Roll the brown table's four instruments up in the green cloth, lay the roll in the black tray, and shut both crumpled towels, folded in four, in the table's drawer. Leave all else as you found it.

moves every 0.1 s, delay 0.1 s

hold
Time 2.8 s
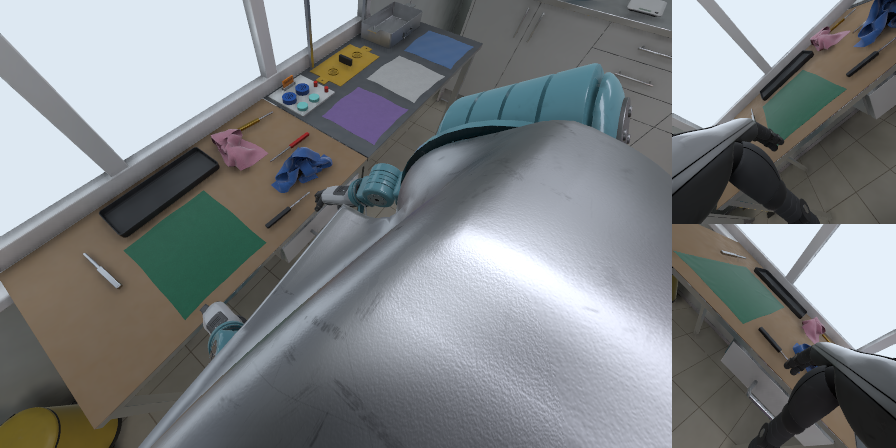C560 R504656349500600500418500557096t515488623i521606624m504606625e587588306 L451652278500600500582500442096t515512623i521394624m504394625e463611191 E445560

Le493500501
Le482498502
Le475497504
Le477496504
hold
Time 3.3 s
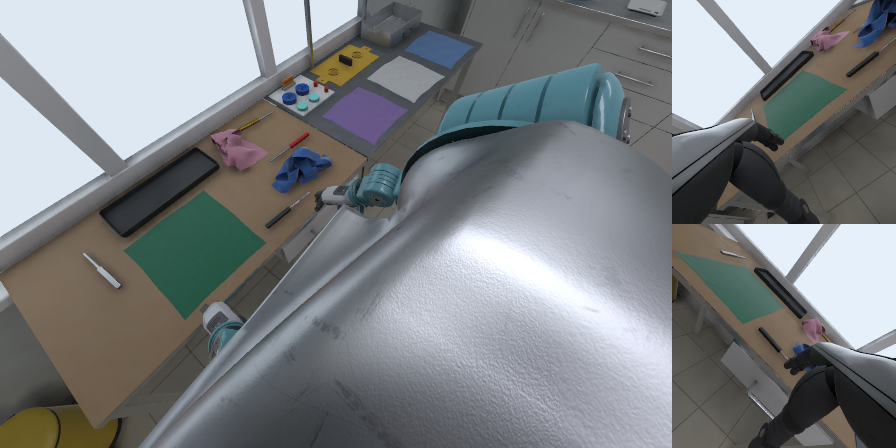C560 R504656349500600500418500557096t515488623i521606624m504606625e587588306 L451652278500600500582500443096t515512623i521394624m504394625e456610192 E445560

hold
hold
B502498499
B508490498
B515480496
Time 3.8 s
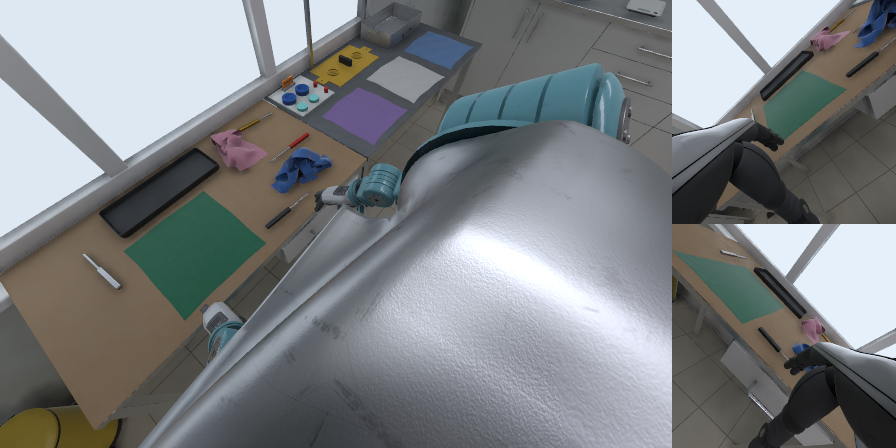C559 R504656350500600500418500557096t515488623i521606624m504606625e587588307 L451652279500600500582500442096t515512623i521394624m504394625e453610194 E445560

B523470493
B529462491
B534456490
B537453490
B537452489
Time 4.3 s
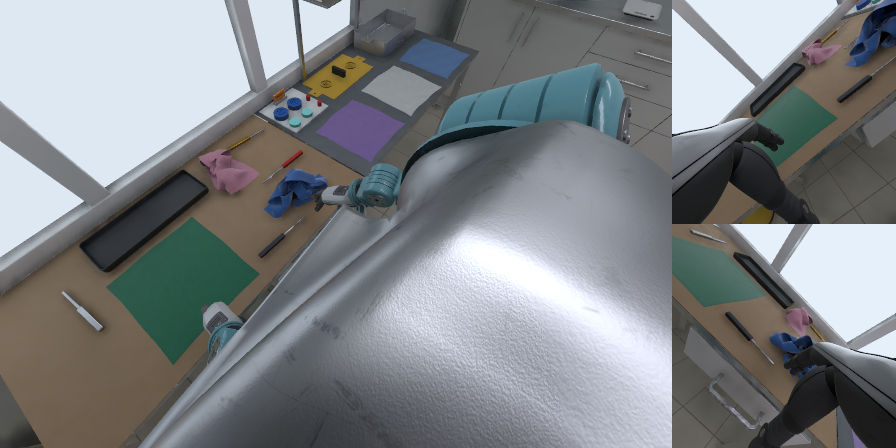C560 R504656349500600500418500557096t515488623i521606624m504606625e587588303 L451652278500600500582500442096t515512623i521394624m504394625e454609189 E445560

B536453489
B533457490
B529463492
B523471494
B515480495
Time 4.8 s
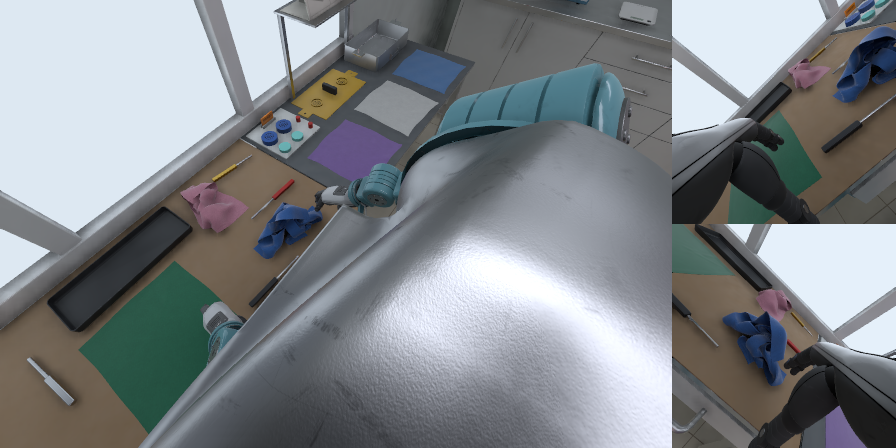C560 R504656349500600500418500557096t515488623i521606624m504606625e587588303 L451652278500600500582500442096t515512623i521394624m504394625e454609189 E445560

B507490497
hold
hold
hold
hold
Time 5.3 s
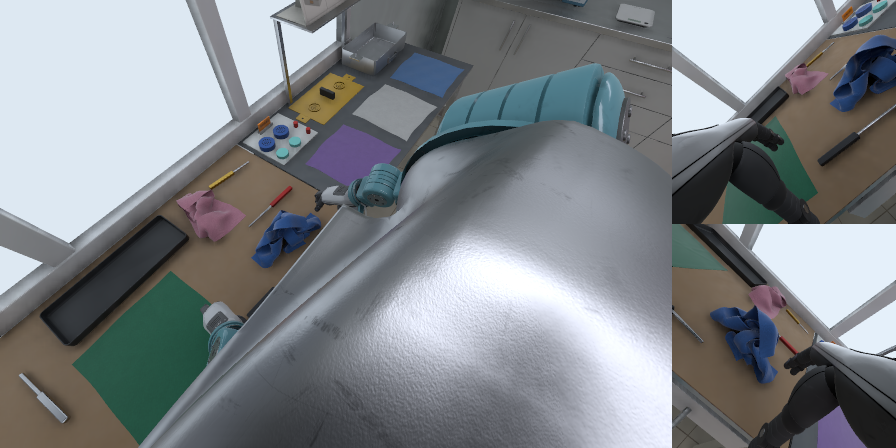C560 R504656349500600500418500557096t515488623i521606624m504606625e587588307 L451652278500600500582500442096t515512623i521394624m504394625e453610193 E445560

hold
hold
hold
E503500
E519497
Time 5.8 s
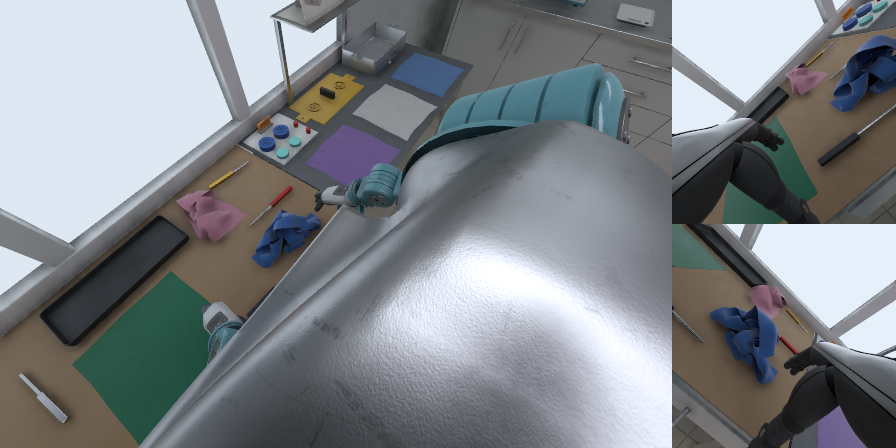C560 R504656349500600500418500558096t515488623i521606624m504606625e587588306 L451652278500600500582500442096t515512623i521394624m504394625e453609193 E445560

E548493
E582488
E611483
E629481
E634480
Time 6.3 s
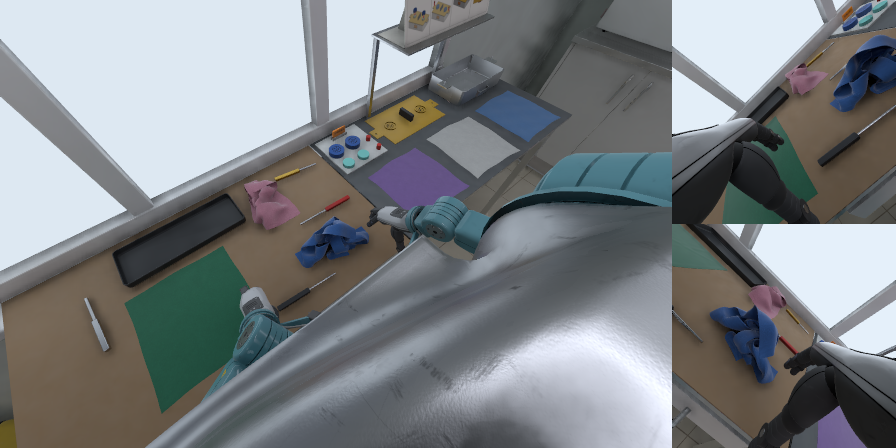C556 R553657337500600500451500587096t515488623i521606624m504606625e609589262 L474653296500600500549500413096t515512623i521394624m504394625e439610217 E471556

E623482
E599485
E564490
hold
hold
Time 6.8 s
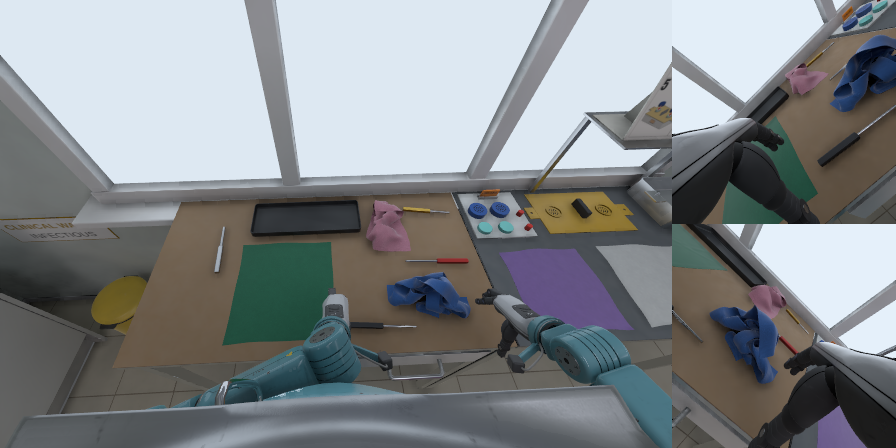C552 R595658300500600500498500600096t515488623i521606624m504606625e609590208 L506654301500600500502500400096t515512623i521394624m504394625e439612248 E499552

hold
hold
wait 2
R496499500t500501500i500499500m500499500 L496500502500501500500t500499500i500501500m500501500
R491499501t500506501i500494501m500493500 L491499505500503500500t500494501i500506501m500507500
R484497502t500512501i500489501m500488500 L483499510500506500500t500489501i500511501m500512500
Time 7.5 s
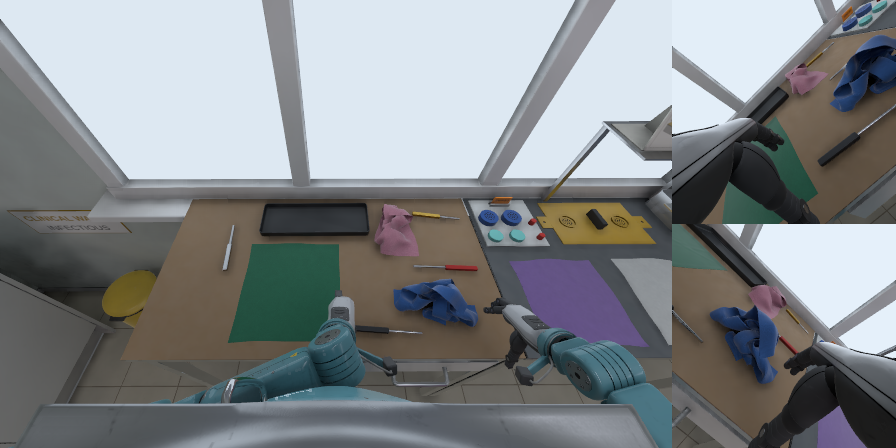C551 R596658298500600500501500600096t515488623i521605624m504606625e608590205 L507654301500600500499500400096t515512623i521395624m504394625e438612250 E500552

R476495503500501500500t500515501i500486501m500488500 L475498514500509500500t500485501i500514501m500512500
R469495503t500513500i500488500m500488500 L467498518500511500500t500487500i500512500m500512500
R465495503500501500500t500512500i500489500m500488500 L463498521500512500500t500495500i500501500m500502500
R463495503500501500500t500513500i500489500m500488500 L461498521500513500500t500491500i500505500m500504500e455481514
R463494504500501500500t500506500i500490500m500489500 L461497521500513500500t500497500i500502500e455478514
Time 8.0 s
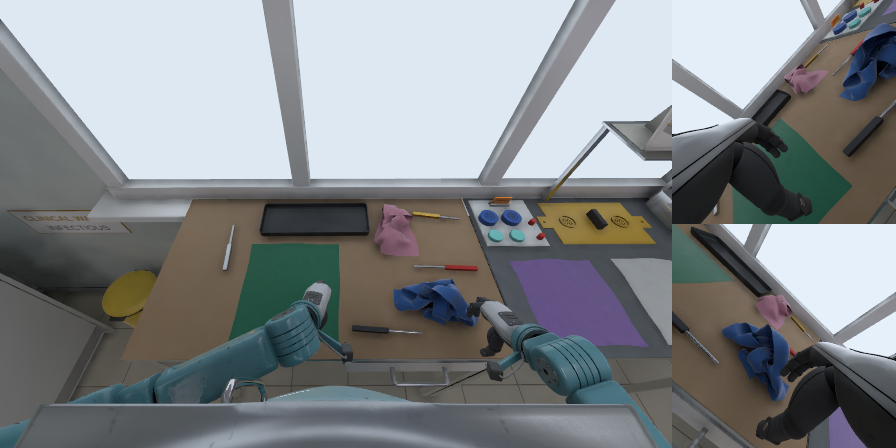C551 R580656299500600500502500600062t515509624i521585626m504586625e595599205 L491653311500600500479500402070t515495624i521410626m504409625e417605256 E500552

R463496504500501500500t500504500i500495500m500495500 L461498521500513499500t500497500i500504500m500505500e458476512
R462498504500501500500t500503500i500497500m500496500 L462499521500513499500t500499500i500501500m500501500
R462501505500501500500t500501500i500498500m500499500 L461499521500513500500t500487499i500507500m500504500
R461503506500501500500t500507499i500493499m500496499 L461499521500513500500t499500500i500501500m500502500
R460505507500501500500t500501500i500499500m500499500e477509511 L461500521500513500500t500497500i500503500m500503500
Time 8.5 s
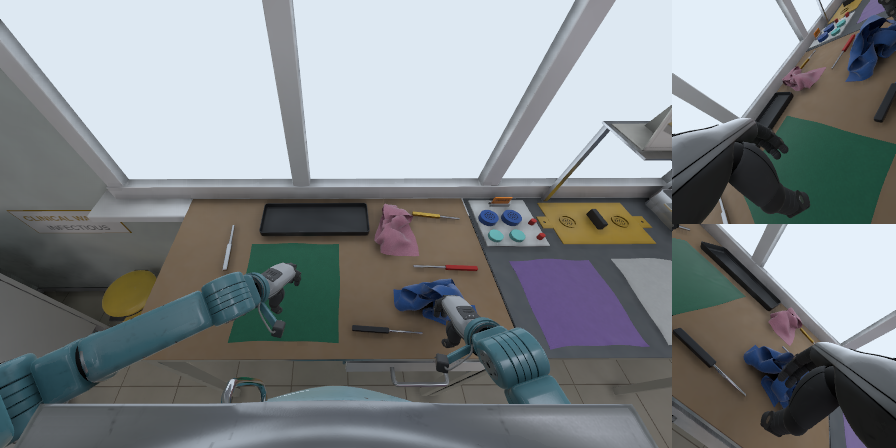C551 R560654302500600500504500600046t515516624i521576626m504577625e578606209 L470652322500600500456500410054t515485624i521417626m504414625e396591262 E500552

R460506506500501500500i500502500e488507516 L461501521499514500500t500506500i500498500m500501500
R461505506500502501500e493507519 L462500521499514500500t500504500
R462505506e493508521 L462500521500513500500
R465505506500501500500e496507522 L466500518500511500500
R471504505e499505521 L471500515500509500500
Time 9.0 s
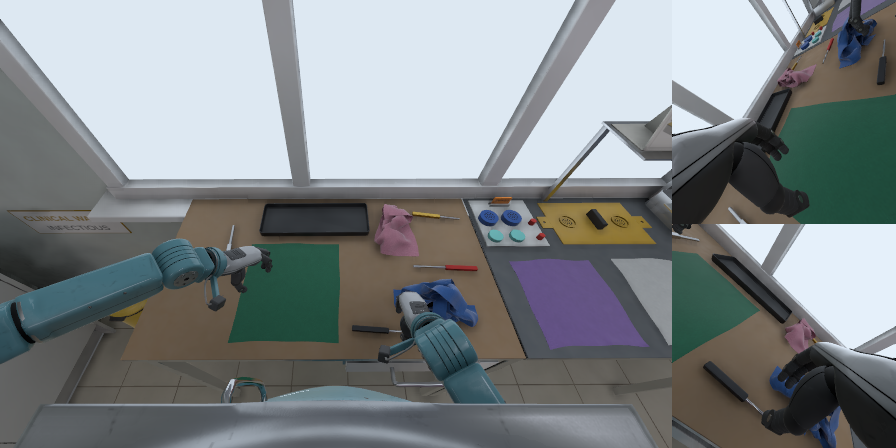C551 R540657305500600500507500600045t515517624i521577625m504576625e574610216 L451652333500600500436500423059t515490624i521416626m504416625e387578267 E500551

R480503503e500503516 L480500511500507500500
R488502502e500502510 L488500507500505500500
R494500501500500501500e500501505
Re501500501 L499500500
hold
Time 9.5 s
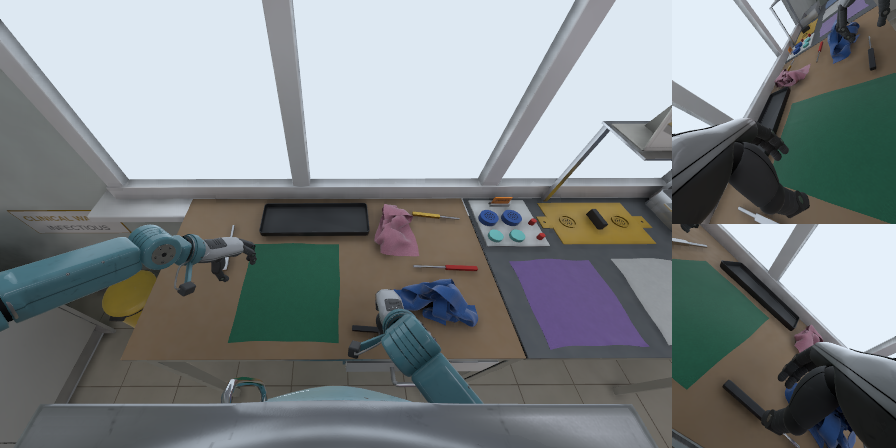C551 R530658307500600500508500600045t515517624i521577625m504576625e573611224 L441652338500600500428500431060t515490624i521416626m504416625e385573270 E500552

L500500500
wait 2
L500499500
Re500504500 Le498501500
Re500508500 Le497503500
Re500511500 Le496506499
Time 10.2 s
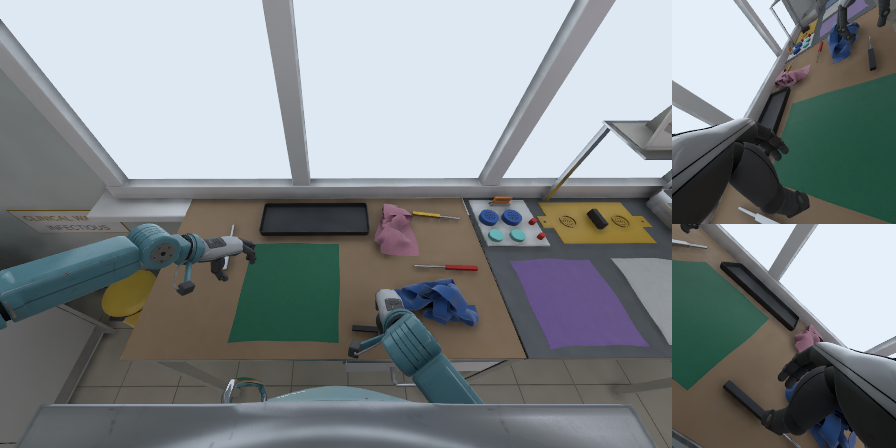C551 R531657307500600500507500600045t515517624i521577625m504576625e573611224 L441651338500600500428500431060t515490624i521416626m504416625e385572270 E500551

R500499500e500512501 L500499500e496507499
R500499500e499515501 Le495508499
Re499517502 Le495509499
R500499500e498519503 Le494510499
Re498520503 Le494510499
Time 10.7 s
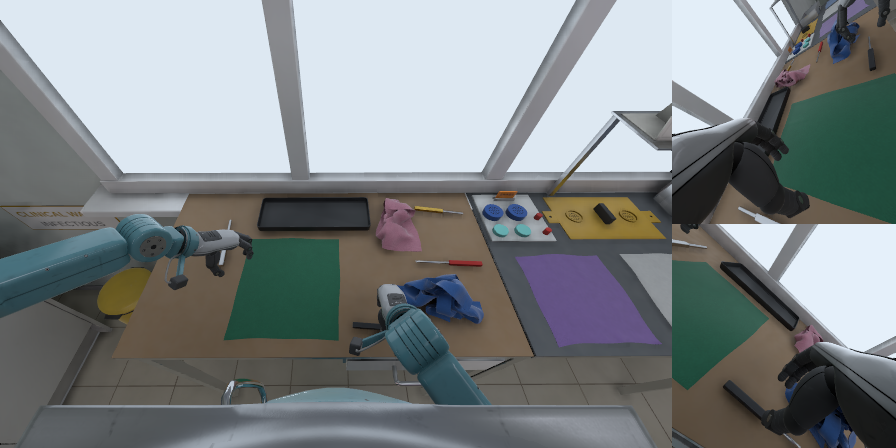C551 R531648306500600500508500600045t515517624i521577625m504576625e573611224 L441642337500600500428500431060t515490624i521416626m504416625e382568269 E500551

Re497521504 Le494511499
Re496522505 Le495512499
Re496522506 Le495512499
Re495522506 Le495512500
Re495522507 Le495512500
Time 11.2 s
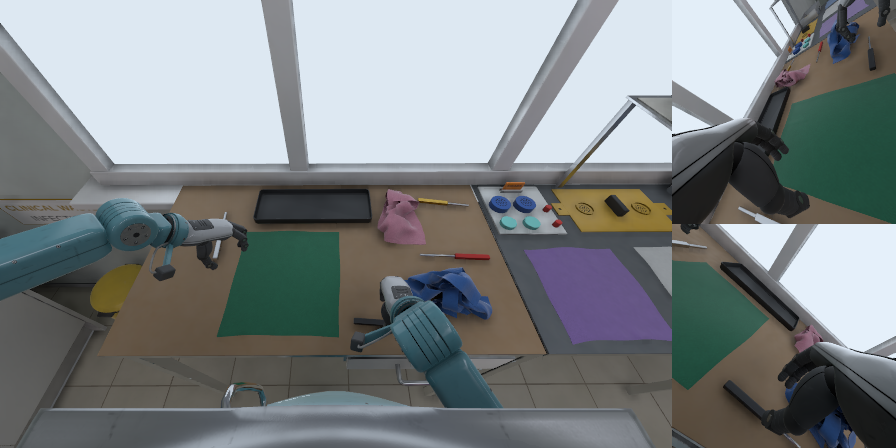C551 R530638305500600500507500600045t515517624i521577625m504576625e572611225 L441632336500600500428500431060t515490624i521416626m504416625e379563267 E500552

Re494522508 Le495512500
R500500500e494522508 L500500500e496512500
Re494520508 Le496511500
Re494517508 Le497510500
R500501500e495514507 L500500500e498508500
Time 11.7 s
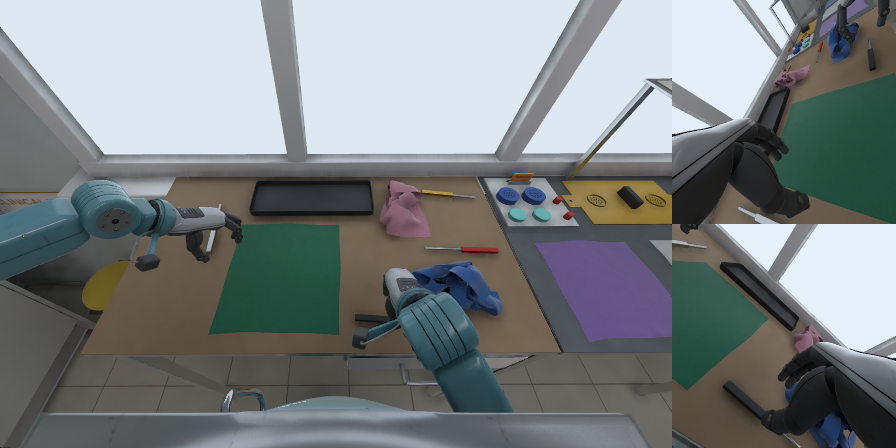C551 R531627303500600500508500600045t515517624i521577625m504576625e569612227 L441621334500600500428500431060t515490624i521416626m504416625e377559265 E500552

Re496511506 Le498507500
L500501500
Re498505503 Le499503500
hold
hold
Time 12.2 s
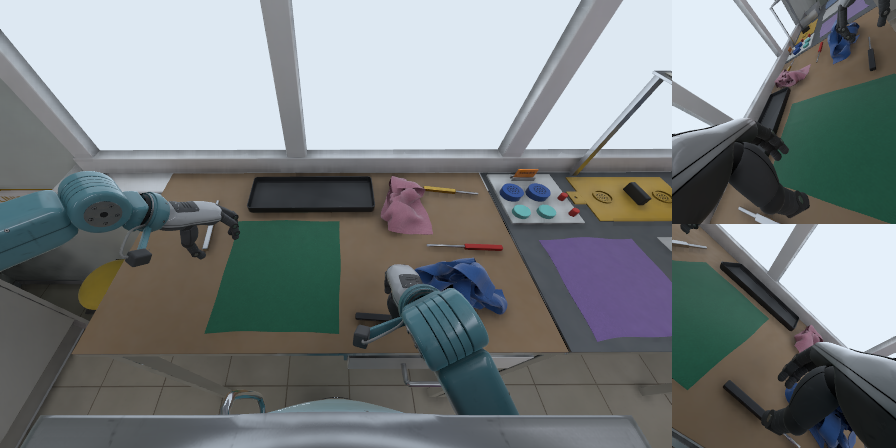C551 R531623302500600500507500600045t515517624i521577625m504576625e567613229 L441617333500600500428500431060t515490624i521416626m504416625e376557264 E500552

hold
hold
R500503500t500505500i500495500m500495500
R500506500
R500510500t500505500i500495500m500495500e510500501
R500513500t500504500i500496500m500497500e518499504
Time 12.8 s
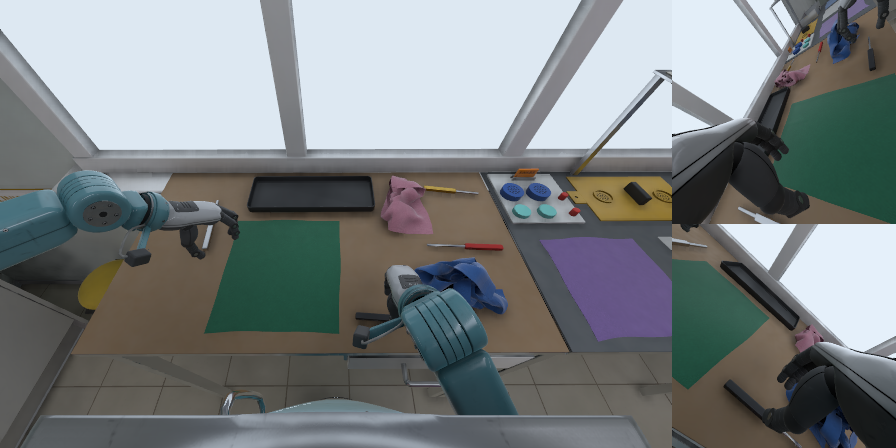C551 R531624302500600500508500600038t515520624i521573625m504573625e567613228 L441617333500600500428500431060t515490624i521416626m504416625e376557264 E500552

R500517500t500506499i500496499m500498499e520498504
R500520500500501500500t500501500i500498500m500499500e515498499
R500521500t500504499i500497499m500498499
R500520500t501510498i500493499m500496499
R500518500t500499500i500501500m500500501
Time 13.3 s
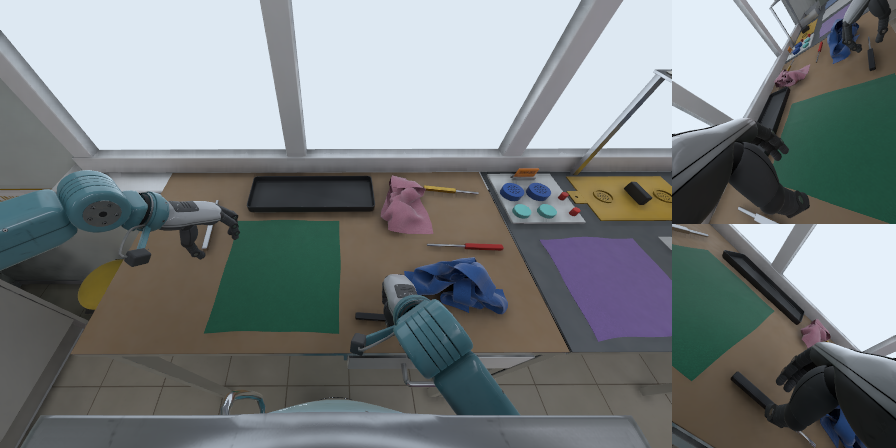C551 R530633302500600500508500600029t515525624i521568625m504569625e575612228 L441617333500600500428500431060t515490624i521416626m504416625e376557264 E500552

R500515500i500503501m500501501
R500510500
R500506500m500501500
R500503500
hold
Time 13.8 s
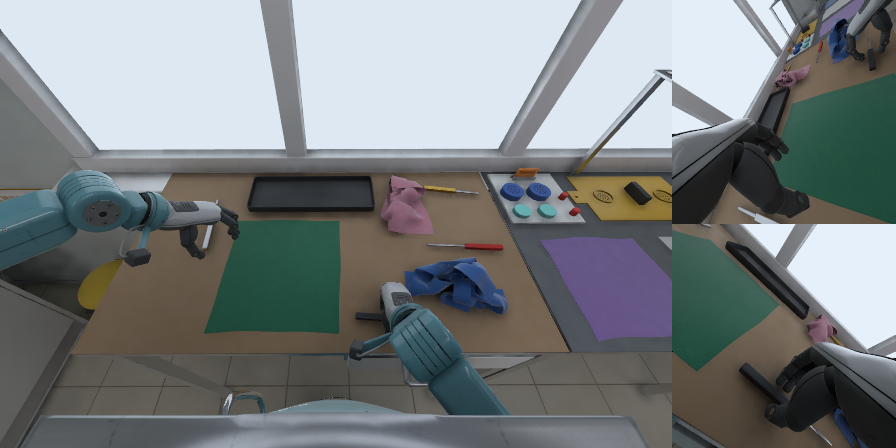C551 R530640302500600500508500600030t515524624i521569625m504569625e576611226 L441617333500600500428500431060t515490624i521416626m504416625e376557264 E500552

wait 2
Rt500504500i500495500m500495500
hold
Rt500504500i500495500m500495500
Rt500503500i500495500m500495500
Rt500503500i500495500m500495500
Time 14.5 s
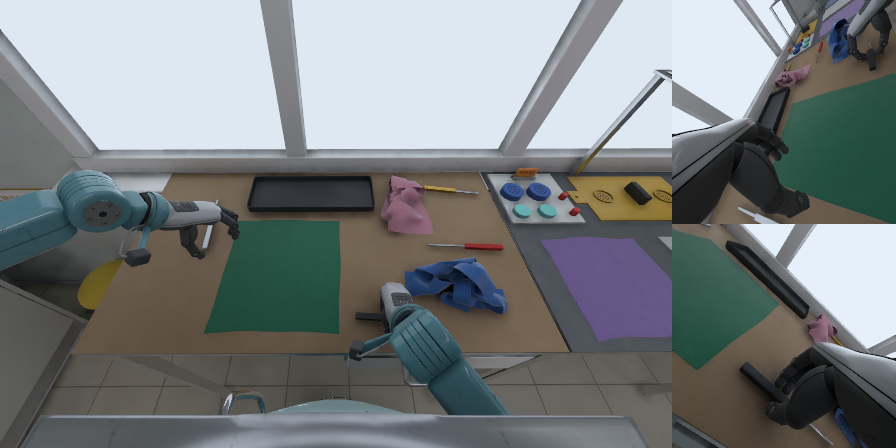C551 R530640302500600500508500600022t515528624i521564625m504565625e577611226 L441617333500600500428500431060t515490624i521416626m504416625e376557264 E500552

Rt500503500i500494500m500495500
Rt500503500i500494500m500495500
Rt500504500i500494500m500495500
Rt500499500i500499499m500494499
Rt500503499i500496498m500498499
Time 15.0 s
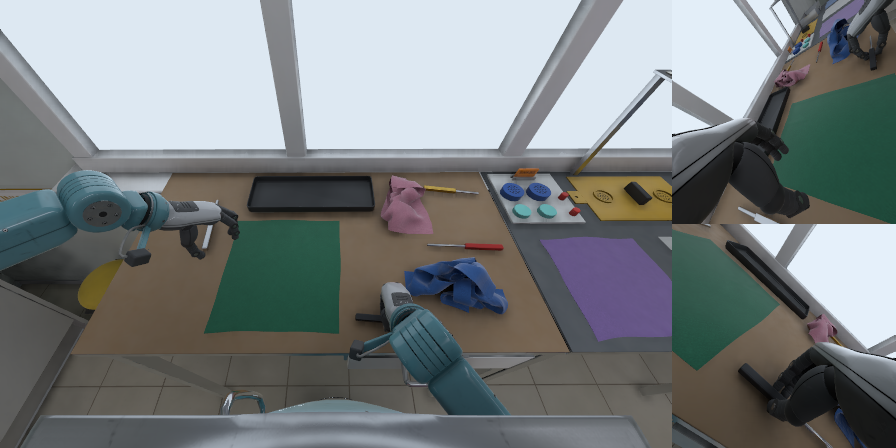C551 R530640302500600500508500600011t515531625i521557626m504557626e576611226 L441617333500600500428500431060t515490624i521416626m504416625e376557264 E500552

Rt501512497i499492497m500498498
Rt502520494i499488496m500496498
Rt502521493i499487495m500495497
Rm500493497
Ri499486495
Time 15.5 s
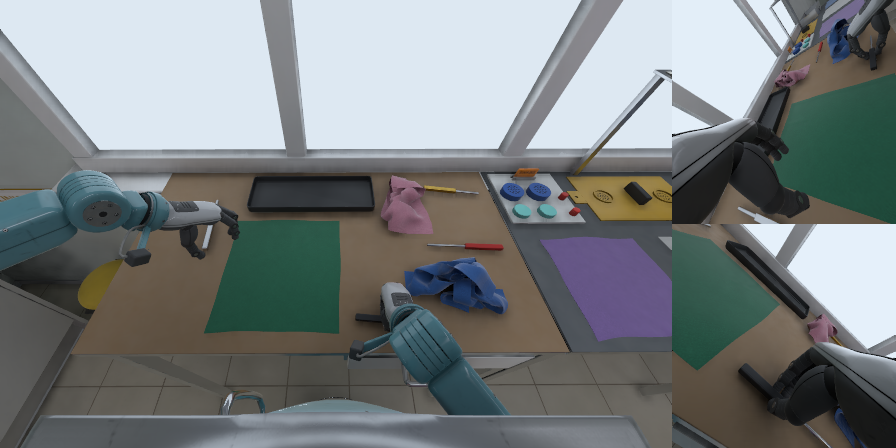C551 R530640302500600500508500600009t515532624i521556625m504556625e576611226 L441617333500600500428500431060t515490624i521416626m504416625e376557264 E500552

hold
hold
R500498501 L497500502500501500500t500494500i500505500m500506500
R499495501 L494501505500503500500t500489500i500510500m500511500
R499490501 L489502510500506500500t500488500i500511500m500512500
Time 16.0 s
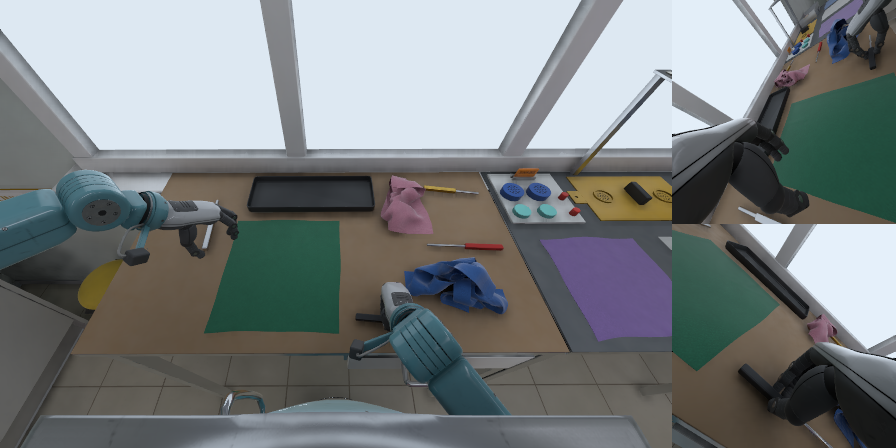C551 R530639302500600500508500600009t515532624i521556626m504556625e576611226 L440617334500600500427500432050t515485624i521420626m504421625e376557265 E500552

R498486501 L485502514500509500500t500498500i500504500m500503500
R497482502 L481502517500511500500t501492499i500506499m500503499
R494480503e497502517 L479502519500512500500t500499500i500504500m500503500
R489483506e498501526 L480503519499512500500t500497500i500504500m500504500
R483486509e489502526 L483503517500512500500t500494499i500505499m500502500
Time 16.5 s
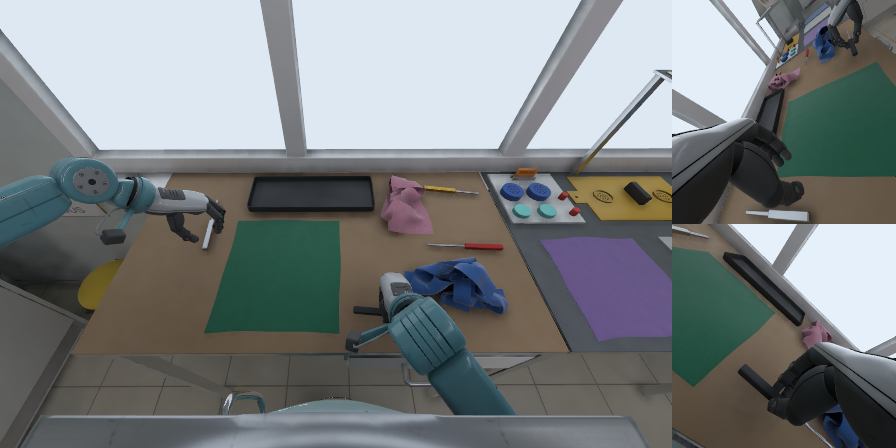C551 R528631304500600500508500600009t515532624i521556626m503556625e574612230 L431618342500600500416500446034t515477624i521429625m504429625e378558268 E500552

R475491513500499500500 L488503514500510500500t501482496i500512497m500506498
R468495517 L491504512500508501500t500499500i500502500m500501500
R464497520500499500500 L494504511500507501500i500496501
R462498520500498500500e470496526 L495504510501507500500t499509502
R462498520e479493534 L496503510501507500500
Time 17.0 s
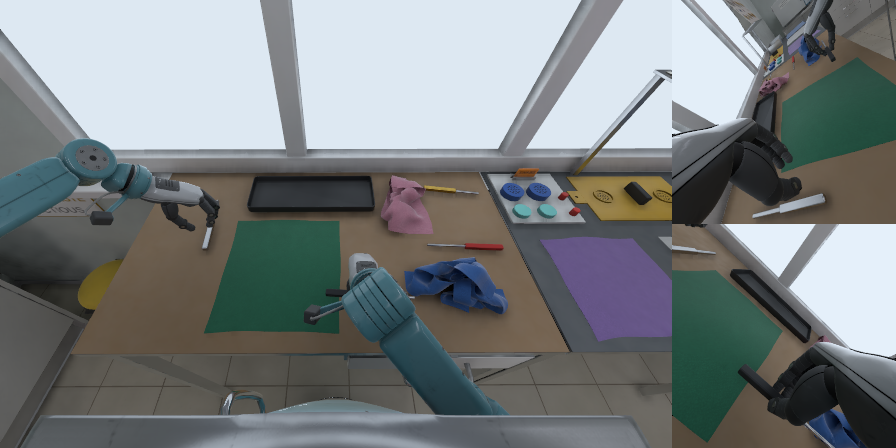C551 R510628313500600500506500600009t515532624i521556626m503556625e559612247 L425620350500600500407500462028t515474624i521432625m504431625e384562276 E500552

R462498520500499501500e487489542 L496503510500507501500
R463498521500499501500e489485546 L496504511500507501500
R463498521e488481545 L496504511500507500500
R462498520500498500500t501520493m501494497e486478542 L495503510500508500500
R462498520e483475539 L495503510500508500500
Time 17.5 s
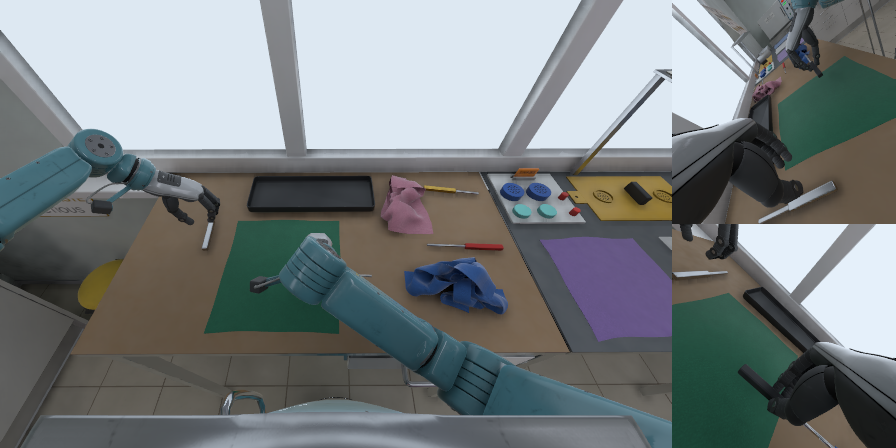C551 R490627325501600500504500600009t515532624i521556626m504556625e551603270 L423622356500600500403500476030t515476624i521431625m504431625e391563284 E500551

R463499520500499501500e480473534 L495504510500507500500
R463499521e477472529 L496504510500507500500
R463499520500498501500e475471525 L496503510500507501500
R465499518e474471520 L496504509500507501500
R471502515e477474514 L496503508500505500500
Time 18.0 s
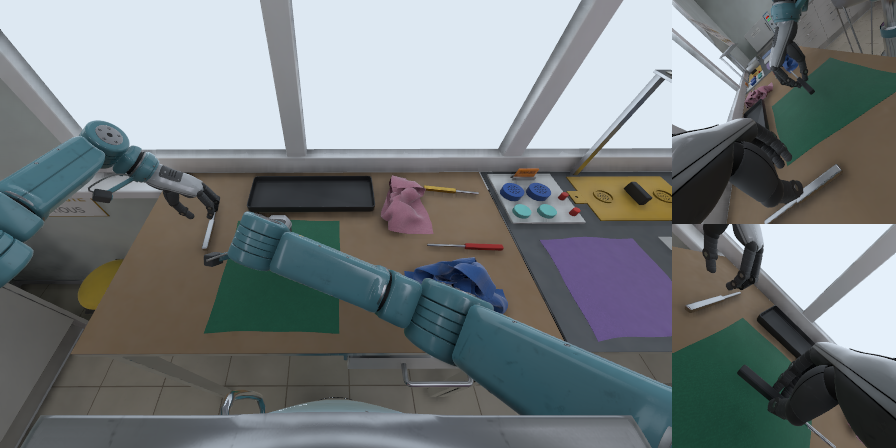C551 R470626336501600500502500600009t515532624i521556626m504556625e538587286 L421624361500600499401500489030t515476624i521431625m504431625e401562294 E500552

R478507511e482480508 L498502506500504500500
R487512507e489487505 L499502503
R494516503e496493503 L499502501
R498518501e499496503
R499518500e500497502 L500502500
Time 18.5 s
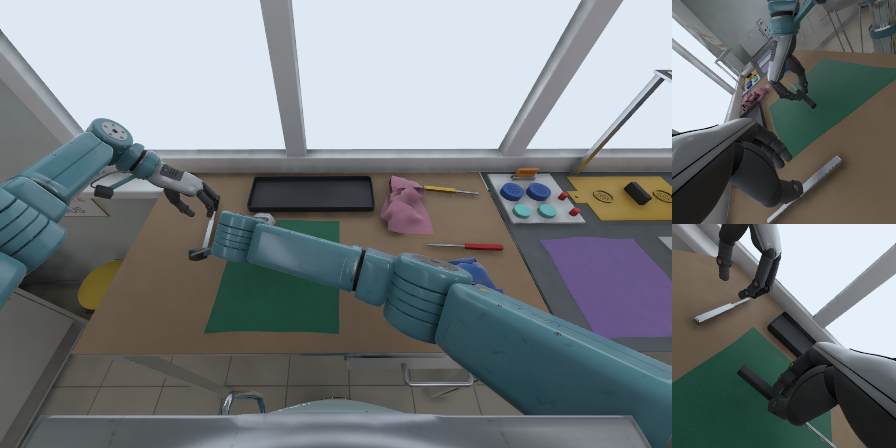C551 R464633339501600500502500600009t515532624i521556626m504556625e532580289 L420625362500600499400500493030t515476624i521431625m504431625e407561298 E500551

R500517500e499499501
R500514500e499499500 L500502500
R500509500e499499500 L500501500
R499505500e499498501
Re500498501
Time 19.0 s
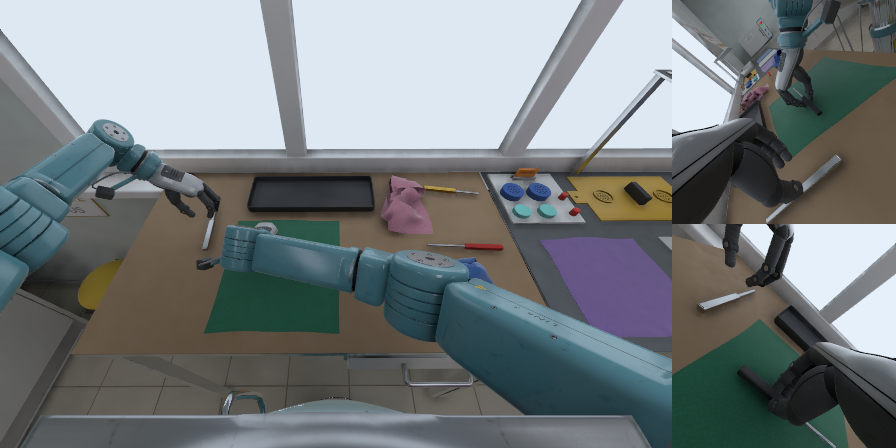C551 R464640339500600500502500600009t515532624i521556626m504556625e531580289 L420626363500600500400500493030t515476624i521431625m504431625e407561298 E500551

hold
hold
hold
R500501500t501510497i500493497m500497498
Rt499500500i500499500m500499500
Rt500499500i500501500m500501500
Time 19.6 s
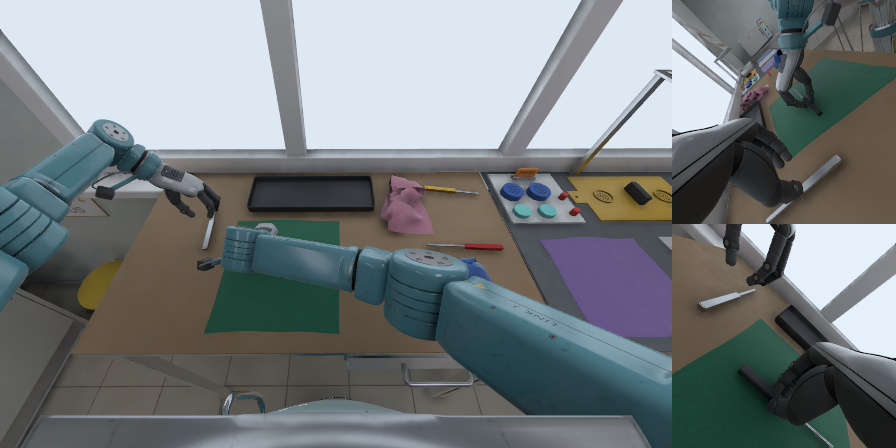C551 R464640339500600500502500600010t515531624i521556626m504557625e531579289 L420626362500600499400500493030t515476624i521431625m504431625e407561298 E500552

Rt500499500i500502500m500502500
Rt500499500i500502500m500502500
Rt500498500i500503500m500503500
Rt500492500i500511500m500509500
Ri500511500m500510500
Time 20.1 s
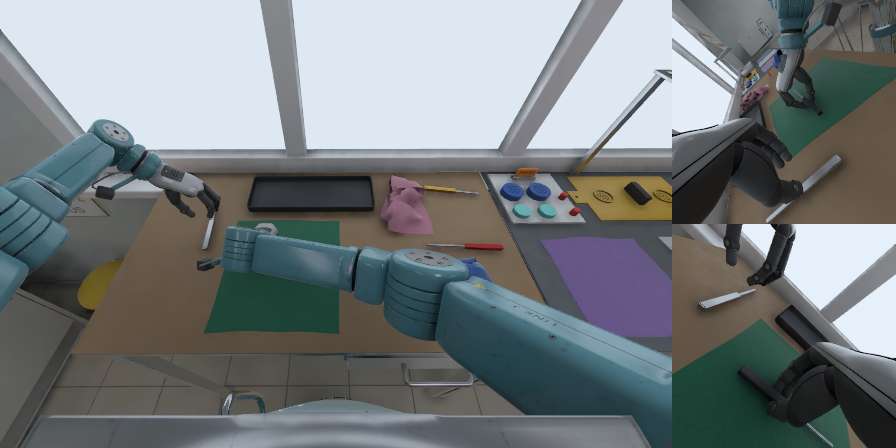C551 R464640339500600500502500600019t514527625i521561626m504562626e531579289 L420626362500600499400500493030t515476624i521431625m504431625e407561298 E500552

Rt501496500
Rt501500500
hold
Rt500501500
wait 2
R501497500
R501493500e504495506
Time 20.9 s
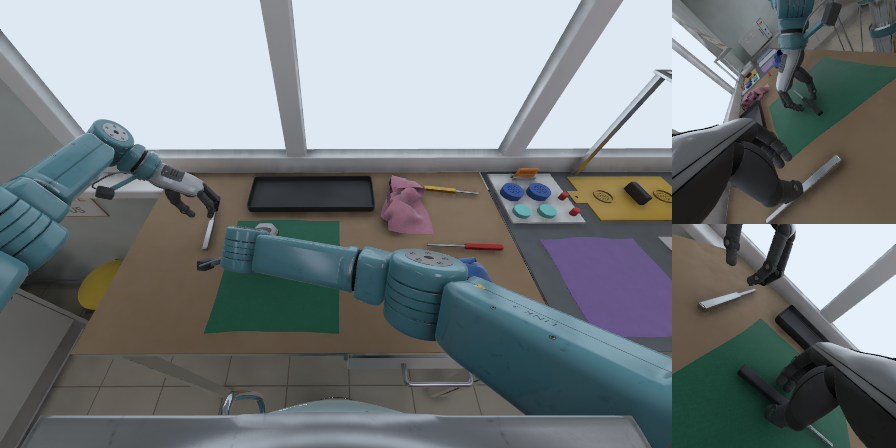C551 R464640339500600500502500600030t515524624i521570626m504569626e531579289 L420626363500600499400500493030t515476624i521431625m504431625e407561298 E500552

R502488500e506491510
R503483500e508491510
R504478500
R506475500
R510475502e514489513
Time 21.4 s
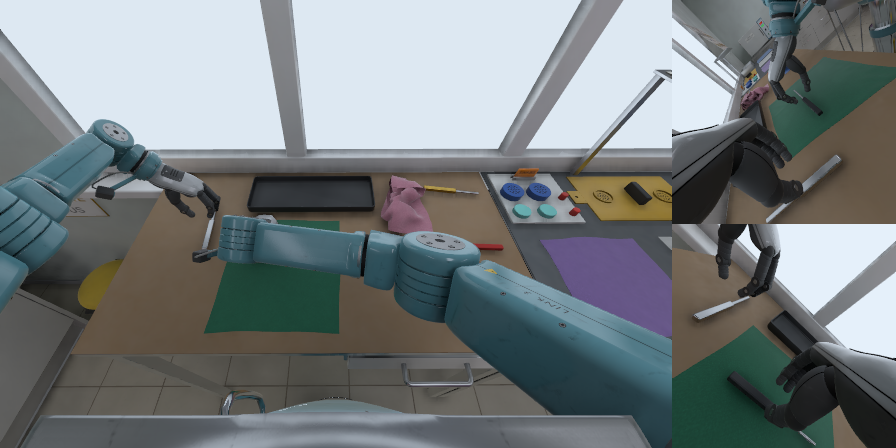C551 R465631339500600500502500600030t515524624i521570626m504569626e535576293 L420626363500600499400500493030t515476624i521431625m504431625e407561298 E500551

R515479505e519486516
R526484509e527491515
R535489511500501500500e535497512
R542493513e539502508
R545495515499501500500e541504505
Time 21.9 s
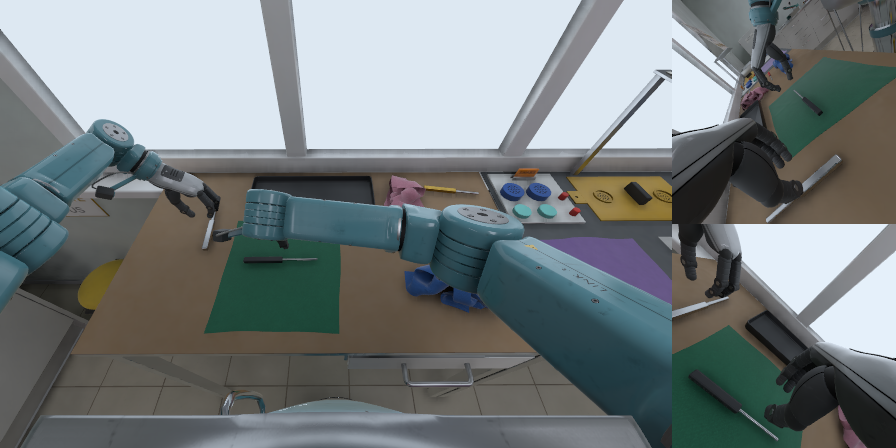C551 R478622343500600501503499600030t515524624i521570626m504569626e547571300 L420626362500600499400500493030t515476624i521431625m504431625e407561298 E500552

R547495516e541502503
R547495516500502499500e541498502
R547495515e540496501
R547496515500501500500e540495499
R546495516500501500500
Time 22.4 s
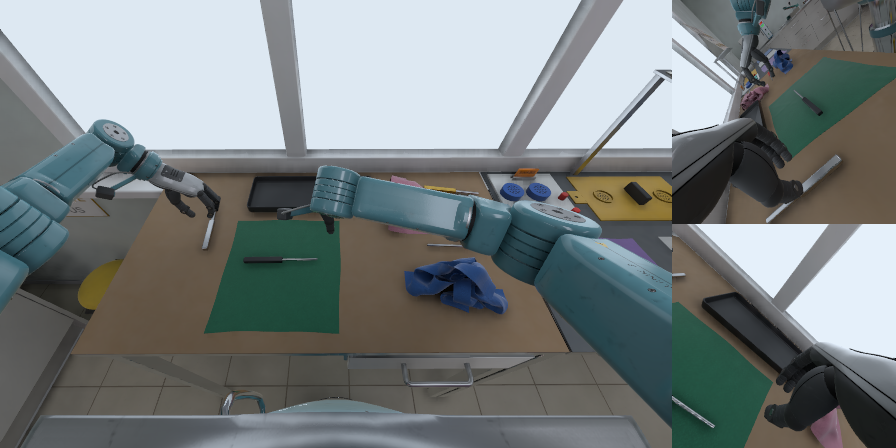C551 R504619351500600500505500600030t515524624i521570626m504569626e570572302 L420626362500600499400500493030t515476624i521431625m504431625e407561298 E500552

R546495516500502500500
R547495516
R547496515
R547496515500501500500e532490492
R546495516500502500500
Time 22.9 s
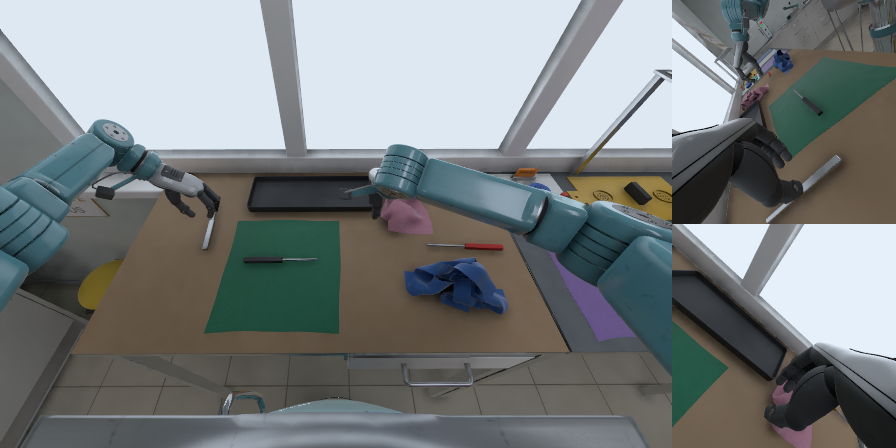C551 R532616360500600500507500600030t515524624i521570626m504569626e593567297 L420626362500600499400500493030t515476624i521431625m504431625e407561298 E500551

R546496517
R546497518500501500500
R545500520500502500500
R543502523
R542505525500502500500
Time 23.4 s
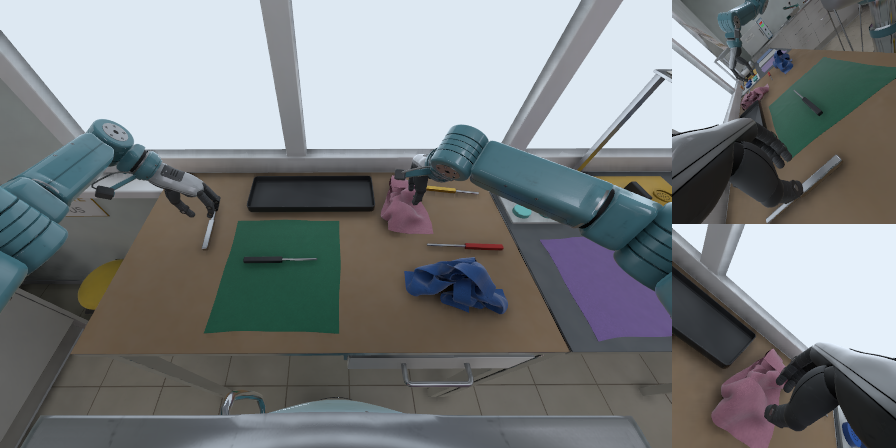C551 R556616371500600500510500600030t515524624i521570626m504569626e605564293 L420625362500600500400500493030t515476624i521431625m504431625e407561298 E500552

R541505526500502500500e504493500
R541506526500502500500
R541506526
R537505523500502499500
R531504520
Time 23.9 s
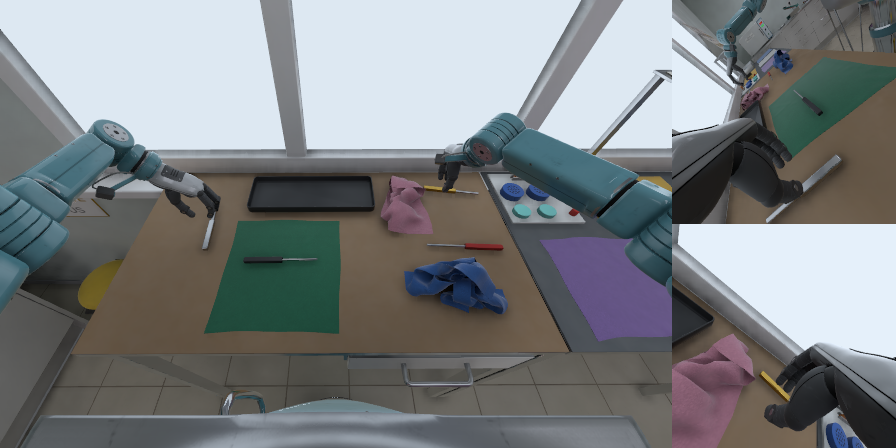C551 R579619384500600499513501599030t515524624i521570626m504569626e604562294 L420626363500600500400500493030t515476624i521431625m504431625e407561298 E500552

R520503514501501500500
R513501508
R506500503
R501500501
hold
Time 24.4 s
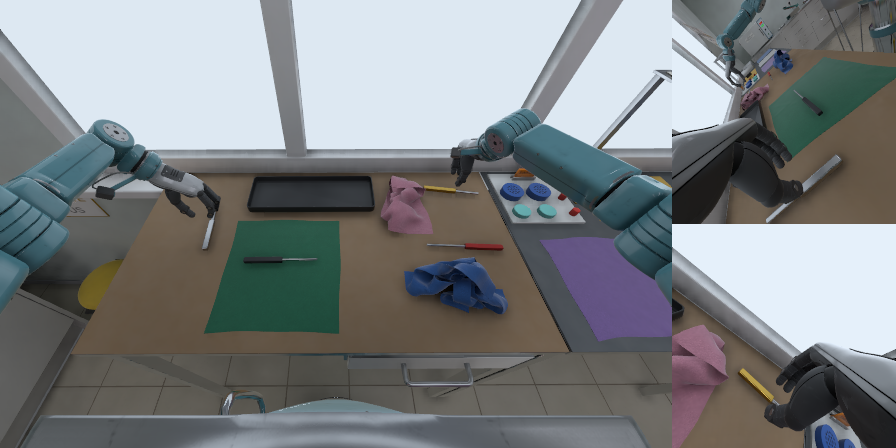C551 R585619389500600500514500599030t515524624i521570626m504569626e602561295 L420626363500600499400500493030t515476624i521431625m504431625e407561298 E500552

hold
hold
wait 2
R500499500e502500501 L500499500e496502498
Re503502501 Le492505497
Re504505501 Le490508496
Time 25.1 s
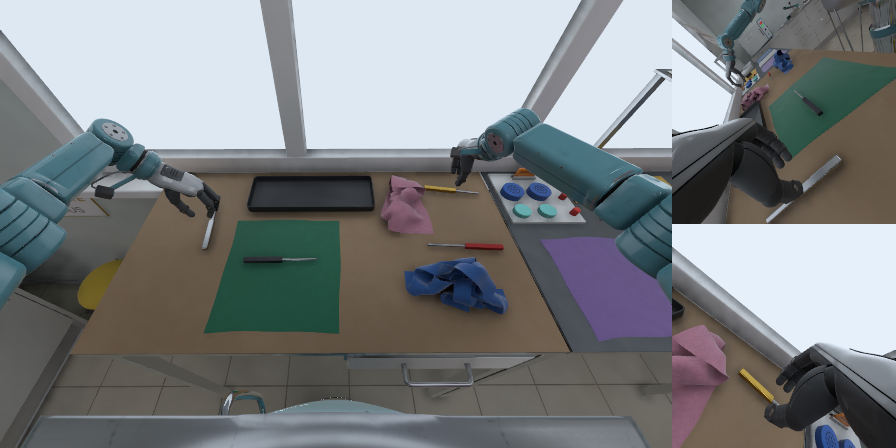C551 R585618388500600500514500599030t515524624i521570626m504569626e603560295 L420624362500600499400500493030t515476624i521431625m504431625e406561297 E500551

Re505507501 Le489510496
R501499500e506509501 Le487511496
Re507511501 Le487512497
Re507512502 Le488513497
Re507512502 Le488514497
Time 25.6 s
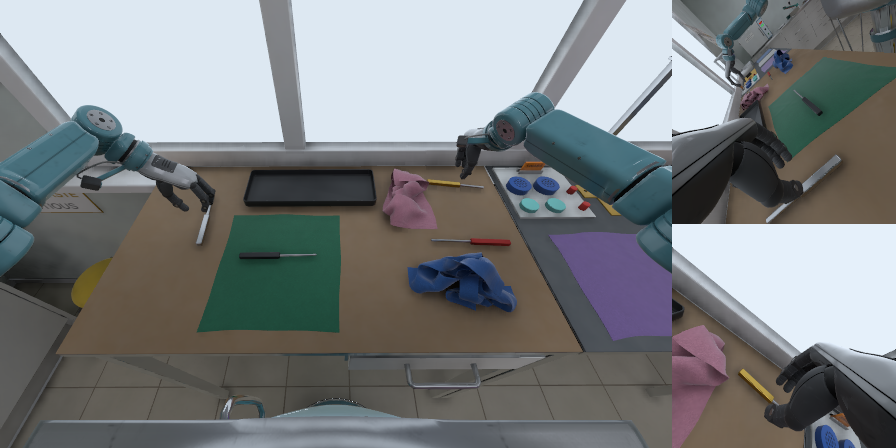C551 R585609386500600500514500599030t515524624i521570626m504569626e607557293 L420616360500600500400500493030t515476624i521431625m504431625e399559293 E500551

Re506512502 L500499500e489514498
Re506513502 Le490514499
Re506513503 Le491514499
Re505513503 Le492514500
R500500500e504511503 L500500500e493512500
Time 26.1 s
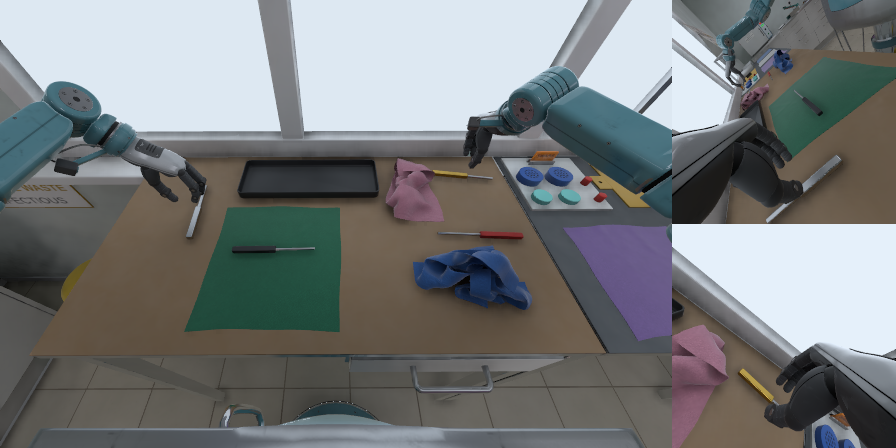C551 R585598383500600500514500599030t515524624i521570626m504569626e610553291 L420604357500600500400500493030t515476624i521431625m504431625e394555289 E500552

Re503509503 Le494510500
Re502508503 L500501500e496508501
R500501500e501507502 Le497507501
Re501504502
hold
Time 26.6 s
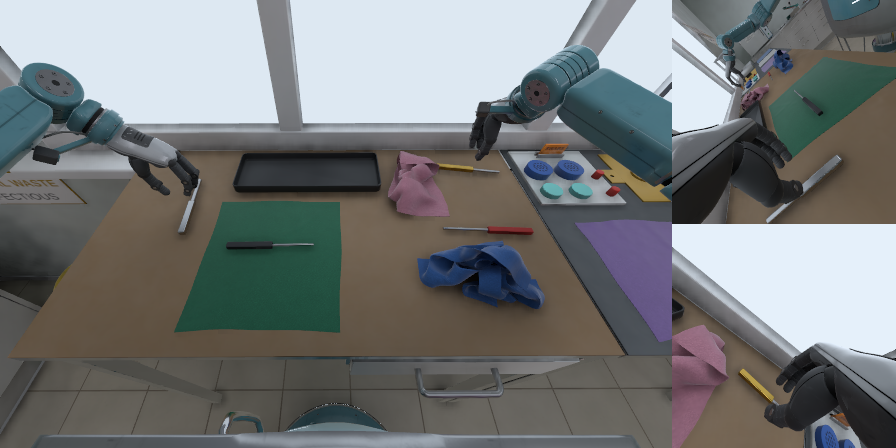C551 R585592381500600500514500599030t515524624i521570626m504569626e611551290 L420598355500600500400500493030t515476624i521431625m504431625e392553287 E500552

hold
hold
hold
R500504503 L500503500
R501506505 L500504500
R502511510 L499507500
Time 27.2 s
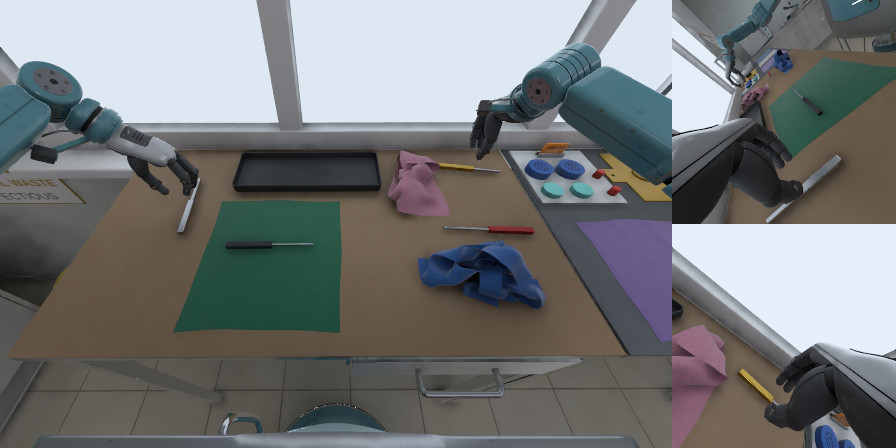C551 R585592382500600500514500599030t515524624i521570626m504569626e611551291 L420598355500600500400500493030t515476624i521431625m504431625e392553287 E500552

R503516515 L499509500
R504520517 L499512500
R504521517 L500514500501501500500
R503520514 L500514500
R502519509 L500514500500500500500
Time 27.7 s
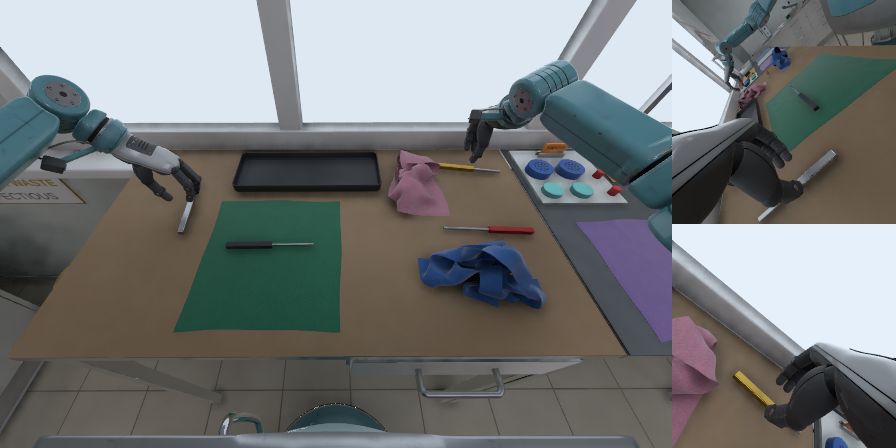C551 R587601389500600500514500599030t515524624i521570626m504569626e604553295 L420603355500600500400500493030t515476624i521431625m504431625e392555287 E500552

R501518504 L500513500
R500517502 L500513500
R500515501 L500512500
R500513500 L500511500
R500508500 L500507500
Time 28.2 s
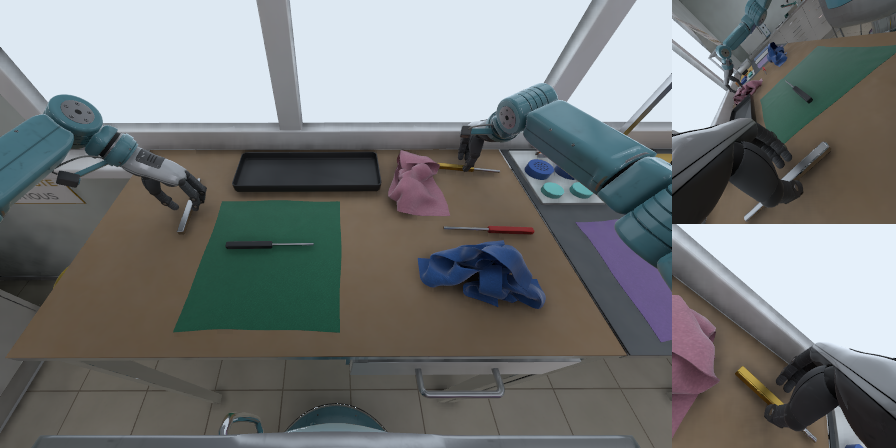C551 R587611391500600500514500599030t515524624i521570626m504569626e600558296 L420611355500600500400500493030t515476624i521431625m504431625e394559287 E500552

R500505500 L500504500
L500502500
hold
Ri500500499
hold
Rt500503500i500495500m500496500 Lt500496500i500502500m500502500
Rt500505500i500496500m500494500 Lt500494500i500504500m500505500
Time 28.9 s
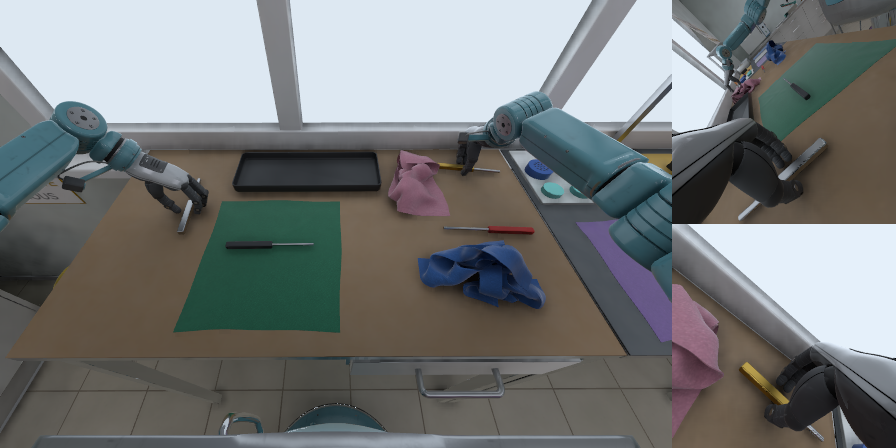C551 R587613391500600500514500599030t515524624i521569625m504569626e599558296 L420613355500600500400500493030t515476624i521431625m504431625e394559287 E500552

Rt500505500i500495500m500494500 Li500504500
Rt500505500i500494500m500494500 Lt500495500i500504500m500505500
Rt500504500m500494500 Lt500496500i500504500m500505500
Rt500504500i500495500m500494500 Lt500496500i500505500m500505500
Rt500505500i500494500m500494500 Lt500496500i500505500m500505500
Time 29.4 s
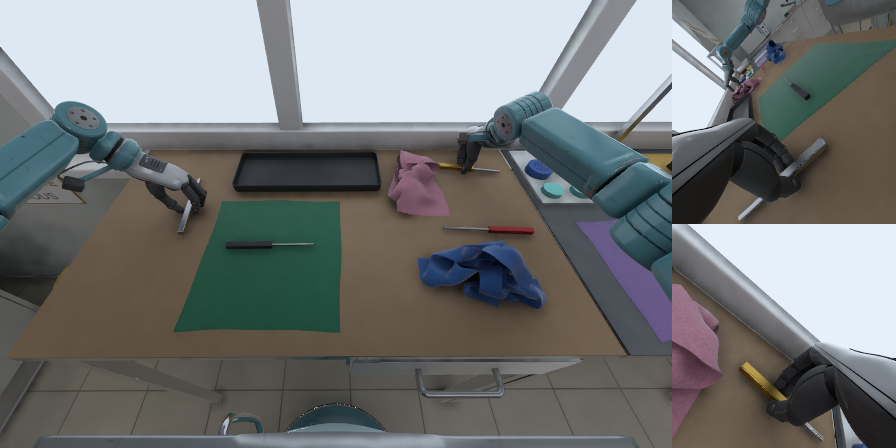C551 R587613391500600500514500599014t515531625i521561626m504560626e599558296 L420613355500600500400500493015t515468624i521437625m504439625e394559287 E500552

Rt499500500i500494500m500499499 Lt500496500i500505500m500501500
Rt500502499i500498499m500498499 Lt500501500i500505500m500499500
Rt501510497i500495498m500496498 Lt501493498i500504499m500503499
Rt502518494i500492496m500494498 Lt501485495i499508497m500506498
Rt502522492i499488495m501493497 Lt502478492i499511495m500507497
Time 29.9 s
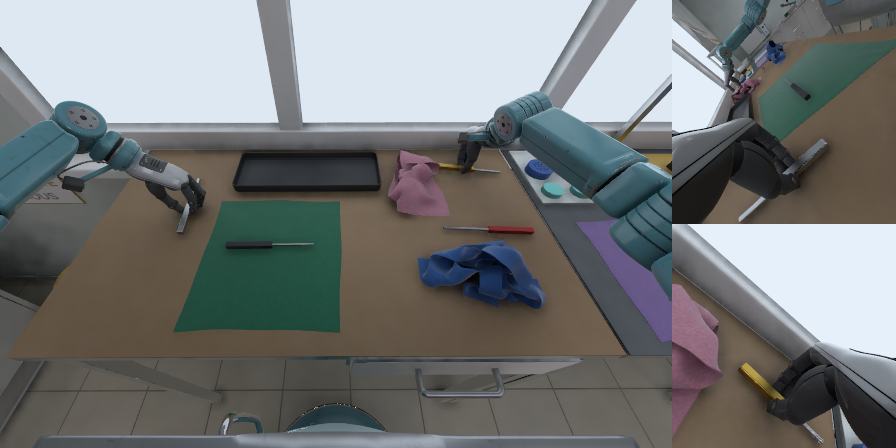C551 R587613391500600500514500599010t515532624i521557625m504557625e599558296 L420613355500600500400500493011t515467625i521442626m504441625e394559287 E500552

Rt502521493
Li500512495m500507497
Rm500493497
hold
hold
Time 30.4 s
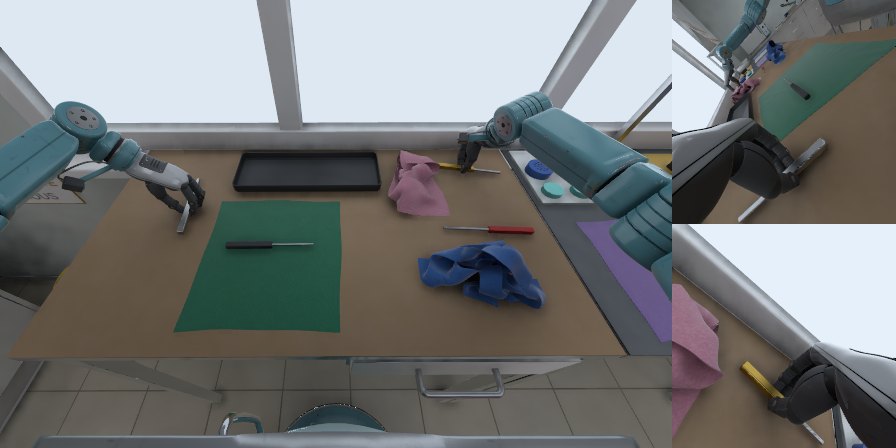C551 R587613391500600500514500599008t516533624i521557625m504557626e599558296 L420613355500600500400500493009t515465624i522442625m504442625e394559287 E500552

R500497500 L500498500
R500493499 L501495500
R500487499 L501490499500499500500
R500481499 L501486499
R500475498 L502483498500499500500
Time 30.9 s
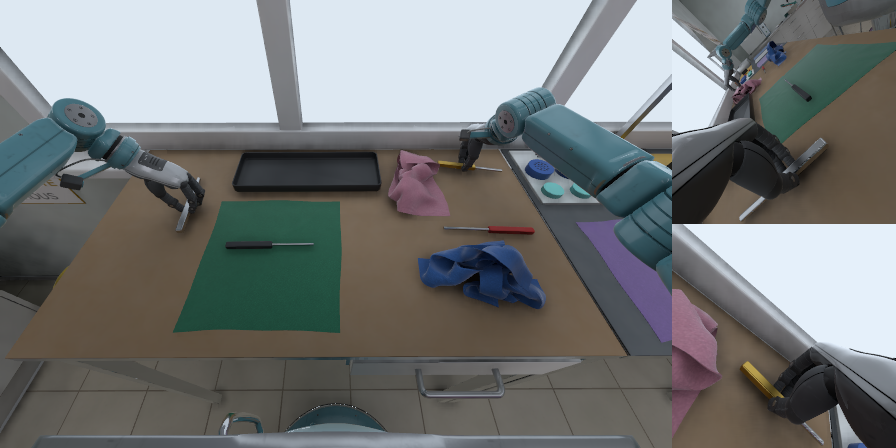C551 R588609391500600500514500599008t516534624i520557625m504557626e601556296 L420610355500600500400500492009t515465624i522442625m504441625e393558286 E500552

R499473497 L503481498500498500500
R499476496 L505482498500497500500
R498479496e506489499 L507485497500496500500
R496485494499499500500 L512490496500492500500
R494490491 L516494495500487500500e487497487
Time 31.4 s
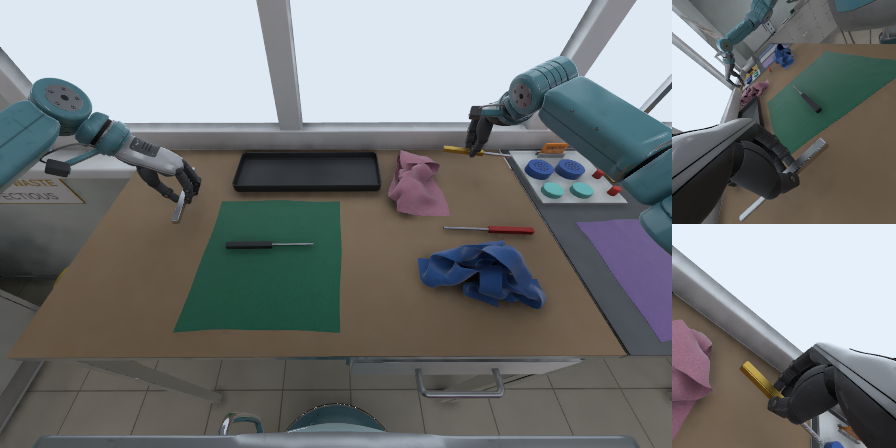C551 R587597389500600500514500599008t516534624i520557625m504557626e605551295 L423602353500600500401500486009t515465624i522442625m504441625e389556283 E500552

R492495490 L519497493500485499500
R492496490500499500500 L520497493500485499500
R492497490 L520498493500485500500
R491497490 L520499493500484500500
R491497489500499500500 L521499492500484499500
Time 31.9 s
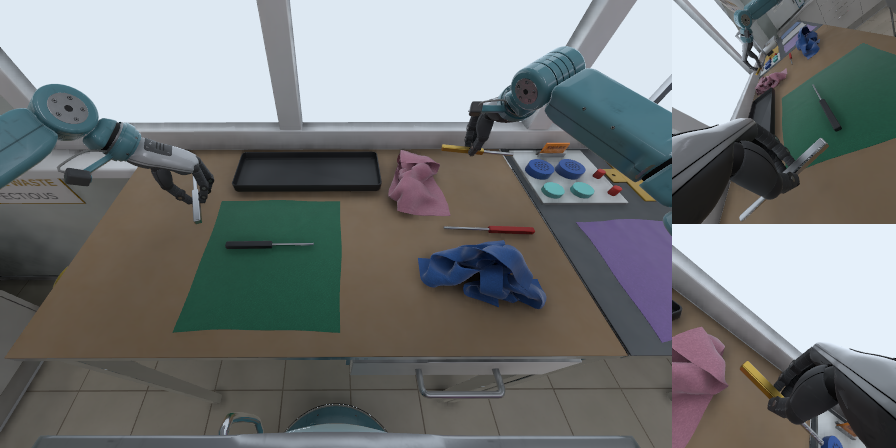C551 R582594384500600500513500599008t516534624i520557625m504557626e608552292 L433600350499600500409499460009t515465624i522442625m504441625e383555277 E500552

R492497490 L521499493500485499500
R492497490 L521499493500485500500
R492497490 L520499493500485500500
R491496490500499501500t501519493 L520498493500485499500
R491496489 L521498493500484499500
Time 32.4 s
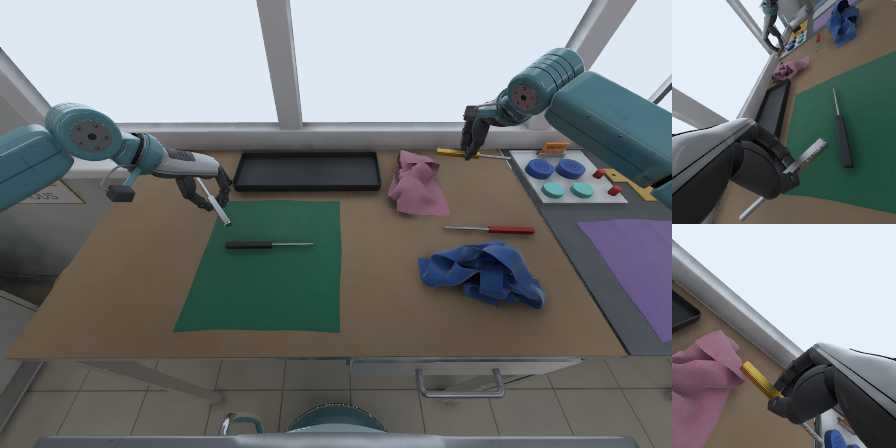C551 R578592378500600500511500599008t516534624i520557625m504557626e611552290 L444600346500600500424500435009t515465624i522442625m504441625e382555275 E500552

R491497489499499500500 L521499493500484500500
R492497490 L521499493499485500500
R492497490500499500500 L521498493499485500500
R492497490 L521498493500485500500
R492497490500499500500 L521498493500484500500e509503511
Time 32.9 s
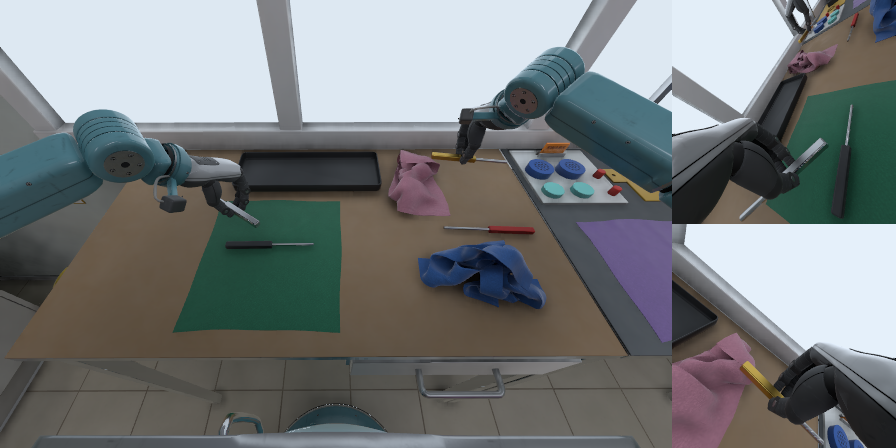C551 R574591373500600500510500600008t516534624i520557625m504557626e612552289 L455599342500600499443499418009t515465624i522442625m504441625e384556277 E500552

R491497490 L521499493500484499500
R491497490 L521498493500485500500
R492497489e503496498 L520499493500485500500
R492497490500499500500 L521499493500484500500
R491496490 L521499493500484500500
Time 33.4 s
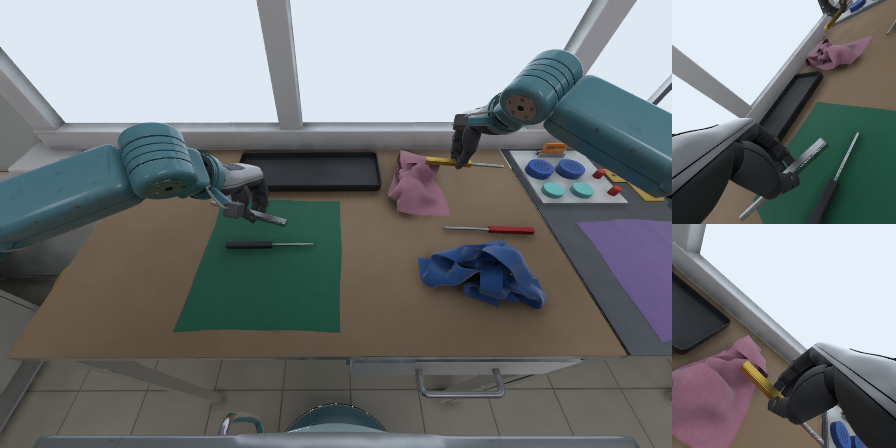C551 R569590367500600500509500600008t516534624i520557625m504557626e614551287 L467599339500600500472500404009t515465624i522442625m504441625e394561287 E500552

R491497490 L520499493500485500500
R491497490499499500500 L519499494500485500500
R491498491 L516503494500488500500
R492498492500499500500 L512506496500491500500
R492499492 L508510497500495500500
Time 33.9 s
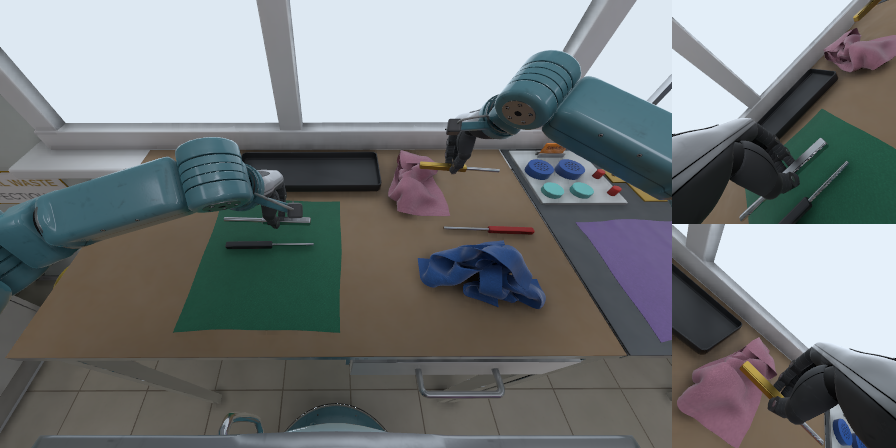C551 R564588362500600499507501600008t516534624i520557625m504557626e614551287 L477600335500600500497500400009t515465624i522442625m504441625e406565294 E500552

R492499493500499501500 L504513498
R491499494 L502516498
R492499495500499500500 L501516499
R493500495 L501514499
R494500495 L500512499
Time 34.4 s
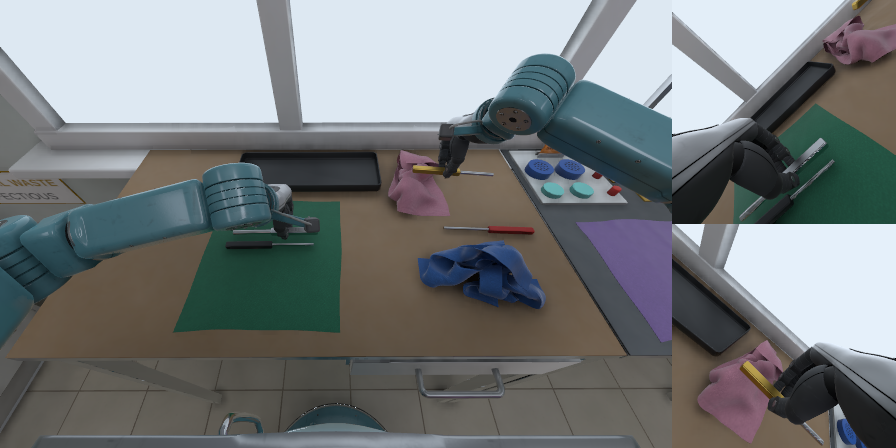C551 R560588359500600500506500600008t516534624i520557625m504557626e614552288 L479606334500600500500500400009t515465624i522442625m504441625e408569293 E500552

R496500497 L500508500e499501500
R497499498 L500505500e500499501
hold
R500499500
hold
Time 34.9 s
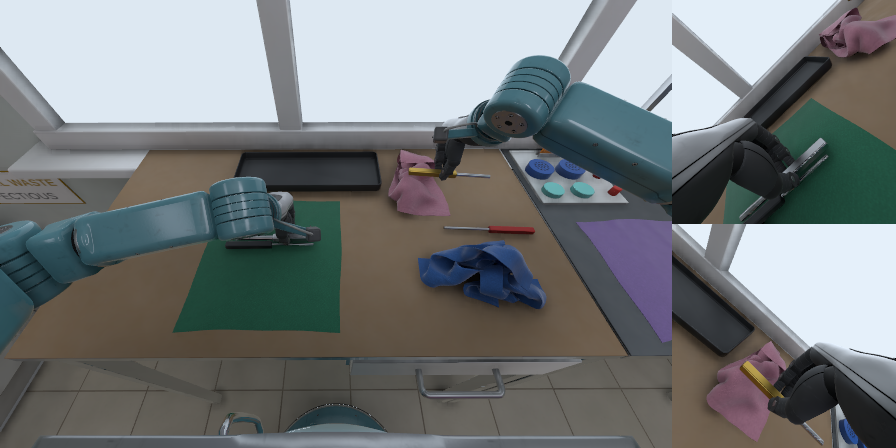C551 R558588358500600500505500600008t516534624i520557625m504557626e613552288 L479610334500600500500500400009t515465624i522442625m504441625e407570292 E500551

hold
Lt502485495i499509497m501506498
Lt500495499i499503499m500502499
Lt500501500i500499500m500499500
Rt500519493 L500500500t500501500i500499500
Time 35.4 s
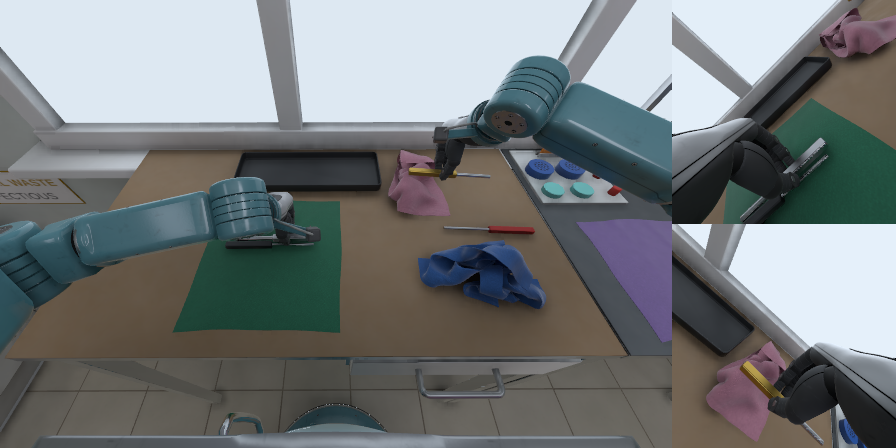C551 R558588358500600500505500600008t516534624i520557625m504557626e613552288 L479610334500600500500500400010t515466625i521441625m504441625e407570292 E500552

Lt500501500i501498500m500498500
Lt500502500i500498500m500497500
Lt500504500i500496500m500496500
Lt500503500
hold
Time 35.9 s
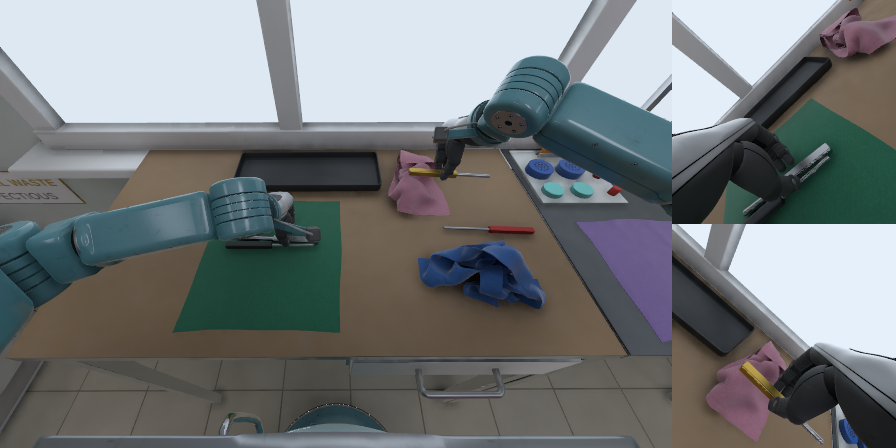C551 R558588358500600500505500600008t515534624i520557625m504557626e613552288 L479610334500600500500500400017t515470625i522438625m504437625e407570292 E500552

Lm500499500
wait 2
R499499499 L500497500
R498499499 L500493500
R497499499 L499487501
R495500498 L498482501
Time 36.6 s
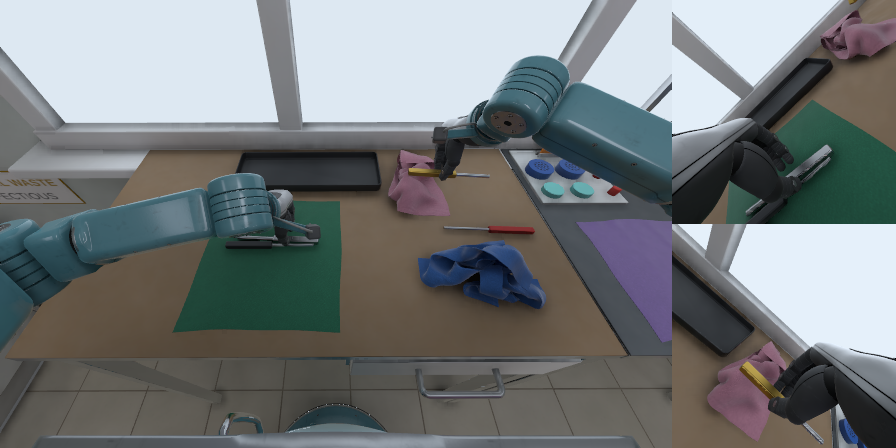C551 R557588357500600500505500600008t515534624i520557625m504557626e613552288 L479607334500600500500500400020t515470625i522436625m504436625e407569293 E500552

R493500497 L496478502
R490500496 L493476502
R483501494 L487478503500501500500
R474502492500499500500 L479483504500504500500
R465503490e481501514 L469489506500506500500
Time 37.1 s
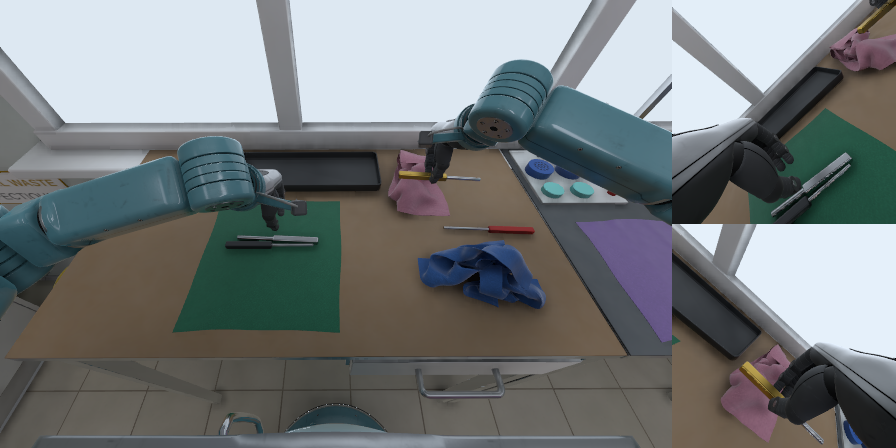C551 R549589355500600500505500600008t515534624i520557625m504557626e609553291 L473596336500600500498500400020t515470625i522436625m504436625e402563292 E500552

R458503487500499500500 L462494506500507500500
R454504486500499500500 L459496506500508500500e464485472
R452504486500499500500 L457497507500509500500
R452505486500498500500 L456497508500509500500
R452505486 L456498507500508500500
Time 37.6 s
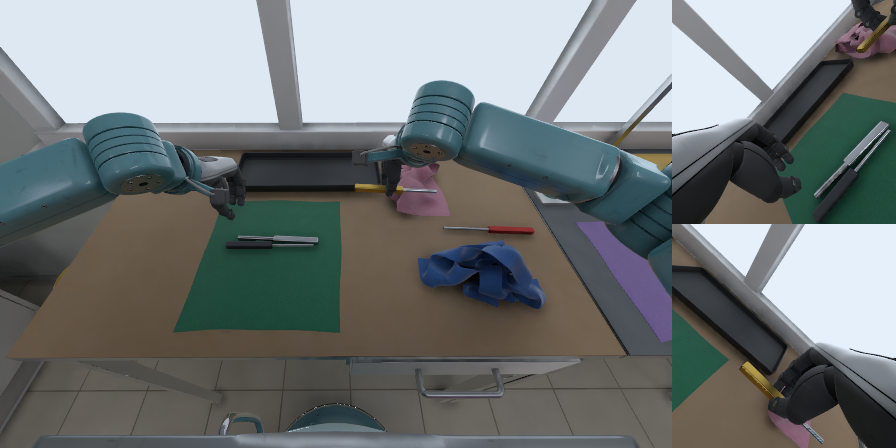C551 R525591348500600500502500600008t515534624i520557625m504557626e593556300 L451594340500600500482500402020t515470625i522436625m504436625e384556277 E500552

R453505486500499500500 L457497507500508500500
R453504486500499500500e460502511 L457497507500508500500
R453504486e460500509 L458497507500509500500
R453505487500499500500e459501506 L460497507500508500500
R456506490500498500500e460502503 L466499507500507500500
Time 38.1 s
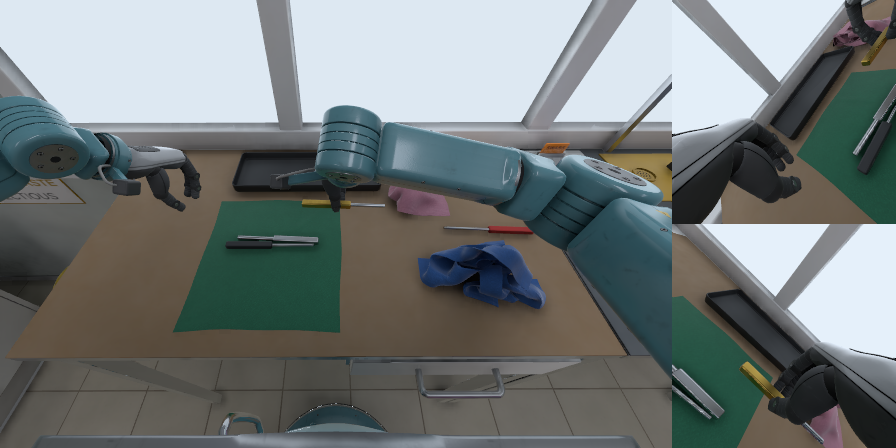C551 R499594340501600500501500600008t515534624i520557625m504557626e571557306 L428592344500600500467500406020t515470625i522436625m504436625e375549264 E500552

R458507493e461502500 L473501508500506500500
R460508495e462502498 L481502508500504500500
R461508497e464495498 L485502508500503500500
R462509498e466487499 L488503509500503501500
R463508498e467483498 L489503509500503501500
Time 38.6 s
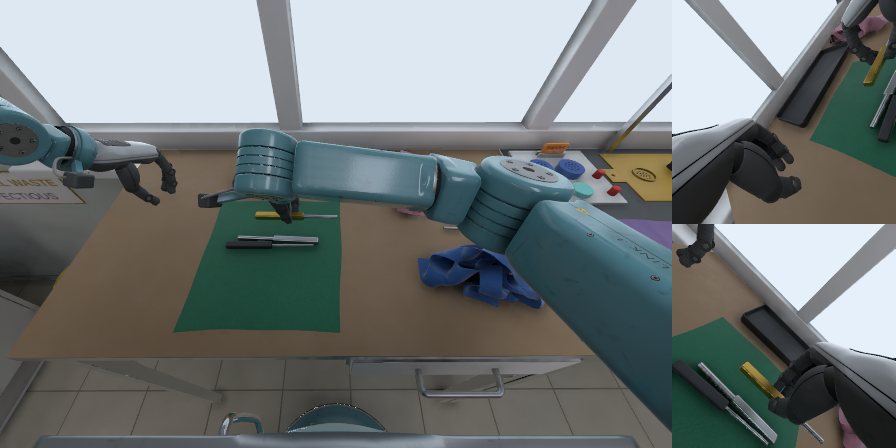C551 R479598338501600499500501600008t515534624i520557625m504557626e554557305 L418593348500600500460500408020t515470625i522436625m504436625e374548262 E500551

R467507499e469491494 L490503507500503500500
R472506499e473497492 L491502506
R481505499e482499494 L494501504500502500500
R489502499 L497501503
R495500500
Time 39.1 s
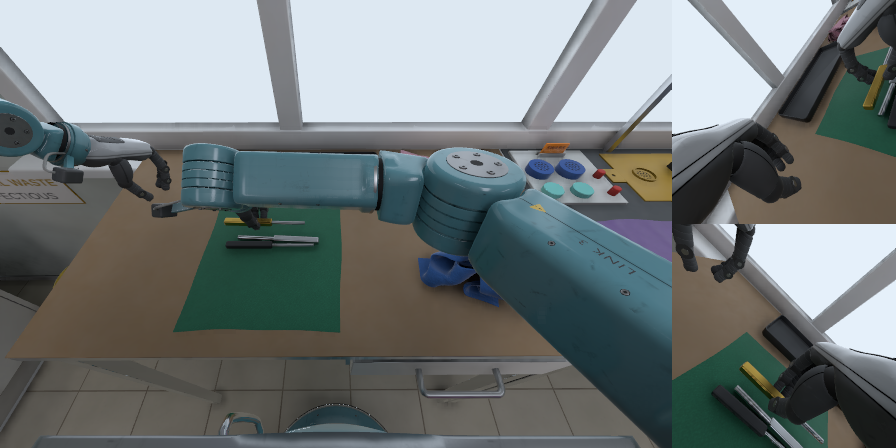C551 R464602337501600500500501600008t515534624i520557625m504557626e537552302 L413594351500600500456500410020t515470625i522436625m504436625e375549264 E500552

hold
R500500500
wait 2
R500501500
R500503500
R500505501
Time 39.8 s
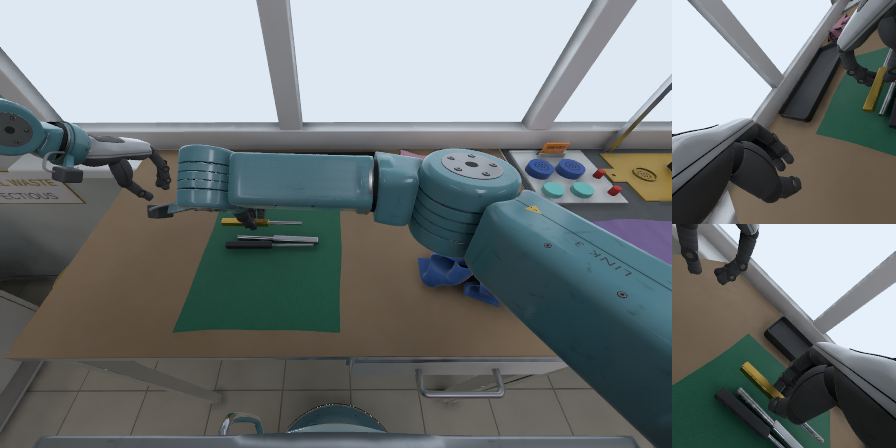C551 R463602337500600500499500600008t515534624i520557625m504557626e536553302 L413594351500600500456500410020t515470625i522436625m504436625e375549264 E500552

R500508501
R499511501
R499513501500501501500
R500512501
R500509501
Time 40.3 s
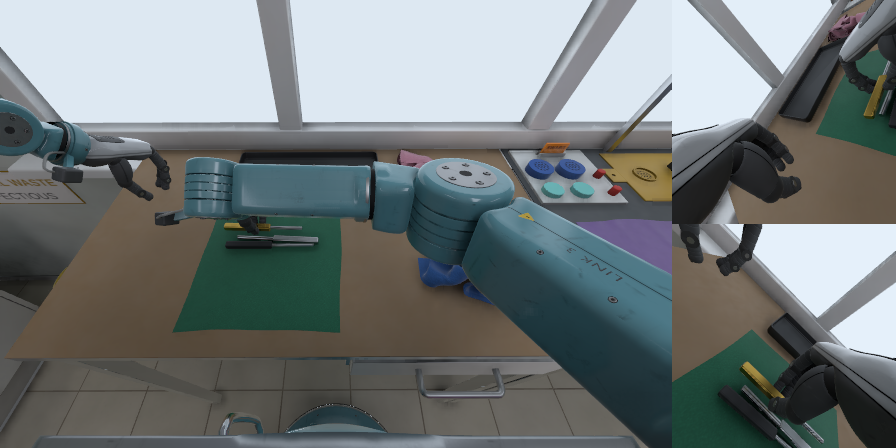C551 R463607338500600500500500600008t515534624i520557625m504557626e536555301 L413594351500600500456500410020t515470625i522436625m504436625e375549264 E500552

R500506500
R499504500
hold
hold
hold
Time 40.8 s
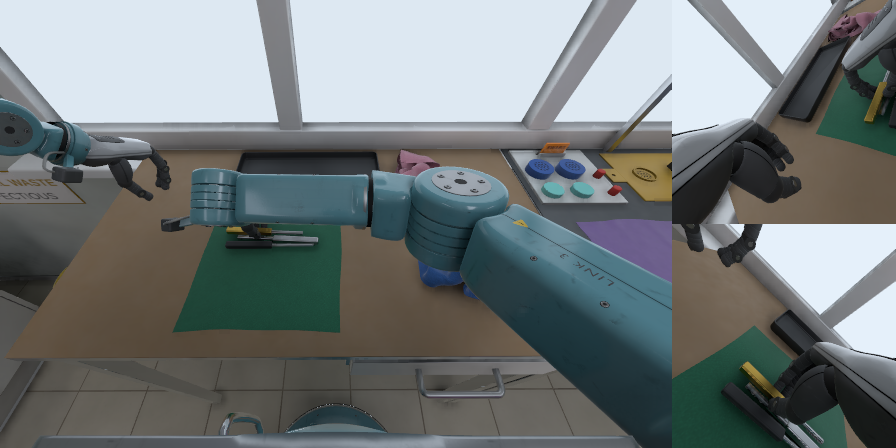C551 R463610338500600500500500600008t515534624i520557625m504557626e536557301 L413594351500600500456500410020t515470625i522436625m504436625e375549264 E500552

hold
hold
Rt501510497i500494498m500496498
Rt501500500i500499500m500499500
Rt500499500i500501500m500501500
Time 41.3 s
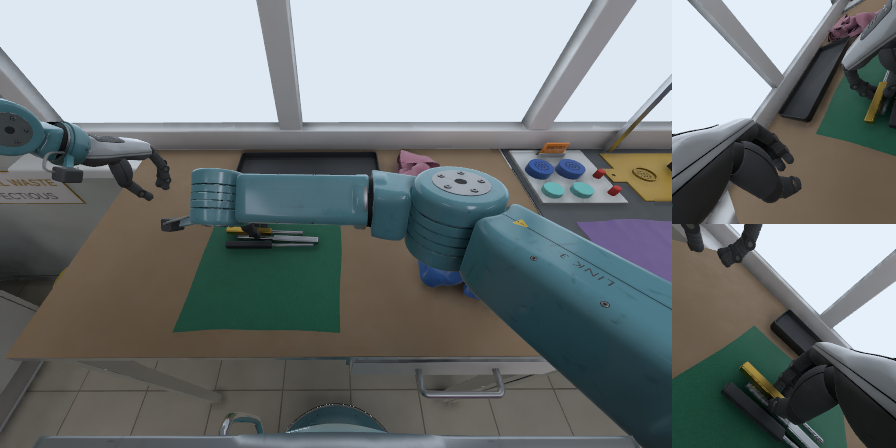C551 R463610338500600500500500600009t515533624i521557625m504557626e536557301 L413594351500600500456500410020t515470625i522436625m504436625e375549264 E500552

Rt500499500i500502500m500502500
Rt499499500i500502500m500503500
Rt499498500i500503500m500503500
Rt500497500i500503500m500503500
hold
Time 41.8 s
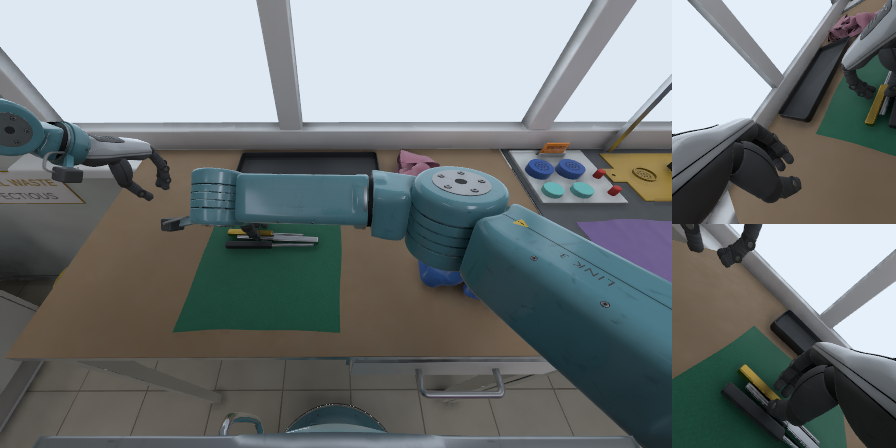C551 R463610338500600500500500600015t515530624i521561625m504561626e536557301 L413594351500600500456500410020t515470625i522436625m504436625e375549264 E500552

Rt500501500i500502500m500503500
Rt500501500
hold
hold
R500498500
R501494500
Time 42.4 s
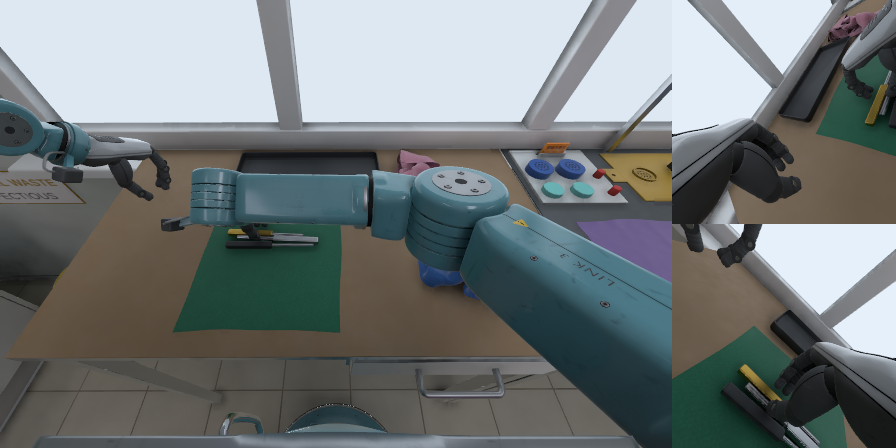C551 R463610338500600500500500600019t515530624i521563625m504564626e536557301 L413594351500600500456500410020t515470625i522436625m504436625e375549264 E500552

R501488500
R501483500m500499499
R502479500
R505476501
R513478501500501499500e512486507
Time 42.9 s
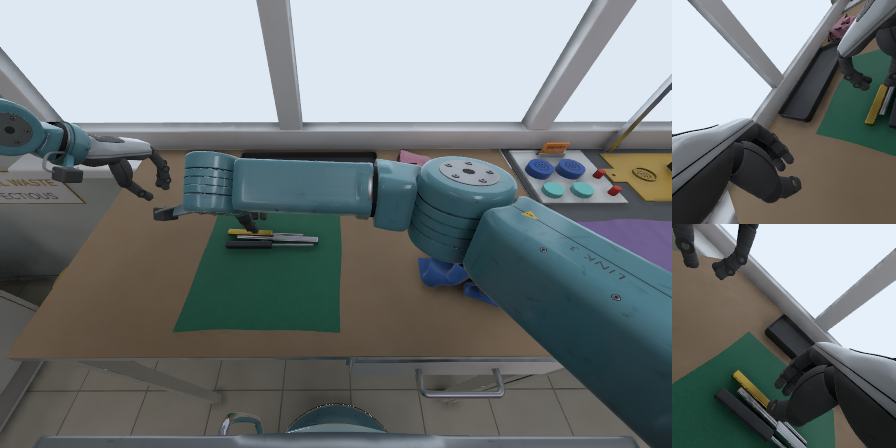C551 R464602338500600500500500600018t515530624i521563625m504563625e537553303 L413594351500600500456500410020t515470625i522436625m504436625e375549264 E500552

R523483501
R534489501e535490511 L500500500
R543493502e544487512
R549496502e549491509
R551497501e551498504
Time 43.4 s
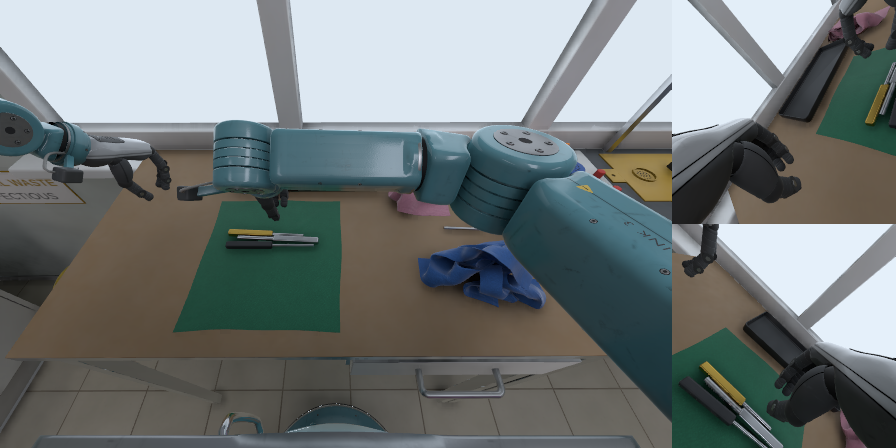C551 R478595339500600500501500600018t515530624i521563625m504563625e551548307 L413594351500600500456500410020t515470625i522436625m504436625e375549264 E500551

R552497501e552499500
R552497501e551498497
R552497501499501500500e551499493
R552497502e550498489
R552498502
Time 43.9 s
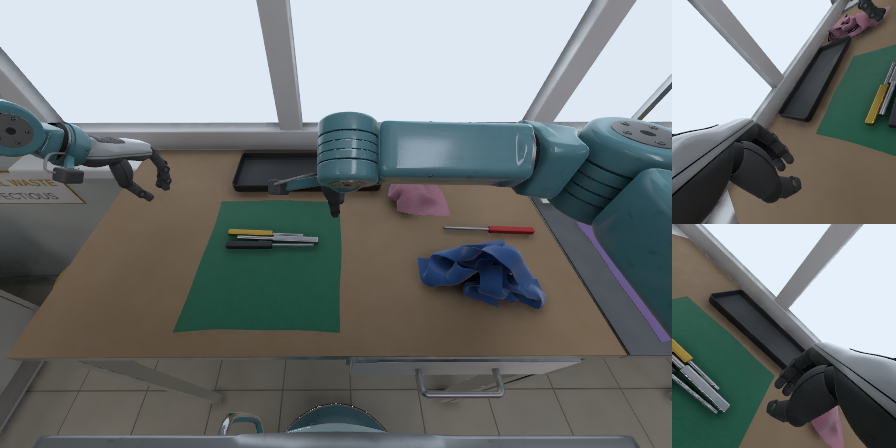C551 R506593339500600500502500600018t515530624i521563625m504563625e579547306 L413594351500600500456500410020t515470625i522436625m504436625e375549264 E500552

R552498501
R552498501
R551497501
R552497501
R552497502500501499500
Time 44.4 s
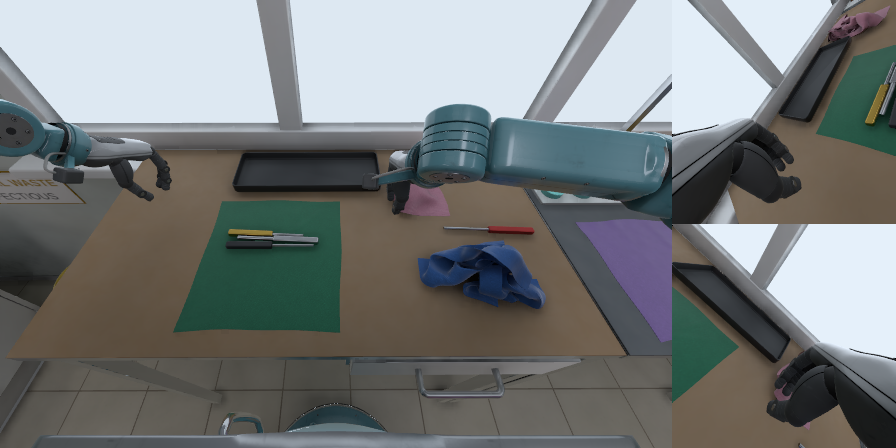C551 R537592340500600500502500600018t515530624i521563625m504563625e610546292 L413594351500600500456500410020t515470625i522436625m504436625e375549264 E500552

R552497502
R551497501
R551498501
R550500501500501500500
R546504501
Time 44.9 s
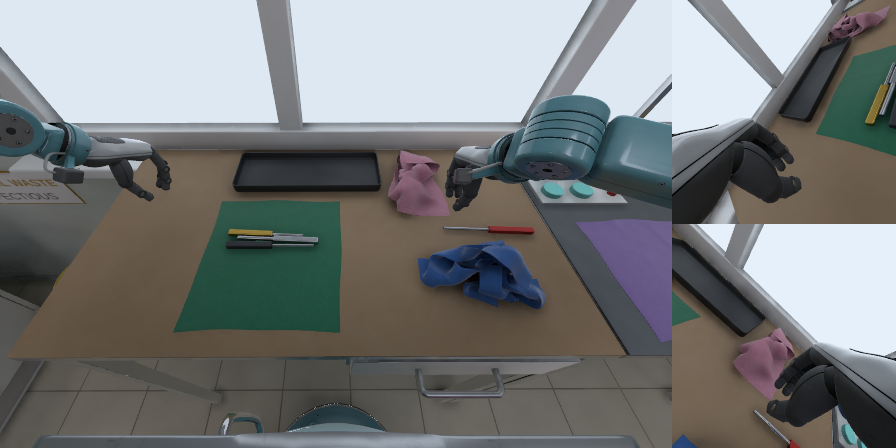C551 R566590341500600500503500600018t515530624i521563625m504563625e627544273 L413594351500600500456500410020t515470625i522436625m504436625e375549264 E500552

R542509500
R538514499
R534517499
R528517499
R523514499
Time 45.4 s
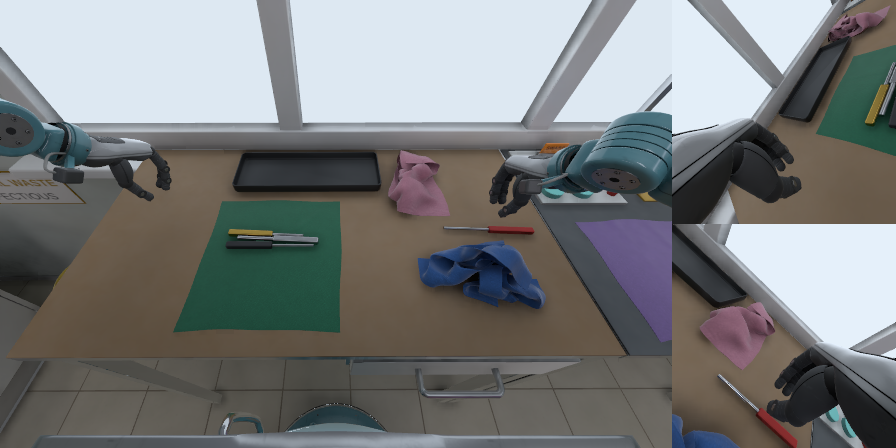C551 R587597340500600500503500600018t515530624i521563625m504563625e634544259 L413594351500600500456500410020t515470625i522436625m504436625e375549264 E500552

R516510499
R510507499500501500500
R505503500
hold
R500500500
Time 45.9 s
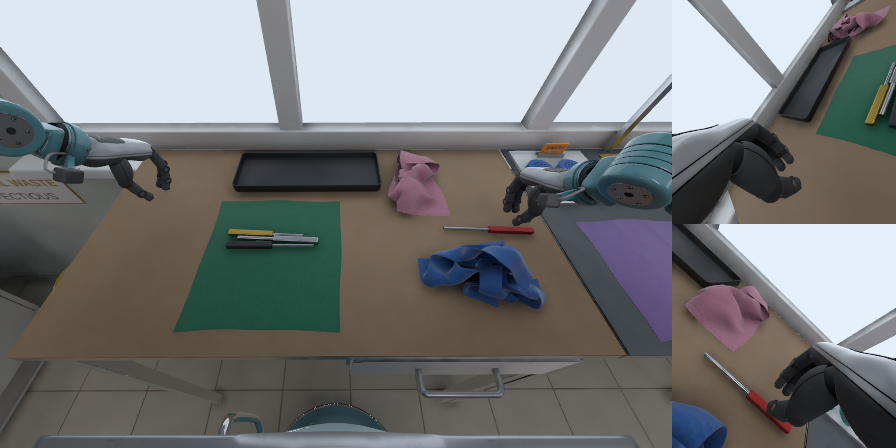C551 R593601340500600500504500600018t515530624i521563625m504563625e635544256 L413594351500600500456500410020t515470625i522436625m504436625e375549264 E500552

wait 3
R500501500t500495500i500505500m500506500
R500503500
R500506500
R500509500
R500512500
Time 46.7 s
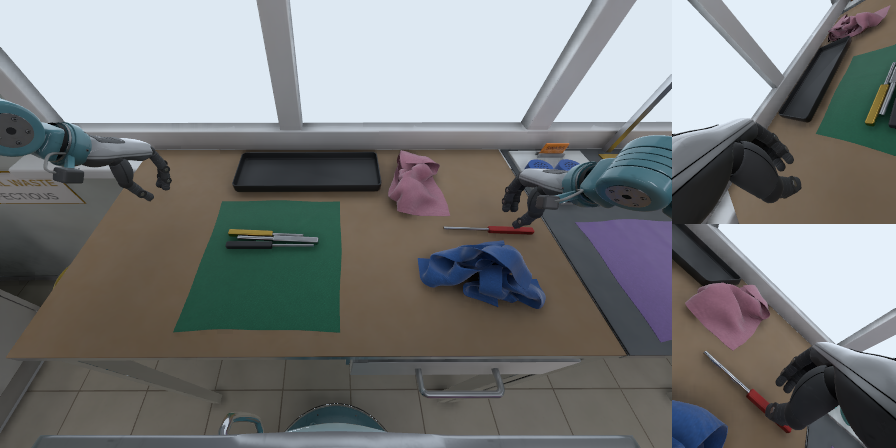C551 R593603340500600500504500600028t515525624i521568625m504569625e635545257 L413594351500600500456500410020t515470625i522436625m504436625e375549264 E500552

R500514500
R500514501e499501503
R499514501
R500512500
R500511499
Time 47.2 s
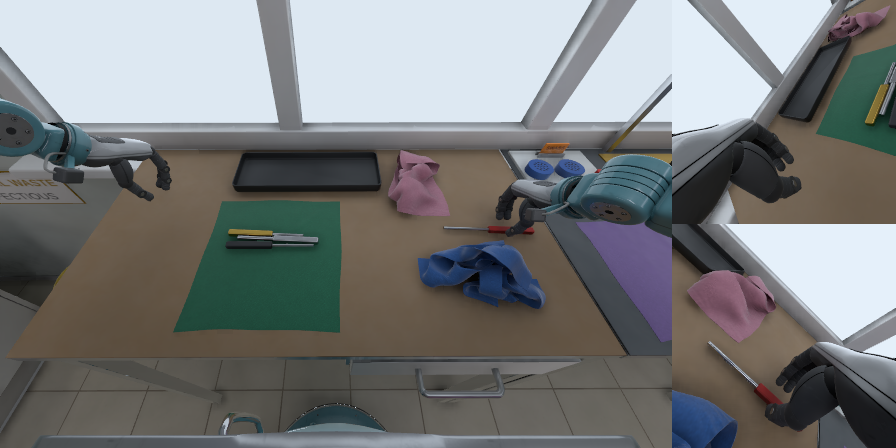C551 R593610340500600500504500600028t515525624i521568625m504569625e634546258 L413594351500600500456500410020t515470625i522436625m504436625e375549264 E500552

R500507500
R500504500
R500502500
hold
hold
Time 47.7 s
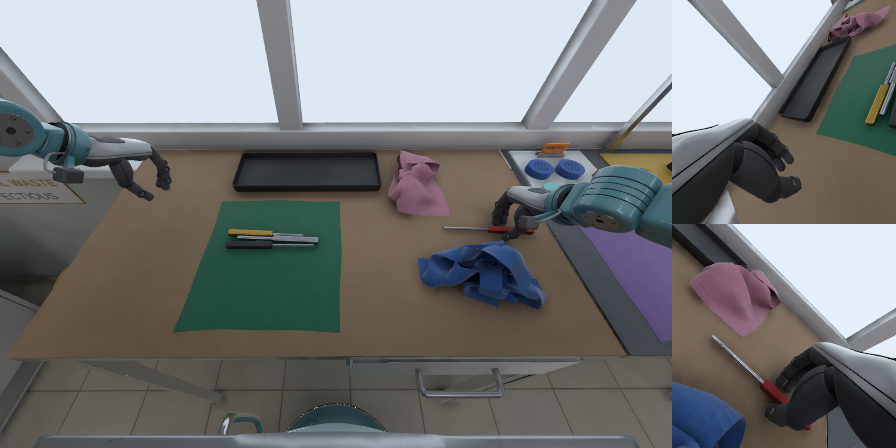C551 R593613340500600500504500600028t515525624i521568625m504569625e634547258 L413594351500600500456500410020t515470625i522436625m504436625e375549264 E500552

Rt500503500i500497500m500498500
Rt500506500i500495500m500496500
Ri500495500m500496500
Rt500505500i500494500m500496500
Rt500504500i500494500m500496500
Rt500504500i500494500m500496500
Rt500504500i500494500m500496500
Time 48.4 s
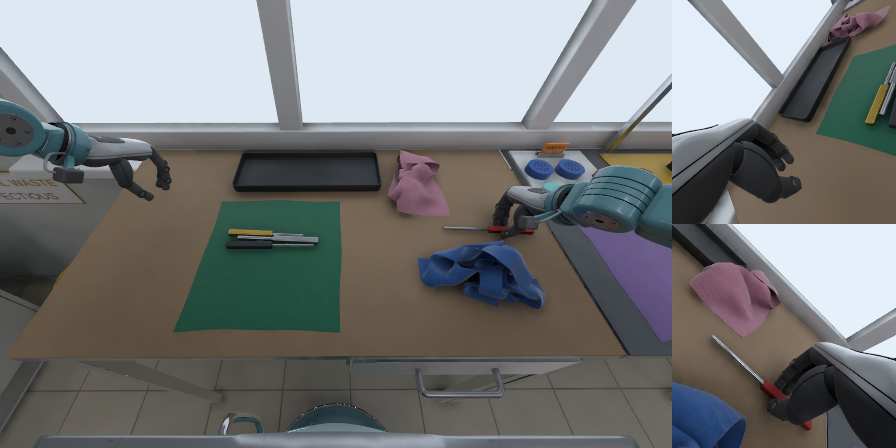C551 R593613340500600500504500600015t515532624i521561626m504563625e634547258 L413594351500600500456500410020t515470625i522436625m504436625e375549264 E500552

Rt500500499i500499499m500496500
Rt500499499m500495500
Rm500498500
Rt501510498i500493498m500500499
Rt502518495i500488497m500498498
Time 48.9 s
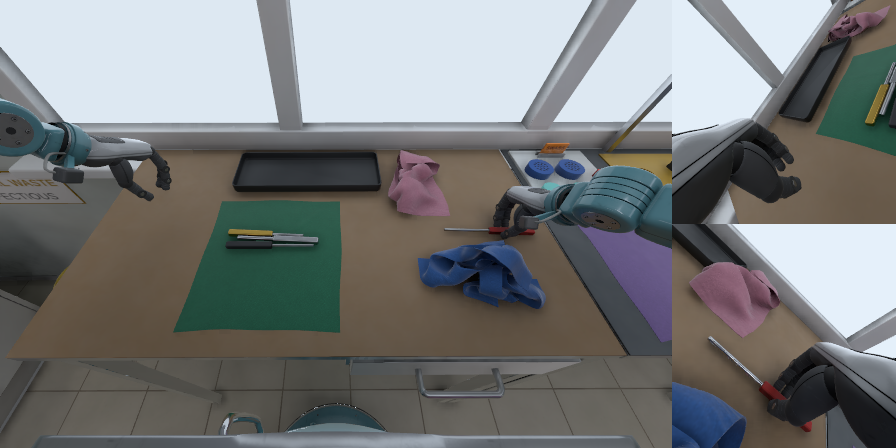C551 R593613340500600500504500600012t515531624i521559625m504558625e634547258 L413594351500600500456500410020t515470625i522436625m504436625e375549264 E500552

Rt502522493i499485496m501496498
Ri499485495m501494498
Ri499485494
Rm500494497
hold
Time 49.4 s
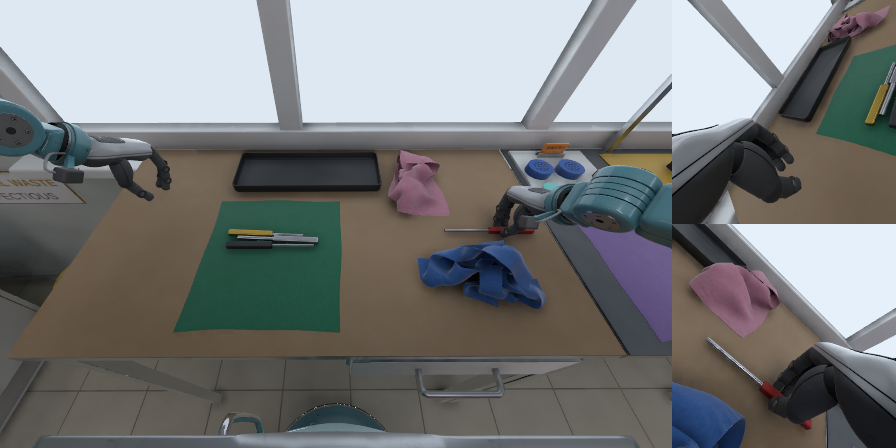C551 R593613340500600500504500600009t515534624i522557626m505559625e634547258 L413594351500600500456500410020t515470625i522436625m504436625e375549264 E500552

hold
R500498500
R499494501
R499486502
R498480502
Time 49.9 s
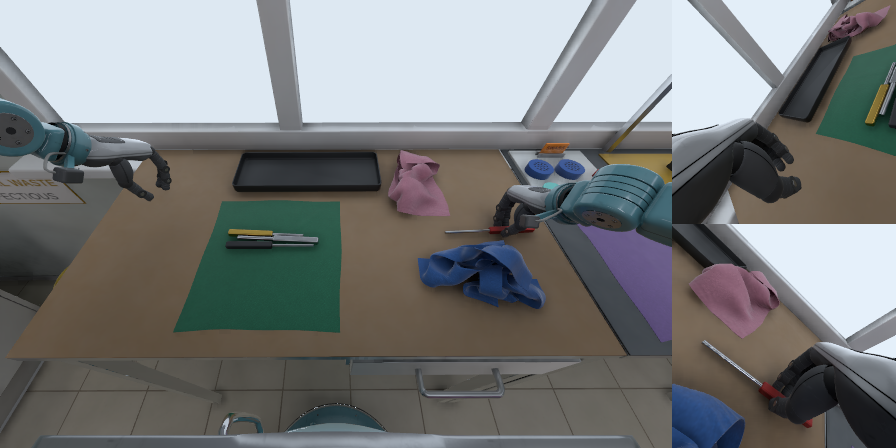C551 R593611340500600500504500600009t515534624i522557626m504559625e634546258 L413594351500600500456500410020t515470625i522436625m504436625e375549264 E500552

R497475502
R495474502
R489475503
R481479503
R469484503t504520493m500495498
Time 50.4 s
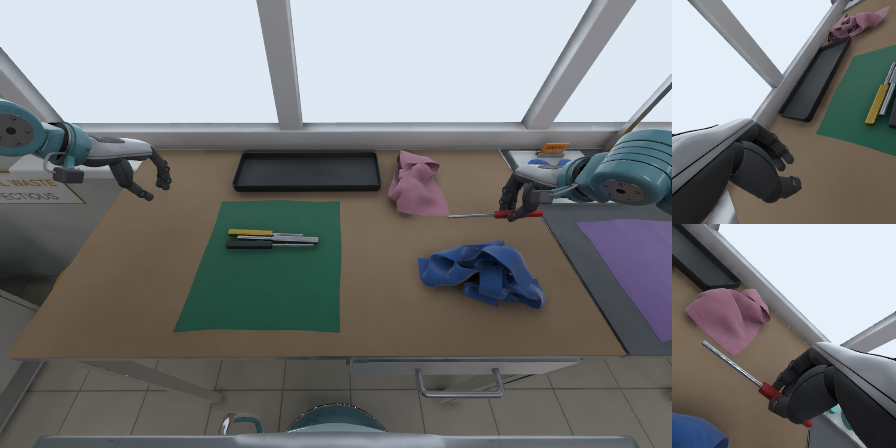C551 R590599341500600500504500600009t515534624i522556626m504559625e634544259 L413594351500600500456500410020t515470625i522436625m504436625e375549264 E500552

R459490503e487501528
R453493503e482501534
R450494503e479501536
R449496503
R448497502
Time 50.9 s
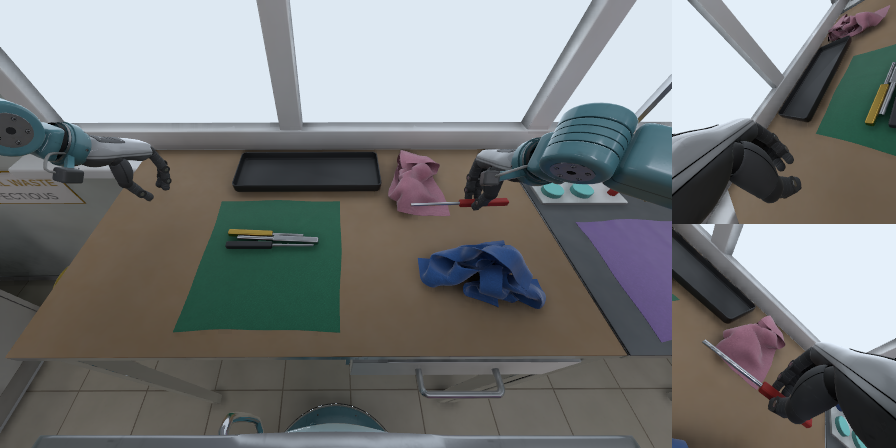C551 R566593343500600500504500600009t515534624i522557626m504559625e624545278 L413594351500600500456500410020t515470625i522436625m504436625e375549264 E500552

R448499500
R449501499
R449504498e464504530
R449505498
R449504498
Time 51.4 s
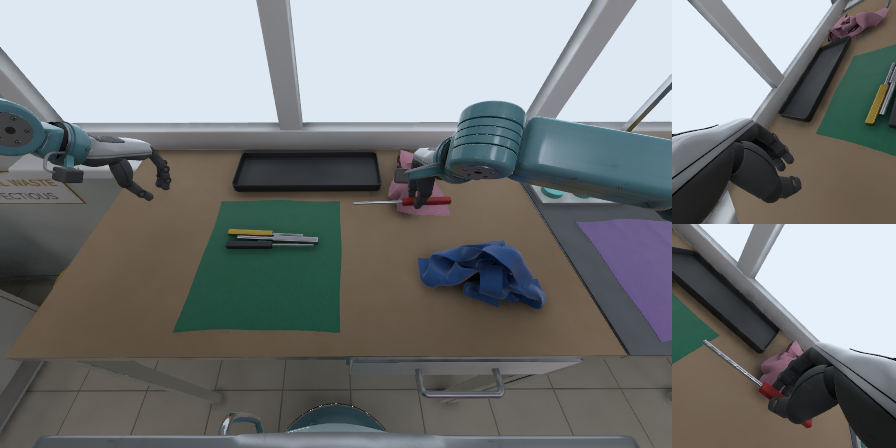C551 R540593343500600500504500600009t515534624i522557626m504559625e608547293 L413594351500600500456500410020t515470625i522436625m504436625e375549264 E500552

R449505497
R449505497t504520493i498485493e454504519
R449505498e453502516
R449504498e452503513
R449505497e451504509
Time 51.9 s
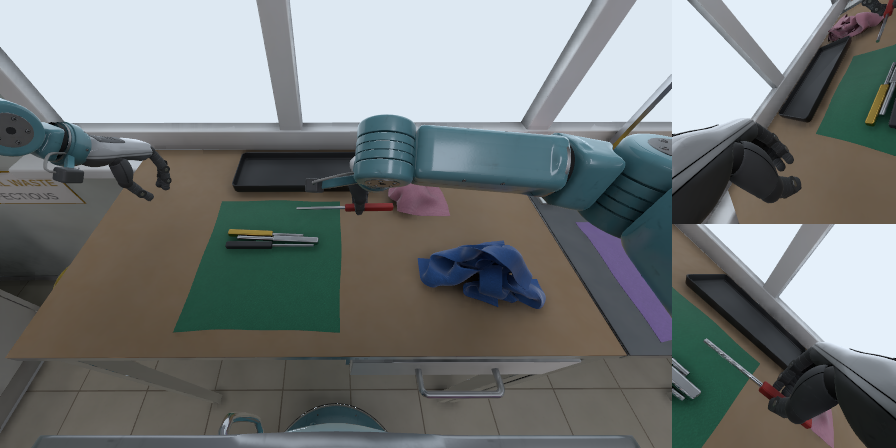C551 R510596342501600500504500600009t515534624i521557625m504559625e578550306 L413594351500600500456500410020t515470625i522436625m504436625e375549264 E500551

R449505498e451503505
R451505498e452503501
R456507497e457503498
R464508498e465503497
R476510499
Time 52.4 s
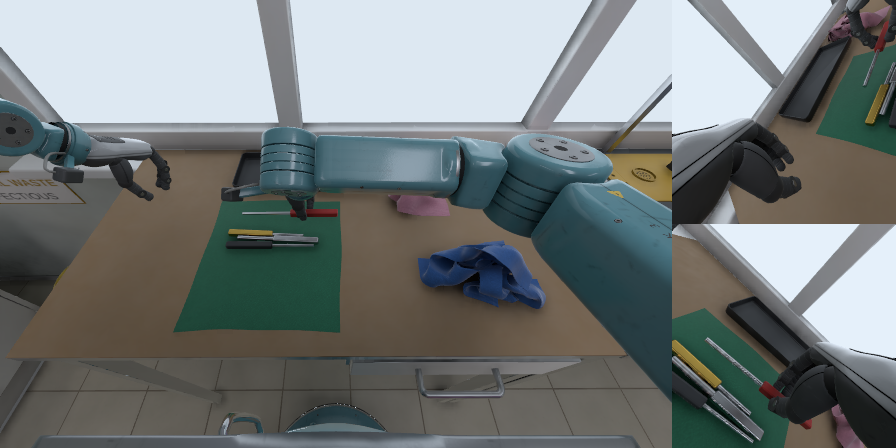C551 R486599341501600499504501600009t515534624i521557625m504558625e558552307 L413594351500600500456500410020t515470625i522436625m504436625e375549264 E500552

R487513499
R494515499
R498515500
R499514500
R500513500
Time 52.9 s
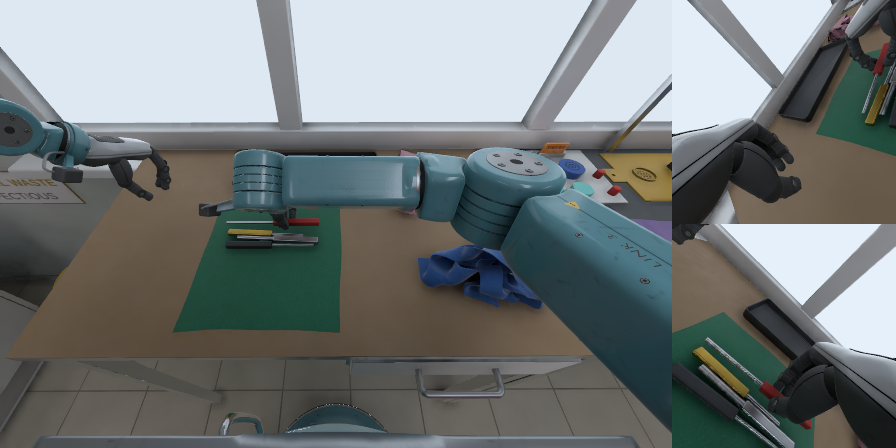C551 R478607341500600500504500600009t515534624i521557625m504558625e550556305 L413594351500600500456500410020t515470625i522436625m504436625e375549264 E500552

R500508500
R500504500
hold
R500501500
hold
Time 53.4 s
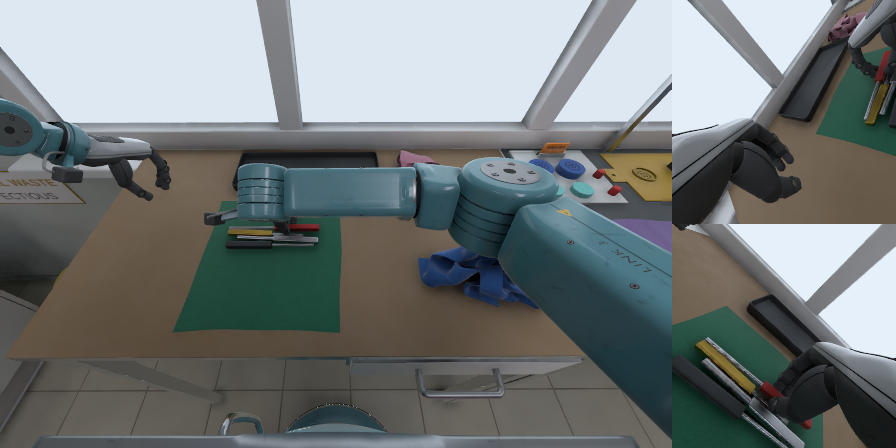C551 R478610341500600500504500600009t515534624i521557625m504558625e550557305 L413594351500600500456500410020t515470625i522436625m504436625e375549264 E500552

hold
Rt503515495i499488495m500496498
Rt501505499i500496499m500499500
Rt500499500i500501500m500501500
Rt500499500i500501500m500501500
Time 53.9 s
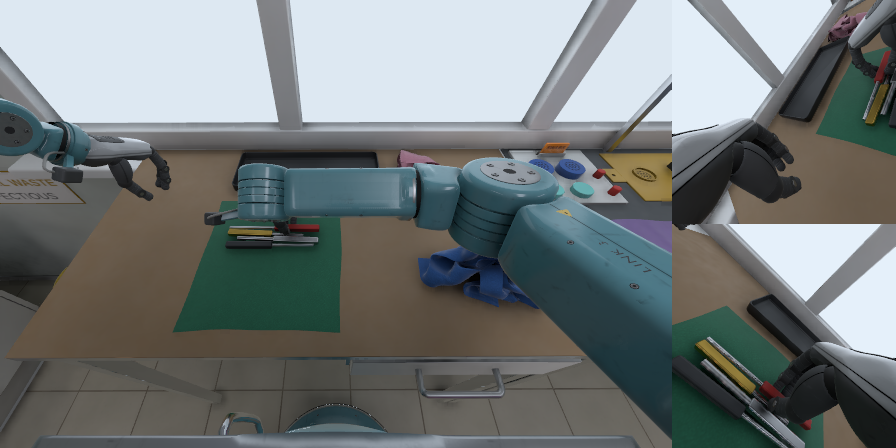C551 R478610341500600500504500600011t515533625i521558626m504559625e550557305 L413594351500600500456500410020t515470625i522436625m504436625e375549264 E500552

Rt500498500i500501500m500502500
Rt500498500i500502500m500503500
Rt500497500i500502500
hold
Rt500497500
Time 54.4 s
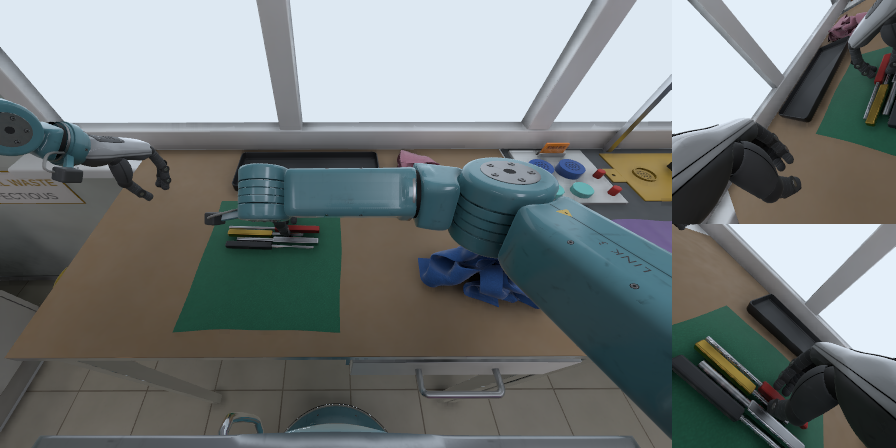C551 R478610341500600500504500600017t515530624i521561626m504563625e550557305 L413594351500600500456500410020t515470625i522436625m504436625e375549264 E500552

hold
hold
hold
hold
R500491500t501499500
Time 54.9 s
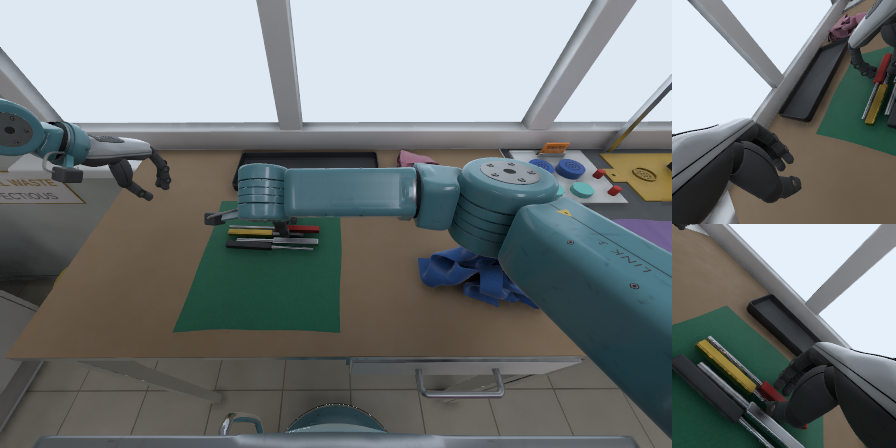C551 R478610341500600500504500600018t515529624i521561626m504563625e550557305 L413594351500600500456500410020t515470625i522436625m504436625e375549264 E500552

R501483500
R501486500t500501500i500502500
Rt500502500
hold
hold
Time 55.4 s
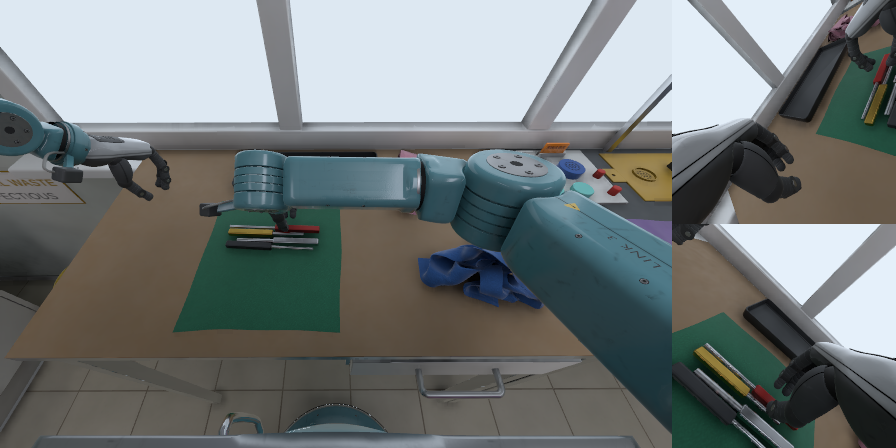C551 R478605340500600500504500600018t516530624i521563626m504563625e550555305 L413594351500600500456500410020t515470625i522436625m504436625e375549264 E500552

R502499502t500495500i500506500m500506500 L503501501500499500500t500505500i499494500m500495500
R505498504500499500500t500492500i500508500m500509500 L506502502500498500500t500507500i499492500m500493500
R510496507500497500500 L512503503500497500500
R514494510500496500500e517493504 L516504505500495500500i500497500
R517493512500495500500m500501500e521491504 L521506506500494500500
R519493514500494500500 L524507507500493500500
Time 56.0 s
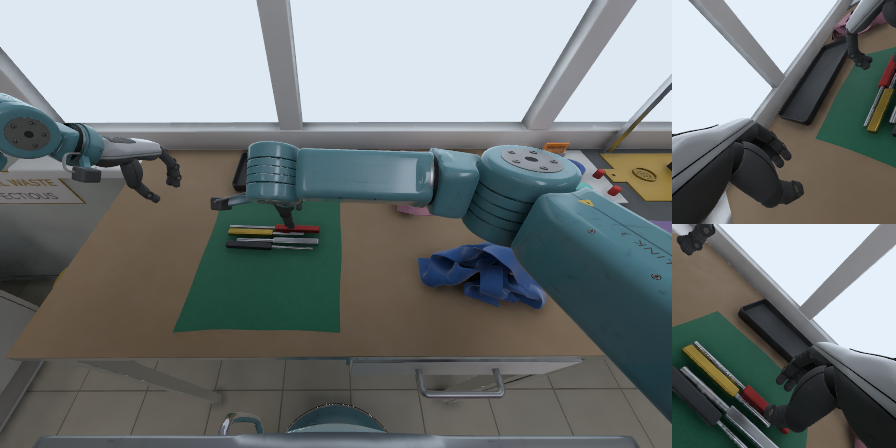C551 R482604343500600500500500600033t515523624i521571626m504571625e555554307 L418595353500600500460500408033t515477624i521429625m504429625e376550266 E500551

R518496513500494500500 L525509506500493500500
R516499513500495500500 L525510504500494500500
R513503511500496500500 L525511502500494500500
R512507509500496500500 L525512502501495500500
R511510508500497500500 L525513501501496500500e510507512
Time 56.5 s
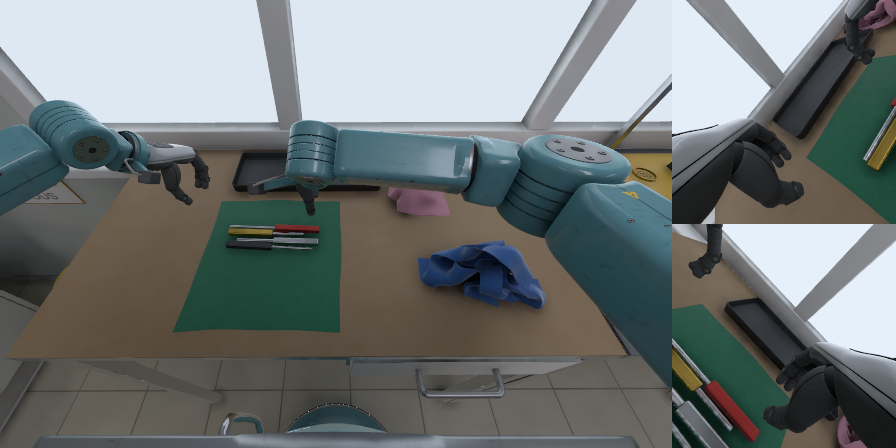C551 R491602350500600500491500600034t515522624i521571626m504571625e565552307 L431600355500600500472500404034t515477624i521429625m504429625e381555273 E500552

R510510508500497500500 L524513500500495500500
R509509507500497500500 L521511500500496500500
R507507506500497500500 L518510500500497500500
R505505505 L513507500500497500500
R503503503 L508505500
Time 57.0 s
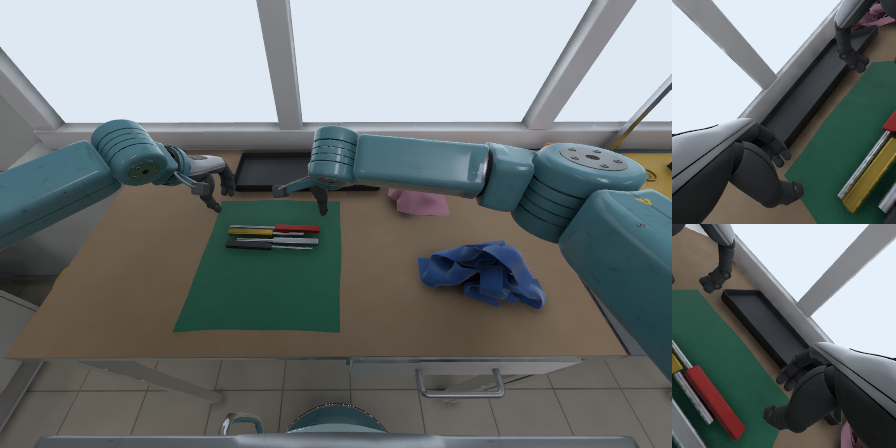C551 R497607354500600500484500599034t515522624i521571626m504571625e570554306 L444607355500600500480500402034t515477624i521429625m504429625e387560280 E500552

hold
hold
R500500500
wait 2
R500501500
L500501501
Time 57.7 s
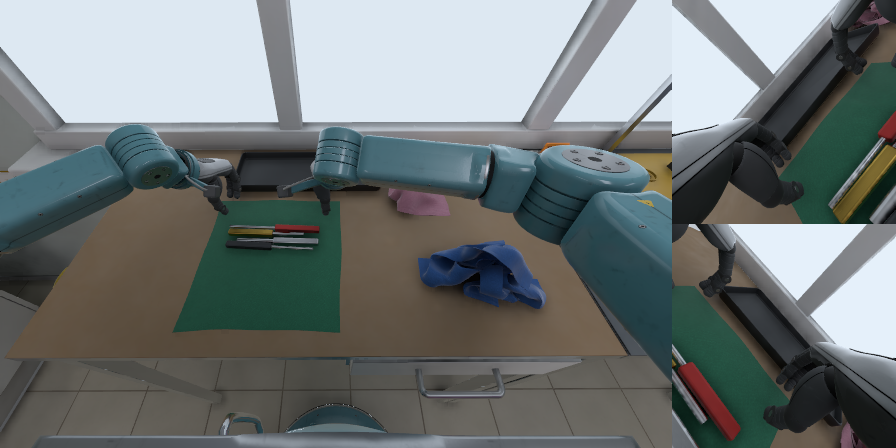C551 R497608355500600500484500599034t515522624i521571626m504571625e571555306 L445608355500600500481500402034t515477624i521429625m504429625e388561280 E500552

R500503500500499500500 L500503501
R500504500 L501504500
R500505500 L501505500
R500506500 L500506500
R500507500 L500507500
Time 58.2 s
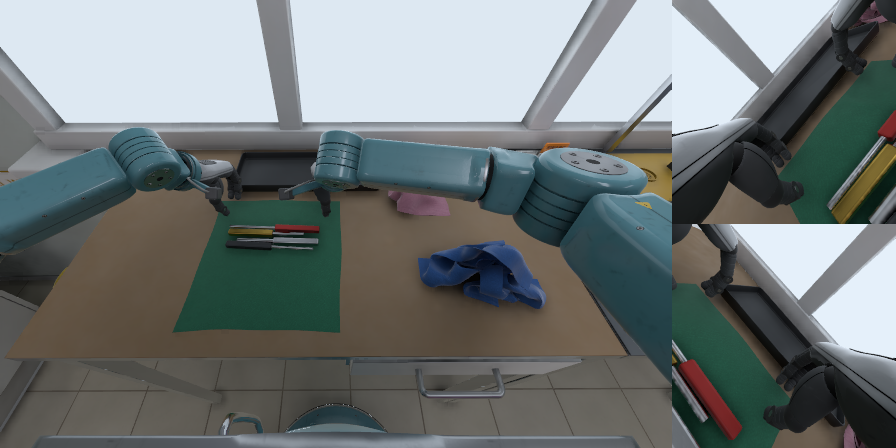C551 R497610355500600500484500599034t515522624i521571626m504571625e571555306 L445609356500600500481500402034t515477624i521429625m504429625e388561280 E500552

R500506500 L500506500
R500505501 L500505500
R500504501 L499505500
R500503500
R500503500 L500502501
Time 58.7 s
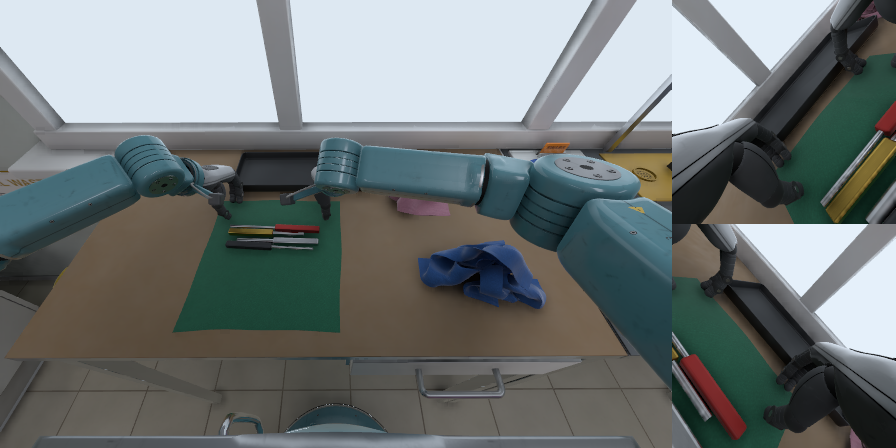C551 R497612355500600500483500599034t515522624i521571626m504571625e570557306 L445613356500600500481500402033t515477624i521429625m504429625e388563280 E500552

hold
Ri500501499
hold
Ri500502500 Lt501500500
Rt500503500i500499500m500497500 Lt501496500i500502500m500503500
R500503499t500505500i500497500m500495500 L499502499t500494500i500504500m500505500
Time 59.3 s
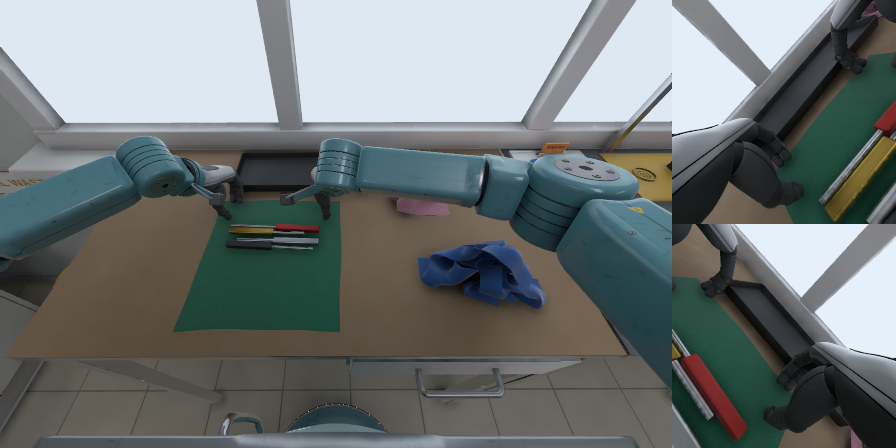C551 R497613355500600500483500599034t515522624i521571625m504571625e570557306 L445613356500600500481500402033t515477625i521429625m504430625e389563280 E500552

R500503498i500496500 L499502498i500504500m500505500
R501503497t500504500m500495500 L499502497t500495500i500505500m500505500
R501503497t500504500i500496500m500495500 L499502497t500495500i500505500m500505500
R501503497t500504500i500496500m500495500 Lt500495500i500505500m500505500
R501503497t500504500i500496500m500495500 L499502498t500495500i500505500m500505500
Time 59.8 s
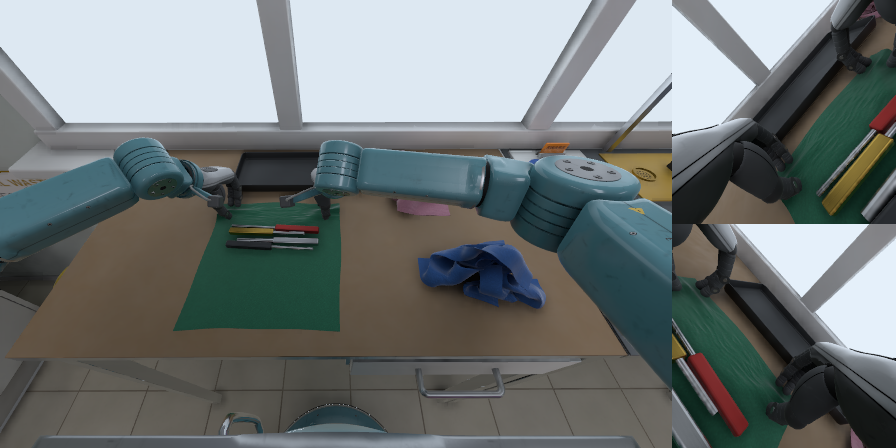C551 R497613354500600500483500599020t515529624i521565625m504563625e571557306 L445613355500600500481500402019t515471625i521436625m504438625e388563279 E500552

R501503497t500504500i500496500m500495500 L499502497t500494500i500505500m500505500
R501503497t500503500i500496500m500495500 L500503497t500494500i500505500m500505500
R501503497t500503500i500496500m500495500 L500503497t500494500i500505500m500505500
R501503497t500503500i500496500m500495500 L499503497t500493499i500505500m500505500
R501503497t500503500i500496500m500495500 L499503498t500493499i500506500m500505500
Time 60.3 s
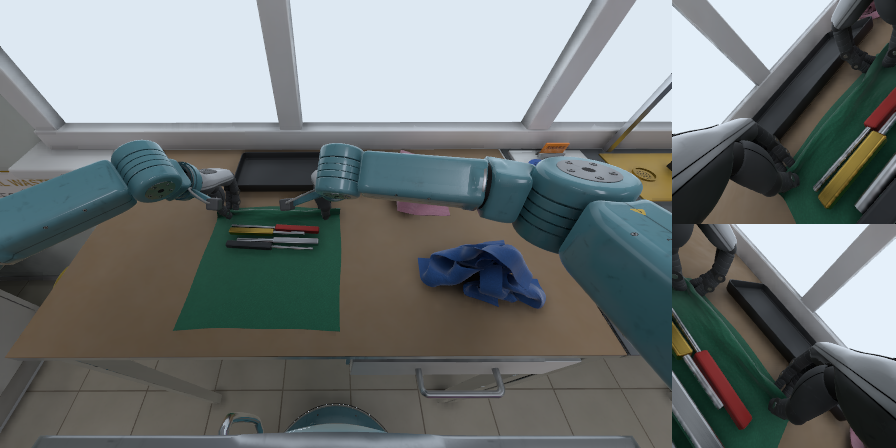C551 R497613353500600500483500599009t515534624i521559625m504556625e571558306 L445612353500600500481500402006t515464625i521443626m504445626e387563279 E500552

Rt500503500i500497500m500495500e501498500 L499503498t500493499i500506499m500506499
R501503499t501503500i500497500m500495500 Lt500498499i500507499m500504499
R501503499t501503500i500497500m500495500 Li500506499m500499500
Rt501504500i500497500m500496500 Li500507499m500499500
Ri500497500 Lt501490498i499505498m500503499
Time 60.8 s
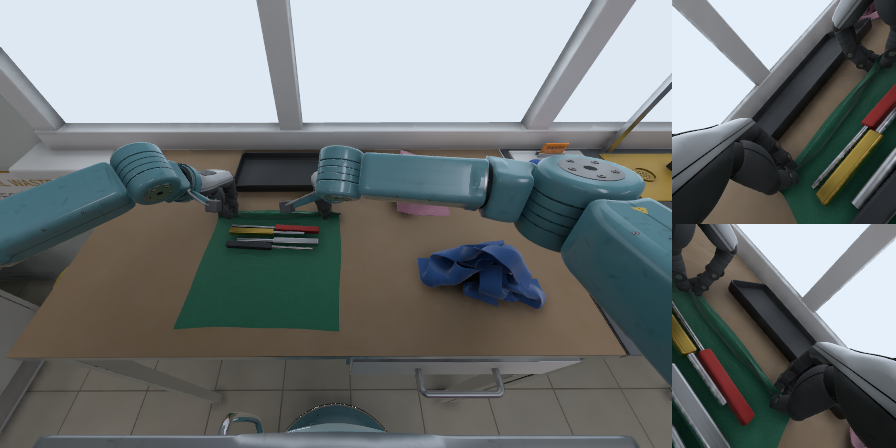C551 R497613352500600500483500599000t515538624i521554625m504549625e572557306 L445613353500600501481501402000t515462625i522449626m504448625e387563278 E500552

Rt500505500i500497500m500501500 Lt502483495i498509496m501506498
Rt500501500i500496500 Lt502477492i498513494m501507497
Ri500495500
Ri500494499m500499500
Rt501508498i499496498m500497499 Lm500507497
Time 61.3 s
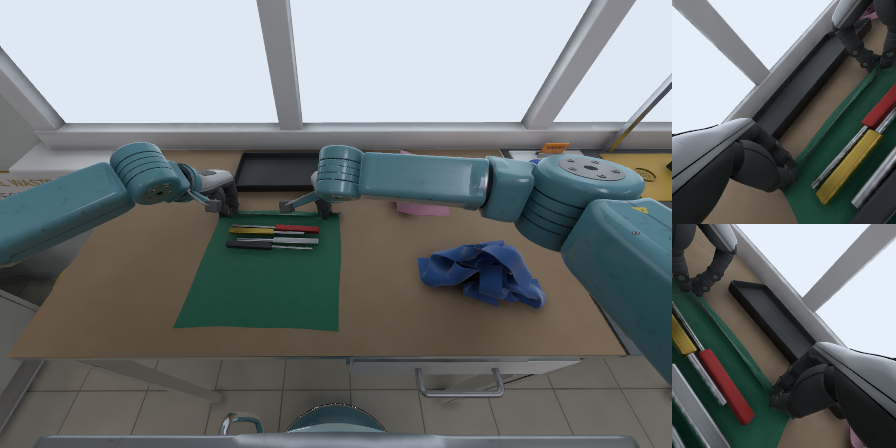C551 R497613352500600500483500599000t515538625i522551626m504550626e572557306 L445613353500600501481501402000t516459625i522447626m505450625e387563278 E500552

Rt501516495i499492496m500495497
Rt502523491i498488494m501493496
Ri498486494 Lt502479491i498516493
hold
Ri500486494
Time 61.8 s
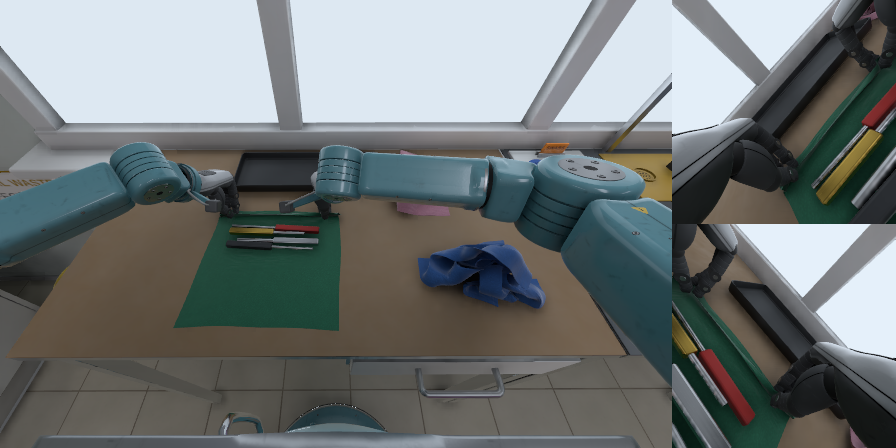C551 R497613352500600500483500599000t514539624i519552626m505550625e572557306 L445613353500600501481501402000t517459624i526449626m504452625e387563278 E500552

Li493512495
hold
L499502500t501480492
Li495513494
Li495514494
hold
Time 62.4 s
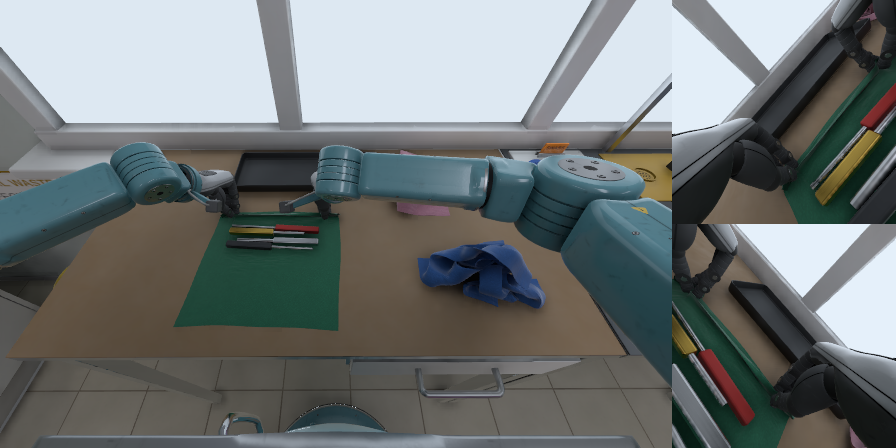C551 R497613352500600500483500599000t515539625i520552626m505550625e572557306 L445613353501600500481501402000t515458624i522447626m504452625e387563278 E500552

R502502500 L498501500
R502501500 L497500499i500517493
R501498499 L498498499
R501495498 L499495498
R502492497 L499492497
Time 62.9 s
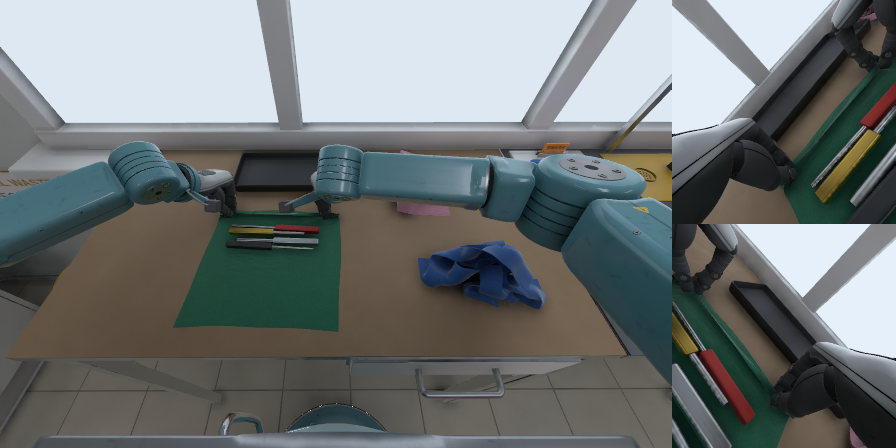C551 R497612351500600500483500599000t515539625i520552626m505550626e572557306 L445612352500600500481500402000t516458624i518446626m504452625e386562277 E500552

R501491497 L499490496
R501491496 L499491495
R501492495 L499492495
R501493493 L499492493
R501494492 L498493492
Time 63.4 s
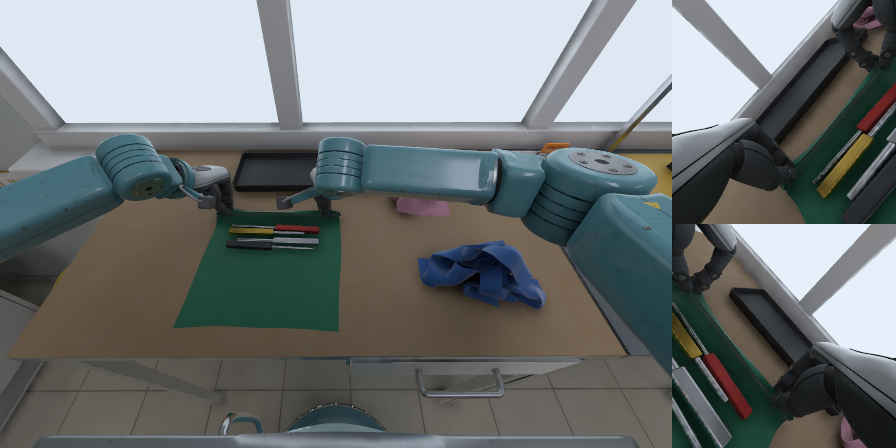C551 R498607348500600500483500599000t515539625i520552626m505550626e573555306 L445607349500600500481500402000t516458624i518446626m504452625e385560276 E500552

R500494492 L499494492
R501495492 L499494492
R501496491 L499495491
R501496491 L499496491
R500498491 L499498491
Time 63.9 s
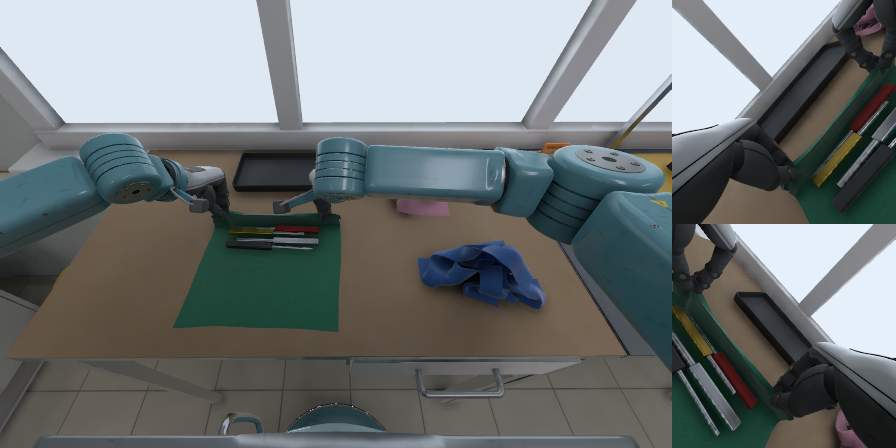C551 R497605344500600500483500599000t515539625i520552626m505550626e574554306 L445604345500600500481500402000t516458624i518446626m504452625e383559274 E500552

R500500490e502498500 L499500490
R501501490e502498500 L498501489
R501501490 L499502490
R501502491 L499502491
R501502493 L499501493
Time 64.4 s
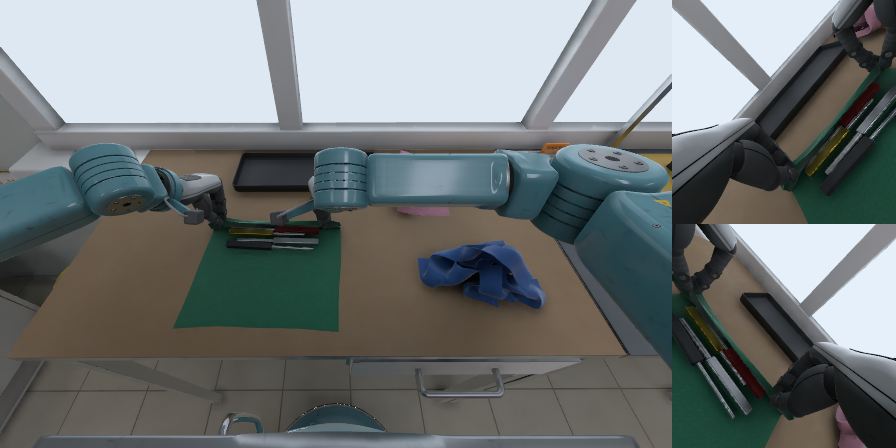C551 R497605339500600500483500599000t515539625i520552626m505550626e575554306 L445605340500600500481500402000t516458624i518446626m504452625e381559272 E500552

R501501496 L499500495
R501501497 L499501497
hold
hold
L499500499
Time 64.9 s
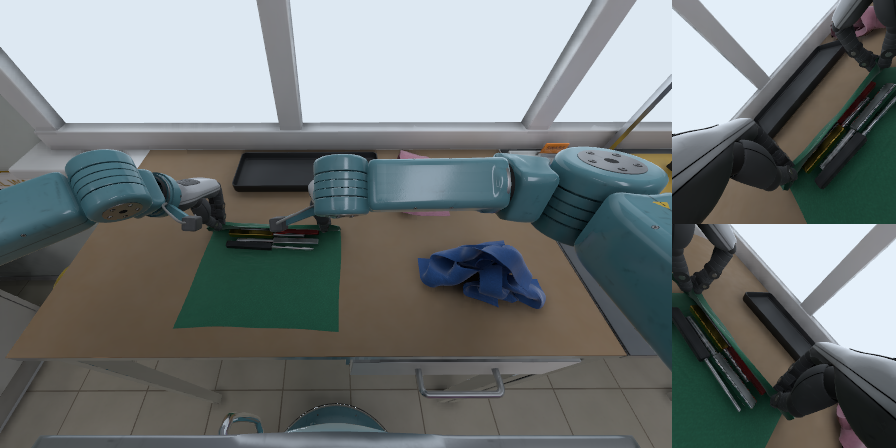C551 R497605337500600500484500599000t515539625i520552626m505550626e575555306 L445605338500600500481500402000t516458624i518446626m504452625e380558270 E500552

R500501498501500500500 L499500498501500500500
R500501496503500500500 L499501497503500500500
R500502494504500500500 L499502495504500500500
R501502493505500500500 L499502493505500500500
R501503493506500500500 L499502492506500500500
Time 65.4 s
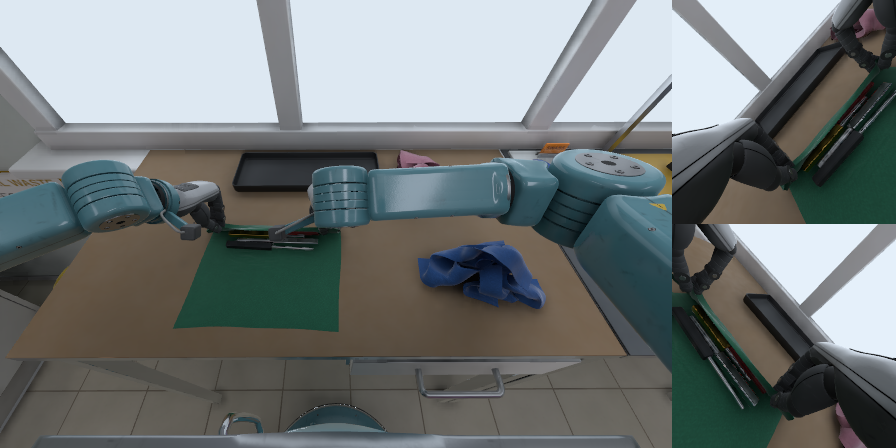C551 R497606335500600506484494598000t515539625i520552626m505550626e575556306 L445605336501600506481506402000t516458624i518446626m504452625e379559267 E500552

R501504492506500500500 L499503492506500501500
R500504492506500500500 L498504492506500501500
R500504493505500499500 L499505493505499500500
R500504493505500499500 L499504493505499500500
R501504494505500500500 L499503494505500500500
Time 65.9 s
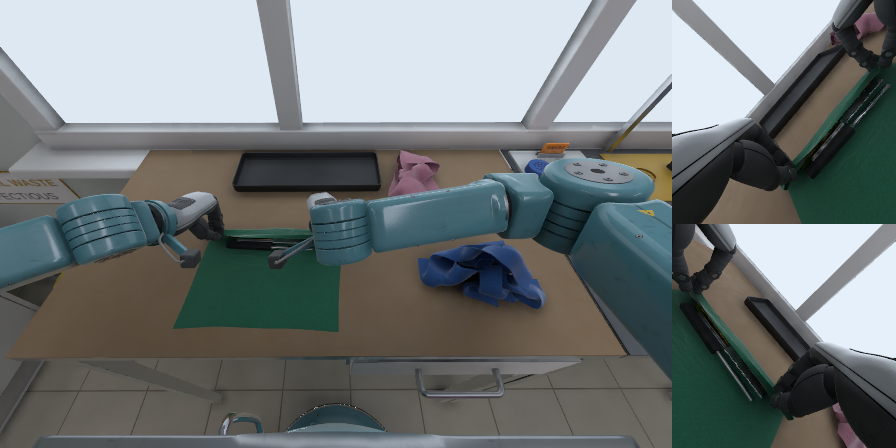C551 R497607332501599516484484597000t515539625i520552626m505550626e574558305 L445607332500599516481516403000t516458624i518446626m504452625e377559263 E500552

R501504494504500500500 L499504494504500500500
R501503496 L499503496503500500500
R500502498501500500500e499498501 L499502498
hold
hold
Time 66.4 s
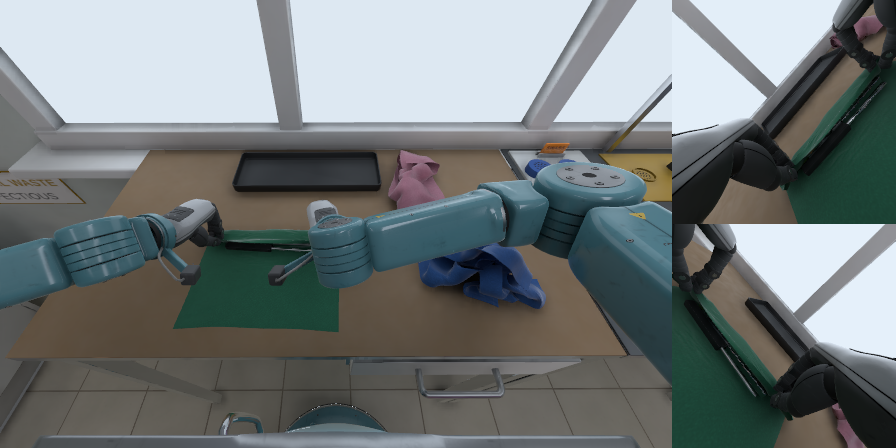C551 R497608330500598520484480597000t515539625i520552626m505550626e574559305 L445608331501598521481520404000t516458624i518446626m504452625e376560260 E500552

hold
R501501499 L499500499
R501501498501500500500 L499501498501500500500
R501501497 L499501497
R500501495501500500500 L499501496501500500500
R500502494502500500500 L499502494502500500500
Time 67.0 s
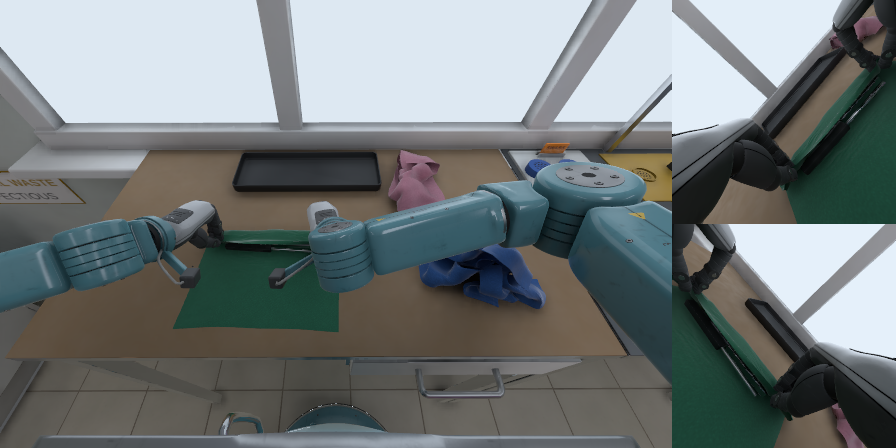C551 R497609329500598522484479596000t515539625i520552626m505550626e574559305 L445608330501598522481521404000t516458624i518446626m504452625e375560259 E500552

R501503494503500500500 L499503494503500501500
R500504494 L499504494
R500504494502500500500 L499504494502500500500
R500504495502500499500 L498504495502500500500
R500505495502500499500 L498504495502500500500
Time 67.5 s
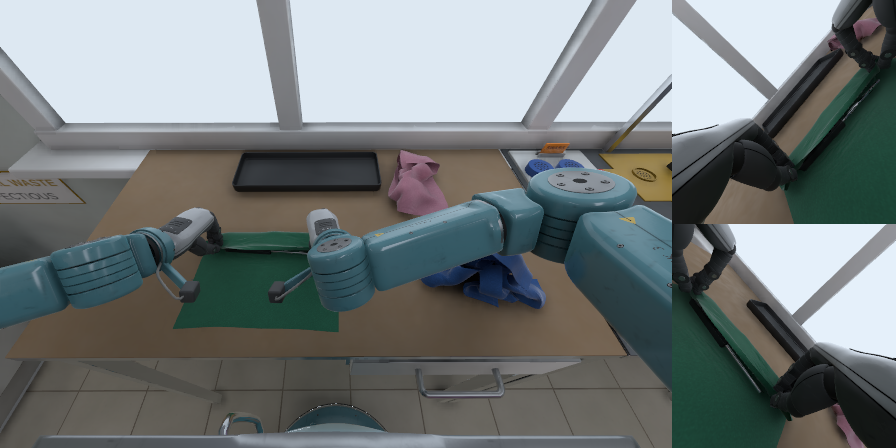C551 R497610326500597526484475595000t515539625i520552626m505550625e573561304 L445610327501597526481525405000t516458624i518446626m504452625e374560257 E500551

R501504497 L499504497
R501503498
hold
hold
hold
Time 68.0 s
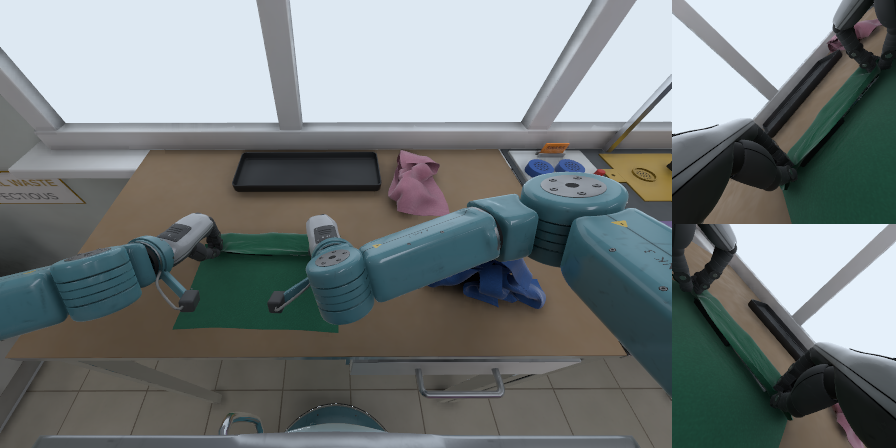C551 R497611325500596527484473595000t515539625i520552626m505550625e572562304 L445611326501596527481527406000t516458624i518446626m504452625e374560256 E500552

R501501499t502519493i500489495m500495497 L499501498t501483493i502515494m501503498
R501500498t501506497i501499498m499504499 L499501497t500496497i503504497m500494499
R501500497t501492499i501511500m499515500 L499500497t499510500i503491499m500488500
R500500497t500486500i500515500m500513500 L499500497t498516500i501486500m500484501
R500499497t500485501i500515500m500513500 L500499497t498517501i500487500m500486501
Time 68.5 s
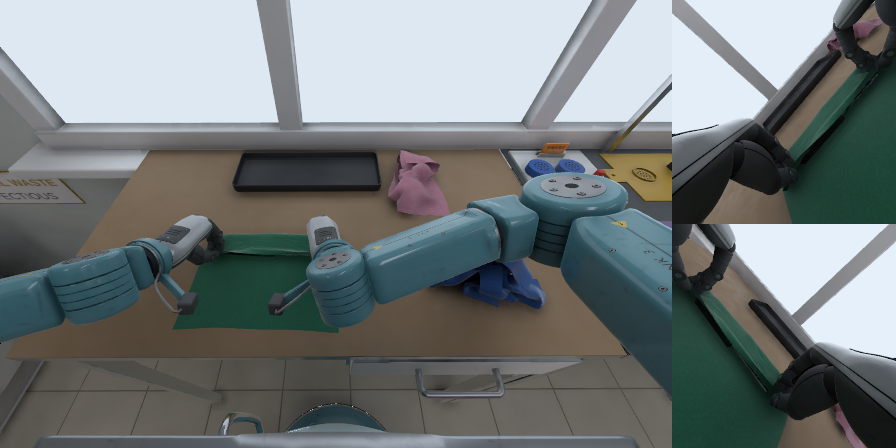C551 R498611324501596527484473595012t515534624i521561625m504561625e572562304 L444611325501596527481527406011t516465624i521439625m504441625e374560255 E500552

R499499497t500492501i500507500 L500499498t499509501i500493500
R499499498m500503500 L500499498t500503500i500499499
R500499498 L500499497
R500499497i500499500 L500499497
R500499497 L500499497
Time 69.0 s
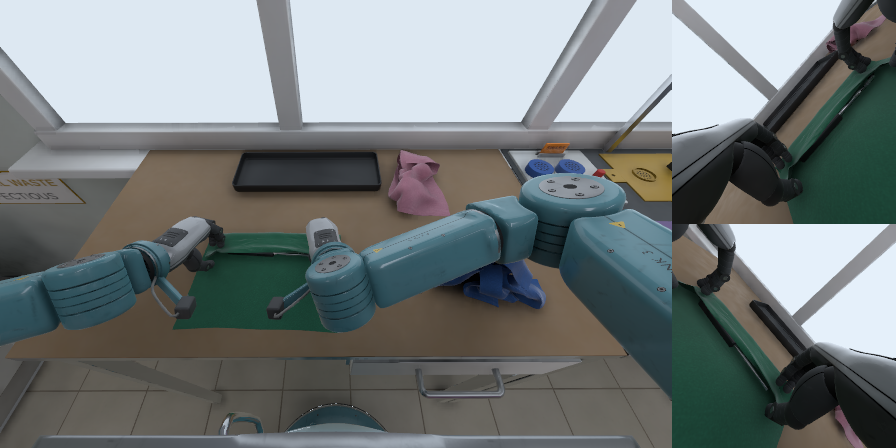C551 R497610322501596527484473595027t515526625i521568625m504567625e572562304 L444610323501596527481527406026t515474624i521433625m504432625e374559254 E500552

hold
hold
hold
R500498499t500496499i500504500m500504500 L500498500t500504500i500496500m500496500
R500496499499500500500 L500496499499500500500
R500492498497500500500t500497500 L500492498497499500500
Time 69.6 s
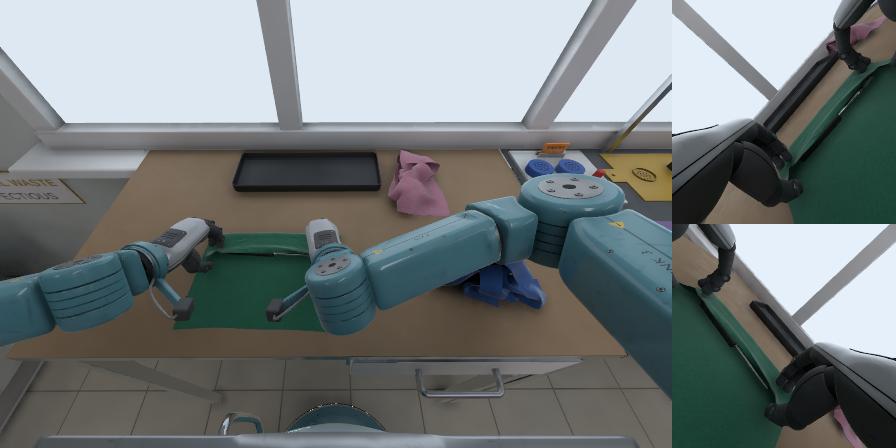C551 R497610322501596527484474595030t515524624i521569625m504569625e572562304 L444609323501596527481527406030t515476624i521431625m504430625e373559254 E500552

R500489496495500500500e501492503 L500489497495499500500e499491505
R500488494494500500500e501491503 L500489496494500500500
R500488494494500500500 L500492497496501500500
R500492496496500500500 L500497498
hold
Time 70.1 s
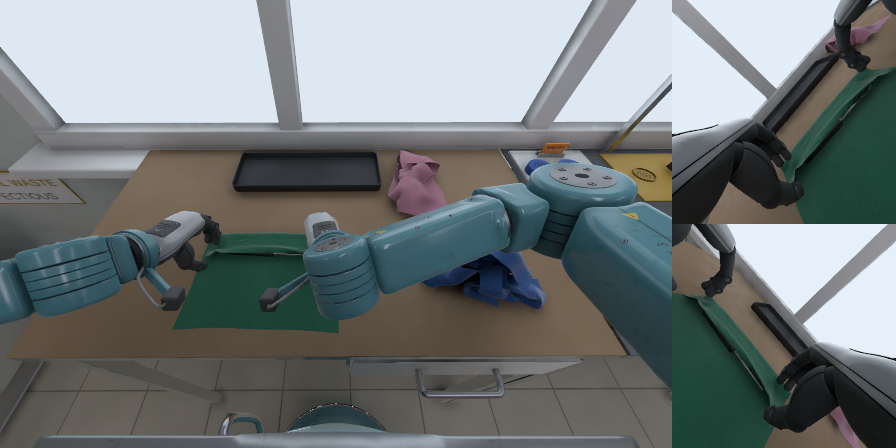C551 R497604319500598518484483597034t515522624i521571625m504571625e572559305 L444605321501598520481519404034t515478624i521429625m504428625e373555256 E500552

hold
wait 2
R500501500 L500501500
Re501496497 Le502497500
Re501492495 Le502494499
Re501491494 Le502493498
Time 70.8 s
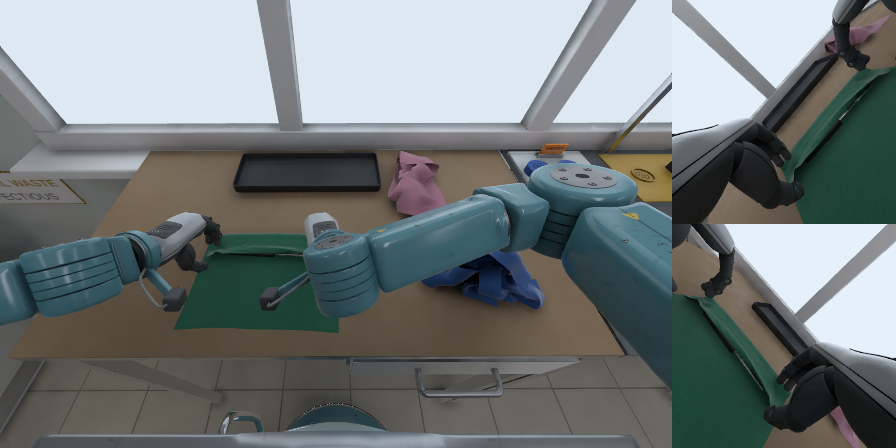C551 R497606320500598517484483597034t515522624i521571625m504571625e572560305 L444608321501598520481519404034t515478624i521429625m504428625e373556256 E500552

Re501492494 Le503493499
Re501490493 L500501501e503491499
R500501500e501488492 Le504490498
Re501487492 Le504489498
Re500488492 Le504489498
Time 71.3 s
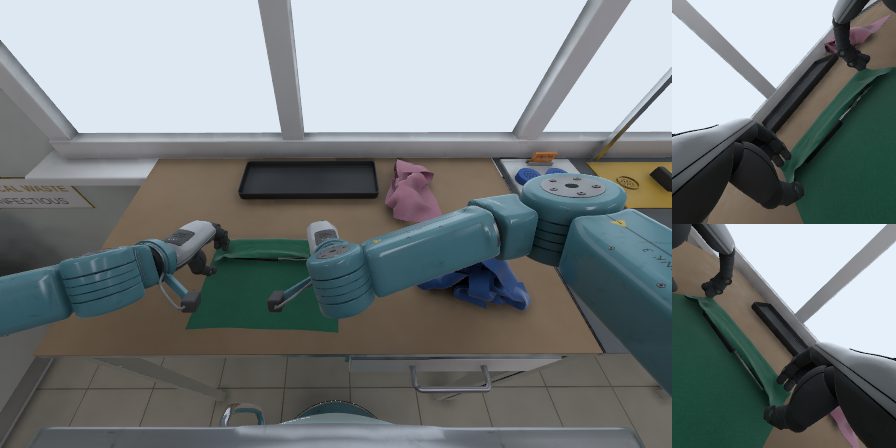C551 R497615322500598517484483597034t515522624i521571625m504571625e573564305 L444616324501598520481519404034t515478624i521429625m504428625e374561258 E500552

Re500488492 Le504489498
Re500487492 Le505489498
R500500500e499487493 Le505489498
Re499488493 Le504490499
Re499490494 L500500500e504491499
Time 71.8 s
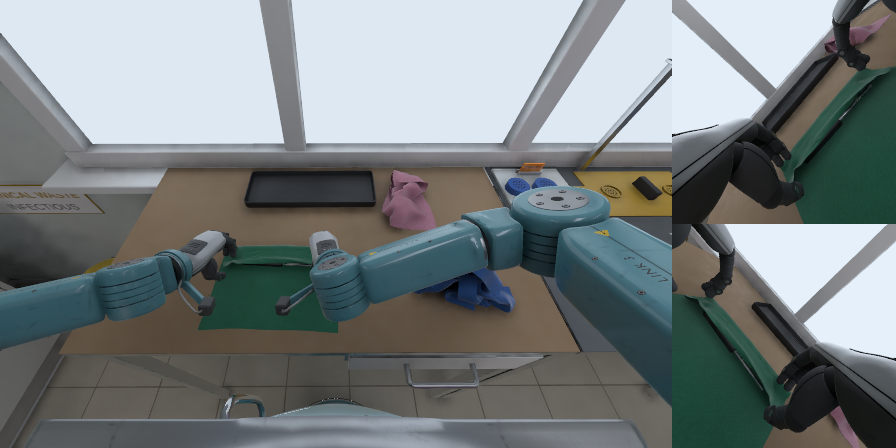C551 R497627325501598517484483597034t515522624i521571625m504571625e572568304 L444628327501598520481519404034t515478624i521429625m504428625e377566260 E500551

R500499500e499491495 Le503492499
Re499493496 Le503494499
L500499500
Re500497498 Le501497500
L500499500
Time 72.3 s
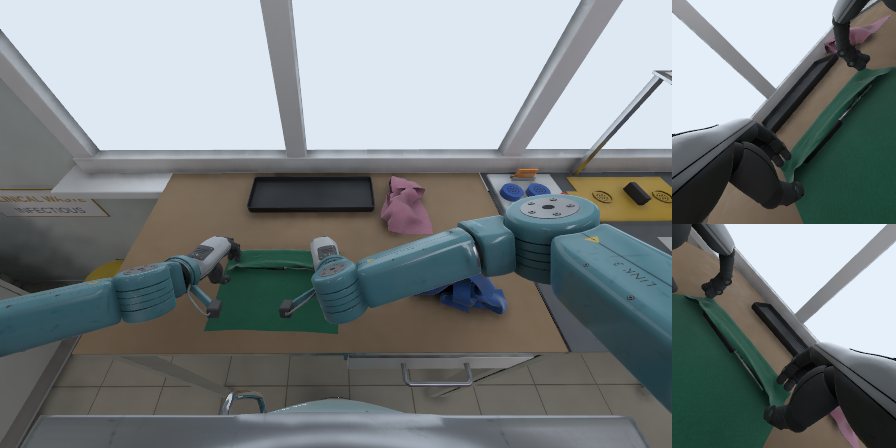C551 R497633327500598517484483597034t515522624i521571625m504571625e572570303 L444634329501598520481519404034t515478624i521429625m504428625e379568260 E500552

hold
hold
hold
R500499500
R500499497499500500500 L499499497499500500500
R501499494497500500500 L499498493497500500500
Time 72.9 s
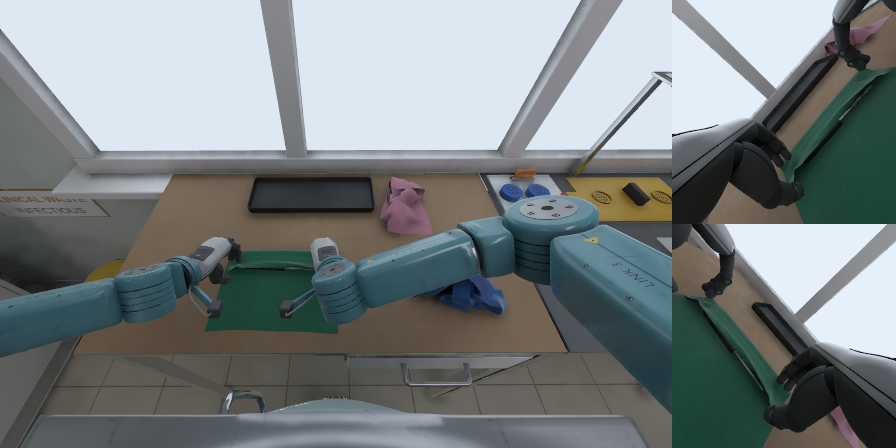C551 R497633326500599517484483597034t515522624i521571625m504571625e572570302 L444634328501598519481519404034t515478624i521429625m504428625e378568260 E500552

R501498488495500500500 L498497488494500501500
R501498483493500500500 L497496483491499501500
R501498478491500500500 L497495479489499500500
R500498475490500500500e501500500 L496496476489500500500
R500501475493500500500e498502499 L497500475493500500500
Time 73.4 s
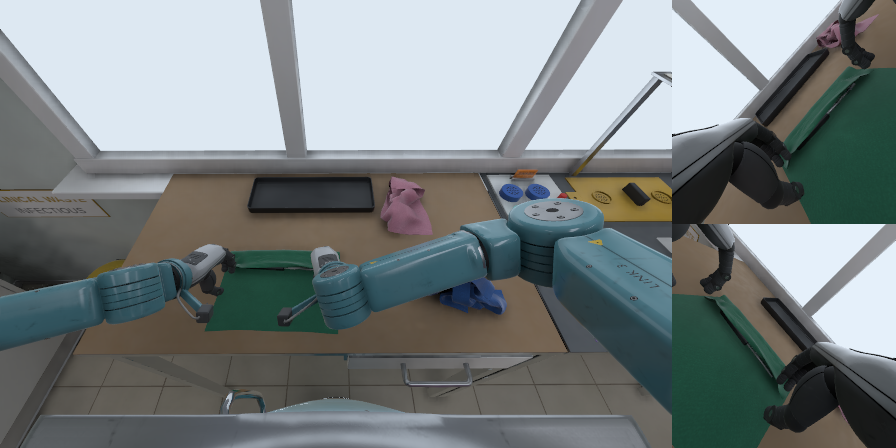C551 R498632316500600503484497599034t515522624i521571625m504571625e573571302 L442632318500600503481503402034t515478624i521429625m504428625e376563259 E500552

R500505476 L499504476497500500500
R500508476500500500500 L500507476
R500508478 L500509478501500500500
R501509484 L500510484
R500510490 L500510490
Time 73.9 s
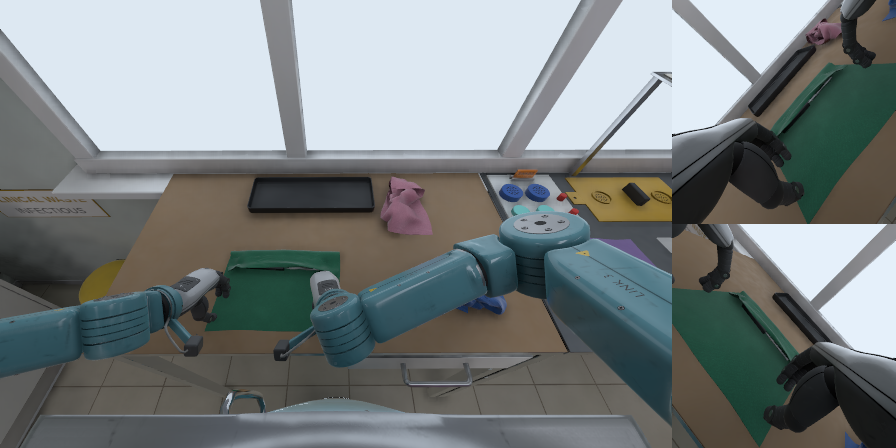C551 R498636304500600501484499599034t515522624i521571625m504571625e572576300 L442636306500600502481502402034t515478624i521429625m504428625e374563253 E500552

R500510496 L500510495
R500510499 L500510498
R500509500e498501499 L500509500
R500508500501500500500 L500508501
R500505500 L500505500
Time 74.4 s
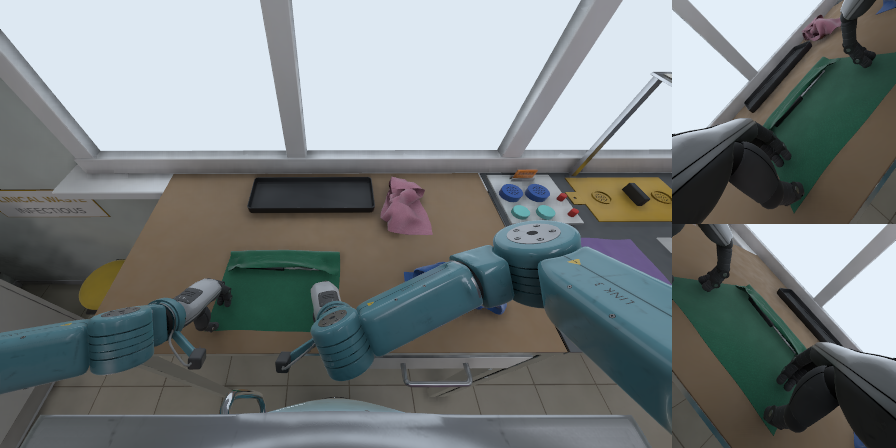C551 R498641303500600502484498599034t515522624i521571625m504571625e571578298 L442641305500600502481502402034t515478624i521429625m504428625e375565253 E500551

R500503500 L500503500
hold
R500501500
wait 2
R500501501t500506500i500496500m500495500 L500501501t500495500i500503500m500505500
R500501502 L500501502
R500501503t500506500i500496500m500495500 L500501503t500495500i500503500m500505500
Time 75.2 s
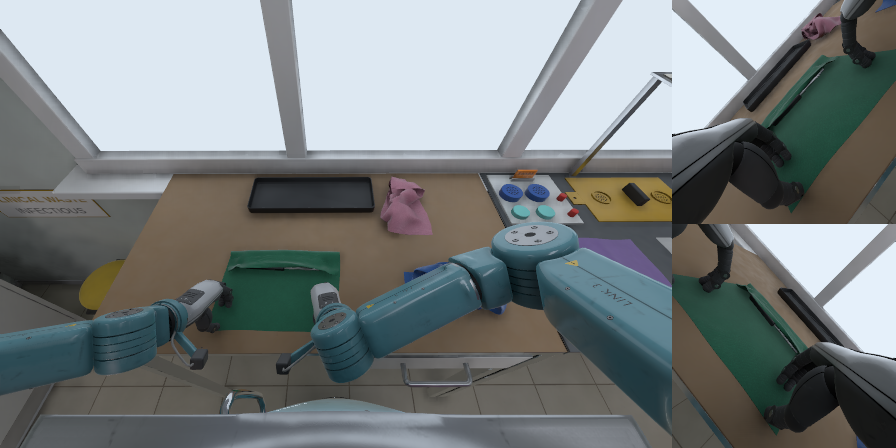C551 R498642303500600502484498599032t515523624i521570625m504570625e571578298 L442642305500600502481501402033t515477624i521429625m504430625e375566253 E500552

R500501503t500505500i500496500m500495500 L500501503t500496500i500503500m500505500
R500501503t500504500i500496500m500495500 L500501503t500496500i500503500m500505500
R500501503t500504500i500496500m500495500 Li500503500m500505500
R500501503t500504500i500495500m500495500 L501501502t500496500i500503500m500505500
R500501503t500504500i500495500m500495500 L501501503i500503500m500505500
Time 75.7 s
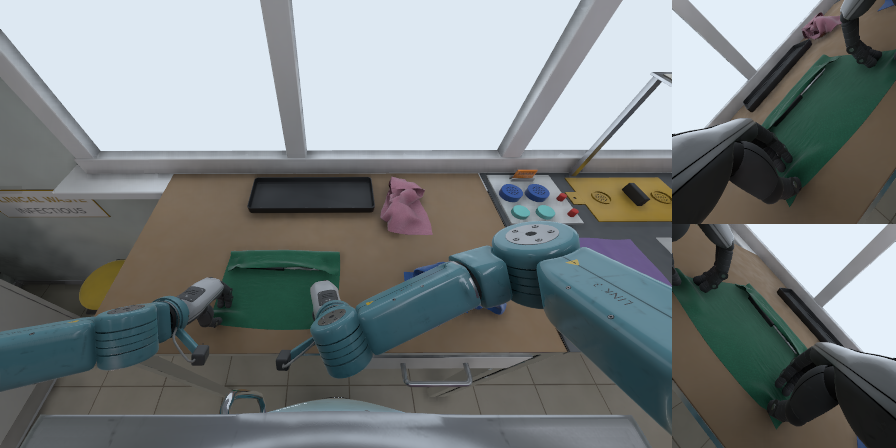C551 R497642305500600502484498599015t515532624i521563625m504561625e571578298 L442642306500600501481501402018t515470624i521435625m504439625e375566254 E500552

R500501503t500504500i500495500m500495500 L500501503t500497500i500503500m500505500
R500501503t500504500i500495500m500495500 L500501503t500497500i500503500m500505500
R500501503t500504500i500495500m500495500 L501501503t500496500i500503500m500505500
R500501503t500505500i500495500m500495500 L501501503i500504500m500505500
R501501503t500505500i500495500m500495500 L500501503t500496500m500505500
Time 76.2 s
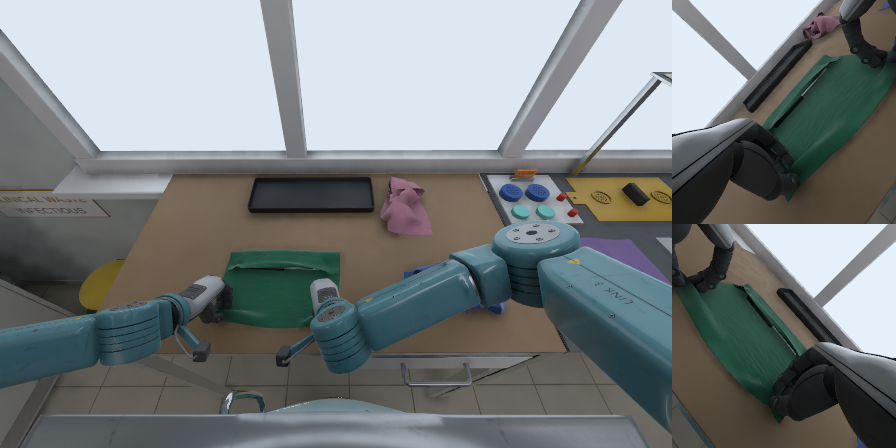C551 R497642306500600502484498599003t515537624i521556626m504554625e571578298 L442642307500600501481501402008t515466624i521439625m504446625e376566254 E500552

R501501503t500505500i500494500m500495500 L500501503t500496500i500504500m500505500
Rt500506500i500494499m500495500 Li500504500m500505500
Rt500507499i500494498 Lt500496500i500504500
Rt501507497i500494498m500497498 Lt500496500i500504500
Rt502515494i499490496m500494496 L500501500t500495500i500504500
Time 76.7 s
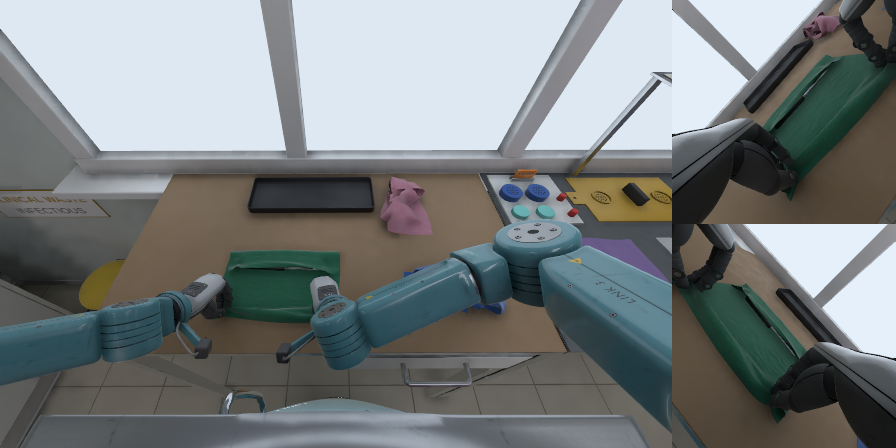C551 R497642307500600502484498599000t515540626i521551626m504549627e571578299 L442642309500600502481502402000t515462625i521445625m504452626e376567255 E500552

Rt502522491i498486494m501492495 Lt500496500i500505500
R500501500t502521492i498486494 Lt500498499i500505499
Li500506499
Rt503519492 Lt501491497m501504498
Lt501483495i499509497m501506497
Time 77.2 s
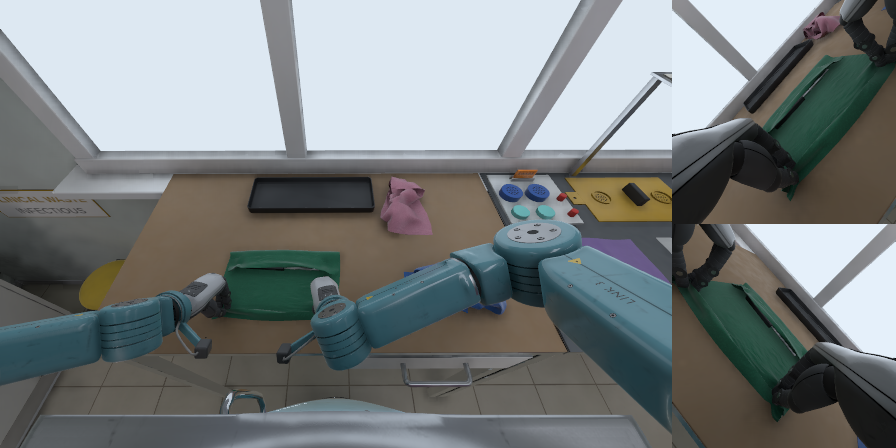C551 R497642307500600502484498599000t513543624i517550625m505546625e571578299 L442642309500600502481502402000t515462625i521449626m504452626e376566255 E500552

Lt502476491i498513494m501508495
Lt502476491
R500500501 L500501500
R500498501 L500499501
R500495502 L500495502
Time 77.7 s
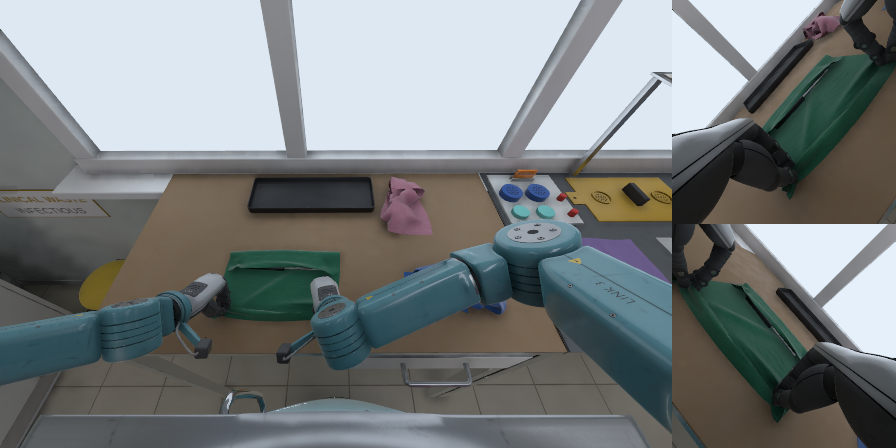C551 R497642307500600502484498599000t514543624i517550625m505546625e571578299 L442642308500600502481502402000t515460625i520448626m504451626e376566255 E500552

R501491504499500500500 L500491504
R501487506 L500487506499500500500
R501485507e502489506 L501485507
R501484508499500500500e502488507 L501484507
R501483509e503489506 L500483509499500500500
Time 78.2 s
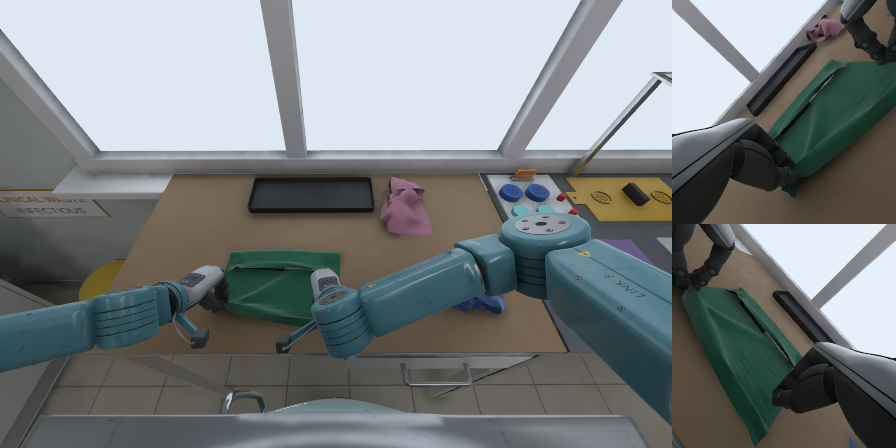C551 R498635309500600501484499599000t514543625i517550625m505546625e572573301 L443635311500600501481501402000t515460625i520448626m504451626e375564256 E500551

R501483511499500500500t502502500i504499500m499504501e503489505 L499483511
R500484513499500500500t502501499i504500500 L500484513499500500500
R500484515498500500500t501501499i503500500m499504501 L500485514498500500500
R500485516i501500500 L500484516498500500500
R500486517498500500500 L500485517498500500500
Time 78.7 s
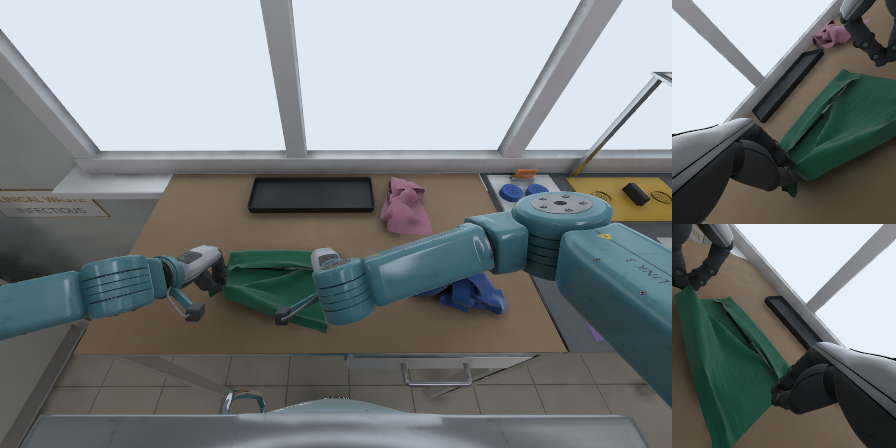C551 R498626316500600498484502599000t514541624i521550625m504550626e574567304 L443627318500600498482498402000t515460625i520448626m504451626e375561260 E500552

R500487518t501503499i500501500 L501487518
R501488519498500500500m500499499 L501489519499500500500e504495514
R501490520 L500491520498500500500e505496514
R500493521498500500500 L500492522498500500500
R500495522498500500500 L500494522498500500500
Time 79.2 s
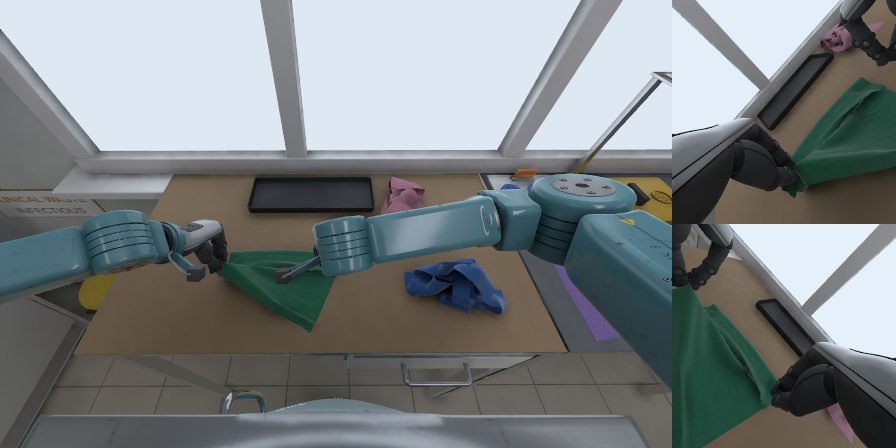C551 R498620326500600495484505599000t513541624i521549625m504550625e576562305 L443620328500600495481495402000t515460625i520448626m504451626e378560267 E500552

R500497522e499492503 L500497522
R500500522499500500500 L500500522499500500500
R500502522498500500500 L500502522498500500500
R500504522498500500500 L500504521498500500500
R500507520498500500500 L500507520498500500500
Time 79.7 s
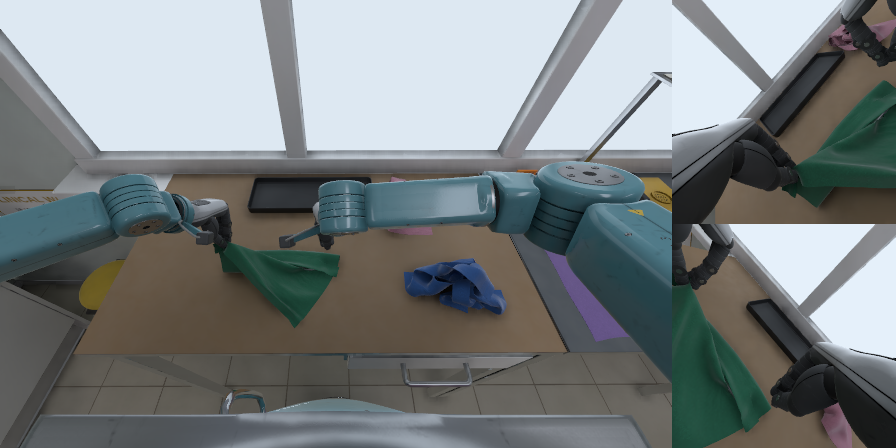C551 R499620337500600491484509598000t513541624i521549625m504550625e575560306 L443620339500600491482492402000t515460625i520448626m504451626e382561273 E500552

R500509518i501502500 L500508519
R500510517499500501500t501503499 L500510517499500501500
R500511515498500501500t501502499 L500511515498500501500
R501512513498500500500 L500512513498500500500
R501512512t501503499 L500512512
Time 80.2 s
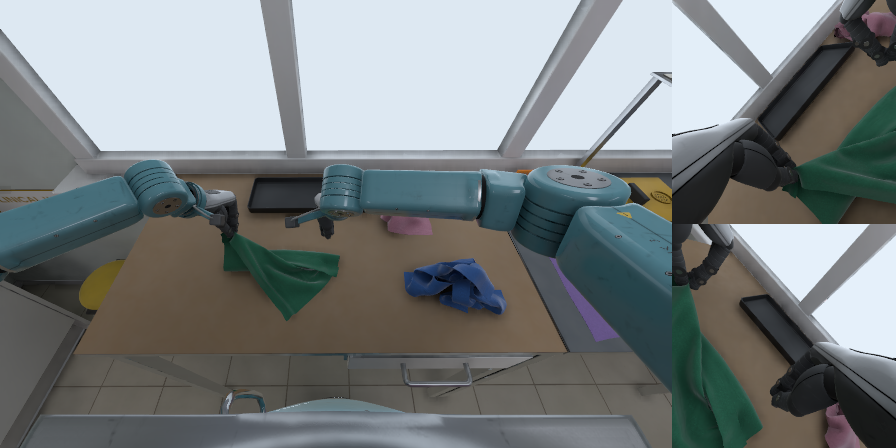C551 R499625347500599487484513598000t513541624i522549625m504550625e571562306 L443625349499599487482487403000t515460625i520448626m504451626e388565280 E500552

R500512510499500500500i500502500m500499500 L500512510499500500500
R500512508498500500500i500502500 L500512508498500500500
R500511507t501503499 L501512507
R500510506499500500500 L500511506499500500500
R500510504499500500500 L500510504499500500500
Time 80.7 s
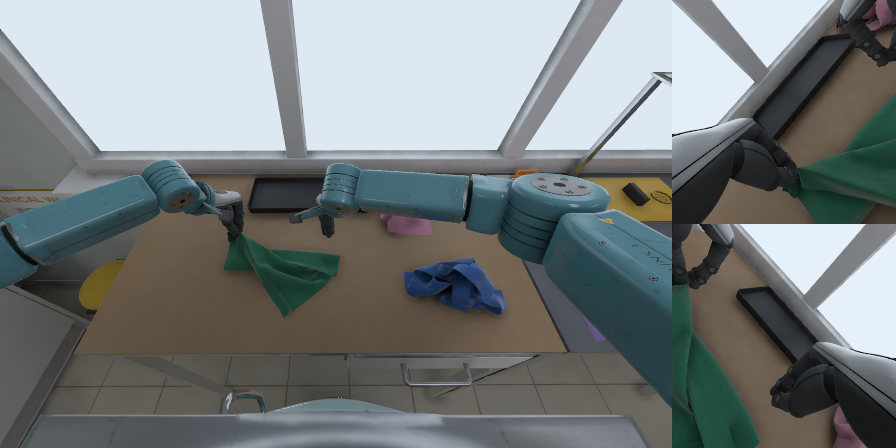C551 R499631352500599485484515598000t513541624i522549625m504550625e569564306 L443631353500599485481485403000t515460625i520448626m504451626e392567283 E500552

R500509503 L500509503499500500500
R500507503499500500500 L500507503499500500500
R500505503 L500504502
L500502501
R500501500
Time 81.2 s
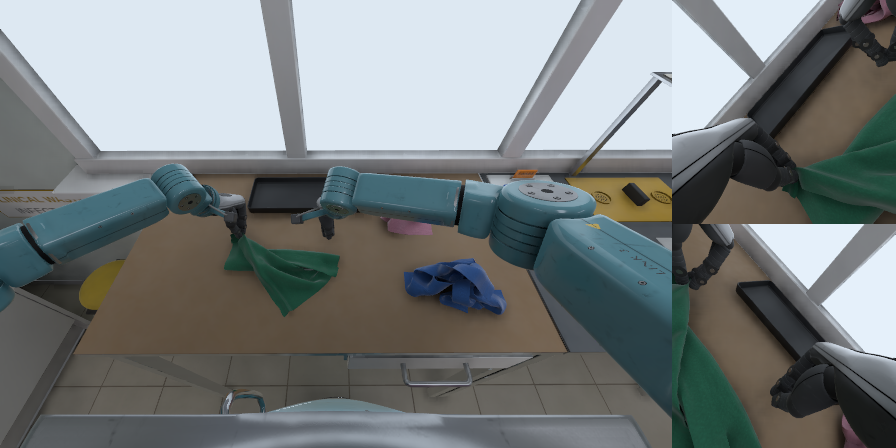C551 R499635353500598483484517597000t513541624i522549625m504550625e566566305 L443635355500599483481483403000t515460625i520448626m504451626e394569284 E500552

Re500497502
hold
Ri501503500
hold
hold
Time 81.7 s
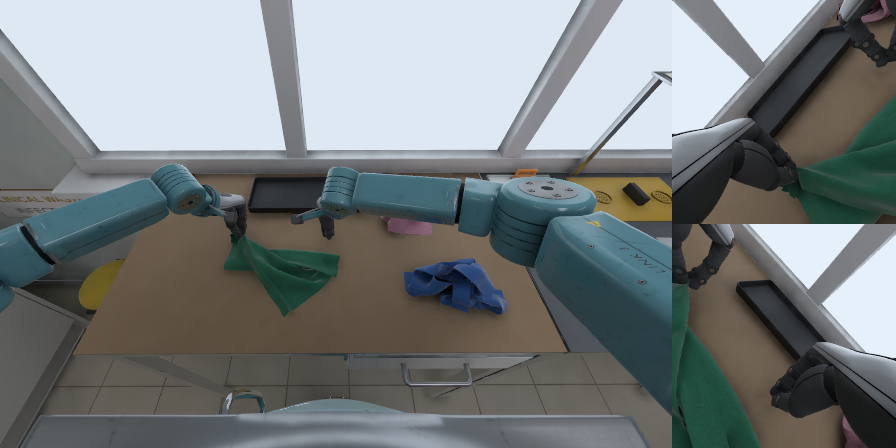C551 R499635353500599483484517597000t513541624i522549625m504550625e566565305 L443635355499599483481483403000t515460625i520448626m504451626e394569284 E500552

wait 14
Rt500502498
hold
Rt500503498
R499499499500501500500t501501500i502507502m500502500
R499496497t500491501i501514502m500512501
R498492494502502500500t500480501i502524502m499517501
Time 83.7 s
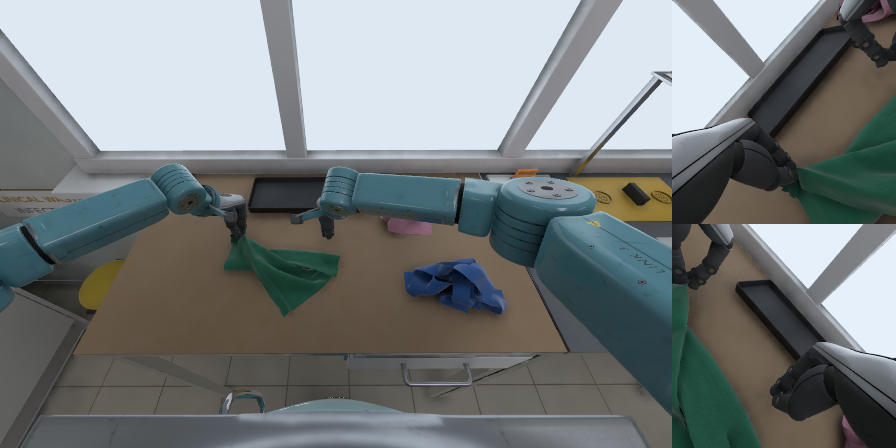C551 R498634353500599483485517597000t514539623i523553626m504553625e566565305 L443635355499599483481483403000t515460625i520448626m504451626e394569284 E500552

R498487491503503500500t500478500i500524500m500518500
R496483487504504499500t501485500i499516498m501514499
R495480485505505499500m501509500
R492483481505505499500t501498500i499502499
R488489476504505499500t501500500m500502500
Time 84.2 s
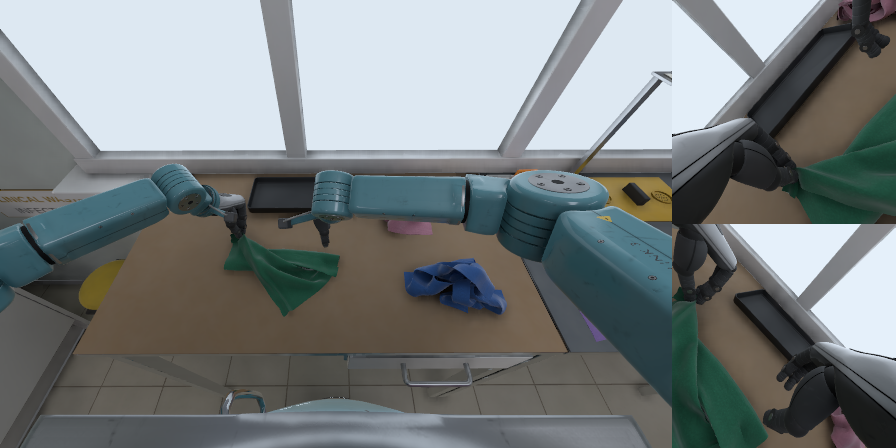C551 R497626347500600490492510599042t514518624i522576626m504573625e568563306 L443635355500599483481483403000t515460625i520448626m504451626e394569284 E500552

R484495470503505499500i499499500e487501500
R482500467503504499500
R480502466504504500500
R479504466503505500500t500501500i500499499
R480505467503505500500
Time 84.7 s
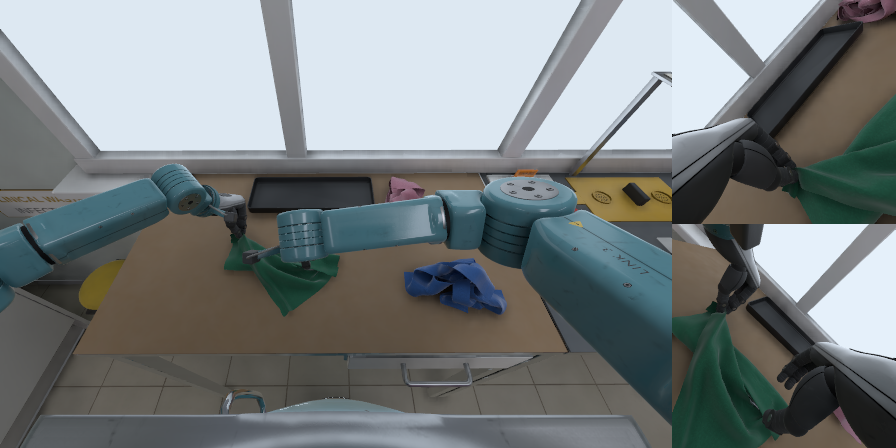C551 R486625329500600498501502600041t515518624i521575626m504575625e559566305 L443635355499599483481483403000t515460625i520448626m504451626e394569284 E500552

R481505468504505500500t500501501e476522487
R484508473503503500500e480528482
R487513480e486527482
R491517487e490523484
R493518491500501500500e493521484
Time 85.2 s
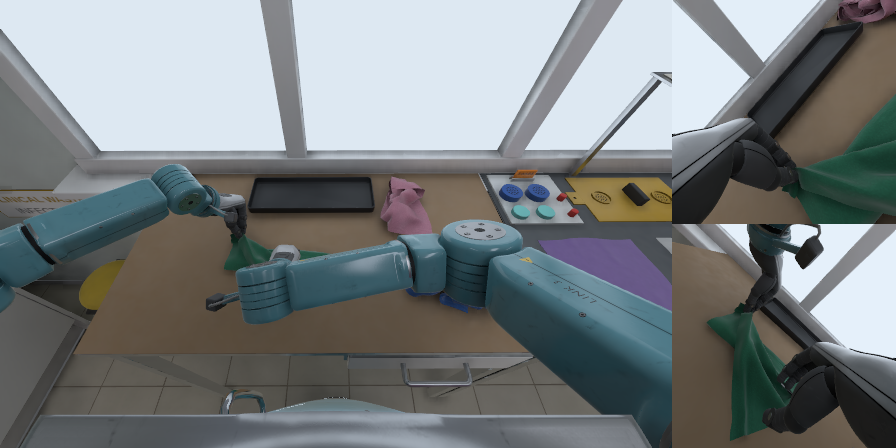C551 R478630317500600502506498600040t515519625i521574625m504575625e550577298 L443635355499599483481483403000t515460625i520448626m504451626e394569284 E500551

R495516494e495518485
R497514496e498514489
R499513498e500511492
R500512500e501509492
R500509501e501508492 L500500501
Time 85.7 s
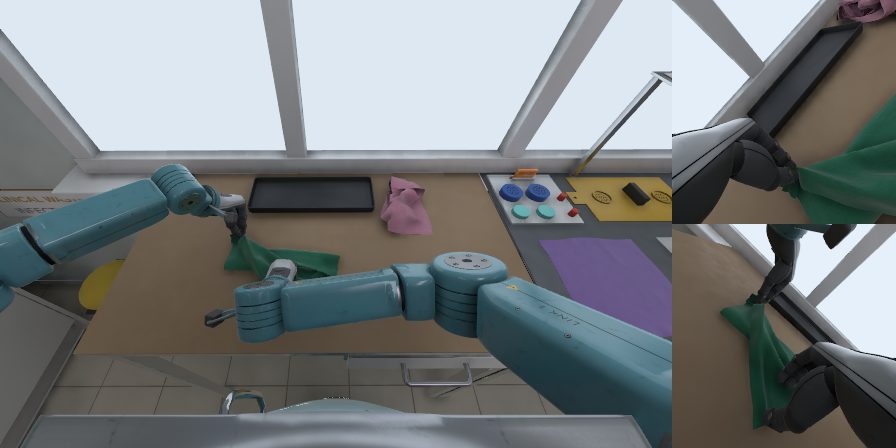C551 R476639314500600502507498600040t515519625i521574625m504575625e548586290 L443635355499599483481483403000t515460625i520448626m504451626e394569284 E500552

R500508500e501508493
R501507500e501506495
R500505500e500503497
hold
hold
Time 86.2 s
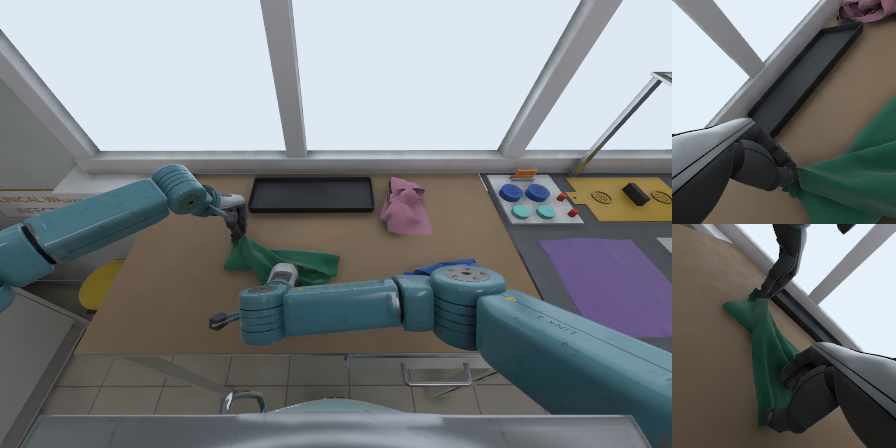C551 R476642314500600502507498600040t515519625i521574625m504575625e548589288 L443635355499599483481483403000t515460625i520448626m504451626e394569284 E500551

hold
R501501501t501504499i500498500m500497500
R501501502t501506499i500496500m500495500
R500501503t500505500m500495500
R500500503i500496500m500495500
R500500503t500503500i500496500m500495500
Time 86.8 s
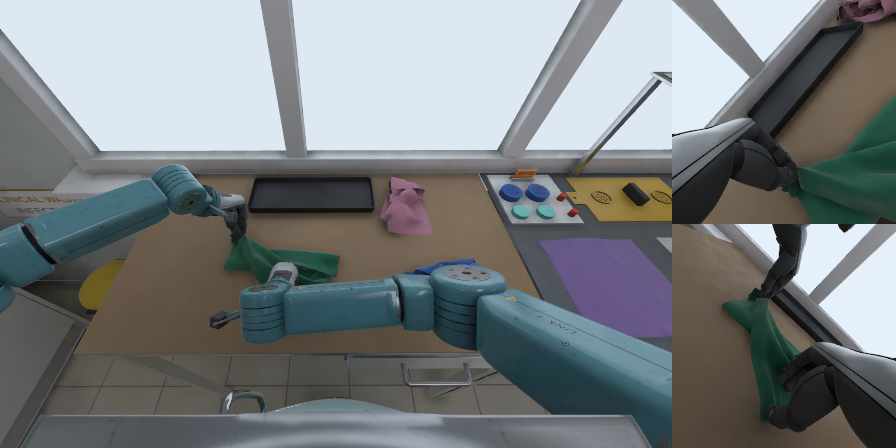C551 R476642315500600502507498600030t515524624i521570625m504569625e548589288 L443635355499599483481483403000t515460625i520448626m504451626e394569284 E500552

R500501503t500504500i500496500m500495500
R500500503t500504500i500496500m500495500
R500500503t500504500i500496500m500495500
R500501503t500504500i500496500m500495500
R500500502t500504500i500496500m500495500
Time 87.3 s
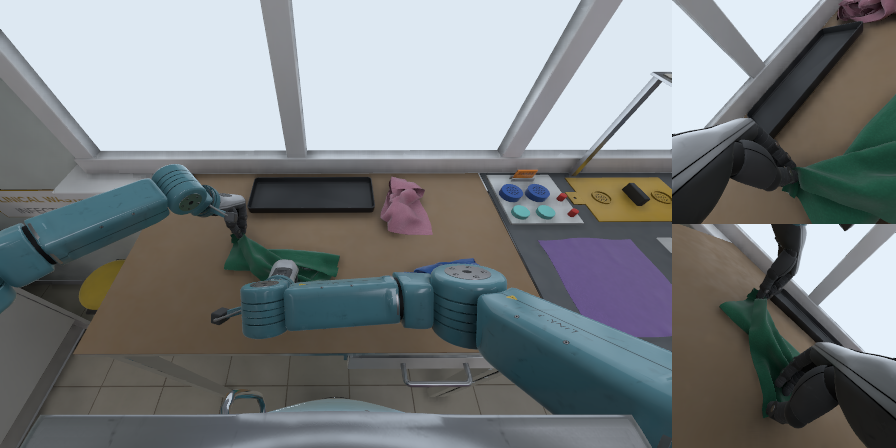C551 R477642317500600502507498600019t515529624i521564625m504562625e548588289 L443635355499599483481483403000t515460625i520448626m504451626e394569284 E500552

R501500502t500504500i500496500m500495500
R501501503t500504500i500496500m500495500
R500500503t500504500i500496500m500495500
R500500503t500504500i500496500m500495500
R500501503t500504500i500496500m500495500
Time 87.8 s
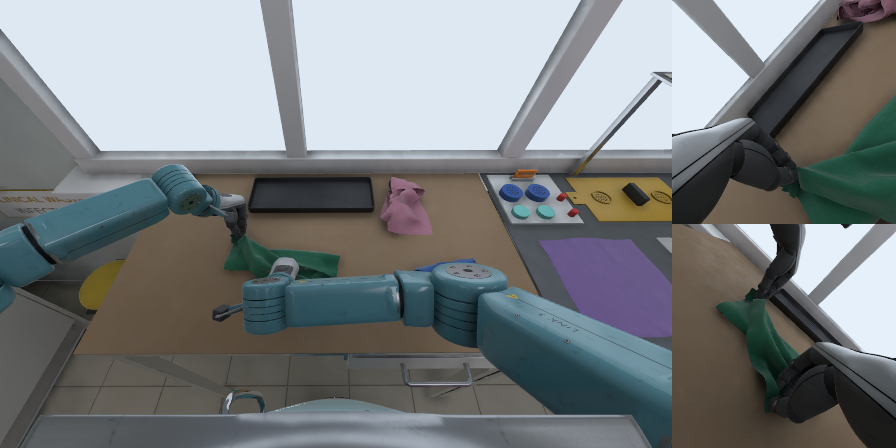C551 R477642318500600502507498600006t515535624i521558625m504554626e548588289 L443635355499599483481483403000t515460625i520448626m504451626e394569284 E500552

R500500503t500504500i500496500m500495500
Rt500504500i500495500m500495500
Rt500505500i500495500
Rt500506500i500495500
Ri500494499
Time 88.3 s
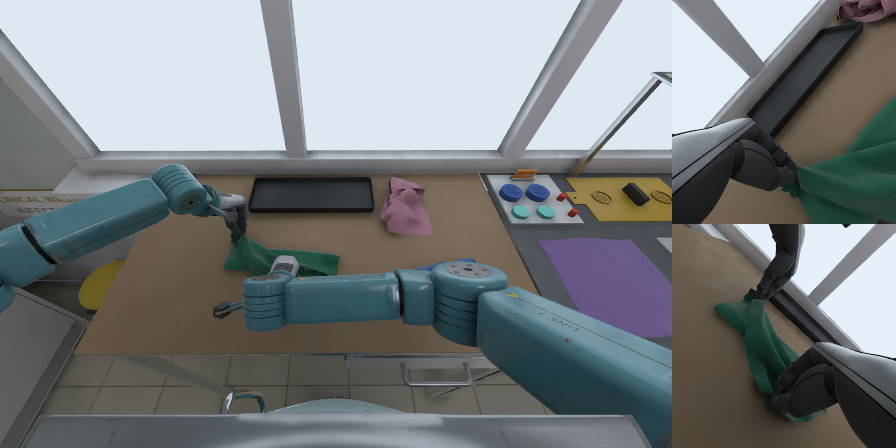C551 R477641319500600502507498600000t515538626i522553626m504549627e548588289 L443635355499599483481483403000t515460625i520448626m504451626e394569284 E500552

Rt500508498i499495498m500496498
Rt501516494i498490496m500493496
Rt502523491i498486494m501491495
Rt502526490i499486494
hold
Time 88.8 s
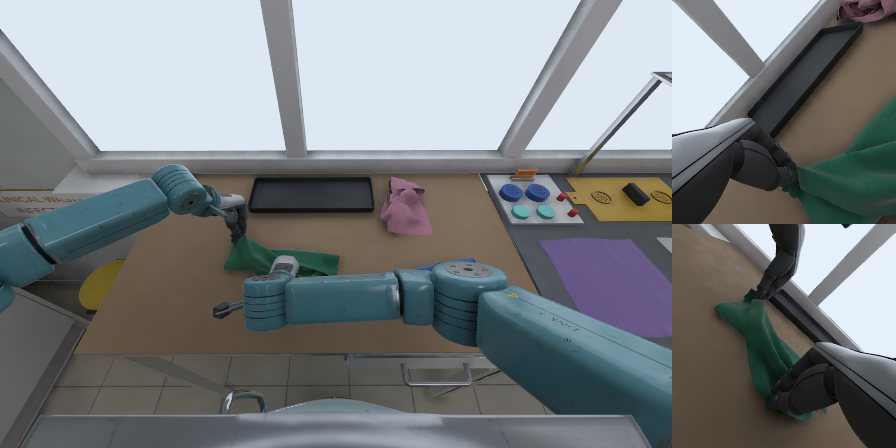C551 R477641319500600502507498600000t515538626i521550625m504547625e548588289 L443635355499599483481483403000t515460625i520448626m504451626e394569284 E500552

Ri497487494
R501499500
R502496501
R503494502
R504492502
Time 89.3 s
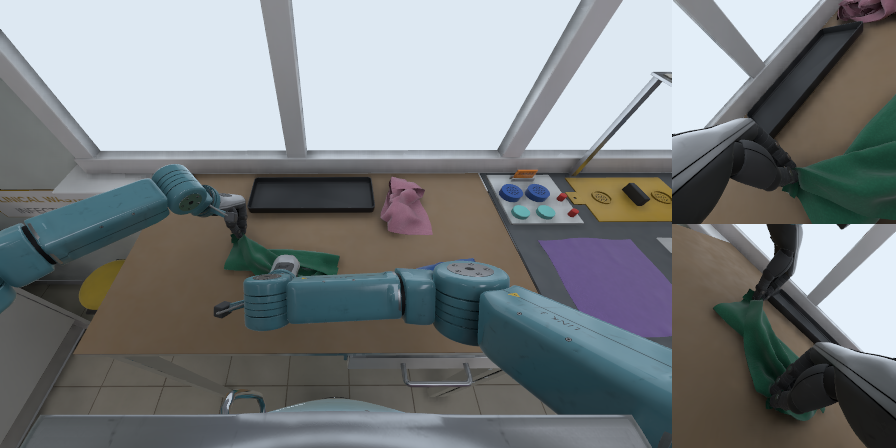C551 R477640319500600502507498600000t515540625i523550626m505548626e549588289 L443635355499599483481483403000t515460625i520448626m504451626e394569284 E500552

R504491502
R505491502
R505491502
R504492502
R503493501
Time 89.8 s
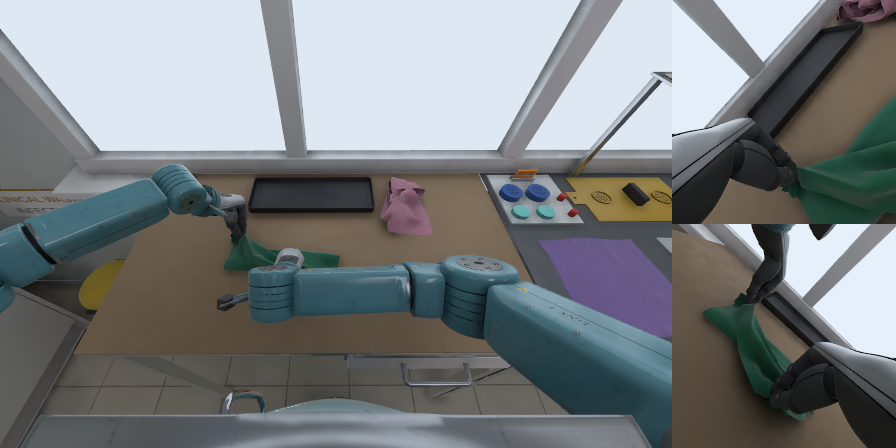C551 R480635320500600502507498600000t515540625i523550626m505548626e552586291 L443635355499599483481483403000t515460625i520448626m504451626e394569284 E500552

R502495501
R501497501
hold
hold
hold
R501499501500499500500 L500499499
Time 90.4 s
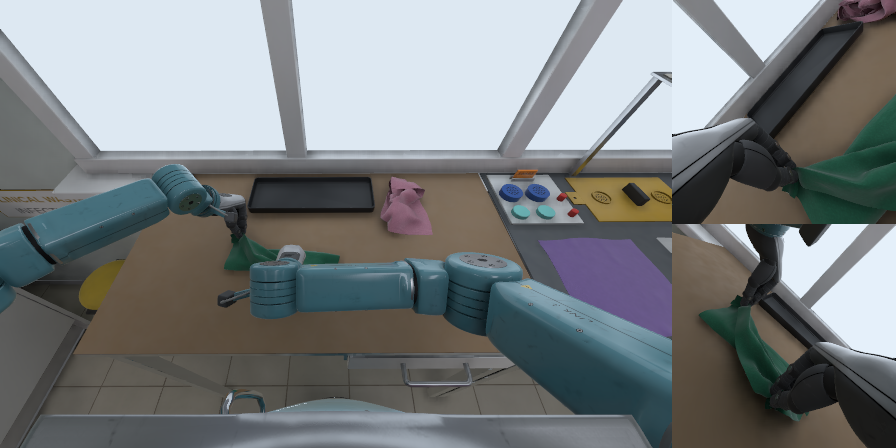C551 R481634320500600502507498600000t515540625i523550626m505548626e553586292 L443635355499599483481483403000t515460625i520448626m504451626e394569284 E500552

R502498501499498500500 L500498498
R504496502498496500500 L500495497501500500500
R506495503498494500500 L500493495503500500500
R507493504498493500500 L500492494504500500500
R508492505497492500500 L500490493504500500500
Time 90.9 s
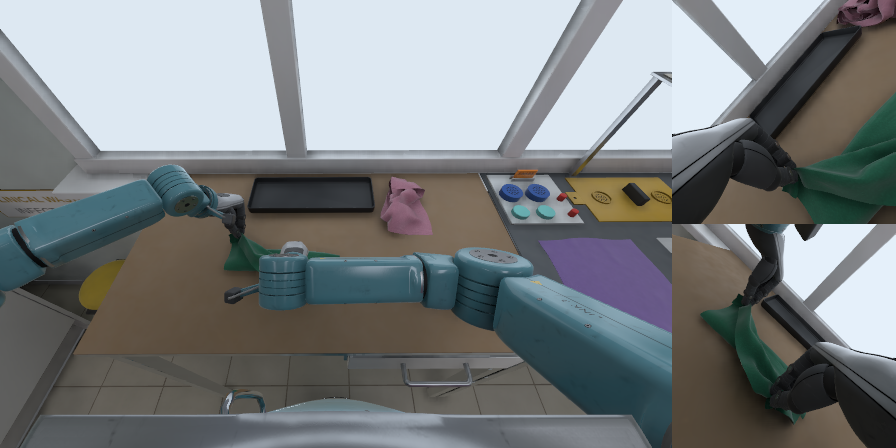C551 R483632321500600499500501600000t515540625i523550626m505548626e556585293 L443633354499599486481486403000t515460625i520448626m504451626e392568283 E500551

R507492506496492500500 L500490493503500500500e491493494
R508492506496492500500e515490508 L500490492503500500500
R508492506497493500500 L500490492503500500500
R507492506498494500500 L500492491503500500500
R507492508499496500500 L500493491502501500500
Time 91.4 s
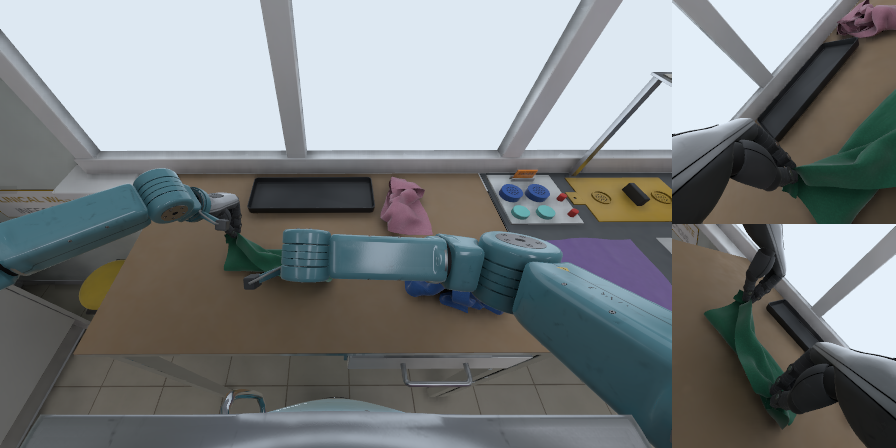C551 R487628324500600493486507599000t514540625i523550626m505548626e563581297 L443628350499600492482492402000t515460625i520448626m504451626e388565279 E500551

R506493509500498501500 L500493490
R507494509501499500500 L500494489500501500500
R506494509501499500500 L500494489500501500500
R506494509 L500494489500501500500
R506494509500499500500 L500494490500501500500
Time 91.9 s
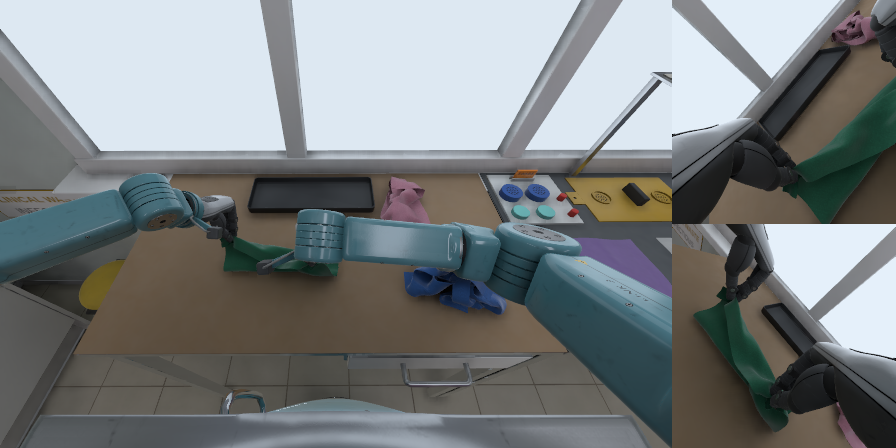C551 R490624329500600494482506598000t514540625i523550626m505548626e568578298 L443624344499600494480494402000t515460625i520448626m504451626e384564275 E500552

R506495508 L500495491501501500500
R505496507501499500500 L500496492
R503497505 L500497494500501500500
R502498503 L500498497
L500499499
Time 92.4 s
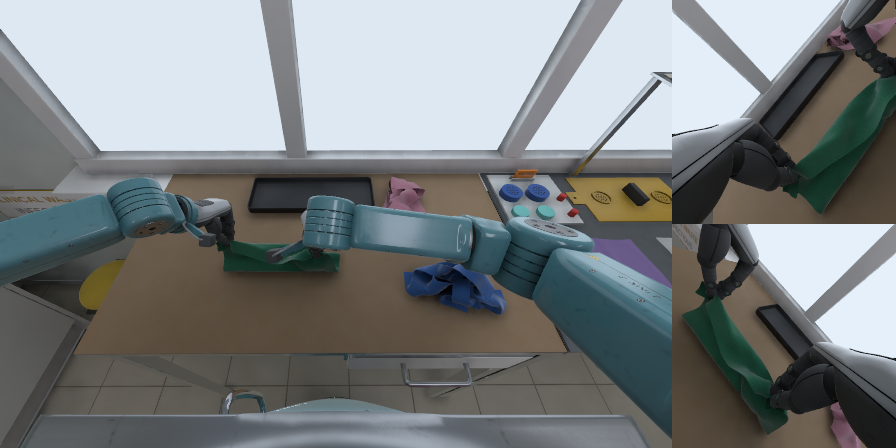C551 R493622333500600495481505598000t514540625i523550626m505548626e570576299 L443622340499600495478495403000t515460625i520448626m504451626e382562273 E500552

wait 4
R499500500
hold
hold
hold
R500500501 L500500501
R500500502 L500501502
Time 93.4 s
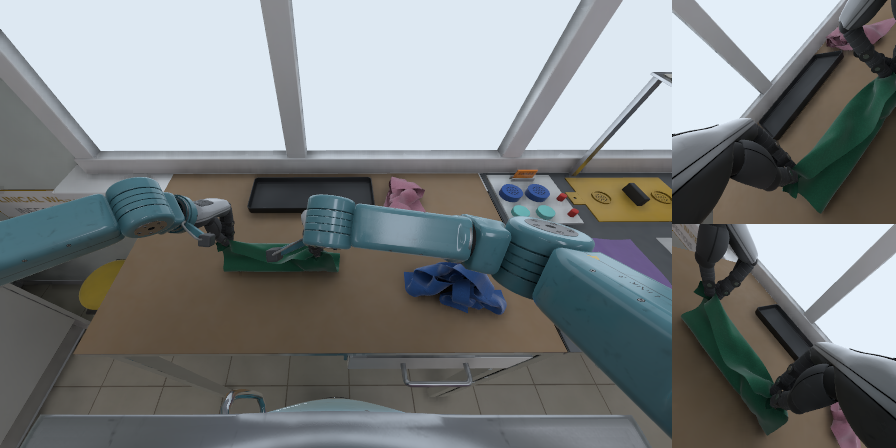C551 R493622333500600495481505598000t514540625i523550626m505548626e570576299 L443622340499600495478495403000t515460625i520448626m504451626e382562272 E500552

R500501505499499500500 L500501505499500500500
R501502509 L500502507498500500500
R501502511498500500500 L499502509498500500500
R501502512 L499503509498500500500
R501503512498500500500 L500503510
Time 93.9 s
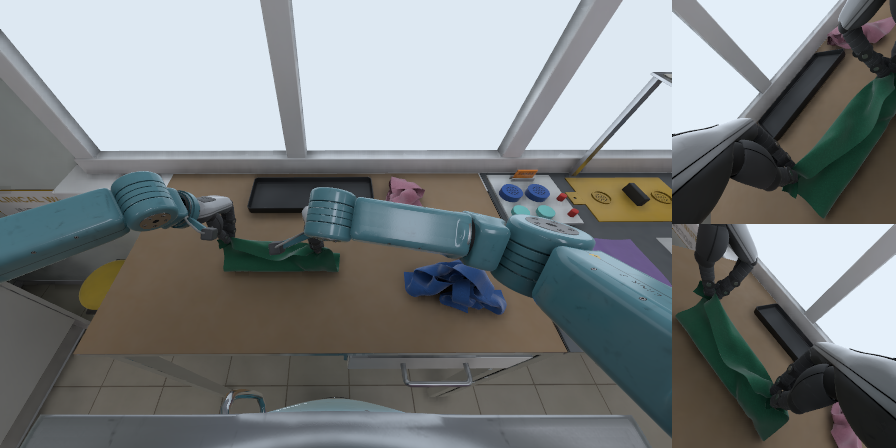C551 R493622336500600493480507598000t514540625i523550626m505548626e570576300 L443622343499600492478492403000t515460625i520448626m504451626e383563274 E500552

R501504513498500500500 L500503510498500500500
R501504513498500500500 L500504510498500500500
R501505511498500500500 L500505509498500500500
R500507511e497497502 L499507509498500500500
R501508510498500500500 L500508508
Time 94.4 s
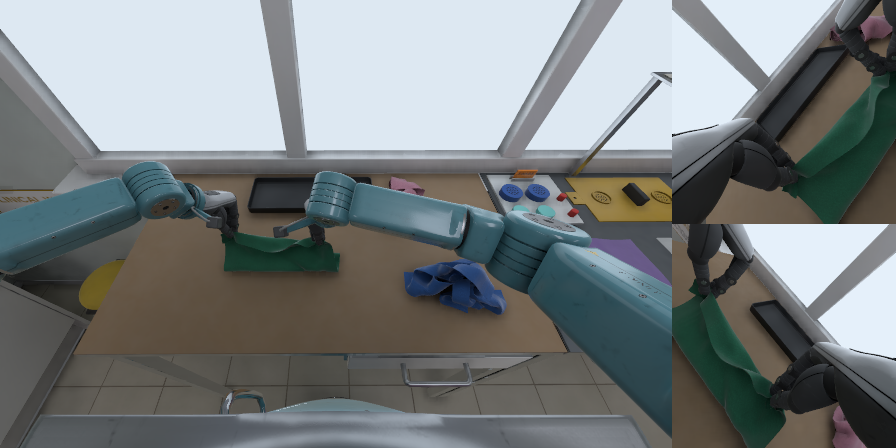C551 R494625343500599489480511597000t514540625i523550626m505548626e568574301 L443625348499599488478489403000t515460625i520448626m504451626e387564279 E500551

R501508510 L500508508499500500500
R501508510498500500500 L500508508498500500500
R501509509 L500509508498500500500
R500509508498500501500 L499509507498500500500
R500508507 L499509506498500500500
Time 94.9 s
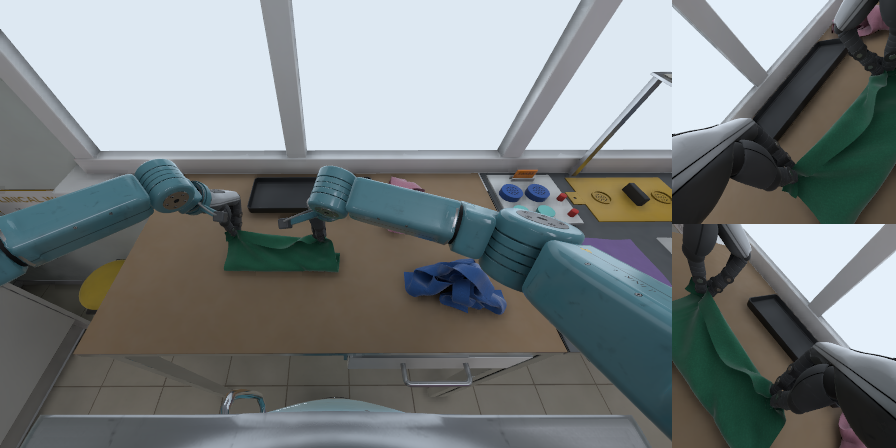C551 R494629348500599485480515597000t514540625i523550626m505548626e566574301 L443629353499599485478485404000t515460625i520448626m504451626e391566282 E500552

R500508506499500500500 L500508506
R501509505498500500500 L501508505499500500500
R501509505498500500500 L500509504498500500500
R500509504 L499509503498500500500
R500509503499500500500 L500509503498500500500
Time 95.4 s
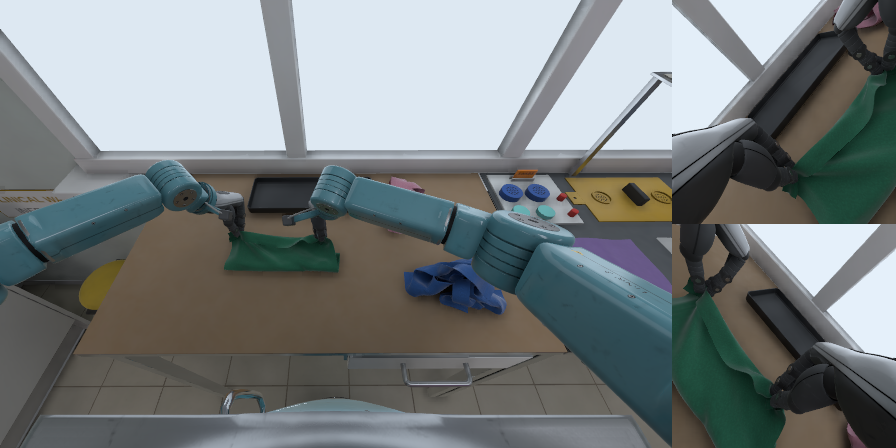C551 R494634351500598482480518596000t514540625i523550626m505548626e564575301 L443634355499598482478482404000t515460625i520448626m504451626e393568284 E500552

R500508503498500500500 L500508502
R501507503 L500507502499500500500
R500505502499500500500 L500505502
hold
R500500501 L500501501
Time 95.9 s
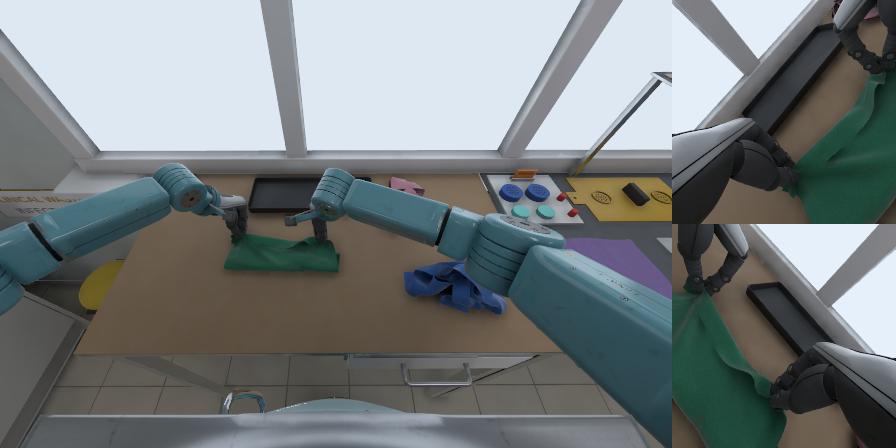C551 R494638353500598479481520596000t514540625i523550626m505548626e561576300 L443638356500598479478480405000t515460625i520448626m504451626e396569285 E500552

hold
L500500500
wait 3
R500501500
R500501501 L500501501
R500502502 L500501502
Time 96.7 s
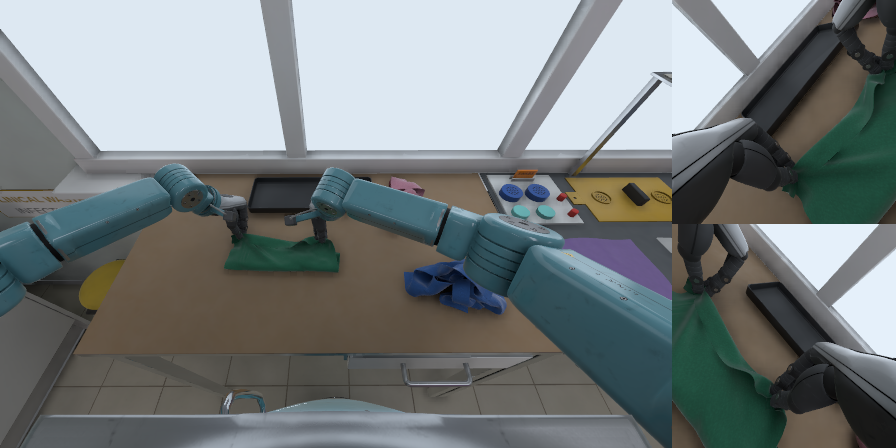C551 R494638353500598479481520596000t514540625i523550626m505548626e561576300 L443638356500598480478480405000t515460625i520448626m504451626e396569285 E500552

R500502503 L500502502
R501502505 L500502503
R501502505 L500503503
R500502505 L500502503
R500502504 L500502502
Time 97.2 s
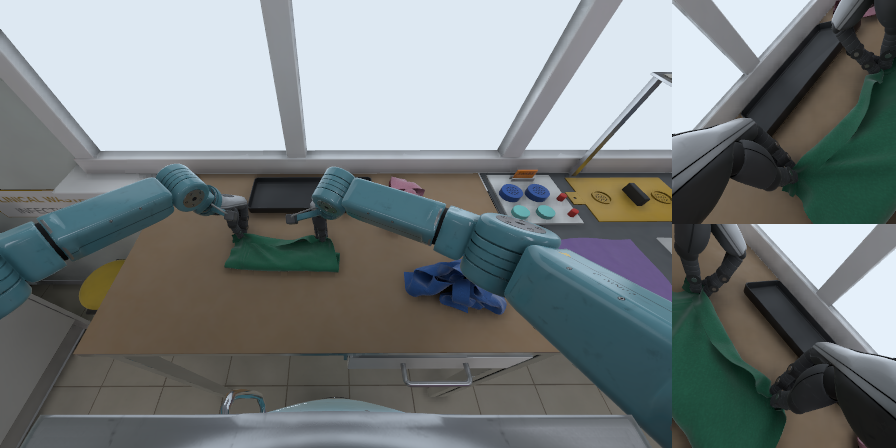C551 R495639355500598479481520596000t514540625i523550626m505548626e560575300 L443639358500598480478480405000t515460625i520448626m504451626e397570286 E500552

R500501503
R500501501 L500501501
hold
R500501500
L500500500
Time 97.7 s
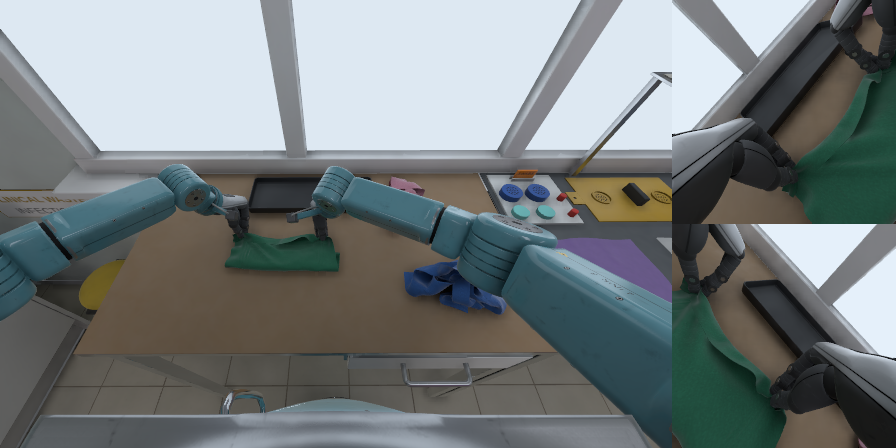C551 R495640356500598479481520596000t514540625i523550626m505548626e559575300 L443640358500598480478480405000t515460625i520448626m504451626e397570287 E500552

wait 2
R500499501t503523491 L500500501
R500499502t502514494i498494497m500499498 L500500502t502486494i500507496m500502497
R500499503t501497498i499508500m499512500 L500499503t501503498i501490500m500488500
Rt501485499i499516501m500519500 L500499503t500515500i501485500m500482500
R500500502t501483500i499518500m500516500 L500499502t500518500i501484500m500484500
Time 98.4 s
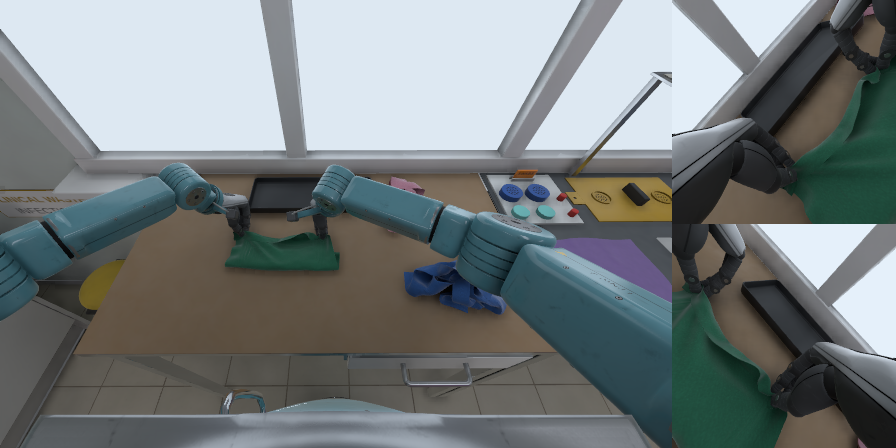C551 R495639357500598479480520596006t515537624i522558626m504559626e558575300 L443639359500598480478480405007t515463624i521440625m504441626e398570287 E500552

R499499503m500511500 L501499502m500489500
R499499503t500495500i500505499 L501499502t500505500i500496500
R500499502m500502500 L501500502m500498500e501496504
R500499502 L500500503e501496504
R500499502 L500499503e502499502
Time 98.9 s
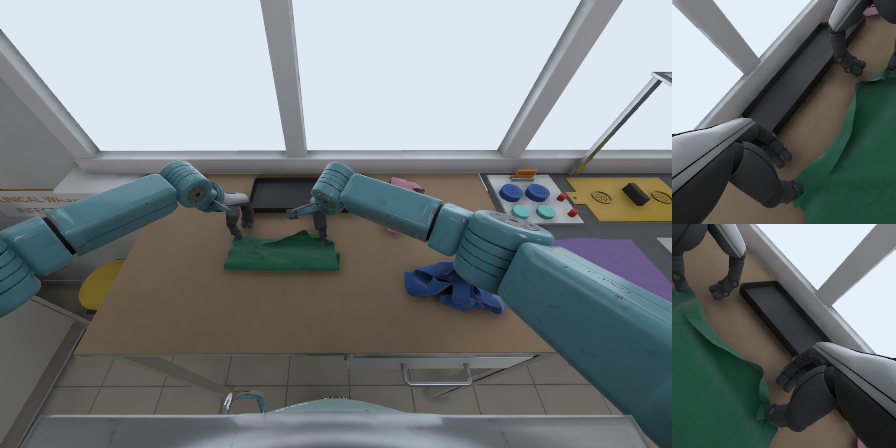C551 R494639358500598479481520596030t515524624i521569625m504569626e557574301 L443639360499598480478480405030t515476624i521430626m504431626e399569288 E500552

hold
R500500501
hold
R500500500
Rt500497500i500503500m500503500 Lt500502500i500498500m500498500
R500499500t500491500i500509500m500509500 L500498500t500508500i500492500m500492500
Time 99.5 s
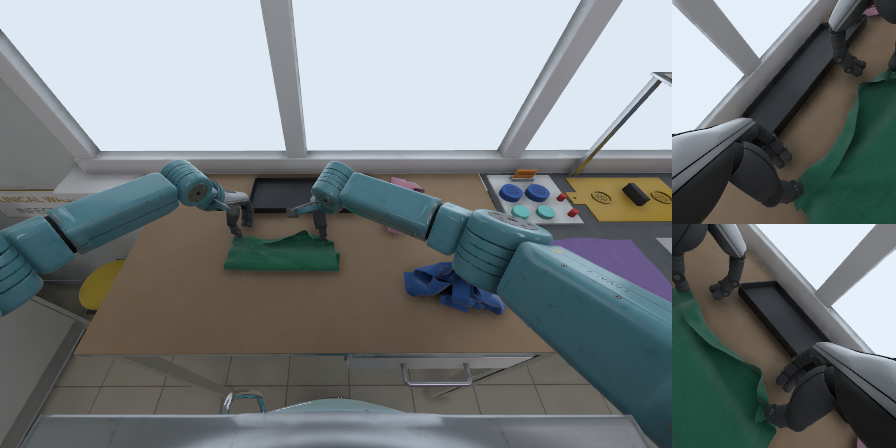C551 R494639359500598479481520596031t515524624i521570625m504570626e557574301 L443639361500598480478480405031t515476624i521430626m504430626e399569288 E500552

R500496500501499500500t500486500i500513500m500514500 L500496500501501500500t500513500i500487500m500487500
R500493500502499500500t500488500i500511500 L500493501502501500500t500513500i500488500m500488500
R500490501503499500500 L500490501503501500500t500508500
R500487500504498500500 L501487500504502500500
R501485498505497500500 L501485498505503500500
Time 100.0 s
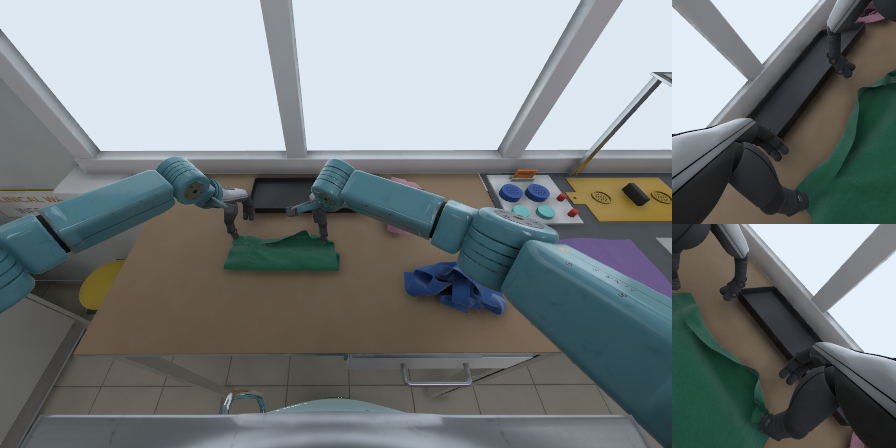C551 R494634359500599484478516596059t515510624i522584625m504584626e560574301 L443635361499599484476484404059t515490624i521416626m504416626e397568287 E500552

R500486495505497501500e514496503 L502485495505503499500
R500487493504497501500 L502486492504503499500
R500487491504497500500 L502488490504503500500
R500487490504497500500 L502488490504503500500
R500489490504498500500 L502489491504502499500
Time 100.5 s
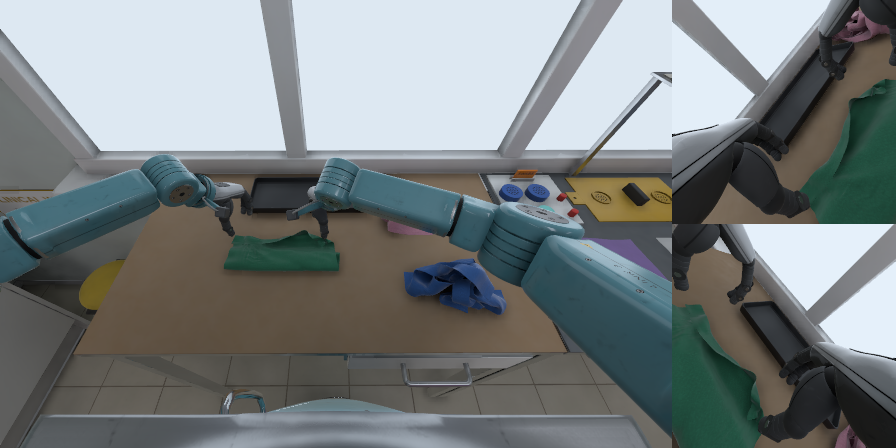C551 R495627355500600493473507596059t515509624i522584625m504584626e567572302 L444627357499600493470493405060t515491624i521416626m504416626e391565283 E500552

R500491492503498500500 L502491492503502500500
R500494494502498500500 L501494494502502500500
R500496497 L501496497
hold
R500500500500500500500
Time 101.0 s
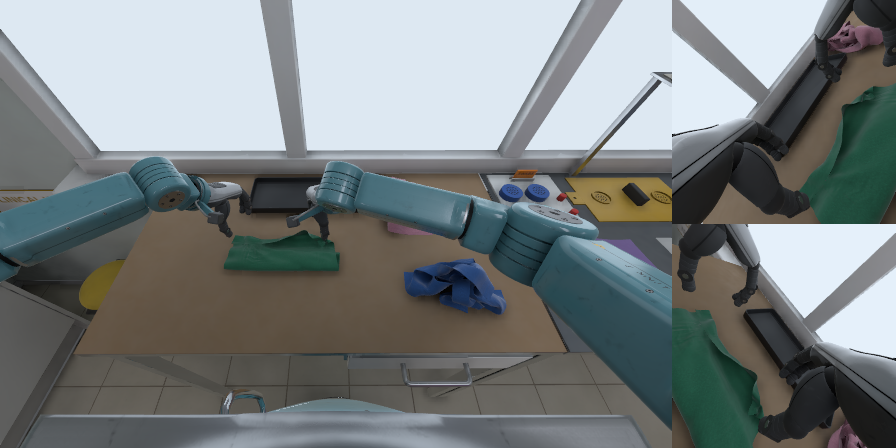C551 R495624353500600496470504595059t515509624i522584625m504584626e569572302 L445624355499600496468496405060t515491624i521416626m504416626e388564280 E500552

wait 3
R500499500
Re501502502 L500499500e498501501
Re502505504 Le497504501
R500500500e502507504 Le496507501
Re502508505 Le497508501
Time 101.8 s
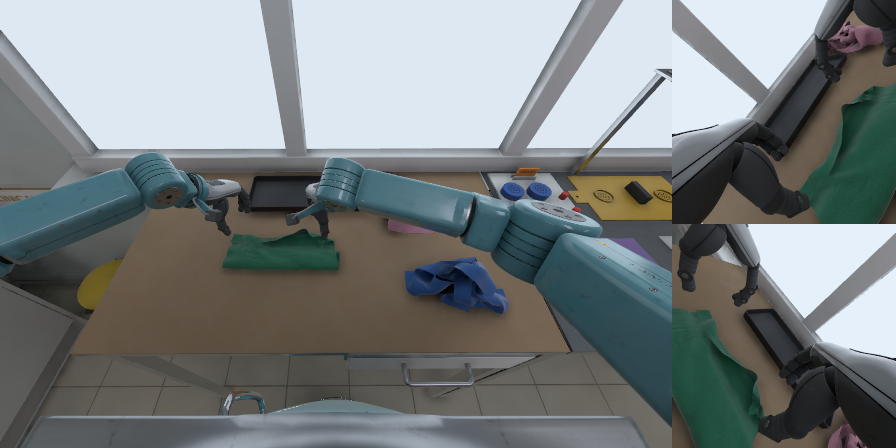C551 R495621352500600496470503595059t515509624i522584625m504584626e570571302 L445621354499600496468496405060t515491624i521416626m504416626e388563280 E500551

Re502510506 Le496509502
R500499500e502511506 L500499500e496511502
Re502512507 Le496512502
Re502512508 Le496512503
Re501513508 Le496513503
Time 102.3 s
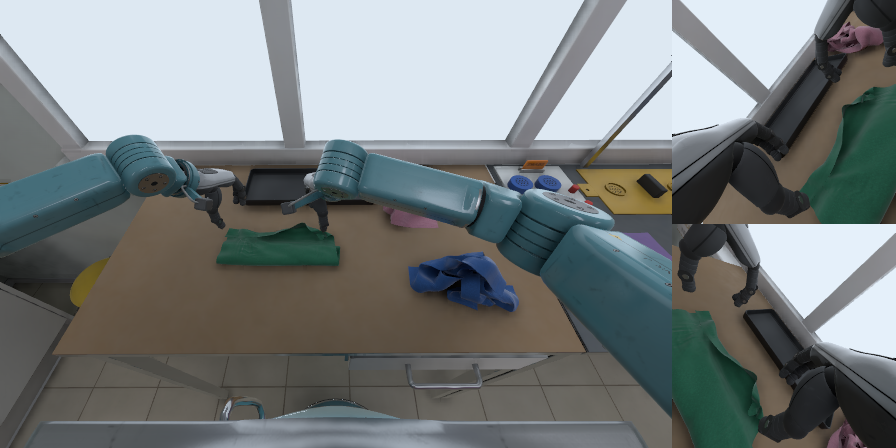C551 R494611350500600496470503595059t515509624i522584625m504584626e571567303 L445611352499600496468496405060t515491624i521416626m504416626e385559279 E500551

Re501513508 Le496513503
Re501513508 Le496513503
Re500512508 Le497513503
R500500500e500511507 L500500500e497512503
Re500510507 Le497511503
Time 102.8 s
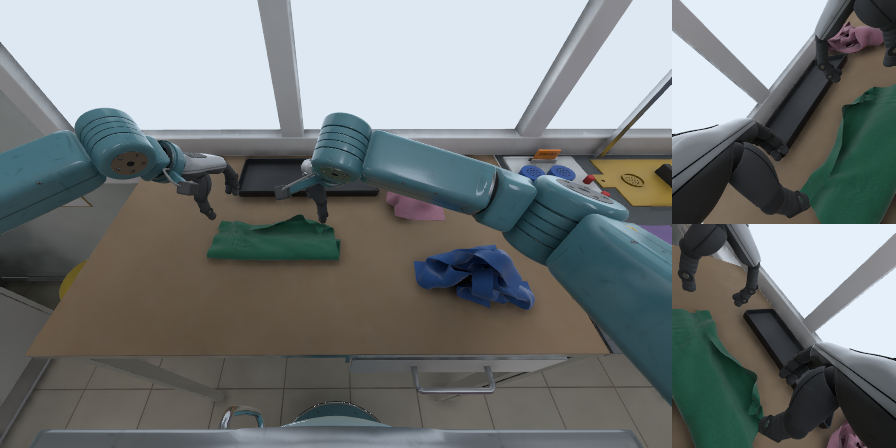C551 R494599346500600497470503595059t515509624i522584625m504584626e572563304 L445600348500600496468496405060t515491624i521416626m504416626e384555278 E500552

R500501500e500509506 Le498510503
Re500507505 L500501500e499508503
Le499506502
hold
hold
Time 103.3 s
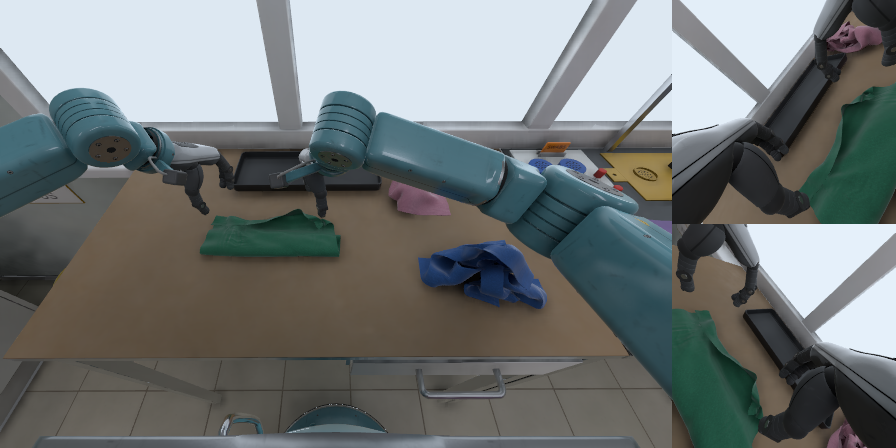C551 R494594344500600496470503595059t515509624i522584625m504584626e572560305 L445594346500600496468496405060t515491624i521416626m504416626e383553277 E500552

hold
hold
R500502500
hold
Rt500499500i500502500m500502500 Lt500502500i500498500m500498500
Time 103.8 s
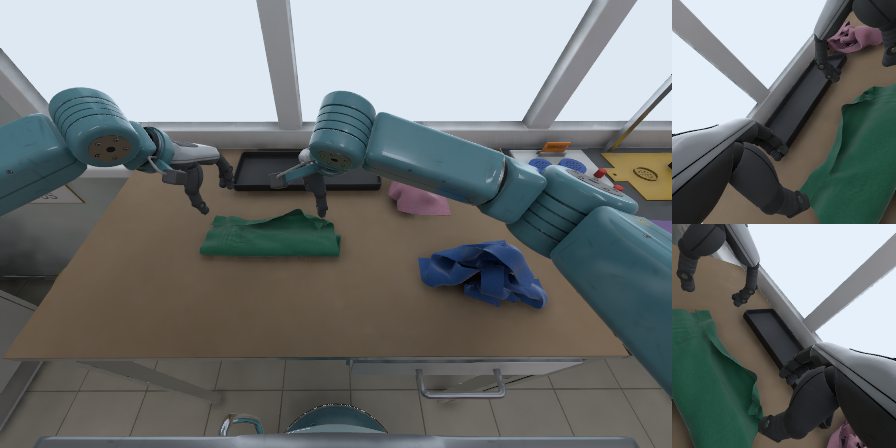C551 R494594344500600496470503595059t515509624i522584625m504584626e571560305 L445594346499600496468496405060t515491624i521416626m504416626e383553277 E500552

R499501498t500497500i500503500m500503500 L501501498501499500500t500503500i500497500m500497500
R498502495501501500500 L502503496
R497505491502503500500 L504505491502498500500t500501500
R496507487502505500500 L505507486502496500500
R495509483503506500500 L506510482502494500500
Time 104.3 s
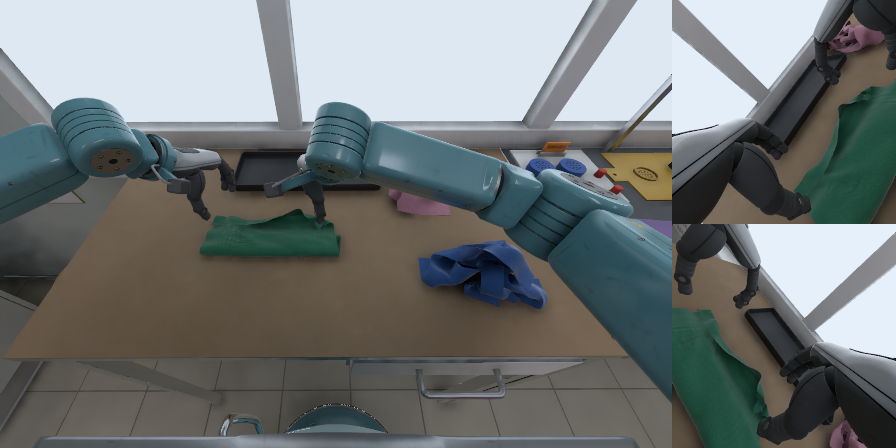C551 R493595342500600498473502596065t515507624i522586625m504587626e571561304 L446595344500600498471498404065t515493624i521413626m504413626e382553276 E500552

R494511481503506500500 L508511480503493500500
R494511480503507500500 L509511479504493500500
R494511481503507500500 L508511480503494499500
R495512484503505500500 L506511484502495499500
R497512489502503500500 L504511488502496500500
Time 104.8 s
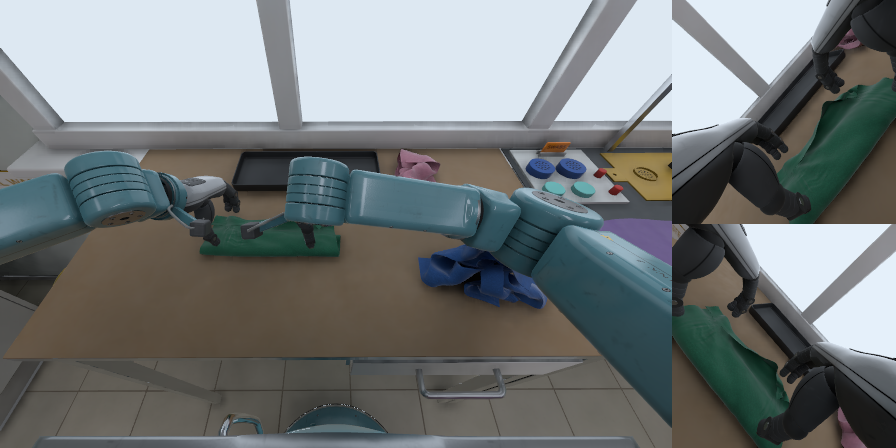C551 R490602331500600505486495599065t515507624i522587625m504587626e566568302 L450602333500600504483504402065t515493624i521413626m504413626e381558272 E500552

R498512494 L503512493
R499513498500501500500 L501513497
R500513500 L500513500
R500512500 L500513501
R501511500 L500511500
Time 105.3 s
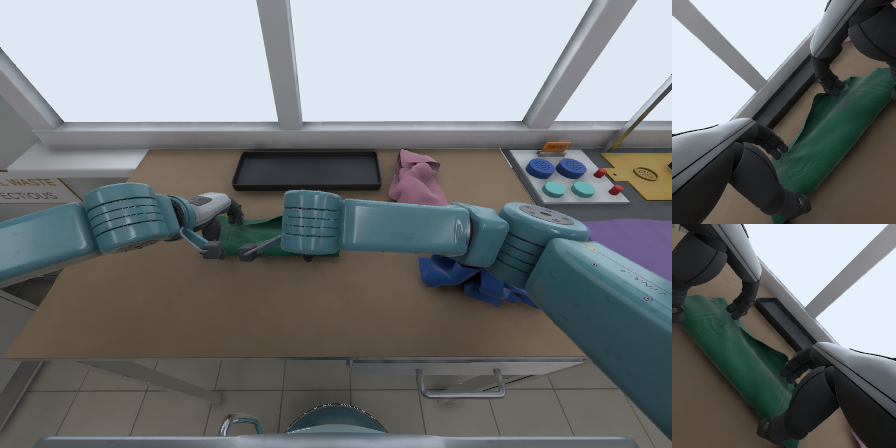C551 R490608330500600505488495599065t515507624i522587625m504587626e566571301 L451608331500600506485505401065t515493624i521413626m504413626e381561271 E500552

R500510500 L500509500
R500507500 L500507500
R500504500 L500505500
hold
hold
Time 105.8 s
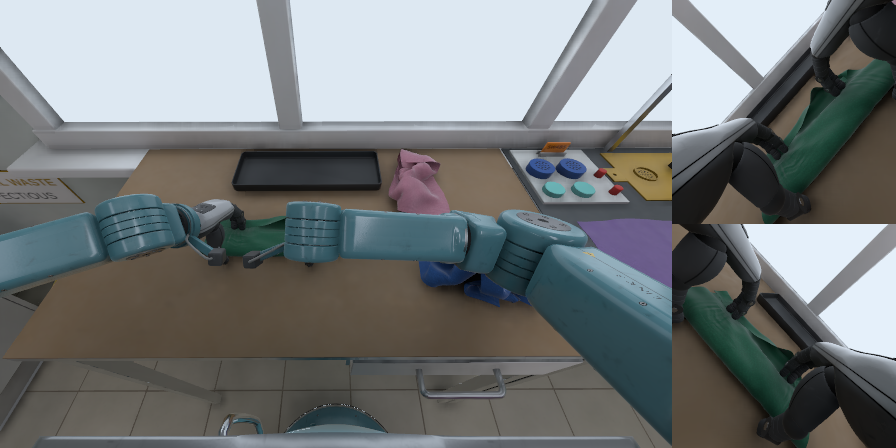C551 R490612330500600505488495599065t515507624i522587625m504587626e566573300 L451612331500600505485505401065t515493624i521413626m504413626e382562270 E500552

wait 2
Rt500506500i500494500m500495500 Lt500495500i500504500m500505500
Rt500512500i500489500m500489500 Lt500490500i500510500m500511500
Rt500513500i500488500m500488500 Lt500488500i500511500m500512500
Rt500512500i500488500m500488500 Lt500489500i500512500m500513500
Rt500510500i499488500m500487500 Lt500490500i500513500m500513500
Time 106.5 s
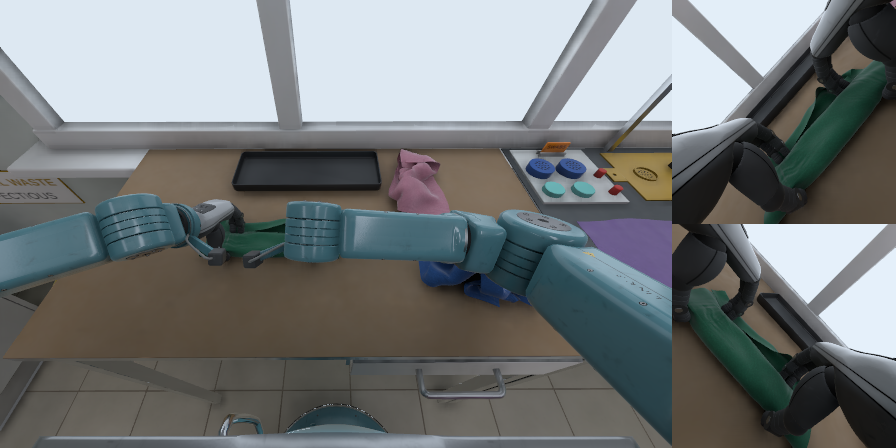C551 R490611330500600505488495599044t515516624i522577626m504574626e566573300 L451611331500600505485505401046t515485625i521424626m504425626e382562270 E500552

R500501500t500499500i499499500m500494500 Lt500497500i500512499m500507499
Rt500498500m500493499 Lt501498499i500504499m500503498
Rt500504499i500495499m500497499 Lt501493499i500506499m500503499
Rt500511498i500489498m500496498 Lt501487498i499508498m500505499
Rt501516497i500487497m500495498 Lt501485498i499510498m500506499
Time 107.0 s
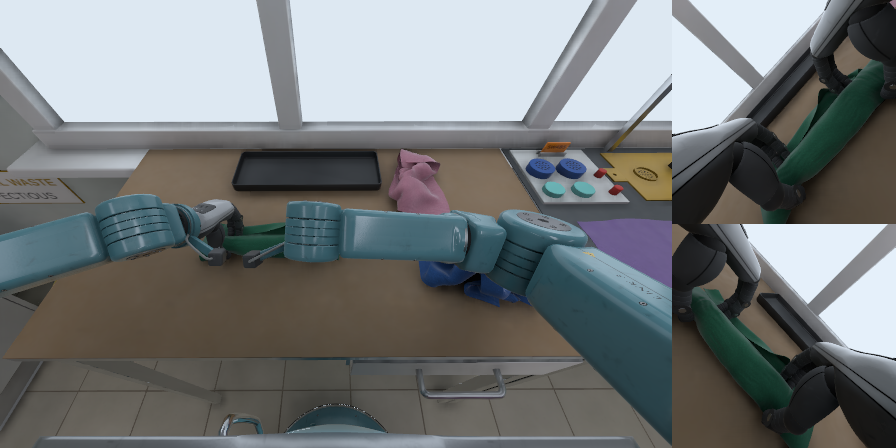C551 R490611330500600505488495599035t515519624i521571625m504567626e566573300 L451612331500600506485505401033t515481624i521432625m504433625e382562270 E500551

Ri500491498 Li499509498m500505499
Rm500497500 Lt501491498i500508498m500504499
Rt500508499i500493499 Lt500493499i500507499m500504500
Rt500508499i500493499m500497500 Lt500494499i500506499
Ri500492499m500496499 Lt500494499i500506499m500503500
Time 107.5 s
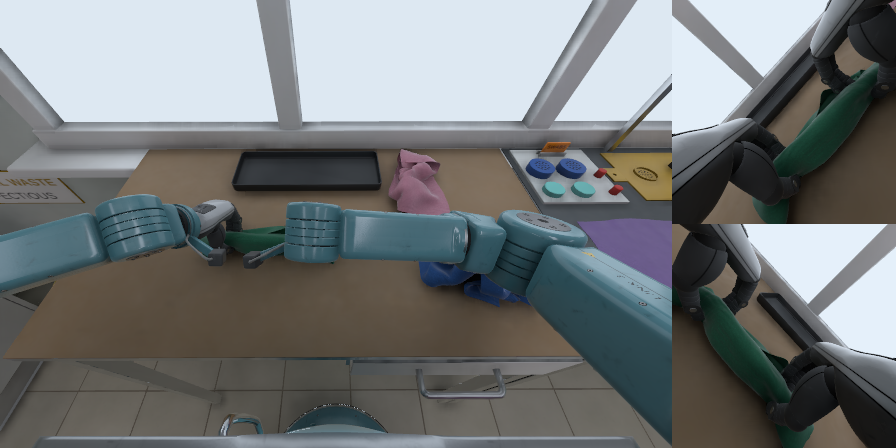C551 R490612330500600505488495599021t516528623i521565625m504563625e566573300 L451612331500600506485506401013t516469623i521440624m504441624e382563270 E500552

Rt500509498i499491498 Lt500497499i500504499m500502500
Rt500510498m500495499 Lt500499500i500503500m500501501
Ri499491498 Lt499500500
Lt499503501i500500501m500499501
Ri500491498 Li500501500
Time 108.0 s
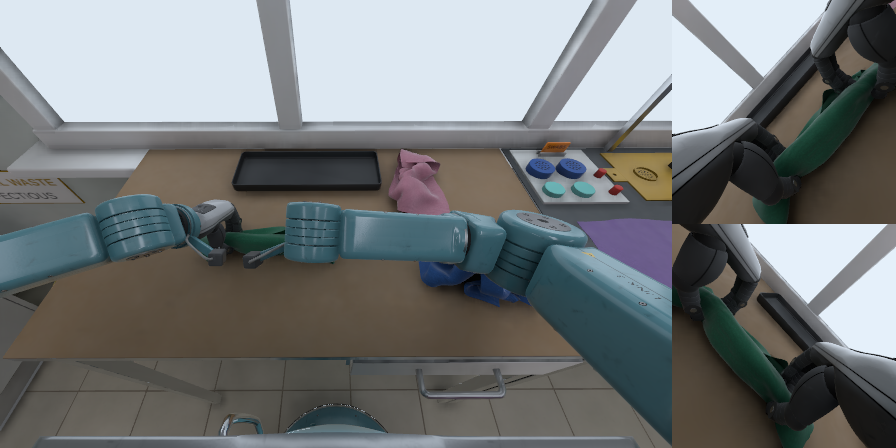C551 R490612330500600505488495599020t516527624i520564625m504562625e566573300 L451612331500600506485506401014t516470623i521441625m504443625e382563270 E500552

Rt500509498i500492498
Rt500508499i500493498 Lt500499500m500501500
Rt499507499i500494498 Lt500499500
Rt499506499
Rt499505499i500495499m500497499
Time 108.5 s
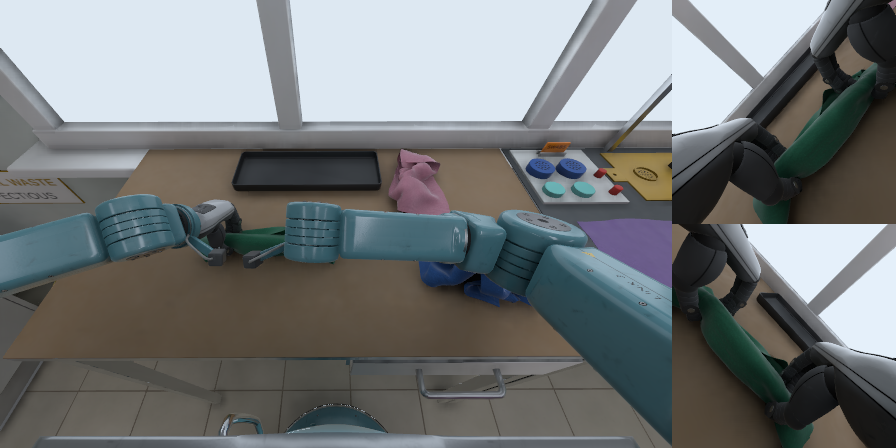C551 R490612330500600505488495599021t517527624i521563625m504561625e566573300 L451612331500600506485505401016t515473624i521441625m504443625e382563270 E500552

Rt499504499i500496499
Rt499503499
Ri500497499
Rt499503500
Rt499505499i500496499
hold
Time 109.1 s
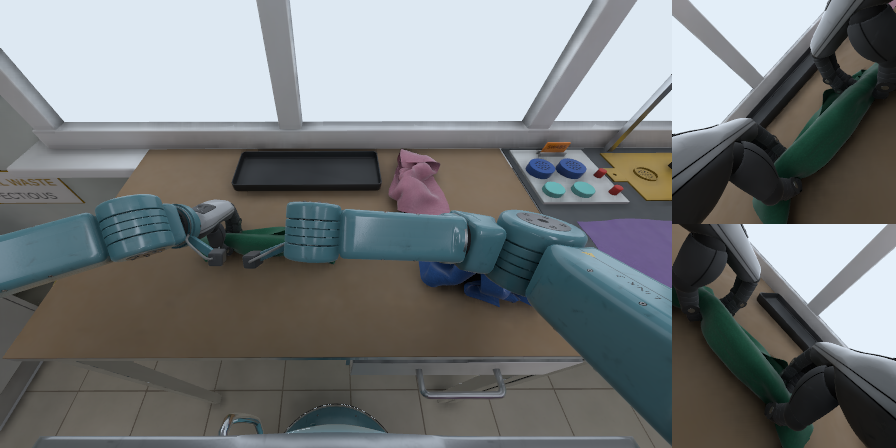C551 R490612330500600505488495599021t516526624i521563625m504561625e566573300 L451612331500600506485505401016t515473624i521441625m504443625e382563270 E500552

hold
R500500500t499509498i500493498m501496499 L500499500t500498500m500499500
R500498500t500513497i500491497m501495498 L500498500t500497500i500499500m500498500
R500495500t500514497e500495504 L500496501t500495500i500498500m500496500
R500492501 L500493501
R500490501 L500490500t500495500i500499500
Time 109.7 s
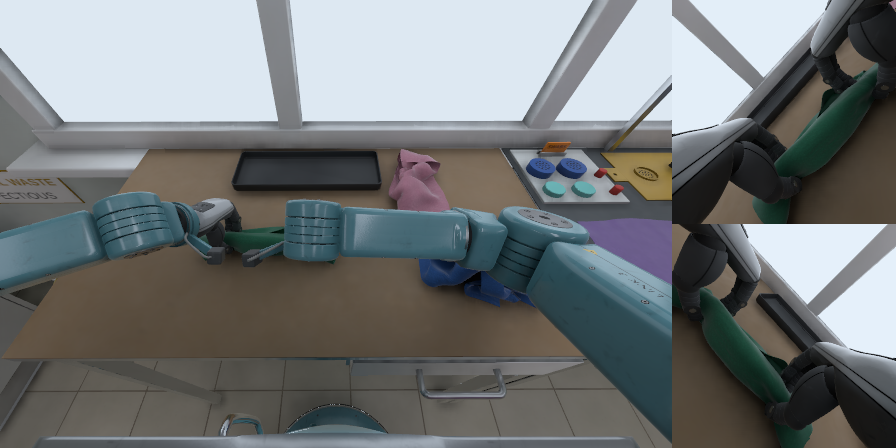C551 R490610329500600505488495599020t517527624i521563625m504561625e566572300 L451610331500600505485505401017t515471625i521438626m504440625e382562270 E500552

R500488500 L500488500
R499487500 L500488500t500495499i500501499
R499487501i499490497m500495498 L500488501i500502499
R500487502 L501488503e500492505
R502486503 L502486504
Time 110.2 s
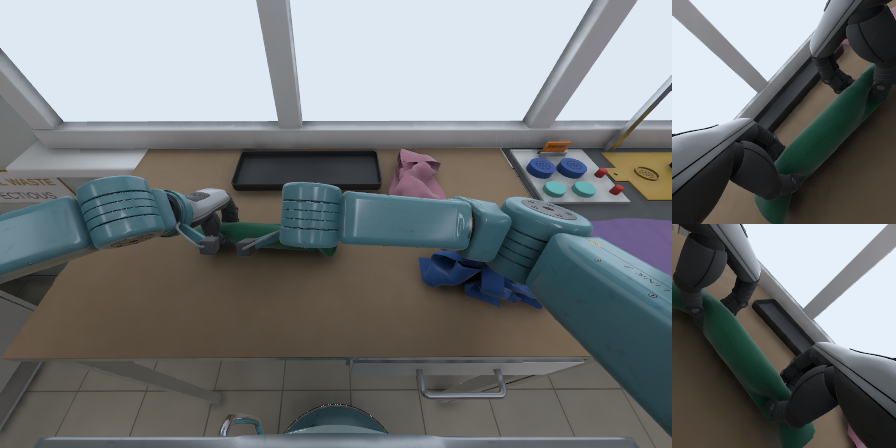C551 R490603330500600505488495599017t517529624i521563625m504560625e565569302 L451603331500600506485505401015t515468625i521438625m504438625e381559272 E500551

R502484506 L502485506t500497499i500502500
R502484507 L502484507
R502484508 L503484508
R503484508 L503484508
R503485508t499510498 L503485508i500503499
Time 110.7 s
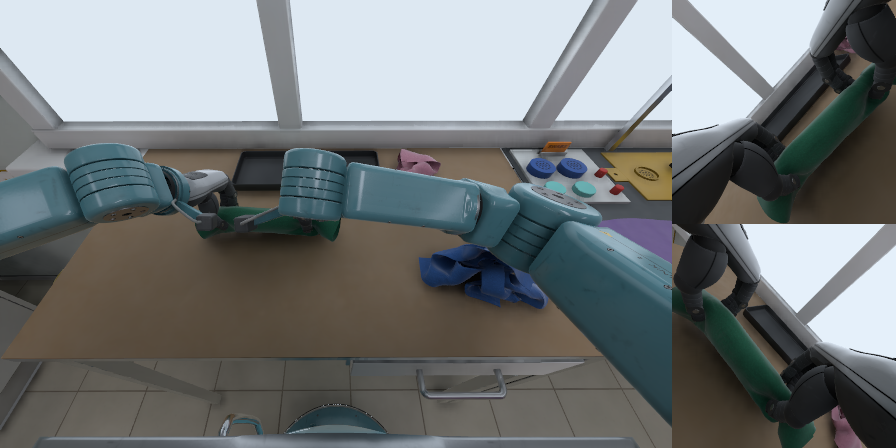C551 R491596333500600505488495599017t517529624i520563625m504560625e566566303 L452596335500600505485505401015t515468624i521437626m504438625e383557275 E500552

R502486507 L502486507
R502490505i500491498 L501489505i500503499
R501493503t499509498 L501493503
hold
R500498500t499507498i500492498m500496499 L500498500i500503500
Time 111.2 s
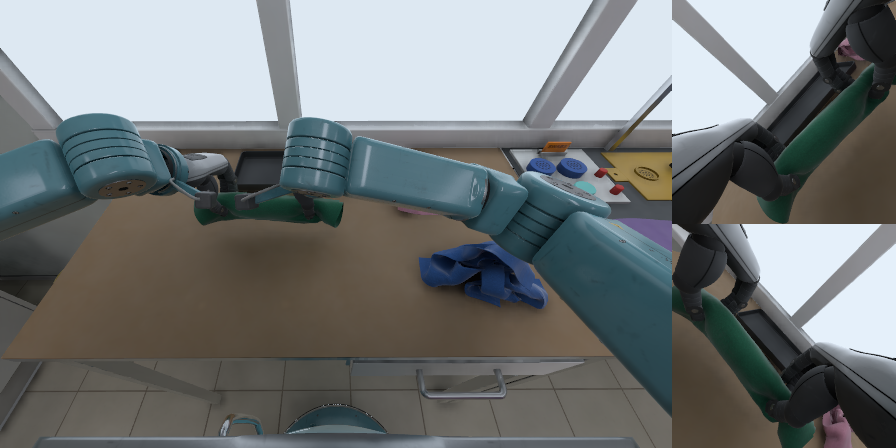C551 R492590336500600505488495599017t517529624i520563626m504560625e566562304 L453591338500600505485505401014t515468624i521438625m504438625e384555278 E500552

Rt499506498i500493498
Rt499505499 L500499500
Ri500494498m500497499 Li499503499
hold
Rt499505499
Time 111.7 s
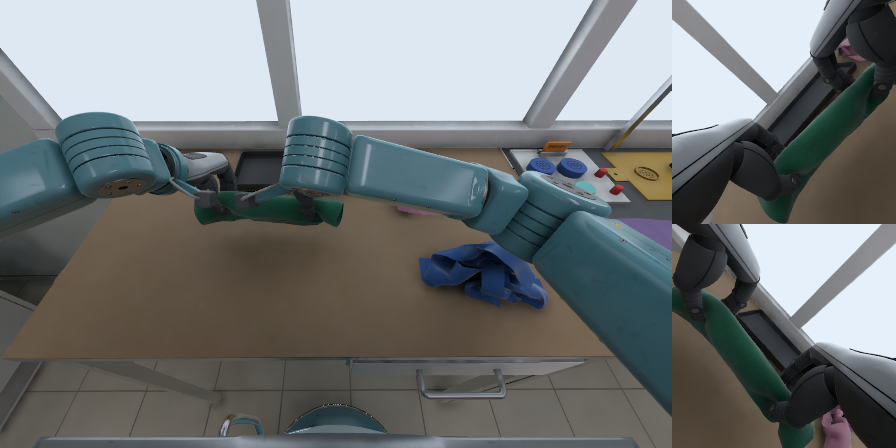C551 R492590336500600505488495599018t517528624i521562626m504559625e566562304 L453590338500600505485505401014t515468624i521439626m504438625e384555278 E500552

Ri500495499
Rt499505499
hold
hold
Rt499504500i500496499 Li500501499
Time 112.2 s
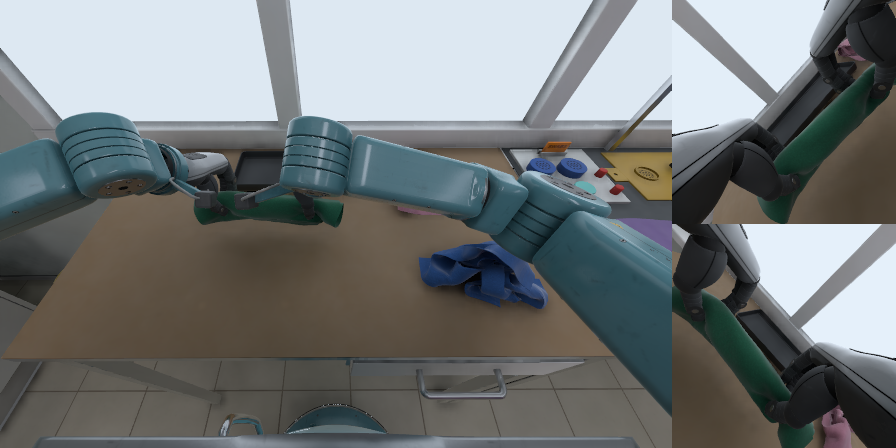C551 R492590336500600505488495599018t517528624i521562626m504559625e566562304 L453591338500600505485505401014t515468624i521440625m504438625e384555278 E500552

Rt499503500m500498500
hold
Lt501498500
hold
hold
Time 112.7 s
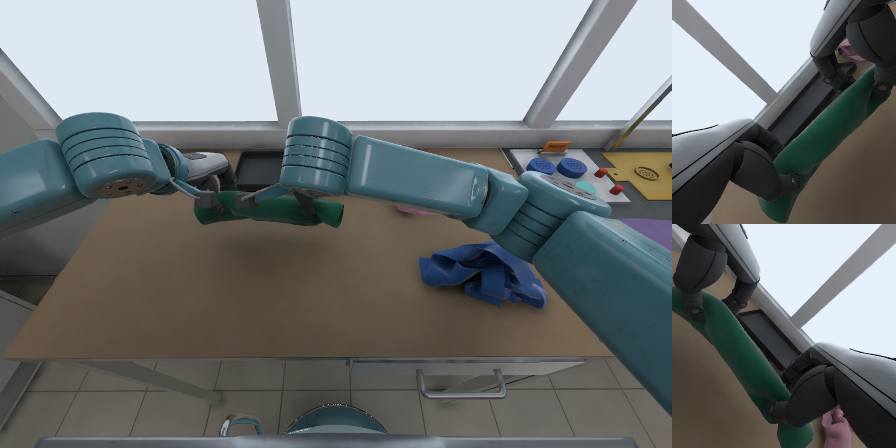C551 R492590336500600505488495599019t517526625i521562626m504559626e566562304 L453591338500600505485505401014t515468625i521439625m504438625e384555278 E500552

Rt499504499 Li501501500
R500500501t499507499i500494499m500497499 L501499501m500501500
R501500503t499512497i500491498m500495498 L501500503t500493498i500502499
R504501507t500516495i500488496m500494497e505496501 L503501507t501488497i499505498m500503499
R506501511 L506502511t501485495i499508497m501504498
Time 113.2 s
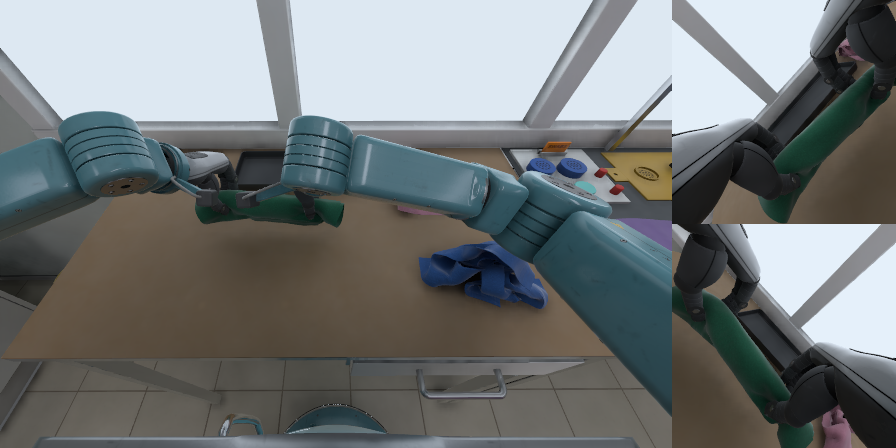C551 R492591337500600505488495599017t517528625i521562626m504558626e566562304 L453591339500600505485505401012t515466624i521439625m504439625e385555278 E500552

R507502515t500514496 L508502515501500500500t501488496i499507498
R508502519501499500500m501494498 L509502518
R509503520 L509502519m500501500
R510503520 L510503519
R510503520 L510503519501500500500
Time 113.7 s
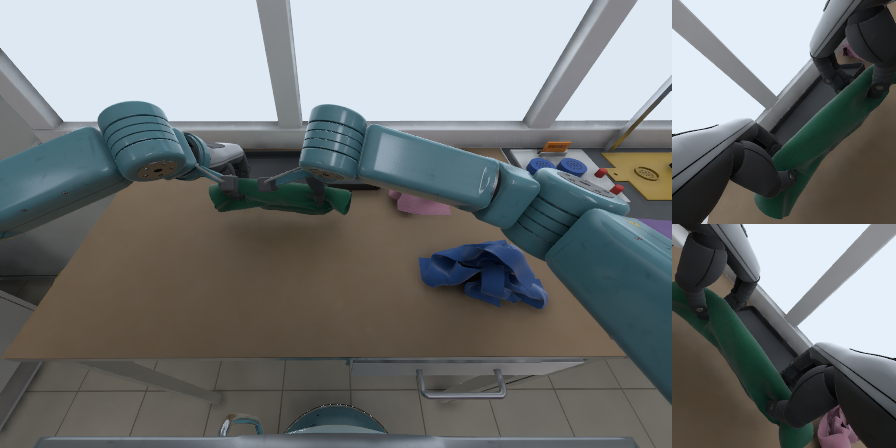C551 R497593348500600506487494599015t517529624i521561626m504558626e571561304 L458593349500600506485506401004t515461623i520441624m505443624e391558285 E500552

R509503520501500500500 L509503519
R508503519 L509504519501500500500
R508503518 L508504519
R507504518 L507504518
R505504517501500500500 L506504517501500500500e509499508
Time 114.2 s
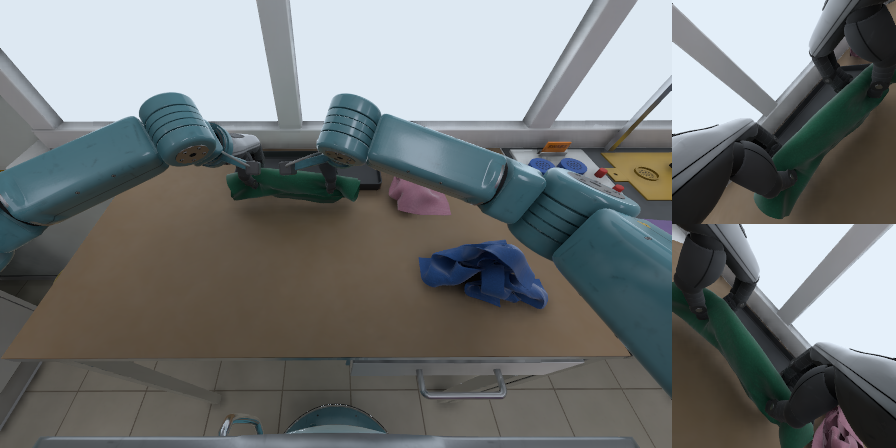C551 R502595358500600507487493599015t517529624i521561626m504558626e572561304 L463595359500600507485507401004t515461623i520441624m505443624e399559291 E500552

R504504517 L505504517502500500500
R504504516e500497501 L504504516
R504505516501500501500e500497501 L504505516
R503505516 L504504516501500500500
R502504515501499500500 L503503515
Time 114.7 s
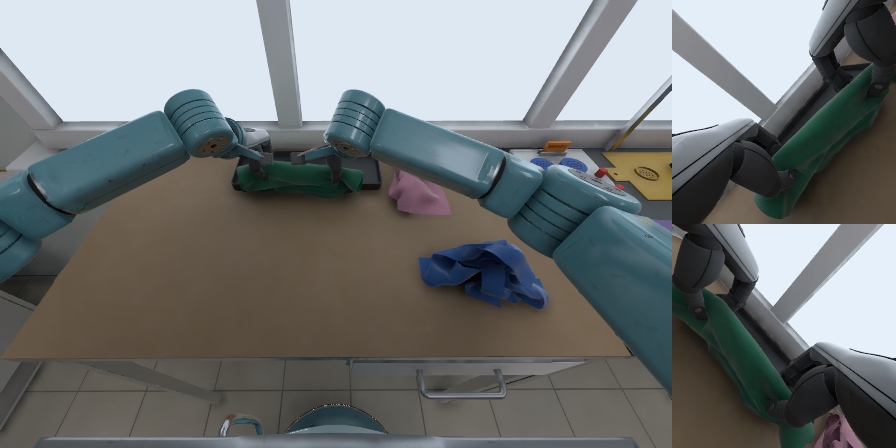C551 R504597367500600508488492599015t517529624i521561626m504558626e572560305 L465598367500600508485508401004t515461623i520441624m505443624e403559294 E500552

R501502514 L502503514
R501502513501500500500 L501502514501500500500
R500501513502500500500 L500502513
R500501513 L500502513501500500500
R500501513 L500502514
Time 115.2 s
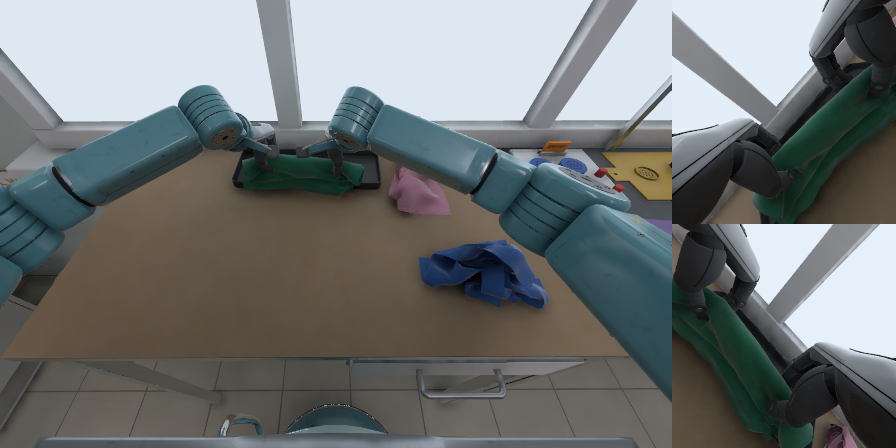C551 R505599374500600509487491599015t517529624i521561626m504558626e569560305 L466599375500600509485509402003t515460622i520442624m505443624e408560297 E500552

R500502513 L501502513501500500500
R501502513501500500500 L501501512i500505499
R500502511 L500502511501500500500
R500502510501500500500 L500502511
R500503510 L500503510501500500500m500501500
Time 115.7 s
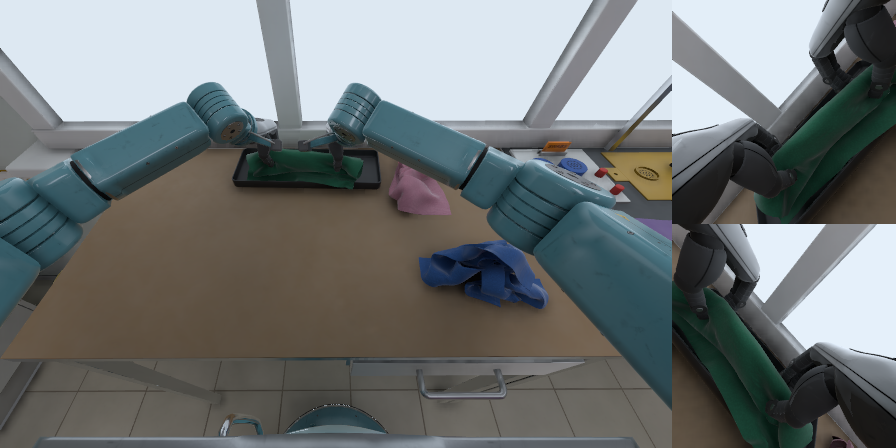C551 R505601382500599510487490599015t517529624i521561626m504557626e564559305 L466601382500599510485510402003t515460622i521442624m505443624e413560299 E500552

R500503509501500500500 L500503509t501492498
R500503508 L500504508501500500500
R500504508 L500504508
R500504509 L500504509t501493498
R500503509501500500500 L500504509501501500500t501494498i500505499
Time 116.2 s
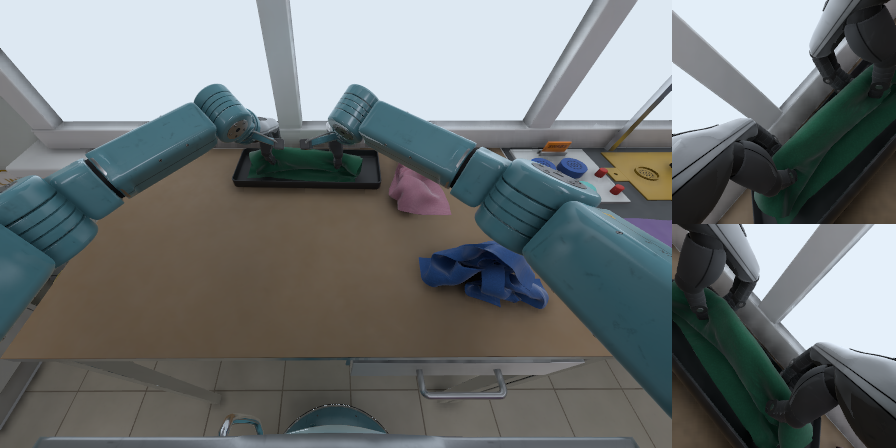C551 R505603387500599511488489599015t517529624i521561626m504557626e560559305 L466603387500599511485511402002t515460623i521442625m505444624e417560301 E500552

R500503508 L500503508t501495498i500504499
R500503507 L500503507t500496499i500503499
R500502506 L501503506t500497499m500499500
R500501504 L500502504m500499501
R499500502 L500501502t500497500i500502500
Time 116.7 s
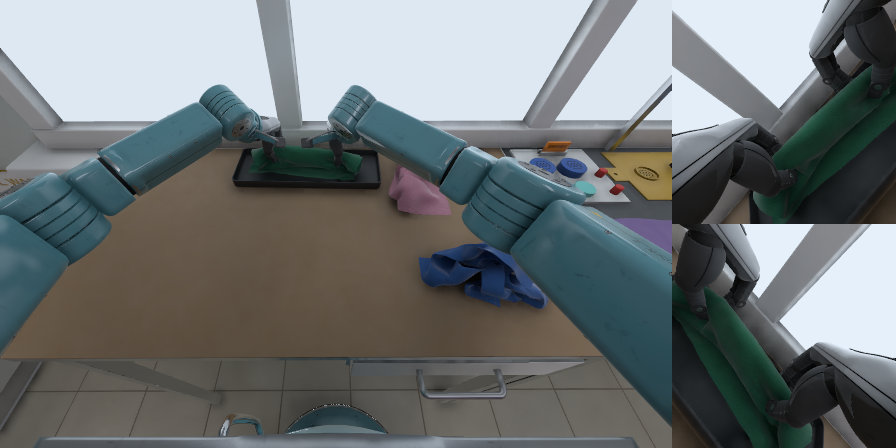C551 R505605390500599512488488599015t517529624i521561626m504558626e557558305 L466605391500599512484512402003t515460623i521442624m505443624e419560302 E500552

hold
R500500500501499500500 L500501500
Lt501497499m500501500
Lt500498499i500502500
Lt500499500i500501500
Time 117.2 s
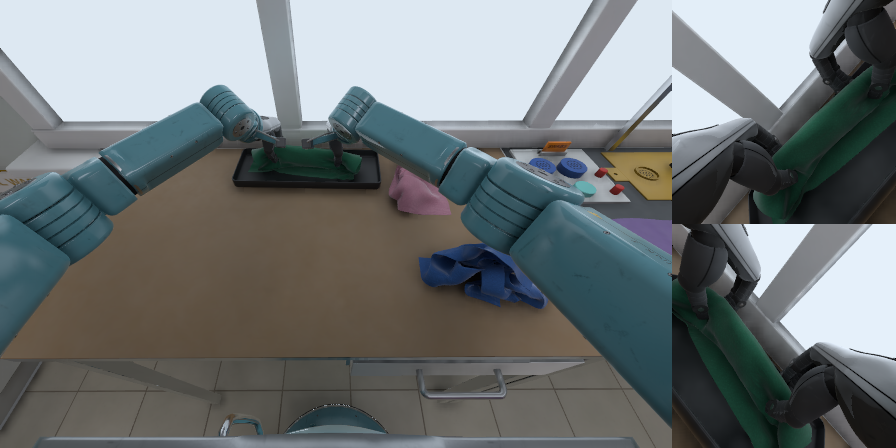C551 R505605391500599512487488598015t517529624i521561626m504557626e556558305 L466605391500599512484512402004t515461624i521442625m505443625e420560302 E500552

Lt500499500
Lt500499500
hold
hold
R500500500 L500501500t500499500
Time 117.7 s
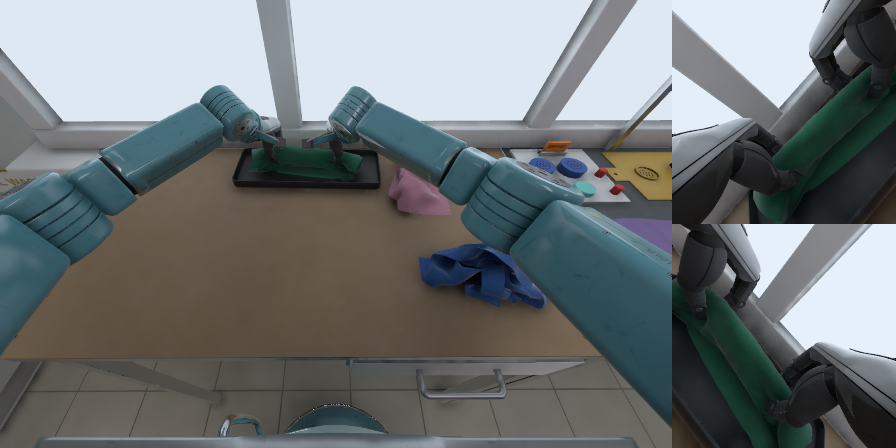C551 R505605391500599512487488598015t517529624i521561626m504557626e556558305 L466605391500599512484512402005t515463624i521442625m505443625e420560302 E500552

R500502500501500500500 L500503500501500500500
R499503499 L500504500
R499504499501500500500 L500505499501500500500
R500504499502500500500 L500505498502499500500
R500503497503500500500 L500505497502500500500
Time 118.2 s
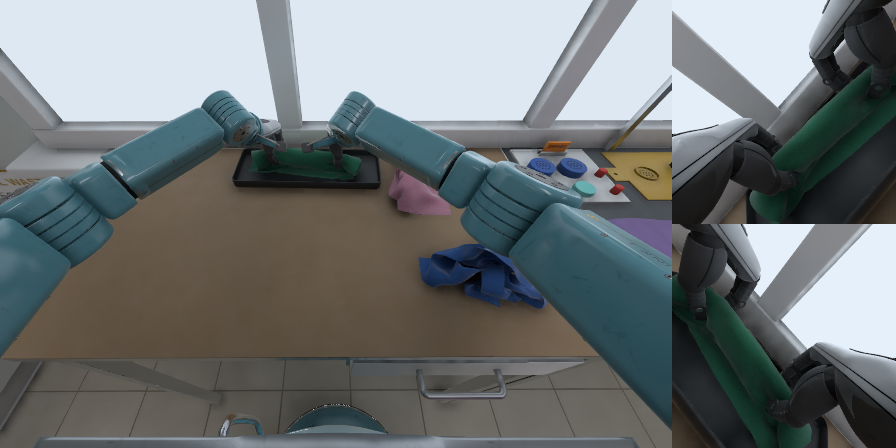C551 R505607390500599514487487598015t517529624i521561626m504558626e556559305 L466607391500599514484514402006t515464625i521442625m505443625e419562302 E500552

R500502495503500500500 L500505496503500500500i500501500
R499503495504500500500 L499505495503500500500e493502496
R499503495504500500500 L499506495503500500500
R499503494503499500500 L500506495503500500500
R500504494503499500500 L500507494502500500500
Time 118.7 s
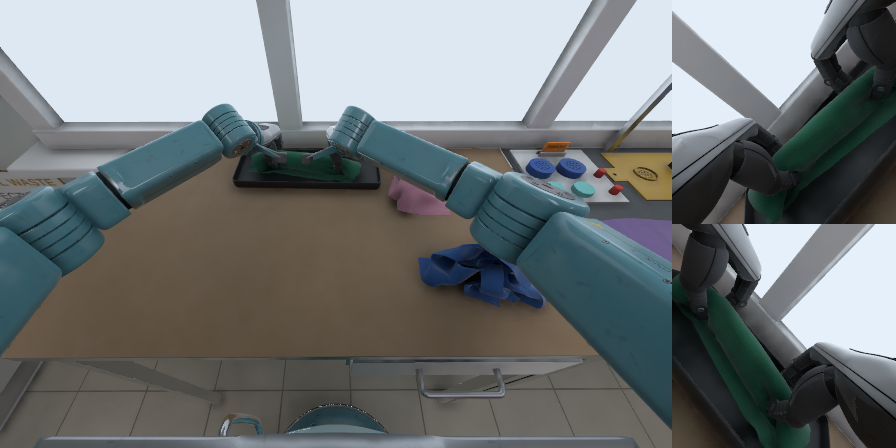C551 R505608388500598520487480597015t517530624i521562626m504558627e561563304 L466608390500598521485521403008t515464625i521439626m504442625e416564299 E500551

R500505494504500500500e509505499 L500507494502500500500
R499505494504500500500e508505499 L500508494503500500500
R499505495504500500500e507506498 L500508495503500500500
R499506496504500500500 L500507495502500500500
R500506497t500512497 L500507496
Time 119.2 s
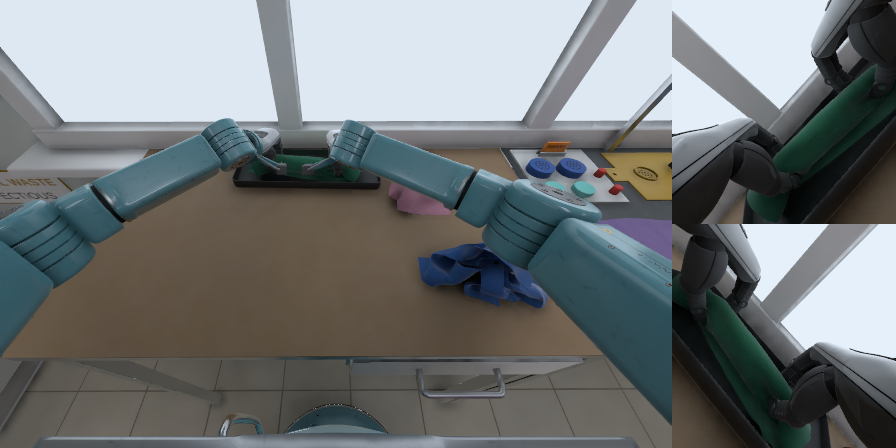C551 R505609386500596527488473596015t516531623i521562626m504559627e565565304 L466608387501596528485528405013t515467625i521437627m504440626e412567297 E500552

R500506498
L500507499
hold
hold
hold
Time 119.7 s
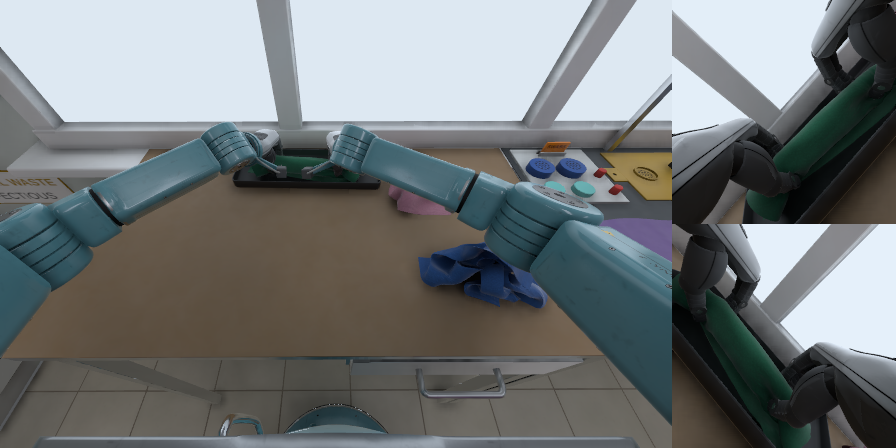C551 R505609385500596527488473595014t516532623i521563626m504560627e566565304 L466608387501596529485528405014t515467626i521437627m504440626e412567297 E500552

hold
R500505500501500499500
hold
hold
hold
hold
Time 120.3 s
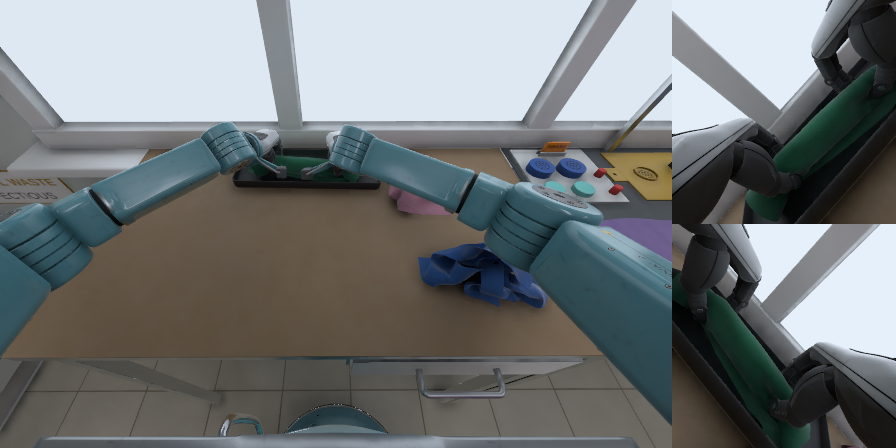C551 R505609385500596528488473595014t516532623i521563626m504560627e566565304 L466608387501596529485528405014t515467626i521436627m504440626e412567297 E500552

hold
hold
hold
hold
hold
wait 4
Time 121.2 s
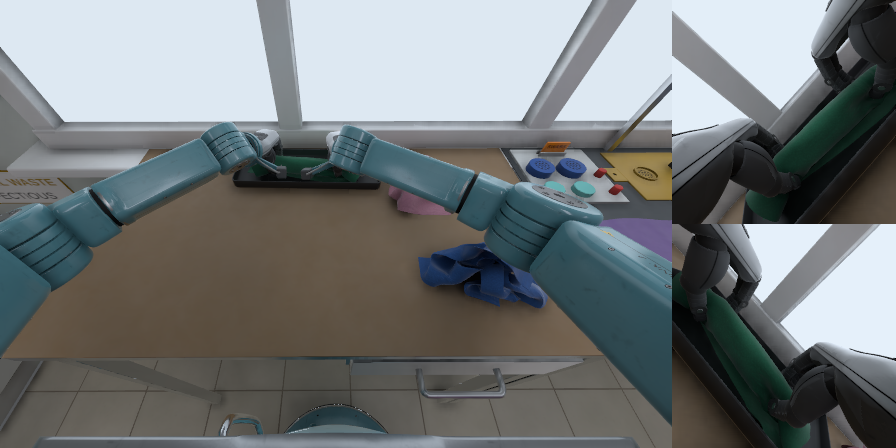C551 R505609385500596528488473595014t516532623i521563626m504560627e566565304 L466608387501596529485528405014t515467626i521437627m504440626e412567297 E500552

hold
hold
hold
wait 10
R500505501500499500500 Lm500503499
R500505501499500500500t500507498i499491497m500496497 L499506500t500498499i500503499m499500500
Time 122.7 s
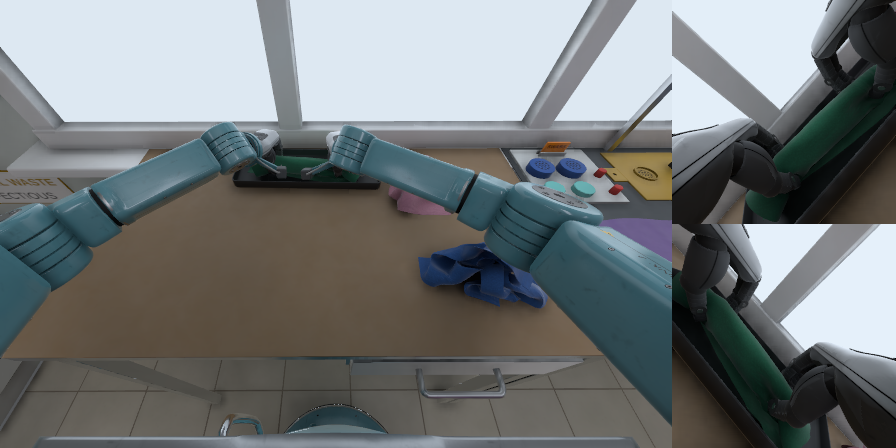C551 R505609385500596528488473595014t516532623i521563626m504560627e566565304 L466608387501596529485528405014t515467626i521437627m504440626e412567297 E500552

R500504501499500500500t500496500i500503499m500507498 Lt500507499i500494499m500491500
R500503501499500500500t499485501i500514499m500512498 L499505500497500500500t500516499i500486499m500486499
Rt500483501i500516499m500517499 L500502500t500517499i500486499m500486499
R501500501499500500500t500484501i500515500m500514500 L500500500498500501500t500517500i500488499m500489500
R501500500t500486501i500506500 L500500500t500514499i500495499
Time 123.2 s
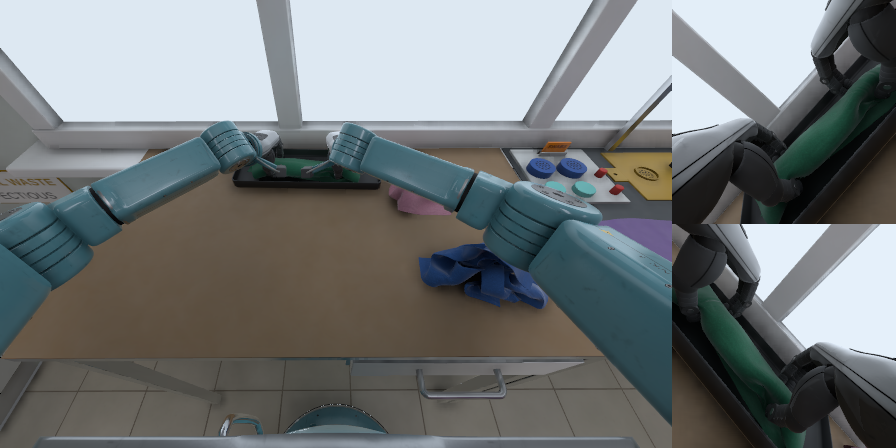C551 R504609385500597526488474596035t515523624i521574625m504571625e565565303 L466609387501596526485526405036t515477624i521424626m504427625e412567296 E500551

R500500501499500500500t499488500i500501500 L500500501498500500500t500511499i500499500
R501501501499500500500t499491500 Lt500509500
R501501500499500500500t499493500i500499500 L500500500499500500500
R501500500499500500500t499495500 L500499500t501503501i500501500
R501500501499500499500t499497500 L500499501499500500500t501500500
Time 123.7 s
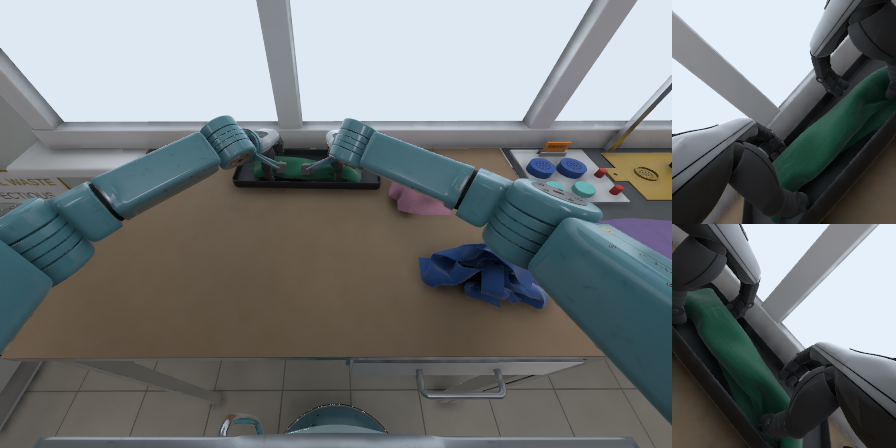C551 R504608385500597524487477596054t515510624i521580625m504580625e565564304 L466608387500597523485523404056t515492624i521420625m504421626e413566297 E500552

Rt499499500 Lt501498500
R500500500499500500500t499501500 Lt500495500
Rt500504500 Lt500495500
Rt500505500
hold
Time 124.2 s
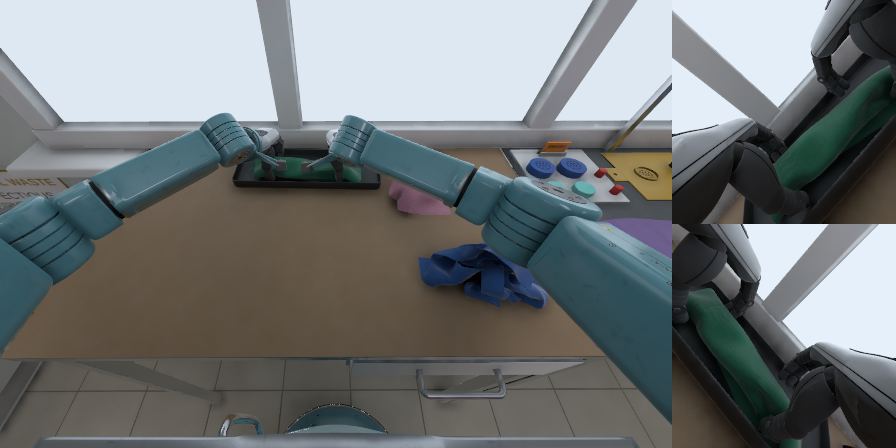C551 R505608385500598522487478597055t515510624i521580625m504580625e565564304 L466608387500597523485522404053t516488624i521421625m504421626e413565298 E500552

R500498500 L500499500
R500496500 L500497500499500500500t499499500
R500493501499500500500 L500493500498500500500
R500491500498500500500 L500490500498500500500
R500488500497500500500t500501500 L500487500497500500500
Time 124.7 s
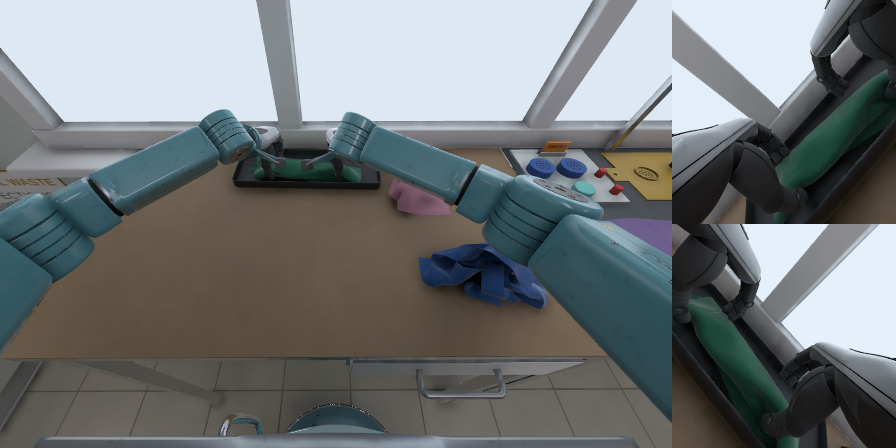C551 R505606385500598521487479597051t515513624i521580625m504580625e564562304 L466606387500598521485521403050t515486624i521421625m504421626e413564298 E500552

R500486500496500500500 L500486500497500500500
R501484500496500500500 L500485500497500500500
R501485498497500500500 L499485498497500500500
R504485494497500500500 L497485494497501500500
R508485489497499500500 L494485489497502500500
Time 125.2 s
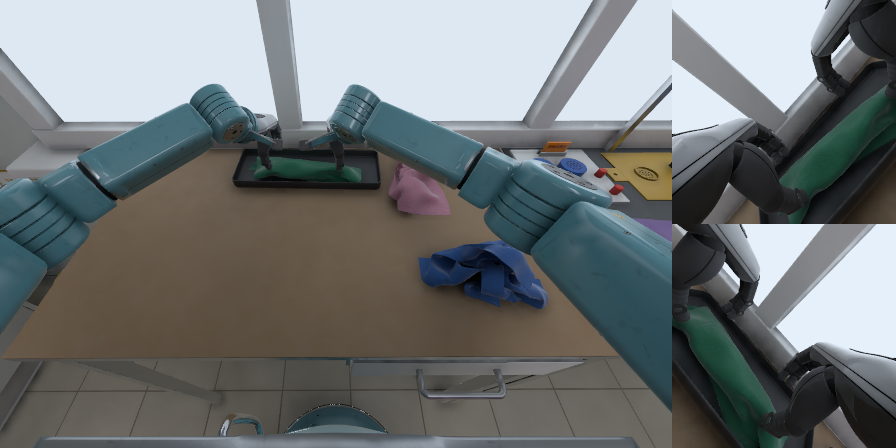C551 R505599385500599516487485598050t515514624i521580625m504580625e564559306 L466599386500599516485516402050t515486624i521421625m504421626e413560300 E500552

R512486484497498500500e523494500 L491485484497502501500
R515486480497497500500 L489485480497503501500e480490493
R517486478497497499500 L488486477497503500500e478490491
R517486477497497499500 L488487476497503500500
R517486477497497500500 L488486476497503500500
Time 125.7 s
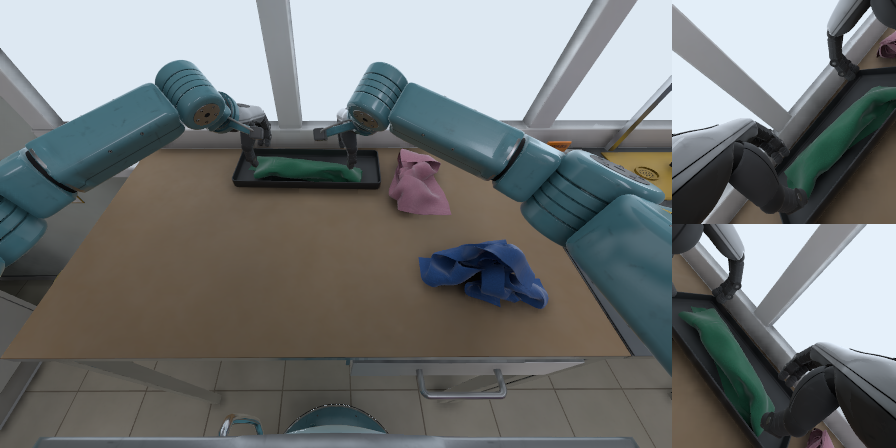C551 R511591375500599511483489598050t515514624i521580625m504580625e576556305 L461591377500599511480511403050t515486624i521421625m504421626e404555296 E500552

R517486477497497500500 L488486476497503500500
R516488479497497500500 L489487479497503500500
R513490482497497500500 L491490483497502501500
R509493488 L494493488
R505496493 L496496493499501500500
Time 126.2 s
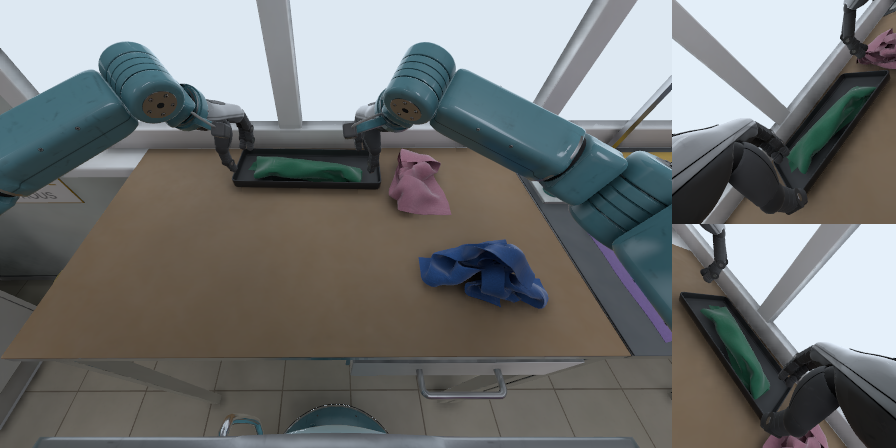C551 R520584363499600506478494597050t515514624i521580625m504580625e589555302 L455584365500600507475506403050t515486624i521421625m504421626e395552291 E500552

R502498497 L498498497
L499500499
hold
hold
R504500500499498499500t500505500i500495500m500495500 L499500498499500499500t500499500i500501500m500501499
R509501499499496499500 L497499496498500497500t500495500i500503500m500502499
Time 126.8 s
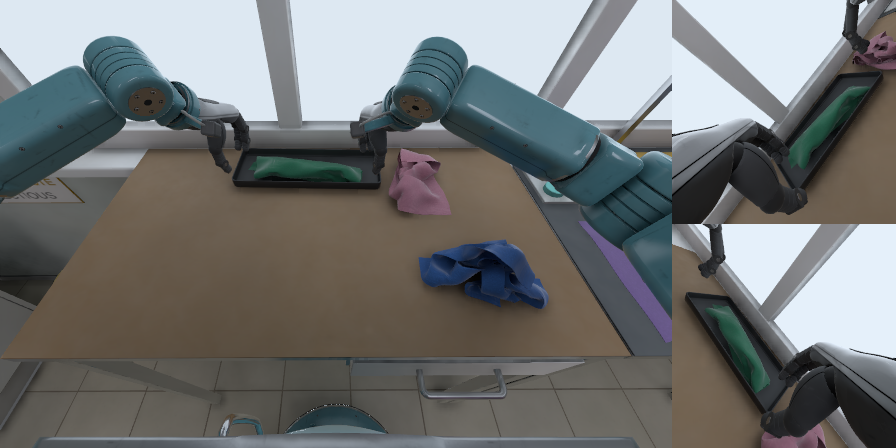C551 R521583361500600505477495597050t515514624i521579625m504579625e591554302 L454583363500600506474505403050t515486624i521421625m504421626e393551289 E500552

R517502498499493500500t500501500i500499500m500499500 L495498491498499494500t500498500i500502500m500502500
R525503497499490500500t500505500i500497500m500499500 L493496487497498491500t500497500i500502500
R533502497498488500500t500501500i500499500m500499500e531497484 L490495484495498488500t501493500i500505500m500503500
R537503496498486500500t500503500i500498500 L489496482494498487500t500500501i500501500m500499500
R538504496498486499500t500499500 L488496481495498486500t500502500i500499500m500499500
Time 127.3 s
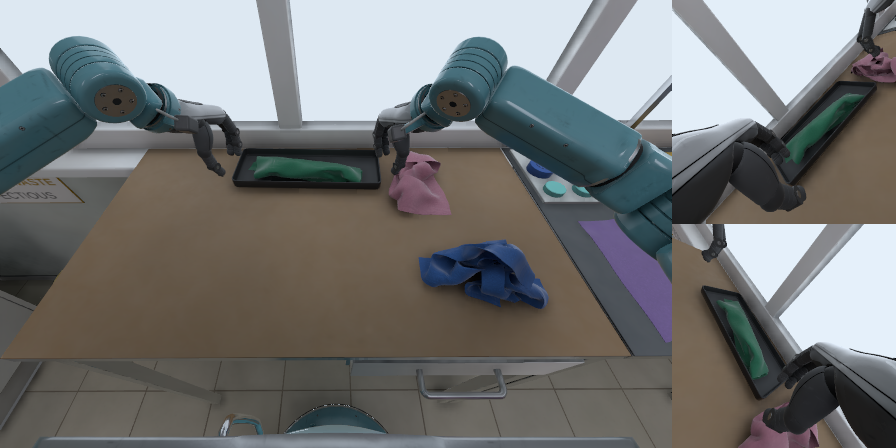C551 R532584360500600503463497593040t515520624i521574625m504575625e600554297 L451581357513599500477503403042t515481624i521424625m504424625e388552284 E500552

R537505496498486499500 L489496481495498486500
R532508497498488500500t500499500 L489495483495498486500
R527513498499490500500 L490496484496498487500
R523518499500492500500 L491498485497498487500
R520520499500494500500 L492498486497498487500
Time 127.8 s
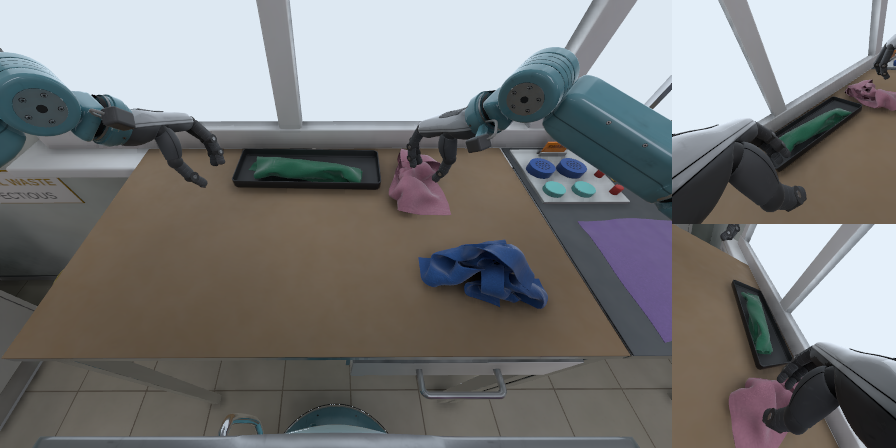C551 R552589358500600500441500581040t515519624i521574625m504575625e615555286 L446579346540591493482500402045t515483624i521423625m504423625e377551268 E500552

R518521499500494500500 L493498486497498487500
R517521499500494500500 L493498487498498487500
R515521499501495500500 L493498488498498488500
R513519500501496500500 L494499490498499489500
R508516500500497500500 L496500493499499492500
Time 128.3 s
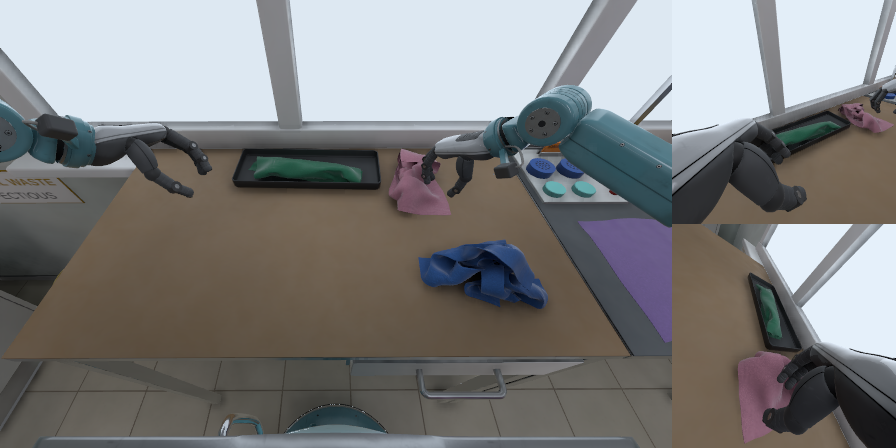C551 R560599358500600501433499575040t515519624i521574625m504575625e618558281 L443577340559580491485500401045t515483624i521423625m504423625e373549259 E500552

R504513500 L497500497499499495500
R501512500 L498500498499500497500
R500511500 L498500499500500498500
R499511500 L498501499500500498500
R500511500 L498501498499500497500
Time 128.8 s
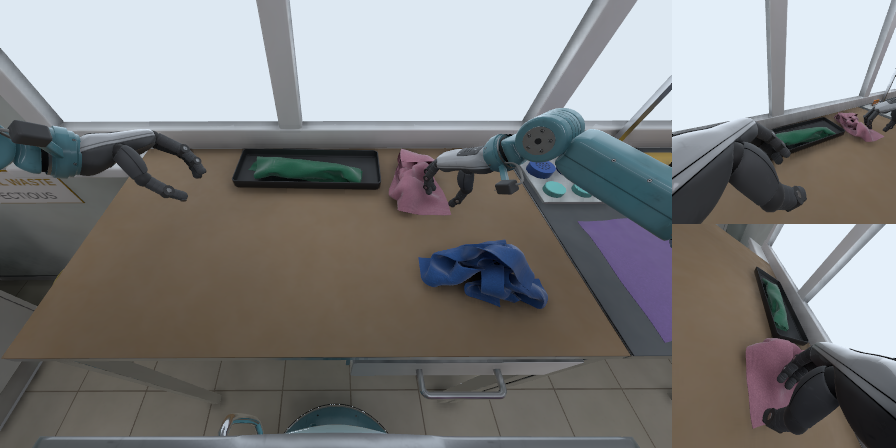C551 R563606358500600501431499573040t515519624i521574625m504575625e618561280 L442577338567574491486500401045t515483624i521423625m504423625e371548254 E500552

R500510500 L499501498499500497500
R500509500 L499500499500500498500
R500506500
R500504500 L500500499500501499500
hold
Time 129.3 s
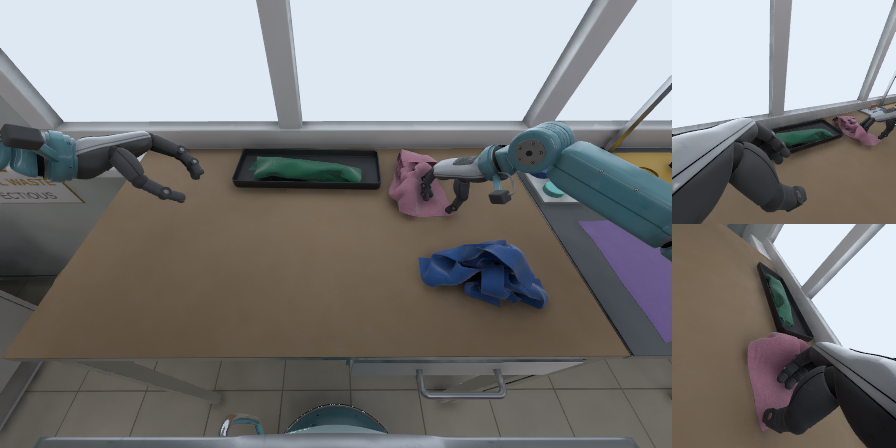C551 R562611358500600501431499573040t515519624i521574625m504575625e617563279 L441577337570571490486500401045t515483624i521423625m504423625e371548253 E500552

hold
hold
Rt500505500i500495500m500495500
R499501501
R498501501i500495500m500495500
R498502502t500504500i500495500m500495500
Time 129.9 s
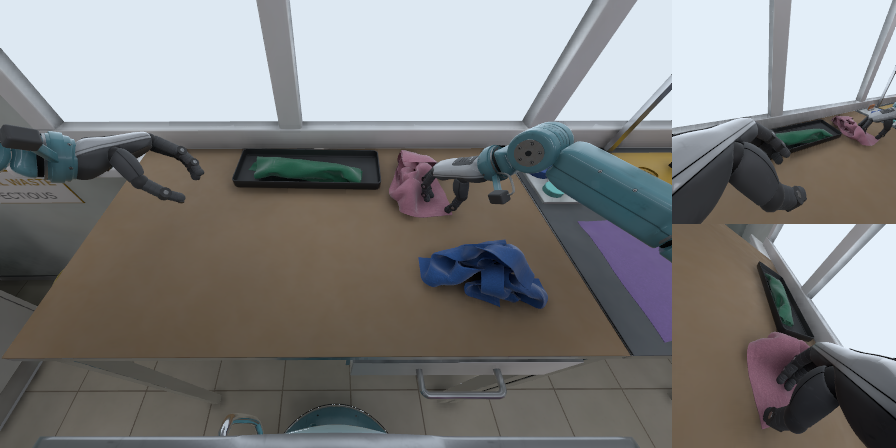C551 R562611358500600501431499573034t515522624i521570625m504571625e617563280 L441577337570571490486500401045t515483624i521423625m504423625e371548253 E500552

Rt500504500i500495500m500495500
R499502501t500504500i500495500m500495500
R499502501t500504500i500495500m500495500
R499502502t500504500i500495500m500495500e500497502
R499502502t500504500i500495500m500495500
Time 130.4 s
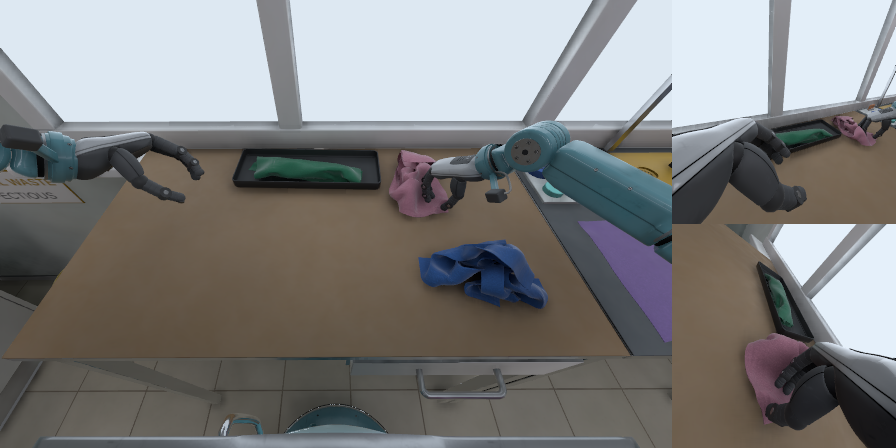C551 R561611359500600501431499573022t515526624i521563625m504564625e616563281 L441577337570571490485500401045t515483624i521423625m504423625e371548253 E500552

R499502502t500505500i500495500m500495500
R498502501t500505500i500495500m500495500
R498502501t500505500i500494500m500495500
R498502502t500505500i500494500m500495500
Rt500505500i500494500m500495500
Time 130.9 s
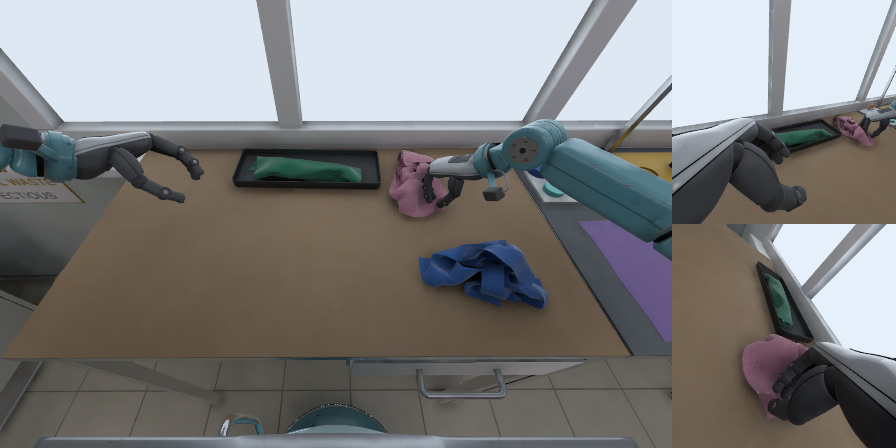C551 R561611359500600501431499573006t515533624i521554626m504555625e616562282 L441577337570571490485500401045t515483624i521423625m504423625e371548253 E500552

R499502501t500505500i500494499m500495500
R499502501t500505500m500495500
R499502501t501503499m500499499
Rt501513496i499490496m500495497
Rt503523491i498484493m501492495
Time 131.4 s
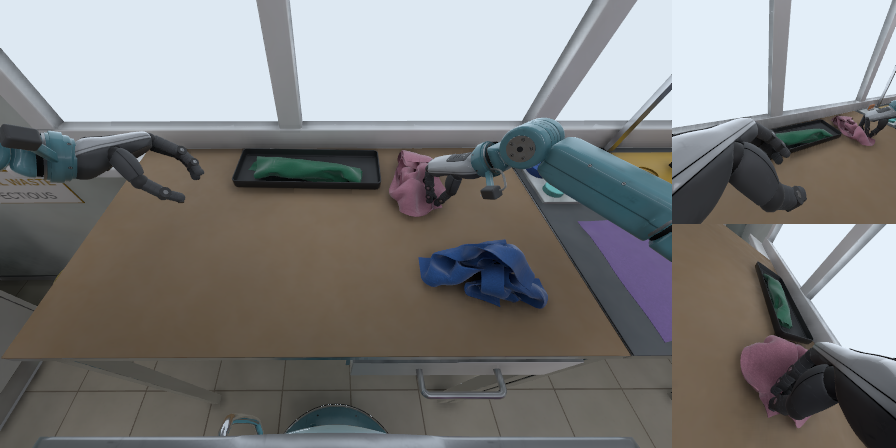C551 R560611360500600501431499573001t515535625i522550626m504551626e615562282 L441577337570571490485500401045t515483624i521423625m504423625e371548253 E500552

Rt503529488i497480491m501489495
hold
Rt504529488
hold
hold
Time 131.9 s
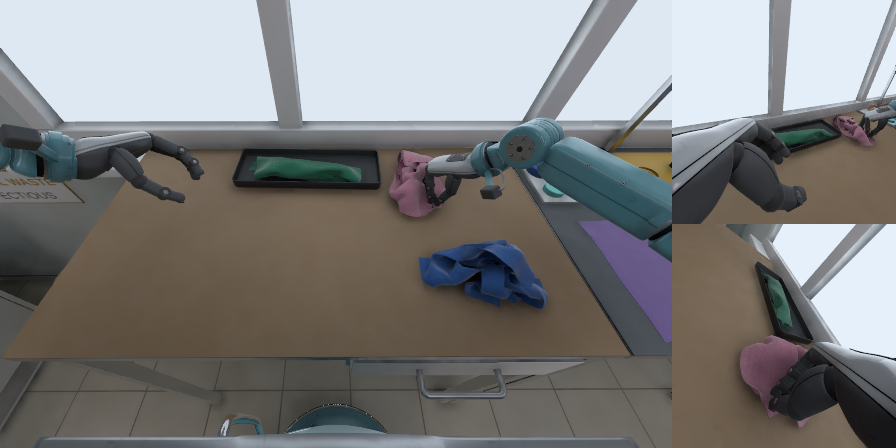C551 R560611360500600501431499573000t514535625i521547625m504550626e615562282 L441577337570571490485500401045t515483624i521423625m504423625e371548253 E500552

R501501500
R501499500
R500496500
R500492501
R500488501
R499486501
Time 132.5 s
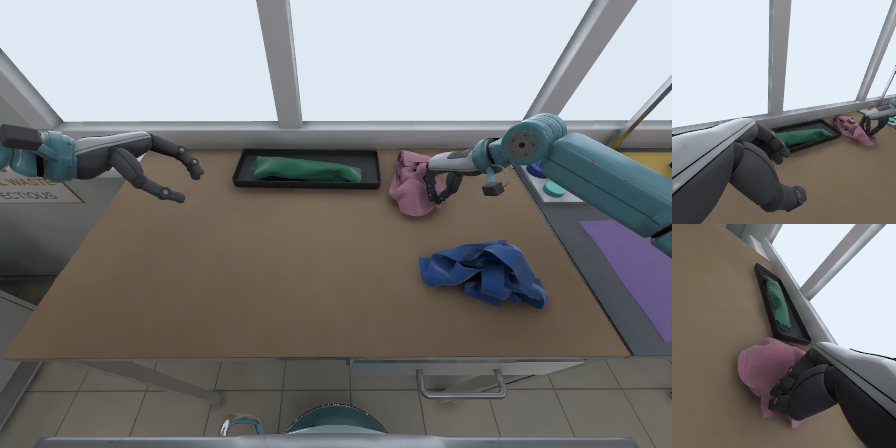C551 R560609360500600501431499573000t514535625i521547625m504550626e615562282 L441577337570571490485500401045t515483624i521423625m504423625e371548253 E500552

R499486501
R499486501
R499486501
R499486501
R499486500
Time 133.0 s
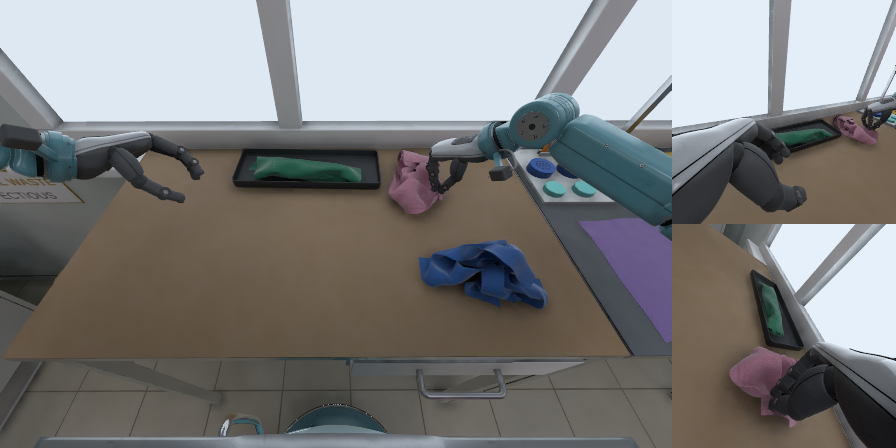C551 R559600361500600501431499573000t514535625i521547625m504550626e615559284 L441577337570571490485500401045t515483624i521423625m504423625e371548253 E500552

R499486501
R500488501
R499490501
R499493500
R500496500
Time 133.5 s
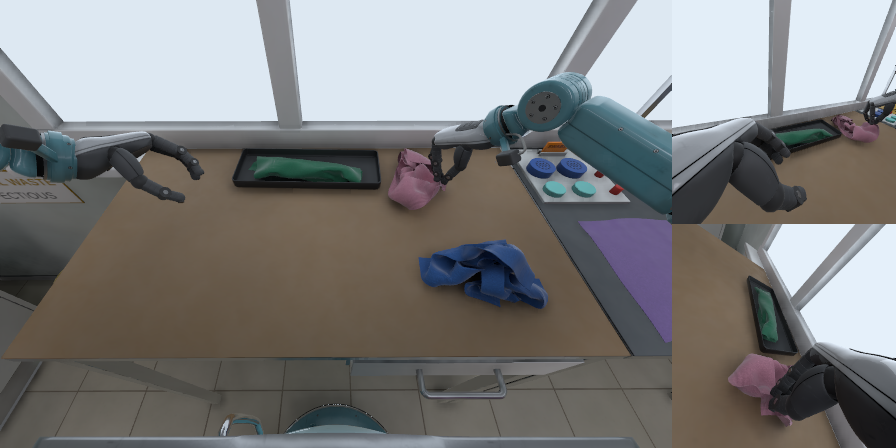C551 R559594361500600501431499573000t514535625i521547625m504550626e615556285 L441577337570571490485500401045t515483624i521423625m504423625e371548253 E500552

hold
hold
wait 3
R500496500501500501500
R500492500501500502500
R499485499503500503500
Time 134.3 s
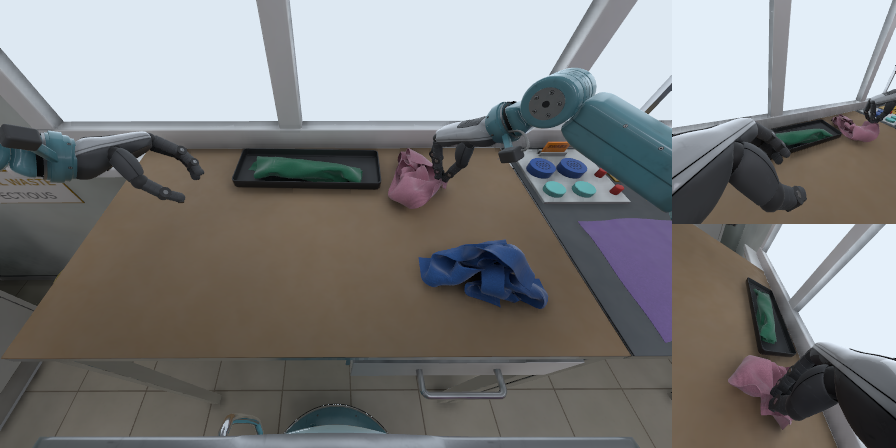C551 R559592361498600502431497573000t514535625i521547625m504550626e616556284 L441577337570571490485500401045t515483624i521423625m504423625e371548253 E500552

R499478499504500504500
R500472499505500505500
R500468499506500506500
R500467499506500506500
R500467499506500506500
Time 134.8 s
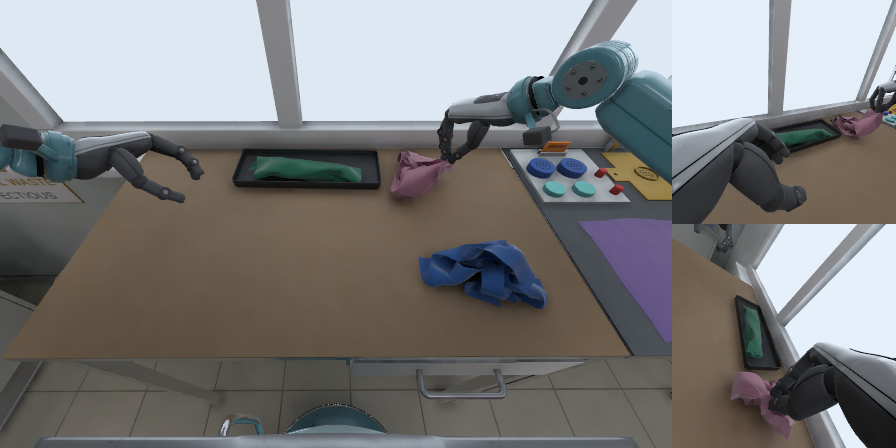C551 R558577361489599512432484572000t514535625i521547625m504550626e619553282 L441577337570571490485500401045t515483624i521423625m504423625e371548253 E500552

R500467499507500506500e507490495
R499467499507500506500
R500471499506500506500
R500475500504500505500
R500483500503500503500t504531487
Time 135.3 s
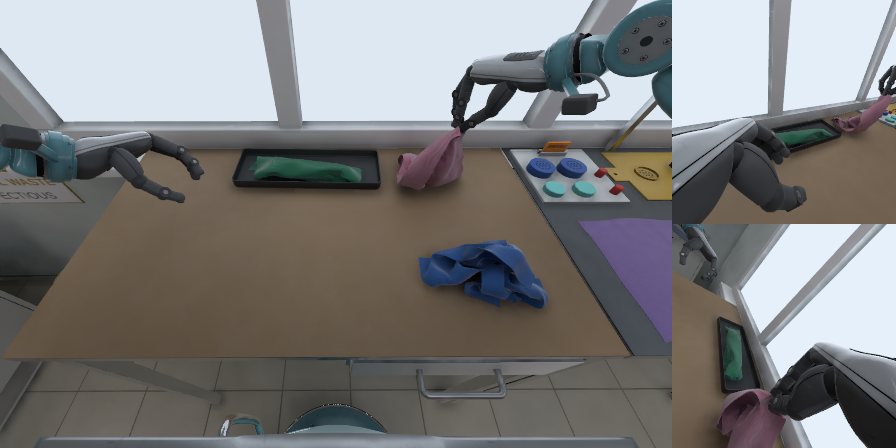C551 R558561361479595523435469569000t515534625i521547624m504548625e622549279 L441577337570571490485500401045t515483624i521423625m504423625e371548253 E500552

R499489500502500502500
hold
R500499500
hold
hold
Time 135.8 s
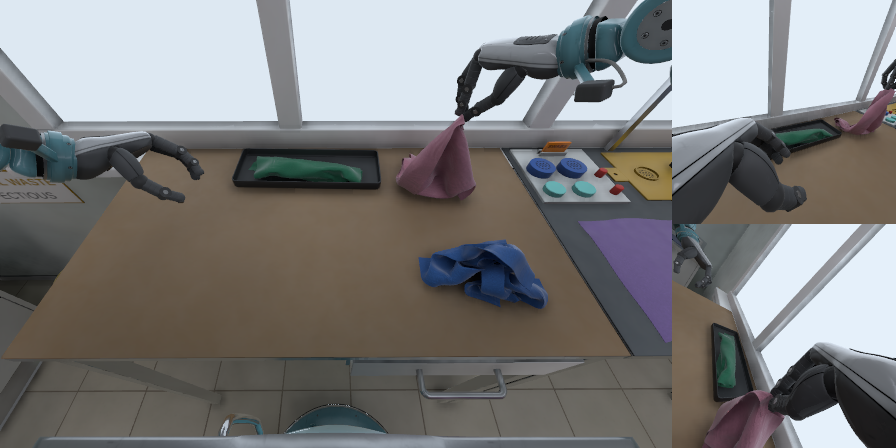C551 R558558361477594525435466569000t515534625i521547624m504548625e622549279 L441577337570571490485500401045t515483624i521423625m504423625e371548253 E500552

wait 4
R500499500 L500501500
R500497500 Le500496500
R500495500
R500494499e498499500 Le501495500
R500492499e497498500 Le501494500
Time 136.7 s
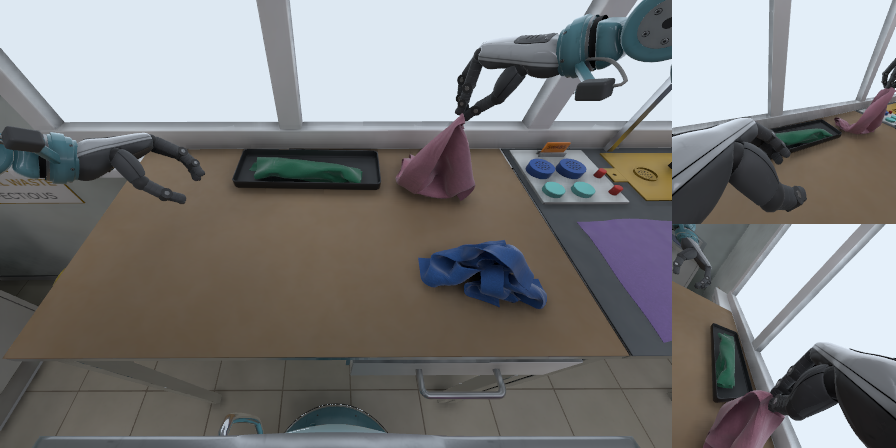C551 R558557361477594525435467569000t515534625i521547624m504548625e622549280 L441578337570571490485500401045t515483624i521423625m504423625e371547253 E500552

R500490500e497494499 Le501493500
R500488500e497492499 L500501500e502493500
R500487500e497490499 Le502492500
R500485500e497488499 Le502491499
R500484500e496487499 Le502490499
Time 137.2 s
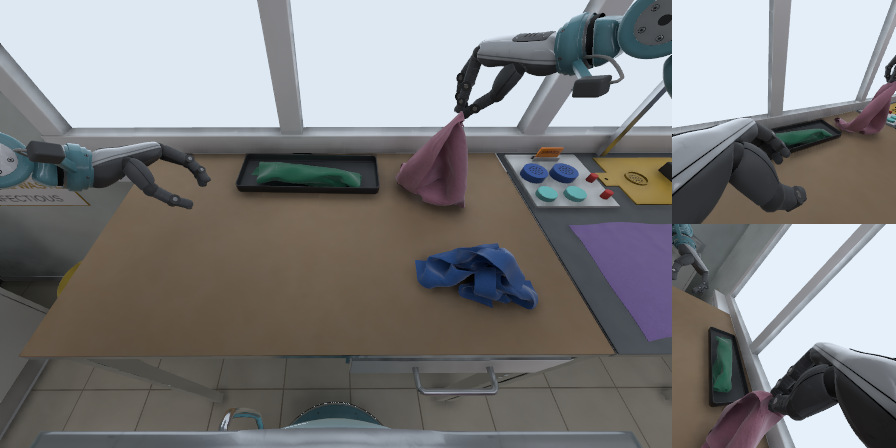C551 R558557363477594525435466569000t515534625i521547624m504548625e620551281 L441584339570571490485500401045t515483624i521423625m504423625e371550255 E500551

R500483500e496486499 Le503489500
R500482500e497484499 Le503489500
R500480500e497483499 Le503489500
R499479500e496483499 L500501500e503490500
R500479500e496483499 Le504489500
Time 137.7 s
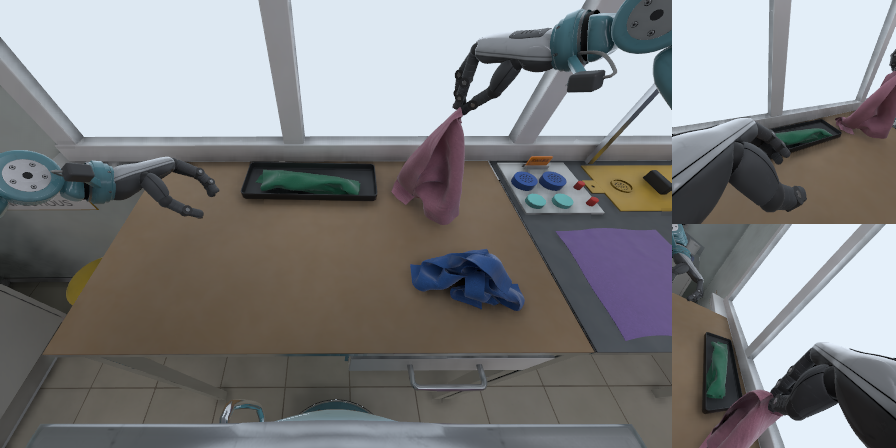C551 R558557366477594525435467569000t515534625i521547624m504548625e618552284 L441593342570571489485500401045t515483624i521423625m504423625e373554258 E500552

R500478500501500500500e496482499 Le504489500
R500477500e497480499 Le504489500
R500478500500500500500e496480500 Le504489500
R500478500e496480500 Le505489500
R500478500e496480500 Le505489500
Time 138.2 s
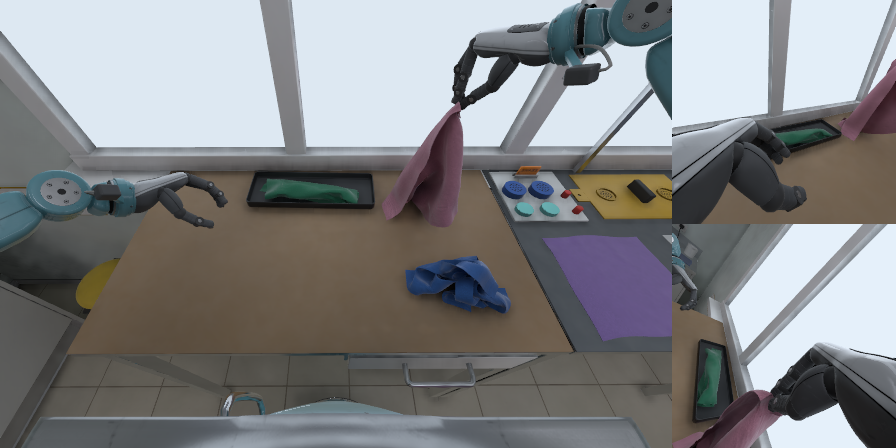C551 R558556369477594525435466568000t515534625i521547624m504548625e616552287 L441606345570571490485500401045t515483624i521423625m504423625e376559261 E500552

R500479500e497480500 Le505490501
R500480501e497482500 Le505490501
R500481501e496482500 Le505491500
R500480500e497482500 Le506491500
R500480499e497482500 Le506491500
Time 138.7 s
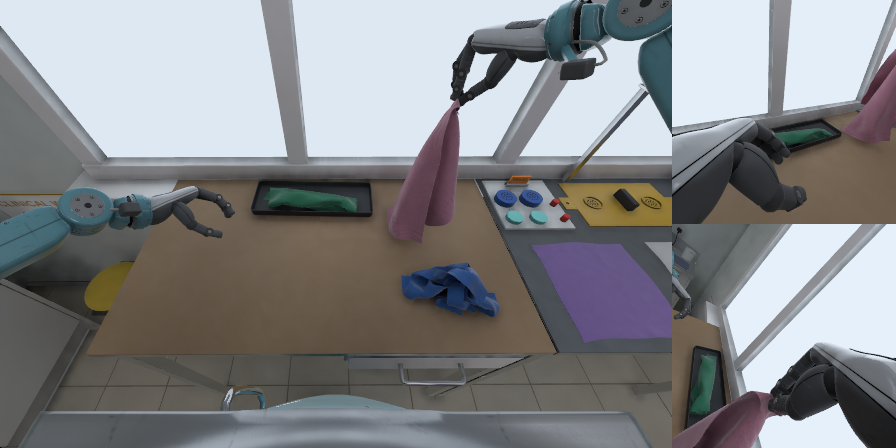C551 R558556371477594525435466568000t515534625i521547624m504548625e614553289 L441617347570571489485500401045t515483624i521423625m504423625e379565263 E500552

R500481500e497482500 L500499500e506491501
R500483501e497483500 Le507491500
R500484500e498483499 Le508491501
R500485500e498484498 Le508491501
R500487500e498487499 L500500500e507493501
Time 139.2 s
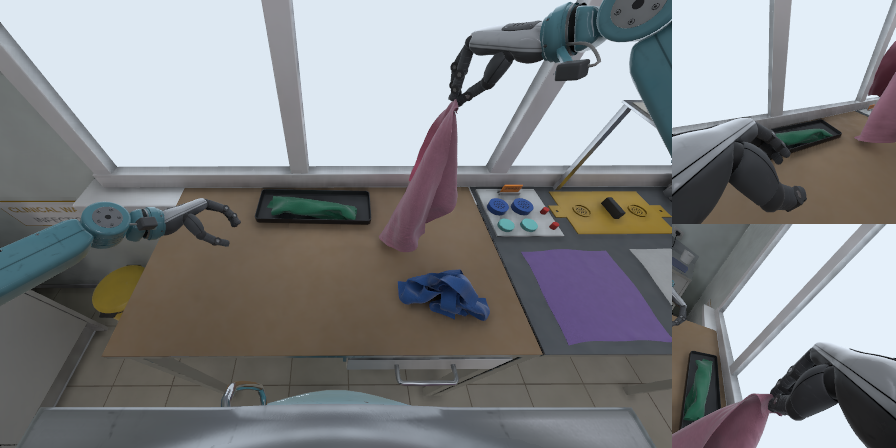C551 R558558372477594525435466568000t515534625i521547624m504548625e613555290 L441628348570571489485500401045t515483624i521423625m504423625e383571265 E500551

R500489500e498489500 Le505495500
R500490500e498492501 Le503496500
R500491500e498493501 Le503496500
R500494500 L500499500
R500495500
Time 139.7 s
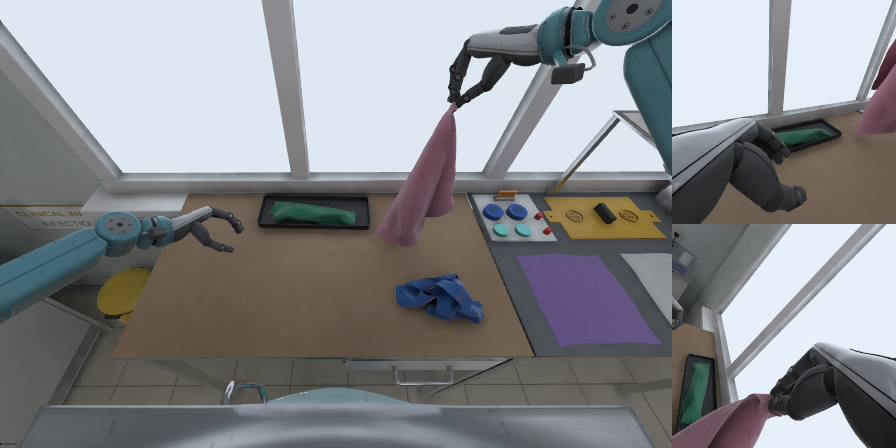C551 R558558373477594525435466568000t515534625i521547624m504548625e612557290 L441634349570571490485500401045t515483624i521423625m504423625e385575266 E500552

Re498499501 Le501499500
hold
hold
hold
hold
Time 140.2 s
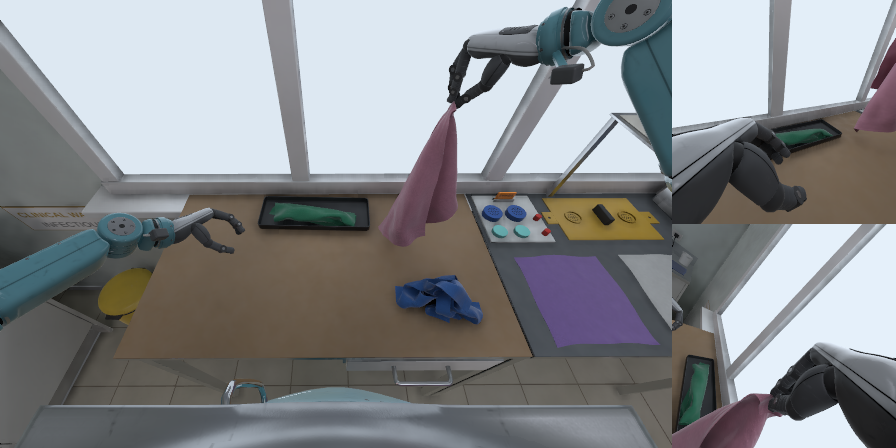C551 R558558373477594525435466568000t515534625i521547624m504548625e611558291 L441635349570571490485500401045t515483624i521423625m504423625e385576266 E500551

hold
hold
hold
hold
hold
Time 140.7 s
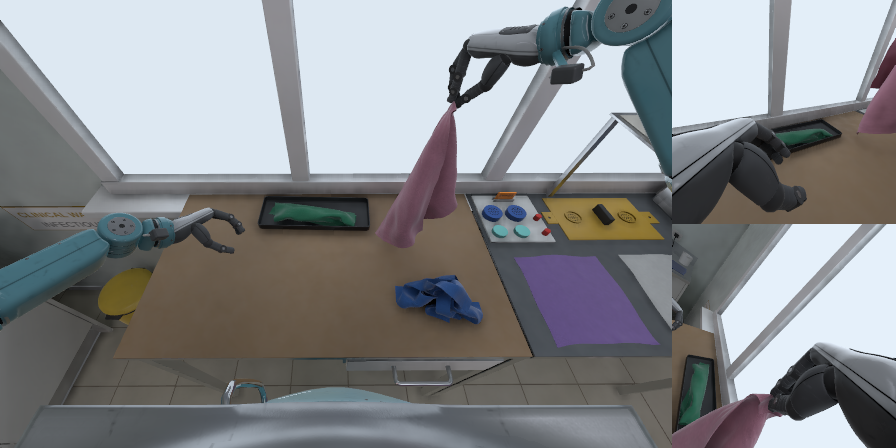C551 R558558373477594525435466568000t515534625i521547624m504548625e611558291 L441635349570571490485500401045t515483624i521423625m504423625e385576266 E500552

hold
hold
hold
hold
hold
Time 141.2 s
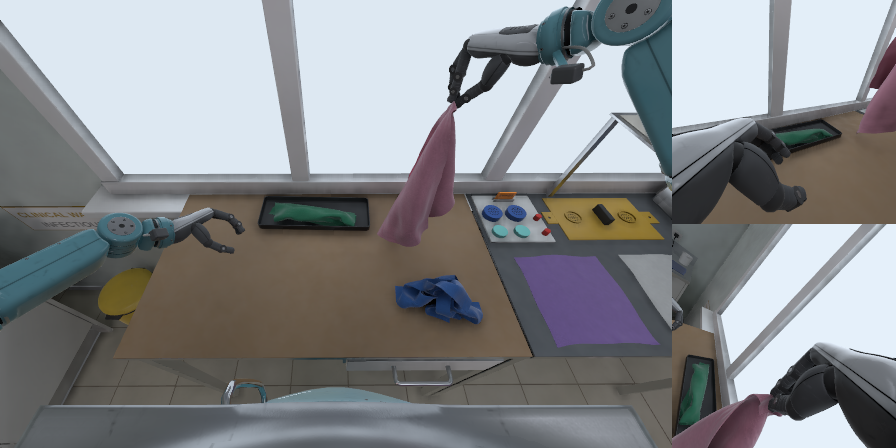C551 R558558373477594525435466568000t515534625i521547624m504548625e611558291 L441635349570571490485500401045t515483624i521423625m504423625e385576266 E500552

hold
hold
hold
hold
hold
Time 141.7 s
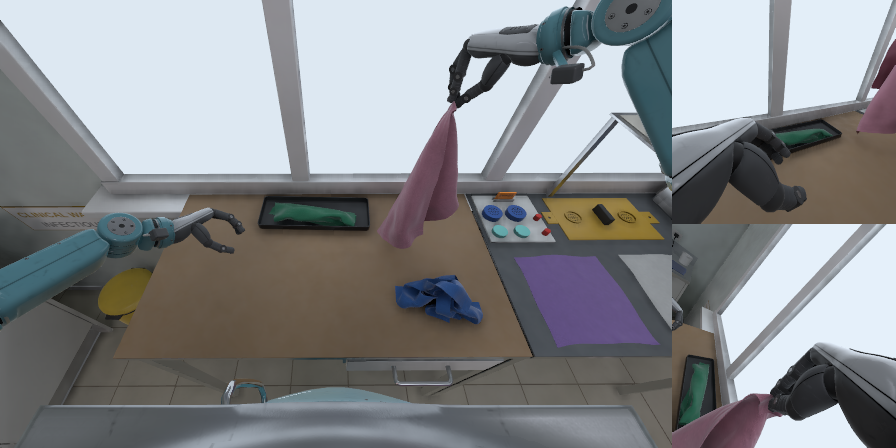C551 R558558373477594525435466568000t515534625i521547624m504548625e611558291 L441635349570571490485500401045t515483624i521423625m504423625e385576266 E500552

hold
hold
hold
hold
hold
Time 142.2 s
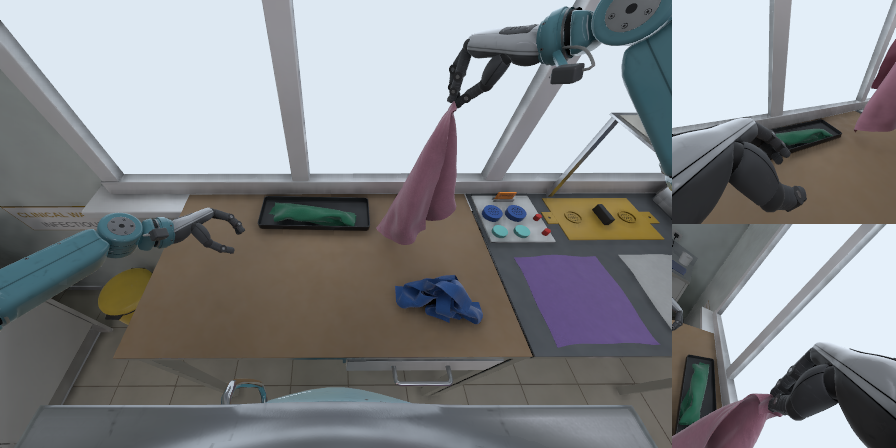C551 R558558373477594525435466568000t515534625i521547624m504548625e611558291 L441635349570571490485500401045t515483624i521423625m504423625e385576266 E500552

hold
hold
hold
hold
hold
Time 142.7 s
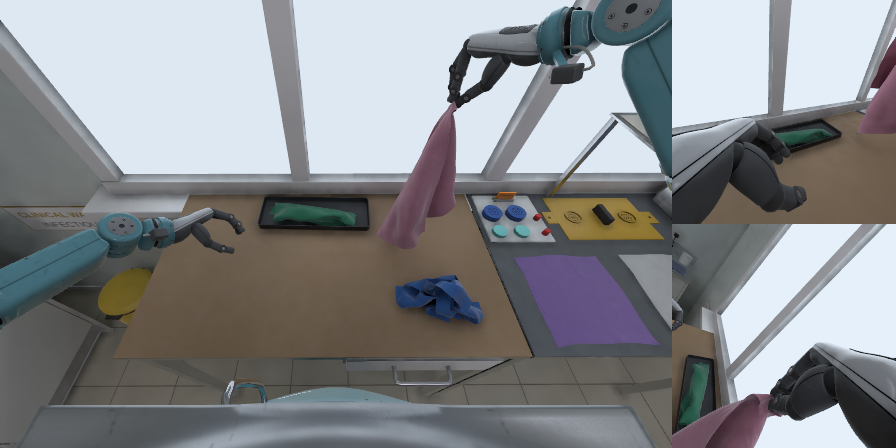C551 R558558373477594525435466568000t515534625i521547624m504548625e611558291 L441635349570571490485500401045t515483624i521423625m504423625e385576266 E500552

hold
hold
hold
hold
hold
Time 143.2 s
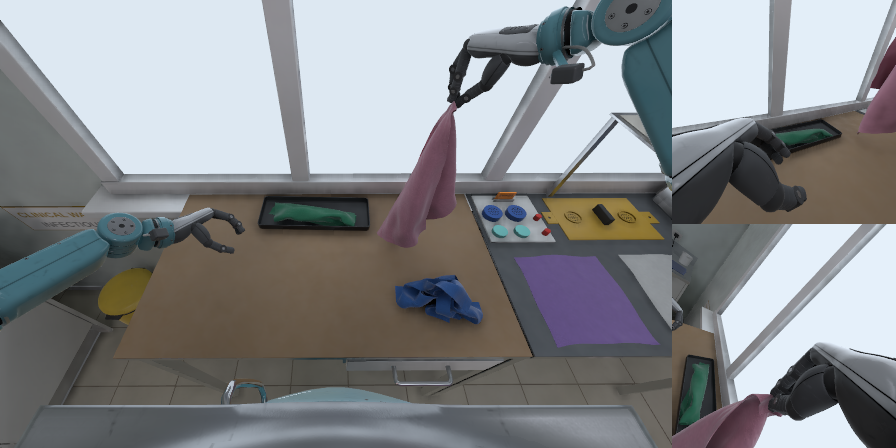C551 R558558373477594525435466568000t515534625i521547624m504548625e611558291 L441635349570571490485500401045t515483624i521423625m504423625e385576266 E500552

hold
hold
hold
hold
hold
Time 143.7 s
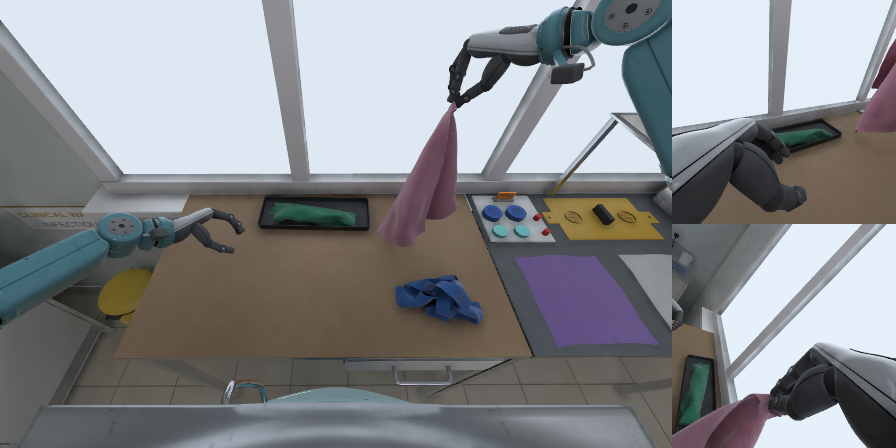C551 R558558373477594525435466568000t515534625i521547624m504548625e611558291 L441635349570571490485500401045t515483624i521423625m504423625e385576266 E500552

hold
hold
hold
hold
hold
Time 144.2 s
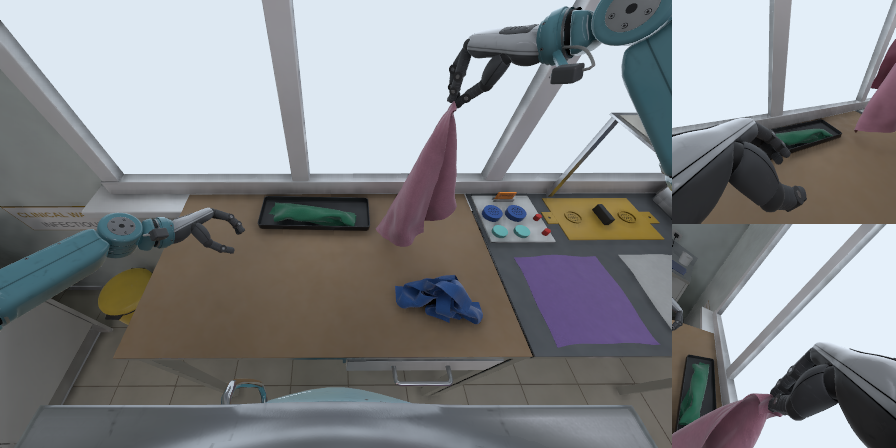C551 R558558373477594525435466568000t515534625i521547624m504548625e611558291 L441635349570571490485500401045t515483624i521423625m504423625e385576266 E500552

hold
hold
hold
hold
hold
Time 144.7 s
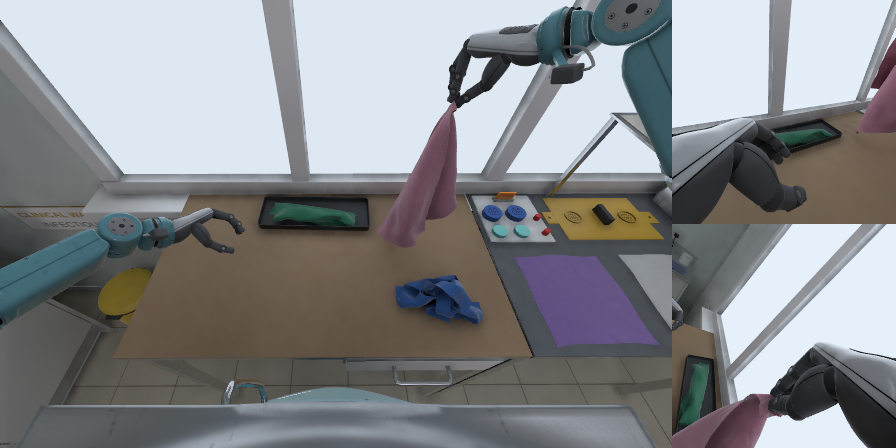C551 R558558373477594525435466568000t515534625i521547624m504548625e611558291 L441635349570571490485500401045t515483624i521423625m504423625e385576266 E500552

hold
hold
hold
hold
hold
hold
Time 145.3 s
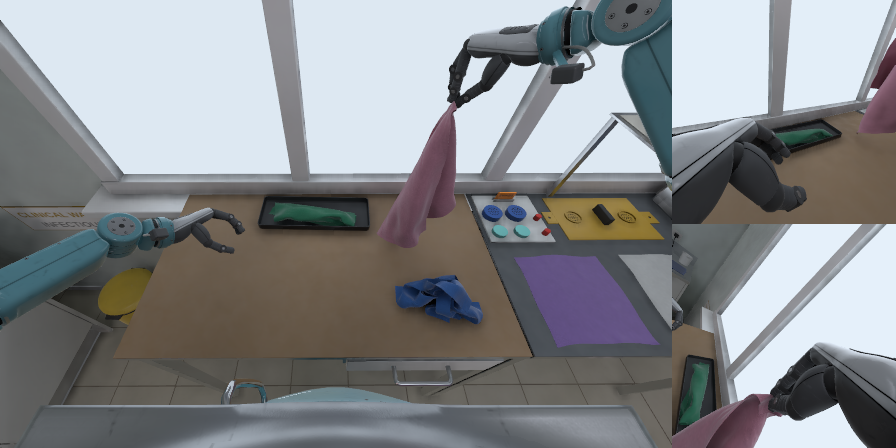C551 R558558373477594525435466568000t515534625i521547624m504548625e611558291 L441635349570571490485500401045t515483624i521423625m504423625e385576266 E500552

hold
hold
hold
hold
hold
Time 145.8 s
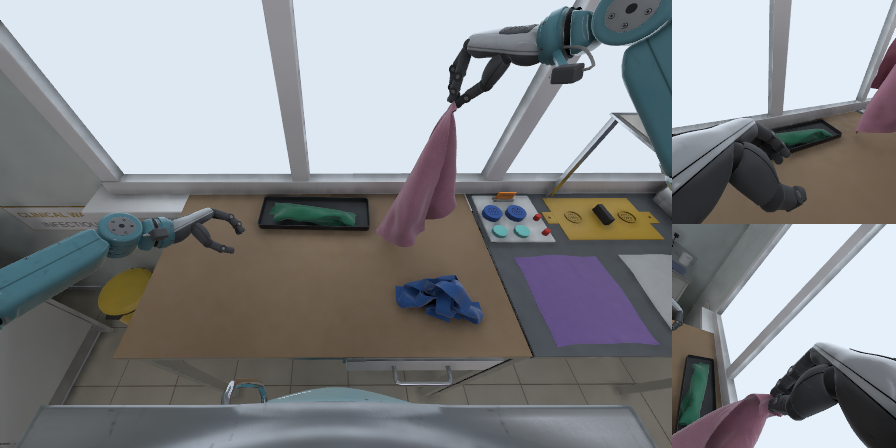C551 R558558373477594525435466568000t515534625i521547624m504548625e611558291 L441635349570571490485500401045t515483624i521423625m504423625e385576266 E500552

hold
hold
hold
hold
R499500499499501500500 L500500499500499500500
R498500499499503500500 L501500499500498500500
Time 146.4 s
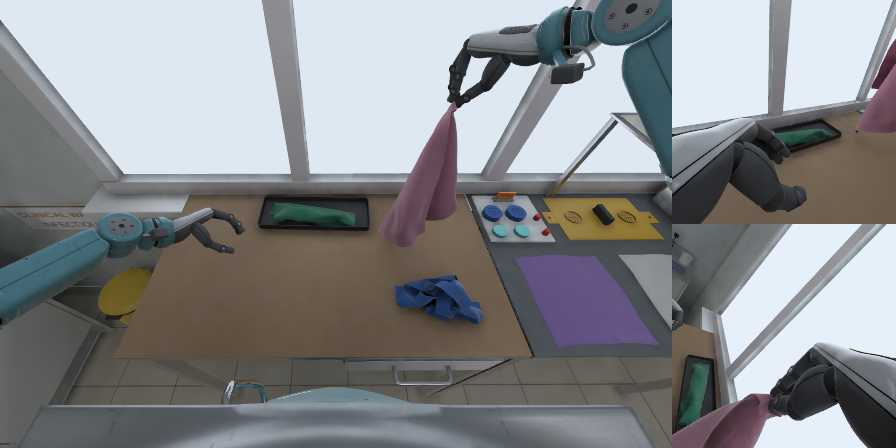C551 R558558373477594525436466569000t515534625i521547624m504548625e611558291 L441635349570571490486500401045t515483624i521423625m504423625e385576266 E500552

R496500498499505500500 L502500497500497499500
R495501497499507500500 L502499496500496499500
R494501496499510500500 L503499495500495499500
R493500495499511500500 L503499495500494499500
R492500495499511500500 L503500494500494499500
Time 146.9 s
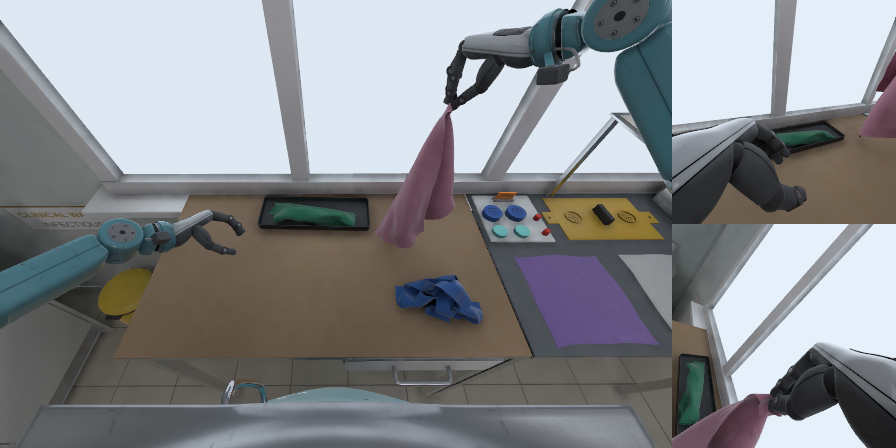C551 R556559372480595526444468576000t515534625i521547624m504548625e612558290 L442634347571570494492500400045t515483624i521423625m504423625e383575264 E500552

R492501496498512500500 L504499494500494498500
R492501496498512499500 L504499494500494498500
R492500495499511499500 L504499495500495499500
R493500495499511500500 L503499495500495499500
R493501496498511500500 L505498494501495498500
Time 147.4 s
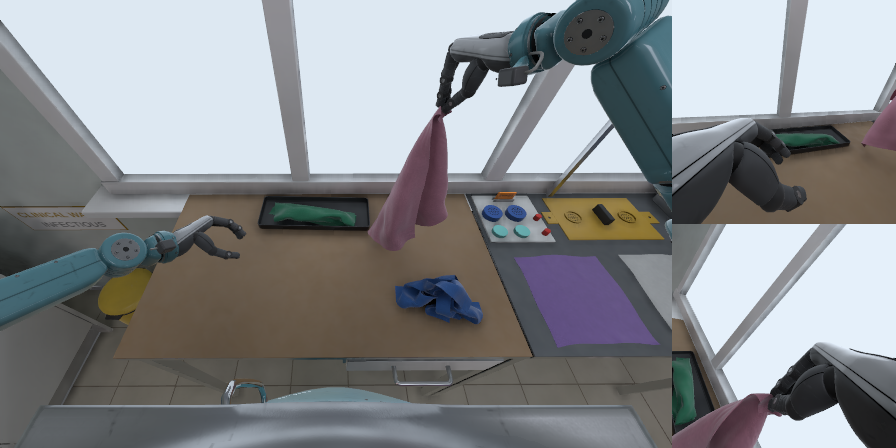C551 R552559369487595527463470588000t515534625i521547624m504547625e610558291 L444634344573568503504500400045t515483624i521423625m504423625e380570261 E500552

R492501496498511500500 L508497494501495497500e495479511
R492501495498512499500 L505498495500494498500e495473518
R493501496498512499500 L500500495500493500500e497478514
R492501496498511500500 L501502493499494500500e498486507
R492500495499511500500 L503501493500494499500e500493505
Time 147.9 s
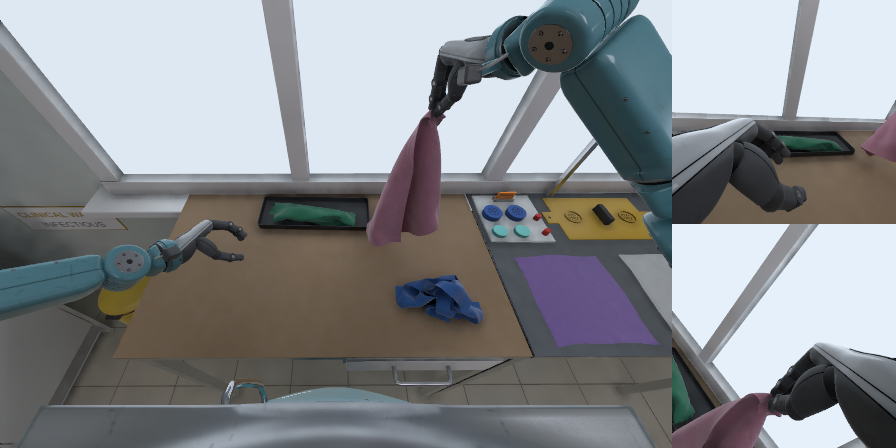C551 R548559367493596526481473595000t515534625i521547624m504547624e606558294 L446633342575566511514501401045t515483624i521423625m504423625e378561266 E500552

R492501495499512499500 L503500493500494499500e500495503
R493501496498512499500 L504500494500495499500e499496501
R493501496498511499500 L504499494500495498500
R492501496498511500500 L504500494500494498500
R492500495498511500500 L504499494500494499500
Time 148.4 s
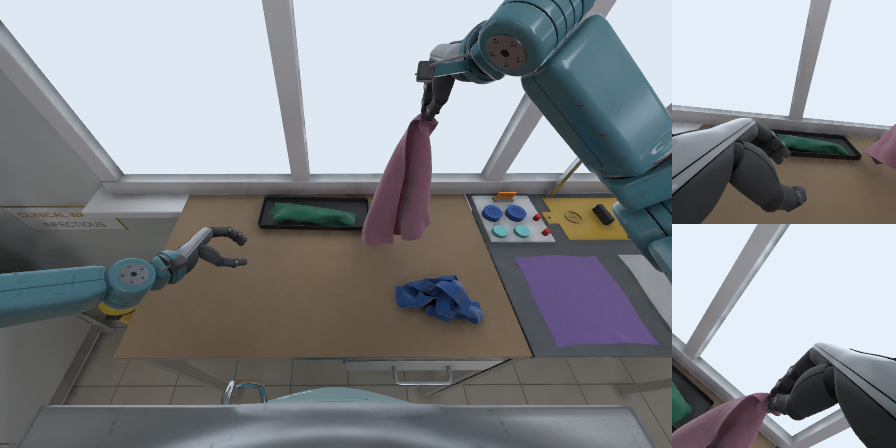C551 R544560365500597524504476597000t515535625i521547624m504547624e598557300 L448633339574564520526501403045t515483624i521423625m504423625e377559267 E500552

R493500496499512499500 L505499494500494499500
R492501496499512499500 L504499495500494498500
R492501496498511500500 L504500495500494498500
R492501496498511500500 L505499495500495499500
R492501496498511500500e485495507 L506499495501495499500
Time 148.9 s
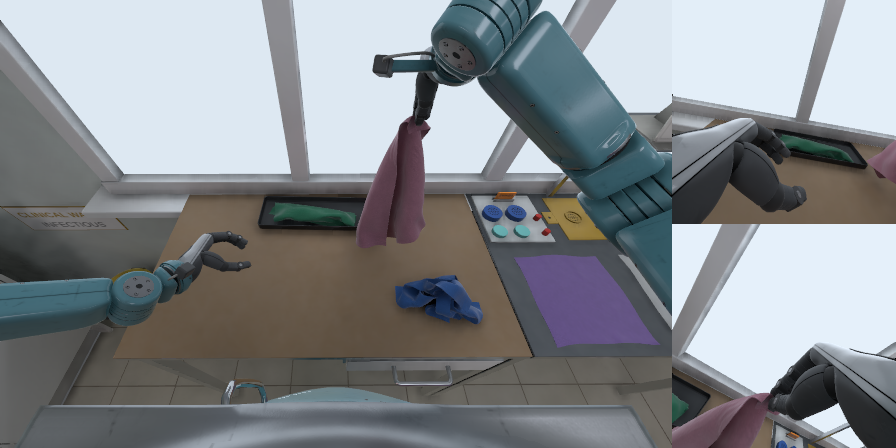C551 R540560362505598520525479595000t515535625i521547624m504547624e589556305 L450632336573562529537500407045t515483624i521423625m504423625e378560267 E500552

R492501495498511501500e493485506 L506499496501495499500
R492500495499511502500e499471506 L506498497501495499500
R493500495499512502500e502463505 L507498497501496499500
R494500496498512502500e499465504 L507499497501496499500
R493500496498511502500e495468503 L506499497501495499500
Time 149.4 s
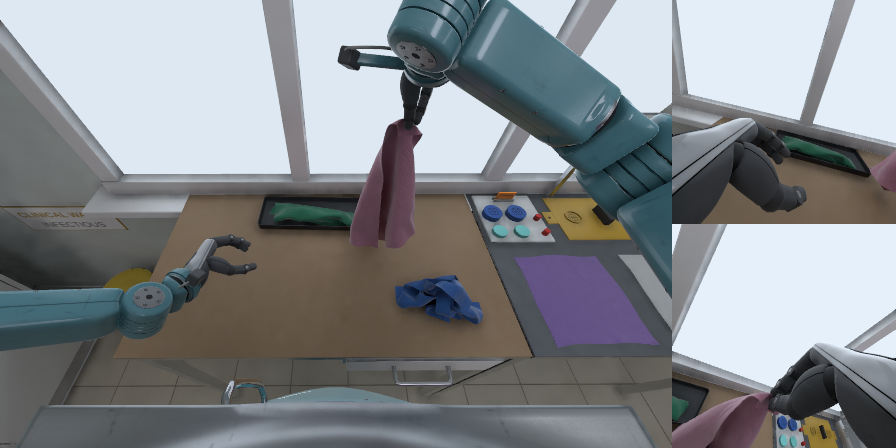C551 R536561360506598517543482589000t515535625i521547624m504547624e587545307 L453631335572560536544500410045t515483624i521423625m504423625e379562268 E500552

R492500495498511502500e491471503 L506498497501495499500
R492500495498511502500e489473502 L506498497500495498500e501503501
R492500495498511502500e488476502 L507499497500495498500e504506505
R493500496499512502500e487478501 L507498498501495499500e505507505
R493500496498512502500e487480500 L506499498501496499500
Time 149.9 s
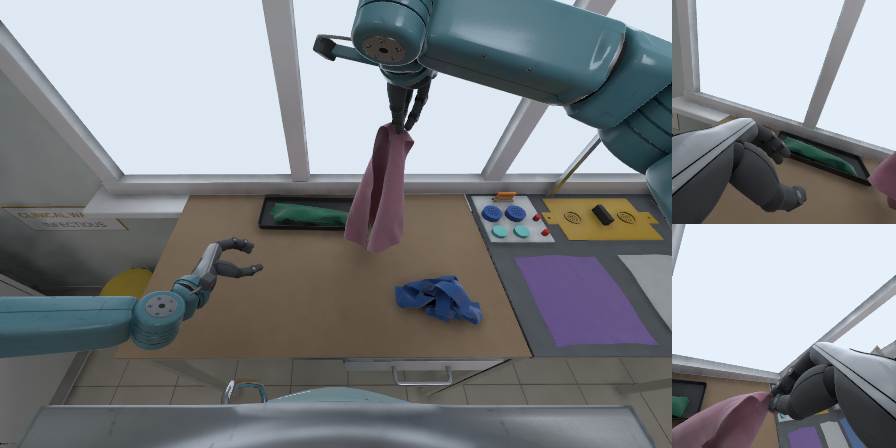C551 R532561357506599512563487577000t515535625i521547624m504547624e581527309 L457630333569558543553500415045t515483624i521423625m504423625e382566271 E500551

R492499495498511502500e485482500 L506498497501496499500
R492500495499511501500e484485500 L507499497501495499500
R492501495499511501500e485485499 L507499497501495499500
R493500496498511502500e485486499 L507498498501495499500
R493500496498511502500e484488499 L507498497501495499500
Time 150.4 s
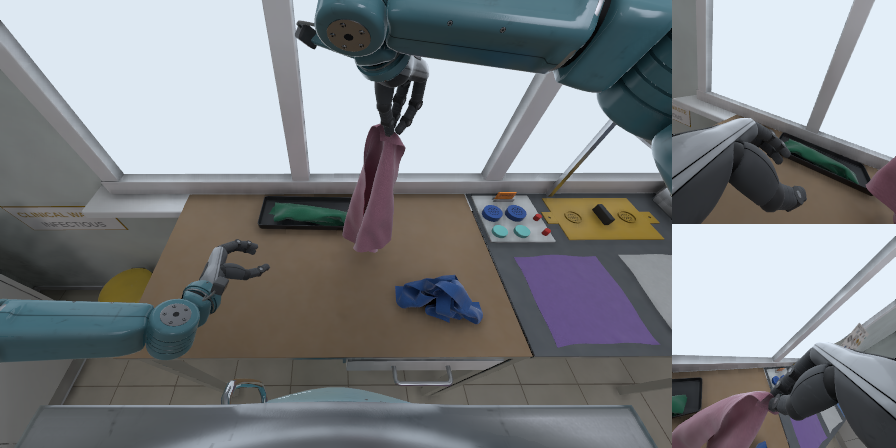C551 R528561355506599509577490563000t514535625i521547624m504547624e574520309 L460630332567556550560501420045t515483624i521423625m504423625e384569272 E500552

R492500495498511502500e484488498 L507499497501495499500
R492500495499511502500e485490498 L506499497501496498500
R493500495499512502500e486492498 L506498498501496498500
R493501495498512502500e484492498 L507498498501495499500
R492500496498511502500e484493498 L507499497501495499500
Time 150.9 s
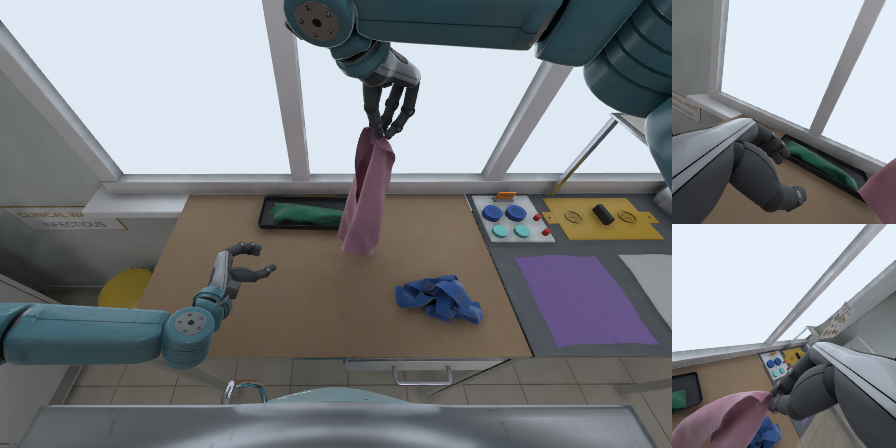C551 R524561352503600505589495545000t514535625i521547624m505547624e566514308 L464629331563553556566500425045t515483624i521423625m504423625e388573273 E500552

R493500496499511501500e485493497 L507499497501495499500
R493500495499511501500e485494497 L507499497500495499500
R492500495498511502500e486496497 L507498497500496499500
R493500496498510502500e488496497 L506498498501496499500
R495500497499509501500e489497498 L505499498501496499500
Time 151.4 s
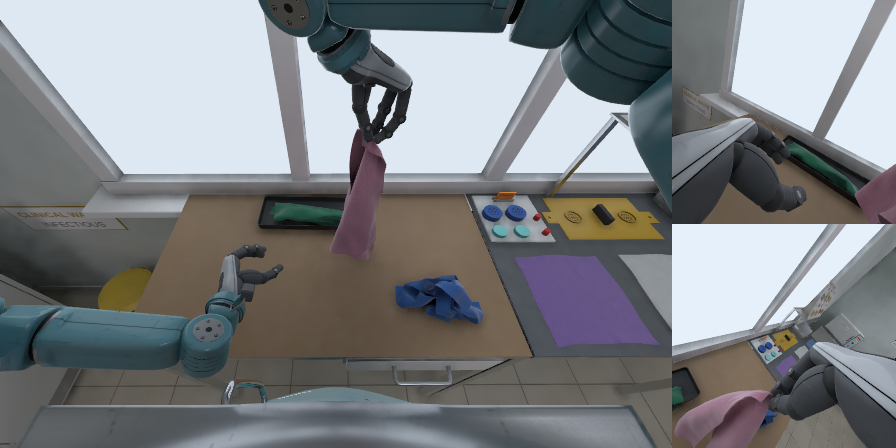C551 R519562349501600501597499524000t514535625i521547624m505547624e556511306 L467627329559551563573500432045t515483624i521423625m504423625e393579275 E500552

R497500498499506501500e493497498 L504500499
R498500498500503501500 L502500499500499500500
R499501499500501500500
hold
R500500500
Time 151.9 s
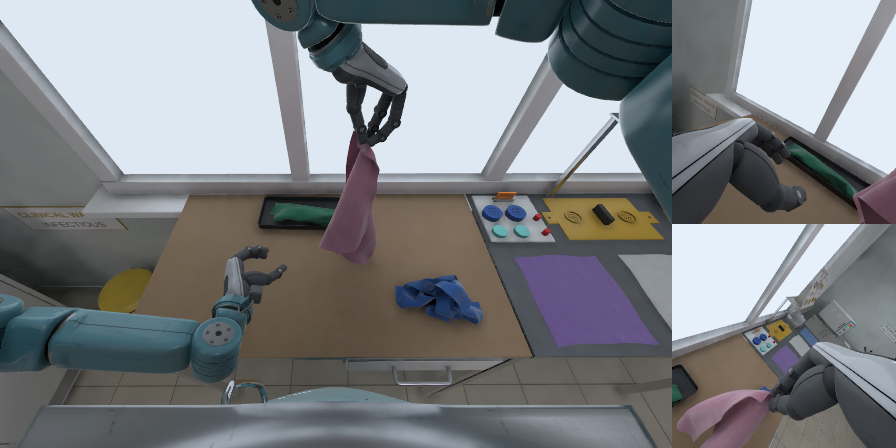C551 R518562348500600500599500516000t514535625i521547624m505547624e554510306 L469627329557550565576500435045t515483624i521423625m504423625e395580276 E500552

hold
hold
hold
hold
hold
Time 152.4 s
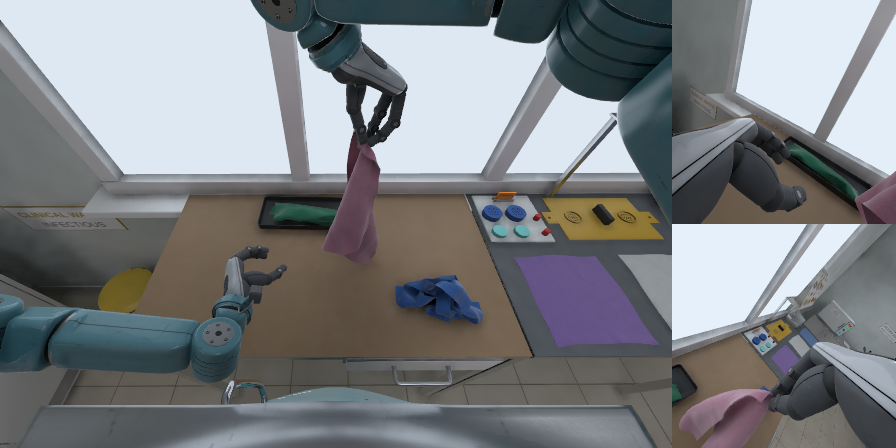C551 R518562348500600500599500516000t514535625i521547624m505547624e554510306 L469627329557550565576500434045t515483624i521423625m504423625e395580276 E500552

hold
hold
hold
hold
hold
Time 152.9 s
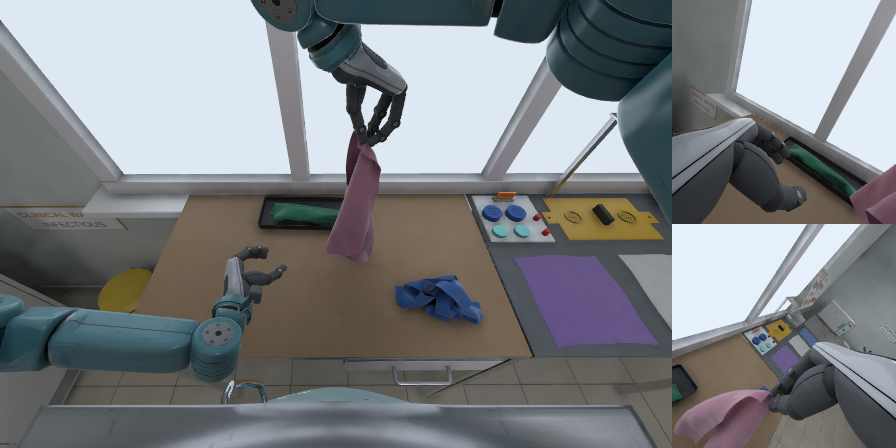C551 R518562348500600500599500516000t514535625i521547624m505547624e554510306 L469627329557550565576500434045t515483624i521423625m504423625e395580276 E500552

hold
hold
hold
hold
hold
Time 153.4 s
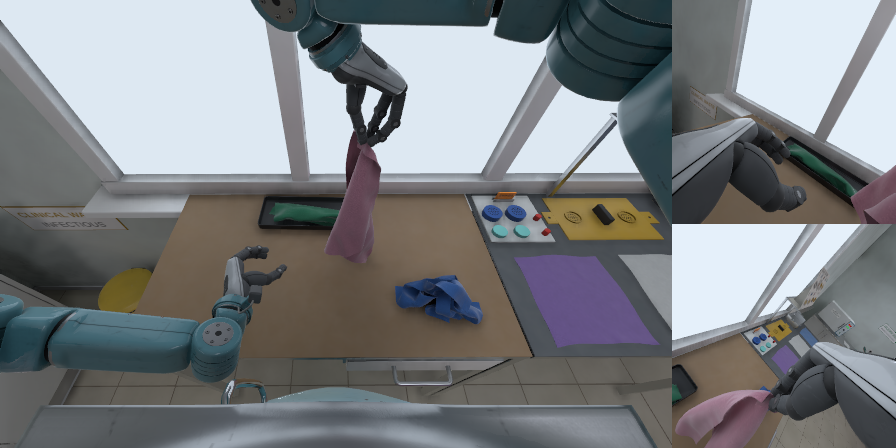C551 R518562348500600500599500516000t514535625i521547624m505547624e554510306 L469627329557550565576500434045t515483624i521423625m504423625e395580276 E500552

hold
hold
hold
hold
hold
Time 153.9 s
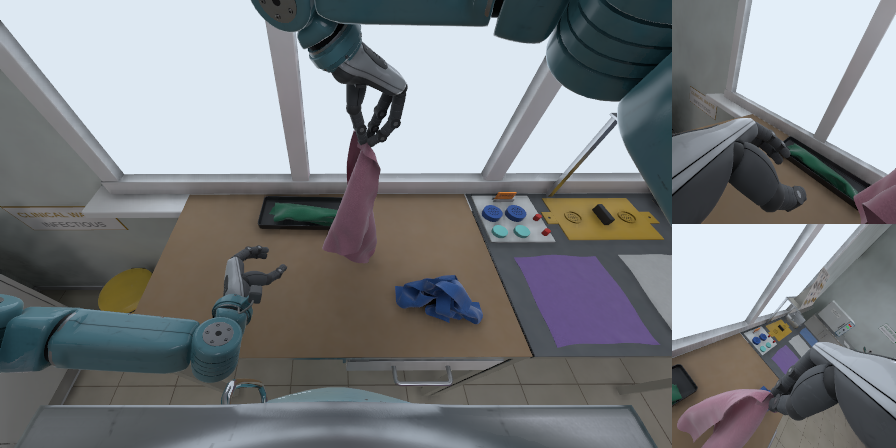C551 R518562348500600500599500516000t514535625i521547624m505547624e554510306 L469627329557550565576500434045t515483624i521423625m504423625e395580276 E500552

hold
hold
hold
hold
hold
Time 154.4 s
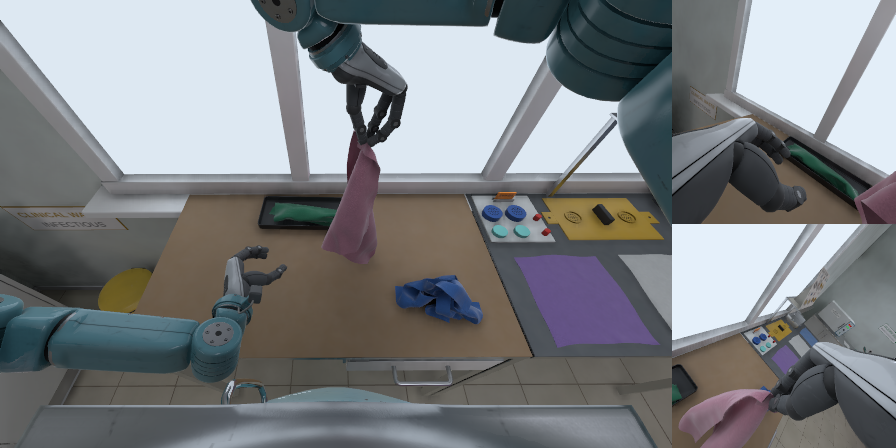C551 R518562348500600500599500516000t514535625i521547624m505547624e554510306 L469627329557550565576500434045t515483624i521423625m504423625e395580276 E500552

hold
hold
hold
hold
hold
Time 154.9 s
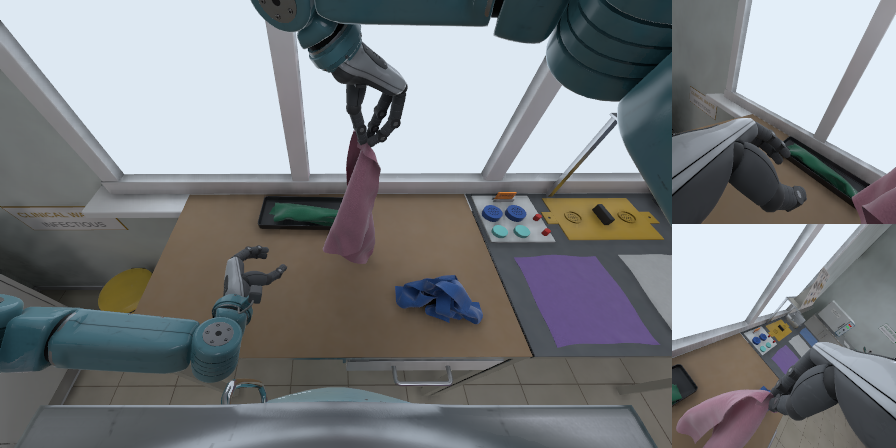C551 R518562348500600500599500516000t514535625i521547624m505547624e554510306 L469627329557550565576500434045t515483624i521423625m504423625e395580276 E500552

hold
hold
hold
hold
hold
hold
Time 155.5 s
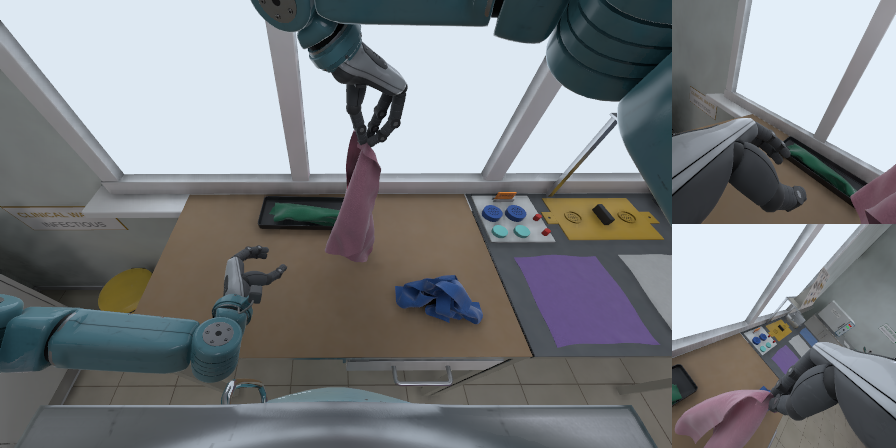C551 R518562348500600500599500516000t514535625i521547624m505547624e554510306 L469627329557550565576500434045t515483624i521423625m504423625e395580276 E500552

hold
hold
hold
hold
hold
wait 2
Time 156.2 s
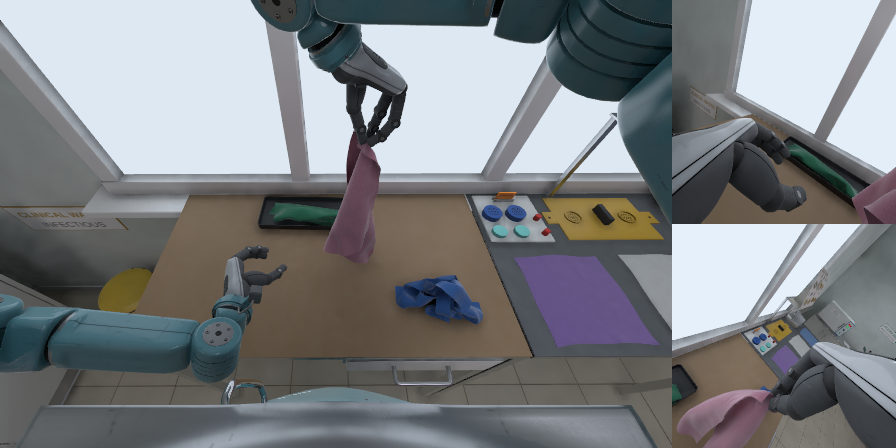C551 R518562348500600500599500516000t514535625i521547624m505547624e554510306 L469627329557550565576500434045t515483624i521423625m504423625e395580276 E500552

hold
hold
hold
hold
hold
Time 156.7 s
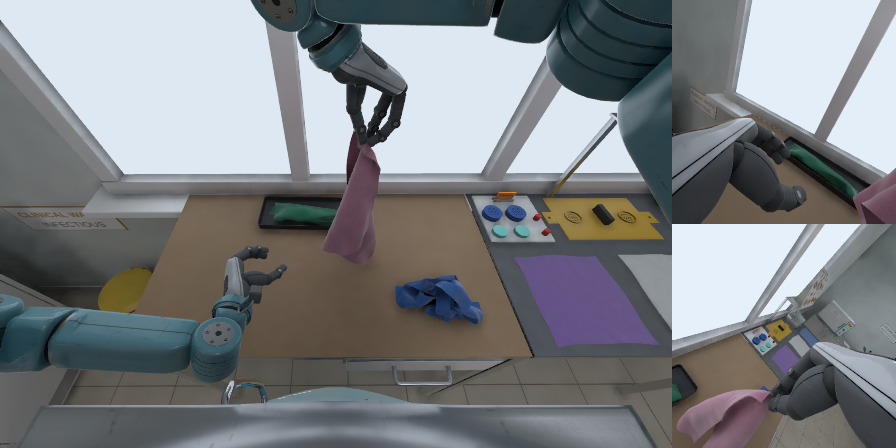C551 R518562348500600500599500516000t514535625i521547624m505547624e554510306 L469627329557550565576500434045t515483624i521423625m504423625e395580276 E500552

hold
L502501501501500499500t500497500i500503500m500503500
L505503501t500491500i500505500m500509500
L508506502502500498500t500495500i500505500m500505500
L511509504503500497500t500496500i500505500m500505500
L515512504504500497500t500497500i500505500m500504500
L518514504505500496500i500504500
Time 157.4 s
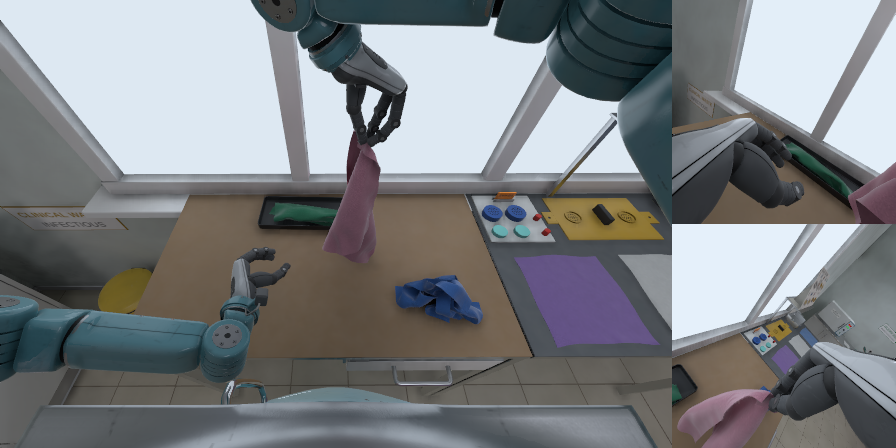C551 R518562348500600500599500516000t514535625i521547624m505547624e554510306 L472630330558547567576499434033t515477624i521429625m504430625e398583276 E500552

L518515505505500496500t500501500i500501500m500501500
L518514505505500496500t500496499i500503499m500501499
L518514505505500496500t500499500i500501500m500501500e522513503
L517513506505500496500t500498500i500502500e522511504
L516511507504500496500t500494499i500504499m500502500
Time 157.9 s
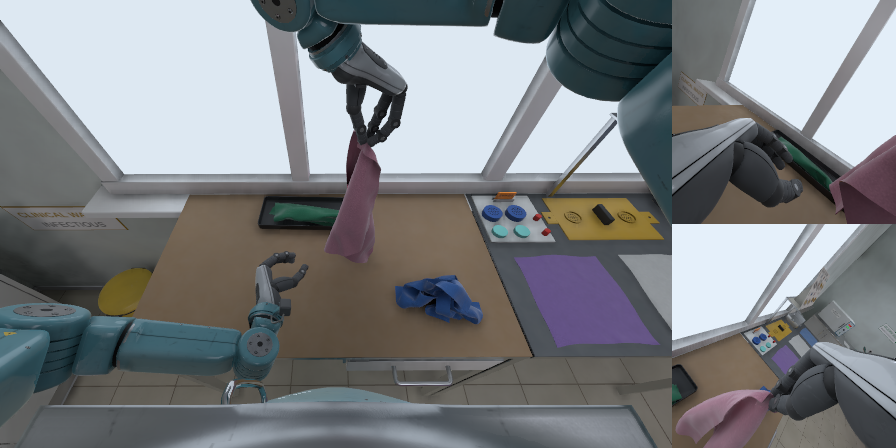C551 R518562348500600500599500516000t514535625i521547624m505547624e554510306 L483638333562534571575500434025t515474624i521434625m504434625e411592277 E500552

L515509507503500497500t500499500i500499500m500499500
L513506507502500498500m500499500
L511504508
L511504509501499499500
L511504510502500498500
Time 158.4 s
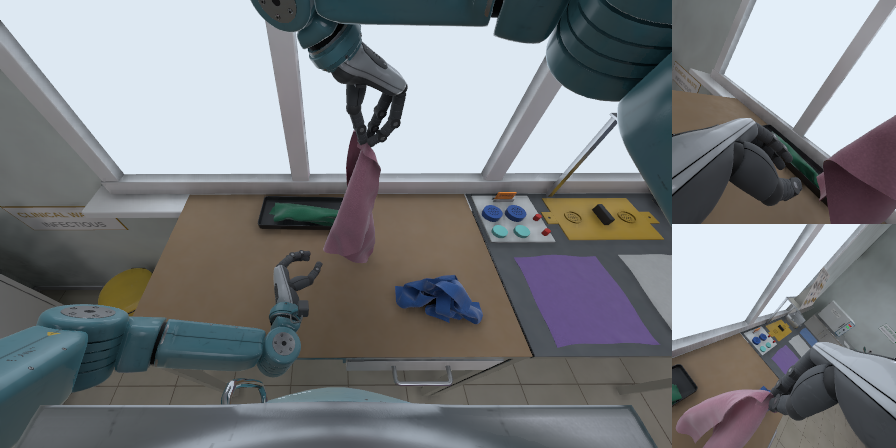C551 R518562348500600500599500516000t514535625i521547624m505547624e554510306 L490641337563528572575500434024t515472624i521433625m504433625e418595278 E500552

L511504509502500498500
L511503509502500498500
L512503509
L511504509502500499500
L510503508
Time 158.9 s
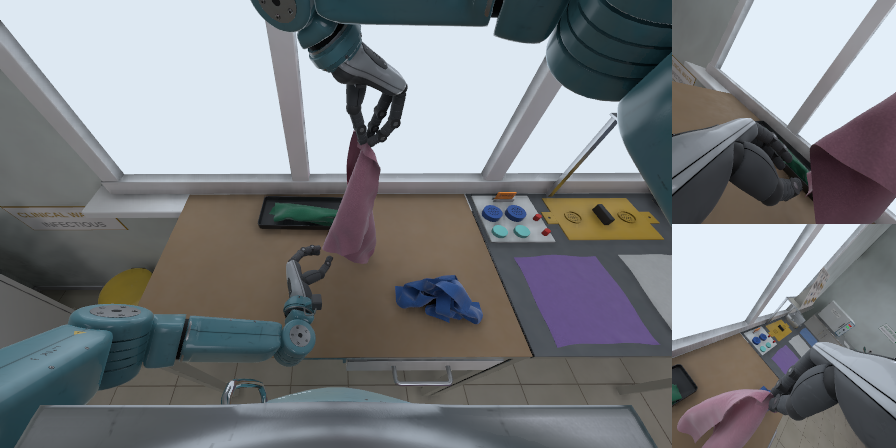C551 R518562348500600500599500516000t514535625i521547624m505547624e554510306 L497643343564523573576500434024t515473624i521433625m504433625e428598279 E500552

L508503506501500499500e512500504
L506502504
L503501503
L501501501500500499500
hold
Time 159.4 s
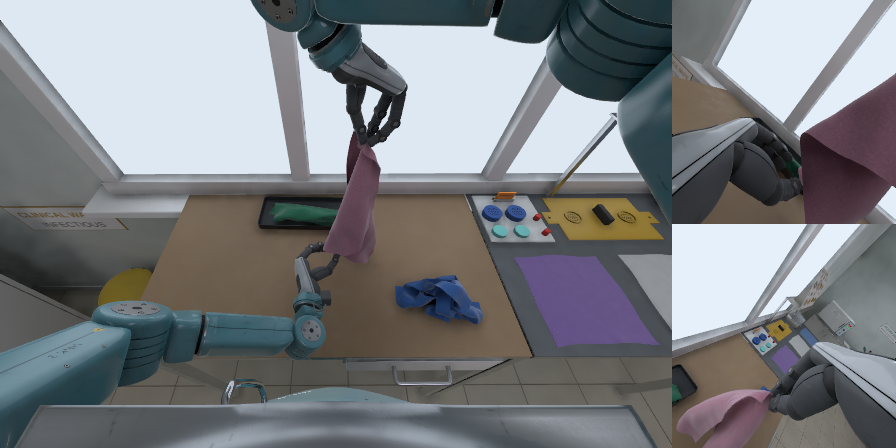C551 R518562348500600500599500516000t514535625i521547624m505547624e554510306 L500644345564521574576500435024t515473624i521433625m504433625e431598280 E500552

L501500500500500500500
hold
hold
L500500501
L501500501
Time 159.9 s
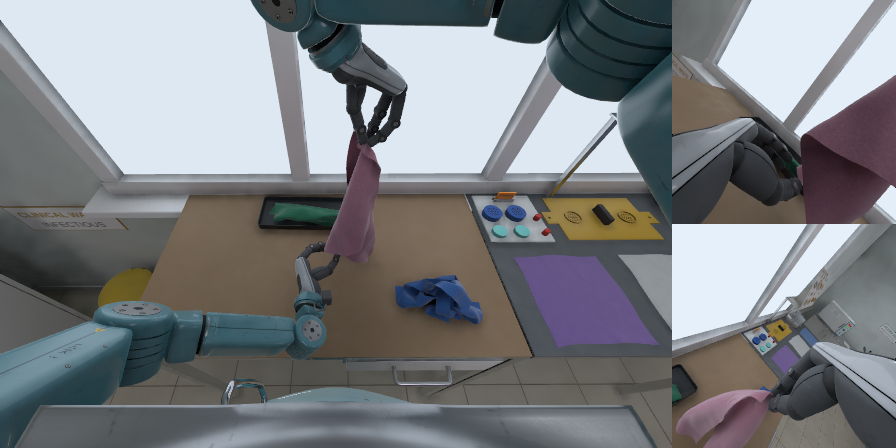C551 R518562348500600500599500516000t514535625i521547624m505547624e554510306 L500644345564521574576499435024t515473624i521433625m504433625e432598280 E500552

L503500503
L505501504
L506502506
L507502507
L507502507
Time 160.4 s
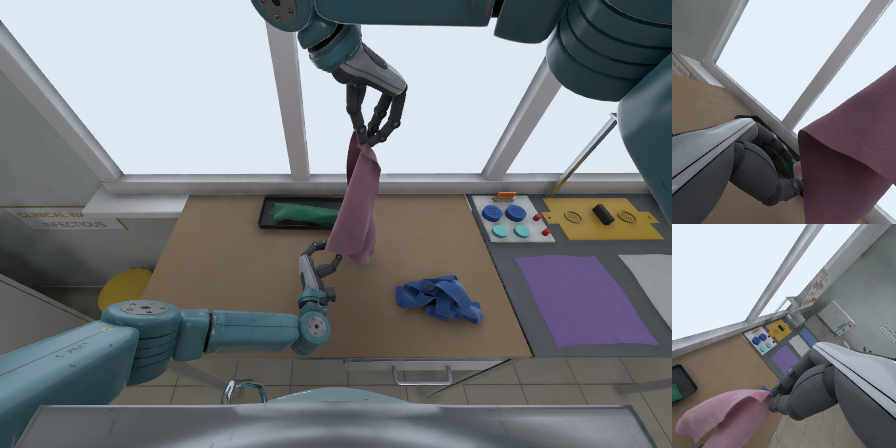C551 R518562348500600500599500516000t514535625i521547624m505547624e554510306 L502645347564521574576499435024t515473624i521433625m504433625e434598280 E500552

L507502507
L508502507
L508502507
L507502506
L505501505
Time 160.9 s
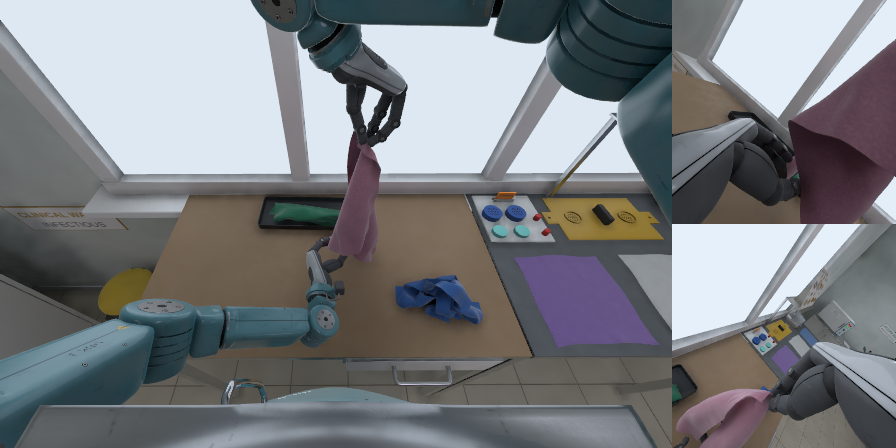C551 R518562348500600500599500516000t514535625i521547624m505547624e554510306 L507646352564521574576499435024t515473624i521433625m504433625e441599281 E500552

L504500503
L502501502
hold
hold
hold
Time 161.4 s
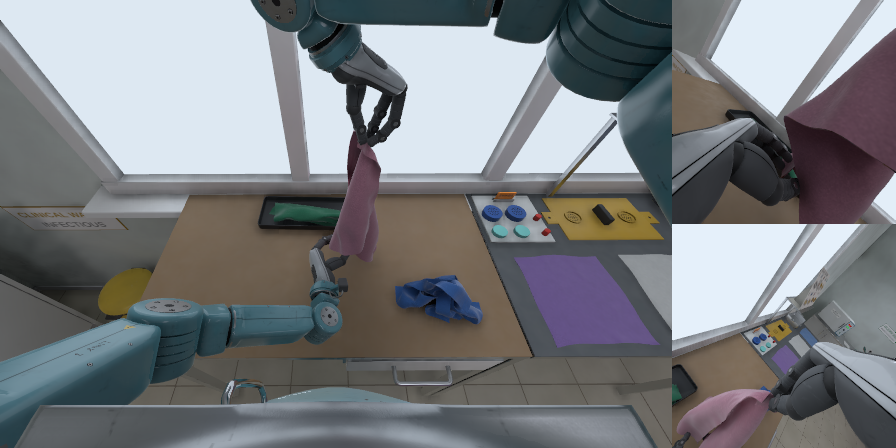C551 R518562348500600500599500516000t514535625i521547624m505547624e554510306 L508646353564521574576499435024t515473624i521433625m504433625e443598281 E500552

hold
hold
hold
hold
hold
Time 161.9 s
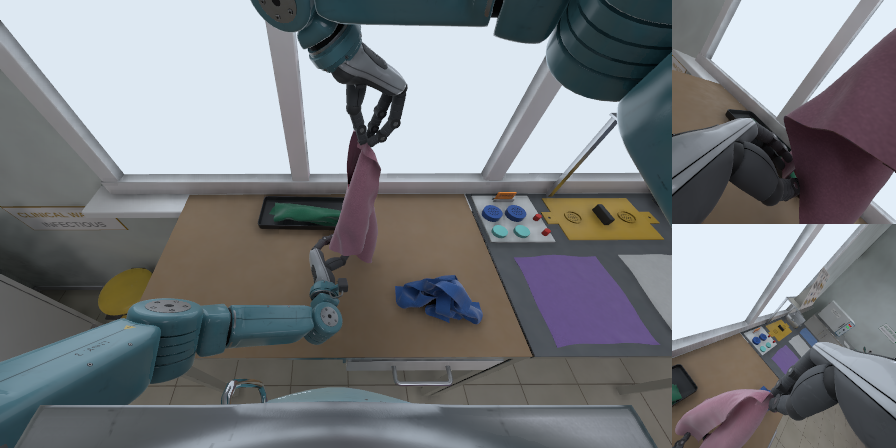C551 R518562348500600500599500516000t514535625i521547624m505547624e554510306 L508646353564521574576499435024t515473624i521433625m504433625e442598281 E500552

hold
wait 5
Lt500499500i500502500m500502500
Lt500496500i500504500m500505500
Li500504500
Li500504500m500505500
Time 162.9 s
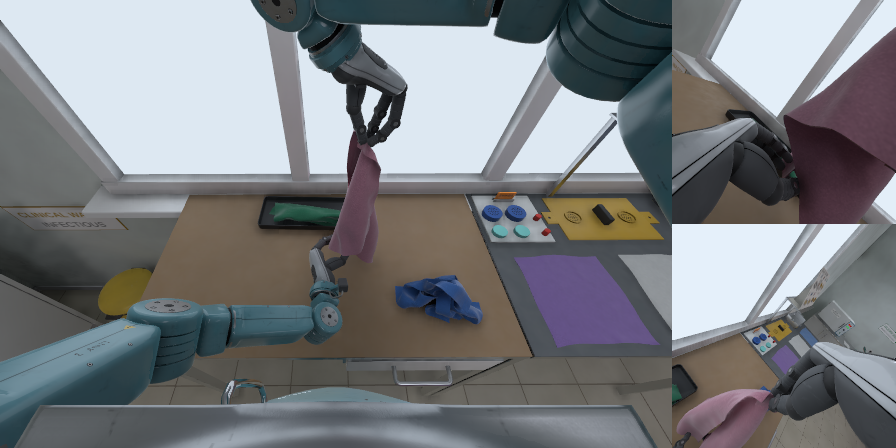C551 R518562348500600500599500516000t514535625i521547624m505547624e554510306 L508646353564521574576499435021t515471624i521435625m504435625e442598281 E500552

Lt500497500i500504500m500505500
Li500504500m500505500
Lt500497500i500505500m500505500
Lt500497500i500505500m500505500
Lt500497500i500505500m500505500
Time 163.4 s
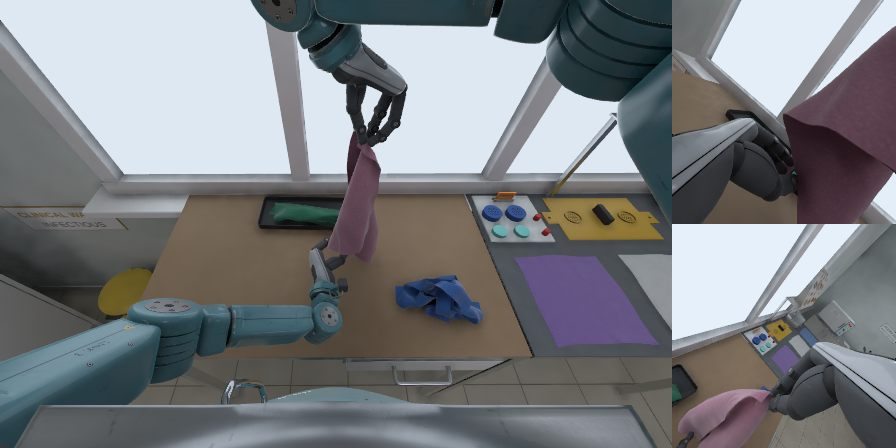C551 R518562348500600500599500516000t514535625i521547624m505547624e554510306 L508646353564521574576499435008t516466624i521442625m504444625e442598281 E500552

Lt500497500i500505500m500505500
Lt499497500i500505500m500505500
Lt499497501i500505500m500505500
Lt500496500i500506499m500504500
Lt500495500
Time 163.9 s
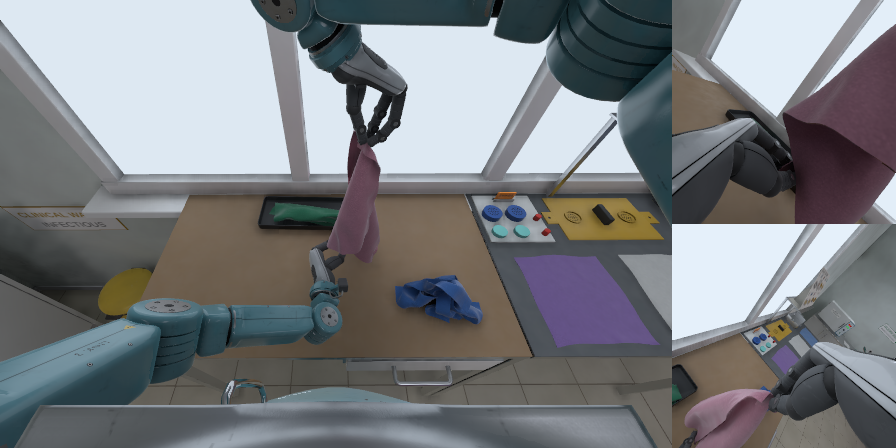C551 R518562348500600500599500516000t514535625i521547624m505547624e554510306 L508646353564521574576499435000t515463625i521448626m504451626e442598281 E500552

Lt500493499
Lt501491497i499506498m500503498
Lt502481493i498513495m501507496
Lt503473488i497519491m501510494
Lt503471487i498520490m501510494
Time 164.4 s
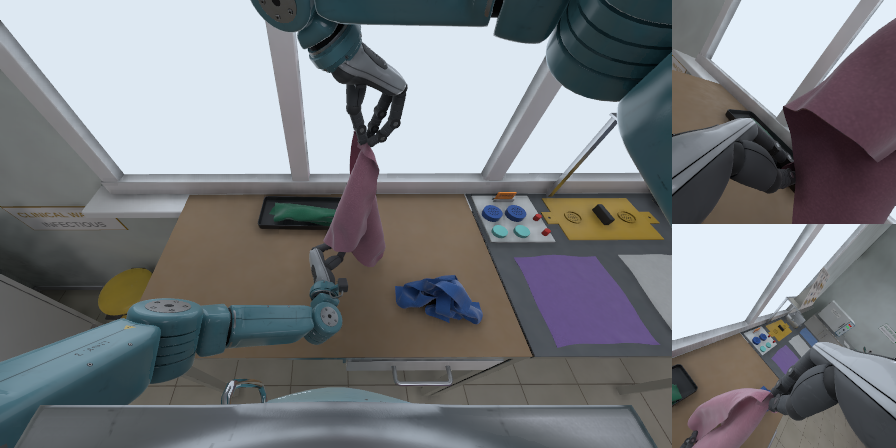C551 R518562348500600500599500516000t514535625i521547624m505547624e554510306 L508646353564521574576499435000t515462625i521450626m504452626e442598281 E500552

hold
Li497519491
hold
Lm502508496
hold
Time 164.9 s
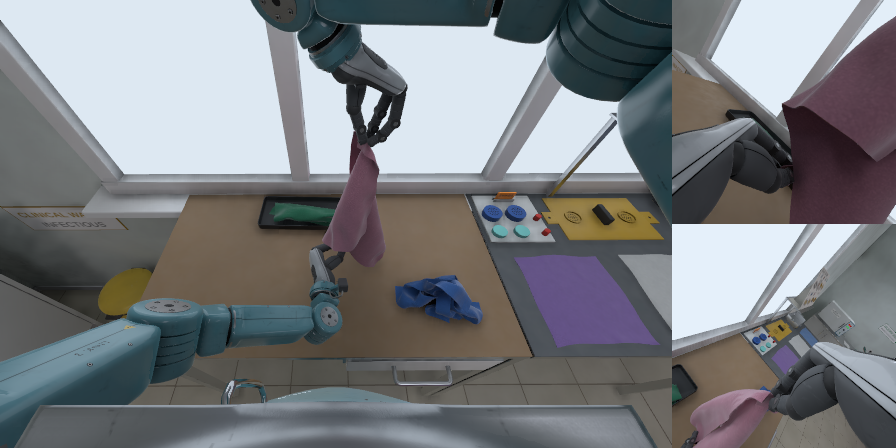C551 R518562348500600500599500516000t514535625i521547624m505547624e554510306 L508646353564521574576499435000t514461624i521450625m503454624e442599281 E500552

hold
hold
hold
hold
hold
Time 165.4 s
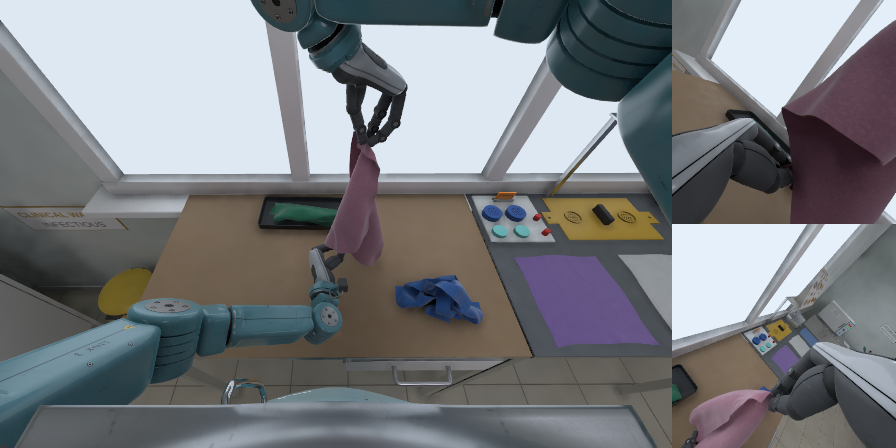C551 R518562348500600500599500516000t514535625i521547624m505547624e554510306 L508646353564521574576499435000t514461625i521450625m503455625e442598281 E500552

hold
hold
hold
hold
hold
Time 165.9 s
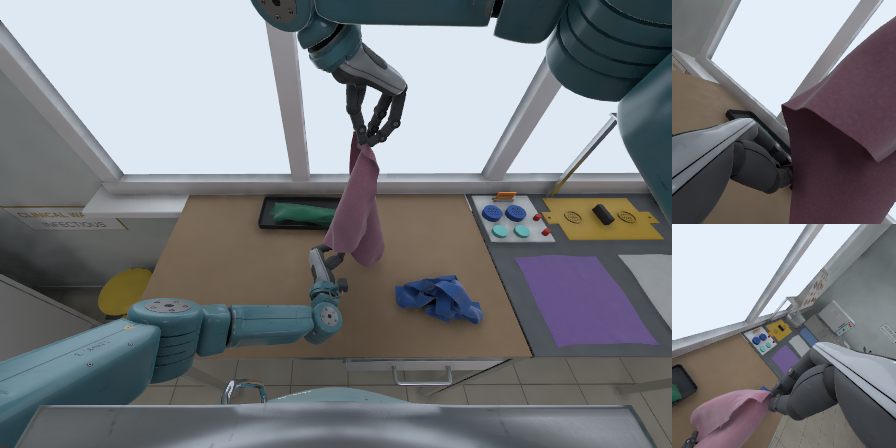C551 R518562348500600500599500516000t514535625i521547624m505547624e554510306 L508646353564521574576499435000t514461625i521450625m503455625e442598281 E500552

hold
hold
hold
hold
Le499504496
Le499506491
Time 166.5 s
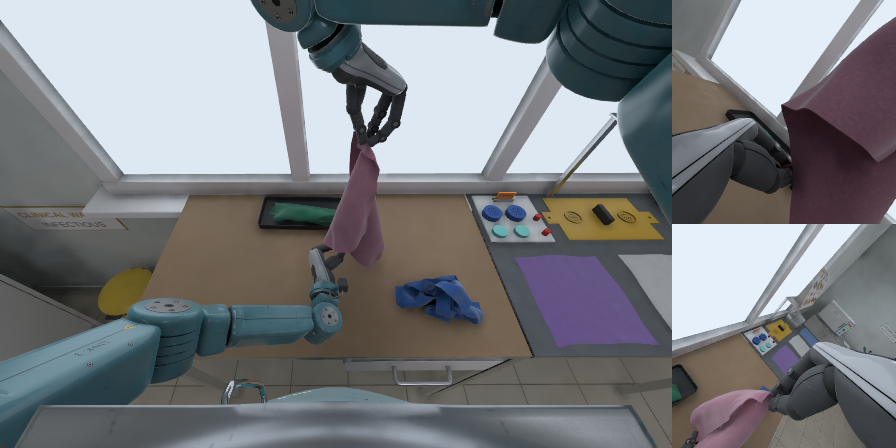C551 R518562348500600500599500516000t514535625i521547624m505547624e554510306 L508646353564521574576499435000t514461625i521450625m503455625e442598281 E500551

L499499500
R500500500500499500500 L497498499500502501500
R501501500500497500500 L494497498500505501500
R501501500500495500500e505495498 L490494497499507501500
R501501499500493500500e505491497 L487492497499509502500
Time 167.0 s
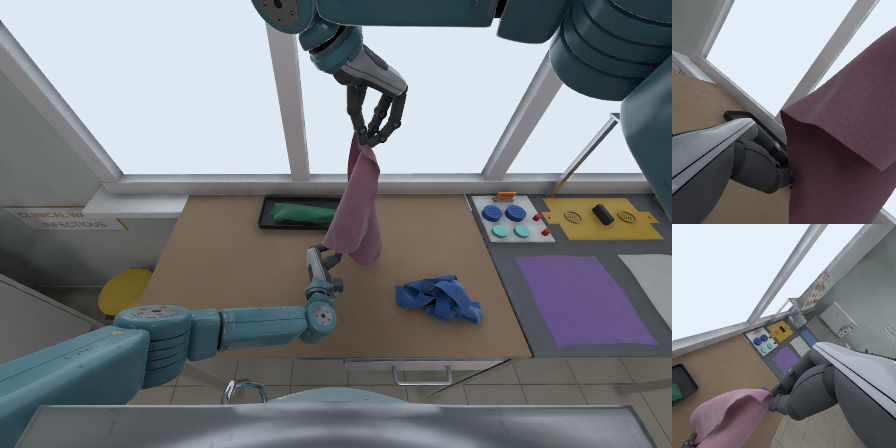C551 R518562348500600500598500519000t514535625i521547624m505547624e554510306 L506645352567522571573500431000t514460624i521450625m503455625e439600279 E500551

R502501499500492500500e506488495 L485491496499511502500
R503501499500491500500e506486494 L484490495499513503500
R503501500500491500500 L483489495498513503500
R502501500500491500500 L483489496498513502500
R502502500500491500500 L484490495499513503500
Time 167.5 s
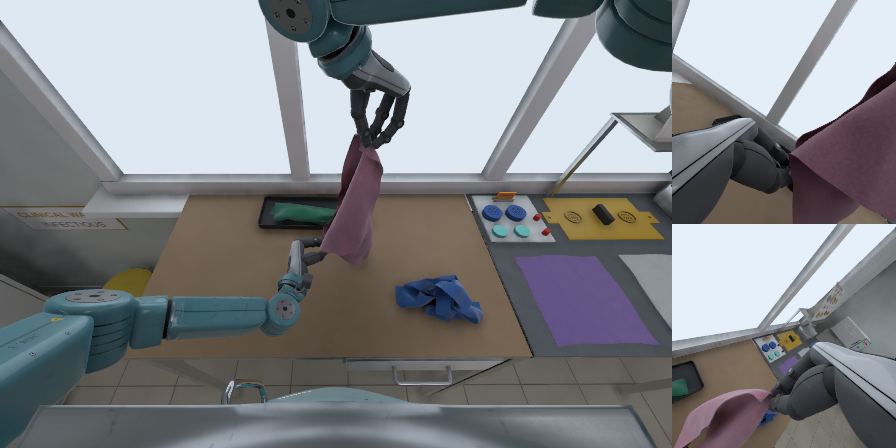C551 R520563348500600500593500536000t514535625i521547624m504547624e558504304 L497639349581528552554501416000t514460624i521450626m503455625e416591283 E500552

R502502499500490500500 L484489495499512503500
R502501499500490500500e510495498 L483489496498512502500
R503501499500491501500 L483489496498513502500
R503501499500491500500 L484490496499513503500
R502502499500491500500 L485490496499513503500
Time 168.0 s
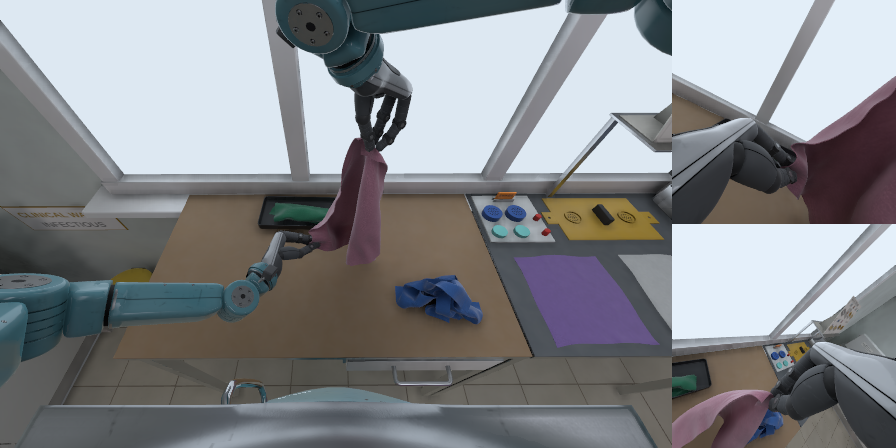C551 R521564347499600500586500551000t514535625i521547624m504547624e563503303 L490635346588533534535501406000t514460624i521450626m503455625e404582283 E500551

R502502500500491500500 L484489496498513503500
R503502499500490500500 L484489496498511503500
R503503498500489500500 L486488497499510503500
R504504498500489500500 L487488499500509504500
R504505498500488500500 L488486500500507505500
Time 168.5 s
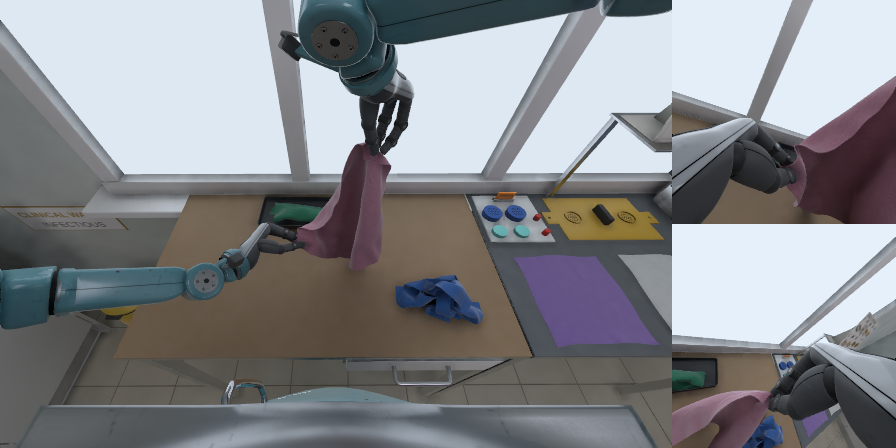C551 R522565347500600500575500566000t514535625i521547624m504547624e569502303 L482629343591539514515500401000t514459624i521450626m503455625e393572281 E500552

R504506497500487500500 L488486500500506505500
R504506496500487500500 L489487500500506505500
R504506497499488500500 L489487501501506506500
R504507497499488500500 L489486501501506506500
R504507497500487500500 L489486500500506505500
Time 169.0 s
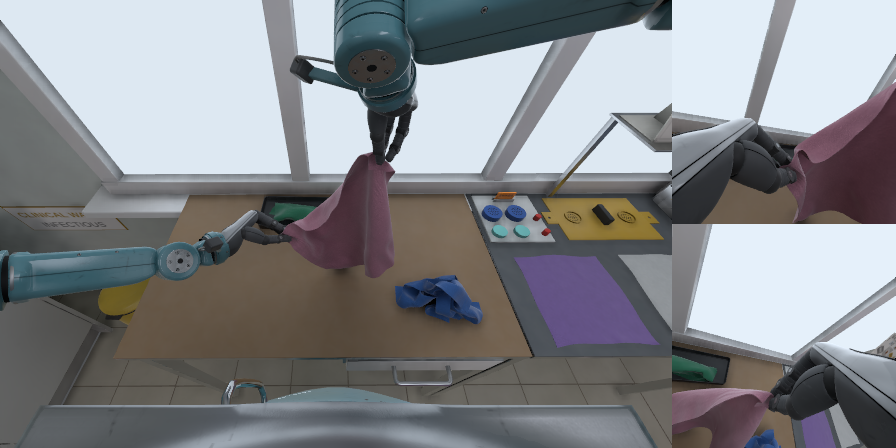C551 R524569345500600500555500583000t514535625i521547624m504547624e578503302 L475621343587549503502502400000t514459624i521450626m503455625e386562279 E500552

R504506497500487501500 L489486500500506505500
R504506496500488501500 L490486500500506505500
R504506496500488500500 L490486500500506505500
R504507497500487500500 L489487500500506505500
R504507497500487500500 L489487501501506505500
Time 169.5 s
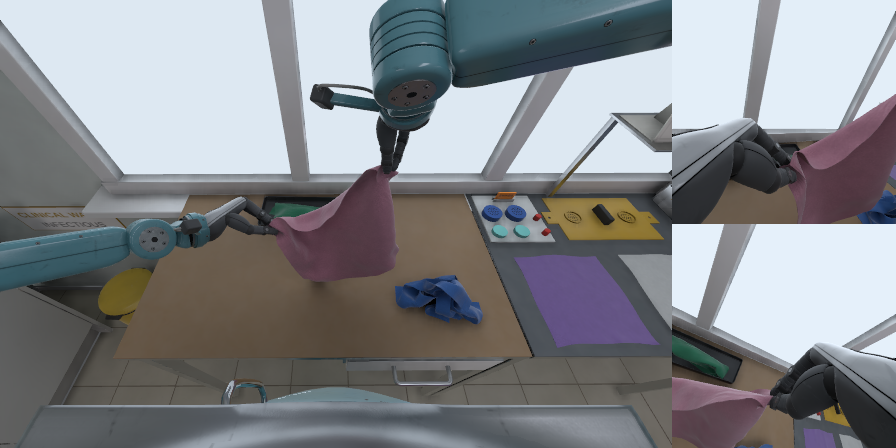C551 R526572343500600500536500593000t514537625i521547624m505544623e585505301 L469615343582557495492502400000t513459624i521450626m503455625e382559275 E500552

R504506497500487500500 L490487500501506505500
R504506497500487500500 L490486500500506506500
R505506497500488500500 L489486501500505506500
R505506497500488500500 L489486501500505505500
R504507497500487500500t505528488 L490486500501506505500
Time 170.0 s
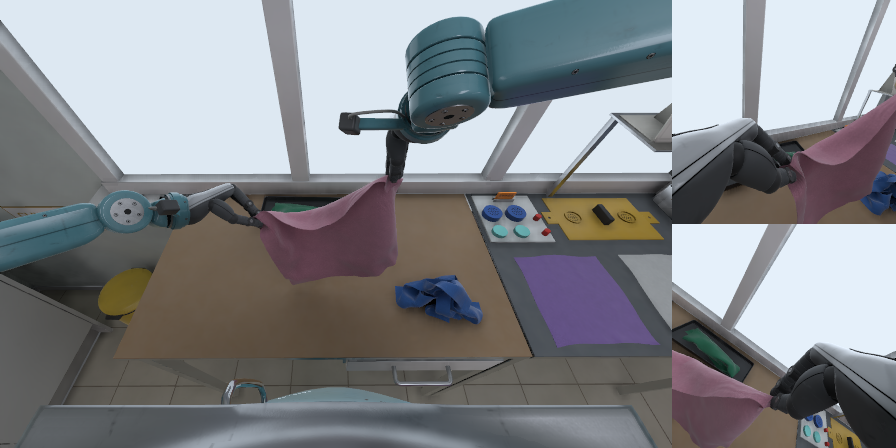C551 R529575341500600500513500599000t513538625i521546624m505544623e594508299 L463608343575565487482501402000t513459624i521450626m503455625e379557271 E500552

R504507497500487501500 L490487500501506505500
R504507497500488501500 L492488500501505507500
R504507498500489500500e510503495 L493489500501503509500
R503508499500490500500 L495490499502501510500
R503508500500491500500 L496491499503500511500
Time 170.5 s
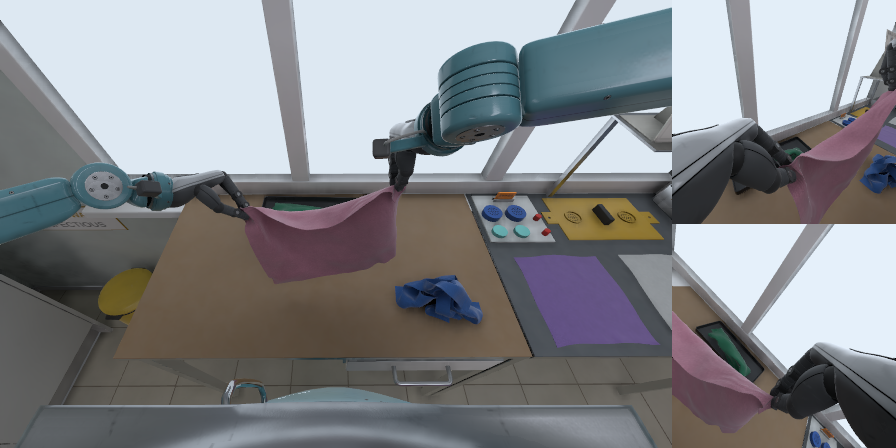C551 R531580340500600500488500599000t513538624i521546624m505545623e602512295 L457601342563576483474500404000t513459624i521450626m503455625e377551271 E500551

R504510500500492500500 L498492498503500512500
R503510500500492500500 L498492499503500513500
R503510500500492500500 L498492499503499513500
R503509500500492500500 L498492499503499513500
R503509500500491500500 L498492499503500512500
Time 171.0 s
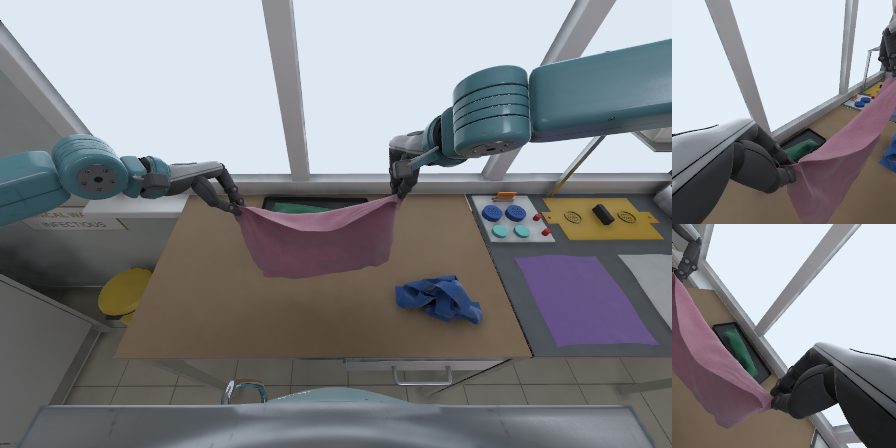C551 R532585340500600500474500597000t512538624i521546624m505545623e606515294 L455598342546588488475500403000t513459624i521450626m503455625e377547272 E500552

R504509500500491500500 L498492498503500512500
R504510500500492501500 L499492498503499513500
R503509500500492501500 L499492499503499513500
R503509500500492500500 L498493499503500512500
R503508500500493500500 L498494499503500510500
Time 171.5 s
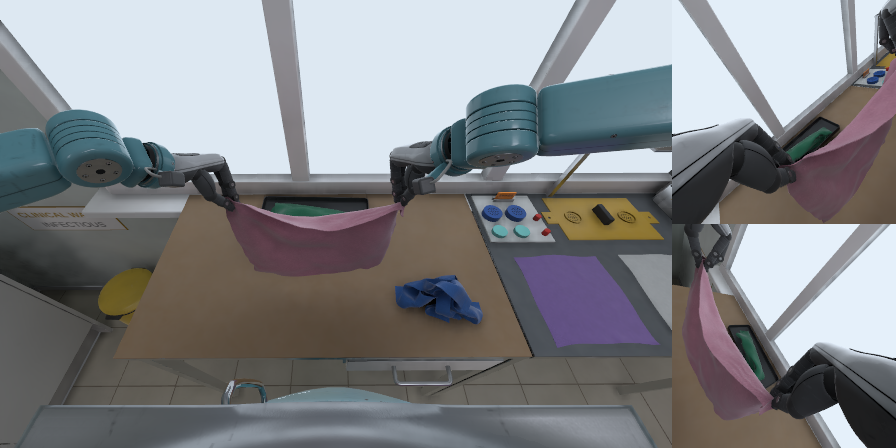C551 R534590340500600500457500590000t512539624i521546624m505545623e610519293 L453593341522597494476500403000t513459624i521450626m503455624e378544275 E500552

R502506500500494500500 L499496499502499508500
R501504500500496500500 L499497499501500505500
L500498500501500503500
hold
hold
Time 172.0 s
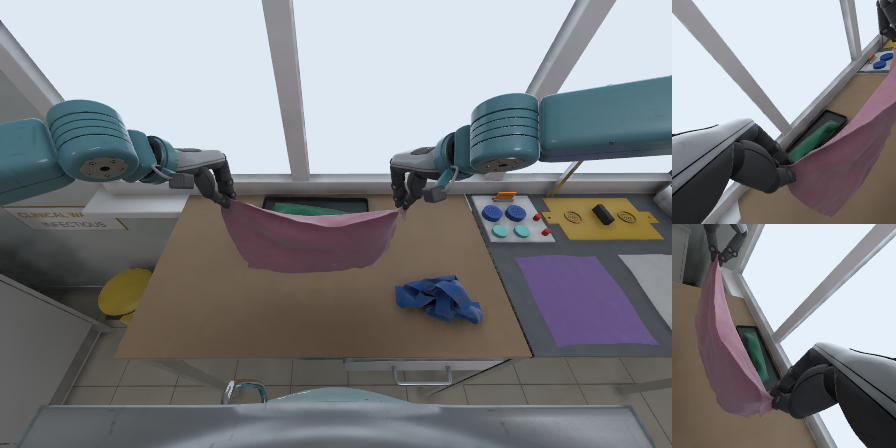C551 R535592340500600500452500588000t512539624i521546624m504545623e611521292 L453592341513599497477501403000t513459624i521450626m503455624e380543277 E500552

hold
hold
hold
hold
hold
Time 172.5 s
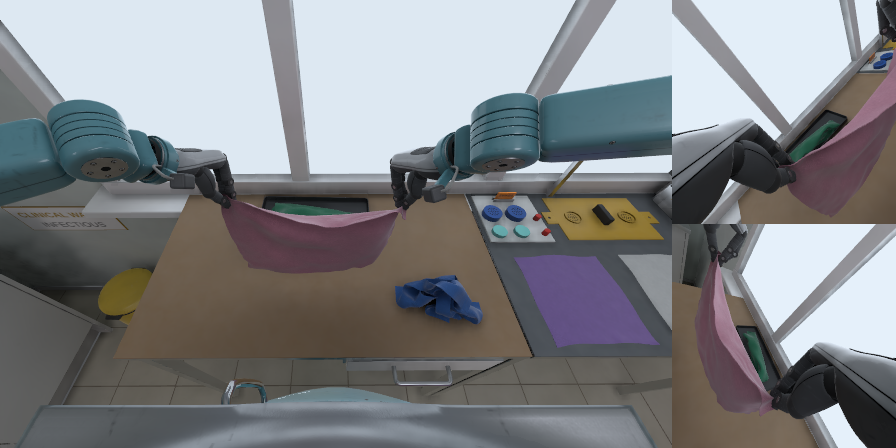C551 R535592340500600500452500588000t512539624i521546624m504545623e611521292 L453592341513599497476501403000t513459624i521450626m503455624e380543277 E500552

hold
hold
hold
hold
hold
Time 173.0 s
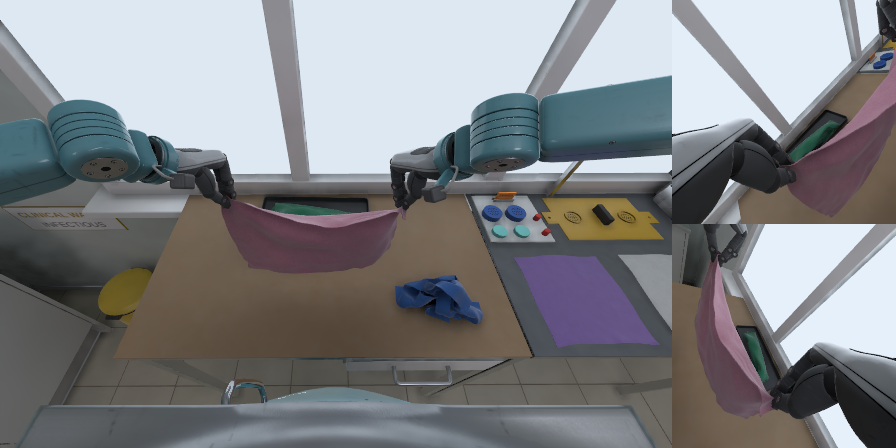C551 R535592340500600500452500588000t512539624i521546624m504545623e611521292 L453592341513599497476501403000t513459624i521450626m503455624e380543277 E500552

hold
hold
hold
hold
hold
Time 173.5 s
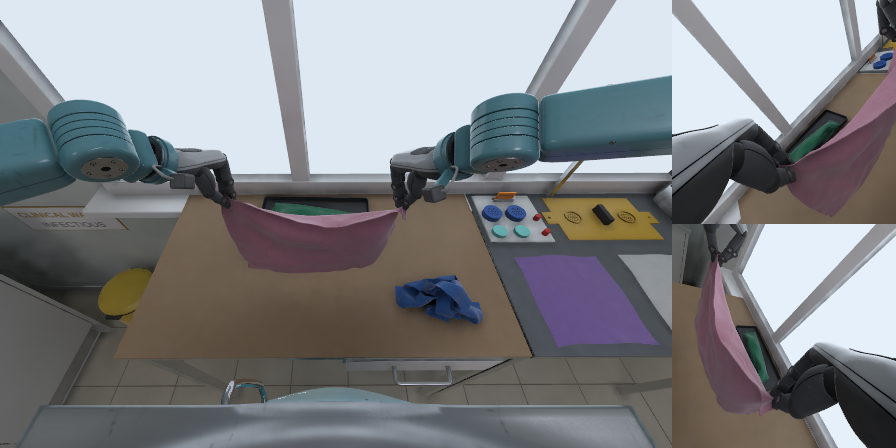C551 R535592340500600500452500588000t512539624i521546624m504545623e611521292 L453592341513599497476501403000t513459624i521450626m503455624e380543277 E500552

B498501500
B490506500
B479513500
B467520500
B458526501
B452529501
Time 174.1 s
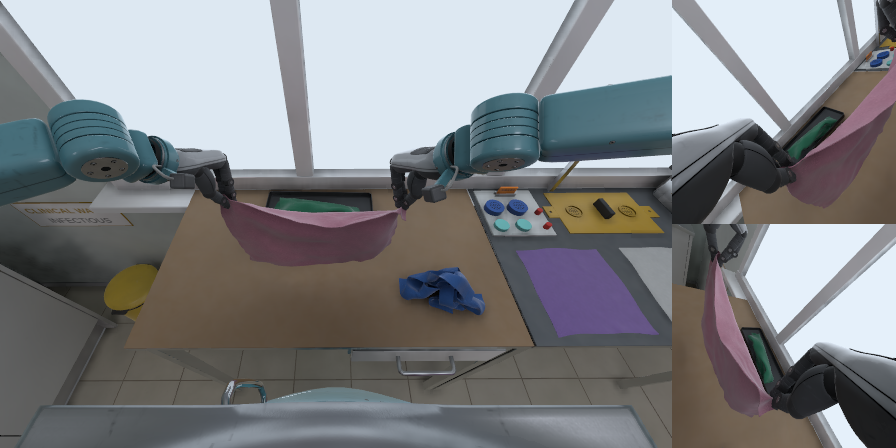C552 R535592340500600499452500588000t512539624i521546624m504545623e611521291 L453592341513599497476500403000t513459624i521450626m503455624e379543276 E500551

L499500499 B451530501
B453528500
B458525500
B466520500
B477514500
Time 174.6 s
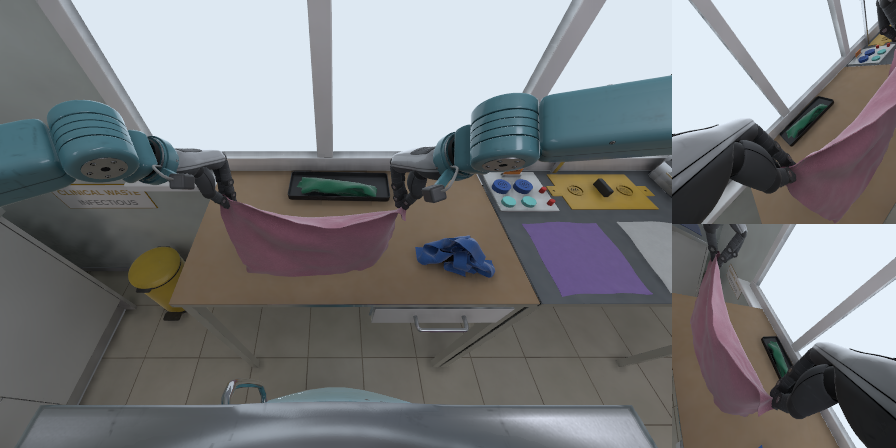C551 R535592340500600500452500588000t512539624i521546624m504545623e611521291 L453592341514599497476501403000t513459624i521450626m503455624e379543276 E500552

B489507500
hold
hold
hold
hold
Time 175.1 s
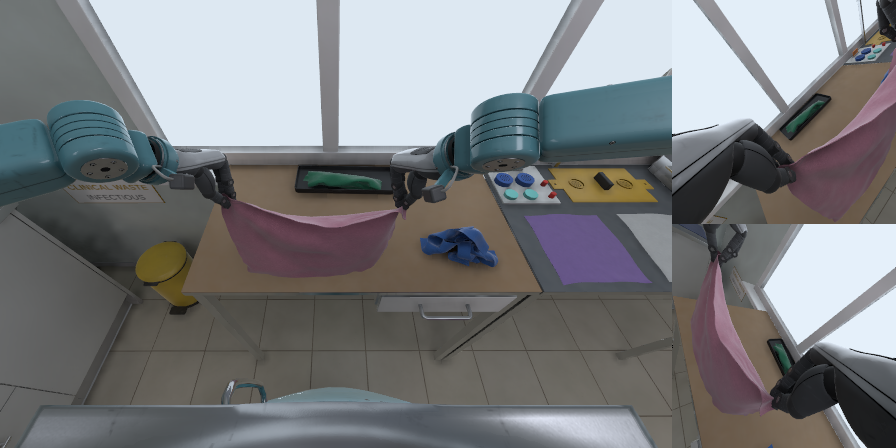C551 R535592340500600500452500588000t512539624i521546624m504545623e611521292 L453592341514599497476500403000t513459624i521450626m503455624e379543277 E500552

hold
hold
hold
hold
hold
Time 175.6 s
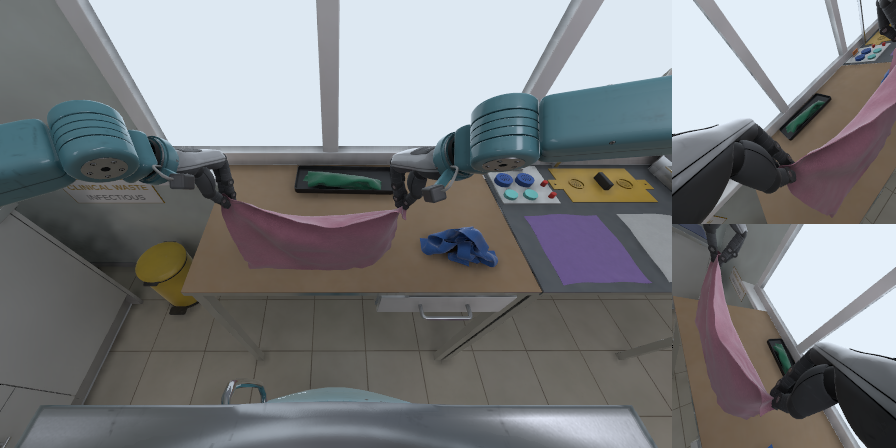C551 R535592340500600500452500588000t512539624i521546624m504545623e611521292 L453592341513599497476500403000t513459624i521450626m503455624e379543277 E500551

hold
hold
hold
hold
hold
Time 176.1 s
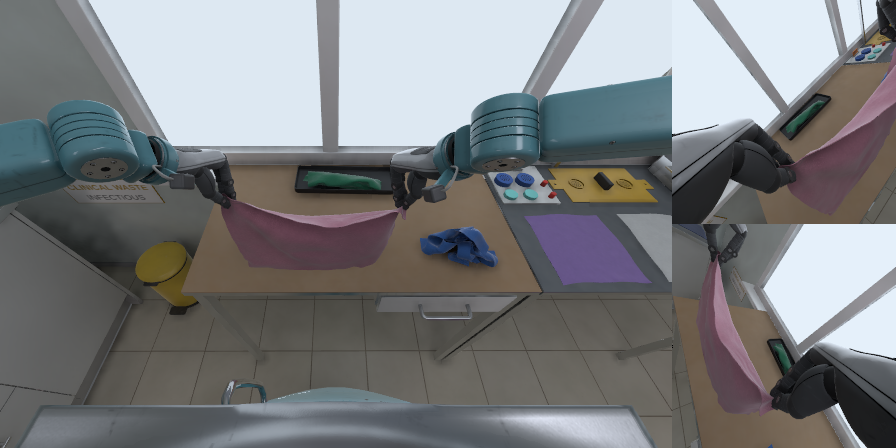C551 R535592340500600500452500588000t512539624i521546624m504545623e611521292 L453592341513599497476501403000t513459624i521450626m503455624e379543277 E500552

hold
hold
hold
hold
hold
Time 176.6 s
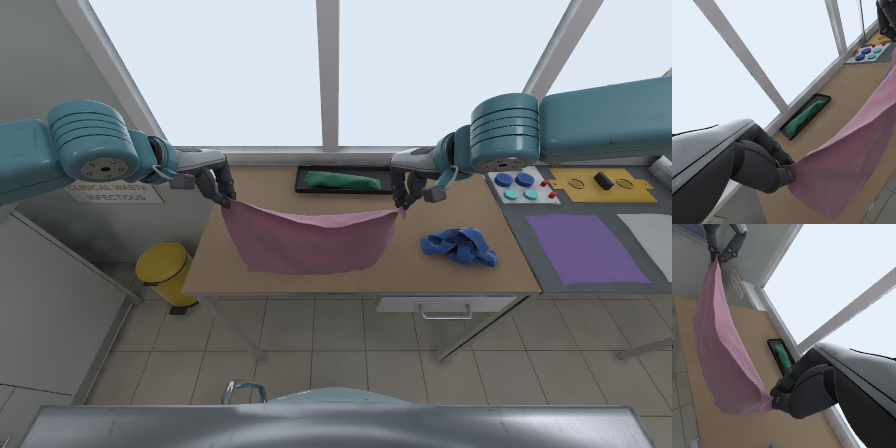C551 R535592340500600500452500588000t512539624i521546624m504545623e611521292 L453592341513599497476501403000t513459624i521450626m503455624e380543277 E500552

hold
hold
hold
hold
hold
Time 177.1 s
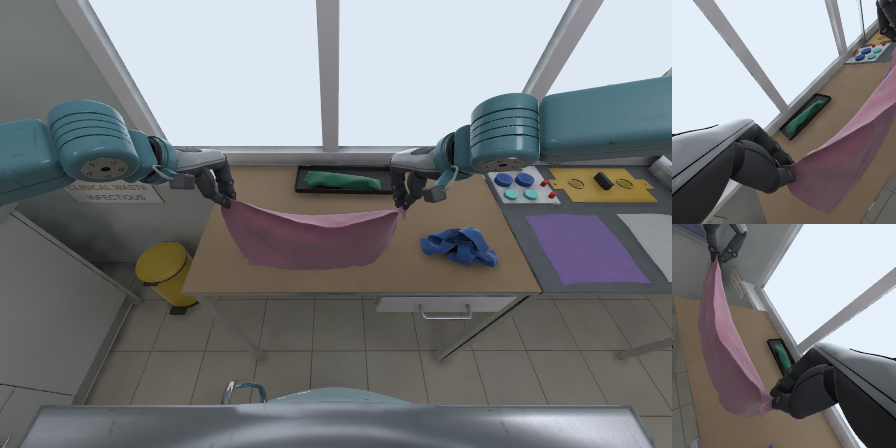C551 R535592340500600500452500588000t512539624i521546624m504545623e611521292 L453592341513599497476501403000t513459624i521450626m503455624e380543277 E500552

hold
hold
R500501498 L500501498
R500501495 L500501495
R500502491 L499503491
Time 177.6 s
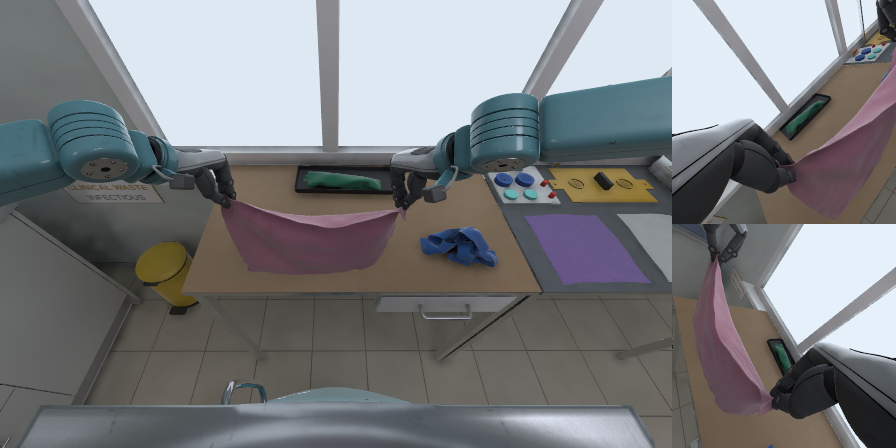C551 R535592339500600500452500588000t512539624i521546624m504545623e612521292 L453592340514599497476501403000t513459624i521450626m503455624e379543277 E500552

R500504487 L499504487500500501500
R500505483 L499505483
R500505481 L498505481500500501500
R500506480 L498506481500500501500
R500506481 L498506481500501501500
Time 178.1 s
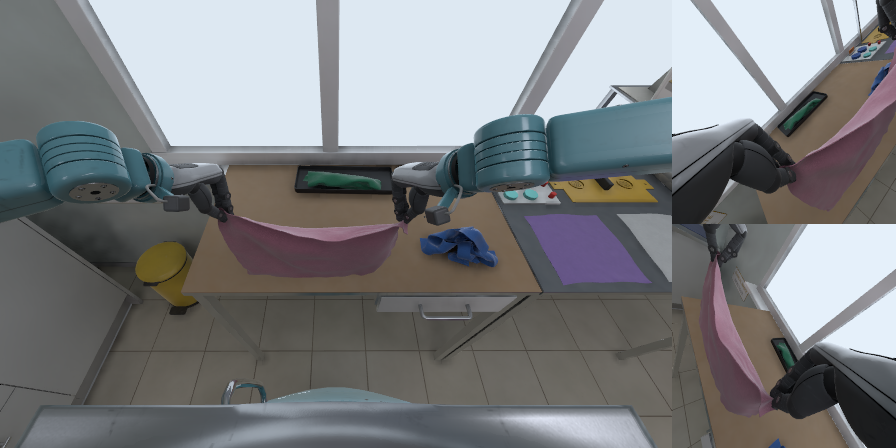C551 R535595331500600500452500588000t512539624i521546624m504545623e614523290 L452595332512599498476501403000t513459624i521450626m503455624e376544272 E500552

R500507482 L499506481500501501500
R500508483 L499507483
R500510485e501504500 L499510486499500501500
R500512488499500499500 L499512489
R500514492 L500515492498500501500
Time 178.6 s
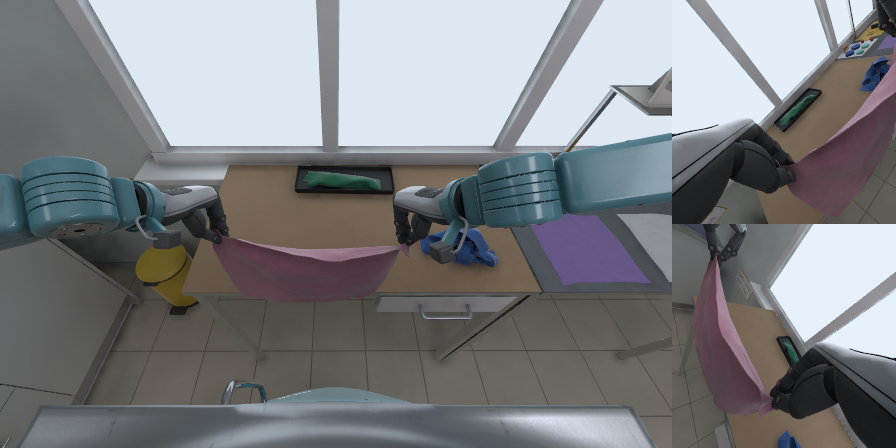C551 R535599322500600500452500588000t512539624i521546624m504545623e615526290 L451599323511599497475500403000t513459624i521450626m503455624e374545267 E500552

R500516495499500499500 L500516495498500501500
R500517497498500499500 L500517497498500501500
R500518497 L500518497498500501500
R499518497498500499500 L500518497
R500518498 L500518498499500500500
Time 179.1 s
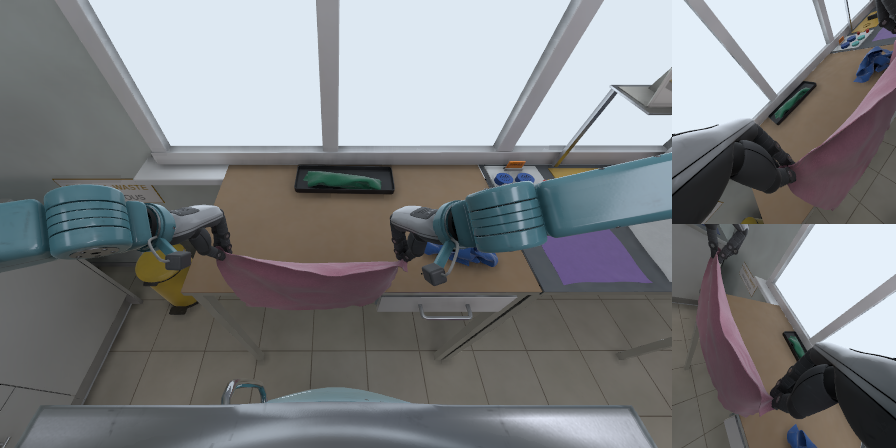C551 R535607319502600497452503588000t512539624i521546624m504545623e614531292 L451607321509599494476496403000t513459624i521450626m503455624e375548268 E500552

R500517499499500499500 L500517499498500500500e502503503
R500516500499500499500 L500516500498500501500
R500514503 L500513503
R500511507 L500511506
R500507511e497500503 L500508511
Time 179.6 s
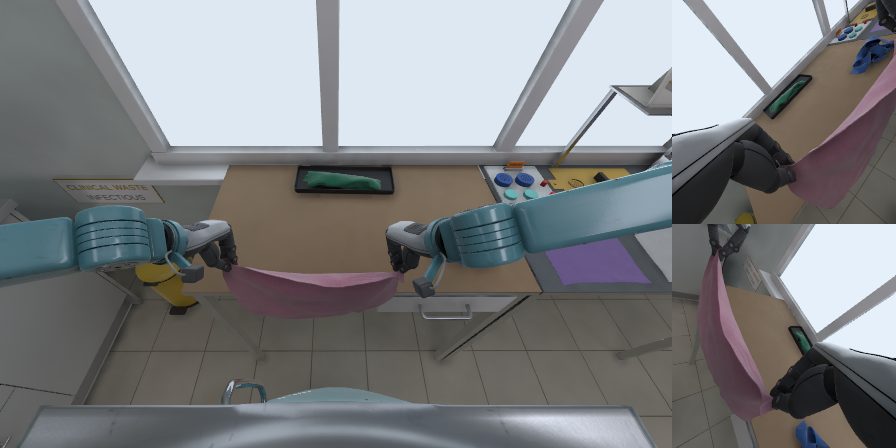C551 R535617320503600495452506588000t512539624i521546624m504545623e612537294 L451617321508599491476494403000t513459624i521450626m503455624e377551270 E500551

R500505514501500501500e498500502 L500505515501500500500
R500503516e498499502 L500503517502500499500
R501503517502500501500e497500502 L500502517502500499500
R501502518502500501500 L500502517502500500500
R501503518502500501500 L500502518502500500500
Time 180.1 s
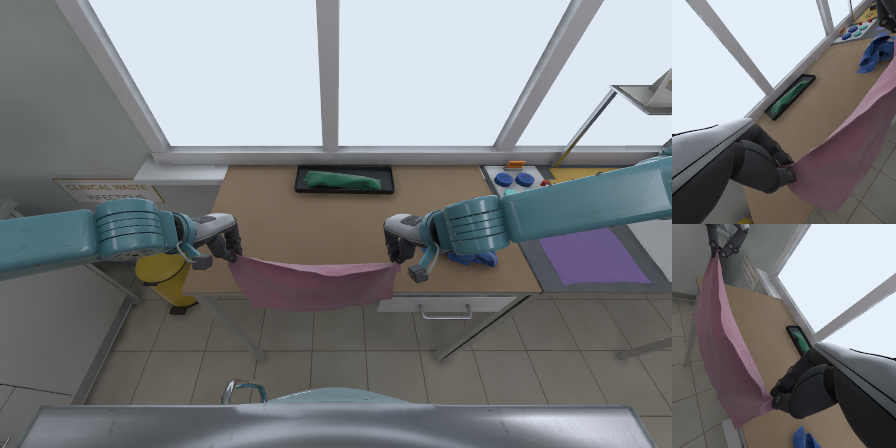C551 R535619327502600497452504588000t512539624i521546624m504545623e610537295 L451619328509599493476496403000t513459624i521450626m503455624e378552273 E500552

R500502518 L500503518502500500500
R500502518501500501500 L500503518502500499500
R500502518502500501500 L500503518502500499500
R500503517502500501500 L500503517
R500504517 L500503517501500500500
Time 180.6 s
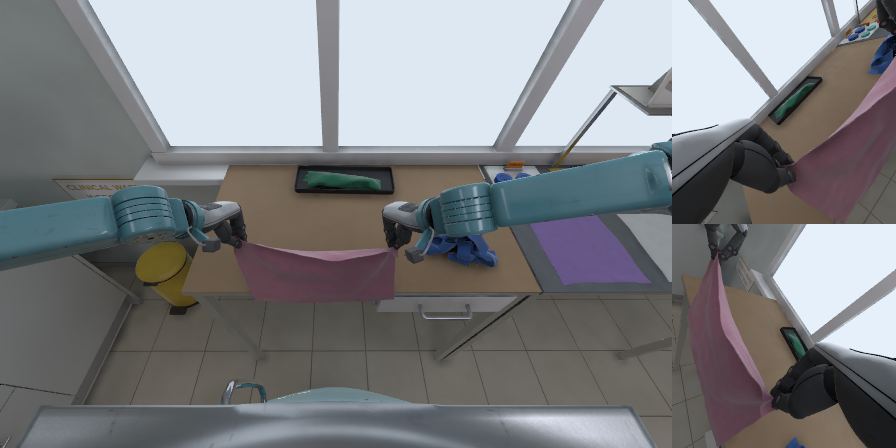C551 R535620338500600500452501588000t512539624i521546624m504545623e608538297 L451621339510599497475499403000t513459624i521450626m503455624e382554278 E500552

R500505518 L500504518
R500505518 L501505518
R500505517 L500505518e508499511
R501505517 L500505517
R501505517e490499506 L500505517
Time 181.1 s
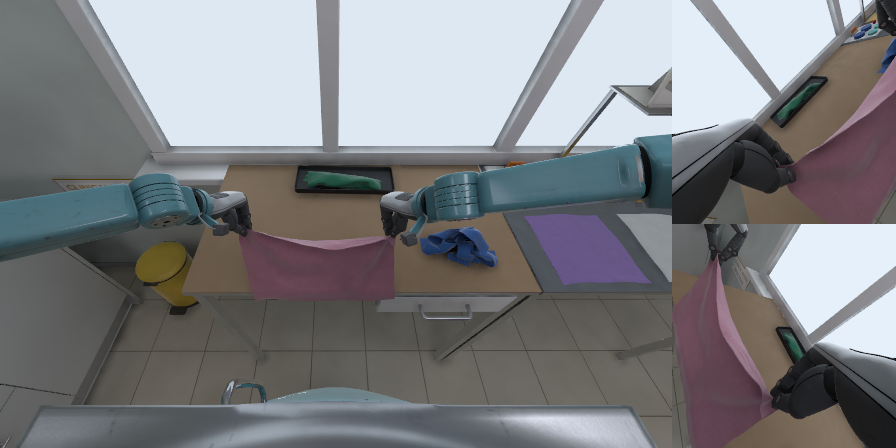C551 R535623347500600500452500588000t512539624i521546624m504545623e604539300 L452623349510599497475500403000t513459624i521450626m503455624e386555283 E500552

R501505518e490498506 L500505517
R500505518 L500505517
R500506517 L500506517
R500505517 L500505517
R500505517 L500506516
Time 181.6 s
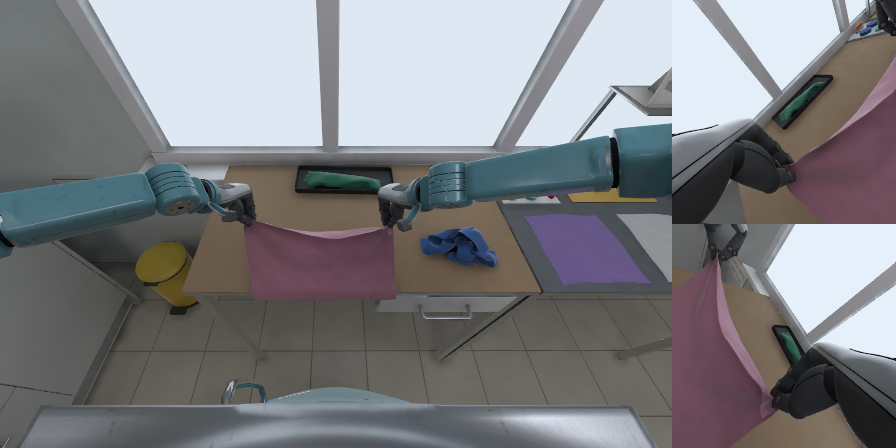C551 R535626357500600500452500588000t512539624i521546624m504545623e598539303 L452626358510599497475500403000t513459624i521450626m503455624e391556288 E500552

R500505516 L500506516
R500506515e493509503 L500506516
R501507515e493511503 L500506515
R500507515 L501506515
R500506515e490508504 L501506515
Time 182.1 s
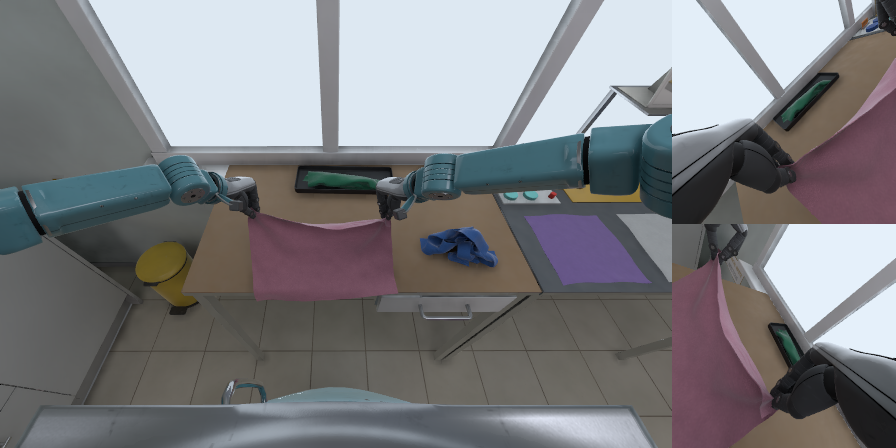C551 R535629365500600500452500588000t512539624i521546624m504545623e594542305 L452629366510599497475500403000t513459624i521450626m503455624e395558292 E500551

R500506514e493511502 L500506515
R500506514 L500506514
R501505513 L500506513
R501505511 L500505511
R500504508 L500503508
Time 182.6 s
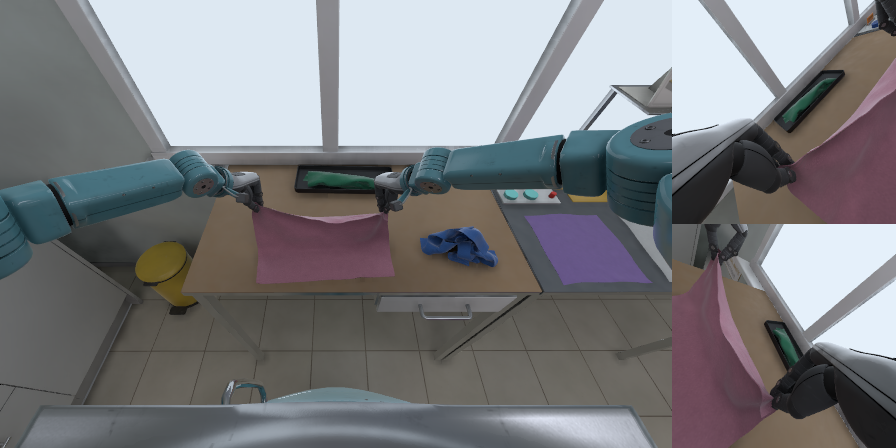C551 R536632373500600500452500588000t512539624i521546624m504545623e588546307 L452633374510599497475500403000t513459624i521450626m503455624e402560296 E500552

R500502505 L499502505
L500501502
R500500501
hold
hold
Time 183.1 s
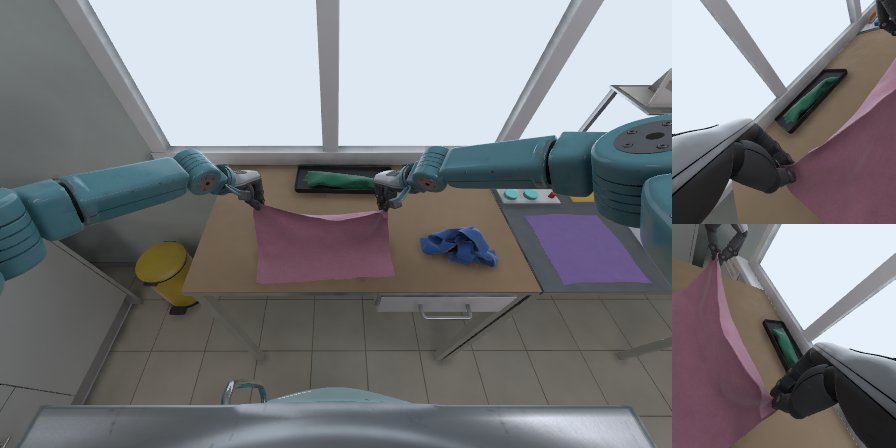C551 R536633375500600500452500588000t512539624i521546624m504545623e587547307 L452633376510599497475500403000t513459624i521450626m503455624e404560297 E500552

hold
hold
hold
R501500501
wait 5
R500501500 L500501500
R500503501 L500503499
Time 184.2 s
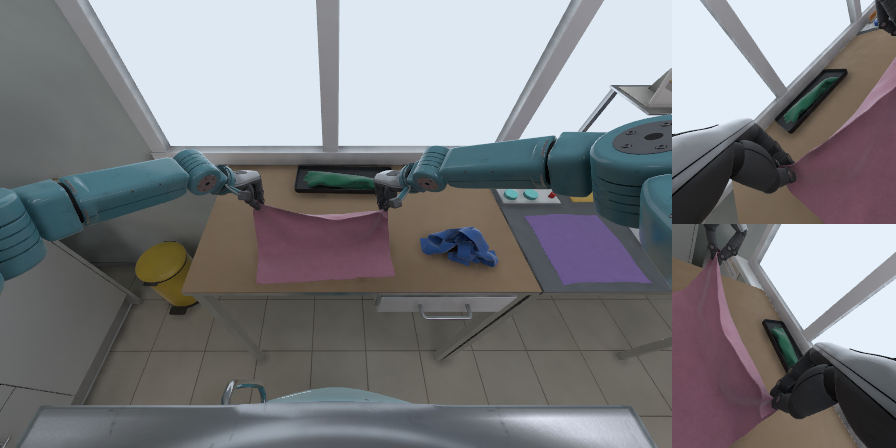C551 R536633375500600500452500588000t512539624i521546624m504545623e587547307 L452633376510599497475500403000t513459624i521450626m503455624e404560297 E500552

R500506502500499500500 L500506499500499501500
R501509503 L500507498
R501511503500499500500 L500509498500499501500
R501512503500498500500 L500510498501499501500
R501513504 L500511498501499501500
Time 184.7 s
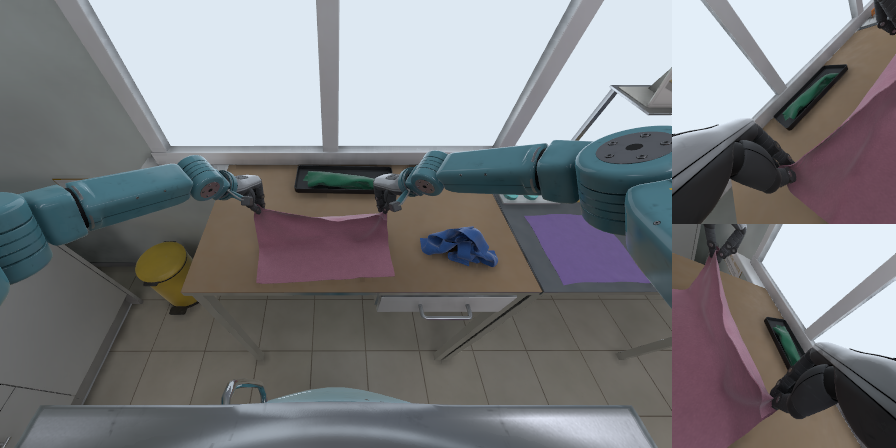C551 R536638376500600500450500586000t512539624i521546624m504545623e585551307 L452638375509600498477500403000t513459624i521450626m503455624e404562297 E500552

R501514503500498500500 L500511497500499501500e503502501
R501512502 L500510496500499501500
R501511500500498500500 L500509496500499502500
R501510497500498500500 L500510493500499501500
R501509494501498500500 L500508490500499501500
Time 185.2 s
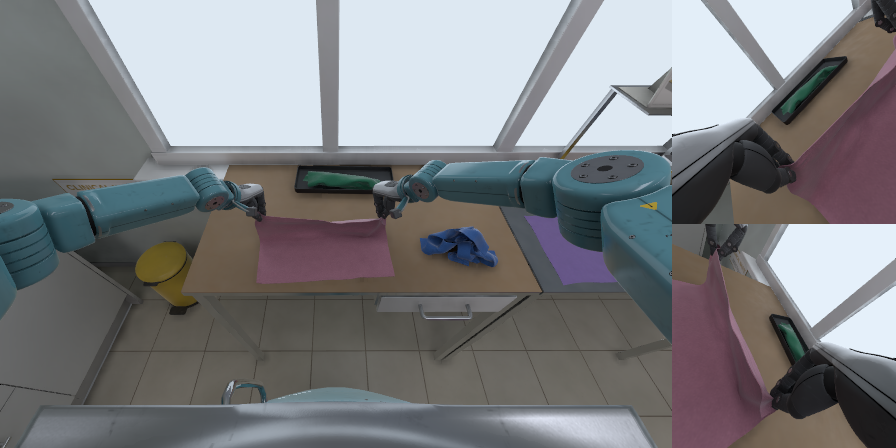C551 R537645377500600500447500585000t512539624i521546624m504545624e583558306 L452643373507600498479500402000t513459624i521450626m503455624e405564296 E500552

R501508491500497500500 L500507488500499501500
R501506488500497500500 L500506487
R501505487500497500500 L500506485500498501500
R500504486500497501500e511501496 L500506485
R501505486500497500500 L500506485
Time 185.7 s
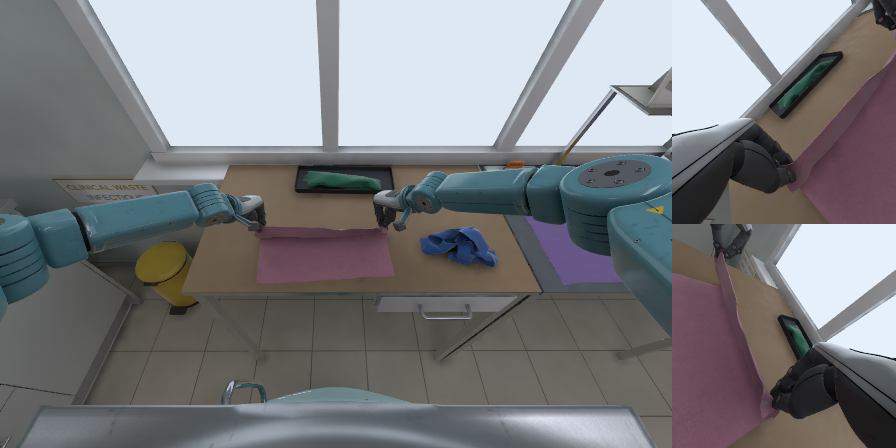C551 R537648371500600500442500582000t512539624i521546624m504546624e587558305 L452647366505600499481500402000t513459624i521450626m503455624e402567292 E500552

R501506486500497500500 L500507485500499500500
R501507487500497500500 L501507486
R501508487499497500500 L500508487500499501500
R501508488499498500500 L500509487
R501509487500497500500 L501510487
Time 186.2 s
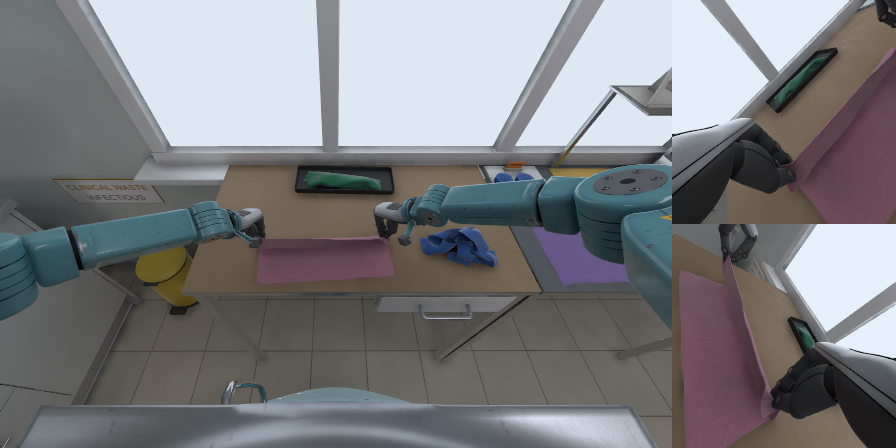C551 R537652364500600500438500579000t512539624i521545624m504546624e590559303 L452651359505600499483500401000t514459624i521450626m503455624e399570289 E500552

R501509488500497500500 L500510487500501501500
R501509488500497500500 L500509487
R501509488500497500500 L500510488500500501500
R501509489500497500500 L500510489
R501509490 L500509489
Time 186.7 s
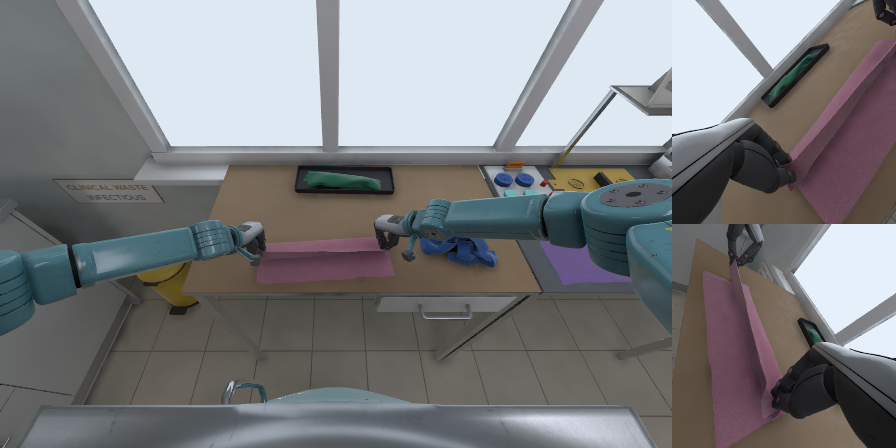C551 R538657358500600500434500575000t512539624i521545624m504546624e593562301 L452656352504600499482500402000t514459624i521450626m503455624e398573285 E500552

R501509491500498500500 L500509490500500501500
R501508492500497500500 L501509491
R501508493500497500500 L501509493500500501500e501503499
R501508493500498500500 L500509493500500502500
R501508493500498500500 L500509493
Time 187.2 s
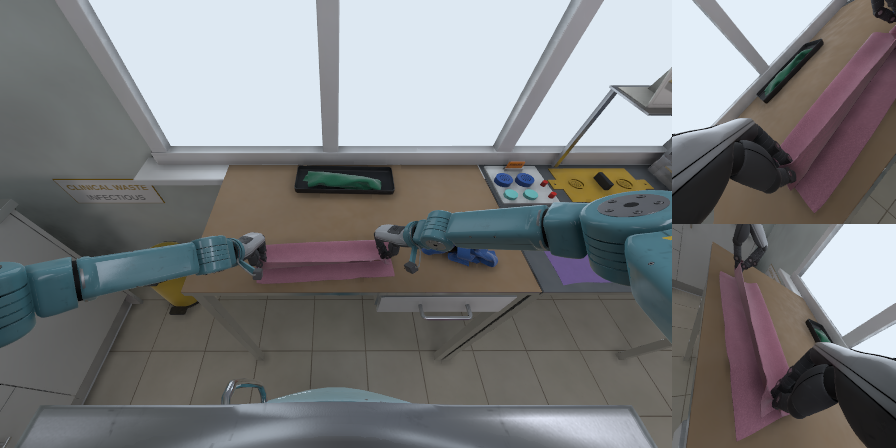C551 R538661353500600500431500572000t512539624i521545624m504546624e594565299 L452661347502600499482500402000t514459624i521450626m503455624e398576283 E500552

R501507494500498500500 L501509493501500501500
R501506495500498500500 L500507495501500501500
R500505496500498500500 L500505496500500501500
R500503498 L500503498
hold
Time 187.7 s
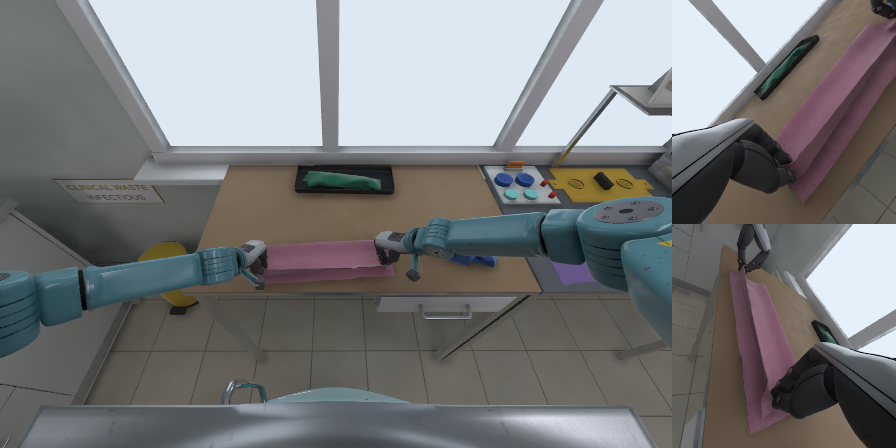C551 R538665351500600500428500570000t512540624i521545624m504546624e594567298 L453664344500600500482500402000t514459624i521450626m503455624e398579281 E500552

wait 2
R500501500
L499501500
R501502499 L499503501499500501500
R501503499 L499504501
R501505499 L500504501499500501500
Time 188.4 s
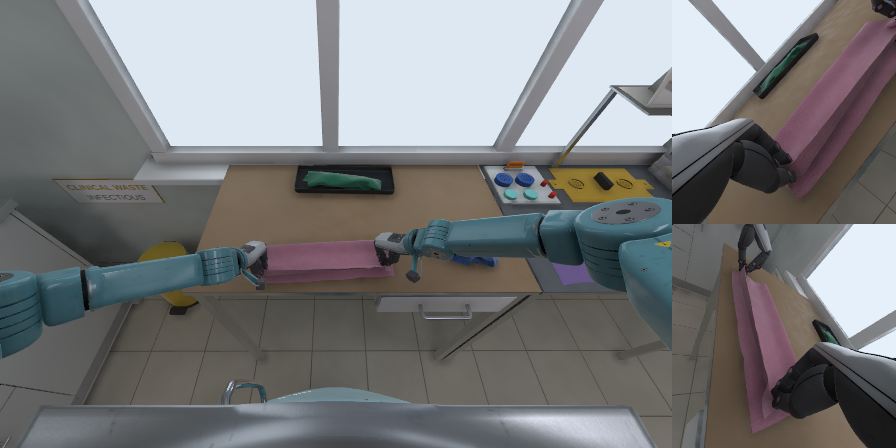C551 R538666350500600500428500570000t512540624i521545624m504546624e593568298 L453665344500600499483499402000t514459624i521450626m503455624e399579282 E500552

R501506499 L499505501498500500500
R501505499 L499505501
R500504500 L499504501499500501500
R500503500 L499503500
L499502500
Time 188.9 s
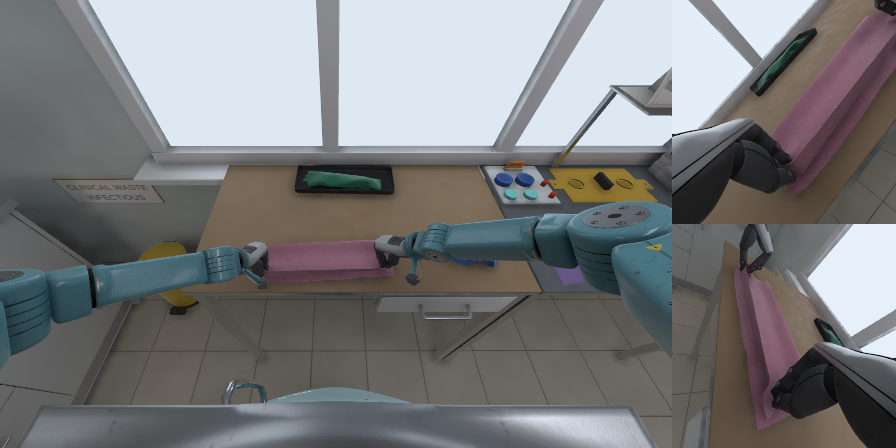C551 R538668350500600500428500570000t512540624i521545624m504546624e592569298 L453668345499600497483497402000t514459624i521450626m503455624e401579283 E500552

R501501499
hold
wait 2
R501500499t506522491i498488494m500497498 L499501498t504478490i498517492m502504497
R502500498t505508496i500502499m500508500 L498501496t503493497i499503498m501494500
R503500498t504491500i500517502m499521504 L498501495t502511500i500487501m499479503
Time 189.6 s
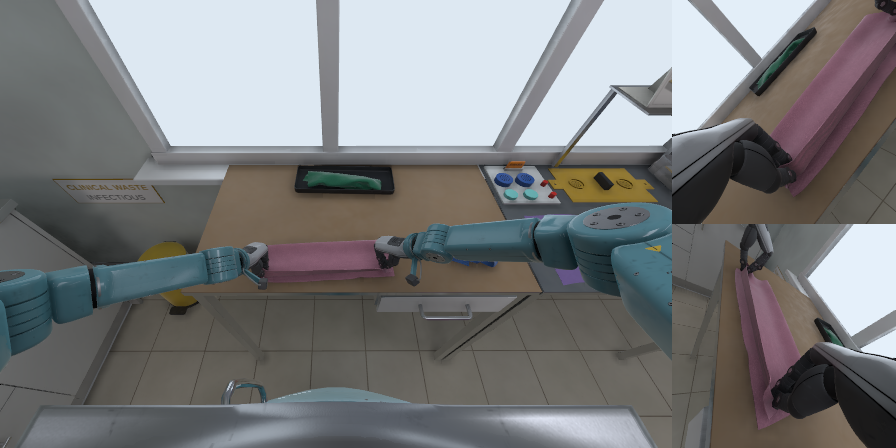C551 R539668350500600500428500570000t511540624i522547624m504548624e593569298 L452668344499600497483497402000t514458624i522449626m504454624e400580282 E500552

R503500498t504484501i500521502m499523504 L498500495t501518501i499483501m500475503
R502500498t504481502i499520500m500517501 L499500496t500520501i500481500m501481500
R501500497t501489500i499512499m501508498 L500500496t500510501i500491499m501493499
R502500497t500497500i499504499m501501498 L500500495t500503500m500499499
R502499498i500499500 L500499495i500501499
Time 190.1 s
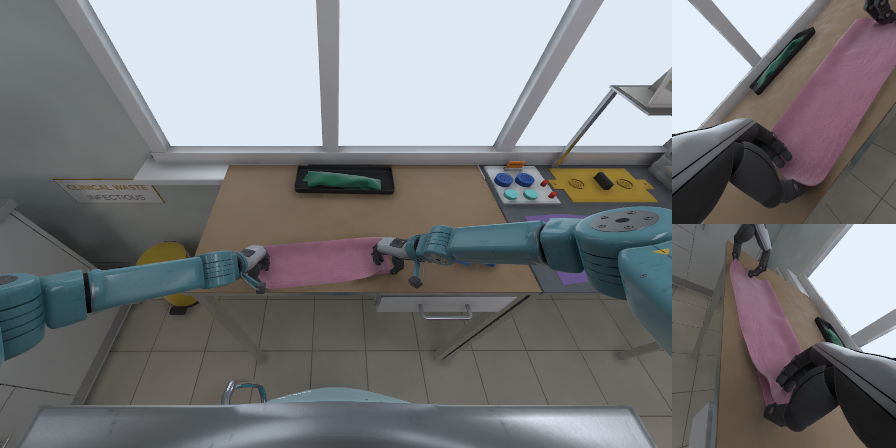C551 R540668348500600500428500570033t516523624i521571625m504571625e595570296 L452668342499600497483497402032t515477625i521430626m504430626e399580281 E500552

R501499498m500499500 L500499496t500499500
R502500498 L499500496
R502500498 L499500496
R502500498 L499499496
hold
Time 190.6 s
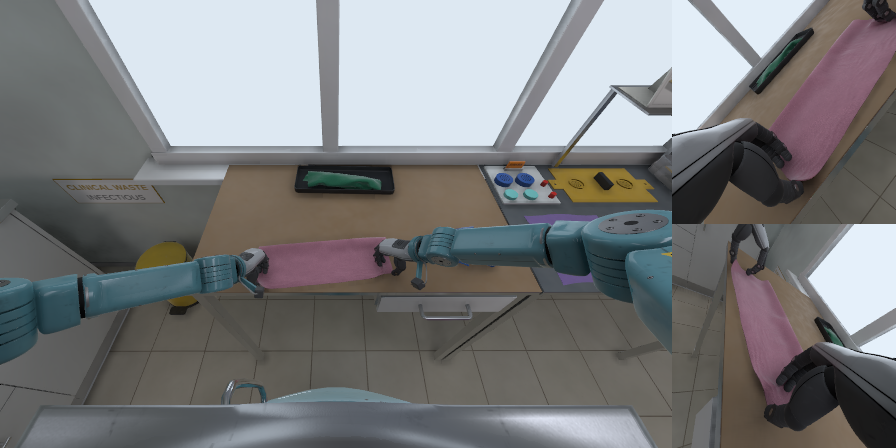C551 R541668347500600500428500570031t516524624i521569625m504570625e596570296 L451667339499600497482497402030t515476625i521431625m504430626e398580280 E500552

hold
hold
R500499500 L500500499
R500498500 L500498498
R501495499 L500496496501500499500
R502492499 L499494495502500499500
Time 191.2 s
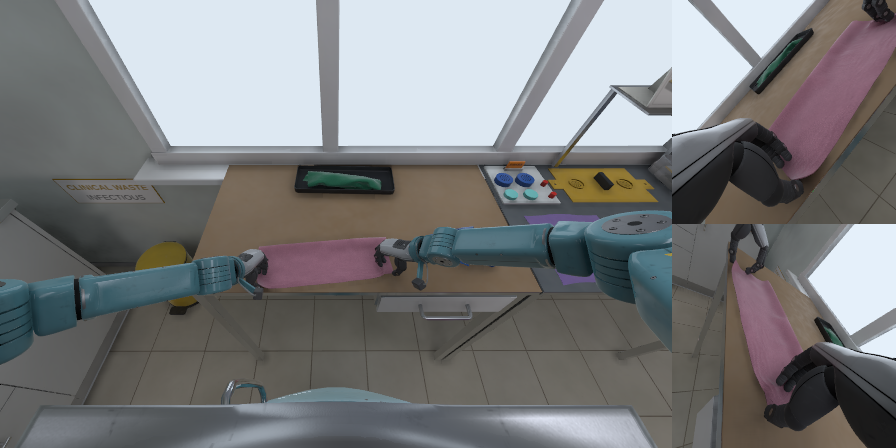C551 R541667347500600500428500570031t516524624i521569625m504570625e597570295 L451667338500600497482497402030t515476625i521431625m504430626e396579279 E500552

R504489500 L498492495502501499500
R506487500501502501500 L498489497501502498500
R509484500502504502500 L498485500500503495500e489486500
R513481501503505503500 L496482503499505493500
R515478502504506504500 L496481504498506492500
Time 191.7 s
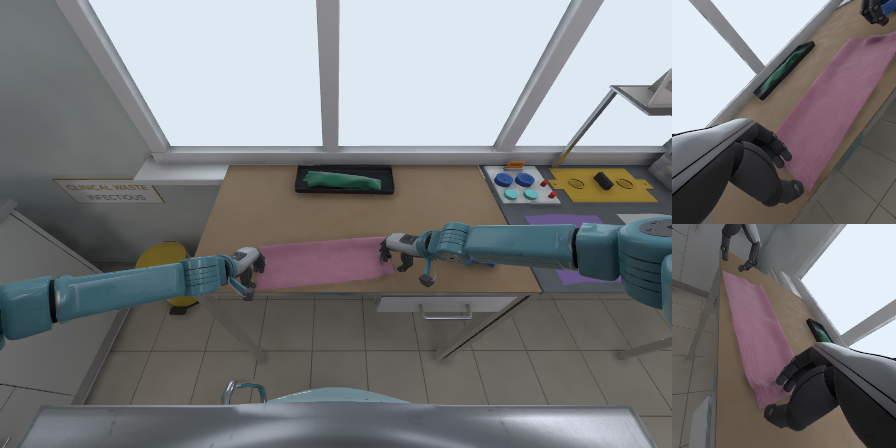C551 R545659347498600503432496573031t516524624i521569625m504570625e606568291 L450660338506600499478500403030t515476625i521431625m504430626e391574277 E500552

R516477503505507504500 L496481505497506492500
R516477502505507504500 L496480506497506492500
R516478502504506504500 L496480506498506492500
R515480502503505503500 L497482505498505493500
R513483502503505502500 L497485505498504494500
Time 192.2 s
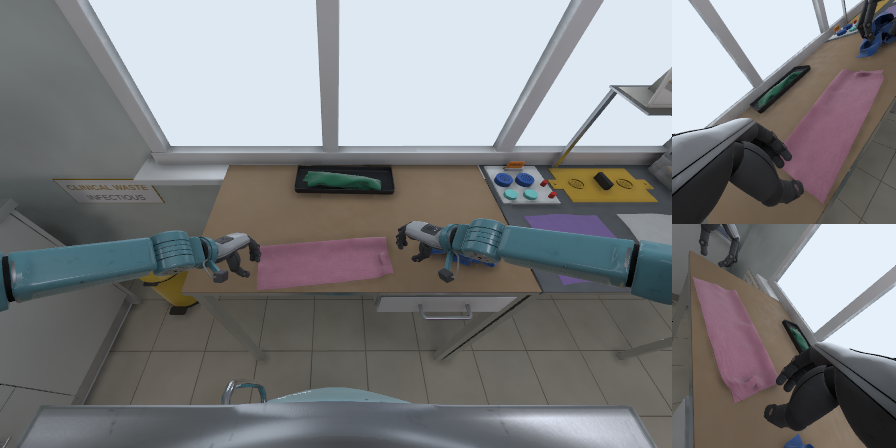C551 R554647349492599512442486580031t516524624i521569625m504570625e617567280 L449649340520598493467500406030t515476625i521430625m504430626e386563279 E500552

R509489502502504502500 L497489504499503496500
R505493501 L498493502499502497500
R501496500501501501500 L499497501
R500499500
hold
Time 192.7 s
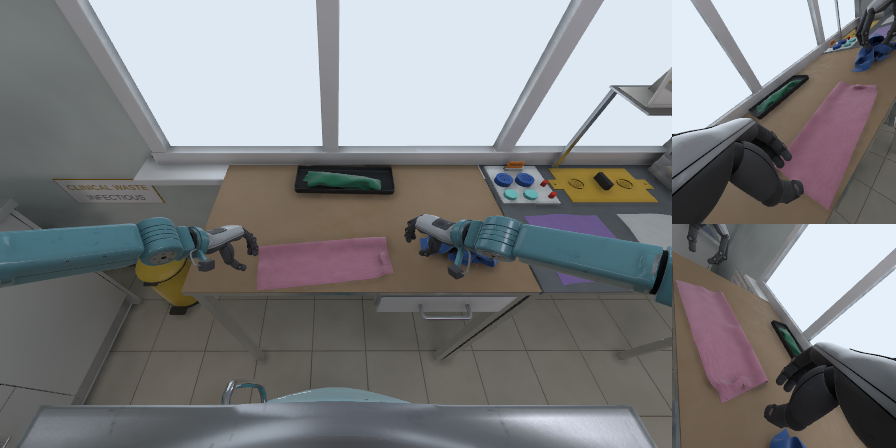C551 R556643349490598515445482582031t516524624i521569625m504570625e620566277 L448646341524597491464500407030t515476625i521430625m504430626e385559281 E500551

hold
hold
Re499495504
hold
Rt500503500i500498500m500498500e500493505
R500502498501500500500t500505500i500495500m500496500
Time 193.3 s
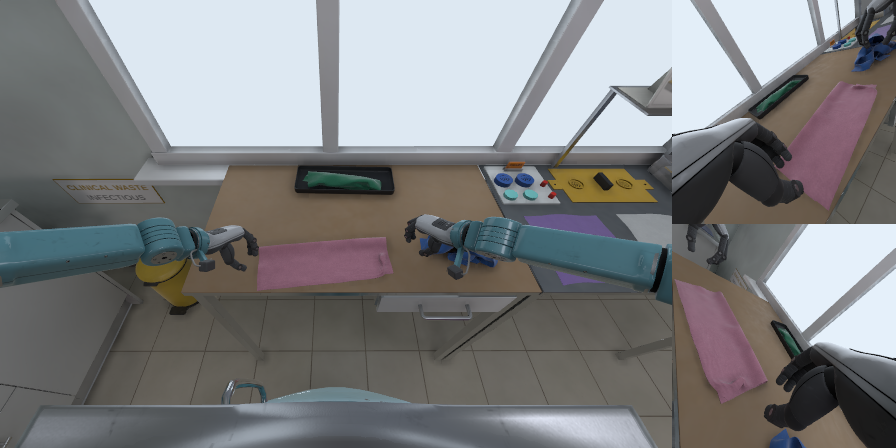C551 R556643350490598515445482582030t516524624i521569625m504570625e619565278 L448646341524597491464500407030t515476625i521430625m504430626e386559281 E500551

R499501498502501501500m500496500
R498502496505503502500t500503499i500499500m500499500
R496502494507505503500t500509497i500495498m500497499
R496504492509507503500t500501500i500499500m499500500
R495504491511507504500t500505499i500496499m500498500
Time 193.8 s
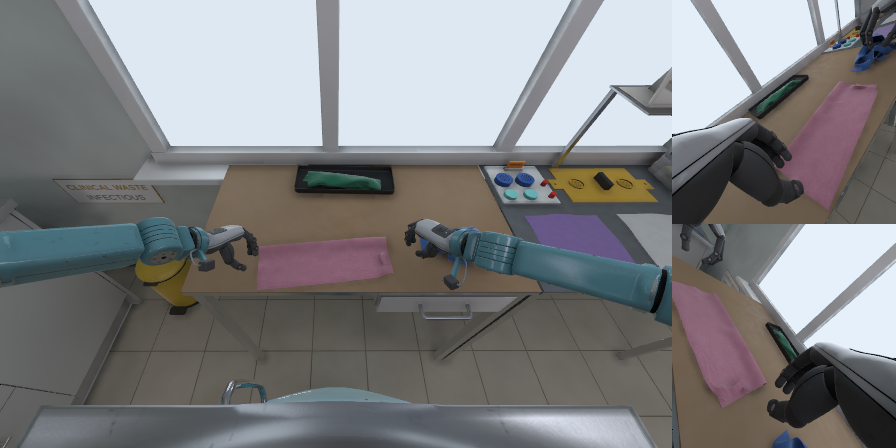C551 R554644347488596525452472583016t516533623i521563624m504565625e620574270 L448646341524597491464500407030t515476625i521430625m504430626e385559281 E500552

R495504490512507505500t501509497i500493498m500497499
R495504491513508504500t500497501i500501501m500499501
R494505491513508504500
R495505490512508504500m500501501e481532463
R495505490512508504500i500502500e476531462
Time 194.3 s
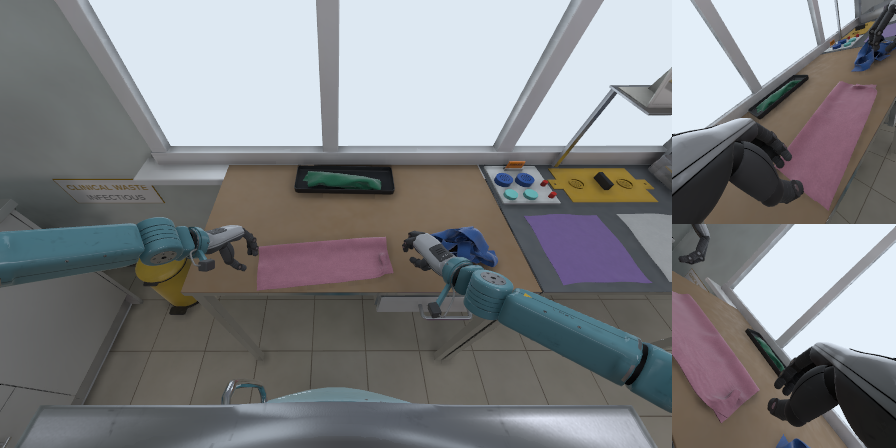C551 R552646344485588546465452581017t516531624i521563625m504564626e616589255 L448646341524597491464500407030t515476625i521430625m504430626e385559281 E500552

R494505491513507504500
R494505491513507504500
R495505490512508504500e452528456
R497506490511508503500e460519468
R496506491510508503500
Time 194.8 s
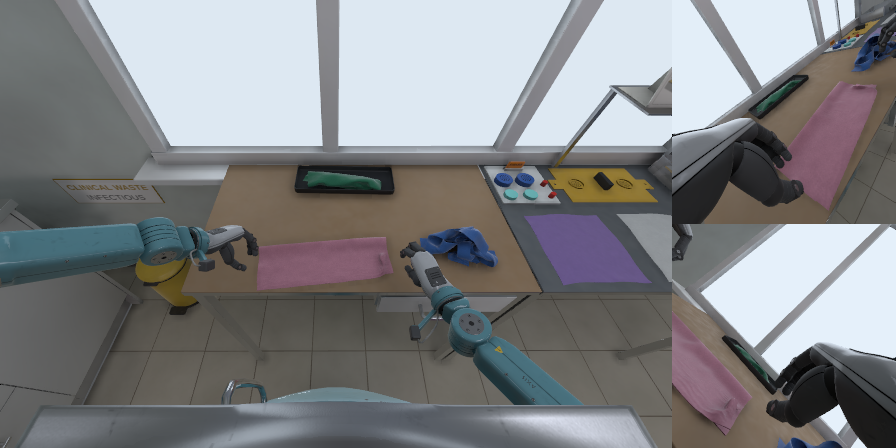C551 R549648339487573567483432571020t515530624i521564625m504564625e593607230 L448646341524597491464500407030t515476625i521430625m504430626e386559281 E500551

R495504493510506503500
R495502495510505503500
R496502496507504503500
R496501497504502502500
R498500498502501501500
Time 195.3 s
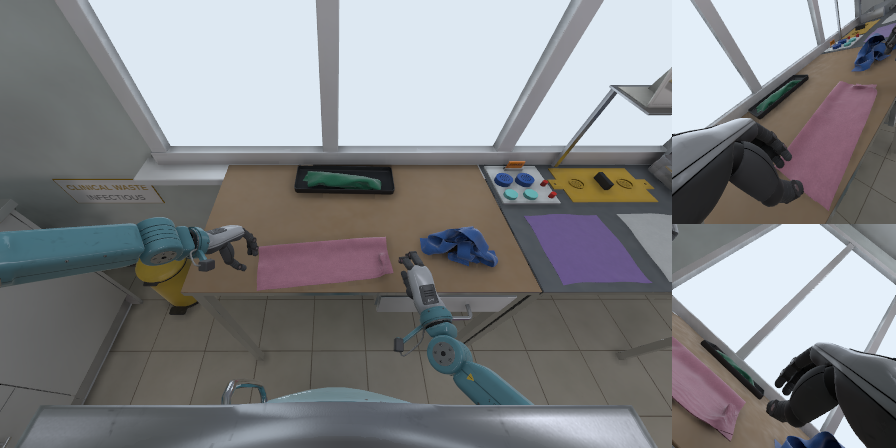C551 R547650336490562578492422562020t515530624i521564625m504564625e591608230 L448646341524597491464500407030t515476625i521430625m504430626e385559281 E500552

hold
hold
hold
B500495500
B500484500
B500472500
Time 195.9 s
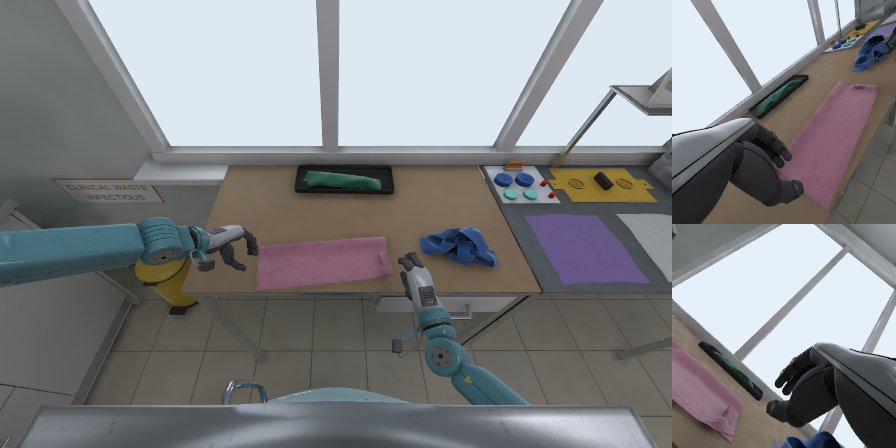C551 R547649336490562578493421561020t515530624i521564625m504564625e593608230 L449646341525596491464500407030t515476625i521430625m504430626e388559281 E500552

B500460500
B500451500
B500444500
B500440500
B500439500
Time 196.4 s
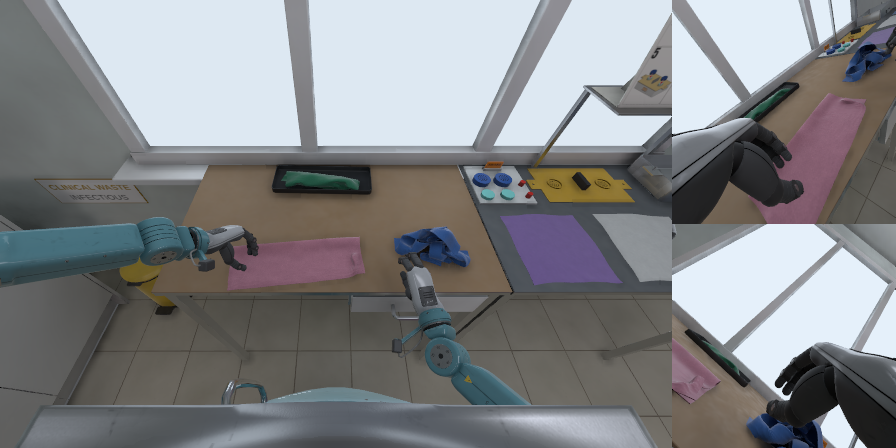C551 R547649336490562578493421561020t515530624i521564625m504564625e591608230 L448646341524596491464500407030t515476625i521430625m504430626e386559281 E500552

B500441499
B500445499
B500451500
B500460500
B500471500
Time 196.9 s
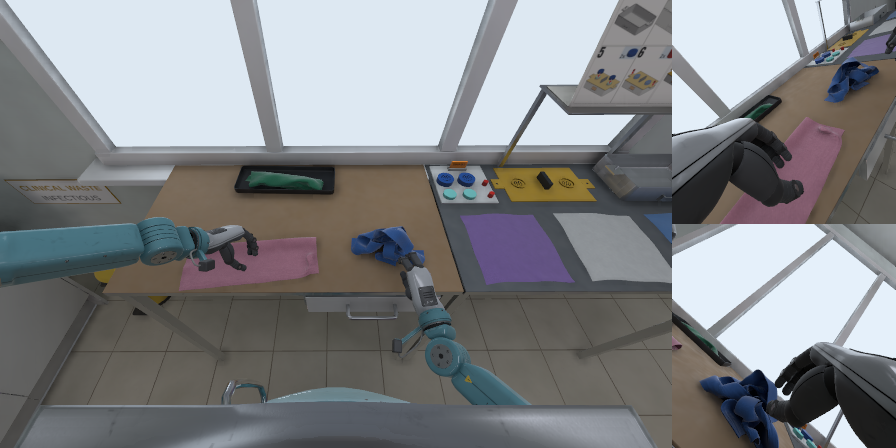C551 R547650336490562578493421561020t515530624i521564625m504564625e592608230 L448646341524597491464500407030t515476625i521430625m504430626e387559281 E500552

B500483500
hold
hold
hold
hold
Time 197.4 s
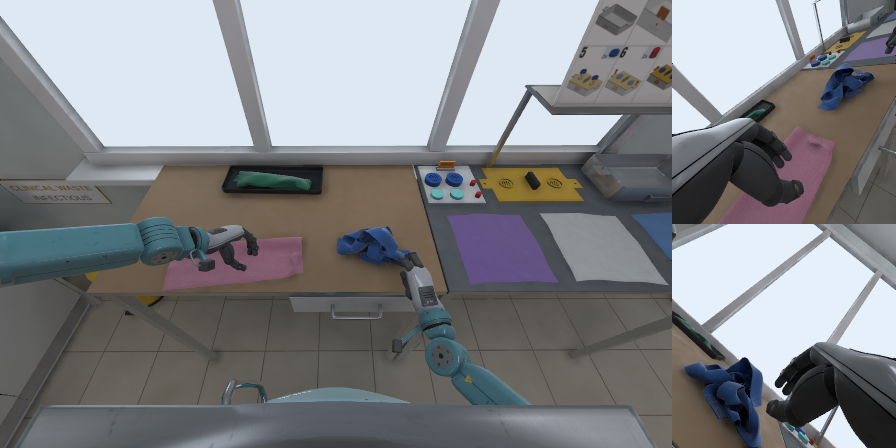C551 R547649336490562578493421561020t515530624i521564625m504564625e591608230 L448646341524597491464500407030t515476625i521430625m504430626e386559281 E500552

hold
hold
hold
R499501501
R500503503
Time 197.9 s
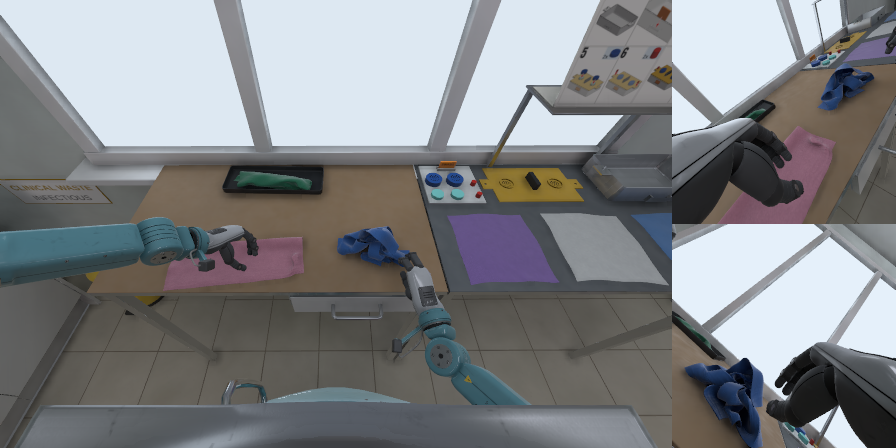C551 R547649336490562578493421561020t515530624i521564625m504564625e591608230 L448646341524597491464500407030t515476625i521430625m504430626e385559281 E500552

R500505506501500500500
R498507508
R498510510501501500500
R498511512
R498512512501501500500
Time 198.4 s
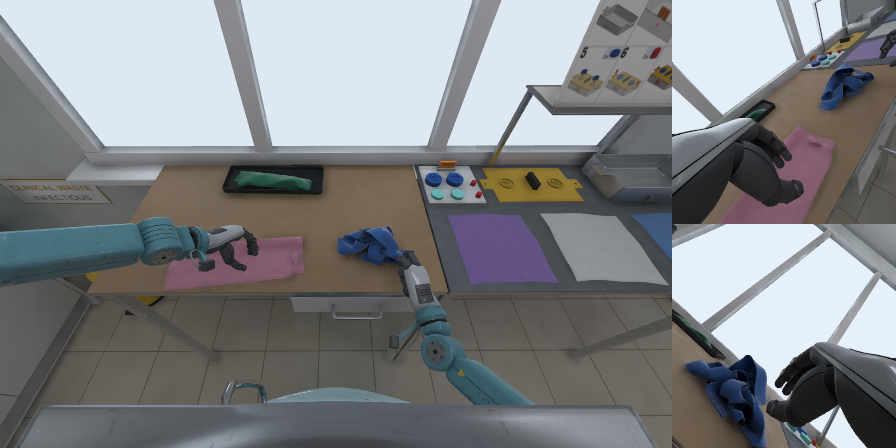C551 R546653340491560579493420560020t515530624i521564625m504564625e588609237 L448646341524597491464500407030t515476625i521430625m504430626e386559281 E500552

R498511512
R498510512501500500500
R498508512
R499506511
R499503511
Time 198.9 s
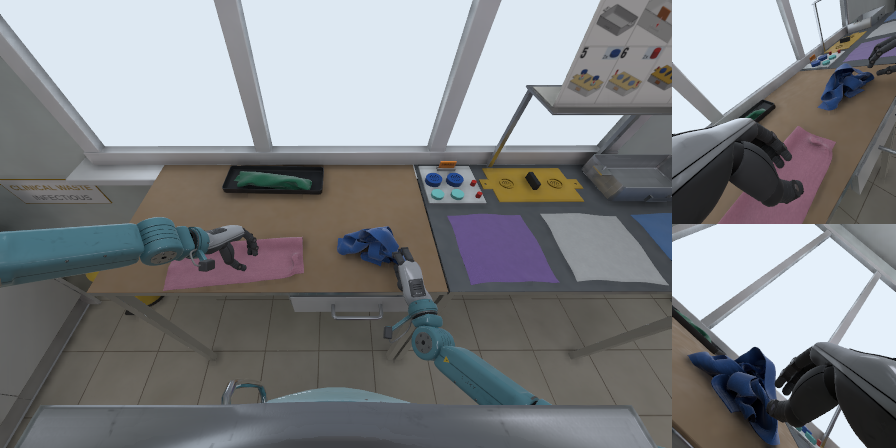C551 R545659347491559580494419558020t515530624i521564625m504564625e584609245 L448646341524597491464500407030t515476625i521430625m504430626e385559281 E500552

R499501510
R499501511
R499501511
R499500511
R499501510
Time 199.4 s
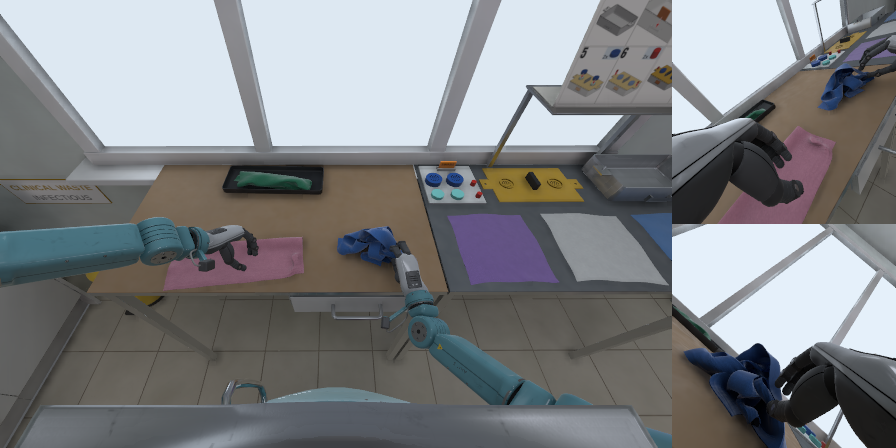C551 R545659352491559580494419558020t515530624i521564625m504564625e582609250 L448646341524597491464500407030t515476625i521430625m504430626e385559281 E500552

R499500510
R499501509
R499501508
R499501505
R500500503
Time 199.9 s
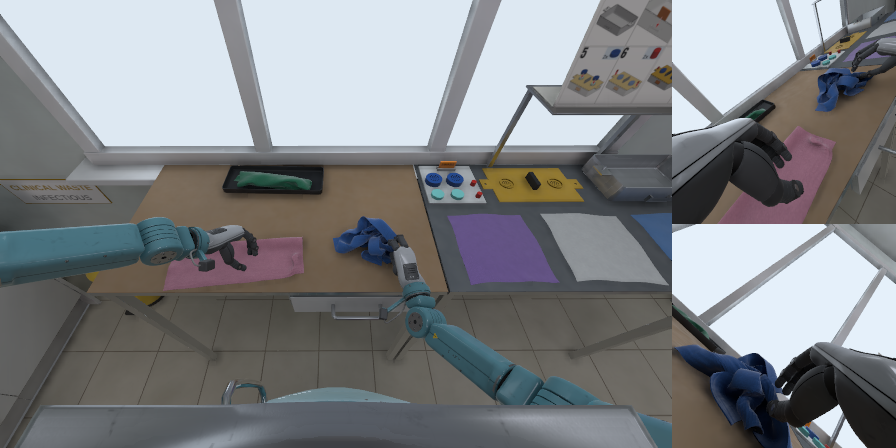C551 R544660357491559580494419559020t515530624i521564625m504564625e580609255 L448646341524597491464500407030t515476625i521430625m504430626e385559281 E500552

hold
hold
hold
R500500500
hold
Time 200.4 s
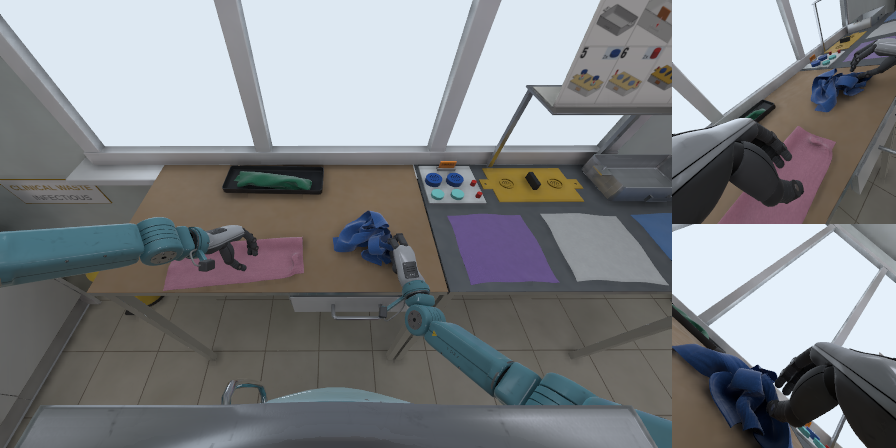C551 R544660358491559580494419559020t515530624i521564625m504564625e580609256 L448646341524597491464500407030t515476625i521430625m504430626e385559281 E500552

hold
hold
hold
hold
hold
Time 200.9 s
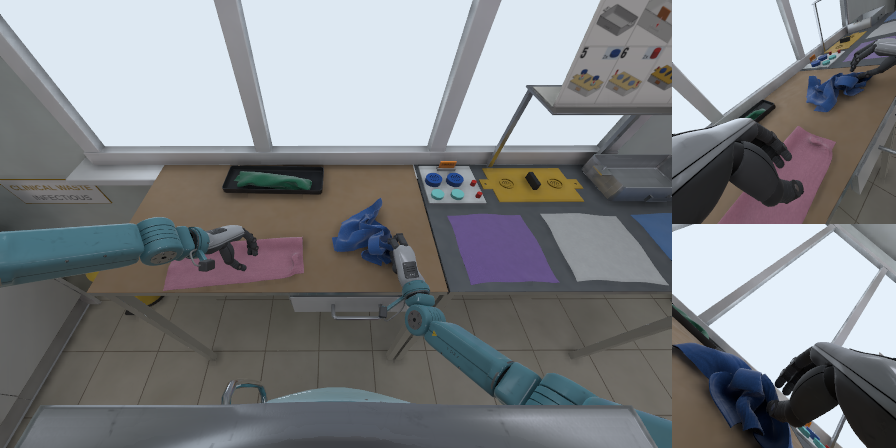C551 R544660358491559580494419559020t515530624i521564625m504564625e580609256 L448646341524597491464500407030t515476625i521430625m504430626e385559281 E500552

hold
hold
hold
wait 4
R500499499t500497500i500503500m500503500
R501498497t500493500i500507500m500507500
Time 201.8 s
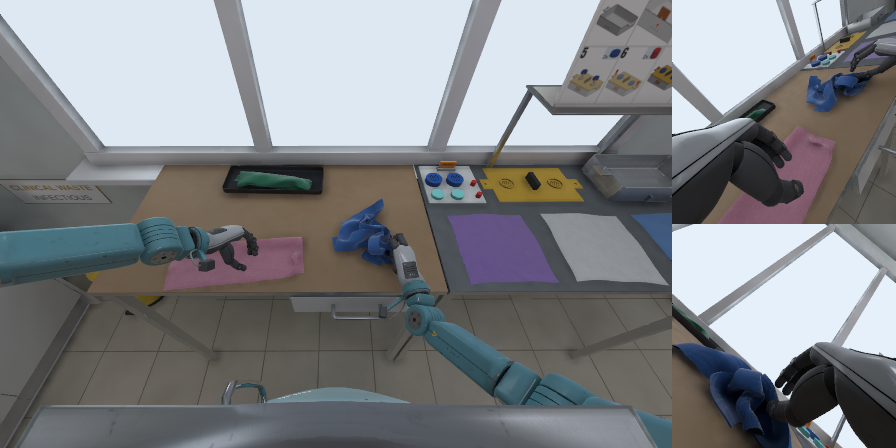C551 R544660358491559580494419559021t515529624i521565625m504565625e580609255 L448646341524597491464500407030t515476625i521430625m504430626e385559281 E500552

R502497494499500500500
R502495491499499500500
R502493489499498500500
R503491489498497499500
R504492492497495499500
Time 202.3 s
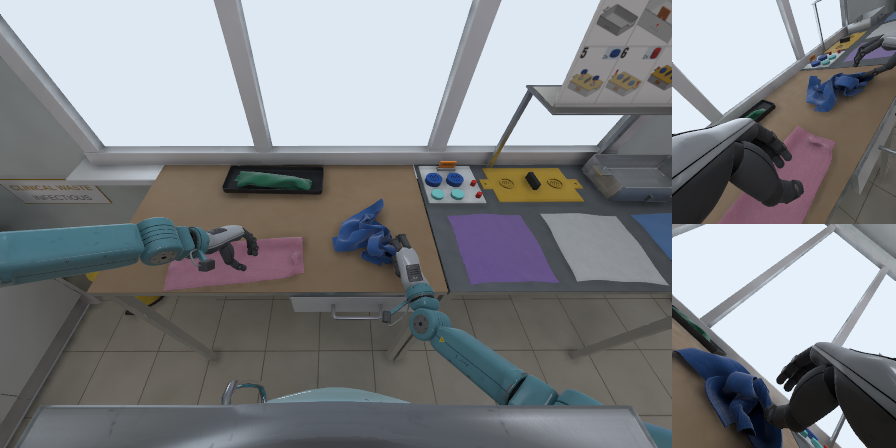C551 R545656353490561579492421560033t515523624i521571625m504571625e585609249 L448646341524597491464500407030t515476625i521430625m504430626e385559281 E500552

R505492496497492498500
R506492501497489497500
R507491504496486497500
R507491506495485497500
R507492507495485496500
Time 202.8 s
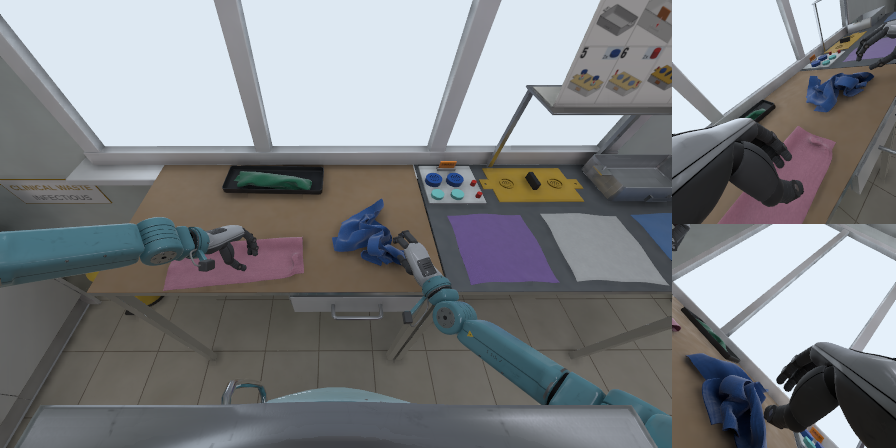C551 R548652353477567570475426562033t515523624i521571625m504571625e599602252 L448646341524597491464500407030t515476625i521430625m504430626e385559281 E500552

R507492507495486496500
R507492506495486496500
R506493505496487497500
R504494505497489498500e515472529
R502494504497490498500e512466535
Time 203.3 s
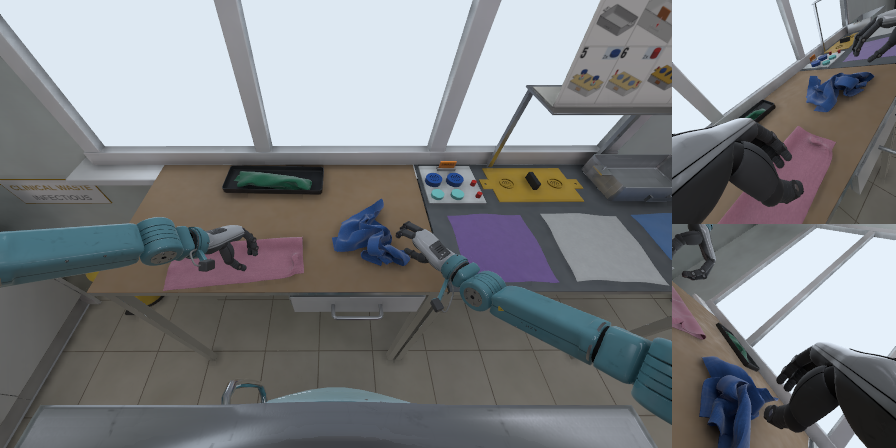C551 R550649356466574558455433559033t515523624i521571625m504571625e611588266 L448646341524597491464500407030t515476625i521430625m504430626e385559281 E500552

R496496501496491500500e506463540
R496498500497493500500e499463541
R507499503498496497500e496463538
R512499503e495471527
R507500501499499498500e494483517
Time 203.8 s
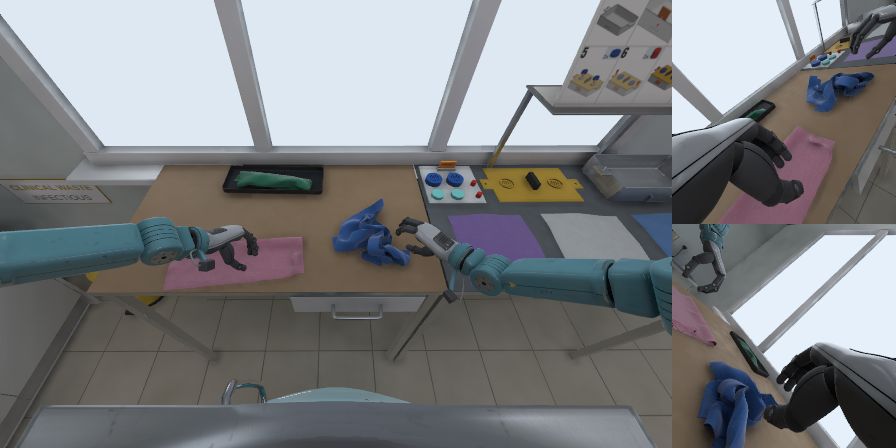C551 R552647357462577551448436557033t515523624i521571625m504571625e611570285 L448646341524597491464500407030t515476625i521430625m504430626e386559281 E500552

R502501500e494489512
R500500500e496494507
hold
hold
hold
hold
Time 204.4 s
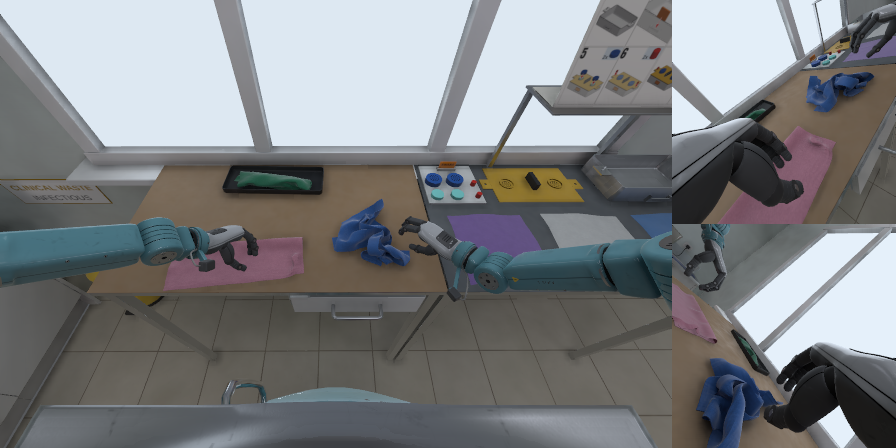C551 R553647357462578551447437557033t515523624i521571625m504571625e609567288 L448646341524597491464500407030t515476625i521430625m504430626e386559281 E500552

hold
hold
R499500500
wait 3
B504500500
B515500500
R500501501 B531500500
B544500500
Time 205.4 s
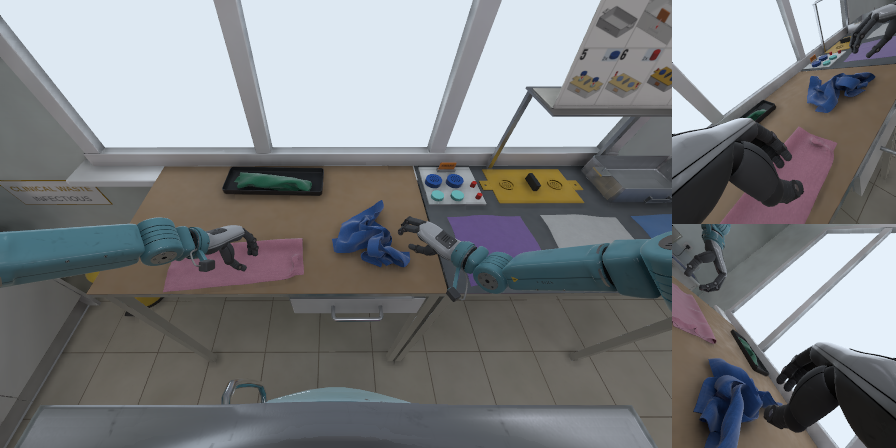C551 R552647357462577551447437557033t515523624i521571625m504571625e609567290 L448646342524597491464500407030t515476625i521430625m504430626e386559282 E500552

B551500500
B553500500
B548500499
B537500499
B522500500
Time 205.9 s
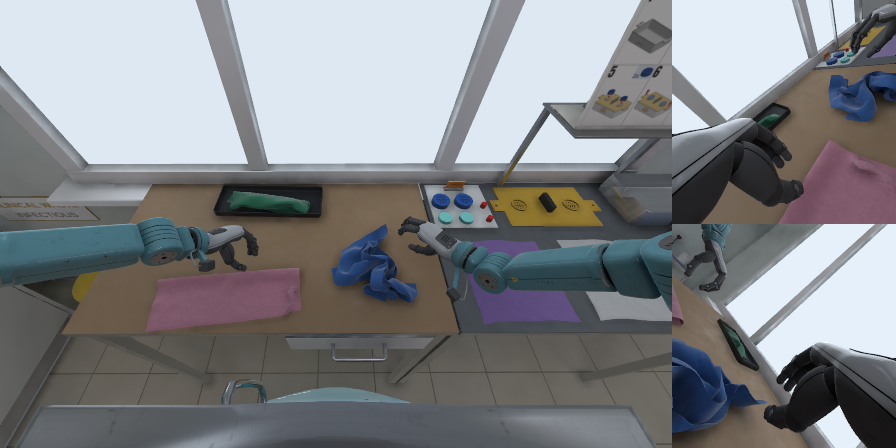C551 R553647357462578550447437557033t515523624i521571625m504571625e609567289 L448646341524597490464500407030t515476625i521430625m504430626e386559282 E500551

hold
hold
hold
hold
hold
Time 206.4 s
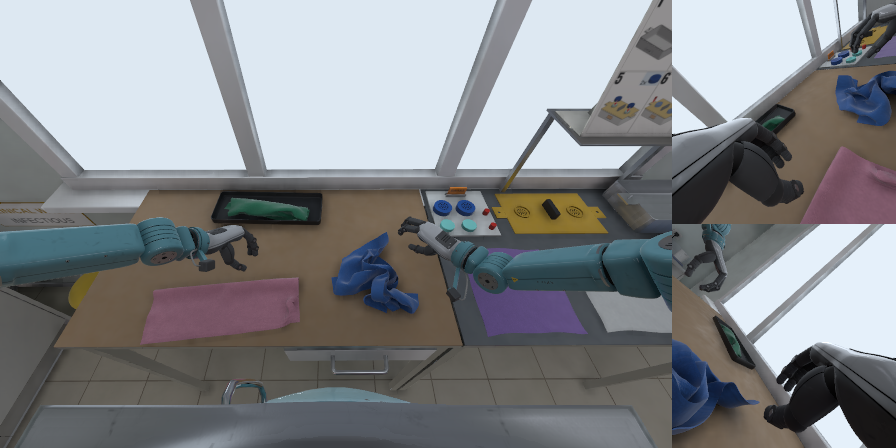C551 R552647357462578551447437557033t515523624i521571625m504571625e609567289 L448646342524597491464500407030t515476625i521430625m504430626e386559282 E500552

hold
hold
hold
hold
R500500501 L500500501
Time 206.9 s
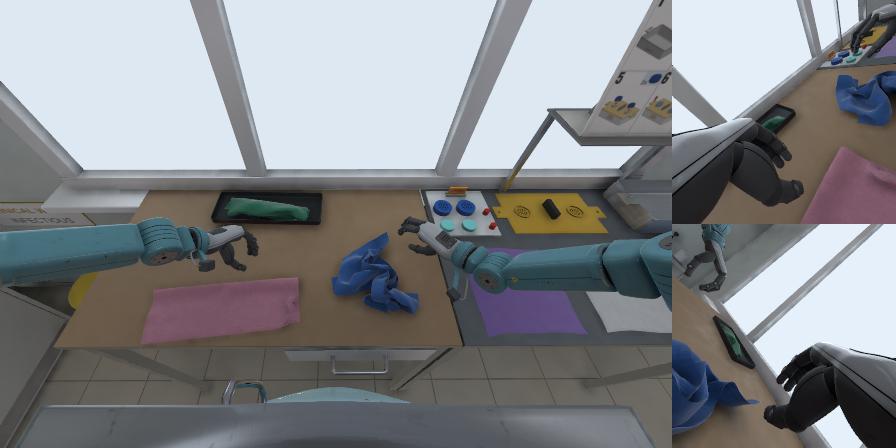C551 R552647357462578551447437557033t515523624i521571625m504571625e609567288 L448646341524597491464500407030t515476625i521430625m504430626e386559281 E500552

Re504501499 Le498502499
Re507502499 Le496504499
Re508503499 L500499499e495505498
Re509503498 Le495505498
R500498500e509504498 Le495506498
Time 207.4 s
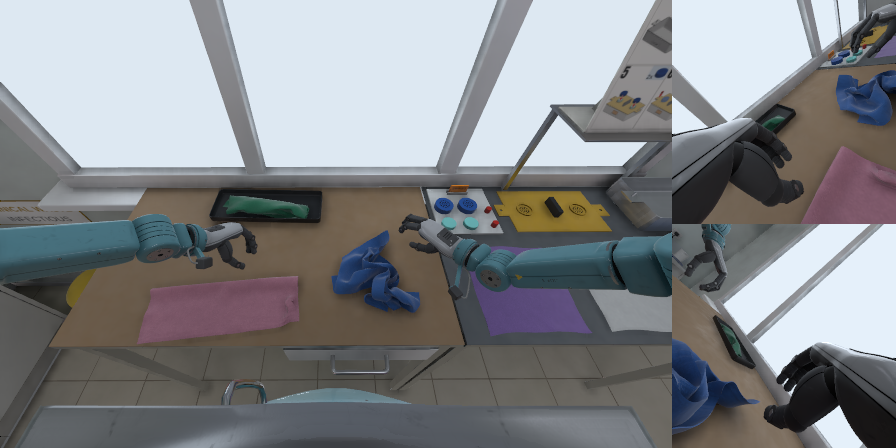C551 R553643356463578551447437557033t515523624i521571625m504571625e612564287 L448642341524597491464500407030t515476625i521430625m504430626e384557280 E500552

Re510505497 Le495508498
Re510506497 Le495509498
Re510508497 Le494510497
Re511508496 L500499501e494510497
Re511509496 Le494511497
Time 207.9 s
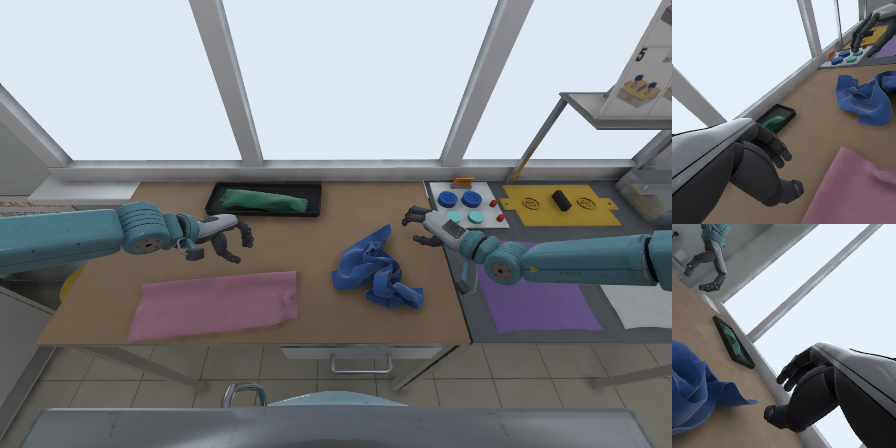C551 R553633355463578551447437557033t515523624i521571625m504571625e618558284 L448632340524597491464500407030t515476625i521430625m504430626e381552277 E500551

Re510510495 Le494512497
Re510510495 Le495512497
Re509510495 Le495512497
Re508510495 Le495512497
Re508510495 L500500500e496512497
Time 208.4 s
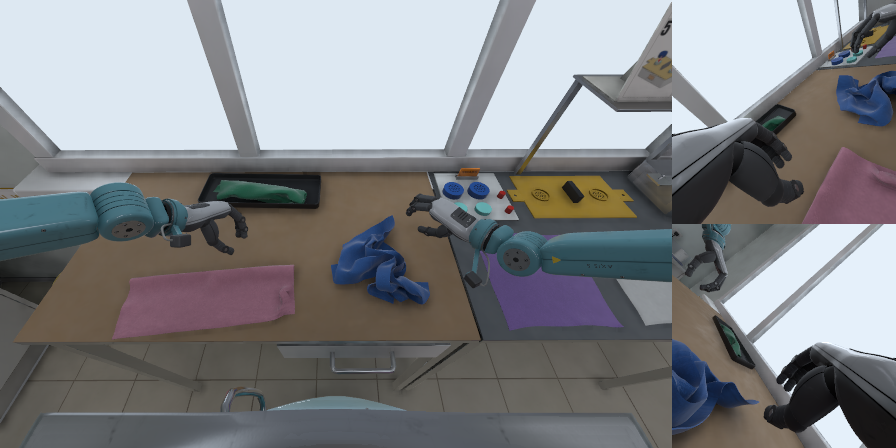C551 R553621353463578551447437557033t515523624i521571625m504571625e623552279 L448620338524597491464500407030t515476625i521430625m504430626e378547273 E500552

Re507510496 Le496512498
Re507511496 Le496513498
R500501500e507511496 Le496512498
Re505508497
Re504507497 L500501500e498508498
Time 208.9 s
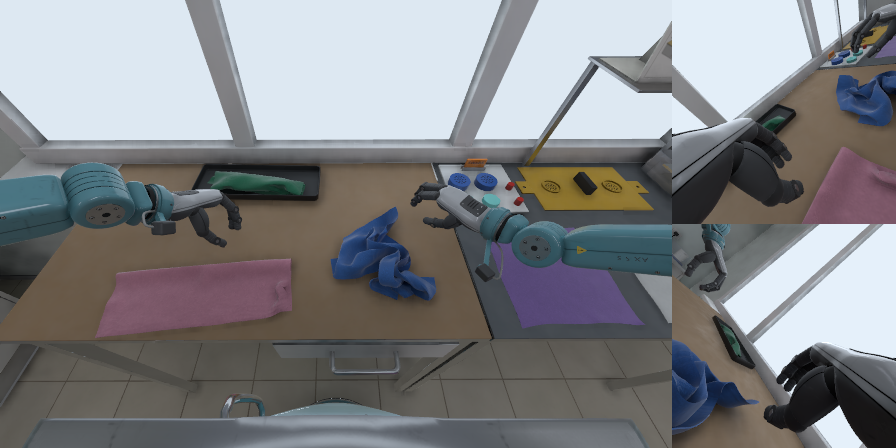C551 R553610351463578551447437557033t515523624i521571625m504571625e627546275 L448609336524597491464500407030t515476625i521430625m504430626e376542270 E500552

Re503506498 Le499508499
R500502500
hold
Re501502499 Le500502500
hold
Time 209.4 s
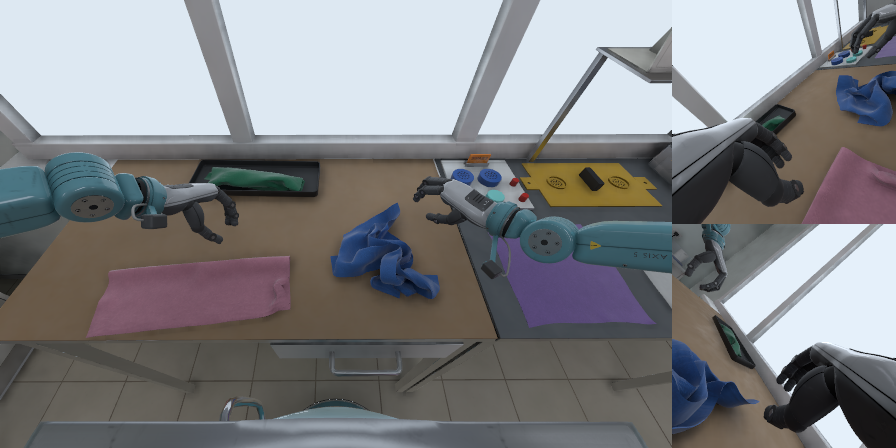C551 R553607350462578551447437557033t515523624i521571625m504571625e628545273 L448606335524597491464500407030t515476625i521430625m504430626e375542269 E500551

hold
L500500500
hold
hold
Re501506497
R499500500e503512492
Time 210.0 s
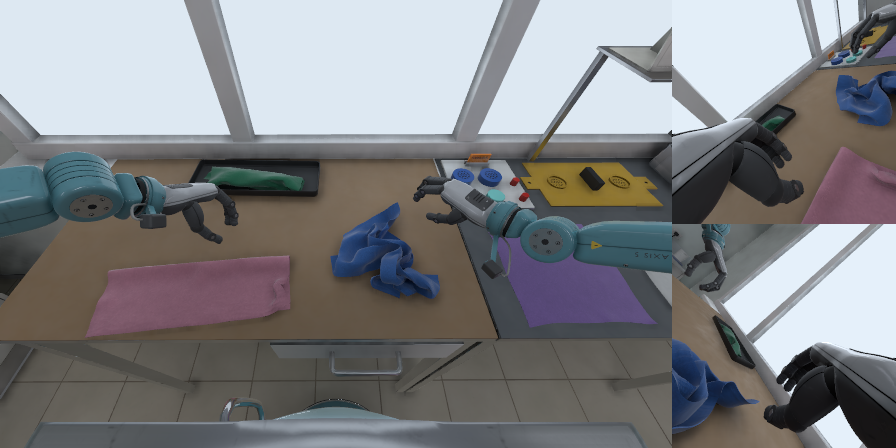C551 R552607350462578551447437557033t515523624i521571625m504571625e628546272 L448606335524597491464500407030t515476625i521430625m504430626e375541269 E500551

Re504516489
Re503515490
Re502515491
Re502515490
Re501515491
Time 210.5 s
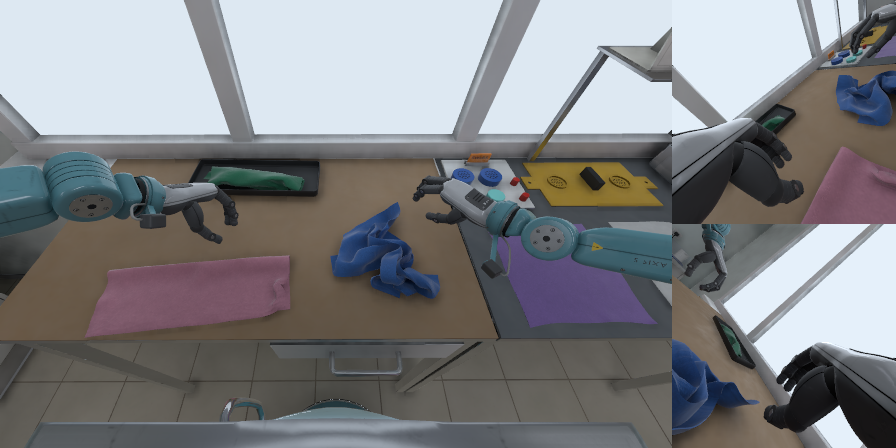C551 R552607350463578550447437557033t515523624i521571625m504571625e630553267 L448606335524597491464500407030t515476625i521430625m504430626e375541269 E500552

Re500513492
R500500500e500513492
Re499513493
hold
R500500501500499500500t500501500i500499500m500499500e499509495
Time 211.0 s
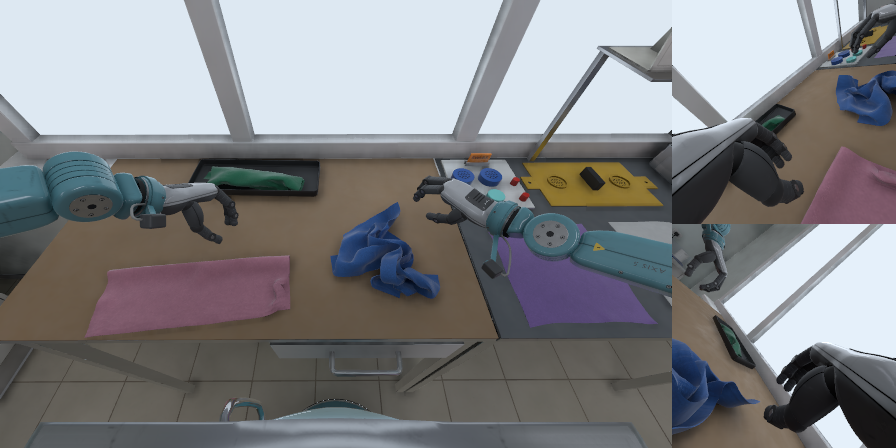C551 R552607350463578551447437557033t515523624i521571625m504571625e630560263 L448606335524597491464500407030t515476625i521430625m504430626e375541269 E500552

R499501502500498500500t500506499i500497499m500498499e498513495
R498502503499496500500t500502500i500499500m500498500e496518495
R498503506499492499500t500503500i500499500m500499500
R499505508498489498500t500509498i500495499m500497499
R499507509498487499500t499500500i500498500m500499500
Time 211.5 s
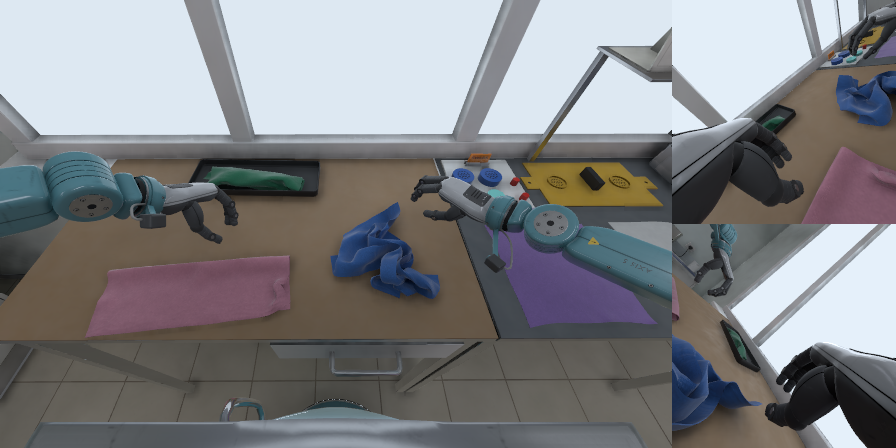C551 R552608352458579544439439551025t515528624i521568625m504569625e625571261 L448606335524597491464500407030t515476625i521430625m504430626e375541269 E500552

R498505511498486499500t500503500i500498500m500498500
R497505511498486499500t500495501i500501501m500500501
R497505511498485499500
R496506510498485498500
R496506511498485498500
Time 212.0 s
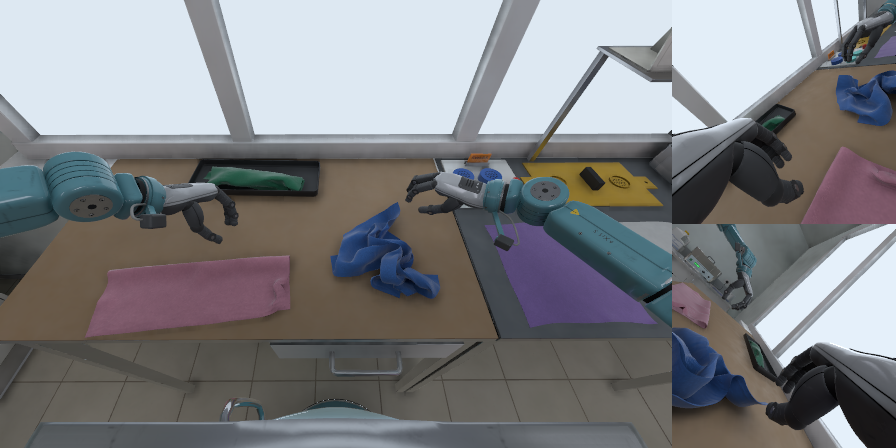C551 R550611357450581530428442537026t515527624i521567625m504568626e618577269 L448606335524597491464500407030t515476625i521430625m504430626e375541269 E500552

R497506511497485498500
R497506510497485498500
R496506509497486498500
R495507507498489499500
R494508504499494499500
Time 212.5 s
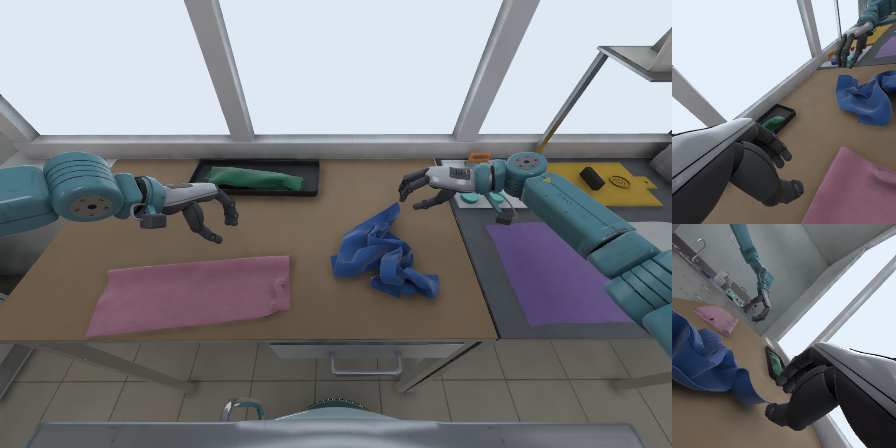C551 R548615362446584511418445517027t515526624i521567625m504568626e602576287 L448606335524597491464500407030t515476625i521430625m504430626e375541269 E500552

R494508502
R494508501
R494509500
R493509500
R493509500
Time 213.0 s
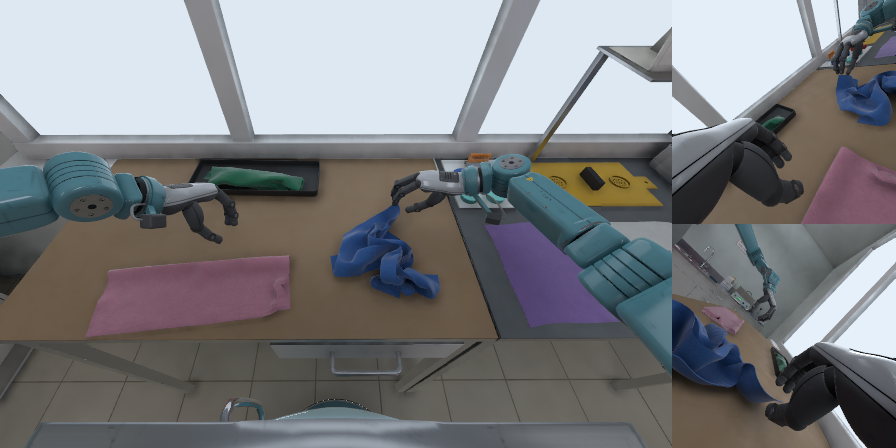C551 R544620362447584510418446516027t515526624i521567625m504568626e598577289 L448606335524597491464500407030t515476625i521430625m504430626e375541269 E500552

R493509500
R494508500
R495507500
R496506500
R497504500
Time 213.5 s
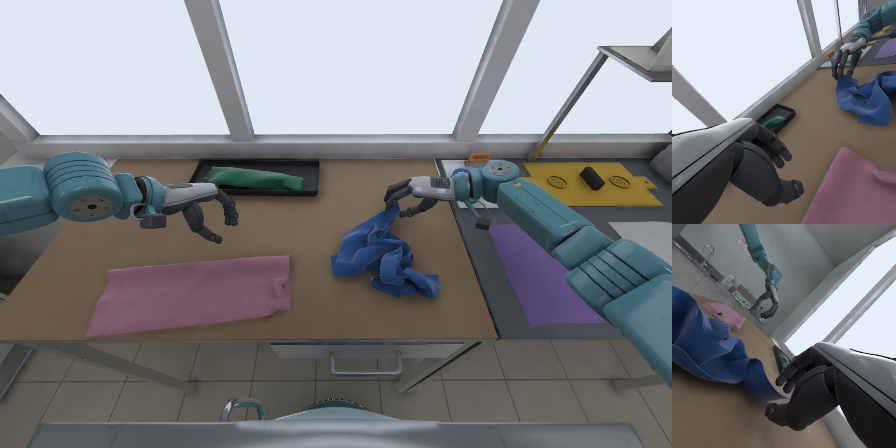C551 R541624362447584510418446516027t515526624i521567625m504568626e595578290 L448606335524597491464500407030t515476625i521430625m504430626e375541269 E500552

R498502500
hold
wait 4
R501500500
hold
hold
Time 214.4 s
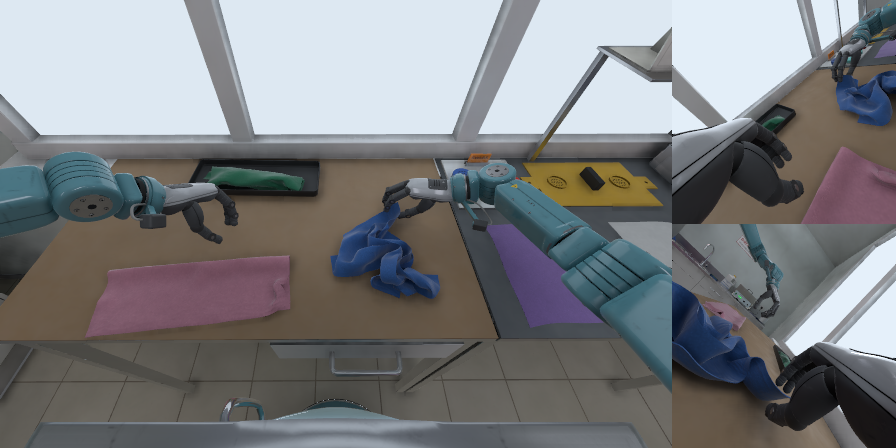C551 R541624362447584510418446516027t515526624i521567625m504568626e594578290 L448606335524597491464500407030t515476625i521430625m504430626e375541269 E500552

hold
Rt500505500i500495500m500494500
hold
Ri500495500m500494499
Rt500504500i500495500m500494499
Ri500495500m500495500
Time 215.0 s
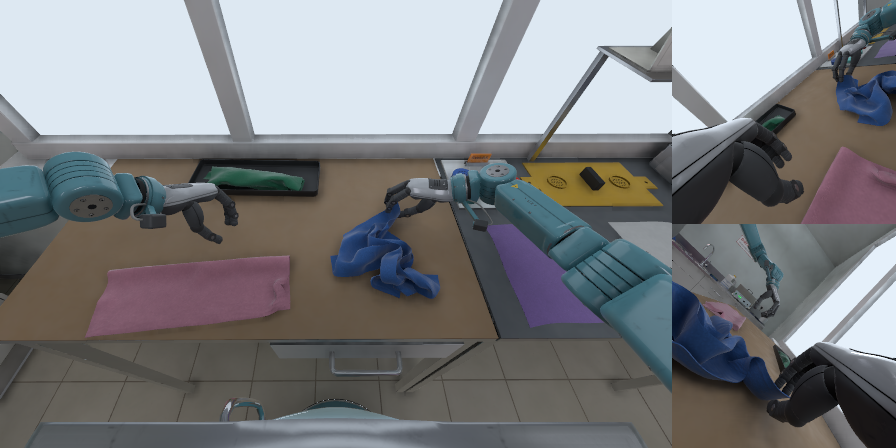C551 R541624362447584510418446516015t515531624i521561625m504560625e594578290 L448606335524597491464500407030t515476625i521430625m504430626e375541269 E500552

Rt500503500i500495500m500496500
Rt500504500i500494500m500495500
Rt500504500i500494500m500495500
Rt500504500i500494500m500495500
Rt500504500i500494499m500495500
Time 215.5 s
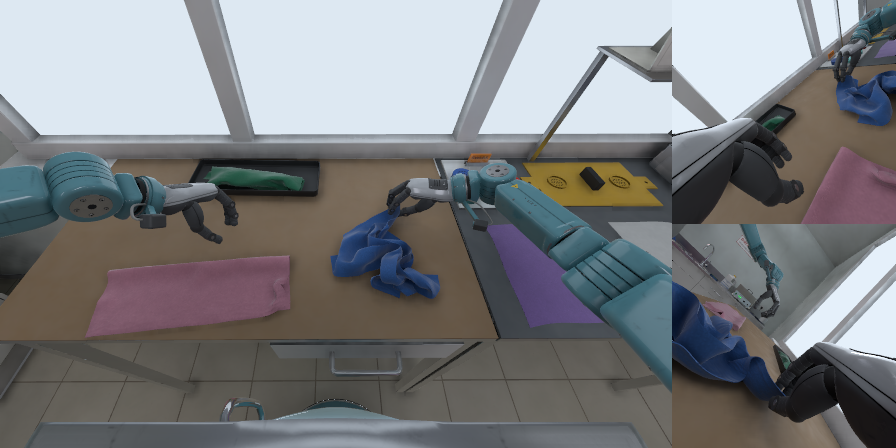C551 R541624362447584510418446516003t516536624i521554626m504553625e594578290 L448606335524597491464500407030t515476625i521430625m504430626e375541269 E500552

Rt500504500i500494498m500495500
Rt500505500m500495500
Rt500506500
Rt500506498m500498499
Rt501517494i498489496m501494497
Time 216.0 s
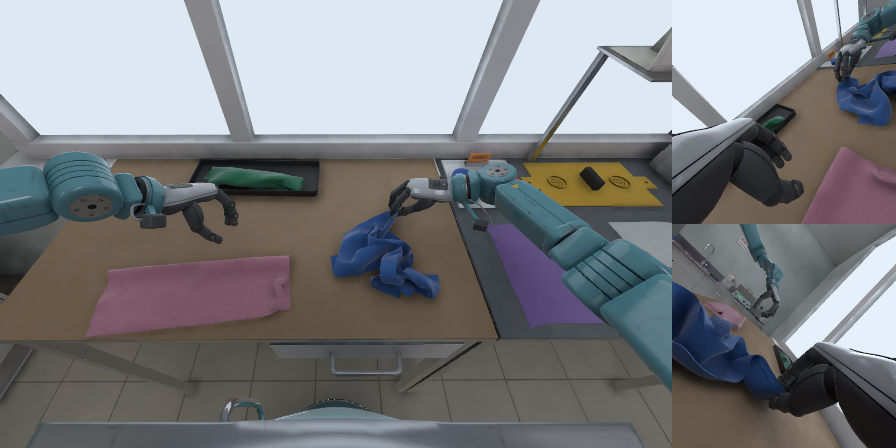C551 R541624362447584510418446516000t515537626i522551626m504548626e594578290 L448606335524597491464500407030t515476625i521430625m504430626e375541269 E500552

Rt503526489i498483493m501491495
Rt503530487i498481491m501489494
Rm501490494
hold
hold
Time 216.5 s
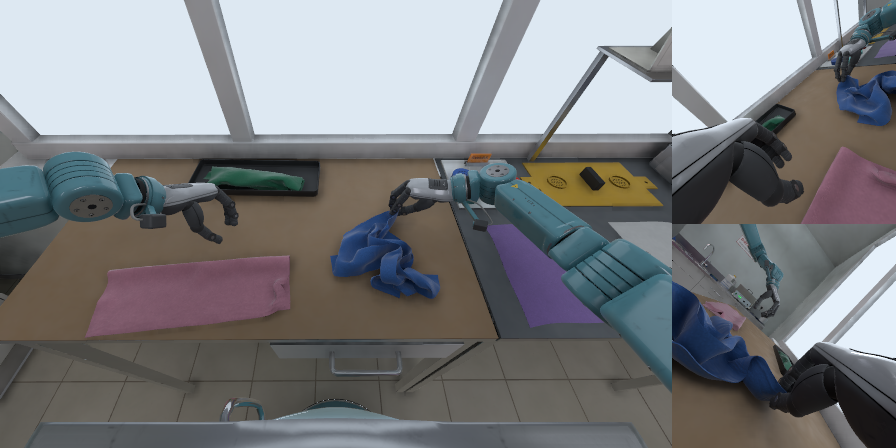C551 R541624362447584510418446516000t514538625i520550625m503547625e594578290 L448606335524597491464500407030t515476625i521430625m504430626e375541269 E500552

hold
hold
Re503496501
Re505492503
Re506490503
Re505490504
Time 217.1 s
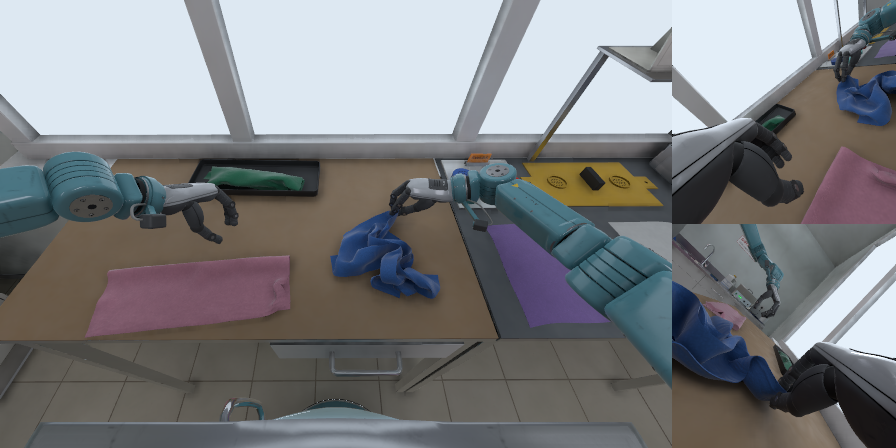C551 R541624362447584510418446516000t514538625i520550625m502546625e596576291 L448606335524597491464500407030t515476625i521430625m504430626e375541269 E500552

Re504490504
R500499500500501500500
R500496499500503501500
R500493497500505501500
R499489496501508501500
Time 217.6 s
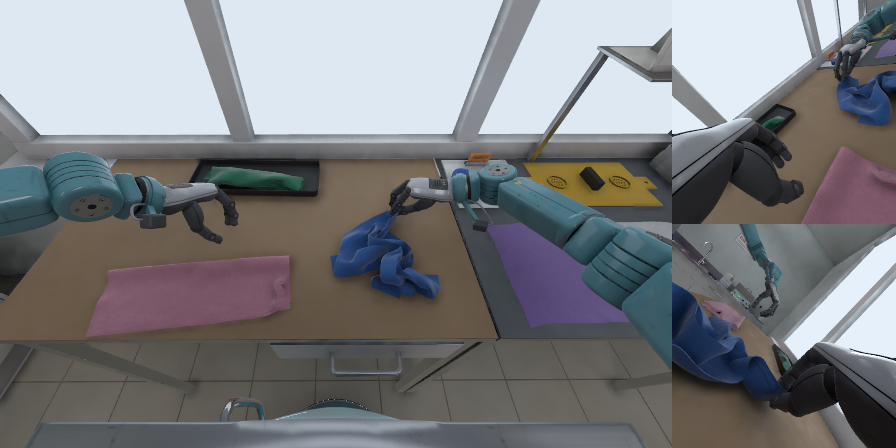C551 R541623362447584511418445518000t515538625i520550625m502546625e599573291 L448606335524597491464500407030t515476625i521430625m504430626e375541269 E500552

R498484496501511502500
R498481495501514503500
R498480494501515502500
R498480494501514502500
R497481494501514503500i499481491
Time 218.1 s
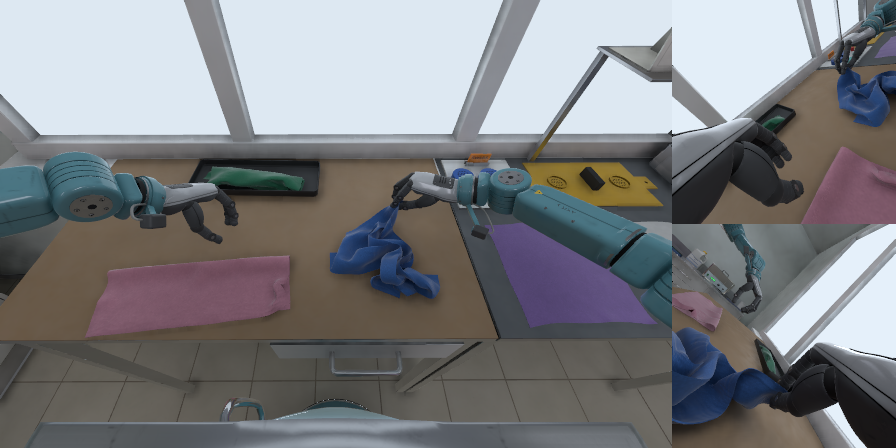C551 R540614360449582526426443536000t515538625i520550625m503546625e615570279 L448606335524597491464500407030t515476625i521430625m504430626e375541269 E500552

R497480494502515503500
R496480494502515502500
R495479494501514502500
R493479493502514503500
R492479492502515502500e507468506
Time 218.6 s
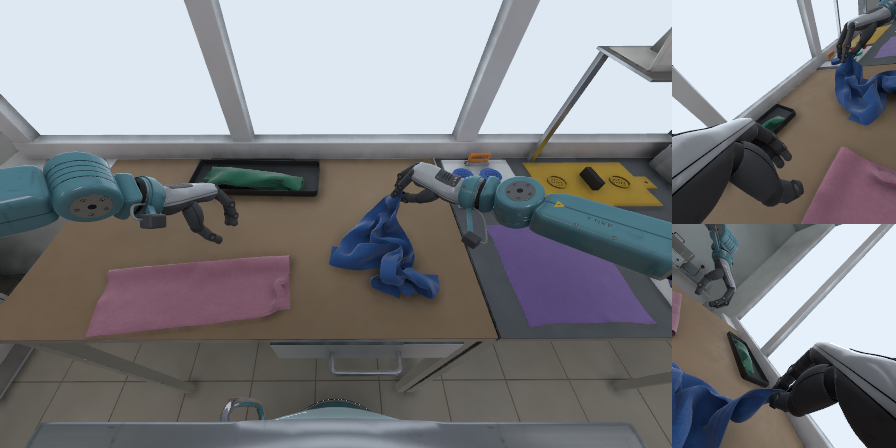C551 R538604357454579539439439551000t515538625i521550625m503546625e621562276 L448606335524597491464500407030t515476625i521430625m504430626e375541269 E500552

R492480491501516501500e502470509
R492481491501516501500e499478509
R491481491502516501500
R491480491502516500500
R491480491501516500500
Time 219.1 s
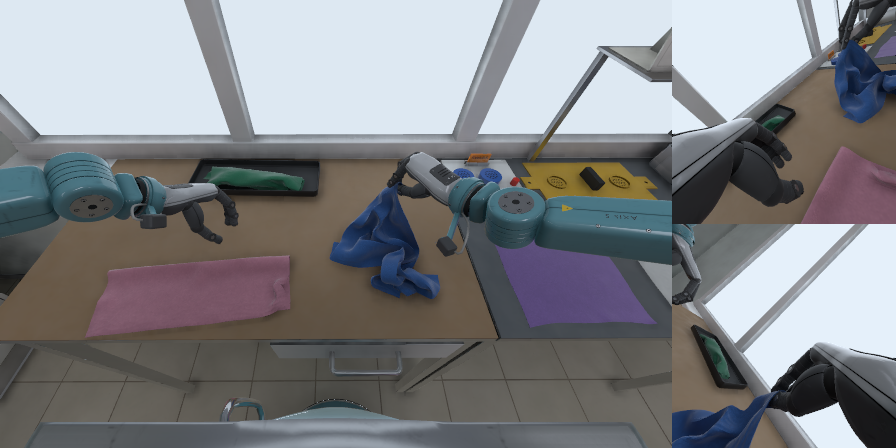C551 R533592353466576555460435565000t515539625i521550626m503546624e622548281 L448606335524597491464500407030t515476625i521430625m504430626e375541269 E500552

R490480491501516501500
R490479492501516501500
R491478493501515500500e480496521
R492476495497513499500e479489521
R492475496492510499500m502493496e482482518
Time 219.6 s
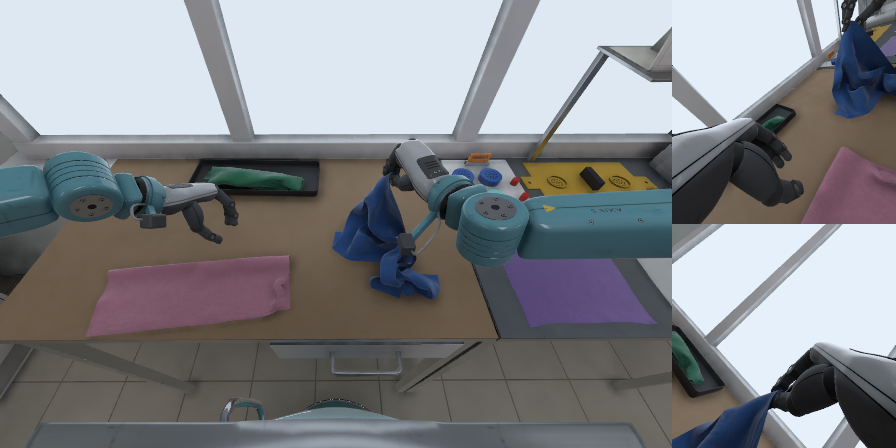C551 R529580348483576563480435573000t515539625i521550626m503545624e613546291 L448606334524597491464500407030t515476625i521430625m504430626e375541269 E500552

R492473497489508498500e480475517
R492472497488508498500
R492473497488507498500
R493476497489506498500
R495482498492505498500
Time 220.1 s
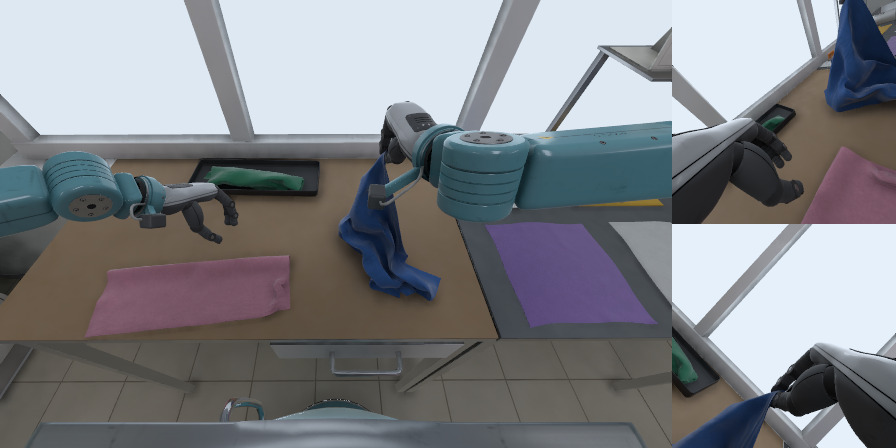C551 R525566346494587548490451587000t515539625i521551626m503545624e603533298 L448606334524597491464500407030t515476625i521430625m504430626e375541269 E500552

R497488499495503499500
R499494499
R500498500499501500500
R500500500
hold
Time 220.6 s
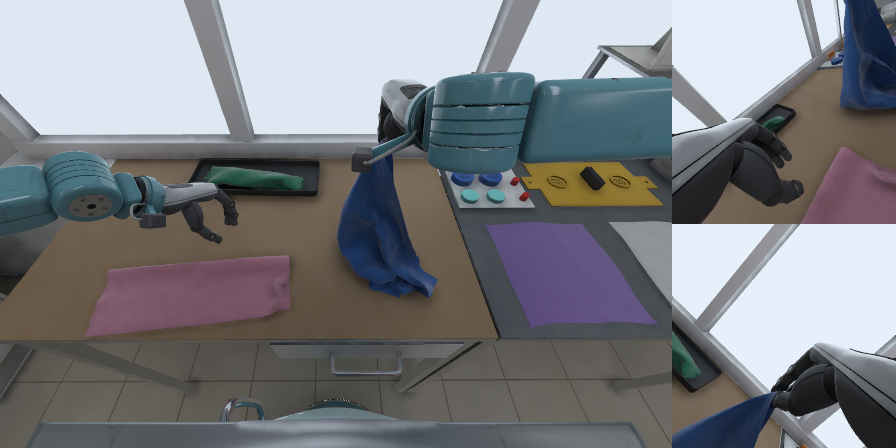C551 R524562345497591542494458590000t515539625i521551626m503545624e601531300 L448605335524597491464500407030t515476625i521430625m504430626e375541269 E500552

hold
hold
R500500500
hold
hold
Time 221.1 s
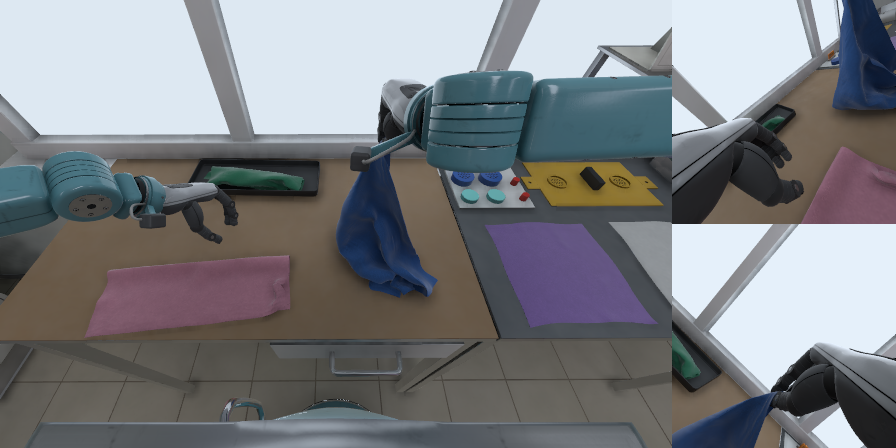C551 R524562345497591542494458590000t515539625i521551626m503545624e601531300 L448605334524597491464500407030t515476625i521430625m504430626e375541269 E500552

hold
hold
hold
hold
hold
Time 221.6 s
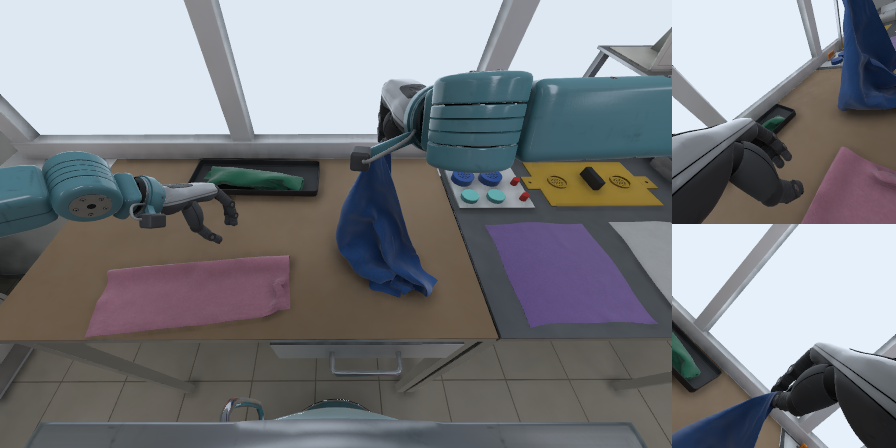C551 R524562345497591542494458590000t515539625i521551626m503545624e601531300 L448605334524597491464500407030t515476625i521430625m504430626e375541269 E500552

hold
hold
hold
hold
hold
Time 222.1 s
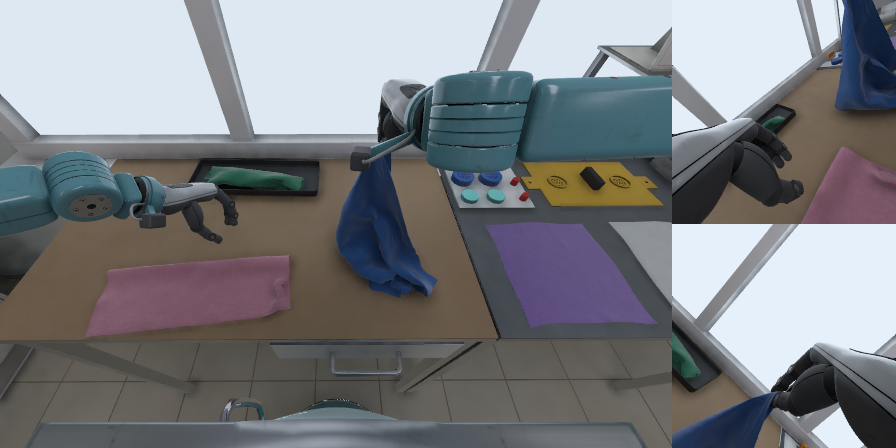C551 R524562345497591542494458590000t515539625i521551626m503545624e601531300 L448605334524597491464500407030t515476625i521430625m504430626e375541269 E500552

hold
hold
hold
hold
hold
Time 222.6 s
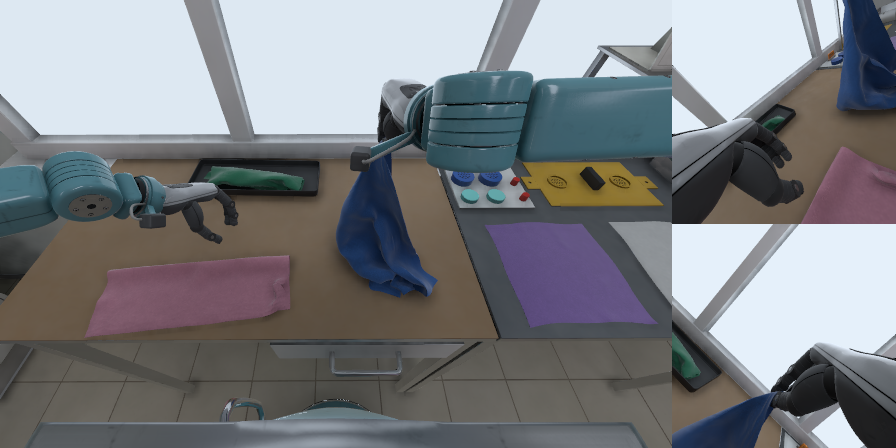C551 R524562345497591542494458590000t515539625i521551626m503545624e601531300 L448605334524597491464500407030t515476625i521430625m504430626e375541269 E500552

hold
hold
hold
hold
hold
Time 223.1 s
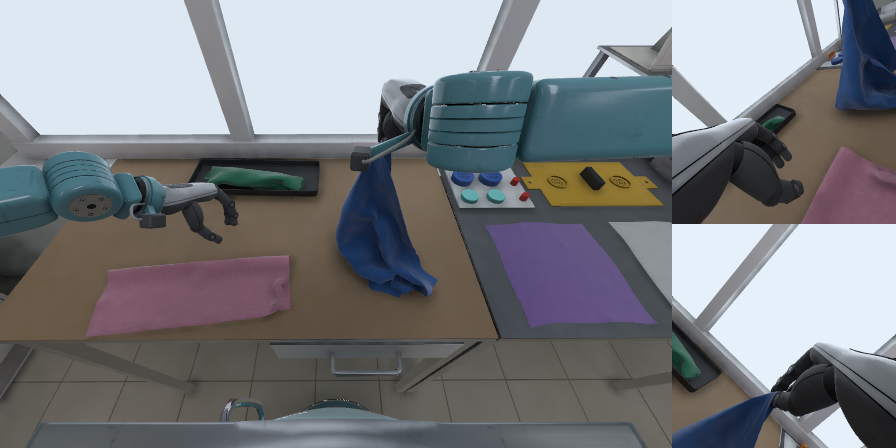C551 R524562345497591542494458590000t515539625i521551626m503545624e601531300 L448605334524597491464500407030t515476625i521430625m504430626e375541269 E500552

hold
hold
hold
hold
hold
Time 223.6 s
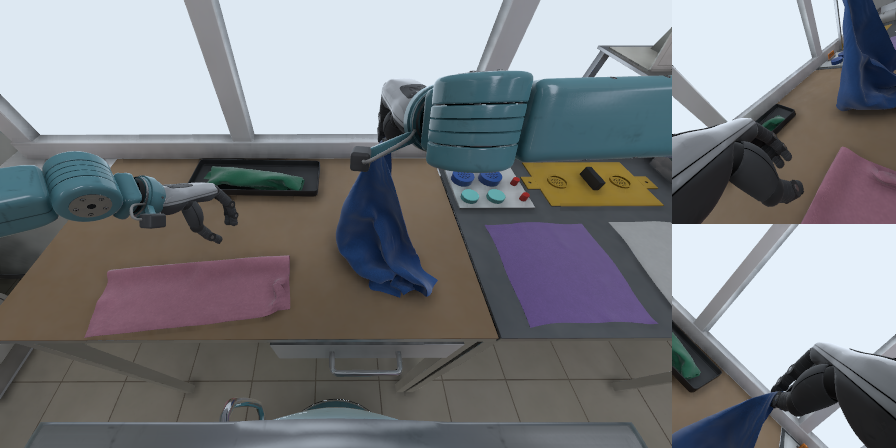C551 R524562345497591542494458590000t515539625i521551626m503545624e601531300 L448605334524597491464500407030t515476625i521430625m504430626e375541269 E500552

hold
hold
hold
hold
hold
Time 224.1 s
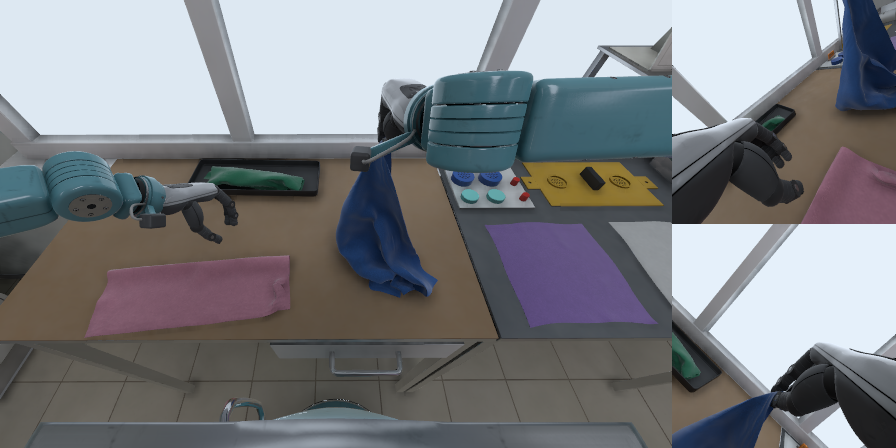C551 R524562345497591542494458590000t515539625i521551626m503545624e601531300 L448605334524597491464500407030t515476625i521430625m504430626e375541269 E500552

hold
hold
hold
hold
hold
hold
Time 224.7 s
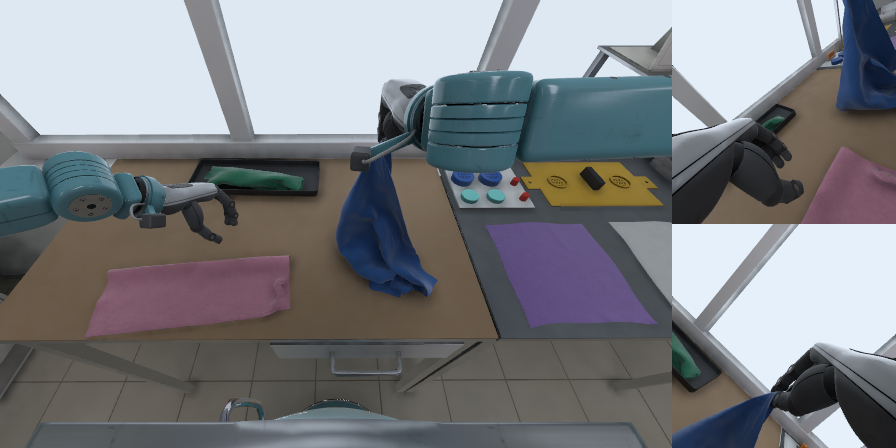C551 R524562345497591542494458590000t515539625i521551626m503545624e601531300 L448605334524597491464500407030t515476625i521430625m504430626e375541269 E500552

hold
hold
R500498500 L500501500
R500496500e500506500 Le501497501
R500493500e499509500 Le502494501
R500492500e498506500
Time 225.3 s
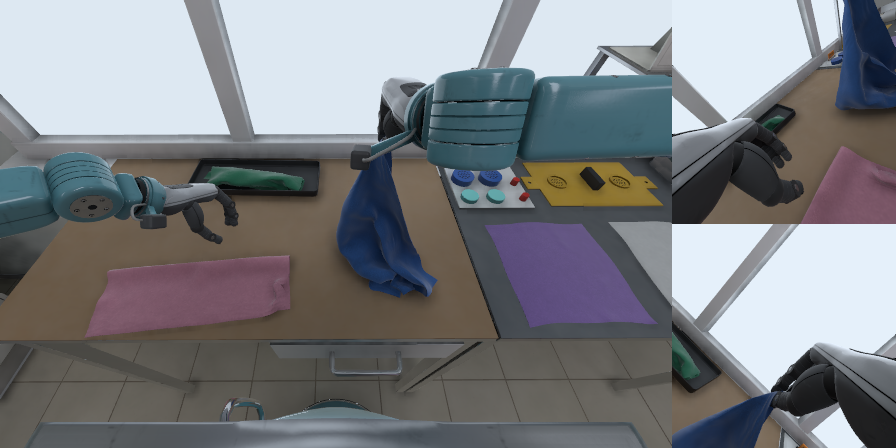C551 R524561345497591542494458590000t515539625i521551626m503545624e601532300 L448606335524597491464500407030t515476625i521430625m504430626e375541269 E500552

R500490500e499502499 Le502493502
R500488500e499500498 Le503491502
R500485500e498498498 Le503490502
R500485499e498496498 Le503490502
R500484500e498494498 Le504489503
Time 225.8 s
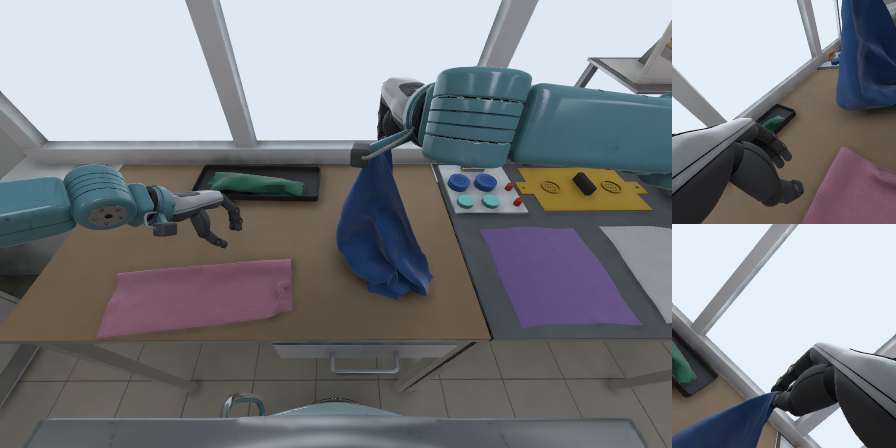C551 R524562347497591542494458590000t515539625i521551626m503545624e600540301 L448614336524597491464500407030t515476625i521430625m504430626e377543272 E500552

R500481501e498492497 L500501501e504488503
R500481500e498491497 Le505488503
R500480500e498490497 Le505488503
R500479500e497489497 Le505488503
R500478500e497488497 Le505488503
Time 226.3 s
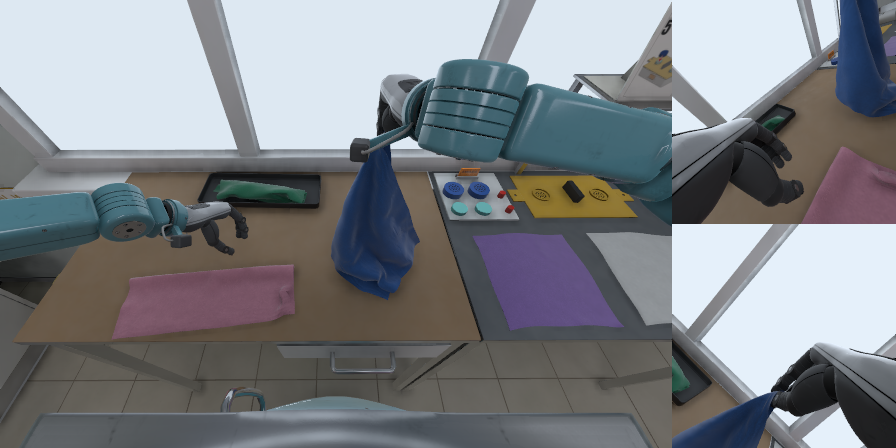C551 R524562349497591542494458590000t515539625i521551626m503545624e598546301 L448625339524597491464500407030t515476625i521430625m504430626e380548275 E500552

R500478500e497488497 Le506488503
R500478500e497488497 Le506488503
R500478500e497487498 Le506488503
R500478500e497487498 Le506490503
R500479500e496488498 L500500500e506490502
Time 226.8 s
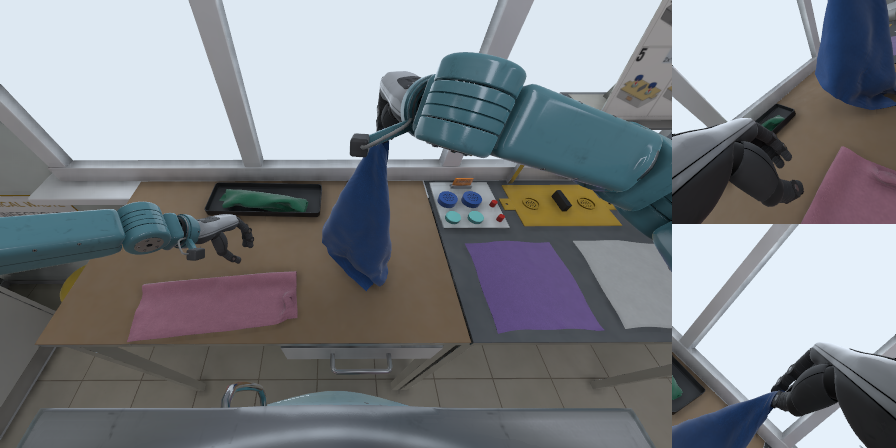C551 R524562351497591542494458590000t515539625i521551626m503545624e597551302 L448636340524596490464500407030t515476625i521430625m504430626e382553279 E500551

R500479500e496488498 Le506490502
R500480500e496489498 Le506491502
R500481500e496490498 Le506491502
R500483500e497490498 L500499500e507491502
R500485500e497492498 Le506492501
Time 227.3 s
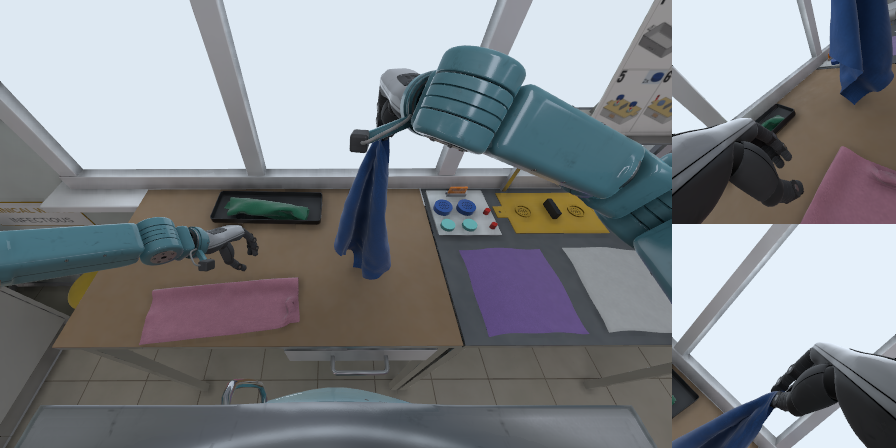C551 R524562352497591542494458590000t515539625i521551626m503545624e595556302 L448647341525596490464500407030t515476625i521430625m504430626e386559281 E500552

R500486500e496494498 Le505494501
R500487500e496496499 Le504495501
R500489500e496497499 Le504495501
R500492500e496499499 Le503496500
R500494500e495503498 L500499500
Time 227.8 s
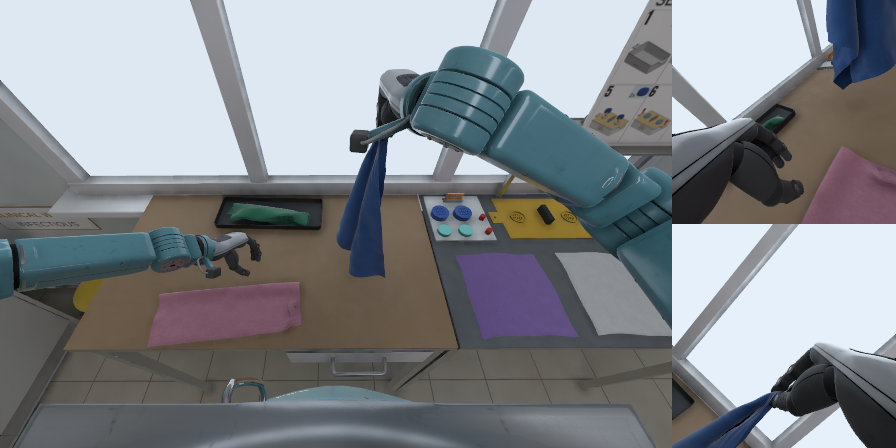C551 R524562353497591542494458590000t515539625i521551626m503545624e593561301 L448655342524597490464500407030t515476625i521430625m504430626e389563283 E500551

R500495500e495504499
Re496504499
hold
hold
hold
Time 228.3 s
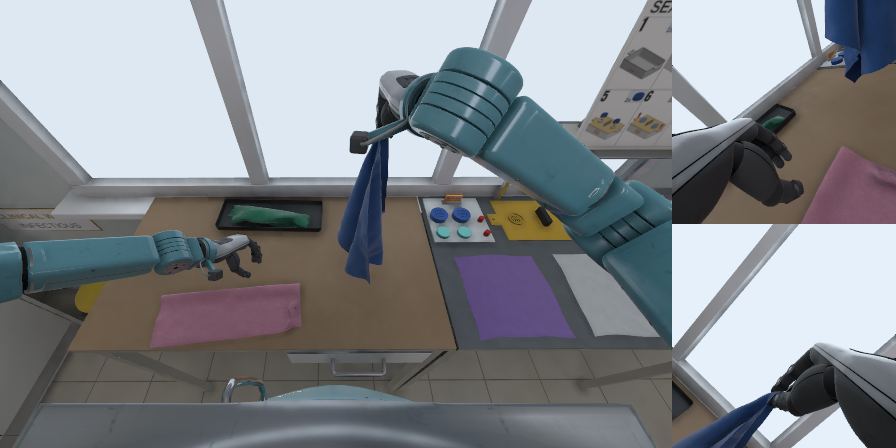C551 R524562353497591542494458590000t515539625i521551626m503545624e591564301 L448656342524597491464500407030t515476625i521430625m504430626e390565283 E500551

hold
hold
hold
hold
hold
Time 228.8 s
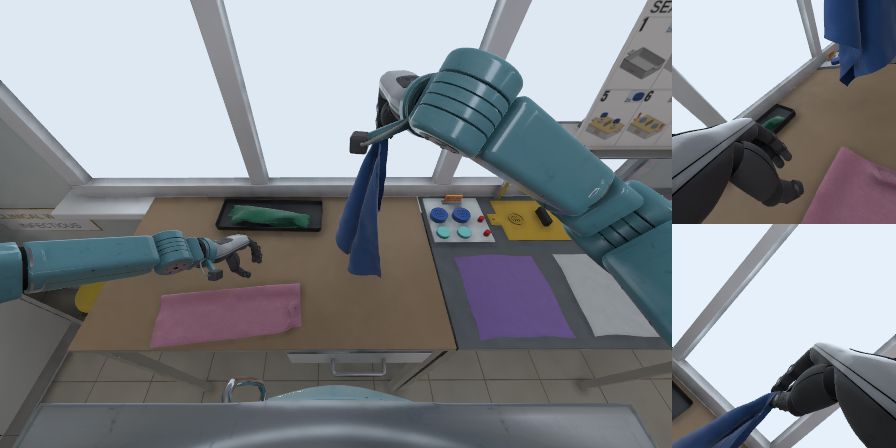C551 R524562353497591542494458590000t515539625i521551626m503545624e591564301 L448656342524597491464500407030t515476625i521430625m504430626e390565283 E500552

hold
hold
hold
hold
hold
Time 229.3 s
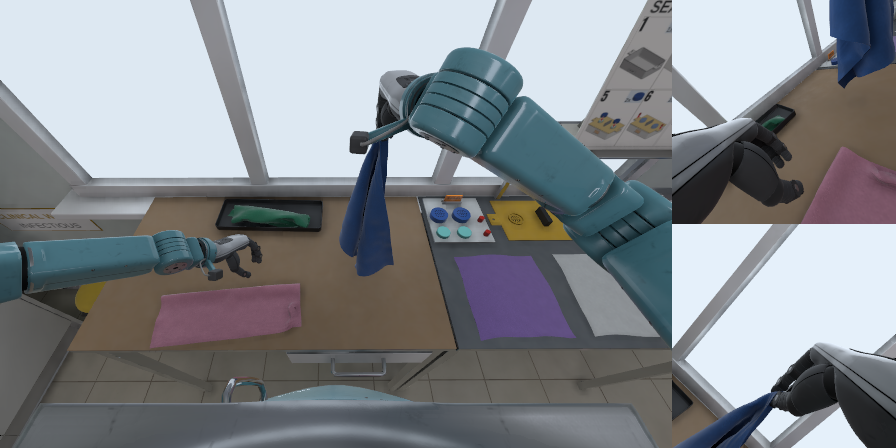C551 R524562353497591542494458590000t515539625i521551626m503545624e591564301 L448656342524597491464500407030t515476625i521430625m504430626e390564283 E500552

hold
hold
hold
hold
hold
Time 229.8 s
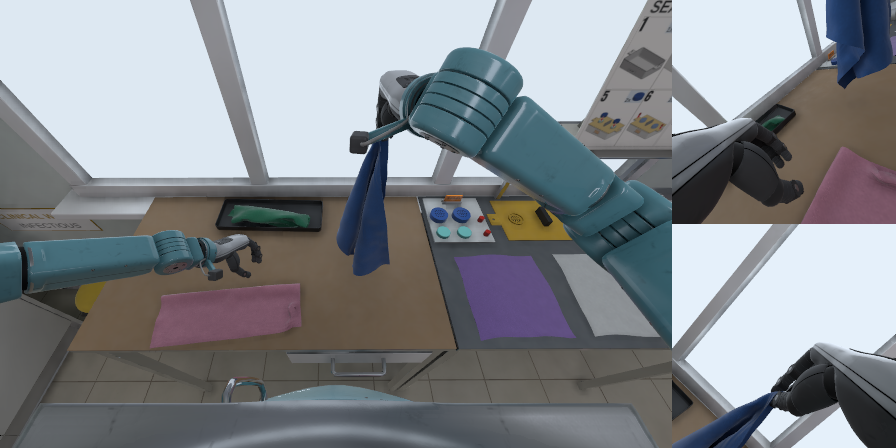C551 R524562353497591542494458590000t515539625i521551626m503545624e591564301 L448656342524597491464500407030t515476625i521430625m504430626e390564283 E500552

hold
hold
hold
hold
hold
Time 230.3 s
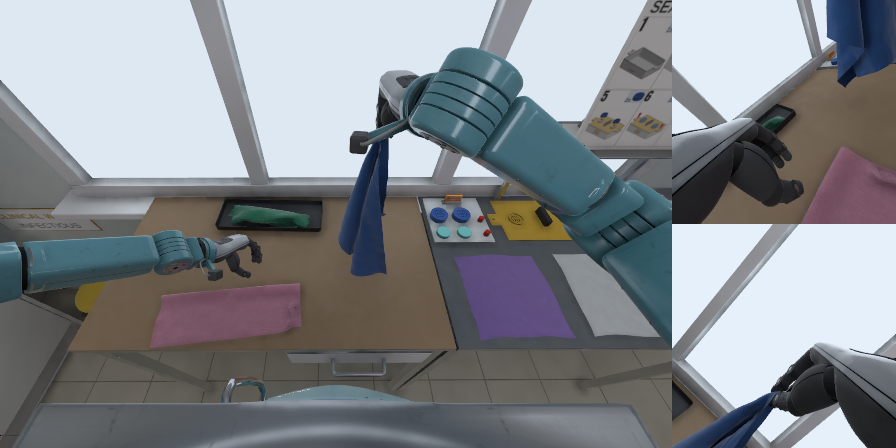C551 R524562353497591542494458590000t515539625i521551626m503545624e591564301 L448656342524597491464500407030t515476625i521430625m504430626e390564283 E500552

hold
hold
hold
hold
hold
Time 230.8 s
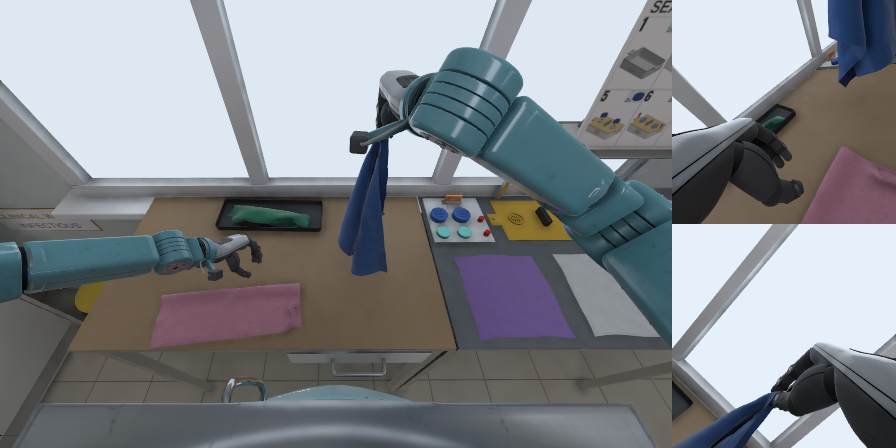C551 R524562353497591542494458590000t515539625i521551626m503545624e591564301 L448656342524597491464500407030t515476625i521430625m504430626e390564283 E500552

hold
hold
hold
hold
hold
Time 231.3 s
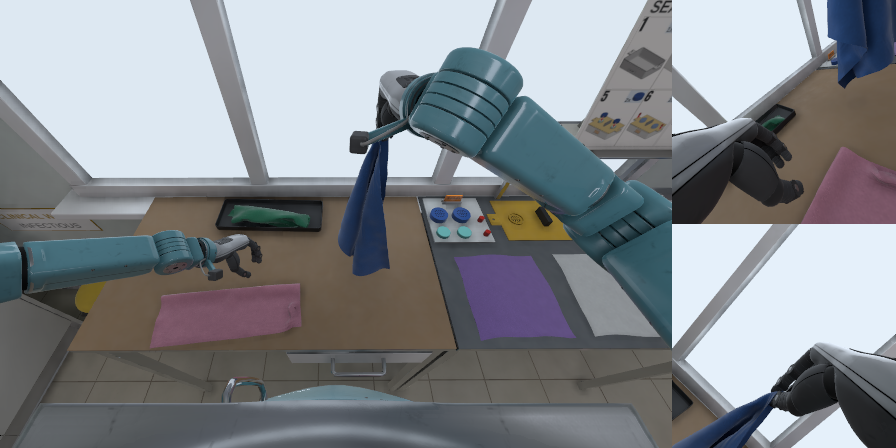C551 R524562353497591542494458590000t515539625i521551626m503545624e591564301 L448656342524597491464500407030t515476625i521430625m504430626e390564283 E500552

hold
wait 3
R499500500500501500500 L500499500500499499500t500498500m500501500
R499500500499503500500 L500499499500498498500t500494498i500503499m500502499
R499501500499505500500 L502498497500496497500t500499500i500501500m500501500
R499501500499507500500 L502497497500494496500t500501500
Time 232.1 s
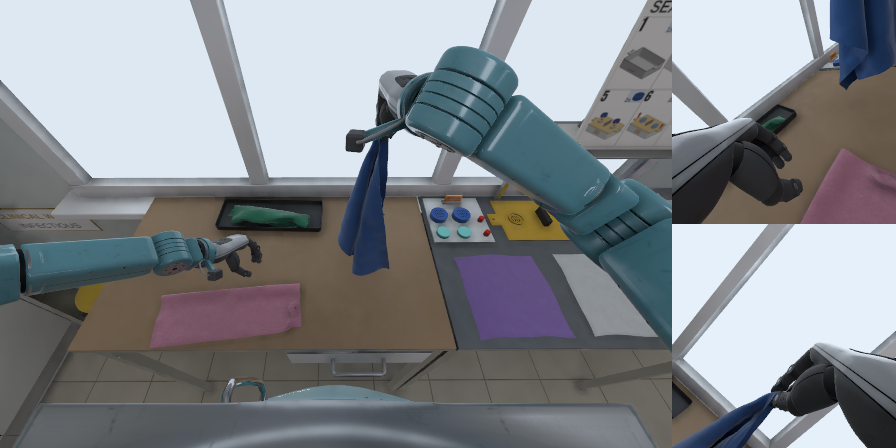C551 R524562353498591542497458591000t515539625i521551626m503545624e590564301 L448656342527596491466501406026t515472624i521432625m504431625e389565282 E500552

R499501500498510501500 L502495496500492494500
R499501501498511501500 L503494496500491493500
R498501501498511501500 L502495496500491493500
R498501500498511501500e485493507 L503495496500491493500
R497501500497511500500e496469511 L504495495500491493500
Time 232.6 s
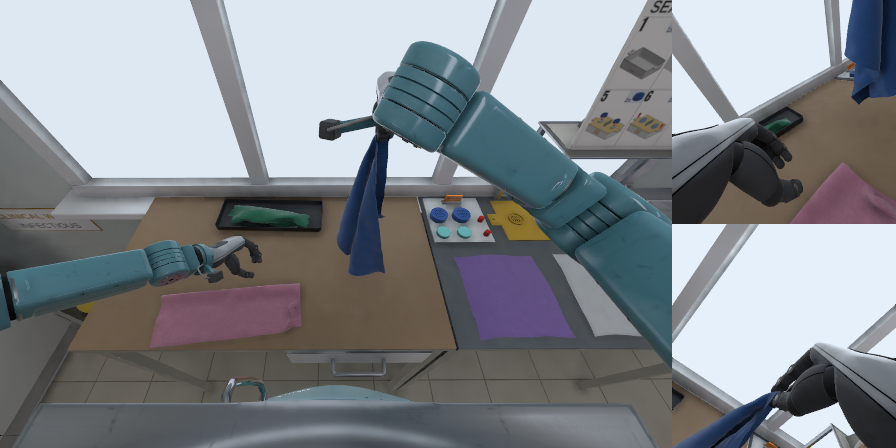C551 R523563353504592538516462591000t515539625i521551626m503545624e582562305 L451652340540592496483504402028t515474624i521431625m504431625e386572272 E500551

R498502500497512500500e504449513 L503495495500491493500
R500501501498512501500e502446510 L503495496500491493500
R501502501498512501500e497455506 L504495495500491493500
R500501500497512501500e491463504 L503494495500491493500
R499501500497511501500e490468503 L503495495500491493500
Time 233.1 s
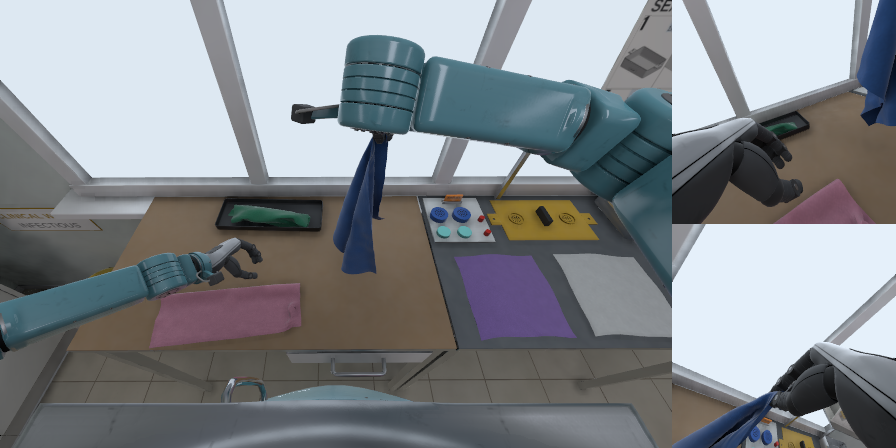C551 R523564353511594533534465587000t516539625i521551626m503545624e582541309 L453649337550586503499504400028t515474624i521431625m504431625e384577264 E500552

R498501500497511501500e489471501 L504495496500491493500
R498501500498511501500e485476501 L504495496500491493500
R499501500498512501500e486480500 L504496495500491493500
R499500501498512501500e487480499 L503495495500491493500
R499502501497511501500e485484499 L504495494500491493500
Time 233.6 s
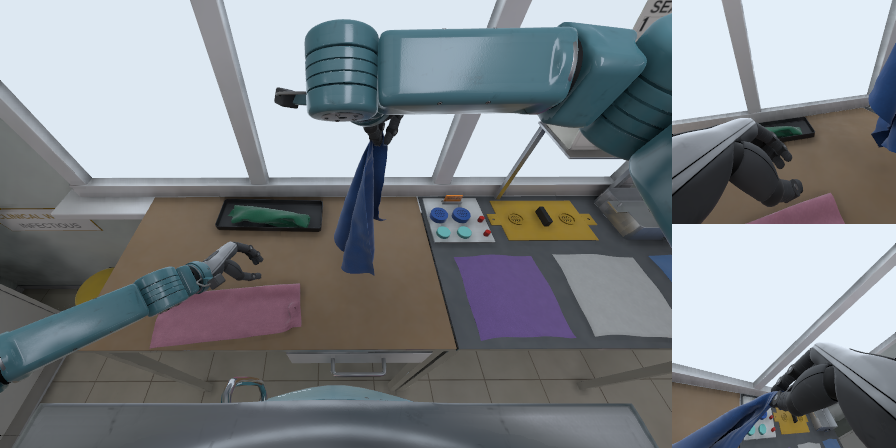C551 R523565353516595525555470578000t516539625i521551626m503545624e573525310 L455646335561578513518503402028t515474624i521431625m504431625e386584253 E500552

R499501501497511501500e485486499 L504494495501491492500
R499501500498511501500e485488499 L504496496500491493500
R498501500498511501500e486488498 L505496496500492493500
R499501500498512501500e485490498 L506496495501493495500
R499501500499512502500e487492498 L507496495502493496500
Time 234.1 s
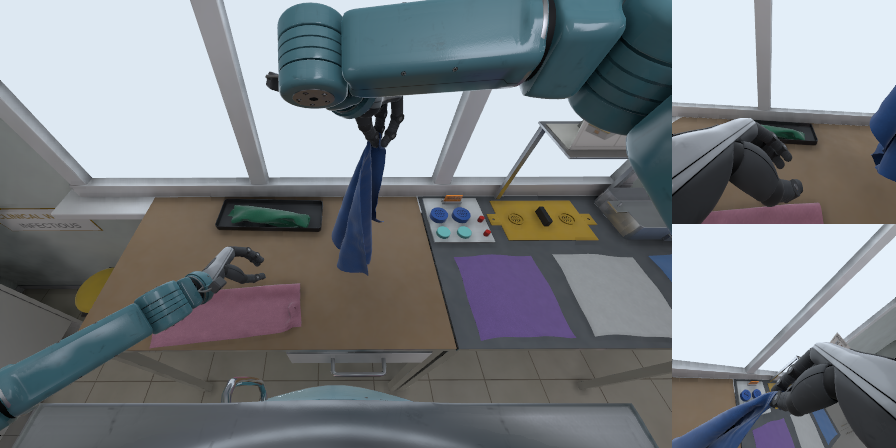C551 R522566353519597518570474567000t516539625i521551626m503545624e567519309 L457644333567571523532500405028t515474624i521431625m504431625e388589246 E500551

R499501499500511502500e488493498 L508496496502494497500
R499501499500511502500e488494498 L508496495502495497500
R499501500499511502500e488495498 L508496495502495497500
R499501500499511502500e488495498 L507496496502494497500
R499501499499512502500e490495497 L508496496502494497500
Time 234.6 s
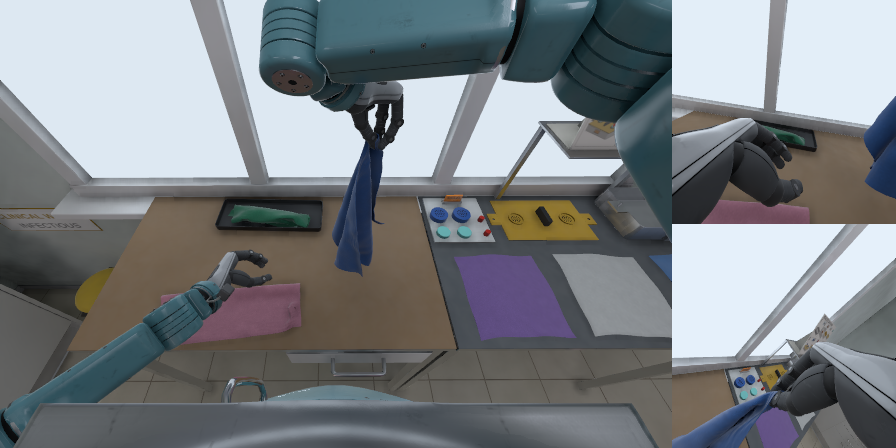C551 R522567352518598512584478549000t516539625i521551626m503545624e559515308 L462641331568565534544501410028t515474624i521431625m504431625e396596236 E500552

R499500499500512502500e489495497 L508497496502494497500
R499500499500511502500e489495497 L508497496502494497500
R499501499499511502500 L508496495502494497500
R499501499499511502500e489499498 L508496495502495497500
R499501500499511502500e489497497 L507497496502495497500
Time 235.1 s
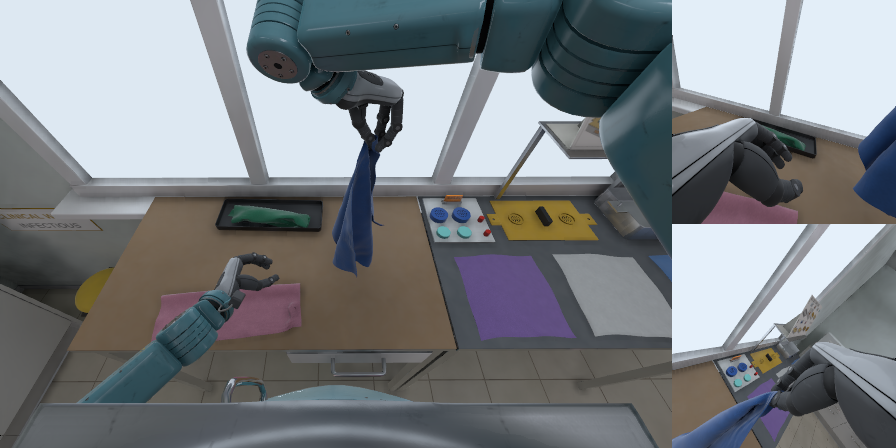C551 R521567352517598508593482532000t516539625i521551626m503545624e554514307 L466639329567561542552501415028t515474624i521431625m504431625e403601230 E500551

R499501500500512502500e489498497 L508497496502494497500
R499501499500512502500e490499497 L508496496502494497500
R500501499499511502500e490498497 L508496496502494497500
R500500499499511503500 L508497495502495497500
R499501499500512503500e490500498 L508497496503495497500
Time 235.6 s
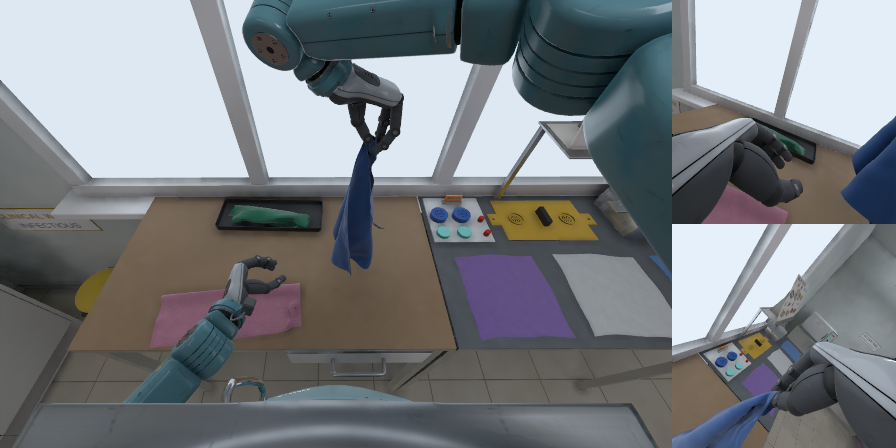C551 R521568351513599503599486509000t516539625i521551626m503545624e547513306 L470637327566554552562501421028t515474624i521431625m504431625e416606221 E500551

R499502499500512502500e488499496 L508497496502494497500
R499500500499511502500 L508496496502494497500
R499500499499511502500e489501497 L508496496502494497500
R500501499499510502500 L507497496502495497500
R500501500500509501500e492500497 L506497496502496498500e513500493
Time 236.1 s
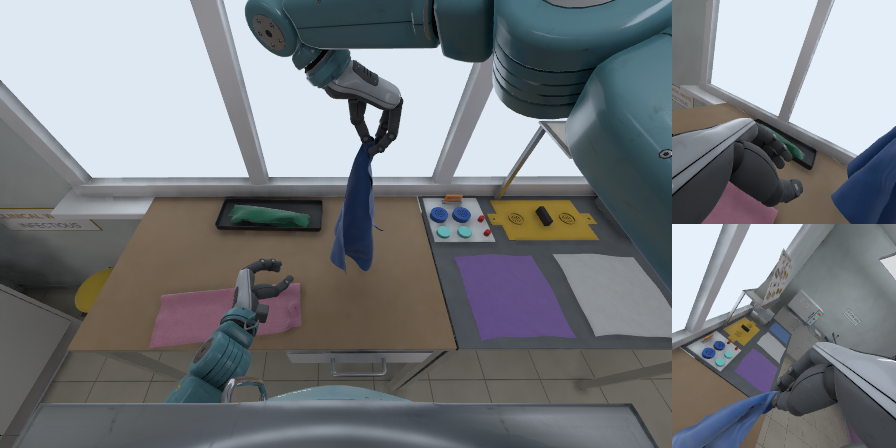C551 R520568350510599499599490489000t516539625i521551626m503544624e542513304 L474634325563549560569500428028t515474624i521431625m504431625e426608214 E500552

R500501500500506501500 L504498497501497499500e505499497
R499500500500504501500 L502499499500498499500e502500500
hold
hold
hold
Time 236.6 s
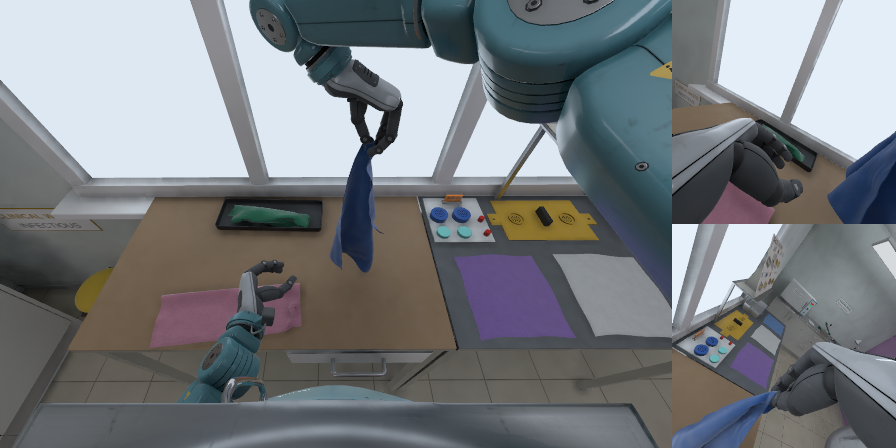C551 R520568350508600498598492481000t516539625i521551626m503544624e540514304 L475634324561547563572500431028t515474624i521431625m504431625e430608213 E500552

hold
hold
hold
L501500500
hold
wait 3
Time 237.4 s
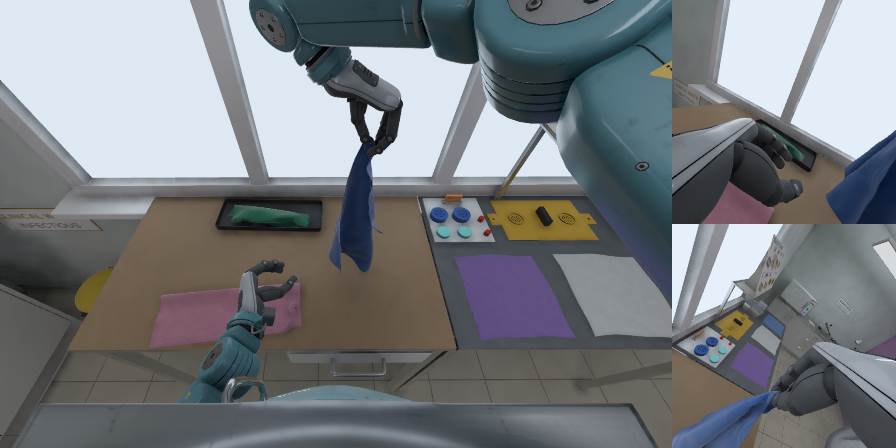C551 R520568350508600498598491481000t516539625i521551626m503544624e540514304 L475634324561547563572500431028t515474624i521431625m504431625e430608213 E500552

hold
hold
hold
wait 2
Le492499504
Le479499512
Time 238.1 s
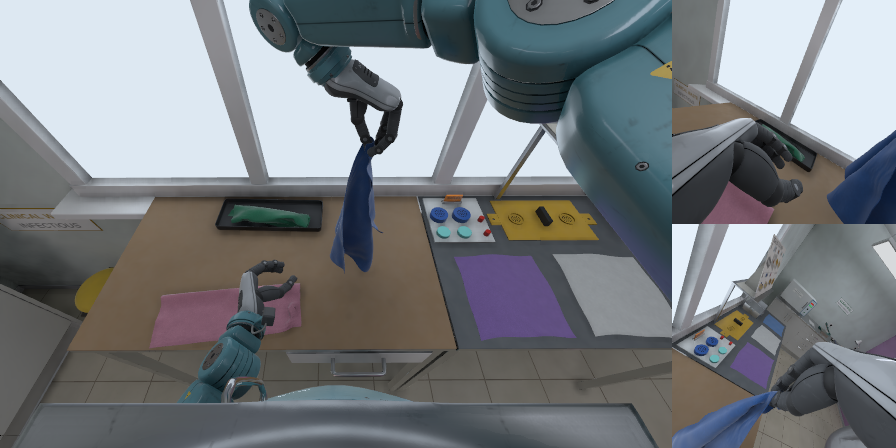C551 R520568350508600498598491481000t516539625i521551626m503544624e540514304 L475634324561547563572500431028t515474624i521431625m504431625e430608213 E500552

Le470498519
Le468497523
Le469496525
Le471494527
L501500500t500499500m500501500e479495523
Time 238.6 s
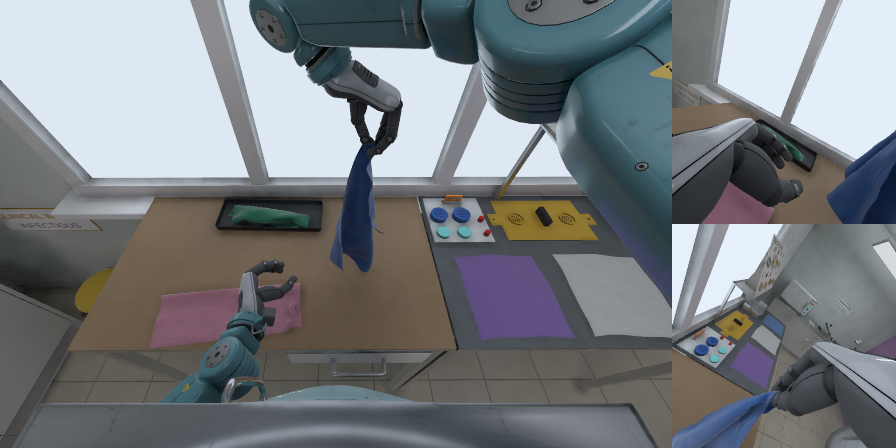C551 R520569350508600498598491481000t516539625i521551626m503544624e540514304 L475634324561547564572500431028t515474624i521431625m504431625e416607223 E500551

L503501500500499500500t500495499i500503499m500502499e493498512
L507503499500498500500t500499500i500500501m500501500e506503503
L512504499500497500500t500496500i500502500m500502500
L516507498499495500500t500502500i500500501m500500501
L519508498499493501500t500502500
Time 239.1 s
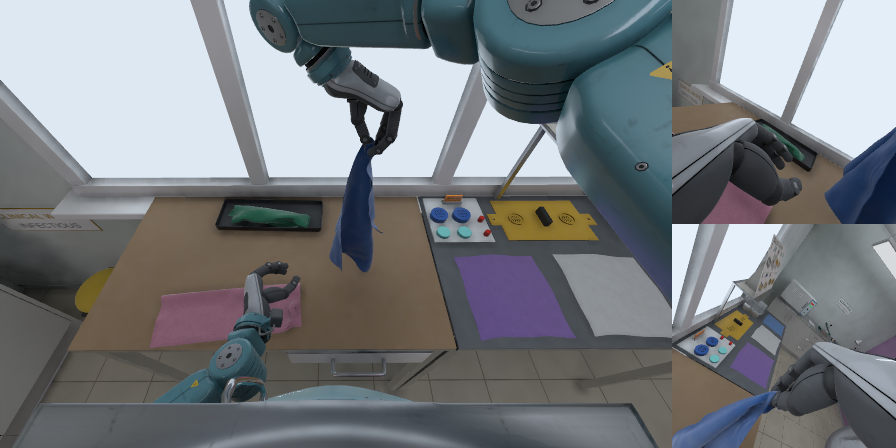C551 R520569350508600498598491481000t516539625i521551626m503544624e540514304 L478635324559547565574500433024t515472624i521432626m504433625e415607229 E500552

L520509498499493501500m500499500
L521508498499493501500
L522508499499493501500e529507504
L522509499499493500500e527505509
L520508500499494500500e525504507
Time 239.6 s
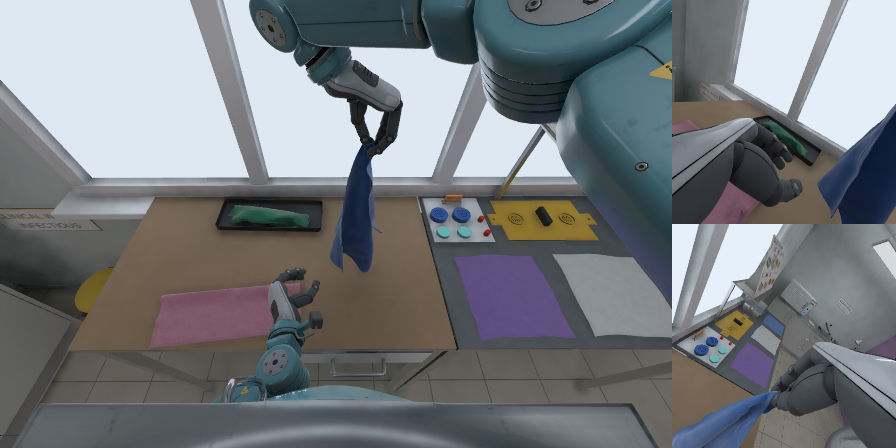C551 R520568350508600498598491481000t516539625i521551626m503544624e540514304 L490640323549549572583500444026t515474624i521433626m504432625e434612229 E500552

L519507502e523502506
L518507504500498500500e519502507
L516506505500499500500
L515506506
L515506507
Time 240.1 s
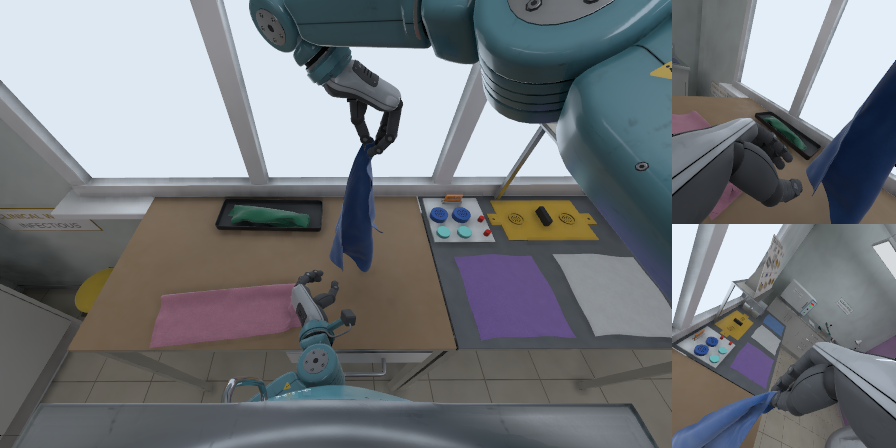C551 R520568350508600498598491481000t516539625i521551626m503544624e540514304 L499643325545549575586500449026t515474624i521433626m504432625e445613233 E500552

L514505507
L513504507
L510504508
L506503510e505499513
L503503510e500499515
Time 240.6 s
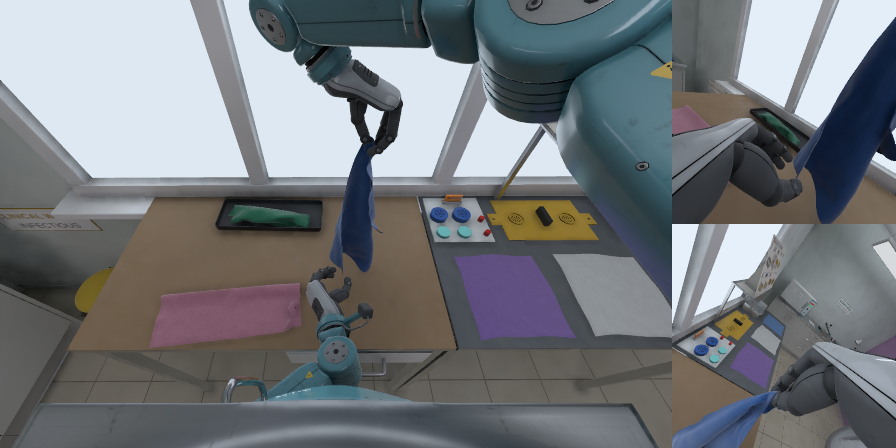C551 R520568350508600498598491481000t516539625i521551626m503544624e540514304 L506646329545550574586500449026t515474624i521433626m504432625e450613238 E500552

L502503511e500499515
L502503510e500499514
L503502510e500499514
L502502510e500499514
L502501509e500498513
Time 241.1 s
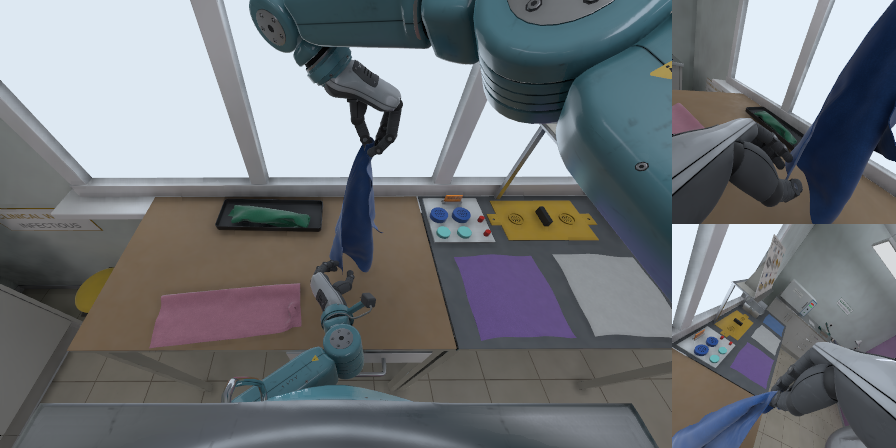C551 R520569350508600498598491481000t516539625i521551626m503544624e540514304 L508648335545549574586500449026t515474624i521433626m504432625e451612246 E500552

L501501507e500498510
L501501505
L501501502
hold
hold
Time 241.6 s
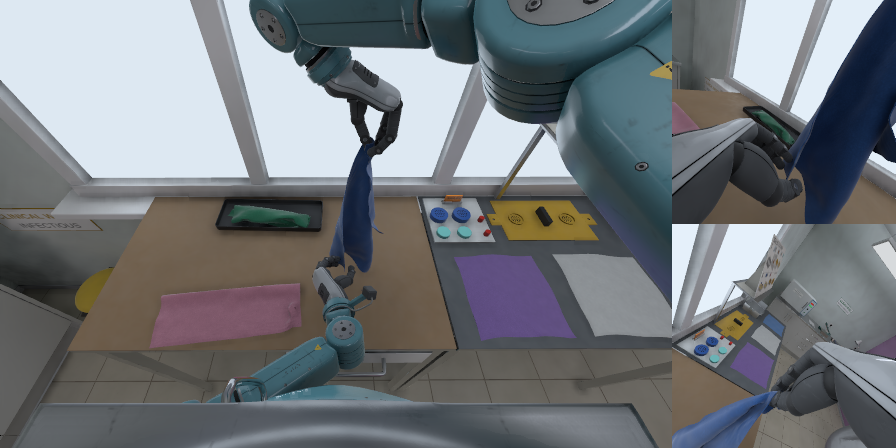C551 R520569350508600498598491481000t516539625i521551626m503544624e540514304 L508648338545550574586500449026t515474624i521433626m504432625e451612249 E500552

hold
Lt500496501i500507500m500505500
hold
Lt500496500i500508499m500506500
Lt500494500i500508500m500506500
Lt500494500i500507500m500506500
Li500507500m500506500
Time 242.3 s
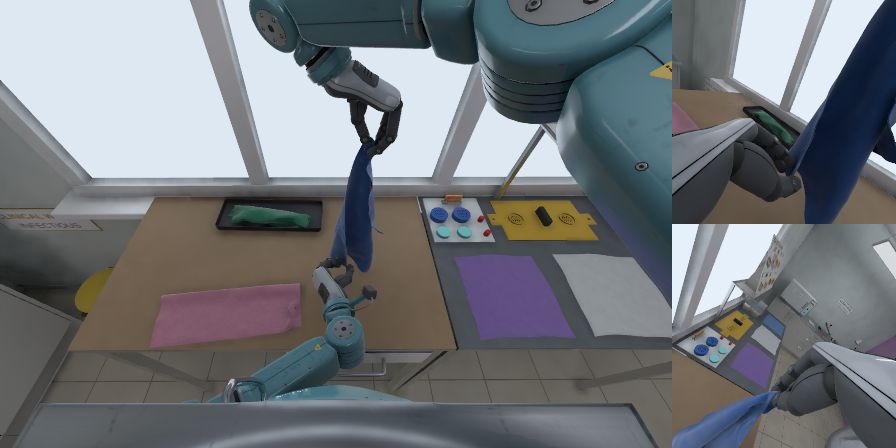C551 R520569350508600498598491481000t516539625i521551626m503544624e540514304 L508648338545550574586500449013t515469625i521442626m504439626e451612249 E500552

Lt500494500i500508499m500506500
Lt500494499i500507498m500506499
Lt500494499m500506499
Lt500498499i500502499m500506499
Lm500505500
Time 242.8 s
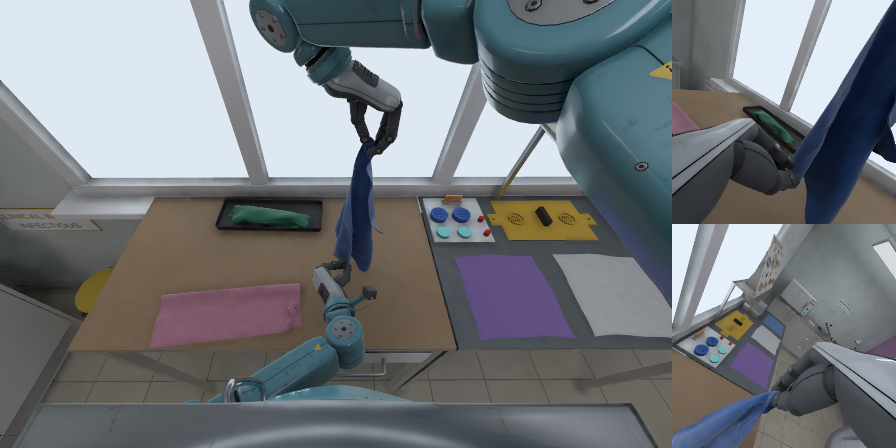C551 R520569350508600498598491481000t516539625i521551626m503544624e540514304 L508648338545550574586500449000t515464625i521450625m504448625e451612249 E500552

Lt501488497i499508497m500502499
Lt502478492i498513494m501503497
Lt503469487i497519491m501506495
hold
hold
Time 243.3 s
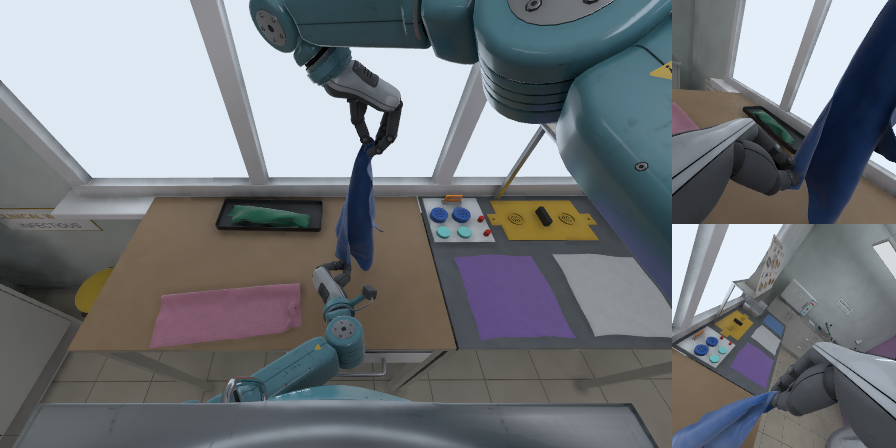C551 R520569350508600498598491481000t516539625i521551626m503544624e540514304 L508648338545550574586500449000t514463625i522453625m504452624e451612249 E500552

hold
hold
hold
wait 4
R501500500500499500500 L499499500499500501500
R501500500500497500500 L497498500498500501500
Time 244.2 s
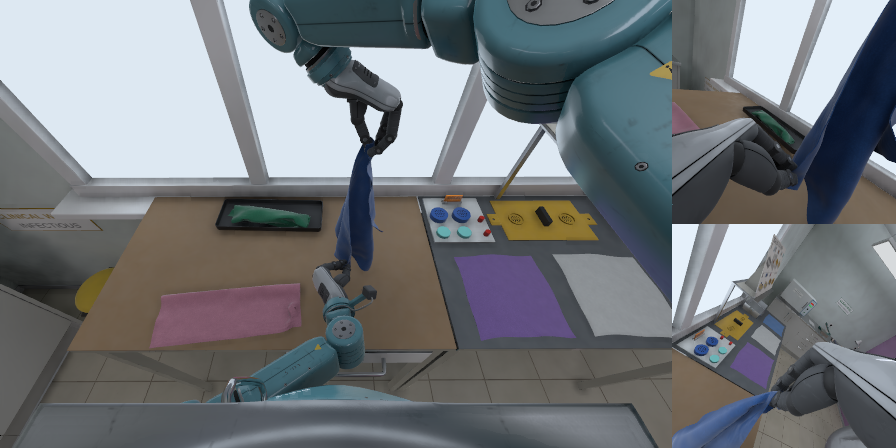C551 R520569350508600498598491482000t516539625i521551626m503544624e540514304 L508648338545550574586500448000t513462625i521453625m504451624e451612249 E500552

R502501500500494500500 L494496500497501502500
R503501499500492500500 L492494500496501503500
R503502499500490501500e516496503 L490492499494501504500
R504502499500488501500e520499505 L490491498494501504500
R505502499500487501500e521500506 L489491499494502504500
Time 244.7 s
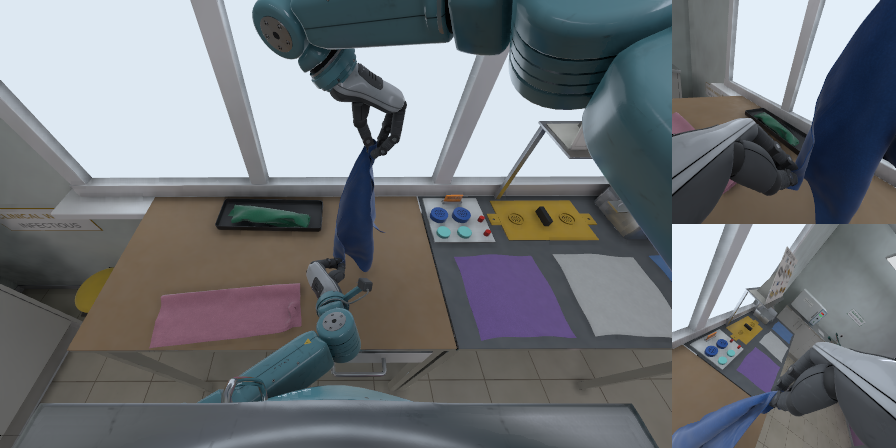C551 R522569350508600500600492498000t516539625i521551626m503544624e547511305 L504644337543559569585500447000t513462625i521453625m504451624e447612248 E500552

R504502499500487501500e519500505 L488491499493502504500
R503503499499487501500e518502504 L489491499493501504500
R504503500499488500500 L489491499493501505500
R505502500500488500500e517501502 L489490500494502505500
R504502499500487501500 L489491500494502504500
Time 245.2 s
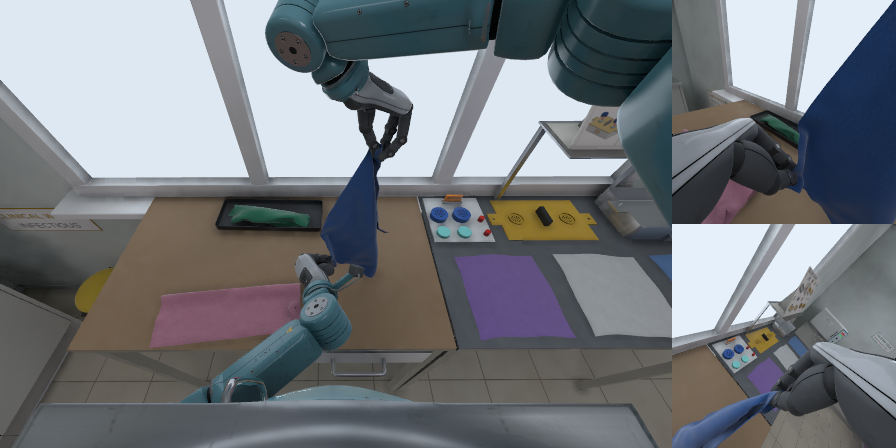C551 R524570350507600501597493522000t516539625i521551626m503545624e556512307 L497640336539570559583501444000t513462624i521453625m504451624e443612248 E500552

R504503499500487501500 L488491499493501504500
R504502499500488501500 L488491499493501504500
R504502500500488501500 L489491500493501505500
R505503499500488500500 L490491500494502505500
R505504498500488500500 L491490501495505504500
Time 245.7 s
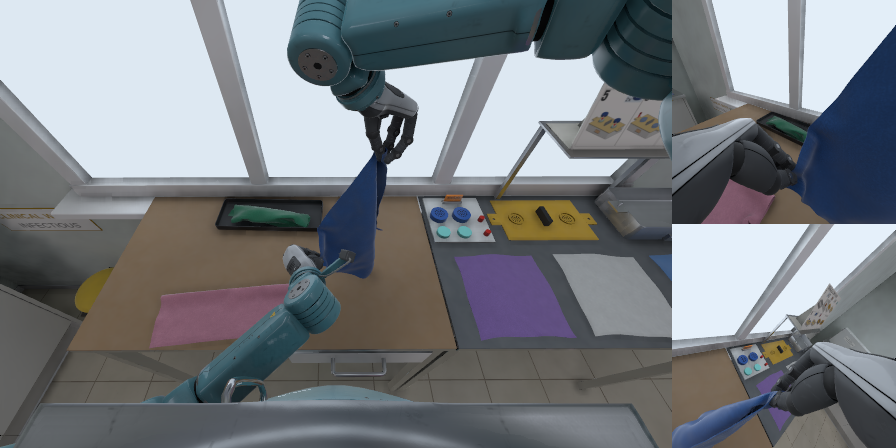C551 R526572349505600503589494544000t515539625i521551626m503545624e565510307 L491635336535580549581500442000t513462624i521452625m504451624e441612251 E500552

R505504498499489501500 L490491501497508504500e484497508
R506505497499489501500 L491491502499510504500e480496508
R506506496500489500500 L492491503499511504500
R506506496500490500500 L493490503499512504500
R507506496499490501500 L493490503499512504500
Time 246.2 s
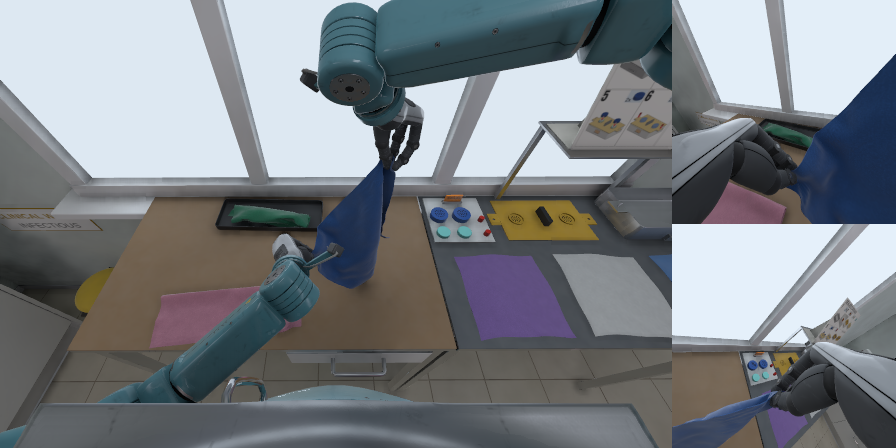C551 R529575348504600503579495560000t515539625i521551626m503545624e572510306 L487631336536584540570503429000t513461624i521452625m504451624e433610254 E500551

R507506497499490501500 L492490503500512503500
R506506496499490500500 L493491503500512503500
R506506496499490500500 L493491503499512504500
R506506496499490501500 L493490503499512504500
R507506496499490501500 L493490503499512504500
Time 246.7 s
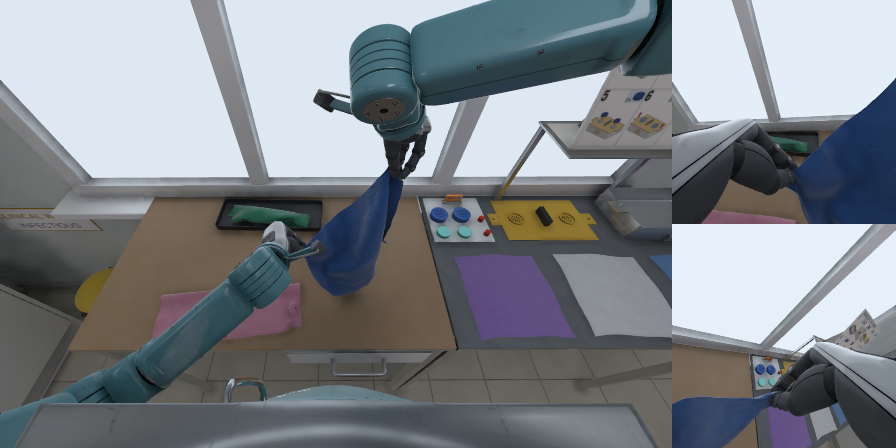C551 R533578346502600502565497576000t515540625i521551626m503545624e582510304 L483625338538588529550507414000t513461624i521453625m504451624e421606259 E500552

R506506496500489500500e514499495 L493490503500512503500e478488510
R506506496500489500500e513498495 L492491503500512503500
R506506496499490500500 L492490503499512504500
R507506497499490501500 L493490503499512504500
R507506497499490501500 L494491503499513504500
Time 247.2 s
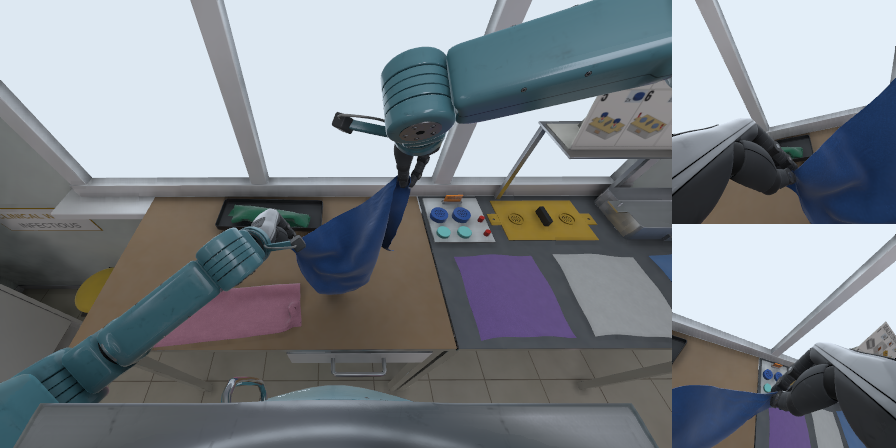C551 R536582343501600501549498587000t515540625i521551626m503545624e590511302 L479620339538590520529509405000t513460624i521453625m504450624e411600264 E500552

R507506496500490500500 L494491503499513504500
R506506496500490500500 L493490503500512503500
R505506496499490501500 L492490503500512503500
R506506496499490501500 L493490503499512504500
R507507496500490500500 L493491503499512504500
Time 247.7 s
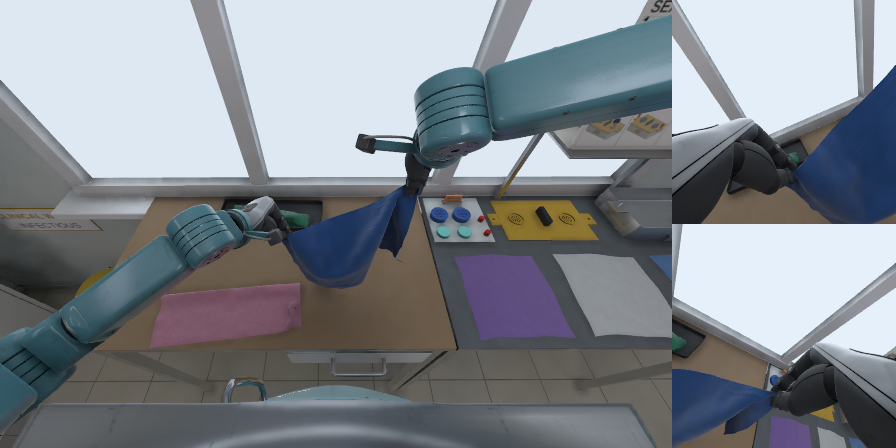C551 R539585341500600501531499595000t514540625i521551626m503546624e599513299 L475615340535593510505509401000t513459624i521453625m504450624e402592269 E500552

R507508497500489500500 L494490503499511504500
R506510497499489501500 L493489502499509505500
R506512498499489502500 L493489501499507506500
R507515499500488502500e516509492 L494488501498504508500
R508518499500488503500e516510491 L494487501497502509500
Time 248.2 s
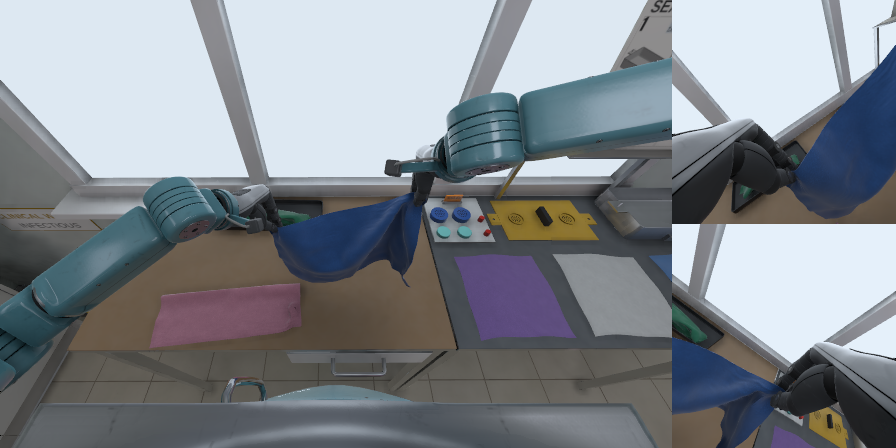C551 R543591340498600500511500599000t514540625i521550626m503546624e607518295 L471610341525597504489507401000t513459624i521453625m504450625e398586274 E500552

R508519500500488503500 L495487501497501509500
R507519500500488503500 L495487500498501509500
R506517500500489502500 L495488500498501509500
R505515500500491502500 L495490500498501508500
R504510500500493502500 L496493501499500505500
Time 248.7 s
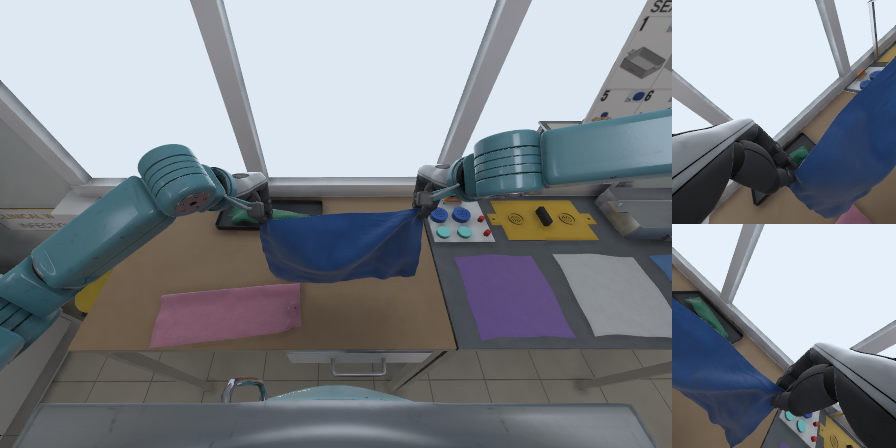C551 R546601340494600499490500599000t514540625i521550626m503546625e614524290 L468603341509600499486501401000t513459624i521453625m504450624e400581282 E500552

R502506500500496501500 L498496500499500503500
hold
hold
R500500500
hold
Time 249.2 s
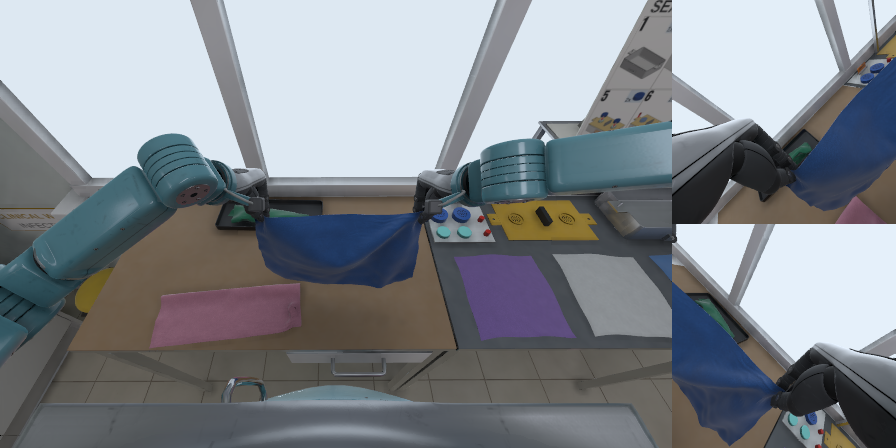C551 R546602340493600499486500599000t514540625i521550626m503546625e616525289 L467602341507600499486499401000t513459624i521453625m504450624e401580283 E500552

hold
hold
hold
hold
hold
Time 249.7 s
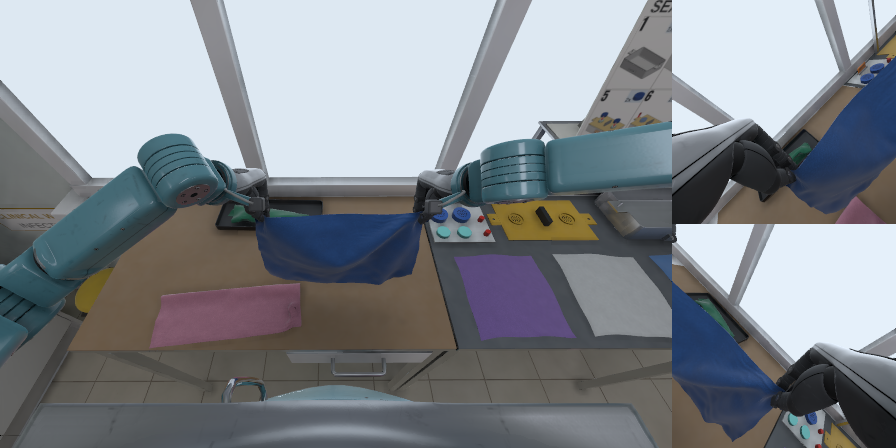C551 R546602340493600499486500599000t514540625i521550626m503546625e616525289 L467602341507600499486500401000t513459624i521453625m504450624e401580283 E500552

hold
hold
hold
hold
hold
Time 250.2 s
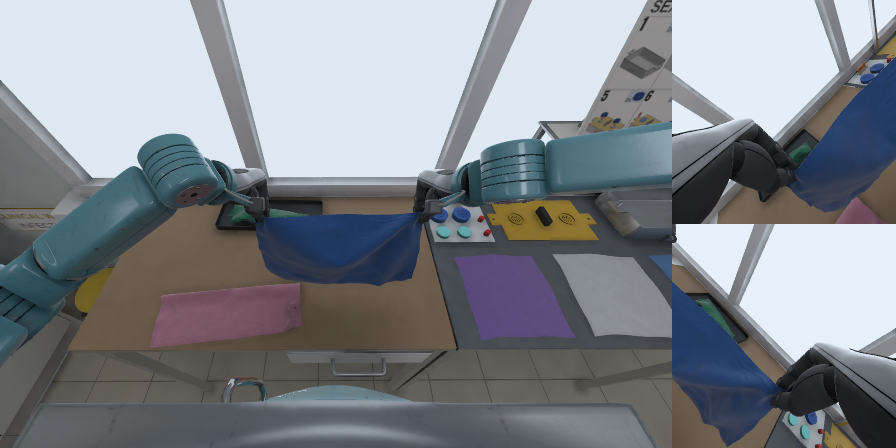C551 R546602340493600499486500599000t514540625i521550626m503546625e616525289 L467602341507600499486500401000t513459624i521453625m504450624e401580283 E500552

hold
hold
hold
hold
hold
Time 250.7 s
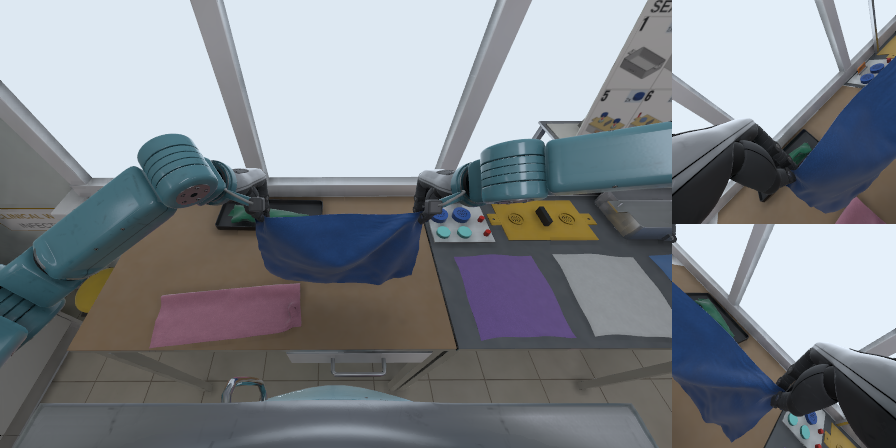C551 R546602340493600499486500599000t514540625i521550626m503546625e616525289 L467602341507600499486500401000t513459624i521453625m504450624e401580283 E500552

hold
hold
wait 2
B499499500
B492495500
B481488500
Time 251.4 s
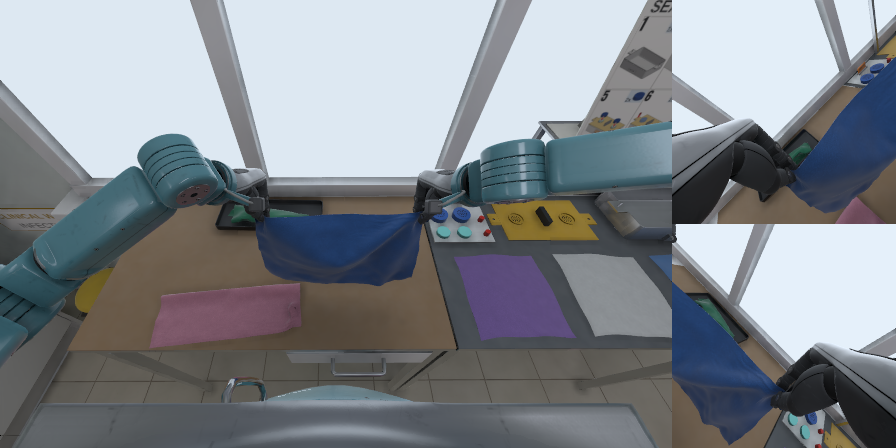C551 R547602340493600499486500599000t514540625i521550626m503546625e616525288 L467602341507600498486499401000t513459624i521453625m504450624e402580281 E500551

B469481500
L503497496 B460475500
B454471500
R501500499501499500500 B452469500
R500500501 B453470500
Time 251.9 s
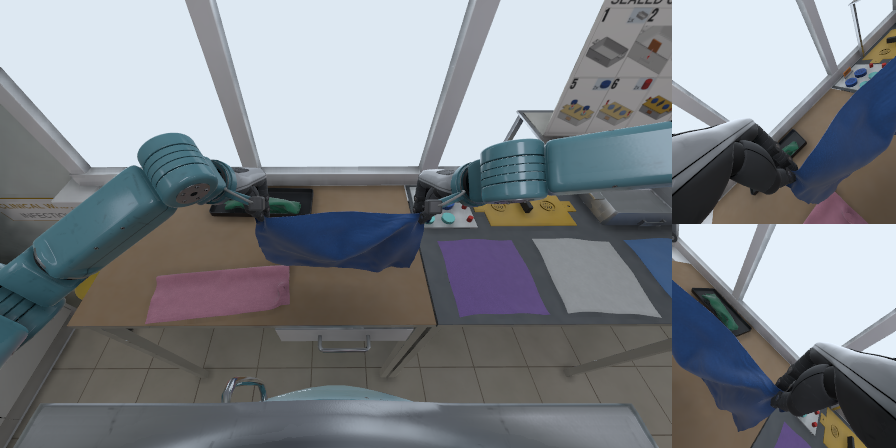C551 R546602340493600499486500599000t514540625i521550626m503546625e616525290 L467602341507600499486500401000t513459624i521453625m504450624e401580283 E500551

R500500501500500500500 B458473500
B466478499
B476485499
L498502503500500500500 B488493500
hold
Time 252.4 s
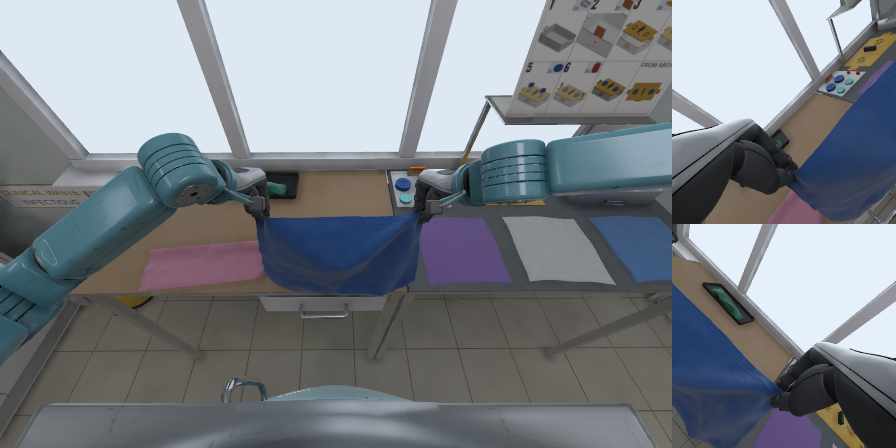C551 R546602340493600500486499599000t514540625i521550626m503546625e615525290 L467602341507600499486500401000t513459624i521453625m504450624e400580284 E500552

hold
hold
hold
hold
hold
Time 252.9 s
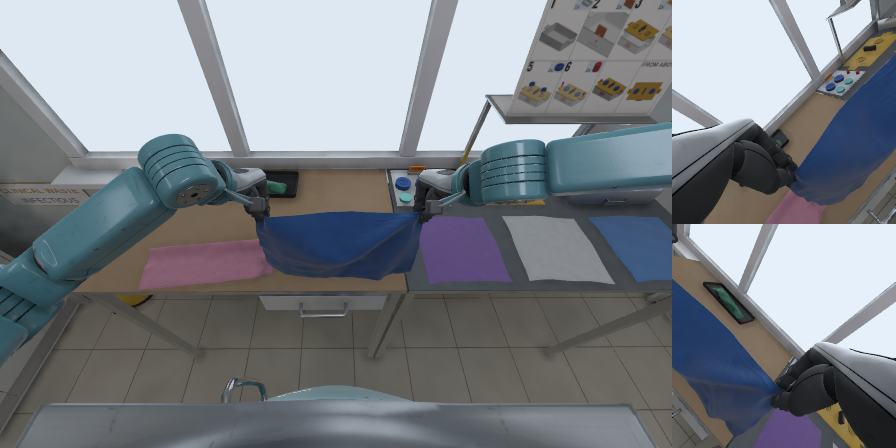C551 R547602340493600499486500599000t514540625i521550626m503546625e616525289 L467602341507600499486500401000t513459624i521453625m504450624e401580283 E500551

hold
hold
hold
hold
hold
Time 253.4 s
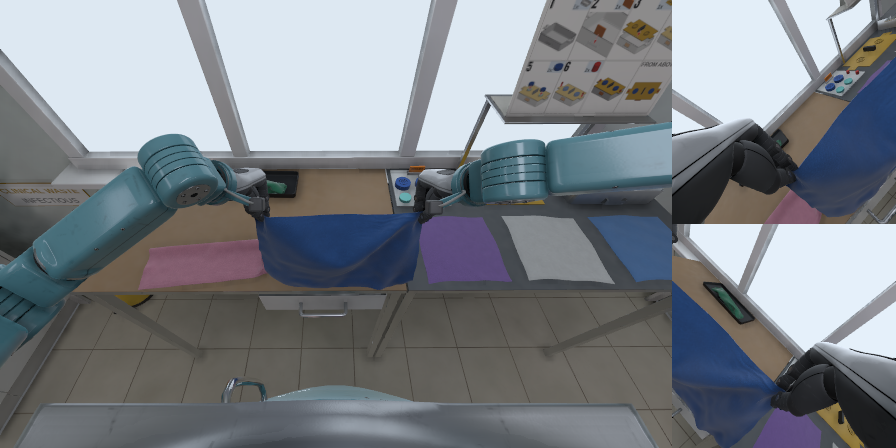C551 R547602340493600499486500599000t514540625i521550626m503546625e616525289 L467602341507600499486500401000t513459624i521453625m504450624e401580283 E500551

hold
hold
hold
hold
hold
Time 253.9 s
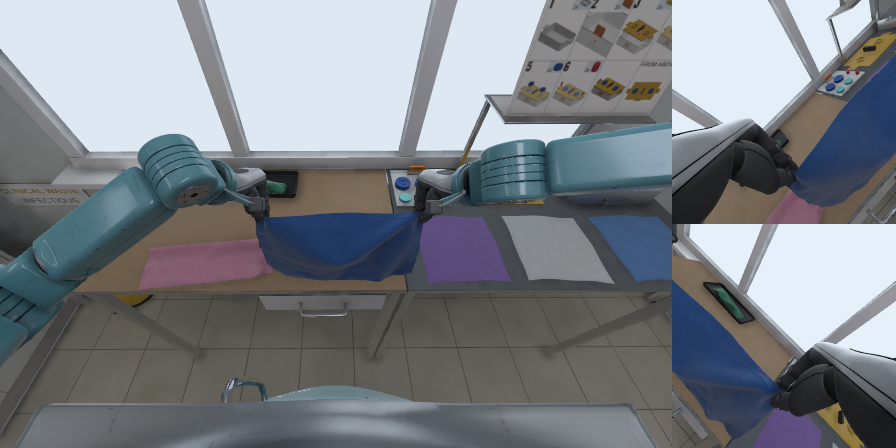C551 R547602340493600499486500599000t514540625i521550626m503546625e616525289 L467602341507600499486500401000t513459624i521453625m504450624e401580283 E500552

hold
hold
R500501498 L500501498
R500501495 L500502495
R501502491 L499503491
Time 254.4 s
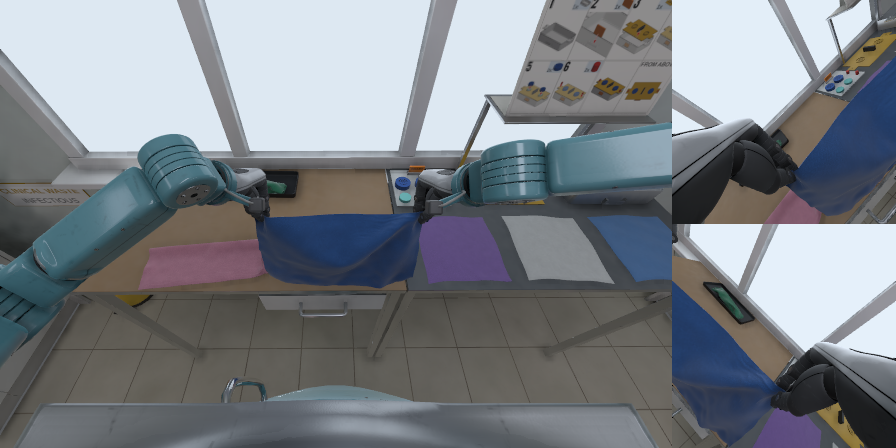C551 R547602339493600499486500599000t514540625i521550626m503546625e616526289 L467602340507600499486500401000t513459624i521453625m504450624e401580282 E500552

R501504488 L499504487
R501506484 L498505484
R501506482 L498506483
R501507482 L499507482
R500508482 L499508482
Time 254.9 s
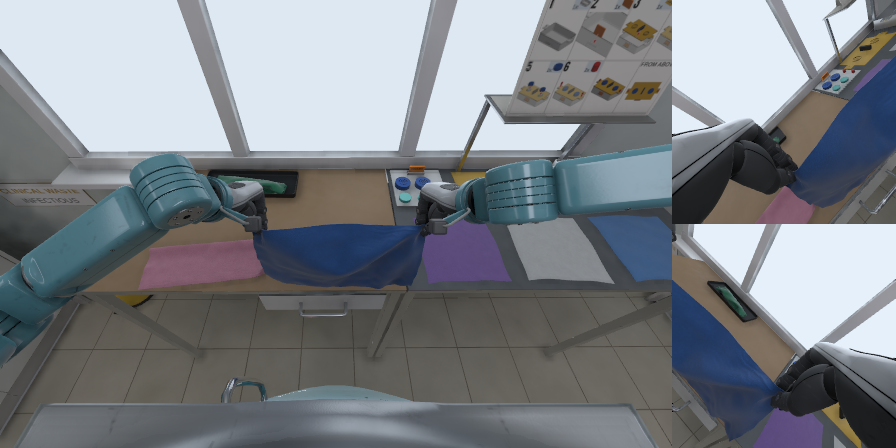C551 R547605332493600499486500599000t514540625i521550626m503546625e619529287 L466605333507600499486500401000t513459624i521453625m504450624e397582277 E500552

R501509485499500500500 L499509485
R501511488 L499511488499500500500
R500514491498500500500 L499513491
R500515494e500513501 L500515493498500500500
R500516495498500499500e500515501 L500517496498500501500e500501497
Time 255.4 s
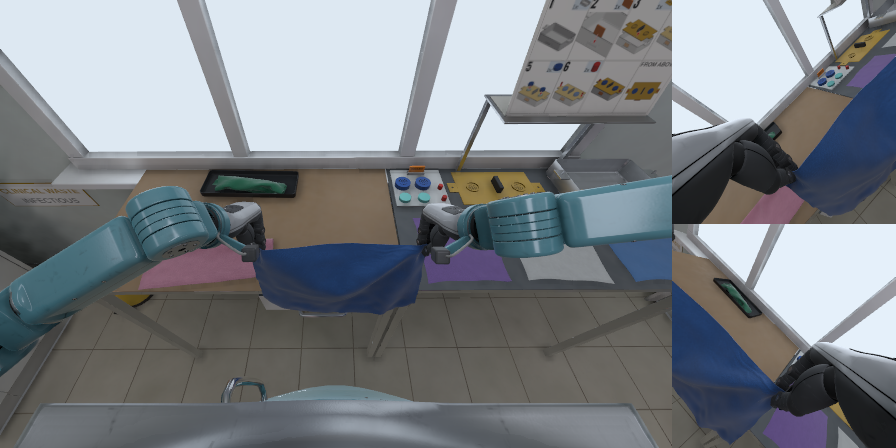C551 R547610325493600498486501599000t514540625i521550626m503546625e620532286 L466610326507600498486499401000t513459624i521453625m504450624e395584273 E500552

R500517496498500499500e499512502 L500518497498500501500e499503495
R500517497498500500500e497509503 L500517497498500500500
R500518497498500500500 L500517497498500500500
R500517499 L500516498498500500500
R500515500498500500500 L500515500498500500500
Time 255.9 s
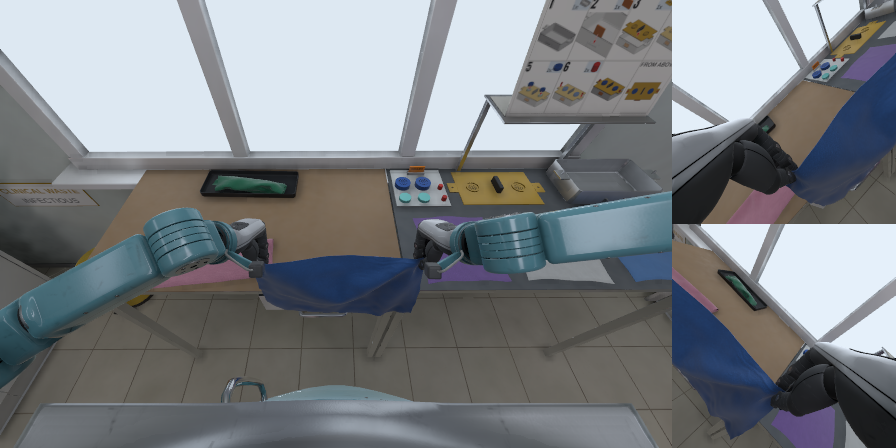C551 R547620323494600494486505599000t514540625i521550626m503546625e619539287 L466620324506600495486495401000t513459624i521453625m504450624e395586270 E500551

R500513503 L500513503
R500510507 L500511507
R500508511501500500500 L500508511501500500500
R500505514502500500500 L500505514
R500504516 L500504516502500500500
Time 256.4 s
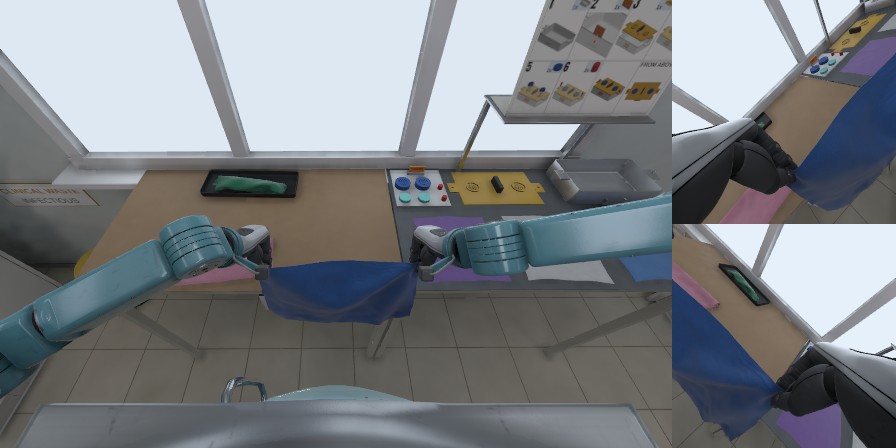C551 R547626326494600493486506599000t514540625i521550626m503546625e617543289 L466626327506600493486494401000t513459624i521453625m504450625e397587269 E500552

R500503517502500500500e496498505 L500503517
R500503517e494498506 L500503517502500500500
R500503518502500500500e495499505 L500503518502500500500
R500502518 L500503518502500499500
R501503517502500501500 L500503517
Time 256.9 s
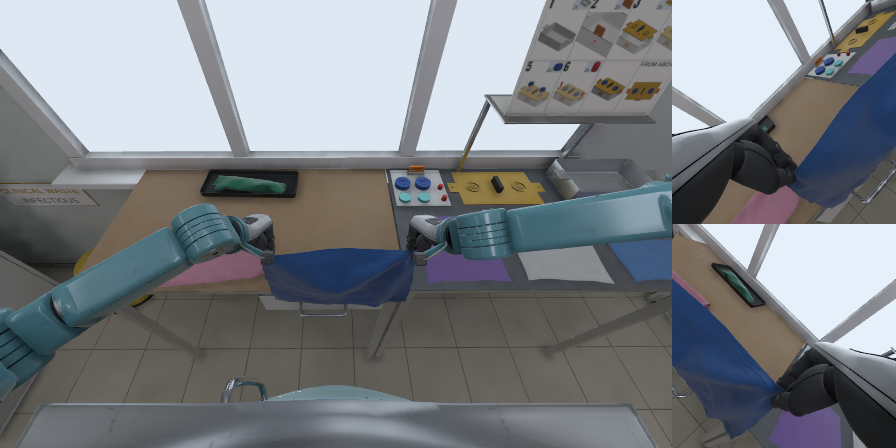C551 R547628336494600496486503599000t514540625i521550626m503546625e613542292 L466628337506600496486497401000t513459624i521453625m504450624e400588273 E500552

R500503517502500501500 L500503517502500500500
R500503517 L500503517
R500504517501500500500 L500504517
R501504517 L500504517501500500500
R500505517501500500500 L500504517
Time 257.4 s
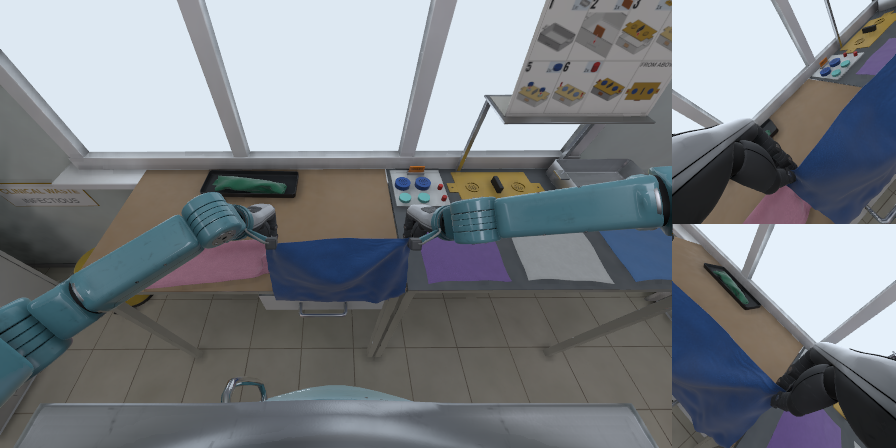C551 R548630345493600499486500599000t514540625i521550626m503546625e611544295 L466630346507600498486499401000t513459624i521453625m504450624e403588276 E500552

R500505517 L500505517
R500505517e491498507 L500505517
R500505517 L500505517
R500505517 L500505517
R500505517 L500506517
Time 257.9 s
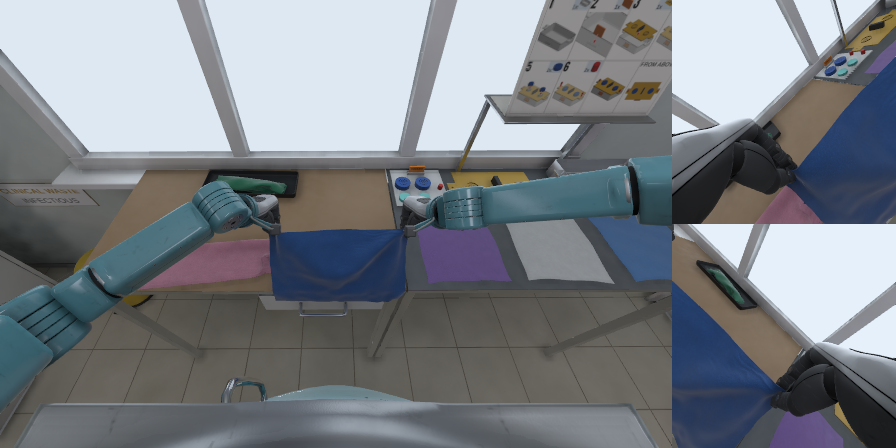C551 R548633354493600499486500599000t514540625i521550626m503546625e607544298 L466632355507600499486500401000t513459624i521453625m504450624e407588280 E500552

R500505517 L501505517
R500505517 L500506516
R500506516 L500505516
R500506516 L500505516
R500506516 L500506516
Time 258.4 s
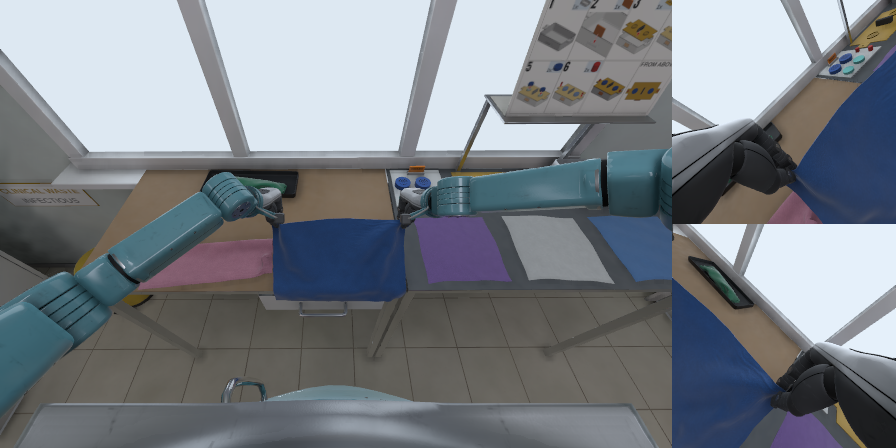C551 R548636363493600499486500599000t514540625i521550626m503546625e601546301 L466636364506600499486500401000t513459624i521453625m504450624e412587284 E500552

R501506515 L500506515
R500506514 L500506514
R500506514e491508503 L500506515
R500506515e490509503 L500506515
R501506515 L500506514
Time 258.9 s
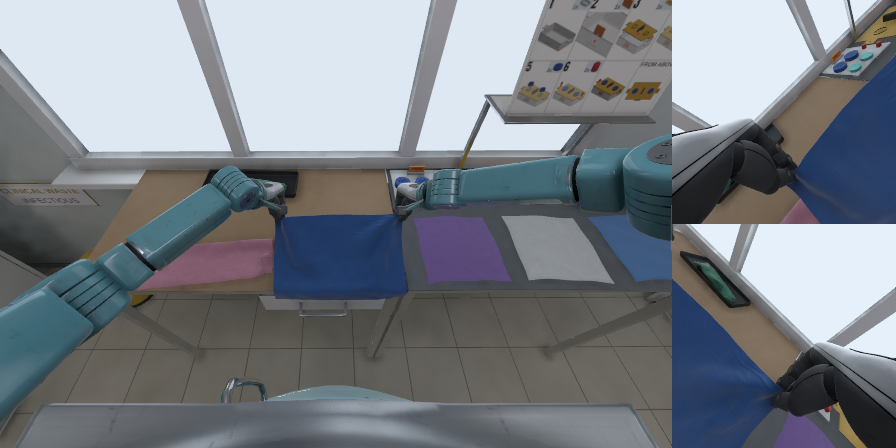C551 R548639372493600499486500599000t514540625i521550626m503546625e594550304 L466639373507600499486500401000t513459624i521453625m504450624e419586290 E500552

R500505515 L500505514
R500506514 L500506514
R500506513e489510502 L501506513
R500505511e491510501 L500504511
R501503507e495507500 L500503507
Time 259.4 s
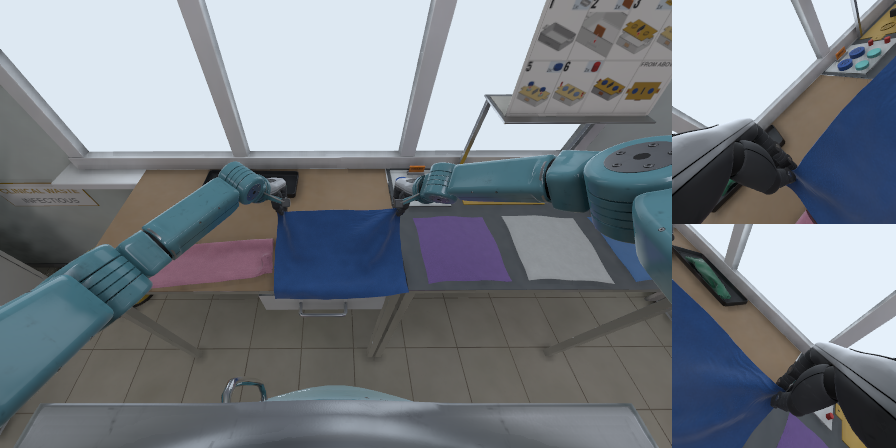C551 R548642379493600499486500599000t514540625i521550626m503546625e589553306 L467642380507600499486500401000t513459624i521453625m504450624e424584293 E500552

R500501504 L500502505
R500501502
hold
hold
hold
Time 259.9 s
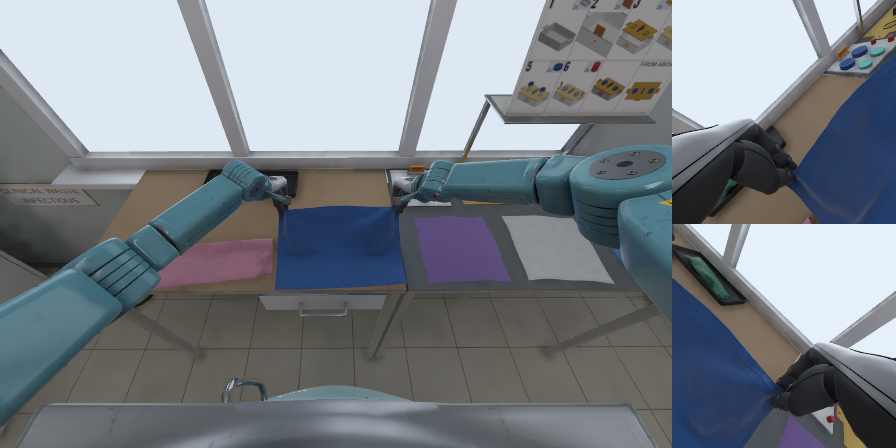C551 R548643381493600499486500599000t514540625i521550626m503546625e587555306 L467643382507600499486500401000t513459624i521453625m504450624e427583295 E500552

hold
hold
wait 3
R501500501 L500500501
L500500503
R502501503 L500500506
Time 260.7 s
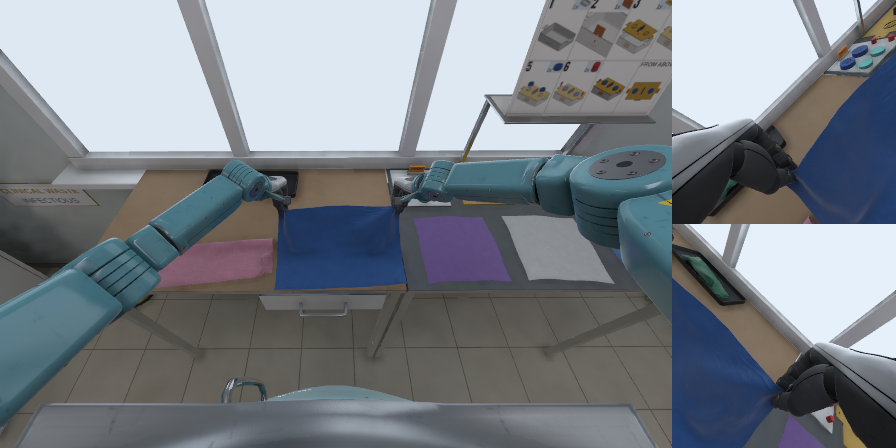C551 R548643381493600499486500599000t514540625i521550626m503546625e587555306 L466643382507600499486500401000t513459624i521453625m504450624e427583295 E500552

R503501504500500499500 L500501509
R503502505 L500502511500500501500
R504502505500500499500 L499502512
R504504504 L500503509501500501500
R503505503 L499504506
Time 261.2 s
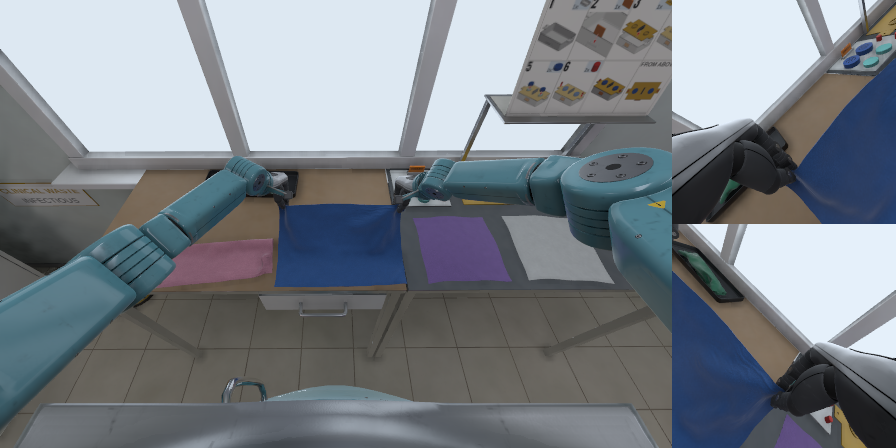C551 R550644383494600499486500599000t514540625i521550626m503546625e584556306 L466644388506600499487500401000t513459624i521453625m504450624e433580299 E500552

R502508500 L500507500
R501510497 L500508496
R501511496 L500510493
R501512496 L499510492
R501512494 L500510491
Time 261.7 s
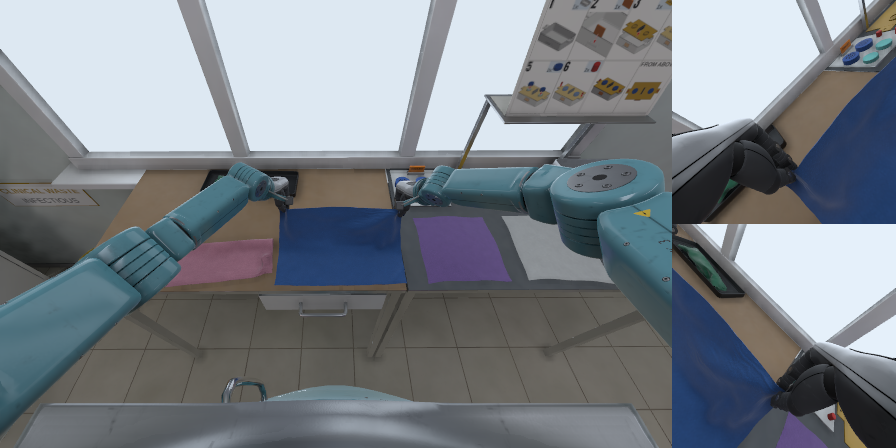C551 R551650382494600499486500599000t514540625i521550626m503546625e583560305 L466649386505600500486501401000t513459624i521453625m504450624e433582297 E500552

R500511493 L500510490
R501509492 L500508489
R501508490 L500507487
R501506488 L499506486e487506492
R501505487 L500506486
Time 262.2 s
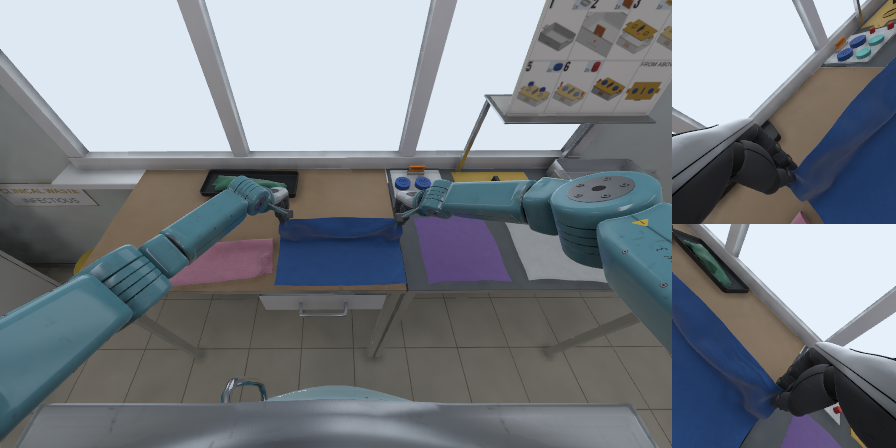C551 R551655377494600499486500599000t514540625i521550626m503546625e586563303 L466653379505600500487500401000t513459624i521453625m504450624e428586293 E500552

R500505487 L500505486
R500506487 L500505485
R500506487 L499505485
R500505487 L500506485
R500506487 L500506486
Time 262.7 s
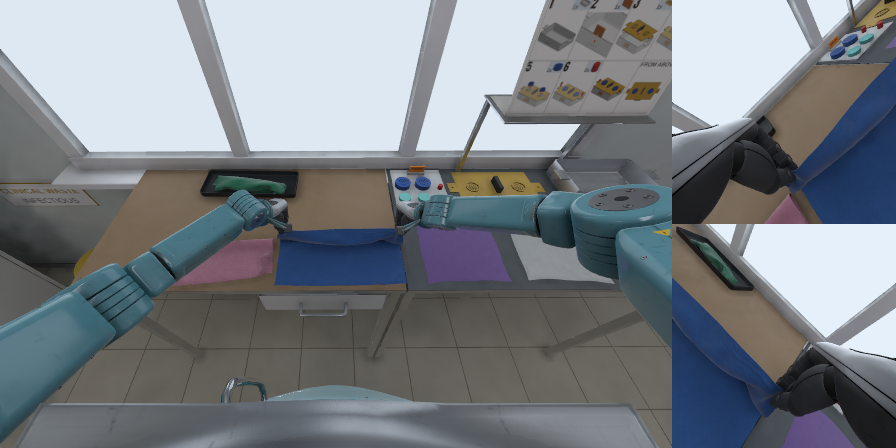C551 R551657370494600499486500599000t514540625i521550626m503546625e592565300 L466656371505600500486501401000t513459624i521453625m504450624e423590287 E500552

R501507487 L500507486499500500500
R500507488 L500508487
R500508488 L500508487
R500508488 L500508487
R500508488 L500509487
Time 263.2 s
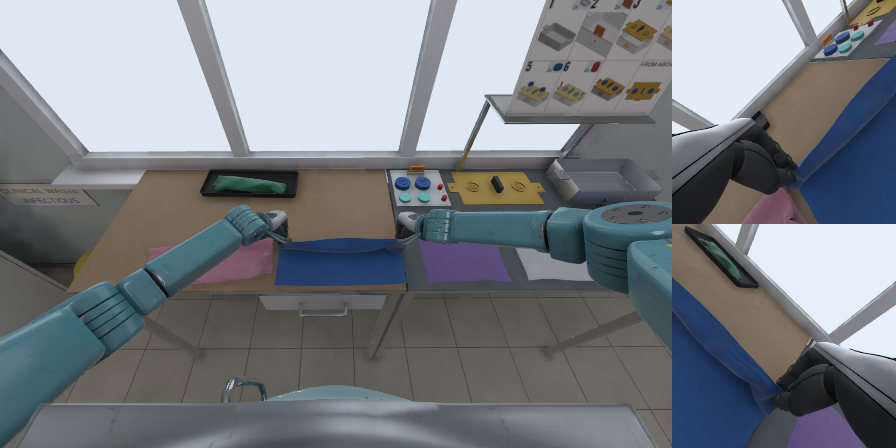C551 R551661364494600499486500599000t514540625i521550626m503546625e596569297 L466660364505600499486500401000t513459624i521453625m504450624e420593282 E500552

R500508489 L500509487
R500508489 L500509488
R500508489 L500509488
R500509489 L500508489
R500508492 L500508490
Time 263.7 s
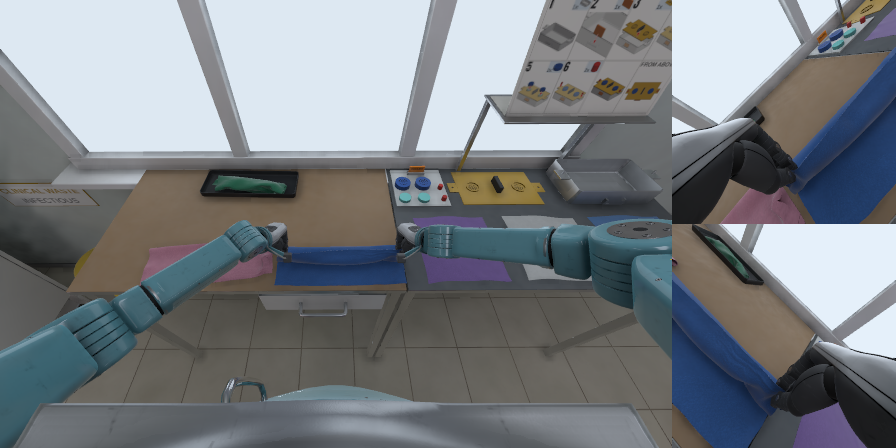C551 R551666358494600499486500599000t514540625i521550626m503546625e598572294 L466665357505600499486500401000t513459624i521453625m504450624e418596277 E500552

R500509493 L500509492
R500509494 L500510493
R500509494 L500509493
R500508494 L500509493
R500508494 L500509494
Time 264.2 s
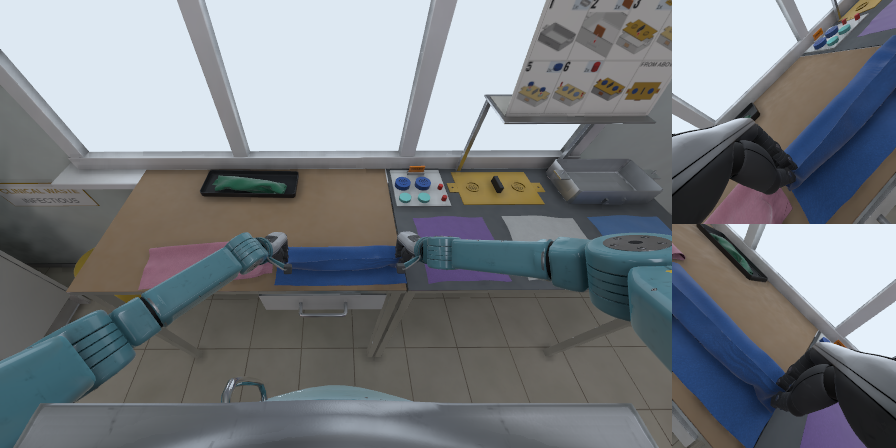C551 R551670354494600499486500599000t514540625i521550626m503546625e598575292 L466669354505600499486500401000t513459624i521453625m504450624e418598275 E500552

R500508495 L500508495
R500506496 L500506495
R500504497 L500505496
R500503498 L500503498
hold
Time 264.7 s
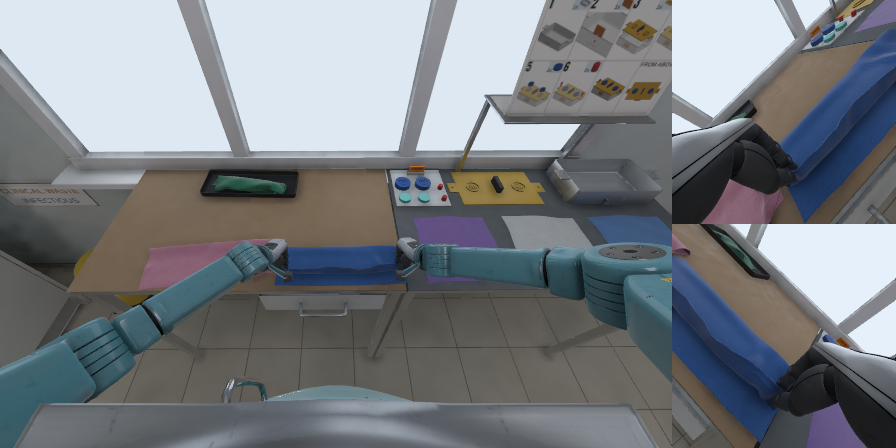C551 R551674352494600499486500599000t514540625i521550626m503546625e597578290 L466673351505600499486500401000t513459624i521453625m504450624e419599273 E500552

hold
hold
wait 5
R500500500500500499500 L500501499
R500500499
R500501498499500499500 L500502498499500501500
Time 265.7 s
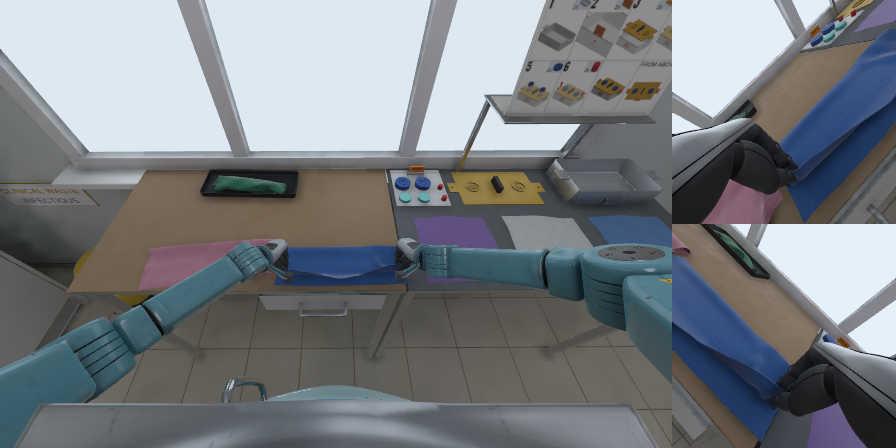C551 R551674352495600499486500599000t514540625i521550626m503546625e597578290 L466673351505600499486500401000t513459624i521453625m504450624e419599272 E500552

R500502497498501499500 L500502496498500502500
R500503496497501498500 L500503495497499502500
R500503495497501498500e496496505 L500503495497499502500
R500504495497502498500 L500504495497499502500
R500504495497502498500 L500504495497500502500
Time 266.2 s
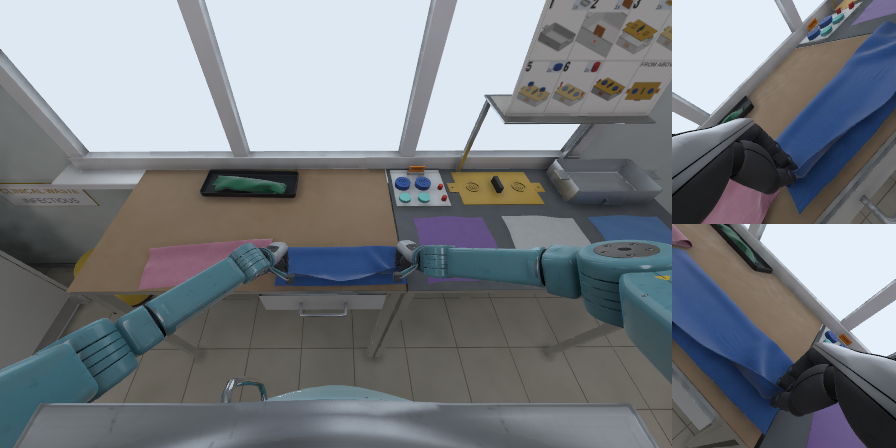C551 R551675350497600496488504599000t514540625i521550626m503546625e596577291 L465675349502600495487496401000t513459624i521453625m504450624e420600273 E500552

R500504495497502498500 L500505496497499502500
R500504496498502498500 L499505496
R500504497498502499500 L500505497498499501500
R499504498498501499500 L500504497
R499503499 L501502499499500501500
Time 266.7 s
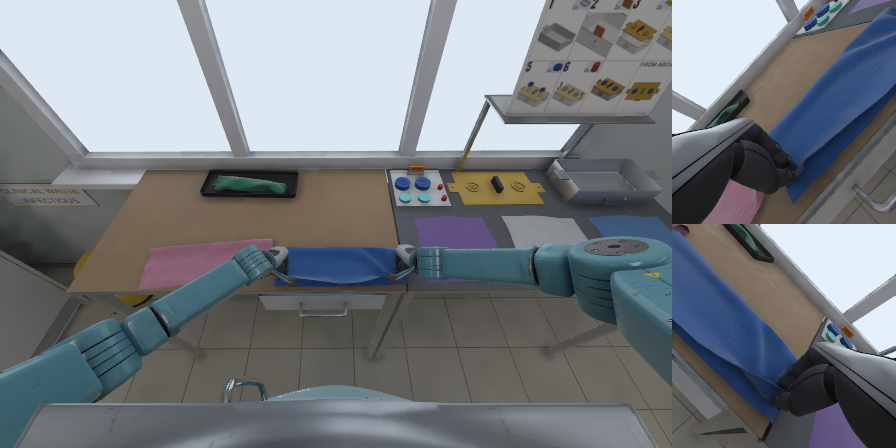C551 R551677347500600490492510599000t514540625i521550626m503546625e594578292 L465677346500600490489490401000t513459624i521453625m504450624e421600273 E500552

L500502499
R501501499500501500500
hold
hold
hold
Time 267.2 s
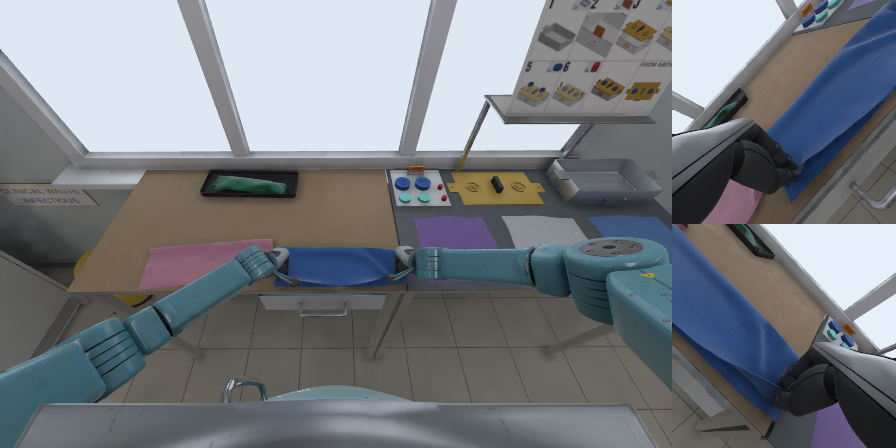C551 R551678347501599490493510599000t514540625i521550626m503546625e593578292 L465678346499599490489490401000t513459624i521453625m504450624e422600273 E500552

hold
R500500499t504524490i498484493m502494497 L500500499t505479491i498514493m500506497
R500499497t502510495i500498498m501504499 L499500497t503493496i499501498m500496499
R500499496t501493499i499512500m500516501 L499499497t503509500i500486500m500487500
R500499496t500486500i499513500m501518501 L500499497t503516502i500482501m501484501
R500500496t500483501i498517500m501517501 L501499497t503518502i500482500m501487501
R500500497t500490501i499509500m501509500 L500499497t501510501i500490500m500494501
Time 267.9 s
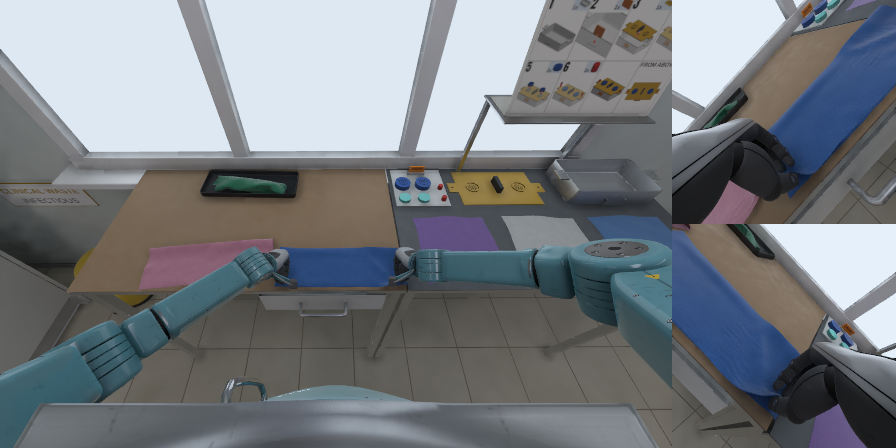C551 R551678345501599490493510599020t515529624i522564626m504564626e595578291 L465678344499599490489490401022t515471624i521435625m504434625e421600272 E500552

R500499497t500497500m500503500 L500499497t500503500i500497500
R500499497 L500500497
R500499496t500501500 L499500497i500501500
L499500497e496499501
R500500498
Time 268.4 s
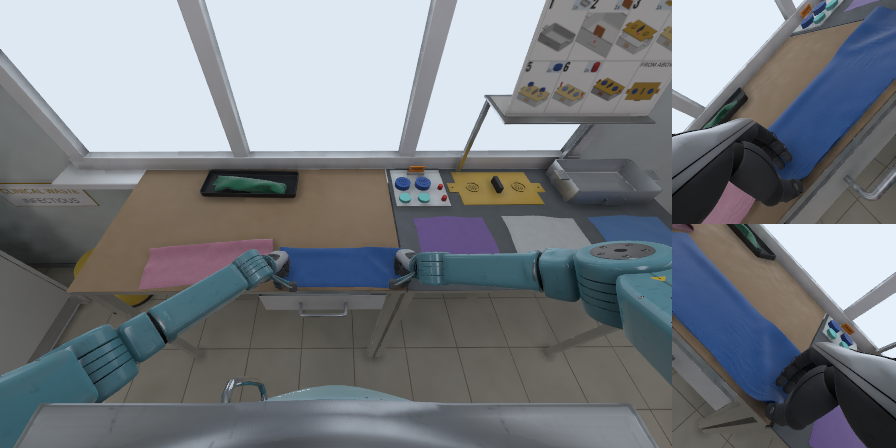C551 R551677344501600490493510599027t515526625i521568625m504567625e596578291 L465677343499599490489490401027t515474624i521432625m504433625e419600271 E500551

hold
hold
hold
R500499500 L500498500
R500498499 L500497499
R500496498 L500496498
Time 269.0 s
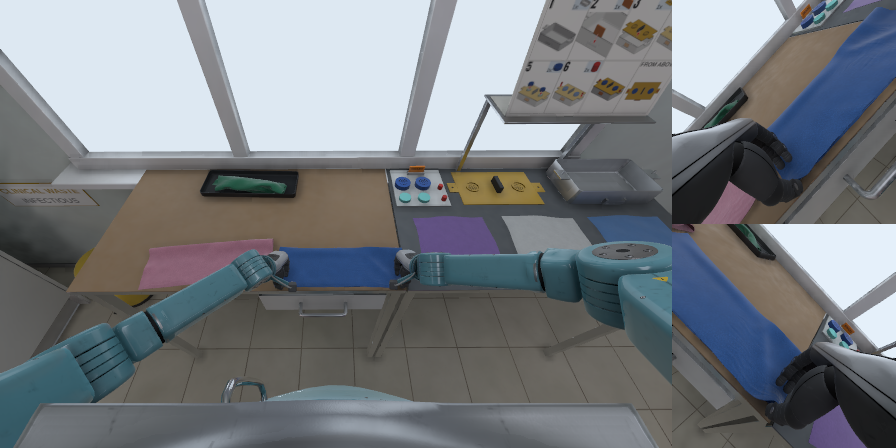C551 R551677343501599490493510599026t515526625i521568625m504567625e596578290 L465677343499599490489490401027t515474624i521432625m504433625e419600271 E500552

R500494497501500500500 L500495498501499500500
R500492495502500500500 L499492498502500500500
R499491494502500500500 L498491497502500500500
R496491493502500500500 L497489497502501500500
R493491491503500500500 L496487497502503499500
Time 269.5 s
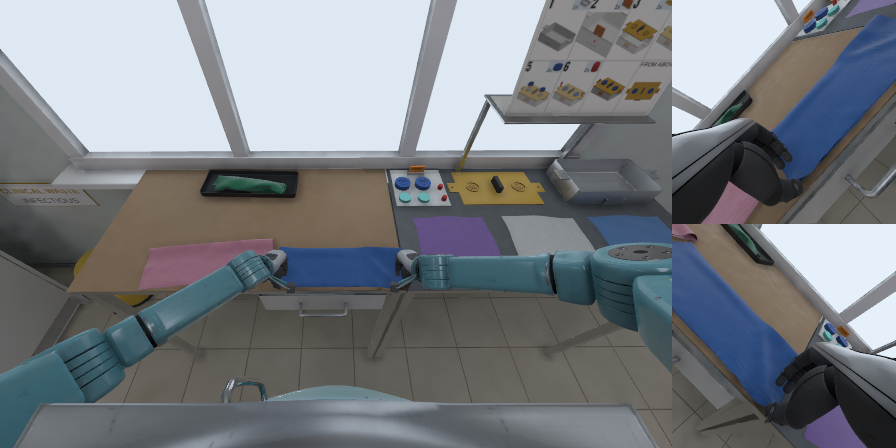C551 R551673341501600493493507599026t515526625i521568625m504567625e600577289 L464673341499600492490492401027t515474624i521432625m504433625e416600269 E500552

R489490489504501500500e504500497 L494486498502506499500
R487489488504501501500e503501498 L493485498502507499500
R485489487505501501500e502503497 L492484498502508500500
R484490487505501500500 L491483497502508500500
R483490487505501500500 L491483498502508499500
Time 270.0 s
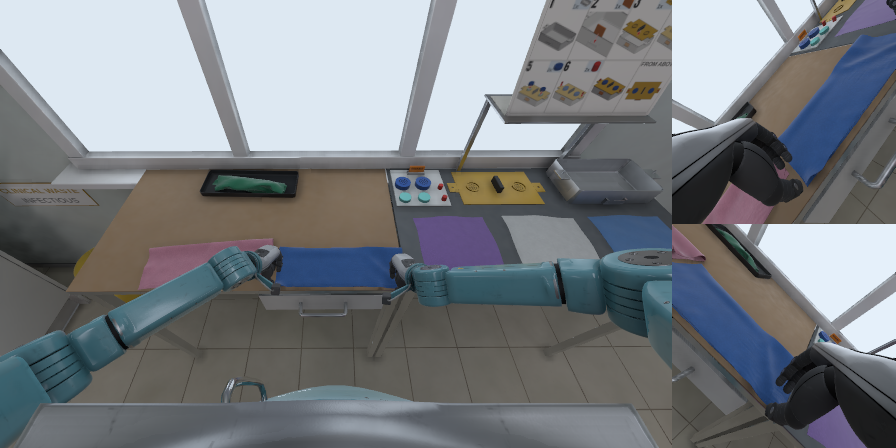C551 R544667335500600501494499600026t515526625i521568625m504567625e602577287 L461664340499600497478497403027t515474624i521432625m504433625e408597267 E500552

R484490486504501500500 L491483498502508499500
R486491488504501500500 L491485499501507500500
R488493490503501500500 L493488499501505500500
R492496493502500500500 L496492499501504500500
R495497496501500500500 L497495499
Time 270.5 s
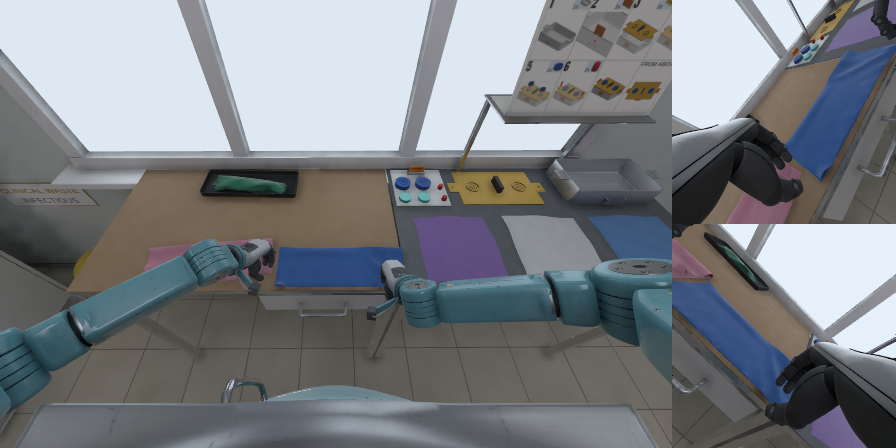C551 R537662329500600508496492600026t515526625i521568625m504567625e600581286 L456656339500600500465500406027t515474624i521432625m504433625e398590267 E500552

L499497500500501500500
hold
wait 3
B500501500
B499506500
B497516500
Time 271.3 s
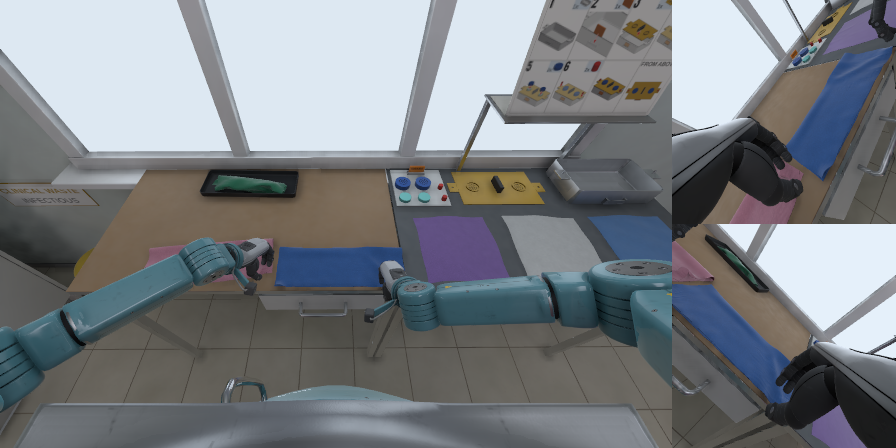C551 R536662328500600508496492600026t515526625i521568625m504567625e599581286 L456655339499600500464500407027t515474624i521432625m504433625e396590266 E500552

B495527499
R496499499501500500500 B494538499
B492547499
L498501500 B491554499
B490558498
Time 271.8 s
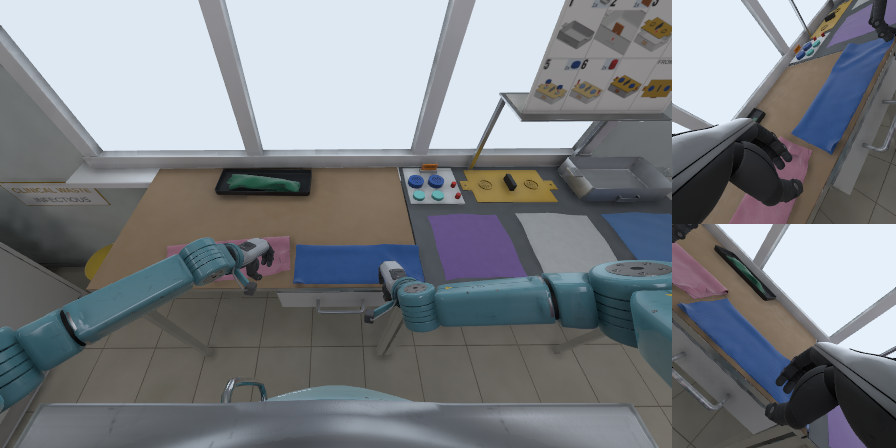C551 R536662328499600509496491600026t515526625i521568625m504567625e597581285 L456656339499600500464500407027t515474624i521432625m504433625e394590266 E500551

B489561498
B489563498
B490562499
B490558499
B491552499
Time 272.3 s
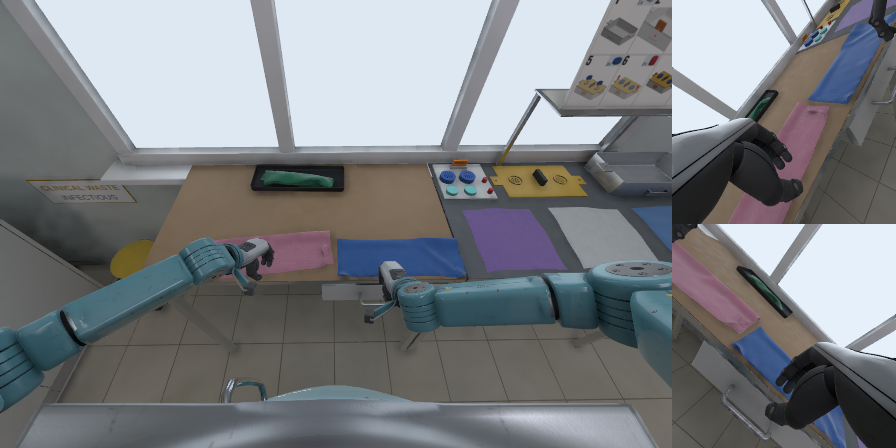C551 R536662328500600509496491600026t515526625i521568625m504567625e598581285 L456656340500600500464500407027t515474624i521432625m504433625e395590266 E500552

B492545499
B493537499
B495527499
B497517499
hold
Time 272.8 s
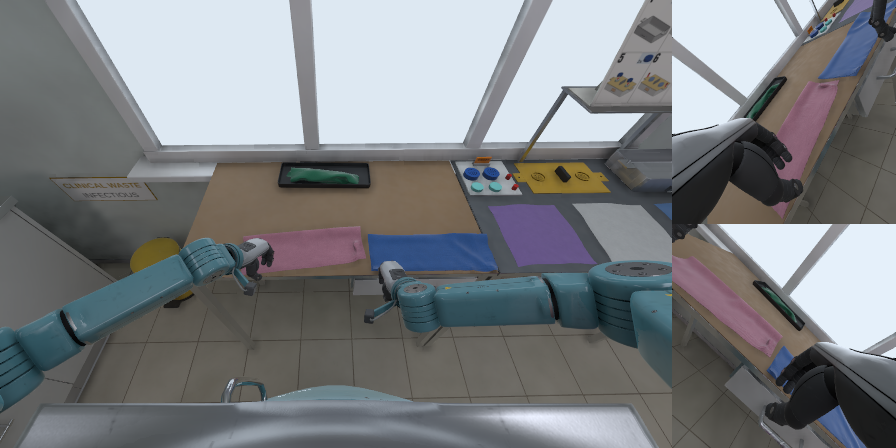C551 R536662328500600509496491600026t515526625i521568625m504567625e600581286 L456656340500600500464500407027t515474624i521432625m504433625e398590267 E500552

hold
hold
hold
hold
R499500500
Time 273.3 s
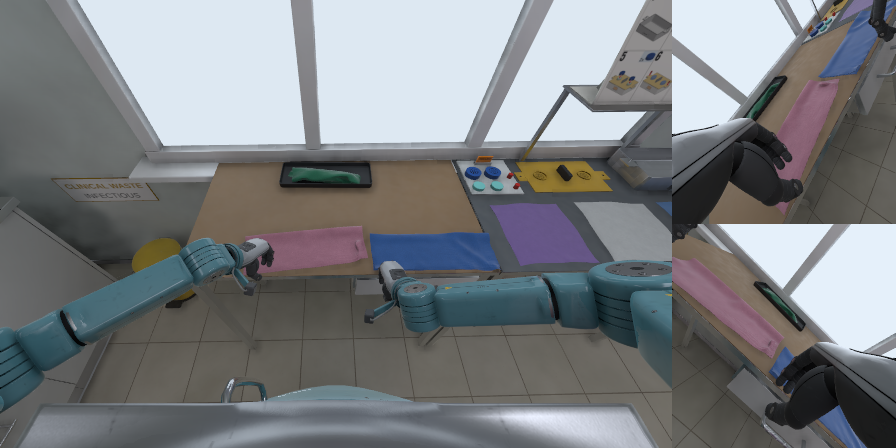C551 R536662328499600509496491600026t515526625i521568625m504567625e600581285 L456656339499600500464500407027t515474624i521432625m504433625e397590266 E500551

hold
hold
hold
hold
hold
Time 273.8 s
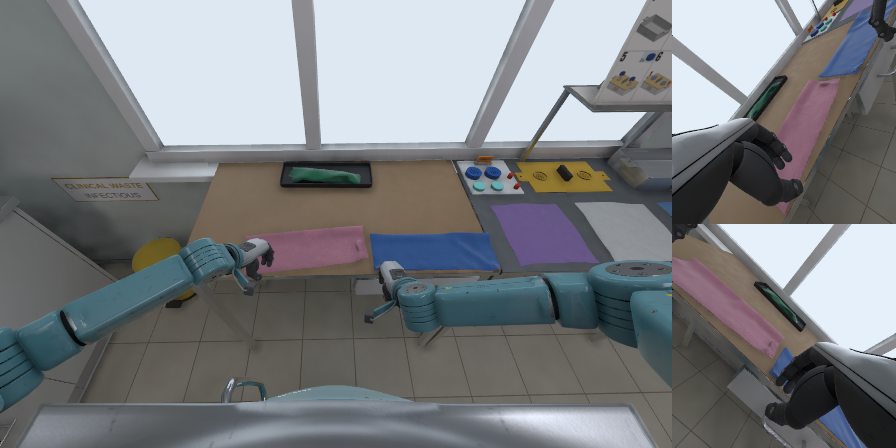C551 R536662328500600509496491600026t515526625i521568625m504567625e600581285 L456656339500600500464500407027t515474624i521432625m504433625e397590267 E500552

hold
R500499500e502502501 L500499500e498502500
R500499500e503504501 Le497505501
Re504505502 Le497506501
Re504506502 Le496507501
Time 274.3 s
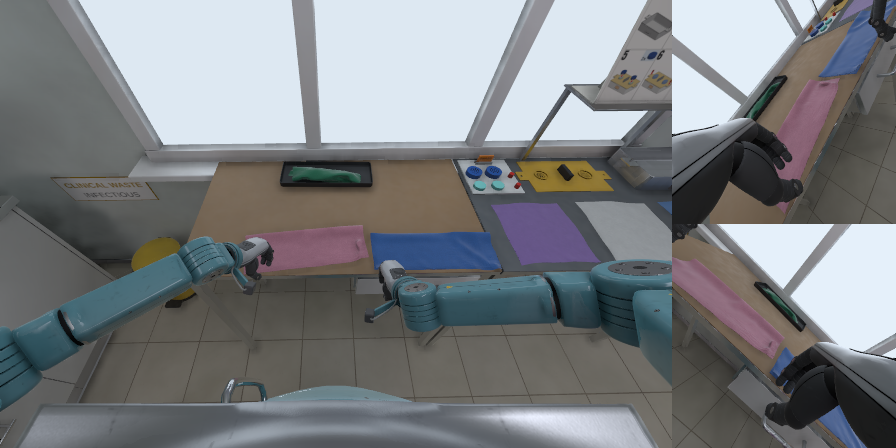C551 R536660328499600509496491600026t515526625i521568625m504567625e601580286 L456654339500600500464500407027t515474624i521432625m504433625e396589267 E500551

Re505507502 Le496509502
Re505509503 Le495510502
Re505509503 Le495511503
Re506510503 L500499500e495512503
Re506511503 Le495513503
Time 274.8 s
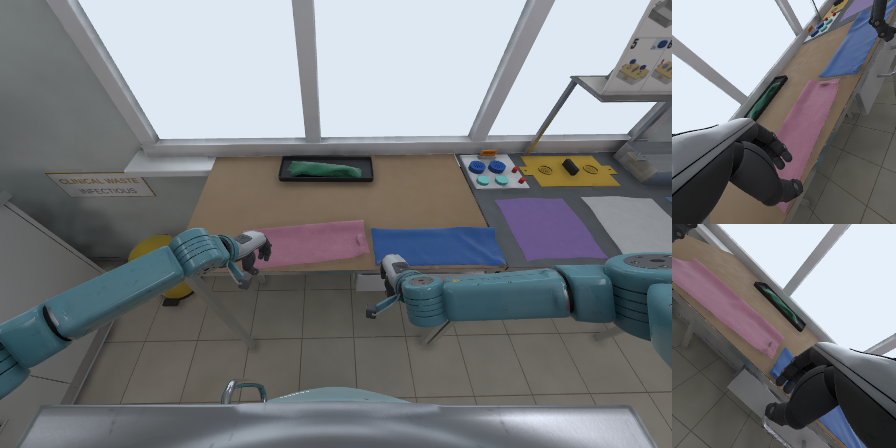C551 R536653328499600509496491600026t515526625i521568625m504567625e603577286 L456646339500600500465500407027t515474624i521432625m504433625e394587267 E500552

Re506512504 Le495513504
Re505512504 Le495514504
Re505512504 L500500500e495514504
Re505512504 Le495514505
Re504513504 Le495514505
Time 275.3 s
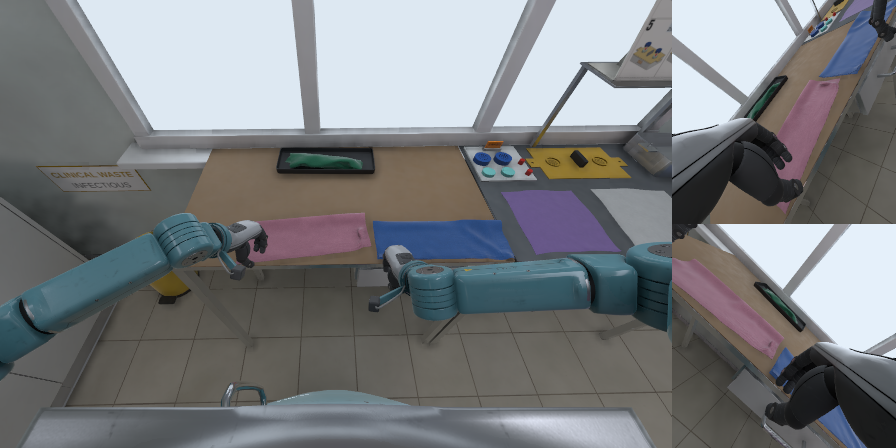C551 R536642327499600509496491600026t515526625i521568625m504567625e606573287 L456635338500600500464500407027t515474624i521432625m504433625e392583268 E500552

Re504513504 Le496514505
Re504512504 Le496514505
Re503512505 Le496514505
Re503512505 Le496514506
Re503512505 Le497513506
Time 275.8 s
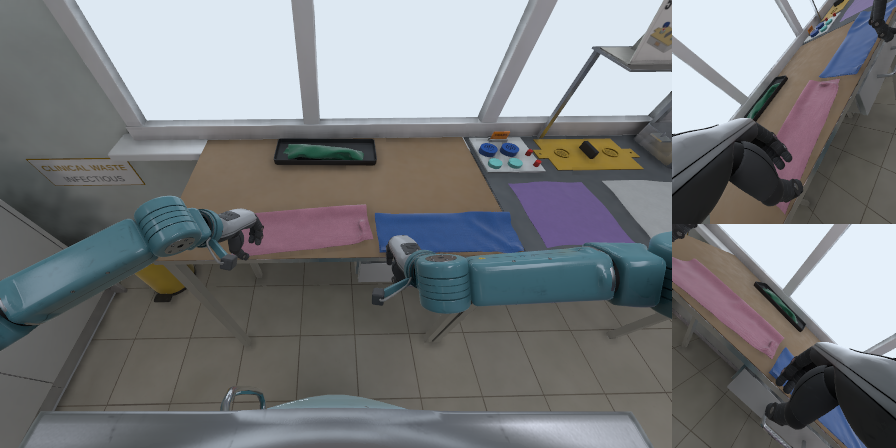C551 R536629325499600509496491600026t515526625i521568625m504567625e609568288 L456623336500600500464500407027t515474624i521432625m504433625e389580269 E500552

Re502510504 Le498511505
Re501508503 L500501500e498509504
R500501500e501506503 Le499507503
Re501505502 L500501500e499506503
Le499504502
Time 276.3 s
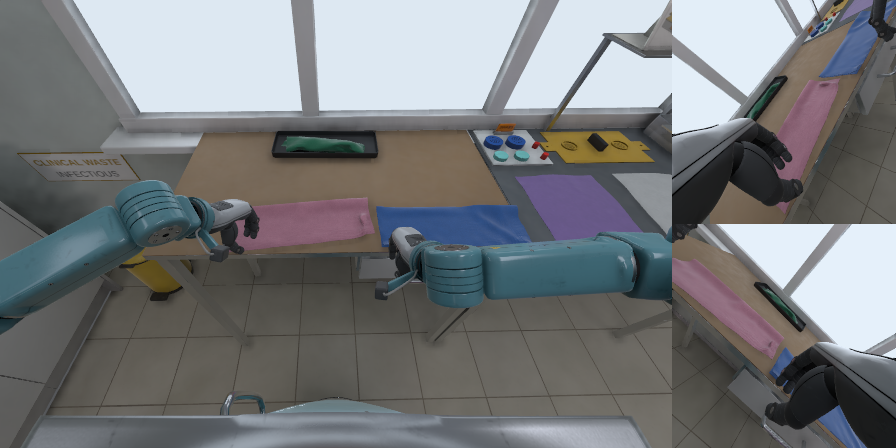C551 R536621323500600509496491600026t515526625i521568625m504567625e610565288 L456615334500600500464500407027t515474624i521432625m504433625e388577270 E500552

hold
hold
hold
hold
R502503500501500500500t500498500i500502500m500502500
R505505499503500500500t500495500i500505500m500505500
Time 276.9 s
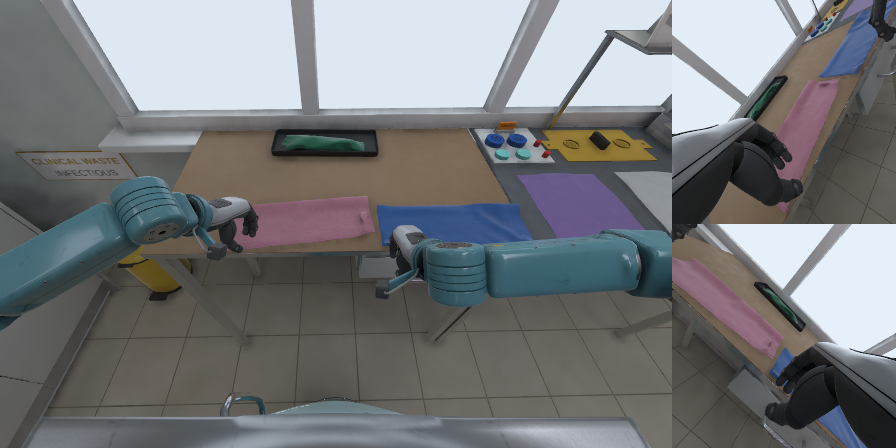C551 R536620323500600509496491600026t515526625i521568625m504567625e610564288 L456614334500600500464500407027t515474624i521432625m504433625e388576270 E500552

R511509498505500500500
R515513498507501500500
R520517498509501500500
R523520498510501500500
R524521497511500500500
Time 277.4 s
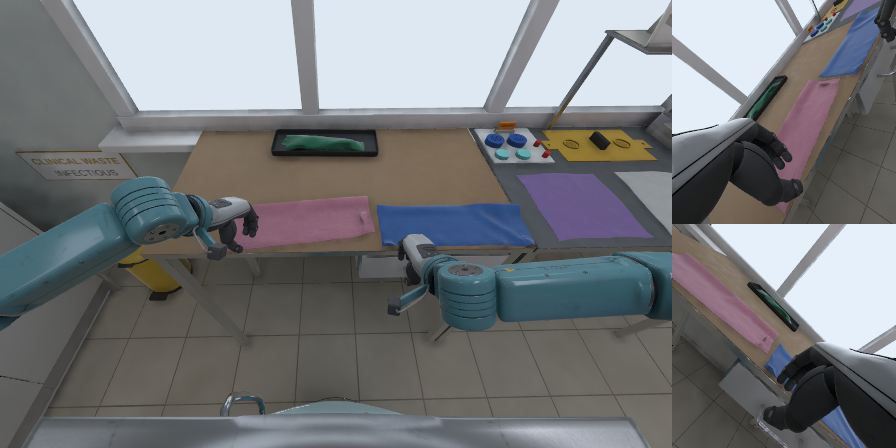C551 R544627323500598522497478598036t515521625i521573625m504572626e616568279 L456614334500600500464500407027t515474624i521432625m504433625e388576270 E500552

R523520497511500501500
R523520498511501501500e510505482
R523521498511501500500
R523520498511501500500
R522520498511501500500
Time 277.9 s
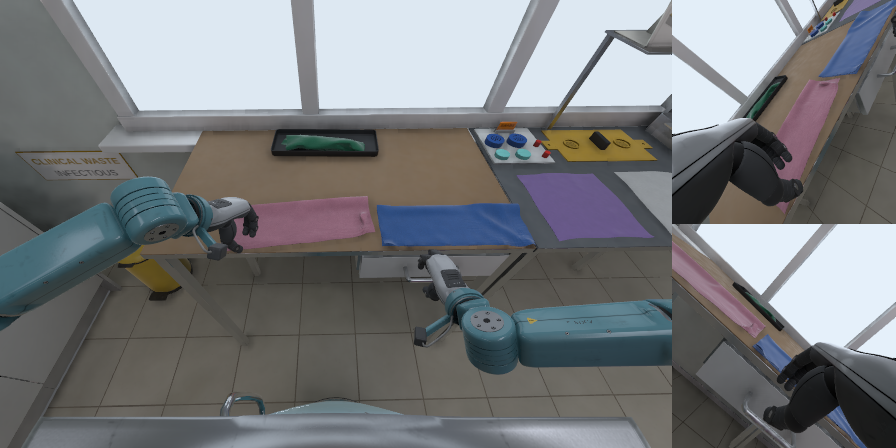C551 R555637322500592539499461592036t515521625i521573625m504572626e621570271 L456614334500600500464500407027t515474624i521432625m504433625e388576270 E500552

R521519500511501500500
R518518501509500500500
R514516503507500500500
R511515505506500500500
R509514506506500501500e494507502
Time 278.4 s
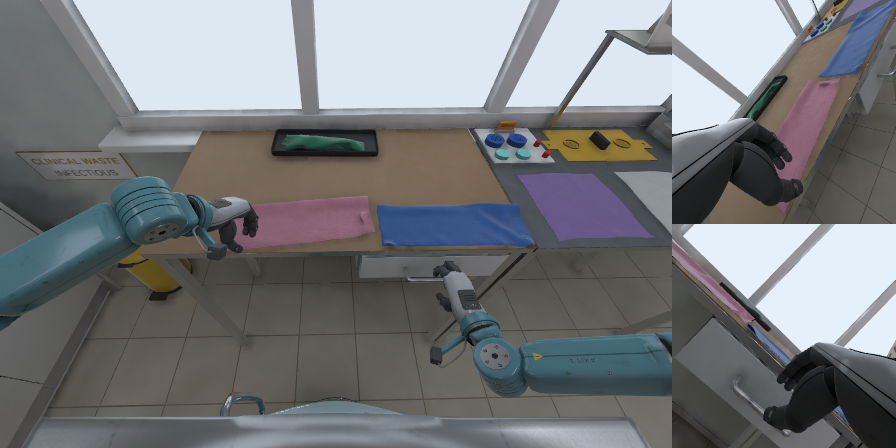C551 R565646323500584555499445584036t515521625i521573625m504572626e622575265 L456614334500600500464500407027t515474624i521432625m504433625e388576270 E500552

R509514507506500500500
R508512507505500500500
R506510505504500500500
R504507503
R502504502502500500500
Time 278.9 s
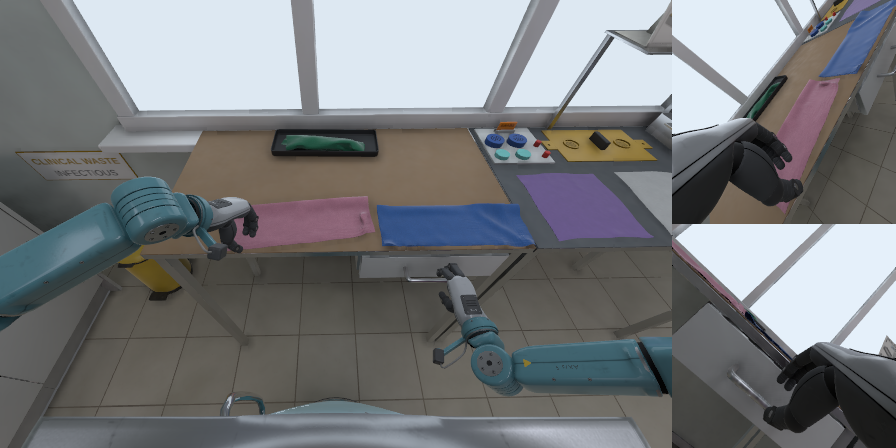C551 R570653327500577564499436577036t515521625i521573625m504572626e618579265 L456614334500600500464500407027t515474624i521432625m504433625e388576270 E500552

R502502501
hold
hold
hold
R500501501
R500503502
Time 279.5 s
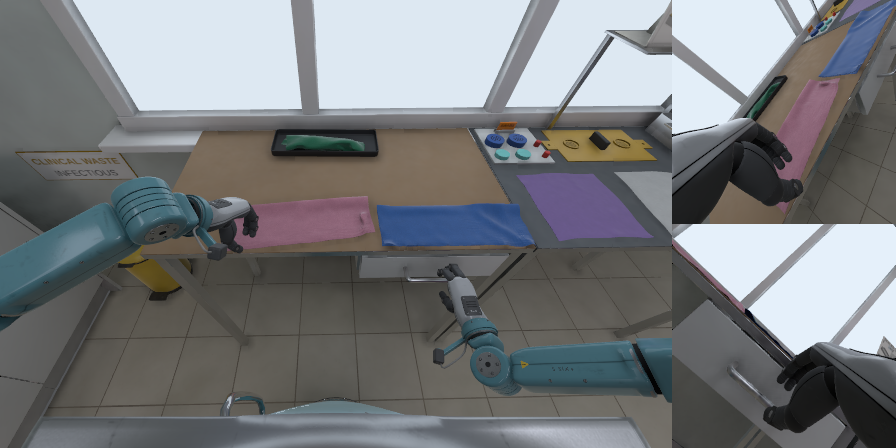C551 R571654327500576564499436576036t515521625i521573625m504572626e618580265 L456614334500600500464500407027t515474624i521432625m504433625e388576270 E500552

R500505504
R499506506
R499508507
R500509508
R500510508
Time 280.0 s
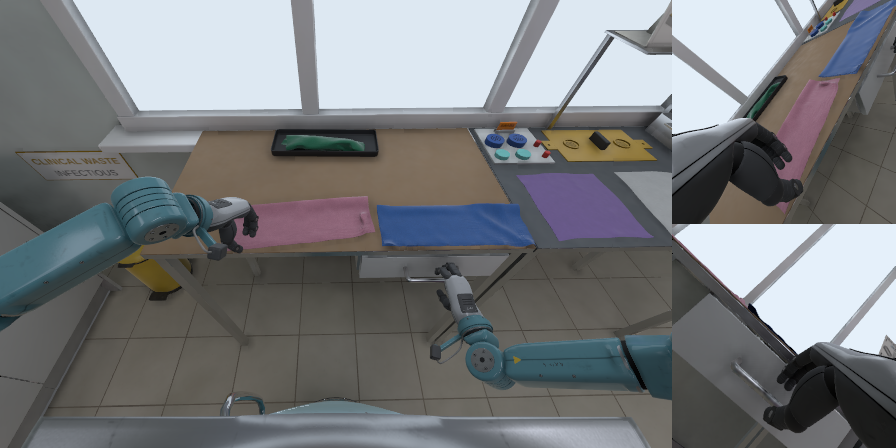C551 R571658330500576564499436576036t515521625i521573625m504572626e616582266 L456614334500600500464500407027t515474624i521432625m504433625e388576270 E500552

R500510508
R500509507
R499507506
R500505505
R500503503
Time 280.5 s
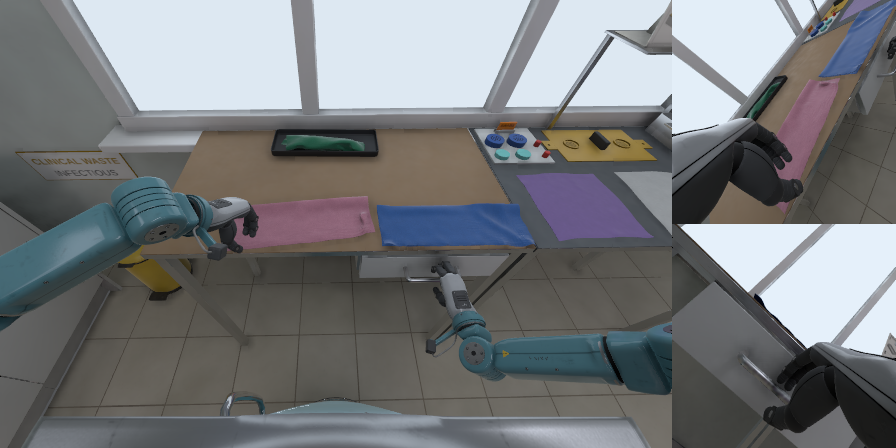C551 R571662334499576565499435576036t515521625i521573625m504572626e613585268 L456614334500600500464500407027t515474624i521432625m504433625e388576270 E500552

R500502501
hold
R500500500
hold
Rt500505500i500497500m500497500
Rt500507500i500495500m500494500
Ri500495500
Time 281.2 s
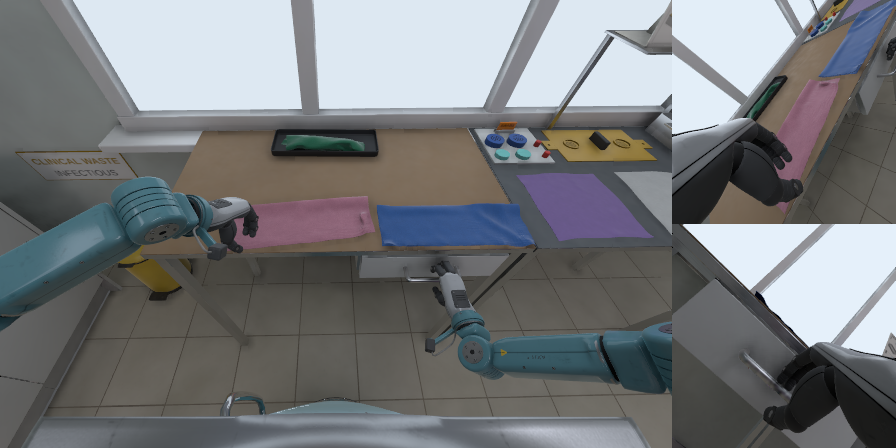C551 R571663334500576564499436576032t515524625i521571625m504571626e612585268 L456614334500600500464500407027t515474624i521432625m504433625e388576270 E500552

Rt500506500i500495500m500494500
Rt500505500i500495500m500494500
Rt500504500i500495500m500494500
Rt500505500i500494500m500494500
Rt500505500i500494500m500494500
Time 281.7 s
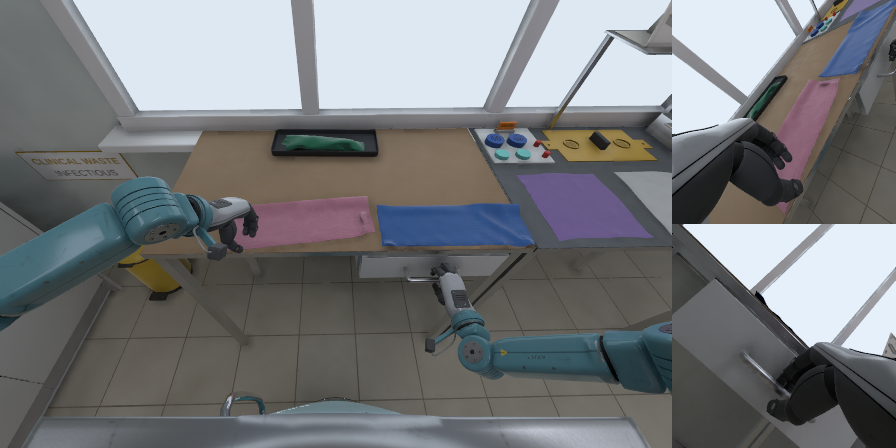C551 R571663334500576564499436576017t515531625i521564626m504562626e612585268 L456614334500600500464500407027t515474624i521432625m504433625e388576270 E500552

Rt500505500i500494500m500494500
Rt500505500i500494500m500494500
Rt500505500i500494500m500494500
Rt500505500i500497500m501499500
Rt500506498i500495498m501497498
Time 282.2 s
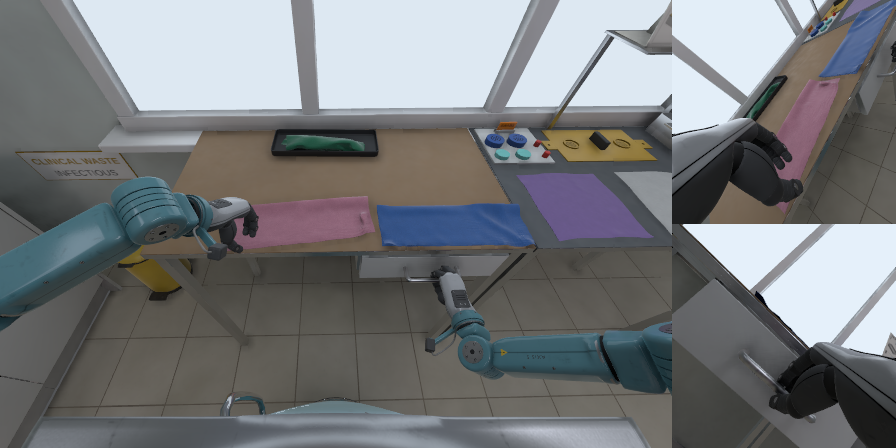C551 R571663334500576565499435576001t515539625i521556626m504553626e612585268 L456614334500600500464500407027t515474624i521432625m504433625e388576270 E500552

Rt502517493i499487494m501493496
Rt503527486i499480490m500489494
Rt504529485i498479490m500489494
hold
Rt504527486i500480490
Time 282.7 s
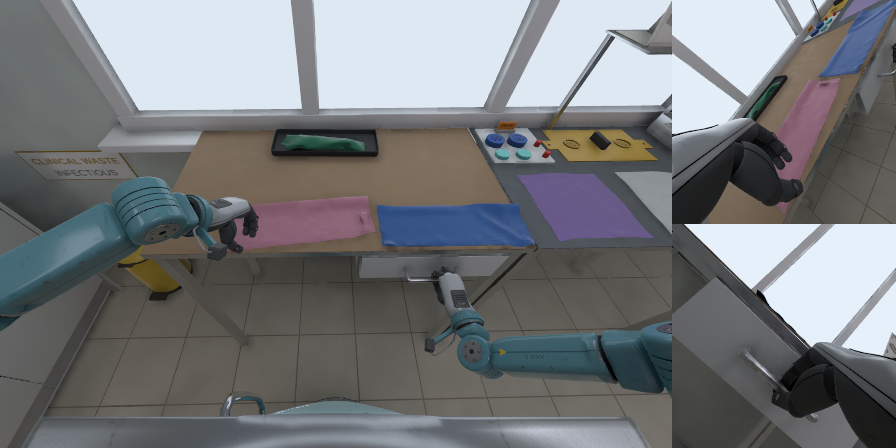C551 R571663334500577564499436577000t515543623i520553625m503550624e611585268 L456614334500600500464500407027t515474624i521432625m504433625e388576269 E500552

R500497497m502492496
R499497496
R499496493
R499496491
R499497487500500500500e504497499
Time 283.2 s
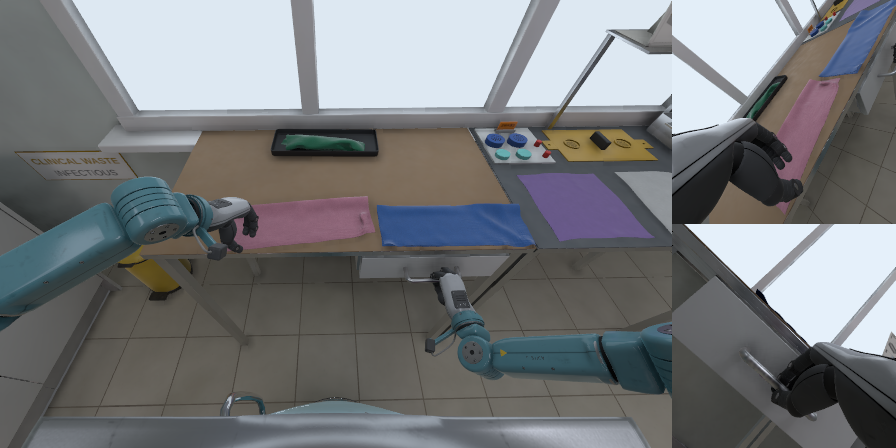C551 R571664334500577564500436577000t516544623i522553625m504550625e611585267 L456614334500600500464500407027t515474624i521432625m504433625e388576269 E500552

R499497485
R499496484
R499496484
R499497484
R499497484
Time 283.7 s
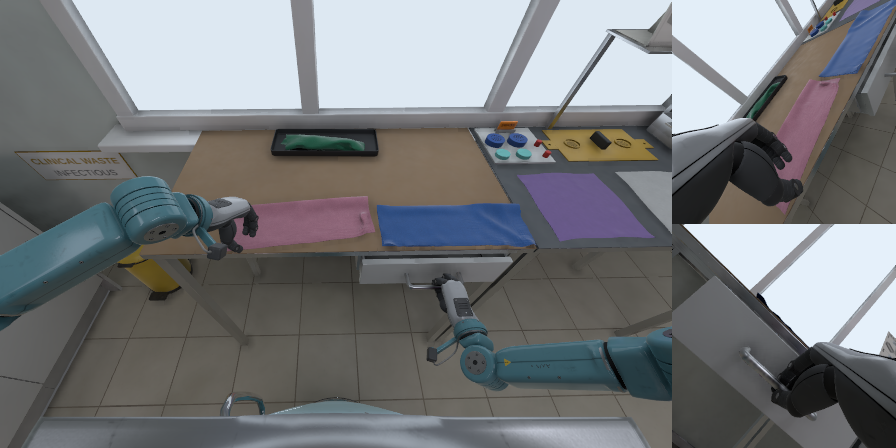C551 R571663329500577564500436577000t516544623i522553625m504550625e612585266 L456614334500600500464500407027t515474624i521432625m504433625e388576269 E500552

R499496484
R499496484
R499497485
R499497487
R499496489
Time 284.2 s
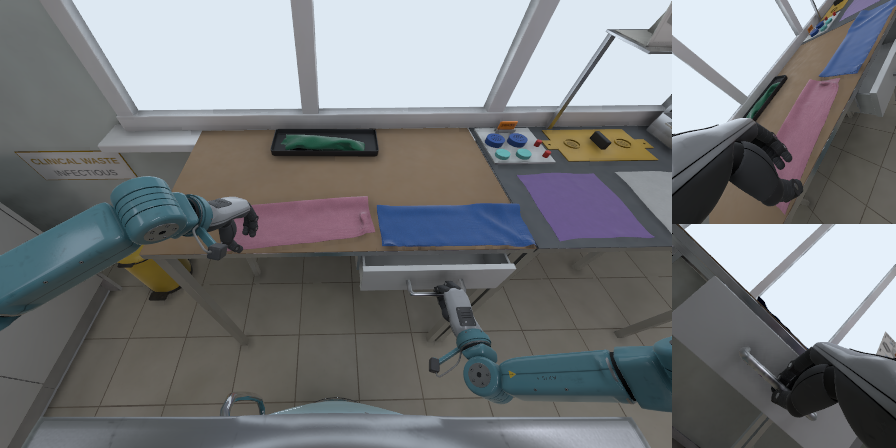C551 R571663324500577564500436577000t516544623i522553625m504550625e614585264 L456614334500600500464500407027t515474624i521432625m504433625e388576269 E500552

R499496491
R499497492
Rt503525487i497478489
hold
hold
R499497493
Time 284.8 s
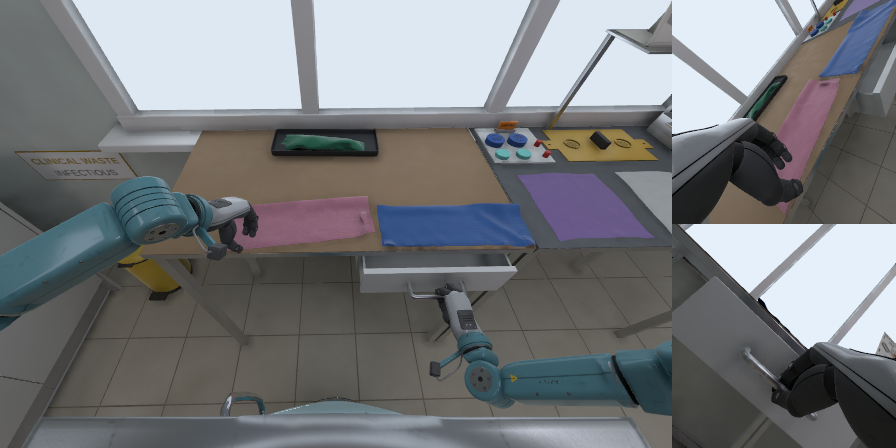C551 R571663323500577564500436577000t516544623i521554625m504550625e614585263 L456614334500600500464500407027t515474624i521432625m504433625e388576269 E500552

R500497490
R500497486
R500497482
R500497478
R500497476
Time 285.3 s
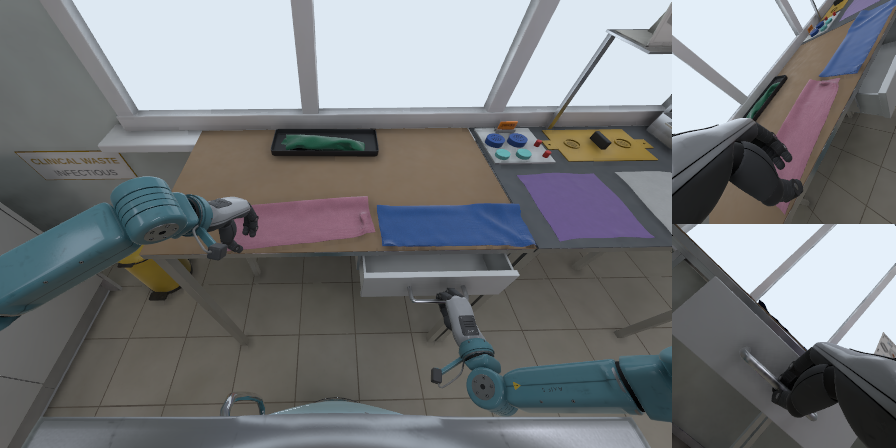C551 R571663319500577564500436577000t516544623i520554625m504550625e615586262 L456614334500600500464500407027t515474624i521432625m504433625e388576269 E500552

R500497475e504499494
R500497475
R500497476
R500498475
R500498475
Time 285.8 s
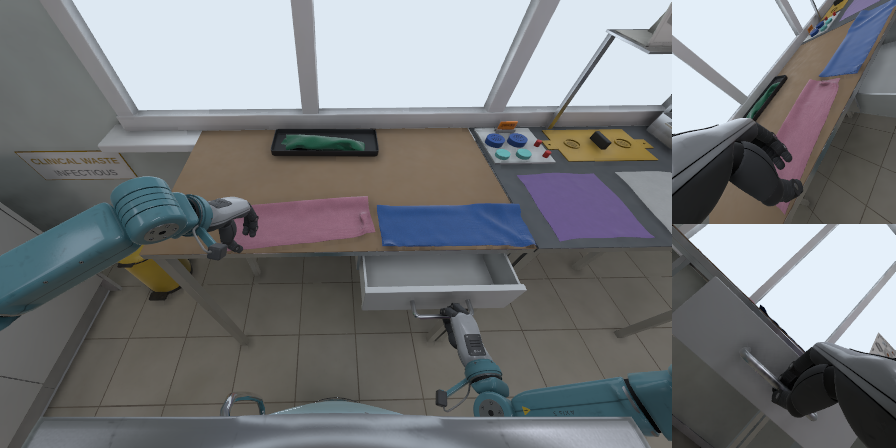C551 R571663308500577564500436577000t516544623i520554625m504550625e616586258 L456614334500600500464500407027t515474624i521432625m504433625e388576269 E500552

R500498475
R500498475
R500498475
R500498475
R500498475e501501494
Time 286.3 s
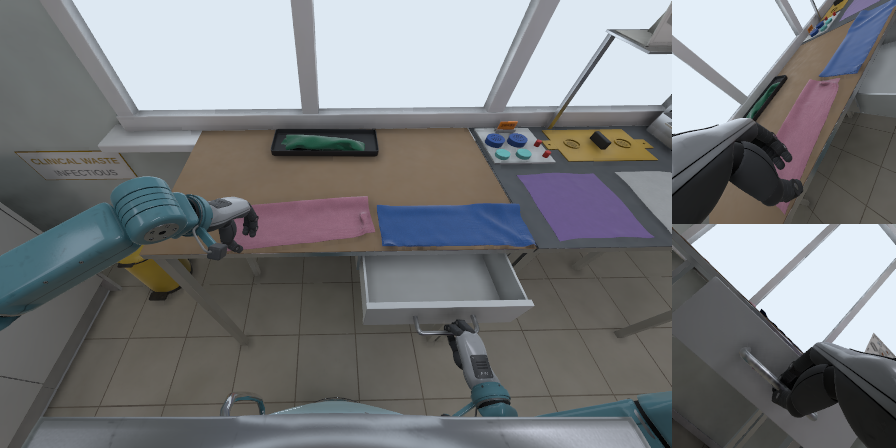C551 R571664300500577564500436577000t516544623i520554625m504550625e617587255 L456614334500600500464500407027t515474624i521432625m504433625e388576269 E500552

R500498475
R500498475
R500499475
R500499475t503524488m501491494
R500499476
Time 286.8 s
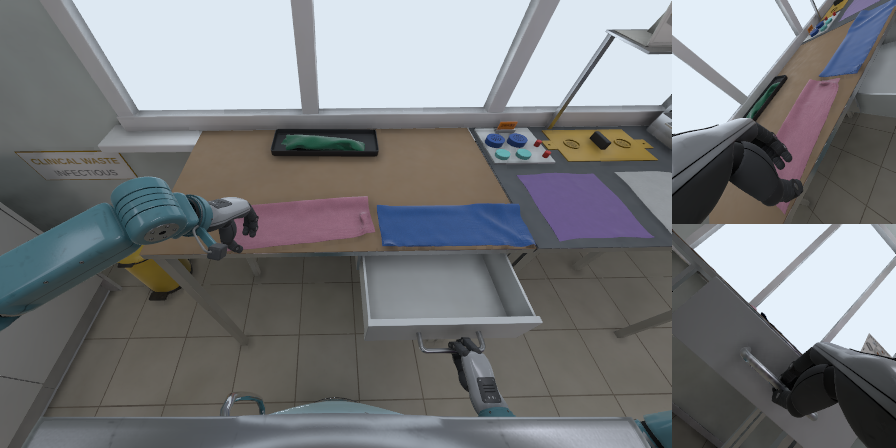C551 R571664289500576564500436576000t516544623i520554625m504550625e617589251 L456614334500600500464500407027t515474624i521432625m504433625e388576269 E500552

R500498479
R500498483
R500499487
hold
hold
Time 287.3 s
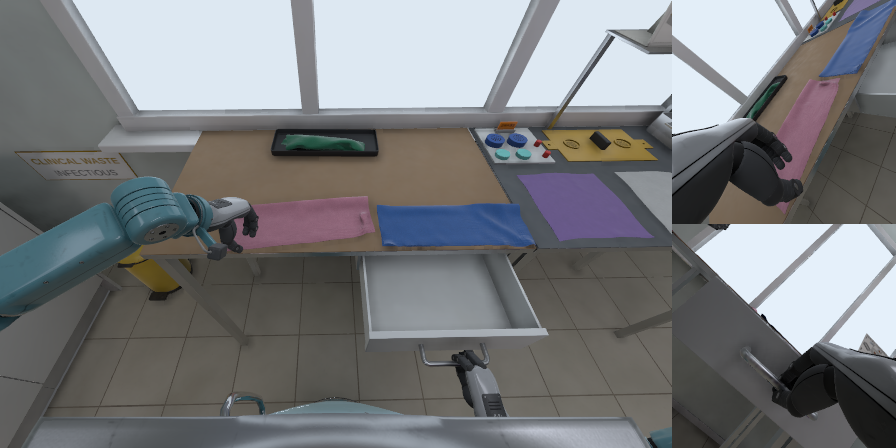C551 R571664284500577564500436577000t516544622i520554625m505550624e617589249 L456614334500600500464500407027t515474624i521432625m504433625e388576269 E500552

hold
R500498492
R500498490
R500499488
R500499485
R500498482
R500498481e502501488
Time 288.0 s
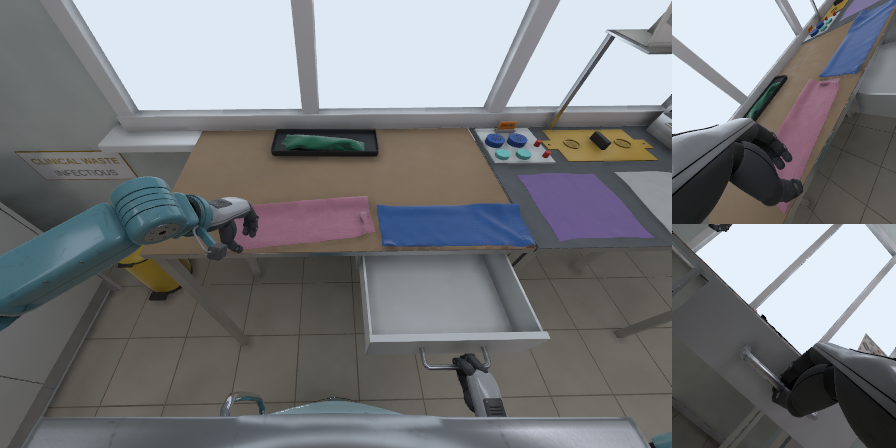C551 R571664281500577564500436577000t516545622i520554625m505550624e617590247 L456614334500600500464500407027t515474624i521432625m504433625e388576269 E500552

R500498482e502501488
R500499484
R500499487
R500498489
Rt503523489i499477488m500491495
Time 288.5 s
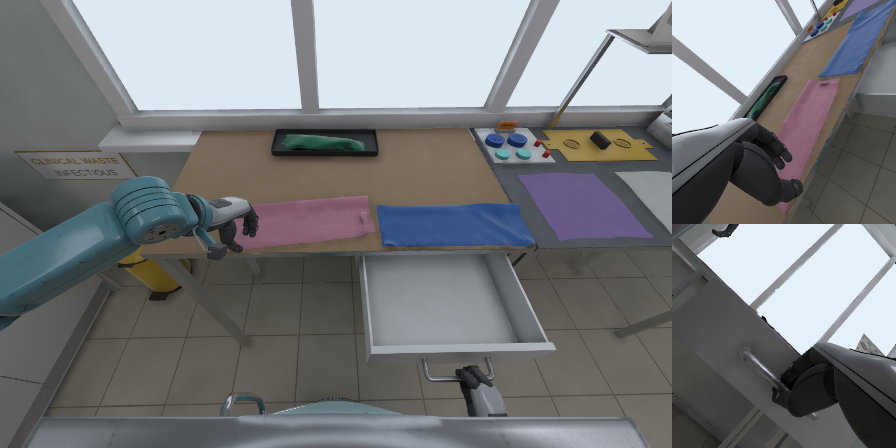C551 R571664277500577564500436577000t516545622i520554625m505550624e617590244 L456614334500600500464500407027t515474624i521432625m504433625e388576269 E500552

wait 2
R500499494t502512495i499488495m500495498
R500499495t500500499i500500501m499500500
R500499496t500499500i500501500m500501500
R500499497t500498500i500500499m500501499
R500499498t500498500i500500499m500501499
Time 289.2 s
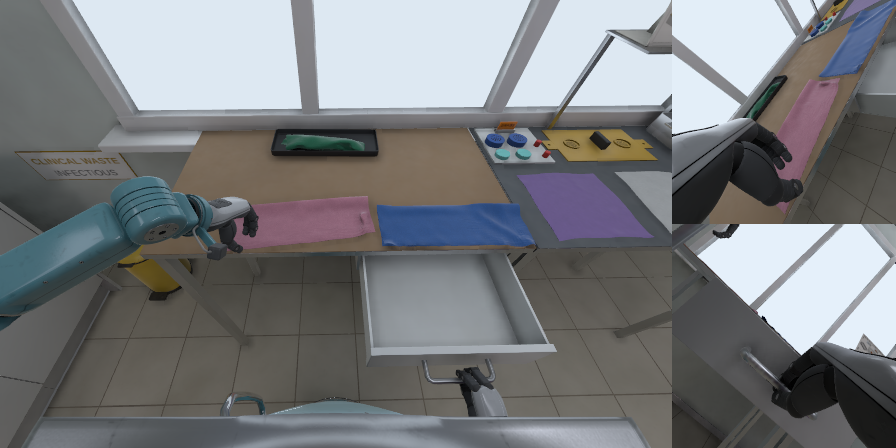C551 R571664276500577564500436577000t516543623i520557626m505553626e617590244 L456614334500600500464500407027t515474624i521432625m504433625e388576270 E500552

R500499499t500497500i500501499m500501499
R500499500t500490501i500507500m500510500
R500499501t500484501i500514499m500519500
Rt500484501i501515500m499518499
R500500502t500489501i501508500m499510500
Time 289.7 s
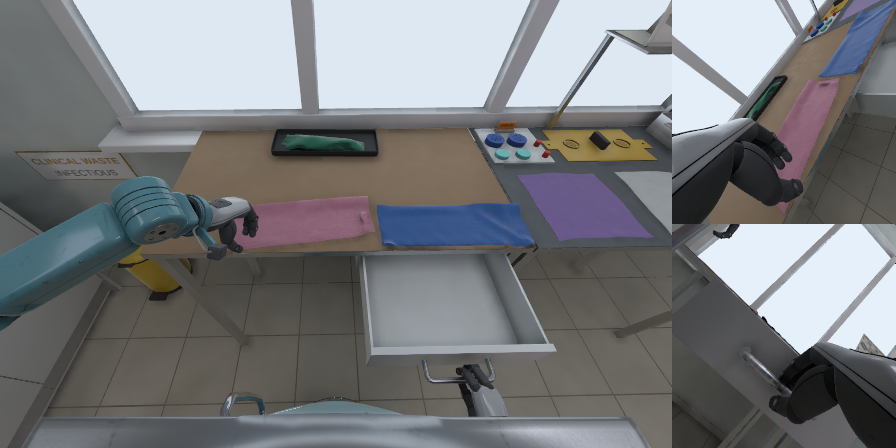C551 R571663276500577564500436577016t516533624i520564625m505564625e617590244 L456614334500600500464500407027t515474624i521432625m504433625e388576270 E500552

Rm499502500
Rt500497500
hold
hold
R500498499t500496500i500503500m500502500 Lt500503500i500497500m500497500
R500496498t500493500i500507500m500507500 L500500501t500508500i500491500m500491500
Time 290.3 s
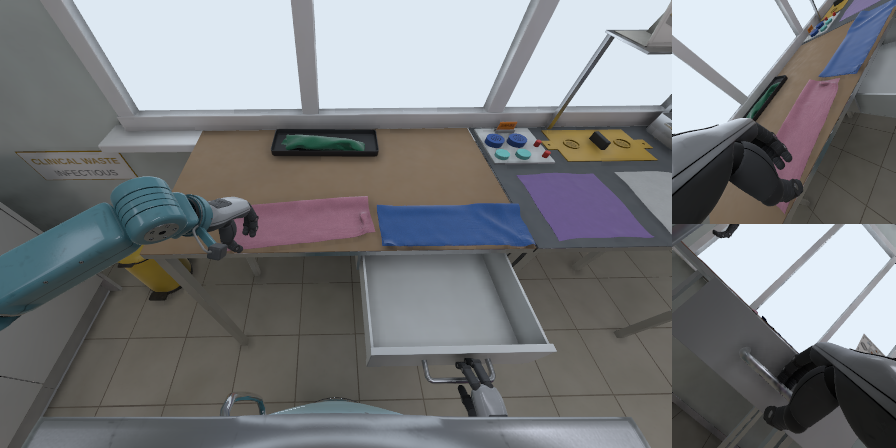C551 R571663277500577564500436577036t515522624i521573625m504573625e617590244 L456614334500600500464500407027t515474624i521432625m504433626e388576270 E500552

R500493496t500493500 L500500501500501500500t500511500i500489500m500489500
R500490495 L501500502500502500500
R500488494 L501501503
R501486494 L501501503500502500500
R501484495499499500500 L501501504500503500500
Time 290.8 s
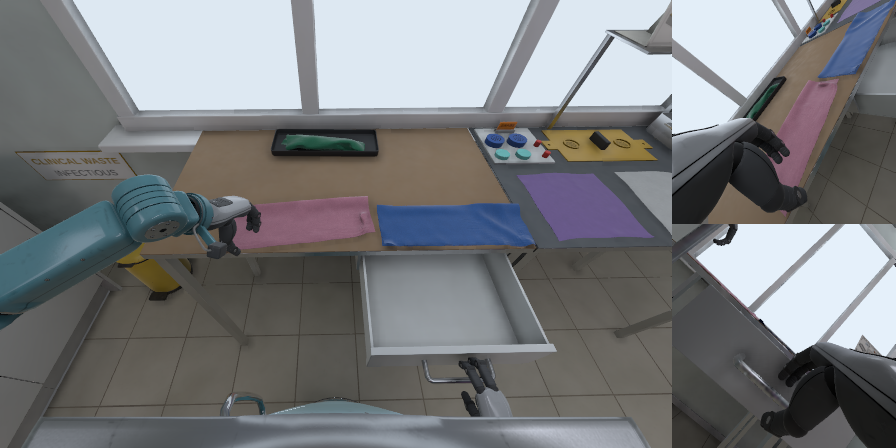C551 R571659275500577564500436577050t515514624i521579625m504580625e619588243 L456614335500600500463500407049t515485624i521421625m504421626e388576270 E500552

R502483499498499500500 L501501505500504500500
R503480506495498500500 L503501507500505499500
R504478512491497499500 L503502509500507499500
R505477514490496499500 L504502510500509500500
R504477516490495500500 L504502511500509500500
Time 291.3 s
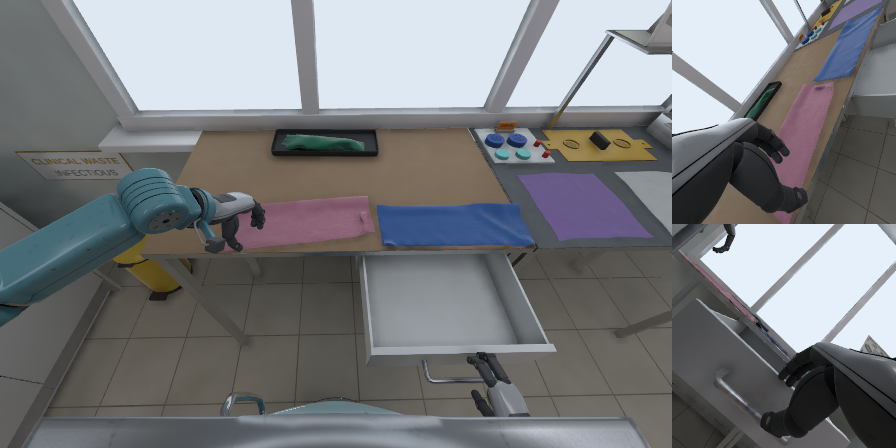C551 R573649276499582557497442582050t515514624i521579625m504580625e627577243 L457615338500600500455500411050t515486624i521421625m504421626e389576272 E500552

R499479518491493500500 L504502511500509500500
R493481520492491499500 L505502512500509500500
R487484523494489498500 L506502512500509500500
R483486525495487498500 L506502512500509500500
R481487526495486498500 L507503512500510500500
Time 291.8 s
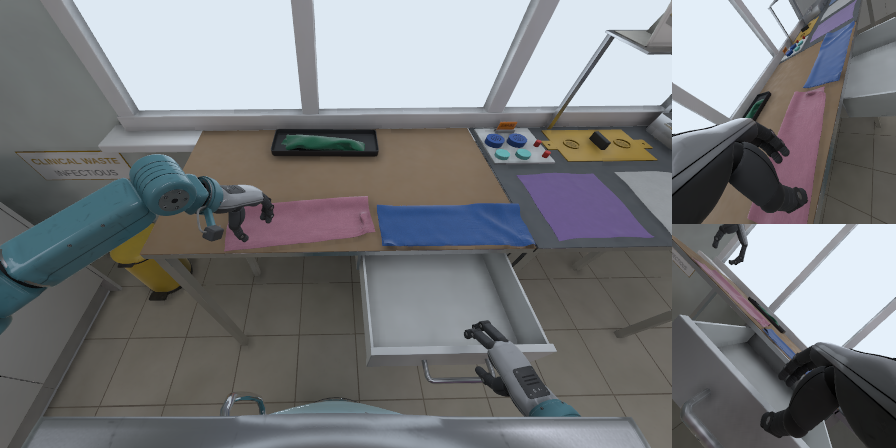C551 R569638287493591542481458589050t515514624i521579625m504580625e635559244 L460616345500600500439500421050t515486624i521421625m504421626e393575278 E500552

R480486526495485497500e502487511 L507503513500510500500
R479487526495485497500 L507503513500509500500
R480487526495486498500 L506502513501509500500
R480487525494486498500 L507502512501510500500
R479487525494486498500 L507502512500510500500
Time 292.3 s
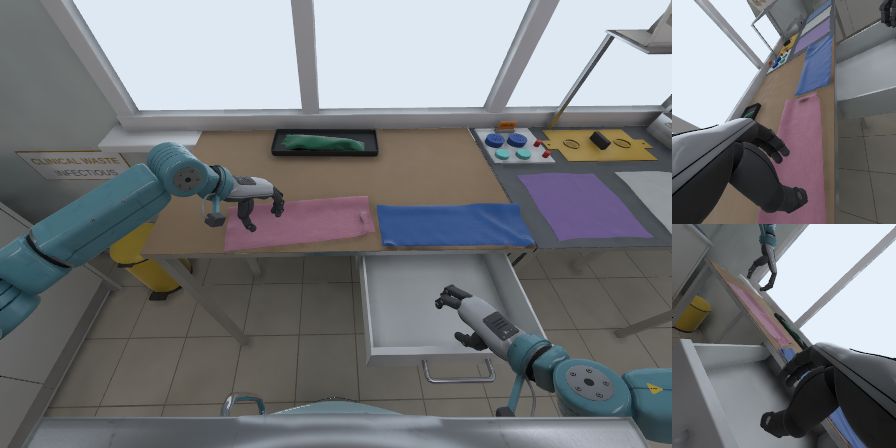C551 R558631300488595530456468584050t515514624i521579625m504580625e635554251 L464618352500600500425500434050t515486624i521421625m504421626e399575284 E500551

R479487526495486498500 L507503512500509500500
R479487526495486498500 L506503513500509500500
R479489525495486498500 L506503512500509500500
R477491524495486497500e484485541 L506502511500509500500
R473494523496486497500 L505502510500508500500
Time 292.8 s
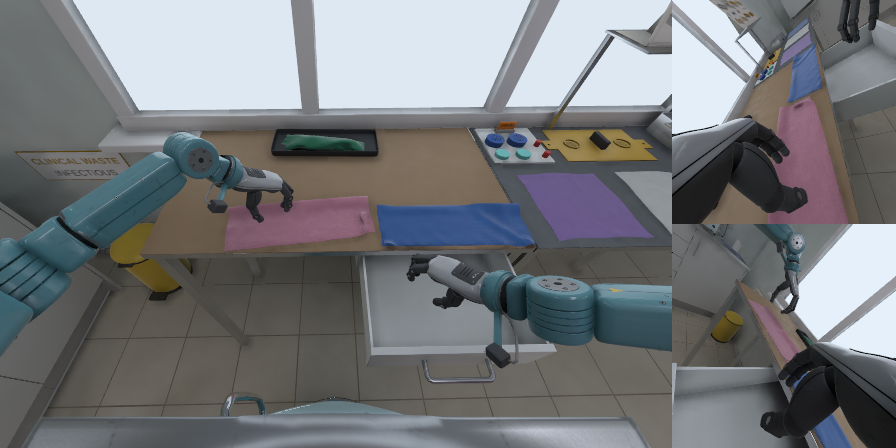C551 R547625314485597517433478571050t515514624i521579625m504580625e630550268 L468619359500600500415500448050t515486624i521421625m504421626e406574290 E500552

R469498522498486497500 L505502509500507500500
R467500521499486497500 L504503508500506500500
R467501520499486497500 L504502507500506500500
R467501520499486497500 L504502508500506500500
R466501520499486497500 L504502508500505500500
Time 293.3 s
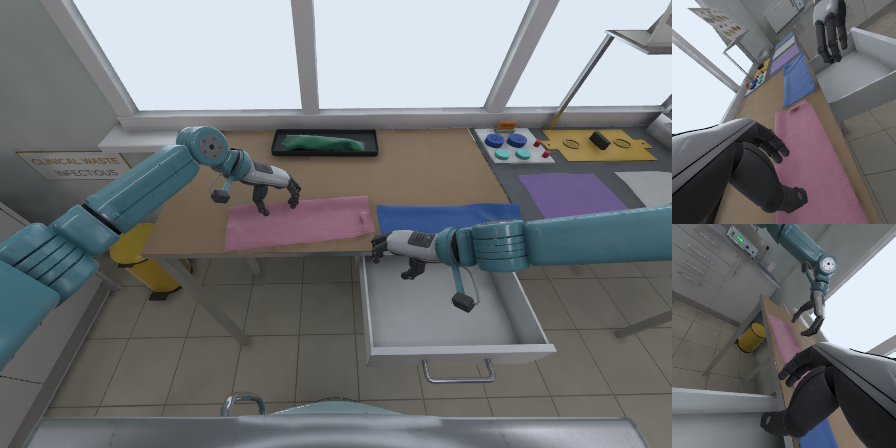C551 R530624325488599510416485551050t515514624i521579625m504580625e612541292 L470621363500600500409500460050t515486624i521421625m504421626e413573295 E500552

R466501520499486496500 L504502507501505500500
R466501520499486496500 L504502507501506500500
R466501520499486497500 L504502508500506500500
R467501520499486497500 L504502508500506500500
R471500518499488497500e442487511 L503501506500505500500
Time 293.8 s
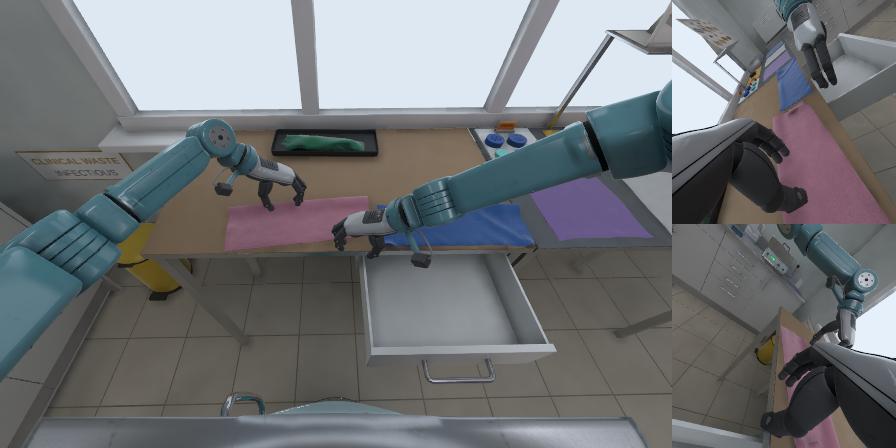C551 R512625336492600505404491527050t515514624i521579625m504580625e578525308 L472622367500600500405500470050t515486624i521421625m504421626e420571299 E500552

R474500514499490498500e465503505 L503501505500504500500e506498503
R476502512499490498500e473511504 L504501505500504500500e511494506
R473502515499489497500e466515503 L504502507500505500500
R469501518499488497500e462519501 L504502507500505500500
R470502517499488497500e463524499 L503503506500505500500
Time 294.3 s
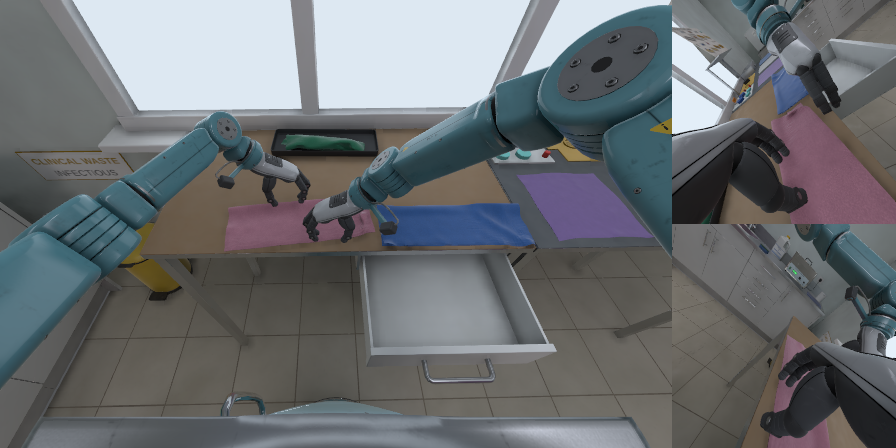C551 R499625344496600502400496509050t515514624i521579625m504580625e562528310 L474622370500600500403500477050t515486624i521421625m504421626e425569302 E500551

R474501516500489498500e470527497 L503501506500505500500
R482501511500493499500e479523497 L503501504
R490500507500496499500e487515497 L502500502500502501500
R495499504e495507498
hold
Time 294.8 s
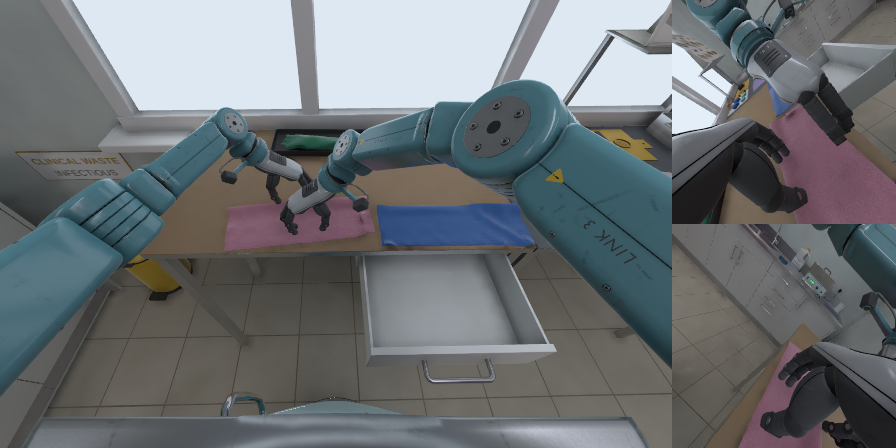C551 R487626351500600500400500491050t515514624i521579625m504580625e547541309 L476623373500600500401500485050t515486624i521421625m504421626e433565305 E500552

hold
hold
R500500500
hold
hold
R500499500e501499501 Le496504500
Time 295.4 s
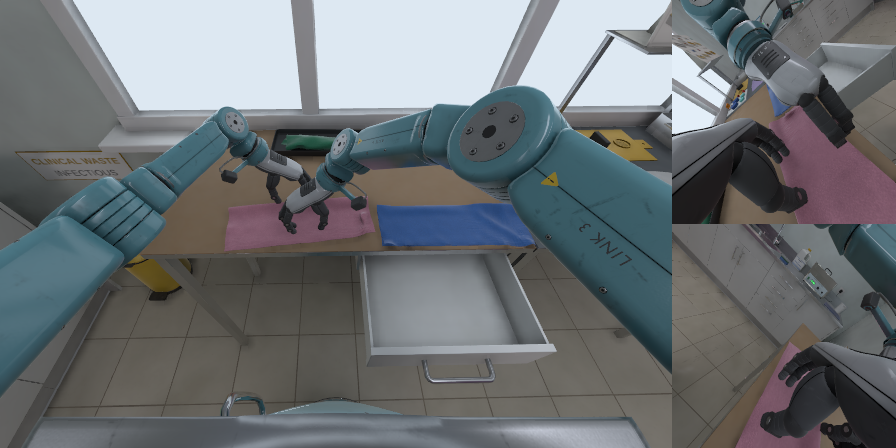C551 R487626351500600500400500492050t515514624i521579625m504580625e547541309 L476623373500600500401500485050t515486624i521421625m504421626e433565305 E500552

Re502498502 L500499500
Re503499503 Le492509500
Re503499503 Le491511501
R500499500e504499503 Le490514501
Re505499503 Le489515502
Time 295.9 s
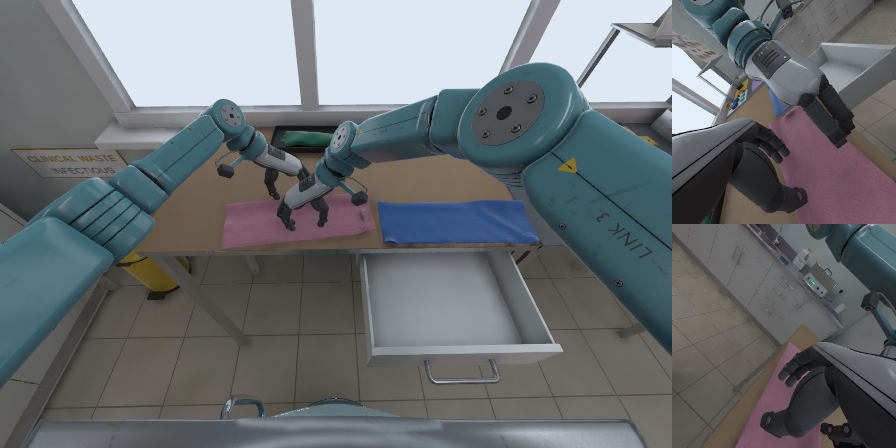C551 R487621350500600500400500492050t515514624i521579625m504580625e548535309 L476618371499600500401499485050t515486624i521421625m504421626e430564304 E500551

Re505500503 Le489515503
Re504500503 L500499500e490516503
Re504501502 Le490516503
Re504501502 Le491516504
Re504502502 Le492515504
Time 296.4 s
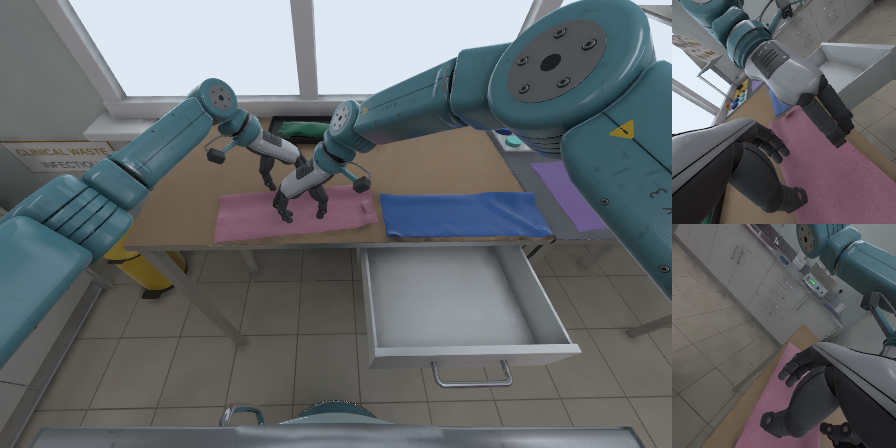C551 R487609347500600500400500492050t515514624i521579625m504580625e551524307 L475607368499600500401499485050t515486624i521421625m504421626e424562303 E500551

Re504502502 Le493514504
R500500500e503503501 L500500500e494513504
R500501500e502503501 Le495511503
R500501500e502502501 L500501500e496509503
Le497507502
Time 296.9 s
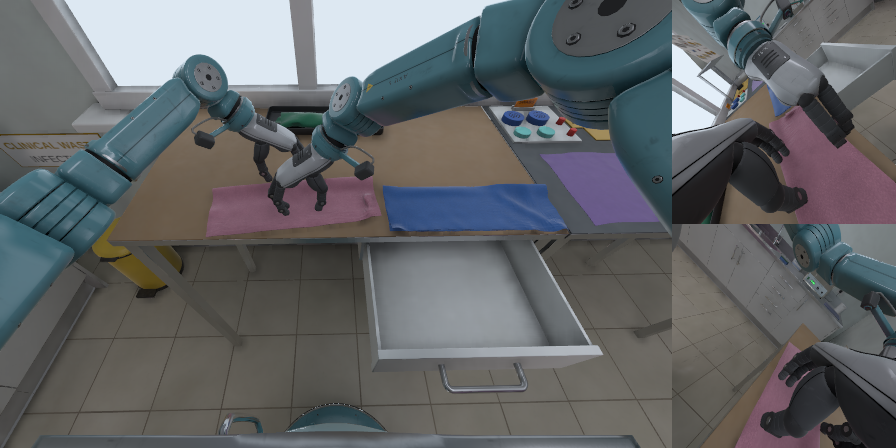C551 R487599344500600500400500492050t515514624i521579625m504580625e553515305 L475597365500600500401500485050t515486624i521421625m504421626e420560302 E500552

R500501500
hold
L500501500
hold
hold
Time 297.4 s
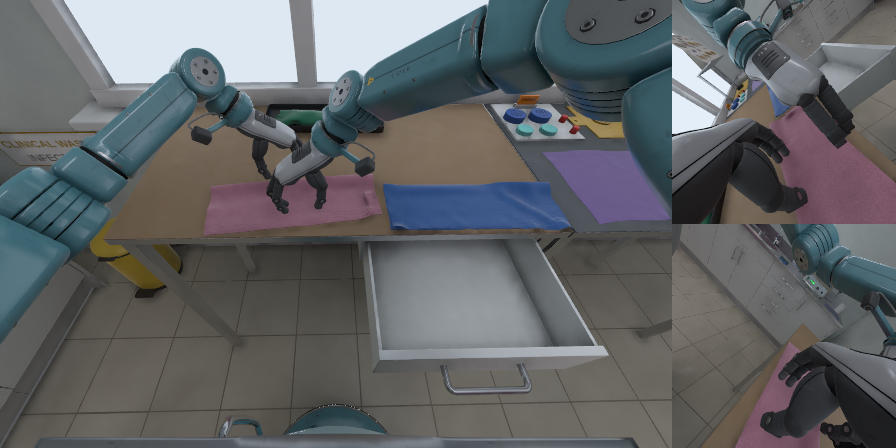C551 R487598343500600500400500492050t515514624i521579625m504580625e553514304 L475596365500600500401500485050t515486624i521421625m504421626e420559302 E500552

hold
R499501501 L501502501
R498503502500499500500 L502504502
R496506504e499512504 L503507504
R493507507500499500500e497517504 L505510506501501499500e504503502
R492509509500498500500e493520504 L506512508501502499500e512501503
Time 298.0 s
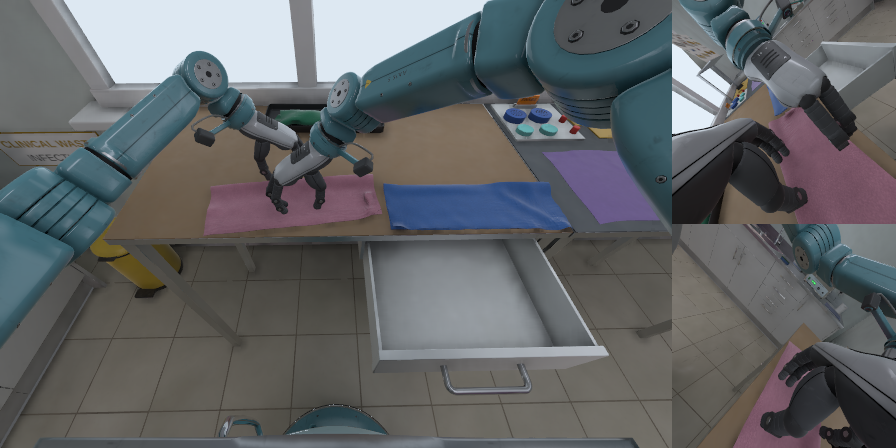C551 R485599345500600500400500491050t515514624i521579625m504580625e552518305 L476597366500600500401500485050t515486624i521421625m504421626e422560303 E500551

R491509509500498500500e493522503 L506512508500502500500
R493510507500499500500 L506512506
R495511505 L504513505500501500500
R497509503 L501511503
R499508501e502511502 L500509501
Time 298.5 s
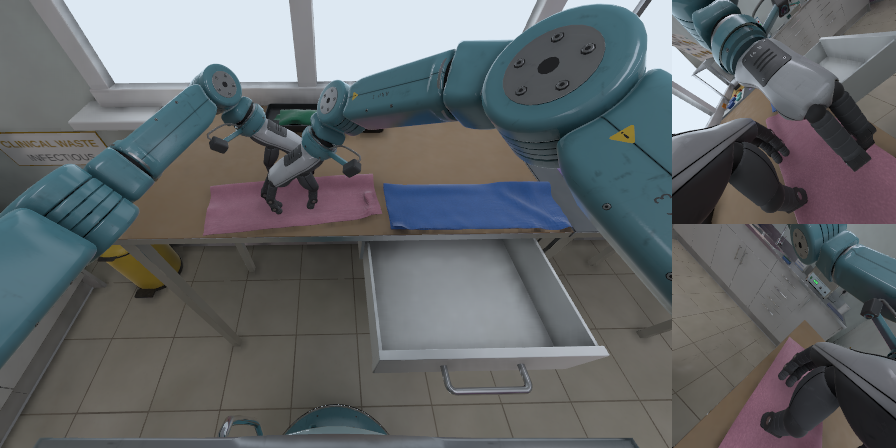C551 R482605348500600500401500488050t515514624i521579625m504580625e548528306 L479604369500600500401500488050t515486624i521421625m504421626e429560304 E500552

R500508501 L500509500
R501508501 L501509500
R500508500 L500508500
R500506500 L499507500
R500504500e503507501 L500505500
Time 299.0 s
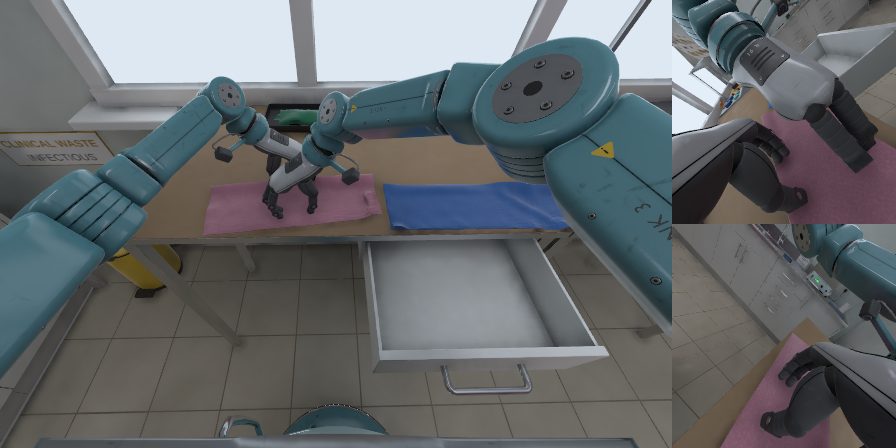C551 R482609349500600500401500488050t515514624i521579625m504580625e549532307 L479609369500600500401500488050t515486624i521421625m504421626e430562304 E500552

R500503500e504507501 L500503500
Lm500499500
L500501500
hold
hold
hold
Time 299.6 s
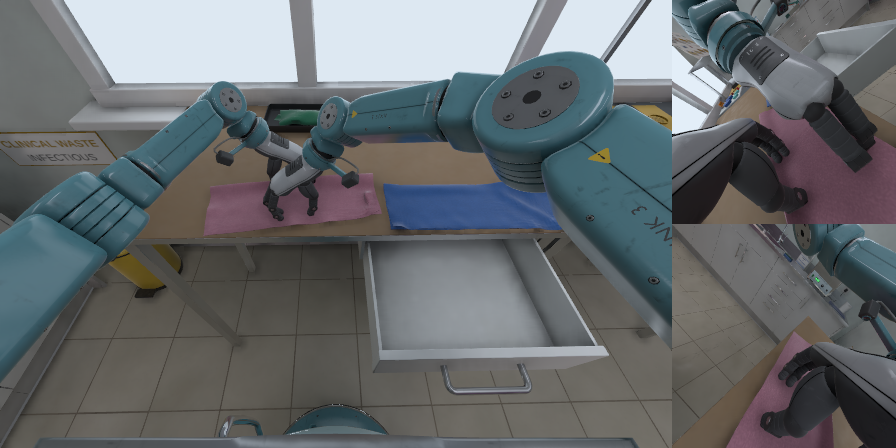C551 R482610349500600500401500488050t515514624i521579625m504580625e550534307 L479610370501600500401501488050t515486624i521421625m504421625e430562304 E500552

hold
R500501500 L500502500
R500502500i499500500 L500503500
R500503500
hold
R500502500
hold
Rt500503500i500497500m500498500 Lt500497500i500502500m500502500
Rt500505500i500495500m500495500 Lt500495500i500505500m500505500
Lt500495500
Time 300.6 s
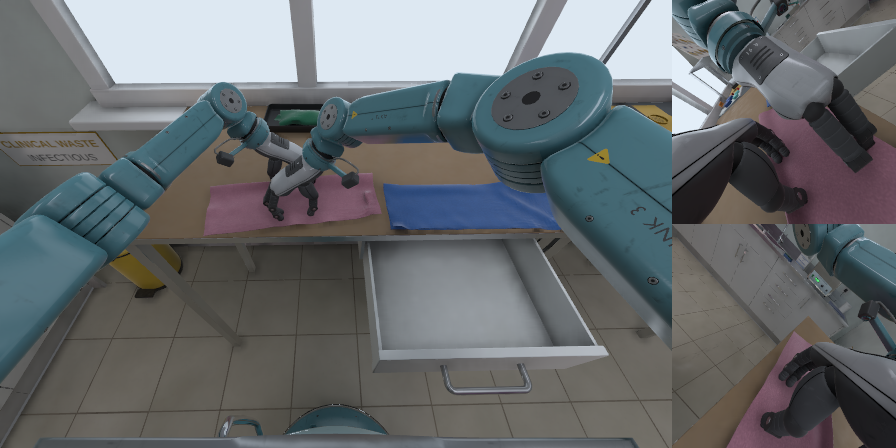C551 R482610349500600500401500488047t515516624i521577625m504578625e550534307 L479610370501600500401501488046t515484624i521423625m504423625e430563304 E500552

Rt500505500i501495500m500496500 Lt500495500i500504500m500504500
Ri501495500m500496500 Lt500496500i500504500m500504500
Rt500504500m500496500 Lt500496500i500504500m500504500
Ri500496500m500496500 Lt500496500i500504500m500504500
Rt500504500i500496500m500496500 Lt500495500i500504500m500504500
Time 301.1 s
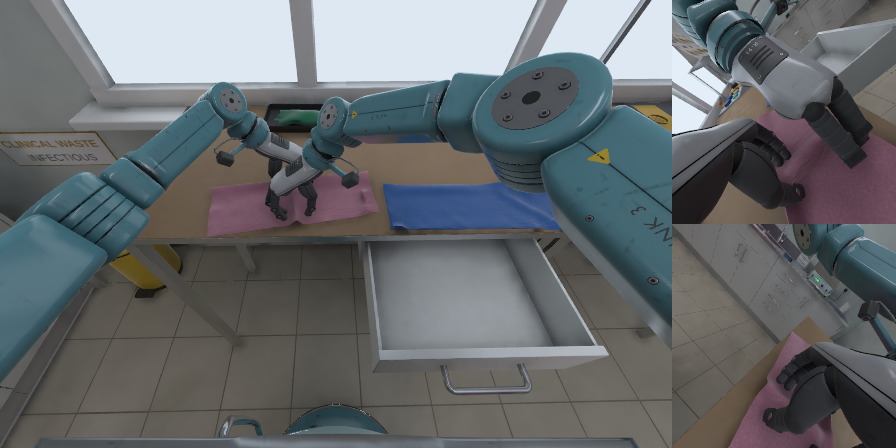C551 R482610349500600500401500489035t515521624i521571625m504571625e550534307 L479610370501600500401501488035t515479625i521429625m504429625e430562304 E500552

Ri500496500m500496500 Lt500495500i500504500m500504500
Rt500504500i500496500m500496500 Lt500495500i500504500m500504500
Rt500504500i500496500m500496500 Lt500495499i500504500m500504500
Rt500504500i500496500m500496500 Lt500495499i500504500m500504500
Rt500504500i500496500m500496500 Lt500495500i500504500m500504500
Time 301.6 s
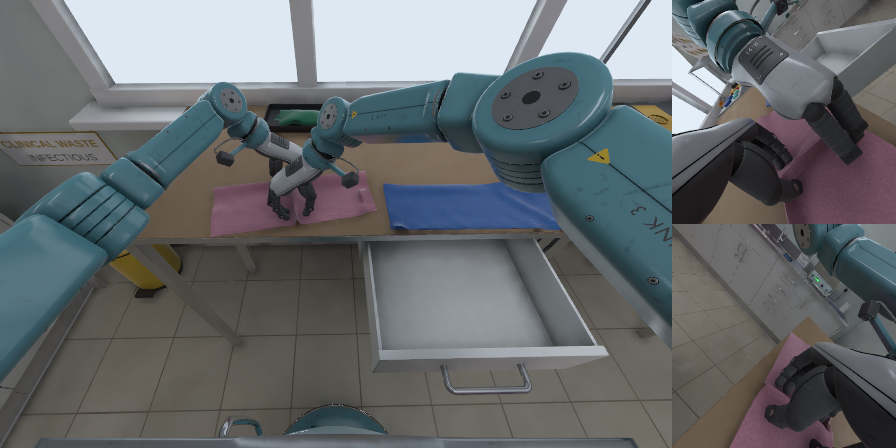C551 R482610349500600500401500489025t515525624i521565625m504565625e550534307 L479610370500600500401501488022t515473624i521435625m504435625e430562304 E500552

Rt500504500i500496500m500496500 Li500504500m500504500
Rt500504500i500496500m500496500 Lt500497500i500504500m500504500
Rt500505500i500496500m500496500 Lt500496500i500504500m500504500
Rt500505500i500496500m500495500 Lt500495500i500504500m500504501
Rt500505500i500496500m500495500 Lt500495500i500505500m500504501
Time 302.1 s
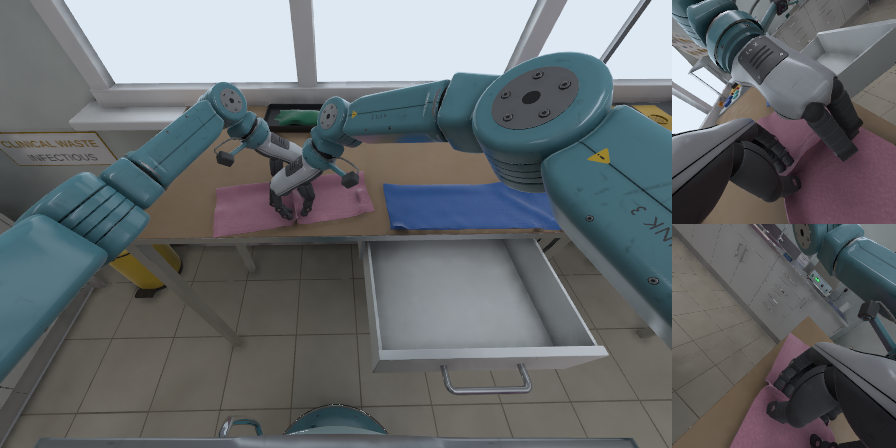C551 R482610349500600500401500489014t515530625i521559625m504560625e550534307 L479610370501600500401501488012t515468625i521441625m504441625e430562304 E500552

Rt501506500i500495500m500495500 Lt500495500i500505500m500504500
Rt501506500i500495500m500495500 Lt500494500i500505500m500505500
Rt501507500i500494500m500494500 Lt500494500i500506500m500505500
Rt501504499i500494499m500494499 Lt500496499i500507499m500505500
Rt501503499i500493499m500493499 Lt499498499i500508498m500507499
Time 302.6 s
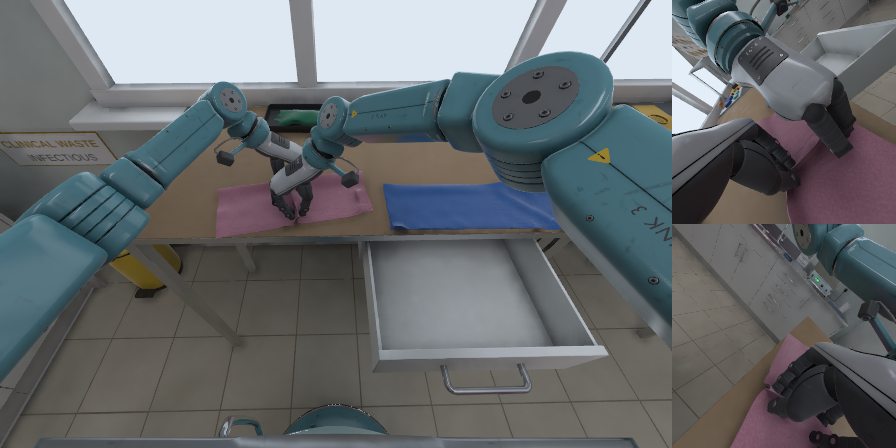C551 R482610349500600500401500489007t514532626i522554626m504555626e550534308 L480610370501600500401501488005t516465626i521446627m504445626e430562304 E500552

Ri500493498m500493499 Li500504499m500507499
Rt501506499i499497499m500498499 Lt500491497i499506498m500503498
Rt502517495i499493497m500496497 Lt501480494i499512496m501504497
Rt503527491i498487494m501493495 Lt502471489i498518492m501507495
Rt504532488i498482492m501490495 Lt503469487i498519491m501509495
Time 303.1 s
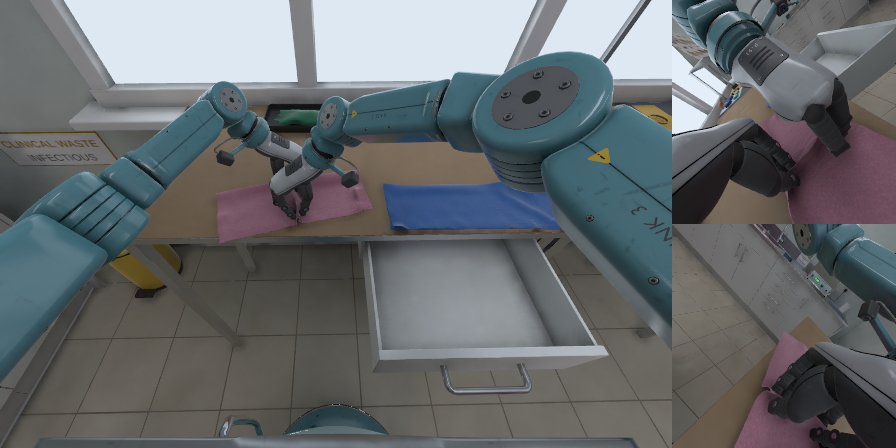C551 R482610349500600500401500489003t513533625i522551626m504551626e550534307 L480610370501600500401501488001t516464625i522449626m504448626e430562304 E500552

Rt505530488m501491495
hold
Rt505530488m501490495
hold
Ri499482492
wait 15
R501500499e504503502
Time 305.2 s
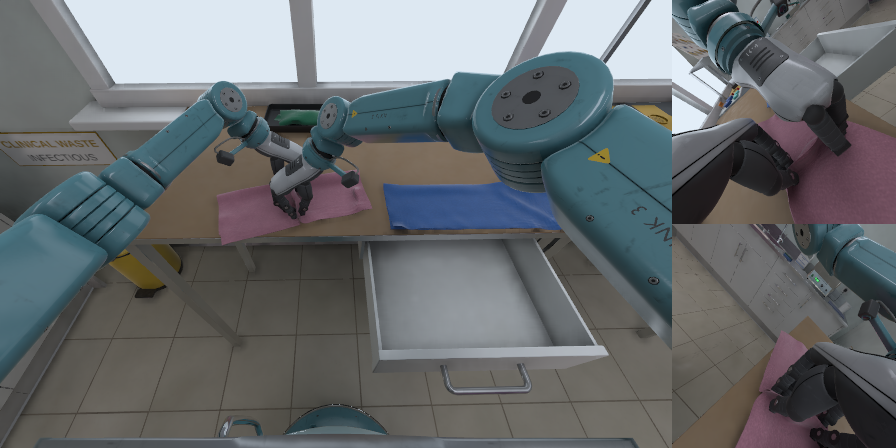C551 R482610349500600500401500489002t513534625i521550626m505551626e550534308 L480610370501600500401501488000t516463625i520448626m505448626e430562304 E500552

R502498499
hold
R500499500m500489495
hold
Rt505531487i498482491
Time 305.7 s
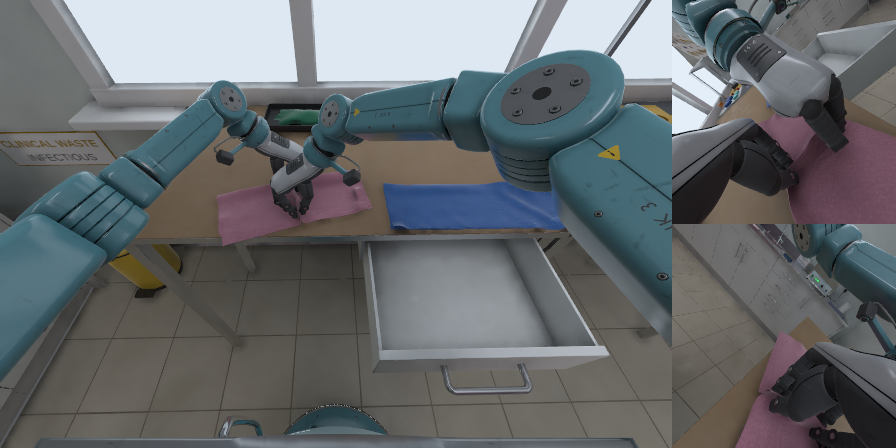C551 R482609349500600500401500488002t513534625i521550626m504551626e551534308 L480610369501600500401501488000t516463625i520448626m505448626e430562304 E500552

Rt505531488i498482492
R502501501500499501500t505523492i499489495m501495496
R504501501500499503500t503508497i500503499m501504498
R505501501499500503500t503498499i500510500m501511499e511507502
R504501501499500503500t502495500i500515501m500510500e511507501
R504500501500500503500t502494500i500511499m500508500e510505502
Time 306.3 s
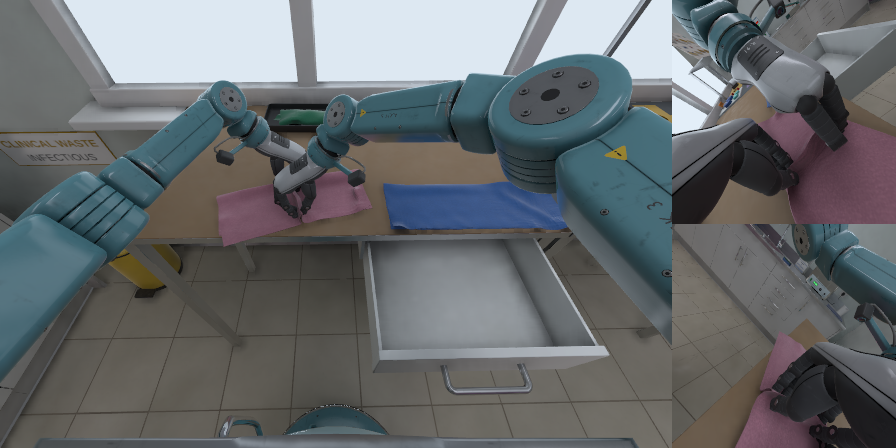C551 R483609349496600499401496488008t514535624i521557625m504559625e555536308 L479610370501600500401501488000t516463625i520448626m505448626e430562304 E500551

R504500501500500503500i500504499m500503500
Rt500499500
Ri500498500m500499500
hold
hold
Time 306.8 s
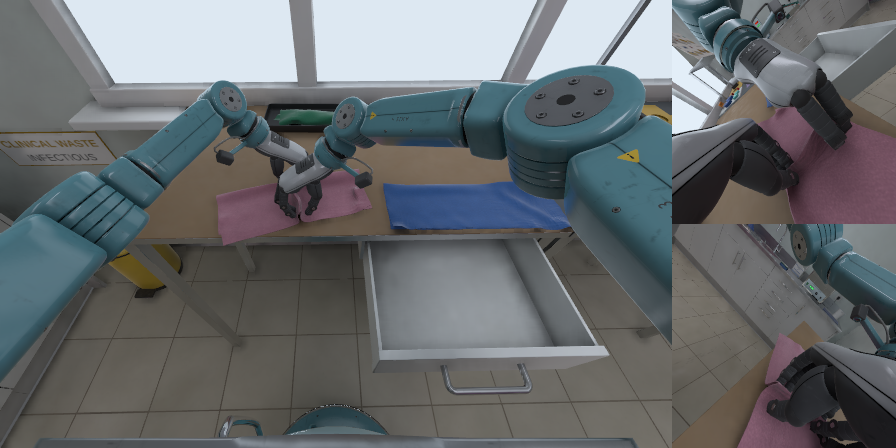C551 R485609349493600499401493488018t515530624i521563625m504563625e558537309 L479610370501600500401501488000t516463625i520448626m505448626e430562304 E500552

hold
hold
R500501501
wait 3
R499502501
R500503501
R500504500
R500504501
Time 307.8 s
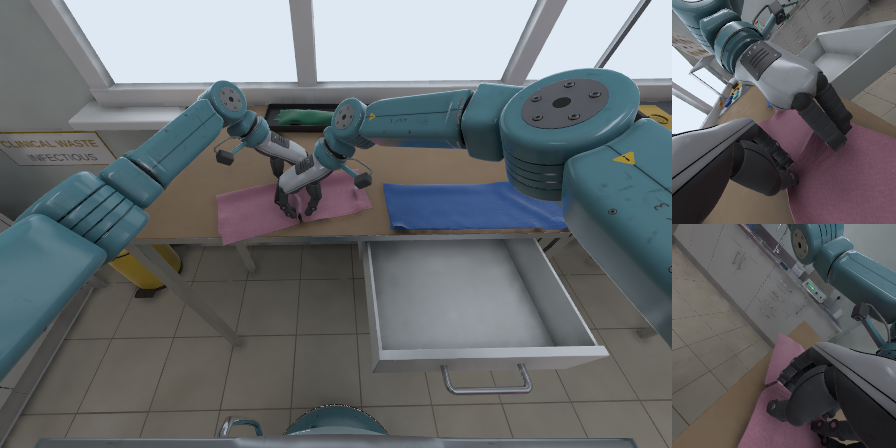C551 R485609349493600499401493488017t515530624i521562625m504563625e557537309 L479610370501600500401501488000t516463625i520448626m505448626e430562304 E500552

hold
hold
R499504500t500502500i500499500m500498500
R497504500500500499500t500504500i500497500m500496500
R496503500t500504500m500496500
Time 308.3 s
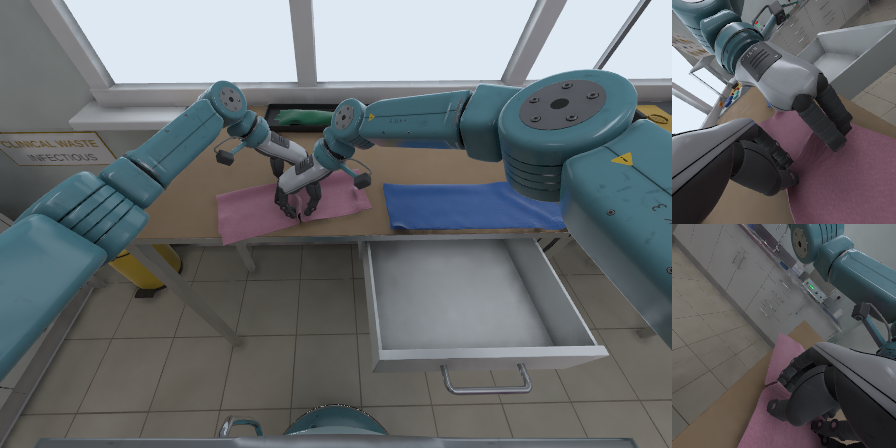C551 R484610349494600500401494488014t515533624i521561625m504561625e556538309 L479610370501600500401501488000t515463625i520448626m505448626e430562304 E500552

R497503500500500499500t500504500i500497500m500496500
R497503499500500499500t500504500i500497500m500496500
R496503499500500499500t500504500i500497500m500496500e498505500
R496503500500500499500t500504500i500496500m500496500e498507500
R497503500499500499500t500504500i500496500m500495500e497505499
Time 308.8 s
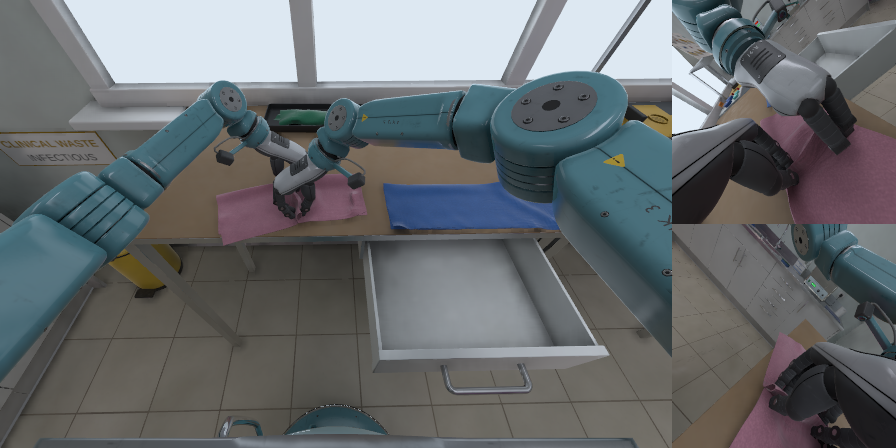C551 R482610349496600500401496488005t515537625i521557625m504555625e555538308 L479609370501600500401501488000t516463625i520448626m505448626e430562304 E500552

Rt500505500i500496500m500495500e497505500
Rt500501500i500495500m500495500
Ri500494500m500494500
Rt500502499i500493499m500494499
Rt500505499m500498499
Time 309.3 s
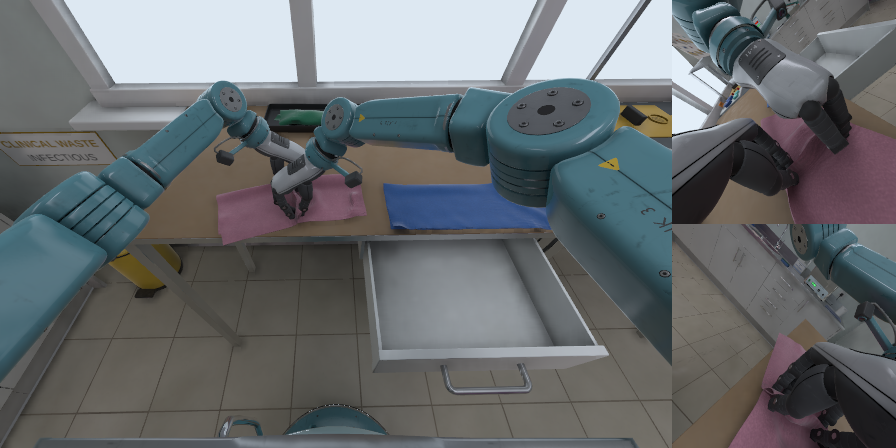C551 R482609349496600499401496488003t515534626i521554627m504551626e554539308 L479610370501600500401501488000t516463625i520448626m505448626e430562304 E500552

Rt501518495i499491496m500495497 Lt503472488
R501504500500500499500t503528490i498486493m501492495
Rt504533486i498481491m501490494
hold
hold
hold
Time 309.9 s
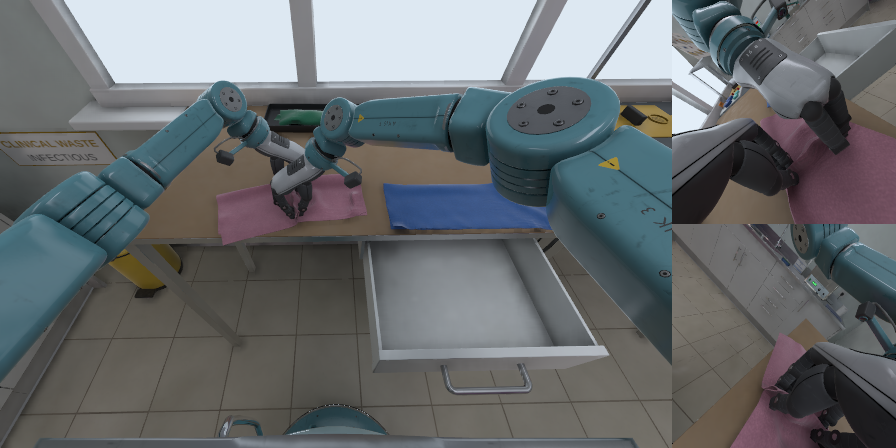C551 R482610349497600500401497488000t514537625i520552626m504551626e554539308 L479610370501600500401501488000t515463625i520448626m505448626e430562304 E500552

R501502500 L499502501
R501500500 L499500501
R501495501e504499500 L499495500
R501490501e503497501 L499490500
R500485500500500499500e503493500 L500485500
R499483499e501490500 L500483500i499520491
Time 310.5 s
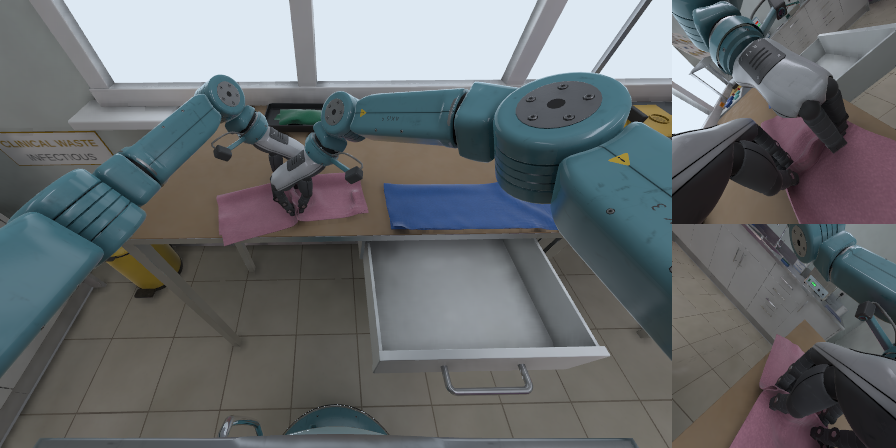C551 R482606349497600499401497488000t514537625i520552626m504552626e555538308 L479607369500600500401501488000t515463625i520448626m505448626e429561304 E500552

R499483499 L500482500
R500483500500500499500 L500482500
R500483500 L500483500
R500483500 L500483500
R500483500500500499500 L500483500
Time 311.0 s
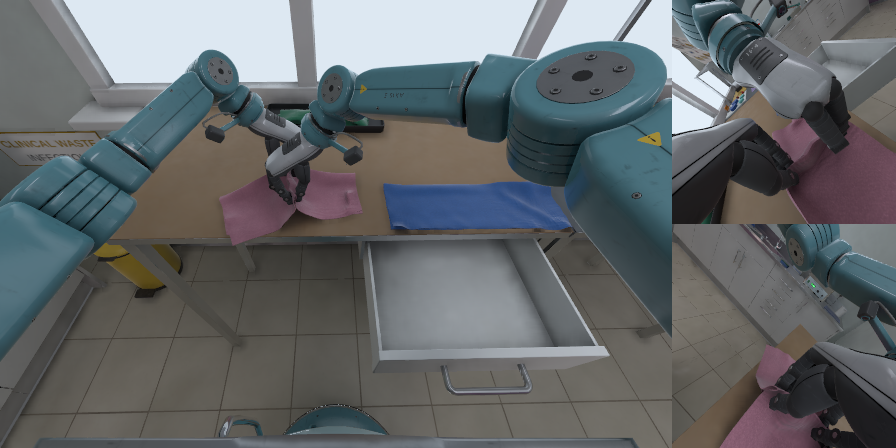C551 R482596349499600499401499488000t514537625i520552626m504552626e556531308 L479596370501600500401501488000t515463625i520448626m505448626e428557305 E500552

R500483500 L500483500
R499485500 L500484500
R499487500 L500487500
R500491500 L500491500
R500494500500500499500 L500495500
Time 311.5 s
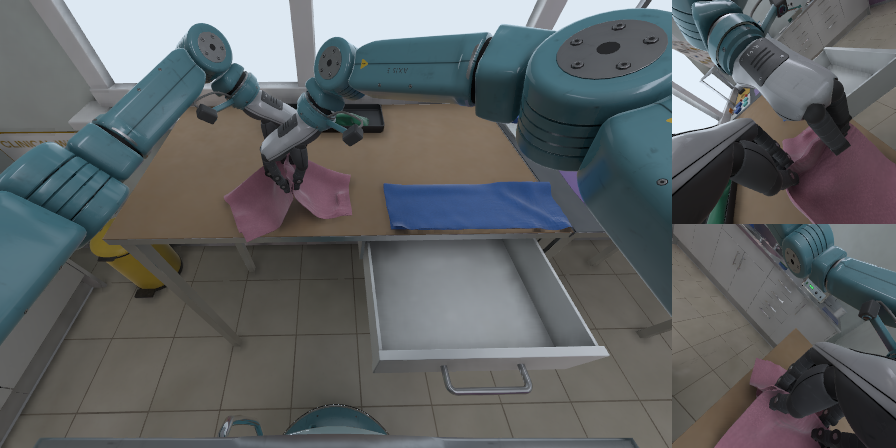C551 R481589349500600500401499488000t514537625i520552626m504552626e556527307 L479589369501600500401501488000t515463625i520448626m505448626e428554306 E500552

L501498500
hold
hold
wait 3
R500498500 L500498500
R500492500e501494498 L500492500e504495499
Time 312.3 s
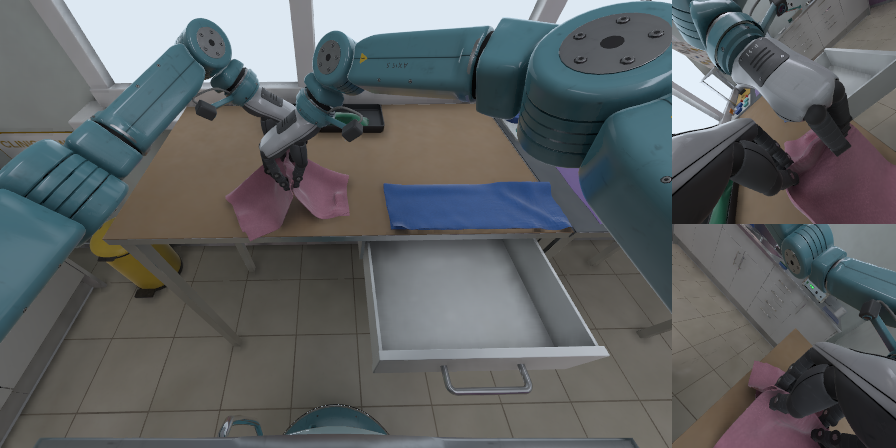C551 R482588349500600500401500488000t514537625i520552626m504552626e555526307 L479588369501600500401501488000t515463625i520448626m505448626e428553306 E500552

R500484500501500500500e500488496 L500484500501500500500e508489497
R500478499e499484495 L500477499e511482496
R500474499e497482495 L500473499e511477496
R500475500e496482495 L500475500e511476497
R500479500e496483495 L500479501e509477497
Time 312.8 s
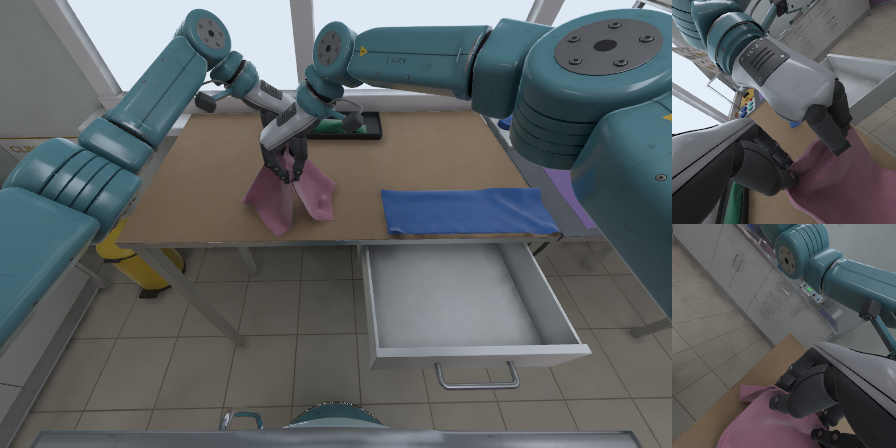C551 R482586352500600501401500488000t514537625i520552626m504552626e554527308 L479585373501600501401501488000t515463625i520448626m505448626e433553308 E500551

R500481500e496485496 L500481500e508478497
R500481500e496485496 L500481500e508478497
R500482500e496485496 L500482500e508477497
R500481500e496485496 L500481500e508476497
R500480500e495484496 L500480500e509475497
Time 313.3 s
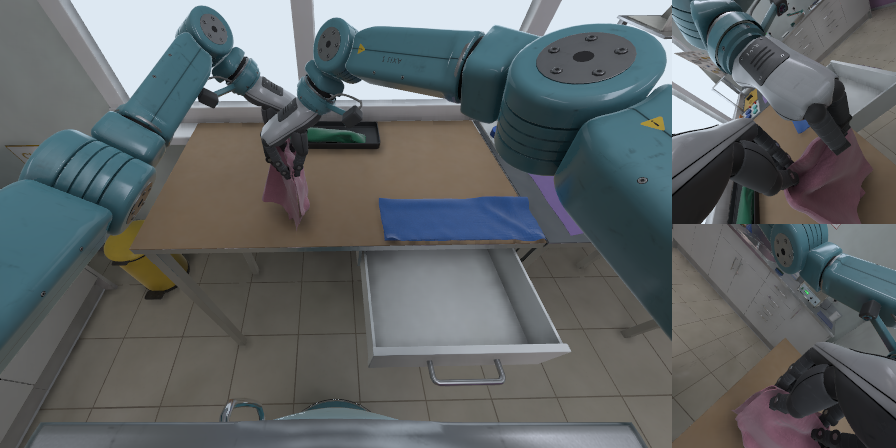C551 R482586355500600501401500488000t514537625i520552626m504552626e552530309 L479586376501600501401501488000t515463625i520448626m505448626e437552309 E500552

R500482500e495485496 L499482500e510474497
R500486501e494488496 L500487500e510476497
L500494501e506487499
Le504497501
hold
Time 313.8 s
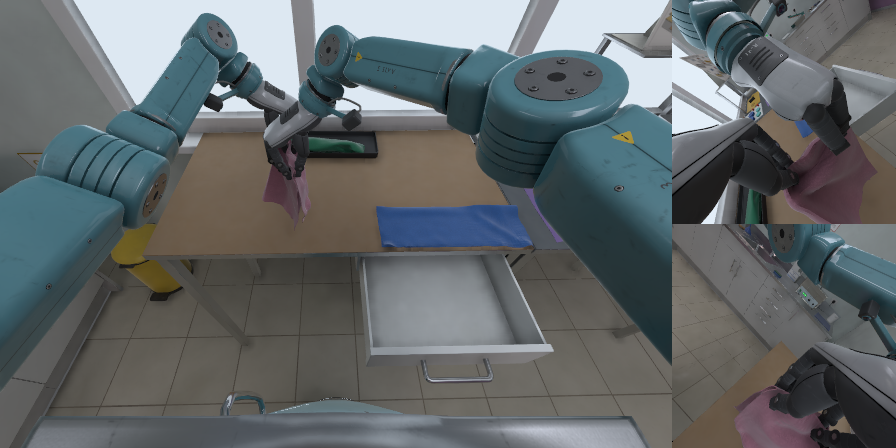C551 R482589357500600500401500488000t514537625i520552626m504552626e550533310 L479589378501600501401501488000t515463625i520448626m505448626e441551310 E500551

hold
hold
hold
hold
hold
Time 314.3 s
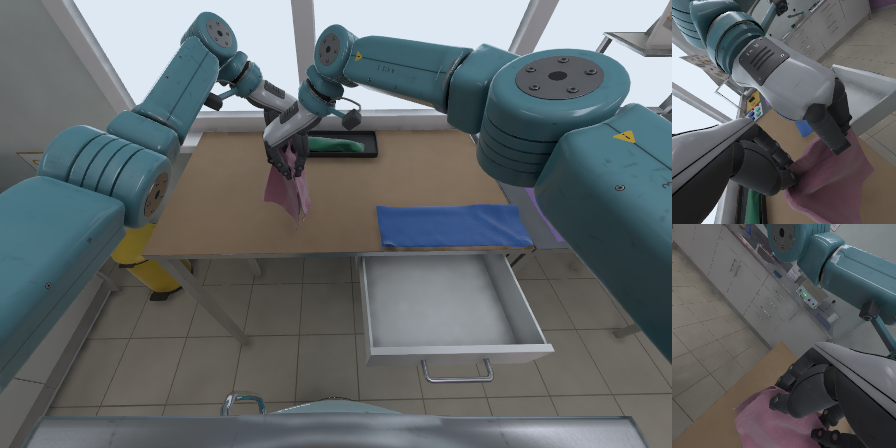C551 R482589357500600500401500488000t514537625i520552626m504552626e550533309 L479588378501600501401501488000t515463625i520448626m505448626e441551310 E500552

hold
hold
hold
R500500500499500500500
hold
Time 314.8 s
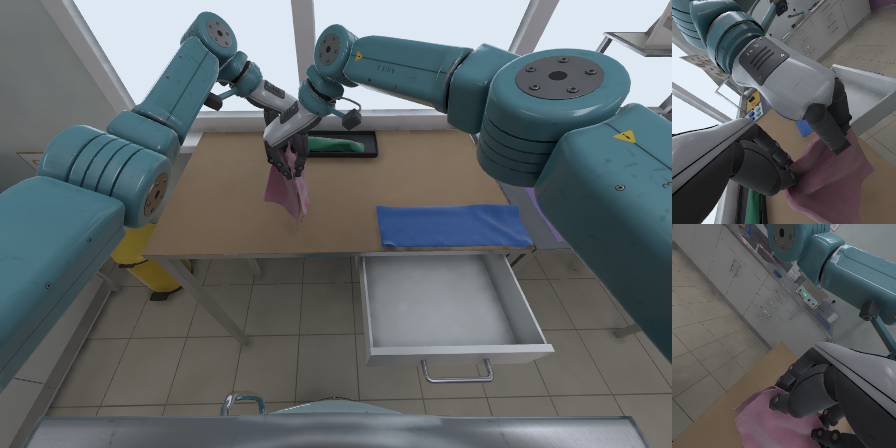C551 R482589357500600500401500488000t514537625i520552626m504552626e550534309 L479588378501600501401501488000t515463625i520448626m505448626e441551310 E500552

hold
hold
hold
hold
hold
hold
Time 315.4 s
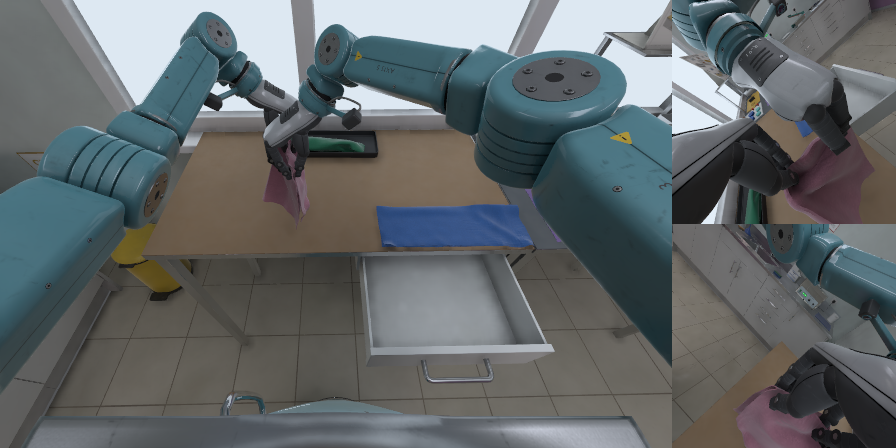C551 R482589357500600500401500488000t514537625i520552626m504552626e550534309 L479588378501600501401501488000t515463625i520448626m505448626e441551310 E500552

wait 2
R499500498 L500500498
R499500495 L499500495499501500500
R498500490500501500500e514500502 L498501491
R497500486500502500500 L498501486500502500500
R495501483500503501500 L497501482
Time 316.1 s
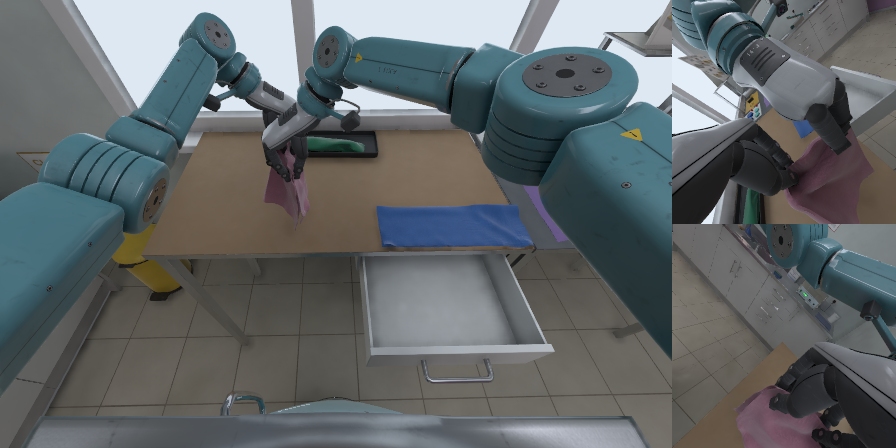C551 R481589354500600500401500489000t514537625i520552626m504552626e554533310 L479589375500600500401500489000t515463625i520448626m505448626e438557308 E500551

R495501481500503500500 L496500481500502500500e482519492
R495501479500503500500 L496501479499503500500e480515492
R494501479 L496502478499503500500e482514492
R495501479499502501500 L497502479499503500500
R495500479499503501500 L497501480500503500500
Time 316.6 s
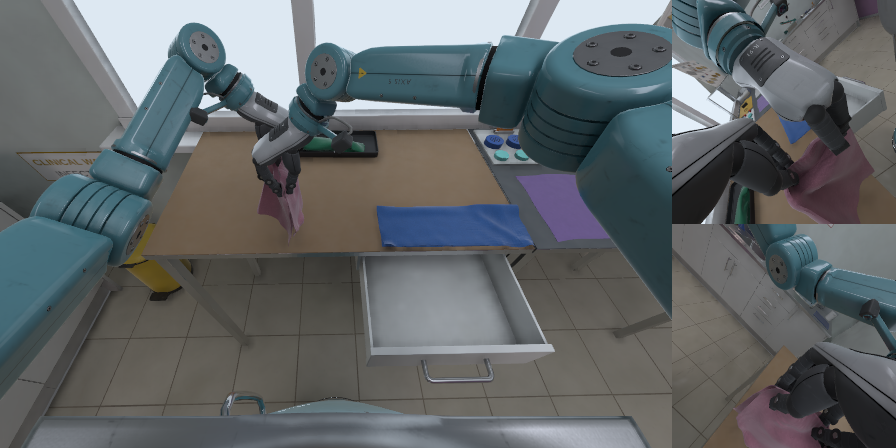C551 R478589343500600500400500494000t514537625i520552626m504552626e561528310 L477589364500600500400500494000t515463625i520448626m505448626e428566304 E500552

R495501479500503500500 L496502479500503500500
R494501479500503500500 L496501479499503500500
R494502479 L496501480499503500500
R494502479499502500500 L496502480499503500500
R493502479500503500500 L495503480500503500500
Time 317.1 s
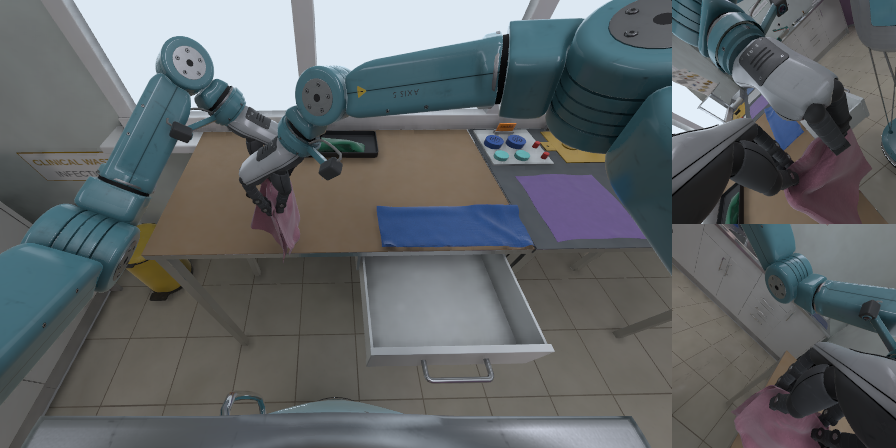C551 R475590332499600500400499499000t514537625i520552626m504552626e563522309 L475590353500600500400500499000t515463625i520448626m505448626e422573299 E500552

R493503480500503500500 L494503480500503500500
R492504480500503500500e490483495 L494504480e485507490
R492504480 L494504480499502500500e481504490
R492504480500502500500 L494504480499503500500e483504490
R492504480500503500500 L495505480500503500500
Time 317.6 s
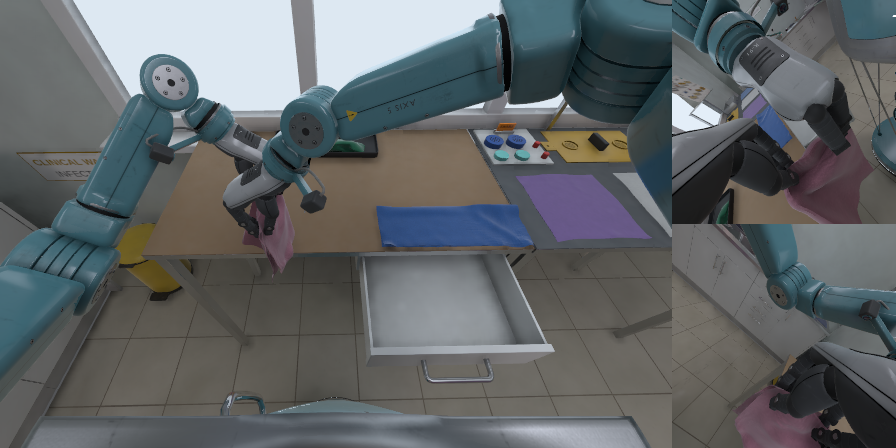C551 R471592322499600500400499503000t514537625i520552626m504552626e559515307 L472591343500600500400500503000t515463625i520448626m505448626e416577294 E500551

R492504479500503500500 L495504480500503500500
R492503479499503500500 L494504480500503500500
R492504480 L494504480500503500500
R492504481500502500500 L494504481499503500500
R493504483501503500500 L495504483499502500500
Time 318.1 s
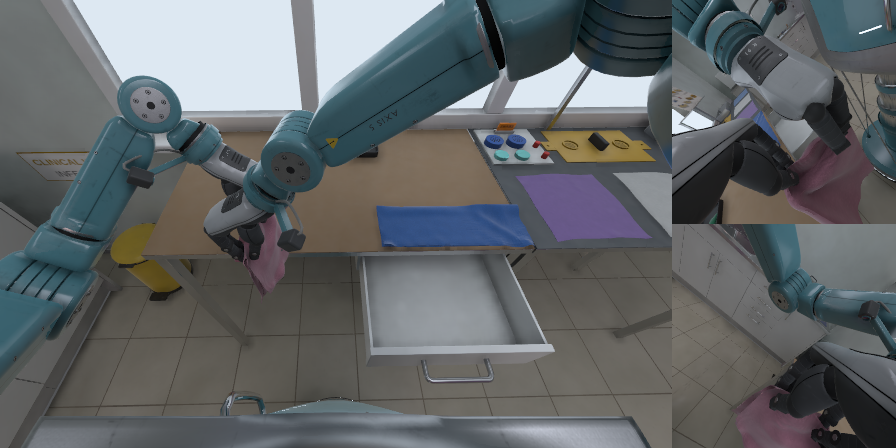C551 R467594311499600499400499508000t514537625i520552626m504552626e548504301 L469594332500600501400500509000t515463625i520448626m505448626e409580288 E500552

R495503486 L495503485500502500500
R497502490500501500500 L497502489
R498501494499501500500 L499501494
hold
L499500500
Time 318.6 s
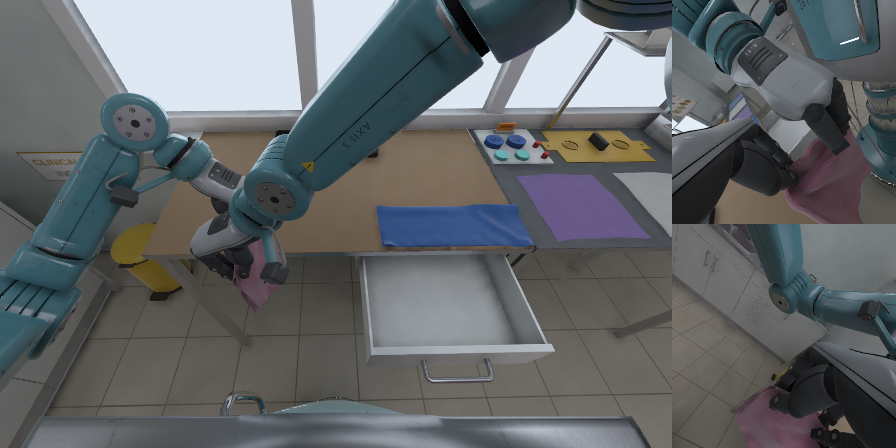C551 R464595304499600499401499512000t514537625i520552626m504552626e539497294 L467595325500600500401500511000t515463625i520448626m505448626e406582283 E500552

hold
L500500500
hold
hold
hold
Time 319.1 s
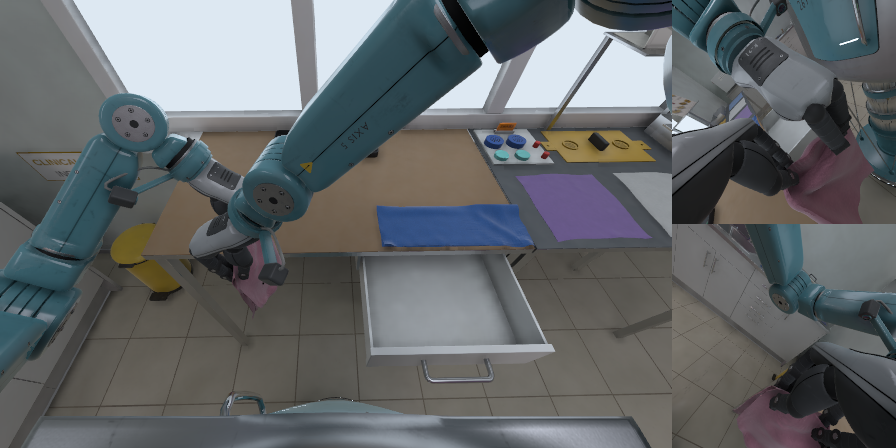C551 R464595304499600499401499512000t514537625i520552626m504552626e539497294 L466595325500600500401500511000t515463625i520448626m505448626e405582283 E500552

hold
B500499500
B500492500
B500481500
B500470501
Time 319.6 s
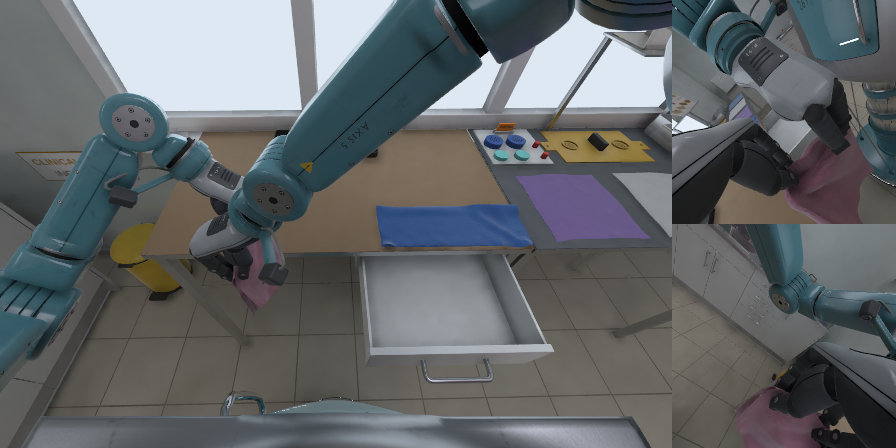C551 R464595304500600499401500512000t514537625i520552626m504552626e540497294 L467595325500600500401500511000t515463625i520448626m505448626e406582283 E500552

B500460501
B501451501
B501445501
R501500500 B500440501
L501500500 B500437501
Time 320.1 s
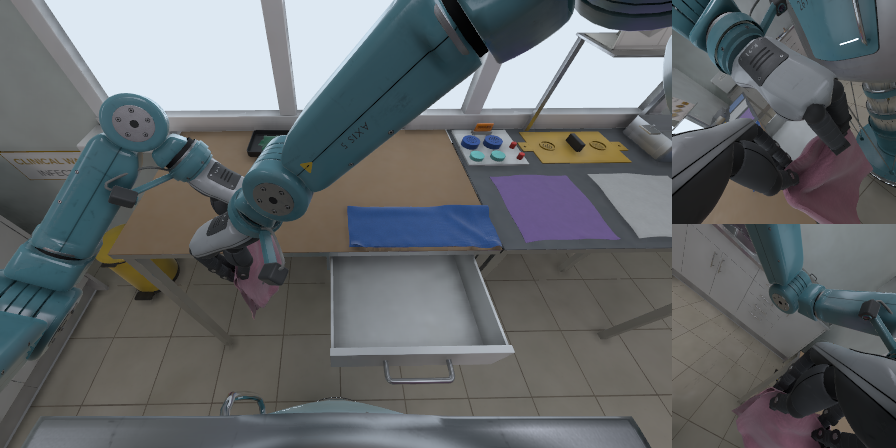C551 R464595304499600499401500512000t514537625i520552626m504552626e543497294 L466595325500600500401500511000t515463625i520448626m505448626e409582283 E500552

B500437501
B501439501
B501442501
B500448501
B500455500
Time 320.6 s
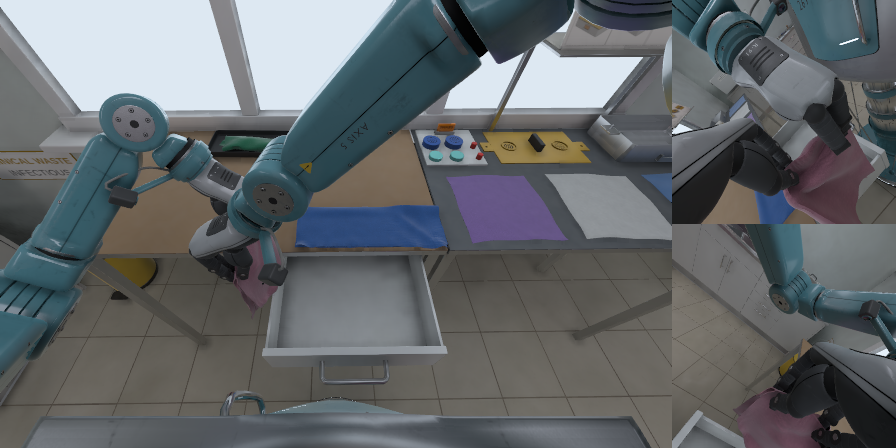C551 R464595304499600499401499512000t514537625i520552626m504552626e538497294 L466595325500600500401500511000t515463625i520448626m505448626e405582283 E500552

B500464500
B500475500
B500486500
hold
hold
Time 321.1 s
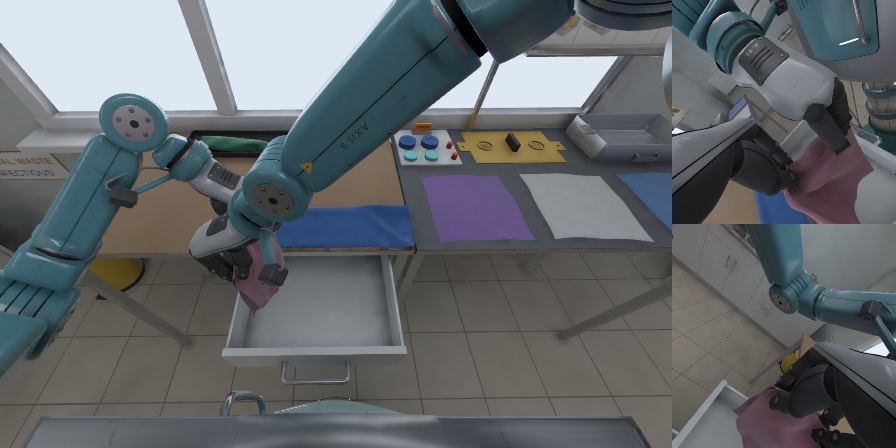C551 R464595304499600499401499512000t514537625i520552626m504552626e538497294 L466595325499600500401499511000t515463625i520448626m505448626e405582283 E500551

hold
hold
hold
hold
hold
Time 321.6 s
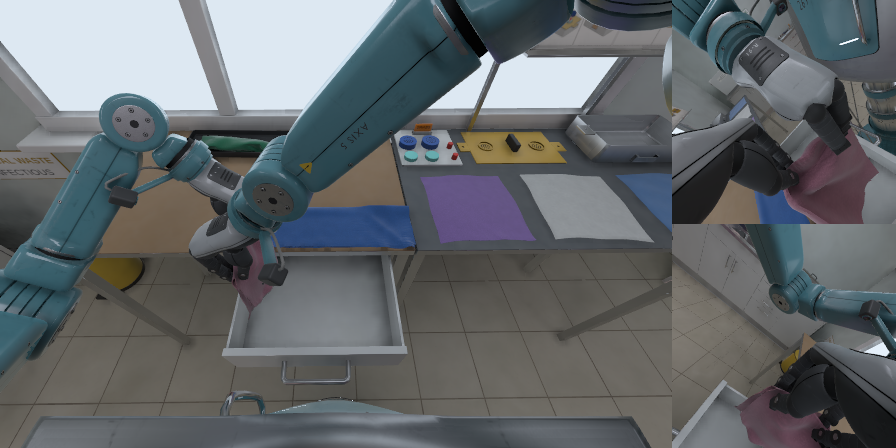C551 R464595304499600499401499512000t514537625i520552626m504552626e539497294 L466595325500600500401500511000t515463625i520448626m505448626e405582283 E500552

hold
hold
hold
hold
hold
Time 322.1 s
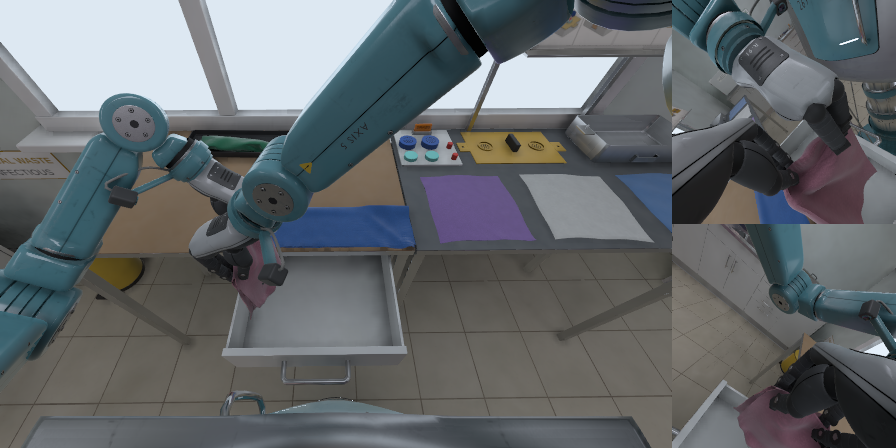C551 R464595304499600499401499512000t514537625i520552626m504552626e539497294 L466595325500600500401500511000t515463625i520448626m505448626e405582283 E500552

hold
hold
hold
hold
hold
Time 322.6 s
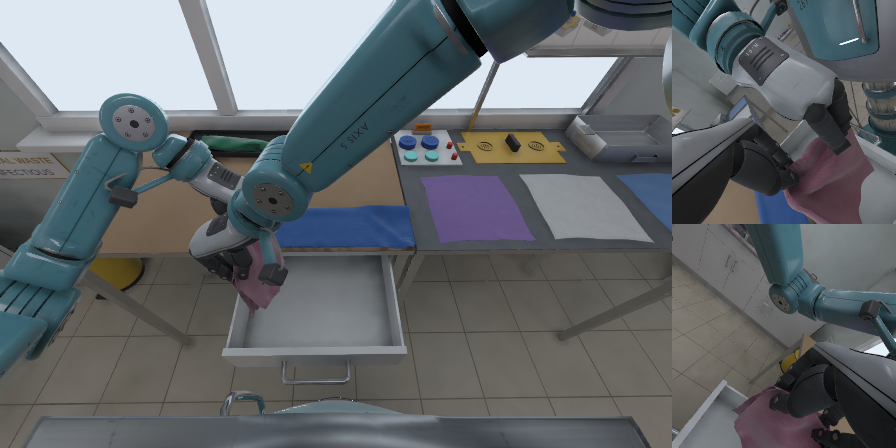C551 R464595304499600499401499512000t514537625i520552626m504552626e539497294 L466595325500600500401500511000t515463625i520448626m505448626e405582283 E500552

hold
hold
hold
hold
hold
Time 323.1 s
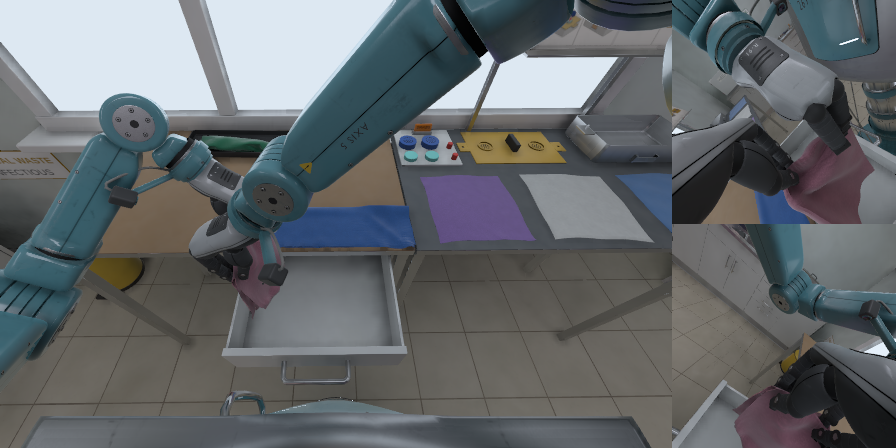C551 R464595304499600499401499512000t514537625i520552626m504552626e539497294 L466595325500600500401500511000t515463625i520448626m505448626e405582283 E500552

R501502500 L501502500
R502505500 L502505500
R503509500 L503509500
R504512500 L504512500
R505516499 L506516499
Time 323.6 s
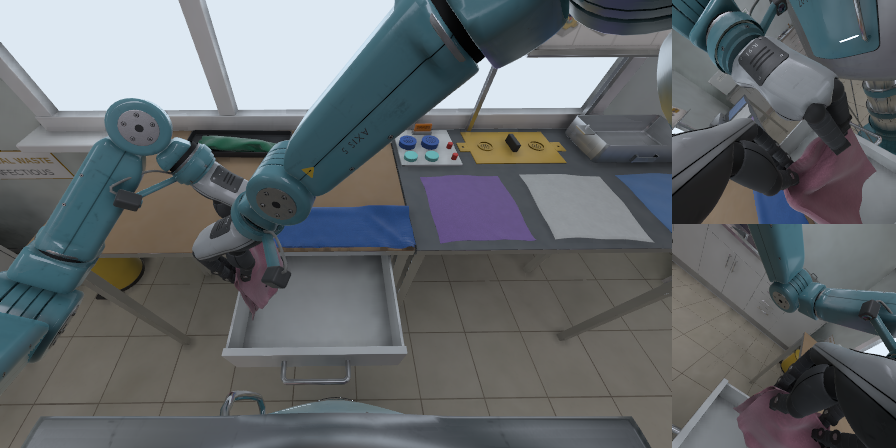C551 R465598304499600499401499512000t514537625i520552626m504552626e538499295 L467598325500600500401500511000t515463625i520448626m505448626e406584282 E500552

R507518499 L507518499500501500500
R507519499 L507519500
R507519500501501500500e495509503 L507519500
R506519500e497511505 L507519500
R507519500e498513506 L506518499
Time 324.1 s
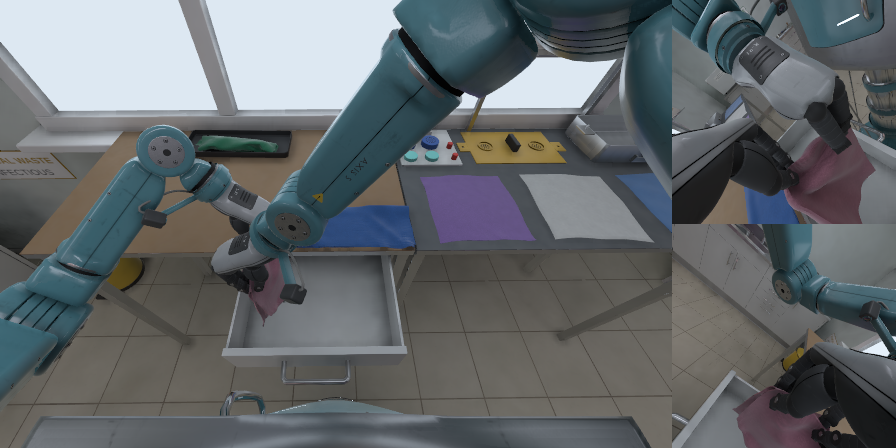C551 R468607304499600499401499512000t514537625i520552626m504552626e536502296 L471607325500600500401500512000t515463625i520448626m505448626e408587280 E500551

R506518499e499512506 L506518500
R505517499e499513506 L506518500
R504516500500500499500e500513506 L504516500
R504516500 L503516500
R503516500 L502516500
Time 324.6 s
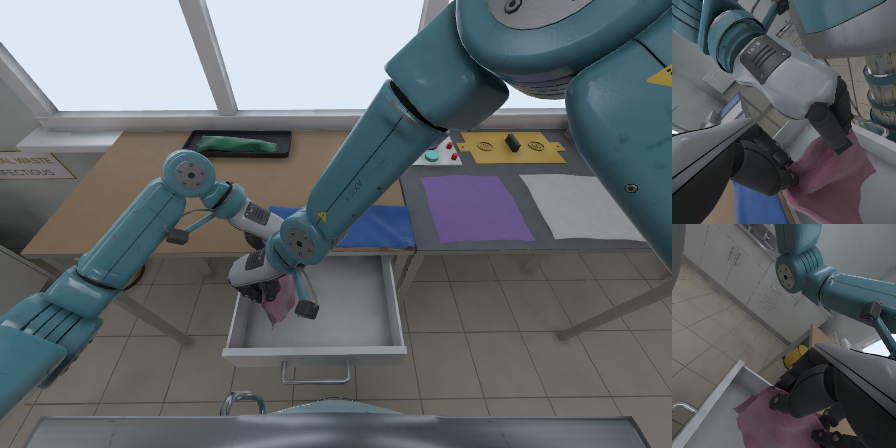C551 R471617304500600500401500513000t514537625i520552626m504552626e535511300 L474617325500600500401500512000t515463625i520448626m505448626e410591277 E500552

R502515500e501515506 L503515500
R502515500e504515507 L503515499
R503515500 L503515500
R504515500 L504514500
R505513500 L505513500
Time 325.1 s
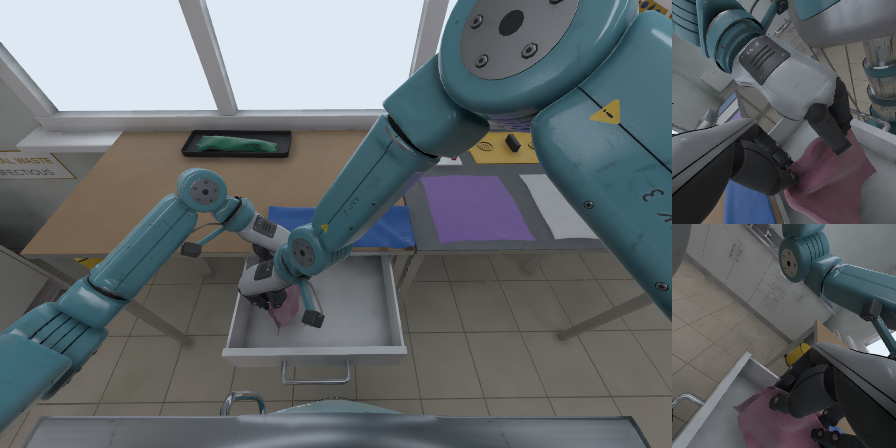C551 R473626304500600500401500513000t514537625i520552626m504552626e536519303 L475626325500600500401500512000t515463625i520448626m505448626e411593275 E500551

R508510500 L508511500
R511508500e513509507 L511509500
R513507500 L513506500
R515505500 L514505500
R515505500e517505506 L515505500
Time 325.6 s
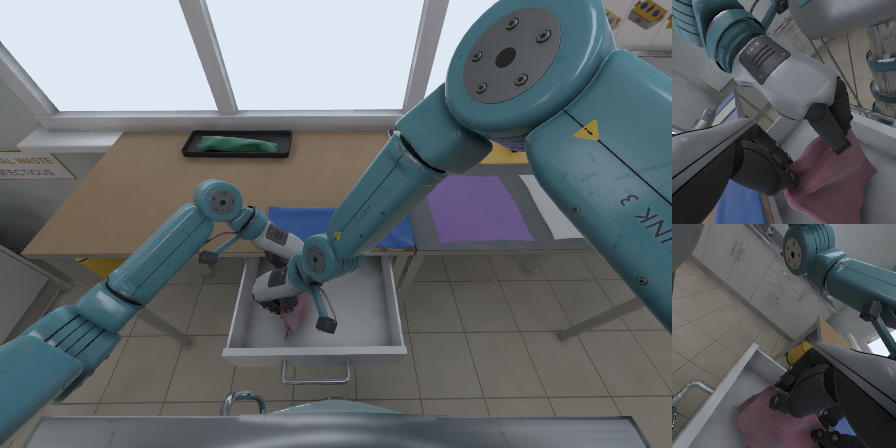C551 R478631304500600500401500513000t514537625i520552626m504552626e542523306 L481631325500600500401500512000t515463625i520448626m505448626e416595276 E500551

R515505500e518506506 L515504500
R515504500e518506506 L515504500
R515504500e519507505 L515504500
R515505500e520509505 L515505500
R515506499 L515505500
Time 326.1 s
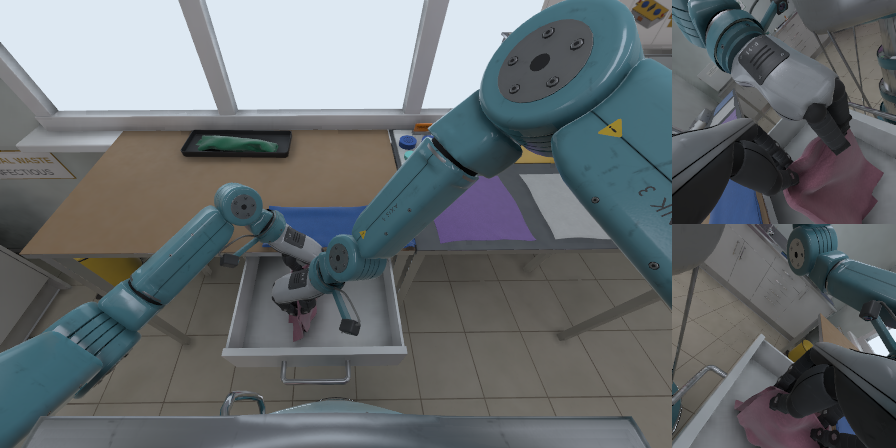C551 R486633304500600500401500513000t514537625i520552626m504552626e553527309 L489633324500600500401500512000t515463625i520448626m505448626e421597278 E500551

R514506500 L514506500
R513507500e518510503 L513507500
R513509500 L512509500
R512509500 L513510500
R512510500e517513501 L513510500
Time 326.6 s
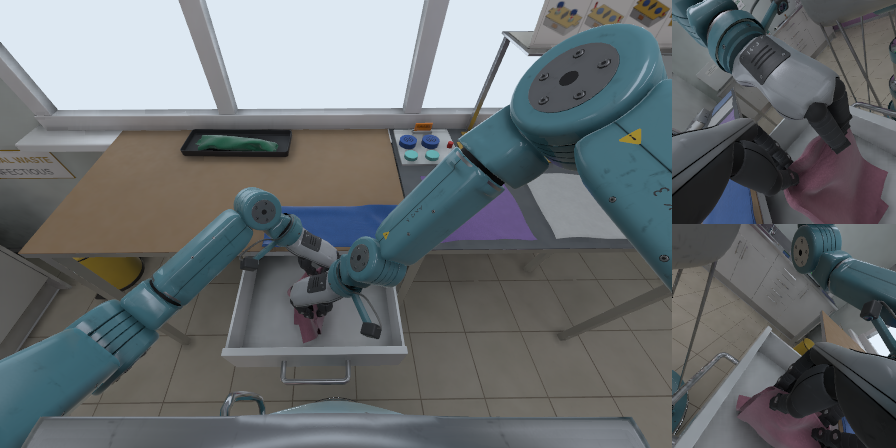C551 R494636303500600500401500513000t514537625i520552626m504552626e561532310 L496636324500600500401500512000t515463625i520448626m505448626e427598278 E500552

R512510500e519516500 L512510500
R513510500e518513500 L512509500
R513510500e517514499 L512510499
R512510500e517515498 L512510500
R511509500 L512509501
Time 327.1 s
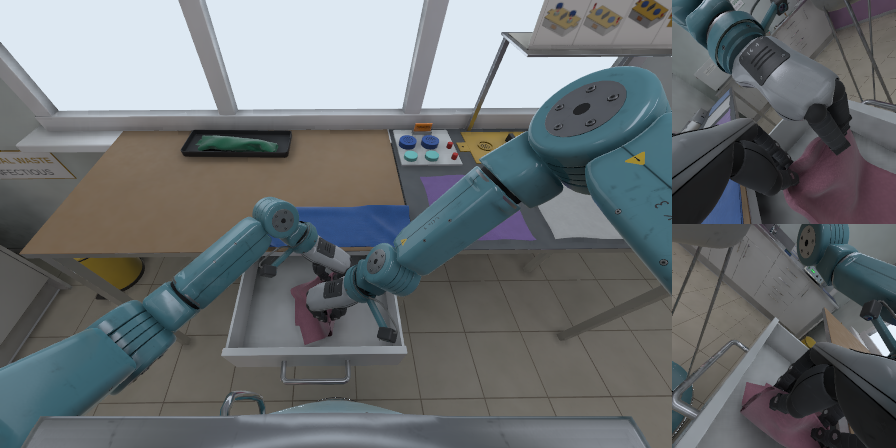C551 R501643303500600500401500513000t514537625i520552626m504552626e571540310 L503643324500600500401500512000t515463625i520448626m505448626e433599278 E500552

R511509499 L511508500
R510507500 L509507500
R507505501 L507505500
R504503500e509508498 L504503500
Re506505499
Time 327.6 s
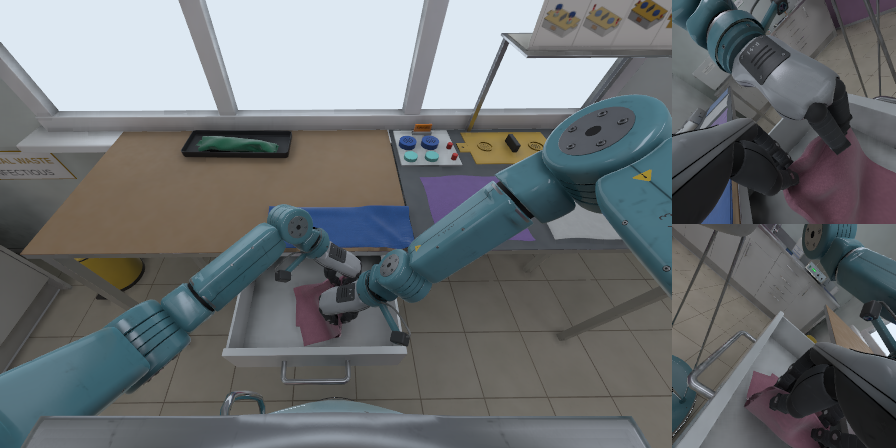C551 R505647304500600500401500513000t514537625i520552626m504552626e575544309 L508647324500600500401500512000t515463625i520448626m505448626e436599279 E500552

R500500500
hold
L500500500
hold
hold
R501502500 L501502500
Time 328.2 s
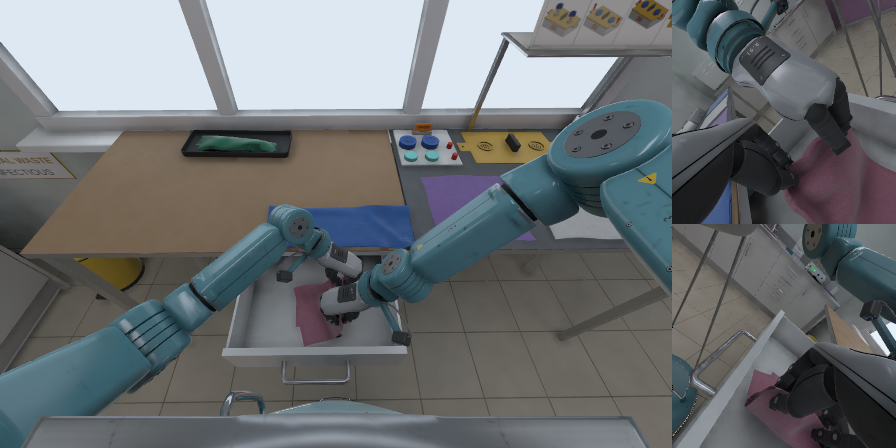C551 R506647303500600500401500513000t514537625i520552626m504552626e577545309 L508647324500600500401500512000t515463625i520448626m505448626e436599279 E500552

R503503500 L503504500
R506506500 L505506500500501500500
R508510500 L508509500
R510513500 L510512500
R511514500 L511514500
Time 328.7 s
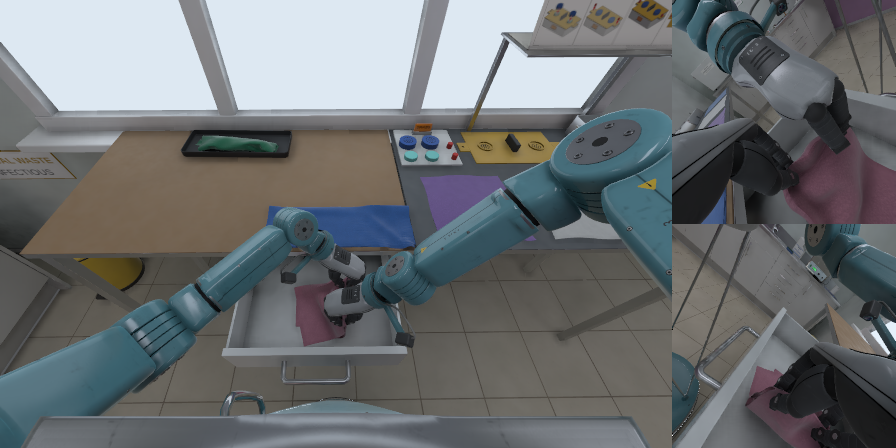C551 R508650303500600500401500513000t514537625i520552626m504552626e580549308 L511650324500600500401500513000t515463625i520448626m505448626e440599279 E500552

R512514500 L512514500
R511514500 L512515500
R510514499 L510514500
R509514500 L509513500
R508513500 L507513500
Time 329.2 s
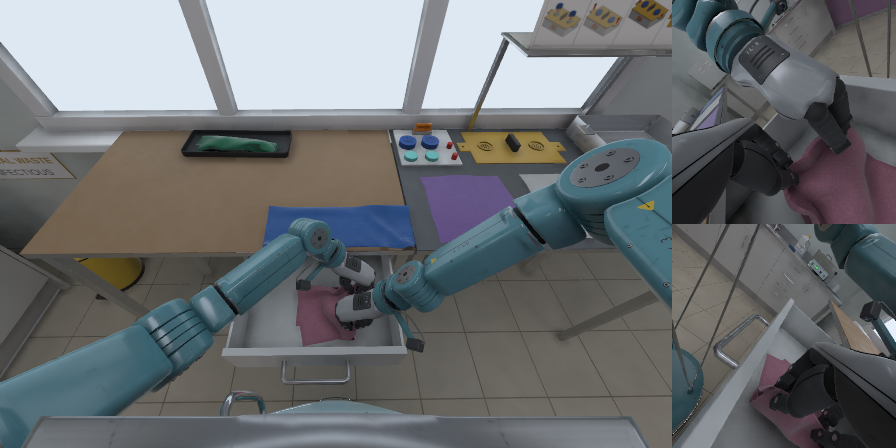C551 R514658303500600500401500513000t514537625i520552626m504552626e585556305 L517658324500600500401500513000t515463625i520448626m505448626e447599279 E500552

R506513500 L506513500
R505512500 L505512500
R504512500 L505511500
R504510500 L504510500
R503508500 L503509500
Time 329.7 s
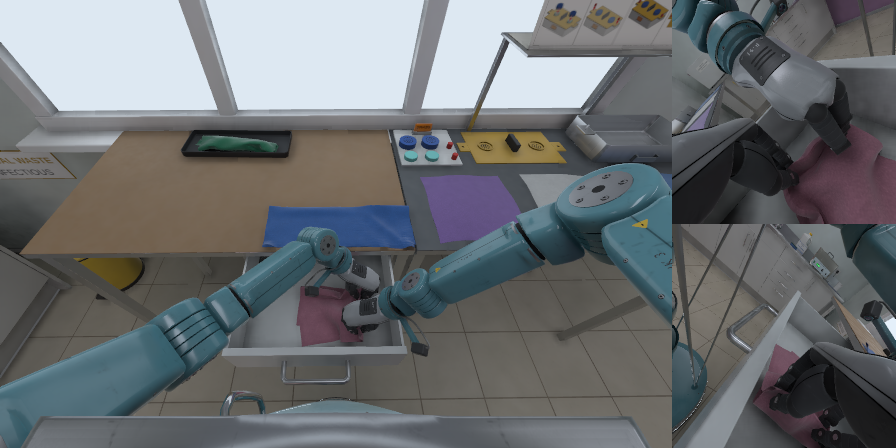C551 R517665303500600500401500513000t514537625i520552626m504552626e587561303 L520665324500600500401500513000t515463625i520448626m505448626e452598279 E500552

R502506500 L502506500e501497503
R501504500 L501504500e498497504
Le498498502
hold
hold
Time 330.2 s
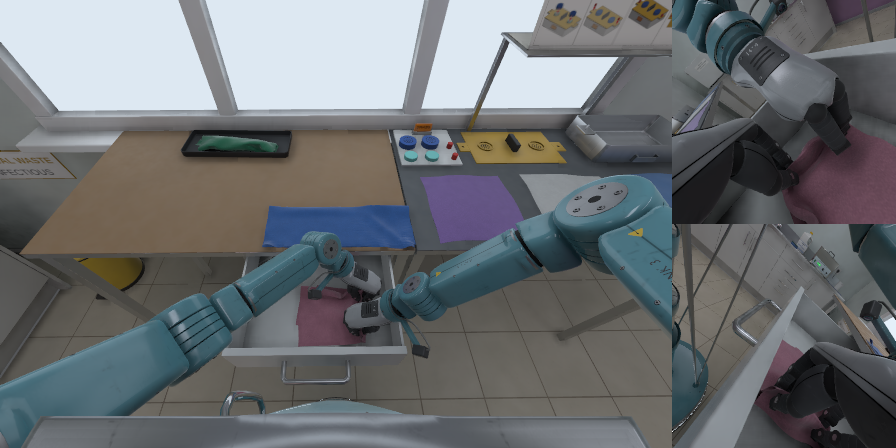C551 R518667303500600500401500513000t514537625i520552626m504552626e587563302 L521667324500600500401500513000t515463625i520448626m505448626e452597281 E500552

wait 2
R499498500 L499498500
R498494500 L498494500
R496489500 L496489500
R495484500 L494484500
R493480499 L492480500
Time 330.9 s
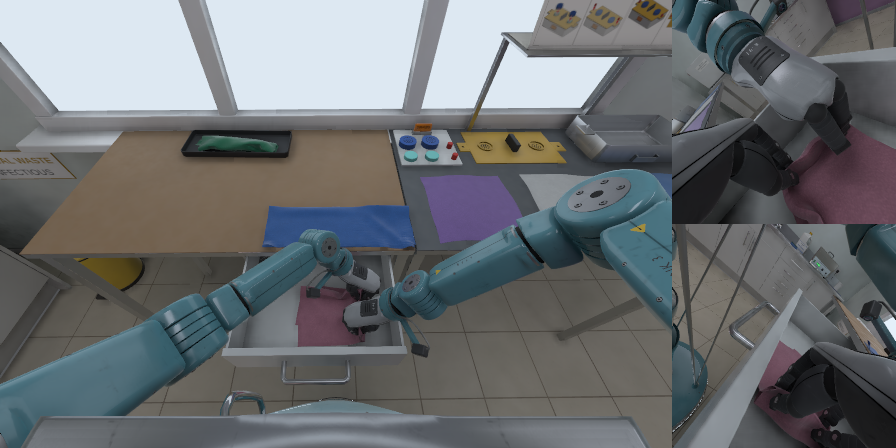C551 R517663303500600500401500513000t514537625i520552626m504552626e586559304 L519663324500600500401500513000t515463625i520448626m505448626e448598281 E500552

R491477500 L491477500
R490476500 L490476500
R489476500 L489476500
R487477500e487478507 L487477500
R485478500e484477507 L485478500
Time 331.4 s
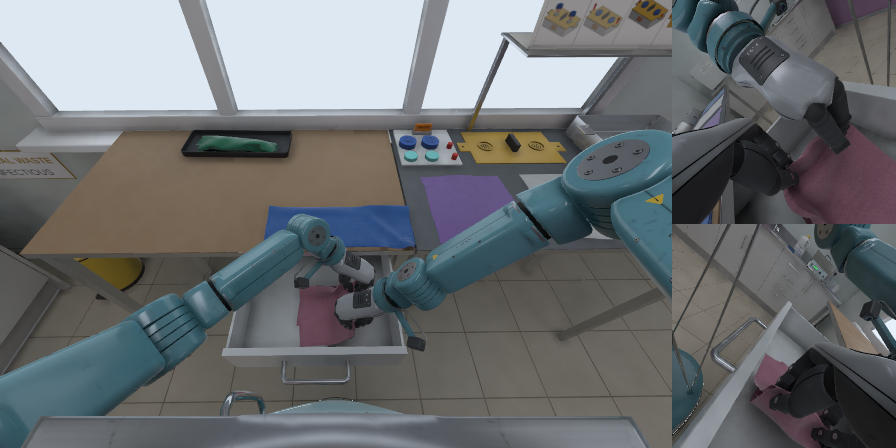C551 R512651303500600500401500513000t514537625i520552626m504552626e582547307 L514651324500600500401500513000t515463625i520448626m505448626e439598281 E500552

R483479500 L484479500
R482480500 L483480500
R482480500 L482481500
R482480500e488486502 L482481500
R481481500 L482481500
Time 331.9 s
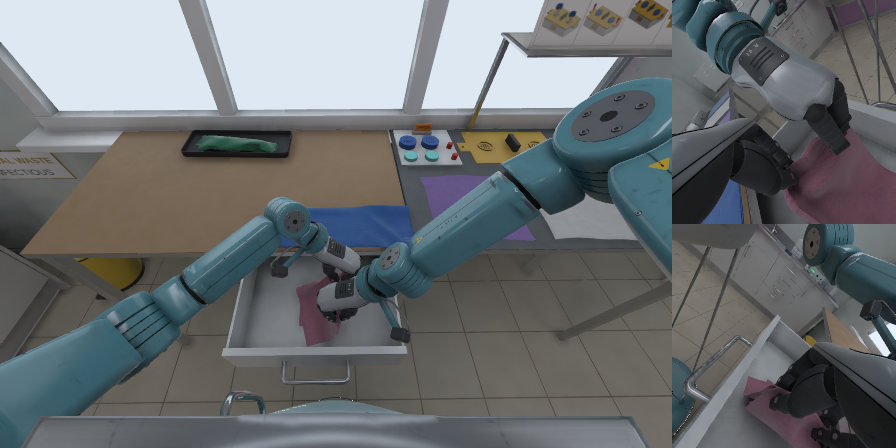C551 R502640303500600500401500513000t514537625i520552626m504552626e574537310 L505640324500600500401500513000t515463625i520448626m505448626e430596281 E500552

R481481500 L481481501
R481482500e489488501 L481482500
R480484500e488493500 L480483500
R479486500e485493500 L480486500
R478487500e485494500 L478488500
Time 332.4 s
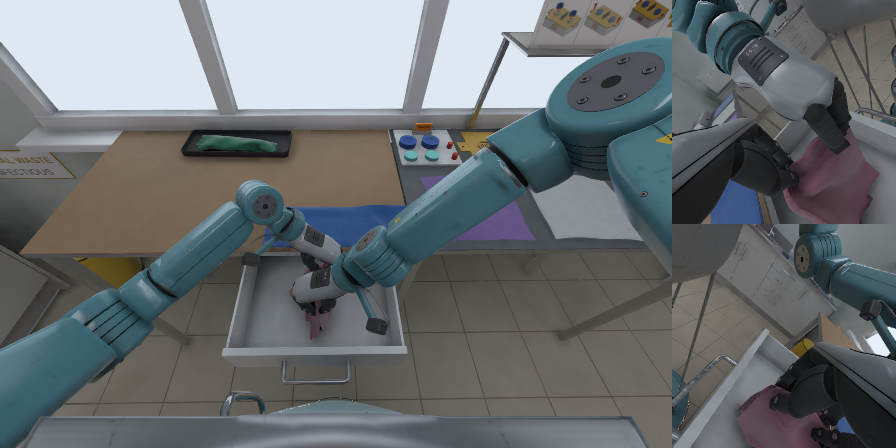C551 R493631303500600500401501513000t514537625i520552626m504552626e568532310 L496631324500600500401500513000t515463625i520448626m505448626e423594281 E500552

R477492500 L476492500
R475493501e483501500 L475494501
R474496500e481503499 L475496500
R474497499500500501500e481504499 L474497500
R473497500e480505498 L473498500
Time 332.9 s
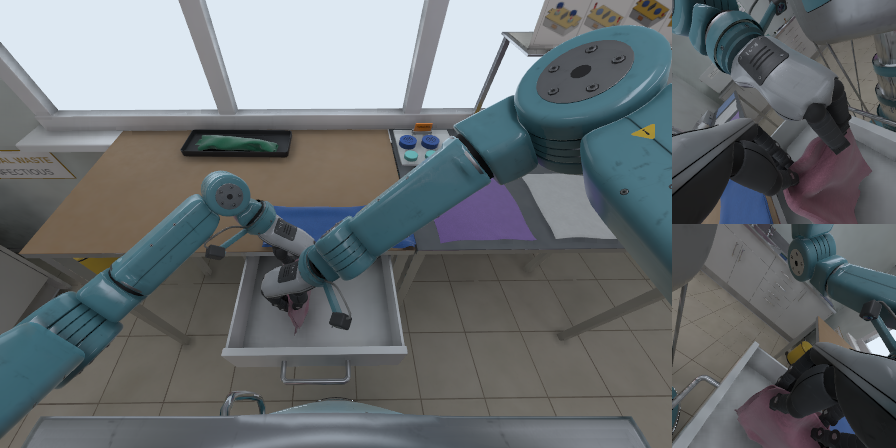C551 R478626304500600500401500513000t514537625i520552626m504552626e556531310 L481626324500600500401500513000t515463625i520448626m505448626e412592278 E500551

R473499499e481507498 L473500499
R473498500e481506497 L474498501
R474499500e479506496 L474499500
R477498501e482505496 L477498500
R481499500e490509498 L480500500
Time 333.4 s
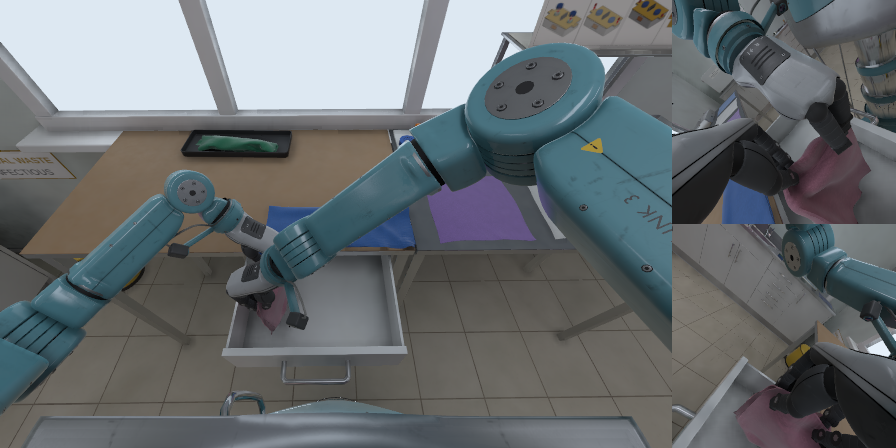C551 R464625304500600500401500513000t514537625i520552626m504552626e545534308 L467625324500600500401500513000t515463625i520448626m505448626e403589274 E500551

R487499500e494510499 L486500501
R492500500e497507499 L492499500
R496499501e500504500
R499500500 L499500500
hold
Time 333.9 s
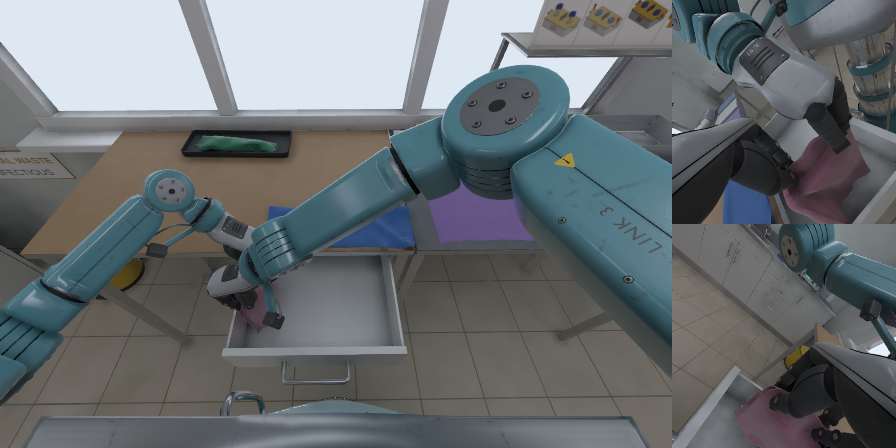C551 R459625304500600500401500513000t514537625i520552626m504552626e543537308 L462625324500600500401500513000t515463625i520448626m505448626e401588273 E500551

hold
hold
hold
hold
hold
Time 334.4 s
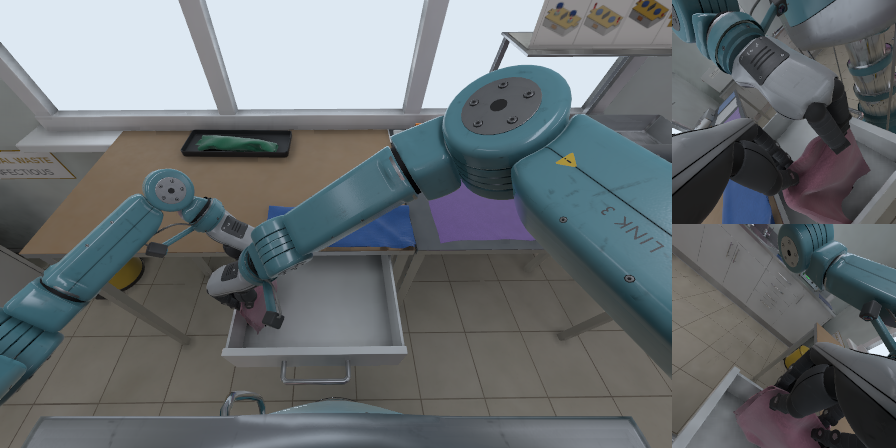C551 R459625304500600500401500513000t514537625i520552626m504552626e543537308 L462625324500600500401500513000t515463625i520448626m505448626e401588273 E500552

hold
hold
hold
hold
hold
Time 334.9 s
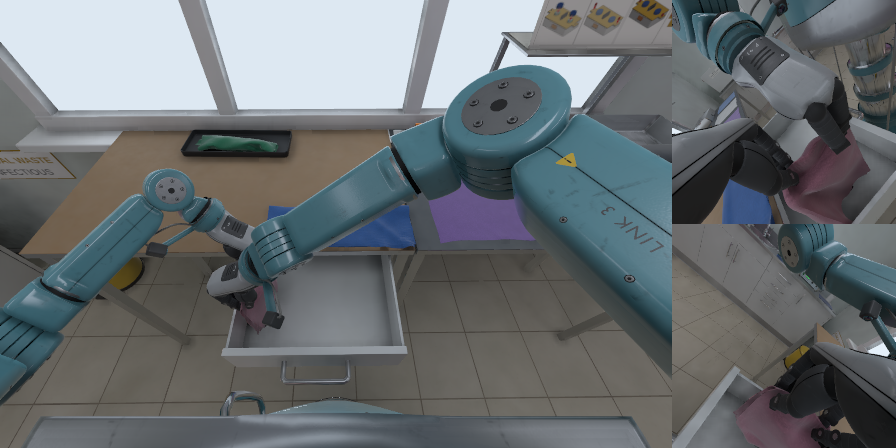C551 R459625304500600500401500513000t514537625i520552626m504552626e543537308 L462625324500600500401500513000t515463625i520448626m505448626e401588273 E500552

hold
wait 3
R501502500 L501502500
R501504500e505509501 L502504500
R503507500e505512501 L503507500
R505510500e507515501 L504510500
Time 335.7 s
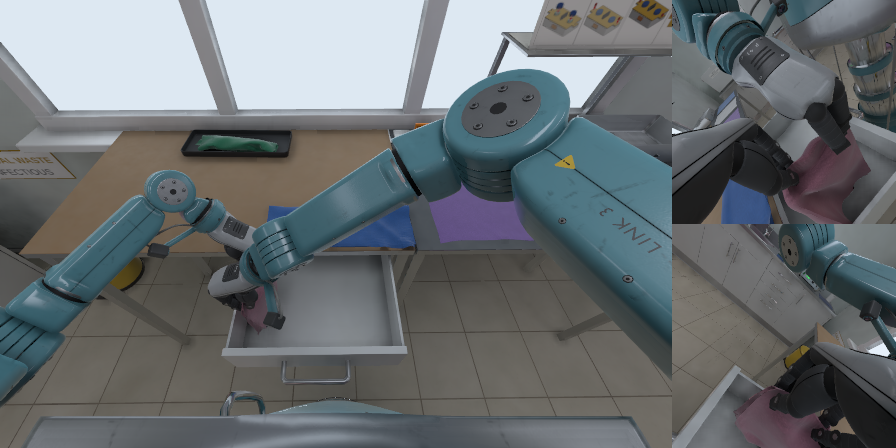C551 R459626304500600500401500513000t514537625i520552626m504552626e545540308 L462626324500600500401500513000t515463625i520448626m505448626e401588272 E500552

R507513500e510520501 L507513500
R509515500e514523501 L509515499
R511515500e515525500 L510516499500499500500
R512515499500499500500e517525499 L511515500
R513514499e517523498 L513514500
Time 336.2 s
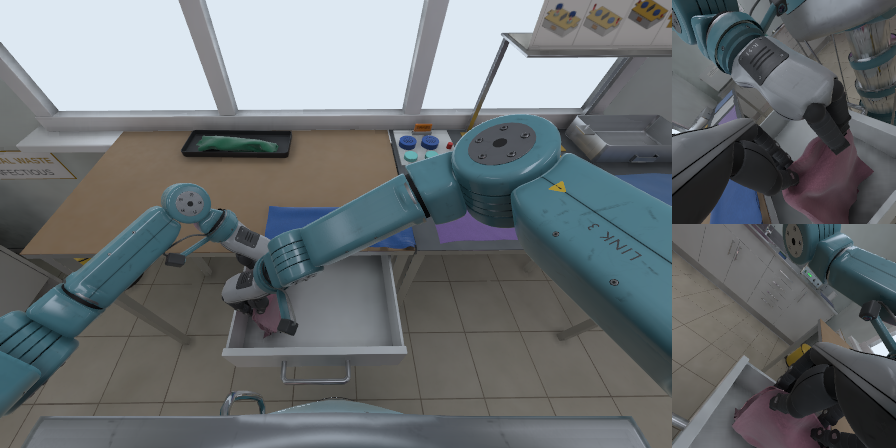C551 R463633304500600500401500513000t514537625i520552626m504552626e550549308 L466633324500600500401500513000t515463625i520448626m505448626e404591272 E500552

R514514499e517521498 L514514499
R515514499e515515498 L514513499501499500500
R515513499500499500500e514510498 L515513499
R516512500 L516512500
R518512499 L518511500
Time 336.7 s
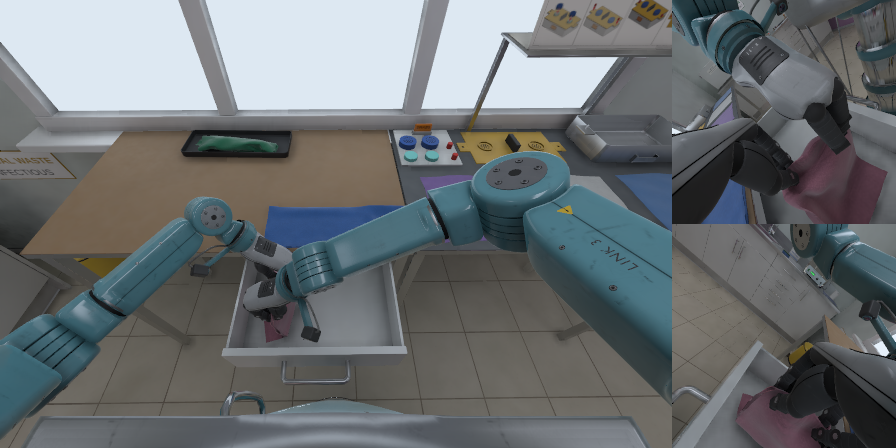C551 R472641303500600500401500511000t514537625i520552626m504552626e561560307 L474641324500600500401500511000t515463625i520448626m505448626e411595272 E500551

R519510499 L519510500500499500500
R520510499 L519510499
R520510500500499500500 L519510499
R520509500 L520509500
R520509500e520509495 L520509500500499500500
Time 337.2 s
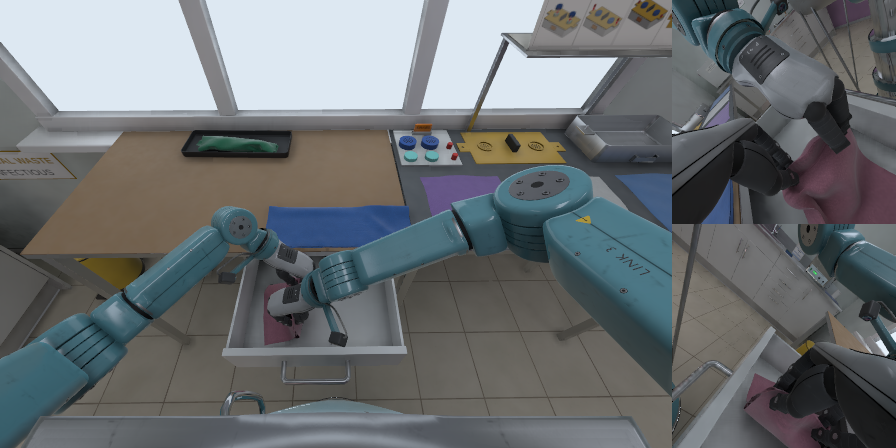C551 R481646303500600500401500510000t514537625i520552626m504552626e568562306 L483646324500600500401500511000t515463625i520448626m505448626e417597273 E500552

R521509499e521510494 L520508500
R521509499e518505496 L520509499
R520509500500499499500e515502497 L520508500
R519509500e514502496 L519509500
R519509499e514502496 L519509500
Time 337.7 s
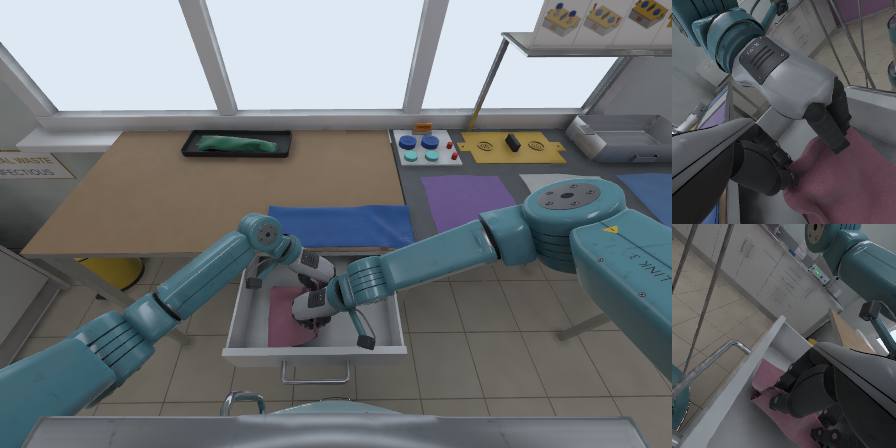C551 R493651303500600500400500509000t514537625i520552626m504552626e580565303 L495651323500600500400500510000t515463625i520448626m505448626e427599275 E500552

R519509499e514501496 L519509500
R519509500 L518508500
R518509501 L518508500
R518509500 L518509500
R518509500 L518509500
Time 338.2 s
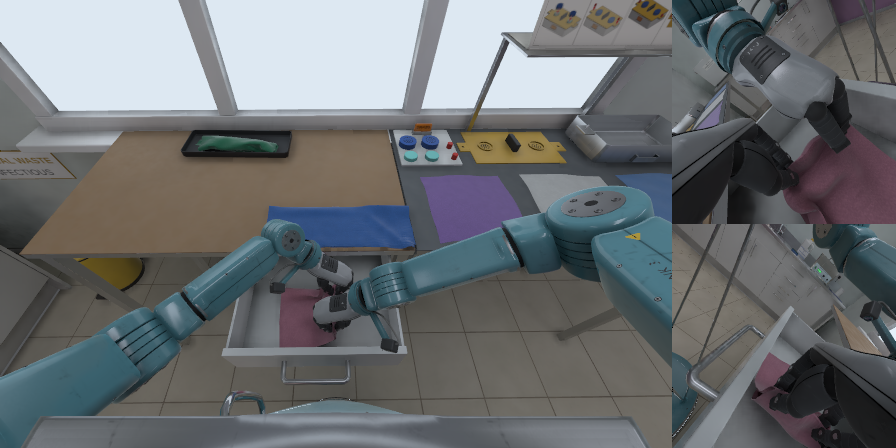C551 R502656302500600500400500509000t514537625i520552626m504552626e585566301 L504656323500600500400500510000t515463625i520448626m505448626e434600277 E500551

R517509500 L518509500
R516508500 L516508500
R514507500 L513506500
R510505500 L509504500
R506502500 L506502500
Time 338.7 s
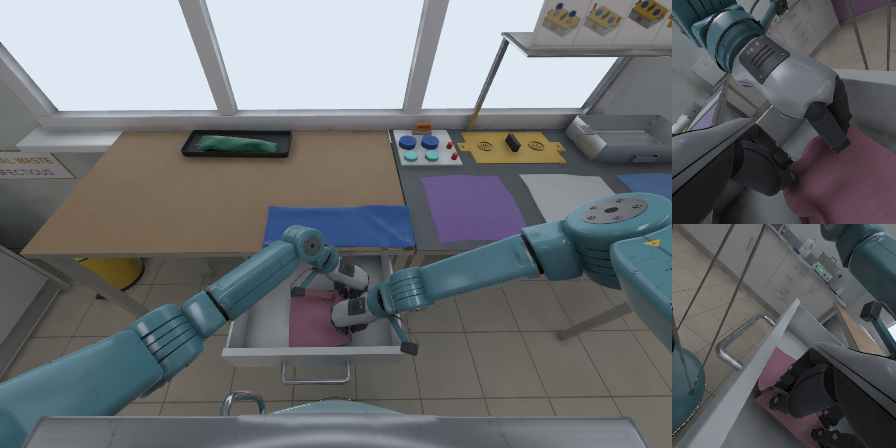C551 R512661302500600500400500509000t514537625i520552626m504552626e591567299 L514660323500600500400500510000t515463625i520448626m505448626e443600278 E500552

L503501500
hold
L500500500
hold
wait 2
R500502500 L500501500
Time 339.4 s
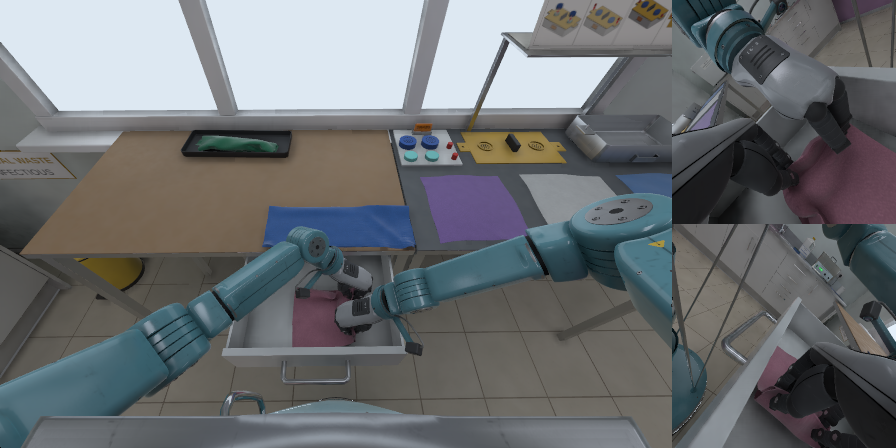C551 R513661302500600500400500509000t514537625i520552626m504552626e592566299 L515661323500600500400500510000t515463625i520448626m505448626e444600278 E500552

R501503500 L501503500
R502505500 L502505500
R503507500 L503507500
R504509500 L504509501
R504511501 L504511501
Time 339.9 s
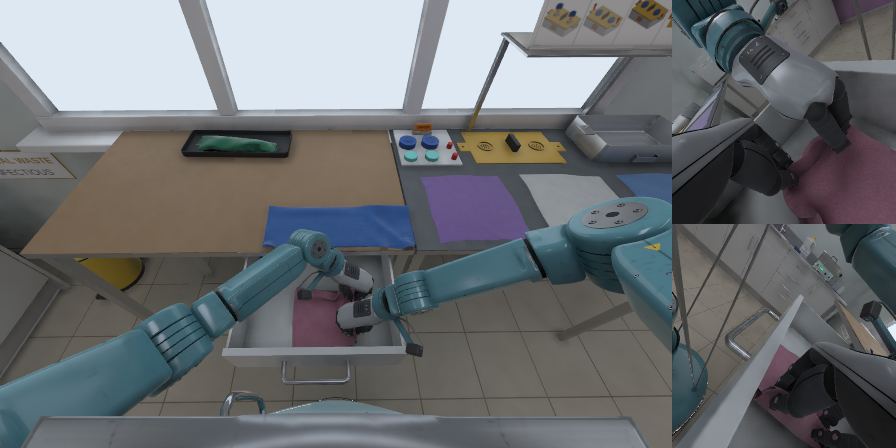C551 R514664302500600500400500509000t514537625i520552626m504552626e592568298 L516664323500600500400500510000t515463625i520448626m505448626e446600278 E500552

R505511500 L504510500
R506509500 L506509500
R507506501 L507507501
R508505501 L508505501
R508504501 L508503500
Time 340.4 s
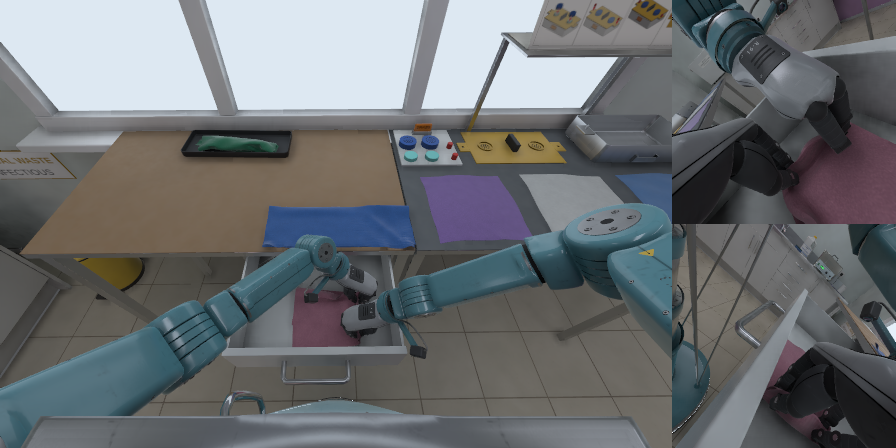C551 R517668303500600500400500509000t514537625i520552626m504552626e592569297 L519668324500600500400500510000t515463625i520448626m505448626e450599279 E500552

R508503500 L507502500e505496504
R505501500 L505501500e502496505
R503501500 L503501501e500497504
hold
hold
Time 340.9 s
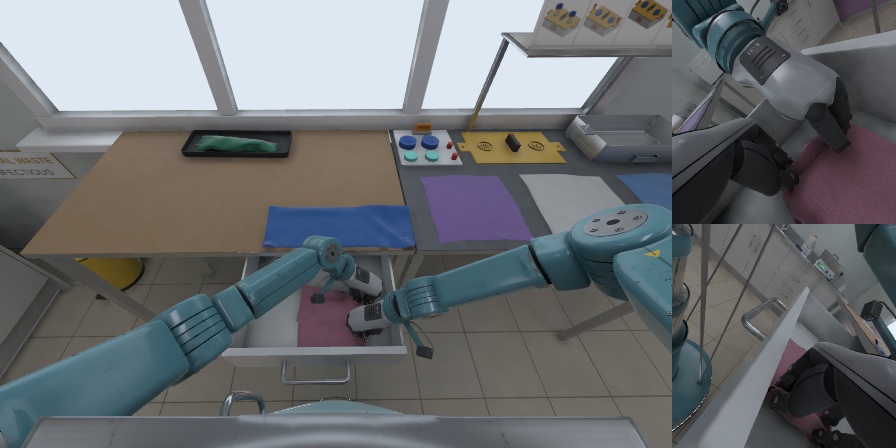C551 R520669303500600500400500509000t514537625i520552626m504552626e593569297 L522669324500600500400500510000t515463625i520448626m505448626e452597281 E500552

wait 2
R500500500t504530487i499482491
Rt503521492i500489495m501495497 Lt502480492i500512495m499504497
Rt502504497i501506500m500506499 Lt500497498i501495500m499493499
R500500500t501492499i500515501m500511499 Lt500508500i500492499m499488500
Rt500489499i499516500m500513499 Lt499511500i500487499m500487500
Rt500489500i499510499m500511500 Lt499512500i500487499m500490500
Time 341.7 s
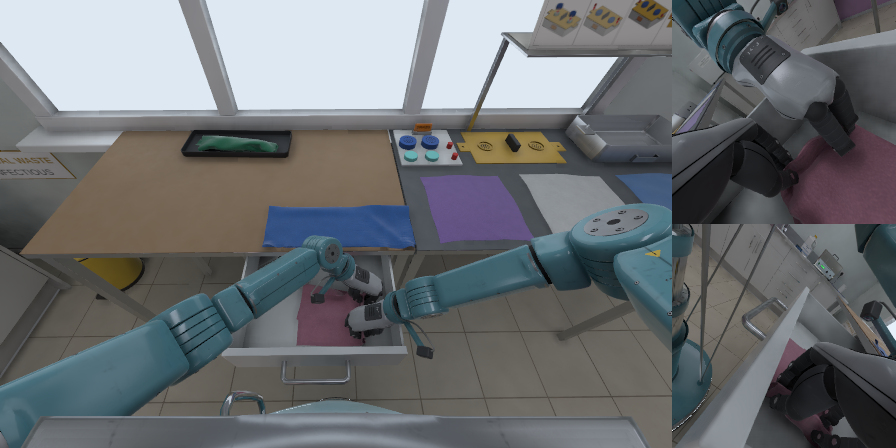C551 R520669303500600500400500509006t515537624i522558626m504557625e593569297 L522669324500600500400500510005t516463624i521445626m504442625e452597281 E500552

Rt500495500i500502499m500505500 Lt500505500i500492500m500496500
Lt500501500i500498500
hold
Rm500499500
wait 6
R500499500 L500499500
R501498500 L501498500e497498503
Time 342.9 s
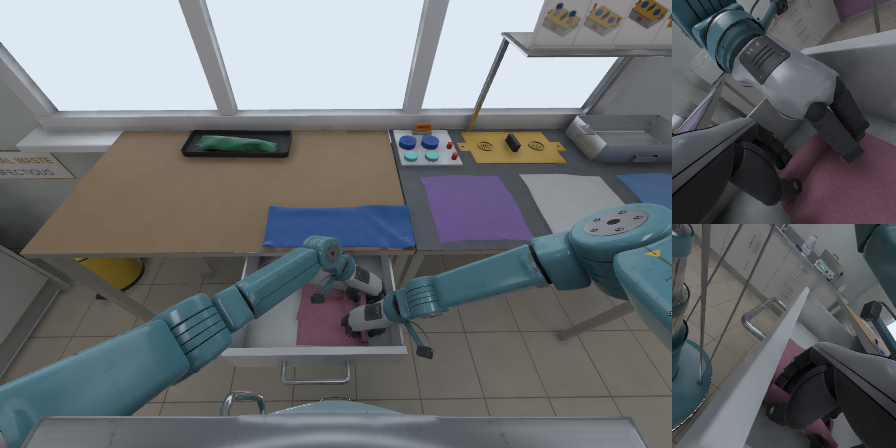C551 R520669303500600500400500509025t515527624i521566625m504566625e593569297 L522669324500600500400500510024t515473624i521434625m504433625e452597281 E500552

R502496500 L502496500e496497504
R502494500 L502494500e496497504
R503491500 L502491500
R503487500 L502487500
R502483500 L501483500
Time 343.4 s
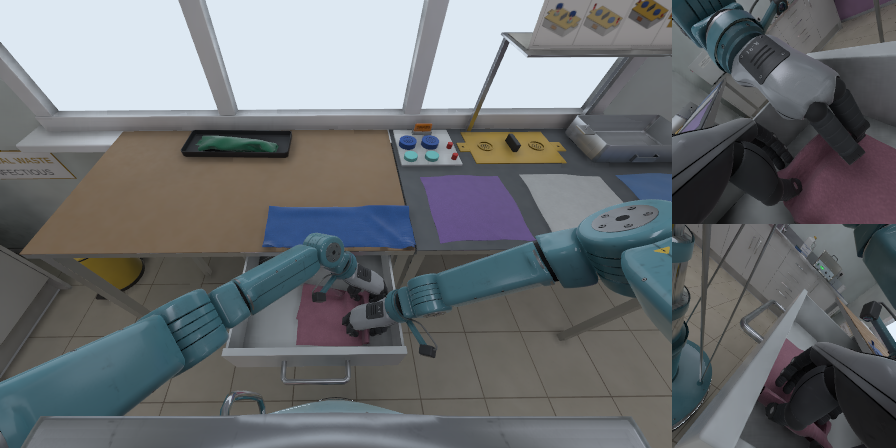C551 R521665303500600500400500509025t515527624i521566625m504566625e596566297 L523665324500600500400500510025t515473624i521434625m504433625e450596283 E500551

R500479500 L501479500
R500477500 L500476500
R500475500 L499475500
R500475500 L500475500
R499475500 L500475500
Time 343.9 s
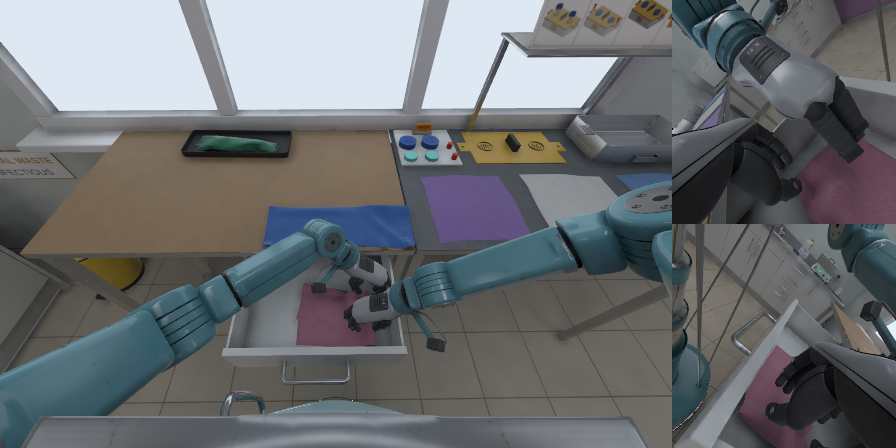C551 R521655303500600500400500509025t515527624i521566625m504566625e599559298 L523655324500600500400500510025t515473624i521434625m504433625e446596284 E500552

R499478500 L500478500
R500482500 L499482500
R500488500 L499488500
R500493500 L500493500
R500497500 L500496500
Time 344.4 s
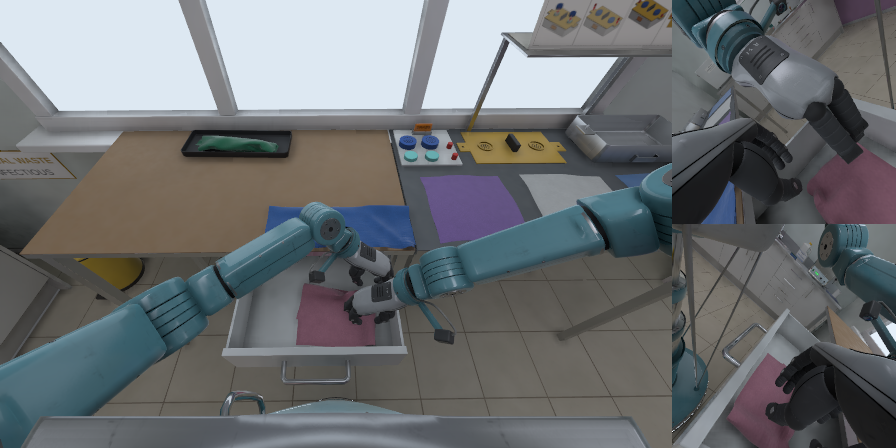C551 R521644303500600500400500509025t515527624i521566625m504566625e601551299 L523644324500600500400500510025t515473624i521434625m504433625e443594286 E500552

hold
hold
hold
Lt504498500i500495501
Lt528485497i501477501m500487504
Lt547467485i503449492m500460503
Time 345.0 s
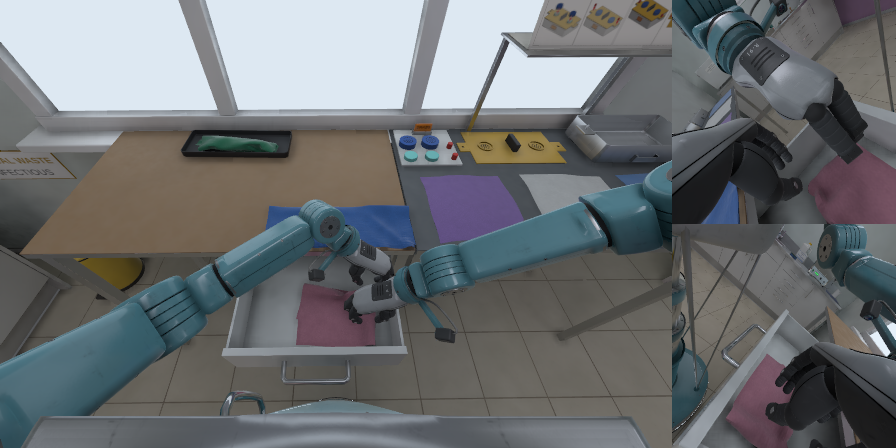C551 R521643303500600500400500509025t515527624i521566625m504566625e601550299 L523643324500600500400500510027t524469624i521426626m504430627e443594286 E500552

Lt545450469i505439480m500432489
Lt520443458i504453476m501437479
Lt494453462i502475481m501457475
Lt485473479
Lt491492495i499500500m500494494
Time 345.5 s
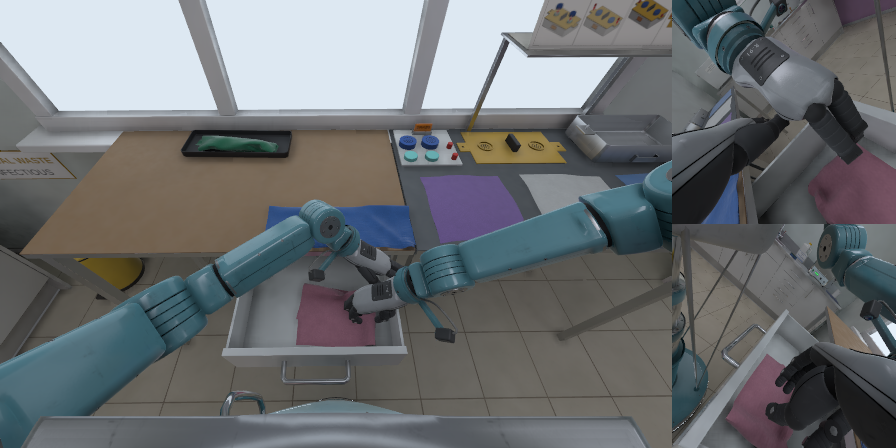C551 R521643303500600500400500509025t515527624i521566625m504566625e601550299 L523643324500600500400500510029t561400576i526360601m505351606e443594286 E500552

Lt498506505i494523518m499516511
Lt495521512i491555528m499570519
Lt485534511i492578520m501599487
Lt473543502i497567506m502580459
Lt472537496m503536457
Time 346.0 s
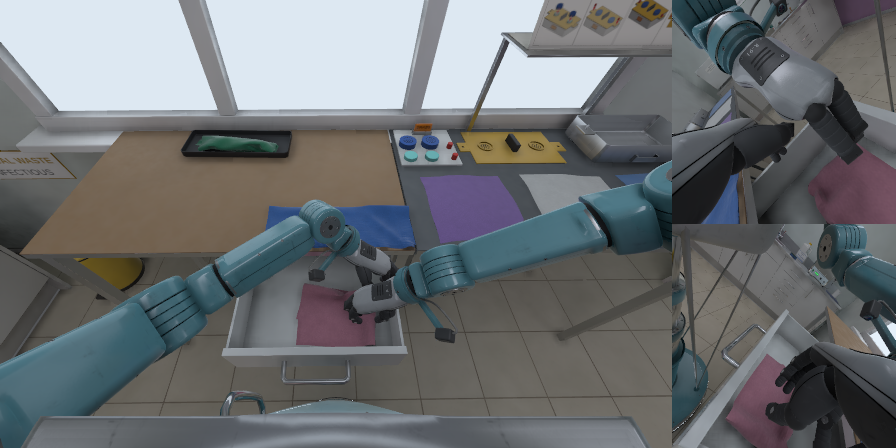C551 R521643303500600500400500509025t515527624i521566625m504566625e601550299 L523643324500600500400500510000t547423588i516426629m504439611e443594286 E500552

Lt481523494
Lt490511497i500505499m500502493
Lt496503497i501504499m500500495
Rt504502501i500504501m500501501 Lt498502499i500502499m500500496
Rt527514498i501523501m500514504 Lt499501499i500502499
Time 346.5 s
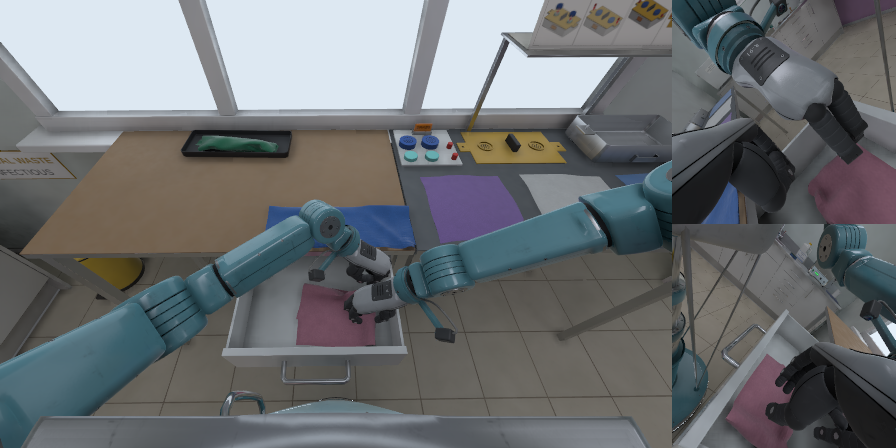C551 R521643303500600500400500509025t515527624i521567625m504566625e601550299 L523643324500600500400500510000t523455583i517451625m506456576e443594286 E500552

Rt546533486i504553491m499538504 Lt499501498i500501500
Rt545550469i504559480m500566490 Lt499500498i500499501
Rt521557458i504544477m500565478
Rt494548462i502524483m501541479
Rt491526478i501511491
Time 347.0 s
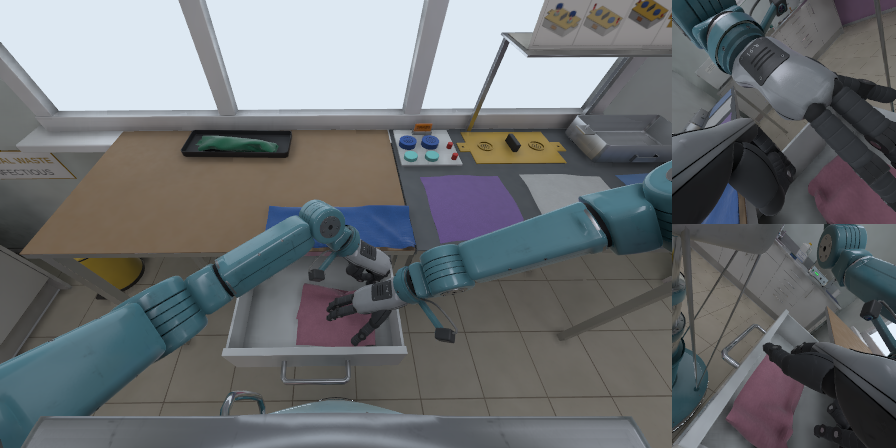C551 R521643303500600500400500509033t568592583i526636605m504644612e601550299 L523643324500600500400500510000t522456580i518453624m506456574e443594286 E500552

Rt494508494i499501500m500503497 Li500499500
Rt499493505i494480515m499478513
Rt493479513i490448526m499431514
Rt482466512i493422520m501405481 Li499498501
Rt470458501i498429505m503426454 Li499498501
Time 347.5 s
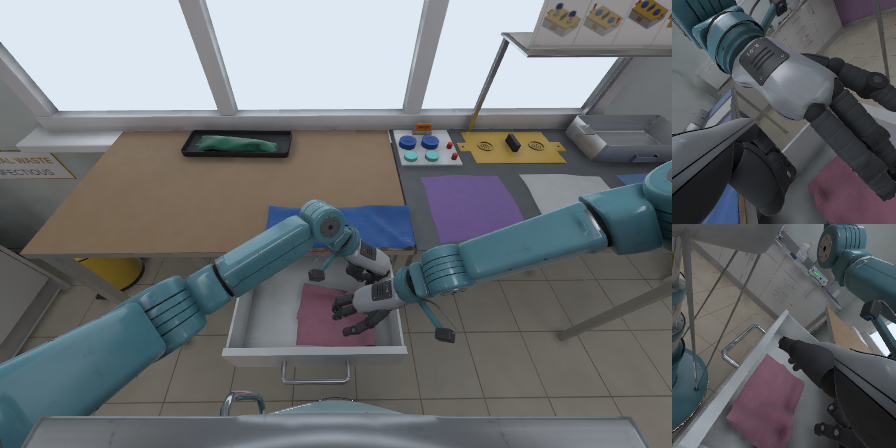C551 R521643303500600500400500509000t552582588i517590628m504576620e601550299 L523643324500600500400500510000t522456580i518454624m506456574e443594286 E500552

Rt471465493i501459497m502467455
Rt480477493i501487497
Rt491490497i499500500m500499493
Rt492495496i499503501m500500497
Rt493493495 L499501500
R499500499t494494496i498506501 L496501500500499500500
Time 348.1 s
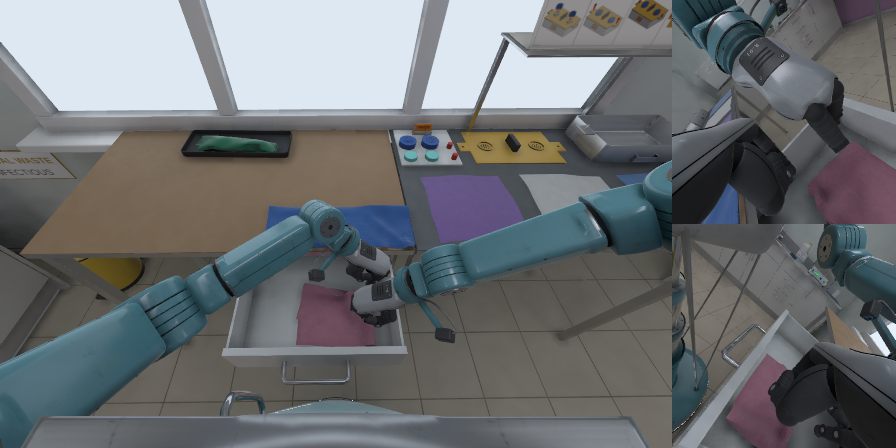C551 R521643303500600500400500509000t530551587i519539621m506544575e601550299 L523643324500600500400500510000t522456580i517453624m506456574e443594286 E500552

R498502499t495494496 L490502499
R498503499500499500500t497497497i498505501 L483503499500499500500
R497504499500498500500t497497497i499502501 L477504499500499500500
R496505498t497498498i499501501 L473505499500499500500
R496506498500498500500 L471506498500498500500
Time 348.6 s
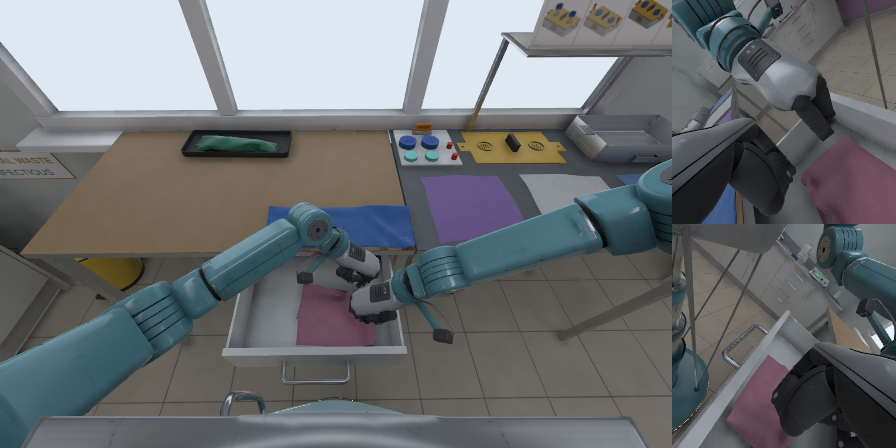C551 R520645302500600500400500508000t523543581i517547624m506544574e600552299 L515644323500600500400500508000t522456580i517453624m506456574e434595283 E500552

R496506498t499500500i500499500 L470506497
R496506498500498500500t499501500 L470506497500498500500
R495506498 L471506498
R493507498500499501500 L472507496499499500500
R491508498500498501500 L474509494499499500500
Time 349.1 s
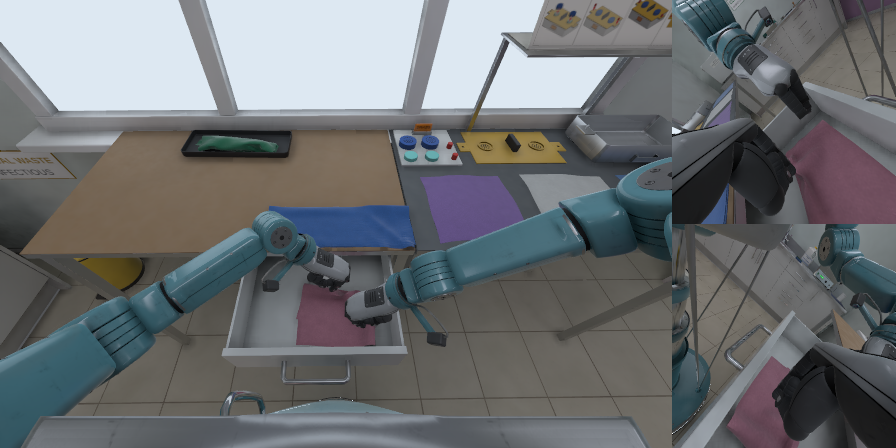C551 R517648301500600500400500505000t521543581i517547624m506544574e597555300 L498648322500600500400500505000t522456580i517453624m506456574e421596277 E500552

R489509497500498500500 L476510493500498500500
R487510497 L477510492
R486511496500499500500 L478510492500499500500
R487511497500498500500 L478511492500498500500
R488511497 L481512492
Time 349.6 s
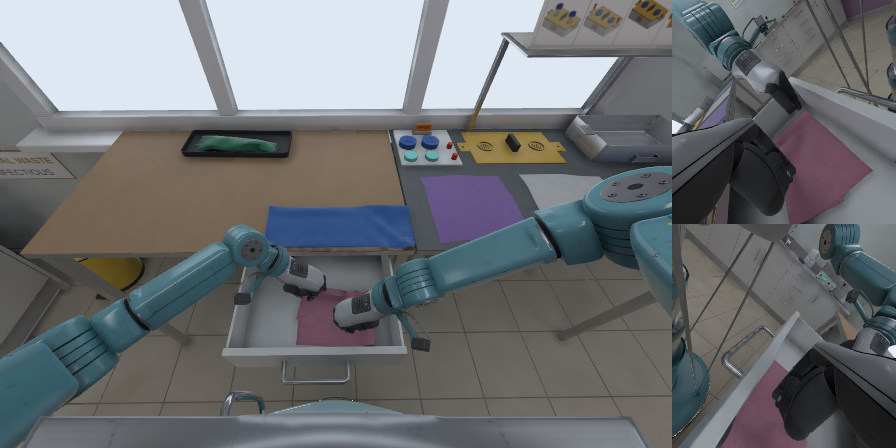C551 R511653300500600500400500502000t521544581i517546624m506544574e592559301 L487653318500600500400500502000t522456580i517453624m506456574e413597272 E500552

R490512497 L486513493
R492513498 L490515495
R494514498 L493516495
R495514498 L496515496
R496513498 L497514497
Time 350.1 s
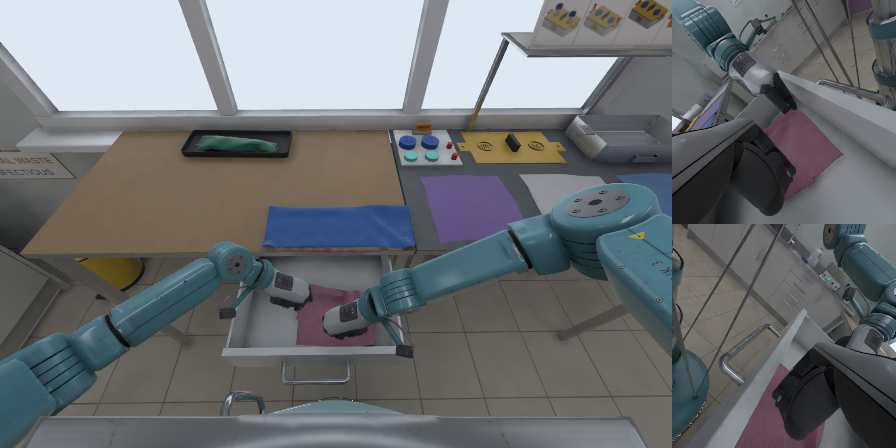C551 R506660298500600499400500501000t521544581i517546624m506544574e585567301 L479661315500600500400500501000t522456580i517453624m506456574e409598266 E500551

R497510499 L498511497
R498506500 L499507498
R499503500 L500503499
hold
hold
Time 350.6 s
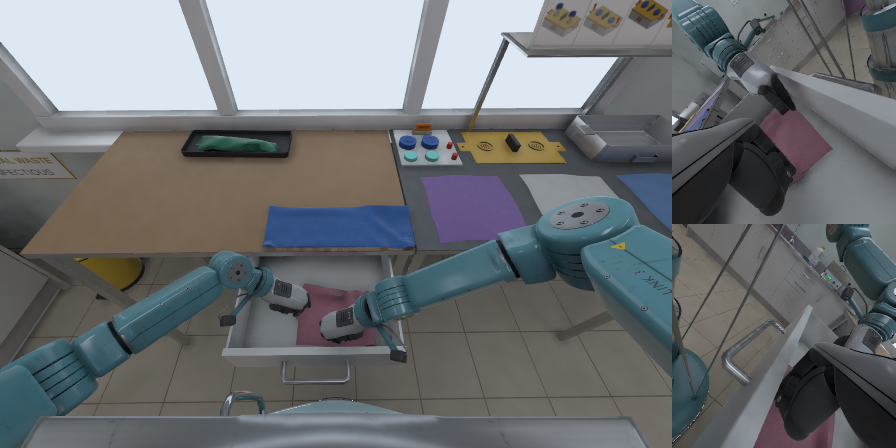C551 R505664298500600500400500501000t521544581i517546624m506544574e584570300 L478665314500600500400500501000t522456580i517453624m506456574e410598265 E500552

hold
R500501500 L500501500
R500502500 L500502500
R500504499 L500504501
R500506499 L500505501
R500507500 L500506501
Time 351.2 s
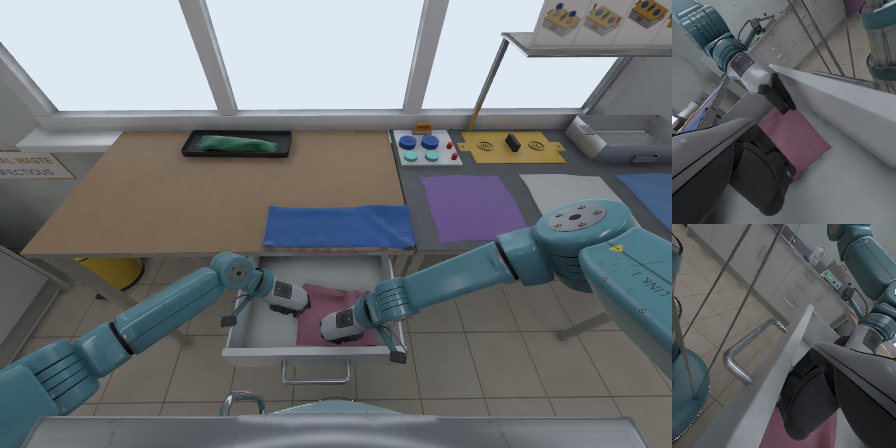C551 R505666297500600500400500501000t521544581i517546624m506544574e583571300 L478667314500600500400500501000t522456580i517453624m506456574e410599265 E500552

R500508500 L499507501
R500507500 L499507501
R500506500 L500506501
R500506500 L500506500
R500505500 L500505500
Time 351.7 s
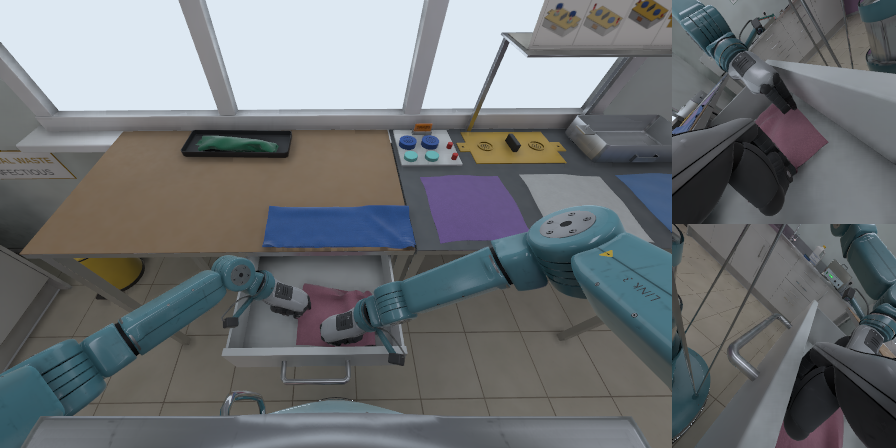C551 R505669297500600500400500501000t521544581i517546624m506544574e582572299 L478670314500600500400500501000t522456580i517453624m506456574e412599265 E500552

R500504500 L500504500
R500503500 L500504500
R500502500
R500502500 L500501500
hold
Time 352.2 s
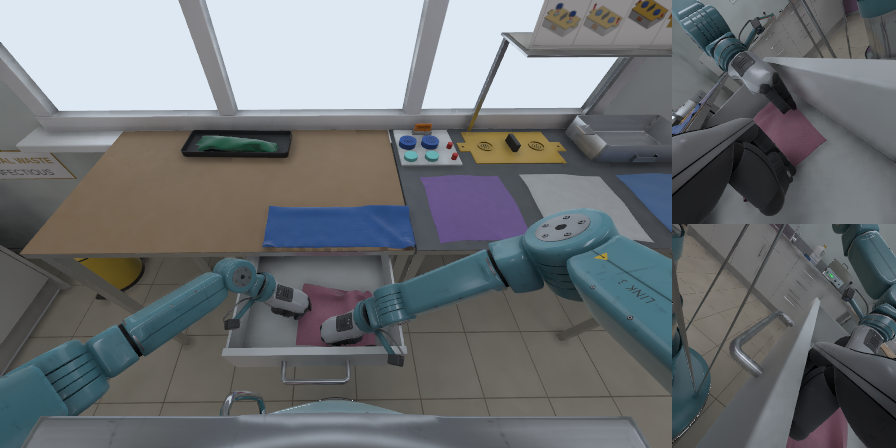C551 R505671298500600500400500501000t521544581i517546624m506544574e581574299 L478672314500600500400500501000t522456580i517453624m506456574e412600265 E500552

Li500498501
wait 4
Li499498501
R500501500 L500501500
R500502500
R500502500 L500502500
hold
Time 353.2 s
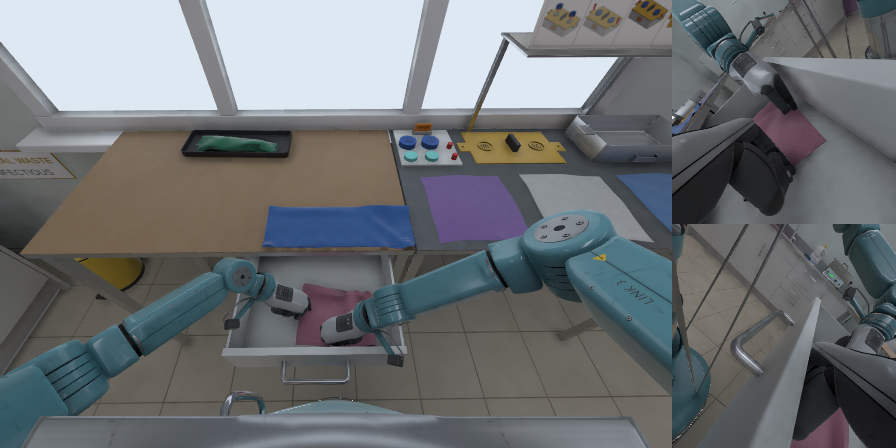C551 R505672298500600500400500501000t521544581i518546624m506544574e581574299 L478672314500600500400500501000t522456580i517453624m506456574e413600265 E500552

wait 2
Ri500501501 L499501499i499497501
L499501498
Ri500503501 L499502496
Ri499504501 L499502494
L499502493
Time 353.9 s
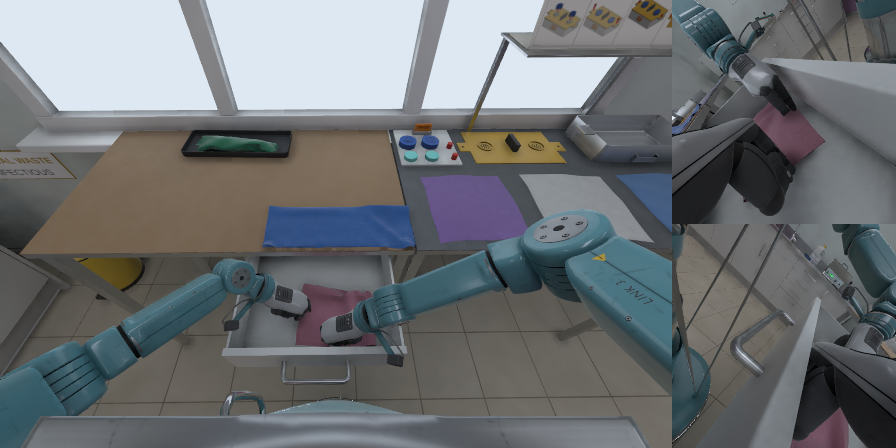C551 R505672298500600500400500501000t521544581i518546624m506544574e581574299 L478672313500600501400500501000t522456580i517451625m506456574e412600264 E500552

Ri499503501 L499502492
Ri500502501 L499502492
L499502493
Ri500501500 L499502495
Ri499502500 Li500499500
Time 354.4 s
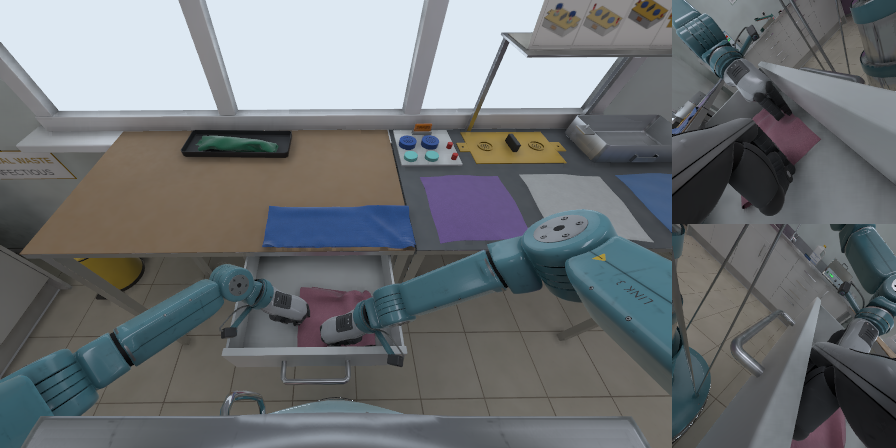C551 R505672298500600500400500501000t521544581i518546624m506544574e581574299 L478672310500600501400500501000t522456580i517451625m506456574e410600263 E500552

L500502498
Ri500501500
Ri500499500 Li500501500
Ri500498499 L499502499i500500501
Ri501496499
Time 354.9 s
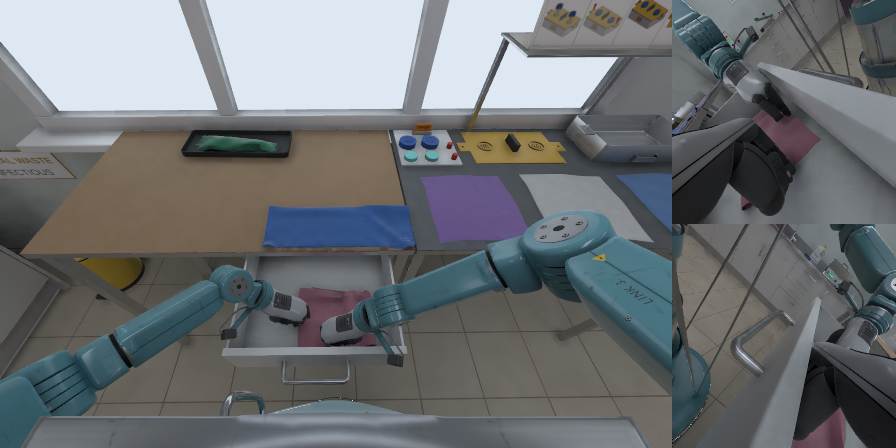C551 R505672298500600500400500501000t521544581i518546623m506544574e581574299 L478672310500600501400500501000t522456580i517452625m506456574e410600262 E500552

Ri501496498
Ri501496498 L499501498
Ri500497498 L499501496
Ri499504502 L499501495
Ri499506504 L498501494i499498501
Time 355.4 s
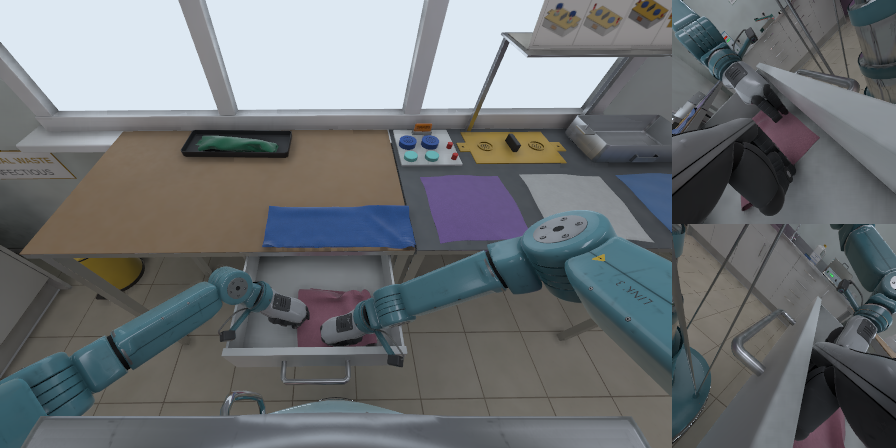C551 R505672298500600500400500501000t521544581i518542621m506544574e581574299 L477672308500600500400500501000t522456580i517453624m506456574e409600261 E500552

Ri499506503 L498501493
Ri499505502 L498501493
L498502493
Ri499504502 L498502493
L498502494
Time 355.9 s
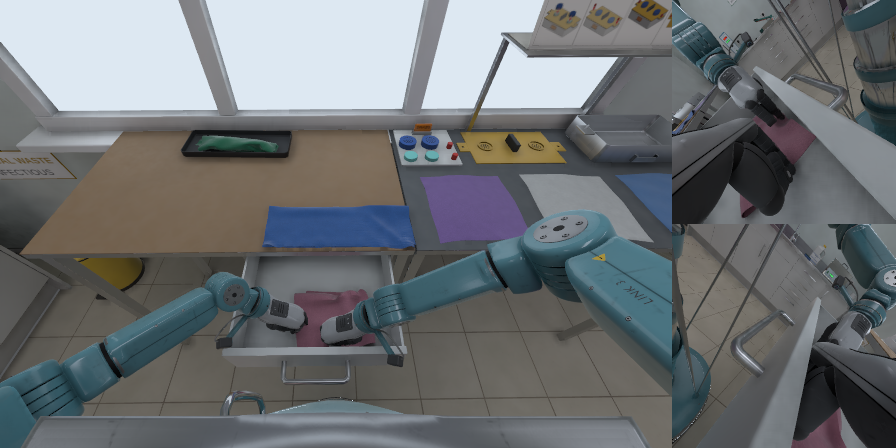C551 R505672298500600500400500501000t521544581i518546623m506544574e581574299 L476672305500600501400500501000t522456580i517452624m506456574e407600259 E500552

Ri499504501 L498502496
Ri499504501 L499502497i499498501
hold
Ri500501501
hold
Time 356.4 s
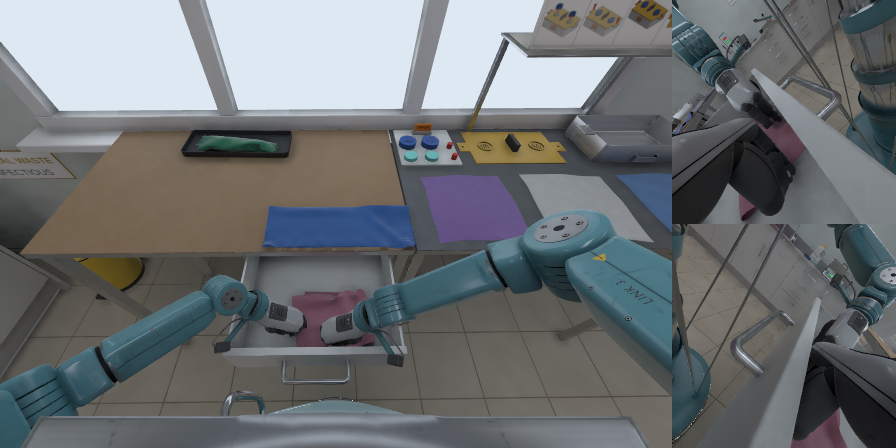C551 R505672298500600500400500501000t521544581i517547624m506544574e581574299 L476672304500600501400500501000t522456580i517452624m506456574e406600258 E500552

Ri500502500
Ri499504501
hold
Ri499504501 L500501498
Ri499505501 L500501497
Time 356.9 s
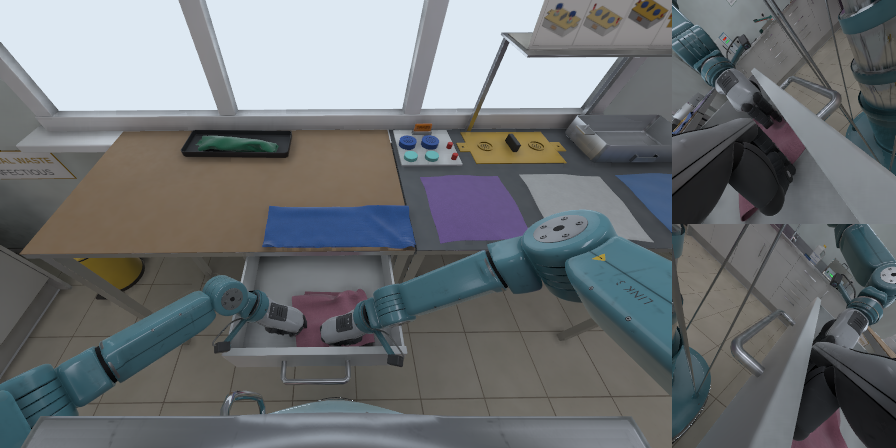C551 R505672298500600500400500501000t521543581i518546624m506544574e581574299 L476672304500600500400500501000t522456580i517452624m506456574e406600258 E500552

Ri499505501 L500502496
L500502495
L500502494
Ri499506501 L501502494i499497501
L501502494
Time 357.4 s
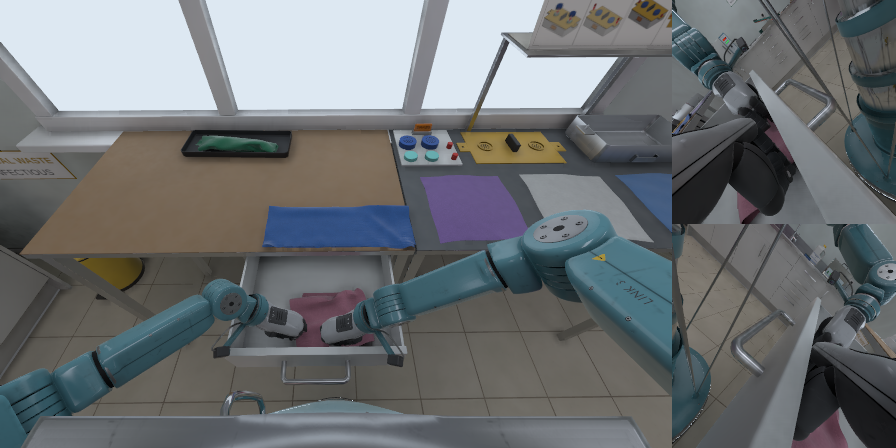C551 R505672298500600500400500501000t521543581i518546624m506544574e581574299 L476672301500600501400500501000t522456580i517453624m506456574e406600256 E500552

L501502495
Ri499507502 L500502495
L500502496
Ri499507502 L500502497
Ri499508502
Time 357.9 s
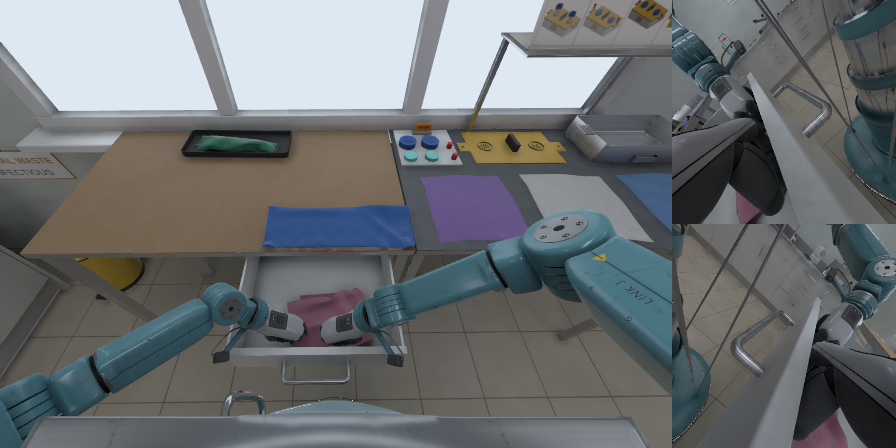C551 R505672298500600500400500501000t521543581i517547624m506544574e581574299 L477672299500600501400500501000t522456580i517452625m506456574e405600255 E500552

Ri498508502
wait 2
R500500500
R500499500
R500495501
R500491502i499504501
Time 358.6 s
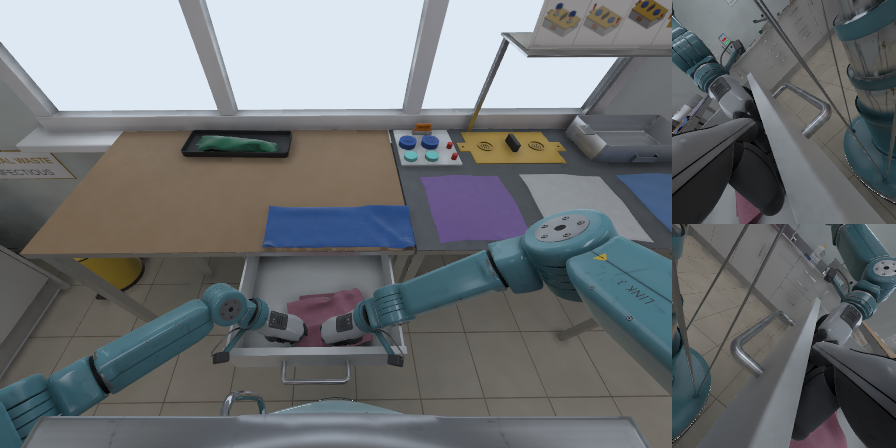C551 R505671298500600500400500501000t521544581i517550625m506544574e581574299 L477672299501600500400501501000t522456580i517452625m506456574e405600255 E500552

R499488504i500499500
R499487506i500498499 Li500499500
R499489511i500498499
R498491517
R496494521i500498500 Li499500500
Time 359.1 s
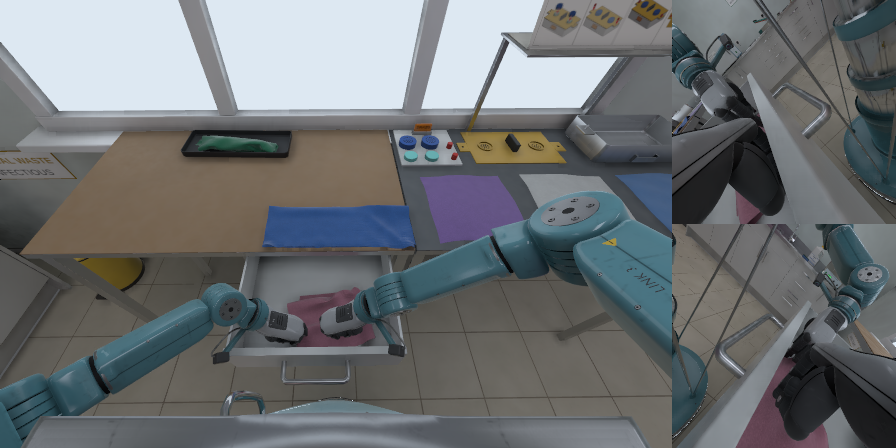C551 R504665303500600500400500501000t521544581i517548624m506544574e579566303 L477672299501600500400501501000t522456580i517452624m506456574e405600255 E500552

R496495523i500497499 Li500501500
R495496524i500498500
R492497522i500501500 Li500499500
R487498517
R482500511e477497500
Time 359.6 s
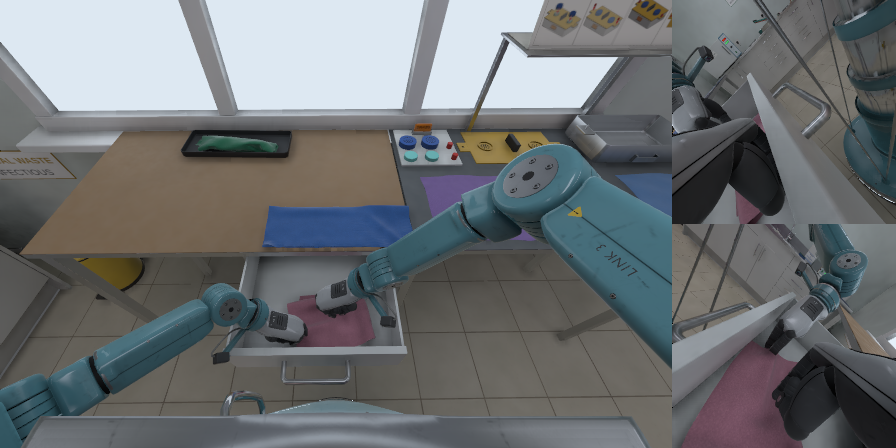C551 R500663314500600499400500501000t521543581i518545624m506544574e563555308 L477672299501600500400500501000t522456580i517453624m506456574e405600255 E500552

R479502507i500502501e482505498 Li499498501
R478502505501500500500i500502501e482506497
R477502503e481506497
R477502503e482506496
R481504502e485508495
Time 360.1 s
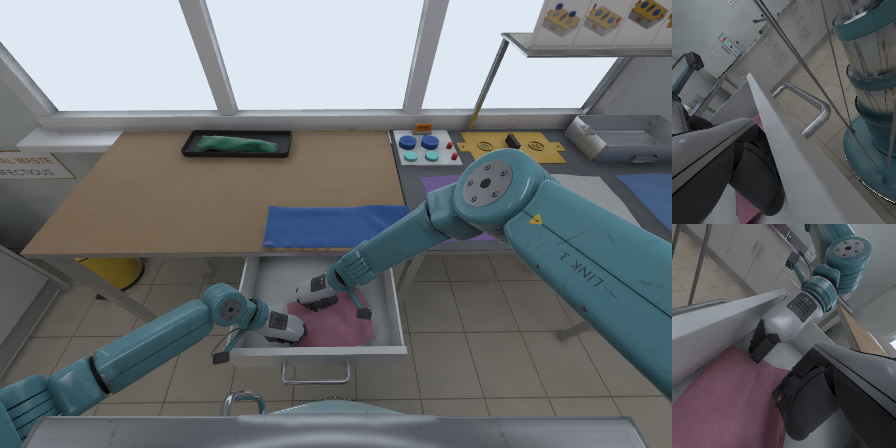C551 R489664317500600500400500500000t521544581i518547624m506544574e552558307 L477672299500600500400500501000t522456580i517453624m506456574e405600255 E500552

R484504502e487508495 Li499497500
R488506500e490509495
R491507500e492509496
R493506500e494508496 Li499496501
R494505499e496507497
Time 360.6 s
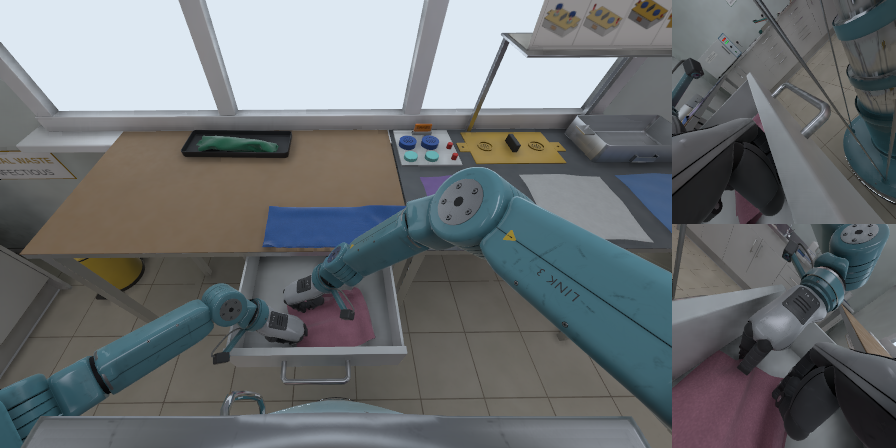C551 R483667317500600500400500501000t521544581i518547624m506544574e547561305 L477672299500600500400500501000t521456580i518454624m506456574e405600255 E500552

R496504499
R498503500 Li499495501
hold
Li499494501
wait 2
R500501500 Li499494502
R500501499 Li499493502
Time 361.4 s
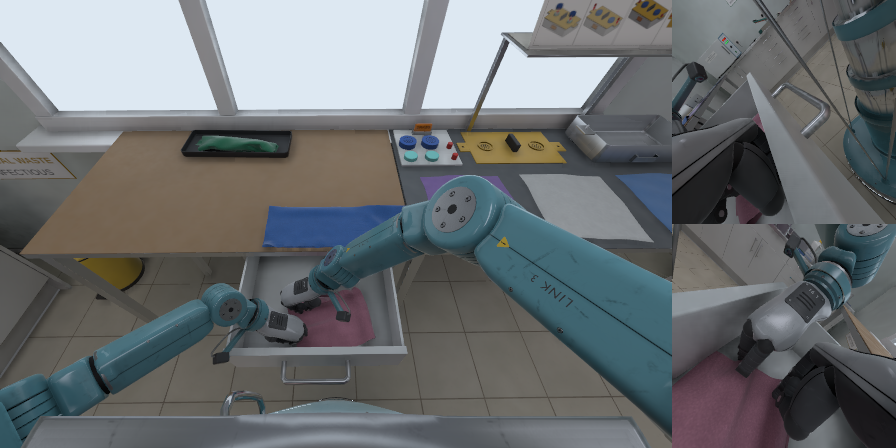C551 R481668317500600500400500501000t521544581i518547624m506544574e546564304 L477672299500600500400500501000t521456580i517453624m506456574e405600255 E500552

R500502499
R500504499
R500504498 Li499495501
R500504498e503506498
R500503499e503506498 Li499494501
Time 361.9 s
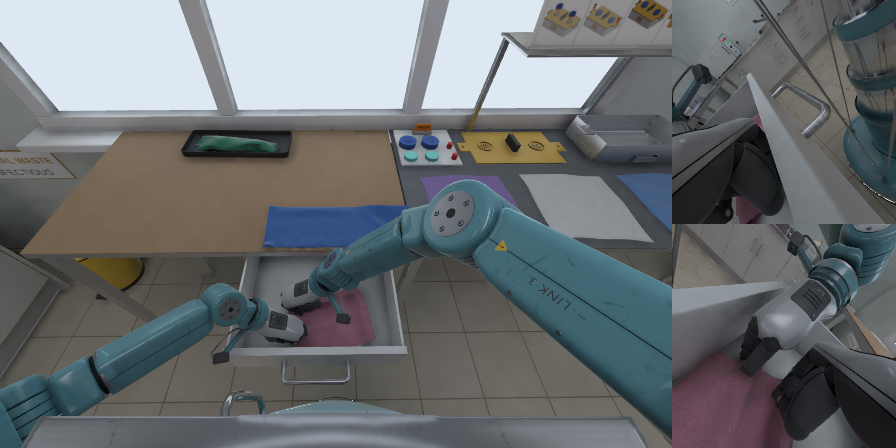C551 R481670316500600500400500501000t521544581i518547624m506544574e546565303 L477672299500600500400500501000t522456580i517452624m506456574e405600255 E500552

R500502500e501503499
Li499493502
hold
hold
Li499495501
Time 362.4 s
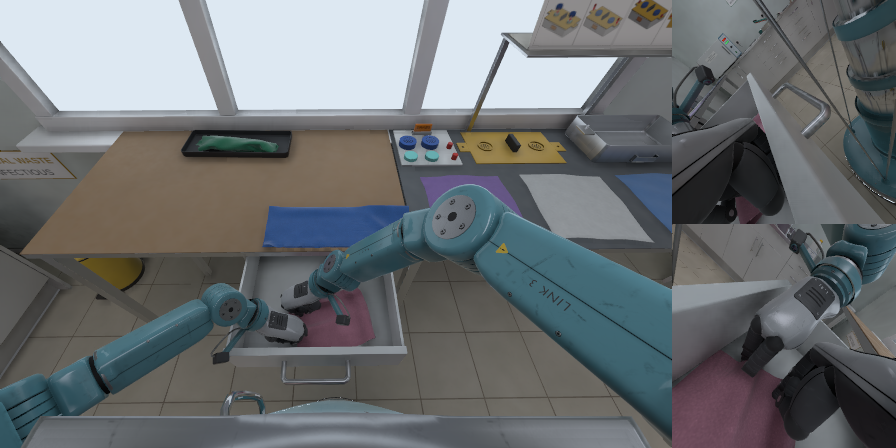C551 R481670316500600500400500501000t521544581i518547624m506544574e547566303 L477672299500600500400500501000t522456580i517451625m506456574e405600255 E500552

hold
Li499496501
R500500501 Li499496501
R499500503
R499500504
R498500506
R498500507e499505498
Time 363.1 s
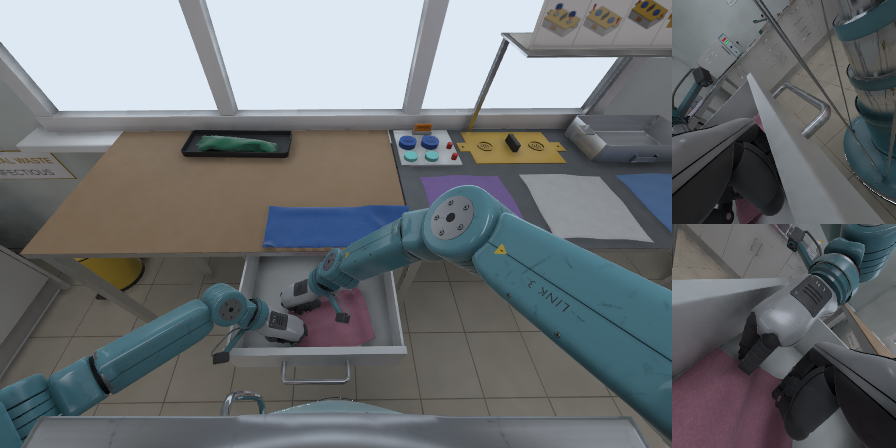C551 R481670317500600500400500501000t521544581i518547624m506544574e546566303 L477672299501600500400501501000t522456580i517451625m506456574e405600255 E500552

R498500507 Li499497501
R498500507
R498500507
R498501507
R499501505
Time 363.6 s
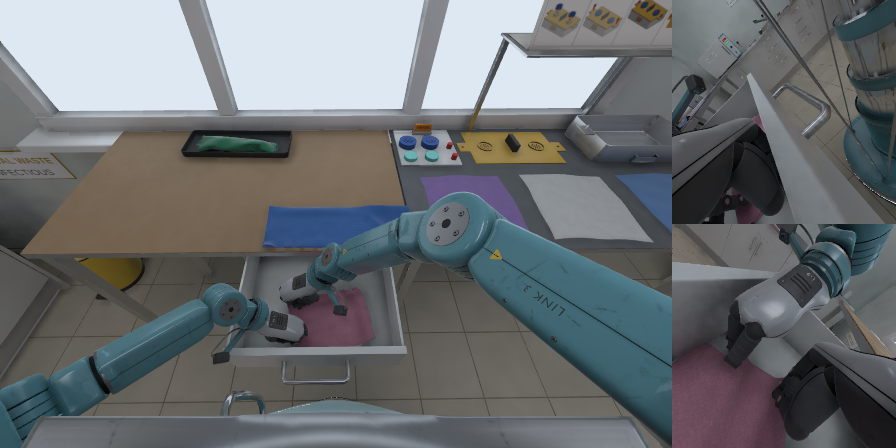C551 R480670322500600500400500501000t521544581i518547624m506544574e544569301 L477672299501600500400501501000t522456580i517451625m506456574e405600255 E500552

R499500503e502504499 Li499498500
hold
R500500502 Li500499500
Li500502500
hold
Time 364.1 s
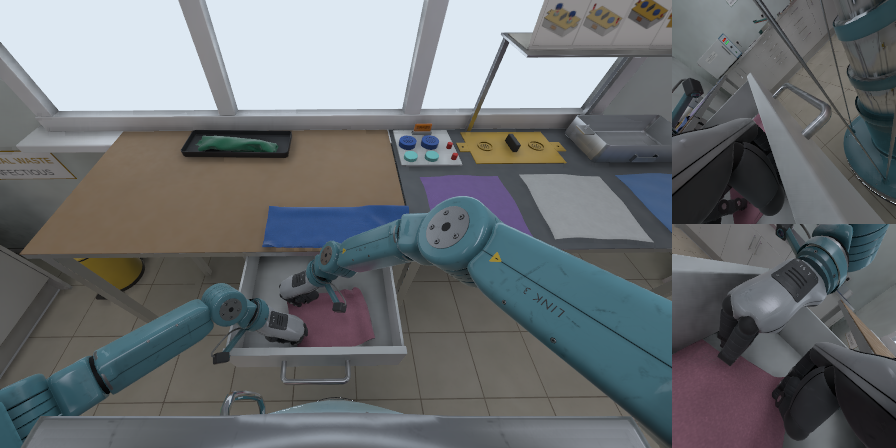C551 R479670323500600500400500501000t521544581i518547624m506544574e545570301 L477672299501600500400501501000t522456580i517451625m506456574e405600255 E500552

hold
Li500499500
hold
hold
R500500501
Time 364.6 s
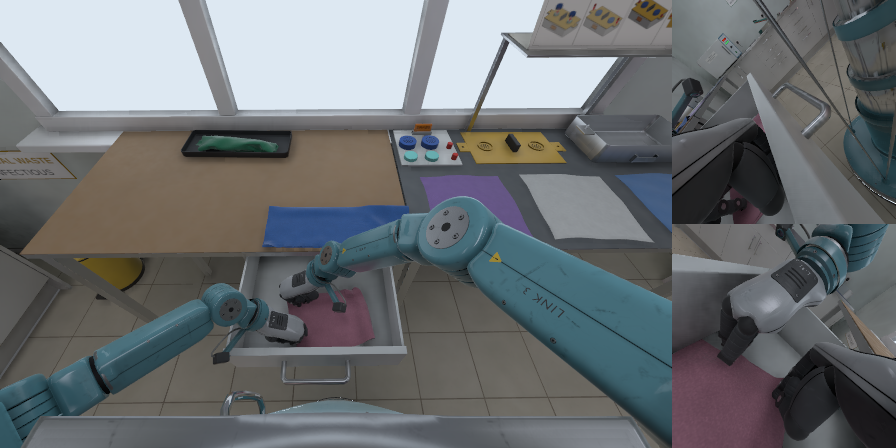C551 R479670323500600500400500501000t521544581i518547624m506544574e545570301 L477672299501600500400501501000t522456580i517452624m506456574e405600255 E500552

R500500503
R499500504
R499500505
R499501506e500507497 Li499500500
R499501506e501508496 Li500501499
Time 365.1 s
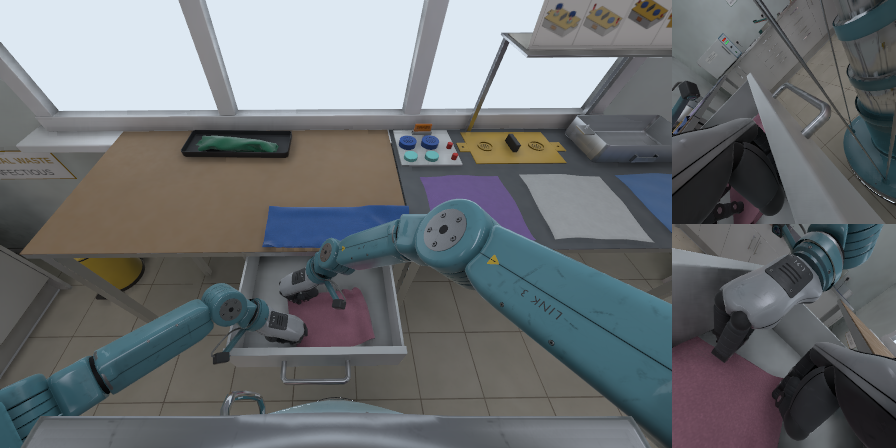C551 R479670324500600500400500501000t521544581i518547624m506544574e544570300 L477672299501600500400501501000t522456580i517452624m506456574e405600255 E500551

R500501505 Li500502499
R500500504 Li500503499
Li500503499
R500500501 Li501504498
Li501504498
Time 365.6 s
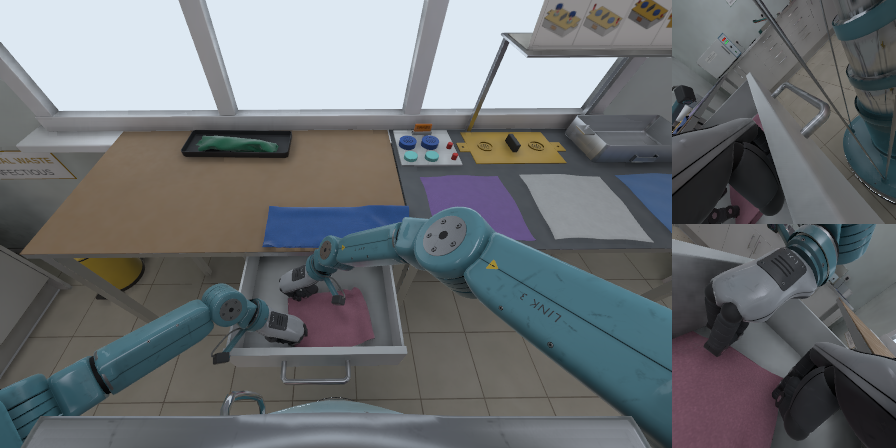C551 R479670326500600500400500501000t521544581i518547624m506544574e544573299 L477672299500600500400500501000t522456580i518456622m506456574e405600255 E500552

hold
Li499497502
Li499494503
Li499494503
Li499494502
hold
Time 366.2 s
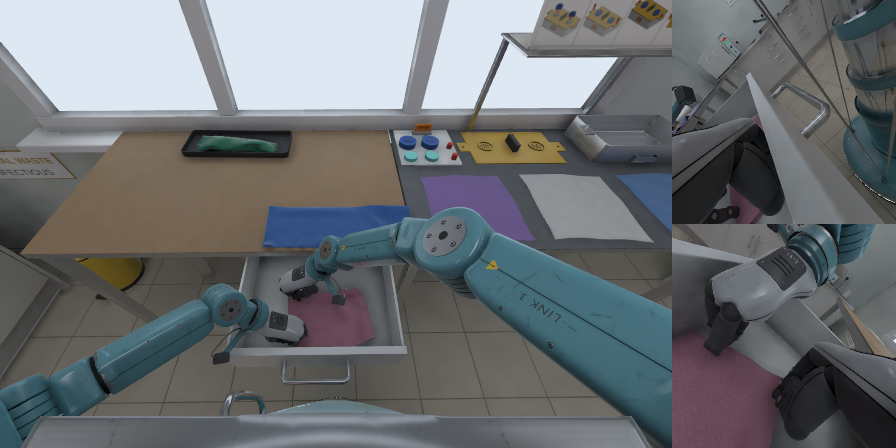C551 R479671326500600500400500501000t521544581i518547624m506544574e544573299 L477672299500600500400500501000t522456580i518455623m506456574e405600255 E500552

Li499496501
hold
R500499500 L500500500
R500497500e504500502 L500498500i499495502
R500495500 L499496500
R501493500 L499493501i499497501
R501491500 L499491501i500499500
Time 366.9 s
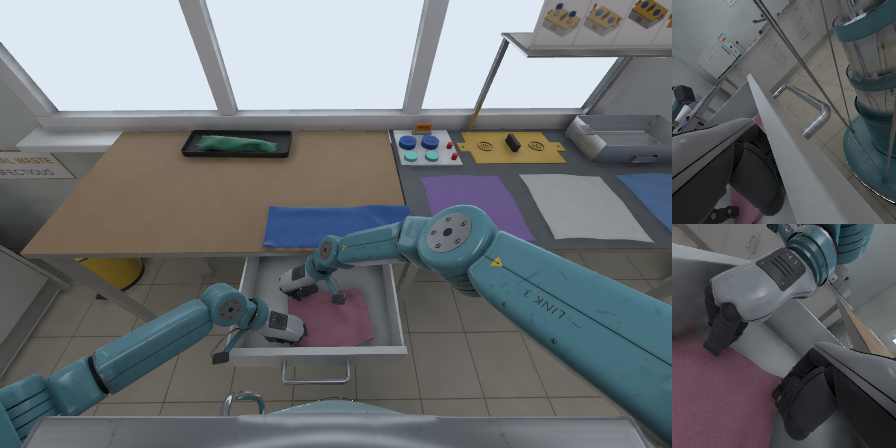C551 R479669326500600500400500501000t521544581i518547624m506544574e546571300 L476671299500600500400500501000t521456580i517451625m506456574e404599255 E500552

R503490499 L498489501i500501500
R506488498e513489509 L497488502
R509485498e518487510 L496486503
R513483497e519483511 L495484504
R516482496e520480510 L494483504
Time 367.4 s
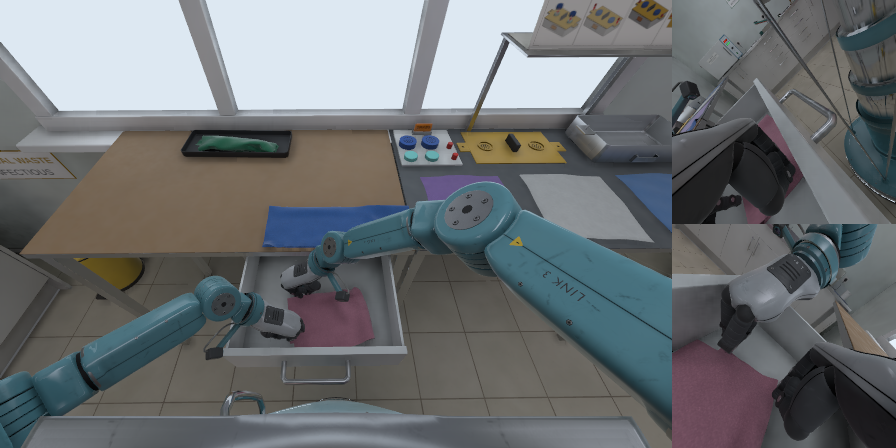C551 R481663326500600501400500501000t521544581i518547624m506544574e551565304 L475665300500600500400500501000t522456580i517452625m506456574e402598255 E500552

R518482495e520479509 L493483504
R518482495 L493482505
R518482495 L493482505
R518482496 L493483504
R518481496 L493482504
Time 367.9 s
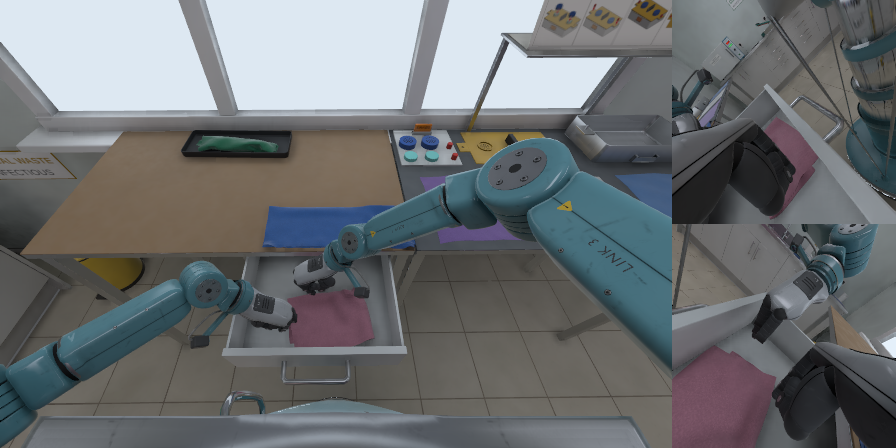C551 R491653323500600501400500501000t521544581i518547624m506544574e561554309 L472655302500600501400500501000t522456580i517452625m506456574e397594257 E500552

R517482496 L493483505
R514485496 L494485505
R512488497 L495488503
R509492498 L496492502
R505495499 L499495501
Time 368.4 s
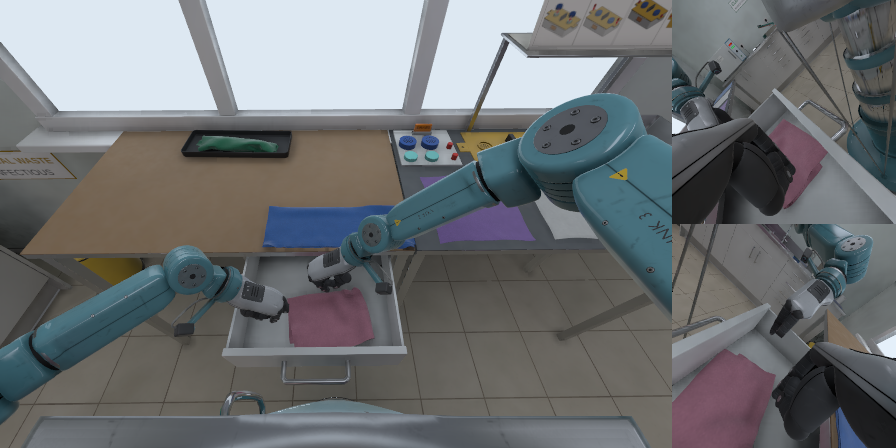C551 R500644321500600501400500501000t521544581i518547624m506544574e570542310 L468647305500600500400500501000t522456580i517452625m506456574e393590258 E500552

L500498501
hold
hold
hold
hold
R500497499 L500497502
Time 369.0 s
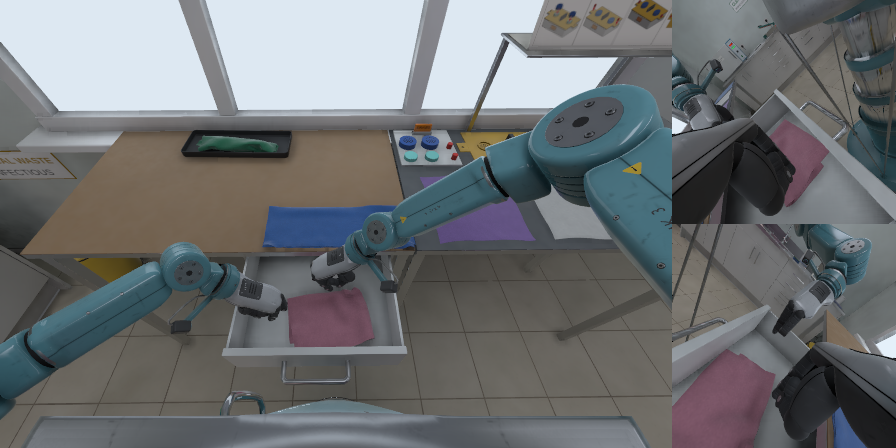C551 R500643321500600500400500501000t521544581i518547624m506544574e570542310 L468646305500600500400500501000t522456580i517452625m506456574e393590259 E500552

R499494499 L499493504
R499488499 L499487508
R498483499 L499482512
R498480498 L499477517
R497478498 L499476520
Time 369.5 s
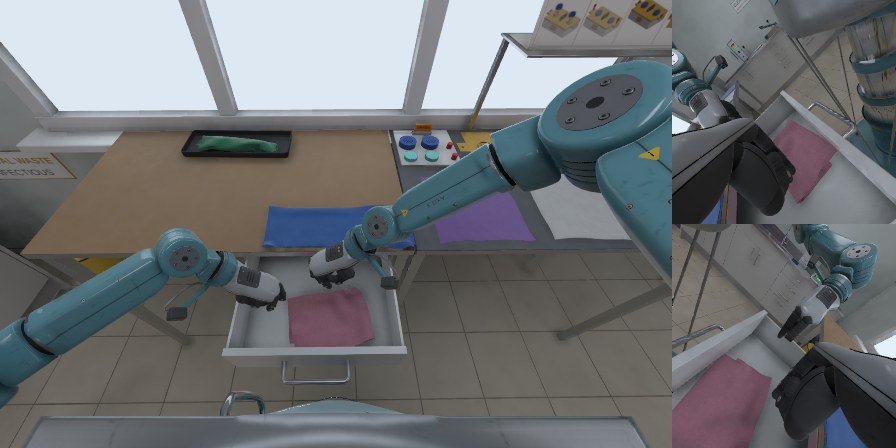C551 R500636320500600500400500501000t521544581i518547624m506544574e570534310 L467638310500600501400500501000t522456580i517452625m506456574e394588263 E500552

R497480498 L499478525
R496484498 L499482530
R496488498 L499487535
R496491499 L500489537
R496492499 L501490538
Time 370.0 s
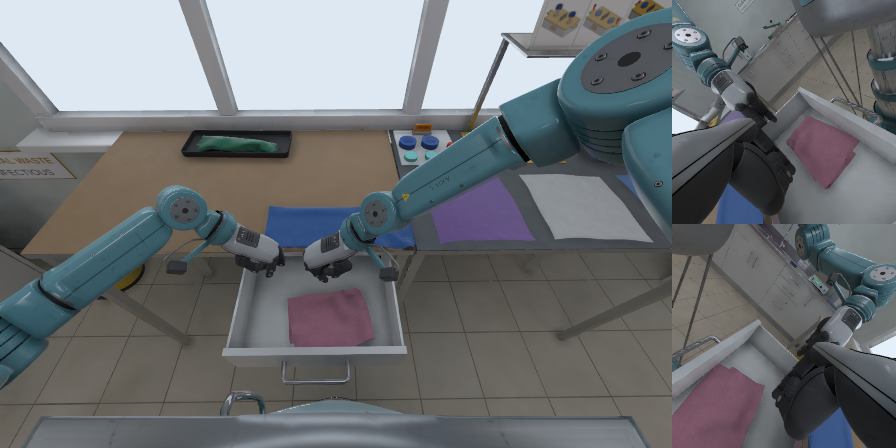C551 R498628319500600500400500501000t521544581i518547624m506544574e568527310 L467629327500600500400500501000t522456580i517452625m506456574e399585275 E500552

R496492499 L501490538
R496491499 L500491538
R496492498 L500491538
R496493499 L500491534
R496494499 L500492529
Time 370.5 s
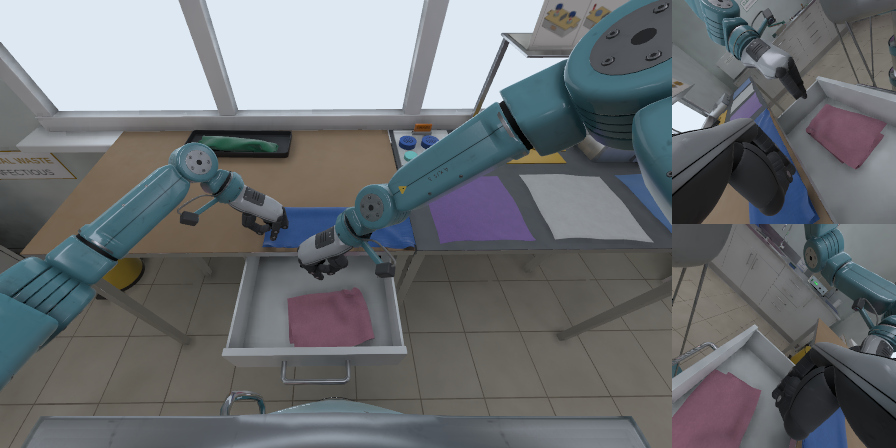C551 R495623319500600500400500501000t521544581i518547624m506544574e566523309 L467624347501600500400501501000t522456580i517452625m506456574e410580289 E500552

R497495499 L500495521
L500497512
R499499500 L500499505
hold
hold
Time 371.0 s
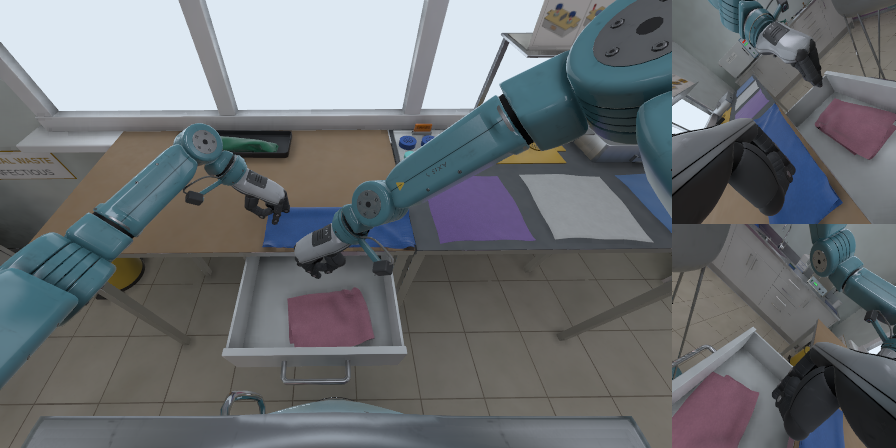C551 R495622318500600500400500501000t521544581i518547624m506544574e566521309 L467622353500600500400500501000t522456580i517452625m506456574e414578293 E500552

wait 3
L501500500 B500501500
L502500499 B501503500
L504500498 B502504500
L506500497 B503506500
L508500497 B503507500
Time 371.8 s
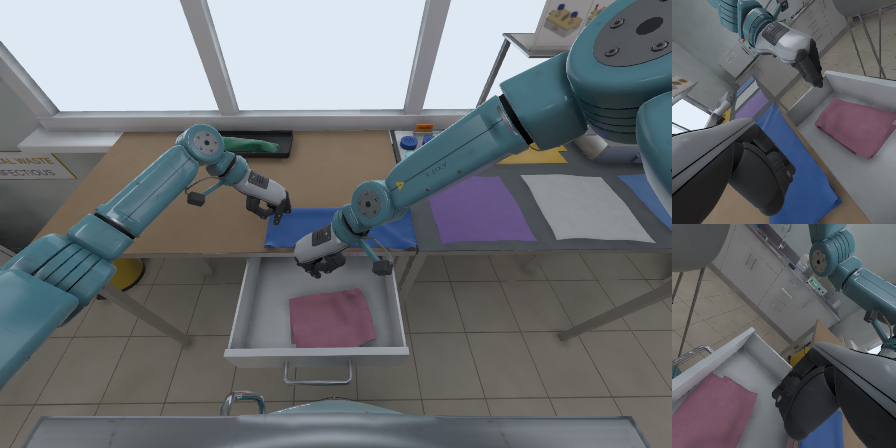C551 R495622318500600500400500501000t521544581i518547624m506544574e566521309 L469622353500600500400500501000t522456580i517452625m506456574e415578293 E500552

L509500496 B504509500
L510500495 B505510500
L511500495 B505511500
L513501495 B505512500
L514500493 B506513500
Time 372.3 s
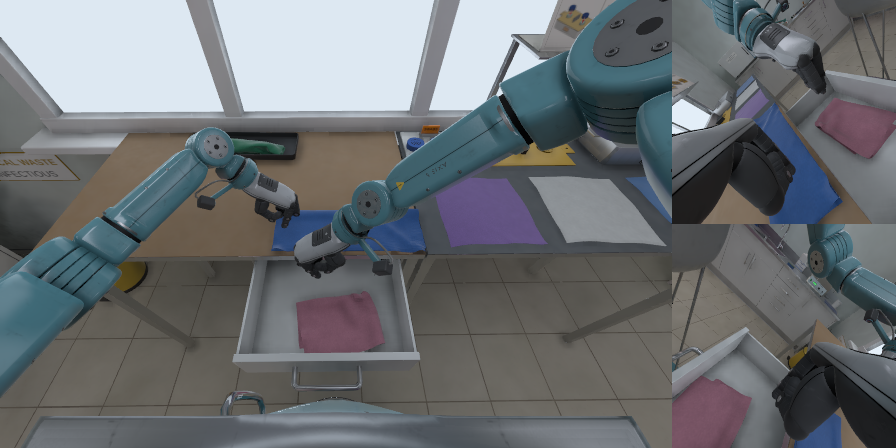C551 R495622318500600500400500501000t521544581i518547624m506544574e566521309 L475622350500600500400500501000t522456580i517452625m506456574e416579292 E500551

L514500493 B506514500
L514500494 B506514500
L515500493 B506514500
L515500493 B507514500
L515500493 B507514500
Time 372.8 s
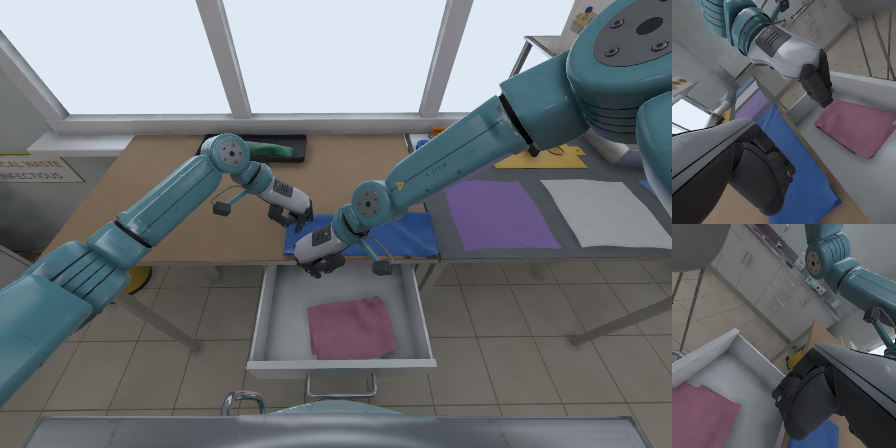C551 R495622318500600500400500501000t521544581i518547624m506544574e566521308 L482622347500600500400500501000t522456580i517452625m506456574e419581292 E500552

L515500494 B506514500
L514500494 B506513500
L513500493 B506512500
L512500494 B505511500
L511500496e502499502 B504510500
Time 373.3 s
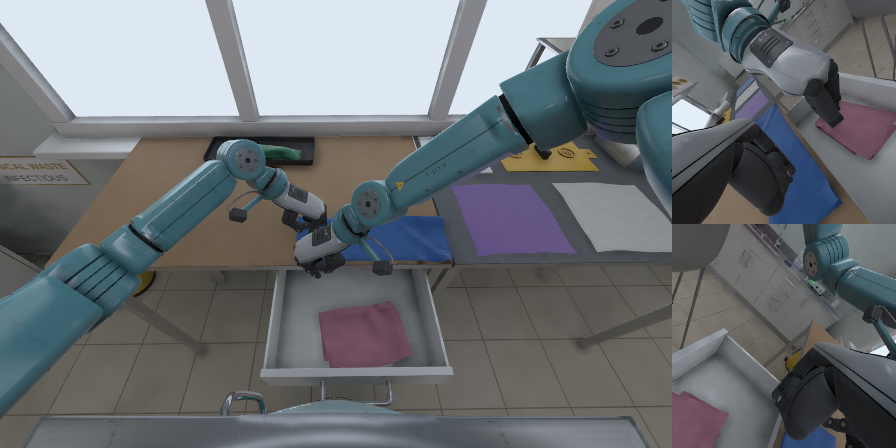C551 R495622318500600500400500501000t521544581i518547624m506544574e566521309 L490622343500600500400500501000t522456580i517452625m506456574e421583292 E500552

L509500496 B504509500
L508500496 B504508501
L507500497 B503507501
L505500498 B502505500
L503500498 B501503499
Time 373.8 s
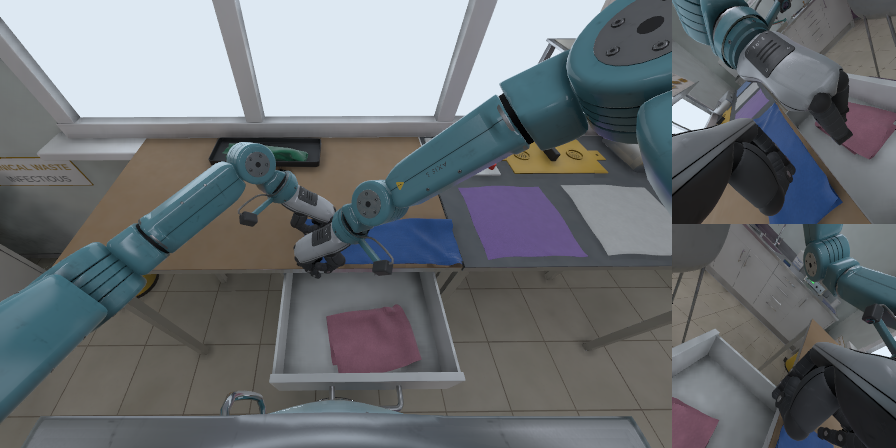C551 R495622318500600500400500501000t521544581i518547624m506544574e566521309 L494622341500600500400500501000t522456580i517452625m506456574e423583292 E500551

hold
hold
L501500500
hold
hold
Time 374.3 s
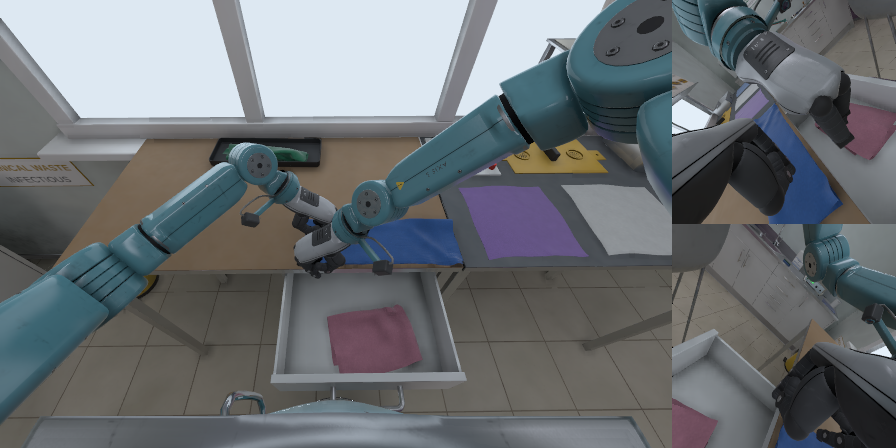C551 R495622318500600500400500501000t521544581i518547624m506544574e566521309 L495622341500600500400500501000t522456580i517452625m506456574e423583293 E500552

hold
Lt499499504i499495501m500500501
Lt498503520i499479504m499498515
Lt496522539i500465504m498484536
Lt495546538i501452498m498452546
Lt496549522i503467497m499443533
Lt498535505i505478496m500461513
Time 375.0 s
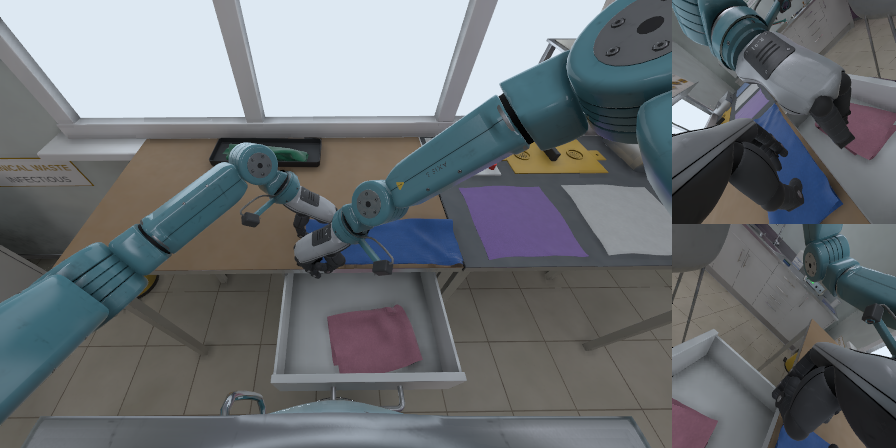C551 R495622318500600500400500501000t521544581i518547624m506544574e566521309 L495622341500600500400500501071t516495625i517403626m504416624e423583293 E500552

Lt499517498m500479501
Lm500491500
hold
Ri499501500
Rt500501504i499506502m500500502
Rt499497522i499519504m500501515
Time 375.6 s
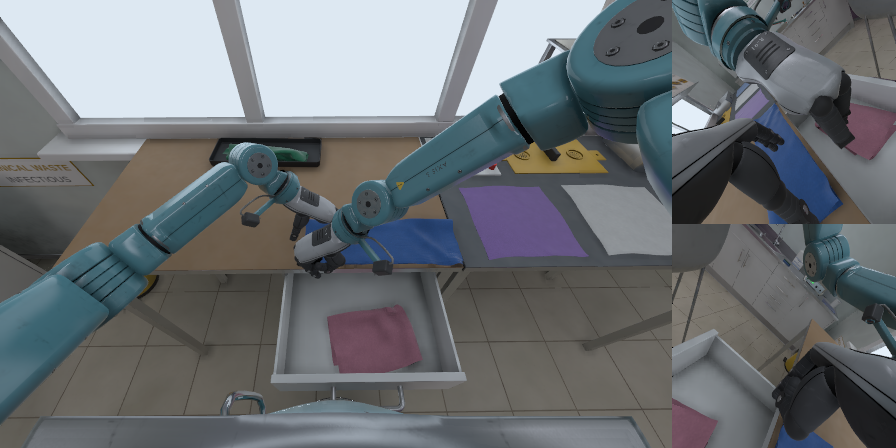C551 R495622318500600500400500501000t521544581i517547624m506544574e566521309 L495622341500600500400500501096t515512623i521395624m504394626e423583293 E500552

Rt496476540i500541504m498519539
Rt495452537i502545500m498543546
Rt496449519i504540496m499553532
Rt498468503i504524495m500540511
Rt499486499m500522501
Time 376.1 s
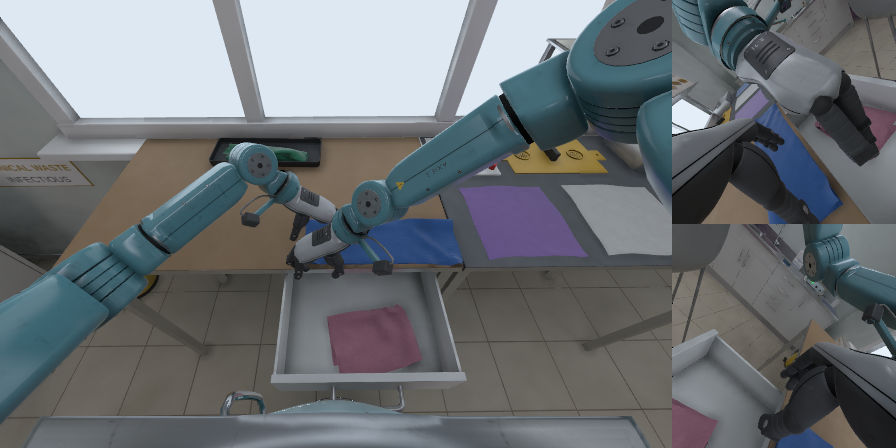C551 R495622318500600500400500501069t516503625i519593628m504581624e566521309 L495622341500600500400500501096t515512623i521395624m504394626e423583293 E500552

Rt499494499m500512500
hold
hold
R500501502t500501500i500499500m500499500 L500501502t500499500i500503501m500501499
R500501505t500506502i500493501m500493500 L500501504t500494501i500509501m500506499
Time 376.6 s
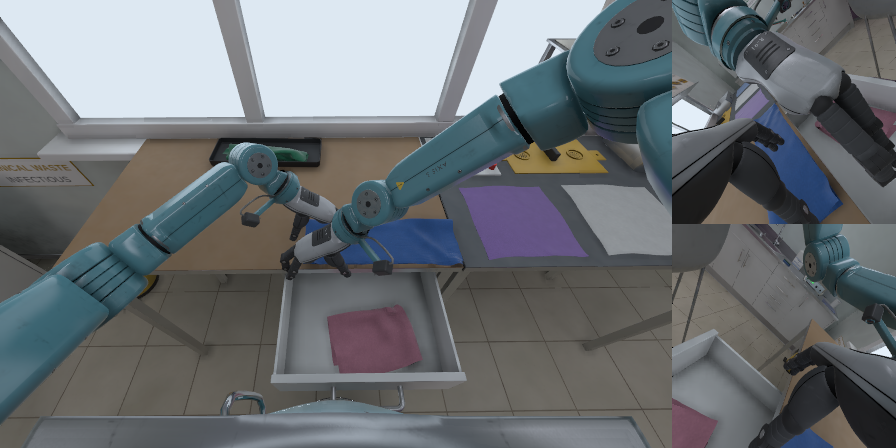C551 R495622318500600500400500501096t515488623i521604625m504606625e566522309 L495622341500600500400500501096t515512623i522395624m504394626e423583293 E500552

R500502509t500512501i500489500m500488500 L500502508t500489501i500513501m500511500
R500503513500500501500t500515501m500488500 L500503512500500499500t500485501i500512500m500513500
R500505516i500496498m500488500 L500504515t500487500i500510499m500513500
R501506518500500501500t500510500i500494499m500488500 L500505518t500488500i500511500m500512500
R500505519t500511500i500488500m500488500 L500505518t500494500i500505500m500512500
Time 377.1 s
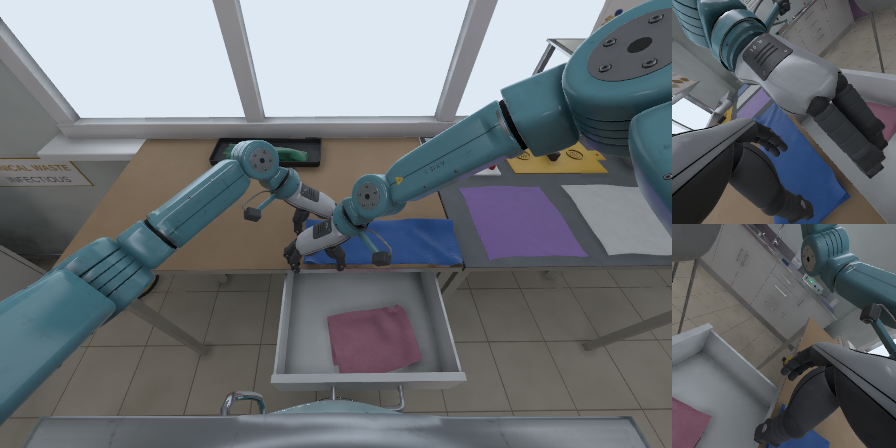C551 R494624325499600500400499501071t515504625i521591625m504589625e568528310 L495624347501600500400501501068t515495624i521413625m504411625e427581295 E500552

R500505520500500501500t500504500i500497500m500500499 L499505518500500499500t500492500i500504500m500502500
R499505520t501512499i500493500m500498499 L499505518t500499500m500501500
R500506519500500501500t500502500i500496500m500497500 L500506518t500496500i500503500m500503500
R500506518t500499500i500499500m500499501e503519500 L500506517500499499500t501492500i500506500m500505500
R500506516500500501500t500509499i500493499m500495500e503521500 L500507516t500499500i500502500m500502500
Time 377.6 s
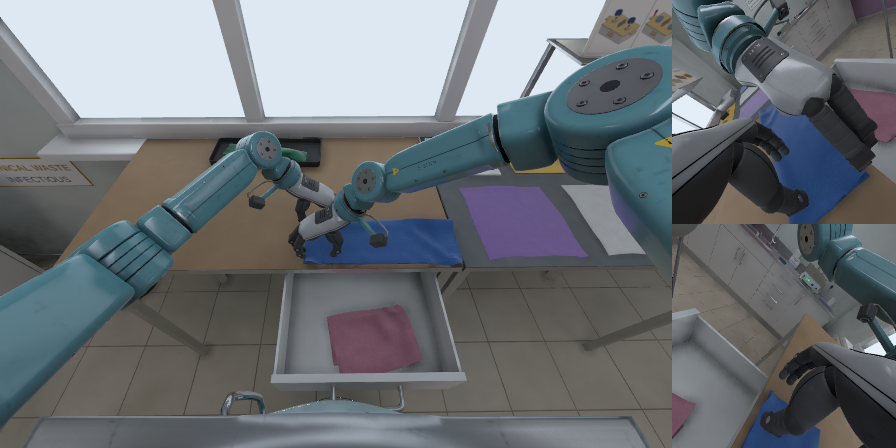C551 R494626334498600500400498501051t516516624i521581625m504582625e569535310 L495626356502600500400502501055t515488624i521419625m504418625e433578299 E500552

R500508514t499500500i500499500m500498500 L500508513t500495500i500504500m500502500
R500510510t500505500i500496500m500497500 L499509510t500502500i500499500m500499500
R500511506t500496500i500502500m500501500 L499510507501500500500m500499500
R500512504t500497500 L500512504i500498500m500499500
R500512503m500501500 L500512503t500501500
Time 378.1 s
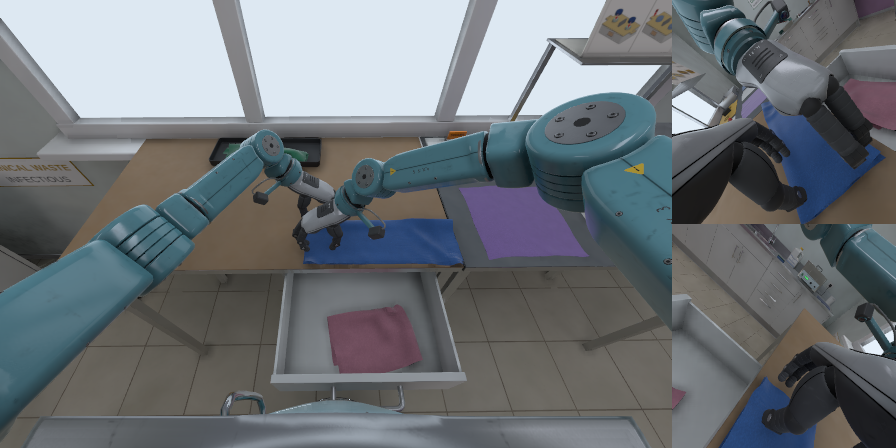C551 R495632341497600500400497500047t515517624i521578625m504579625e568545310 L494632362503600500400503500049t515485624i521422625m504420625e442574302 E500552

R500511502 L501511502m500501500
R500509502 L500509501
R499508500 L500507501
R499506500 L500506501
R500505500 L500506500
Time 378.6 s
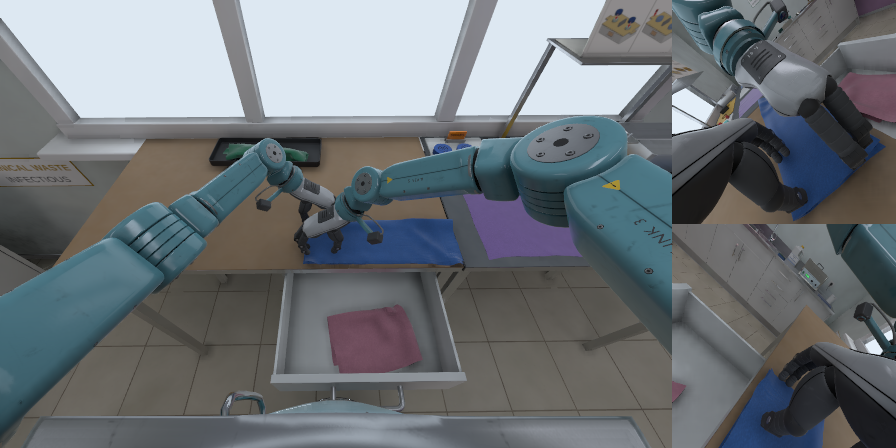C551 R494637342497600500400497500050t515515624i521579625m504580625e567550309 L495637363503600500400503500049t515485624i521421625m504421625e446573302 E500552

R500505500 L500505500
R500504500 L500504500
R500503500 L500503500
hold
hold
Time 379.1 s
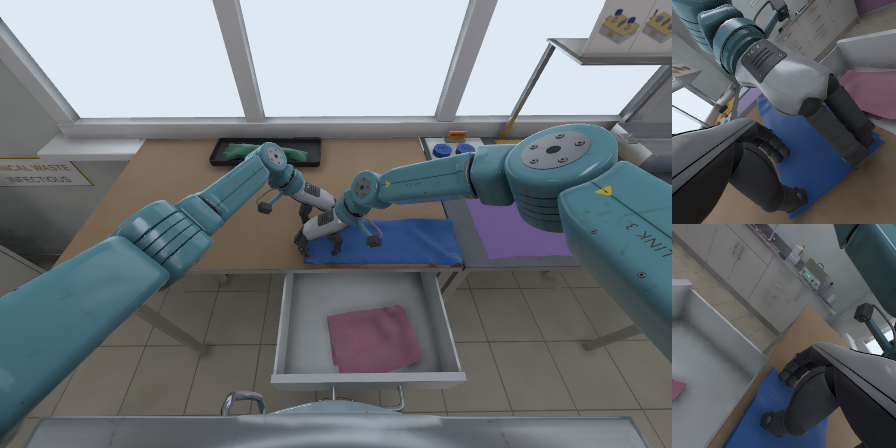C551 R494639342497600500400497501050t515515624i521579625m504580625e566551309 L495639363503600500400503500050t515486624i521421625m504421625e447573302 E500552

Rt500505500i500495500m500495500 Lt500495500i500505500m500505500
hold
Rt500505500m500495500 Li500505500m500505500
R500502500t500505500i500496500m500495500 Lt500496500i500505500m500505500
Ri500496500m500495500 Lt500496500i500505500m500505500
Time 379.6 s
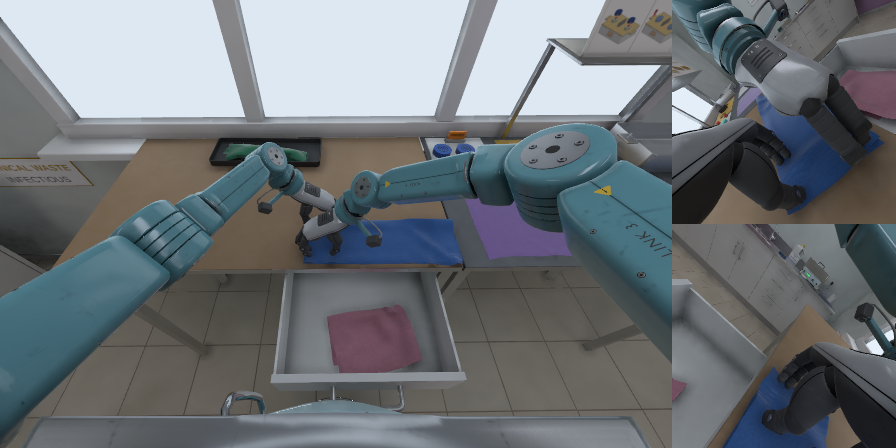C551 R494639342497600500400497501040t515518624i521573625m504574625e566551309 L495639363503600500400503500040t515482624i521427625m504427625e447573303 E500552

Rt500504500i500496500m500495500 Lt500496500i500505500m500505500
Rt500504500i500496500m500495500 Lt500495500i500505500m500505500
Rt500505500i500496500m500495500 Lt500495500i500505500m500505500
Rt500505500i500496500m500495500 Lt500495500i500505500m500505500
Rt500505500i500496500m500495500 Lt500495500i500505500m500505500
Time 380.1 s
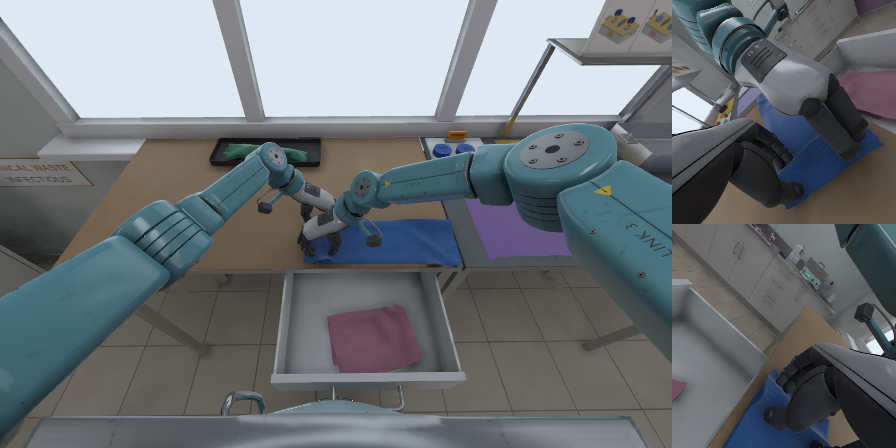C551 R494639342497600500400497501029t515523625i521567625m504566625e566551309 L495639363503600500400503500026t515476625i521435625m504435625e447573303 E500552

Rt500505500i500496500m500495500 Lt500495500i500505500m500505500
Rt500505500i500496500m500495500 Lt500495500i500506500m500505500
Rt501506500i501496500m500495500 Lt500494500i500506500m500505500
Rt501506500i501496500m500495500 Lt500494500i500506500m500505500
Rt500505500i500496500m500495500 Lt501494500i500506500m500505500
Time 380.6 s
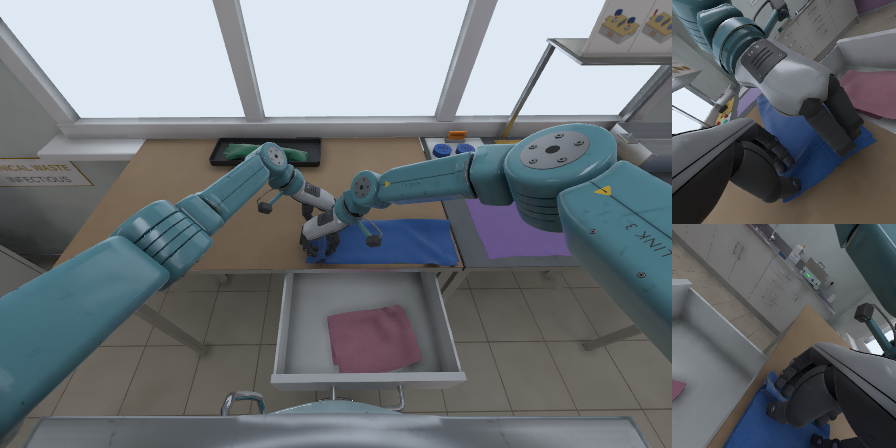C551 R494639342497600500400497500016t515529625i521561625m504559626e566551309 L495639363503600500400503500013t515470625i521442626m504442626e447573303 E500552

Rt500506500i500496501m500494500 Lt501493500i500507500m500506500
Rt500506499i500496500m500494499 Lt500492499i500507499m500506499
Rt500506500i500494500m500493499 Lt500491499i500508498m500506499
Rt501507500i500493500m500495499 Lt500496499m500507499
Rt501502500m500498499 Lt500495499i499504499m500504499
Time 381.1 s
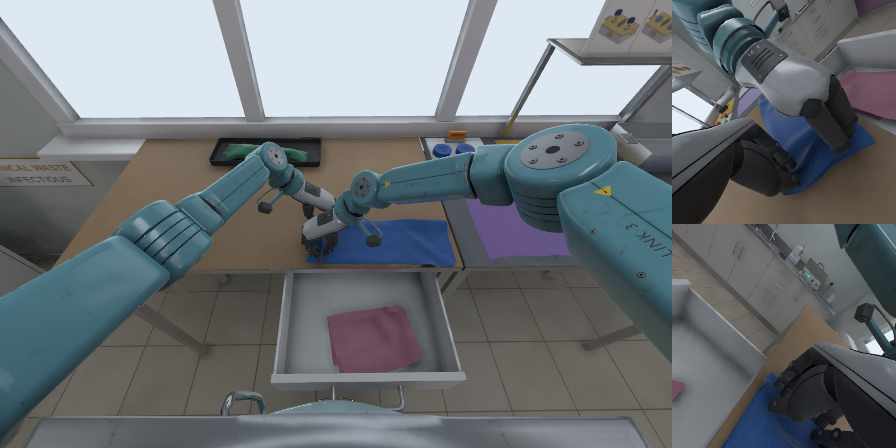C551 R494638342497600500400497500006t514534626i521555627m504554627e566551309 L495638363504600500400504500004t516467626i522449626m504448626e447573303 E500552

Ri500491498 Lt500484495i498510496m500505497
Rt501515495i499490496m500493497 Lt501474491i497515494m501507496
Rt503525492i498485494m501490496 Lt502467487i497519491m501510495
Rt504533487i497481491m501488495 Lm501510495
hold
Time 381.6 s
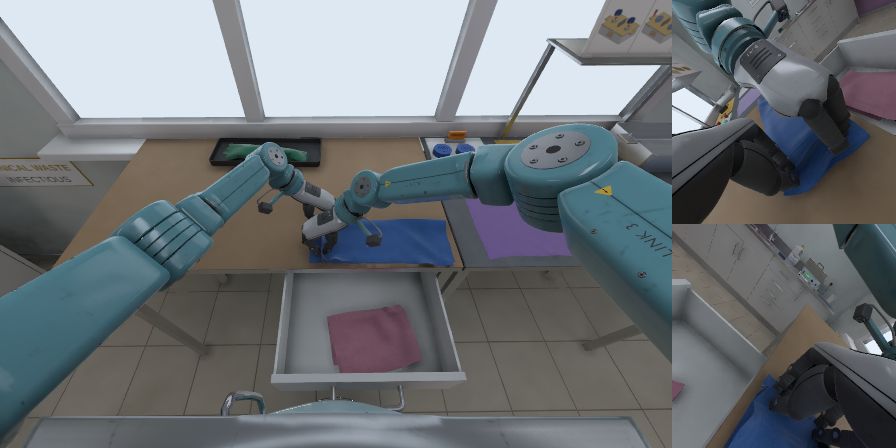C551 R494638343496600500400496501001t514536625i522550626m504553626e566551309 L495638363504600500400504500000t516465625i521451625m504449626e447573303 E500552

hold
Lt502469487
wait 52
R501503499 L499502500
R501501499 L499501500
R501498499 L499498500
R501495499 L499494500
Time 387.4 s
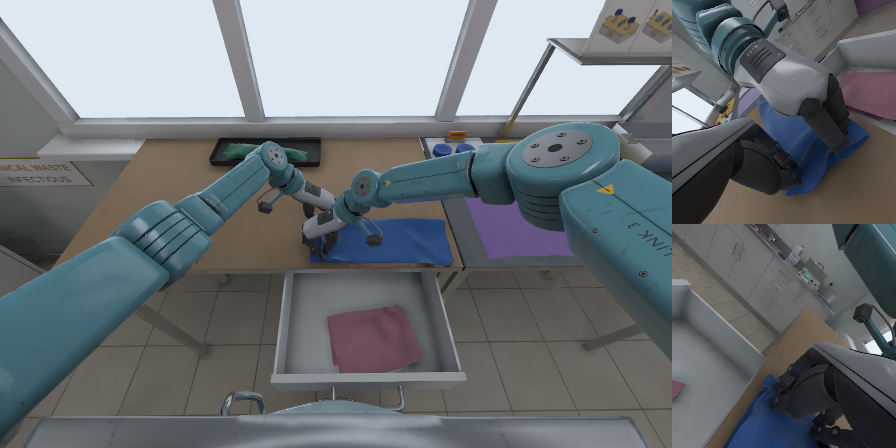C551 R494638342496600500400496500000t514536625i522550625m504552626e567551309 L495638363503600500400503500000t517465626i522451625m504450626e447573302 E500552

R501491500 L500490500
R502488500 L501487500
R502485499 L501485500
R502483499 L502483500
R503480499 L503481499
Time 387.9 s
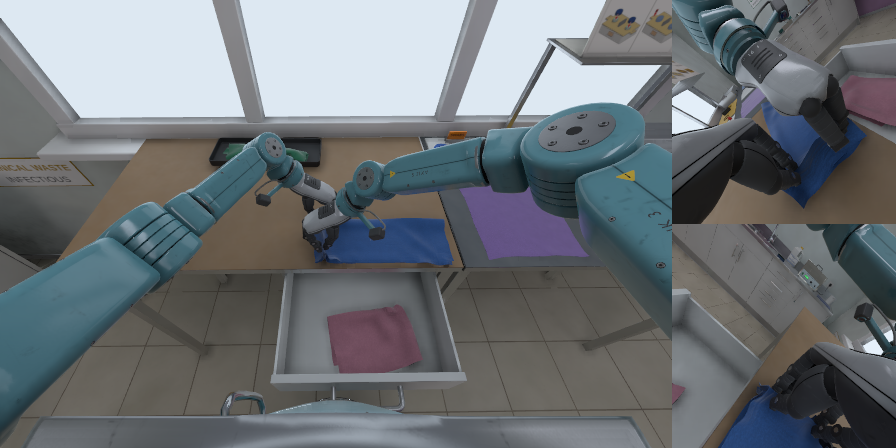C551 R495632342497600500400497500000t514536625i522550625m504553627e568546310 L495632363503600500400503500000t517465626i522451625m504450626e443573302 E500552

R504478499500500499500e510485500 L503478499500500501500
R504476498 L504476498
R504475498 L505475498500500501500
R504474498499500499500 L505474499
R504474499 L505474499500500501500
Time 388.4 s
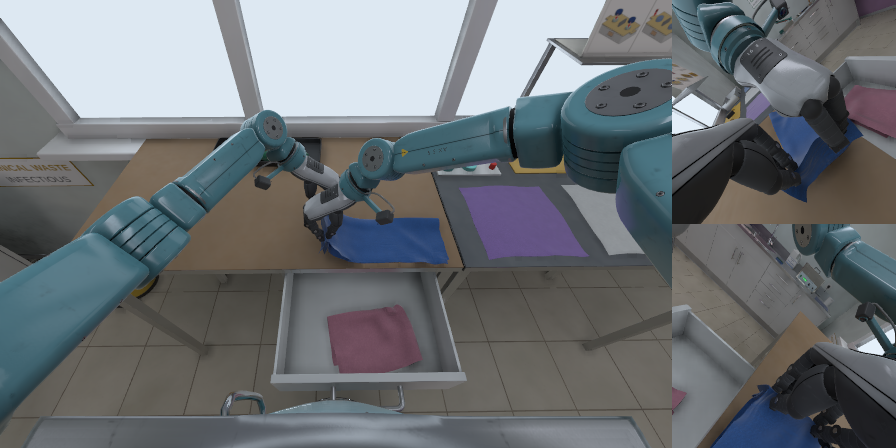C551 R497619341498600500400498501000t514536625i522550625m504553627e573536310 L497619362502600500400502500000t517465626i522451625m504450626e440572303 E500552

R504474499500500499500 L504474498
R504475498500500499500 L504476498e496488506
R504478498 L504478499499500501500e499487505
R503482499500500499500 L503482499
R502488499 L503487499
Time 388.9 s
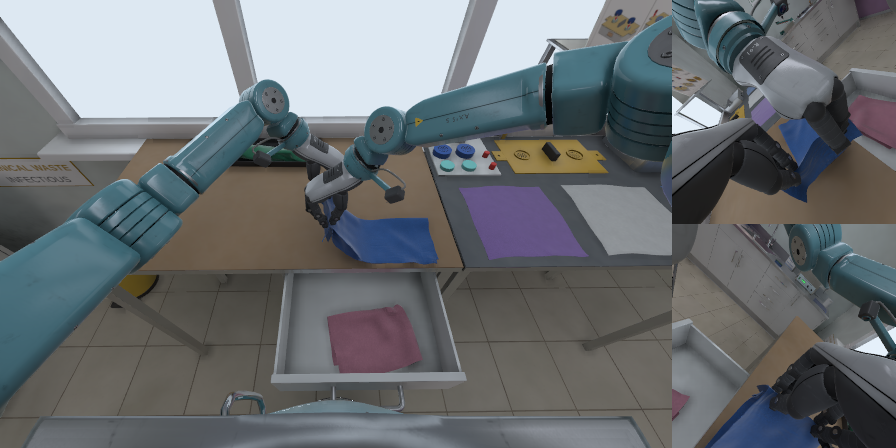C551 R499606340499600500400499501000t514536625i522550625m504553627e576525308 L500606361500600500400500500000t517465626i522451625m504450626e438566305 E500551

R501492500 L501492500
R501496500
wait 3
L500500500
hold
R500499500 L501498500
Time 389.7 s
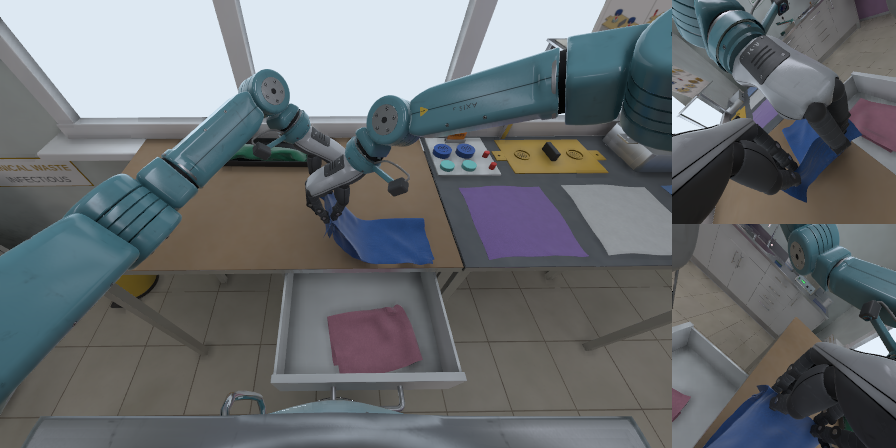C551 R500603340500600500400500501000t514536625i522550625m504553627e577522308 L500603361500600499400500500000t517465626i522451625m504450626e439565306 E500552

R500496500 L501496500
R501491499 L501491499
R502485498 L502485499
R503479498 L503479499
R504475498 L504475498
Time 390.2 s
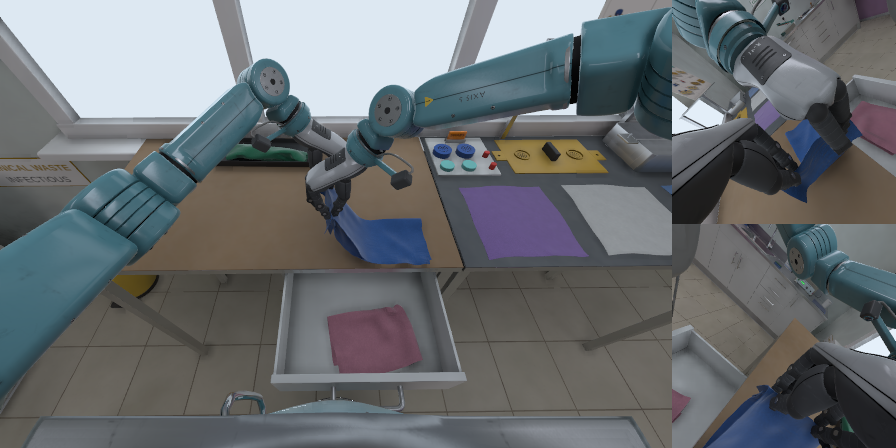C551 R501598340500600500400500501000t514536625i522550625m504553627e578520307 L501598361500600500400500500000t517465626i522451625m504450626e439563306 E500552

R504473498 L504473498
R504473498 L504473498
R504473498 L504473498
R504473498 L504473498
R504473498 L504473498
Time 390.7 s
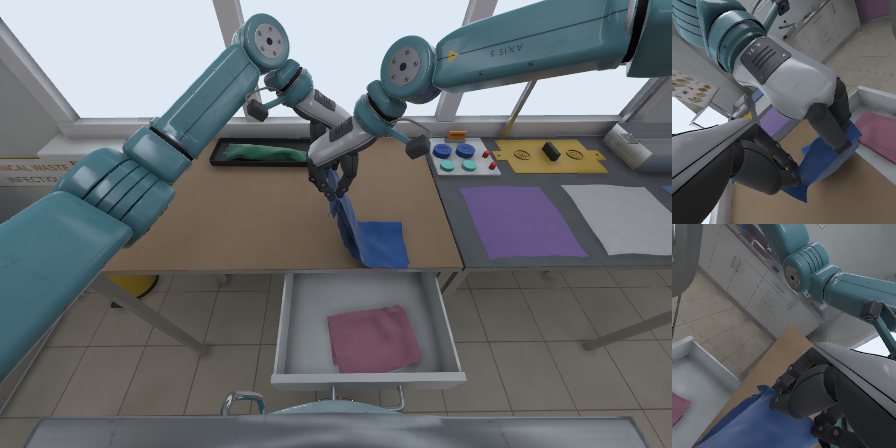C551 R503582339500600500400500501000t514536625i522550625m504553627e582509303 L503582360500600500400500500000t517465626i522451625m504450626e440556309 E500552

R503473498 L503474498
R503474498 L503475498
R503475498 L502475498
R502477497 L502477497
R501479497 L501479497
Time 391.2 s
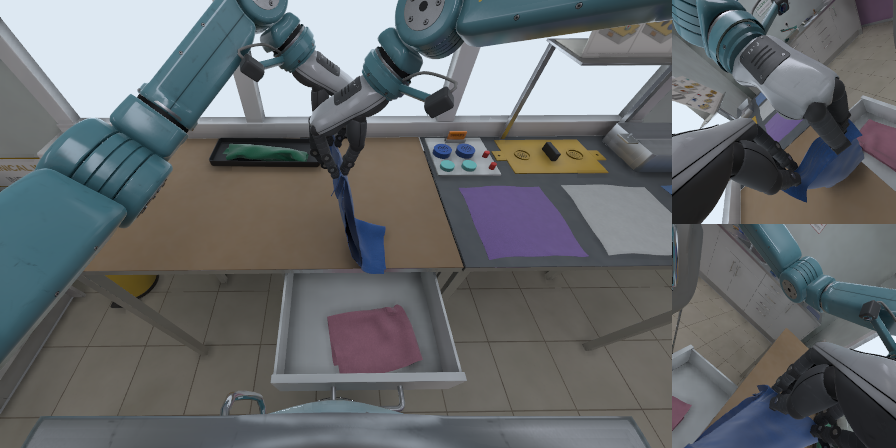C551 R505568337500600500400500501000t514536625i522550625m504553627e584502299 L505568358500600500400500500000t517465626i522451625m504450626e442548310 E500552

R500480497 L500480497
R499481497 L499481497
R498482497 L499482497
R498483496 L499483496
R498484495 L498484495
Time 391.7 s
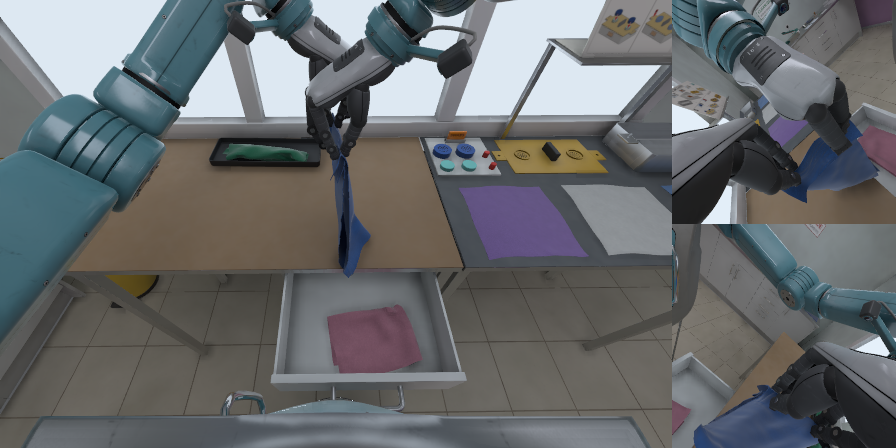C551 R504558336500600500400500501000t514536625i522550625m504552627e584498296 L504558357500600500400500500000t517465626i522451625m504450626e442543311 E500552

R498486494 L497485494e494490501
R497488492 L497488492e489490500
R496490488 L496491489e486495499
R495493485 L494494485e484499499
R494496482 L493496482e481501498
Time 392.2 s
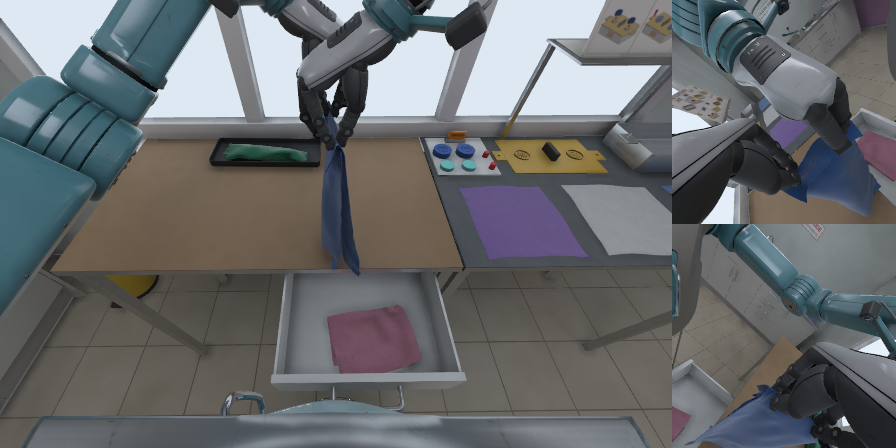C551 R502552330500600500400500501000t514536625i522550625m504552627e584493293 L502552351500600500400500500000t517465626i522451625m504450626e436540311 E500552

R493498480 L493498480500501500500e480502497
R492500478 L493500479
R492501478 L492501478
R492501477 L492501477
R492501477 L492501477
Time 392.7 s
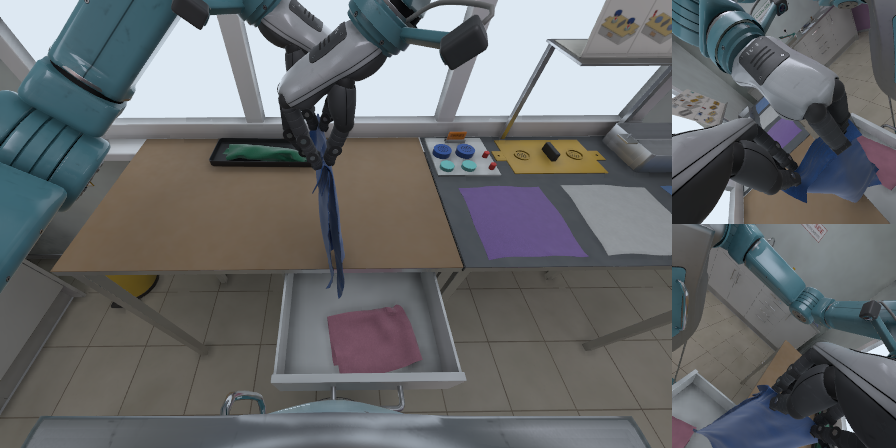C551 R498552319500600500400500501000t514536625i522550625m504552627e584488289 L498552340500600500400500501000t517465626i522451625m504450626e426543309 E500552

R492501477 L491501477
R492501477 L491501478
R492501477 L492501478
R492501478 L492501478
R492501478 L492502478
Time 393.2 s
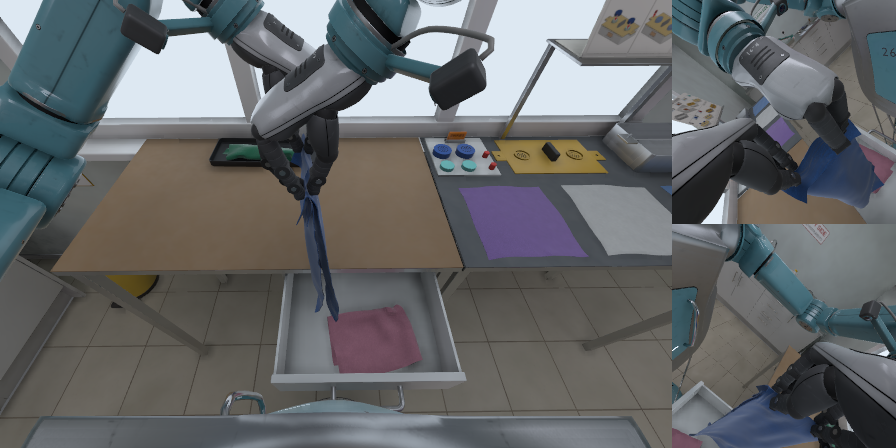C551 R494552308500600500400500501000t514536625i522550625m504553627e582484285 L494552328500600500400500501000t517465626i522451625m504450626e420547307 E500552

R492503479 L493503479
R493506481 L493505482
R494509485 L493509485
R494512488 L494513488
R494516491 L495516491
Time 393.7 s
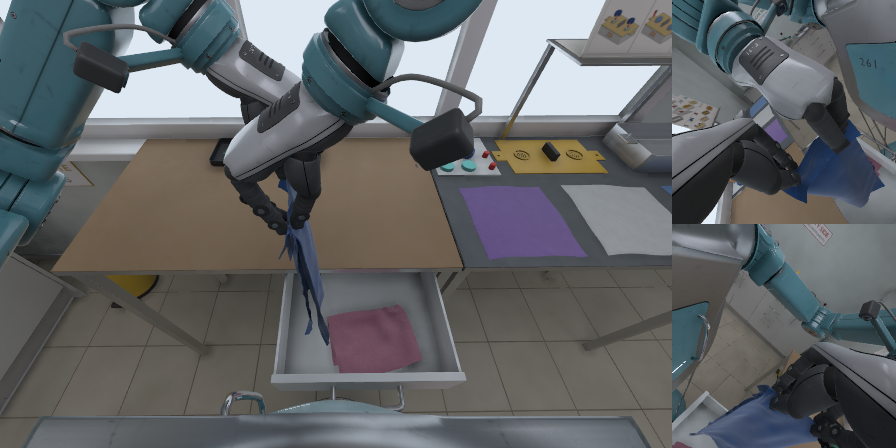C551 R490556298500600500400500501000t514536625i522550625m504552627e578480282 L490556319500600500400500501000t517465626i522451625m504450626e413550304 E500552

R495519494 L495519494
R496522496 L496522496
R496523497 L496523498
R496524497 L496523498
R496524498 L496524498
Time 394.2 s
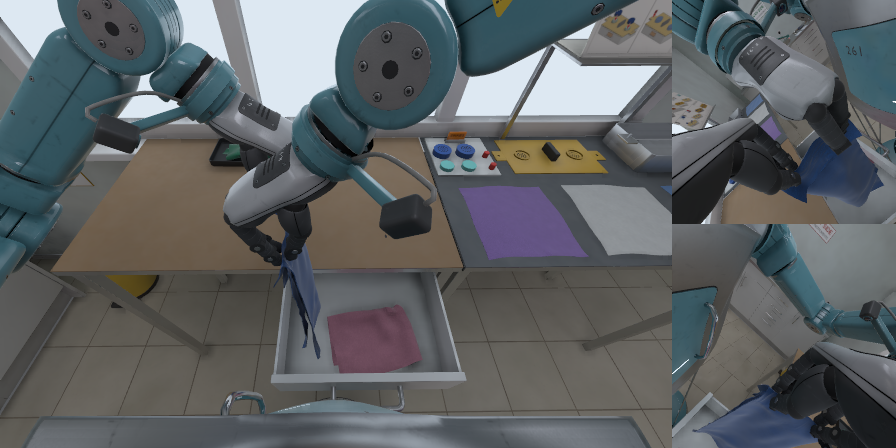C551 R487568295500600500400500501000t514536625i522550625m504552627e569480284 L487568316500600500400500501000t517465626i522451625m504450626e407559299 E500552

R496523498 L496524498
R496524498 L496524498
R497522498 L496522498
R497520498 L497520499
R498515499 L497515499
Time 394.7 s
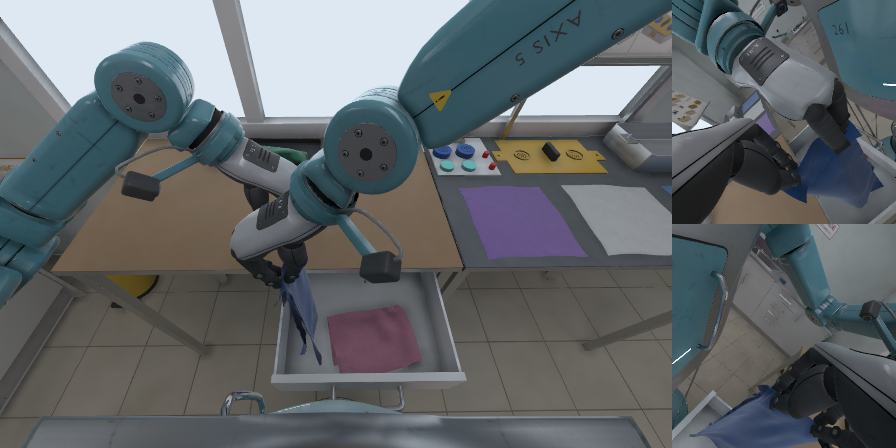C551 R485580294500600500400500501000t514536625i522550625m504552627e561484288 L485580315500600500400500501000t517465626i522451625m504450626e404566293 E500552

R499510500 L498510500
R499505499 L499505500
L500502500
R500500500
hold
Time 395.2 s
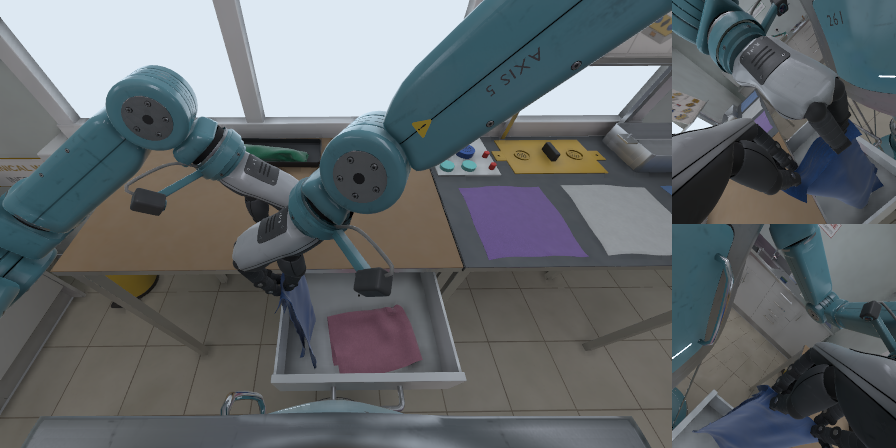C551 R485583293500600500400500501000t514536625i522550625m504553627e559485289 L485583314500600500400500501000t517465626i522451625m504450626e403567292 E500552

hold
hold
hold
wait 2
R499500500 L499500500
R497501501 L498501501
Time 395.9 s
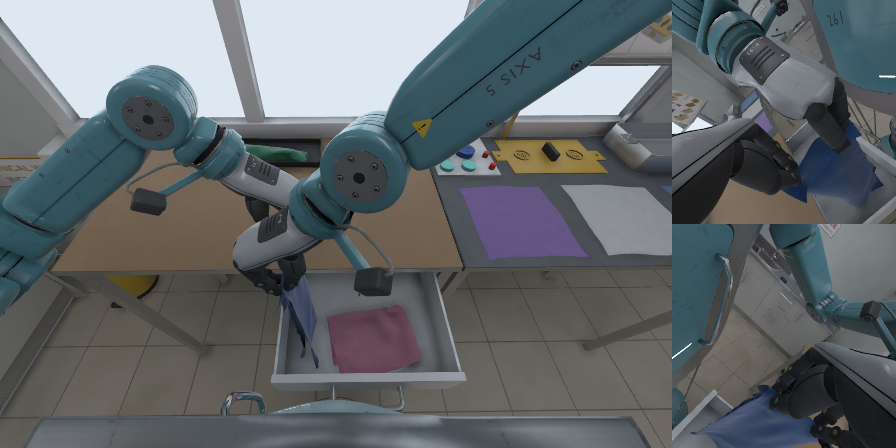C551 R485583294500600500400500501000t514536625i522550625m504552627e559485289 L485583314500600500400500501000t517465626i522451625m504450626e403567292 E500552

R495502501 L495502501
R494503501 L493503502
R492504502 L492504503
R491504503 L491505503
R492505503 L491505503
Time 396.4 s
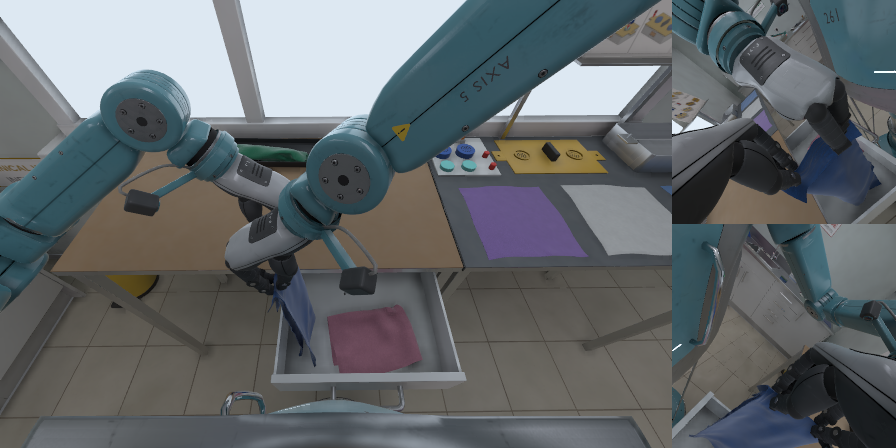C551 R481585295500600500400500501000t514536625i522550625m504552627e555486290 L481585316500600500400500501000t517465626i522451625m504450626e400568290 E500552

R493505502 L493505503
R496506502 L497506502
R499507502 L499507502
R502507501 L502507501
R505508501 L504508501
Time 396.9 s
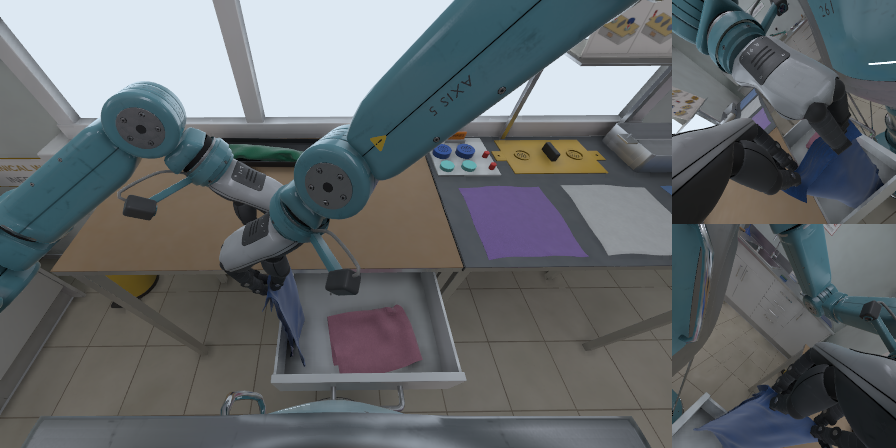C551 R479588296500600500400500501000t514536625i522550625m504552627e553488291 L479588317500600500400500501000t517465626i522451625m504450626e399569288 E500552

R507508501 L506508501
R507507501 L508507501
R509506500 L510506500
R511506500 L510506500
R512506500 L511506500
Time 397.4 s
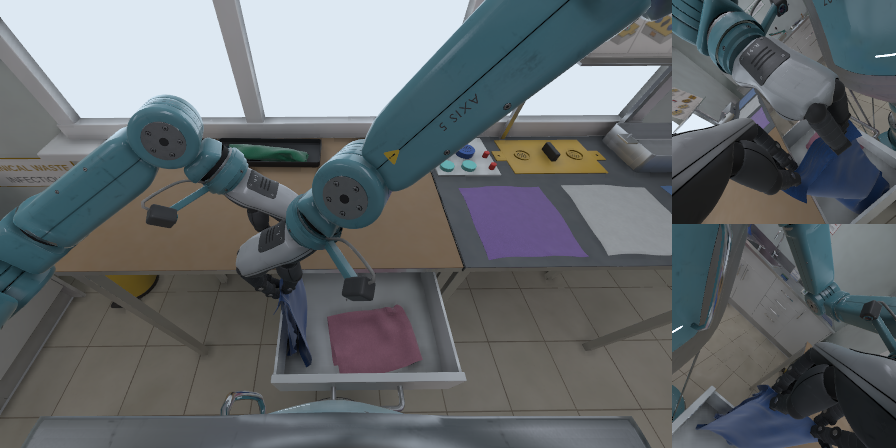C551 R483592296500600500400500501000t514536625i522550625m504552627e554490293 L483592317500600500400500501000t517465626i522451625m504450626e401571289 E500552

R512505500 L512505500
R512505500 L513505500
R512506499 L513505500
R513507499 L513507500
R514507500 L513508500e508502505
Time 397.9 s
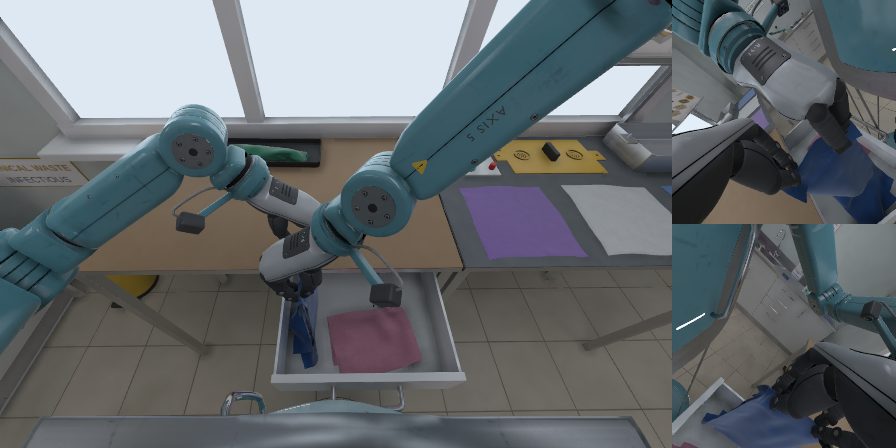C551 R490595296500600500400500501000t514536625i522550625m504552627e558491294 L490595317500600500400500501000t517465626i522451625m504450626e406573291 E500552

R514508500 L513509500
R514510500 L514509500
R514510499 L514510499
R514511499 L514511499
R514511500 L514511500
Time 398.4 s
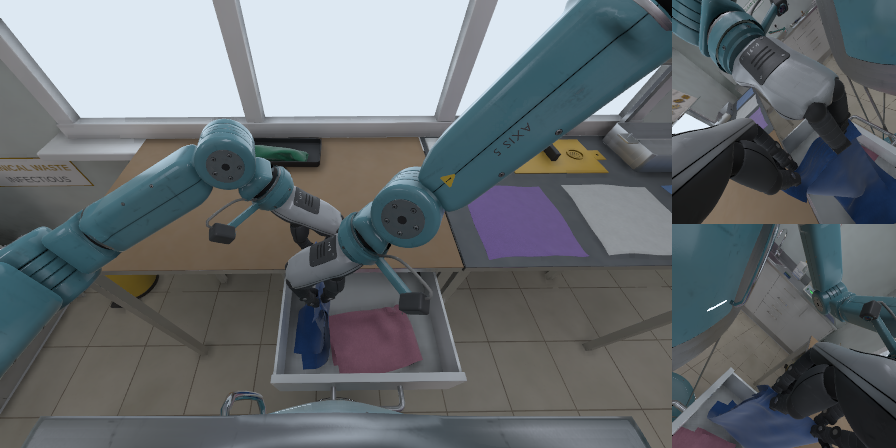C551 R498600296500600500400500501000t514536625i522550625m504552627e563494297 L498600317500600500400500501000t517465626i522451625m504450626e412575293 E500552

R514511500 L514511500
R514511499 L514511499
R514511499e511509506 L514511499
R515512499e513511506 L514512500
R515513499e516514507 L515513500
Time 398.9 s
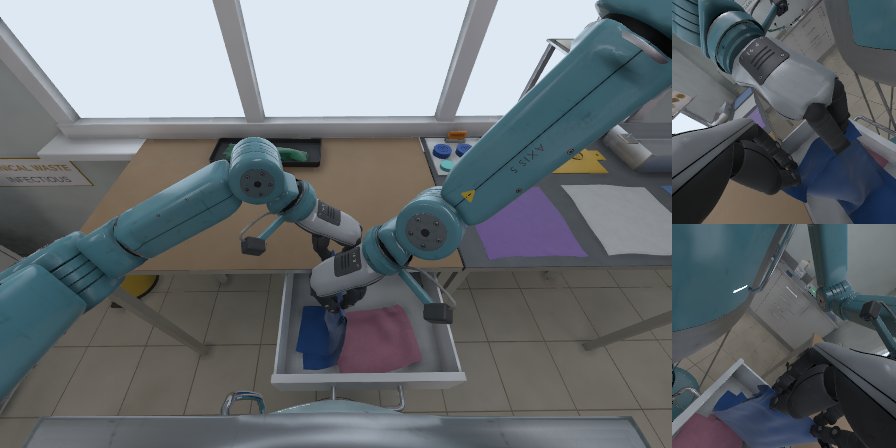C551 R505606295500600500400500501000t514536625i522550625m504552627e568498299 L505606316500600500400500501000t517465626i522451625m504450626e417578294 E500551

R515514500e521518507 L515514499
R514513500e525520507 L515514499
R514513499e525521505 L514514500
R515514499e524521504 L514513500
R515515499e523521502 L515514499
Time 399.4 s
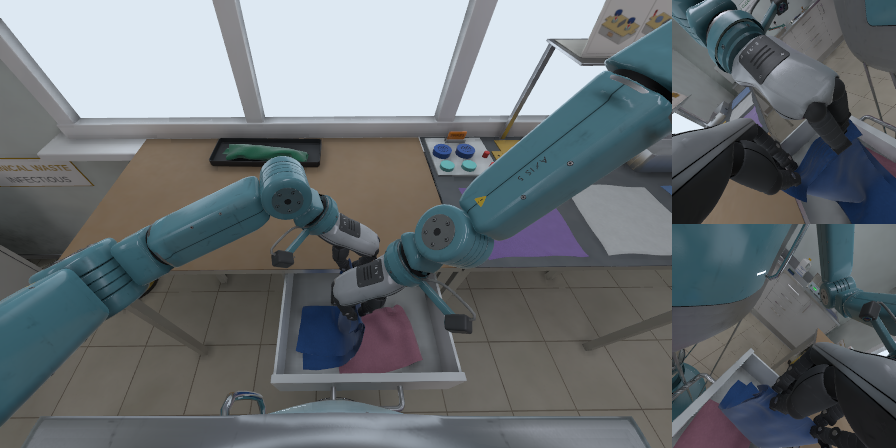C551 R513613295500600500400500501000t514536625i522550625m504553627e579507302 L513614316500600500400500501000t517465626i522451625m504450626e424581294 E500552

R515514500e523521500 L515513500
R515513500e521519499 L514514500
R515513500e520517498 L514513500
R514514499e521518497 L515514499
R514514499e522521495 L514514499
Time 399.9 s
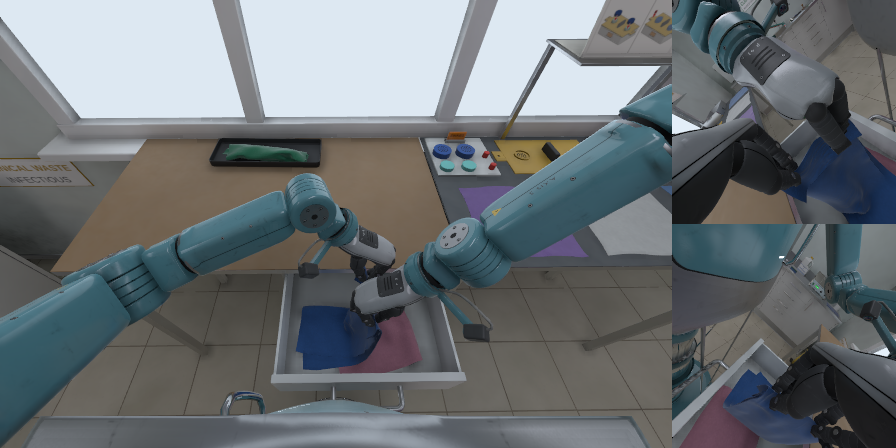C551 R522622295500600500400500501000t514536625i522550625m504552627e594521302 L522622316500600499400500501000t517465626i522451625m504450626e432585293 E500552

R513512500e518516495 L513511500
R511510500e512512496 L511510500
R508507500e509508497 L507508500
R505504500e506505498 L504505500
R502502500 L502502500
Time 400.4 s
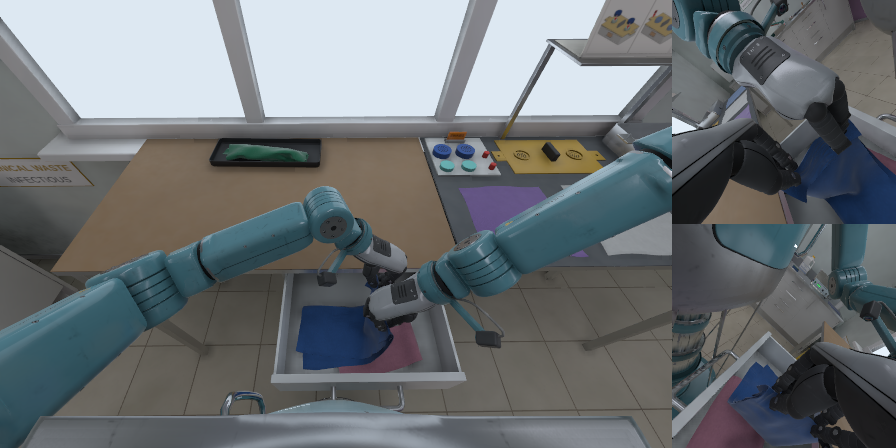C551 R527627295500600500400500501000t514536625i522550625m504552627e600526300 L527627315500600500400500501000t517465626i522451625m504450626e437586293 E500551

hold
hold
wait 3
R502501500 L502501500
R504503499 L504503500
R508506499e511507495 L508506499
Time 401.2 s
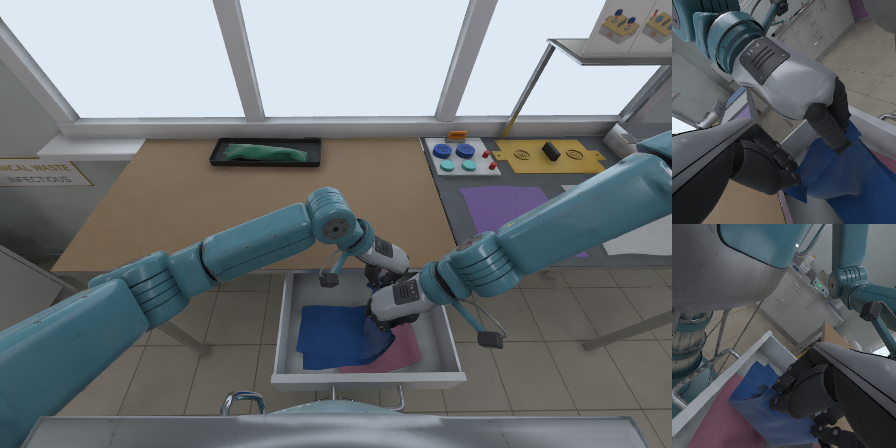C551 R528627294500600500400500501000t514536625i522550625m504552627e601527300 L528627315500600500400500501000t517465626i522451625m504450626e437587293 E500552

R512508499e516510492 L512508499
R516511499e518512490 L516511499
R518513499e517514489 L518513499
R518513498e517514488 L518513498
R518512498e518511487 L518512498
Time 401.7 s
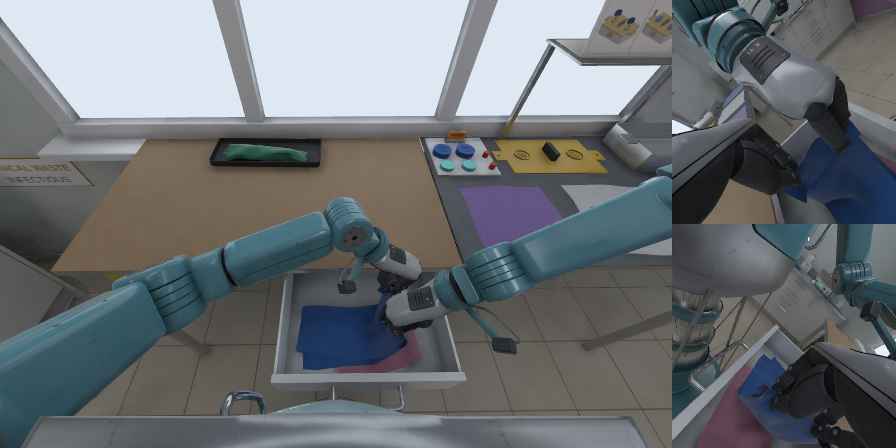C551 R535633294500600500400500501000t514536625i522550625m504552627e608533295 L535633315500600500400500501000t517465626i522451625m504450626e444588292 E500552

R518512499e516511487 L518512498
R517512499e514510488 L518512499
R517511499e513509488 L517511499e516497501
R517510499e512507488 L516509499e514492504
R516508499e511505488 L515507499e513490506
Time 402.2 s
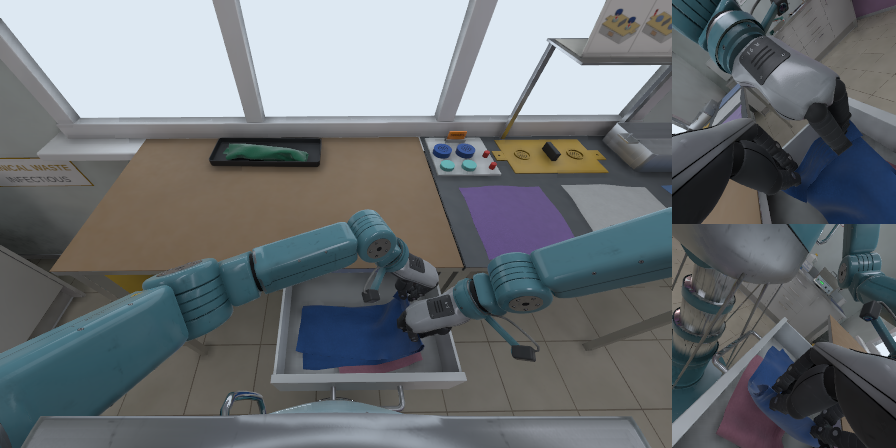C551 R545639293500600500400500501000t514536625i522550625m504552627e618539287 L546639314500600500400500501000t517465626i522451625m504450626e455587291 E500552

R515506498e511505488 L515507499e513490505
R515506499e511505488 L514506499e514490505
R515506500e512507485 L514505499e514490503
R514506499e514510481 L514506499e515494500
R514505498e514510480 L515505498
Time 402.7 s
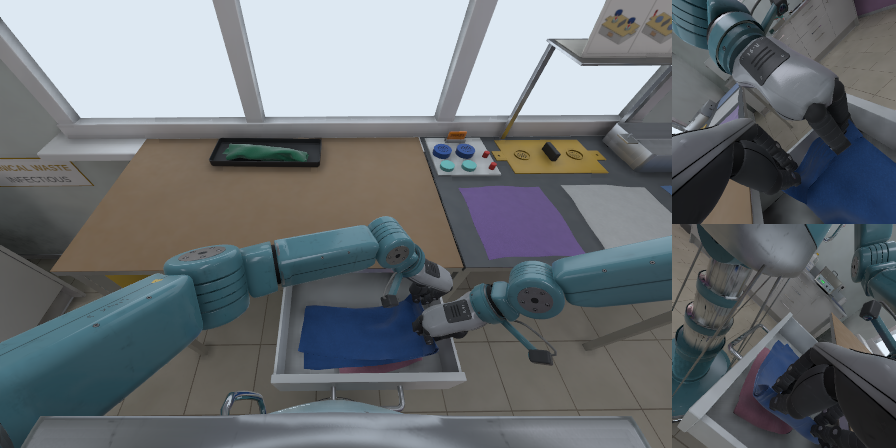C551 R553643292500600500400500501000t514536625i522550625m504553627e623542281 L553643313500600500400500501000t517465626i522451625m504450626e461583293 E500551

R513505498e512508482 L513505498
R511504499e509507485 L510504499
R508503500e506506489 L507503500
R505502500e504505492 L505502500
hold
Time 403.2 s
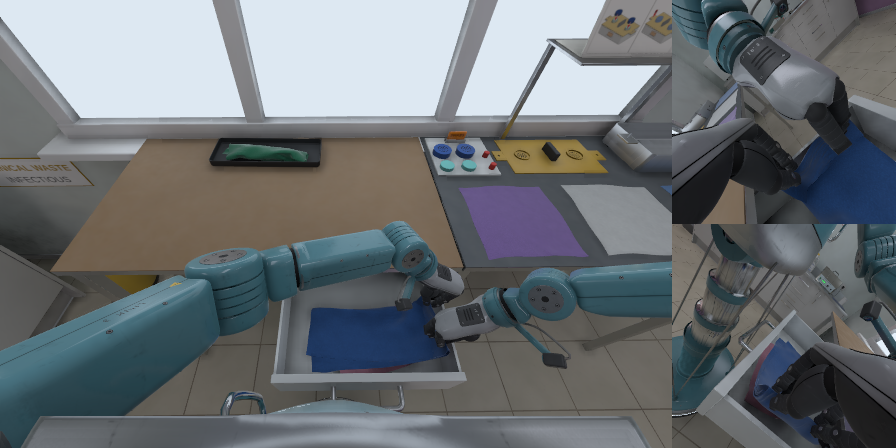C551 R559645292500600500400500501000t514536625i522550625m504553627e629547272 L559645313500600500400500501000t517465626i522451625m504450626e469582291 E500552

hold
hold
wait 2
R499498500 L499499500
R496497500e501502498 L496497500
R493494500e501502498 L492494501
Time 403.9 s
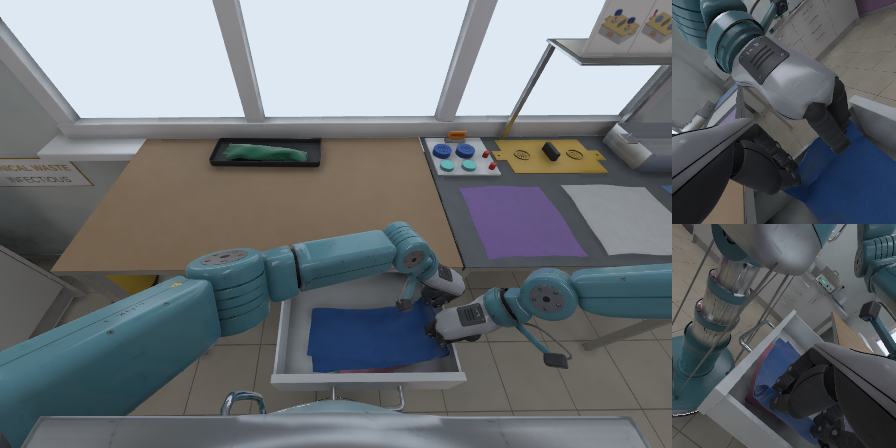C551 R558644292500600500400500501000t514536625i522550625m504552627e629547271 L558644313500600500400500501000t517465626i522451625m504450626e468582292 E500551

R490492500e500502499 L489491501e485496509
R487489501e499502500 L487489501e482492513
R485488501e499504501 L485488501e481492512
R484488500e498504502 L484489500
R483489500e496504505 L483489500
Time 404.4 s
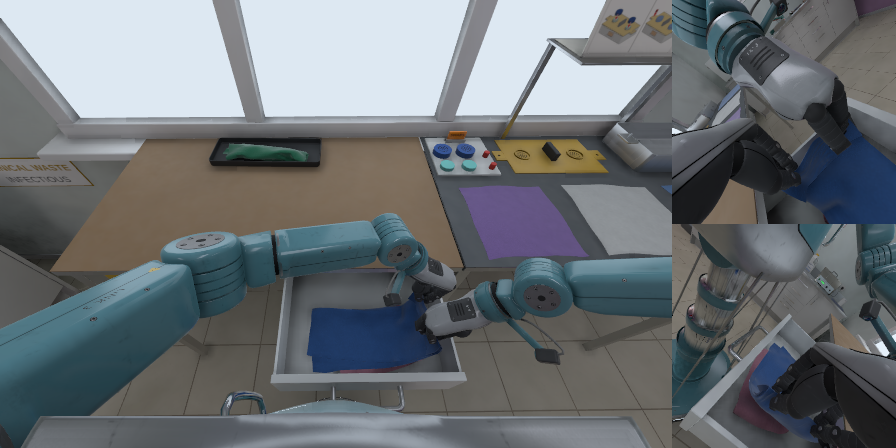C551 R551638292500600500400500501000t514536625i522550625m504552627e628549272 L551638313500600500400500501000t517465626i522451625m504450626e459579297 E500551

R482490500e495502508 L482490501
R482492500e493501511 L482492501
R481493500 L482494500
R481494500 L481494500
R480495500 L481495500
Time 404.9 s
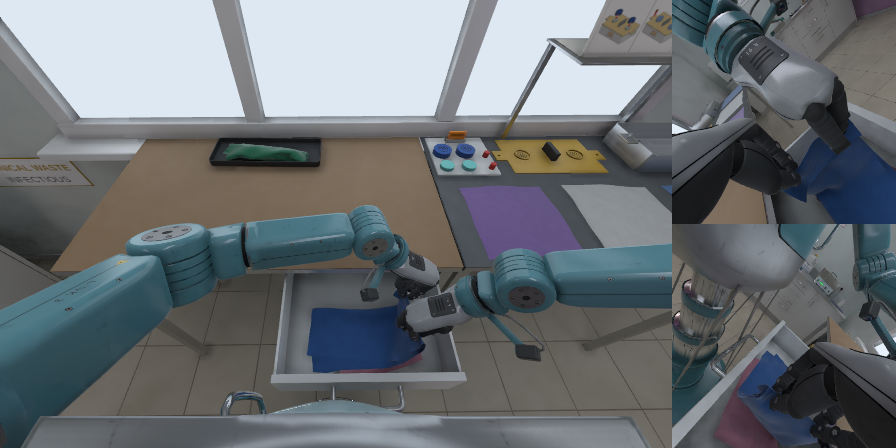C551 R542634292500600500400500501000t514536625i522550625m504552627e626550276 L542634313500600500400500501000t517465626i522451625m504450626e450578299 E500552

R480497500 L481497500
R481499500 L480499500
R481501500 L480501500
R481503500 L481504500
R482506500 L482506500
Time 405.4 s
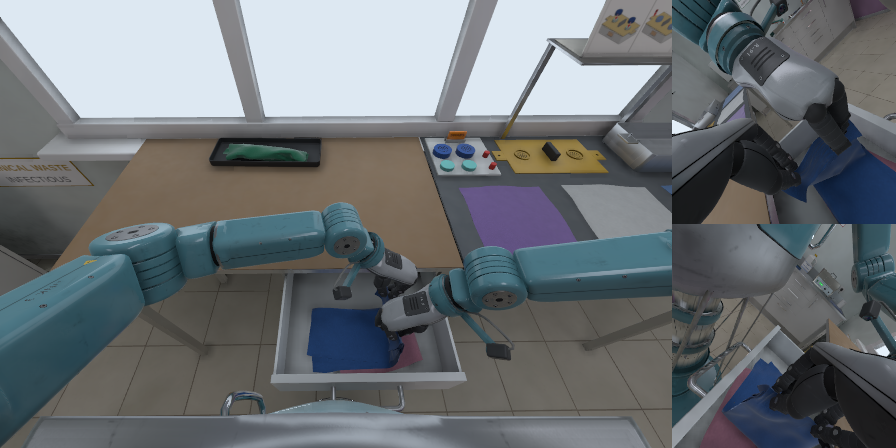C551 R530634292500600500400500501000t514536625i522550625m504552627e618555284 L531634313500600500400500501000t517465626i522451625m504450626e437578299 E500552

R482507499 L482508500
R482508499 L482508500e484506493
R482509500 L482509500
R482510500 L482510500
R483510500 L483510500
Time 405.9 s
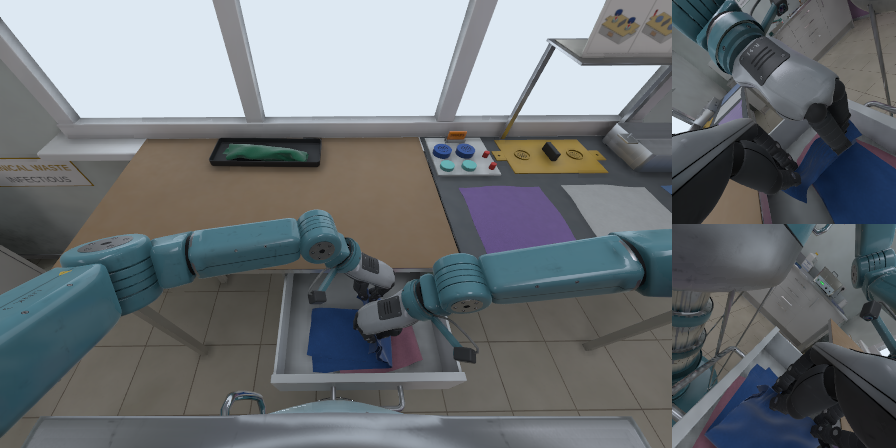C551 R520639292500600500400500501000t514536625i522550625m504552627e610562289 L521639313500600500400500501000t517465626i522451625m504450626e429581296 E500552

R484511499 L484511500
R486513499 L485513500
R487514500 L486515500
R487515500 L487515500
R487515500 L487516500
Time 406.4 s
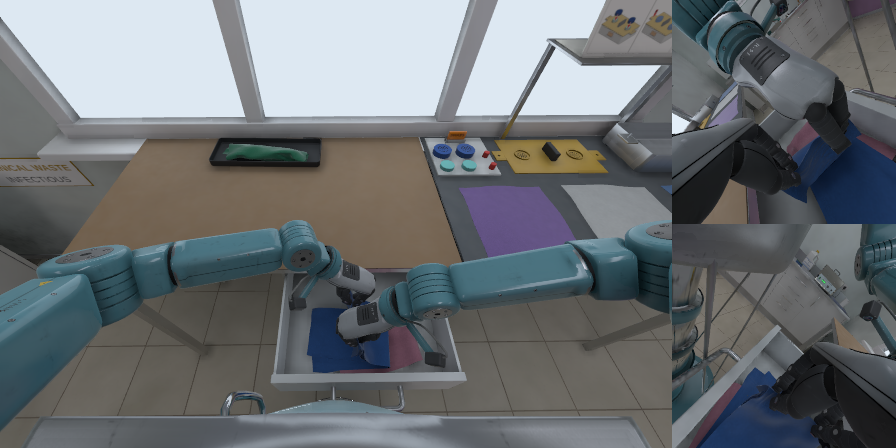C551 R513645292500600500400500501000t514536625i522550625m504552627e604568291 L513645313500600500400500501000t517465626i522451625m504450626e424582293 E500552

R487515500 L488516500
R488516500 L488515500
R489514500 L489514500
R491512500 L490512500
R494508500 L493509500
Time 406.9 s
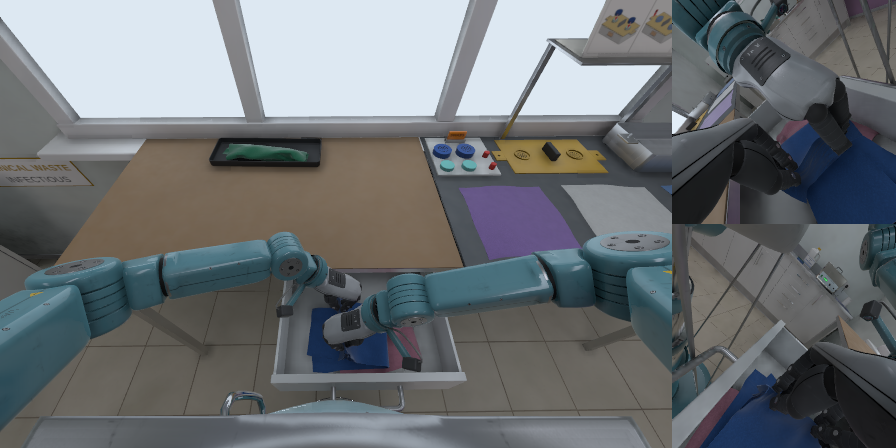C551 R507653292500600500400500501000t514536625i522550625m504552627e597574292 L507653313500600500400500501000t517465626i522451625m504450626e420585290 E500552

R496505499 L496505500
hold
L500501500
hold
hold
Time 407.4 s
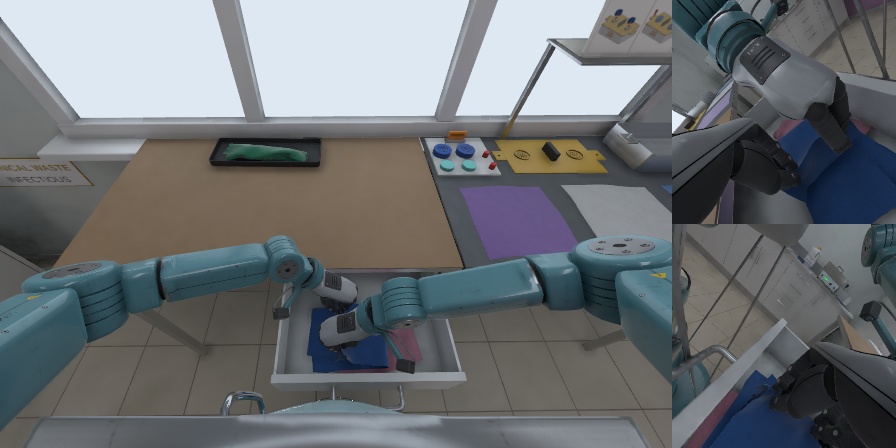C551 R505655292500600500400500501000t514536625i522550625m504553627e594576292 L505655313500600500400500501000t517465626i522451625m504450626e419585289 E500552

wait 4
R499501500 L498501500
R497503500 L497502500
R495505500 L495505501
R493506500 L493507501
R491508501 L490509500
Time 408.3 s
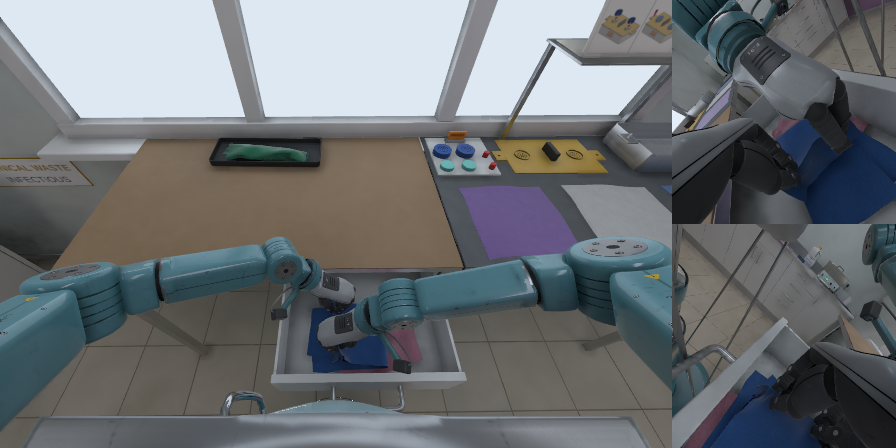C551 R504656292500600500400500501000t514536625i522550625m504553627e593577292 L504657313500600500400500501000t517465626i522451625m504450626e418586288 E500552

R489510501 L490509500
R490510500 L490510501
R491509500 L491510501
R494509500 L493509500
R496509500 L496508500
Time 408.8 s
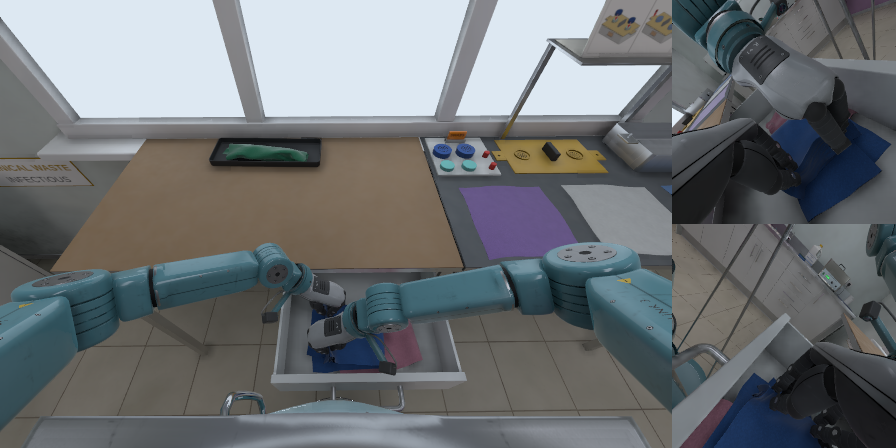C551 R498662293500600500400500501000t514536625i522550625m504552627e587581292 L499662313500600500400500501000t517465626i522451625m504450626e416587286 E500552

R497508500e494502501 L497508500
R498507500 L498507500
R500506500 L500506500
R503505500 L503505500
R504504499 L504504500
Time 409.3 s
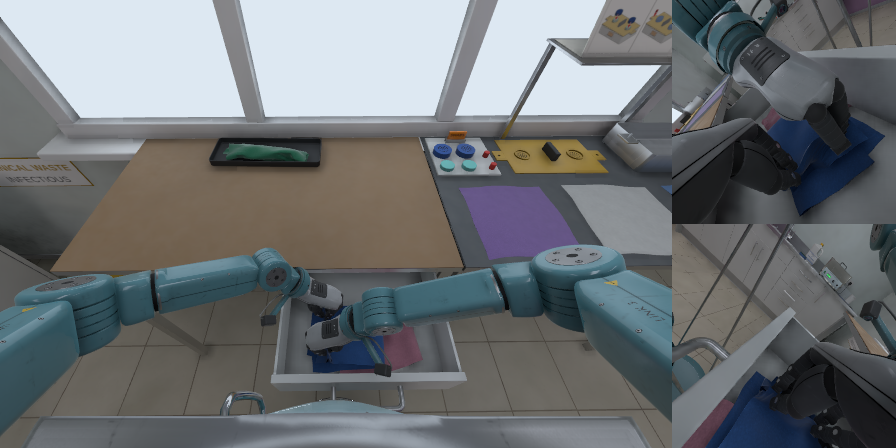C551 R498665293500600500400500501000t514536625i522550625m504552627e585582292 L498665314500600500400500501000t517465626i522451625m504450626e417588285 E500552

R505504499 L505504500
R505503500 L505503500
R505502500 L504502500
R503502500 L503502500
R502501500 L502501500
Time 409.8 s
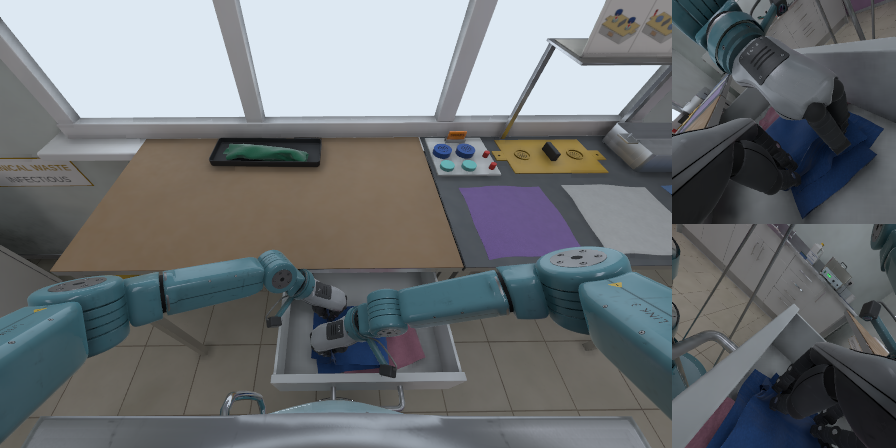C551 R500667293500600500400500501000t514536625i522550625m504552627e586583291 L500667313500600500400500501000t517465626i522451625m504450626e419589285 E500552

hold
L501500501
hold
hold
hold
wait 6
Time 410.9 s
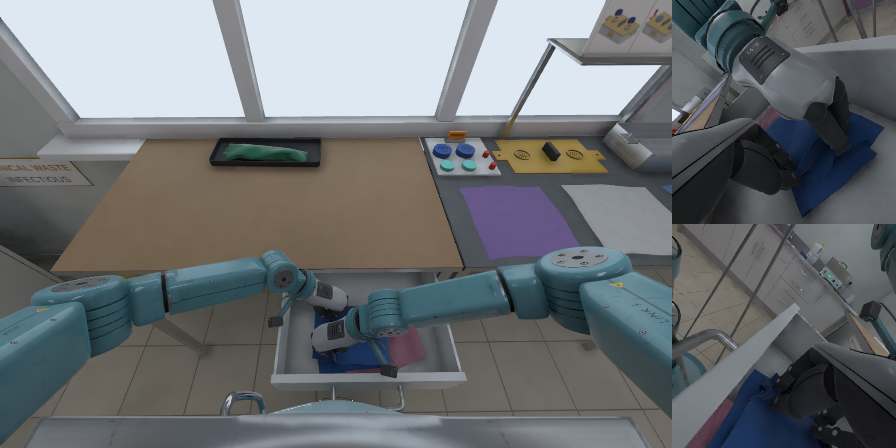C551 R500667293500600500400500501000t514536625i522550625m504552627e586582291 L501667314500600500400500501000t517465626i522451625m504450626e420589285 E500552

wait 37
R500501500t504524490i498488494m500493495 Lt501475490i497513494m501505496
Rt502506496i499507500m500505498 Lt499492496i499496500m500492499
Rt501489499i499518500m500517499 L499500500t498509499i500481501m500483500
Rt501484500i499520500m501515499 Lt498515499i499479500m500479500
Rt501482501i500517499m500515500 Lt499517500i499480499
Rt500491500i500508499m500507500 Lt500509500i499491499m500493500
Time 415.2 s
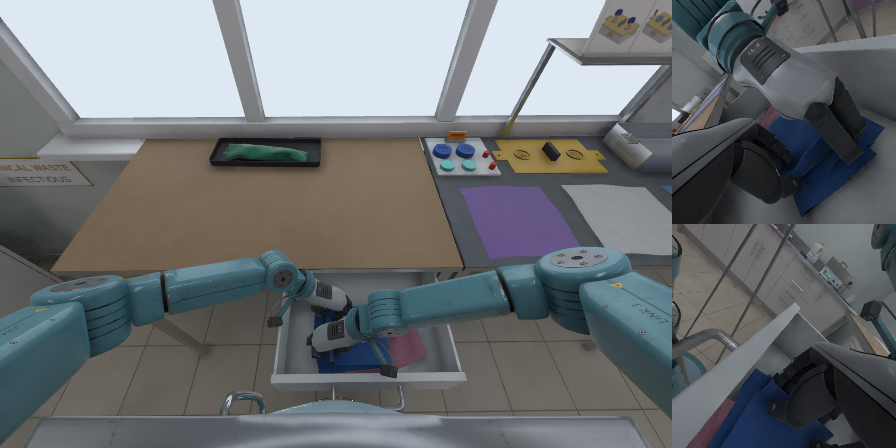C551 R500667293500600500400500501031t515524624i521570625m504569625e586583291 L500667314500600500400500501032t515477624i521430626m504429625e420589285 E500552

Rt500497500i500502500 Lt500502500
Li500501500
R499500500
L499500500
R498500500
R498500500 L498500500
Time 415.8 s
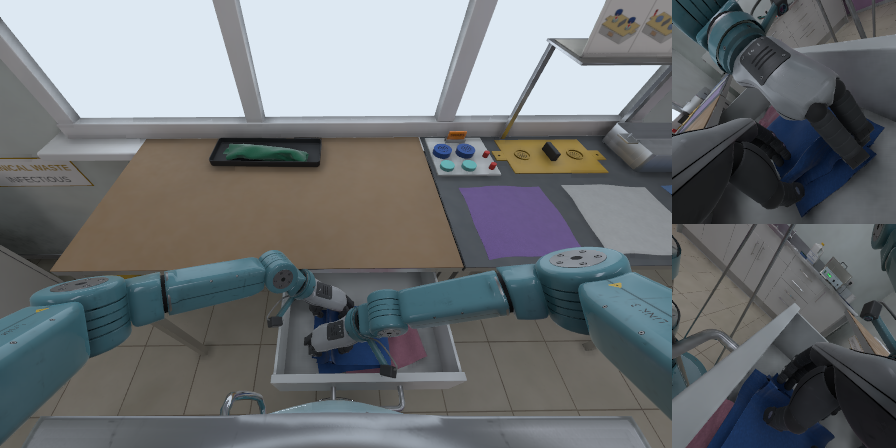C551 R500667293500600500400500501037t515521624i521572625m504573625e586583291 L500667314500600500400500501036t515479624i521428625m504427625e419589285 E500552

R498500500 L498500500
R498500500 L498500500
R498500500 L498500500
R498500500 L498500500
hold
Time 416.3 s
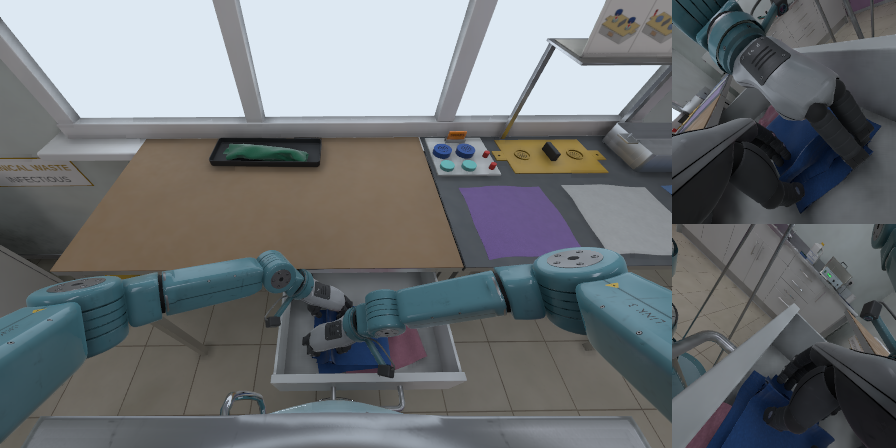C551 R499667293500600500400500501037t515521624i521572625m504573625e585583291 L499667314500600500400500501036t515479624i521428625m504427625e419589285 E500552

L499500500
hold
hold
R499499500 L500499500
R499497500 L500498500
R499494500 L499495500
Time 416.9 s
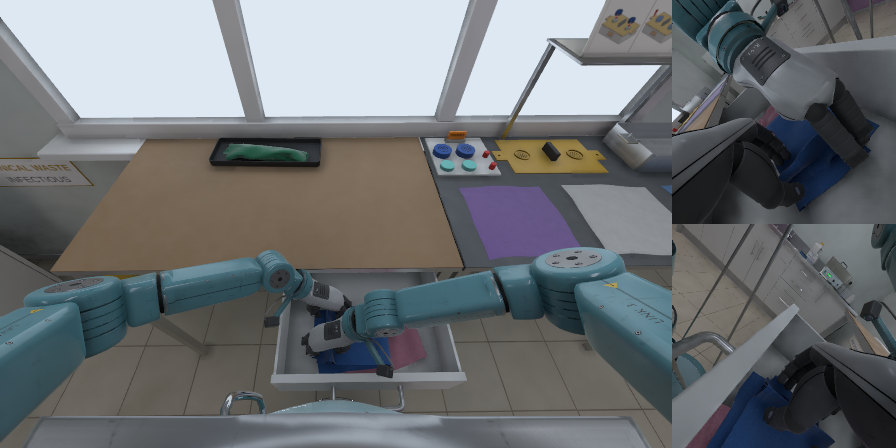C551 R498667293500600500400500501037t515521624i521572625m504573625e585583291 L499667314500600500400500501036t515479624i521428625m504427625e418589285 E500552

R500492500 L499492500e495494503
R501489500 L498489500
R502486500 L497486499
R505482500 L494483499
R508479500500501500500 L492480499
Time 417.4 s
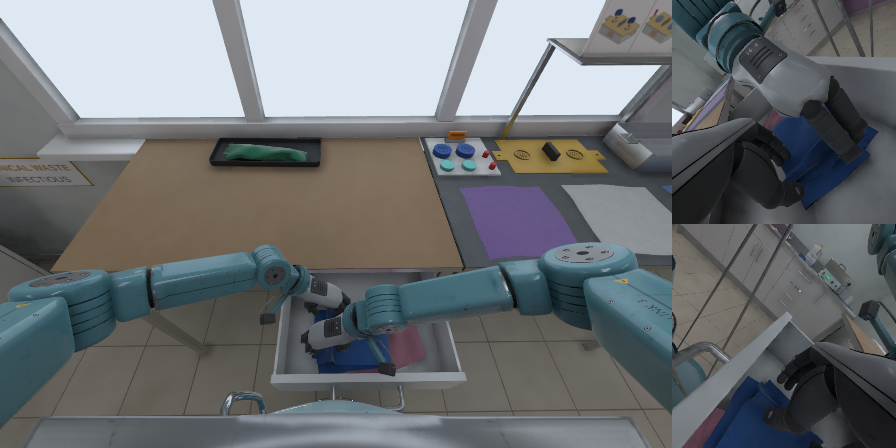C551 R500660293500600500400500501037t515521624i521572625m504573625e588580292 L497660313500600500400500501036t515479624i521428625m504427625e414585286 E500552

R510477500 L491478500
R511475500500501500500 L491477499
R511475500500502500500 L490476499
R511476500 L490477499
R510478500 L492479499
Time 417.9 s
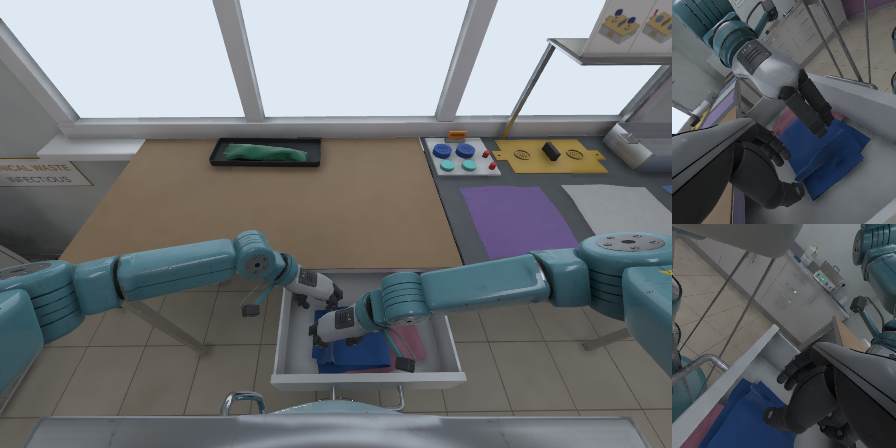C551 R505648292500600500400500503037t515521624i521572625m504573625e595575292 L492649313500600500400500501036t515479624i521428625m504427625e408581286 E500552

R508482500 L493483499
R506488500499501500500 L495488499
R504492501 L497493500
L499497500
L499499500
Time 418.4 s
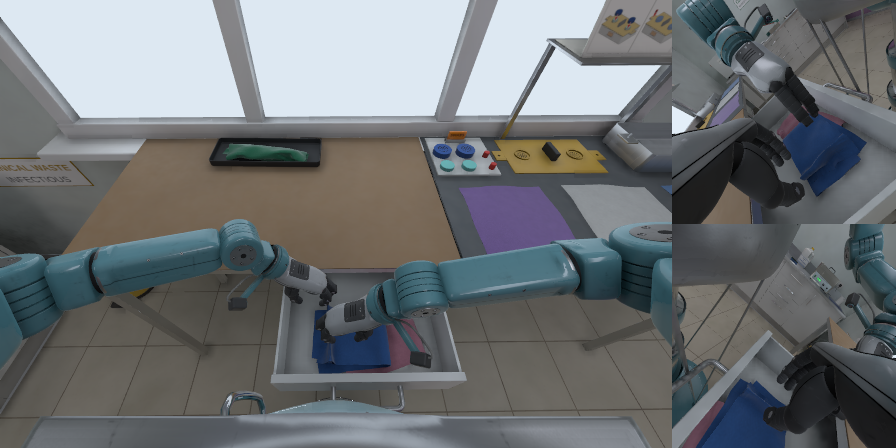C551 R508640293500600500400500504037t515521624i521572625m504573625e601570292 L490642313500600500400500501036t515479624i521428625m504427625e403577286 E500552

hold
hold
L498499500500499500500
L495496499
R499501501500500499500 L489493499500499500500
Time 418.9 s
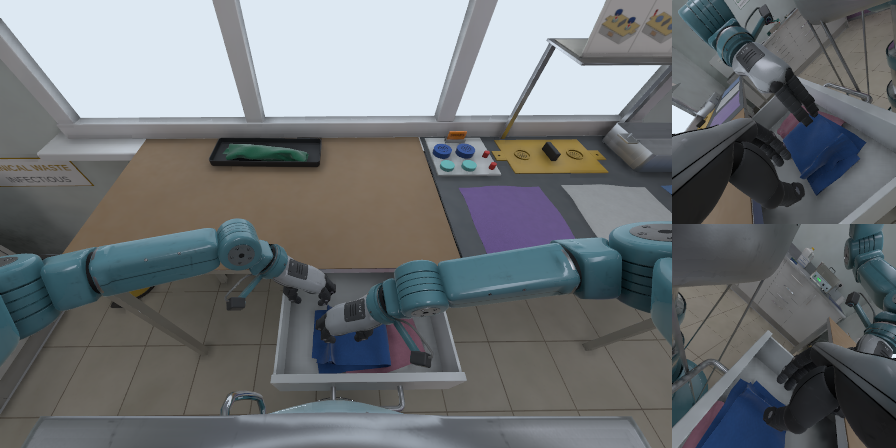C551 R508641293500600500400500504037t515521624i521572625m504573625e601570292 L489641313500600500400500500036t515479624i521428625m504427625e402577286 E500552

R498502503 L484490499500498500500
R498502504500499498500e494496506 L479487498500498500500
R498502504e493496506 L476485497500498500500
R498502504500499498500e494498505 L475485497500498500500
R498503504e494499504 L475484497500497500500
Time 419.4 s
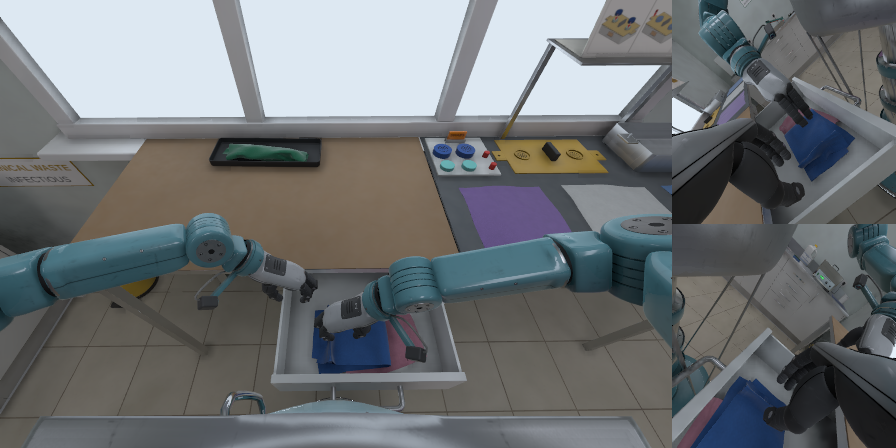C551 R507642294502600500400502503037t515521624i521572625m504573625e599569294 L479635311500600500400500497036t515479624i521428625m504427625e394572281 E500551

R498504504500500499500 L475484497500497500500
R497504505500500498500 L475485496499497500500
R496506507 L475487494499495500500
R495509509500499498500 L474488492500492500500
R495512510500499497500 L475490489500490500500
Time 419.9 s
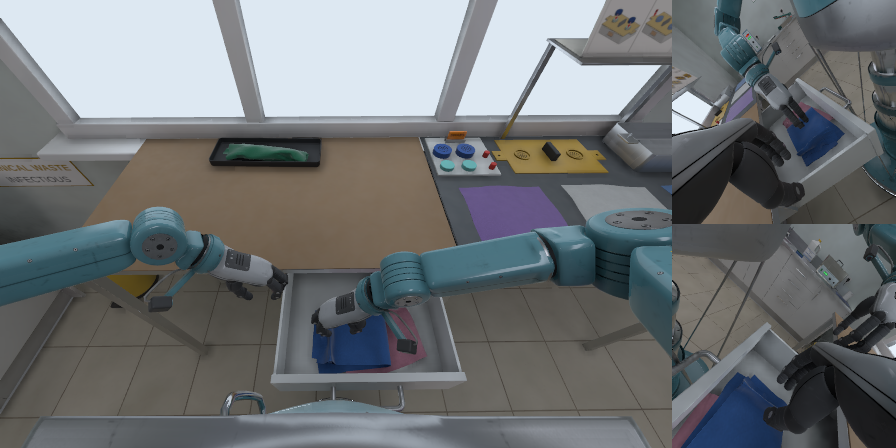C551 R506644297505600499400505503037t515521624i521572625m504573625e595569296 L465627309500600500401500489036t515479624i521428625m504427625e383564273 E500552

R494513511501499497500 L475490488500488500500
R494514513501500497500 L475491487500487500500
R494515513500500497500 L475492486500488501500
R494515513500500497500 L475492486499488500500
R494515512500499497500 L476491487499488500500
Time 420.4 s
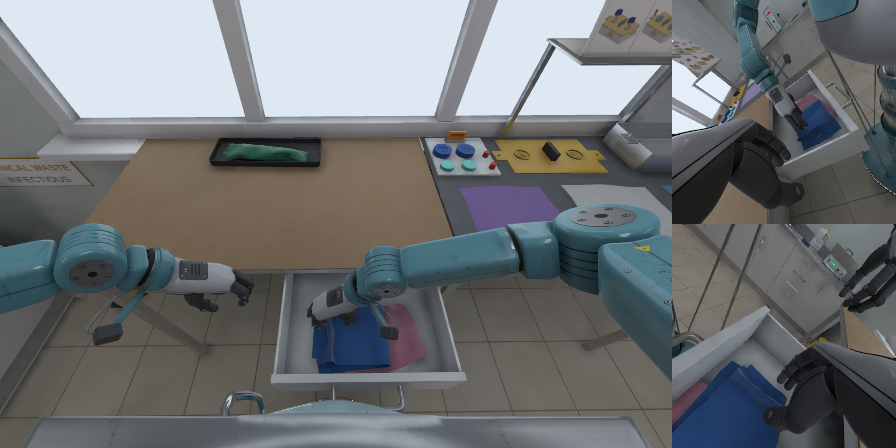C551 R503653305512599500401512502037t515521624i521572625m504573625e585571299 L450621301500600500406500465036t515479624i521428625m504427625e371552254 E500552

R494513511500499497500 L478492488500489500500
R495511509500500498500 L482494490500491500500
R497507506 L487496493500493500500
R498504504500500499500 L492498495500496500500
hold
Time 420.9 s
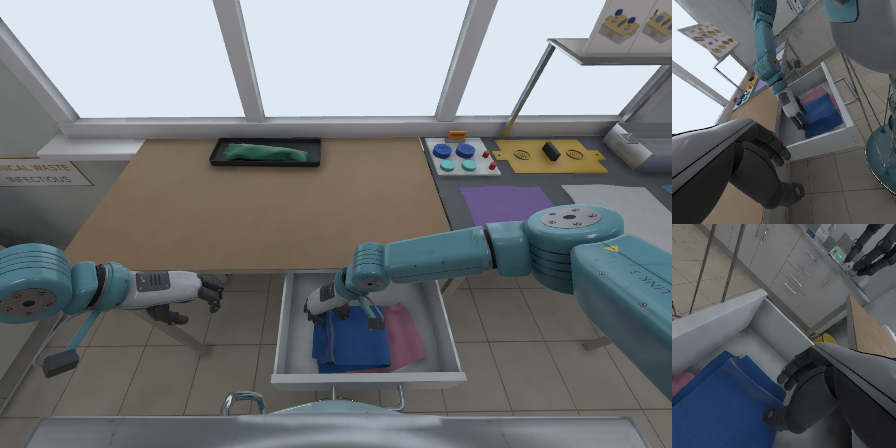C551 R501658309515599499401515501037t515521624i521572625m504573625e579572300 L441618297500600500413500451036t515479624i521428625m504427625e368543244 E500552

R500501501
hold
R500500500
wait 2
R500501500
R500503500
R500506500
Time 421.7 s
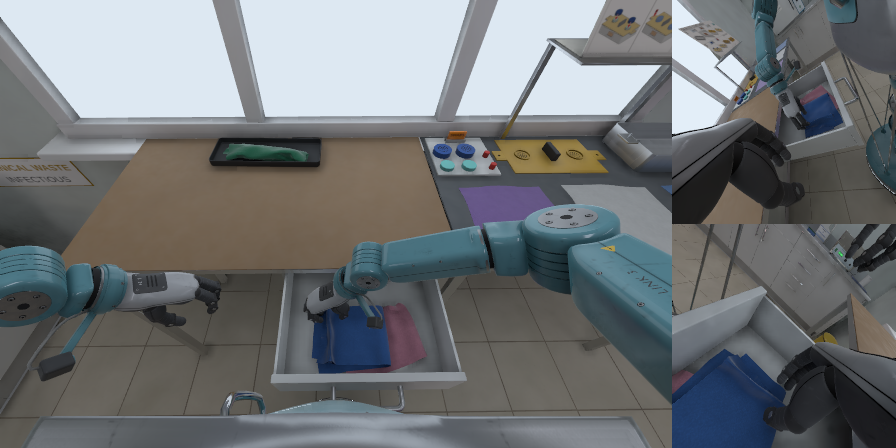C551 R501658309516599499401516501037t515521624i521572625m504573625e579572300 L441618297500600500413500451036t515479624i521428625m504427625e368543244 E500552

R500509500
R500511500
R500512500
R500513500
R500513500
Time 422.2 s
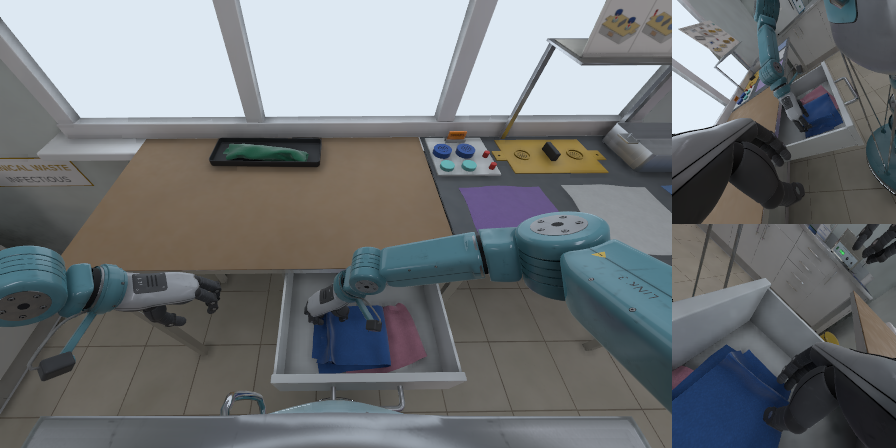C551 R500664309516599499401516501037t515521624i521572625m504573625e577576299 L441618297500600500413500451036t515479624i521428625m504427625e368543244 E500552

R501509500
R502506499
R503504500
R504503500e501498501
R503503500
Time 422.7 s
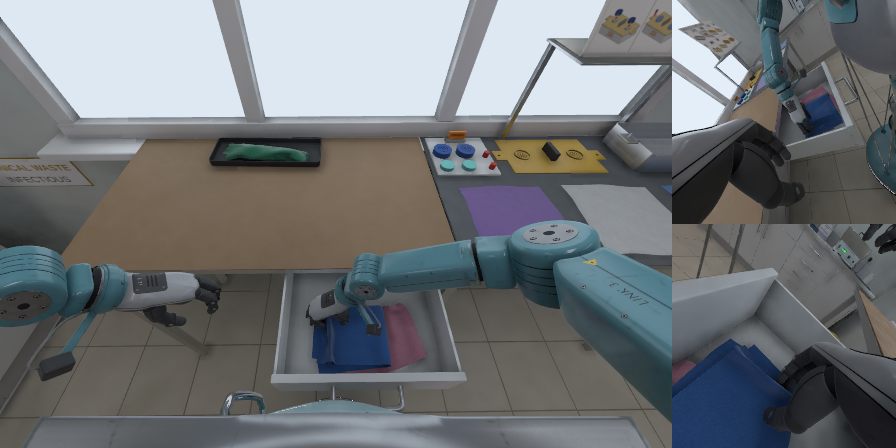C551 R501668309516599499401516501037t515521624i521572625m504573625e576577298 L441618297500600500413500451036t515479624i521428625m504427625e368543244 E500552

R501502500
R500502500
hold
hold
hold
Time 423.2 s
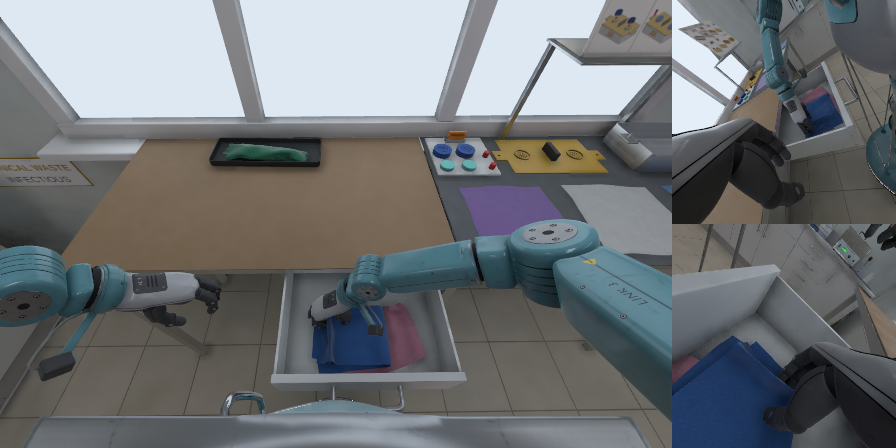C551 R502669309516599499401516501037t515521624i521572625m504573625e576577298 L441618297500600500413500451036t515479624i521428625m504427625e368543244 E500552

R500501500
hold
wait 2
R499500500t500495500i500506500m500506500
R498500500500500501500t500489500i500511500m500511500
R497501500t500484500i500516500m500515500
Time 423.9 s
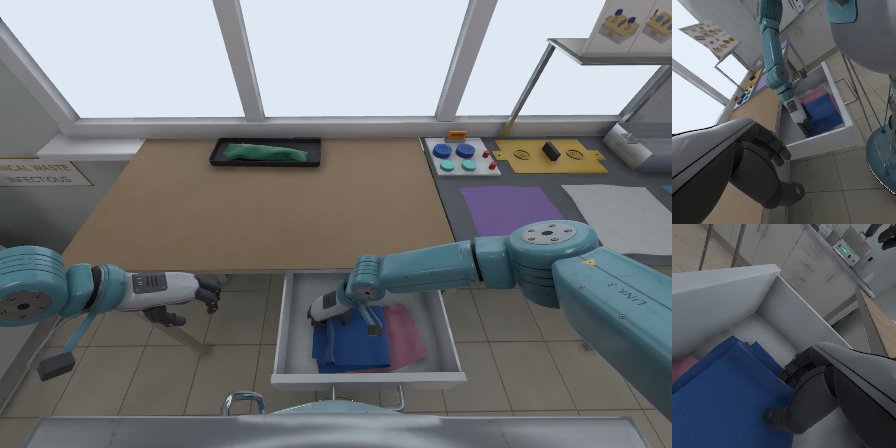C551 R502669309516599499401516501042t515518624i521576625m504576625e576577298 L441618297500600500413500451036t515479624i521428625m504427625e368543244 E500552

R497501500500500501500t500488500
R497500500i500506500
R498500500500500501500
R498500500
R498500501500500501500
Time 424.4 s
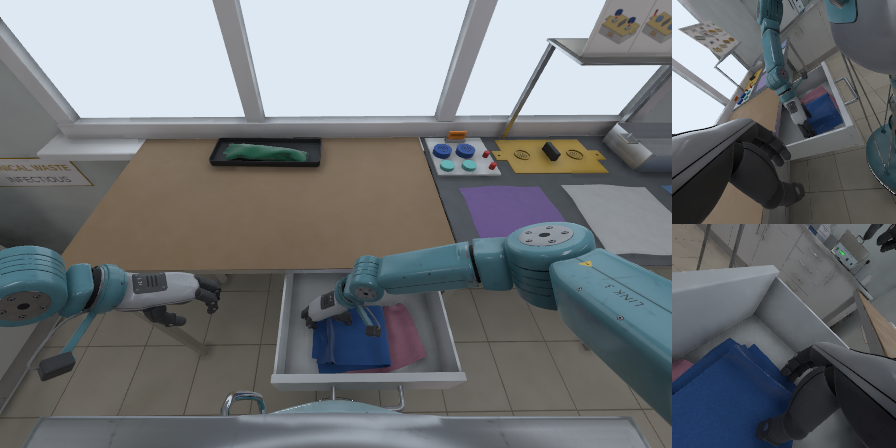C551 R500669309514599499401514501070t515505624i521589625m504589625e575578298 L441618297500600500413500451036t515479624i521428625m504427625e368543244 E500552

R497500500500500502500
R497500500
R497500500
R497500500501500501500
R498501500
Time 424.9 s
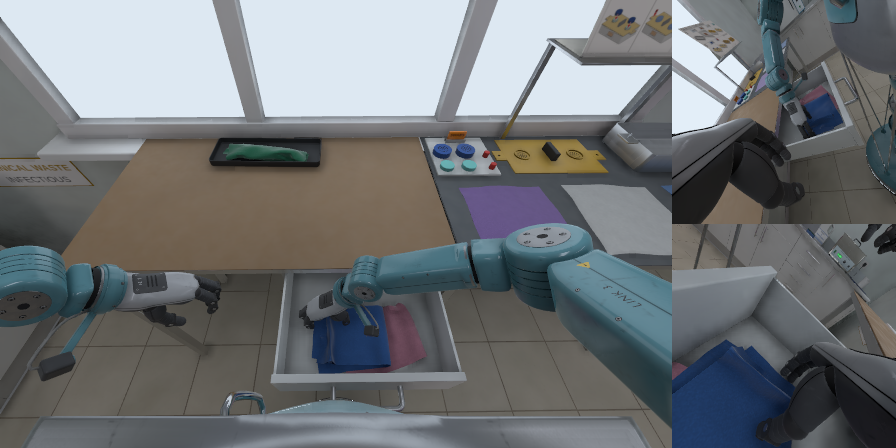C551 R499669309512599500401512501070t515504624i521589625m504589625e575578297 L441618297500600500413500451036t515479624i521428625m504427625e368543244 E500552

R498501500500500501500
hold
hold
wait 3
R500499499
hold
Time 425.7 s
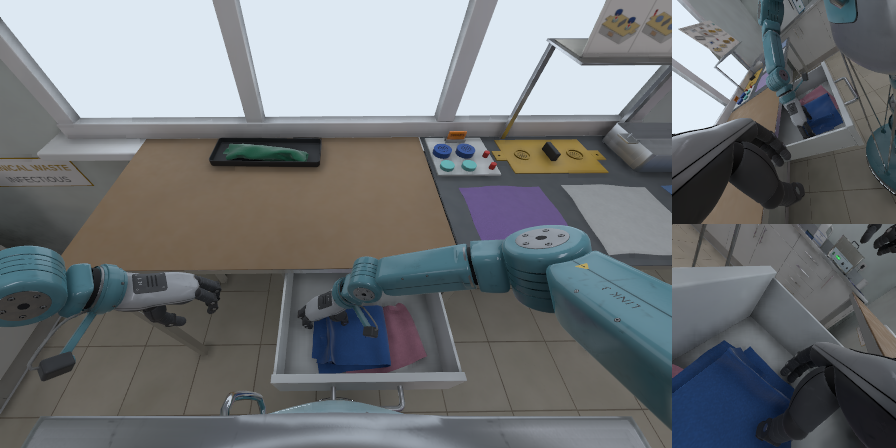C551 R498669309510599500401510501070t515504624i521589625m504589625e574579297 L441618297500600500413500451036t515479624i521428625m504427625e368543244 E500552

hold
hold
R501500500t500507500i500495500m500494500
R502499500500500499500t500512500i500489500m500489500
R502499500500500498500t500513500i500488500m500488500
R502499500500500498500t500511500i500488500m500489500
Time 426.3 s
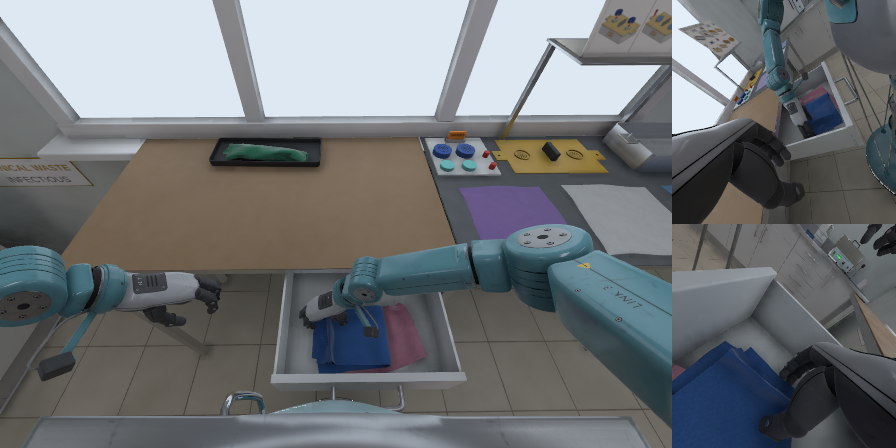C551 R499669309512599500401512501050t515515624i521580625m504579625e575578297 L441618297500600500413500451036t515479624i521428625m504427625e368543244 E500552

R502499500500500498500t500505500i500497500m500499500
R502499500500500498500t500499500i500499500m500499500
R502499500500500498500t500502500i500498500m500498500
R502499500t501508499i500492499m500496499
R503499500500500499500t500501500i500498500m500498500
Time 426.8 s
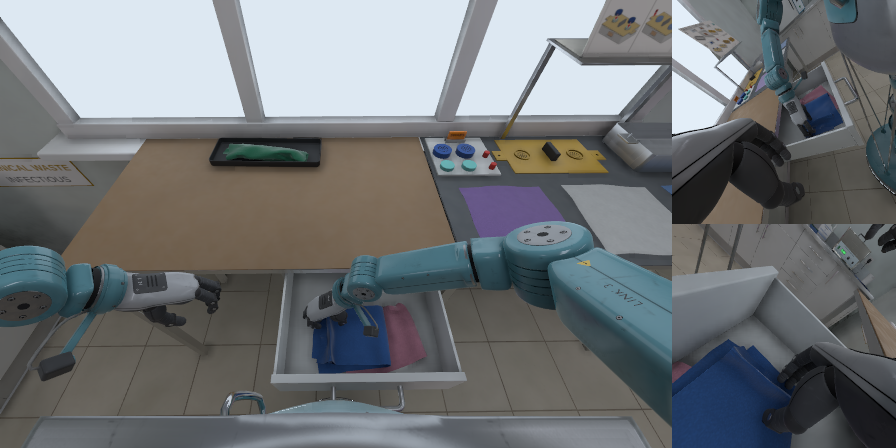C551 R500668309515599500401515501037t515521624i521572625m504573625e575578298 L441618297500600500413500451036t515479624i521428625m504427625e368543244 E500552

R504499500t500504500i500497500m500498500
R503499500t500498500i500502500m500499500
R503499500t500499500
R504499500
R504500500
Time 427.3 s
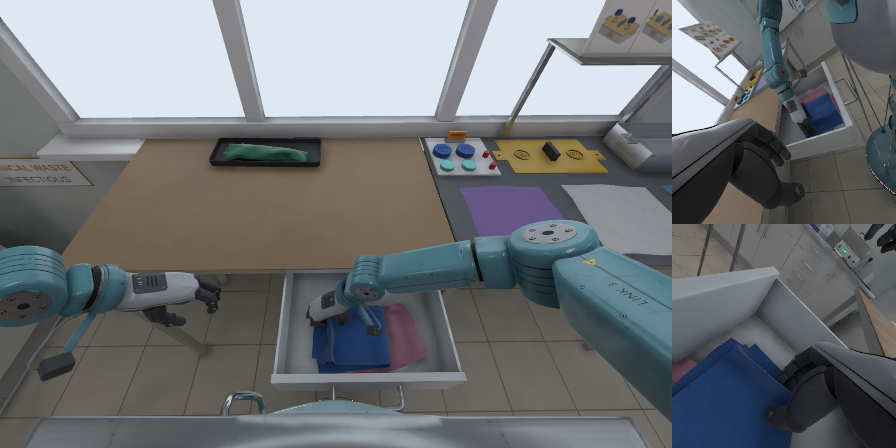C551 R501668309516599500401516501035t515522624i521572625m504572625e576577298 L441618297500600500413500451036t515479624i521428625m504427625e368543244 E500552

hold
R501500500
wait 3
R500501500
R500503500
R499503500
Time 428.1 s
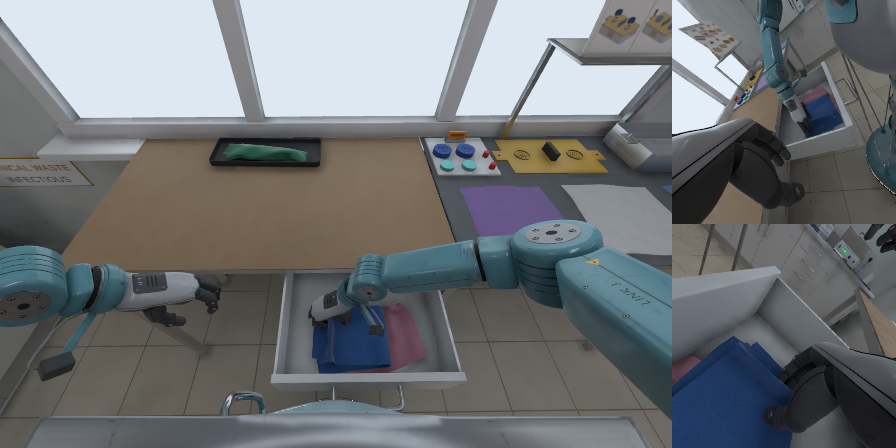C551 R502668309516599500401516501035t515522624i521572625m504572625e577577298 L441618297500600500413500451036t515479624i521428625m504427625e368543244 E500552

R500503500
R500503500
R500503500
hold
hold
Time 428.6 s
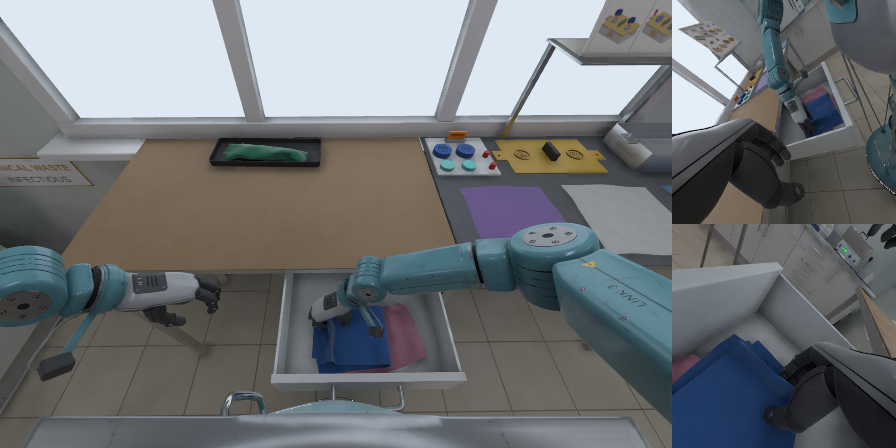C551 R502670309516599500401516501035t515522624i521572625m504572625e576578297 L441618297500600500413500451036t515479624i521428625m504427625e368543244 E500552

R500501500m500501501
R500502500i500501501
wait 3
R499502500t500497500i500504500m500504500
R498502500500500500500t500492500i501511500m500511500
R498502500t500487500i501519499m500519500
R498502500500500501500t500486500i501524499m500522500
R498503500t500490500i500521498m500519499
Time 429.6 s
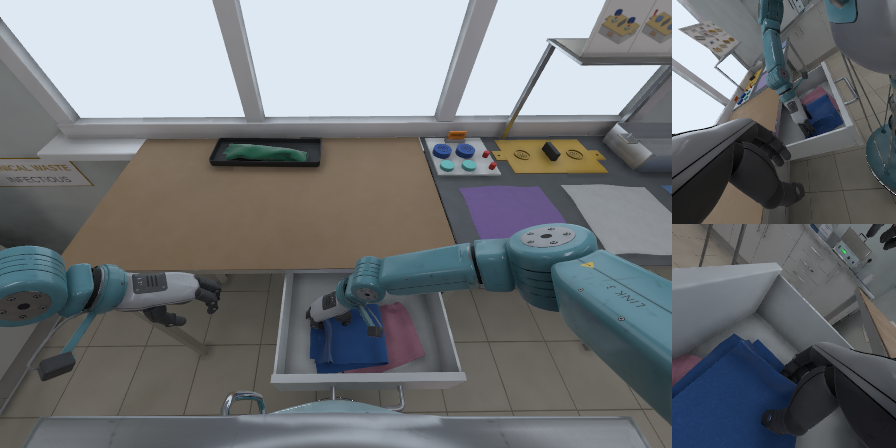C551 R501670309514599500401514501056t515512624i521583625m504584625e576578297 L441618297500600500413500451036t515479624i521428625m504427625e368543244 E500552

R498503499i500514498m500513499
R498503499i500507499
R498503499t500499500i500502500m500504501
R498503499499500500500i500498501m500501502
R498503499i500496501m500499502
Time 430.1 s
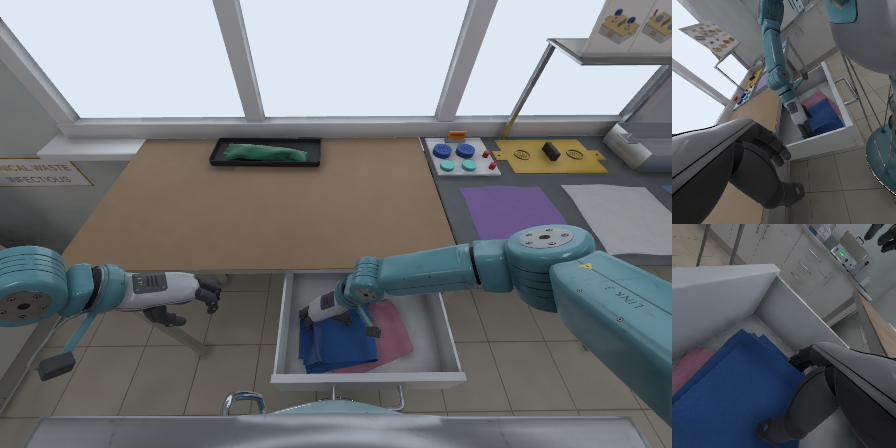C551 R500670309513599501401513501079t515504624i521599624m504597624e575579297 L441618297500600500413500451036t515479624i521428625m504427625e368543244 E500552

R498503500i500494501m500498502
R498503499500500499500i500493501m500498501
R499504499i500494501m500499501
R499504499m500499501
R500503500499500499500i500497500
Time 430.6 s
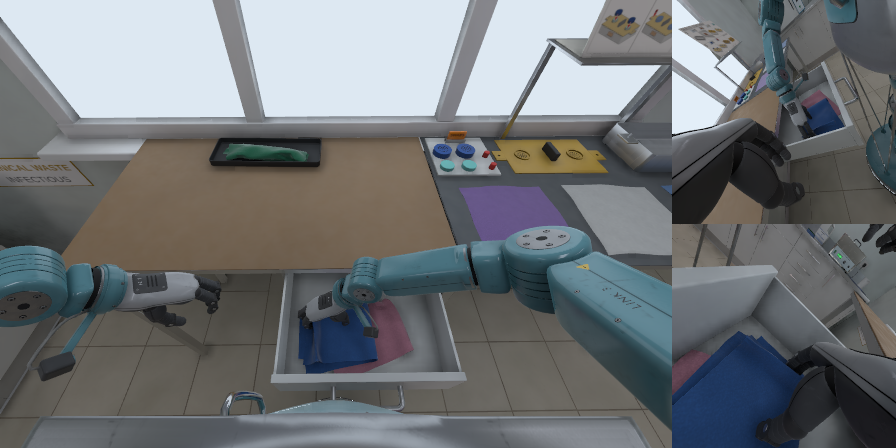C551 R498670309511599500401511501072t515504624i521592625m504591625e574579297 L441618297500600500413500451036t515479624i521428625m504427625e368543244 E500552

Ri500497500
Rm500501501
hold
R502503499500500499500
R502504499500500500500
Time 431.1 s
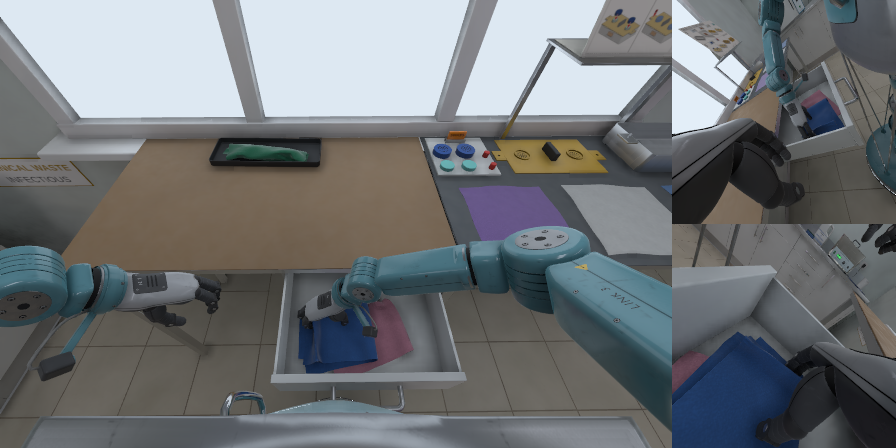C551 R498670309511599500401511501070t515504624i521589625m504590626e574579297 L441618297500600500413500451036t515479624i521428625m504427625e368543244 E500552

R502504499500500501500
R502503499499500502500i500501500
R502503500499500503500
R501503500500500503500m500501500
R501503499500500502500
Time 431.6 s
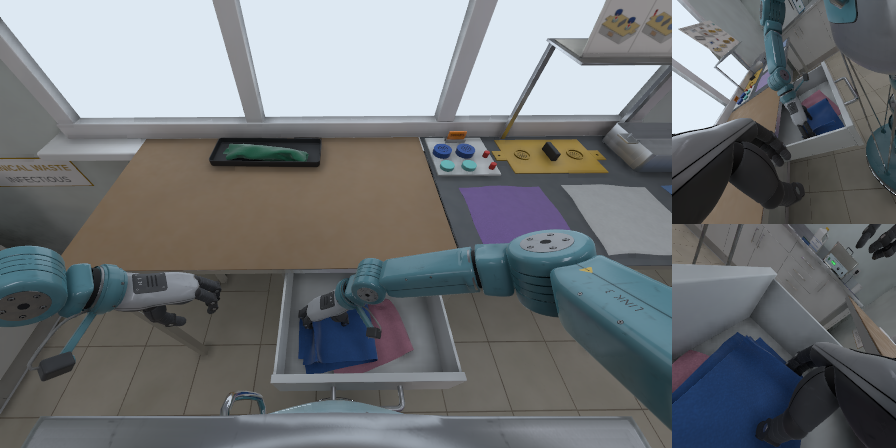C551 R498670309505600500400505501070t515504624i521589625m504589626e576580296 L441618297500600500413500451036t515479624i521428625m504427625e368543244 E500552

hold
hold
R502502500500500500500t500497500i500503500m500504500
R503502500t500491500i500508500m500511500
R504502500499500500500t500484499i500510501m500518500
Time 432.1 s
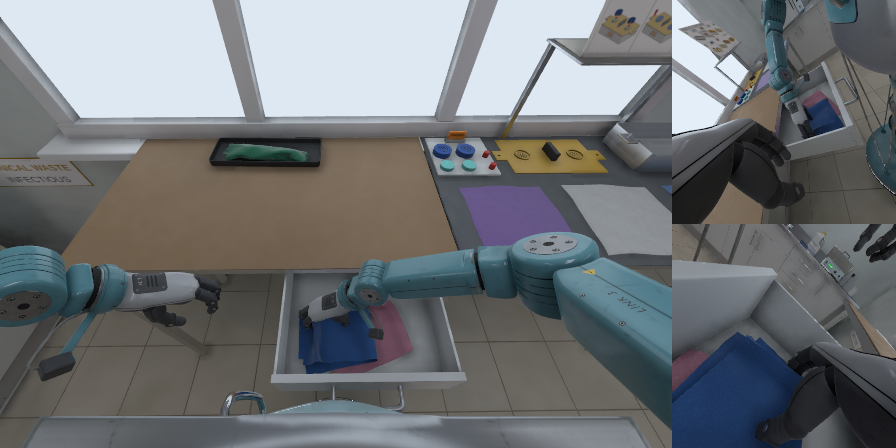C551 R498670309504600501400504501073t515503624i521591625m504591625e577580295 L441618297500600500413500451036t515479624i521428625m504427625e368543244 E500552

R504502499t500482497i500512499m500520499
R504502499500500500500t501487495m500517498
R503502499t500497499i500504499
R503502500500500500500t500503501i500503499
R504501500m500499500
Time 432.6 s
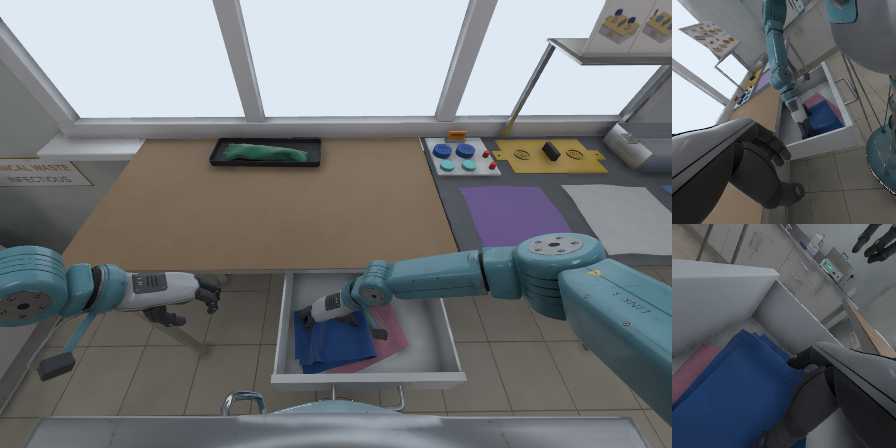C551 R500671309503600500400503501096t515485622i521606624m504614624e579580295 L441618297500600500413500451036t515479624i521428625m504427625e368543244 E500552

R504501500m500497501
R504501500500500500500t500502501m500495501
R504501500t500502501i500499500m500494501
R503501500m500494501
R502501500t500502501i500498501m500494501
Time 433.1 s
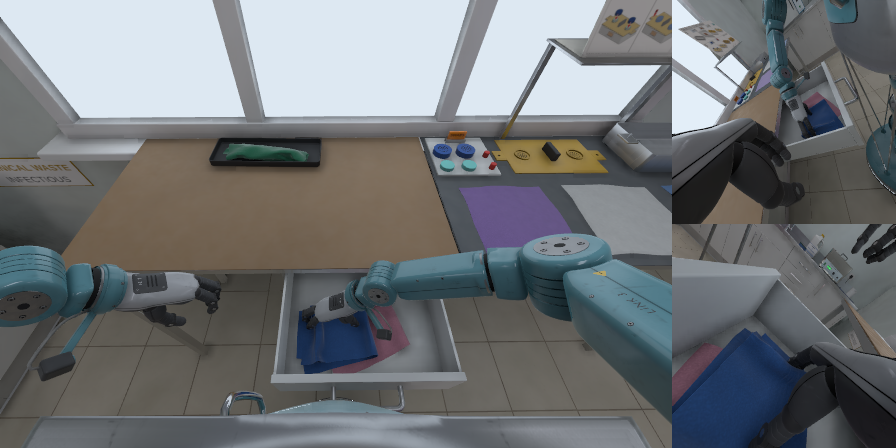C551 R502671309502600500400502501096t515489623i521605624m504610624e580580295 L441618297500600500413500451036t515479624i521428625m504427625e368543244 E500552

Rt500507502i500494502m500492501
Rt500508502m500492501
Rt500505501i500496501m500495500
Rm500497500
R500502500499500501500t500501500
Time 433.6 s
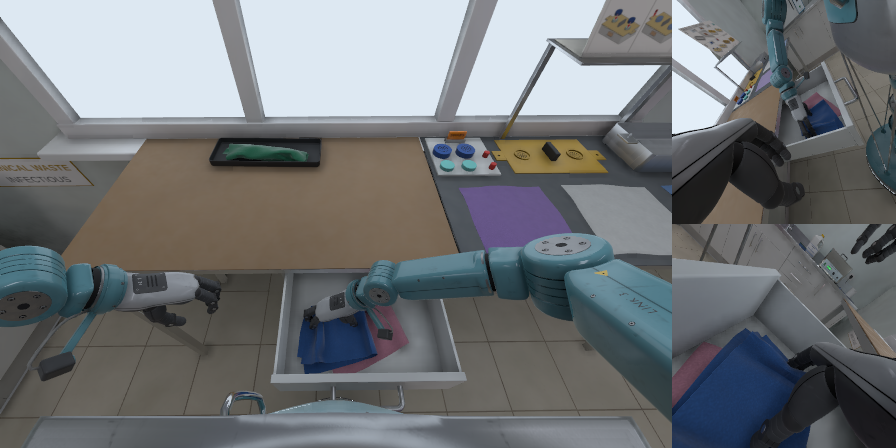C551 R502670309502600500400502501092t515494625i521600626m504602625e581580295 L441618297500600500413500451036t515479624i521428625m504427625e368543244 E500552

hold
R500502500500500500500
hold
R500501499
R500500499
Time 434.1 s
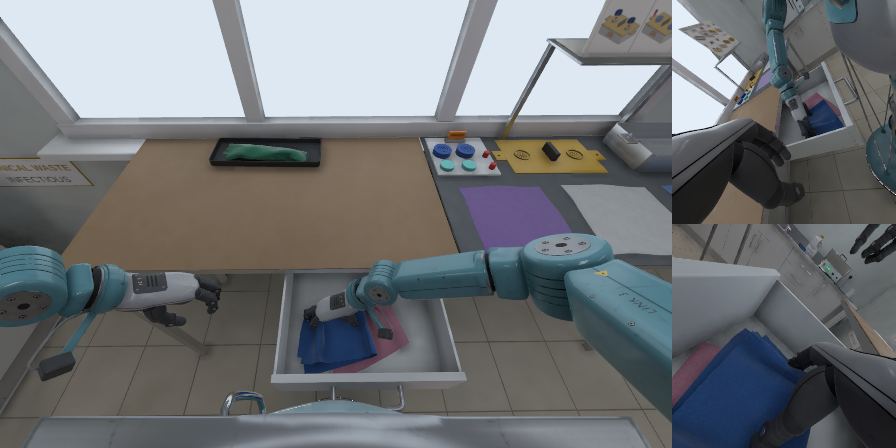C551 R502671309502600500400502501093t515493624i521600626m504602625e581580295 L441618297500600500413500451036t515479624i521428625m504427625e368543244 E500552

R500499500
R500496500t500501500
R500492500e502493504
R500490500
R501488500t500499500i500501500
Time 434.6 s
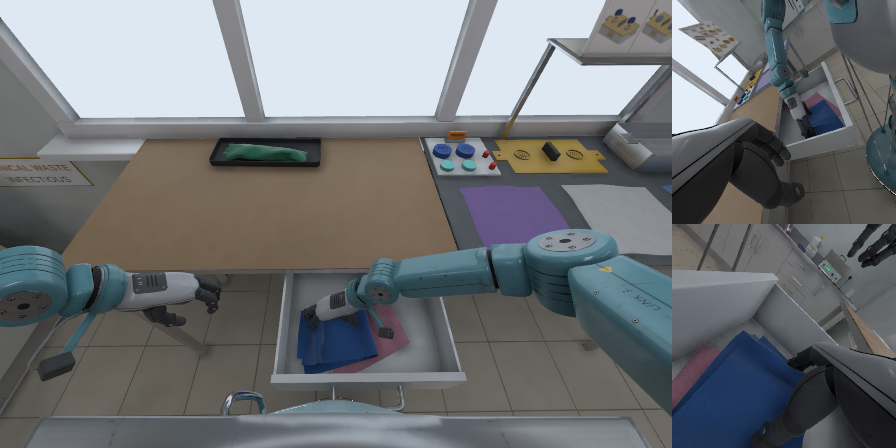C551 R502668309502600500400502501091t515494624i521600626m504601625e582579295 L441618297500600500413500451036t515479624i521428625m504427625e368543244 E500552

R502486499t500495499i500505499m500504500 L500500500
R504484500500501500500
R507481499500502500500
R510478498500503501500
R511476498500504501500
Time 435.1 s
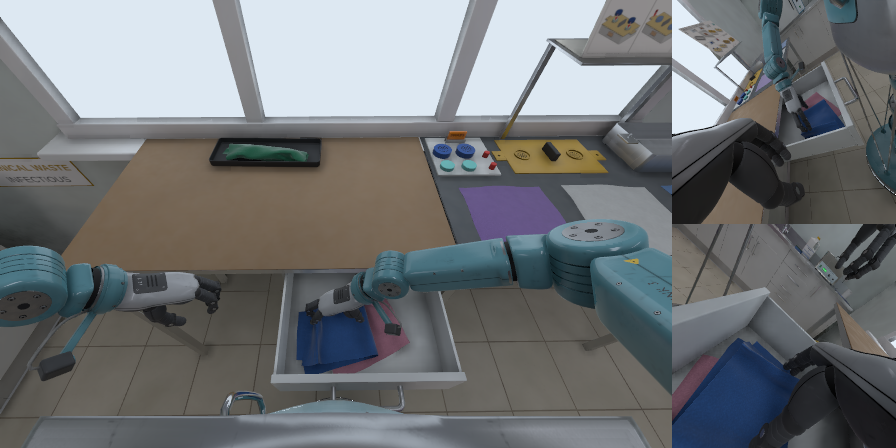C551 R505659308502600500400502503096t515489623i521604625m504605625e587575296 L441618297500600500413500451036t515479624i521428625m504427625e368543244 E500552

R512476498500504501500
R512477498500503501500
R515478497500503500500
R519481497500504500500
R523484497499505500500
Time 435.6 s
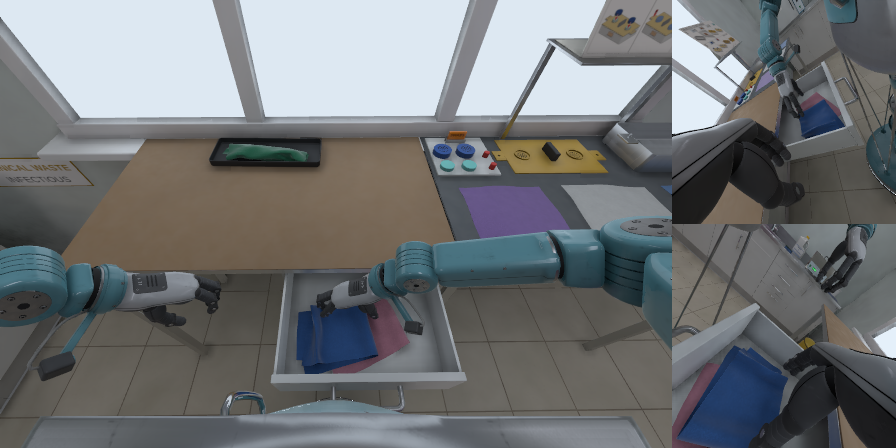C551 R513646307500600501401500511096t515489623i521604625m504605625e601568292 L441618297500600500413500451036t515479624i521428625m504427625e368543244 E500552

R527487496499506500500
R530489495500506500500
R531490495500506500500
R529490495500506500500
R526491496500505500500e521486484
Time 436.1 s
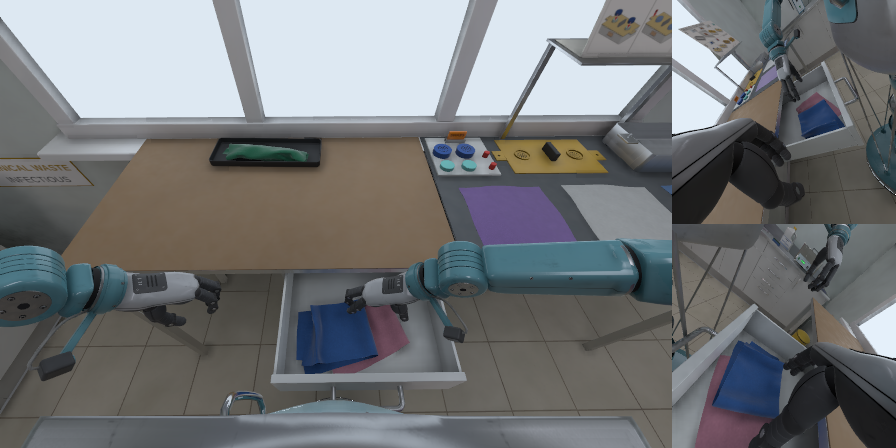C551 R527640305500600500402500521096t515489623i521604625m504605625e613564285 L441618297500600500413500451036t515479624i521428625m504427625e368543244 E500552

R521493497499504500500
R515495498499503500500
R509497498500502500500
hold
hold
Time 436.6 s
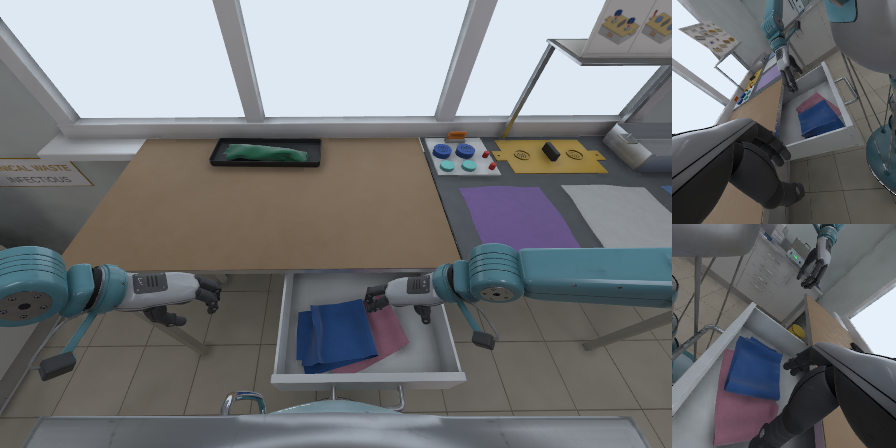C551 R536637303500600500404500527096t515489623i521604625m504605625e622559278 L441618297500600500413500451036t515479624i521428625m504427625e368543244 E500552

hold
R499501501t500507501i500497500m500495500 L502501501500498500500t500496500i500503500m500504500
R498501501500499500500t500508501i500496500m500494500 L505502502500496500500t500495500i500504500m500505500
R496501501500498500500i500497500m500494500 L509504502500494501500i500504500m500505500
R495502502500498500500t500505500i500501499m500494500 L513506504500492501500t500496500i500504500m500505500
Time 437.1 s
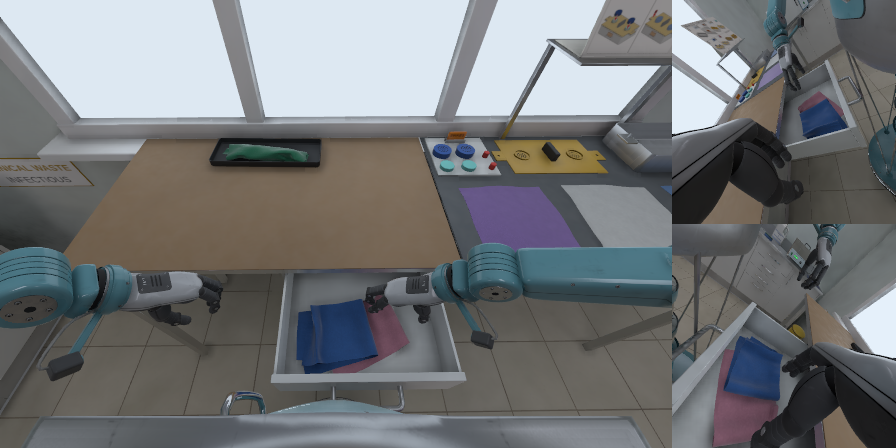C551 R535637304500600500403500526088t515496625i521597627m504600625e621559278 L442619297500600500415500447029t515475624i521431625m504431625e368544245 E500552

R493503502500497500500t500504500m500494500 L518508505501490501500t500496500i500504500m500505500
R492503502500497500500t500504500i500504498m500494500 L521509506501488501500t500496500i500504500m500505500
R492503503500497500500t500505500i500509498m500494501 L522509507501486501500t500496500i501504500m500505500
R492503503500497500500t500505500m500495501 L522509507501486501500t500496500i501504500m500505500e511526522
R492503503500497500500t500504500m500495500 L522508507501487501500t500496500i500504500m500505500
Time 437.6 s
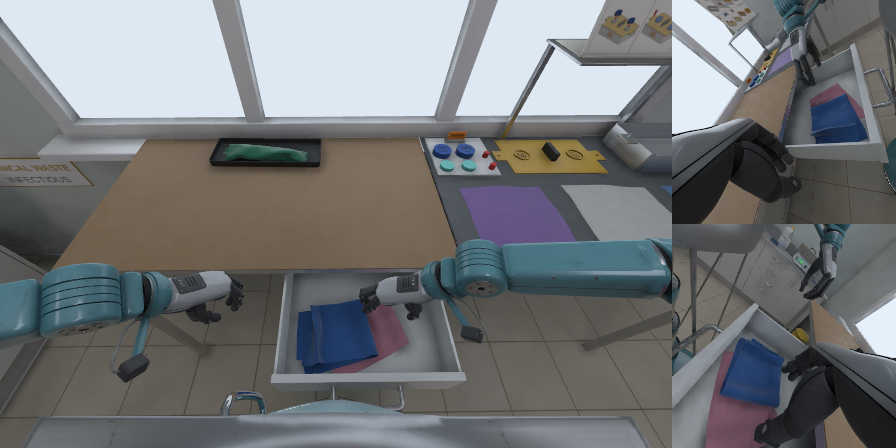C551 R531639305500600500402500521077t515503624i521598626m504591625e618560282 L453623300498600501428499430016t515469624i521437625m504439625e371554253 E500551

R492503503500496500500t500504500m500495500 L522508507501487501500t500496500i500504500m500505500
R492503502500496500500t500504500m500495500 L521509506501486501500t500496500i500504500m500505500
R491504502500497500500t500504500m500495500 L521509507501486501500t500496500i500504500m500505500
R492504502500497500500t500504500m500495500 L522509507501487501500t499496500i500505500m500505500
R492504502500497500500t500504500m500495500 L521509506501487501500t499496500i500505500
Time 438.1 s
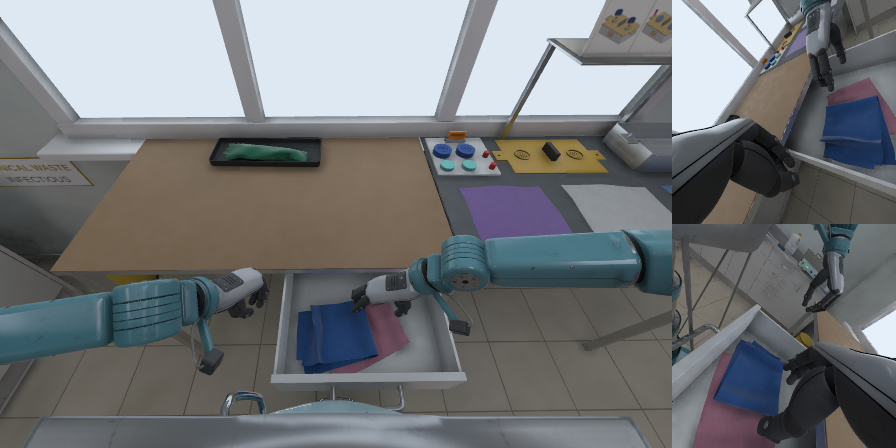C551 R526641306500600500401500514068t515509624i521602625m504582626e613561287 L466628304495600501450499413002t515463624i521444625m504447626e384574266 E500552

R492504503500497500500t500504500m500495500 L519510506502487501500t500496500i500505500
R491504502500497500500t500503500m500494500 L518511506501487501500t500495500i500504500
R491505503500497500500t500503500m500494500 L516512505501489501500t500496499i500503499m500502499
R491506503500497500500t500503500m500494500 L513512505501490501500t501488496i499508497m500504498
R491507503500498500500t500503500m500494500 L511513505500491501500t502486494i499509496m500505497
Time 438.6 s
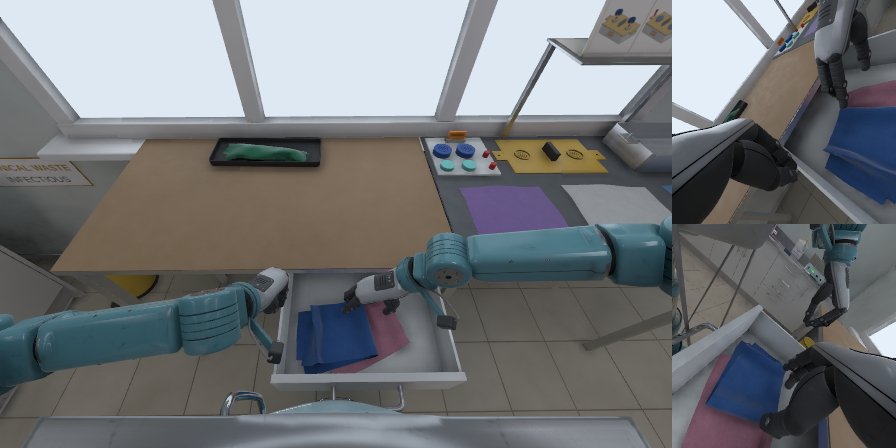C551 R522643308500600500400500508059t515514624i521602625m504574626e607563291 L474634307493600502471500404000t515458624i521449625m504450625e398587270 E500552

R491508503500498500500t500503500m500494500 L509515504500491501500t501496498i499504498m500501499
R491508503500498500500t500503500m500494500 L508515505500491501500t501498499i499502499e518511503
R491508503500498500500t500503500m500494500 L508515505500491501500t501498499i500502499e518510504
R491508503500497500500t500503500m500494500 L508514505501491501500t501498499
R491508503t500503500m500494500 L508515504501491501500
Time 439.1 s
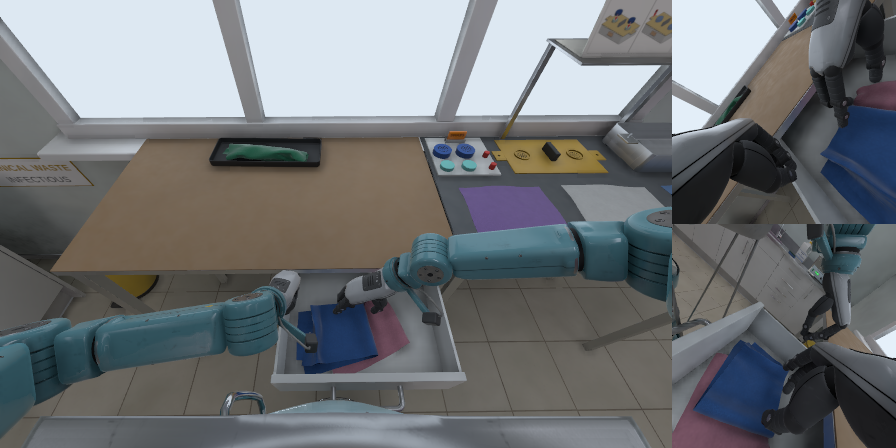C551 R517647309500600500400500504051t515518624i521602625m504565626e603565293 L479642310491600501486499401000t515458624i521448625m504450624e406592272 E500551

R492508502500498500500t500503500m500494500 L507515503500491501500
R493509502501498500500t500503500m500494500 L506514503500492501500
R494509502t500503500m500494500 L505514503500495501500
R495509501500499500500t500503500m500494500 L503514502
R496510501t500503500m500494500 L501513501
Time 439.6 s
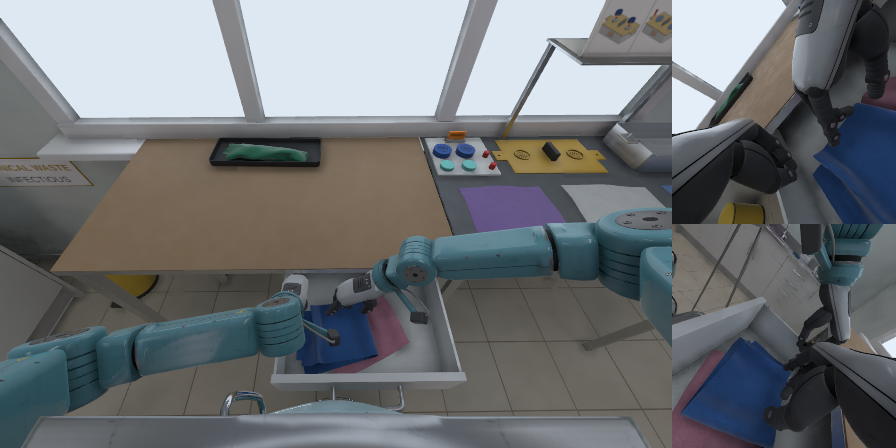C551 R513652310500600500400500501042t516522625i521602625m504556626e597568295 L482650311489599500499500400000t515459624i522449625m504451624e415598271 E500552

R497511501t500503500e493503502 L500513500
R497510501t500504500 L501513500
R497510501 L500513500
R498511501t500504500 L500513501
R498511501t499504500 L500513501
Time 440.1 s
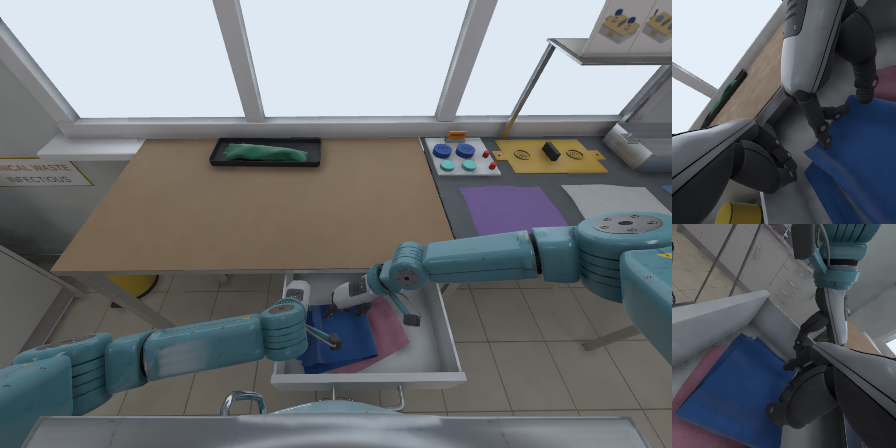C551 R511658311500600500400500501034t516527625i521602625m504551626e593571296 L482657312489599500499500400000t515459624i522449625m504451624e416600269 E500552

R498510501t499504500 L500513501t501497499
R497510500t500504500 L500513500e501500500
R497510500t500504500 L500513500
R498511501t500504500 L500513500
R498509501t500504500 L500512500
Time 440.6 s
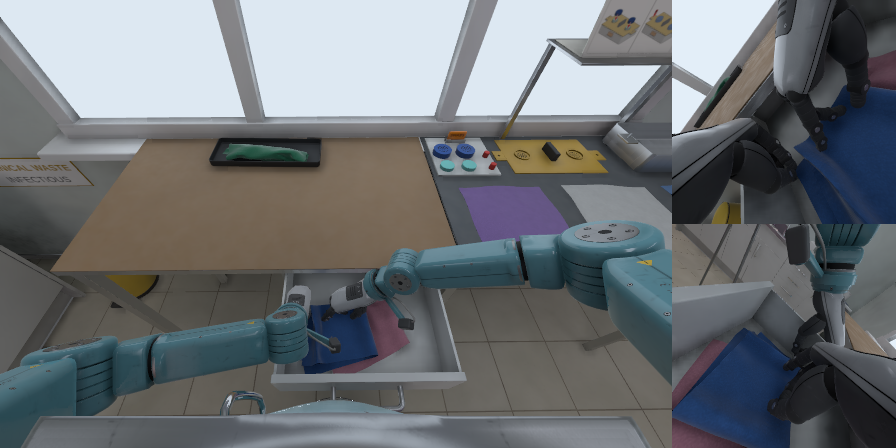C551 R510664311500600500400500501028t515533625i521602625m504551626e590575295 L482665312489599500499500400000t515458623i522449625m504451624e418601268 E500552

R498508501t500504500 L500510500
R499506500t500504500 L500507500
R499503500t500504500 L500504500
Rt500504500
Rt500504500
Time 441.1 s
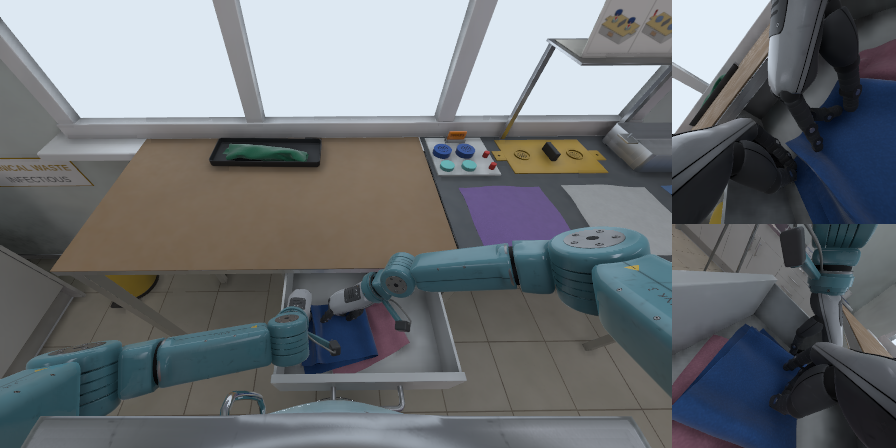C551 R509667311500600500400500501022t515539625i521602625m504551626e588576295 L482668312489599500499500400000t515458623i522449625m504451624e418601267 E500552

Rt500504500m500496500
Rt500506500
Rm500496499
hold
Rt500505498i500497501m500497498
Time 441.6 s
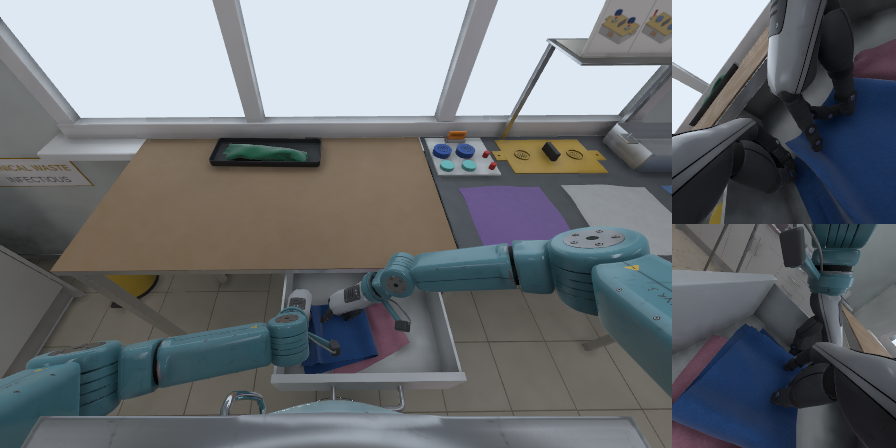C551 R509667311500600500400500501017t516544625i521602625m504548626e588576295 L482668312489599500499500400000t515458623i522449625m504451624e418601267 E500552

Rt501513495i500491502m501494497
Rt499503499i500498500m500498499
Ri500500499
Ri500501498
Rt499494501i500498499m500504500
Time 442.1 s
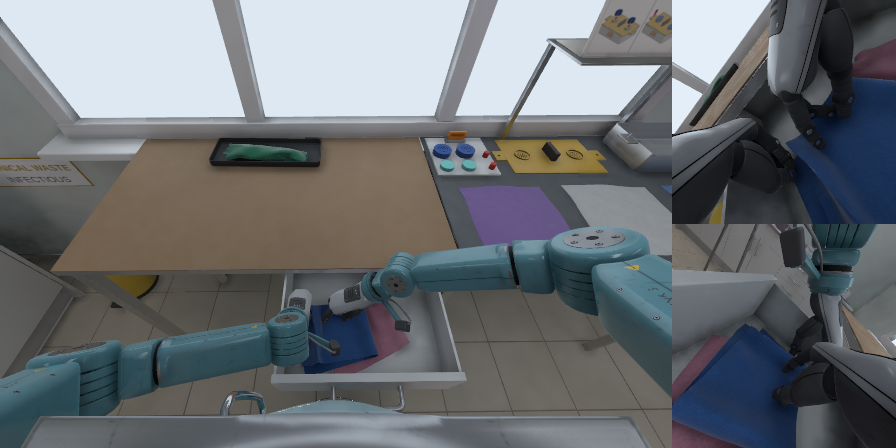C551 R509667312500600500400500501008t516549624i521597626m504546625e588576295 L482668312489599500499500400000t515458623i522449625m504451624e418601267 E500552

Ri500496500
R500501500i500494500
R500502500 L500501500
R500503500i500495500 L500503500
R500504500t499499500i500495500 L500504500
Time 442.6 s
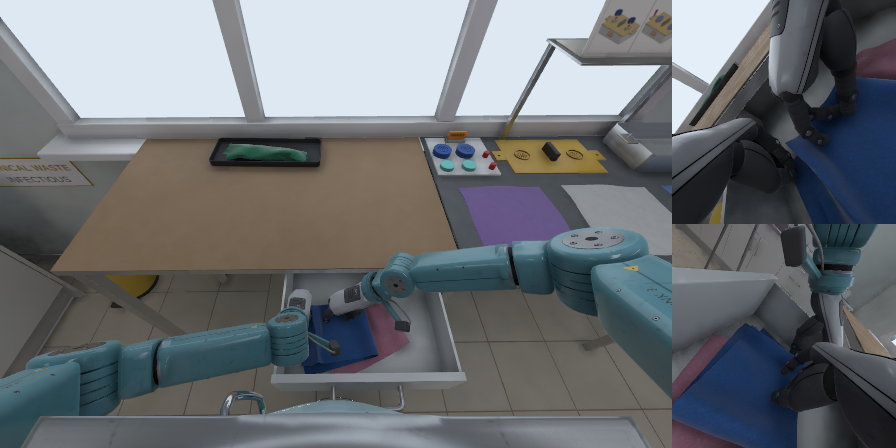C551 R510667312500600500400500500011t516544624i521590625m504550625e588577295 L482669312489599500499500400000t515458623i522449625m504451624e418601267 E500552

R500504500i500495500 L500504500
R500505500t499501500i500495500m500499500 L500504500
R500505500t499503500i500495500m500497500 L500505500
R500504500i500495500 L500504500
R500503500t499503500i500495500 L500502500m500503500
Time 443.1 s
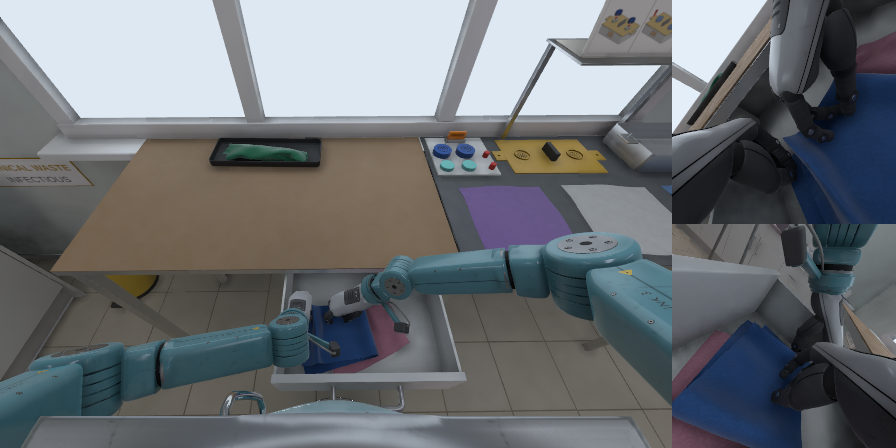C551 R509670312500600500400500501006t516545625i521583625m504549625e587578294 L482671312489599500499500400000t515458623i522449625m504451624e419602267 E500552

R500502500i500495500 L500501500t502487496i499509497m500506499
Ri500495500 Lt503478491i498514494m501508497
Ri500495500 L500501500t503476489i498516492m501508495
Ri500495500
Ri500495500
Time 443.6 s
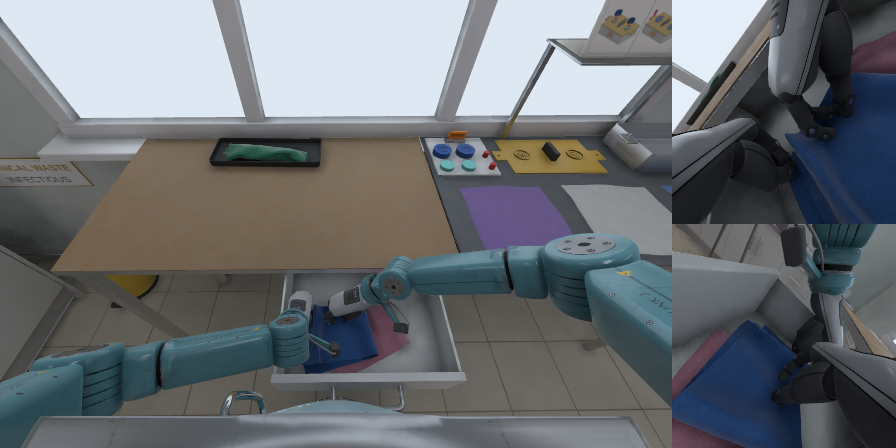C551 R509670312500600500400500501002t516545625i521577625m504548625e587579294 L482671312489599500499500400000t514456623i519449625m505453624e419602267 E500552

Ri501495500 L500501500m500507496
Ri501495500
Ri500495500
Ri500495500
Ri500494500
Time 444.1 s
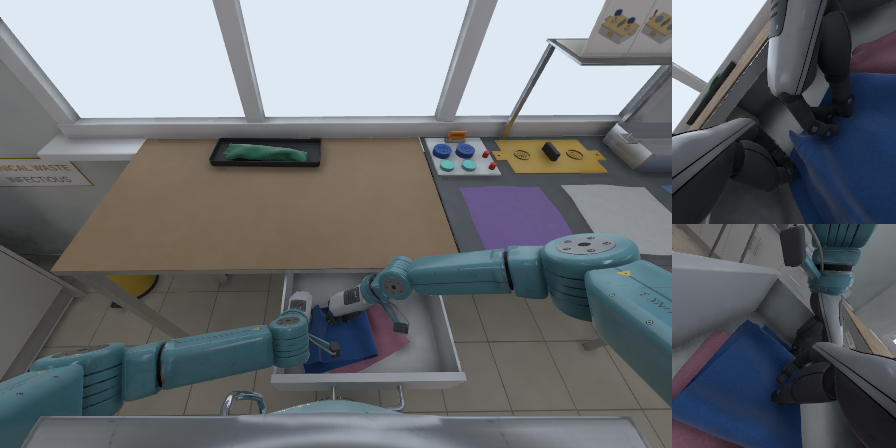C551 R509670312500600500400500501000t516545625i521571626m504548625e587579294 L482671312489599500499500400000t514456623i518449625m505453624e419602267 E500552

Ri500494500
Ri500493499
Ri500493499
Ri500493499
hold
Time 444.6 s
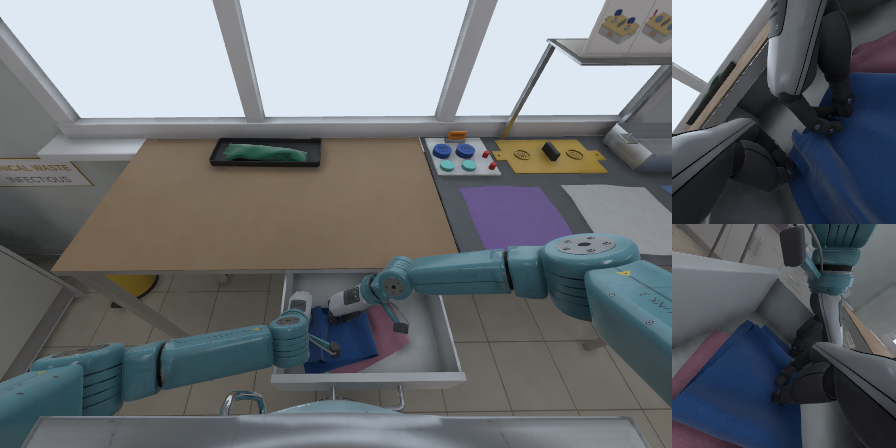C551 R509670312500600500400500501000t516545625i522566626m504547625e587579294 L482671312489599500499500400000t514456623i518449625m505453624e419602267 E500552

Ri500496500
Rt500513496i499493498m501497499
Rt501522491i499486495m501493497
R502502500t503529487i499482493m501491495
R503502500
R504501501
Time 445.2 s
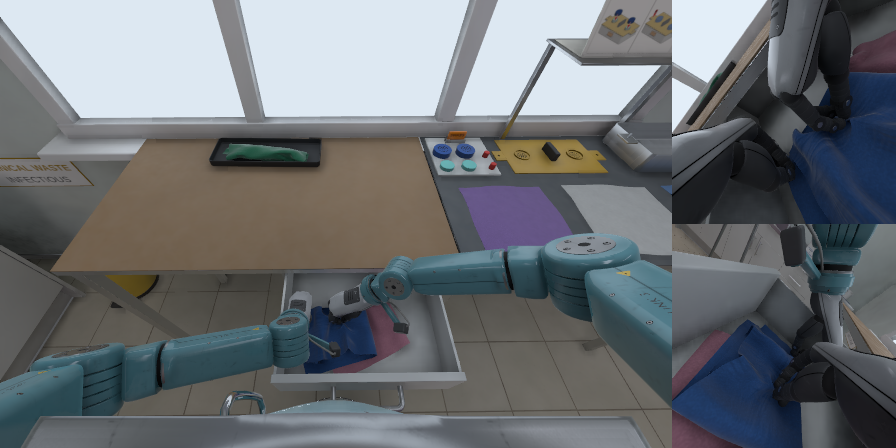C551 R509670312500600500400500500000t516550624i522562625m505544624e587579294 L482671312489599500499500400000t514456623i518449625m505453624e419602267 E500552

R506501501
R508501501
R509501502
R509501502
R509501502
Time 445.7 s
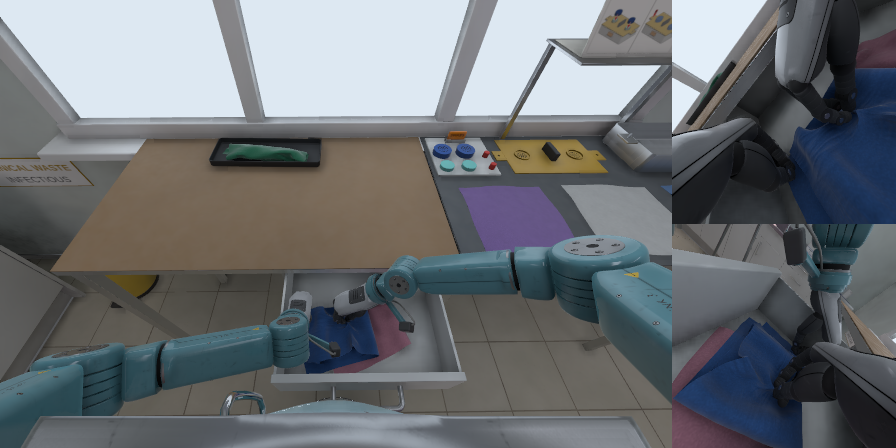C551 R513670312500600500400500501000t517550624i522562625m505544624e589579293 L482671312489599500499500400000t514456623i518449625m505453624e419602267 E500552

R509501502
R510501502
R510501502
R509500502 L500502500
R508501502
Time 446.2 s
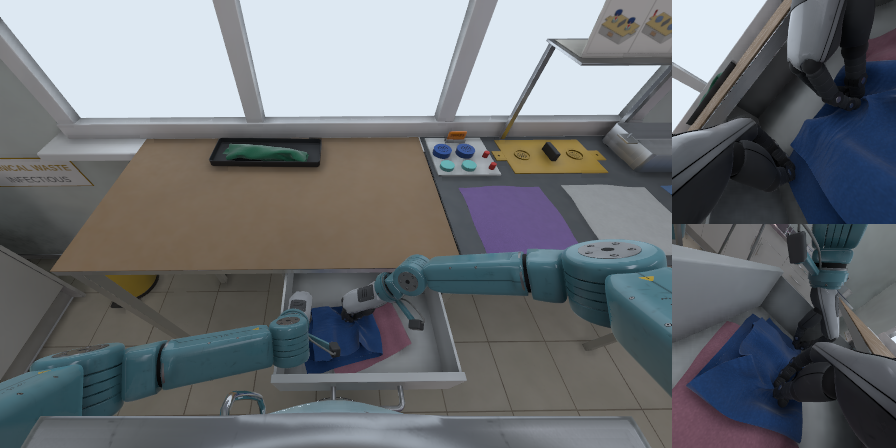C551 R517670313500600500400500501000t517550624i522562625m505544624e592578291 L482671312489599500499500400000t514456623i518449625m505453624e419602267 E500552

R507501502
R506501502
hold
R502501501
Re500497502
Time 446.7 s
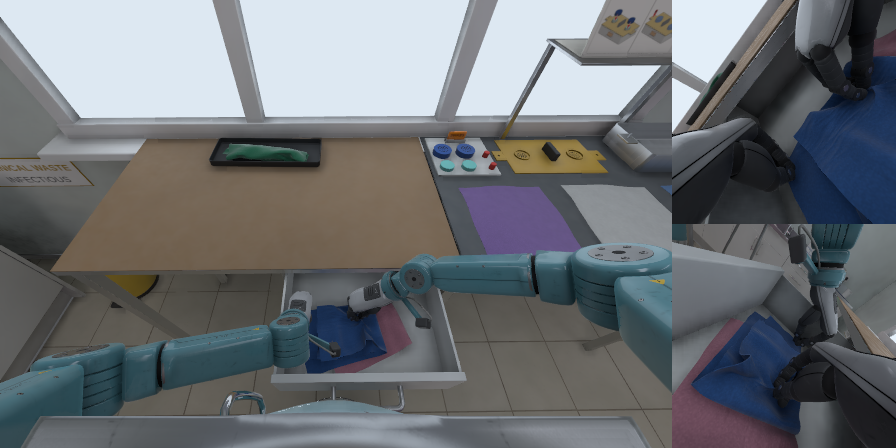C551 R521670314500600500400500501000t517550624i522562625m505544624e595578290 L482671312489599500499500400000t514456623i518449625m505453624e419602267 E500552

hold
hold
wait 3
Rt501515493i498489496m499499498
Rt498490501i498499499m500513501
Rt499480501i499507500m499523502
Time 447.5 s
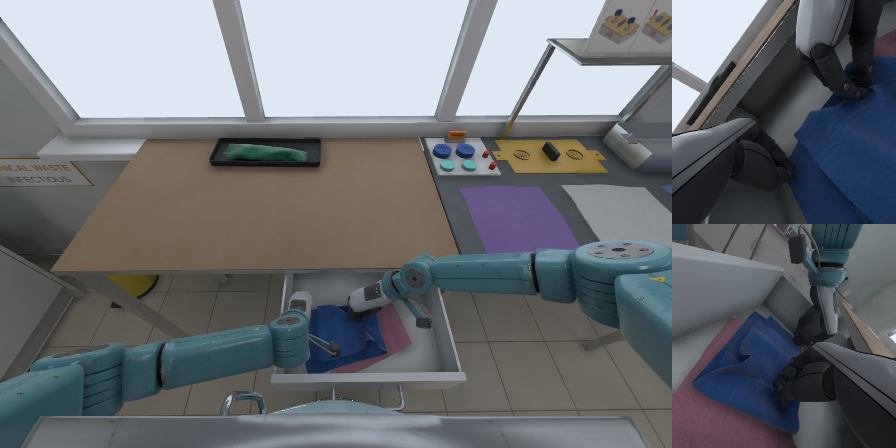C551 R521670314500600500400500501000t517550624i522562625m505544624e595578291 L482671312489599500499500400000t514456623i518449625m505453624e419602267 E500552

Rt500477501i500509501
Rt499473500i500510501m500518501
Rt499477498i500506500m500518501
Rt499482498m500516501
Rt499488499m500513502
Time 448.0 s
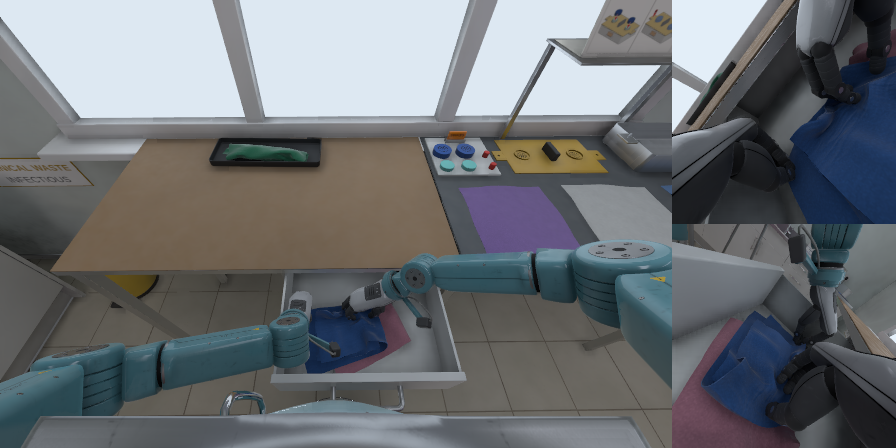C551 R521670314500600500400500501032t516523623i521573625m504567624e595578291 L482671312489599500499500400000t514456623i518449625m505453624e419602267 E500552

Rt500500501i499498500m500504502
Rt501516500i499490499m500496501
R499500500t502528497i499484497m500490499
Rt502527494i500484496m500490498
Rt501517495i500489497m500492498
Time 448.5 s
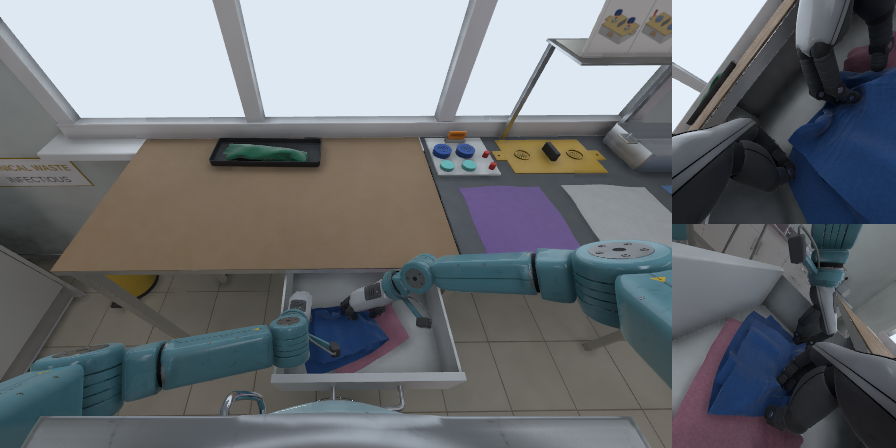C551 R521670314500600500400500501025t516528623i521567624m504570624e595578291 L482671312489599500499500400000t514456623i518449625m505453624e419602267 E500552

R500500500t500504500i500497500m500496500
Rt499496502i500501501m500499501
Rt499494503i500502501
R500500500t499494502i500502501m500499501
Rt500495502i500502501m500500501
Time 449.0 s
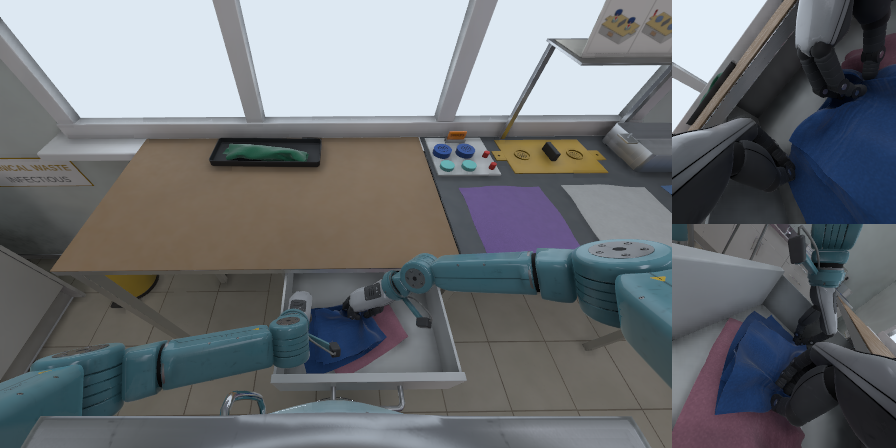C551 R521670314500600500400500501011t516536622i521561624m504562624e595577291 L482671312489599500499500400000t514456623i518449625m505453624e419602267 E500552

Rt500495502
Ri500501501
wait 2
Rt500499500
hold
R500499500
R500498500
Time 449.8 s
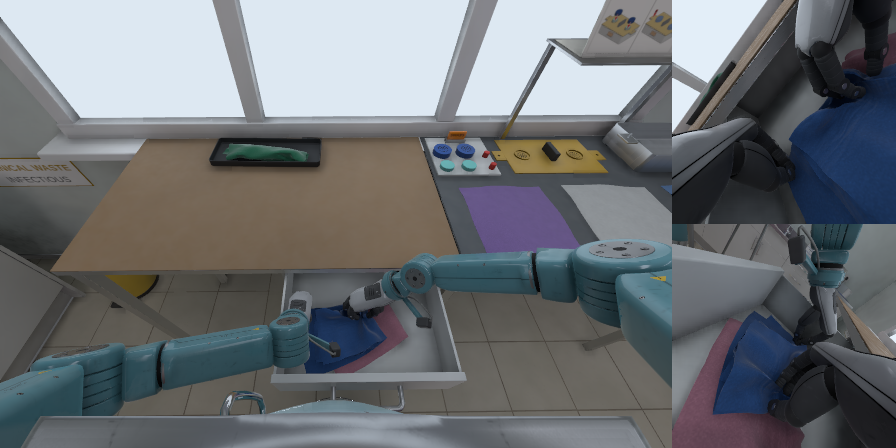C551 R521670314500600500400500501017t515531624i521563625m504562625e595577291 L482671312489599500499500400000t514456623i518449625m505453624e419602267 E500552

R500496500
R500494500
R501492500
R502490501t500498501i500502501m500503501
R503487501t500492501i500508501m500508501
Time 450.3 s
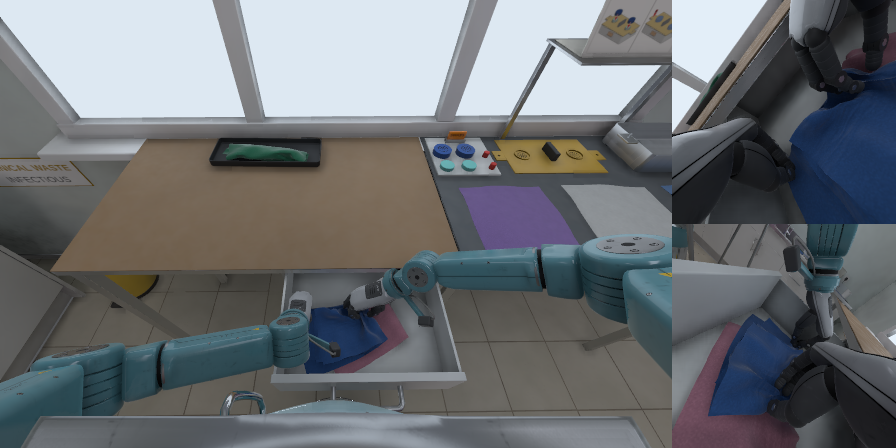C551 R521667314500600500400500501017t515531624i521563625m504563625e596576291 L482671312489599500499500400000t514456623i518449625m505453624e419602267 E500552

R505484499i500508500m500508500
R507481499t500494500
R509479499
R510478499e515483499
R511478499e515482499
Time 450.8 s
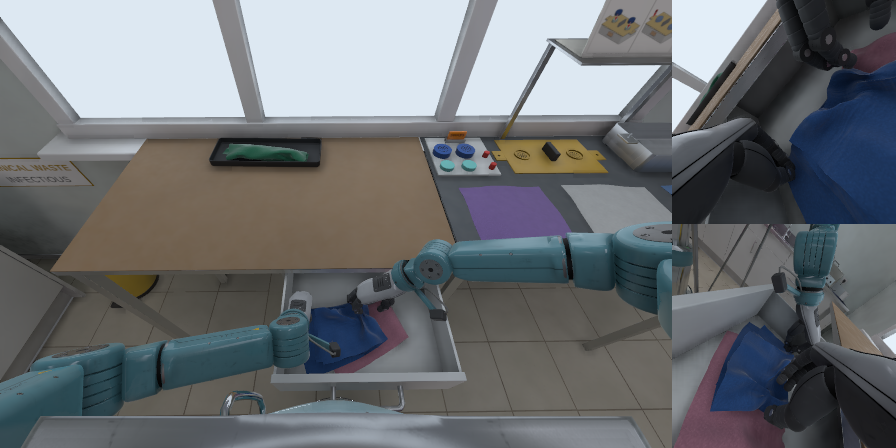C551 R526655314500600500400500501034t515522625i521571625m504571625e604567291 L482671312489599500499500400000t514456623i518449625m505453624e419602267 E500552

R510480499
R508482499
R505487500
R503492500
R502496500
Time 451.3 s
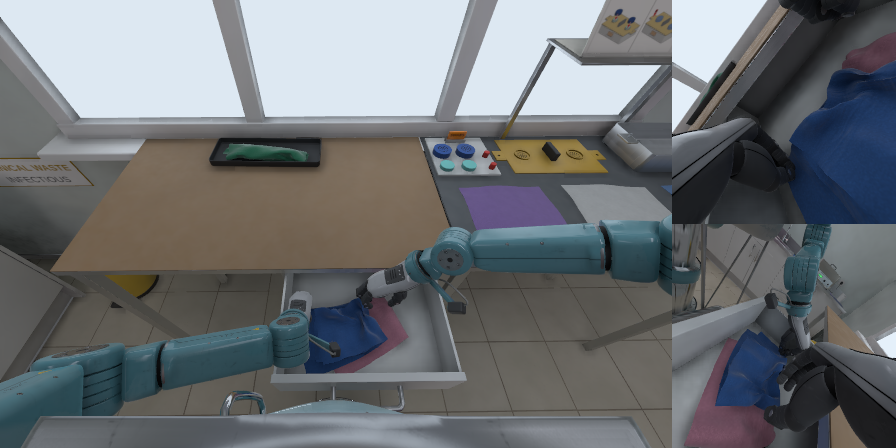C551 R529647313500600500400500501034t515522625i521571625m504571625e608562290 L482671312489599500499500400000t514456623i518449625m505453624e419602267 E500552

hold
hold
R499502500 L500500500
R499503501 L500498500
R499505502500501500500 L500495500500500499500
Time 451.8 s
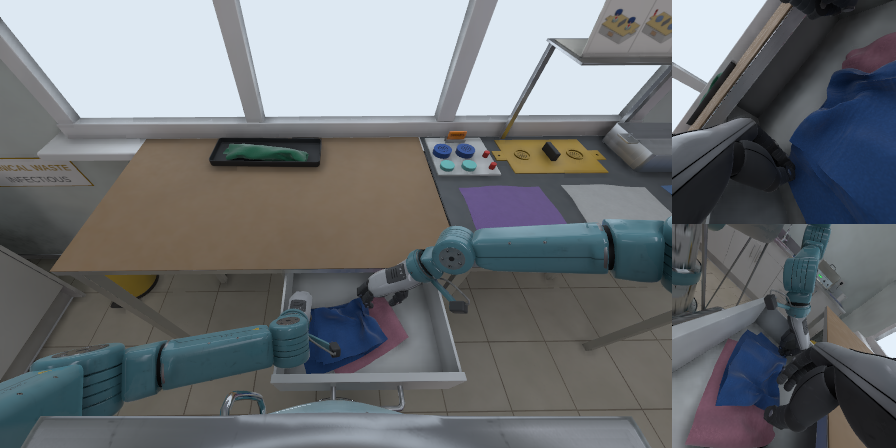C551 R530647313500600500400500501034t515522625i521571625m504571625e609562290 L482671312489599500499500400000t514456623i518449625m505453624e419602267 E500552

R498507502 L501492500
R497510502500501499500 L501489500500500499500
R496511503 L501487501
R496511503500501499500 L502488501500500499500e498496505
R496511503500501499500 L505489500500500498500m500505496
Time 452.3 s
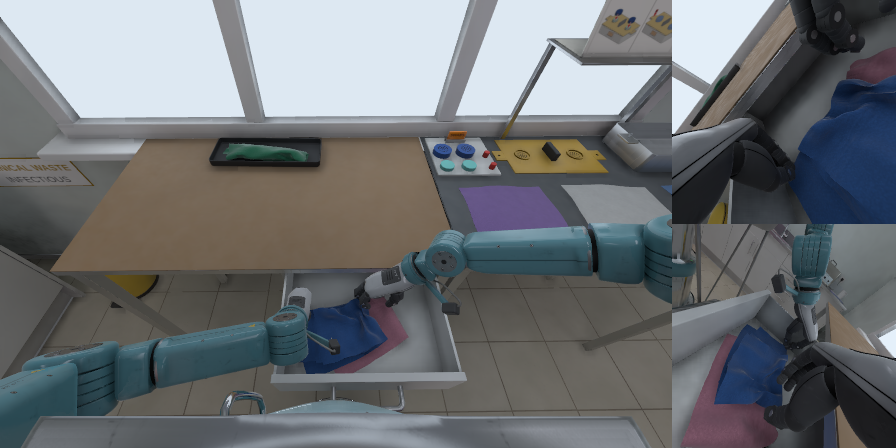C551 R528652314501600500400501502034t515522625i521571625m504571625e607564291 L483666312491600500499500400000t514456623i518449625m505453624e418601267 E500552

R497511503500501498500 L508489499500500498500
R497511503 L510490499500500498500
R497510503500501498500 L512491500500500497500t503486493i502512495m500503498
R497510503 L512492500t502494497i503506498m499500500
R497510502 L512496499500500498500t501502500i502501500m499498501
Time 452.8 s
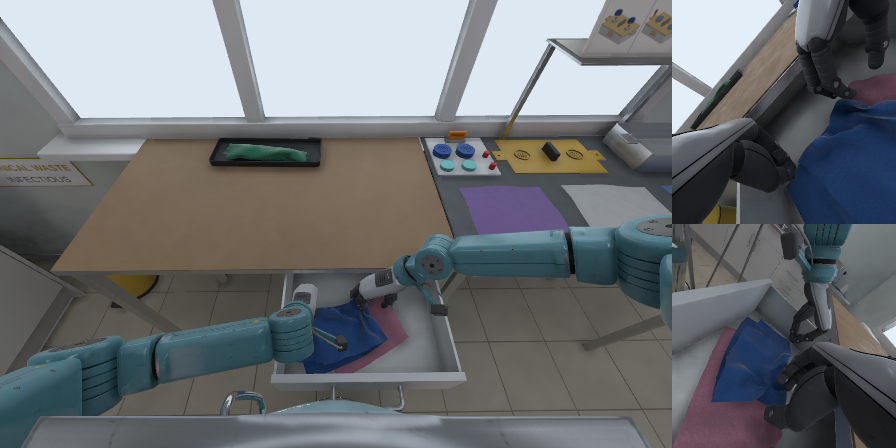C551 R526658316505600499400505504034t515522625i521571625m504571625e601568293 L488660312495600500499500400000t514455622i522449625m504452624e419601269 E500552

R498510502500500499500 L512500499500500498500i500500501
R499510501 L512504499500500498500m500498501
R499510501 L512507500500500498500i500501499
R500510501 L511508500500500498500
R500509501 L508509500500500498500i500501499m500501500
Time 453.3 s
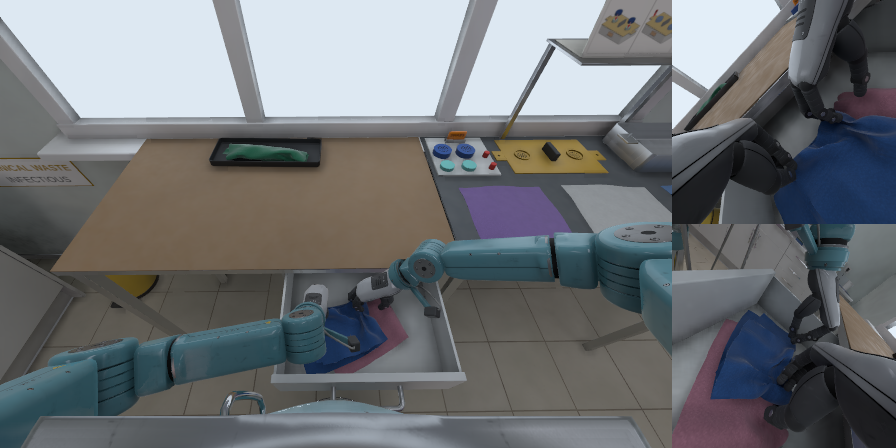C551 R526664317505600499400505504034t515522625i521571625m504571625e598572292 L495662311499600500499500400000t514458623i522448626m503450625e424603268 E500552

R500508500 L505510500
R500508500 L502510500e503500501
R500508500 L501510500t501495499i499504499m501504499
R500508501 L500510500t502485494i498511495m501507497
R500507501 L500508500t503477489i498516492m501509495
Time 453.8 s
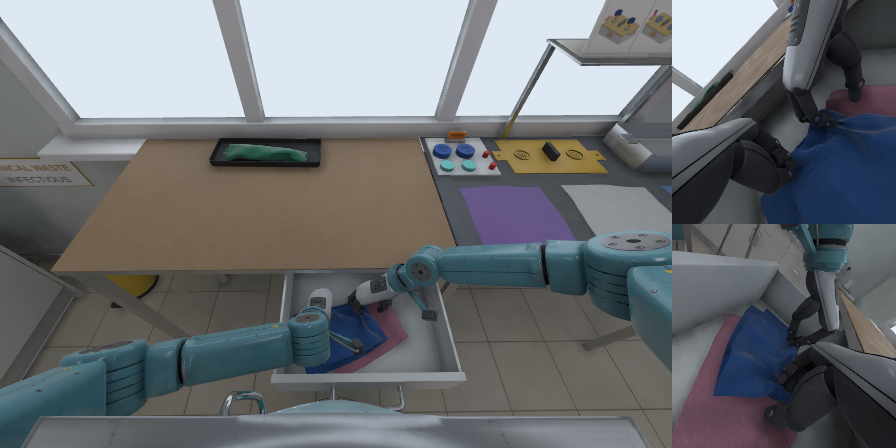C551 R526668317505600499400505504034t515522625i521571625m504571625e596575292 L496668311500600500499500400000t514457623i521449625m504452625e426604268 E500552

R500506500e497501501 L500506500i498516492
R500505500 L500505500
R500505500 L500505500t505480491
Rm500501501 Lt505480491
R501504499m500502501 L500502499
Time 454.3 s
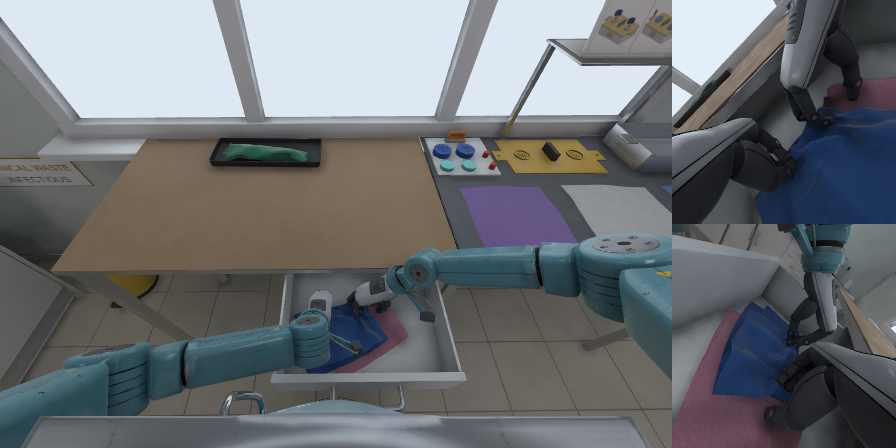C551 R525670317505600500400505504033t515522625i521571625m504570624e595576292 L496670312500600500499500400000t513453622i522450625m502453624e427604268 E500552

hold
Rm499502502
Ri501501501m499503502 L500502500
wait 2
Rm500504502
hold
Ri500502500 L499502499
hold
Rm500505502 L497502499
R502505499 L495502499
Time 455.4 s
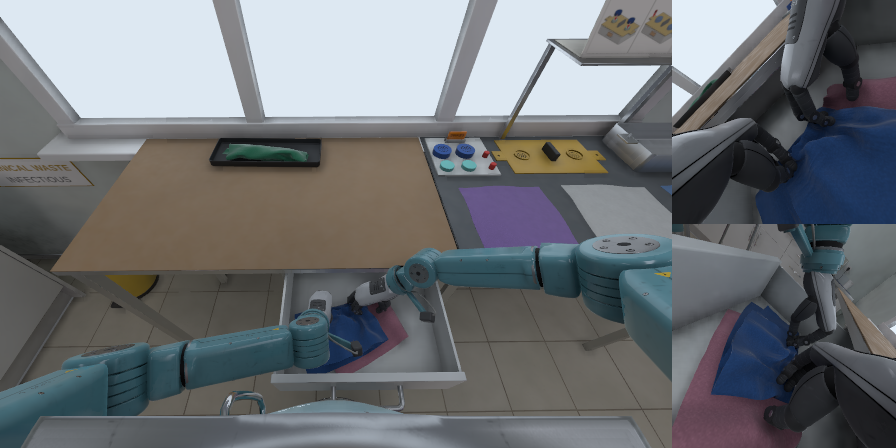C551 R525670318505600500400505504033t515522625i521571625m504570625e595576292 L496670312500600500499500400000t514453622i522450625m502453624e427604268 E500552

L493502499
L492502500
Ri501502500 L492502500
Rm500506501 L492502500
L492502499
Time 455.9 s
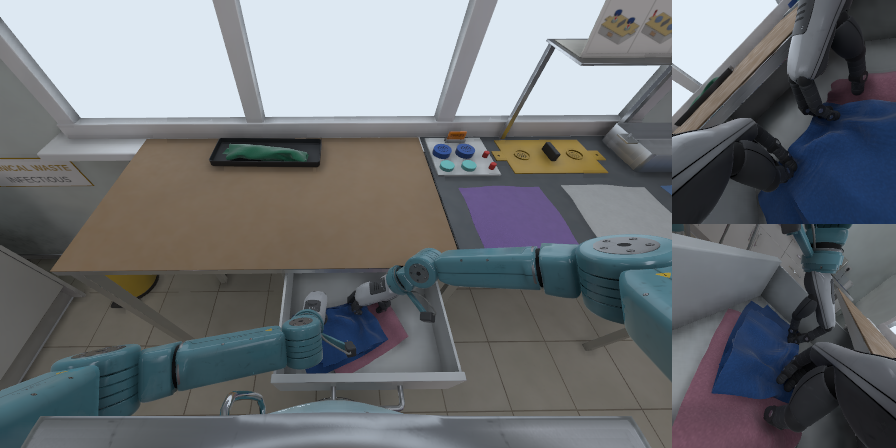C551 R525670318504600500400504504034t515522625i521571625m504570625e595576292 L493670311500600500499500400000t514453622i522450625m502453624e424604267 E500552

L492502499
Ri500501500m500505502 L493502500
L494502500
L495502500
L496502500
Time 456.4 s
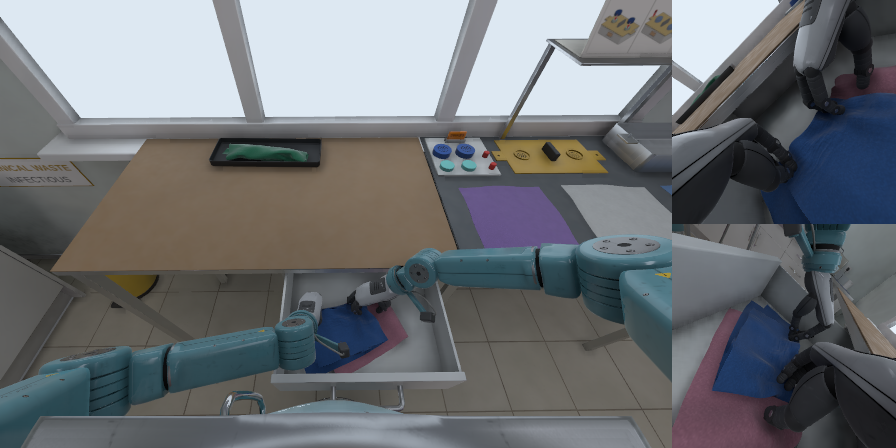C551 R525670318504600500400504504035t515522625i521572625m504572625e595576292 L490670311501600500499500400000t514453622i522450625m502453624e421603266 E500552

Ri500500501
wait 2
Ri499500500m499505502
hold
L497502500
R501504499500500499500 L496502500
L495502500
L495502500
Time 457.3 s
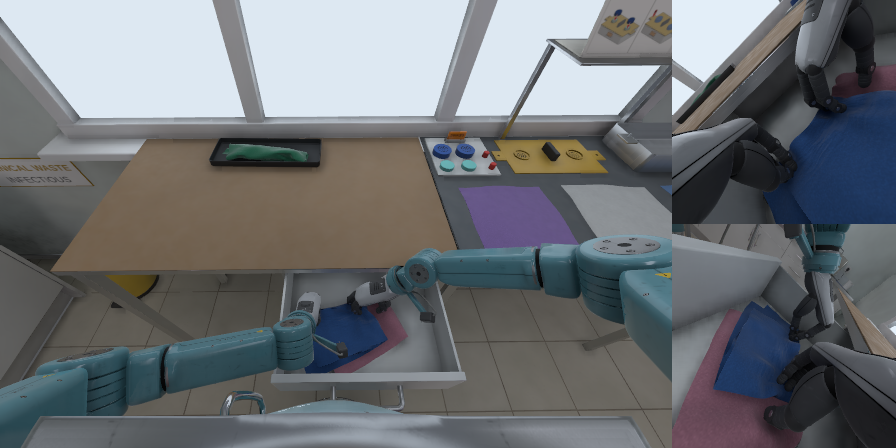C551 R525670317504600500400504504035t515522625i521572625m504572625e595576292 L489670311501600500499500400000t514453622i522450625m502453624e420603266 E500552

Ri501500500 L494501500
Rm500504502 L493501500
L493502500
Rm501504503 L494502500
L496501500e497498502
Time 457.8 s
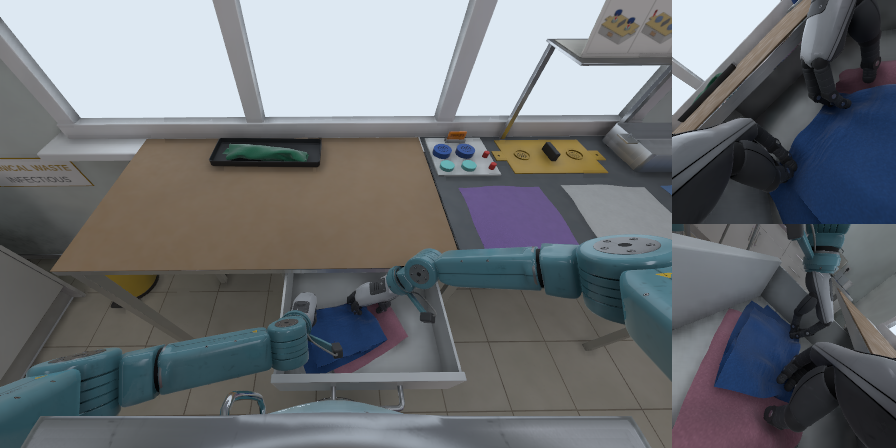C551 R525670317504600500400504504034t515522625i521572625m504571625e595576292 L487671311500600500499500400000t514453622i522450625m502453624e418602265 E500552

Ri500499500 L497501500e498498503
Rm500505502
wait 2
R502504499m500506501
R502502499
R502499499
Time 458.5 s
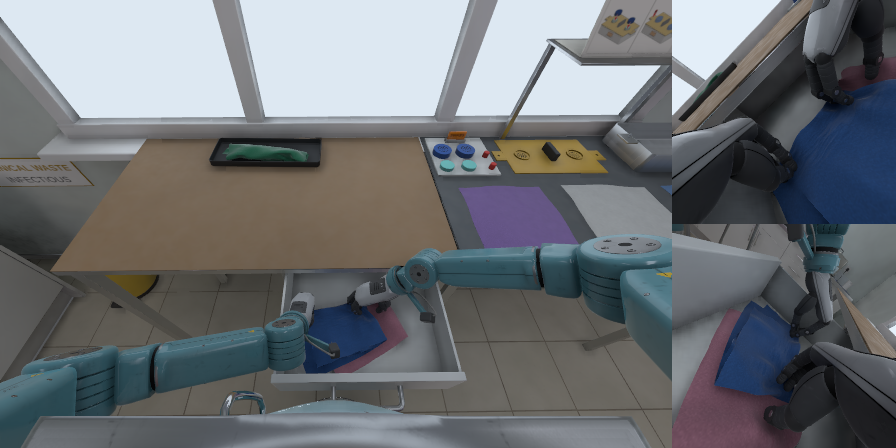C551 R525670318504600501400504504034t515522625i521572625m504571626e595576292 L486671311500600500499500400000t514453622i522450625m502453624e417602266 E500552

R501495499
R500492499
R500490499m499500500
R501488499m500496499 L500498500
R502487499 L500496500
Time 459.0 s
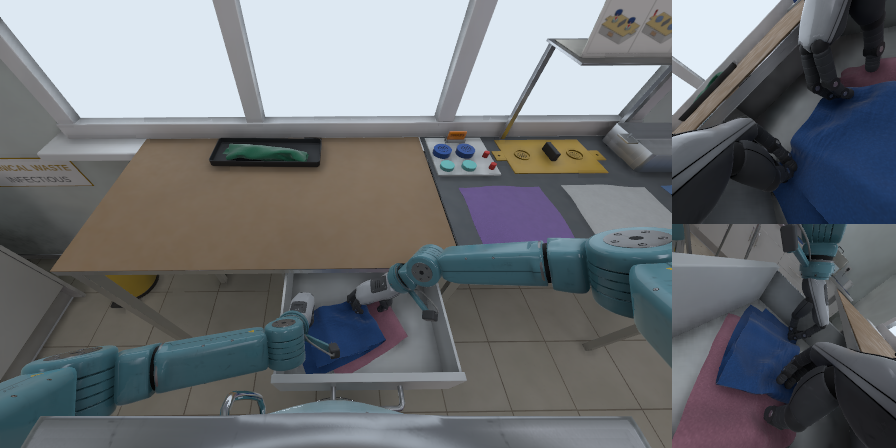C551 R526666317505600500400505504036t515522625i521571625m504576627e597573292 L486670311500600500499500400000t514453622i522450625m502453624e417602266 E500552

R502487499m500496499 L500493500
R502487499 L500491500
R503487498 L500490500
R504486498 L500489500
R506484495500502501500e512487499 L499485500
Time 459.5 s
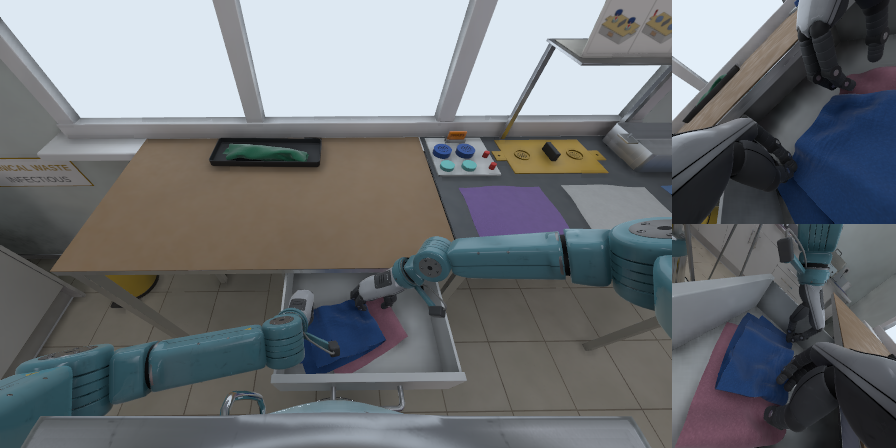C551 R527659316505600500400505504034t515522625i521571625m504571626e601569292 L486666311500600500499500400000t514453622i522450625m502453624e416601266 E500552

R510482493500504501500 L499479499t503488495i498511495m502502498
R513481491500505502500 L499475499t502496498i499506498m502500499
R515480490500505502500 L499473500t501503501i500501500m501498500e495493507
R516480490500505502500 L498472500t500504501i500501500
R516481490500505502500 L497472499m500499500
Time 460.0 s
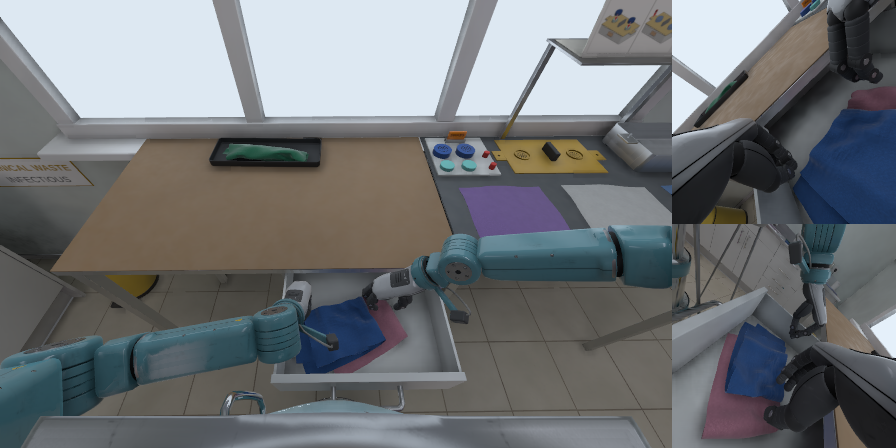C551 R533648312502600500401502512034t515522625i521571625m504571626e611562289 L485653311500600500499500400000t515455622i523448626m504451625e413599268 E500552

R515483490500506502500 L493474498500501500500t500502500
R514485491500506501500 L488476497500503500500
R514489492499506500500 L481479497500504500500
R513492493499506500500 L475481496500506500500
R513494493500507500500 L472482496500507500500e467477496
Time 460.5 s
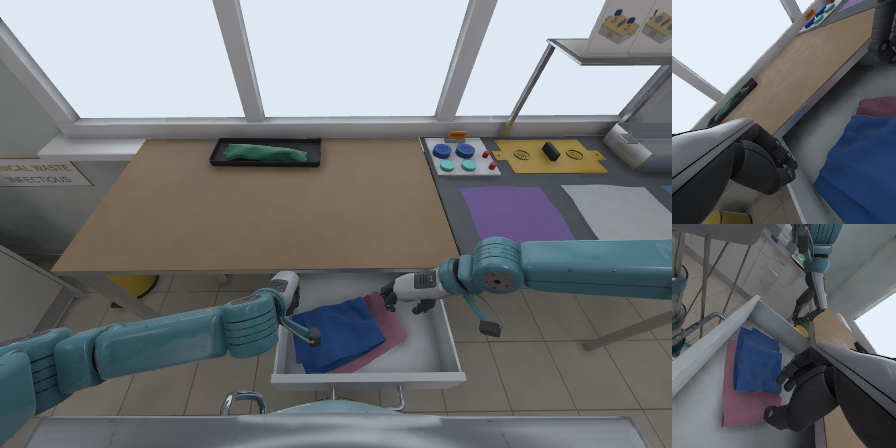C551 R542640307500600500403500524034t515522625i521571625m504571626e623556277 L477639309500600500493500400000t515457622i523448626m504450625e403592268 E500552

R513494493500507500500 L472482495500506501500e467475495
R512494494500506500500 L475484495499506501500
R510495495500505500500 L479486496499505500500
R507497496500503500500 L485491498500503500500m500501500
R505498498500502500500 L490495499500502500500i499502499
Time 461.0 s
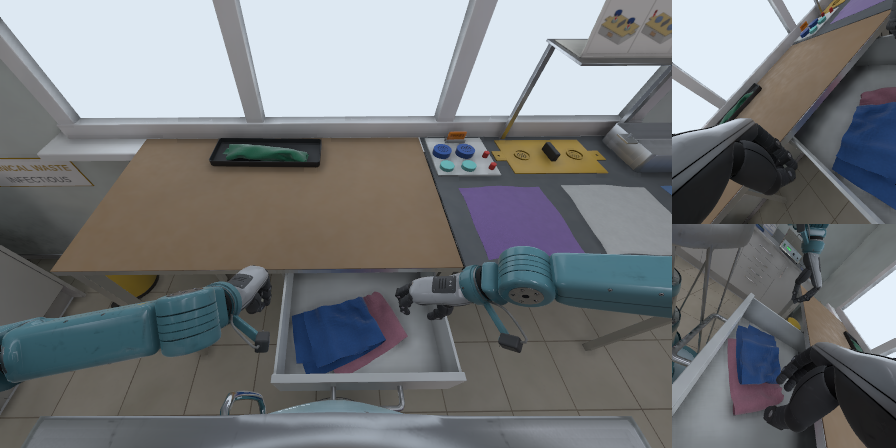C551 R548637304500600500406500534034t515522625i521571625m504571626e628555271 L465632307500600500484500401000t514457622i522448626m504450625e390582266 E500552

L495497499t500499500
hold
Lt500499500
hold
Rt500503500i500497500m500497500
R501500498500501501500t500505500i500495500m500494500
R502500494501503502500t500505500i500495500
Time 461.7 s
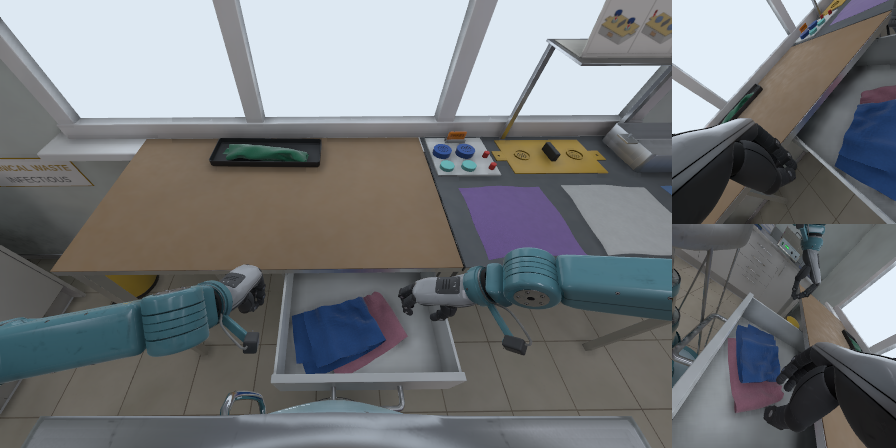C551 R548637303500600500406500535031t515523625i521569625m504570626e629555269 L463631307500600500482500402000t514457623i522448625m504451625e387580264 E500552

R503499489502506504500t500505500i500495500m500494500
R504499484503508506500t500505500i500495500m500494500
R505498480505510507500t500505500i500495500m500494500
R506498477505511508500t500505500i500495500m500494500
R507498477505511508500t500505500i500495500m500494500
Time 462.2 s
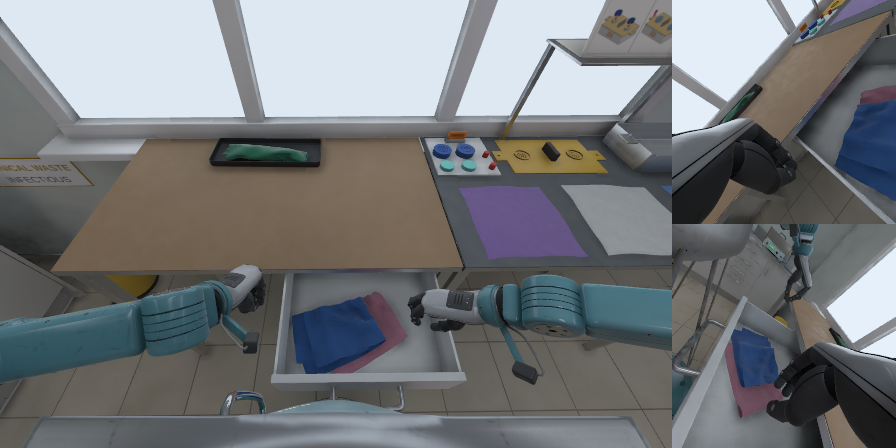C551 R550636296491599507413489547014t515531625i521561626m504560626e634556254 L463631307500600500482500402000t514457623i522448625m504451625e387580264 E500552

R507498478505511508500t500505500i500494500m500494500
R506499479505510507500t500505500i500494500m500494500
R505500480504510507500t500505500i500494500m500495500
R504501480504510507500t500505500i500495500
R502503479505510506500t500505499m500498499
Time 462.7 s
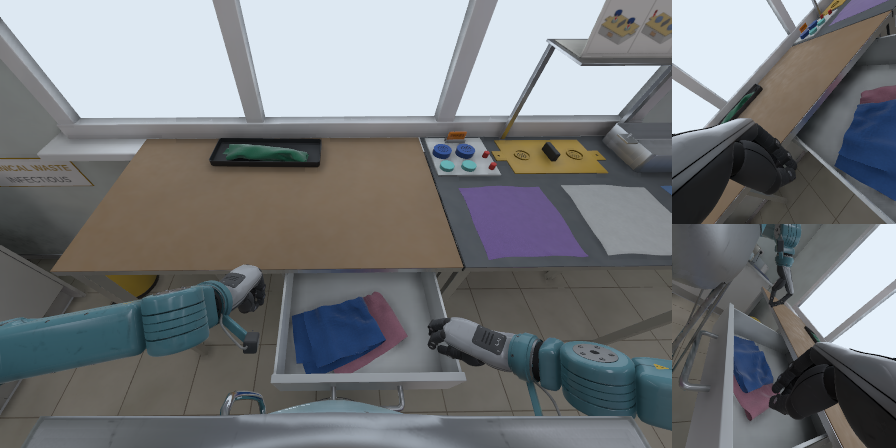C551 R553635285480596518426473562000t515539625i521553626m504551626e637555238 L463631307500600500482500402000t514457623i522448625m504451625e387580264 E500552

R501505479507511506500t500507498i499494498m500497499
R500507479508511507500t501512496i499490496m501496498
R499508479509511507500t501512496
R498509479509511507500t501504498i500496498m500500499
R498509479508511507500t501502499i499498499
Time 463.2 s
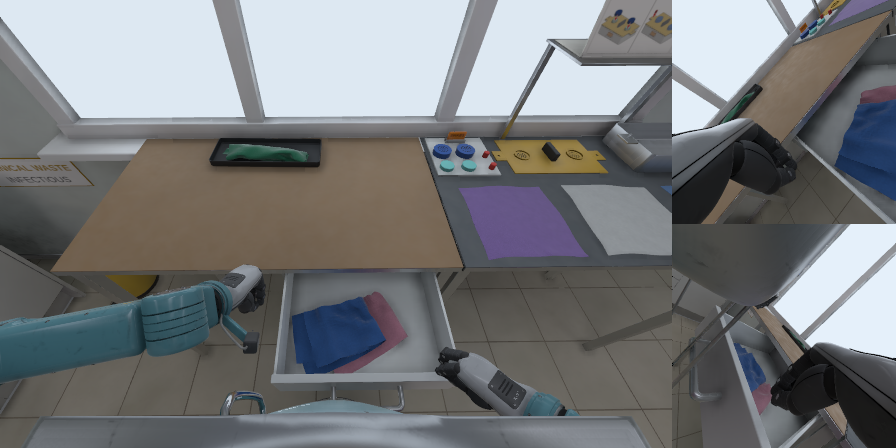C551 R553638275474591534442458570000t515542624i522550625m505549625e636560231 L463631307500600500482500402000t514457623i522448625m504451625e387580264 E500552

R498510480508511506500t500502499i499498499
R498511483508511506500
R498514487507509505500i500497499
R498516491505506503500 Lt500500499i500501500
R497518495504505502500 Lt500500499
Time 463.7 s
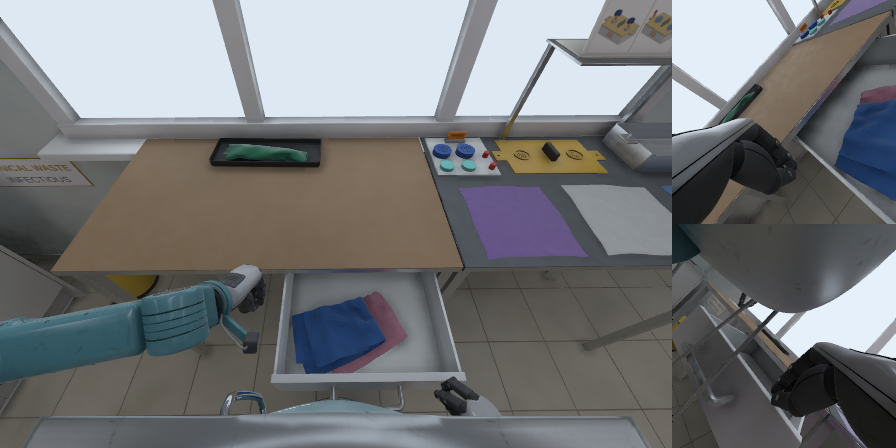C551 R552643266473581552462441572000t515542624i521551626m504549624e629572221 L463631307500600500482500402000t514457623i522448625m504451625e387580264 E500552

R497519498503504502500 Lt501500500
R498520500503504501500 Lt500500501
R498519501503504501500 Li500502499
R498517502503503501500 Lt500499500
R499514503503503501500
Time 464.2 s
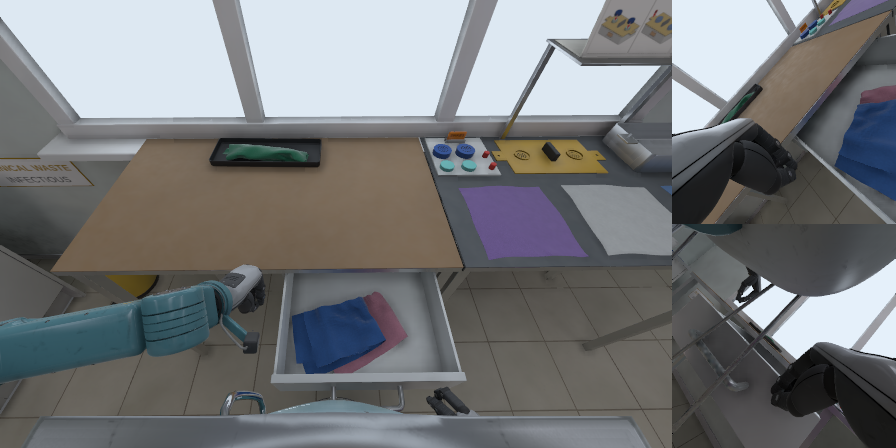C551 R551653265474576560470435570000t515542624i522551626m504549624e622582217 L463631307500600500482500402000t514457623i522448626m504451625e387580264 E500552

R499510505
R499506506
R500504504
R501502502
hold
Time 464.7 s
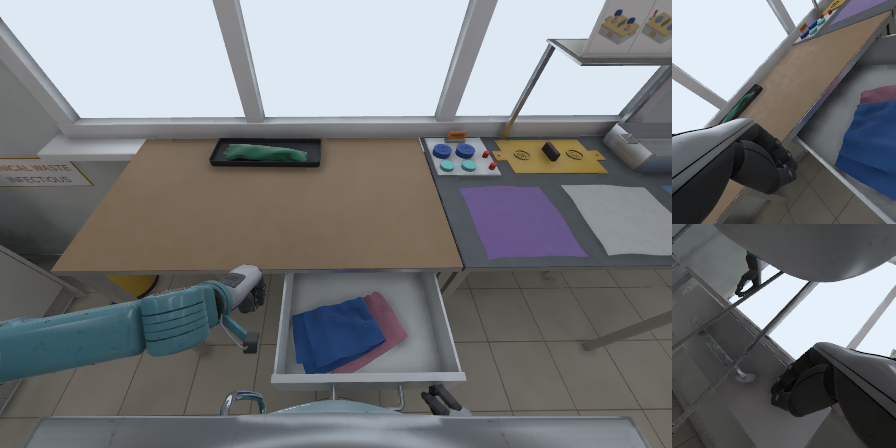C551 R550658268475574562473433569000t515542624i522551626m504549624e618586217 L463631307500600500482500402000t514457623i522448625m504451625e387580264 E500552

hold
hold
R500500501
R500500502
R500500503
R500500504
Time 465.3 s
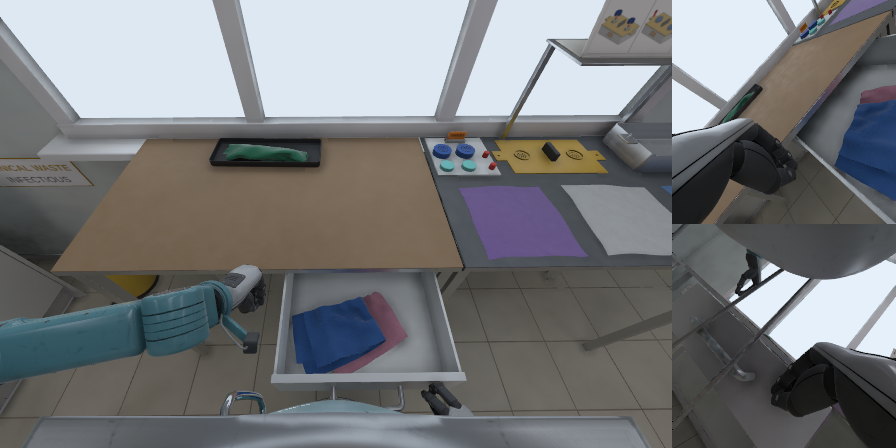C551 R550659268475574562473433569000t515542624i522551626m504549624e618587217 L463631307500600500482500402000t514457623i522448625m504451625e387580264 E500552

R500500506
R500500509m500501501
R500500514
R500501520
R500501525
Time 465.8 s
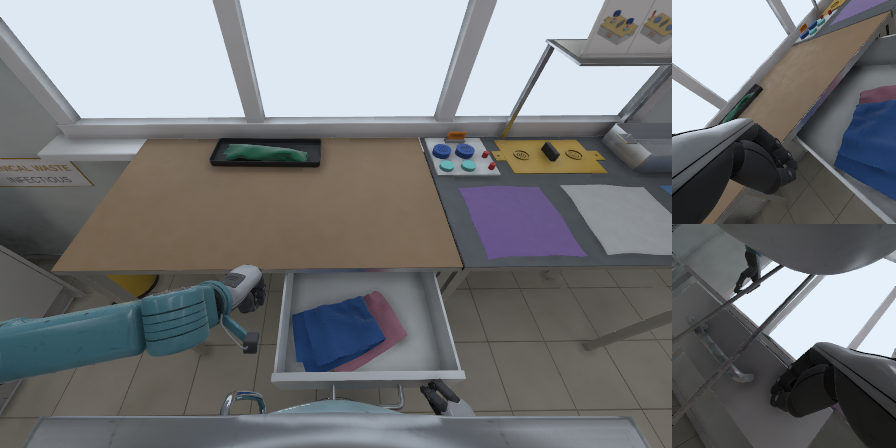C551 R550658272475574562472433569000t515540624i522551625m505544622e618587219 L463630307500600500482500402000t514457623i522448625m504451625e387580265 E500552

R501501526
R501501525
R501501525 Lt500499500
R501501525
R501501525
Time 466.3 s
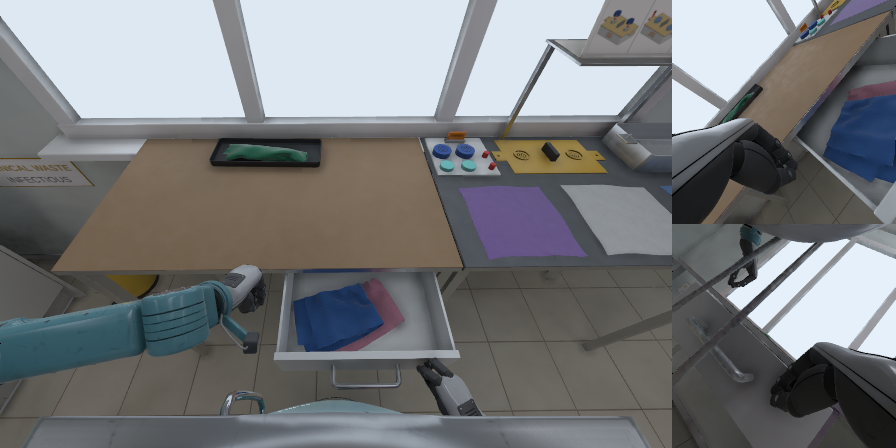C551 R550658282475574562472433569000t515540624i522551625m505544622e618588222 L463631307500600500482500402000t514457623i522448625m504451625e387580265 E500552

R501501525t500503498
R501501525
R501501525
R501501525m499506503
R501501526i499497499
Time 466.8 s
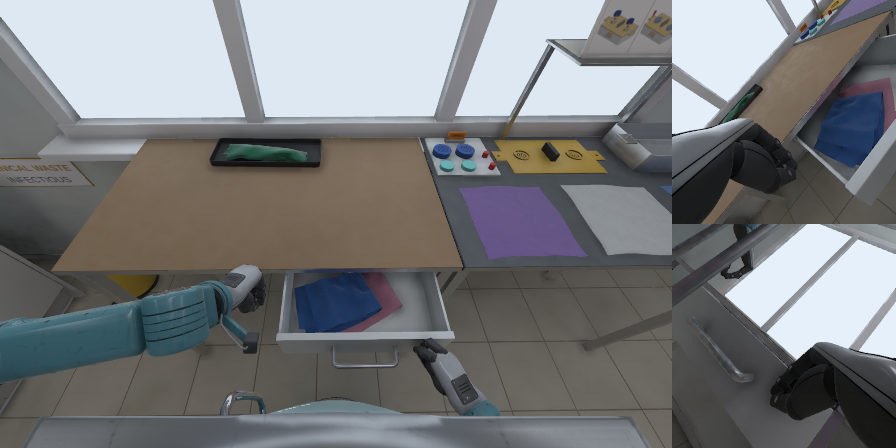C551 R550658292475574562473433569000t515539624i521550625m505544622e618589226 L463631307500600500482500402000t514457623i522448625m504451625e387580265 E500552

R501501525
R501501525
R501501525
R501501526t501504499
R502501525
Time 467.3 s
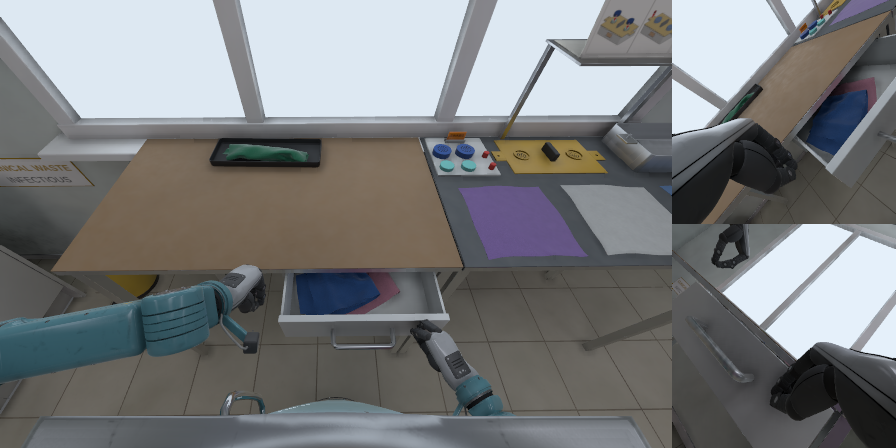C551 R550658300475574562472433569000t515539624i521550625m504544622e617591229 L463630307500600500482500402000t514457623i522448625m504451625e387580265 E500552

R502501525
R502500525
R501500525
R501500525
R502500525 Li499503499
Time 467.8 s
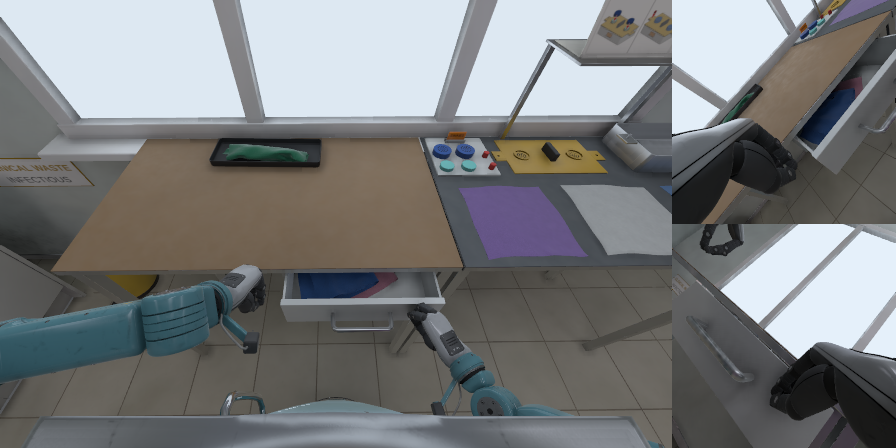C551 R550658311475574562472433569000t516539624i521550625m505543622e615593234 L463630307500600500482500402000t514457623i522448625m504451625e387580265 E500552

R502500525
R502500523
R502500521
R502500518
R502500516
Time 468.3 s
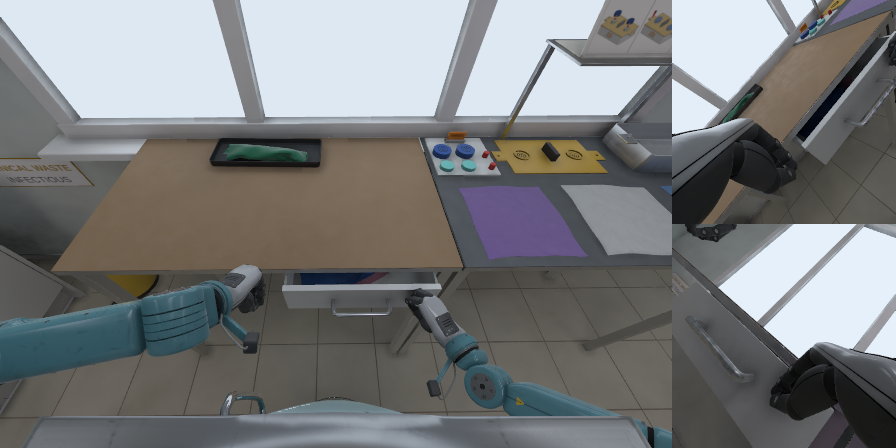C551 R550658319475574562472433569000t516539624i521550625m505543622e614594238 L463630307500600500482500402000t514457623i522448625m504451625e387580265 E500552

R502500515m499507503
R502500515
R502501514
R502501513
R502500511
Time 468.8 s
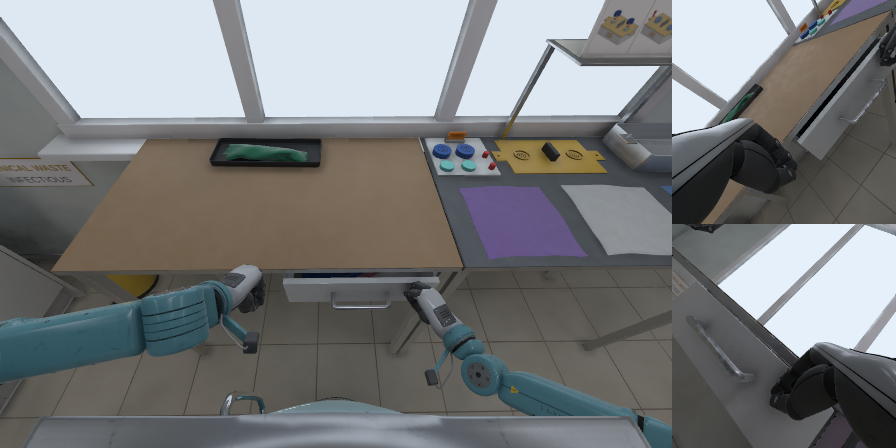C551 R550659323475574562472433569000t516539624i521550625m504543622e613595240 L463631307500600500482500402000t514457623i522448625m504451625e387580265 E500552

Li500502500
hold
hold
hold
R501500507 Li499502499
R501500508
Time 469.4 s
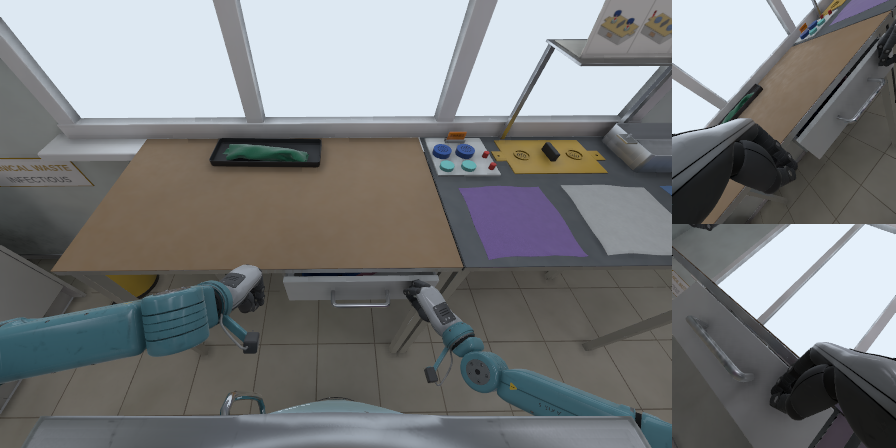C551 R550658324475574562472433569000t516539624i521550625m504543621e612595241 L463630307500600500482500402000t514457623i522448626m504451625e387580265 E500552

R502500509i500498499
R502500510
R502500511
R502500511
R502500512t500504499
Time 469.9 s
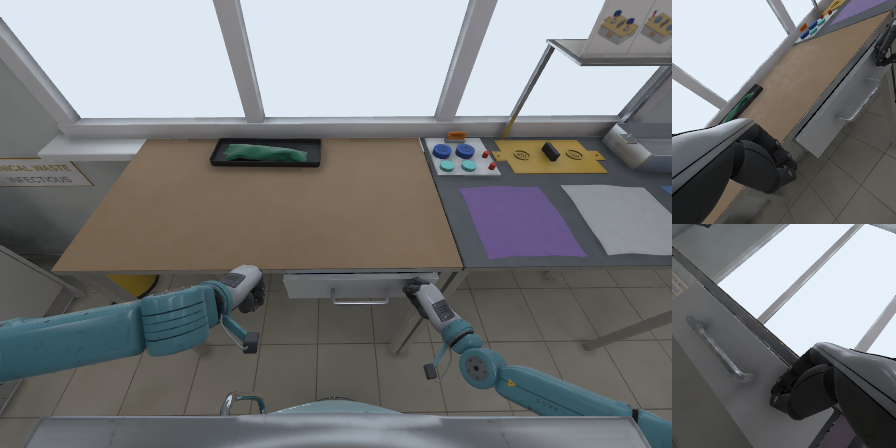C551 R550658325475574562472433569000t516539624i521550625m504543621e612595242 L463631307500600500482500402000t514457623i522448626m504451625e387580265 E500552

R502500512
R502500512
R501500512
R501500511
R502500510
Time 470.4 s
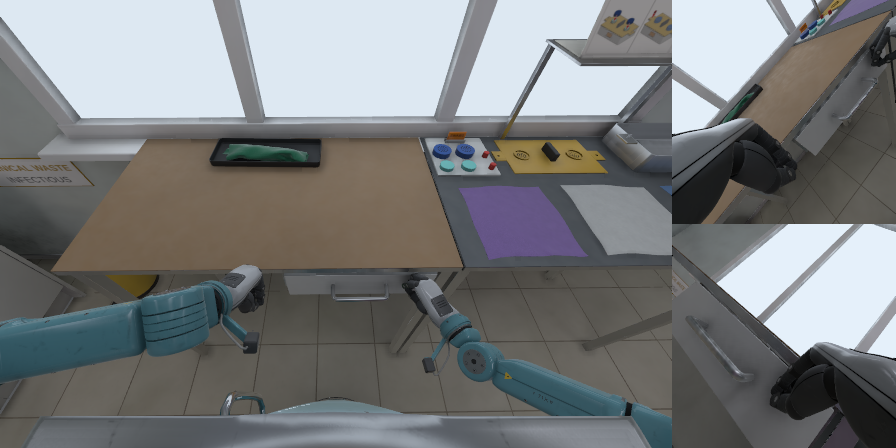C551 R550658328475574562472433569000t516539624i521550625m505543621e611596243 L463630307500600500482500402000t514457623i522448626m504451625e387580265 E500552

hold
R502500509
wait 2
R502500508t500499500i500503501m498514506 L500501501500501500500t500504501i500497500m500495501
R502500506t499478503i501524504m497535509 Lt499525504i501478504m499478505
R503500503t500460502i501543503m497553508 L499502500501501500500t499543502i503456501m498452502
R504498500t500455499i500545499m496562505 L498502499501502500500t501547499i499457499m501452499
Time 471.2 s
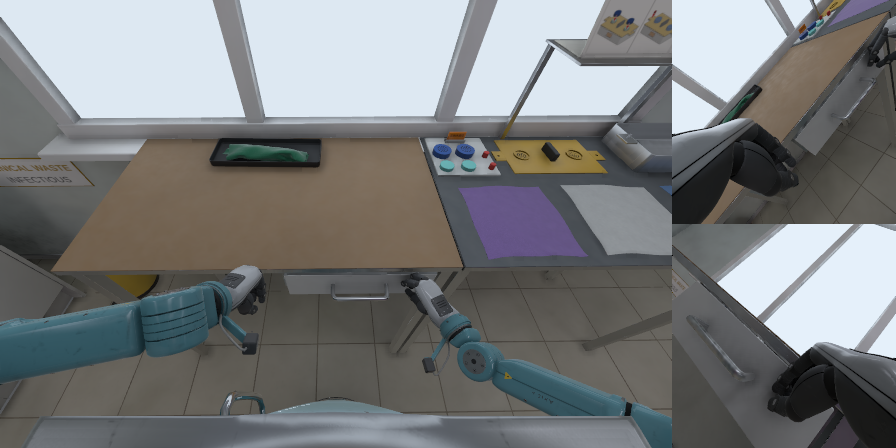C551 R550659327475575562472433569012t515527626i521560628m504548623e611596243 L463631307500600500481500402021t514471626i522434629m503437629e387579264 E500551

R502492502t500467495i500543495m498559499 L496502498502502499500t501533496i499468495
R502490504t500483496i499538491m501552494 L495502498502503499500t502517497i498485496m502486497
R503491504i499538487m502546492 L496502498502503499500t501506498
R503492504i498533487m502541491 L497503498502503499500
R503492502i498526487m500537490 L496503498502503500500
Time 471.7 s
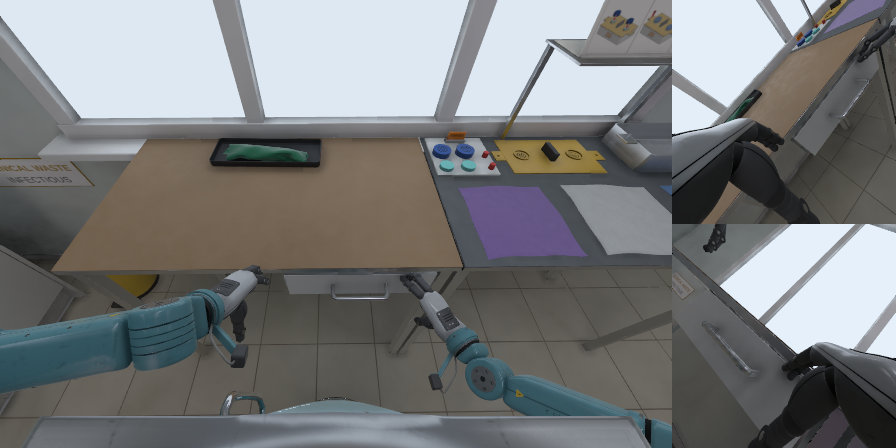C551 R551659320475575561472434569096t515487623i522604625m506597625e614594240 L461631305501600504477504403096t515512623i522395624m504395626e384577261 E500551

R503494499t500501500i499506496m499534489 L496503498501503500500
R503495496i500495503m499530490 L496502497501502499500
R503496493i500488507m498514496 L496502496502502499500
R503496491i500490505m497508498 L497502496502503500500
R503497490i500489505m496500501 L496502497502503500500
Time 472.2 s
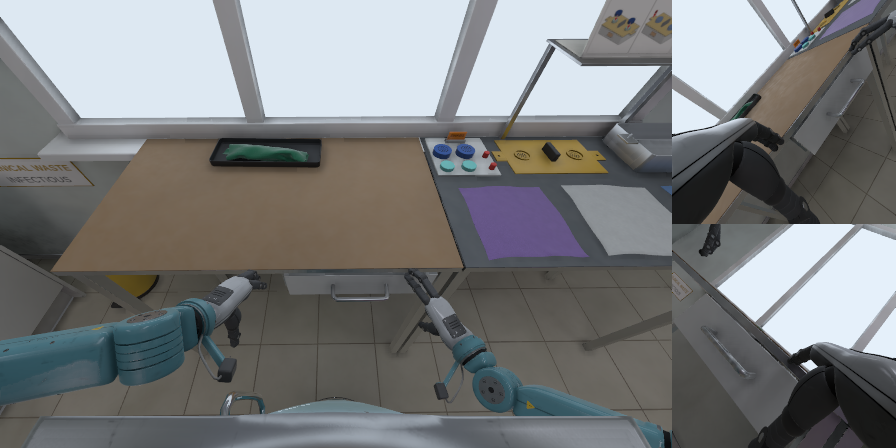C551 R553656315475574563472433569096t515487623i521612621m506627617e616591236 L459633302502600508471508405096t515512623i522394624m504394626e381574256 E500552

R504497489499500500500m498485507 L496502497502503499500
R504496489498500500500m499480507 L496502496502503499500
R505494490498500499500m500483505 L496501496502502499500
R506493491497500498500m500492502 L496501496502502499500
R506492492496500499500 L495502497503503499500
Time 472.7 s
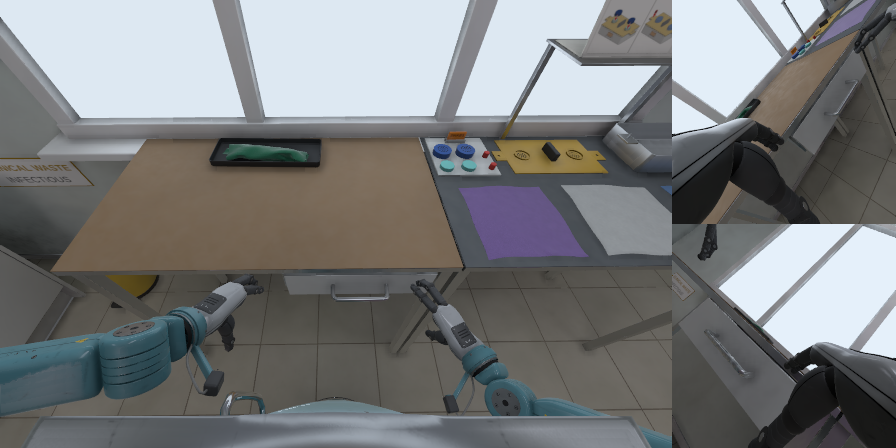C551 R556654310477577560472436571096t515488623i521606624m504607625e621587233 L457633301504599511467512406096t515512623i522394624m504394626e378571253 E500552

R506491493496500499500 L495502497503503499500
R506491493497500499500 L495502496502503499500
R506491493497500499500 L495501496502502499500
R506491493497500498500 L495501497502502499500
R506491493497500498500 L495501497503503499500
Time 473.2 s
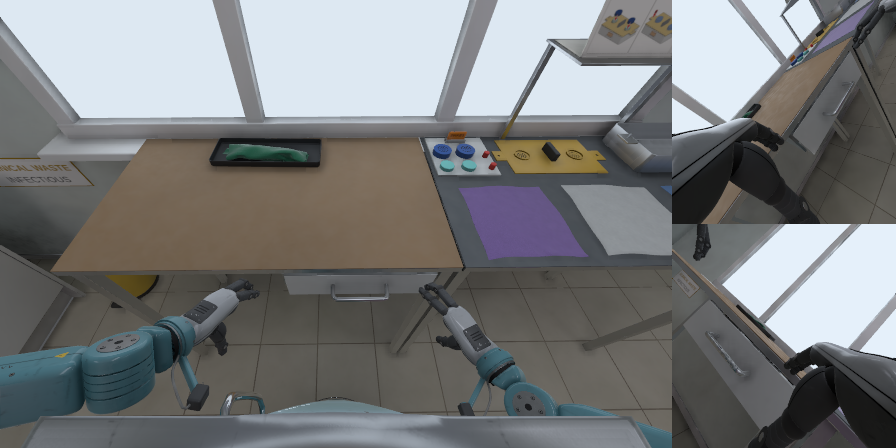C551 R559649306478580555471441575096t515488623i521606624m504607625e625582231 L455634299507599515463517409096t515512623i522394624m504394626e375568250 E500552

R506491493496500499500 L495502497503503499500
R506491493496500499500 L495502496502502498500
R506491493497500499500 L495502496502502498500
R507491493497500498500 L495501496502503499500
R507491494497500498500 L495501497502503499500
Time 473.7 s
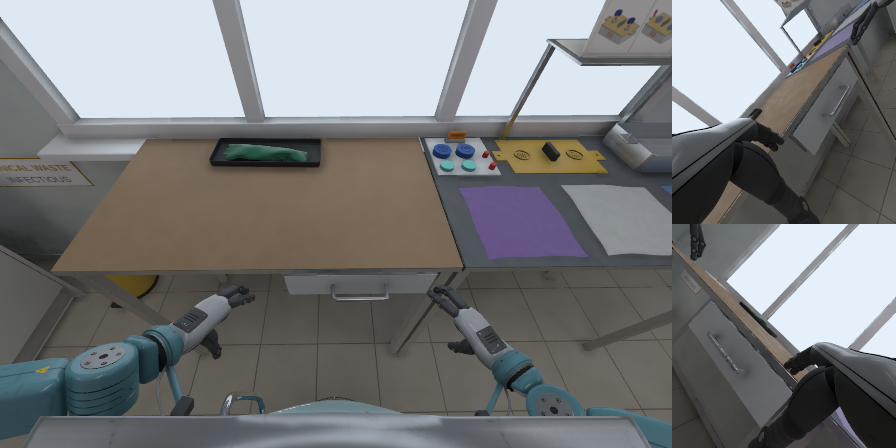C551 R562644302481585549469447579096t515488623i521606624m504607625e630572231 L452635297510597520458522412096t515512623i522394624m504394626e373563246 E500552

R506491494497500499500 L495502497503502499500
R506491493496500499500 L495502497503502499500
R506491493496500499500 L495501496502503499500
R506491493497500499500 L495501496502503499500
R506491493497500498500 L495502497502503499500
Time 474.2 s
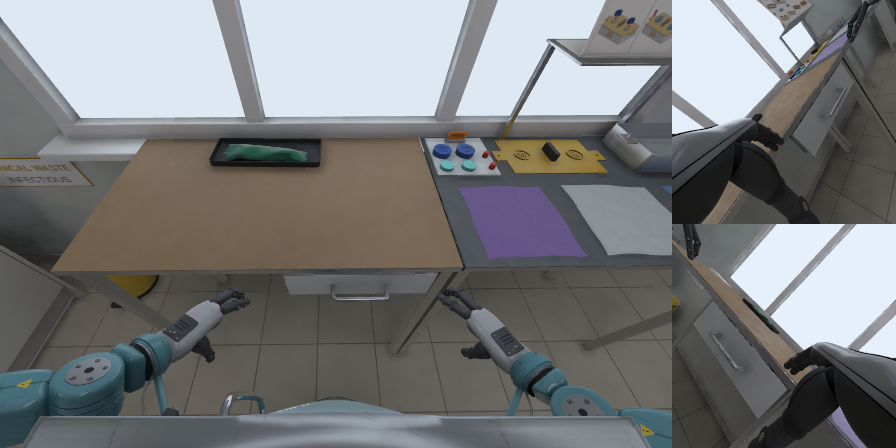C551 R565640298482588544468453582096t515488623i521606624m504607625e634565232 L450636296513596523455527415096t515512623i522394624m504394626e371561244 E500552

R506491493496500498500 L495502497502502499500
R506491493496500499500 L495501497503502499500
R506491493497500499500 L495501496503503499500
R506491493497500499500 L495502496502503499500
R506492494497500499500 L496502497502502499500
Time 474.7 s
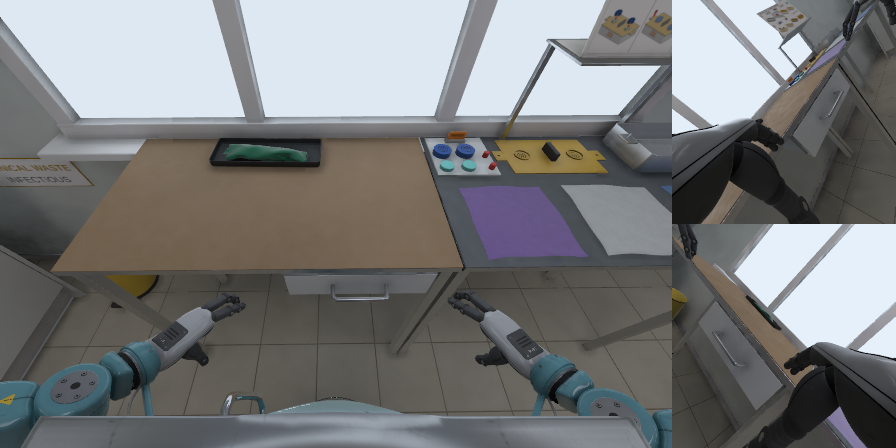C551 R569634293485591538466459585096t515488623i521606624m504607625e637554234 L447637294517595527451532419096t515512623i522394624m504394626e370557241 E500552

R505494495497500499500 L496501497502502499500
R503496497498500499500
R502497498 L498501499
hold
hold
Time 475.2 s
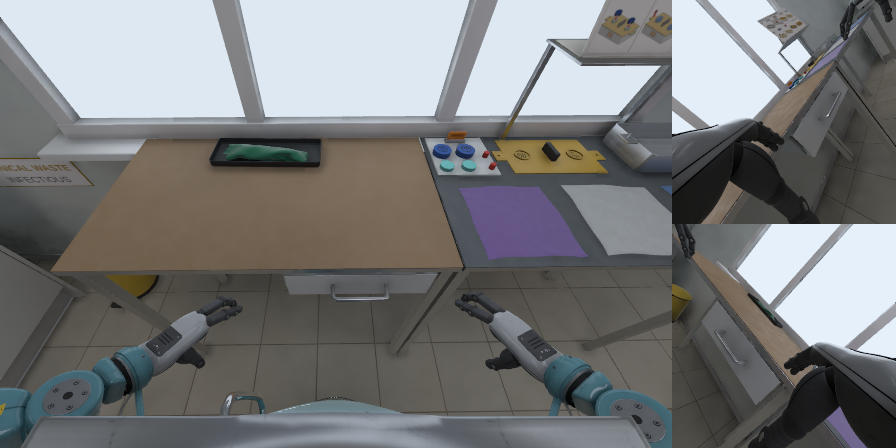C551 R571632292486593535466462586096t515488623i521606624m504607625e638550235 L445637293518594529450534420096t515512623i521394624m504394626e370556240 E500552

hold
hold
hold
hold
hold
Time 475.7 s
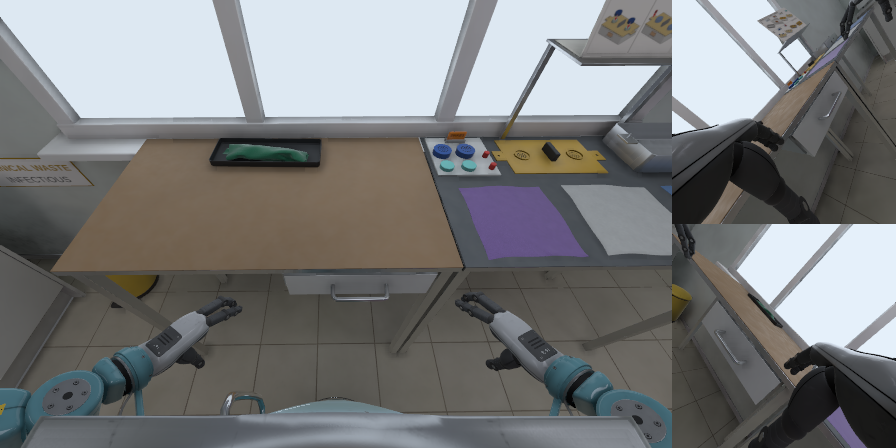C551 R571632292486593535466462586096t515488623i521606624m504607625e638550235 L445637293518594529450534420096t515512623i522394624m504394626e370556240 E500552

hold
hold
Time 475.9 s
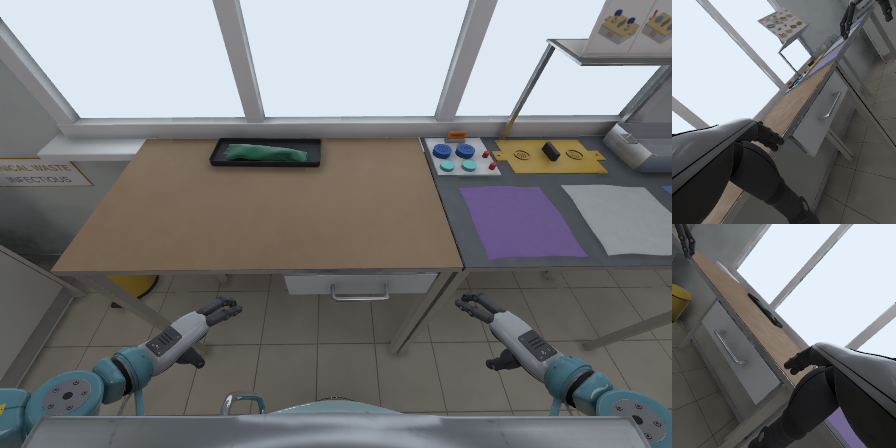C551 R571632292486593535466462586096t515488623i521606624m504607625e638550235 L445637293518594529450534420096t515512623i522394624m504394626e370556240 E500552

hold
hold
hold
hold
hold
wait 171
done
